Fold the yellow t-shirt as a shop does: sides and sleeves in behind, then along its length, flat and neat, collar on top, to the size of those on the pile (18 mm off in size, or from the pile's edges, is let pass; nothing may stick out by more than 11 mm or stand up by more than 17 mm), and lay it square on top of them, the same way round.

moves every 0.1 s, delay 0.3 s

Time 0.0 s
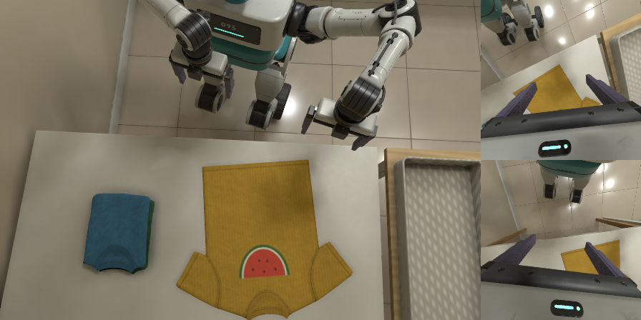C576 R477737364500600500594500467128e428684420 L561733325500600500594500467128e597692385

hold
R495499494498499500500 L498498495498499500500
R488496484496499501500 L494496488496497501500
R482494475494498502500 L491494482494496501500
R479494470492497502500 L489494478492495501500
R476492466491497502500e497502498 L488492475490494502500
R473491463490497503500 L487490473489494502500e493500493
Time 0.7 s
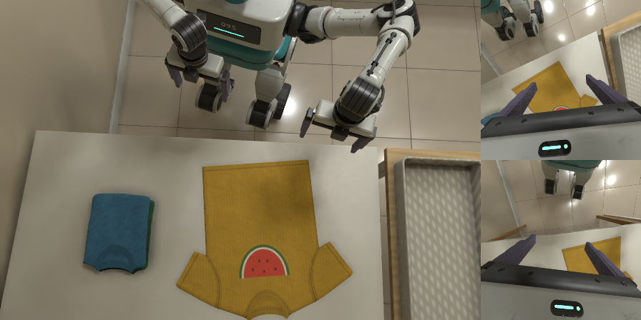C576 R473736359499600496595500468128e427684419 L559732321499600496595499470128e596691384

R472490461489496503500 L487490472489493502500e493502491
R471490459489496503500 L486491470489493502500e491501492
R471490459489496503500 L485490471489494502500e491502491
R472490460489496503500 L487490471489493502500e492503490
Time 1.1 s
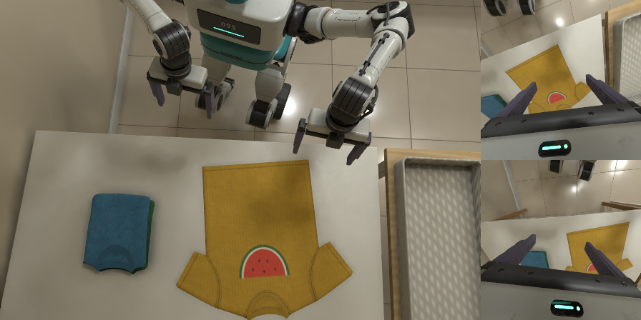C576 R462733344496598482596499473128e426686418 L553728310498598481598498479128e592690382

R473491462489497503500 L488490473489493502500e493503490
R475491465490497503500 L488490475490494502500e493504491
R479492470491497502500 L490492478492495502500e494504491
R482493475492498502500 L492493481493496501500e495505491
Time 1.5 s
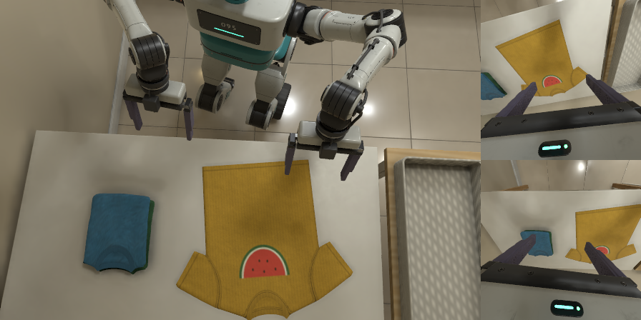C576 R449728326494594466598499480128e424689414 L547723297498594465599498490128e587691378

R487495483495499502500 L494495488495498501500e497504494
R495498493 L497498495
R500500499499500500500 L500500499499500500500
hold
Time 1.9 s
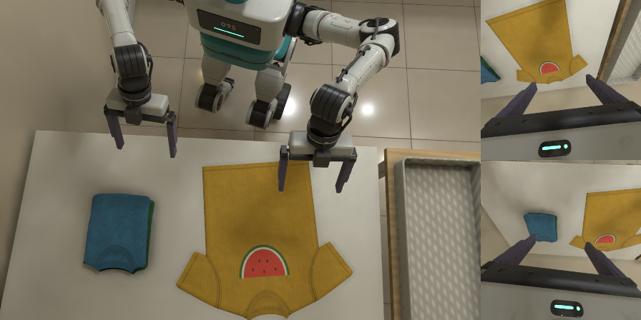C576 R440725314493589455599500484128e423692411 L543720288499589454600500497128e584693373

hold
R501497500 L501497500
R501490500e501491499 L501491500e500491500
R500482500e500482499 L500482500e500482500
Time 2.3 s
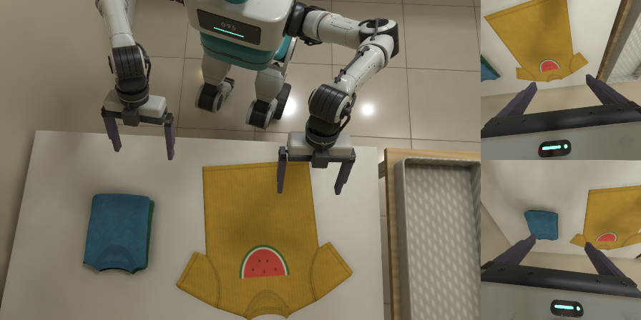C576 R440725313492588454599500484128e423692411 L543720287499588453600500498128e584693373

R500477500e501478499 L499476500e499478500
R500475500e503479499 L499475500e497478500
R500478500e502480499 L500478500e499479500
R500481500e500480500 L500481500e501481500
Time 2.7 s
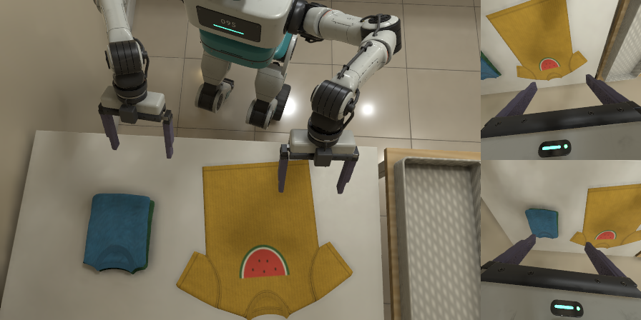C576 R440719313492588453599500484128e424688411 L543714287499588453600500498128e584689373

R500484500e498480501 L500483500e502481500
R500489500e496483501 L500489500e504484500
hold
hold
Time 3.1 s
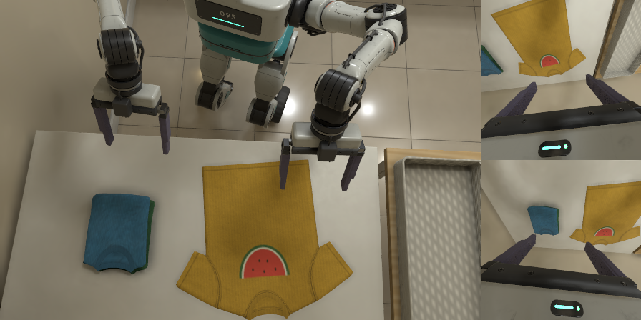C576 R440709313492588454599500484128e424679410 L543704287499588453600500497128e583680373

hold
R500499500
hold
L500500500 B500500503
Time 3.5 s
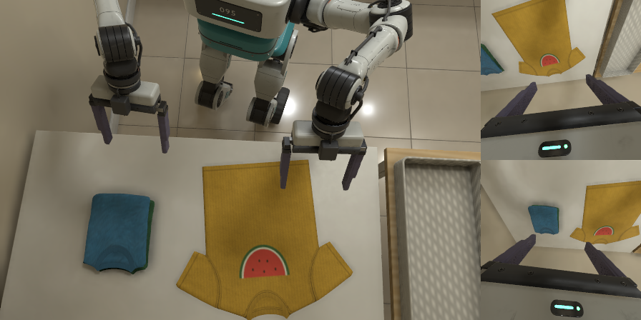C576 R440707313492588454599500484128e423675411 L543702287499588453600500498128e584676373

B500500511
B500500524
L502500500 B500500537
R502500500 B500500549
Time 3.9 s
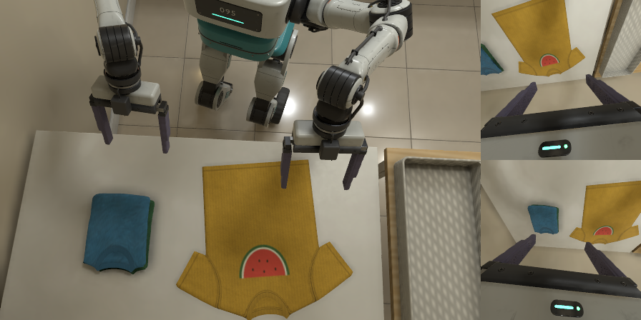C576 R440707312493588454599500484128e423675410 L543702287499588453600500498128e584676373

R502500500 L502500501 B500500559
B500500566
R501499500 L501500500500499500500 B500500570
B500500572
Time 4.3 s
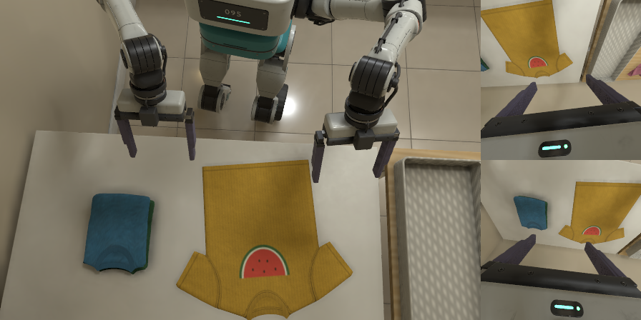C576 R459707305499588453600500497128e428675402 L565702294505588453599500511128e592676382

B500500572
R500500500 L500499501 B500500569
B500500564
B500500556
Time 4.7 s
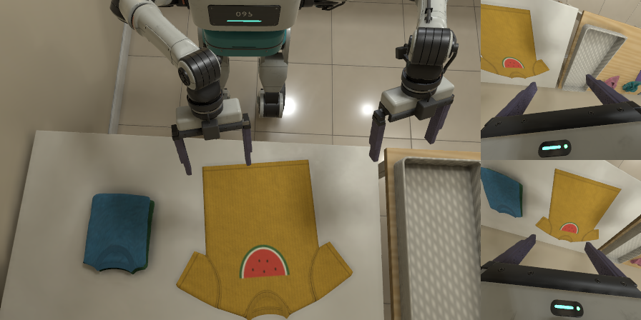C576 R493707299509588454598500519128e442675387 L598702311516588456594500533128e606676403

L499500499 B500500546
B500500534
R498500499 L499500499 B500500521
B501500508
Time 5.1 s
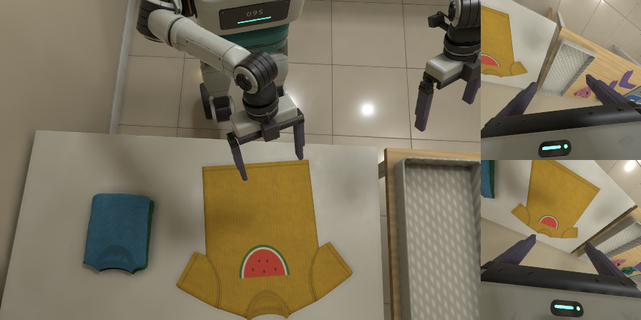C576 R523707300517588456593500537128e456675376 L624702332524588459586500550128e614676424

R498500499 L498500499500501500500 B507500501
B519500499
B533500499
B544500499
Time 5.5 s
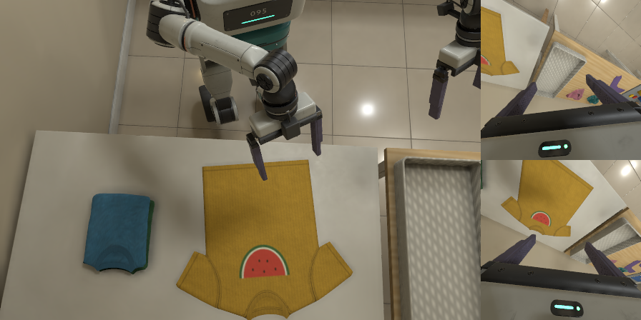C576 R530707301520588457591500542128e462675372 L630702338526588461584500555128e615676432

B553500500
B558500500
B560500499
B558500499
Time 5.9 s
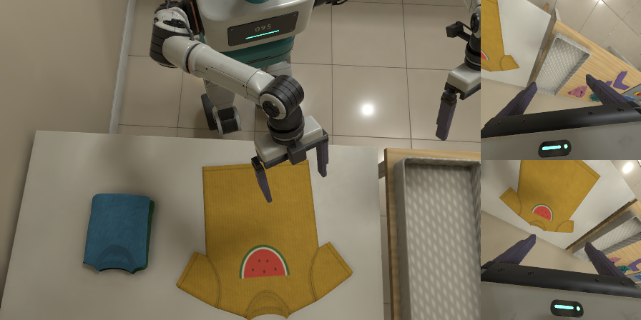C576 R534707285520588457591500542128e464675360 L633702322525588460584500554128e619676419

B553500500
B545500500
L500499501 B535500499
B522500499
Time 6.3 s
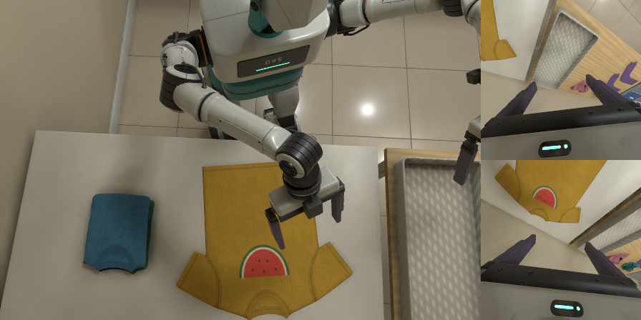C576 R540707259520588457591500542128e471675334 L640702296525588460584500554128e626676393

B509500500
B501500495
B499500485
B499500474
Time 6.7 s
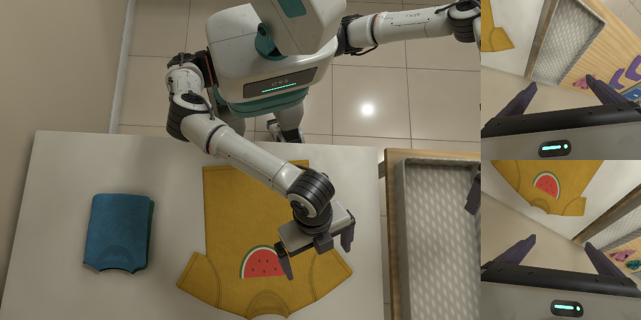C576 R544708245520588458591500542128e475675318 L643703282525588461584500554128e630676377

L499501498 B500500463
R498500500 L499500499 B501500453
B501500444
L499500499 B500500437
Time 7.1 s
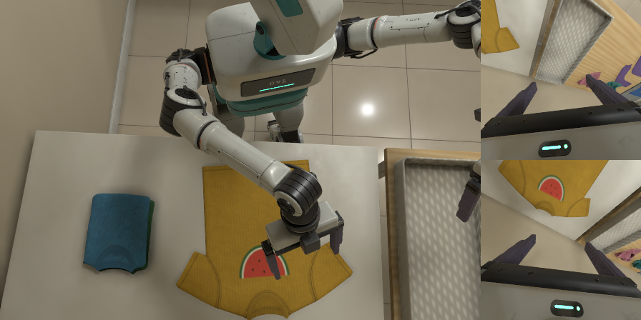C576 R535707245517588456593500536128e472675320 L636702276523588459587500549128e629676372

B500500431
L499499500 B500500427
R499500500 L499500500 B500500425
B500500425
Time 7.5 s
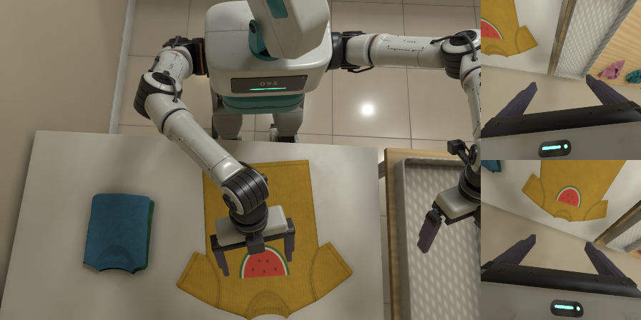C576 R511707244510588454598500522128e459675329 L616702259516588456594500535128e622676354

B500500426
B500500428
B500500433
B500500439
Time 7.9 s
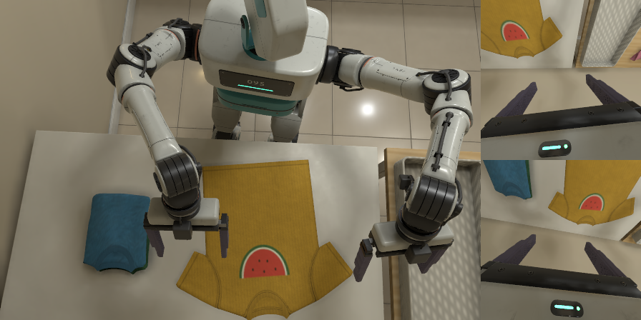C576 R475707251500588453600500499128e444675345 L581702240506588454599500512128e609676331

R501500500 B500500447
B500500456
L501500500 B500500466
R501500499 B500500476
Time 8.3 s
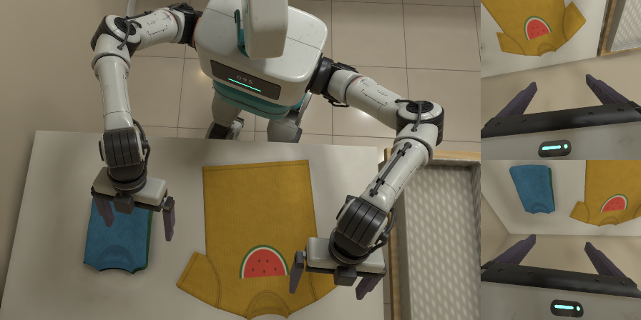C576 R445707263490588454597500478128e434675362 L546702231496588453600500491128e593676314

L502500500 B500500488
R502500499 L502500500
hold
hold
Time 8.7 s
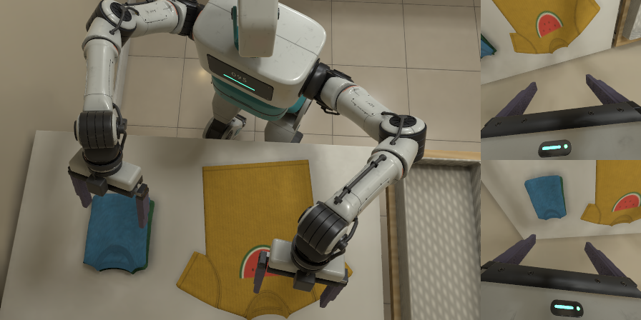C576 R430707272485588455594500467128e431675372 L527702229491588454598500480128e583676306

hold
hold
hold
hold
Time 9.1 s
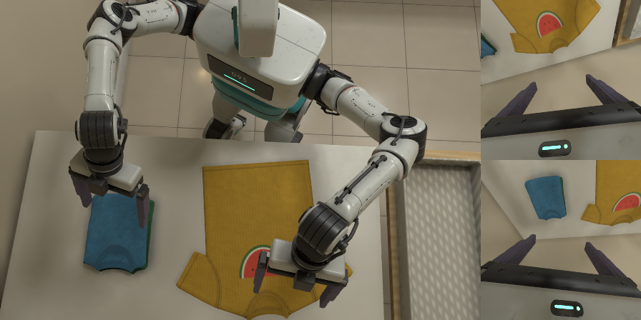C576 R430707272484588456594500466128e431675372 L527702229490588454598500480128e583676306

L501500500
L504499499500499501500
L509497497499498502500
L514496496498497504500
L518495495498496505500e517501506
L522495494498495506500e519501507
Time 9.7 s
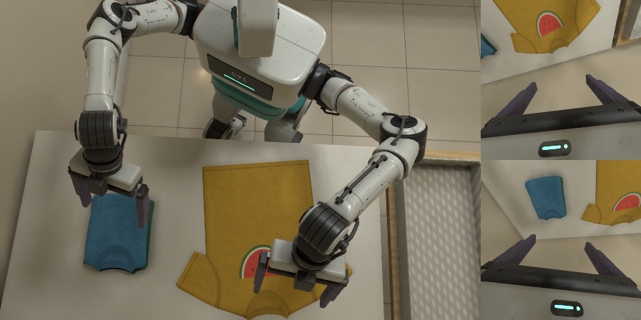C576 R430707272484588456594500466128e431675372 L527702229490588454598501480128e583676306

L525495495498494508500e523504508
L529497494498494509500e526507509
L531498494498493510500e528509509
L532499494498493512500e531512510
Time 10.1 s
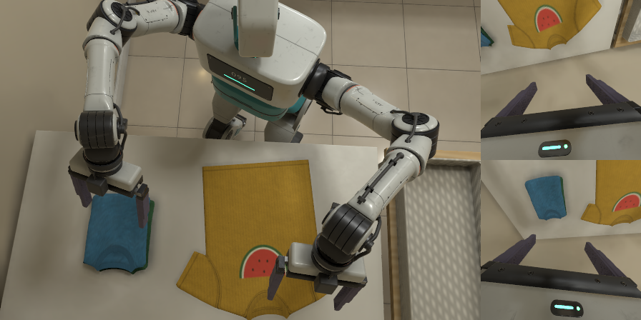C576 R430707272484588456594500466128e431675372 L535700227487586451599507486128e591677308

L533502495498493513500e532515511
L532506496499493514500e533520511
L529510496500493516500e533524510
L525513497500494518500e532529510
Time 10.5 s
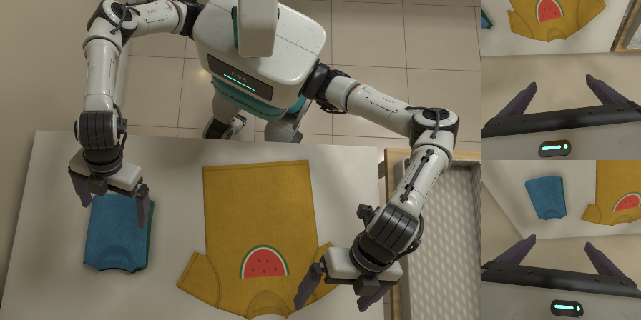C576 R430707272484588456594500466128e431675372 L549699224478581446597523496128e604681312

L519516498500495519500e530534509
L512519498501496520500e527538507
L505523499502497521500e524542504
L499527499504498521500e519546502
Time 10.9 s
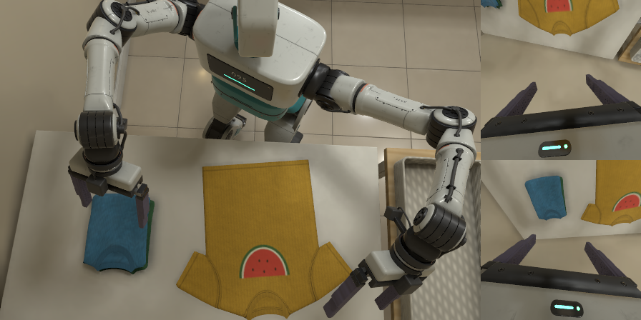C576 R430707272484588456594500466128e431675372 L562703222464573442588547505128e618692317

L493530499505499520500e512545498
L488533499506500517500e506546494
L484536498508501513500
L479540498509501510500e494538487
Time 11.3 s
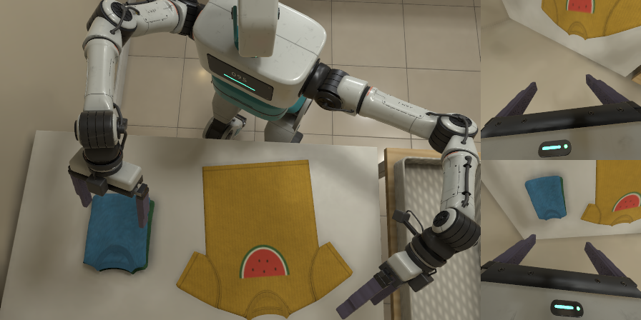C576 R430707272484588456594500466128e431675372 L565711222447562442571570510128e629711319

Re500500500 L474543499510502506500e489537484
L469542499510504503500e485531482
L461541501509506500500e480525478
L455538504508507498500e476521476
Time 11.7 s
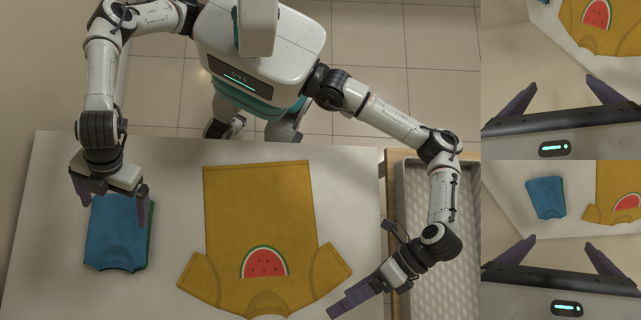C576 R430707272484588456594500466128e431674372 L557729221432553449551584519128e630730315

L450532508507508496500e473515475
L447527510506509494500e470509474
L447523512504509492500e469504475
L449521513502509490500e468498476
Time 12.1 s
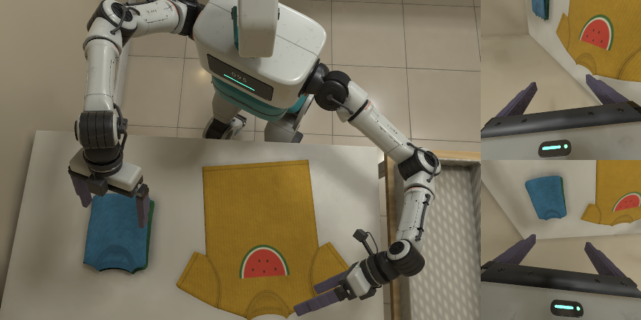C576 R430707272484588456594500466128e431675372 L543745221428557461551582526128e621742306

L454518514500508488500e468494478
L460515513498507486500e470489481
L466513511497506485500e469485482
L473509508495505484500e469483484
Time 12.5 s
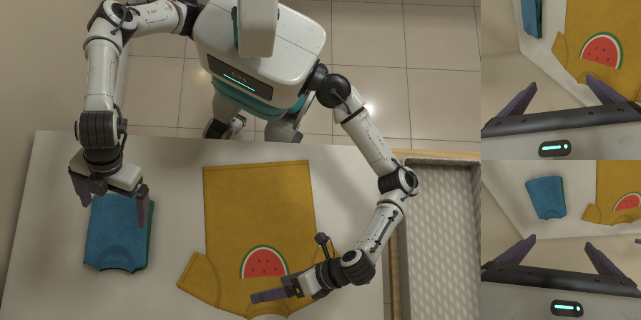C576 R430707272484588456594500466128e431675372 L519757226430567476563574525128e607744294

L479506505494505484500e472479487
L484503502493503484500e475477490
Re500500501 L489500499491502484500e476475492
L493497498490501484500e479475495
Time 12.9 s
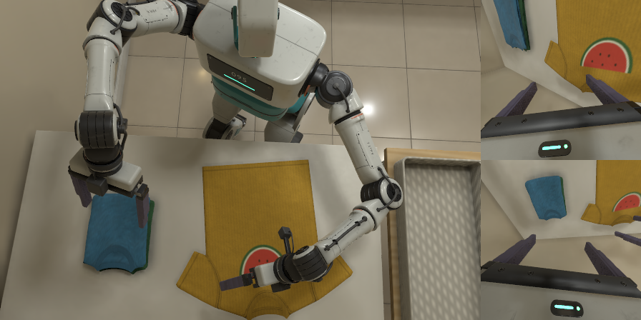C576 R430707272484588456594500466128e431675372 L501764232447582479582556513128e593738286

L497493495490500485500e481477497
L500492493490499486500e483477499
L502491492490498488500e485478500
L505489491491498489500e487480501
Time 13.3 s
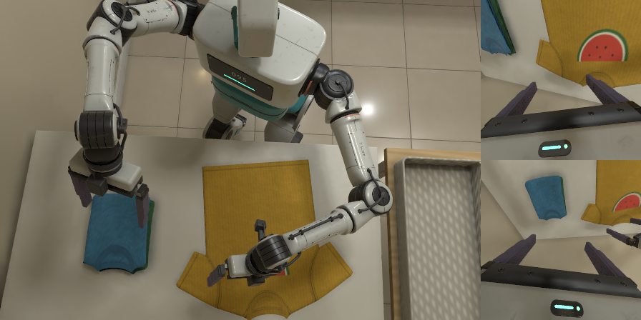C576 R430707272484588456594500466128e431674372 L496764231468590469594534504128e582727282

L506488491491498490500e487482501
L506489492492497491500e490485502
L506490493493498492500e491486502
L506490493493498493500e492488502
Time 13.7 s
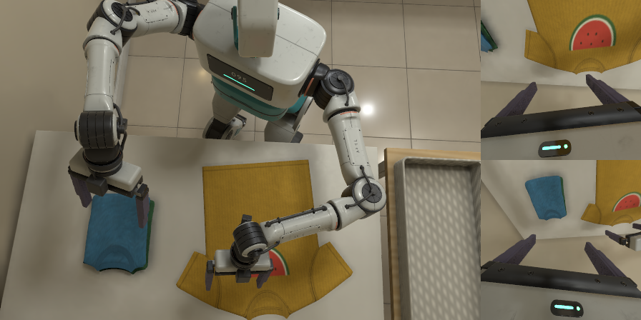C576 R430707272484588456594500466128e431675372 L497760228487589455599516503128e574717282

L505491494494498495500e495491502
L503494496496499497500e497493502
L502496497498499498500
L502498499499499499500
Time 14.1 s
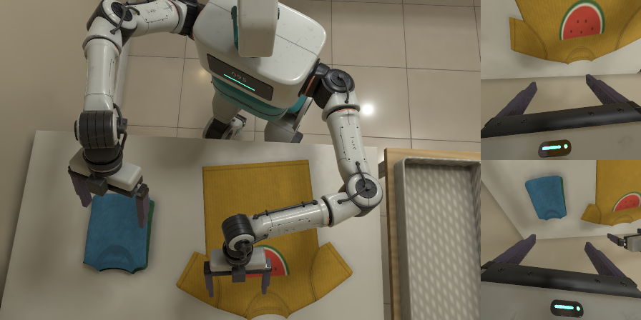C576 R430707272484588456594500466128e431674372 L499755224500583445600503505128e570711283

hold
hold
hold
R505508504501499500496 L499503498500500500496
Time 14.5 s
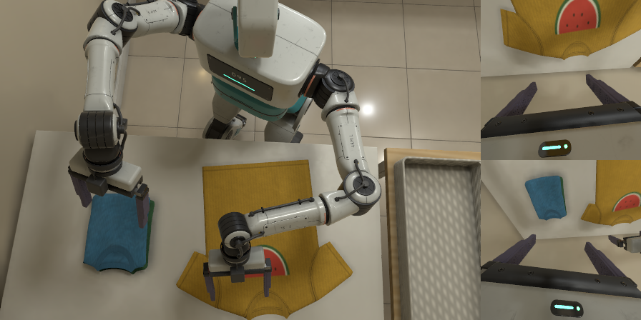C576 R430707272484588456594500466128e431675372 L500753223504581442600500507128e569709284

R511517509503498500491 L499507497500500500491
R515521511504497499500 L499510497
R516523512504497499491 L499511496500500500485
R518526514504496499500 L499512495
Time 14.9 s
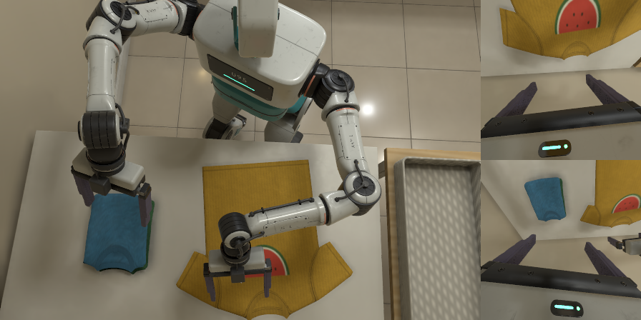C576 R431709273484589456594500467128e431675372 L501753223504581441600500507128e569709284

R520528515504496499493 L499513495500500500493
R521530516505496499500 L498514495
R522532517506496499493e496500502 L498515495500500500493
R523534517506495499500e498500501 L499515494
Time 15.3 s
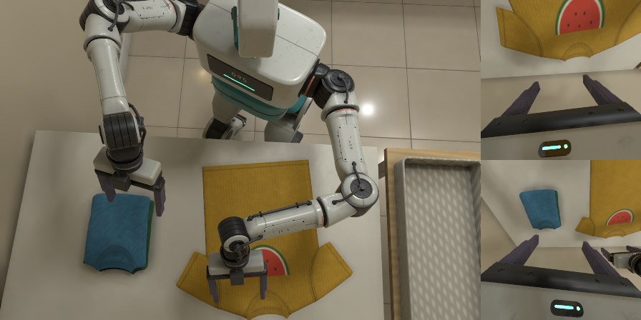C576 R439721279488591461596501472106e427674375 L500759221504581442600500507106e569711283

R524534518506495499492 L499516494501501500492
R524536519506495499500 L499517494
R525537520506495499492 L498516494500500500492
R525537520506495499500 L498517494
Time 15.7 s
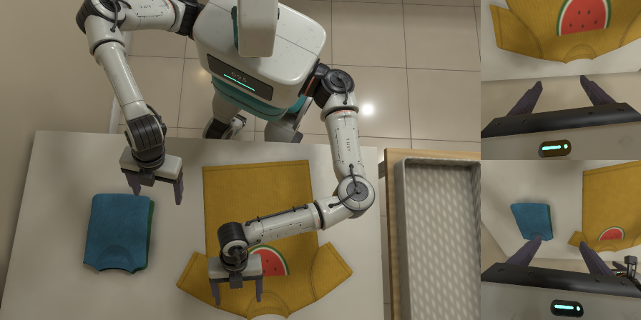C576 R449735287491594468598502479091e425674377 L499766218504581442600500507091e568714282

R526536519507495499492e503505491 L498517493500500500492
R526536519507495499500e505505490 L498517493
R525537520506495498493e505506489 L499516494500500500493
R524536520506495498500 L499516494
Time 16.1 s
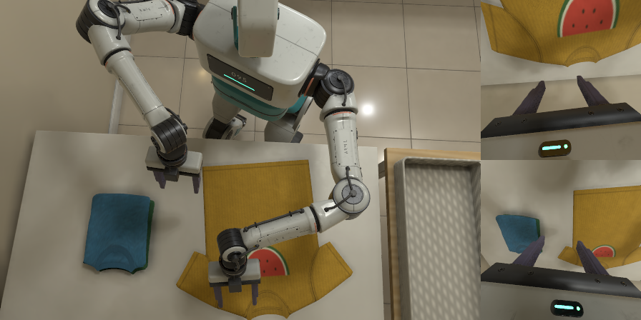C576 R460752296494597476599503487075e424677375 L499773215504582442600500507075e566718282

R523535519506495499493 L499516494500500501493
R523534518506495499500 L498516494e495504499
R523532517505496499494 L499515495500500500494
R520530516505496499500 L498512495
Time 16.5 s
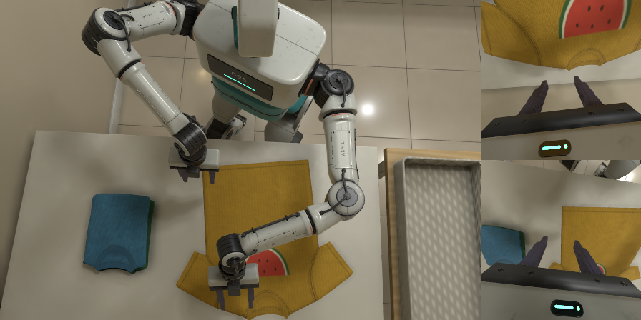C576 R471768304497599485600502495061e426679370 L498780213504582442600500507061e564722281

R519528515505496499495 L499513495500500500495
R518526514504497499500e512508488 L499513495
R517524513504497499496 L499511496500500500496
R515521512504497500500 L499509496
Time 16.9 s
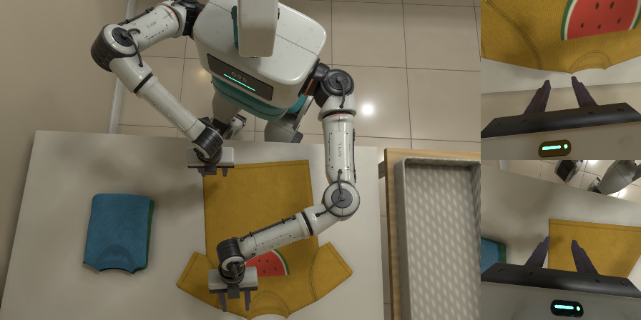C576 R481782312499600493600501501050e430684363 L497787210504582443600500507050e563724281

R512517509503497500500 L499508497
R507510505 L500505499
R502503502
hold
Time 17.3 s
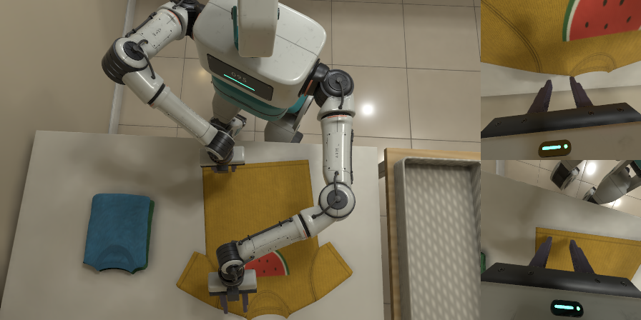C576 R488792317500600499600501506046e435688357 L497791208504582443600500507046e561727281

hold
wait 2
R499507501 L499506501
R499513501 L499513502
R500514501 L500515502
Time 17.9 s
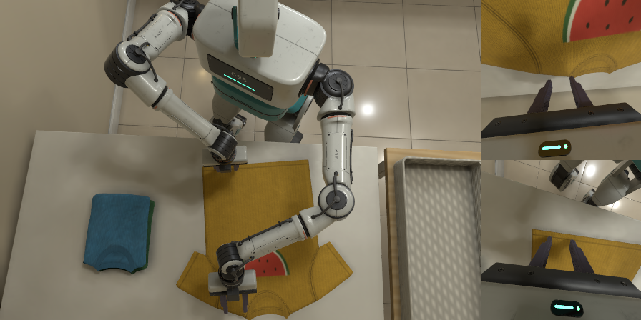C576 R489794318500600500600500507046e436690356 L497793208504582443600500507046e561727281

R501512501 L500512502
R500509501 L500509501
R500507500 L500507500
R500505500 L500505500
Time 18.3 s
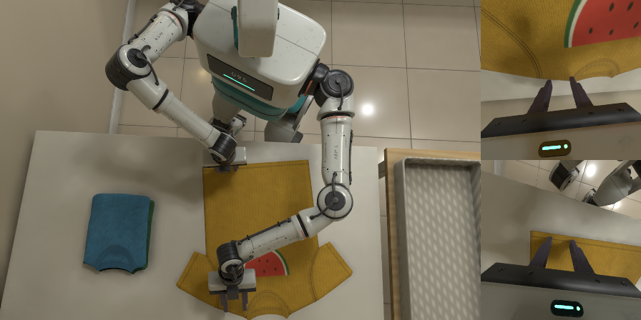C576 R489798318500600500600500507046e437692355 L497796209504582443600500507046e560730281

R500503500 L500503500
R500503500 L500503500
hold
hold
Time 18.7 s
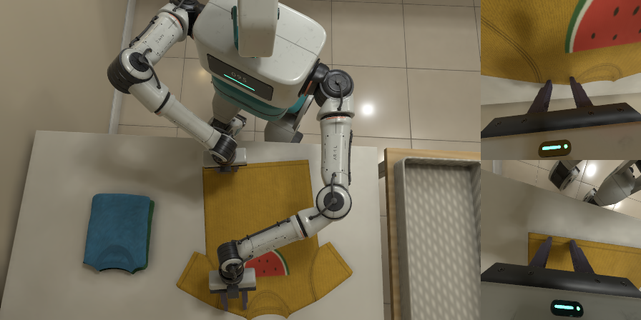C576 R489801319500600500600500507046e437693354 L497800209504582443600500507046e560731281

R501502500500500500493 L501503500501500500493
R501502500500500500490 L502502500501500500490
R502502500 L503502500
R504502500500500500490 L503502500
R504502500500500500493 L503502500500500500493
R503502500500500499490 L504502500500500500490
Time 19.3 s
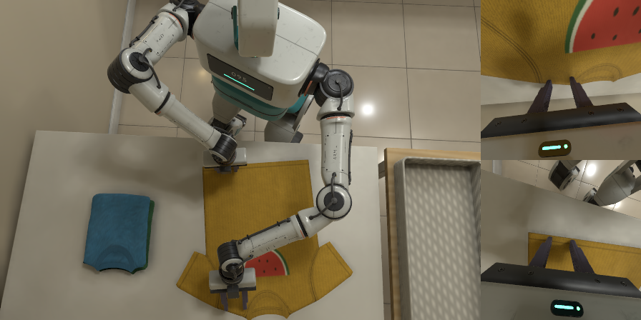C576 R489802319500600500600500507046e437693354 L497800209504582443600500507046e560731281

R503502501 L504502500
R503502501501500500493 L503502500500500500493
R504502501 L504502500
R504502500500500500495e505498499 L504503500501500499495
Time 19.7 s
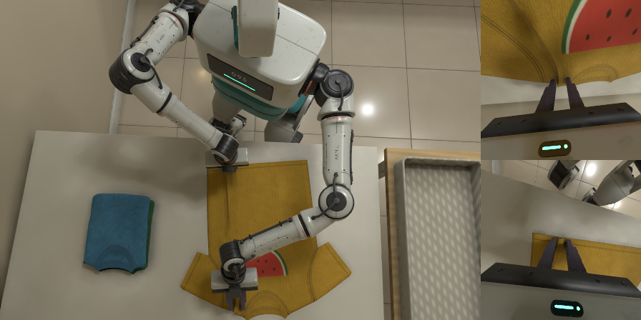C576 R491802319500600500600500507026e438693353 L498800209504582442600500507026e562731281

R504502500e505498500 L504502500
R503502501500500500495e503500499 L504502500500500500496
R504502501e502501499 L504502500500500500500
R504502501500500500497e503501499 L503503500501500500497
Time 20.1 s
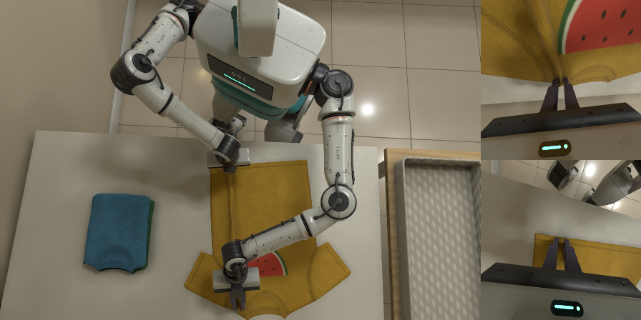C576 R492802319500600500600500507014e439693353 L499800209504582442600500507014e563731281

R504502500e502501499 L503502500
R503502500e502500499 L504502500500500499495
R503502501e502501499 L504503500
Re501501499
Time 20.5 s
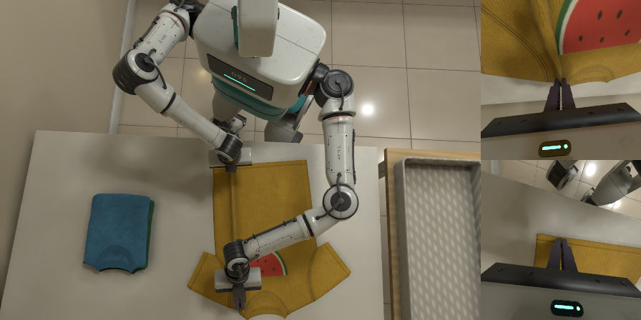C576 R493801319500600500600500507004e440693353 L500800209504582443600500507005e564731281

L503502500501500500500
R501502500
hold
hold
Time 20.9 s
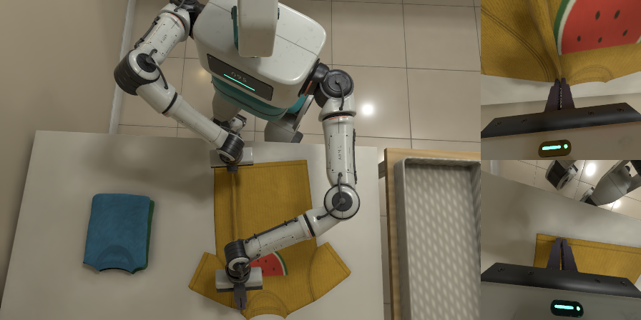C576 R494801319500600500600501507004e441693352 L501800210504582442600500507003e565731281

hold
R502499501 L502499499
R503496502 L503496499
R504493502 L504493499
R505490501e500498501 L505490500e505492500
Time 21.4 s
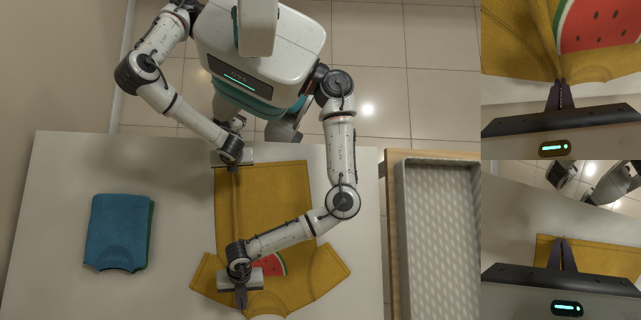C576 R494801319500600500600500507004e441693352 L502800210504582443600500507003e566731281

R506489501e503495502 L506489499
R507489501e504493503 L507489499
R508488501501500499500e503494503 L509488500500500499500
R509486501501500498500e500495503 L509485500500500498500
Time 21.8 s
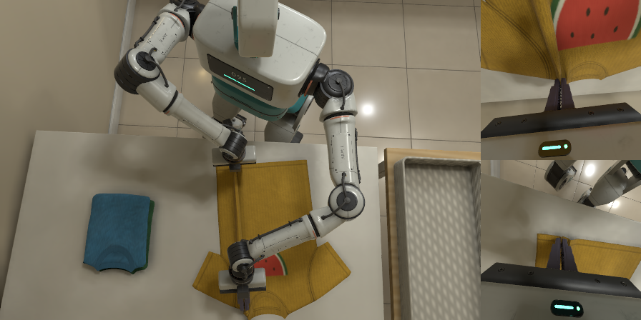C576 R496798320500600500600500507004e441692353 L504796209504582443600500507003e567729281

R512484501500500497500 L511484500500500497500
R514483501500500496500 L513483500500500496500
R515481501501500495500 L515481501500500495500
R515480501501500494500 L516480501501500495500
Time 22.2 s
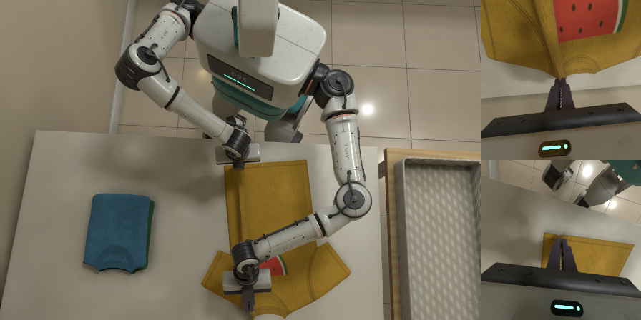C576 R500792320502600500600498507004e443689354 L508791209505582443600498507003e571726281

R516481502501500494500 L516480501501500494500
R517481501500500494500 L516481501500499494500
R517482501500500495500 L516482501500499494500
R516483501501500495500 L516483501500500494500
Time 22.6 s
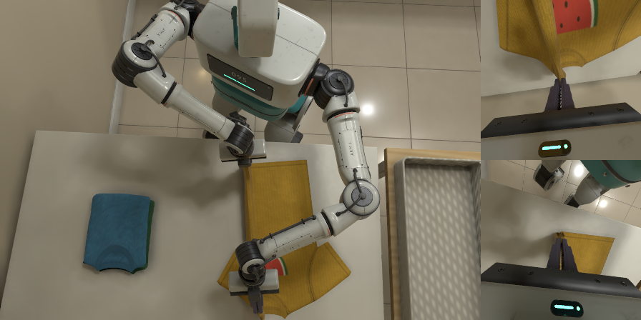C576 R507783320510600501599490507004e441688356 L515782210511582444599491506003e574722282

R515485501501500495500 L515485501500500495500
R514486501500500496500e502496502 L514486501500500496500e505490503
R514486501500500496500e503496502 L513486501500500496500
R514486501500500496500e502498501 L514486501501500496500
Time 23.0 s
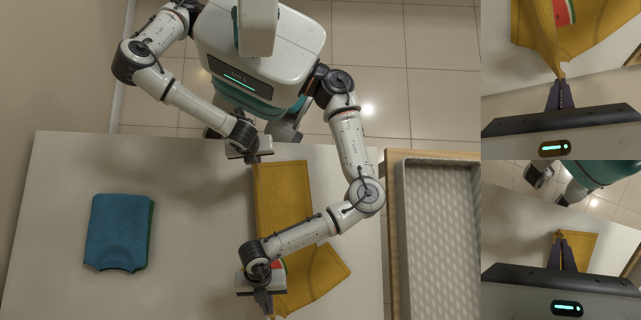C576 R514775321518598502598482507004e440687356 L522774210518581444598482507003e576718282

R513487501501500496500e501499500 L514487501501500496500
R514487501501500496500 L514487500500500496500
R514487501500500496500 L514488501500500496500
R514488502500500496500 L514488501500500496500
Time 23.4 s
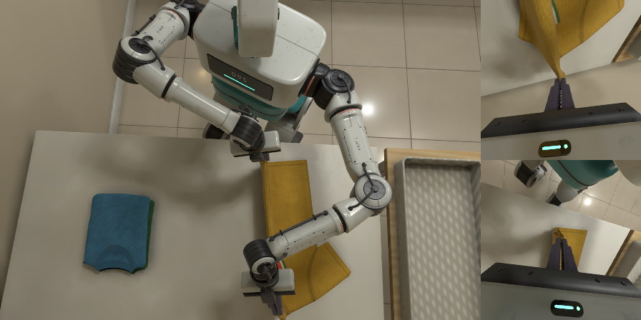C576 R521769321523597502597476507004e441686357 L528768211523580444597476506003e578715283

R514489501500500496500 L513488501500500496500
R514489501500500496500 L513489501500499496500
R514489501501500496500 L514490500500499496500
R513490501501500497500 L513490500500500497500
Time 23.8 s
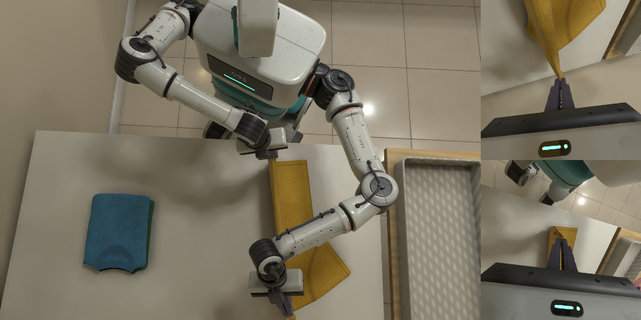C576 R527764322529596502595471507004e442686357 L534762211527578444595471506003e581712284

R508495501500500498500 L508494500500500498500
hold
hold
hold
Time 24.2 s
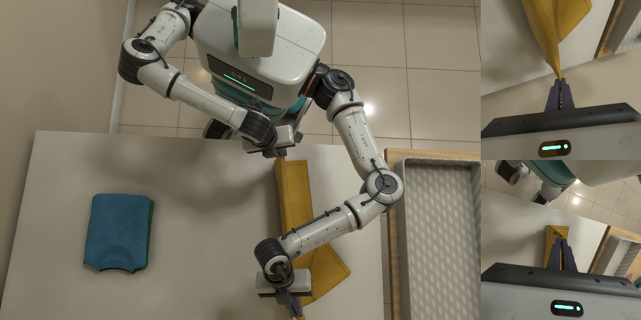C576 R533759322534594503594466506004e444686356 L540758211531577445594467507003e584711285

R500500500
hold
hold
hold
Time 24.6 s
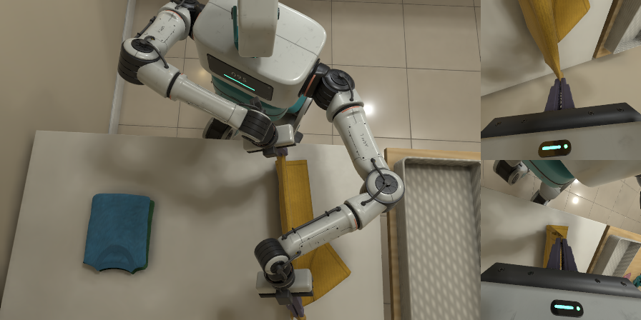C576 R533759322534594502594466507004e444686356 L540758211532577445594466507003e584711285

hold
hold
hold
hold
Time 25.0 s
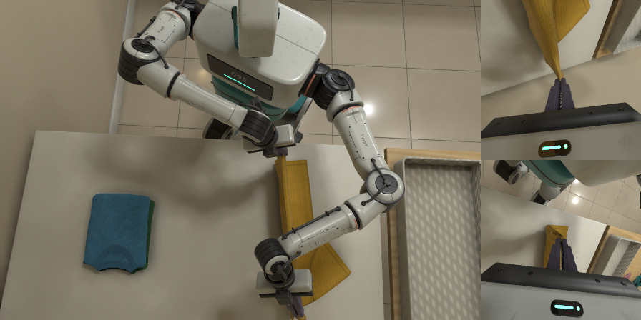C576 R533759322534594502594466507004e444686356 L540758211532577445594466507003e584711285

L500500500
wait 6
R497503500 L497504500500500499500
R493507500500500499500 L493508500
R491510499 L491510499500500499500
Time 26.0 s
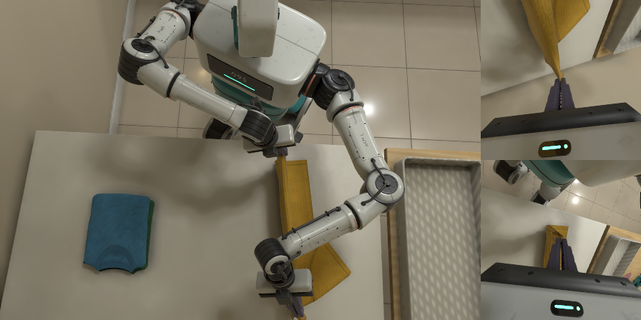C576 R533759322534594502594466507004e444686356 L540758211532577445594466507003e584711285

R491510499500500499500 L491510499500501499500
R491510500 L491510499500501499500
R490510500501500499500 L490510499500500499500
R490511499500500498500 L489511499500500498500
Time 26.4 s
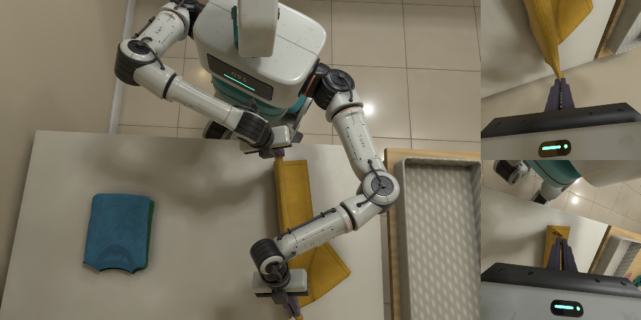C576 R531761322535594502593465507004e441687356 L538760211533577445593465507003e581712284

R489512499e490504502 L489512499
R488512500500500499500e490504502 L489512500500500499500
R488513499501500499500e489506501 L489513499500500499500
R487514499501500499500 L487514499500500498500
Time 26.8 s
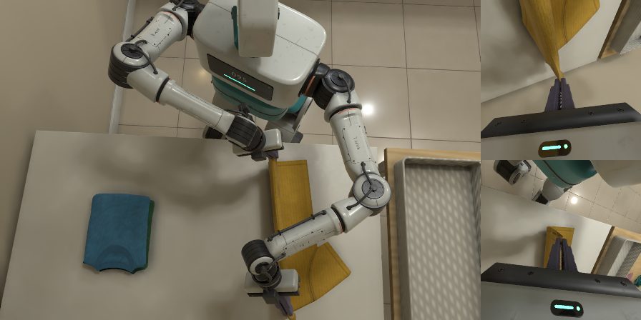C576 R527766322537593503593463506004e436690356 L533765211534576445593464506003e576713283

R487514499500500498500 L486514499500500498500e482503498
R486514499 L486514499
R486515499500500499500 L486514499500500499500
R486515500501500499500 L486515499500500498500
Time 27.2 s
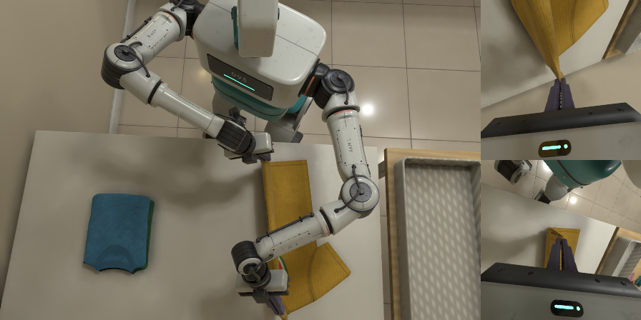C576 R521773321539592503592461506004e431693356 L528771211536576445592461506003e570716282

R485515499500500498500 L485515499500501498500
R486514499 L485515499500501498500
R486514499500500499500 L486514499
R486514499500500499500 L486514499500500499500
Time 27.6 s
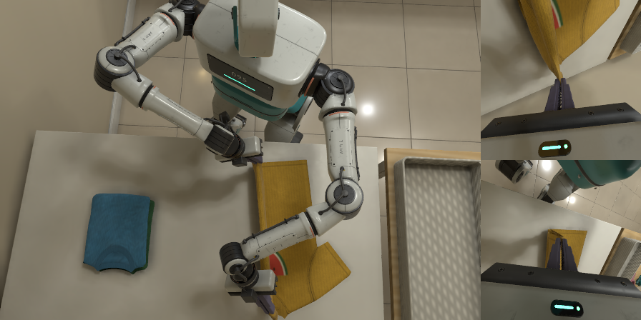C576 R515778321541591503591459506004e425697357 L522777210537575445591459507003e562718281

R486514499 L486514499500500499500
R487514499500500499500 L487513499
R488513500 L488512499499500499500
R488512500501500499500 L488512499
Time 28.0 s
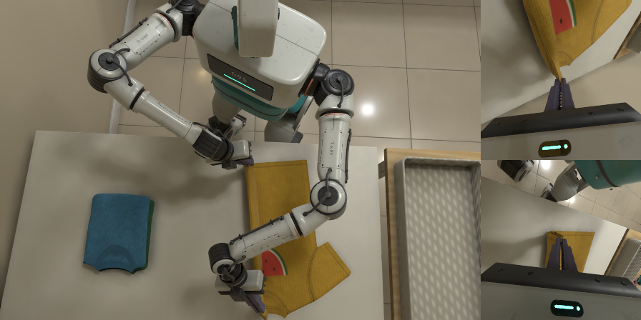C576 R508786320543590503590457506004e419702358 L515784210539574445590457506003e554723282

R488512499 L488512499500500499500
R489511499 L489511499
R491509499500500499500e494503504 L490509499500501499500
R492507500e494503504 L492508500
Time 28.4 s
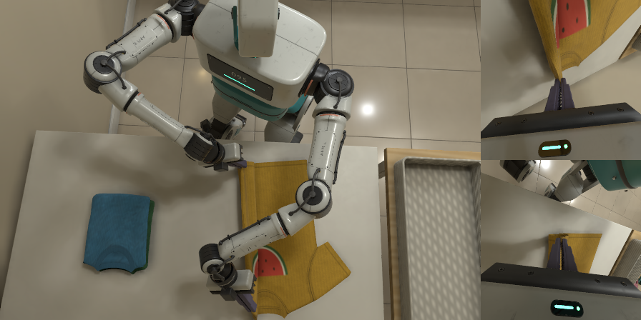C576 R502791320545589503589455506004e415706359 L509790209540573445589456507003e546727283

R492506499 L493507500500500499500
R493506500500500499500 L493506499500500499500
R493506500 L493506499500500499500
R494505500 L493504500
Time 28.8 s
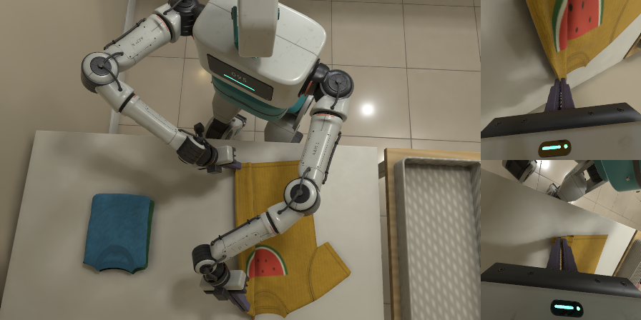C576 R498796320546589504589454506004e412709361 L505794209541573445589455506003e540730285

R494504499 L494503500
R494502499 L494503499500500499500
R493502500 L494502499
R493502500 L493502500
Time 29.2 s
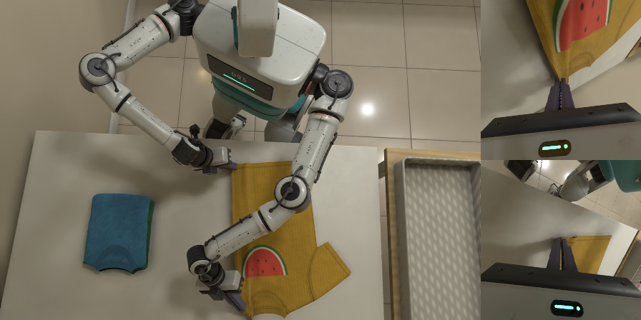C576 R495798320547588503588453506004e409712362 L502797209542573445588454506003e535733287

R494501500 L494501499
R494501499 L494500499
R494501500 L494500500
L496501500
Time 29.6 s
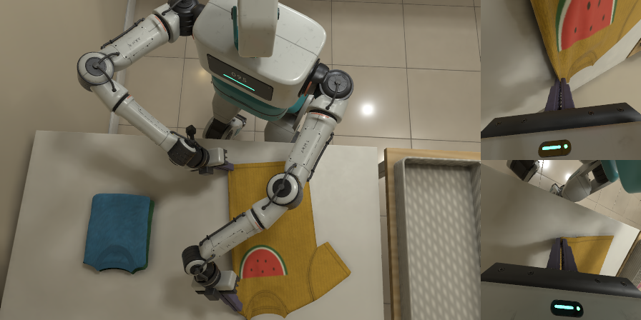C576 R492799319547588503588453506004e408713363 L499798209543572446588453506003e530735289

R499500500
hold
hold
R500499500500500500512 L501499500500500500513
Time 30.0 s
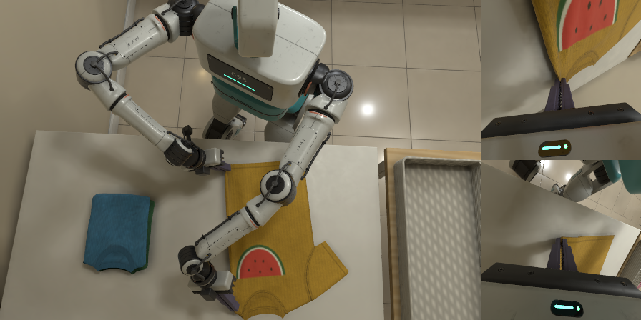C576 R490799319547588503588453506004e406713364 L497798209542572446588453506003e526736291

R500499500500500500518 L501498499500500500519
R500499500 L500498499
R500498500
R499498500 L499499500
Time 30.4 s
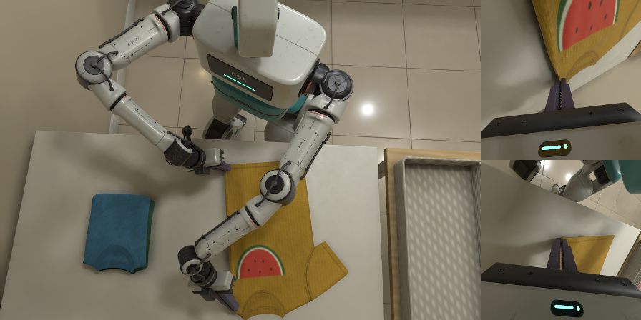C576 R490799319547588503588453506004e406713364 L497798209542572445588453506003e526736291

R498498500 L498498501
R494495500 L494495502500500501500
R490491499500500502500 L490491504500500502500
R488488499499500504500 L487487506500500504500
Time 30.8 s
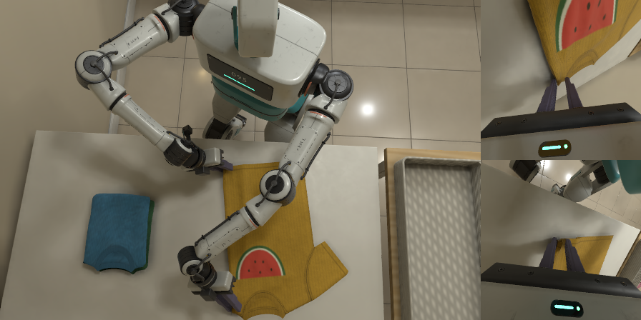C576 R490799319547588504588453506022e406713365 L496797208542572445588453506022e526736291

R488484499499500506508e504480504 L487484507499500507508
R490479499500500509500e504485502 L490479509499500509500e521477488
R493475499500500511516e514471500 L493474512499500510516
R498472500499500512500 L498471515500500512500
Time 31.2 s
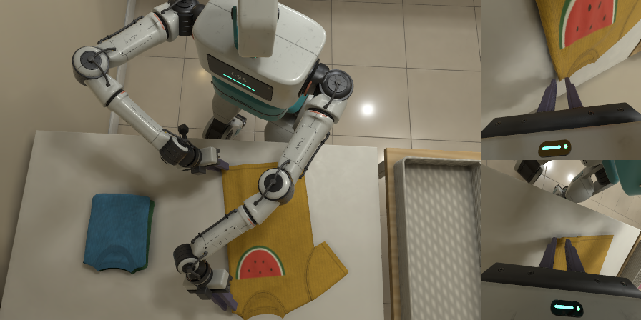C576 R486795319544590503590456506022e405710367 L492794210540574445590456506022e525733292

R503471500499500512500 L503472515500500513500
R503483501500500508500 L503482509500500508500
L500495503
hold
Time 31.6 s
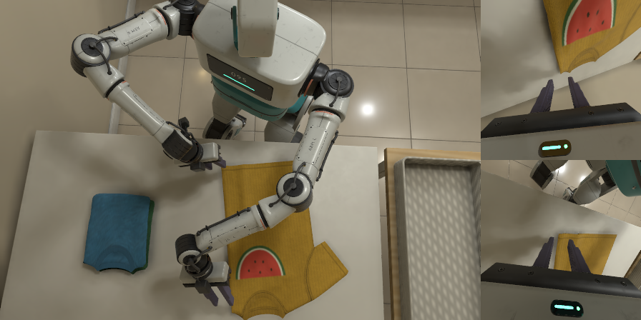C576 R482786318532595502595468506036e411697367 L489784214530577444595468506038e538723286

hold
hold
hold
L500500500
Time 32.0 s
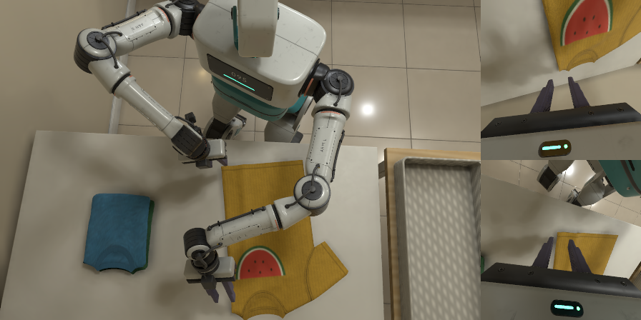C576 R483780319523597502597477506038e415693367 L490778218522580444597478506038e544720284

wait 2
R493499495499502501500 L498500510501501500500
R485499490498504502500 L496500520503503500500
R481500487497505503500 L495500526504505500500
R479500486496506503500 L495500529505506500500
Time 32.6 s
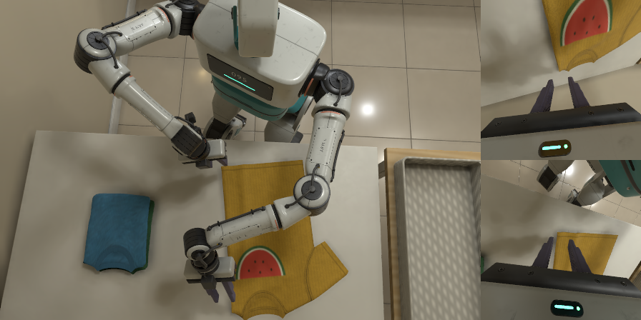C576 R483780319523597502597477506038e415693367 L490778218522580444597477506038e544720284

R477500484496507504500e498494507 L495501532506506500500
R475500483495508504500e499493507 L494501535506506500500
R473499482495508504500e498495506 L494501537506506499500
R471499481495509504503e498496505 L493500540507507499503
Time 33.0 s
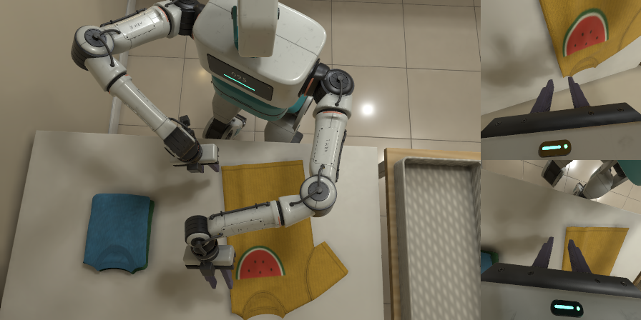C576 R475780313519598496598481500038e413693369 L488778229518583447597477498038e548719283

R469500480495509505500 L493500542508507500500
R468499479494509505500 L493501543508507500500e503497500
R468499478494510505500 L492501544508508500500e499496501
R467499478494510505500 L492500545507508500504e498497501
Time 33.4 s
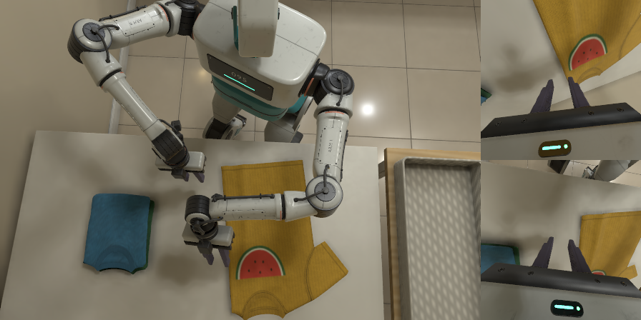C576 R463779305512598487598487488038e412690371 L485778245514587453596478486038e551717283

R466499478494510505500 L492500546508508500500e496499501
R466499478494510505500 L492500547508509500500
R465499478494510506500 L492501548508509499500
R465499478494510506503 L492501548508508499500
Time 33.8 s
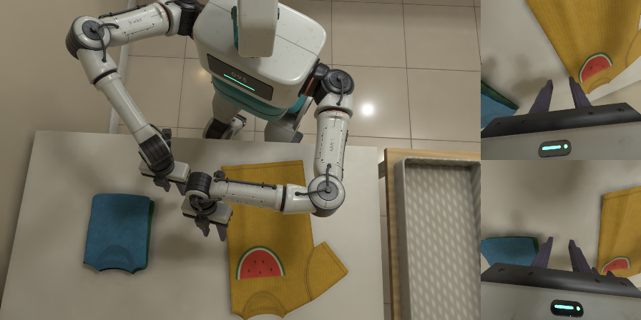C576 R451779297503598479597492477041e412690373 L482778263509592461594480474042e551716283

R466499478494510505500 L492501547508508500500
R466499478494510505500e498508495 L492500546508508500500
R467498479494510505500e498509494 L493500545508508500500
R468498480494509505500e499510494 L493500545508508500503
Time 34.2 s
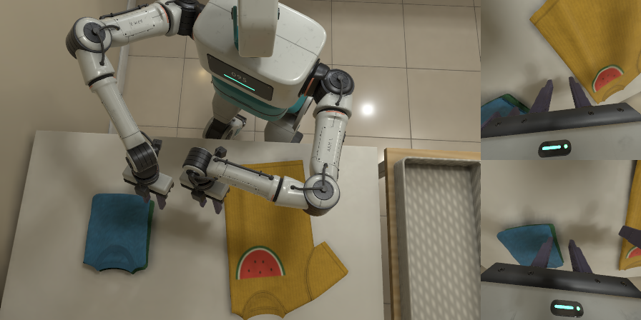C576 R433779286490595469592497461041e412690372 L478779286504596472589484458042e547716284

R469498480494509505500e498512494 L494500543508508500500
R470498481495509504500e497515493 L494500541507508500500
R472499483495508504500e499512493 L493500538506507500500
R474499484495507504500 L494500536506506499500
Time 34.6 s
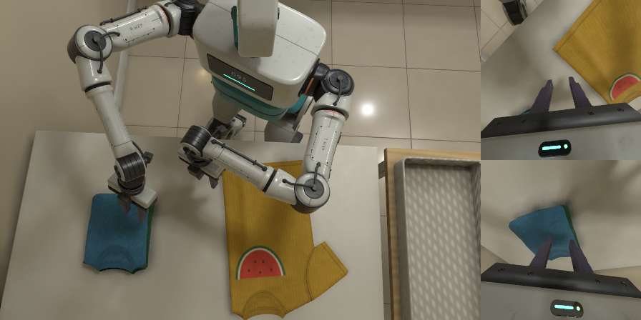C576 R418778277478591464585499447044e411694369 L475778307501598483583489445042e541717285

R476498485495507504500 L495499534506506500500
R478498486496507504500 L496499530506505500500e489500505
R480499488497506503500e502510493 L497500527505505500500
R483499490497505503500e499512495 L496500522504504500500
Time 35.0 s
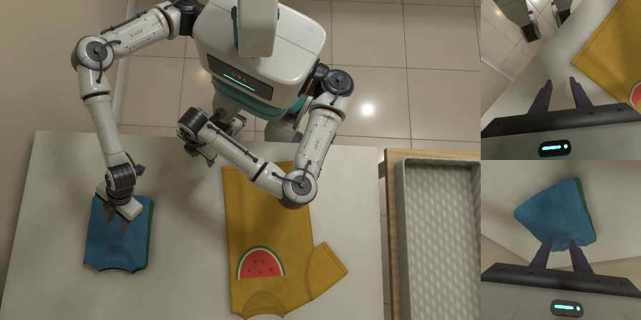C576 R406777269468586461578500437044e411700366 L472778324500600492576495436045e534719288

R490500494 L498500513
R497500498 L499500504
hold
hold
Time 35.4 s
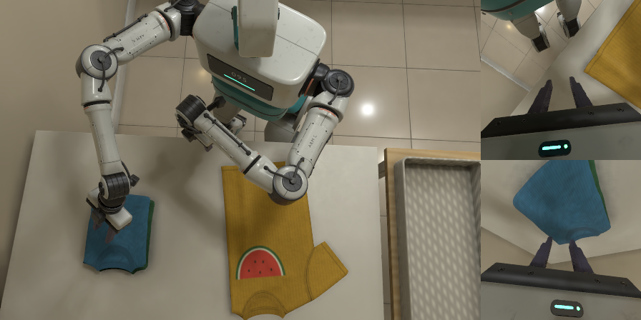C576 R397777263460583460571500430044e412704363 L470778336500600499571499430045e529719290

B500500501
B500500506
B500500515
B500500525
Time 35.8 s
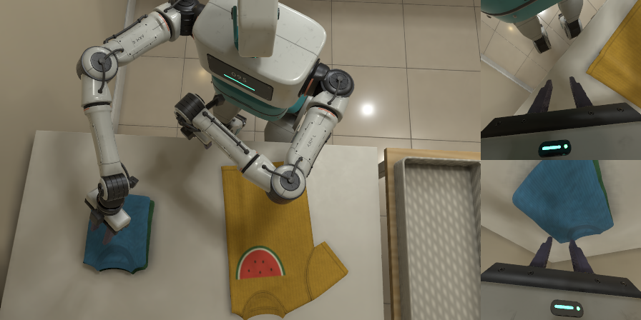C576 R396777263460582460571500430044e412704362 L470778338500600500571500430045e528719291

R502500499 B500500535
L501500500 B500500545
B500500553
B500500560
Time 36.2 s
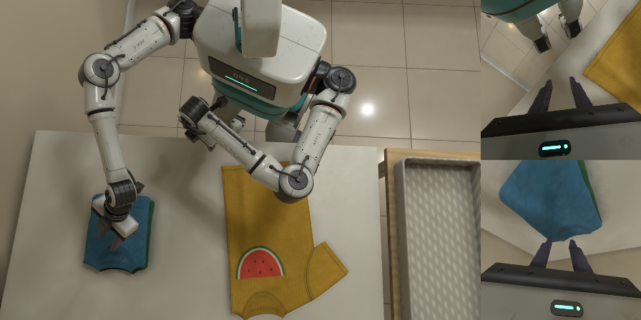C576 R404777256462582457575500434044e414704358 L474778335500600500575500434045e533719291

R501500500 B500500566
B500500572
L501500500 B500500575
B500500576
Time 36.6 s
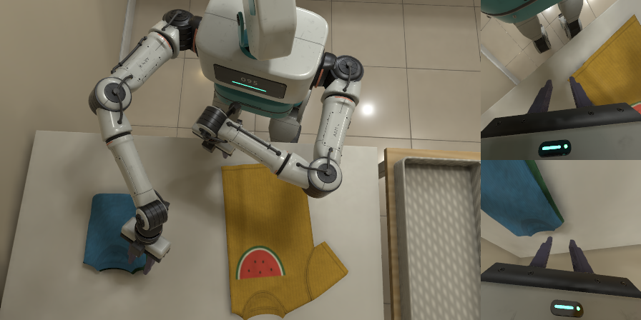C576 R426777241469582452584500446044e422704341 L484778329500600500584500446045e550719295

R500500499 L500500500 B500500577
B500500576
B500500573
B500500569
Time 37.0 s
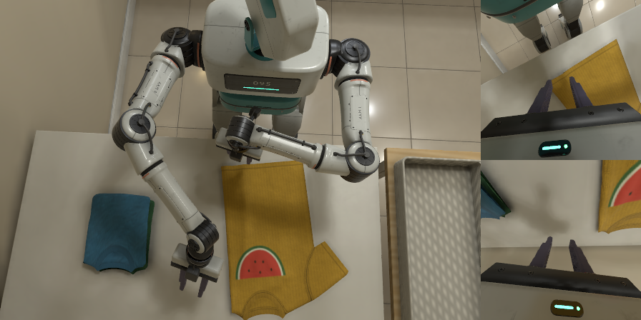C576 R471777222482582446595500469044e438704321 L503778322500600500595500469045e574719305

B500500564
B500500558
B500500550
R499499500 B500500541
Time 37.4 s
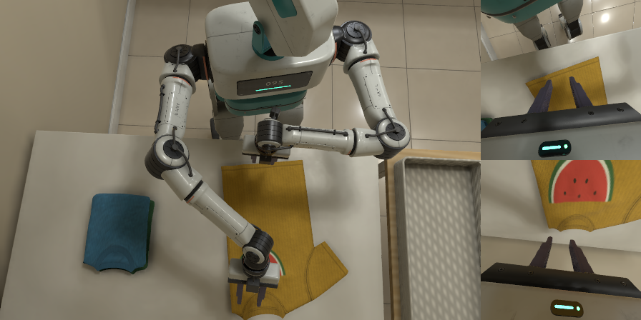C576 R512777216495582443600500491044e458705304 L521778321500600500600500491045e594719320

B500500532
R498500500 B500500522
L499500500 B500500511
R498500500
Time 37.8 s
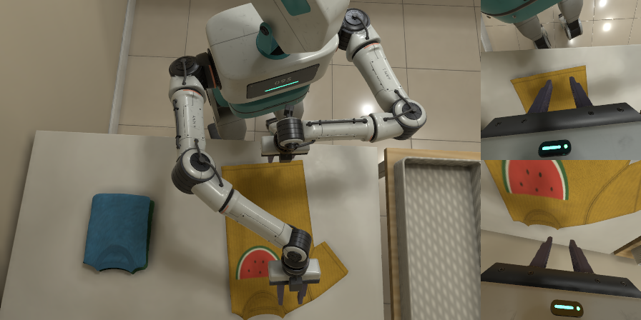C576 R538777217503582443600500506044e474704296 L532778322500600500600500506045e605719333

hold
hold
hold
R500513497 L500513499
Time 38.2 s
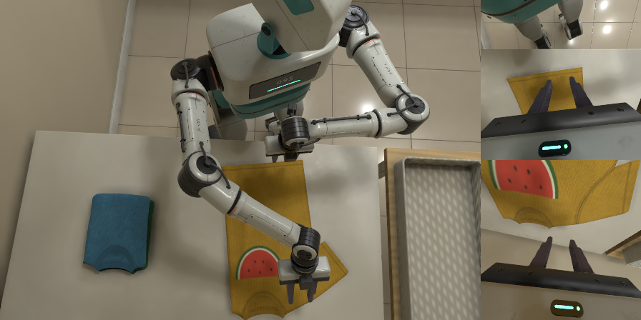C576 R543777217505582443600500509044e478704294 L534778322500600500600500509045e608719336

R499525494 L499525499
R500529494 L500528499
R500525495 L500525499500501500500
R500521497 L500522499
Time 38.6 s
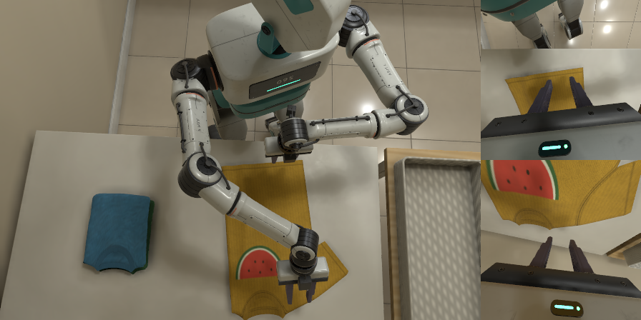C576 R543779217505582443600500509044e478705294 L534780322500600500600500509045e608720336

R500519498 L500520499
R501518499e499515497 L500517500
R500515500e498514497 L500515500
R499512500 L500512499
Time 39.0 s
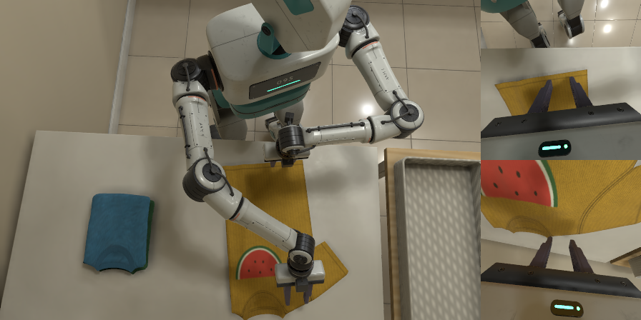C576 R543790215505582443600500509044e480712292 L534792322500600500600500508045e608726336

R500510500 L500510500
R500508500 L500508500
R500506500 L500506500
R500504500 L500504500
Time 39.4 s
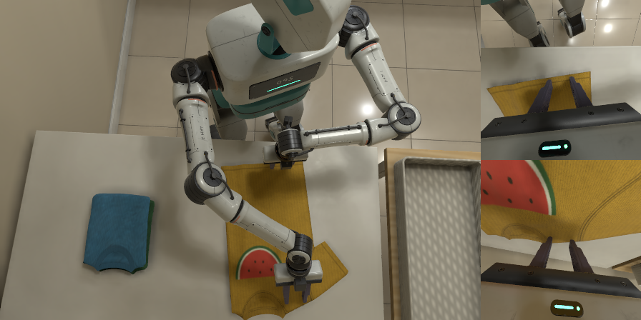C576 R543797214505582443600500509044e480717291 L534799322500600500600500508045e608730336

R500503500 L500503500
hold
L500502500
hold
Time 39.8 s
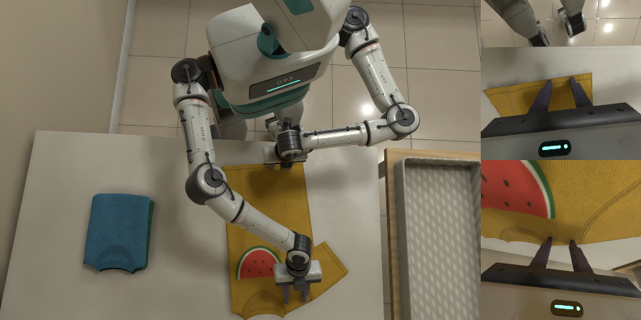C576 R543800214505582443600500509044e480719291 L534801322500600500600500508045e608732336

hold
R500502500500500500496 L499502500500500500494
R499502500500500500490 L498502500500500500490
R498502500500500500490 L498502500
R497502500500500500495 L497502500500500500490
R496502499 L497502500500500500490
R496503499501501500495 L497502500500500500490
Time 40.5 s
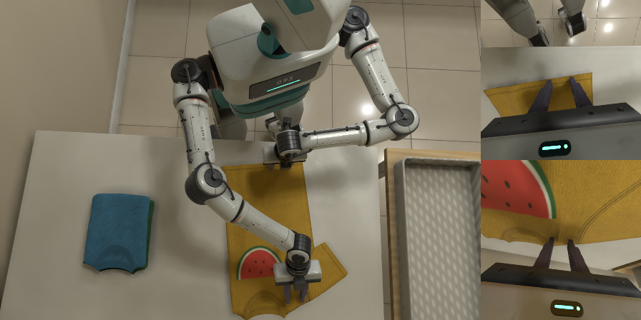C576 R543800214505582443600500509034e480719291 L534802322500600500600500508045e607732335

R496503500 L497502500
R496502500500500500494 L497502500501500500494
R495502499 L496502500
R495503499501500500496 L496502500500500500495
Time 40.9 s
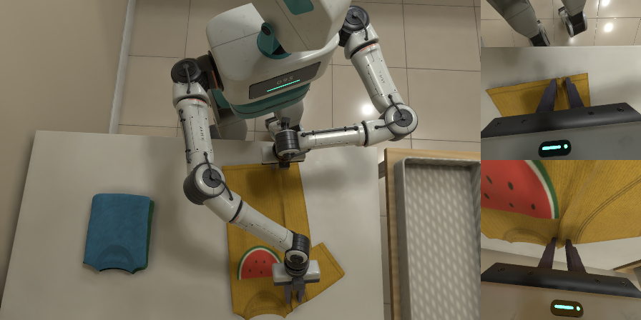C576 R542800214505582443600500508025e479718291 L533802322500600500600500508025e606732335

L497502500
R496502500500500501495 L497502500500500500495
R495502500 L497502500
R495502499500501500497 L497502500500500500497
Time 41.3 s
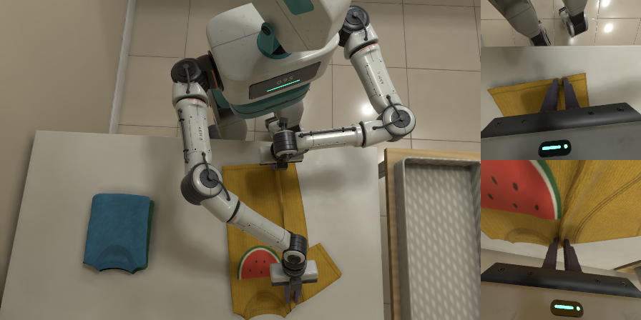C576 R540800214505582443600499509015e478718291 L531802321500600500600500508014e605732335

R496502499 L496502500
R496503499 L496502500
R496503500501500501500 L497502500
R496502500
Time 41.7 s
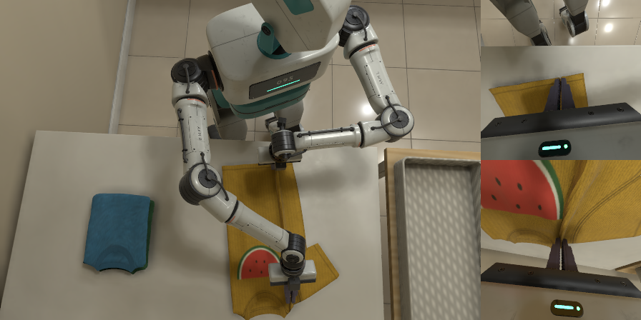C576 R539800214505581442600500508005e477718291 L530802321501600500600499508004e604732334

L499502500
hold
hold
hold
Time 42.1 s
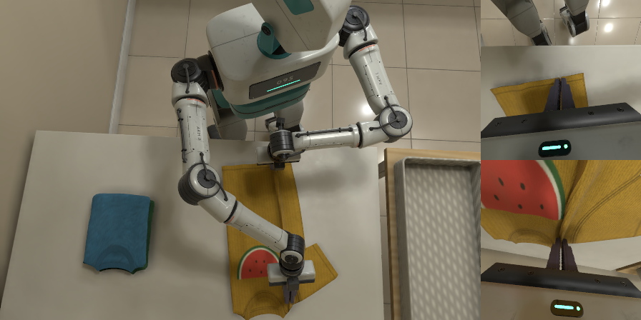C576 R538800214505582443600500508005e476718290 L529802321501600500600499508004e603732334

hold
R496498499 L497498500
R494494498 L495494500
R494490497 L494491501
R494488498 L493489501
R493488498 L493488500
R493488498 L493487499500500501500
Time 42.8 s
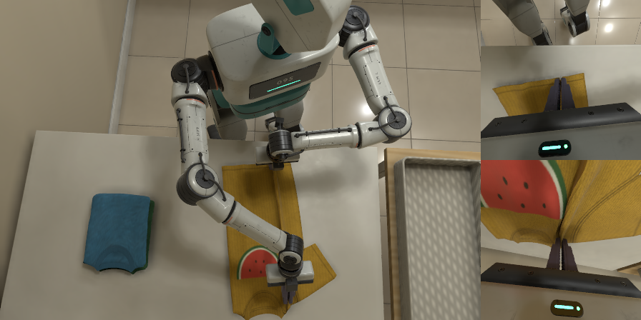C576 R537799214504582443600500508005e475717290 L528801321500600500600500508004e602731333

R493486499500500501500 L493486500
R492485499500500502500 L492485500500500502500e496492499
R491484499499500504500 L490484499500500504500e499492500
R490484499499500505500 L490484499500500506500e502494501
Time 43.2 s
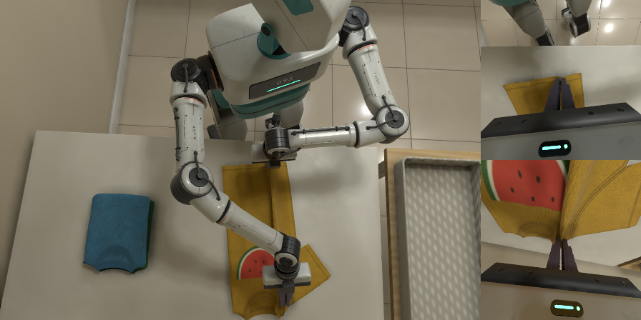C576 R534793213505582443600500508005e472714291 L525795321500600500600500508004e599729333

R490484500500500505500 L490483499500500506500
R489481499500500505500 L489482499499500505500
R488482499500500506500 L487482499499500505500
R487482498499500505500 L486482499500500505500
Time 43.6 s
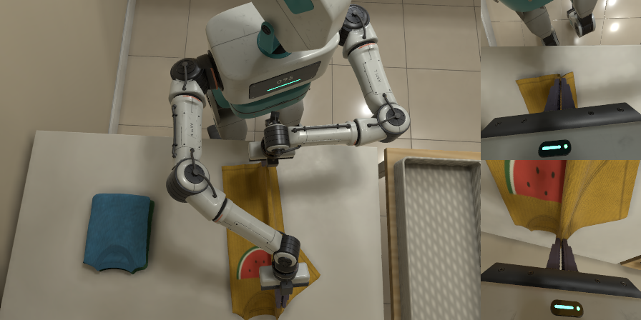C576 R530787213500582442599506509005e470710292 L521788321494600500599506508004e599726333

R485482499499500505500 L485482499500500505500
R483482499500501505500 L484482499500500505500
R484483498500501504500 L483483499500500505500
R484483498500500504500 L483484498499500504500
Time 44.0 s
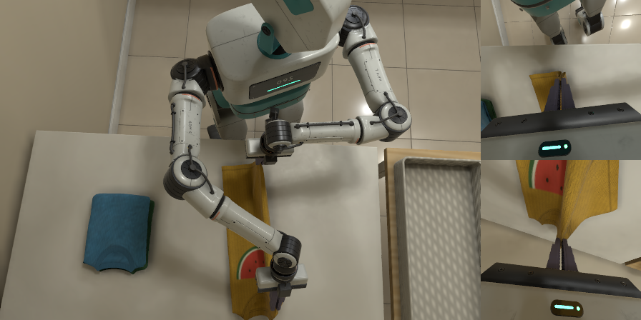C576 R526779212495581442599513509005e469706293 L516781321487599499599513508004e598724333

R483484499500500505500 L483484498499500504500
R483485499499500505500 L483485499500500504500
R483486498499500504500 L483486499500500504500
R483486498500500504500 L483487498499500504500
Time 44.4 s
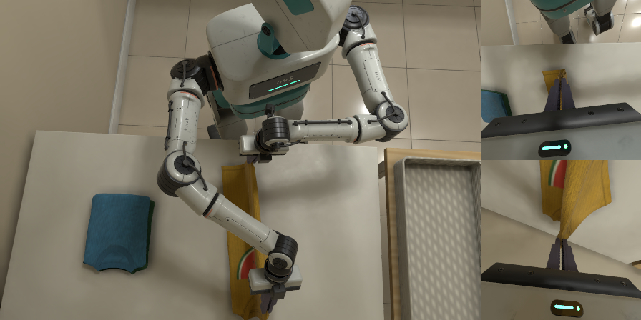C576 R518770212488580442598520508005e466702294 L508772320480598498598520508004e594721332

R484489498500500504500 L484488499499500504500
R485490498499500503500 L485490499500500504500
R486492499499500503500e490500501 L485492499500500503500
R487494499e491503499 L487493499500500503500
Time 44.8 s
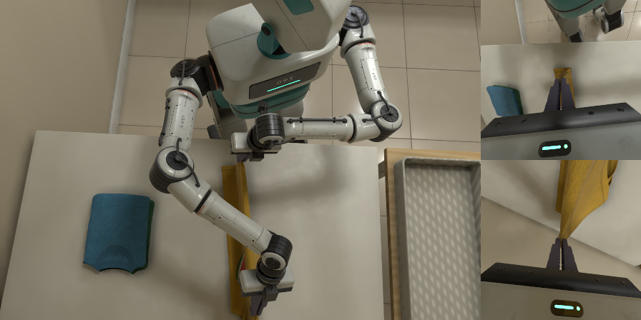C576 R510764211483579441596527508005e462698296 L500766319474597498596526508004e590719332

R488495499500500502500e493501500 L488494499500500503500
R489495499500500502500 L489495499
R489495499500501502500 L489496499499500502500
R490496499500500502500 L489496499
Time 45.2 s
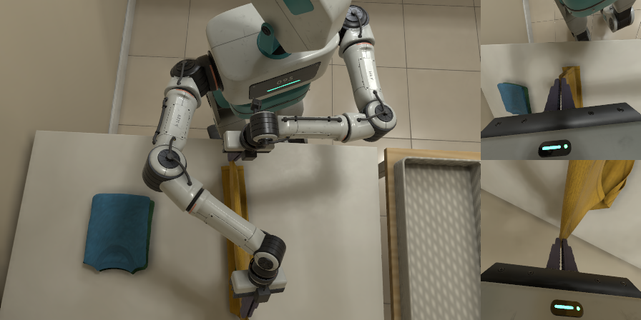C576 R504761211480578440595530508005e458698296 L495762319470595498595530508004e586718331

R491497499 L491497499
R492498499500500501500 L492498500500500501500
hold
R499500500 L499500499
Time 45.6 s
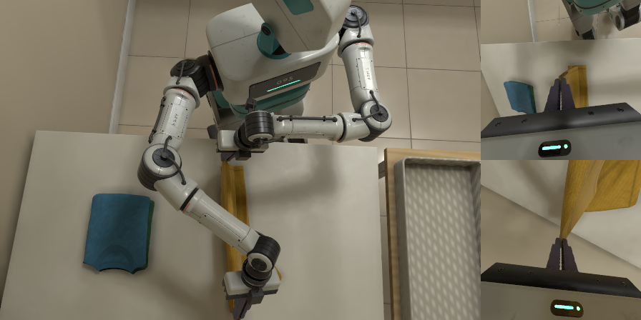C576 R499758210478577441594533508005e456697297 L490760319467594497594533508004e582718331

hold
hold
hold
hold
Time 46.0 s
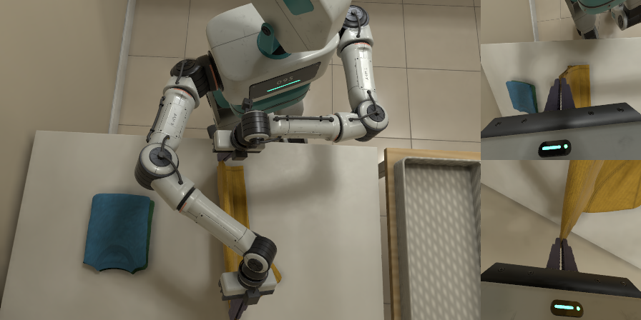C576 R497758210477577441594534508005e454697297 L487759318466594497594534508004e581718331

hold
hold
hold
hold
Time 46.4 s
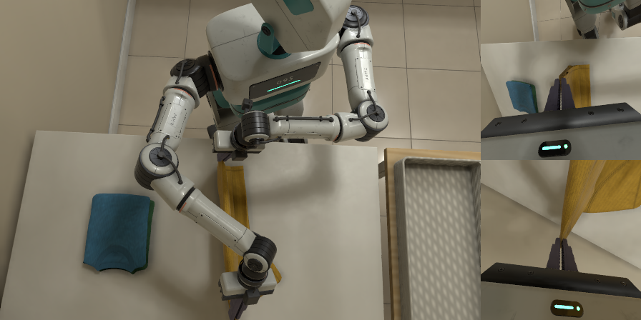C576 R496758210477577441594534508005e454697297 L487759318466594497594534508004e581718331

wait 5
R501502500 L501502501
R501505500500500501500 L501505501500500501500
R502507500 L502507500
R503507500 L504507500500500501500
R504506500499500501500 L505507501
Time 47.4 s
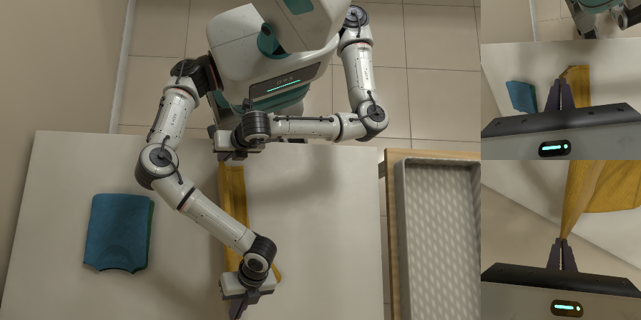C576 R497758210477577441594534508005e454697297 L487760318466594497594534508004e581718331

R505507500 L505507500
R507508501500500501500 L506508500500500501500
R508509501 L508509501
R510509501 L510509501
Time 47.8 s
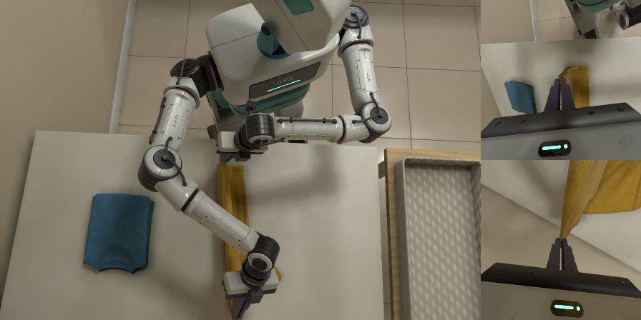C576 R498761210476576440593536508005e456698296 L489763318465594497593535508004e584720331

R512509501 L512509501
R513510501500500501500 L513510502500500501500e517505502
R513511501 L513511501
R513511501500500501500 L513511501500500501500
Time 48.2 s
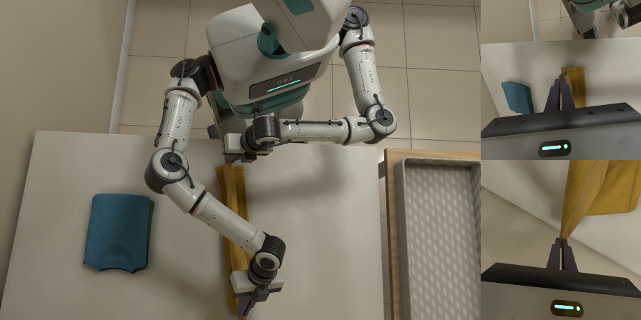C576 R502765210475576440593536508005e459700295 L493767319464593497593536508004e588723331

R512511501500500501500 L513511501
R513512501499500502500 L513512501500500501500
R514513501 L513513501500500502500
R514513501500500501500 L514513501
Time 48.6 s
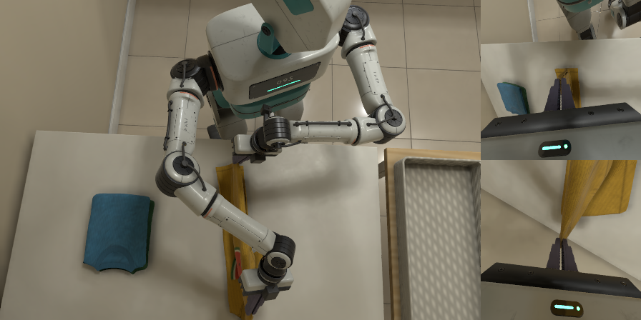C576 R508770211474576441592538508005e465703294 L498772319462593497592538508004e595726332

R515513501500499502500 L514513501500500501500
R515513501 L514513502500500502500
R514513502500500501500 L515513502
R514513502500500502500 L514513501500501501500
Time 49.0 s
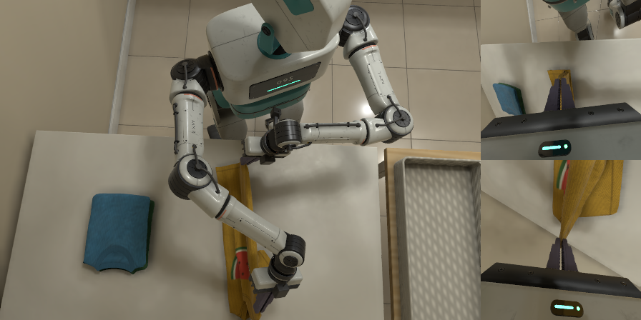C576 R514776211472575440591540508005e472706293 L504777320460592496591540508004e603731334

R514513501 L514513501500501502500
R514513500499500501500 L515513501
R514513501499500501500 L514512501500499501500
R514512501500500501500 L513512502
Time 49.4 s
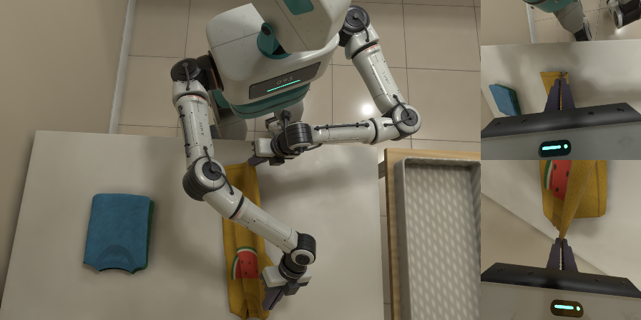C576 R521782212470574440590543508005e480710293 L511783320458591496590542507004e611736337

R513511501500500501500 L513512501500500501500
R513511501 L513511501
R512511501 L512511501
R512510501500500501500 L511511501
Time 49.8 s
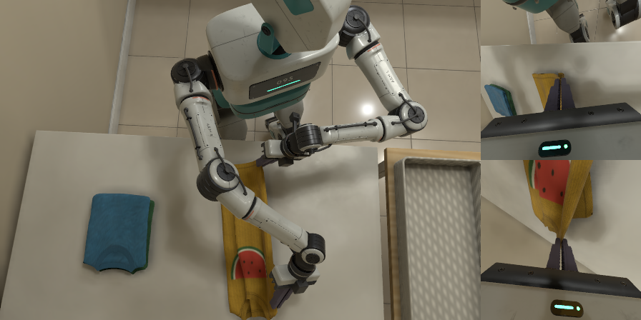C576 R527788212469574440589544507005e488716293 L517789321456590496589544508004e618741341

R512510501 L511510501500500501500
R511510501500499501500 L512509501
R511508501499499501500 L511509501500500501500
R510508501499500501500 L509508501500500501500
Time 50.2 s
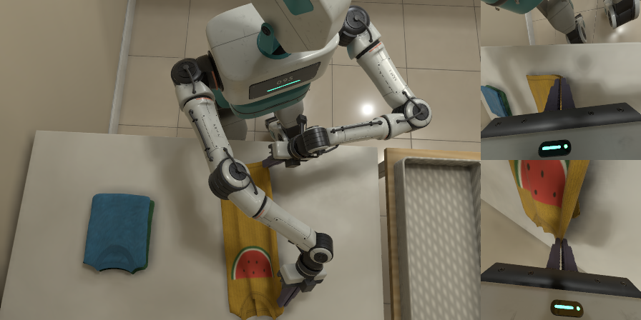C576 R532792213468573440589545507005e494721295 L522794321455589496589545507004e623744345

R508507501500500501500 L509507501500500501500
R506505501 L507505501
R506503500 L505504500
R504503500 L504503500
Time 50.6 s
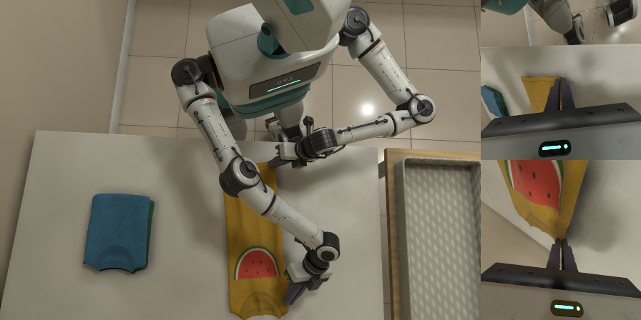C576 R537796213467572439588547507005e501726297 L527798322454589496588546507004e628747349

R503503500 L503502500
hold
hold
hold
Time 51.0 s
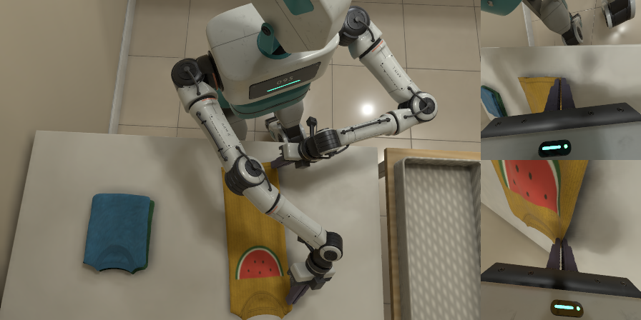C576 R539798213467573440588547508005e504729299 L529799322453588496588547507004e630748352

hold
R500499500500500500511 L500499500500500500512
R500498500500500500517 L500498500500500500518
hold
R500499500 L500499500
R501499500 L501498500
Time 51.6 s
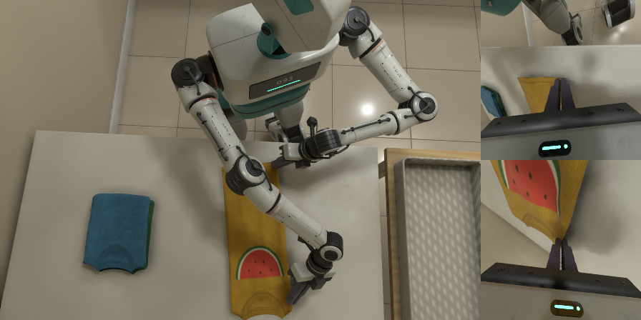C576 R539798213467572440588547508005e504729299 L529799322454588496588547507004e630748352

R503498500 L503497500
R506495503 L507495501
R509492506500500498500 L510492501500500498500
R512487508500500495500e496492498 L512488501500500495500e503485499
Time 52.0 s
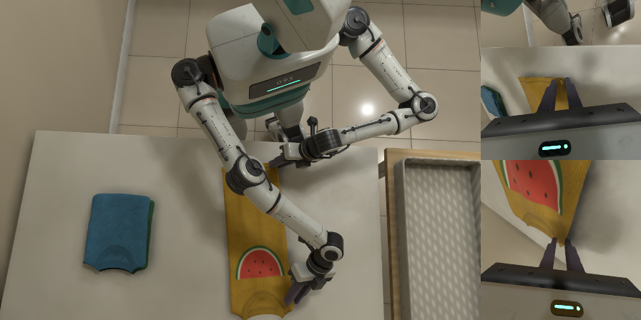C576 R540797213467572439588547508022e504729299 L530798322454588496588547507022e630748352

R512484509501500494508 L512484501501500494508e500479495
R508479510501500492500 L510480500501500491500
R505474513501500489516 L507475500501500489516
R499471515501500487500 L502471501501500488500
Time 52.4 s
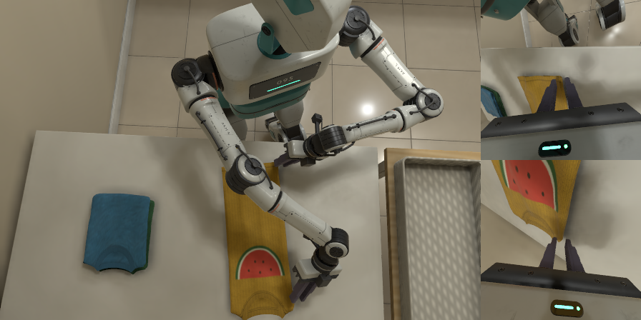C576 R544793216470574440590543508022e504727299 L534794322458590496590543507022e632744353

R496472515502500488500 L498472500501500488500
R497483509501500493500 L497483500501500492500
R499495503
R500501500501501500500
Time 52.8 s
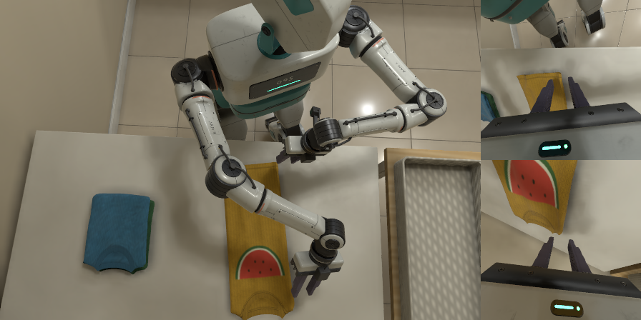C576 R545781222483579440596527508038e492715295 L537782322473596497596527508038e627732346

hold
R500501500500500500500
hold
R500500500
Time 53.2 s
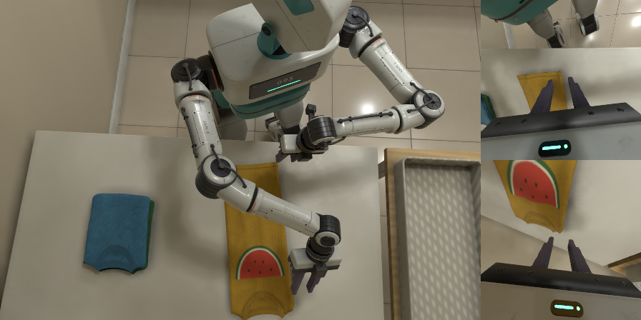C576 R545778224486580441597522508038e487711294 L536780322478597498597522508038e622727343

B497500506
B492500517
B486500529
R501499501 B480499540
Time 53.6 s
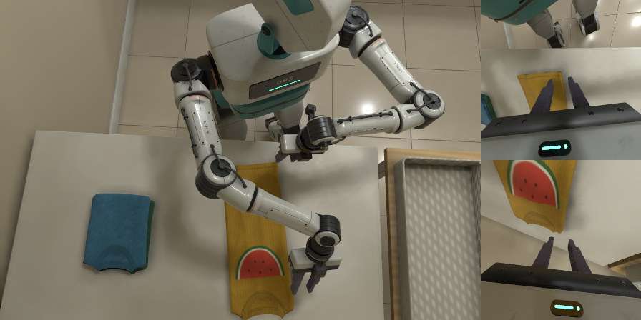C576 R545778224487580441597523508038e487711294 L536780323478597498597523508038e622728343

B475499549
R501499501 B471498558
L501499501 B468498565
R501500501 B465498570
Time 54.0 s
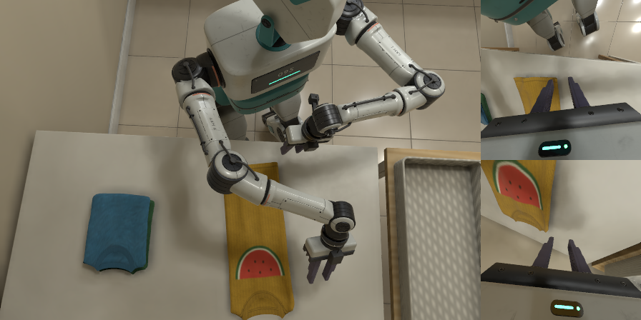C576 R560778234492580440596523518038e493711297 L541780331478597496596523518038e625728357

B464498574
L500500500 B463497576
B463497575
B464498572
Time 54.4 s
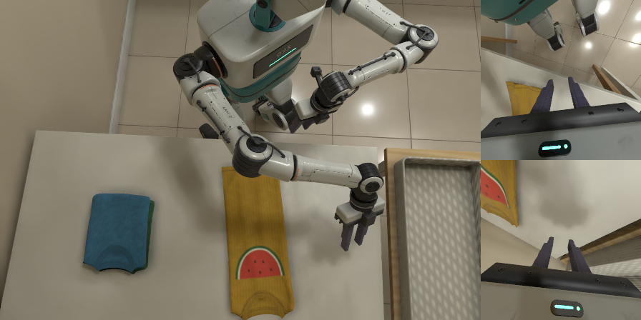C576 R583778255503580440591523535038e508711307 L547780348479597492591523535038e625728392

B467498568
B470498562
B473498555
B477499546
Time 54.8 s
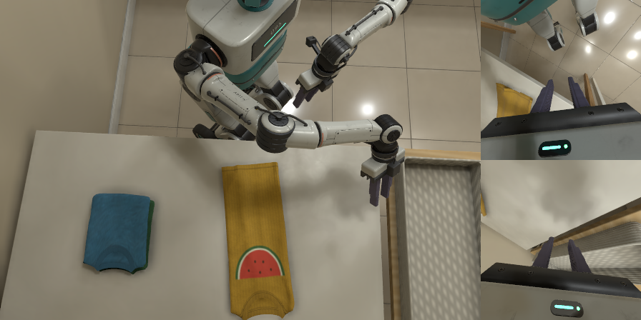C576 R610778293518580442579523557038e522711322 L551780374482597486579523557038e616728432

R500500499 B482500536
B488500524
R500501498 L500500499 B494500513
R499501498 B499500502
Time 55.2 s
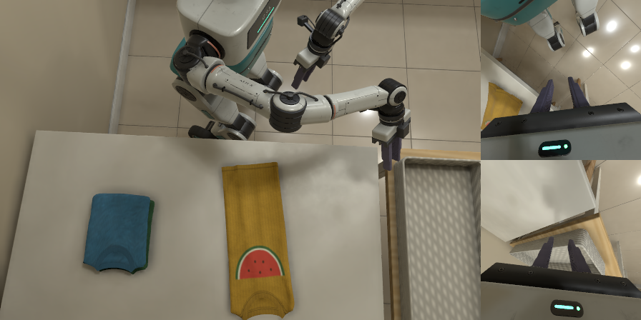C576 R621778320527580446569523569038e530711335 L550780389484597484569523569038e604728459

L500501499 B501500492
B501500483
B500500476
R499500499 B499500468
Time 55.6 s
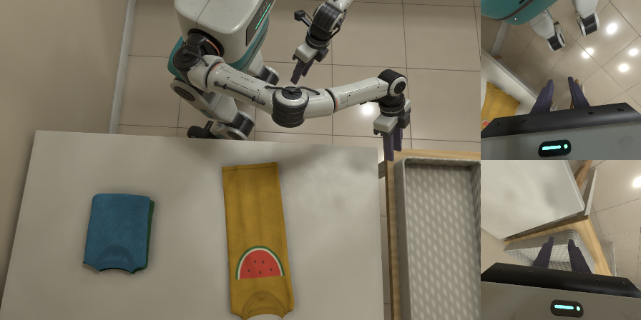C576 R622778325529580447567523571038e532711338 L549780392485597483567523571038e599728466

R499500499 B499500461
L499500499 B500500454
B500500447
R499500499 B500500441
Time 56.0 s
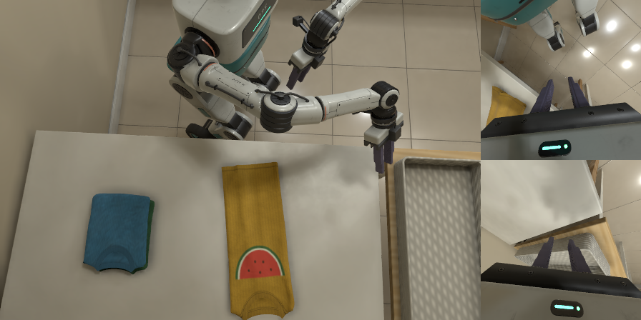C576 R614778315526580445571523566038e525711335 L546780388483597484571523566038e601728458

B500500436
B500500431
B500500427
B500500424
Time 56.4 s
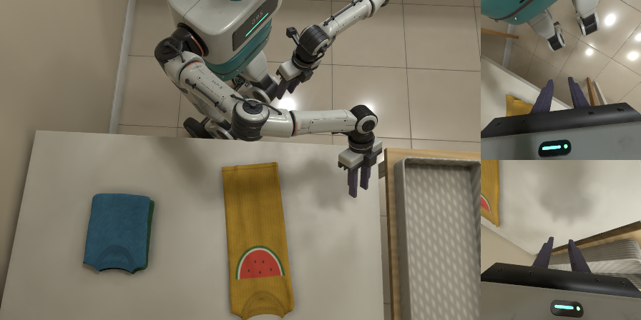C576 R592778296516580442581523554038e507711330 L537780378481597487581523554038e603728438

B500500422
B500500421
L500499500500501500500 B500500420
B500500420
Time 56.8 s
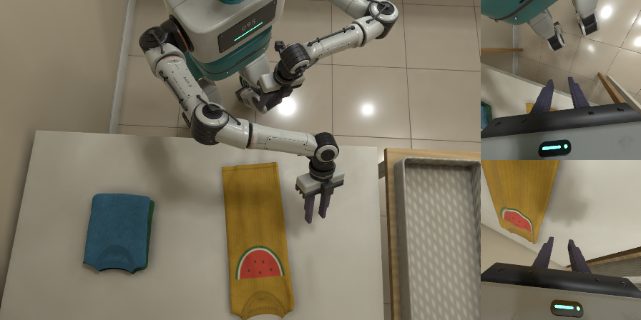C576 R552778273501580440592522532038e482710327 L520780367479597493592523532038e600728412

B500500421
B500500423
B500500426
B500500430
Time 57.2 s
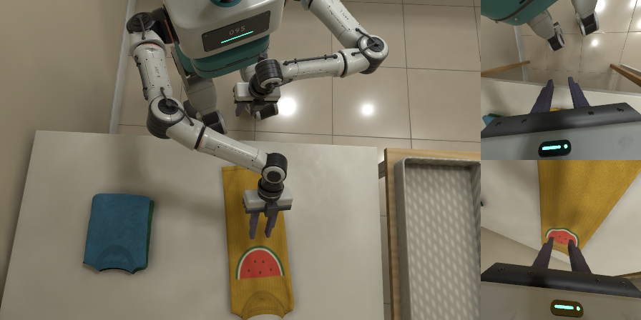C576 R515778263488580441597522511038e455710331 L504780361478597498597522510038e590728384

B500500435
B500500440
B500500445
B500500451
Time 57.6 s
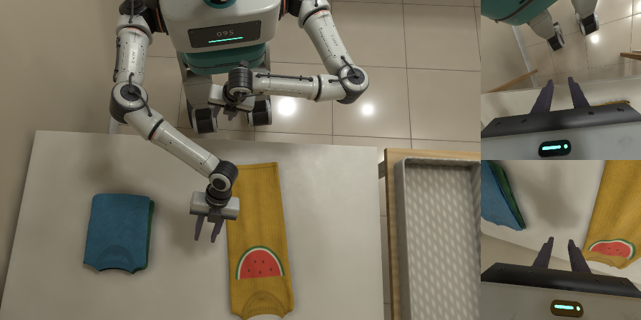C576 R474778260475580445597522488038e431710341 L486780359478597503597522487038e575728361

R501500500 B500500458
L500500500500499500500 B500500466
B500500474
L501500500 B500500482
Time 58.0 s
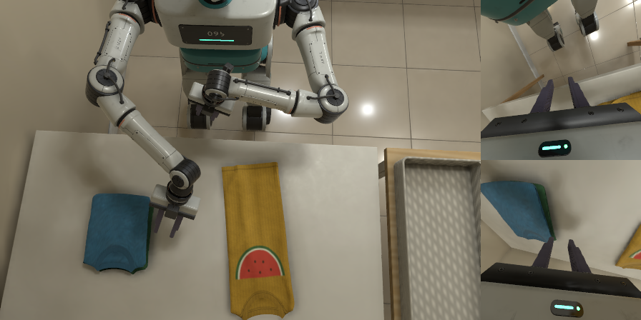C576 R443778265466580450593522471038e416710352 L472780360479597507593522471038e560728347

R501500500 B500500489
B503500496
R501500500 B512500500
B527500501
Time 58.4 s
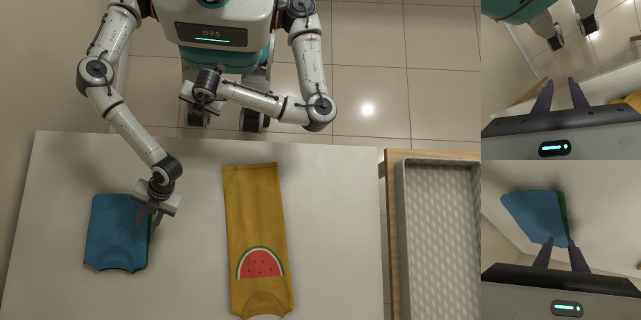C576 R429778269462580454590522464038e409711358 L466780361479598508590522463038e552727341

L500501498 B541500501
B551500501
B554500500
B552500500
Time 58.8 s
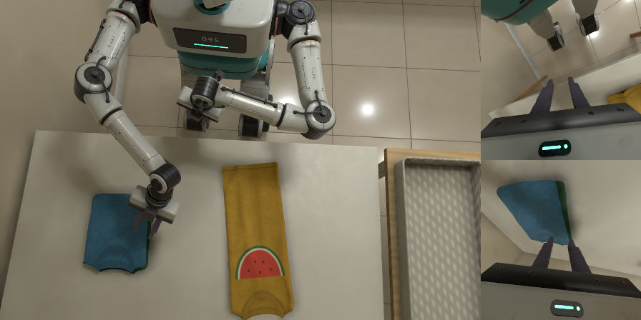C576 R428778264461580454590522463038e408711353 L465779356479597508590522463038e551727335

R500500500 B544500500
B532500500
B517500500
hold
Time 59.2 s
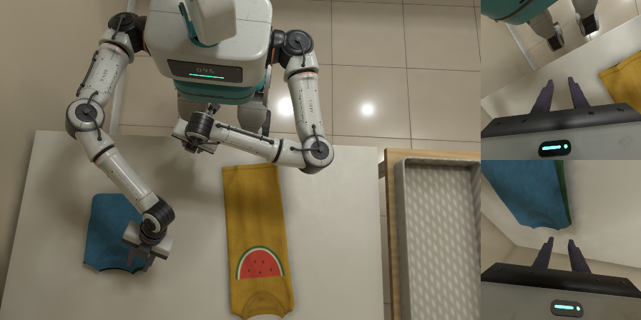C576 R425778238461580454590523463038e405711330 L462780330479597509590522463038e549727312

hold
hold
hold
hold
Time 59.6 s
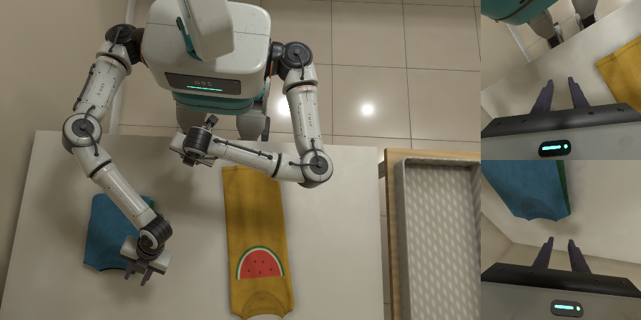C576 R424778232461580454590523463038e404711321 L461780324479597509590522463038e547728302

hold
R511500505502505495500 L511499491498505501500
R522500511504510491503 L523498481496509502503
R527499513505512489500 L527498478495511503500
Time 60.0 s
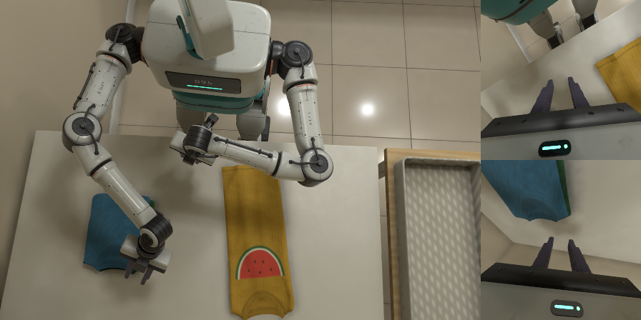C576 R424778232461580454590523463038e404711321 L461780324479597509590522463038e547728303

R526499513505512489500 L526498479495511502500
R525500512505511490500 L524499480495511502500
R525501512505511490504 L524499480495510502500
R525501512505511489500 L524499479496510502500
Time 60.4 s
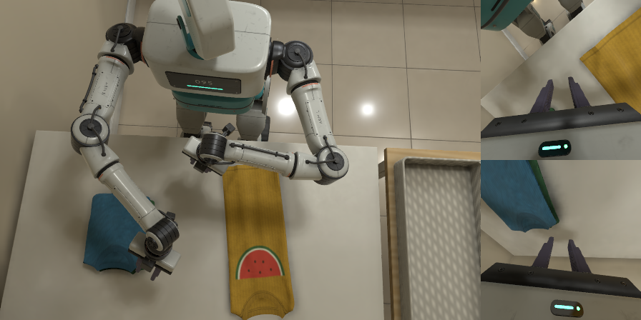C576 R433778236467587464586513451038e409711320 L470779316477597506583523450041e557729305

R524500511505511490500 L524499480496510502500
R524500511505510490500 L523499480495510502500
R524500511505510490500 L523499481495510502503
R522501510504511490500 L522500481496509502500
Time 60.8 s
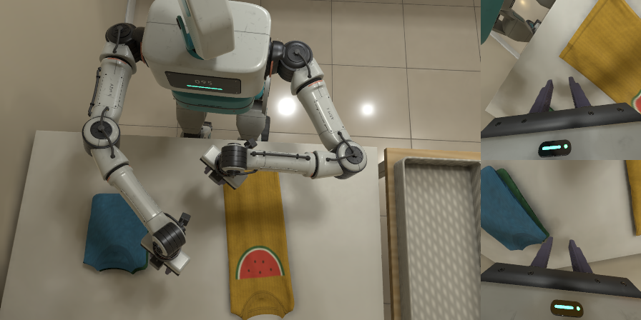C576 R444778242476594476578504437042e416713319 L481778307474597503573522436041e570731309

R523501510504510491503 L522500482496509502504
R522500510504510491500 L522500482495509501500
R522500510504510491505 L521500482495509501500
R521500509504509491500 L520500483496509502500
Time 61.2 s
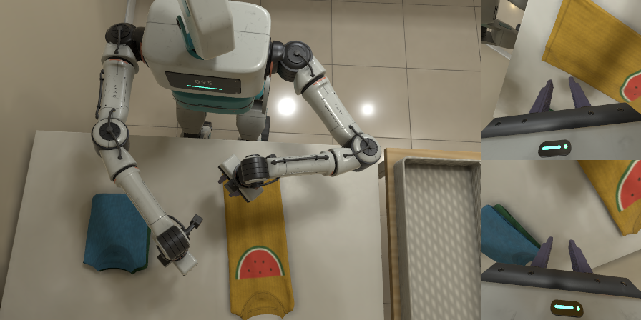C576 R455778247487598486567498426042e421715319 L491778298471596501562519424045e581733315

R522501509505509491500 L520500483496509502500e515499512
R522501509504509491500 L520500483496508502500
R521502509504509492500 L520501484496508501503
R520502509504509492500 L519503484496508501500
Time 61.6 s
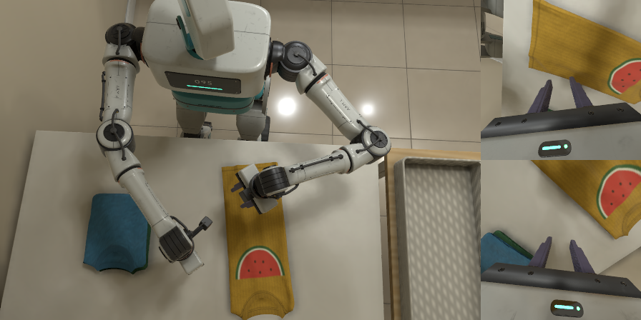C576 R464778251500600493554495416047e424716318 L501778291468595499550516415045e588734320

R520504509504508492503 L519505484496508502500
R519506508504508492500 L519506485496508502500
R520507508503509492500 L518506485496508501500
R520508507503509492500 L518508485497507501500
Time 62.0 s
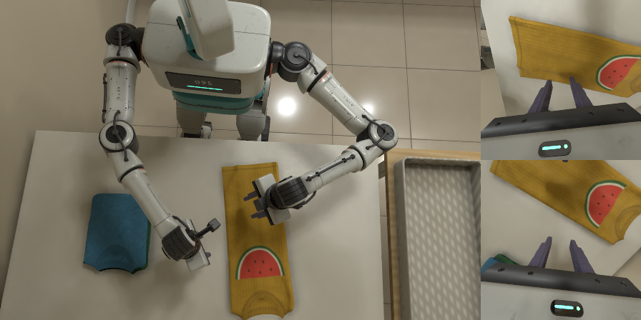C576 R473779254510599498543494410047e425718318 L509779284466594497540512409045e593735325

R518509507504508492500 L518510485497507502500
R518510507504507492500 L517510485496507502500
R518510507503507492500 L517511486496507501503
R518511507503508493500 L516511487497507501500
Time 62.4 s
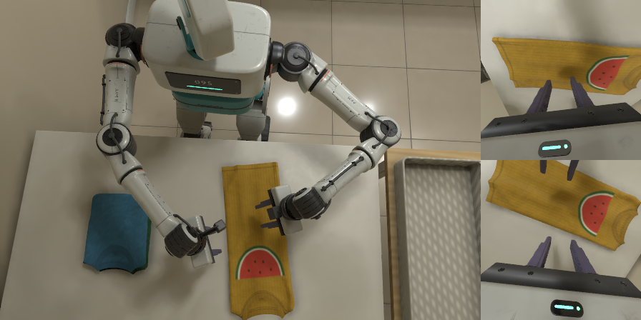C576 R483782258524597502528495404050e423721318 L518782276462592497527508404048e596737328

R517511506503508493503 L516512487497507501504
R517512506503507493500 L516512487496507501500
R515511506503506494500 L515512488497506501500
R509507504502504496500 L509507492498503501500
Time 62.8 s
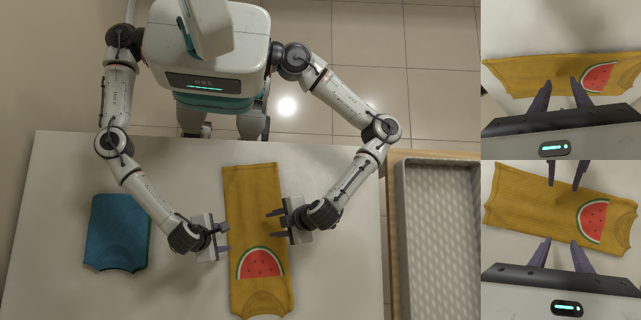C576 R491787261535594503516497401050e420726317 L525787270459591497515504401048e598739331

hold
R500500500
hold
hold
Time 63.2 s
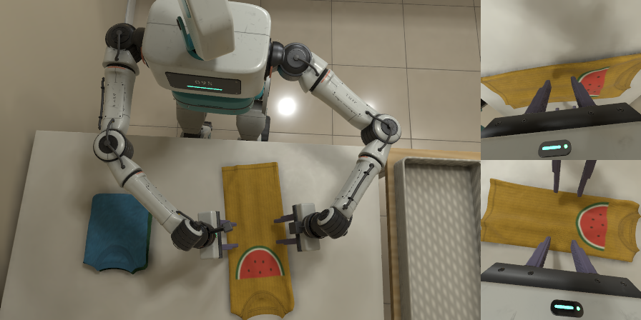C576 R496791263542591503508500400053e418730317 L530791266457590497508500400052e599741331

hold
R501508499 L500508499e500498500
R502515497 L501515498
R501516497 L501516497
R500513498 L500514498
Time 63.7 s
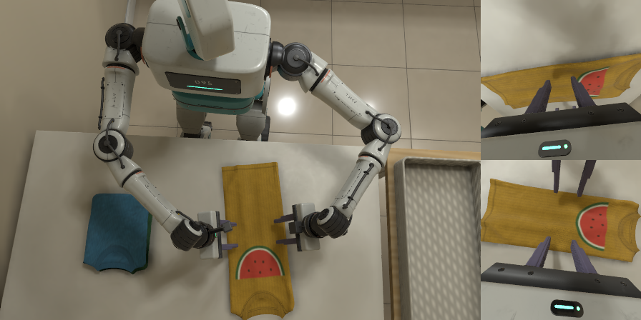C576 R496791263542591503508500400053e417730317 L530791266458591496508500400052e599741332

R500510499 L500510499
R500508500 L500508500
R500506500 L500506500
R500505500500500500497 L500504500
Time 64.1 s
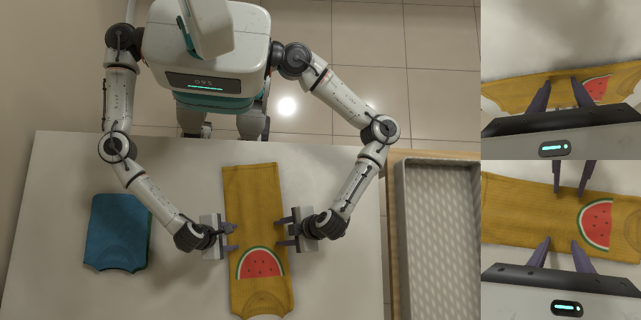C576 R496798262542591504508500400053e419733317 L530798265458591496508500400052e598742332

R500503500500500500496 L500503500
R500502500500500500509
hold
hold
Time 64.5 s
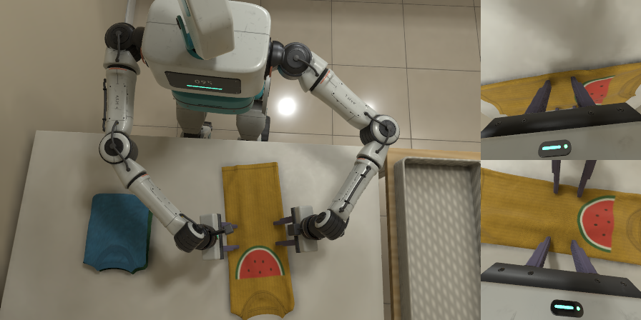C576 R496800262542591503508500400053e419735317 L530800265458590496509500400052e598742332

hold
hold
hold
hold
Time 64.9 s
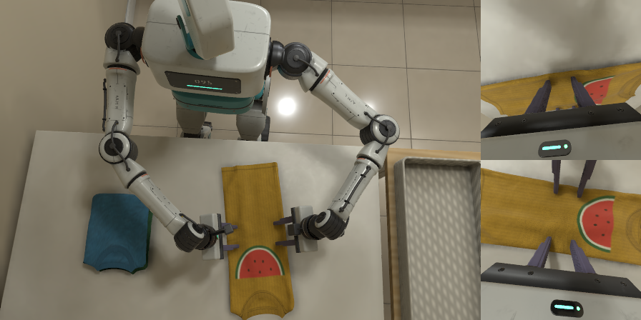C576 R496800262542591503508500400052e419735317 L530800265458590496509500400052e598743332

R500502500500500500494 L500502500500500500493
hold
hold
L500502500501500500504
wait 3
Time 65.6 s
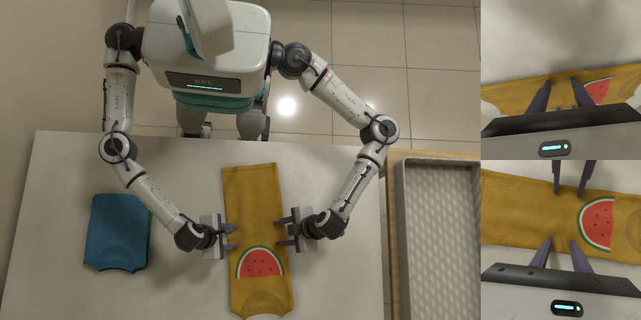C576 R497800262542590503508499400046e419735317 L530800265457590496509499400052e598743332

hold
hold
hold
R500502500500500500495 L500502501500501500494
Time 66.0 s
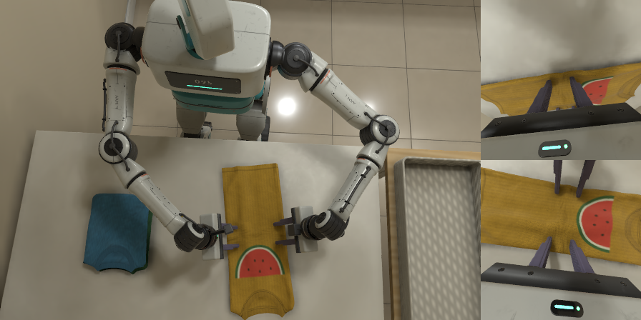C576 R497800262542590503508499400046e419735317 L530800265457590496509500400046e598743332

hold
R500502500501500501495
hold
R500502500500500500500
hold
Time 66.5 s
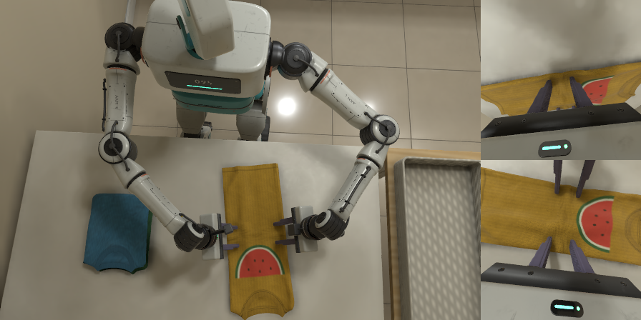C576 R496800262542590503509499400042e419735317 L530800265457590496508500400046e598743332

R500502500500500500494 L500502500500500499495
hold
hold
hold
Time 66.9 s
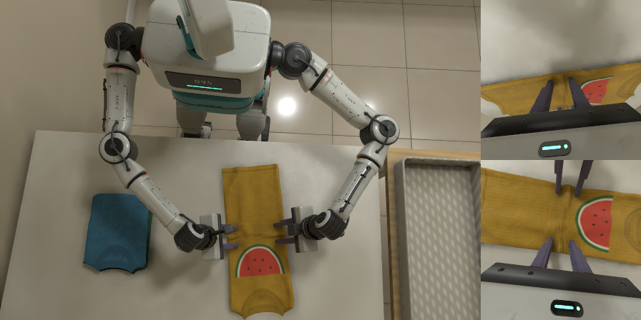C576 R497800262542591503509500400035e419735317 L530800265457590496508500400036e598743332

R500503500500500500495 L501502500501500500494
hold
L500502500
hold
R500502500500500501494 L500502500500500500495
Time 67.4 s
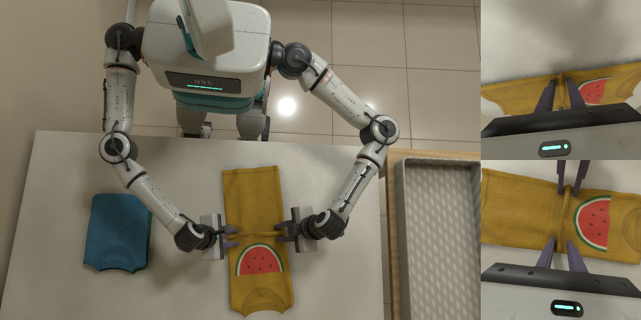C576 R497800262543590503509499400031e419735317 L531800265458591497508500400030e598743332

hold
hold
hold
R500502501501500500495 L500502500500500500494
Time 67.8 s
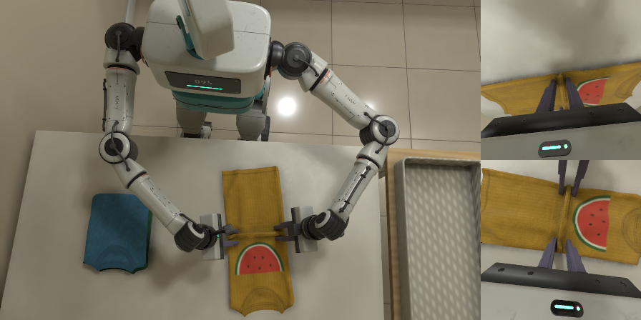C576 R497800262542591503509499400025e419735317 L530800265458590496508500400025e598743332

hold
hold
hold
R500503500500500500494 L501502500500500500495
hold
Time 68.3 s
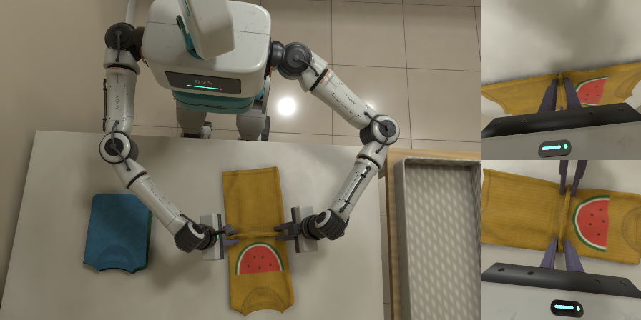C576 R497800262542591503508500400020e420735317 L530800265457590496508500400019e598743332

hold
hold
R499503500500500500495 L500502500501499499495
hold
L500502500500500500500
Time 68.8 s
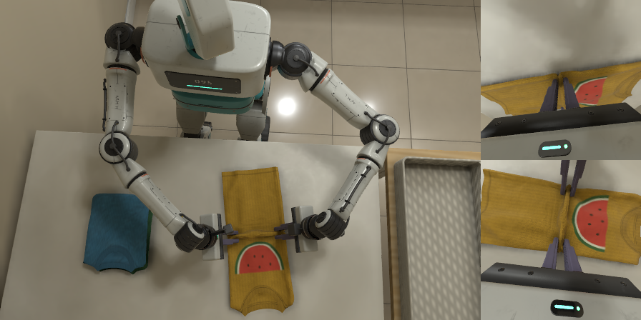C576 R497800262542590503509500400015e419735317 L530800265457590496508499400015e598743332

hold
R500503500501500501496 L500502500500500500497
L500502500500500500497
hold
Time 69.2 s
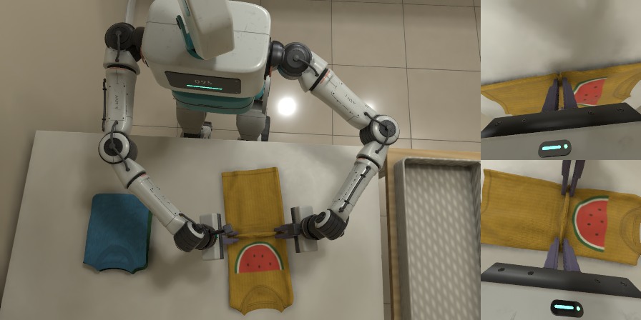C576 R497800262543590503509499400011e419735317 L530800265458590496509500400010e598743332

hold
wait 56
R499499500499500500500 L501498499
R499495499 L501495498499500499500
R500492498499500500500 L501491497
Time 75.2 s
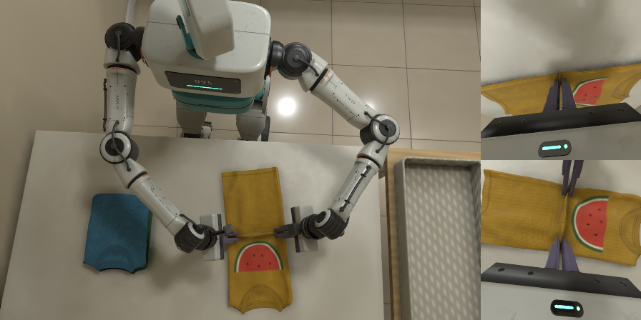C576 R497800262542591504509500400007e420735317 L530800265457590496509499400007e598743332

R500489497498500500500 L501489497498500500500
R499488496497500500500 L501488497497500500500
R499488496497500500500 L501488496497500500500
R500487495496500499500 L501488495496500500500
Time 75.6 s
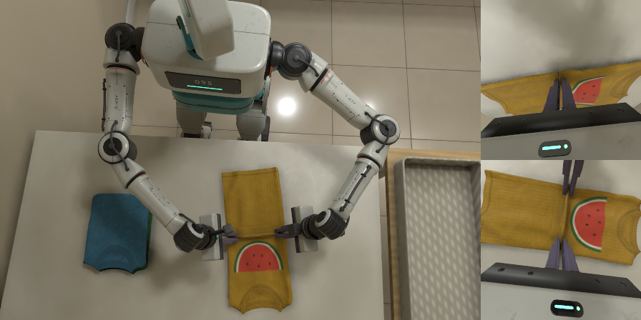C576 R496798262542591502509499400007e419734317 L531798265458591495509499400007e598742332

R500486494495500499500 L501487494496500499500
R500485493495500500500 L500485493495500499500
R500485491494500500500 L500484492494500500500
R501483490493500499500 L501483491493500500500
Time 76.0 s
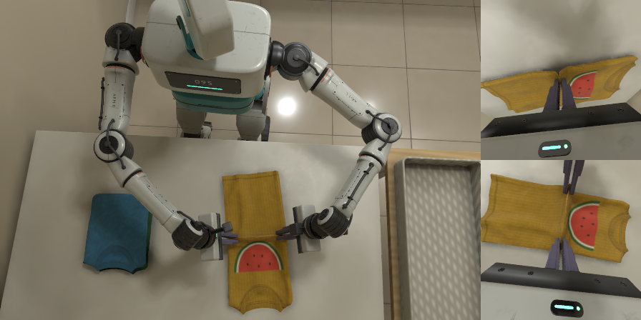C576 R496792260543590498509493401007e417731317 L531793263458590490509493401006e599740332

R501482490493501499500 L501482490493500499500
R501482491493500499500 L501482490493500499500
R501482490493500499500 L501481490493500500500
R501481490493500500500 L501481490493500500500
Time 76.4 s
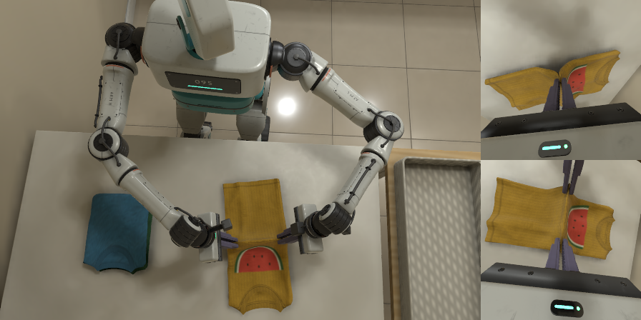C576 R497785256543589489509484402007e415727317 L531785259459589482509485402006e600739333

R501479489493500500500 L501480490493500499500
R501478489493500499500 L501478489493500499500
R501478489493500499500 L501478489493500499500e500492499
R501477490493500499500 L501478490493500499500e500490499
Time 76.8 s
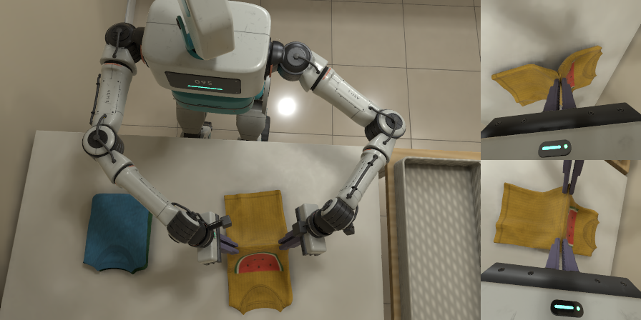C576 R497778252544588481508475403007e413723318 L532778255459588474509475403006e600737333

R501477491493500499500 L501477491493500500500
R500477491493500500500 L501477492493500500500
R500478493494500500500e499486503 L501477493494500499500
R501478495494500499500 L501478494494500499500
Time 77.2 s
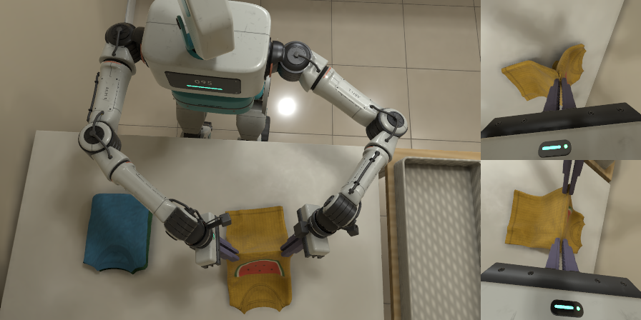C576 R497767247545584471508464407007e413718318 L532767250461585464508464407006e600734333

R500478496494500499500 L500479495494500500500
R500478496495500500500 L500479496495500500500
R500478496495500500500 L501478497495500500500
R500479497495500499500 L500478497495500500500
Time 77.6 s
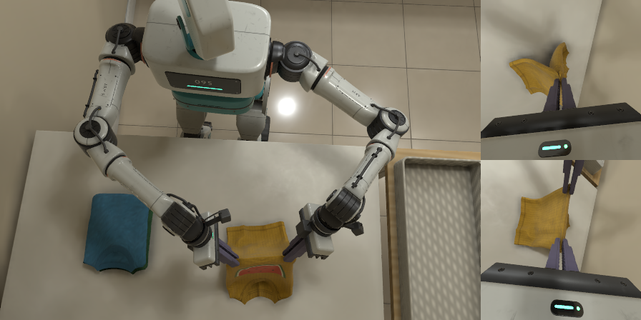C576 R498758244545581464508456411007e412713319 L533758247461581457507456411006e600731332

R500479497495501499500 L500479497495500499500
R500479497496500500500 L500479497495500499500
R501479497496500500500 L501479498496500500500
R501478498495500499500 L500479498496500500500
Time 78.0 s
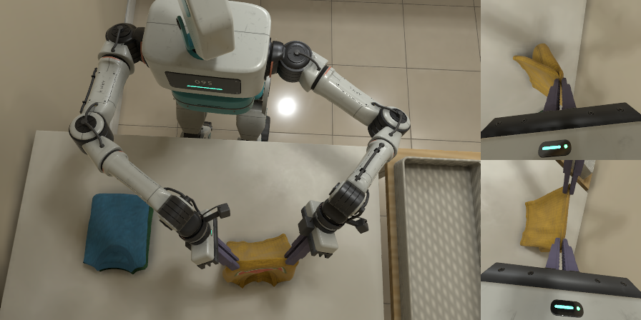C576 R498747242546577456507448415007e411709321 L533747245461577449507448415006e600730332

R500479498496500499500 L500479498496500500500
R499479498496500500500 L500479498496500500500
R501481499496500500500 L500480499496500499500
R500488500 L500488500
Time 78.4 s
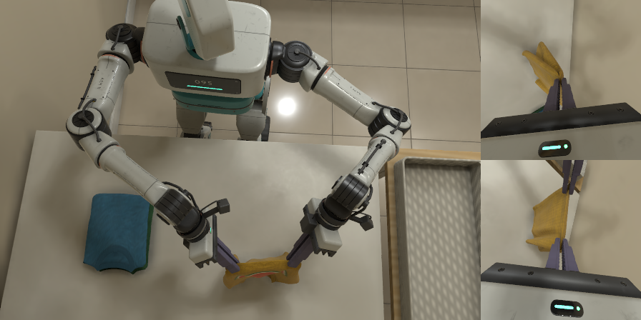C576 R498739241546574452507443418007e411705322 L533739244462574445507443418006e599727331

hold
hold
hold
hold
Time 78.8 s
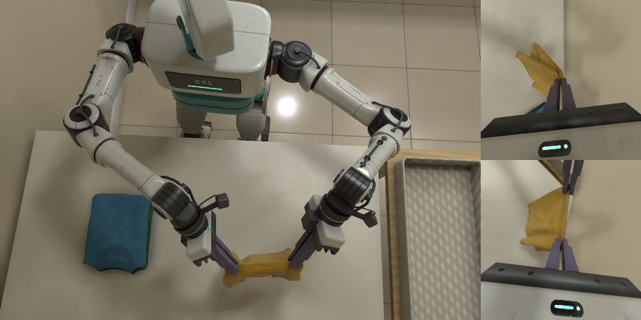C576 R498730241547571448507438422007e411702323 L533730244463571441506438422006e598725330

hold
hold
hold
hold
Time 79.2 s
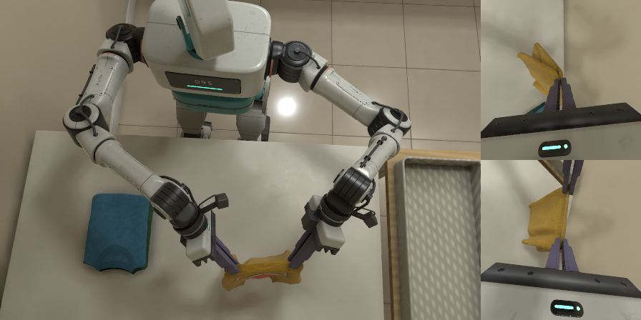C576 R498730241547571448506438422007e411702323 L533730244463571441506438422006e598725330

hold
hold
hold
hold
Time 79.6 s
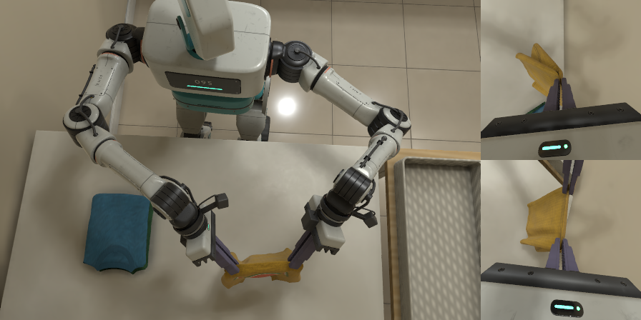C576 R498730241547571448506438422007e411702323 L533730244463571441506438422006e598725330

hold
hold
hold
hold
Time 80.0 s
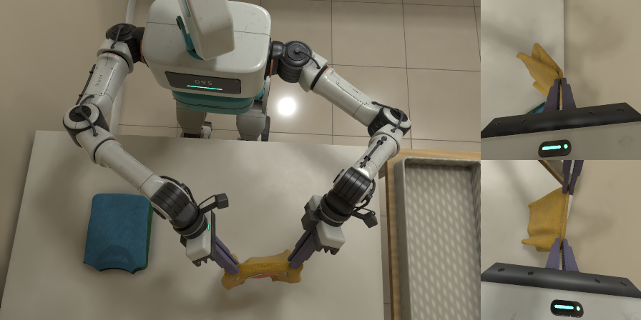C576 R498730241547571448506438422007e411702323 L533730244463571441506438422006e598725330

R495500499 L495500498
R490500497 L490500497
R492500498 L492499498499500500500
R496499499499500500500 L497499499
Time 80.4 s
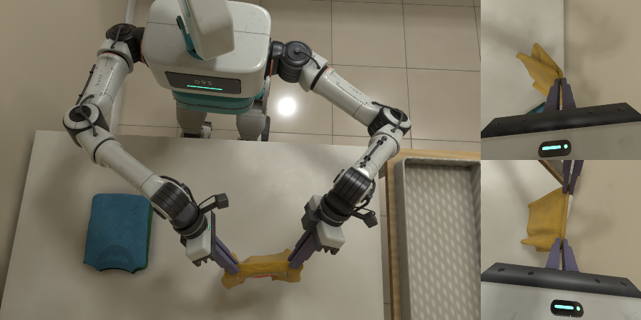C576 R498730241547571448507438422007e411702323 L533730244463571441506438422006e598725330

R495499499 L495500499e498497498
R489500497499501500500 L489500497499501500500e496496496
R481500496499501500500 L481500495
R476499495498501500500 L477500494498500500500
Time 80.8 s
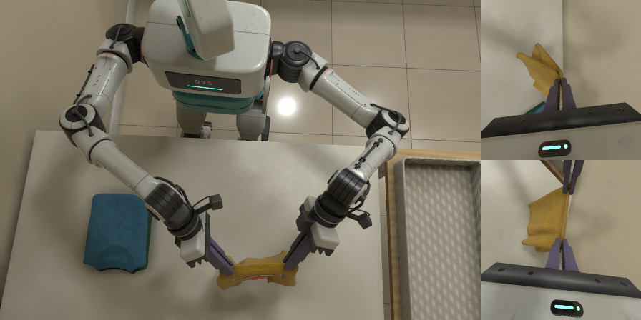C576 R495730240547571447507438422007e409702323 L530730243462571440506438422006e597725329

R474499494 L475499493498501500500
R474500495499500500500 L474499494498501500500
R475500495498501500500 L474499494
R474500495 L474499494498501500500
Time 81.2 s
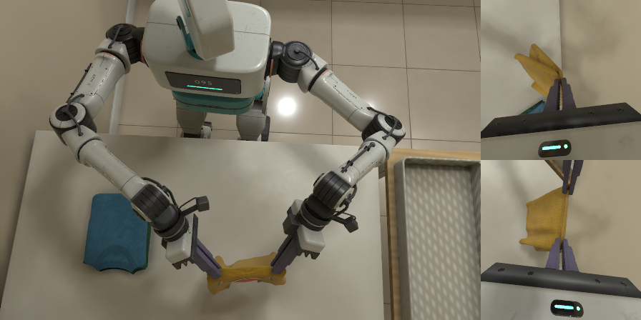C576 R487730238546570445505436423007e403703324 L522730241462570439506436423006e593724325

R469500494498501500500 L470500493497501500500
R464499493498501500500 L464500492498501500500
R461499493498501500500 L461499492498501500500
R461499494498501500500 L462499492497501500500e476494486
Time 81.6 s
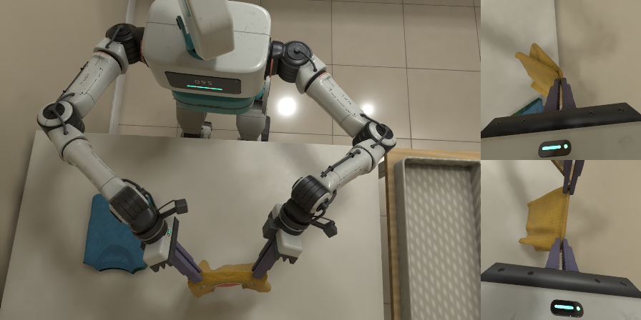C576 R476730236546568443505434425007e394704326 L511730238461568438504434425006e587723319

R463500494498501500500 L463499493497501500500
R463500494498502500500 L463499493497501500500
R462500495498502500500 L462500494498501500500
R462499496497501500500 L462499494498501500500
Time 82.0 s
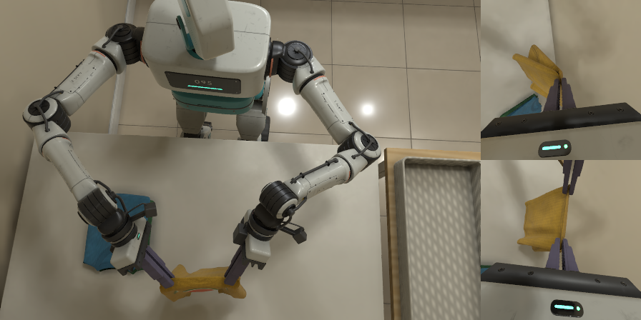C576 R457729233545566440503432427007e384707329 L492729234460566436503432427006e576721312

R462499496498501500500 L462499495497501500500
R462500496498501500500 L463500495497502500500
R462500496498501500500 L463500495
R462500497498502500500e486504511 L462500495498501501500e470494495
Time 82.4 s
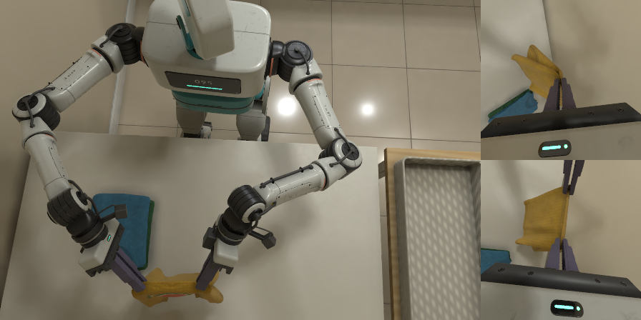C576 R440729231543564437502429430007e375710334 L475729231460564435502429429006e563720307

R462501497498502500500e487503511 L462501496497501501500
R462502497498501500500 L463501497498501500500
R462503498498501500500 L463501497498501500500
R463502498 L463502497498501500500
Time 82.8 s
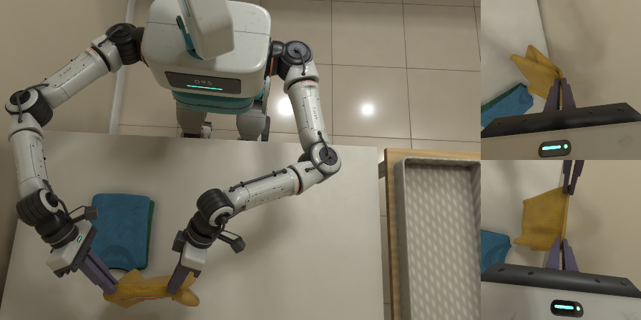C576 R425730229542562434500427431007e368713338 L460730229458563434500428431006e550718304

R468501498499501500500 L468502497498501500500
R473502499499502500500 L473502498498501500500
R475502500 L475501498
R475502500499501500500 L475501499499501501500
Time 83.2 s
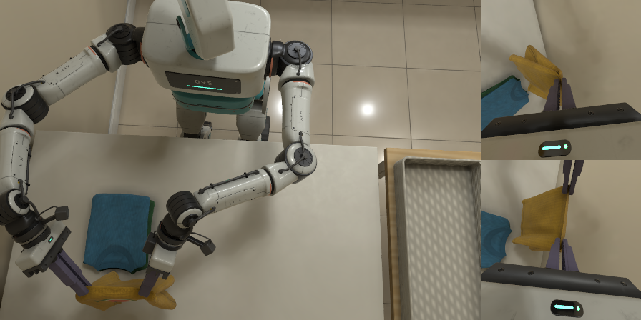C576 R408730228542560432499425433007e364716342 L443730228457561433499426433006e535717304

R474502500498501500500 L475502499498501500500
R476502499 L476503499498501500500
R480501500 L481501500
R485501500 L486501499
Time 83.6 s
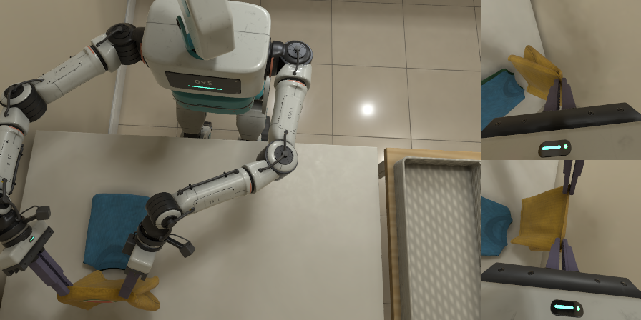C576 R396731228540560431498425434007e361718345 L431731227456560433498425434006e523716305

R488501500499501500500 L488501499
R489501500 L488501500499501500500
R493500500
L499500500
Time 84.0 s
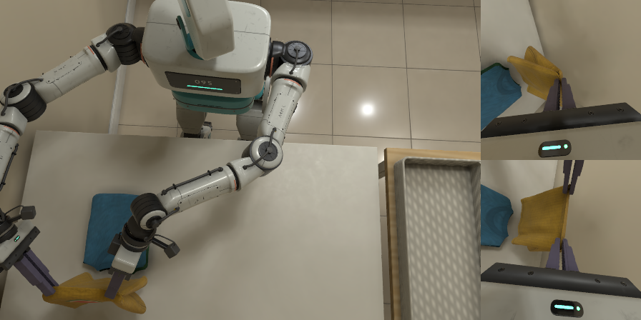C576 R387732228540559430498424435007e360719346 L422732226455559432498424435006e514716308

hold
R500500500 L500500500
hold
hold
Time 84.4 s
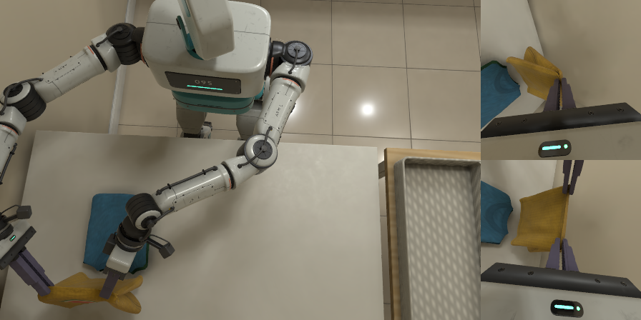C576 R384732228540558429497423436007e360719346 L419732226455558432497423436006e511716309

hold
hold
hold
hold
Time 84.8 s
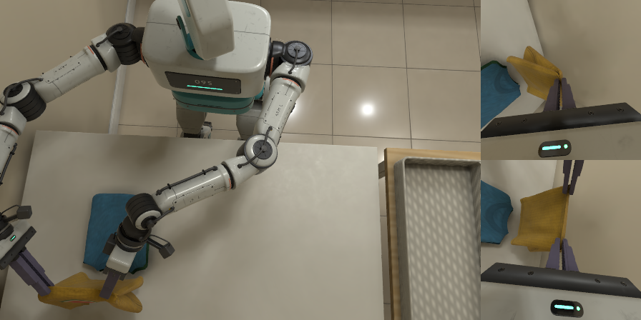C576 R384732228540558429497423436007e360719346 L419732226455558432497423436006e511716309

hold
hold
hold
hold
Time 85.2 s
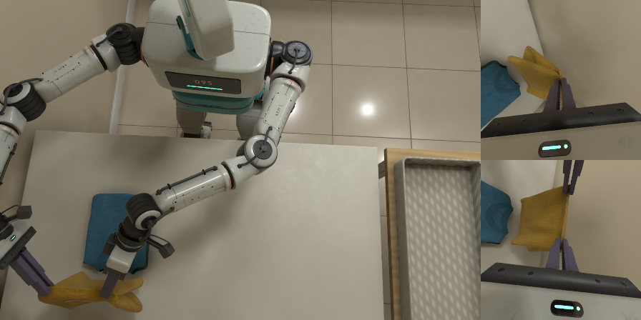C576 R384732228540558429497423436007e360719346 L419732226455558432497423436006e511716309

hold
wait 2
R500504501 L500504501
R500508502 L500508502
R500510502 L500510502
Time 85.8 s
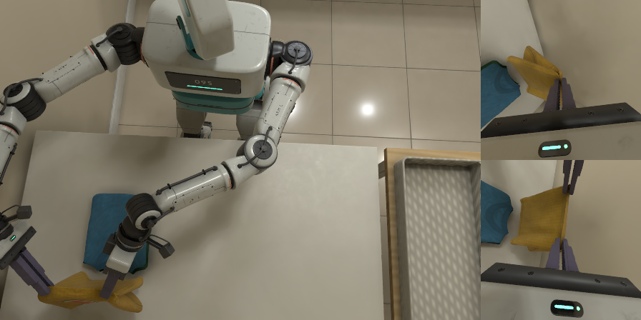C576 R384732228540558429497423436007e360719346 L419732226455558432497423436006e511716309

R500509503 L501509502
R500507504 L501507503e507501498
R501507504 L501507505
R500507505 L501506506
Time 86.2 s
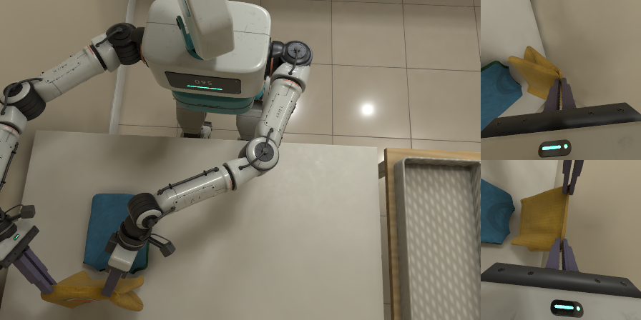C576 R384736228539558429497423436007e358721347 L419736227455558432497423436006e512718308

R500507506 L501506506
R501505507 L500506507
R500505509 L500506508
R500505510 L501505509
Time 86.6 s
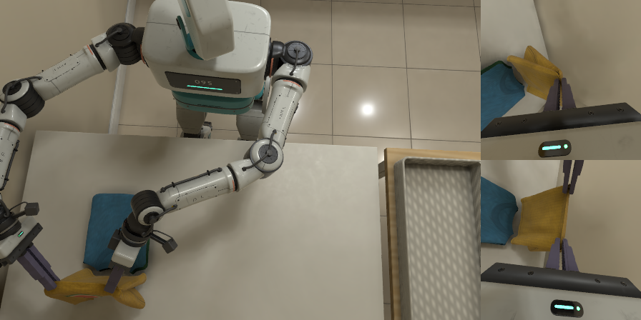C576 R384739231539558429497423436007e356723350 L420739229455558432497423436006e515719307

R500504510 L501504509
R501503509 L500503510
R500502510 L500502510
R500502511e494498510 L501502511
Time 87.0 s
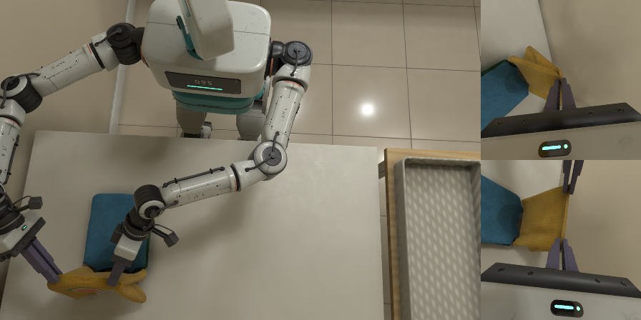C576 R385741234539558429497423436007e353724354 L420741232455558432497423436006e518720306

R500502511 L501502511
R501502512 L500502512
R501502512 L500502512
R500502511 L501502511
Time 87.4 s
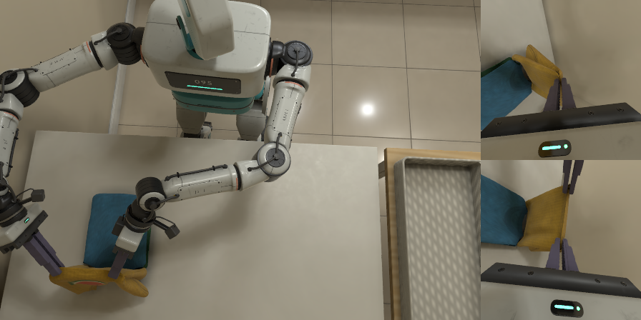C576 R385742238539558429497423436007e351725358 L420742237455558432497423436006e520721305

R501502511 L501503511
R500503511 L500504511
R500505511 L500505511
R500506511 L500506511
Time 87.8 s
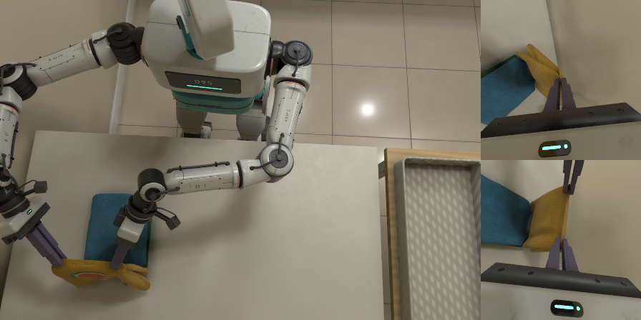C576 R385743244539558429497423436007e348725363 L420743243455558432497423436006e522721305

R501507511 L501507511
R501508511499500500500 L501507510
R500508510 L500508510499500500500
R500509510 L500509510
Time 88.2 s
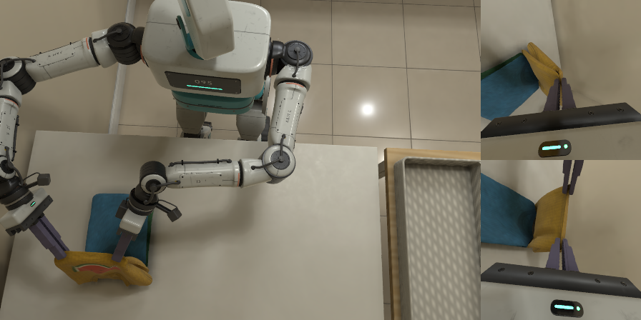C576 R385746249539558429497423436007e346726368 L420746248455558432497423436006e523723304

R500509510499500500500 L501509510
R501509511 L501509511499500500500
R500509511 L500510511
R500510511 L500510510e500500500
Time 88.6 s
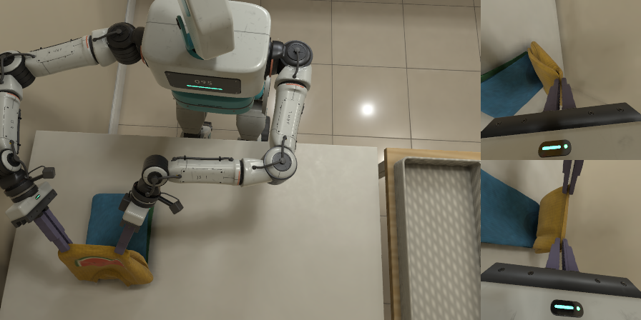C576 R385749253539557428497423437007e345728373 L420749252455557432497423437006e524725304

R500510510499499500500e497501512 L500510510e501501500
R500510510 L501510511
R501510511 L501510511499500500500
R501513511 L501512511
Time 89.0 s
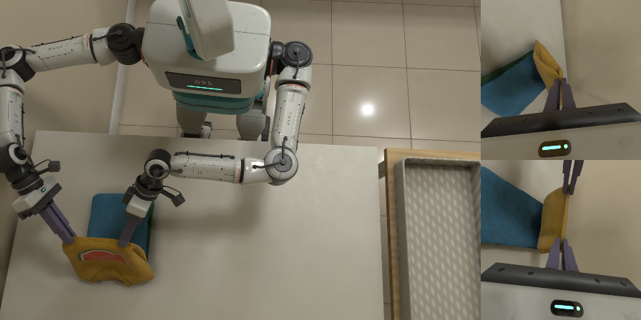C576 R386754259539557428498422438007e343730379 L421754257455557431497422438006e525726304

R500511510 L500511509
R500506506499500500500 L500507506
R500502502
hold
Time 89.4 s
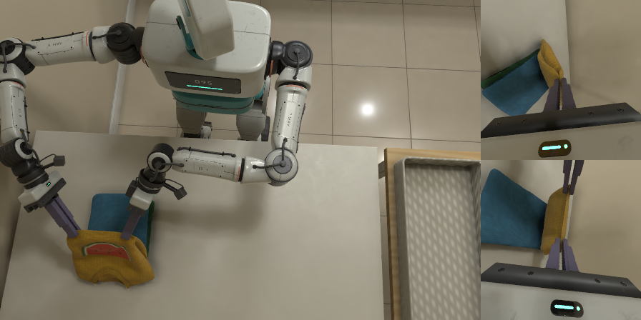C576 R386758263540556427498421438007e342730384 L421758261455556431497421438006e526729303

hold
hold
hold
hold
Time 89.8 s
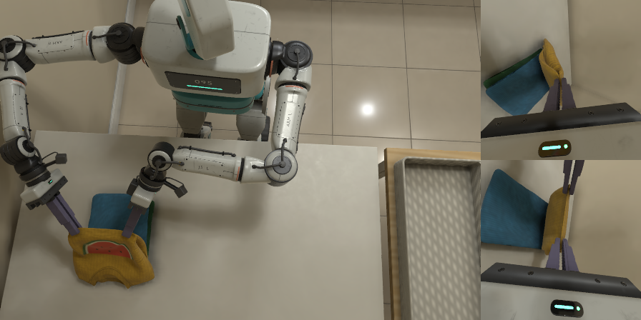C576 R386760264540556427498421439007e342730386 L421760263455556431497421438006e526730303

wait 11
R500505504 L500505504499500500500
R501509509 L501509509
R501510511 L501510511
R500510511499501500500 L501510511
R500511511 L500511511499499500500
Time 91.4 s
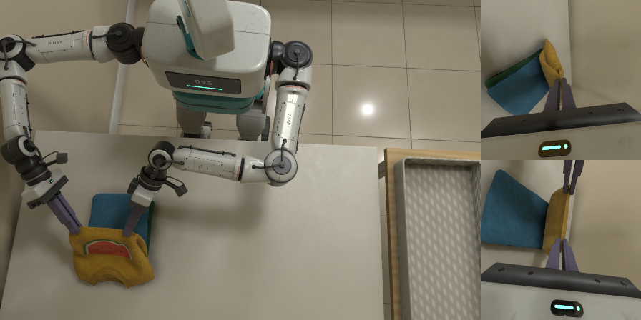C576 R386762266540556427498421439007e342730387 L421761264455556430497421439006e526730303

R500511511 L500511511
R500511511 L500511510
R500511510499499500500 L500511510
R501510510 L500511511
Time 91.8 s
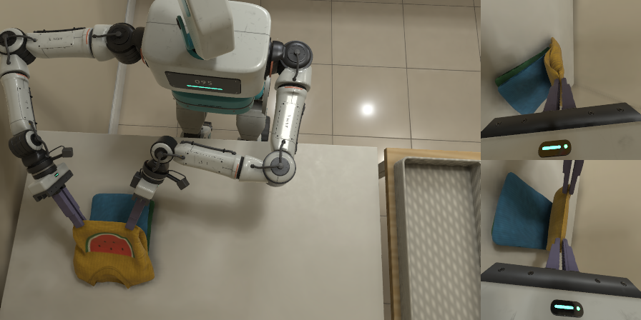C576 R386766270539555426497420440007e341731393 L421766269455555429498420440006e525733304

R501511510 L500511511499500500500
R500511510 L501511510
R500511510 L501511510
R501511510499500500500 L500511510
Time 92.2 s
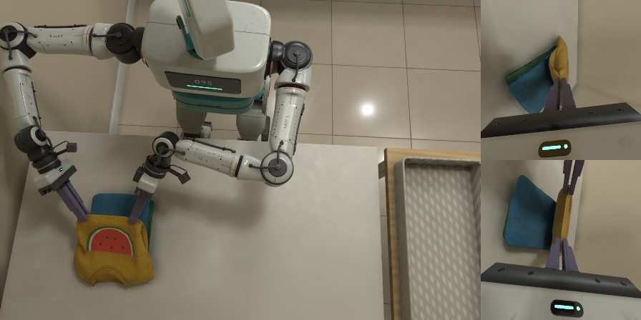C576 R386770274540554426498420440007e342731397 L421770273455555429498420440006e525736304

R500511510 L500511510
R500512510 L501511510499500500500e497503501
R501512510 L501512510
R501511510499500500500 L500512510
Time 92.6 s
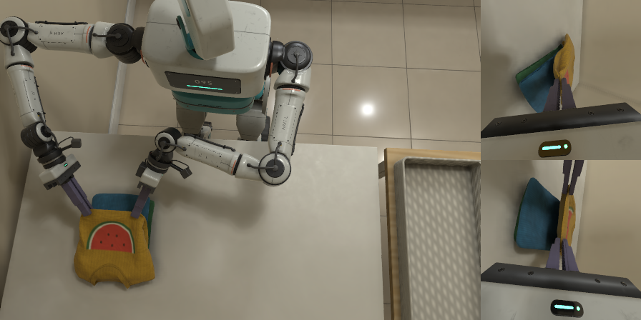C576 R386776279539553425498419441007e342730402 L421776278455554429498420440006e524739304

R500512511 L500512510499500500500
R500512511499500500500 L501512511
R501512510 L501512511
R500511509 L500511509
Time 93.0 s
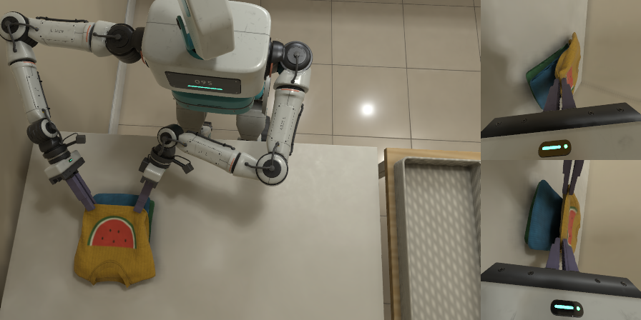C576 R387781284539553425498419442007e342730406 L421781283455553428498419441006e523741305

R500509509 L500509508499500500500
R500507508 L501508508
R500506506 L500506507
R500506506 L500505506
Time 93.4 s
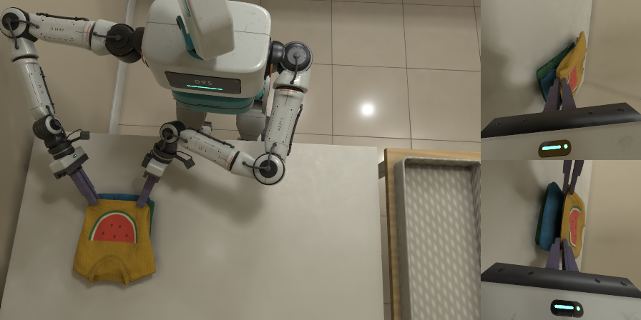C576 R387786288539552424498418442007e343729409 L422786287455552428498418442006e521745306

R500505506500500500500 L500505506
R500505506 L500505505
R500506505 L500505504
R501505505 L500505504
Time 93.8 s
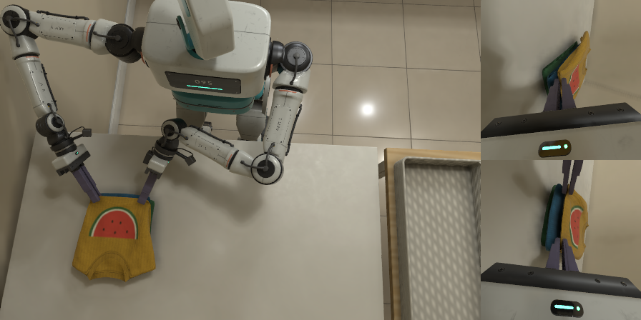C576 R387788291539552424498418443007e343729411 L422788290455551427499418443006e520747307

R501505505 L500504504
hold
L500503501
R500503501
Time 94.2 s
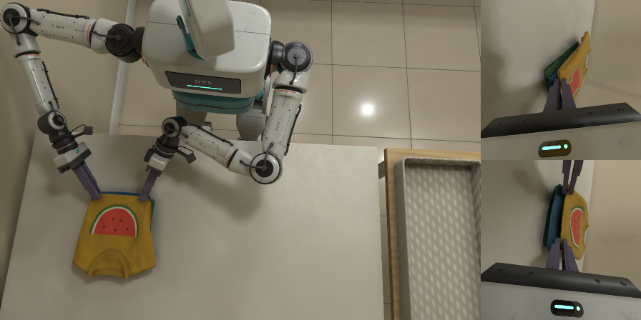C576 R387789293539551424498418443007e344728412 L422789292455551427499417444006e519748307

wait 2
R500503502 L500502501
R500502504 L500501503
R500501505 L500501505
R500500506 L500500505
R500500506 L501499505
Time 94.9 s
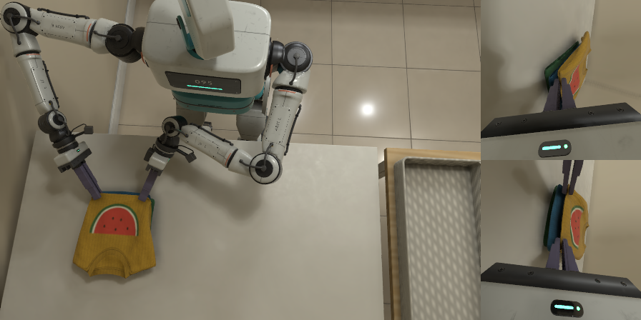C576 R387789293539551424498418443007e344728413 L422789292455551427499417444006e519748307

R500499505 L500499505
L500499503
R500500501
hold
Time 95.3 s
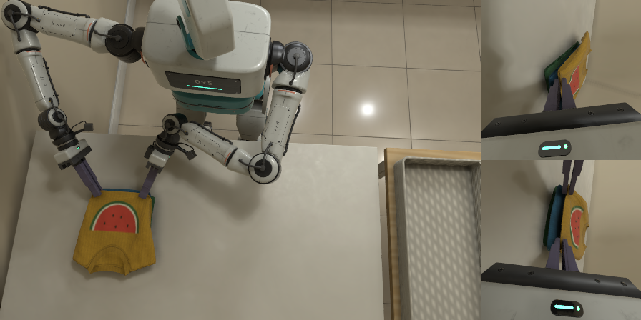C576 R387789296539552424498418443007e344728415 L422789294455551427498418443006e518748307

hold
R500500500500500500511 L500499500500500500511
R500499501500500500518 L500498500500500500518
R500498501 L500498501
R500500502 L500500502
R500501502 L500500502
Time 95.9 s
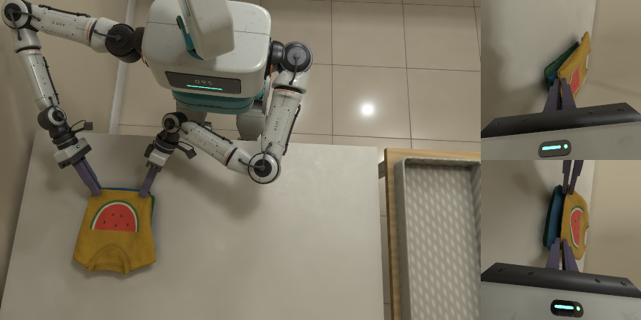C576 R387789296539552424498418443007e344727416 L422789295455552427498418443006e518748307

R500500505 L500500505
R500499509 L500499509e497497500
R500498512e504500514 L500497512
R500495513501500500500e505499516 L500494513501500499500
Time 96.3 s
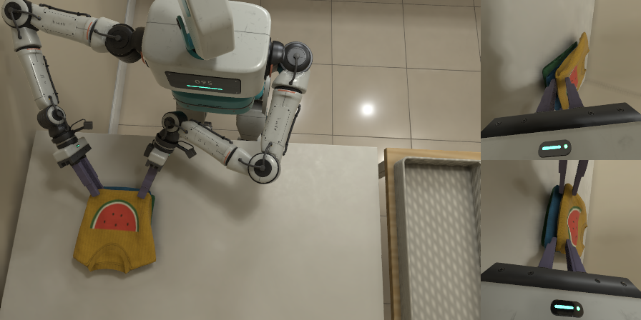C576 R387788296539552424498418443024e345727417 L422788295455551427498418443024e518748307

R500492514502500500504e506496516 L500492513502500500504
R501488512504500500500e505494513 L501488511503500500500
R501482508505500500507 L501482508505500500508
R500476501505500500500 L500476502506500500500
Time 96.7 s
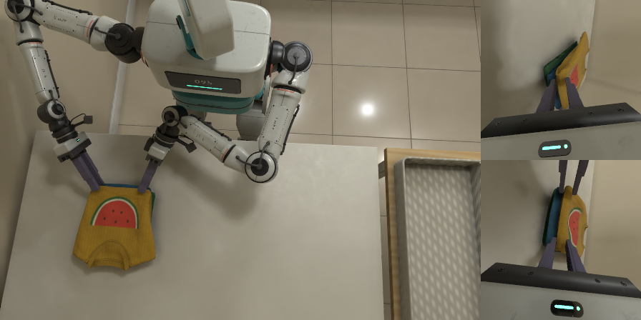C576 R387786301539552424498418442025e347727422 L422786300455552428498418442024e516746308

R500474496506500499504 L500473496506500499504
R500473489508500499500 L499473490507500499500
R499475485508500500500 L499476486508500500500
R500486489 L500486489
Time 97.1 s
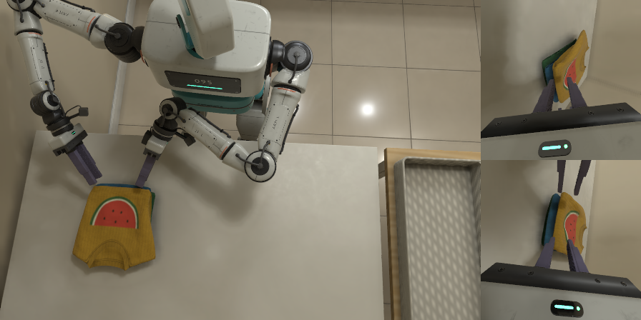C576 R387779305539557428498422437032e348724426 L422778303455557431498422437032e515743307

R501496496501500499500 L500496496
R500499500 L499499500500500500500
hold
hold
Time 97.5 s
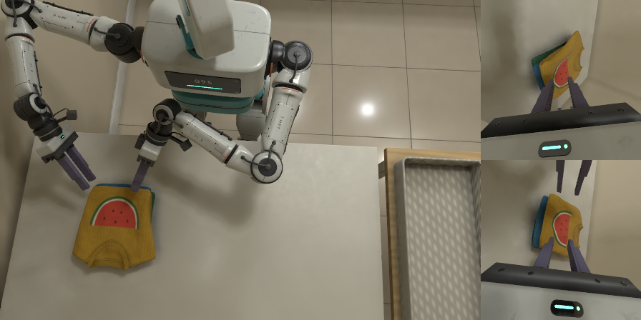C576 R387769300539564434497429430036e345725418 L422769299455564437497429430036e518739306

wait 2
R500501500
L500501501
R500501501
hold
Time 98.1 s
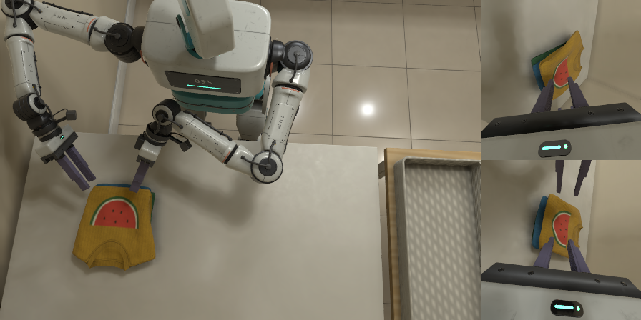C576 R387769300540564434497429429036e345725418 L422769299455564438497429429036e518739306

R500500500
hold
R498500497502502498500 L502500496502497502500
R496500492506506494500 L504500491506493506500
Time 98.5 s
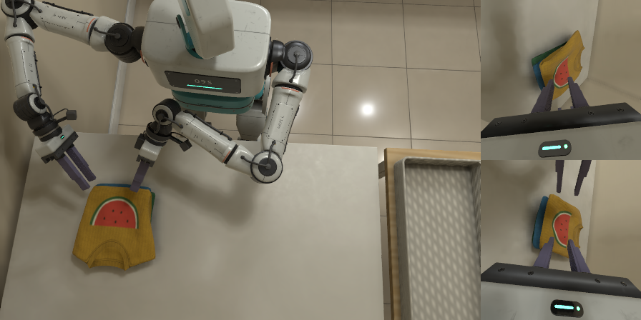C576 R387769300540564434497429429036e345725418 L422769299455564438497429429036e517739306

R494501488508509492503 L505501487509491508500
R493501487509511491500 L506502486510490509500
R493500487509511491500 L506501487510490509503
R493501487508510491500 L505500487510490509500
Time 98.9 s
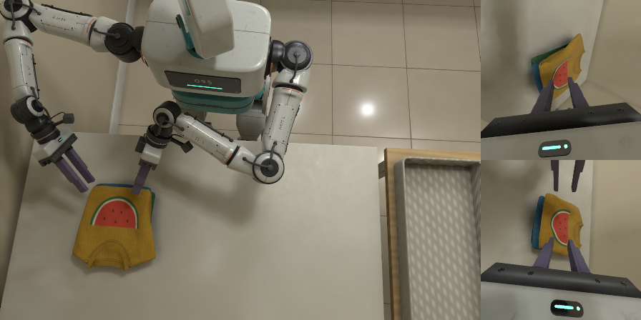C576 R386769298540565436488434426036e345725416 L423769296456565439506434425036e519741306

R493501487508510491504 L505501486510490508500
R494501488509510491500 L505501487509491508500
R494500488508510491500 L505501487509490509500
R494500488508510491500 L505500487509490509500
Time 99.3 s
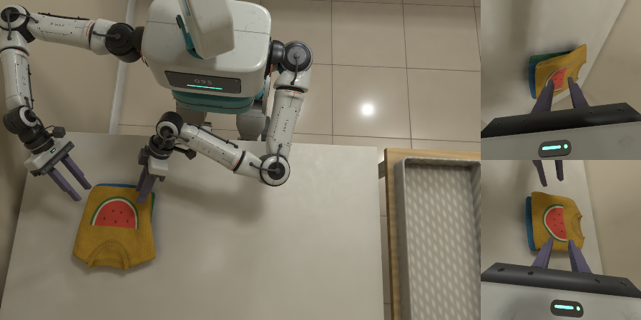C576 R383769292539568438467448421040e343727408 L426769290456569442526448419037e523746306

R493501488508510491500 L505500488509491508500
R494500487508510491500 L505500487509491508500
R494500488508510491503 L505501487509490508503
R494500488508510492500 L505501488509490508500
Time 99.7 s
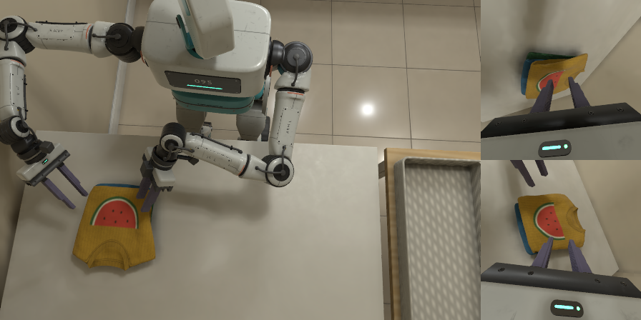C576 R380770287540571442449464422040e342728401 L428769285455571446544465417039e526750306

R494500488508510492500 L505501488509491508500
R494501488508510491500 L505500488509491509500
R494501488508510491500 L505500488509490509504
R494500488508510492500 L505501487509490508500
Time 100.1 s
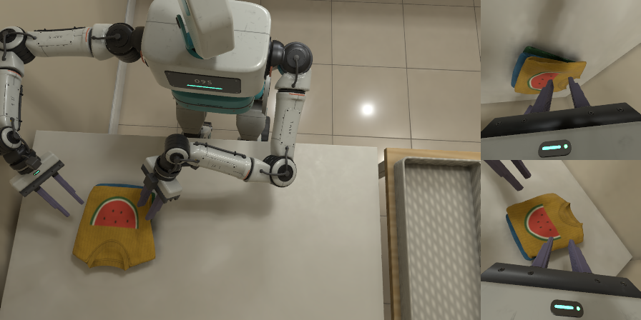C576 R377770281541573445433482428042e341730394 L430770279454573449560484422039e528754307

R494500488508510492500 L504501487509491508500
R494501488508510492500 L504501488509491508500
R494502489508509491503 L505501488509491508500
R494503489508509491500 L505502488509491508500
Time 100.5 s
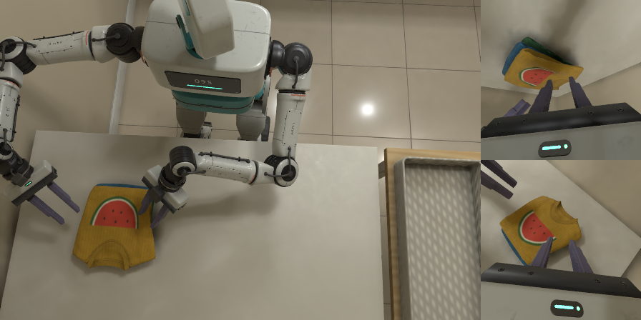C576 R375770276543574448422501438043e342732386 L432770273451574453572503430043e530758308

R494503488508510492500 L504503488508491508503
R495503488508510492500 L504503488508491508500
R495504489508509492504 L504504488509491507500e503505501
R494505489507509492500 L504505488509491507500e503505501
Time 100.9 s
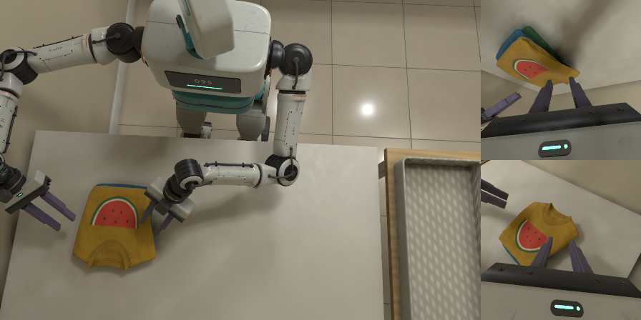C576 R372771271545574451415520451043e343733379 L434771268448574457579522443043e531761310

R494506488507509492500 L504505488508491508500e503507502
R495505488507509492500 L504505488508491508500
R495506489508509492500 L505507488509491508500
R494507489508510492503 L504506488509491508500
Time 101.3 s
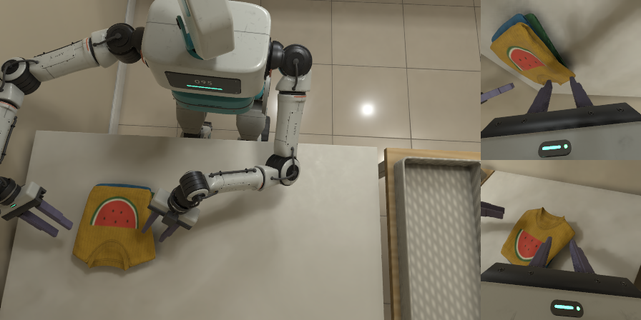C576 R370773266548574453413534465047e345734372 L436773263446574459583536456046e532764310

R495507489508510492500 L504507488508491507503
R495507489507509493500 L504507489508492507500
R495507488507509493500 L504507489508492508504
R495507488507509492500 L504507488508491508500
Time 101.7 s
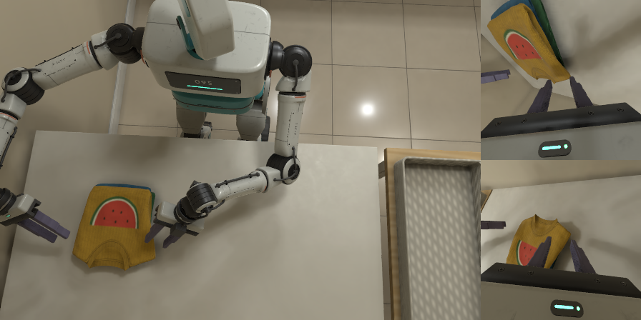C576 R367776260551573455415550485050e348735365 L438775257442572461582553476046e533767312

R496505491506507494500 L504505490506493505500
L501503496503497502500
R499500500
hold
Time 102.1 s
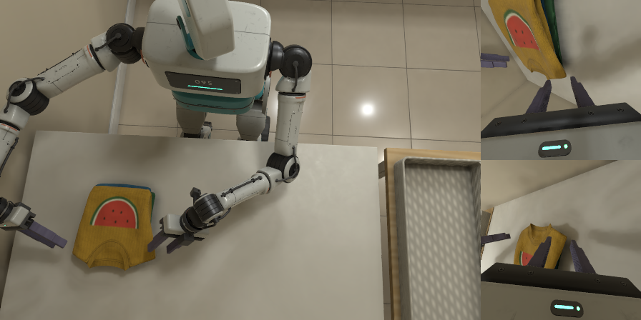C576 R365779255554572456421561502050e351736357 L440779252439570463577563494050e533770314

hold
Le506495497
L500499500e516486491
Le522479488
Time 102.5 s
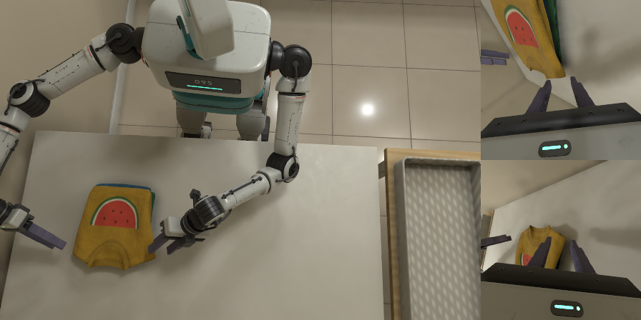C576 R365779255554572456421561504050e352736355 L440779252439570463576564496050e533771314

Le522475488
Le520473489
Le518472490
Le516471491
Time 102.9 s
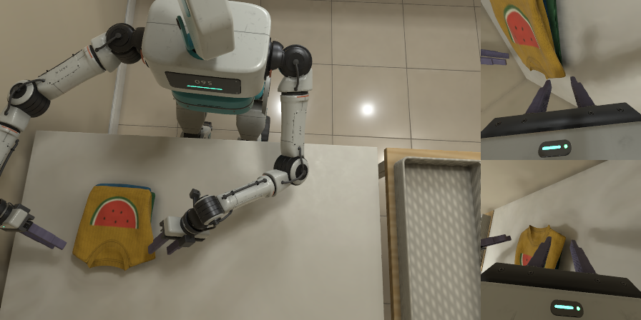C576 R365779255554572456421561504050e352736355 L440779251439570462577564496050e539765311

Le514471493
Le511470494
Le509469495
Le506471496
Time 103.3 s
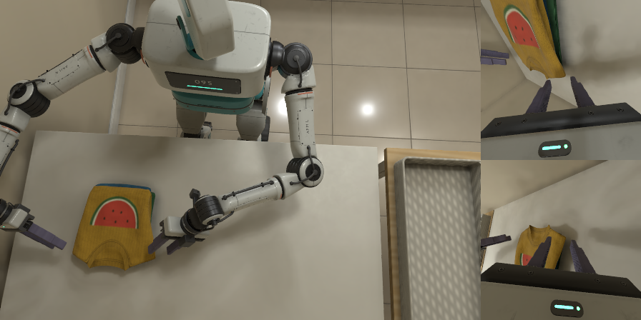C576 R365779255554572456421561504050e352736356 L440779251439570462577564496050e547753306

hold
hold
hold
R503504499 L497504500
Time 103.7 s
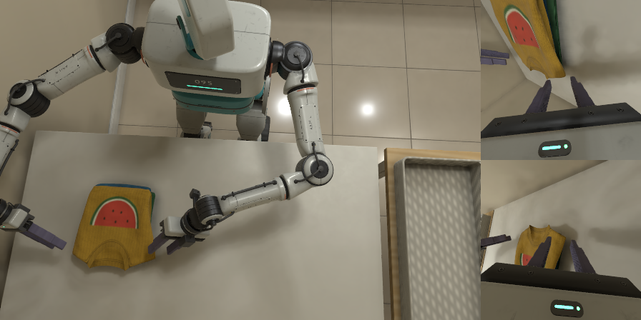C576 R365779255554572456421561504050e352736356 L440779251439570462577564496050e551740304

R505508498 L495507501
R506512498 L494510500
R507513498 L493511500
R509514498 L491512500
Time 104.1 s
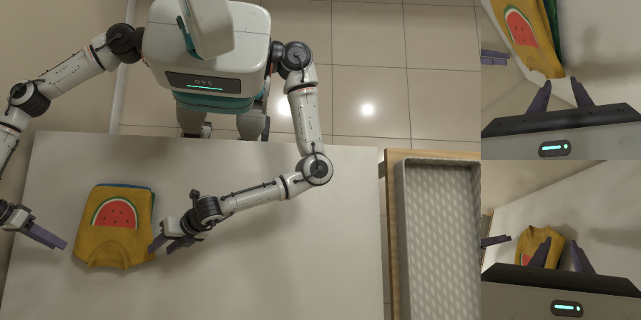C576 R366780255554572456421561504050e352737356 L439780252439570463576564496050e550739304

R509515498 L491513500
R508515498 L492512500
R508513498 L492511500
R507511499 L494510500
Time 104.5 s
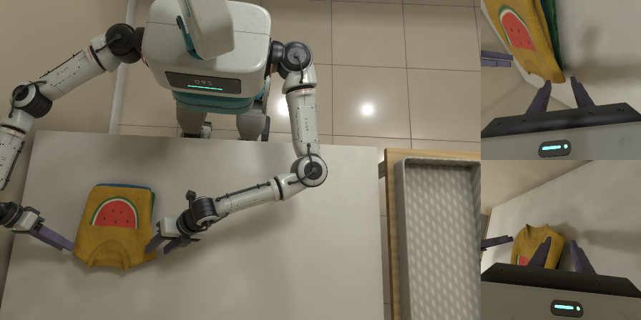C576 R368785254554572456421561504050e353739356 L436784252439570463577564496050e547742304

R505509499 L495508500
R503505499 L497504500e498499500
hold
hold
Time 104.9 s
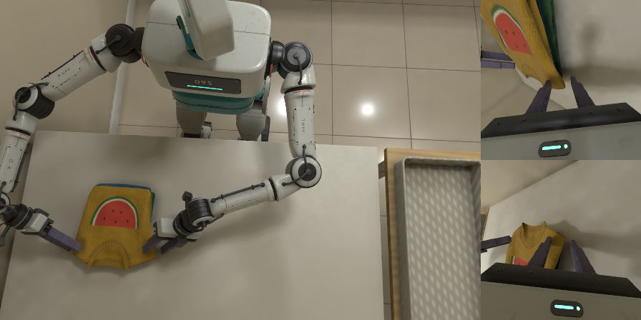C576 R372792253554572456421561504050e353741356 L433790252439570463577564496050e544744304

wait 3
R500500500500500500489 L500500500500500500488
hold
R500500501
hold
hold
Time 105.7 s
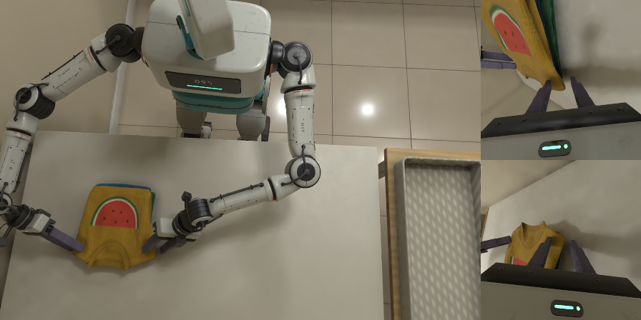C576 R373792253554572456421561504050e353742356 L432790252439570463576564496050e543744304

L499500500
R500501500500500500487 L499500500500500500488
R500501500
L500500500
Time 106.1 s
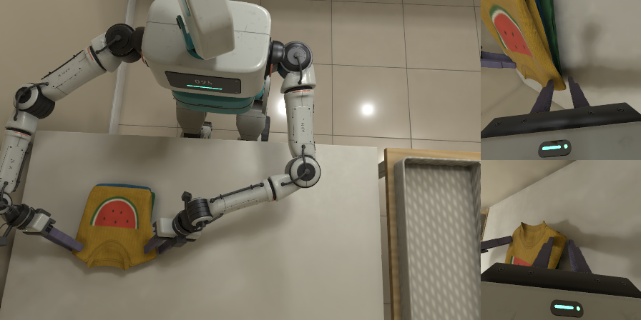C576 R373792253554572456421562504039e353742356 L432790252439570463576564496038e543744304

R499503501500500501490 L500500500500500500488
R500503501500500501490 L500500500
R500504501501500500497
hold
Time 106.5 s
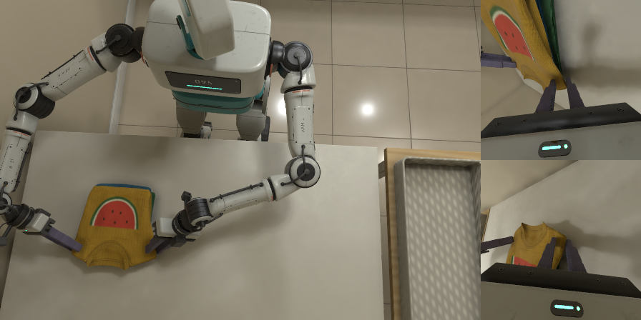C576 R373791253554571456422562504017e353742356 L432790252439570463576564496016e543744304

hold
hold
hold
hold
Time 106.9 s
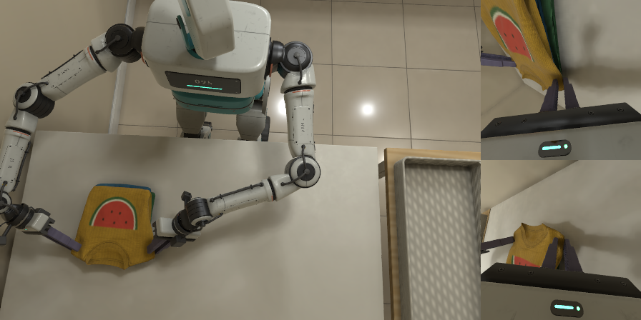C576 R373792253555571456422562504015e353742356 L432790252439570463576564496014e543744304

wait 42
R500503501501500501493 L500500500500500500493
R501503501501500501493 L499500501500500500493
R501503501500500501493 L499500501500500500493
R500503501500500501495 L500500500500500500495
L500501500
hold
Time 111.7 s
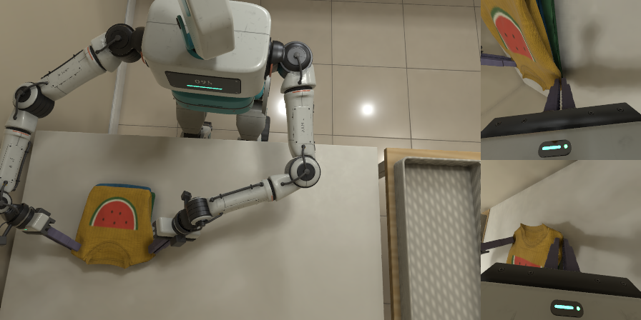C576 R373791253554572456422562504010e353742357 L432790252439570463576564496005e543744304

hold
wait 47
R500498501500498501500 L500496500499501499500
R500493501499497502500 L500491500498502499500
R500490501498497502500 L500490500497503498500
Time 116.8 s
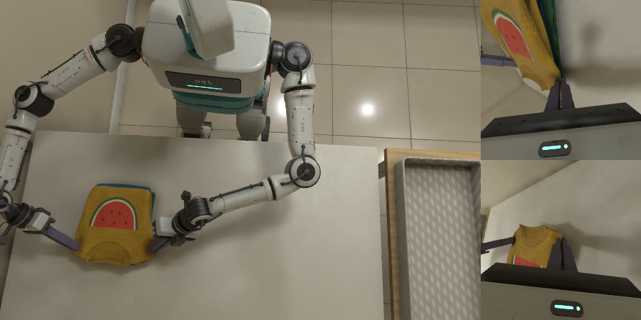C576 R373791254554571455422562504004e352742357 L432790252439570463576564496003e543744304

R500489502497496502500 L500491501497504498500
R500490502497495503500 L499491502497505498500
R500491501496495504500 L499492501496505497500
R501492502495494504500 L499493502495506496500
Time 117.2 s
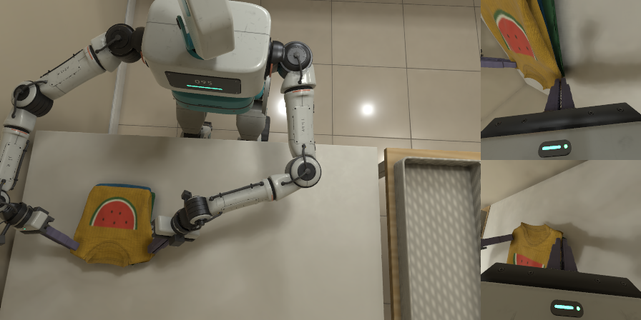C576 R373789254554572456420560501004e352741357 L432787252439570462577563492003e543743304

R501493503495492504500 L499494503494508496500
R501493503495491505500 L500494503493509495500
R501493503494491506500 L500494502493509495500
R501493503494490506500 L499494503493509495500
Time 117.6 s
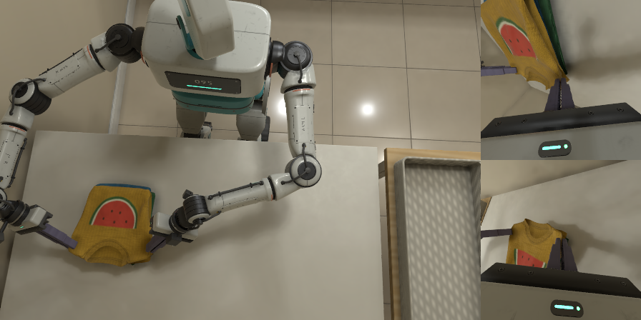C576 R373785255554572456417555488004e351739358 L431783253439570463579557480003e543740303

R501493503494490506500 L499494504493510494500
R502494504494490506500 L499494504493510494500e498489499
R501495505494489506500 L499495503493510494500
R501494504494489505500 L499495504493510494500
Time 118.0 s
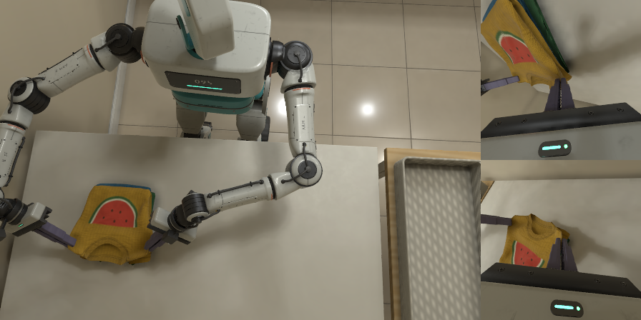C576 R374781256554573458416546472004e351738359 L431781254440571464579548463003e543737303

R501494503494490505500 L499495504493510495500
R502494504494490505500 L499494504493510495500
R501494505494490505500 L500493504494510495500
R501494505494490506500 L499494504494510495500
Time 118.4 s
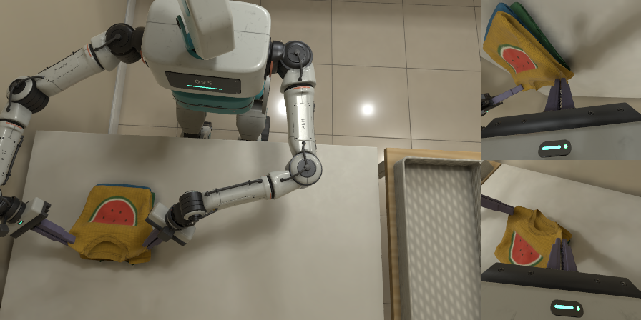C576 R374779258554574459418536456004e351738359 L431778256441573465577537448003e542733303

R501494504495490506500 L499494504494510495500
R502493504495490505500 L499494505494510495500
R502493505495490505500 L499494505494511495500
R501494506495489505500e499494501 L498494505494511496500
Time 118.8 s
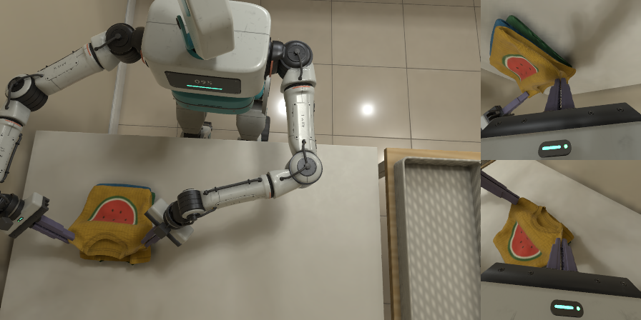C576 R375776260554575461423524441004e350737360 L430776258441574467570526433003e542731302

R501494505495489505500 L499494505494511496500
R501494505495489505500 L499494505494511495500e500492501
R501494506495489505500 L499494506494511495500e497491500
R501494506495489505500 L498495506495511496500e498496500
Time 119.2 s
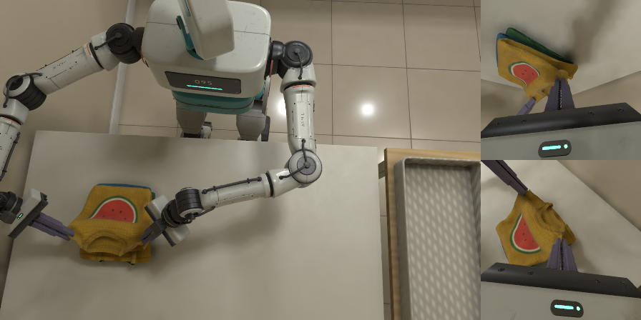C576 R376774262554576463432513428004e350735360 L430773260441575470559515421003e541729302

R502494506495489505500 L499495506495511496500e498496500
R502496506496489505500 L499496506494511496500e498497500
R501495506495489504500 L498494506494511496500e497497500
R502495506495488504500 L498494507494511496500e497497500
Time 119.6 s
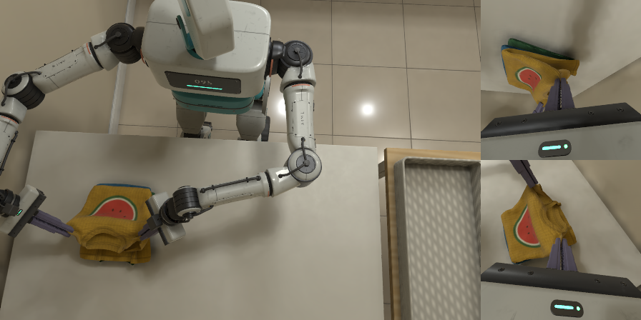C576 R376770265554577467447501415004e350733360 L429770263441577474544502410003e540726303

R502495507495488504500 L498495507494511496500e499495501
R503495506495489504500 L498496507495512496500e499495501
R502495507495489504500 L498496507495512496500
R502495507495488504500 L498495507494511497500
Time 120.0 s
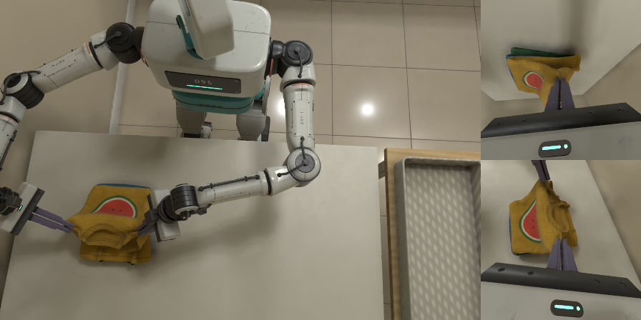C576 R377769267554579470461492408004e350732360 L429768265442578476530493405003e539725303

R503496508496488504500 L497496508494511497500
R504495508496489503500 L497495508495512497500
R504495509495488503500 L497495508495512497500
R504496509495488503500 L496495509495512497500
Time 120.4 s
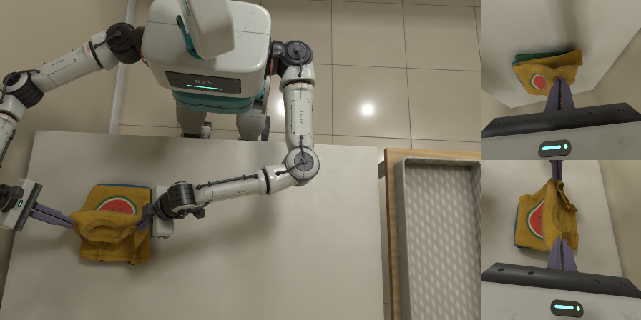C576 R378766271554580474481482404004e349732361 L427766269442579480509482402003e538723303

R504496508496488503500 L496496510495512497500
R504496509496488503500 L496496510495512497500
R504496509495488503500 L496496509495511497500
R504497510495488502500 L496497510495511498500
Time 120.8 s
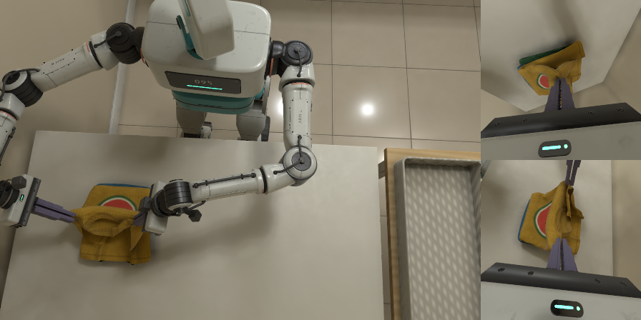C576 R380764275554581478499474403004e349732361 L426764273443580484490474404003e536722303

R504497509496488502500 L496497510494512498500
R504497509496488503500 L497498510494513498500
R504498510495488502500 L497498510495512498500
R503498510495488502500 L497498510495512498500
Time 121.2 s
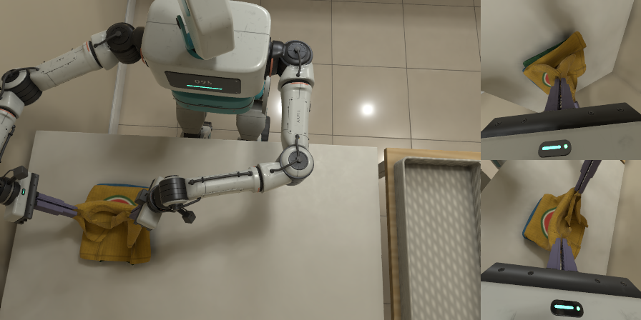C576 R382763279555582482518467407004e349731362 L424762277443581488472467410003e534721303

R503498510495488502500 L496498510495512498500e496496501
R503498510495488502500 L496498510495512498500
R504499510495488502500 L496498511495512499500
R504499510496487502500 L497498511495512499500
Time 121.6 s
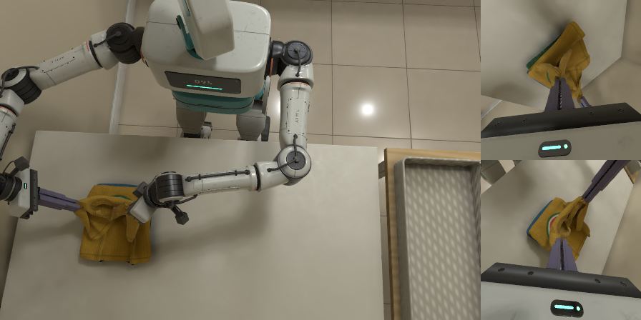C576 R383762283555582485534462414004e348731363 L423761281444582491457462418003e533721303

R504499511496487501500 L497499511495513499500
R504498511495488501500 L497499511495513499500
R503499512495488501500 L496499512495512499500
R503499512495487501500 L496499512495512499500
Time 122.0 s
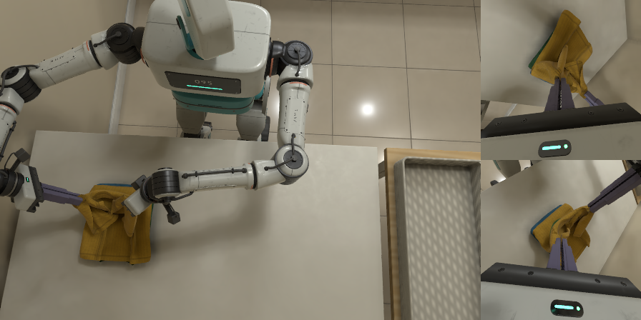C576 R385761288555583490553457427004e348732364 L421761286445583496440457433003e531720303

R503499511495488501500 L497500512495513500500
R504499511495488501500 L497500512495513500500
R504500511496488501500 L497499512495512500500
R502500507498493501500
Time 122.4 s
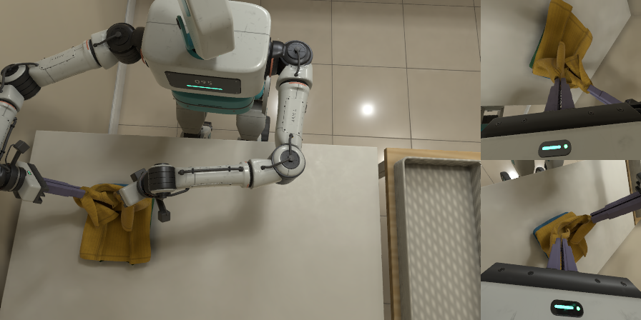C576 R386760293555583494566452442004e347732366 L419760291445584500428453449003e529721304

R500500502499498500500 L499500502499502500500
hold
hold
hold
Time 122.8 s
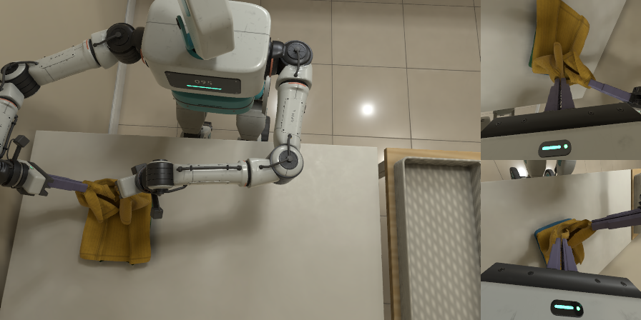C576 R387760296554584497573451453004e346732368 L418760295445584503422450462003e528721304

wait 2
R500500501500499500500 L500501501500501500500
R501500506499496500500 L500501506499504500500e499498500
R502501511497493501500 L499501511497508500500e498498500
R502502514497491501500 L499501513497509500500e498500500
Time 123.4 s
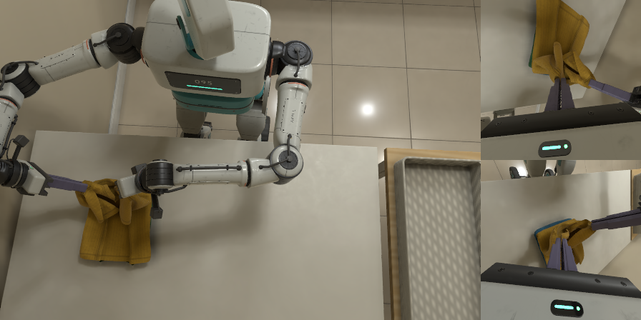C576 R387760296554584497574450454004e346732368 L418760295445584503422450462003e528721304

R502502514497491500500 L499502513497509500500e498502500
R502503514498492500500 L500503513497508500500e499501500
R502503514498492500500 L500503514498508500500
R502503514498492500500 L500503514498508500500
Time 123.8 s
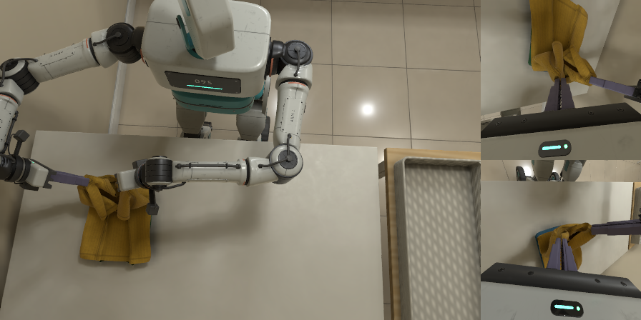C576 R388761301554584499578450462004e345732370 L418760299446584505419449471003e527721304

R502503514498493500500 L499503514498507500500
R501504514499493500500 L499504514499506500500
R501504514499494500500 L500504514499506500500
R502505514499494500500 L500505514499506500500
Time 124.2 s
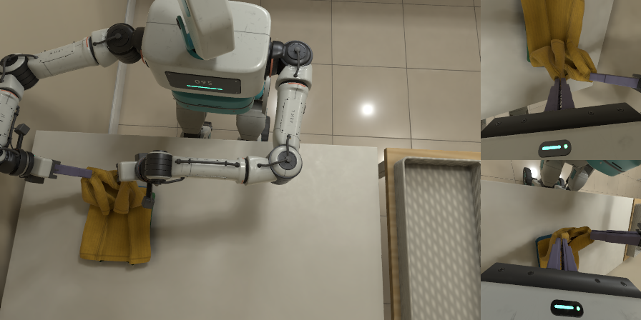C576 R389762307554584503582449474004e344733374 L418762305447584509416448483003e527722304

R502505515500494500500 L500506514499506500500
R501507515500495500500 L500507515500506500500
R501508515500495500500 L500507515500506500500
R502508515500495500500 L501508515500505500500
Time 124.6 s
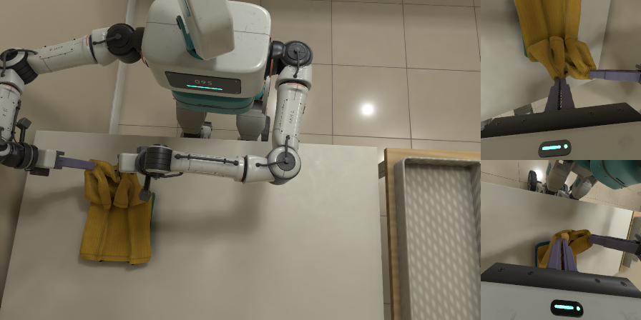C576 R390764314553584507584448484004e343733379 L418764313448584512415448493003e526723304

R502508515500495500500 L501509515500505499500
R502509514500495500500 L500509515500505500500e499501500
R501510514500496500500 L500509515500504500500e499502500
R501509514501497500500 L501509513e499504500
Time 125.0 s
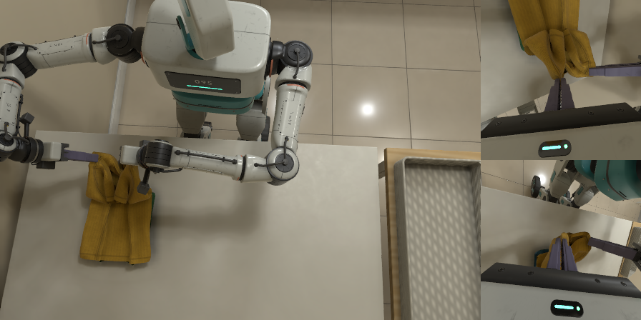C576 R390767320553584510585448490004e342733384 L418767318449584516415448499003e526726304

R501509513501498500500 L501510513501502500500e499505500
R501509512501498500500 L501509512501502500500
R500509512501499500500 L501509512501502500500
R500509512501499500500 L501509511501501500500
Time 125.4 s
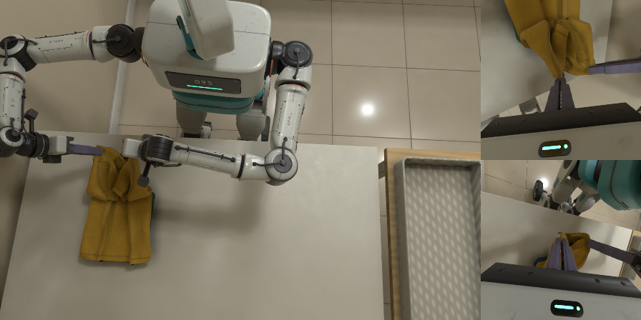C576 R391772327552584514586448495004e342732389 L418772326450584519414448504003e525727304

R500509511502499500500 L501510512502501500500
R500509511 L502510511
R500510511 L502509510501501500500
R501510511501499500500 L502509510
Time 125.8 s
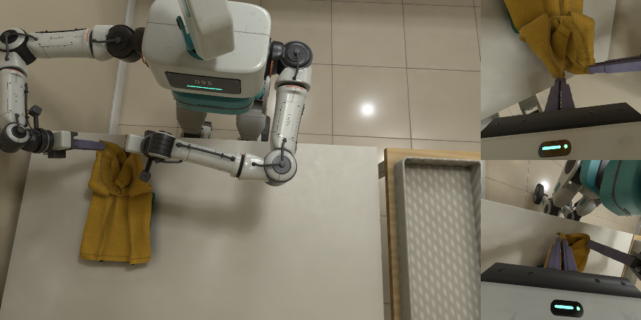C576 R391776332551584516586448496004e341732393 L418776331450584522415448505003e525730304

R500510510 L502510510501501500500
R500510509 L502510510
R500510509501500500500 L503510509
R499510509 L503510509501500500500
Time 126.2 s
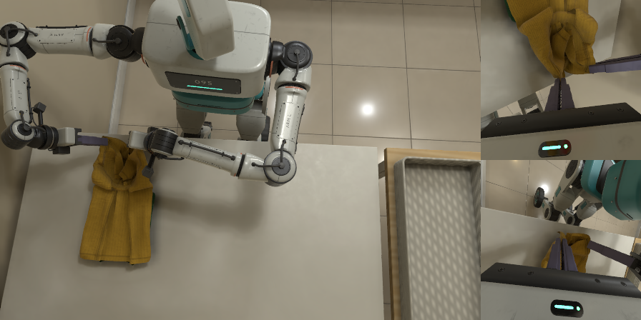C576 R392781337551584518586448496004e342731398 L419780336451584524415448505003e525732304

R499509508 L502510507
R500506505500499500500 L502506504
L501502502
hold
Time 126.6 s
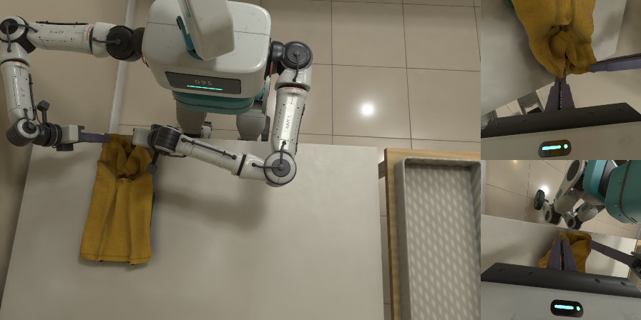C576 R391785341551584519586449495004e342729401 L420785340451583525415448504003e526735304

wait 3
L500499499
R500499499
hold
hold
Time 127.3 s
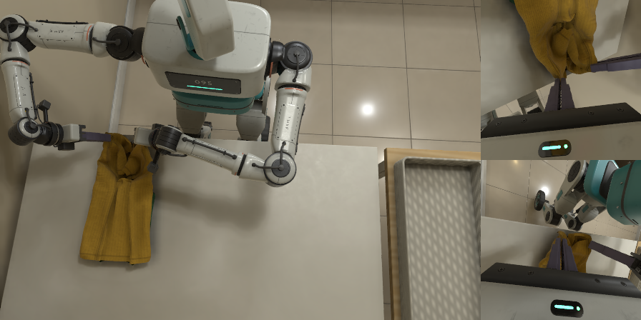C576 R391786342551584520586449496004e342729402 L421786340451583525415448504003e526736304

hold
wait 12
R498500503 L503500503
R496500506500500499500 L507500506500501501500
R495501507 L509501506
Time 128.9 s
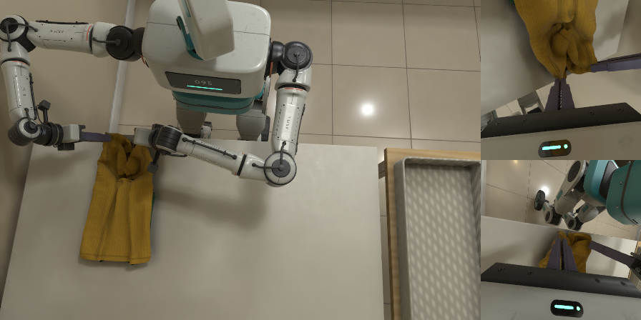C576 R391786342551584520586449496004e342729402 L421786340451583525415448504003e526736304

R494501506500500499500 L509501506500500501500
R494501506500500499500 L508501505
R495501506500500499500 L508501505500500501500
R495501506500500499500 L509501504
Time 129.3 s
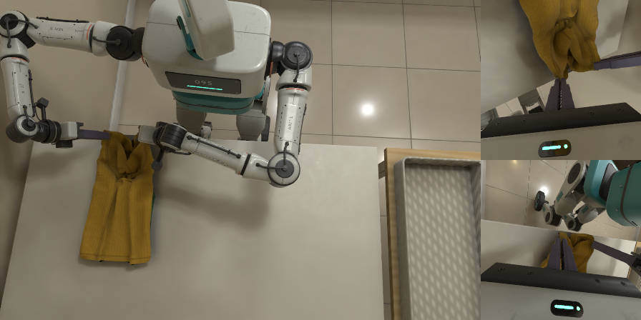C576 R390786344552583519585448496004e342728405 L424786342450583525415447505003e529736303

R494501505500500499500 L510502504500501501500
R494502504500500499500e501504504 L509502504e506502501
R494502504500500499500e500510504 L509502503500500501500e511499500
R494501504500500499500e501512505 L509501503e507498501
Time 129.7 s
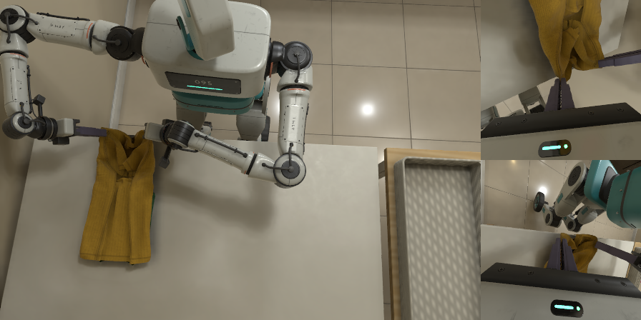C576 R387786346553582519584446495004e343726408 L427786344449582525416446504003e533737303

R495501503500500499500e501513504 L509501502500500501500e511502501
R494502503500500499500e501517503 L508502501500501502500e512504501
R494503503500499499500e502518502 L509503502
R494504503500499499500e502519501 L509503502500500501500
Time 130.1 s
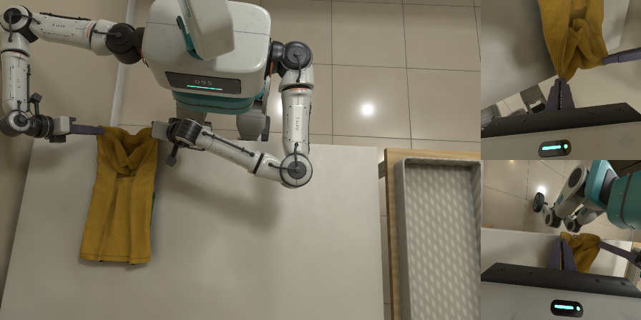C576 R385787348555581519583445495004e343729410 L431787346447581525417445505003e537737303

R494503503500500498500e503522503 L509503501500500501500
R494503502e503521502 L510503501500500501500
R494503502500500499500e503519499 L511504501500500501500
R496502501e503516499 L508503501
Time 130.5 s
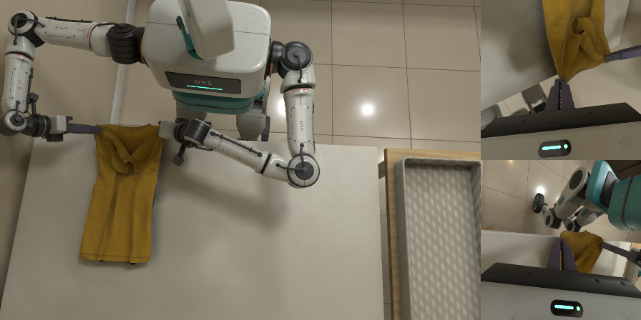C576 R382789350557580519582443495004e344737412 L435788346445580525418443505003e542739303

hold
hold
R499500500500499500500
hold
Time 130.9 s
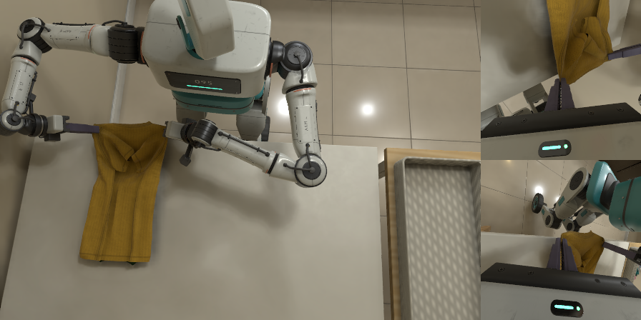C576 R380790350558579519581441495004e345746412 L439789347444579525419441505003e547740304

R500500500500500500500
hold
hold
hold
R500501500 L501501500
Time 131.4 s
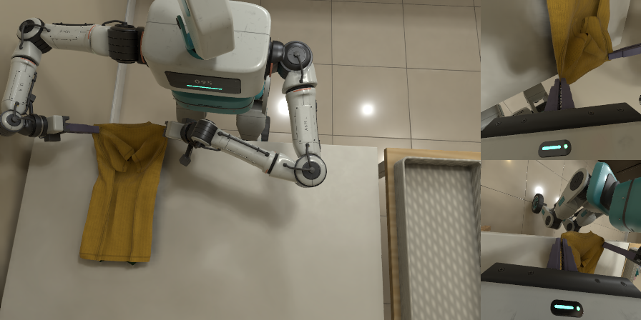C576 R380790350558579520581441496004e345746412 L439790347444579525419442505003e547740303

R500507500501502501500 L500507499
R499513499503504501500e499493503 L500513499
R499514499504505501500e498489501 L500515499
R500513499504505501500e498491500 L501514499500500500500
R500511499503504502500e499495500 L501511499
R499510499502503502500e499496500 L500509499
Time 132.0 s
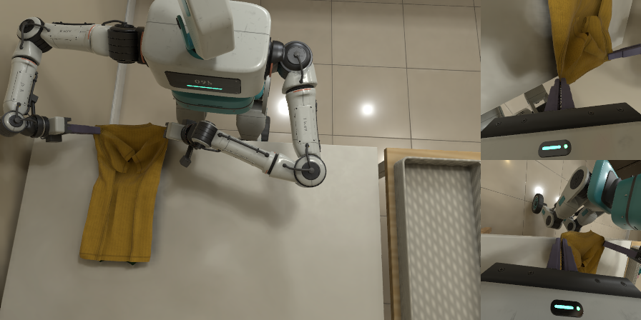C576 R380793350558579519581442492004e345745412 L439792347444579525419442505003e547742304

R499507499501502501500e499495499 L500507500
R499504500501502500500e500498501 L501504500500500500509
Re500497501
R500501500500501500506 L501501500500500500510
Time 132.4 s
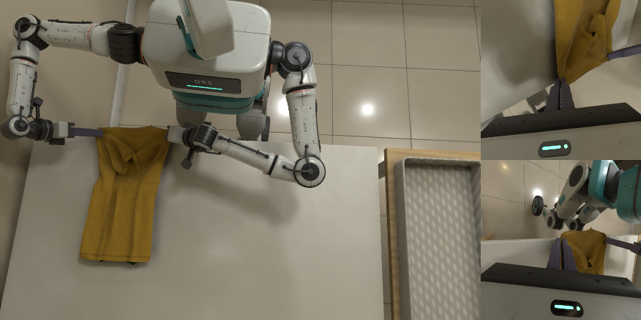C576 R380797350558579520581444485004e344741412 L439797346444579525419441504003e548745304

R500500499 L500500500500500500506
Re499495499
R500499500 L500499500
hold
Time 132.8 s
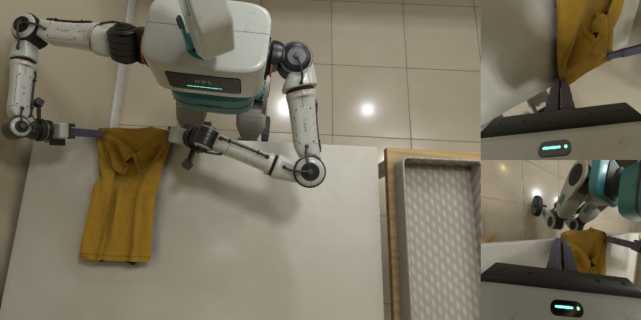C576 R380799350559579519581444482004e344740412 L439799346444579525419441504003e548746305

R500499500500500500497
R500500500
hold
R500500500500499500509
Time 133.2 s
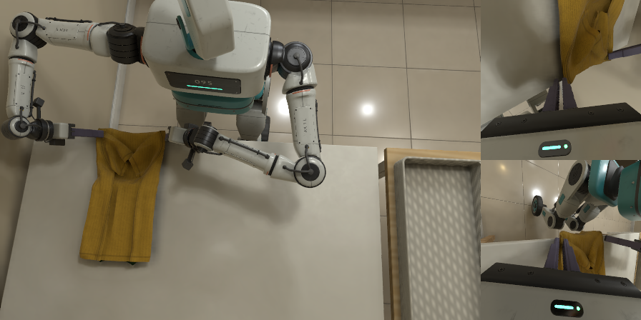C576 R380799350559579519581444482010e344739412 L439799346444579526419441504009e548746305

hold
R500500500500500500500
hold
R500500500500500500507 L500500500500500500507
L500499500
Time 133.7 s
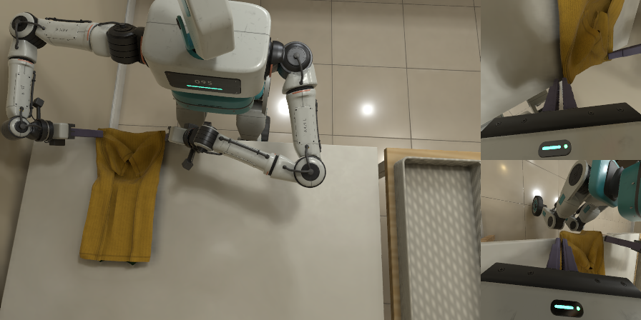C576 R380799350558579520581444482005e344739411 L439799346444579525419441504009e548746305

R500499501500500500504 L500499500500500500511
L500499500
R499499500e499495500 L501498500
R497496499e499494499 L503496500
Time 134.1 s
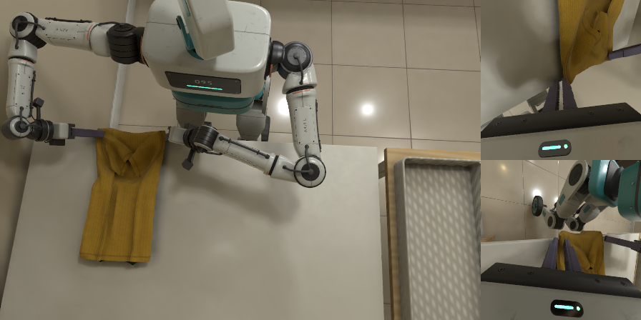C576 R380799350558579519581444482016e344739411 L439799346444579525419441504009e548746305

R495494499e500499500 L505495499
R493492499 L507493498
R491491500500500500504 L508490498500500500504
R490488499500502502500 L510487498500499499500
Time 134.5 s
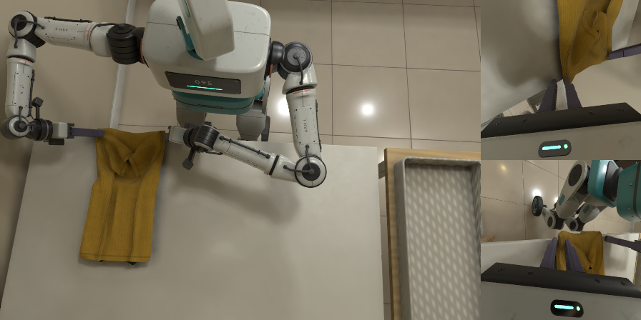C576 R379798350558579519581444482020e344738411 L440798346444579525419441504020e549745304

R490485499500504503506 L510485498500497498506
R491483499500505504500 L509484497500495497500
R493484498500506505507 L507483498501494496500
R497486497501508505500 L504486498502493496500
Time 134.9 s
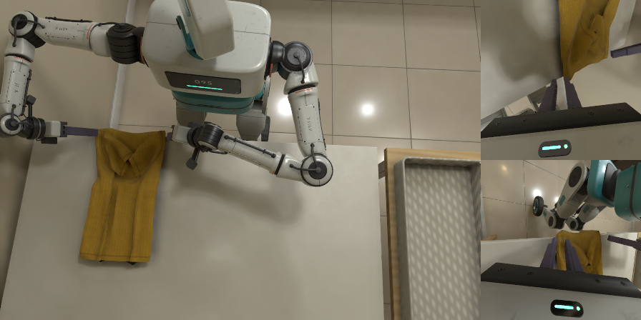C576 R375793349558579518581445481020e344738412 L444793345444579525419442504020e552742305

R500488497502508505500 L500488498502493496505
R502489496502509505500 L499489497502491495500
R503489496502511505505 L498489497502489495500
R504490496503512504500 L498490498503488496500
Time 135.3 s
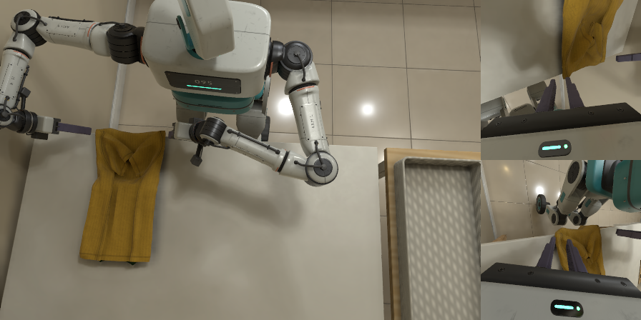C576 R372786349554583513583451473028e344739414 L447786344446582521416446495026e553736304

R504490496504512504500 L498491497503487496505
R505491496504513505500 L497491497504486495500
R506492496504514505504 L497491497504486495500
R506492495503515504500e500503499 L497492497504485496500e492485499
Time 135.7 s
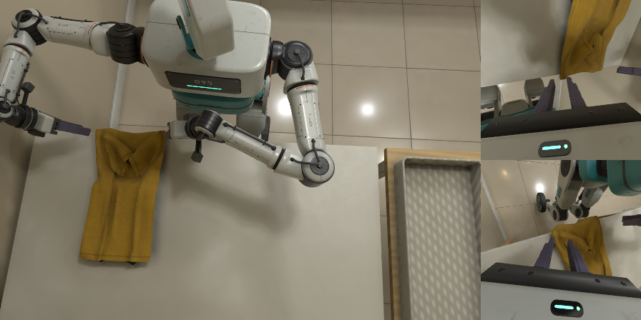C576 R373782347549587508581458460033e345739415 L446782343449584516414452482031e549731303

R506493495503515504500 L498493497504485497503
R506494496504515503500 L497494498503485497500
R506495496504514503500 L497495498503485496500
R506496496503514503500 L497496497504486497500
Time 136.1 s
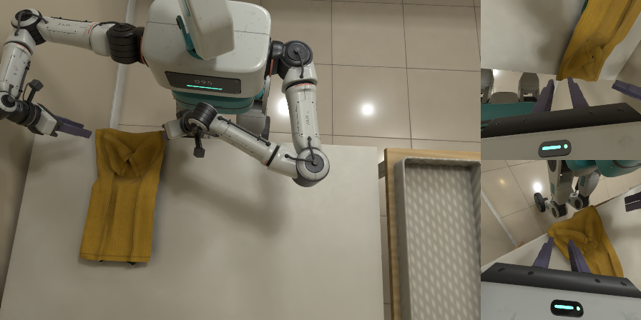C576 R376778345543590503572468439037e345739414 L445777342452587510418460458036e545725303

R505496496503514502503 L497496498504486498500
R505497496503513502500 L497497498503486498500
R505498496503513502504 L496498498503487498503
R505498496503513502500 L497499498503488498500
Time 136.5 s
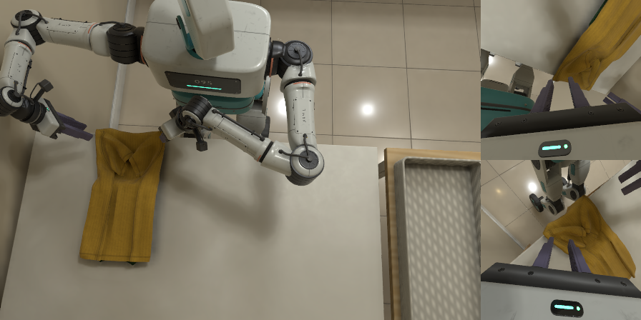C576 R379775343538592499558475422037e344739414 L443775340455589504428467438039e540720303

R505498496503513501500 L497498498503487499500
R505499496502513501500 L496498499503487499500
R504499497502514501500 L496498499503487499503
R504498497503514501500 L496499498503487499500
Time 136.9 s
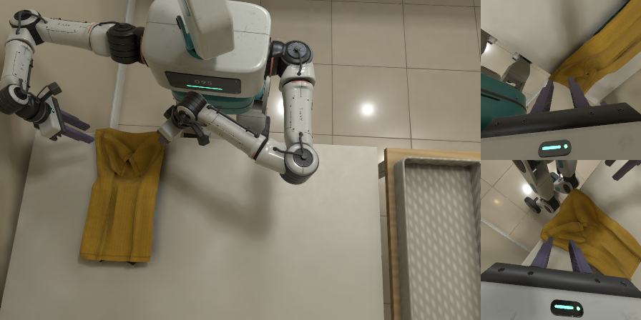C576 R381774341535594496544480412041e344737413 L442774340457591500440472425039e536717303

R505498497503513501500 L496499498503487499500
R505499496502513501500 L496499498503487500500
R505499496502513501503 L496498499503488500500
R505499497502513500500 L496499499503488500500
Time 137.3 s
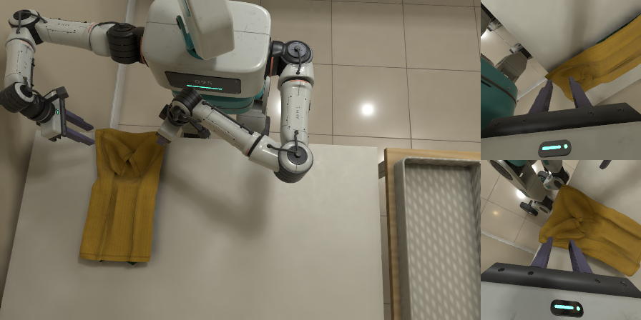C576 R383773340532595493522485404041e344737413 L440773339460591495459477412043e532715304

R505499497502514500500 L495499499503487500500
R505499497502514500500e499501495 L495499498503487500500e492492503
R505499496503513500500 L495499499503487500500
R505499496503514500500 L495499499503487500500
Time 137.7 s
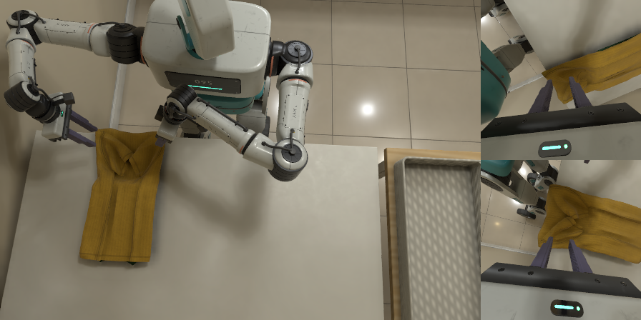C576 R385773338529595490502489401043e344736412 L439773338461592492477482404043e529714305

R505499497502514500500 L495499499503487501500
R505499498502513499500 L495500499503488501500
R505500497502513499500 L495500499503488501500
R505500497502514499500 L494499499503487501500
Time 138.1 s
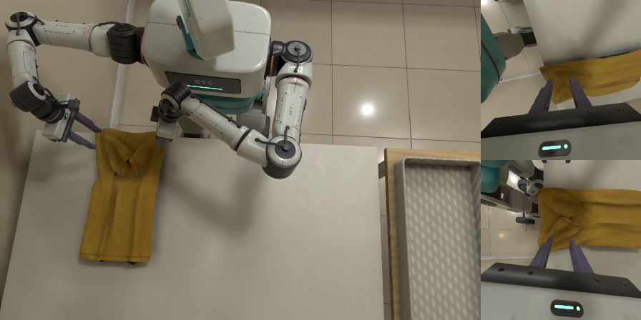C576 R387772336526596488480493402044e343735409 L436772338464592489497487401043e525711306

R505499497502514499500 L494500499504487501500
R505500497503514499500 L494500500504488501500
R505500497503513498500 L495500500503489502500
R503500498501508499500 L497500500502493501500
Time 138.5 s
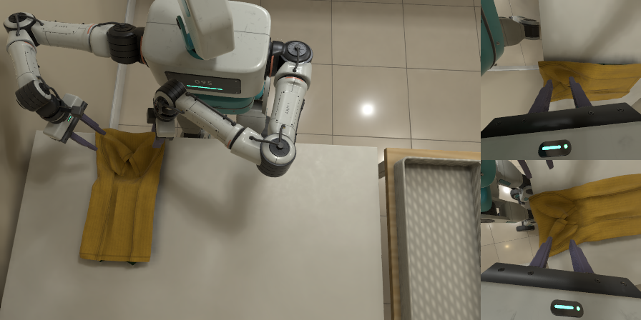C576 R390772335524596486460497409044e343734408 L434772337465592486517491402043e522710307

L499500500
R500500500
hold
R501501500501500500500
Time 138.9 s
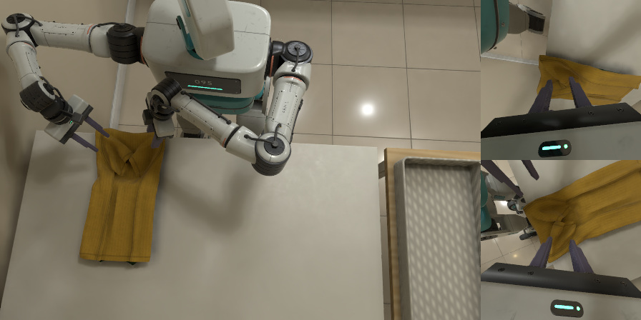C576 R392772334523596485444500417044e342733407 L432772337465593485532496405043e519710308

R507509497503503503500
R513517494505505505497
R514520493505505506500
R513519493505506506500
R512518495504505506500
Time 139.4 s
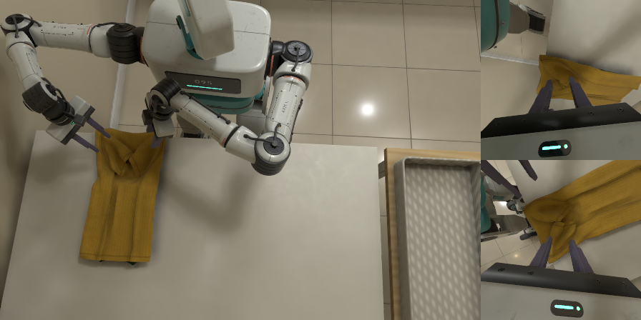C576 R393774334521597486442501418044e342731404 L432772337465593485532497405043e519710308

R511517495503504505500
R508516496503503504500
R505515497503502504500e502491482
R503515498502501503500
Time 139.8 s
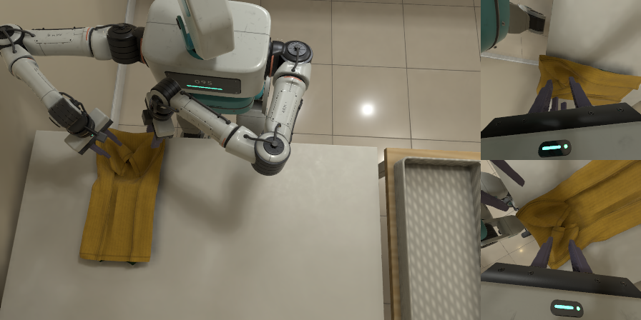C576 R398782331512599492436502423041e342725391 L432772337466593485532497405043e519710308

R503514499501500502500
R502515500501500502500
R501515499501500502500
R501513499501500502500
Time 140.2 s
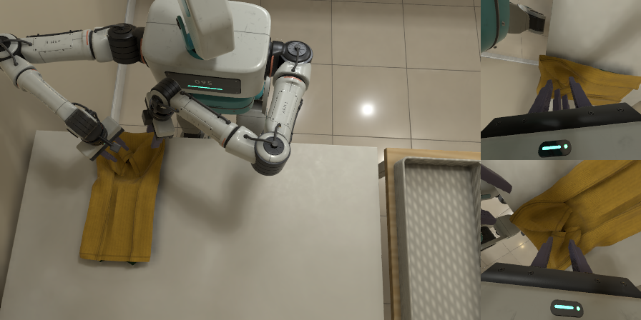C576 R401789329504600497433501426041e343722382 L432772337466593485532497405043e519710308

R501511499501500501500
R501508500501500501500
R500505500
hold
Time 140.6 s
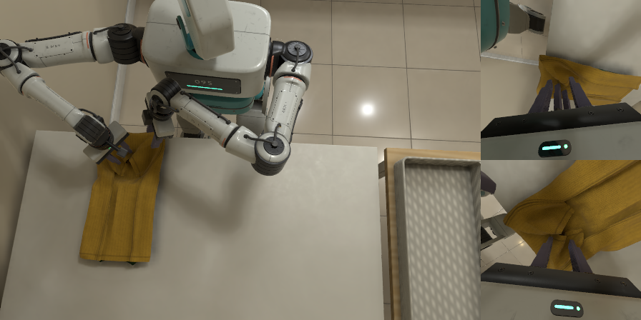C576 R402796329501600499433500426041e344722377 L432772337465593485532497405043e519710308

R500501500
R500500500500500500495
R500500500
hold
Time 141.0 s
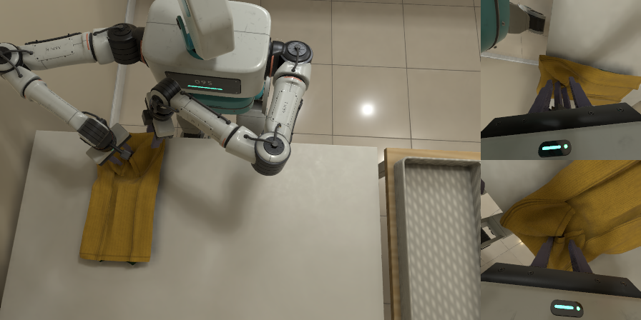C576 R402799329500600500433500426041e344722376 L432772337465593485532497405043e519710308

hold
R500500500500500500492
hold
R500500500500500500492
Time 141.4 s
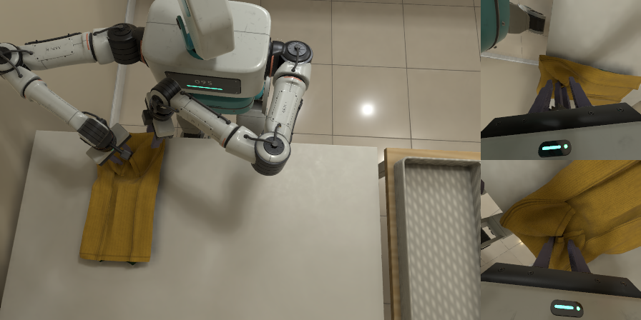C576 R402799329500600500433500426036e344722376 L432772337465593485532497405043e519710308

hold
R500500500500500500490
R500500500500500500490
hold
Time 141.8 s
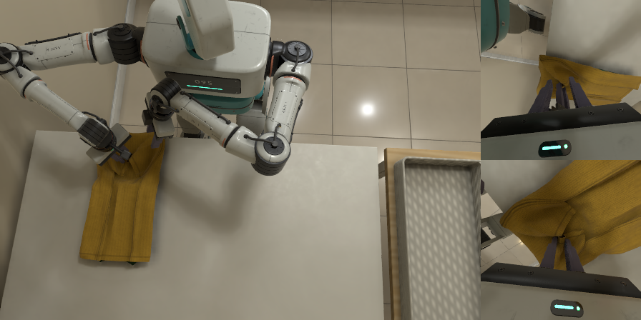C576 R402799329500600500433500426020e344722376 L432772337465593485532497405043e519710308

hold
R500501500500500500495
hold
hold
hold
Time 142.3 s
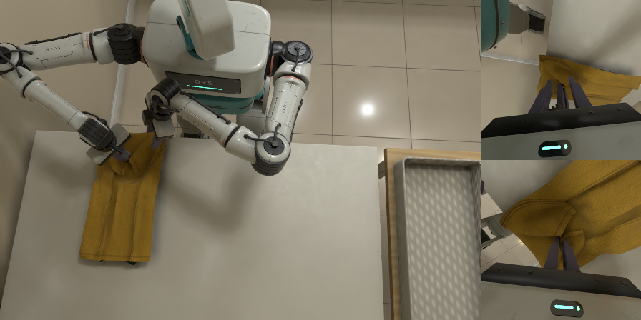C576 R402799329500600500433500426004e344722376 L432772337465593485532497405043e519710308

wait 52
R500499500
hold
R500500500
hold
hold
hold
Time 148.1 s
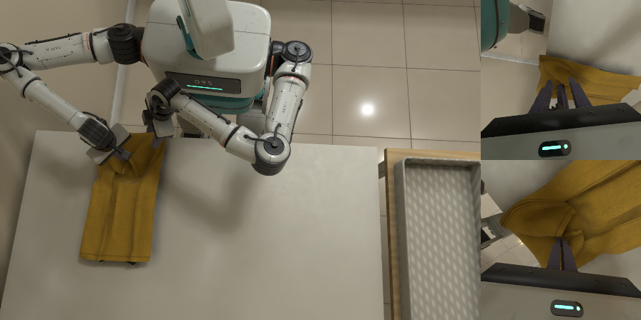C576 R402799329500600500433500426004e344722376 L432772337465593485532497405043e519710308

R499493500500500498500 L500500499500498500500
R497486500500499496500 L500500499501496500500
R494484500500499495500 L500501499502495500500
R492485500500500495500 L500501499502494500500
R490485500500499494500 L500501498502494500500
R489485499499499494500 L500501498502494501500
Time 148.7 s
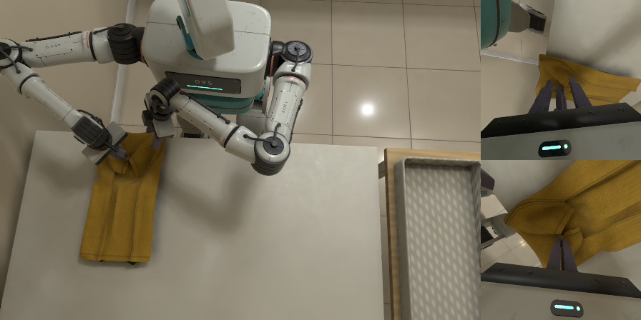C576 R401795329504600500434502425004e344723379 L432772337466593484536498407043e519710308

R486484499499499494500 L500502498503492501500
R483483500500498493500 L500502498504491501500
R479483500500497493500 L499503498504491501500
R476484499499496493500 L499503497504490501500
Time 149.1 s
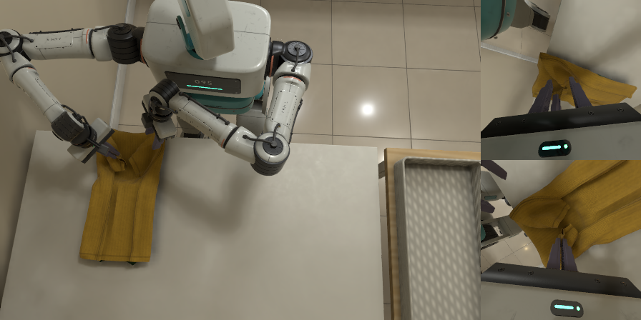C576 R397788329513599499435508425004e342725388 L432773336467593484545501411043e519710308

R476488500499496493500 L500503496504490500500
R477492500499497493500 L500503496504491500500
R479496499499498494500 L500503497504491501500
R481499498499498495500 L500503497504491501500
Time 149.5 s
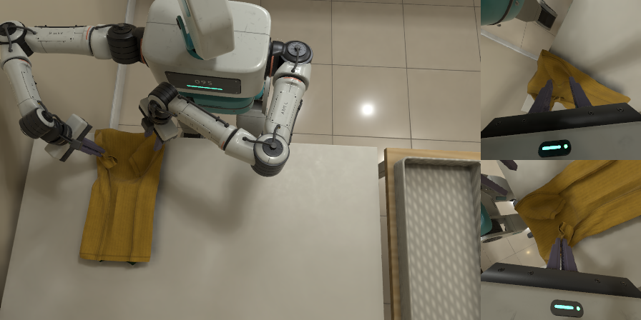C576 R387780329525597499440514421004e342728397 L432774335468594485558507419043e519712307

R483500498499497495500 L500503497504491500500
R483501498499498495500 L500503496504492500500
R483501498499498495500 L499503496503492500500
R484501498499498496500 L500502496503492500500e501498500
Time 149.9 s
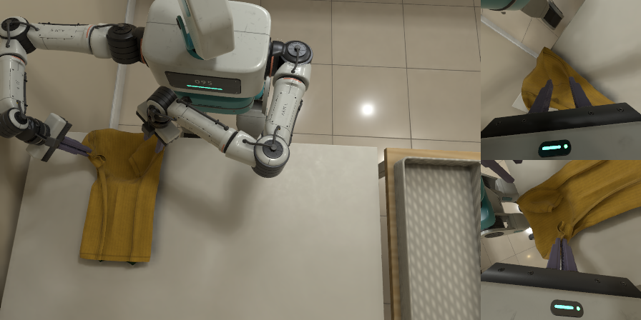C576 R378779328534594498445518419004e342730402 L432775333469594487569512428043e519713307

R485502498499498496500 L500503497504492500500
R487502498499498496500 L500502496503493500500
R492501499 L500502497502496499500
hold
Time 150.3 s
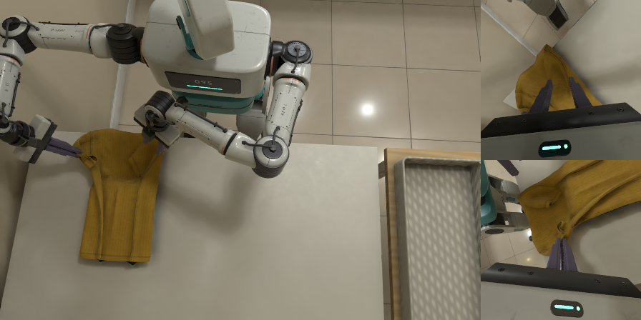C576 R371779327541591497449521417004e342731403 L431776332471595488577516438043e519714307

L500500501500500500500
hold
hold
R501500499 B500500499
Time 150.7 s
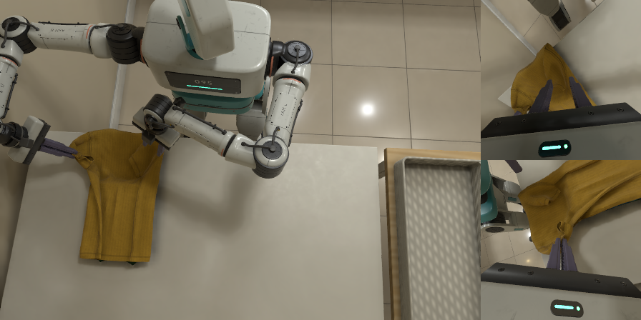C576 R368780327544590498451522416004e342731403 L431777331472596489580517443043e519714307

R502500498 L499500500 B500500496
R502500498500499500500 L498500501500501500500 B501500492
R502500499 L497500502 B503500489
R504501498500498500500 L496500503500501500500 B503500486
R506500496 L497500502500502500500 B504500484
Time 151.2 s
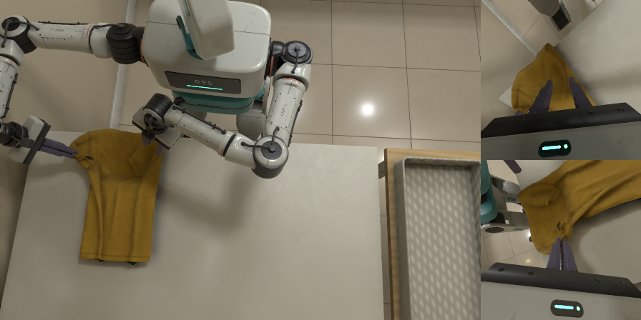C576 R368780327543590497450522416004e342731403 L431777331472595489580517443043e518714307

R507500495500498500500 L497500502 B504500482
R508500493500497499500 L498500502500501500500 B504500480
R509500492500496499500 L498500502 B505500479
R509500491500496500500 B505500478
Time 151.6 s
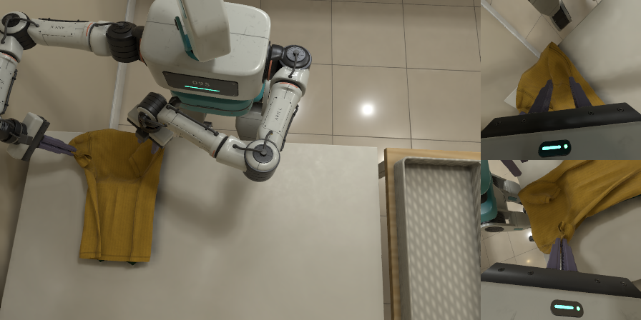C576 R366780329543590496448521417004e342730406 L427777333471595491576517437043e513714304

R509500489500496500500 L499500500 B505500479
R510500489500496500500 B504500480
R510500489500497500500 L500500500 B504500482
R510500489500497500500 L501500499 B504500483
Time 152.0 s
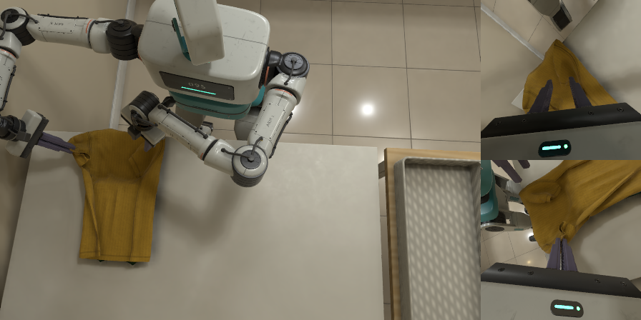C576 R365780331544590496448522418004e341728408 L421777335471595493571517432043e505714301

R509500489500496500500e500492487 L502500498 B503500486
R507500490500497500500 L502500498500499500500 B502500489
R506499492500498500500 L503500498 B502500492
R505500493500498500500 L503500497500499500500
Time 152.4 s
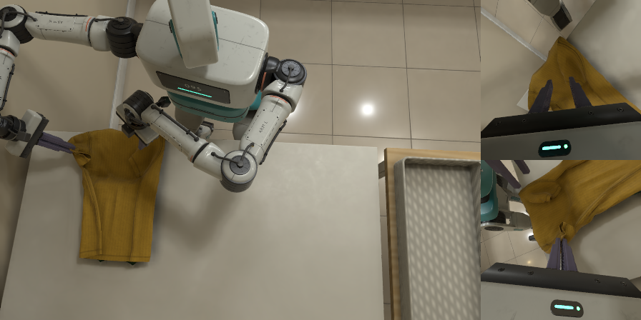C576 R366780331544590496447522418004e341726408 L418777337471595495568517428043e499714298

R504500493500498500500 L503500496500498500500
R504500495 L503500497
R502500497500499500500 L501500499500499500500
L500500500
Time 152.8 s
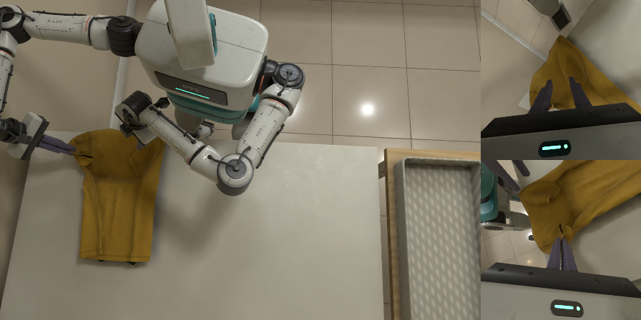C576 R366780329544590497448522417004e341724406 L417777337470595495566517427043e497714296

hold
hold
R500500500 L497506495500498498500
L495513491501496495500
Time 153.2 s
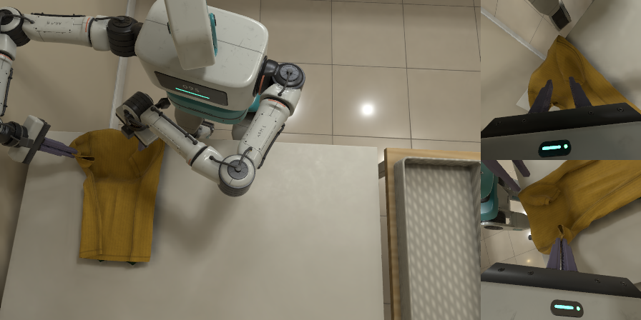C576 R368780327544590498450522416004e341723404 L417777336471595495568517428043e498714295

L494515490501495494500
L495514490500495495500
L495513492500496495500
L495513493501497495500
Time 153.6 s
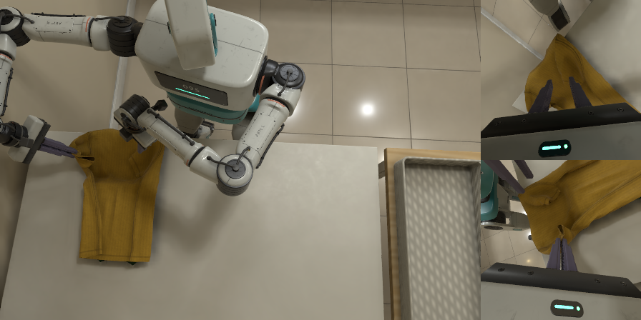C576 R368780327544590498450522416004e341723404 L416780334474596495570515431043e496715296

L496513494500497496500
L498513495499498497500
L498513497499499497500
L498513498500499497500
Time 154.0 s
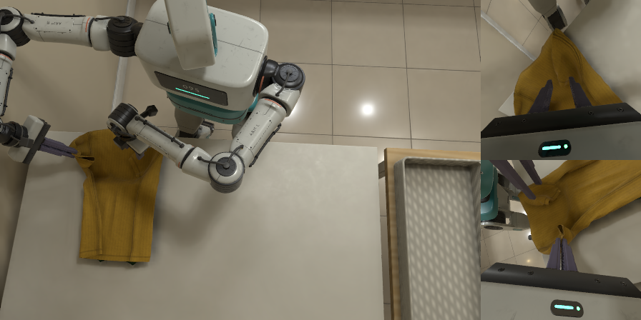C576 R368780327544590498450522416004e341723404 L414786330483598494576509435043e492718298

L498514498500499497500
L499515498499499497500
L499513499499499497500
L499511499499500498500
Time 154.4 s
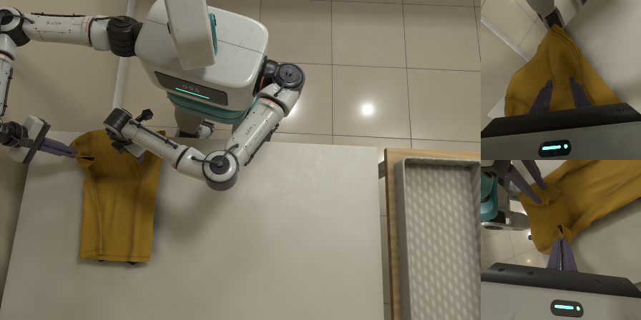C576 R368780327544590498450522416004e341723404 L413792328488599493578505437043e488721300

L499509499499500499500
L499506500500500499500
hold
hold
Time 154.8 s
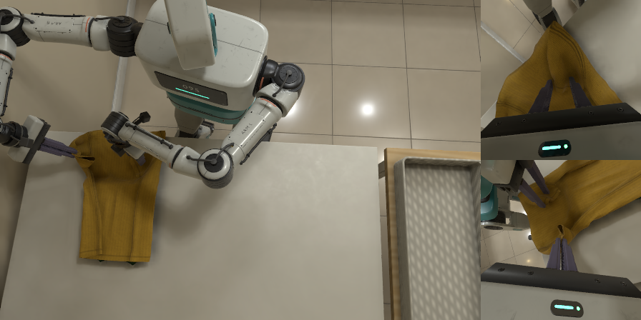C576 R368780327544590498450522416004e341723404 L413797328492599492579501438043e485724302

L500500499500500500493
hold
hold
hold
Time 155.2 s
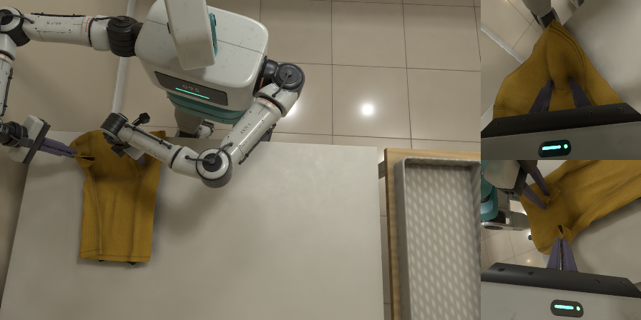C576 R368780327544590498450522416004e341723404 L412799328494599492578500438043e485725302

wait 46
L500500500500500500490
L500500500500500500490
L500500500500500500490
hold
hold
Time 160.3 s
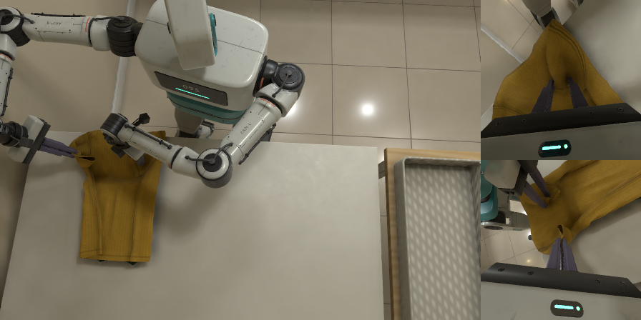C576 R368780327544590498450522416004e341723404 L412799328494599492578500438036e485725302

hold
L500500500500500500493
hold
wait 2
L500500500500500500493
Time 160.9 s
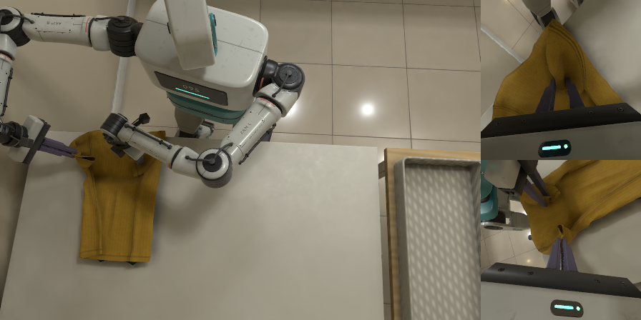C576 R368780327544590498450522416004e341723404 L412799328494599492578500438026e485725302

hold
hold
hold
L500500500500500500496
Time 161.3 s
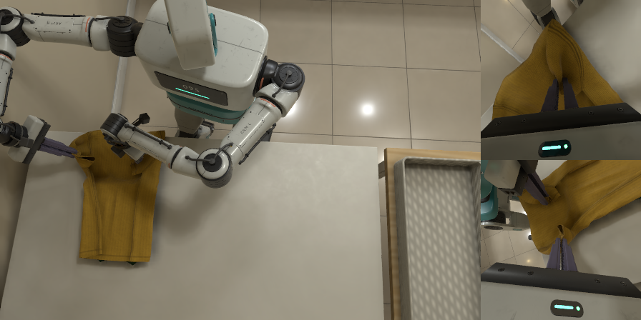C576 R368780327544590498450522416004e341723404 L412799328494599492578500438012e485725302

hold
L500501500500500500495
hold
hold
hold
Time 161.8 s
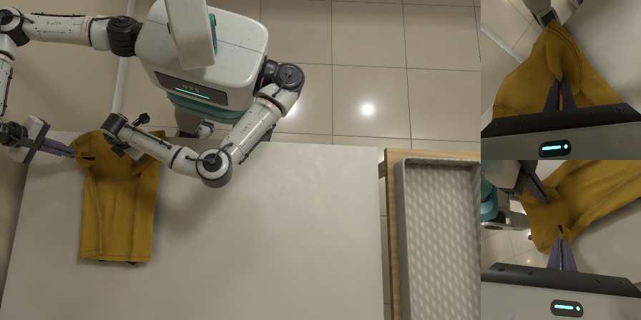C576 R368780327544590498450522416004e341723404 L412799327494599492578500438007e485725302

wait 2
L500499500
L499496500501500502500
L499493501503500504500
L498490500504500505500e512495492
L498488500505500506500e513497491
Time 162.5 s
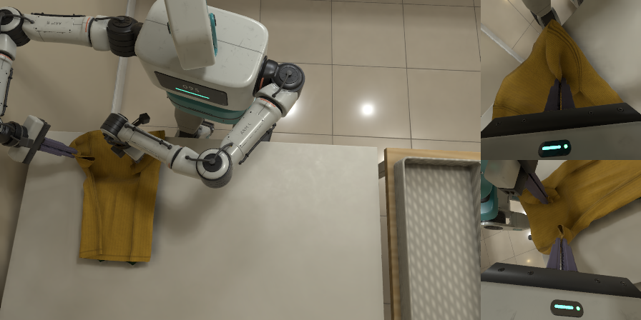C576 R368780327544590498450522416004e341723404 L412799328493599492578500438004e485725302

L496488501505500506500e514500491
L495490501505500506500
L493490501506500507500
L491491501506500507500
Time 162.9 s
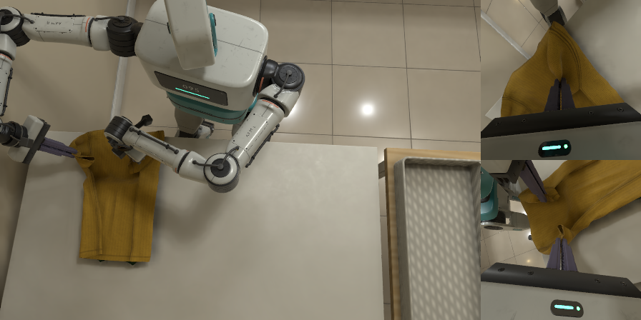C576 R368780327544590497450522416004e341723404 L411794328485599498578511438004e489724299

L488491501506500507500
L487492501506499507500
L492495501503500505500
L498498501501500502500
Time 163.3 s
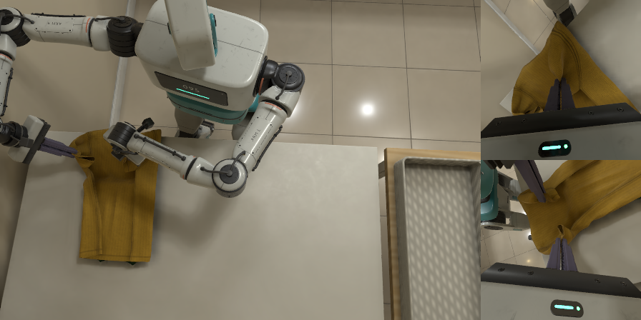C576 R368780327544590497450522416004e341723404 L408790328475597507576524440004e494725296

L500500500
hold
hold
hold
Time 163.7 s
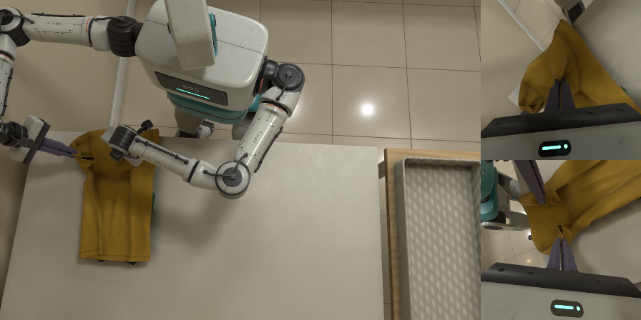C576 R368780327544590497450522416004e341723404 L405788329469595511575531441004e496727295

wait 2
L497504501502500502500
L495509502504500504500
L495510502504500504500
L495509501504501504500
L496509501503501503500
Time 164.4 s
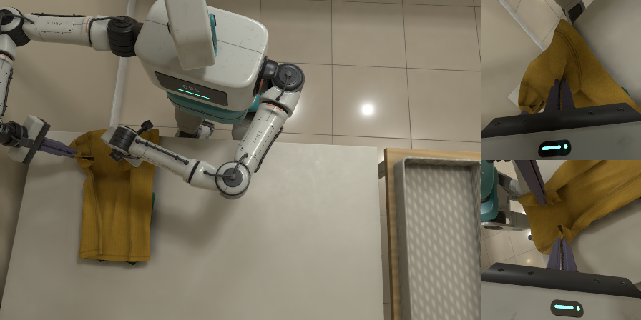C576 R368780327544590498450522416004e341723404 L405789328469595511575531441004e496728295

L498509500502500502500
L500509499501500502500
L502509499501500502500
L503509499
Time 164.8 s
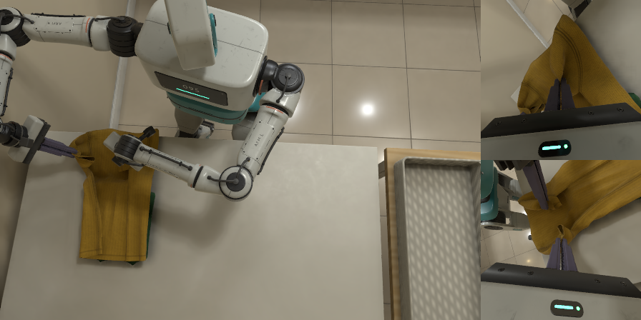C576 R368780327544590498450522416004e341723404 L403793329464592517572539443004e498734294

L504509499
L504507499501500500500
L502505499501500500510
L500502500500500500508
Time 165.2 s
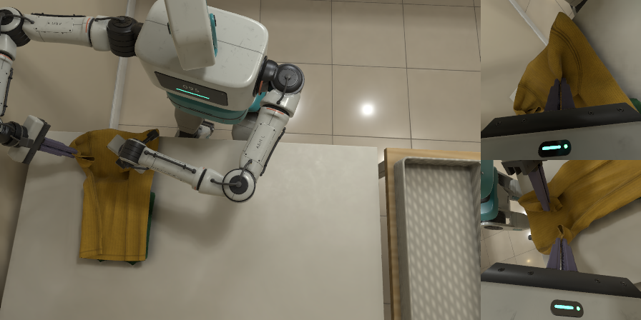C576 R368780327544590498450522416004e341723404 L403797329462591518571542444004e500737293

L498500502500500500520
L497498503
L496499503500500500522
L494498504
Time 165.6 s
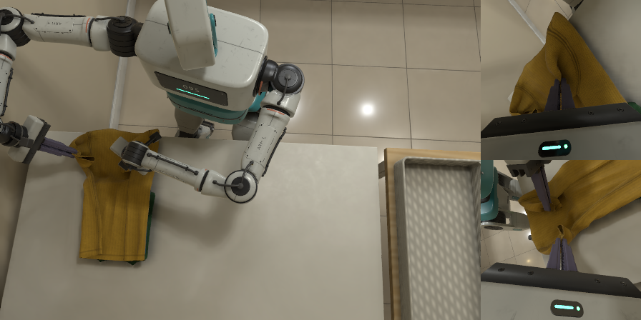C576 R368780327544590497450522416004e341723404 L404800328462590519571542444004e501738292

L495498504500500500523
L496499504
L496500503500500499512
L495499504
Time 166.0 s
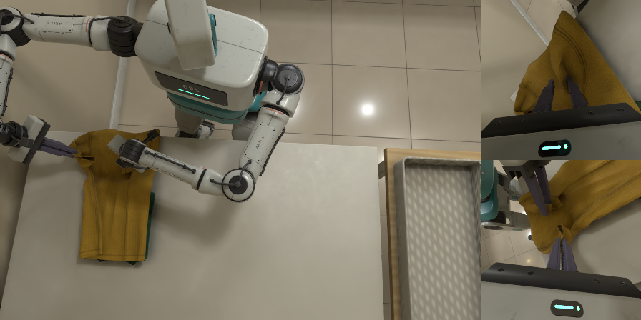C576 R368780327544590498450522416004e341723404 L402798330461590519571543444034e499738293

L496500503500500500512e496497502
L496499504e495495502
L496500503e496498502
L495498504
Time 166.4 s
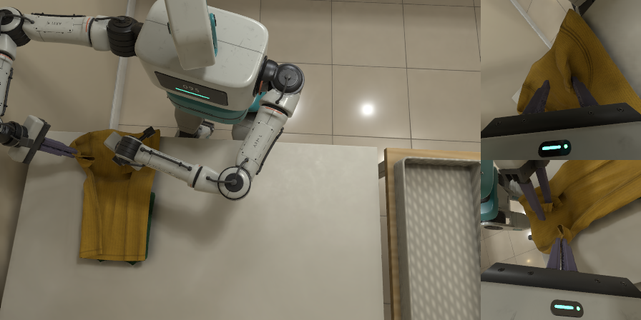C576 R368780327544590497450522416004e341723404 L400797331462590519571542444059e497737295

L494497505
L494496504
L495494503
L497492503
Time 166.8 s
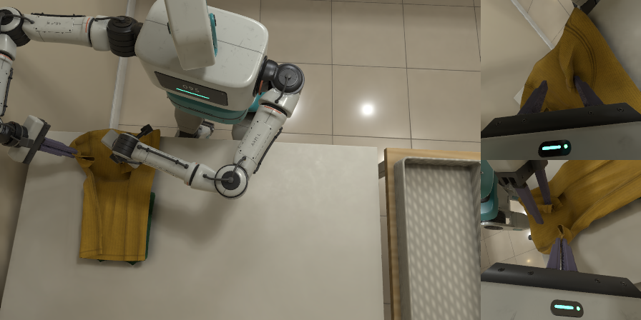C576 R368780327544590498450522416004e341723404 L398796333462590519571542444070e495735295

L498489502
L499487501
L500487500500500500496
L502487499499499500500
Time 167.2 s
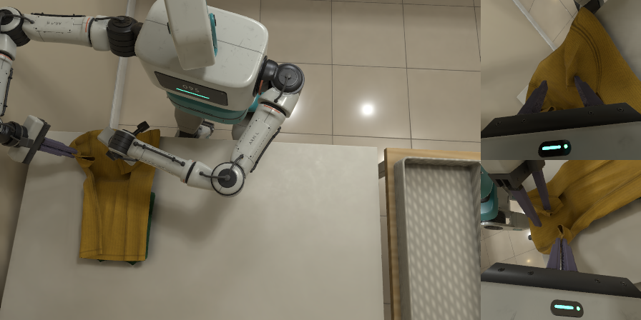C576 R368780327544590498450522416004e341723404 L396793335462590519571542444070e493734297

L505488497499498500491
L511489494498498500500
L516489491498497499494
L521489488497495499500
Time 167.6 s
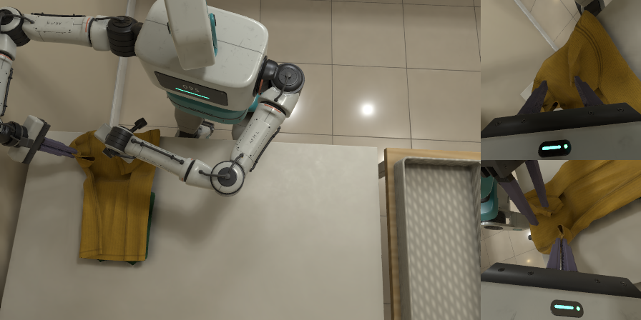C576 R368780327544590498450522416004e341723404 L396788335462590518572542444070e493731297

L525490487496494499496
L529491485495493498500e523483491
L533491482494493498496
L537491480494492498500
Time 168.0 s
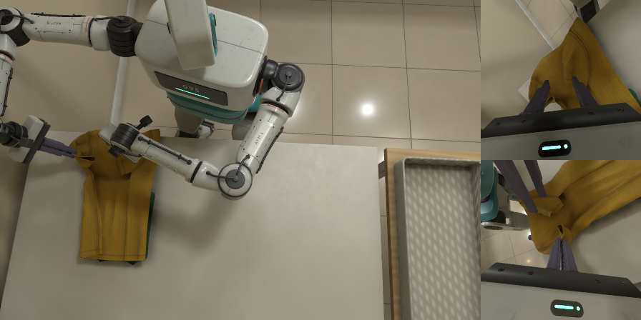C576 R368780327544590497450522416004e341723404 L403783331461591513575539447058e498727294

L536492480494492498500
L522495488496495498500
L507499496
hold
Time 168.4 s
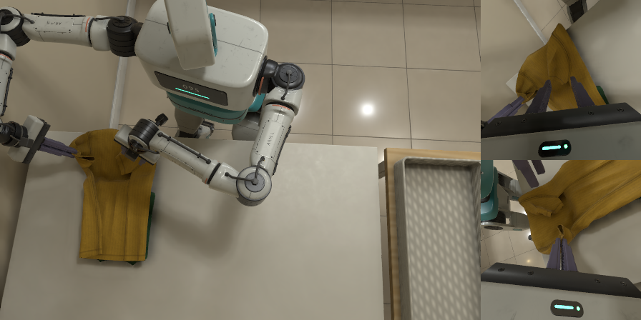C576 R368780327544590497450522416004e341723404 L418778323462593500581534452050e510721289

hold
L488503506498502500497
L476506511495504499496
L472507512494504499500
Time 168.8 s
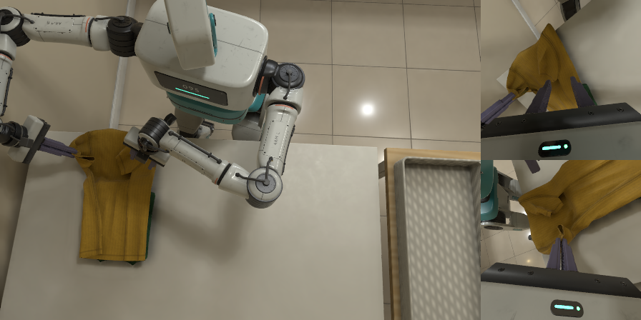C576 R367780327544590498450522416004e341723404 L423777320464593495584531455050e515719288

L474508511495504500500
L478508509495504500500e475497512
L480509509495504499496e477497512
L483509507496503499500e481501510
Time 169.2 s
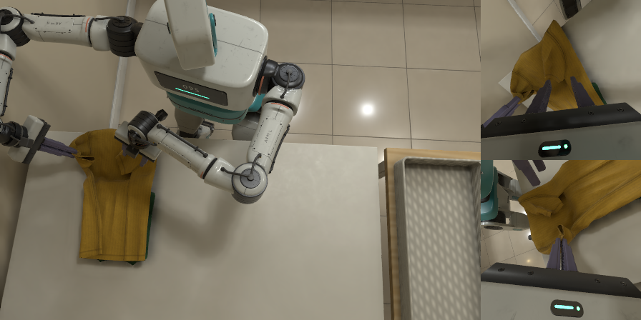C576 R367780327544590498450522416004e341723404 L415779324465593492582527450046e504718292

L486510505498502499500e484502509
L490511504498502499500e488503507
L492513503498502498500
L492515502498502498500
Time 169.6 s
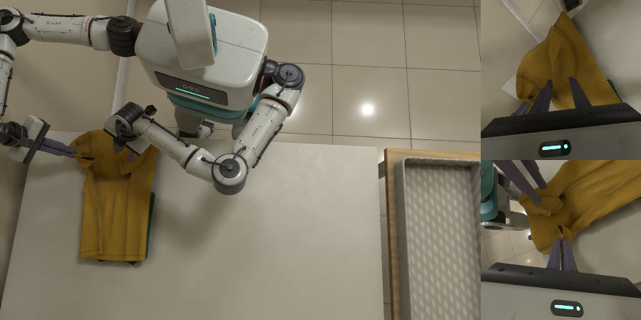C576 R367780327544590497450522416004e341723404 L406783327466593487580522443042e494718297

L493516501498501498500
L494515501499501498500
L495514502499501499497
L496511501499501499500
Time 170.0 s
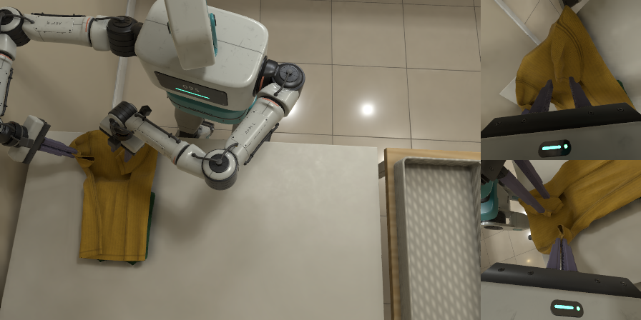C576 R368780327544590498450522416004e341723404 L402789329468594485578517440042e488720301

L498507501
L499503500
hold
hold
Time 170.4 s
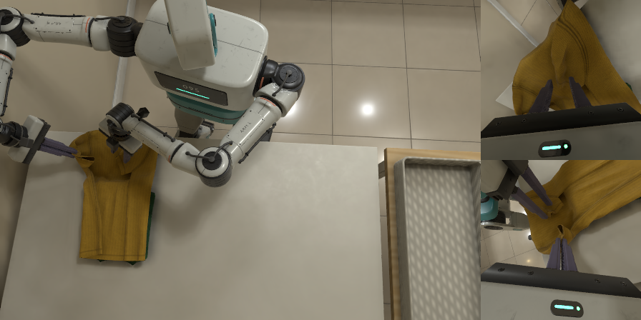C576 R368780327544590498450522416004e341723404 L399795329470594484578514439040e484723303

L500500500500500500494
hold
L500500500500500500493
hold
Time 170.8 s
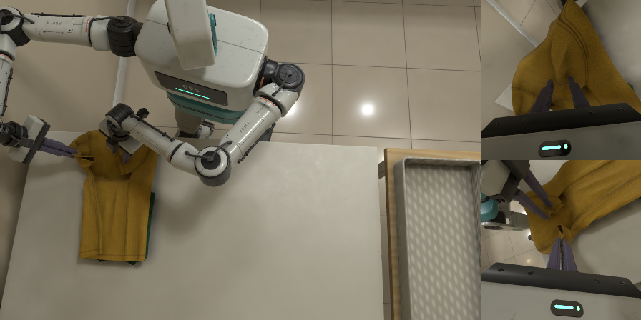C576 R368780327544590498450522416004e341723404 L399796329470594484578514439039e484723303

L500500500500500500494
hold
L500500500500500500490
L500500500500500500490
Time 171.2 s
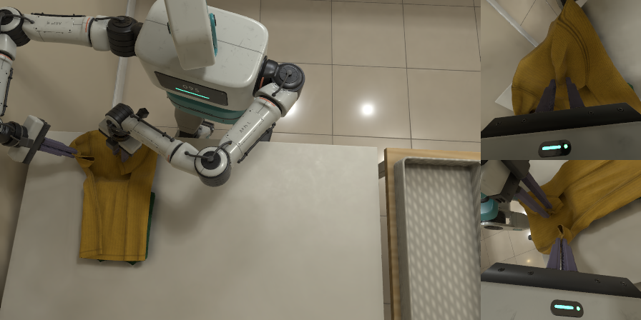C576 R368780327544590498450522416004e341723404 L399796329470594484578514439026e484723303

L500501500500500500503
hold
L500500500
L500500500500500500496
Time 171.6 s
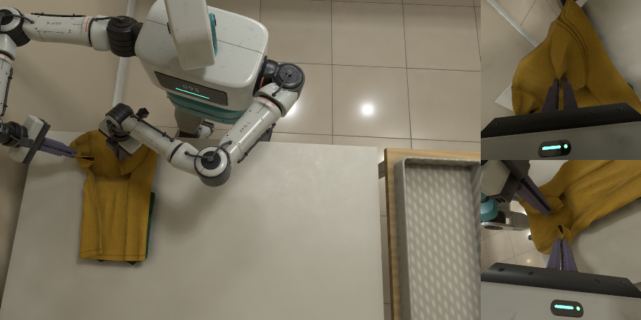C576 R368780327544590498450522416004e341723404 L399796329470594484578514439010e484723303

hold
hold
hold
hold
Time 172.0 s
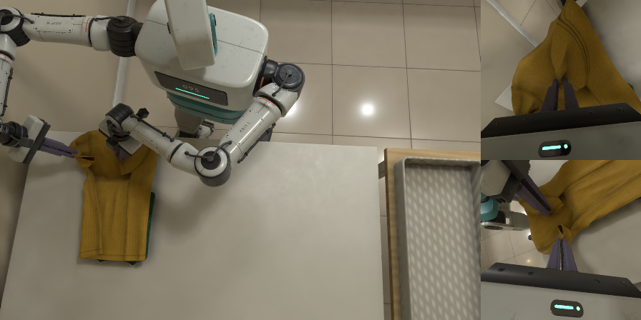C576 R368780327544590498450522416004e341723404 L399796329470594484578514439013e484723303

hold
L500500500500500500495
hold
hold
hold
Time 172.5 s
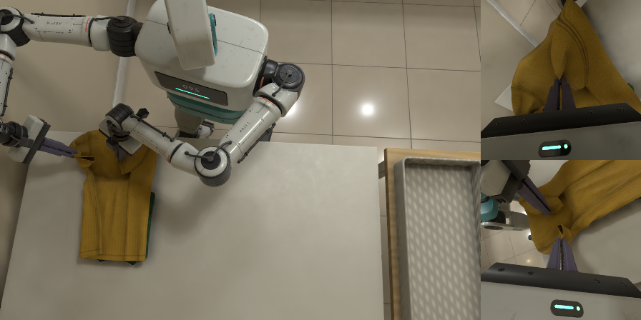C576 R368780327544590498450522416004e341723404 L399796329471594484578514439006e484723303

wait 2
L500499500
L501498500
L501497500501500501500
L501496500502500502500
L501494500503500503500
L501492500504501503500
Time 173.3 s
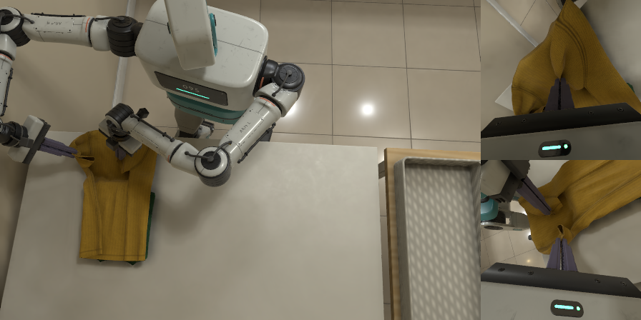C576 R368780327544590498450522416004e341723404 L399796329470594484578514439003e484723303

L502490500505501504500
L503489501506500505500
L503488500507500506500
L503487500508501506500
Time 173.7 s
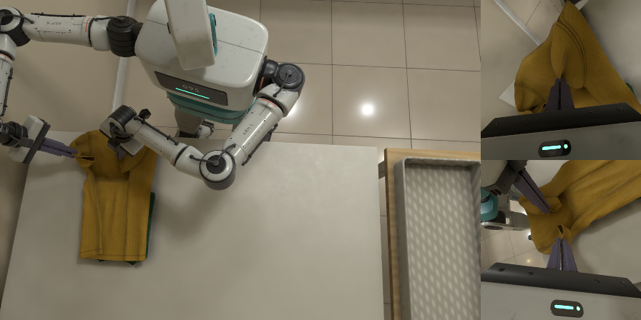C576 R368780327544590497450522416004e341723404 L400793329467594488577520439003e488723300

L503487500507501506500e518502490
L501491500504500504500
L500497500502500501500
hold
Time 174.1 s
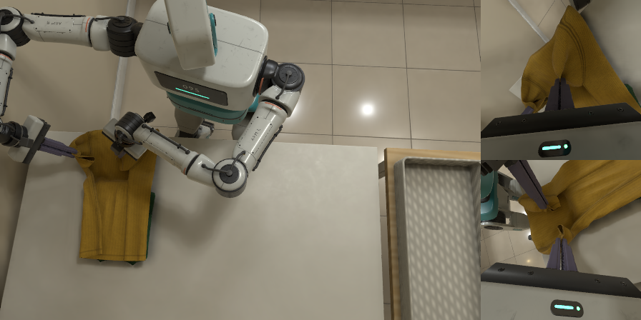C576 R368780327544590497450522416004e341723404 L401788329459591498574533441003e496725295

hold
hold
hold
hold
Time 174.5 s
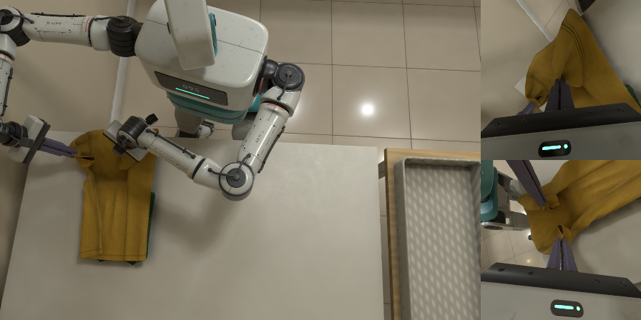C576 R367780327544590497450522416004e341723404 L402786329456590502573537443003e498725294

L498504502503500504500
L496507503506500507500
L496509503507501507500
L496509503507501507500
L496509504506500507500
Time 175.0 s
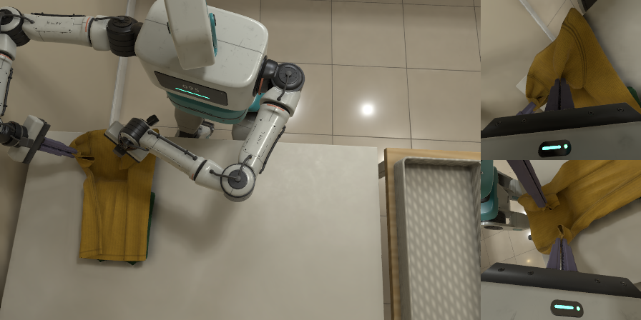C576 R368780327544590497450522416004e341723404 L401787330452588505572542444003e499727293

L496510503505500506500
L496511503504500505500
L496511503504500505500
L497511503503500504500
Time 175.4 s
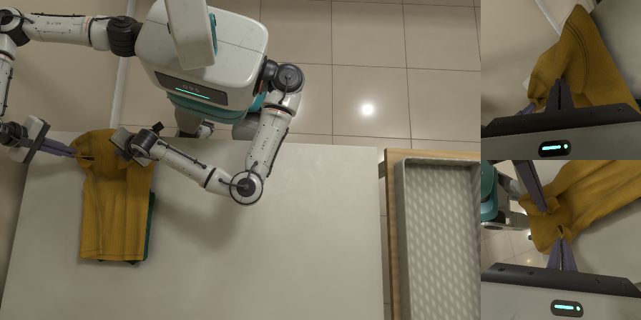C576 R368780327544590498450522416004e341723404 L399791331444581513566554448002e505735291

L498510502502500503500
L500509500
L503507497500500500500
L507505495499500499500e505497498
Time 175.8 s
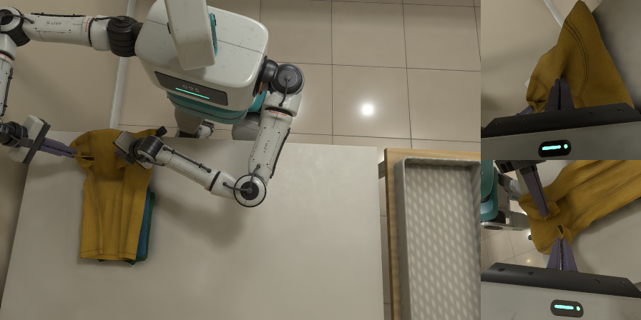C576 R368780327544590497450522416004e341723404 L398796333439577518562561451002e508742291

L508505494
L507504495500500499500
L506503496500500499510
L503502498499500499506
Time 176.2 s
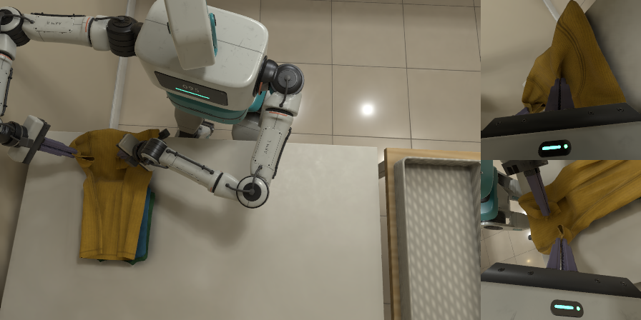C576 R368780327544590497450522416004e341723404 L399798331438577517562561451002e510744290

L501501500499500499513
L499500501
L499502501500500499512
L498501501
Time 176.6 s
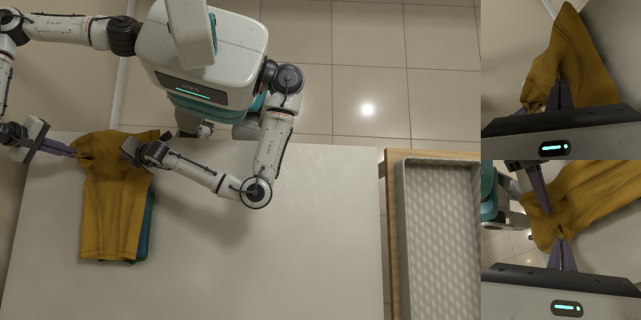C576 R368780327544590497450522416004e341723404 L401799330438577517562561450008e512743290

L498502501500500498514
L496501502
L497503502499499499514
L496501503
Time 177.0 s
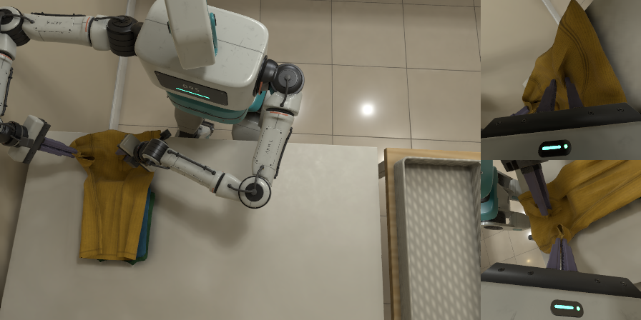C576 R368780327544590497450522416004e341723404 L400797331438577517562561450023e511743290

L497502502
L496500503
L496498504
L497496502
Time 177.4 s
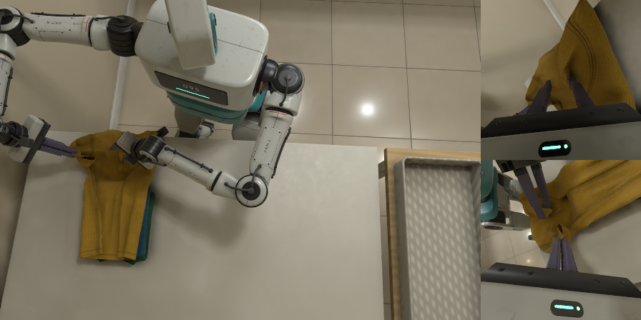C576 R368780327544590497450522416004e341723404 L398796332438577517562561450049e509742290

L498494501
L499491501
L499489501
L499488500
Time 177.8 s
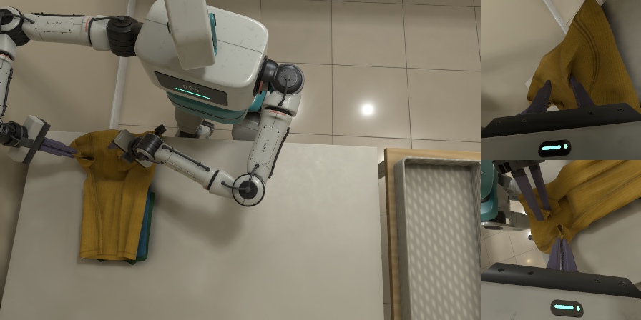C576 R368780327544590498450522416004e341723404 L397795333439578516563560451050e507741291

L500487500
L503488499500500499500
L505490497500499499500e503490498
L509490493499498498500e506488497
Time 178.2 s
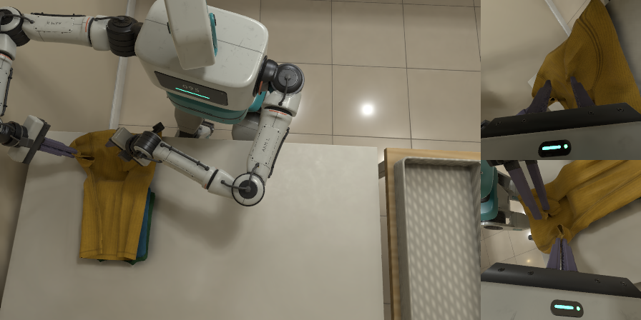C576 R368780327544590497450522416004e341723404 L397789333439577516563560451050e506739291

L515491490498497497500e510488496
L520491487497496496500e513486495
L523492485497495495500e514486495
L527491482496494495500e516485496
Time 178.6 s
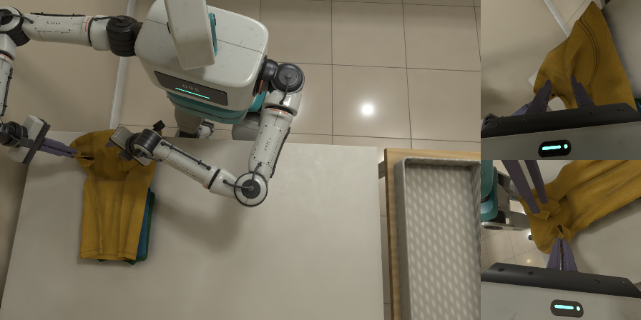C576 R368780327544590497450522416004e341723404 L400784331440579514565558451050e508735290

L531491479495493494500e519483496
L535493477495492493500e521481497
L537494475495492492500
L541494473494491492500
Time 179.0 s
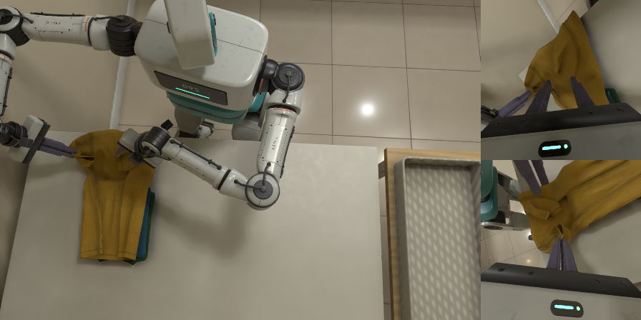C576 R368780327544590497450522416004e341722404 L411780324445584505573550454050e514728288

L540494474494491492500
L525497483497494494500
L508500494
hold
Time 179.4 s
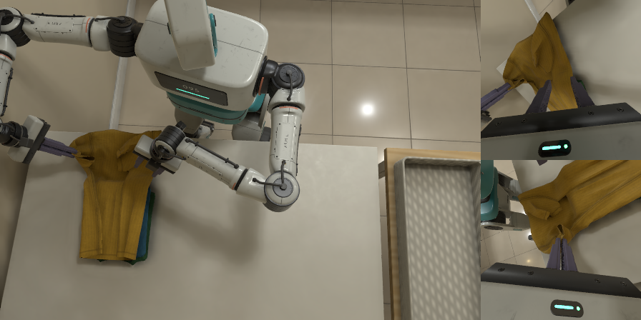C576 R368780327544590497450522416004e341723404 L429778312455589490584538461050e525721286

hold
L485503512497505499500
L471505523496509497497
L467507526496509496500e454493509
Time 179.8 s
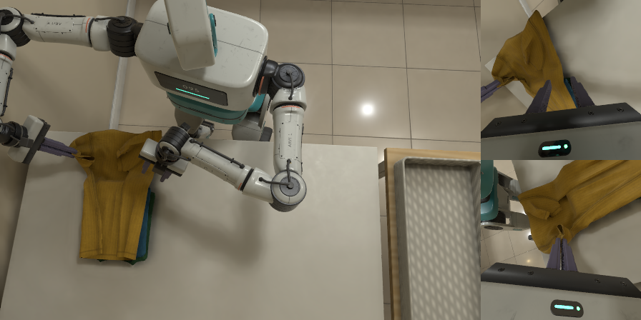C576 R367780327544590497450522416004e341723404 L433777309459590488587534463050e529719286

L470508524496509497500
L473508521496509498500
L475509518496508498500
L478509515497506498500
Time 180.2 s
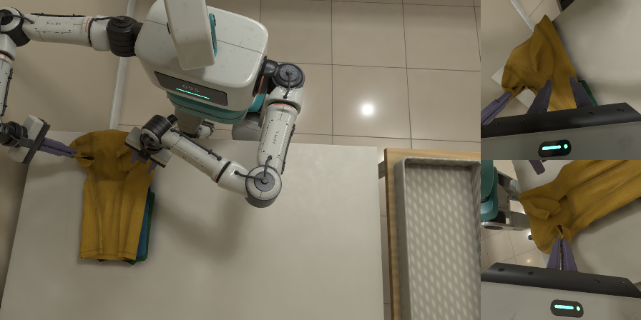C576 R367780327544590498450522416004e341723404 L421780318462592487583528452047e514717289

L481510512498505498500
L484513509498505498500
L486515507498505498500
L487517506498504498500
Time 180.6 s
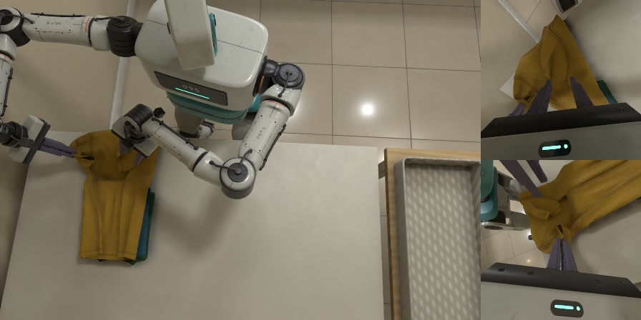C576 R368780327544590498450522416004e341723404 L412783325464592487579522442047e499717294

L488518505498504499500
L489518505498503499500
L491517504499502499500
L494513502499502499500e491503506
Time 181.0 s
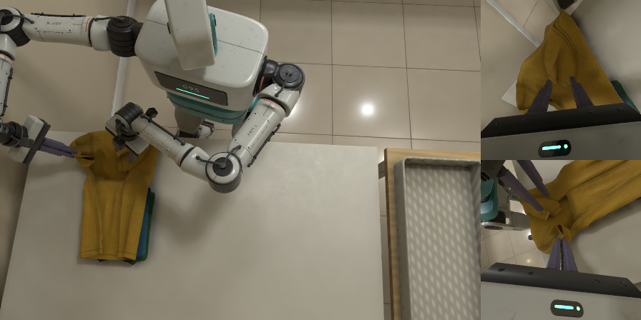C576 R368780327544590498450522416004e341723404 L404791329467593486575517435047e491720298

L497509501
L498504501
hold
L500500500500500500497
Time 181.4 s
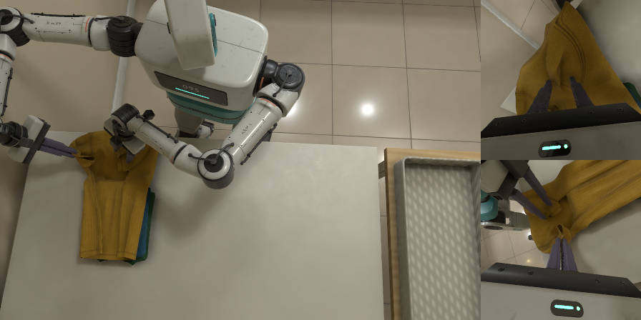C576 R368780327544590497450522416004e341723404 L401798331468594485573514433047e486723301

L500500500500500500490
hold
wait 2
L500500500500500500490
L500500500500500500490
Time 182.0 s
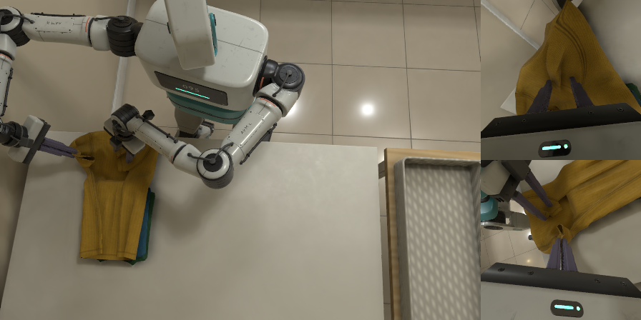C576 R368780327544590498450522416004e341723404 L401798331468594485572514433039e485724302

L500500500500500500503
hold
L500500500500500500494
hold
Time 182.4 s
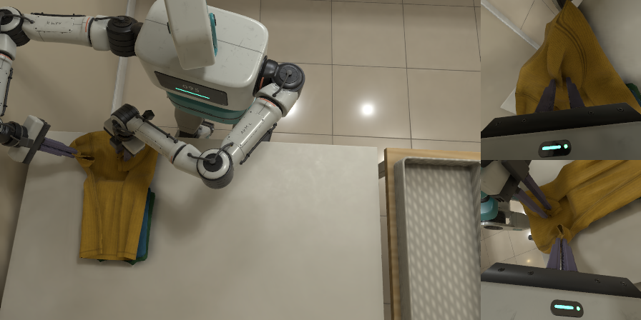C576 R368780327544590498450522416004e341723404 L401798331468594485573514433027e485724302

hold
hold
L500501500500500500494
hold
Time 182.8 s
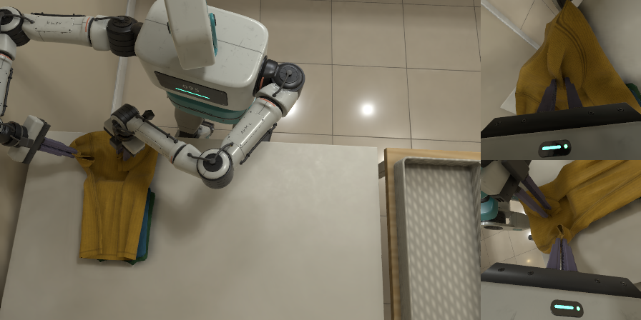C576 R368780327544590498450522416004e341723404 L401798331468594485573514433021e485724302

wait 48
L500500500500500500492
L500500500500500500492
L500500500500500500492
hold
hold
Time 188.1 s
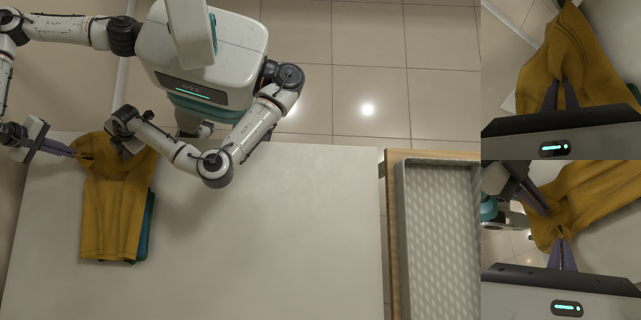C576 R368780327544590498450522416004e341723404 L401799331468594485573514433015e485724302

L500500500500500500504
L500500500500500500495
hold
hold
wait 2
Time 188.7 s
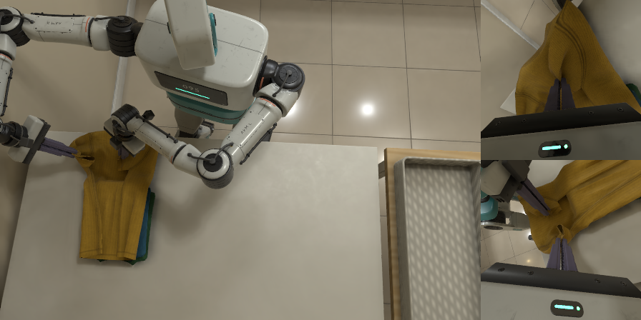C576 R368780327544590498450522416004e341723404 L401799331468594485573514433005e485724302

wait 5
L501499500
L503494500
L505488500500499500500
L507482499500498500500
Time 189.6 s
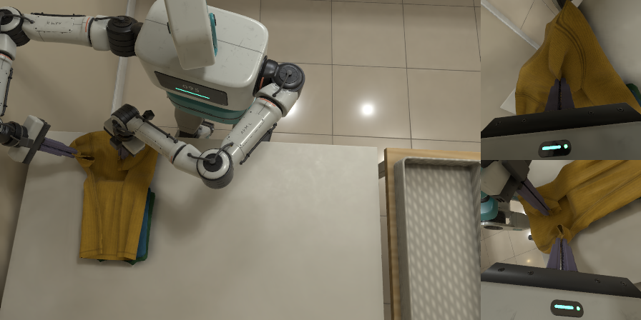C576 R368780327544590498450522416004e341723404 L401798331468594485573514433003e485724302

L509478499500497500500
L507485500
hold
hold
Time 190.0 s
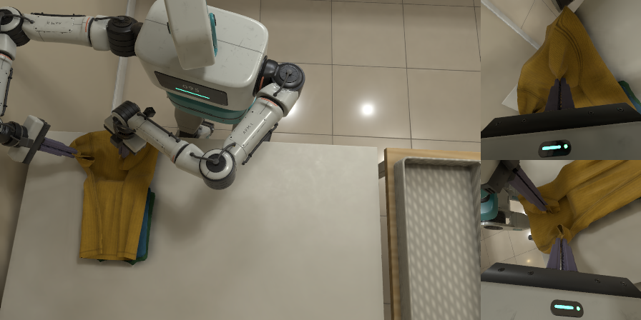C576 R368780327544590498450522416004e341723404 L403792330468594484574514434003e487721301

hold
hold
R499500500502504501500 L503494499501498499500
R499500499505509502500 L507488499501495498500
R499499499505510502500 L509486499501493498500
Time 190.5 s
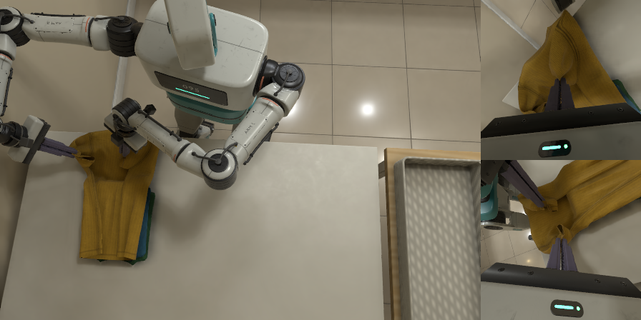C576 R368780327544590498450522416004e341723404 L404790331469594484575514435003e488719300

R498500500505510503500 L510487499501493498500
R497500500505511503500 L510487499502493498500
R497500499505511502500 L510488499502493498500
R497500499504511502500 L511490499501493497500e504490500
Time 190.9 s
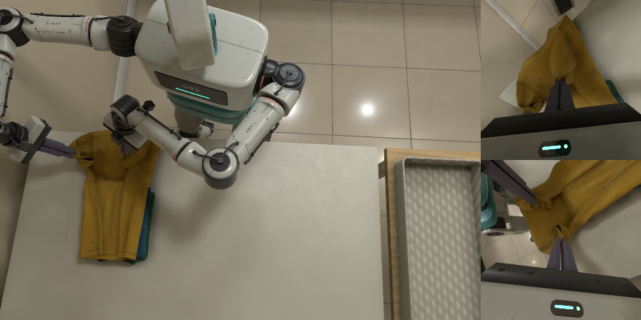C576 R367780327541591498439525425004e341722403 L408785330472595483580513441003e489717300

R497500500504511503500 L512491498501493497500
R497500500504511503500 L512491498501492498500
R497500499504511502500 L513492498502492498500
R497500499504511502500 L514493499502492498500
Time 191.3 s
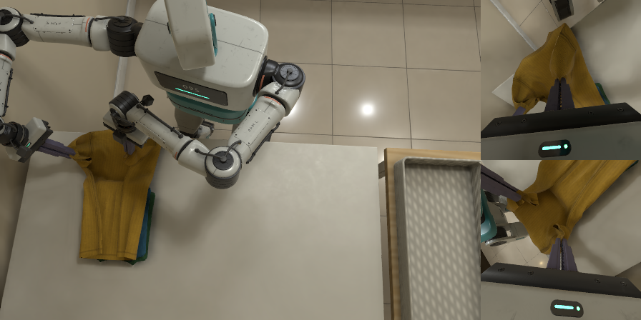C576 R366780327537593498428528436004e341722403 L412780330477596483585512449003e490713300

R497501500504511503500 L515494499501491498500
R497502500504511503500 L516494498501491498500
R496502500504512503500 L517494498501491498500
R495503500505512503500 L518494498501490498500
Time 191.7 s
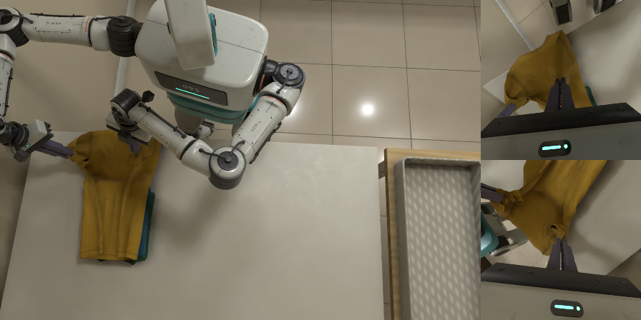C576 R364780327533594498416528454004e341722403 L418776329482597482592510461003e493711299

R495504500504512503500 L519495498502489498500
R495504500504512503500 L519496497502489498500
R495505500504512503500 L519497497501490497500
R495505500503512503500 L518498498501490498500
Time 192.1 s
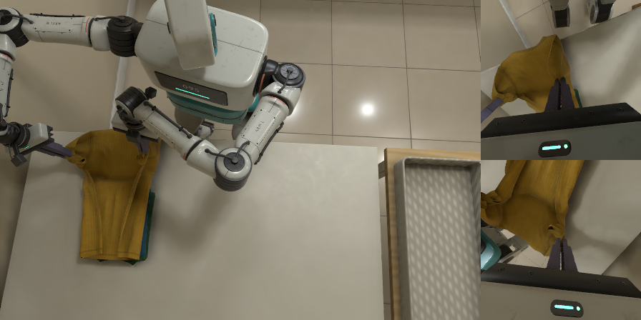C576 R362781327528596499408527472004e341722403 L426774328487597482597508476003e496709298

R495504500503512503500 L518499499502490498500
R495504500503512503500 L519500498502490498500e512496496
R495505499502512503500e500498502 L519503498502490498500
R494505500502512503500e500498502 L519506498502490498500
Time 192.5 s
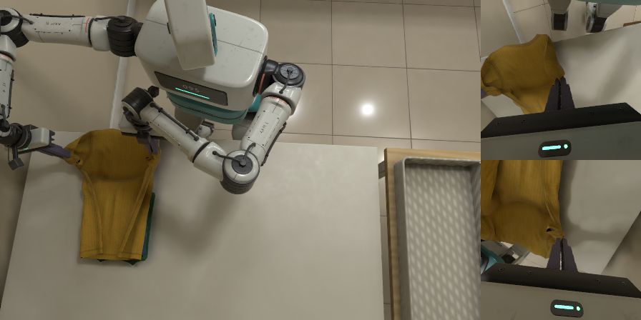C576 R360783327524597499403523491004e341722402 L434772327493598482599506492003e500708296

R494505500502513503500e500499501 L519508498502490498500
R494506500502513504500e500500501 L519510498502490498500
R494506500502512504500e500500500 L519511498502490498500
R494506500503512503500e500500499 L519513498502490498500
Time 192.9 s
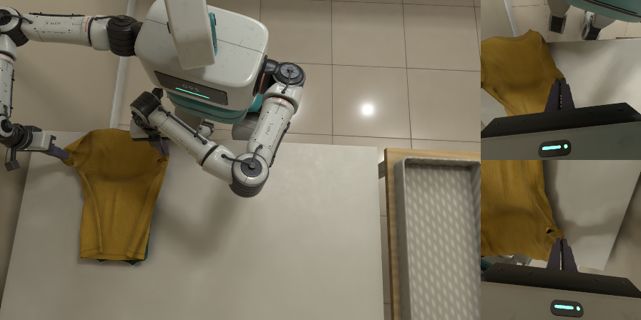C576 R358785327519598499402519510004e341721402 L443774326498599485600503507003e506707294

R494507500503513503500e500500499 L518513497502490499500
R495507499502513503500e500500500 L516513497502490500500
R496506499501512503500e500500500 L514513498502490500500
R496507499502512503500 L513514499502490500500
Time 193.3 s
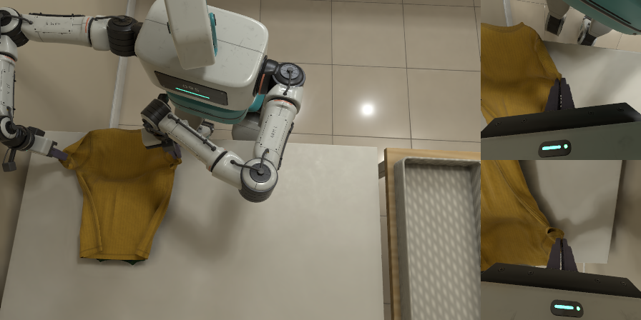C576 R355788327514599499405514527004e341721402 L450779325502599487598501520003e511709291

R496509499502513503500 L512514498501490500500
R496510499501514503500 L512516498501490500500
R496510500501515503500 L511518498501490500500
R496511499501515504500 L511518497501490500500
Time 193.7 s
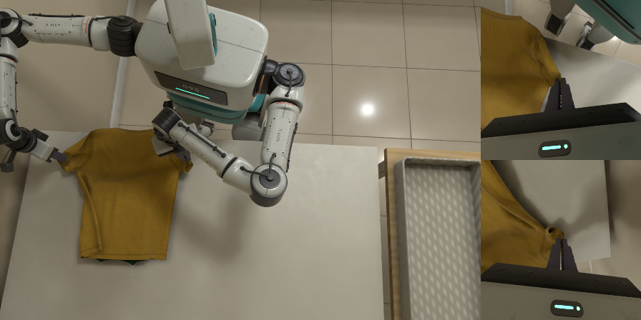C576 R353791326510600500412509546004e341721401 L457785324503599491594500535003e517713289

R497510498500514504500 L510518497501490501500
R497509499500513503500 L509516499501491501500
R496508500501511502500 L508514499501492500500
R496506500501507502500 L508510499500495500500
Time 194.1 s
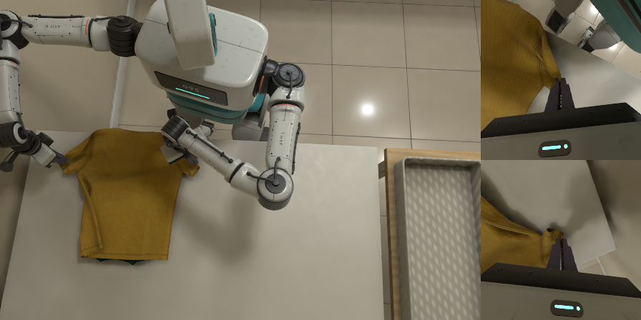C576 R352795326504600500424503565004e341722400 L462792323504600493587500549003e522717287

R496504500500505501509 L507506500500497500510
R496502502 L507503502
R495501504500501501522 L506502502500499500523
R495500505 L506501503
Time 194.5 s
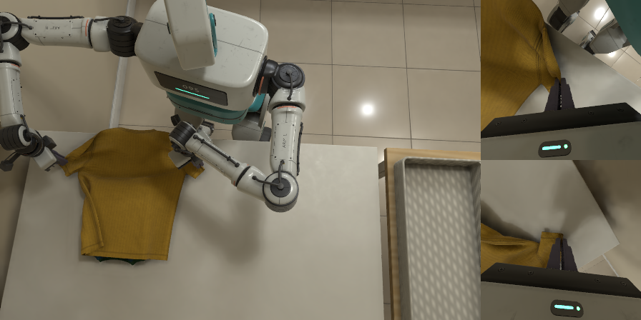C576 R350799325500600500436500577004e341722399 L466799323504600494581500559003e526720286

R496500506500500500536 L505500504500500500519
R496500506 L505499505
R496499506500500500508 L505499505500500500509
R496499505 L505500504
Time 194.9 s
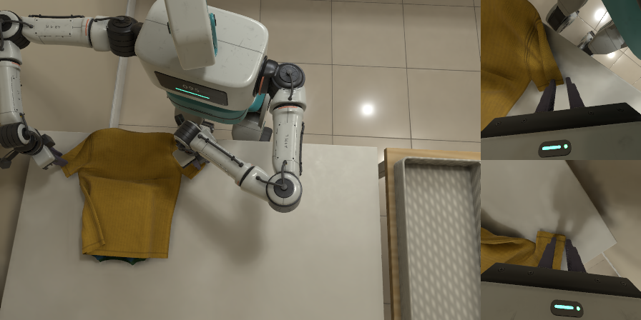C576 R348799327500600500437500578036e341723401 L469800324504600494580500560036e528721286

R496500505500500500509 L505500504500500500508
R496499505 L505499504
R496498505500500500508 L505498504500500499509
R496498505 L506498504
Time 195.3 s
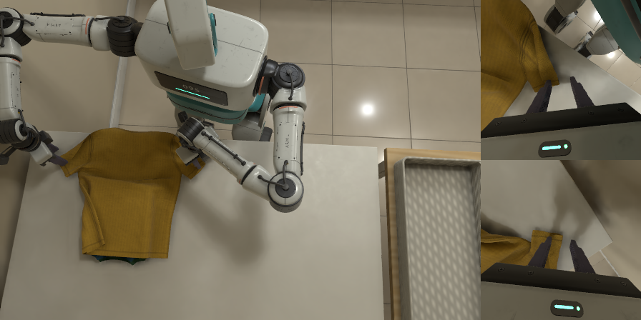C576 R346799330500600500438500578057e341724404 L471799326504600494580500560056e529721286

R496497506500500500497 L506497504500500500497
R496492506 L506491504
R495486505500500500495 L506485506500500500495
R496480504 L506481505
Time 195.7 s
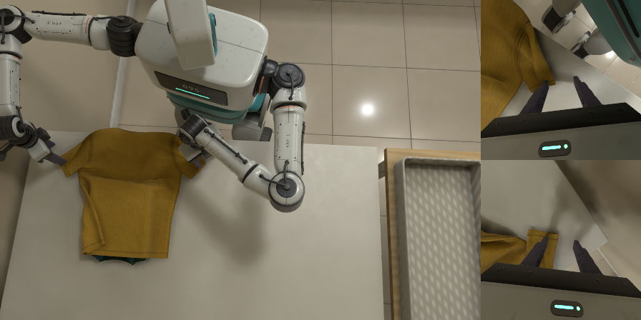C576 R344799332500600500438500578065e341725407 L474799328504600494580500560065e529720286

R497478503 L506479504500501500496
R500479501501498500500 L505481501501501500500
R502481499501497500496 L503485499501502500495
R504483497500496500500 L501487497501503500500
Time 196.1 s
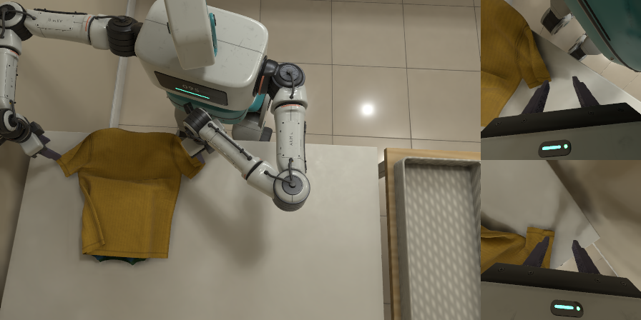C576 R343793334500600500438500578060e341725410 L476793330504600494580500560060e531717287

R506484496500494500500 L501488495502505500497
R508484495500491500500e501489493 L500489493502507501500
R510484493500489500496e501488492 L500490492502508501496
R512485492500488500500e500492491 L499490491503509501500
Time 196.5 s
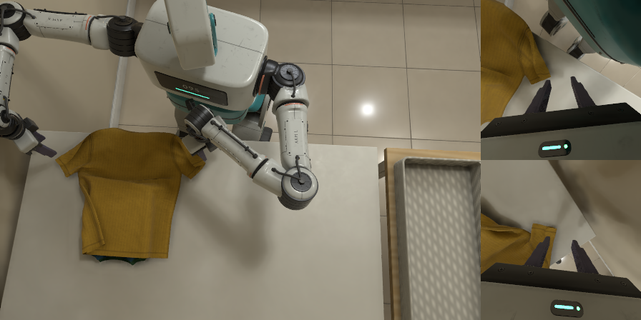C576 R343784334500600500434500576056e341723409 L477785329503600495582500557051e535713287

R513487490500486500500 L498492489503511502495
R515487488500484500500 L497494487503512502500
R516488488500485500500 L496496486504512502500
R511493492500491500500 L497498491502507501500
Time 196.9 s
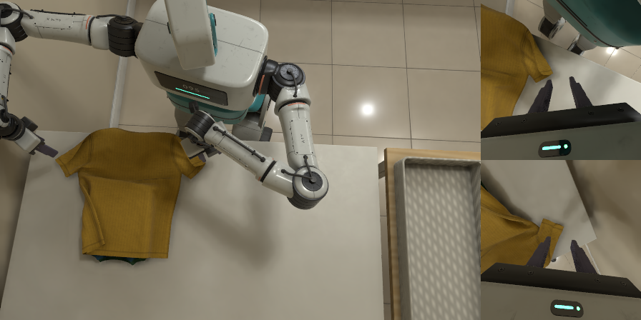C576 R348777331500600500423500564052e341719405 L477780326501600499588499547044e541714288

R504498497500497500497 L499499497500502500500
hold
L500500501
hold
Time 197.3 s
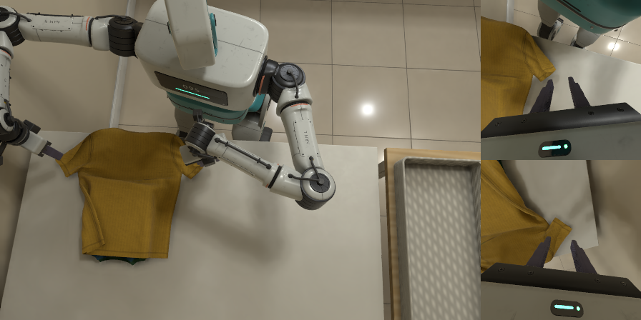C576 R354772326499600500412500547052e342716400 L476778321499600503594500533039e545716288

hold
hold
B500500505
B500500519
B500500536
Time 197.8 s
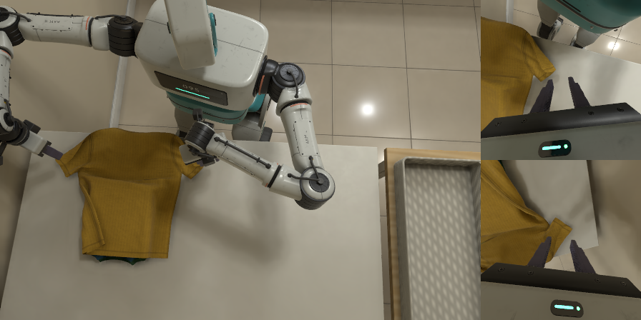C576 R354772326500600500412500547049e342716400 L476778321499600503595500532039e545716288

L501500499 B500500550
R501500499 B500500555
B500500552
B500500541
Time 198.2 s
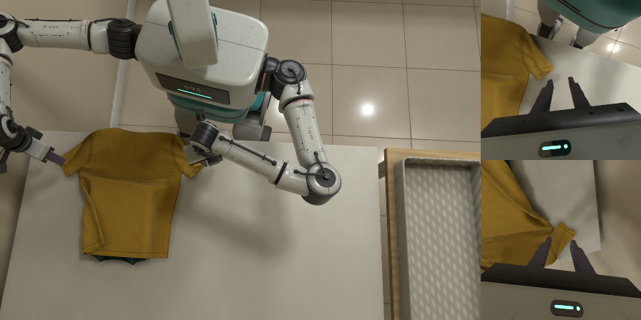C576 R358772319500600500409500542049e342716392 L480778321499600503593500538039e551716292

B500500524
R499500501
R498500501
hold
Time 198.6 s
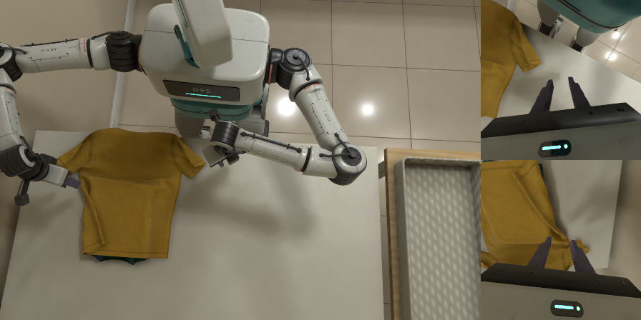C576 R371772301500600500404500527049e344716370 L492778322498600503586500552039e566716304

hold
hold
R510500505500495499500 L495497489498504500500
R520500510499490497496 L490495479496508500500
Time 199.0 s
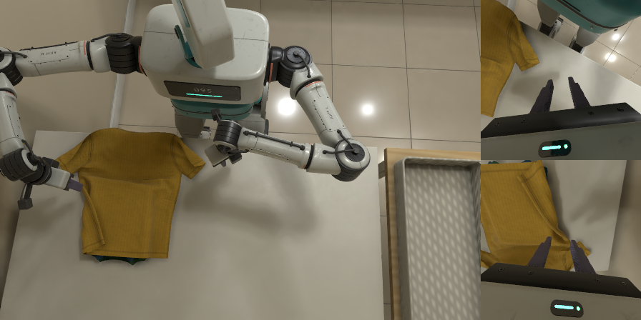C576 R372772300500600500403500526049e344716369 L492778322498600503585500553039e567716305

R524500511499489496500 L487494475495509500500
R524500511499489496493 L487495475495509499497
R525500511499489497500 L487496475495509499500
R525500511500489497500 L487497476496508500500
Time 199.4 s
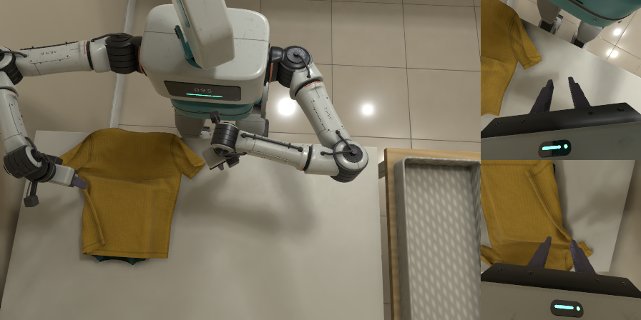C576 R376772302502600499402502519049e343717370 L490777317498600500588501547039e565716304

R525500510500489497500 L487498476496508500500
R526500509500490497495 L486499476496508500500
R525500509500490498500 L486499476496507500500
R526500509499490498500 L486499477496506500500
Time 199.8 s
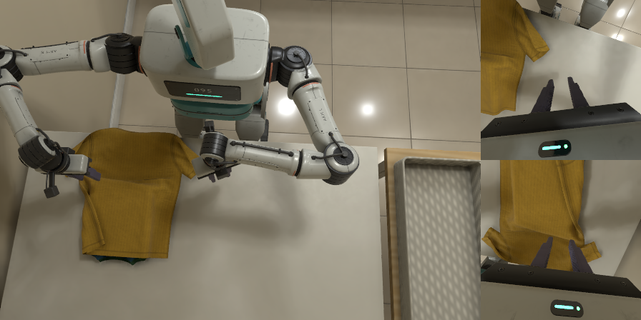C576 R387772307506600498400506502042e343717371 L484775306499600494594503535036e560715303

R526500509499491498500e503493494 L486500477496506500500
R526500509500491499497 L485500476496506500500
R529501508500491500500 L484500476497505500500
R530502508499491500500 L482501475497505501497
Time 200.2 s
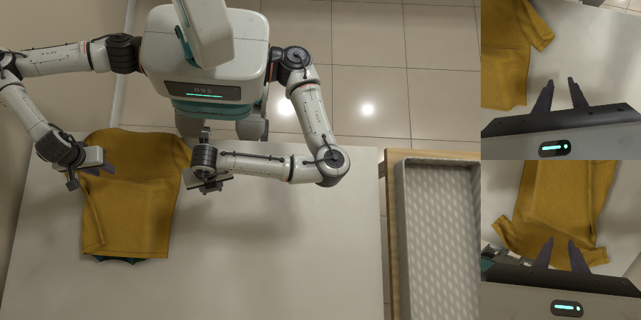C576 R399772311510600499401509486037e344716368 L478775296498599489597504524036e554715301

R532503509499491500500 L481503474497505501500
R534505509499491500500 L479504473497505500500
R536506508498491500500e514486477 L478505472497505500500e479500499
R537507508497490500496e518485475 L477506472497505501496
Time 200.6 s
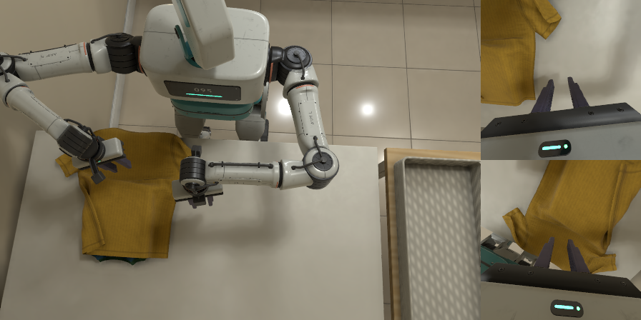C576 R411773315510600499404509472034e346712362 L471775285497599484599505515036e547716300

R538508508497490501500e521487471 L477507472497505501500
R537510508498491501495e523488470 L476509473497505501500
R536511507498492500500 L477509474497505501500
R535511507498492500495 L478509475498504501500
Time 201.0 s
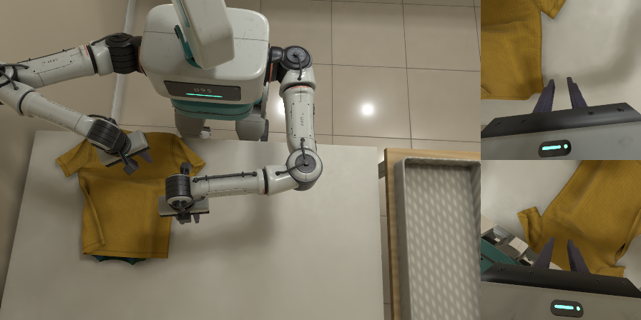C576 R425775318509600498409507460034e353706352 L462777274496598482599505508032e538717299

R532511506497492500500 L479510477498504501500
R529512506497493500500 L480511479498503501497
R526512505498494500500 L483510482498503501500
R522512504499495500500 L486511485498502501497
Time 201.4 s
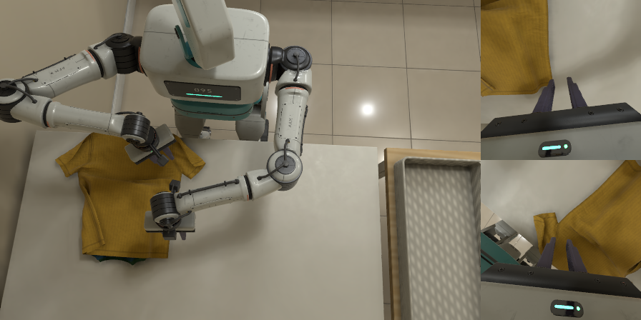C576 R442779322507600495415504447028e366701337 L452781262494598479600506501032e526720300

R516512503499496500500e519499488 L489511488498501500500
R511511502499497500497 L491511491499501500500
R508512501499498500497 L495513495
R505513501500499500497 L497515496
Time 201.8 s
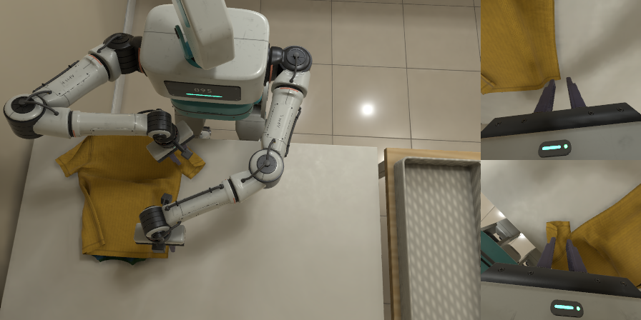C576 R455785324507600493422501438028e378700327 L444786253492597477600507496029e516724302

R503514501 L497517497
R502515501500499499500 L498518498
R502514500 L499516499
R502511500 L499513500
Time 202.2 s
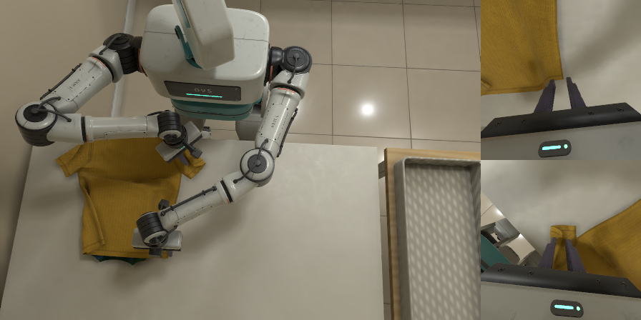C576 R459791325506599492424500435025e383701324 L441792250492597477600507495029e511727303

R501508500 L499509500e498500500
R500507500 L500506499e499500501
R499506500 L500504500e501502500
R500504500 L500503500
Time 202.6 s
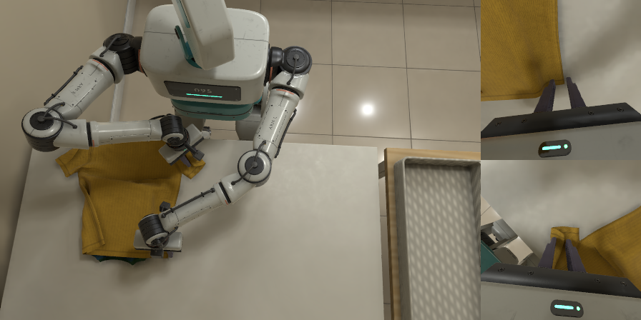C576 R460797325507599492424500435025e385705321 L440799249492597477600507495029e510731303

L500502500
hold
hold
R500500500500500500497 L500501500500500500495
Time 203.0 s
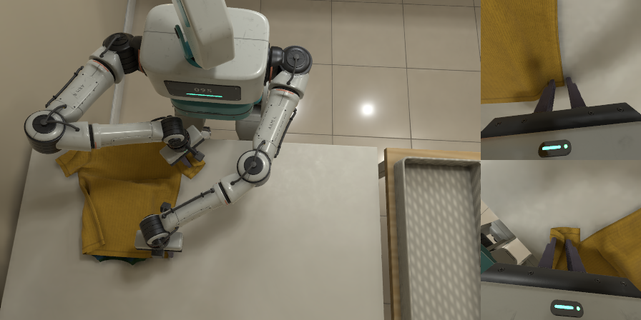C576 R460800325507599492424500435025e386706320 L440801249492597476600507495029e510731304

hold
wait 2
R500501500500500500494 L500501500500500500494
hold
hold
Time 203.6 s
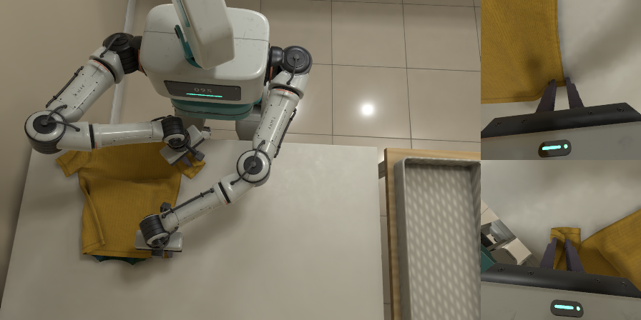C576 R460800325507599492424500435022e386706320 L440801249492597476600507495024e510732304

hold
R500500499500500500496 L500501500500500500495
hold
R500500500
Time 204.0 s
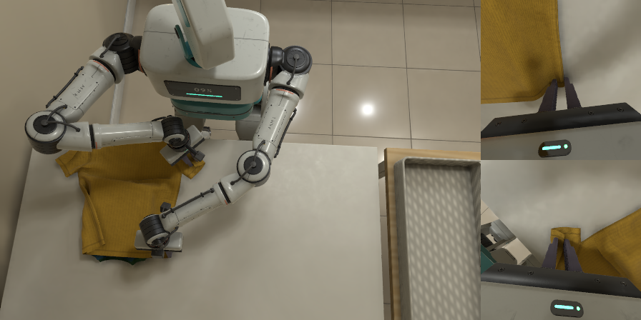C576 R460800325507599492424500435016e386706320 L440801249492597476600507495019e510732304

hold
R500500500500500500497 L501501500500500500496
hold
hold
L500502500
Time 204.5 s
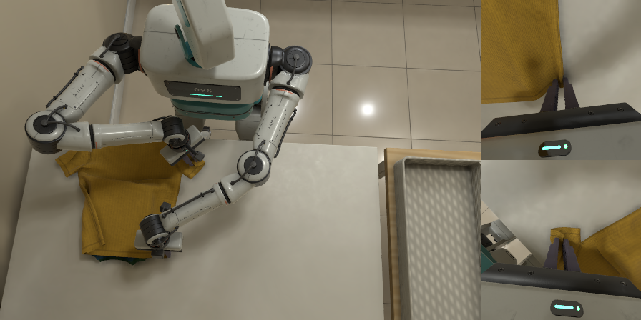C576 R460800325507599492424500435012e386706320 L440801249492597476600507495014e510732303

R500500500500500500497 L500502500500500500497
hold
R500501500500500500504 L501502500500500499503
R500501500500500500495 L501502500500500499495
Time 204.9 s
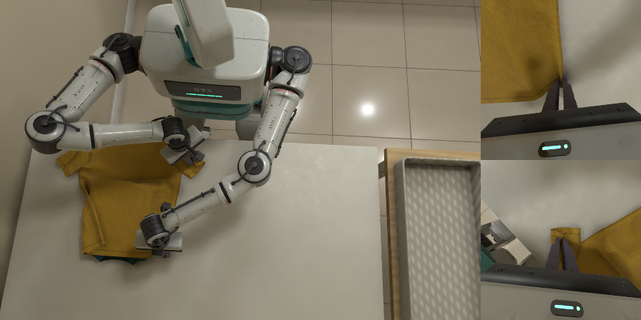C576 R460800325507599492424500435003e386706320 L440801249491597476600507495005e510732303

hold
hold
hold
hold
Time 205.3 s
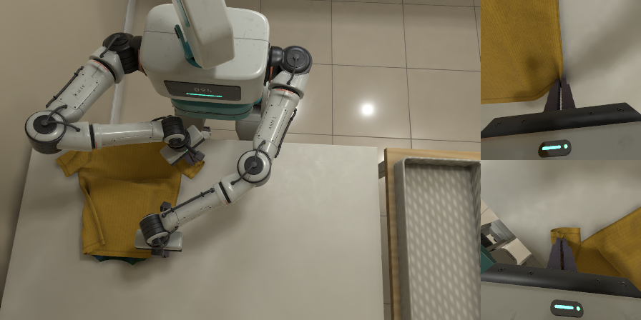C576 R460800325507599492424500435004e386706320 L440801249492597476600507494006e510732303

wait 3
L501501499
R501499500 L501500499
R503497500500500499500 L502499499500500501500
R506494500500500497500 L503496499500500502500
R508492501501500496500 L504493499500500503500
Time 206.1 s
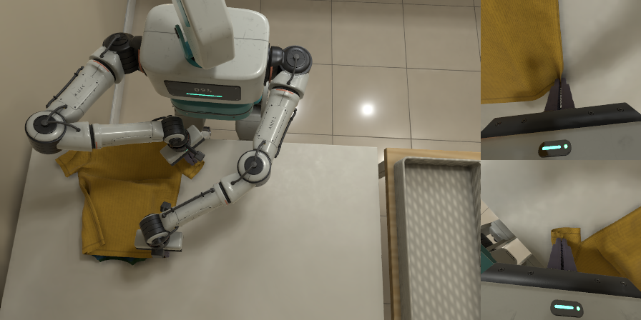C576 R460800325507599492424500435002e386706320 L440801249492597476600507494003e510731303

R510491501501500495500 L505491499500500504500
R512490501500500495500 L506489498500500505500
R514488502501500494500 L507488498500500505500
R514488502501500494500 L507489499499500505500
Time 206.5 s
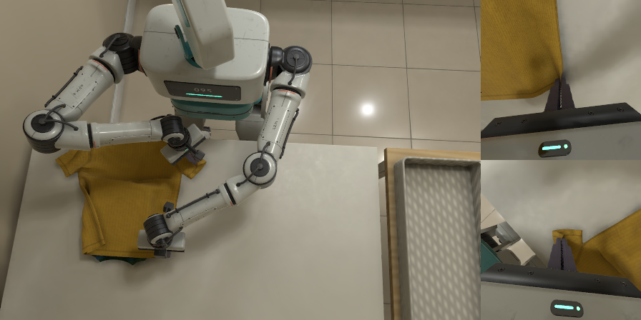C576 R462797326511599493424503435002e385706321 L441799249490596476599509494003e514731302

R508493501501500496500 L504493499
hold
R500500500500500499500
hold
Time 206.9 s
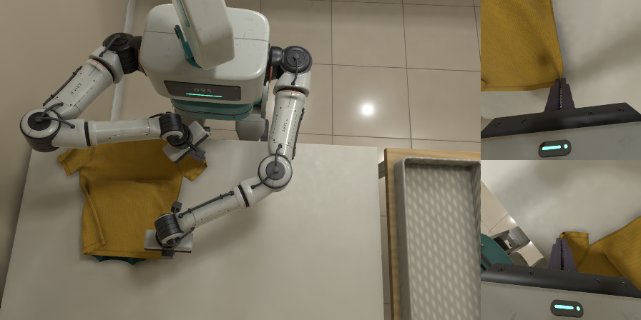C576 R469792326520598493425511435002e384706322 L445794248482595475598517494003e523730300

hold
hold
hold
hold
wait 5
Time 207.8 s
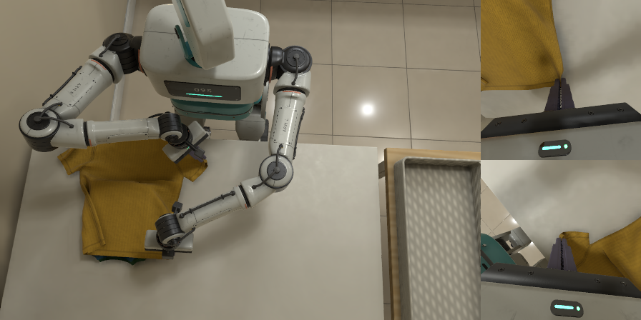C576 R469792326521598494425512435002e383706322 L445794248482595475598517494003e524729300

R501501500
R502501500 L501500500
R504501500500500499500 L503500499500499501500
R506501501500499498500 L505499498500499502500
R508501501500499497500 L506499498500500502500
R510501501500500496500 L508499497500500502500
R511501502500500496500e503502498 L509500497500500502500
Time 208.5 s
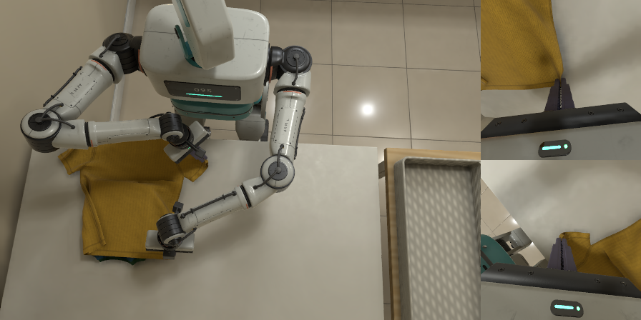C576 R470792326522597494425512435002e384706321 L445794248481595475598518495003e524729299

R512501502500500496500e504501498 L510499497500500503500
R515502501501500495500e505503497 L512499497500500503500e518499499
R517502501501500495500e506506495 L514499496500500503500
R519502501500500495500 L516499495500500503500
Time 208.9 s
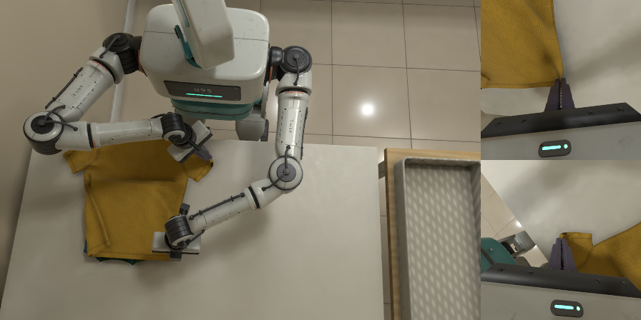C576 R474793327527596494426516434002e385707320 L449794247478594474598521495003e530730299

R520502501500500494500 L518499495500500503500
R523501501500500494500 L521499494500500503500
R524501500500500494500 L523500494499500503500
R527501500500500495500 L525500494499500503500
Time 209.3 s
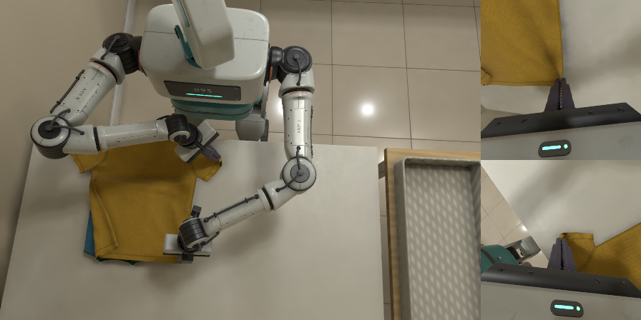C576 R481794328533594494427521434002e388709318 L455793245474593474597525495003e538730298

R528501499500501495500e521504493 L527500493
R530500498500501495500 L529501493500499502500
R531500498500501495500 L531501493499499503500e530500507
R533501498500501495500 L533500492499500503500
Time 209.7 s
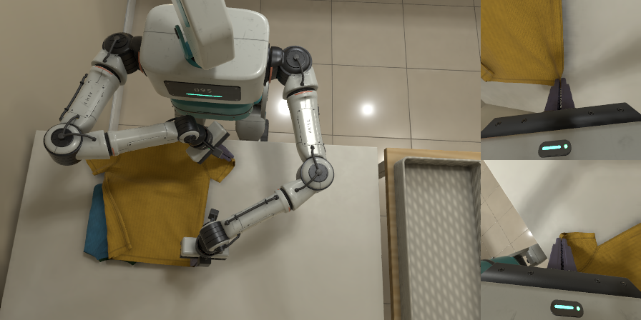C576 R494794328541591494430528435002e394713315 L466793242470591473595530494003e549732299

R534501497501501495500 L534500493499500502500
R533500497501501495500 L534501493
R532500498500501495500e523506496 L533501493500499501500
R531500497500501496500 L531501494
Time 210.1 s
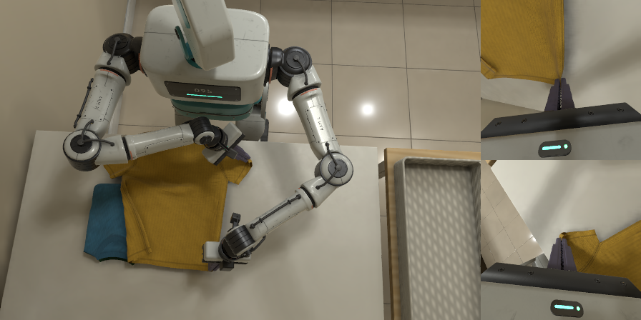C576 R508795327547588494431533436002e405716312 L481793239467590472594533495003e562733302

R530501498500501497500 L529501495
R529500498500501496500 L528502495
R527500498500501496500 L527501495
R526500498500501497500 L526501495
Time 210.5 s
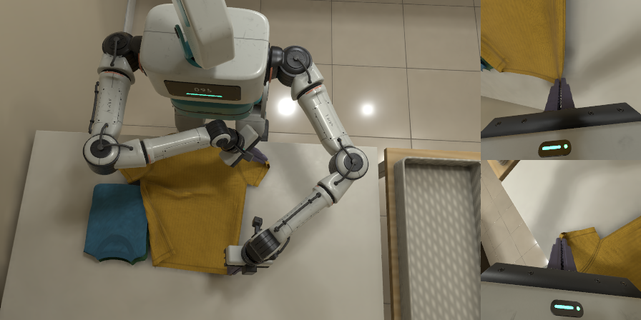C576 R522795325552585494432537437002e415719310 L495794236466589471594534495003e572734306

R525500498500500497500 L525502496
R523500498501500497500e517502502 L524502497
R522500498e519502503 L522502497
R521500498500501498500 L520501496e508498505
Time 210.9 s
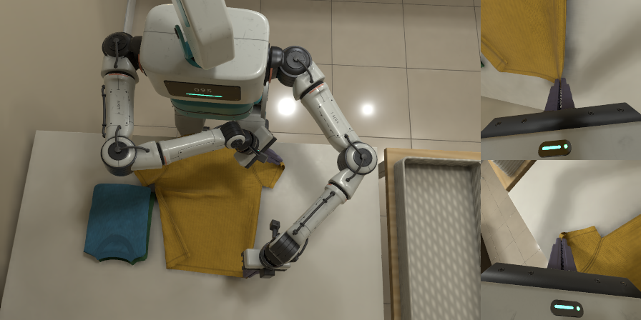C576 R534795325556583493433540438002e425723310 L507794234466589471594534495003e578735310

R519500499 L518501497
R517500499500501498500 L516500498
R515500499 L514501498
R513500499500500498500 L512502498
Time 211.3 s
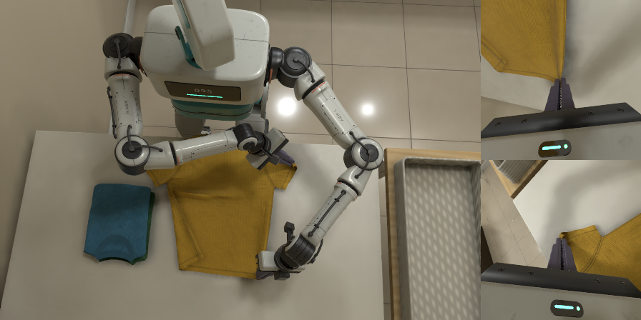C576 R544795324558581493433542439002e433725311 L516795232466589471594534495003e583735313

R511500499 L511502499
R509501499 L509501499
R507500500e505508501 L507500499
R505500500e502511500 L504500499
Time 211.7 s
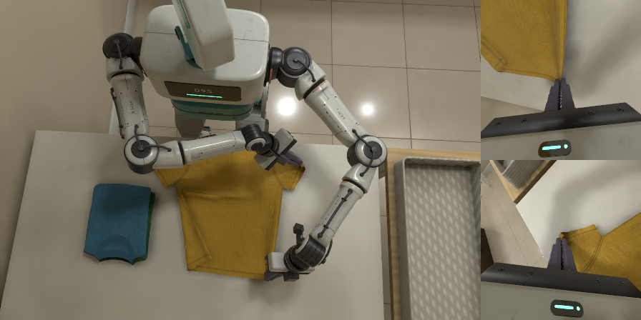C576 R550795323559580493434544439002e438726312 L522795232466590471594534495003e586735315

R503500500e500509500 L502500499
Re500505500
hold
hold
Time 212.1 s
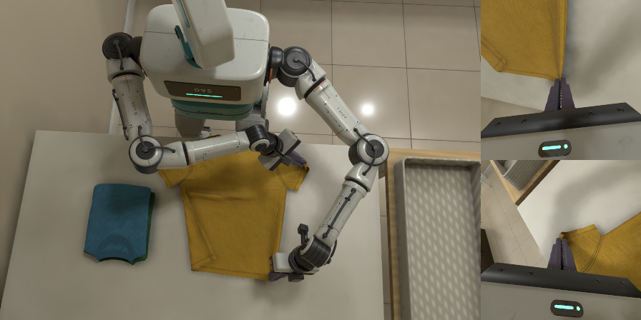C576 R553795323560580493434544439002e440729312 L525796232466590471594534495003e587735315

L500500500
R500500500501500500500 L501501500
R500501501e499506500 L505502499
Re499510500 L509502498
R501501501e498511500 L509502498
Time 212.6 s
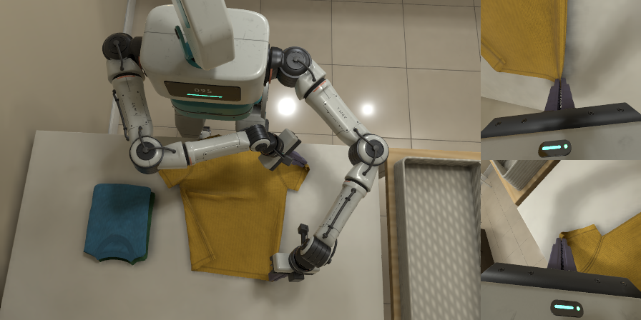C576 R553795323560580493434544439002e440731312 L525796231466590471594534495003e587735315

Re498510500 L507503498
R500500501 L505501498
L504500499
L503500499
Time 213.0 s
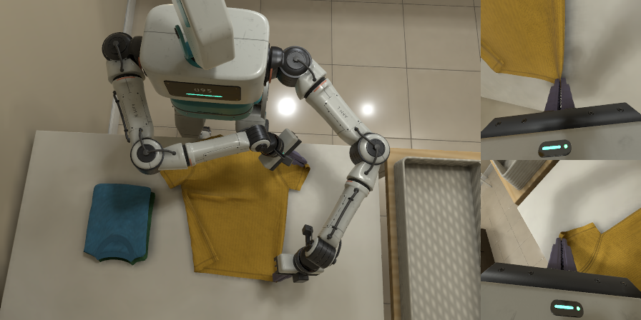C576 R553796323560580493434544439002e440734312 L528796231466590471594534495003e588735316

R499500500
R497497500502502500500 L500499500499500499500
R495492500503504500500 L498496500499500498500
R492486500505506501500 L495493501500500496500
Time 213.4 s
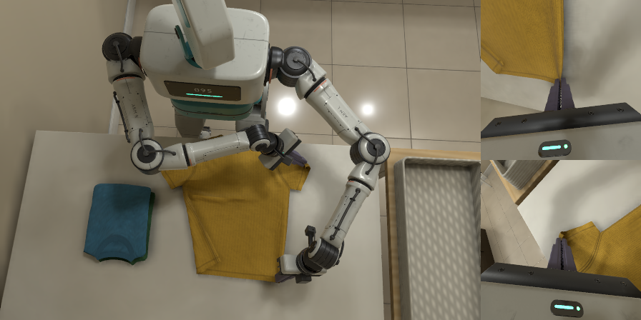C576 R553796324560580493434544439002e440735312 L530797230466590471594534495003e588736317

R489481500507507501500 L493492501500500495500
R486480500508508501500 L493492501500500495500
R485481500508508501500 L493492501500500495500
R485482500507508501500 L492492501500500495500
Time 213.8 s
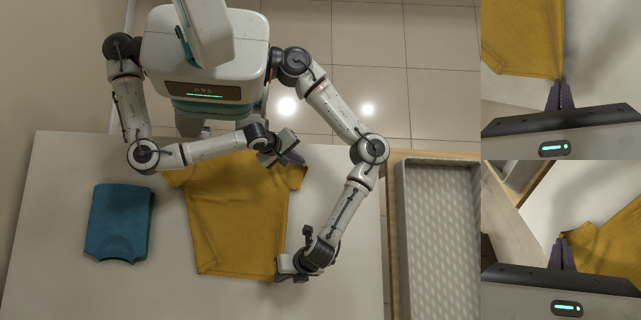C576 R551791323559581494430547447002e438734312 L529795231470591471595530495003e587735316

R484484501506508501500 L492493501499500495500
R483485501507508502500 L492494501499500496500
R482485501507509502500 L492494500500500496500
R480487502507509502500 L492495500500500496500
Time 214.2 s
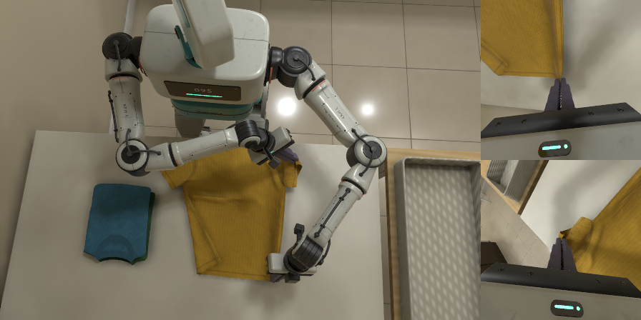C576 R544783323557582495423551461002e433730311 L526791231477593470597522495003e584732313

R480489501507508501500 L491495500500500496500
R481491501506508501500 L491497501500500496500
R480493501506508502500 L491498500500500497500
R480494501507508502500 L491497500500500496500
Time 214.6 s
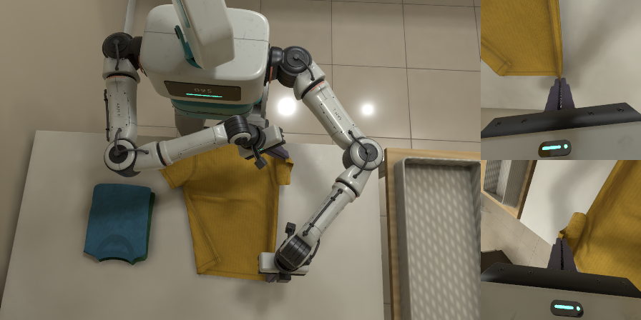C576 R535776324555584497418553477002e426727310 L522789231483594470599516495003e581729311

R480495501507509502500 L491497500500500496500
R481497502506509502500 L491499501499500496500
R481499502506508502500 L491500501499500496500
R482500501506508502500 L491500500500501496500
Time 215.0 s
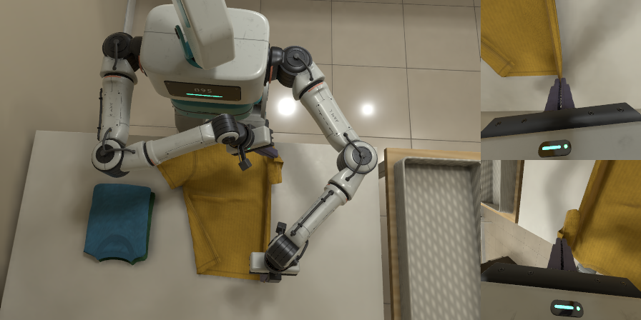C576 R526773324552585498415552493002e419726309 L518787231489595470599510495003e576728308

R482501501507509501500 L491500500500500496500
R482503501507509502500 L491501500500500496500
R482504501506508502500 L492501500500500496500
R484505501506508502500 L492502500499500496500
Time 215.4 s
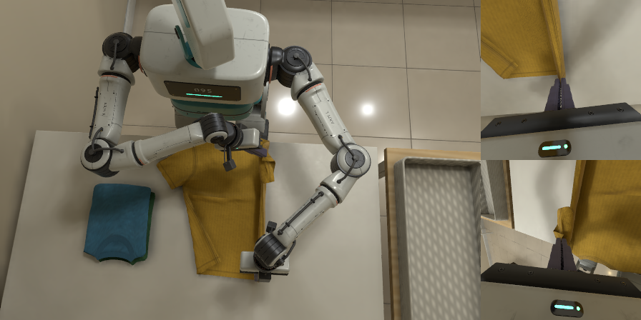C576 R519773325550586499414550507002e412726309 L515787232494595470600505494003e571727306

R485506501506509502500 L492502501499500496500
R485506501506509503500 L493502501500500496500
R485507500505509503500 L494503500500500496500e488495496
R487509501505509503500 L493504500500500496500
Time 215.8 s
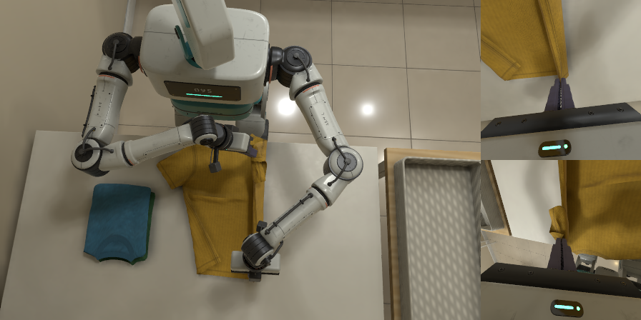C576 R510775325548588501415546526002e406727310 L510788232500595469600498495003e566726304

R487510501506509503500 L493504500500500496500
R488510501506509504500 L495504500499500496500
R489510501506509504500 L495504501499500496500
R489511501505509503500 L495505501500500496500
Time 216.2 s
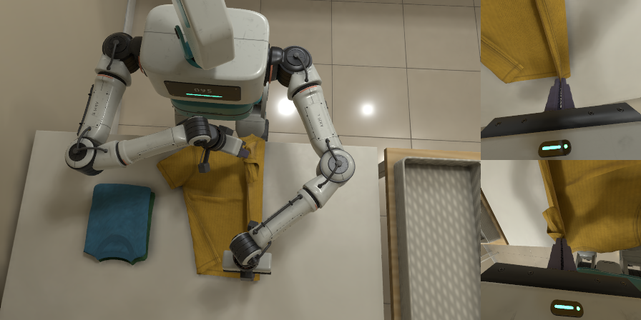C576 R505778326545589501418541539002e401728311 L508789232505595469600493495003e561725302

R489512501505509503500 L495505500500500495500
R490513500505509503500 L496505500500500495500
R491513500505510503500 L496505500500500496500
R491512501505510504500 L497506500500500496500
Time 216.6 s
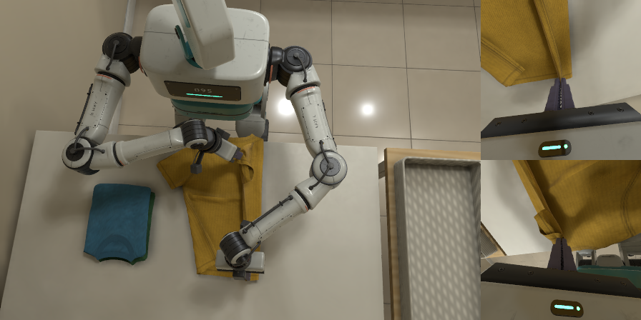C576 R500782326541591503422533554002e398730312 L505791232511594468599487495003e556725301

R492511501505509504500 L497506500499500496500
R493511500504509503500 L498505500499500496500
R494510500504510503500 L497505500500500496500
R494508500504510503500 L497504500500500496500
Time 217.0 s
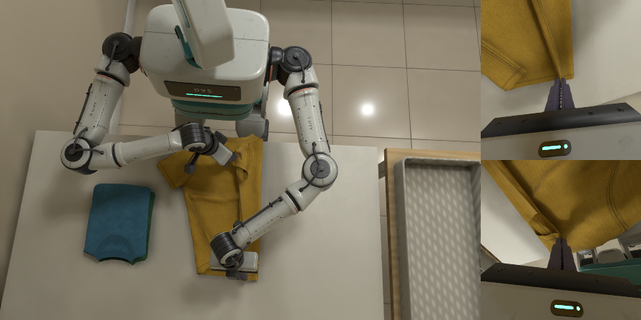C576 R495788326536593505431523568002e396732312 L503794232518593468598479495003e551725299

R495508500505509504500 L498504500500500496500
R496508500505510504500 L499504500500500496500
R497507500504509503500 L499504500499500496500
R498504500502505502500 L499502500
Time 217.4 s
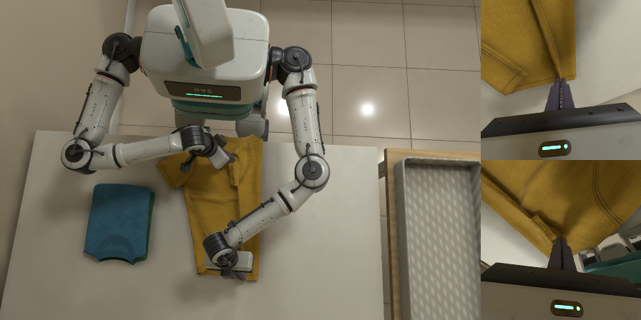C576 R492793326533594506441516579002e396734313 L502796232524592468596473495003e546726299

hold
L500500500
hold
hold
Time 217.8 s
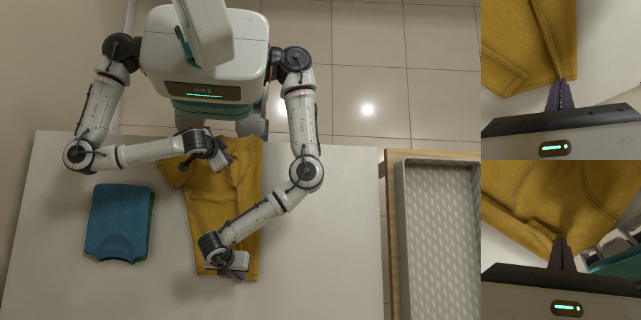C576 R491795326529595507449509585002e397734312 L502797232528590467595469495003e543727298

R495500501500502501500
R490501501500504502500e494495502 L500501500500500499500
R489502500499504502500e495495502
R491503500499503502500e495496501 L500501500500501499500
R492503500500503503500 L501503500
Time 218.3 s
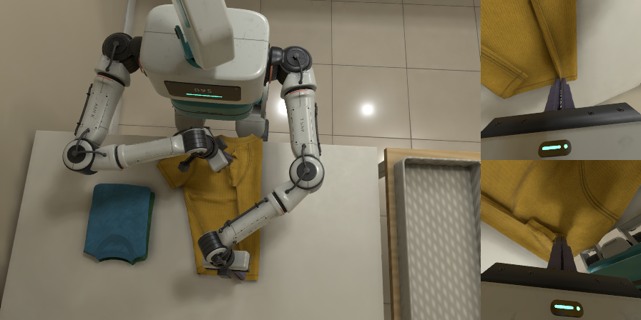C576 R490795327529596507450509586002e396734312 L502797232527590467595470495003e543727298

R492502500500503503500 L500501500500500499500
R493505500500503503500 L500502500500499498500
R493507500500503503500 L500504500
R495507500500503502500 L500504500500500499500
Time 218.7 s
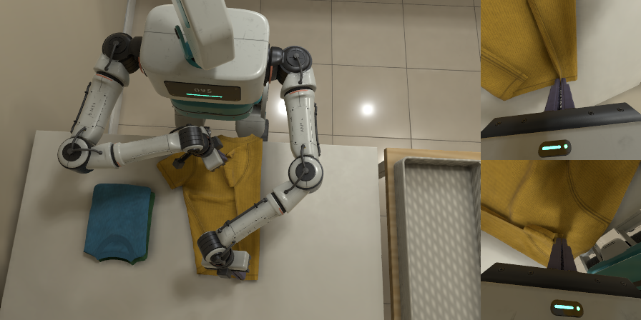C576 R486796327526596504454509588002e394732313 L502798232528590467595468494003e543727298

R496506500499502502510 L500503500500501499510
R497504500500501501505 L501502500500500499504
R499502501500500500509 L502501500500500499508
R499500501 L502501500
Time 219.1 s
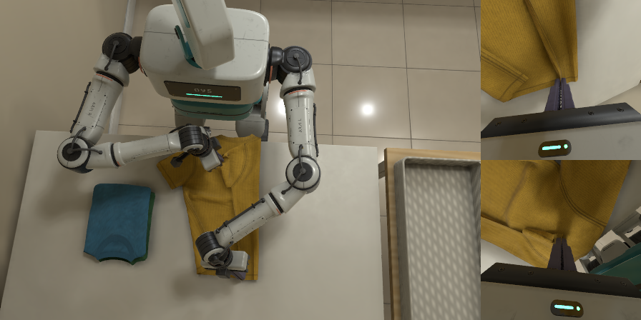C576 R483799326522597503458507590002e394732313 L502799232530590468594467495003e541728298

R500499500500500500504 L503500500500500500505
L503499500
R500500500500500500517 L503500499500500500505
R500500501 L503499500
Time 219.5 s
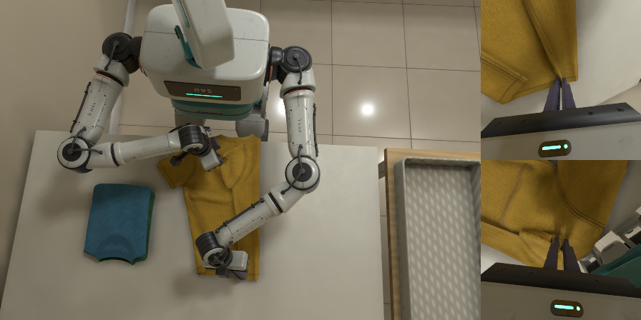C576 R482800327521598502458507591005e394733313 L502799232531589467594465495011e541728298

R500499501500500500503 L502499500
R499498502 L501499500
R499498502500500500503 L499498501500500500504
R499497502 L497496502
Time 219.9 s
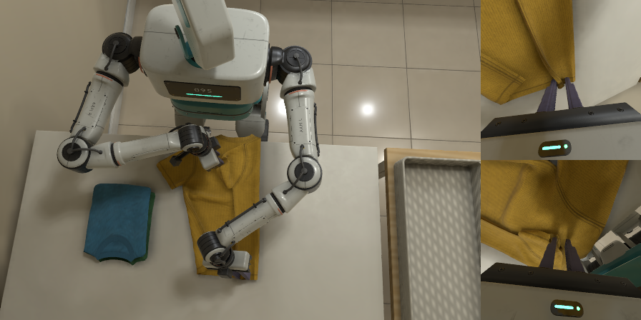C576 R482800327521598502458507591022e394733313 L503799232531589467594466495022e543728298

R499495503 L495495502
R498492504 L494494503
R498490505 L493492503
R498487504 L492490504
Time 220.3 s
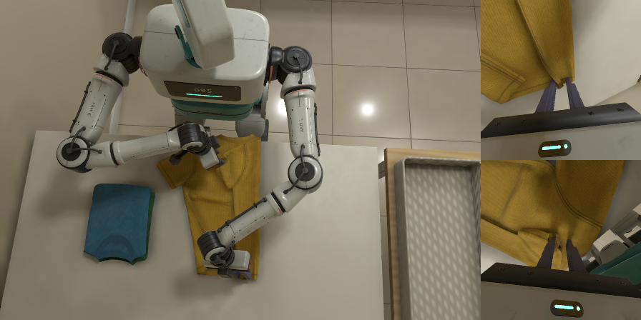C576 R482799328521598502458507591028e393732313 L503798233531589467594466495026e543727298

R498486503 L491490504500500500503
R495488503500500501500 L490491505500500501500
R492489502 L491492505
R489489500500500501500 L492492504500500502500
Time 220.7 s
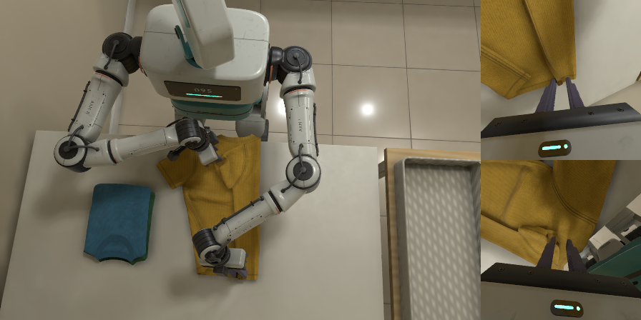C576 R481794330522598502458507591028e393729313 L500794234531589467594466495026e541726298

R485490499500500502500 L491492504500500503500e501493501
R481490499500500502500 L491493505501500504500
R477490499500500503500 L491493505501500505500
R474491497499500504500 L492493505500500506500
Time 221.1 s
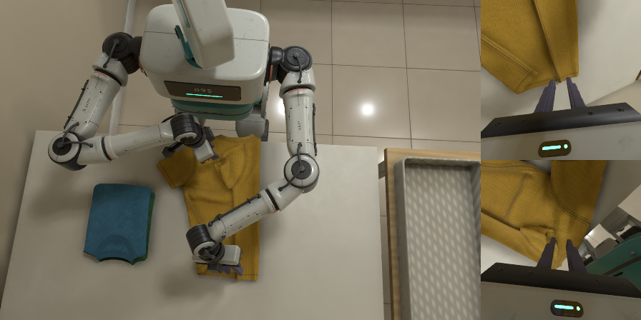C576 R478789330520598502458507591028e390726314 L496791236529590467594467495029e540724298

R472491496499500504500 L492493504500500507500
R468491495500500504500 L491494504501500507500
R465492495500500504503 L490494505501500508500
R462493494499500505500 L490495506501500509500
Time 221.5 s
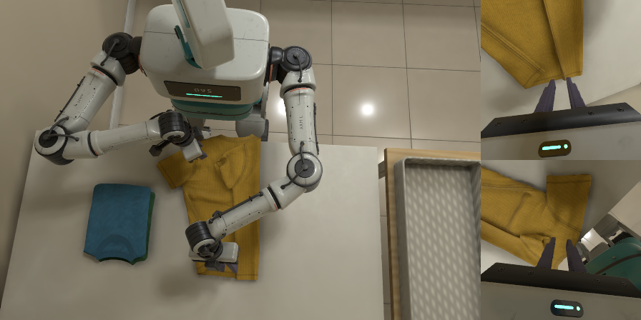C576 R469785330517599501458506591028e382723318 L492788238523592468596473495029e542722299

R463494494499500505500 L492495505500500508500
R477496496500500504500 L495497502500500505500
hold
hold
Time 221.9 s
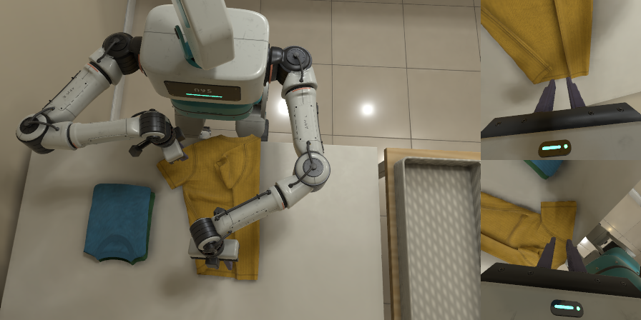C576 R452781327510599500458504591028e370722326 L488785241511594469599487494029e546722299

hold
hold
hold
R517502500500497500497
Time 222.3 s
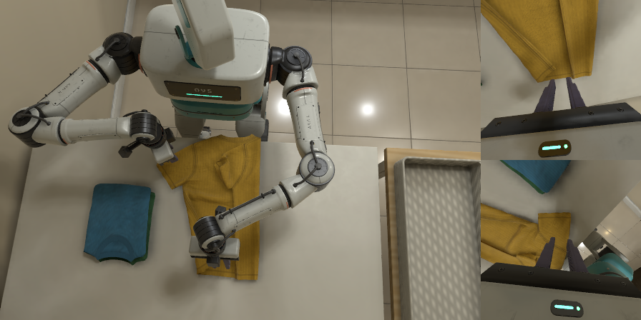C576 R446779326507600500458503591031e367721329 L487784241507595469599491494029e548722299

R534505500500493501496
R538506499500492501500
R535506499500493501500
R532507499500493500500e536499483
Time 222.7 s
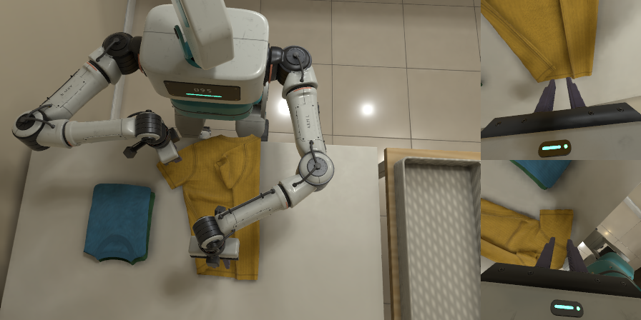C576 R451780326507600500455503589031e370721327 L486784241507595469599491494029e548722299

R530508499500493500496e531498487
R526509500500494500500e528501490
R522509499500495500500
R518509498500496500500
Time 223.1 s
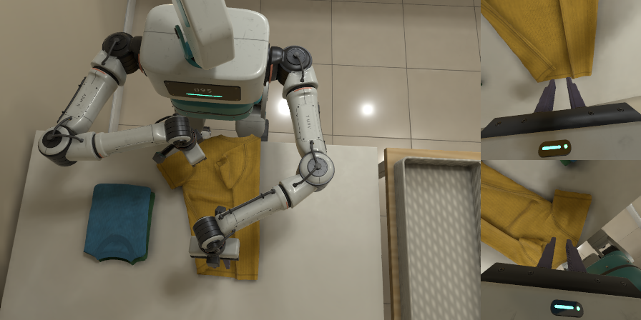C576 R467783326504600502445501583023e388720316 L487784241507595469599491494029e548722299

R514510498500496500500
R510512498500496501500
R508513498499497501497
R507515498499497501497
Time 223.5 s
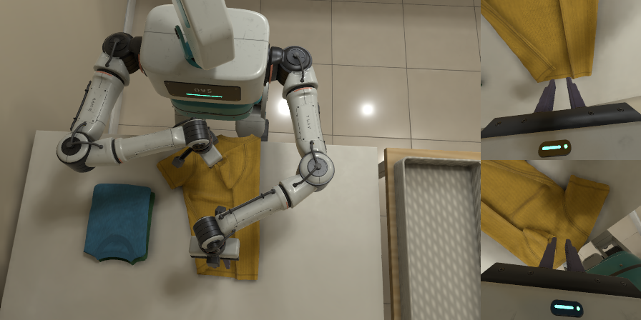C576 R475787325503600502439500579023e399721312 L487784241507595469599491494029e548722299

R505516498498497501497
R504514499
R503513499499499500500
R502510499
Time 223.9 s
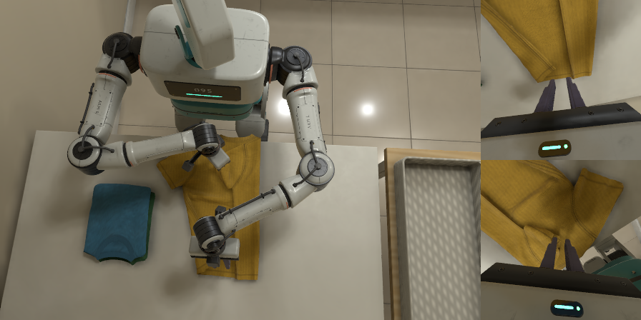C576 R480794324501600501434499575020e404724311 L487784241507595469599491494029e548722299

R500508500
R500506500
R500504500500500500496
hold
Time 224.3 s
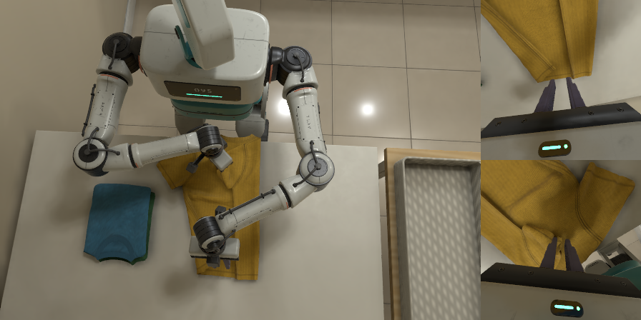C576 R481799324500600500433500574020e407727310 L487784241507595469599491494029e548722299

R500501499500500500490
R501500498
R502500498500500500497
hold
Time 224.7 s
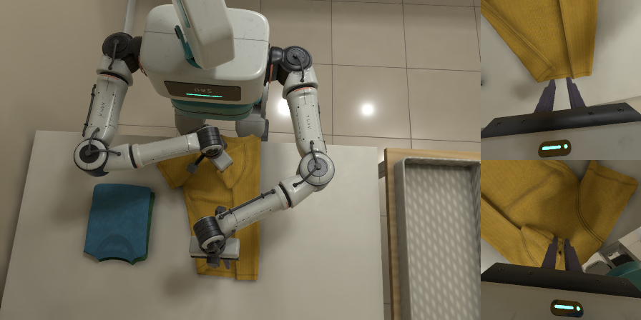C576 R481800324500600500433500574017e407728310 L487784241507595469599491494029e548722299

R501500498500500500495
R501500498
R501500499
hold
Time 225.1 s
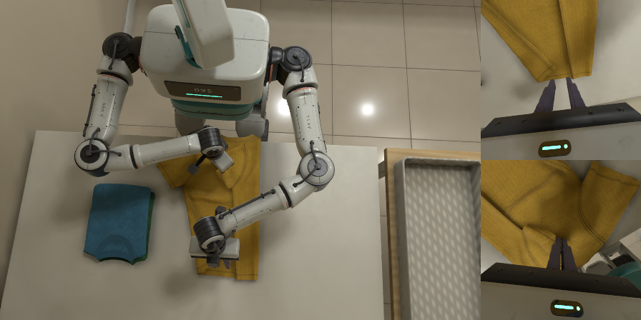C576 R481800323500600500433500574002e407728310 L487784241507595469599491494029e548722299

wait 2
R501499500
R501497500500501499500
R501494500500502498500
R502490501500503496500
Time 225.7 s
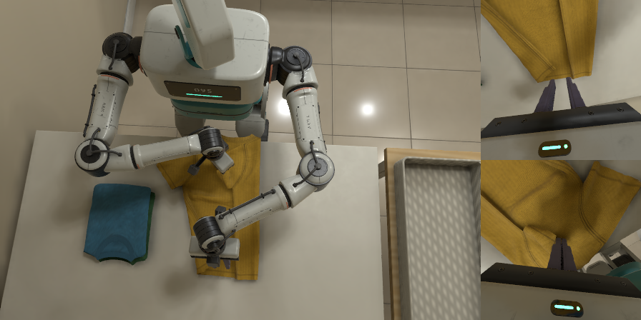C576 R482800323500600500433500574002e407728310 L487784241507595469599491494029e548722299

R503487501500504495500
R504485501500505495500
R505484501500505495500
R506485500500504495500
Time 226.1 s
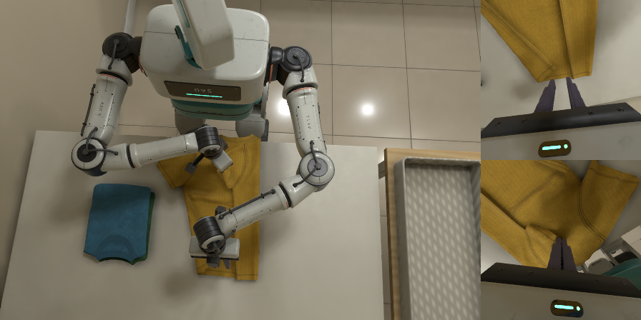C576 R482798323504600500435503576002e406727310 L487784241507595469599491494029e548722299

R506485500501504495500
R508484501501504495500
R510484501500503496500
R512483500500503496500
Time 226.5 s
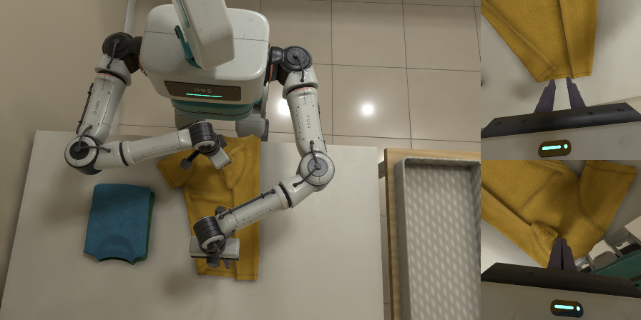C576 R485790323513599499442508581002e402725311 L487784241507595469599491494029e548722299

R514482500500503495500
R515481500501503495500
R514482500501503496500
R509489500500502497500
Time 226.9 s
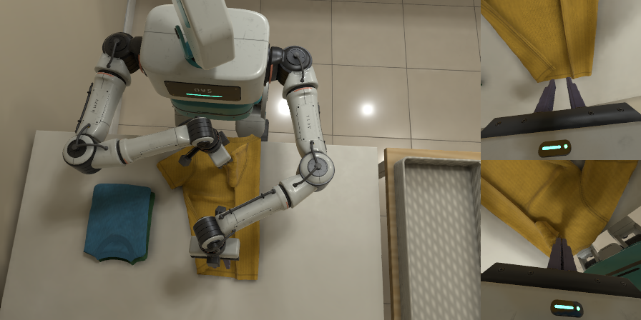C576 R489784323518598499446511584002e402723311 L487784241507595469599491494029e548722299

hold
hold
hold
hold
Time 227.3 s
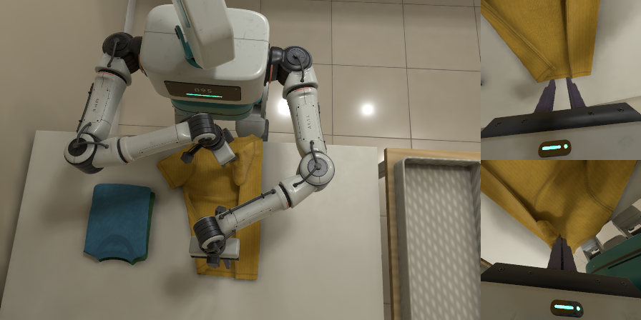C576 R494776324524597499450514586002e404720311 L487784241507595469599491494029e548722299

hold
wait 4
L502499502500500501500
R499501500 L509494511502500503500
R498503500500501499500 L517489520503500506496
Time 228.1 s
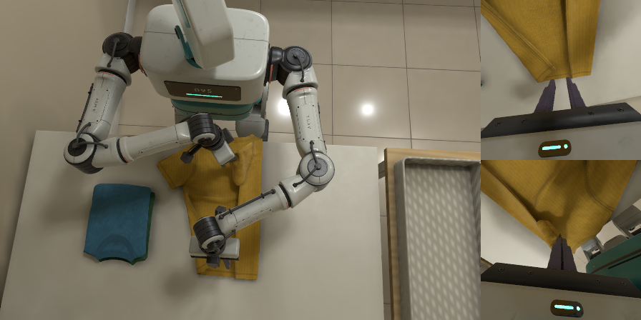C576 R494777323524597499450514586002e404720311 L487784241507595469599491494029e548722299

R497504500500501498500 L520488524503500507500e540497510
R496504500 L520490525504500507494e538496512
R495505500500500499500 L519491525504500507500
R496505501500500498500 L518492525504500507497
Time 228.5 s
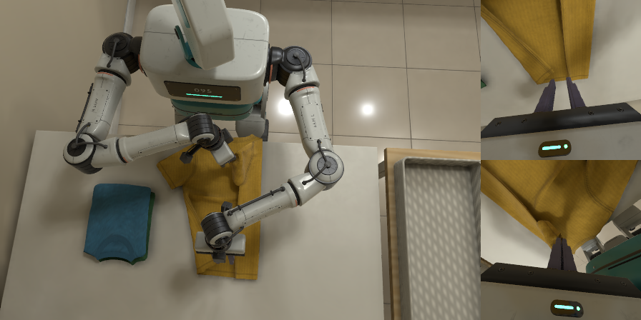C576 R494777323525597498451514586002e403721311 L491781246502596471600496494029e556722301

R496505500 L516493525504500507500
R496506500500501499500 L515494525504500507500
R496506501500501499500 L515496526504500507500
R495506500500500498500 L514497526504501506495
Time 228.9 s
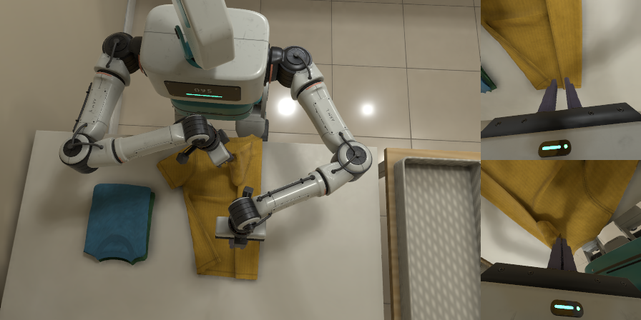C576 R492779324527596498451515586002e400723312 L498778256493596474600506494020e572722307

R495506500500500498500 L512498526504501506500
R495506500 L510499526504501506500
R496506500500501499500 L510500527504501506500
R496507501500501498500 L509502527504501506495
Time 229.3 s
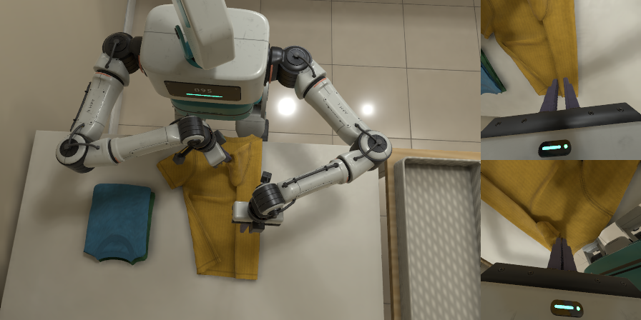C576 R490781324529596498453516586002e396726312 L505775267482596479598518495015e585724314

R495507501 L509504527504501506500e521503523
R494508500500500499500 L508504527504501506500
R494509500500500499500 L507505527504501506500
R494509501500501498500 L506507527504501506500
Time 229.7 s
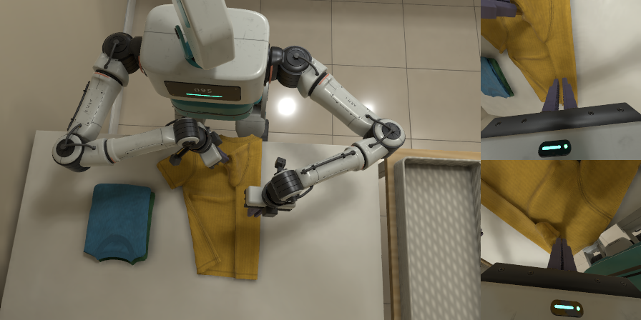C576 R488785324532595498454518587002e392728314 L510775280471595485596528494010e595727323

R495508501500501498500 L505508527503501506500
R494509501 L505510528503501505497
R494510500500500499500 L504511528504502505500
R494510500500500498500 L503512528504502506490
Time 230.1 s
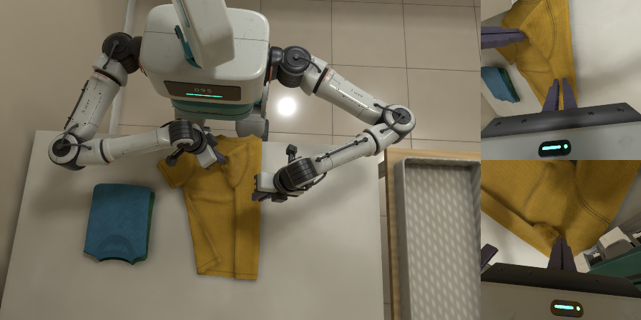C576 R485788324534594498454519587002e388731315 L513777293462592491593537495010e604729334

R494510501 L502514528504501506500
R494510501500501499500 L501514527503501505500
R496507500 L501508516
R498502500500500499500
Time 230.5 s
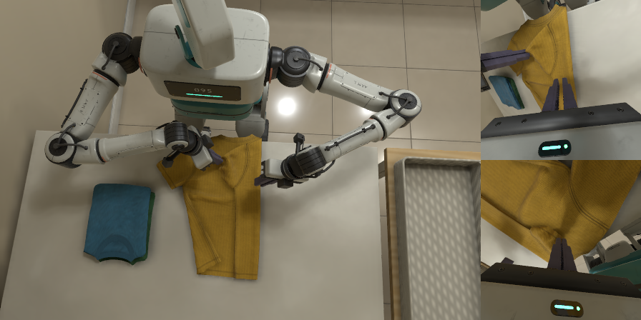C576 R483792324536593498455519587002e384735317 L515781303455589495589545495010e610731347

R500500500 L500500500
hold
hold
hold
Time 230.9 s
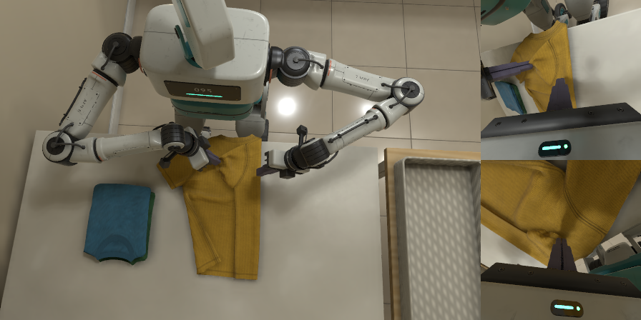C576 R481796325537593498456520587002e381737319 L516786312450587498587550495000e613731354

hold
hold
L501501499
hold
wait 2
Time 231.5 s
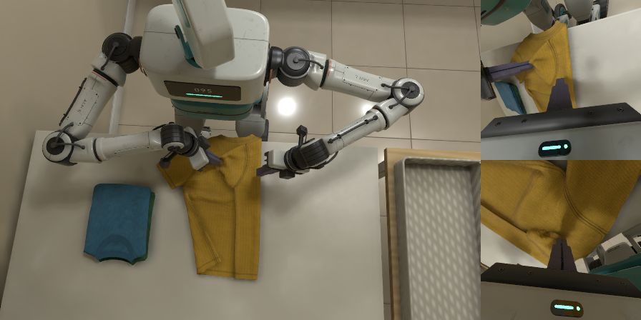C576 R481796325538593498456520587002e381737319 L516786312450587499587550495000e613731354

R501497499501500507500 L501500499500500501500
R502494499501500514500 L503500499500500502500
R503492499501500516500 L505500498501500502500
R503492500501500516500 L505500498501500502500
R503491499500501514500 L505500498500500502500
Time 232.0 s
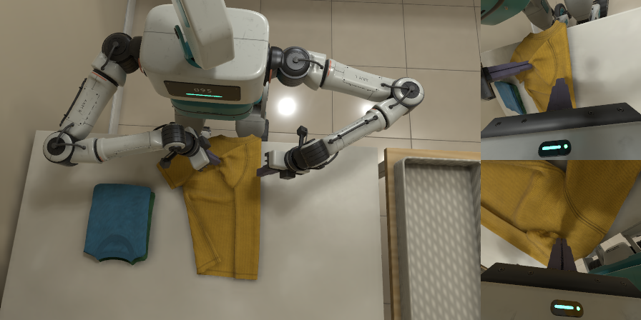C576 R481796325536593498455519587002e384736317 L516786312450587499587550495000e613731354

R504491500500500513500 L507500498500500503500
R505491500499500511500 L507500497500500503500
R505491499498500509500 L506500497500500502500
R505491499498500508500 L506500497500500502500
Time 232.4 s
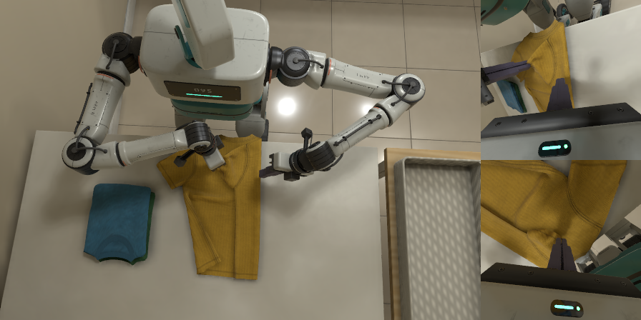C576 R482791324511599500452505588002e401726311 L518786311447585499585553496000e614731357

R506490500497501508500 L507500497500500503500
R507490500497501507500 L507500497500500503500
R507489500497500506500e522477505 L506500497500500503500
R507489500497500506500e522473507 L506500497500500502500
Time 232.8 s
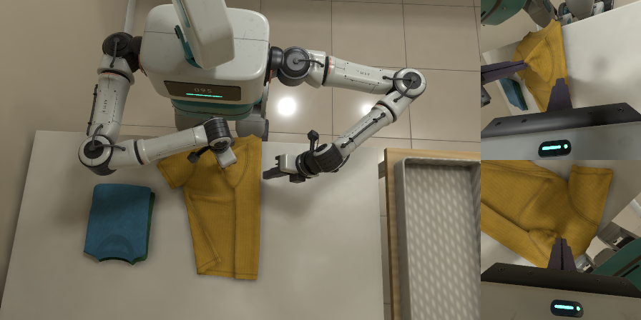C576 R484788324497600498452500587002e414720310 L521786310444583499583556495000e614730361

R508489501497500505500e522478508 L505500498500500502500
R509488500497500505500e521479509 L504500498
R509489500497500504500e519478510 L504500499500500501500
R506493501498500502500e511485507 L502500499500500501500
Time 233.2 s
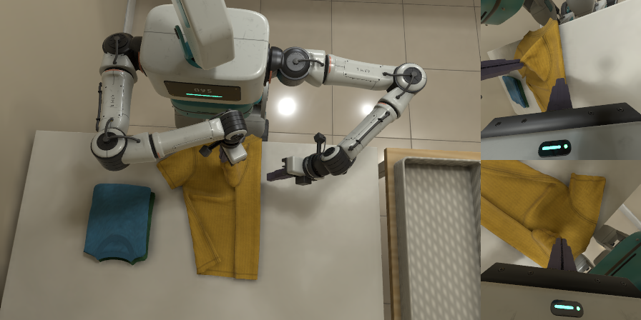C576 R487783324486599493452499588002e425711312 L524786309440580500580560496000e615730364

hold
L500500500
hold
R500500500
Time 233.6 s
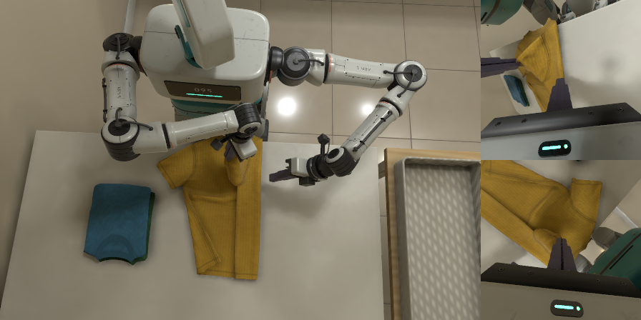C576 R491778324479597489452500588002e433703316 L526786308439579500579561496000e615730366

hold
hold
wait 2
R499501500
R496506500 L499500500
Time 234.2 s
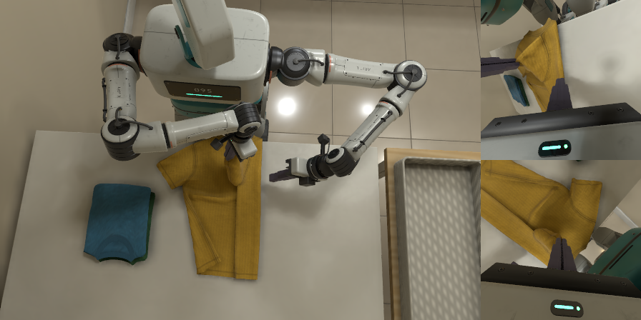C576 R491778324479597489452500588002e433703316 L526786308438579500579562496000e615730366

R493511500 L498500500
R492512500 L498500500
R493512500 L498501500
R493513500 L497501500500500499500
R493513500 L497501500
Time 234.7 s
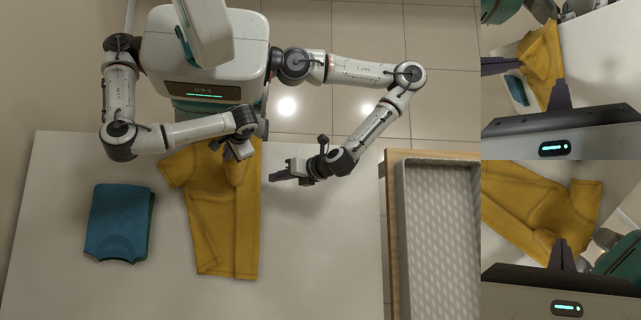C576 R489781324479597489452500588002e431704315 L525786308438579500579562496000e615730366

R494512500 L497500500
R495512500 L497500501
R495512500501500499500 L497501500500500499500
R494512500 L497501500
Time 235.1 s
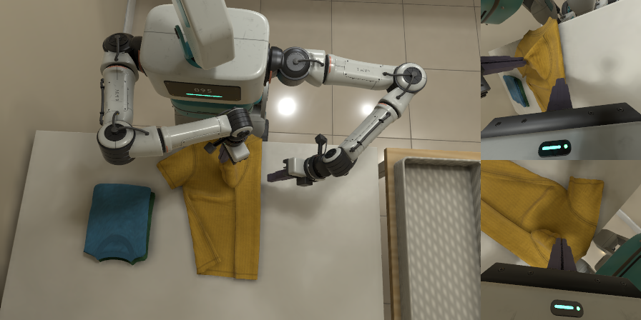C576 R486787324479597489452500588002e429706314 L524786308439579500579561496000e615730364

R495512500501500498500 L497501500
R496511500501500498500 L497501500
R497510500501500498500 L497501500500500499500
R498509500501500498500 L498500500
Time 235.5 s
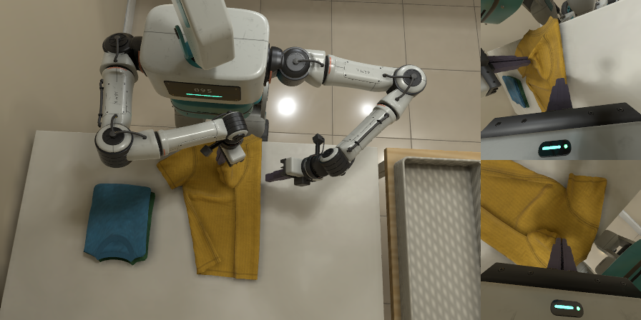C576 R484792324480598489452500588002e427708313 L522787308440580500580560496000e615730363

R498508500501500498500 L498500500
R498508500502500497500 L497501501
R498507500502500497500
R499506500501500498500 L498500500500500499500
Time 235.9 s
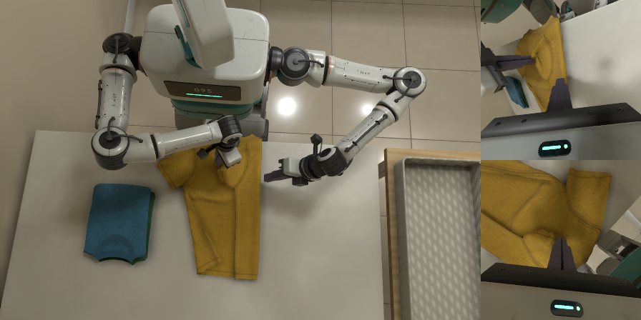C576 R482796324483598491452500588002e423711312 L521787308441580500580559496000e614731362

R500504500501500499500 L499500500
hold
hold
hold
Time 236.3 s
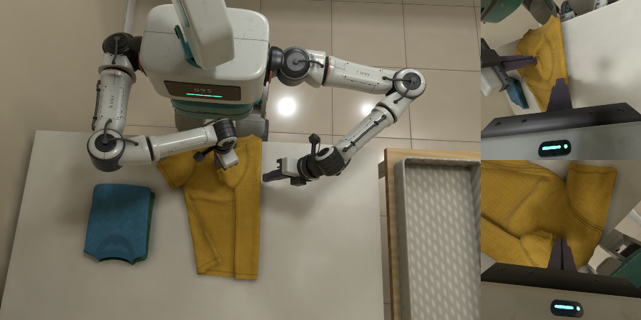C576 R482800324487599493452500588002e420713311 L520787308441581500581559496000e614731361

R500500500501500497500 L491506509502501504500
R500500500502500495500 L481511517503502507500
R499500500503500495500 L479511518503502507500
R500499500502500496500 L481511517503502506500
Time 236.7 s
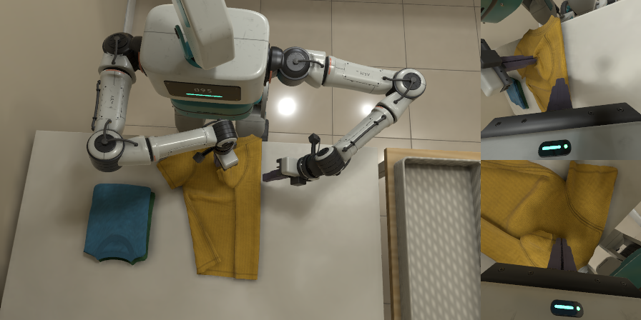C576 R482800324488599494452500588002e420714311 L520788309441581500580559496000e614731361

R500500500502500497500 L484511513502502505500
R500500501502500497500 L487510510502502504500
L489509506501501503500
R500500500501500498500 L491509504501501503500
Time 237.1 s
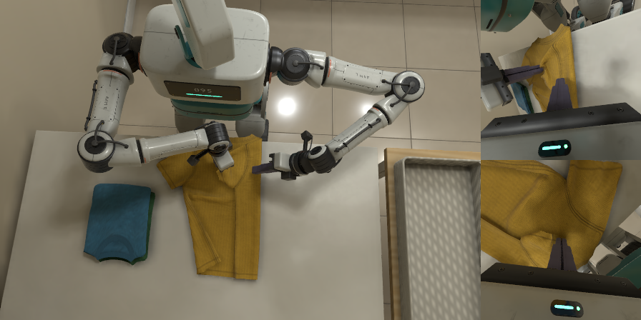C576 R482800324495600497452501588002e414715311 L511793317433574506574567496000e614732360

L493509503
R500500500501500499500 L494509502501500501500
R500500500501500499500 L496507502500500501500
R499500500 L498505501500500501500
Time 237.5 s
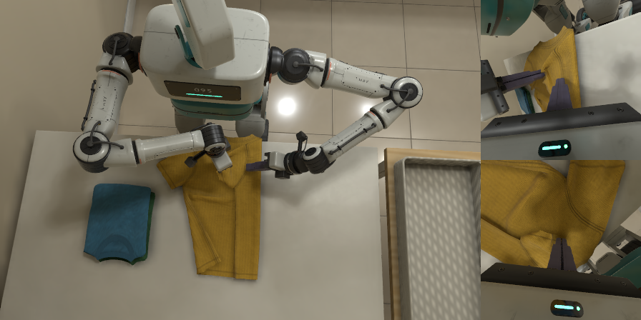C576 R482800324498600499452501588002e411716311 L507797319430571508571571496000e613734357

R498500501 L499503501
R497500502
R496500502
R495499502
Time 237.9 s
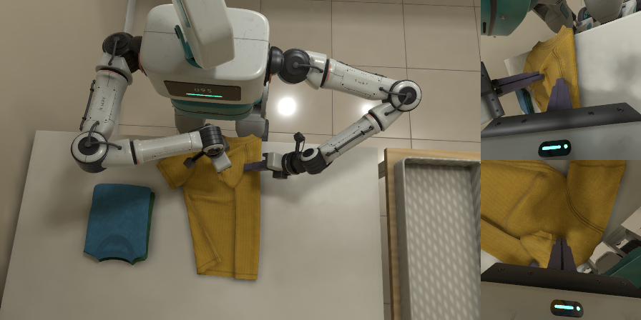C576 R481800324500600500452500587002e409717311 L505799320428569509569572496000e613735356

R495499502
R496500502
R496501502
R496501502
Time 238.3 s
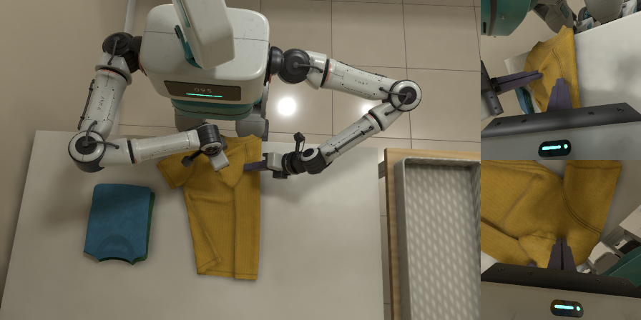C576 R480800325500600500452500587002e408717311 L505799320428569509569572496000e613735356

R497501502
R498501502
hold
R499500500
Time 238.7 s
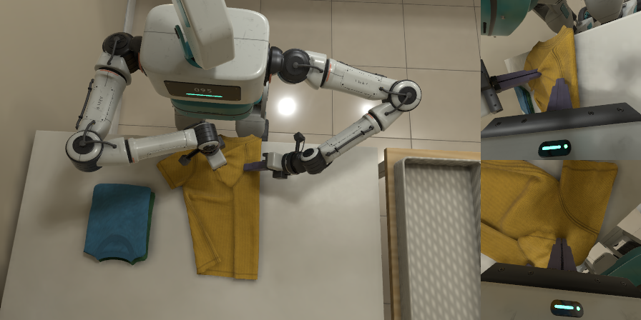C576 R478800326500600500452500587002e406716311 L505799320428569509569572496000e613735356

hold
hold
hold
hold
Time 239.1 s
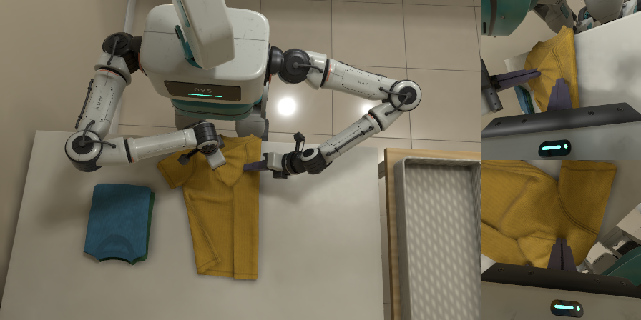C576 R477800327500600500452500587002e406717311 L505799320428569509569572496000e613735356

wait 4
R500500500500500500510
R500500500500500500505
R500500500501500500509
hold
R500500501
hold
hold
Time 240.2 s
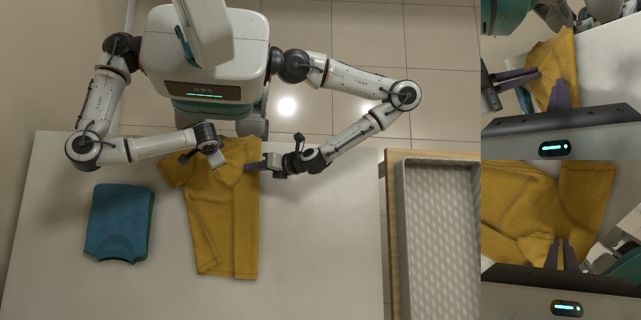C576 R477800327500600500451500587012e406717311 L505799320428569509569572496000e613735356

hold
R500500500500500500505
hold
R499500500500500500506
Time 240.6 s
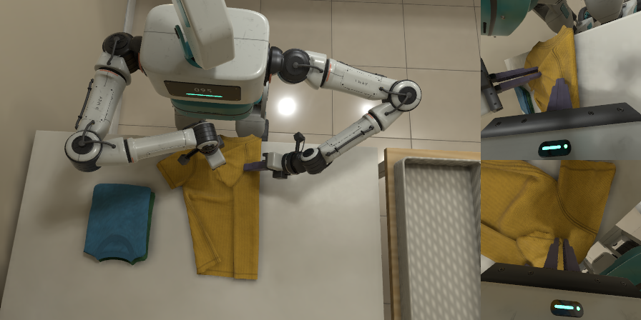C576 R477800327500600500452500587011e405717311 L505799320428569509569572496000e613735356

hold
R499499501
R499498502 L500502500
R499498502500500500504 L500501500
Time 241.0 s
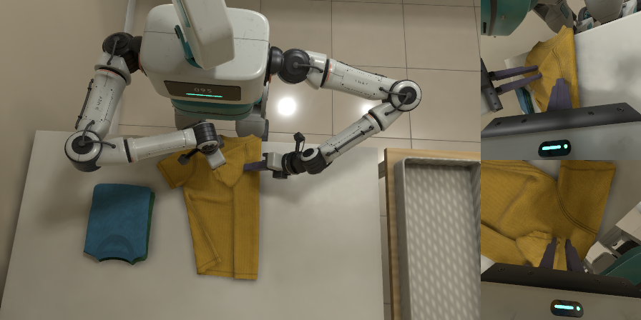C576 R477800327500600500452500587022e405717311 L505799320428569509569572496000e613735356

R499497502 L500499500
R498495503 L500496500500500500510
R498492504 L502492500500500500507
R499489503 L504489500500500500510
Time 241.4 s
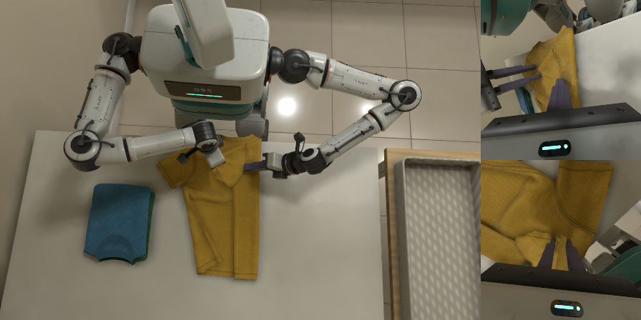C576 R477799327500600500452500587026e405716311 L505799320428569509569572496000e613735356

R499487502 L507486500
R498486503 L509485499500501500512
R497488502 L507486496500500499500
R495491501 L504487492499498498503
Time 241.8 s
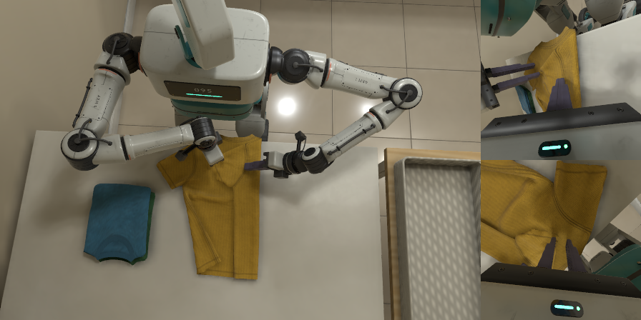C576 R476796329500600500452500587026e404714312 L505797320428569509569572496000e613734357

R491492499 L501488487499497496500
R487492498500500499500 L499488481498495493500
R484493498 L497489475497494491500
R482494498 L495489471496493489505
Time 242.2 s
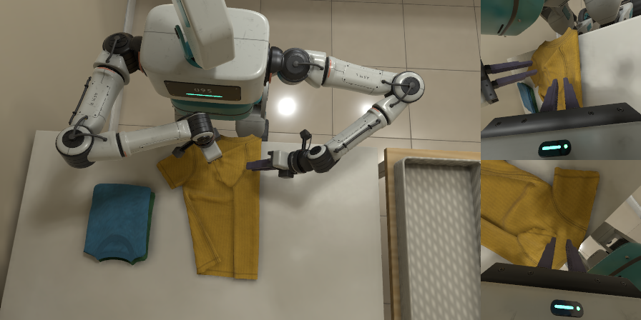C576 R475790330500600500452500587026e402711313 L509790318429570508570571497014e614732360

R481495498501500500500 L494490468496492488500e487494462
R480495497501501499500 L493491466496491487500
R480496497 L492491465496491487500
R480496497500500499500 L491493465496491488505
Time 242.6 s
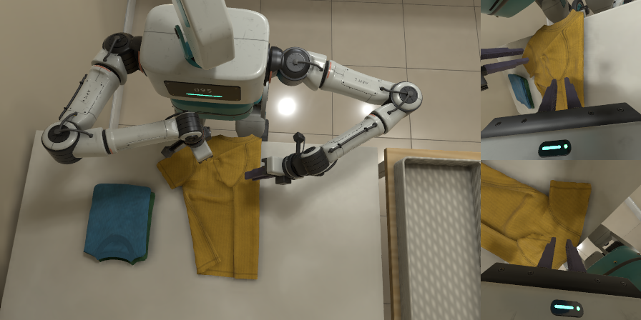C576 R468787329501600500451500587026e394710316 L508785307439580499580561500019e611733350

R481497497 L492495467496492488500
R483499497501500500500 L491497470497492489500
R485500498501500500500 L491498473498493491500
R486500499 L491500475498494492500
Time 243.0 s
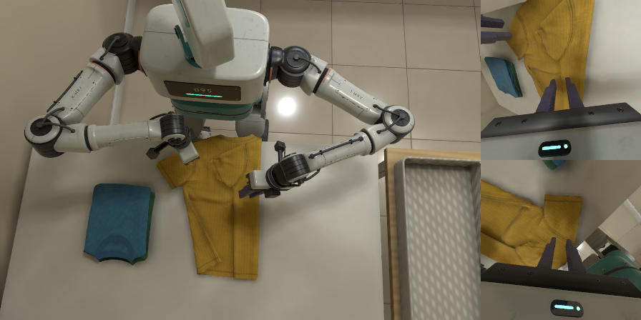C576 R459785328503600501452501588026e382711320 L504781292457589487589544509024e601729331

R486500499 L491501476498494492500
R487501499500500499500 L490501477499495492500e472490479
R487501499 L490502477499495492500
R487501498501499500500 L489503477498494493500
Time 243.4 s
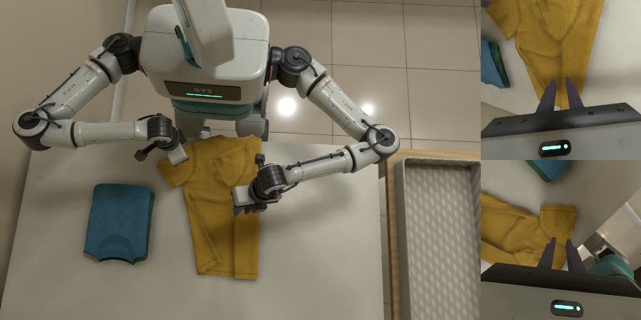C576 R452785327503600502452500588026e375712325 L500780279473594480594531517024e589726317

R488501498501499500500 L489504478499494493500
R488502499 L489505478499495493500
R488502499500500499500 L487505479499495493500
R488503499 L487506479499495494500
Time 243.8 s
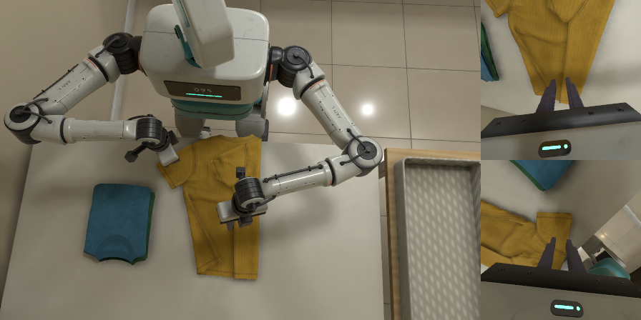C576 R447785326504600502452501588026e368714329 L496781270485596477595521524024e576723308

R489503498 L486507479498495494500
R489504499 L486509480499495494500
R489505499501499500500 L485510480499496494500
R490505499 L485511481499496494500
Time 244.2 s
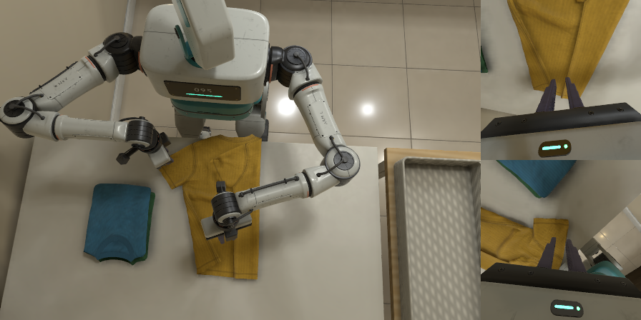C576 R441786326506600503451500587026e362716334 L490783259499597476594510533024e561722302

R493504499 L489509486499497496500
L495504494e491497500
R500500500 Le499497500
hold
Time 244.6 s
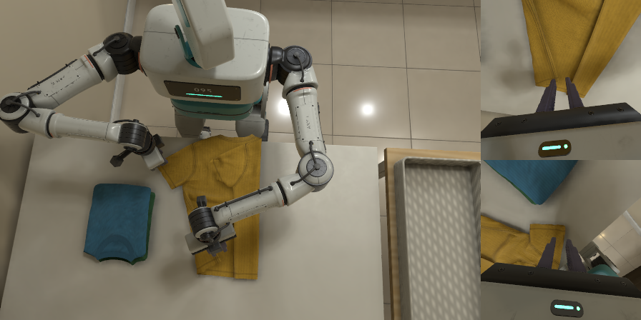C576 R436788325506600504450500587026e359718338 L483788251510596475592501539024e545723299

L500500500
R498504499499499500500 L500504498501499501500
R496511499499499501497 L500509495503499502500
R495515499499499503500 L500513494505500502500
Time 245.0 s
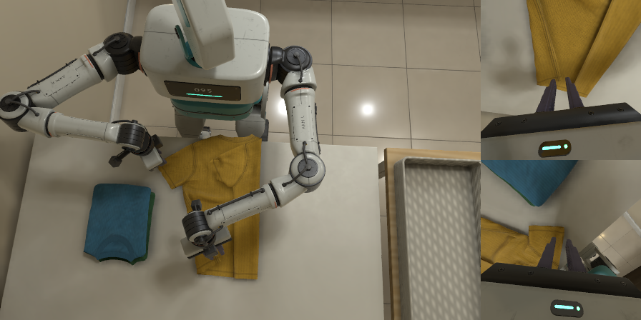C576 R435788325506600504450500587026e358719339 L482789249511596475592500540024e542722299

R495514498498498503500 L500513494504500502500
R495513498498498502500 L500512496503499502500
R496512499499499502500 L500510497503499501500
R497511500 L500509497502500501500
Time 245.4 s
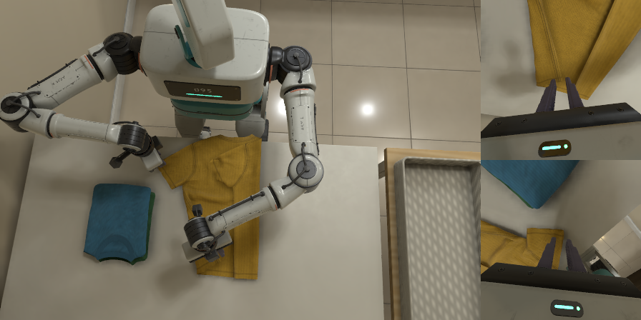C576 R434792325504600502449500586023e358721339 L482792247509597479591500541024e541725298

R498509499499500501500 L500509498501500501500
R499508499 L500508498
R500508500e501500499 L500507499
R500506500 L500506500
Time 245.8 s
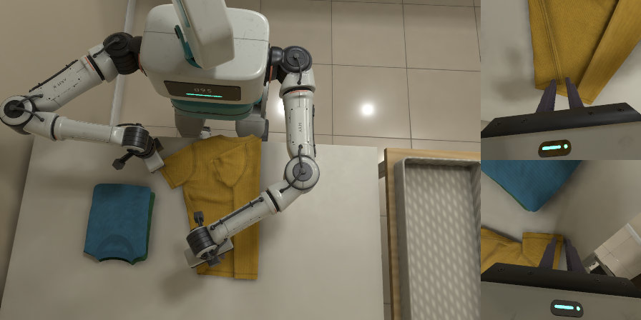C576 R432798324501600501448500585023e358723338 L482797246507598484591500542024e540728298

R500504500 L500505500
R500503500 L500503500
hold
R500501500500500500496 L500501500501500500493
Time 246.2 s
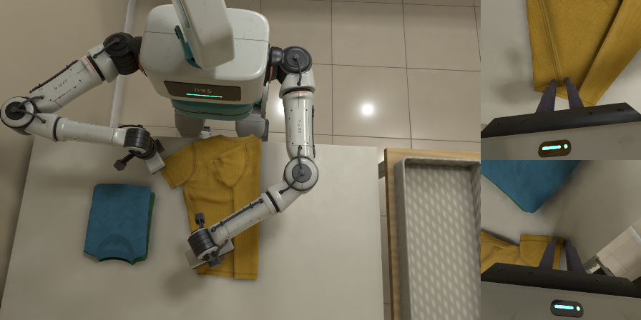C576 R432801324500600500448500585023e358724338 L482800245507598484591500542024e540730298

hold
R500501499
hold
hold
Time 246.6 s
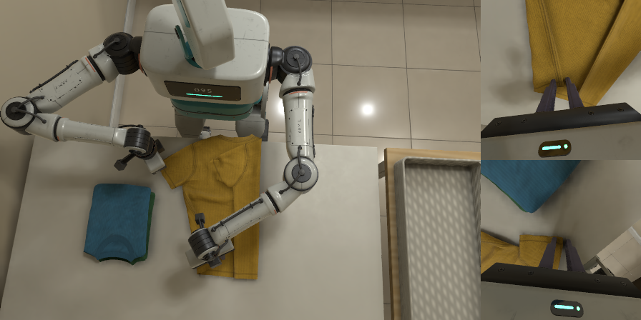C576 R432802324500600500448500585023e358724338 L482801245507598484591500542024e539730298

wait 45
R500501500500500500495 L499501499500500500497
R501501499
R501501499501500500490 L498501499500500500492
R501501498501500500490 L498501499
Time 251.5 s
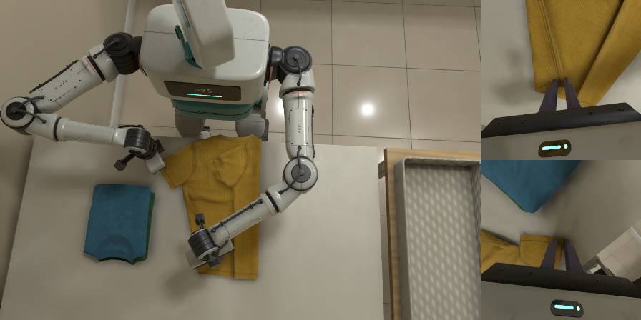C576 R432802324500600500448501585019e358724338 L482801245507599484591500542017e539730298

R501502498500500500497 L498501499500500499497
L498501499
R501501499500500500504 L498501499500500500504
R501501498 L498501499
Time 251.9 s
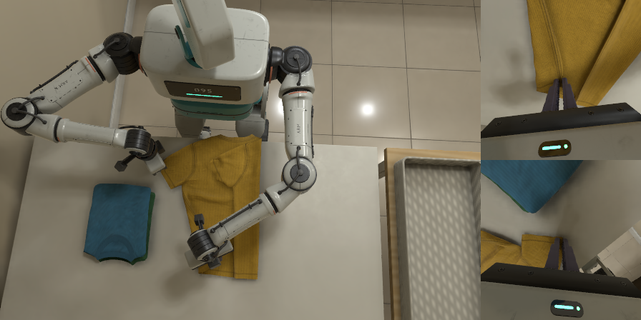C576 R432802323500600500448500585009e359724337 L482801245507599485591500542009e538730298

R501502498 L498501499
hold
hold
R500501499501500500495 L499501499500500500495
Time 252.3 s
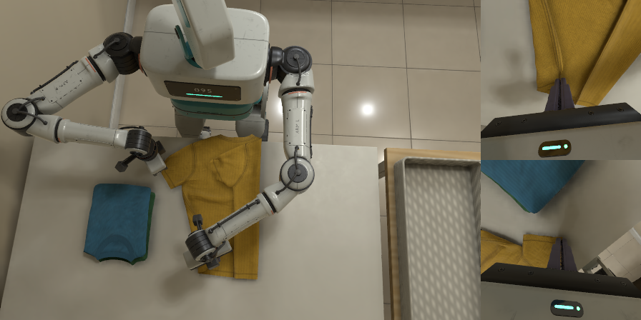C576 R433802322500600500448500585004e359724337 L481801245507599485591500542003e537730298

R501501499
R501502499500500500500
hold
hold
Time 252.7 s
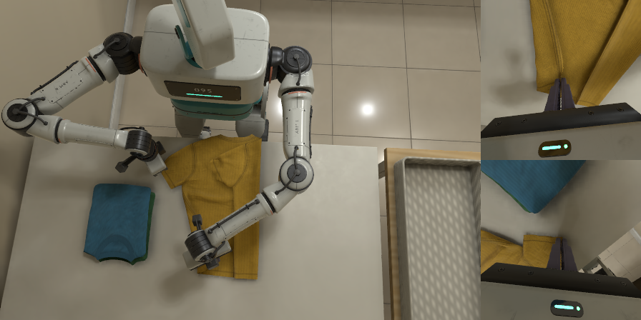C576 R433802322500600500447500585004e359724336 L480801245507599485591500542004e537730298

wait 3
R500501500
hold
L500500500
R500500500 L499498499
R500498500 L498496499
R499495500 L496493498
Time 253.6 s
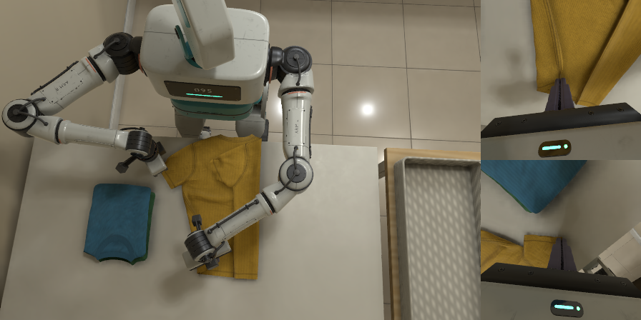C576 R433802322500600500447500585002e360724336 L480801244507599485591500542002e536731298

R499493501 L495490498
R499492502 L495488498e494490501
R499492501 L496488497
L497492498
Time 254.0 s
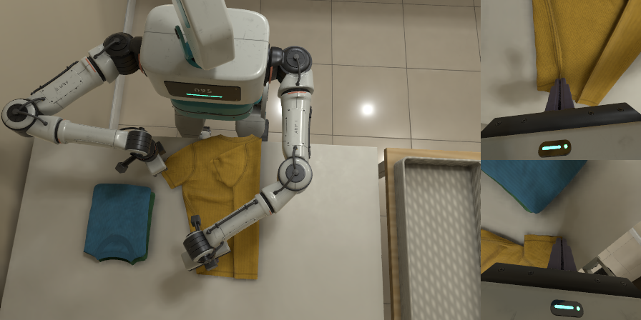C576 R433800322500600500447500585002e359723336 L479799244507599485591500542002e535730298

R500499500
hold
hold
L495492499497503501500
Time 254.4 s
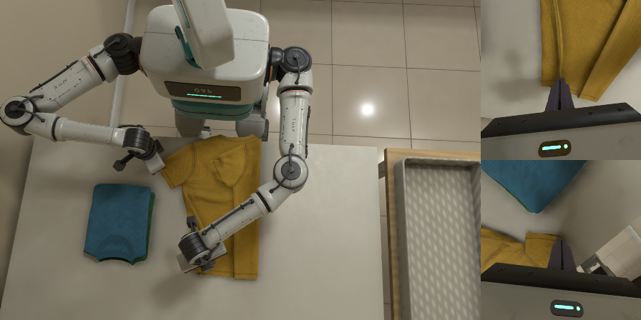C576 R432797323500600500448500585002e359722337 L477794243507599485591500542002e533727298

L489484497494506502500
L487482496493507503500
L486486496493507503500
R500500500 L486490497494507503500
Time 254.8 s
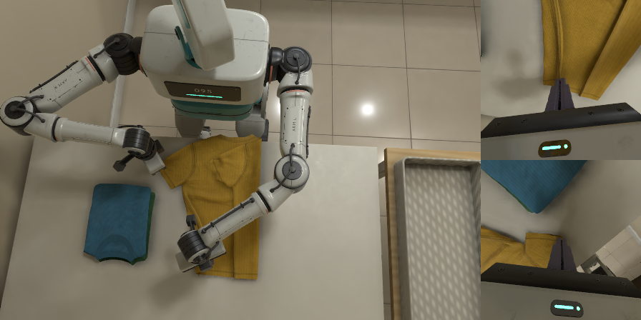C576 R432797322500600500448500585002e359722337 L477793243506598483592501540002e533726299

L485494497494507502500
L484498497494507502500
R499500500 L482501497494508503500
R499500500500500499500 L480504497494508503500
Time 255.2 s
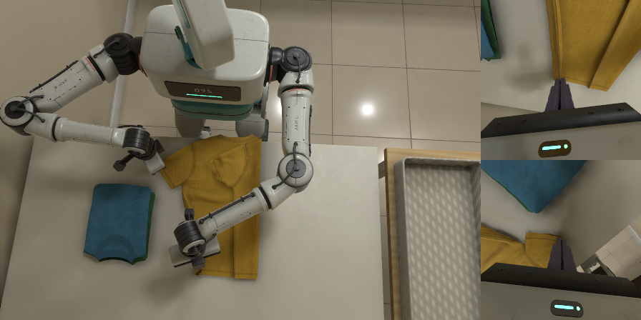C576 R432797323500600500447500585002e359722337 L470786241499596471595509528002e535723299

R499500501 L480505497494507502500
R499500501501500499500 L481506498494507502500
L483506498494506502500
R499500501 L486507497495505502500e498502500
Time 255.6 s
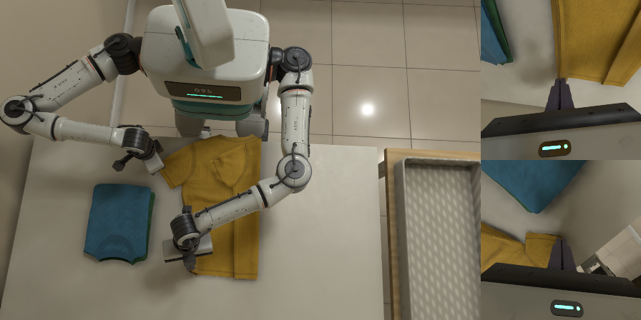C576 R432797323501600500448500585002e358722338 L461787240492593463598515516002e534724299

R499500501500500499500 L487509498496505502500
R499501501500501499500 L489511499497505502500
R499501501 L490511498497505502500
R498500501501501500500 L491509498497504502500
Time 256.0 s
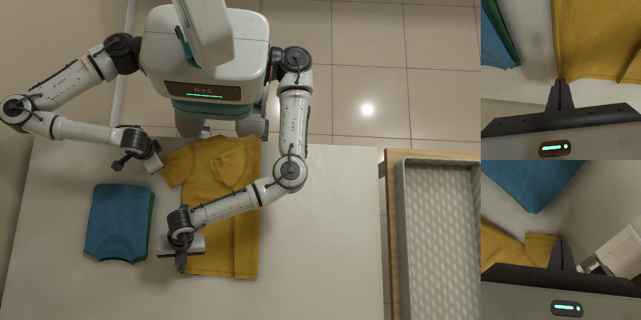C576 R432797323501600501447500585002e358722339 L455789239487589457598518507002e532726299

R498500502501501499500 L492507498498503501500
R498500502 L493506499499502501500
R497501502 L494504498499501500500
R497501501 L494503498499501500500
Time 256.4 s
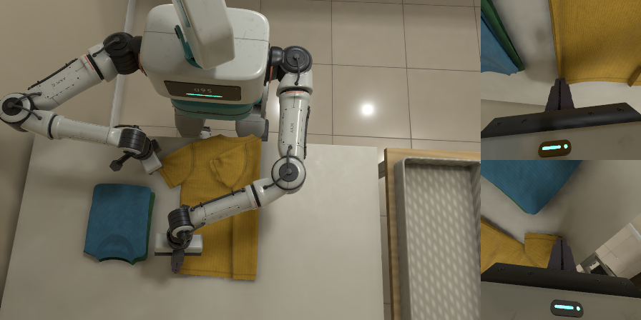C576 R431798323503600502449500586002e357723340 L450794238481587454598521499002e532729298

R497500502501501499500 L494502498499501500500
R497500502 L495502498499501500500
R496501502 L495502499499502500500
R496501503500500499500 L496502498
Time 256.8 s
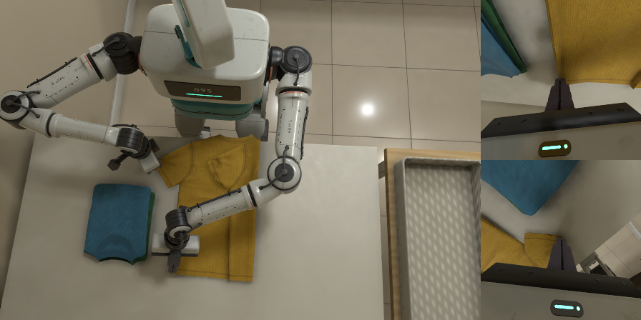C576 R430798324503600502449500586002e355723342 L447796237480586453598521497002e530731299

R496500503 L497501498
R495500502501501499500 L497500498
R496501502 L498501499
R497501502 L499501499
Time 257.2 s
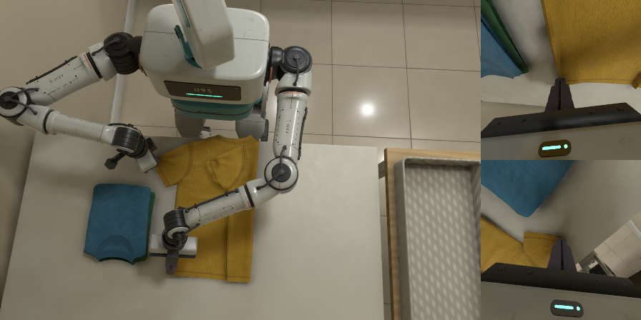C576 R428798325505600503450500586002e353724345 L445797236479586453598521495002e528732299

R499500501
hold
hold
hold
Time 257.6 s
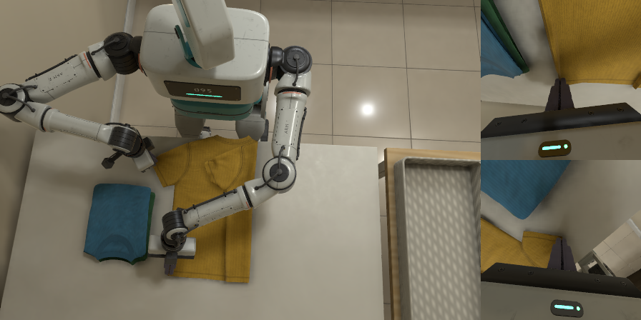C576 R427798326506600503451500587002e352724347 L445797236479586453598521495002e526732299

R504493500499499501500 L501498500
R507486500499498502500 L503495500500501501500
R509484499499497503500 L505494500
R510484499498496503500 L505495500501500501500
R510485499498495503500 L504495500501500501500
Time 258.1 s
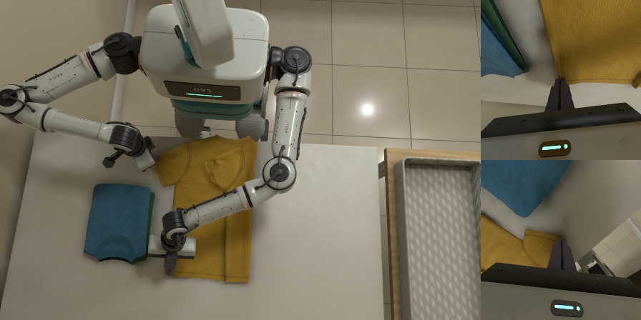C576 R428796326505600503450500586002e352724346 L445796236479586453598521495002e527732299

R511485500498494503500 L504494499501500501500
R511486499498494503500 L505495499501500501500
R511486500498494502500 L506495499501500502500
R512486499498493502500e515485489 L505495500
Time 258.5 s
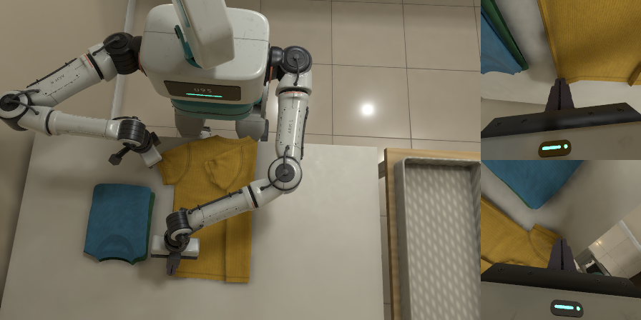C576 R432790326501600500445500583002e357719340 L447794236478586453597522494002e530731299

R513487499498492502500 L505495500500500501500
R514487499498491502500 L506495499500500502500e510495499
R514486499498490502500 L507495499501501502500
R515487500498489502500 L507495500501501502500
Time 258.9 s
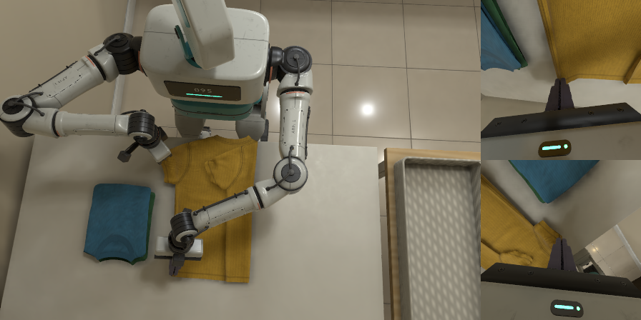C576 R437783326496600496436500576002e364713334 L449792236476586455597525495002e533730298

R515489499497488502500 L506496500
R515490499497488502500 L507496500501500502500
R516491499498488502500 L507496500
R515492499497488502500 L506497500501500502500
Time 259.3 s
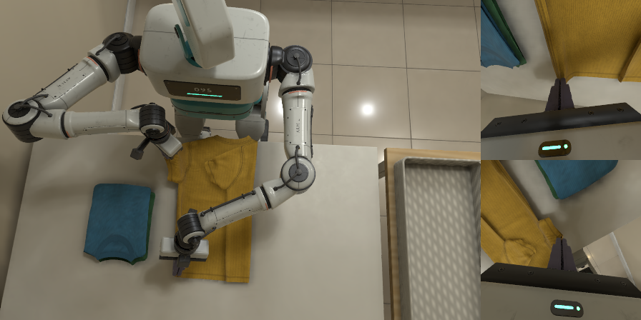C576 R444777325494599492424500565002e372707328 L452790235473585456596527494002e537729298

R515493499497488502500 L506497499
R515494499497487502500 L507498499500500502500
R515494499496486501500 L507498499500500502500
R516494499496486501500 L506498500501501502500
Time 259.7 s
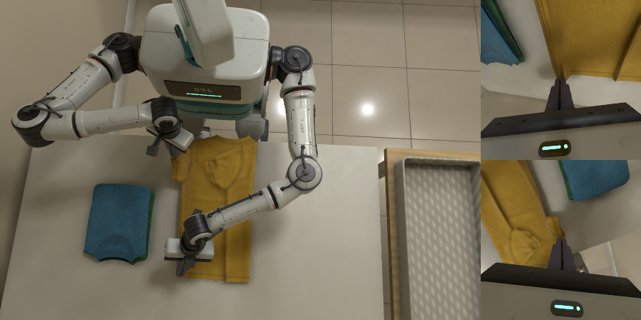C576 R451773325492599486413500550002e381703324 L455788235471585457595530495002e542729298

R516495500496486501500 L506497500
R516496499496486501500 L507498500500500502500
R515497499497486500500 L507498500500500502500
R516498499497486500500 L507499499501500502500
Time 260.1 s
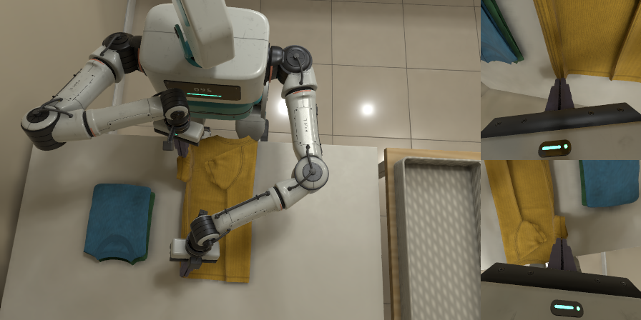C576 R457771324493598480406500533002e388700321 L458787235469585457594532495002e546729299

R516499499497486500500 L507499499501500502500
R516499499498487500500 L507500499500500502500
R517500499498486500500 L507500500500501502500
R517501499498486499500 L508501500501500502500
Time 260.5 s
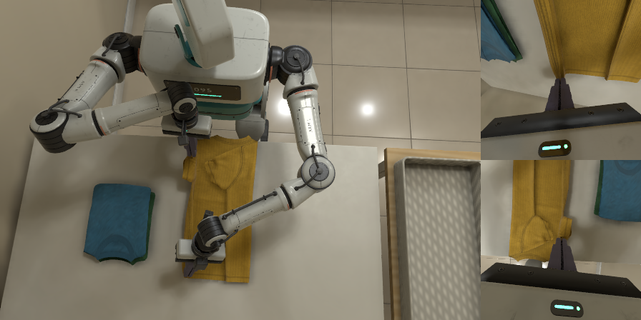C576 R465769324498596473400500509002e394699319 L461786235466584458593535495002e550730299

R517502500498486499500 L508501500501500502500
R517503499498485499500 L507502500500500502500
R517504499498485499500 L507502499500500503500
R517504499498485499500 L507502499501500503500
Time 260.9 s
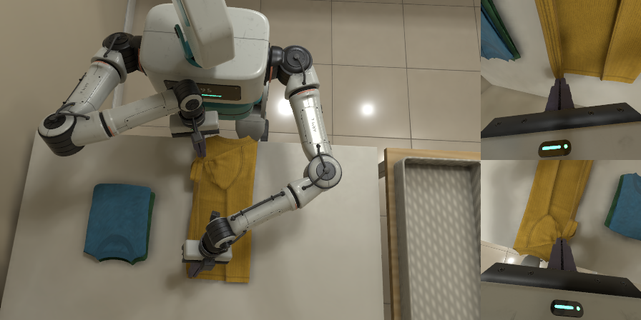C576 R472769324504595470401501488002e399700318 L465786235463583459592538495002e554731300

R517504499498485499500 L508502500501501502500
R516505499499486499500 L507502500500501502500
R515506499499486500500 L507503499501500503500
R515507499498486501500 L506504499501500503500
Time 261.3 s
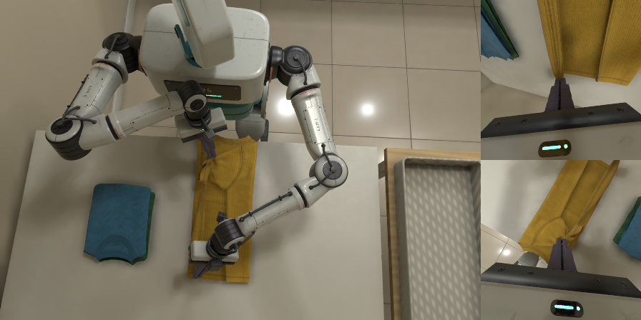C576 R480771323512594469406501466002e402702316 L468787234460582459591542495002e558732301

R515510500498486501500 L507504499501500503500
R515513500499486501500 L507505500500500503500e509503503
R515515499499486501500 L506507500500501503500e509502503
R514517499499487501500 L506508500501501503500e508504503
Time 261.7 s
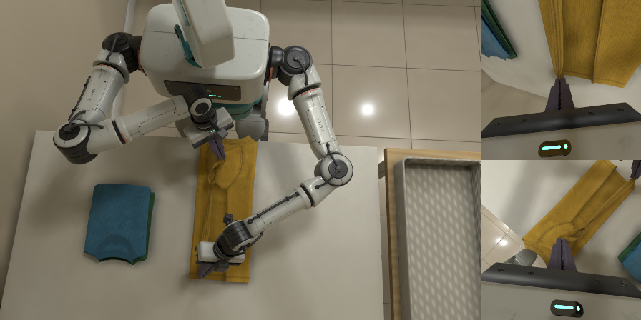C576 R487774323518594470416499446002e405705314 L471789234457581460589545495002e562734302

R513518499499488501500 L506507500501500503500e507506503
R512517499499489501500 L505507500501500503500
R510515500499491501500 L504506500
R506509500499495500500 L502504499500500501500
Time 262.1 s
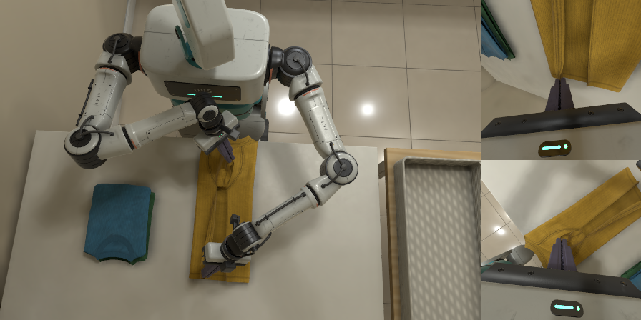C576 R493780323521594473427497432002e409710312 L473791234453580461587549495002e566736304

L500501500500500501500
L500500500
hold
R500501500501499501500
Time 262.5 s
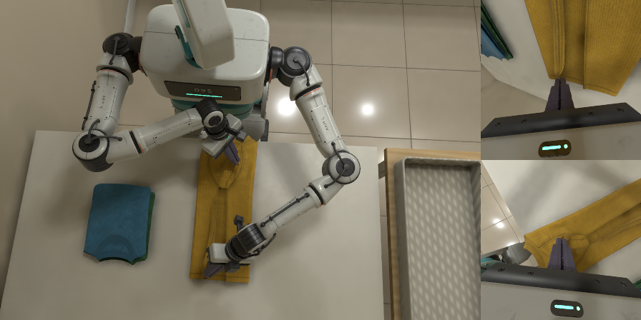C576 R497786322524594474437495423002e412714311 L475794234451578462586551495002e568738305

R503505500501498503500 L502502500500500501500
R507510500502497504500 L503505500500500502500
R508512499502496505500 L504506500500500503500
R507511499502496505500 L503505500500500503500
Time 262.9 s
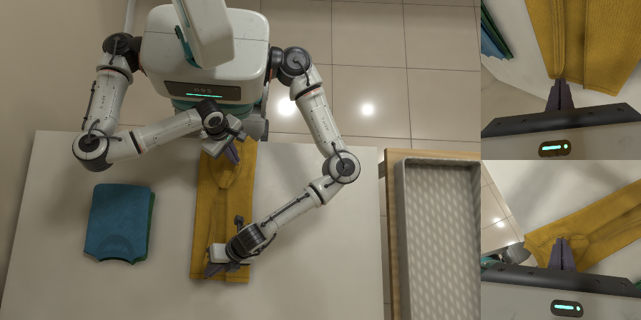C576 R497787322523594475438495422002e412714311 L475794234451578462586552495002e568738305

R507510500501497505500 L503504500500500502500
R506509500501497505500 L503504499500500502500
R505508500502498505500 L503504499500500502500
R505507500502499504500 L503504500500500502500
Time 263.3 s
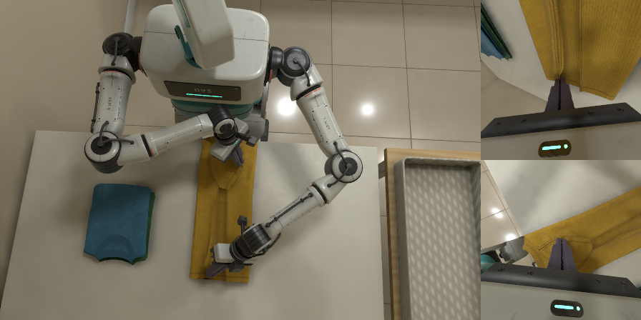C576 R500791322518596479442493419002e418716310 L477796234448577462584555495002e571740306

R505507500501498504500 L503503500500500503500
R504507500501498504500 L502503500500500503500
R504506500501499504500 L502503500500500502500
R503504500500500504500 L502502500500500502500
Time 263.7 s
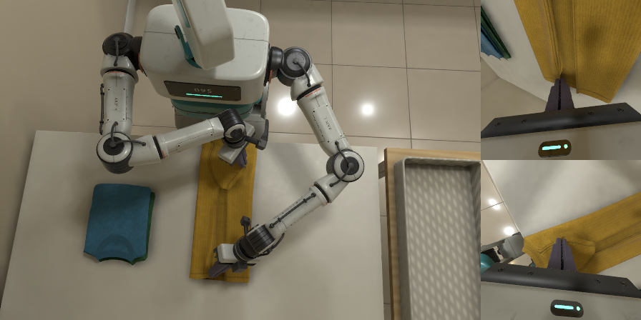C576 R503795322510598482445490417002e425717310 L478798234446575462582557495002e572742307

R502502500500500503500 L501501500
hold
hold
hold
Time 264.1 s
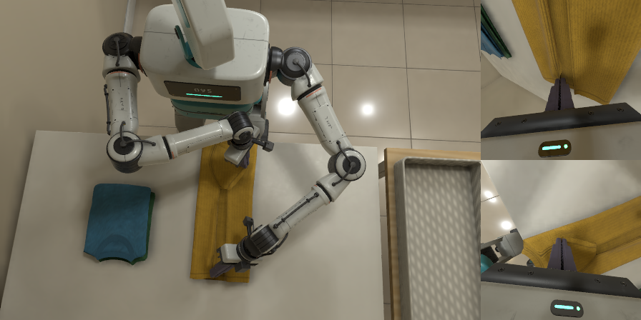C576 R504798322504598483447488416002e430718311 L479799234443573462580560495002e574744308

R501502500502500500500
R501504500503500501500 L501501500
R500505499504500501500 L501502500
R501505500505500501500
R501505500505500501500 L501502500501500500500
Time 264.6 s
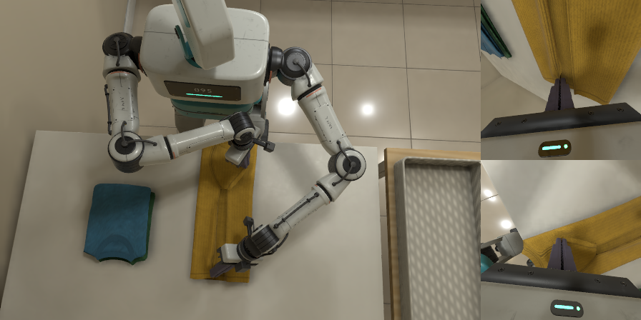C576 R505798322504599484447489416002e431719311 L479799234443573462580560495002e574744309

R501505500503500501500
R501503501502500500500 L501502501
R501502503 L501502503
R501502504 L501502505
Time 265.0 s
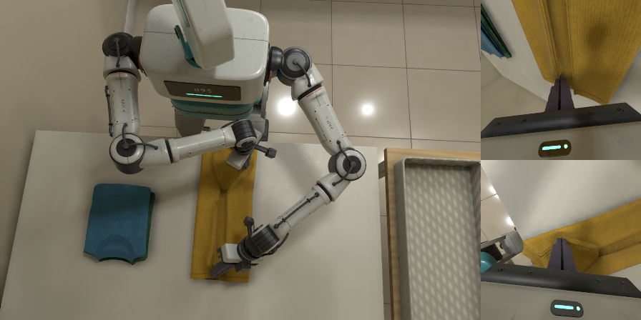C576 R505800322502600491447494415002e431721311 L479799234443573462580560495002e574744309

R500501506 L501502506
R500501507 L501502506
R500502507 L501502506
R501502507 L500502507
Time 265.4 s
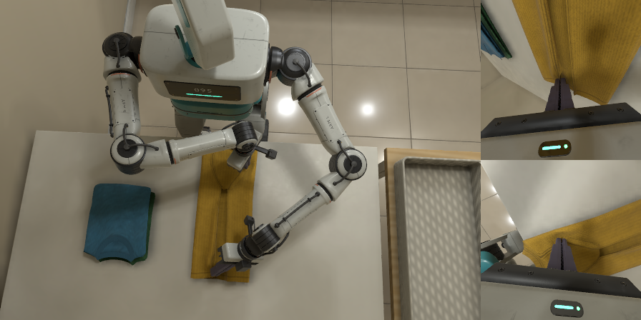C576 R505801323502600493447495416002e431722311 L479799235443573462580560496002e575744309

R500501507e503496501 L500502508
R500501508 L500502508
R500502508 L500502508
R500502507 L501502507
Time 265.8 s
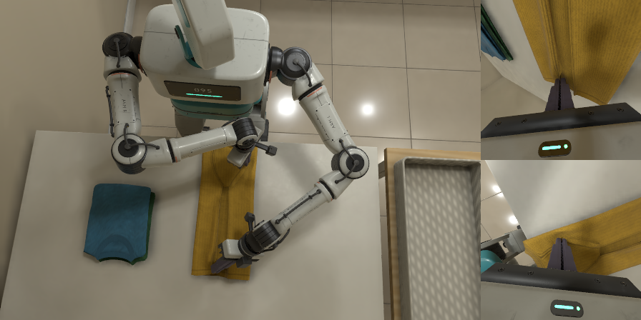C576 R505801325502600493447495415002e432722311 L480799237443573462580560496002e577744310

R500502507 L500502507
R501502507 L500502506
R501501506 L500502506
R500501505 L501502506
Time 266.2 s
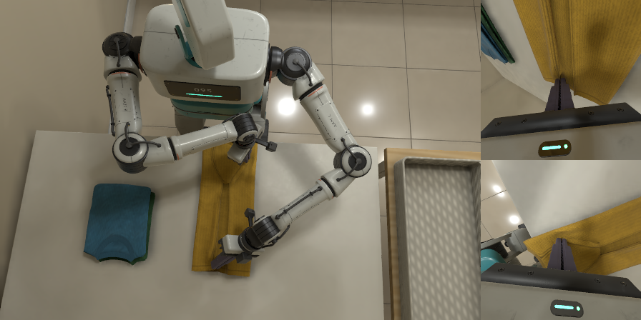C576 R505801328502600493447495416002e433720311 L480799240443573462580560496002e578744311

R500502505 L501502504
L500502503
hold
hold
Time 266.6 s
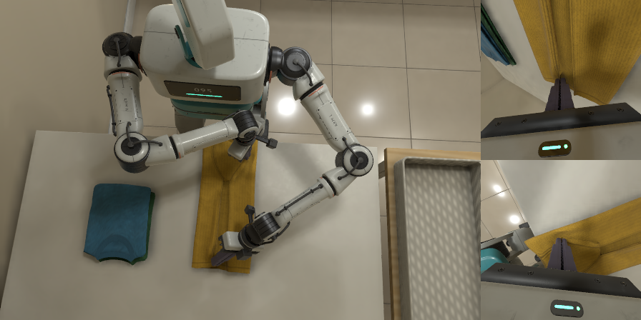C576 R506800330502600493447495415002e434720311 L480799242443573462580560496002e580744312

hold
R499500501 L500500501
R499498501 L500499501
R500497500
R500497499500500500510 L499499500500500500510
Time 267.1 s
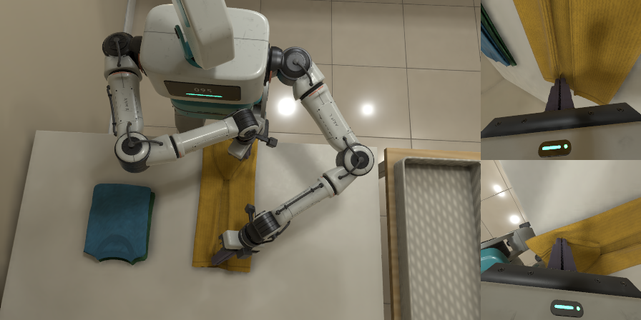C576 R506801331502600493447495415002e434720311 L480799243443573462580560495002e580744312

R500498499500500500506 L499499500500500500507
R500499500
hold
hold
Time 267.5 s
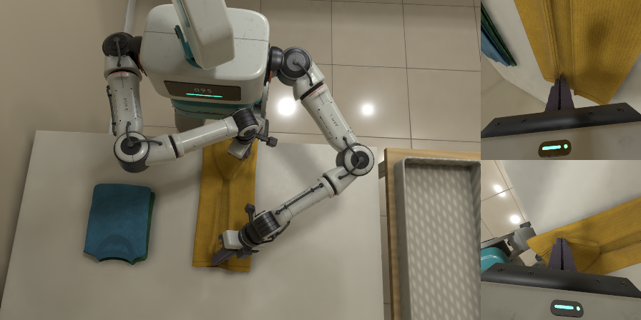C576 R505799331502600493447495415002e434720311 L480799243443573463580560496004e580744312

hold
hold
hold
R500500500500500500512 L500500499500500500510
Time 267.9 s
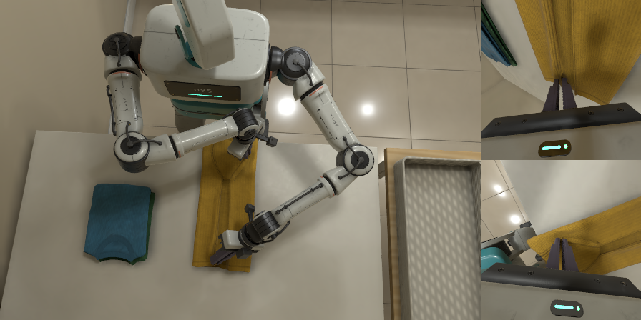C576 R505799331502600493447495415007e434720311 L480798243443573463580560496008e580744312

R501500501
R501500502500500500516 L499498500500500500514
R502500503 L499498501
R502501503 L498500500
hold
R500499500 L500499500
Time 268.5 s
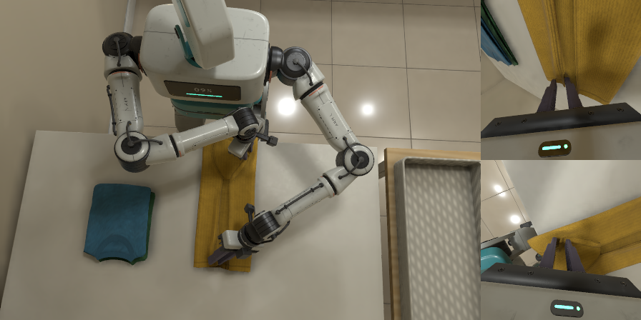C576 R506799332502600493447495415023e434720312 L480797243443573462580560496022e580743312

R501495501 L502494502
R501490502 L503489504
R501488503 L504487504
R501489502 L505489504
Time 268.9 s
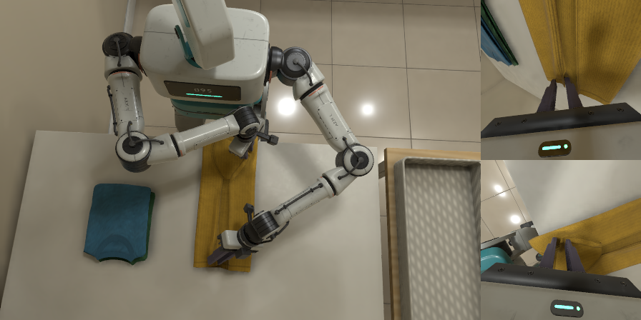C576 R506799333502600493447495415023e435720312 L479797244443573463580560496022e579743311

R501490500 L506491503e508492504
R500491500 L506492502
R500494500
R500498500 L501499500
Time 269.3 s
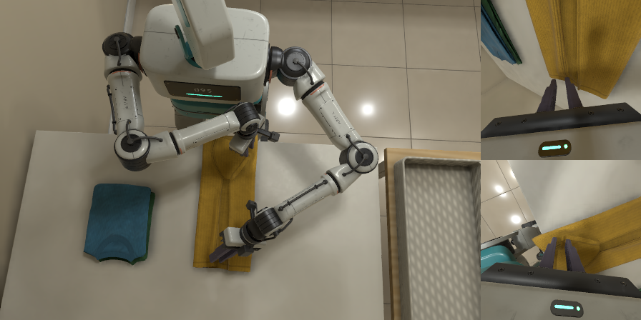C576 R507794333502600493447495415023e435717312 L482792245443573462580560496022e582741313

hold
hold
R497496497500501500500 L504498501
R494492492500503500500 L509497501500500499500
R489491487500506499500 L511496500500500497500
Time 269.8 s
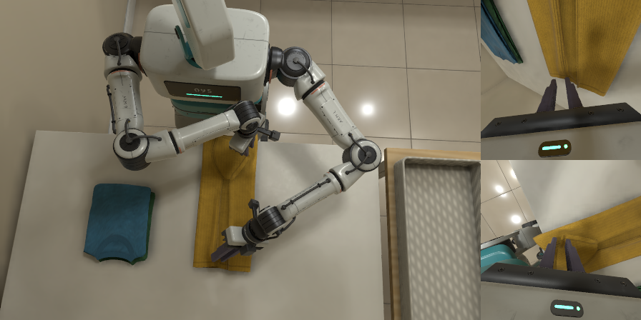C576 R507792333502600493447495415023e435716312 L483790246443573463580560496022e583739313

R484491482500508499500 L511497500500500497500
R479490476499509498500 L513497500500500496500
R478491472499510498500 L515498499500500495500
R476492469499512498500 L515498499499500495500
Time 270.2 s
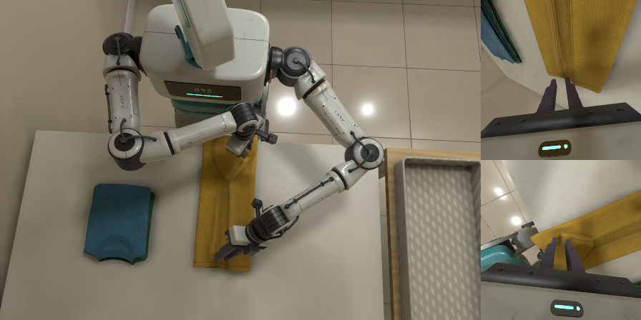C576 R504789330502600493443495418023e431715312 L486789246444574462581558496022e585738314

R476492468500513498500 L515498498499500495500
R477493467499513498500 L514498498500500494500
R478495466499512497500 L513499498500500494503
R481496467499511497500 L512500499500500495500
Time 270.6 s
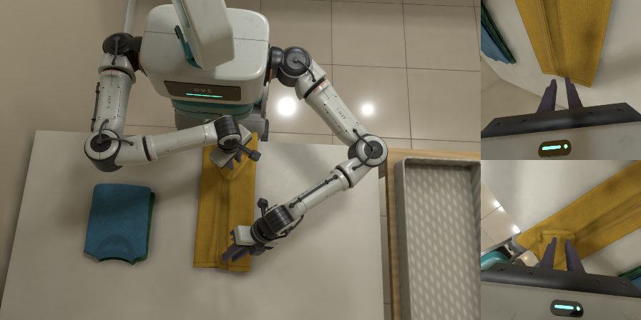C576 R494785318504600491430497429023e417714311 L492788246449577462585553495022e587736316

R484498470499511498500 L510500499500500496500
R487499472498510498500 L508500499500500496500
R489500472498509497500 L508500499500500496500
R490501473498509497500 L507500499500500497500
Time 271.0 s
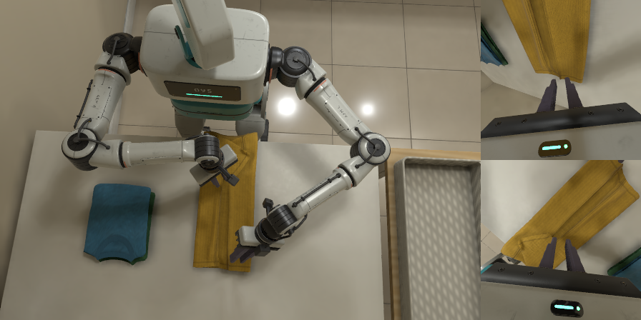C576 R485782303507599489418500443023e405714312 L498787245456581462589546495022e588734316

R490501473498509497503 L507500499500500497500
R491501473498509497500 L507500500500500497500
R490501473497509496500 L506500500500500496500
R490501474497509496500 L506501499500500496500
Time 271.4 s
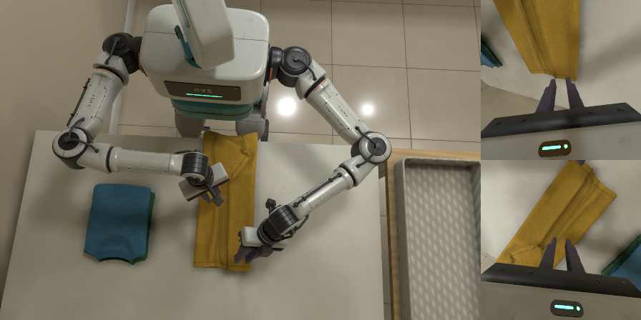C576 R480782292509599486411502454023e399716313 L501787245460583462591541495025e588733316

R490501474497509496500 L506501499499500497500
R491502474497509496500 L506501500499500497500
R491503474496509496500 L505501500500500497500e499495499
R491504474496509496500 L505501499500500497500e499494499
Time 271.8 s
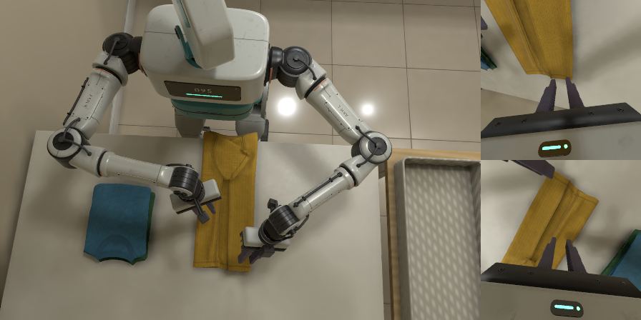C576 R475783279513597481405506469026e394718314 L505787244465585461593536495025e588732316

R491504474496509495500 L505501499500500497500
R491505474496510495500 L504502500500500497500
R490506474496510496500 L503502500500500497500
R491506474495509495500 L503502500500500497500
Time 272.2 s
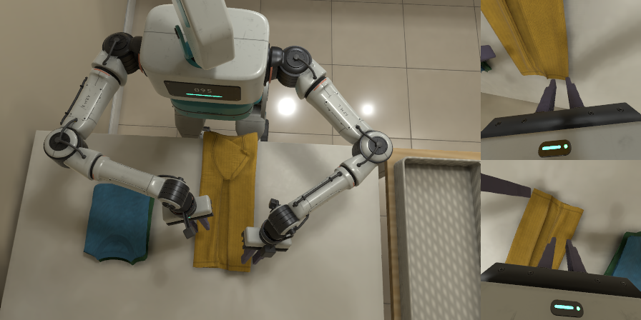C576 R471784267516595474402511482026e391720315 L507788244469587461595531495025e588731316

R492507475495509495500 L503502499500500498500
R491508475495509495500 L502502499500500498500
R492508477495508495500 L502503500500500498500
R495505486497505497500
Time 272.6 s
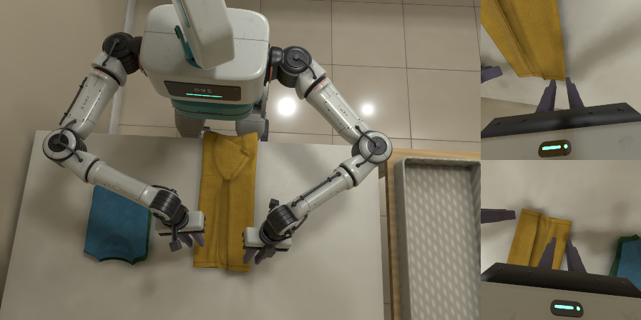C576 R467786255518592466402518495026e389723315 L509789244473588461596527495025e587730316

R498501496 L500501500500500499500
hold
R500500500
R500501499501500500500
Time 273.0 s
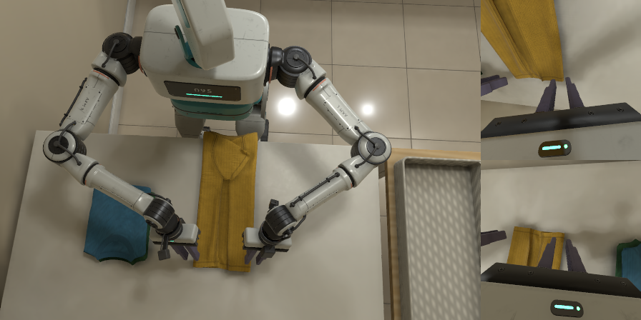C576 R463790246520589458403524505026e387727316 L509790244475589461597525495025e587730315

R500503497504499502500 L499503497504501498500
R500506495508499504500 L499506493508501495500
R500508494509499505500 L499508492509501494500
R500507494509498505500 L500508493508502494500
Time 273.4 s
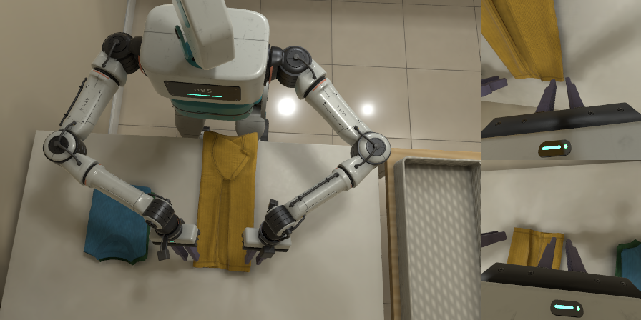C576 R463790246520589459403524506026e387727316 L510790244476589461597524495025e586730315

R500507495508498504500 L500507494507502495500
R500507496507499504500 L499506495506501496500
R500507497506499503500 L499507496505501496500
R500506497504499502500 L500507497505501497500
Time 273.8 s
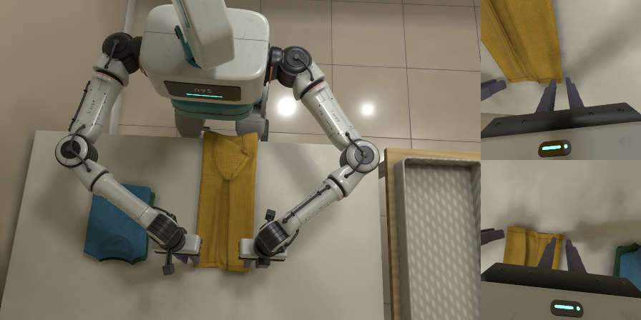C576 R463793244514595471402517506026e396727312 L509793241483595473598517495025e577729309

R499506498503500502500 L500506498503500498500
R500506499 L500506498501500499500
R500506499 L500506499
R500506499500500500500 L500506499
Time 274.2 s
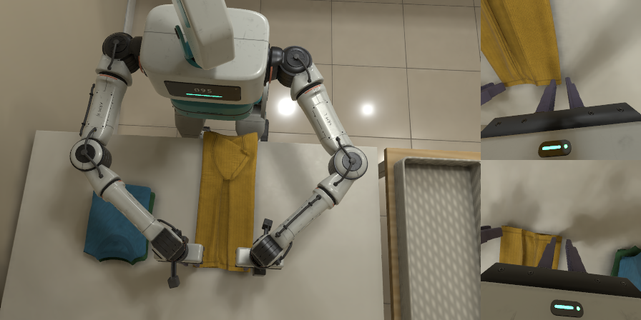C576 R463796242511597480401512505026e405728310 L509796239488598482599512494025e570730305

R500506500 L500505499
R501506500 L500505500
R500505500 L500506500
R500504500 L500505500
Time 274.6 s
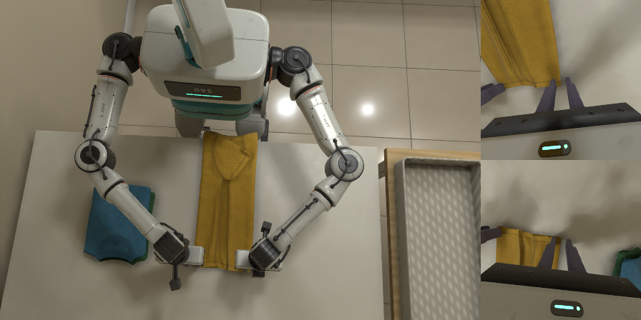C576 R463798242510598482401511506026e407730310 L509799238488598483599511494025e568731304

R500503500 L500503500
hold
hold
R500500500500500500497 L500501500501500500497
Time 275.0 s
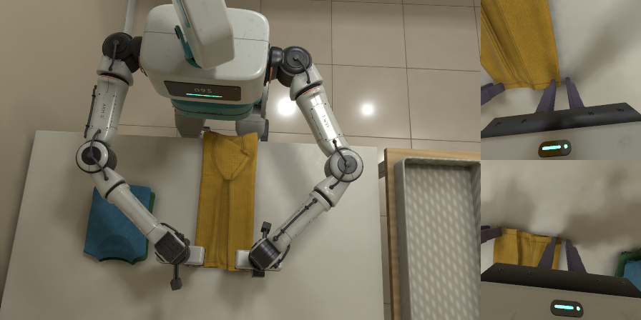C576 R463801242510598482401511506026e407731310 L509801238488598483599511494025e568732304

hold
R501500499500500500493 L499501500
L498501500500500499493
R502500500500500500496 L498501500500500499490
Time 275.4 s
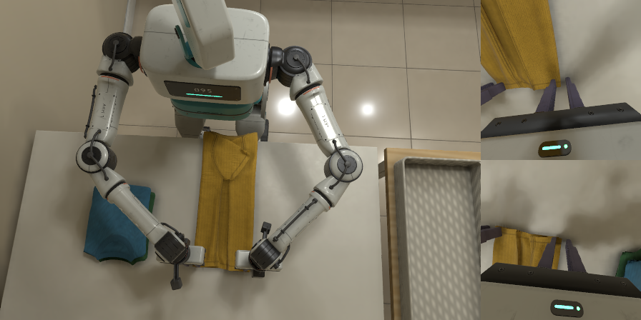C576 R463801242510598482401511506026e407731310 L509801238488598484599511494025e568732304

R502500500 L499501500
R502500500500500501496 L498501500500500500496
R502500499
R502500499500500500497 L498501500500500500497
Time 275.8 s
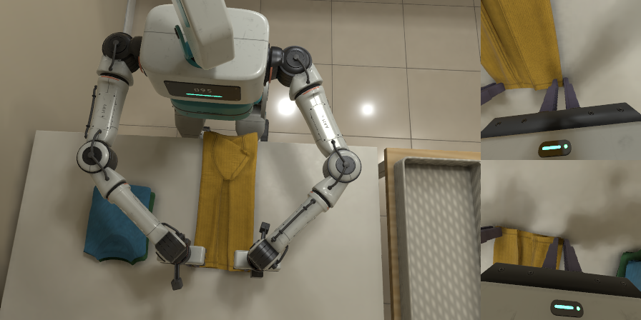C576 R464801242510598482401511506015e407731310 L508801238489598484599510494015e567732304

R502500500 L497501501
R503501500500500500497 L497501501500500500497
R503501500 L497501500
R502501500500500500505 L498501500500500500507
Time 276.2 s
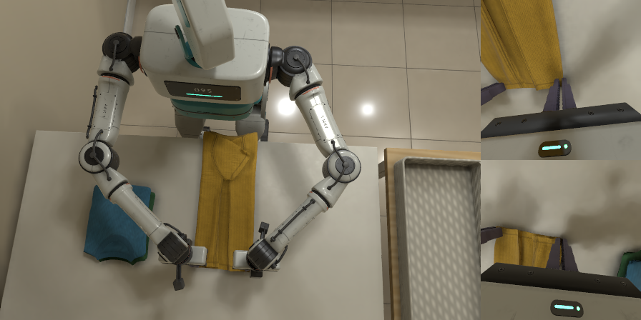C576 R465801241509598482401510506006e408731310 L507801238489598484599510495007e567732304

L498501500
hold
hold
R500501500500500500495
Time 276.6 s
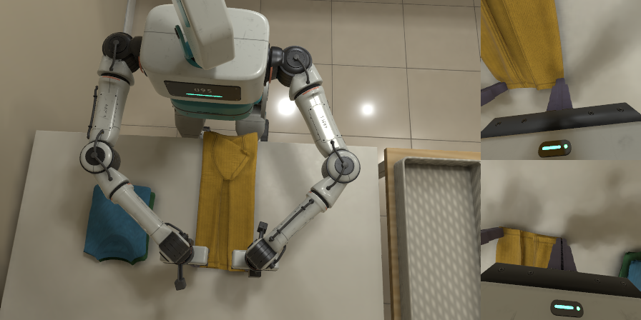C576 R466801242509598482401510506002e409731310 L507801238489598483599510495000e566732304

hold
R500500499
hold
L500501500500500500495
L500501500
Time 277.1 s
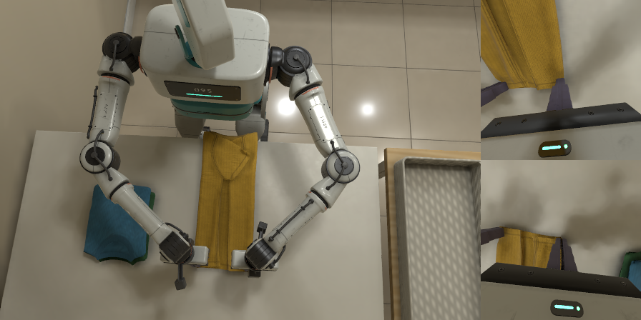C576 R466801242509598482401510506002e409731310 L506801238489598483599510495000e566732303

hold
hold
hold
hold
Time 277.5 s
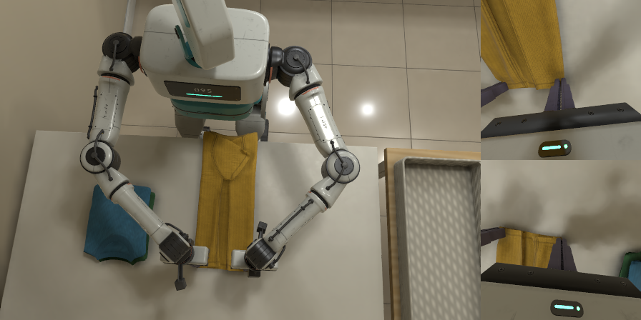C576 R466801242509598482401510506002e409731310 L506801238489598483599510495004e566732303

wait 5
L500499500
L500496500
L500496500
L500497499500500500510
L501498499502500501509
L502499500505501502515
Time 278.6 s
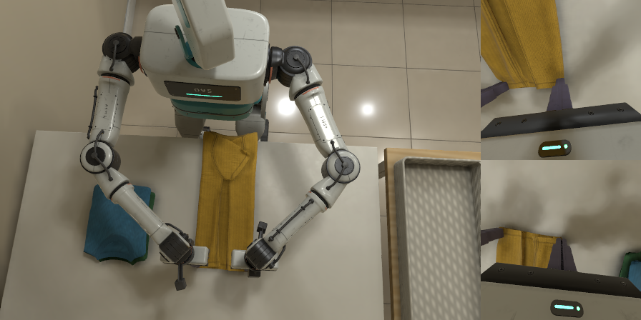C576 R466801241509598482401510506002e409731310 L506800238489598483599510495000e566732304

L503501501506501502500
L503501501505501502515
L502500500504501502500
L502500500504500501507
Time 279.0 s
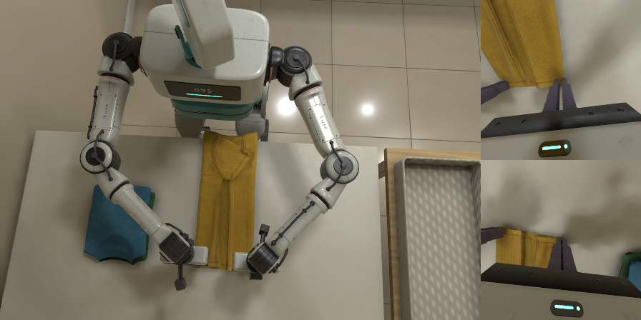C576 R466801241509598482401510506002e409731310 L507799238487598488599513495008e565732303

L501501500503500501500
L501501500
L501502500
L501503500
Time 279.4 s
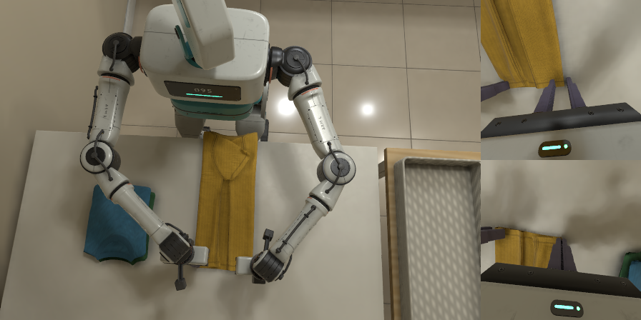C576 R466801241509598482401510506002e409731310 L508799239484599495599515495029e563732302

L500505499
L500505499e498499499
L500503500e499498499
hold
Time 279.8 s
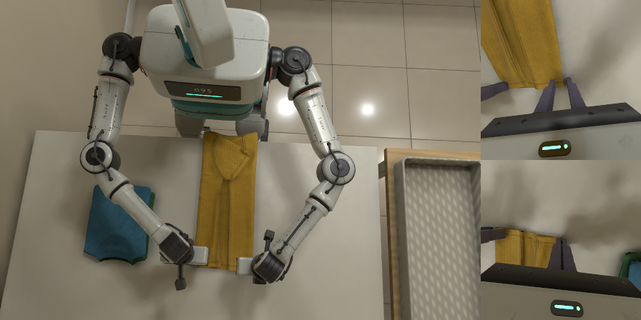C576 R466801241509598482401510506002e409731310 L508800239484599495599516495029e563733302

hold
hold
L500502501500500500497
hold
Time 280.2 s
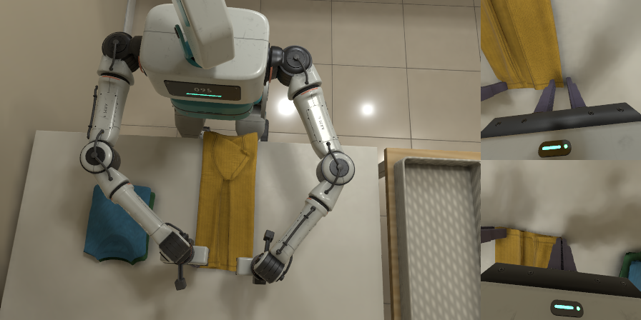C576 R466801241509598482401510506002e409731310 L508801238484599495599516495029e563733302

L499502501501500500493
L498502500
L497502500500500500496
L496502500
L496502500500500501495
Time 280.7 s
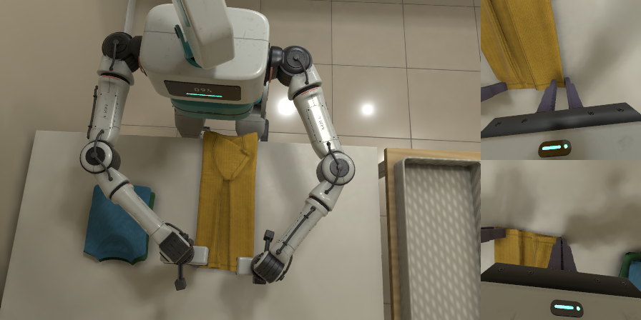C576 R466801241509598482401510506002e409731310 L508801239484599495599515495022e563733302

L495502500
L497502500500500500496
L497502501
L497502501500500500497
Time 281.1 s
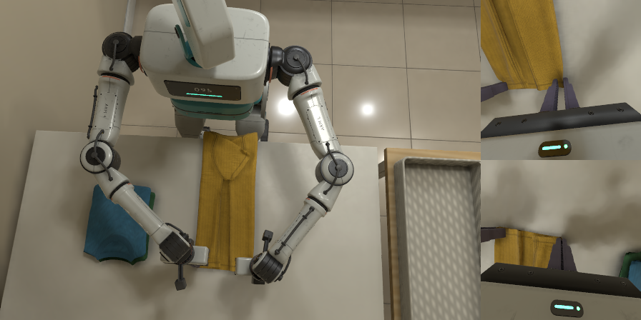C576 R466801241509598482401510506002e409731310 L507801239484599496599515495014e562733302

hold
L497503500500500500497
L497503500
R500501500 L498503500501500500504
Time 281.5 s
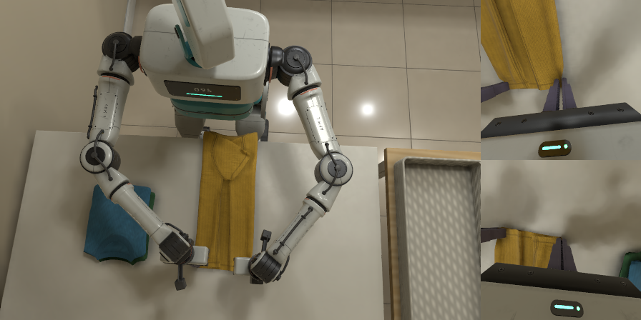C576 R466801241509598482401510506002e409731310 L506801239484599495599515495007e562733302

hold
hold
L500504501500500500500
L500503501500500500495
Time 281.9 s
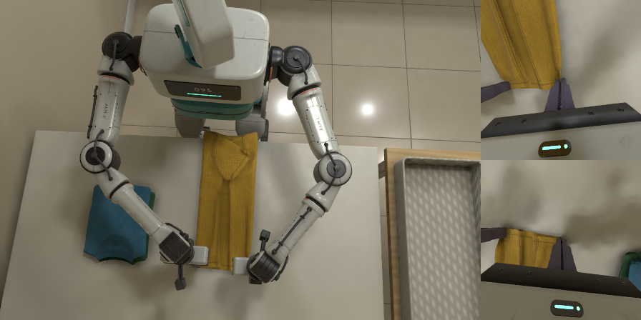C576 R466801242509598482401510506002e409731310 L505801239484599496599516495003e561733302

hold
hold
hold
hold
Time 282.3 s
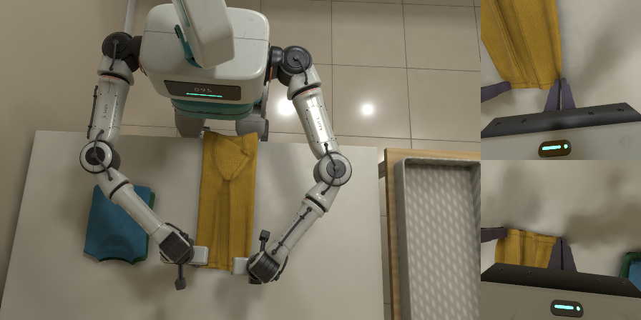C576 R466801242509598482401510506002e409731310 L505801239484599495599516495005e561733302

hold
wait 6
R500499500501499496500 L500502501499500503500
R500498500502498492500 L500500501498501506500
R500498500502498490500 L500498501498501507500
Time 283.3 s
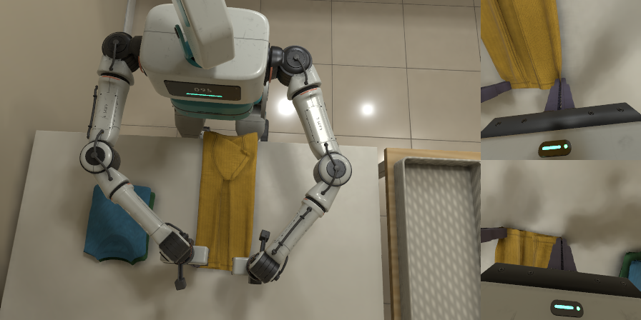C576 R466801242509598482401510506002e409731310 L505801239484599495599516495003e561733302

R500497500501498491500 L500497501498501507500
R501497501500497491500 L500496501497502507500
R501496501499497491500 L500495501497502508500
R500496501499498491500 L500495501497502508500
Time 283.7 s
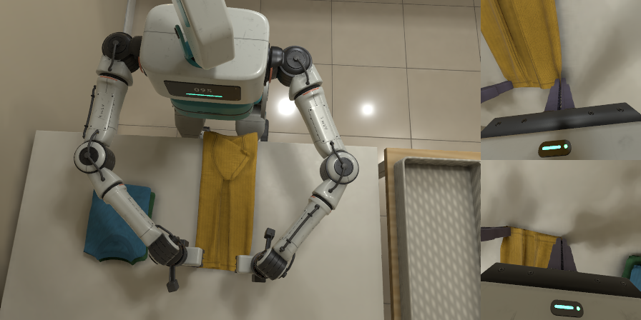C576 R466800242521597484402522504002e405732310 L505801239476597493597524493003e566734303

R500496501499497492500 L500494501497502508500
R501495501498497492500 L500494501496502508500
R500495502497497491500 L500494501496503508500
R500495502496496491500 L500494502496504509500
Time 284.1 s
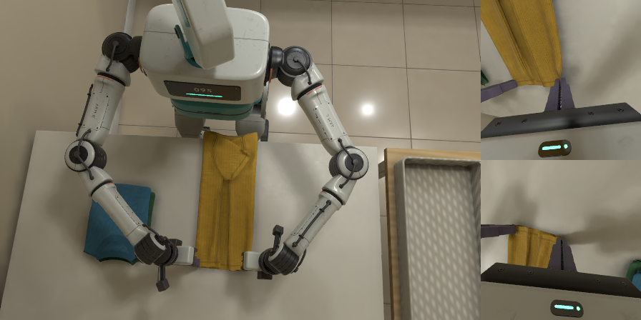C576 R466798242534593484406534500002e398735312 L505798239465593489593534489003e573736307

R500494502495495491500 L500493503496505509500
R500493503494495492500 L501493503496505510500
R500492504494495492500 L500493503495505509500
R500492504494495492500 L500493503494505509500e513504510
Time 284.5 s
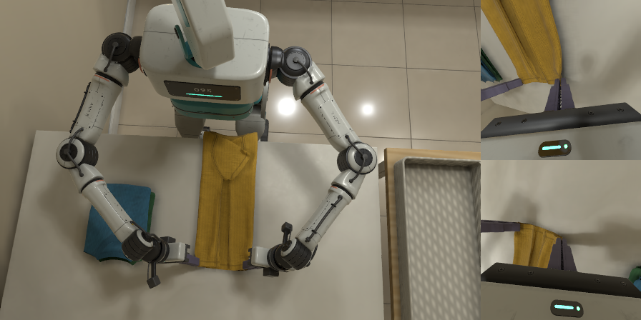C576 R466795243547587482411546492002e390738315 L505796240452587486587545482003e580739311

R500492504493494492500 L500493504495506508500
R501492504493494493500 L500492504495506507500
R501492504493494494500 L500491504494506506500
R500492505493494496500 L501491505493507505500
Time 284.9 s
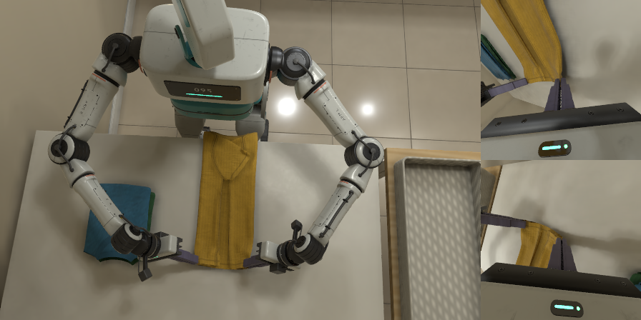C576 R466792244558578477419555480002e382742319 L505792242440578483579555471003e586741316

R500491505493493496500 L500491505493507505500
R501490506493492496500 L500490506493507504500
R500489506492492497500 L500489507492508504500
R500488507491492497500 L500489507492508504500
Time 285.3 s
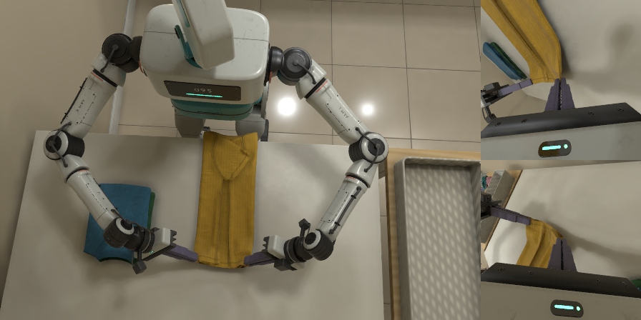C576 R466788246566571475426558467002e377745323 L506788244432571483570558458003e590743319

R501488508491491497500 L500489508492509504500
R501489508491491497500 L501488508491509503500
R501488509491491497500 L501488509491509503500
R500489509491491498500 L500488509491509503500
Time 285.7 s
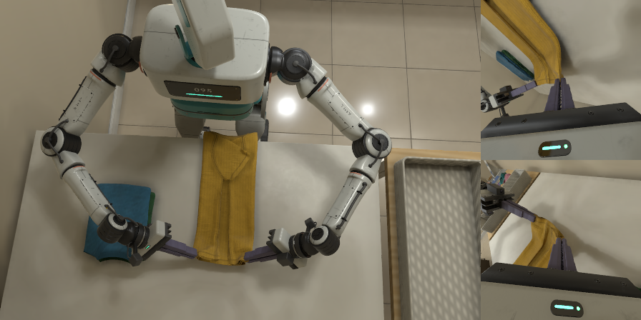C576 R466783249573564475434556450002e373747326 L505784247425564483561556444003e593745323

R501488509491491498500 L500489509491509503500
R501489510491492499500 L500489510492509503500
R500490510491492499500 L501489511492509503500
R501490511491492499500e493497505 L501489511491508502500
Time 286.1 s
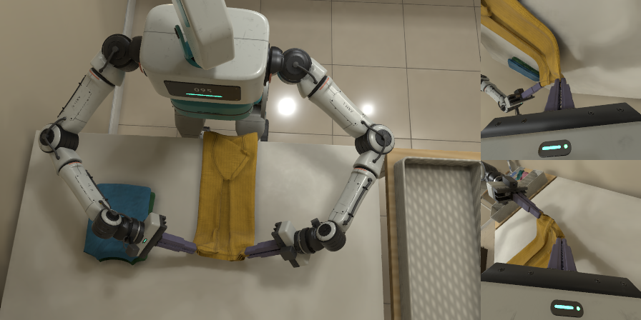C576 R466778253578558477444550434002e370749329 L506778250420559485550549429003e596746326

R501489512491492500500e493497505 L500490511491508502500
R500489512491492500500 L500490513491508502500
R501490513491492500500 L501490514491508502500e507496508
R501490514491492499500 L501489515491508502500
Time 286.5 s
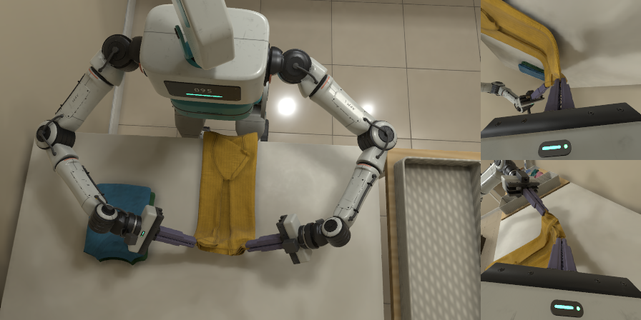C576 R467774257581554478452542423002e367749331 L506774255417554487540542418003e598746329

R501490515491492499500 L501490515491508502500
R501491516491492499500 L501492515491508501500
R501492516491492499500 L501492516491508501500
R501493516492493499500 L500492516492507501500
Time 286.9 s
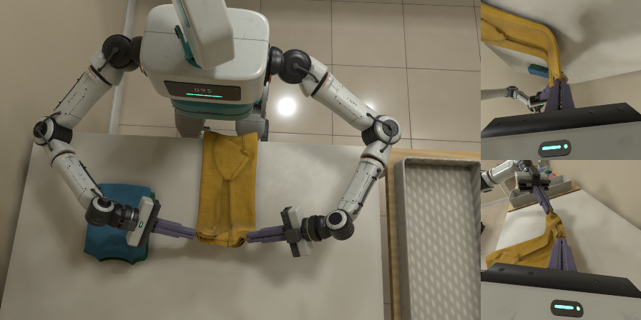C576 R467769264584550481463528411002e365750334 L506769262414550490527529408003e601745333

R501494516492493500500 L501494516492507501500
R501495515492493500500 L501495516492507501500
R501496515492493500500 L501495516492507501500
R501496516492494500500 L500497517492506501500
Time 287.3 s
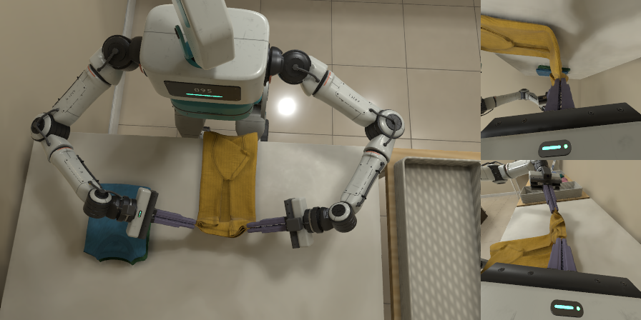C576 R467765270587547484472518406002e362751337 L507766268412548493517518403003e603745336

R501496517492494500500 L500497517492506501500
R501497517492494500500 L501497517492506500500
R500498517492495501500 L501497516492505500500
R501498517492495501500 L501498517492505500500
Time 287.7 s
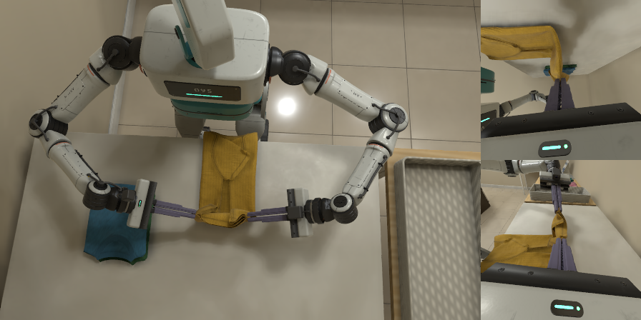C576 R468763278588545486483504402002e360752340 L507764276411545496506504400003e606744341

R501498516493495501500 L501499516493505500500
R501500509 L500499510496503500500
R500501503
hold
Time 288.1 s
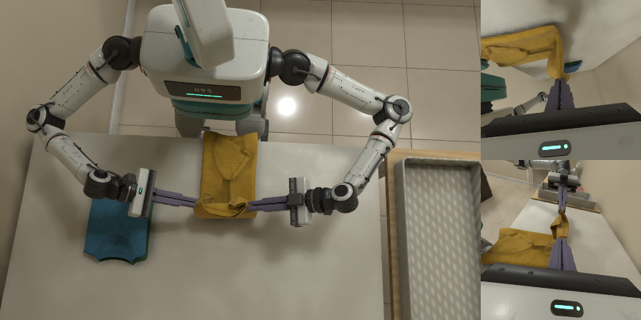C576 R468762285588545487490493401002e357752344 L507762283411545497499493400003e609742346

hold
hold
R500500500499500500500
hold
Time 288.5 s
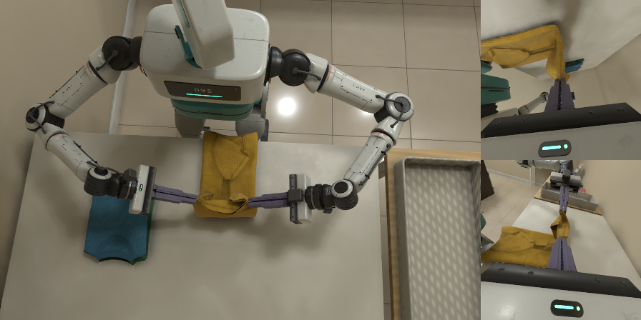C576 R468762287589545488492490401002e356752345 L507762285411545498497489401003e610742348

hold
hold
hold
hold
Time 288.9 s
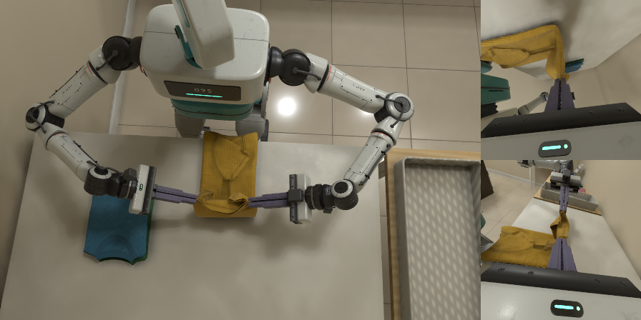C576 R468762287589545488492489401002e356752346 L507762285411545498497489401003e610742348

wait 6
R500500500500500497500 L501500501500500502500
R500499501501499494500 L501500501501501505500
R499499501501499492500 L501500501501501508500
R499500501500499490500 L500499501501501509500
R499500502500499488500 L501499502502501510500
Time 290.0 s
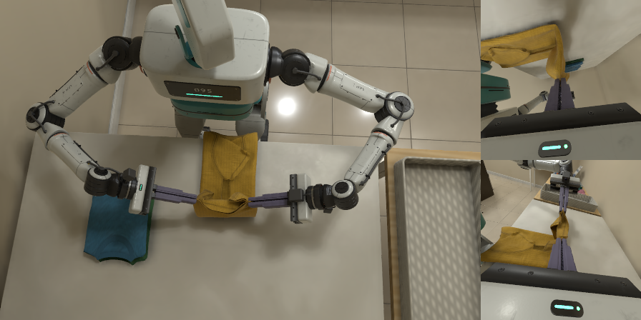C576 R468762287589543488492489401002e356753346 L508762285410544498497489401003e610742348

R499499502501498488500 L501499502502501511500
R500499502501498488500 L501499502502501512500
R500499502501499487500 L501499502502502512500
R499499502501499487500 L501500502502502511500
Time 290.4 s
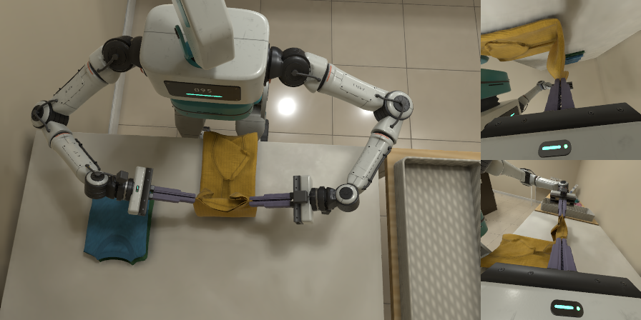C576 R468762288596527490492492401002e356759350 L508762286404530501497492400003e610744350

R499500502500498487500 L500500502502501511500
R499500502500498488500 L500499502502501510500e496515501
R499499501501499490500 L501499501501502509500
R500499502501499492500 L501500502501502508500
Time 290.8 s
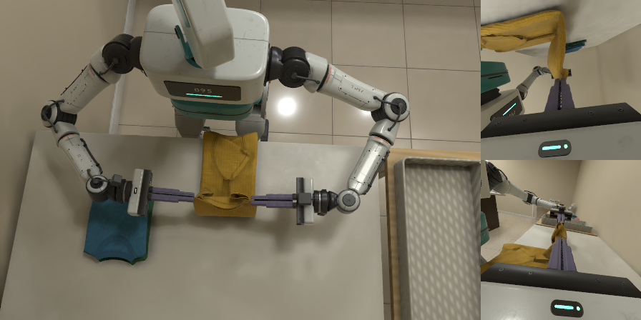C576 R467761289599511492493494400002e358767355 L509762287401514503496494400003e610747351

R500500502500499493500 L500500501501501507500e496514502
R500500501500499496500
hold
R500500500500500500500
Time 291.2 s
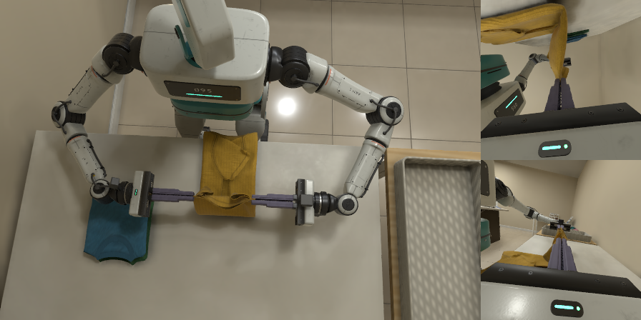C576 R467761290600494494494496400002e362775358 L509762287400499506494496400003e608753351

hold
hold
hold
hold
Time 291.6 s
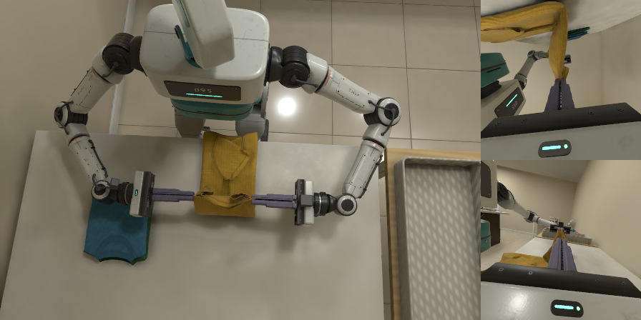C576 R467761290599491495494496400002e363777358 L509762287400497506494496400003e607756352

hold
R500500500499499498500 L501500501e499504501
R499500500498499495500 L501500501499501500500e498507501
R498500501498499494500 L501500501498501500500e497507500
R498500501497498493500 L502500501497501500500e497506500
R499500501497498493500 L502501501497502500500e497506499
R499500501497498493500 L501501501497502501500e497506499
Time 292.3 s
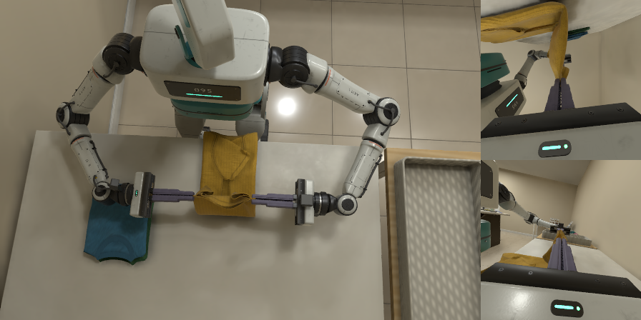C576 R467761290599488496495495400002e364778359 L509762288400497506494496400003e607757352

R499499501497498494500 L501500501
R499499502498499495500 L501500500498501500500e498506500
L501500500e498506500
R500500500500499499500 Le499502500
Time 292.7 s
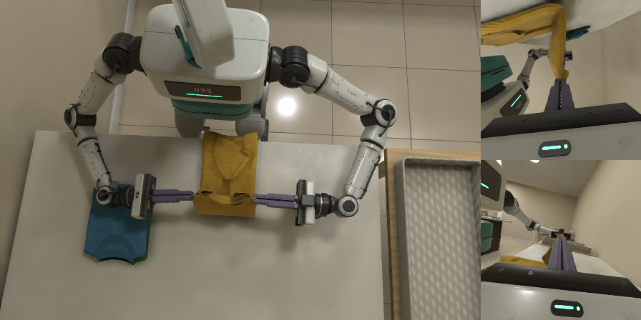C576 R466761290597477499497491400002e369783359 L510762288400497509492491401003e606760352

hold
hold
hold
hold
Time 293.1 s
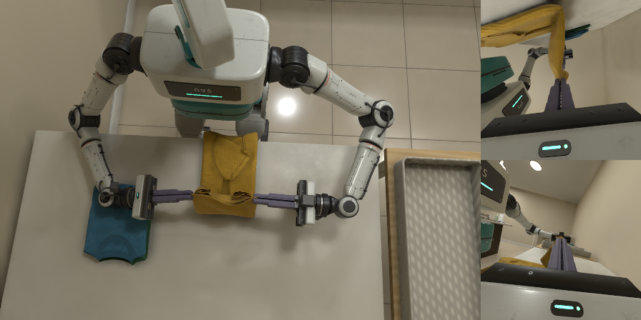C576 R466761291596473501498490401002e371785359 L510762288401497509491489401003e605761352

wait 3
B495500500
B481500500
B466500500
B458500500
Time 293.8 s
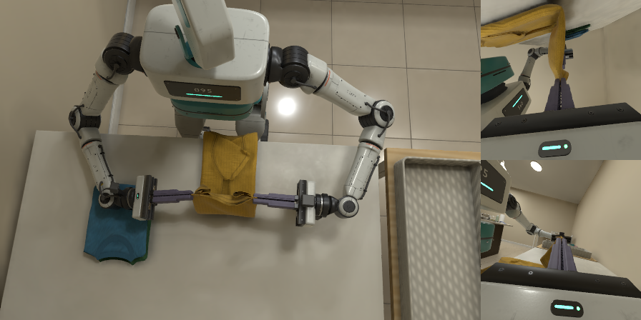C576 R466761291596473501498490401002e371785359 L510762288401497509491490401003e605761352

B460500500
B471500500
B488500500
hold
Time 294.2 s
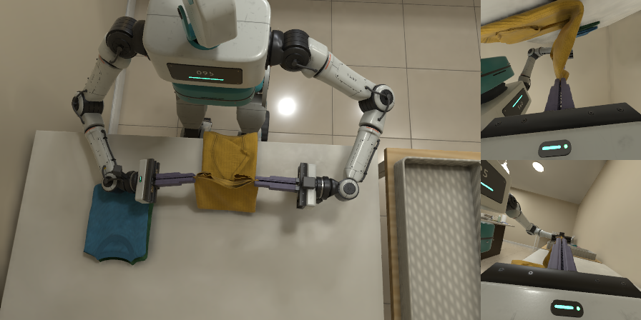C576 R467761306596473501498490401002e372785371 L511762303400497509491489401003e606761364

hold
B499500500
hold
hold
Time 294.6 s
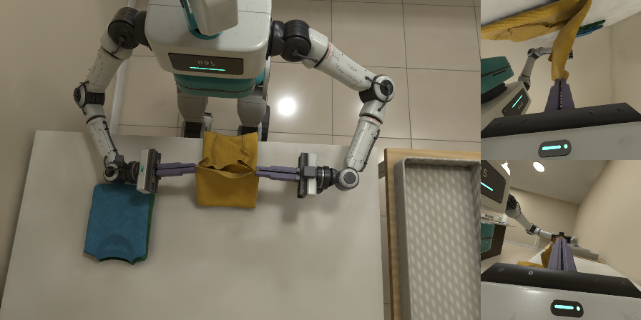C576 R468761311596473501498490401002e373785379 L512762308400497509491490401003e607761372

hold
hold
hold
hold
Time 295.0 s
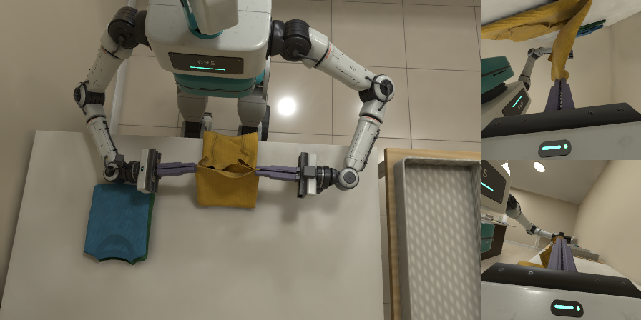C576 R468761311596473501498490401002e373785379 L512762309400497509491489401003e607761372

hold
hold
hold
hold
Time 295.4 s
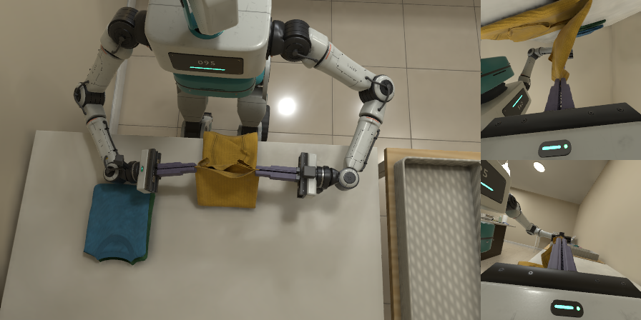C576 R468761311596473501498490401002e373785379 L512762309400497509491490401003e607761372

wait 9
R500500501499500500500 L500500501499500500500
R500503505494499501500 L500502505494502501500e498506502
R500505510489497502500 L501505510489503501500e494514503
R501506511487496503500 L501506512487504501500e493516504
R501506511487496504500 L501506512487505501500e492516503
R501507512487497504500 L500507512488505500500e491516503
R500507512487497503500 L500507511488504500500e492515503
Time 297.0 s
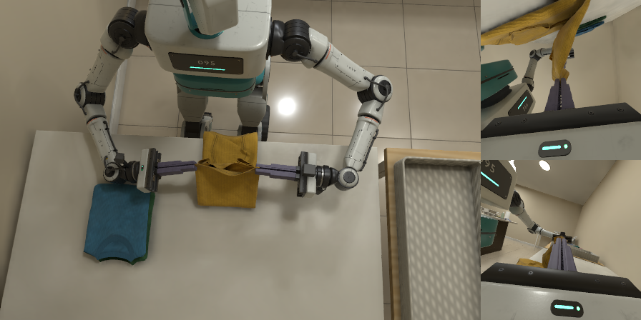C576 R468762314597474505500481402002e373785379 L512763311401497512489481402003e606764373

R500507512488496503500 L501507511488504500500e495510503
R500507511489496503500 L501507511488504500500
R501508511488497504500 L501507512489504500500
R501508511489497504500 L500507512489504500500
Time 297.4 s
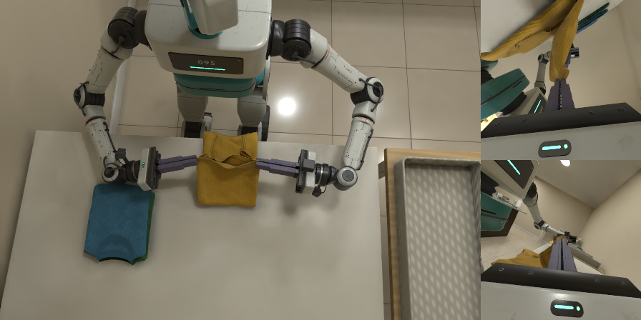C576 R468765318597481513505464407002e373784378 L512765316402499518484465408003e602771375

R500508510489497503500 L500508511489504499500
R500508511490497503500 L501508511490504499500
R501508511490497504500 L501508511490504499500
R501509511490498504500 L501508511490503499500
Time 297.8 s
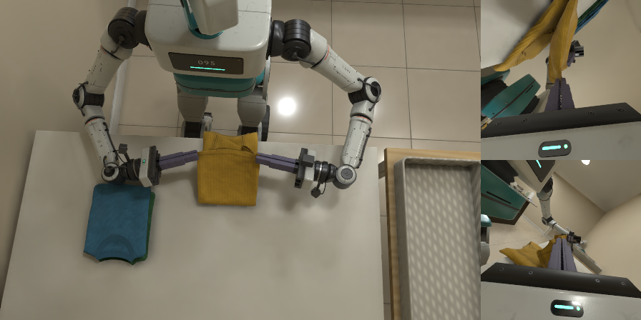C576 R468769324597490522513447416002e373784377 L513769321403503524478447418003e602773376

R501509511491498504500 L501509511491503499500
R501509511491497504500 L501509511491503498500
R500510510491497504500 L500509510491503498500e504496504
R500510510491498504500 L500509510491504498500
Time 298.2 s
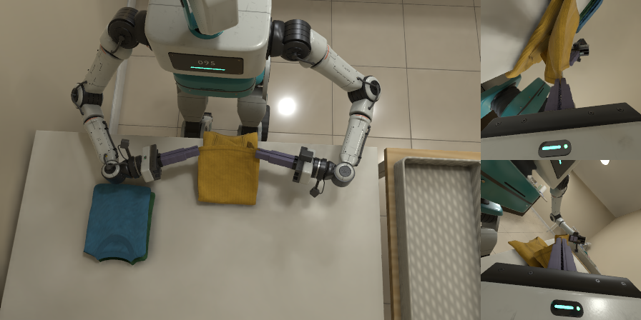C576 R469772328597498526519437425002e371783378 L513772326404508528473437427003e602773378

R501510510491498504500 L501510510491504498500
R501510510491497504500 L501510510491503497500
R500510510492497504500 L501511511492502497500
R500511510492498504500 L501511510492502497500
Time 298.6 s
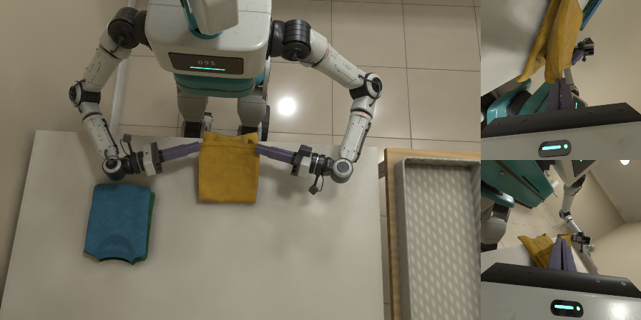C576 R469777333595509529526427436002e370782379 L513777331406515532468427440003e603772380

R501511510492499505500 L501511510492503496500
R501510509493499504500 L500510509493503496500
R500506505496499502500 L500506505496502498500
R500502501499499501500
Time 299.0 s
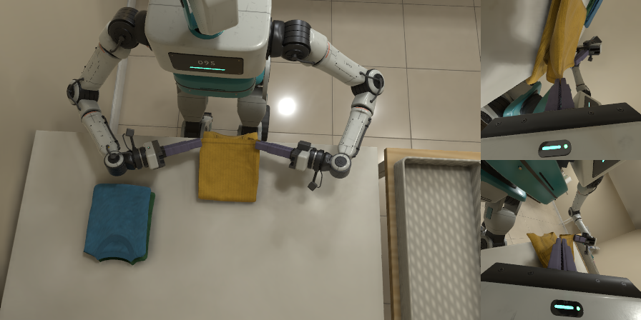C576 R469782338593518531533421447002e368781381 L514781335408523532463421451003e604771383

R500500500
hold
hold
hold
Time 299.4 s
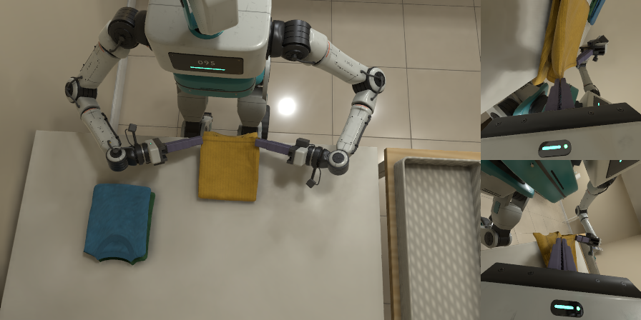C576 R469784340592524530537420453002e367781382 L514784338410529533458420457003e605771384

L500500501
hold
hold
hold
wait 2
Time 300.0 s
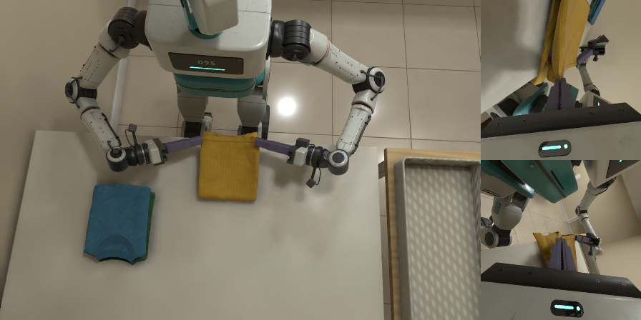C576 R469784340592524531537420453002e367781382 L514784338410529533458420457003e605771384

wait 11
R500494495505501499500 L499496498502499501500
R499488490510502498500 L497492495506498502500
R498487488511502498500 L497492493507498502500
R499488489510502498500 L496493494506498501500
R499489490509502497500 L496493495505498501500
R498490491508502498500 L496494496504498502500
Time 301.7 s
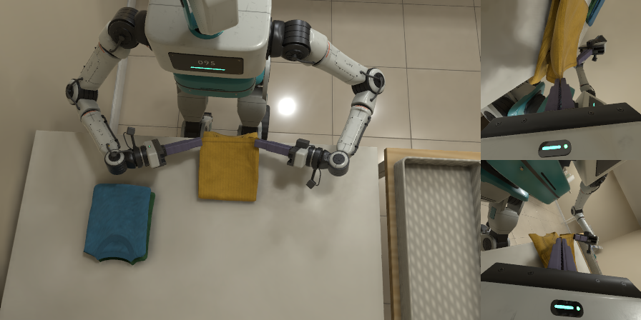C576 R469781337593520531534424445002e368781380 L513782337409525533461422452003e605771383

R498491492507502499500 L496496496503498501500
R499493494505502499500 L496497497502499500500
R498495495504501499500 L495498498501499500500
R498496495503501499500 L494499498501499501500
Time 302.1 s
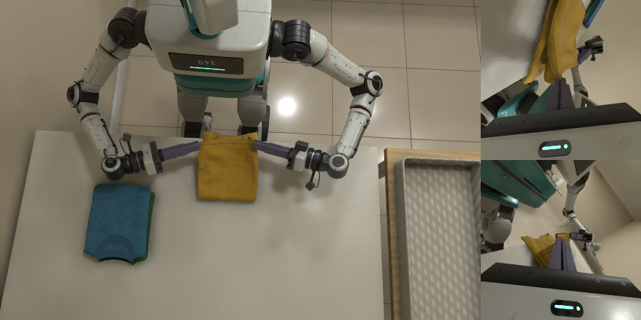C576 R468777333594513531531430435002e369781378 L511780335408521533463425446003e603772382

R498496496502501499500 L493499499
R497496496502500499500 L492499500e499500498
R497497497502500499500 L490499501500499500500
R497498498502501500500 L490500501
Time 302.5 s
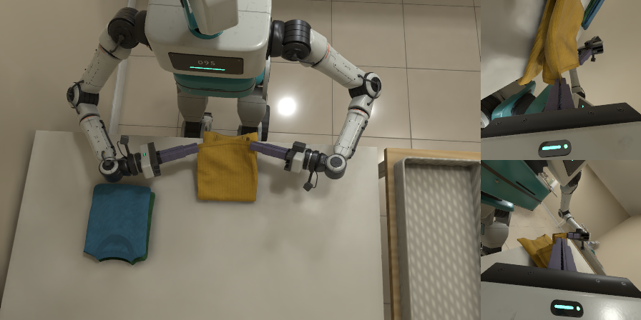C576 R467774330595509529528435430002e369780377 L509779334407520532465426443003e603773381

R497498499 L489500502499499500500
R497499500501500500500 L489499502
R498499500 L494500501
L498500500
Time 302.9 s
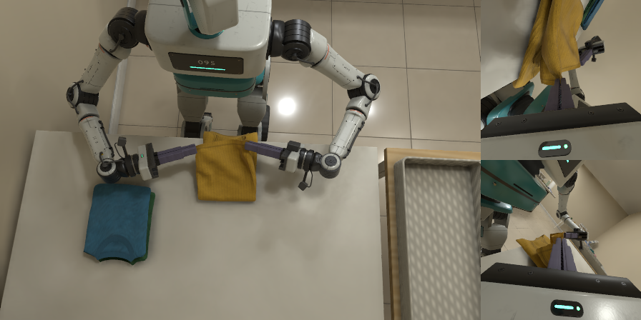C576 R466773329595508529527436428002e369780377 L504778334407520531465426443003e602774380

hold
hold
hold
hold
hold
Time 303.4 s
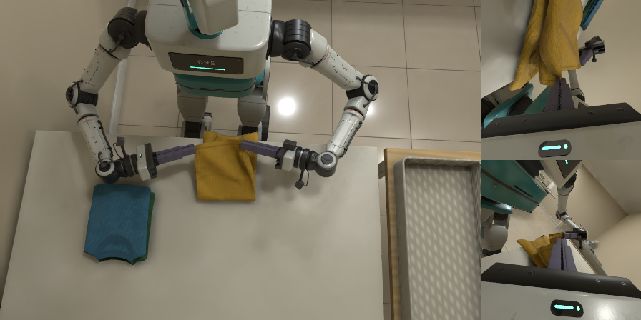C576 R465772329595508529527437427002e369779377 L502778334407520530466425443003e601775379

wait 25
L497504503497500499500
L494509506494500498500
R500500500499499500500 L494510506494500497500
L495509506494500497500
R501500501 L496509506494501497500
R501500501500500501500 L497508505494501497500
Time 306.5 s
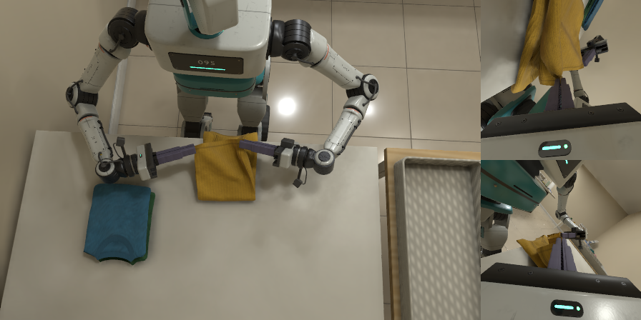C576 R465772329595508529527437428002e369779377 L500781336407523529464423447003e601775380

R501501501 L499507505494501497500
R501500501499499501500 L501507505494501498500
R501500501 L502506505494501498500
R502500501 L504505505494501498500
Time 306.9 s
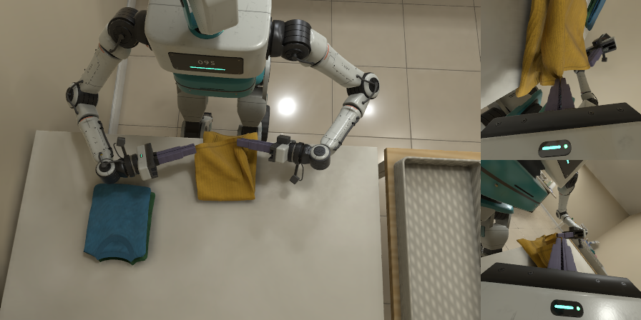C576 R466772329595509530528436428002e369779376 L499784339409530527460420455003e602775382

R504500501499500500500 L506504505494502498500e507492505
R505500501499499501500 L507504505494502499500e507491505
R506500501499499501500 L508503504494502499500
R507500500499499501500 L508503504495502498500
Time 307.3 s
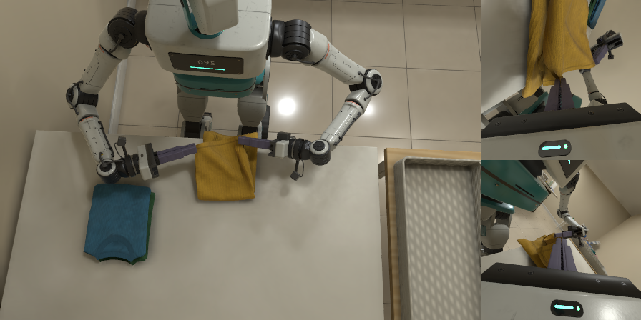C576 R466772330595510530529436429002e369779376 L500787341410536526457418463003e603773384

R507500500499499501500 L508504505495501498500
R507500501499499501500 L508504504495501499500
R507500502499499501500 L508504504495502499500
R508500501499498501500 L508504504495502498500
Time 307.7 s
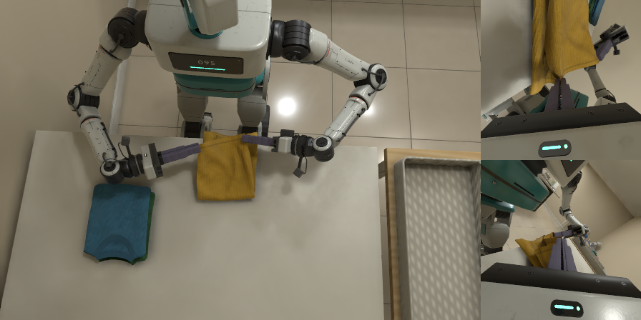C576 R469772330594512532531435431002e371779374 L504788343412540525454416471003e606769386

R509500501499498501500 L507505504495501498500
R510500501499498502500 L507505503495501498500
R511500501498497502500 L507505503495501498500
R511500501499497502500 L507505504495501498500
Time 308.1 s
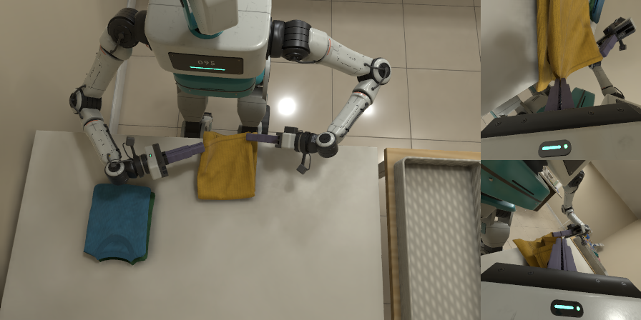C576 R472772331593513534534434433002e372780372 L507790344413543524452415478003e608766390

R510500501499497502500 L506505503495501498500
R509500501498497501500 L505506503495501498500
R509500501499497501500 L505506503495501498500
R509500502499497502500 L505505503495501498500
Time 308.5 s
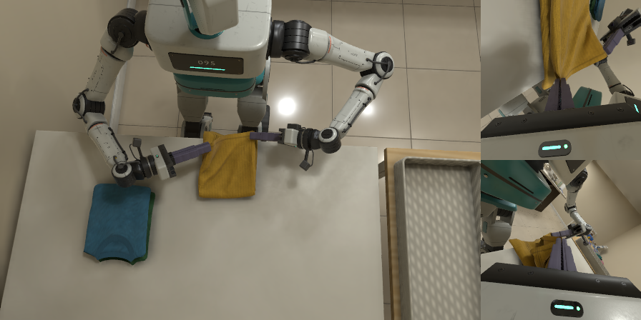C576 R477772331591516537538434435002e376779367 L510792346414547521449415485003e610764394

R508501502498497502500 L504505503496501498500
R507501502498497502500 L503505502496501498500e503496507
R507501502499497501500 L503506502495500498500e502496508
R506501502499498501500 L503506502496500498500
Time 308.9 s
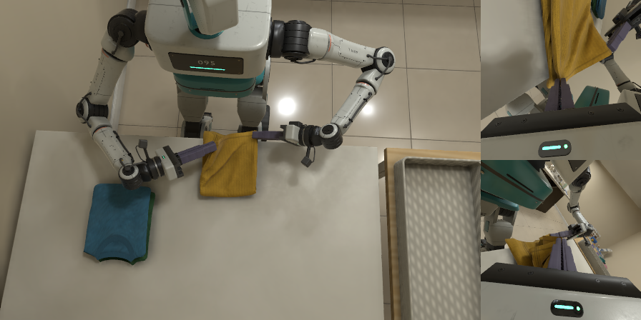C576 R481772332589519541543433439002e379779363 L512795347416552518447416492003e610763397

R504500501499499501500 L502503501497500499500
L501501500499500499500
hold
hold
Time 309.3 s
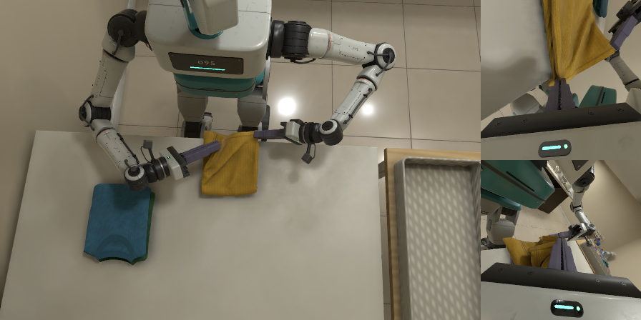C576 R484773333587522544547433442002e382779360 L514797348418555515444417498003e611762400

hold
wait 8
R507501498
R513501496499501499500
R514501495499502498500
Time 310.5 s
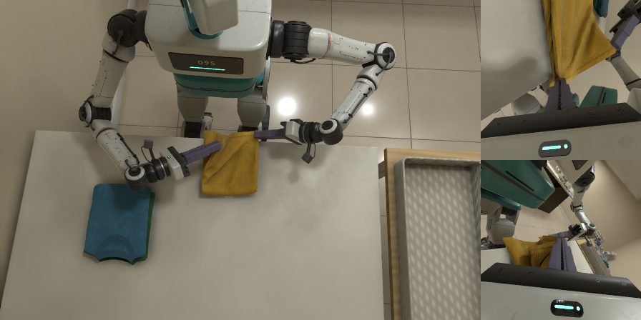C576 R485773333587522544547433442002e382778360 L514798348418556515444417498003e611761400

R513501496499503499500
R511502497498503499500
R509502498497502499500
R506502499498502499500e499500501
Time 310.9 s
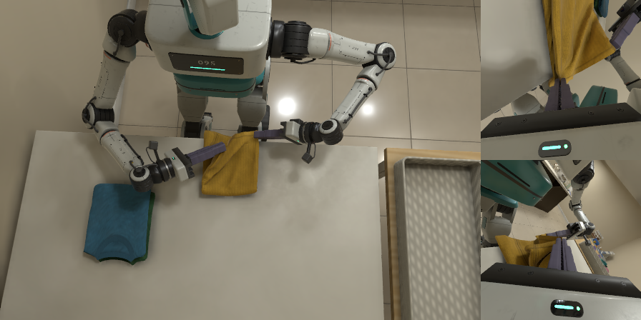C576 R488773331587522543545432442002e385779359 L514798348418556515444417498003e611761400

R504502500498502500500
R502503501497502500500
R501505503496502500500
R500506504495502500500
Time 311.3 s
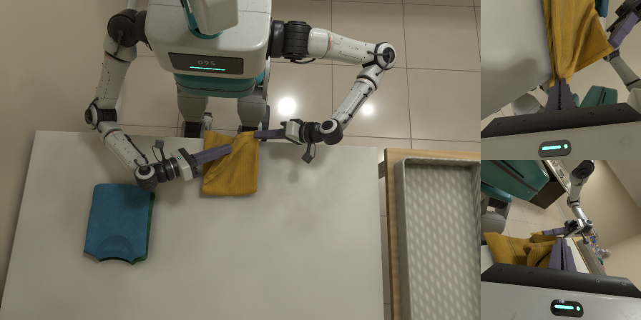C576 R493774330590521539542429443002e386780359 L514798348418556515444417498003e611761400

R499508505495501500500
R499509507494501500500
R499508508494501501500
R499505505
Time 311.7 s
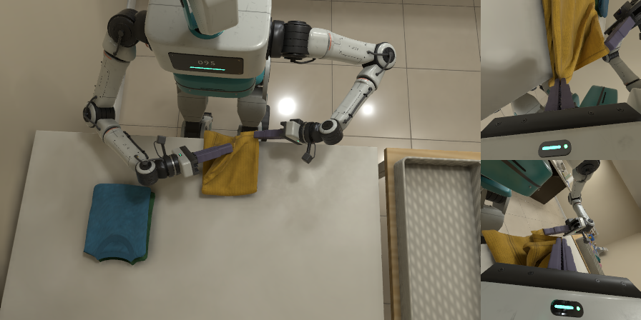C576 R494776331591524535540426446002e384781361 L514798348418556515444417498003e611761400

hold
hold
hold
hold
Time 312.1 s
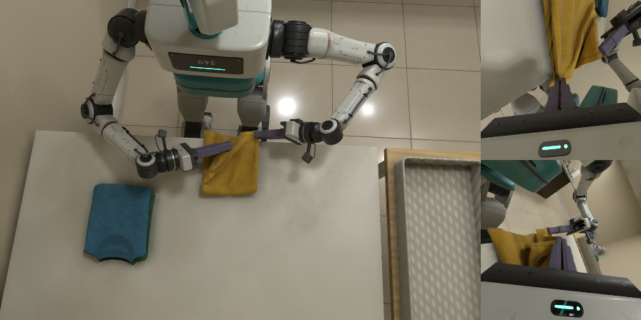C576 R493779334591527531540423450002e381782365 L514798348418556515444417498003e611761400

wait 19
R495501504498500500500
R490501507497500500500
R488501508496500500500
R489500509496500500500
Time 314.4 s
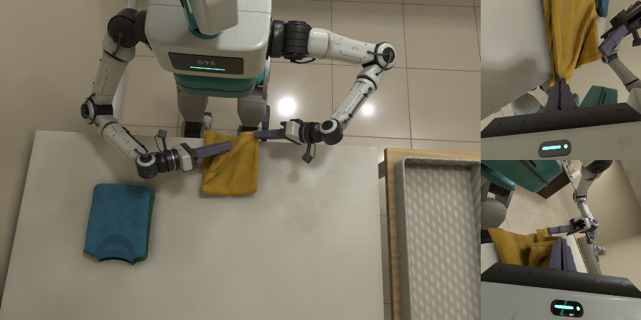C576 R493779334591527532540423451002e382782365 L514798348418556515444417498003e611761400

R489500509496499500500
R489501508496499501500
R489502508496500501500
R488503508495500501500
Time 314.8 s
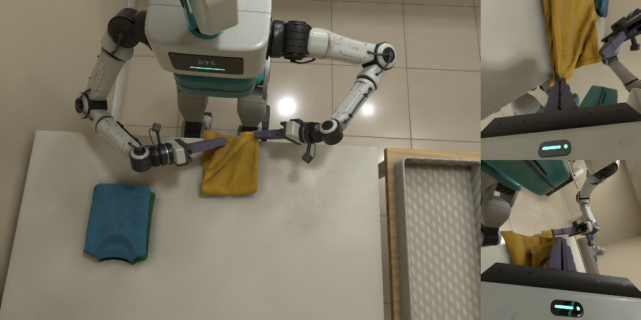C576 R488780338591529529540420455002e377782369 L514798348418556515444417498003e611761400

R488505508495500501500
R488506507495500501500
R489506507494500501500
R490506507494500501500
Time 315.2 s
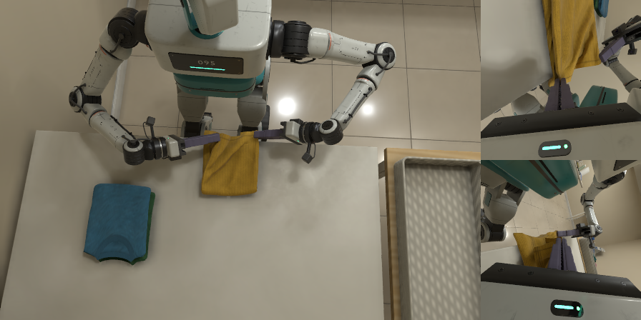C576 R483781342591532527541417461002e371780374 L514798348418556515444417498003e611761401

R490507507494500502500
R490508506494500503500
R491508506495500503500
R492508505495500502500
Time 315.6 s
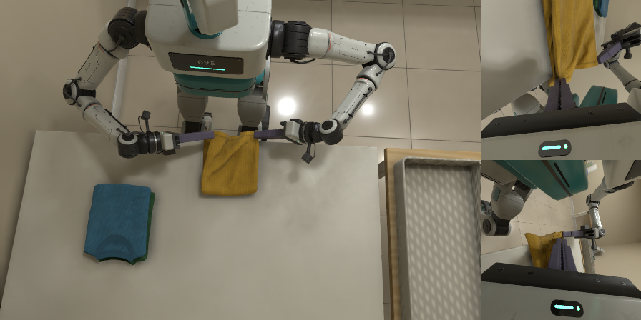C576 R478783344590535524542415467002e367779380 L514798348418556515444417498003e611761401

R493509505494499503500
R494509505495499503500
R495509504495500503500
R495509503495500503500
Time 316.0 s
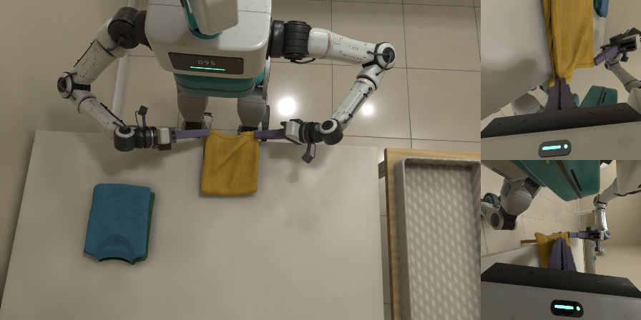C576 R474787347589541520546414476002e362777385 L514798348418556515444417498003e611761400

R496508504495500503500
R496508503494500503500
R496509503494500503500
R497509503495500503500
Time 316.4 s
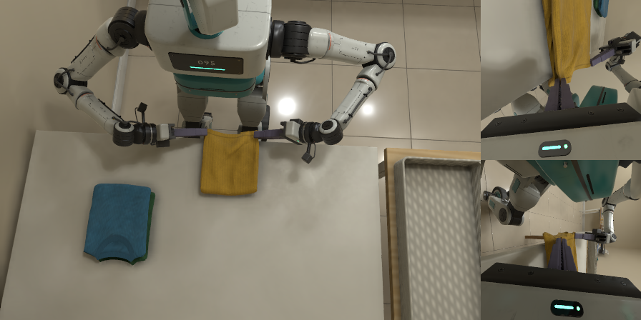C576 R472791349587547517550415483002e360775388 L514798348418556515444417498003e611761400

R499509502495500504500
R499508502495500504500
hold
hold
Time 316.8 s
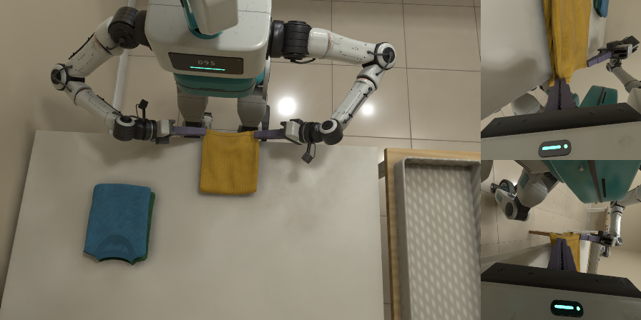C576 R470795350584552513553416490002e358774391 L514798348418556515444417498003e611761400

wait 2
R500501500
hold
R500500500
hold
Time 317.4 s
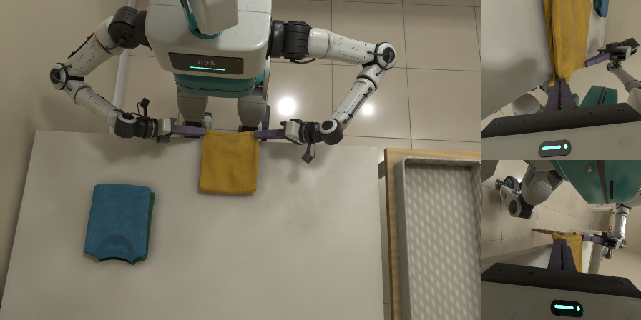C576 R470797351583555511556417492002e358773391 L514798348418556515444417498003e611761400

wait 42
R500500501 L500500501
R500500502499500501500 L500500502499500499500
R500501503499500502500 L500500503
R500500503 L500500504499500499500
R500500503500500502500 L500500504499500498500
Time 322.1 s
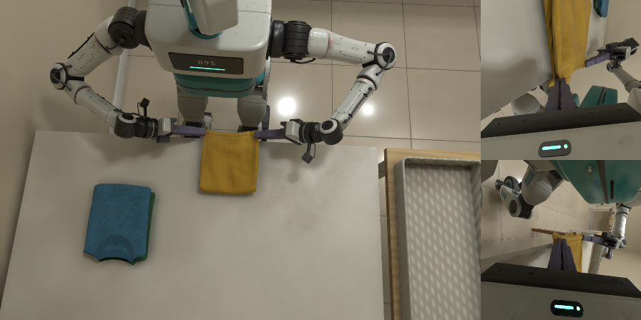C576 R470797351583555511556417492002e358773391 L514798348418556515444417498003e611761401

R500500504 L500499503
R500500504499500502500 L500499503500501498500
R500500504 L500500504
R499500503500499501500 L500500503499500499500
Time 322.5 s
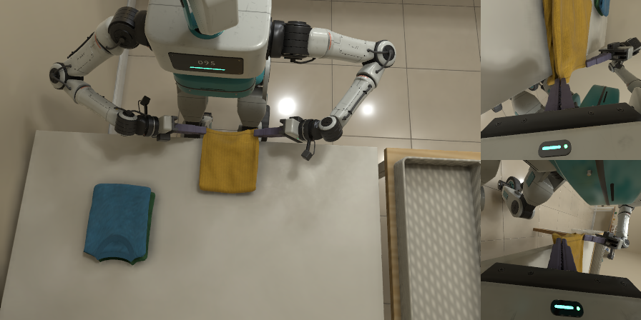C576 R470797352581557510558419493002e357773391 L514798350419558513442419499003e611761402

R499500502500499501500 L500500502499500499500
R500500501
hold
hold
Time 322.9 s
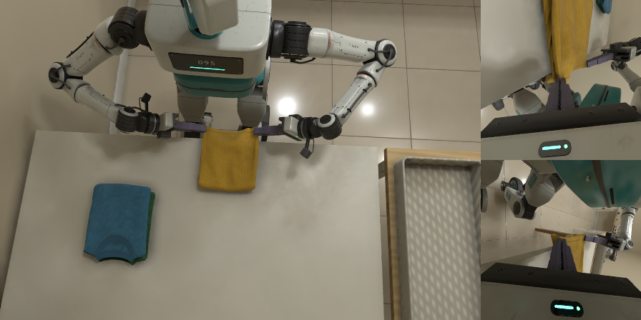C576 R470797354580559510559420493002e357772391 L514797351421559514440420500003e611760403

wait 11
R500501499500500501500
R500501498 L500500498500500499500
R500500497499500501500 L500500497
R499500497499501501500 L500501497499500499500
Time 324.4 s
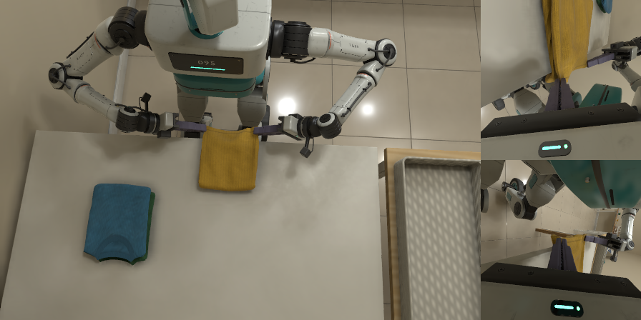C576 R470797354580559510560420494002e357772391 L514797351421560514440420500003e611760403

R500500497499501501500 L500501496499500499500
R500501496499500502500 L500500496499500498500
R500501496 L500500496
R499500496499500501500 L500500496499500499500
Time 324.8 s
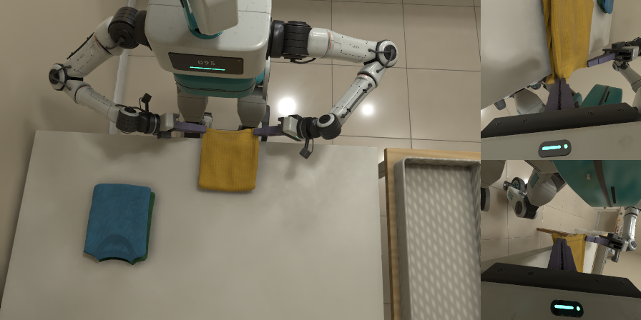C576 R470797353579560509561421494002e357772390 L514798350422561513439421501003e612759401

R499500497499501502500 L500500496499500499500
R500501497 L500501496
R500501497 L500501496500500499500
R500500498500500501500 L500500497
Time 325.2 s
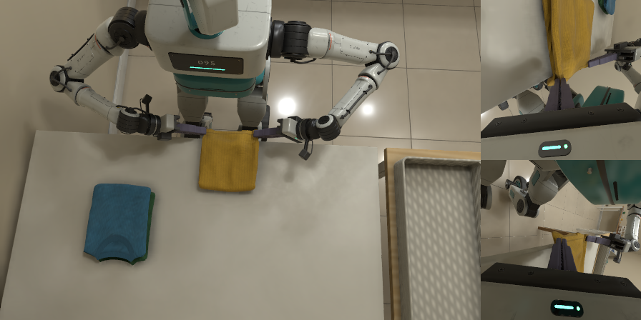C576 R470797351578562508563422495002e358772388 L514798348423563513437422501003e612758399

R500500499 L500500499500500499500
hold
hold
hold
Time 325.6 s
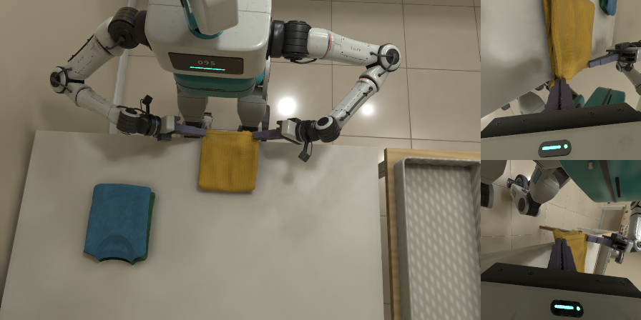C576 R470797350577564508564423494002e358773387 L514798347424564513436423502003e613757397

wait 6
R500500501499500500500 L500500501
R500500502 L500500502499500500500
R500500503499500500500 L500501504
R500500504 L501501505
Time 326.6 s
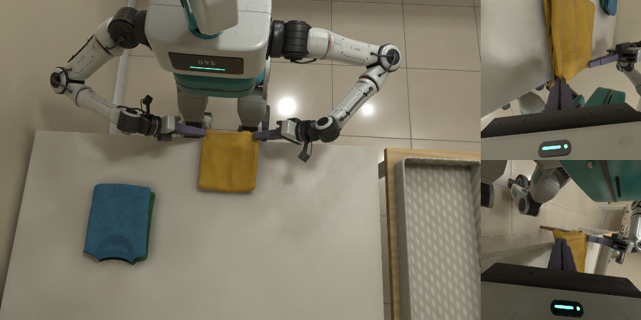C576 R470797350577564508564424494002e358773387 L514798347424564513436423502003e613757396

R500501504499501500500 L501500504499500499500
R500501504 L500500504
R500500504499500500500 L500500504
R500500503499500500510 L500501504500500501510
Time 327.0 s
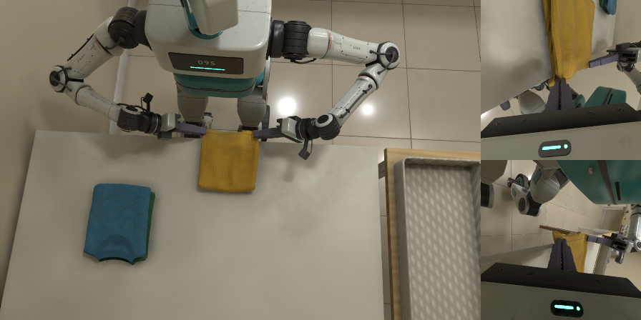C576 R470798351577564506564423495002e358772388 L514798349424564512436423502003e612758399

R500500502499500500508 L500500502499500501506
hold
hold
hold
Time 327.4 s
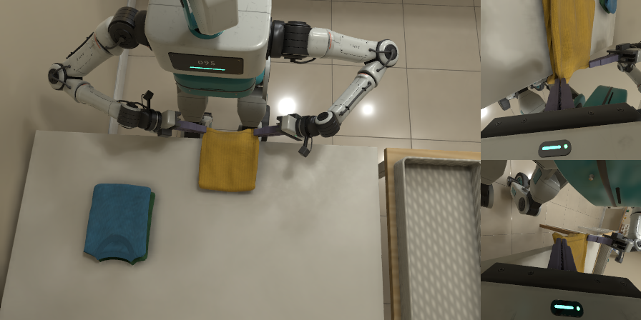C576 R470798353577564505564423496003e357772390 L514798350424564511436423503003e612759401

hold
R499500499500500500505 L501501500500500499507
R498501500 L502502500
R497502500500500500512 L503502500500500500514
R496503500 L504502499
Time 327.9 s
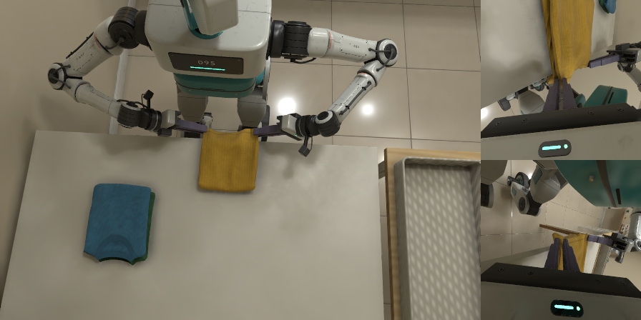C576 R470798353577564505564423496010e357772390 L514798350424564511436423503008e612759402

R496503500 L504503499
R496503501 L504503500
R496503500500500501512 L504503500500500500513
R496503500 L504503500e501496501
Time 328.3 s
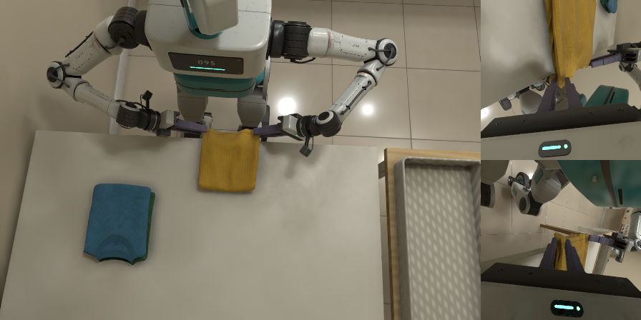C576 R468799353577564505564423496022e356771391 L515799350424564511436424503022e612759403

R497502500500500500507 L504503500500500500509e500497500
R497502500 L503503500
R497502499500500500508 L503502500500500500509
R497502500 L503502500
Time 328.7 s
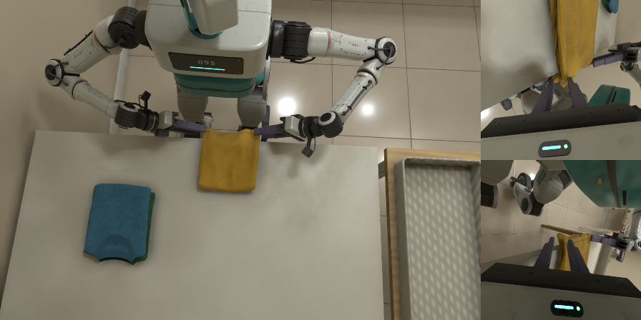C576 R467800353576564505565424496034e355770393 L517800350424564511436423503035e612759404

R497503500500500500508 L503503500500500500509
R497503500 L503503499
R497502500500500500507 L503503499500500500509
R497502500 L503503500
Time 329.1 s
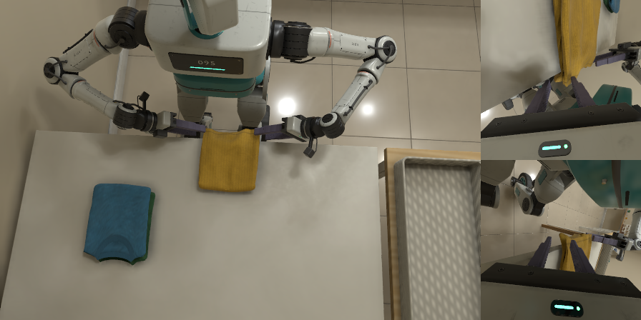C576 R465801353577564505564424497049e354769394 L518801350424564511436423503053e611760405

R497502500500500500504 L503502500500500500505
R497502500 L503502500
R497502500 L503503500
hold
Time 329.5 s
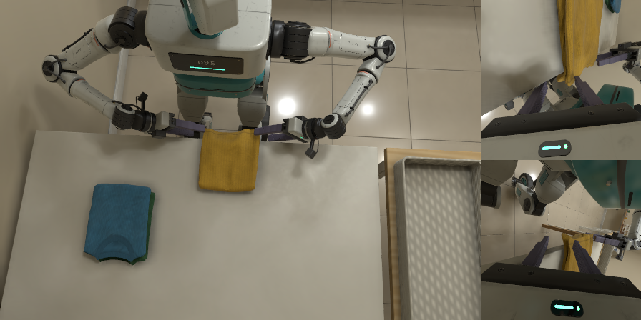C576 R464802353577564505564423497064e353768395 L520803350424564511436423503071e611760406

hold
hold
R503497500500500500496 L498496501501501500495
R506494501501500500490 L496492502501501500489
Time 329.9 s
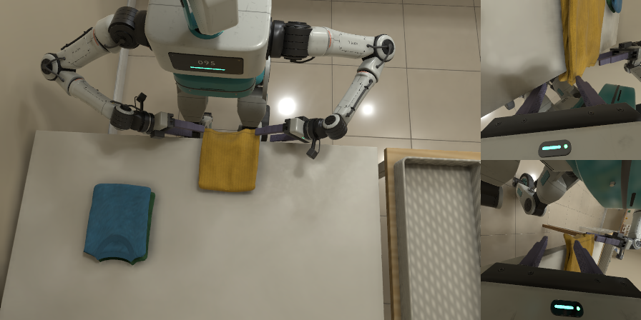C576 R463803353577564505564424497068e353767396 L521804350424564511436423503076e611761407

R507491502501499500500 L494490503501501500500
R508490502501499500486 L493488504501502500487
R510489502501499500500 L493487504501502500500
R509490502501499500496 L494488505501501500496
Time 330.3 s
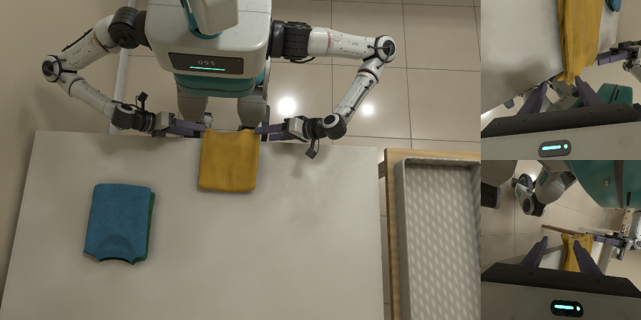C576 R465801353577564505564424496058e353768395 L520801350424564512436423503065e611760406

R508491502 L494489504501501500500
R507493502500499500500 L495491503501501500500
R507498501 L495497502
R507503500 L493503501
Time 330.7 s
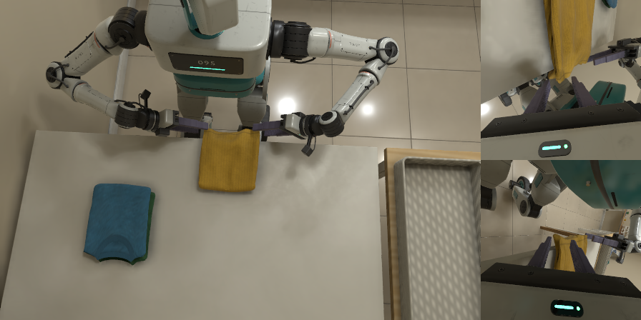C576 R468796354576564507564424496049e356770390 L517796352425564515436424503055e612758403

R508506500 L492506500
R509508500 L491508500e502493490
R510508499 L490508500
R510509499 L490508500
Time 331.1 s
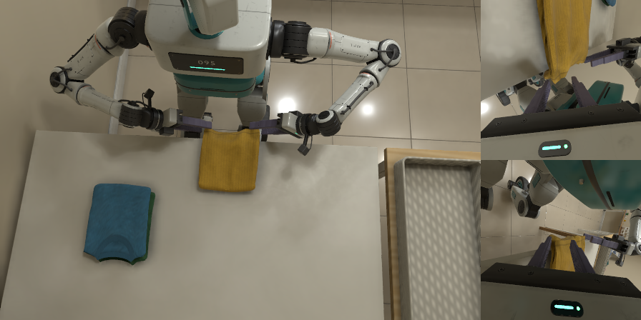C576 R472796354576564508565424496049e358772387 L514795353425564516436424503055e613757400

R510508499 L490508501
R510508500 L491508501
R509507500 L492507500e498504493
R506505500 L493505500e498504494
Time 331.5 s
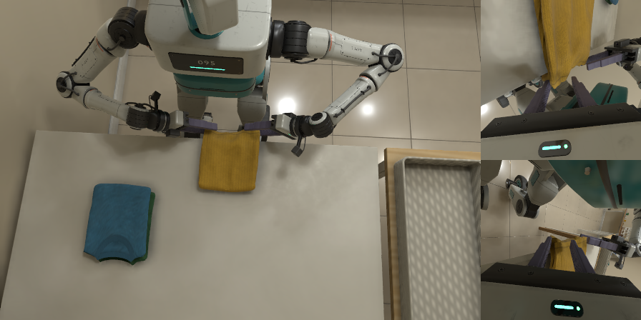C576 R476799354576564508564424496049e362776386 L510799353425564516436424503055e614755396

R503503499 Le499502498
L499501500
hold
hold
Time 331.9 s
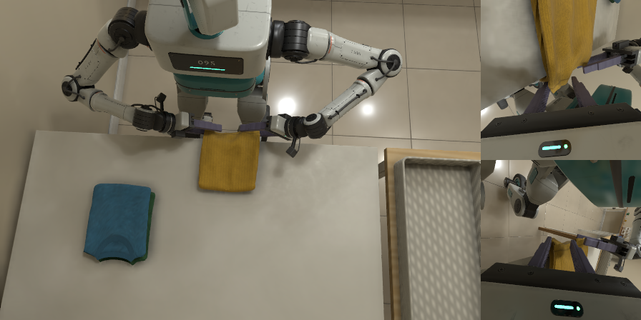C576 R479802354576564508564424496049e365779384 L506802353425564516436424503055e613757393

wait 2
R500499499500500500496 L500499499500500500495
R500499497500500500493 L500499497500500500491
R500499496500501500500 L501499496
R500499496 L501500497500499500494
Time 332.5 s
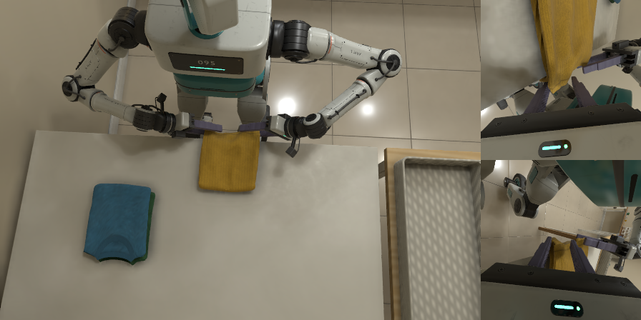C576 R480803354576564508564424496049e365780384 L506802353425564516436424503055e613757393

R500499496 L500500497499499500500
R499499497499500500492 L500499497499500500493
hold
R499500500499501500493 L501500499500499500495
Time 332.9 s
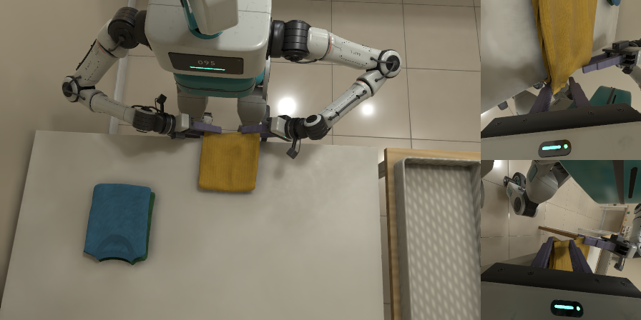C576 R479802353576564507565424496042e365779384 L506802352425564516436423503041e613757392

R499500500 L502500500
R498499500500500500496 L502499500500500500495
hold
R498500500500500500495 L501500499499500500494
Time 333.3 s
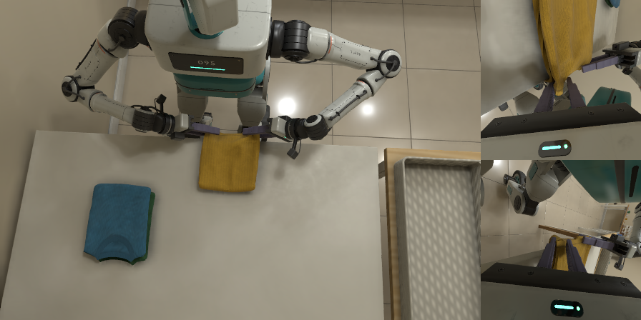C576 R479802352576564506565424496027e365779384 L507801351425564515436424503029e613757392

L502500500
R499500500500501500495 L502500500500500500495
R499500500
R498499500500500500496 L501500500500499500495
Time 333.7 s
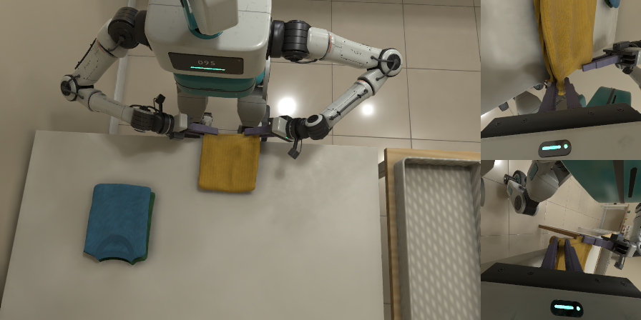C576 R478802352576564506564424496018e364779384 L507801351425564514436424503019e613756393

R498499500 L502500500
R498500500499500500495 L503500500500500500495
L502500500500500500495
R498500500 L502501499
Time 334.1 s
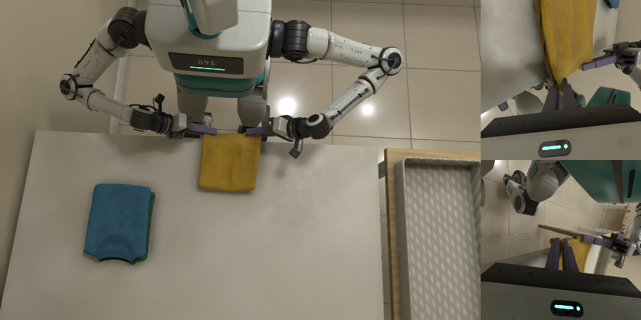C576 R478801352577564505564423496008e364778385 L508801351424564514436423503009e613756394

L502501499
hold
hold
hold
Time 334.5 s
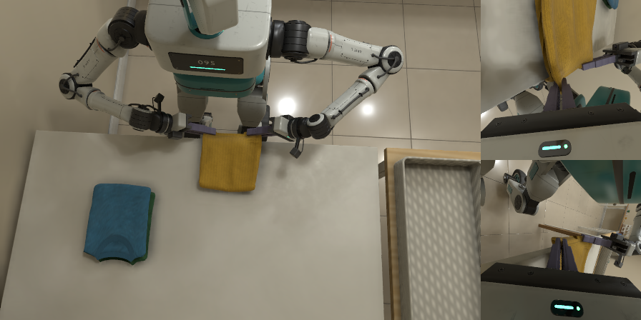C576 R477801352577564505564423497005e363778385 L508801351424563514436423503006e613755394

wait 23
R499497499502501499500 L502498499501499501500
R499494498503501497500 L501495498503499502500
R499493497504501496500 L501494497504500503500
R499493497504501496500 L500493496504499503500
R499493497504501496500 L500493497505499503500
R499492497505501496500 L500492497505499503500
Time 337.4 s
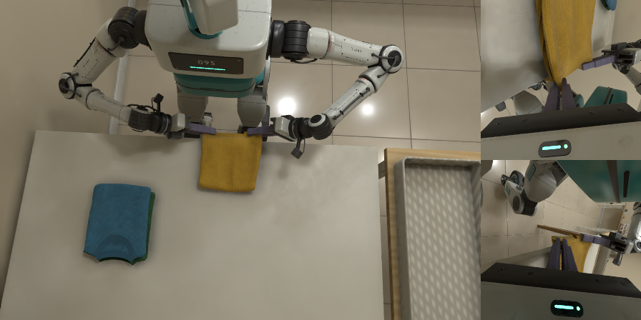C576 R478800352578562506562422495005e363778386 L508800351423562514438422501006e613756395

R500492496506501496500 L500491496506499504500
R500491496506501496500 L500491496506499504500
R499491495506501495500 L500491495507499504500
R499490495506501495500 L499491495507499504500
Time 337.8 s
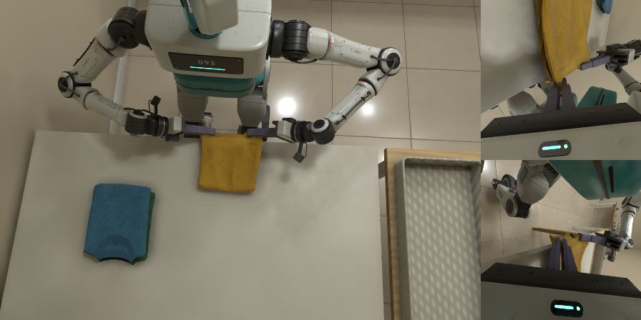C576 R477797351582557508558419489005e362777386 L508797350420557517441419496006e613757394

R499490494507502495500 L500490493507498504500
R499489493508502495500 L500489493508498505500
R499489493508502494500 L500489493509499505500
R499489492508501494500 L500489492510499504500
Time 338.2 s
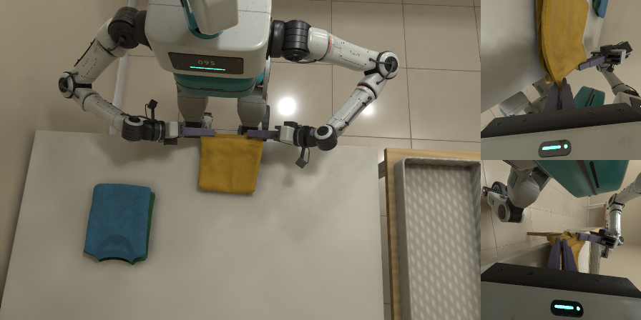C576 R478793349586550512552417481005e363778386 L508793348416551522446417487006e611760391

R499488491509502495500 L500488491509498504500
R499488491509502495500 L500488491509498504500
R499488491509502495500 L500488491510498504500e497504492
R499487490510502495500 L500488490510497504500e497503493
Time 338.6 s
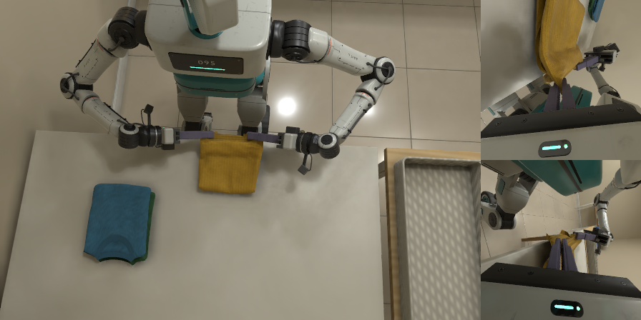C576 R477788345590540516543416469005e364779385 L508788344412540527453416473006e610763388

R499487490510503495500 L500487490510497504500e496505494
R498487490509503495500 L500487489510497505500e496505494
R498486489510503495500 L499486488510497505500
R499486488511503495500 L499486488511497504500
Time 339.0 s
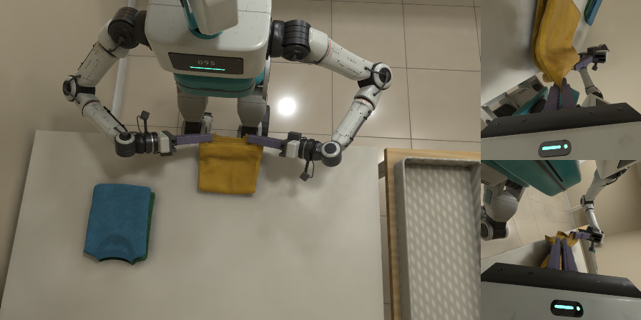C576 R477782341593531519536418455004e366780383 L507782340409531529459418459006e608766385

R499486487511504495500 L500486488511496504500
R498485487511504495500 L500485487511496504500
R498485486511504495500 L499485486511496504500
R498486485511504495500 L499486485512496503500
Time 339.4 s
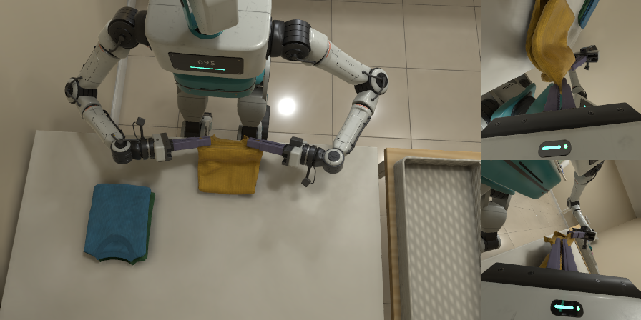C576 R477777337596522519529423443004e367781381 L507777336407521529466422447006e606768382

R498486485511505495500 L500486485512496503500
R498486485510505496500 L500486485511496502500
R498487485510505497500 L499487484511496502500
R498488484511504497500 L499488484512496501500
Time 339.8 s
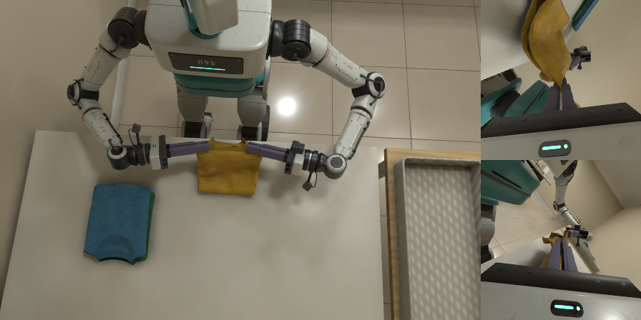C576 R476770331598512517520432430004e369781380 L506771330404511527473431432006e604770379

R498488483511504497500 L499488483512495501500e501496493
R498488483511504498500 L500488482511495501500
R498489483512504498500 L500488482511496500500
R498489482512504498500 L499489482512496500500e495502492
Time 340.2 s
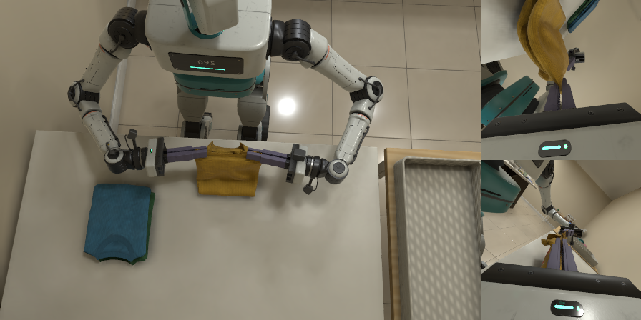C576 R476764323599503511511445417004e370781378 L506764323403503522480446419006e603771375

R498489481512504499500 L499489481512496500500e493506493
R498490481512504500500 L499490480512496500500
R497490480512505500500 L499490480512495499500
R497491481512504500500 L499490481511496499500
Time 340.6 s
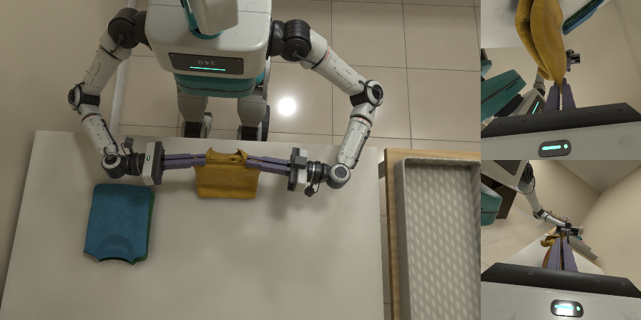C576 R475759317600498506505458409004e371780374 L505759316402499517485458410006e602770372

R498495489 L500494488507497499500
R499498496502501501500 L501499495
hold
R499500500500501500500
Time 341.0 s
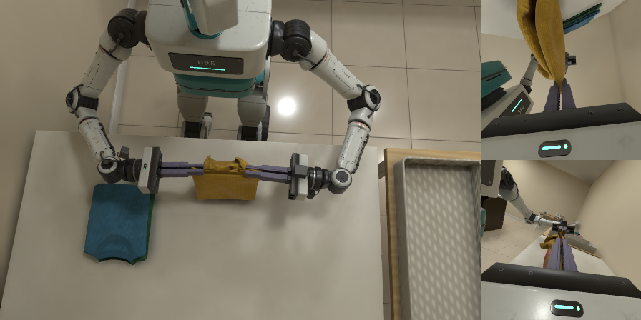C576 R474754308600497500499478403004e371777370 L504754306401497511490477403006e600770367

hold
hold
hold
hold
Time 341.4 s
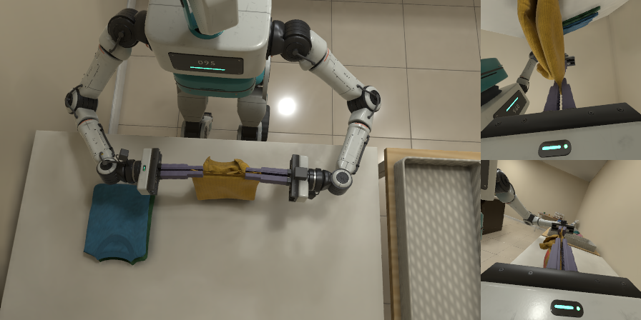C576 R474753306600497499498479402004e371777370 L504754305400497509491480402006e600770367

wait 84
R499495496503500500500 L501495496502500499500
R499489492505501500500 L501489492504499499500
R499488491505501500500 L500488490505499500500
R499490491505501500500 L500489490505499500500
R499492490504501500500 L500491489504499500500
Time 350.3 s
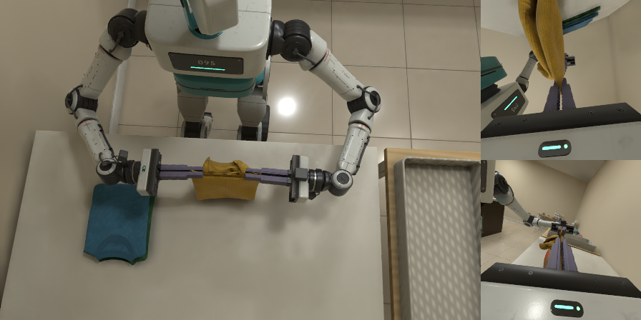C576 R474752305600497499498482402004e371776369 L504752304400497510491482402006e599770366

R500493490503501500500 L501493489504499499500
R500495490503501500500e500492493 L501495489503499499500
R499498490503501501500e500493494 L501497489502499500500
R498500488e503496493 L500500488
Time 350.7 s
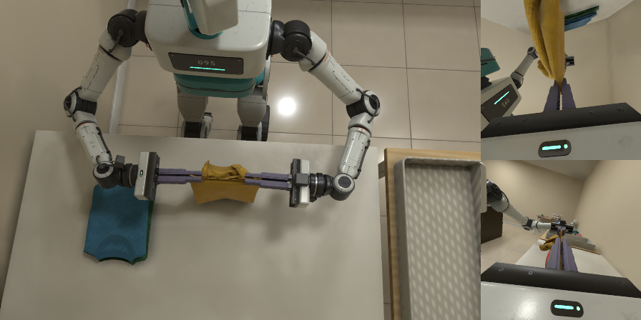C576 R474747301600496497497489401004e371774365 L504747300400496509492489401006e598769362

R499502487501500500500e505498492 L500502487501499500500
R499504486501500500500e507499492 L501503486501499499500
R499505487e507499493 L501505486501500499500
R499505489 L501505489
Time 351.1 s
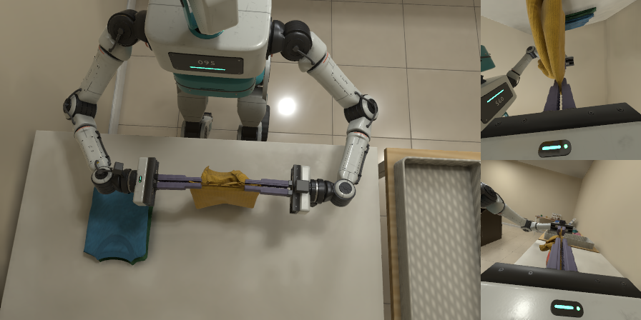C576 R474746297600497497496492400004e373771362 L504746295400496508492492401006e596768358

R499506493 L501506493
R499506499499500501500 L501506498499499500500
R500507503497500501500 L501507503496500500500
R500508508494500501500 L502508508493500500500
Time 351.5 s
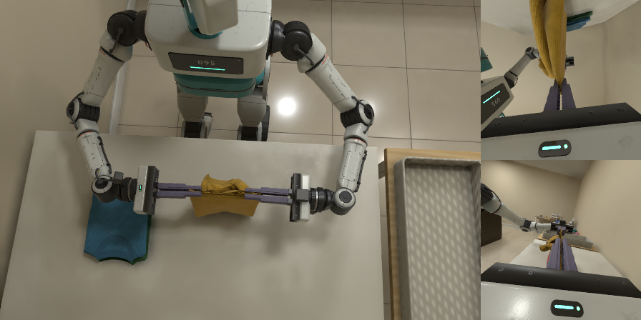C576 R474748291600496497497493400004e376771359 L504748290400496508492493401006e593768354

R500509512491499501500 L502509512491501500500
R500510515489498501500 L502509514489502500500
R500511516489498501500 L502510516488502499500e506502510
R500511517489498502500 L503510517489502499500e507501511
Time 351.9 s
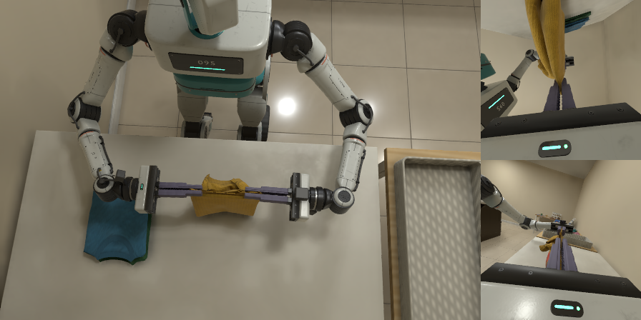C576 R474751293600497497497486401004e376772360 L504751292400496508492486401006e592770355

R500510517489497502500 L502510517489502500500e506502511
R501510517489497502500 L502510517489503500500
R501510517490497502500 L502510517490503499500
R500510519491497501500 L502510518491503499500
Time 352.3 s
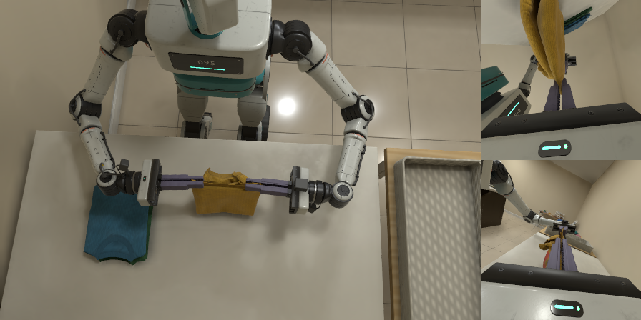C576 R475755300600499501501470405004e375775364 L505755299401498512489470405006e594771360

R500510520491497501500 L502510519491503499500
R500511520491497502500 L502510521490503499500
R500510521490497502500 L502510521490503499500
R501510521490497502500 L502511521491503499500
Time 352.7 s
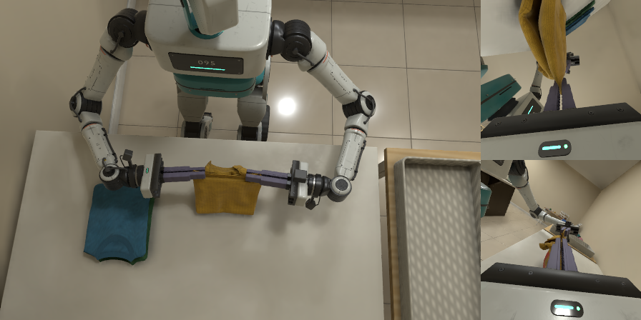C576 R475759308600501506505457410004e374778368 L505760306401501517485457411006e596773364

R501511520491497502500 L502511520490503499500
R500511520491496502500 L502511520490503499500e506498511
R500512519491496503500 L502511520490504499500e507497511
R500512518490496504500 L502512518490504498500
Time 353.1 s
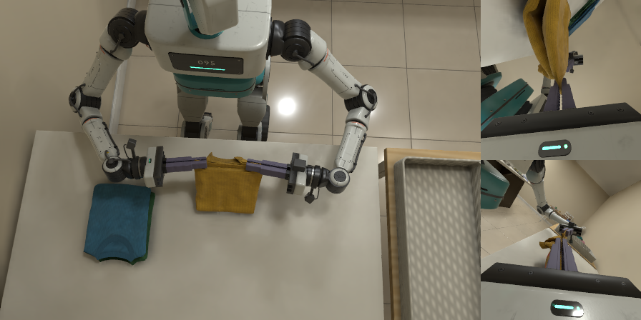C576 R476763316600504509510446416004e372780373 L505763314402504520481447417006e598774370

R500512518490496504500 L502512517490504498500
R500513517490496504500 L502513517489504498500
R501513517490496504500 L501513517489504497500
R501514517490496504500 L501513517490504496500
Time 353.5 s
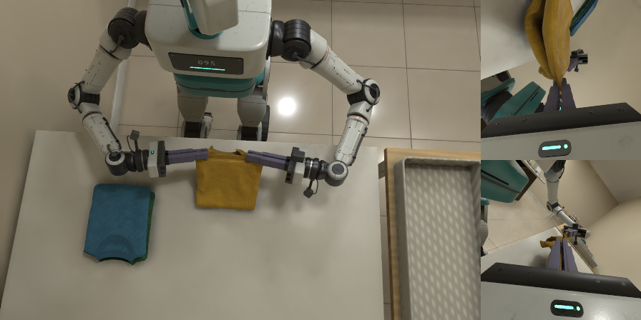C576 R476769325599510514517434427004e370781376 L506769323403510524475434429005e601773375

R500514516490496504500 L502513516490504496500
R500513515490496505500 L502514515489504497500
R500513514490497505500 L501513514489503497500
R500513514491497505500 L501513514490503496500e507492508
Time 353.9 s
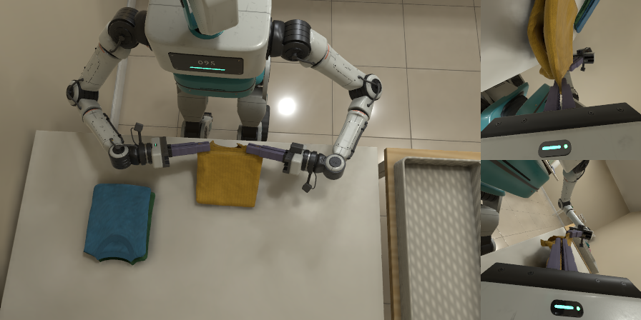C576 R477774332597517517524426437004e368781379 L506774330405517527469426440005e602773379

R500512513491497505500 L502513513491503495500
R500512512491497505500 L502512512491503496500
R500512511491497505500 L501512511490503496500
R500512510491498505500 L501512511490502495500
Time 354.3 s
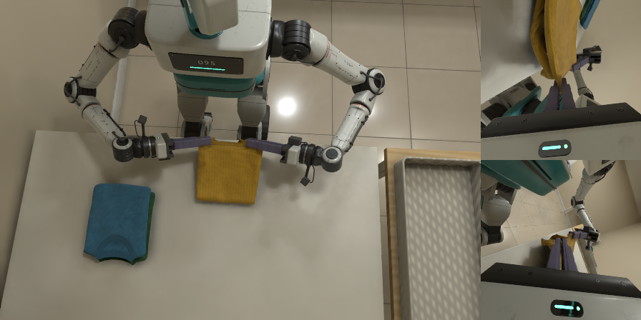C576 R477781339594528518533419451004e367780382 L507781337408528529462419455005e605771383

R500512510490498506500 L501512510490502495500
R500512510491498506500 L501512509490502496500
R499511508492498506500 L501511508491502496500
R499510507492498505500 L501511507491501495500
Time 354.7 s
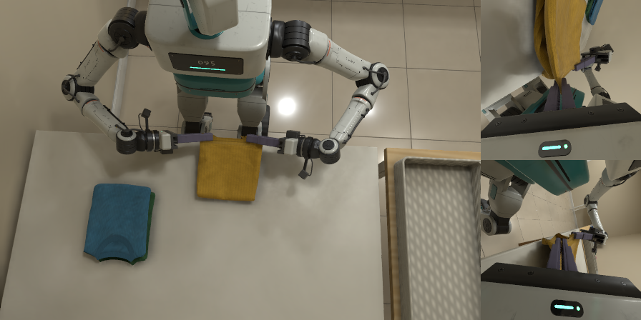C576 R477786344591537517541416464004e365779384 L507786342412538527455416469005e607768387

R500510507492499505500 L501510506491501495500
R500510506492499505500 L501509506492501496500
R500509504492499504500 L501508504493501497500
R500508504493499504500 L501508503493501497500
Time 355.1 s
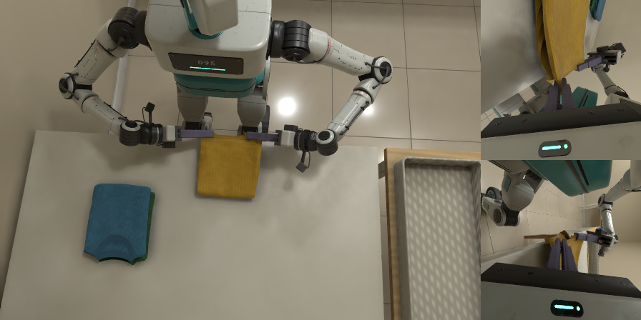C576 R477791347587547514549416477004e363778385 L507791346415547523449416483005e609765390

R499507503494500504500 L501507503493501497500e503494506
R499506502494500503500 L501507503493500498500e503492507
R500506502494500503500 L500506502494500498500e502495506
hold
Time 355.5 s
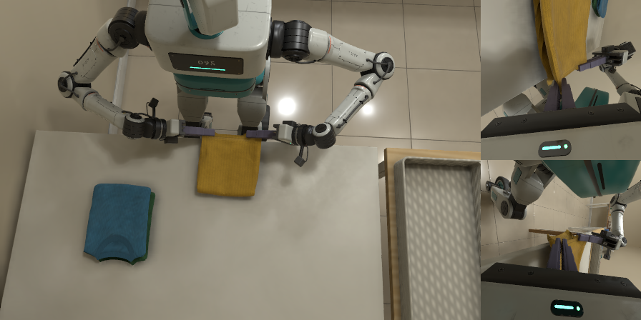C576 R478795349584554509555417487004e362777386 L507795348418554518444417493005e610763393

R499501500 L501501500499500499500
hold
hold
hold
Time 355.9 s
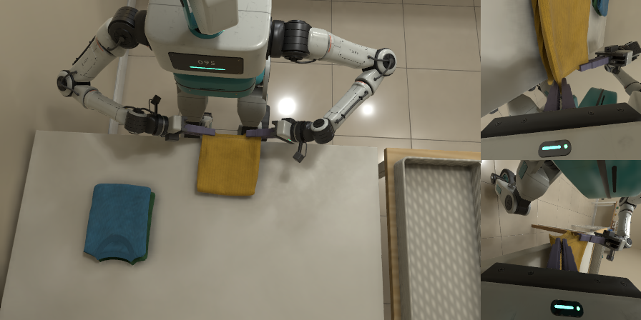C576 R478797350582557505557418492004e362777387 L507797348419557515443418498005e611762396

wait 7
R500500500499500500510 L500500500499500500510
R500500500499500500508 L500500500499500500507
L500499500500500500500
hold
R499500500500499500509 L501500500500500500504
R499501501 L501501500
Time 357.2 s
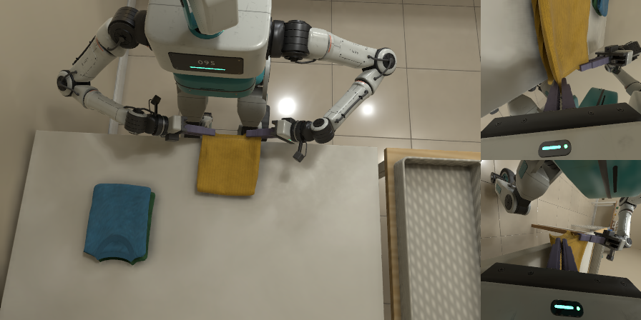C576 R478797350582557505557418492004e362777387 L507797349419557514443418499005e611761396

R499502500500500500512 L501503500500500500512
R498503500 L502503500
R498503500 L502503500
R498503500 L502503500
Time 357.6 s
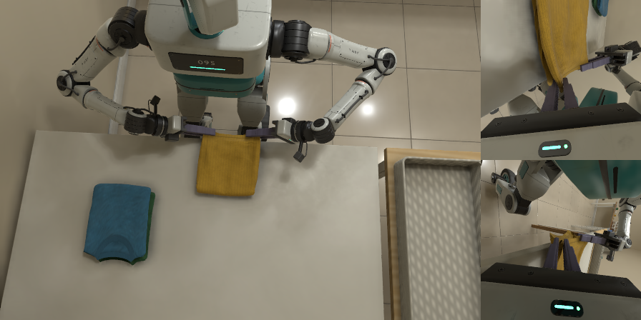C576 R477797350582557506557418493012e362777387 L508797348419557514443418499012e611761396

R498503500 L502503500
R498501500 L502501499
R497498500 L503499499
R497497500 L504497499
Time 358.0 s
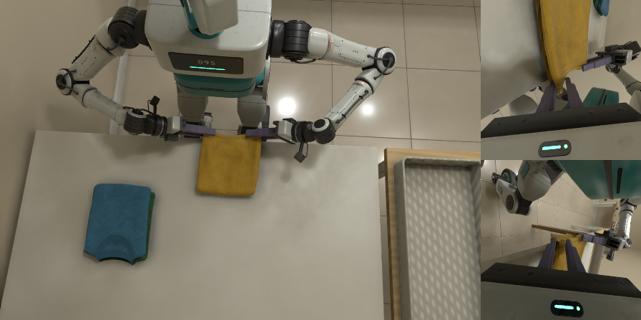C576 R476798350582557506557418493024e361776388 L508798349419557514443418499024e611762397

R497496500 L503497499
R497496499 L503497499
R497496499 L503496499
L502497499
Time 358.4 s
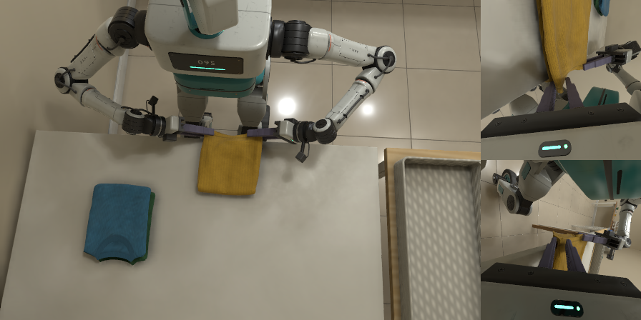C576 R475798350582557506557418492024e360776389 L510798348419557514443418499024e611761398

R499499501
hold
hold
hold
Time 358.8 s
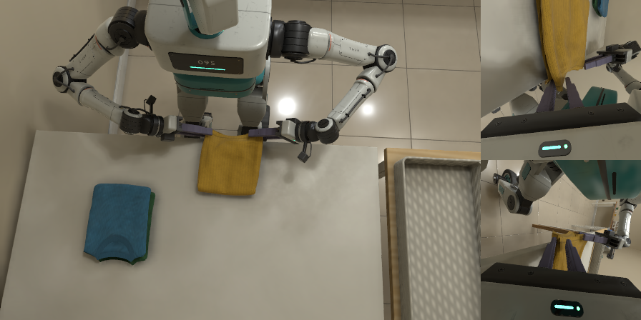C576 R474796350582557506557418493024e359775389 L511796348419557514443418499024e611761398

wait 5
R503500500 L500499501500500501500
R505501500 L500498501500500502497
R505501500500500499500 L500497500500500502500
R505500500 L500497500500500502500
R505500500 L500497500500500502500
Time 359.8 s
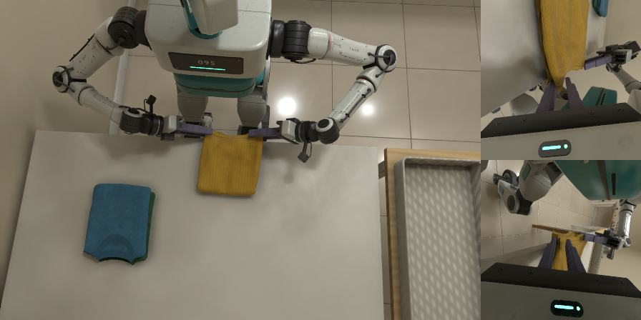C576 R474796350582557506557418493024e359775389 L511796348419556514443418499024e611761398

R505500500500500499497 L500497500501500502497
L500499500501500502500
L500500500500500501495
R499500500500501499500 L501500501500500501500
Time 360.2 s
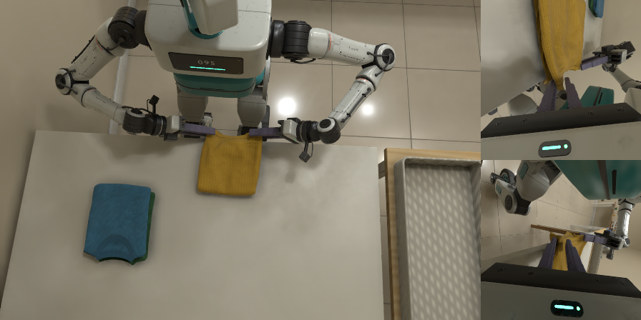C576 R477797350583556506556418493024e361776388 L511795348417554514446416499021e611762400

L501500500501500501497
R499500500501500499491
R498500500501500499488 L500500500500500501497
R498500500
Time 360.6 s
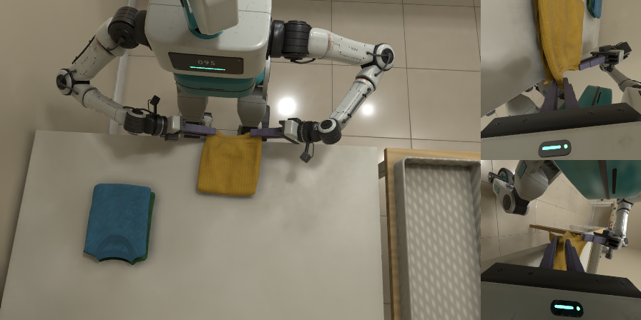C576 R477797350584555505555417492021e361777389 L511795348416552515447415498013e610763401

R499499500500500499495 L500499500501500501495
R499500500
R499500500501500499500 L501500500
hold
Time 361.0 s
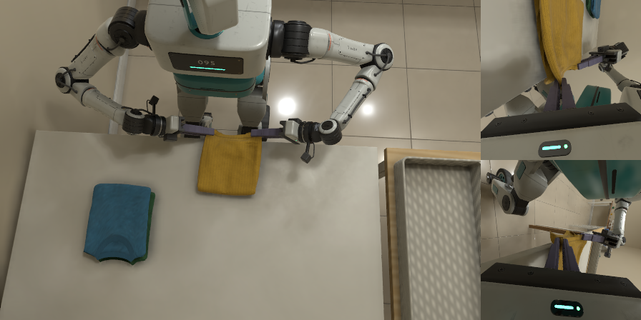C576 R477797350584554506554416491009e360776390 L511795348415550515449414497006e610763401

L500500500500500501500
hold
hold
R500498499502500499500 L500498498502499500500
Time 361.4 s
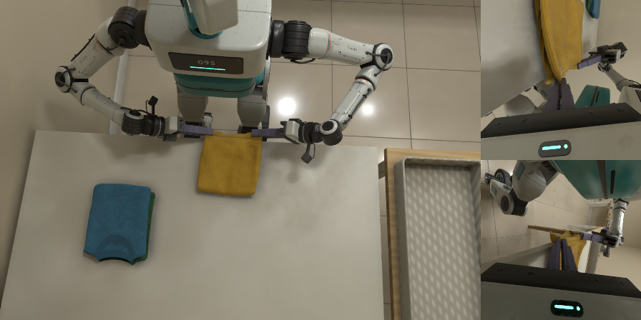C576 R476796350585552506553416491004e360776390 L511794348415550515449414497004e610763401

R499495497503500498500 L500496497504499501500
R499493496505500497500 L500495496505500502500
R500493495506501497500 L501494495506500502500
R500492494507501496500 L501493494507499502500
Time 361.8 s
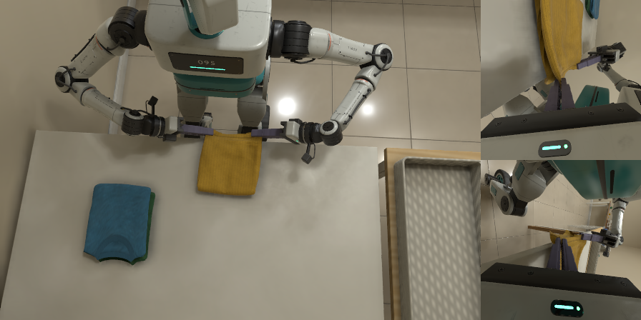C576 R476796350585552507552415489004e360776390 L511794348414549516450414495004e610764401

R499491494507501496500 L500492495508499502500e502497489
R499490494507501496500e500499495 L500492494508499502500
R499490494508501496500 L500492494508499502500
R499491494508501496500 L500492494508499503500
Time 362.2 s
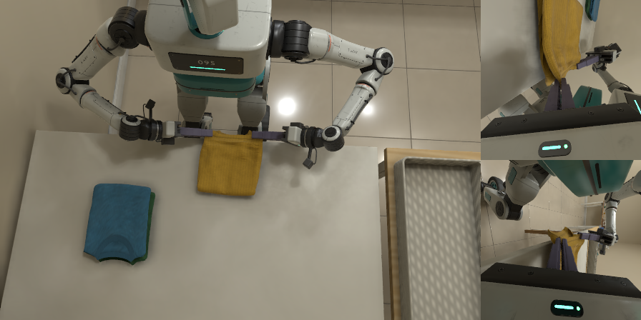C576 R476793348588547510548414481004e361777389 L512791346413545519452413487004e610764397

R499491494507501496500 L500493494508499503500
R499491495507501496500 L500493495507499502500
R499492495506501497500 L500493496507499502500
R500494496505501497500 L500495496506500501500
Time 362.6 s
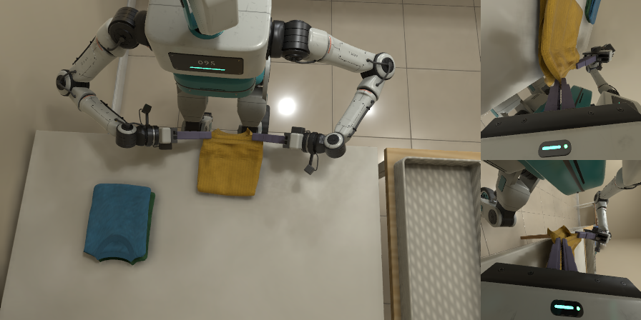C576 R476789345590541514543414472004e361777387 L512788344411540523455414477004e610764392

R500495497505500498500 L500496496505500501500
R499497498503500499500
hold
hold
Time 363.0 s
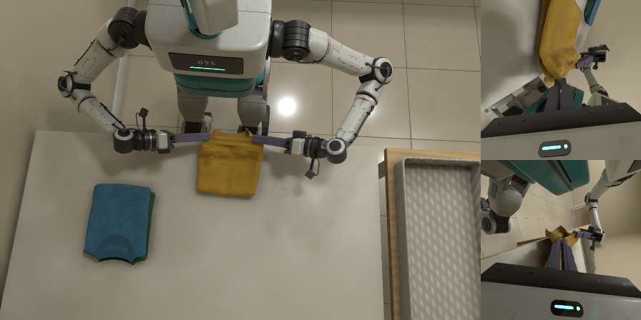C576 R475785343592535516538415463004e362777386 L512785342410534526458415467004e609765389

hold
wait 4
R500502502497500501500 L501502501498500500500
R500504503495500501500 L501504503495500499500
R500506505493500502500 L500506505493500499500
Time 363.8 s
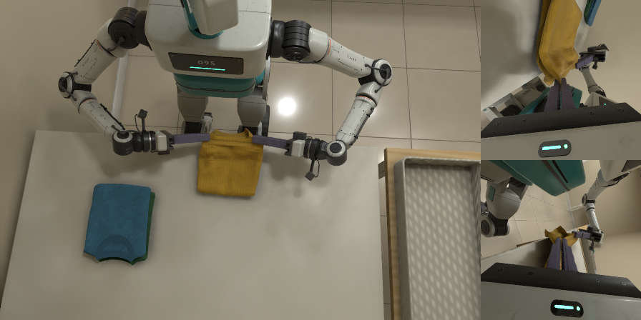C576 R475784342593533517537416460004e363778385 L512784341410533527459416465004e609765388

R500507506492499502500 L500507506491500499500e503494510
R501508506491499502500 L500507506491500499500e504493511
R501508506490500503500 L501508506490501498500
R500508506490500503500 L501508506490501498500
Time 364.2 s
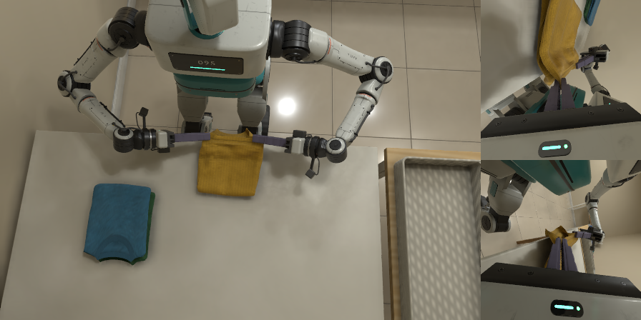C576 R475786344592536515539414466004e362777387 L512786342410536525458414471004e609765391

R500507506491499503500 L500507506491501498500
R500506505493499502500 L500506505493500499500
R500505504494500501510 L501505504494500499500
R500503502496500501508
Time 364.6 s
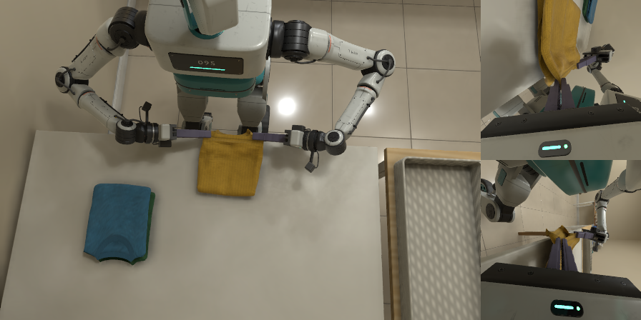C576 R475789346591541510542412480004e360776390 L512790345411541520455412484004e610763396

R500500501
L500500500499501500500
hold
L500500500500500500500
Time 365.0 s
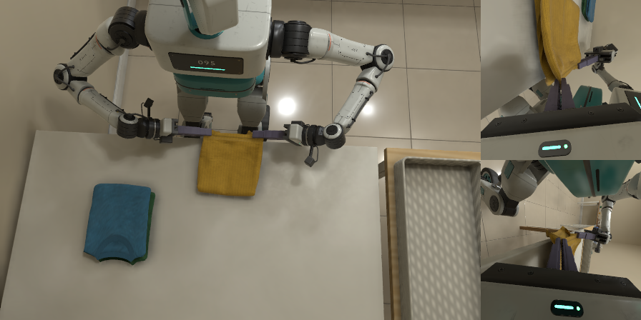C576 R475792348589544507545411488004e359776392 L512792346412544516454412492004e610763400

hold
hold
hold
hold
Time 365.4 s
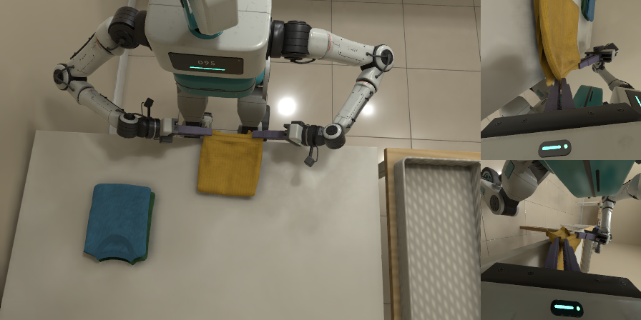C576 R475791348589544507545411488012e359775392 L512792346412545517454412493004e610763400

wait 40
R500500500500500500507
R501499499
R501497499
R502496500
R502496500
R500498499
R497499499
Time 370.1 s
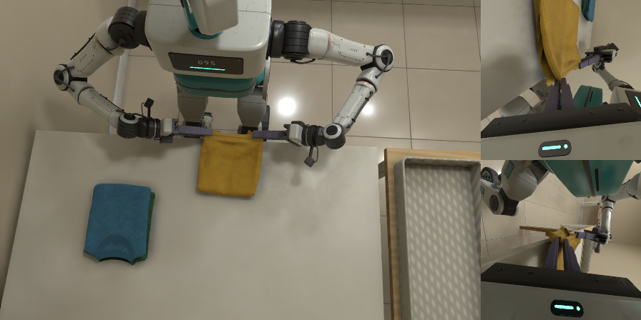C576 R476791348589544507545411488016e359776391 L512792346412545517454412493004e610763400

R496499500
R497499500
R499499500
hold
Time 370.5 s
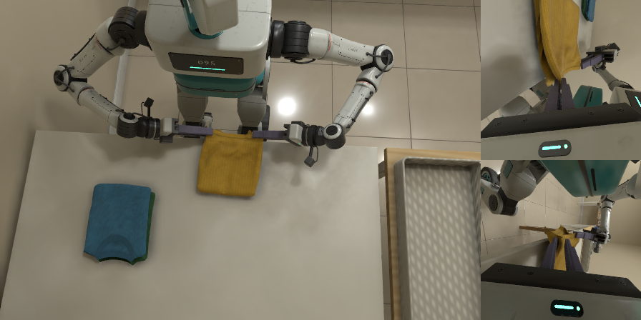C576 R476790348589544507545411488019e359775391 L512792346412545517454412493004e610763400

hold
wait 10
R501500500500499506505
R501500500501498511511
R502500499500498512500
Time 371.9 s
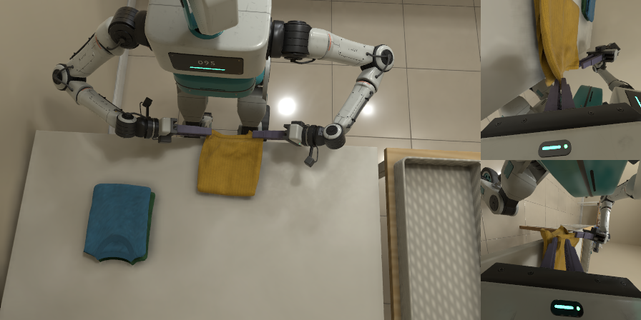C576 R475789348589544507545411488019e359775391 L512792346412545517454412493004e610763400

R502501499500498512517
R502501499500499511500
R502501499500499510506
R503501499499499509500
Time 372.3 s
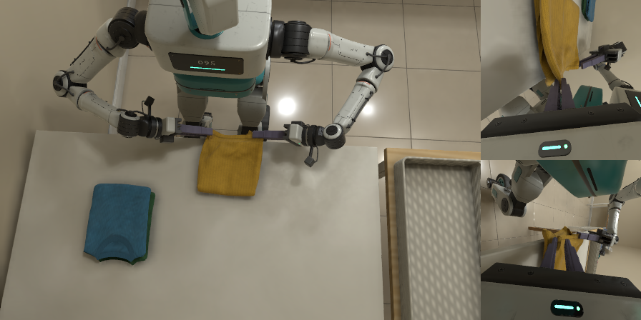C576 R475789348584554509554417488019e361774383 L512792346412545517454412493004e610763400

R503502499499499508500
R503502499499499507500
R503503499499499507500
R504504499499500506500
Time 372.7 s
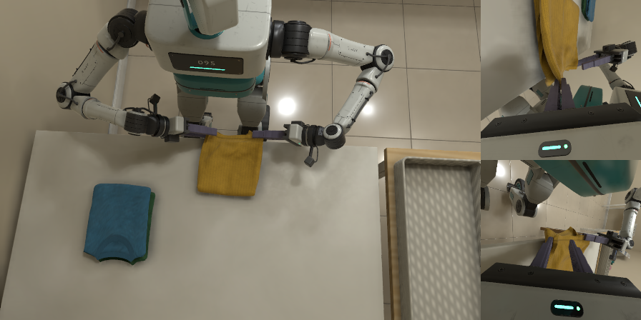C576 R477790347573568510569428490042e366773372 L512792346412545517454412493004e610763400

R504504500499500505500
R504505500499500505500
R504505500499500504500
R503503500499500502500
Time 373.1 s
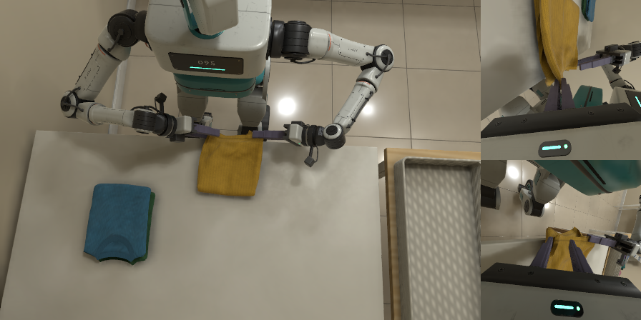C576 R478791347565575509576436492042e370772365 L512792346412545517454412493004e610763400

hold
hold
R500500500500500500496
hold
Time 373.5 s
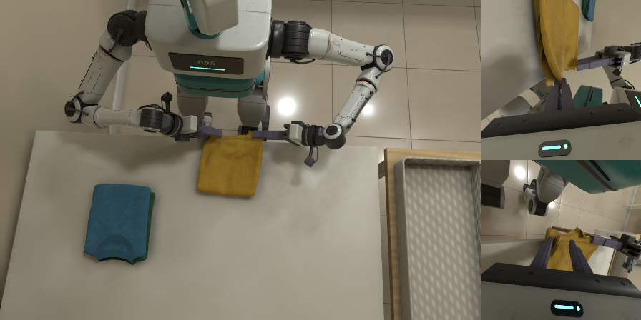C576 R480793347561579509579440493042e374772361 L512792346412545517454412493004e610763400

R501500500
hold
hold
R500501500500500500494
hold
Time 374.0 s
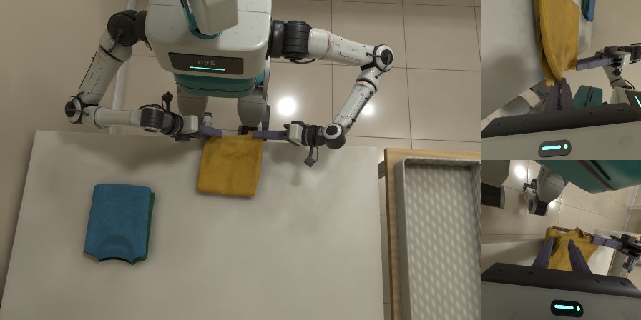C576 R480793347560579508580440493038e374772361 L512792346412545517454412493004e610763400

hold
R501500500500500500494
hold
hold
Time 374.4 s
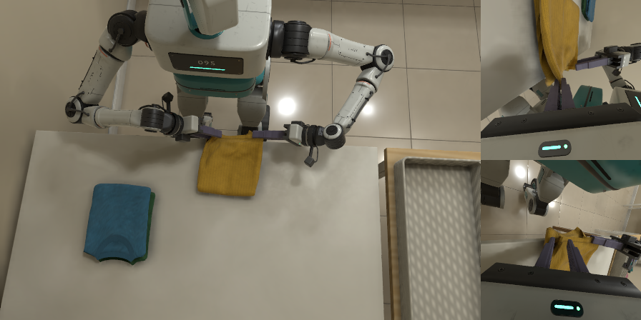C576 R480794347560579508580440493032e374772361 L512792346412545517454412493004e610763400

R500501500500500500495
hold
hold
hold
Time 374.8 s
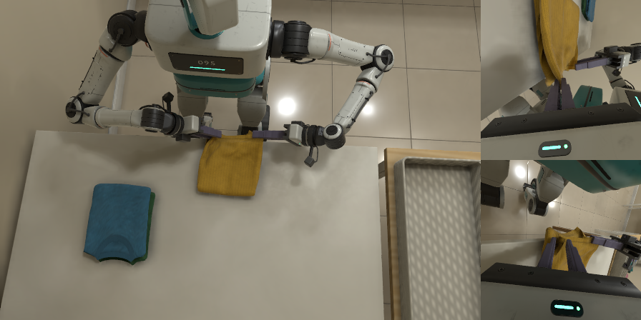C576 R480794347560579508580440493021e374772361 L512792346412545517454412493004e610763400

hold
R501500500
hold
R500500500
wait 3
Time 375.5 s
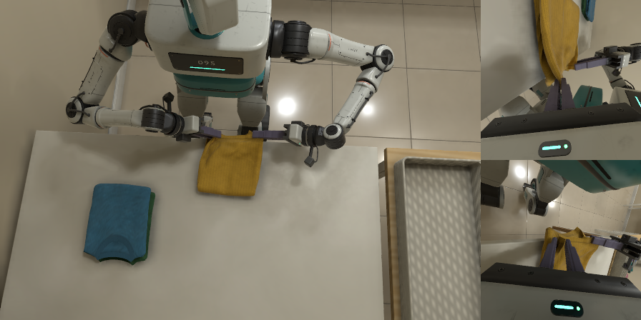C576 R480794347560579508580440493021e374772361 L512792346412545517454412493004e610763400

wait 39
R500500500500500500492
hold
R501501500
hold
hold
hold
R500500500500500500496
hold
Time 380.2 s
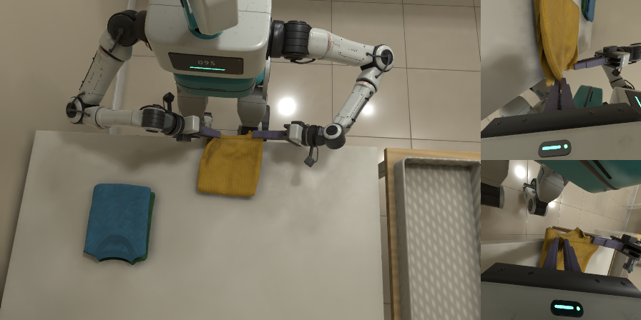C576 R481794347560579508580440493013e375772361 L512792346412545517454412493004e610763400

R500501500500500500495
R501501500
hold
hold
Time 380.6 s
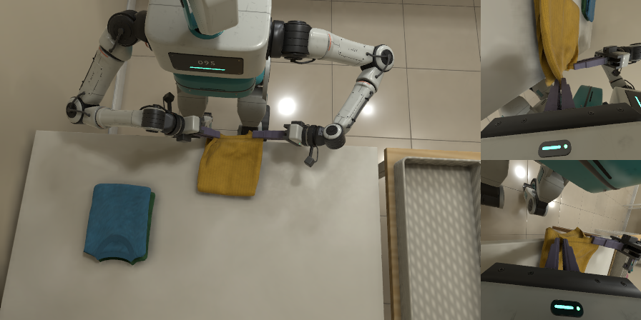C576 R481794347560579508580440493003e375772361 L512792346412545517454412493004e610763400

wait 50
R498500500500500497500
R496499501500500494500
R494498501500500492500
R493498501500500491500
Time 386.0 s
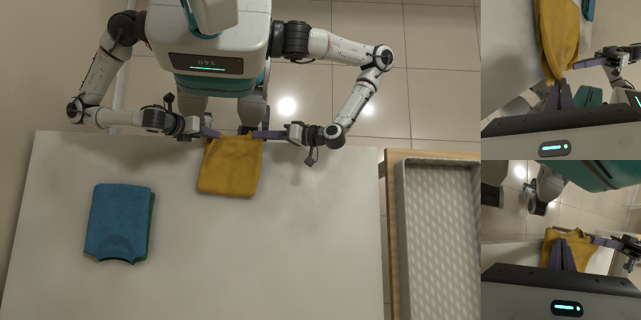C576 R481794347560579508580440493003e375772361 L512792346412545517454412493004e610763400

R493498501501501490500
R493498501501501490500 L500500500500500500510
R493498501501501490500 L500500500500500500508
R493498501500500490500 L500500500500500500513
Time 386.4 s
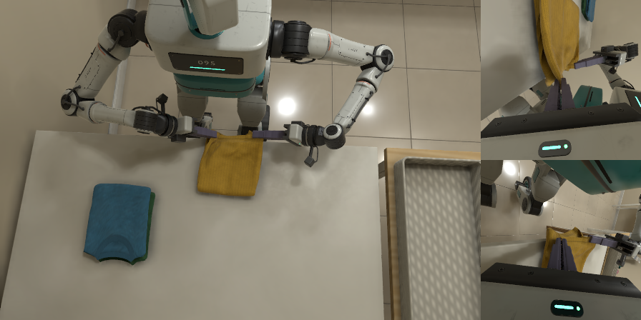C576 R479794347568573508574433493003e368773369 L512792346412544517454412493004e610763400

R494498501500500491500 L499499500
R495499500501500493500 L498498500
R497499500 L498497500
L499497500
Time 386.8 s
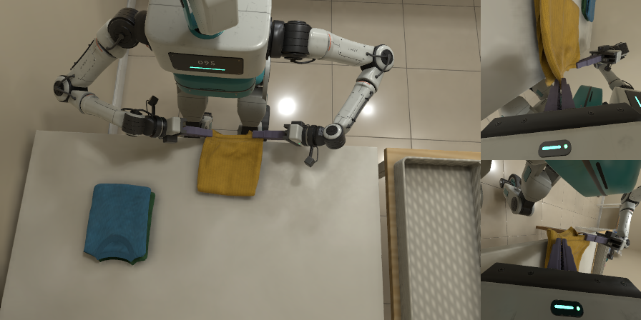C576 R475793348579560508561421492003e361773381 L512792346412544517454412493012e610763400

hold
hold
hold
hold
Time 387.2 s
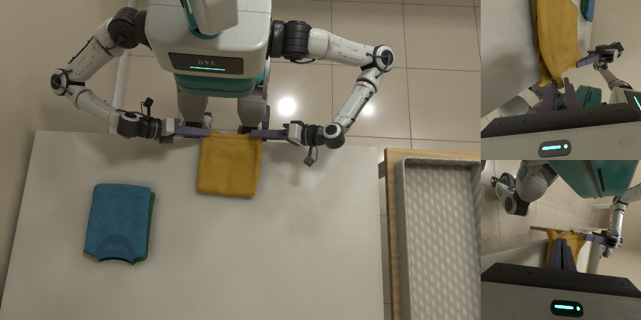C576 R474792348583555509556418491003e359773385 L511790346412545517454412493017e610763399

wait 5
L500500500500500500494
L500501500500500500491
L501502500
L501502500
L501502500500500500497
L501502500
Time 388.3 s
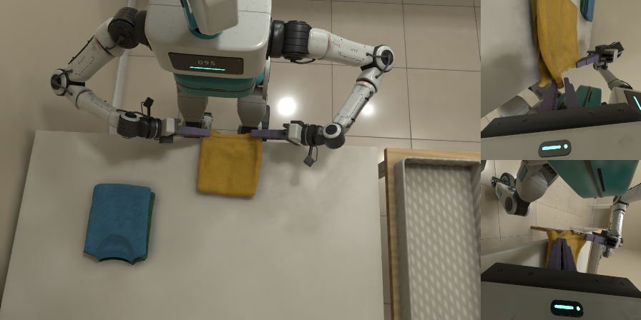C576 R474792348583555509556418491003e359773385 L511790346412544517454412493017e610763399

L501501500500500500503
hold
hold
L500500500500500500495
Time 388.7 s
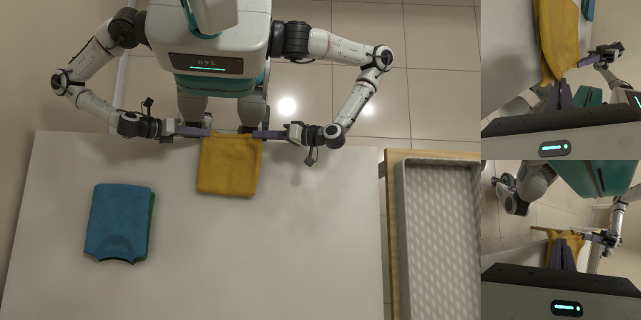C576 R474792348583555509556418491003e359773385 L512791346412544517454412493004e610764400

hold
hold
hold
hold
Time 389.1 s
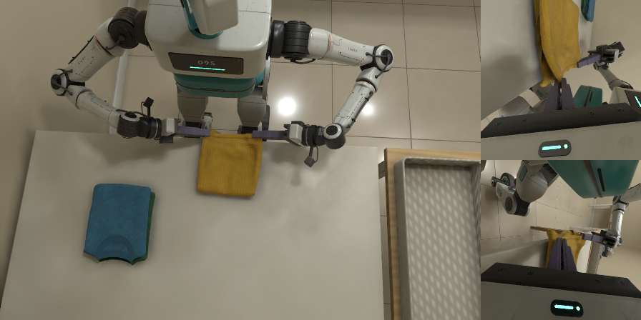C576 R474792348583555509556418491003e359773385 L512791346412544517454411493005e610764400

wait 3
R500496498504501497500 L500497498504500500500
R500492496509501494500 L500493496508500501500
R500490494510500493500 L500491494509500501500
R499490494510500493500 L500491494509500501500
R499490494510501494500 L500491493510499501500e501496486
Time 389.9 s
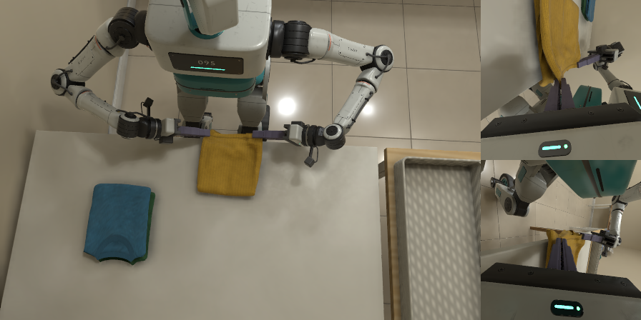C576 R474792348584554509554417488003e359773385 L512791346412544518454412491004e610763399

R500490494510501494500 L500490493510499502500
R499489493510501494500 L500490493509499502500
R499490493511502494500 L500490493510499502500
R499489492510502495500 L500490493510498502500
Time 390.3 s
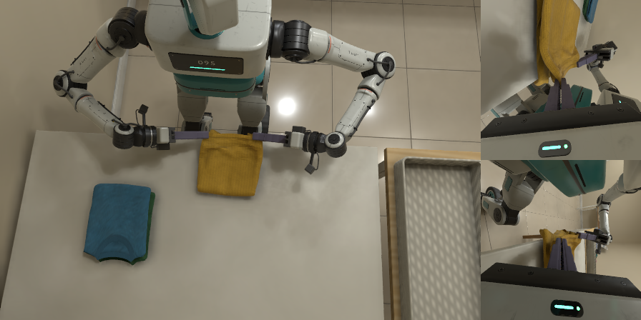C576 R473788345588544516547415476003e361774385 L512787344411540523456413480004e610762392

R499489492510502495500 L499489493510498502500
R499489492510502495500 L499489492510498502500
R499489492510502495500 L499489491510498503500
R500488491510502495500 L500489491510498503500
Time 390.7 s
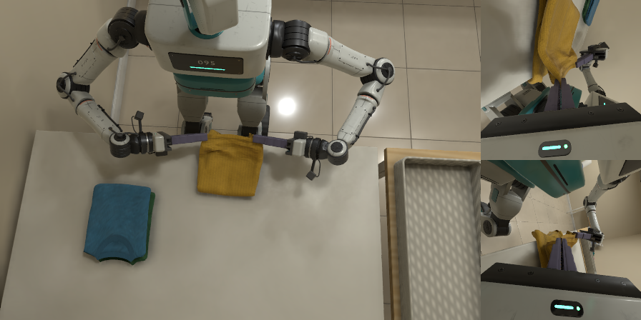C576 R473782342593532520538416460003e362776384 L512782340409533527459416464004e609763388

R500488491510503495500 L500489491510497503500
R499489490510503496500 L499488490510497503500
R498489490510503496500 L499488490510497503500
R499488489510504495500 L499488489511496504500
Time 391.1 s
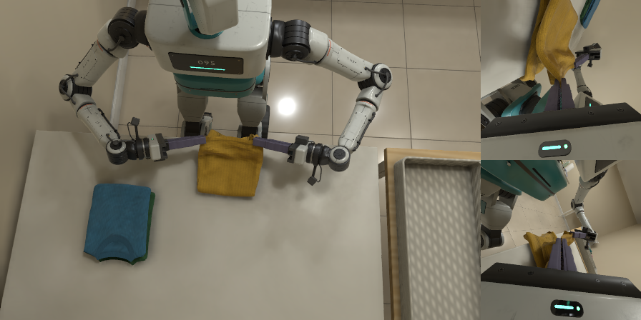C576 R473777338595521522530421446003e364777382 L512777336408525529463421450004e608766384

R499487489510504495500 L499488489511496504500e499501496
R499487489510504496500 L499488489511496504500e499500496
R499488489509504497500 L499488488510496504500
R499493493506502498500 L499492493506497502500
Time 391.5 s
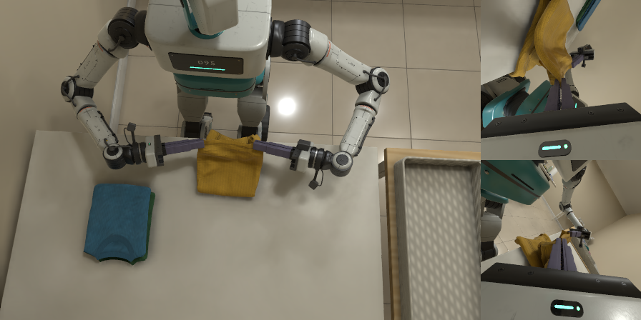C576 R472772333597512519522429433003e365778382 L511772332405515528470429437004e606767382

hold
L500500500501500500500
hold
hold
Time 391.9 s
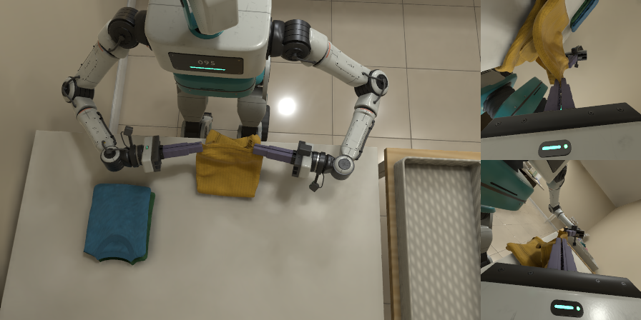C576 R472767329599505516515437424003e366778381 L511767328403507524477437426004e606768380

hold
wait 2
R499491496505502498500 L500491496505498501500
R499483491510503496500 L499482491510496502500e499501498
R499481490511503496500 L499480489511496502500e495507497
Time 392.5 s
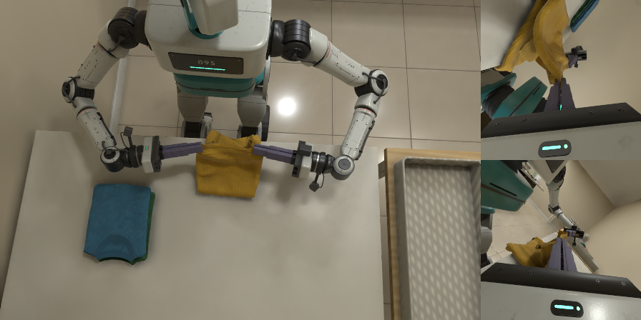C576 R472767329599504516515437424003e366779381 L511767328403507524477437426004e606768380

R499481489511503496500 L499482488511496502500e493510497
R498482489510503496500 L499483488511496502500e492511496
R498484489510503496500 L499484488510497502500e492511496
R499485489509503496500 L499486488509497501500e492509495
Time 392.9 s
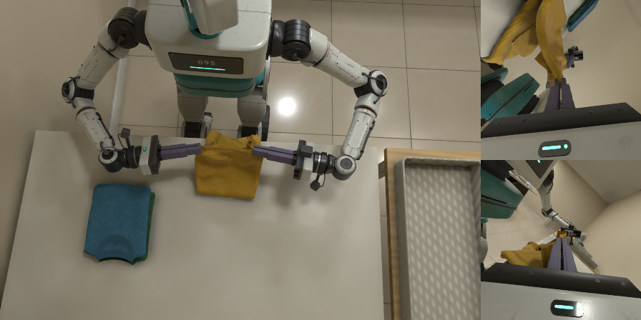C576 R471763327599499513511444418003e366778380 L511762325402503522480444419004e605769379

R499487488508502497500 L499487488509497501500e495504495
R499488488508502498500 L499488488509497501500
R499489488508502498500 L499489487508497501500
R498490488508502498500 L500490487507497501500e496502492
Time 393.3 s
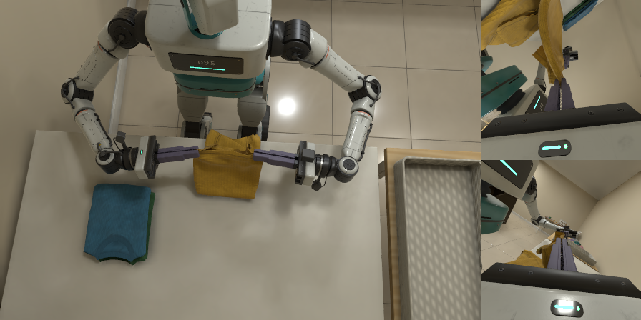C576 R471754321599491508503459409003e366777379 L510754319401498516486459410004e601773377

R499491487507502498500 L499491487507498500500e493506491
R499491487507502499500 L499491487508498500500e494503490
R499492487507502499500 L499491487507498500500
R499493486507502500500 L499493487507498499500
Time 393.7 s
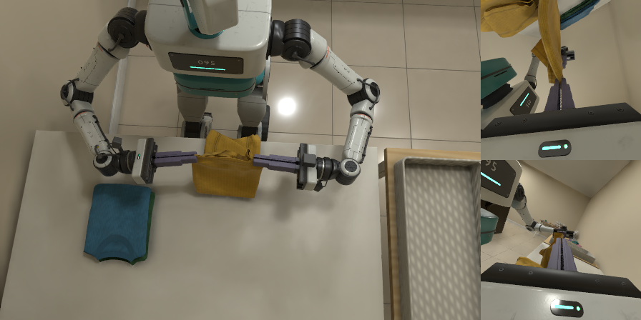C576 R470750316599488504500469405003e366776376 L510750314401495512490469405004e600773374

R499494486506501500500 L499494486507499499500
R499494486506501500500 L500494485506499499500
R499495487505501500500 L499496487505499499500
R499497492503500500500 L500498492
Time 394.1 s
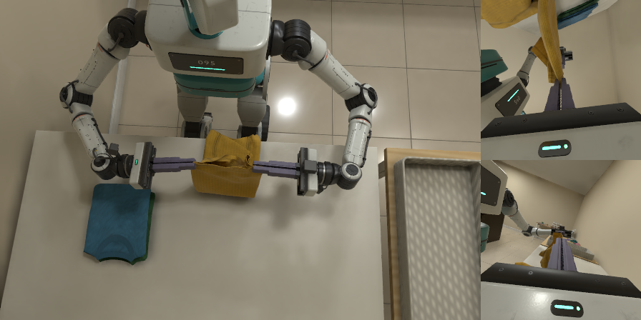C576 R470746311599486500497480402003e367775373 L509746308401494509492479402004e599773370

hold
L500500500
hold
hold
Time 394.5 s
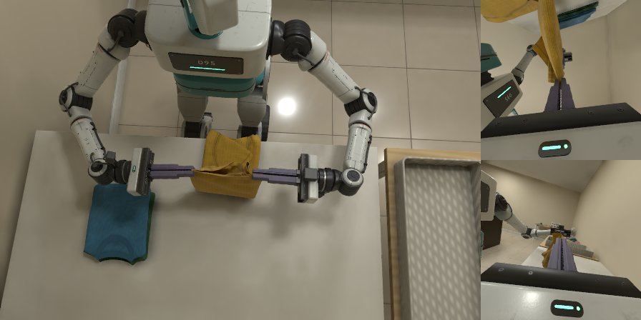C576 R469744305599486498496488401003e368773369 L509744302400495508493488401004e597772365

hold
hold
L500500500501500500500
hold
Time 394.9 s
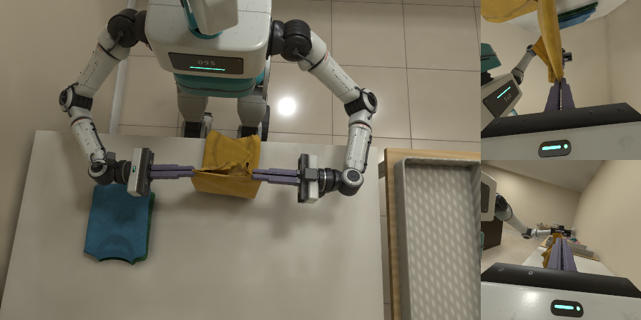C576 R469744305599486498496488401003e368773369 L509744302400495507493488401004e597772365

R500500499
hold
hold
hold
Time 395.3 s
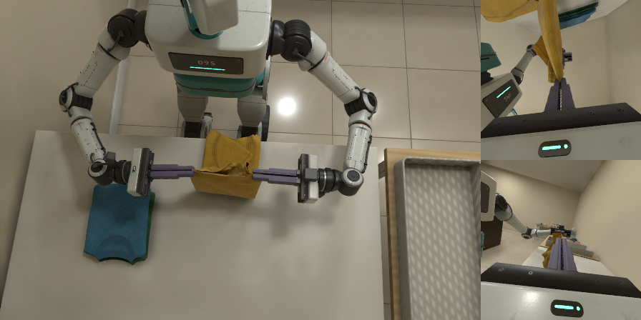C576 R469744305599486498496488401003e368773369 L509744302400495507493488401004e597772365

hold
hold
hold
hold
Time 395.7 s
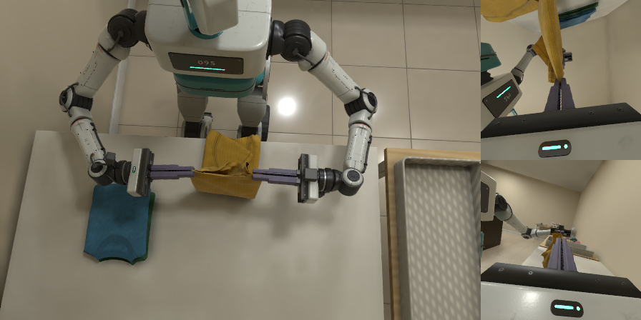C576 R469744304599486498496488401003e368773369 L509744302400495507493488401004e597772365

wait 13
R499502507496500500500 L499502506496501500500
R499504514493499501500 L498504512493502501500
R499505516492498501500 L498505515492502501500
R499506515491498501500 L499505515492501501500
R499506514491498501500e496501508 L499506514492502501500e502503509
R499506514492498501500e496500507 L499507513491502501500
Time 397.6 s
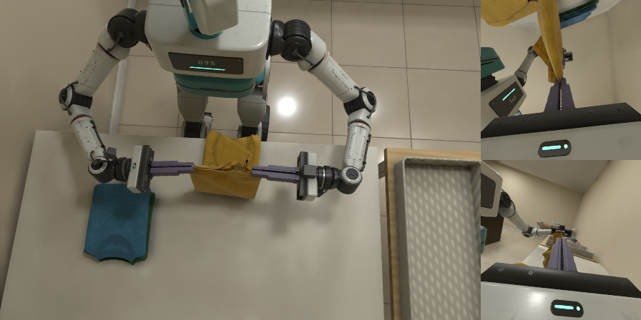C576 R469745308599487500497481402003e367774371 L509745306401495509492481402004e597773367

R500507514492498501500 L499507513491502500500
R501508514492498501500 L500507513492503499500
R501509513492498501500 L501508513492503499500
R501509513492497502500 L501509513492503499500
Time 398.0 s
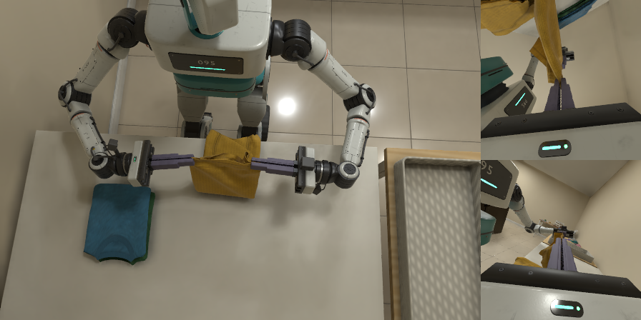C576 R468747314599489503500470405003e366774374 L508747311401495512490470405004e598775371

R501510513492497502500 L501511512492503499500
R501511513492497502500 L502512512492503499500
R501512513492497502500 L502512512492503499500
R502513512492497502500 L502512512492503499500
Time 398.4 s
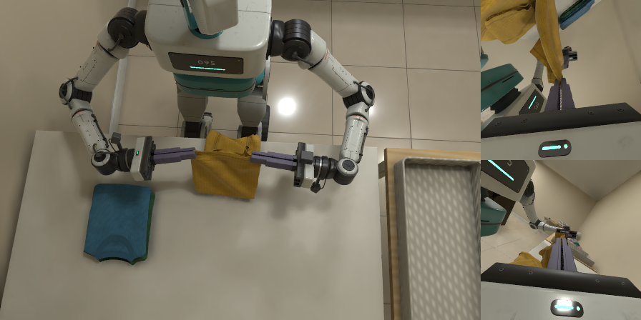C576 R469751321599492509504457410003e365776377 L509751318401498517486457411004e598776374

R502512511493498502500 L501512511492502499500
R502512511493498502500 L501512510492502499500
R501512511493497502500 L501511510492503499500e502500506
R502511510493497502500 L501511510493503499500
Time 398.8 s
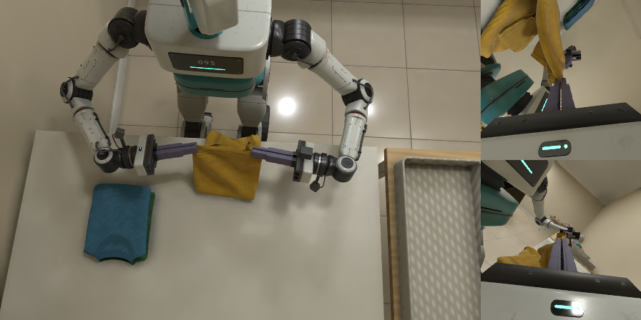C576 R470757326599496514509446416003e365777379 L509757323402502521481447417004e597778377

R502511509493497503500 L501511510493503498500
R502511509493497503500 L501511509493502498500
R501511509493498502500 L501511508493502498500
R501511509493498502500 L501511508493503498500
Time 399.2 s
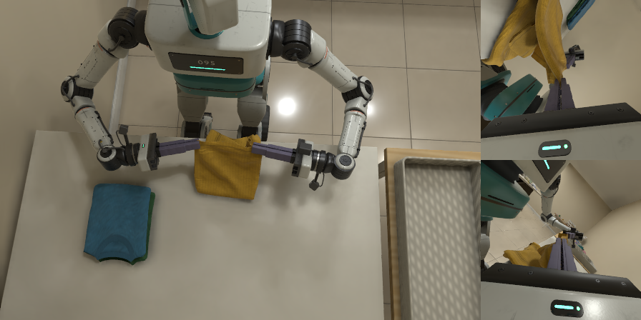C576 R470761330599500517513439422003e365778381 L510761327403505523478439424004e598779380

R501511508494498503500 L501511509493503498500
R502511507494498503500 L500511508493502498500
R502510507493497503500 L500511507493502498500
R501510506494497503500 L501509506494502498500
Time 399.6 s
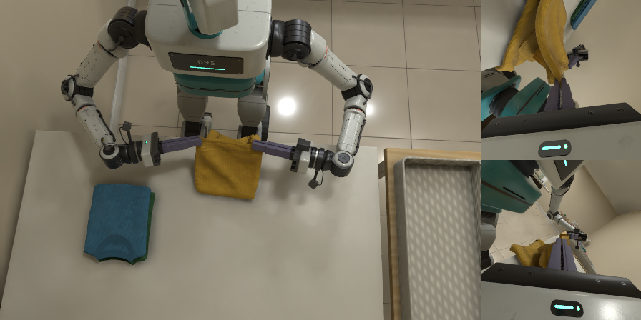C576 R471767335598506520519431431003e365778382 L510767331404512526473431433004e598779382

R501506504 L501506504496502499500
L500502502
hold
hold
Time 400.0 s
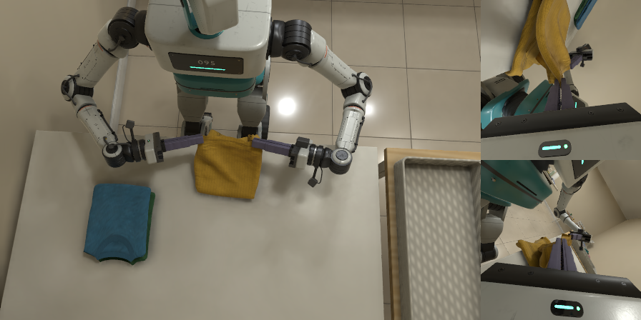C576 R472771337596512523525426438003e365778382 L511771334405517528469426440004e598780384

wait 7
R499496499501501499500 L500496499501499500500
R499492498502501499500 L500492498503499501500
R500489497504501499500 L500489497504499501500
R500487496505502498500 L500487496505498501500
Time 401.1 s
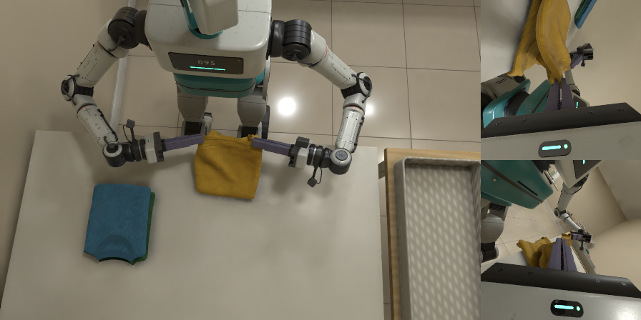C576 R472772338596513523525426438003e365778383 L510772334406517528469425441004e598780384

R499485497505502497500 L500485497505498502500e504495498
R499484497505502497500 L499484497506498502500
R499484496506502498500 L499484496506498502500
R499484496506502498500e496494498 L500484496506498502500
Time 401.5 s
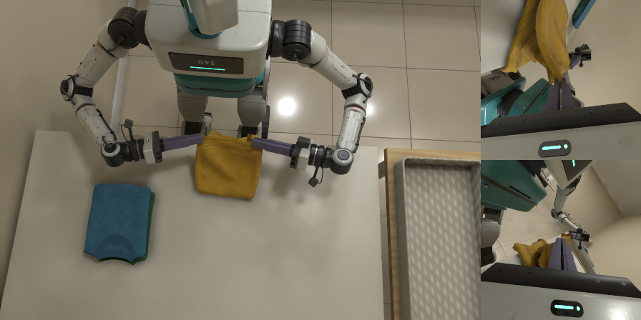C576 R472768336597510522522428434003e364778382 L510768333405514527471428437004e598779383

R499485496505502498500 L500485496506498502500
R499486497505502498500 L500487496505498501500
R499488497505501498500 L500488497504499501500
R500490497504501498500 L500490498504499501500
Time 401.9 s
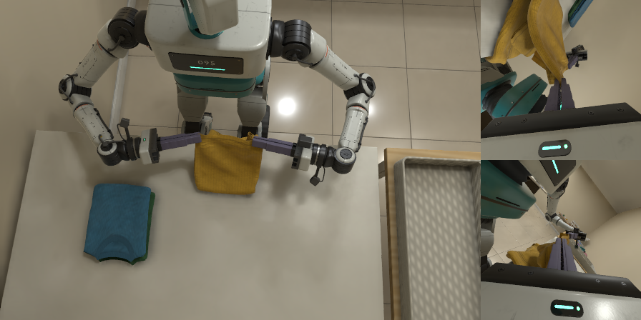C576 R471760335598504519517434426003e363776382 L510760331404509525475434429004e600777382

L500495498
R500498500
hold
hold
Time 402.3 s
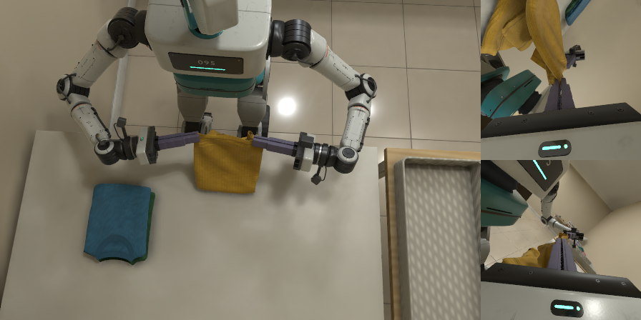C576 R471755333598500517514439422003e363775381 L510755330403506524478439424004e600776381

hold
R500505503498499501500 L500504504498500500500
R501509507495499502500 L501508507495501499500
R502511510493498502500 L502511509493502498500
R501512510492498502500 L501513510491503498500
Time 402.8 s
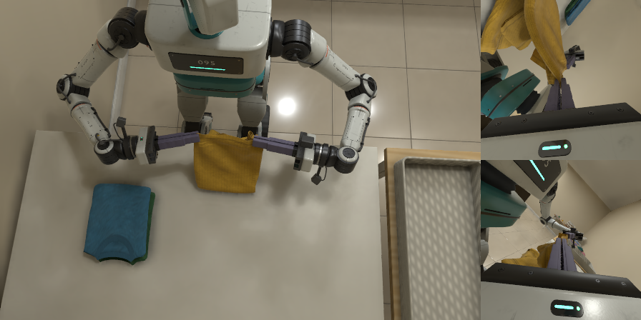C576 R471754333599500517513439421003e363775381 L510754330403505523478440423004e600776380

R501513510491498503500 L501513511491503498500
R501513511491498503500 L501513511492502498500e502499508
R501511510493497503500 L501511510492502498500
R501509508495498503500 L501509507493502499500
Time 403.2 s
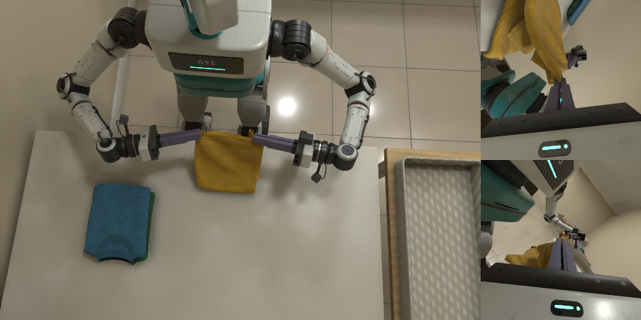C576 R471758336598504519517434427003e363776383 L511758333404509525476434429004e600778383

R501506504497499501500 L501505504
L501501502499501500500
hold
hold
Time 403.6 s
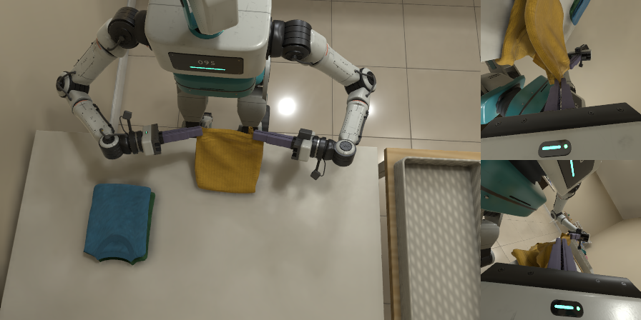C576 R472764341597511521522426437003e362776384 L511764338405515526471426440004e600778387

hold
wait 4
R501503503498499501500 L499504503498501499500
R503507505496499502500 L499507505496501498500
R505508506495499502500 L499508506495501498500
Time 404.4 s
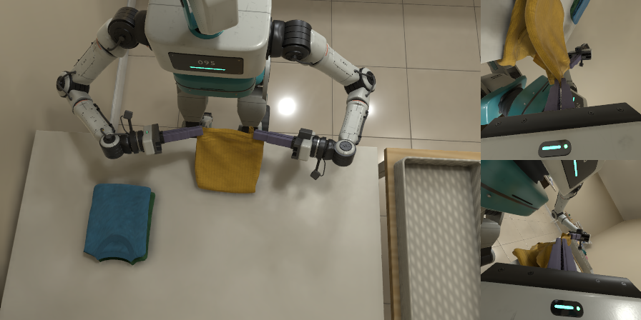C576 R472764341597511522522425437003e362776384 L511764338405515527471425440004e600778387

R505508505496499502500 L499508506495501498500
R504508505496498503500 L499508505496502498500
R504508505496498503500 L499508505496502498500
R504508504496499502500 L499508505496501499500
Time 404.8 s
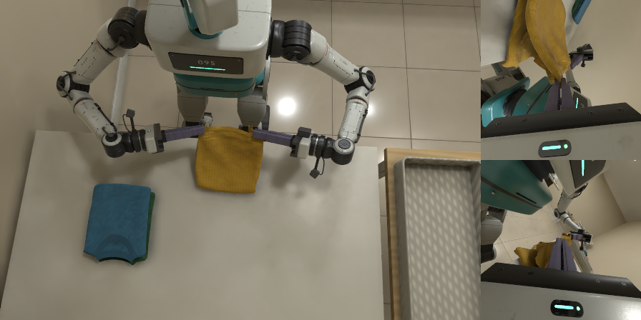C576 R473766343597514522524423441003e362776384 L511766340406518527469424444004e600778388

R504507504496499502500 L500508505496501499500
R504507504496499502500 L500507504495502498500
R504508504496499502500 L499507504495502498500
R504508504496499502500 L498508504496501498500
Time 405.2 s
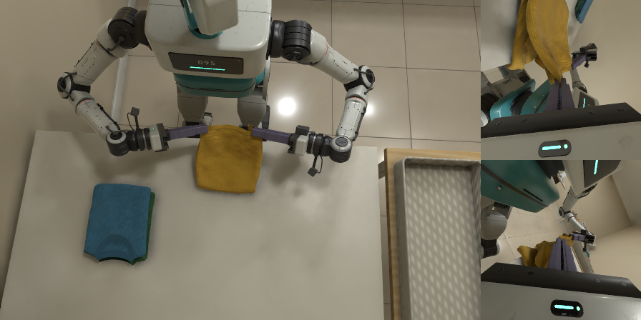C576 R475770345595519523529421447003e363777384 L511770342407523528466421450004e600779390

R504507504497499502500 L499508503497501499500
R504507503497499502500 L499507503496501499500
R504507502496499502500 L499508503496501498500
R504508502496499502500 L499507503496501498500
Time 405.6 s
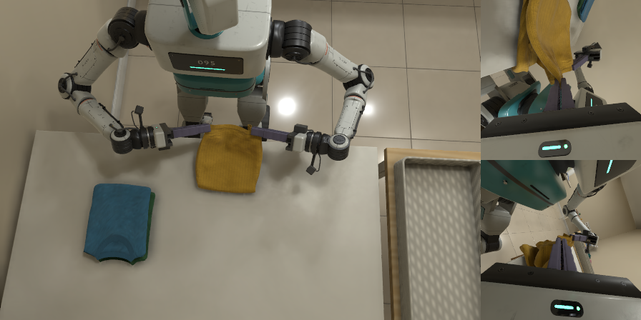C576 R477773347594523524532418452003e363777384 L510773344408527528462419456004e600779391

R504508503496499502500 L499507503496501498500
R504507503496499502500 L498507503496501499500
R504507502497499502500 L498507503496501499500e501499504
R504507501497500502500 L499508502496500498500e502498504
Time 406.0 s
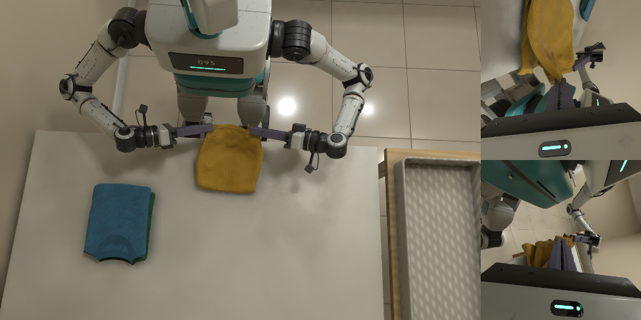C576 R479777348593527524535417457003e364778383 L510777346409531528460417461004e599780392

R503507501497500501500 L499507502497500498500
R502504501498499501500 L499504501
L500501500499501500500
R500500500
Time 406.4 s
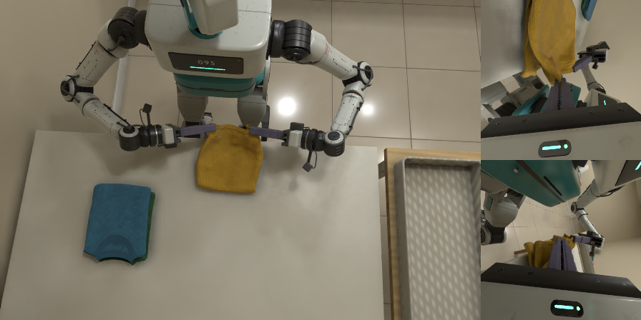C576 R481780349592531523538416462003e365778382 L509780347410534527458416466004e599780394

hold
hold
hold
hold
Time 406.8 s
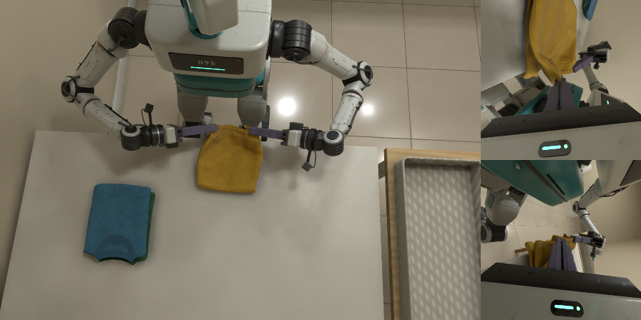C576 R481781349592532523539416463003e365778382 L509781347410535527457415468004e599780394

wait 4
R497501501499500501500 L501501501499500499500
R494502502498500501500 L502503501498500499500
R494503503497499502500 L503504502497501498500
R494504502497499502500 L503504502496501498500
R494505502497499502500 L503504502496501498500
R494505503496499503500 L502504502496501498500
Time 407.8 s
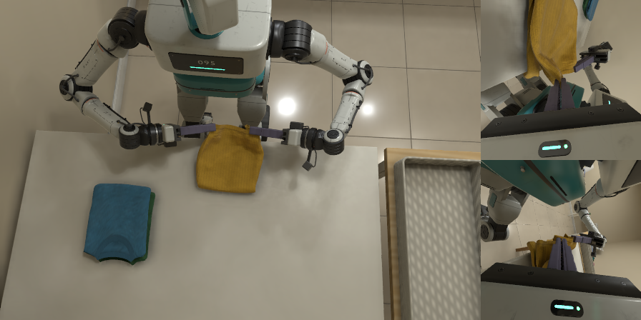C576 R479782350591534523540415465003e364778383 L509782347411537526456415470004e599780395

R495505503496499503500 L502505502496501498500
R495505502496499503500 L503506502496501498500
R495506502496499503500 L503506502495501497500
R494507503495499503500 L502507502494501497500
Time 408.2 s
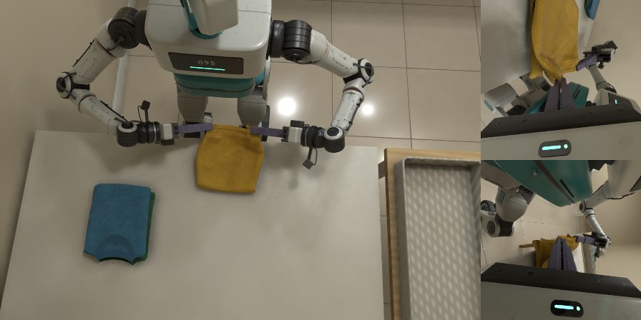C576 R477783351590538522544415470003e362776384 L510783348412540525454415475004e600779396

R494508503495499503500 L502508502494501497500
R495508503495499503500 L502508502495501497500
R497508503495500503500 L502508502495501497500
R498508502495500503500 L501507502495501498500
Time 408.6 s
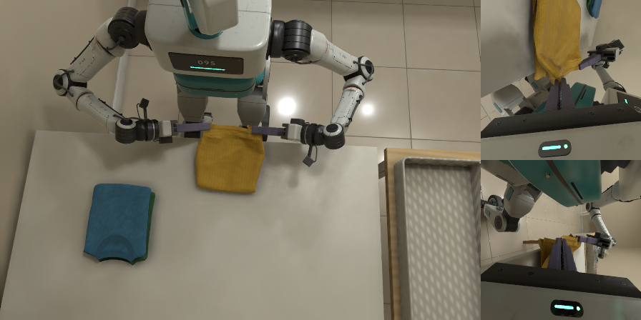C576 R474787352587544520548415477003e360774386 L512787349414546523450415483004e600779398

R499507501496499503500 L501507502495500498500
R500506501496499502500 L501507502496500498500
R500506501496500502500 L501506501496500498500
R500506501497500502500 L501505501497500499500
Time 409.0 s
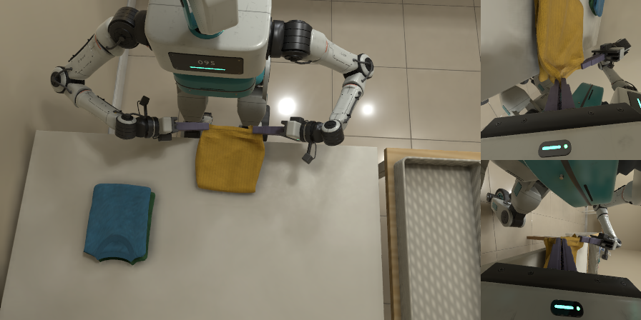C576 R473790353585550517552416484003e359773388 L512790350416551520446416489004e600779400

R500505501498500501500 L501505501497501499500
R501505501497500501500 L501506501497501499500
R501505501 L500505501497500499500
R501504501498500501500 L500504501
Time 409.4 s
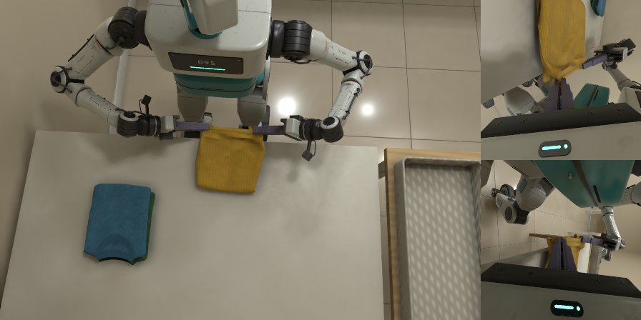C576 R473792354584553515554417488003e358773388 L513792350417554517445417493004e600779403

hold
R500501500
hold
hold
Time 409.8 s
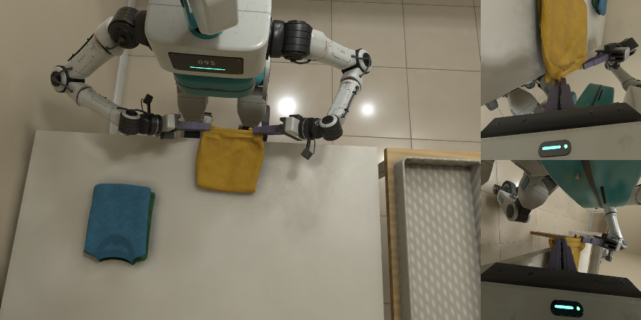C576 R474795354583554513556417491003e358773389 L513795351418555516444417497004e599780405

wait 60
R500498500500500500507 L500498500499500500510
R501495500499501500517 L500496499499500500516
R501495500 L500496499
R501496500499500500527 L500496500499500500513
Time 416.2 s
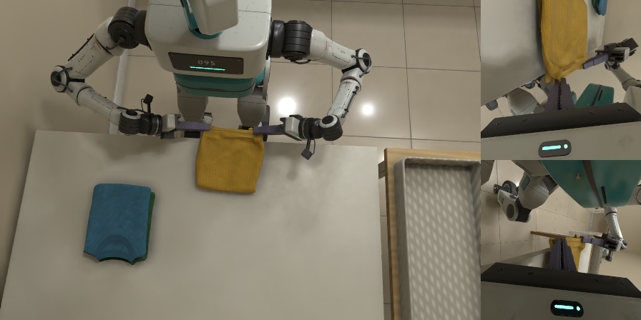C576 R473795354583554513556417491003e358773389 L513795351418555515444417497004e599780405

R500496500499500500500 L500496500
R500497500499501500516 L500496500499500500508
R499498499498501500500 L501496500
R498498500498500500507 L503497500499500500507
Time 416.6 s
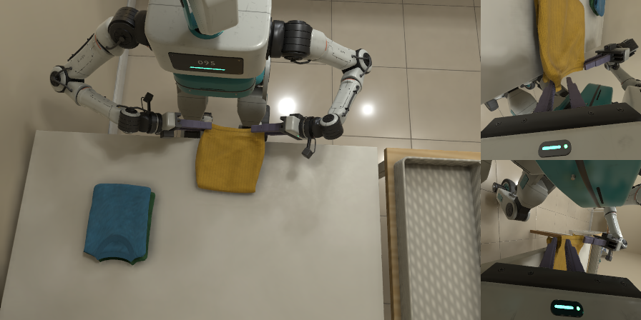C576 R474793354583555512556417492030e358773388 L513793351418555515444417498030e599779405

R496498501499500501500 L505497500498500500500
R495499501499500501508 L507497500498500500508
R495499500 L509497500499500499500
R495499500499501501507 L509497499499499499507
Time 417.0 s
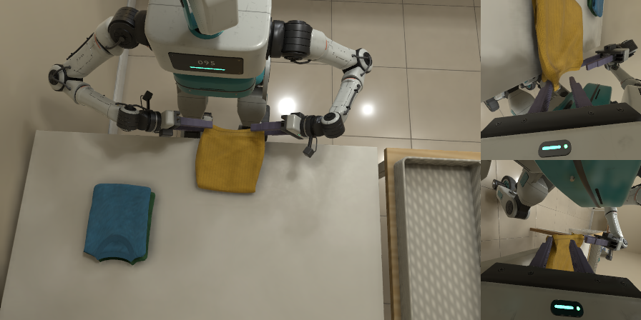C576 R473792354583555510556417493045e357772389 L514791351418556514444417499045e599779405

R495500500498501501500 L508498499
R496501500498500501509 L506500500498500500509
R498502499498501501500 L505502500498500499500
R499503499498501501508 L504504500499499499508
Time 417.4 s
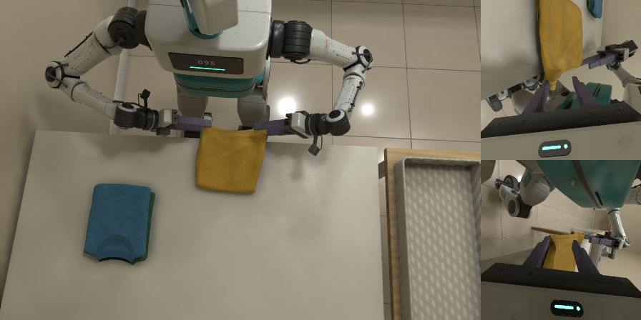C576 R471791354582557508557418494060e356770390 L518790350418557512443418500060e600778407

R499505500499501501500 L503506500499499499500
R499507500499502501508 L503509499498499499508
R499508500 L502510499
R499509500498501500505 L501509500499500499505
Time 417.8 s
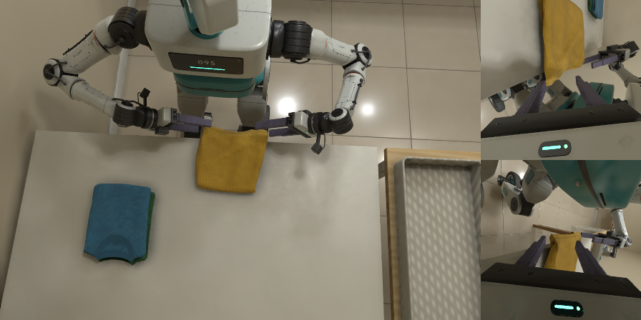C576 R470792354581558506558419496077e354769392 L520791351419558510442418502077e599779409

R500508500 L501509500
R501507500500500500505 L500508500500500500505
R501506499 L499508500
R501506500500500500505 L498508500500500500505
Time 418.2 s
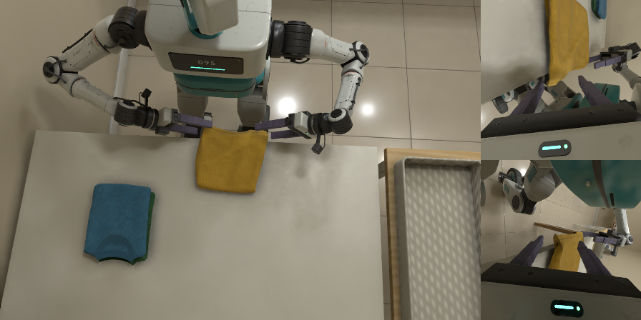C576 R469796354581558502559419497090e354768394 L521795350420559508441419503090e598780412

R503505501 L498508500
R503505500 L498507500
L498504500
R501501500
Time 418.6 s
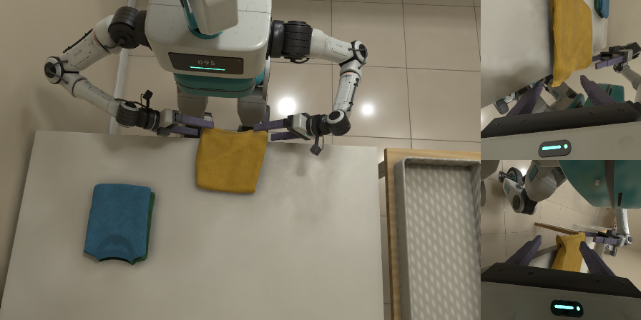C576 R470798354581558503558419497100e354769395 L520798350419559508441419503100e597780413

hold
R500500500
R500499500500500501494
R504498501 L495499500
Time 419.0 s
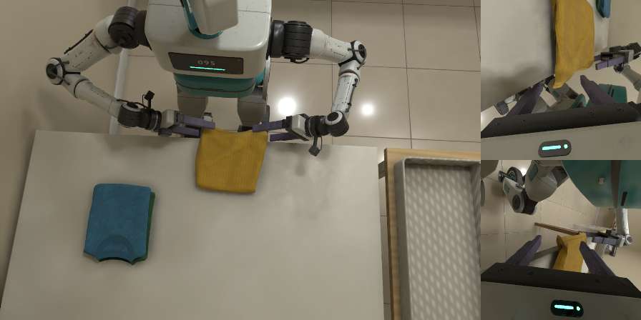C576 R471800354581558503558419497100e355771395 L519800350419559508441419503100e596781414

R508497501500500500487 L489498500500500500497e502499495
R509496501 L488498500
R508496501500500500493 L490498499
R505496501 L492497499
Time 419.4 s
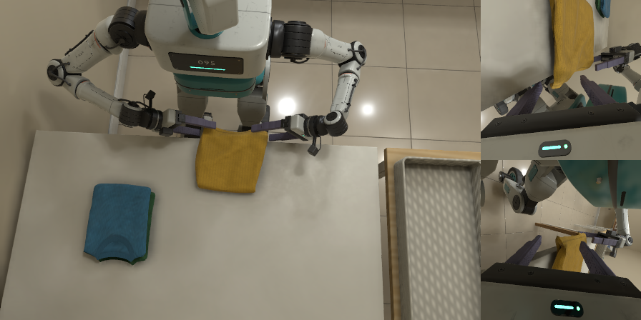C576 R472799354581559503559419496096e356771394 L518800350420559508441419503100e596781413

R503497501500500500492 L495497500500500500487
R502497500 L499498500
R501497500500500500491 L501497500500500500489
R499497500 L503497499
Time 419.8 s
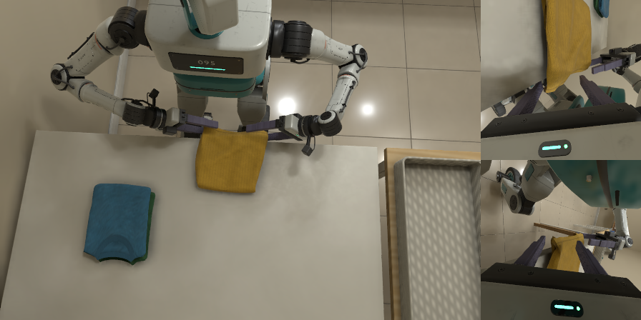C576 R475797354581559503559419496072e358773391 L514799350420559508441419503086e597781411

R498498500500500499492 L503496499500500500489
R499498500 L504496500
R499498500500500500491 L504497500500500500488
R499498500 L504497499
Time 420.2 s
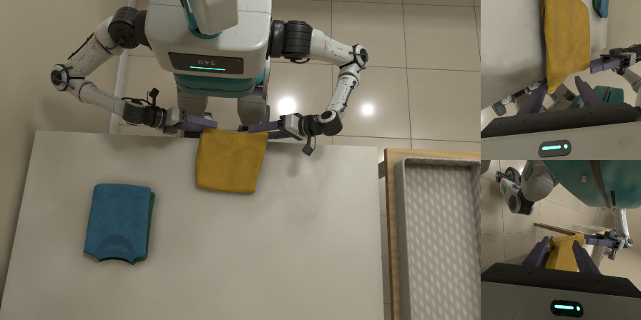C576 R475796354581559503559419496055e358774391 L514798350420559508441419503063e597781410

R498499500500500500492 L504497499500500500491
R498499500 L504497500
R499499500500500500491 L503498500500500500490
R499499500 L503498500
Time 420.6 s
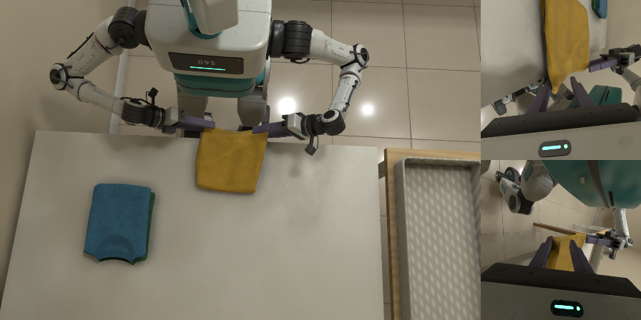C576 R475796354581559503559419496046e357773391 L516796350420559508441419503050e598780410

R498499500500500500492 L503498500500500500491
R498499500 L503499500
R498499500500500500491 L503499499500500500490
R498499501 L503499500
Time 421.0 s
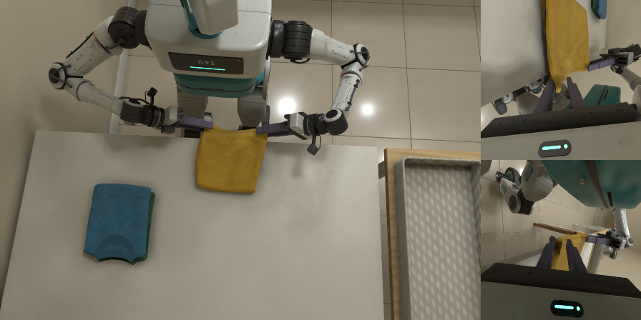C576 R474795355581559503559419496021e357772391 L518795350420559508441419503022e598780410

R499499501500500500496 L502499500500500500496
R499500500 L501500500
R498501499500500500495 L502501500500500500495
R498501500 L502501500
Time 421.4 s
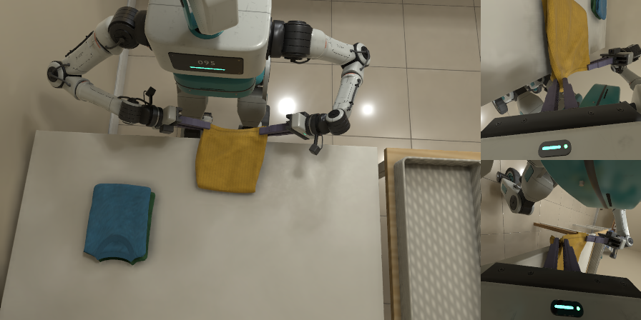C576 R473795355581559503559419496012e356771392 L519795350420559508441419503012e598779411

R499501500 L501501500
hold
hold
hold
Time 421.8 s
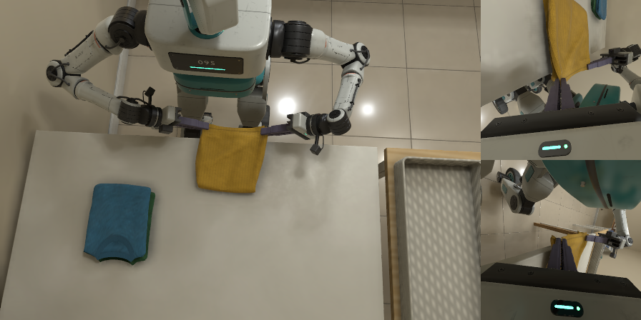C576 R472795355581559503559419496003e356771392 L520795349420559508441419503004e598779411

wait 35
R500499500 L500499500501500501500
R500493499503500498500 L500493499504500502500
R500486498507500496500 L500486498507500503500
R499483497508500495500 L500483497508500504500
R499483496508500494500 L499483497508500505500
R500483495508500494500e499497495 L499483496509499505500
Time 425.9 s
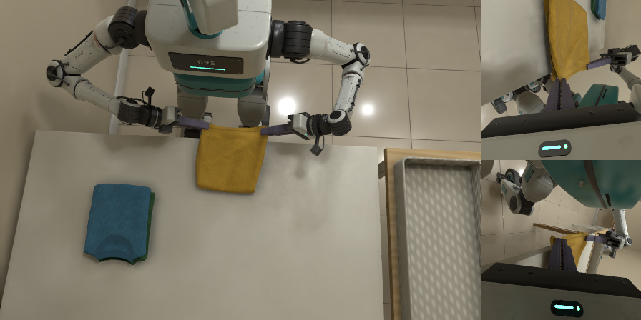C576 R472794355582558504558419495003e356770392 L520794349419558509442418501004e598779410

R500483494509501494500e500498495 L499483494510499505500
R499483494509502494500 L499483494510499505500
R499483494509501494500 L499483494509498505500
R500483493510501494500 L499484493509498505500
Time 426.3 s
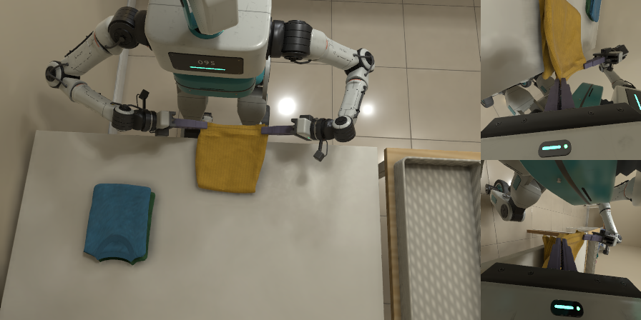C576 R472787353585551510552416486003e356769390 L519787348416552515447416492004e601777403

R500483493510502495500 L499484493510498504500
R499483492510502495500 L498483492511498504500
R499483491511502494500 L498482491512497505500
R499482490512503493500 L499482490512497506500e503495489
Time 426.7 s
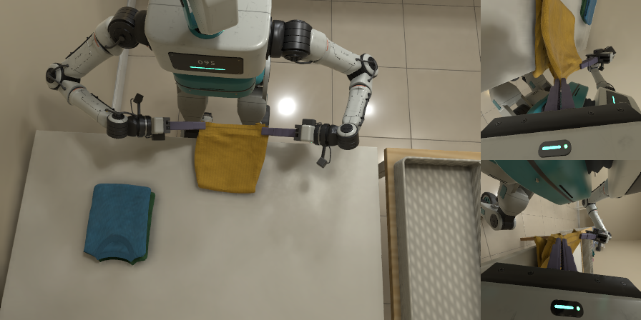C576 R472778350590540515543414471003e356770388 L519779345412541521454414476004e602776397

R499482489512504493500 L499482488512497506500
R498482487512504494500 L498482487513496506500
R498482486513504494500 L498482486514496506500
R499483486513504493500 L498483486514496505500
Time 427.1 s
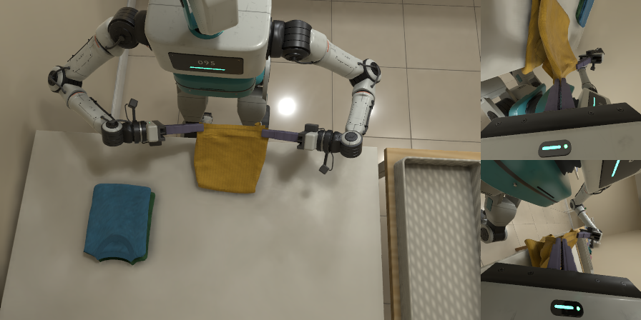C576 R471772347593531518536417458003e358771386 L518772342409533524460417462004e604774392

R499484485513504493500 L498484485513495504500
R498485485513504494500 L498485485513495504500
R498486485512504495500 L498486485513496503500
R498488485512505496500 L498488485513497502500e502494490
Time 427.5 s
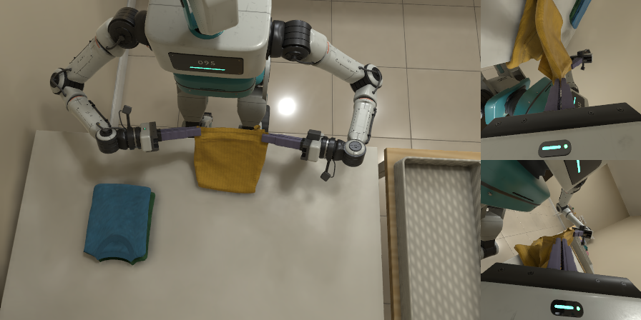C576 R470763340597517517524425438003e359772385 L518763335405518525471425441004e604773387

R498488485512505496500 L498488485512496502500
R498489485511504496500 L498489485512496502500
R498489485511504496500 L498489484512496502500
R498490484512504497500 L498490484512496502500
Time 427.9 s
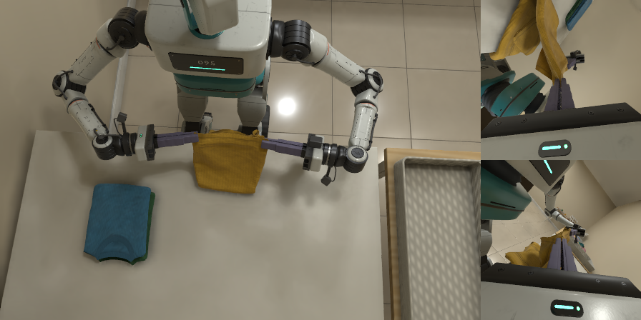C576 R470757334599507514515435425003e360773383 L517757329403510522477435427004e604772382

R498490484512504497500 L498490484512496501500
R498491483512504497500 L498491483512496501500e497501492
R498492483512504498500 L498491483512496501500e493506491
R498492483512504498500 L498492483512496501500
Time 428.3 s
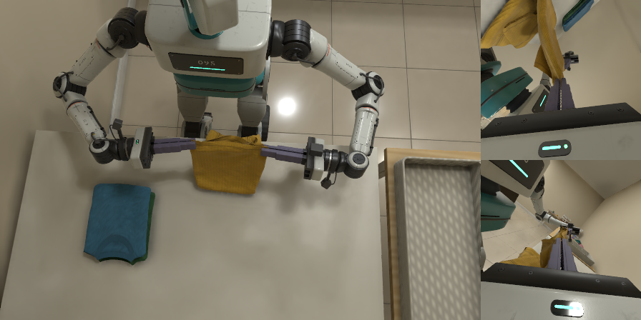C576 R469752327600500508506449414003e361773381 L516752322402503518483450415004e604771379

R498492482512504498500 L498493483512495501500
R498494482512503498500 L498494482512495501500
R497495483511503499500 L498495483511496501500
R498497490507503500500 L498496489507498500500
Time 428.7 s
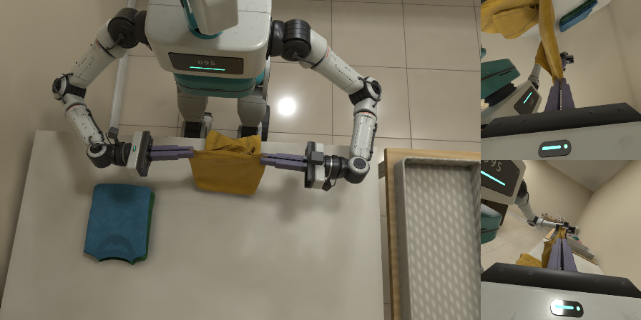C576 R468748320600495502500466406003e361772379 L515748315401499512489466407004e602772375

R499499497
hold
L501501500
hold
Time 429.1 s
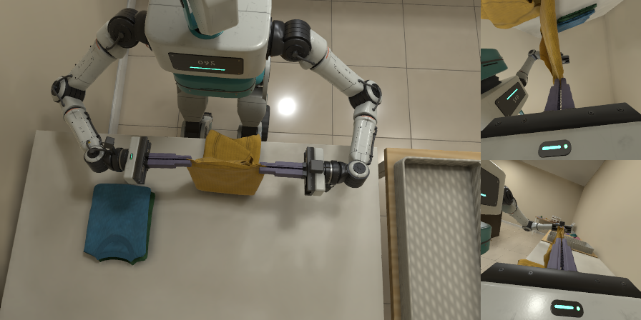C576 R467745312600493496494483402003e361770377 L514745307400497506494483402004e601771372

L500500500
hold
hold
hold
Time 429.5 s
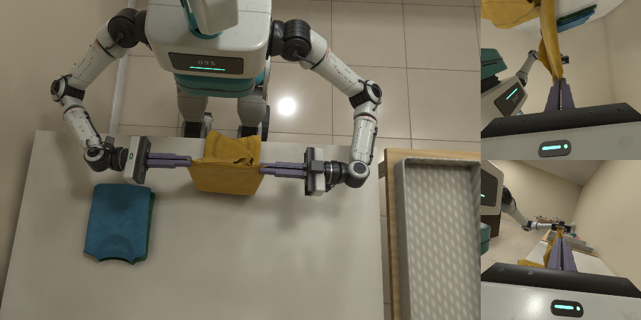C576 R467745312600493495494483402003e361770377 L514746307400497506495483402004e601771372

hold
hold
hold
hold
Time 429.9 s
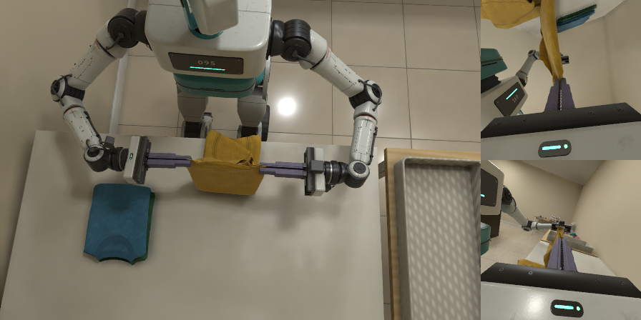C576 R467745312600493495494483402003e361770377 L514745307400497506495483402004e601771372

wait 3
B503500500
B515500500
B531500500
R500502497501499500500 B541500500
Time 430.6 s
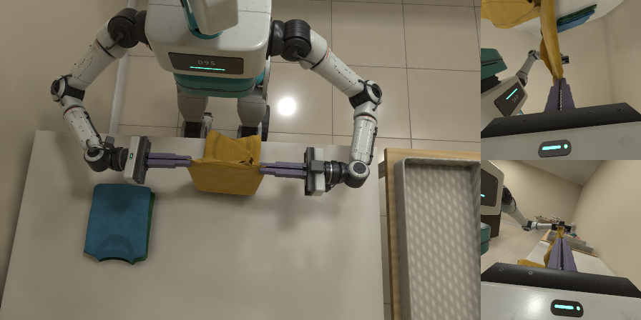C576 R467745312600493495494483402003e361770377 L514745307400497506495483402004e601771372

B542500500
B533500500
B517500500
hold
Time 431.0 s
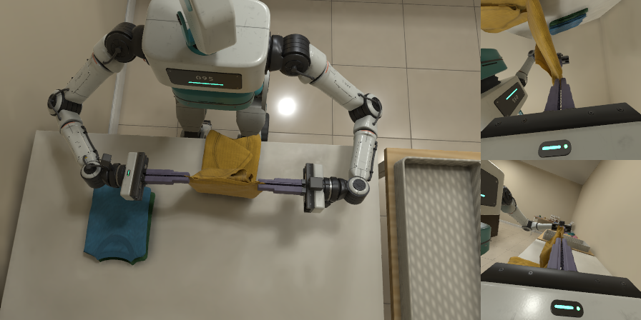C576 R466746300600494495494483402003e360770365 L513746296400497506495483402004e600771360

hold
hold
hold
hold
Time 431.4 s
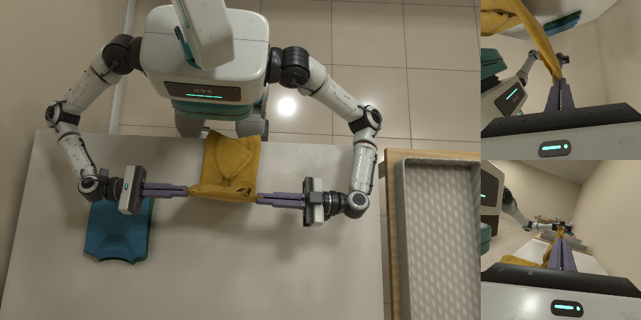C576 R465745291600493496495483402003e360770355 L512745287400497506494483402004e599771351

hold
hold
R499501495507502499500 L498501495507498501500
R499502491513504498500 L497502491514496501500e498504502
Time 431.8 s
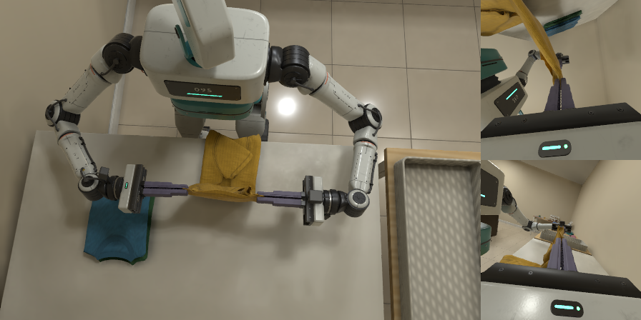C576 R465745292600494496495483402003e360770356 L512745287400497506495483402004e599771351

R498503489515505498500 L496503490516495501500e496507503
R498504489515506498500 L496504489515495501500e499504503
R499505488515506499500 L496504489515495500500e502499502
R499505488514506499500 L496505489515495500500e504496502
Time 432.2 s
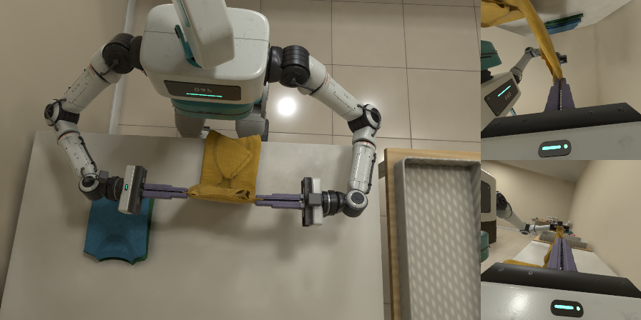C576 R465746289599492491491496401003e359770357 L511746284400495502498496400004e599771352

R499504489514506499500 L496505489514494499500
R500505489514505500500 L495506489514494499500
R499506488513505500500 L495506489513494499500
R499507487513506500500 L496506488513494499500
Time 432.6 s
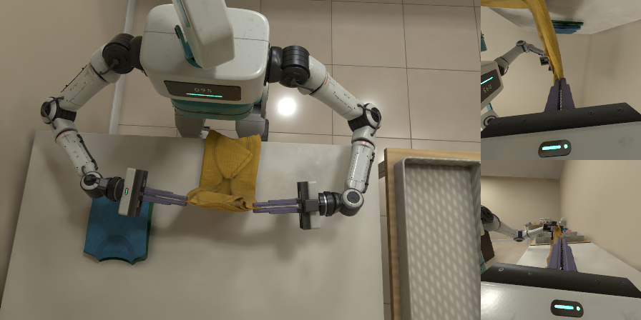C576 R464748284598494481482518403003e357768358 L509748279400496493506519402004e599772352

R500507488513506501500 L496506488513494498500
R500506488513506501500 L495507488512494497500
R499507488513506501500 L495507488512494497500
R500508488513505502500 L495507488512494497500
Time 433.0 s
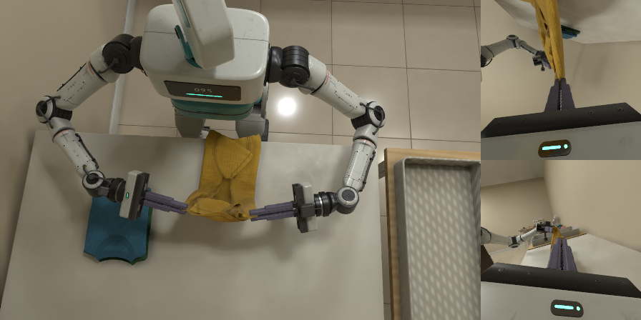C576 R464751279596499472475538411003e355765357 L507751274401500483515539409004e601769353

R501509487513506503500 L494509487512493496500
R501510486513507503500 L494510487512493495500
R501510486513506504500 L493510487512493495500
R501511486513506505500 L493511487512493495500
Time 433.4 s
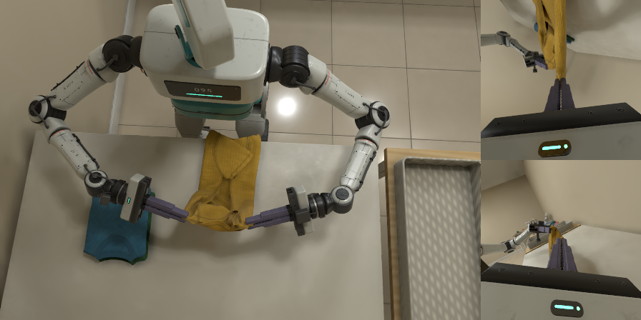C576 R464754273593507465466554423003e353759355 L505754269403509475525553419003e603765351

R501512486513507505500 L494512487512493494500
R501512486512507505500 L494513487512493494500
R501512487512506505500 L494512487511494494500
R501513487512506505500 L494512487511494494500
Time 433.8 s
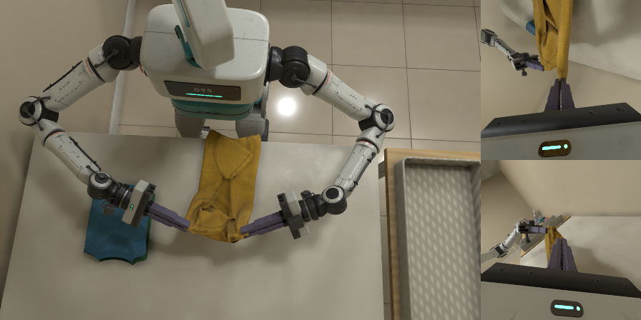C576 R465759267589521458456565438003e353749350 L501759263408521468538565434003e604759347

R501513488511505505500 L494513488511495494500e494492484
R501513488510504505500 L494513489510495495500e493493484
R501513488510504506500 L494512489509496495500
R501512489510505506500e511481485 L495512489508496494500
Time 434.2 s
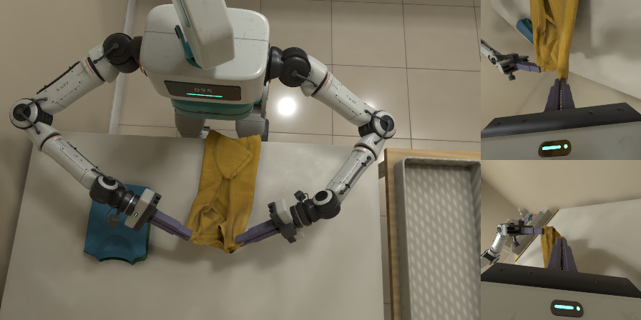C576 R465765261583535456446571455003e354739343 L499765257413535465549571449003e602756340

R500512490509504505500e511484486 L495513490508496494500
R500513490508503505500 L495513491508496494500
R501514490509503506500 L495513490508497493500
R502513490509504506500 L496513490508497493500
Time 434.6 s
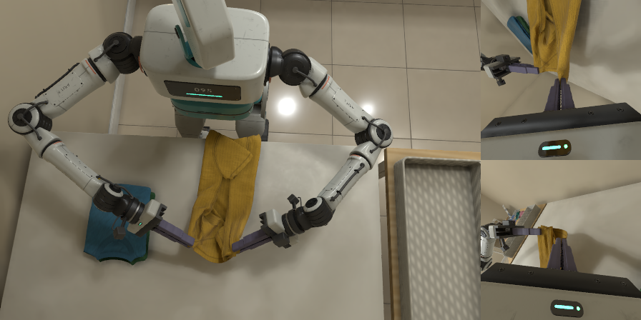C576 R466770256577548457438572469003e359731337 L496770252419547465558572462003e598753333

R501513491508504506500 L496513491508497493500
R500513491507503506500 L496513492507497493500
R500513491508502506500 L496513491507497493500
R501514491508502506500 L496514491507497493500
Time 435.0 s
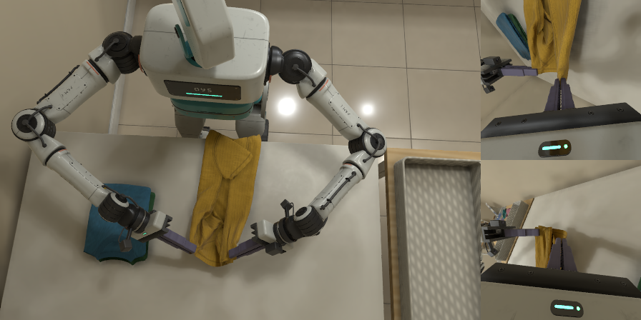C576 R466776251570559460431570482003e365727331 L494776248426559468567570474003e593752326

R502514492507502507500 L496514492506498493500
R501513493506502506500 L496513493505499493500
R500507496504501504500 L498508496503499495500
R500502499
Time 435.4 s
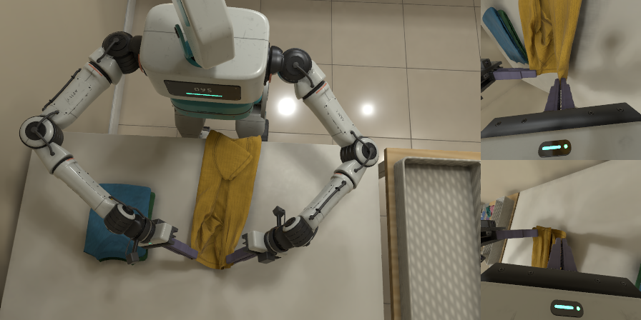C576 R467782248564569465425565491003e372725325 L492781244433569472574565483003e586751319

hold
hold
hold
hold
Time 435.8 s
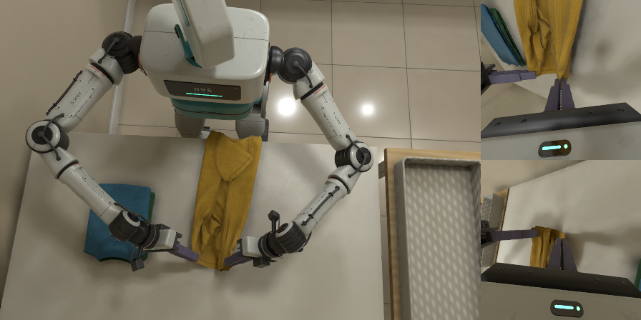C576 R467785246559575469421561496003e377724322 L491785243438575475579561487003e581750315

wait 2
R499502499 L501501499501500501500
R496507498502500501500 L504506498503500502500
R493511497505500503500 L507511497504500504500
R492512496506500503500 L508512496505500504500
R491512496506500503500 L508511496505500504500
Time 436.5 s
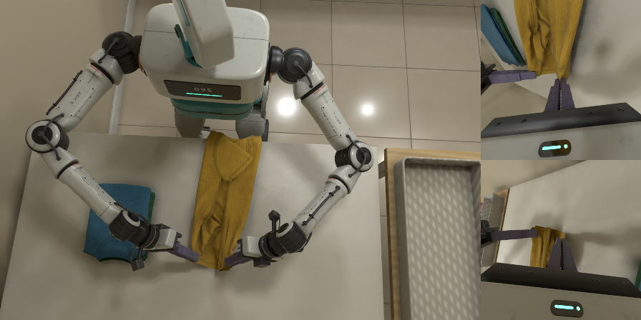C576 R467785246559575469421561496003e377724322 L491785242438574475578561487003e582750315

R491512497505499503500 L506510496504500504500
R493511497504499503500 L506510496503500503500
R494510497504500503500 L506508497503500503500
R495508498504500503500 L505508498503500503500
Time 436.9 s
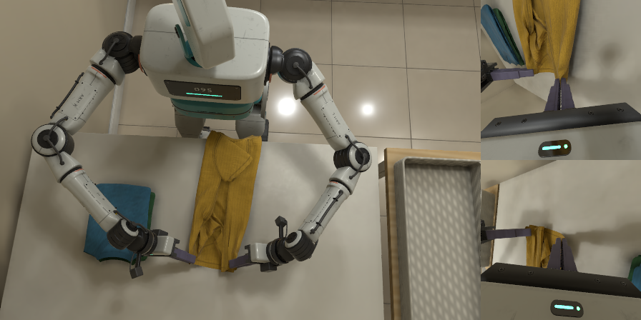C576 R463790244556579475418558501003e380726320 L495790241433572481574566492003e581753316

R495507499503500502500 L505507498503500502500
R496506499502500501500 L504505498502500501500
R497504499501500501500 L502503498502500501500
R498502499501500501510 L501502499
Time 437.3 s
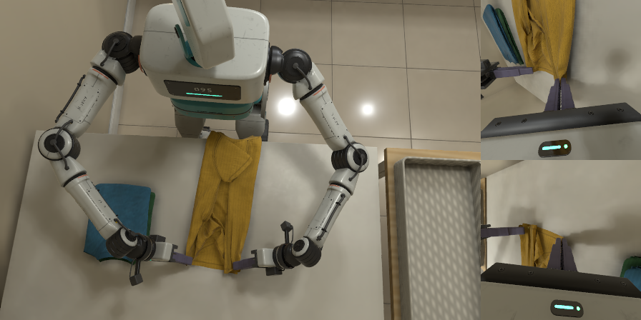C576 R460795243553583481416554503003e383728318 L497794240430569484571571494003e580755316

R499501499501500501507
hold
hold
hold
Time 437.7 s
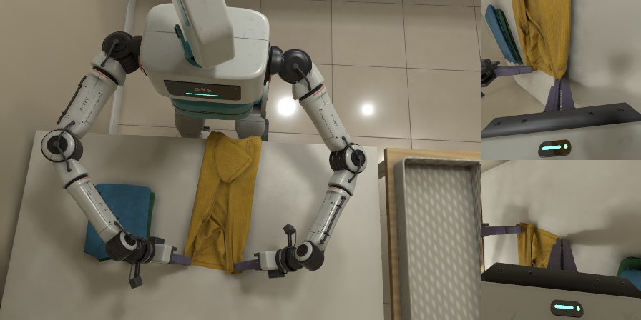C576 R459797243552584483415553504003e384729317 L498796239428569487570572496003e579756316

hold
R500500500499500500510
hold
hold
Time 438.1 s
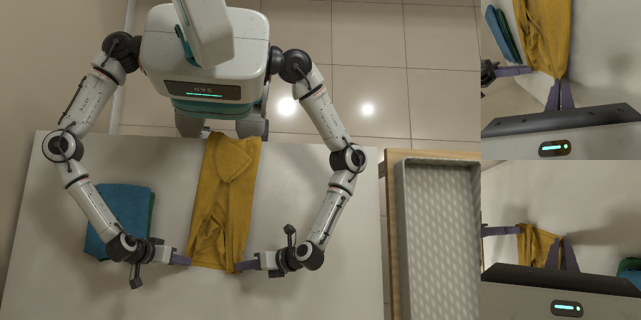C576 R459797243551584484415553505010e385729317 L498796239429569486570572496003e579756316

hold
hold
hold
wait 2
R500500500501500500510
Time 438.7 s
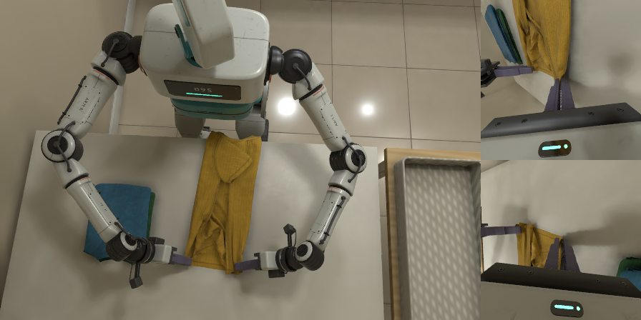C576 R459797243552584483415553504010e384729317 L499796239429569486570572496003e579756316

hold
R500500500500500500503
R500499500
R500497500500500502503
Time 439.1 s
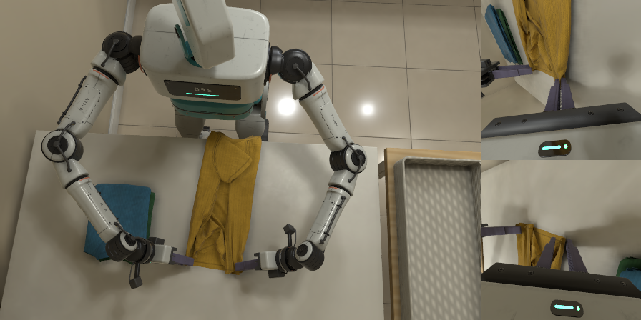C576 R459797243551584483415553505030e385729317 L498796239429569486570572496003e579756316

R500495501501500504500
R501493501501500505503
R501491501501500506500
R501488501502499508503
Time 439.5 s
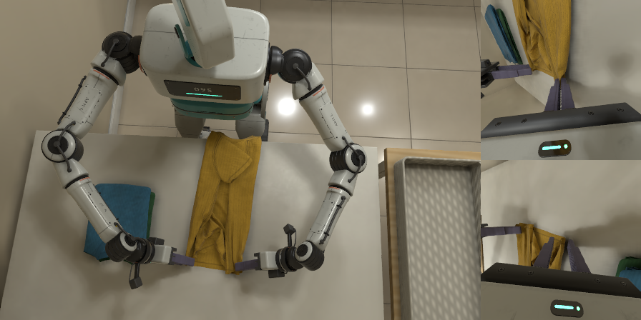C576 R459796243551585484415552505036e385728317 L498796239429569486570572496003e579756316

R501487502502499510500
R501486501502500510503
R500484502503499511500
R500485502503499511500
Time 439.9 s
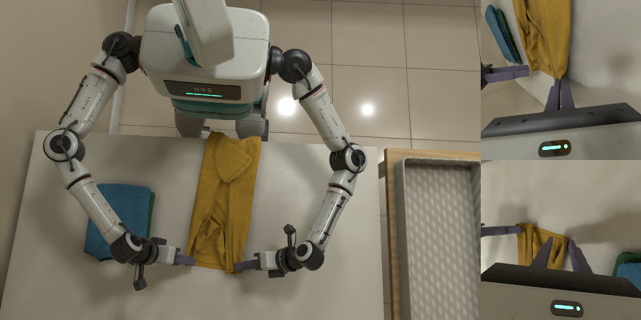C576 R459792243542589486410543505042e389723315 L498796239429569486570572496003e579756316

R501491501501500507500
R500497500500500502500
hold
hold
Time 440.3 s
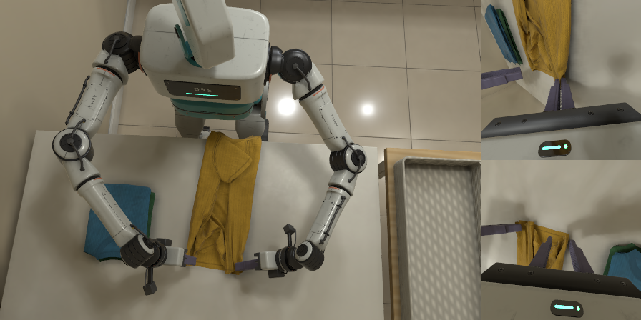C576 R459786244529595489405530505045e399716313 L498796239429569486570572496003e579756316

R506502505502500504496
R511505510504499508493
R512506511504499510500
R510506510504500509489
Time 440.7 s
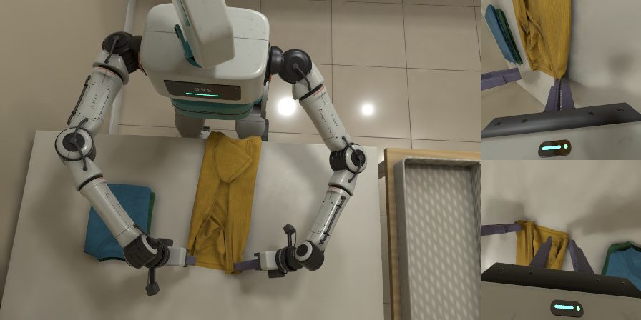C576 R459785244525596490404526505045e400715313 L498796239429569486570572496003e579756316

R509507509504500508500
R508508507503499507496
R505508505502499505500
R503508503501500504500
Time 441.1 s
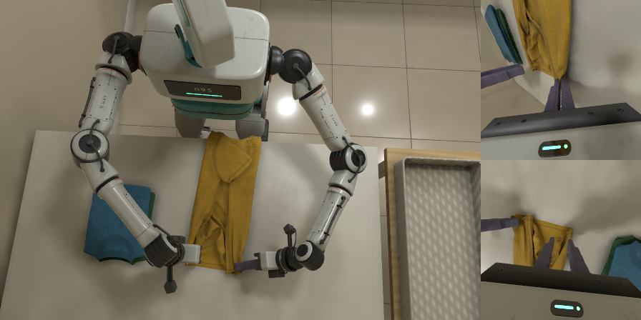C576 R464787249513599496401513506034e411714311 L499796239429569486570572496003e579756316

R502509502501500503500
R501511501501500502500
R500513500
R500514499500500501500
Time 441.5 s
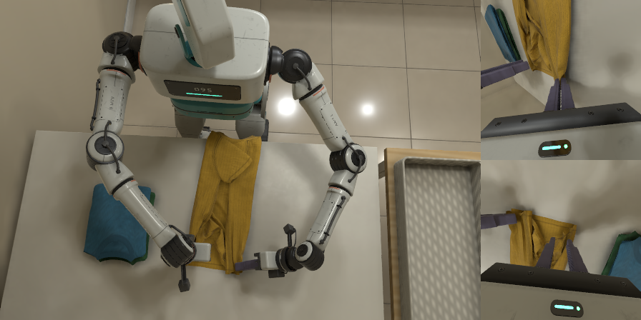C576 R467790251504600499400504505030e418716311 L498796239429569486570572496003e579756316

R500513500
R500512500500500501500
R499509500
R500506500499500501500
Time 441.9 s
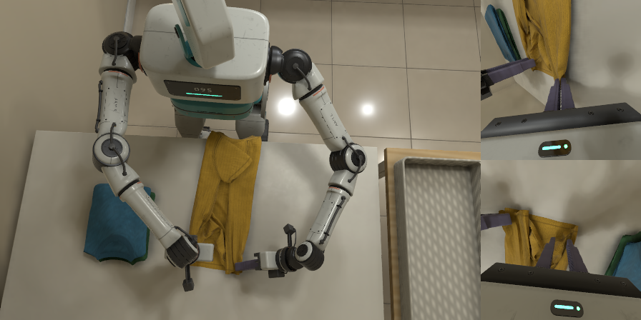C576 R467796251501600500400501506030e421719310 L498796239429569486570572496003e579756316

R500503500
R500501500500500500500
R500500500
R500500500500500500494
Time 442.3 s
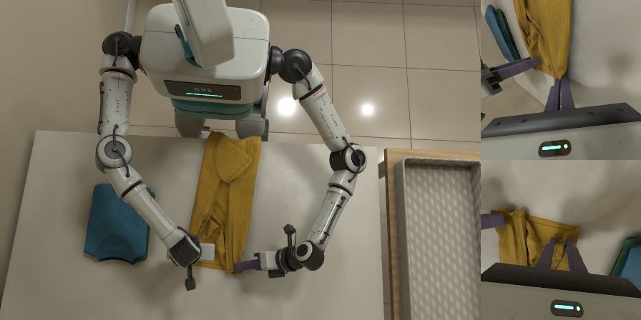C576 R467800251500600500400500506030e421721310 L498796239429569486570572496003e579756316

hold
hold
hold
hold
hold
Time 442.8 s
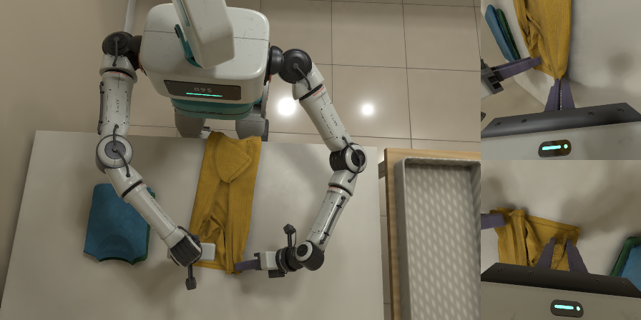C576 R467800251500600500400500505030e421721310 L499796239429569486570572496003e579756316

R500500500500500500495
hold
hold
hold
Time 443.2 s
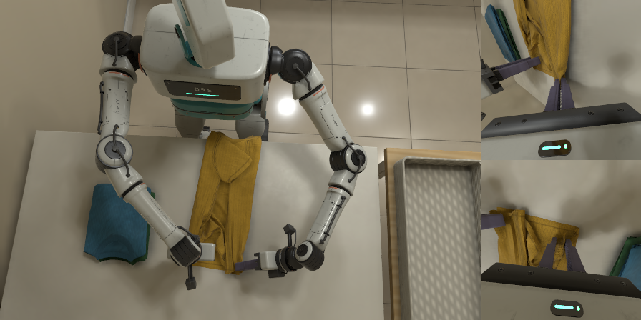C576 R467800251500600500400500505024e421721310 L498796239429569486570572496003e579756316

R499501500500500500495
hold
hold
hold
R500500500500500500496
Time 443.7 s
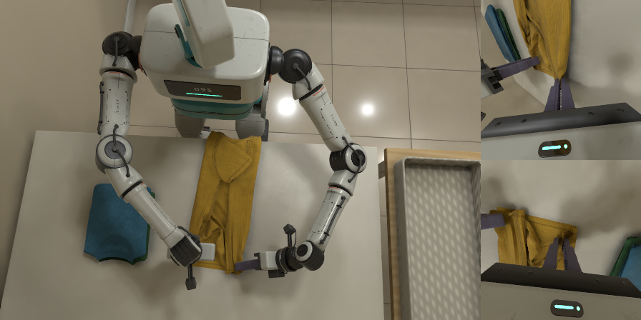C576 R467800251500600500400500505014e421721310 L499796239429569486570572496003e579756316

R499500500
hold
hold
R500500500500500500497
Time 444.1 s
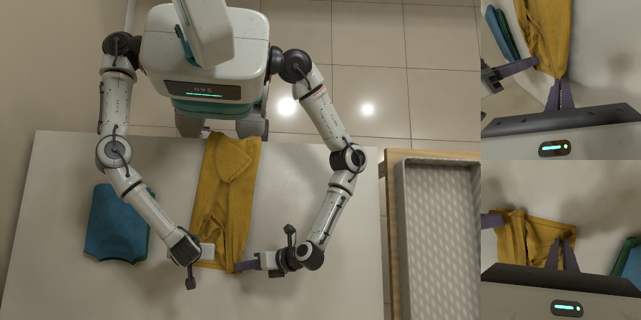C576 R466801251500600500400500505010e421721310 L498796239429569486570572496003e579756316

hold
R500500500500500500495
hold
hold
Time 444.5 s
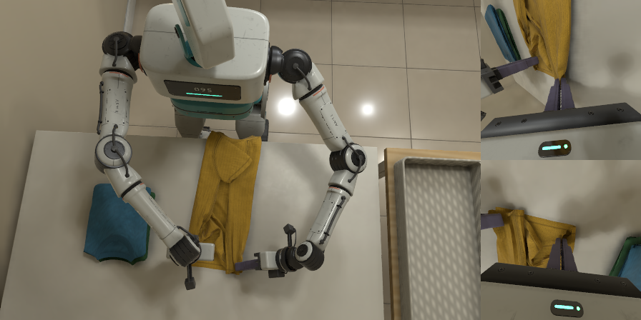C576 R466801251500600500400500506004e421721310 L498796239429569486570572496003e579756316

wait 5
R496494500498500495500 L503496501499500502500
R493487500497500490500 L505491501498501504500
R492483500496500488500 L505490502498501505500
R493485501496500488500e462489507 L506491502498501505500
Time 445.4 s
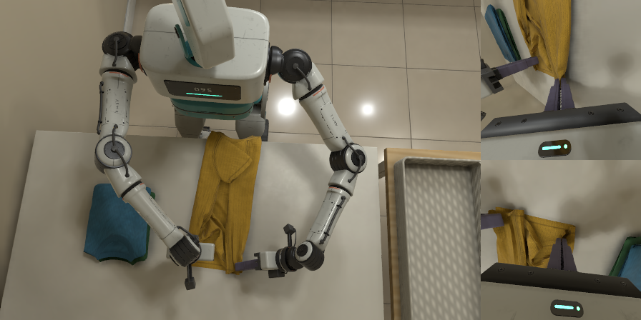C576 R466800251501600499400501505003e421721310 L499795239428568486569572496003e579756316

R493486501496500489500 L506491502497501505500
R493486501496500489500 L505491502497501505500
R494486501495499489500 L505492502498501504500
R494488501495499489500 L505492502497501504500
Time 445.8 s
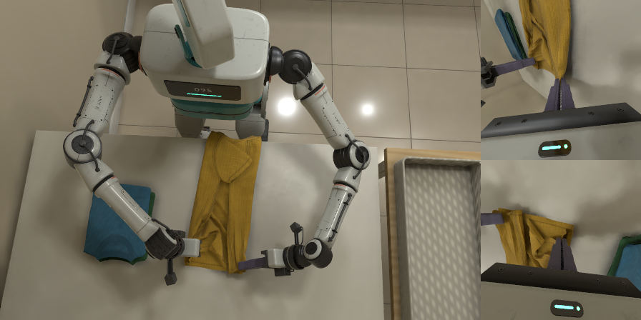C576 R463794251518598493402518505003e404716312 L501791240423562485564577492003e582757318

R493490501496500489500 L505492502497501504500
R494491502496500489500 L505492503497501504500
R494491502495499489500 L505492503497501504500e508498506
R494491502495499489500 L505493503496500503500e508499506
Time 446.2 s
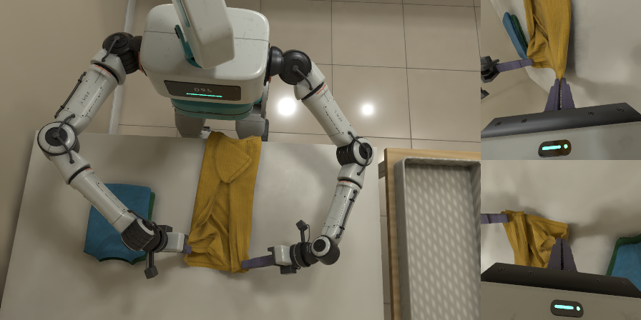C576 R460788252534593486406534502003e389715317 L504788241419557483559580487003e585758321

R494491502495499489500 L505493503496500503500e507501507
R494493502495499489500 L505493503496501503500
R495493502495499489500 L505493502496501504500
R496493502495498489500 L504493503496501504500
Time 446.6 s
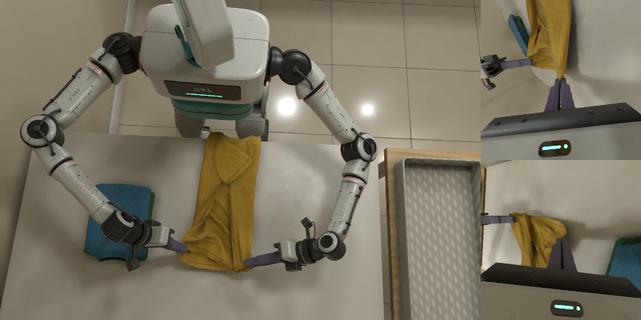C576 R457784253549585479413550498003e376718323 L506784242416552481555582483003e588758324

R496493503494498489500 L504493503496501503500
R495494503494498488500 L505494503496501503500
R495495503494498488500 L504494504495501503500
R495495503494498489500 L504494503495500503500
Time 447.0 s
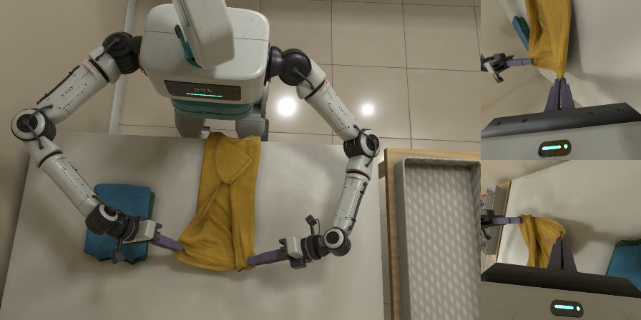C576 R455781254561575474421561493003e367723329 L508781243414547480550583477003e591759327

R495495503493498489500 L505494503495500502500
R496496504494497490500 L504494503496501502500
R498498502496498494500 L502497502498501502500
L501500501499500501500
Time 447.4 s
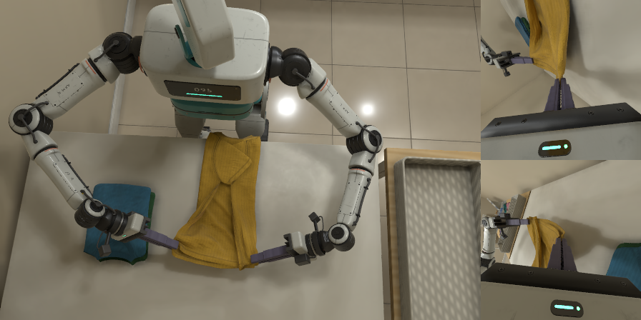C576 R453778255575558469435574483003e359732336 L510778245412541477547583470003e593760331

hold
L500500500
hold
hold
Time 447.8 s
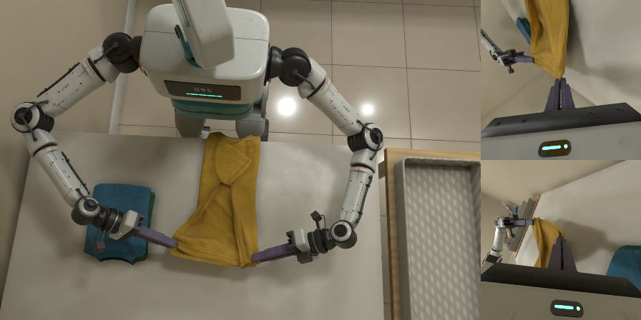C576 R452777256580551468441578478003e357737340 L511777245411539476545583467003e595760333

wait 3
R500502498502501502500 L499505498502500499500
R500504496504502504500 L498510496504499497500
R501504495505503505500 L498511495505499497500
R501503495505503505500 L498511496505499497500
R502503495505503506500 L497511496505498497500
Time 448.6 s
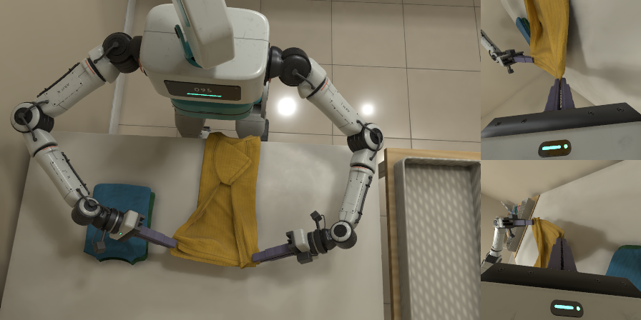C576 R452777256579552468441578478003e357736339 L511777245411539476545583468003e594760332

R503504495504503507500 L497510496505498497500
R504503495503502507500 L497509496505499496500
R504502494503502506500 L497509496505499496500
R505503494503503507500 L497509495505499497500
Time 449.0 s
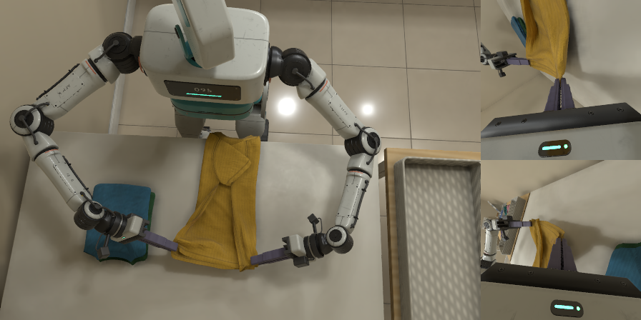C576 R452779253573561469433573488003e360732335 L509783243414546478550583476003e592760329

R506503494503503508500 L497509496505499497500
R506502494503502508500 L496508496505499496500
R507501494502502508500 L495507495505499495500
R509501493502502509500 L493508496505499495500
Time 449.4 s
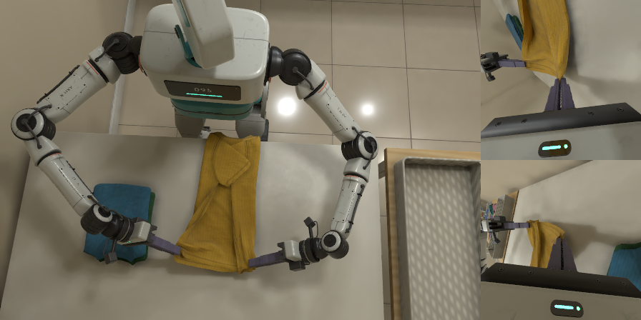C576 R454780251565570470426567494003e365726330 L508787241417552480555582483003e589759325

R510501492502502510500 L493508496505498495500
R512501492502502510500 L492507496504499495500
R512502493501502509500e527484487 L492506497504499496500
R512502493501502509500 L493505498503499496500
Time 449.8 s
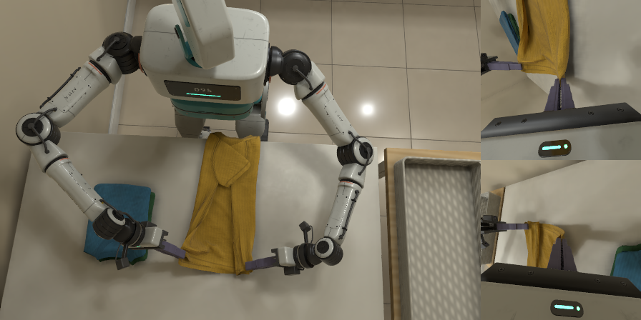C576 R458781248555579471418557498003e373721325 L506791239421559484561579490003e585758321

R512501493501502508500 L494504498502499497500
R511503494501501507500 L495503498501500498500
R511505494501501507500 L496503498500500498500
R511507494501501507500 L496502499500500498500
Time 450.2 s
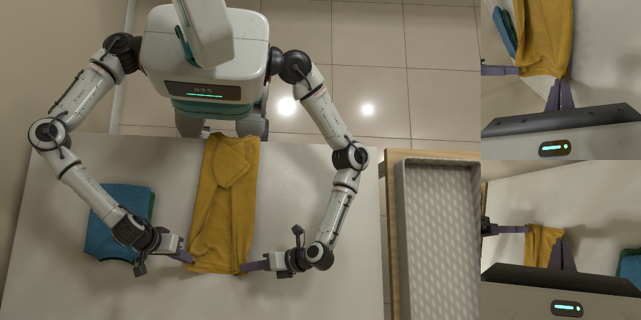C576 R462782245544586472411546502003e385714319 L503794238425564486565576496003e581757317

R511509495501501507500 L495501500
R511510495501500506500 L496501499500500499500
R511510495500500505500 L497501499
R509510496500501505500 L498501500500500499500
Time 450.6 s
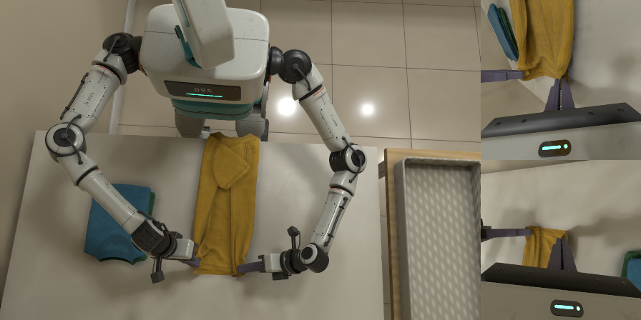C576 R468784242532591473406534504003e396712315 L500795237427567486568573496003e579756315

R507509497500501504500 L499501500
R506508498500500503500
R505507498500500503500 L499501500
R505507498
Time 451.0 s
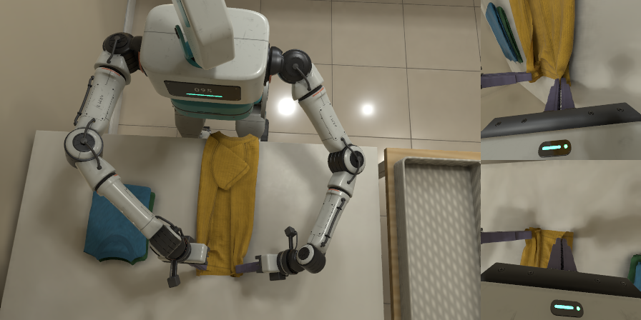C576 R473789240524594474404526505003e406714312 L499795237428568487569572496003e578756315

R504507498500500502500
R503507499500500502500
R503506499500500502500
R502506499
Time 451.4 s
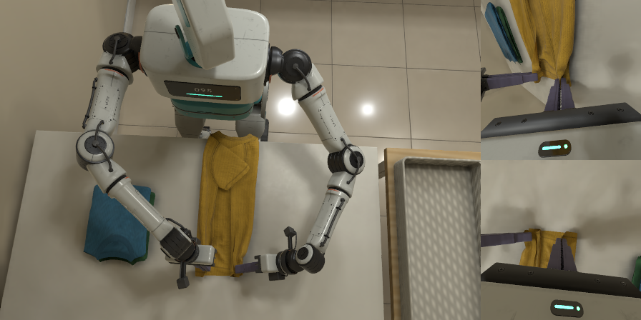C576 R475792239520595474403522506003e412716311 L498796237428568487569572496003e578756315

R501506500500500501500
R501504500
hold
hold
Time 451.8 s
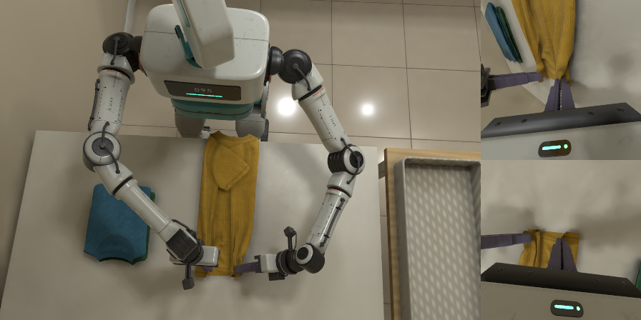C576 R476795238517595474402519506003e415717311 L498796237428568487569572496003e578756315

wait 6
R500500500500500500510 L499500500500500498510
R501500500 L499500500500500497500e500494498
R502500500 L499500500500500496500e500493498
R502500500500500500517 L500500500500499496516
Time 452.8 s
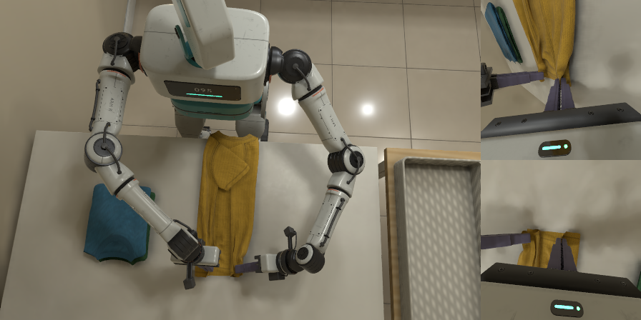C576 R477796238517595474402519506003e416718310 L498796237428568487569572496003e578756315

L499500500500500497500
R501500500500500500524 L500500500500500497506
R502499500 L500500500500500496500
L500500500500500496504
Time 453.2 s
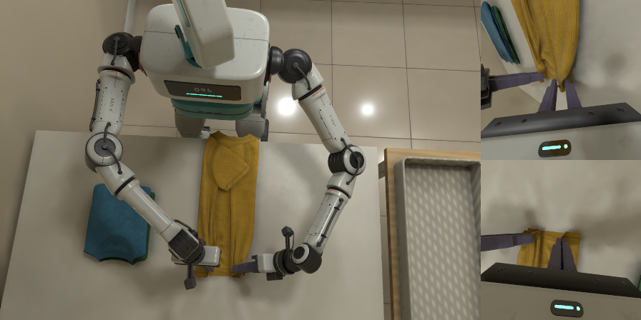C576 R477796238517595475402519506003e416718310 L498796237432572486573568496019e578754314

R501496500501500499500 L501497500500500497500
R501492500501500499505 L503493500500501497503
R501488500501499498500 L505488499500501497500
R501486499502499497503 L506486499501500497503
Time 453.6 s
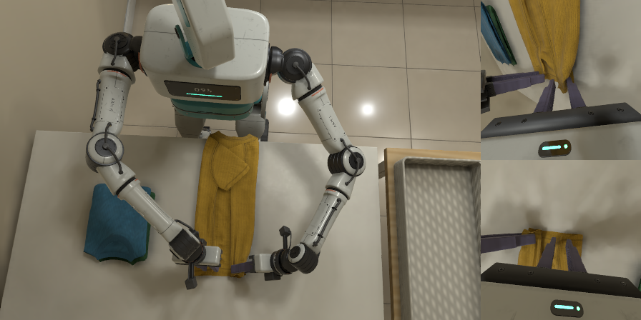C576 R478795238517595475402519506027e416718310 L498796237436575486576564496029e577752313

R501487499502500497500 L506488500501500497500
R501490501501500498500 L505490500500501497500
R500493501500498499500 L504493501499502497500
R499496500500497500500 L502495501498503497500
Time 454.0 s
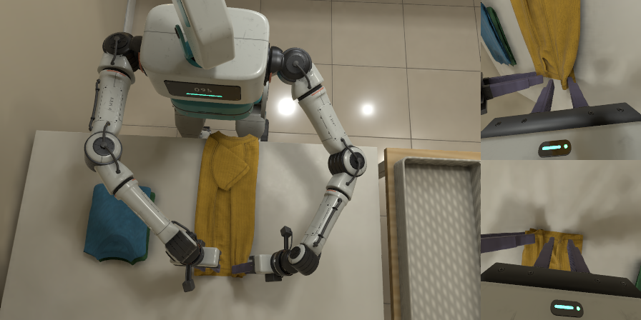C576 R478790238521595477403522505035e416717311 L500791237439578487579561496035e576749311

R498498500499495501500 L501497500497504496500
R498498501499493501503 L501498500496506496503
R497497501498491501500 L501497501495509496500
R496498501498489502500 L501497501495511496500
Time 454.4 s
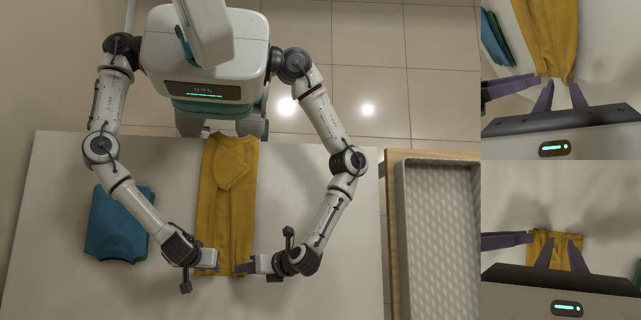C576 R478787238523595478403524504035e415716311 L502788237442581487582557494035e576746310

R496498501498487502500 L501498501494512496500
R496499501498485502505 L501499501493513495500
R496499502497485502500 L500498501492514495500
R495499501497485502500 L501498501493514495500
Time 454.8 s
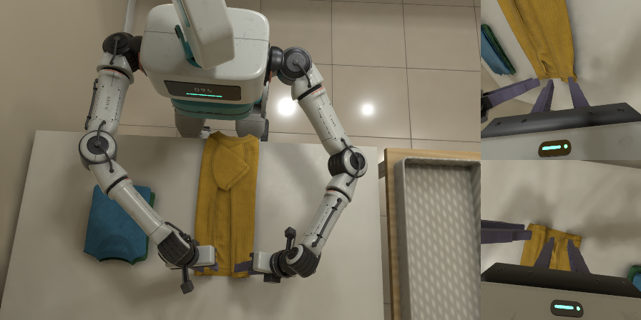C576 R477786239524595479403522489035e413716311 L502786237446584489583551478038e575745309

R495499501497484502500 L501499501493514495500
R496500502498483503500 L501499500493515495503
R497500501498484503500 L501499501493515495500e497493497
R497499501497485502503 L500499501493514496500
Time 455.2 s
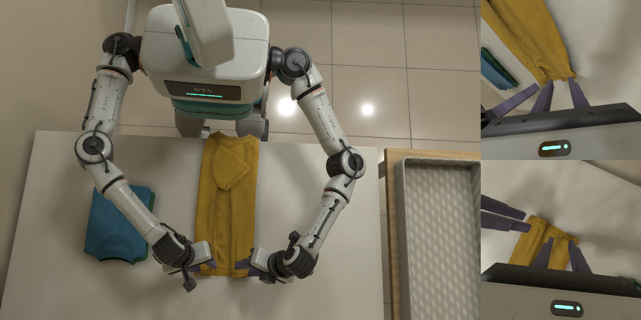C576 R475785239525595480408518466040e411716311 L503786238450586490580541456038e573743308

R498499501497486502500 L500500501494513496500
R498499500498487502500 L500500500495512495500
R499500500499488502500 L501500500495511495500
R499501501499488502500 L500500501495511496500
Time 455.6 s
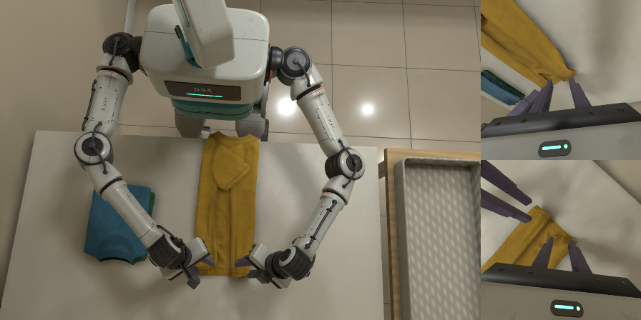C576 R474785240526595483417513446040e410718311 L503785238454588491571531437041e572741307

R499501501498488502500 L499500501496511496500
R499501501498488502500 L499500501496511496500
R499500501498488502500 L499501501496511496500
R500500501498488502500 L499501501496512496503
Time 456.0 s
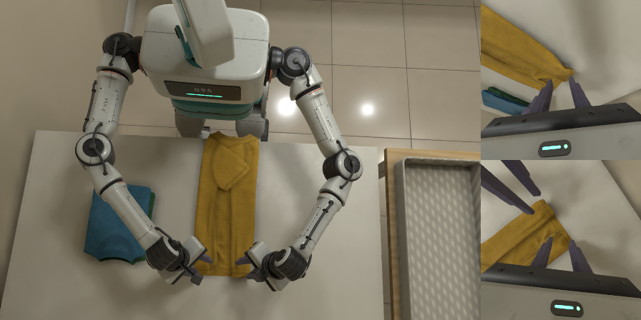C576 R473785240526595486431509428043e411719311 L503785239459591492558519421041e570740306

R500501501498488502500 L499500501496512496500
R500501501499488502500 L499501501497512496500
R499501501499487502500 L498502502497512496500
R500501501498487502503 L498501502496512496500
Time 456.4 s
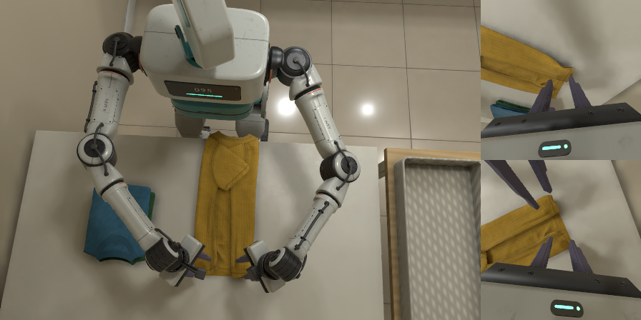C576 R473785241526596487444505418043e412719310 L503785239463593493546512412041e568739305

R500501502498487502500 L498501501496513496500
R500502502498487502500 L497501501497513496500
R500503501498487502500 L497502501497513495500
R500502501498487503500 L498502501497513495500
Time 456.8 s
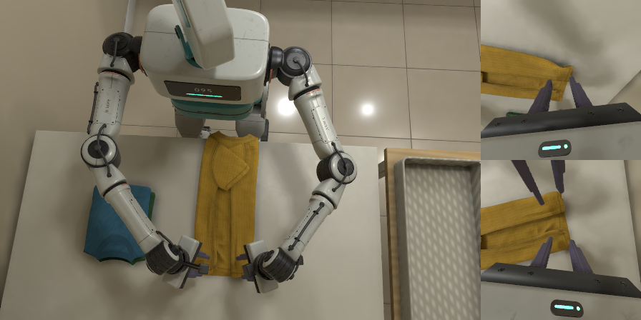C576 R472786241525596491463501407043e414720310 L502786240468595494527503404044e565738304

R500502502498487503500 L498502502497513496500e495495498
R501502501498488502500 L498502502497512496500
R501501500499493501500 L498501501498507498500
hold
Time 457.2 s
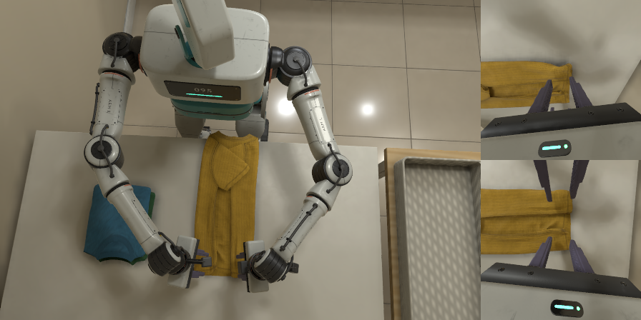C576 R472787242523597493483497402046e416721310 L501787240474597496506497400044e562737302

L500500500500500500500
hold
R500501500 L500501500
R502506502501500501500 L499506501501500499500
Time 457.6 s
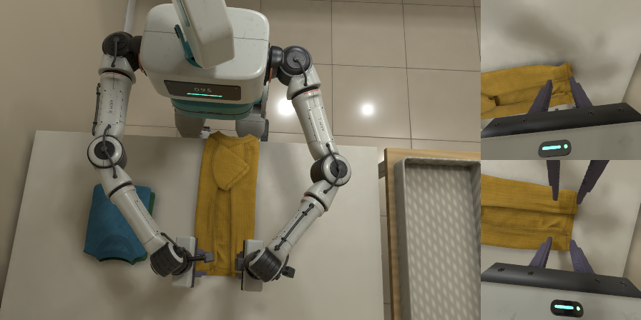C576 R473787242522597494495495400046e417721310 L500787241477597496495494400044e561736302

R504511503502500502500 L497511503502500498500
R505513502502500502500 L496513503502500498500
R505513502502500502500 L498513503502500498500
R504512502 L499512502
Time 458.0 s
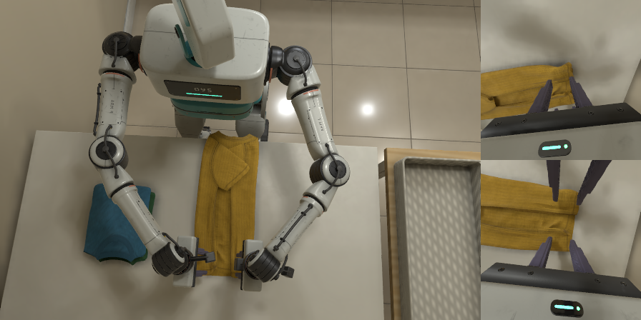C576 R473789243521598495494496400046e418722310 L500789241478598497494496400044e560736302

R503510501 L499510501501500499500
R501509500 L499509501
R500509500501500500500 L499509500
R500509500 L500509500
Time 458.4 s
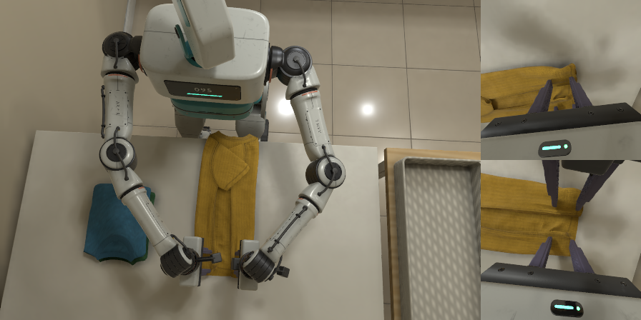C576 R475794243519598497495498400046e423725310 L499794242480598499494498400044e558738301

R501508500 L500509500
R500508500 L500508500
R500507500 L500506500
R499505500 L500505500
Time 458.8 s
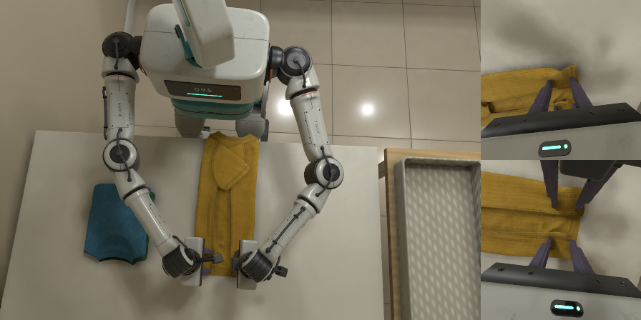C576 R475798243519598498495499400046e424727310 L498798242481598500494499400044e557740301

R499503500 L501504500
L501504500
hold
R500503500500500500496 L501504500500500500497
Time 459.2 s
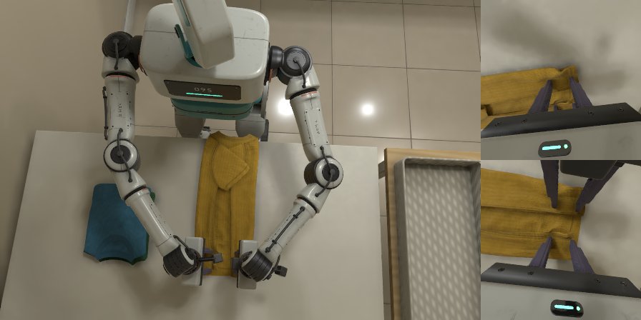C576 R475800244519598497494499400045e424729310 L498800242481598499494498400044e557741302

hold
hold
hold
hold
hold
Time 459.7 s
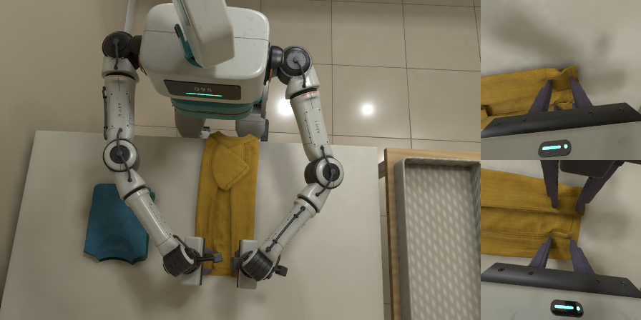C576 R475801244519598497494498400045e424729310 L498800242480598499494498400044e557741302

R500503500500500501497 L500504501500500499497
R500503501 L500504501500500499497
R500502501500500500496 L501503501501500500495
R500502502 L501503502
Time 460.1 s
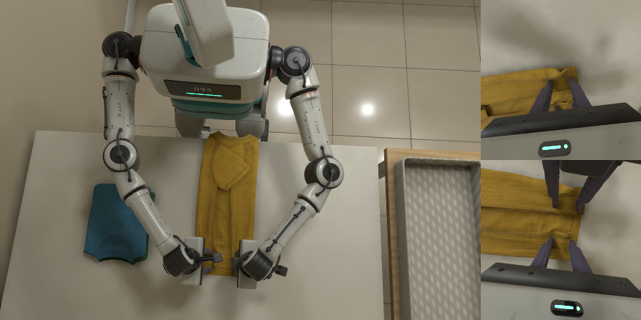C576 R475801244519598497494498400042e424729310 L498800242480598499494498400042e557741302

R500503502500500500496 L500504503500500500490
R500503502 L500504503500500500490
R500503502500500500497 L501504503501500500497
R500503503 L500504503
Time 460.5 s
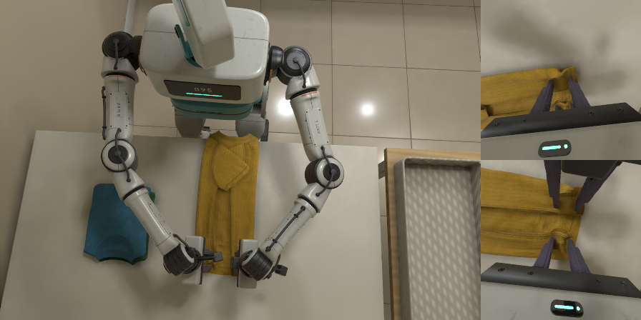C576 R475801244519598497494498400035e423728310 L498800243481598499494498400039e558741302

R500503503501500500496 L500504503501500500497
R500503503 L501504504
R501503504500500500496 L501504504501500500497
hold
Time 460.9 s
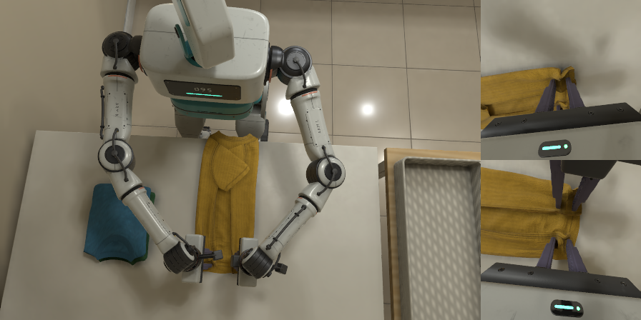C576 R475801245519598497494498400025e421728309 L498800244481598499494498400024e559742302

R500503503501500500497 L500504503500500499496
R500503503 L500504504
R500503503500500500494 L501504503501500500495
R500503503 L501503503
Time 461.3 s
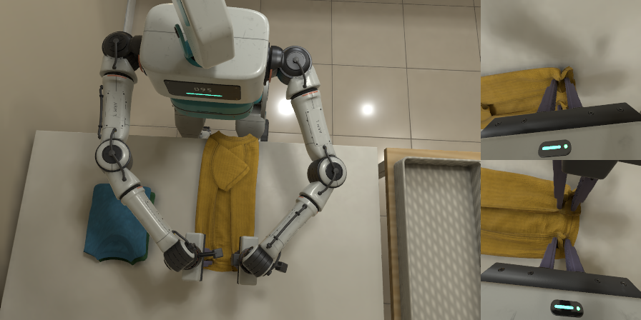C576 R476801246519598497494498400018e420728309 L498800245481598499494498400018e560742303

R500502503501500500497 L500503503501500500496
R500502503 L500503504
R500502503501500500497 L501503503501500500497
R500501503 L501502503
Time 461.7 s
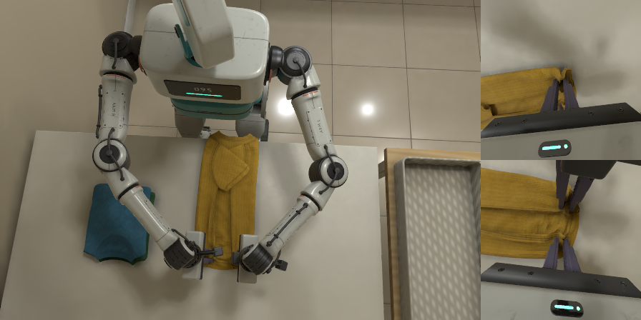C576 R476801247519598496494497400013e418727309 L499800246481598499494498400013e561742303

hold
hold
R499502501
R499501502
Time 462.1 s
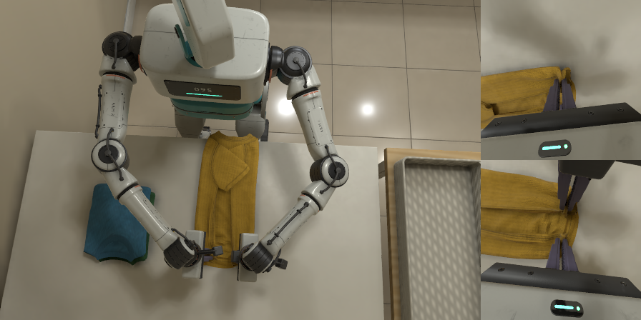C576 R476800248520598497494498400006e417727309 L498800247480598499494498400007e561742303

L501502502
hold
hold
hold
hold
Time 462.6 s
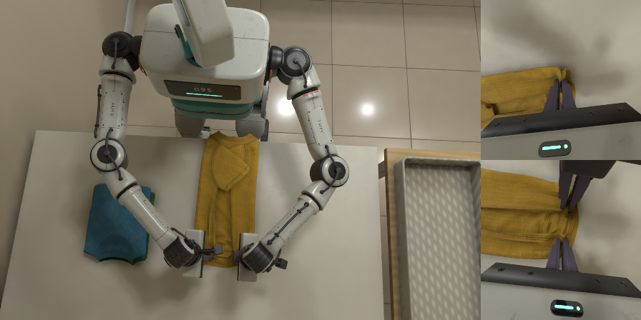C576 R476800249520598497494498400006e417727309 L499800247480598499494498400007e562742303

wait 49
R500498500 L500499501
R500494501 L501495501
R500492502 L501492502
R500491502501500499500 L500491502501500501500e503493500
R501490502 L500491502
R501490502501500499500 L500490503501500501500
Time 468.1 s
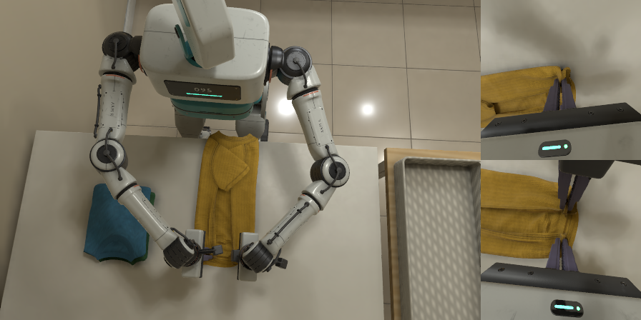C576 R476799249519598498494499400006e416726309 L499799247481598500494499400006e562742303

R501489504501500499500 L500489504501500501500
R500489505501500499500 L500489505502500501500
R500489505501500499500e497491500 L500489506
R501489506502500499500 L500489506501500501500
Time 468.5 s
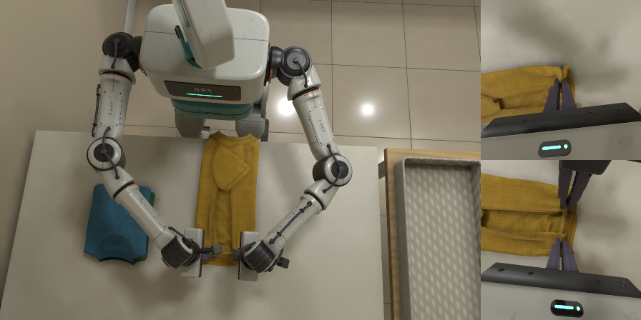C576 R476795250521598499494500400006e415724310 L499795249479598501494500400006e563739303

R501488508502500499500 L500489508502500501500
R501488510502500499500 L500488509
R501488510502500499500 L500487510502500501500
R501487511502500499500 L500487511503500501500
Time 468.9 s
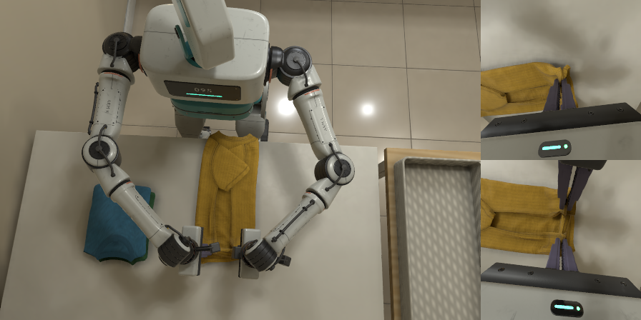C576 R476790252522598501494502400006e414721310 L499790251478597503494501400006e564738303

R501487512502500499500 L500487512503500501500
R501487511503500499500 L500487512502500500500
R501492507 L500492507
L500498502501500500500
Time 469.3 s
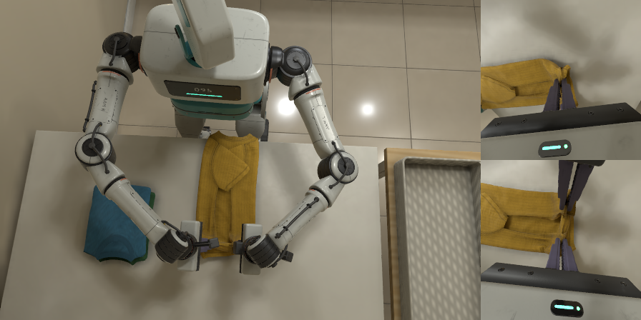C576 R476784257523597503494505400006e411718311 L499784255477597506494505400006e566736304

hold
R500500500
hold
hold
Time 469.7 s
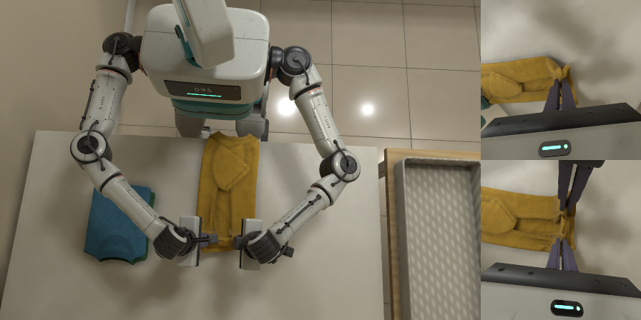C576 R477781260524597506494507400006e409716311 L499781259477597507494506400006e567735304

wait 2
R500500501499500500500 L500500501
R500499505496500499500 L500498506497500501500
R500497510494500499500 L500497511493500502500
R501496514493500500500 L501496513492500502500
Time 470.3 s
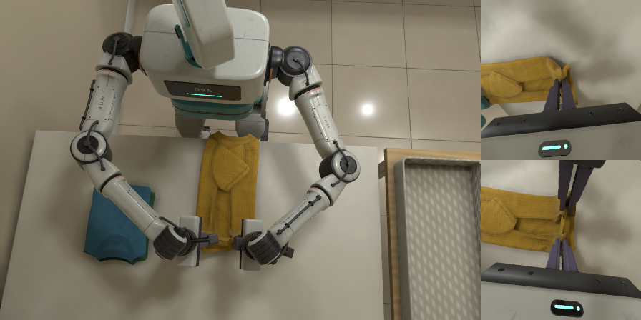C576 R477781260524597506494507400006e409716311 L499781259477597508494507400006e567735304

R501496514493500500500 L501497514493500501500
R501496514493500499500 L500497514494500501500
R500496514493500499500 L500496514494500501500
R501496514493500499500 L501495514493500501500
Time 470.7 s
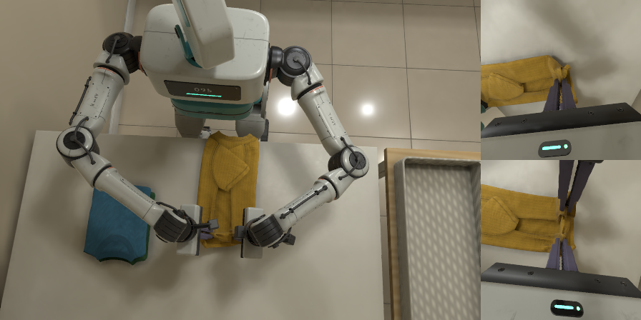C576 R477780264525597498494499400006e402714313 L499780263475597500494498400006e573736307

R501496514494500499500 L502495514493500501500
R501495515494499500500 L501496515494500502500
R501495515494499500500 L501496515494500502500e514497510
R501495515494500499500 L501495515494500501500
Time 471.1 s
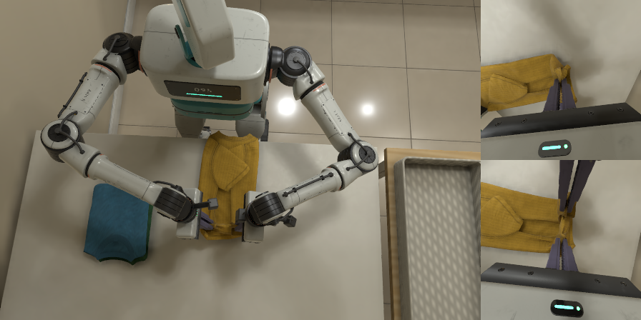C576 R478778271526595485494486401005e394710316 L499778270473596488495486401006e580737311

R500495515493500499500e492487508 L501495515494501501500
R501495515493500500500 L500495514494501501500
R501495515494500500500 L501495515494500501500
R501494515495500500500 L501494515494500501500
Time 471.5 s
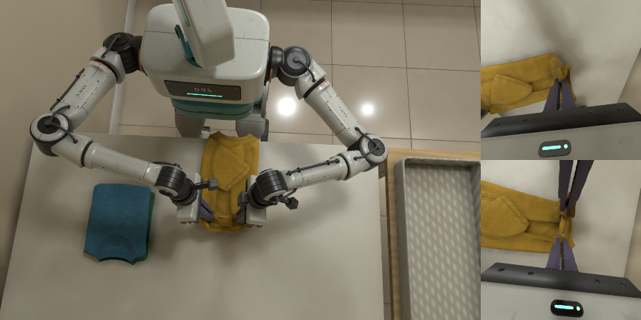C576 R478776277527594477494478403005e390706319 L500776276471594479495477403006e586736315

R501494515494499499500 L501494516494500501500
R501494516494499499500 L501494516494501501500
R501494516494500500500 L501494516495501501490
R502493516494500500500 L501493516495500501500
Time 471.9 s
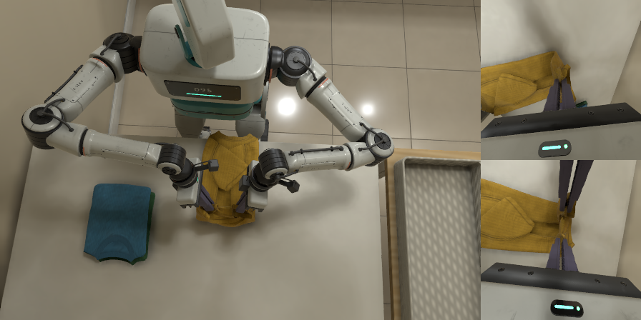C576 R478773284527590467495467406005e388700322 L500773283469590469495466406006e590736319

R502493515495500500500 L501494514495500501500
R500496509497500500500 L501497509497501501500
L500499503
L500500500500500500500
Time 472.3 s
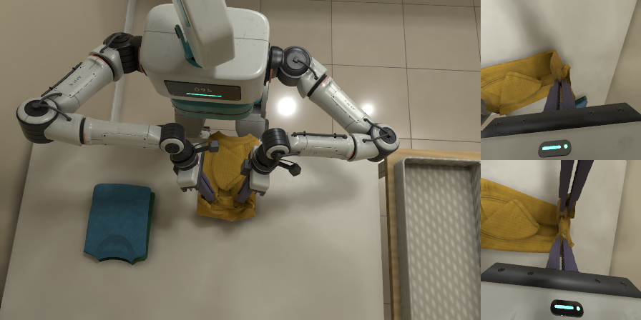C576 R479770292528586458495458409005e386696324 L501770290468586461496458409006e594735322

hold
hold
hold
hold
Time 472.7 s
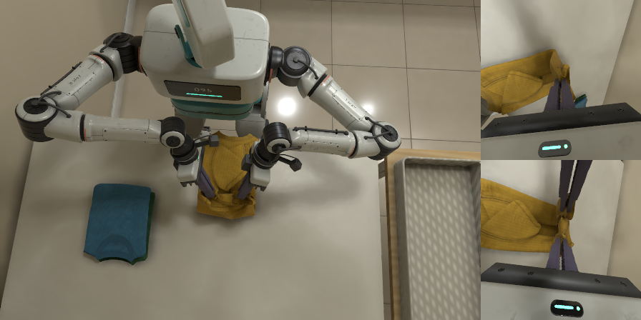C576 R479770293528586457495456410005e387695325 L501770292467586460495456410005e595734323

B498500500
B489500500
B475500500
B460500501
B451500501
B450500501
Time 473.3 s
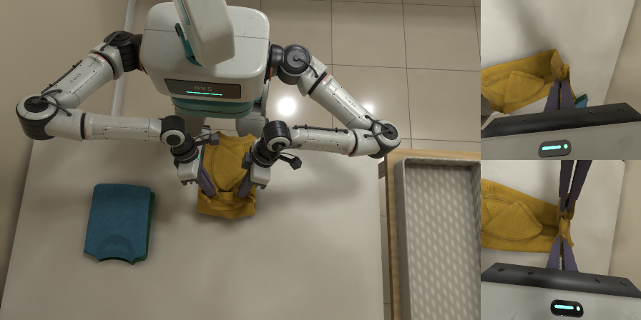C576 R479770296528586457495457410005e387695327 L501770295467586461495457410005e595734325

B457500500
B469500500
B485500500
hold
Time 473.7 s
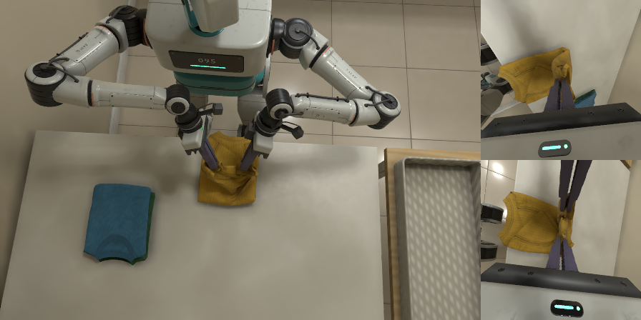C576 R481770317528586457495456410005e389695346 L503770316467585460495456410005e597734345

hold
hold
hold
hold
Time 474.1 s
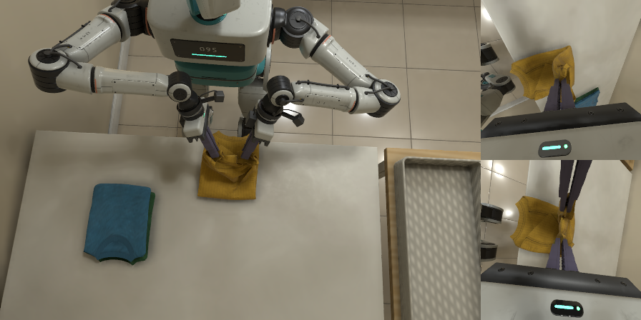C576 R482770324528586457495456410005e389695355 L504770322467585460495456410005e598734354

hold
hold
hold
hold
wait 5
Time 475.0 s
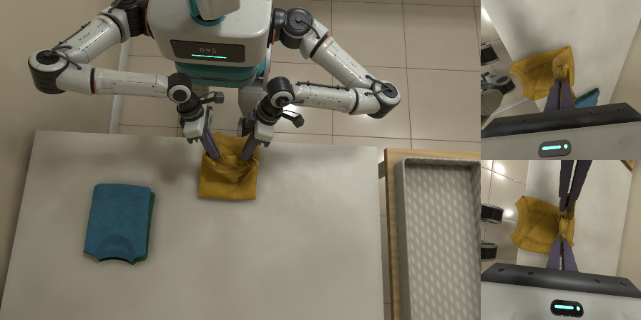C576 R482770323528586457495456410005e389695355 L504770322467586460495456410005e598734353

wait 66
R500500498 L500500498 B499500500
R500500496 L500500496 B497500500
R499500495 L499500495 B495500500
R499500493 L499500493 B493500500
R499500491 L499500491 B491500500
R499500490 L499500490 B489500500
R499499489 L499499489 B488500500
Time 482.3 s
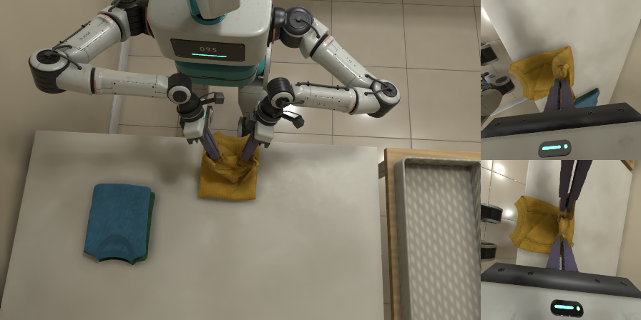C576 R482770323528586457495457410005e389696356 L504770321467586460495457410005e598735354

R499499487 L499499487 B487500500
R499500486 L499500486 B486500500
R499500485 L499500485 B485500500
R499500485 L499500485 B485500500
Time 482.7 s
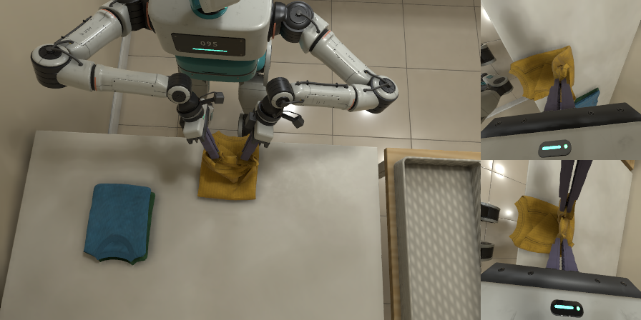C576 R482770323528586457495457410005e389697360 L504770322467586460495457410005e597735358

R499500485 L498500485 B485500500
R499500485 L498500484 B485500500
R498500485 L499499485 B485500500
R498500485 L499499485 B485500500
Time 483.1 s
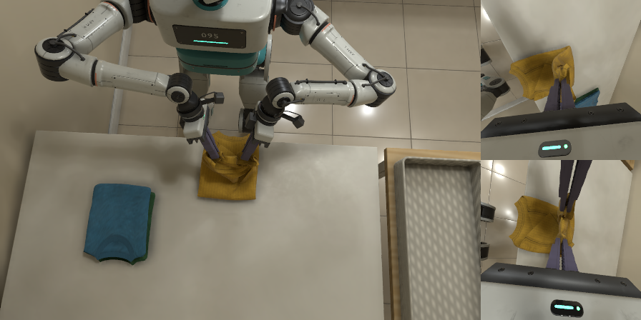C576 R482770323528586457495457410005e390699365 L504770322467586460495457410005e596736363

R499500486 L499500486 B485500500
R499500487 L499500487 B487500500
R499499488e502500499 L499500488 B488500500
R499500489e502500499 L499500489 B489500500
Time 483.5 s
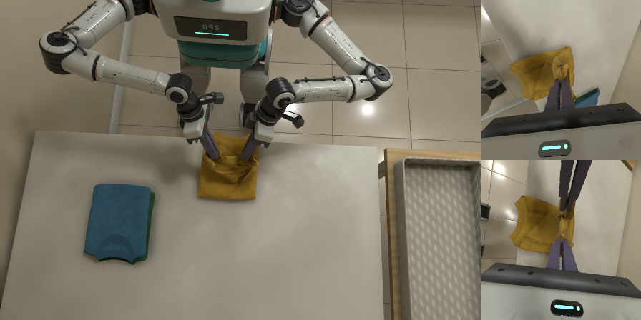C576 R482770323528586457495457410005e391701371 L504770322467586460495457410005e594736368

R499500491e502500499 L499499491 B491500500
R499500493 L499499493 B493500500
R499500494 L500501494 B494500500
R500500497 L500500497 B496500500
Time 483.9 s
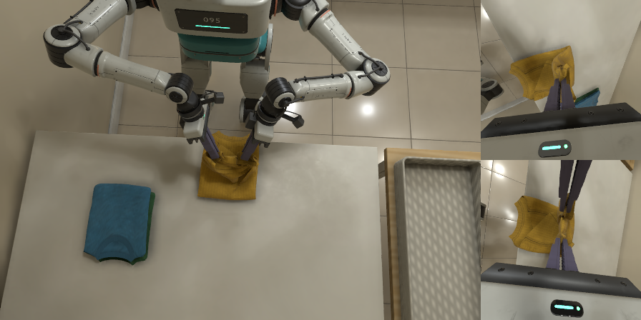C576 R482770323528586457495457410005e392701376 L504770322467586460495457410005e593736372

L500500499
R500500499
hold
hold
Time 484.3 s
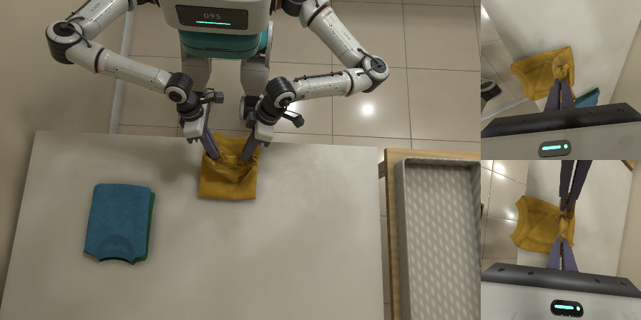C576 R482770323528586457495457410005e393702378 L504770322467586460495456410005e593736374

hold
hold
R500499504499500500500 L500499504499500500500
R500499509498500500500 L500499508498500500500
R501499511497500500500 L500499510497500500500
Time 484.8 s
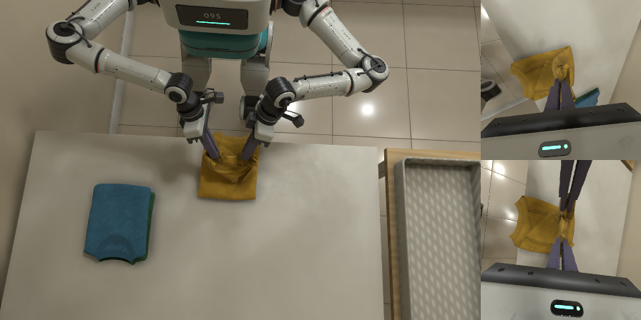C576 R482770323528586457495456410005e393702378 L504770322467586460495456410005e593736374

R501499509 L500499510
R500499509498500500500 L501499509498500500500
R500499508497500500500 L501499508498501500500
R501500509 L500499508497501501500
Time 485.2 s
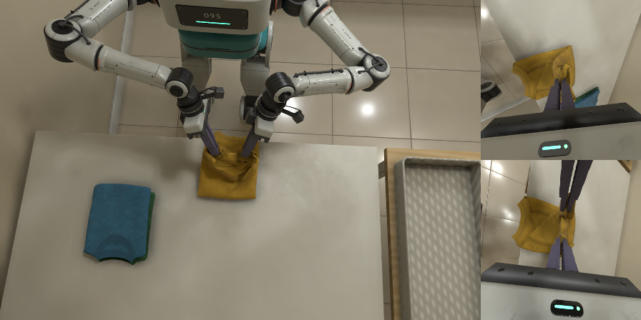C576 R482769326528584455495454411005e392701379 L504769325467584458495454411005e594737375

R501500508498500500500 L500500508
R500501507498500500500 L500502508498500500500
R500504508498500500500 L500504507498500500500
R500507507498500501500 L501507507497500500500
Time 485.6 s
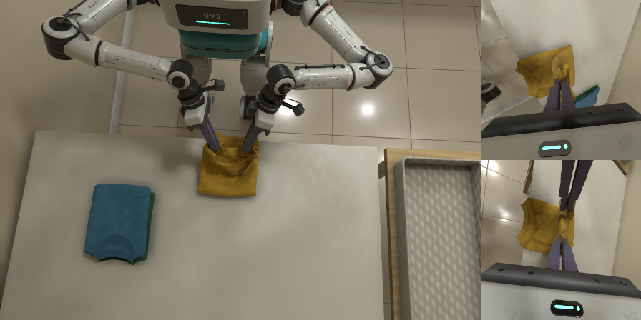C576 R482769330528583452495451413005e391700380 L504769329466583455495451413005e596737377

R501510507498500501500 L501510506497500500500
R501513507498500500500 L500513506498500500500
R500515506498500500500 L500514506498500500500
R500516506498500500500e502504497 L500515506498500500500
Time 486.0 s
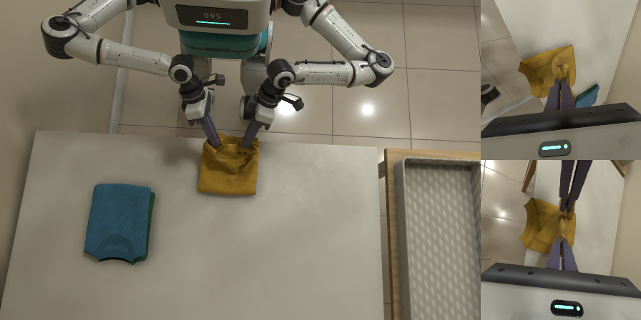C576 R482771333528581449495448415005e391699380 L504771332466581452495448415005e598738379

R500516505498500500500 L500516506498500500500
R501510503 L500510504
hold
hold
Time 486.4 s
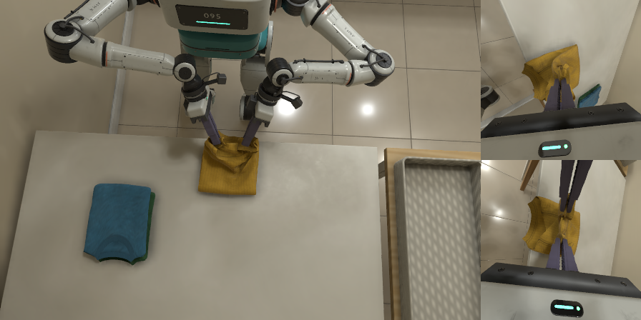C576 R482777336528580446495445416005e392702379 L504777335466580450495445416005e599741381

hold
hold
hold
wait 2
R499501500499500500500 L500501500
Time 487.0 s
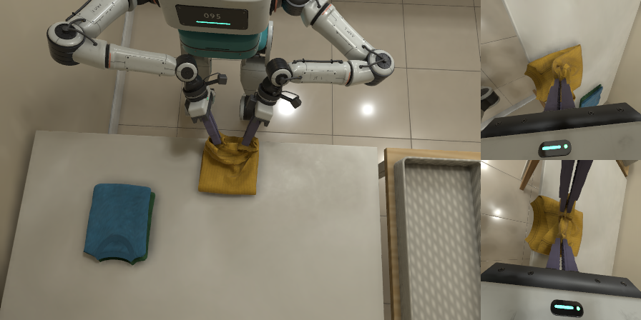C576 R483780337528579446495444417005e393703378 L504780336466579449496444417005e600742382

R499507501 L500507501499500500500
R500513502499500500500 L500514502498500500500
R501515503498500500500 L501515503498500500500
R500515504 L501514503498500500500
R500513504499500500500 L500513503
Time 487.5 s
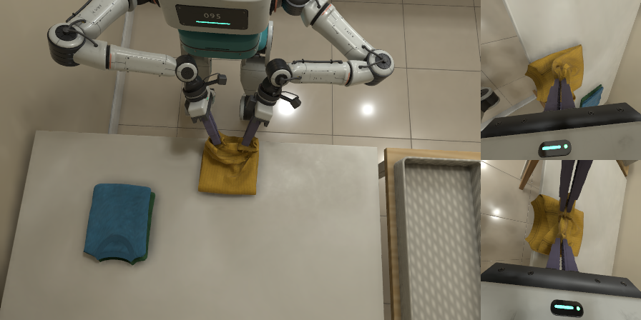C576 R482781337528579445495444417005e393704378 L504781336466579449495444417005e600743382

R501511504499500500500 L499512504499500500500
R501510505499500500500 L500509505
R500508504 L500508505
R499506504 L500506504
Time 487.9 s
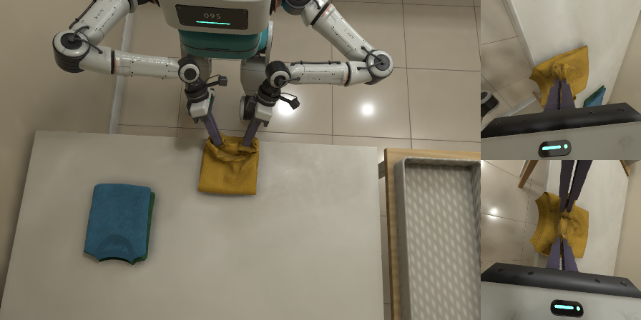C576 R483787338528577443495442419005e394708376 L505787337466578447495442419005e601746384

R500506505 L501505505
R500505506e503500499 L501505505
R500504506 L500504506
R501503506 L500503506
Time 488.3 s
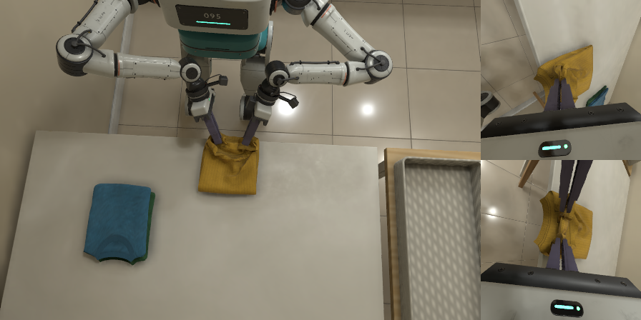C576 R483791340528577442495441419005e394711375 L505791339466577446496442419005e601748385

R501503507 L501503506
R500502507 L501503506
R500502506 L500502505
R500501504 L499501503
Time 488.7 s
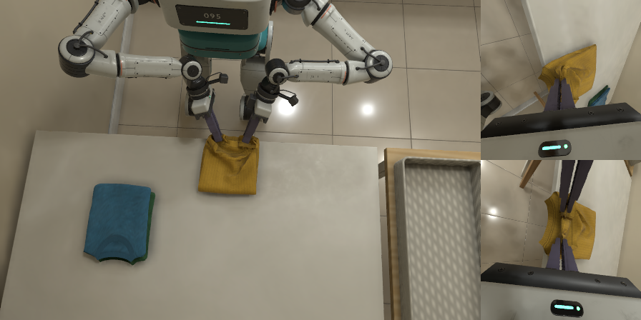C576 R483793343528577442495441419005e395712374 L505793342466577446496442419005e602749386

hold
L500500500
hold
hold
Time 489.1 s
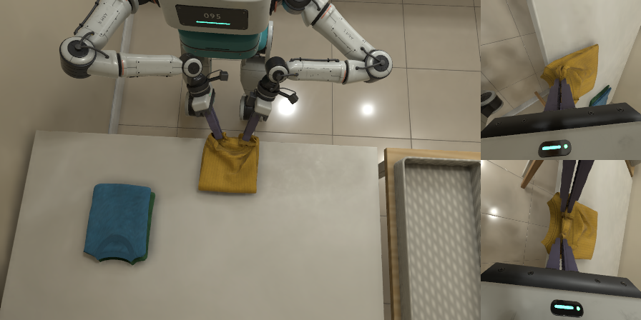C576 R483794345528577442495441419005e396712374 L505794344466577446496442419005e602750387

hold
R500491496 L500490498
R500482493501500500500 L500481495
R500478491 L499479492501500500500
R499479491501500500500 L499480490
R499480490501500500500e496484507 L499480490501500500500e499487493
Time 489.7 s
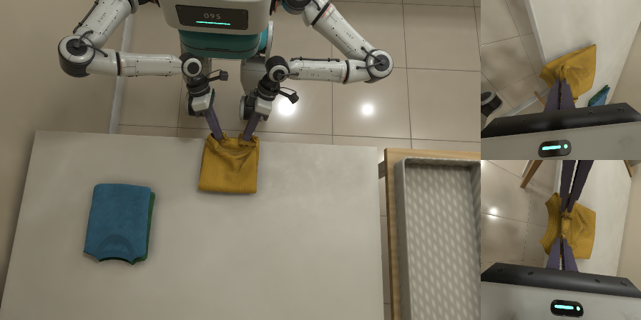C576 R483792345528577442495441419005e395711374 L505792343466577446496442419005e602749386

R499481489501500500500 L499480489
R499481488501500500500 L499481489501500500500
R499481489 L499481488
R499481488501500500500 L499481487501500500500
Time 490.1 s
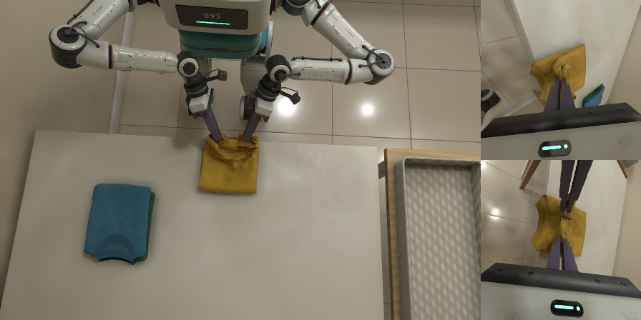C576 R483783341528578444496443418005e393705377 L505783339466578447496443418005e601744383

R499481486502500500500 L499481487
R499480485 L499480486501500500500
R499480485501500500500 L499479484501500500500
R499479484501500500500 L498480483502500500500
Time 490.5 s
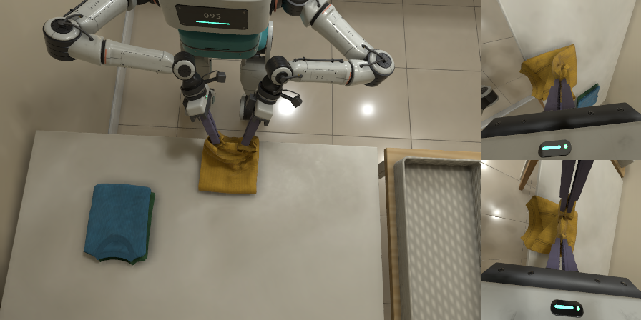C576 R482774335528579445496444417005e391700380 L504774334466579449495445417005e599740380

R498480483502500500500e501493503 L499480483
R498481482e502494502 L499480483501500500500
R499482482501500499500e503497500 L499483482501500500500
R499485483 L498485482501500500500
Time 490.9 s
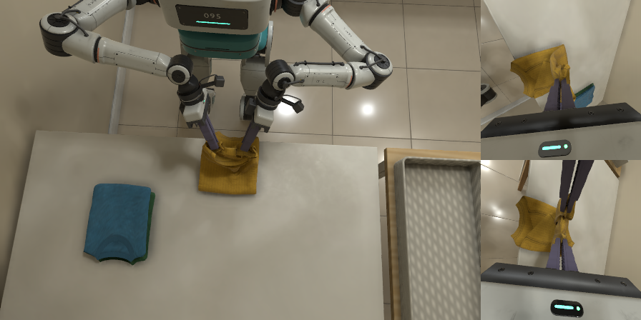C576 R482765329528580447496446416005e391698381 L504765327467581451495447415005e595736376

R499488483501500500500 L499487482501500500500
R499491483 L499491484
R499495483501500500500 L499495484501500500500
R498499484501500500500 L499498483
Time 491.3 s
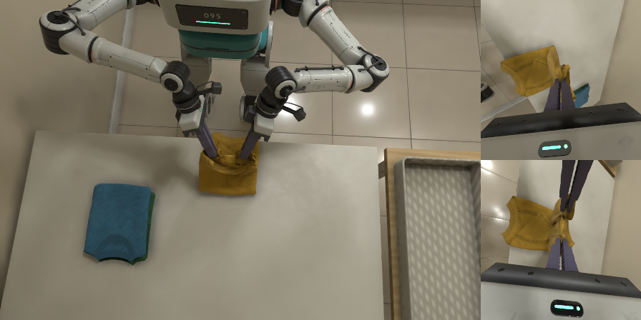C576 R481757320529581449495448414005e392696382 L503757318466582454495449414005e591732372

R498501484501500500500 L499501483
R499503482 L498503483500500500500
R499504482501501500500 L499504482501500500500
R498506482 L498506482
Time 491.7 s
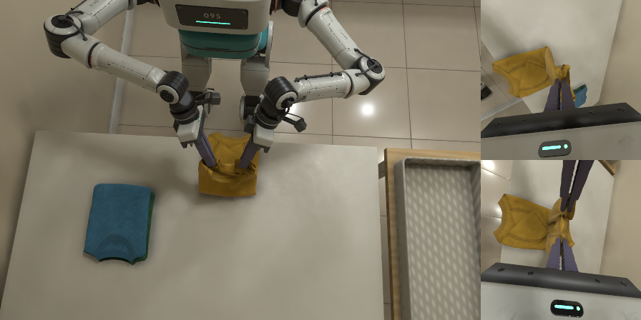C576 R480755312528583451496450413005e394697380 L502755311466583455495451413005e587731370

R499506482500500500500 L498507482
R498507483 L499506483500499500500
R499506484501500499500 L499507485501499500500
R499507487 L499507487
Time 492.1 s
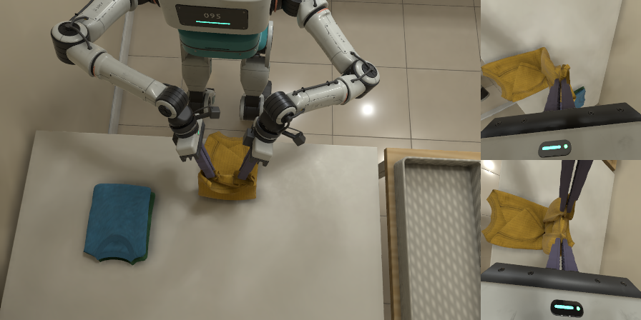C576 R480757304528583452495452413005e397700377 L502757303466583456495452412005e584732367

R499507489500500500500 L499507489
R499506492 L500506492500500500500
R500506496 L500506495
R500506501 L500506500
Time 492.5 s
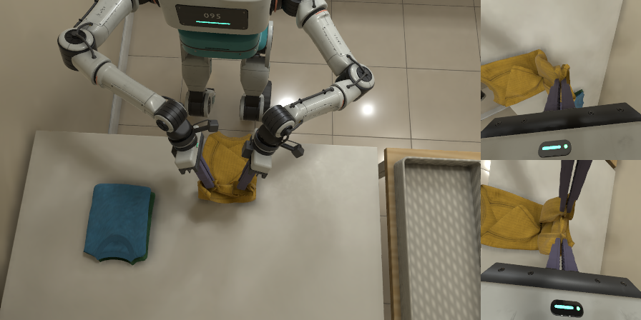C576 R479760298529584453495453412005e400704375 L501760296467584457495453412005e581733365

R500505505 L500505506
R501504511 L501504511
R502504515 L502504515e509500505
R501505518e494494505 L502505518e510500508
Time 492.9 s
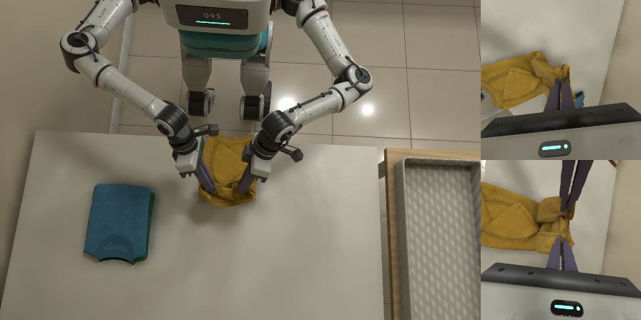C576 R479763296528584453495453412005e400706374 L501763295467584457495453412005e580734365

R501505520501500500500 L501505520e511502507
R502504519 L501505520
R502504518 L502505518
R501505517 L502504516
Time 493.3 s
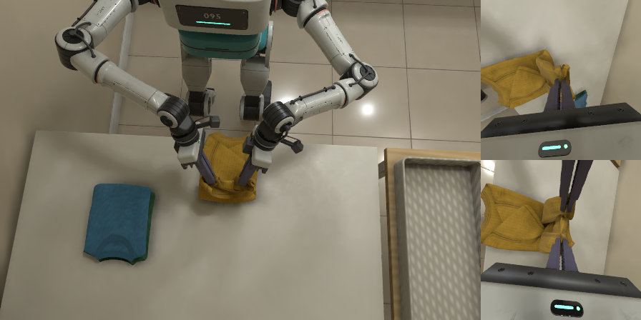C576 R480765302528584453495452412005e398704375 L502765301467584457495453412005e584735367

R501505515 L502504515
R502504514 L501505515
R502504515499500500500 L501505515499500500500
R501504515 L501504515
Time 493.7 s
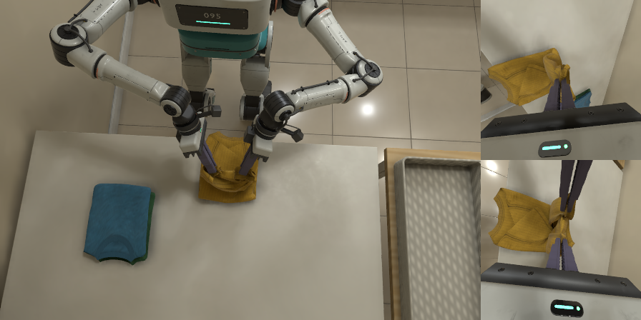C576 R480767312528584453495453412005e395702377 L503767310467584457495453412005e588736370

R501504514499500500500 L501503514499500500500
R501504514499500501500 L502504514499500500500
R501504513499500501500 L501504513499501500500
R501503508499500500500 L501502508
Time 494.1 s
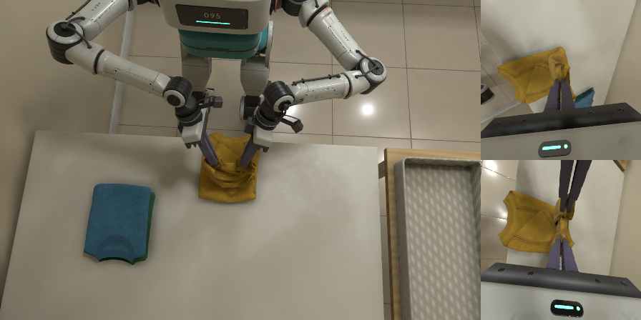C576 R481769318528583452495452413005e393702378 L503769317467583455496451413005e591737373

hold
R500500500 L500500500500500500500
hold
hold
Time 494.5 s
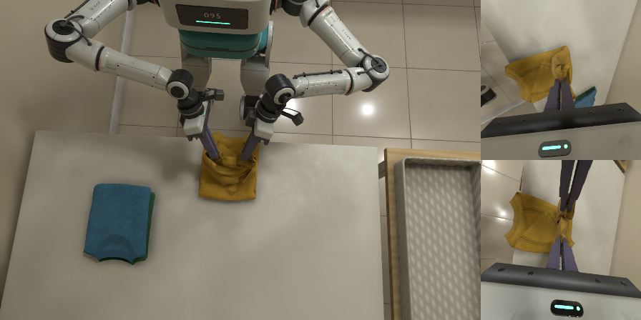C576 R481770322528582451495450414005e392701379 L504770321466583455495450413005e594738375

hold
R501506505499500500500 L500506505499500500500
R501512510498500500500 L501512510498500500500
R501514512 L501514512498500500500
R501514511499500500500 L501514511498500500500
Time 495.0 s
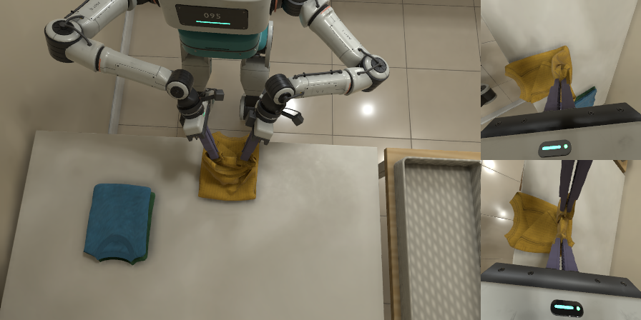C576 R481770323528582451495450414005e392701379 L504770321466582454495450414005e594738375

R501515510499500500500 L500515509
R501515509499500500500e502503498 L501515509
R500515508 L501515509
R500516508499500501500 L500516508499500500500
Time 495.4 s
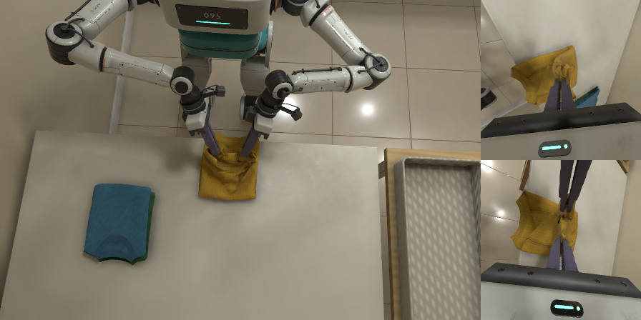C576 R482776327528581449495448415005e392703378 L504776326466581452495448415005e596741378

R501517508 L500517507
R501516507500500501500 L501516507500499499500
R500515506 L501515506
R500514505 L500514505
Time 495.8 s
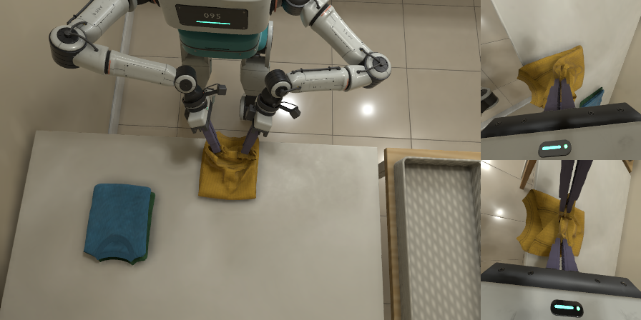C576 R482784331528581447495447416005e393705377 L504784330467580451495447416005e598744380

R500513505501501500500 L500513505500500499500
R500512504501501501500 L500511504e499501500
R500511502 L500511502501500499500
R500511502501500501500 L501511502
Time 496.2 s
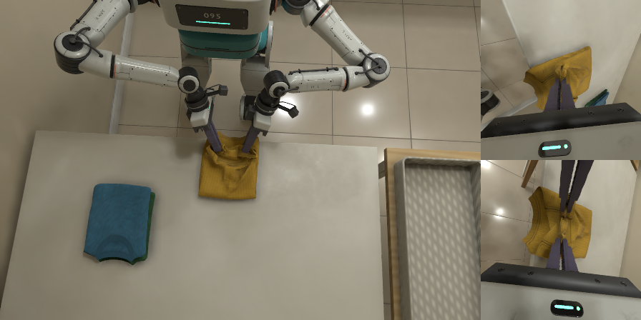C576 R482790334527581448496447416005e394709375 L504790332468581451496447415005e599747382

R500509502e504502498 L500510502501499500500
R500507502e504500499 L500508502
R500506503501501500500e502502499 L500506502
R500504503 L500504503500500499500
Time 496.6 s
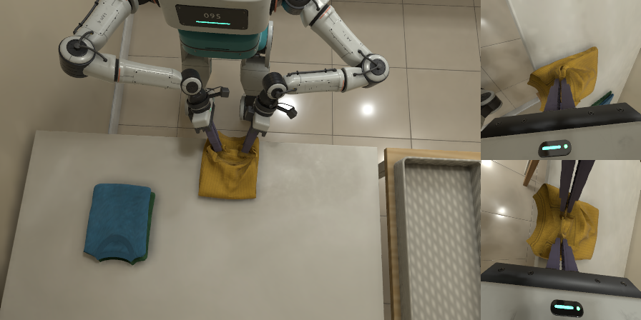C576 R482795335525582449496448415005e396712374 L504795334469582452495448415005e598748382

R500502503 L500503504
R500501503 L500502504
R500501504 L501502505
R500501504 L501502505
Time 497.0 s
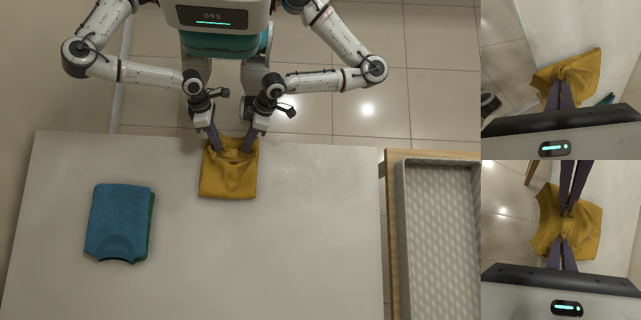C576 R482797336525582449495449414005e397712373 L504797335470582451495448415005e598749382

R501500504 L501502505
R501500505 L501502506
R501500505 L501501506
R500501505 L500501506
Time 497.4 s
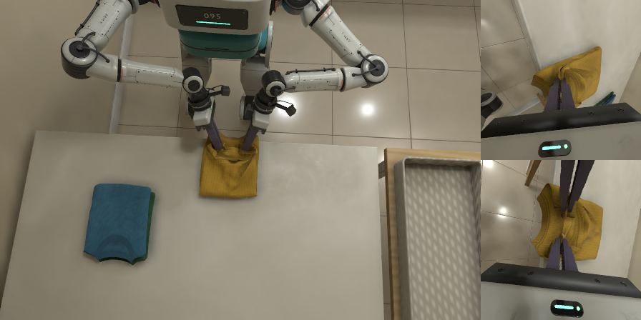C576 R482798338525582449495449414005e397712373 L504797336470582451495448415005e598750382

R500501505 L500502506
R500500505 L500502506
R500500504
L500501502
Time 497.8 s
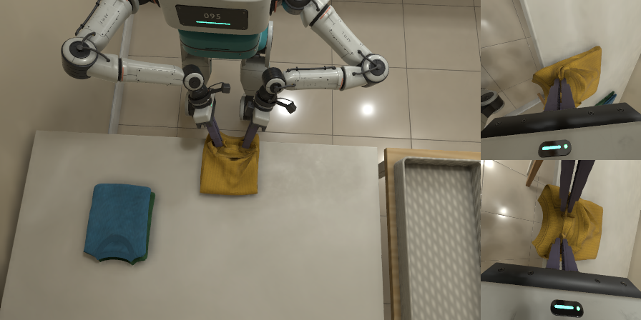C576 R483798340525582449495449414005e397713373 L505797339470582451495448415005e599750383

hold
hold
L500502501
hold
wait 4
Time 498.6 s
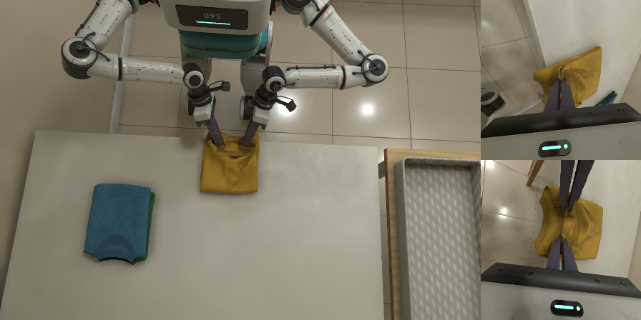C576 R483797341525582449495449414005e397713373 L505797340470582451495448415005e599750383

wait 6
R500500501503500501503 L500500502504500500510
R500498501506500501508 L500499502507500499509
R501497502507500500500 L500499502508500499500
R500498502507500500515 L500499503507500499515
R500499502507500500500 L500499503507500499500
R500499502506501500522 L500499502507499499514
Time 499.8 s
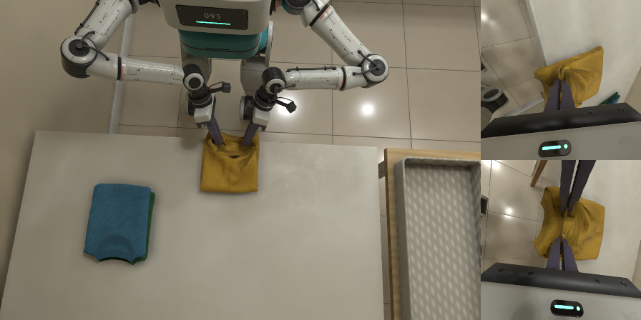C576 R483797342524585454495454412005e397712373 L505797340471585456495453412005e599749382

R500499503506501500500e502494501 L500499503507499499500
R500500504507500500530 L500499504507500499507
R500500504507500501500 L500500504506500499500
R500500504507500500512 L500500503506500499508
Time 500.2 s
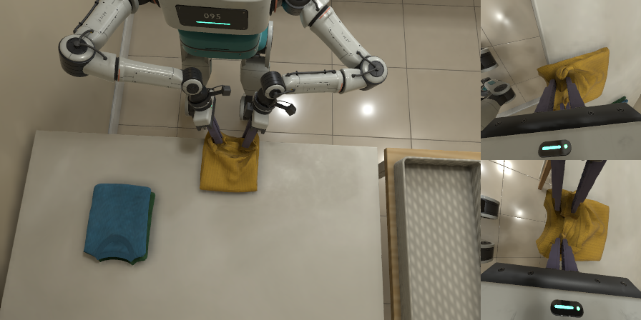C576 R483796343524590463495463407005e396710374 L505797342472590466495463407028e597748380

R501500505507500500500 L501500504507500499500
R500500504507500500507 L500500505507500499507
R501501505506500500500 L500500505506500499500
R500501505506500500500 L500501505506500499500
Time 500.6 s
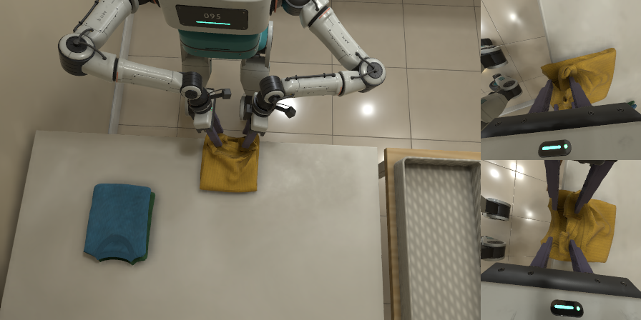C576 R483796345524593473495473404043e397709374 L505796343474593475495473404043e595747378

R500500504 L500501503
L500500501
hold
hold
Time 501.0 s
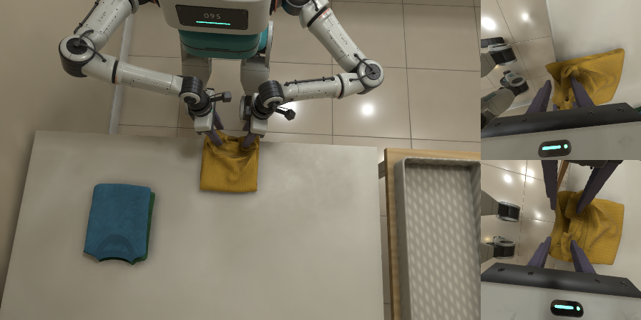C576 R483796347524595481495482402050e397711374 L505797346475595484494482402050e593746376

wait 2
L500500500501500500500
hold
L500500500
B499500500
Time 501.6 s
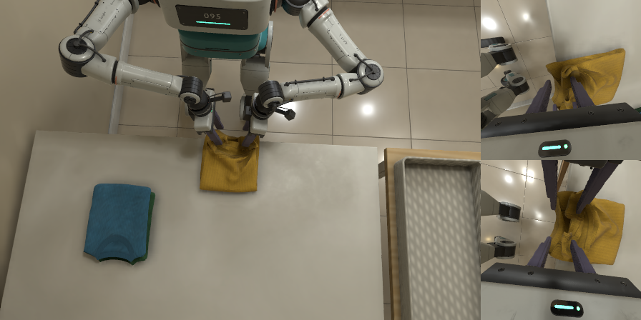C576 R483796347524595481495482402050e396711374 L505796346475595484494482402050e593746376

B498500500
B497500500
hold
B497500500
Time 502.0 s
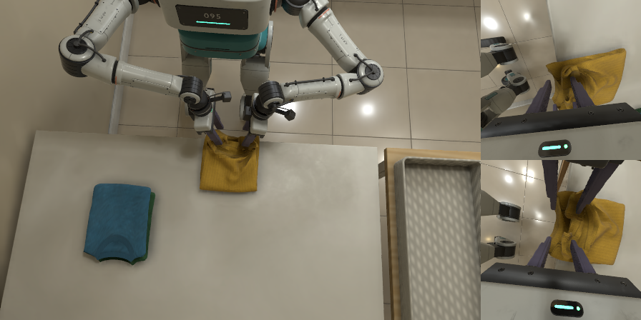C576 R483796347524595481495482402050e396711374 L505796346475596485494483402050e593746376

B497500500
R500500500 B496500500
B496500500
B496500500
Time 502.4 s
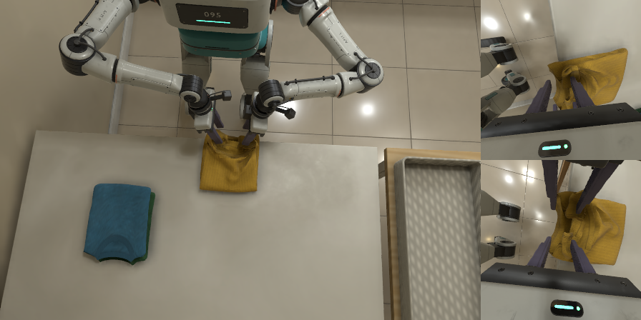C576 R483797348524595481495482402050e397711375 L505796347475596485494483402050e593746377

B496500500
B496500500
B495500500
B495500500
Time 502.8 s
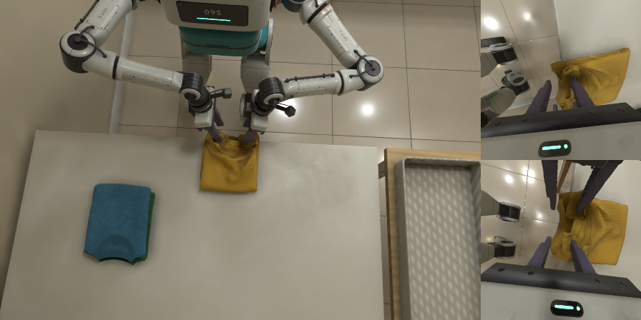C576 R483796350524595481495482402050e397711377 L505796349475596485494483402050e593746379

B495500500
B495500500
B495500500
B494500500
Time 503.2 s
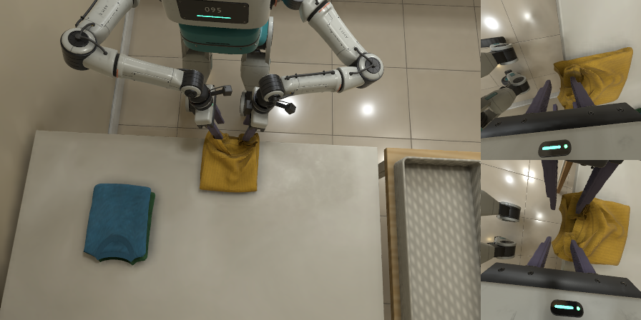C576 R484796352524595481495482402050e397711379 L505796351475596485494483402050e594746381

B494500500
B495500500
B495500500
B495500500
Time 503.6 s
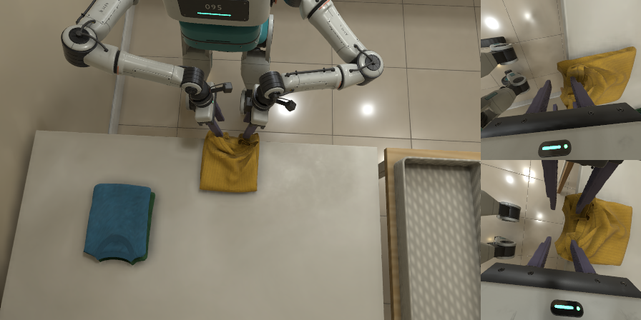C576 R484797355524595481495482402050e397711381 L506796354475596485494483402050e594746384

B495500500
B496500500
B496500500
B496500500
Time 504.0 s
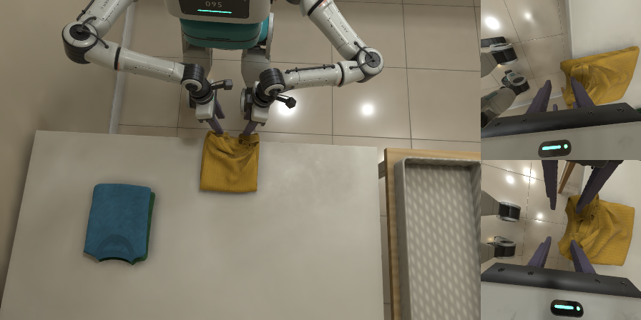C576 R484796357523595481495482402050e397711384 L506796356475596485494483402050e594746386

B496500500
B496500500
B497500500
B498500500
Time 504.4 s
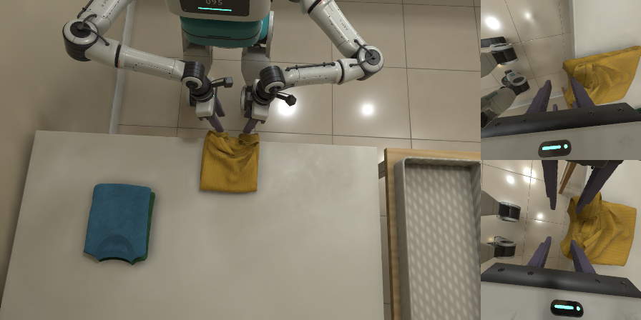C576 R484796359523595481495482402050e398711385 L506796358475596485494483402050e594746388

B498500500
B498500500
B498500500
hold
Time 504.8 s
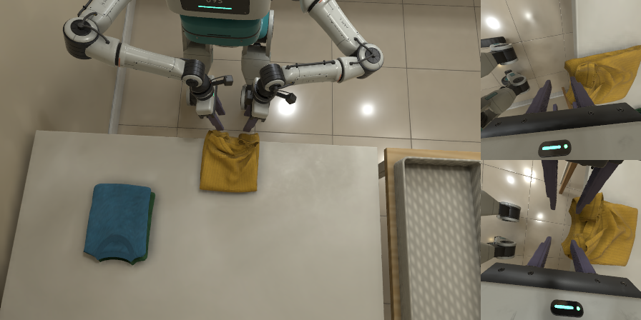C576 R484796360524595481495482402050e398711387 L506796359475596485494483402050e594746389

hold
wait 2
R500493499502500500500 L502493498501500501500
R500486497504500500500 L503486495503500502500
R499484495504500501500 L504484494503500502500
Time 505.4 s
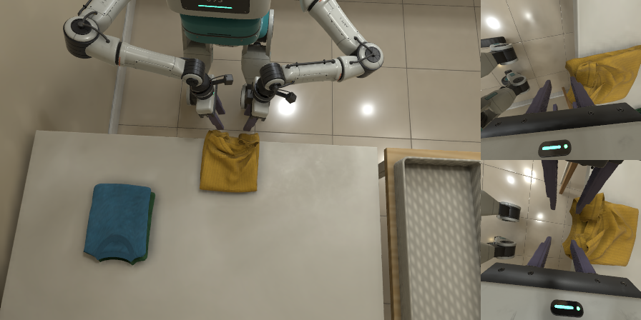C576 R484796361524595481495482402050e398711388 L506796360475596485494483402050e594746390

R499486494504500501497 L504486493503501502500
R500487494503500501500 L505488492504501502500
R500489493503501501500 L505489492504500502500
R500493493503501502496 L504492491503500502500
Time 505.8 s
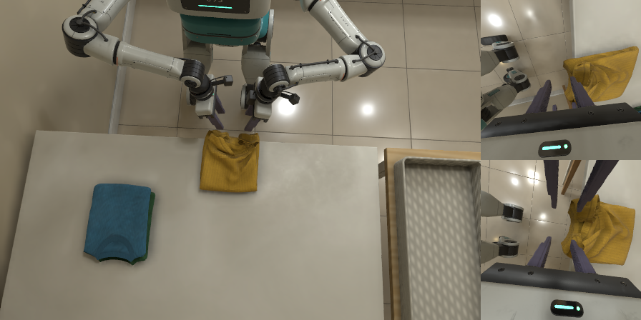C576 R484792360523596486495487401050e398710388 L507792358473595488495486401050e595744390

R499496492503500502500 L505495490503500502500
R499498490503500502500 L506498489504500502500
R499500489503500502500 L506499486504500502500
R500500487503500502500 L506500484504500503500
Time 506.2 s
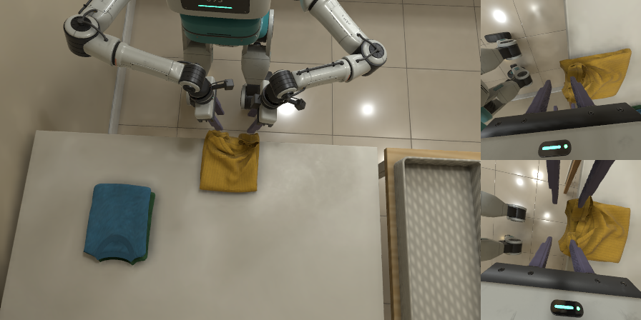C576 R484787357521597491494492401046e400709387 L509787354470595493494491401050e595743390

R500500485502500502496 L506500482504500503500
R500500485502500502500 L506500482504500502500
R499500486502500502500 L506500484504500502500
R500500489502500502500 L505500487504500501500
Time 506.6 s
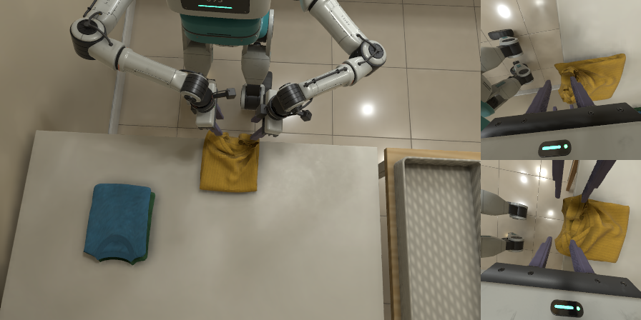C576 R484786352518598495495496400046e404710386 L512786348466594500495498400050e595743390

R500501492501500502500 L503500492503500501500
R500503495500500502500 L501503495
R500505497 L500505498501500500500
R500508499500500501500 L499508499502499500500
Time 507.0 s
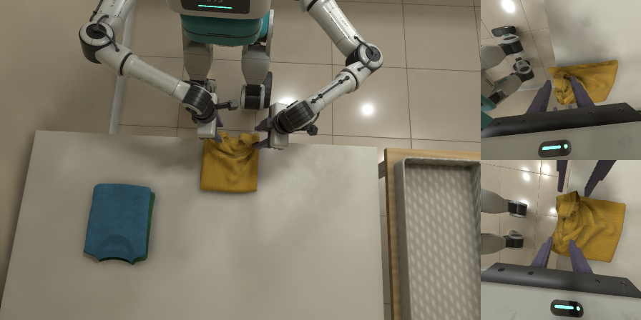C576 R483786346515599499495500400042e409712384 L515786341463593506494504400050e592743387

R500510499500500502500 L499511499
R501512499 L499512499501500500500
R500512500500500501500 L500512500
R500509500 L500509500
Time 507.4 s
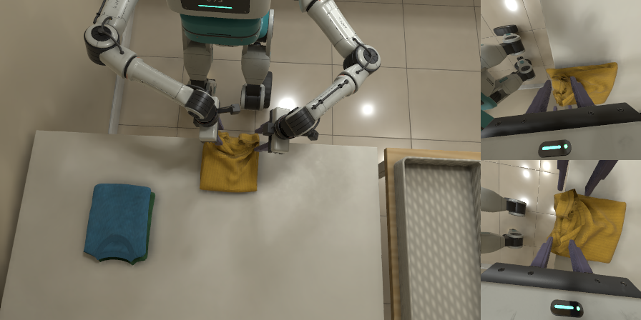C576 R483789344513599500495500400042e411713383 L515788340462592509495507400050e591744386

R500506499 L500506500500500499500
hold
R500501500
R500500500500500501493 L500500500500500500493
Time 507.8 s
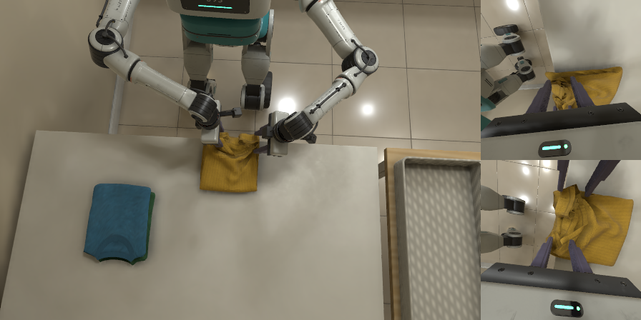C576 R484793344511599500495500400042e413715383 L515793340463592510494508400050e590746387

hold
hold
L499499500
hold
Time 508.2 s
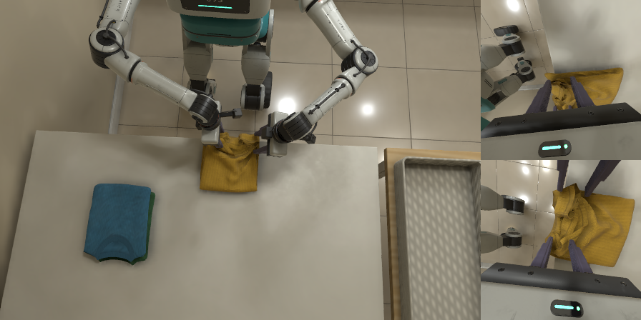C576 R484794344511599500495500400042e413716382 L515794340463593510495508401050e590746386

hold
R500500500500500500495 L500500500500500500493
L500500501
R500500501500500500494 L500499502500500500490
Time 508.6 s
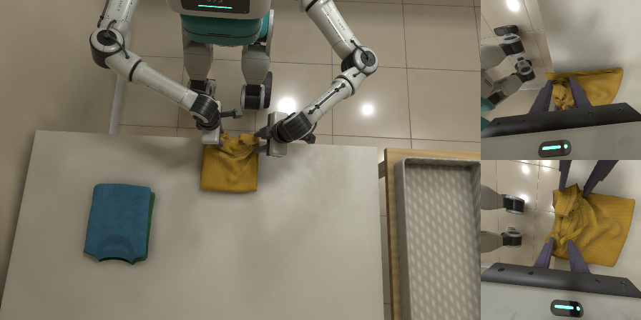C576 R484794344510599500495500400035e413715382 L514794340463593510495508401043e590746386

L500499502500500501490
R500499500500500500492 L500499501500500501494
L501499501
R500500500500500500495 L501498502500500500493
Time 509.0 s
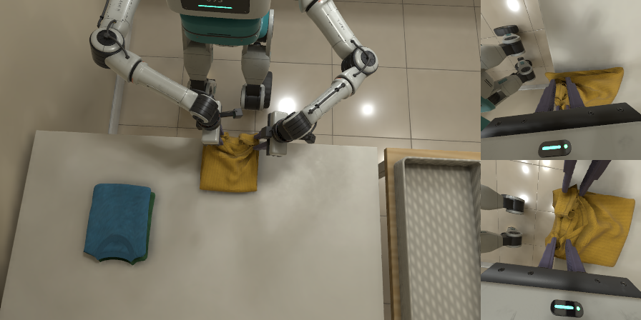C576 R484794344510599500495500400024e413715382 L514794340463593510495508401026e590746387

R500500501 L500498502
R500500501500500500497 L500499502500500500495
L500499502
L500499501500500500503
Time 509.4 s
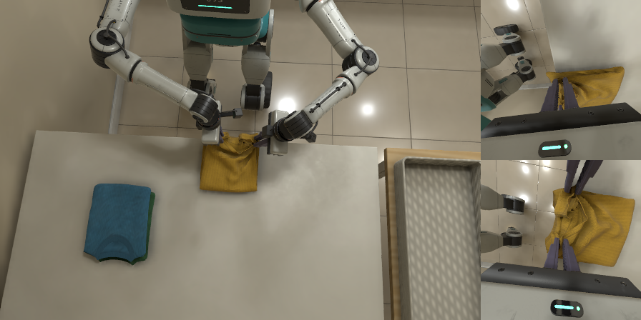C576 R484794344510599500495500400011e413715382 L515793341463592510494508400013e591746387

hold
R500500500500500500495 L500500500501500500495
hold
hold
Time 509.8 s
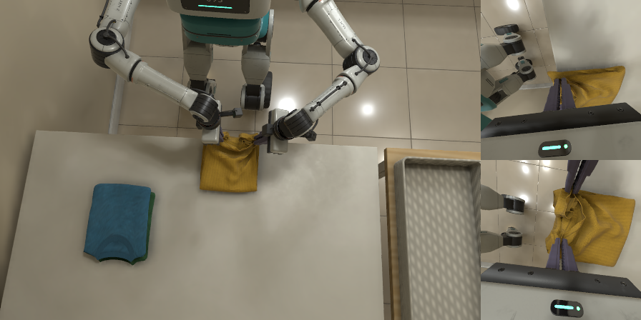C576 R484794344510599500495500400006e413715382 L515793341463592510494508400005e591746387

hold
hold
hold
hold
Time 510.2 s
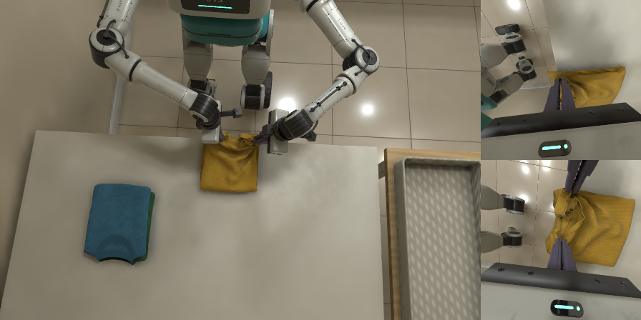C576 R484794344510599500495500400003e413715382 L515793341462592511494509401002e591746387

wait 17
R498495501498500498500 L500496501496500501500
R496491502495500496500 L501492502492500502500
R495489502494500495500 L501490503491500502500
R495490502495500495500 L501491503492500503500e514494511
R495492502495500495500e479492508 L501493503492500503500
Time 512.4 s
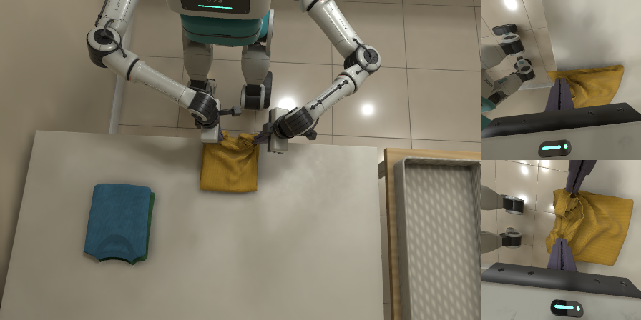C576 R483793344512599497495498400003e411715383 L515791342462592506494505400002e592746388

R495493503495500495500 L501494504492500503500
R494495503494499495500 L500496504492500503500
R494497503493499495500 L501498503492500503500
R495499503493499496500 L501499503492501503500
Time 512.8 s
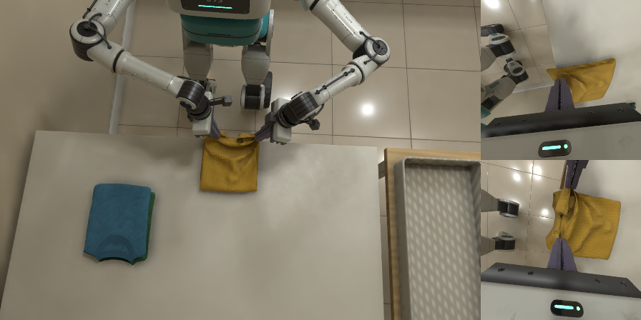C576 R481789345519598489495490401003e402711386 L515788343459591496495493400002e599744393

R495500504493499496500 L501500504492501503500
R495500504493499495500 L500500505492500503500
R495500505493499495500 L500500505492500503500
R496500505492498495500 L501500505492501503500
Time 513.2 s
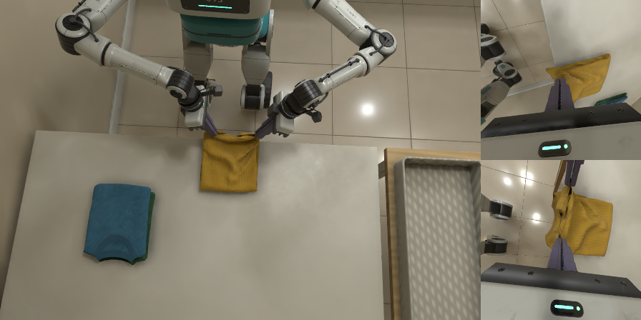C576 R479787347526594480495480402003e393710390 L515787344454588485495480402002e604744400

R496501505492498495500 L501501505492502503500
R495501506492498495500 L500501505492501503500
R496500507491498495500 L500501506493501503500
R496500507491498495500 L501502506493501503500
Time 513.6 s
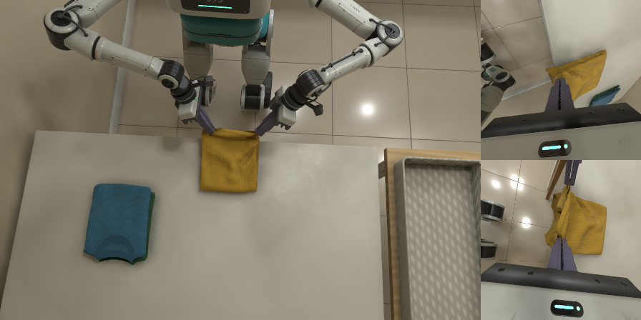C576 R476787349535588468495468405003e385711394 L516787347450582473495466406002e609744407

R496501506491497495500 L501502506493501503500
L500501504495501502500
R499500501
hold
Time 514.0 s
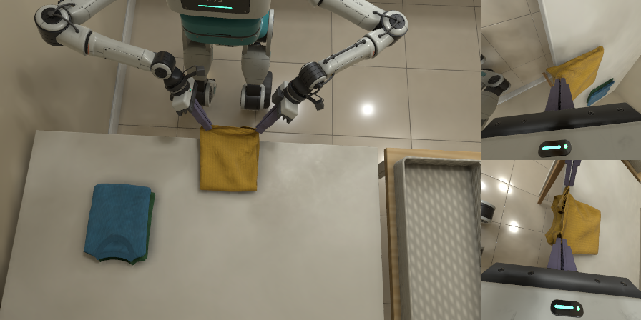C576 R475788352543580458495456410003e376714399 L516788349446576465496456411002e614743415

hold
R500500500499500500500
hold
R500502501498500499500 L501502501498500500500
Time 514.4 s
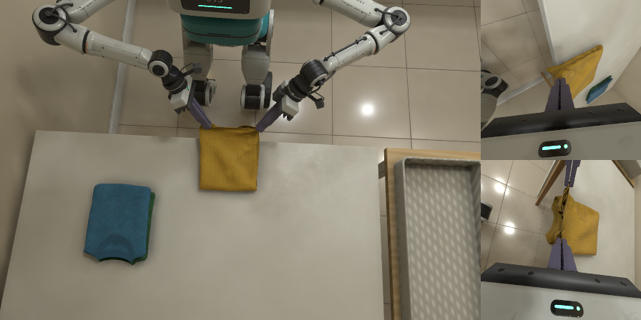C576 R474788352545578457495454412003e374716401 L516788350444575463495453412002e615742417

R500504502495499498500e495506503 L501504502495501501500
R501505503492498498500e495511503 L501505502492501502500
R501506503491498498500e492515504 L501505503492501503500
R501506503492498497500 L501505503492501503500
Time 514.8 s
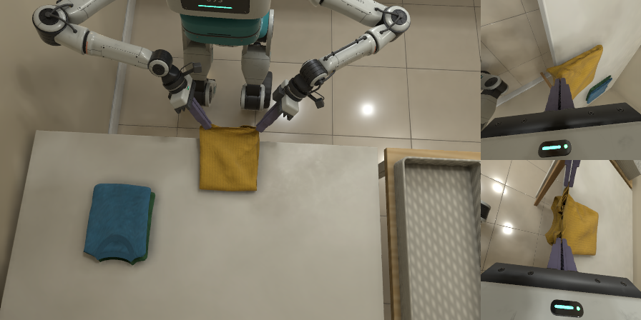C576 R474788353546577455495451413003e373717401 L516788350444574462495451413002e615742418

R501505503492498497500 L501505503492501502500
R501505502492498498500 L502506502492501502500
R501505502492498498500 L501506502492502502500
R500505501492499498500 L501506501492502502500
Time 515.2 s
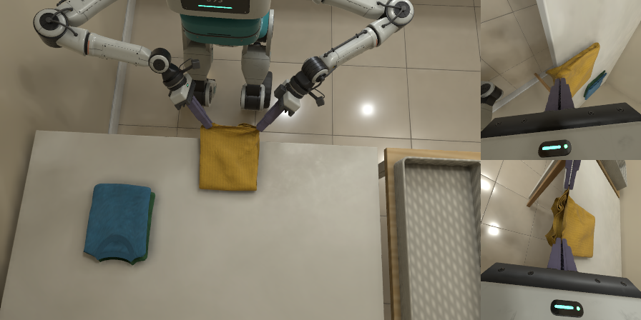C576 R475791354550568447496441420003e370723403 L516791352441566454496441420002e618740424

R500506501492499498500 L501505501493501502500
R504504503492497498500e494529510 L501505501493501502500
R506503503493497498500e493549518 L500505501493501501500
R500504500494499499500e494561528 L500504501494501501500
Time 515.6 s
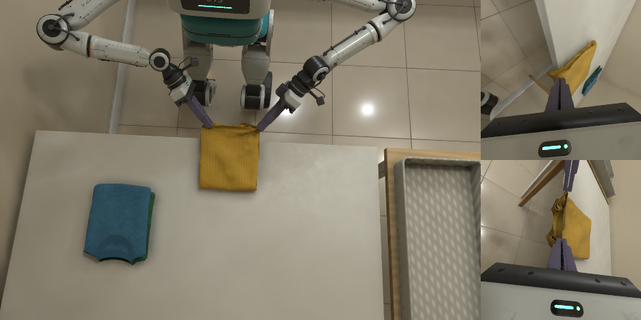C576 R475793355553560440496431427003e368732405 L517793352438558448496431428002e619739429

R500503500494499499500e498562533 L500503501495501502500
R502502501493498499500e505560536 L501504500494501502500
R498504500493500499500e509559542 L500505501494501501500
R498505500493499499500e517558547 L500504501494501501500
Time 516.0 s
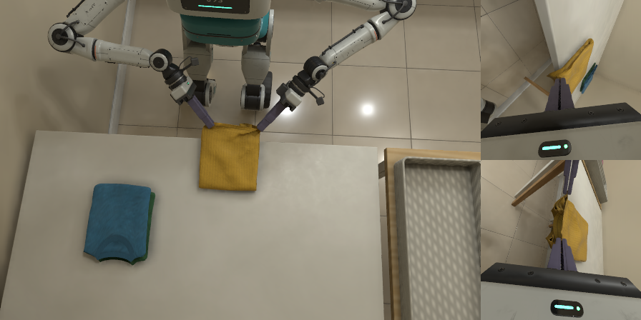C576 R476795355556554437497426433003e365751413 L517795353436552444497425434002e620739431

R498505500493499500500e524555551 L499504501493502501500
R495505499495501500500e519536537 L499503501495502501500
Re508514516 L500501500
hold
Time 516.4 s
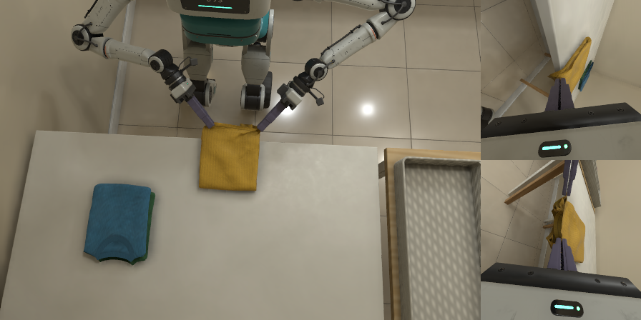C576 R476796356559546434498419442003e369777430 L517797353433545441497419442002e620740433

R500500500
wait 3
R500500500501501500510 L500500500501499500510
R499499500502501500515 L501500501502499500515
R499498501503500500500 L501499501502499499500
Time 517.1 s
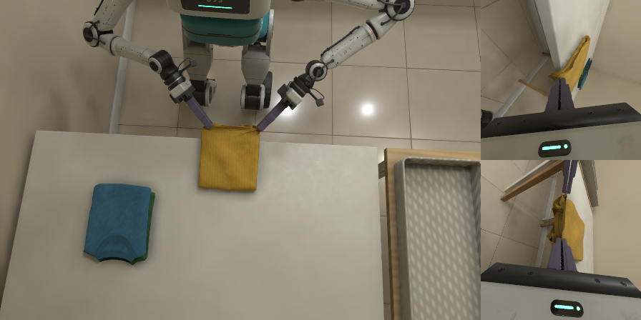C576 R475797355558544432497417444003e374786440 L517798354432543440497417444002e620741433

R499499501503500500517 L501499500503500499513
R498499501503500500500 L502499500503500499500
R498499501503499500504 L503498501503500499504
R496498501504499500500 L503498502505500499500
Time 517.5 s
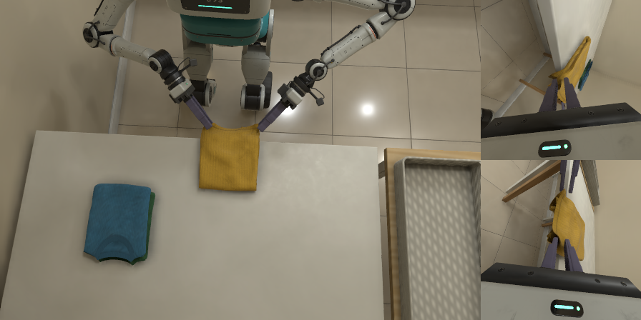C576 R475797356558545432496418442018e374786439 L517798354433544440498418442017e620740433

R494497502505499501504 L504497501505500498504
R493496503506498502500 L507497501506501497500
R491496504507497502503 L508496503507502497504
R489496504508497502500 L509496503507502497500
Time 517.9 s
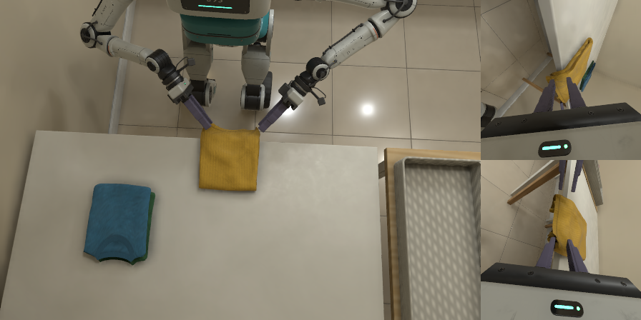C576 R474797356558549435497421438030e372783437 L518797354434548443496421438030e621738433

R489495505508497503504 L508495503508502496503
R489495504507496503500 L508495503508503496500
R490496504507496502504 L507496504507504497504
R492497503506497502500 L505497503505504498500
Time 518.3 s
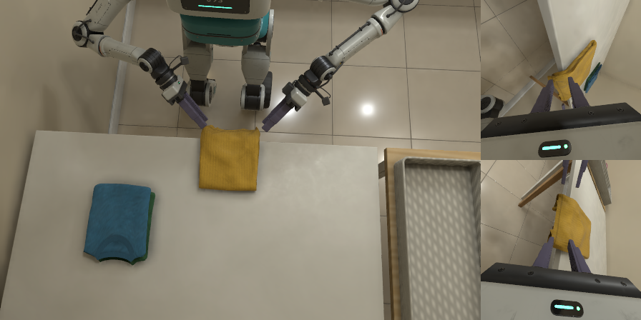C576 R470795357559556442501428431037e368777433 L521795355435556449492428431038e621734434

R494498502505498502504 L504498501504503498504
R497499501503497501500 L503500500503504498500
R498500500502496501503 L501500499501505499503
R498500499501494502500 L501500499500506499500
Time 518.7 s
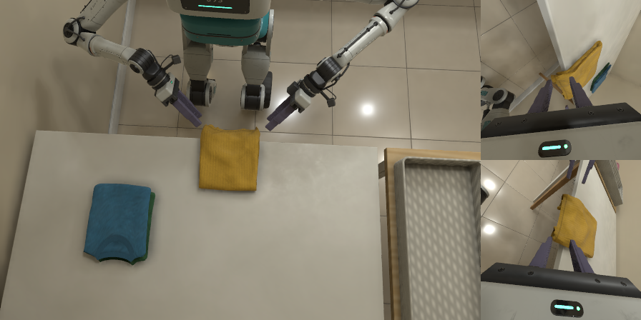C576 R466793359559565452507436423045e364771430 L525794356436565458485436424045e621733434

R498501500500492502504 L501500499500507498504
R498501500499491502500 L501501499499509498500
R497501499498490502503 L501501499498510499503
R498501498498489502500 L501501498498511499500
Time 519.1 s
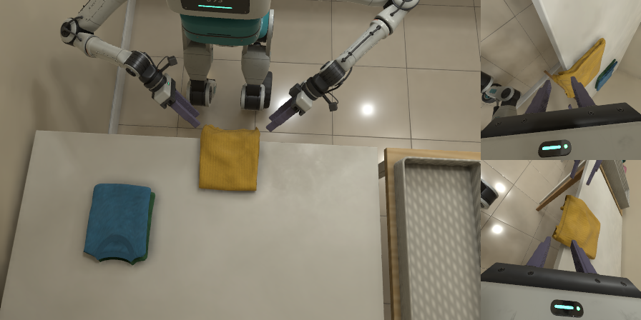C576 R464793360560568459515440421052e364768428 L526793356435568466477439424052e621734433

R498501498497489501504 L500501498497512498504
R498501498497488501500 L500501498497512498500e498504491
R498501498497488502504 L501501499496511499504
R499502498496488502500 L500501498496511499500
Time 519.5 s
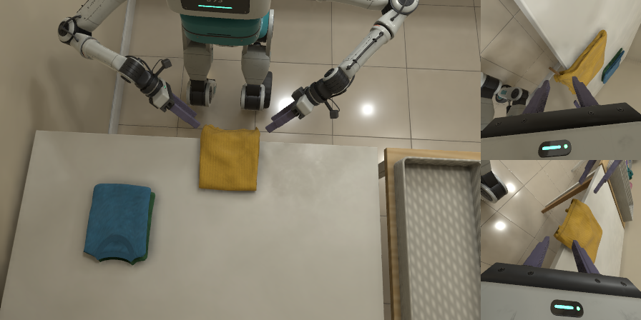C576 R463793359564569467528439426059e363766427 L526794356432569474464438430059e620736430

R499502499496489501503 L500502498497511499503
R499502499496490501500 L500502498496511499500
R500501498496490501504 L500502499496510499504
R500501498496490501500 L499502499496509500500
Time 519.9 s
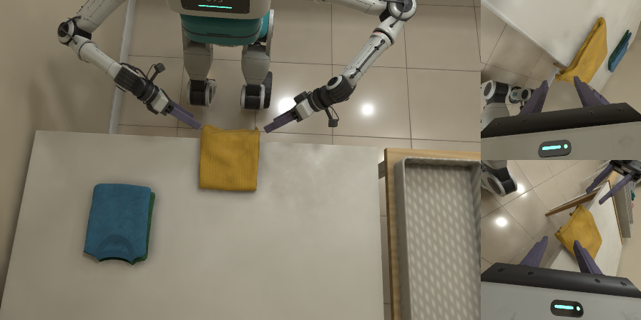C576 R462794358568569476543436436067e364765425 L526794355430569483451436441067e619738426

R500502498495490500503 L499502498495509501503
R501503499494490499500 L499502498494509501500
R501503499493490499504 L499502498493510502504
R502503498492490499500 L498503498493511503500
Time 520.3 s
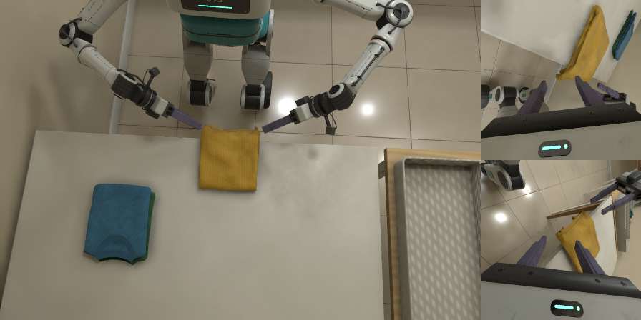C576 R462794358570569482553433448074e365766423 L526795354428569490442433454074e617741422

R503503497492490498503 L497504498492511503503
R502503497492490497500 L497504498492510503500e497503494
R502504498492490498504 L497503499492510503504
R504504498492490498500 L497503498492509503500
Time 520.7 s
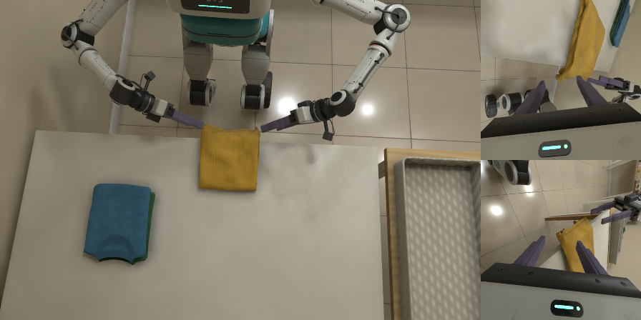C576 R463795357574566487559427465081e366767423 L526796353425566495438427471081e616744420

R504504497493491498503 L497505498493508503504
R504504497494493498500 L496505498494507503500
R504504498495494498504 L496504498495506502503
R504504499496496499500 L496504499497505501500
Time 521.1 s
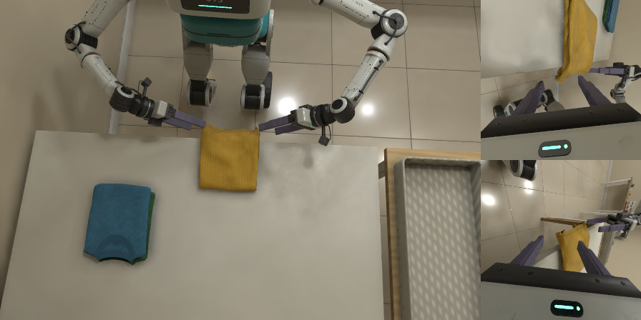C576 R464797356578562491560422483088e368770422 L524798353421562499439422490088e615746418

R504504499498497500500 L496504499498503501500
R504505498 L496504498
R505504498500499500503 L495504498500500500503
R505504498 L494505499500501499500
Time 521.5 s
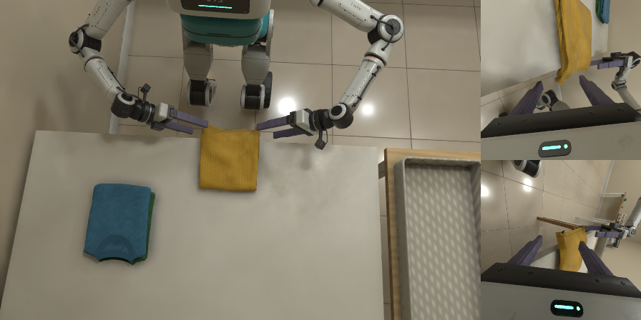C576 R465799355580559493559419495095e370772421 L523799352419559502441419501095e613749415

R506505499 L494505499
R507505499500500501500 L493505500501500499500
R506505499501500502500 L493504500501500499500
R503503499501500501500 L496502500
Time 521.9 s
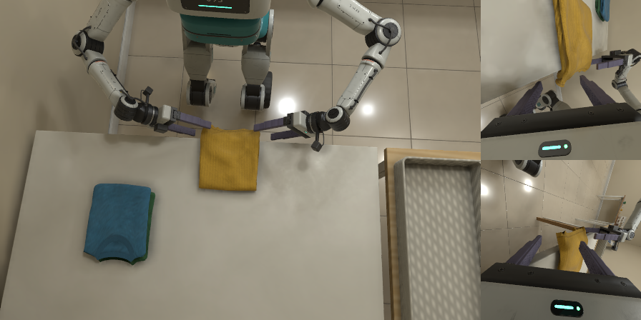C576 R468801354581559495559419497098e372773420 L520801351419559503441419504098e611751414

R501500500500500500503 L499501500500500500503
hold
hold
hold
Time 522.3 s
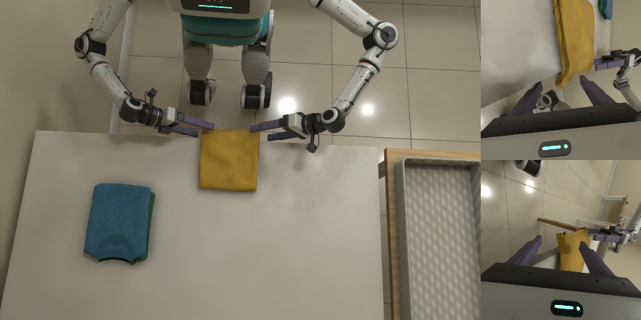C576 R470803354580560496560420496098e374773418 L518803351420560504440420503098e610752412

hold
hold
hold
R507500499 L494501500
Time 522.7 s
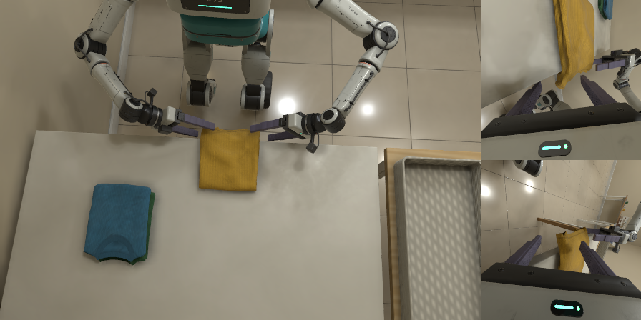C576 R470803354580560495560420497101e374773418 L518803351420560504440420503101e610752412

R515500498500500500497 L488502499500500500497
R517500498 L486502499
R515500498 L488501499
R513500498 L489500500
R511500498 L490501500
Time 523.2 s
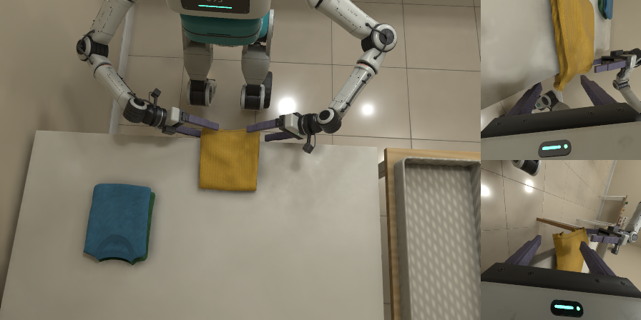C576 R474803353580560495560420497101e376774416 L514804351420560504440420503101e609753411

R510500499 L491501499
R508501499500500500497 L493500499500500500497
R505500499 L496500500
R503500499500500500493 L497500500500500500493
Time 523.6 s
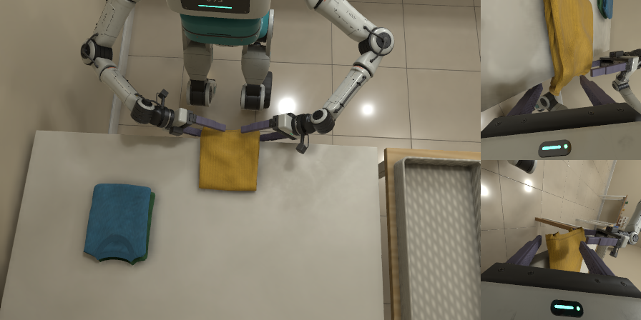C576 R480803353580560495560420497098e379775414 L509804351420560504440420503098e607754409

R502499500 L498499499
R501498500500500500494 L500498499500501500494
R500497500500499500500 L500497500
R500497500501499500493 L500496500501500500493
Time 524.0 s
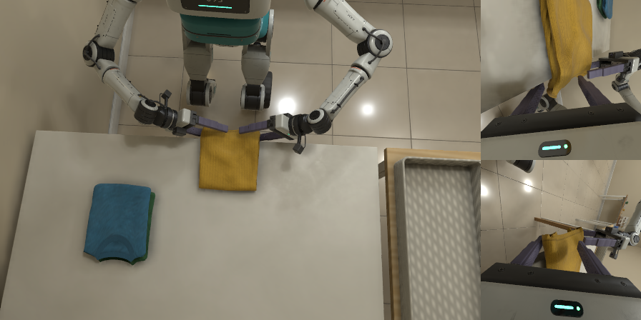C576 R482803352580560495560420497088e381775412 L507804351420560504440420503088e606755408

R500497499 L500495500
R500496499500499500493 L500495500500501500493
R500496500500499500500 L500496500
R500497500501500500494 L500497499501501500494
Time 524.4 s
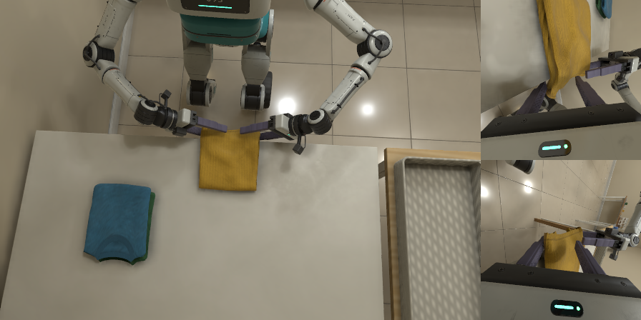C576 R482801352580560497560420496075e381775411 L507803350420560505440420503075e606755407

L500497500
R500498500500499500493 L500497500500500500493
R500498501 L501497500
R500498501500500500494 L501497500500501500494
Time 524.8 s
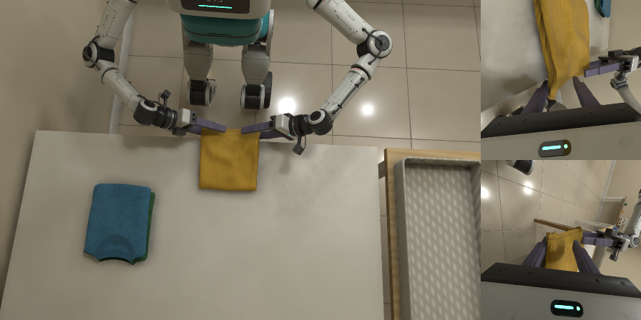C576 R482800352580561498560420496062e382774411 L507801350420560507440420503062e606755406

L500497501
R499499500501499499493 L500498501501500500493
R499498501 L500498501e501495499
R500498501500500500500 L500498500
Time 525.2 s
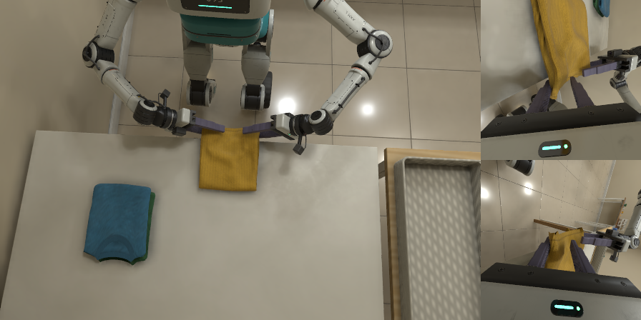C576 R482799352580561498560420497049e382774410 L508800351420560507440420504049e606754406

hold
hold
hold
R500501500497500501500 L500501501497501500500
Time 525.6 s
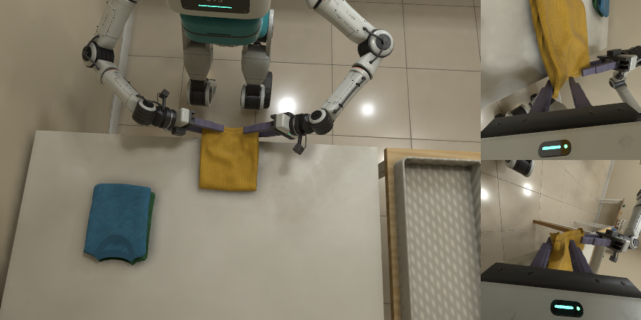C576 R482799353580560499560420497042e382773410 L508799351420560508440420503042e606753406

R500502500495499501500 L500501501495501499500
R500502501493499501500 L500501501493500499500
R500502501492499501500 L500502500492501500500
R500502501491499501500 L500502501491501500500
R500502500491499501500 L500503501490501499500
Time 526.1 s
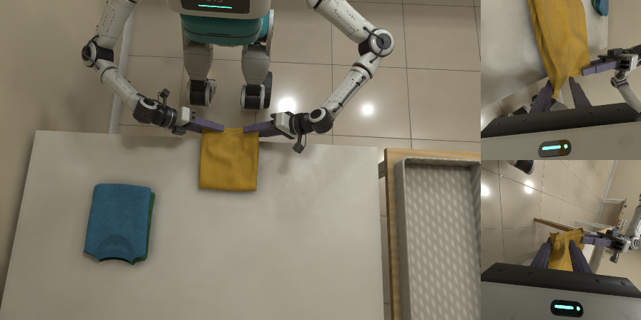C576 R482799353579561497561421500042e381773411 L508799351421561506440420506042e607753407

R500502501490499502500 L500503501489501499500
R500503501489499502500 L500503501489501499500
R500503501489499501500 L500503501489501499500
R500503501489499501500 L499502501489501500500
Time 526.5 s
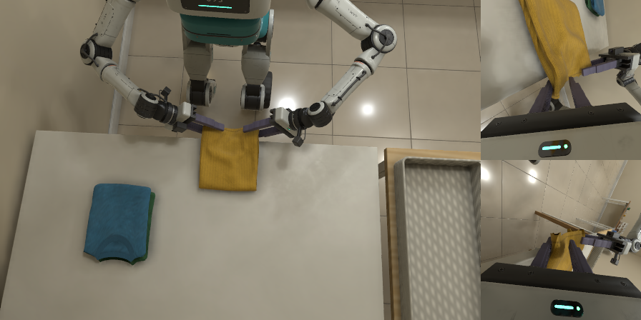C576 R482800353579561490562422512042e379774413 L508800351421562498439423518042e609752410

R500503501489499502500 L500503501489501500500
R501503501489499502500 L500503501489501499500
R501502501490499502500 L499502501490501499500
R500502501490499501500 L500502501490501499500
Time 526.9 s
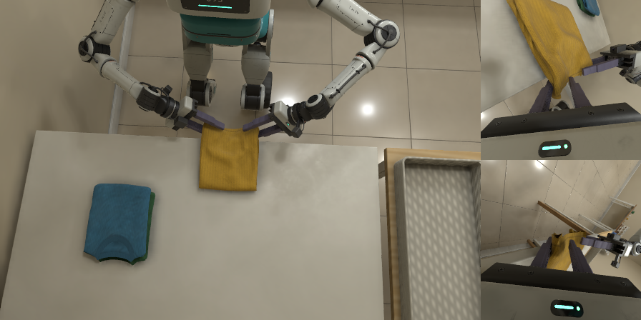C576 R482801353577561481564427526042e377775417 L507801352422561489439428532042e611751414

R499503501491499501500 L500503501491501500500e503503508
R500502501492499501500 L499502501492501500500e501511510
R500501500493499501500 L498502501493501499500e498520512
R500501500494499501500 L500502501494500499500e496524514
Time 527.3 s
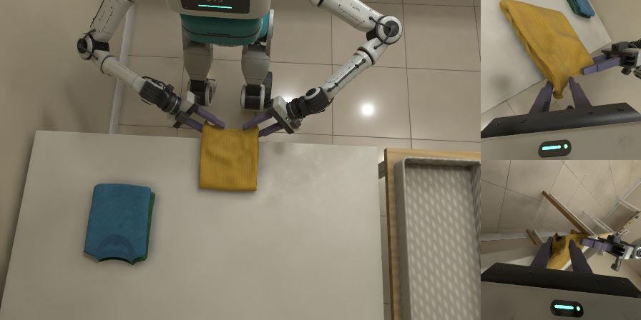C576 R482802354576559473565433537042e375776421 L507802352422560481439434543042e613750417

hold
R500501500
hold
L500500500
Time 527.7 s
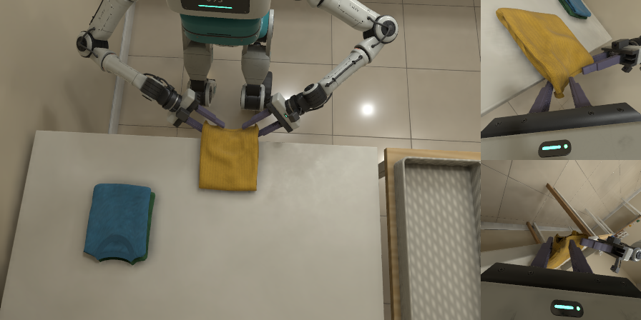C576 R482803354575557467565440546042e374777423 L507803353423558474438441552042e613758422

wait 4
R500500500500500500494 L500500500500500500494
R499501500 L500501499
R498501499500500500488 L501502498500500500488
R497502498 L501502498
R497502498500500500482 L501502498501499499492
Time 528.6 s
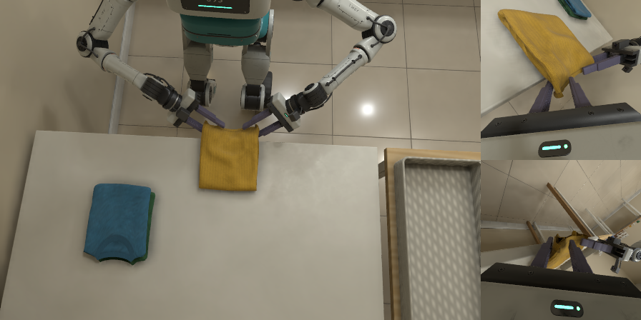C576 R482803354575557467565440546042e374777423 L507803352423558474438441552042e613759423

R498502499 L501502498
R498501499500500500492 L501501498501500500495
R497502499 L501501498501500500500
R497502498500500500495 L501501498500499499494
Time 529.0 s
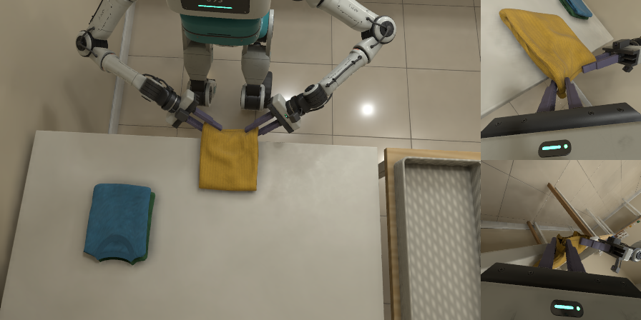C576 R481804353575557467565440546024e373777424 L508804352423558474438441552022e612759423

R497502498 L501502499
R497502498500500500494 L501502499501500499494
R498502498500500500494 L502502498501500500494
R497502498 L503502498
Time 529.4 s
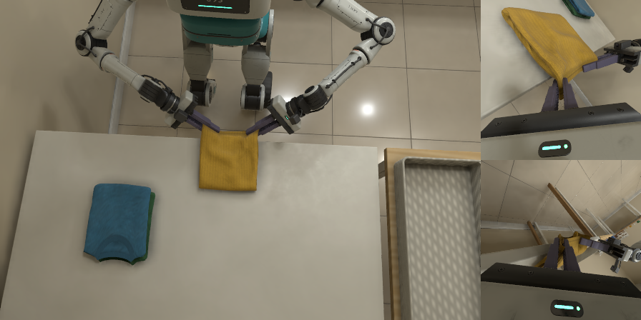C576 R480805353575557467565440546011e373777424 L508805351424559474437441551011e612760422

hold
L502501498
R498501499500501501490
hold
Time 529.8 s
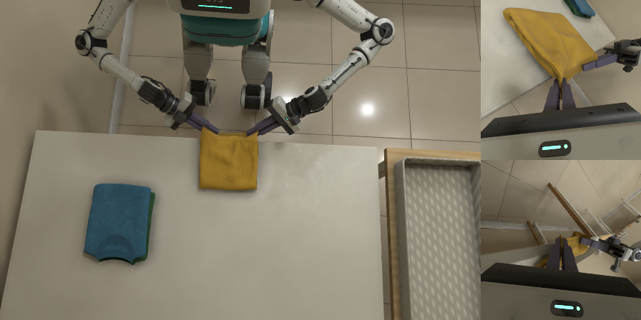C576 R479805352576556467565440547006e373777424 L508805351424559475437441550006e612760422

hold
hold
hold
hold
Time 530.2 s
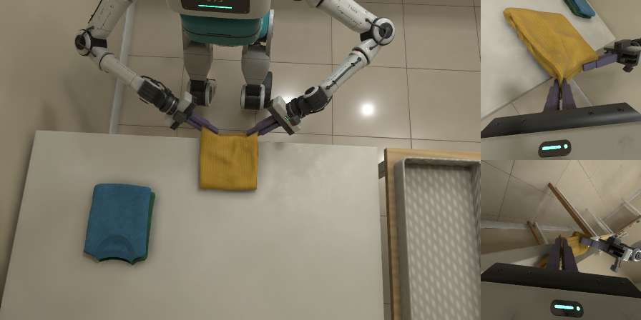C576 R479805352576556467565440547006e373777424 L508805350424559475437441550006e611760422

hold
R498500499505500500500 L502499499504500500500
R499498499510499500500 L501497499509501500500
R499496499512499499500 L501496498511501501500
R499495499512500499500 L501495499512501502500
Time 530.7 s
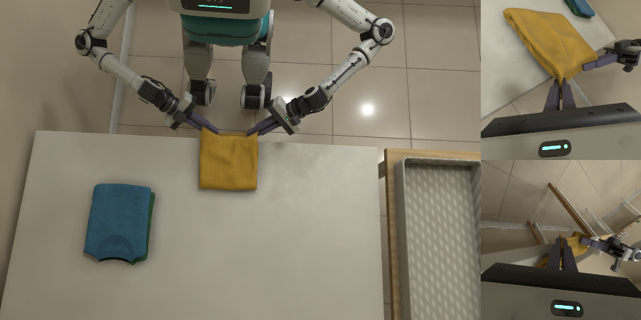C576 R479805352576556467565440547005e373777424 L508805350424559475437441550006e611760422

R499494499512500499500 L500494500512501502500
R499494499512499498500 L500494499512501501500
R500493499512499497500 L500494499512501501500
R500493499512500497500 L501493500512501502500
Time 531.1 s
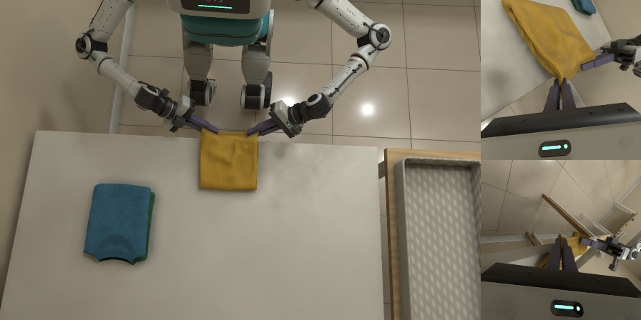C576 R480803352577560479563431536005e374775419 L508803351422561487440431541006e609762418

R500493500512500498500 L500493500512501502500
R500492500512500498500 L500493500512500502500
R500492500513500497500 L500492500512500502500
R500492500512500496500 L500492500512501502500
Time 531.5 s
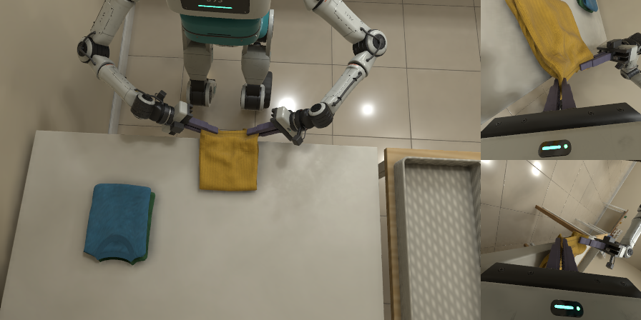C576 R480800352580560491560423523005e377774415 L508800350420560500443423528006e606763413

R500492500512500496500 L500492500512501502500
R500491500513500496500 L500492500512500502500
R500491500513500496500 L501491500513500503500
R500491499513500495500 L501490500513500504500
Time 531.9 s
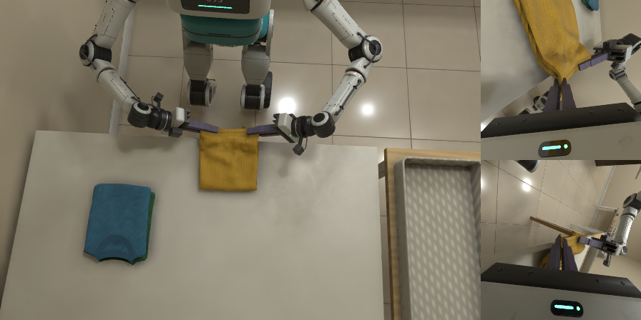C576 R480797352583556502556418508005e380772411 L508797350418556512445417514006e602764408

R500490499513500494500 L500490499514499504500
R500489499513501494500 L500490499514499504500
R500489500514501495500 L500489499514499504500
R499489500514501495500 L500488500514499504500
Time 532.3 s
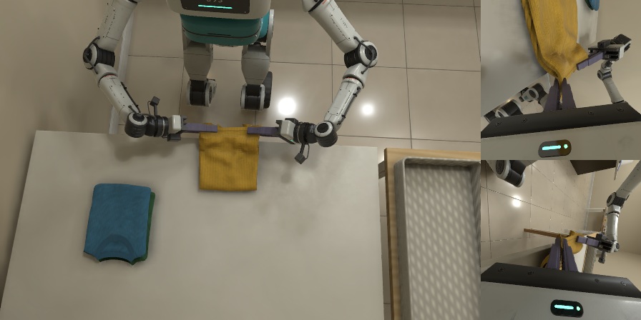C576 R480793352586549513550414491005e383772407 L508793350415549522450414497006e598765403

R500489499513501494500 L500488499514499504500
R500488499513502494500 L500488499514499504500
R500488499514502495500 L500488499514498503500
R500488500514502495500 L500488499514498503500
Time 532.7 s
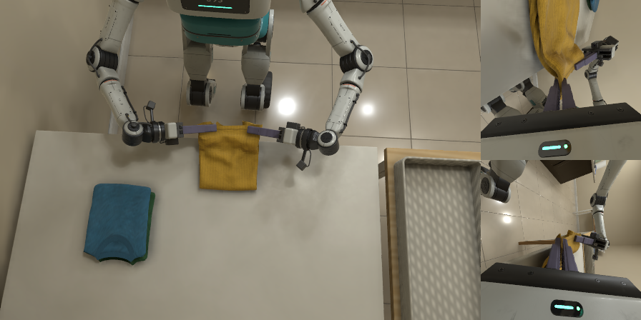C576 R480788352590538521542414472005e386772405 L508788350412537530455414477006e595766400

R500487499513502495500 L500488499514498503500
R500487498513502496500 L500487499513498503490e499498498
R500486498514502496500 L500486498514497504500e500498499
R499485498514503496500 L500485497514497504500
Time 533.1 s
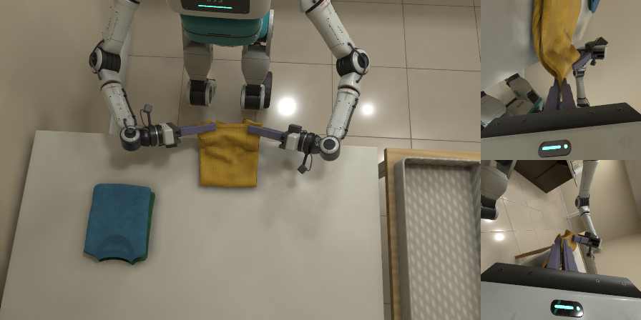C576 R480782351594526525534418453005e388772404 L508782350410526535460419457006e592766398

R499485497514504495500 L500485498514497503500
R500484497514504495500 L500484498515496503500
R500484497514504495500 L500484497514496503500
R500484497513504495500 L500485496514496503500
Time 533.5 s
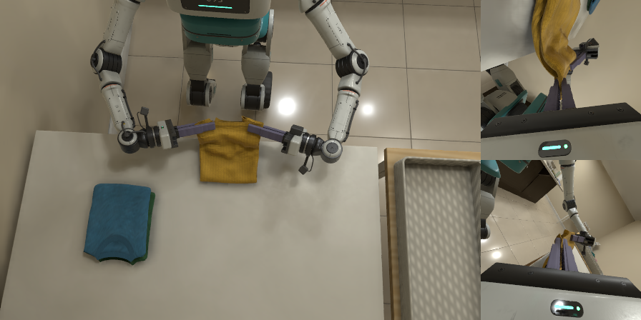C576 R480776350596514525528428436005e389772403 L508776349407513535467428440005e591766397

R499485497512504496500 L500485496513496503500e500507505
R499485497512504496500 L500485497512496502500e498510506
R500485496512504496500 L500485497512496502500e498510506
R500485496511504497500 L500485496512497502500e498508505
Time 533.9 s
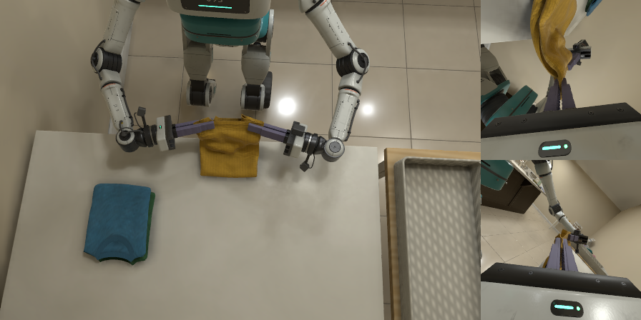C576 R480769349598503521519441421005e389774405 L507769347405502531473442423005e592767398

R500485496511504497500 L500485495512497501500e498507505
R499486495511504497500 L500485495512496501500e501505505
R499486495511504498500 L501486495511496501500e502504506
R500486494511504498500 L501486495510496501500e500505505
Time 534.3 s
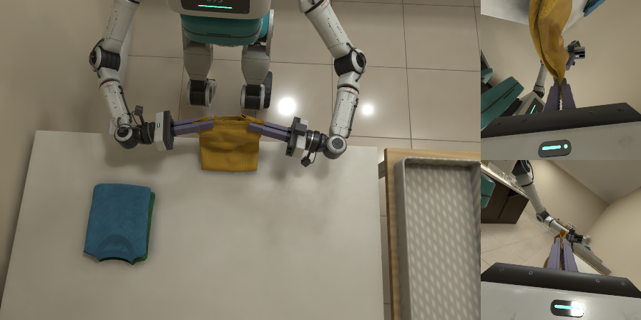C576 R480763347599495516512454412005e387775407 L507763346404495526479454414005e591771401

R500485495510504498500 L500486495510496501500e501504505
R499486496509503499500 L500486495510497501500e500504504
R499485496509503499500 L500485496509497501500e499504503
R499485496508503499500 L499485496507497501500e501502503
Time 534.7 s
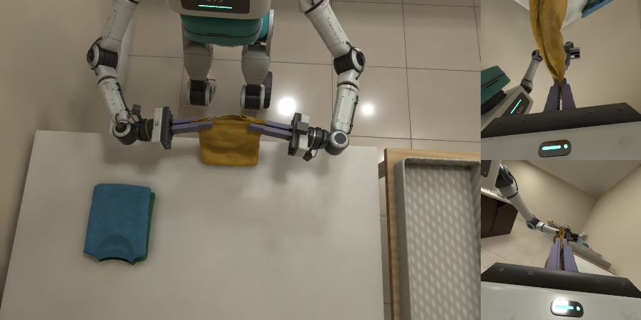C576 R480757345599490509505469405005e385775408 L507757344402490520484469406005e591773403

R498486496507502499500 L500485497506497500500
R498486497506502499500 L500485497506498500500
R499485497506502499500 L500485497506498500500
R499485497506502499500 L499486497506498501500
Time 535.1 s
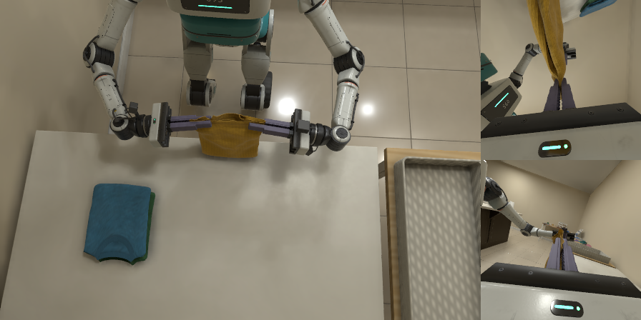C576 R480749343599488502500483401005e382773409 L507749342402487513490483402005e591774404

R499486498505502499500 L499486497506498501500e500500500
R498486498505502499500 L499485498505499500500e497502499
R498485498504502499500 L499485498504499500500e498500498
R498485498504501500500 L499486498504499500500
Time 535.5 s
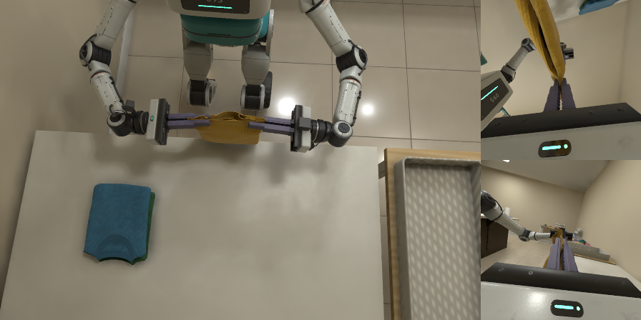C576 R479744342599487499498491400005e381771409 L507744341401486509492490401005e593772404

R498485498504501500500 L499486498504499499500
R498487498503501500500 L499487499503499499500
R499492499 L500492499
hold
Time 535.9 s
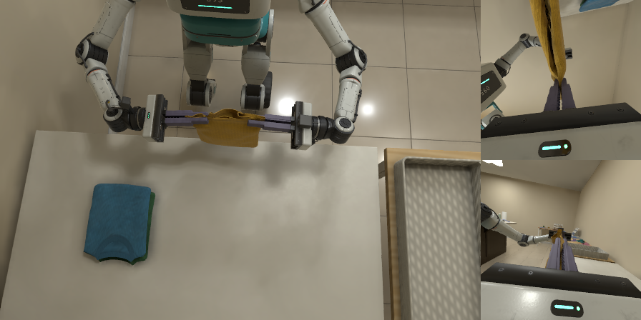C576 R479736341599486495495498400005e379768408 L506736340401486507494498400005e593772403

hold
L500500500
hold
hold
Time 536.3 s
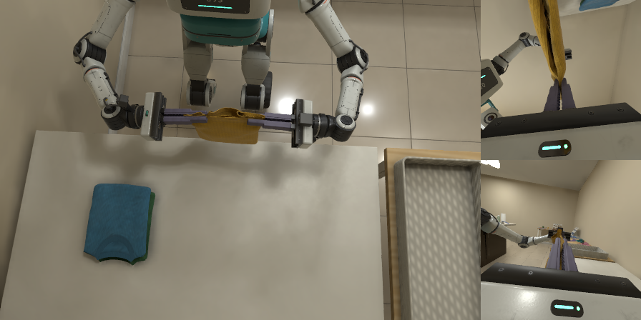C576 R478733341599486494494500400005e378766407 L506734339401486506494500400005e593770402

hold
hold
hold
hold
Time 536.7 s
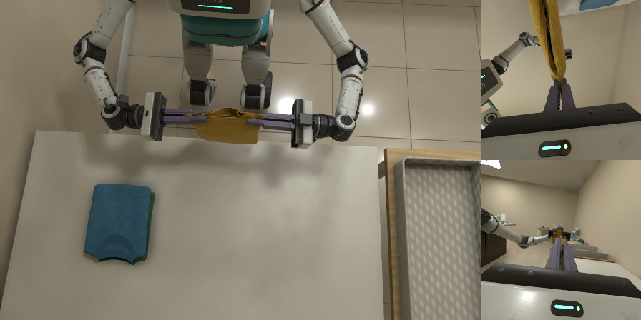C576 R478733341599486494494500400005e378766407 L506734339401486506494500400005e593770402

hold
hold
hold
hold
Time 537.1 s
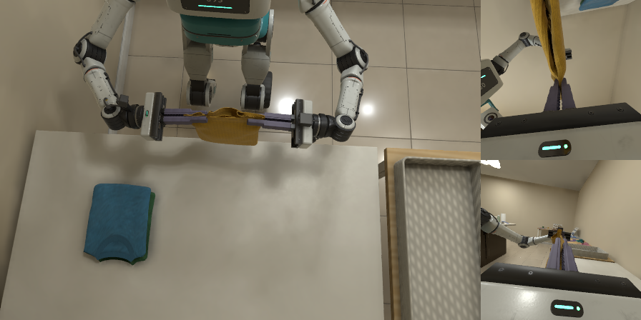C576 R478733341599486494494500400005e378766407 L506734339401486506494500400005e593770402

hold
hold
hold
hold
hold
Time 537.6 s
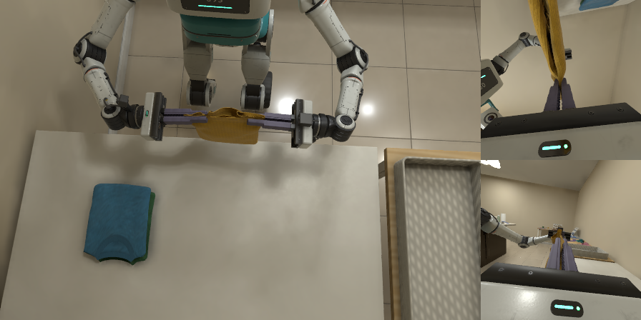C576 R478733341599486494494500400005e378766407 L506734339401486506494500400005e593770402

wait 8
B501500500
B507500500
B518500500
B531500500
B542500500
R499501499 B550500500
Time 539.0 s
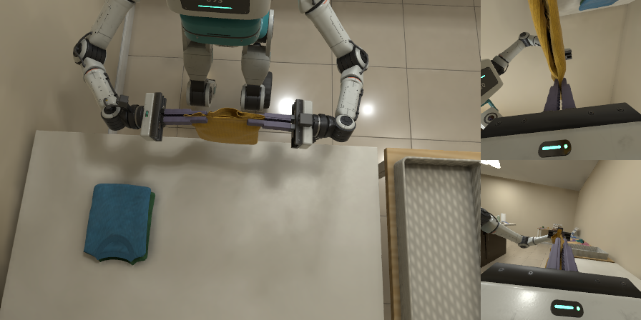C576 R478733340599486494494499400005e378766406 L506733338401486506494499400005e593770401

B557500500
B561500500
B563500500
B562500500
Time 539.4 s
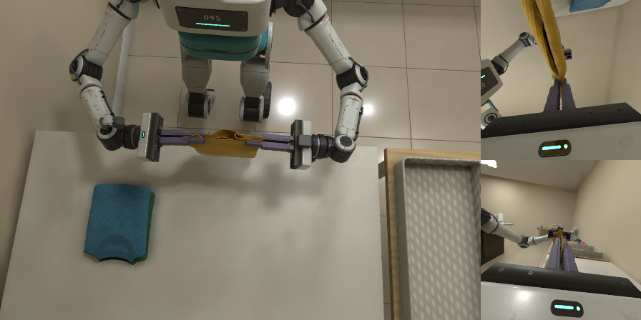C576 R477733325599486494494500400005e376766389 L504734324401486506494500400005e592770384

B559500500
B553500501
B545500501
L501499501 B535500500
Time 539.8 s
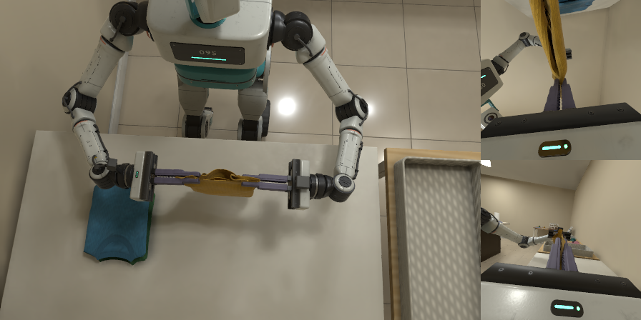C576 R474733294599486495494500400005e374766361 L502734293401486506494500400005e589770356

B525500500
B513500500
hold
hold
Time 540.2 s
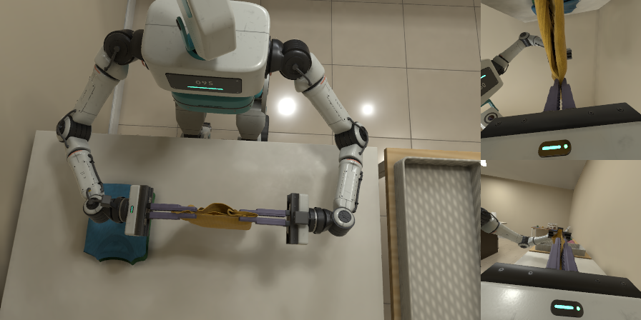C576 R472734274599486495495500400005e372766340 L500734272401486506494500400005e587770335

hold
hold
hold
hold
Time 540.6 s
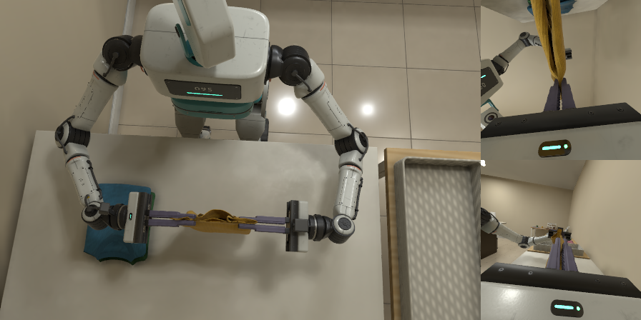C576 R472733271599486495495500400005e372766337 L500733269401486506494500400005e587770332

R500500500 L500500500
hold
hold
hold
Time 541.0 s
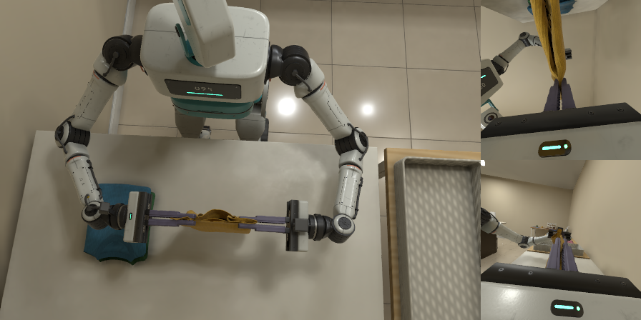C576 R472733271599486495495500400005e372766337 L500734269401486506495500400005e587770332

hold
hold
hold
hold
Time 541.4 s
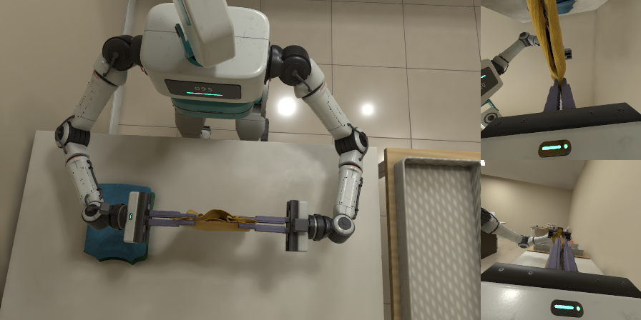C576 R472733271599486495495500400005e372766337 L500734269401486506494500400005e587770332

hold
hold
hold
hold
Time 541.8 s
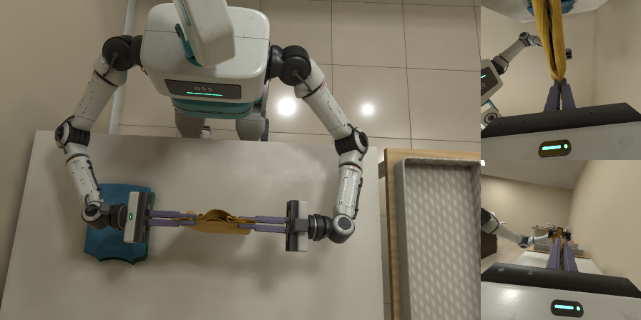C576 R472733271599486495495500400005e372766337 L500734269401486506494500400005e587770332

hold
hold
hold
hold
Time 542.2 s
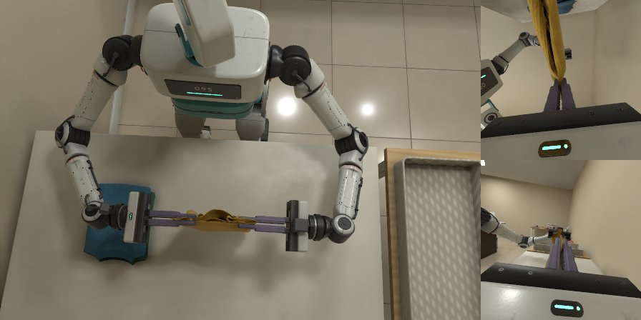C576 R472733271599486495495500400005e372766337 L500734269401486506494500400005e587770332

R499500501 L499500501
R497500501 L498500501
R495499502 L496500502
R494499504 L495499504
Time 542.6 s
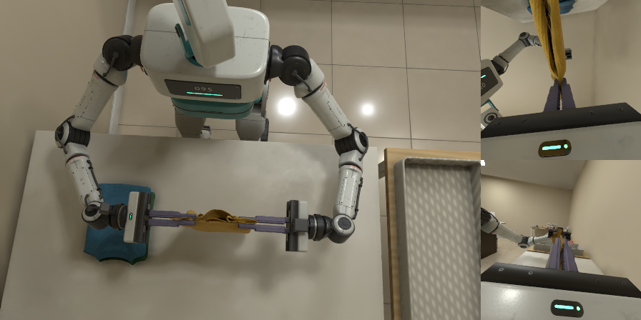C576 R472733271599486495495500400005e372766337 L500734269401486506494500400005e587770332

R492499506 L493499505
R490500506 L491499506
R488500507 L488499507
R486499508 L487499508
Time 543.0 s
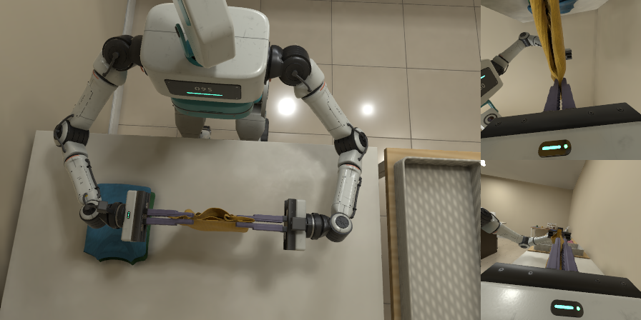C576 R471733271599486495494500400005e370766338 L498733270401486506494500400005e587771333

R484499509 L486499510500499501500
R484499511500501499500 L485499510
R483499511 L483499510
R481499511 L482499511e500501501
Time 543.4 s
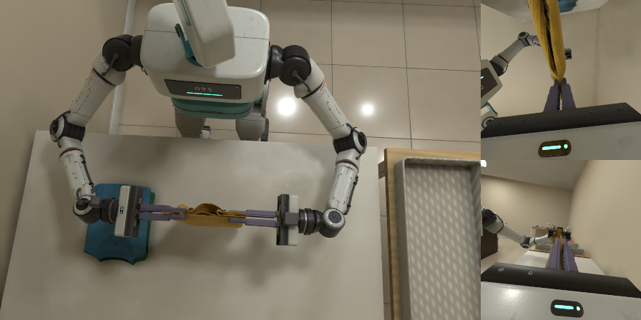C576 R465733275599486494494500400005e367766342 L493733273401486505495500400005e586772333

R480499511 L481499512
R480499512 L481499512501499500500
R478499512 L479500512
R477499512500501499500 L478499512500499501500
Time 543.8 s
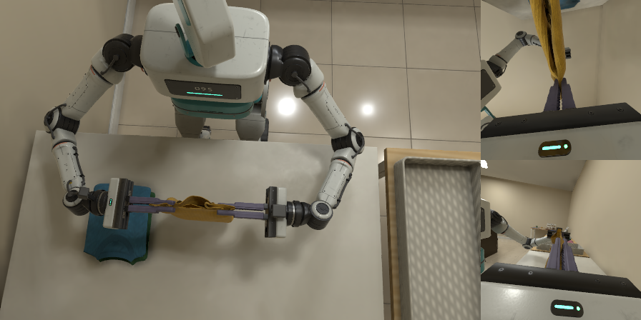C576 R458733280599486493493500400005e361766349 L485733278401486505495499400005e586774334

R477500512 L478499511
R477500511 L478500511
R476500511 L477500511501499500500e496500496
R476500510 L476500511e496499495
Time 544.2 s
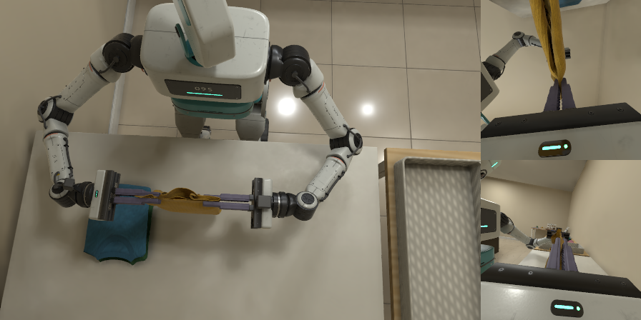C576 R448732285599485493492499400005e356765357 L476732284401485504496500400005e584776334

R475500510501501499500 L476500510500499500500e493500494
R475500509 L476500509500499501500e492500493
R476500509 L476500508e491500492
R476500509500501500500 L476500508500499500500
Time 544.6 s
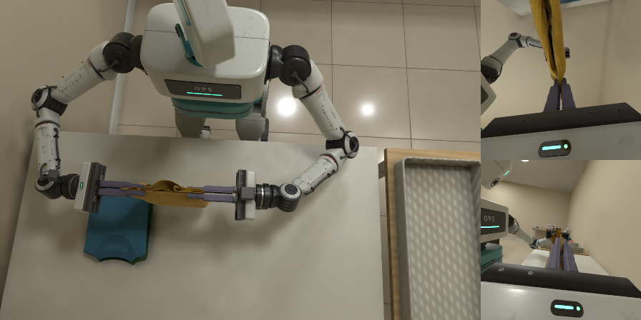C576 R438732290599485492492500400005e351762365 L465732289401485503497500400005e581776332

R475501508 L476500508500499500500
R476501508e493489514 L477501508
R477501507500500499500e494489512 L478502507500499500500
R477502507500501499500 L478502507500498500500
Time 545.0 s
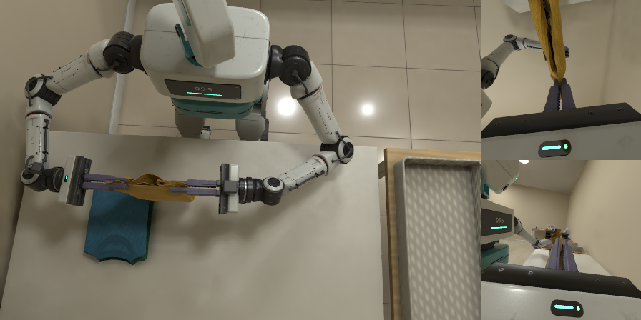C576 R427732294598484490490500400005e348759373 L454732293401484502498500400005e577777328

R477502507 L478501507
R478502507 L479502507
R479502506500501500500 L480503505501499500500
R481502506 L481502505
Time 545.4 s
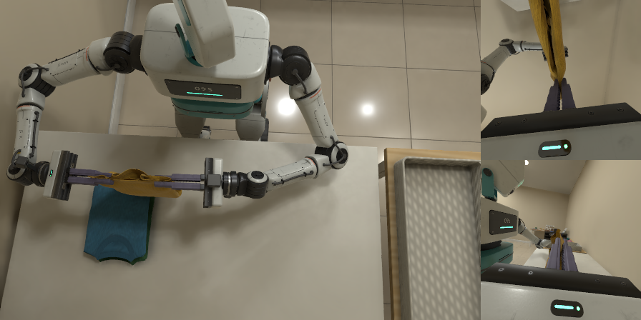C576 R416733298598483489489500401005e345754379 L444733296401483500500500400005e572776324

R482501506 L482502505500499500500e493490489
R482502505 L483503504500498500500
R483502505500501499500 L484503503
R485502504 L485502503
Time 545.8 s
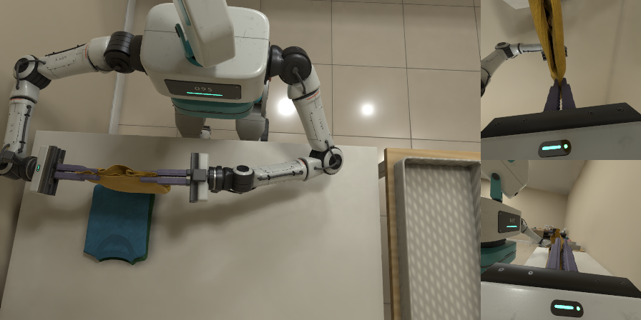C576 R407734301598483488488500401005e343750383 L434733300401483500500500400005e567774320

R486502504 L486502502500499500500
R487502503500501500500 L488503502e489503497
R489502502 L490502502e487511502
R491501502 L492501501e487513504
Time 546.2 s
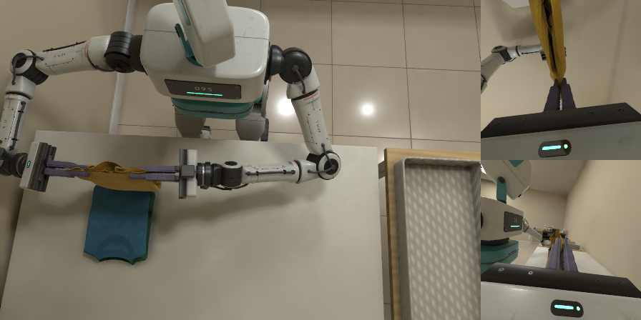C576 R399735303598482487487500401005e343747386 L427734302402483498502500400005e563769315

R492501502 L493501500e490510504
R494501501 L494502500500499500500e492508503
R496501501 L496501501e495505502
R497501500
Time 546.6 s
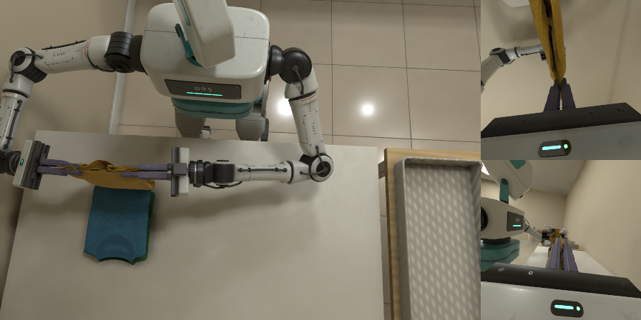C576 R395735304598483487486499401005e342746387 L422735303402483498502500400005e558772315

L500500500
hold
hold
hold
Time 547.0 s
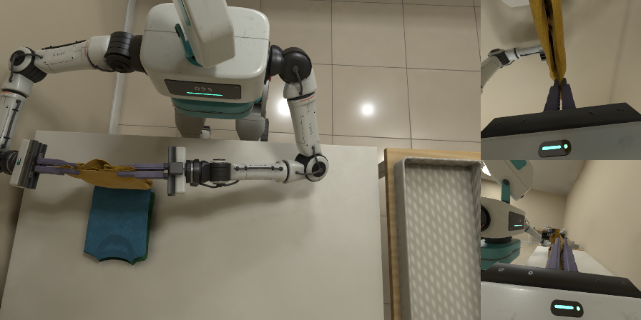C576 R392736305598482487487499401005e342746387 L420735303402483497503500400005e556774316

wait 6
L500501500
R499503502501501500500 L500503501
R499506504 L499506503
R499506504 L499507504501499501500
R498506502501500500500 L499507503502499501500
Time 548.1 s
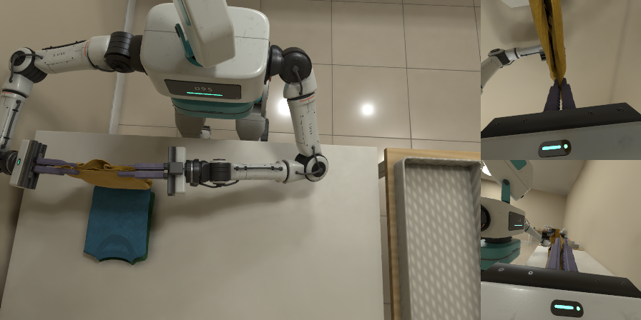C576 R392736304598482487487499401005e342746387 L420736303402483497503500400005e555774316

R498506501502501500500 L500506501502499500500
R499506501 L500506500
R499506501502501500500 L500505501502499500500
R499506500502501500500e499493502 L500506500
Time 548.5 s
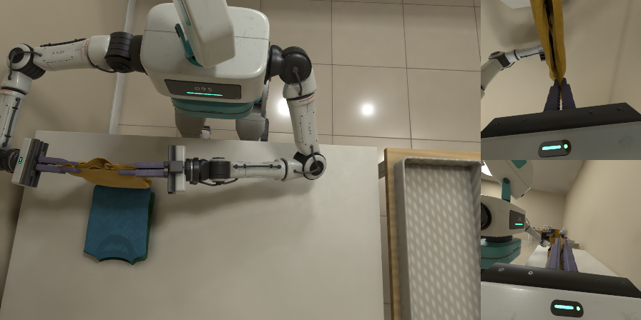C576 R392738306597483486486501401005e342744389 L419738305402482496504501400005e555777318

R500504499502501500500 L500505499503499500500
R500504498504501500500 L501504497504499500500
R499504496506501499500 L500503496505498500500
R499503495506502499500 L500503495506498499500
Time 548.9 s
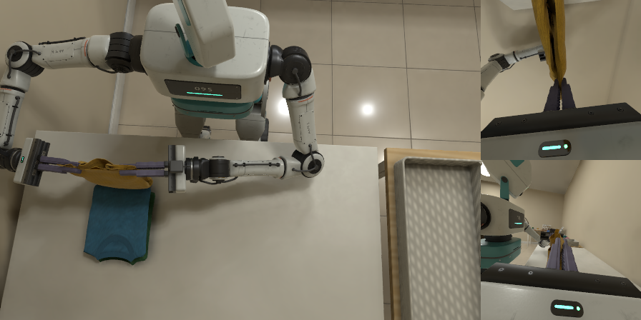C576 R391741306597483484484503401005e342742390 L419741305402483495505503400005e554780320

R499503494507502500500 L500503494508498500500
R500503492508502500500 L500503493509498500500
R499503491509502499500 L500503491509498500500
R499503490510502499500 L500503490509498500500
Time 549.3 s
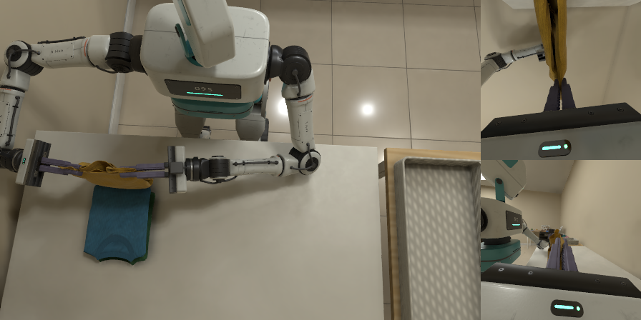C576 R391743305597483482483509402005e341741390 L419742304402483492506509401005e552784324

R499504489510502499500 L499505491510499500500
R500500500499500500500 L500501500500500500500
L501500499
hold
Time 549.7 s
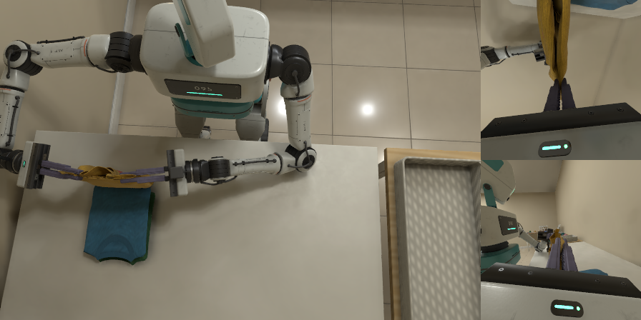C576 R391744302596485477481522404005e342741389 L419743300402485488509521403005e550787326

hold
hold
L501500499500500500500
Le503495496
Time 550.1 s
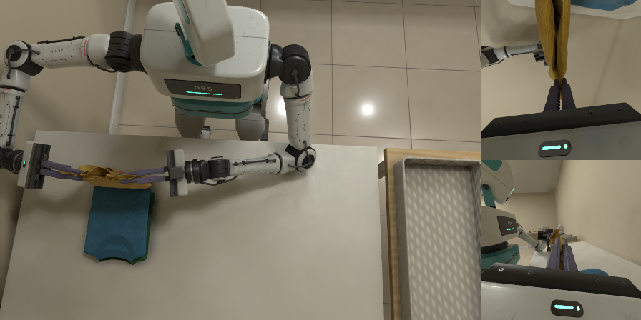C576 R391744302596485477481522405005e341741389 L419743300402486487510521403005e550787326

L501500498e506492493
Le507490492
hold
R500500500
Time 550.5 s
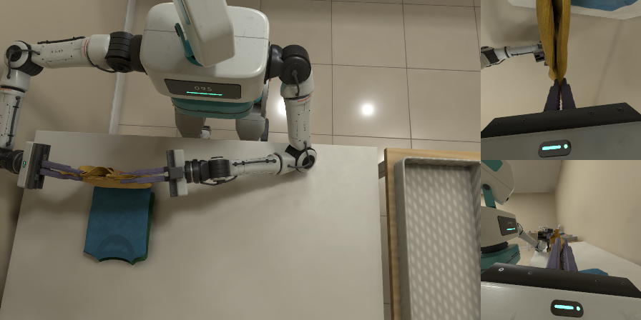C576 R391744302596485477481522404005e341741390 L419744300402486487510521403005e550787326

hold
hold
L500500500500500500500
hold
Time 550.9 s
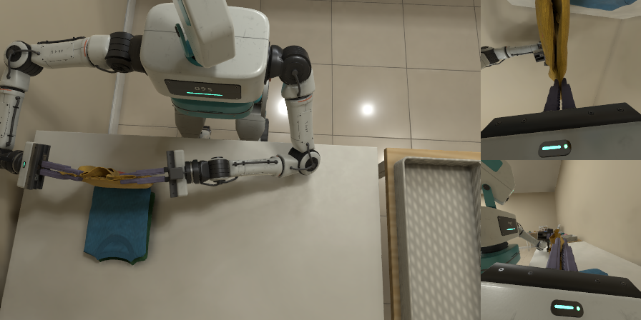C576 R391744301596485477481523405005e341741389 L419743299402486487510521403005e552784323

hold
hold
hold
hold
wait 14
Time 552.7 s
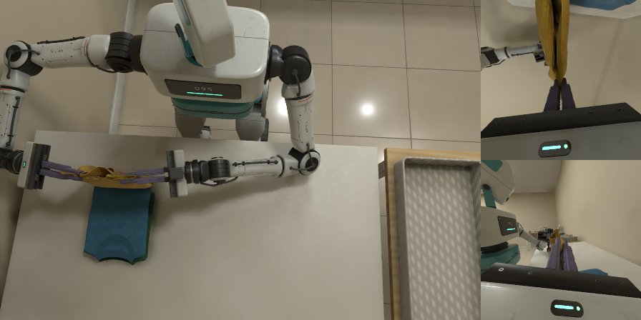C576 R391744301596485477481523405005e341741389 L419743299402486488509520403005e552784323

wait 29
Le504493495
Le509486489
Le509484488
Le508485489
Le506486491
Le505488493
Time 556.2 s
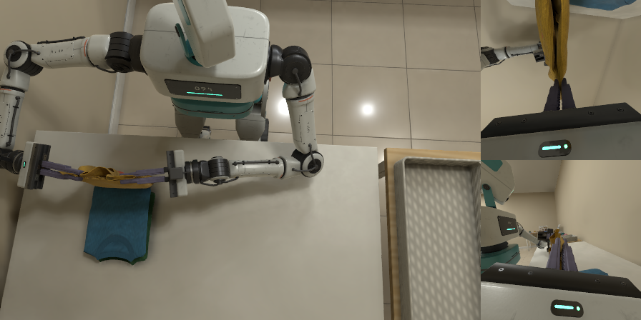C576 R391744301596485477481523405005e341741389 L419744299402486487510520403005e554781321

hold
hold
hold
hold
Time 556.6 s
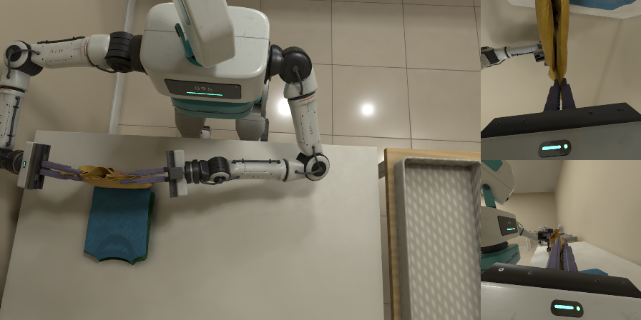C576 R391744301596485477481523405005e341741389 L419743299402486488509520403005e557774316

R499501496504501500500 L500502496504499500500
R499503491507501500500 L500503492508499500500
R499504489508502500500 L500504491509499500500
R499505489508502500500 L500505491509498500500
R499505490508502500500 L500505490509498499500
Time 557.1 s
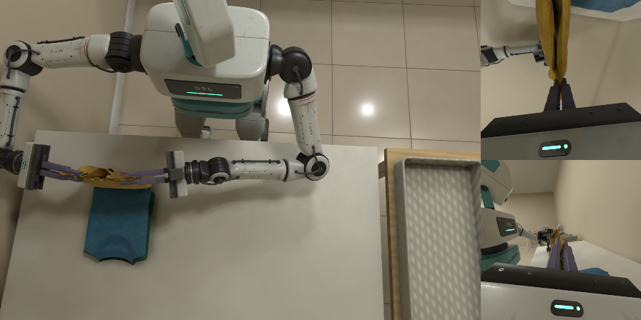C576 R391744301596486476480525405005e341741389 L419744299402486487510523403005e557774316

R499505489508502500500 L500505490509498499500
R499506489508502500500 L500505490508498500500
R499505489508502500500 L500506489508498500500e498501500
R499506489508502500500 L500507489508498499500e499499498
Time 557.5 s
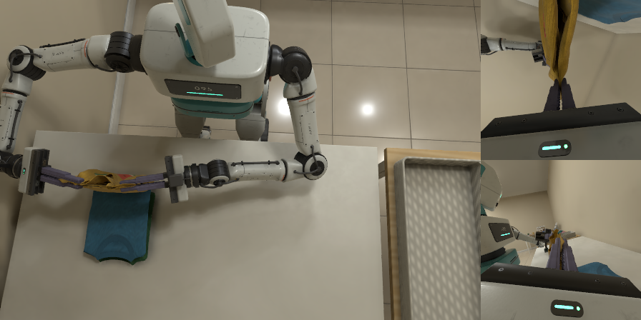C576 R391746296595489472478537410005e342744388 L418746294402489483512537408005e555776317

R499506488508502500500 L500507489508498499500e498501500
R499507488508503500500 L500507488508498499500e497502501
R498507488507503500500 L500507488507498499500e497502501
R498508488507502500500 L500507488507498499500e497501500
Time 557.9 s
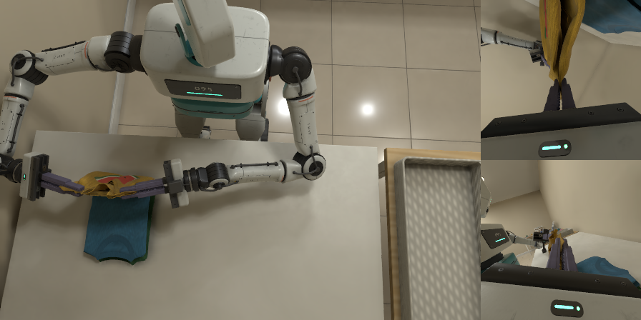C576 R391749291595492469476546415005e343747385 L418749290402492479515546413005e554777317

R499509488508502500500 L500508487507498499500e497501500
R499508488508502500500 L500508487507498499500
R499508488507502500500 L500508488507498499500
R500508488507502501500 L500508488507498499500
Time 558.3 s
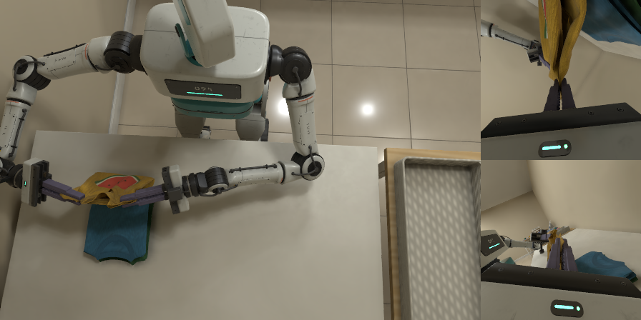C576 R390752285594496465474557422005e343750382 L418752284403496476518557420005e553777317

R499508488507502501500 L500508488507498499500
R499509488507502500500 L500508489507499499500
R499509489507502500500 L500509488507499499500
R499509489507501501500 L500509488507498499500
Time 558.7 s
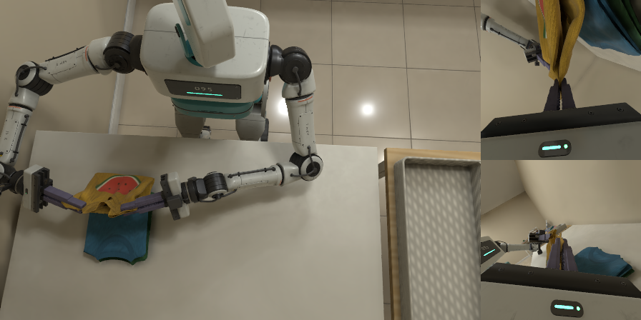C576 R391756280593501463471565429005e344752379 L418756278404501473521564426005e552777317

R499508489507501501500 L500509489507498499500
R500509489507502501500 L500509489507499498500
R499509490507502501500 L501509490506499499500
R499506494 L501505494504499499500
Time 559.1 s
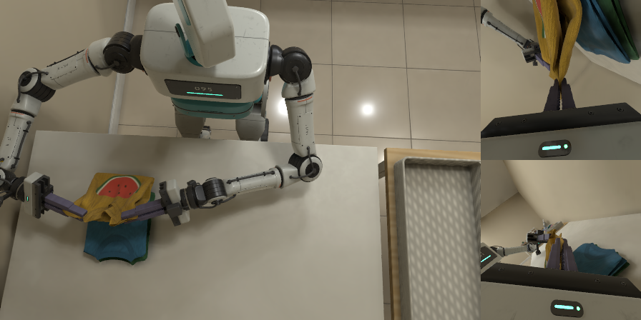C576 R390759275592504462470571436005e346754374 L417759274404504472523571433005e551775316

hold
hold
hold
hold
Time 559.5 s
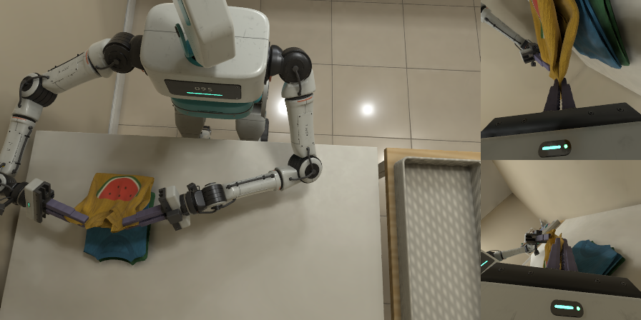C576 R390763271592509461468576443005e347755371 L417763270405509471525575439005e551774315

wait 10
R499501497 L500501496
R499501494501501500500 L500502493
R499502493502501500500 L500502493502500500500
R499502493 L501502493502499500500
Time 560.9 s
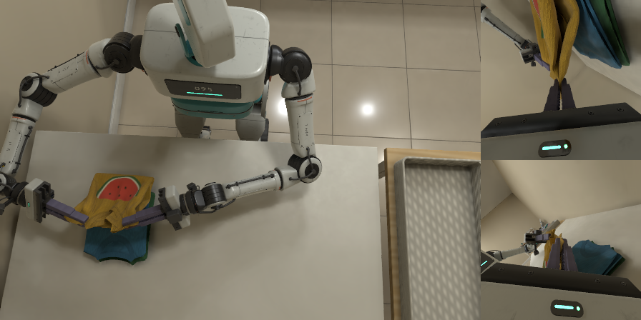C576 R390763271591509461468576443005e347755371 L417763270405509471525575439005e551774314

R499503493502500500500 L500503493502499500500
R499503494503500500500 L500503493502499500500
R499504494503501501500 L500503494502499499500
R500504494503501501500 L500504494503500499500
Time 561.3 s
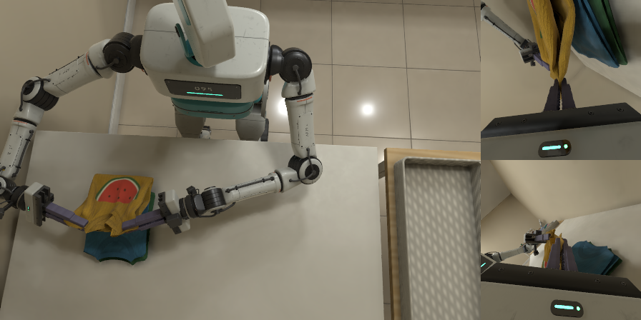C576 R390764268591509460468577444005e348756368 L417764267405509471526577441005e550772313

R499504494503501500500 L500504494504500499500
R499504494503501500500 L501505494503499499500
R500505494503501500500 L500505494503499499500
R499505494503501501500 L500505493503499500500
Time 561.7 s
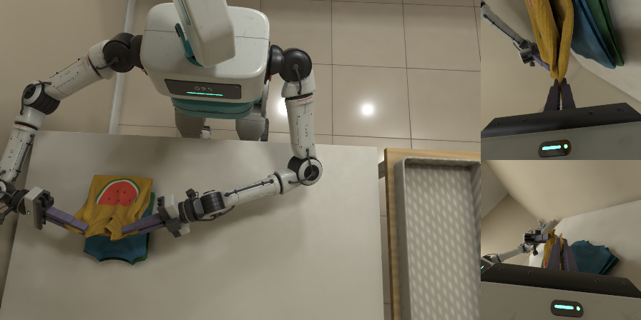C576 R390766266591512460467579448005e349756365 L417765264405511471527578444005e550770312

R499505494504501501500 L500505494504499499500
R499505495505501500500 L501506494505499499500
R499507494505501500500 L501506494505499499500
R500508494506501501500 L500508494506499498500
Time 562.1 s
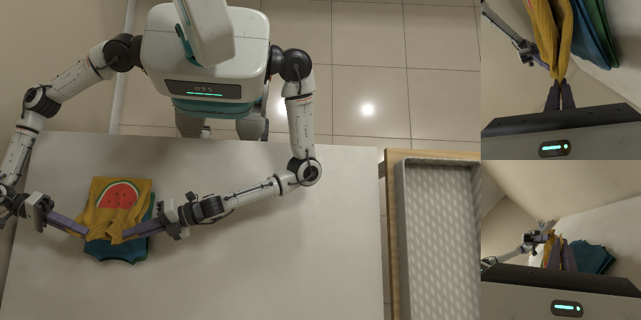C576 R390767263591513460466580451005e350757362 L417767262405513470528580447005e549769311

R500509494507501501500 L500509494507499498500
R499508494507501502500 L501508494507499498500
R499509495508502502500 L501509494507498498500
R499509495508502501500 L500509495507498498500
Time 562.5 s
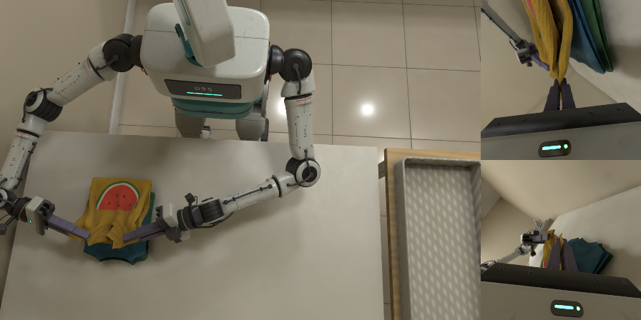C576 R390770261590517460466584458005e351757359 L417770259406517470530584454005e548768310

R499510495507501501500 L500509495507499498500e497495497
R500509495507501501500 L501509494507499498500e498494497
R500508496507501501500 L501509495507499498500
R499508496506501501500 L500508496507499499500
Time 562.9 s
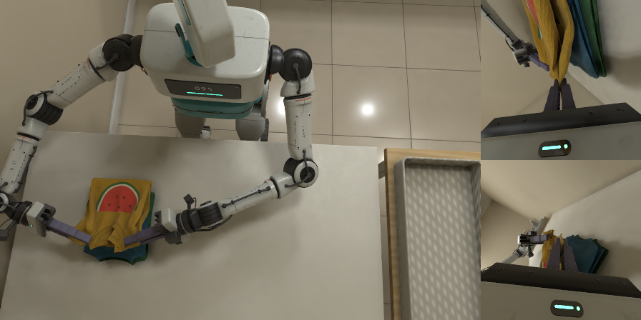C576 R390775258589524461463588469005e352756356 L416774257407524471533587465005e546767310

R499508496506501502500 L500508496506499499500
R500508497506501501500 L501508496505499498500
R500507497505501501500 L501507496505499498500
R499507497505501501500 L501507497505499499500
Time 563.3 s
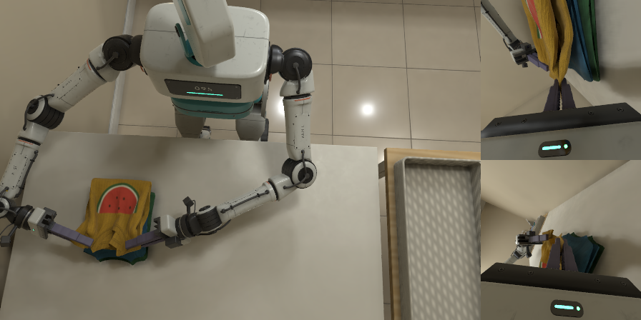C576 R390779256588529463462590478005e354755353 L416778255408529473536590474005e545766309

R499507497505501501500 L500507497504499499500
R500507497505501501500 L500507497505499498500
R500507497505501501500 L501506497505499498500
R499507498504501501500 L501507497504499498500
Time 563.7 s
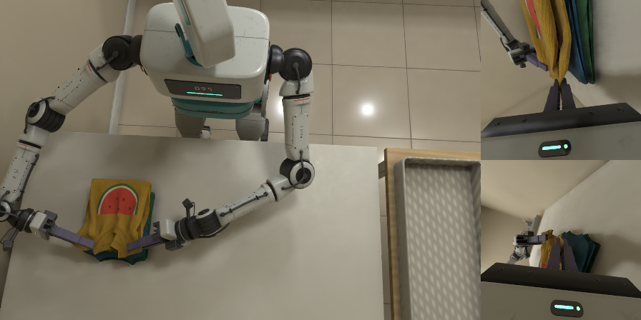C576 R390781255588532464460591485005e355755350 L417781253409532474538591480005e543765308

R499506498504500501500 L501507497504500499500
R500506498504500501500 L500506498504500499500
R500506498504501502500 L501507498504499498500
R499506499504501501500 L501506499504499499500
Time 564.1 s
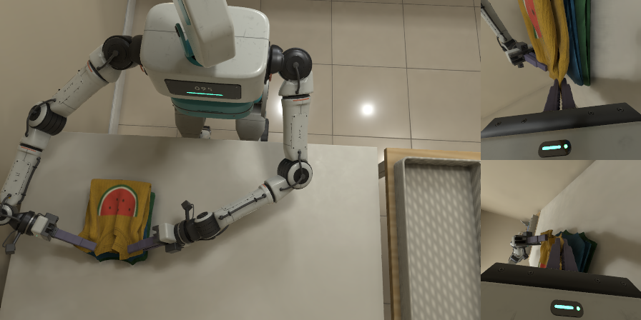C576 R390785254587536466459591492005e357755348 L416784252410536475540591487005e541765308

hold
hold
hold
hold
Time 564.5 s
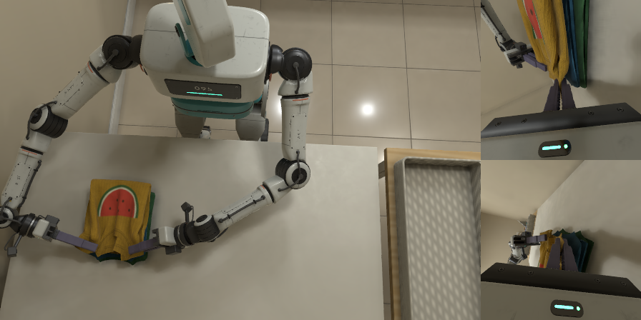C576 R390787253586539467458591497005e358754345 L417787251411539477541591493005e540765308

L500500499
hold
hold
hold
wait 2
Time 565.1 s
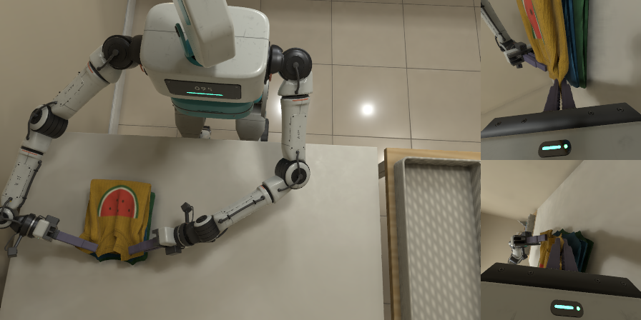C576 R390787253586539467458591497005e358754345 L417787251411539477541591492005e540765308

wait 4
R500501499501500501500 L501501499501500499500
R500501498502500501500 L501501498502500499500
R500502497502500500500 L501501497
R501502497502501500500 L502502497502499500500
R501501497502501500500 L502502497503499500500
R500501498503500500500 L501502497
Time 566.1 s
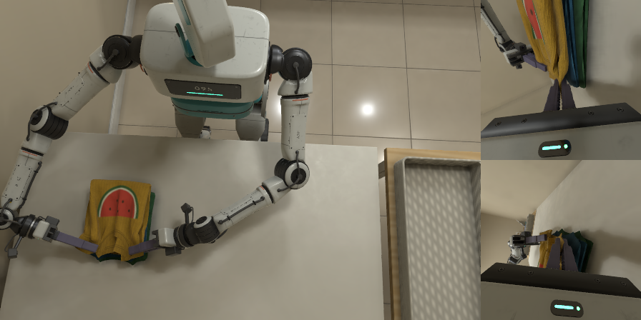C576 R390788253586540468457590498005e359754344 L417787251411539478542591493005e539765308

R500502498 L501502498502500499500
R500502498502500500510 L501501498502500499510
R501499499501500500509 L500498499501500500509
R501497499 L499497499
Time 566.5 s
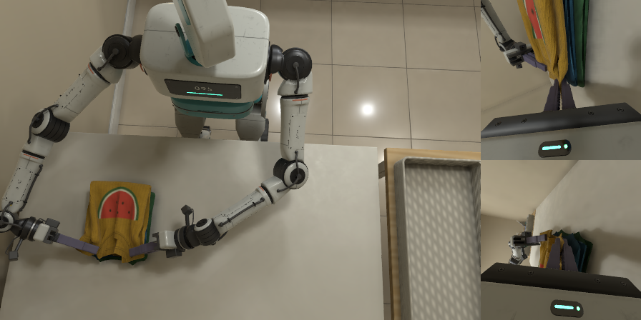C576 R390788251586540469458591502005e360753342 L417788250411540479542591496005e538765308

hold
hold
R500500500 L499500501500500500497
L499500501500500500493
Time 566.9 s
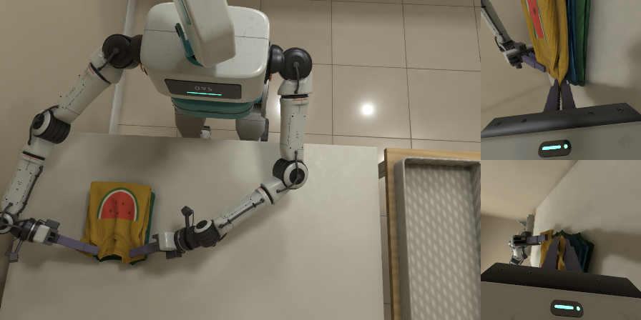C576 R391788251586540470458591502015e361753340 L417787249411540479542591497014e538764308

hold
L500500500500500500507
hold
hold
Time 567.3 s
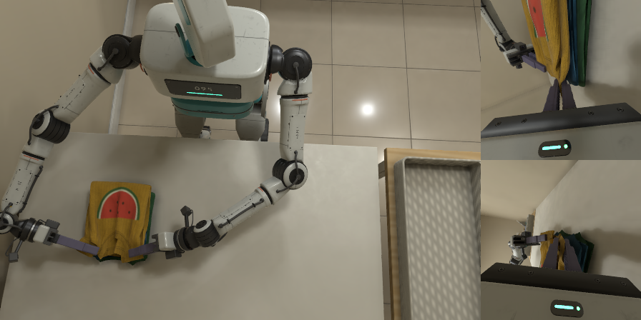C576 R391788251586541470458591502014e361753341 L417787249411541479542591498007e538764308

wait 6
R499500500 L501500500
R498500500
R497500500 L502499500
R497499500 L503499500
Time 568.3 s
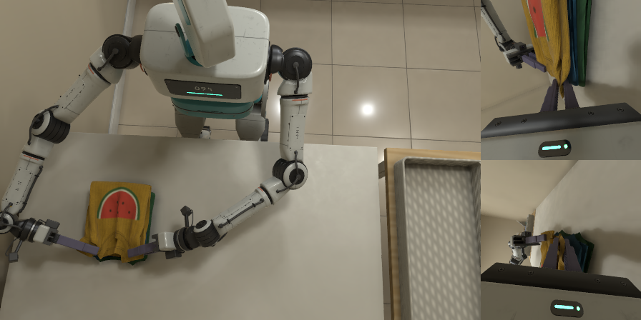C576 R391788251586541470458591502014e361753341 L417787249411541479542591498014e538764308

R497499500 L503499500
R496499500 L503500500
R496499500 L503500499
R497499500 L503499499
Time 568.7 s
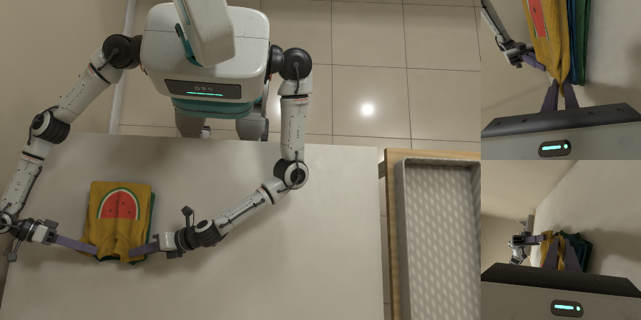C576 R390788251586541470458591502014e361752340 L418787249411541479542591498014e538764308

R497499500 L503499500
R497499500 L503499500
R497499500 L502500500
R497500500 L501500500
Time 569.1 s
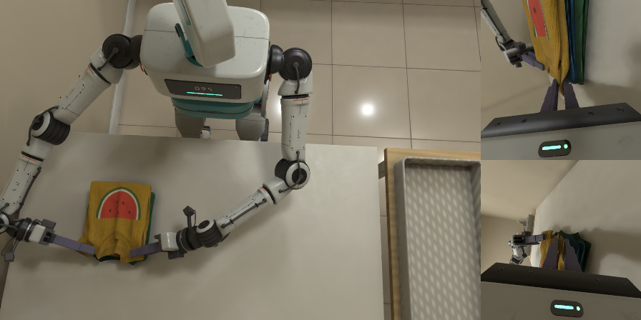C576 R388787251586541470458591502014e362752339 L419787249411541479542591498014e540764308

hold
hold
R499499500500501500500 L501500500
R498499500
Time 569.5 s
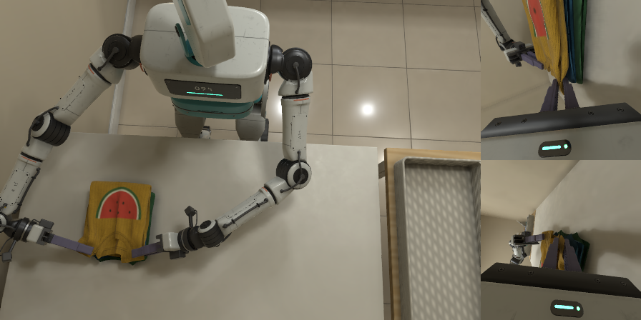C576 R387787251586541470458591502014e362751338 L420787249411541479542591498014e540764308

R497500501500501500500 L501499500
R497500500499501500500 L502499500
R497499500499501500500
R497499500499502500500 L502500499
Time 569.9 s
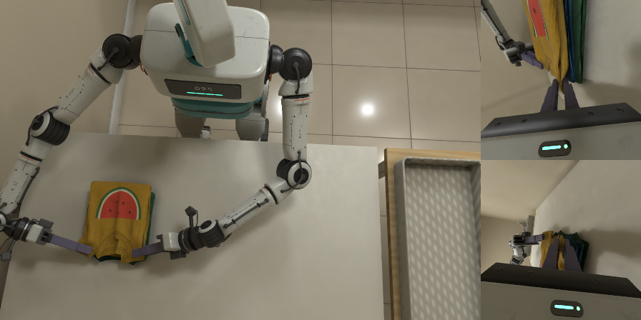C576 R386787251586541469458591503014e362751339 L420787249411541479542591498014e541764308

R496500500 L503500499
R496500500500501500500
R497500500500501500500 L502500500
R497500500499502501500 L502500500
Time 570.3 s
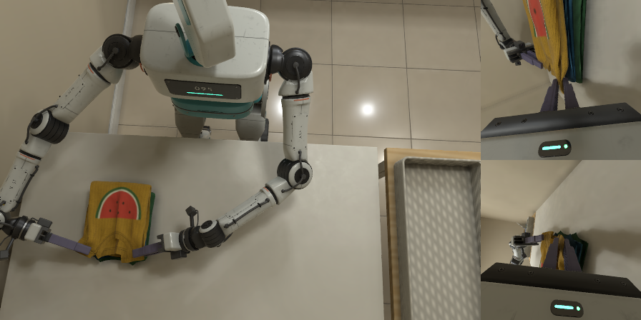C576 R385786251585540467458591502014e360751341 L421786249411541479542591498014e541764308

R497499500
R497499501 L501500500
hold
hold
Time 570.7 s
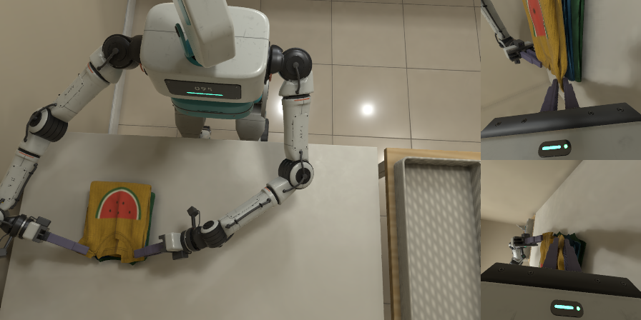C576 R383786251584540464458591503014e359752342 L422786249411541479542591498014e542764308

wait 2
R498500500500501500500 L501500500
R496500500500501500503 L503499500500500500503
R495499500499501500500 L504499500
R495499499499501500500 L504499500
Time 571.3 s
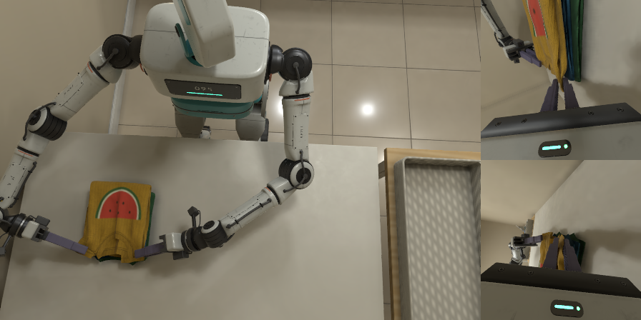C576 R382786251584541464457590503014e359752343 L422786249411541479542591498014e542764308

R494499500500502501500 L504499500
R495499500500501501504 L504499500500500500503
R495499501499501501500 L505499500e505498499
R495499500499501501500 L505500499e506497499
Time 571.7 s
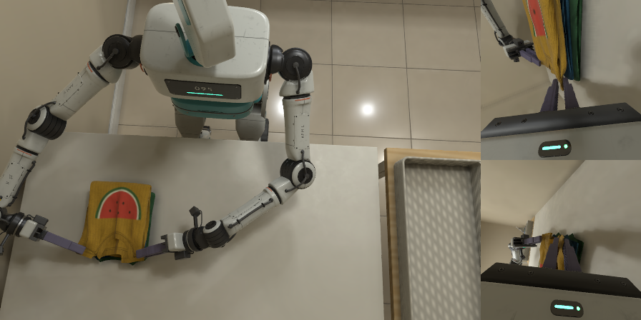C576 R380786251583540462458590503014e358751343 L424786249411541479542591498015e544765308

R494499501499502502500 L504499500
R495498500 L504498500
R494498501500501501500 L505498500
R494499501500501502503 L506498499500500500503
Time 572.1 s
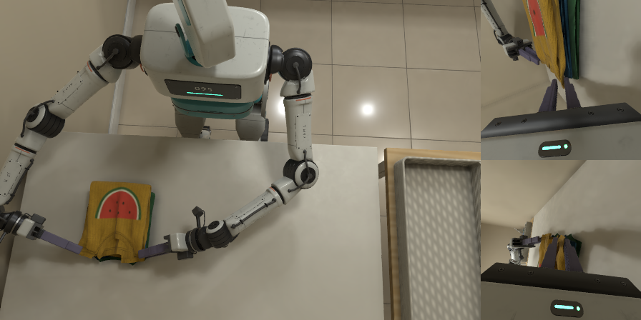C576 R378786251582541460456590503018e357751345 L426786249411541479542591498018e546764308

R494499501499501502500 L506498500
R494499500499501502500 L506498501500500499500
R494498500499502503500 L507498500
R494498501499502503500 L507498500500500499500
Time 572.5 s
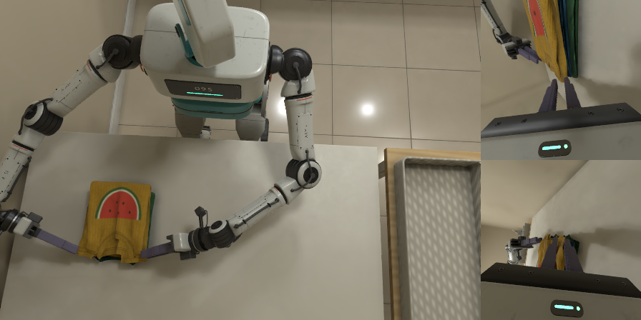C576 R375785252580543458454589503018e356751347 L428785248411541479542591498018e548764308

R494498502500501503500 L507497500500500499500
R494498501500501503500 L507497500500500499500
R494498501499502503500 L507497500500500499500
R494499501499501503500 L507498500500500498500
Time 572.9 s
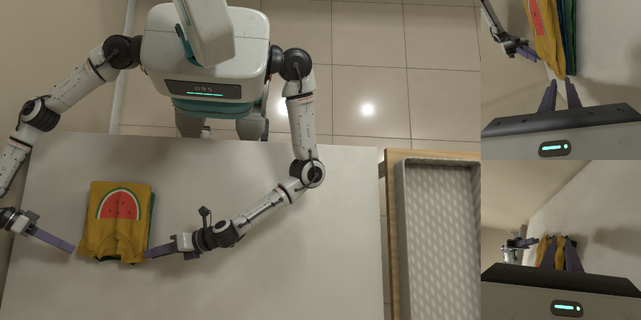C576 R373784252577546456450587503021e354750349 L431784249412542479543590498021e551763308

R496499500 L504499500
hold
L500500501
R500500500500501500500
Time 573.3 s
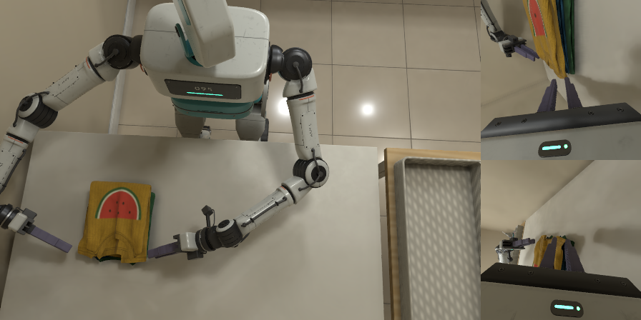C576 R371783253574549454447585503021e352749351 L434783249412543479545589498021e553762308

hold
hold
R499495502500500502507 L503495502500500498507
R498491504500500504512 L506490505500501496512
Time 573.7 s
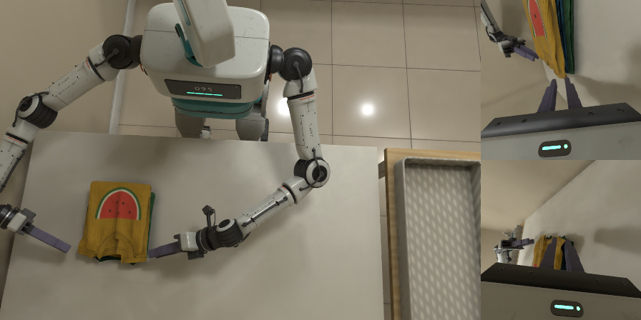C576 R370783252574549454446584503021e352749352 L435783249413544479545589498021e553761308

R499488505500500505500 L506487507500501495500
R499488505500500506518 L505488508500501495518
R499488506500499506500 L505488507500501495500
R500488508501499505505 L505489507500501495505
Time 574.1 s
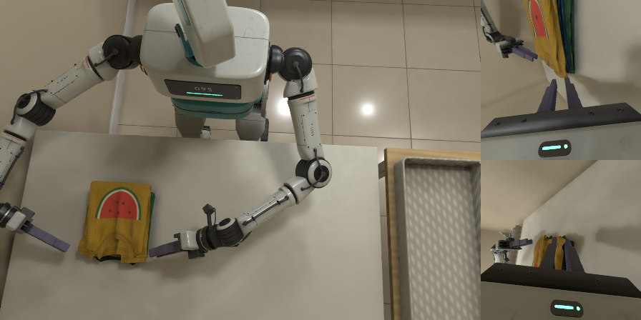C576 R369781253572552454443582504021e351747354 L436780250414546479548588497021e555759307

R501489509501500505500 L504488507500501495500
R501488509500500505506 L504488507501501495506
R501487509500500506500 L503489507501501495500
R502487509500500506507 L503489507501501495507
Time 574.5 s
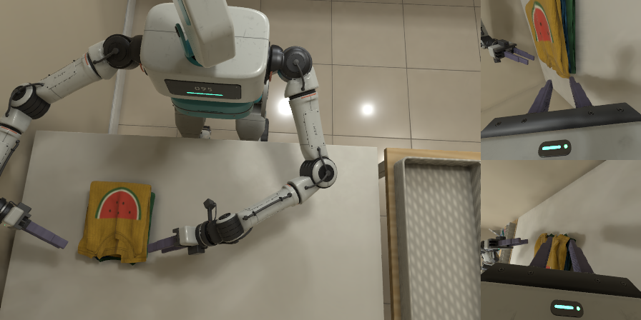C576 R369776255568557454437578503044e348744358 L438776253417552480554584497044e557753305

R502488511501500506500 L502489507500501495500
R503488512501500506506 L502489507500501495506
R504487513500500506500 L502490508501501496500e499486497
R504487514500499506507 L501490508501501496507e498486497
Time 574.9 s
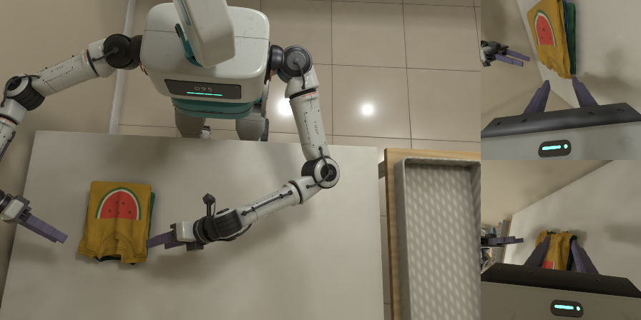C576 R370770260562564454430571504057e345740363 L440770256422560482561579497057e557748304

R504487516501499506500 L501489507501501495500e496486497
R505487518501500506507 L500489507501501495507e494488497
R506487519501500506500 L500490507501501496500e496489498
R507486521501499507506 L500490507501501496506e496487498
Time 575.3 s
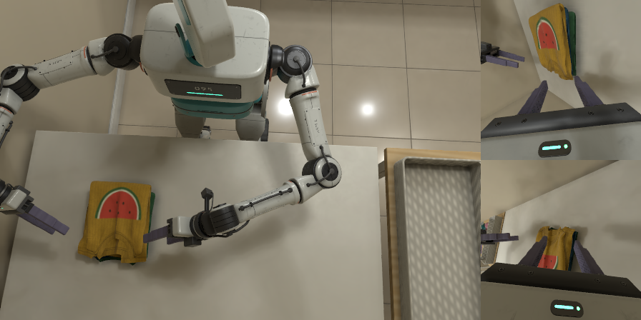C576 R371765265556569454424564505070e343737369 L441766259425564483566575496070e556742302

R508486522501499507500 L500490507501501496500
R507487523501500507507 L499490508501502495507
R508486525501500507500 L499490508501502495500
R509486527501499507507 L499490508501501496507
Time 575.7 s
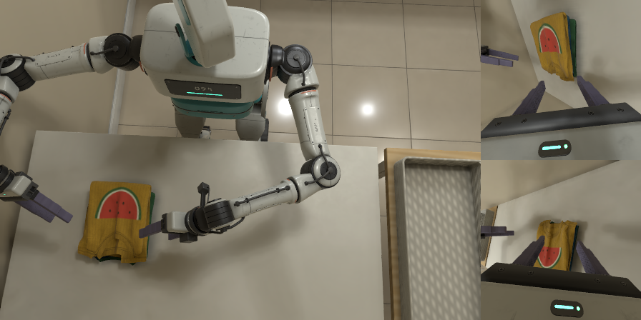C576 R374759275548576456417555505083e342733375 L441761263430570485571570496083e554736301

R509486527501499508500 L498491508501501496500
R510486528501500508506 L497490507501501496506
R510486529501500508500 L497491507502501496500
R510486531501499508507 L497491508502502496507
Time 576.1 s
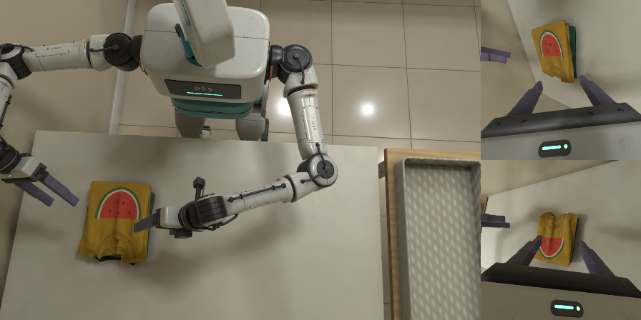C576 R378752286538581457411545505097e341730382 L440756266435575488576565496097e550730300

R511485532501499508500 L497491508501502496500
R511486530501499507500 L496491508501501496500
R507492518501499504500 L498495504
hold
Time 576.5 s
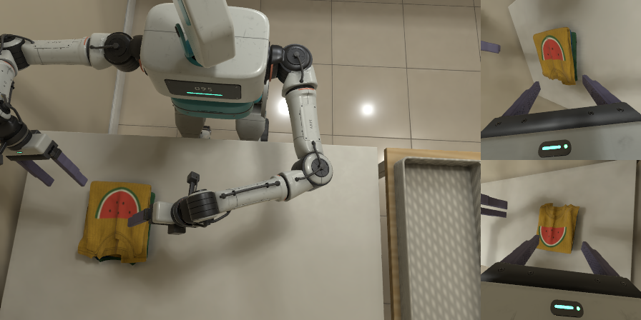C576 R381747297529586457406534506110e341728387 L439753269439579491579561496110e546726300

R500501499501500500500
L500500500
R500500500
R500501498500500499494 L500500500500500501494
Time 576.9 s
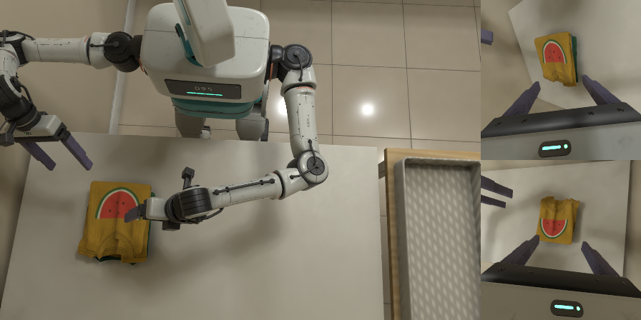C576 R385742307521588458403526505110e341727389 L438750272443582492582557495110e543723300

R498504488500500496500 L499504496499500502500
R496509478500500493487 L498508492499499504487
R495511474499500492500 L497510490499498505500
R495511474499500492492 L498509490498498505494
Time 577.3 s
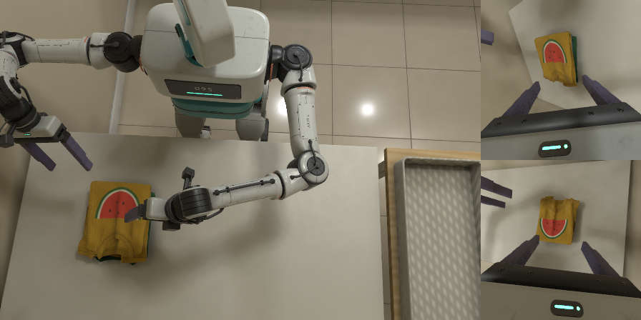C576 R385742307521588458404526506110e341727388 L438750272442581492582557495110e543723300

R494511475499501493500 L498509491498498505500
R495511476499501493493 L498509491499499505494
R495511477499500492500 L497509492499499505500
R495511478499500492494 L497509492499498505494
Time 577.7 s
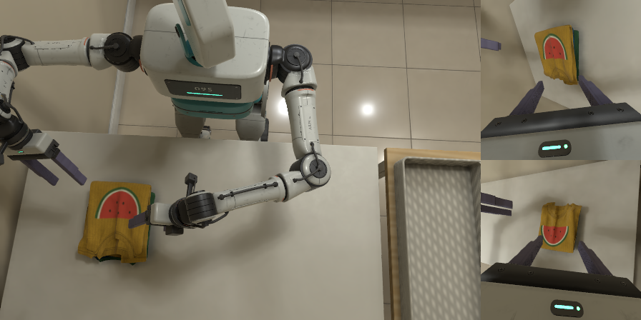C576 R383747296532585458407537505092e341728385 L437753268437577489578563496091e546728300

R496511479499501493500 L497509493499499505500
R496511480499501493494e500503493 L498509492499499505493
R496511481499500493500e500502493 L498509493499499505500
R496511481499500493494 L498510494499499505494
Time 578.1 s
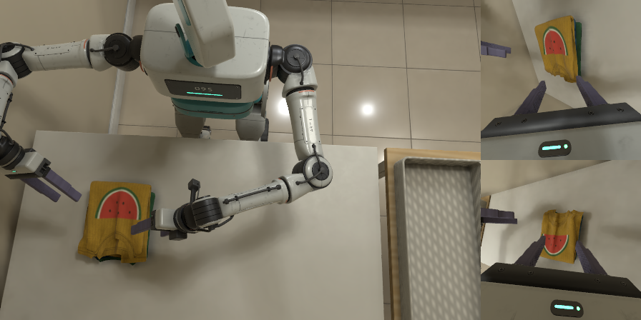C576 R381751287540581457412547505079e341730381 L436757265432572487573568496079e548733300

R496511483499500493500 L498510493499499505500
R497512484500500493493 L498509493499499504494
R497511486500500493500 L498509494500499504500
R497512487500500493500 L498510495500500505500
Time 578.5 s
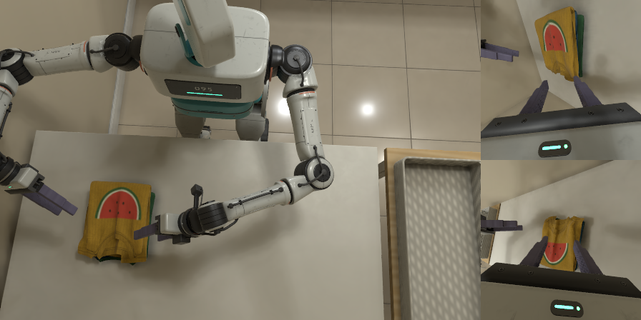C576 R379757277550575456419558505067e341732377 L435762261426566485567574496066e550739301

R497511488499500494500 L498509495500500505500
R497511488499500494496 L498509495500500504496
R498511489500499493500 L498509496500500504500
R498512489500499493500 L498510496500500504500e503508503
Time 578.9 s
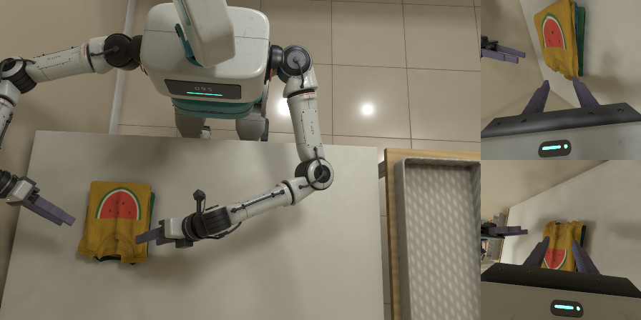C576 R377762271559568457426567505060e342735372 L434766258422560484562579496060e552745302

R498512490500500493500 L498510496500499504500
R497512490500500494496 L497509496500500504495
R497512491501499494500 L497510496500500504500
R498512491501499493500 L497510496500500505500
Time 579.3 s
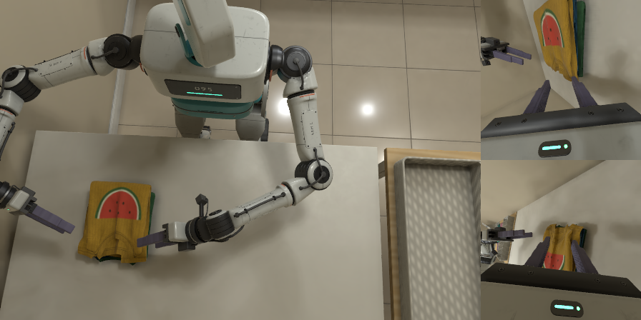C576 R376767265566562457433574503056e344739367 L433770256418555484556582497056e552749303

R499512492500499493500 L497509498500500505500
R499512493500499494495 L497509498500500504496
R498512493501499494500 L497510498501500504500
R498512494501499494500 L497510497501500504500
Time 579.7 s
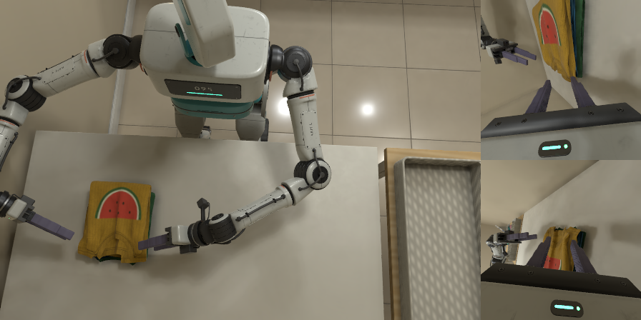C576 R375773261573555458441581503052e346742361 L432775254415550484551586497051e552754305

R499512495500499494500 L497510498500500504500
R499511497500499494500 L497509499500500504500
R500507498501499496500 L498505499
L500502499500500500497
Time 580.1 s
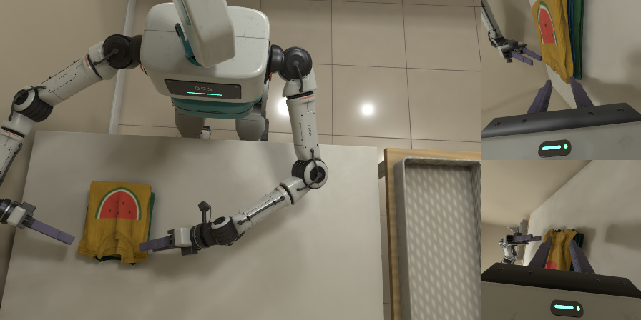C576 R374778258579547460450586503047e350746355 L431779253412544484545589497047e551760307

L500500500500500500497
L500500500500500500497
L500500500500500500497
hold
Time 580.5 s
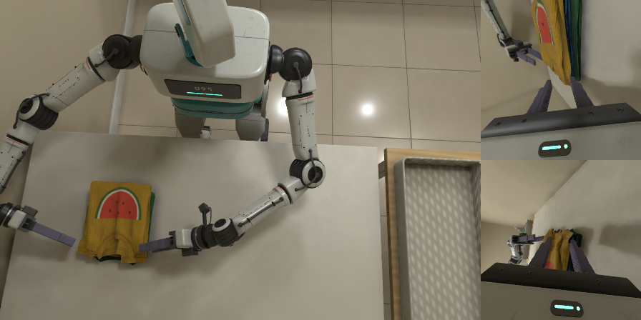C576 R374781257582542462455589503047e353748350 L430781253410541484542591497047e550763308

hold
R502498500 L498499502500499500500
R504497500 L496498503
R505497500500500499500 L495498504499499500500
R505497500 L495499504499499500500
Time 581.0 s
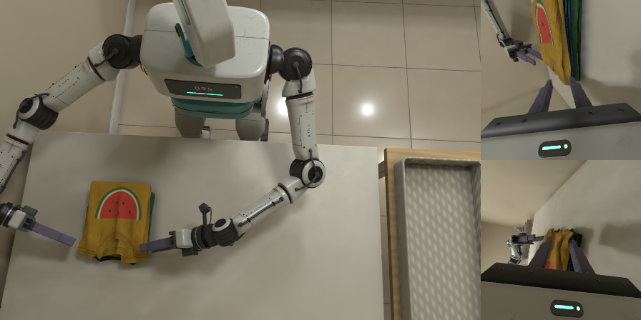C576 R374781257582543462455589503047e353748350 L430782253410541484542591497044e550763308

R505498500500499499500 L496500503
R505498500 L496499502500499500500
R505499500 L496500502
R504500500 L497500502500499500500
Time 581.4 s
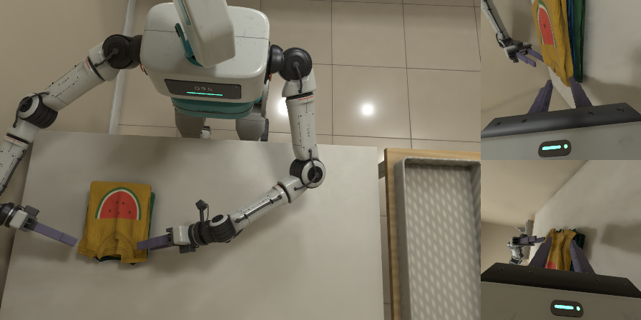C576 R376780257582542462456590503047e352748351 L428781255411541482542591497044e550762308

R504501500501499499500 L497501502
R504502500 L497502501
R503503500 L497503500
R503504501 L498504500
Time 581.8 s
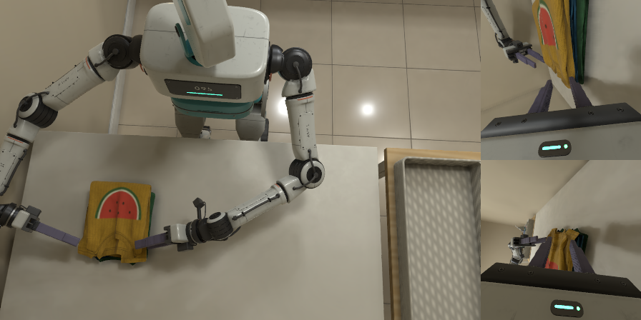C576 R378779257583542462456590503047e352749352 L426781256411541481542591498044e550762308

R503505500500499499500 L498504500
R503505500 L498504500
R504504500 L498503500
R503502500 L498502501
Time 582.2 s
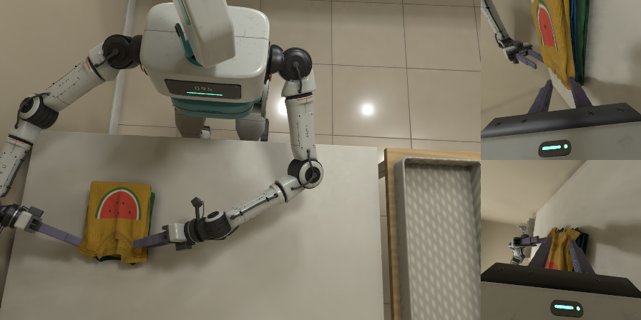C576 R380781257583541464457590503047e353749351 L425782256411541481542591498044e549763308

R503501500 L497501500
R504502500 L496501500
R504501500 L496500500
R504501500 L497500500
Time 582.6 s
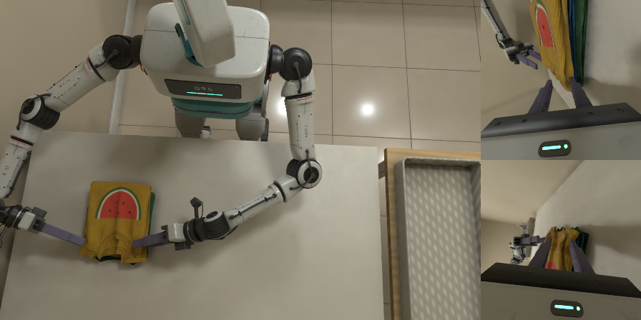C576 R381782257584541464458590503047e353750351 L424783256411541481542591498044e548763308

R504501500 L497500500
R504501499 L496501500
R503500499 L496501500
R504500500 L496501501
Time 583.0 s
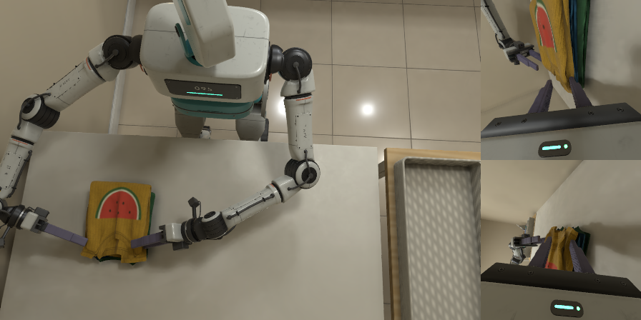C576 R383783257584541464457590503047e353751352 L423784256411541481542591498044e546763308

hold
hold
hold
hold
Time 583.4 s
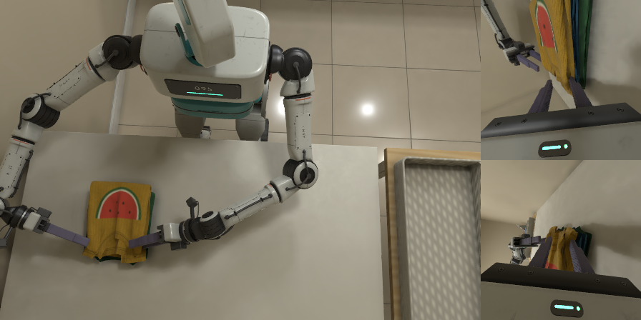C576 R385783257584541464457590503047e353751352 L421784256411541481542591498044e545763308

R501501500 L499500500
R502501500 L498500500
R503500499 L497500500
R504500499 L496501500
R504501500 L496501499
R504501500 L496500499
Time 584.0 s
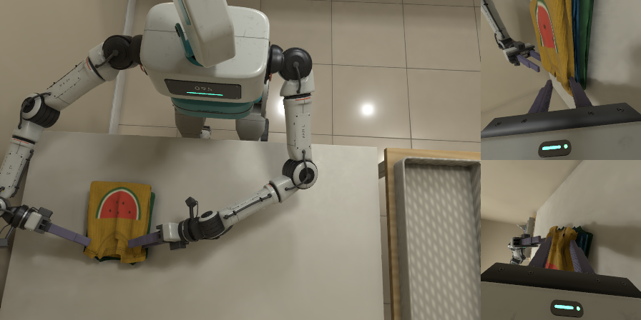C576 R385783257584541464457590503047e353751352 L421784256411541481542591498044e545763308

R504501500 L496500500
R504501500 L496501500
R505500500 L496500500
R505501499 L496500500
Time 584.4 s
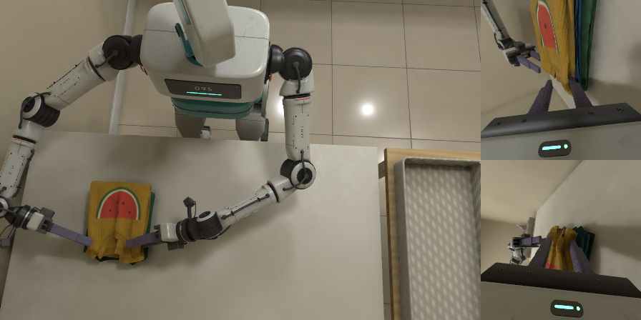C576 R387783257584541464457590503047e352751353 L419784256411541481542591498044e543763307

R504501499 L496501500e498497498
R504501500 L497501499
R503501500 L498501499
R503501499 L498500500
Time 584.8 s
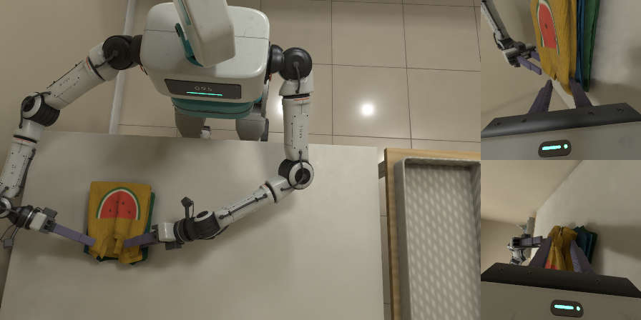C576 R389783257584541464457590503047e352752353 L417784256411541481542591498044e542763307

L498500500
hold
hold
hold
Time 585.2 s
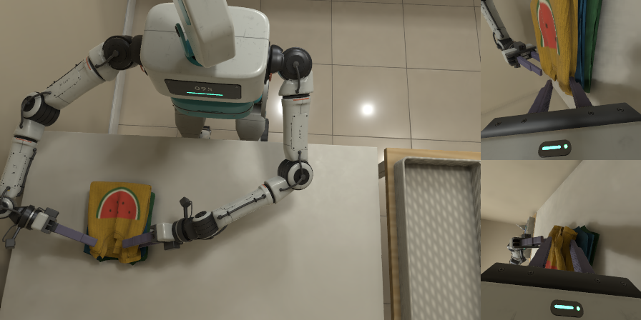C576 R390783257584541464457590503047e352752354 L416784256411541481542591498044e541762307

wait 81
R500501500 L501501500
R499501500 L502501500
R498501500 L503501499
R497501500 L504501499
R496501500 L504501500
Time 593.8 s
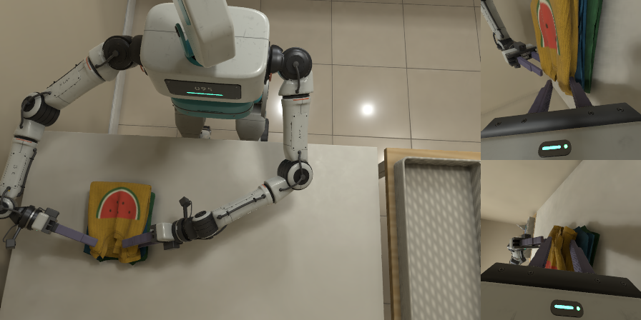C576 R390783257584541464457590503047e352752354 L416784256411541481542591498044e541762307

R495501500 L504501500
R495501500 L504501500
R495501500500500500500 L504501500
R495501500 L505501499
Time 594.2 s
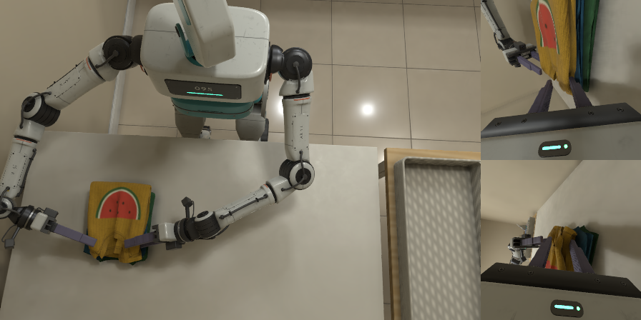C576 R390783257584540464458591503046e352752353 L418784256411541481542591498044e542763307

R495501500 L505501499
R495501500 L504501500
R495501500 L504501500
R496501500 L504501500
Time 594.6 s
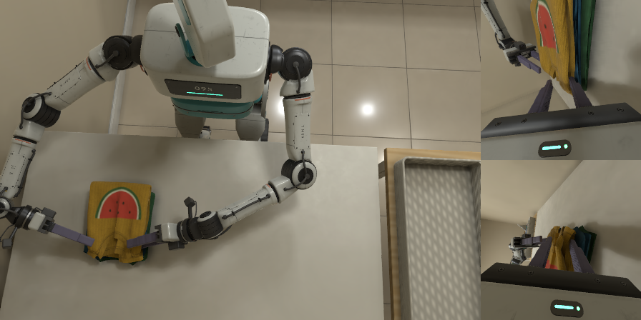C576 R388783257585540464458591502046e352752353 L420784256411541481542591498044e544763307

R497501500 L504501500
R497501500 L503501500
R497501500 L502501499
hold
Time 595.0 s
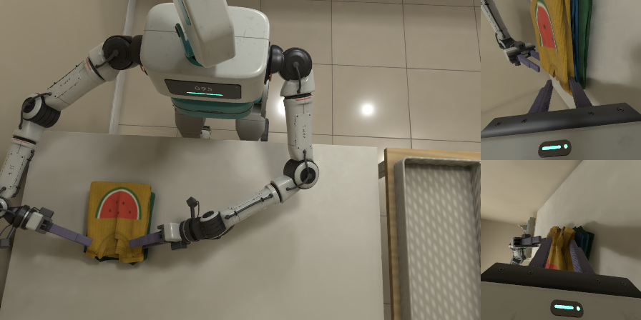C576 R386783257585540464458591502046e353752353 L421784256411541481542591498044e546763307

hold
L501501500
hold
hold
hold
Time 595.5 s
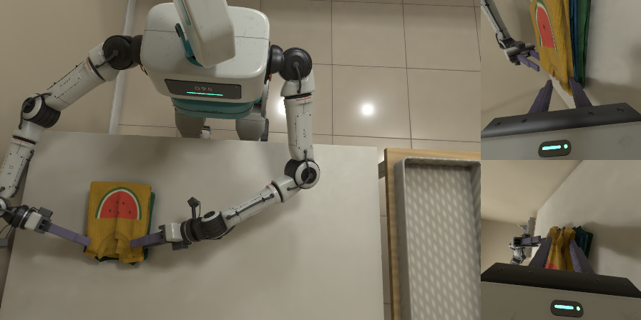C576 R385783257584540464458591502046e353752352 L422784256411541481542591498044e546763308

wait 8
L499500499
L498500499500500500500
L498499500
L497499500
L497498500500500501500
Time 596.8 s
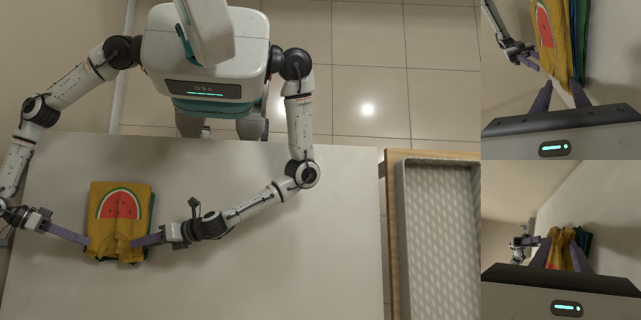C576 R385783257584540464458591502046e353752352 L422784256411541481542591498044e546763308

L497498499
hold
L497498500500500501500
L497498500
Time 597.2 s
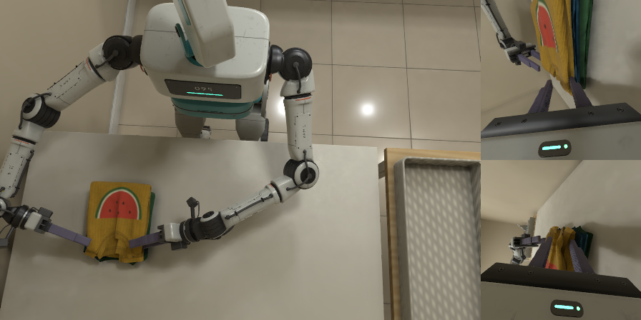C576 R385783257584540464458591502046e353752352 L421783256411540481541591498044e546763308

L497499499500500501500
L498499499
L498499500500500501500
L497498499500500502500
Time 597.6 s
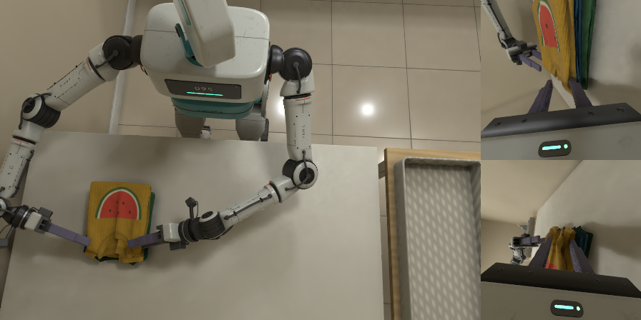C576 R385783257584540464458591503046e353752352 L420783256410539481541591498044e545764308

L497498499500500502497
L497499500
L497499500500500501500
L498499499
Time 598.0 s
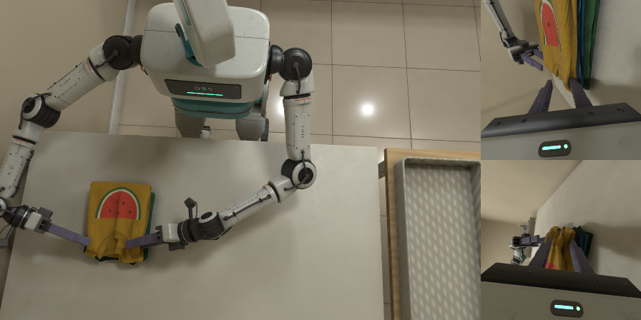C576 R385783257584540464458591503046e353752352 L419782256409537481538592498044e544764308

L498499499500500501500
L498498500500500502500
L498498500500500502497
L497498500
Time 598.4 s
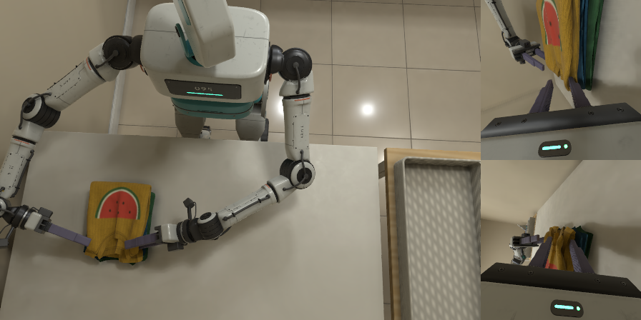C576 R385783257584540464458591503046e353752352 L418781255409536481537593498041e543765308

L497498499500500501500
hold
hold
L500500500
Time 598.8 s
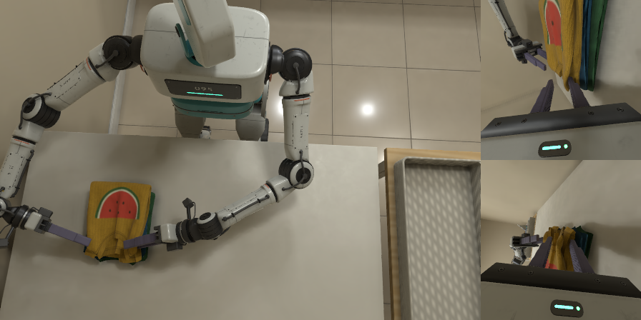C576 R385783257584540464458591503046e353752352 L417780255408534481535594498038e542765308

hold
L500500500500500500497
L500501500
L500502500
L500503500
L500504500500500500497
L500504499
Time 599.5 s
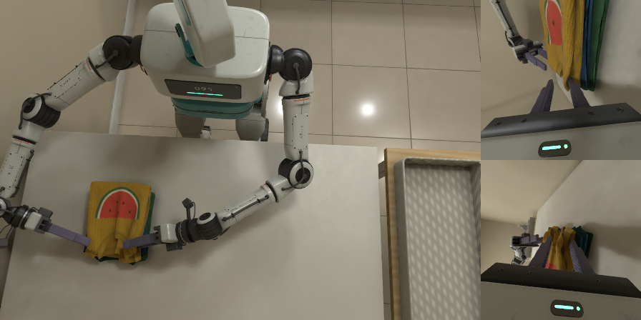C576 R385783257584540464458591503046e353752352 L417780255408533481534594498038e542766308

L500503499500500500497
L500503500
L500503500500500500497
L500503500
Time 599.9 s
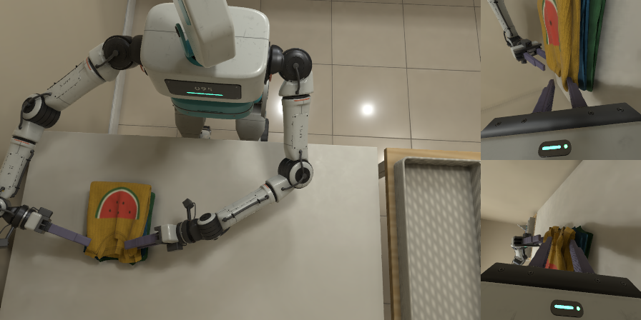C576 R385783257584540464458591503046e353752352 L417782255408533481534594498029e542766309

L500503500500500500497
L500503500
L500501500501500500497
hold
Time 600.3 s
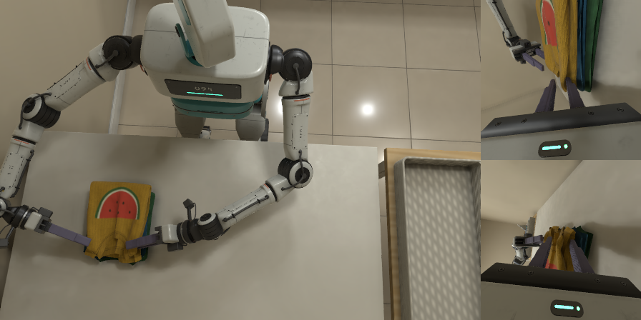C576 R385783257584540464458591503046e353752352 L417783255408533481534594498023e542767309

L500500500500500500497
hold
L500501500500500500497
hold
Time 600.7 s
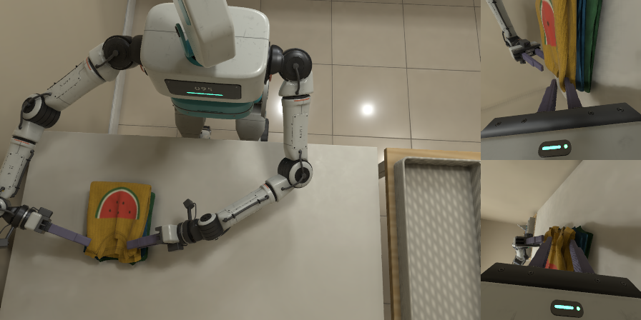C576 R385783257584540464458591503046e353752352 L417783255408533481534594498017e542767309

L500500500500500500497
hold
L500500499500500500497
hold
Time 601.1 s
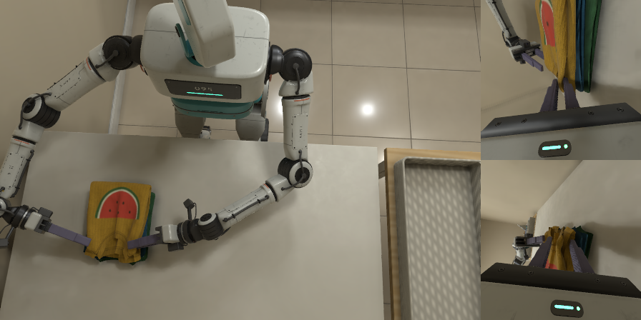C576 R385783257584540464458591503046e353752352 L417783255408533481534594498011e542768309

L500500500500500500497
hold
hold
hold
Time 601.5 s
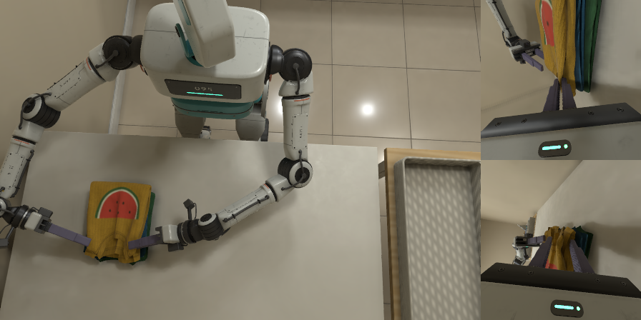C576 R385783257584540464458591503046e353752352 L417783255408533481534594498004e542768309

hold
L499500500500500500507
hold
L498498500
L497498500
L497499500500500499500
L498499500
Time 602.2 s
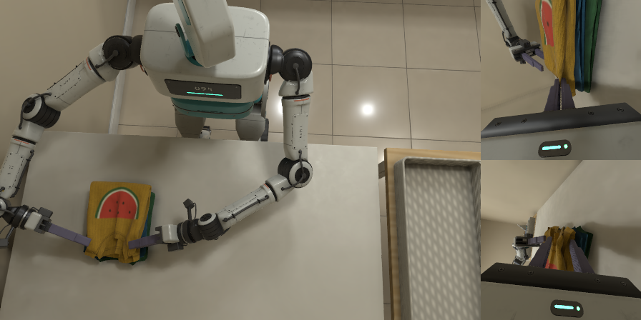C576 R385783257584540464458591503046e353752352 L417783255408533481534594498004e542768309

L498499500500500499500
L498501500
L499502499500500499500
L499503499500500498500
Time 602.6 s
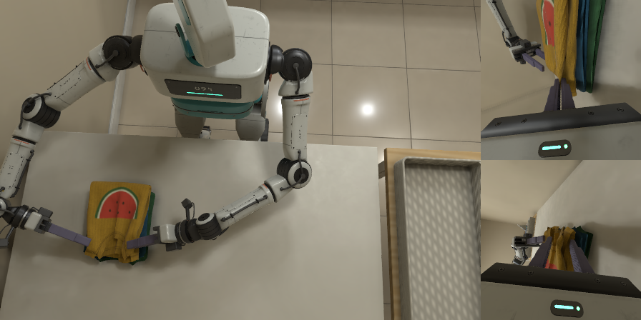C576 R385783257584540464458591503046e353752352 L416782255408534481535594498004e541767309

L499505500
L500507501500500498500
L500508500
L499507500499500498500
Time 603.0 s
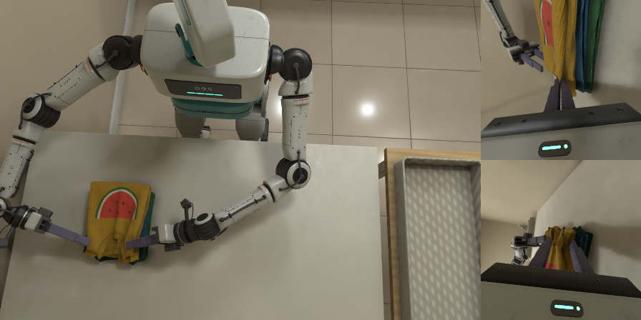C576 R385783257584540464458591503046e353752352 L415783255409536481537593498004e540766308

L499507500
L500506500500500499500
L500505500e500497498
L500505500500500498500e501496498
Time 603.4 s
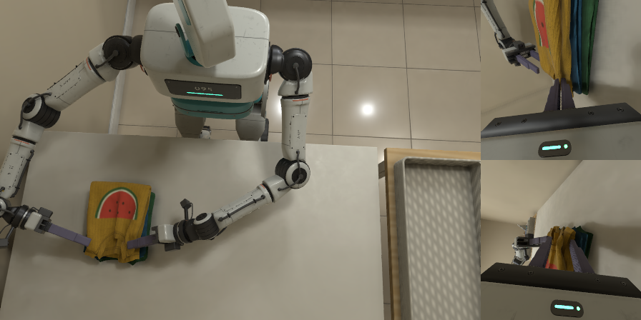C576 R385783257584540464458591503046e353752352 L415786255409538481539592498004e540766309

L501505499
L502504499
L503504499
L504505499
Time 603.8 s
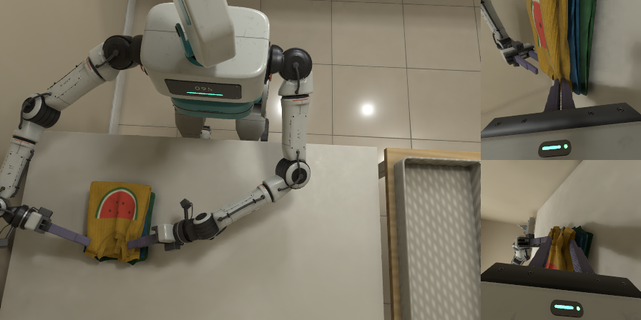C576 R385783257584540464458591502046e353752352 L415787256410539481540592497004e540765308

L505504499
L506504499
L506503499
L506503499
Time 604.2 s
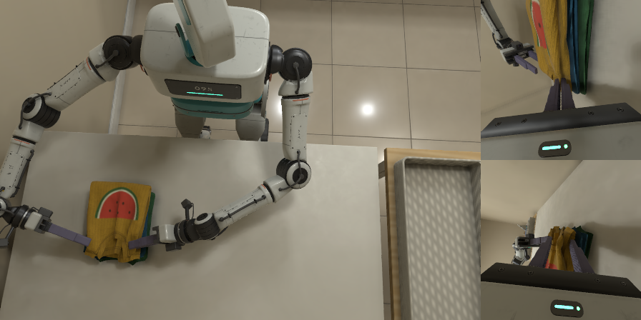C576 R385783257584540464458591502046e353752352 L416787255410539481540592497004e540766308

L506502499
L505502500
L504501500
L504501500
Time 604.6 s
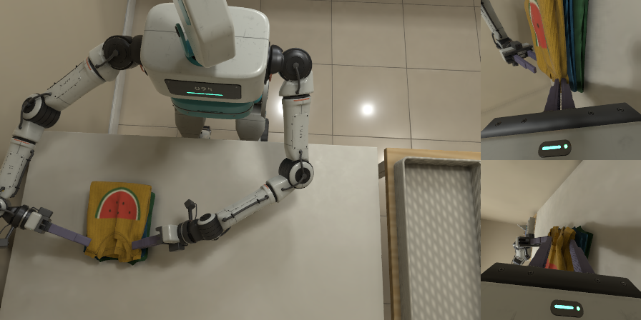C576 R385783257584540464458591502046e353752352 L419788255410539481540591497004e542766308

hold
L502501500
L501500500
L500499500
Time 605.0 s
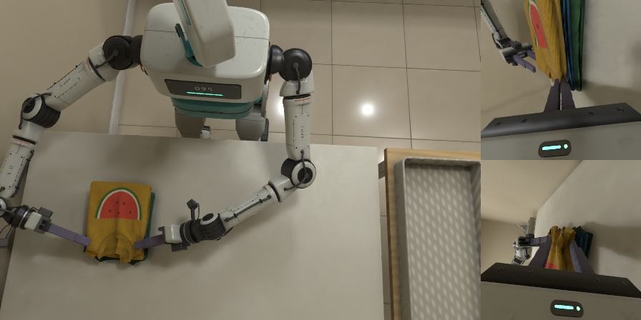C576 R385783257584540464458591502046e353752352 L421788255410539481541591497004e544766309

L500497500500500501500
L500495500
L500493500
L499492501
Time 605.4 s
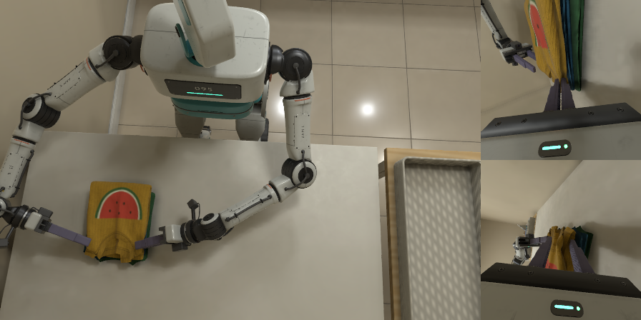C576 R385783257584540464458591502046e353752352 L421788255410539481541591497004e545766309

L499492501500500501500
L499491500
L500491500500500501500
L499491501500500501500
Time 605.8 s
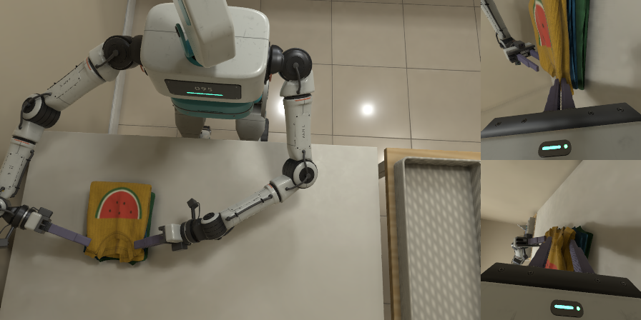C576 R385783257584540464458591502046e353752352 L421785256410538481540592498004e545765308

L499490501
L499492500500500501500
L499496500
hold
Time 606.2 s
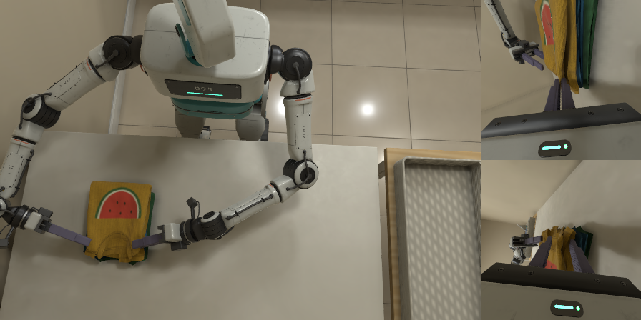C576 R385783257584540464458591503046e353752352 L421781256409537481538592498004e546764308

L500500500
hold
hold
hold
L500501499
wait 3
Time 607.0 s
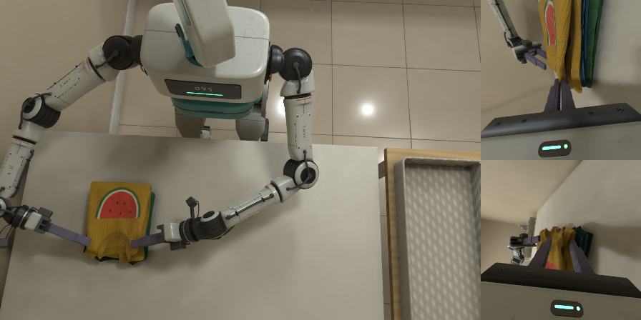C576 R385783257584540464458591502046e353752352 L420779256409536481537593498004e546764308

R499499500
R499497500
R499495499
R499494499
R499494500
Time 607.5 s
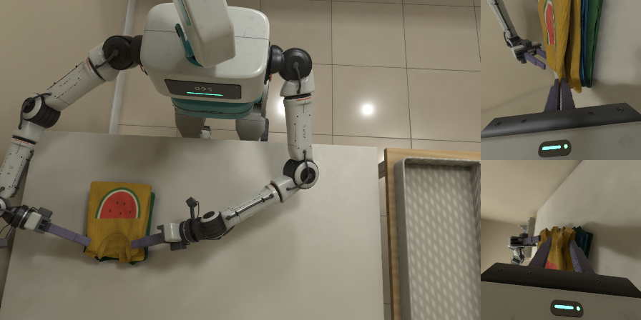C576 R385783257584540464458591503047e353752352 L420779256409536481537593498004e546764308

R498494500
R498493500
R497494500500500501500
R497493500500500502500
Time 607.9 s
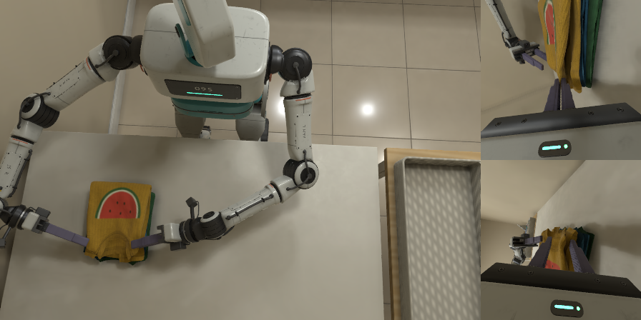C576 R385781257584540464458591503047e352751352 L420779256409536481537593498004e546764308

R497493499500500502500
R497493499500500503500
R498493499501500503497
R499492498501500503500
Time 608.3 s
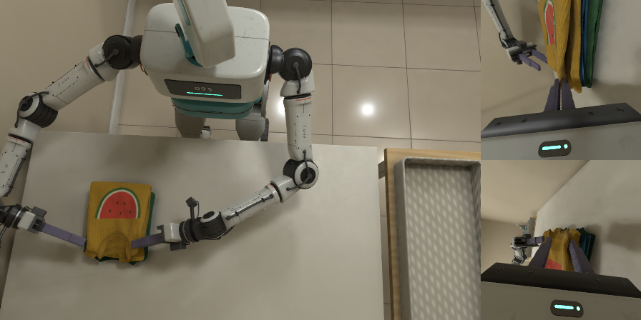C576 R383778257584542464456590503047e352749352 L420779256409536481537593498004e546764308

R501493497501499504500
R504493497501499505500
R505492496501499506500
R506492496501499507500
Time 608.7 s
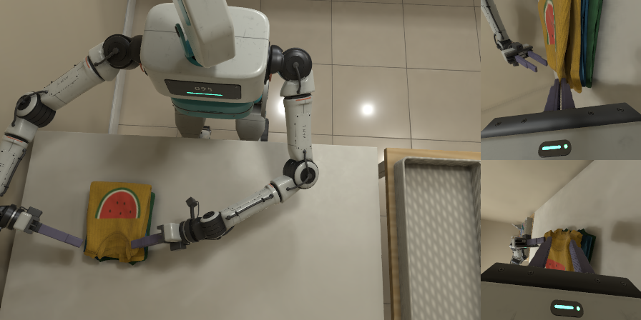C576 R382775257582546465452588503047e352747351 L420779256409536481537593498004e546764308

R507493495501498507500
R507494495501498507500
R508494494501499507500
R508495495501499507500
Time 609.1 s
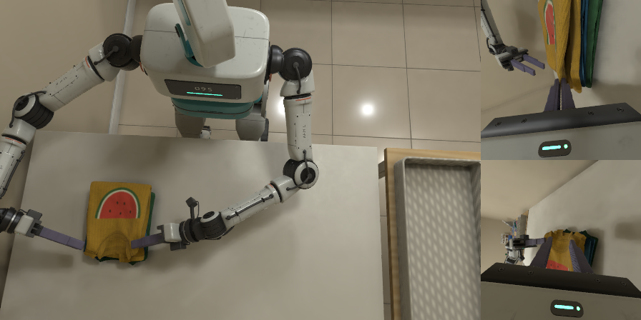C576 R385771255577555467443582504044e352744349 L420779256409536481537593498004e546764308

R508497495501499507497
R508499495501499506500
R508500495501499505500
R508502496501499505500
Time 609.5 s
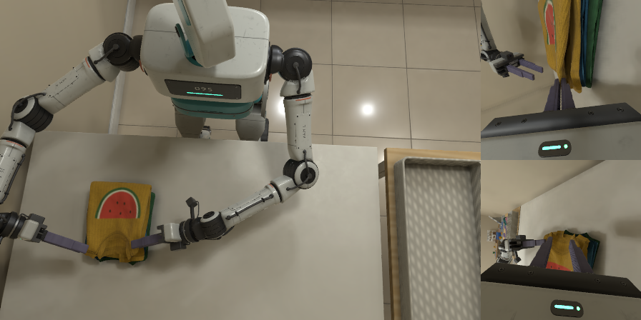C576 R388769252571563470435576504044e354740346 L420779256409536481537593498004e546764308

R508502495501500506500
R509503495501500506500
R509503495501499505500
R509504495501499505497
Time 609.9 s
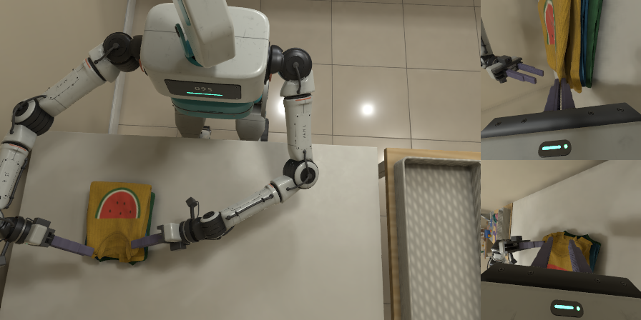C576 R392769250567569472429570504041e356738342 L420779256409536481537593498004e546764308

R510506495501499505500
R510507495501500505500
R510507494501500505500
R510508494501499505500
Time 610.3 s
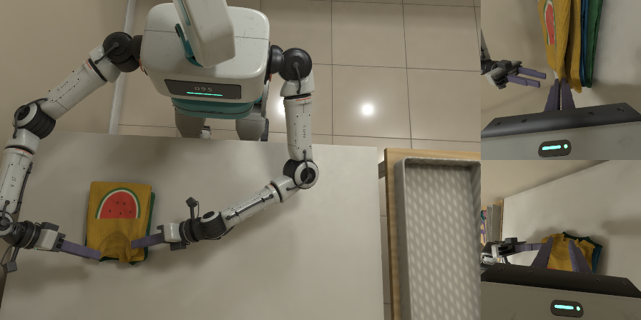C576 R396770248561575474423564504041e358737339 L420779256409536481537593498004e546764308

R511509495501499504500
R512510495501500504500
R511510495501500504500
R507507497500500503500
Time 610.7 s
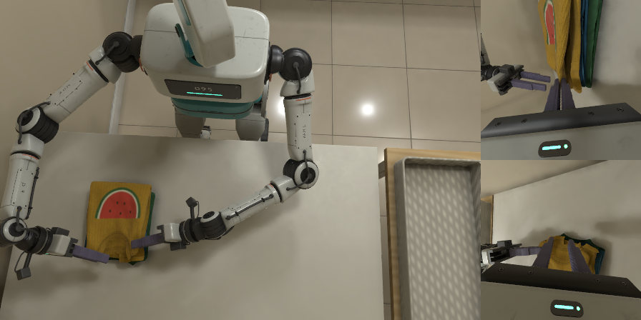C576 R400774246555580476418558505038e361736335 L420779256409536481537593498004e546764308

R502502499
hold
hold
R500500500
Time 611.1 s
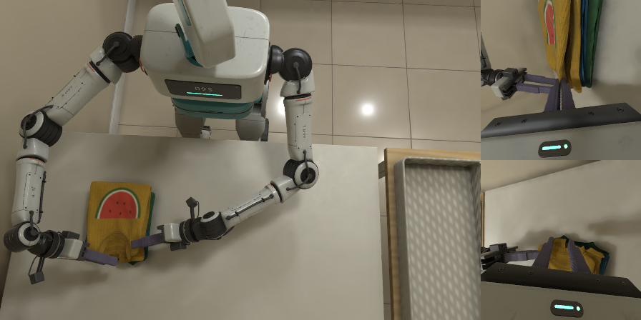C576 R405778244551583477415553505038e364736333 L421779256409536481537593498004e546764308

R502503500500500503500
R503507500500500506500
R504508500500500507500
R504508499501500506500
R504507499501500506500
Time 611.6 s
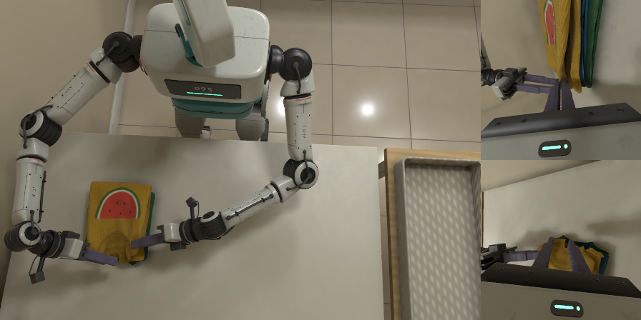C576 R405778244549584476414551505038e364736333 L420779256409536481537593498004e546764308

R503507500500500505500
R502507500500500505500
R502508500500500504500
R503507500500500503500
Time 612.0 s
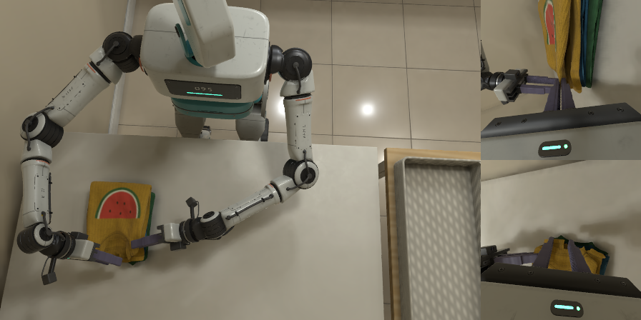C576 R407782244540589477410543506038e365736331 L420779256409536481537593498004e546764308

R502506501501500503500
R501506500500500503500
R501506500500500503500
R501507500
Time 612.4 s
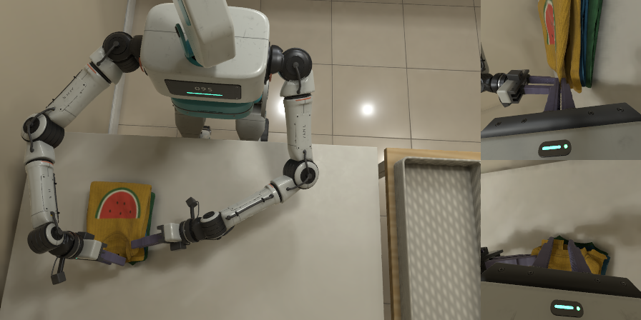C576 R408785244535591477407537506038e366736331 L420779256409536481537593498004e546764308

R501506500500500502500
R501506500500500502500
R501504500
R501504500500500501500
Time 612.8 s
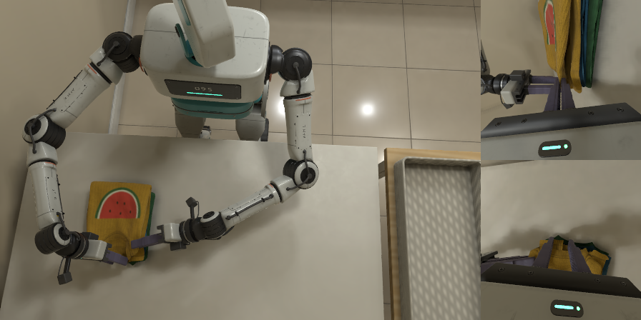C576 R408787244531592478406533506038e367736330 L420779256409536481537593498004e546764308

hold
hold
R500501500
R500499500
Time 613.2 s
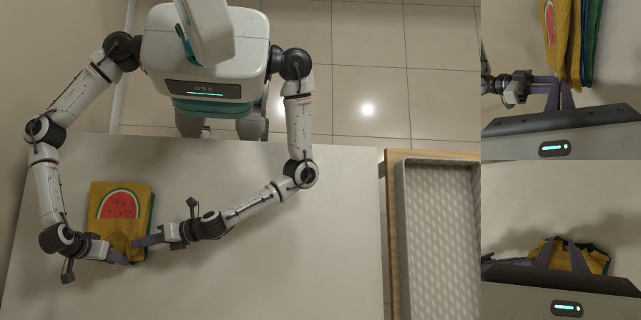C576 R408789244529593477405531506038e367736330 L420779256409536481537593498004e546764308

R501499500501500500500
R501499500502499501500
R500500500502499502500
R500500499503499504497
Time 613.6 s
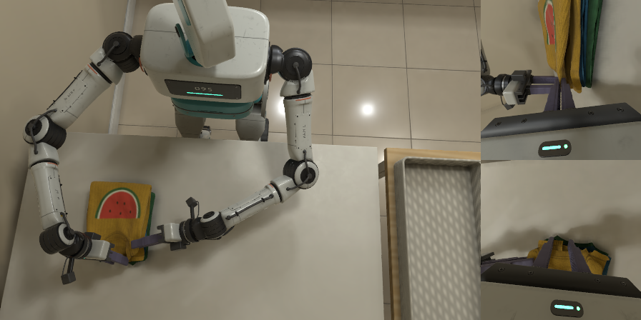C576 R408789244528593478405530506038e367736330 L420779256409536481537593498004e546764308

R500501499504499506500
R501502499505499507500
R501503500506499507500
R500502500506499508496
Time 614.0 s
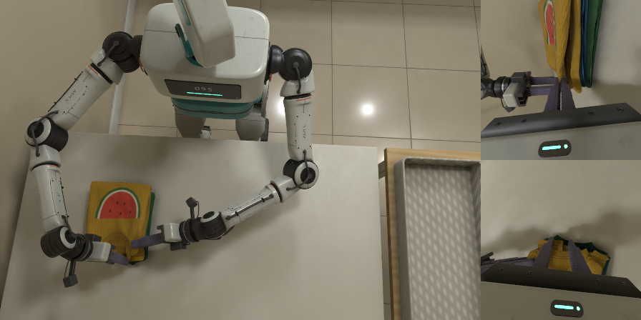C576 R408789244525595481404527506038e370735327 L420779256409536481538593498004e546764308

R500502500
R500502500501500502500
hold
hold
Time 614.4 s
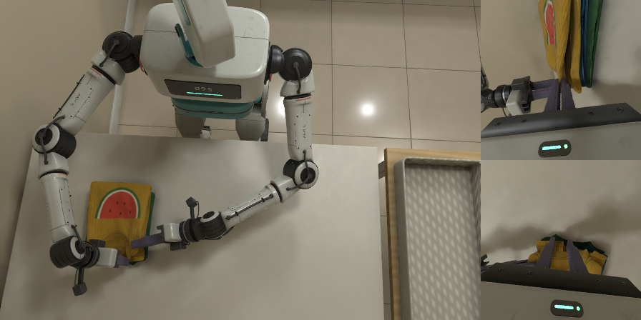C576 R409790243515598490401516506031e378732322 L420779256409536481538593498004e546764308

R500500500500500500497
R499500500
R499500500500500500497
hold
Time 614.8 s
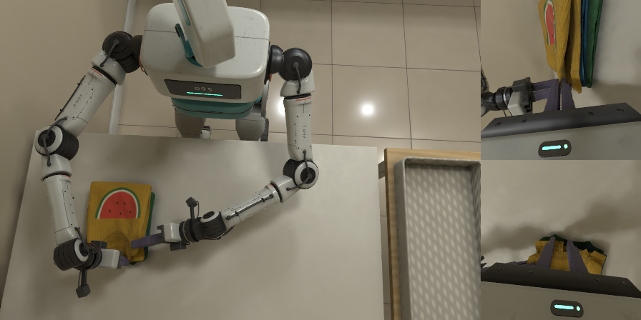C576 R409790243513599491401514506031e379732321 L420779256409536481537593498004e546764308

R500500500500500500497
R499500500
R499501500500500500497
hold
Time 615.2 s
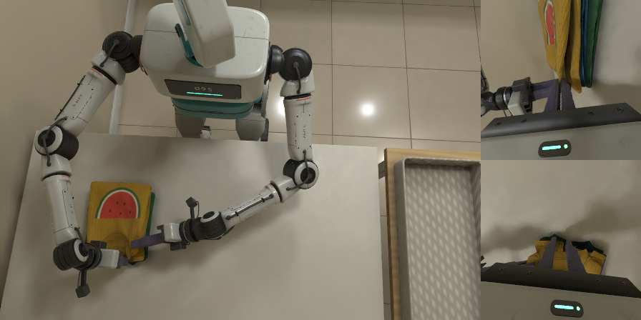C576 R408790243513599491401514506025e378732321 L420779256409536481537593498004e546764308

R500500500500500500497
hold
R499500500500500500497
hold
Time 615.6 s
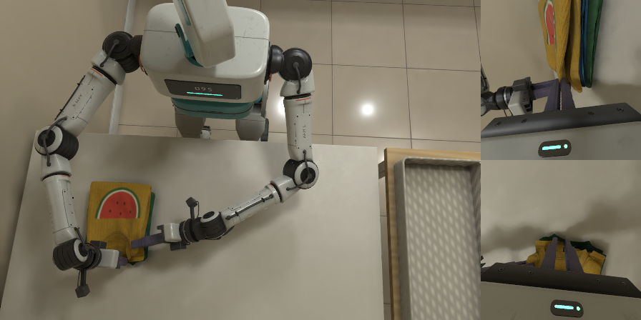C576 R408790243513599491401514506019e378732321 L420779256409536481537593498004e546764308

R499501500500500500497
hold
R500500500500500500497
R498500500
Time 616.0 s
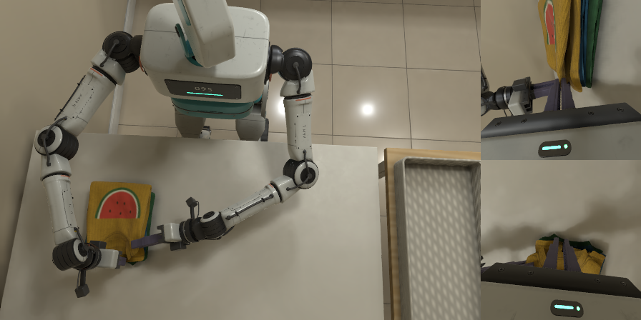C576 R408790243513599491401514506013e378732321 L420779256409536481537593498004e546764308

R497501500500500500497
R497501500
hold
hold
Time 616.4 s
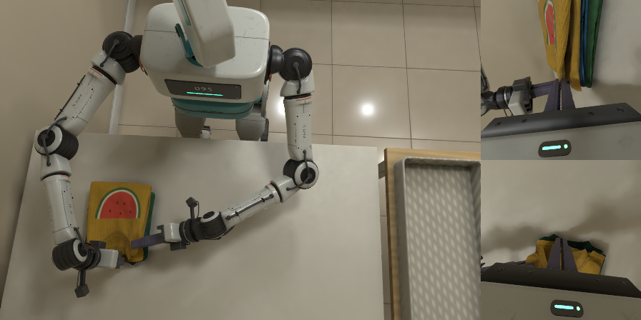C576 R408790243513599491401514506004e378732321 L420779256409536481537593498004e546764308

hold
R500501500500500500506
hold
hold
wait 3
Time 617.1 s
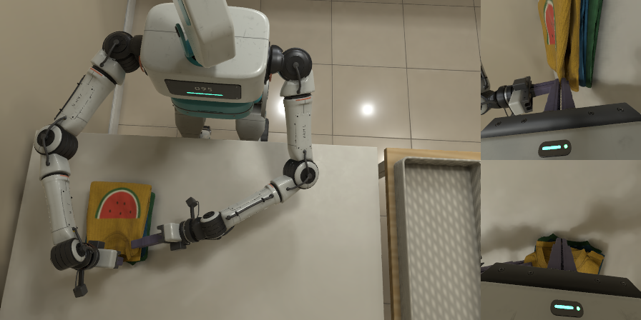C576 R407790243514599491401514506002e378732321 L420779256409536481537593498004e546764308

hold
R499498500
R499495500499500499500
R499494501499500498500
R499495501499500498500
R499496501
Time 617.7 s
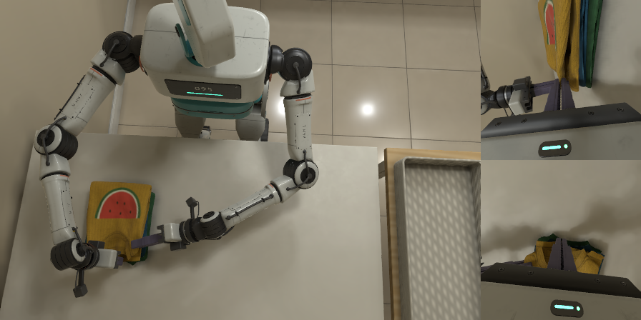C576 R407790243513599491401514506003e378732321 L420779256409536481537593498004e546764308

R498497501499500499500
R497499501499500498500
R497500502499500498500
R497500502
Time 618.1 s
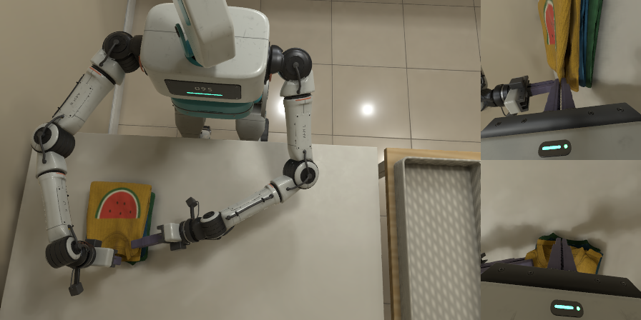C576 R406788244516598490402516506002e376732323 L420779256409536481537593498004e546764308

R496500502499500499500
R496500502499500498500
R497500502
R497500502
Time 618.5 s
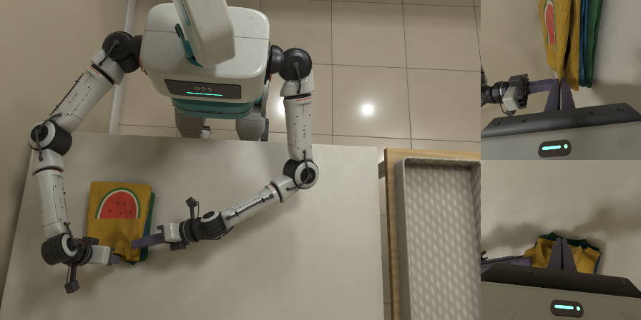C576 R405788245518598488402518505002e373732324 L420779256409536481537593498004e546764308

R498501502
R498501501500500499500
R499501501
R499502501
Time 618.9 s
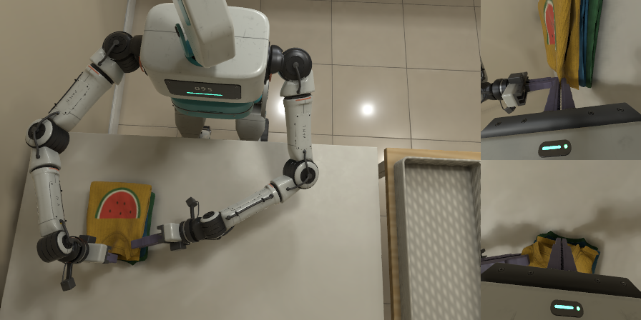C576 R403787245519597487402520505002e371733326 L420779256409536481537593498004e546764308

R499503501
R499504500
R499504500
R500503500
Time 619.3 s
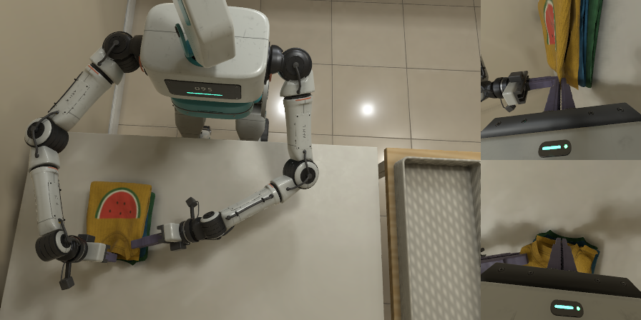C576 R403788246520597487402521505002e370733327 L420779256409536481537593498004e546764308

hold
hold
hold
hold
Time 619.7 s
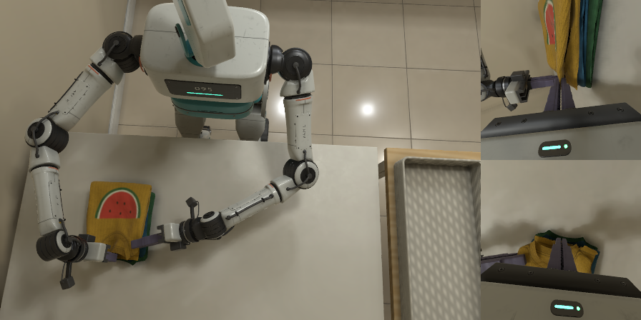C576 R403789246520597487402521505002e370734327 L420779256409536481537593498004e546764308

R498499500500500500510
R496497500500500500517
R495497500
hold
R499499500
hold
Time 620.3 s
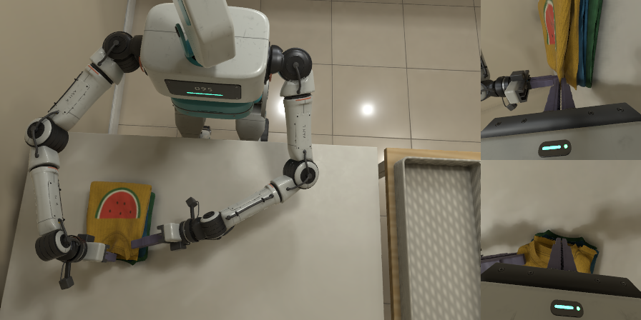C576 R402789246520597487402521505004e370733327 L420779256409536481537593498004e546764308

hold
hold
R499497500
R499494500500500500503
R499490499
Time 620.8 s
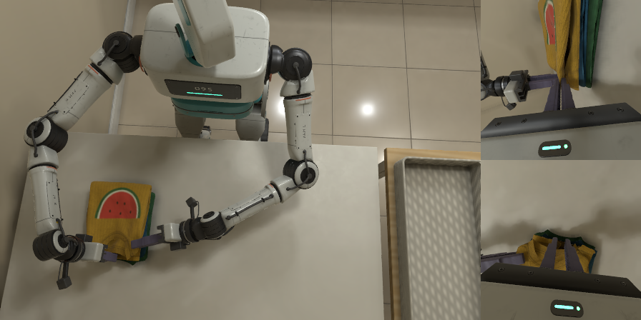C576 R401788246520597487402521505019e370733327 L420779256409536481537593498004e546764308

R499488499500500500505
R499489499
R499491498500501500506
R498494498
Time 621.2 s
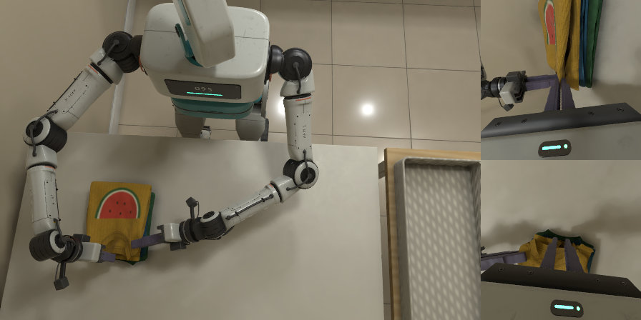C576 R400785246520597487402521505019e370732327 L420779256409536481537593498004e546764308

R497497499500501501500
R495498500500502501500
R494498500500503501500
R493498500500503501500
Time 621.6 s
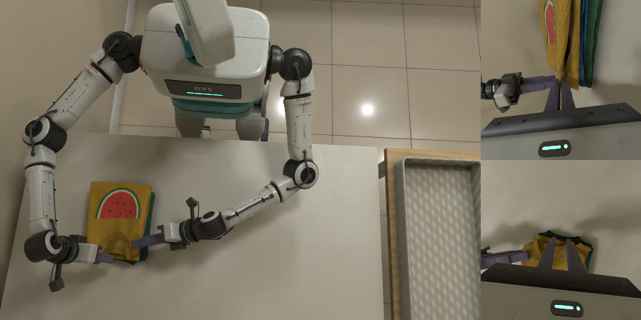C576 R400782245520597487402521506025e371730326 L420779256409536481537593498004e546764308

R492498501500504501503
R490498501500506501500
R489499501500506501504
R488499501500506502500
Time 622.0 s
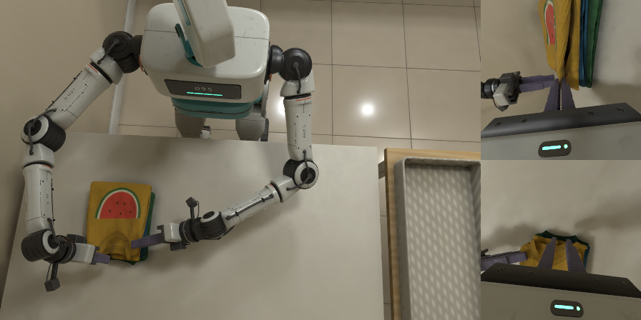C576 R397781245518597486402520510025e370729327 L420779256409536481537593498004e546764308

R487499502500507502500e494496506
R486499502500508502500e494495505
R485499502500509502503
R484500503500509502500
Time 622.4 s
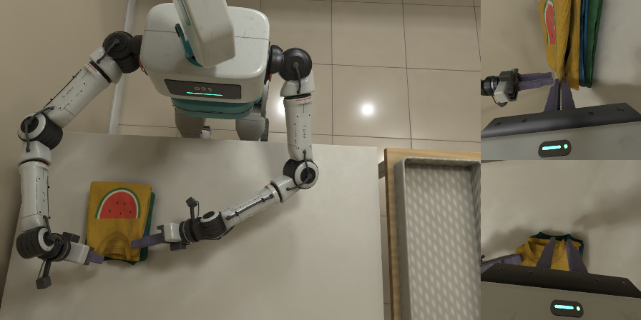C576 R393780246515598485403518519029e368729328 L420779256409536481537593498004e546764308

R485501503500509502500
R491500501
hold
hold
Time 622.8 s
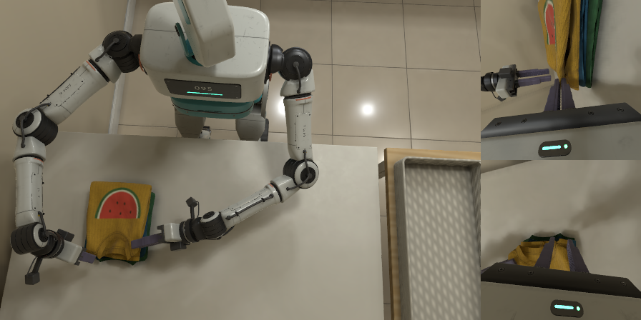C576 R385780247509598483407515533032e365728331 L420779256409536481537593498004e546763308

hold
R500503501501501501497
R499506501502502502497
R499507501503502503500
R500506501503501502500
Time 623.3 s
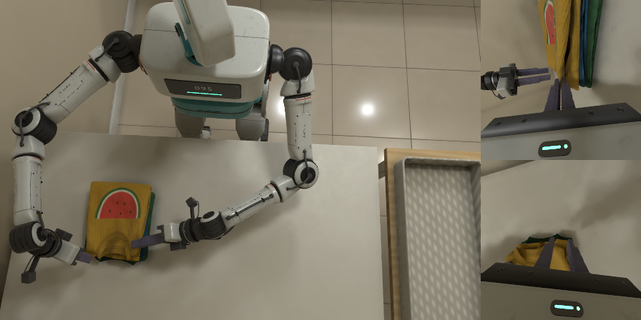C576 R384780247508598483408514536032e364727332 L420779256409536481537593498004e546764308

R500506501502501502496
R499506501502501502500
R499506500
R500506500
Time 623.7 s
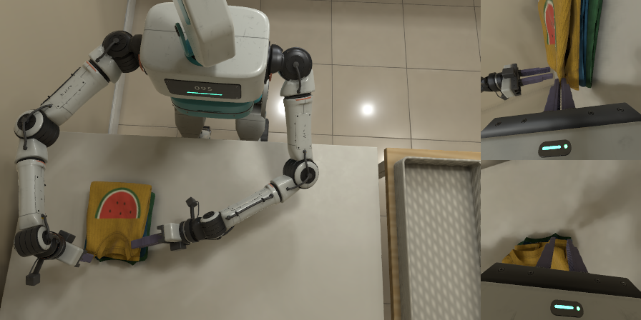C576 R383783248504599486408509538025e366728330 L420779256409536481537593498004e546764308

R500506500
R500505500
R500505500500500500497
R500505500
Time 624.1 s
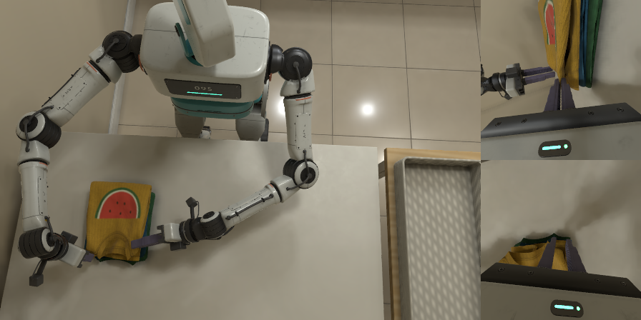C576 R383786248503599488408507539025e367729329 L420779256409536481537593498004e546764308

R500505500
R500505500
R500505500
R500505500500500500497
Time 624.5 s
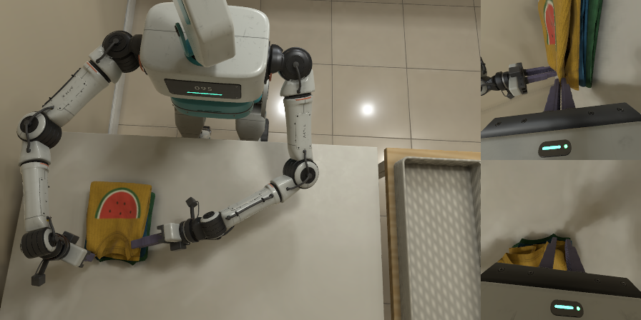C576 R383788248503599488408507539022e367730329 L420779256409536481537593498004e546764308

R501503500
R502501499500500500497
R502500499
R502500499500500500497
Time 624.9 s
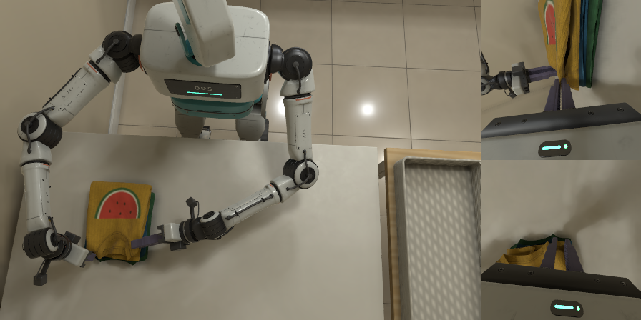C576 R383790248503599488408507539019e367731329 L420779256409536481537593498004e546764308

R503500499
R502500499500500500497
R503500499
R503500499500500500497
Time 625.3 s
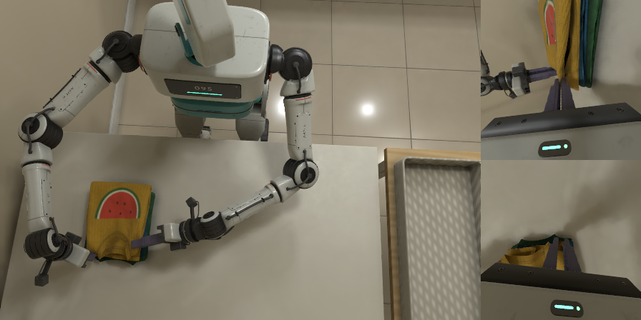C576 R384790248503599488408507539014e367731329 L420779256409536481537593498004e546764308

R503500499
R501500499500500500497
hold
hold
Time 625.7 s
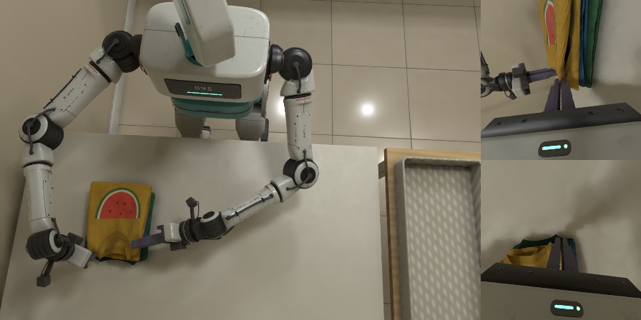C576 R385790247503599488408507539005e368731328 L420779256409536481537593498004e546764308

hold
hold
R500500500500500500506
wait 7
R502500501
R503500501
R503500501
R503500501
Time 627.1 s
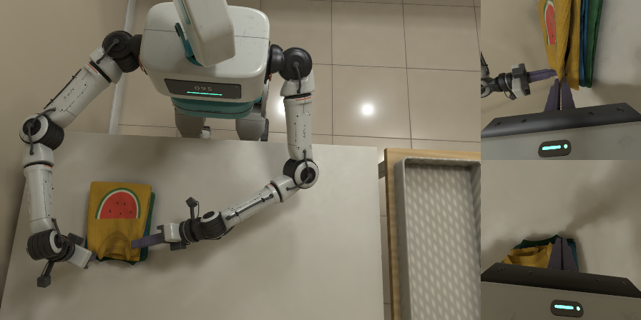C576 R385790247503599488408507539002e368731328 L420779256409536481537593498004e546764308

R504499501
R504499501
R504499501
hold
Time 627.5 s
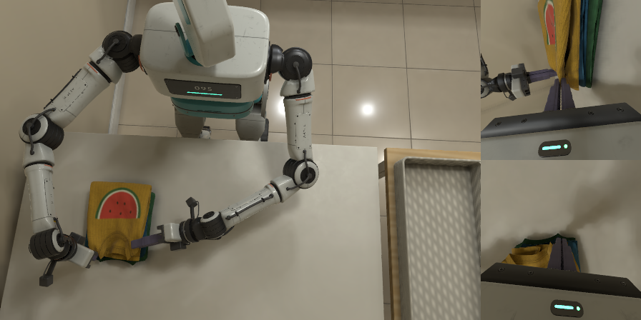C576 R387790247503599488408507539002e368731328 L420779256409536481537593498004e546764308

R502500500
hold
R501500500
hold
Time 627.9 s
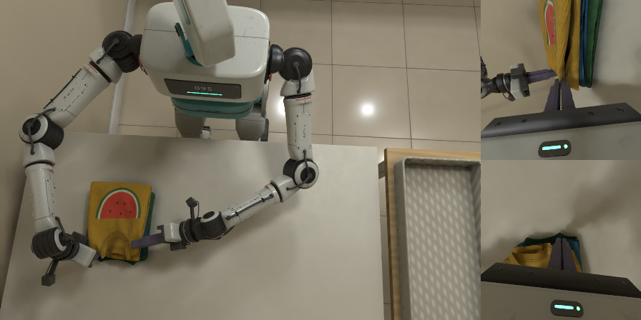C576 R388790248503599488408507539002e368730328 L420779256409536481537593498004e546764308

hold
R500501500
R500502500
R500503500
hold
R500502500
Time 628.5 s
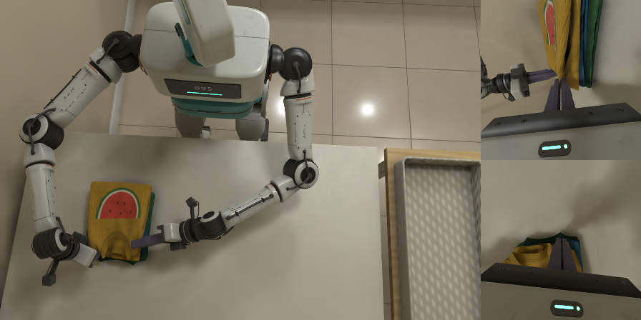C576 R389790248503599488408507539002e368731328 L420779256409536481537593498004e546764308

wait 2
R499501500
hold
R498501500
hold
R498502499
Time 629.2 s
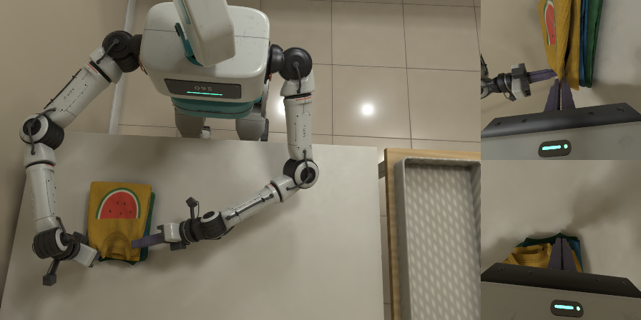C576 R389790248503599488408507539002e368731328 L420779256409536481537593498004e546764308

R497501499
R497501499
R496501499
R496501500
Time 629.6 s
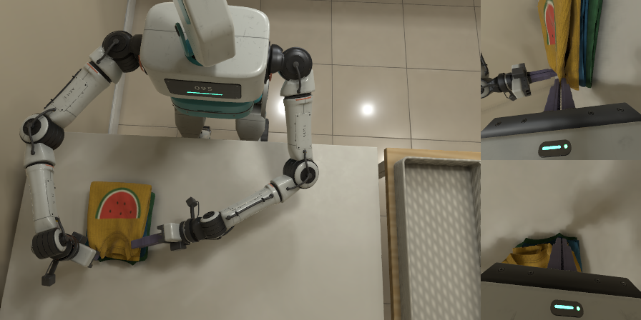C576 R388790248503599488408507539002e368731328 L421779256409536481537593498004e546764308

R496501500
R496501499
R495501499
R495501499
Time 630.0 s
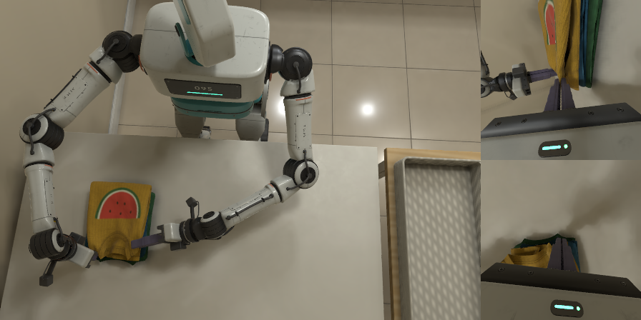C576 R386791248503599488408507539002e368731328 L420779256409536481537593498004e546764308

R495501499
R495500499
R496500499
hold
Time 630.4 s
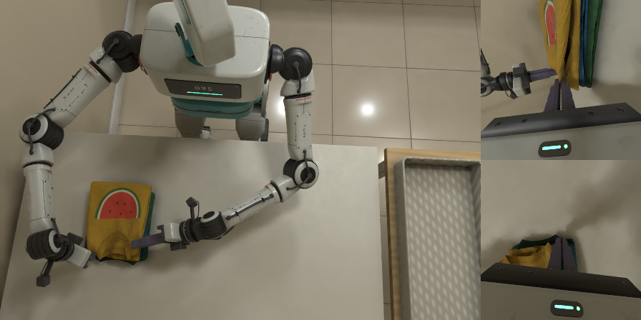C576 R384791247503599488408507539002e368731329 L421779256409536481537593498004e546764308

hold
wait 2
R502500499500500500510
R503500498500500500508
R503499498
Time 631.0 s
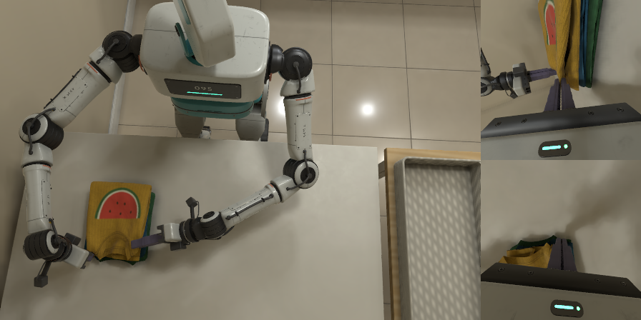C576 R383791247503599488408507539002e368731329 L420779256409536481537593498004e546764308

R502499499500500500513
R501499500
R501499500
hold
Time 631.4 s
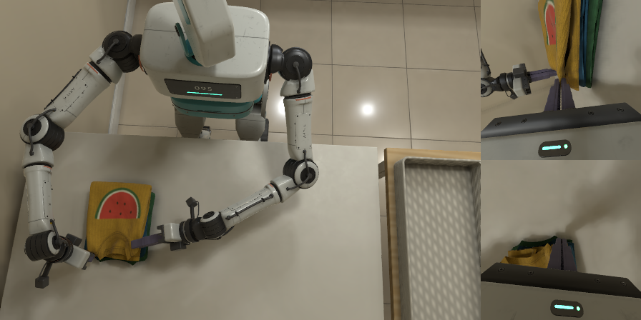C576 R384790246503599488408507539010e369731328 L420779256409536481537593498004e546764308

R501499500
R500499500
R500498500
R500496500
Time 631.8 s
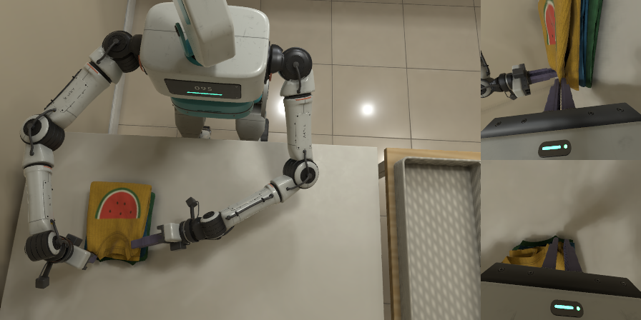C576 R384790246503599488408507539015e369730328 L420779256409536481537593498004e546764308

R500493499
R500489499
R500485498
R500483498
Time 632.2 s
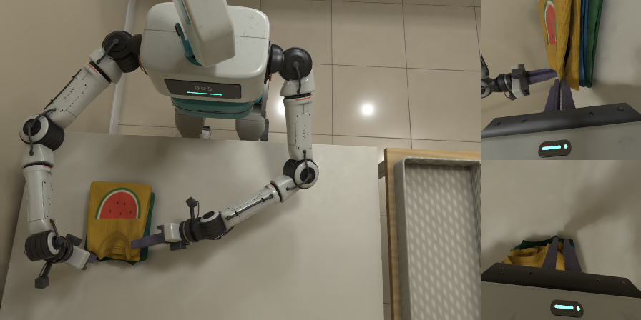C576 R385789246503599488408507539015e369730328 L420779256409536481537593498004e546764308

R500483499
R500485499
R500487499500500500505
R499490500
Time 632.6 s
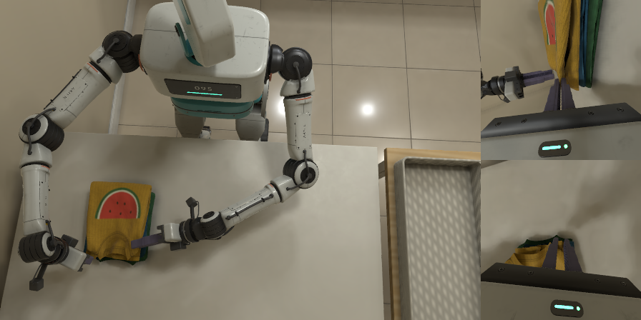C576 R384783246503599488408507539015e370727327 L420779256409536481537593498004e546764308

R499491501499499499510
R498492502497497497500
R496493504496496495513
R494494505496496493500
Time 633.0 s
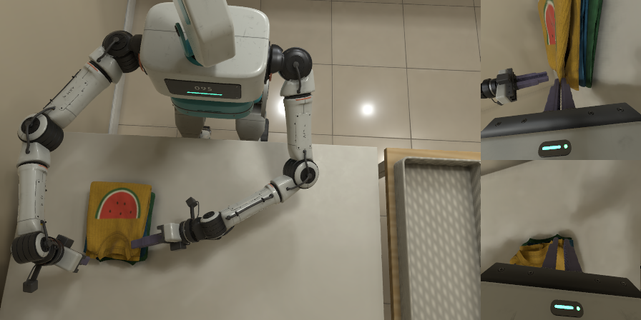C576 R384777245503599488408507539015e371724326 L420779256409536481537593498004e546764308

R493494506496494491505
R493494507495493490500
R492495507494493490505
R492496508493492489500
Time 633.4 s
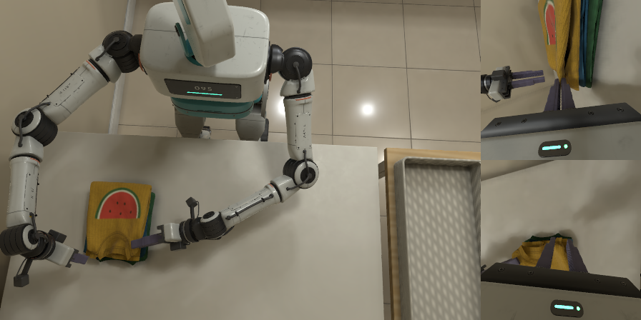C576 R383773247511598483407516534030e366725331 L420779256409536481537593498004e546764308

R491496509492491487506
R490497510492491486500
R490497510492491488500
R494498506495494493500
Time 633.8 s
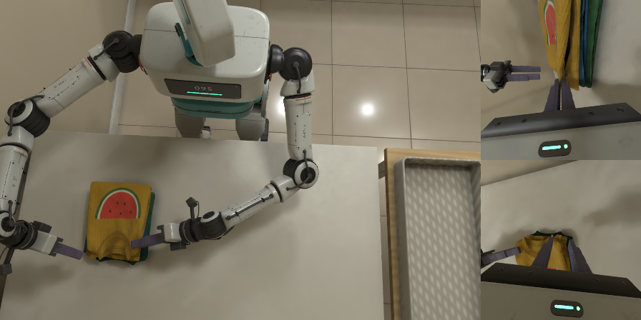C576 R379771250528593477408533520040e358728338 L420779256409536481537593498004e546764308

hold
hold
hold
R501502500500501497500
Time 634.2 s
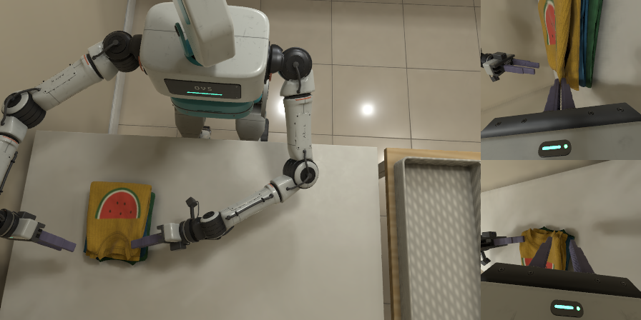C576 R375770254546584471413550505046e353732346 L420779256409536481538593498004e546764308

R502503500500501495500
R502505501499500494500
R503505502499500493500
R503505502499501492500
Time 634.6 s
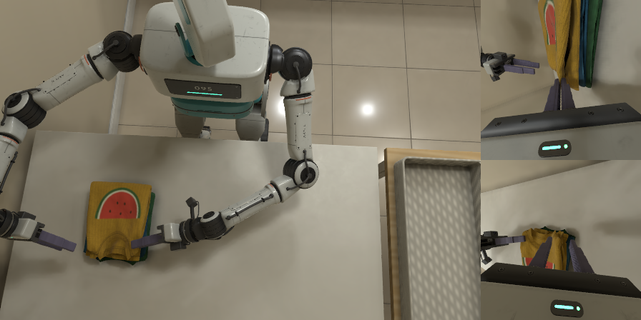C576 R376770254548583471414551505046e353732346 L420779256409536481537593498004e546764308

R503505501499501491500
R503506501499501491500
R503506501499501490500
R503506502498501490500
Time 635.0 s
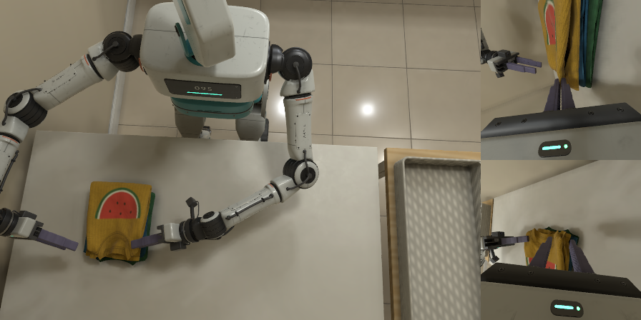C576 R377772255556577470420560505046e352735347 L420779256409536481537593498004e546764308

R504506502498501490500
R504505502499500491500
R503505501499500491500
R503505501499501492500
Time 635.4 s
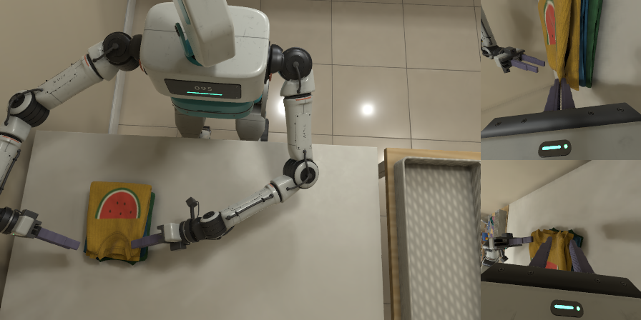C576 R378774255565569468429570505046e351739349 L420779256409536481537593498004e546764308

R503506501499501493500
R503504501499500494500
R502503501499500495500
R501502501500500497500
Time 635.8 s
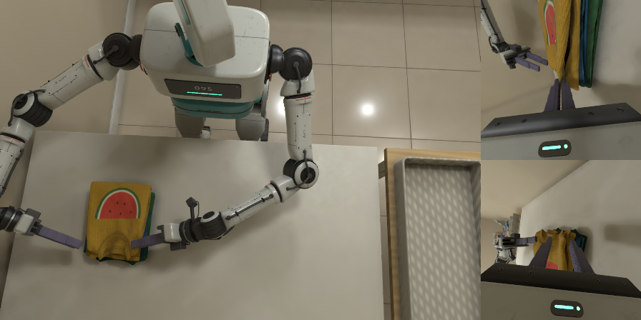C576 R380777256575557466441580504046e351743351 L420779256409536481537593498004e546764308

hold
hold
hold
R503502500
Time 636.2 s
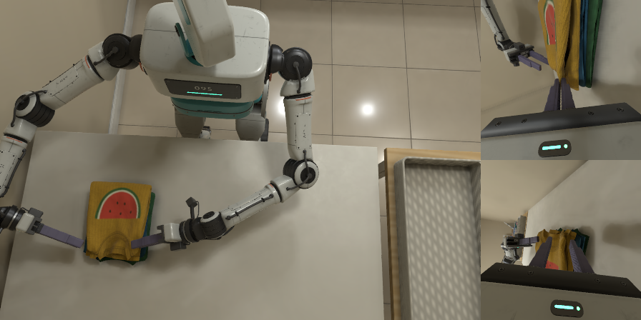C576 R381779256579551465447585503046e352745351 L420779256409536481537593498004e546764308

R505504500
R505505500
R505504501
R505503501
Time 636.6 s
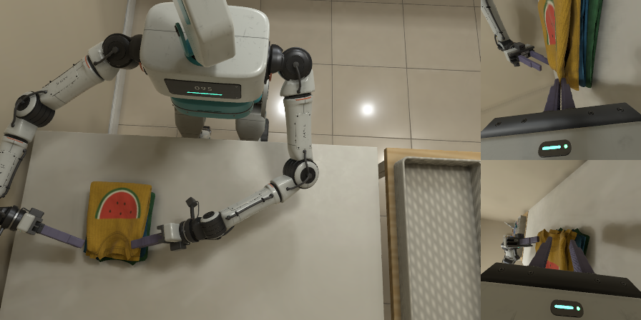C576 R382779256579551465447585503046e352746351 L420779256409536481537593498004e546764308

R505503500
R505503500
R505503500
R504502500
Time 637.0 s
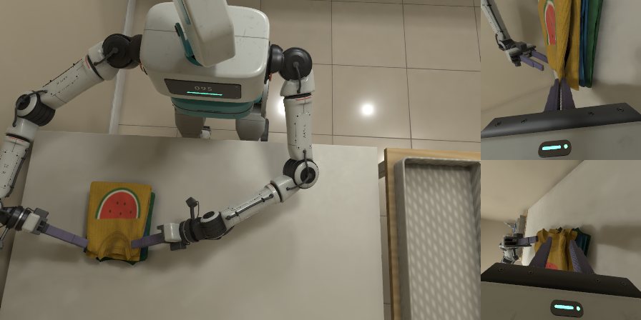C576 R384781256579551465447585503046e351746352 L420779256409536481537593498004e546764308

R504501500
R505501500
R505501500
R504501500
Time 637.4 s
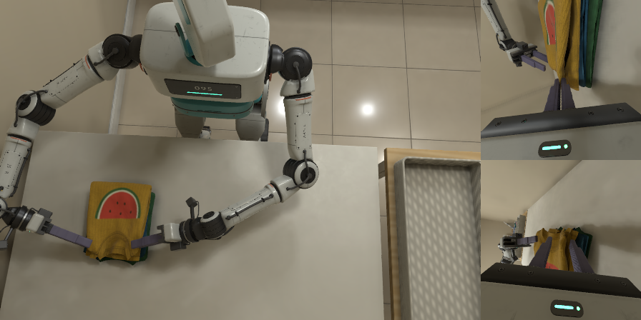C576 R386782256579551465447585503046e351747353 L420779256409536481537593498004e546764308

R502502500
R501502500
R501502500
R501503500
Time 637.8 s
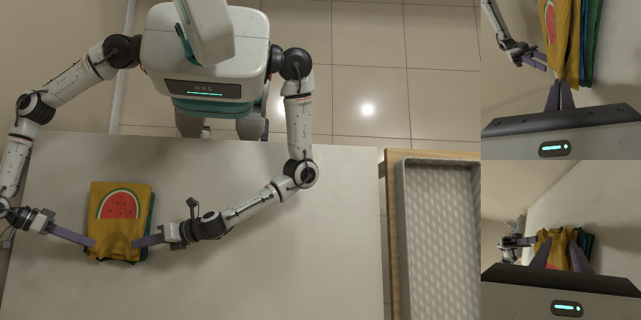C576 R388783256579551465447585503046e351747353 L420779256409536481537593498004e546764308

R501503500
hold
R501502500
hold
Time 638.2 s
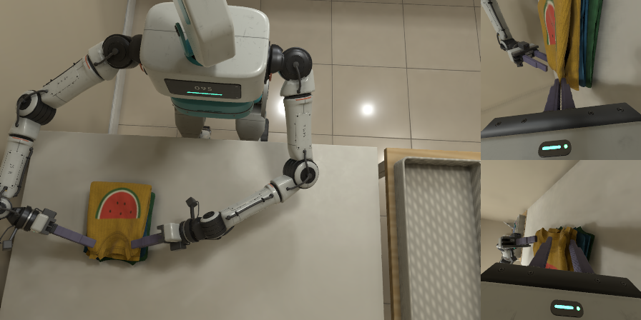C576 R388783256579551465447585503045e351748353 L420779256409536481537593498004e546764308

R500502500
hold
R499502500
hold
R498502499
hold
R498501500
R497501500
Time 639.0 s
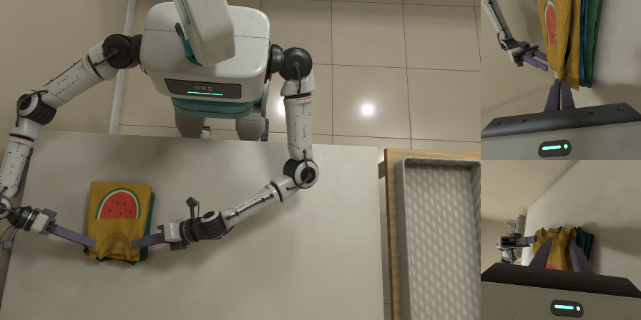C576 R388784256579551465447585503045e351748353 L421779256409536481537593498004e546764308

R496501500
R496501500
R496501499
R496501499
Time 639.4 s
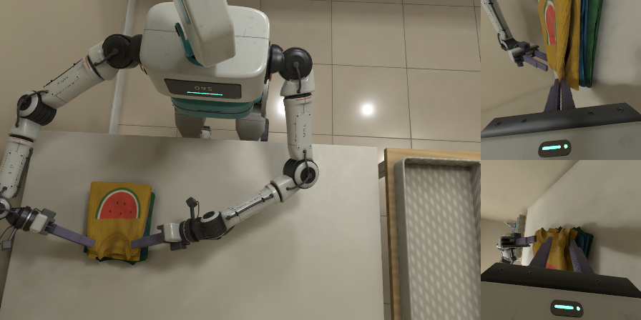C576 R387784256579551465447585503045e351748353 L421779256409536481537593498004e546764308

R496501500
R496501500
R495501500
hold
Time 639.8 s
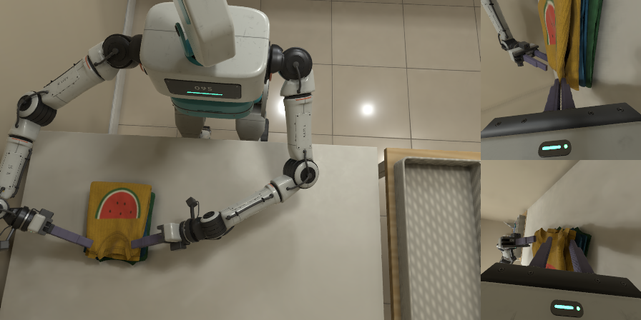C576 R386784256579551465447585503045e352748352 L421779256409536481537593498004e546764308

hold
hold
hold
R498501500
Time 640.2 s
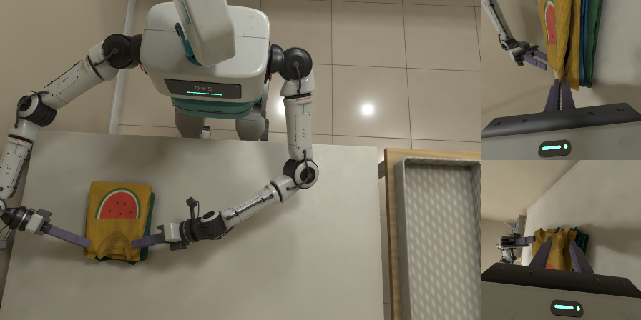C576 R384784256579550465447585503045e352748352 L421779256409536481537593498004e546764308

R497501500
R497501499
R497501499
hold
R498501500
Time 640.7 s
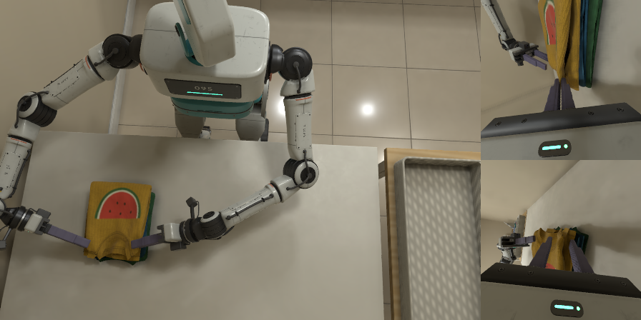C576 R384784256579550465447585503045e352748352 L420779256409536481537593498004e546764308

R498500500500500500500
R499499500
R499498500500500499500
R499496501500500498500
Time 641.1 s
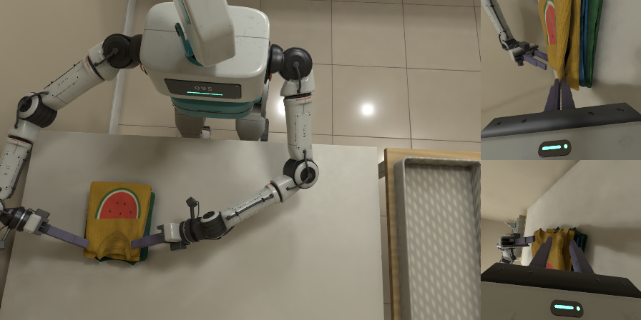C576 R383784256579550465447585503045e352748351 L421779256409536481537593498004e546764308

R500496501499500498500
hold
R501499501500500498500
R502499501
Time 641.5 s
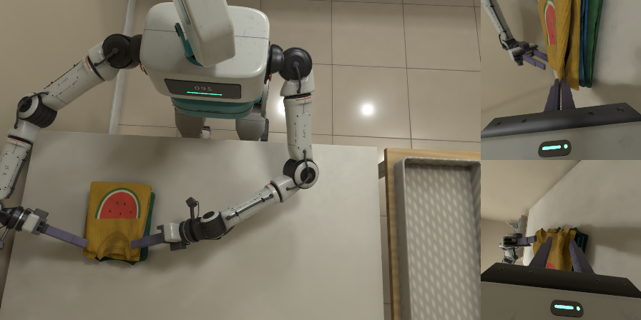C576 R383783256580549465449586503046e352748351 L420779256409536481537593498004e546764308

R503500500500500498500
R503500500500500498500
R504500501500500498500
R504500501
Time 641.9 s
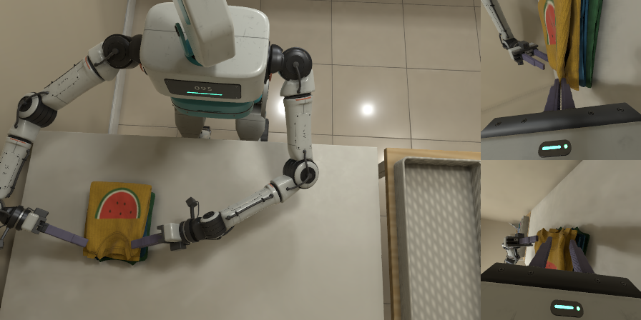C576 R383782257581547465451587503046e352748352 L420779256409536481537593498004e546764308

R504500501500500498500
R505500500
R504500500500500499500
R504499500500500499500
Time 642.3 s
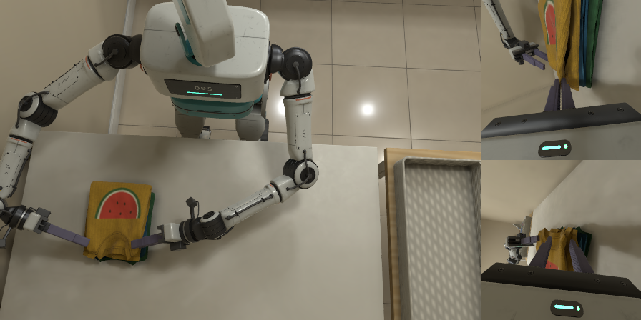C576 R385782257582544465453588503046e352749352 L420779256409536481537593498004e546764308

R503499501500500498500
R503500501
R504500500500500499500
R504499500
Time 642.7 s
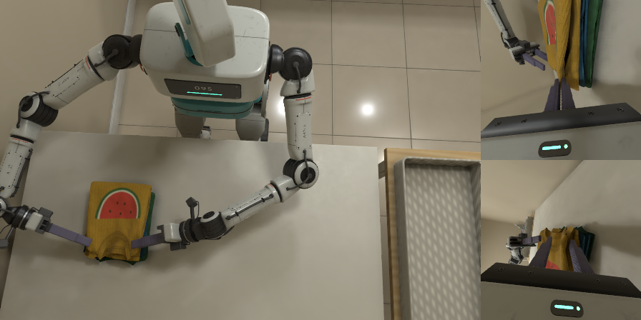C576 R386782257583543465455589503046e352749353 L420779256409536481537593498004e546764308

R504499500500500499500
R503499499
hold
hold
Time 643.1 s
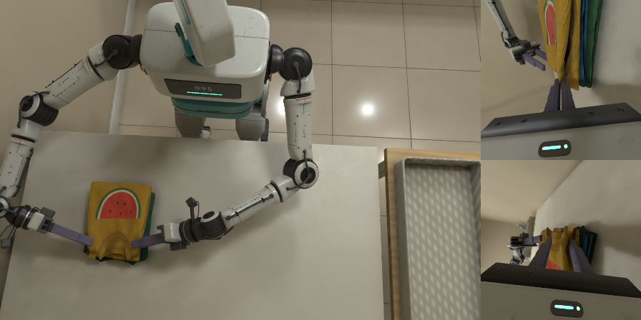C576 R388782257584541465457590503046e352750353 L420779256409536481537593498004e546764308

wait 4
R500501500499500499497
R500502500
R499503500500500500500
R499504501
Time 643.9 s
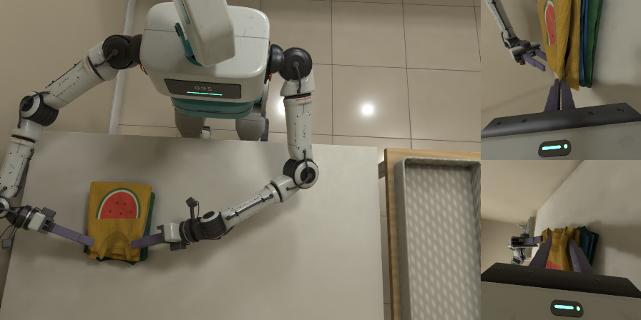C576 R389782257584541465457590503046e352750353 L420779256409536481537593498004e546764308

R499504501500500500497
R499503500
R499503500500500500497
R499504500
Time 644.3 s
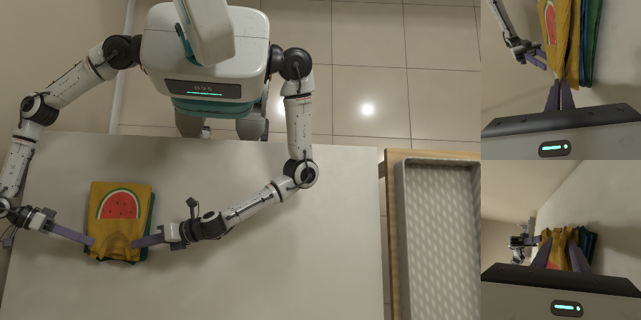C576 R389783257584540465458591502043e352751353 L420779256409536481537593498004e546764308

R498504500500500500497
R498504500
R499503500501500500497
R499503500
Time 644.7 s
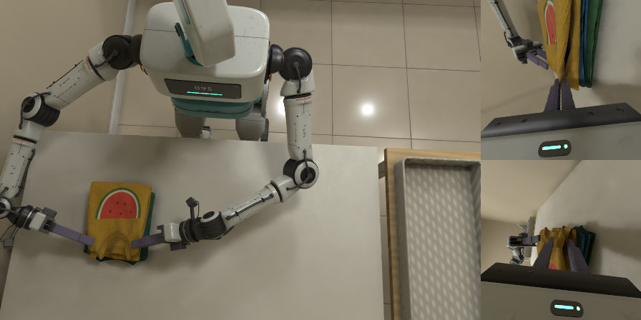C576 R388784257585540465458591502033e352751353 L420779256409536481537593498004e546764308

R499502500500500501497
hold
R500501500500500500497
hold
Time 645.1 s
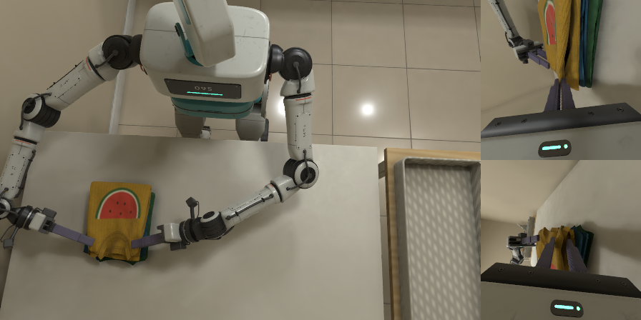C576 R387785257585540465458591503030e353752352 L420779256409536481537593498004e546764308

R500500500500500500497
hold
R500500500500500500497
hold
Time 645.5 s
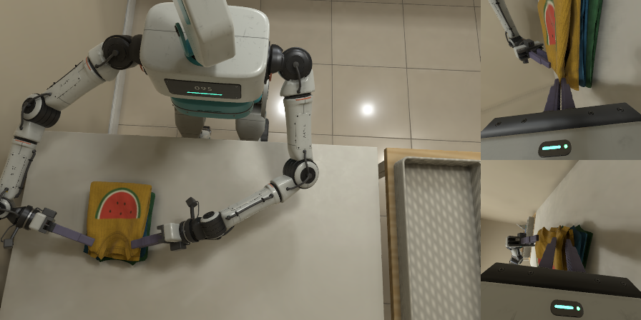C576 R387786257584540465458591503021e353752353 L420779256409536481537593498004e546764308

R500500500500500500497
hold
R500500500500500500497
hold
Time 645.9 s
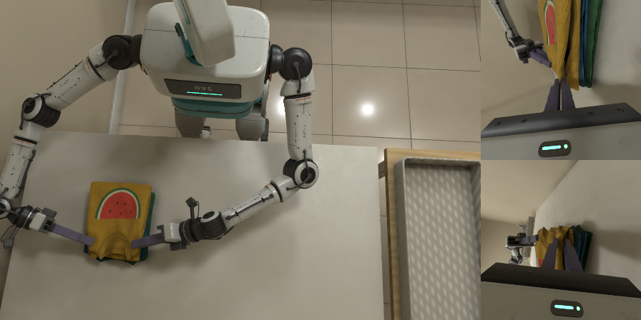C576 R387786257584540465458591503018e353752353 L420779256409536481537593498004e546764308

R500500500500500500497
hold
R500500500500500500497
hold
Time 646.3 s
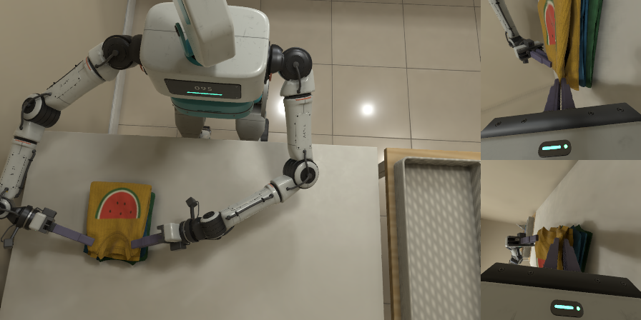C576 R387786257584540465458591503008e353752353 L420779256409536481537593498004e546764308

hold
hold
hold
R500500500500500500507
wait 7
R500502500
R500503500 L499501500
R500504500
R500504500 L499501500
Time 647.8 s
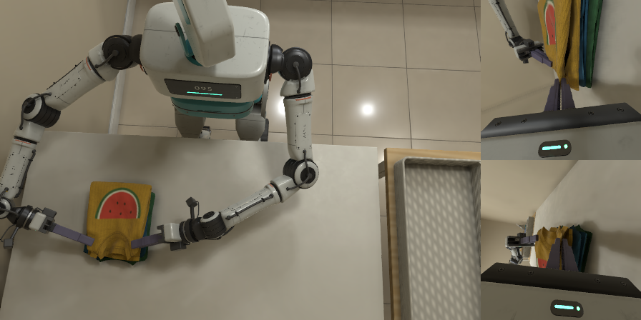C576 R387786257584540465458591503006e353752353 L420779256409536481537593498004e546764308

R500503500
R500503500 L499501500
R500502500
R499501500 L499501500
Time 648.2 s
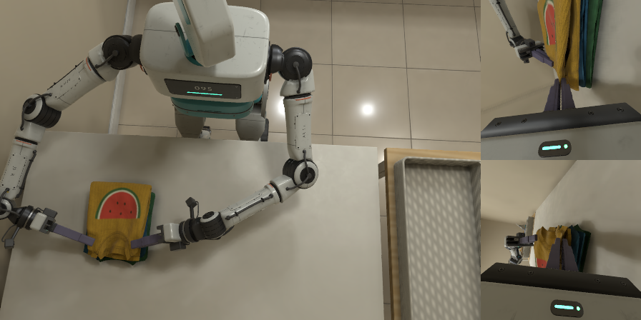C576 R387787257584540465458591503006e353752352 L420779256409536481537593498004e545764308

L499501500
R499501500 L498501500
hold
R498501500 L499501500
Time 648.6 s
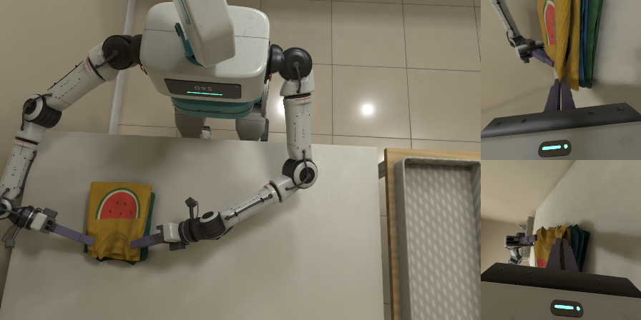C576 R387788257584540465458591503006e353752352 L420780256409536481537593498004e545764308

L499501500
R498501500 L498501500
R497501500 L498501500
R497501500 L498501500
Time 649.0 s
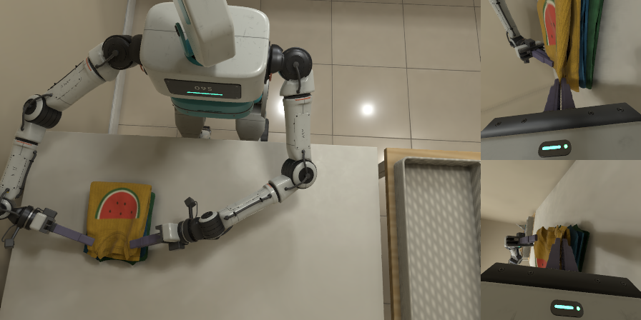C576 R386788258585540465458591503006e353752352 L419780256409536481537593498004e544764308

R497501500 L498501500
R496501500 L498501500
R496501500 L498500500
R496501500 L497500500
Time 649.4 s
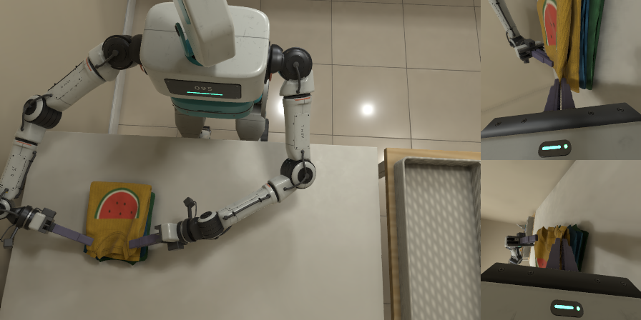C576 R386788258585540465458591503006e353752352 L418780256409536481537593498004e544764308

R496501500 L497501500
R496501500 L497501500
R496501500 L498501500
R496501500 L498501500
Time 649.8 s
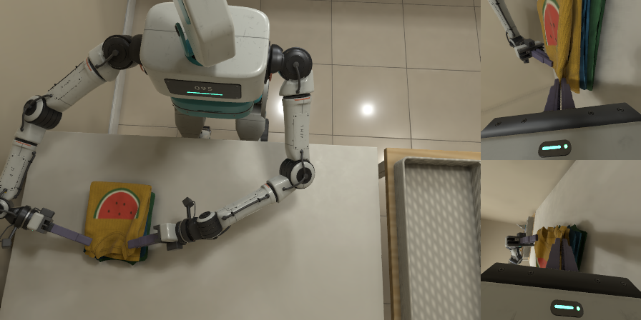C576 R384788258585540465458591503006e354752351 L417781256409536481537593498004e543764308

R495501500 L497501500
R495500500 L497501500
R495500500 L497500500
R496501500 L497500500
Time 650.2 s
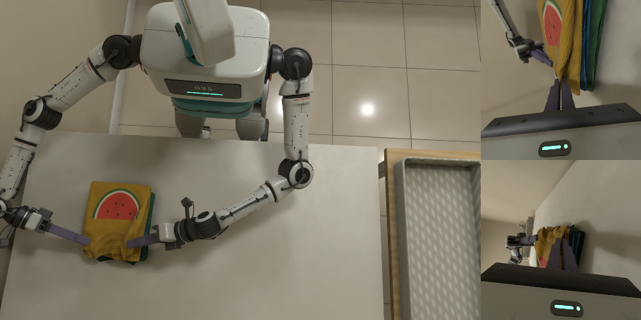C576 R383788258585540465458591503006e354752351 L416781256409536481537593498004e542764308

hold
R499500500
hold
hold
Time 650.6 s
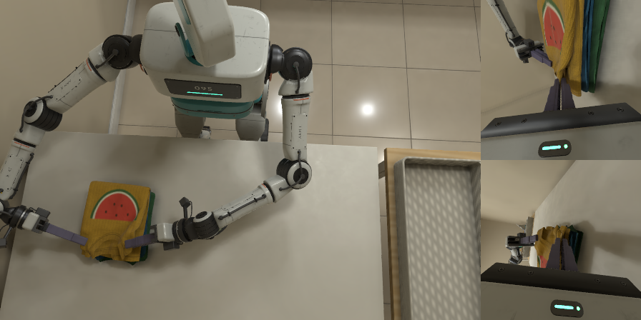C576 R381788258584540465458591503006e354752350 L415781256409536481537593498004e540764308

hold
R500500500500500500510 L500501500
R500500500500500500503 L500503500
R500498500500500500508 L500505500
R501497500 L500505500
R500500500500500501504 L500505500
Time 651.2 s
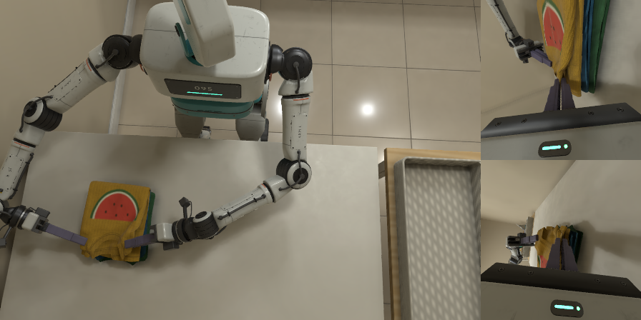C576 R381788258584540465458591503006e354752350 L415781256409536481537593498004e540764308

R501498499 L499505500
R501498500500500500508 L500505500
R501498500 L500506499
R501500500500501500505 L500506499
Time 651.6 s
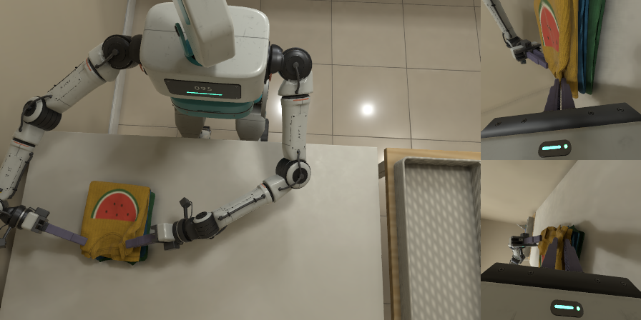C576 R381786258585540465458591502019e354751350 L415784256409536481537593498004e540765308

R501499500 L500504500
L500504500
R501501499 L500504500
L500503500
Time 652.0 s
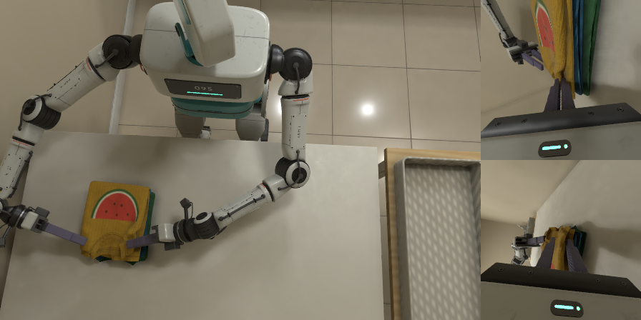C576 R382785258585540464458591502029e353751351 L415786256409536481537593498004e540767309

L500503500e502499498
Re498497499
L500502500
L500502500
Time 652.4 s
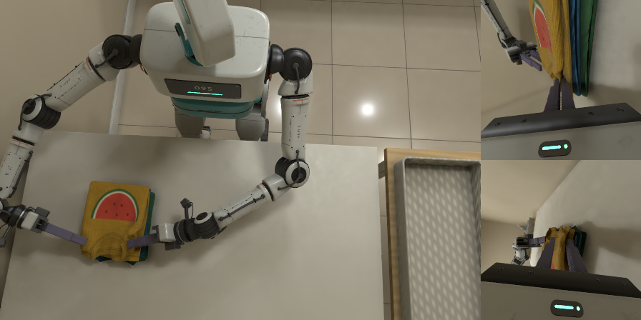C576 R382785258584540464458591503030e353751351 L415787256409536481537593498004e540767310

hold
L501502500
hold
L502502500
hold
L503502500
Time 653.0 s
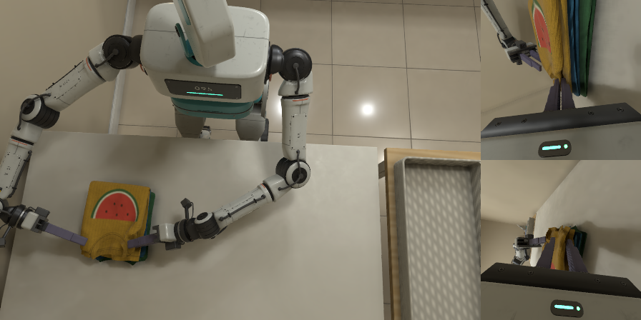C576 R382785258584540464458591503030e353750351 L415787256409536481537593497004e540767309

L503502499
L503502499
L504502499
L505502499
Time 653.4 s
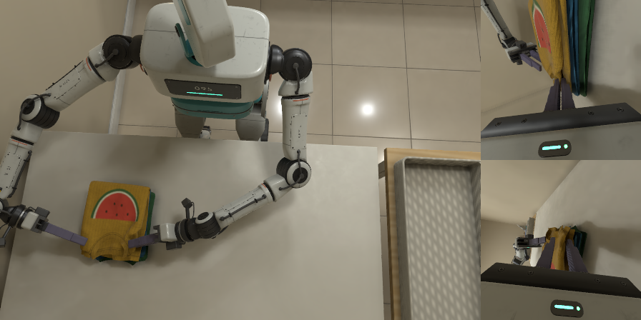C576 R382785258584540464458591503030e353750351 L416787256409536481537593497004e541767309

L505502499
L504502499
L504502499
L505502499
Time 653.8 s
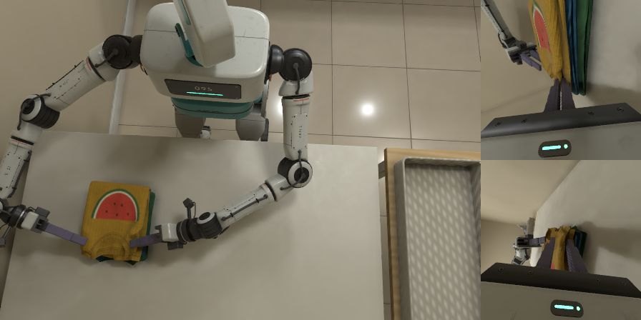C576 R382785258584540464458591503030e353750351 L417788256409536481537593498004e542767309

L505502499
L505502499
hold
hold
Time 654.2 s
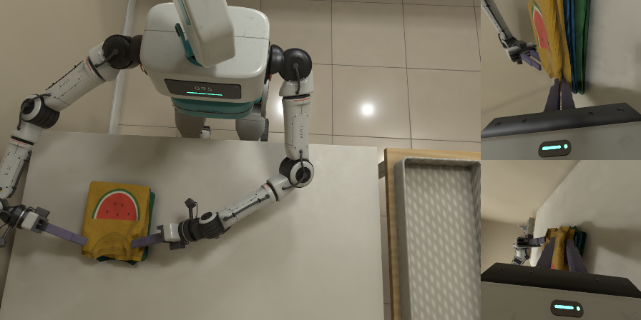C576 R382785258584540464458591503030e353750351 L418788256409536481537593498004e543768310

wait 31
R500500500 L502500499
R500499500 L502498499
R500498500 L501496499
L500495500
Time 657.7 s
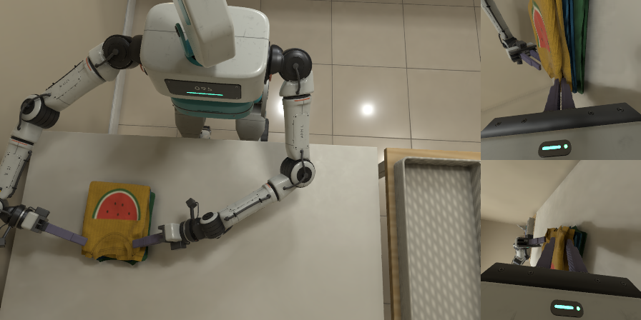C576 R382785258584540464458591503030e353750351 L419787256409536481537593498004e544768310

R499498500 L500495500
R499497500 L499496500
L499496501
R500498500 L499496501500500500510
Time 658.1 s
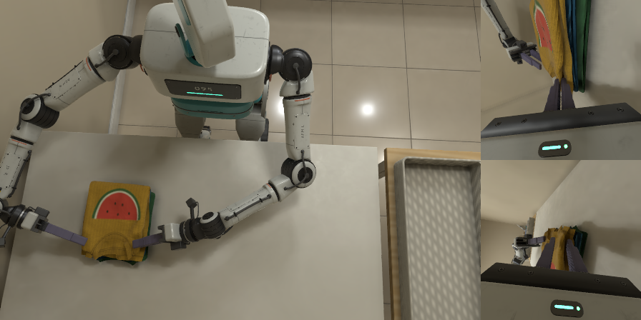C576 R382785258584540464458591503030e353750351 L419786256409536481538593498004e544767309

R499497500 L500497500500500500503
R499497500500500501500 L500498500500500500506
R498498500 L499498500
R498498500 L499498500500500500505
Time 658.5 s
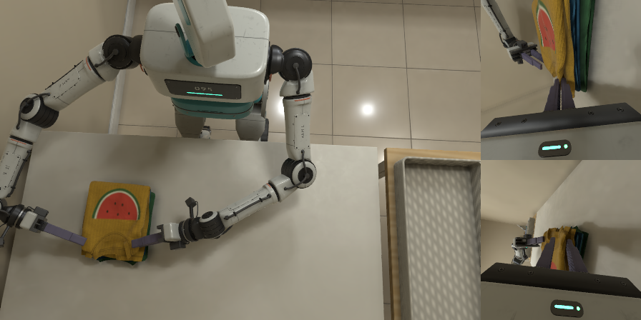C576 R382783258584540464458591503030e352750352 L419784256409537481538593498004e544766309

R498498500501500501500
R498497500 L499498500500500500505
R498497500500499501500 L499497500
R497497500 L499497500500500500506
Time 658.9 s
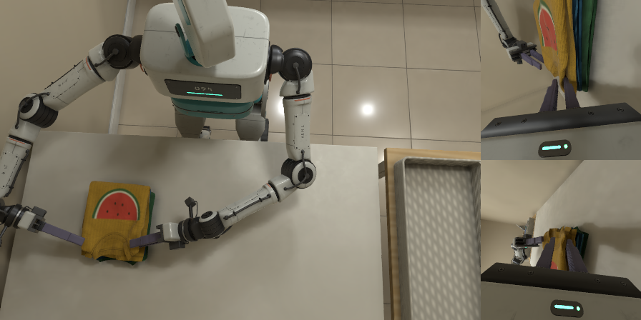C576 R381782258584541464457590503030e352749352 L419784256409537481538593498015e544765308

R497498500500500502500 L499497500
R497498501 L499497500500500500506
R497497501500500502500 L499497500
R497497501 L499498500
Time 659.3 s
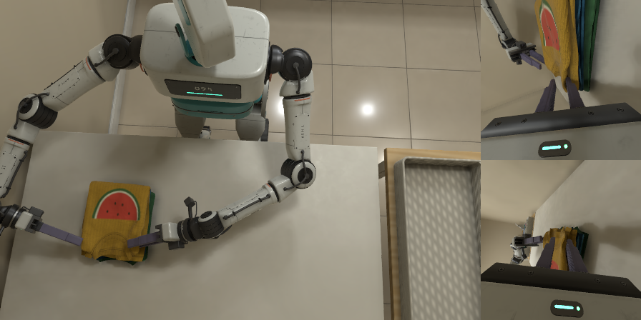C576 R380781258583542465456590503030e353748351 L418782256409537481538593498026e544765308

R497498500500500501500 L500498500
R497499500
R499499501500500501500 L502500500
R499499501 L503500500
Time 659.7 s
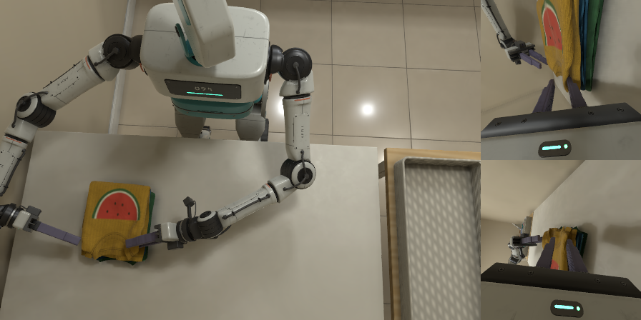C576 R378780258582545465453588503030e352747351 L418781256409537481538593498032e544764308

R498499501500500501500 L504500500
R498499500 L505500500
R498499500 L505500501
R499499500500500501500 L505499501
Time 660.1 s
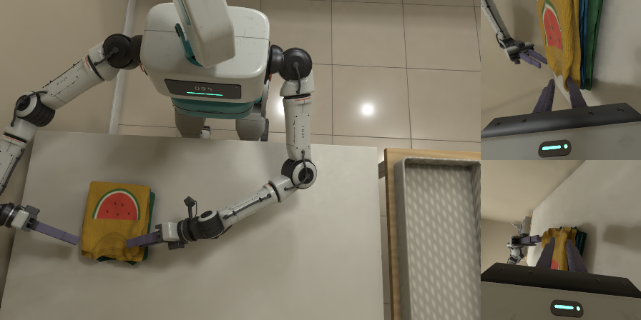C576 R378779258582546465452588503030e352746351 L419781256409537481538593498032e544764308

R499499501 L505500501
R498498501 L506500500
L506499500
R499499500500500501500 L505499501
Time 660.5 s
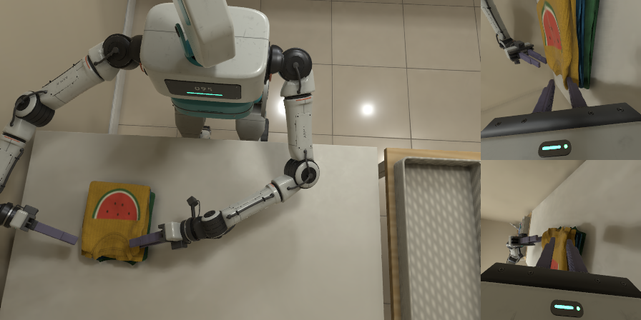C576 R377779258581547465451587503030e351746351 L421781257409537481538593498032e546764308

R499499500 L506499501
R498498501500500501500 L507498500
R499499501500500501500 L506497501
R499499501500500501500 L506497502
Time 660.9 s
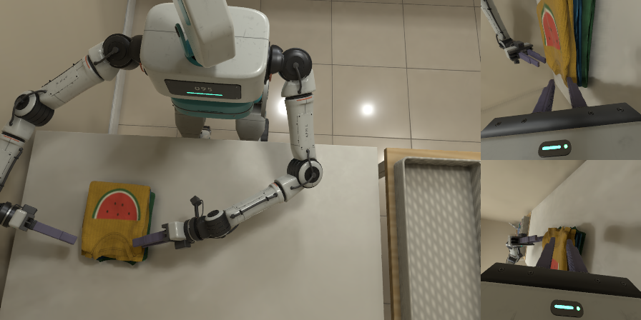C576 R376779259581547465450587503030e351745352 L423780257409537481538593498032e549765309

R499499500500500501500 L508496501
R499499500500500502500 L508496501
R499499501 L507495502
R499499501500500501500 L508495501
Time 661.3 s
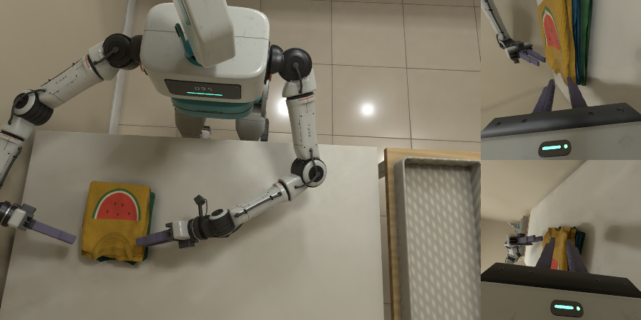C576 R376778259580549465449586503030e351745352 L426779257409537481538593498032e552765309

hold
R500499500
hold
hold
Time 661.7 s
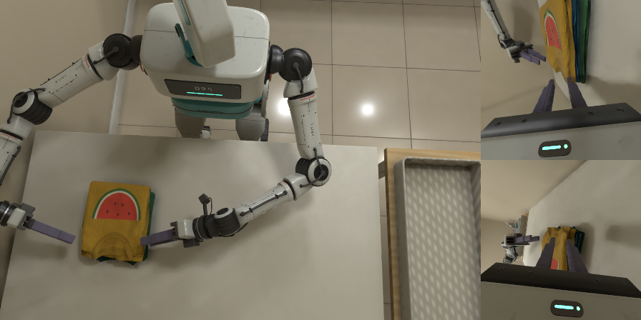C576 R375777259579550465447585503030e350744353 L430777258409537481538593498032e555764309

R500497499501500504503
R500494497501499508505
R500493497501499509500
R500494497502499509508
R499494497502499509500
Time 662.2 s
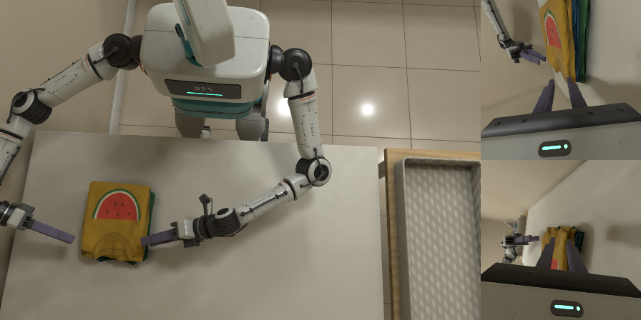C576 R375777259578552465445584503030e350743353 L430777258409537481538593498032e555764310

R501494497501498509510
R501495497501499509500
R500496497502499509503
R500496497502499509500
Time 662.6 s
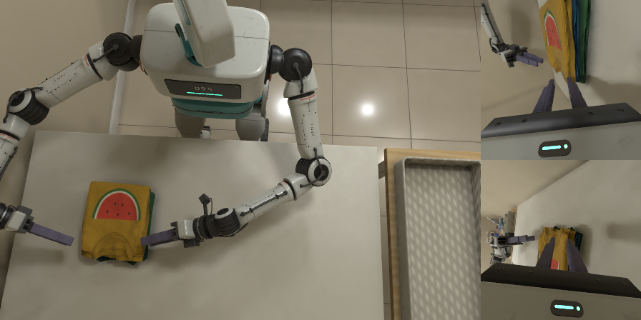C576 R375774258571562467435576504030e351739351 L430777258409537481538593498032e555764310

R501497497502499509500
R502498497502499508500
R502499497502499508504
R501500497501499509500
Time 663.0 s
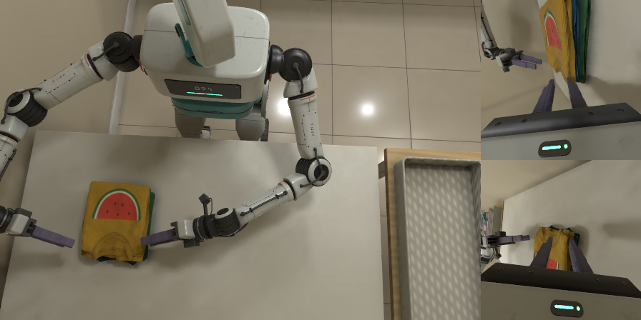C576 R375772256561574471424565505043e352735348 L430777258409537481538593498032e555764310

R502500497502499509500
R502500497502499509500
R502500496502499509505
R503500496502499509500
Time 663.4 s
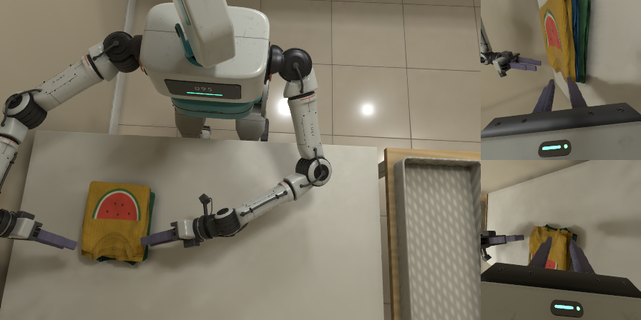C576 R376771255551582474416554505047e353733345 L430777258409537481538593498032e555764310

R503501497503499509500
R504501497503499508500
R504501497503499508504
R504501496503500509500
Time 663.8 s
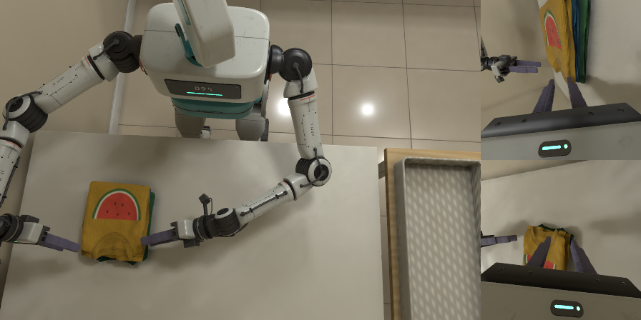C576 R377771254541588477410543505052e356730341 L430777258409537481538593498032e555764310

R504502496503500509500
R505502497503499509500
R505503497504499509504
R506504496504499509500
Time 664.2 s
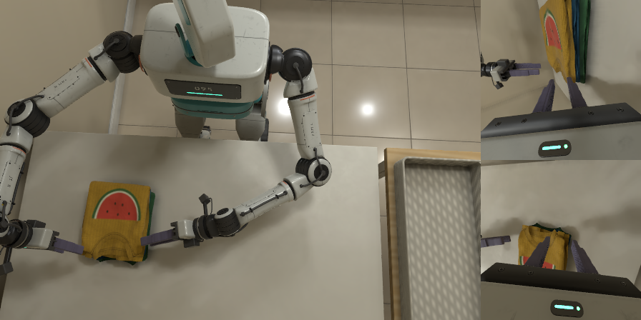C576 R379772252527595482404529506056e360727337 L430777258409537481538593498032e555764309

R505504496503499508500
R503502498502500505500
hold
hold
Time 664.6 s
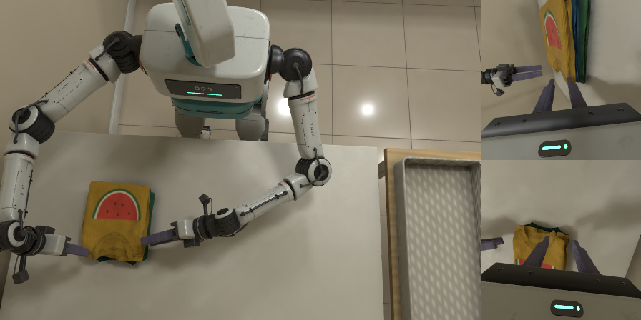C576 R381773250514598488401515506060e365725331 L430777258409537481538593498032e555764310

R499504498499503499497
R499507496499506499500
R499509496500507499500
R499508496500507499500
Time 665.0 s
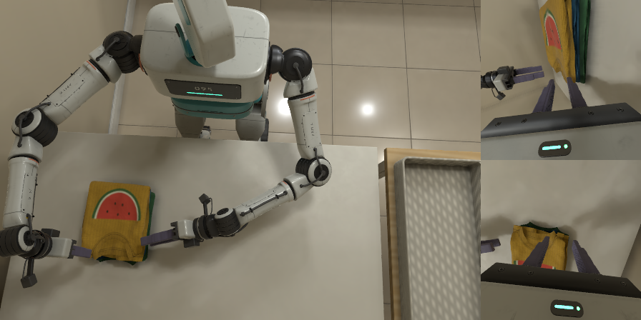C576 R382774250510599490401510506060e367724330 L430777258409537481538593498032e555764309

R499508496500506499497
R499507497500506499500
R499507497500505499497
R499507498499505499500
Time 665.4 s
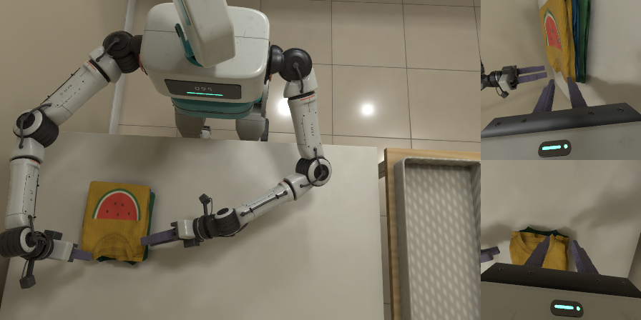C576 R381777248510599488402512516057e367726329 L430777258409537481538593498032e555764310

R500507498499504500497
R500507498500503500500
R500507499500502500497
R499507500500501500500
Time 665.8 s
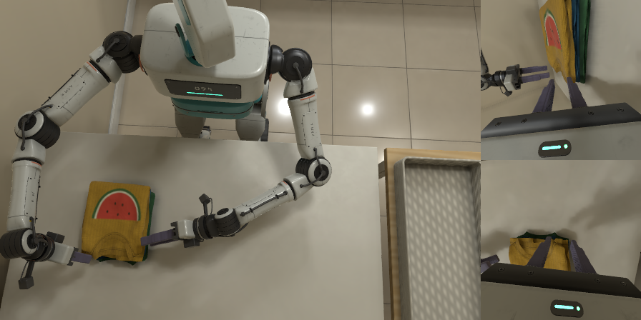C576 R381780247511599487404514524051e367727329 L430777258409537481538593498032e555764310

R499506500500501500497
R500506500
R500507500500500500497
R500507501
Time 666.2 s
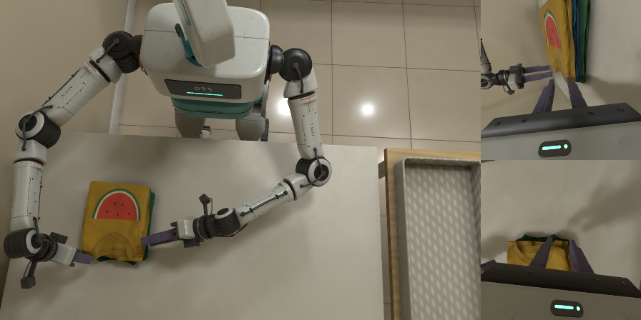C576 R381783246510599486405513527045e367729330 L430777258409537481538593498032e555764310

R500507501500500500497
R500507501
R500507501500500500497
R500506501
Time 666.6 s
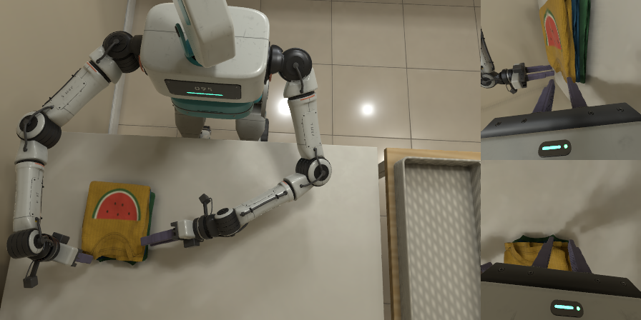C576 R381786246510599487405513528039e366730330 L430777258409537481538593498032e555764310

R500505501500500500497
R500504501
R500503501500500500497
R500502501
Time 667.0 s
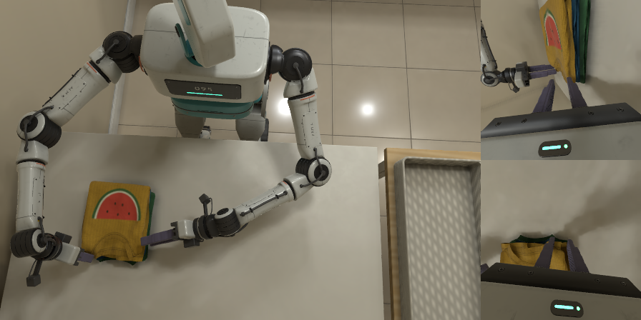C576 R381789247510599487405513528033e366731330 L430777258409537481538593498032e555764310

R500502501500500500497
hold
R501501500500500500497
hold
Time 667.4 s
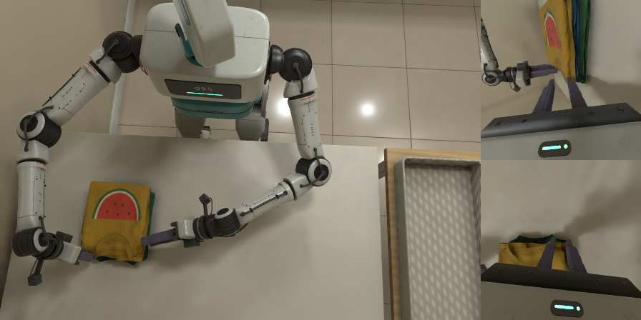C576 R381791247510599486405514528027e365732331 L430777258409537481538593498032e555764310

R501501500501500501497
R502501500
R502501499500500501503
R503501499500500502507
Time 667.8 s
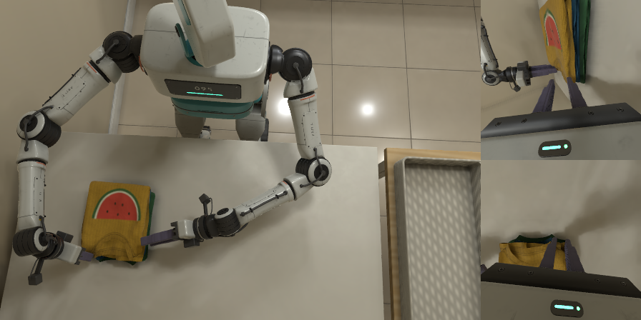C576 R381791247510599486405514528021e365732331 L430777258409537481538593498032e555764310

R503501499501500502500
R504501499501500502510
R503501499 L500500500
R503501499500499501503
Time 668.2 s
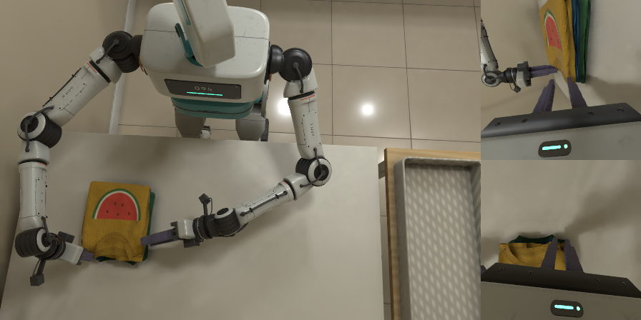C576 R381791247508599487405511528018e366732330 L430777258409537481538593498032e555764310

R503501499500499502500
R503501499500500502503
hold
hold
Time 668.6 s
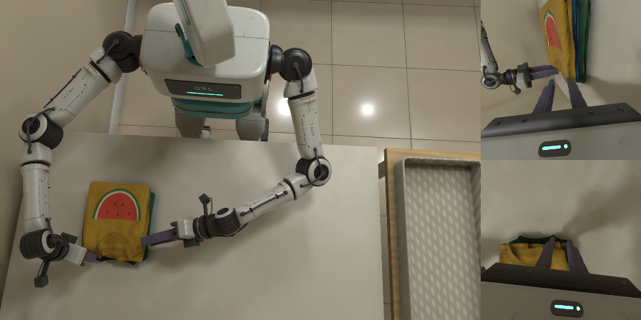C576 R383791247506599488404509528031e367731329 L430777258409537481538593498032e555764310

hold
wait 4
R502501499501500500503
R503501499501500500504
hold
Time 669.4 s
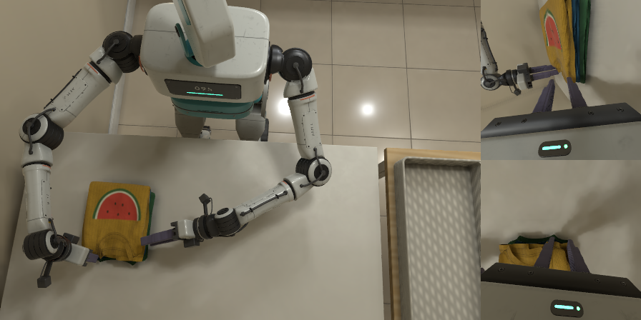C576 R383791247504599488404507528034e368731329 L430777258409537481538593498032e555764310

R501501499
hold
hold
hold
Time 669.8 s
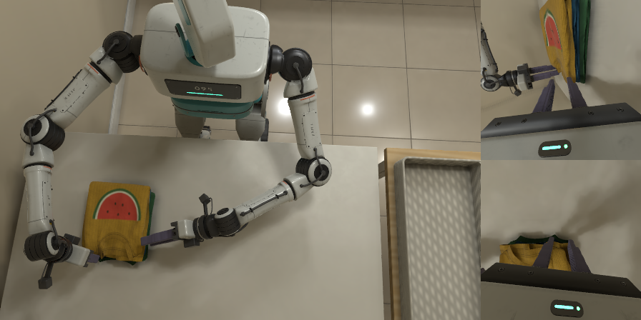C576 R384791247503599489404506528037e369731328 L430777258409537481538593498032e555764310

R501500499
R501498499
R500497499
R500497500
R500497500
R500496499500500501497
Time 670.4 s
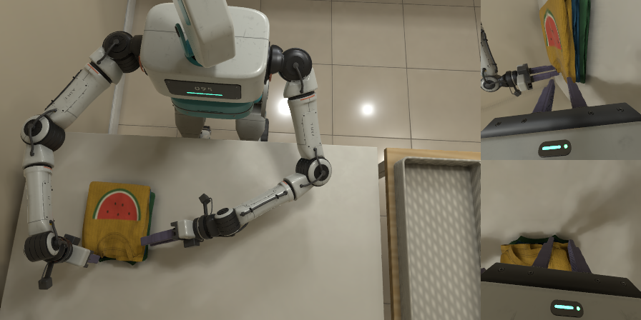C576 R384790246503599489404506528038e369731328 L430777258409537481538593498032e555764310

R499496499500500500500
R498496499
R497496499499500499500
R498496498499500499500
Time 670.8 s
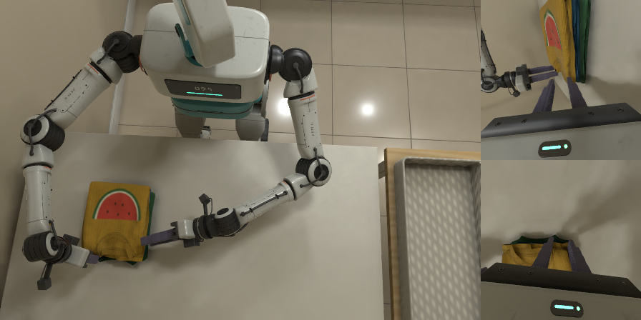C576 R384789246503599489404506528038e369730327 L430777258409537481538593498032e555764310

R497495499500500499497
R497495500500500499500
R498494500499499499500
R498493500
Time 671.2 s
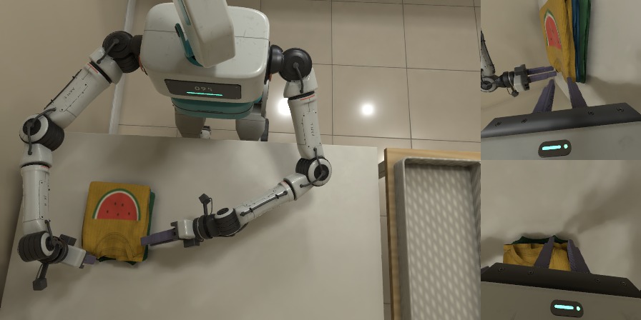C576 R383787246504599488404508528032e369730328 L430777258409537481538593498032e555764310

R498491501500499499500
R498490501500498499500
R498490501500497499497
R499491501500497499510
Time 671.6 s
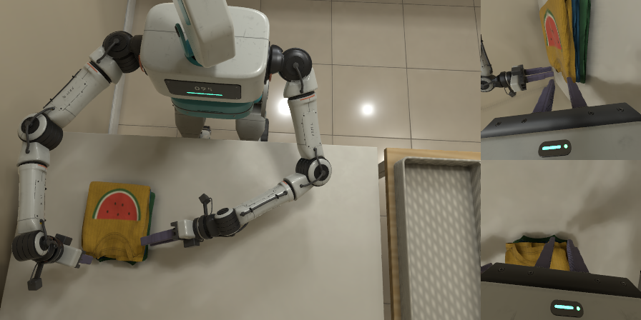C576 R382784246506599488404509527032e369729328 L430777258409537481538593498032e555764310

R500492501500497500506
R500492501500496500513
R500492502500495500500
R500493504500495500511
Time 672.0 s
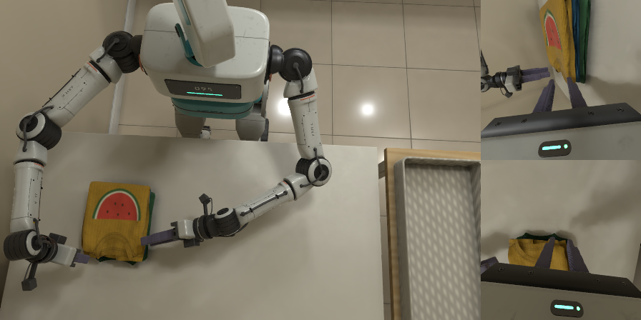C576 R381780246508599488403511523032e368727328 L430777258409537481538593498032e555764310

R500493505500495500500
R501493505500494500522
R502493505500493500500
R501494505500493500500
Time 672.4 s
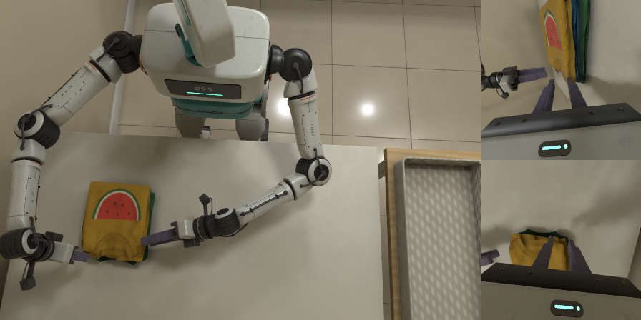C576 R381777248509599488402511515048e368725329 L430777258409537481538593498032e555764310

hold
R500500501
hold
hold
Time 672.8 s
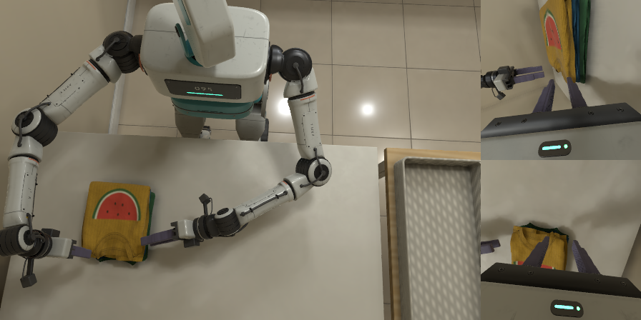C576 R382774250510599489401510506060e367724330 L430777258409537481538593498032e555764310

R501493506499500499505 L502496502500501498506e503491496
R501486511498500499510 L504492503501501495512
R500483513498500499500 L505490503501501494500
R501483513498500498515 L504491504500502494508
R501484514498500498500 L504491504500502494500
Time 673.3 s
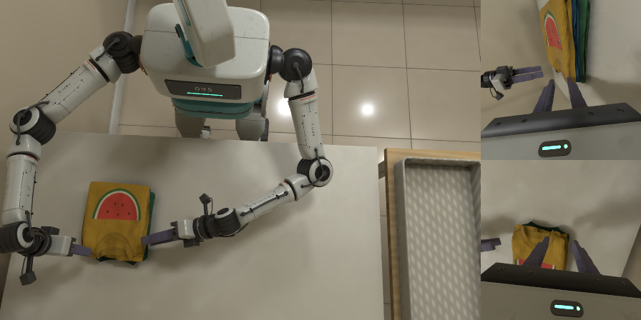C576 R382772251511599488401511506060e365724331 L431776258410539481540592498033e556762309

R501485515497501499505 L504490504501501494507
R501486515497501499500 L504491503501501495500
R501486515498500498505 L504491503500501495506
R501487515498500498500 L503491504500501494500
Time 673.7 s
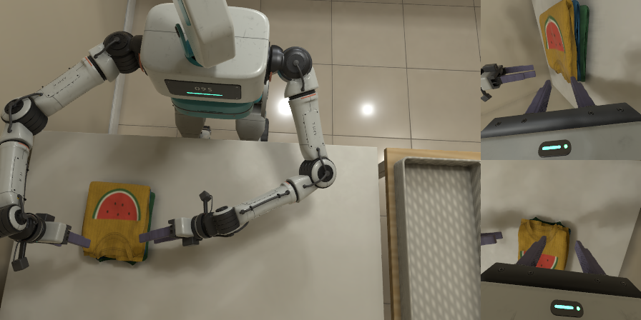C576 R382765257512598485401513505075e360723337 L433772260413546484547588497051e556756306

R501488516498500498505 L503491504500502494506
R500489517498500498500 L502491505501502495500
R501489517498500499503 L502491504501501495505
R501490517497501499500 L502491504501501494500
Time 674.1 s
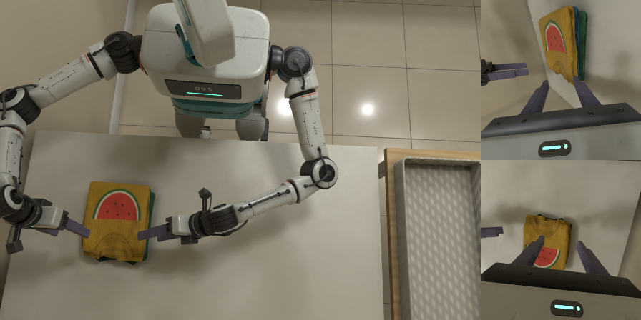C576 R383759264514597480401515506085e355723344 L434768261417553485554584497064e556750304

R501491517497501498500 L502492505501501494505
R501491518498500498500 L501492505500501495500
R501491518498500499505 L501491505500501495505
R502491519497501499500 L502491505501501495500
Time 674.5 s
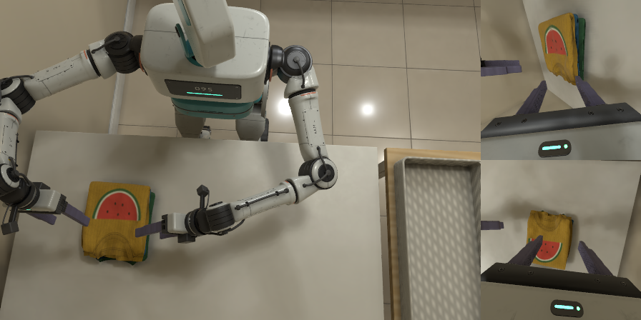C576 R383754271516596476402517506093e350723351 L435764263421560487561579497075e554744302

R501492519497501498500 L502492505501501495505
R501492520498500498500 L501492505500501495500
R501492521498500499505 L501492504500501495505
R501493521497501499500 L502491504501501495500
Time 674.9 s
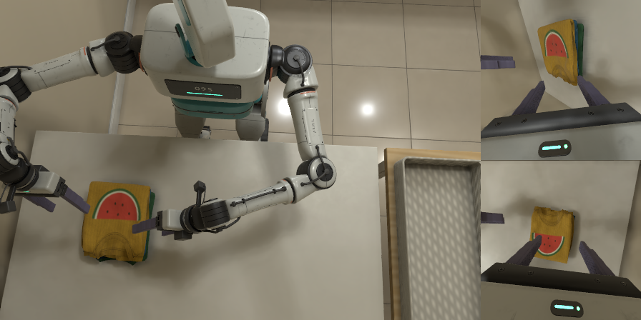C576 R384750279517594471402520506098e346723359 L436760265426567489567574496085e552738301

R501493521497501498500 L502491505501501495505
R501494521498500498500 L501491505500501495500
R502494522498500499505 L502492505500500495505
R501494522497501499500 L502492505501500495500
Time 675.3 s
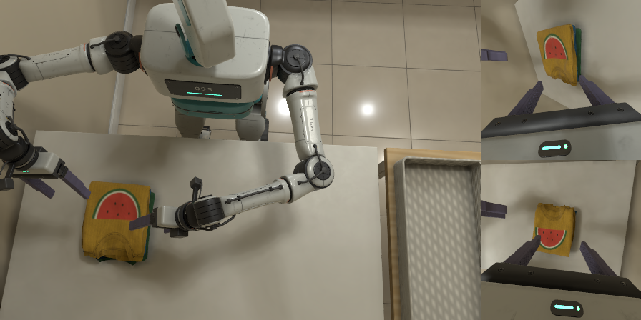C576 R384747289519592466403522506103e343724369 L437757267432572491573568496095e549733300

R501494523497501499500 L501492505501501495505
R501496524497500499500 L501492505500501495500
R501497522497500498500 L502493504500500495500
R501498513 L501496503
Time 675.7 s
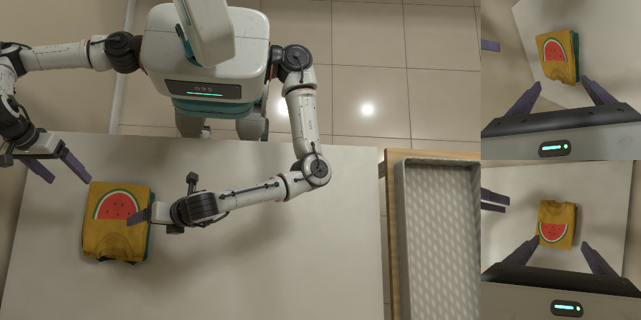C576 R384743300520590461403524506108e341725379 L438752270438578492578562496110e546727300

R501500504500500500503
R501500500501500500500
hold
hold
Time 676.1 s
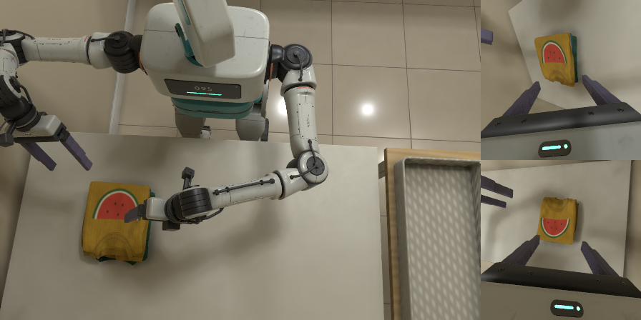C576 R385742307522588458404526505108e341726389 L438750272442581492582557496110e543723300

hold
hold
R506511496503500503497
R512521493505499505500
R514524492506499505500
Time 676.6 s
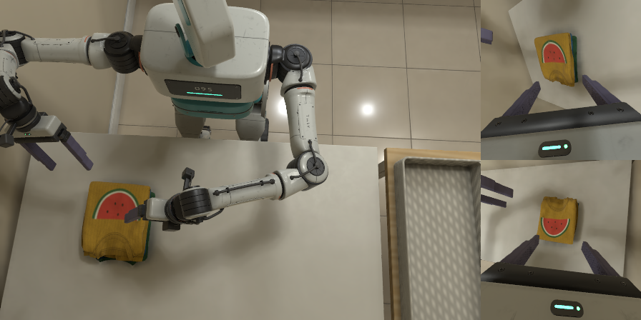C576 R385742307522588459404526505111e341726389 L438750271442581492582558496110e543723300

R513522493506499505497e503496477
R513521493506499505500e504495475
R513521493506500505497
R512521493506500505500
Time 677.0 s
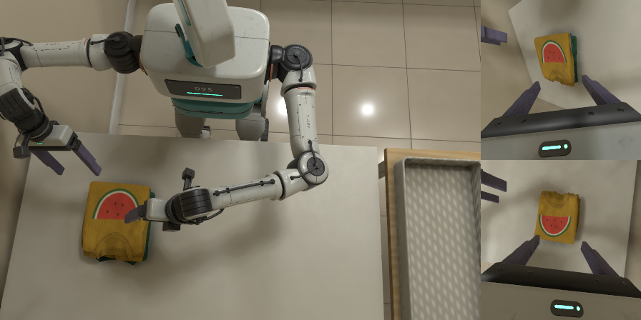C576 R389749305517592465402520506108e341726382 L438750271442581492582558496110e543723300

R511520493505499504497
R511519494504499504500
R510518495504499504497
R509517495504499503500
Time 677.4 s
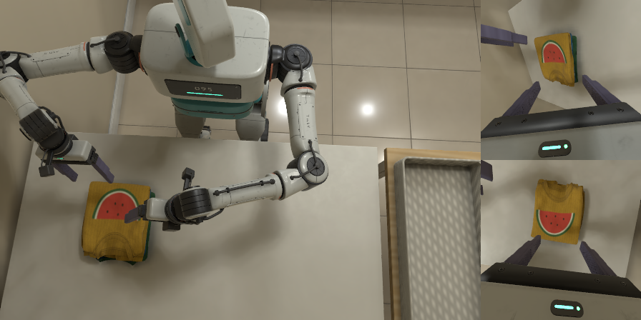C576 R395759302509596474401511507102e343725370 L438750271442581492582557496110e543723300

R508517495504500503500
R507516496503500503500
R507515496503499502497
R505514497502500501500
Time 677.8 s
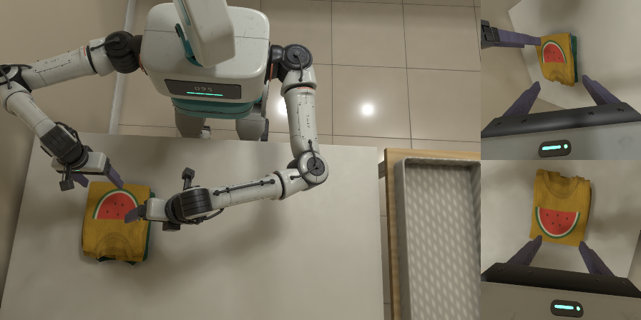C576 R399767299504598481400505506096e345725361 L438750271442581492582557496110e543723300

R504513497501500501497
R503512498501499501500
R502511499501500501500
R501511499
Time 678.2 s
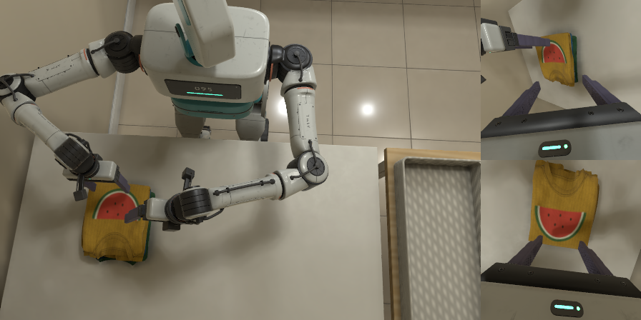C576 R402774297501599485400501506093e348727355 L438750271442581492582558496110e543723300

R500510499
R500510500
R500509500
R500509499
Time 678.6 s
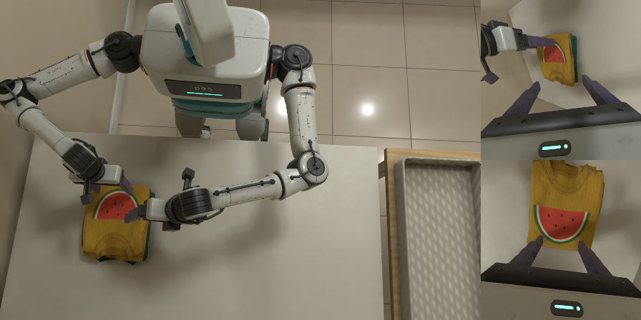C576 R403779297499599487400500506090e348729354 L438750271442581492582558496110e543723300

R500509499
R500508500e498499502
R500507500
R500506500
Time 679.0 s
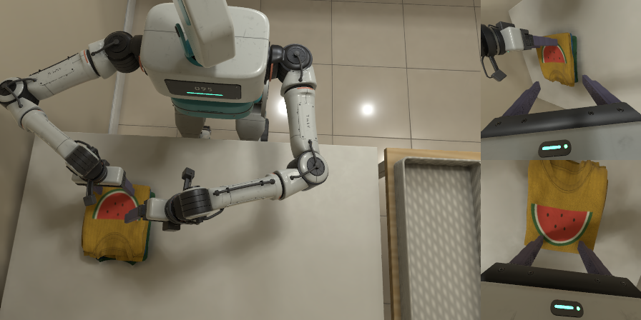C576 R403784296499599487400500506090e348730354 L438750271442581492582558496110e543723300

R500507500
R500505500
R500504500
hold
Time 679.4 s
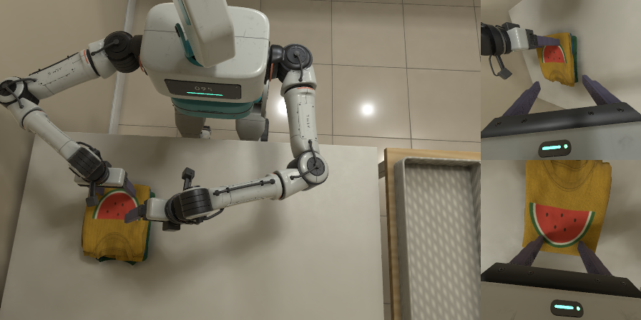C576 R403787296499599487400500506090e348730355 L438750271442581492582558496110e543723300

hold
hold
R500502500
hold
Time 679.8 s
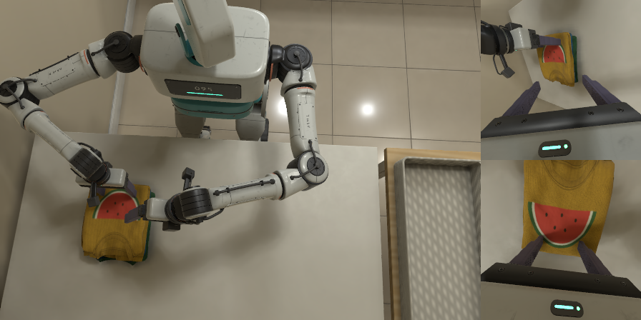C576 R403789296499599487400500506090e348731355 L438750271442581492582558496110e543723300

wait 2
R500501501
hold
R500501502
R500501503
R500501503
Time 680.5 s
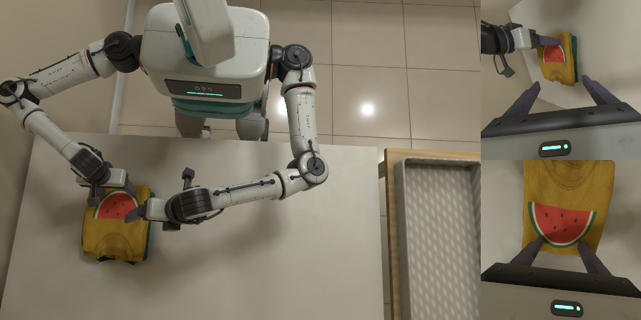C576 R403789296499599487400500506090e348731355 L438750271442581492582558496110e543723300

R500501503
hold
R500501501
hold
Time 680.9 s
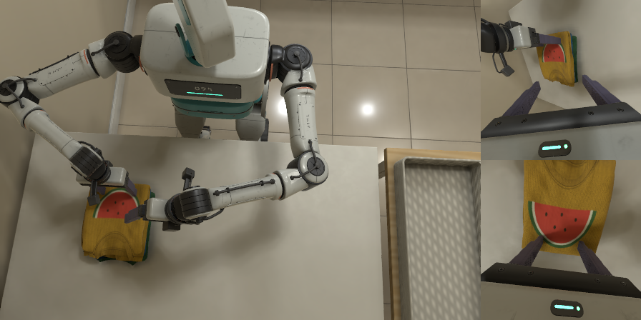C576 R403789297499599486400500506090e348731356 L438750271442581492582558496110e543723300

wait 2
R500501501
R500501502
R500501502
R500501502
R500501503
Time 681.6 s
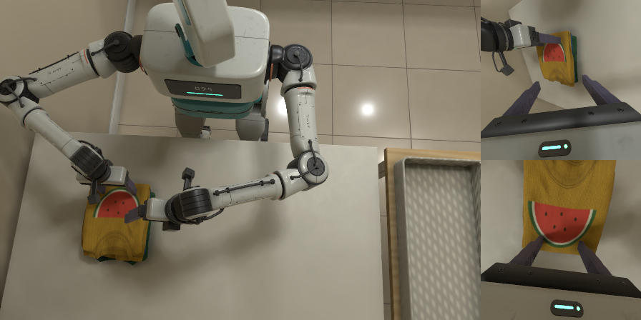C576 R403789298499599486400500506090e347731356 L438750271442581492582558496110e543723300

R500501503
R500501503
R500501503
hold
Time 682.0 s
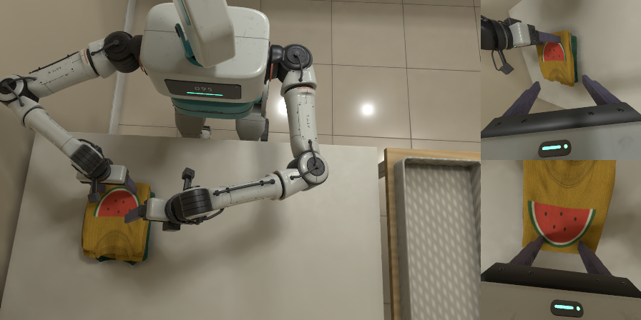C576 R403789299499599486400500506090e347731357 L438750271442581492582558496110e543723300

R500501502
hold
hold
hold
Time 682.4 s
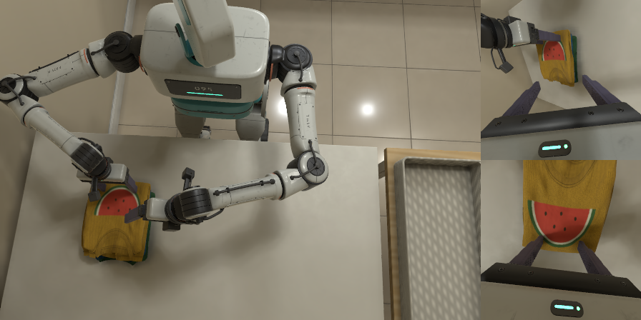C576 R403789300499599486400500506090e347731357 L438750271442581492582558496110e543723300

hold
R500500500
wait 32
L495506491499500501497
L490513482498499502500
L488516480498498503500
L489514481498498503497
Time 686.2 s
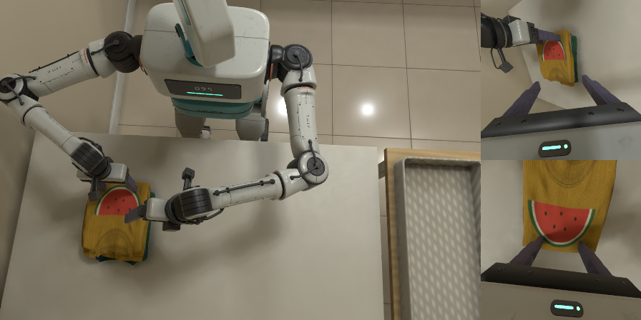C576 R403789300499599487400500506090e347731357 L438750271442581492582558496110e543723300

L490514481498498503500e495506500
L490514482498498502497
L490513483498498502500
L491513484498498502497
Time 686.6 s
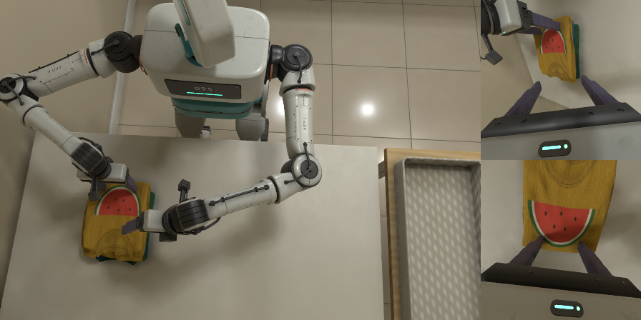C576 R403789300499599487400500506090e347731357 L434756263440579489580560496104e539727300

L491513484498499502500
L492513485498499502497
L492513487498498502500
L493512487498498502497
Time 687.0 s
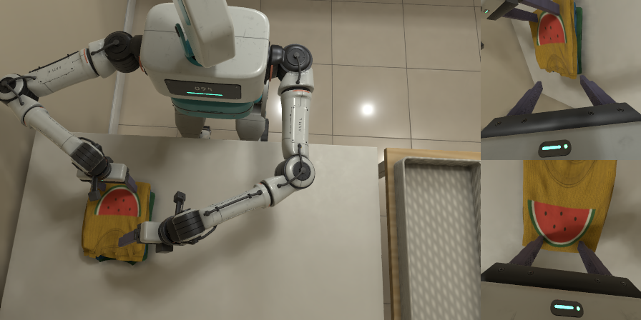C576 R403789300499599487400500506090e347731357 L430761256438577486578563496098e535730300

L493512488498499502500
L493512490499499502497
L494512492499499501500
L496512493499499501497
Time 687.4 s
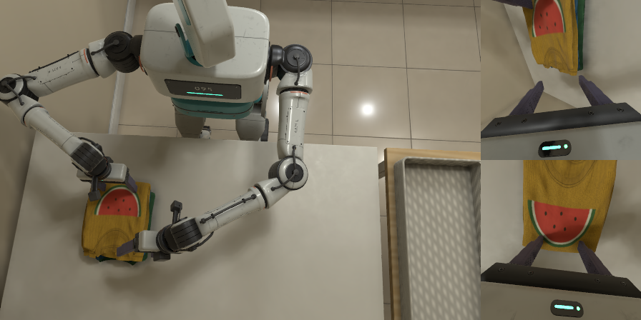C576 R403789300499599487400500506090e347731357 L426768249436574482576565496092e532734300

L496511494
L496511495499499501497
L497511497
L497511499500500500497
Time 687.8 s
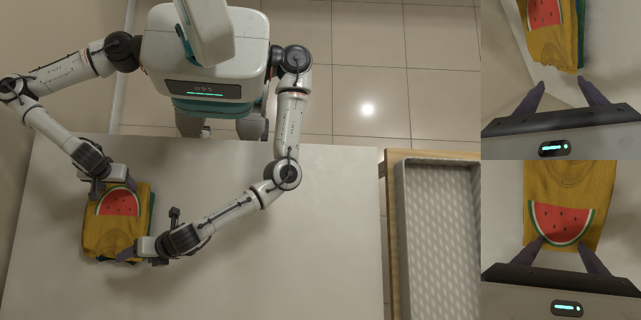C576 R403789300499599487400500506090e347731357 L423773245434573480575566496086e529737300

L498511499
L498511500500500500497
L499512501
L499512501500500500497
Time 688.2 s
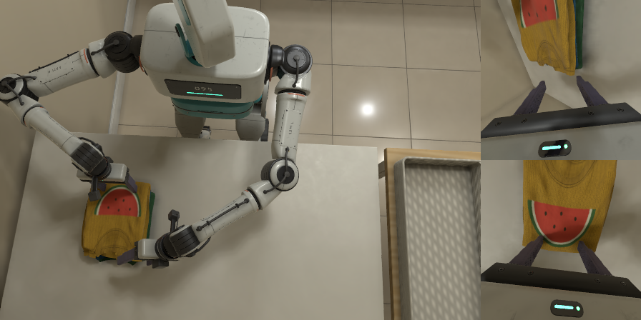C576 R403789300499599487400500506090e347731357 L422778244434572480574567496080e527740301

L499512501
L498512501500500500497
L499510500
L499508500500500500497
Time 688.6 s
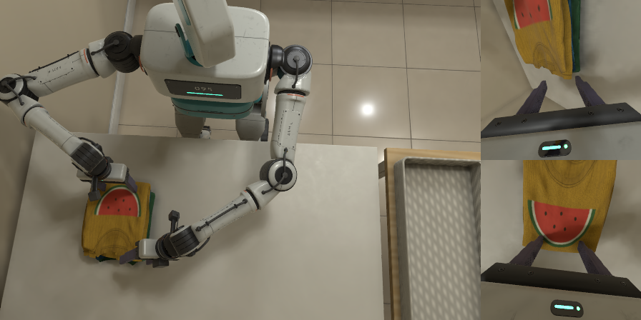C576 R403789300499599487400500506090e347731357 L421783244434572480574567496074e526742301

L500506501e500499499
L500504501500500500497
L500501500
L500501500500500500497
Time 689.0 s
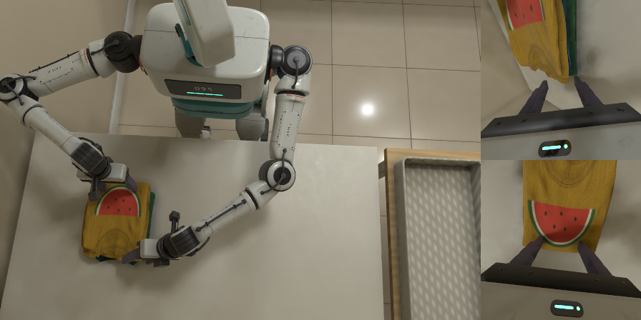C576 R403789300499599487400500506090e347731357 L420787244434572480574567496068e526745302

hold
R500501501 L500500500500500500497
R500501502
R500501502 L500500501500500500497
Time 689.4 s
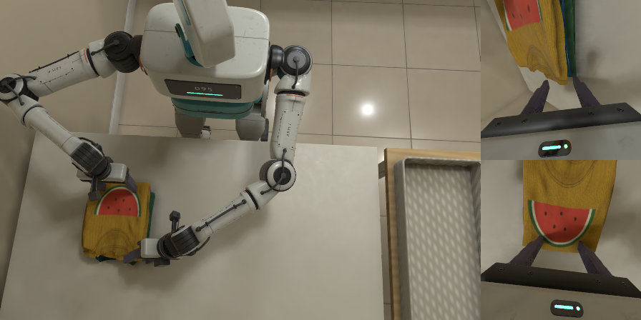C576 R403789300499599487400500506090e347731357 L420789245434572480574567496062e526745302

R500501502 L500500502
R500500502 L500500502500500500497
R500500502 L500500502
R500501502 L499500503500500500497
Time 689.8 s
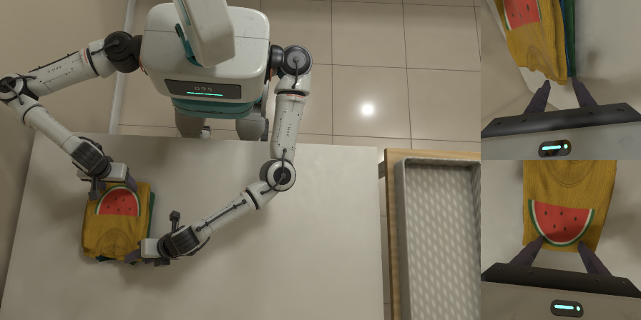C576 R403789301499599486400500506090e347731358 L420789245434572480574567496056e526745302

L499500504
R500500501 L500500504500500500497
hold
L499501501501500500497
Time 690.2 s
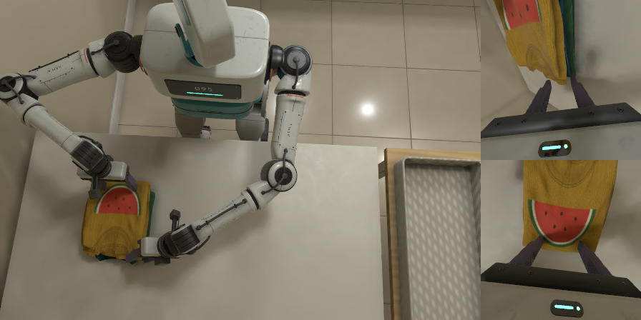C576 R403789301499599487400500506090e346731358 L421789246434572479574567496050e527745302

L499501501
L499500501500500500497
hold
L500501501500500500497
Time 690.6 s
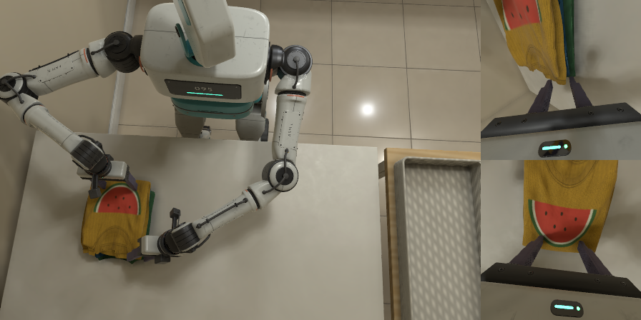C576 R403789302499599487400500506090e346731358 L421789246434572479574567496044e528745302

hold
L500501500501500500497
hold
L499500500500500500497
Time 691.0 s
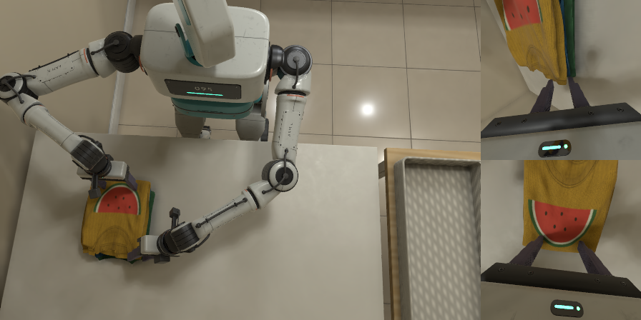C576 R403789302499599487400500506090e346731358 L420789246434572479574567496038e528745302

hold
L500500500500501500497
L500500500
L500500500500500500497
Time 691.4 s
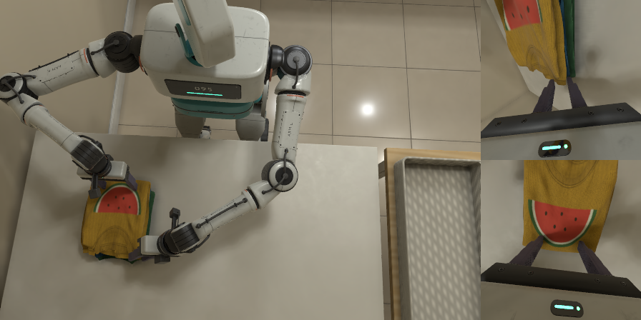C576 R403789302499599487400500506090e346731358 L420789246434572479574567496032e528745302

hold
L500500500500500500497
hold
L500500500500500500497
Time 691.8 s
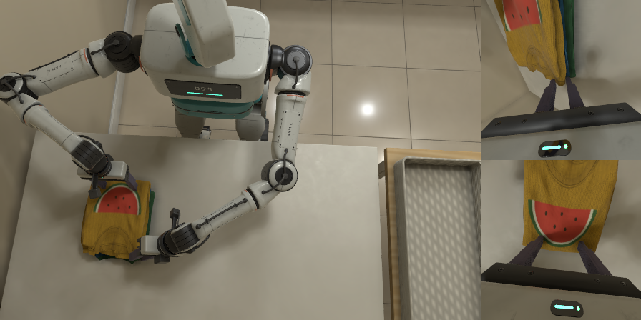C576 R403789302499599487400500506090e346731358 L420789247434572480574567496026e528745302

hold
L500500500500500500497
L500500500500500500490
R500498500 L501499499500500500495
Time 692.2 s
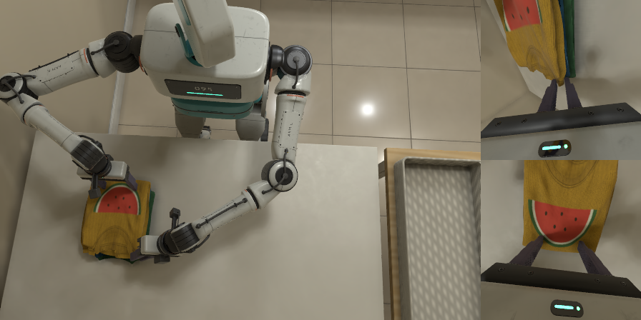C576 R403789302499599487400500506090e346731358 L420789247434572480574567496020e528745302

R500494500 L503499498500500500513
R500491500 L504498497
R500490499 L503497497500500500524
R500490499 L503496497
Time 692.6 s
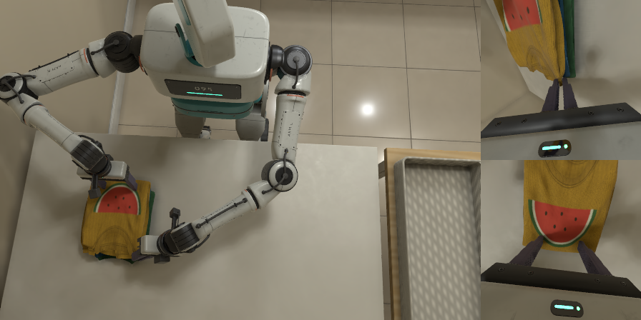C576 R403789302499599487400500506090e346731358 L421789247434572480574567495010e528745302

R500490499 L502496498500500500497
R500491500 L502496497
R500492500500500500503 L502495497500499500493
R500492499 L501493497
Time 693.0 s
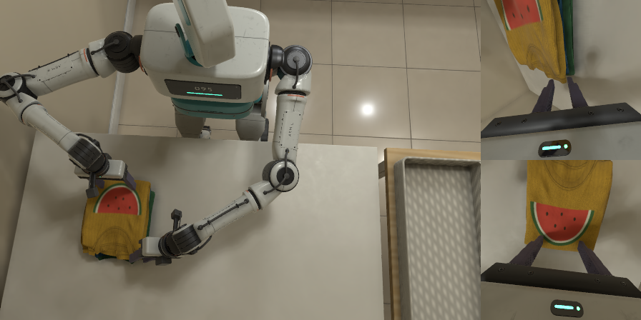C576 R403785302499599487400500506090e347730358 L422788245434572480574567496034e528744301

R500491499500500500507 L501491496500500500496
R500491498 L500491496
R500492497499500500503 L500492496500500500497
R500493496 L500494496
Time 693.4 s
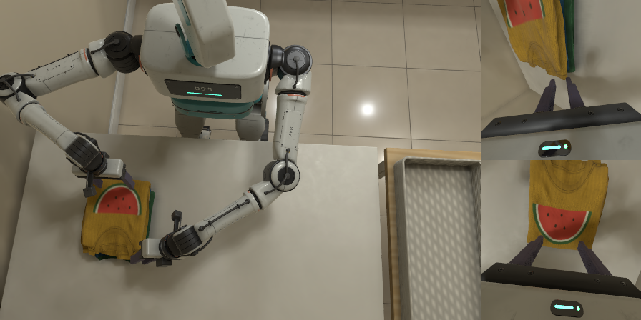C576 R403781301499599487400500506093e347729357 L423785244434572479574567496027e529743301

R500492495499500500504 L499496496500500500495
R500492493 L498498496
R499493493499500501504 L498500496500500500495
R499493492498500501500 L499501495499499500500
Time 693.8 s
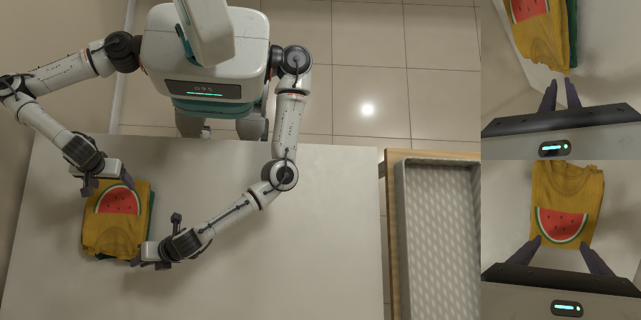C576 R403777300499599486400500506100e347728356 L423782242434572479574567496020e527741301

R500492491498500500503 L499502495499499500497
R500492491498500500500 L498503496499499500500
R499493490498500500504 L497503497499499501495
R499493489498500500500 L498502497499499500500
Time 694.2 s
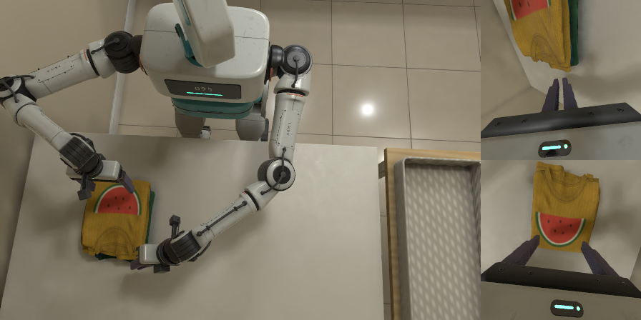C576 R403774297499599484400500506108e348727354 L422781240434572479574567496010e525740301

R499493489498500500503 L499501497499499500500
R499494489497500500500
R500494488497500500504
R500493486497500500500e503496495
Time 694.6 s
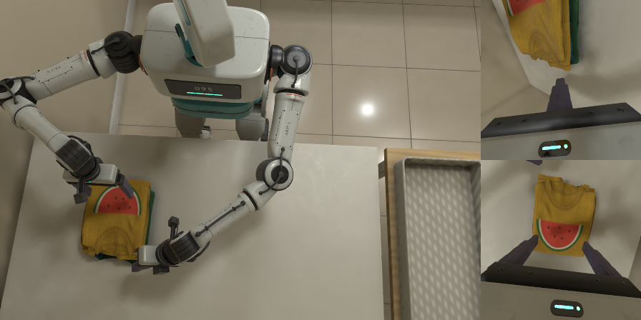C576 R403771293499598481400500506115e349726352 L421782239434572477574567496000e524741302

R499493486497500500504e503494496
R499494486497500500500
R499495486497500500500 L500500500
R499496489
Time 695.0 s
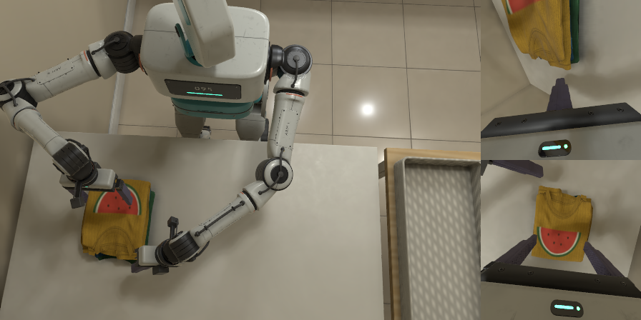C576 R403767287499597477400500506122e350725350 L421782238434571476574567496000e524741302

hold
R500499499499500501500
hold
hold
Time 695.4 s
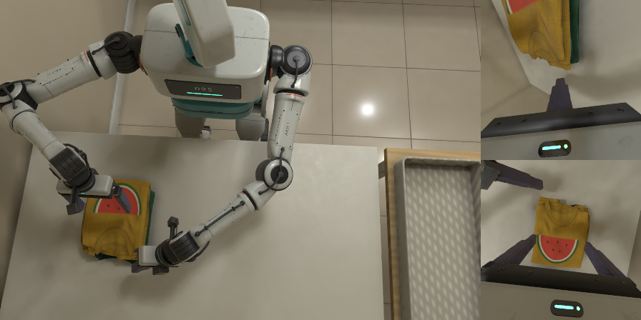C576 R402765281499596474400500506126e351723349 L421783238434571476574567496000e524741302

L500504500
L500508500
L500510500
L500509501
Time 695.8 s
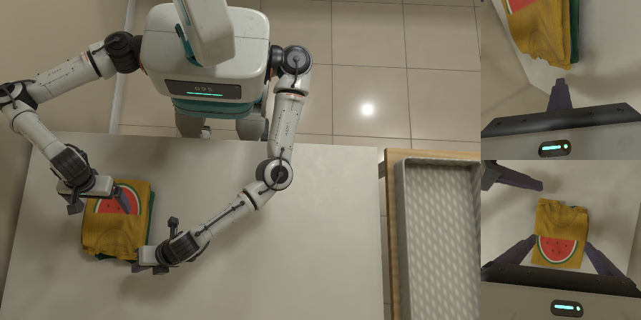C576 R402765281498596473400500506126e352723348 L421783238434571476574567496000e524741302

L500508501
L500507501
L500505500
L500503500
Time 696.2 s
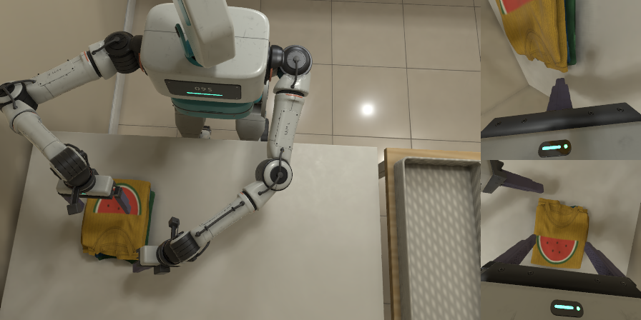C576 R402765281498596473400500506126e352723348 L421786238434571476574567496000e524743302

L500502501
L500502502
L501502502
L501501503
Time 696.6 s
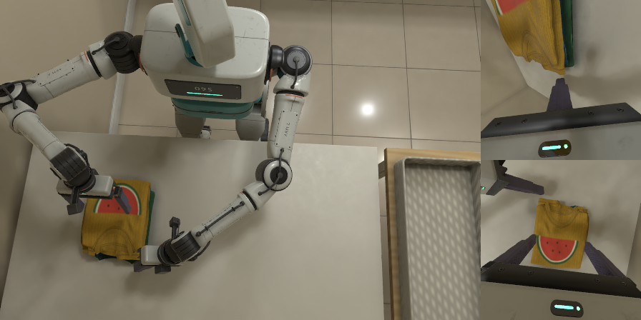C576 R402765281498596473400500506126e352723348 L421789239434571476574567496000e524744302

L500500503
L499500503
L500500502
L500500502
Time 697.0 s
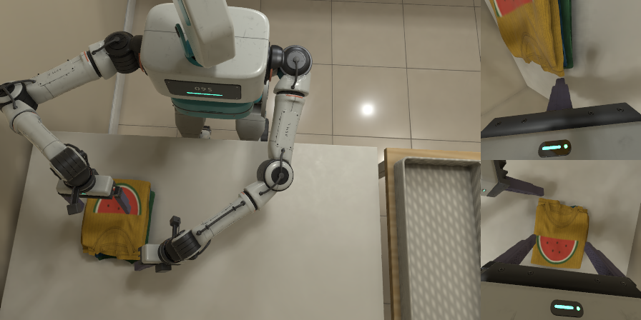C576 R402765281498596473400500506126e352723348 L421789239434571476574567496000e525745302

L500500502
L500500502
hold
L501500501
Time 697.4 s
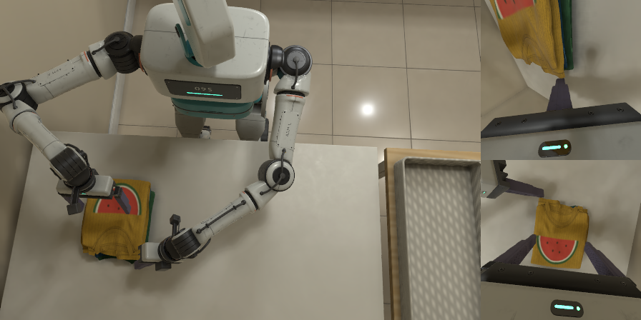C576 R402765281498596473400500506126e352723348 L421789240434571476574567496000e526745302

L501500502e503497499
L500500502
L499500502
L500500502
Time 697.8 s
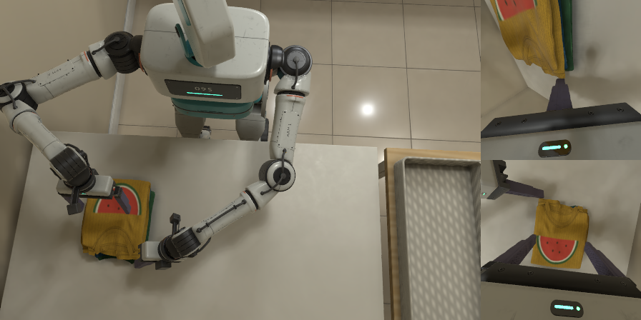C576 R402765281498596473400500506126e352723348 L421789241434571476574567496000e526745302

hold
hold
hold
hold
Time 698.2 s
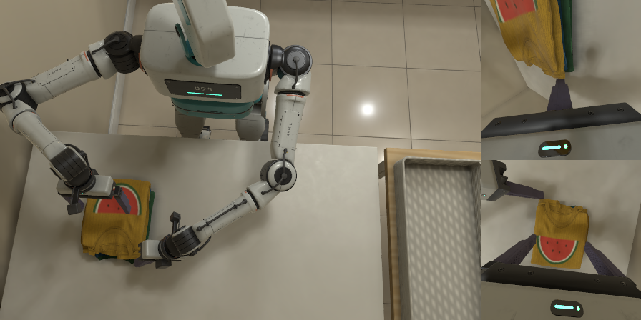C576 R402765281498596473400500506126e352723348 L421789242434571476574567496000e527745302

hold
L499500501
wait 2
L500500501
hold
L500500502
L500499502
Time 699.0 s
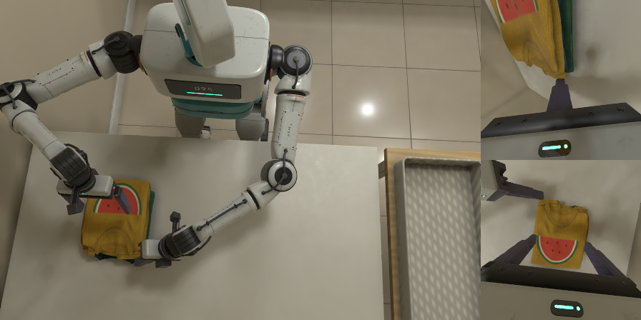C576 R402765281498596473400500506126e352723348 L421789242434571476574567496000e527745302

L500499502
L500500502
L500500502
hold
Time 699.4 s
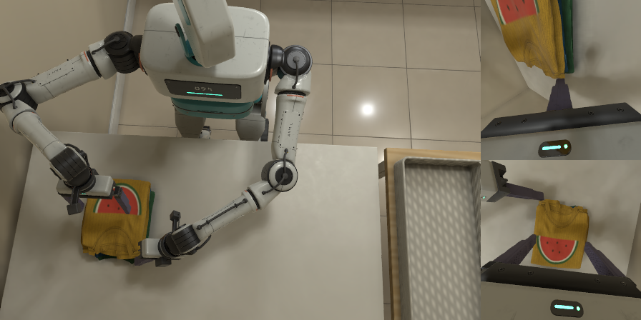C576 R402765281498596473400500506126e352723348 L421789243434571476574567496000e528745302

L501500501
hold
hold
hold
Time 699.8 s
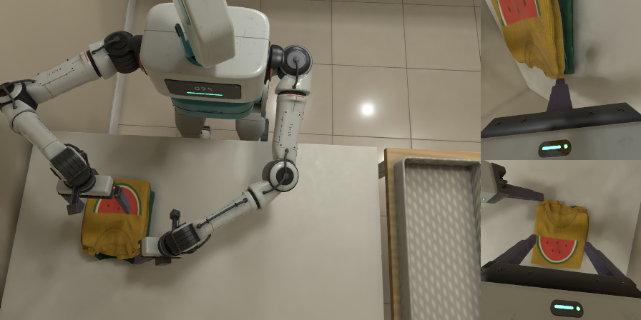C576 R402765281498596473400500506126e352723348 L421789244434571476574567496000e528745302

L499500498
L499500497
L499499497
L499499497
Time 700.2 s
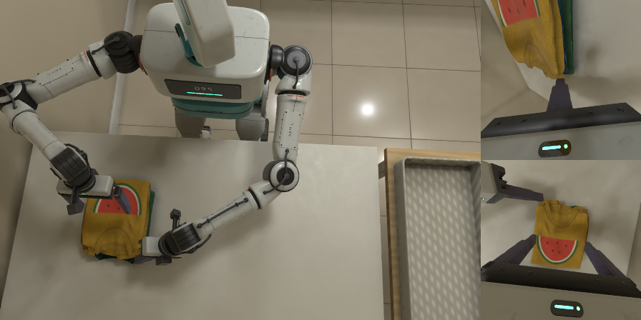C576 R402765281498596473400500506126e352723348 L421789244434571476574567496000e529745302

L499500497
L499500498
L500500498
hold
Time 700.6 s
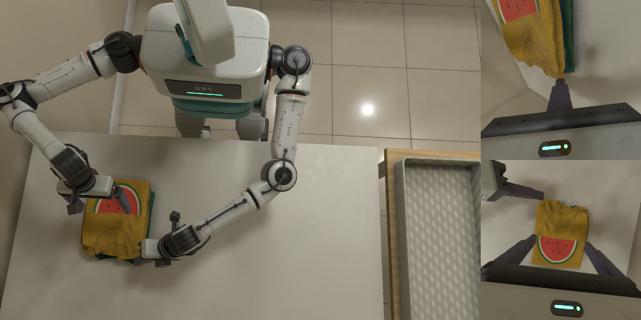C576 R402765281498596473400500506126e352723348 L421789243434571476574567496000e527745302

hold
L499500500
L499501500
L500502500
L500502500
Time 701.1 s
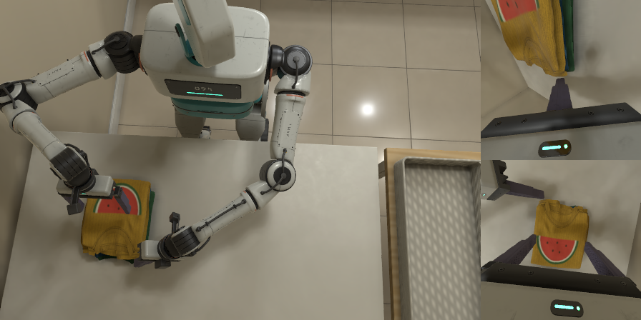C576 R402765281498596473400500506126e352723348 L421789242434571476574567496000e526745302

L500502500
L499502500
L499503500
L500503500
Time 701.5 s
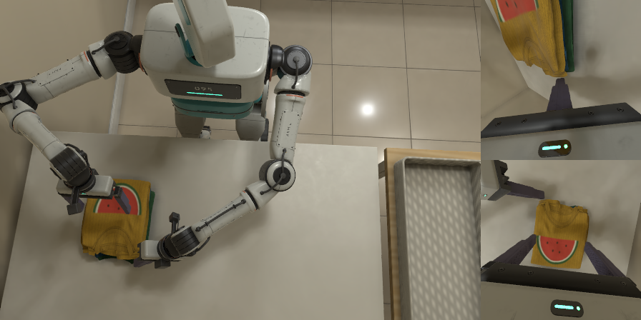C576 R402765281498596473400500506126e352723348 L421789242434571476574567496000e526745302

L500502500
L500501500
hold
hold
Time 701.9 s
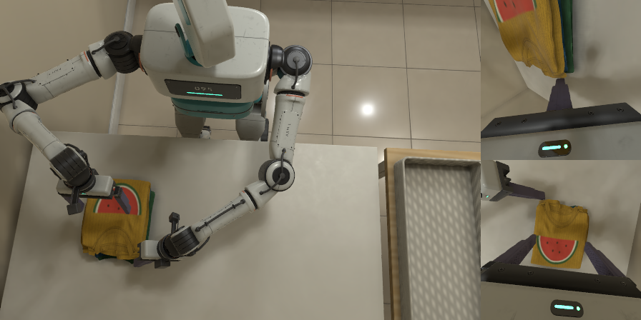C576 R402765281498596473400500506126e352723348 L420791242434571476574567496000e526745302

hold
R499500501500500500494 L500499497
R499500502500500500489 L501499495
R498500502 L501498495
R497500502500500500484 L501496496
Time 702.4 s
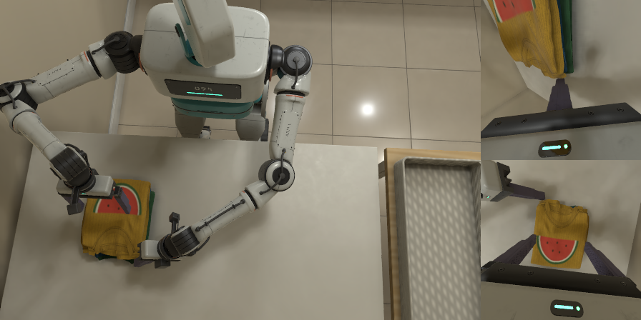C576 R402765281498596473400500506126e352723348 L420791242434571476574567496000e526746302

R497500502 L502495497
R497500502500500500494 L502495498
R497500503 L503493499
R496500504500500500495 L504490500
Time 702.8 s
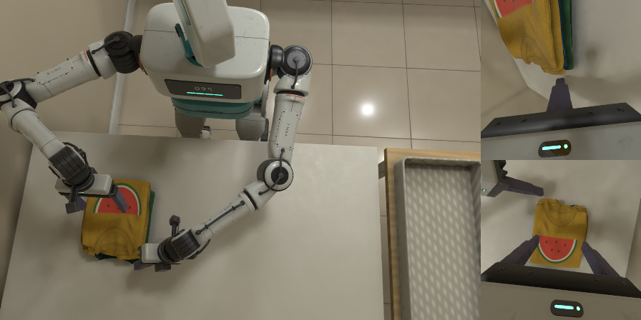C576 R401765282498596473400500506110e351723349 L421790240434571476574567496000e525745302

R495500504 L505486500
R495500505500500500496 L506483500
R495500505 L506482501
R495500505500500500495 L505482502
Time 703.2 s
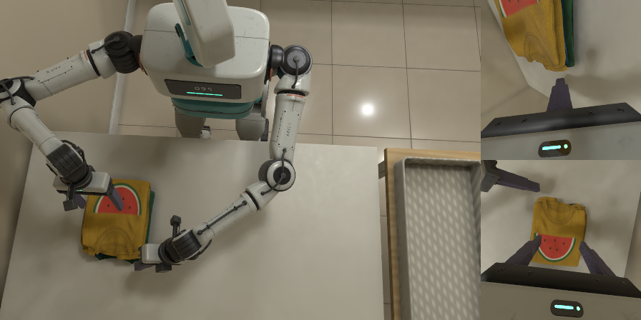C576 R400765283498596473400500506100e350724351 L422786240434571476574567496000e526744302

R495500505 L504485503e507491498
R495500504500500500497 L503489503e506491498
R496501504 L502493504500501500500
R496501504500501500497 L502495505500502499510
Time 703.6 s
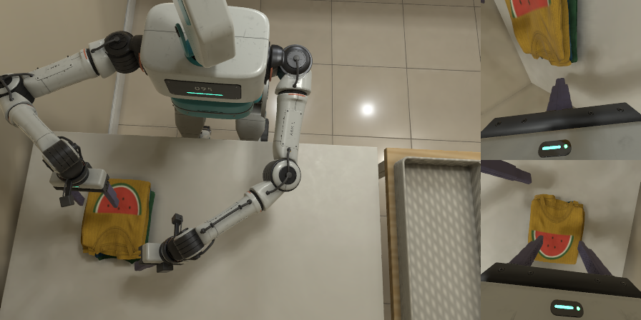C576 R397765286498596473400500506091e348724354 L425778240434571476574567496000e529740301

R496501503500503499500 L502496507500503499507
R497501503500505499497 L502497508500504499508
R497501503500506500500 L502497509500506499500
R496501503499507500500 L502497511500507499500
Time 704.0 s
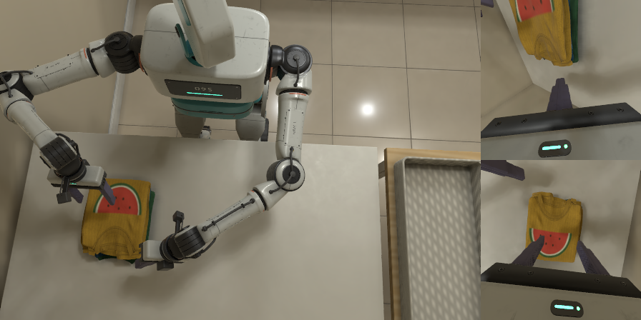C576 R395765287498596472400500507085e347724357 L426775242434572477575566495000e531738300

R496502503499508499500 L502497512500508498500
R497503504499509499495 L502498512500509497504
R497503503499510499500 L502498512499510497500
R497503503499510499497 L503498514499511497500
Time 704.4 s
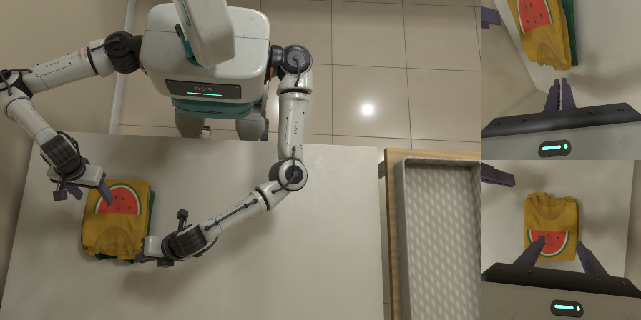C576 R394765289496596472401501515082e347725358 L427773246434573482575565489006e533737300

R497503503499511499500 L503497515500511497500
R497503503499512499500 L502497515500511497503
R497503503499512499500 L502498515499512497500
R497503503499512499495 L502499515498512497500
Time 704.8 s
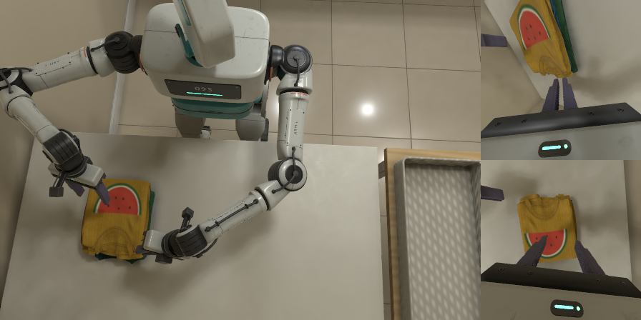C576 R393767290493595471405503532074e346725360 L428772252435576493575561475010e532736300

R497503503499512499500 L502499515499512497500
R497503503499512499497 L502499516499513496503
R498503503499512499500 L502499516498512496500
R498504503499511499497 L502499515498511497500
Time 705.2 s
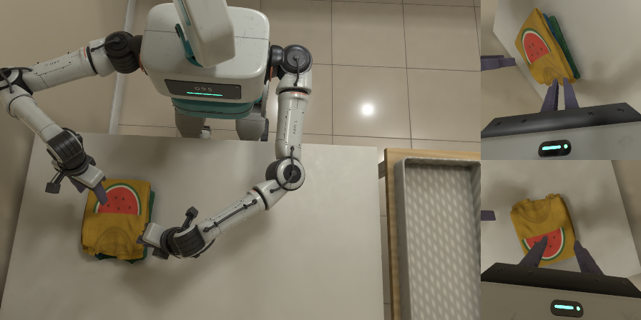C576 R391768291490595471412505547069e346726360 L429772258438578501572558462013e531735300

R498504504499511499500 L502499514497511497500
R498503504499511499500 L502500514497511497504
R498503503499510499500 L501500515497510497500
R498503503499509498495 L501500514497510497500e499494501
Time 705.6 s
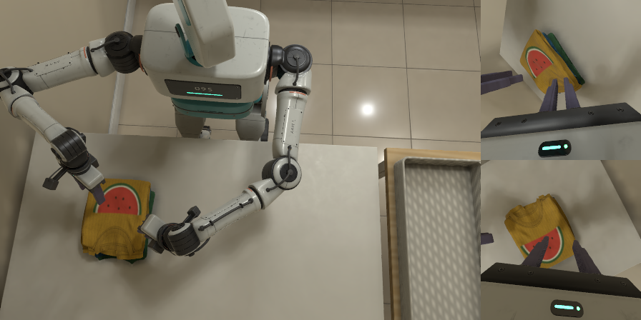C576 R390770293486595471423508564063e346726360 L430771266444582511566553446016e528734300

R498503504499508498500 L501500513496509498500
R498503504500508498500 L500501513496508498503
R499504504500508498500 L500502512495508497500
R499504504499507497496 L499501513495509497500
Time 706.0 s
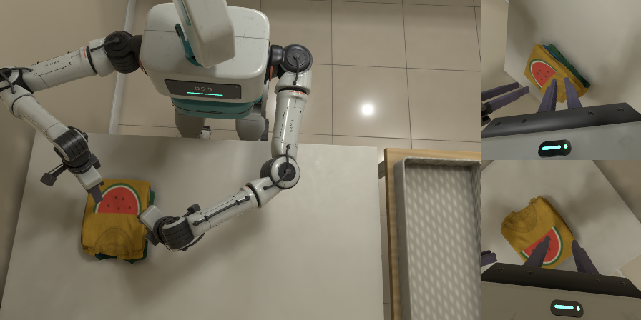C576 R389771294484595472435511575058e345726361 L431771272450585515558547434020e527732300

R498503505499507496500 L498501514494509497500
R498503505499508496500 L498502513493508497503
R499504505499508495500 L498503513493508496500
R499504505498507494496 L498503513492508496500
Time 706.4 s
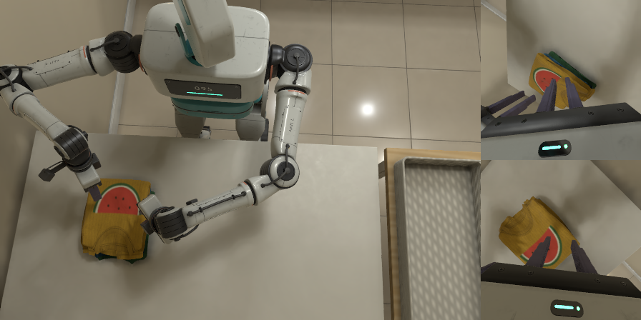C576 R389773296484595473444514582054e345727362 L430771278455588515551539423023e526731300

R499504505498507494500 L497503513491509496500
R499504506498507494497 L497504514491509496503
R499504506498507493500 L496504514491508496500
R500504506498507493500 L496504513490508496500
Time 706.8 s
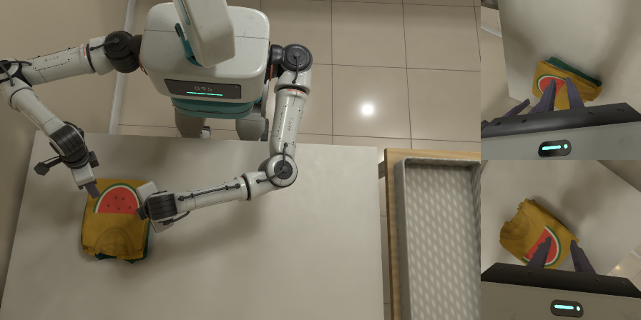C576 R388774299489596473456520587050e343728367 L429773284462592509542526413026e525729301

R500504505498507493500 L495505514489509496500
R499504505498508492496 L495505514489509496503e492491502
R499505506498508491500 L495505514489509495500e492490503
R500505507498507491500 L495506514488509495500e488489504
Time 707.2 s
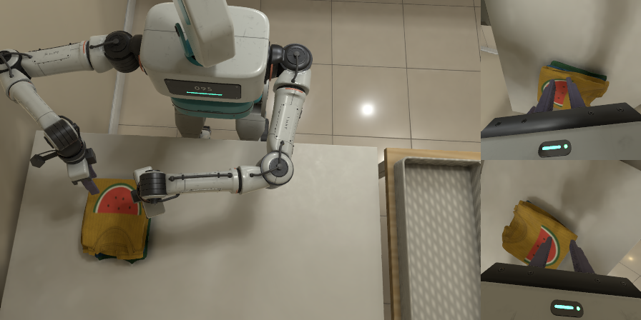C576 R388776301495595471466526591047e342728375 L428774289467594501533512406029e522727301

R500505507497507491500 L494506514487509496500
R500504506497507491496 L494505513487509496500
R500505506498507491500 L494506514487509496500
R500505507498506491500 L494507514486509496504
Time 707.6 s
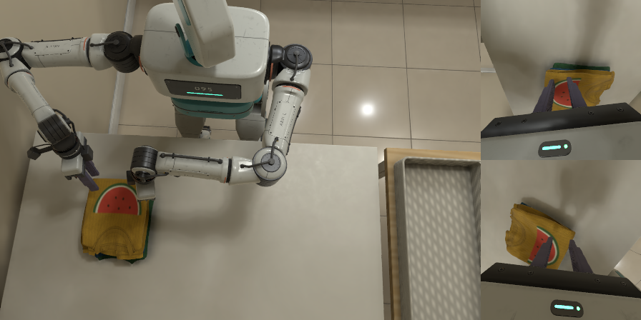C576 R387778304505594467483533593043e341729384 L425777296474595485517490402032e518723303

R500505507497506491500 L494507514486509496500
R500505506497506491500 L494507513487508496500
R500503504498504494500 L496504508492505497500
R500500501499502498497 L499501502498502499500
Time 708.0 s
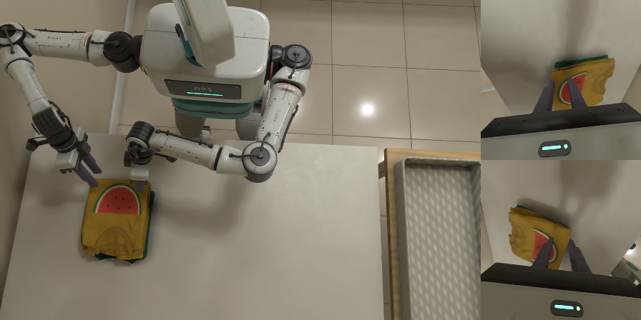C576 R387780307514592462498538592039e341728396 L422780303476592469502468405032e512719305

hold
R500500500 L500500500
hold
hold
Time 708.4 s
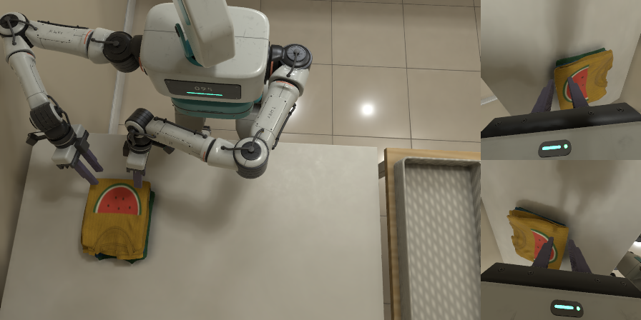C576 R388781308518589459506541591039e342728403 L421781305477589461495459409036e508717307

hold
hold
R500505500 L500505500
R501510500 L500510499
R501510499 L499511499
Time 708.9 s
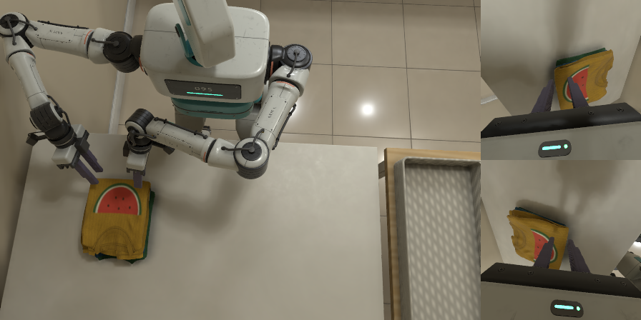C576 R387781308518589459506541591036e342728403 L421781305477589462495459409036e508717307

R500509499 L499509500
R500509500 L500508500
R500508500 L500508499
R500507500 L499507499
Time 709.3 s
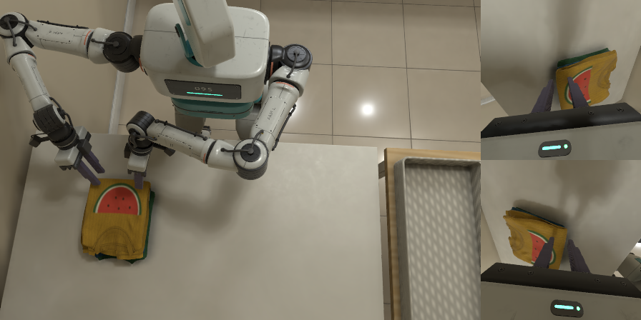C576 R388785308518589459506541591036e342727403 L421785305477589462495460409036e507719307

R500506500 L499507500
R500506500 L500506500
R500505500 L500505500
R500504500 L500503500
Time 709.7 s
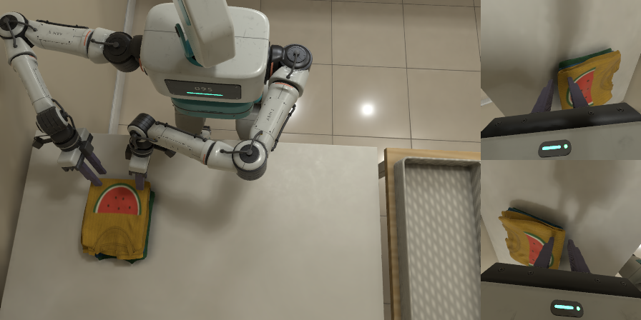C576 R388789308518589459506541591036e342727403 L421789305477589462495459409036e507721307

R500503500 L500503500
R500502500
hold
R500501500 L500501500
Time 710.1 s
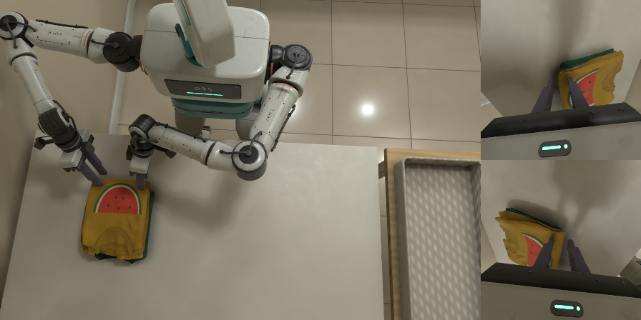C576 R388791308518589459506541591036e342727403 L421791305477589461495459409036e507722307

R500501500501499500497 L500501500500500500497
hold
R500500499500500500500 L500500499
L500500499500500500497
R500500499500500500497 L500500499
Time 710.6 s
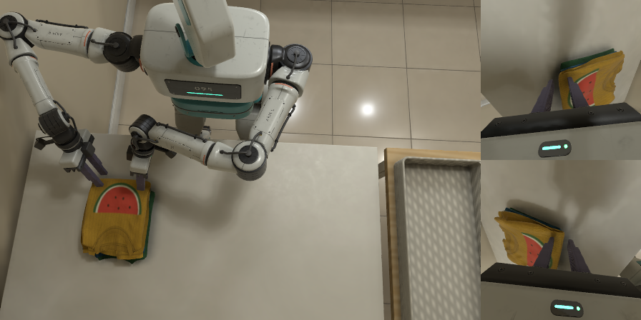C576 R388791308518589459505541591036e342727403 L421791305477589461495459409036e507722307

R500500498 L500500499501500500497
R500500498500500500497 L500500498
R500499498 L499500498500500500497
R500499498501500500497 L499500498
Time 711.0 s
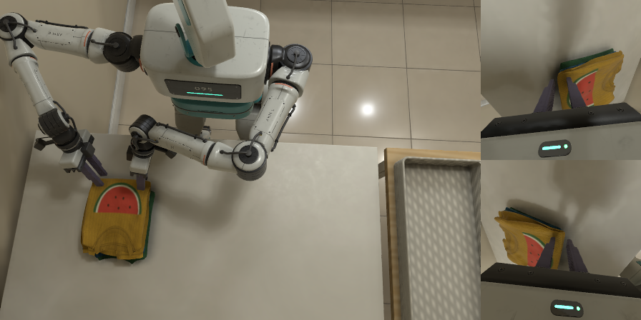C576 R388791308519589459505541591030e342727402 L421791305477589461495459409030e507722307

R499500498 L500500498500500500497
R500500497500500500497 L500500497
R500499497 L500499498500500500497
R500499498500500500497 L500499498
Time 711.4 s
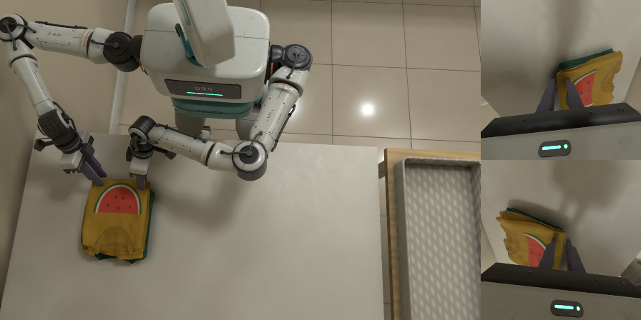C576 R388790307518590460505540591024e342728401 L420790304477589461495459409025e507722307

R500500498 L500500498500500500497
R500500498500500500497 L500500497
R500500498 L500500497501500500497
R500500498500500500497 L499500498
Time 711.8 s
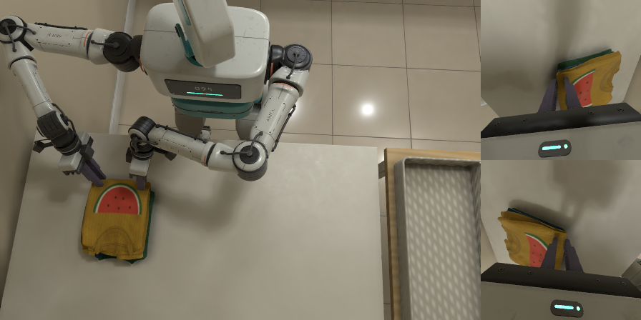C576 R388790306518590460505540591018e342728400 L421790303477589461495459409019e507722306

R499500498 L499500498500500500497
R499500498500500500497
R500500499 L500500499500500500497
R500500499500500500497
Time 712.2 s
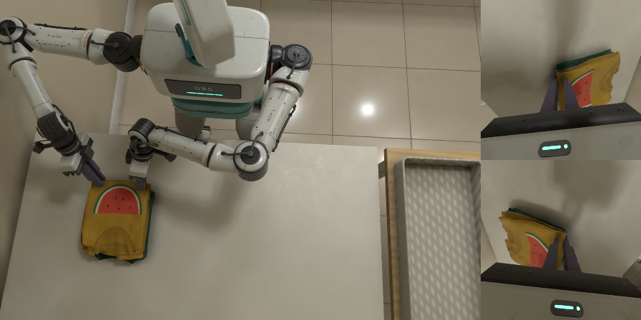C576 R388790305518590460505540591013e342728399 L420790302477589462495460409014e508722306

L500502499
R500501500500500500497
R500501500
hold
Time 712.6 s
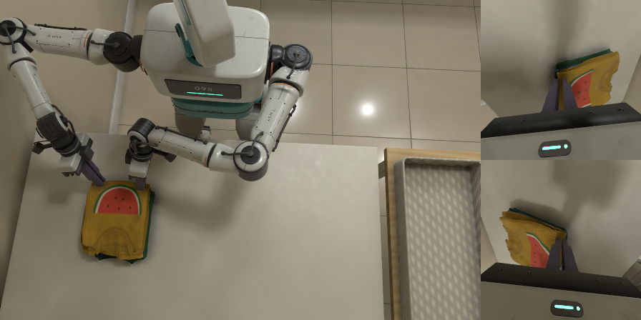C576 R388790305518590460505540591006e341728399 L420789302477589462495460409010e508722306

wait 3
L500501499
L500500500
R500500501 L500500500
L500500501500500500497
R500501501
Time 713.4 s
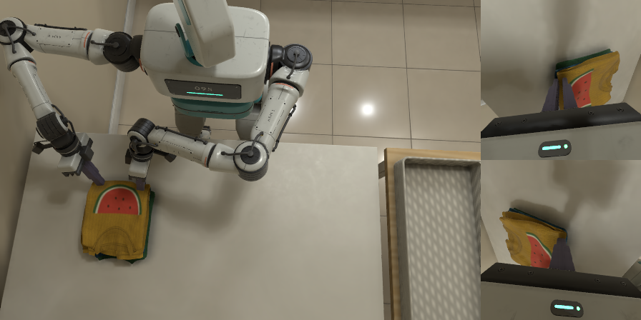C576 R388790305518590460505540591000e341728399 L420789302477589462495460409010e508722306

R500501501 L500500501
R500500502 L500500502
L500501503
R500500501 L500502503
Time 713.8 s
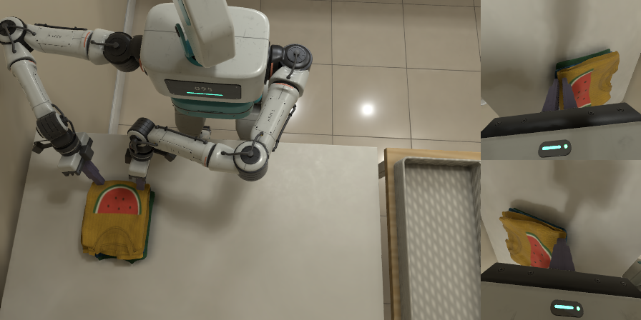C576 R388790305518590460505540591000e342728400 L420789302477589462495460409009e508722306

R500501501 L500501503
R500501502 L500501504
R500500502 L500501504
L500502504
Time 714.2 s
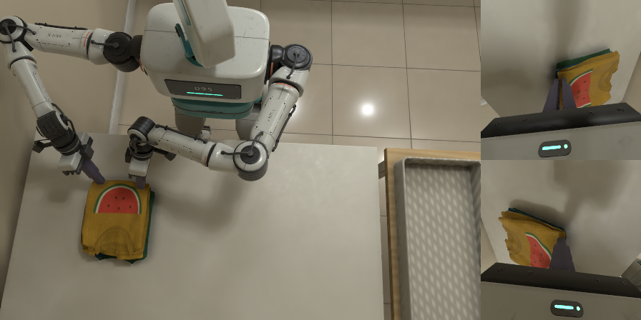C576 R388790306518590460505540591000e342728400 L420789303477589461495459409007e508722306

R500500501 L500501504
L501501504
R500500502
L500501502
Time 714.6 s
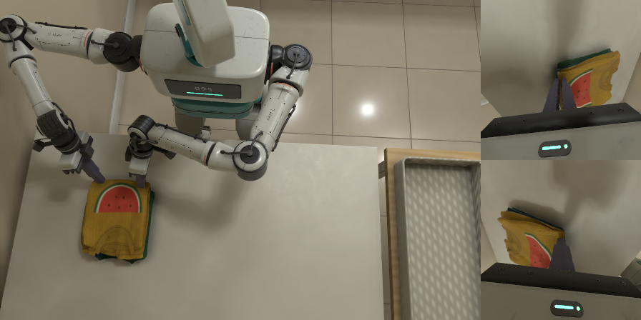C576 R388790306518590460505540591000e342728401 L420789304477589461495459409007e507722306

hold
hold
hold
hold
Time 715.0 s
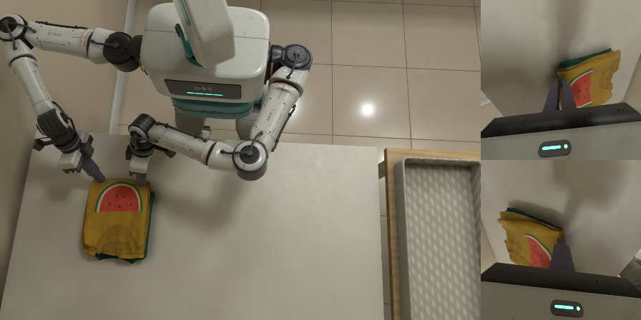C576 R388790307518590460505540591000e342727402 L421789305477589461495459409007e507721306

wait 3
R501500501 L500500502
R501500502
R500500502e500502503 L500499502
R500500502e501503503 Le500496500
R500498501 L500500501
R500497500500500500507
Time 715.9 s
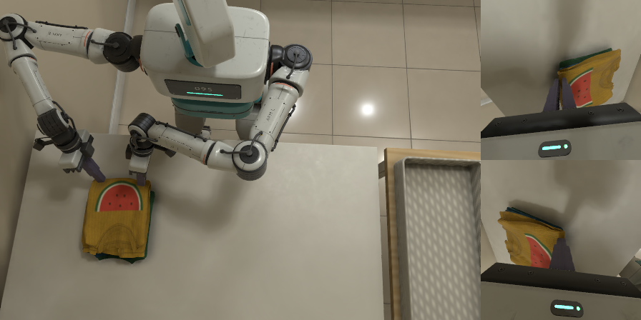C576 R388790308518590460505540591000e342727402 L421789305477589461495459409007e507721307

R500496500
R500494499500500500508
R500495499
R499496500500500500507
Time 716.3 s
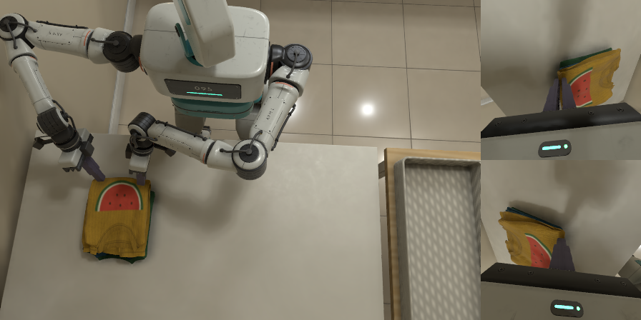C576 R388789308518590460505540591000e342728403 L421788306477589462495459409007e507720307

R499497500
R500497499500500500507
hold
R500499499500500500507
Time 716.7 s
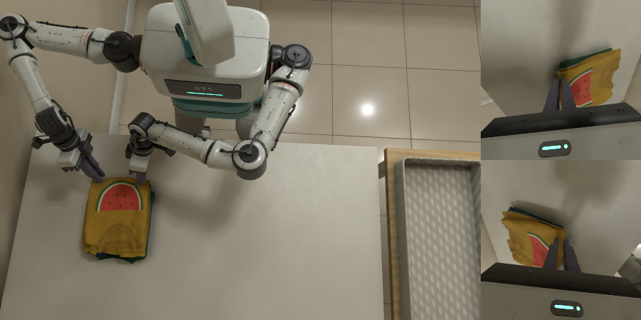C576 R388787308518590460505540591013e342728402 L421788306477589462495459409007e507720307

R500499499
R500498499500500500507
R500499499
R500500499500500500505
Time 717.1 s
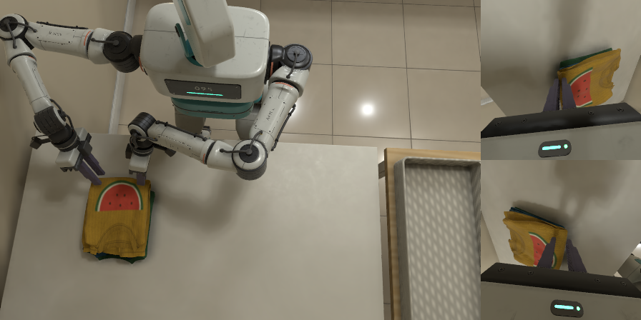C576 R388786308518590460505540591027e342728402 L421788306477589462495459409007e507720307

R500501499
R500502499500500500504
R500504500
R500504500
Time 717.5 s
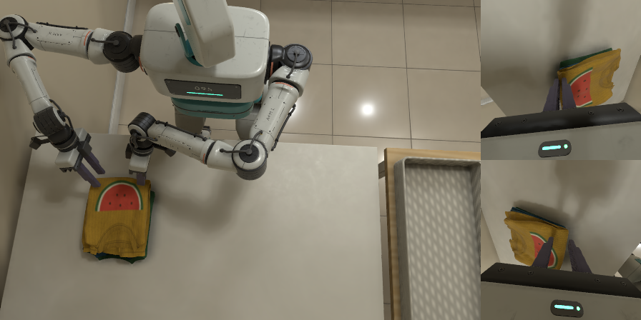C576 R388785307518590460505540591039e342728402 L421788306477589462495459409007e507720307

R500504500
R500504500
R500504500
R500504500
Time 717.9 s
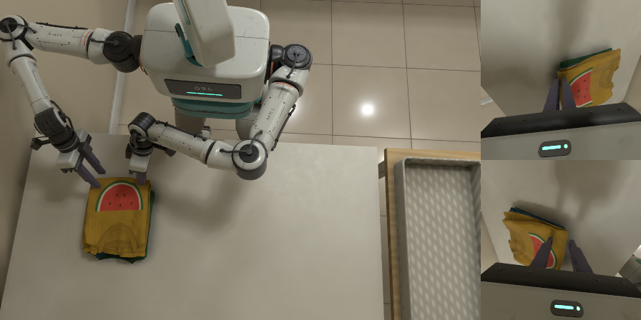C576 R388787307518590460505540591043e342728401 L421788306477589462495459409007e507720307

R500504500
R500504500
R500505500
R500505500
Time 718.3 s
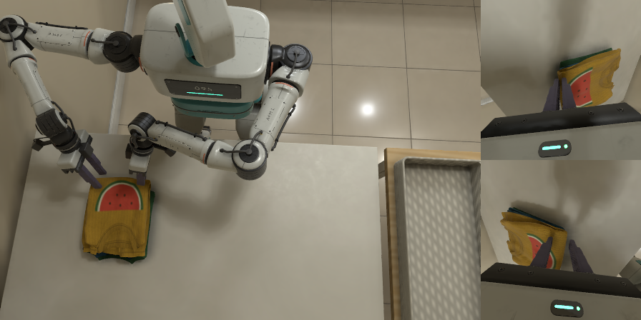C576 R388788307518590460505540591043e342728401 L421788306477589462495459409007e507720307

R500505500
R500505500
hold
R500502501
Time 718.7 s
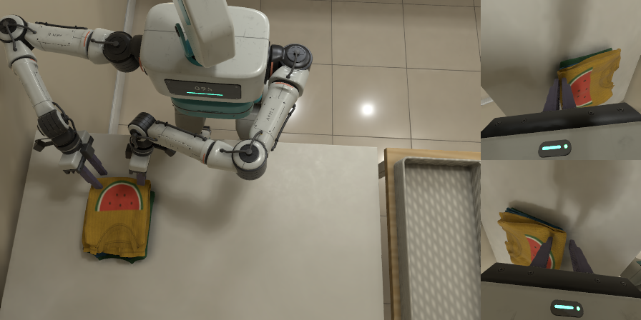C576 R388791307518590460505540591043e342728401 L421788306477589462495459409007e507720307

hold
hold
hold
R500502500501500500497
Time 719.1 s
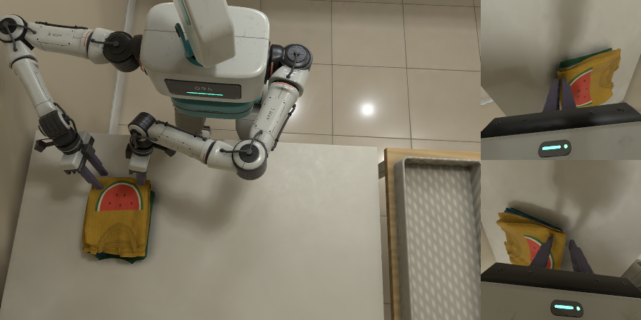C576 R388792307518589459505541591043e342728401 L421788306477589462495459409007e507720307

hold
R499501499
hold
R500501498
R500501498500500500497
R500500498
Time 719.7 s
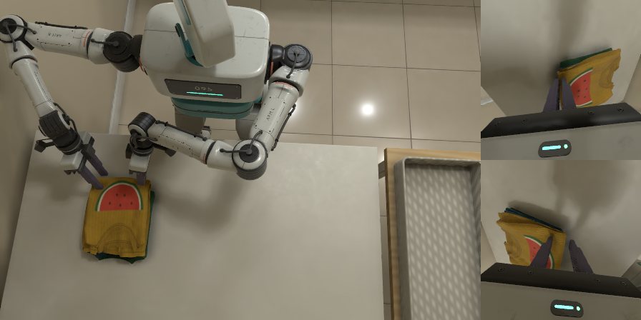C576 R388792307518589459505541591043e342728401 L421788306477589462495459409007e507720307

R500500499501500499497
R499500498
R500500498501500500497
R500500498
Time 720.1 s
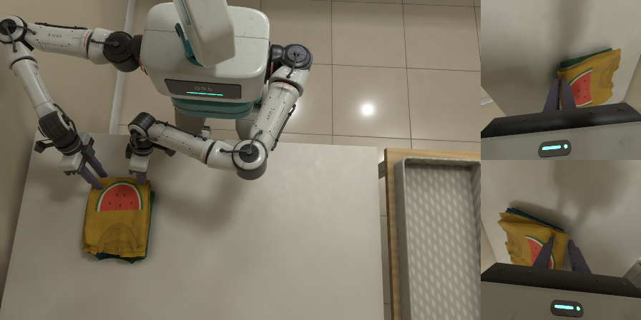C576 R388791306518589459505541591038e342728401 L421788306477589462495459409007e507720307

R499500498500501500497
hold
R500500499500500500497
R500499498
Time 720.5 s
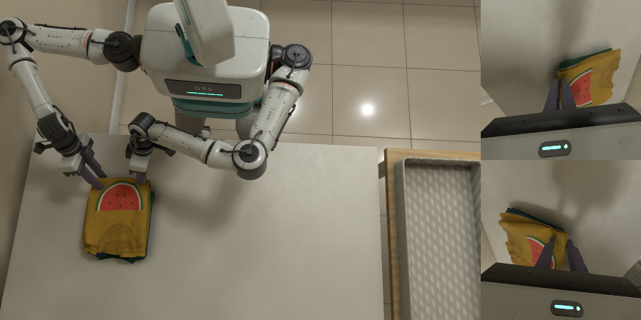C576 R388791305519590460505540591032e341728399 L421788306477589462495459409007e507720307

R500499498500500500497
hold
R499499499500500500497
R499498498
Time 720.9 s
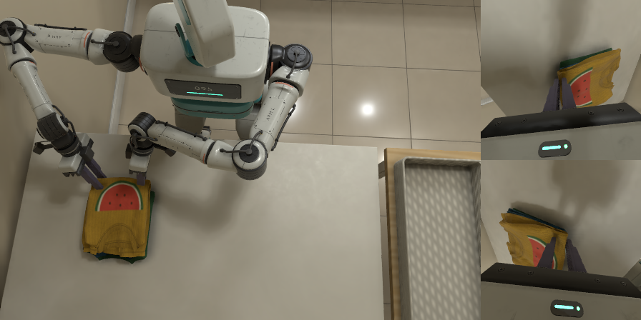C576 R388790305519589459505540591026e341728399 L421788306477589462495459409007e507720307

R500499498500500500497
R500499499
R500499499500500500497
R500499499
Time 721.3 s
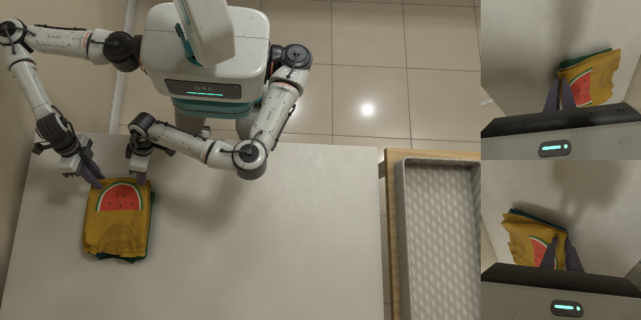C576 R387790304519589459505541591021e341728399 L421788306477589462495459409007e507720307

R500499500500500500497
hold
R500500500500500500497
hold
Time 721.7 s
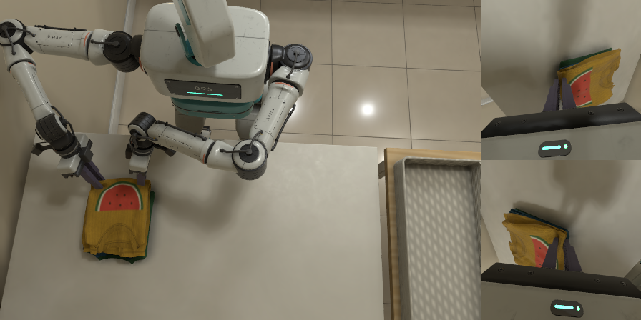C576 R388789304519589459505541591016e341728398 L421788306477589462495459409007e507720307

R500501500500500500497
hold
hold
hold
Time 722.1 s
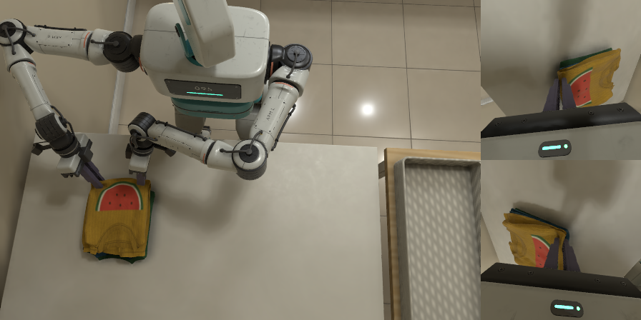C576 R388789304519589459505541591011e341728398 L421788306477589462495459409007e507720307

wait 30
R500500500
R500499501
R500498501
R500499502
hold
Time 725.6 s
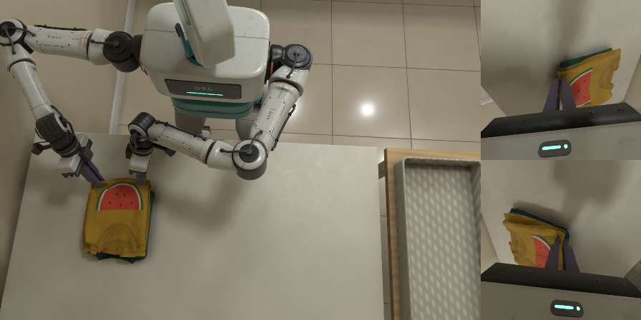C576 R388789304519589459505541591009e341728399 L421788306477589462495459409007e507720307

R500500502
R500500502
R500500502
R500500503
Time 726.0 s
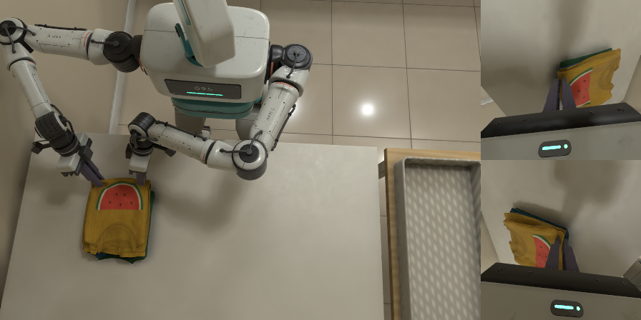C576 R388788304519589459505541591008e341728399 L421788306477589462495459409007e507720307

R500500503
R500500503
hold
R500501502
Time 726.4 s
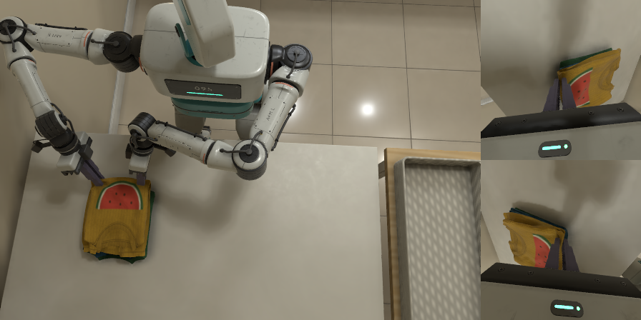C576 R388788305519589459505541591008e342728400 L421788306477589462495460409007e507720307

R500501503
R500500504
R500500503
hold
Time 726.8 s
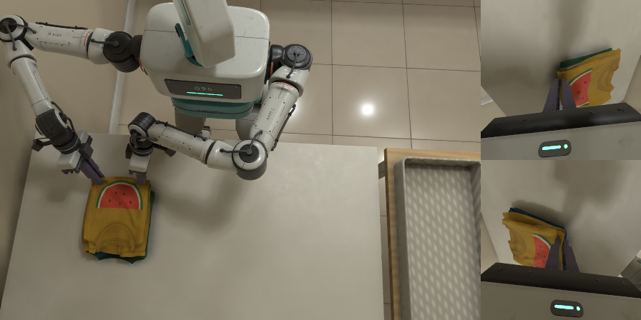C576 R388788306519589459505541591008e342728401 L421788306477589462495460409007e507720307

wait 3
R500500501
R500500501501500500506 L500500501500500500504
R500500502 L500500502
R500500501500500500508 L500501502500500500509
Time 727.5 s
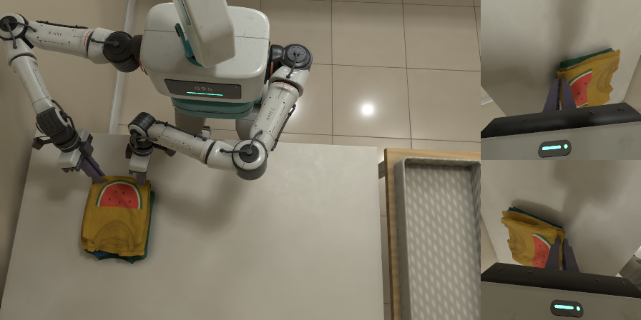C576 R388788307519589459505541591008e342728403 L421788306477589462495460409007e507720307

R499500502
R500501502500500500504 L500500501500500500504
L500500502
R500500501500500500504 L500500502500500500504
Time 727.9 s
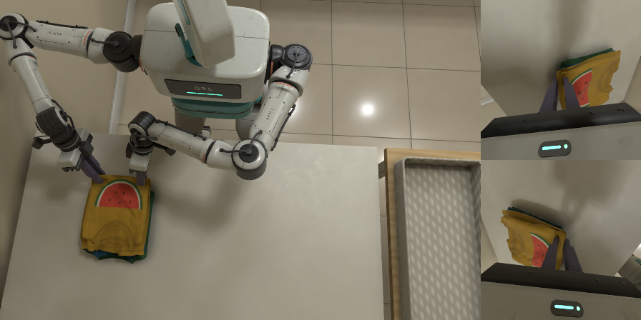C576 R388788308519590460505540591016e342728403 L421788306477589462495459409016e507720307

R500500502 L500500502
R500500502500500500504 L500501502500500500504
R500501502 L500501502
R500501502500500500504 L500501502500500500504
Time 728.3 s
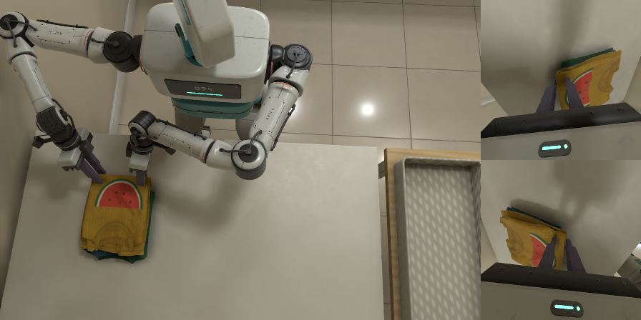C576 R388788309519590460505540591024e342728404 L421788307477589462495459409024e507720307

R500500502 L500500502
R500500502 L500500502
R500499502 L500499502
R500497503 L500497502
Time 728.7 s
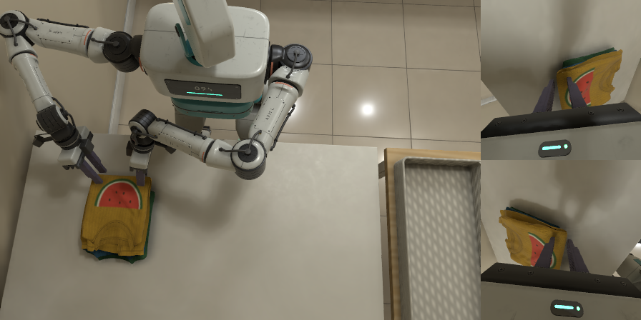C576 R388789310519590460505540591032e342727405 L421789308477589461495459409032e506720307

R500495502 L500494502
R501493502 L500492503
R501491502 L500491503
R500489502500500500503 L500490502500500500503
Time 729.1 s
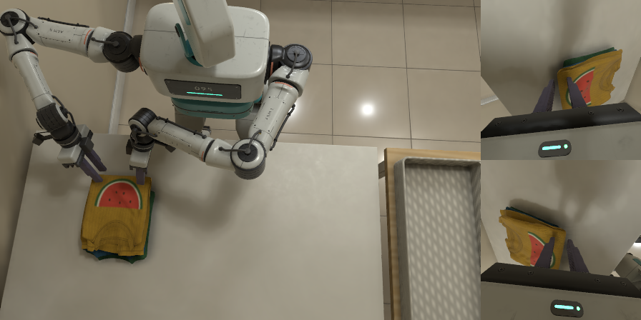C576 R388788311519590460505540591032e343727406 L421788309477589461495459409032e506720307

R500488503 L500488502
R500489503 L501488502
R500493501 L501493501
L500498500
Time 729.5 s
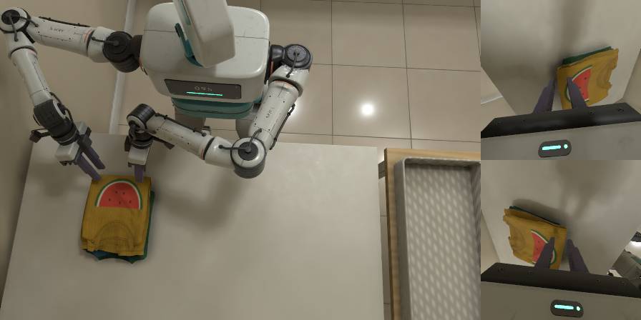C576 R388783312519590460505540591032e343727407 L421784310477589461495459409032e506718307

hold
hold
hold
hold
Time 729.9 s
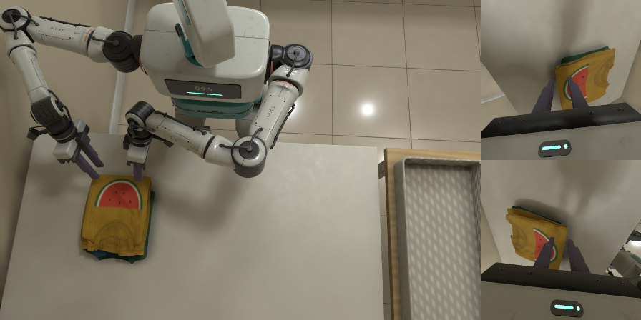C576 R388781312519590460505540591035e343727407 L421781310477589461495459409035e506717308

R498498495498497504500 L502498495506496502500
R497496491496494508500 L504496491512492504500
R498496489496493508500 L504496488514490505500
R497496490496493508500 L504496489514491506500
R496496490496494508500 L504497489514491506500
R497496490496494507500 L504496489513490506500
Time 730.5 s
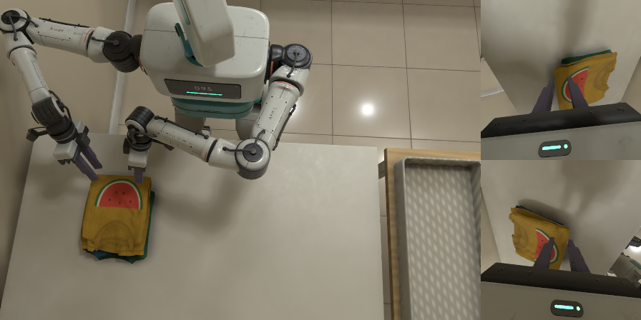C576 R387780310515589458499543590035e343727405 L422780308476592468502468405035e509719306

R496497489496493506500 L503496490513491505500
R496497489496493506500 L504497490513491505500
R497497490496494506500 L504497489512491506500
R497496490496494506500 L503497489511491506500
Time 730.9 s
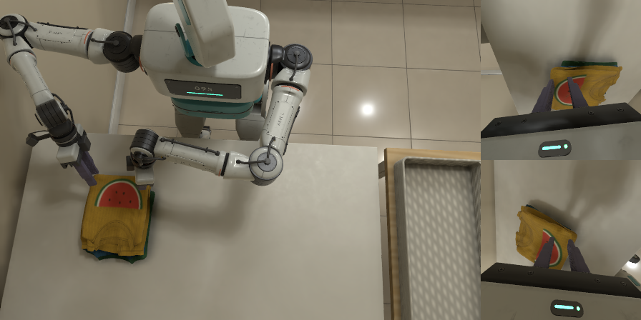C576 R386778306509588454484547587035e342727402 L423778304471594484518489402035e517724303

R497497490497493506500 L503497489511491505500
R497498490497493505500 L502498489511491505500e512505497
R496498490497494505500 L503498489510491505500e511505498
R496497490497494505500 L503497490509492505500
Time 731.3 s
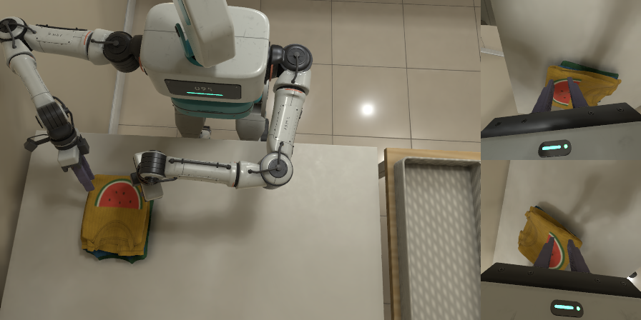C576 R384777301506586449471550581035e341728399 L425777299464593498532510406035e523729301

R497497490497493504500 L502498490509492505500
R497498490498493504500 L502499490509492505500
R497499491498494503500 L502499490509491505500
R498499490498494503500 L501498489508491505500
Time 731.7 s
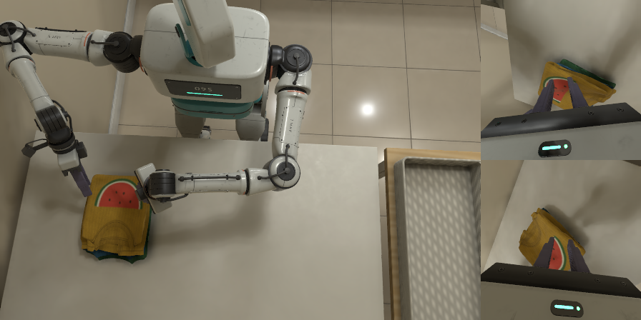C576 R383776297505584447460551576035e341728397 L426776295458590506542526413035e528732300

R497499490498494503500 L501499490507492504500
R497499490498493503500 L501499490506492504500
R497500491499493503500 L501499490506492504500
R497500491499493502500 L501500490506492504500
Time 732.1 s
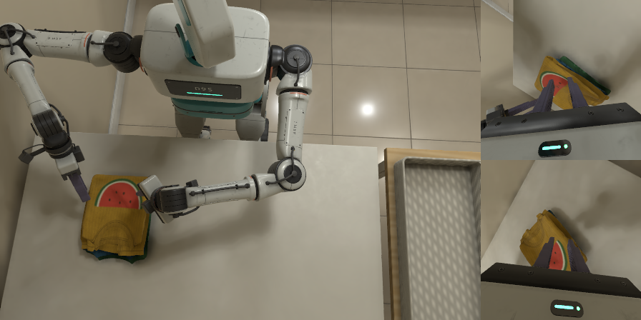C576 R382775292506583444449551569035e341728395 L427775289449585513551542425035e532736300

R497500490499494502500 L500500490505492504500
R497500491498494501500 L500500491505492504500
R498499491498493500500 L501500490505492504500
R498500491499492500500 L500500490505492504500
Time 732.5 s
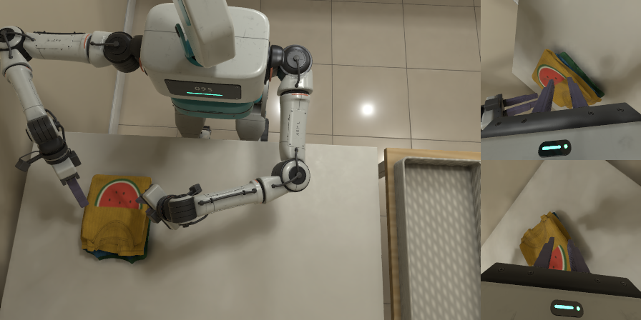C576 R380775288508582443440550563035e341729393 L428775285443581514556551435035e535740300

R499500490499492499500 L500501490504492504500
R498501490498492498500 L500501490504492504500
R498500490498492498500 L500500490504493504500
R498500490498492497500 L500501490504492504500
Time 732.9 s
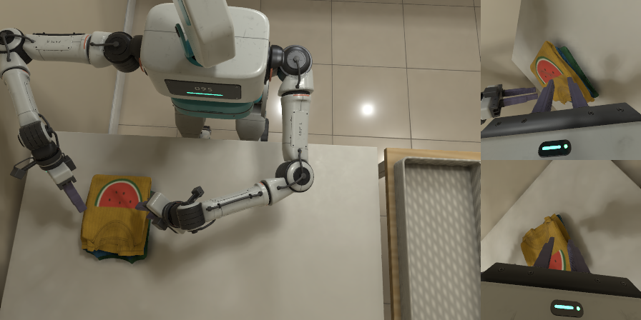C576 R379775284514581443432550554035e341729391 L428775281436575513560560448035e538743301

R499501490498492496500 L500501490504492504500
R499501491498491496500 L500501490503492504500
R499500490498491496500 L500501490503492504500
R499501490499491495500 L499501491503492504500
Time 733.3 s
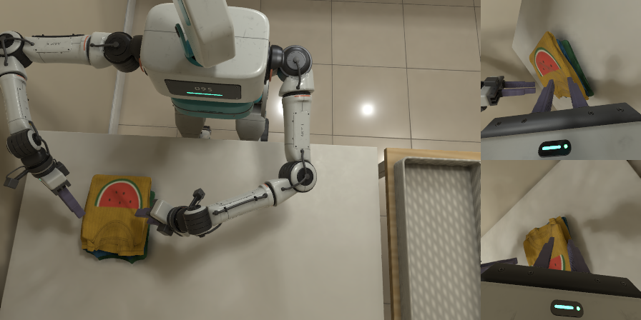C576 R378775279525578443428554544035e341729389 L428775276430570509562567460035e541746301

R499502491499490494500 L499501490503492504500
R499502491499490494500 L499502490503492504500
R500501490499491493500 L499501490502492504500e506502501
R500501490499491493500e501502482 L499502490502492503500
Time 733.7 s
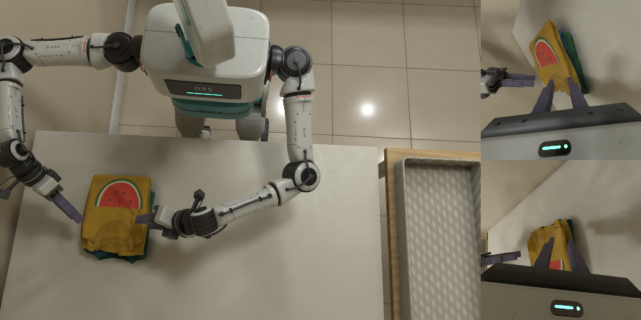C576 R378775275538575446427560532035e341730385 L427775272425566504562573471035e543749302

R499502491499490493500e502501479 L499502490502491503500
R499502490499490492500 L499503491502491503500
R500502490500490492500 L499503491501492503500
R500503490500489492500 L498502490501491503500
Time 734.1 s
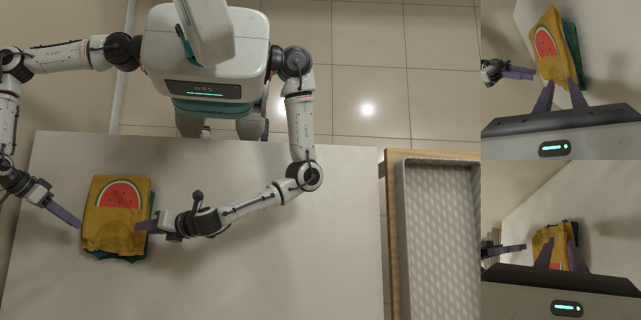C576 R378776270553569452430568521035e341732378 L427776267421561496561577482035e546751303

R500503490500489491500 L498502490501491503500
R500503491500491492500 L498503492500492503500
R500501495500495495500 L499502495500495502500
hold
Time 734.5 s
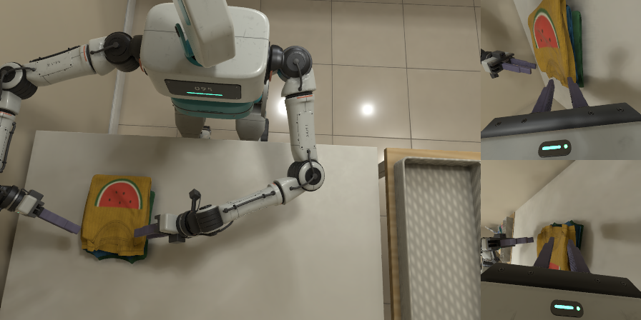C576 R378777266569561462437577509035e344734366 L426777263419558487559580492035e547753304

hold
hold
R501503500 L499503500
R502505501 L497506500
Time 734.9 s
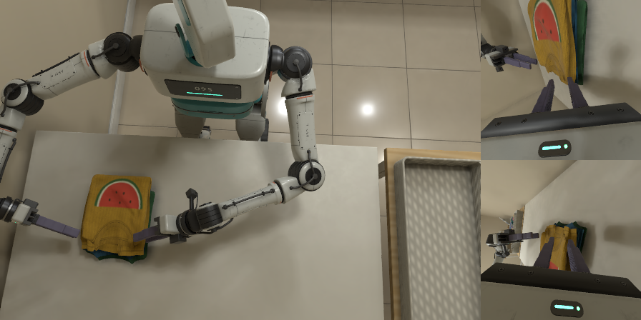C576 R378778264577555468443582503035e347737357 L426778261419555481557582497035e548754304

R502506501 L496506500
R502505501 L496505500
R503504501 L496505500
R502504500 L497504500
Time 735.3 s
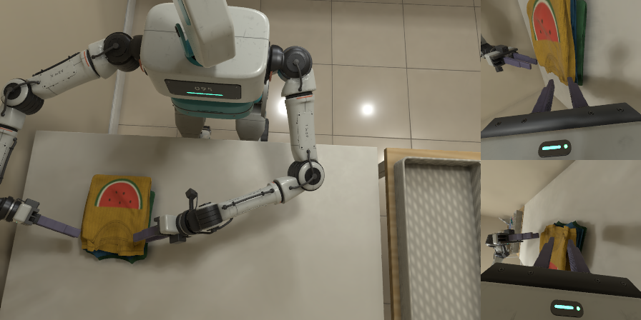C576 R378779264577555468443582504035e347737357 L425779261419555481557582497035e547755304

R502504500 L498504500
R502504500 L498504500
R502503500 L498503500
R502503500 L498503500
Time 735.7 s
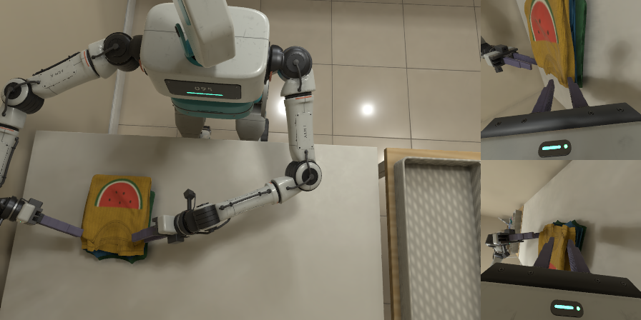C576 R379781264577555468443582504035e347738358 L424781261419555481557582497035e546756304

R501503500 L499503500
R501503500 L499503500
R502502500 L498502500
R502501500 L498501501
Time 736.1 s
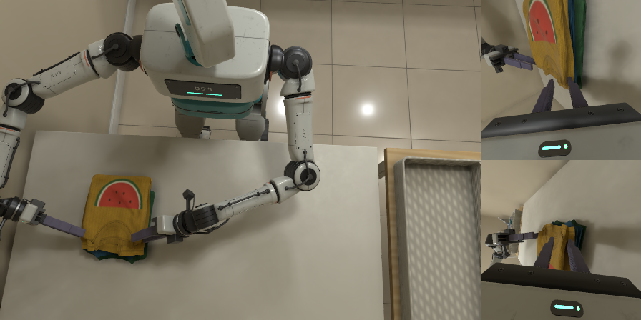C576 R380782264577555468443582504035e347738358 L423783261419555481557582497035e545756304

R501501500 L498500501
R502501500 L498500500
R503500500 L498500500
R502500500 L498500500
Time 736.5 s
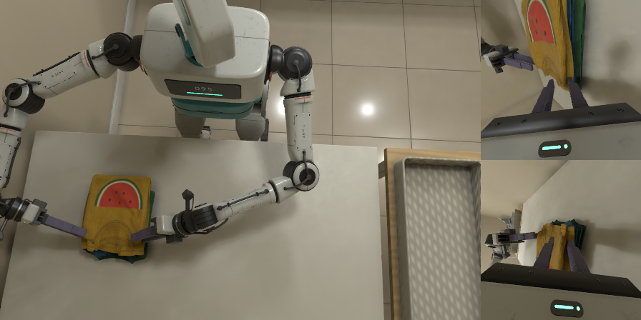C576 R381783264577555468443582504035e347739358 L422784261419555481557582497035e544757305

R502500500 L498500500
R503500500 L498500500
R503500500 L498500500
R503500500 L498500500
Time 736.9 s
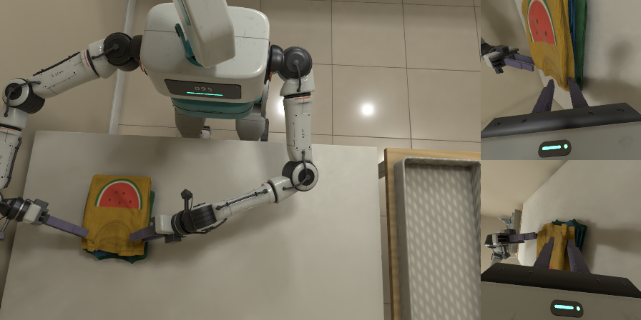C576 R382783264577555468443582504035e347739358 L421784261419555481557582497035e544757305

hold
hold
hold
R500501500500499500497 L500501500500499500497
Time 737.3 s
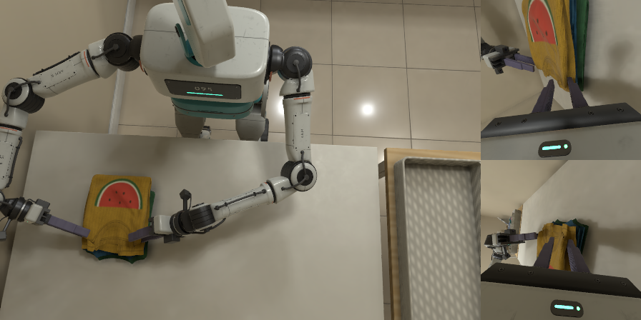C576 R383783264577555468443582504035e347739359 L420784261419555481557582497035e543757304

R499502500
R499502500500500500500 L501502500
L501502500
R499501500 L501502500500500500497
R499501500500500500497
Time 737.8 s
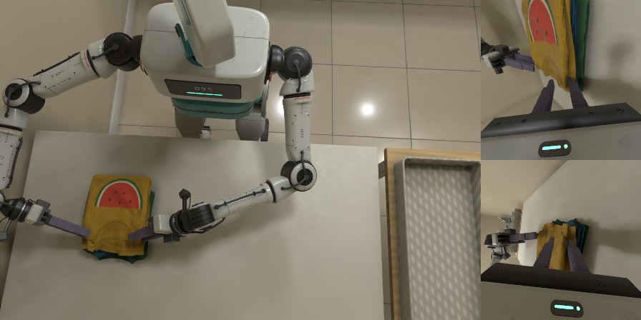C576 R383784264577555469443582503035e347739358 L420784261419555480557582497035e543757305

R499501500 L501501500500501500497
R499501500500500500497 L501501500
R500502500 L501502500500500500497
R500502500500500500497 L501502500
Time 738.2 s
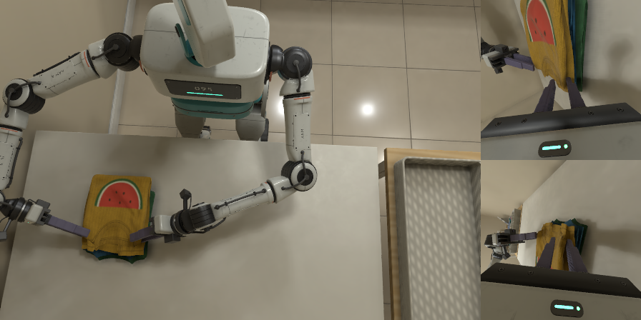C576 R383784264577555468443582504029e347739358 L421785261419555480557582497029e543757305

R499501500 L501502500500500500497
R499501500500500500497
L500501500500500500497
R499501500500500500497 L501501500
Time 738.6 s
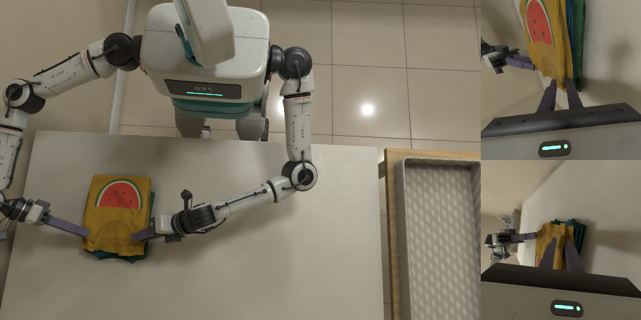C576 R382785264577555468443582504023e347739358 L421786261419555480557582497023e543758305

R499501500 L501501500500500500497
R499501500500500500497 L501501500
L500501500500500500497
R500500500500500500497
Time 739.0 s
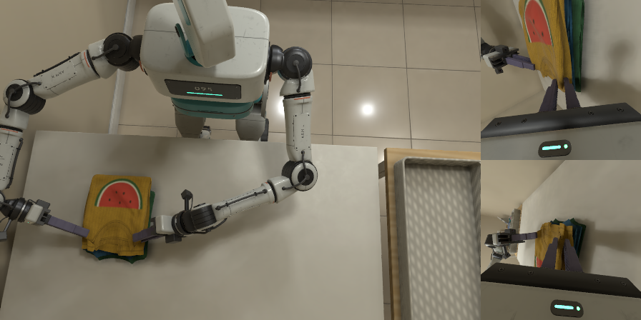C576 R382785264577555468443582504017e347739358 L421786261419555480557582497017e544758305

L500500500500500500497
R500500500500500500497
L500500500500500500497
R500500500500500500497
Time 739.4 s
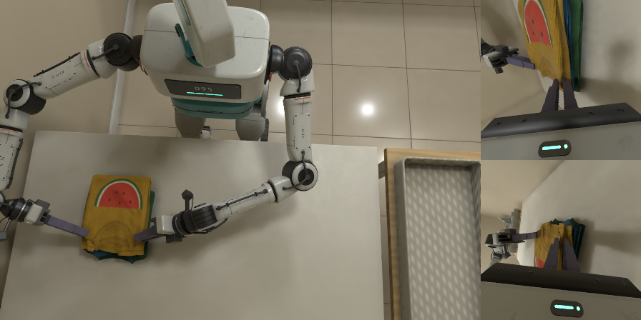C576 R382786264577555469443582504011e347740358 L421786261419555480557582497011e544758305

hold
hold
hold
L500500500500500500507
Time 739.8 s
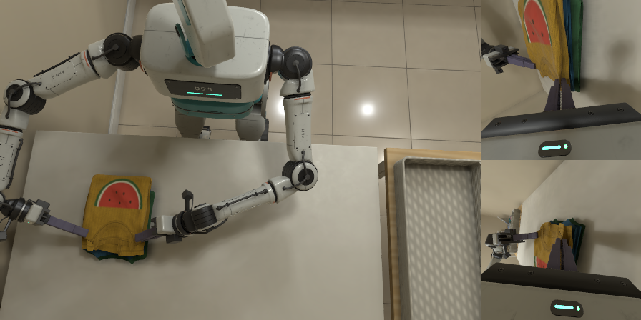C576 R382786264577555469443582504004e347740358 L421786261419555480557582497004e544758305

R500500500500500500507
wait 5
R500498500 L500497500
R500495500500500499500 L500495500500500501500
R500494500500500498500 L500494500500500502500
R500495499500500498500 L500495500500500503500
R500495499500500498500 L500495500
R500495500500500498500 L500496499500500501500
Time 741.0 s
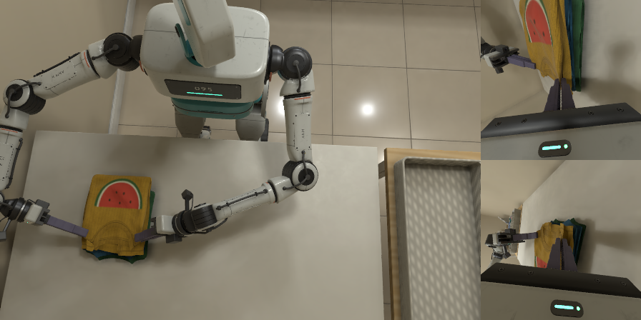C576 R382785264578555469443582504004e347739358 L421785261419555480557582497004e544758305

R500496500500500498500 L500496499500500502500
R500497500 L500497500
R500498499499500499500 L500498500501500501500
R500498498499500499500 L500498499501500501500
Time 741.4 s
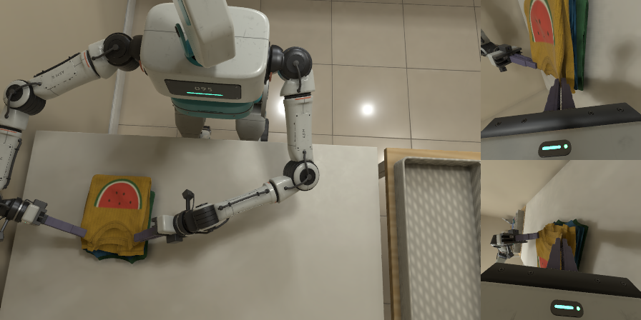C576 R382783264579553468446584504004e347739358 L421783261417553480554584497004e545758305

R500499498500500498500 L500498498500500501500
R500499497 L500498497500500502500
R499499496500500499500 L500498496
R499498496 L500498495
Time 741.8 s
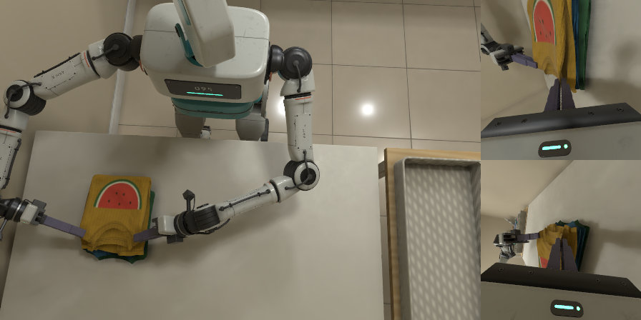C576 R382781264580551468448585503004e347740357 L421782260416551481552585497004e545759305

R500498496500500499500 L500498496500500501500
R500499496 L500499496
R500500496 L500500496
R499500496 L500499497
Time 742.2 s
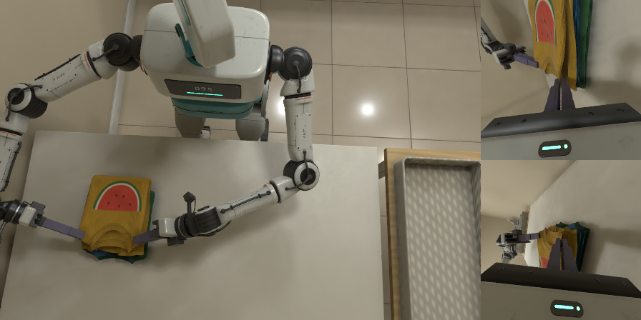C576 R381781262581549468449586503004e348740355 L422781259415549481551586497004e545759306

R499500496 L500499497
R500500496 L500500497
R500500497 L500500496
R500500497 L500500496
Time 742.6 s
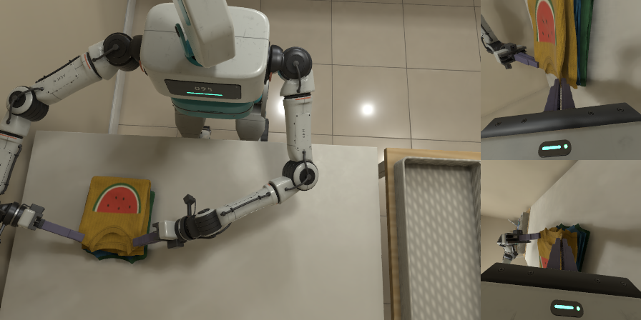C576 R381781261581549468450586503004e350740353 L421781257415549481550587497004e544759306

R500501497 L500500497
R500501497 L500500497
R500501497 L500500497
R500500497 L500501497
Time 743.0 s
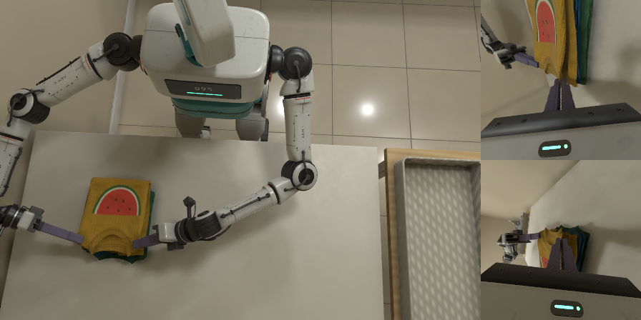C576 R381780259581549468450586503004e351740351 L421781256415549481550586497004e544759305

R499501497 L500501497
R499501497 L500501497
R500501497 L500501497
R500501498 L500501498
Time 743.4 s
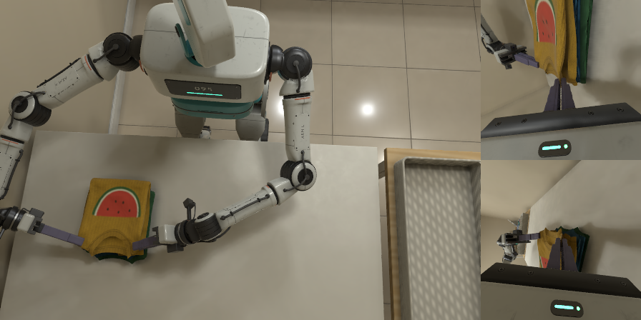C576 R381781257581549468450586503004e352741349 L421781254415549481550586497004e543759305

R500501499 L499501499
hold
L500500500
hold
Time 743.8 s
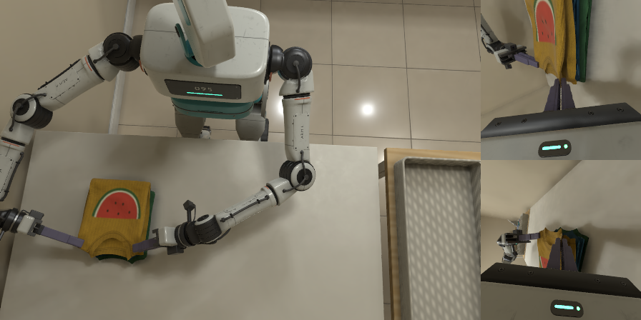C576 R381781256581549468450586503004e353741348 L421781253415549481550586497004e542759305

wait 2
R501501500500501499500 L500501500e502497499
R502502500499502499500 L499503500
R502503500499502500500 L498503500
R502503500499502500500 L498504501
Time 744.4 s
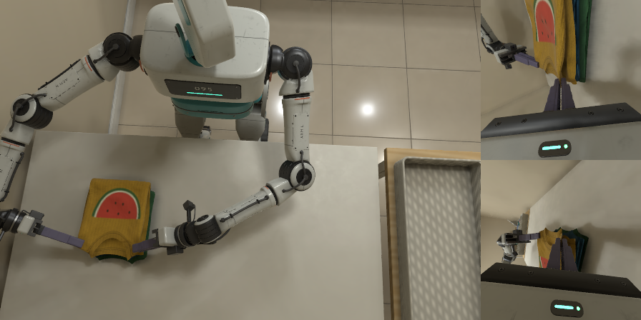C576 R381781256581549468450586503004e353741348 L421782253415549481550586497004e542759305

R502503500499502500500 L499504500
R501503500499502500500 L499504500
R501504500 L499503500
R501504500 L500504500
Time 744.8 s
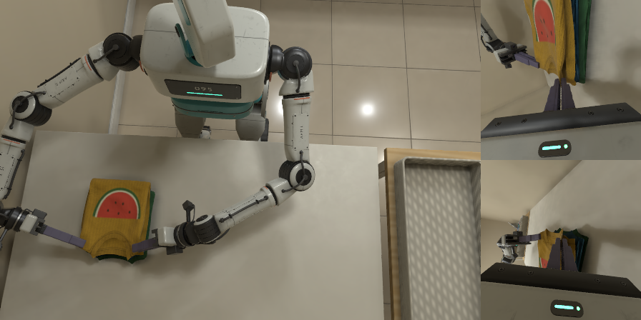C576 R382783256581548465450587503004e351742350 L421783253415549481550587497004e542759305

R501504499 L500504500
R501504500 L500504500
R500505500 L500505500
R500505500 L500505500
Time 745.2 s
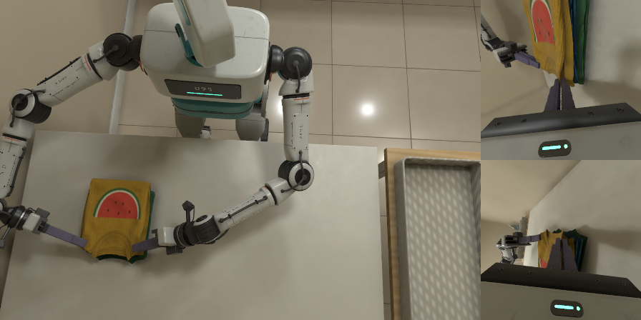C576 R382784256580547463450587503004e350742352 L420784253415549481550586497004e541759305

R501506500 L499504500
R500505500 L499504500
R500504500 L500503500
R500502500 L500502500
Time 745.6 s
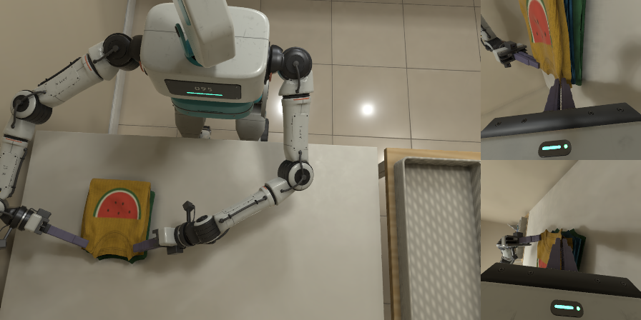C576 R383786256580547463450587503004e351743352 L420786253415549481550586497004e541761306

hold
L500501499
R499501499
hold
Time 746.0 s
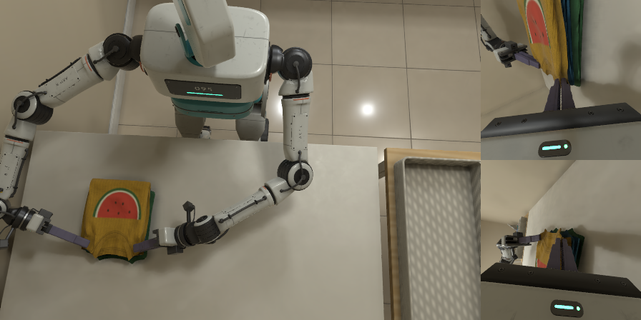C576 R383788256580547463450587503004e351744352 L420788253415549481550587497004e541761306

R498501499 L501500499
R498501498 L501500498
R498501498
R498501498 L500500498
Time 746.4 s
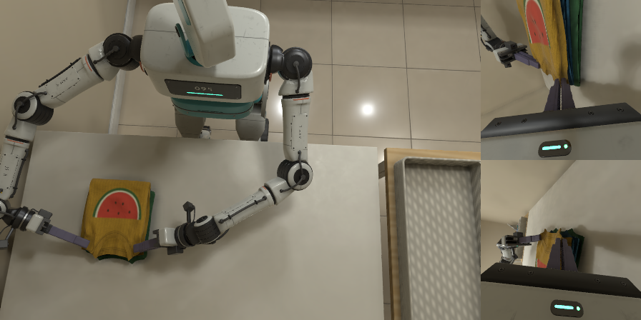C576 R383788256580547464450587503004e351744351 L420788253415549481550587497004e541761306

R498501498 L501500497
R497501498 L501500497
R497501497 L501500498
R498501498 L501500498
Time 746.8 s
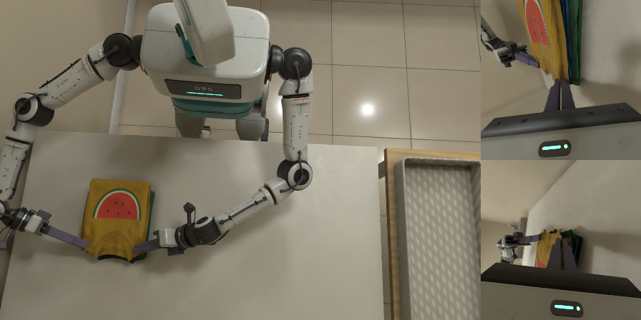C576 R382788255580547464450587503004e352744350 L421788252415549481550586497004e541761306

R498501499
R499500499
hold
hold
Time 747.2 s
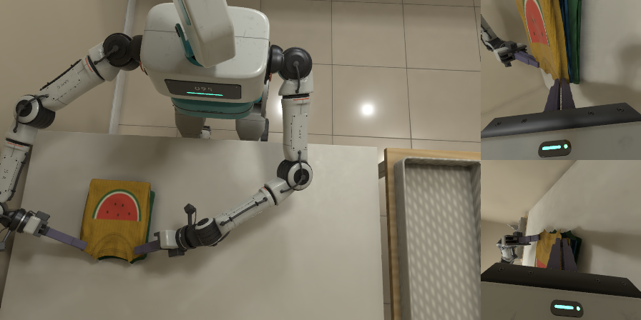C576 R381788255580547464450587503004e353744349 L421788251415549481550587497004e541761306

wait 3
R500501499 L500500499
R500501498 L500500498
hold
R500500498 L499500499
L499500499
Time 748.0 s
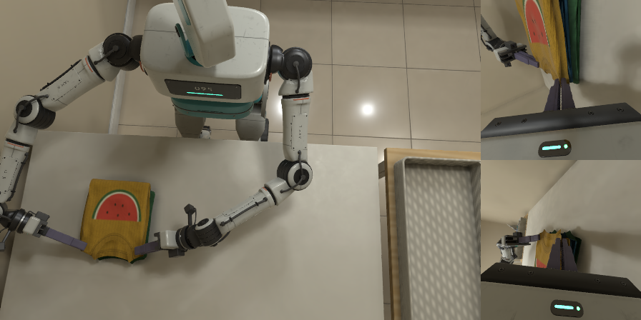C576 R381788254580547464450587503004e353744348 L421788251415549481550586497004e541761306

L500500499
hold
hold
R500498500 L500499500
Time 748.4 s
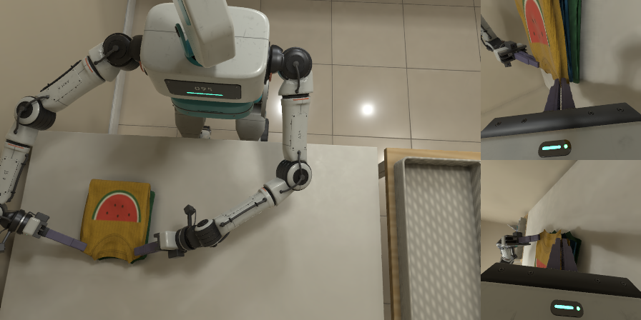C576 R381788254580547464450587503004e353744347 L421788251415549481550586497004e540761306

R500496500 L500497500
R500495500 L500496500
R500496500 L500496500
R500496500 L500497501
R501496500 L500497501
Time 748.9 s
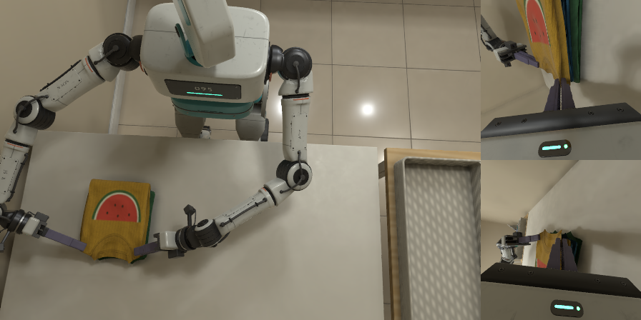C576 R381787254580548464450587503004e353744348 L421787250415549481550587497004e540761306

R501496501 L500497500
R500497501499500500510 L500497500500500500510
R500498500499500500503 L499497500500500501503
R500498500500500500506 L499498500500500501506
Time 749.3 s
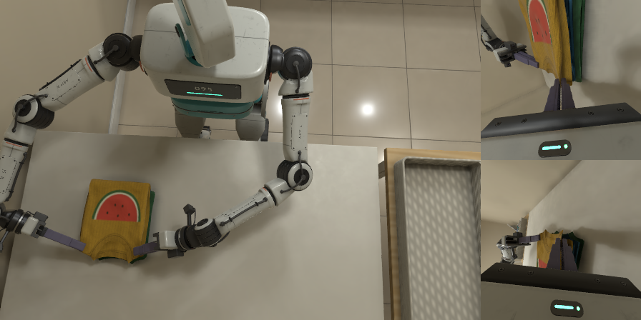C576 R381785254580547464450587503004e353743348 L421785251415549481550586497004e540760306

R501498500 L499499500500500500500
R501498500500500500509 L499499501500500500510
R501499500 L499498500
R501498500500500500506 L499498500500500500512
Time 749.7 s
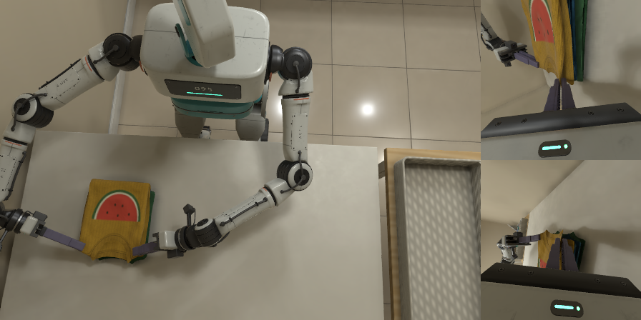C576 R381784254580547463450587503006e352743349 L421784251414548481549587497005e540760306

R502498500 L499497500
R502498500500500500505 L498497500500500500505
R502497500 L498497500
R502497500500500500506 L498497500500500500506
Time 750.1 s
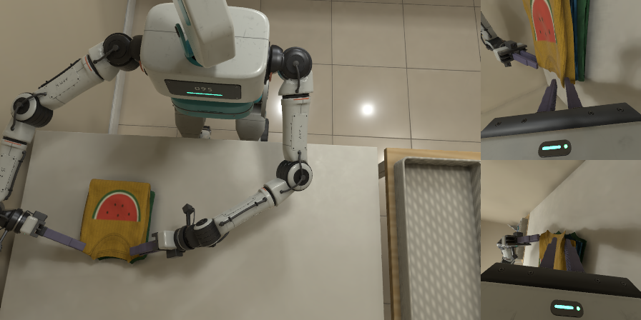C576 R381783254580547463450587503021e352742349 L420784251414548481549587497021e540759305

R501497500 L498497500
R500497500 L499498500
L501499500
R499499500 L502499500
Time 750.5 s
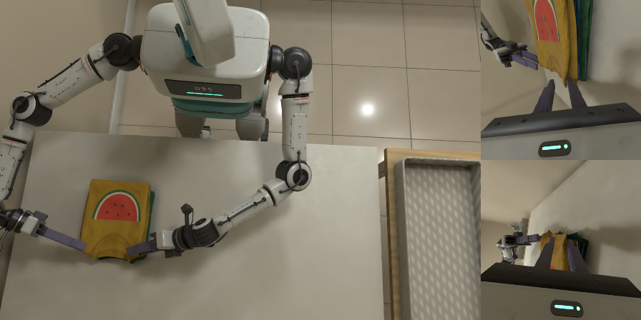C576 R382782254580547463450587503032e352742350 L419782251414548481550587497032e539759305

R497499500 L502499500
R496499500 L503499500
R496499501 L504499500500500501500
R496499501 L505499501
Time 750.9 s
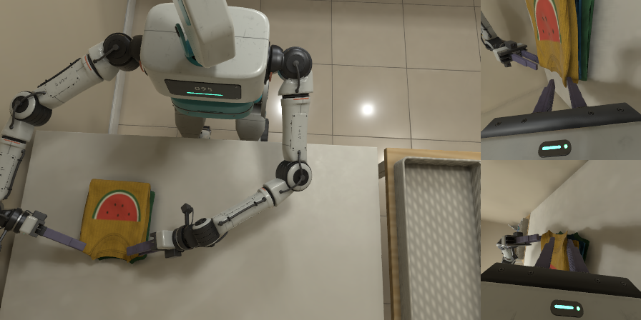C576 R382781254580547463450587503032e351742350 L420781251415548481550587497032e540758305

R495499501 L506499501500500501500
R495499501 L506499500500500501500
R496499501 L505499501500500502500
R496499501 L505499501
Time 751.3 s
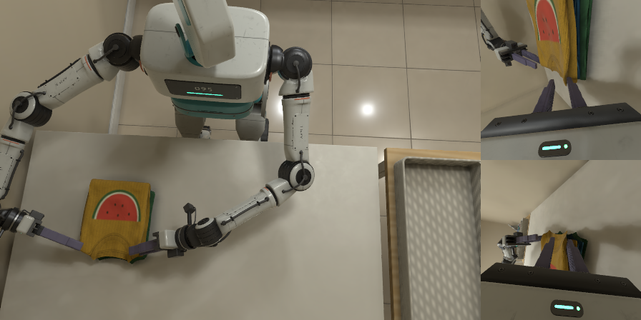C576 R380781254580547463450587503032e352742350 L421781251414547481549587497032e541759305

R496498502 L505499502500500501500
R496498502 L504498503500500502500
R497498503 L505498504500500502500
R497498503501500501500 L505498504500500502500
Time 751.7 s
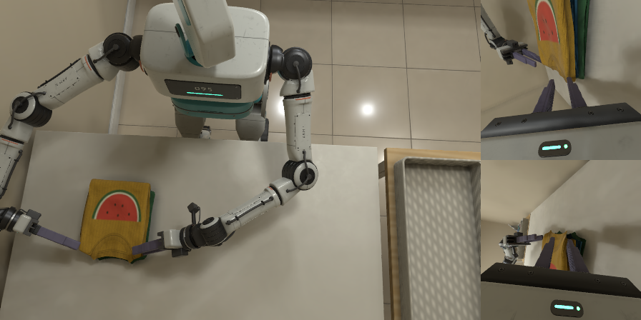C576 R378780255580547463450587503032e352741349 L424781251413546481547588497032e544760306

R498497504 L505497505500500503500
R498497504500499501500 L505497507500500503500
R498497504500499501500 L506496507501500503500
R498497505 L506496507501500503500e511501503
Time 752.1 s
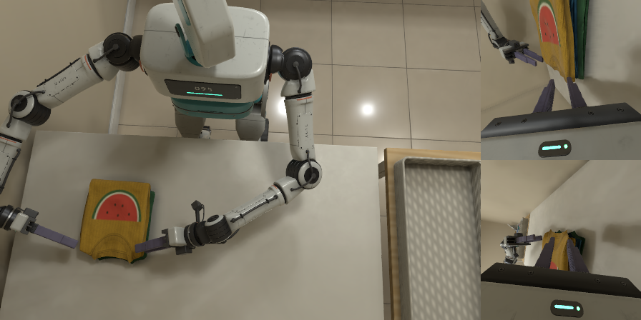C576 R377779256580548463450586503032e351741350 L426780253412543480544590497032e548762307

R498497505501500501500 L506496508500500503500
R498497505 L506496508500500503500
R499498503500499501500 L504498505
R500499501
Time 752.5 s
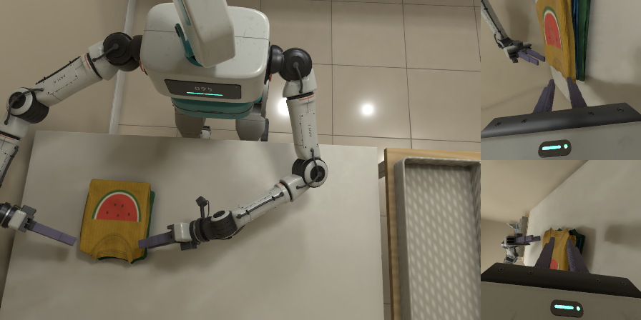C576 R376778258579549464448586503032e350740352 L429778256410539480540592498032e552763309

hold
hold
R501494504500501504506 L501496501500501498506
R501488508500501508513 L503492503500502495513
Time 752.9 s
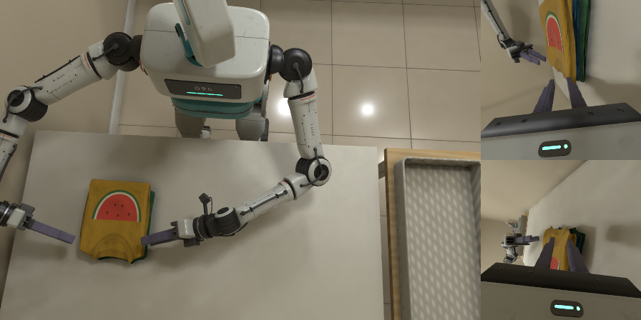C576 R375777259579550465447585503032e350739353 L430777258409537480538593498032e555764310

R501485511500500509500 L505490504500502494500
R502486511500500509519 L505491503501501494519
R502487511500501509500 L504491503501501494500
R501487512500501508506 L504491504500502494506
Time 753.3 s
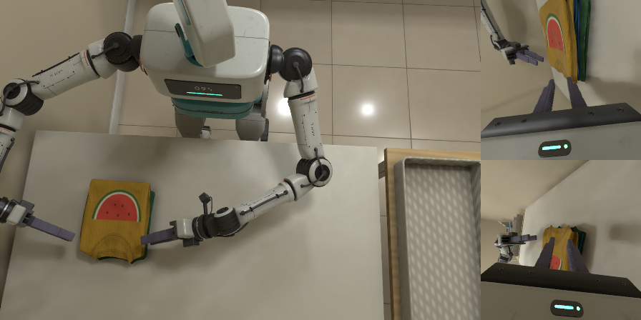C576 R376773262574556464441580504040e347736357 L431775259410541482542591497034e555762309

R502487512500500508500 L504491504500502494500
R502488512500500508507 L504491503500501495507
R502488512500500508500 L504491504501501495500
R502488513500500507506 L503491504501501494506
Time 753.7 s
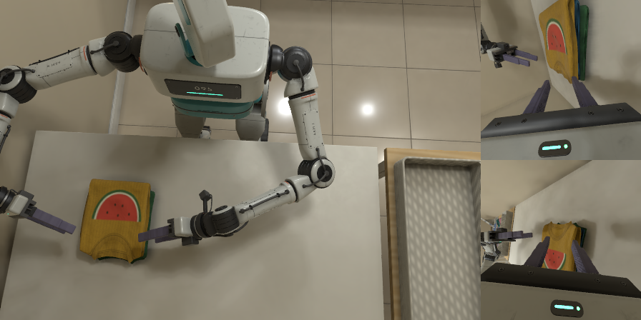C576 R376768267566566463430572504057e344732364 L433771260414549484550587497057e555756306

R503488513500500507500 L502491504500501494500
R503488514500501507505 L502491504500501495505
R503488514500500506500 L502491505501501495500
R503488514500500506505 L501491505501501495505
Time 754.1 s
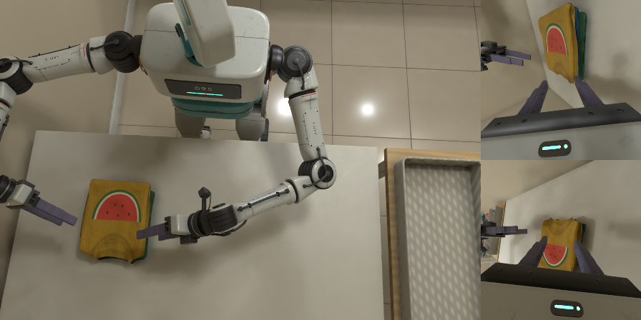C576 R377762272557573463422563505070e343729370 L435766262419556486557582497070e555750304

R503490515500500507500 L501491505500501495500
R503490516500500507505 L502492504500501495505
R504489516500500506500 L502492505501501495500
R503489516499500506505 L501492505501501494505
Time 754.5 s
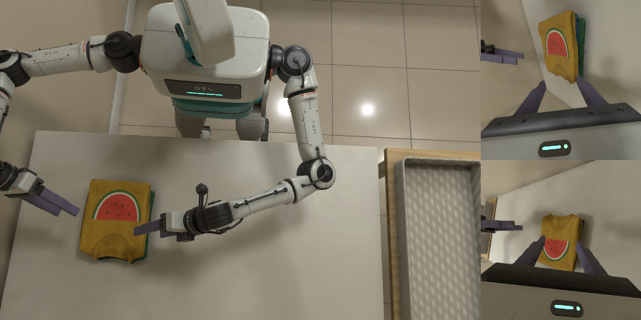C576 R379757279548579462416554505080e342728375 L435762264423563488563577497080e553744302

R503490517499500506500 L501491505501501494500
R504490517500501506505 L502491505500501495505
R504491518500500506500 L502492504500501495500
R504490518500500505505 L501492504501501495505
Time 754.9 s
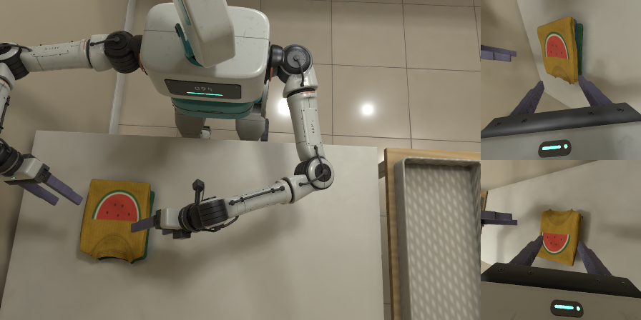C576 R380752286540583461411545505090e341727379 L436759266428569489570572496090e550738301

R504490519500500505500 L501492505501501495500
R505491519499500505505 L502492505500501495505
R505491520499500505500 L502492505500501495500
R504491520500500505505 L501491505501500495505
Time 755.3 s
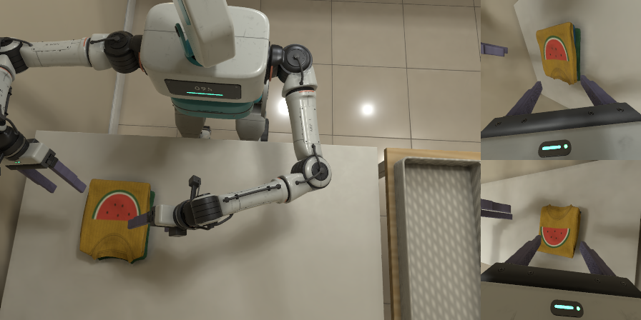C576 R382748293533586460408538505100e341726383 L437755268433574491574567496100e547733300

R504492520500500505500 L501492505501500495500
R504493519500500504500 L502493505500501496500e494486500
R503495512500500503500 L502496503
R501499504500500501500 L501498501500500499500
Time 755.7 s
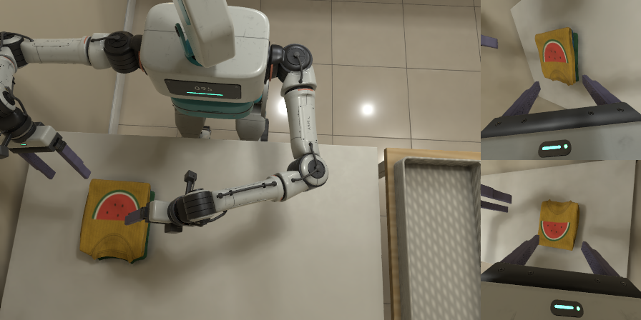C576 R384744303524588459404529505110e341726387 L438751271440580492580560496110e544727300

L500500499
R500500500
hold
hold
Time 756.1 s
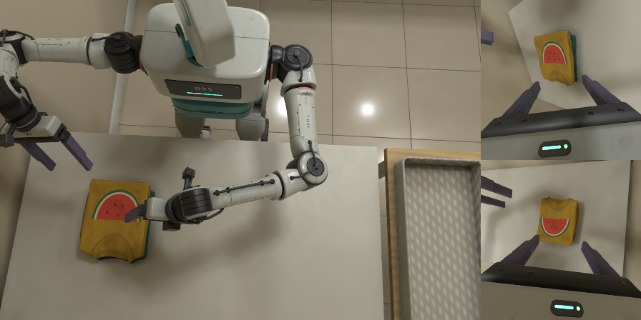C576 R385742307521588458403525505110e341726389 L438750272442581493582557495110e543724300

hold
hold
hold
hold
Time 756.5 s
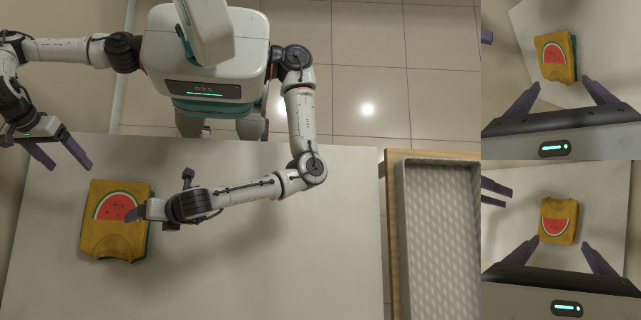C576 R385742307521588458404526505110e341726389 L438750272443582493582557495110e542723300

hold
hold
hold
hold
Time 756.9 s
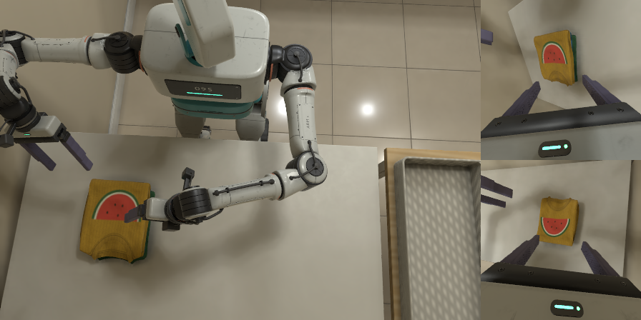C576 R385742307521588458404526505110e341726389 L438750272443582493582557495110e542723300

done
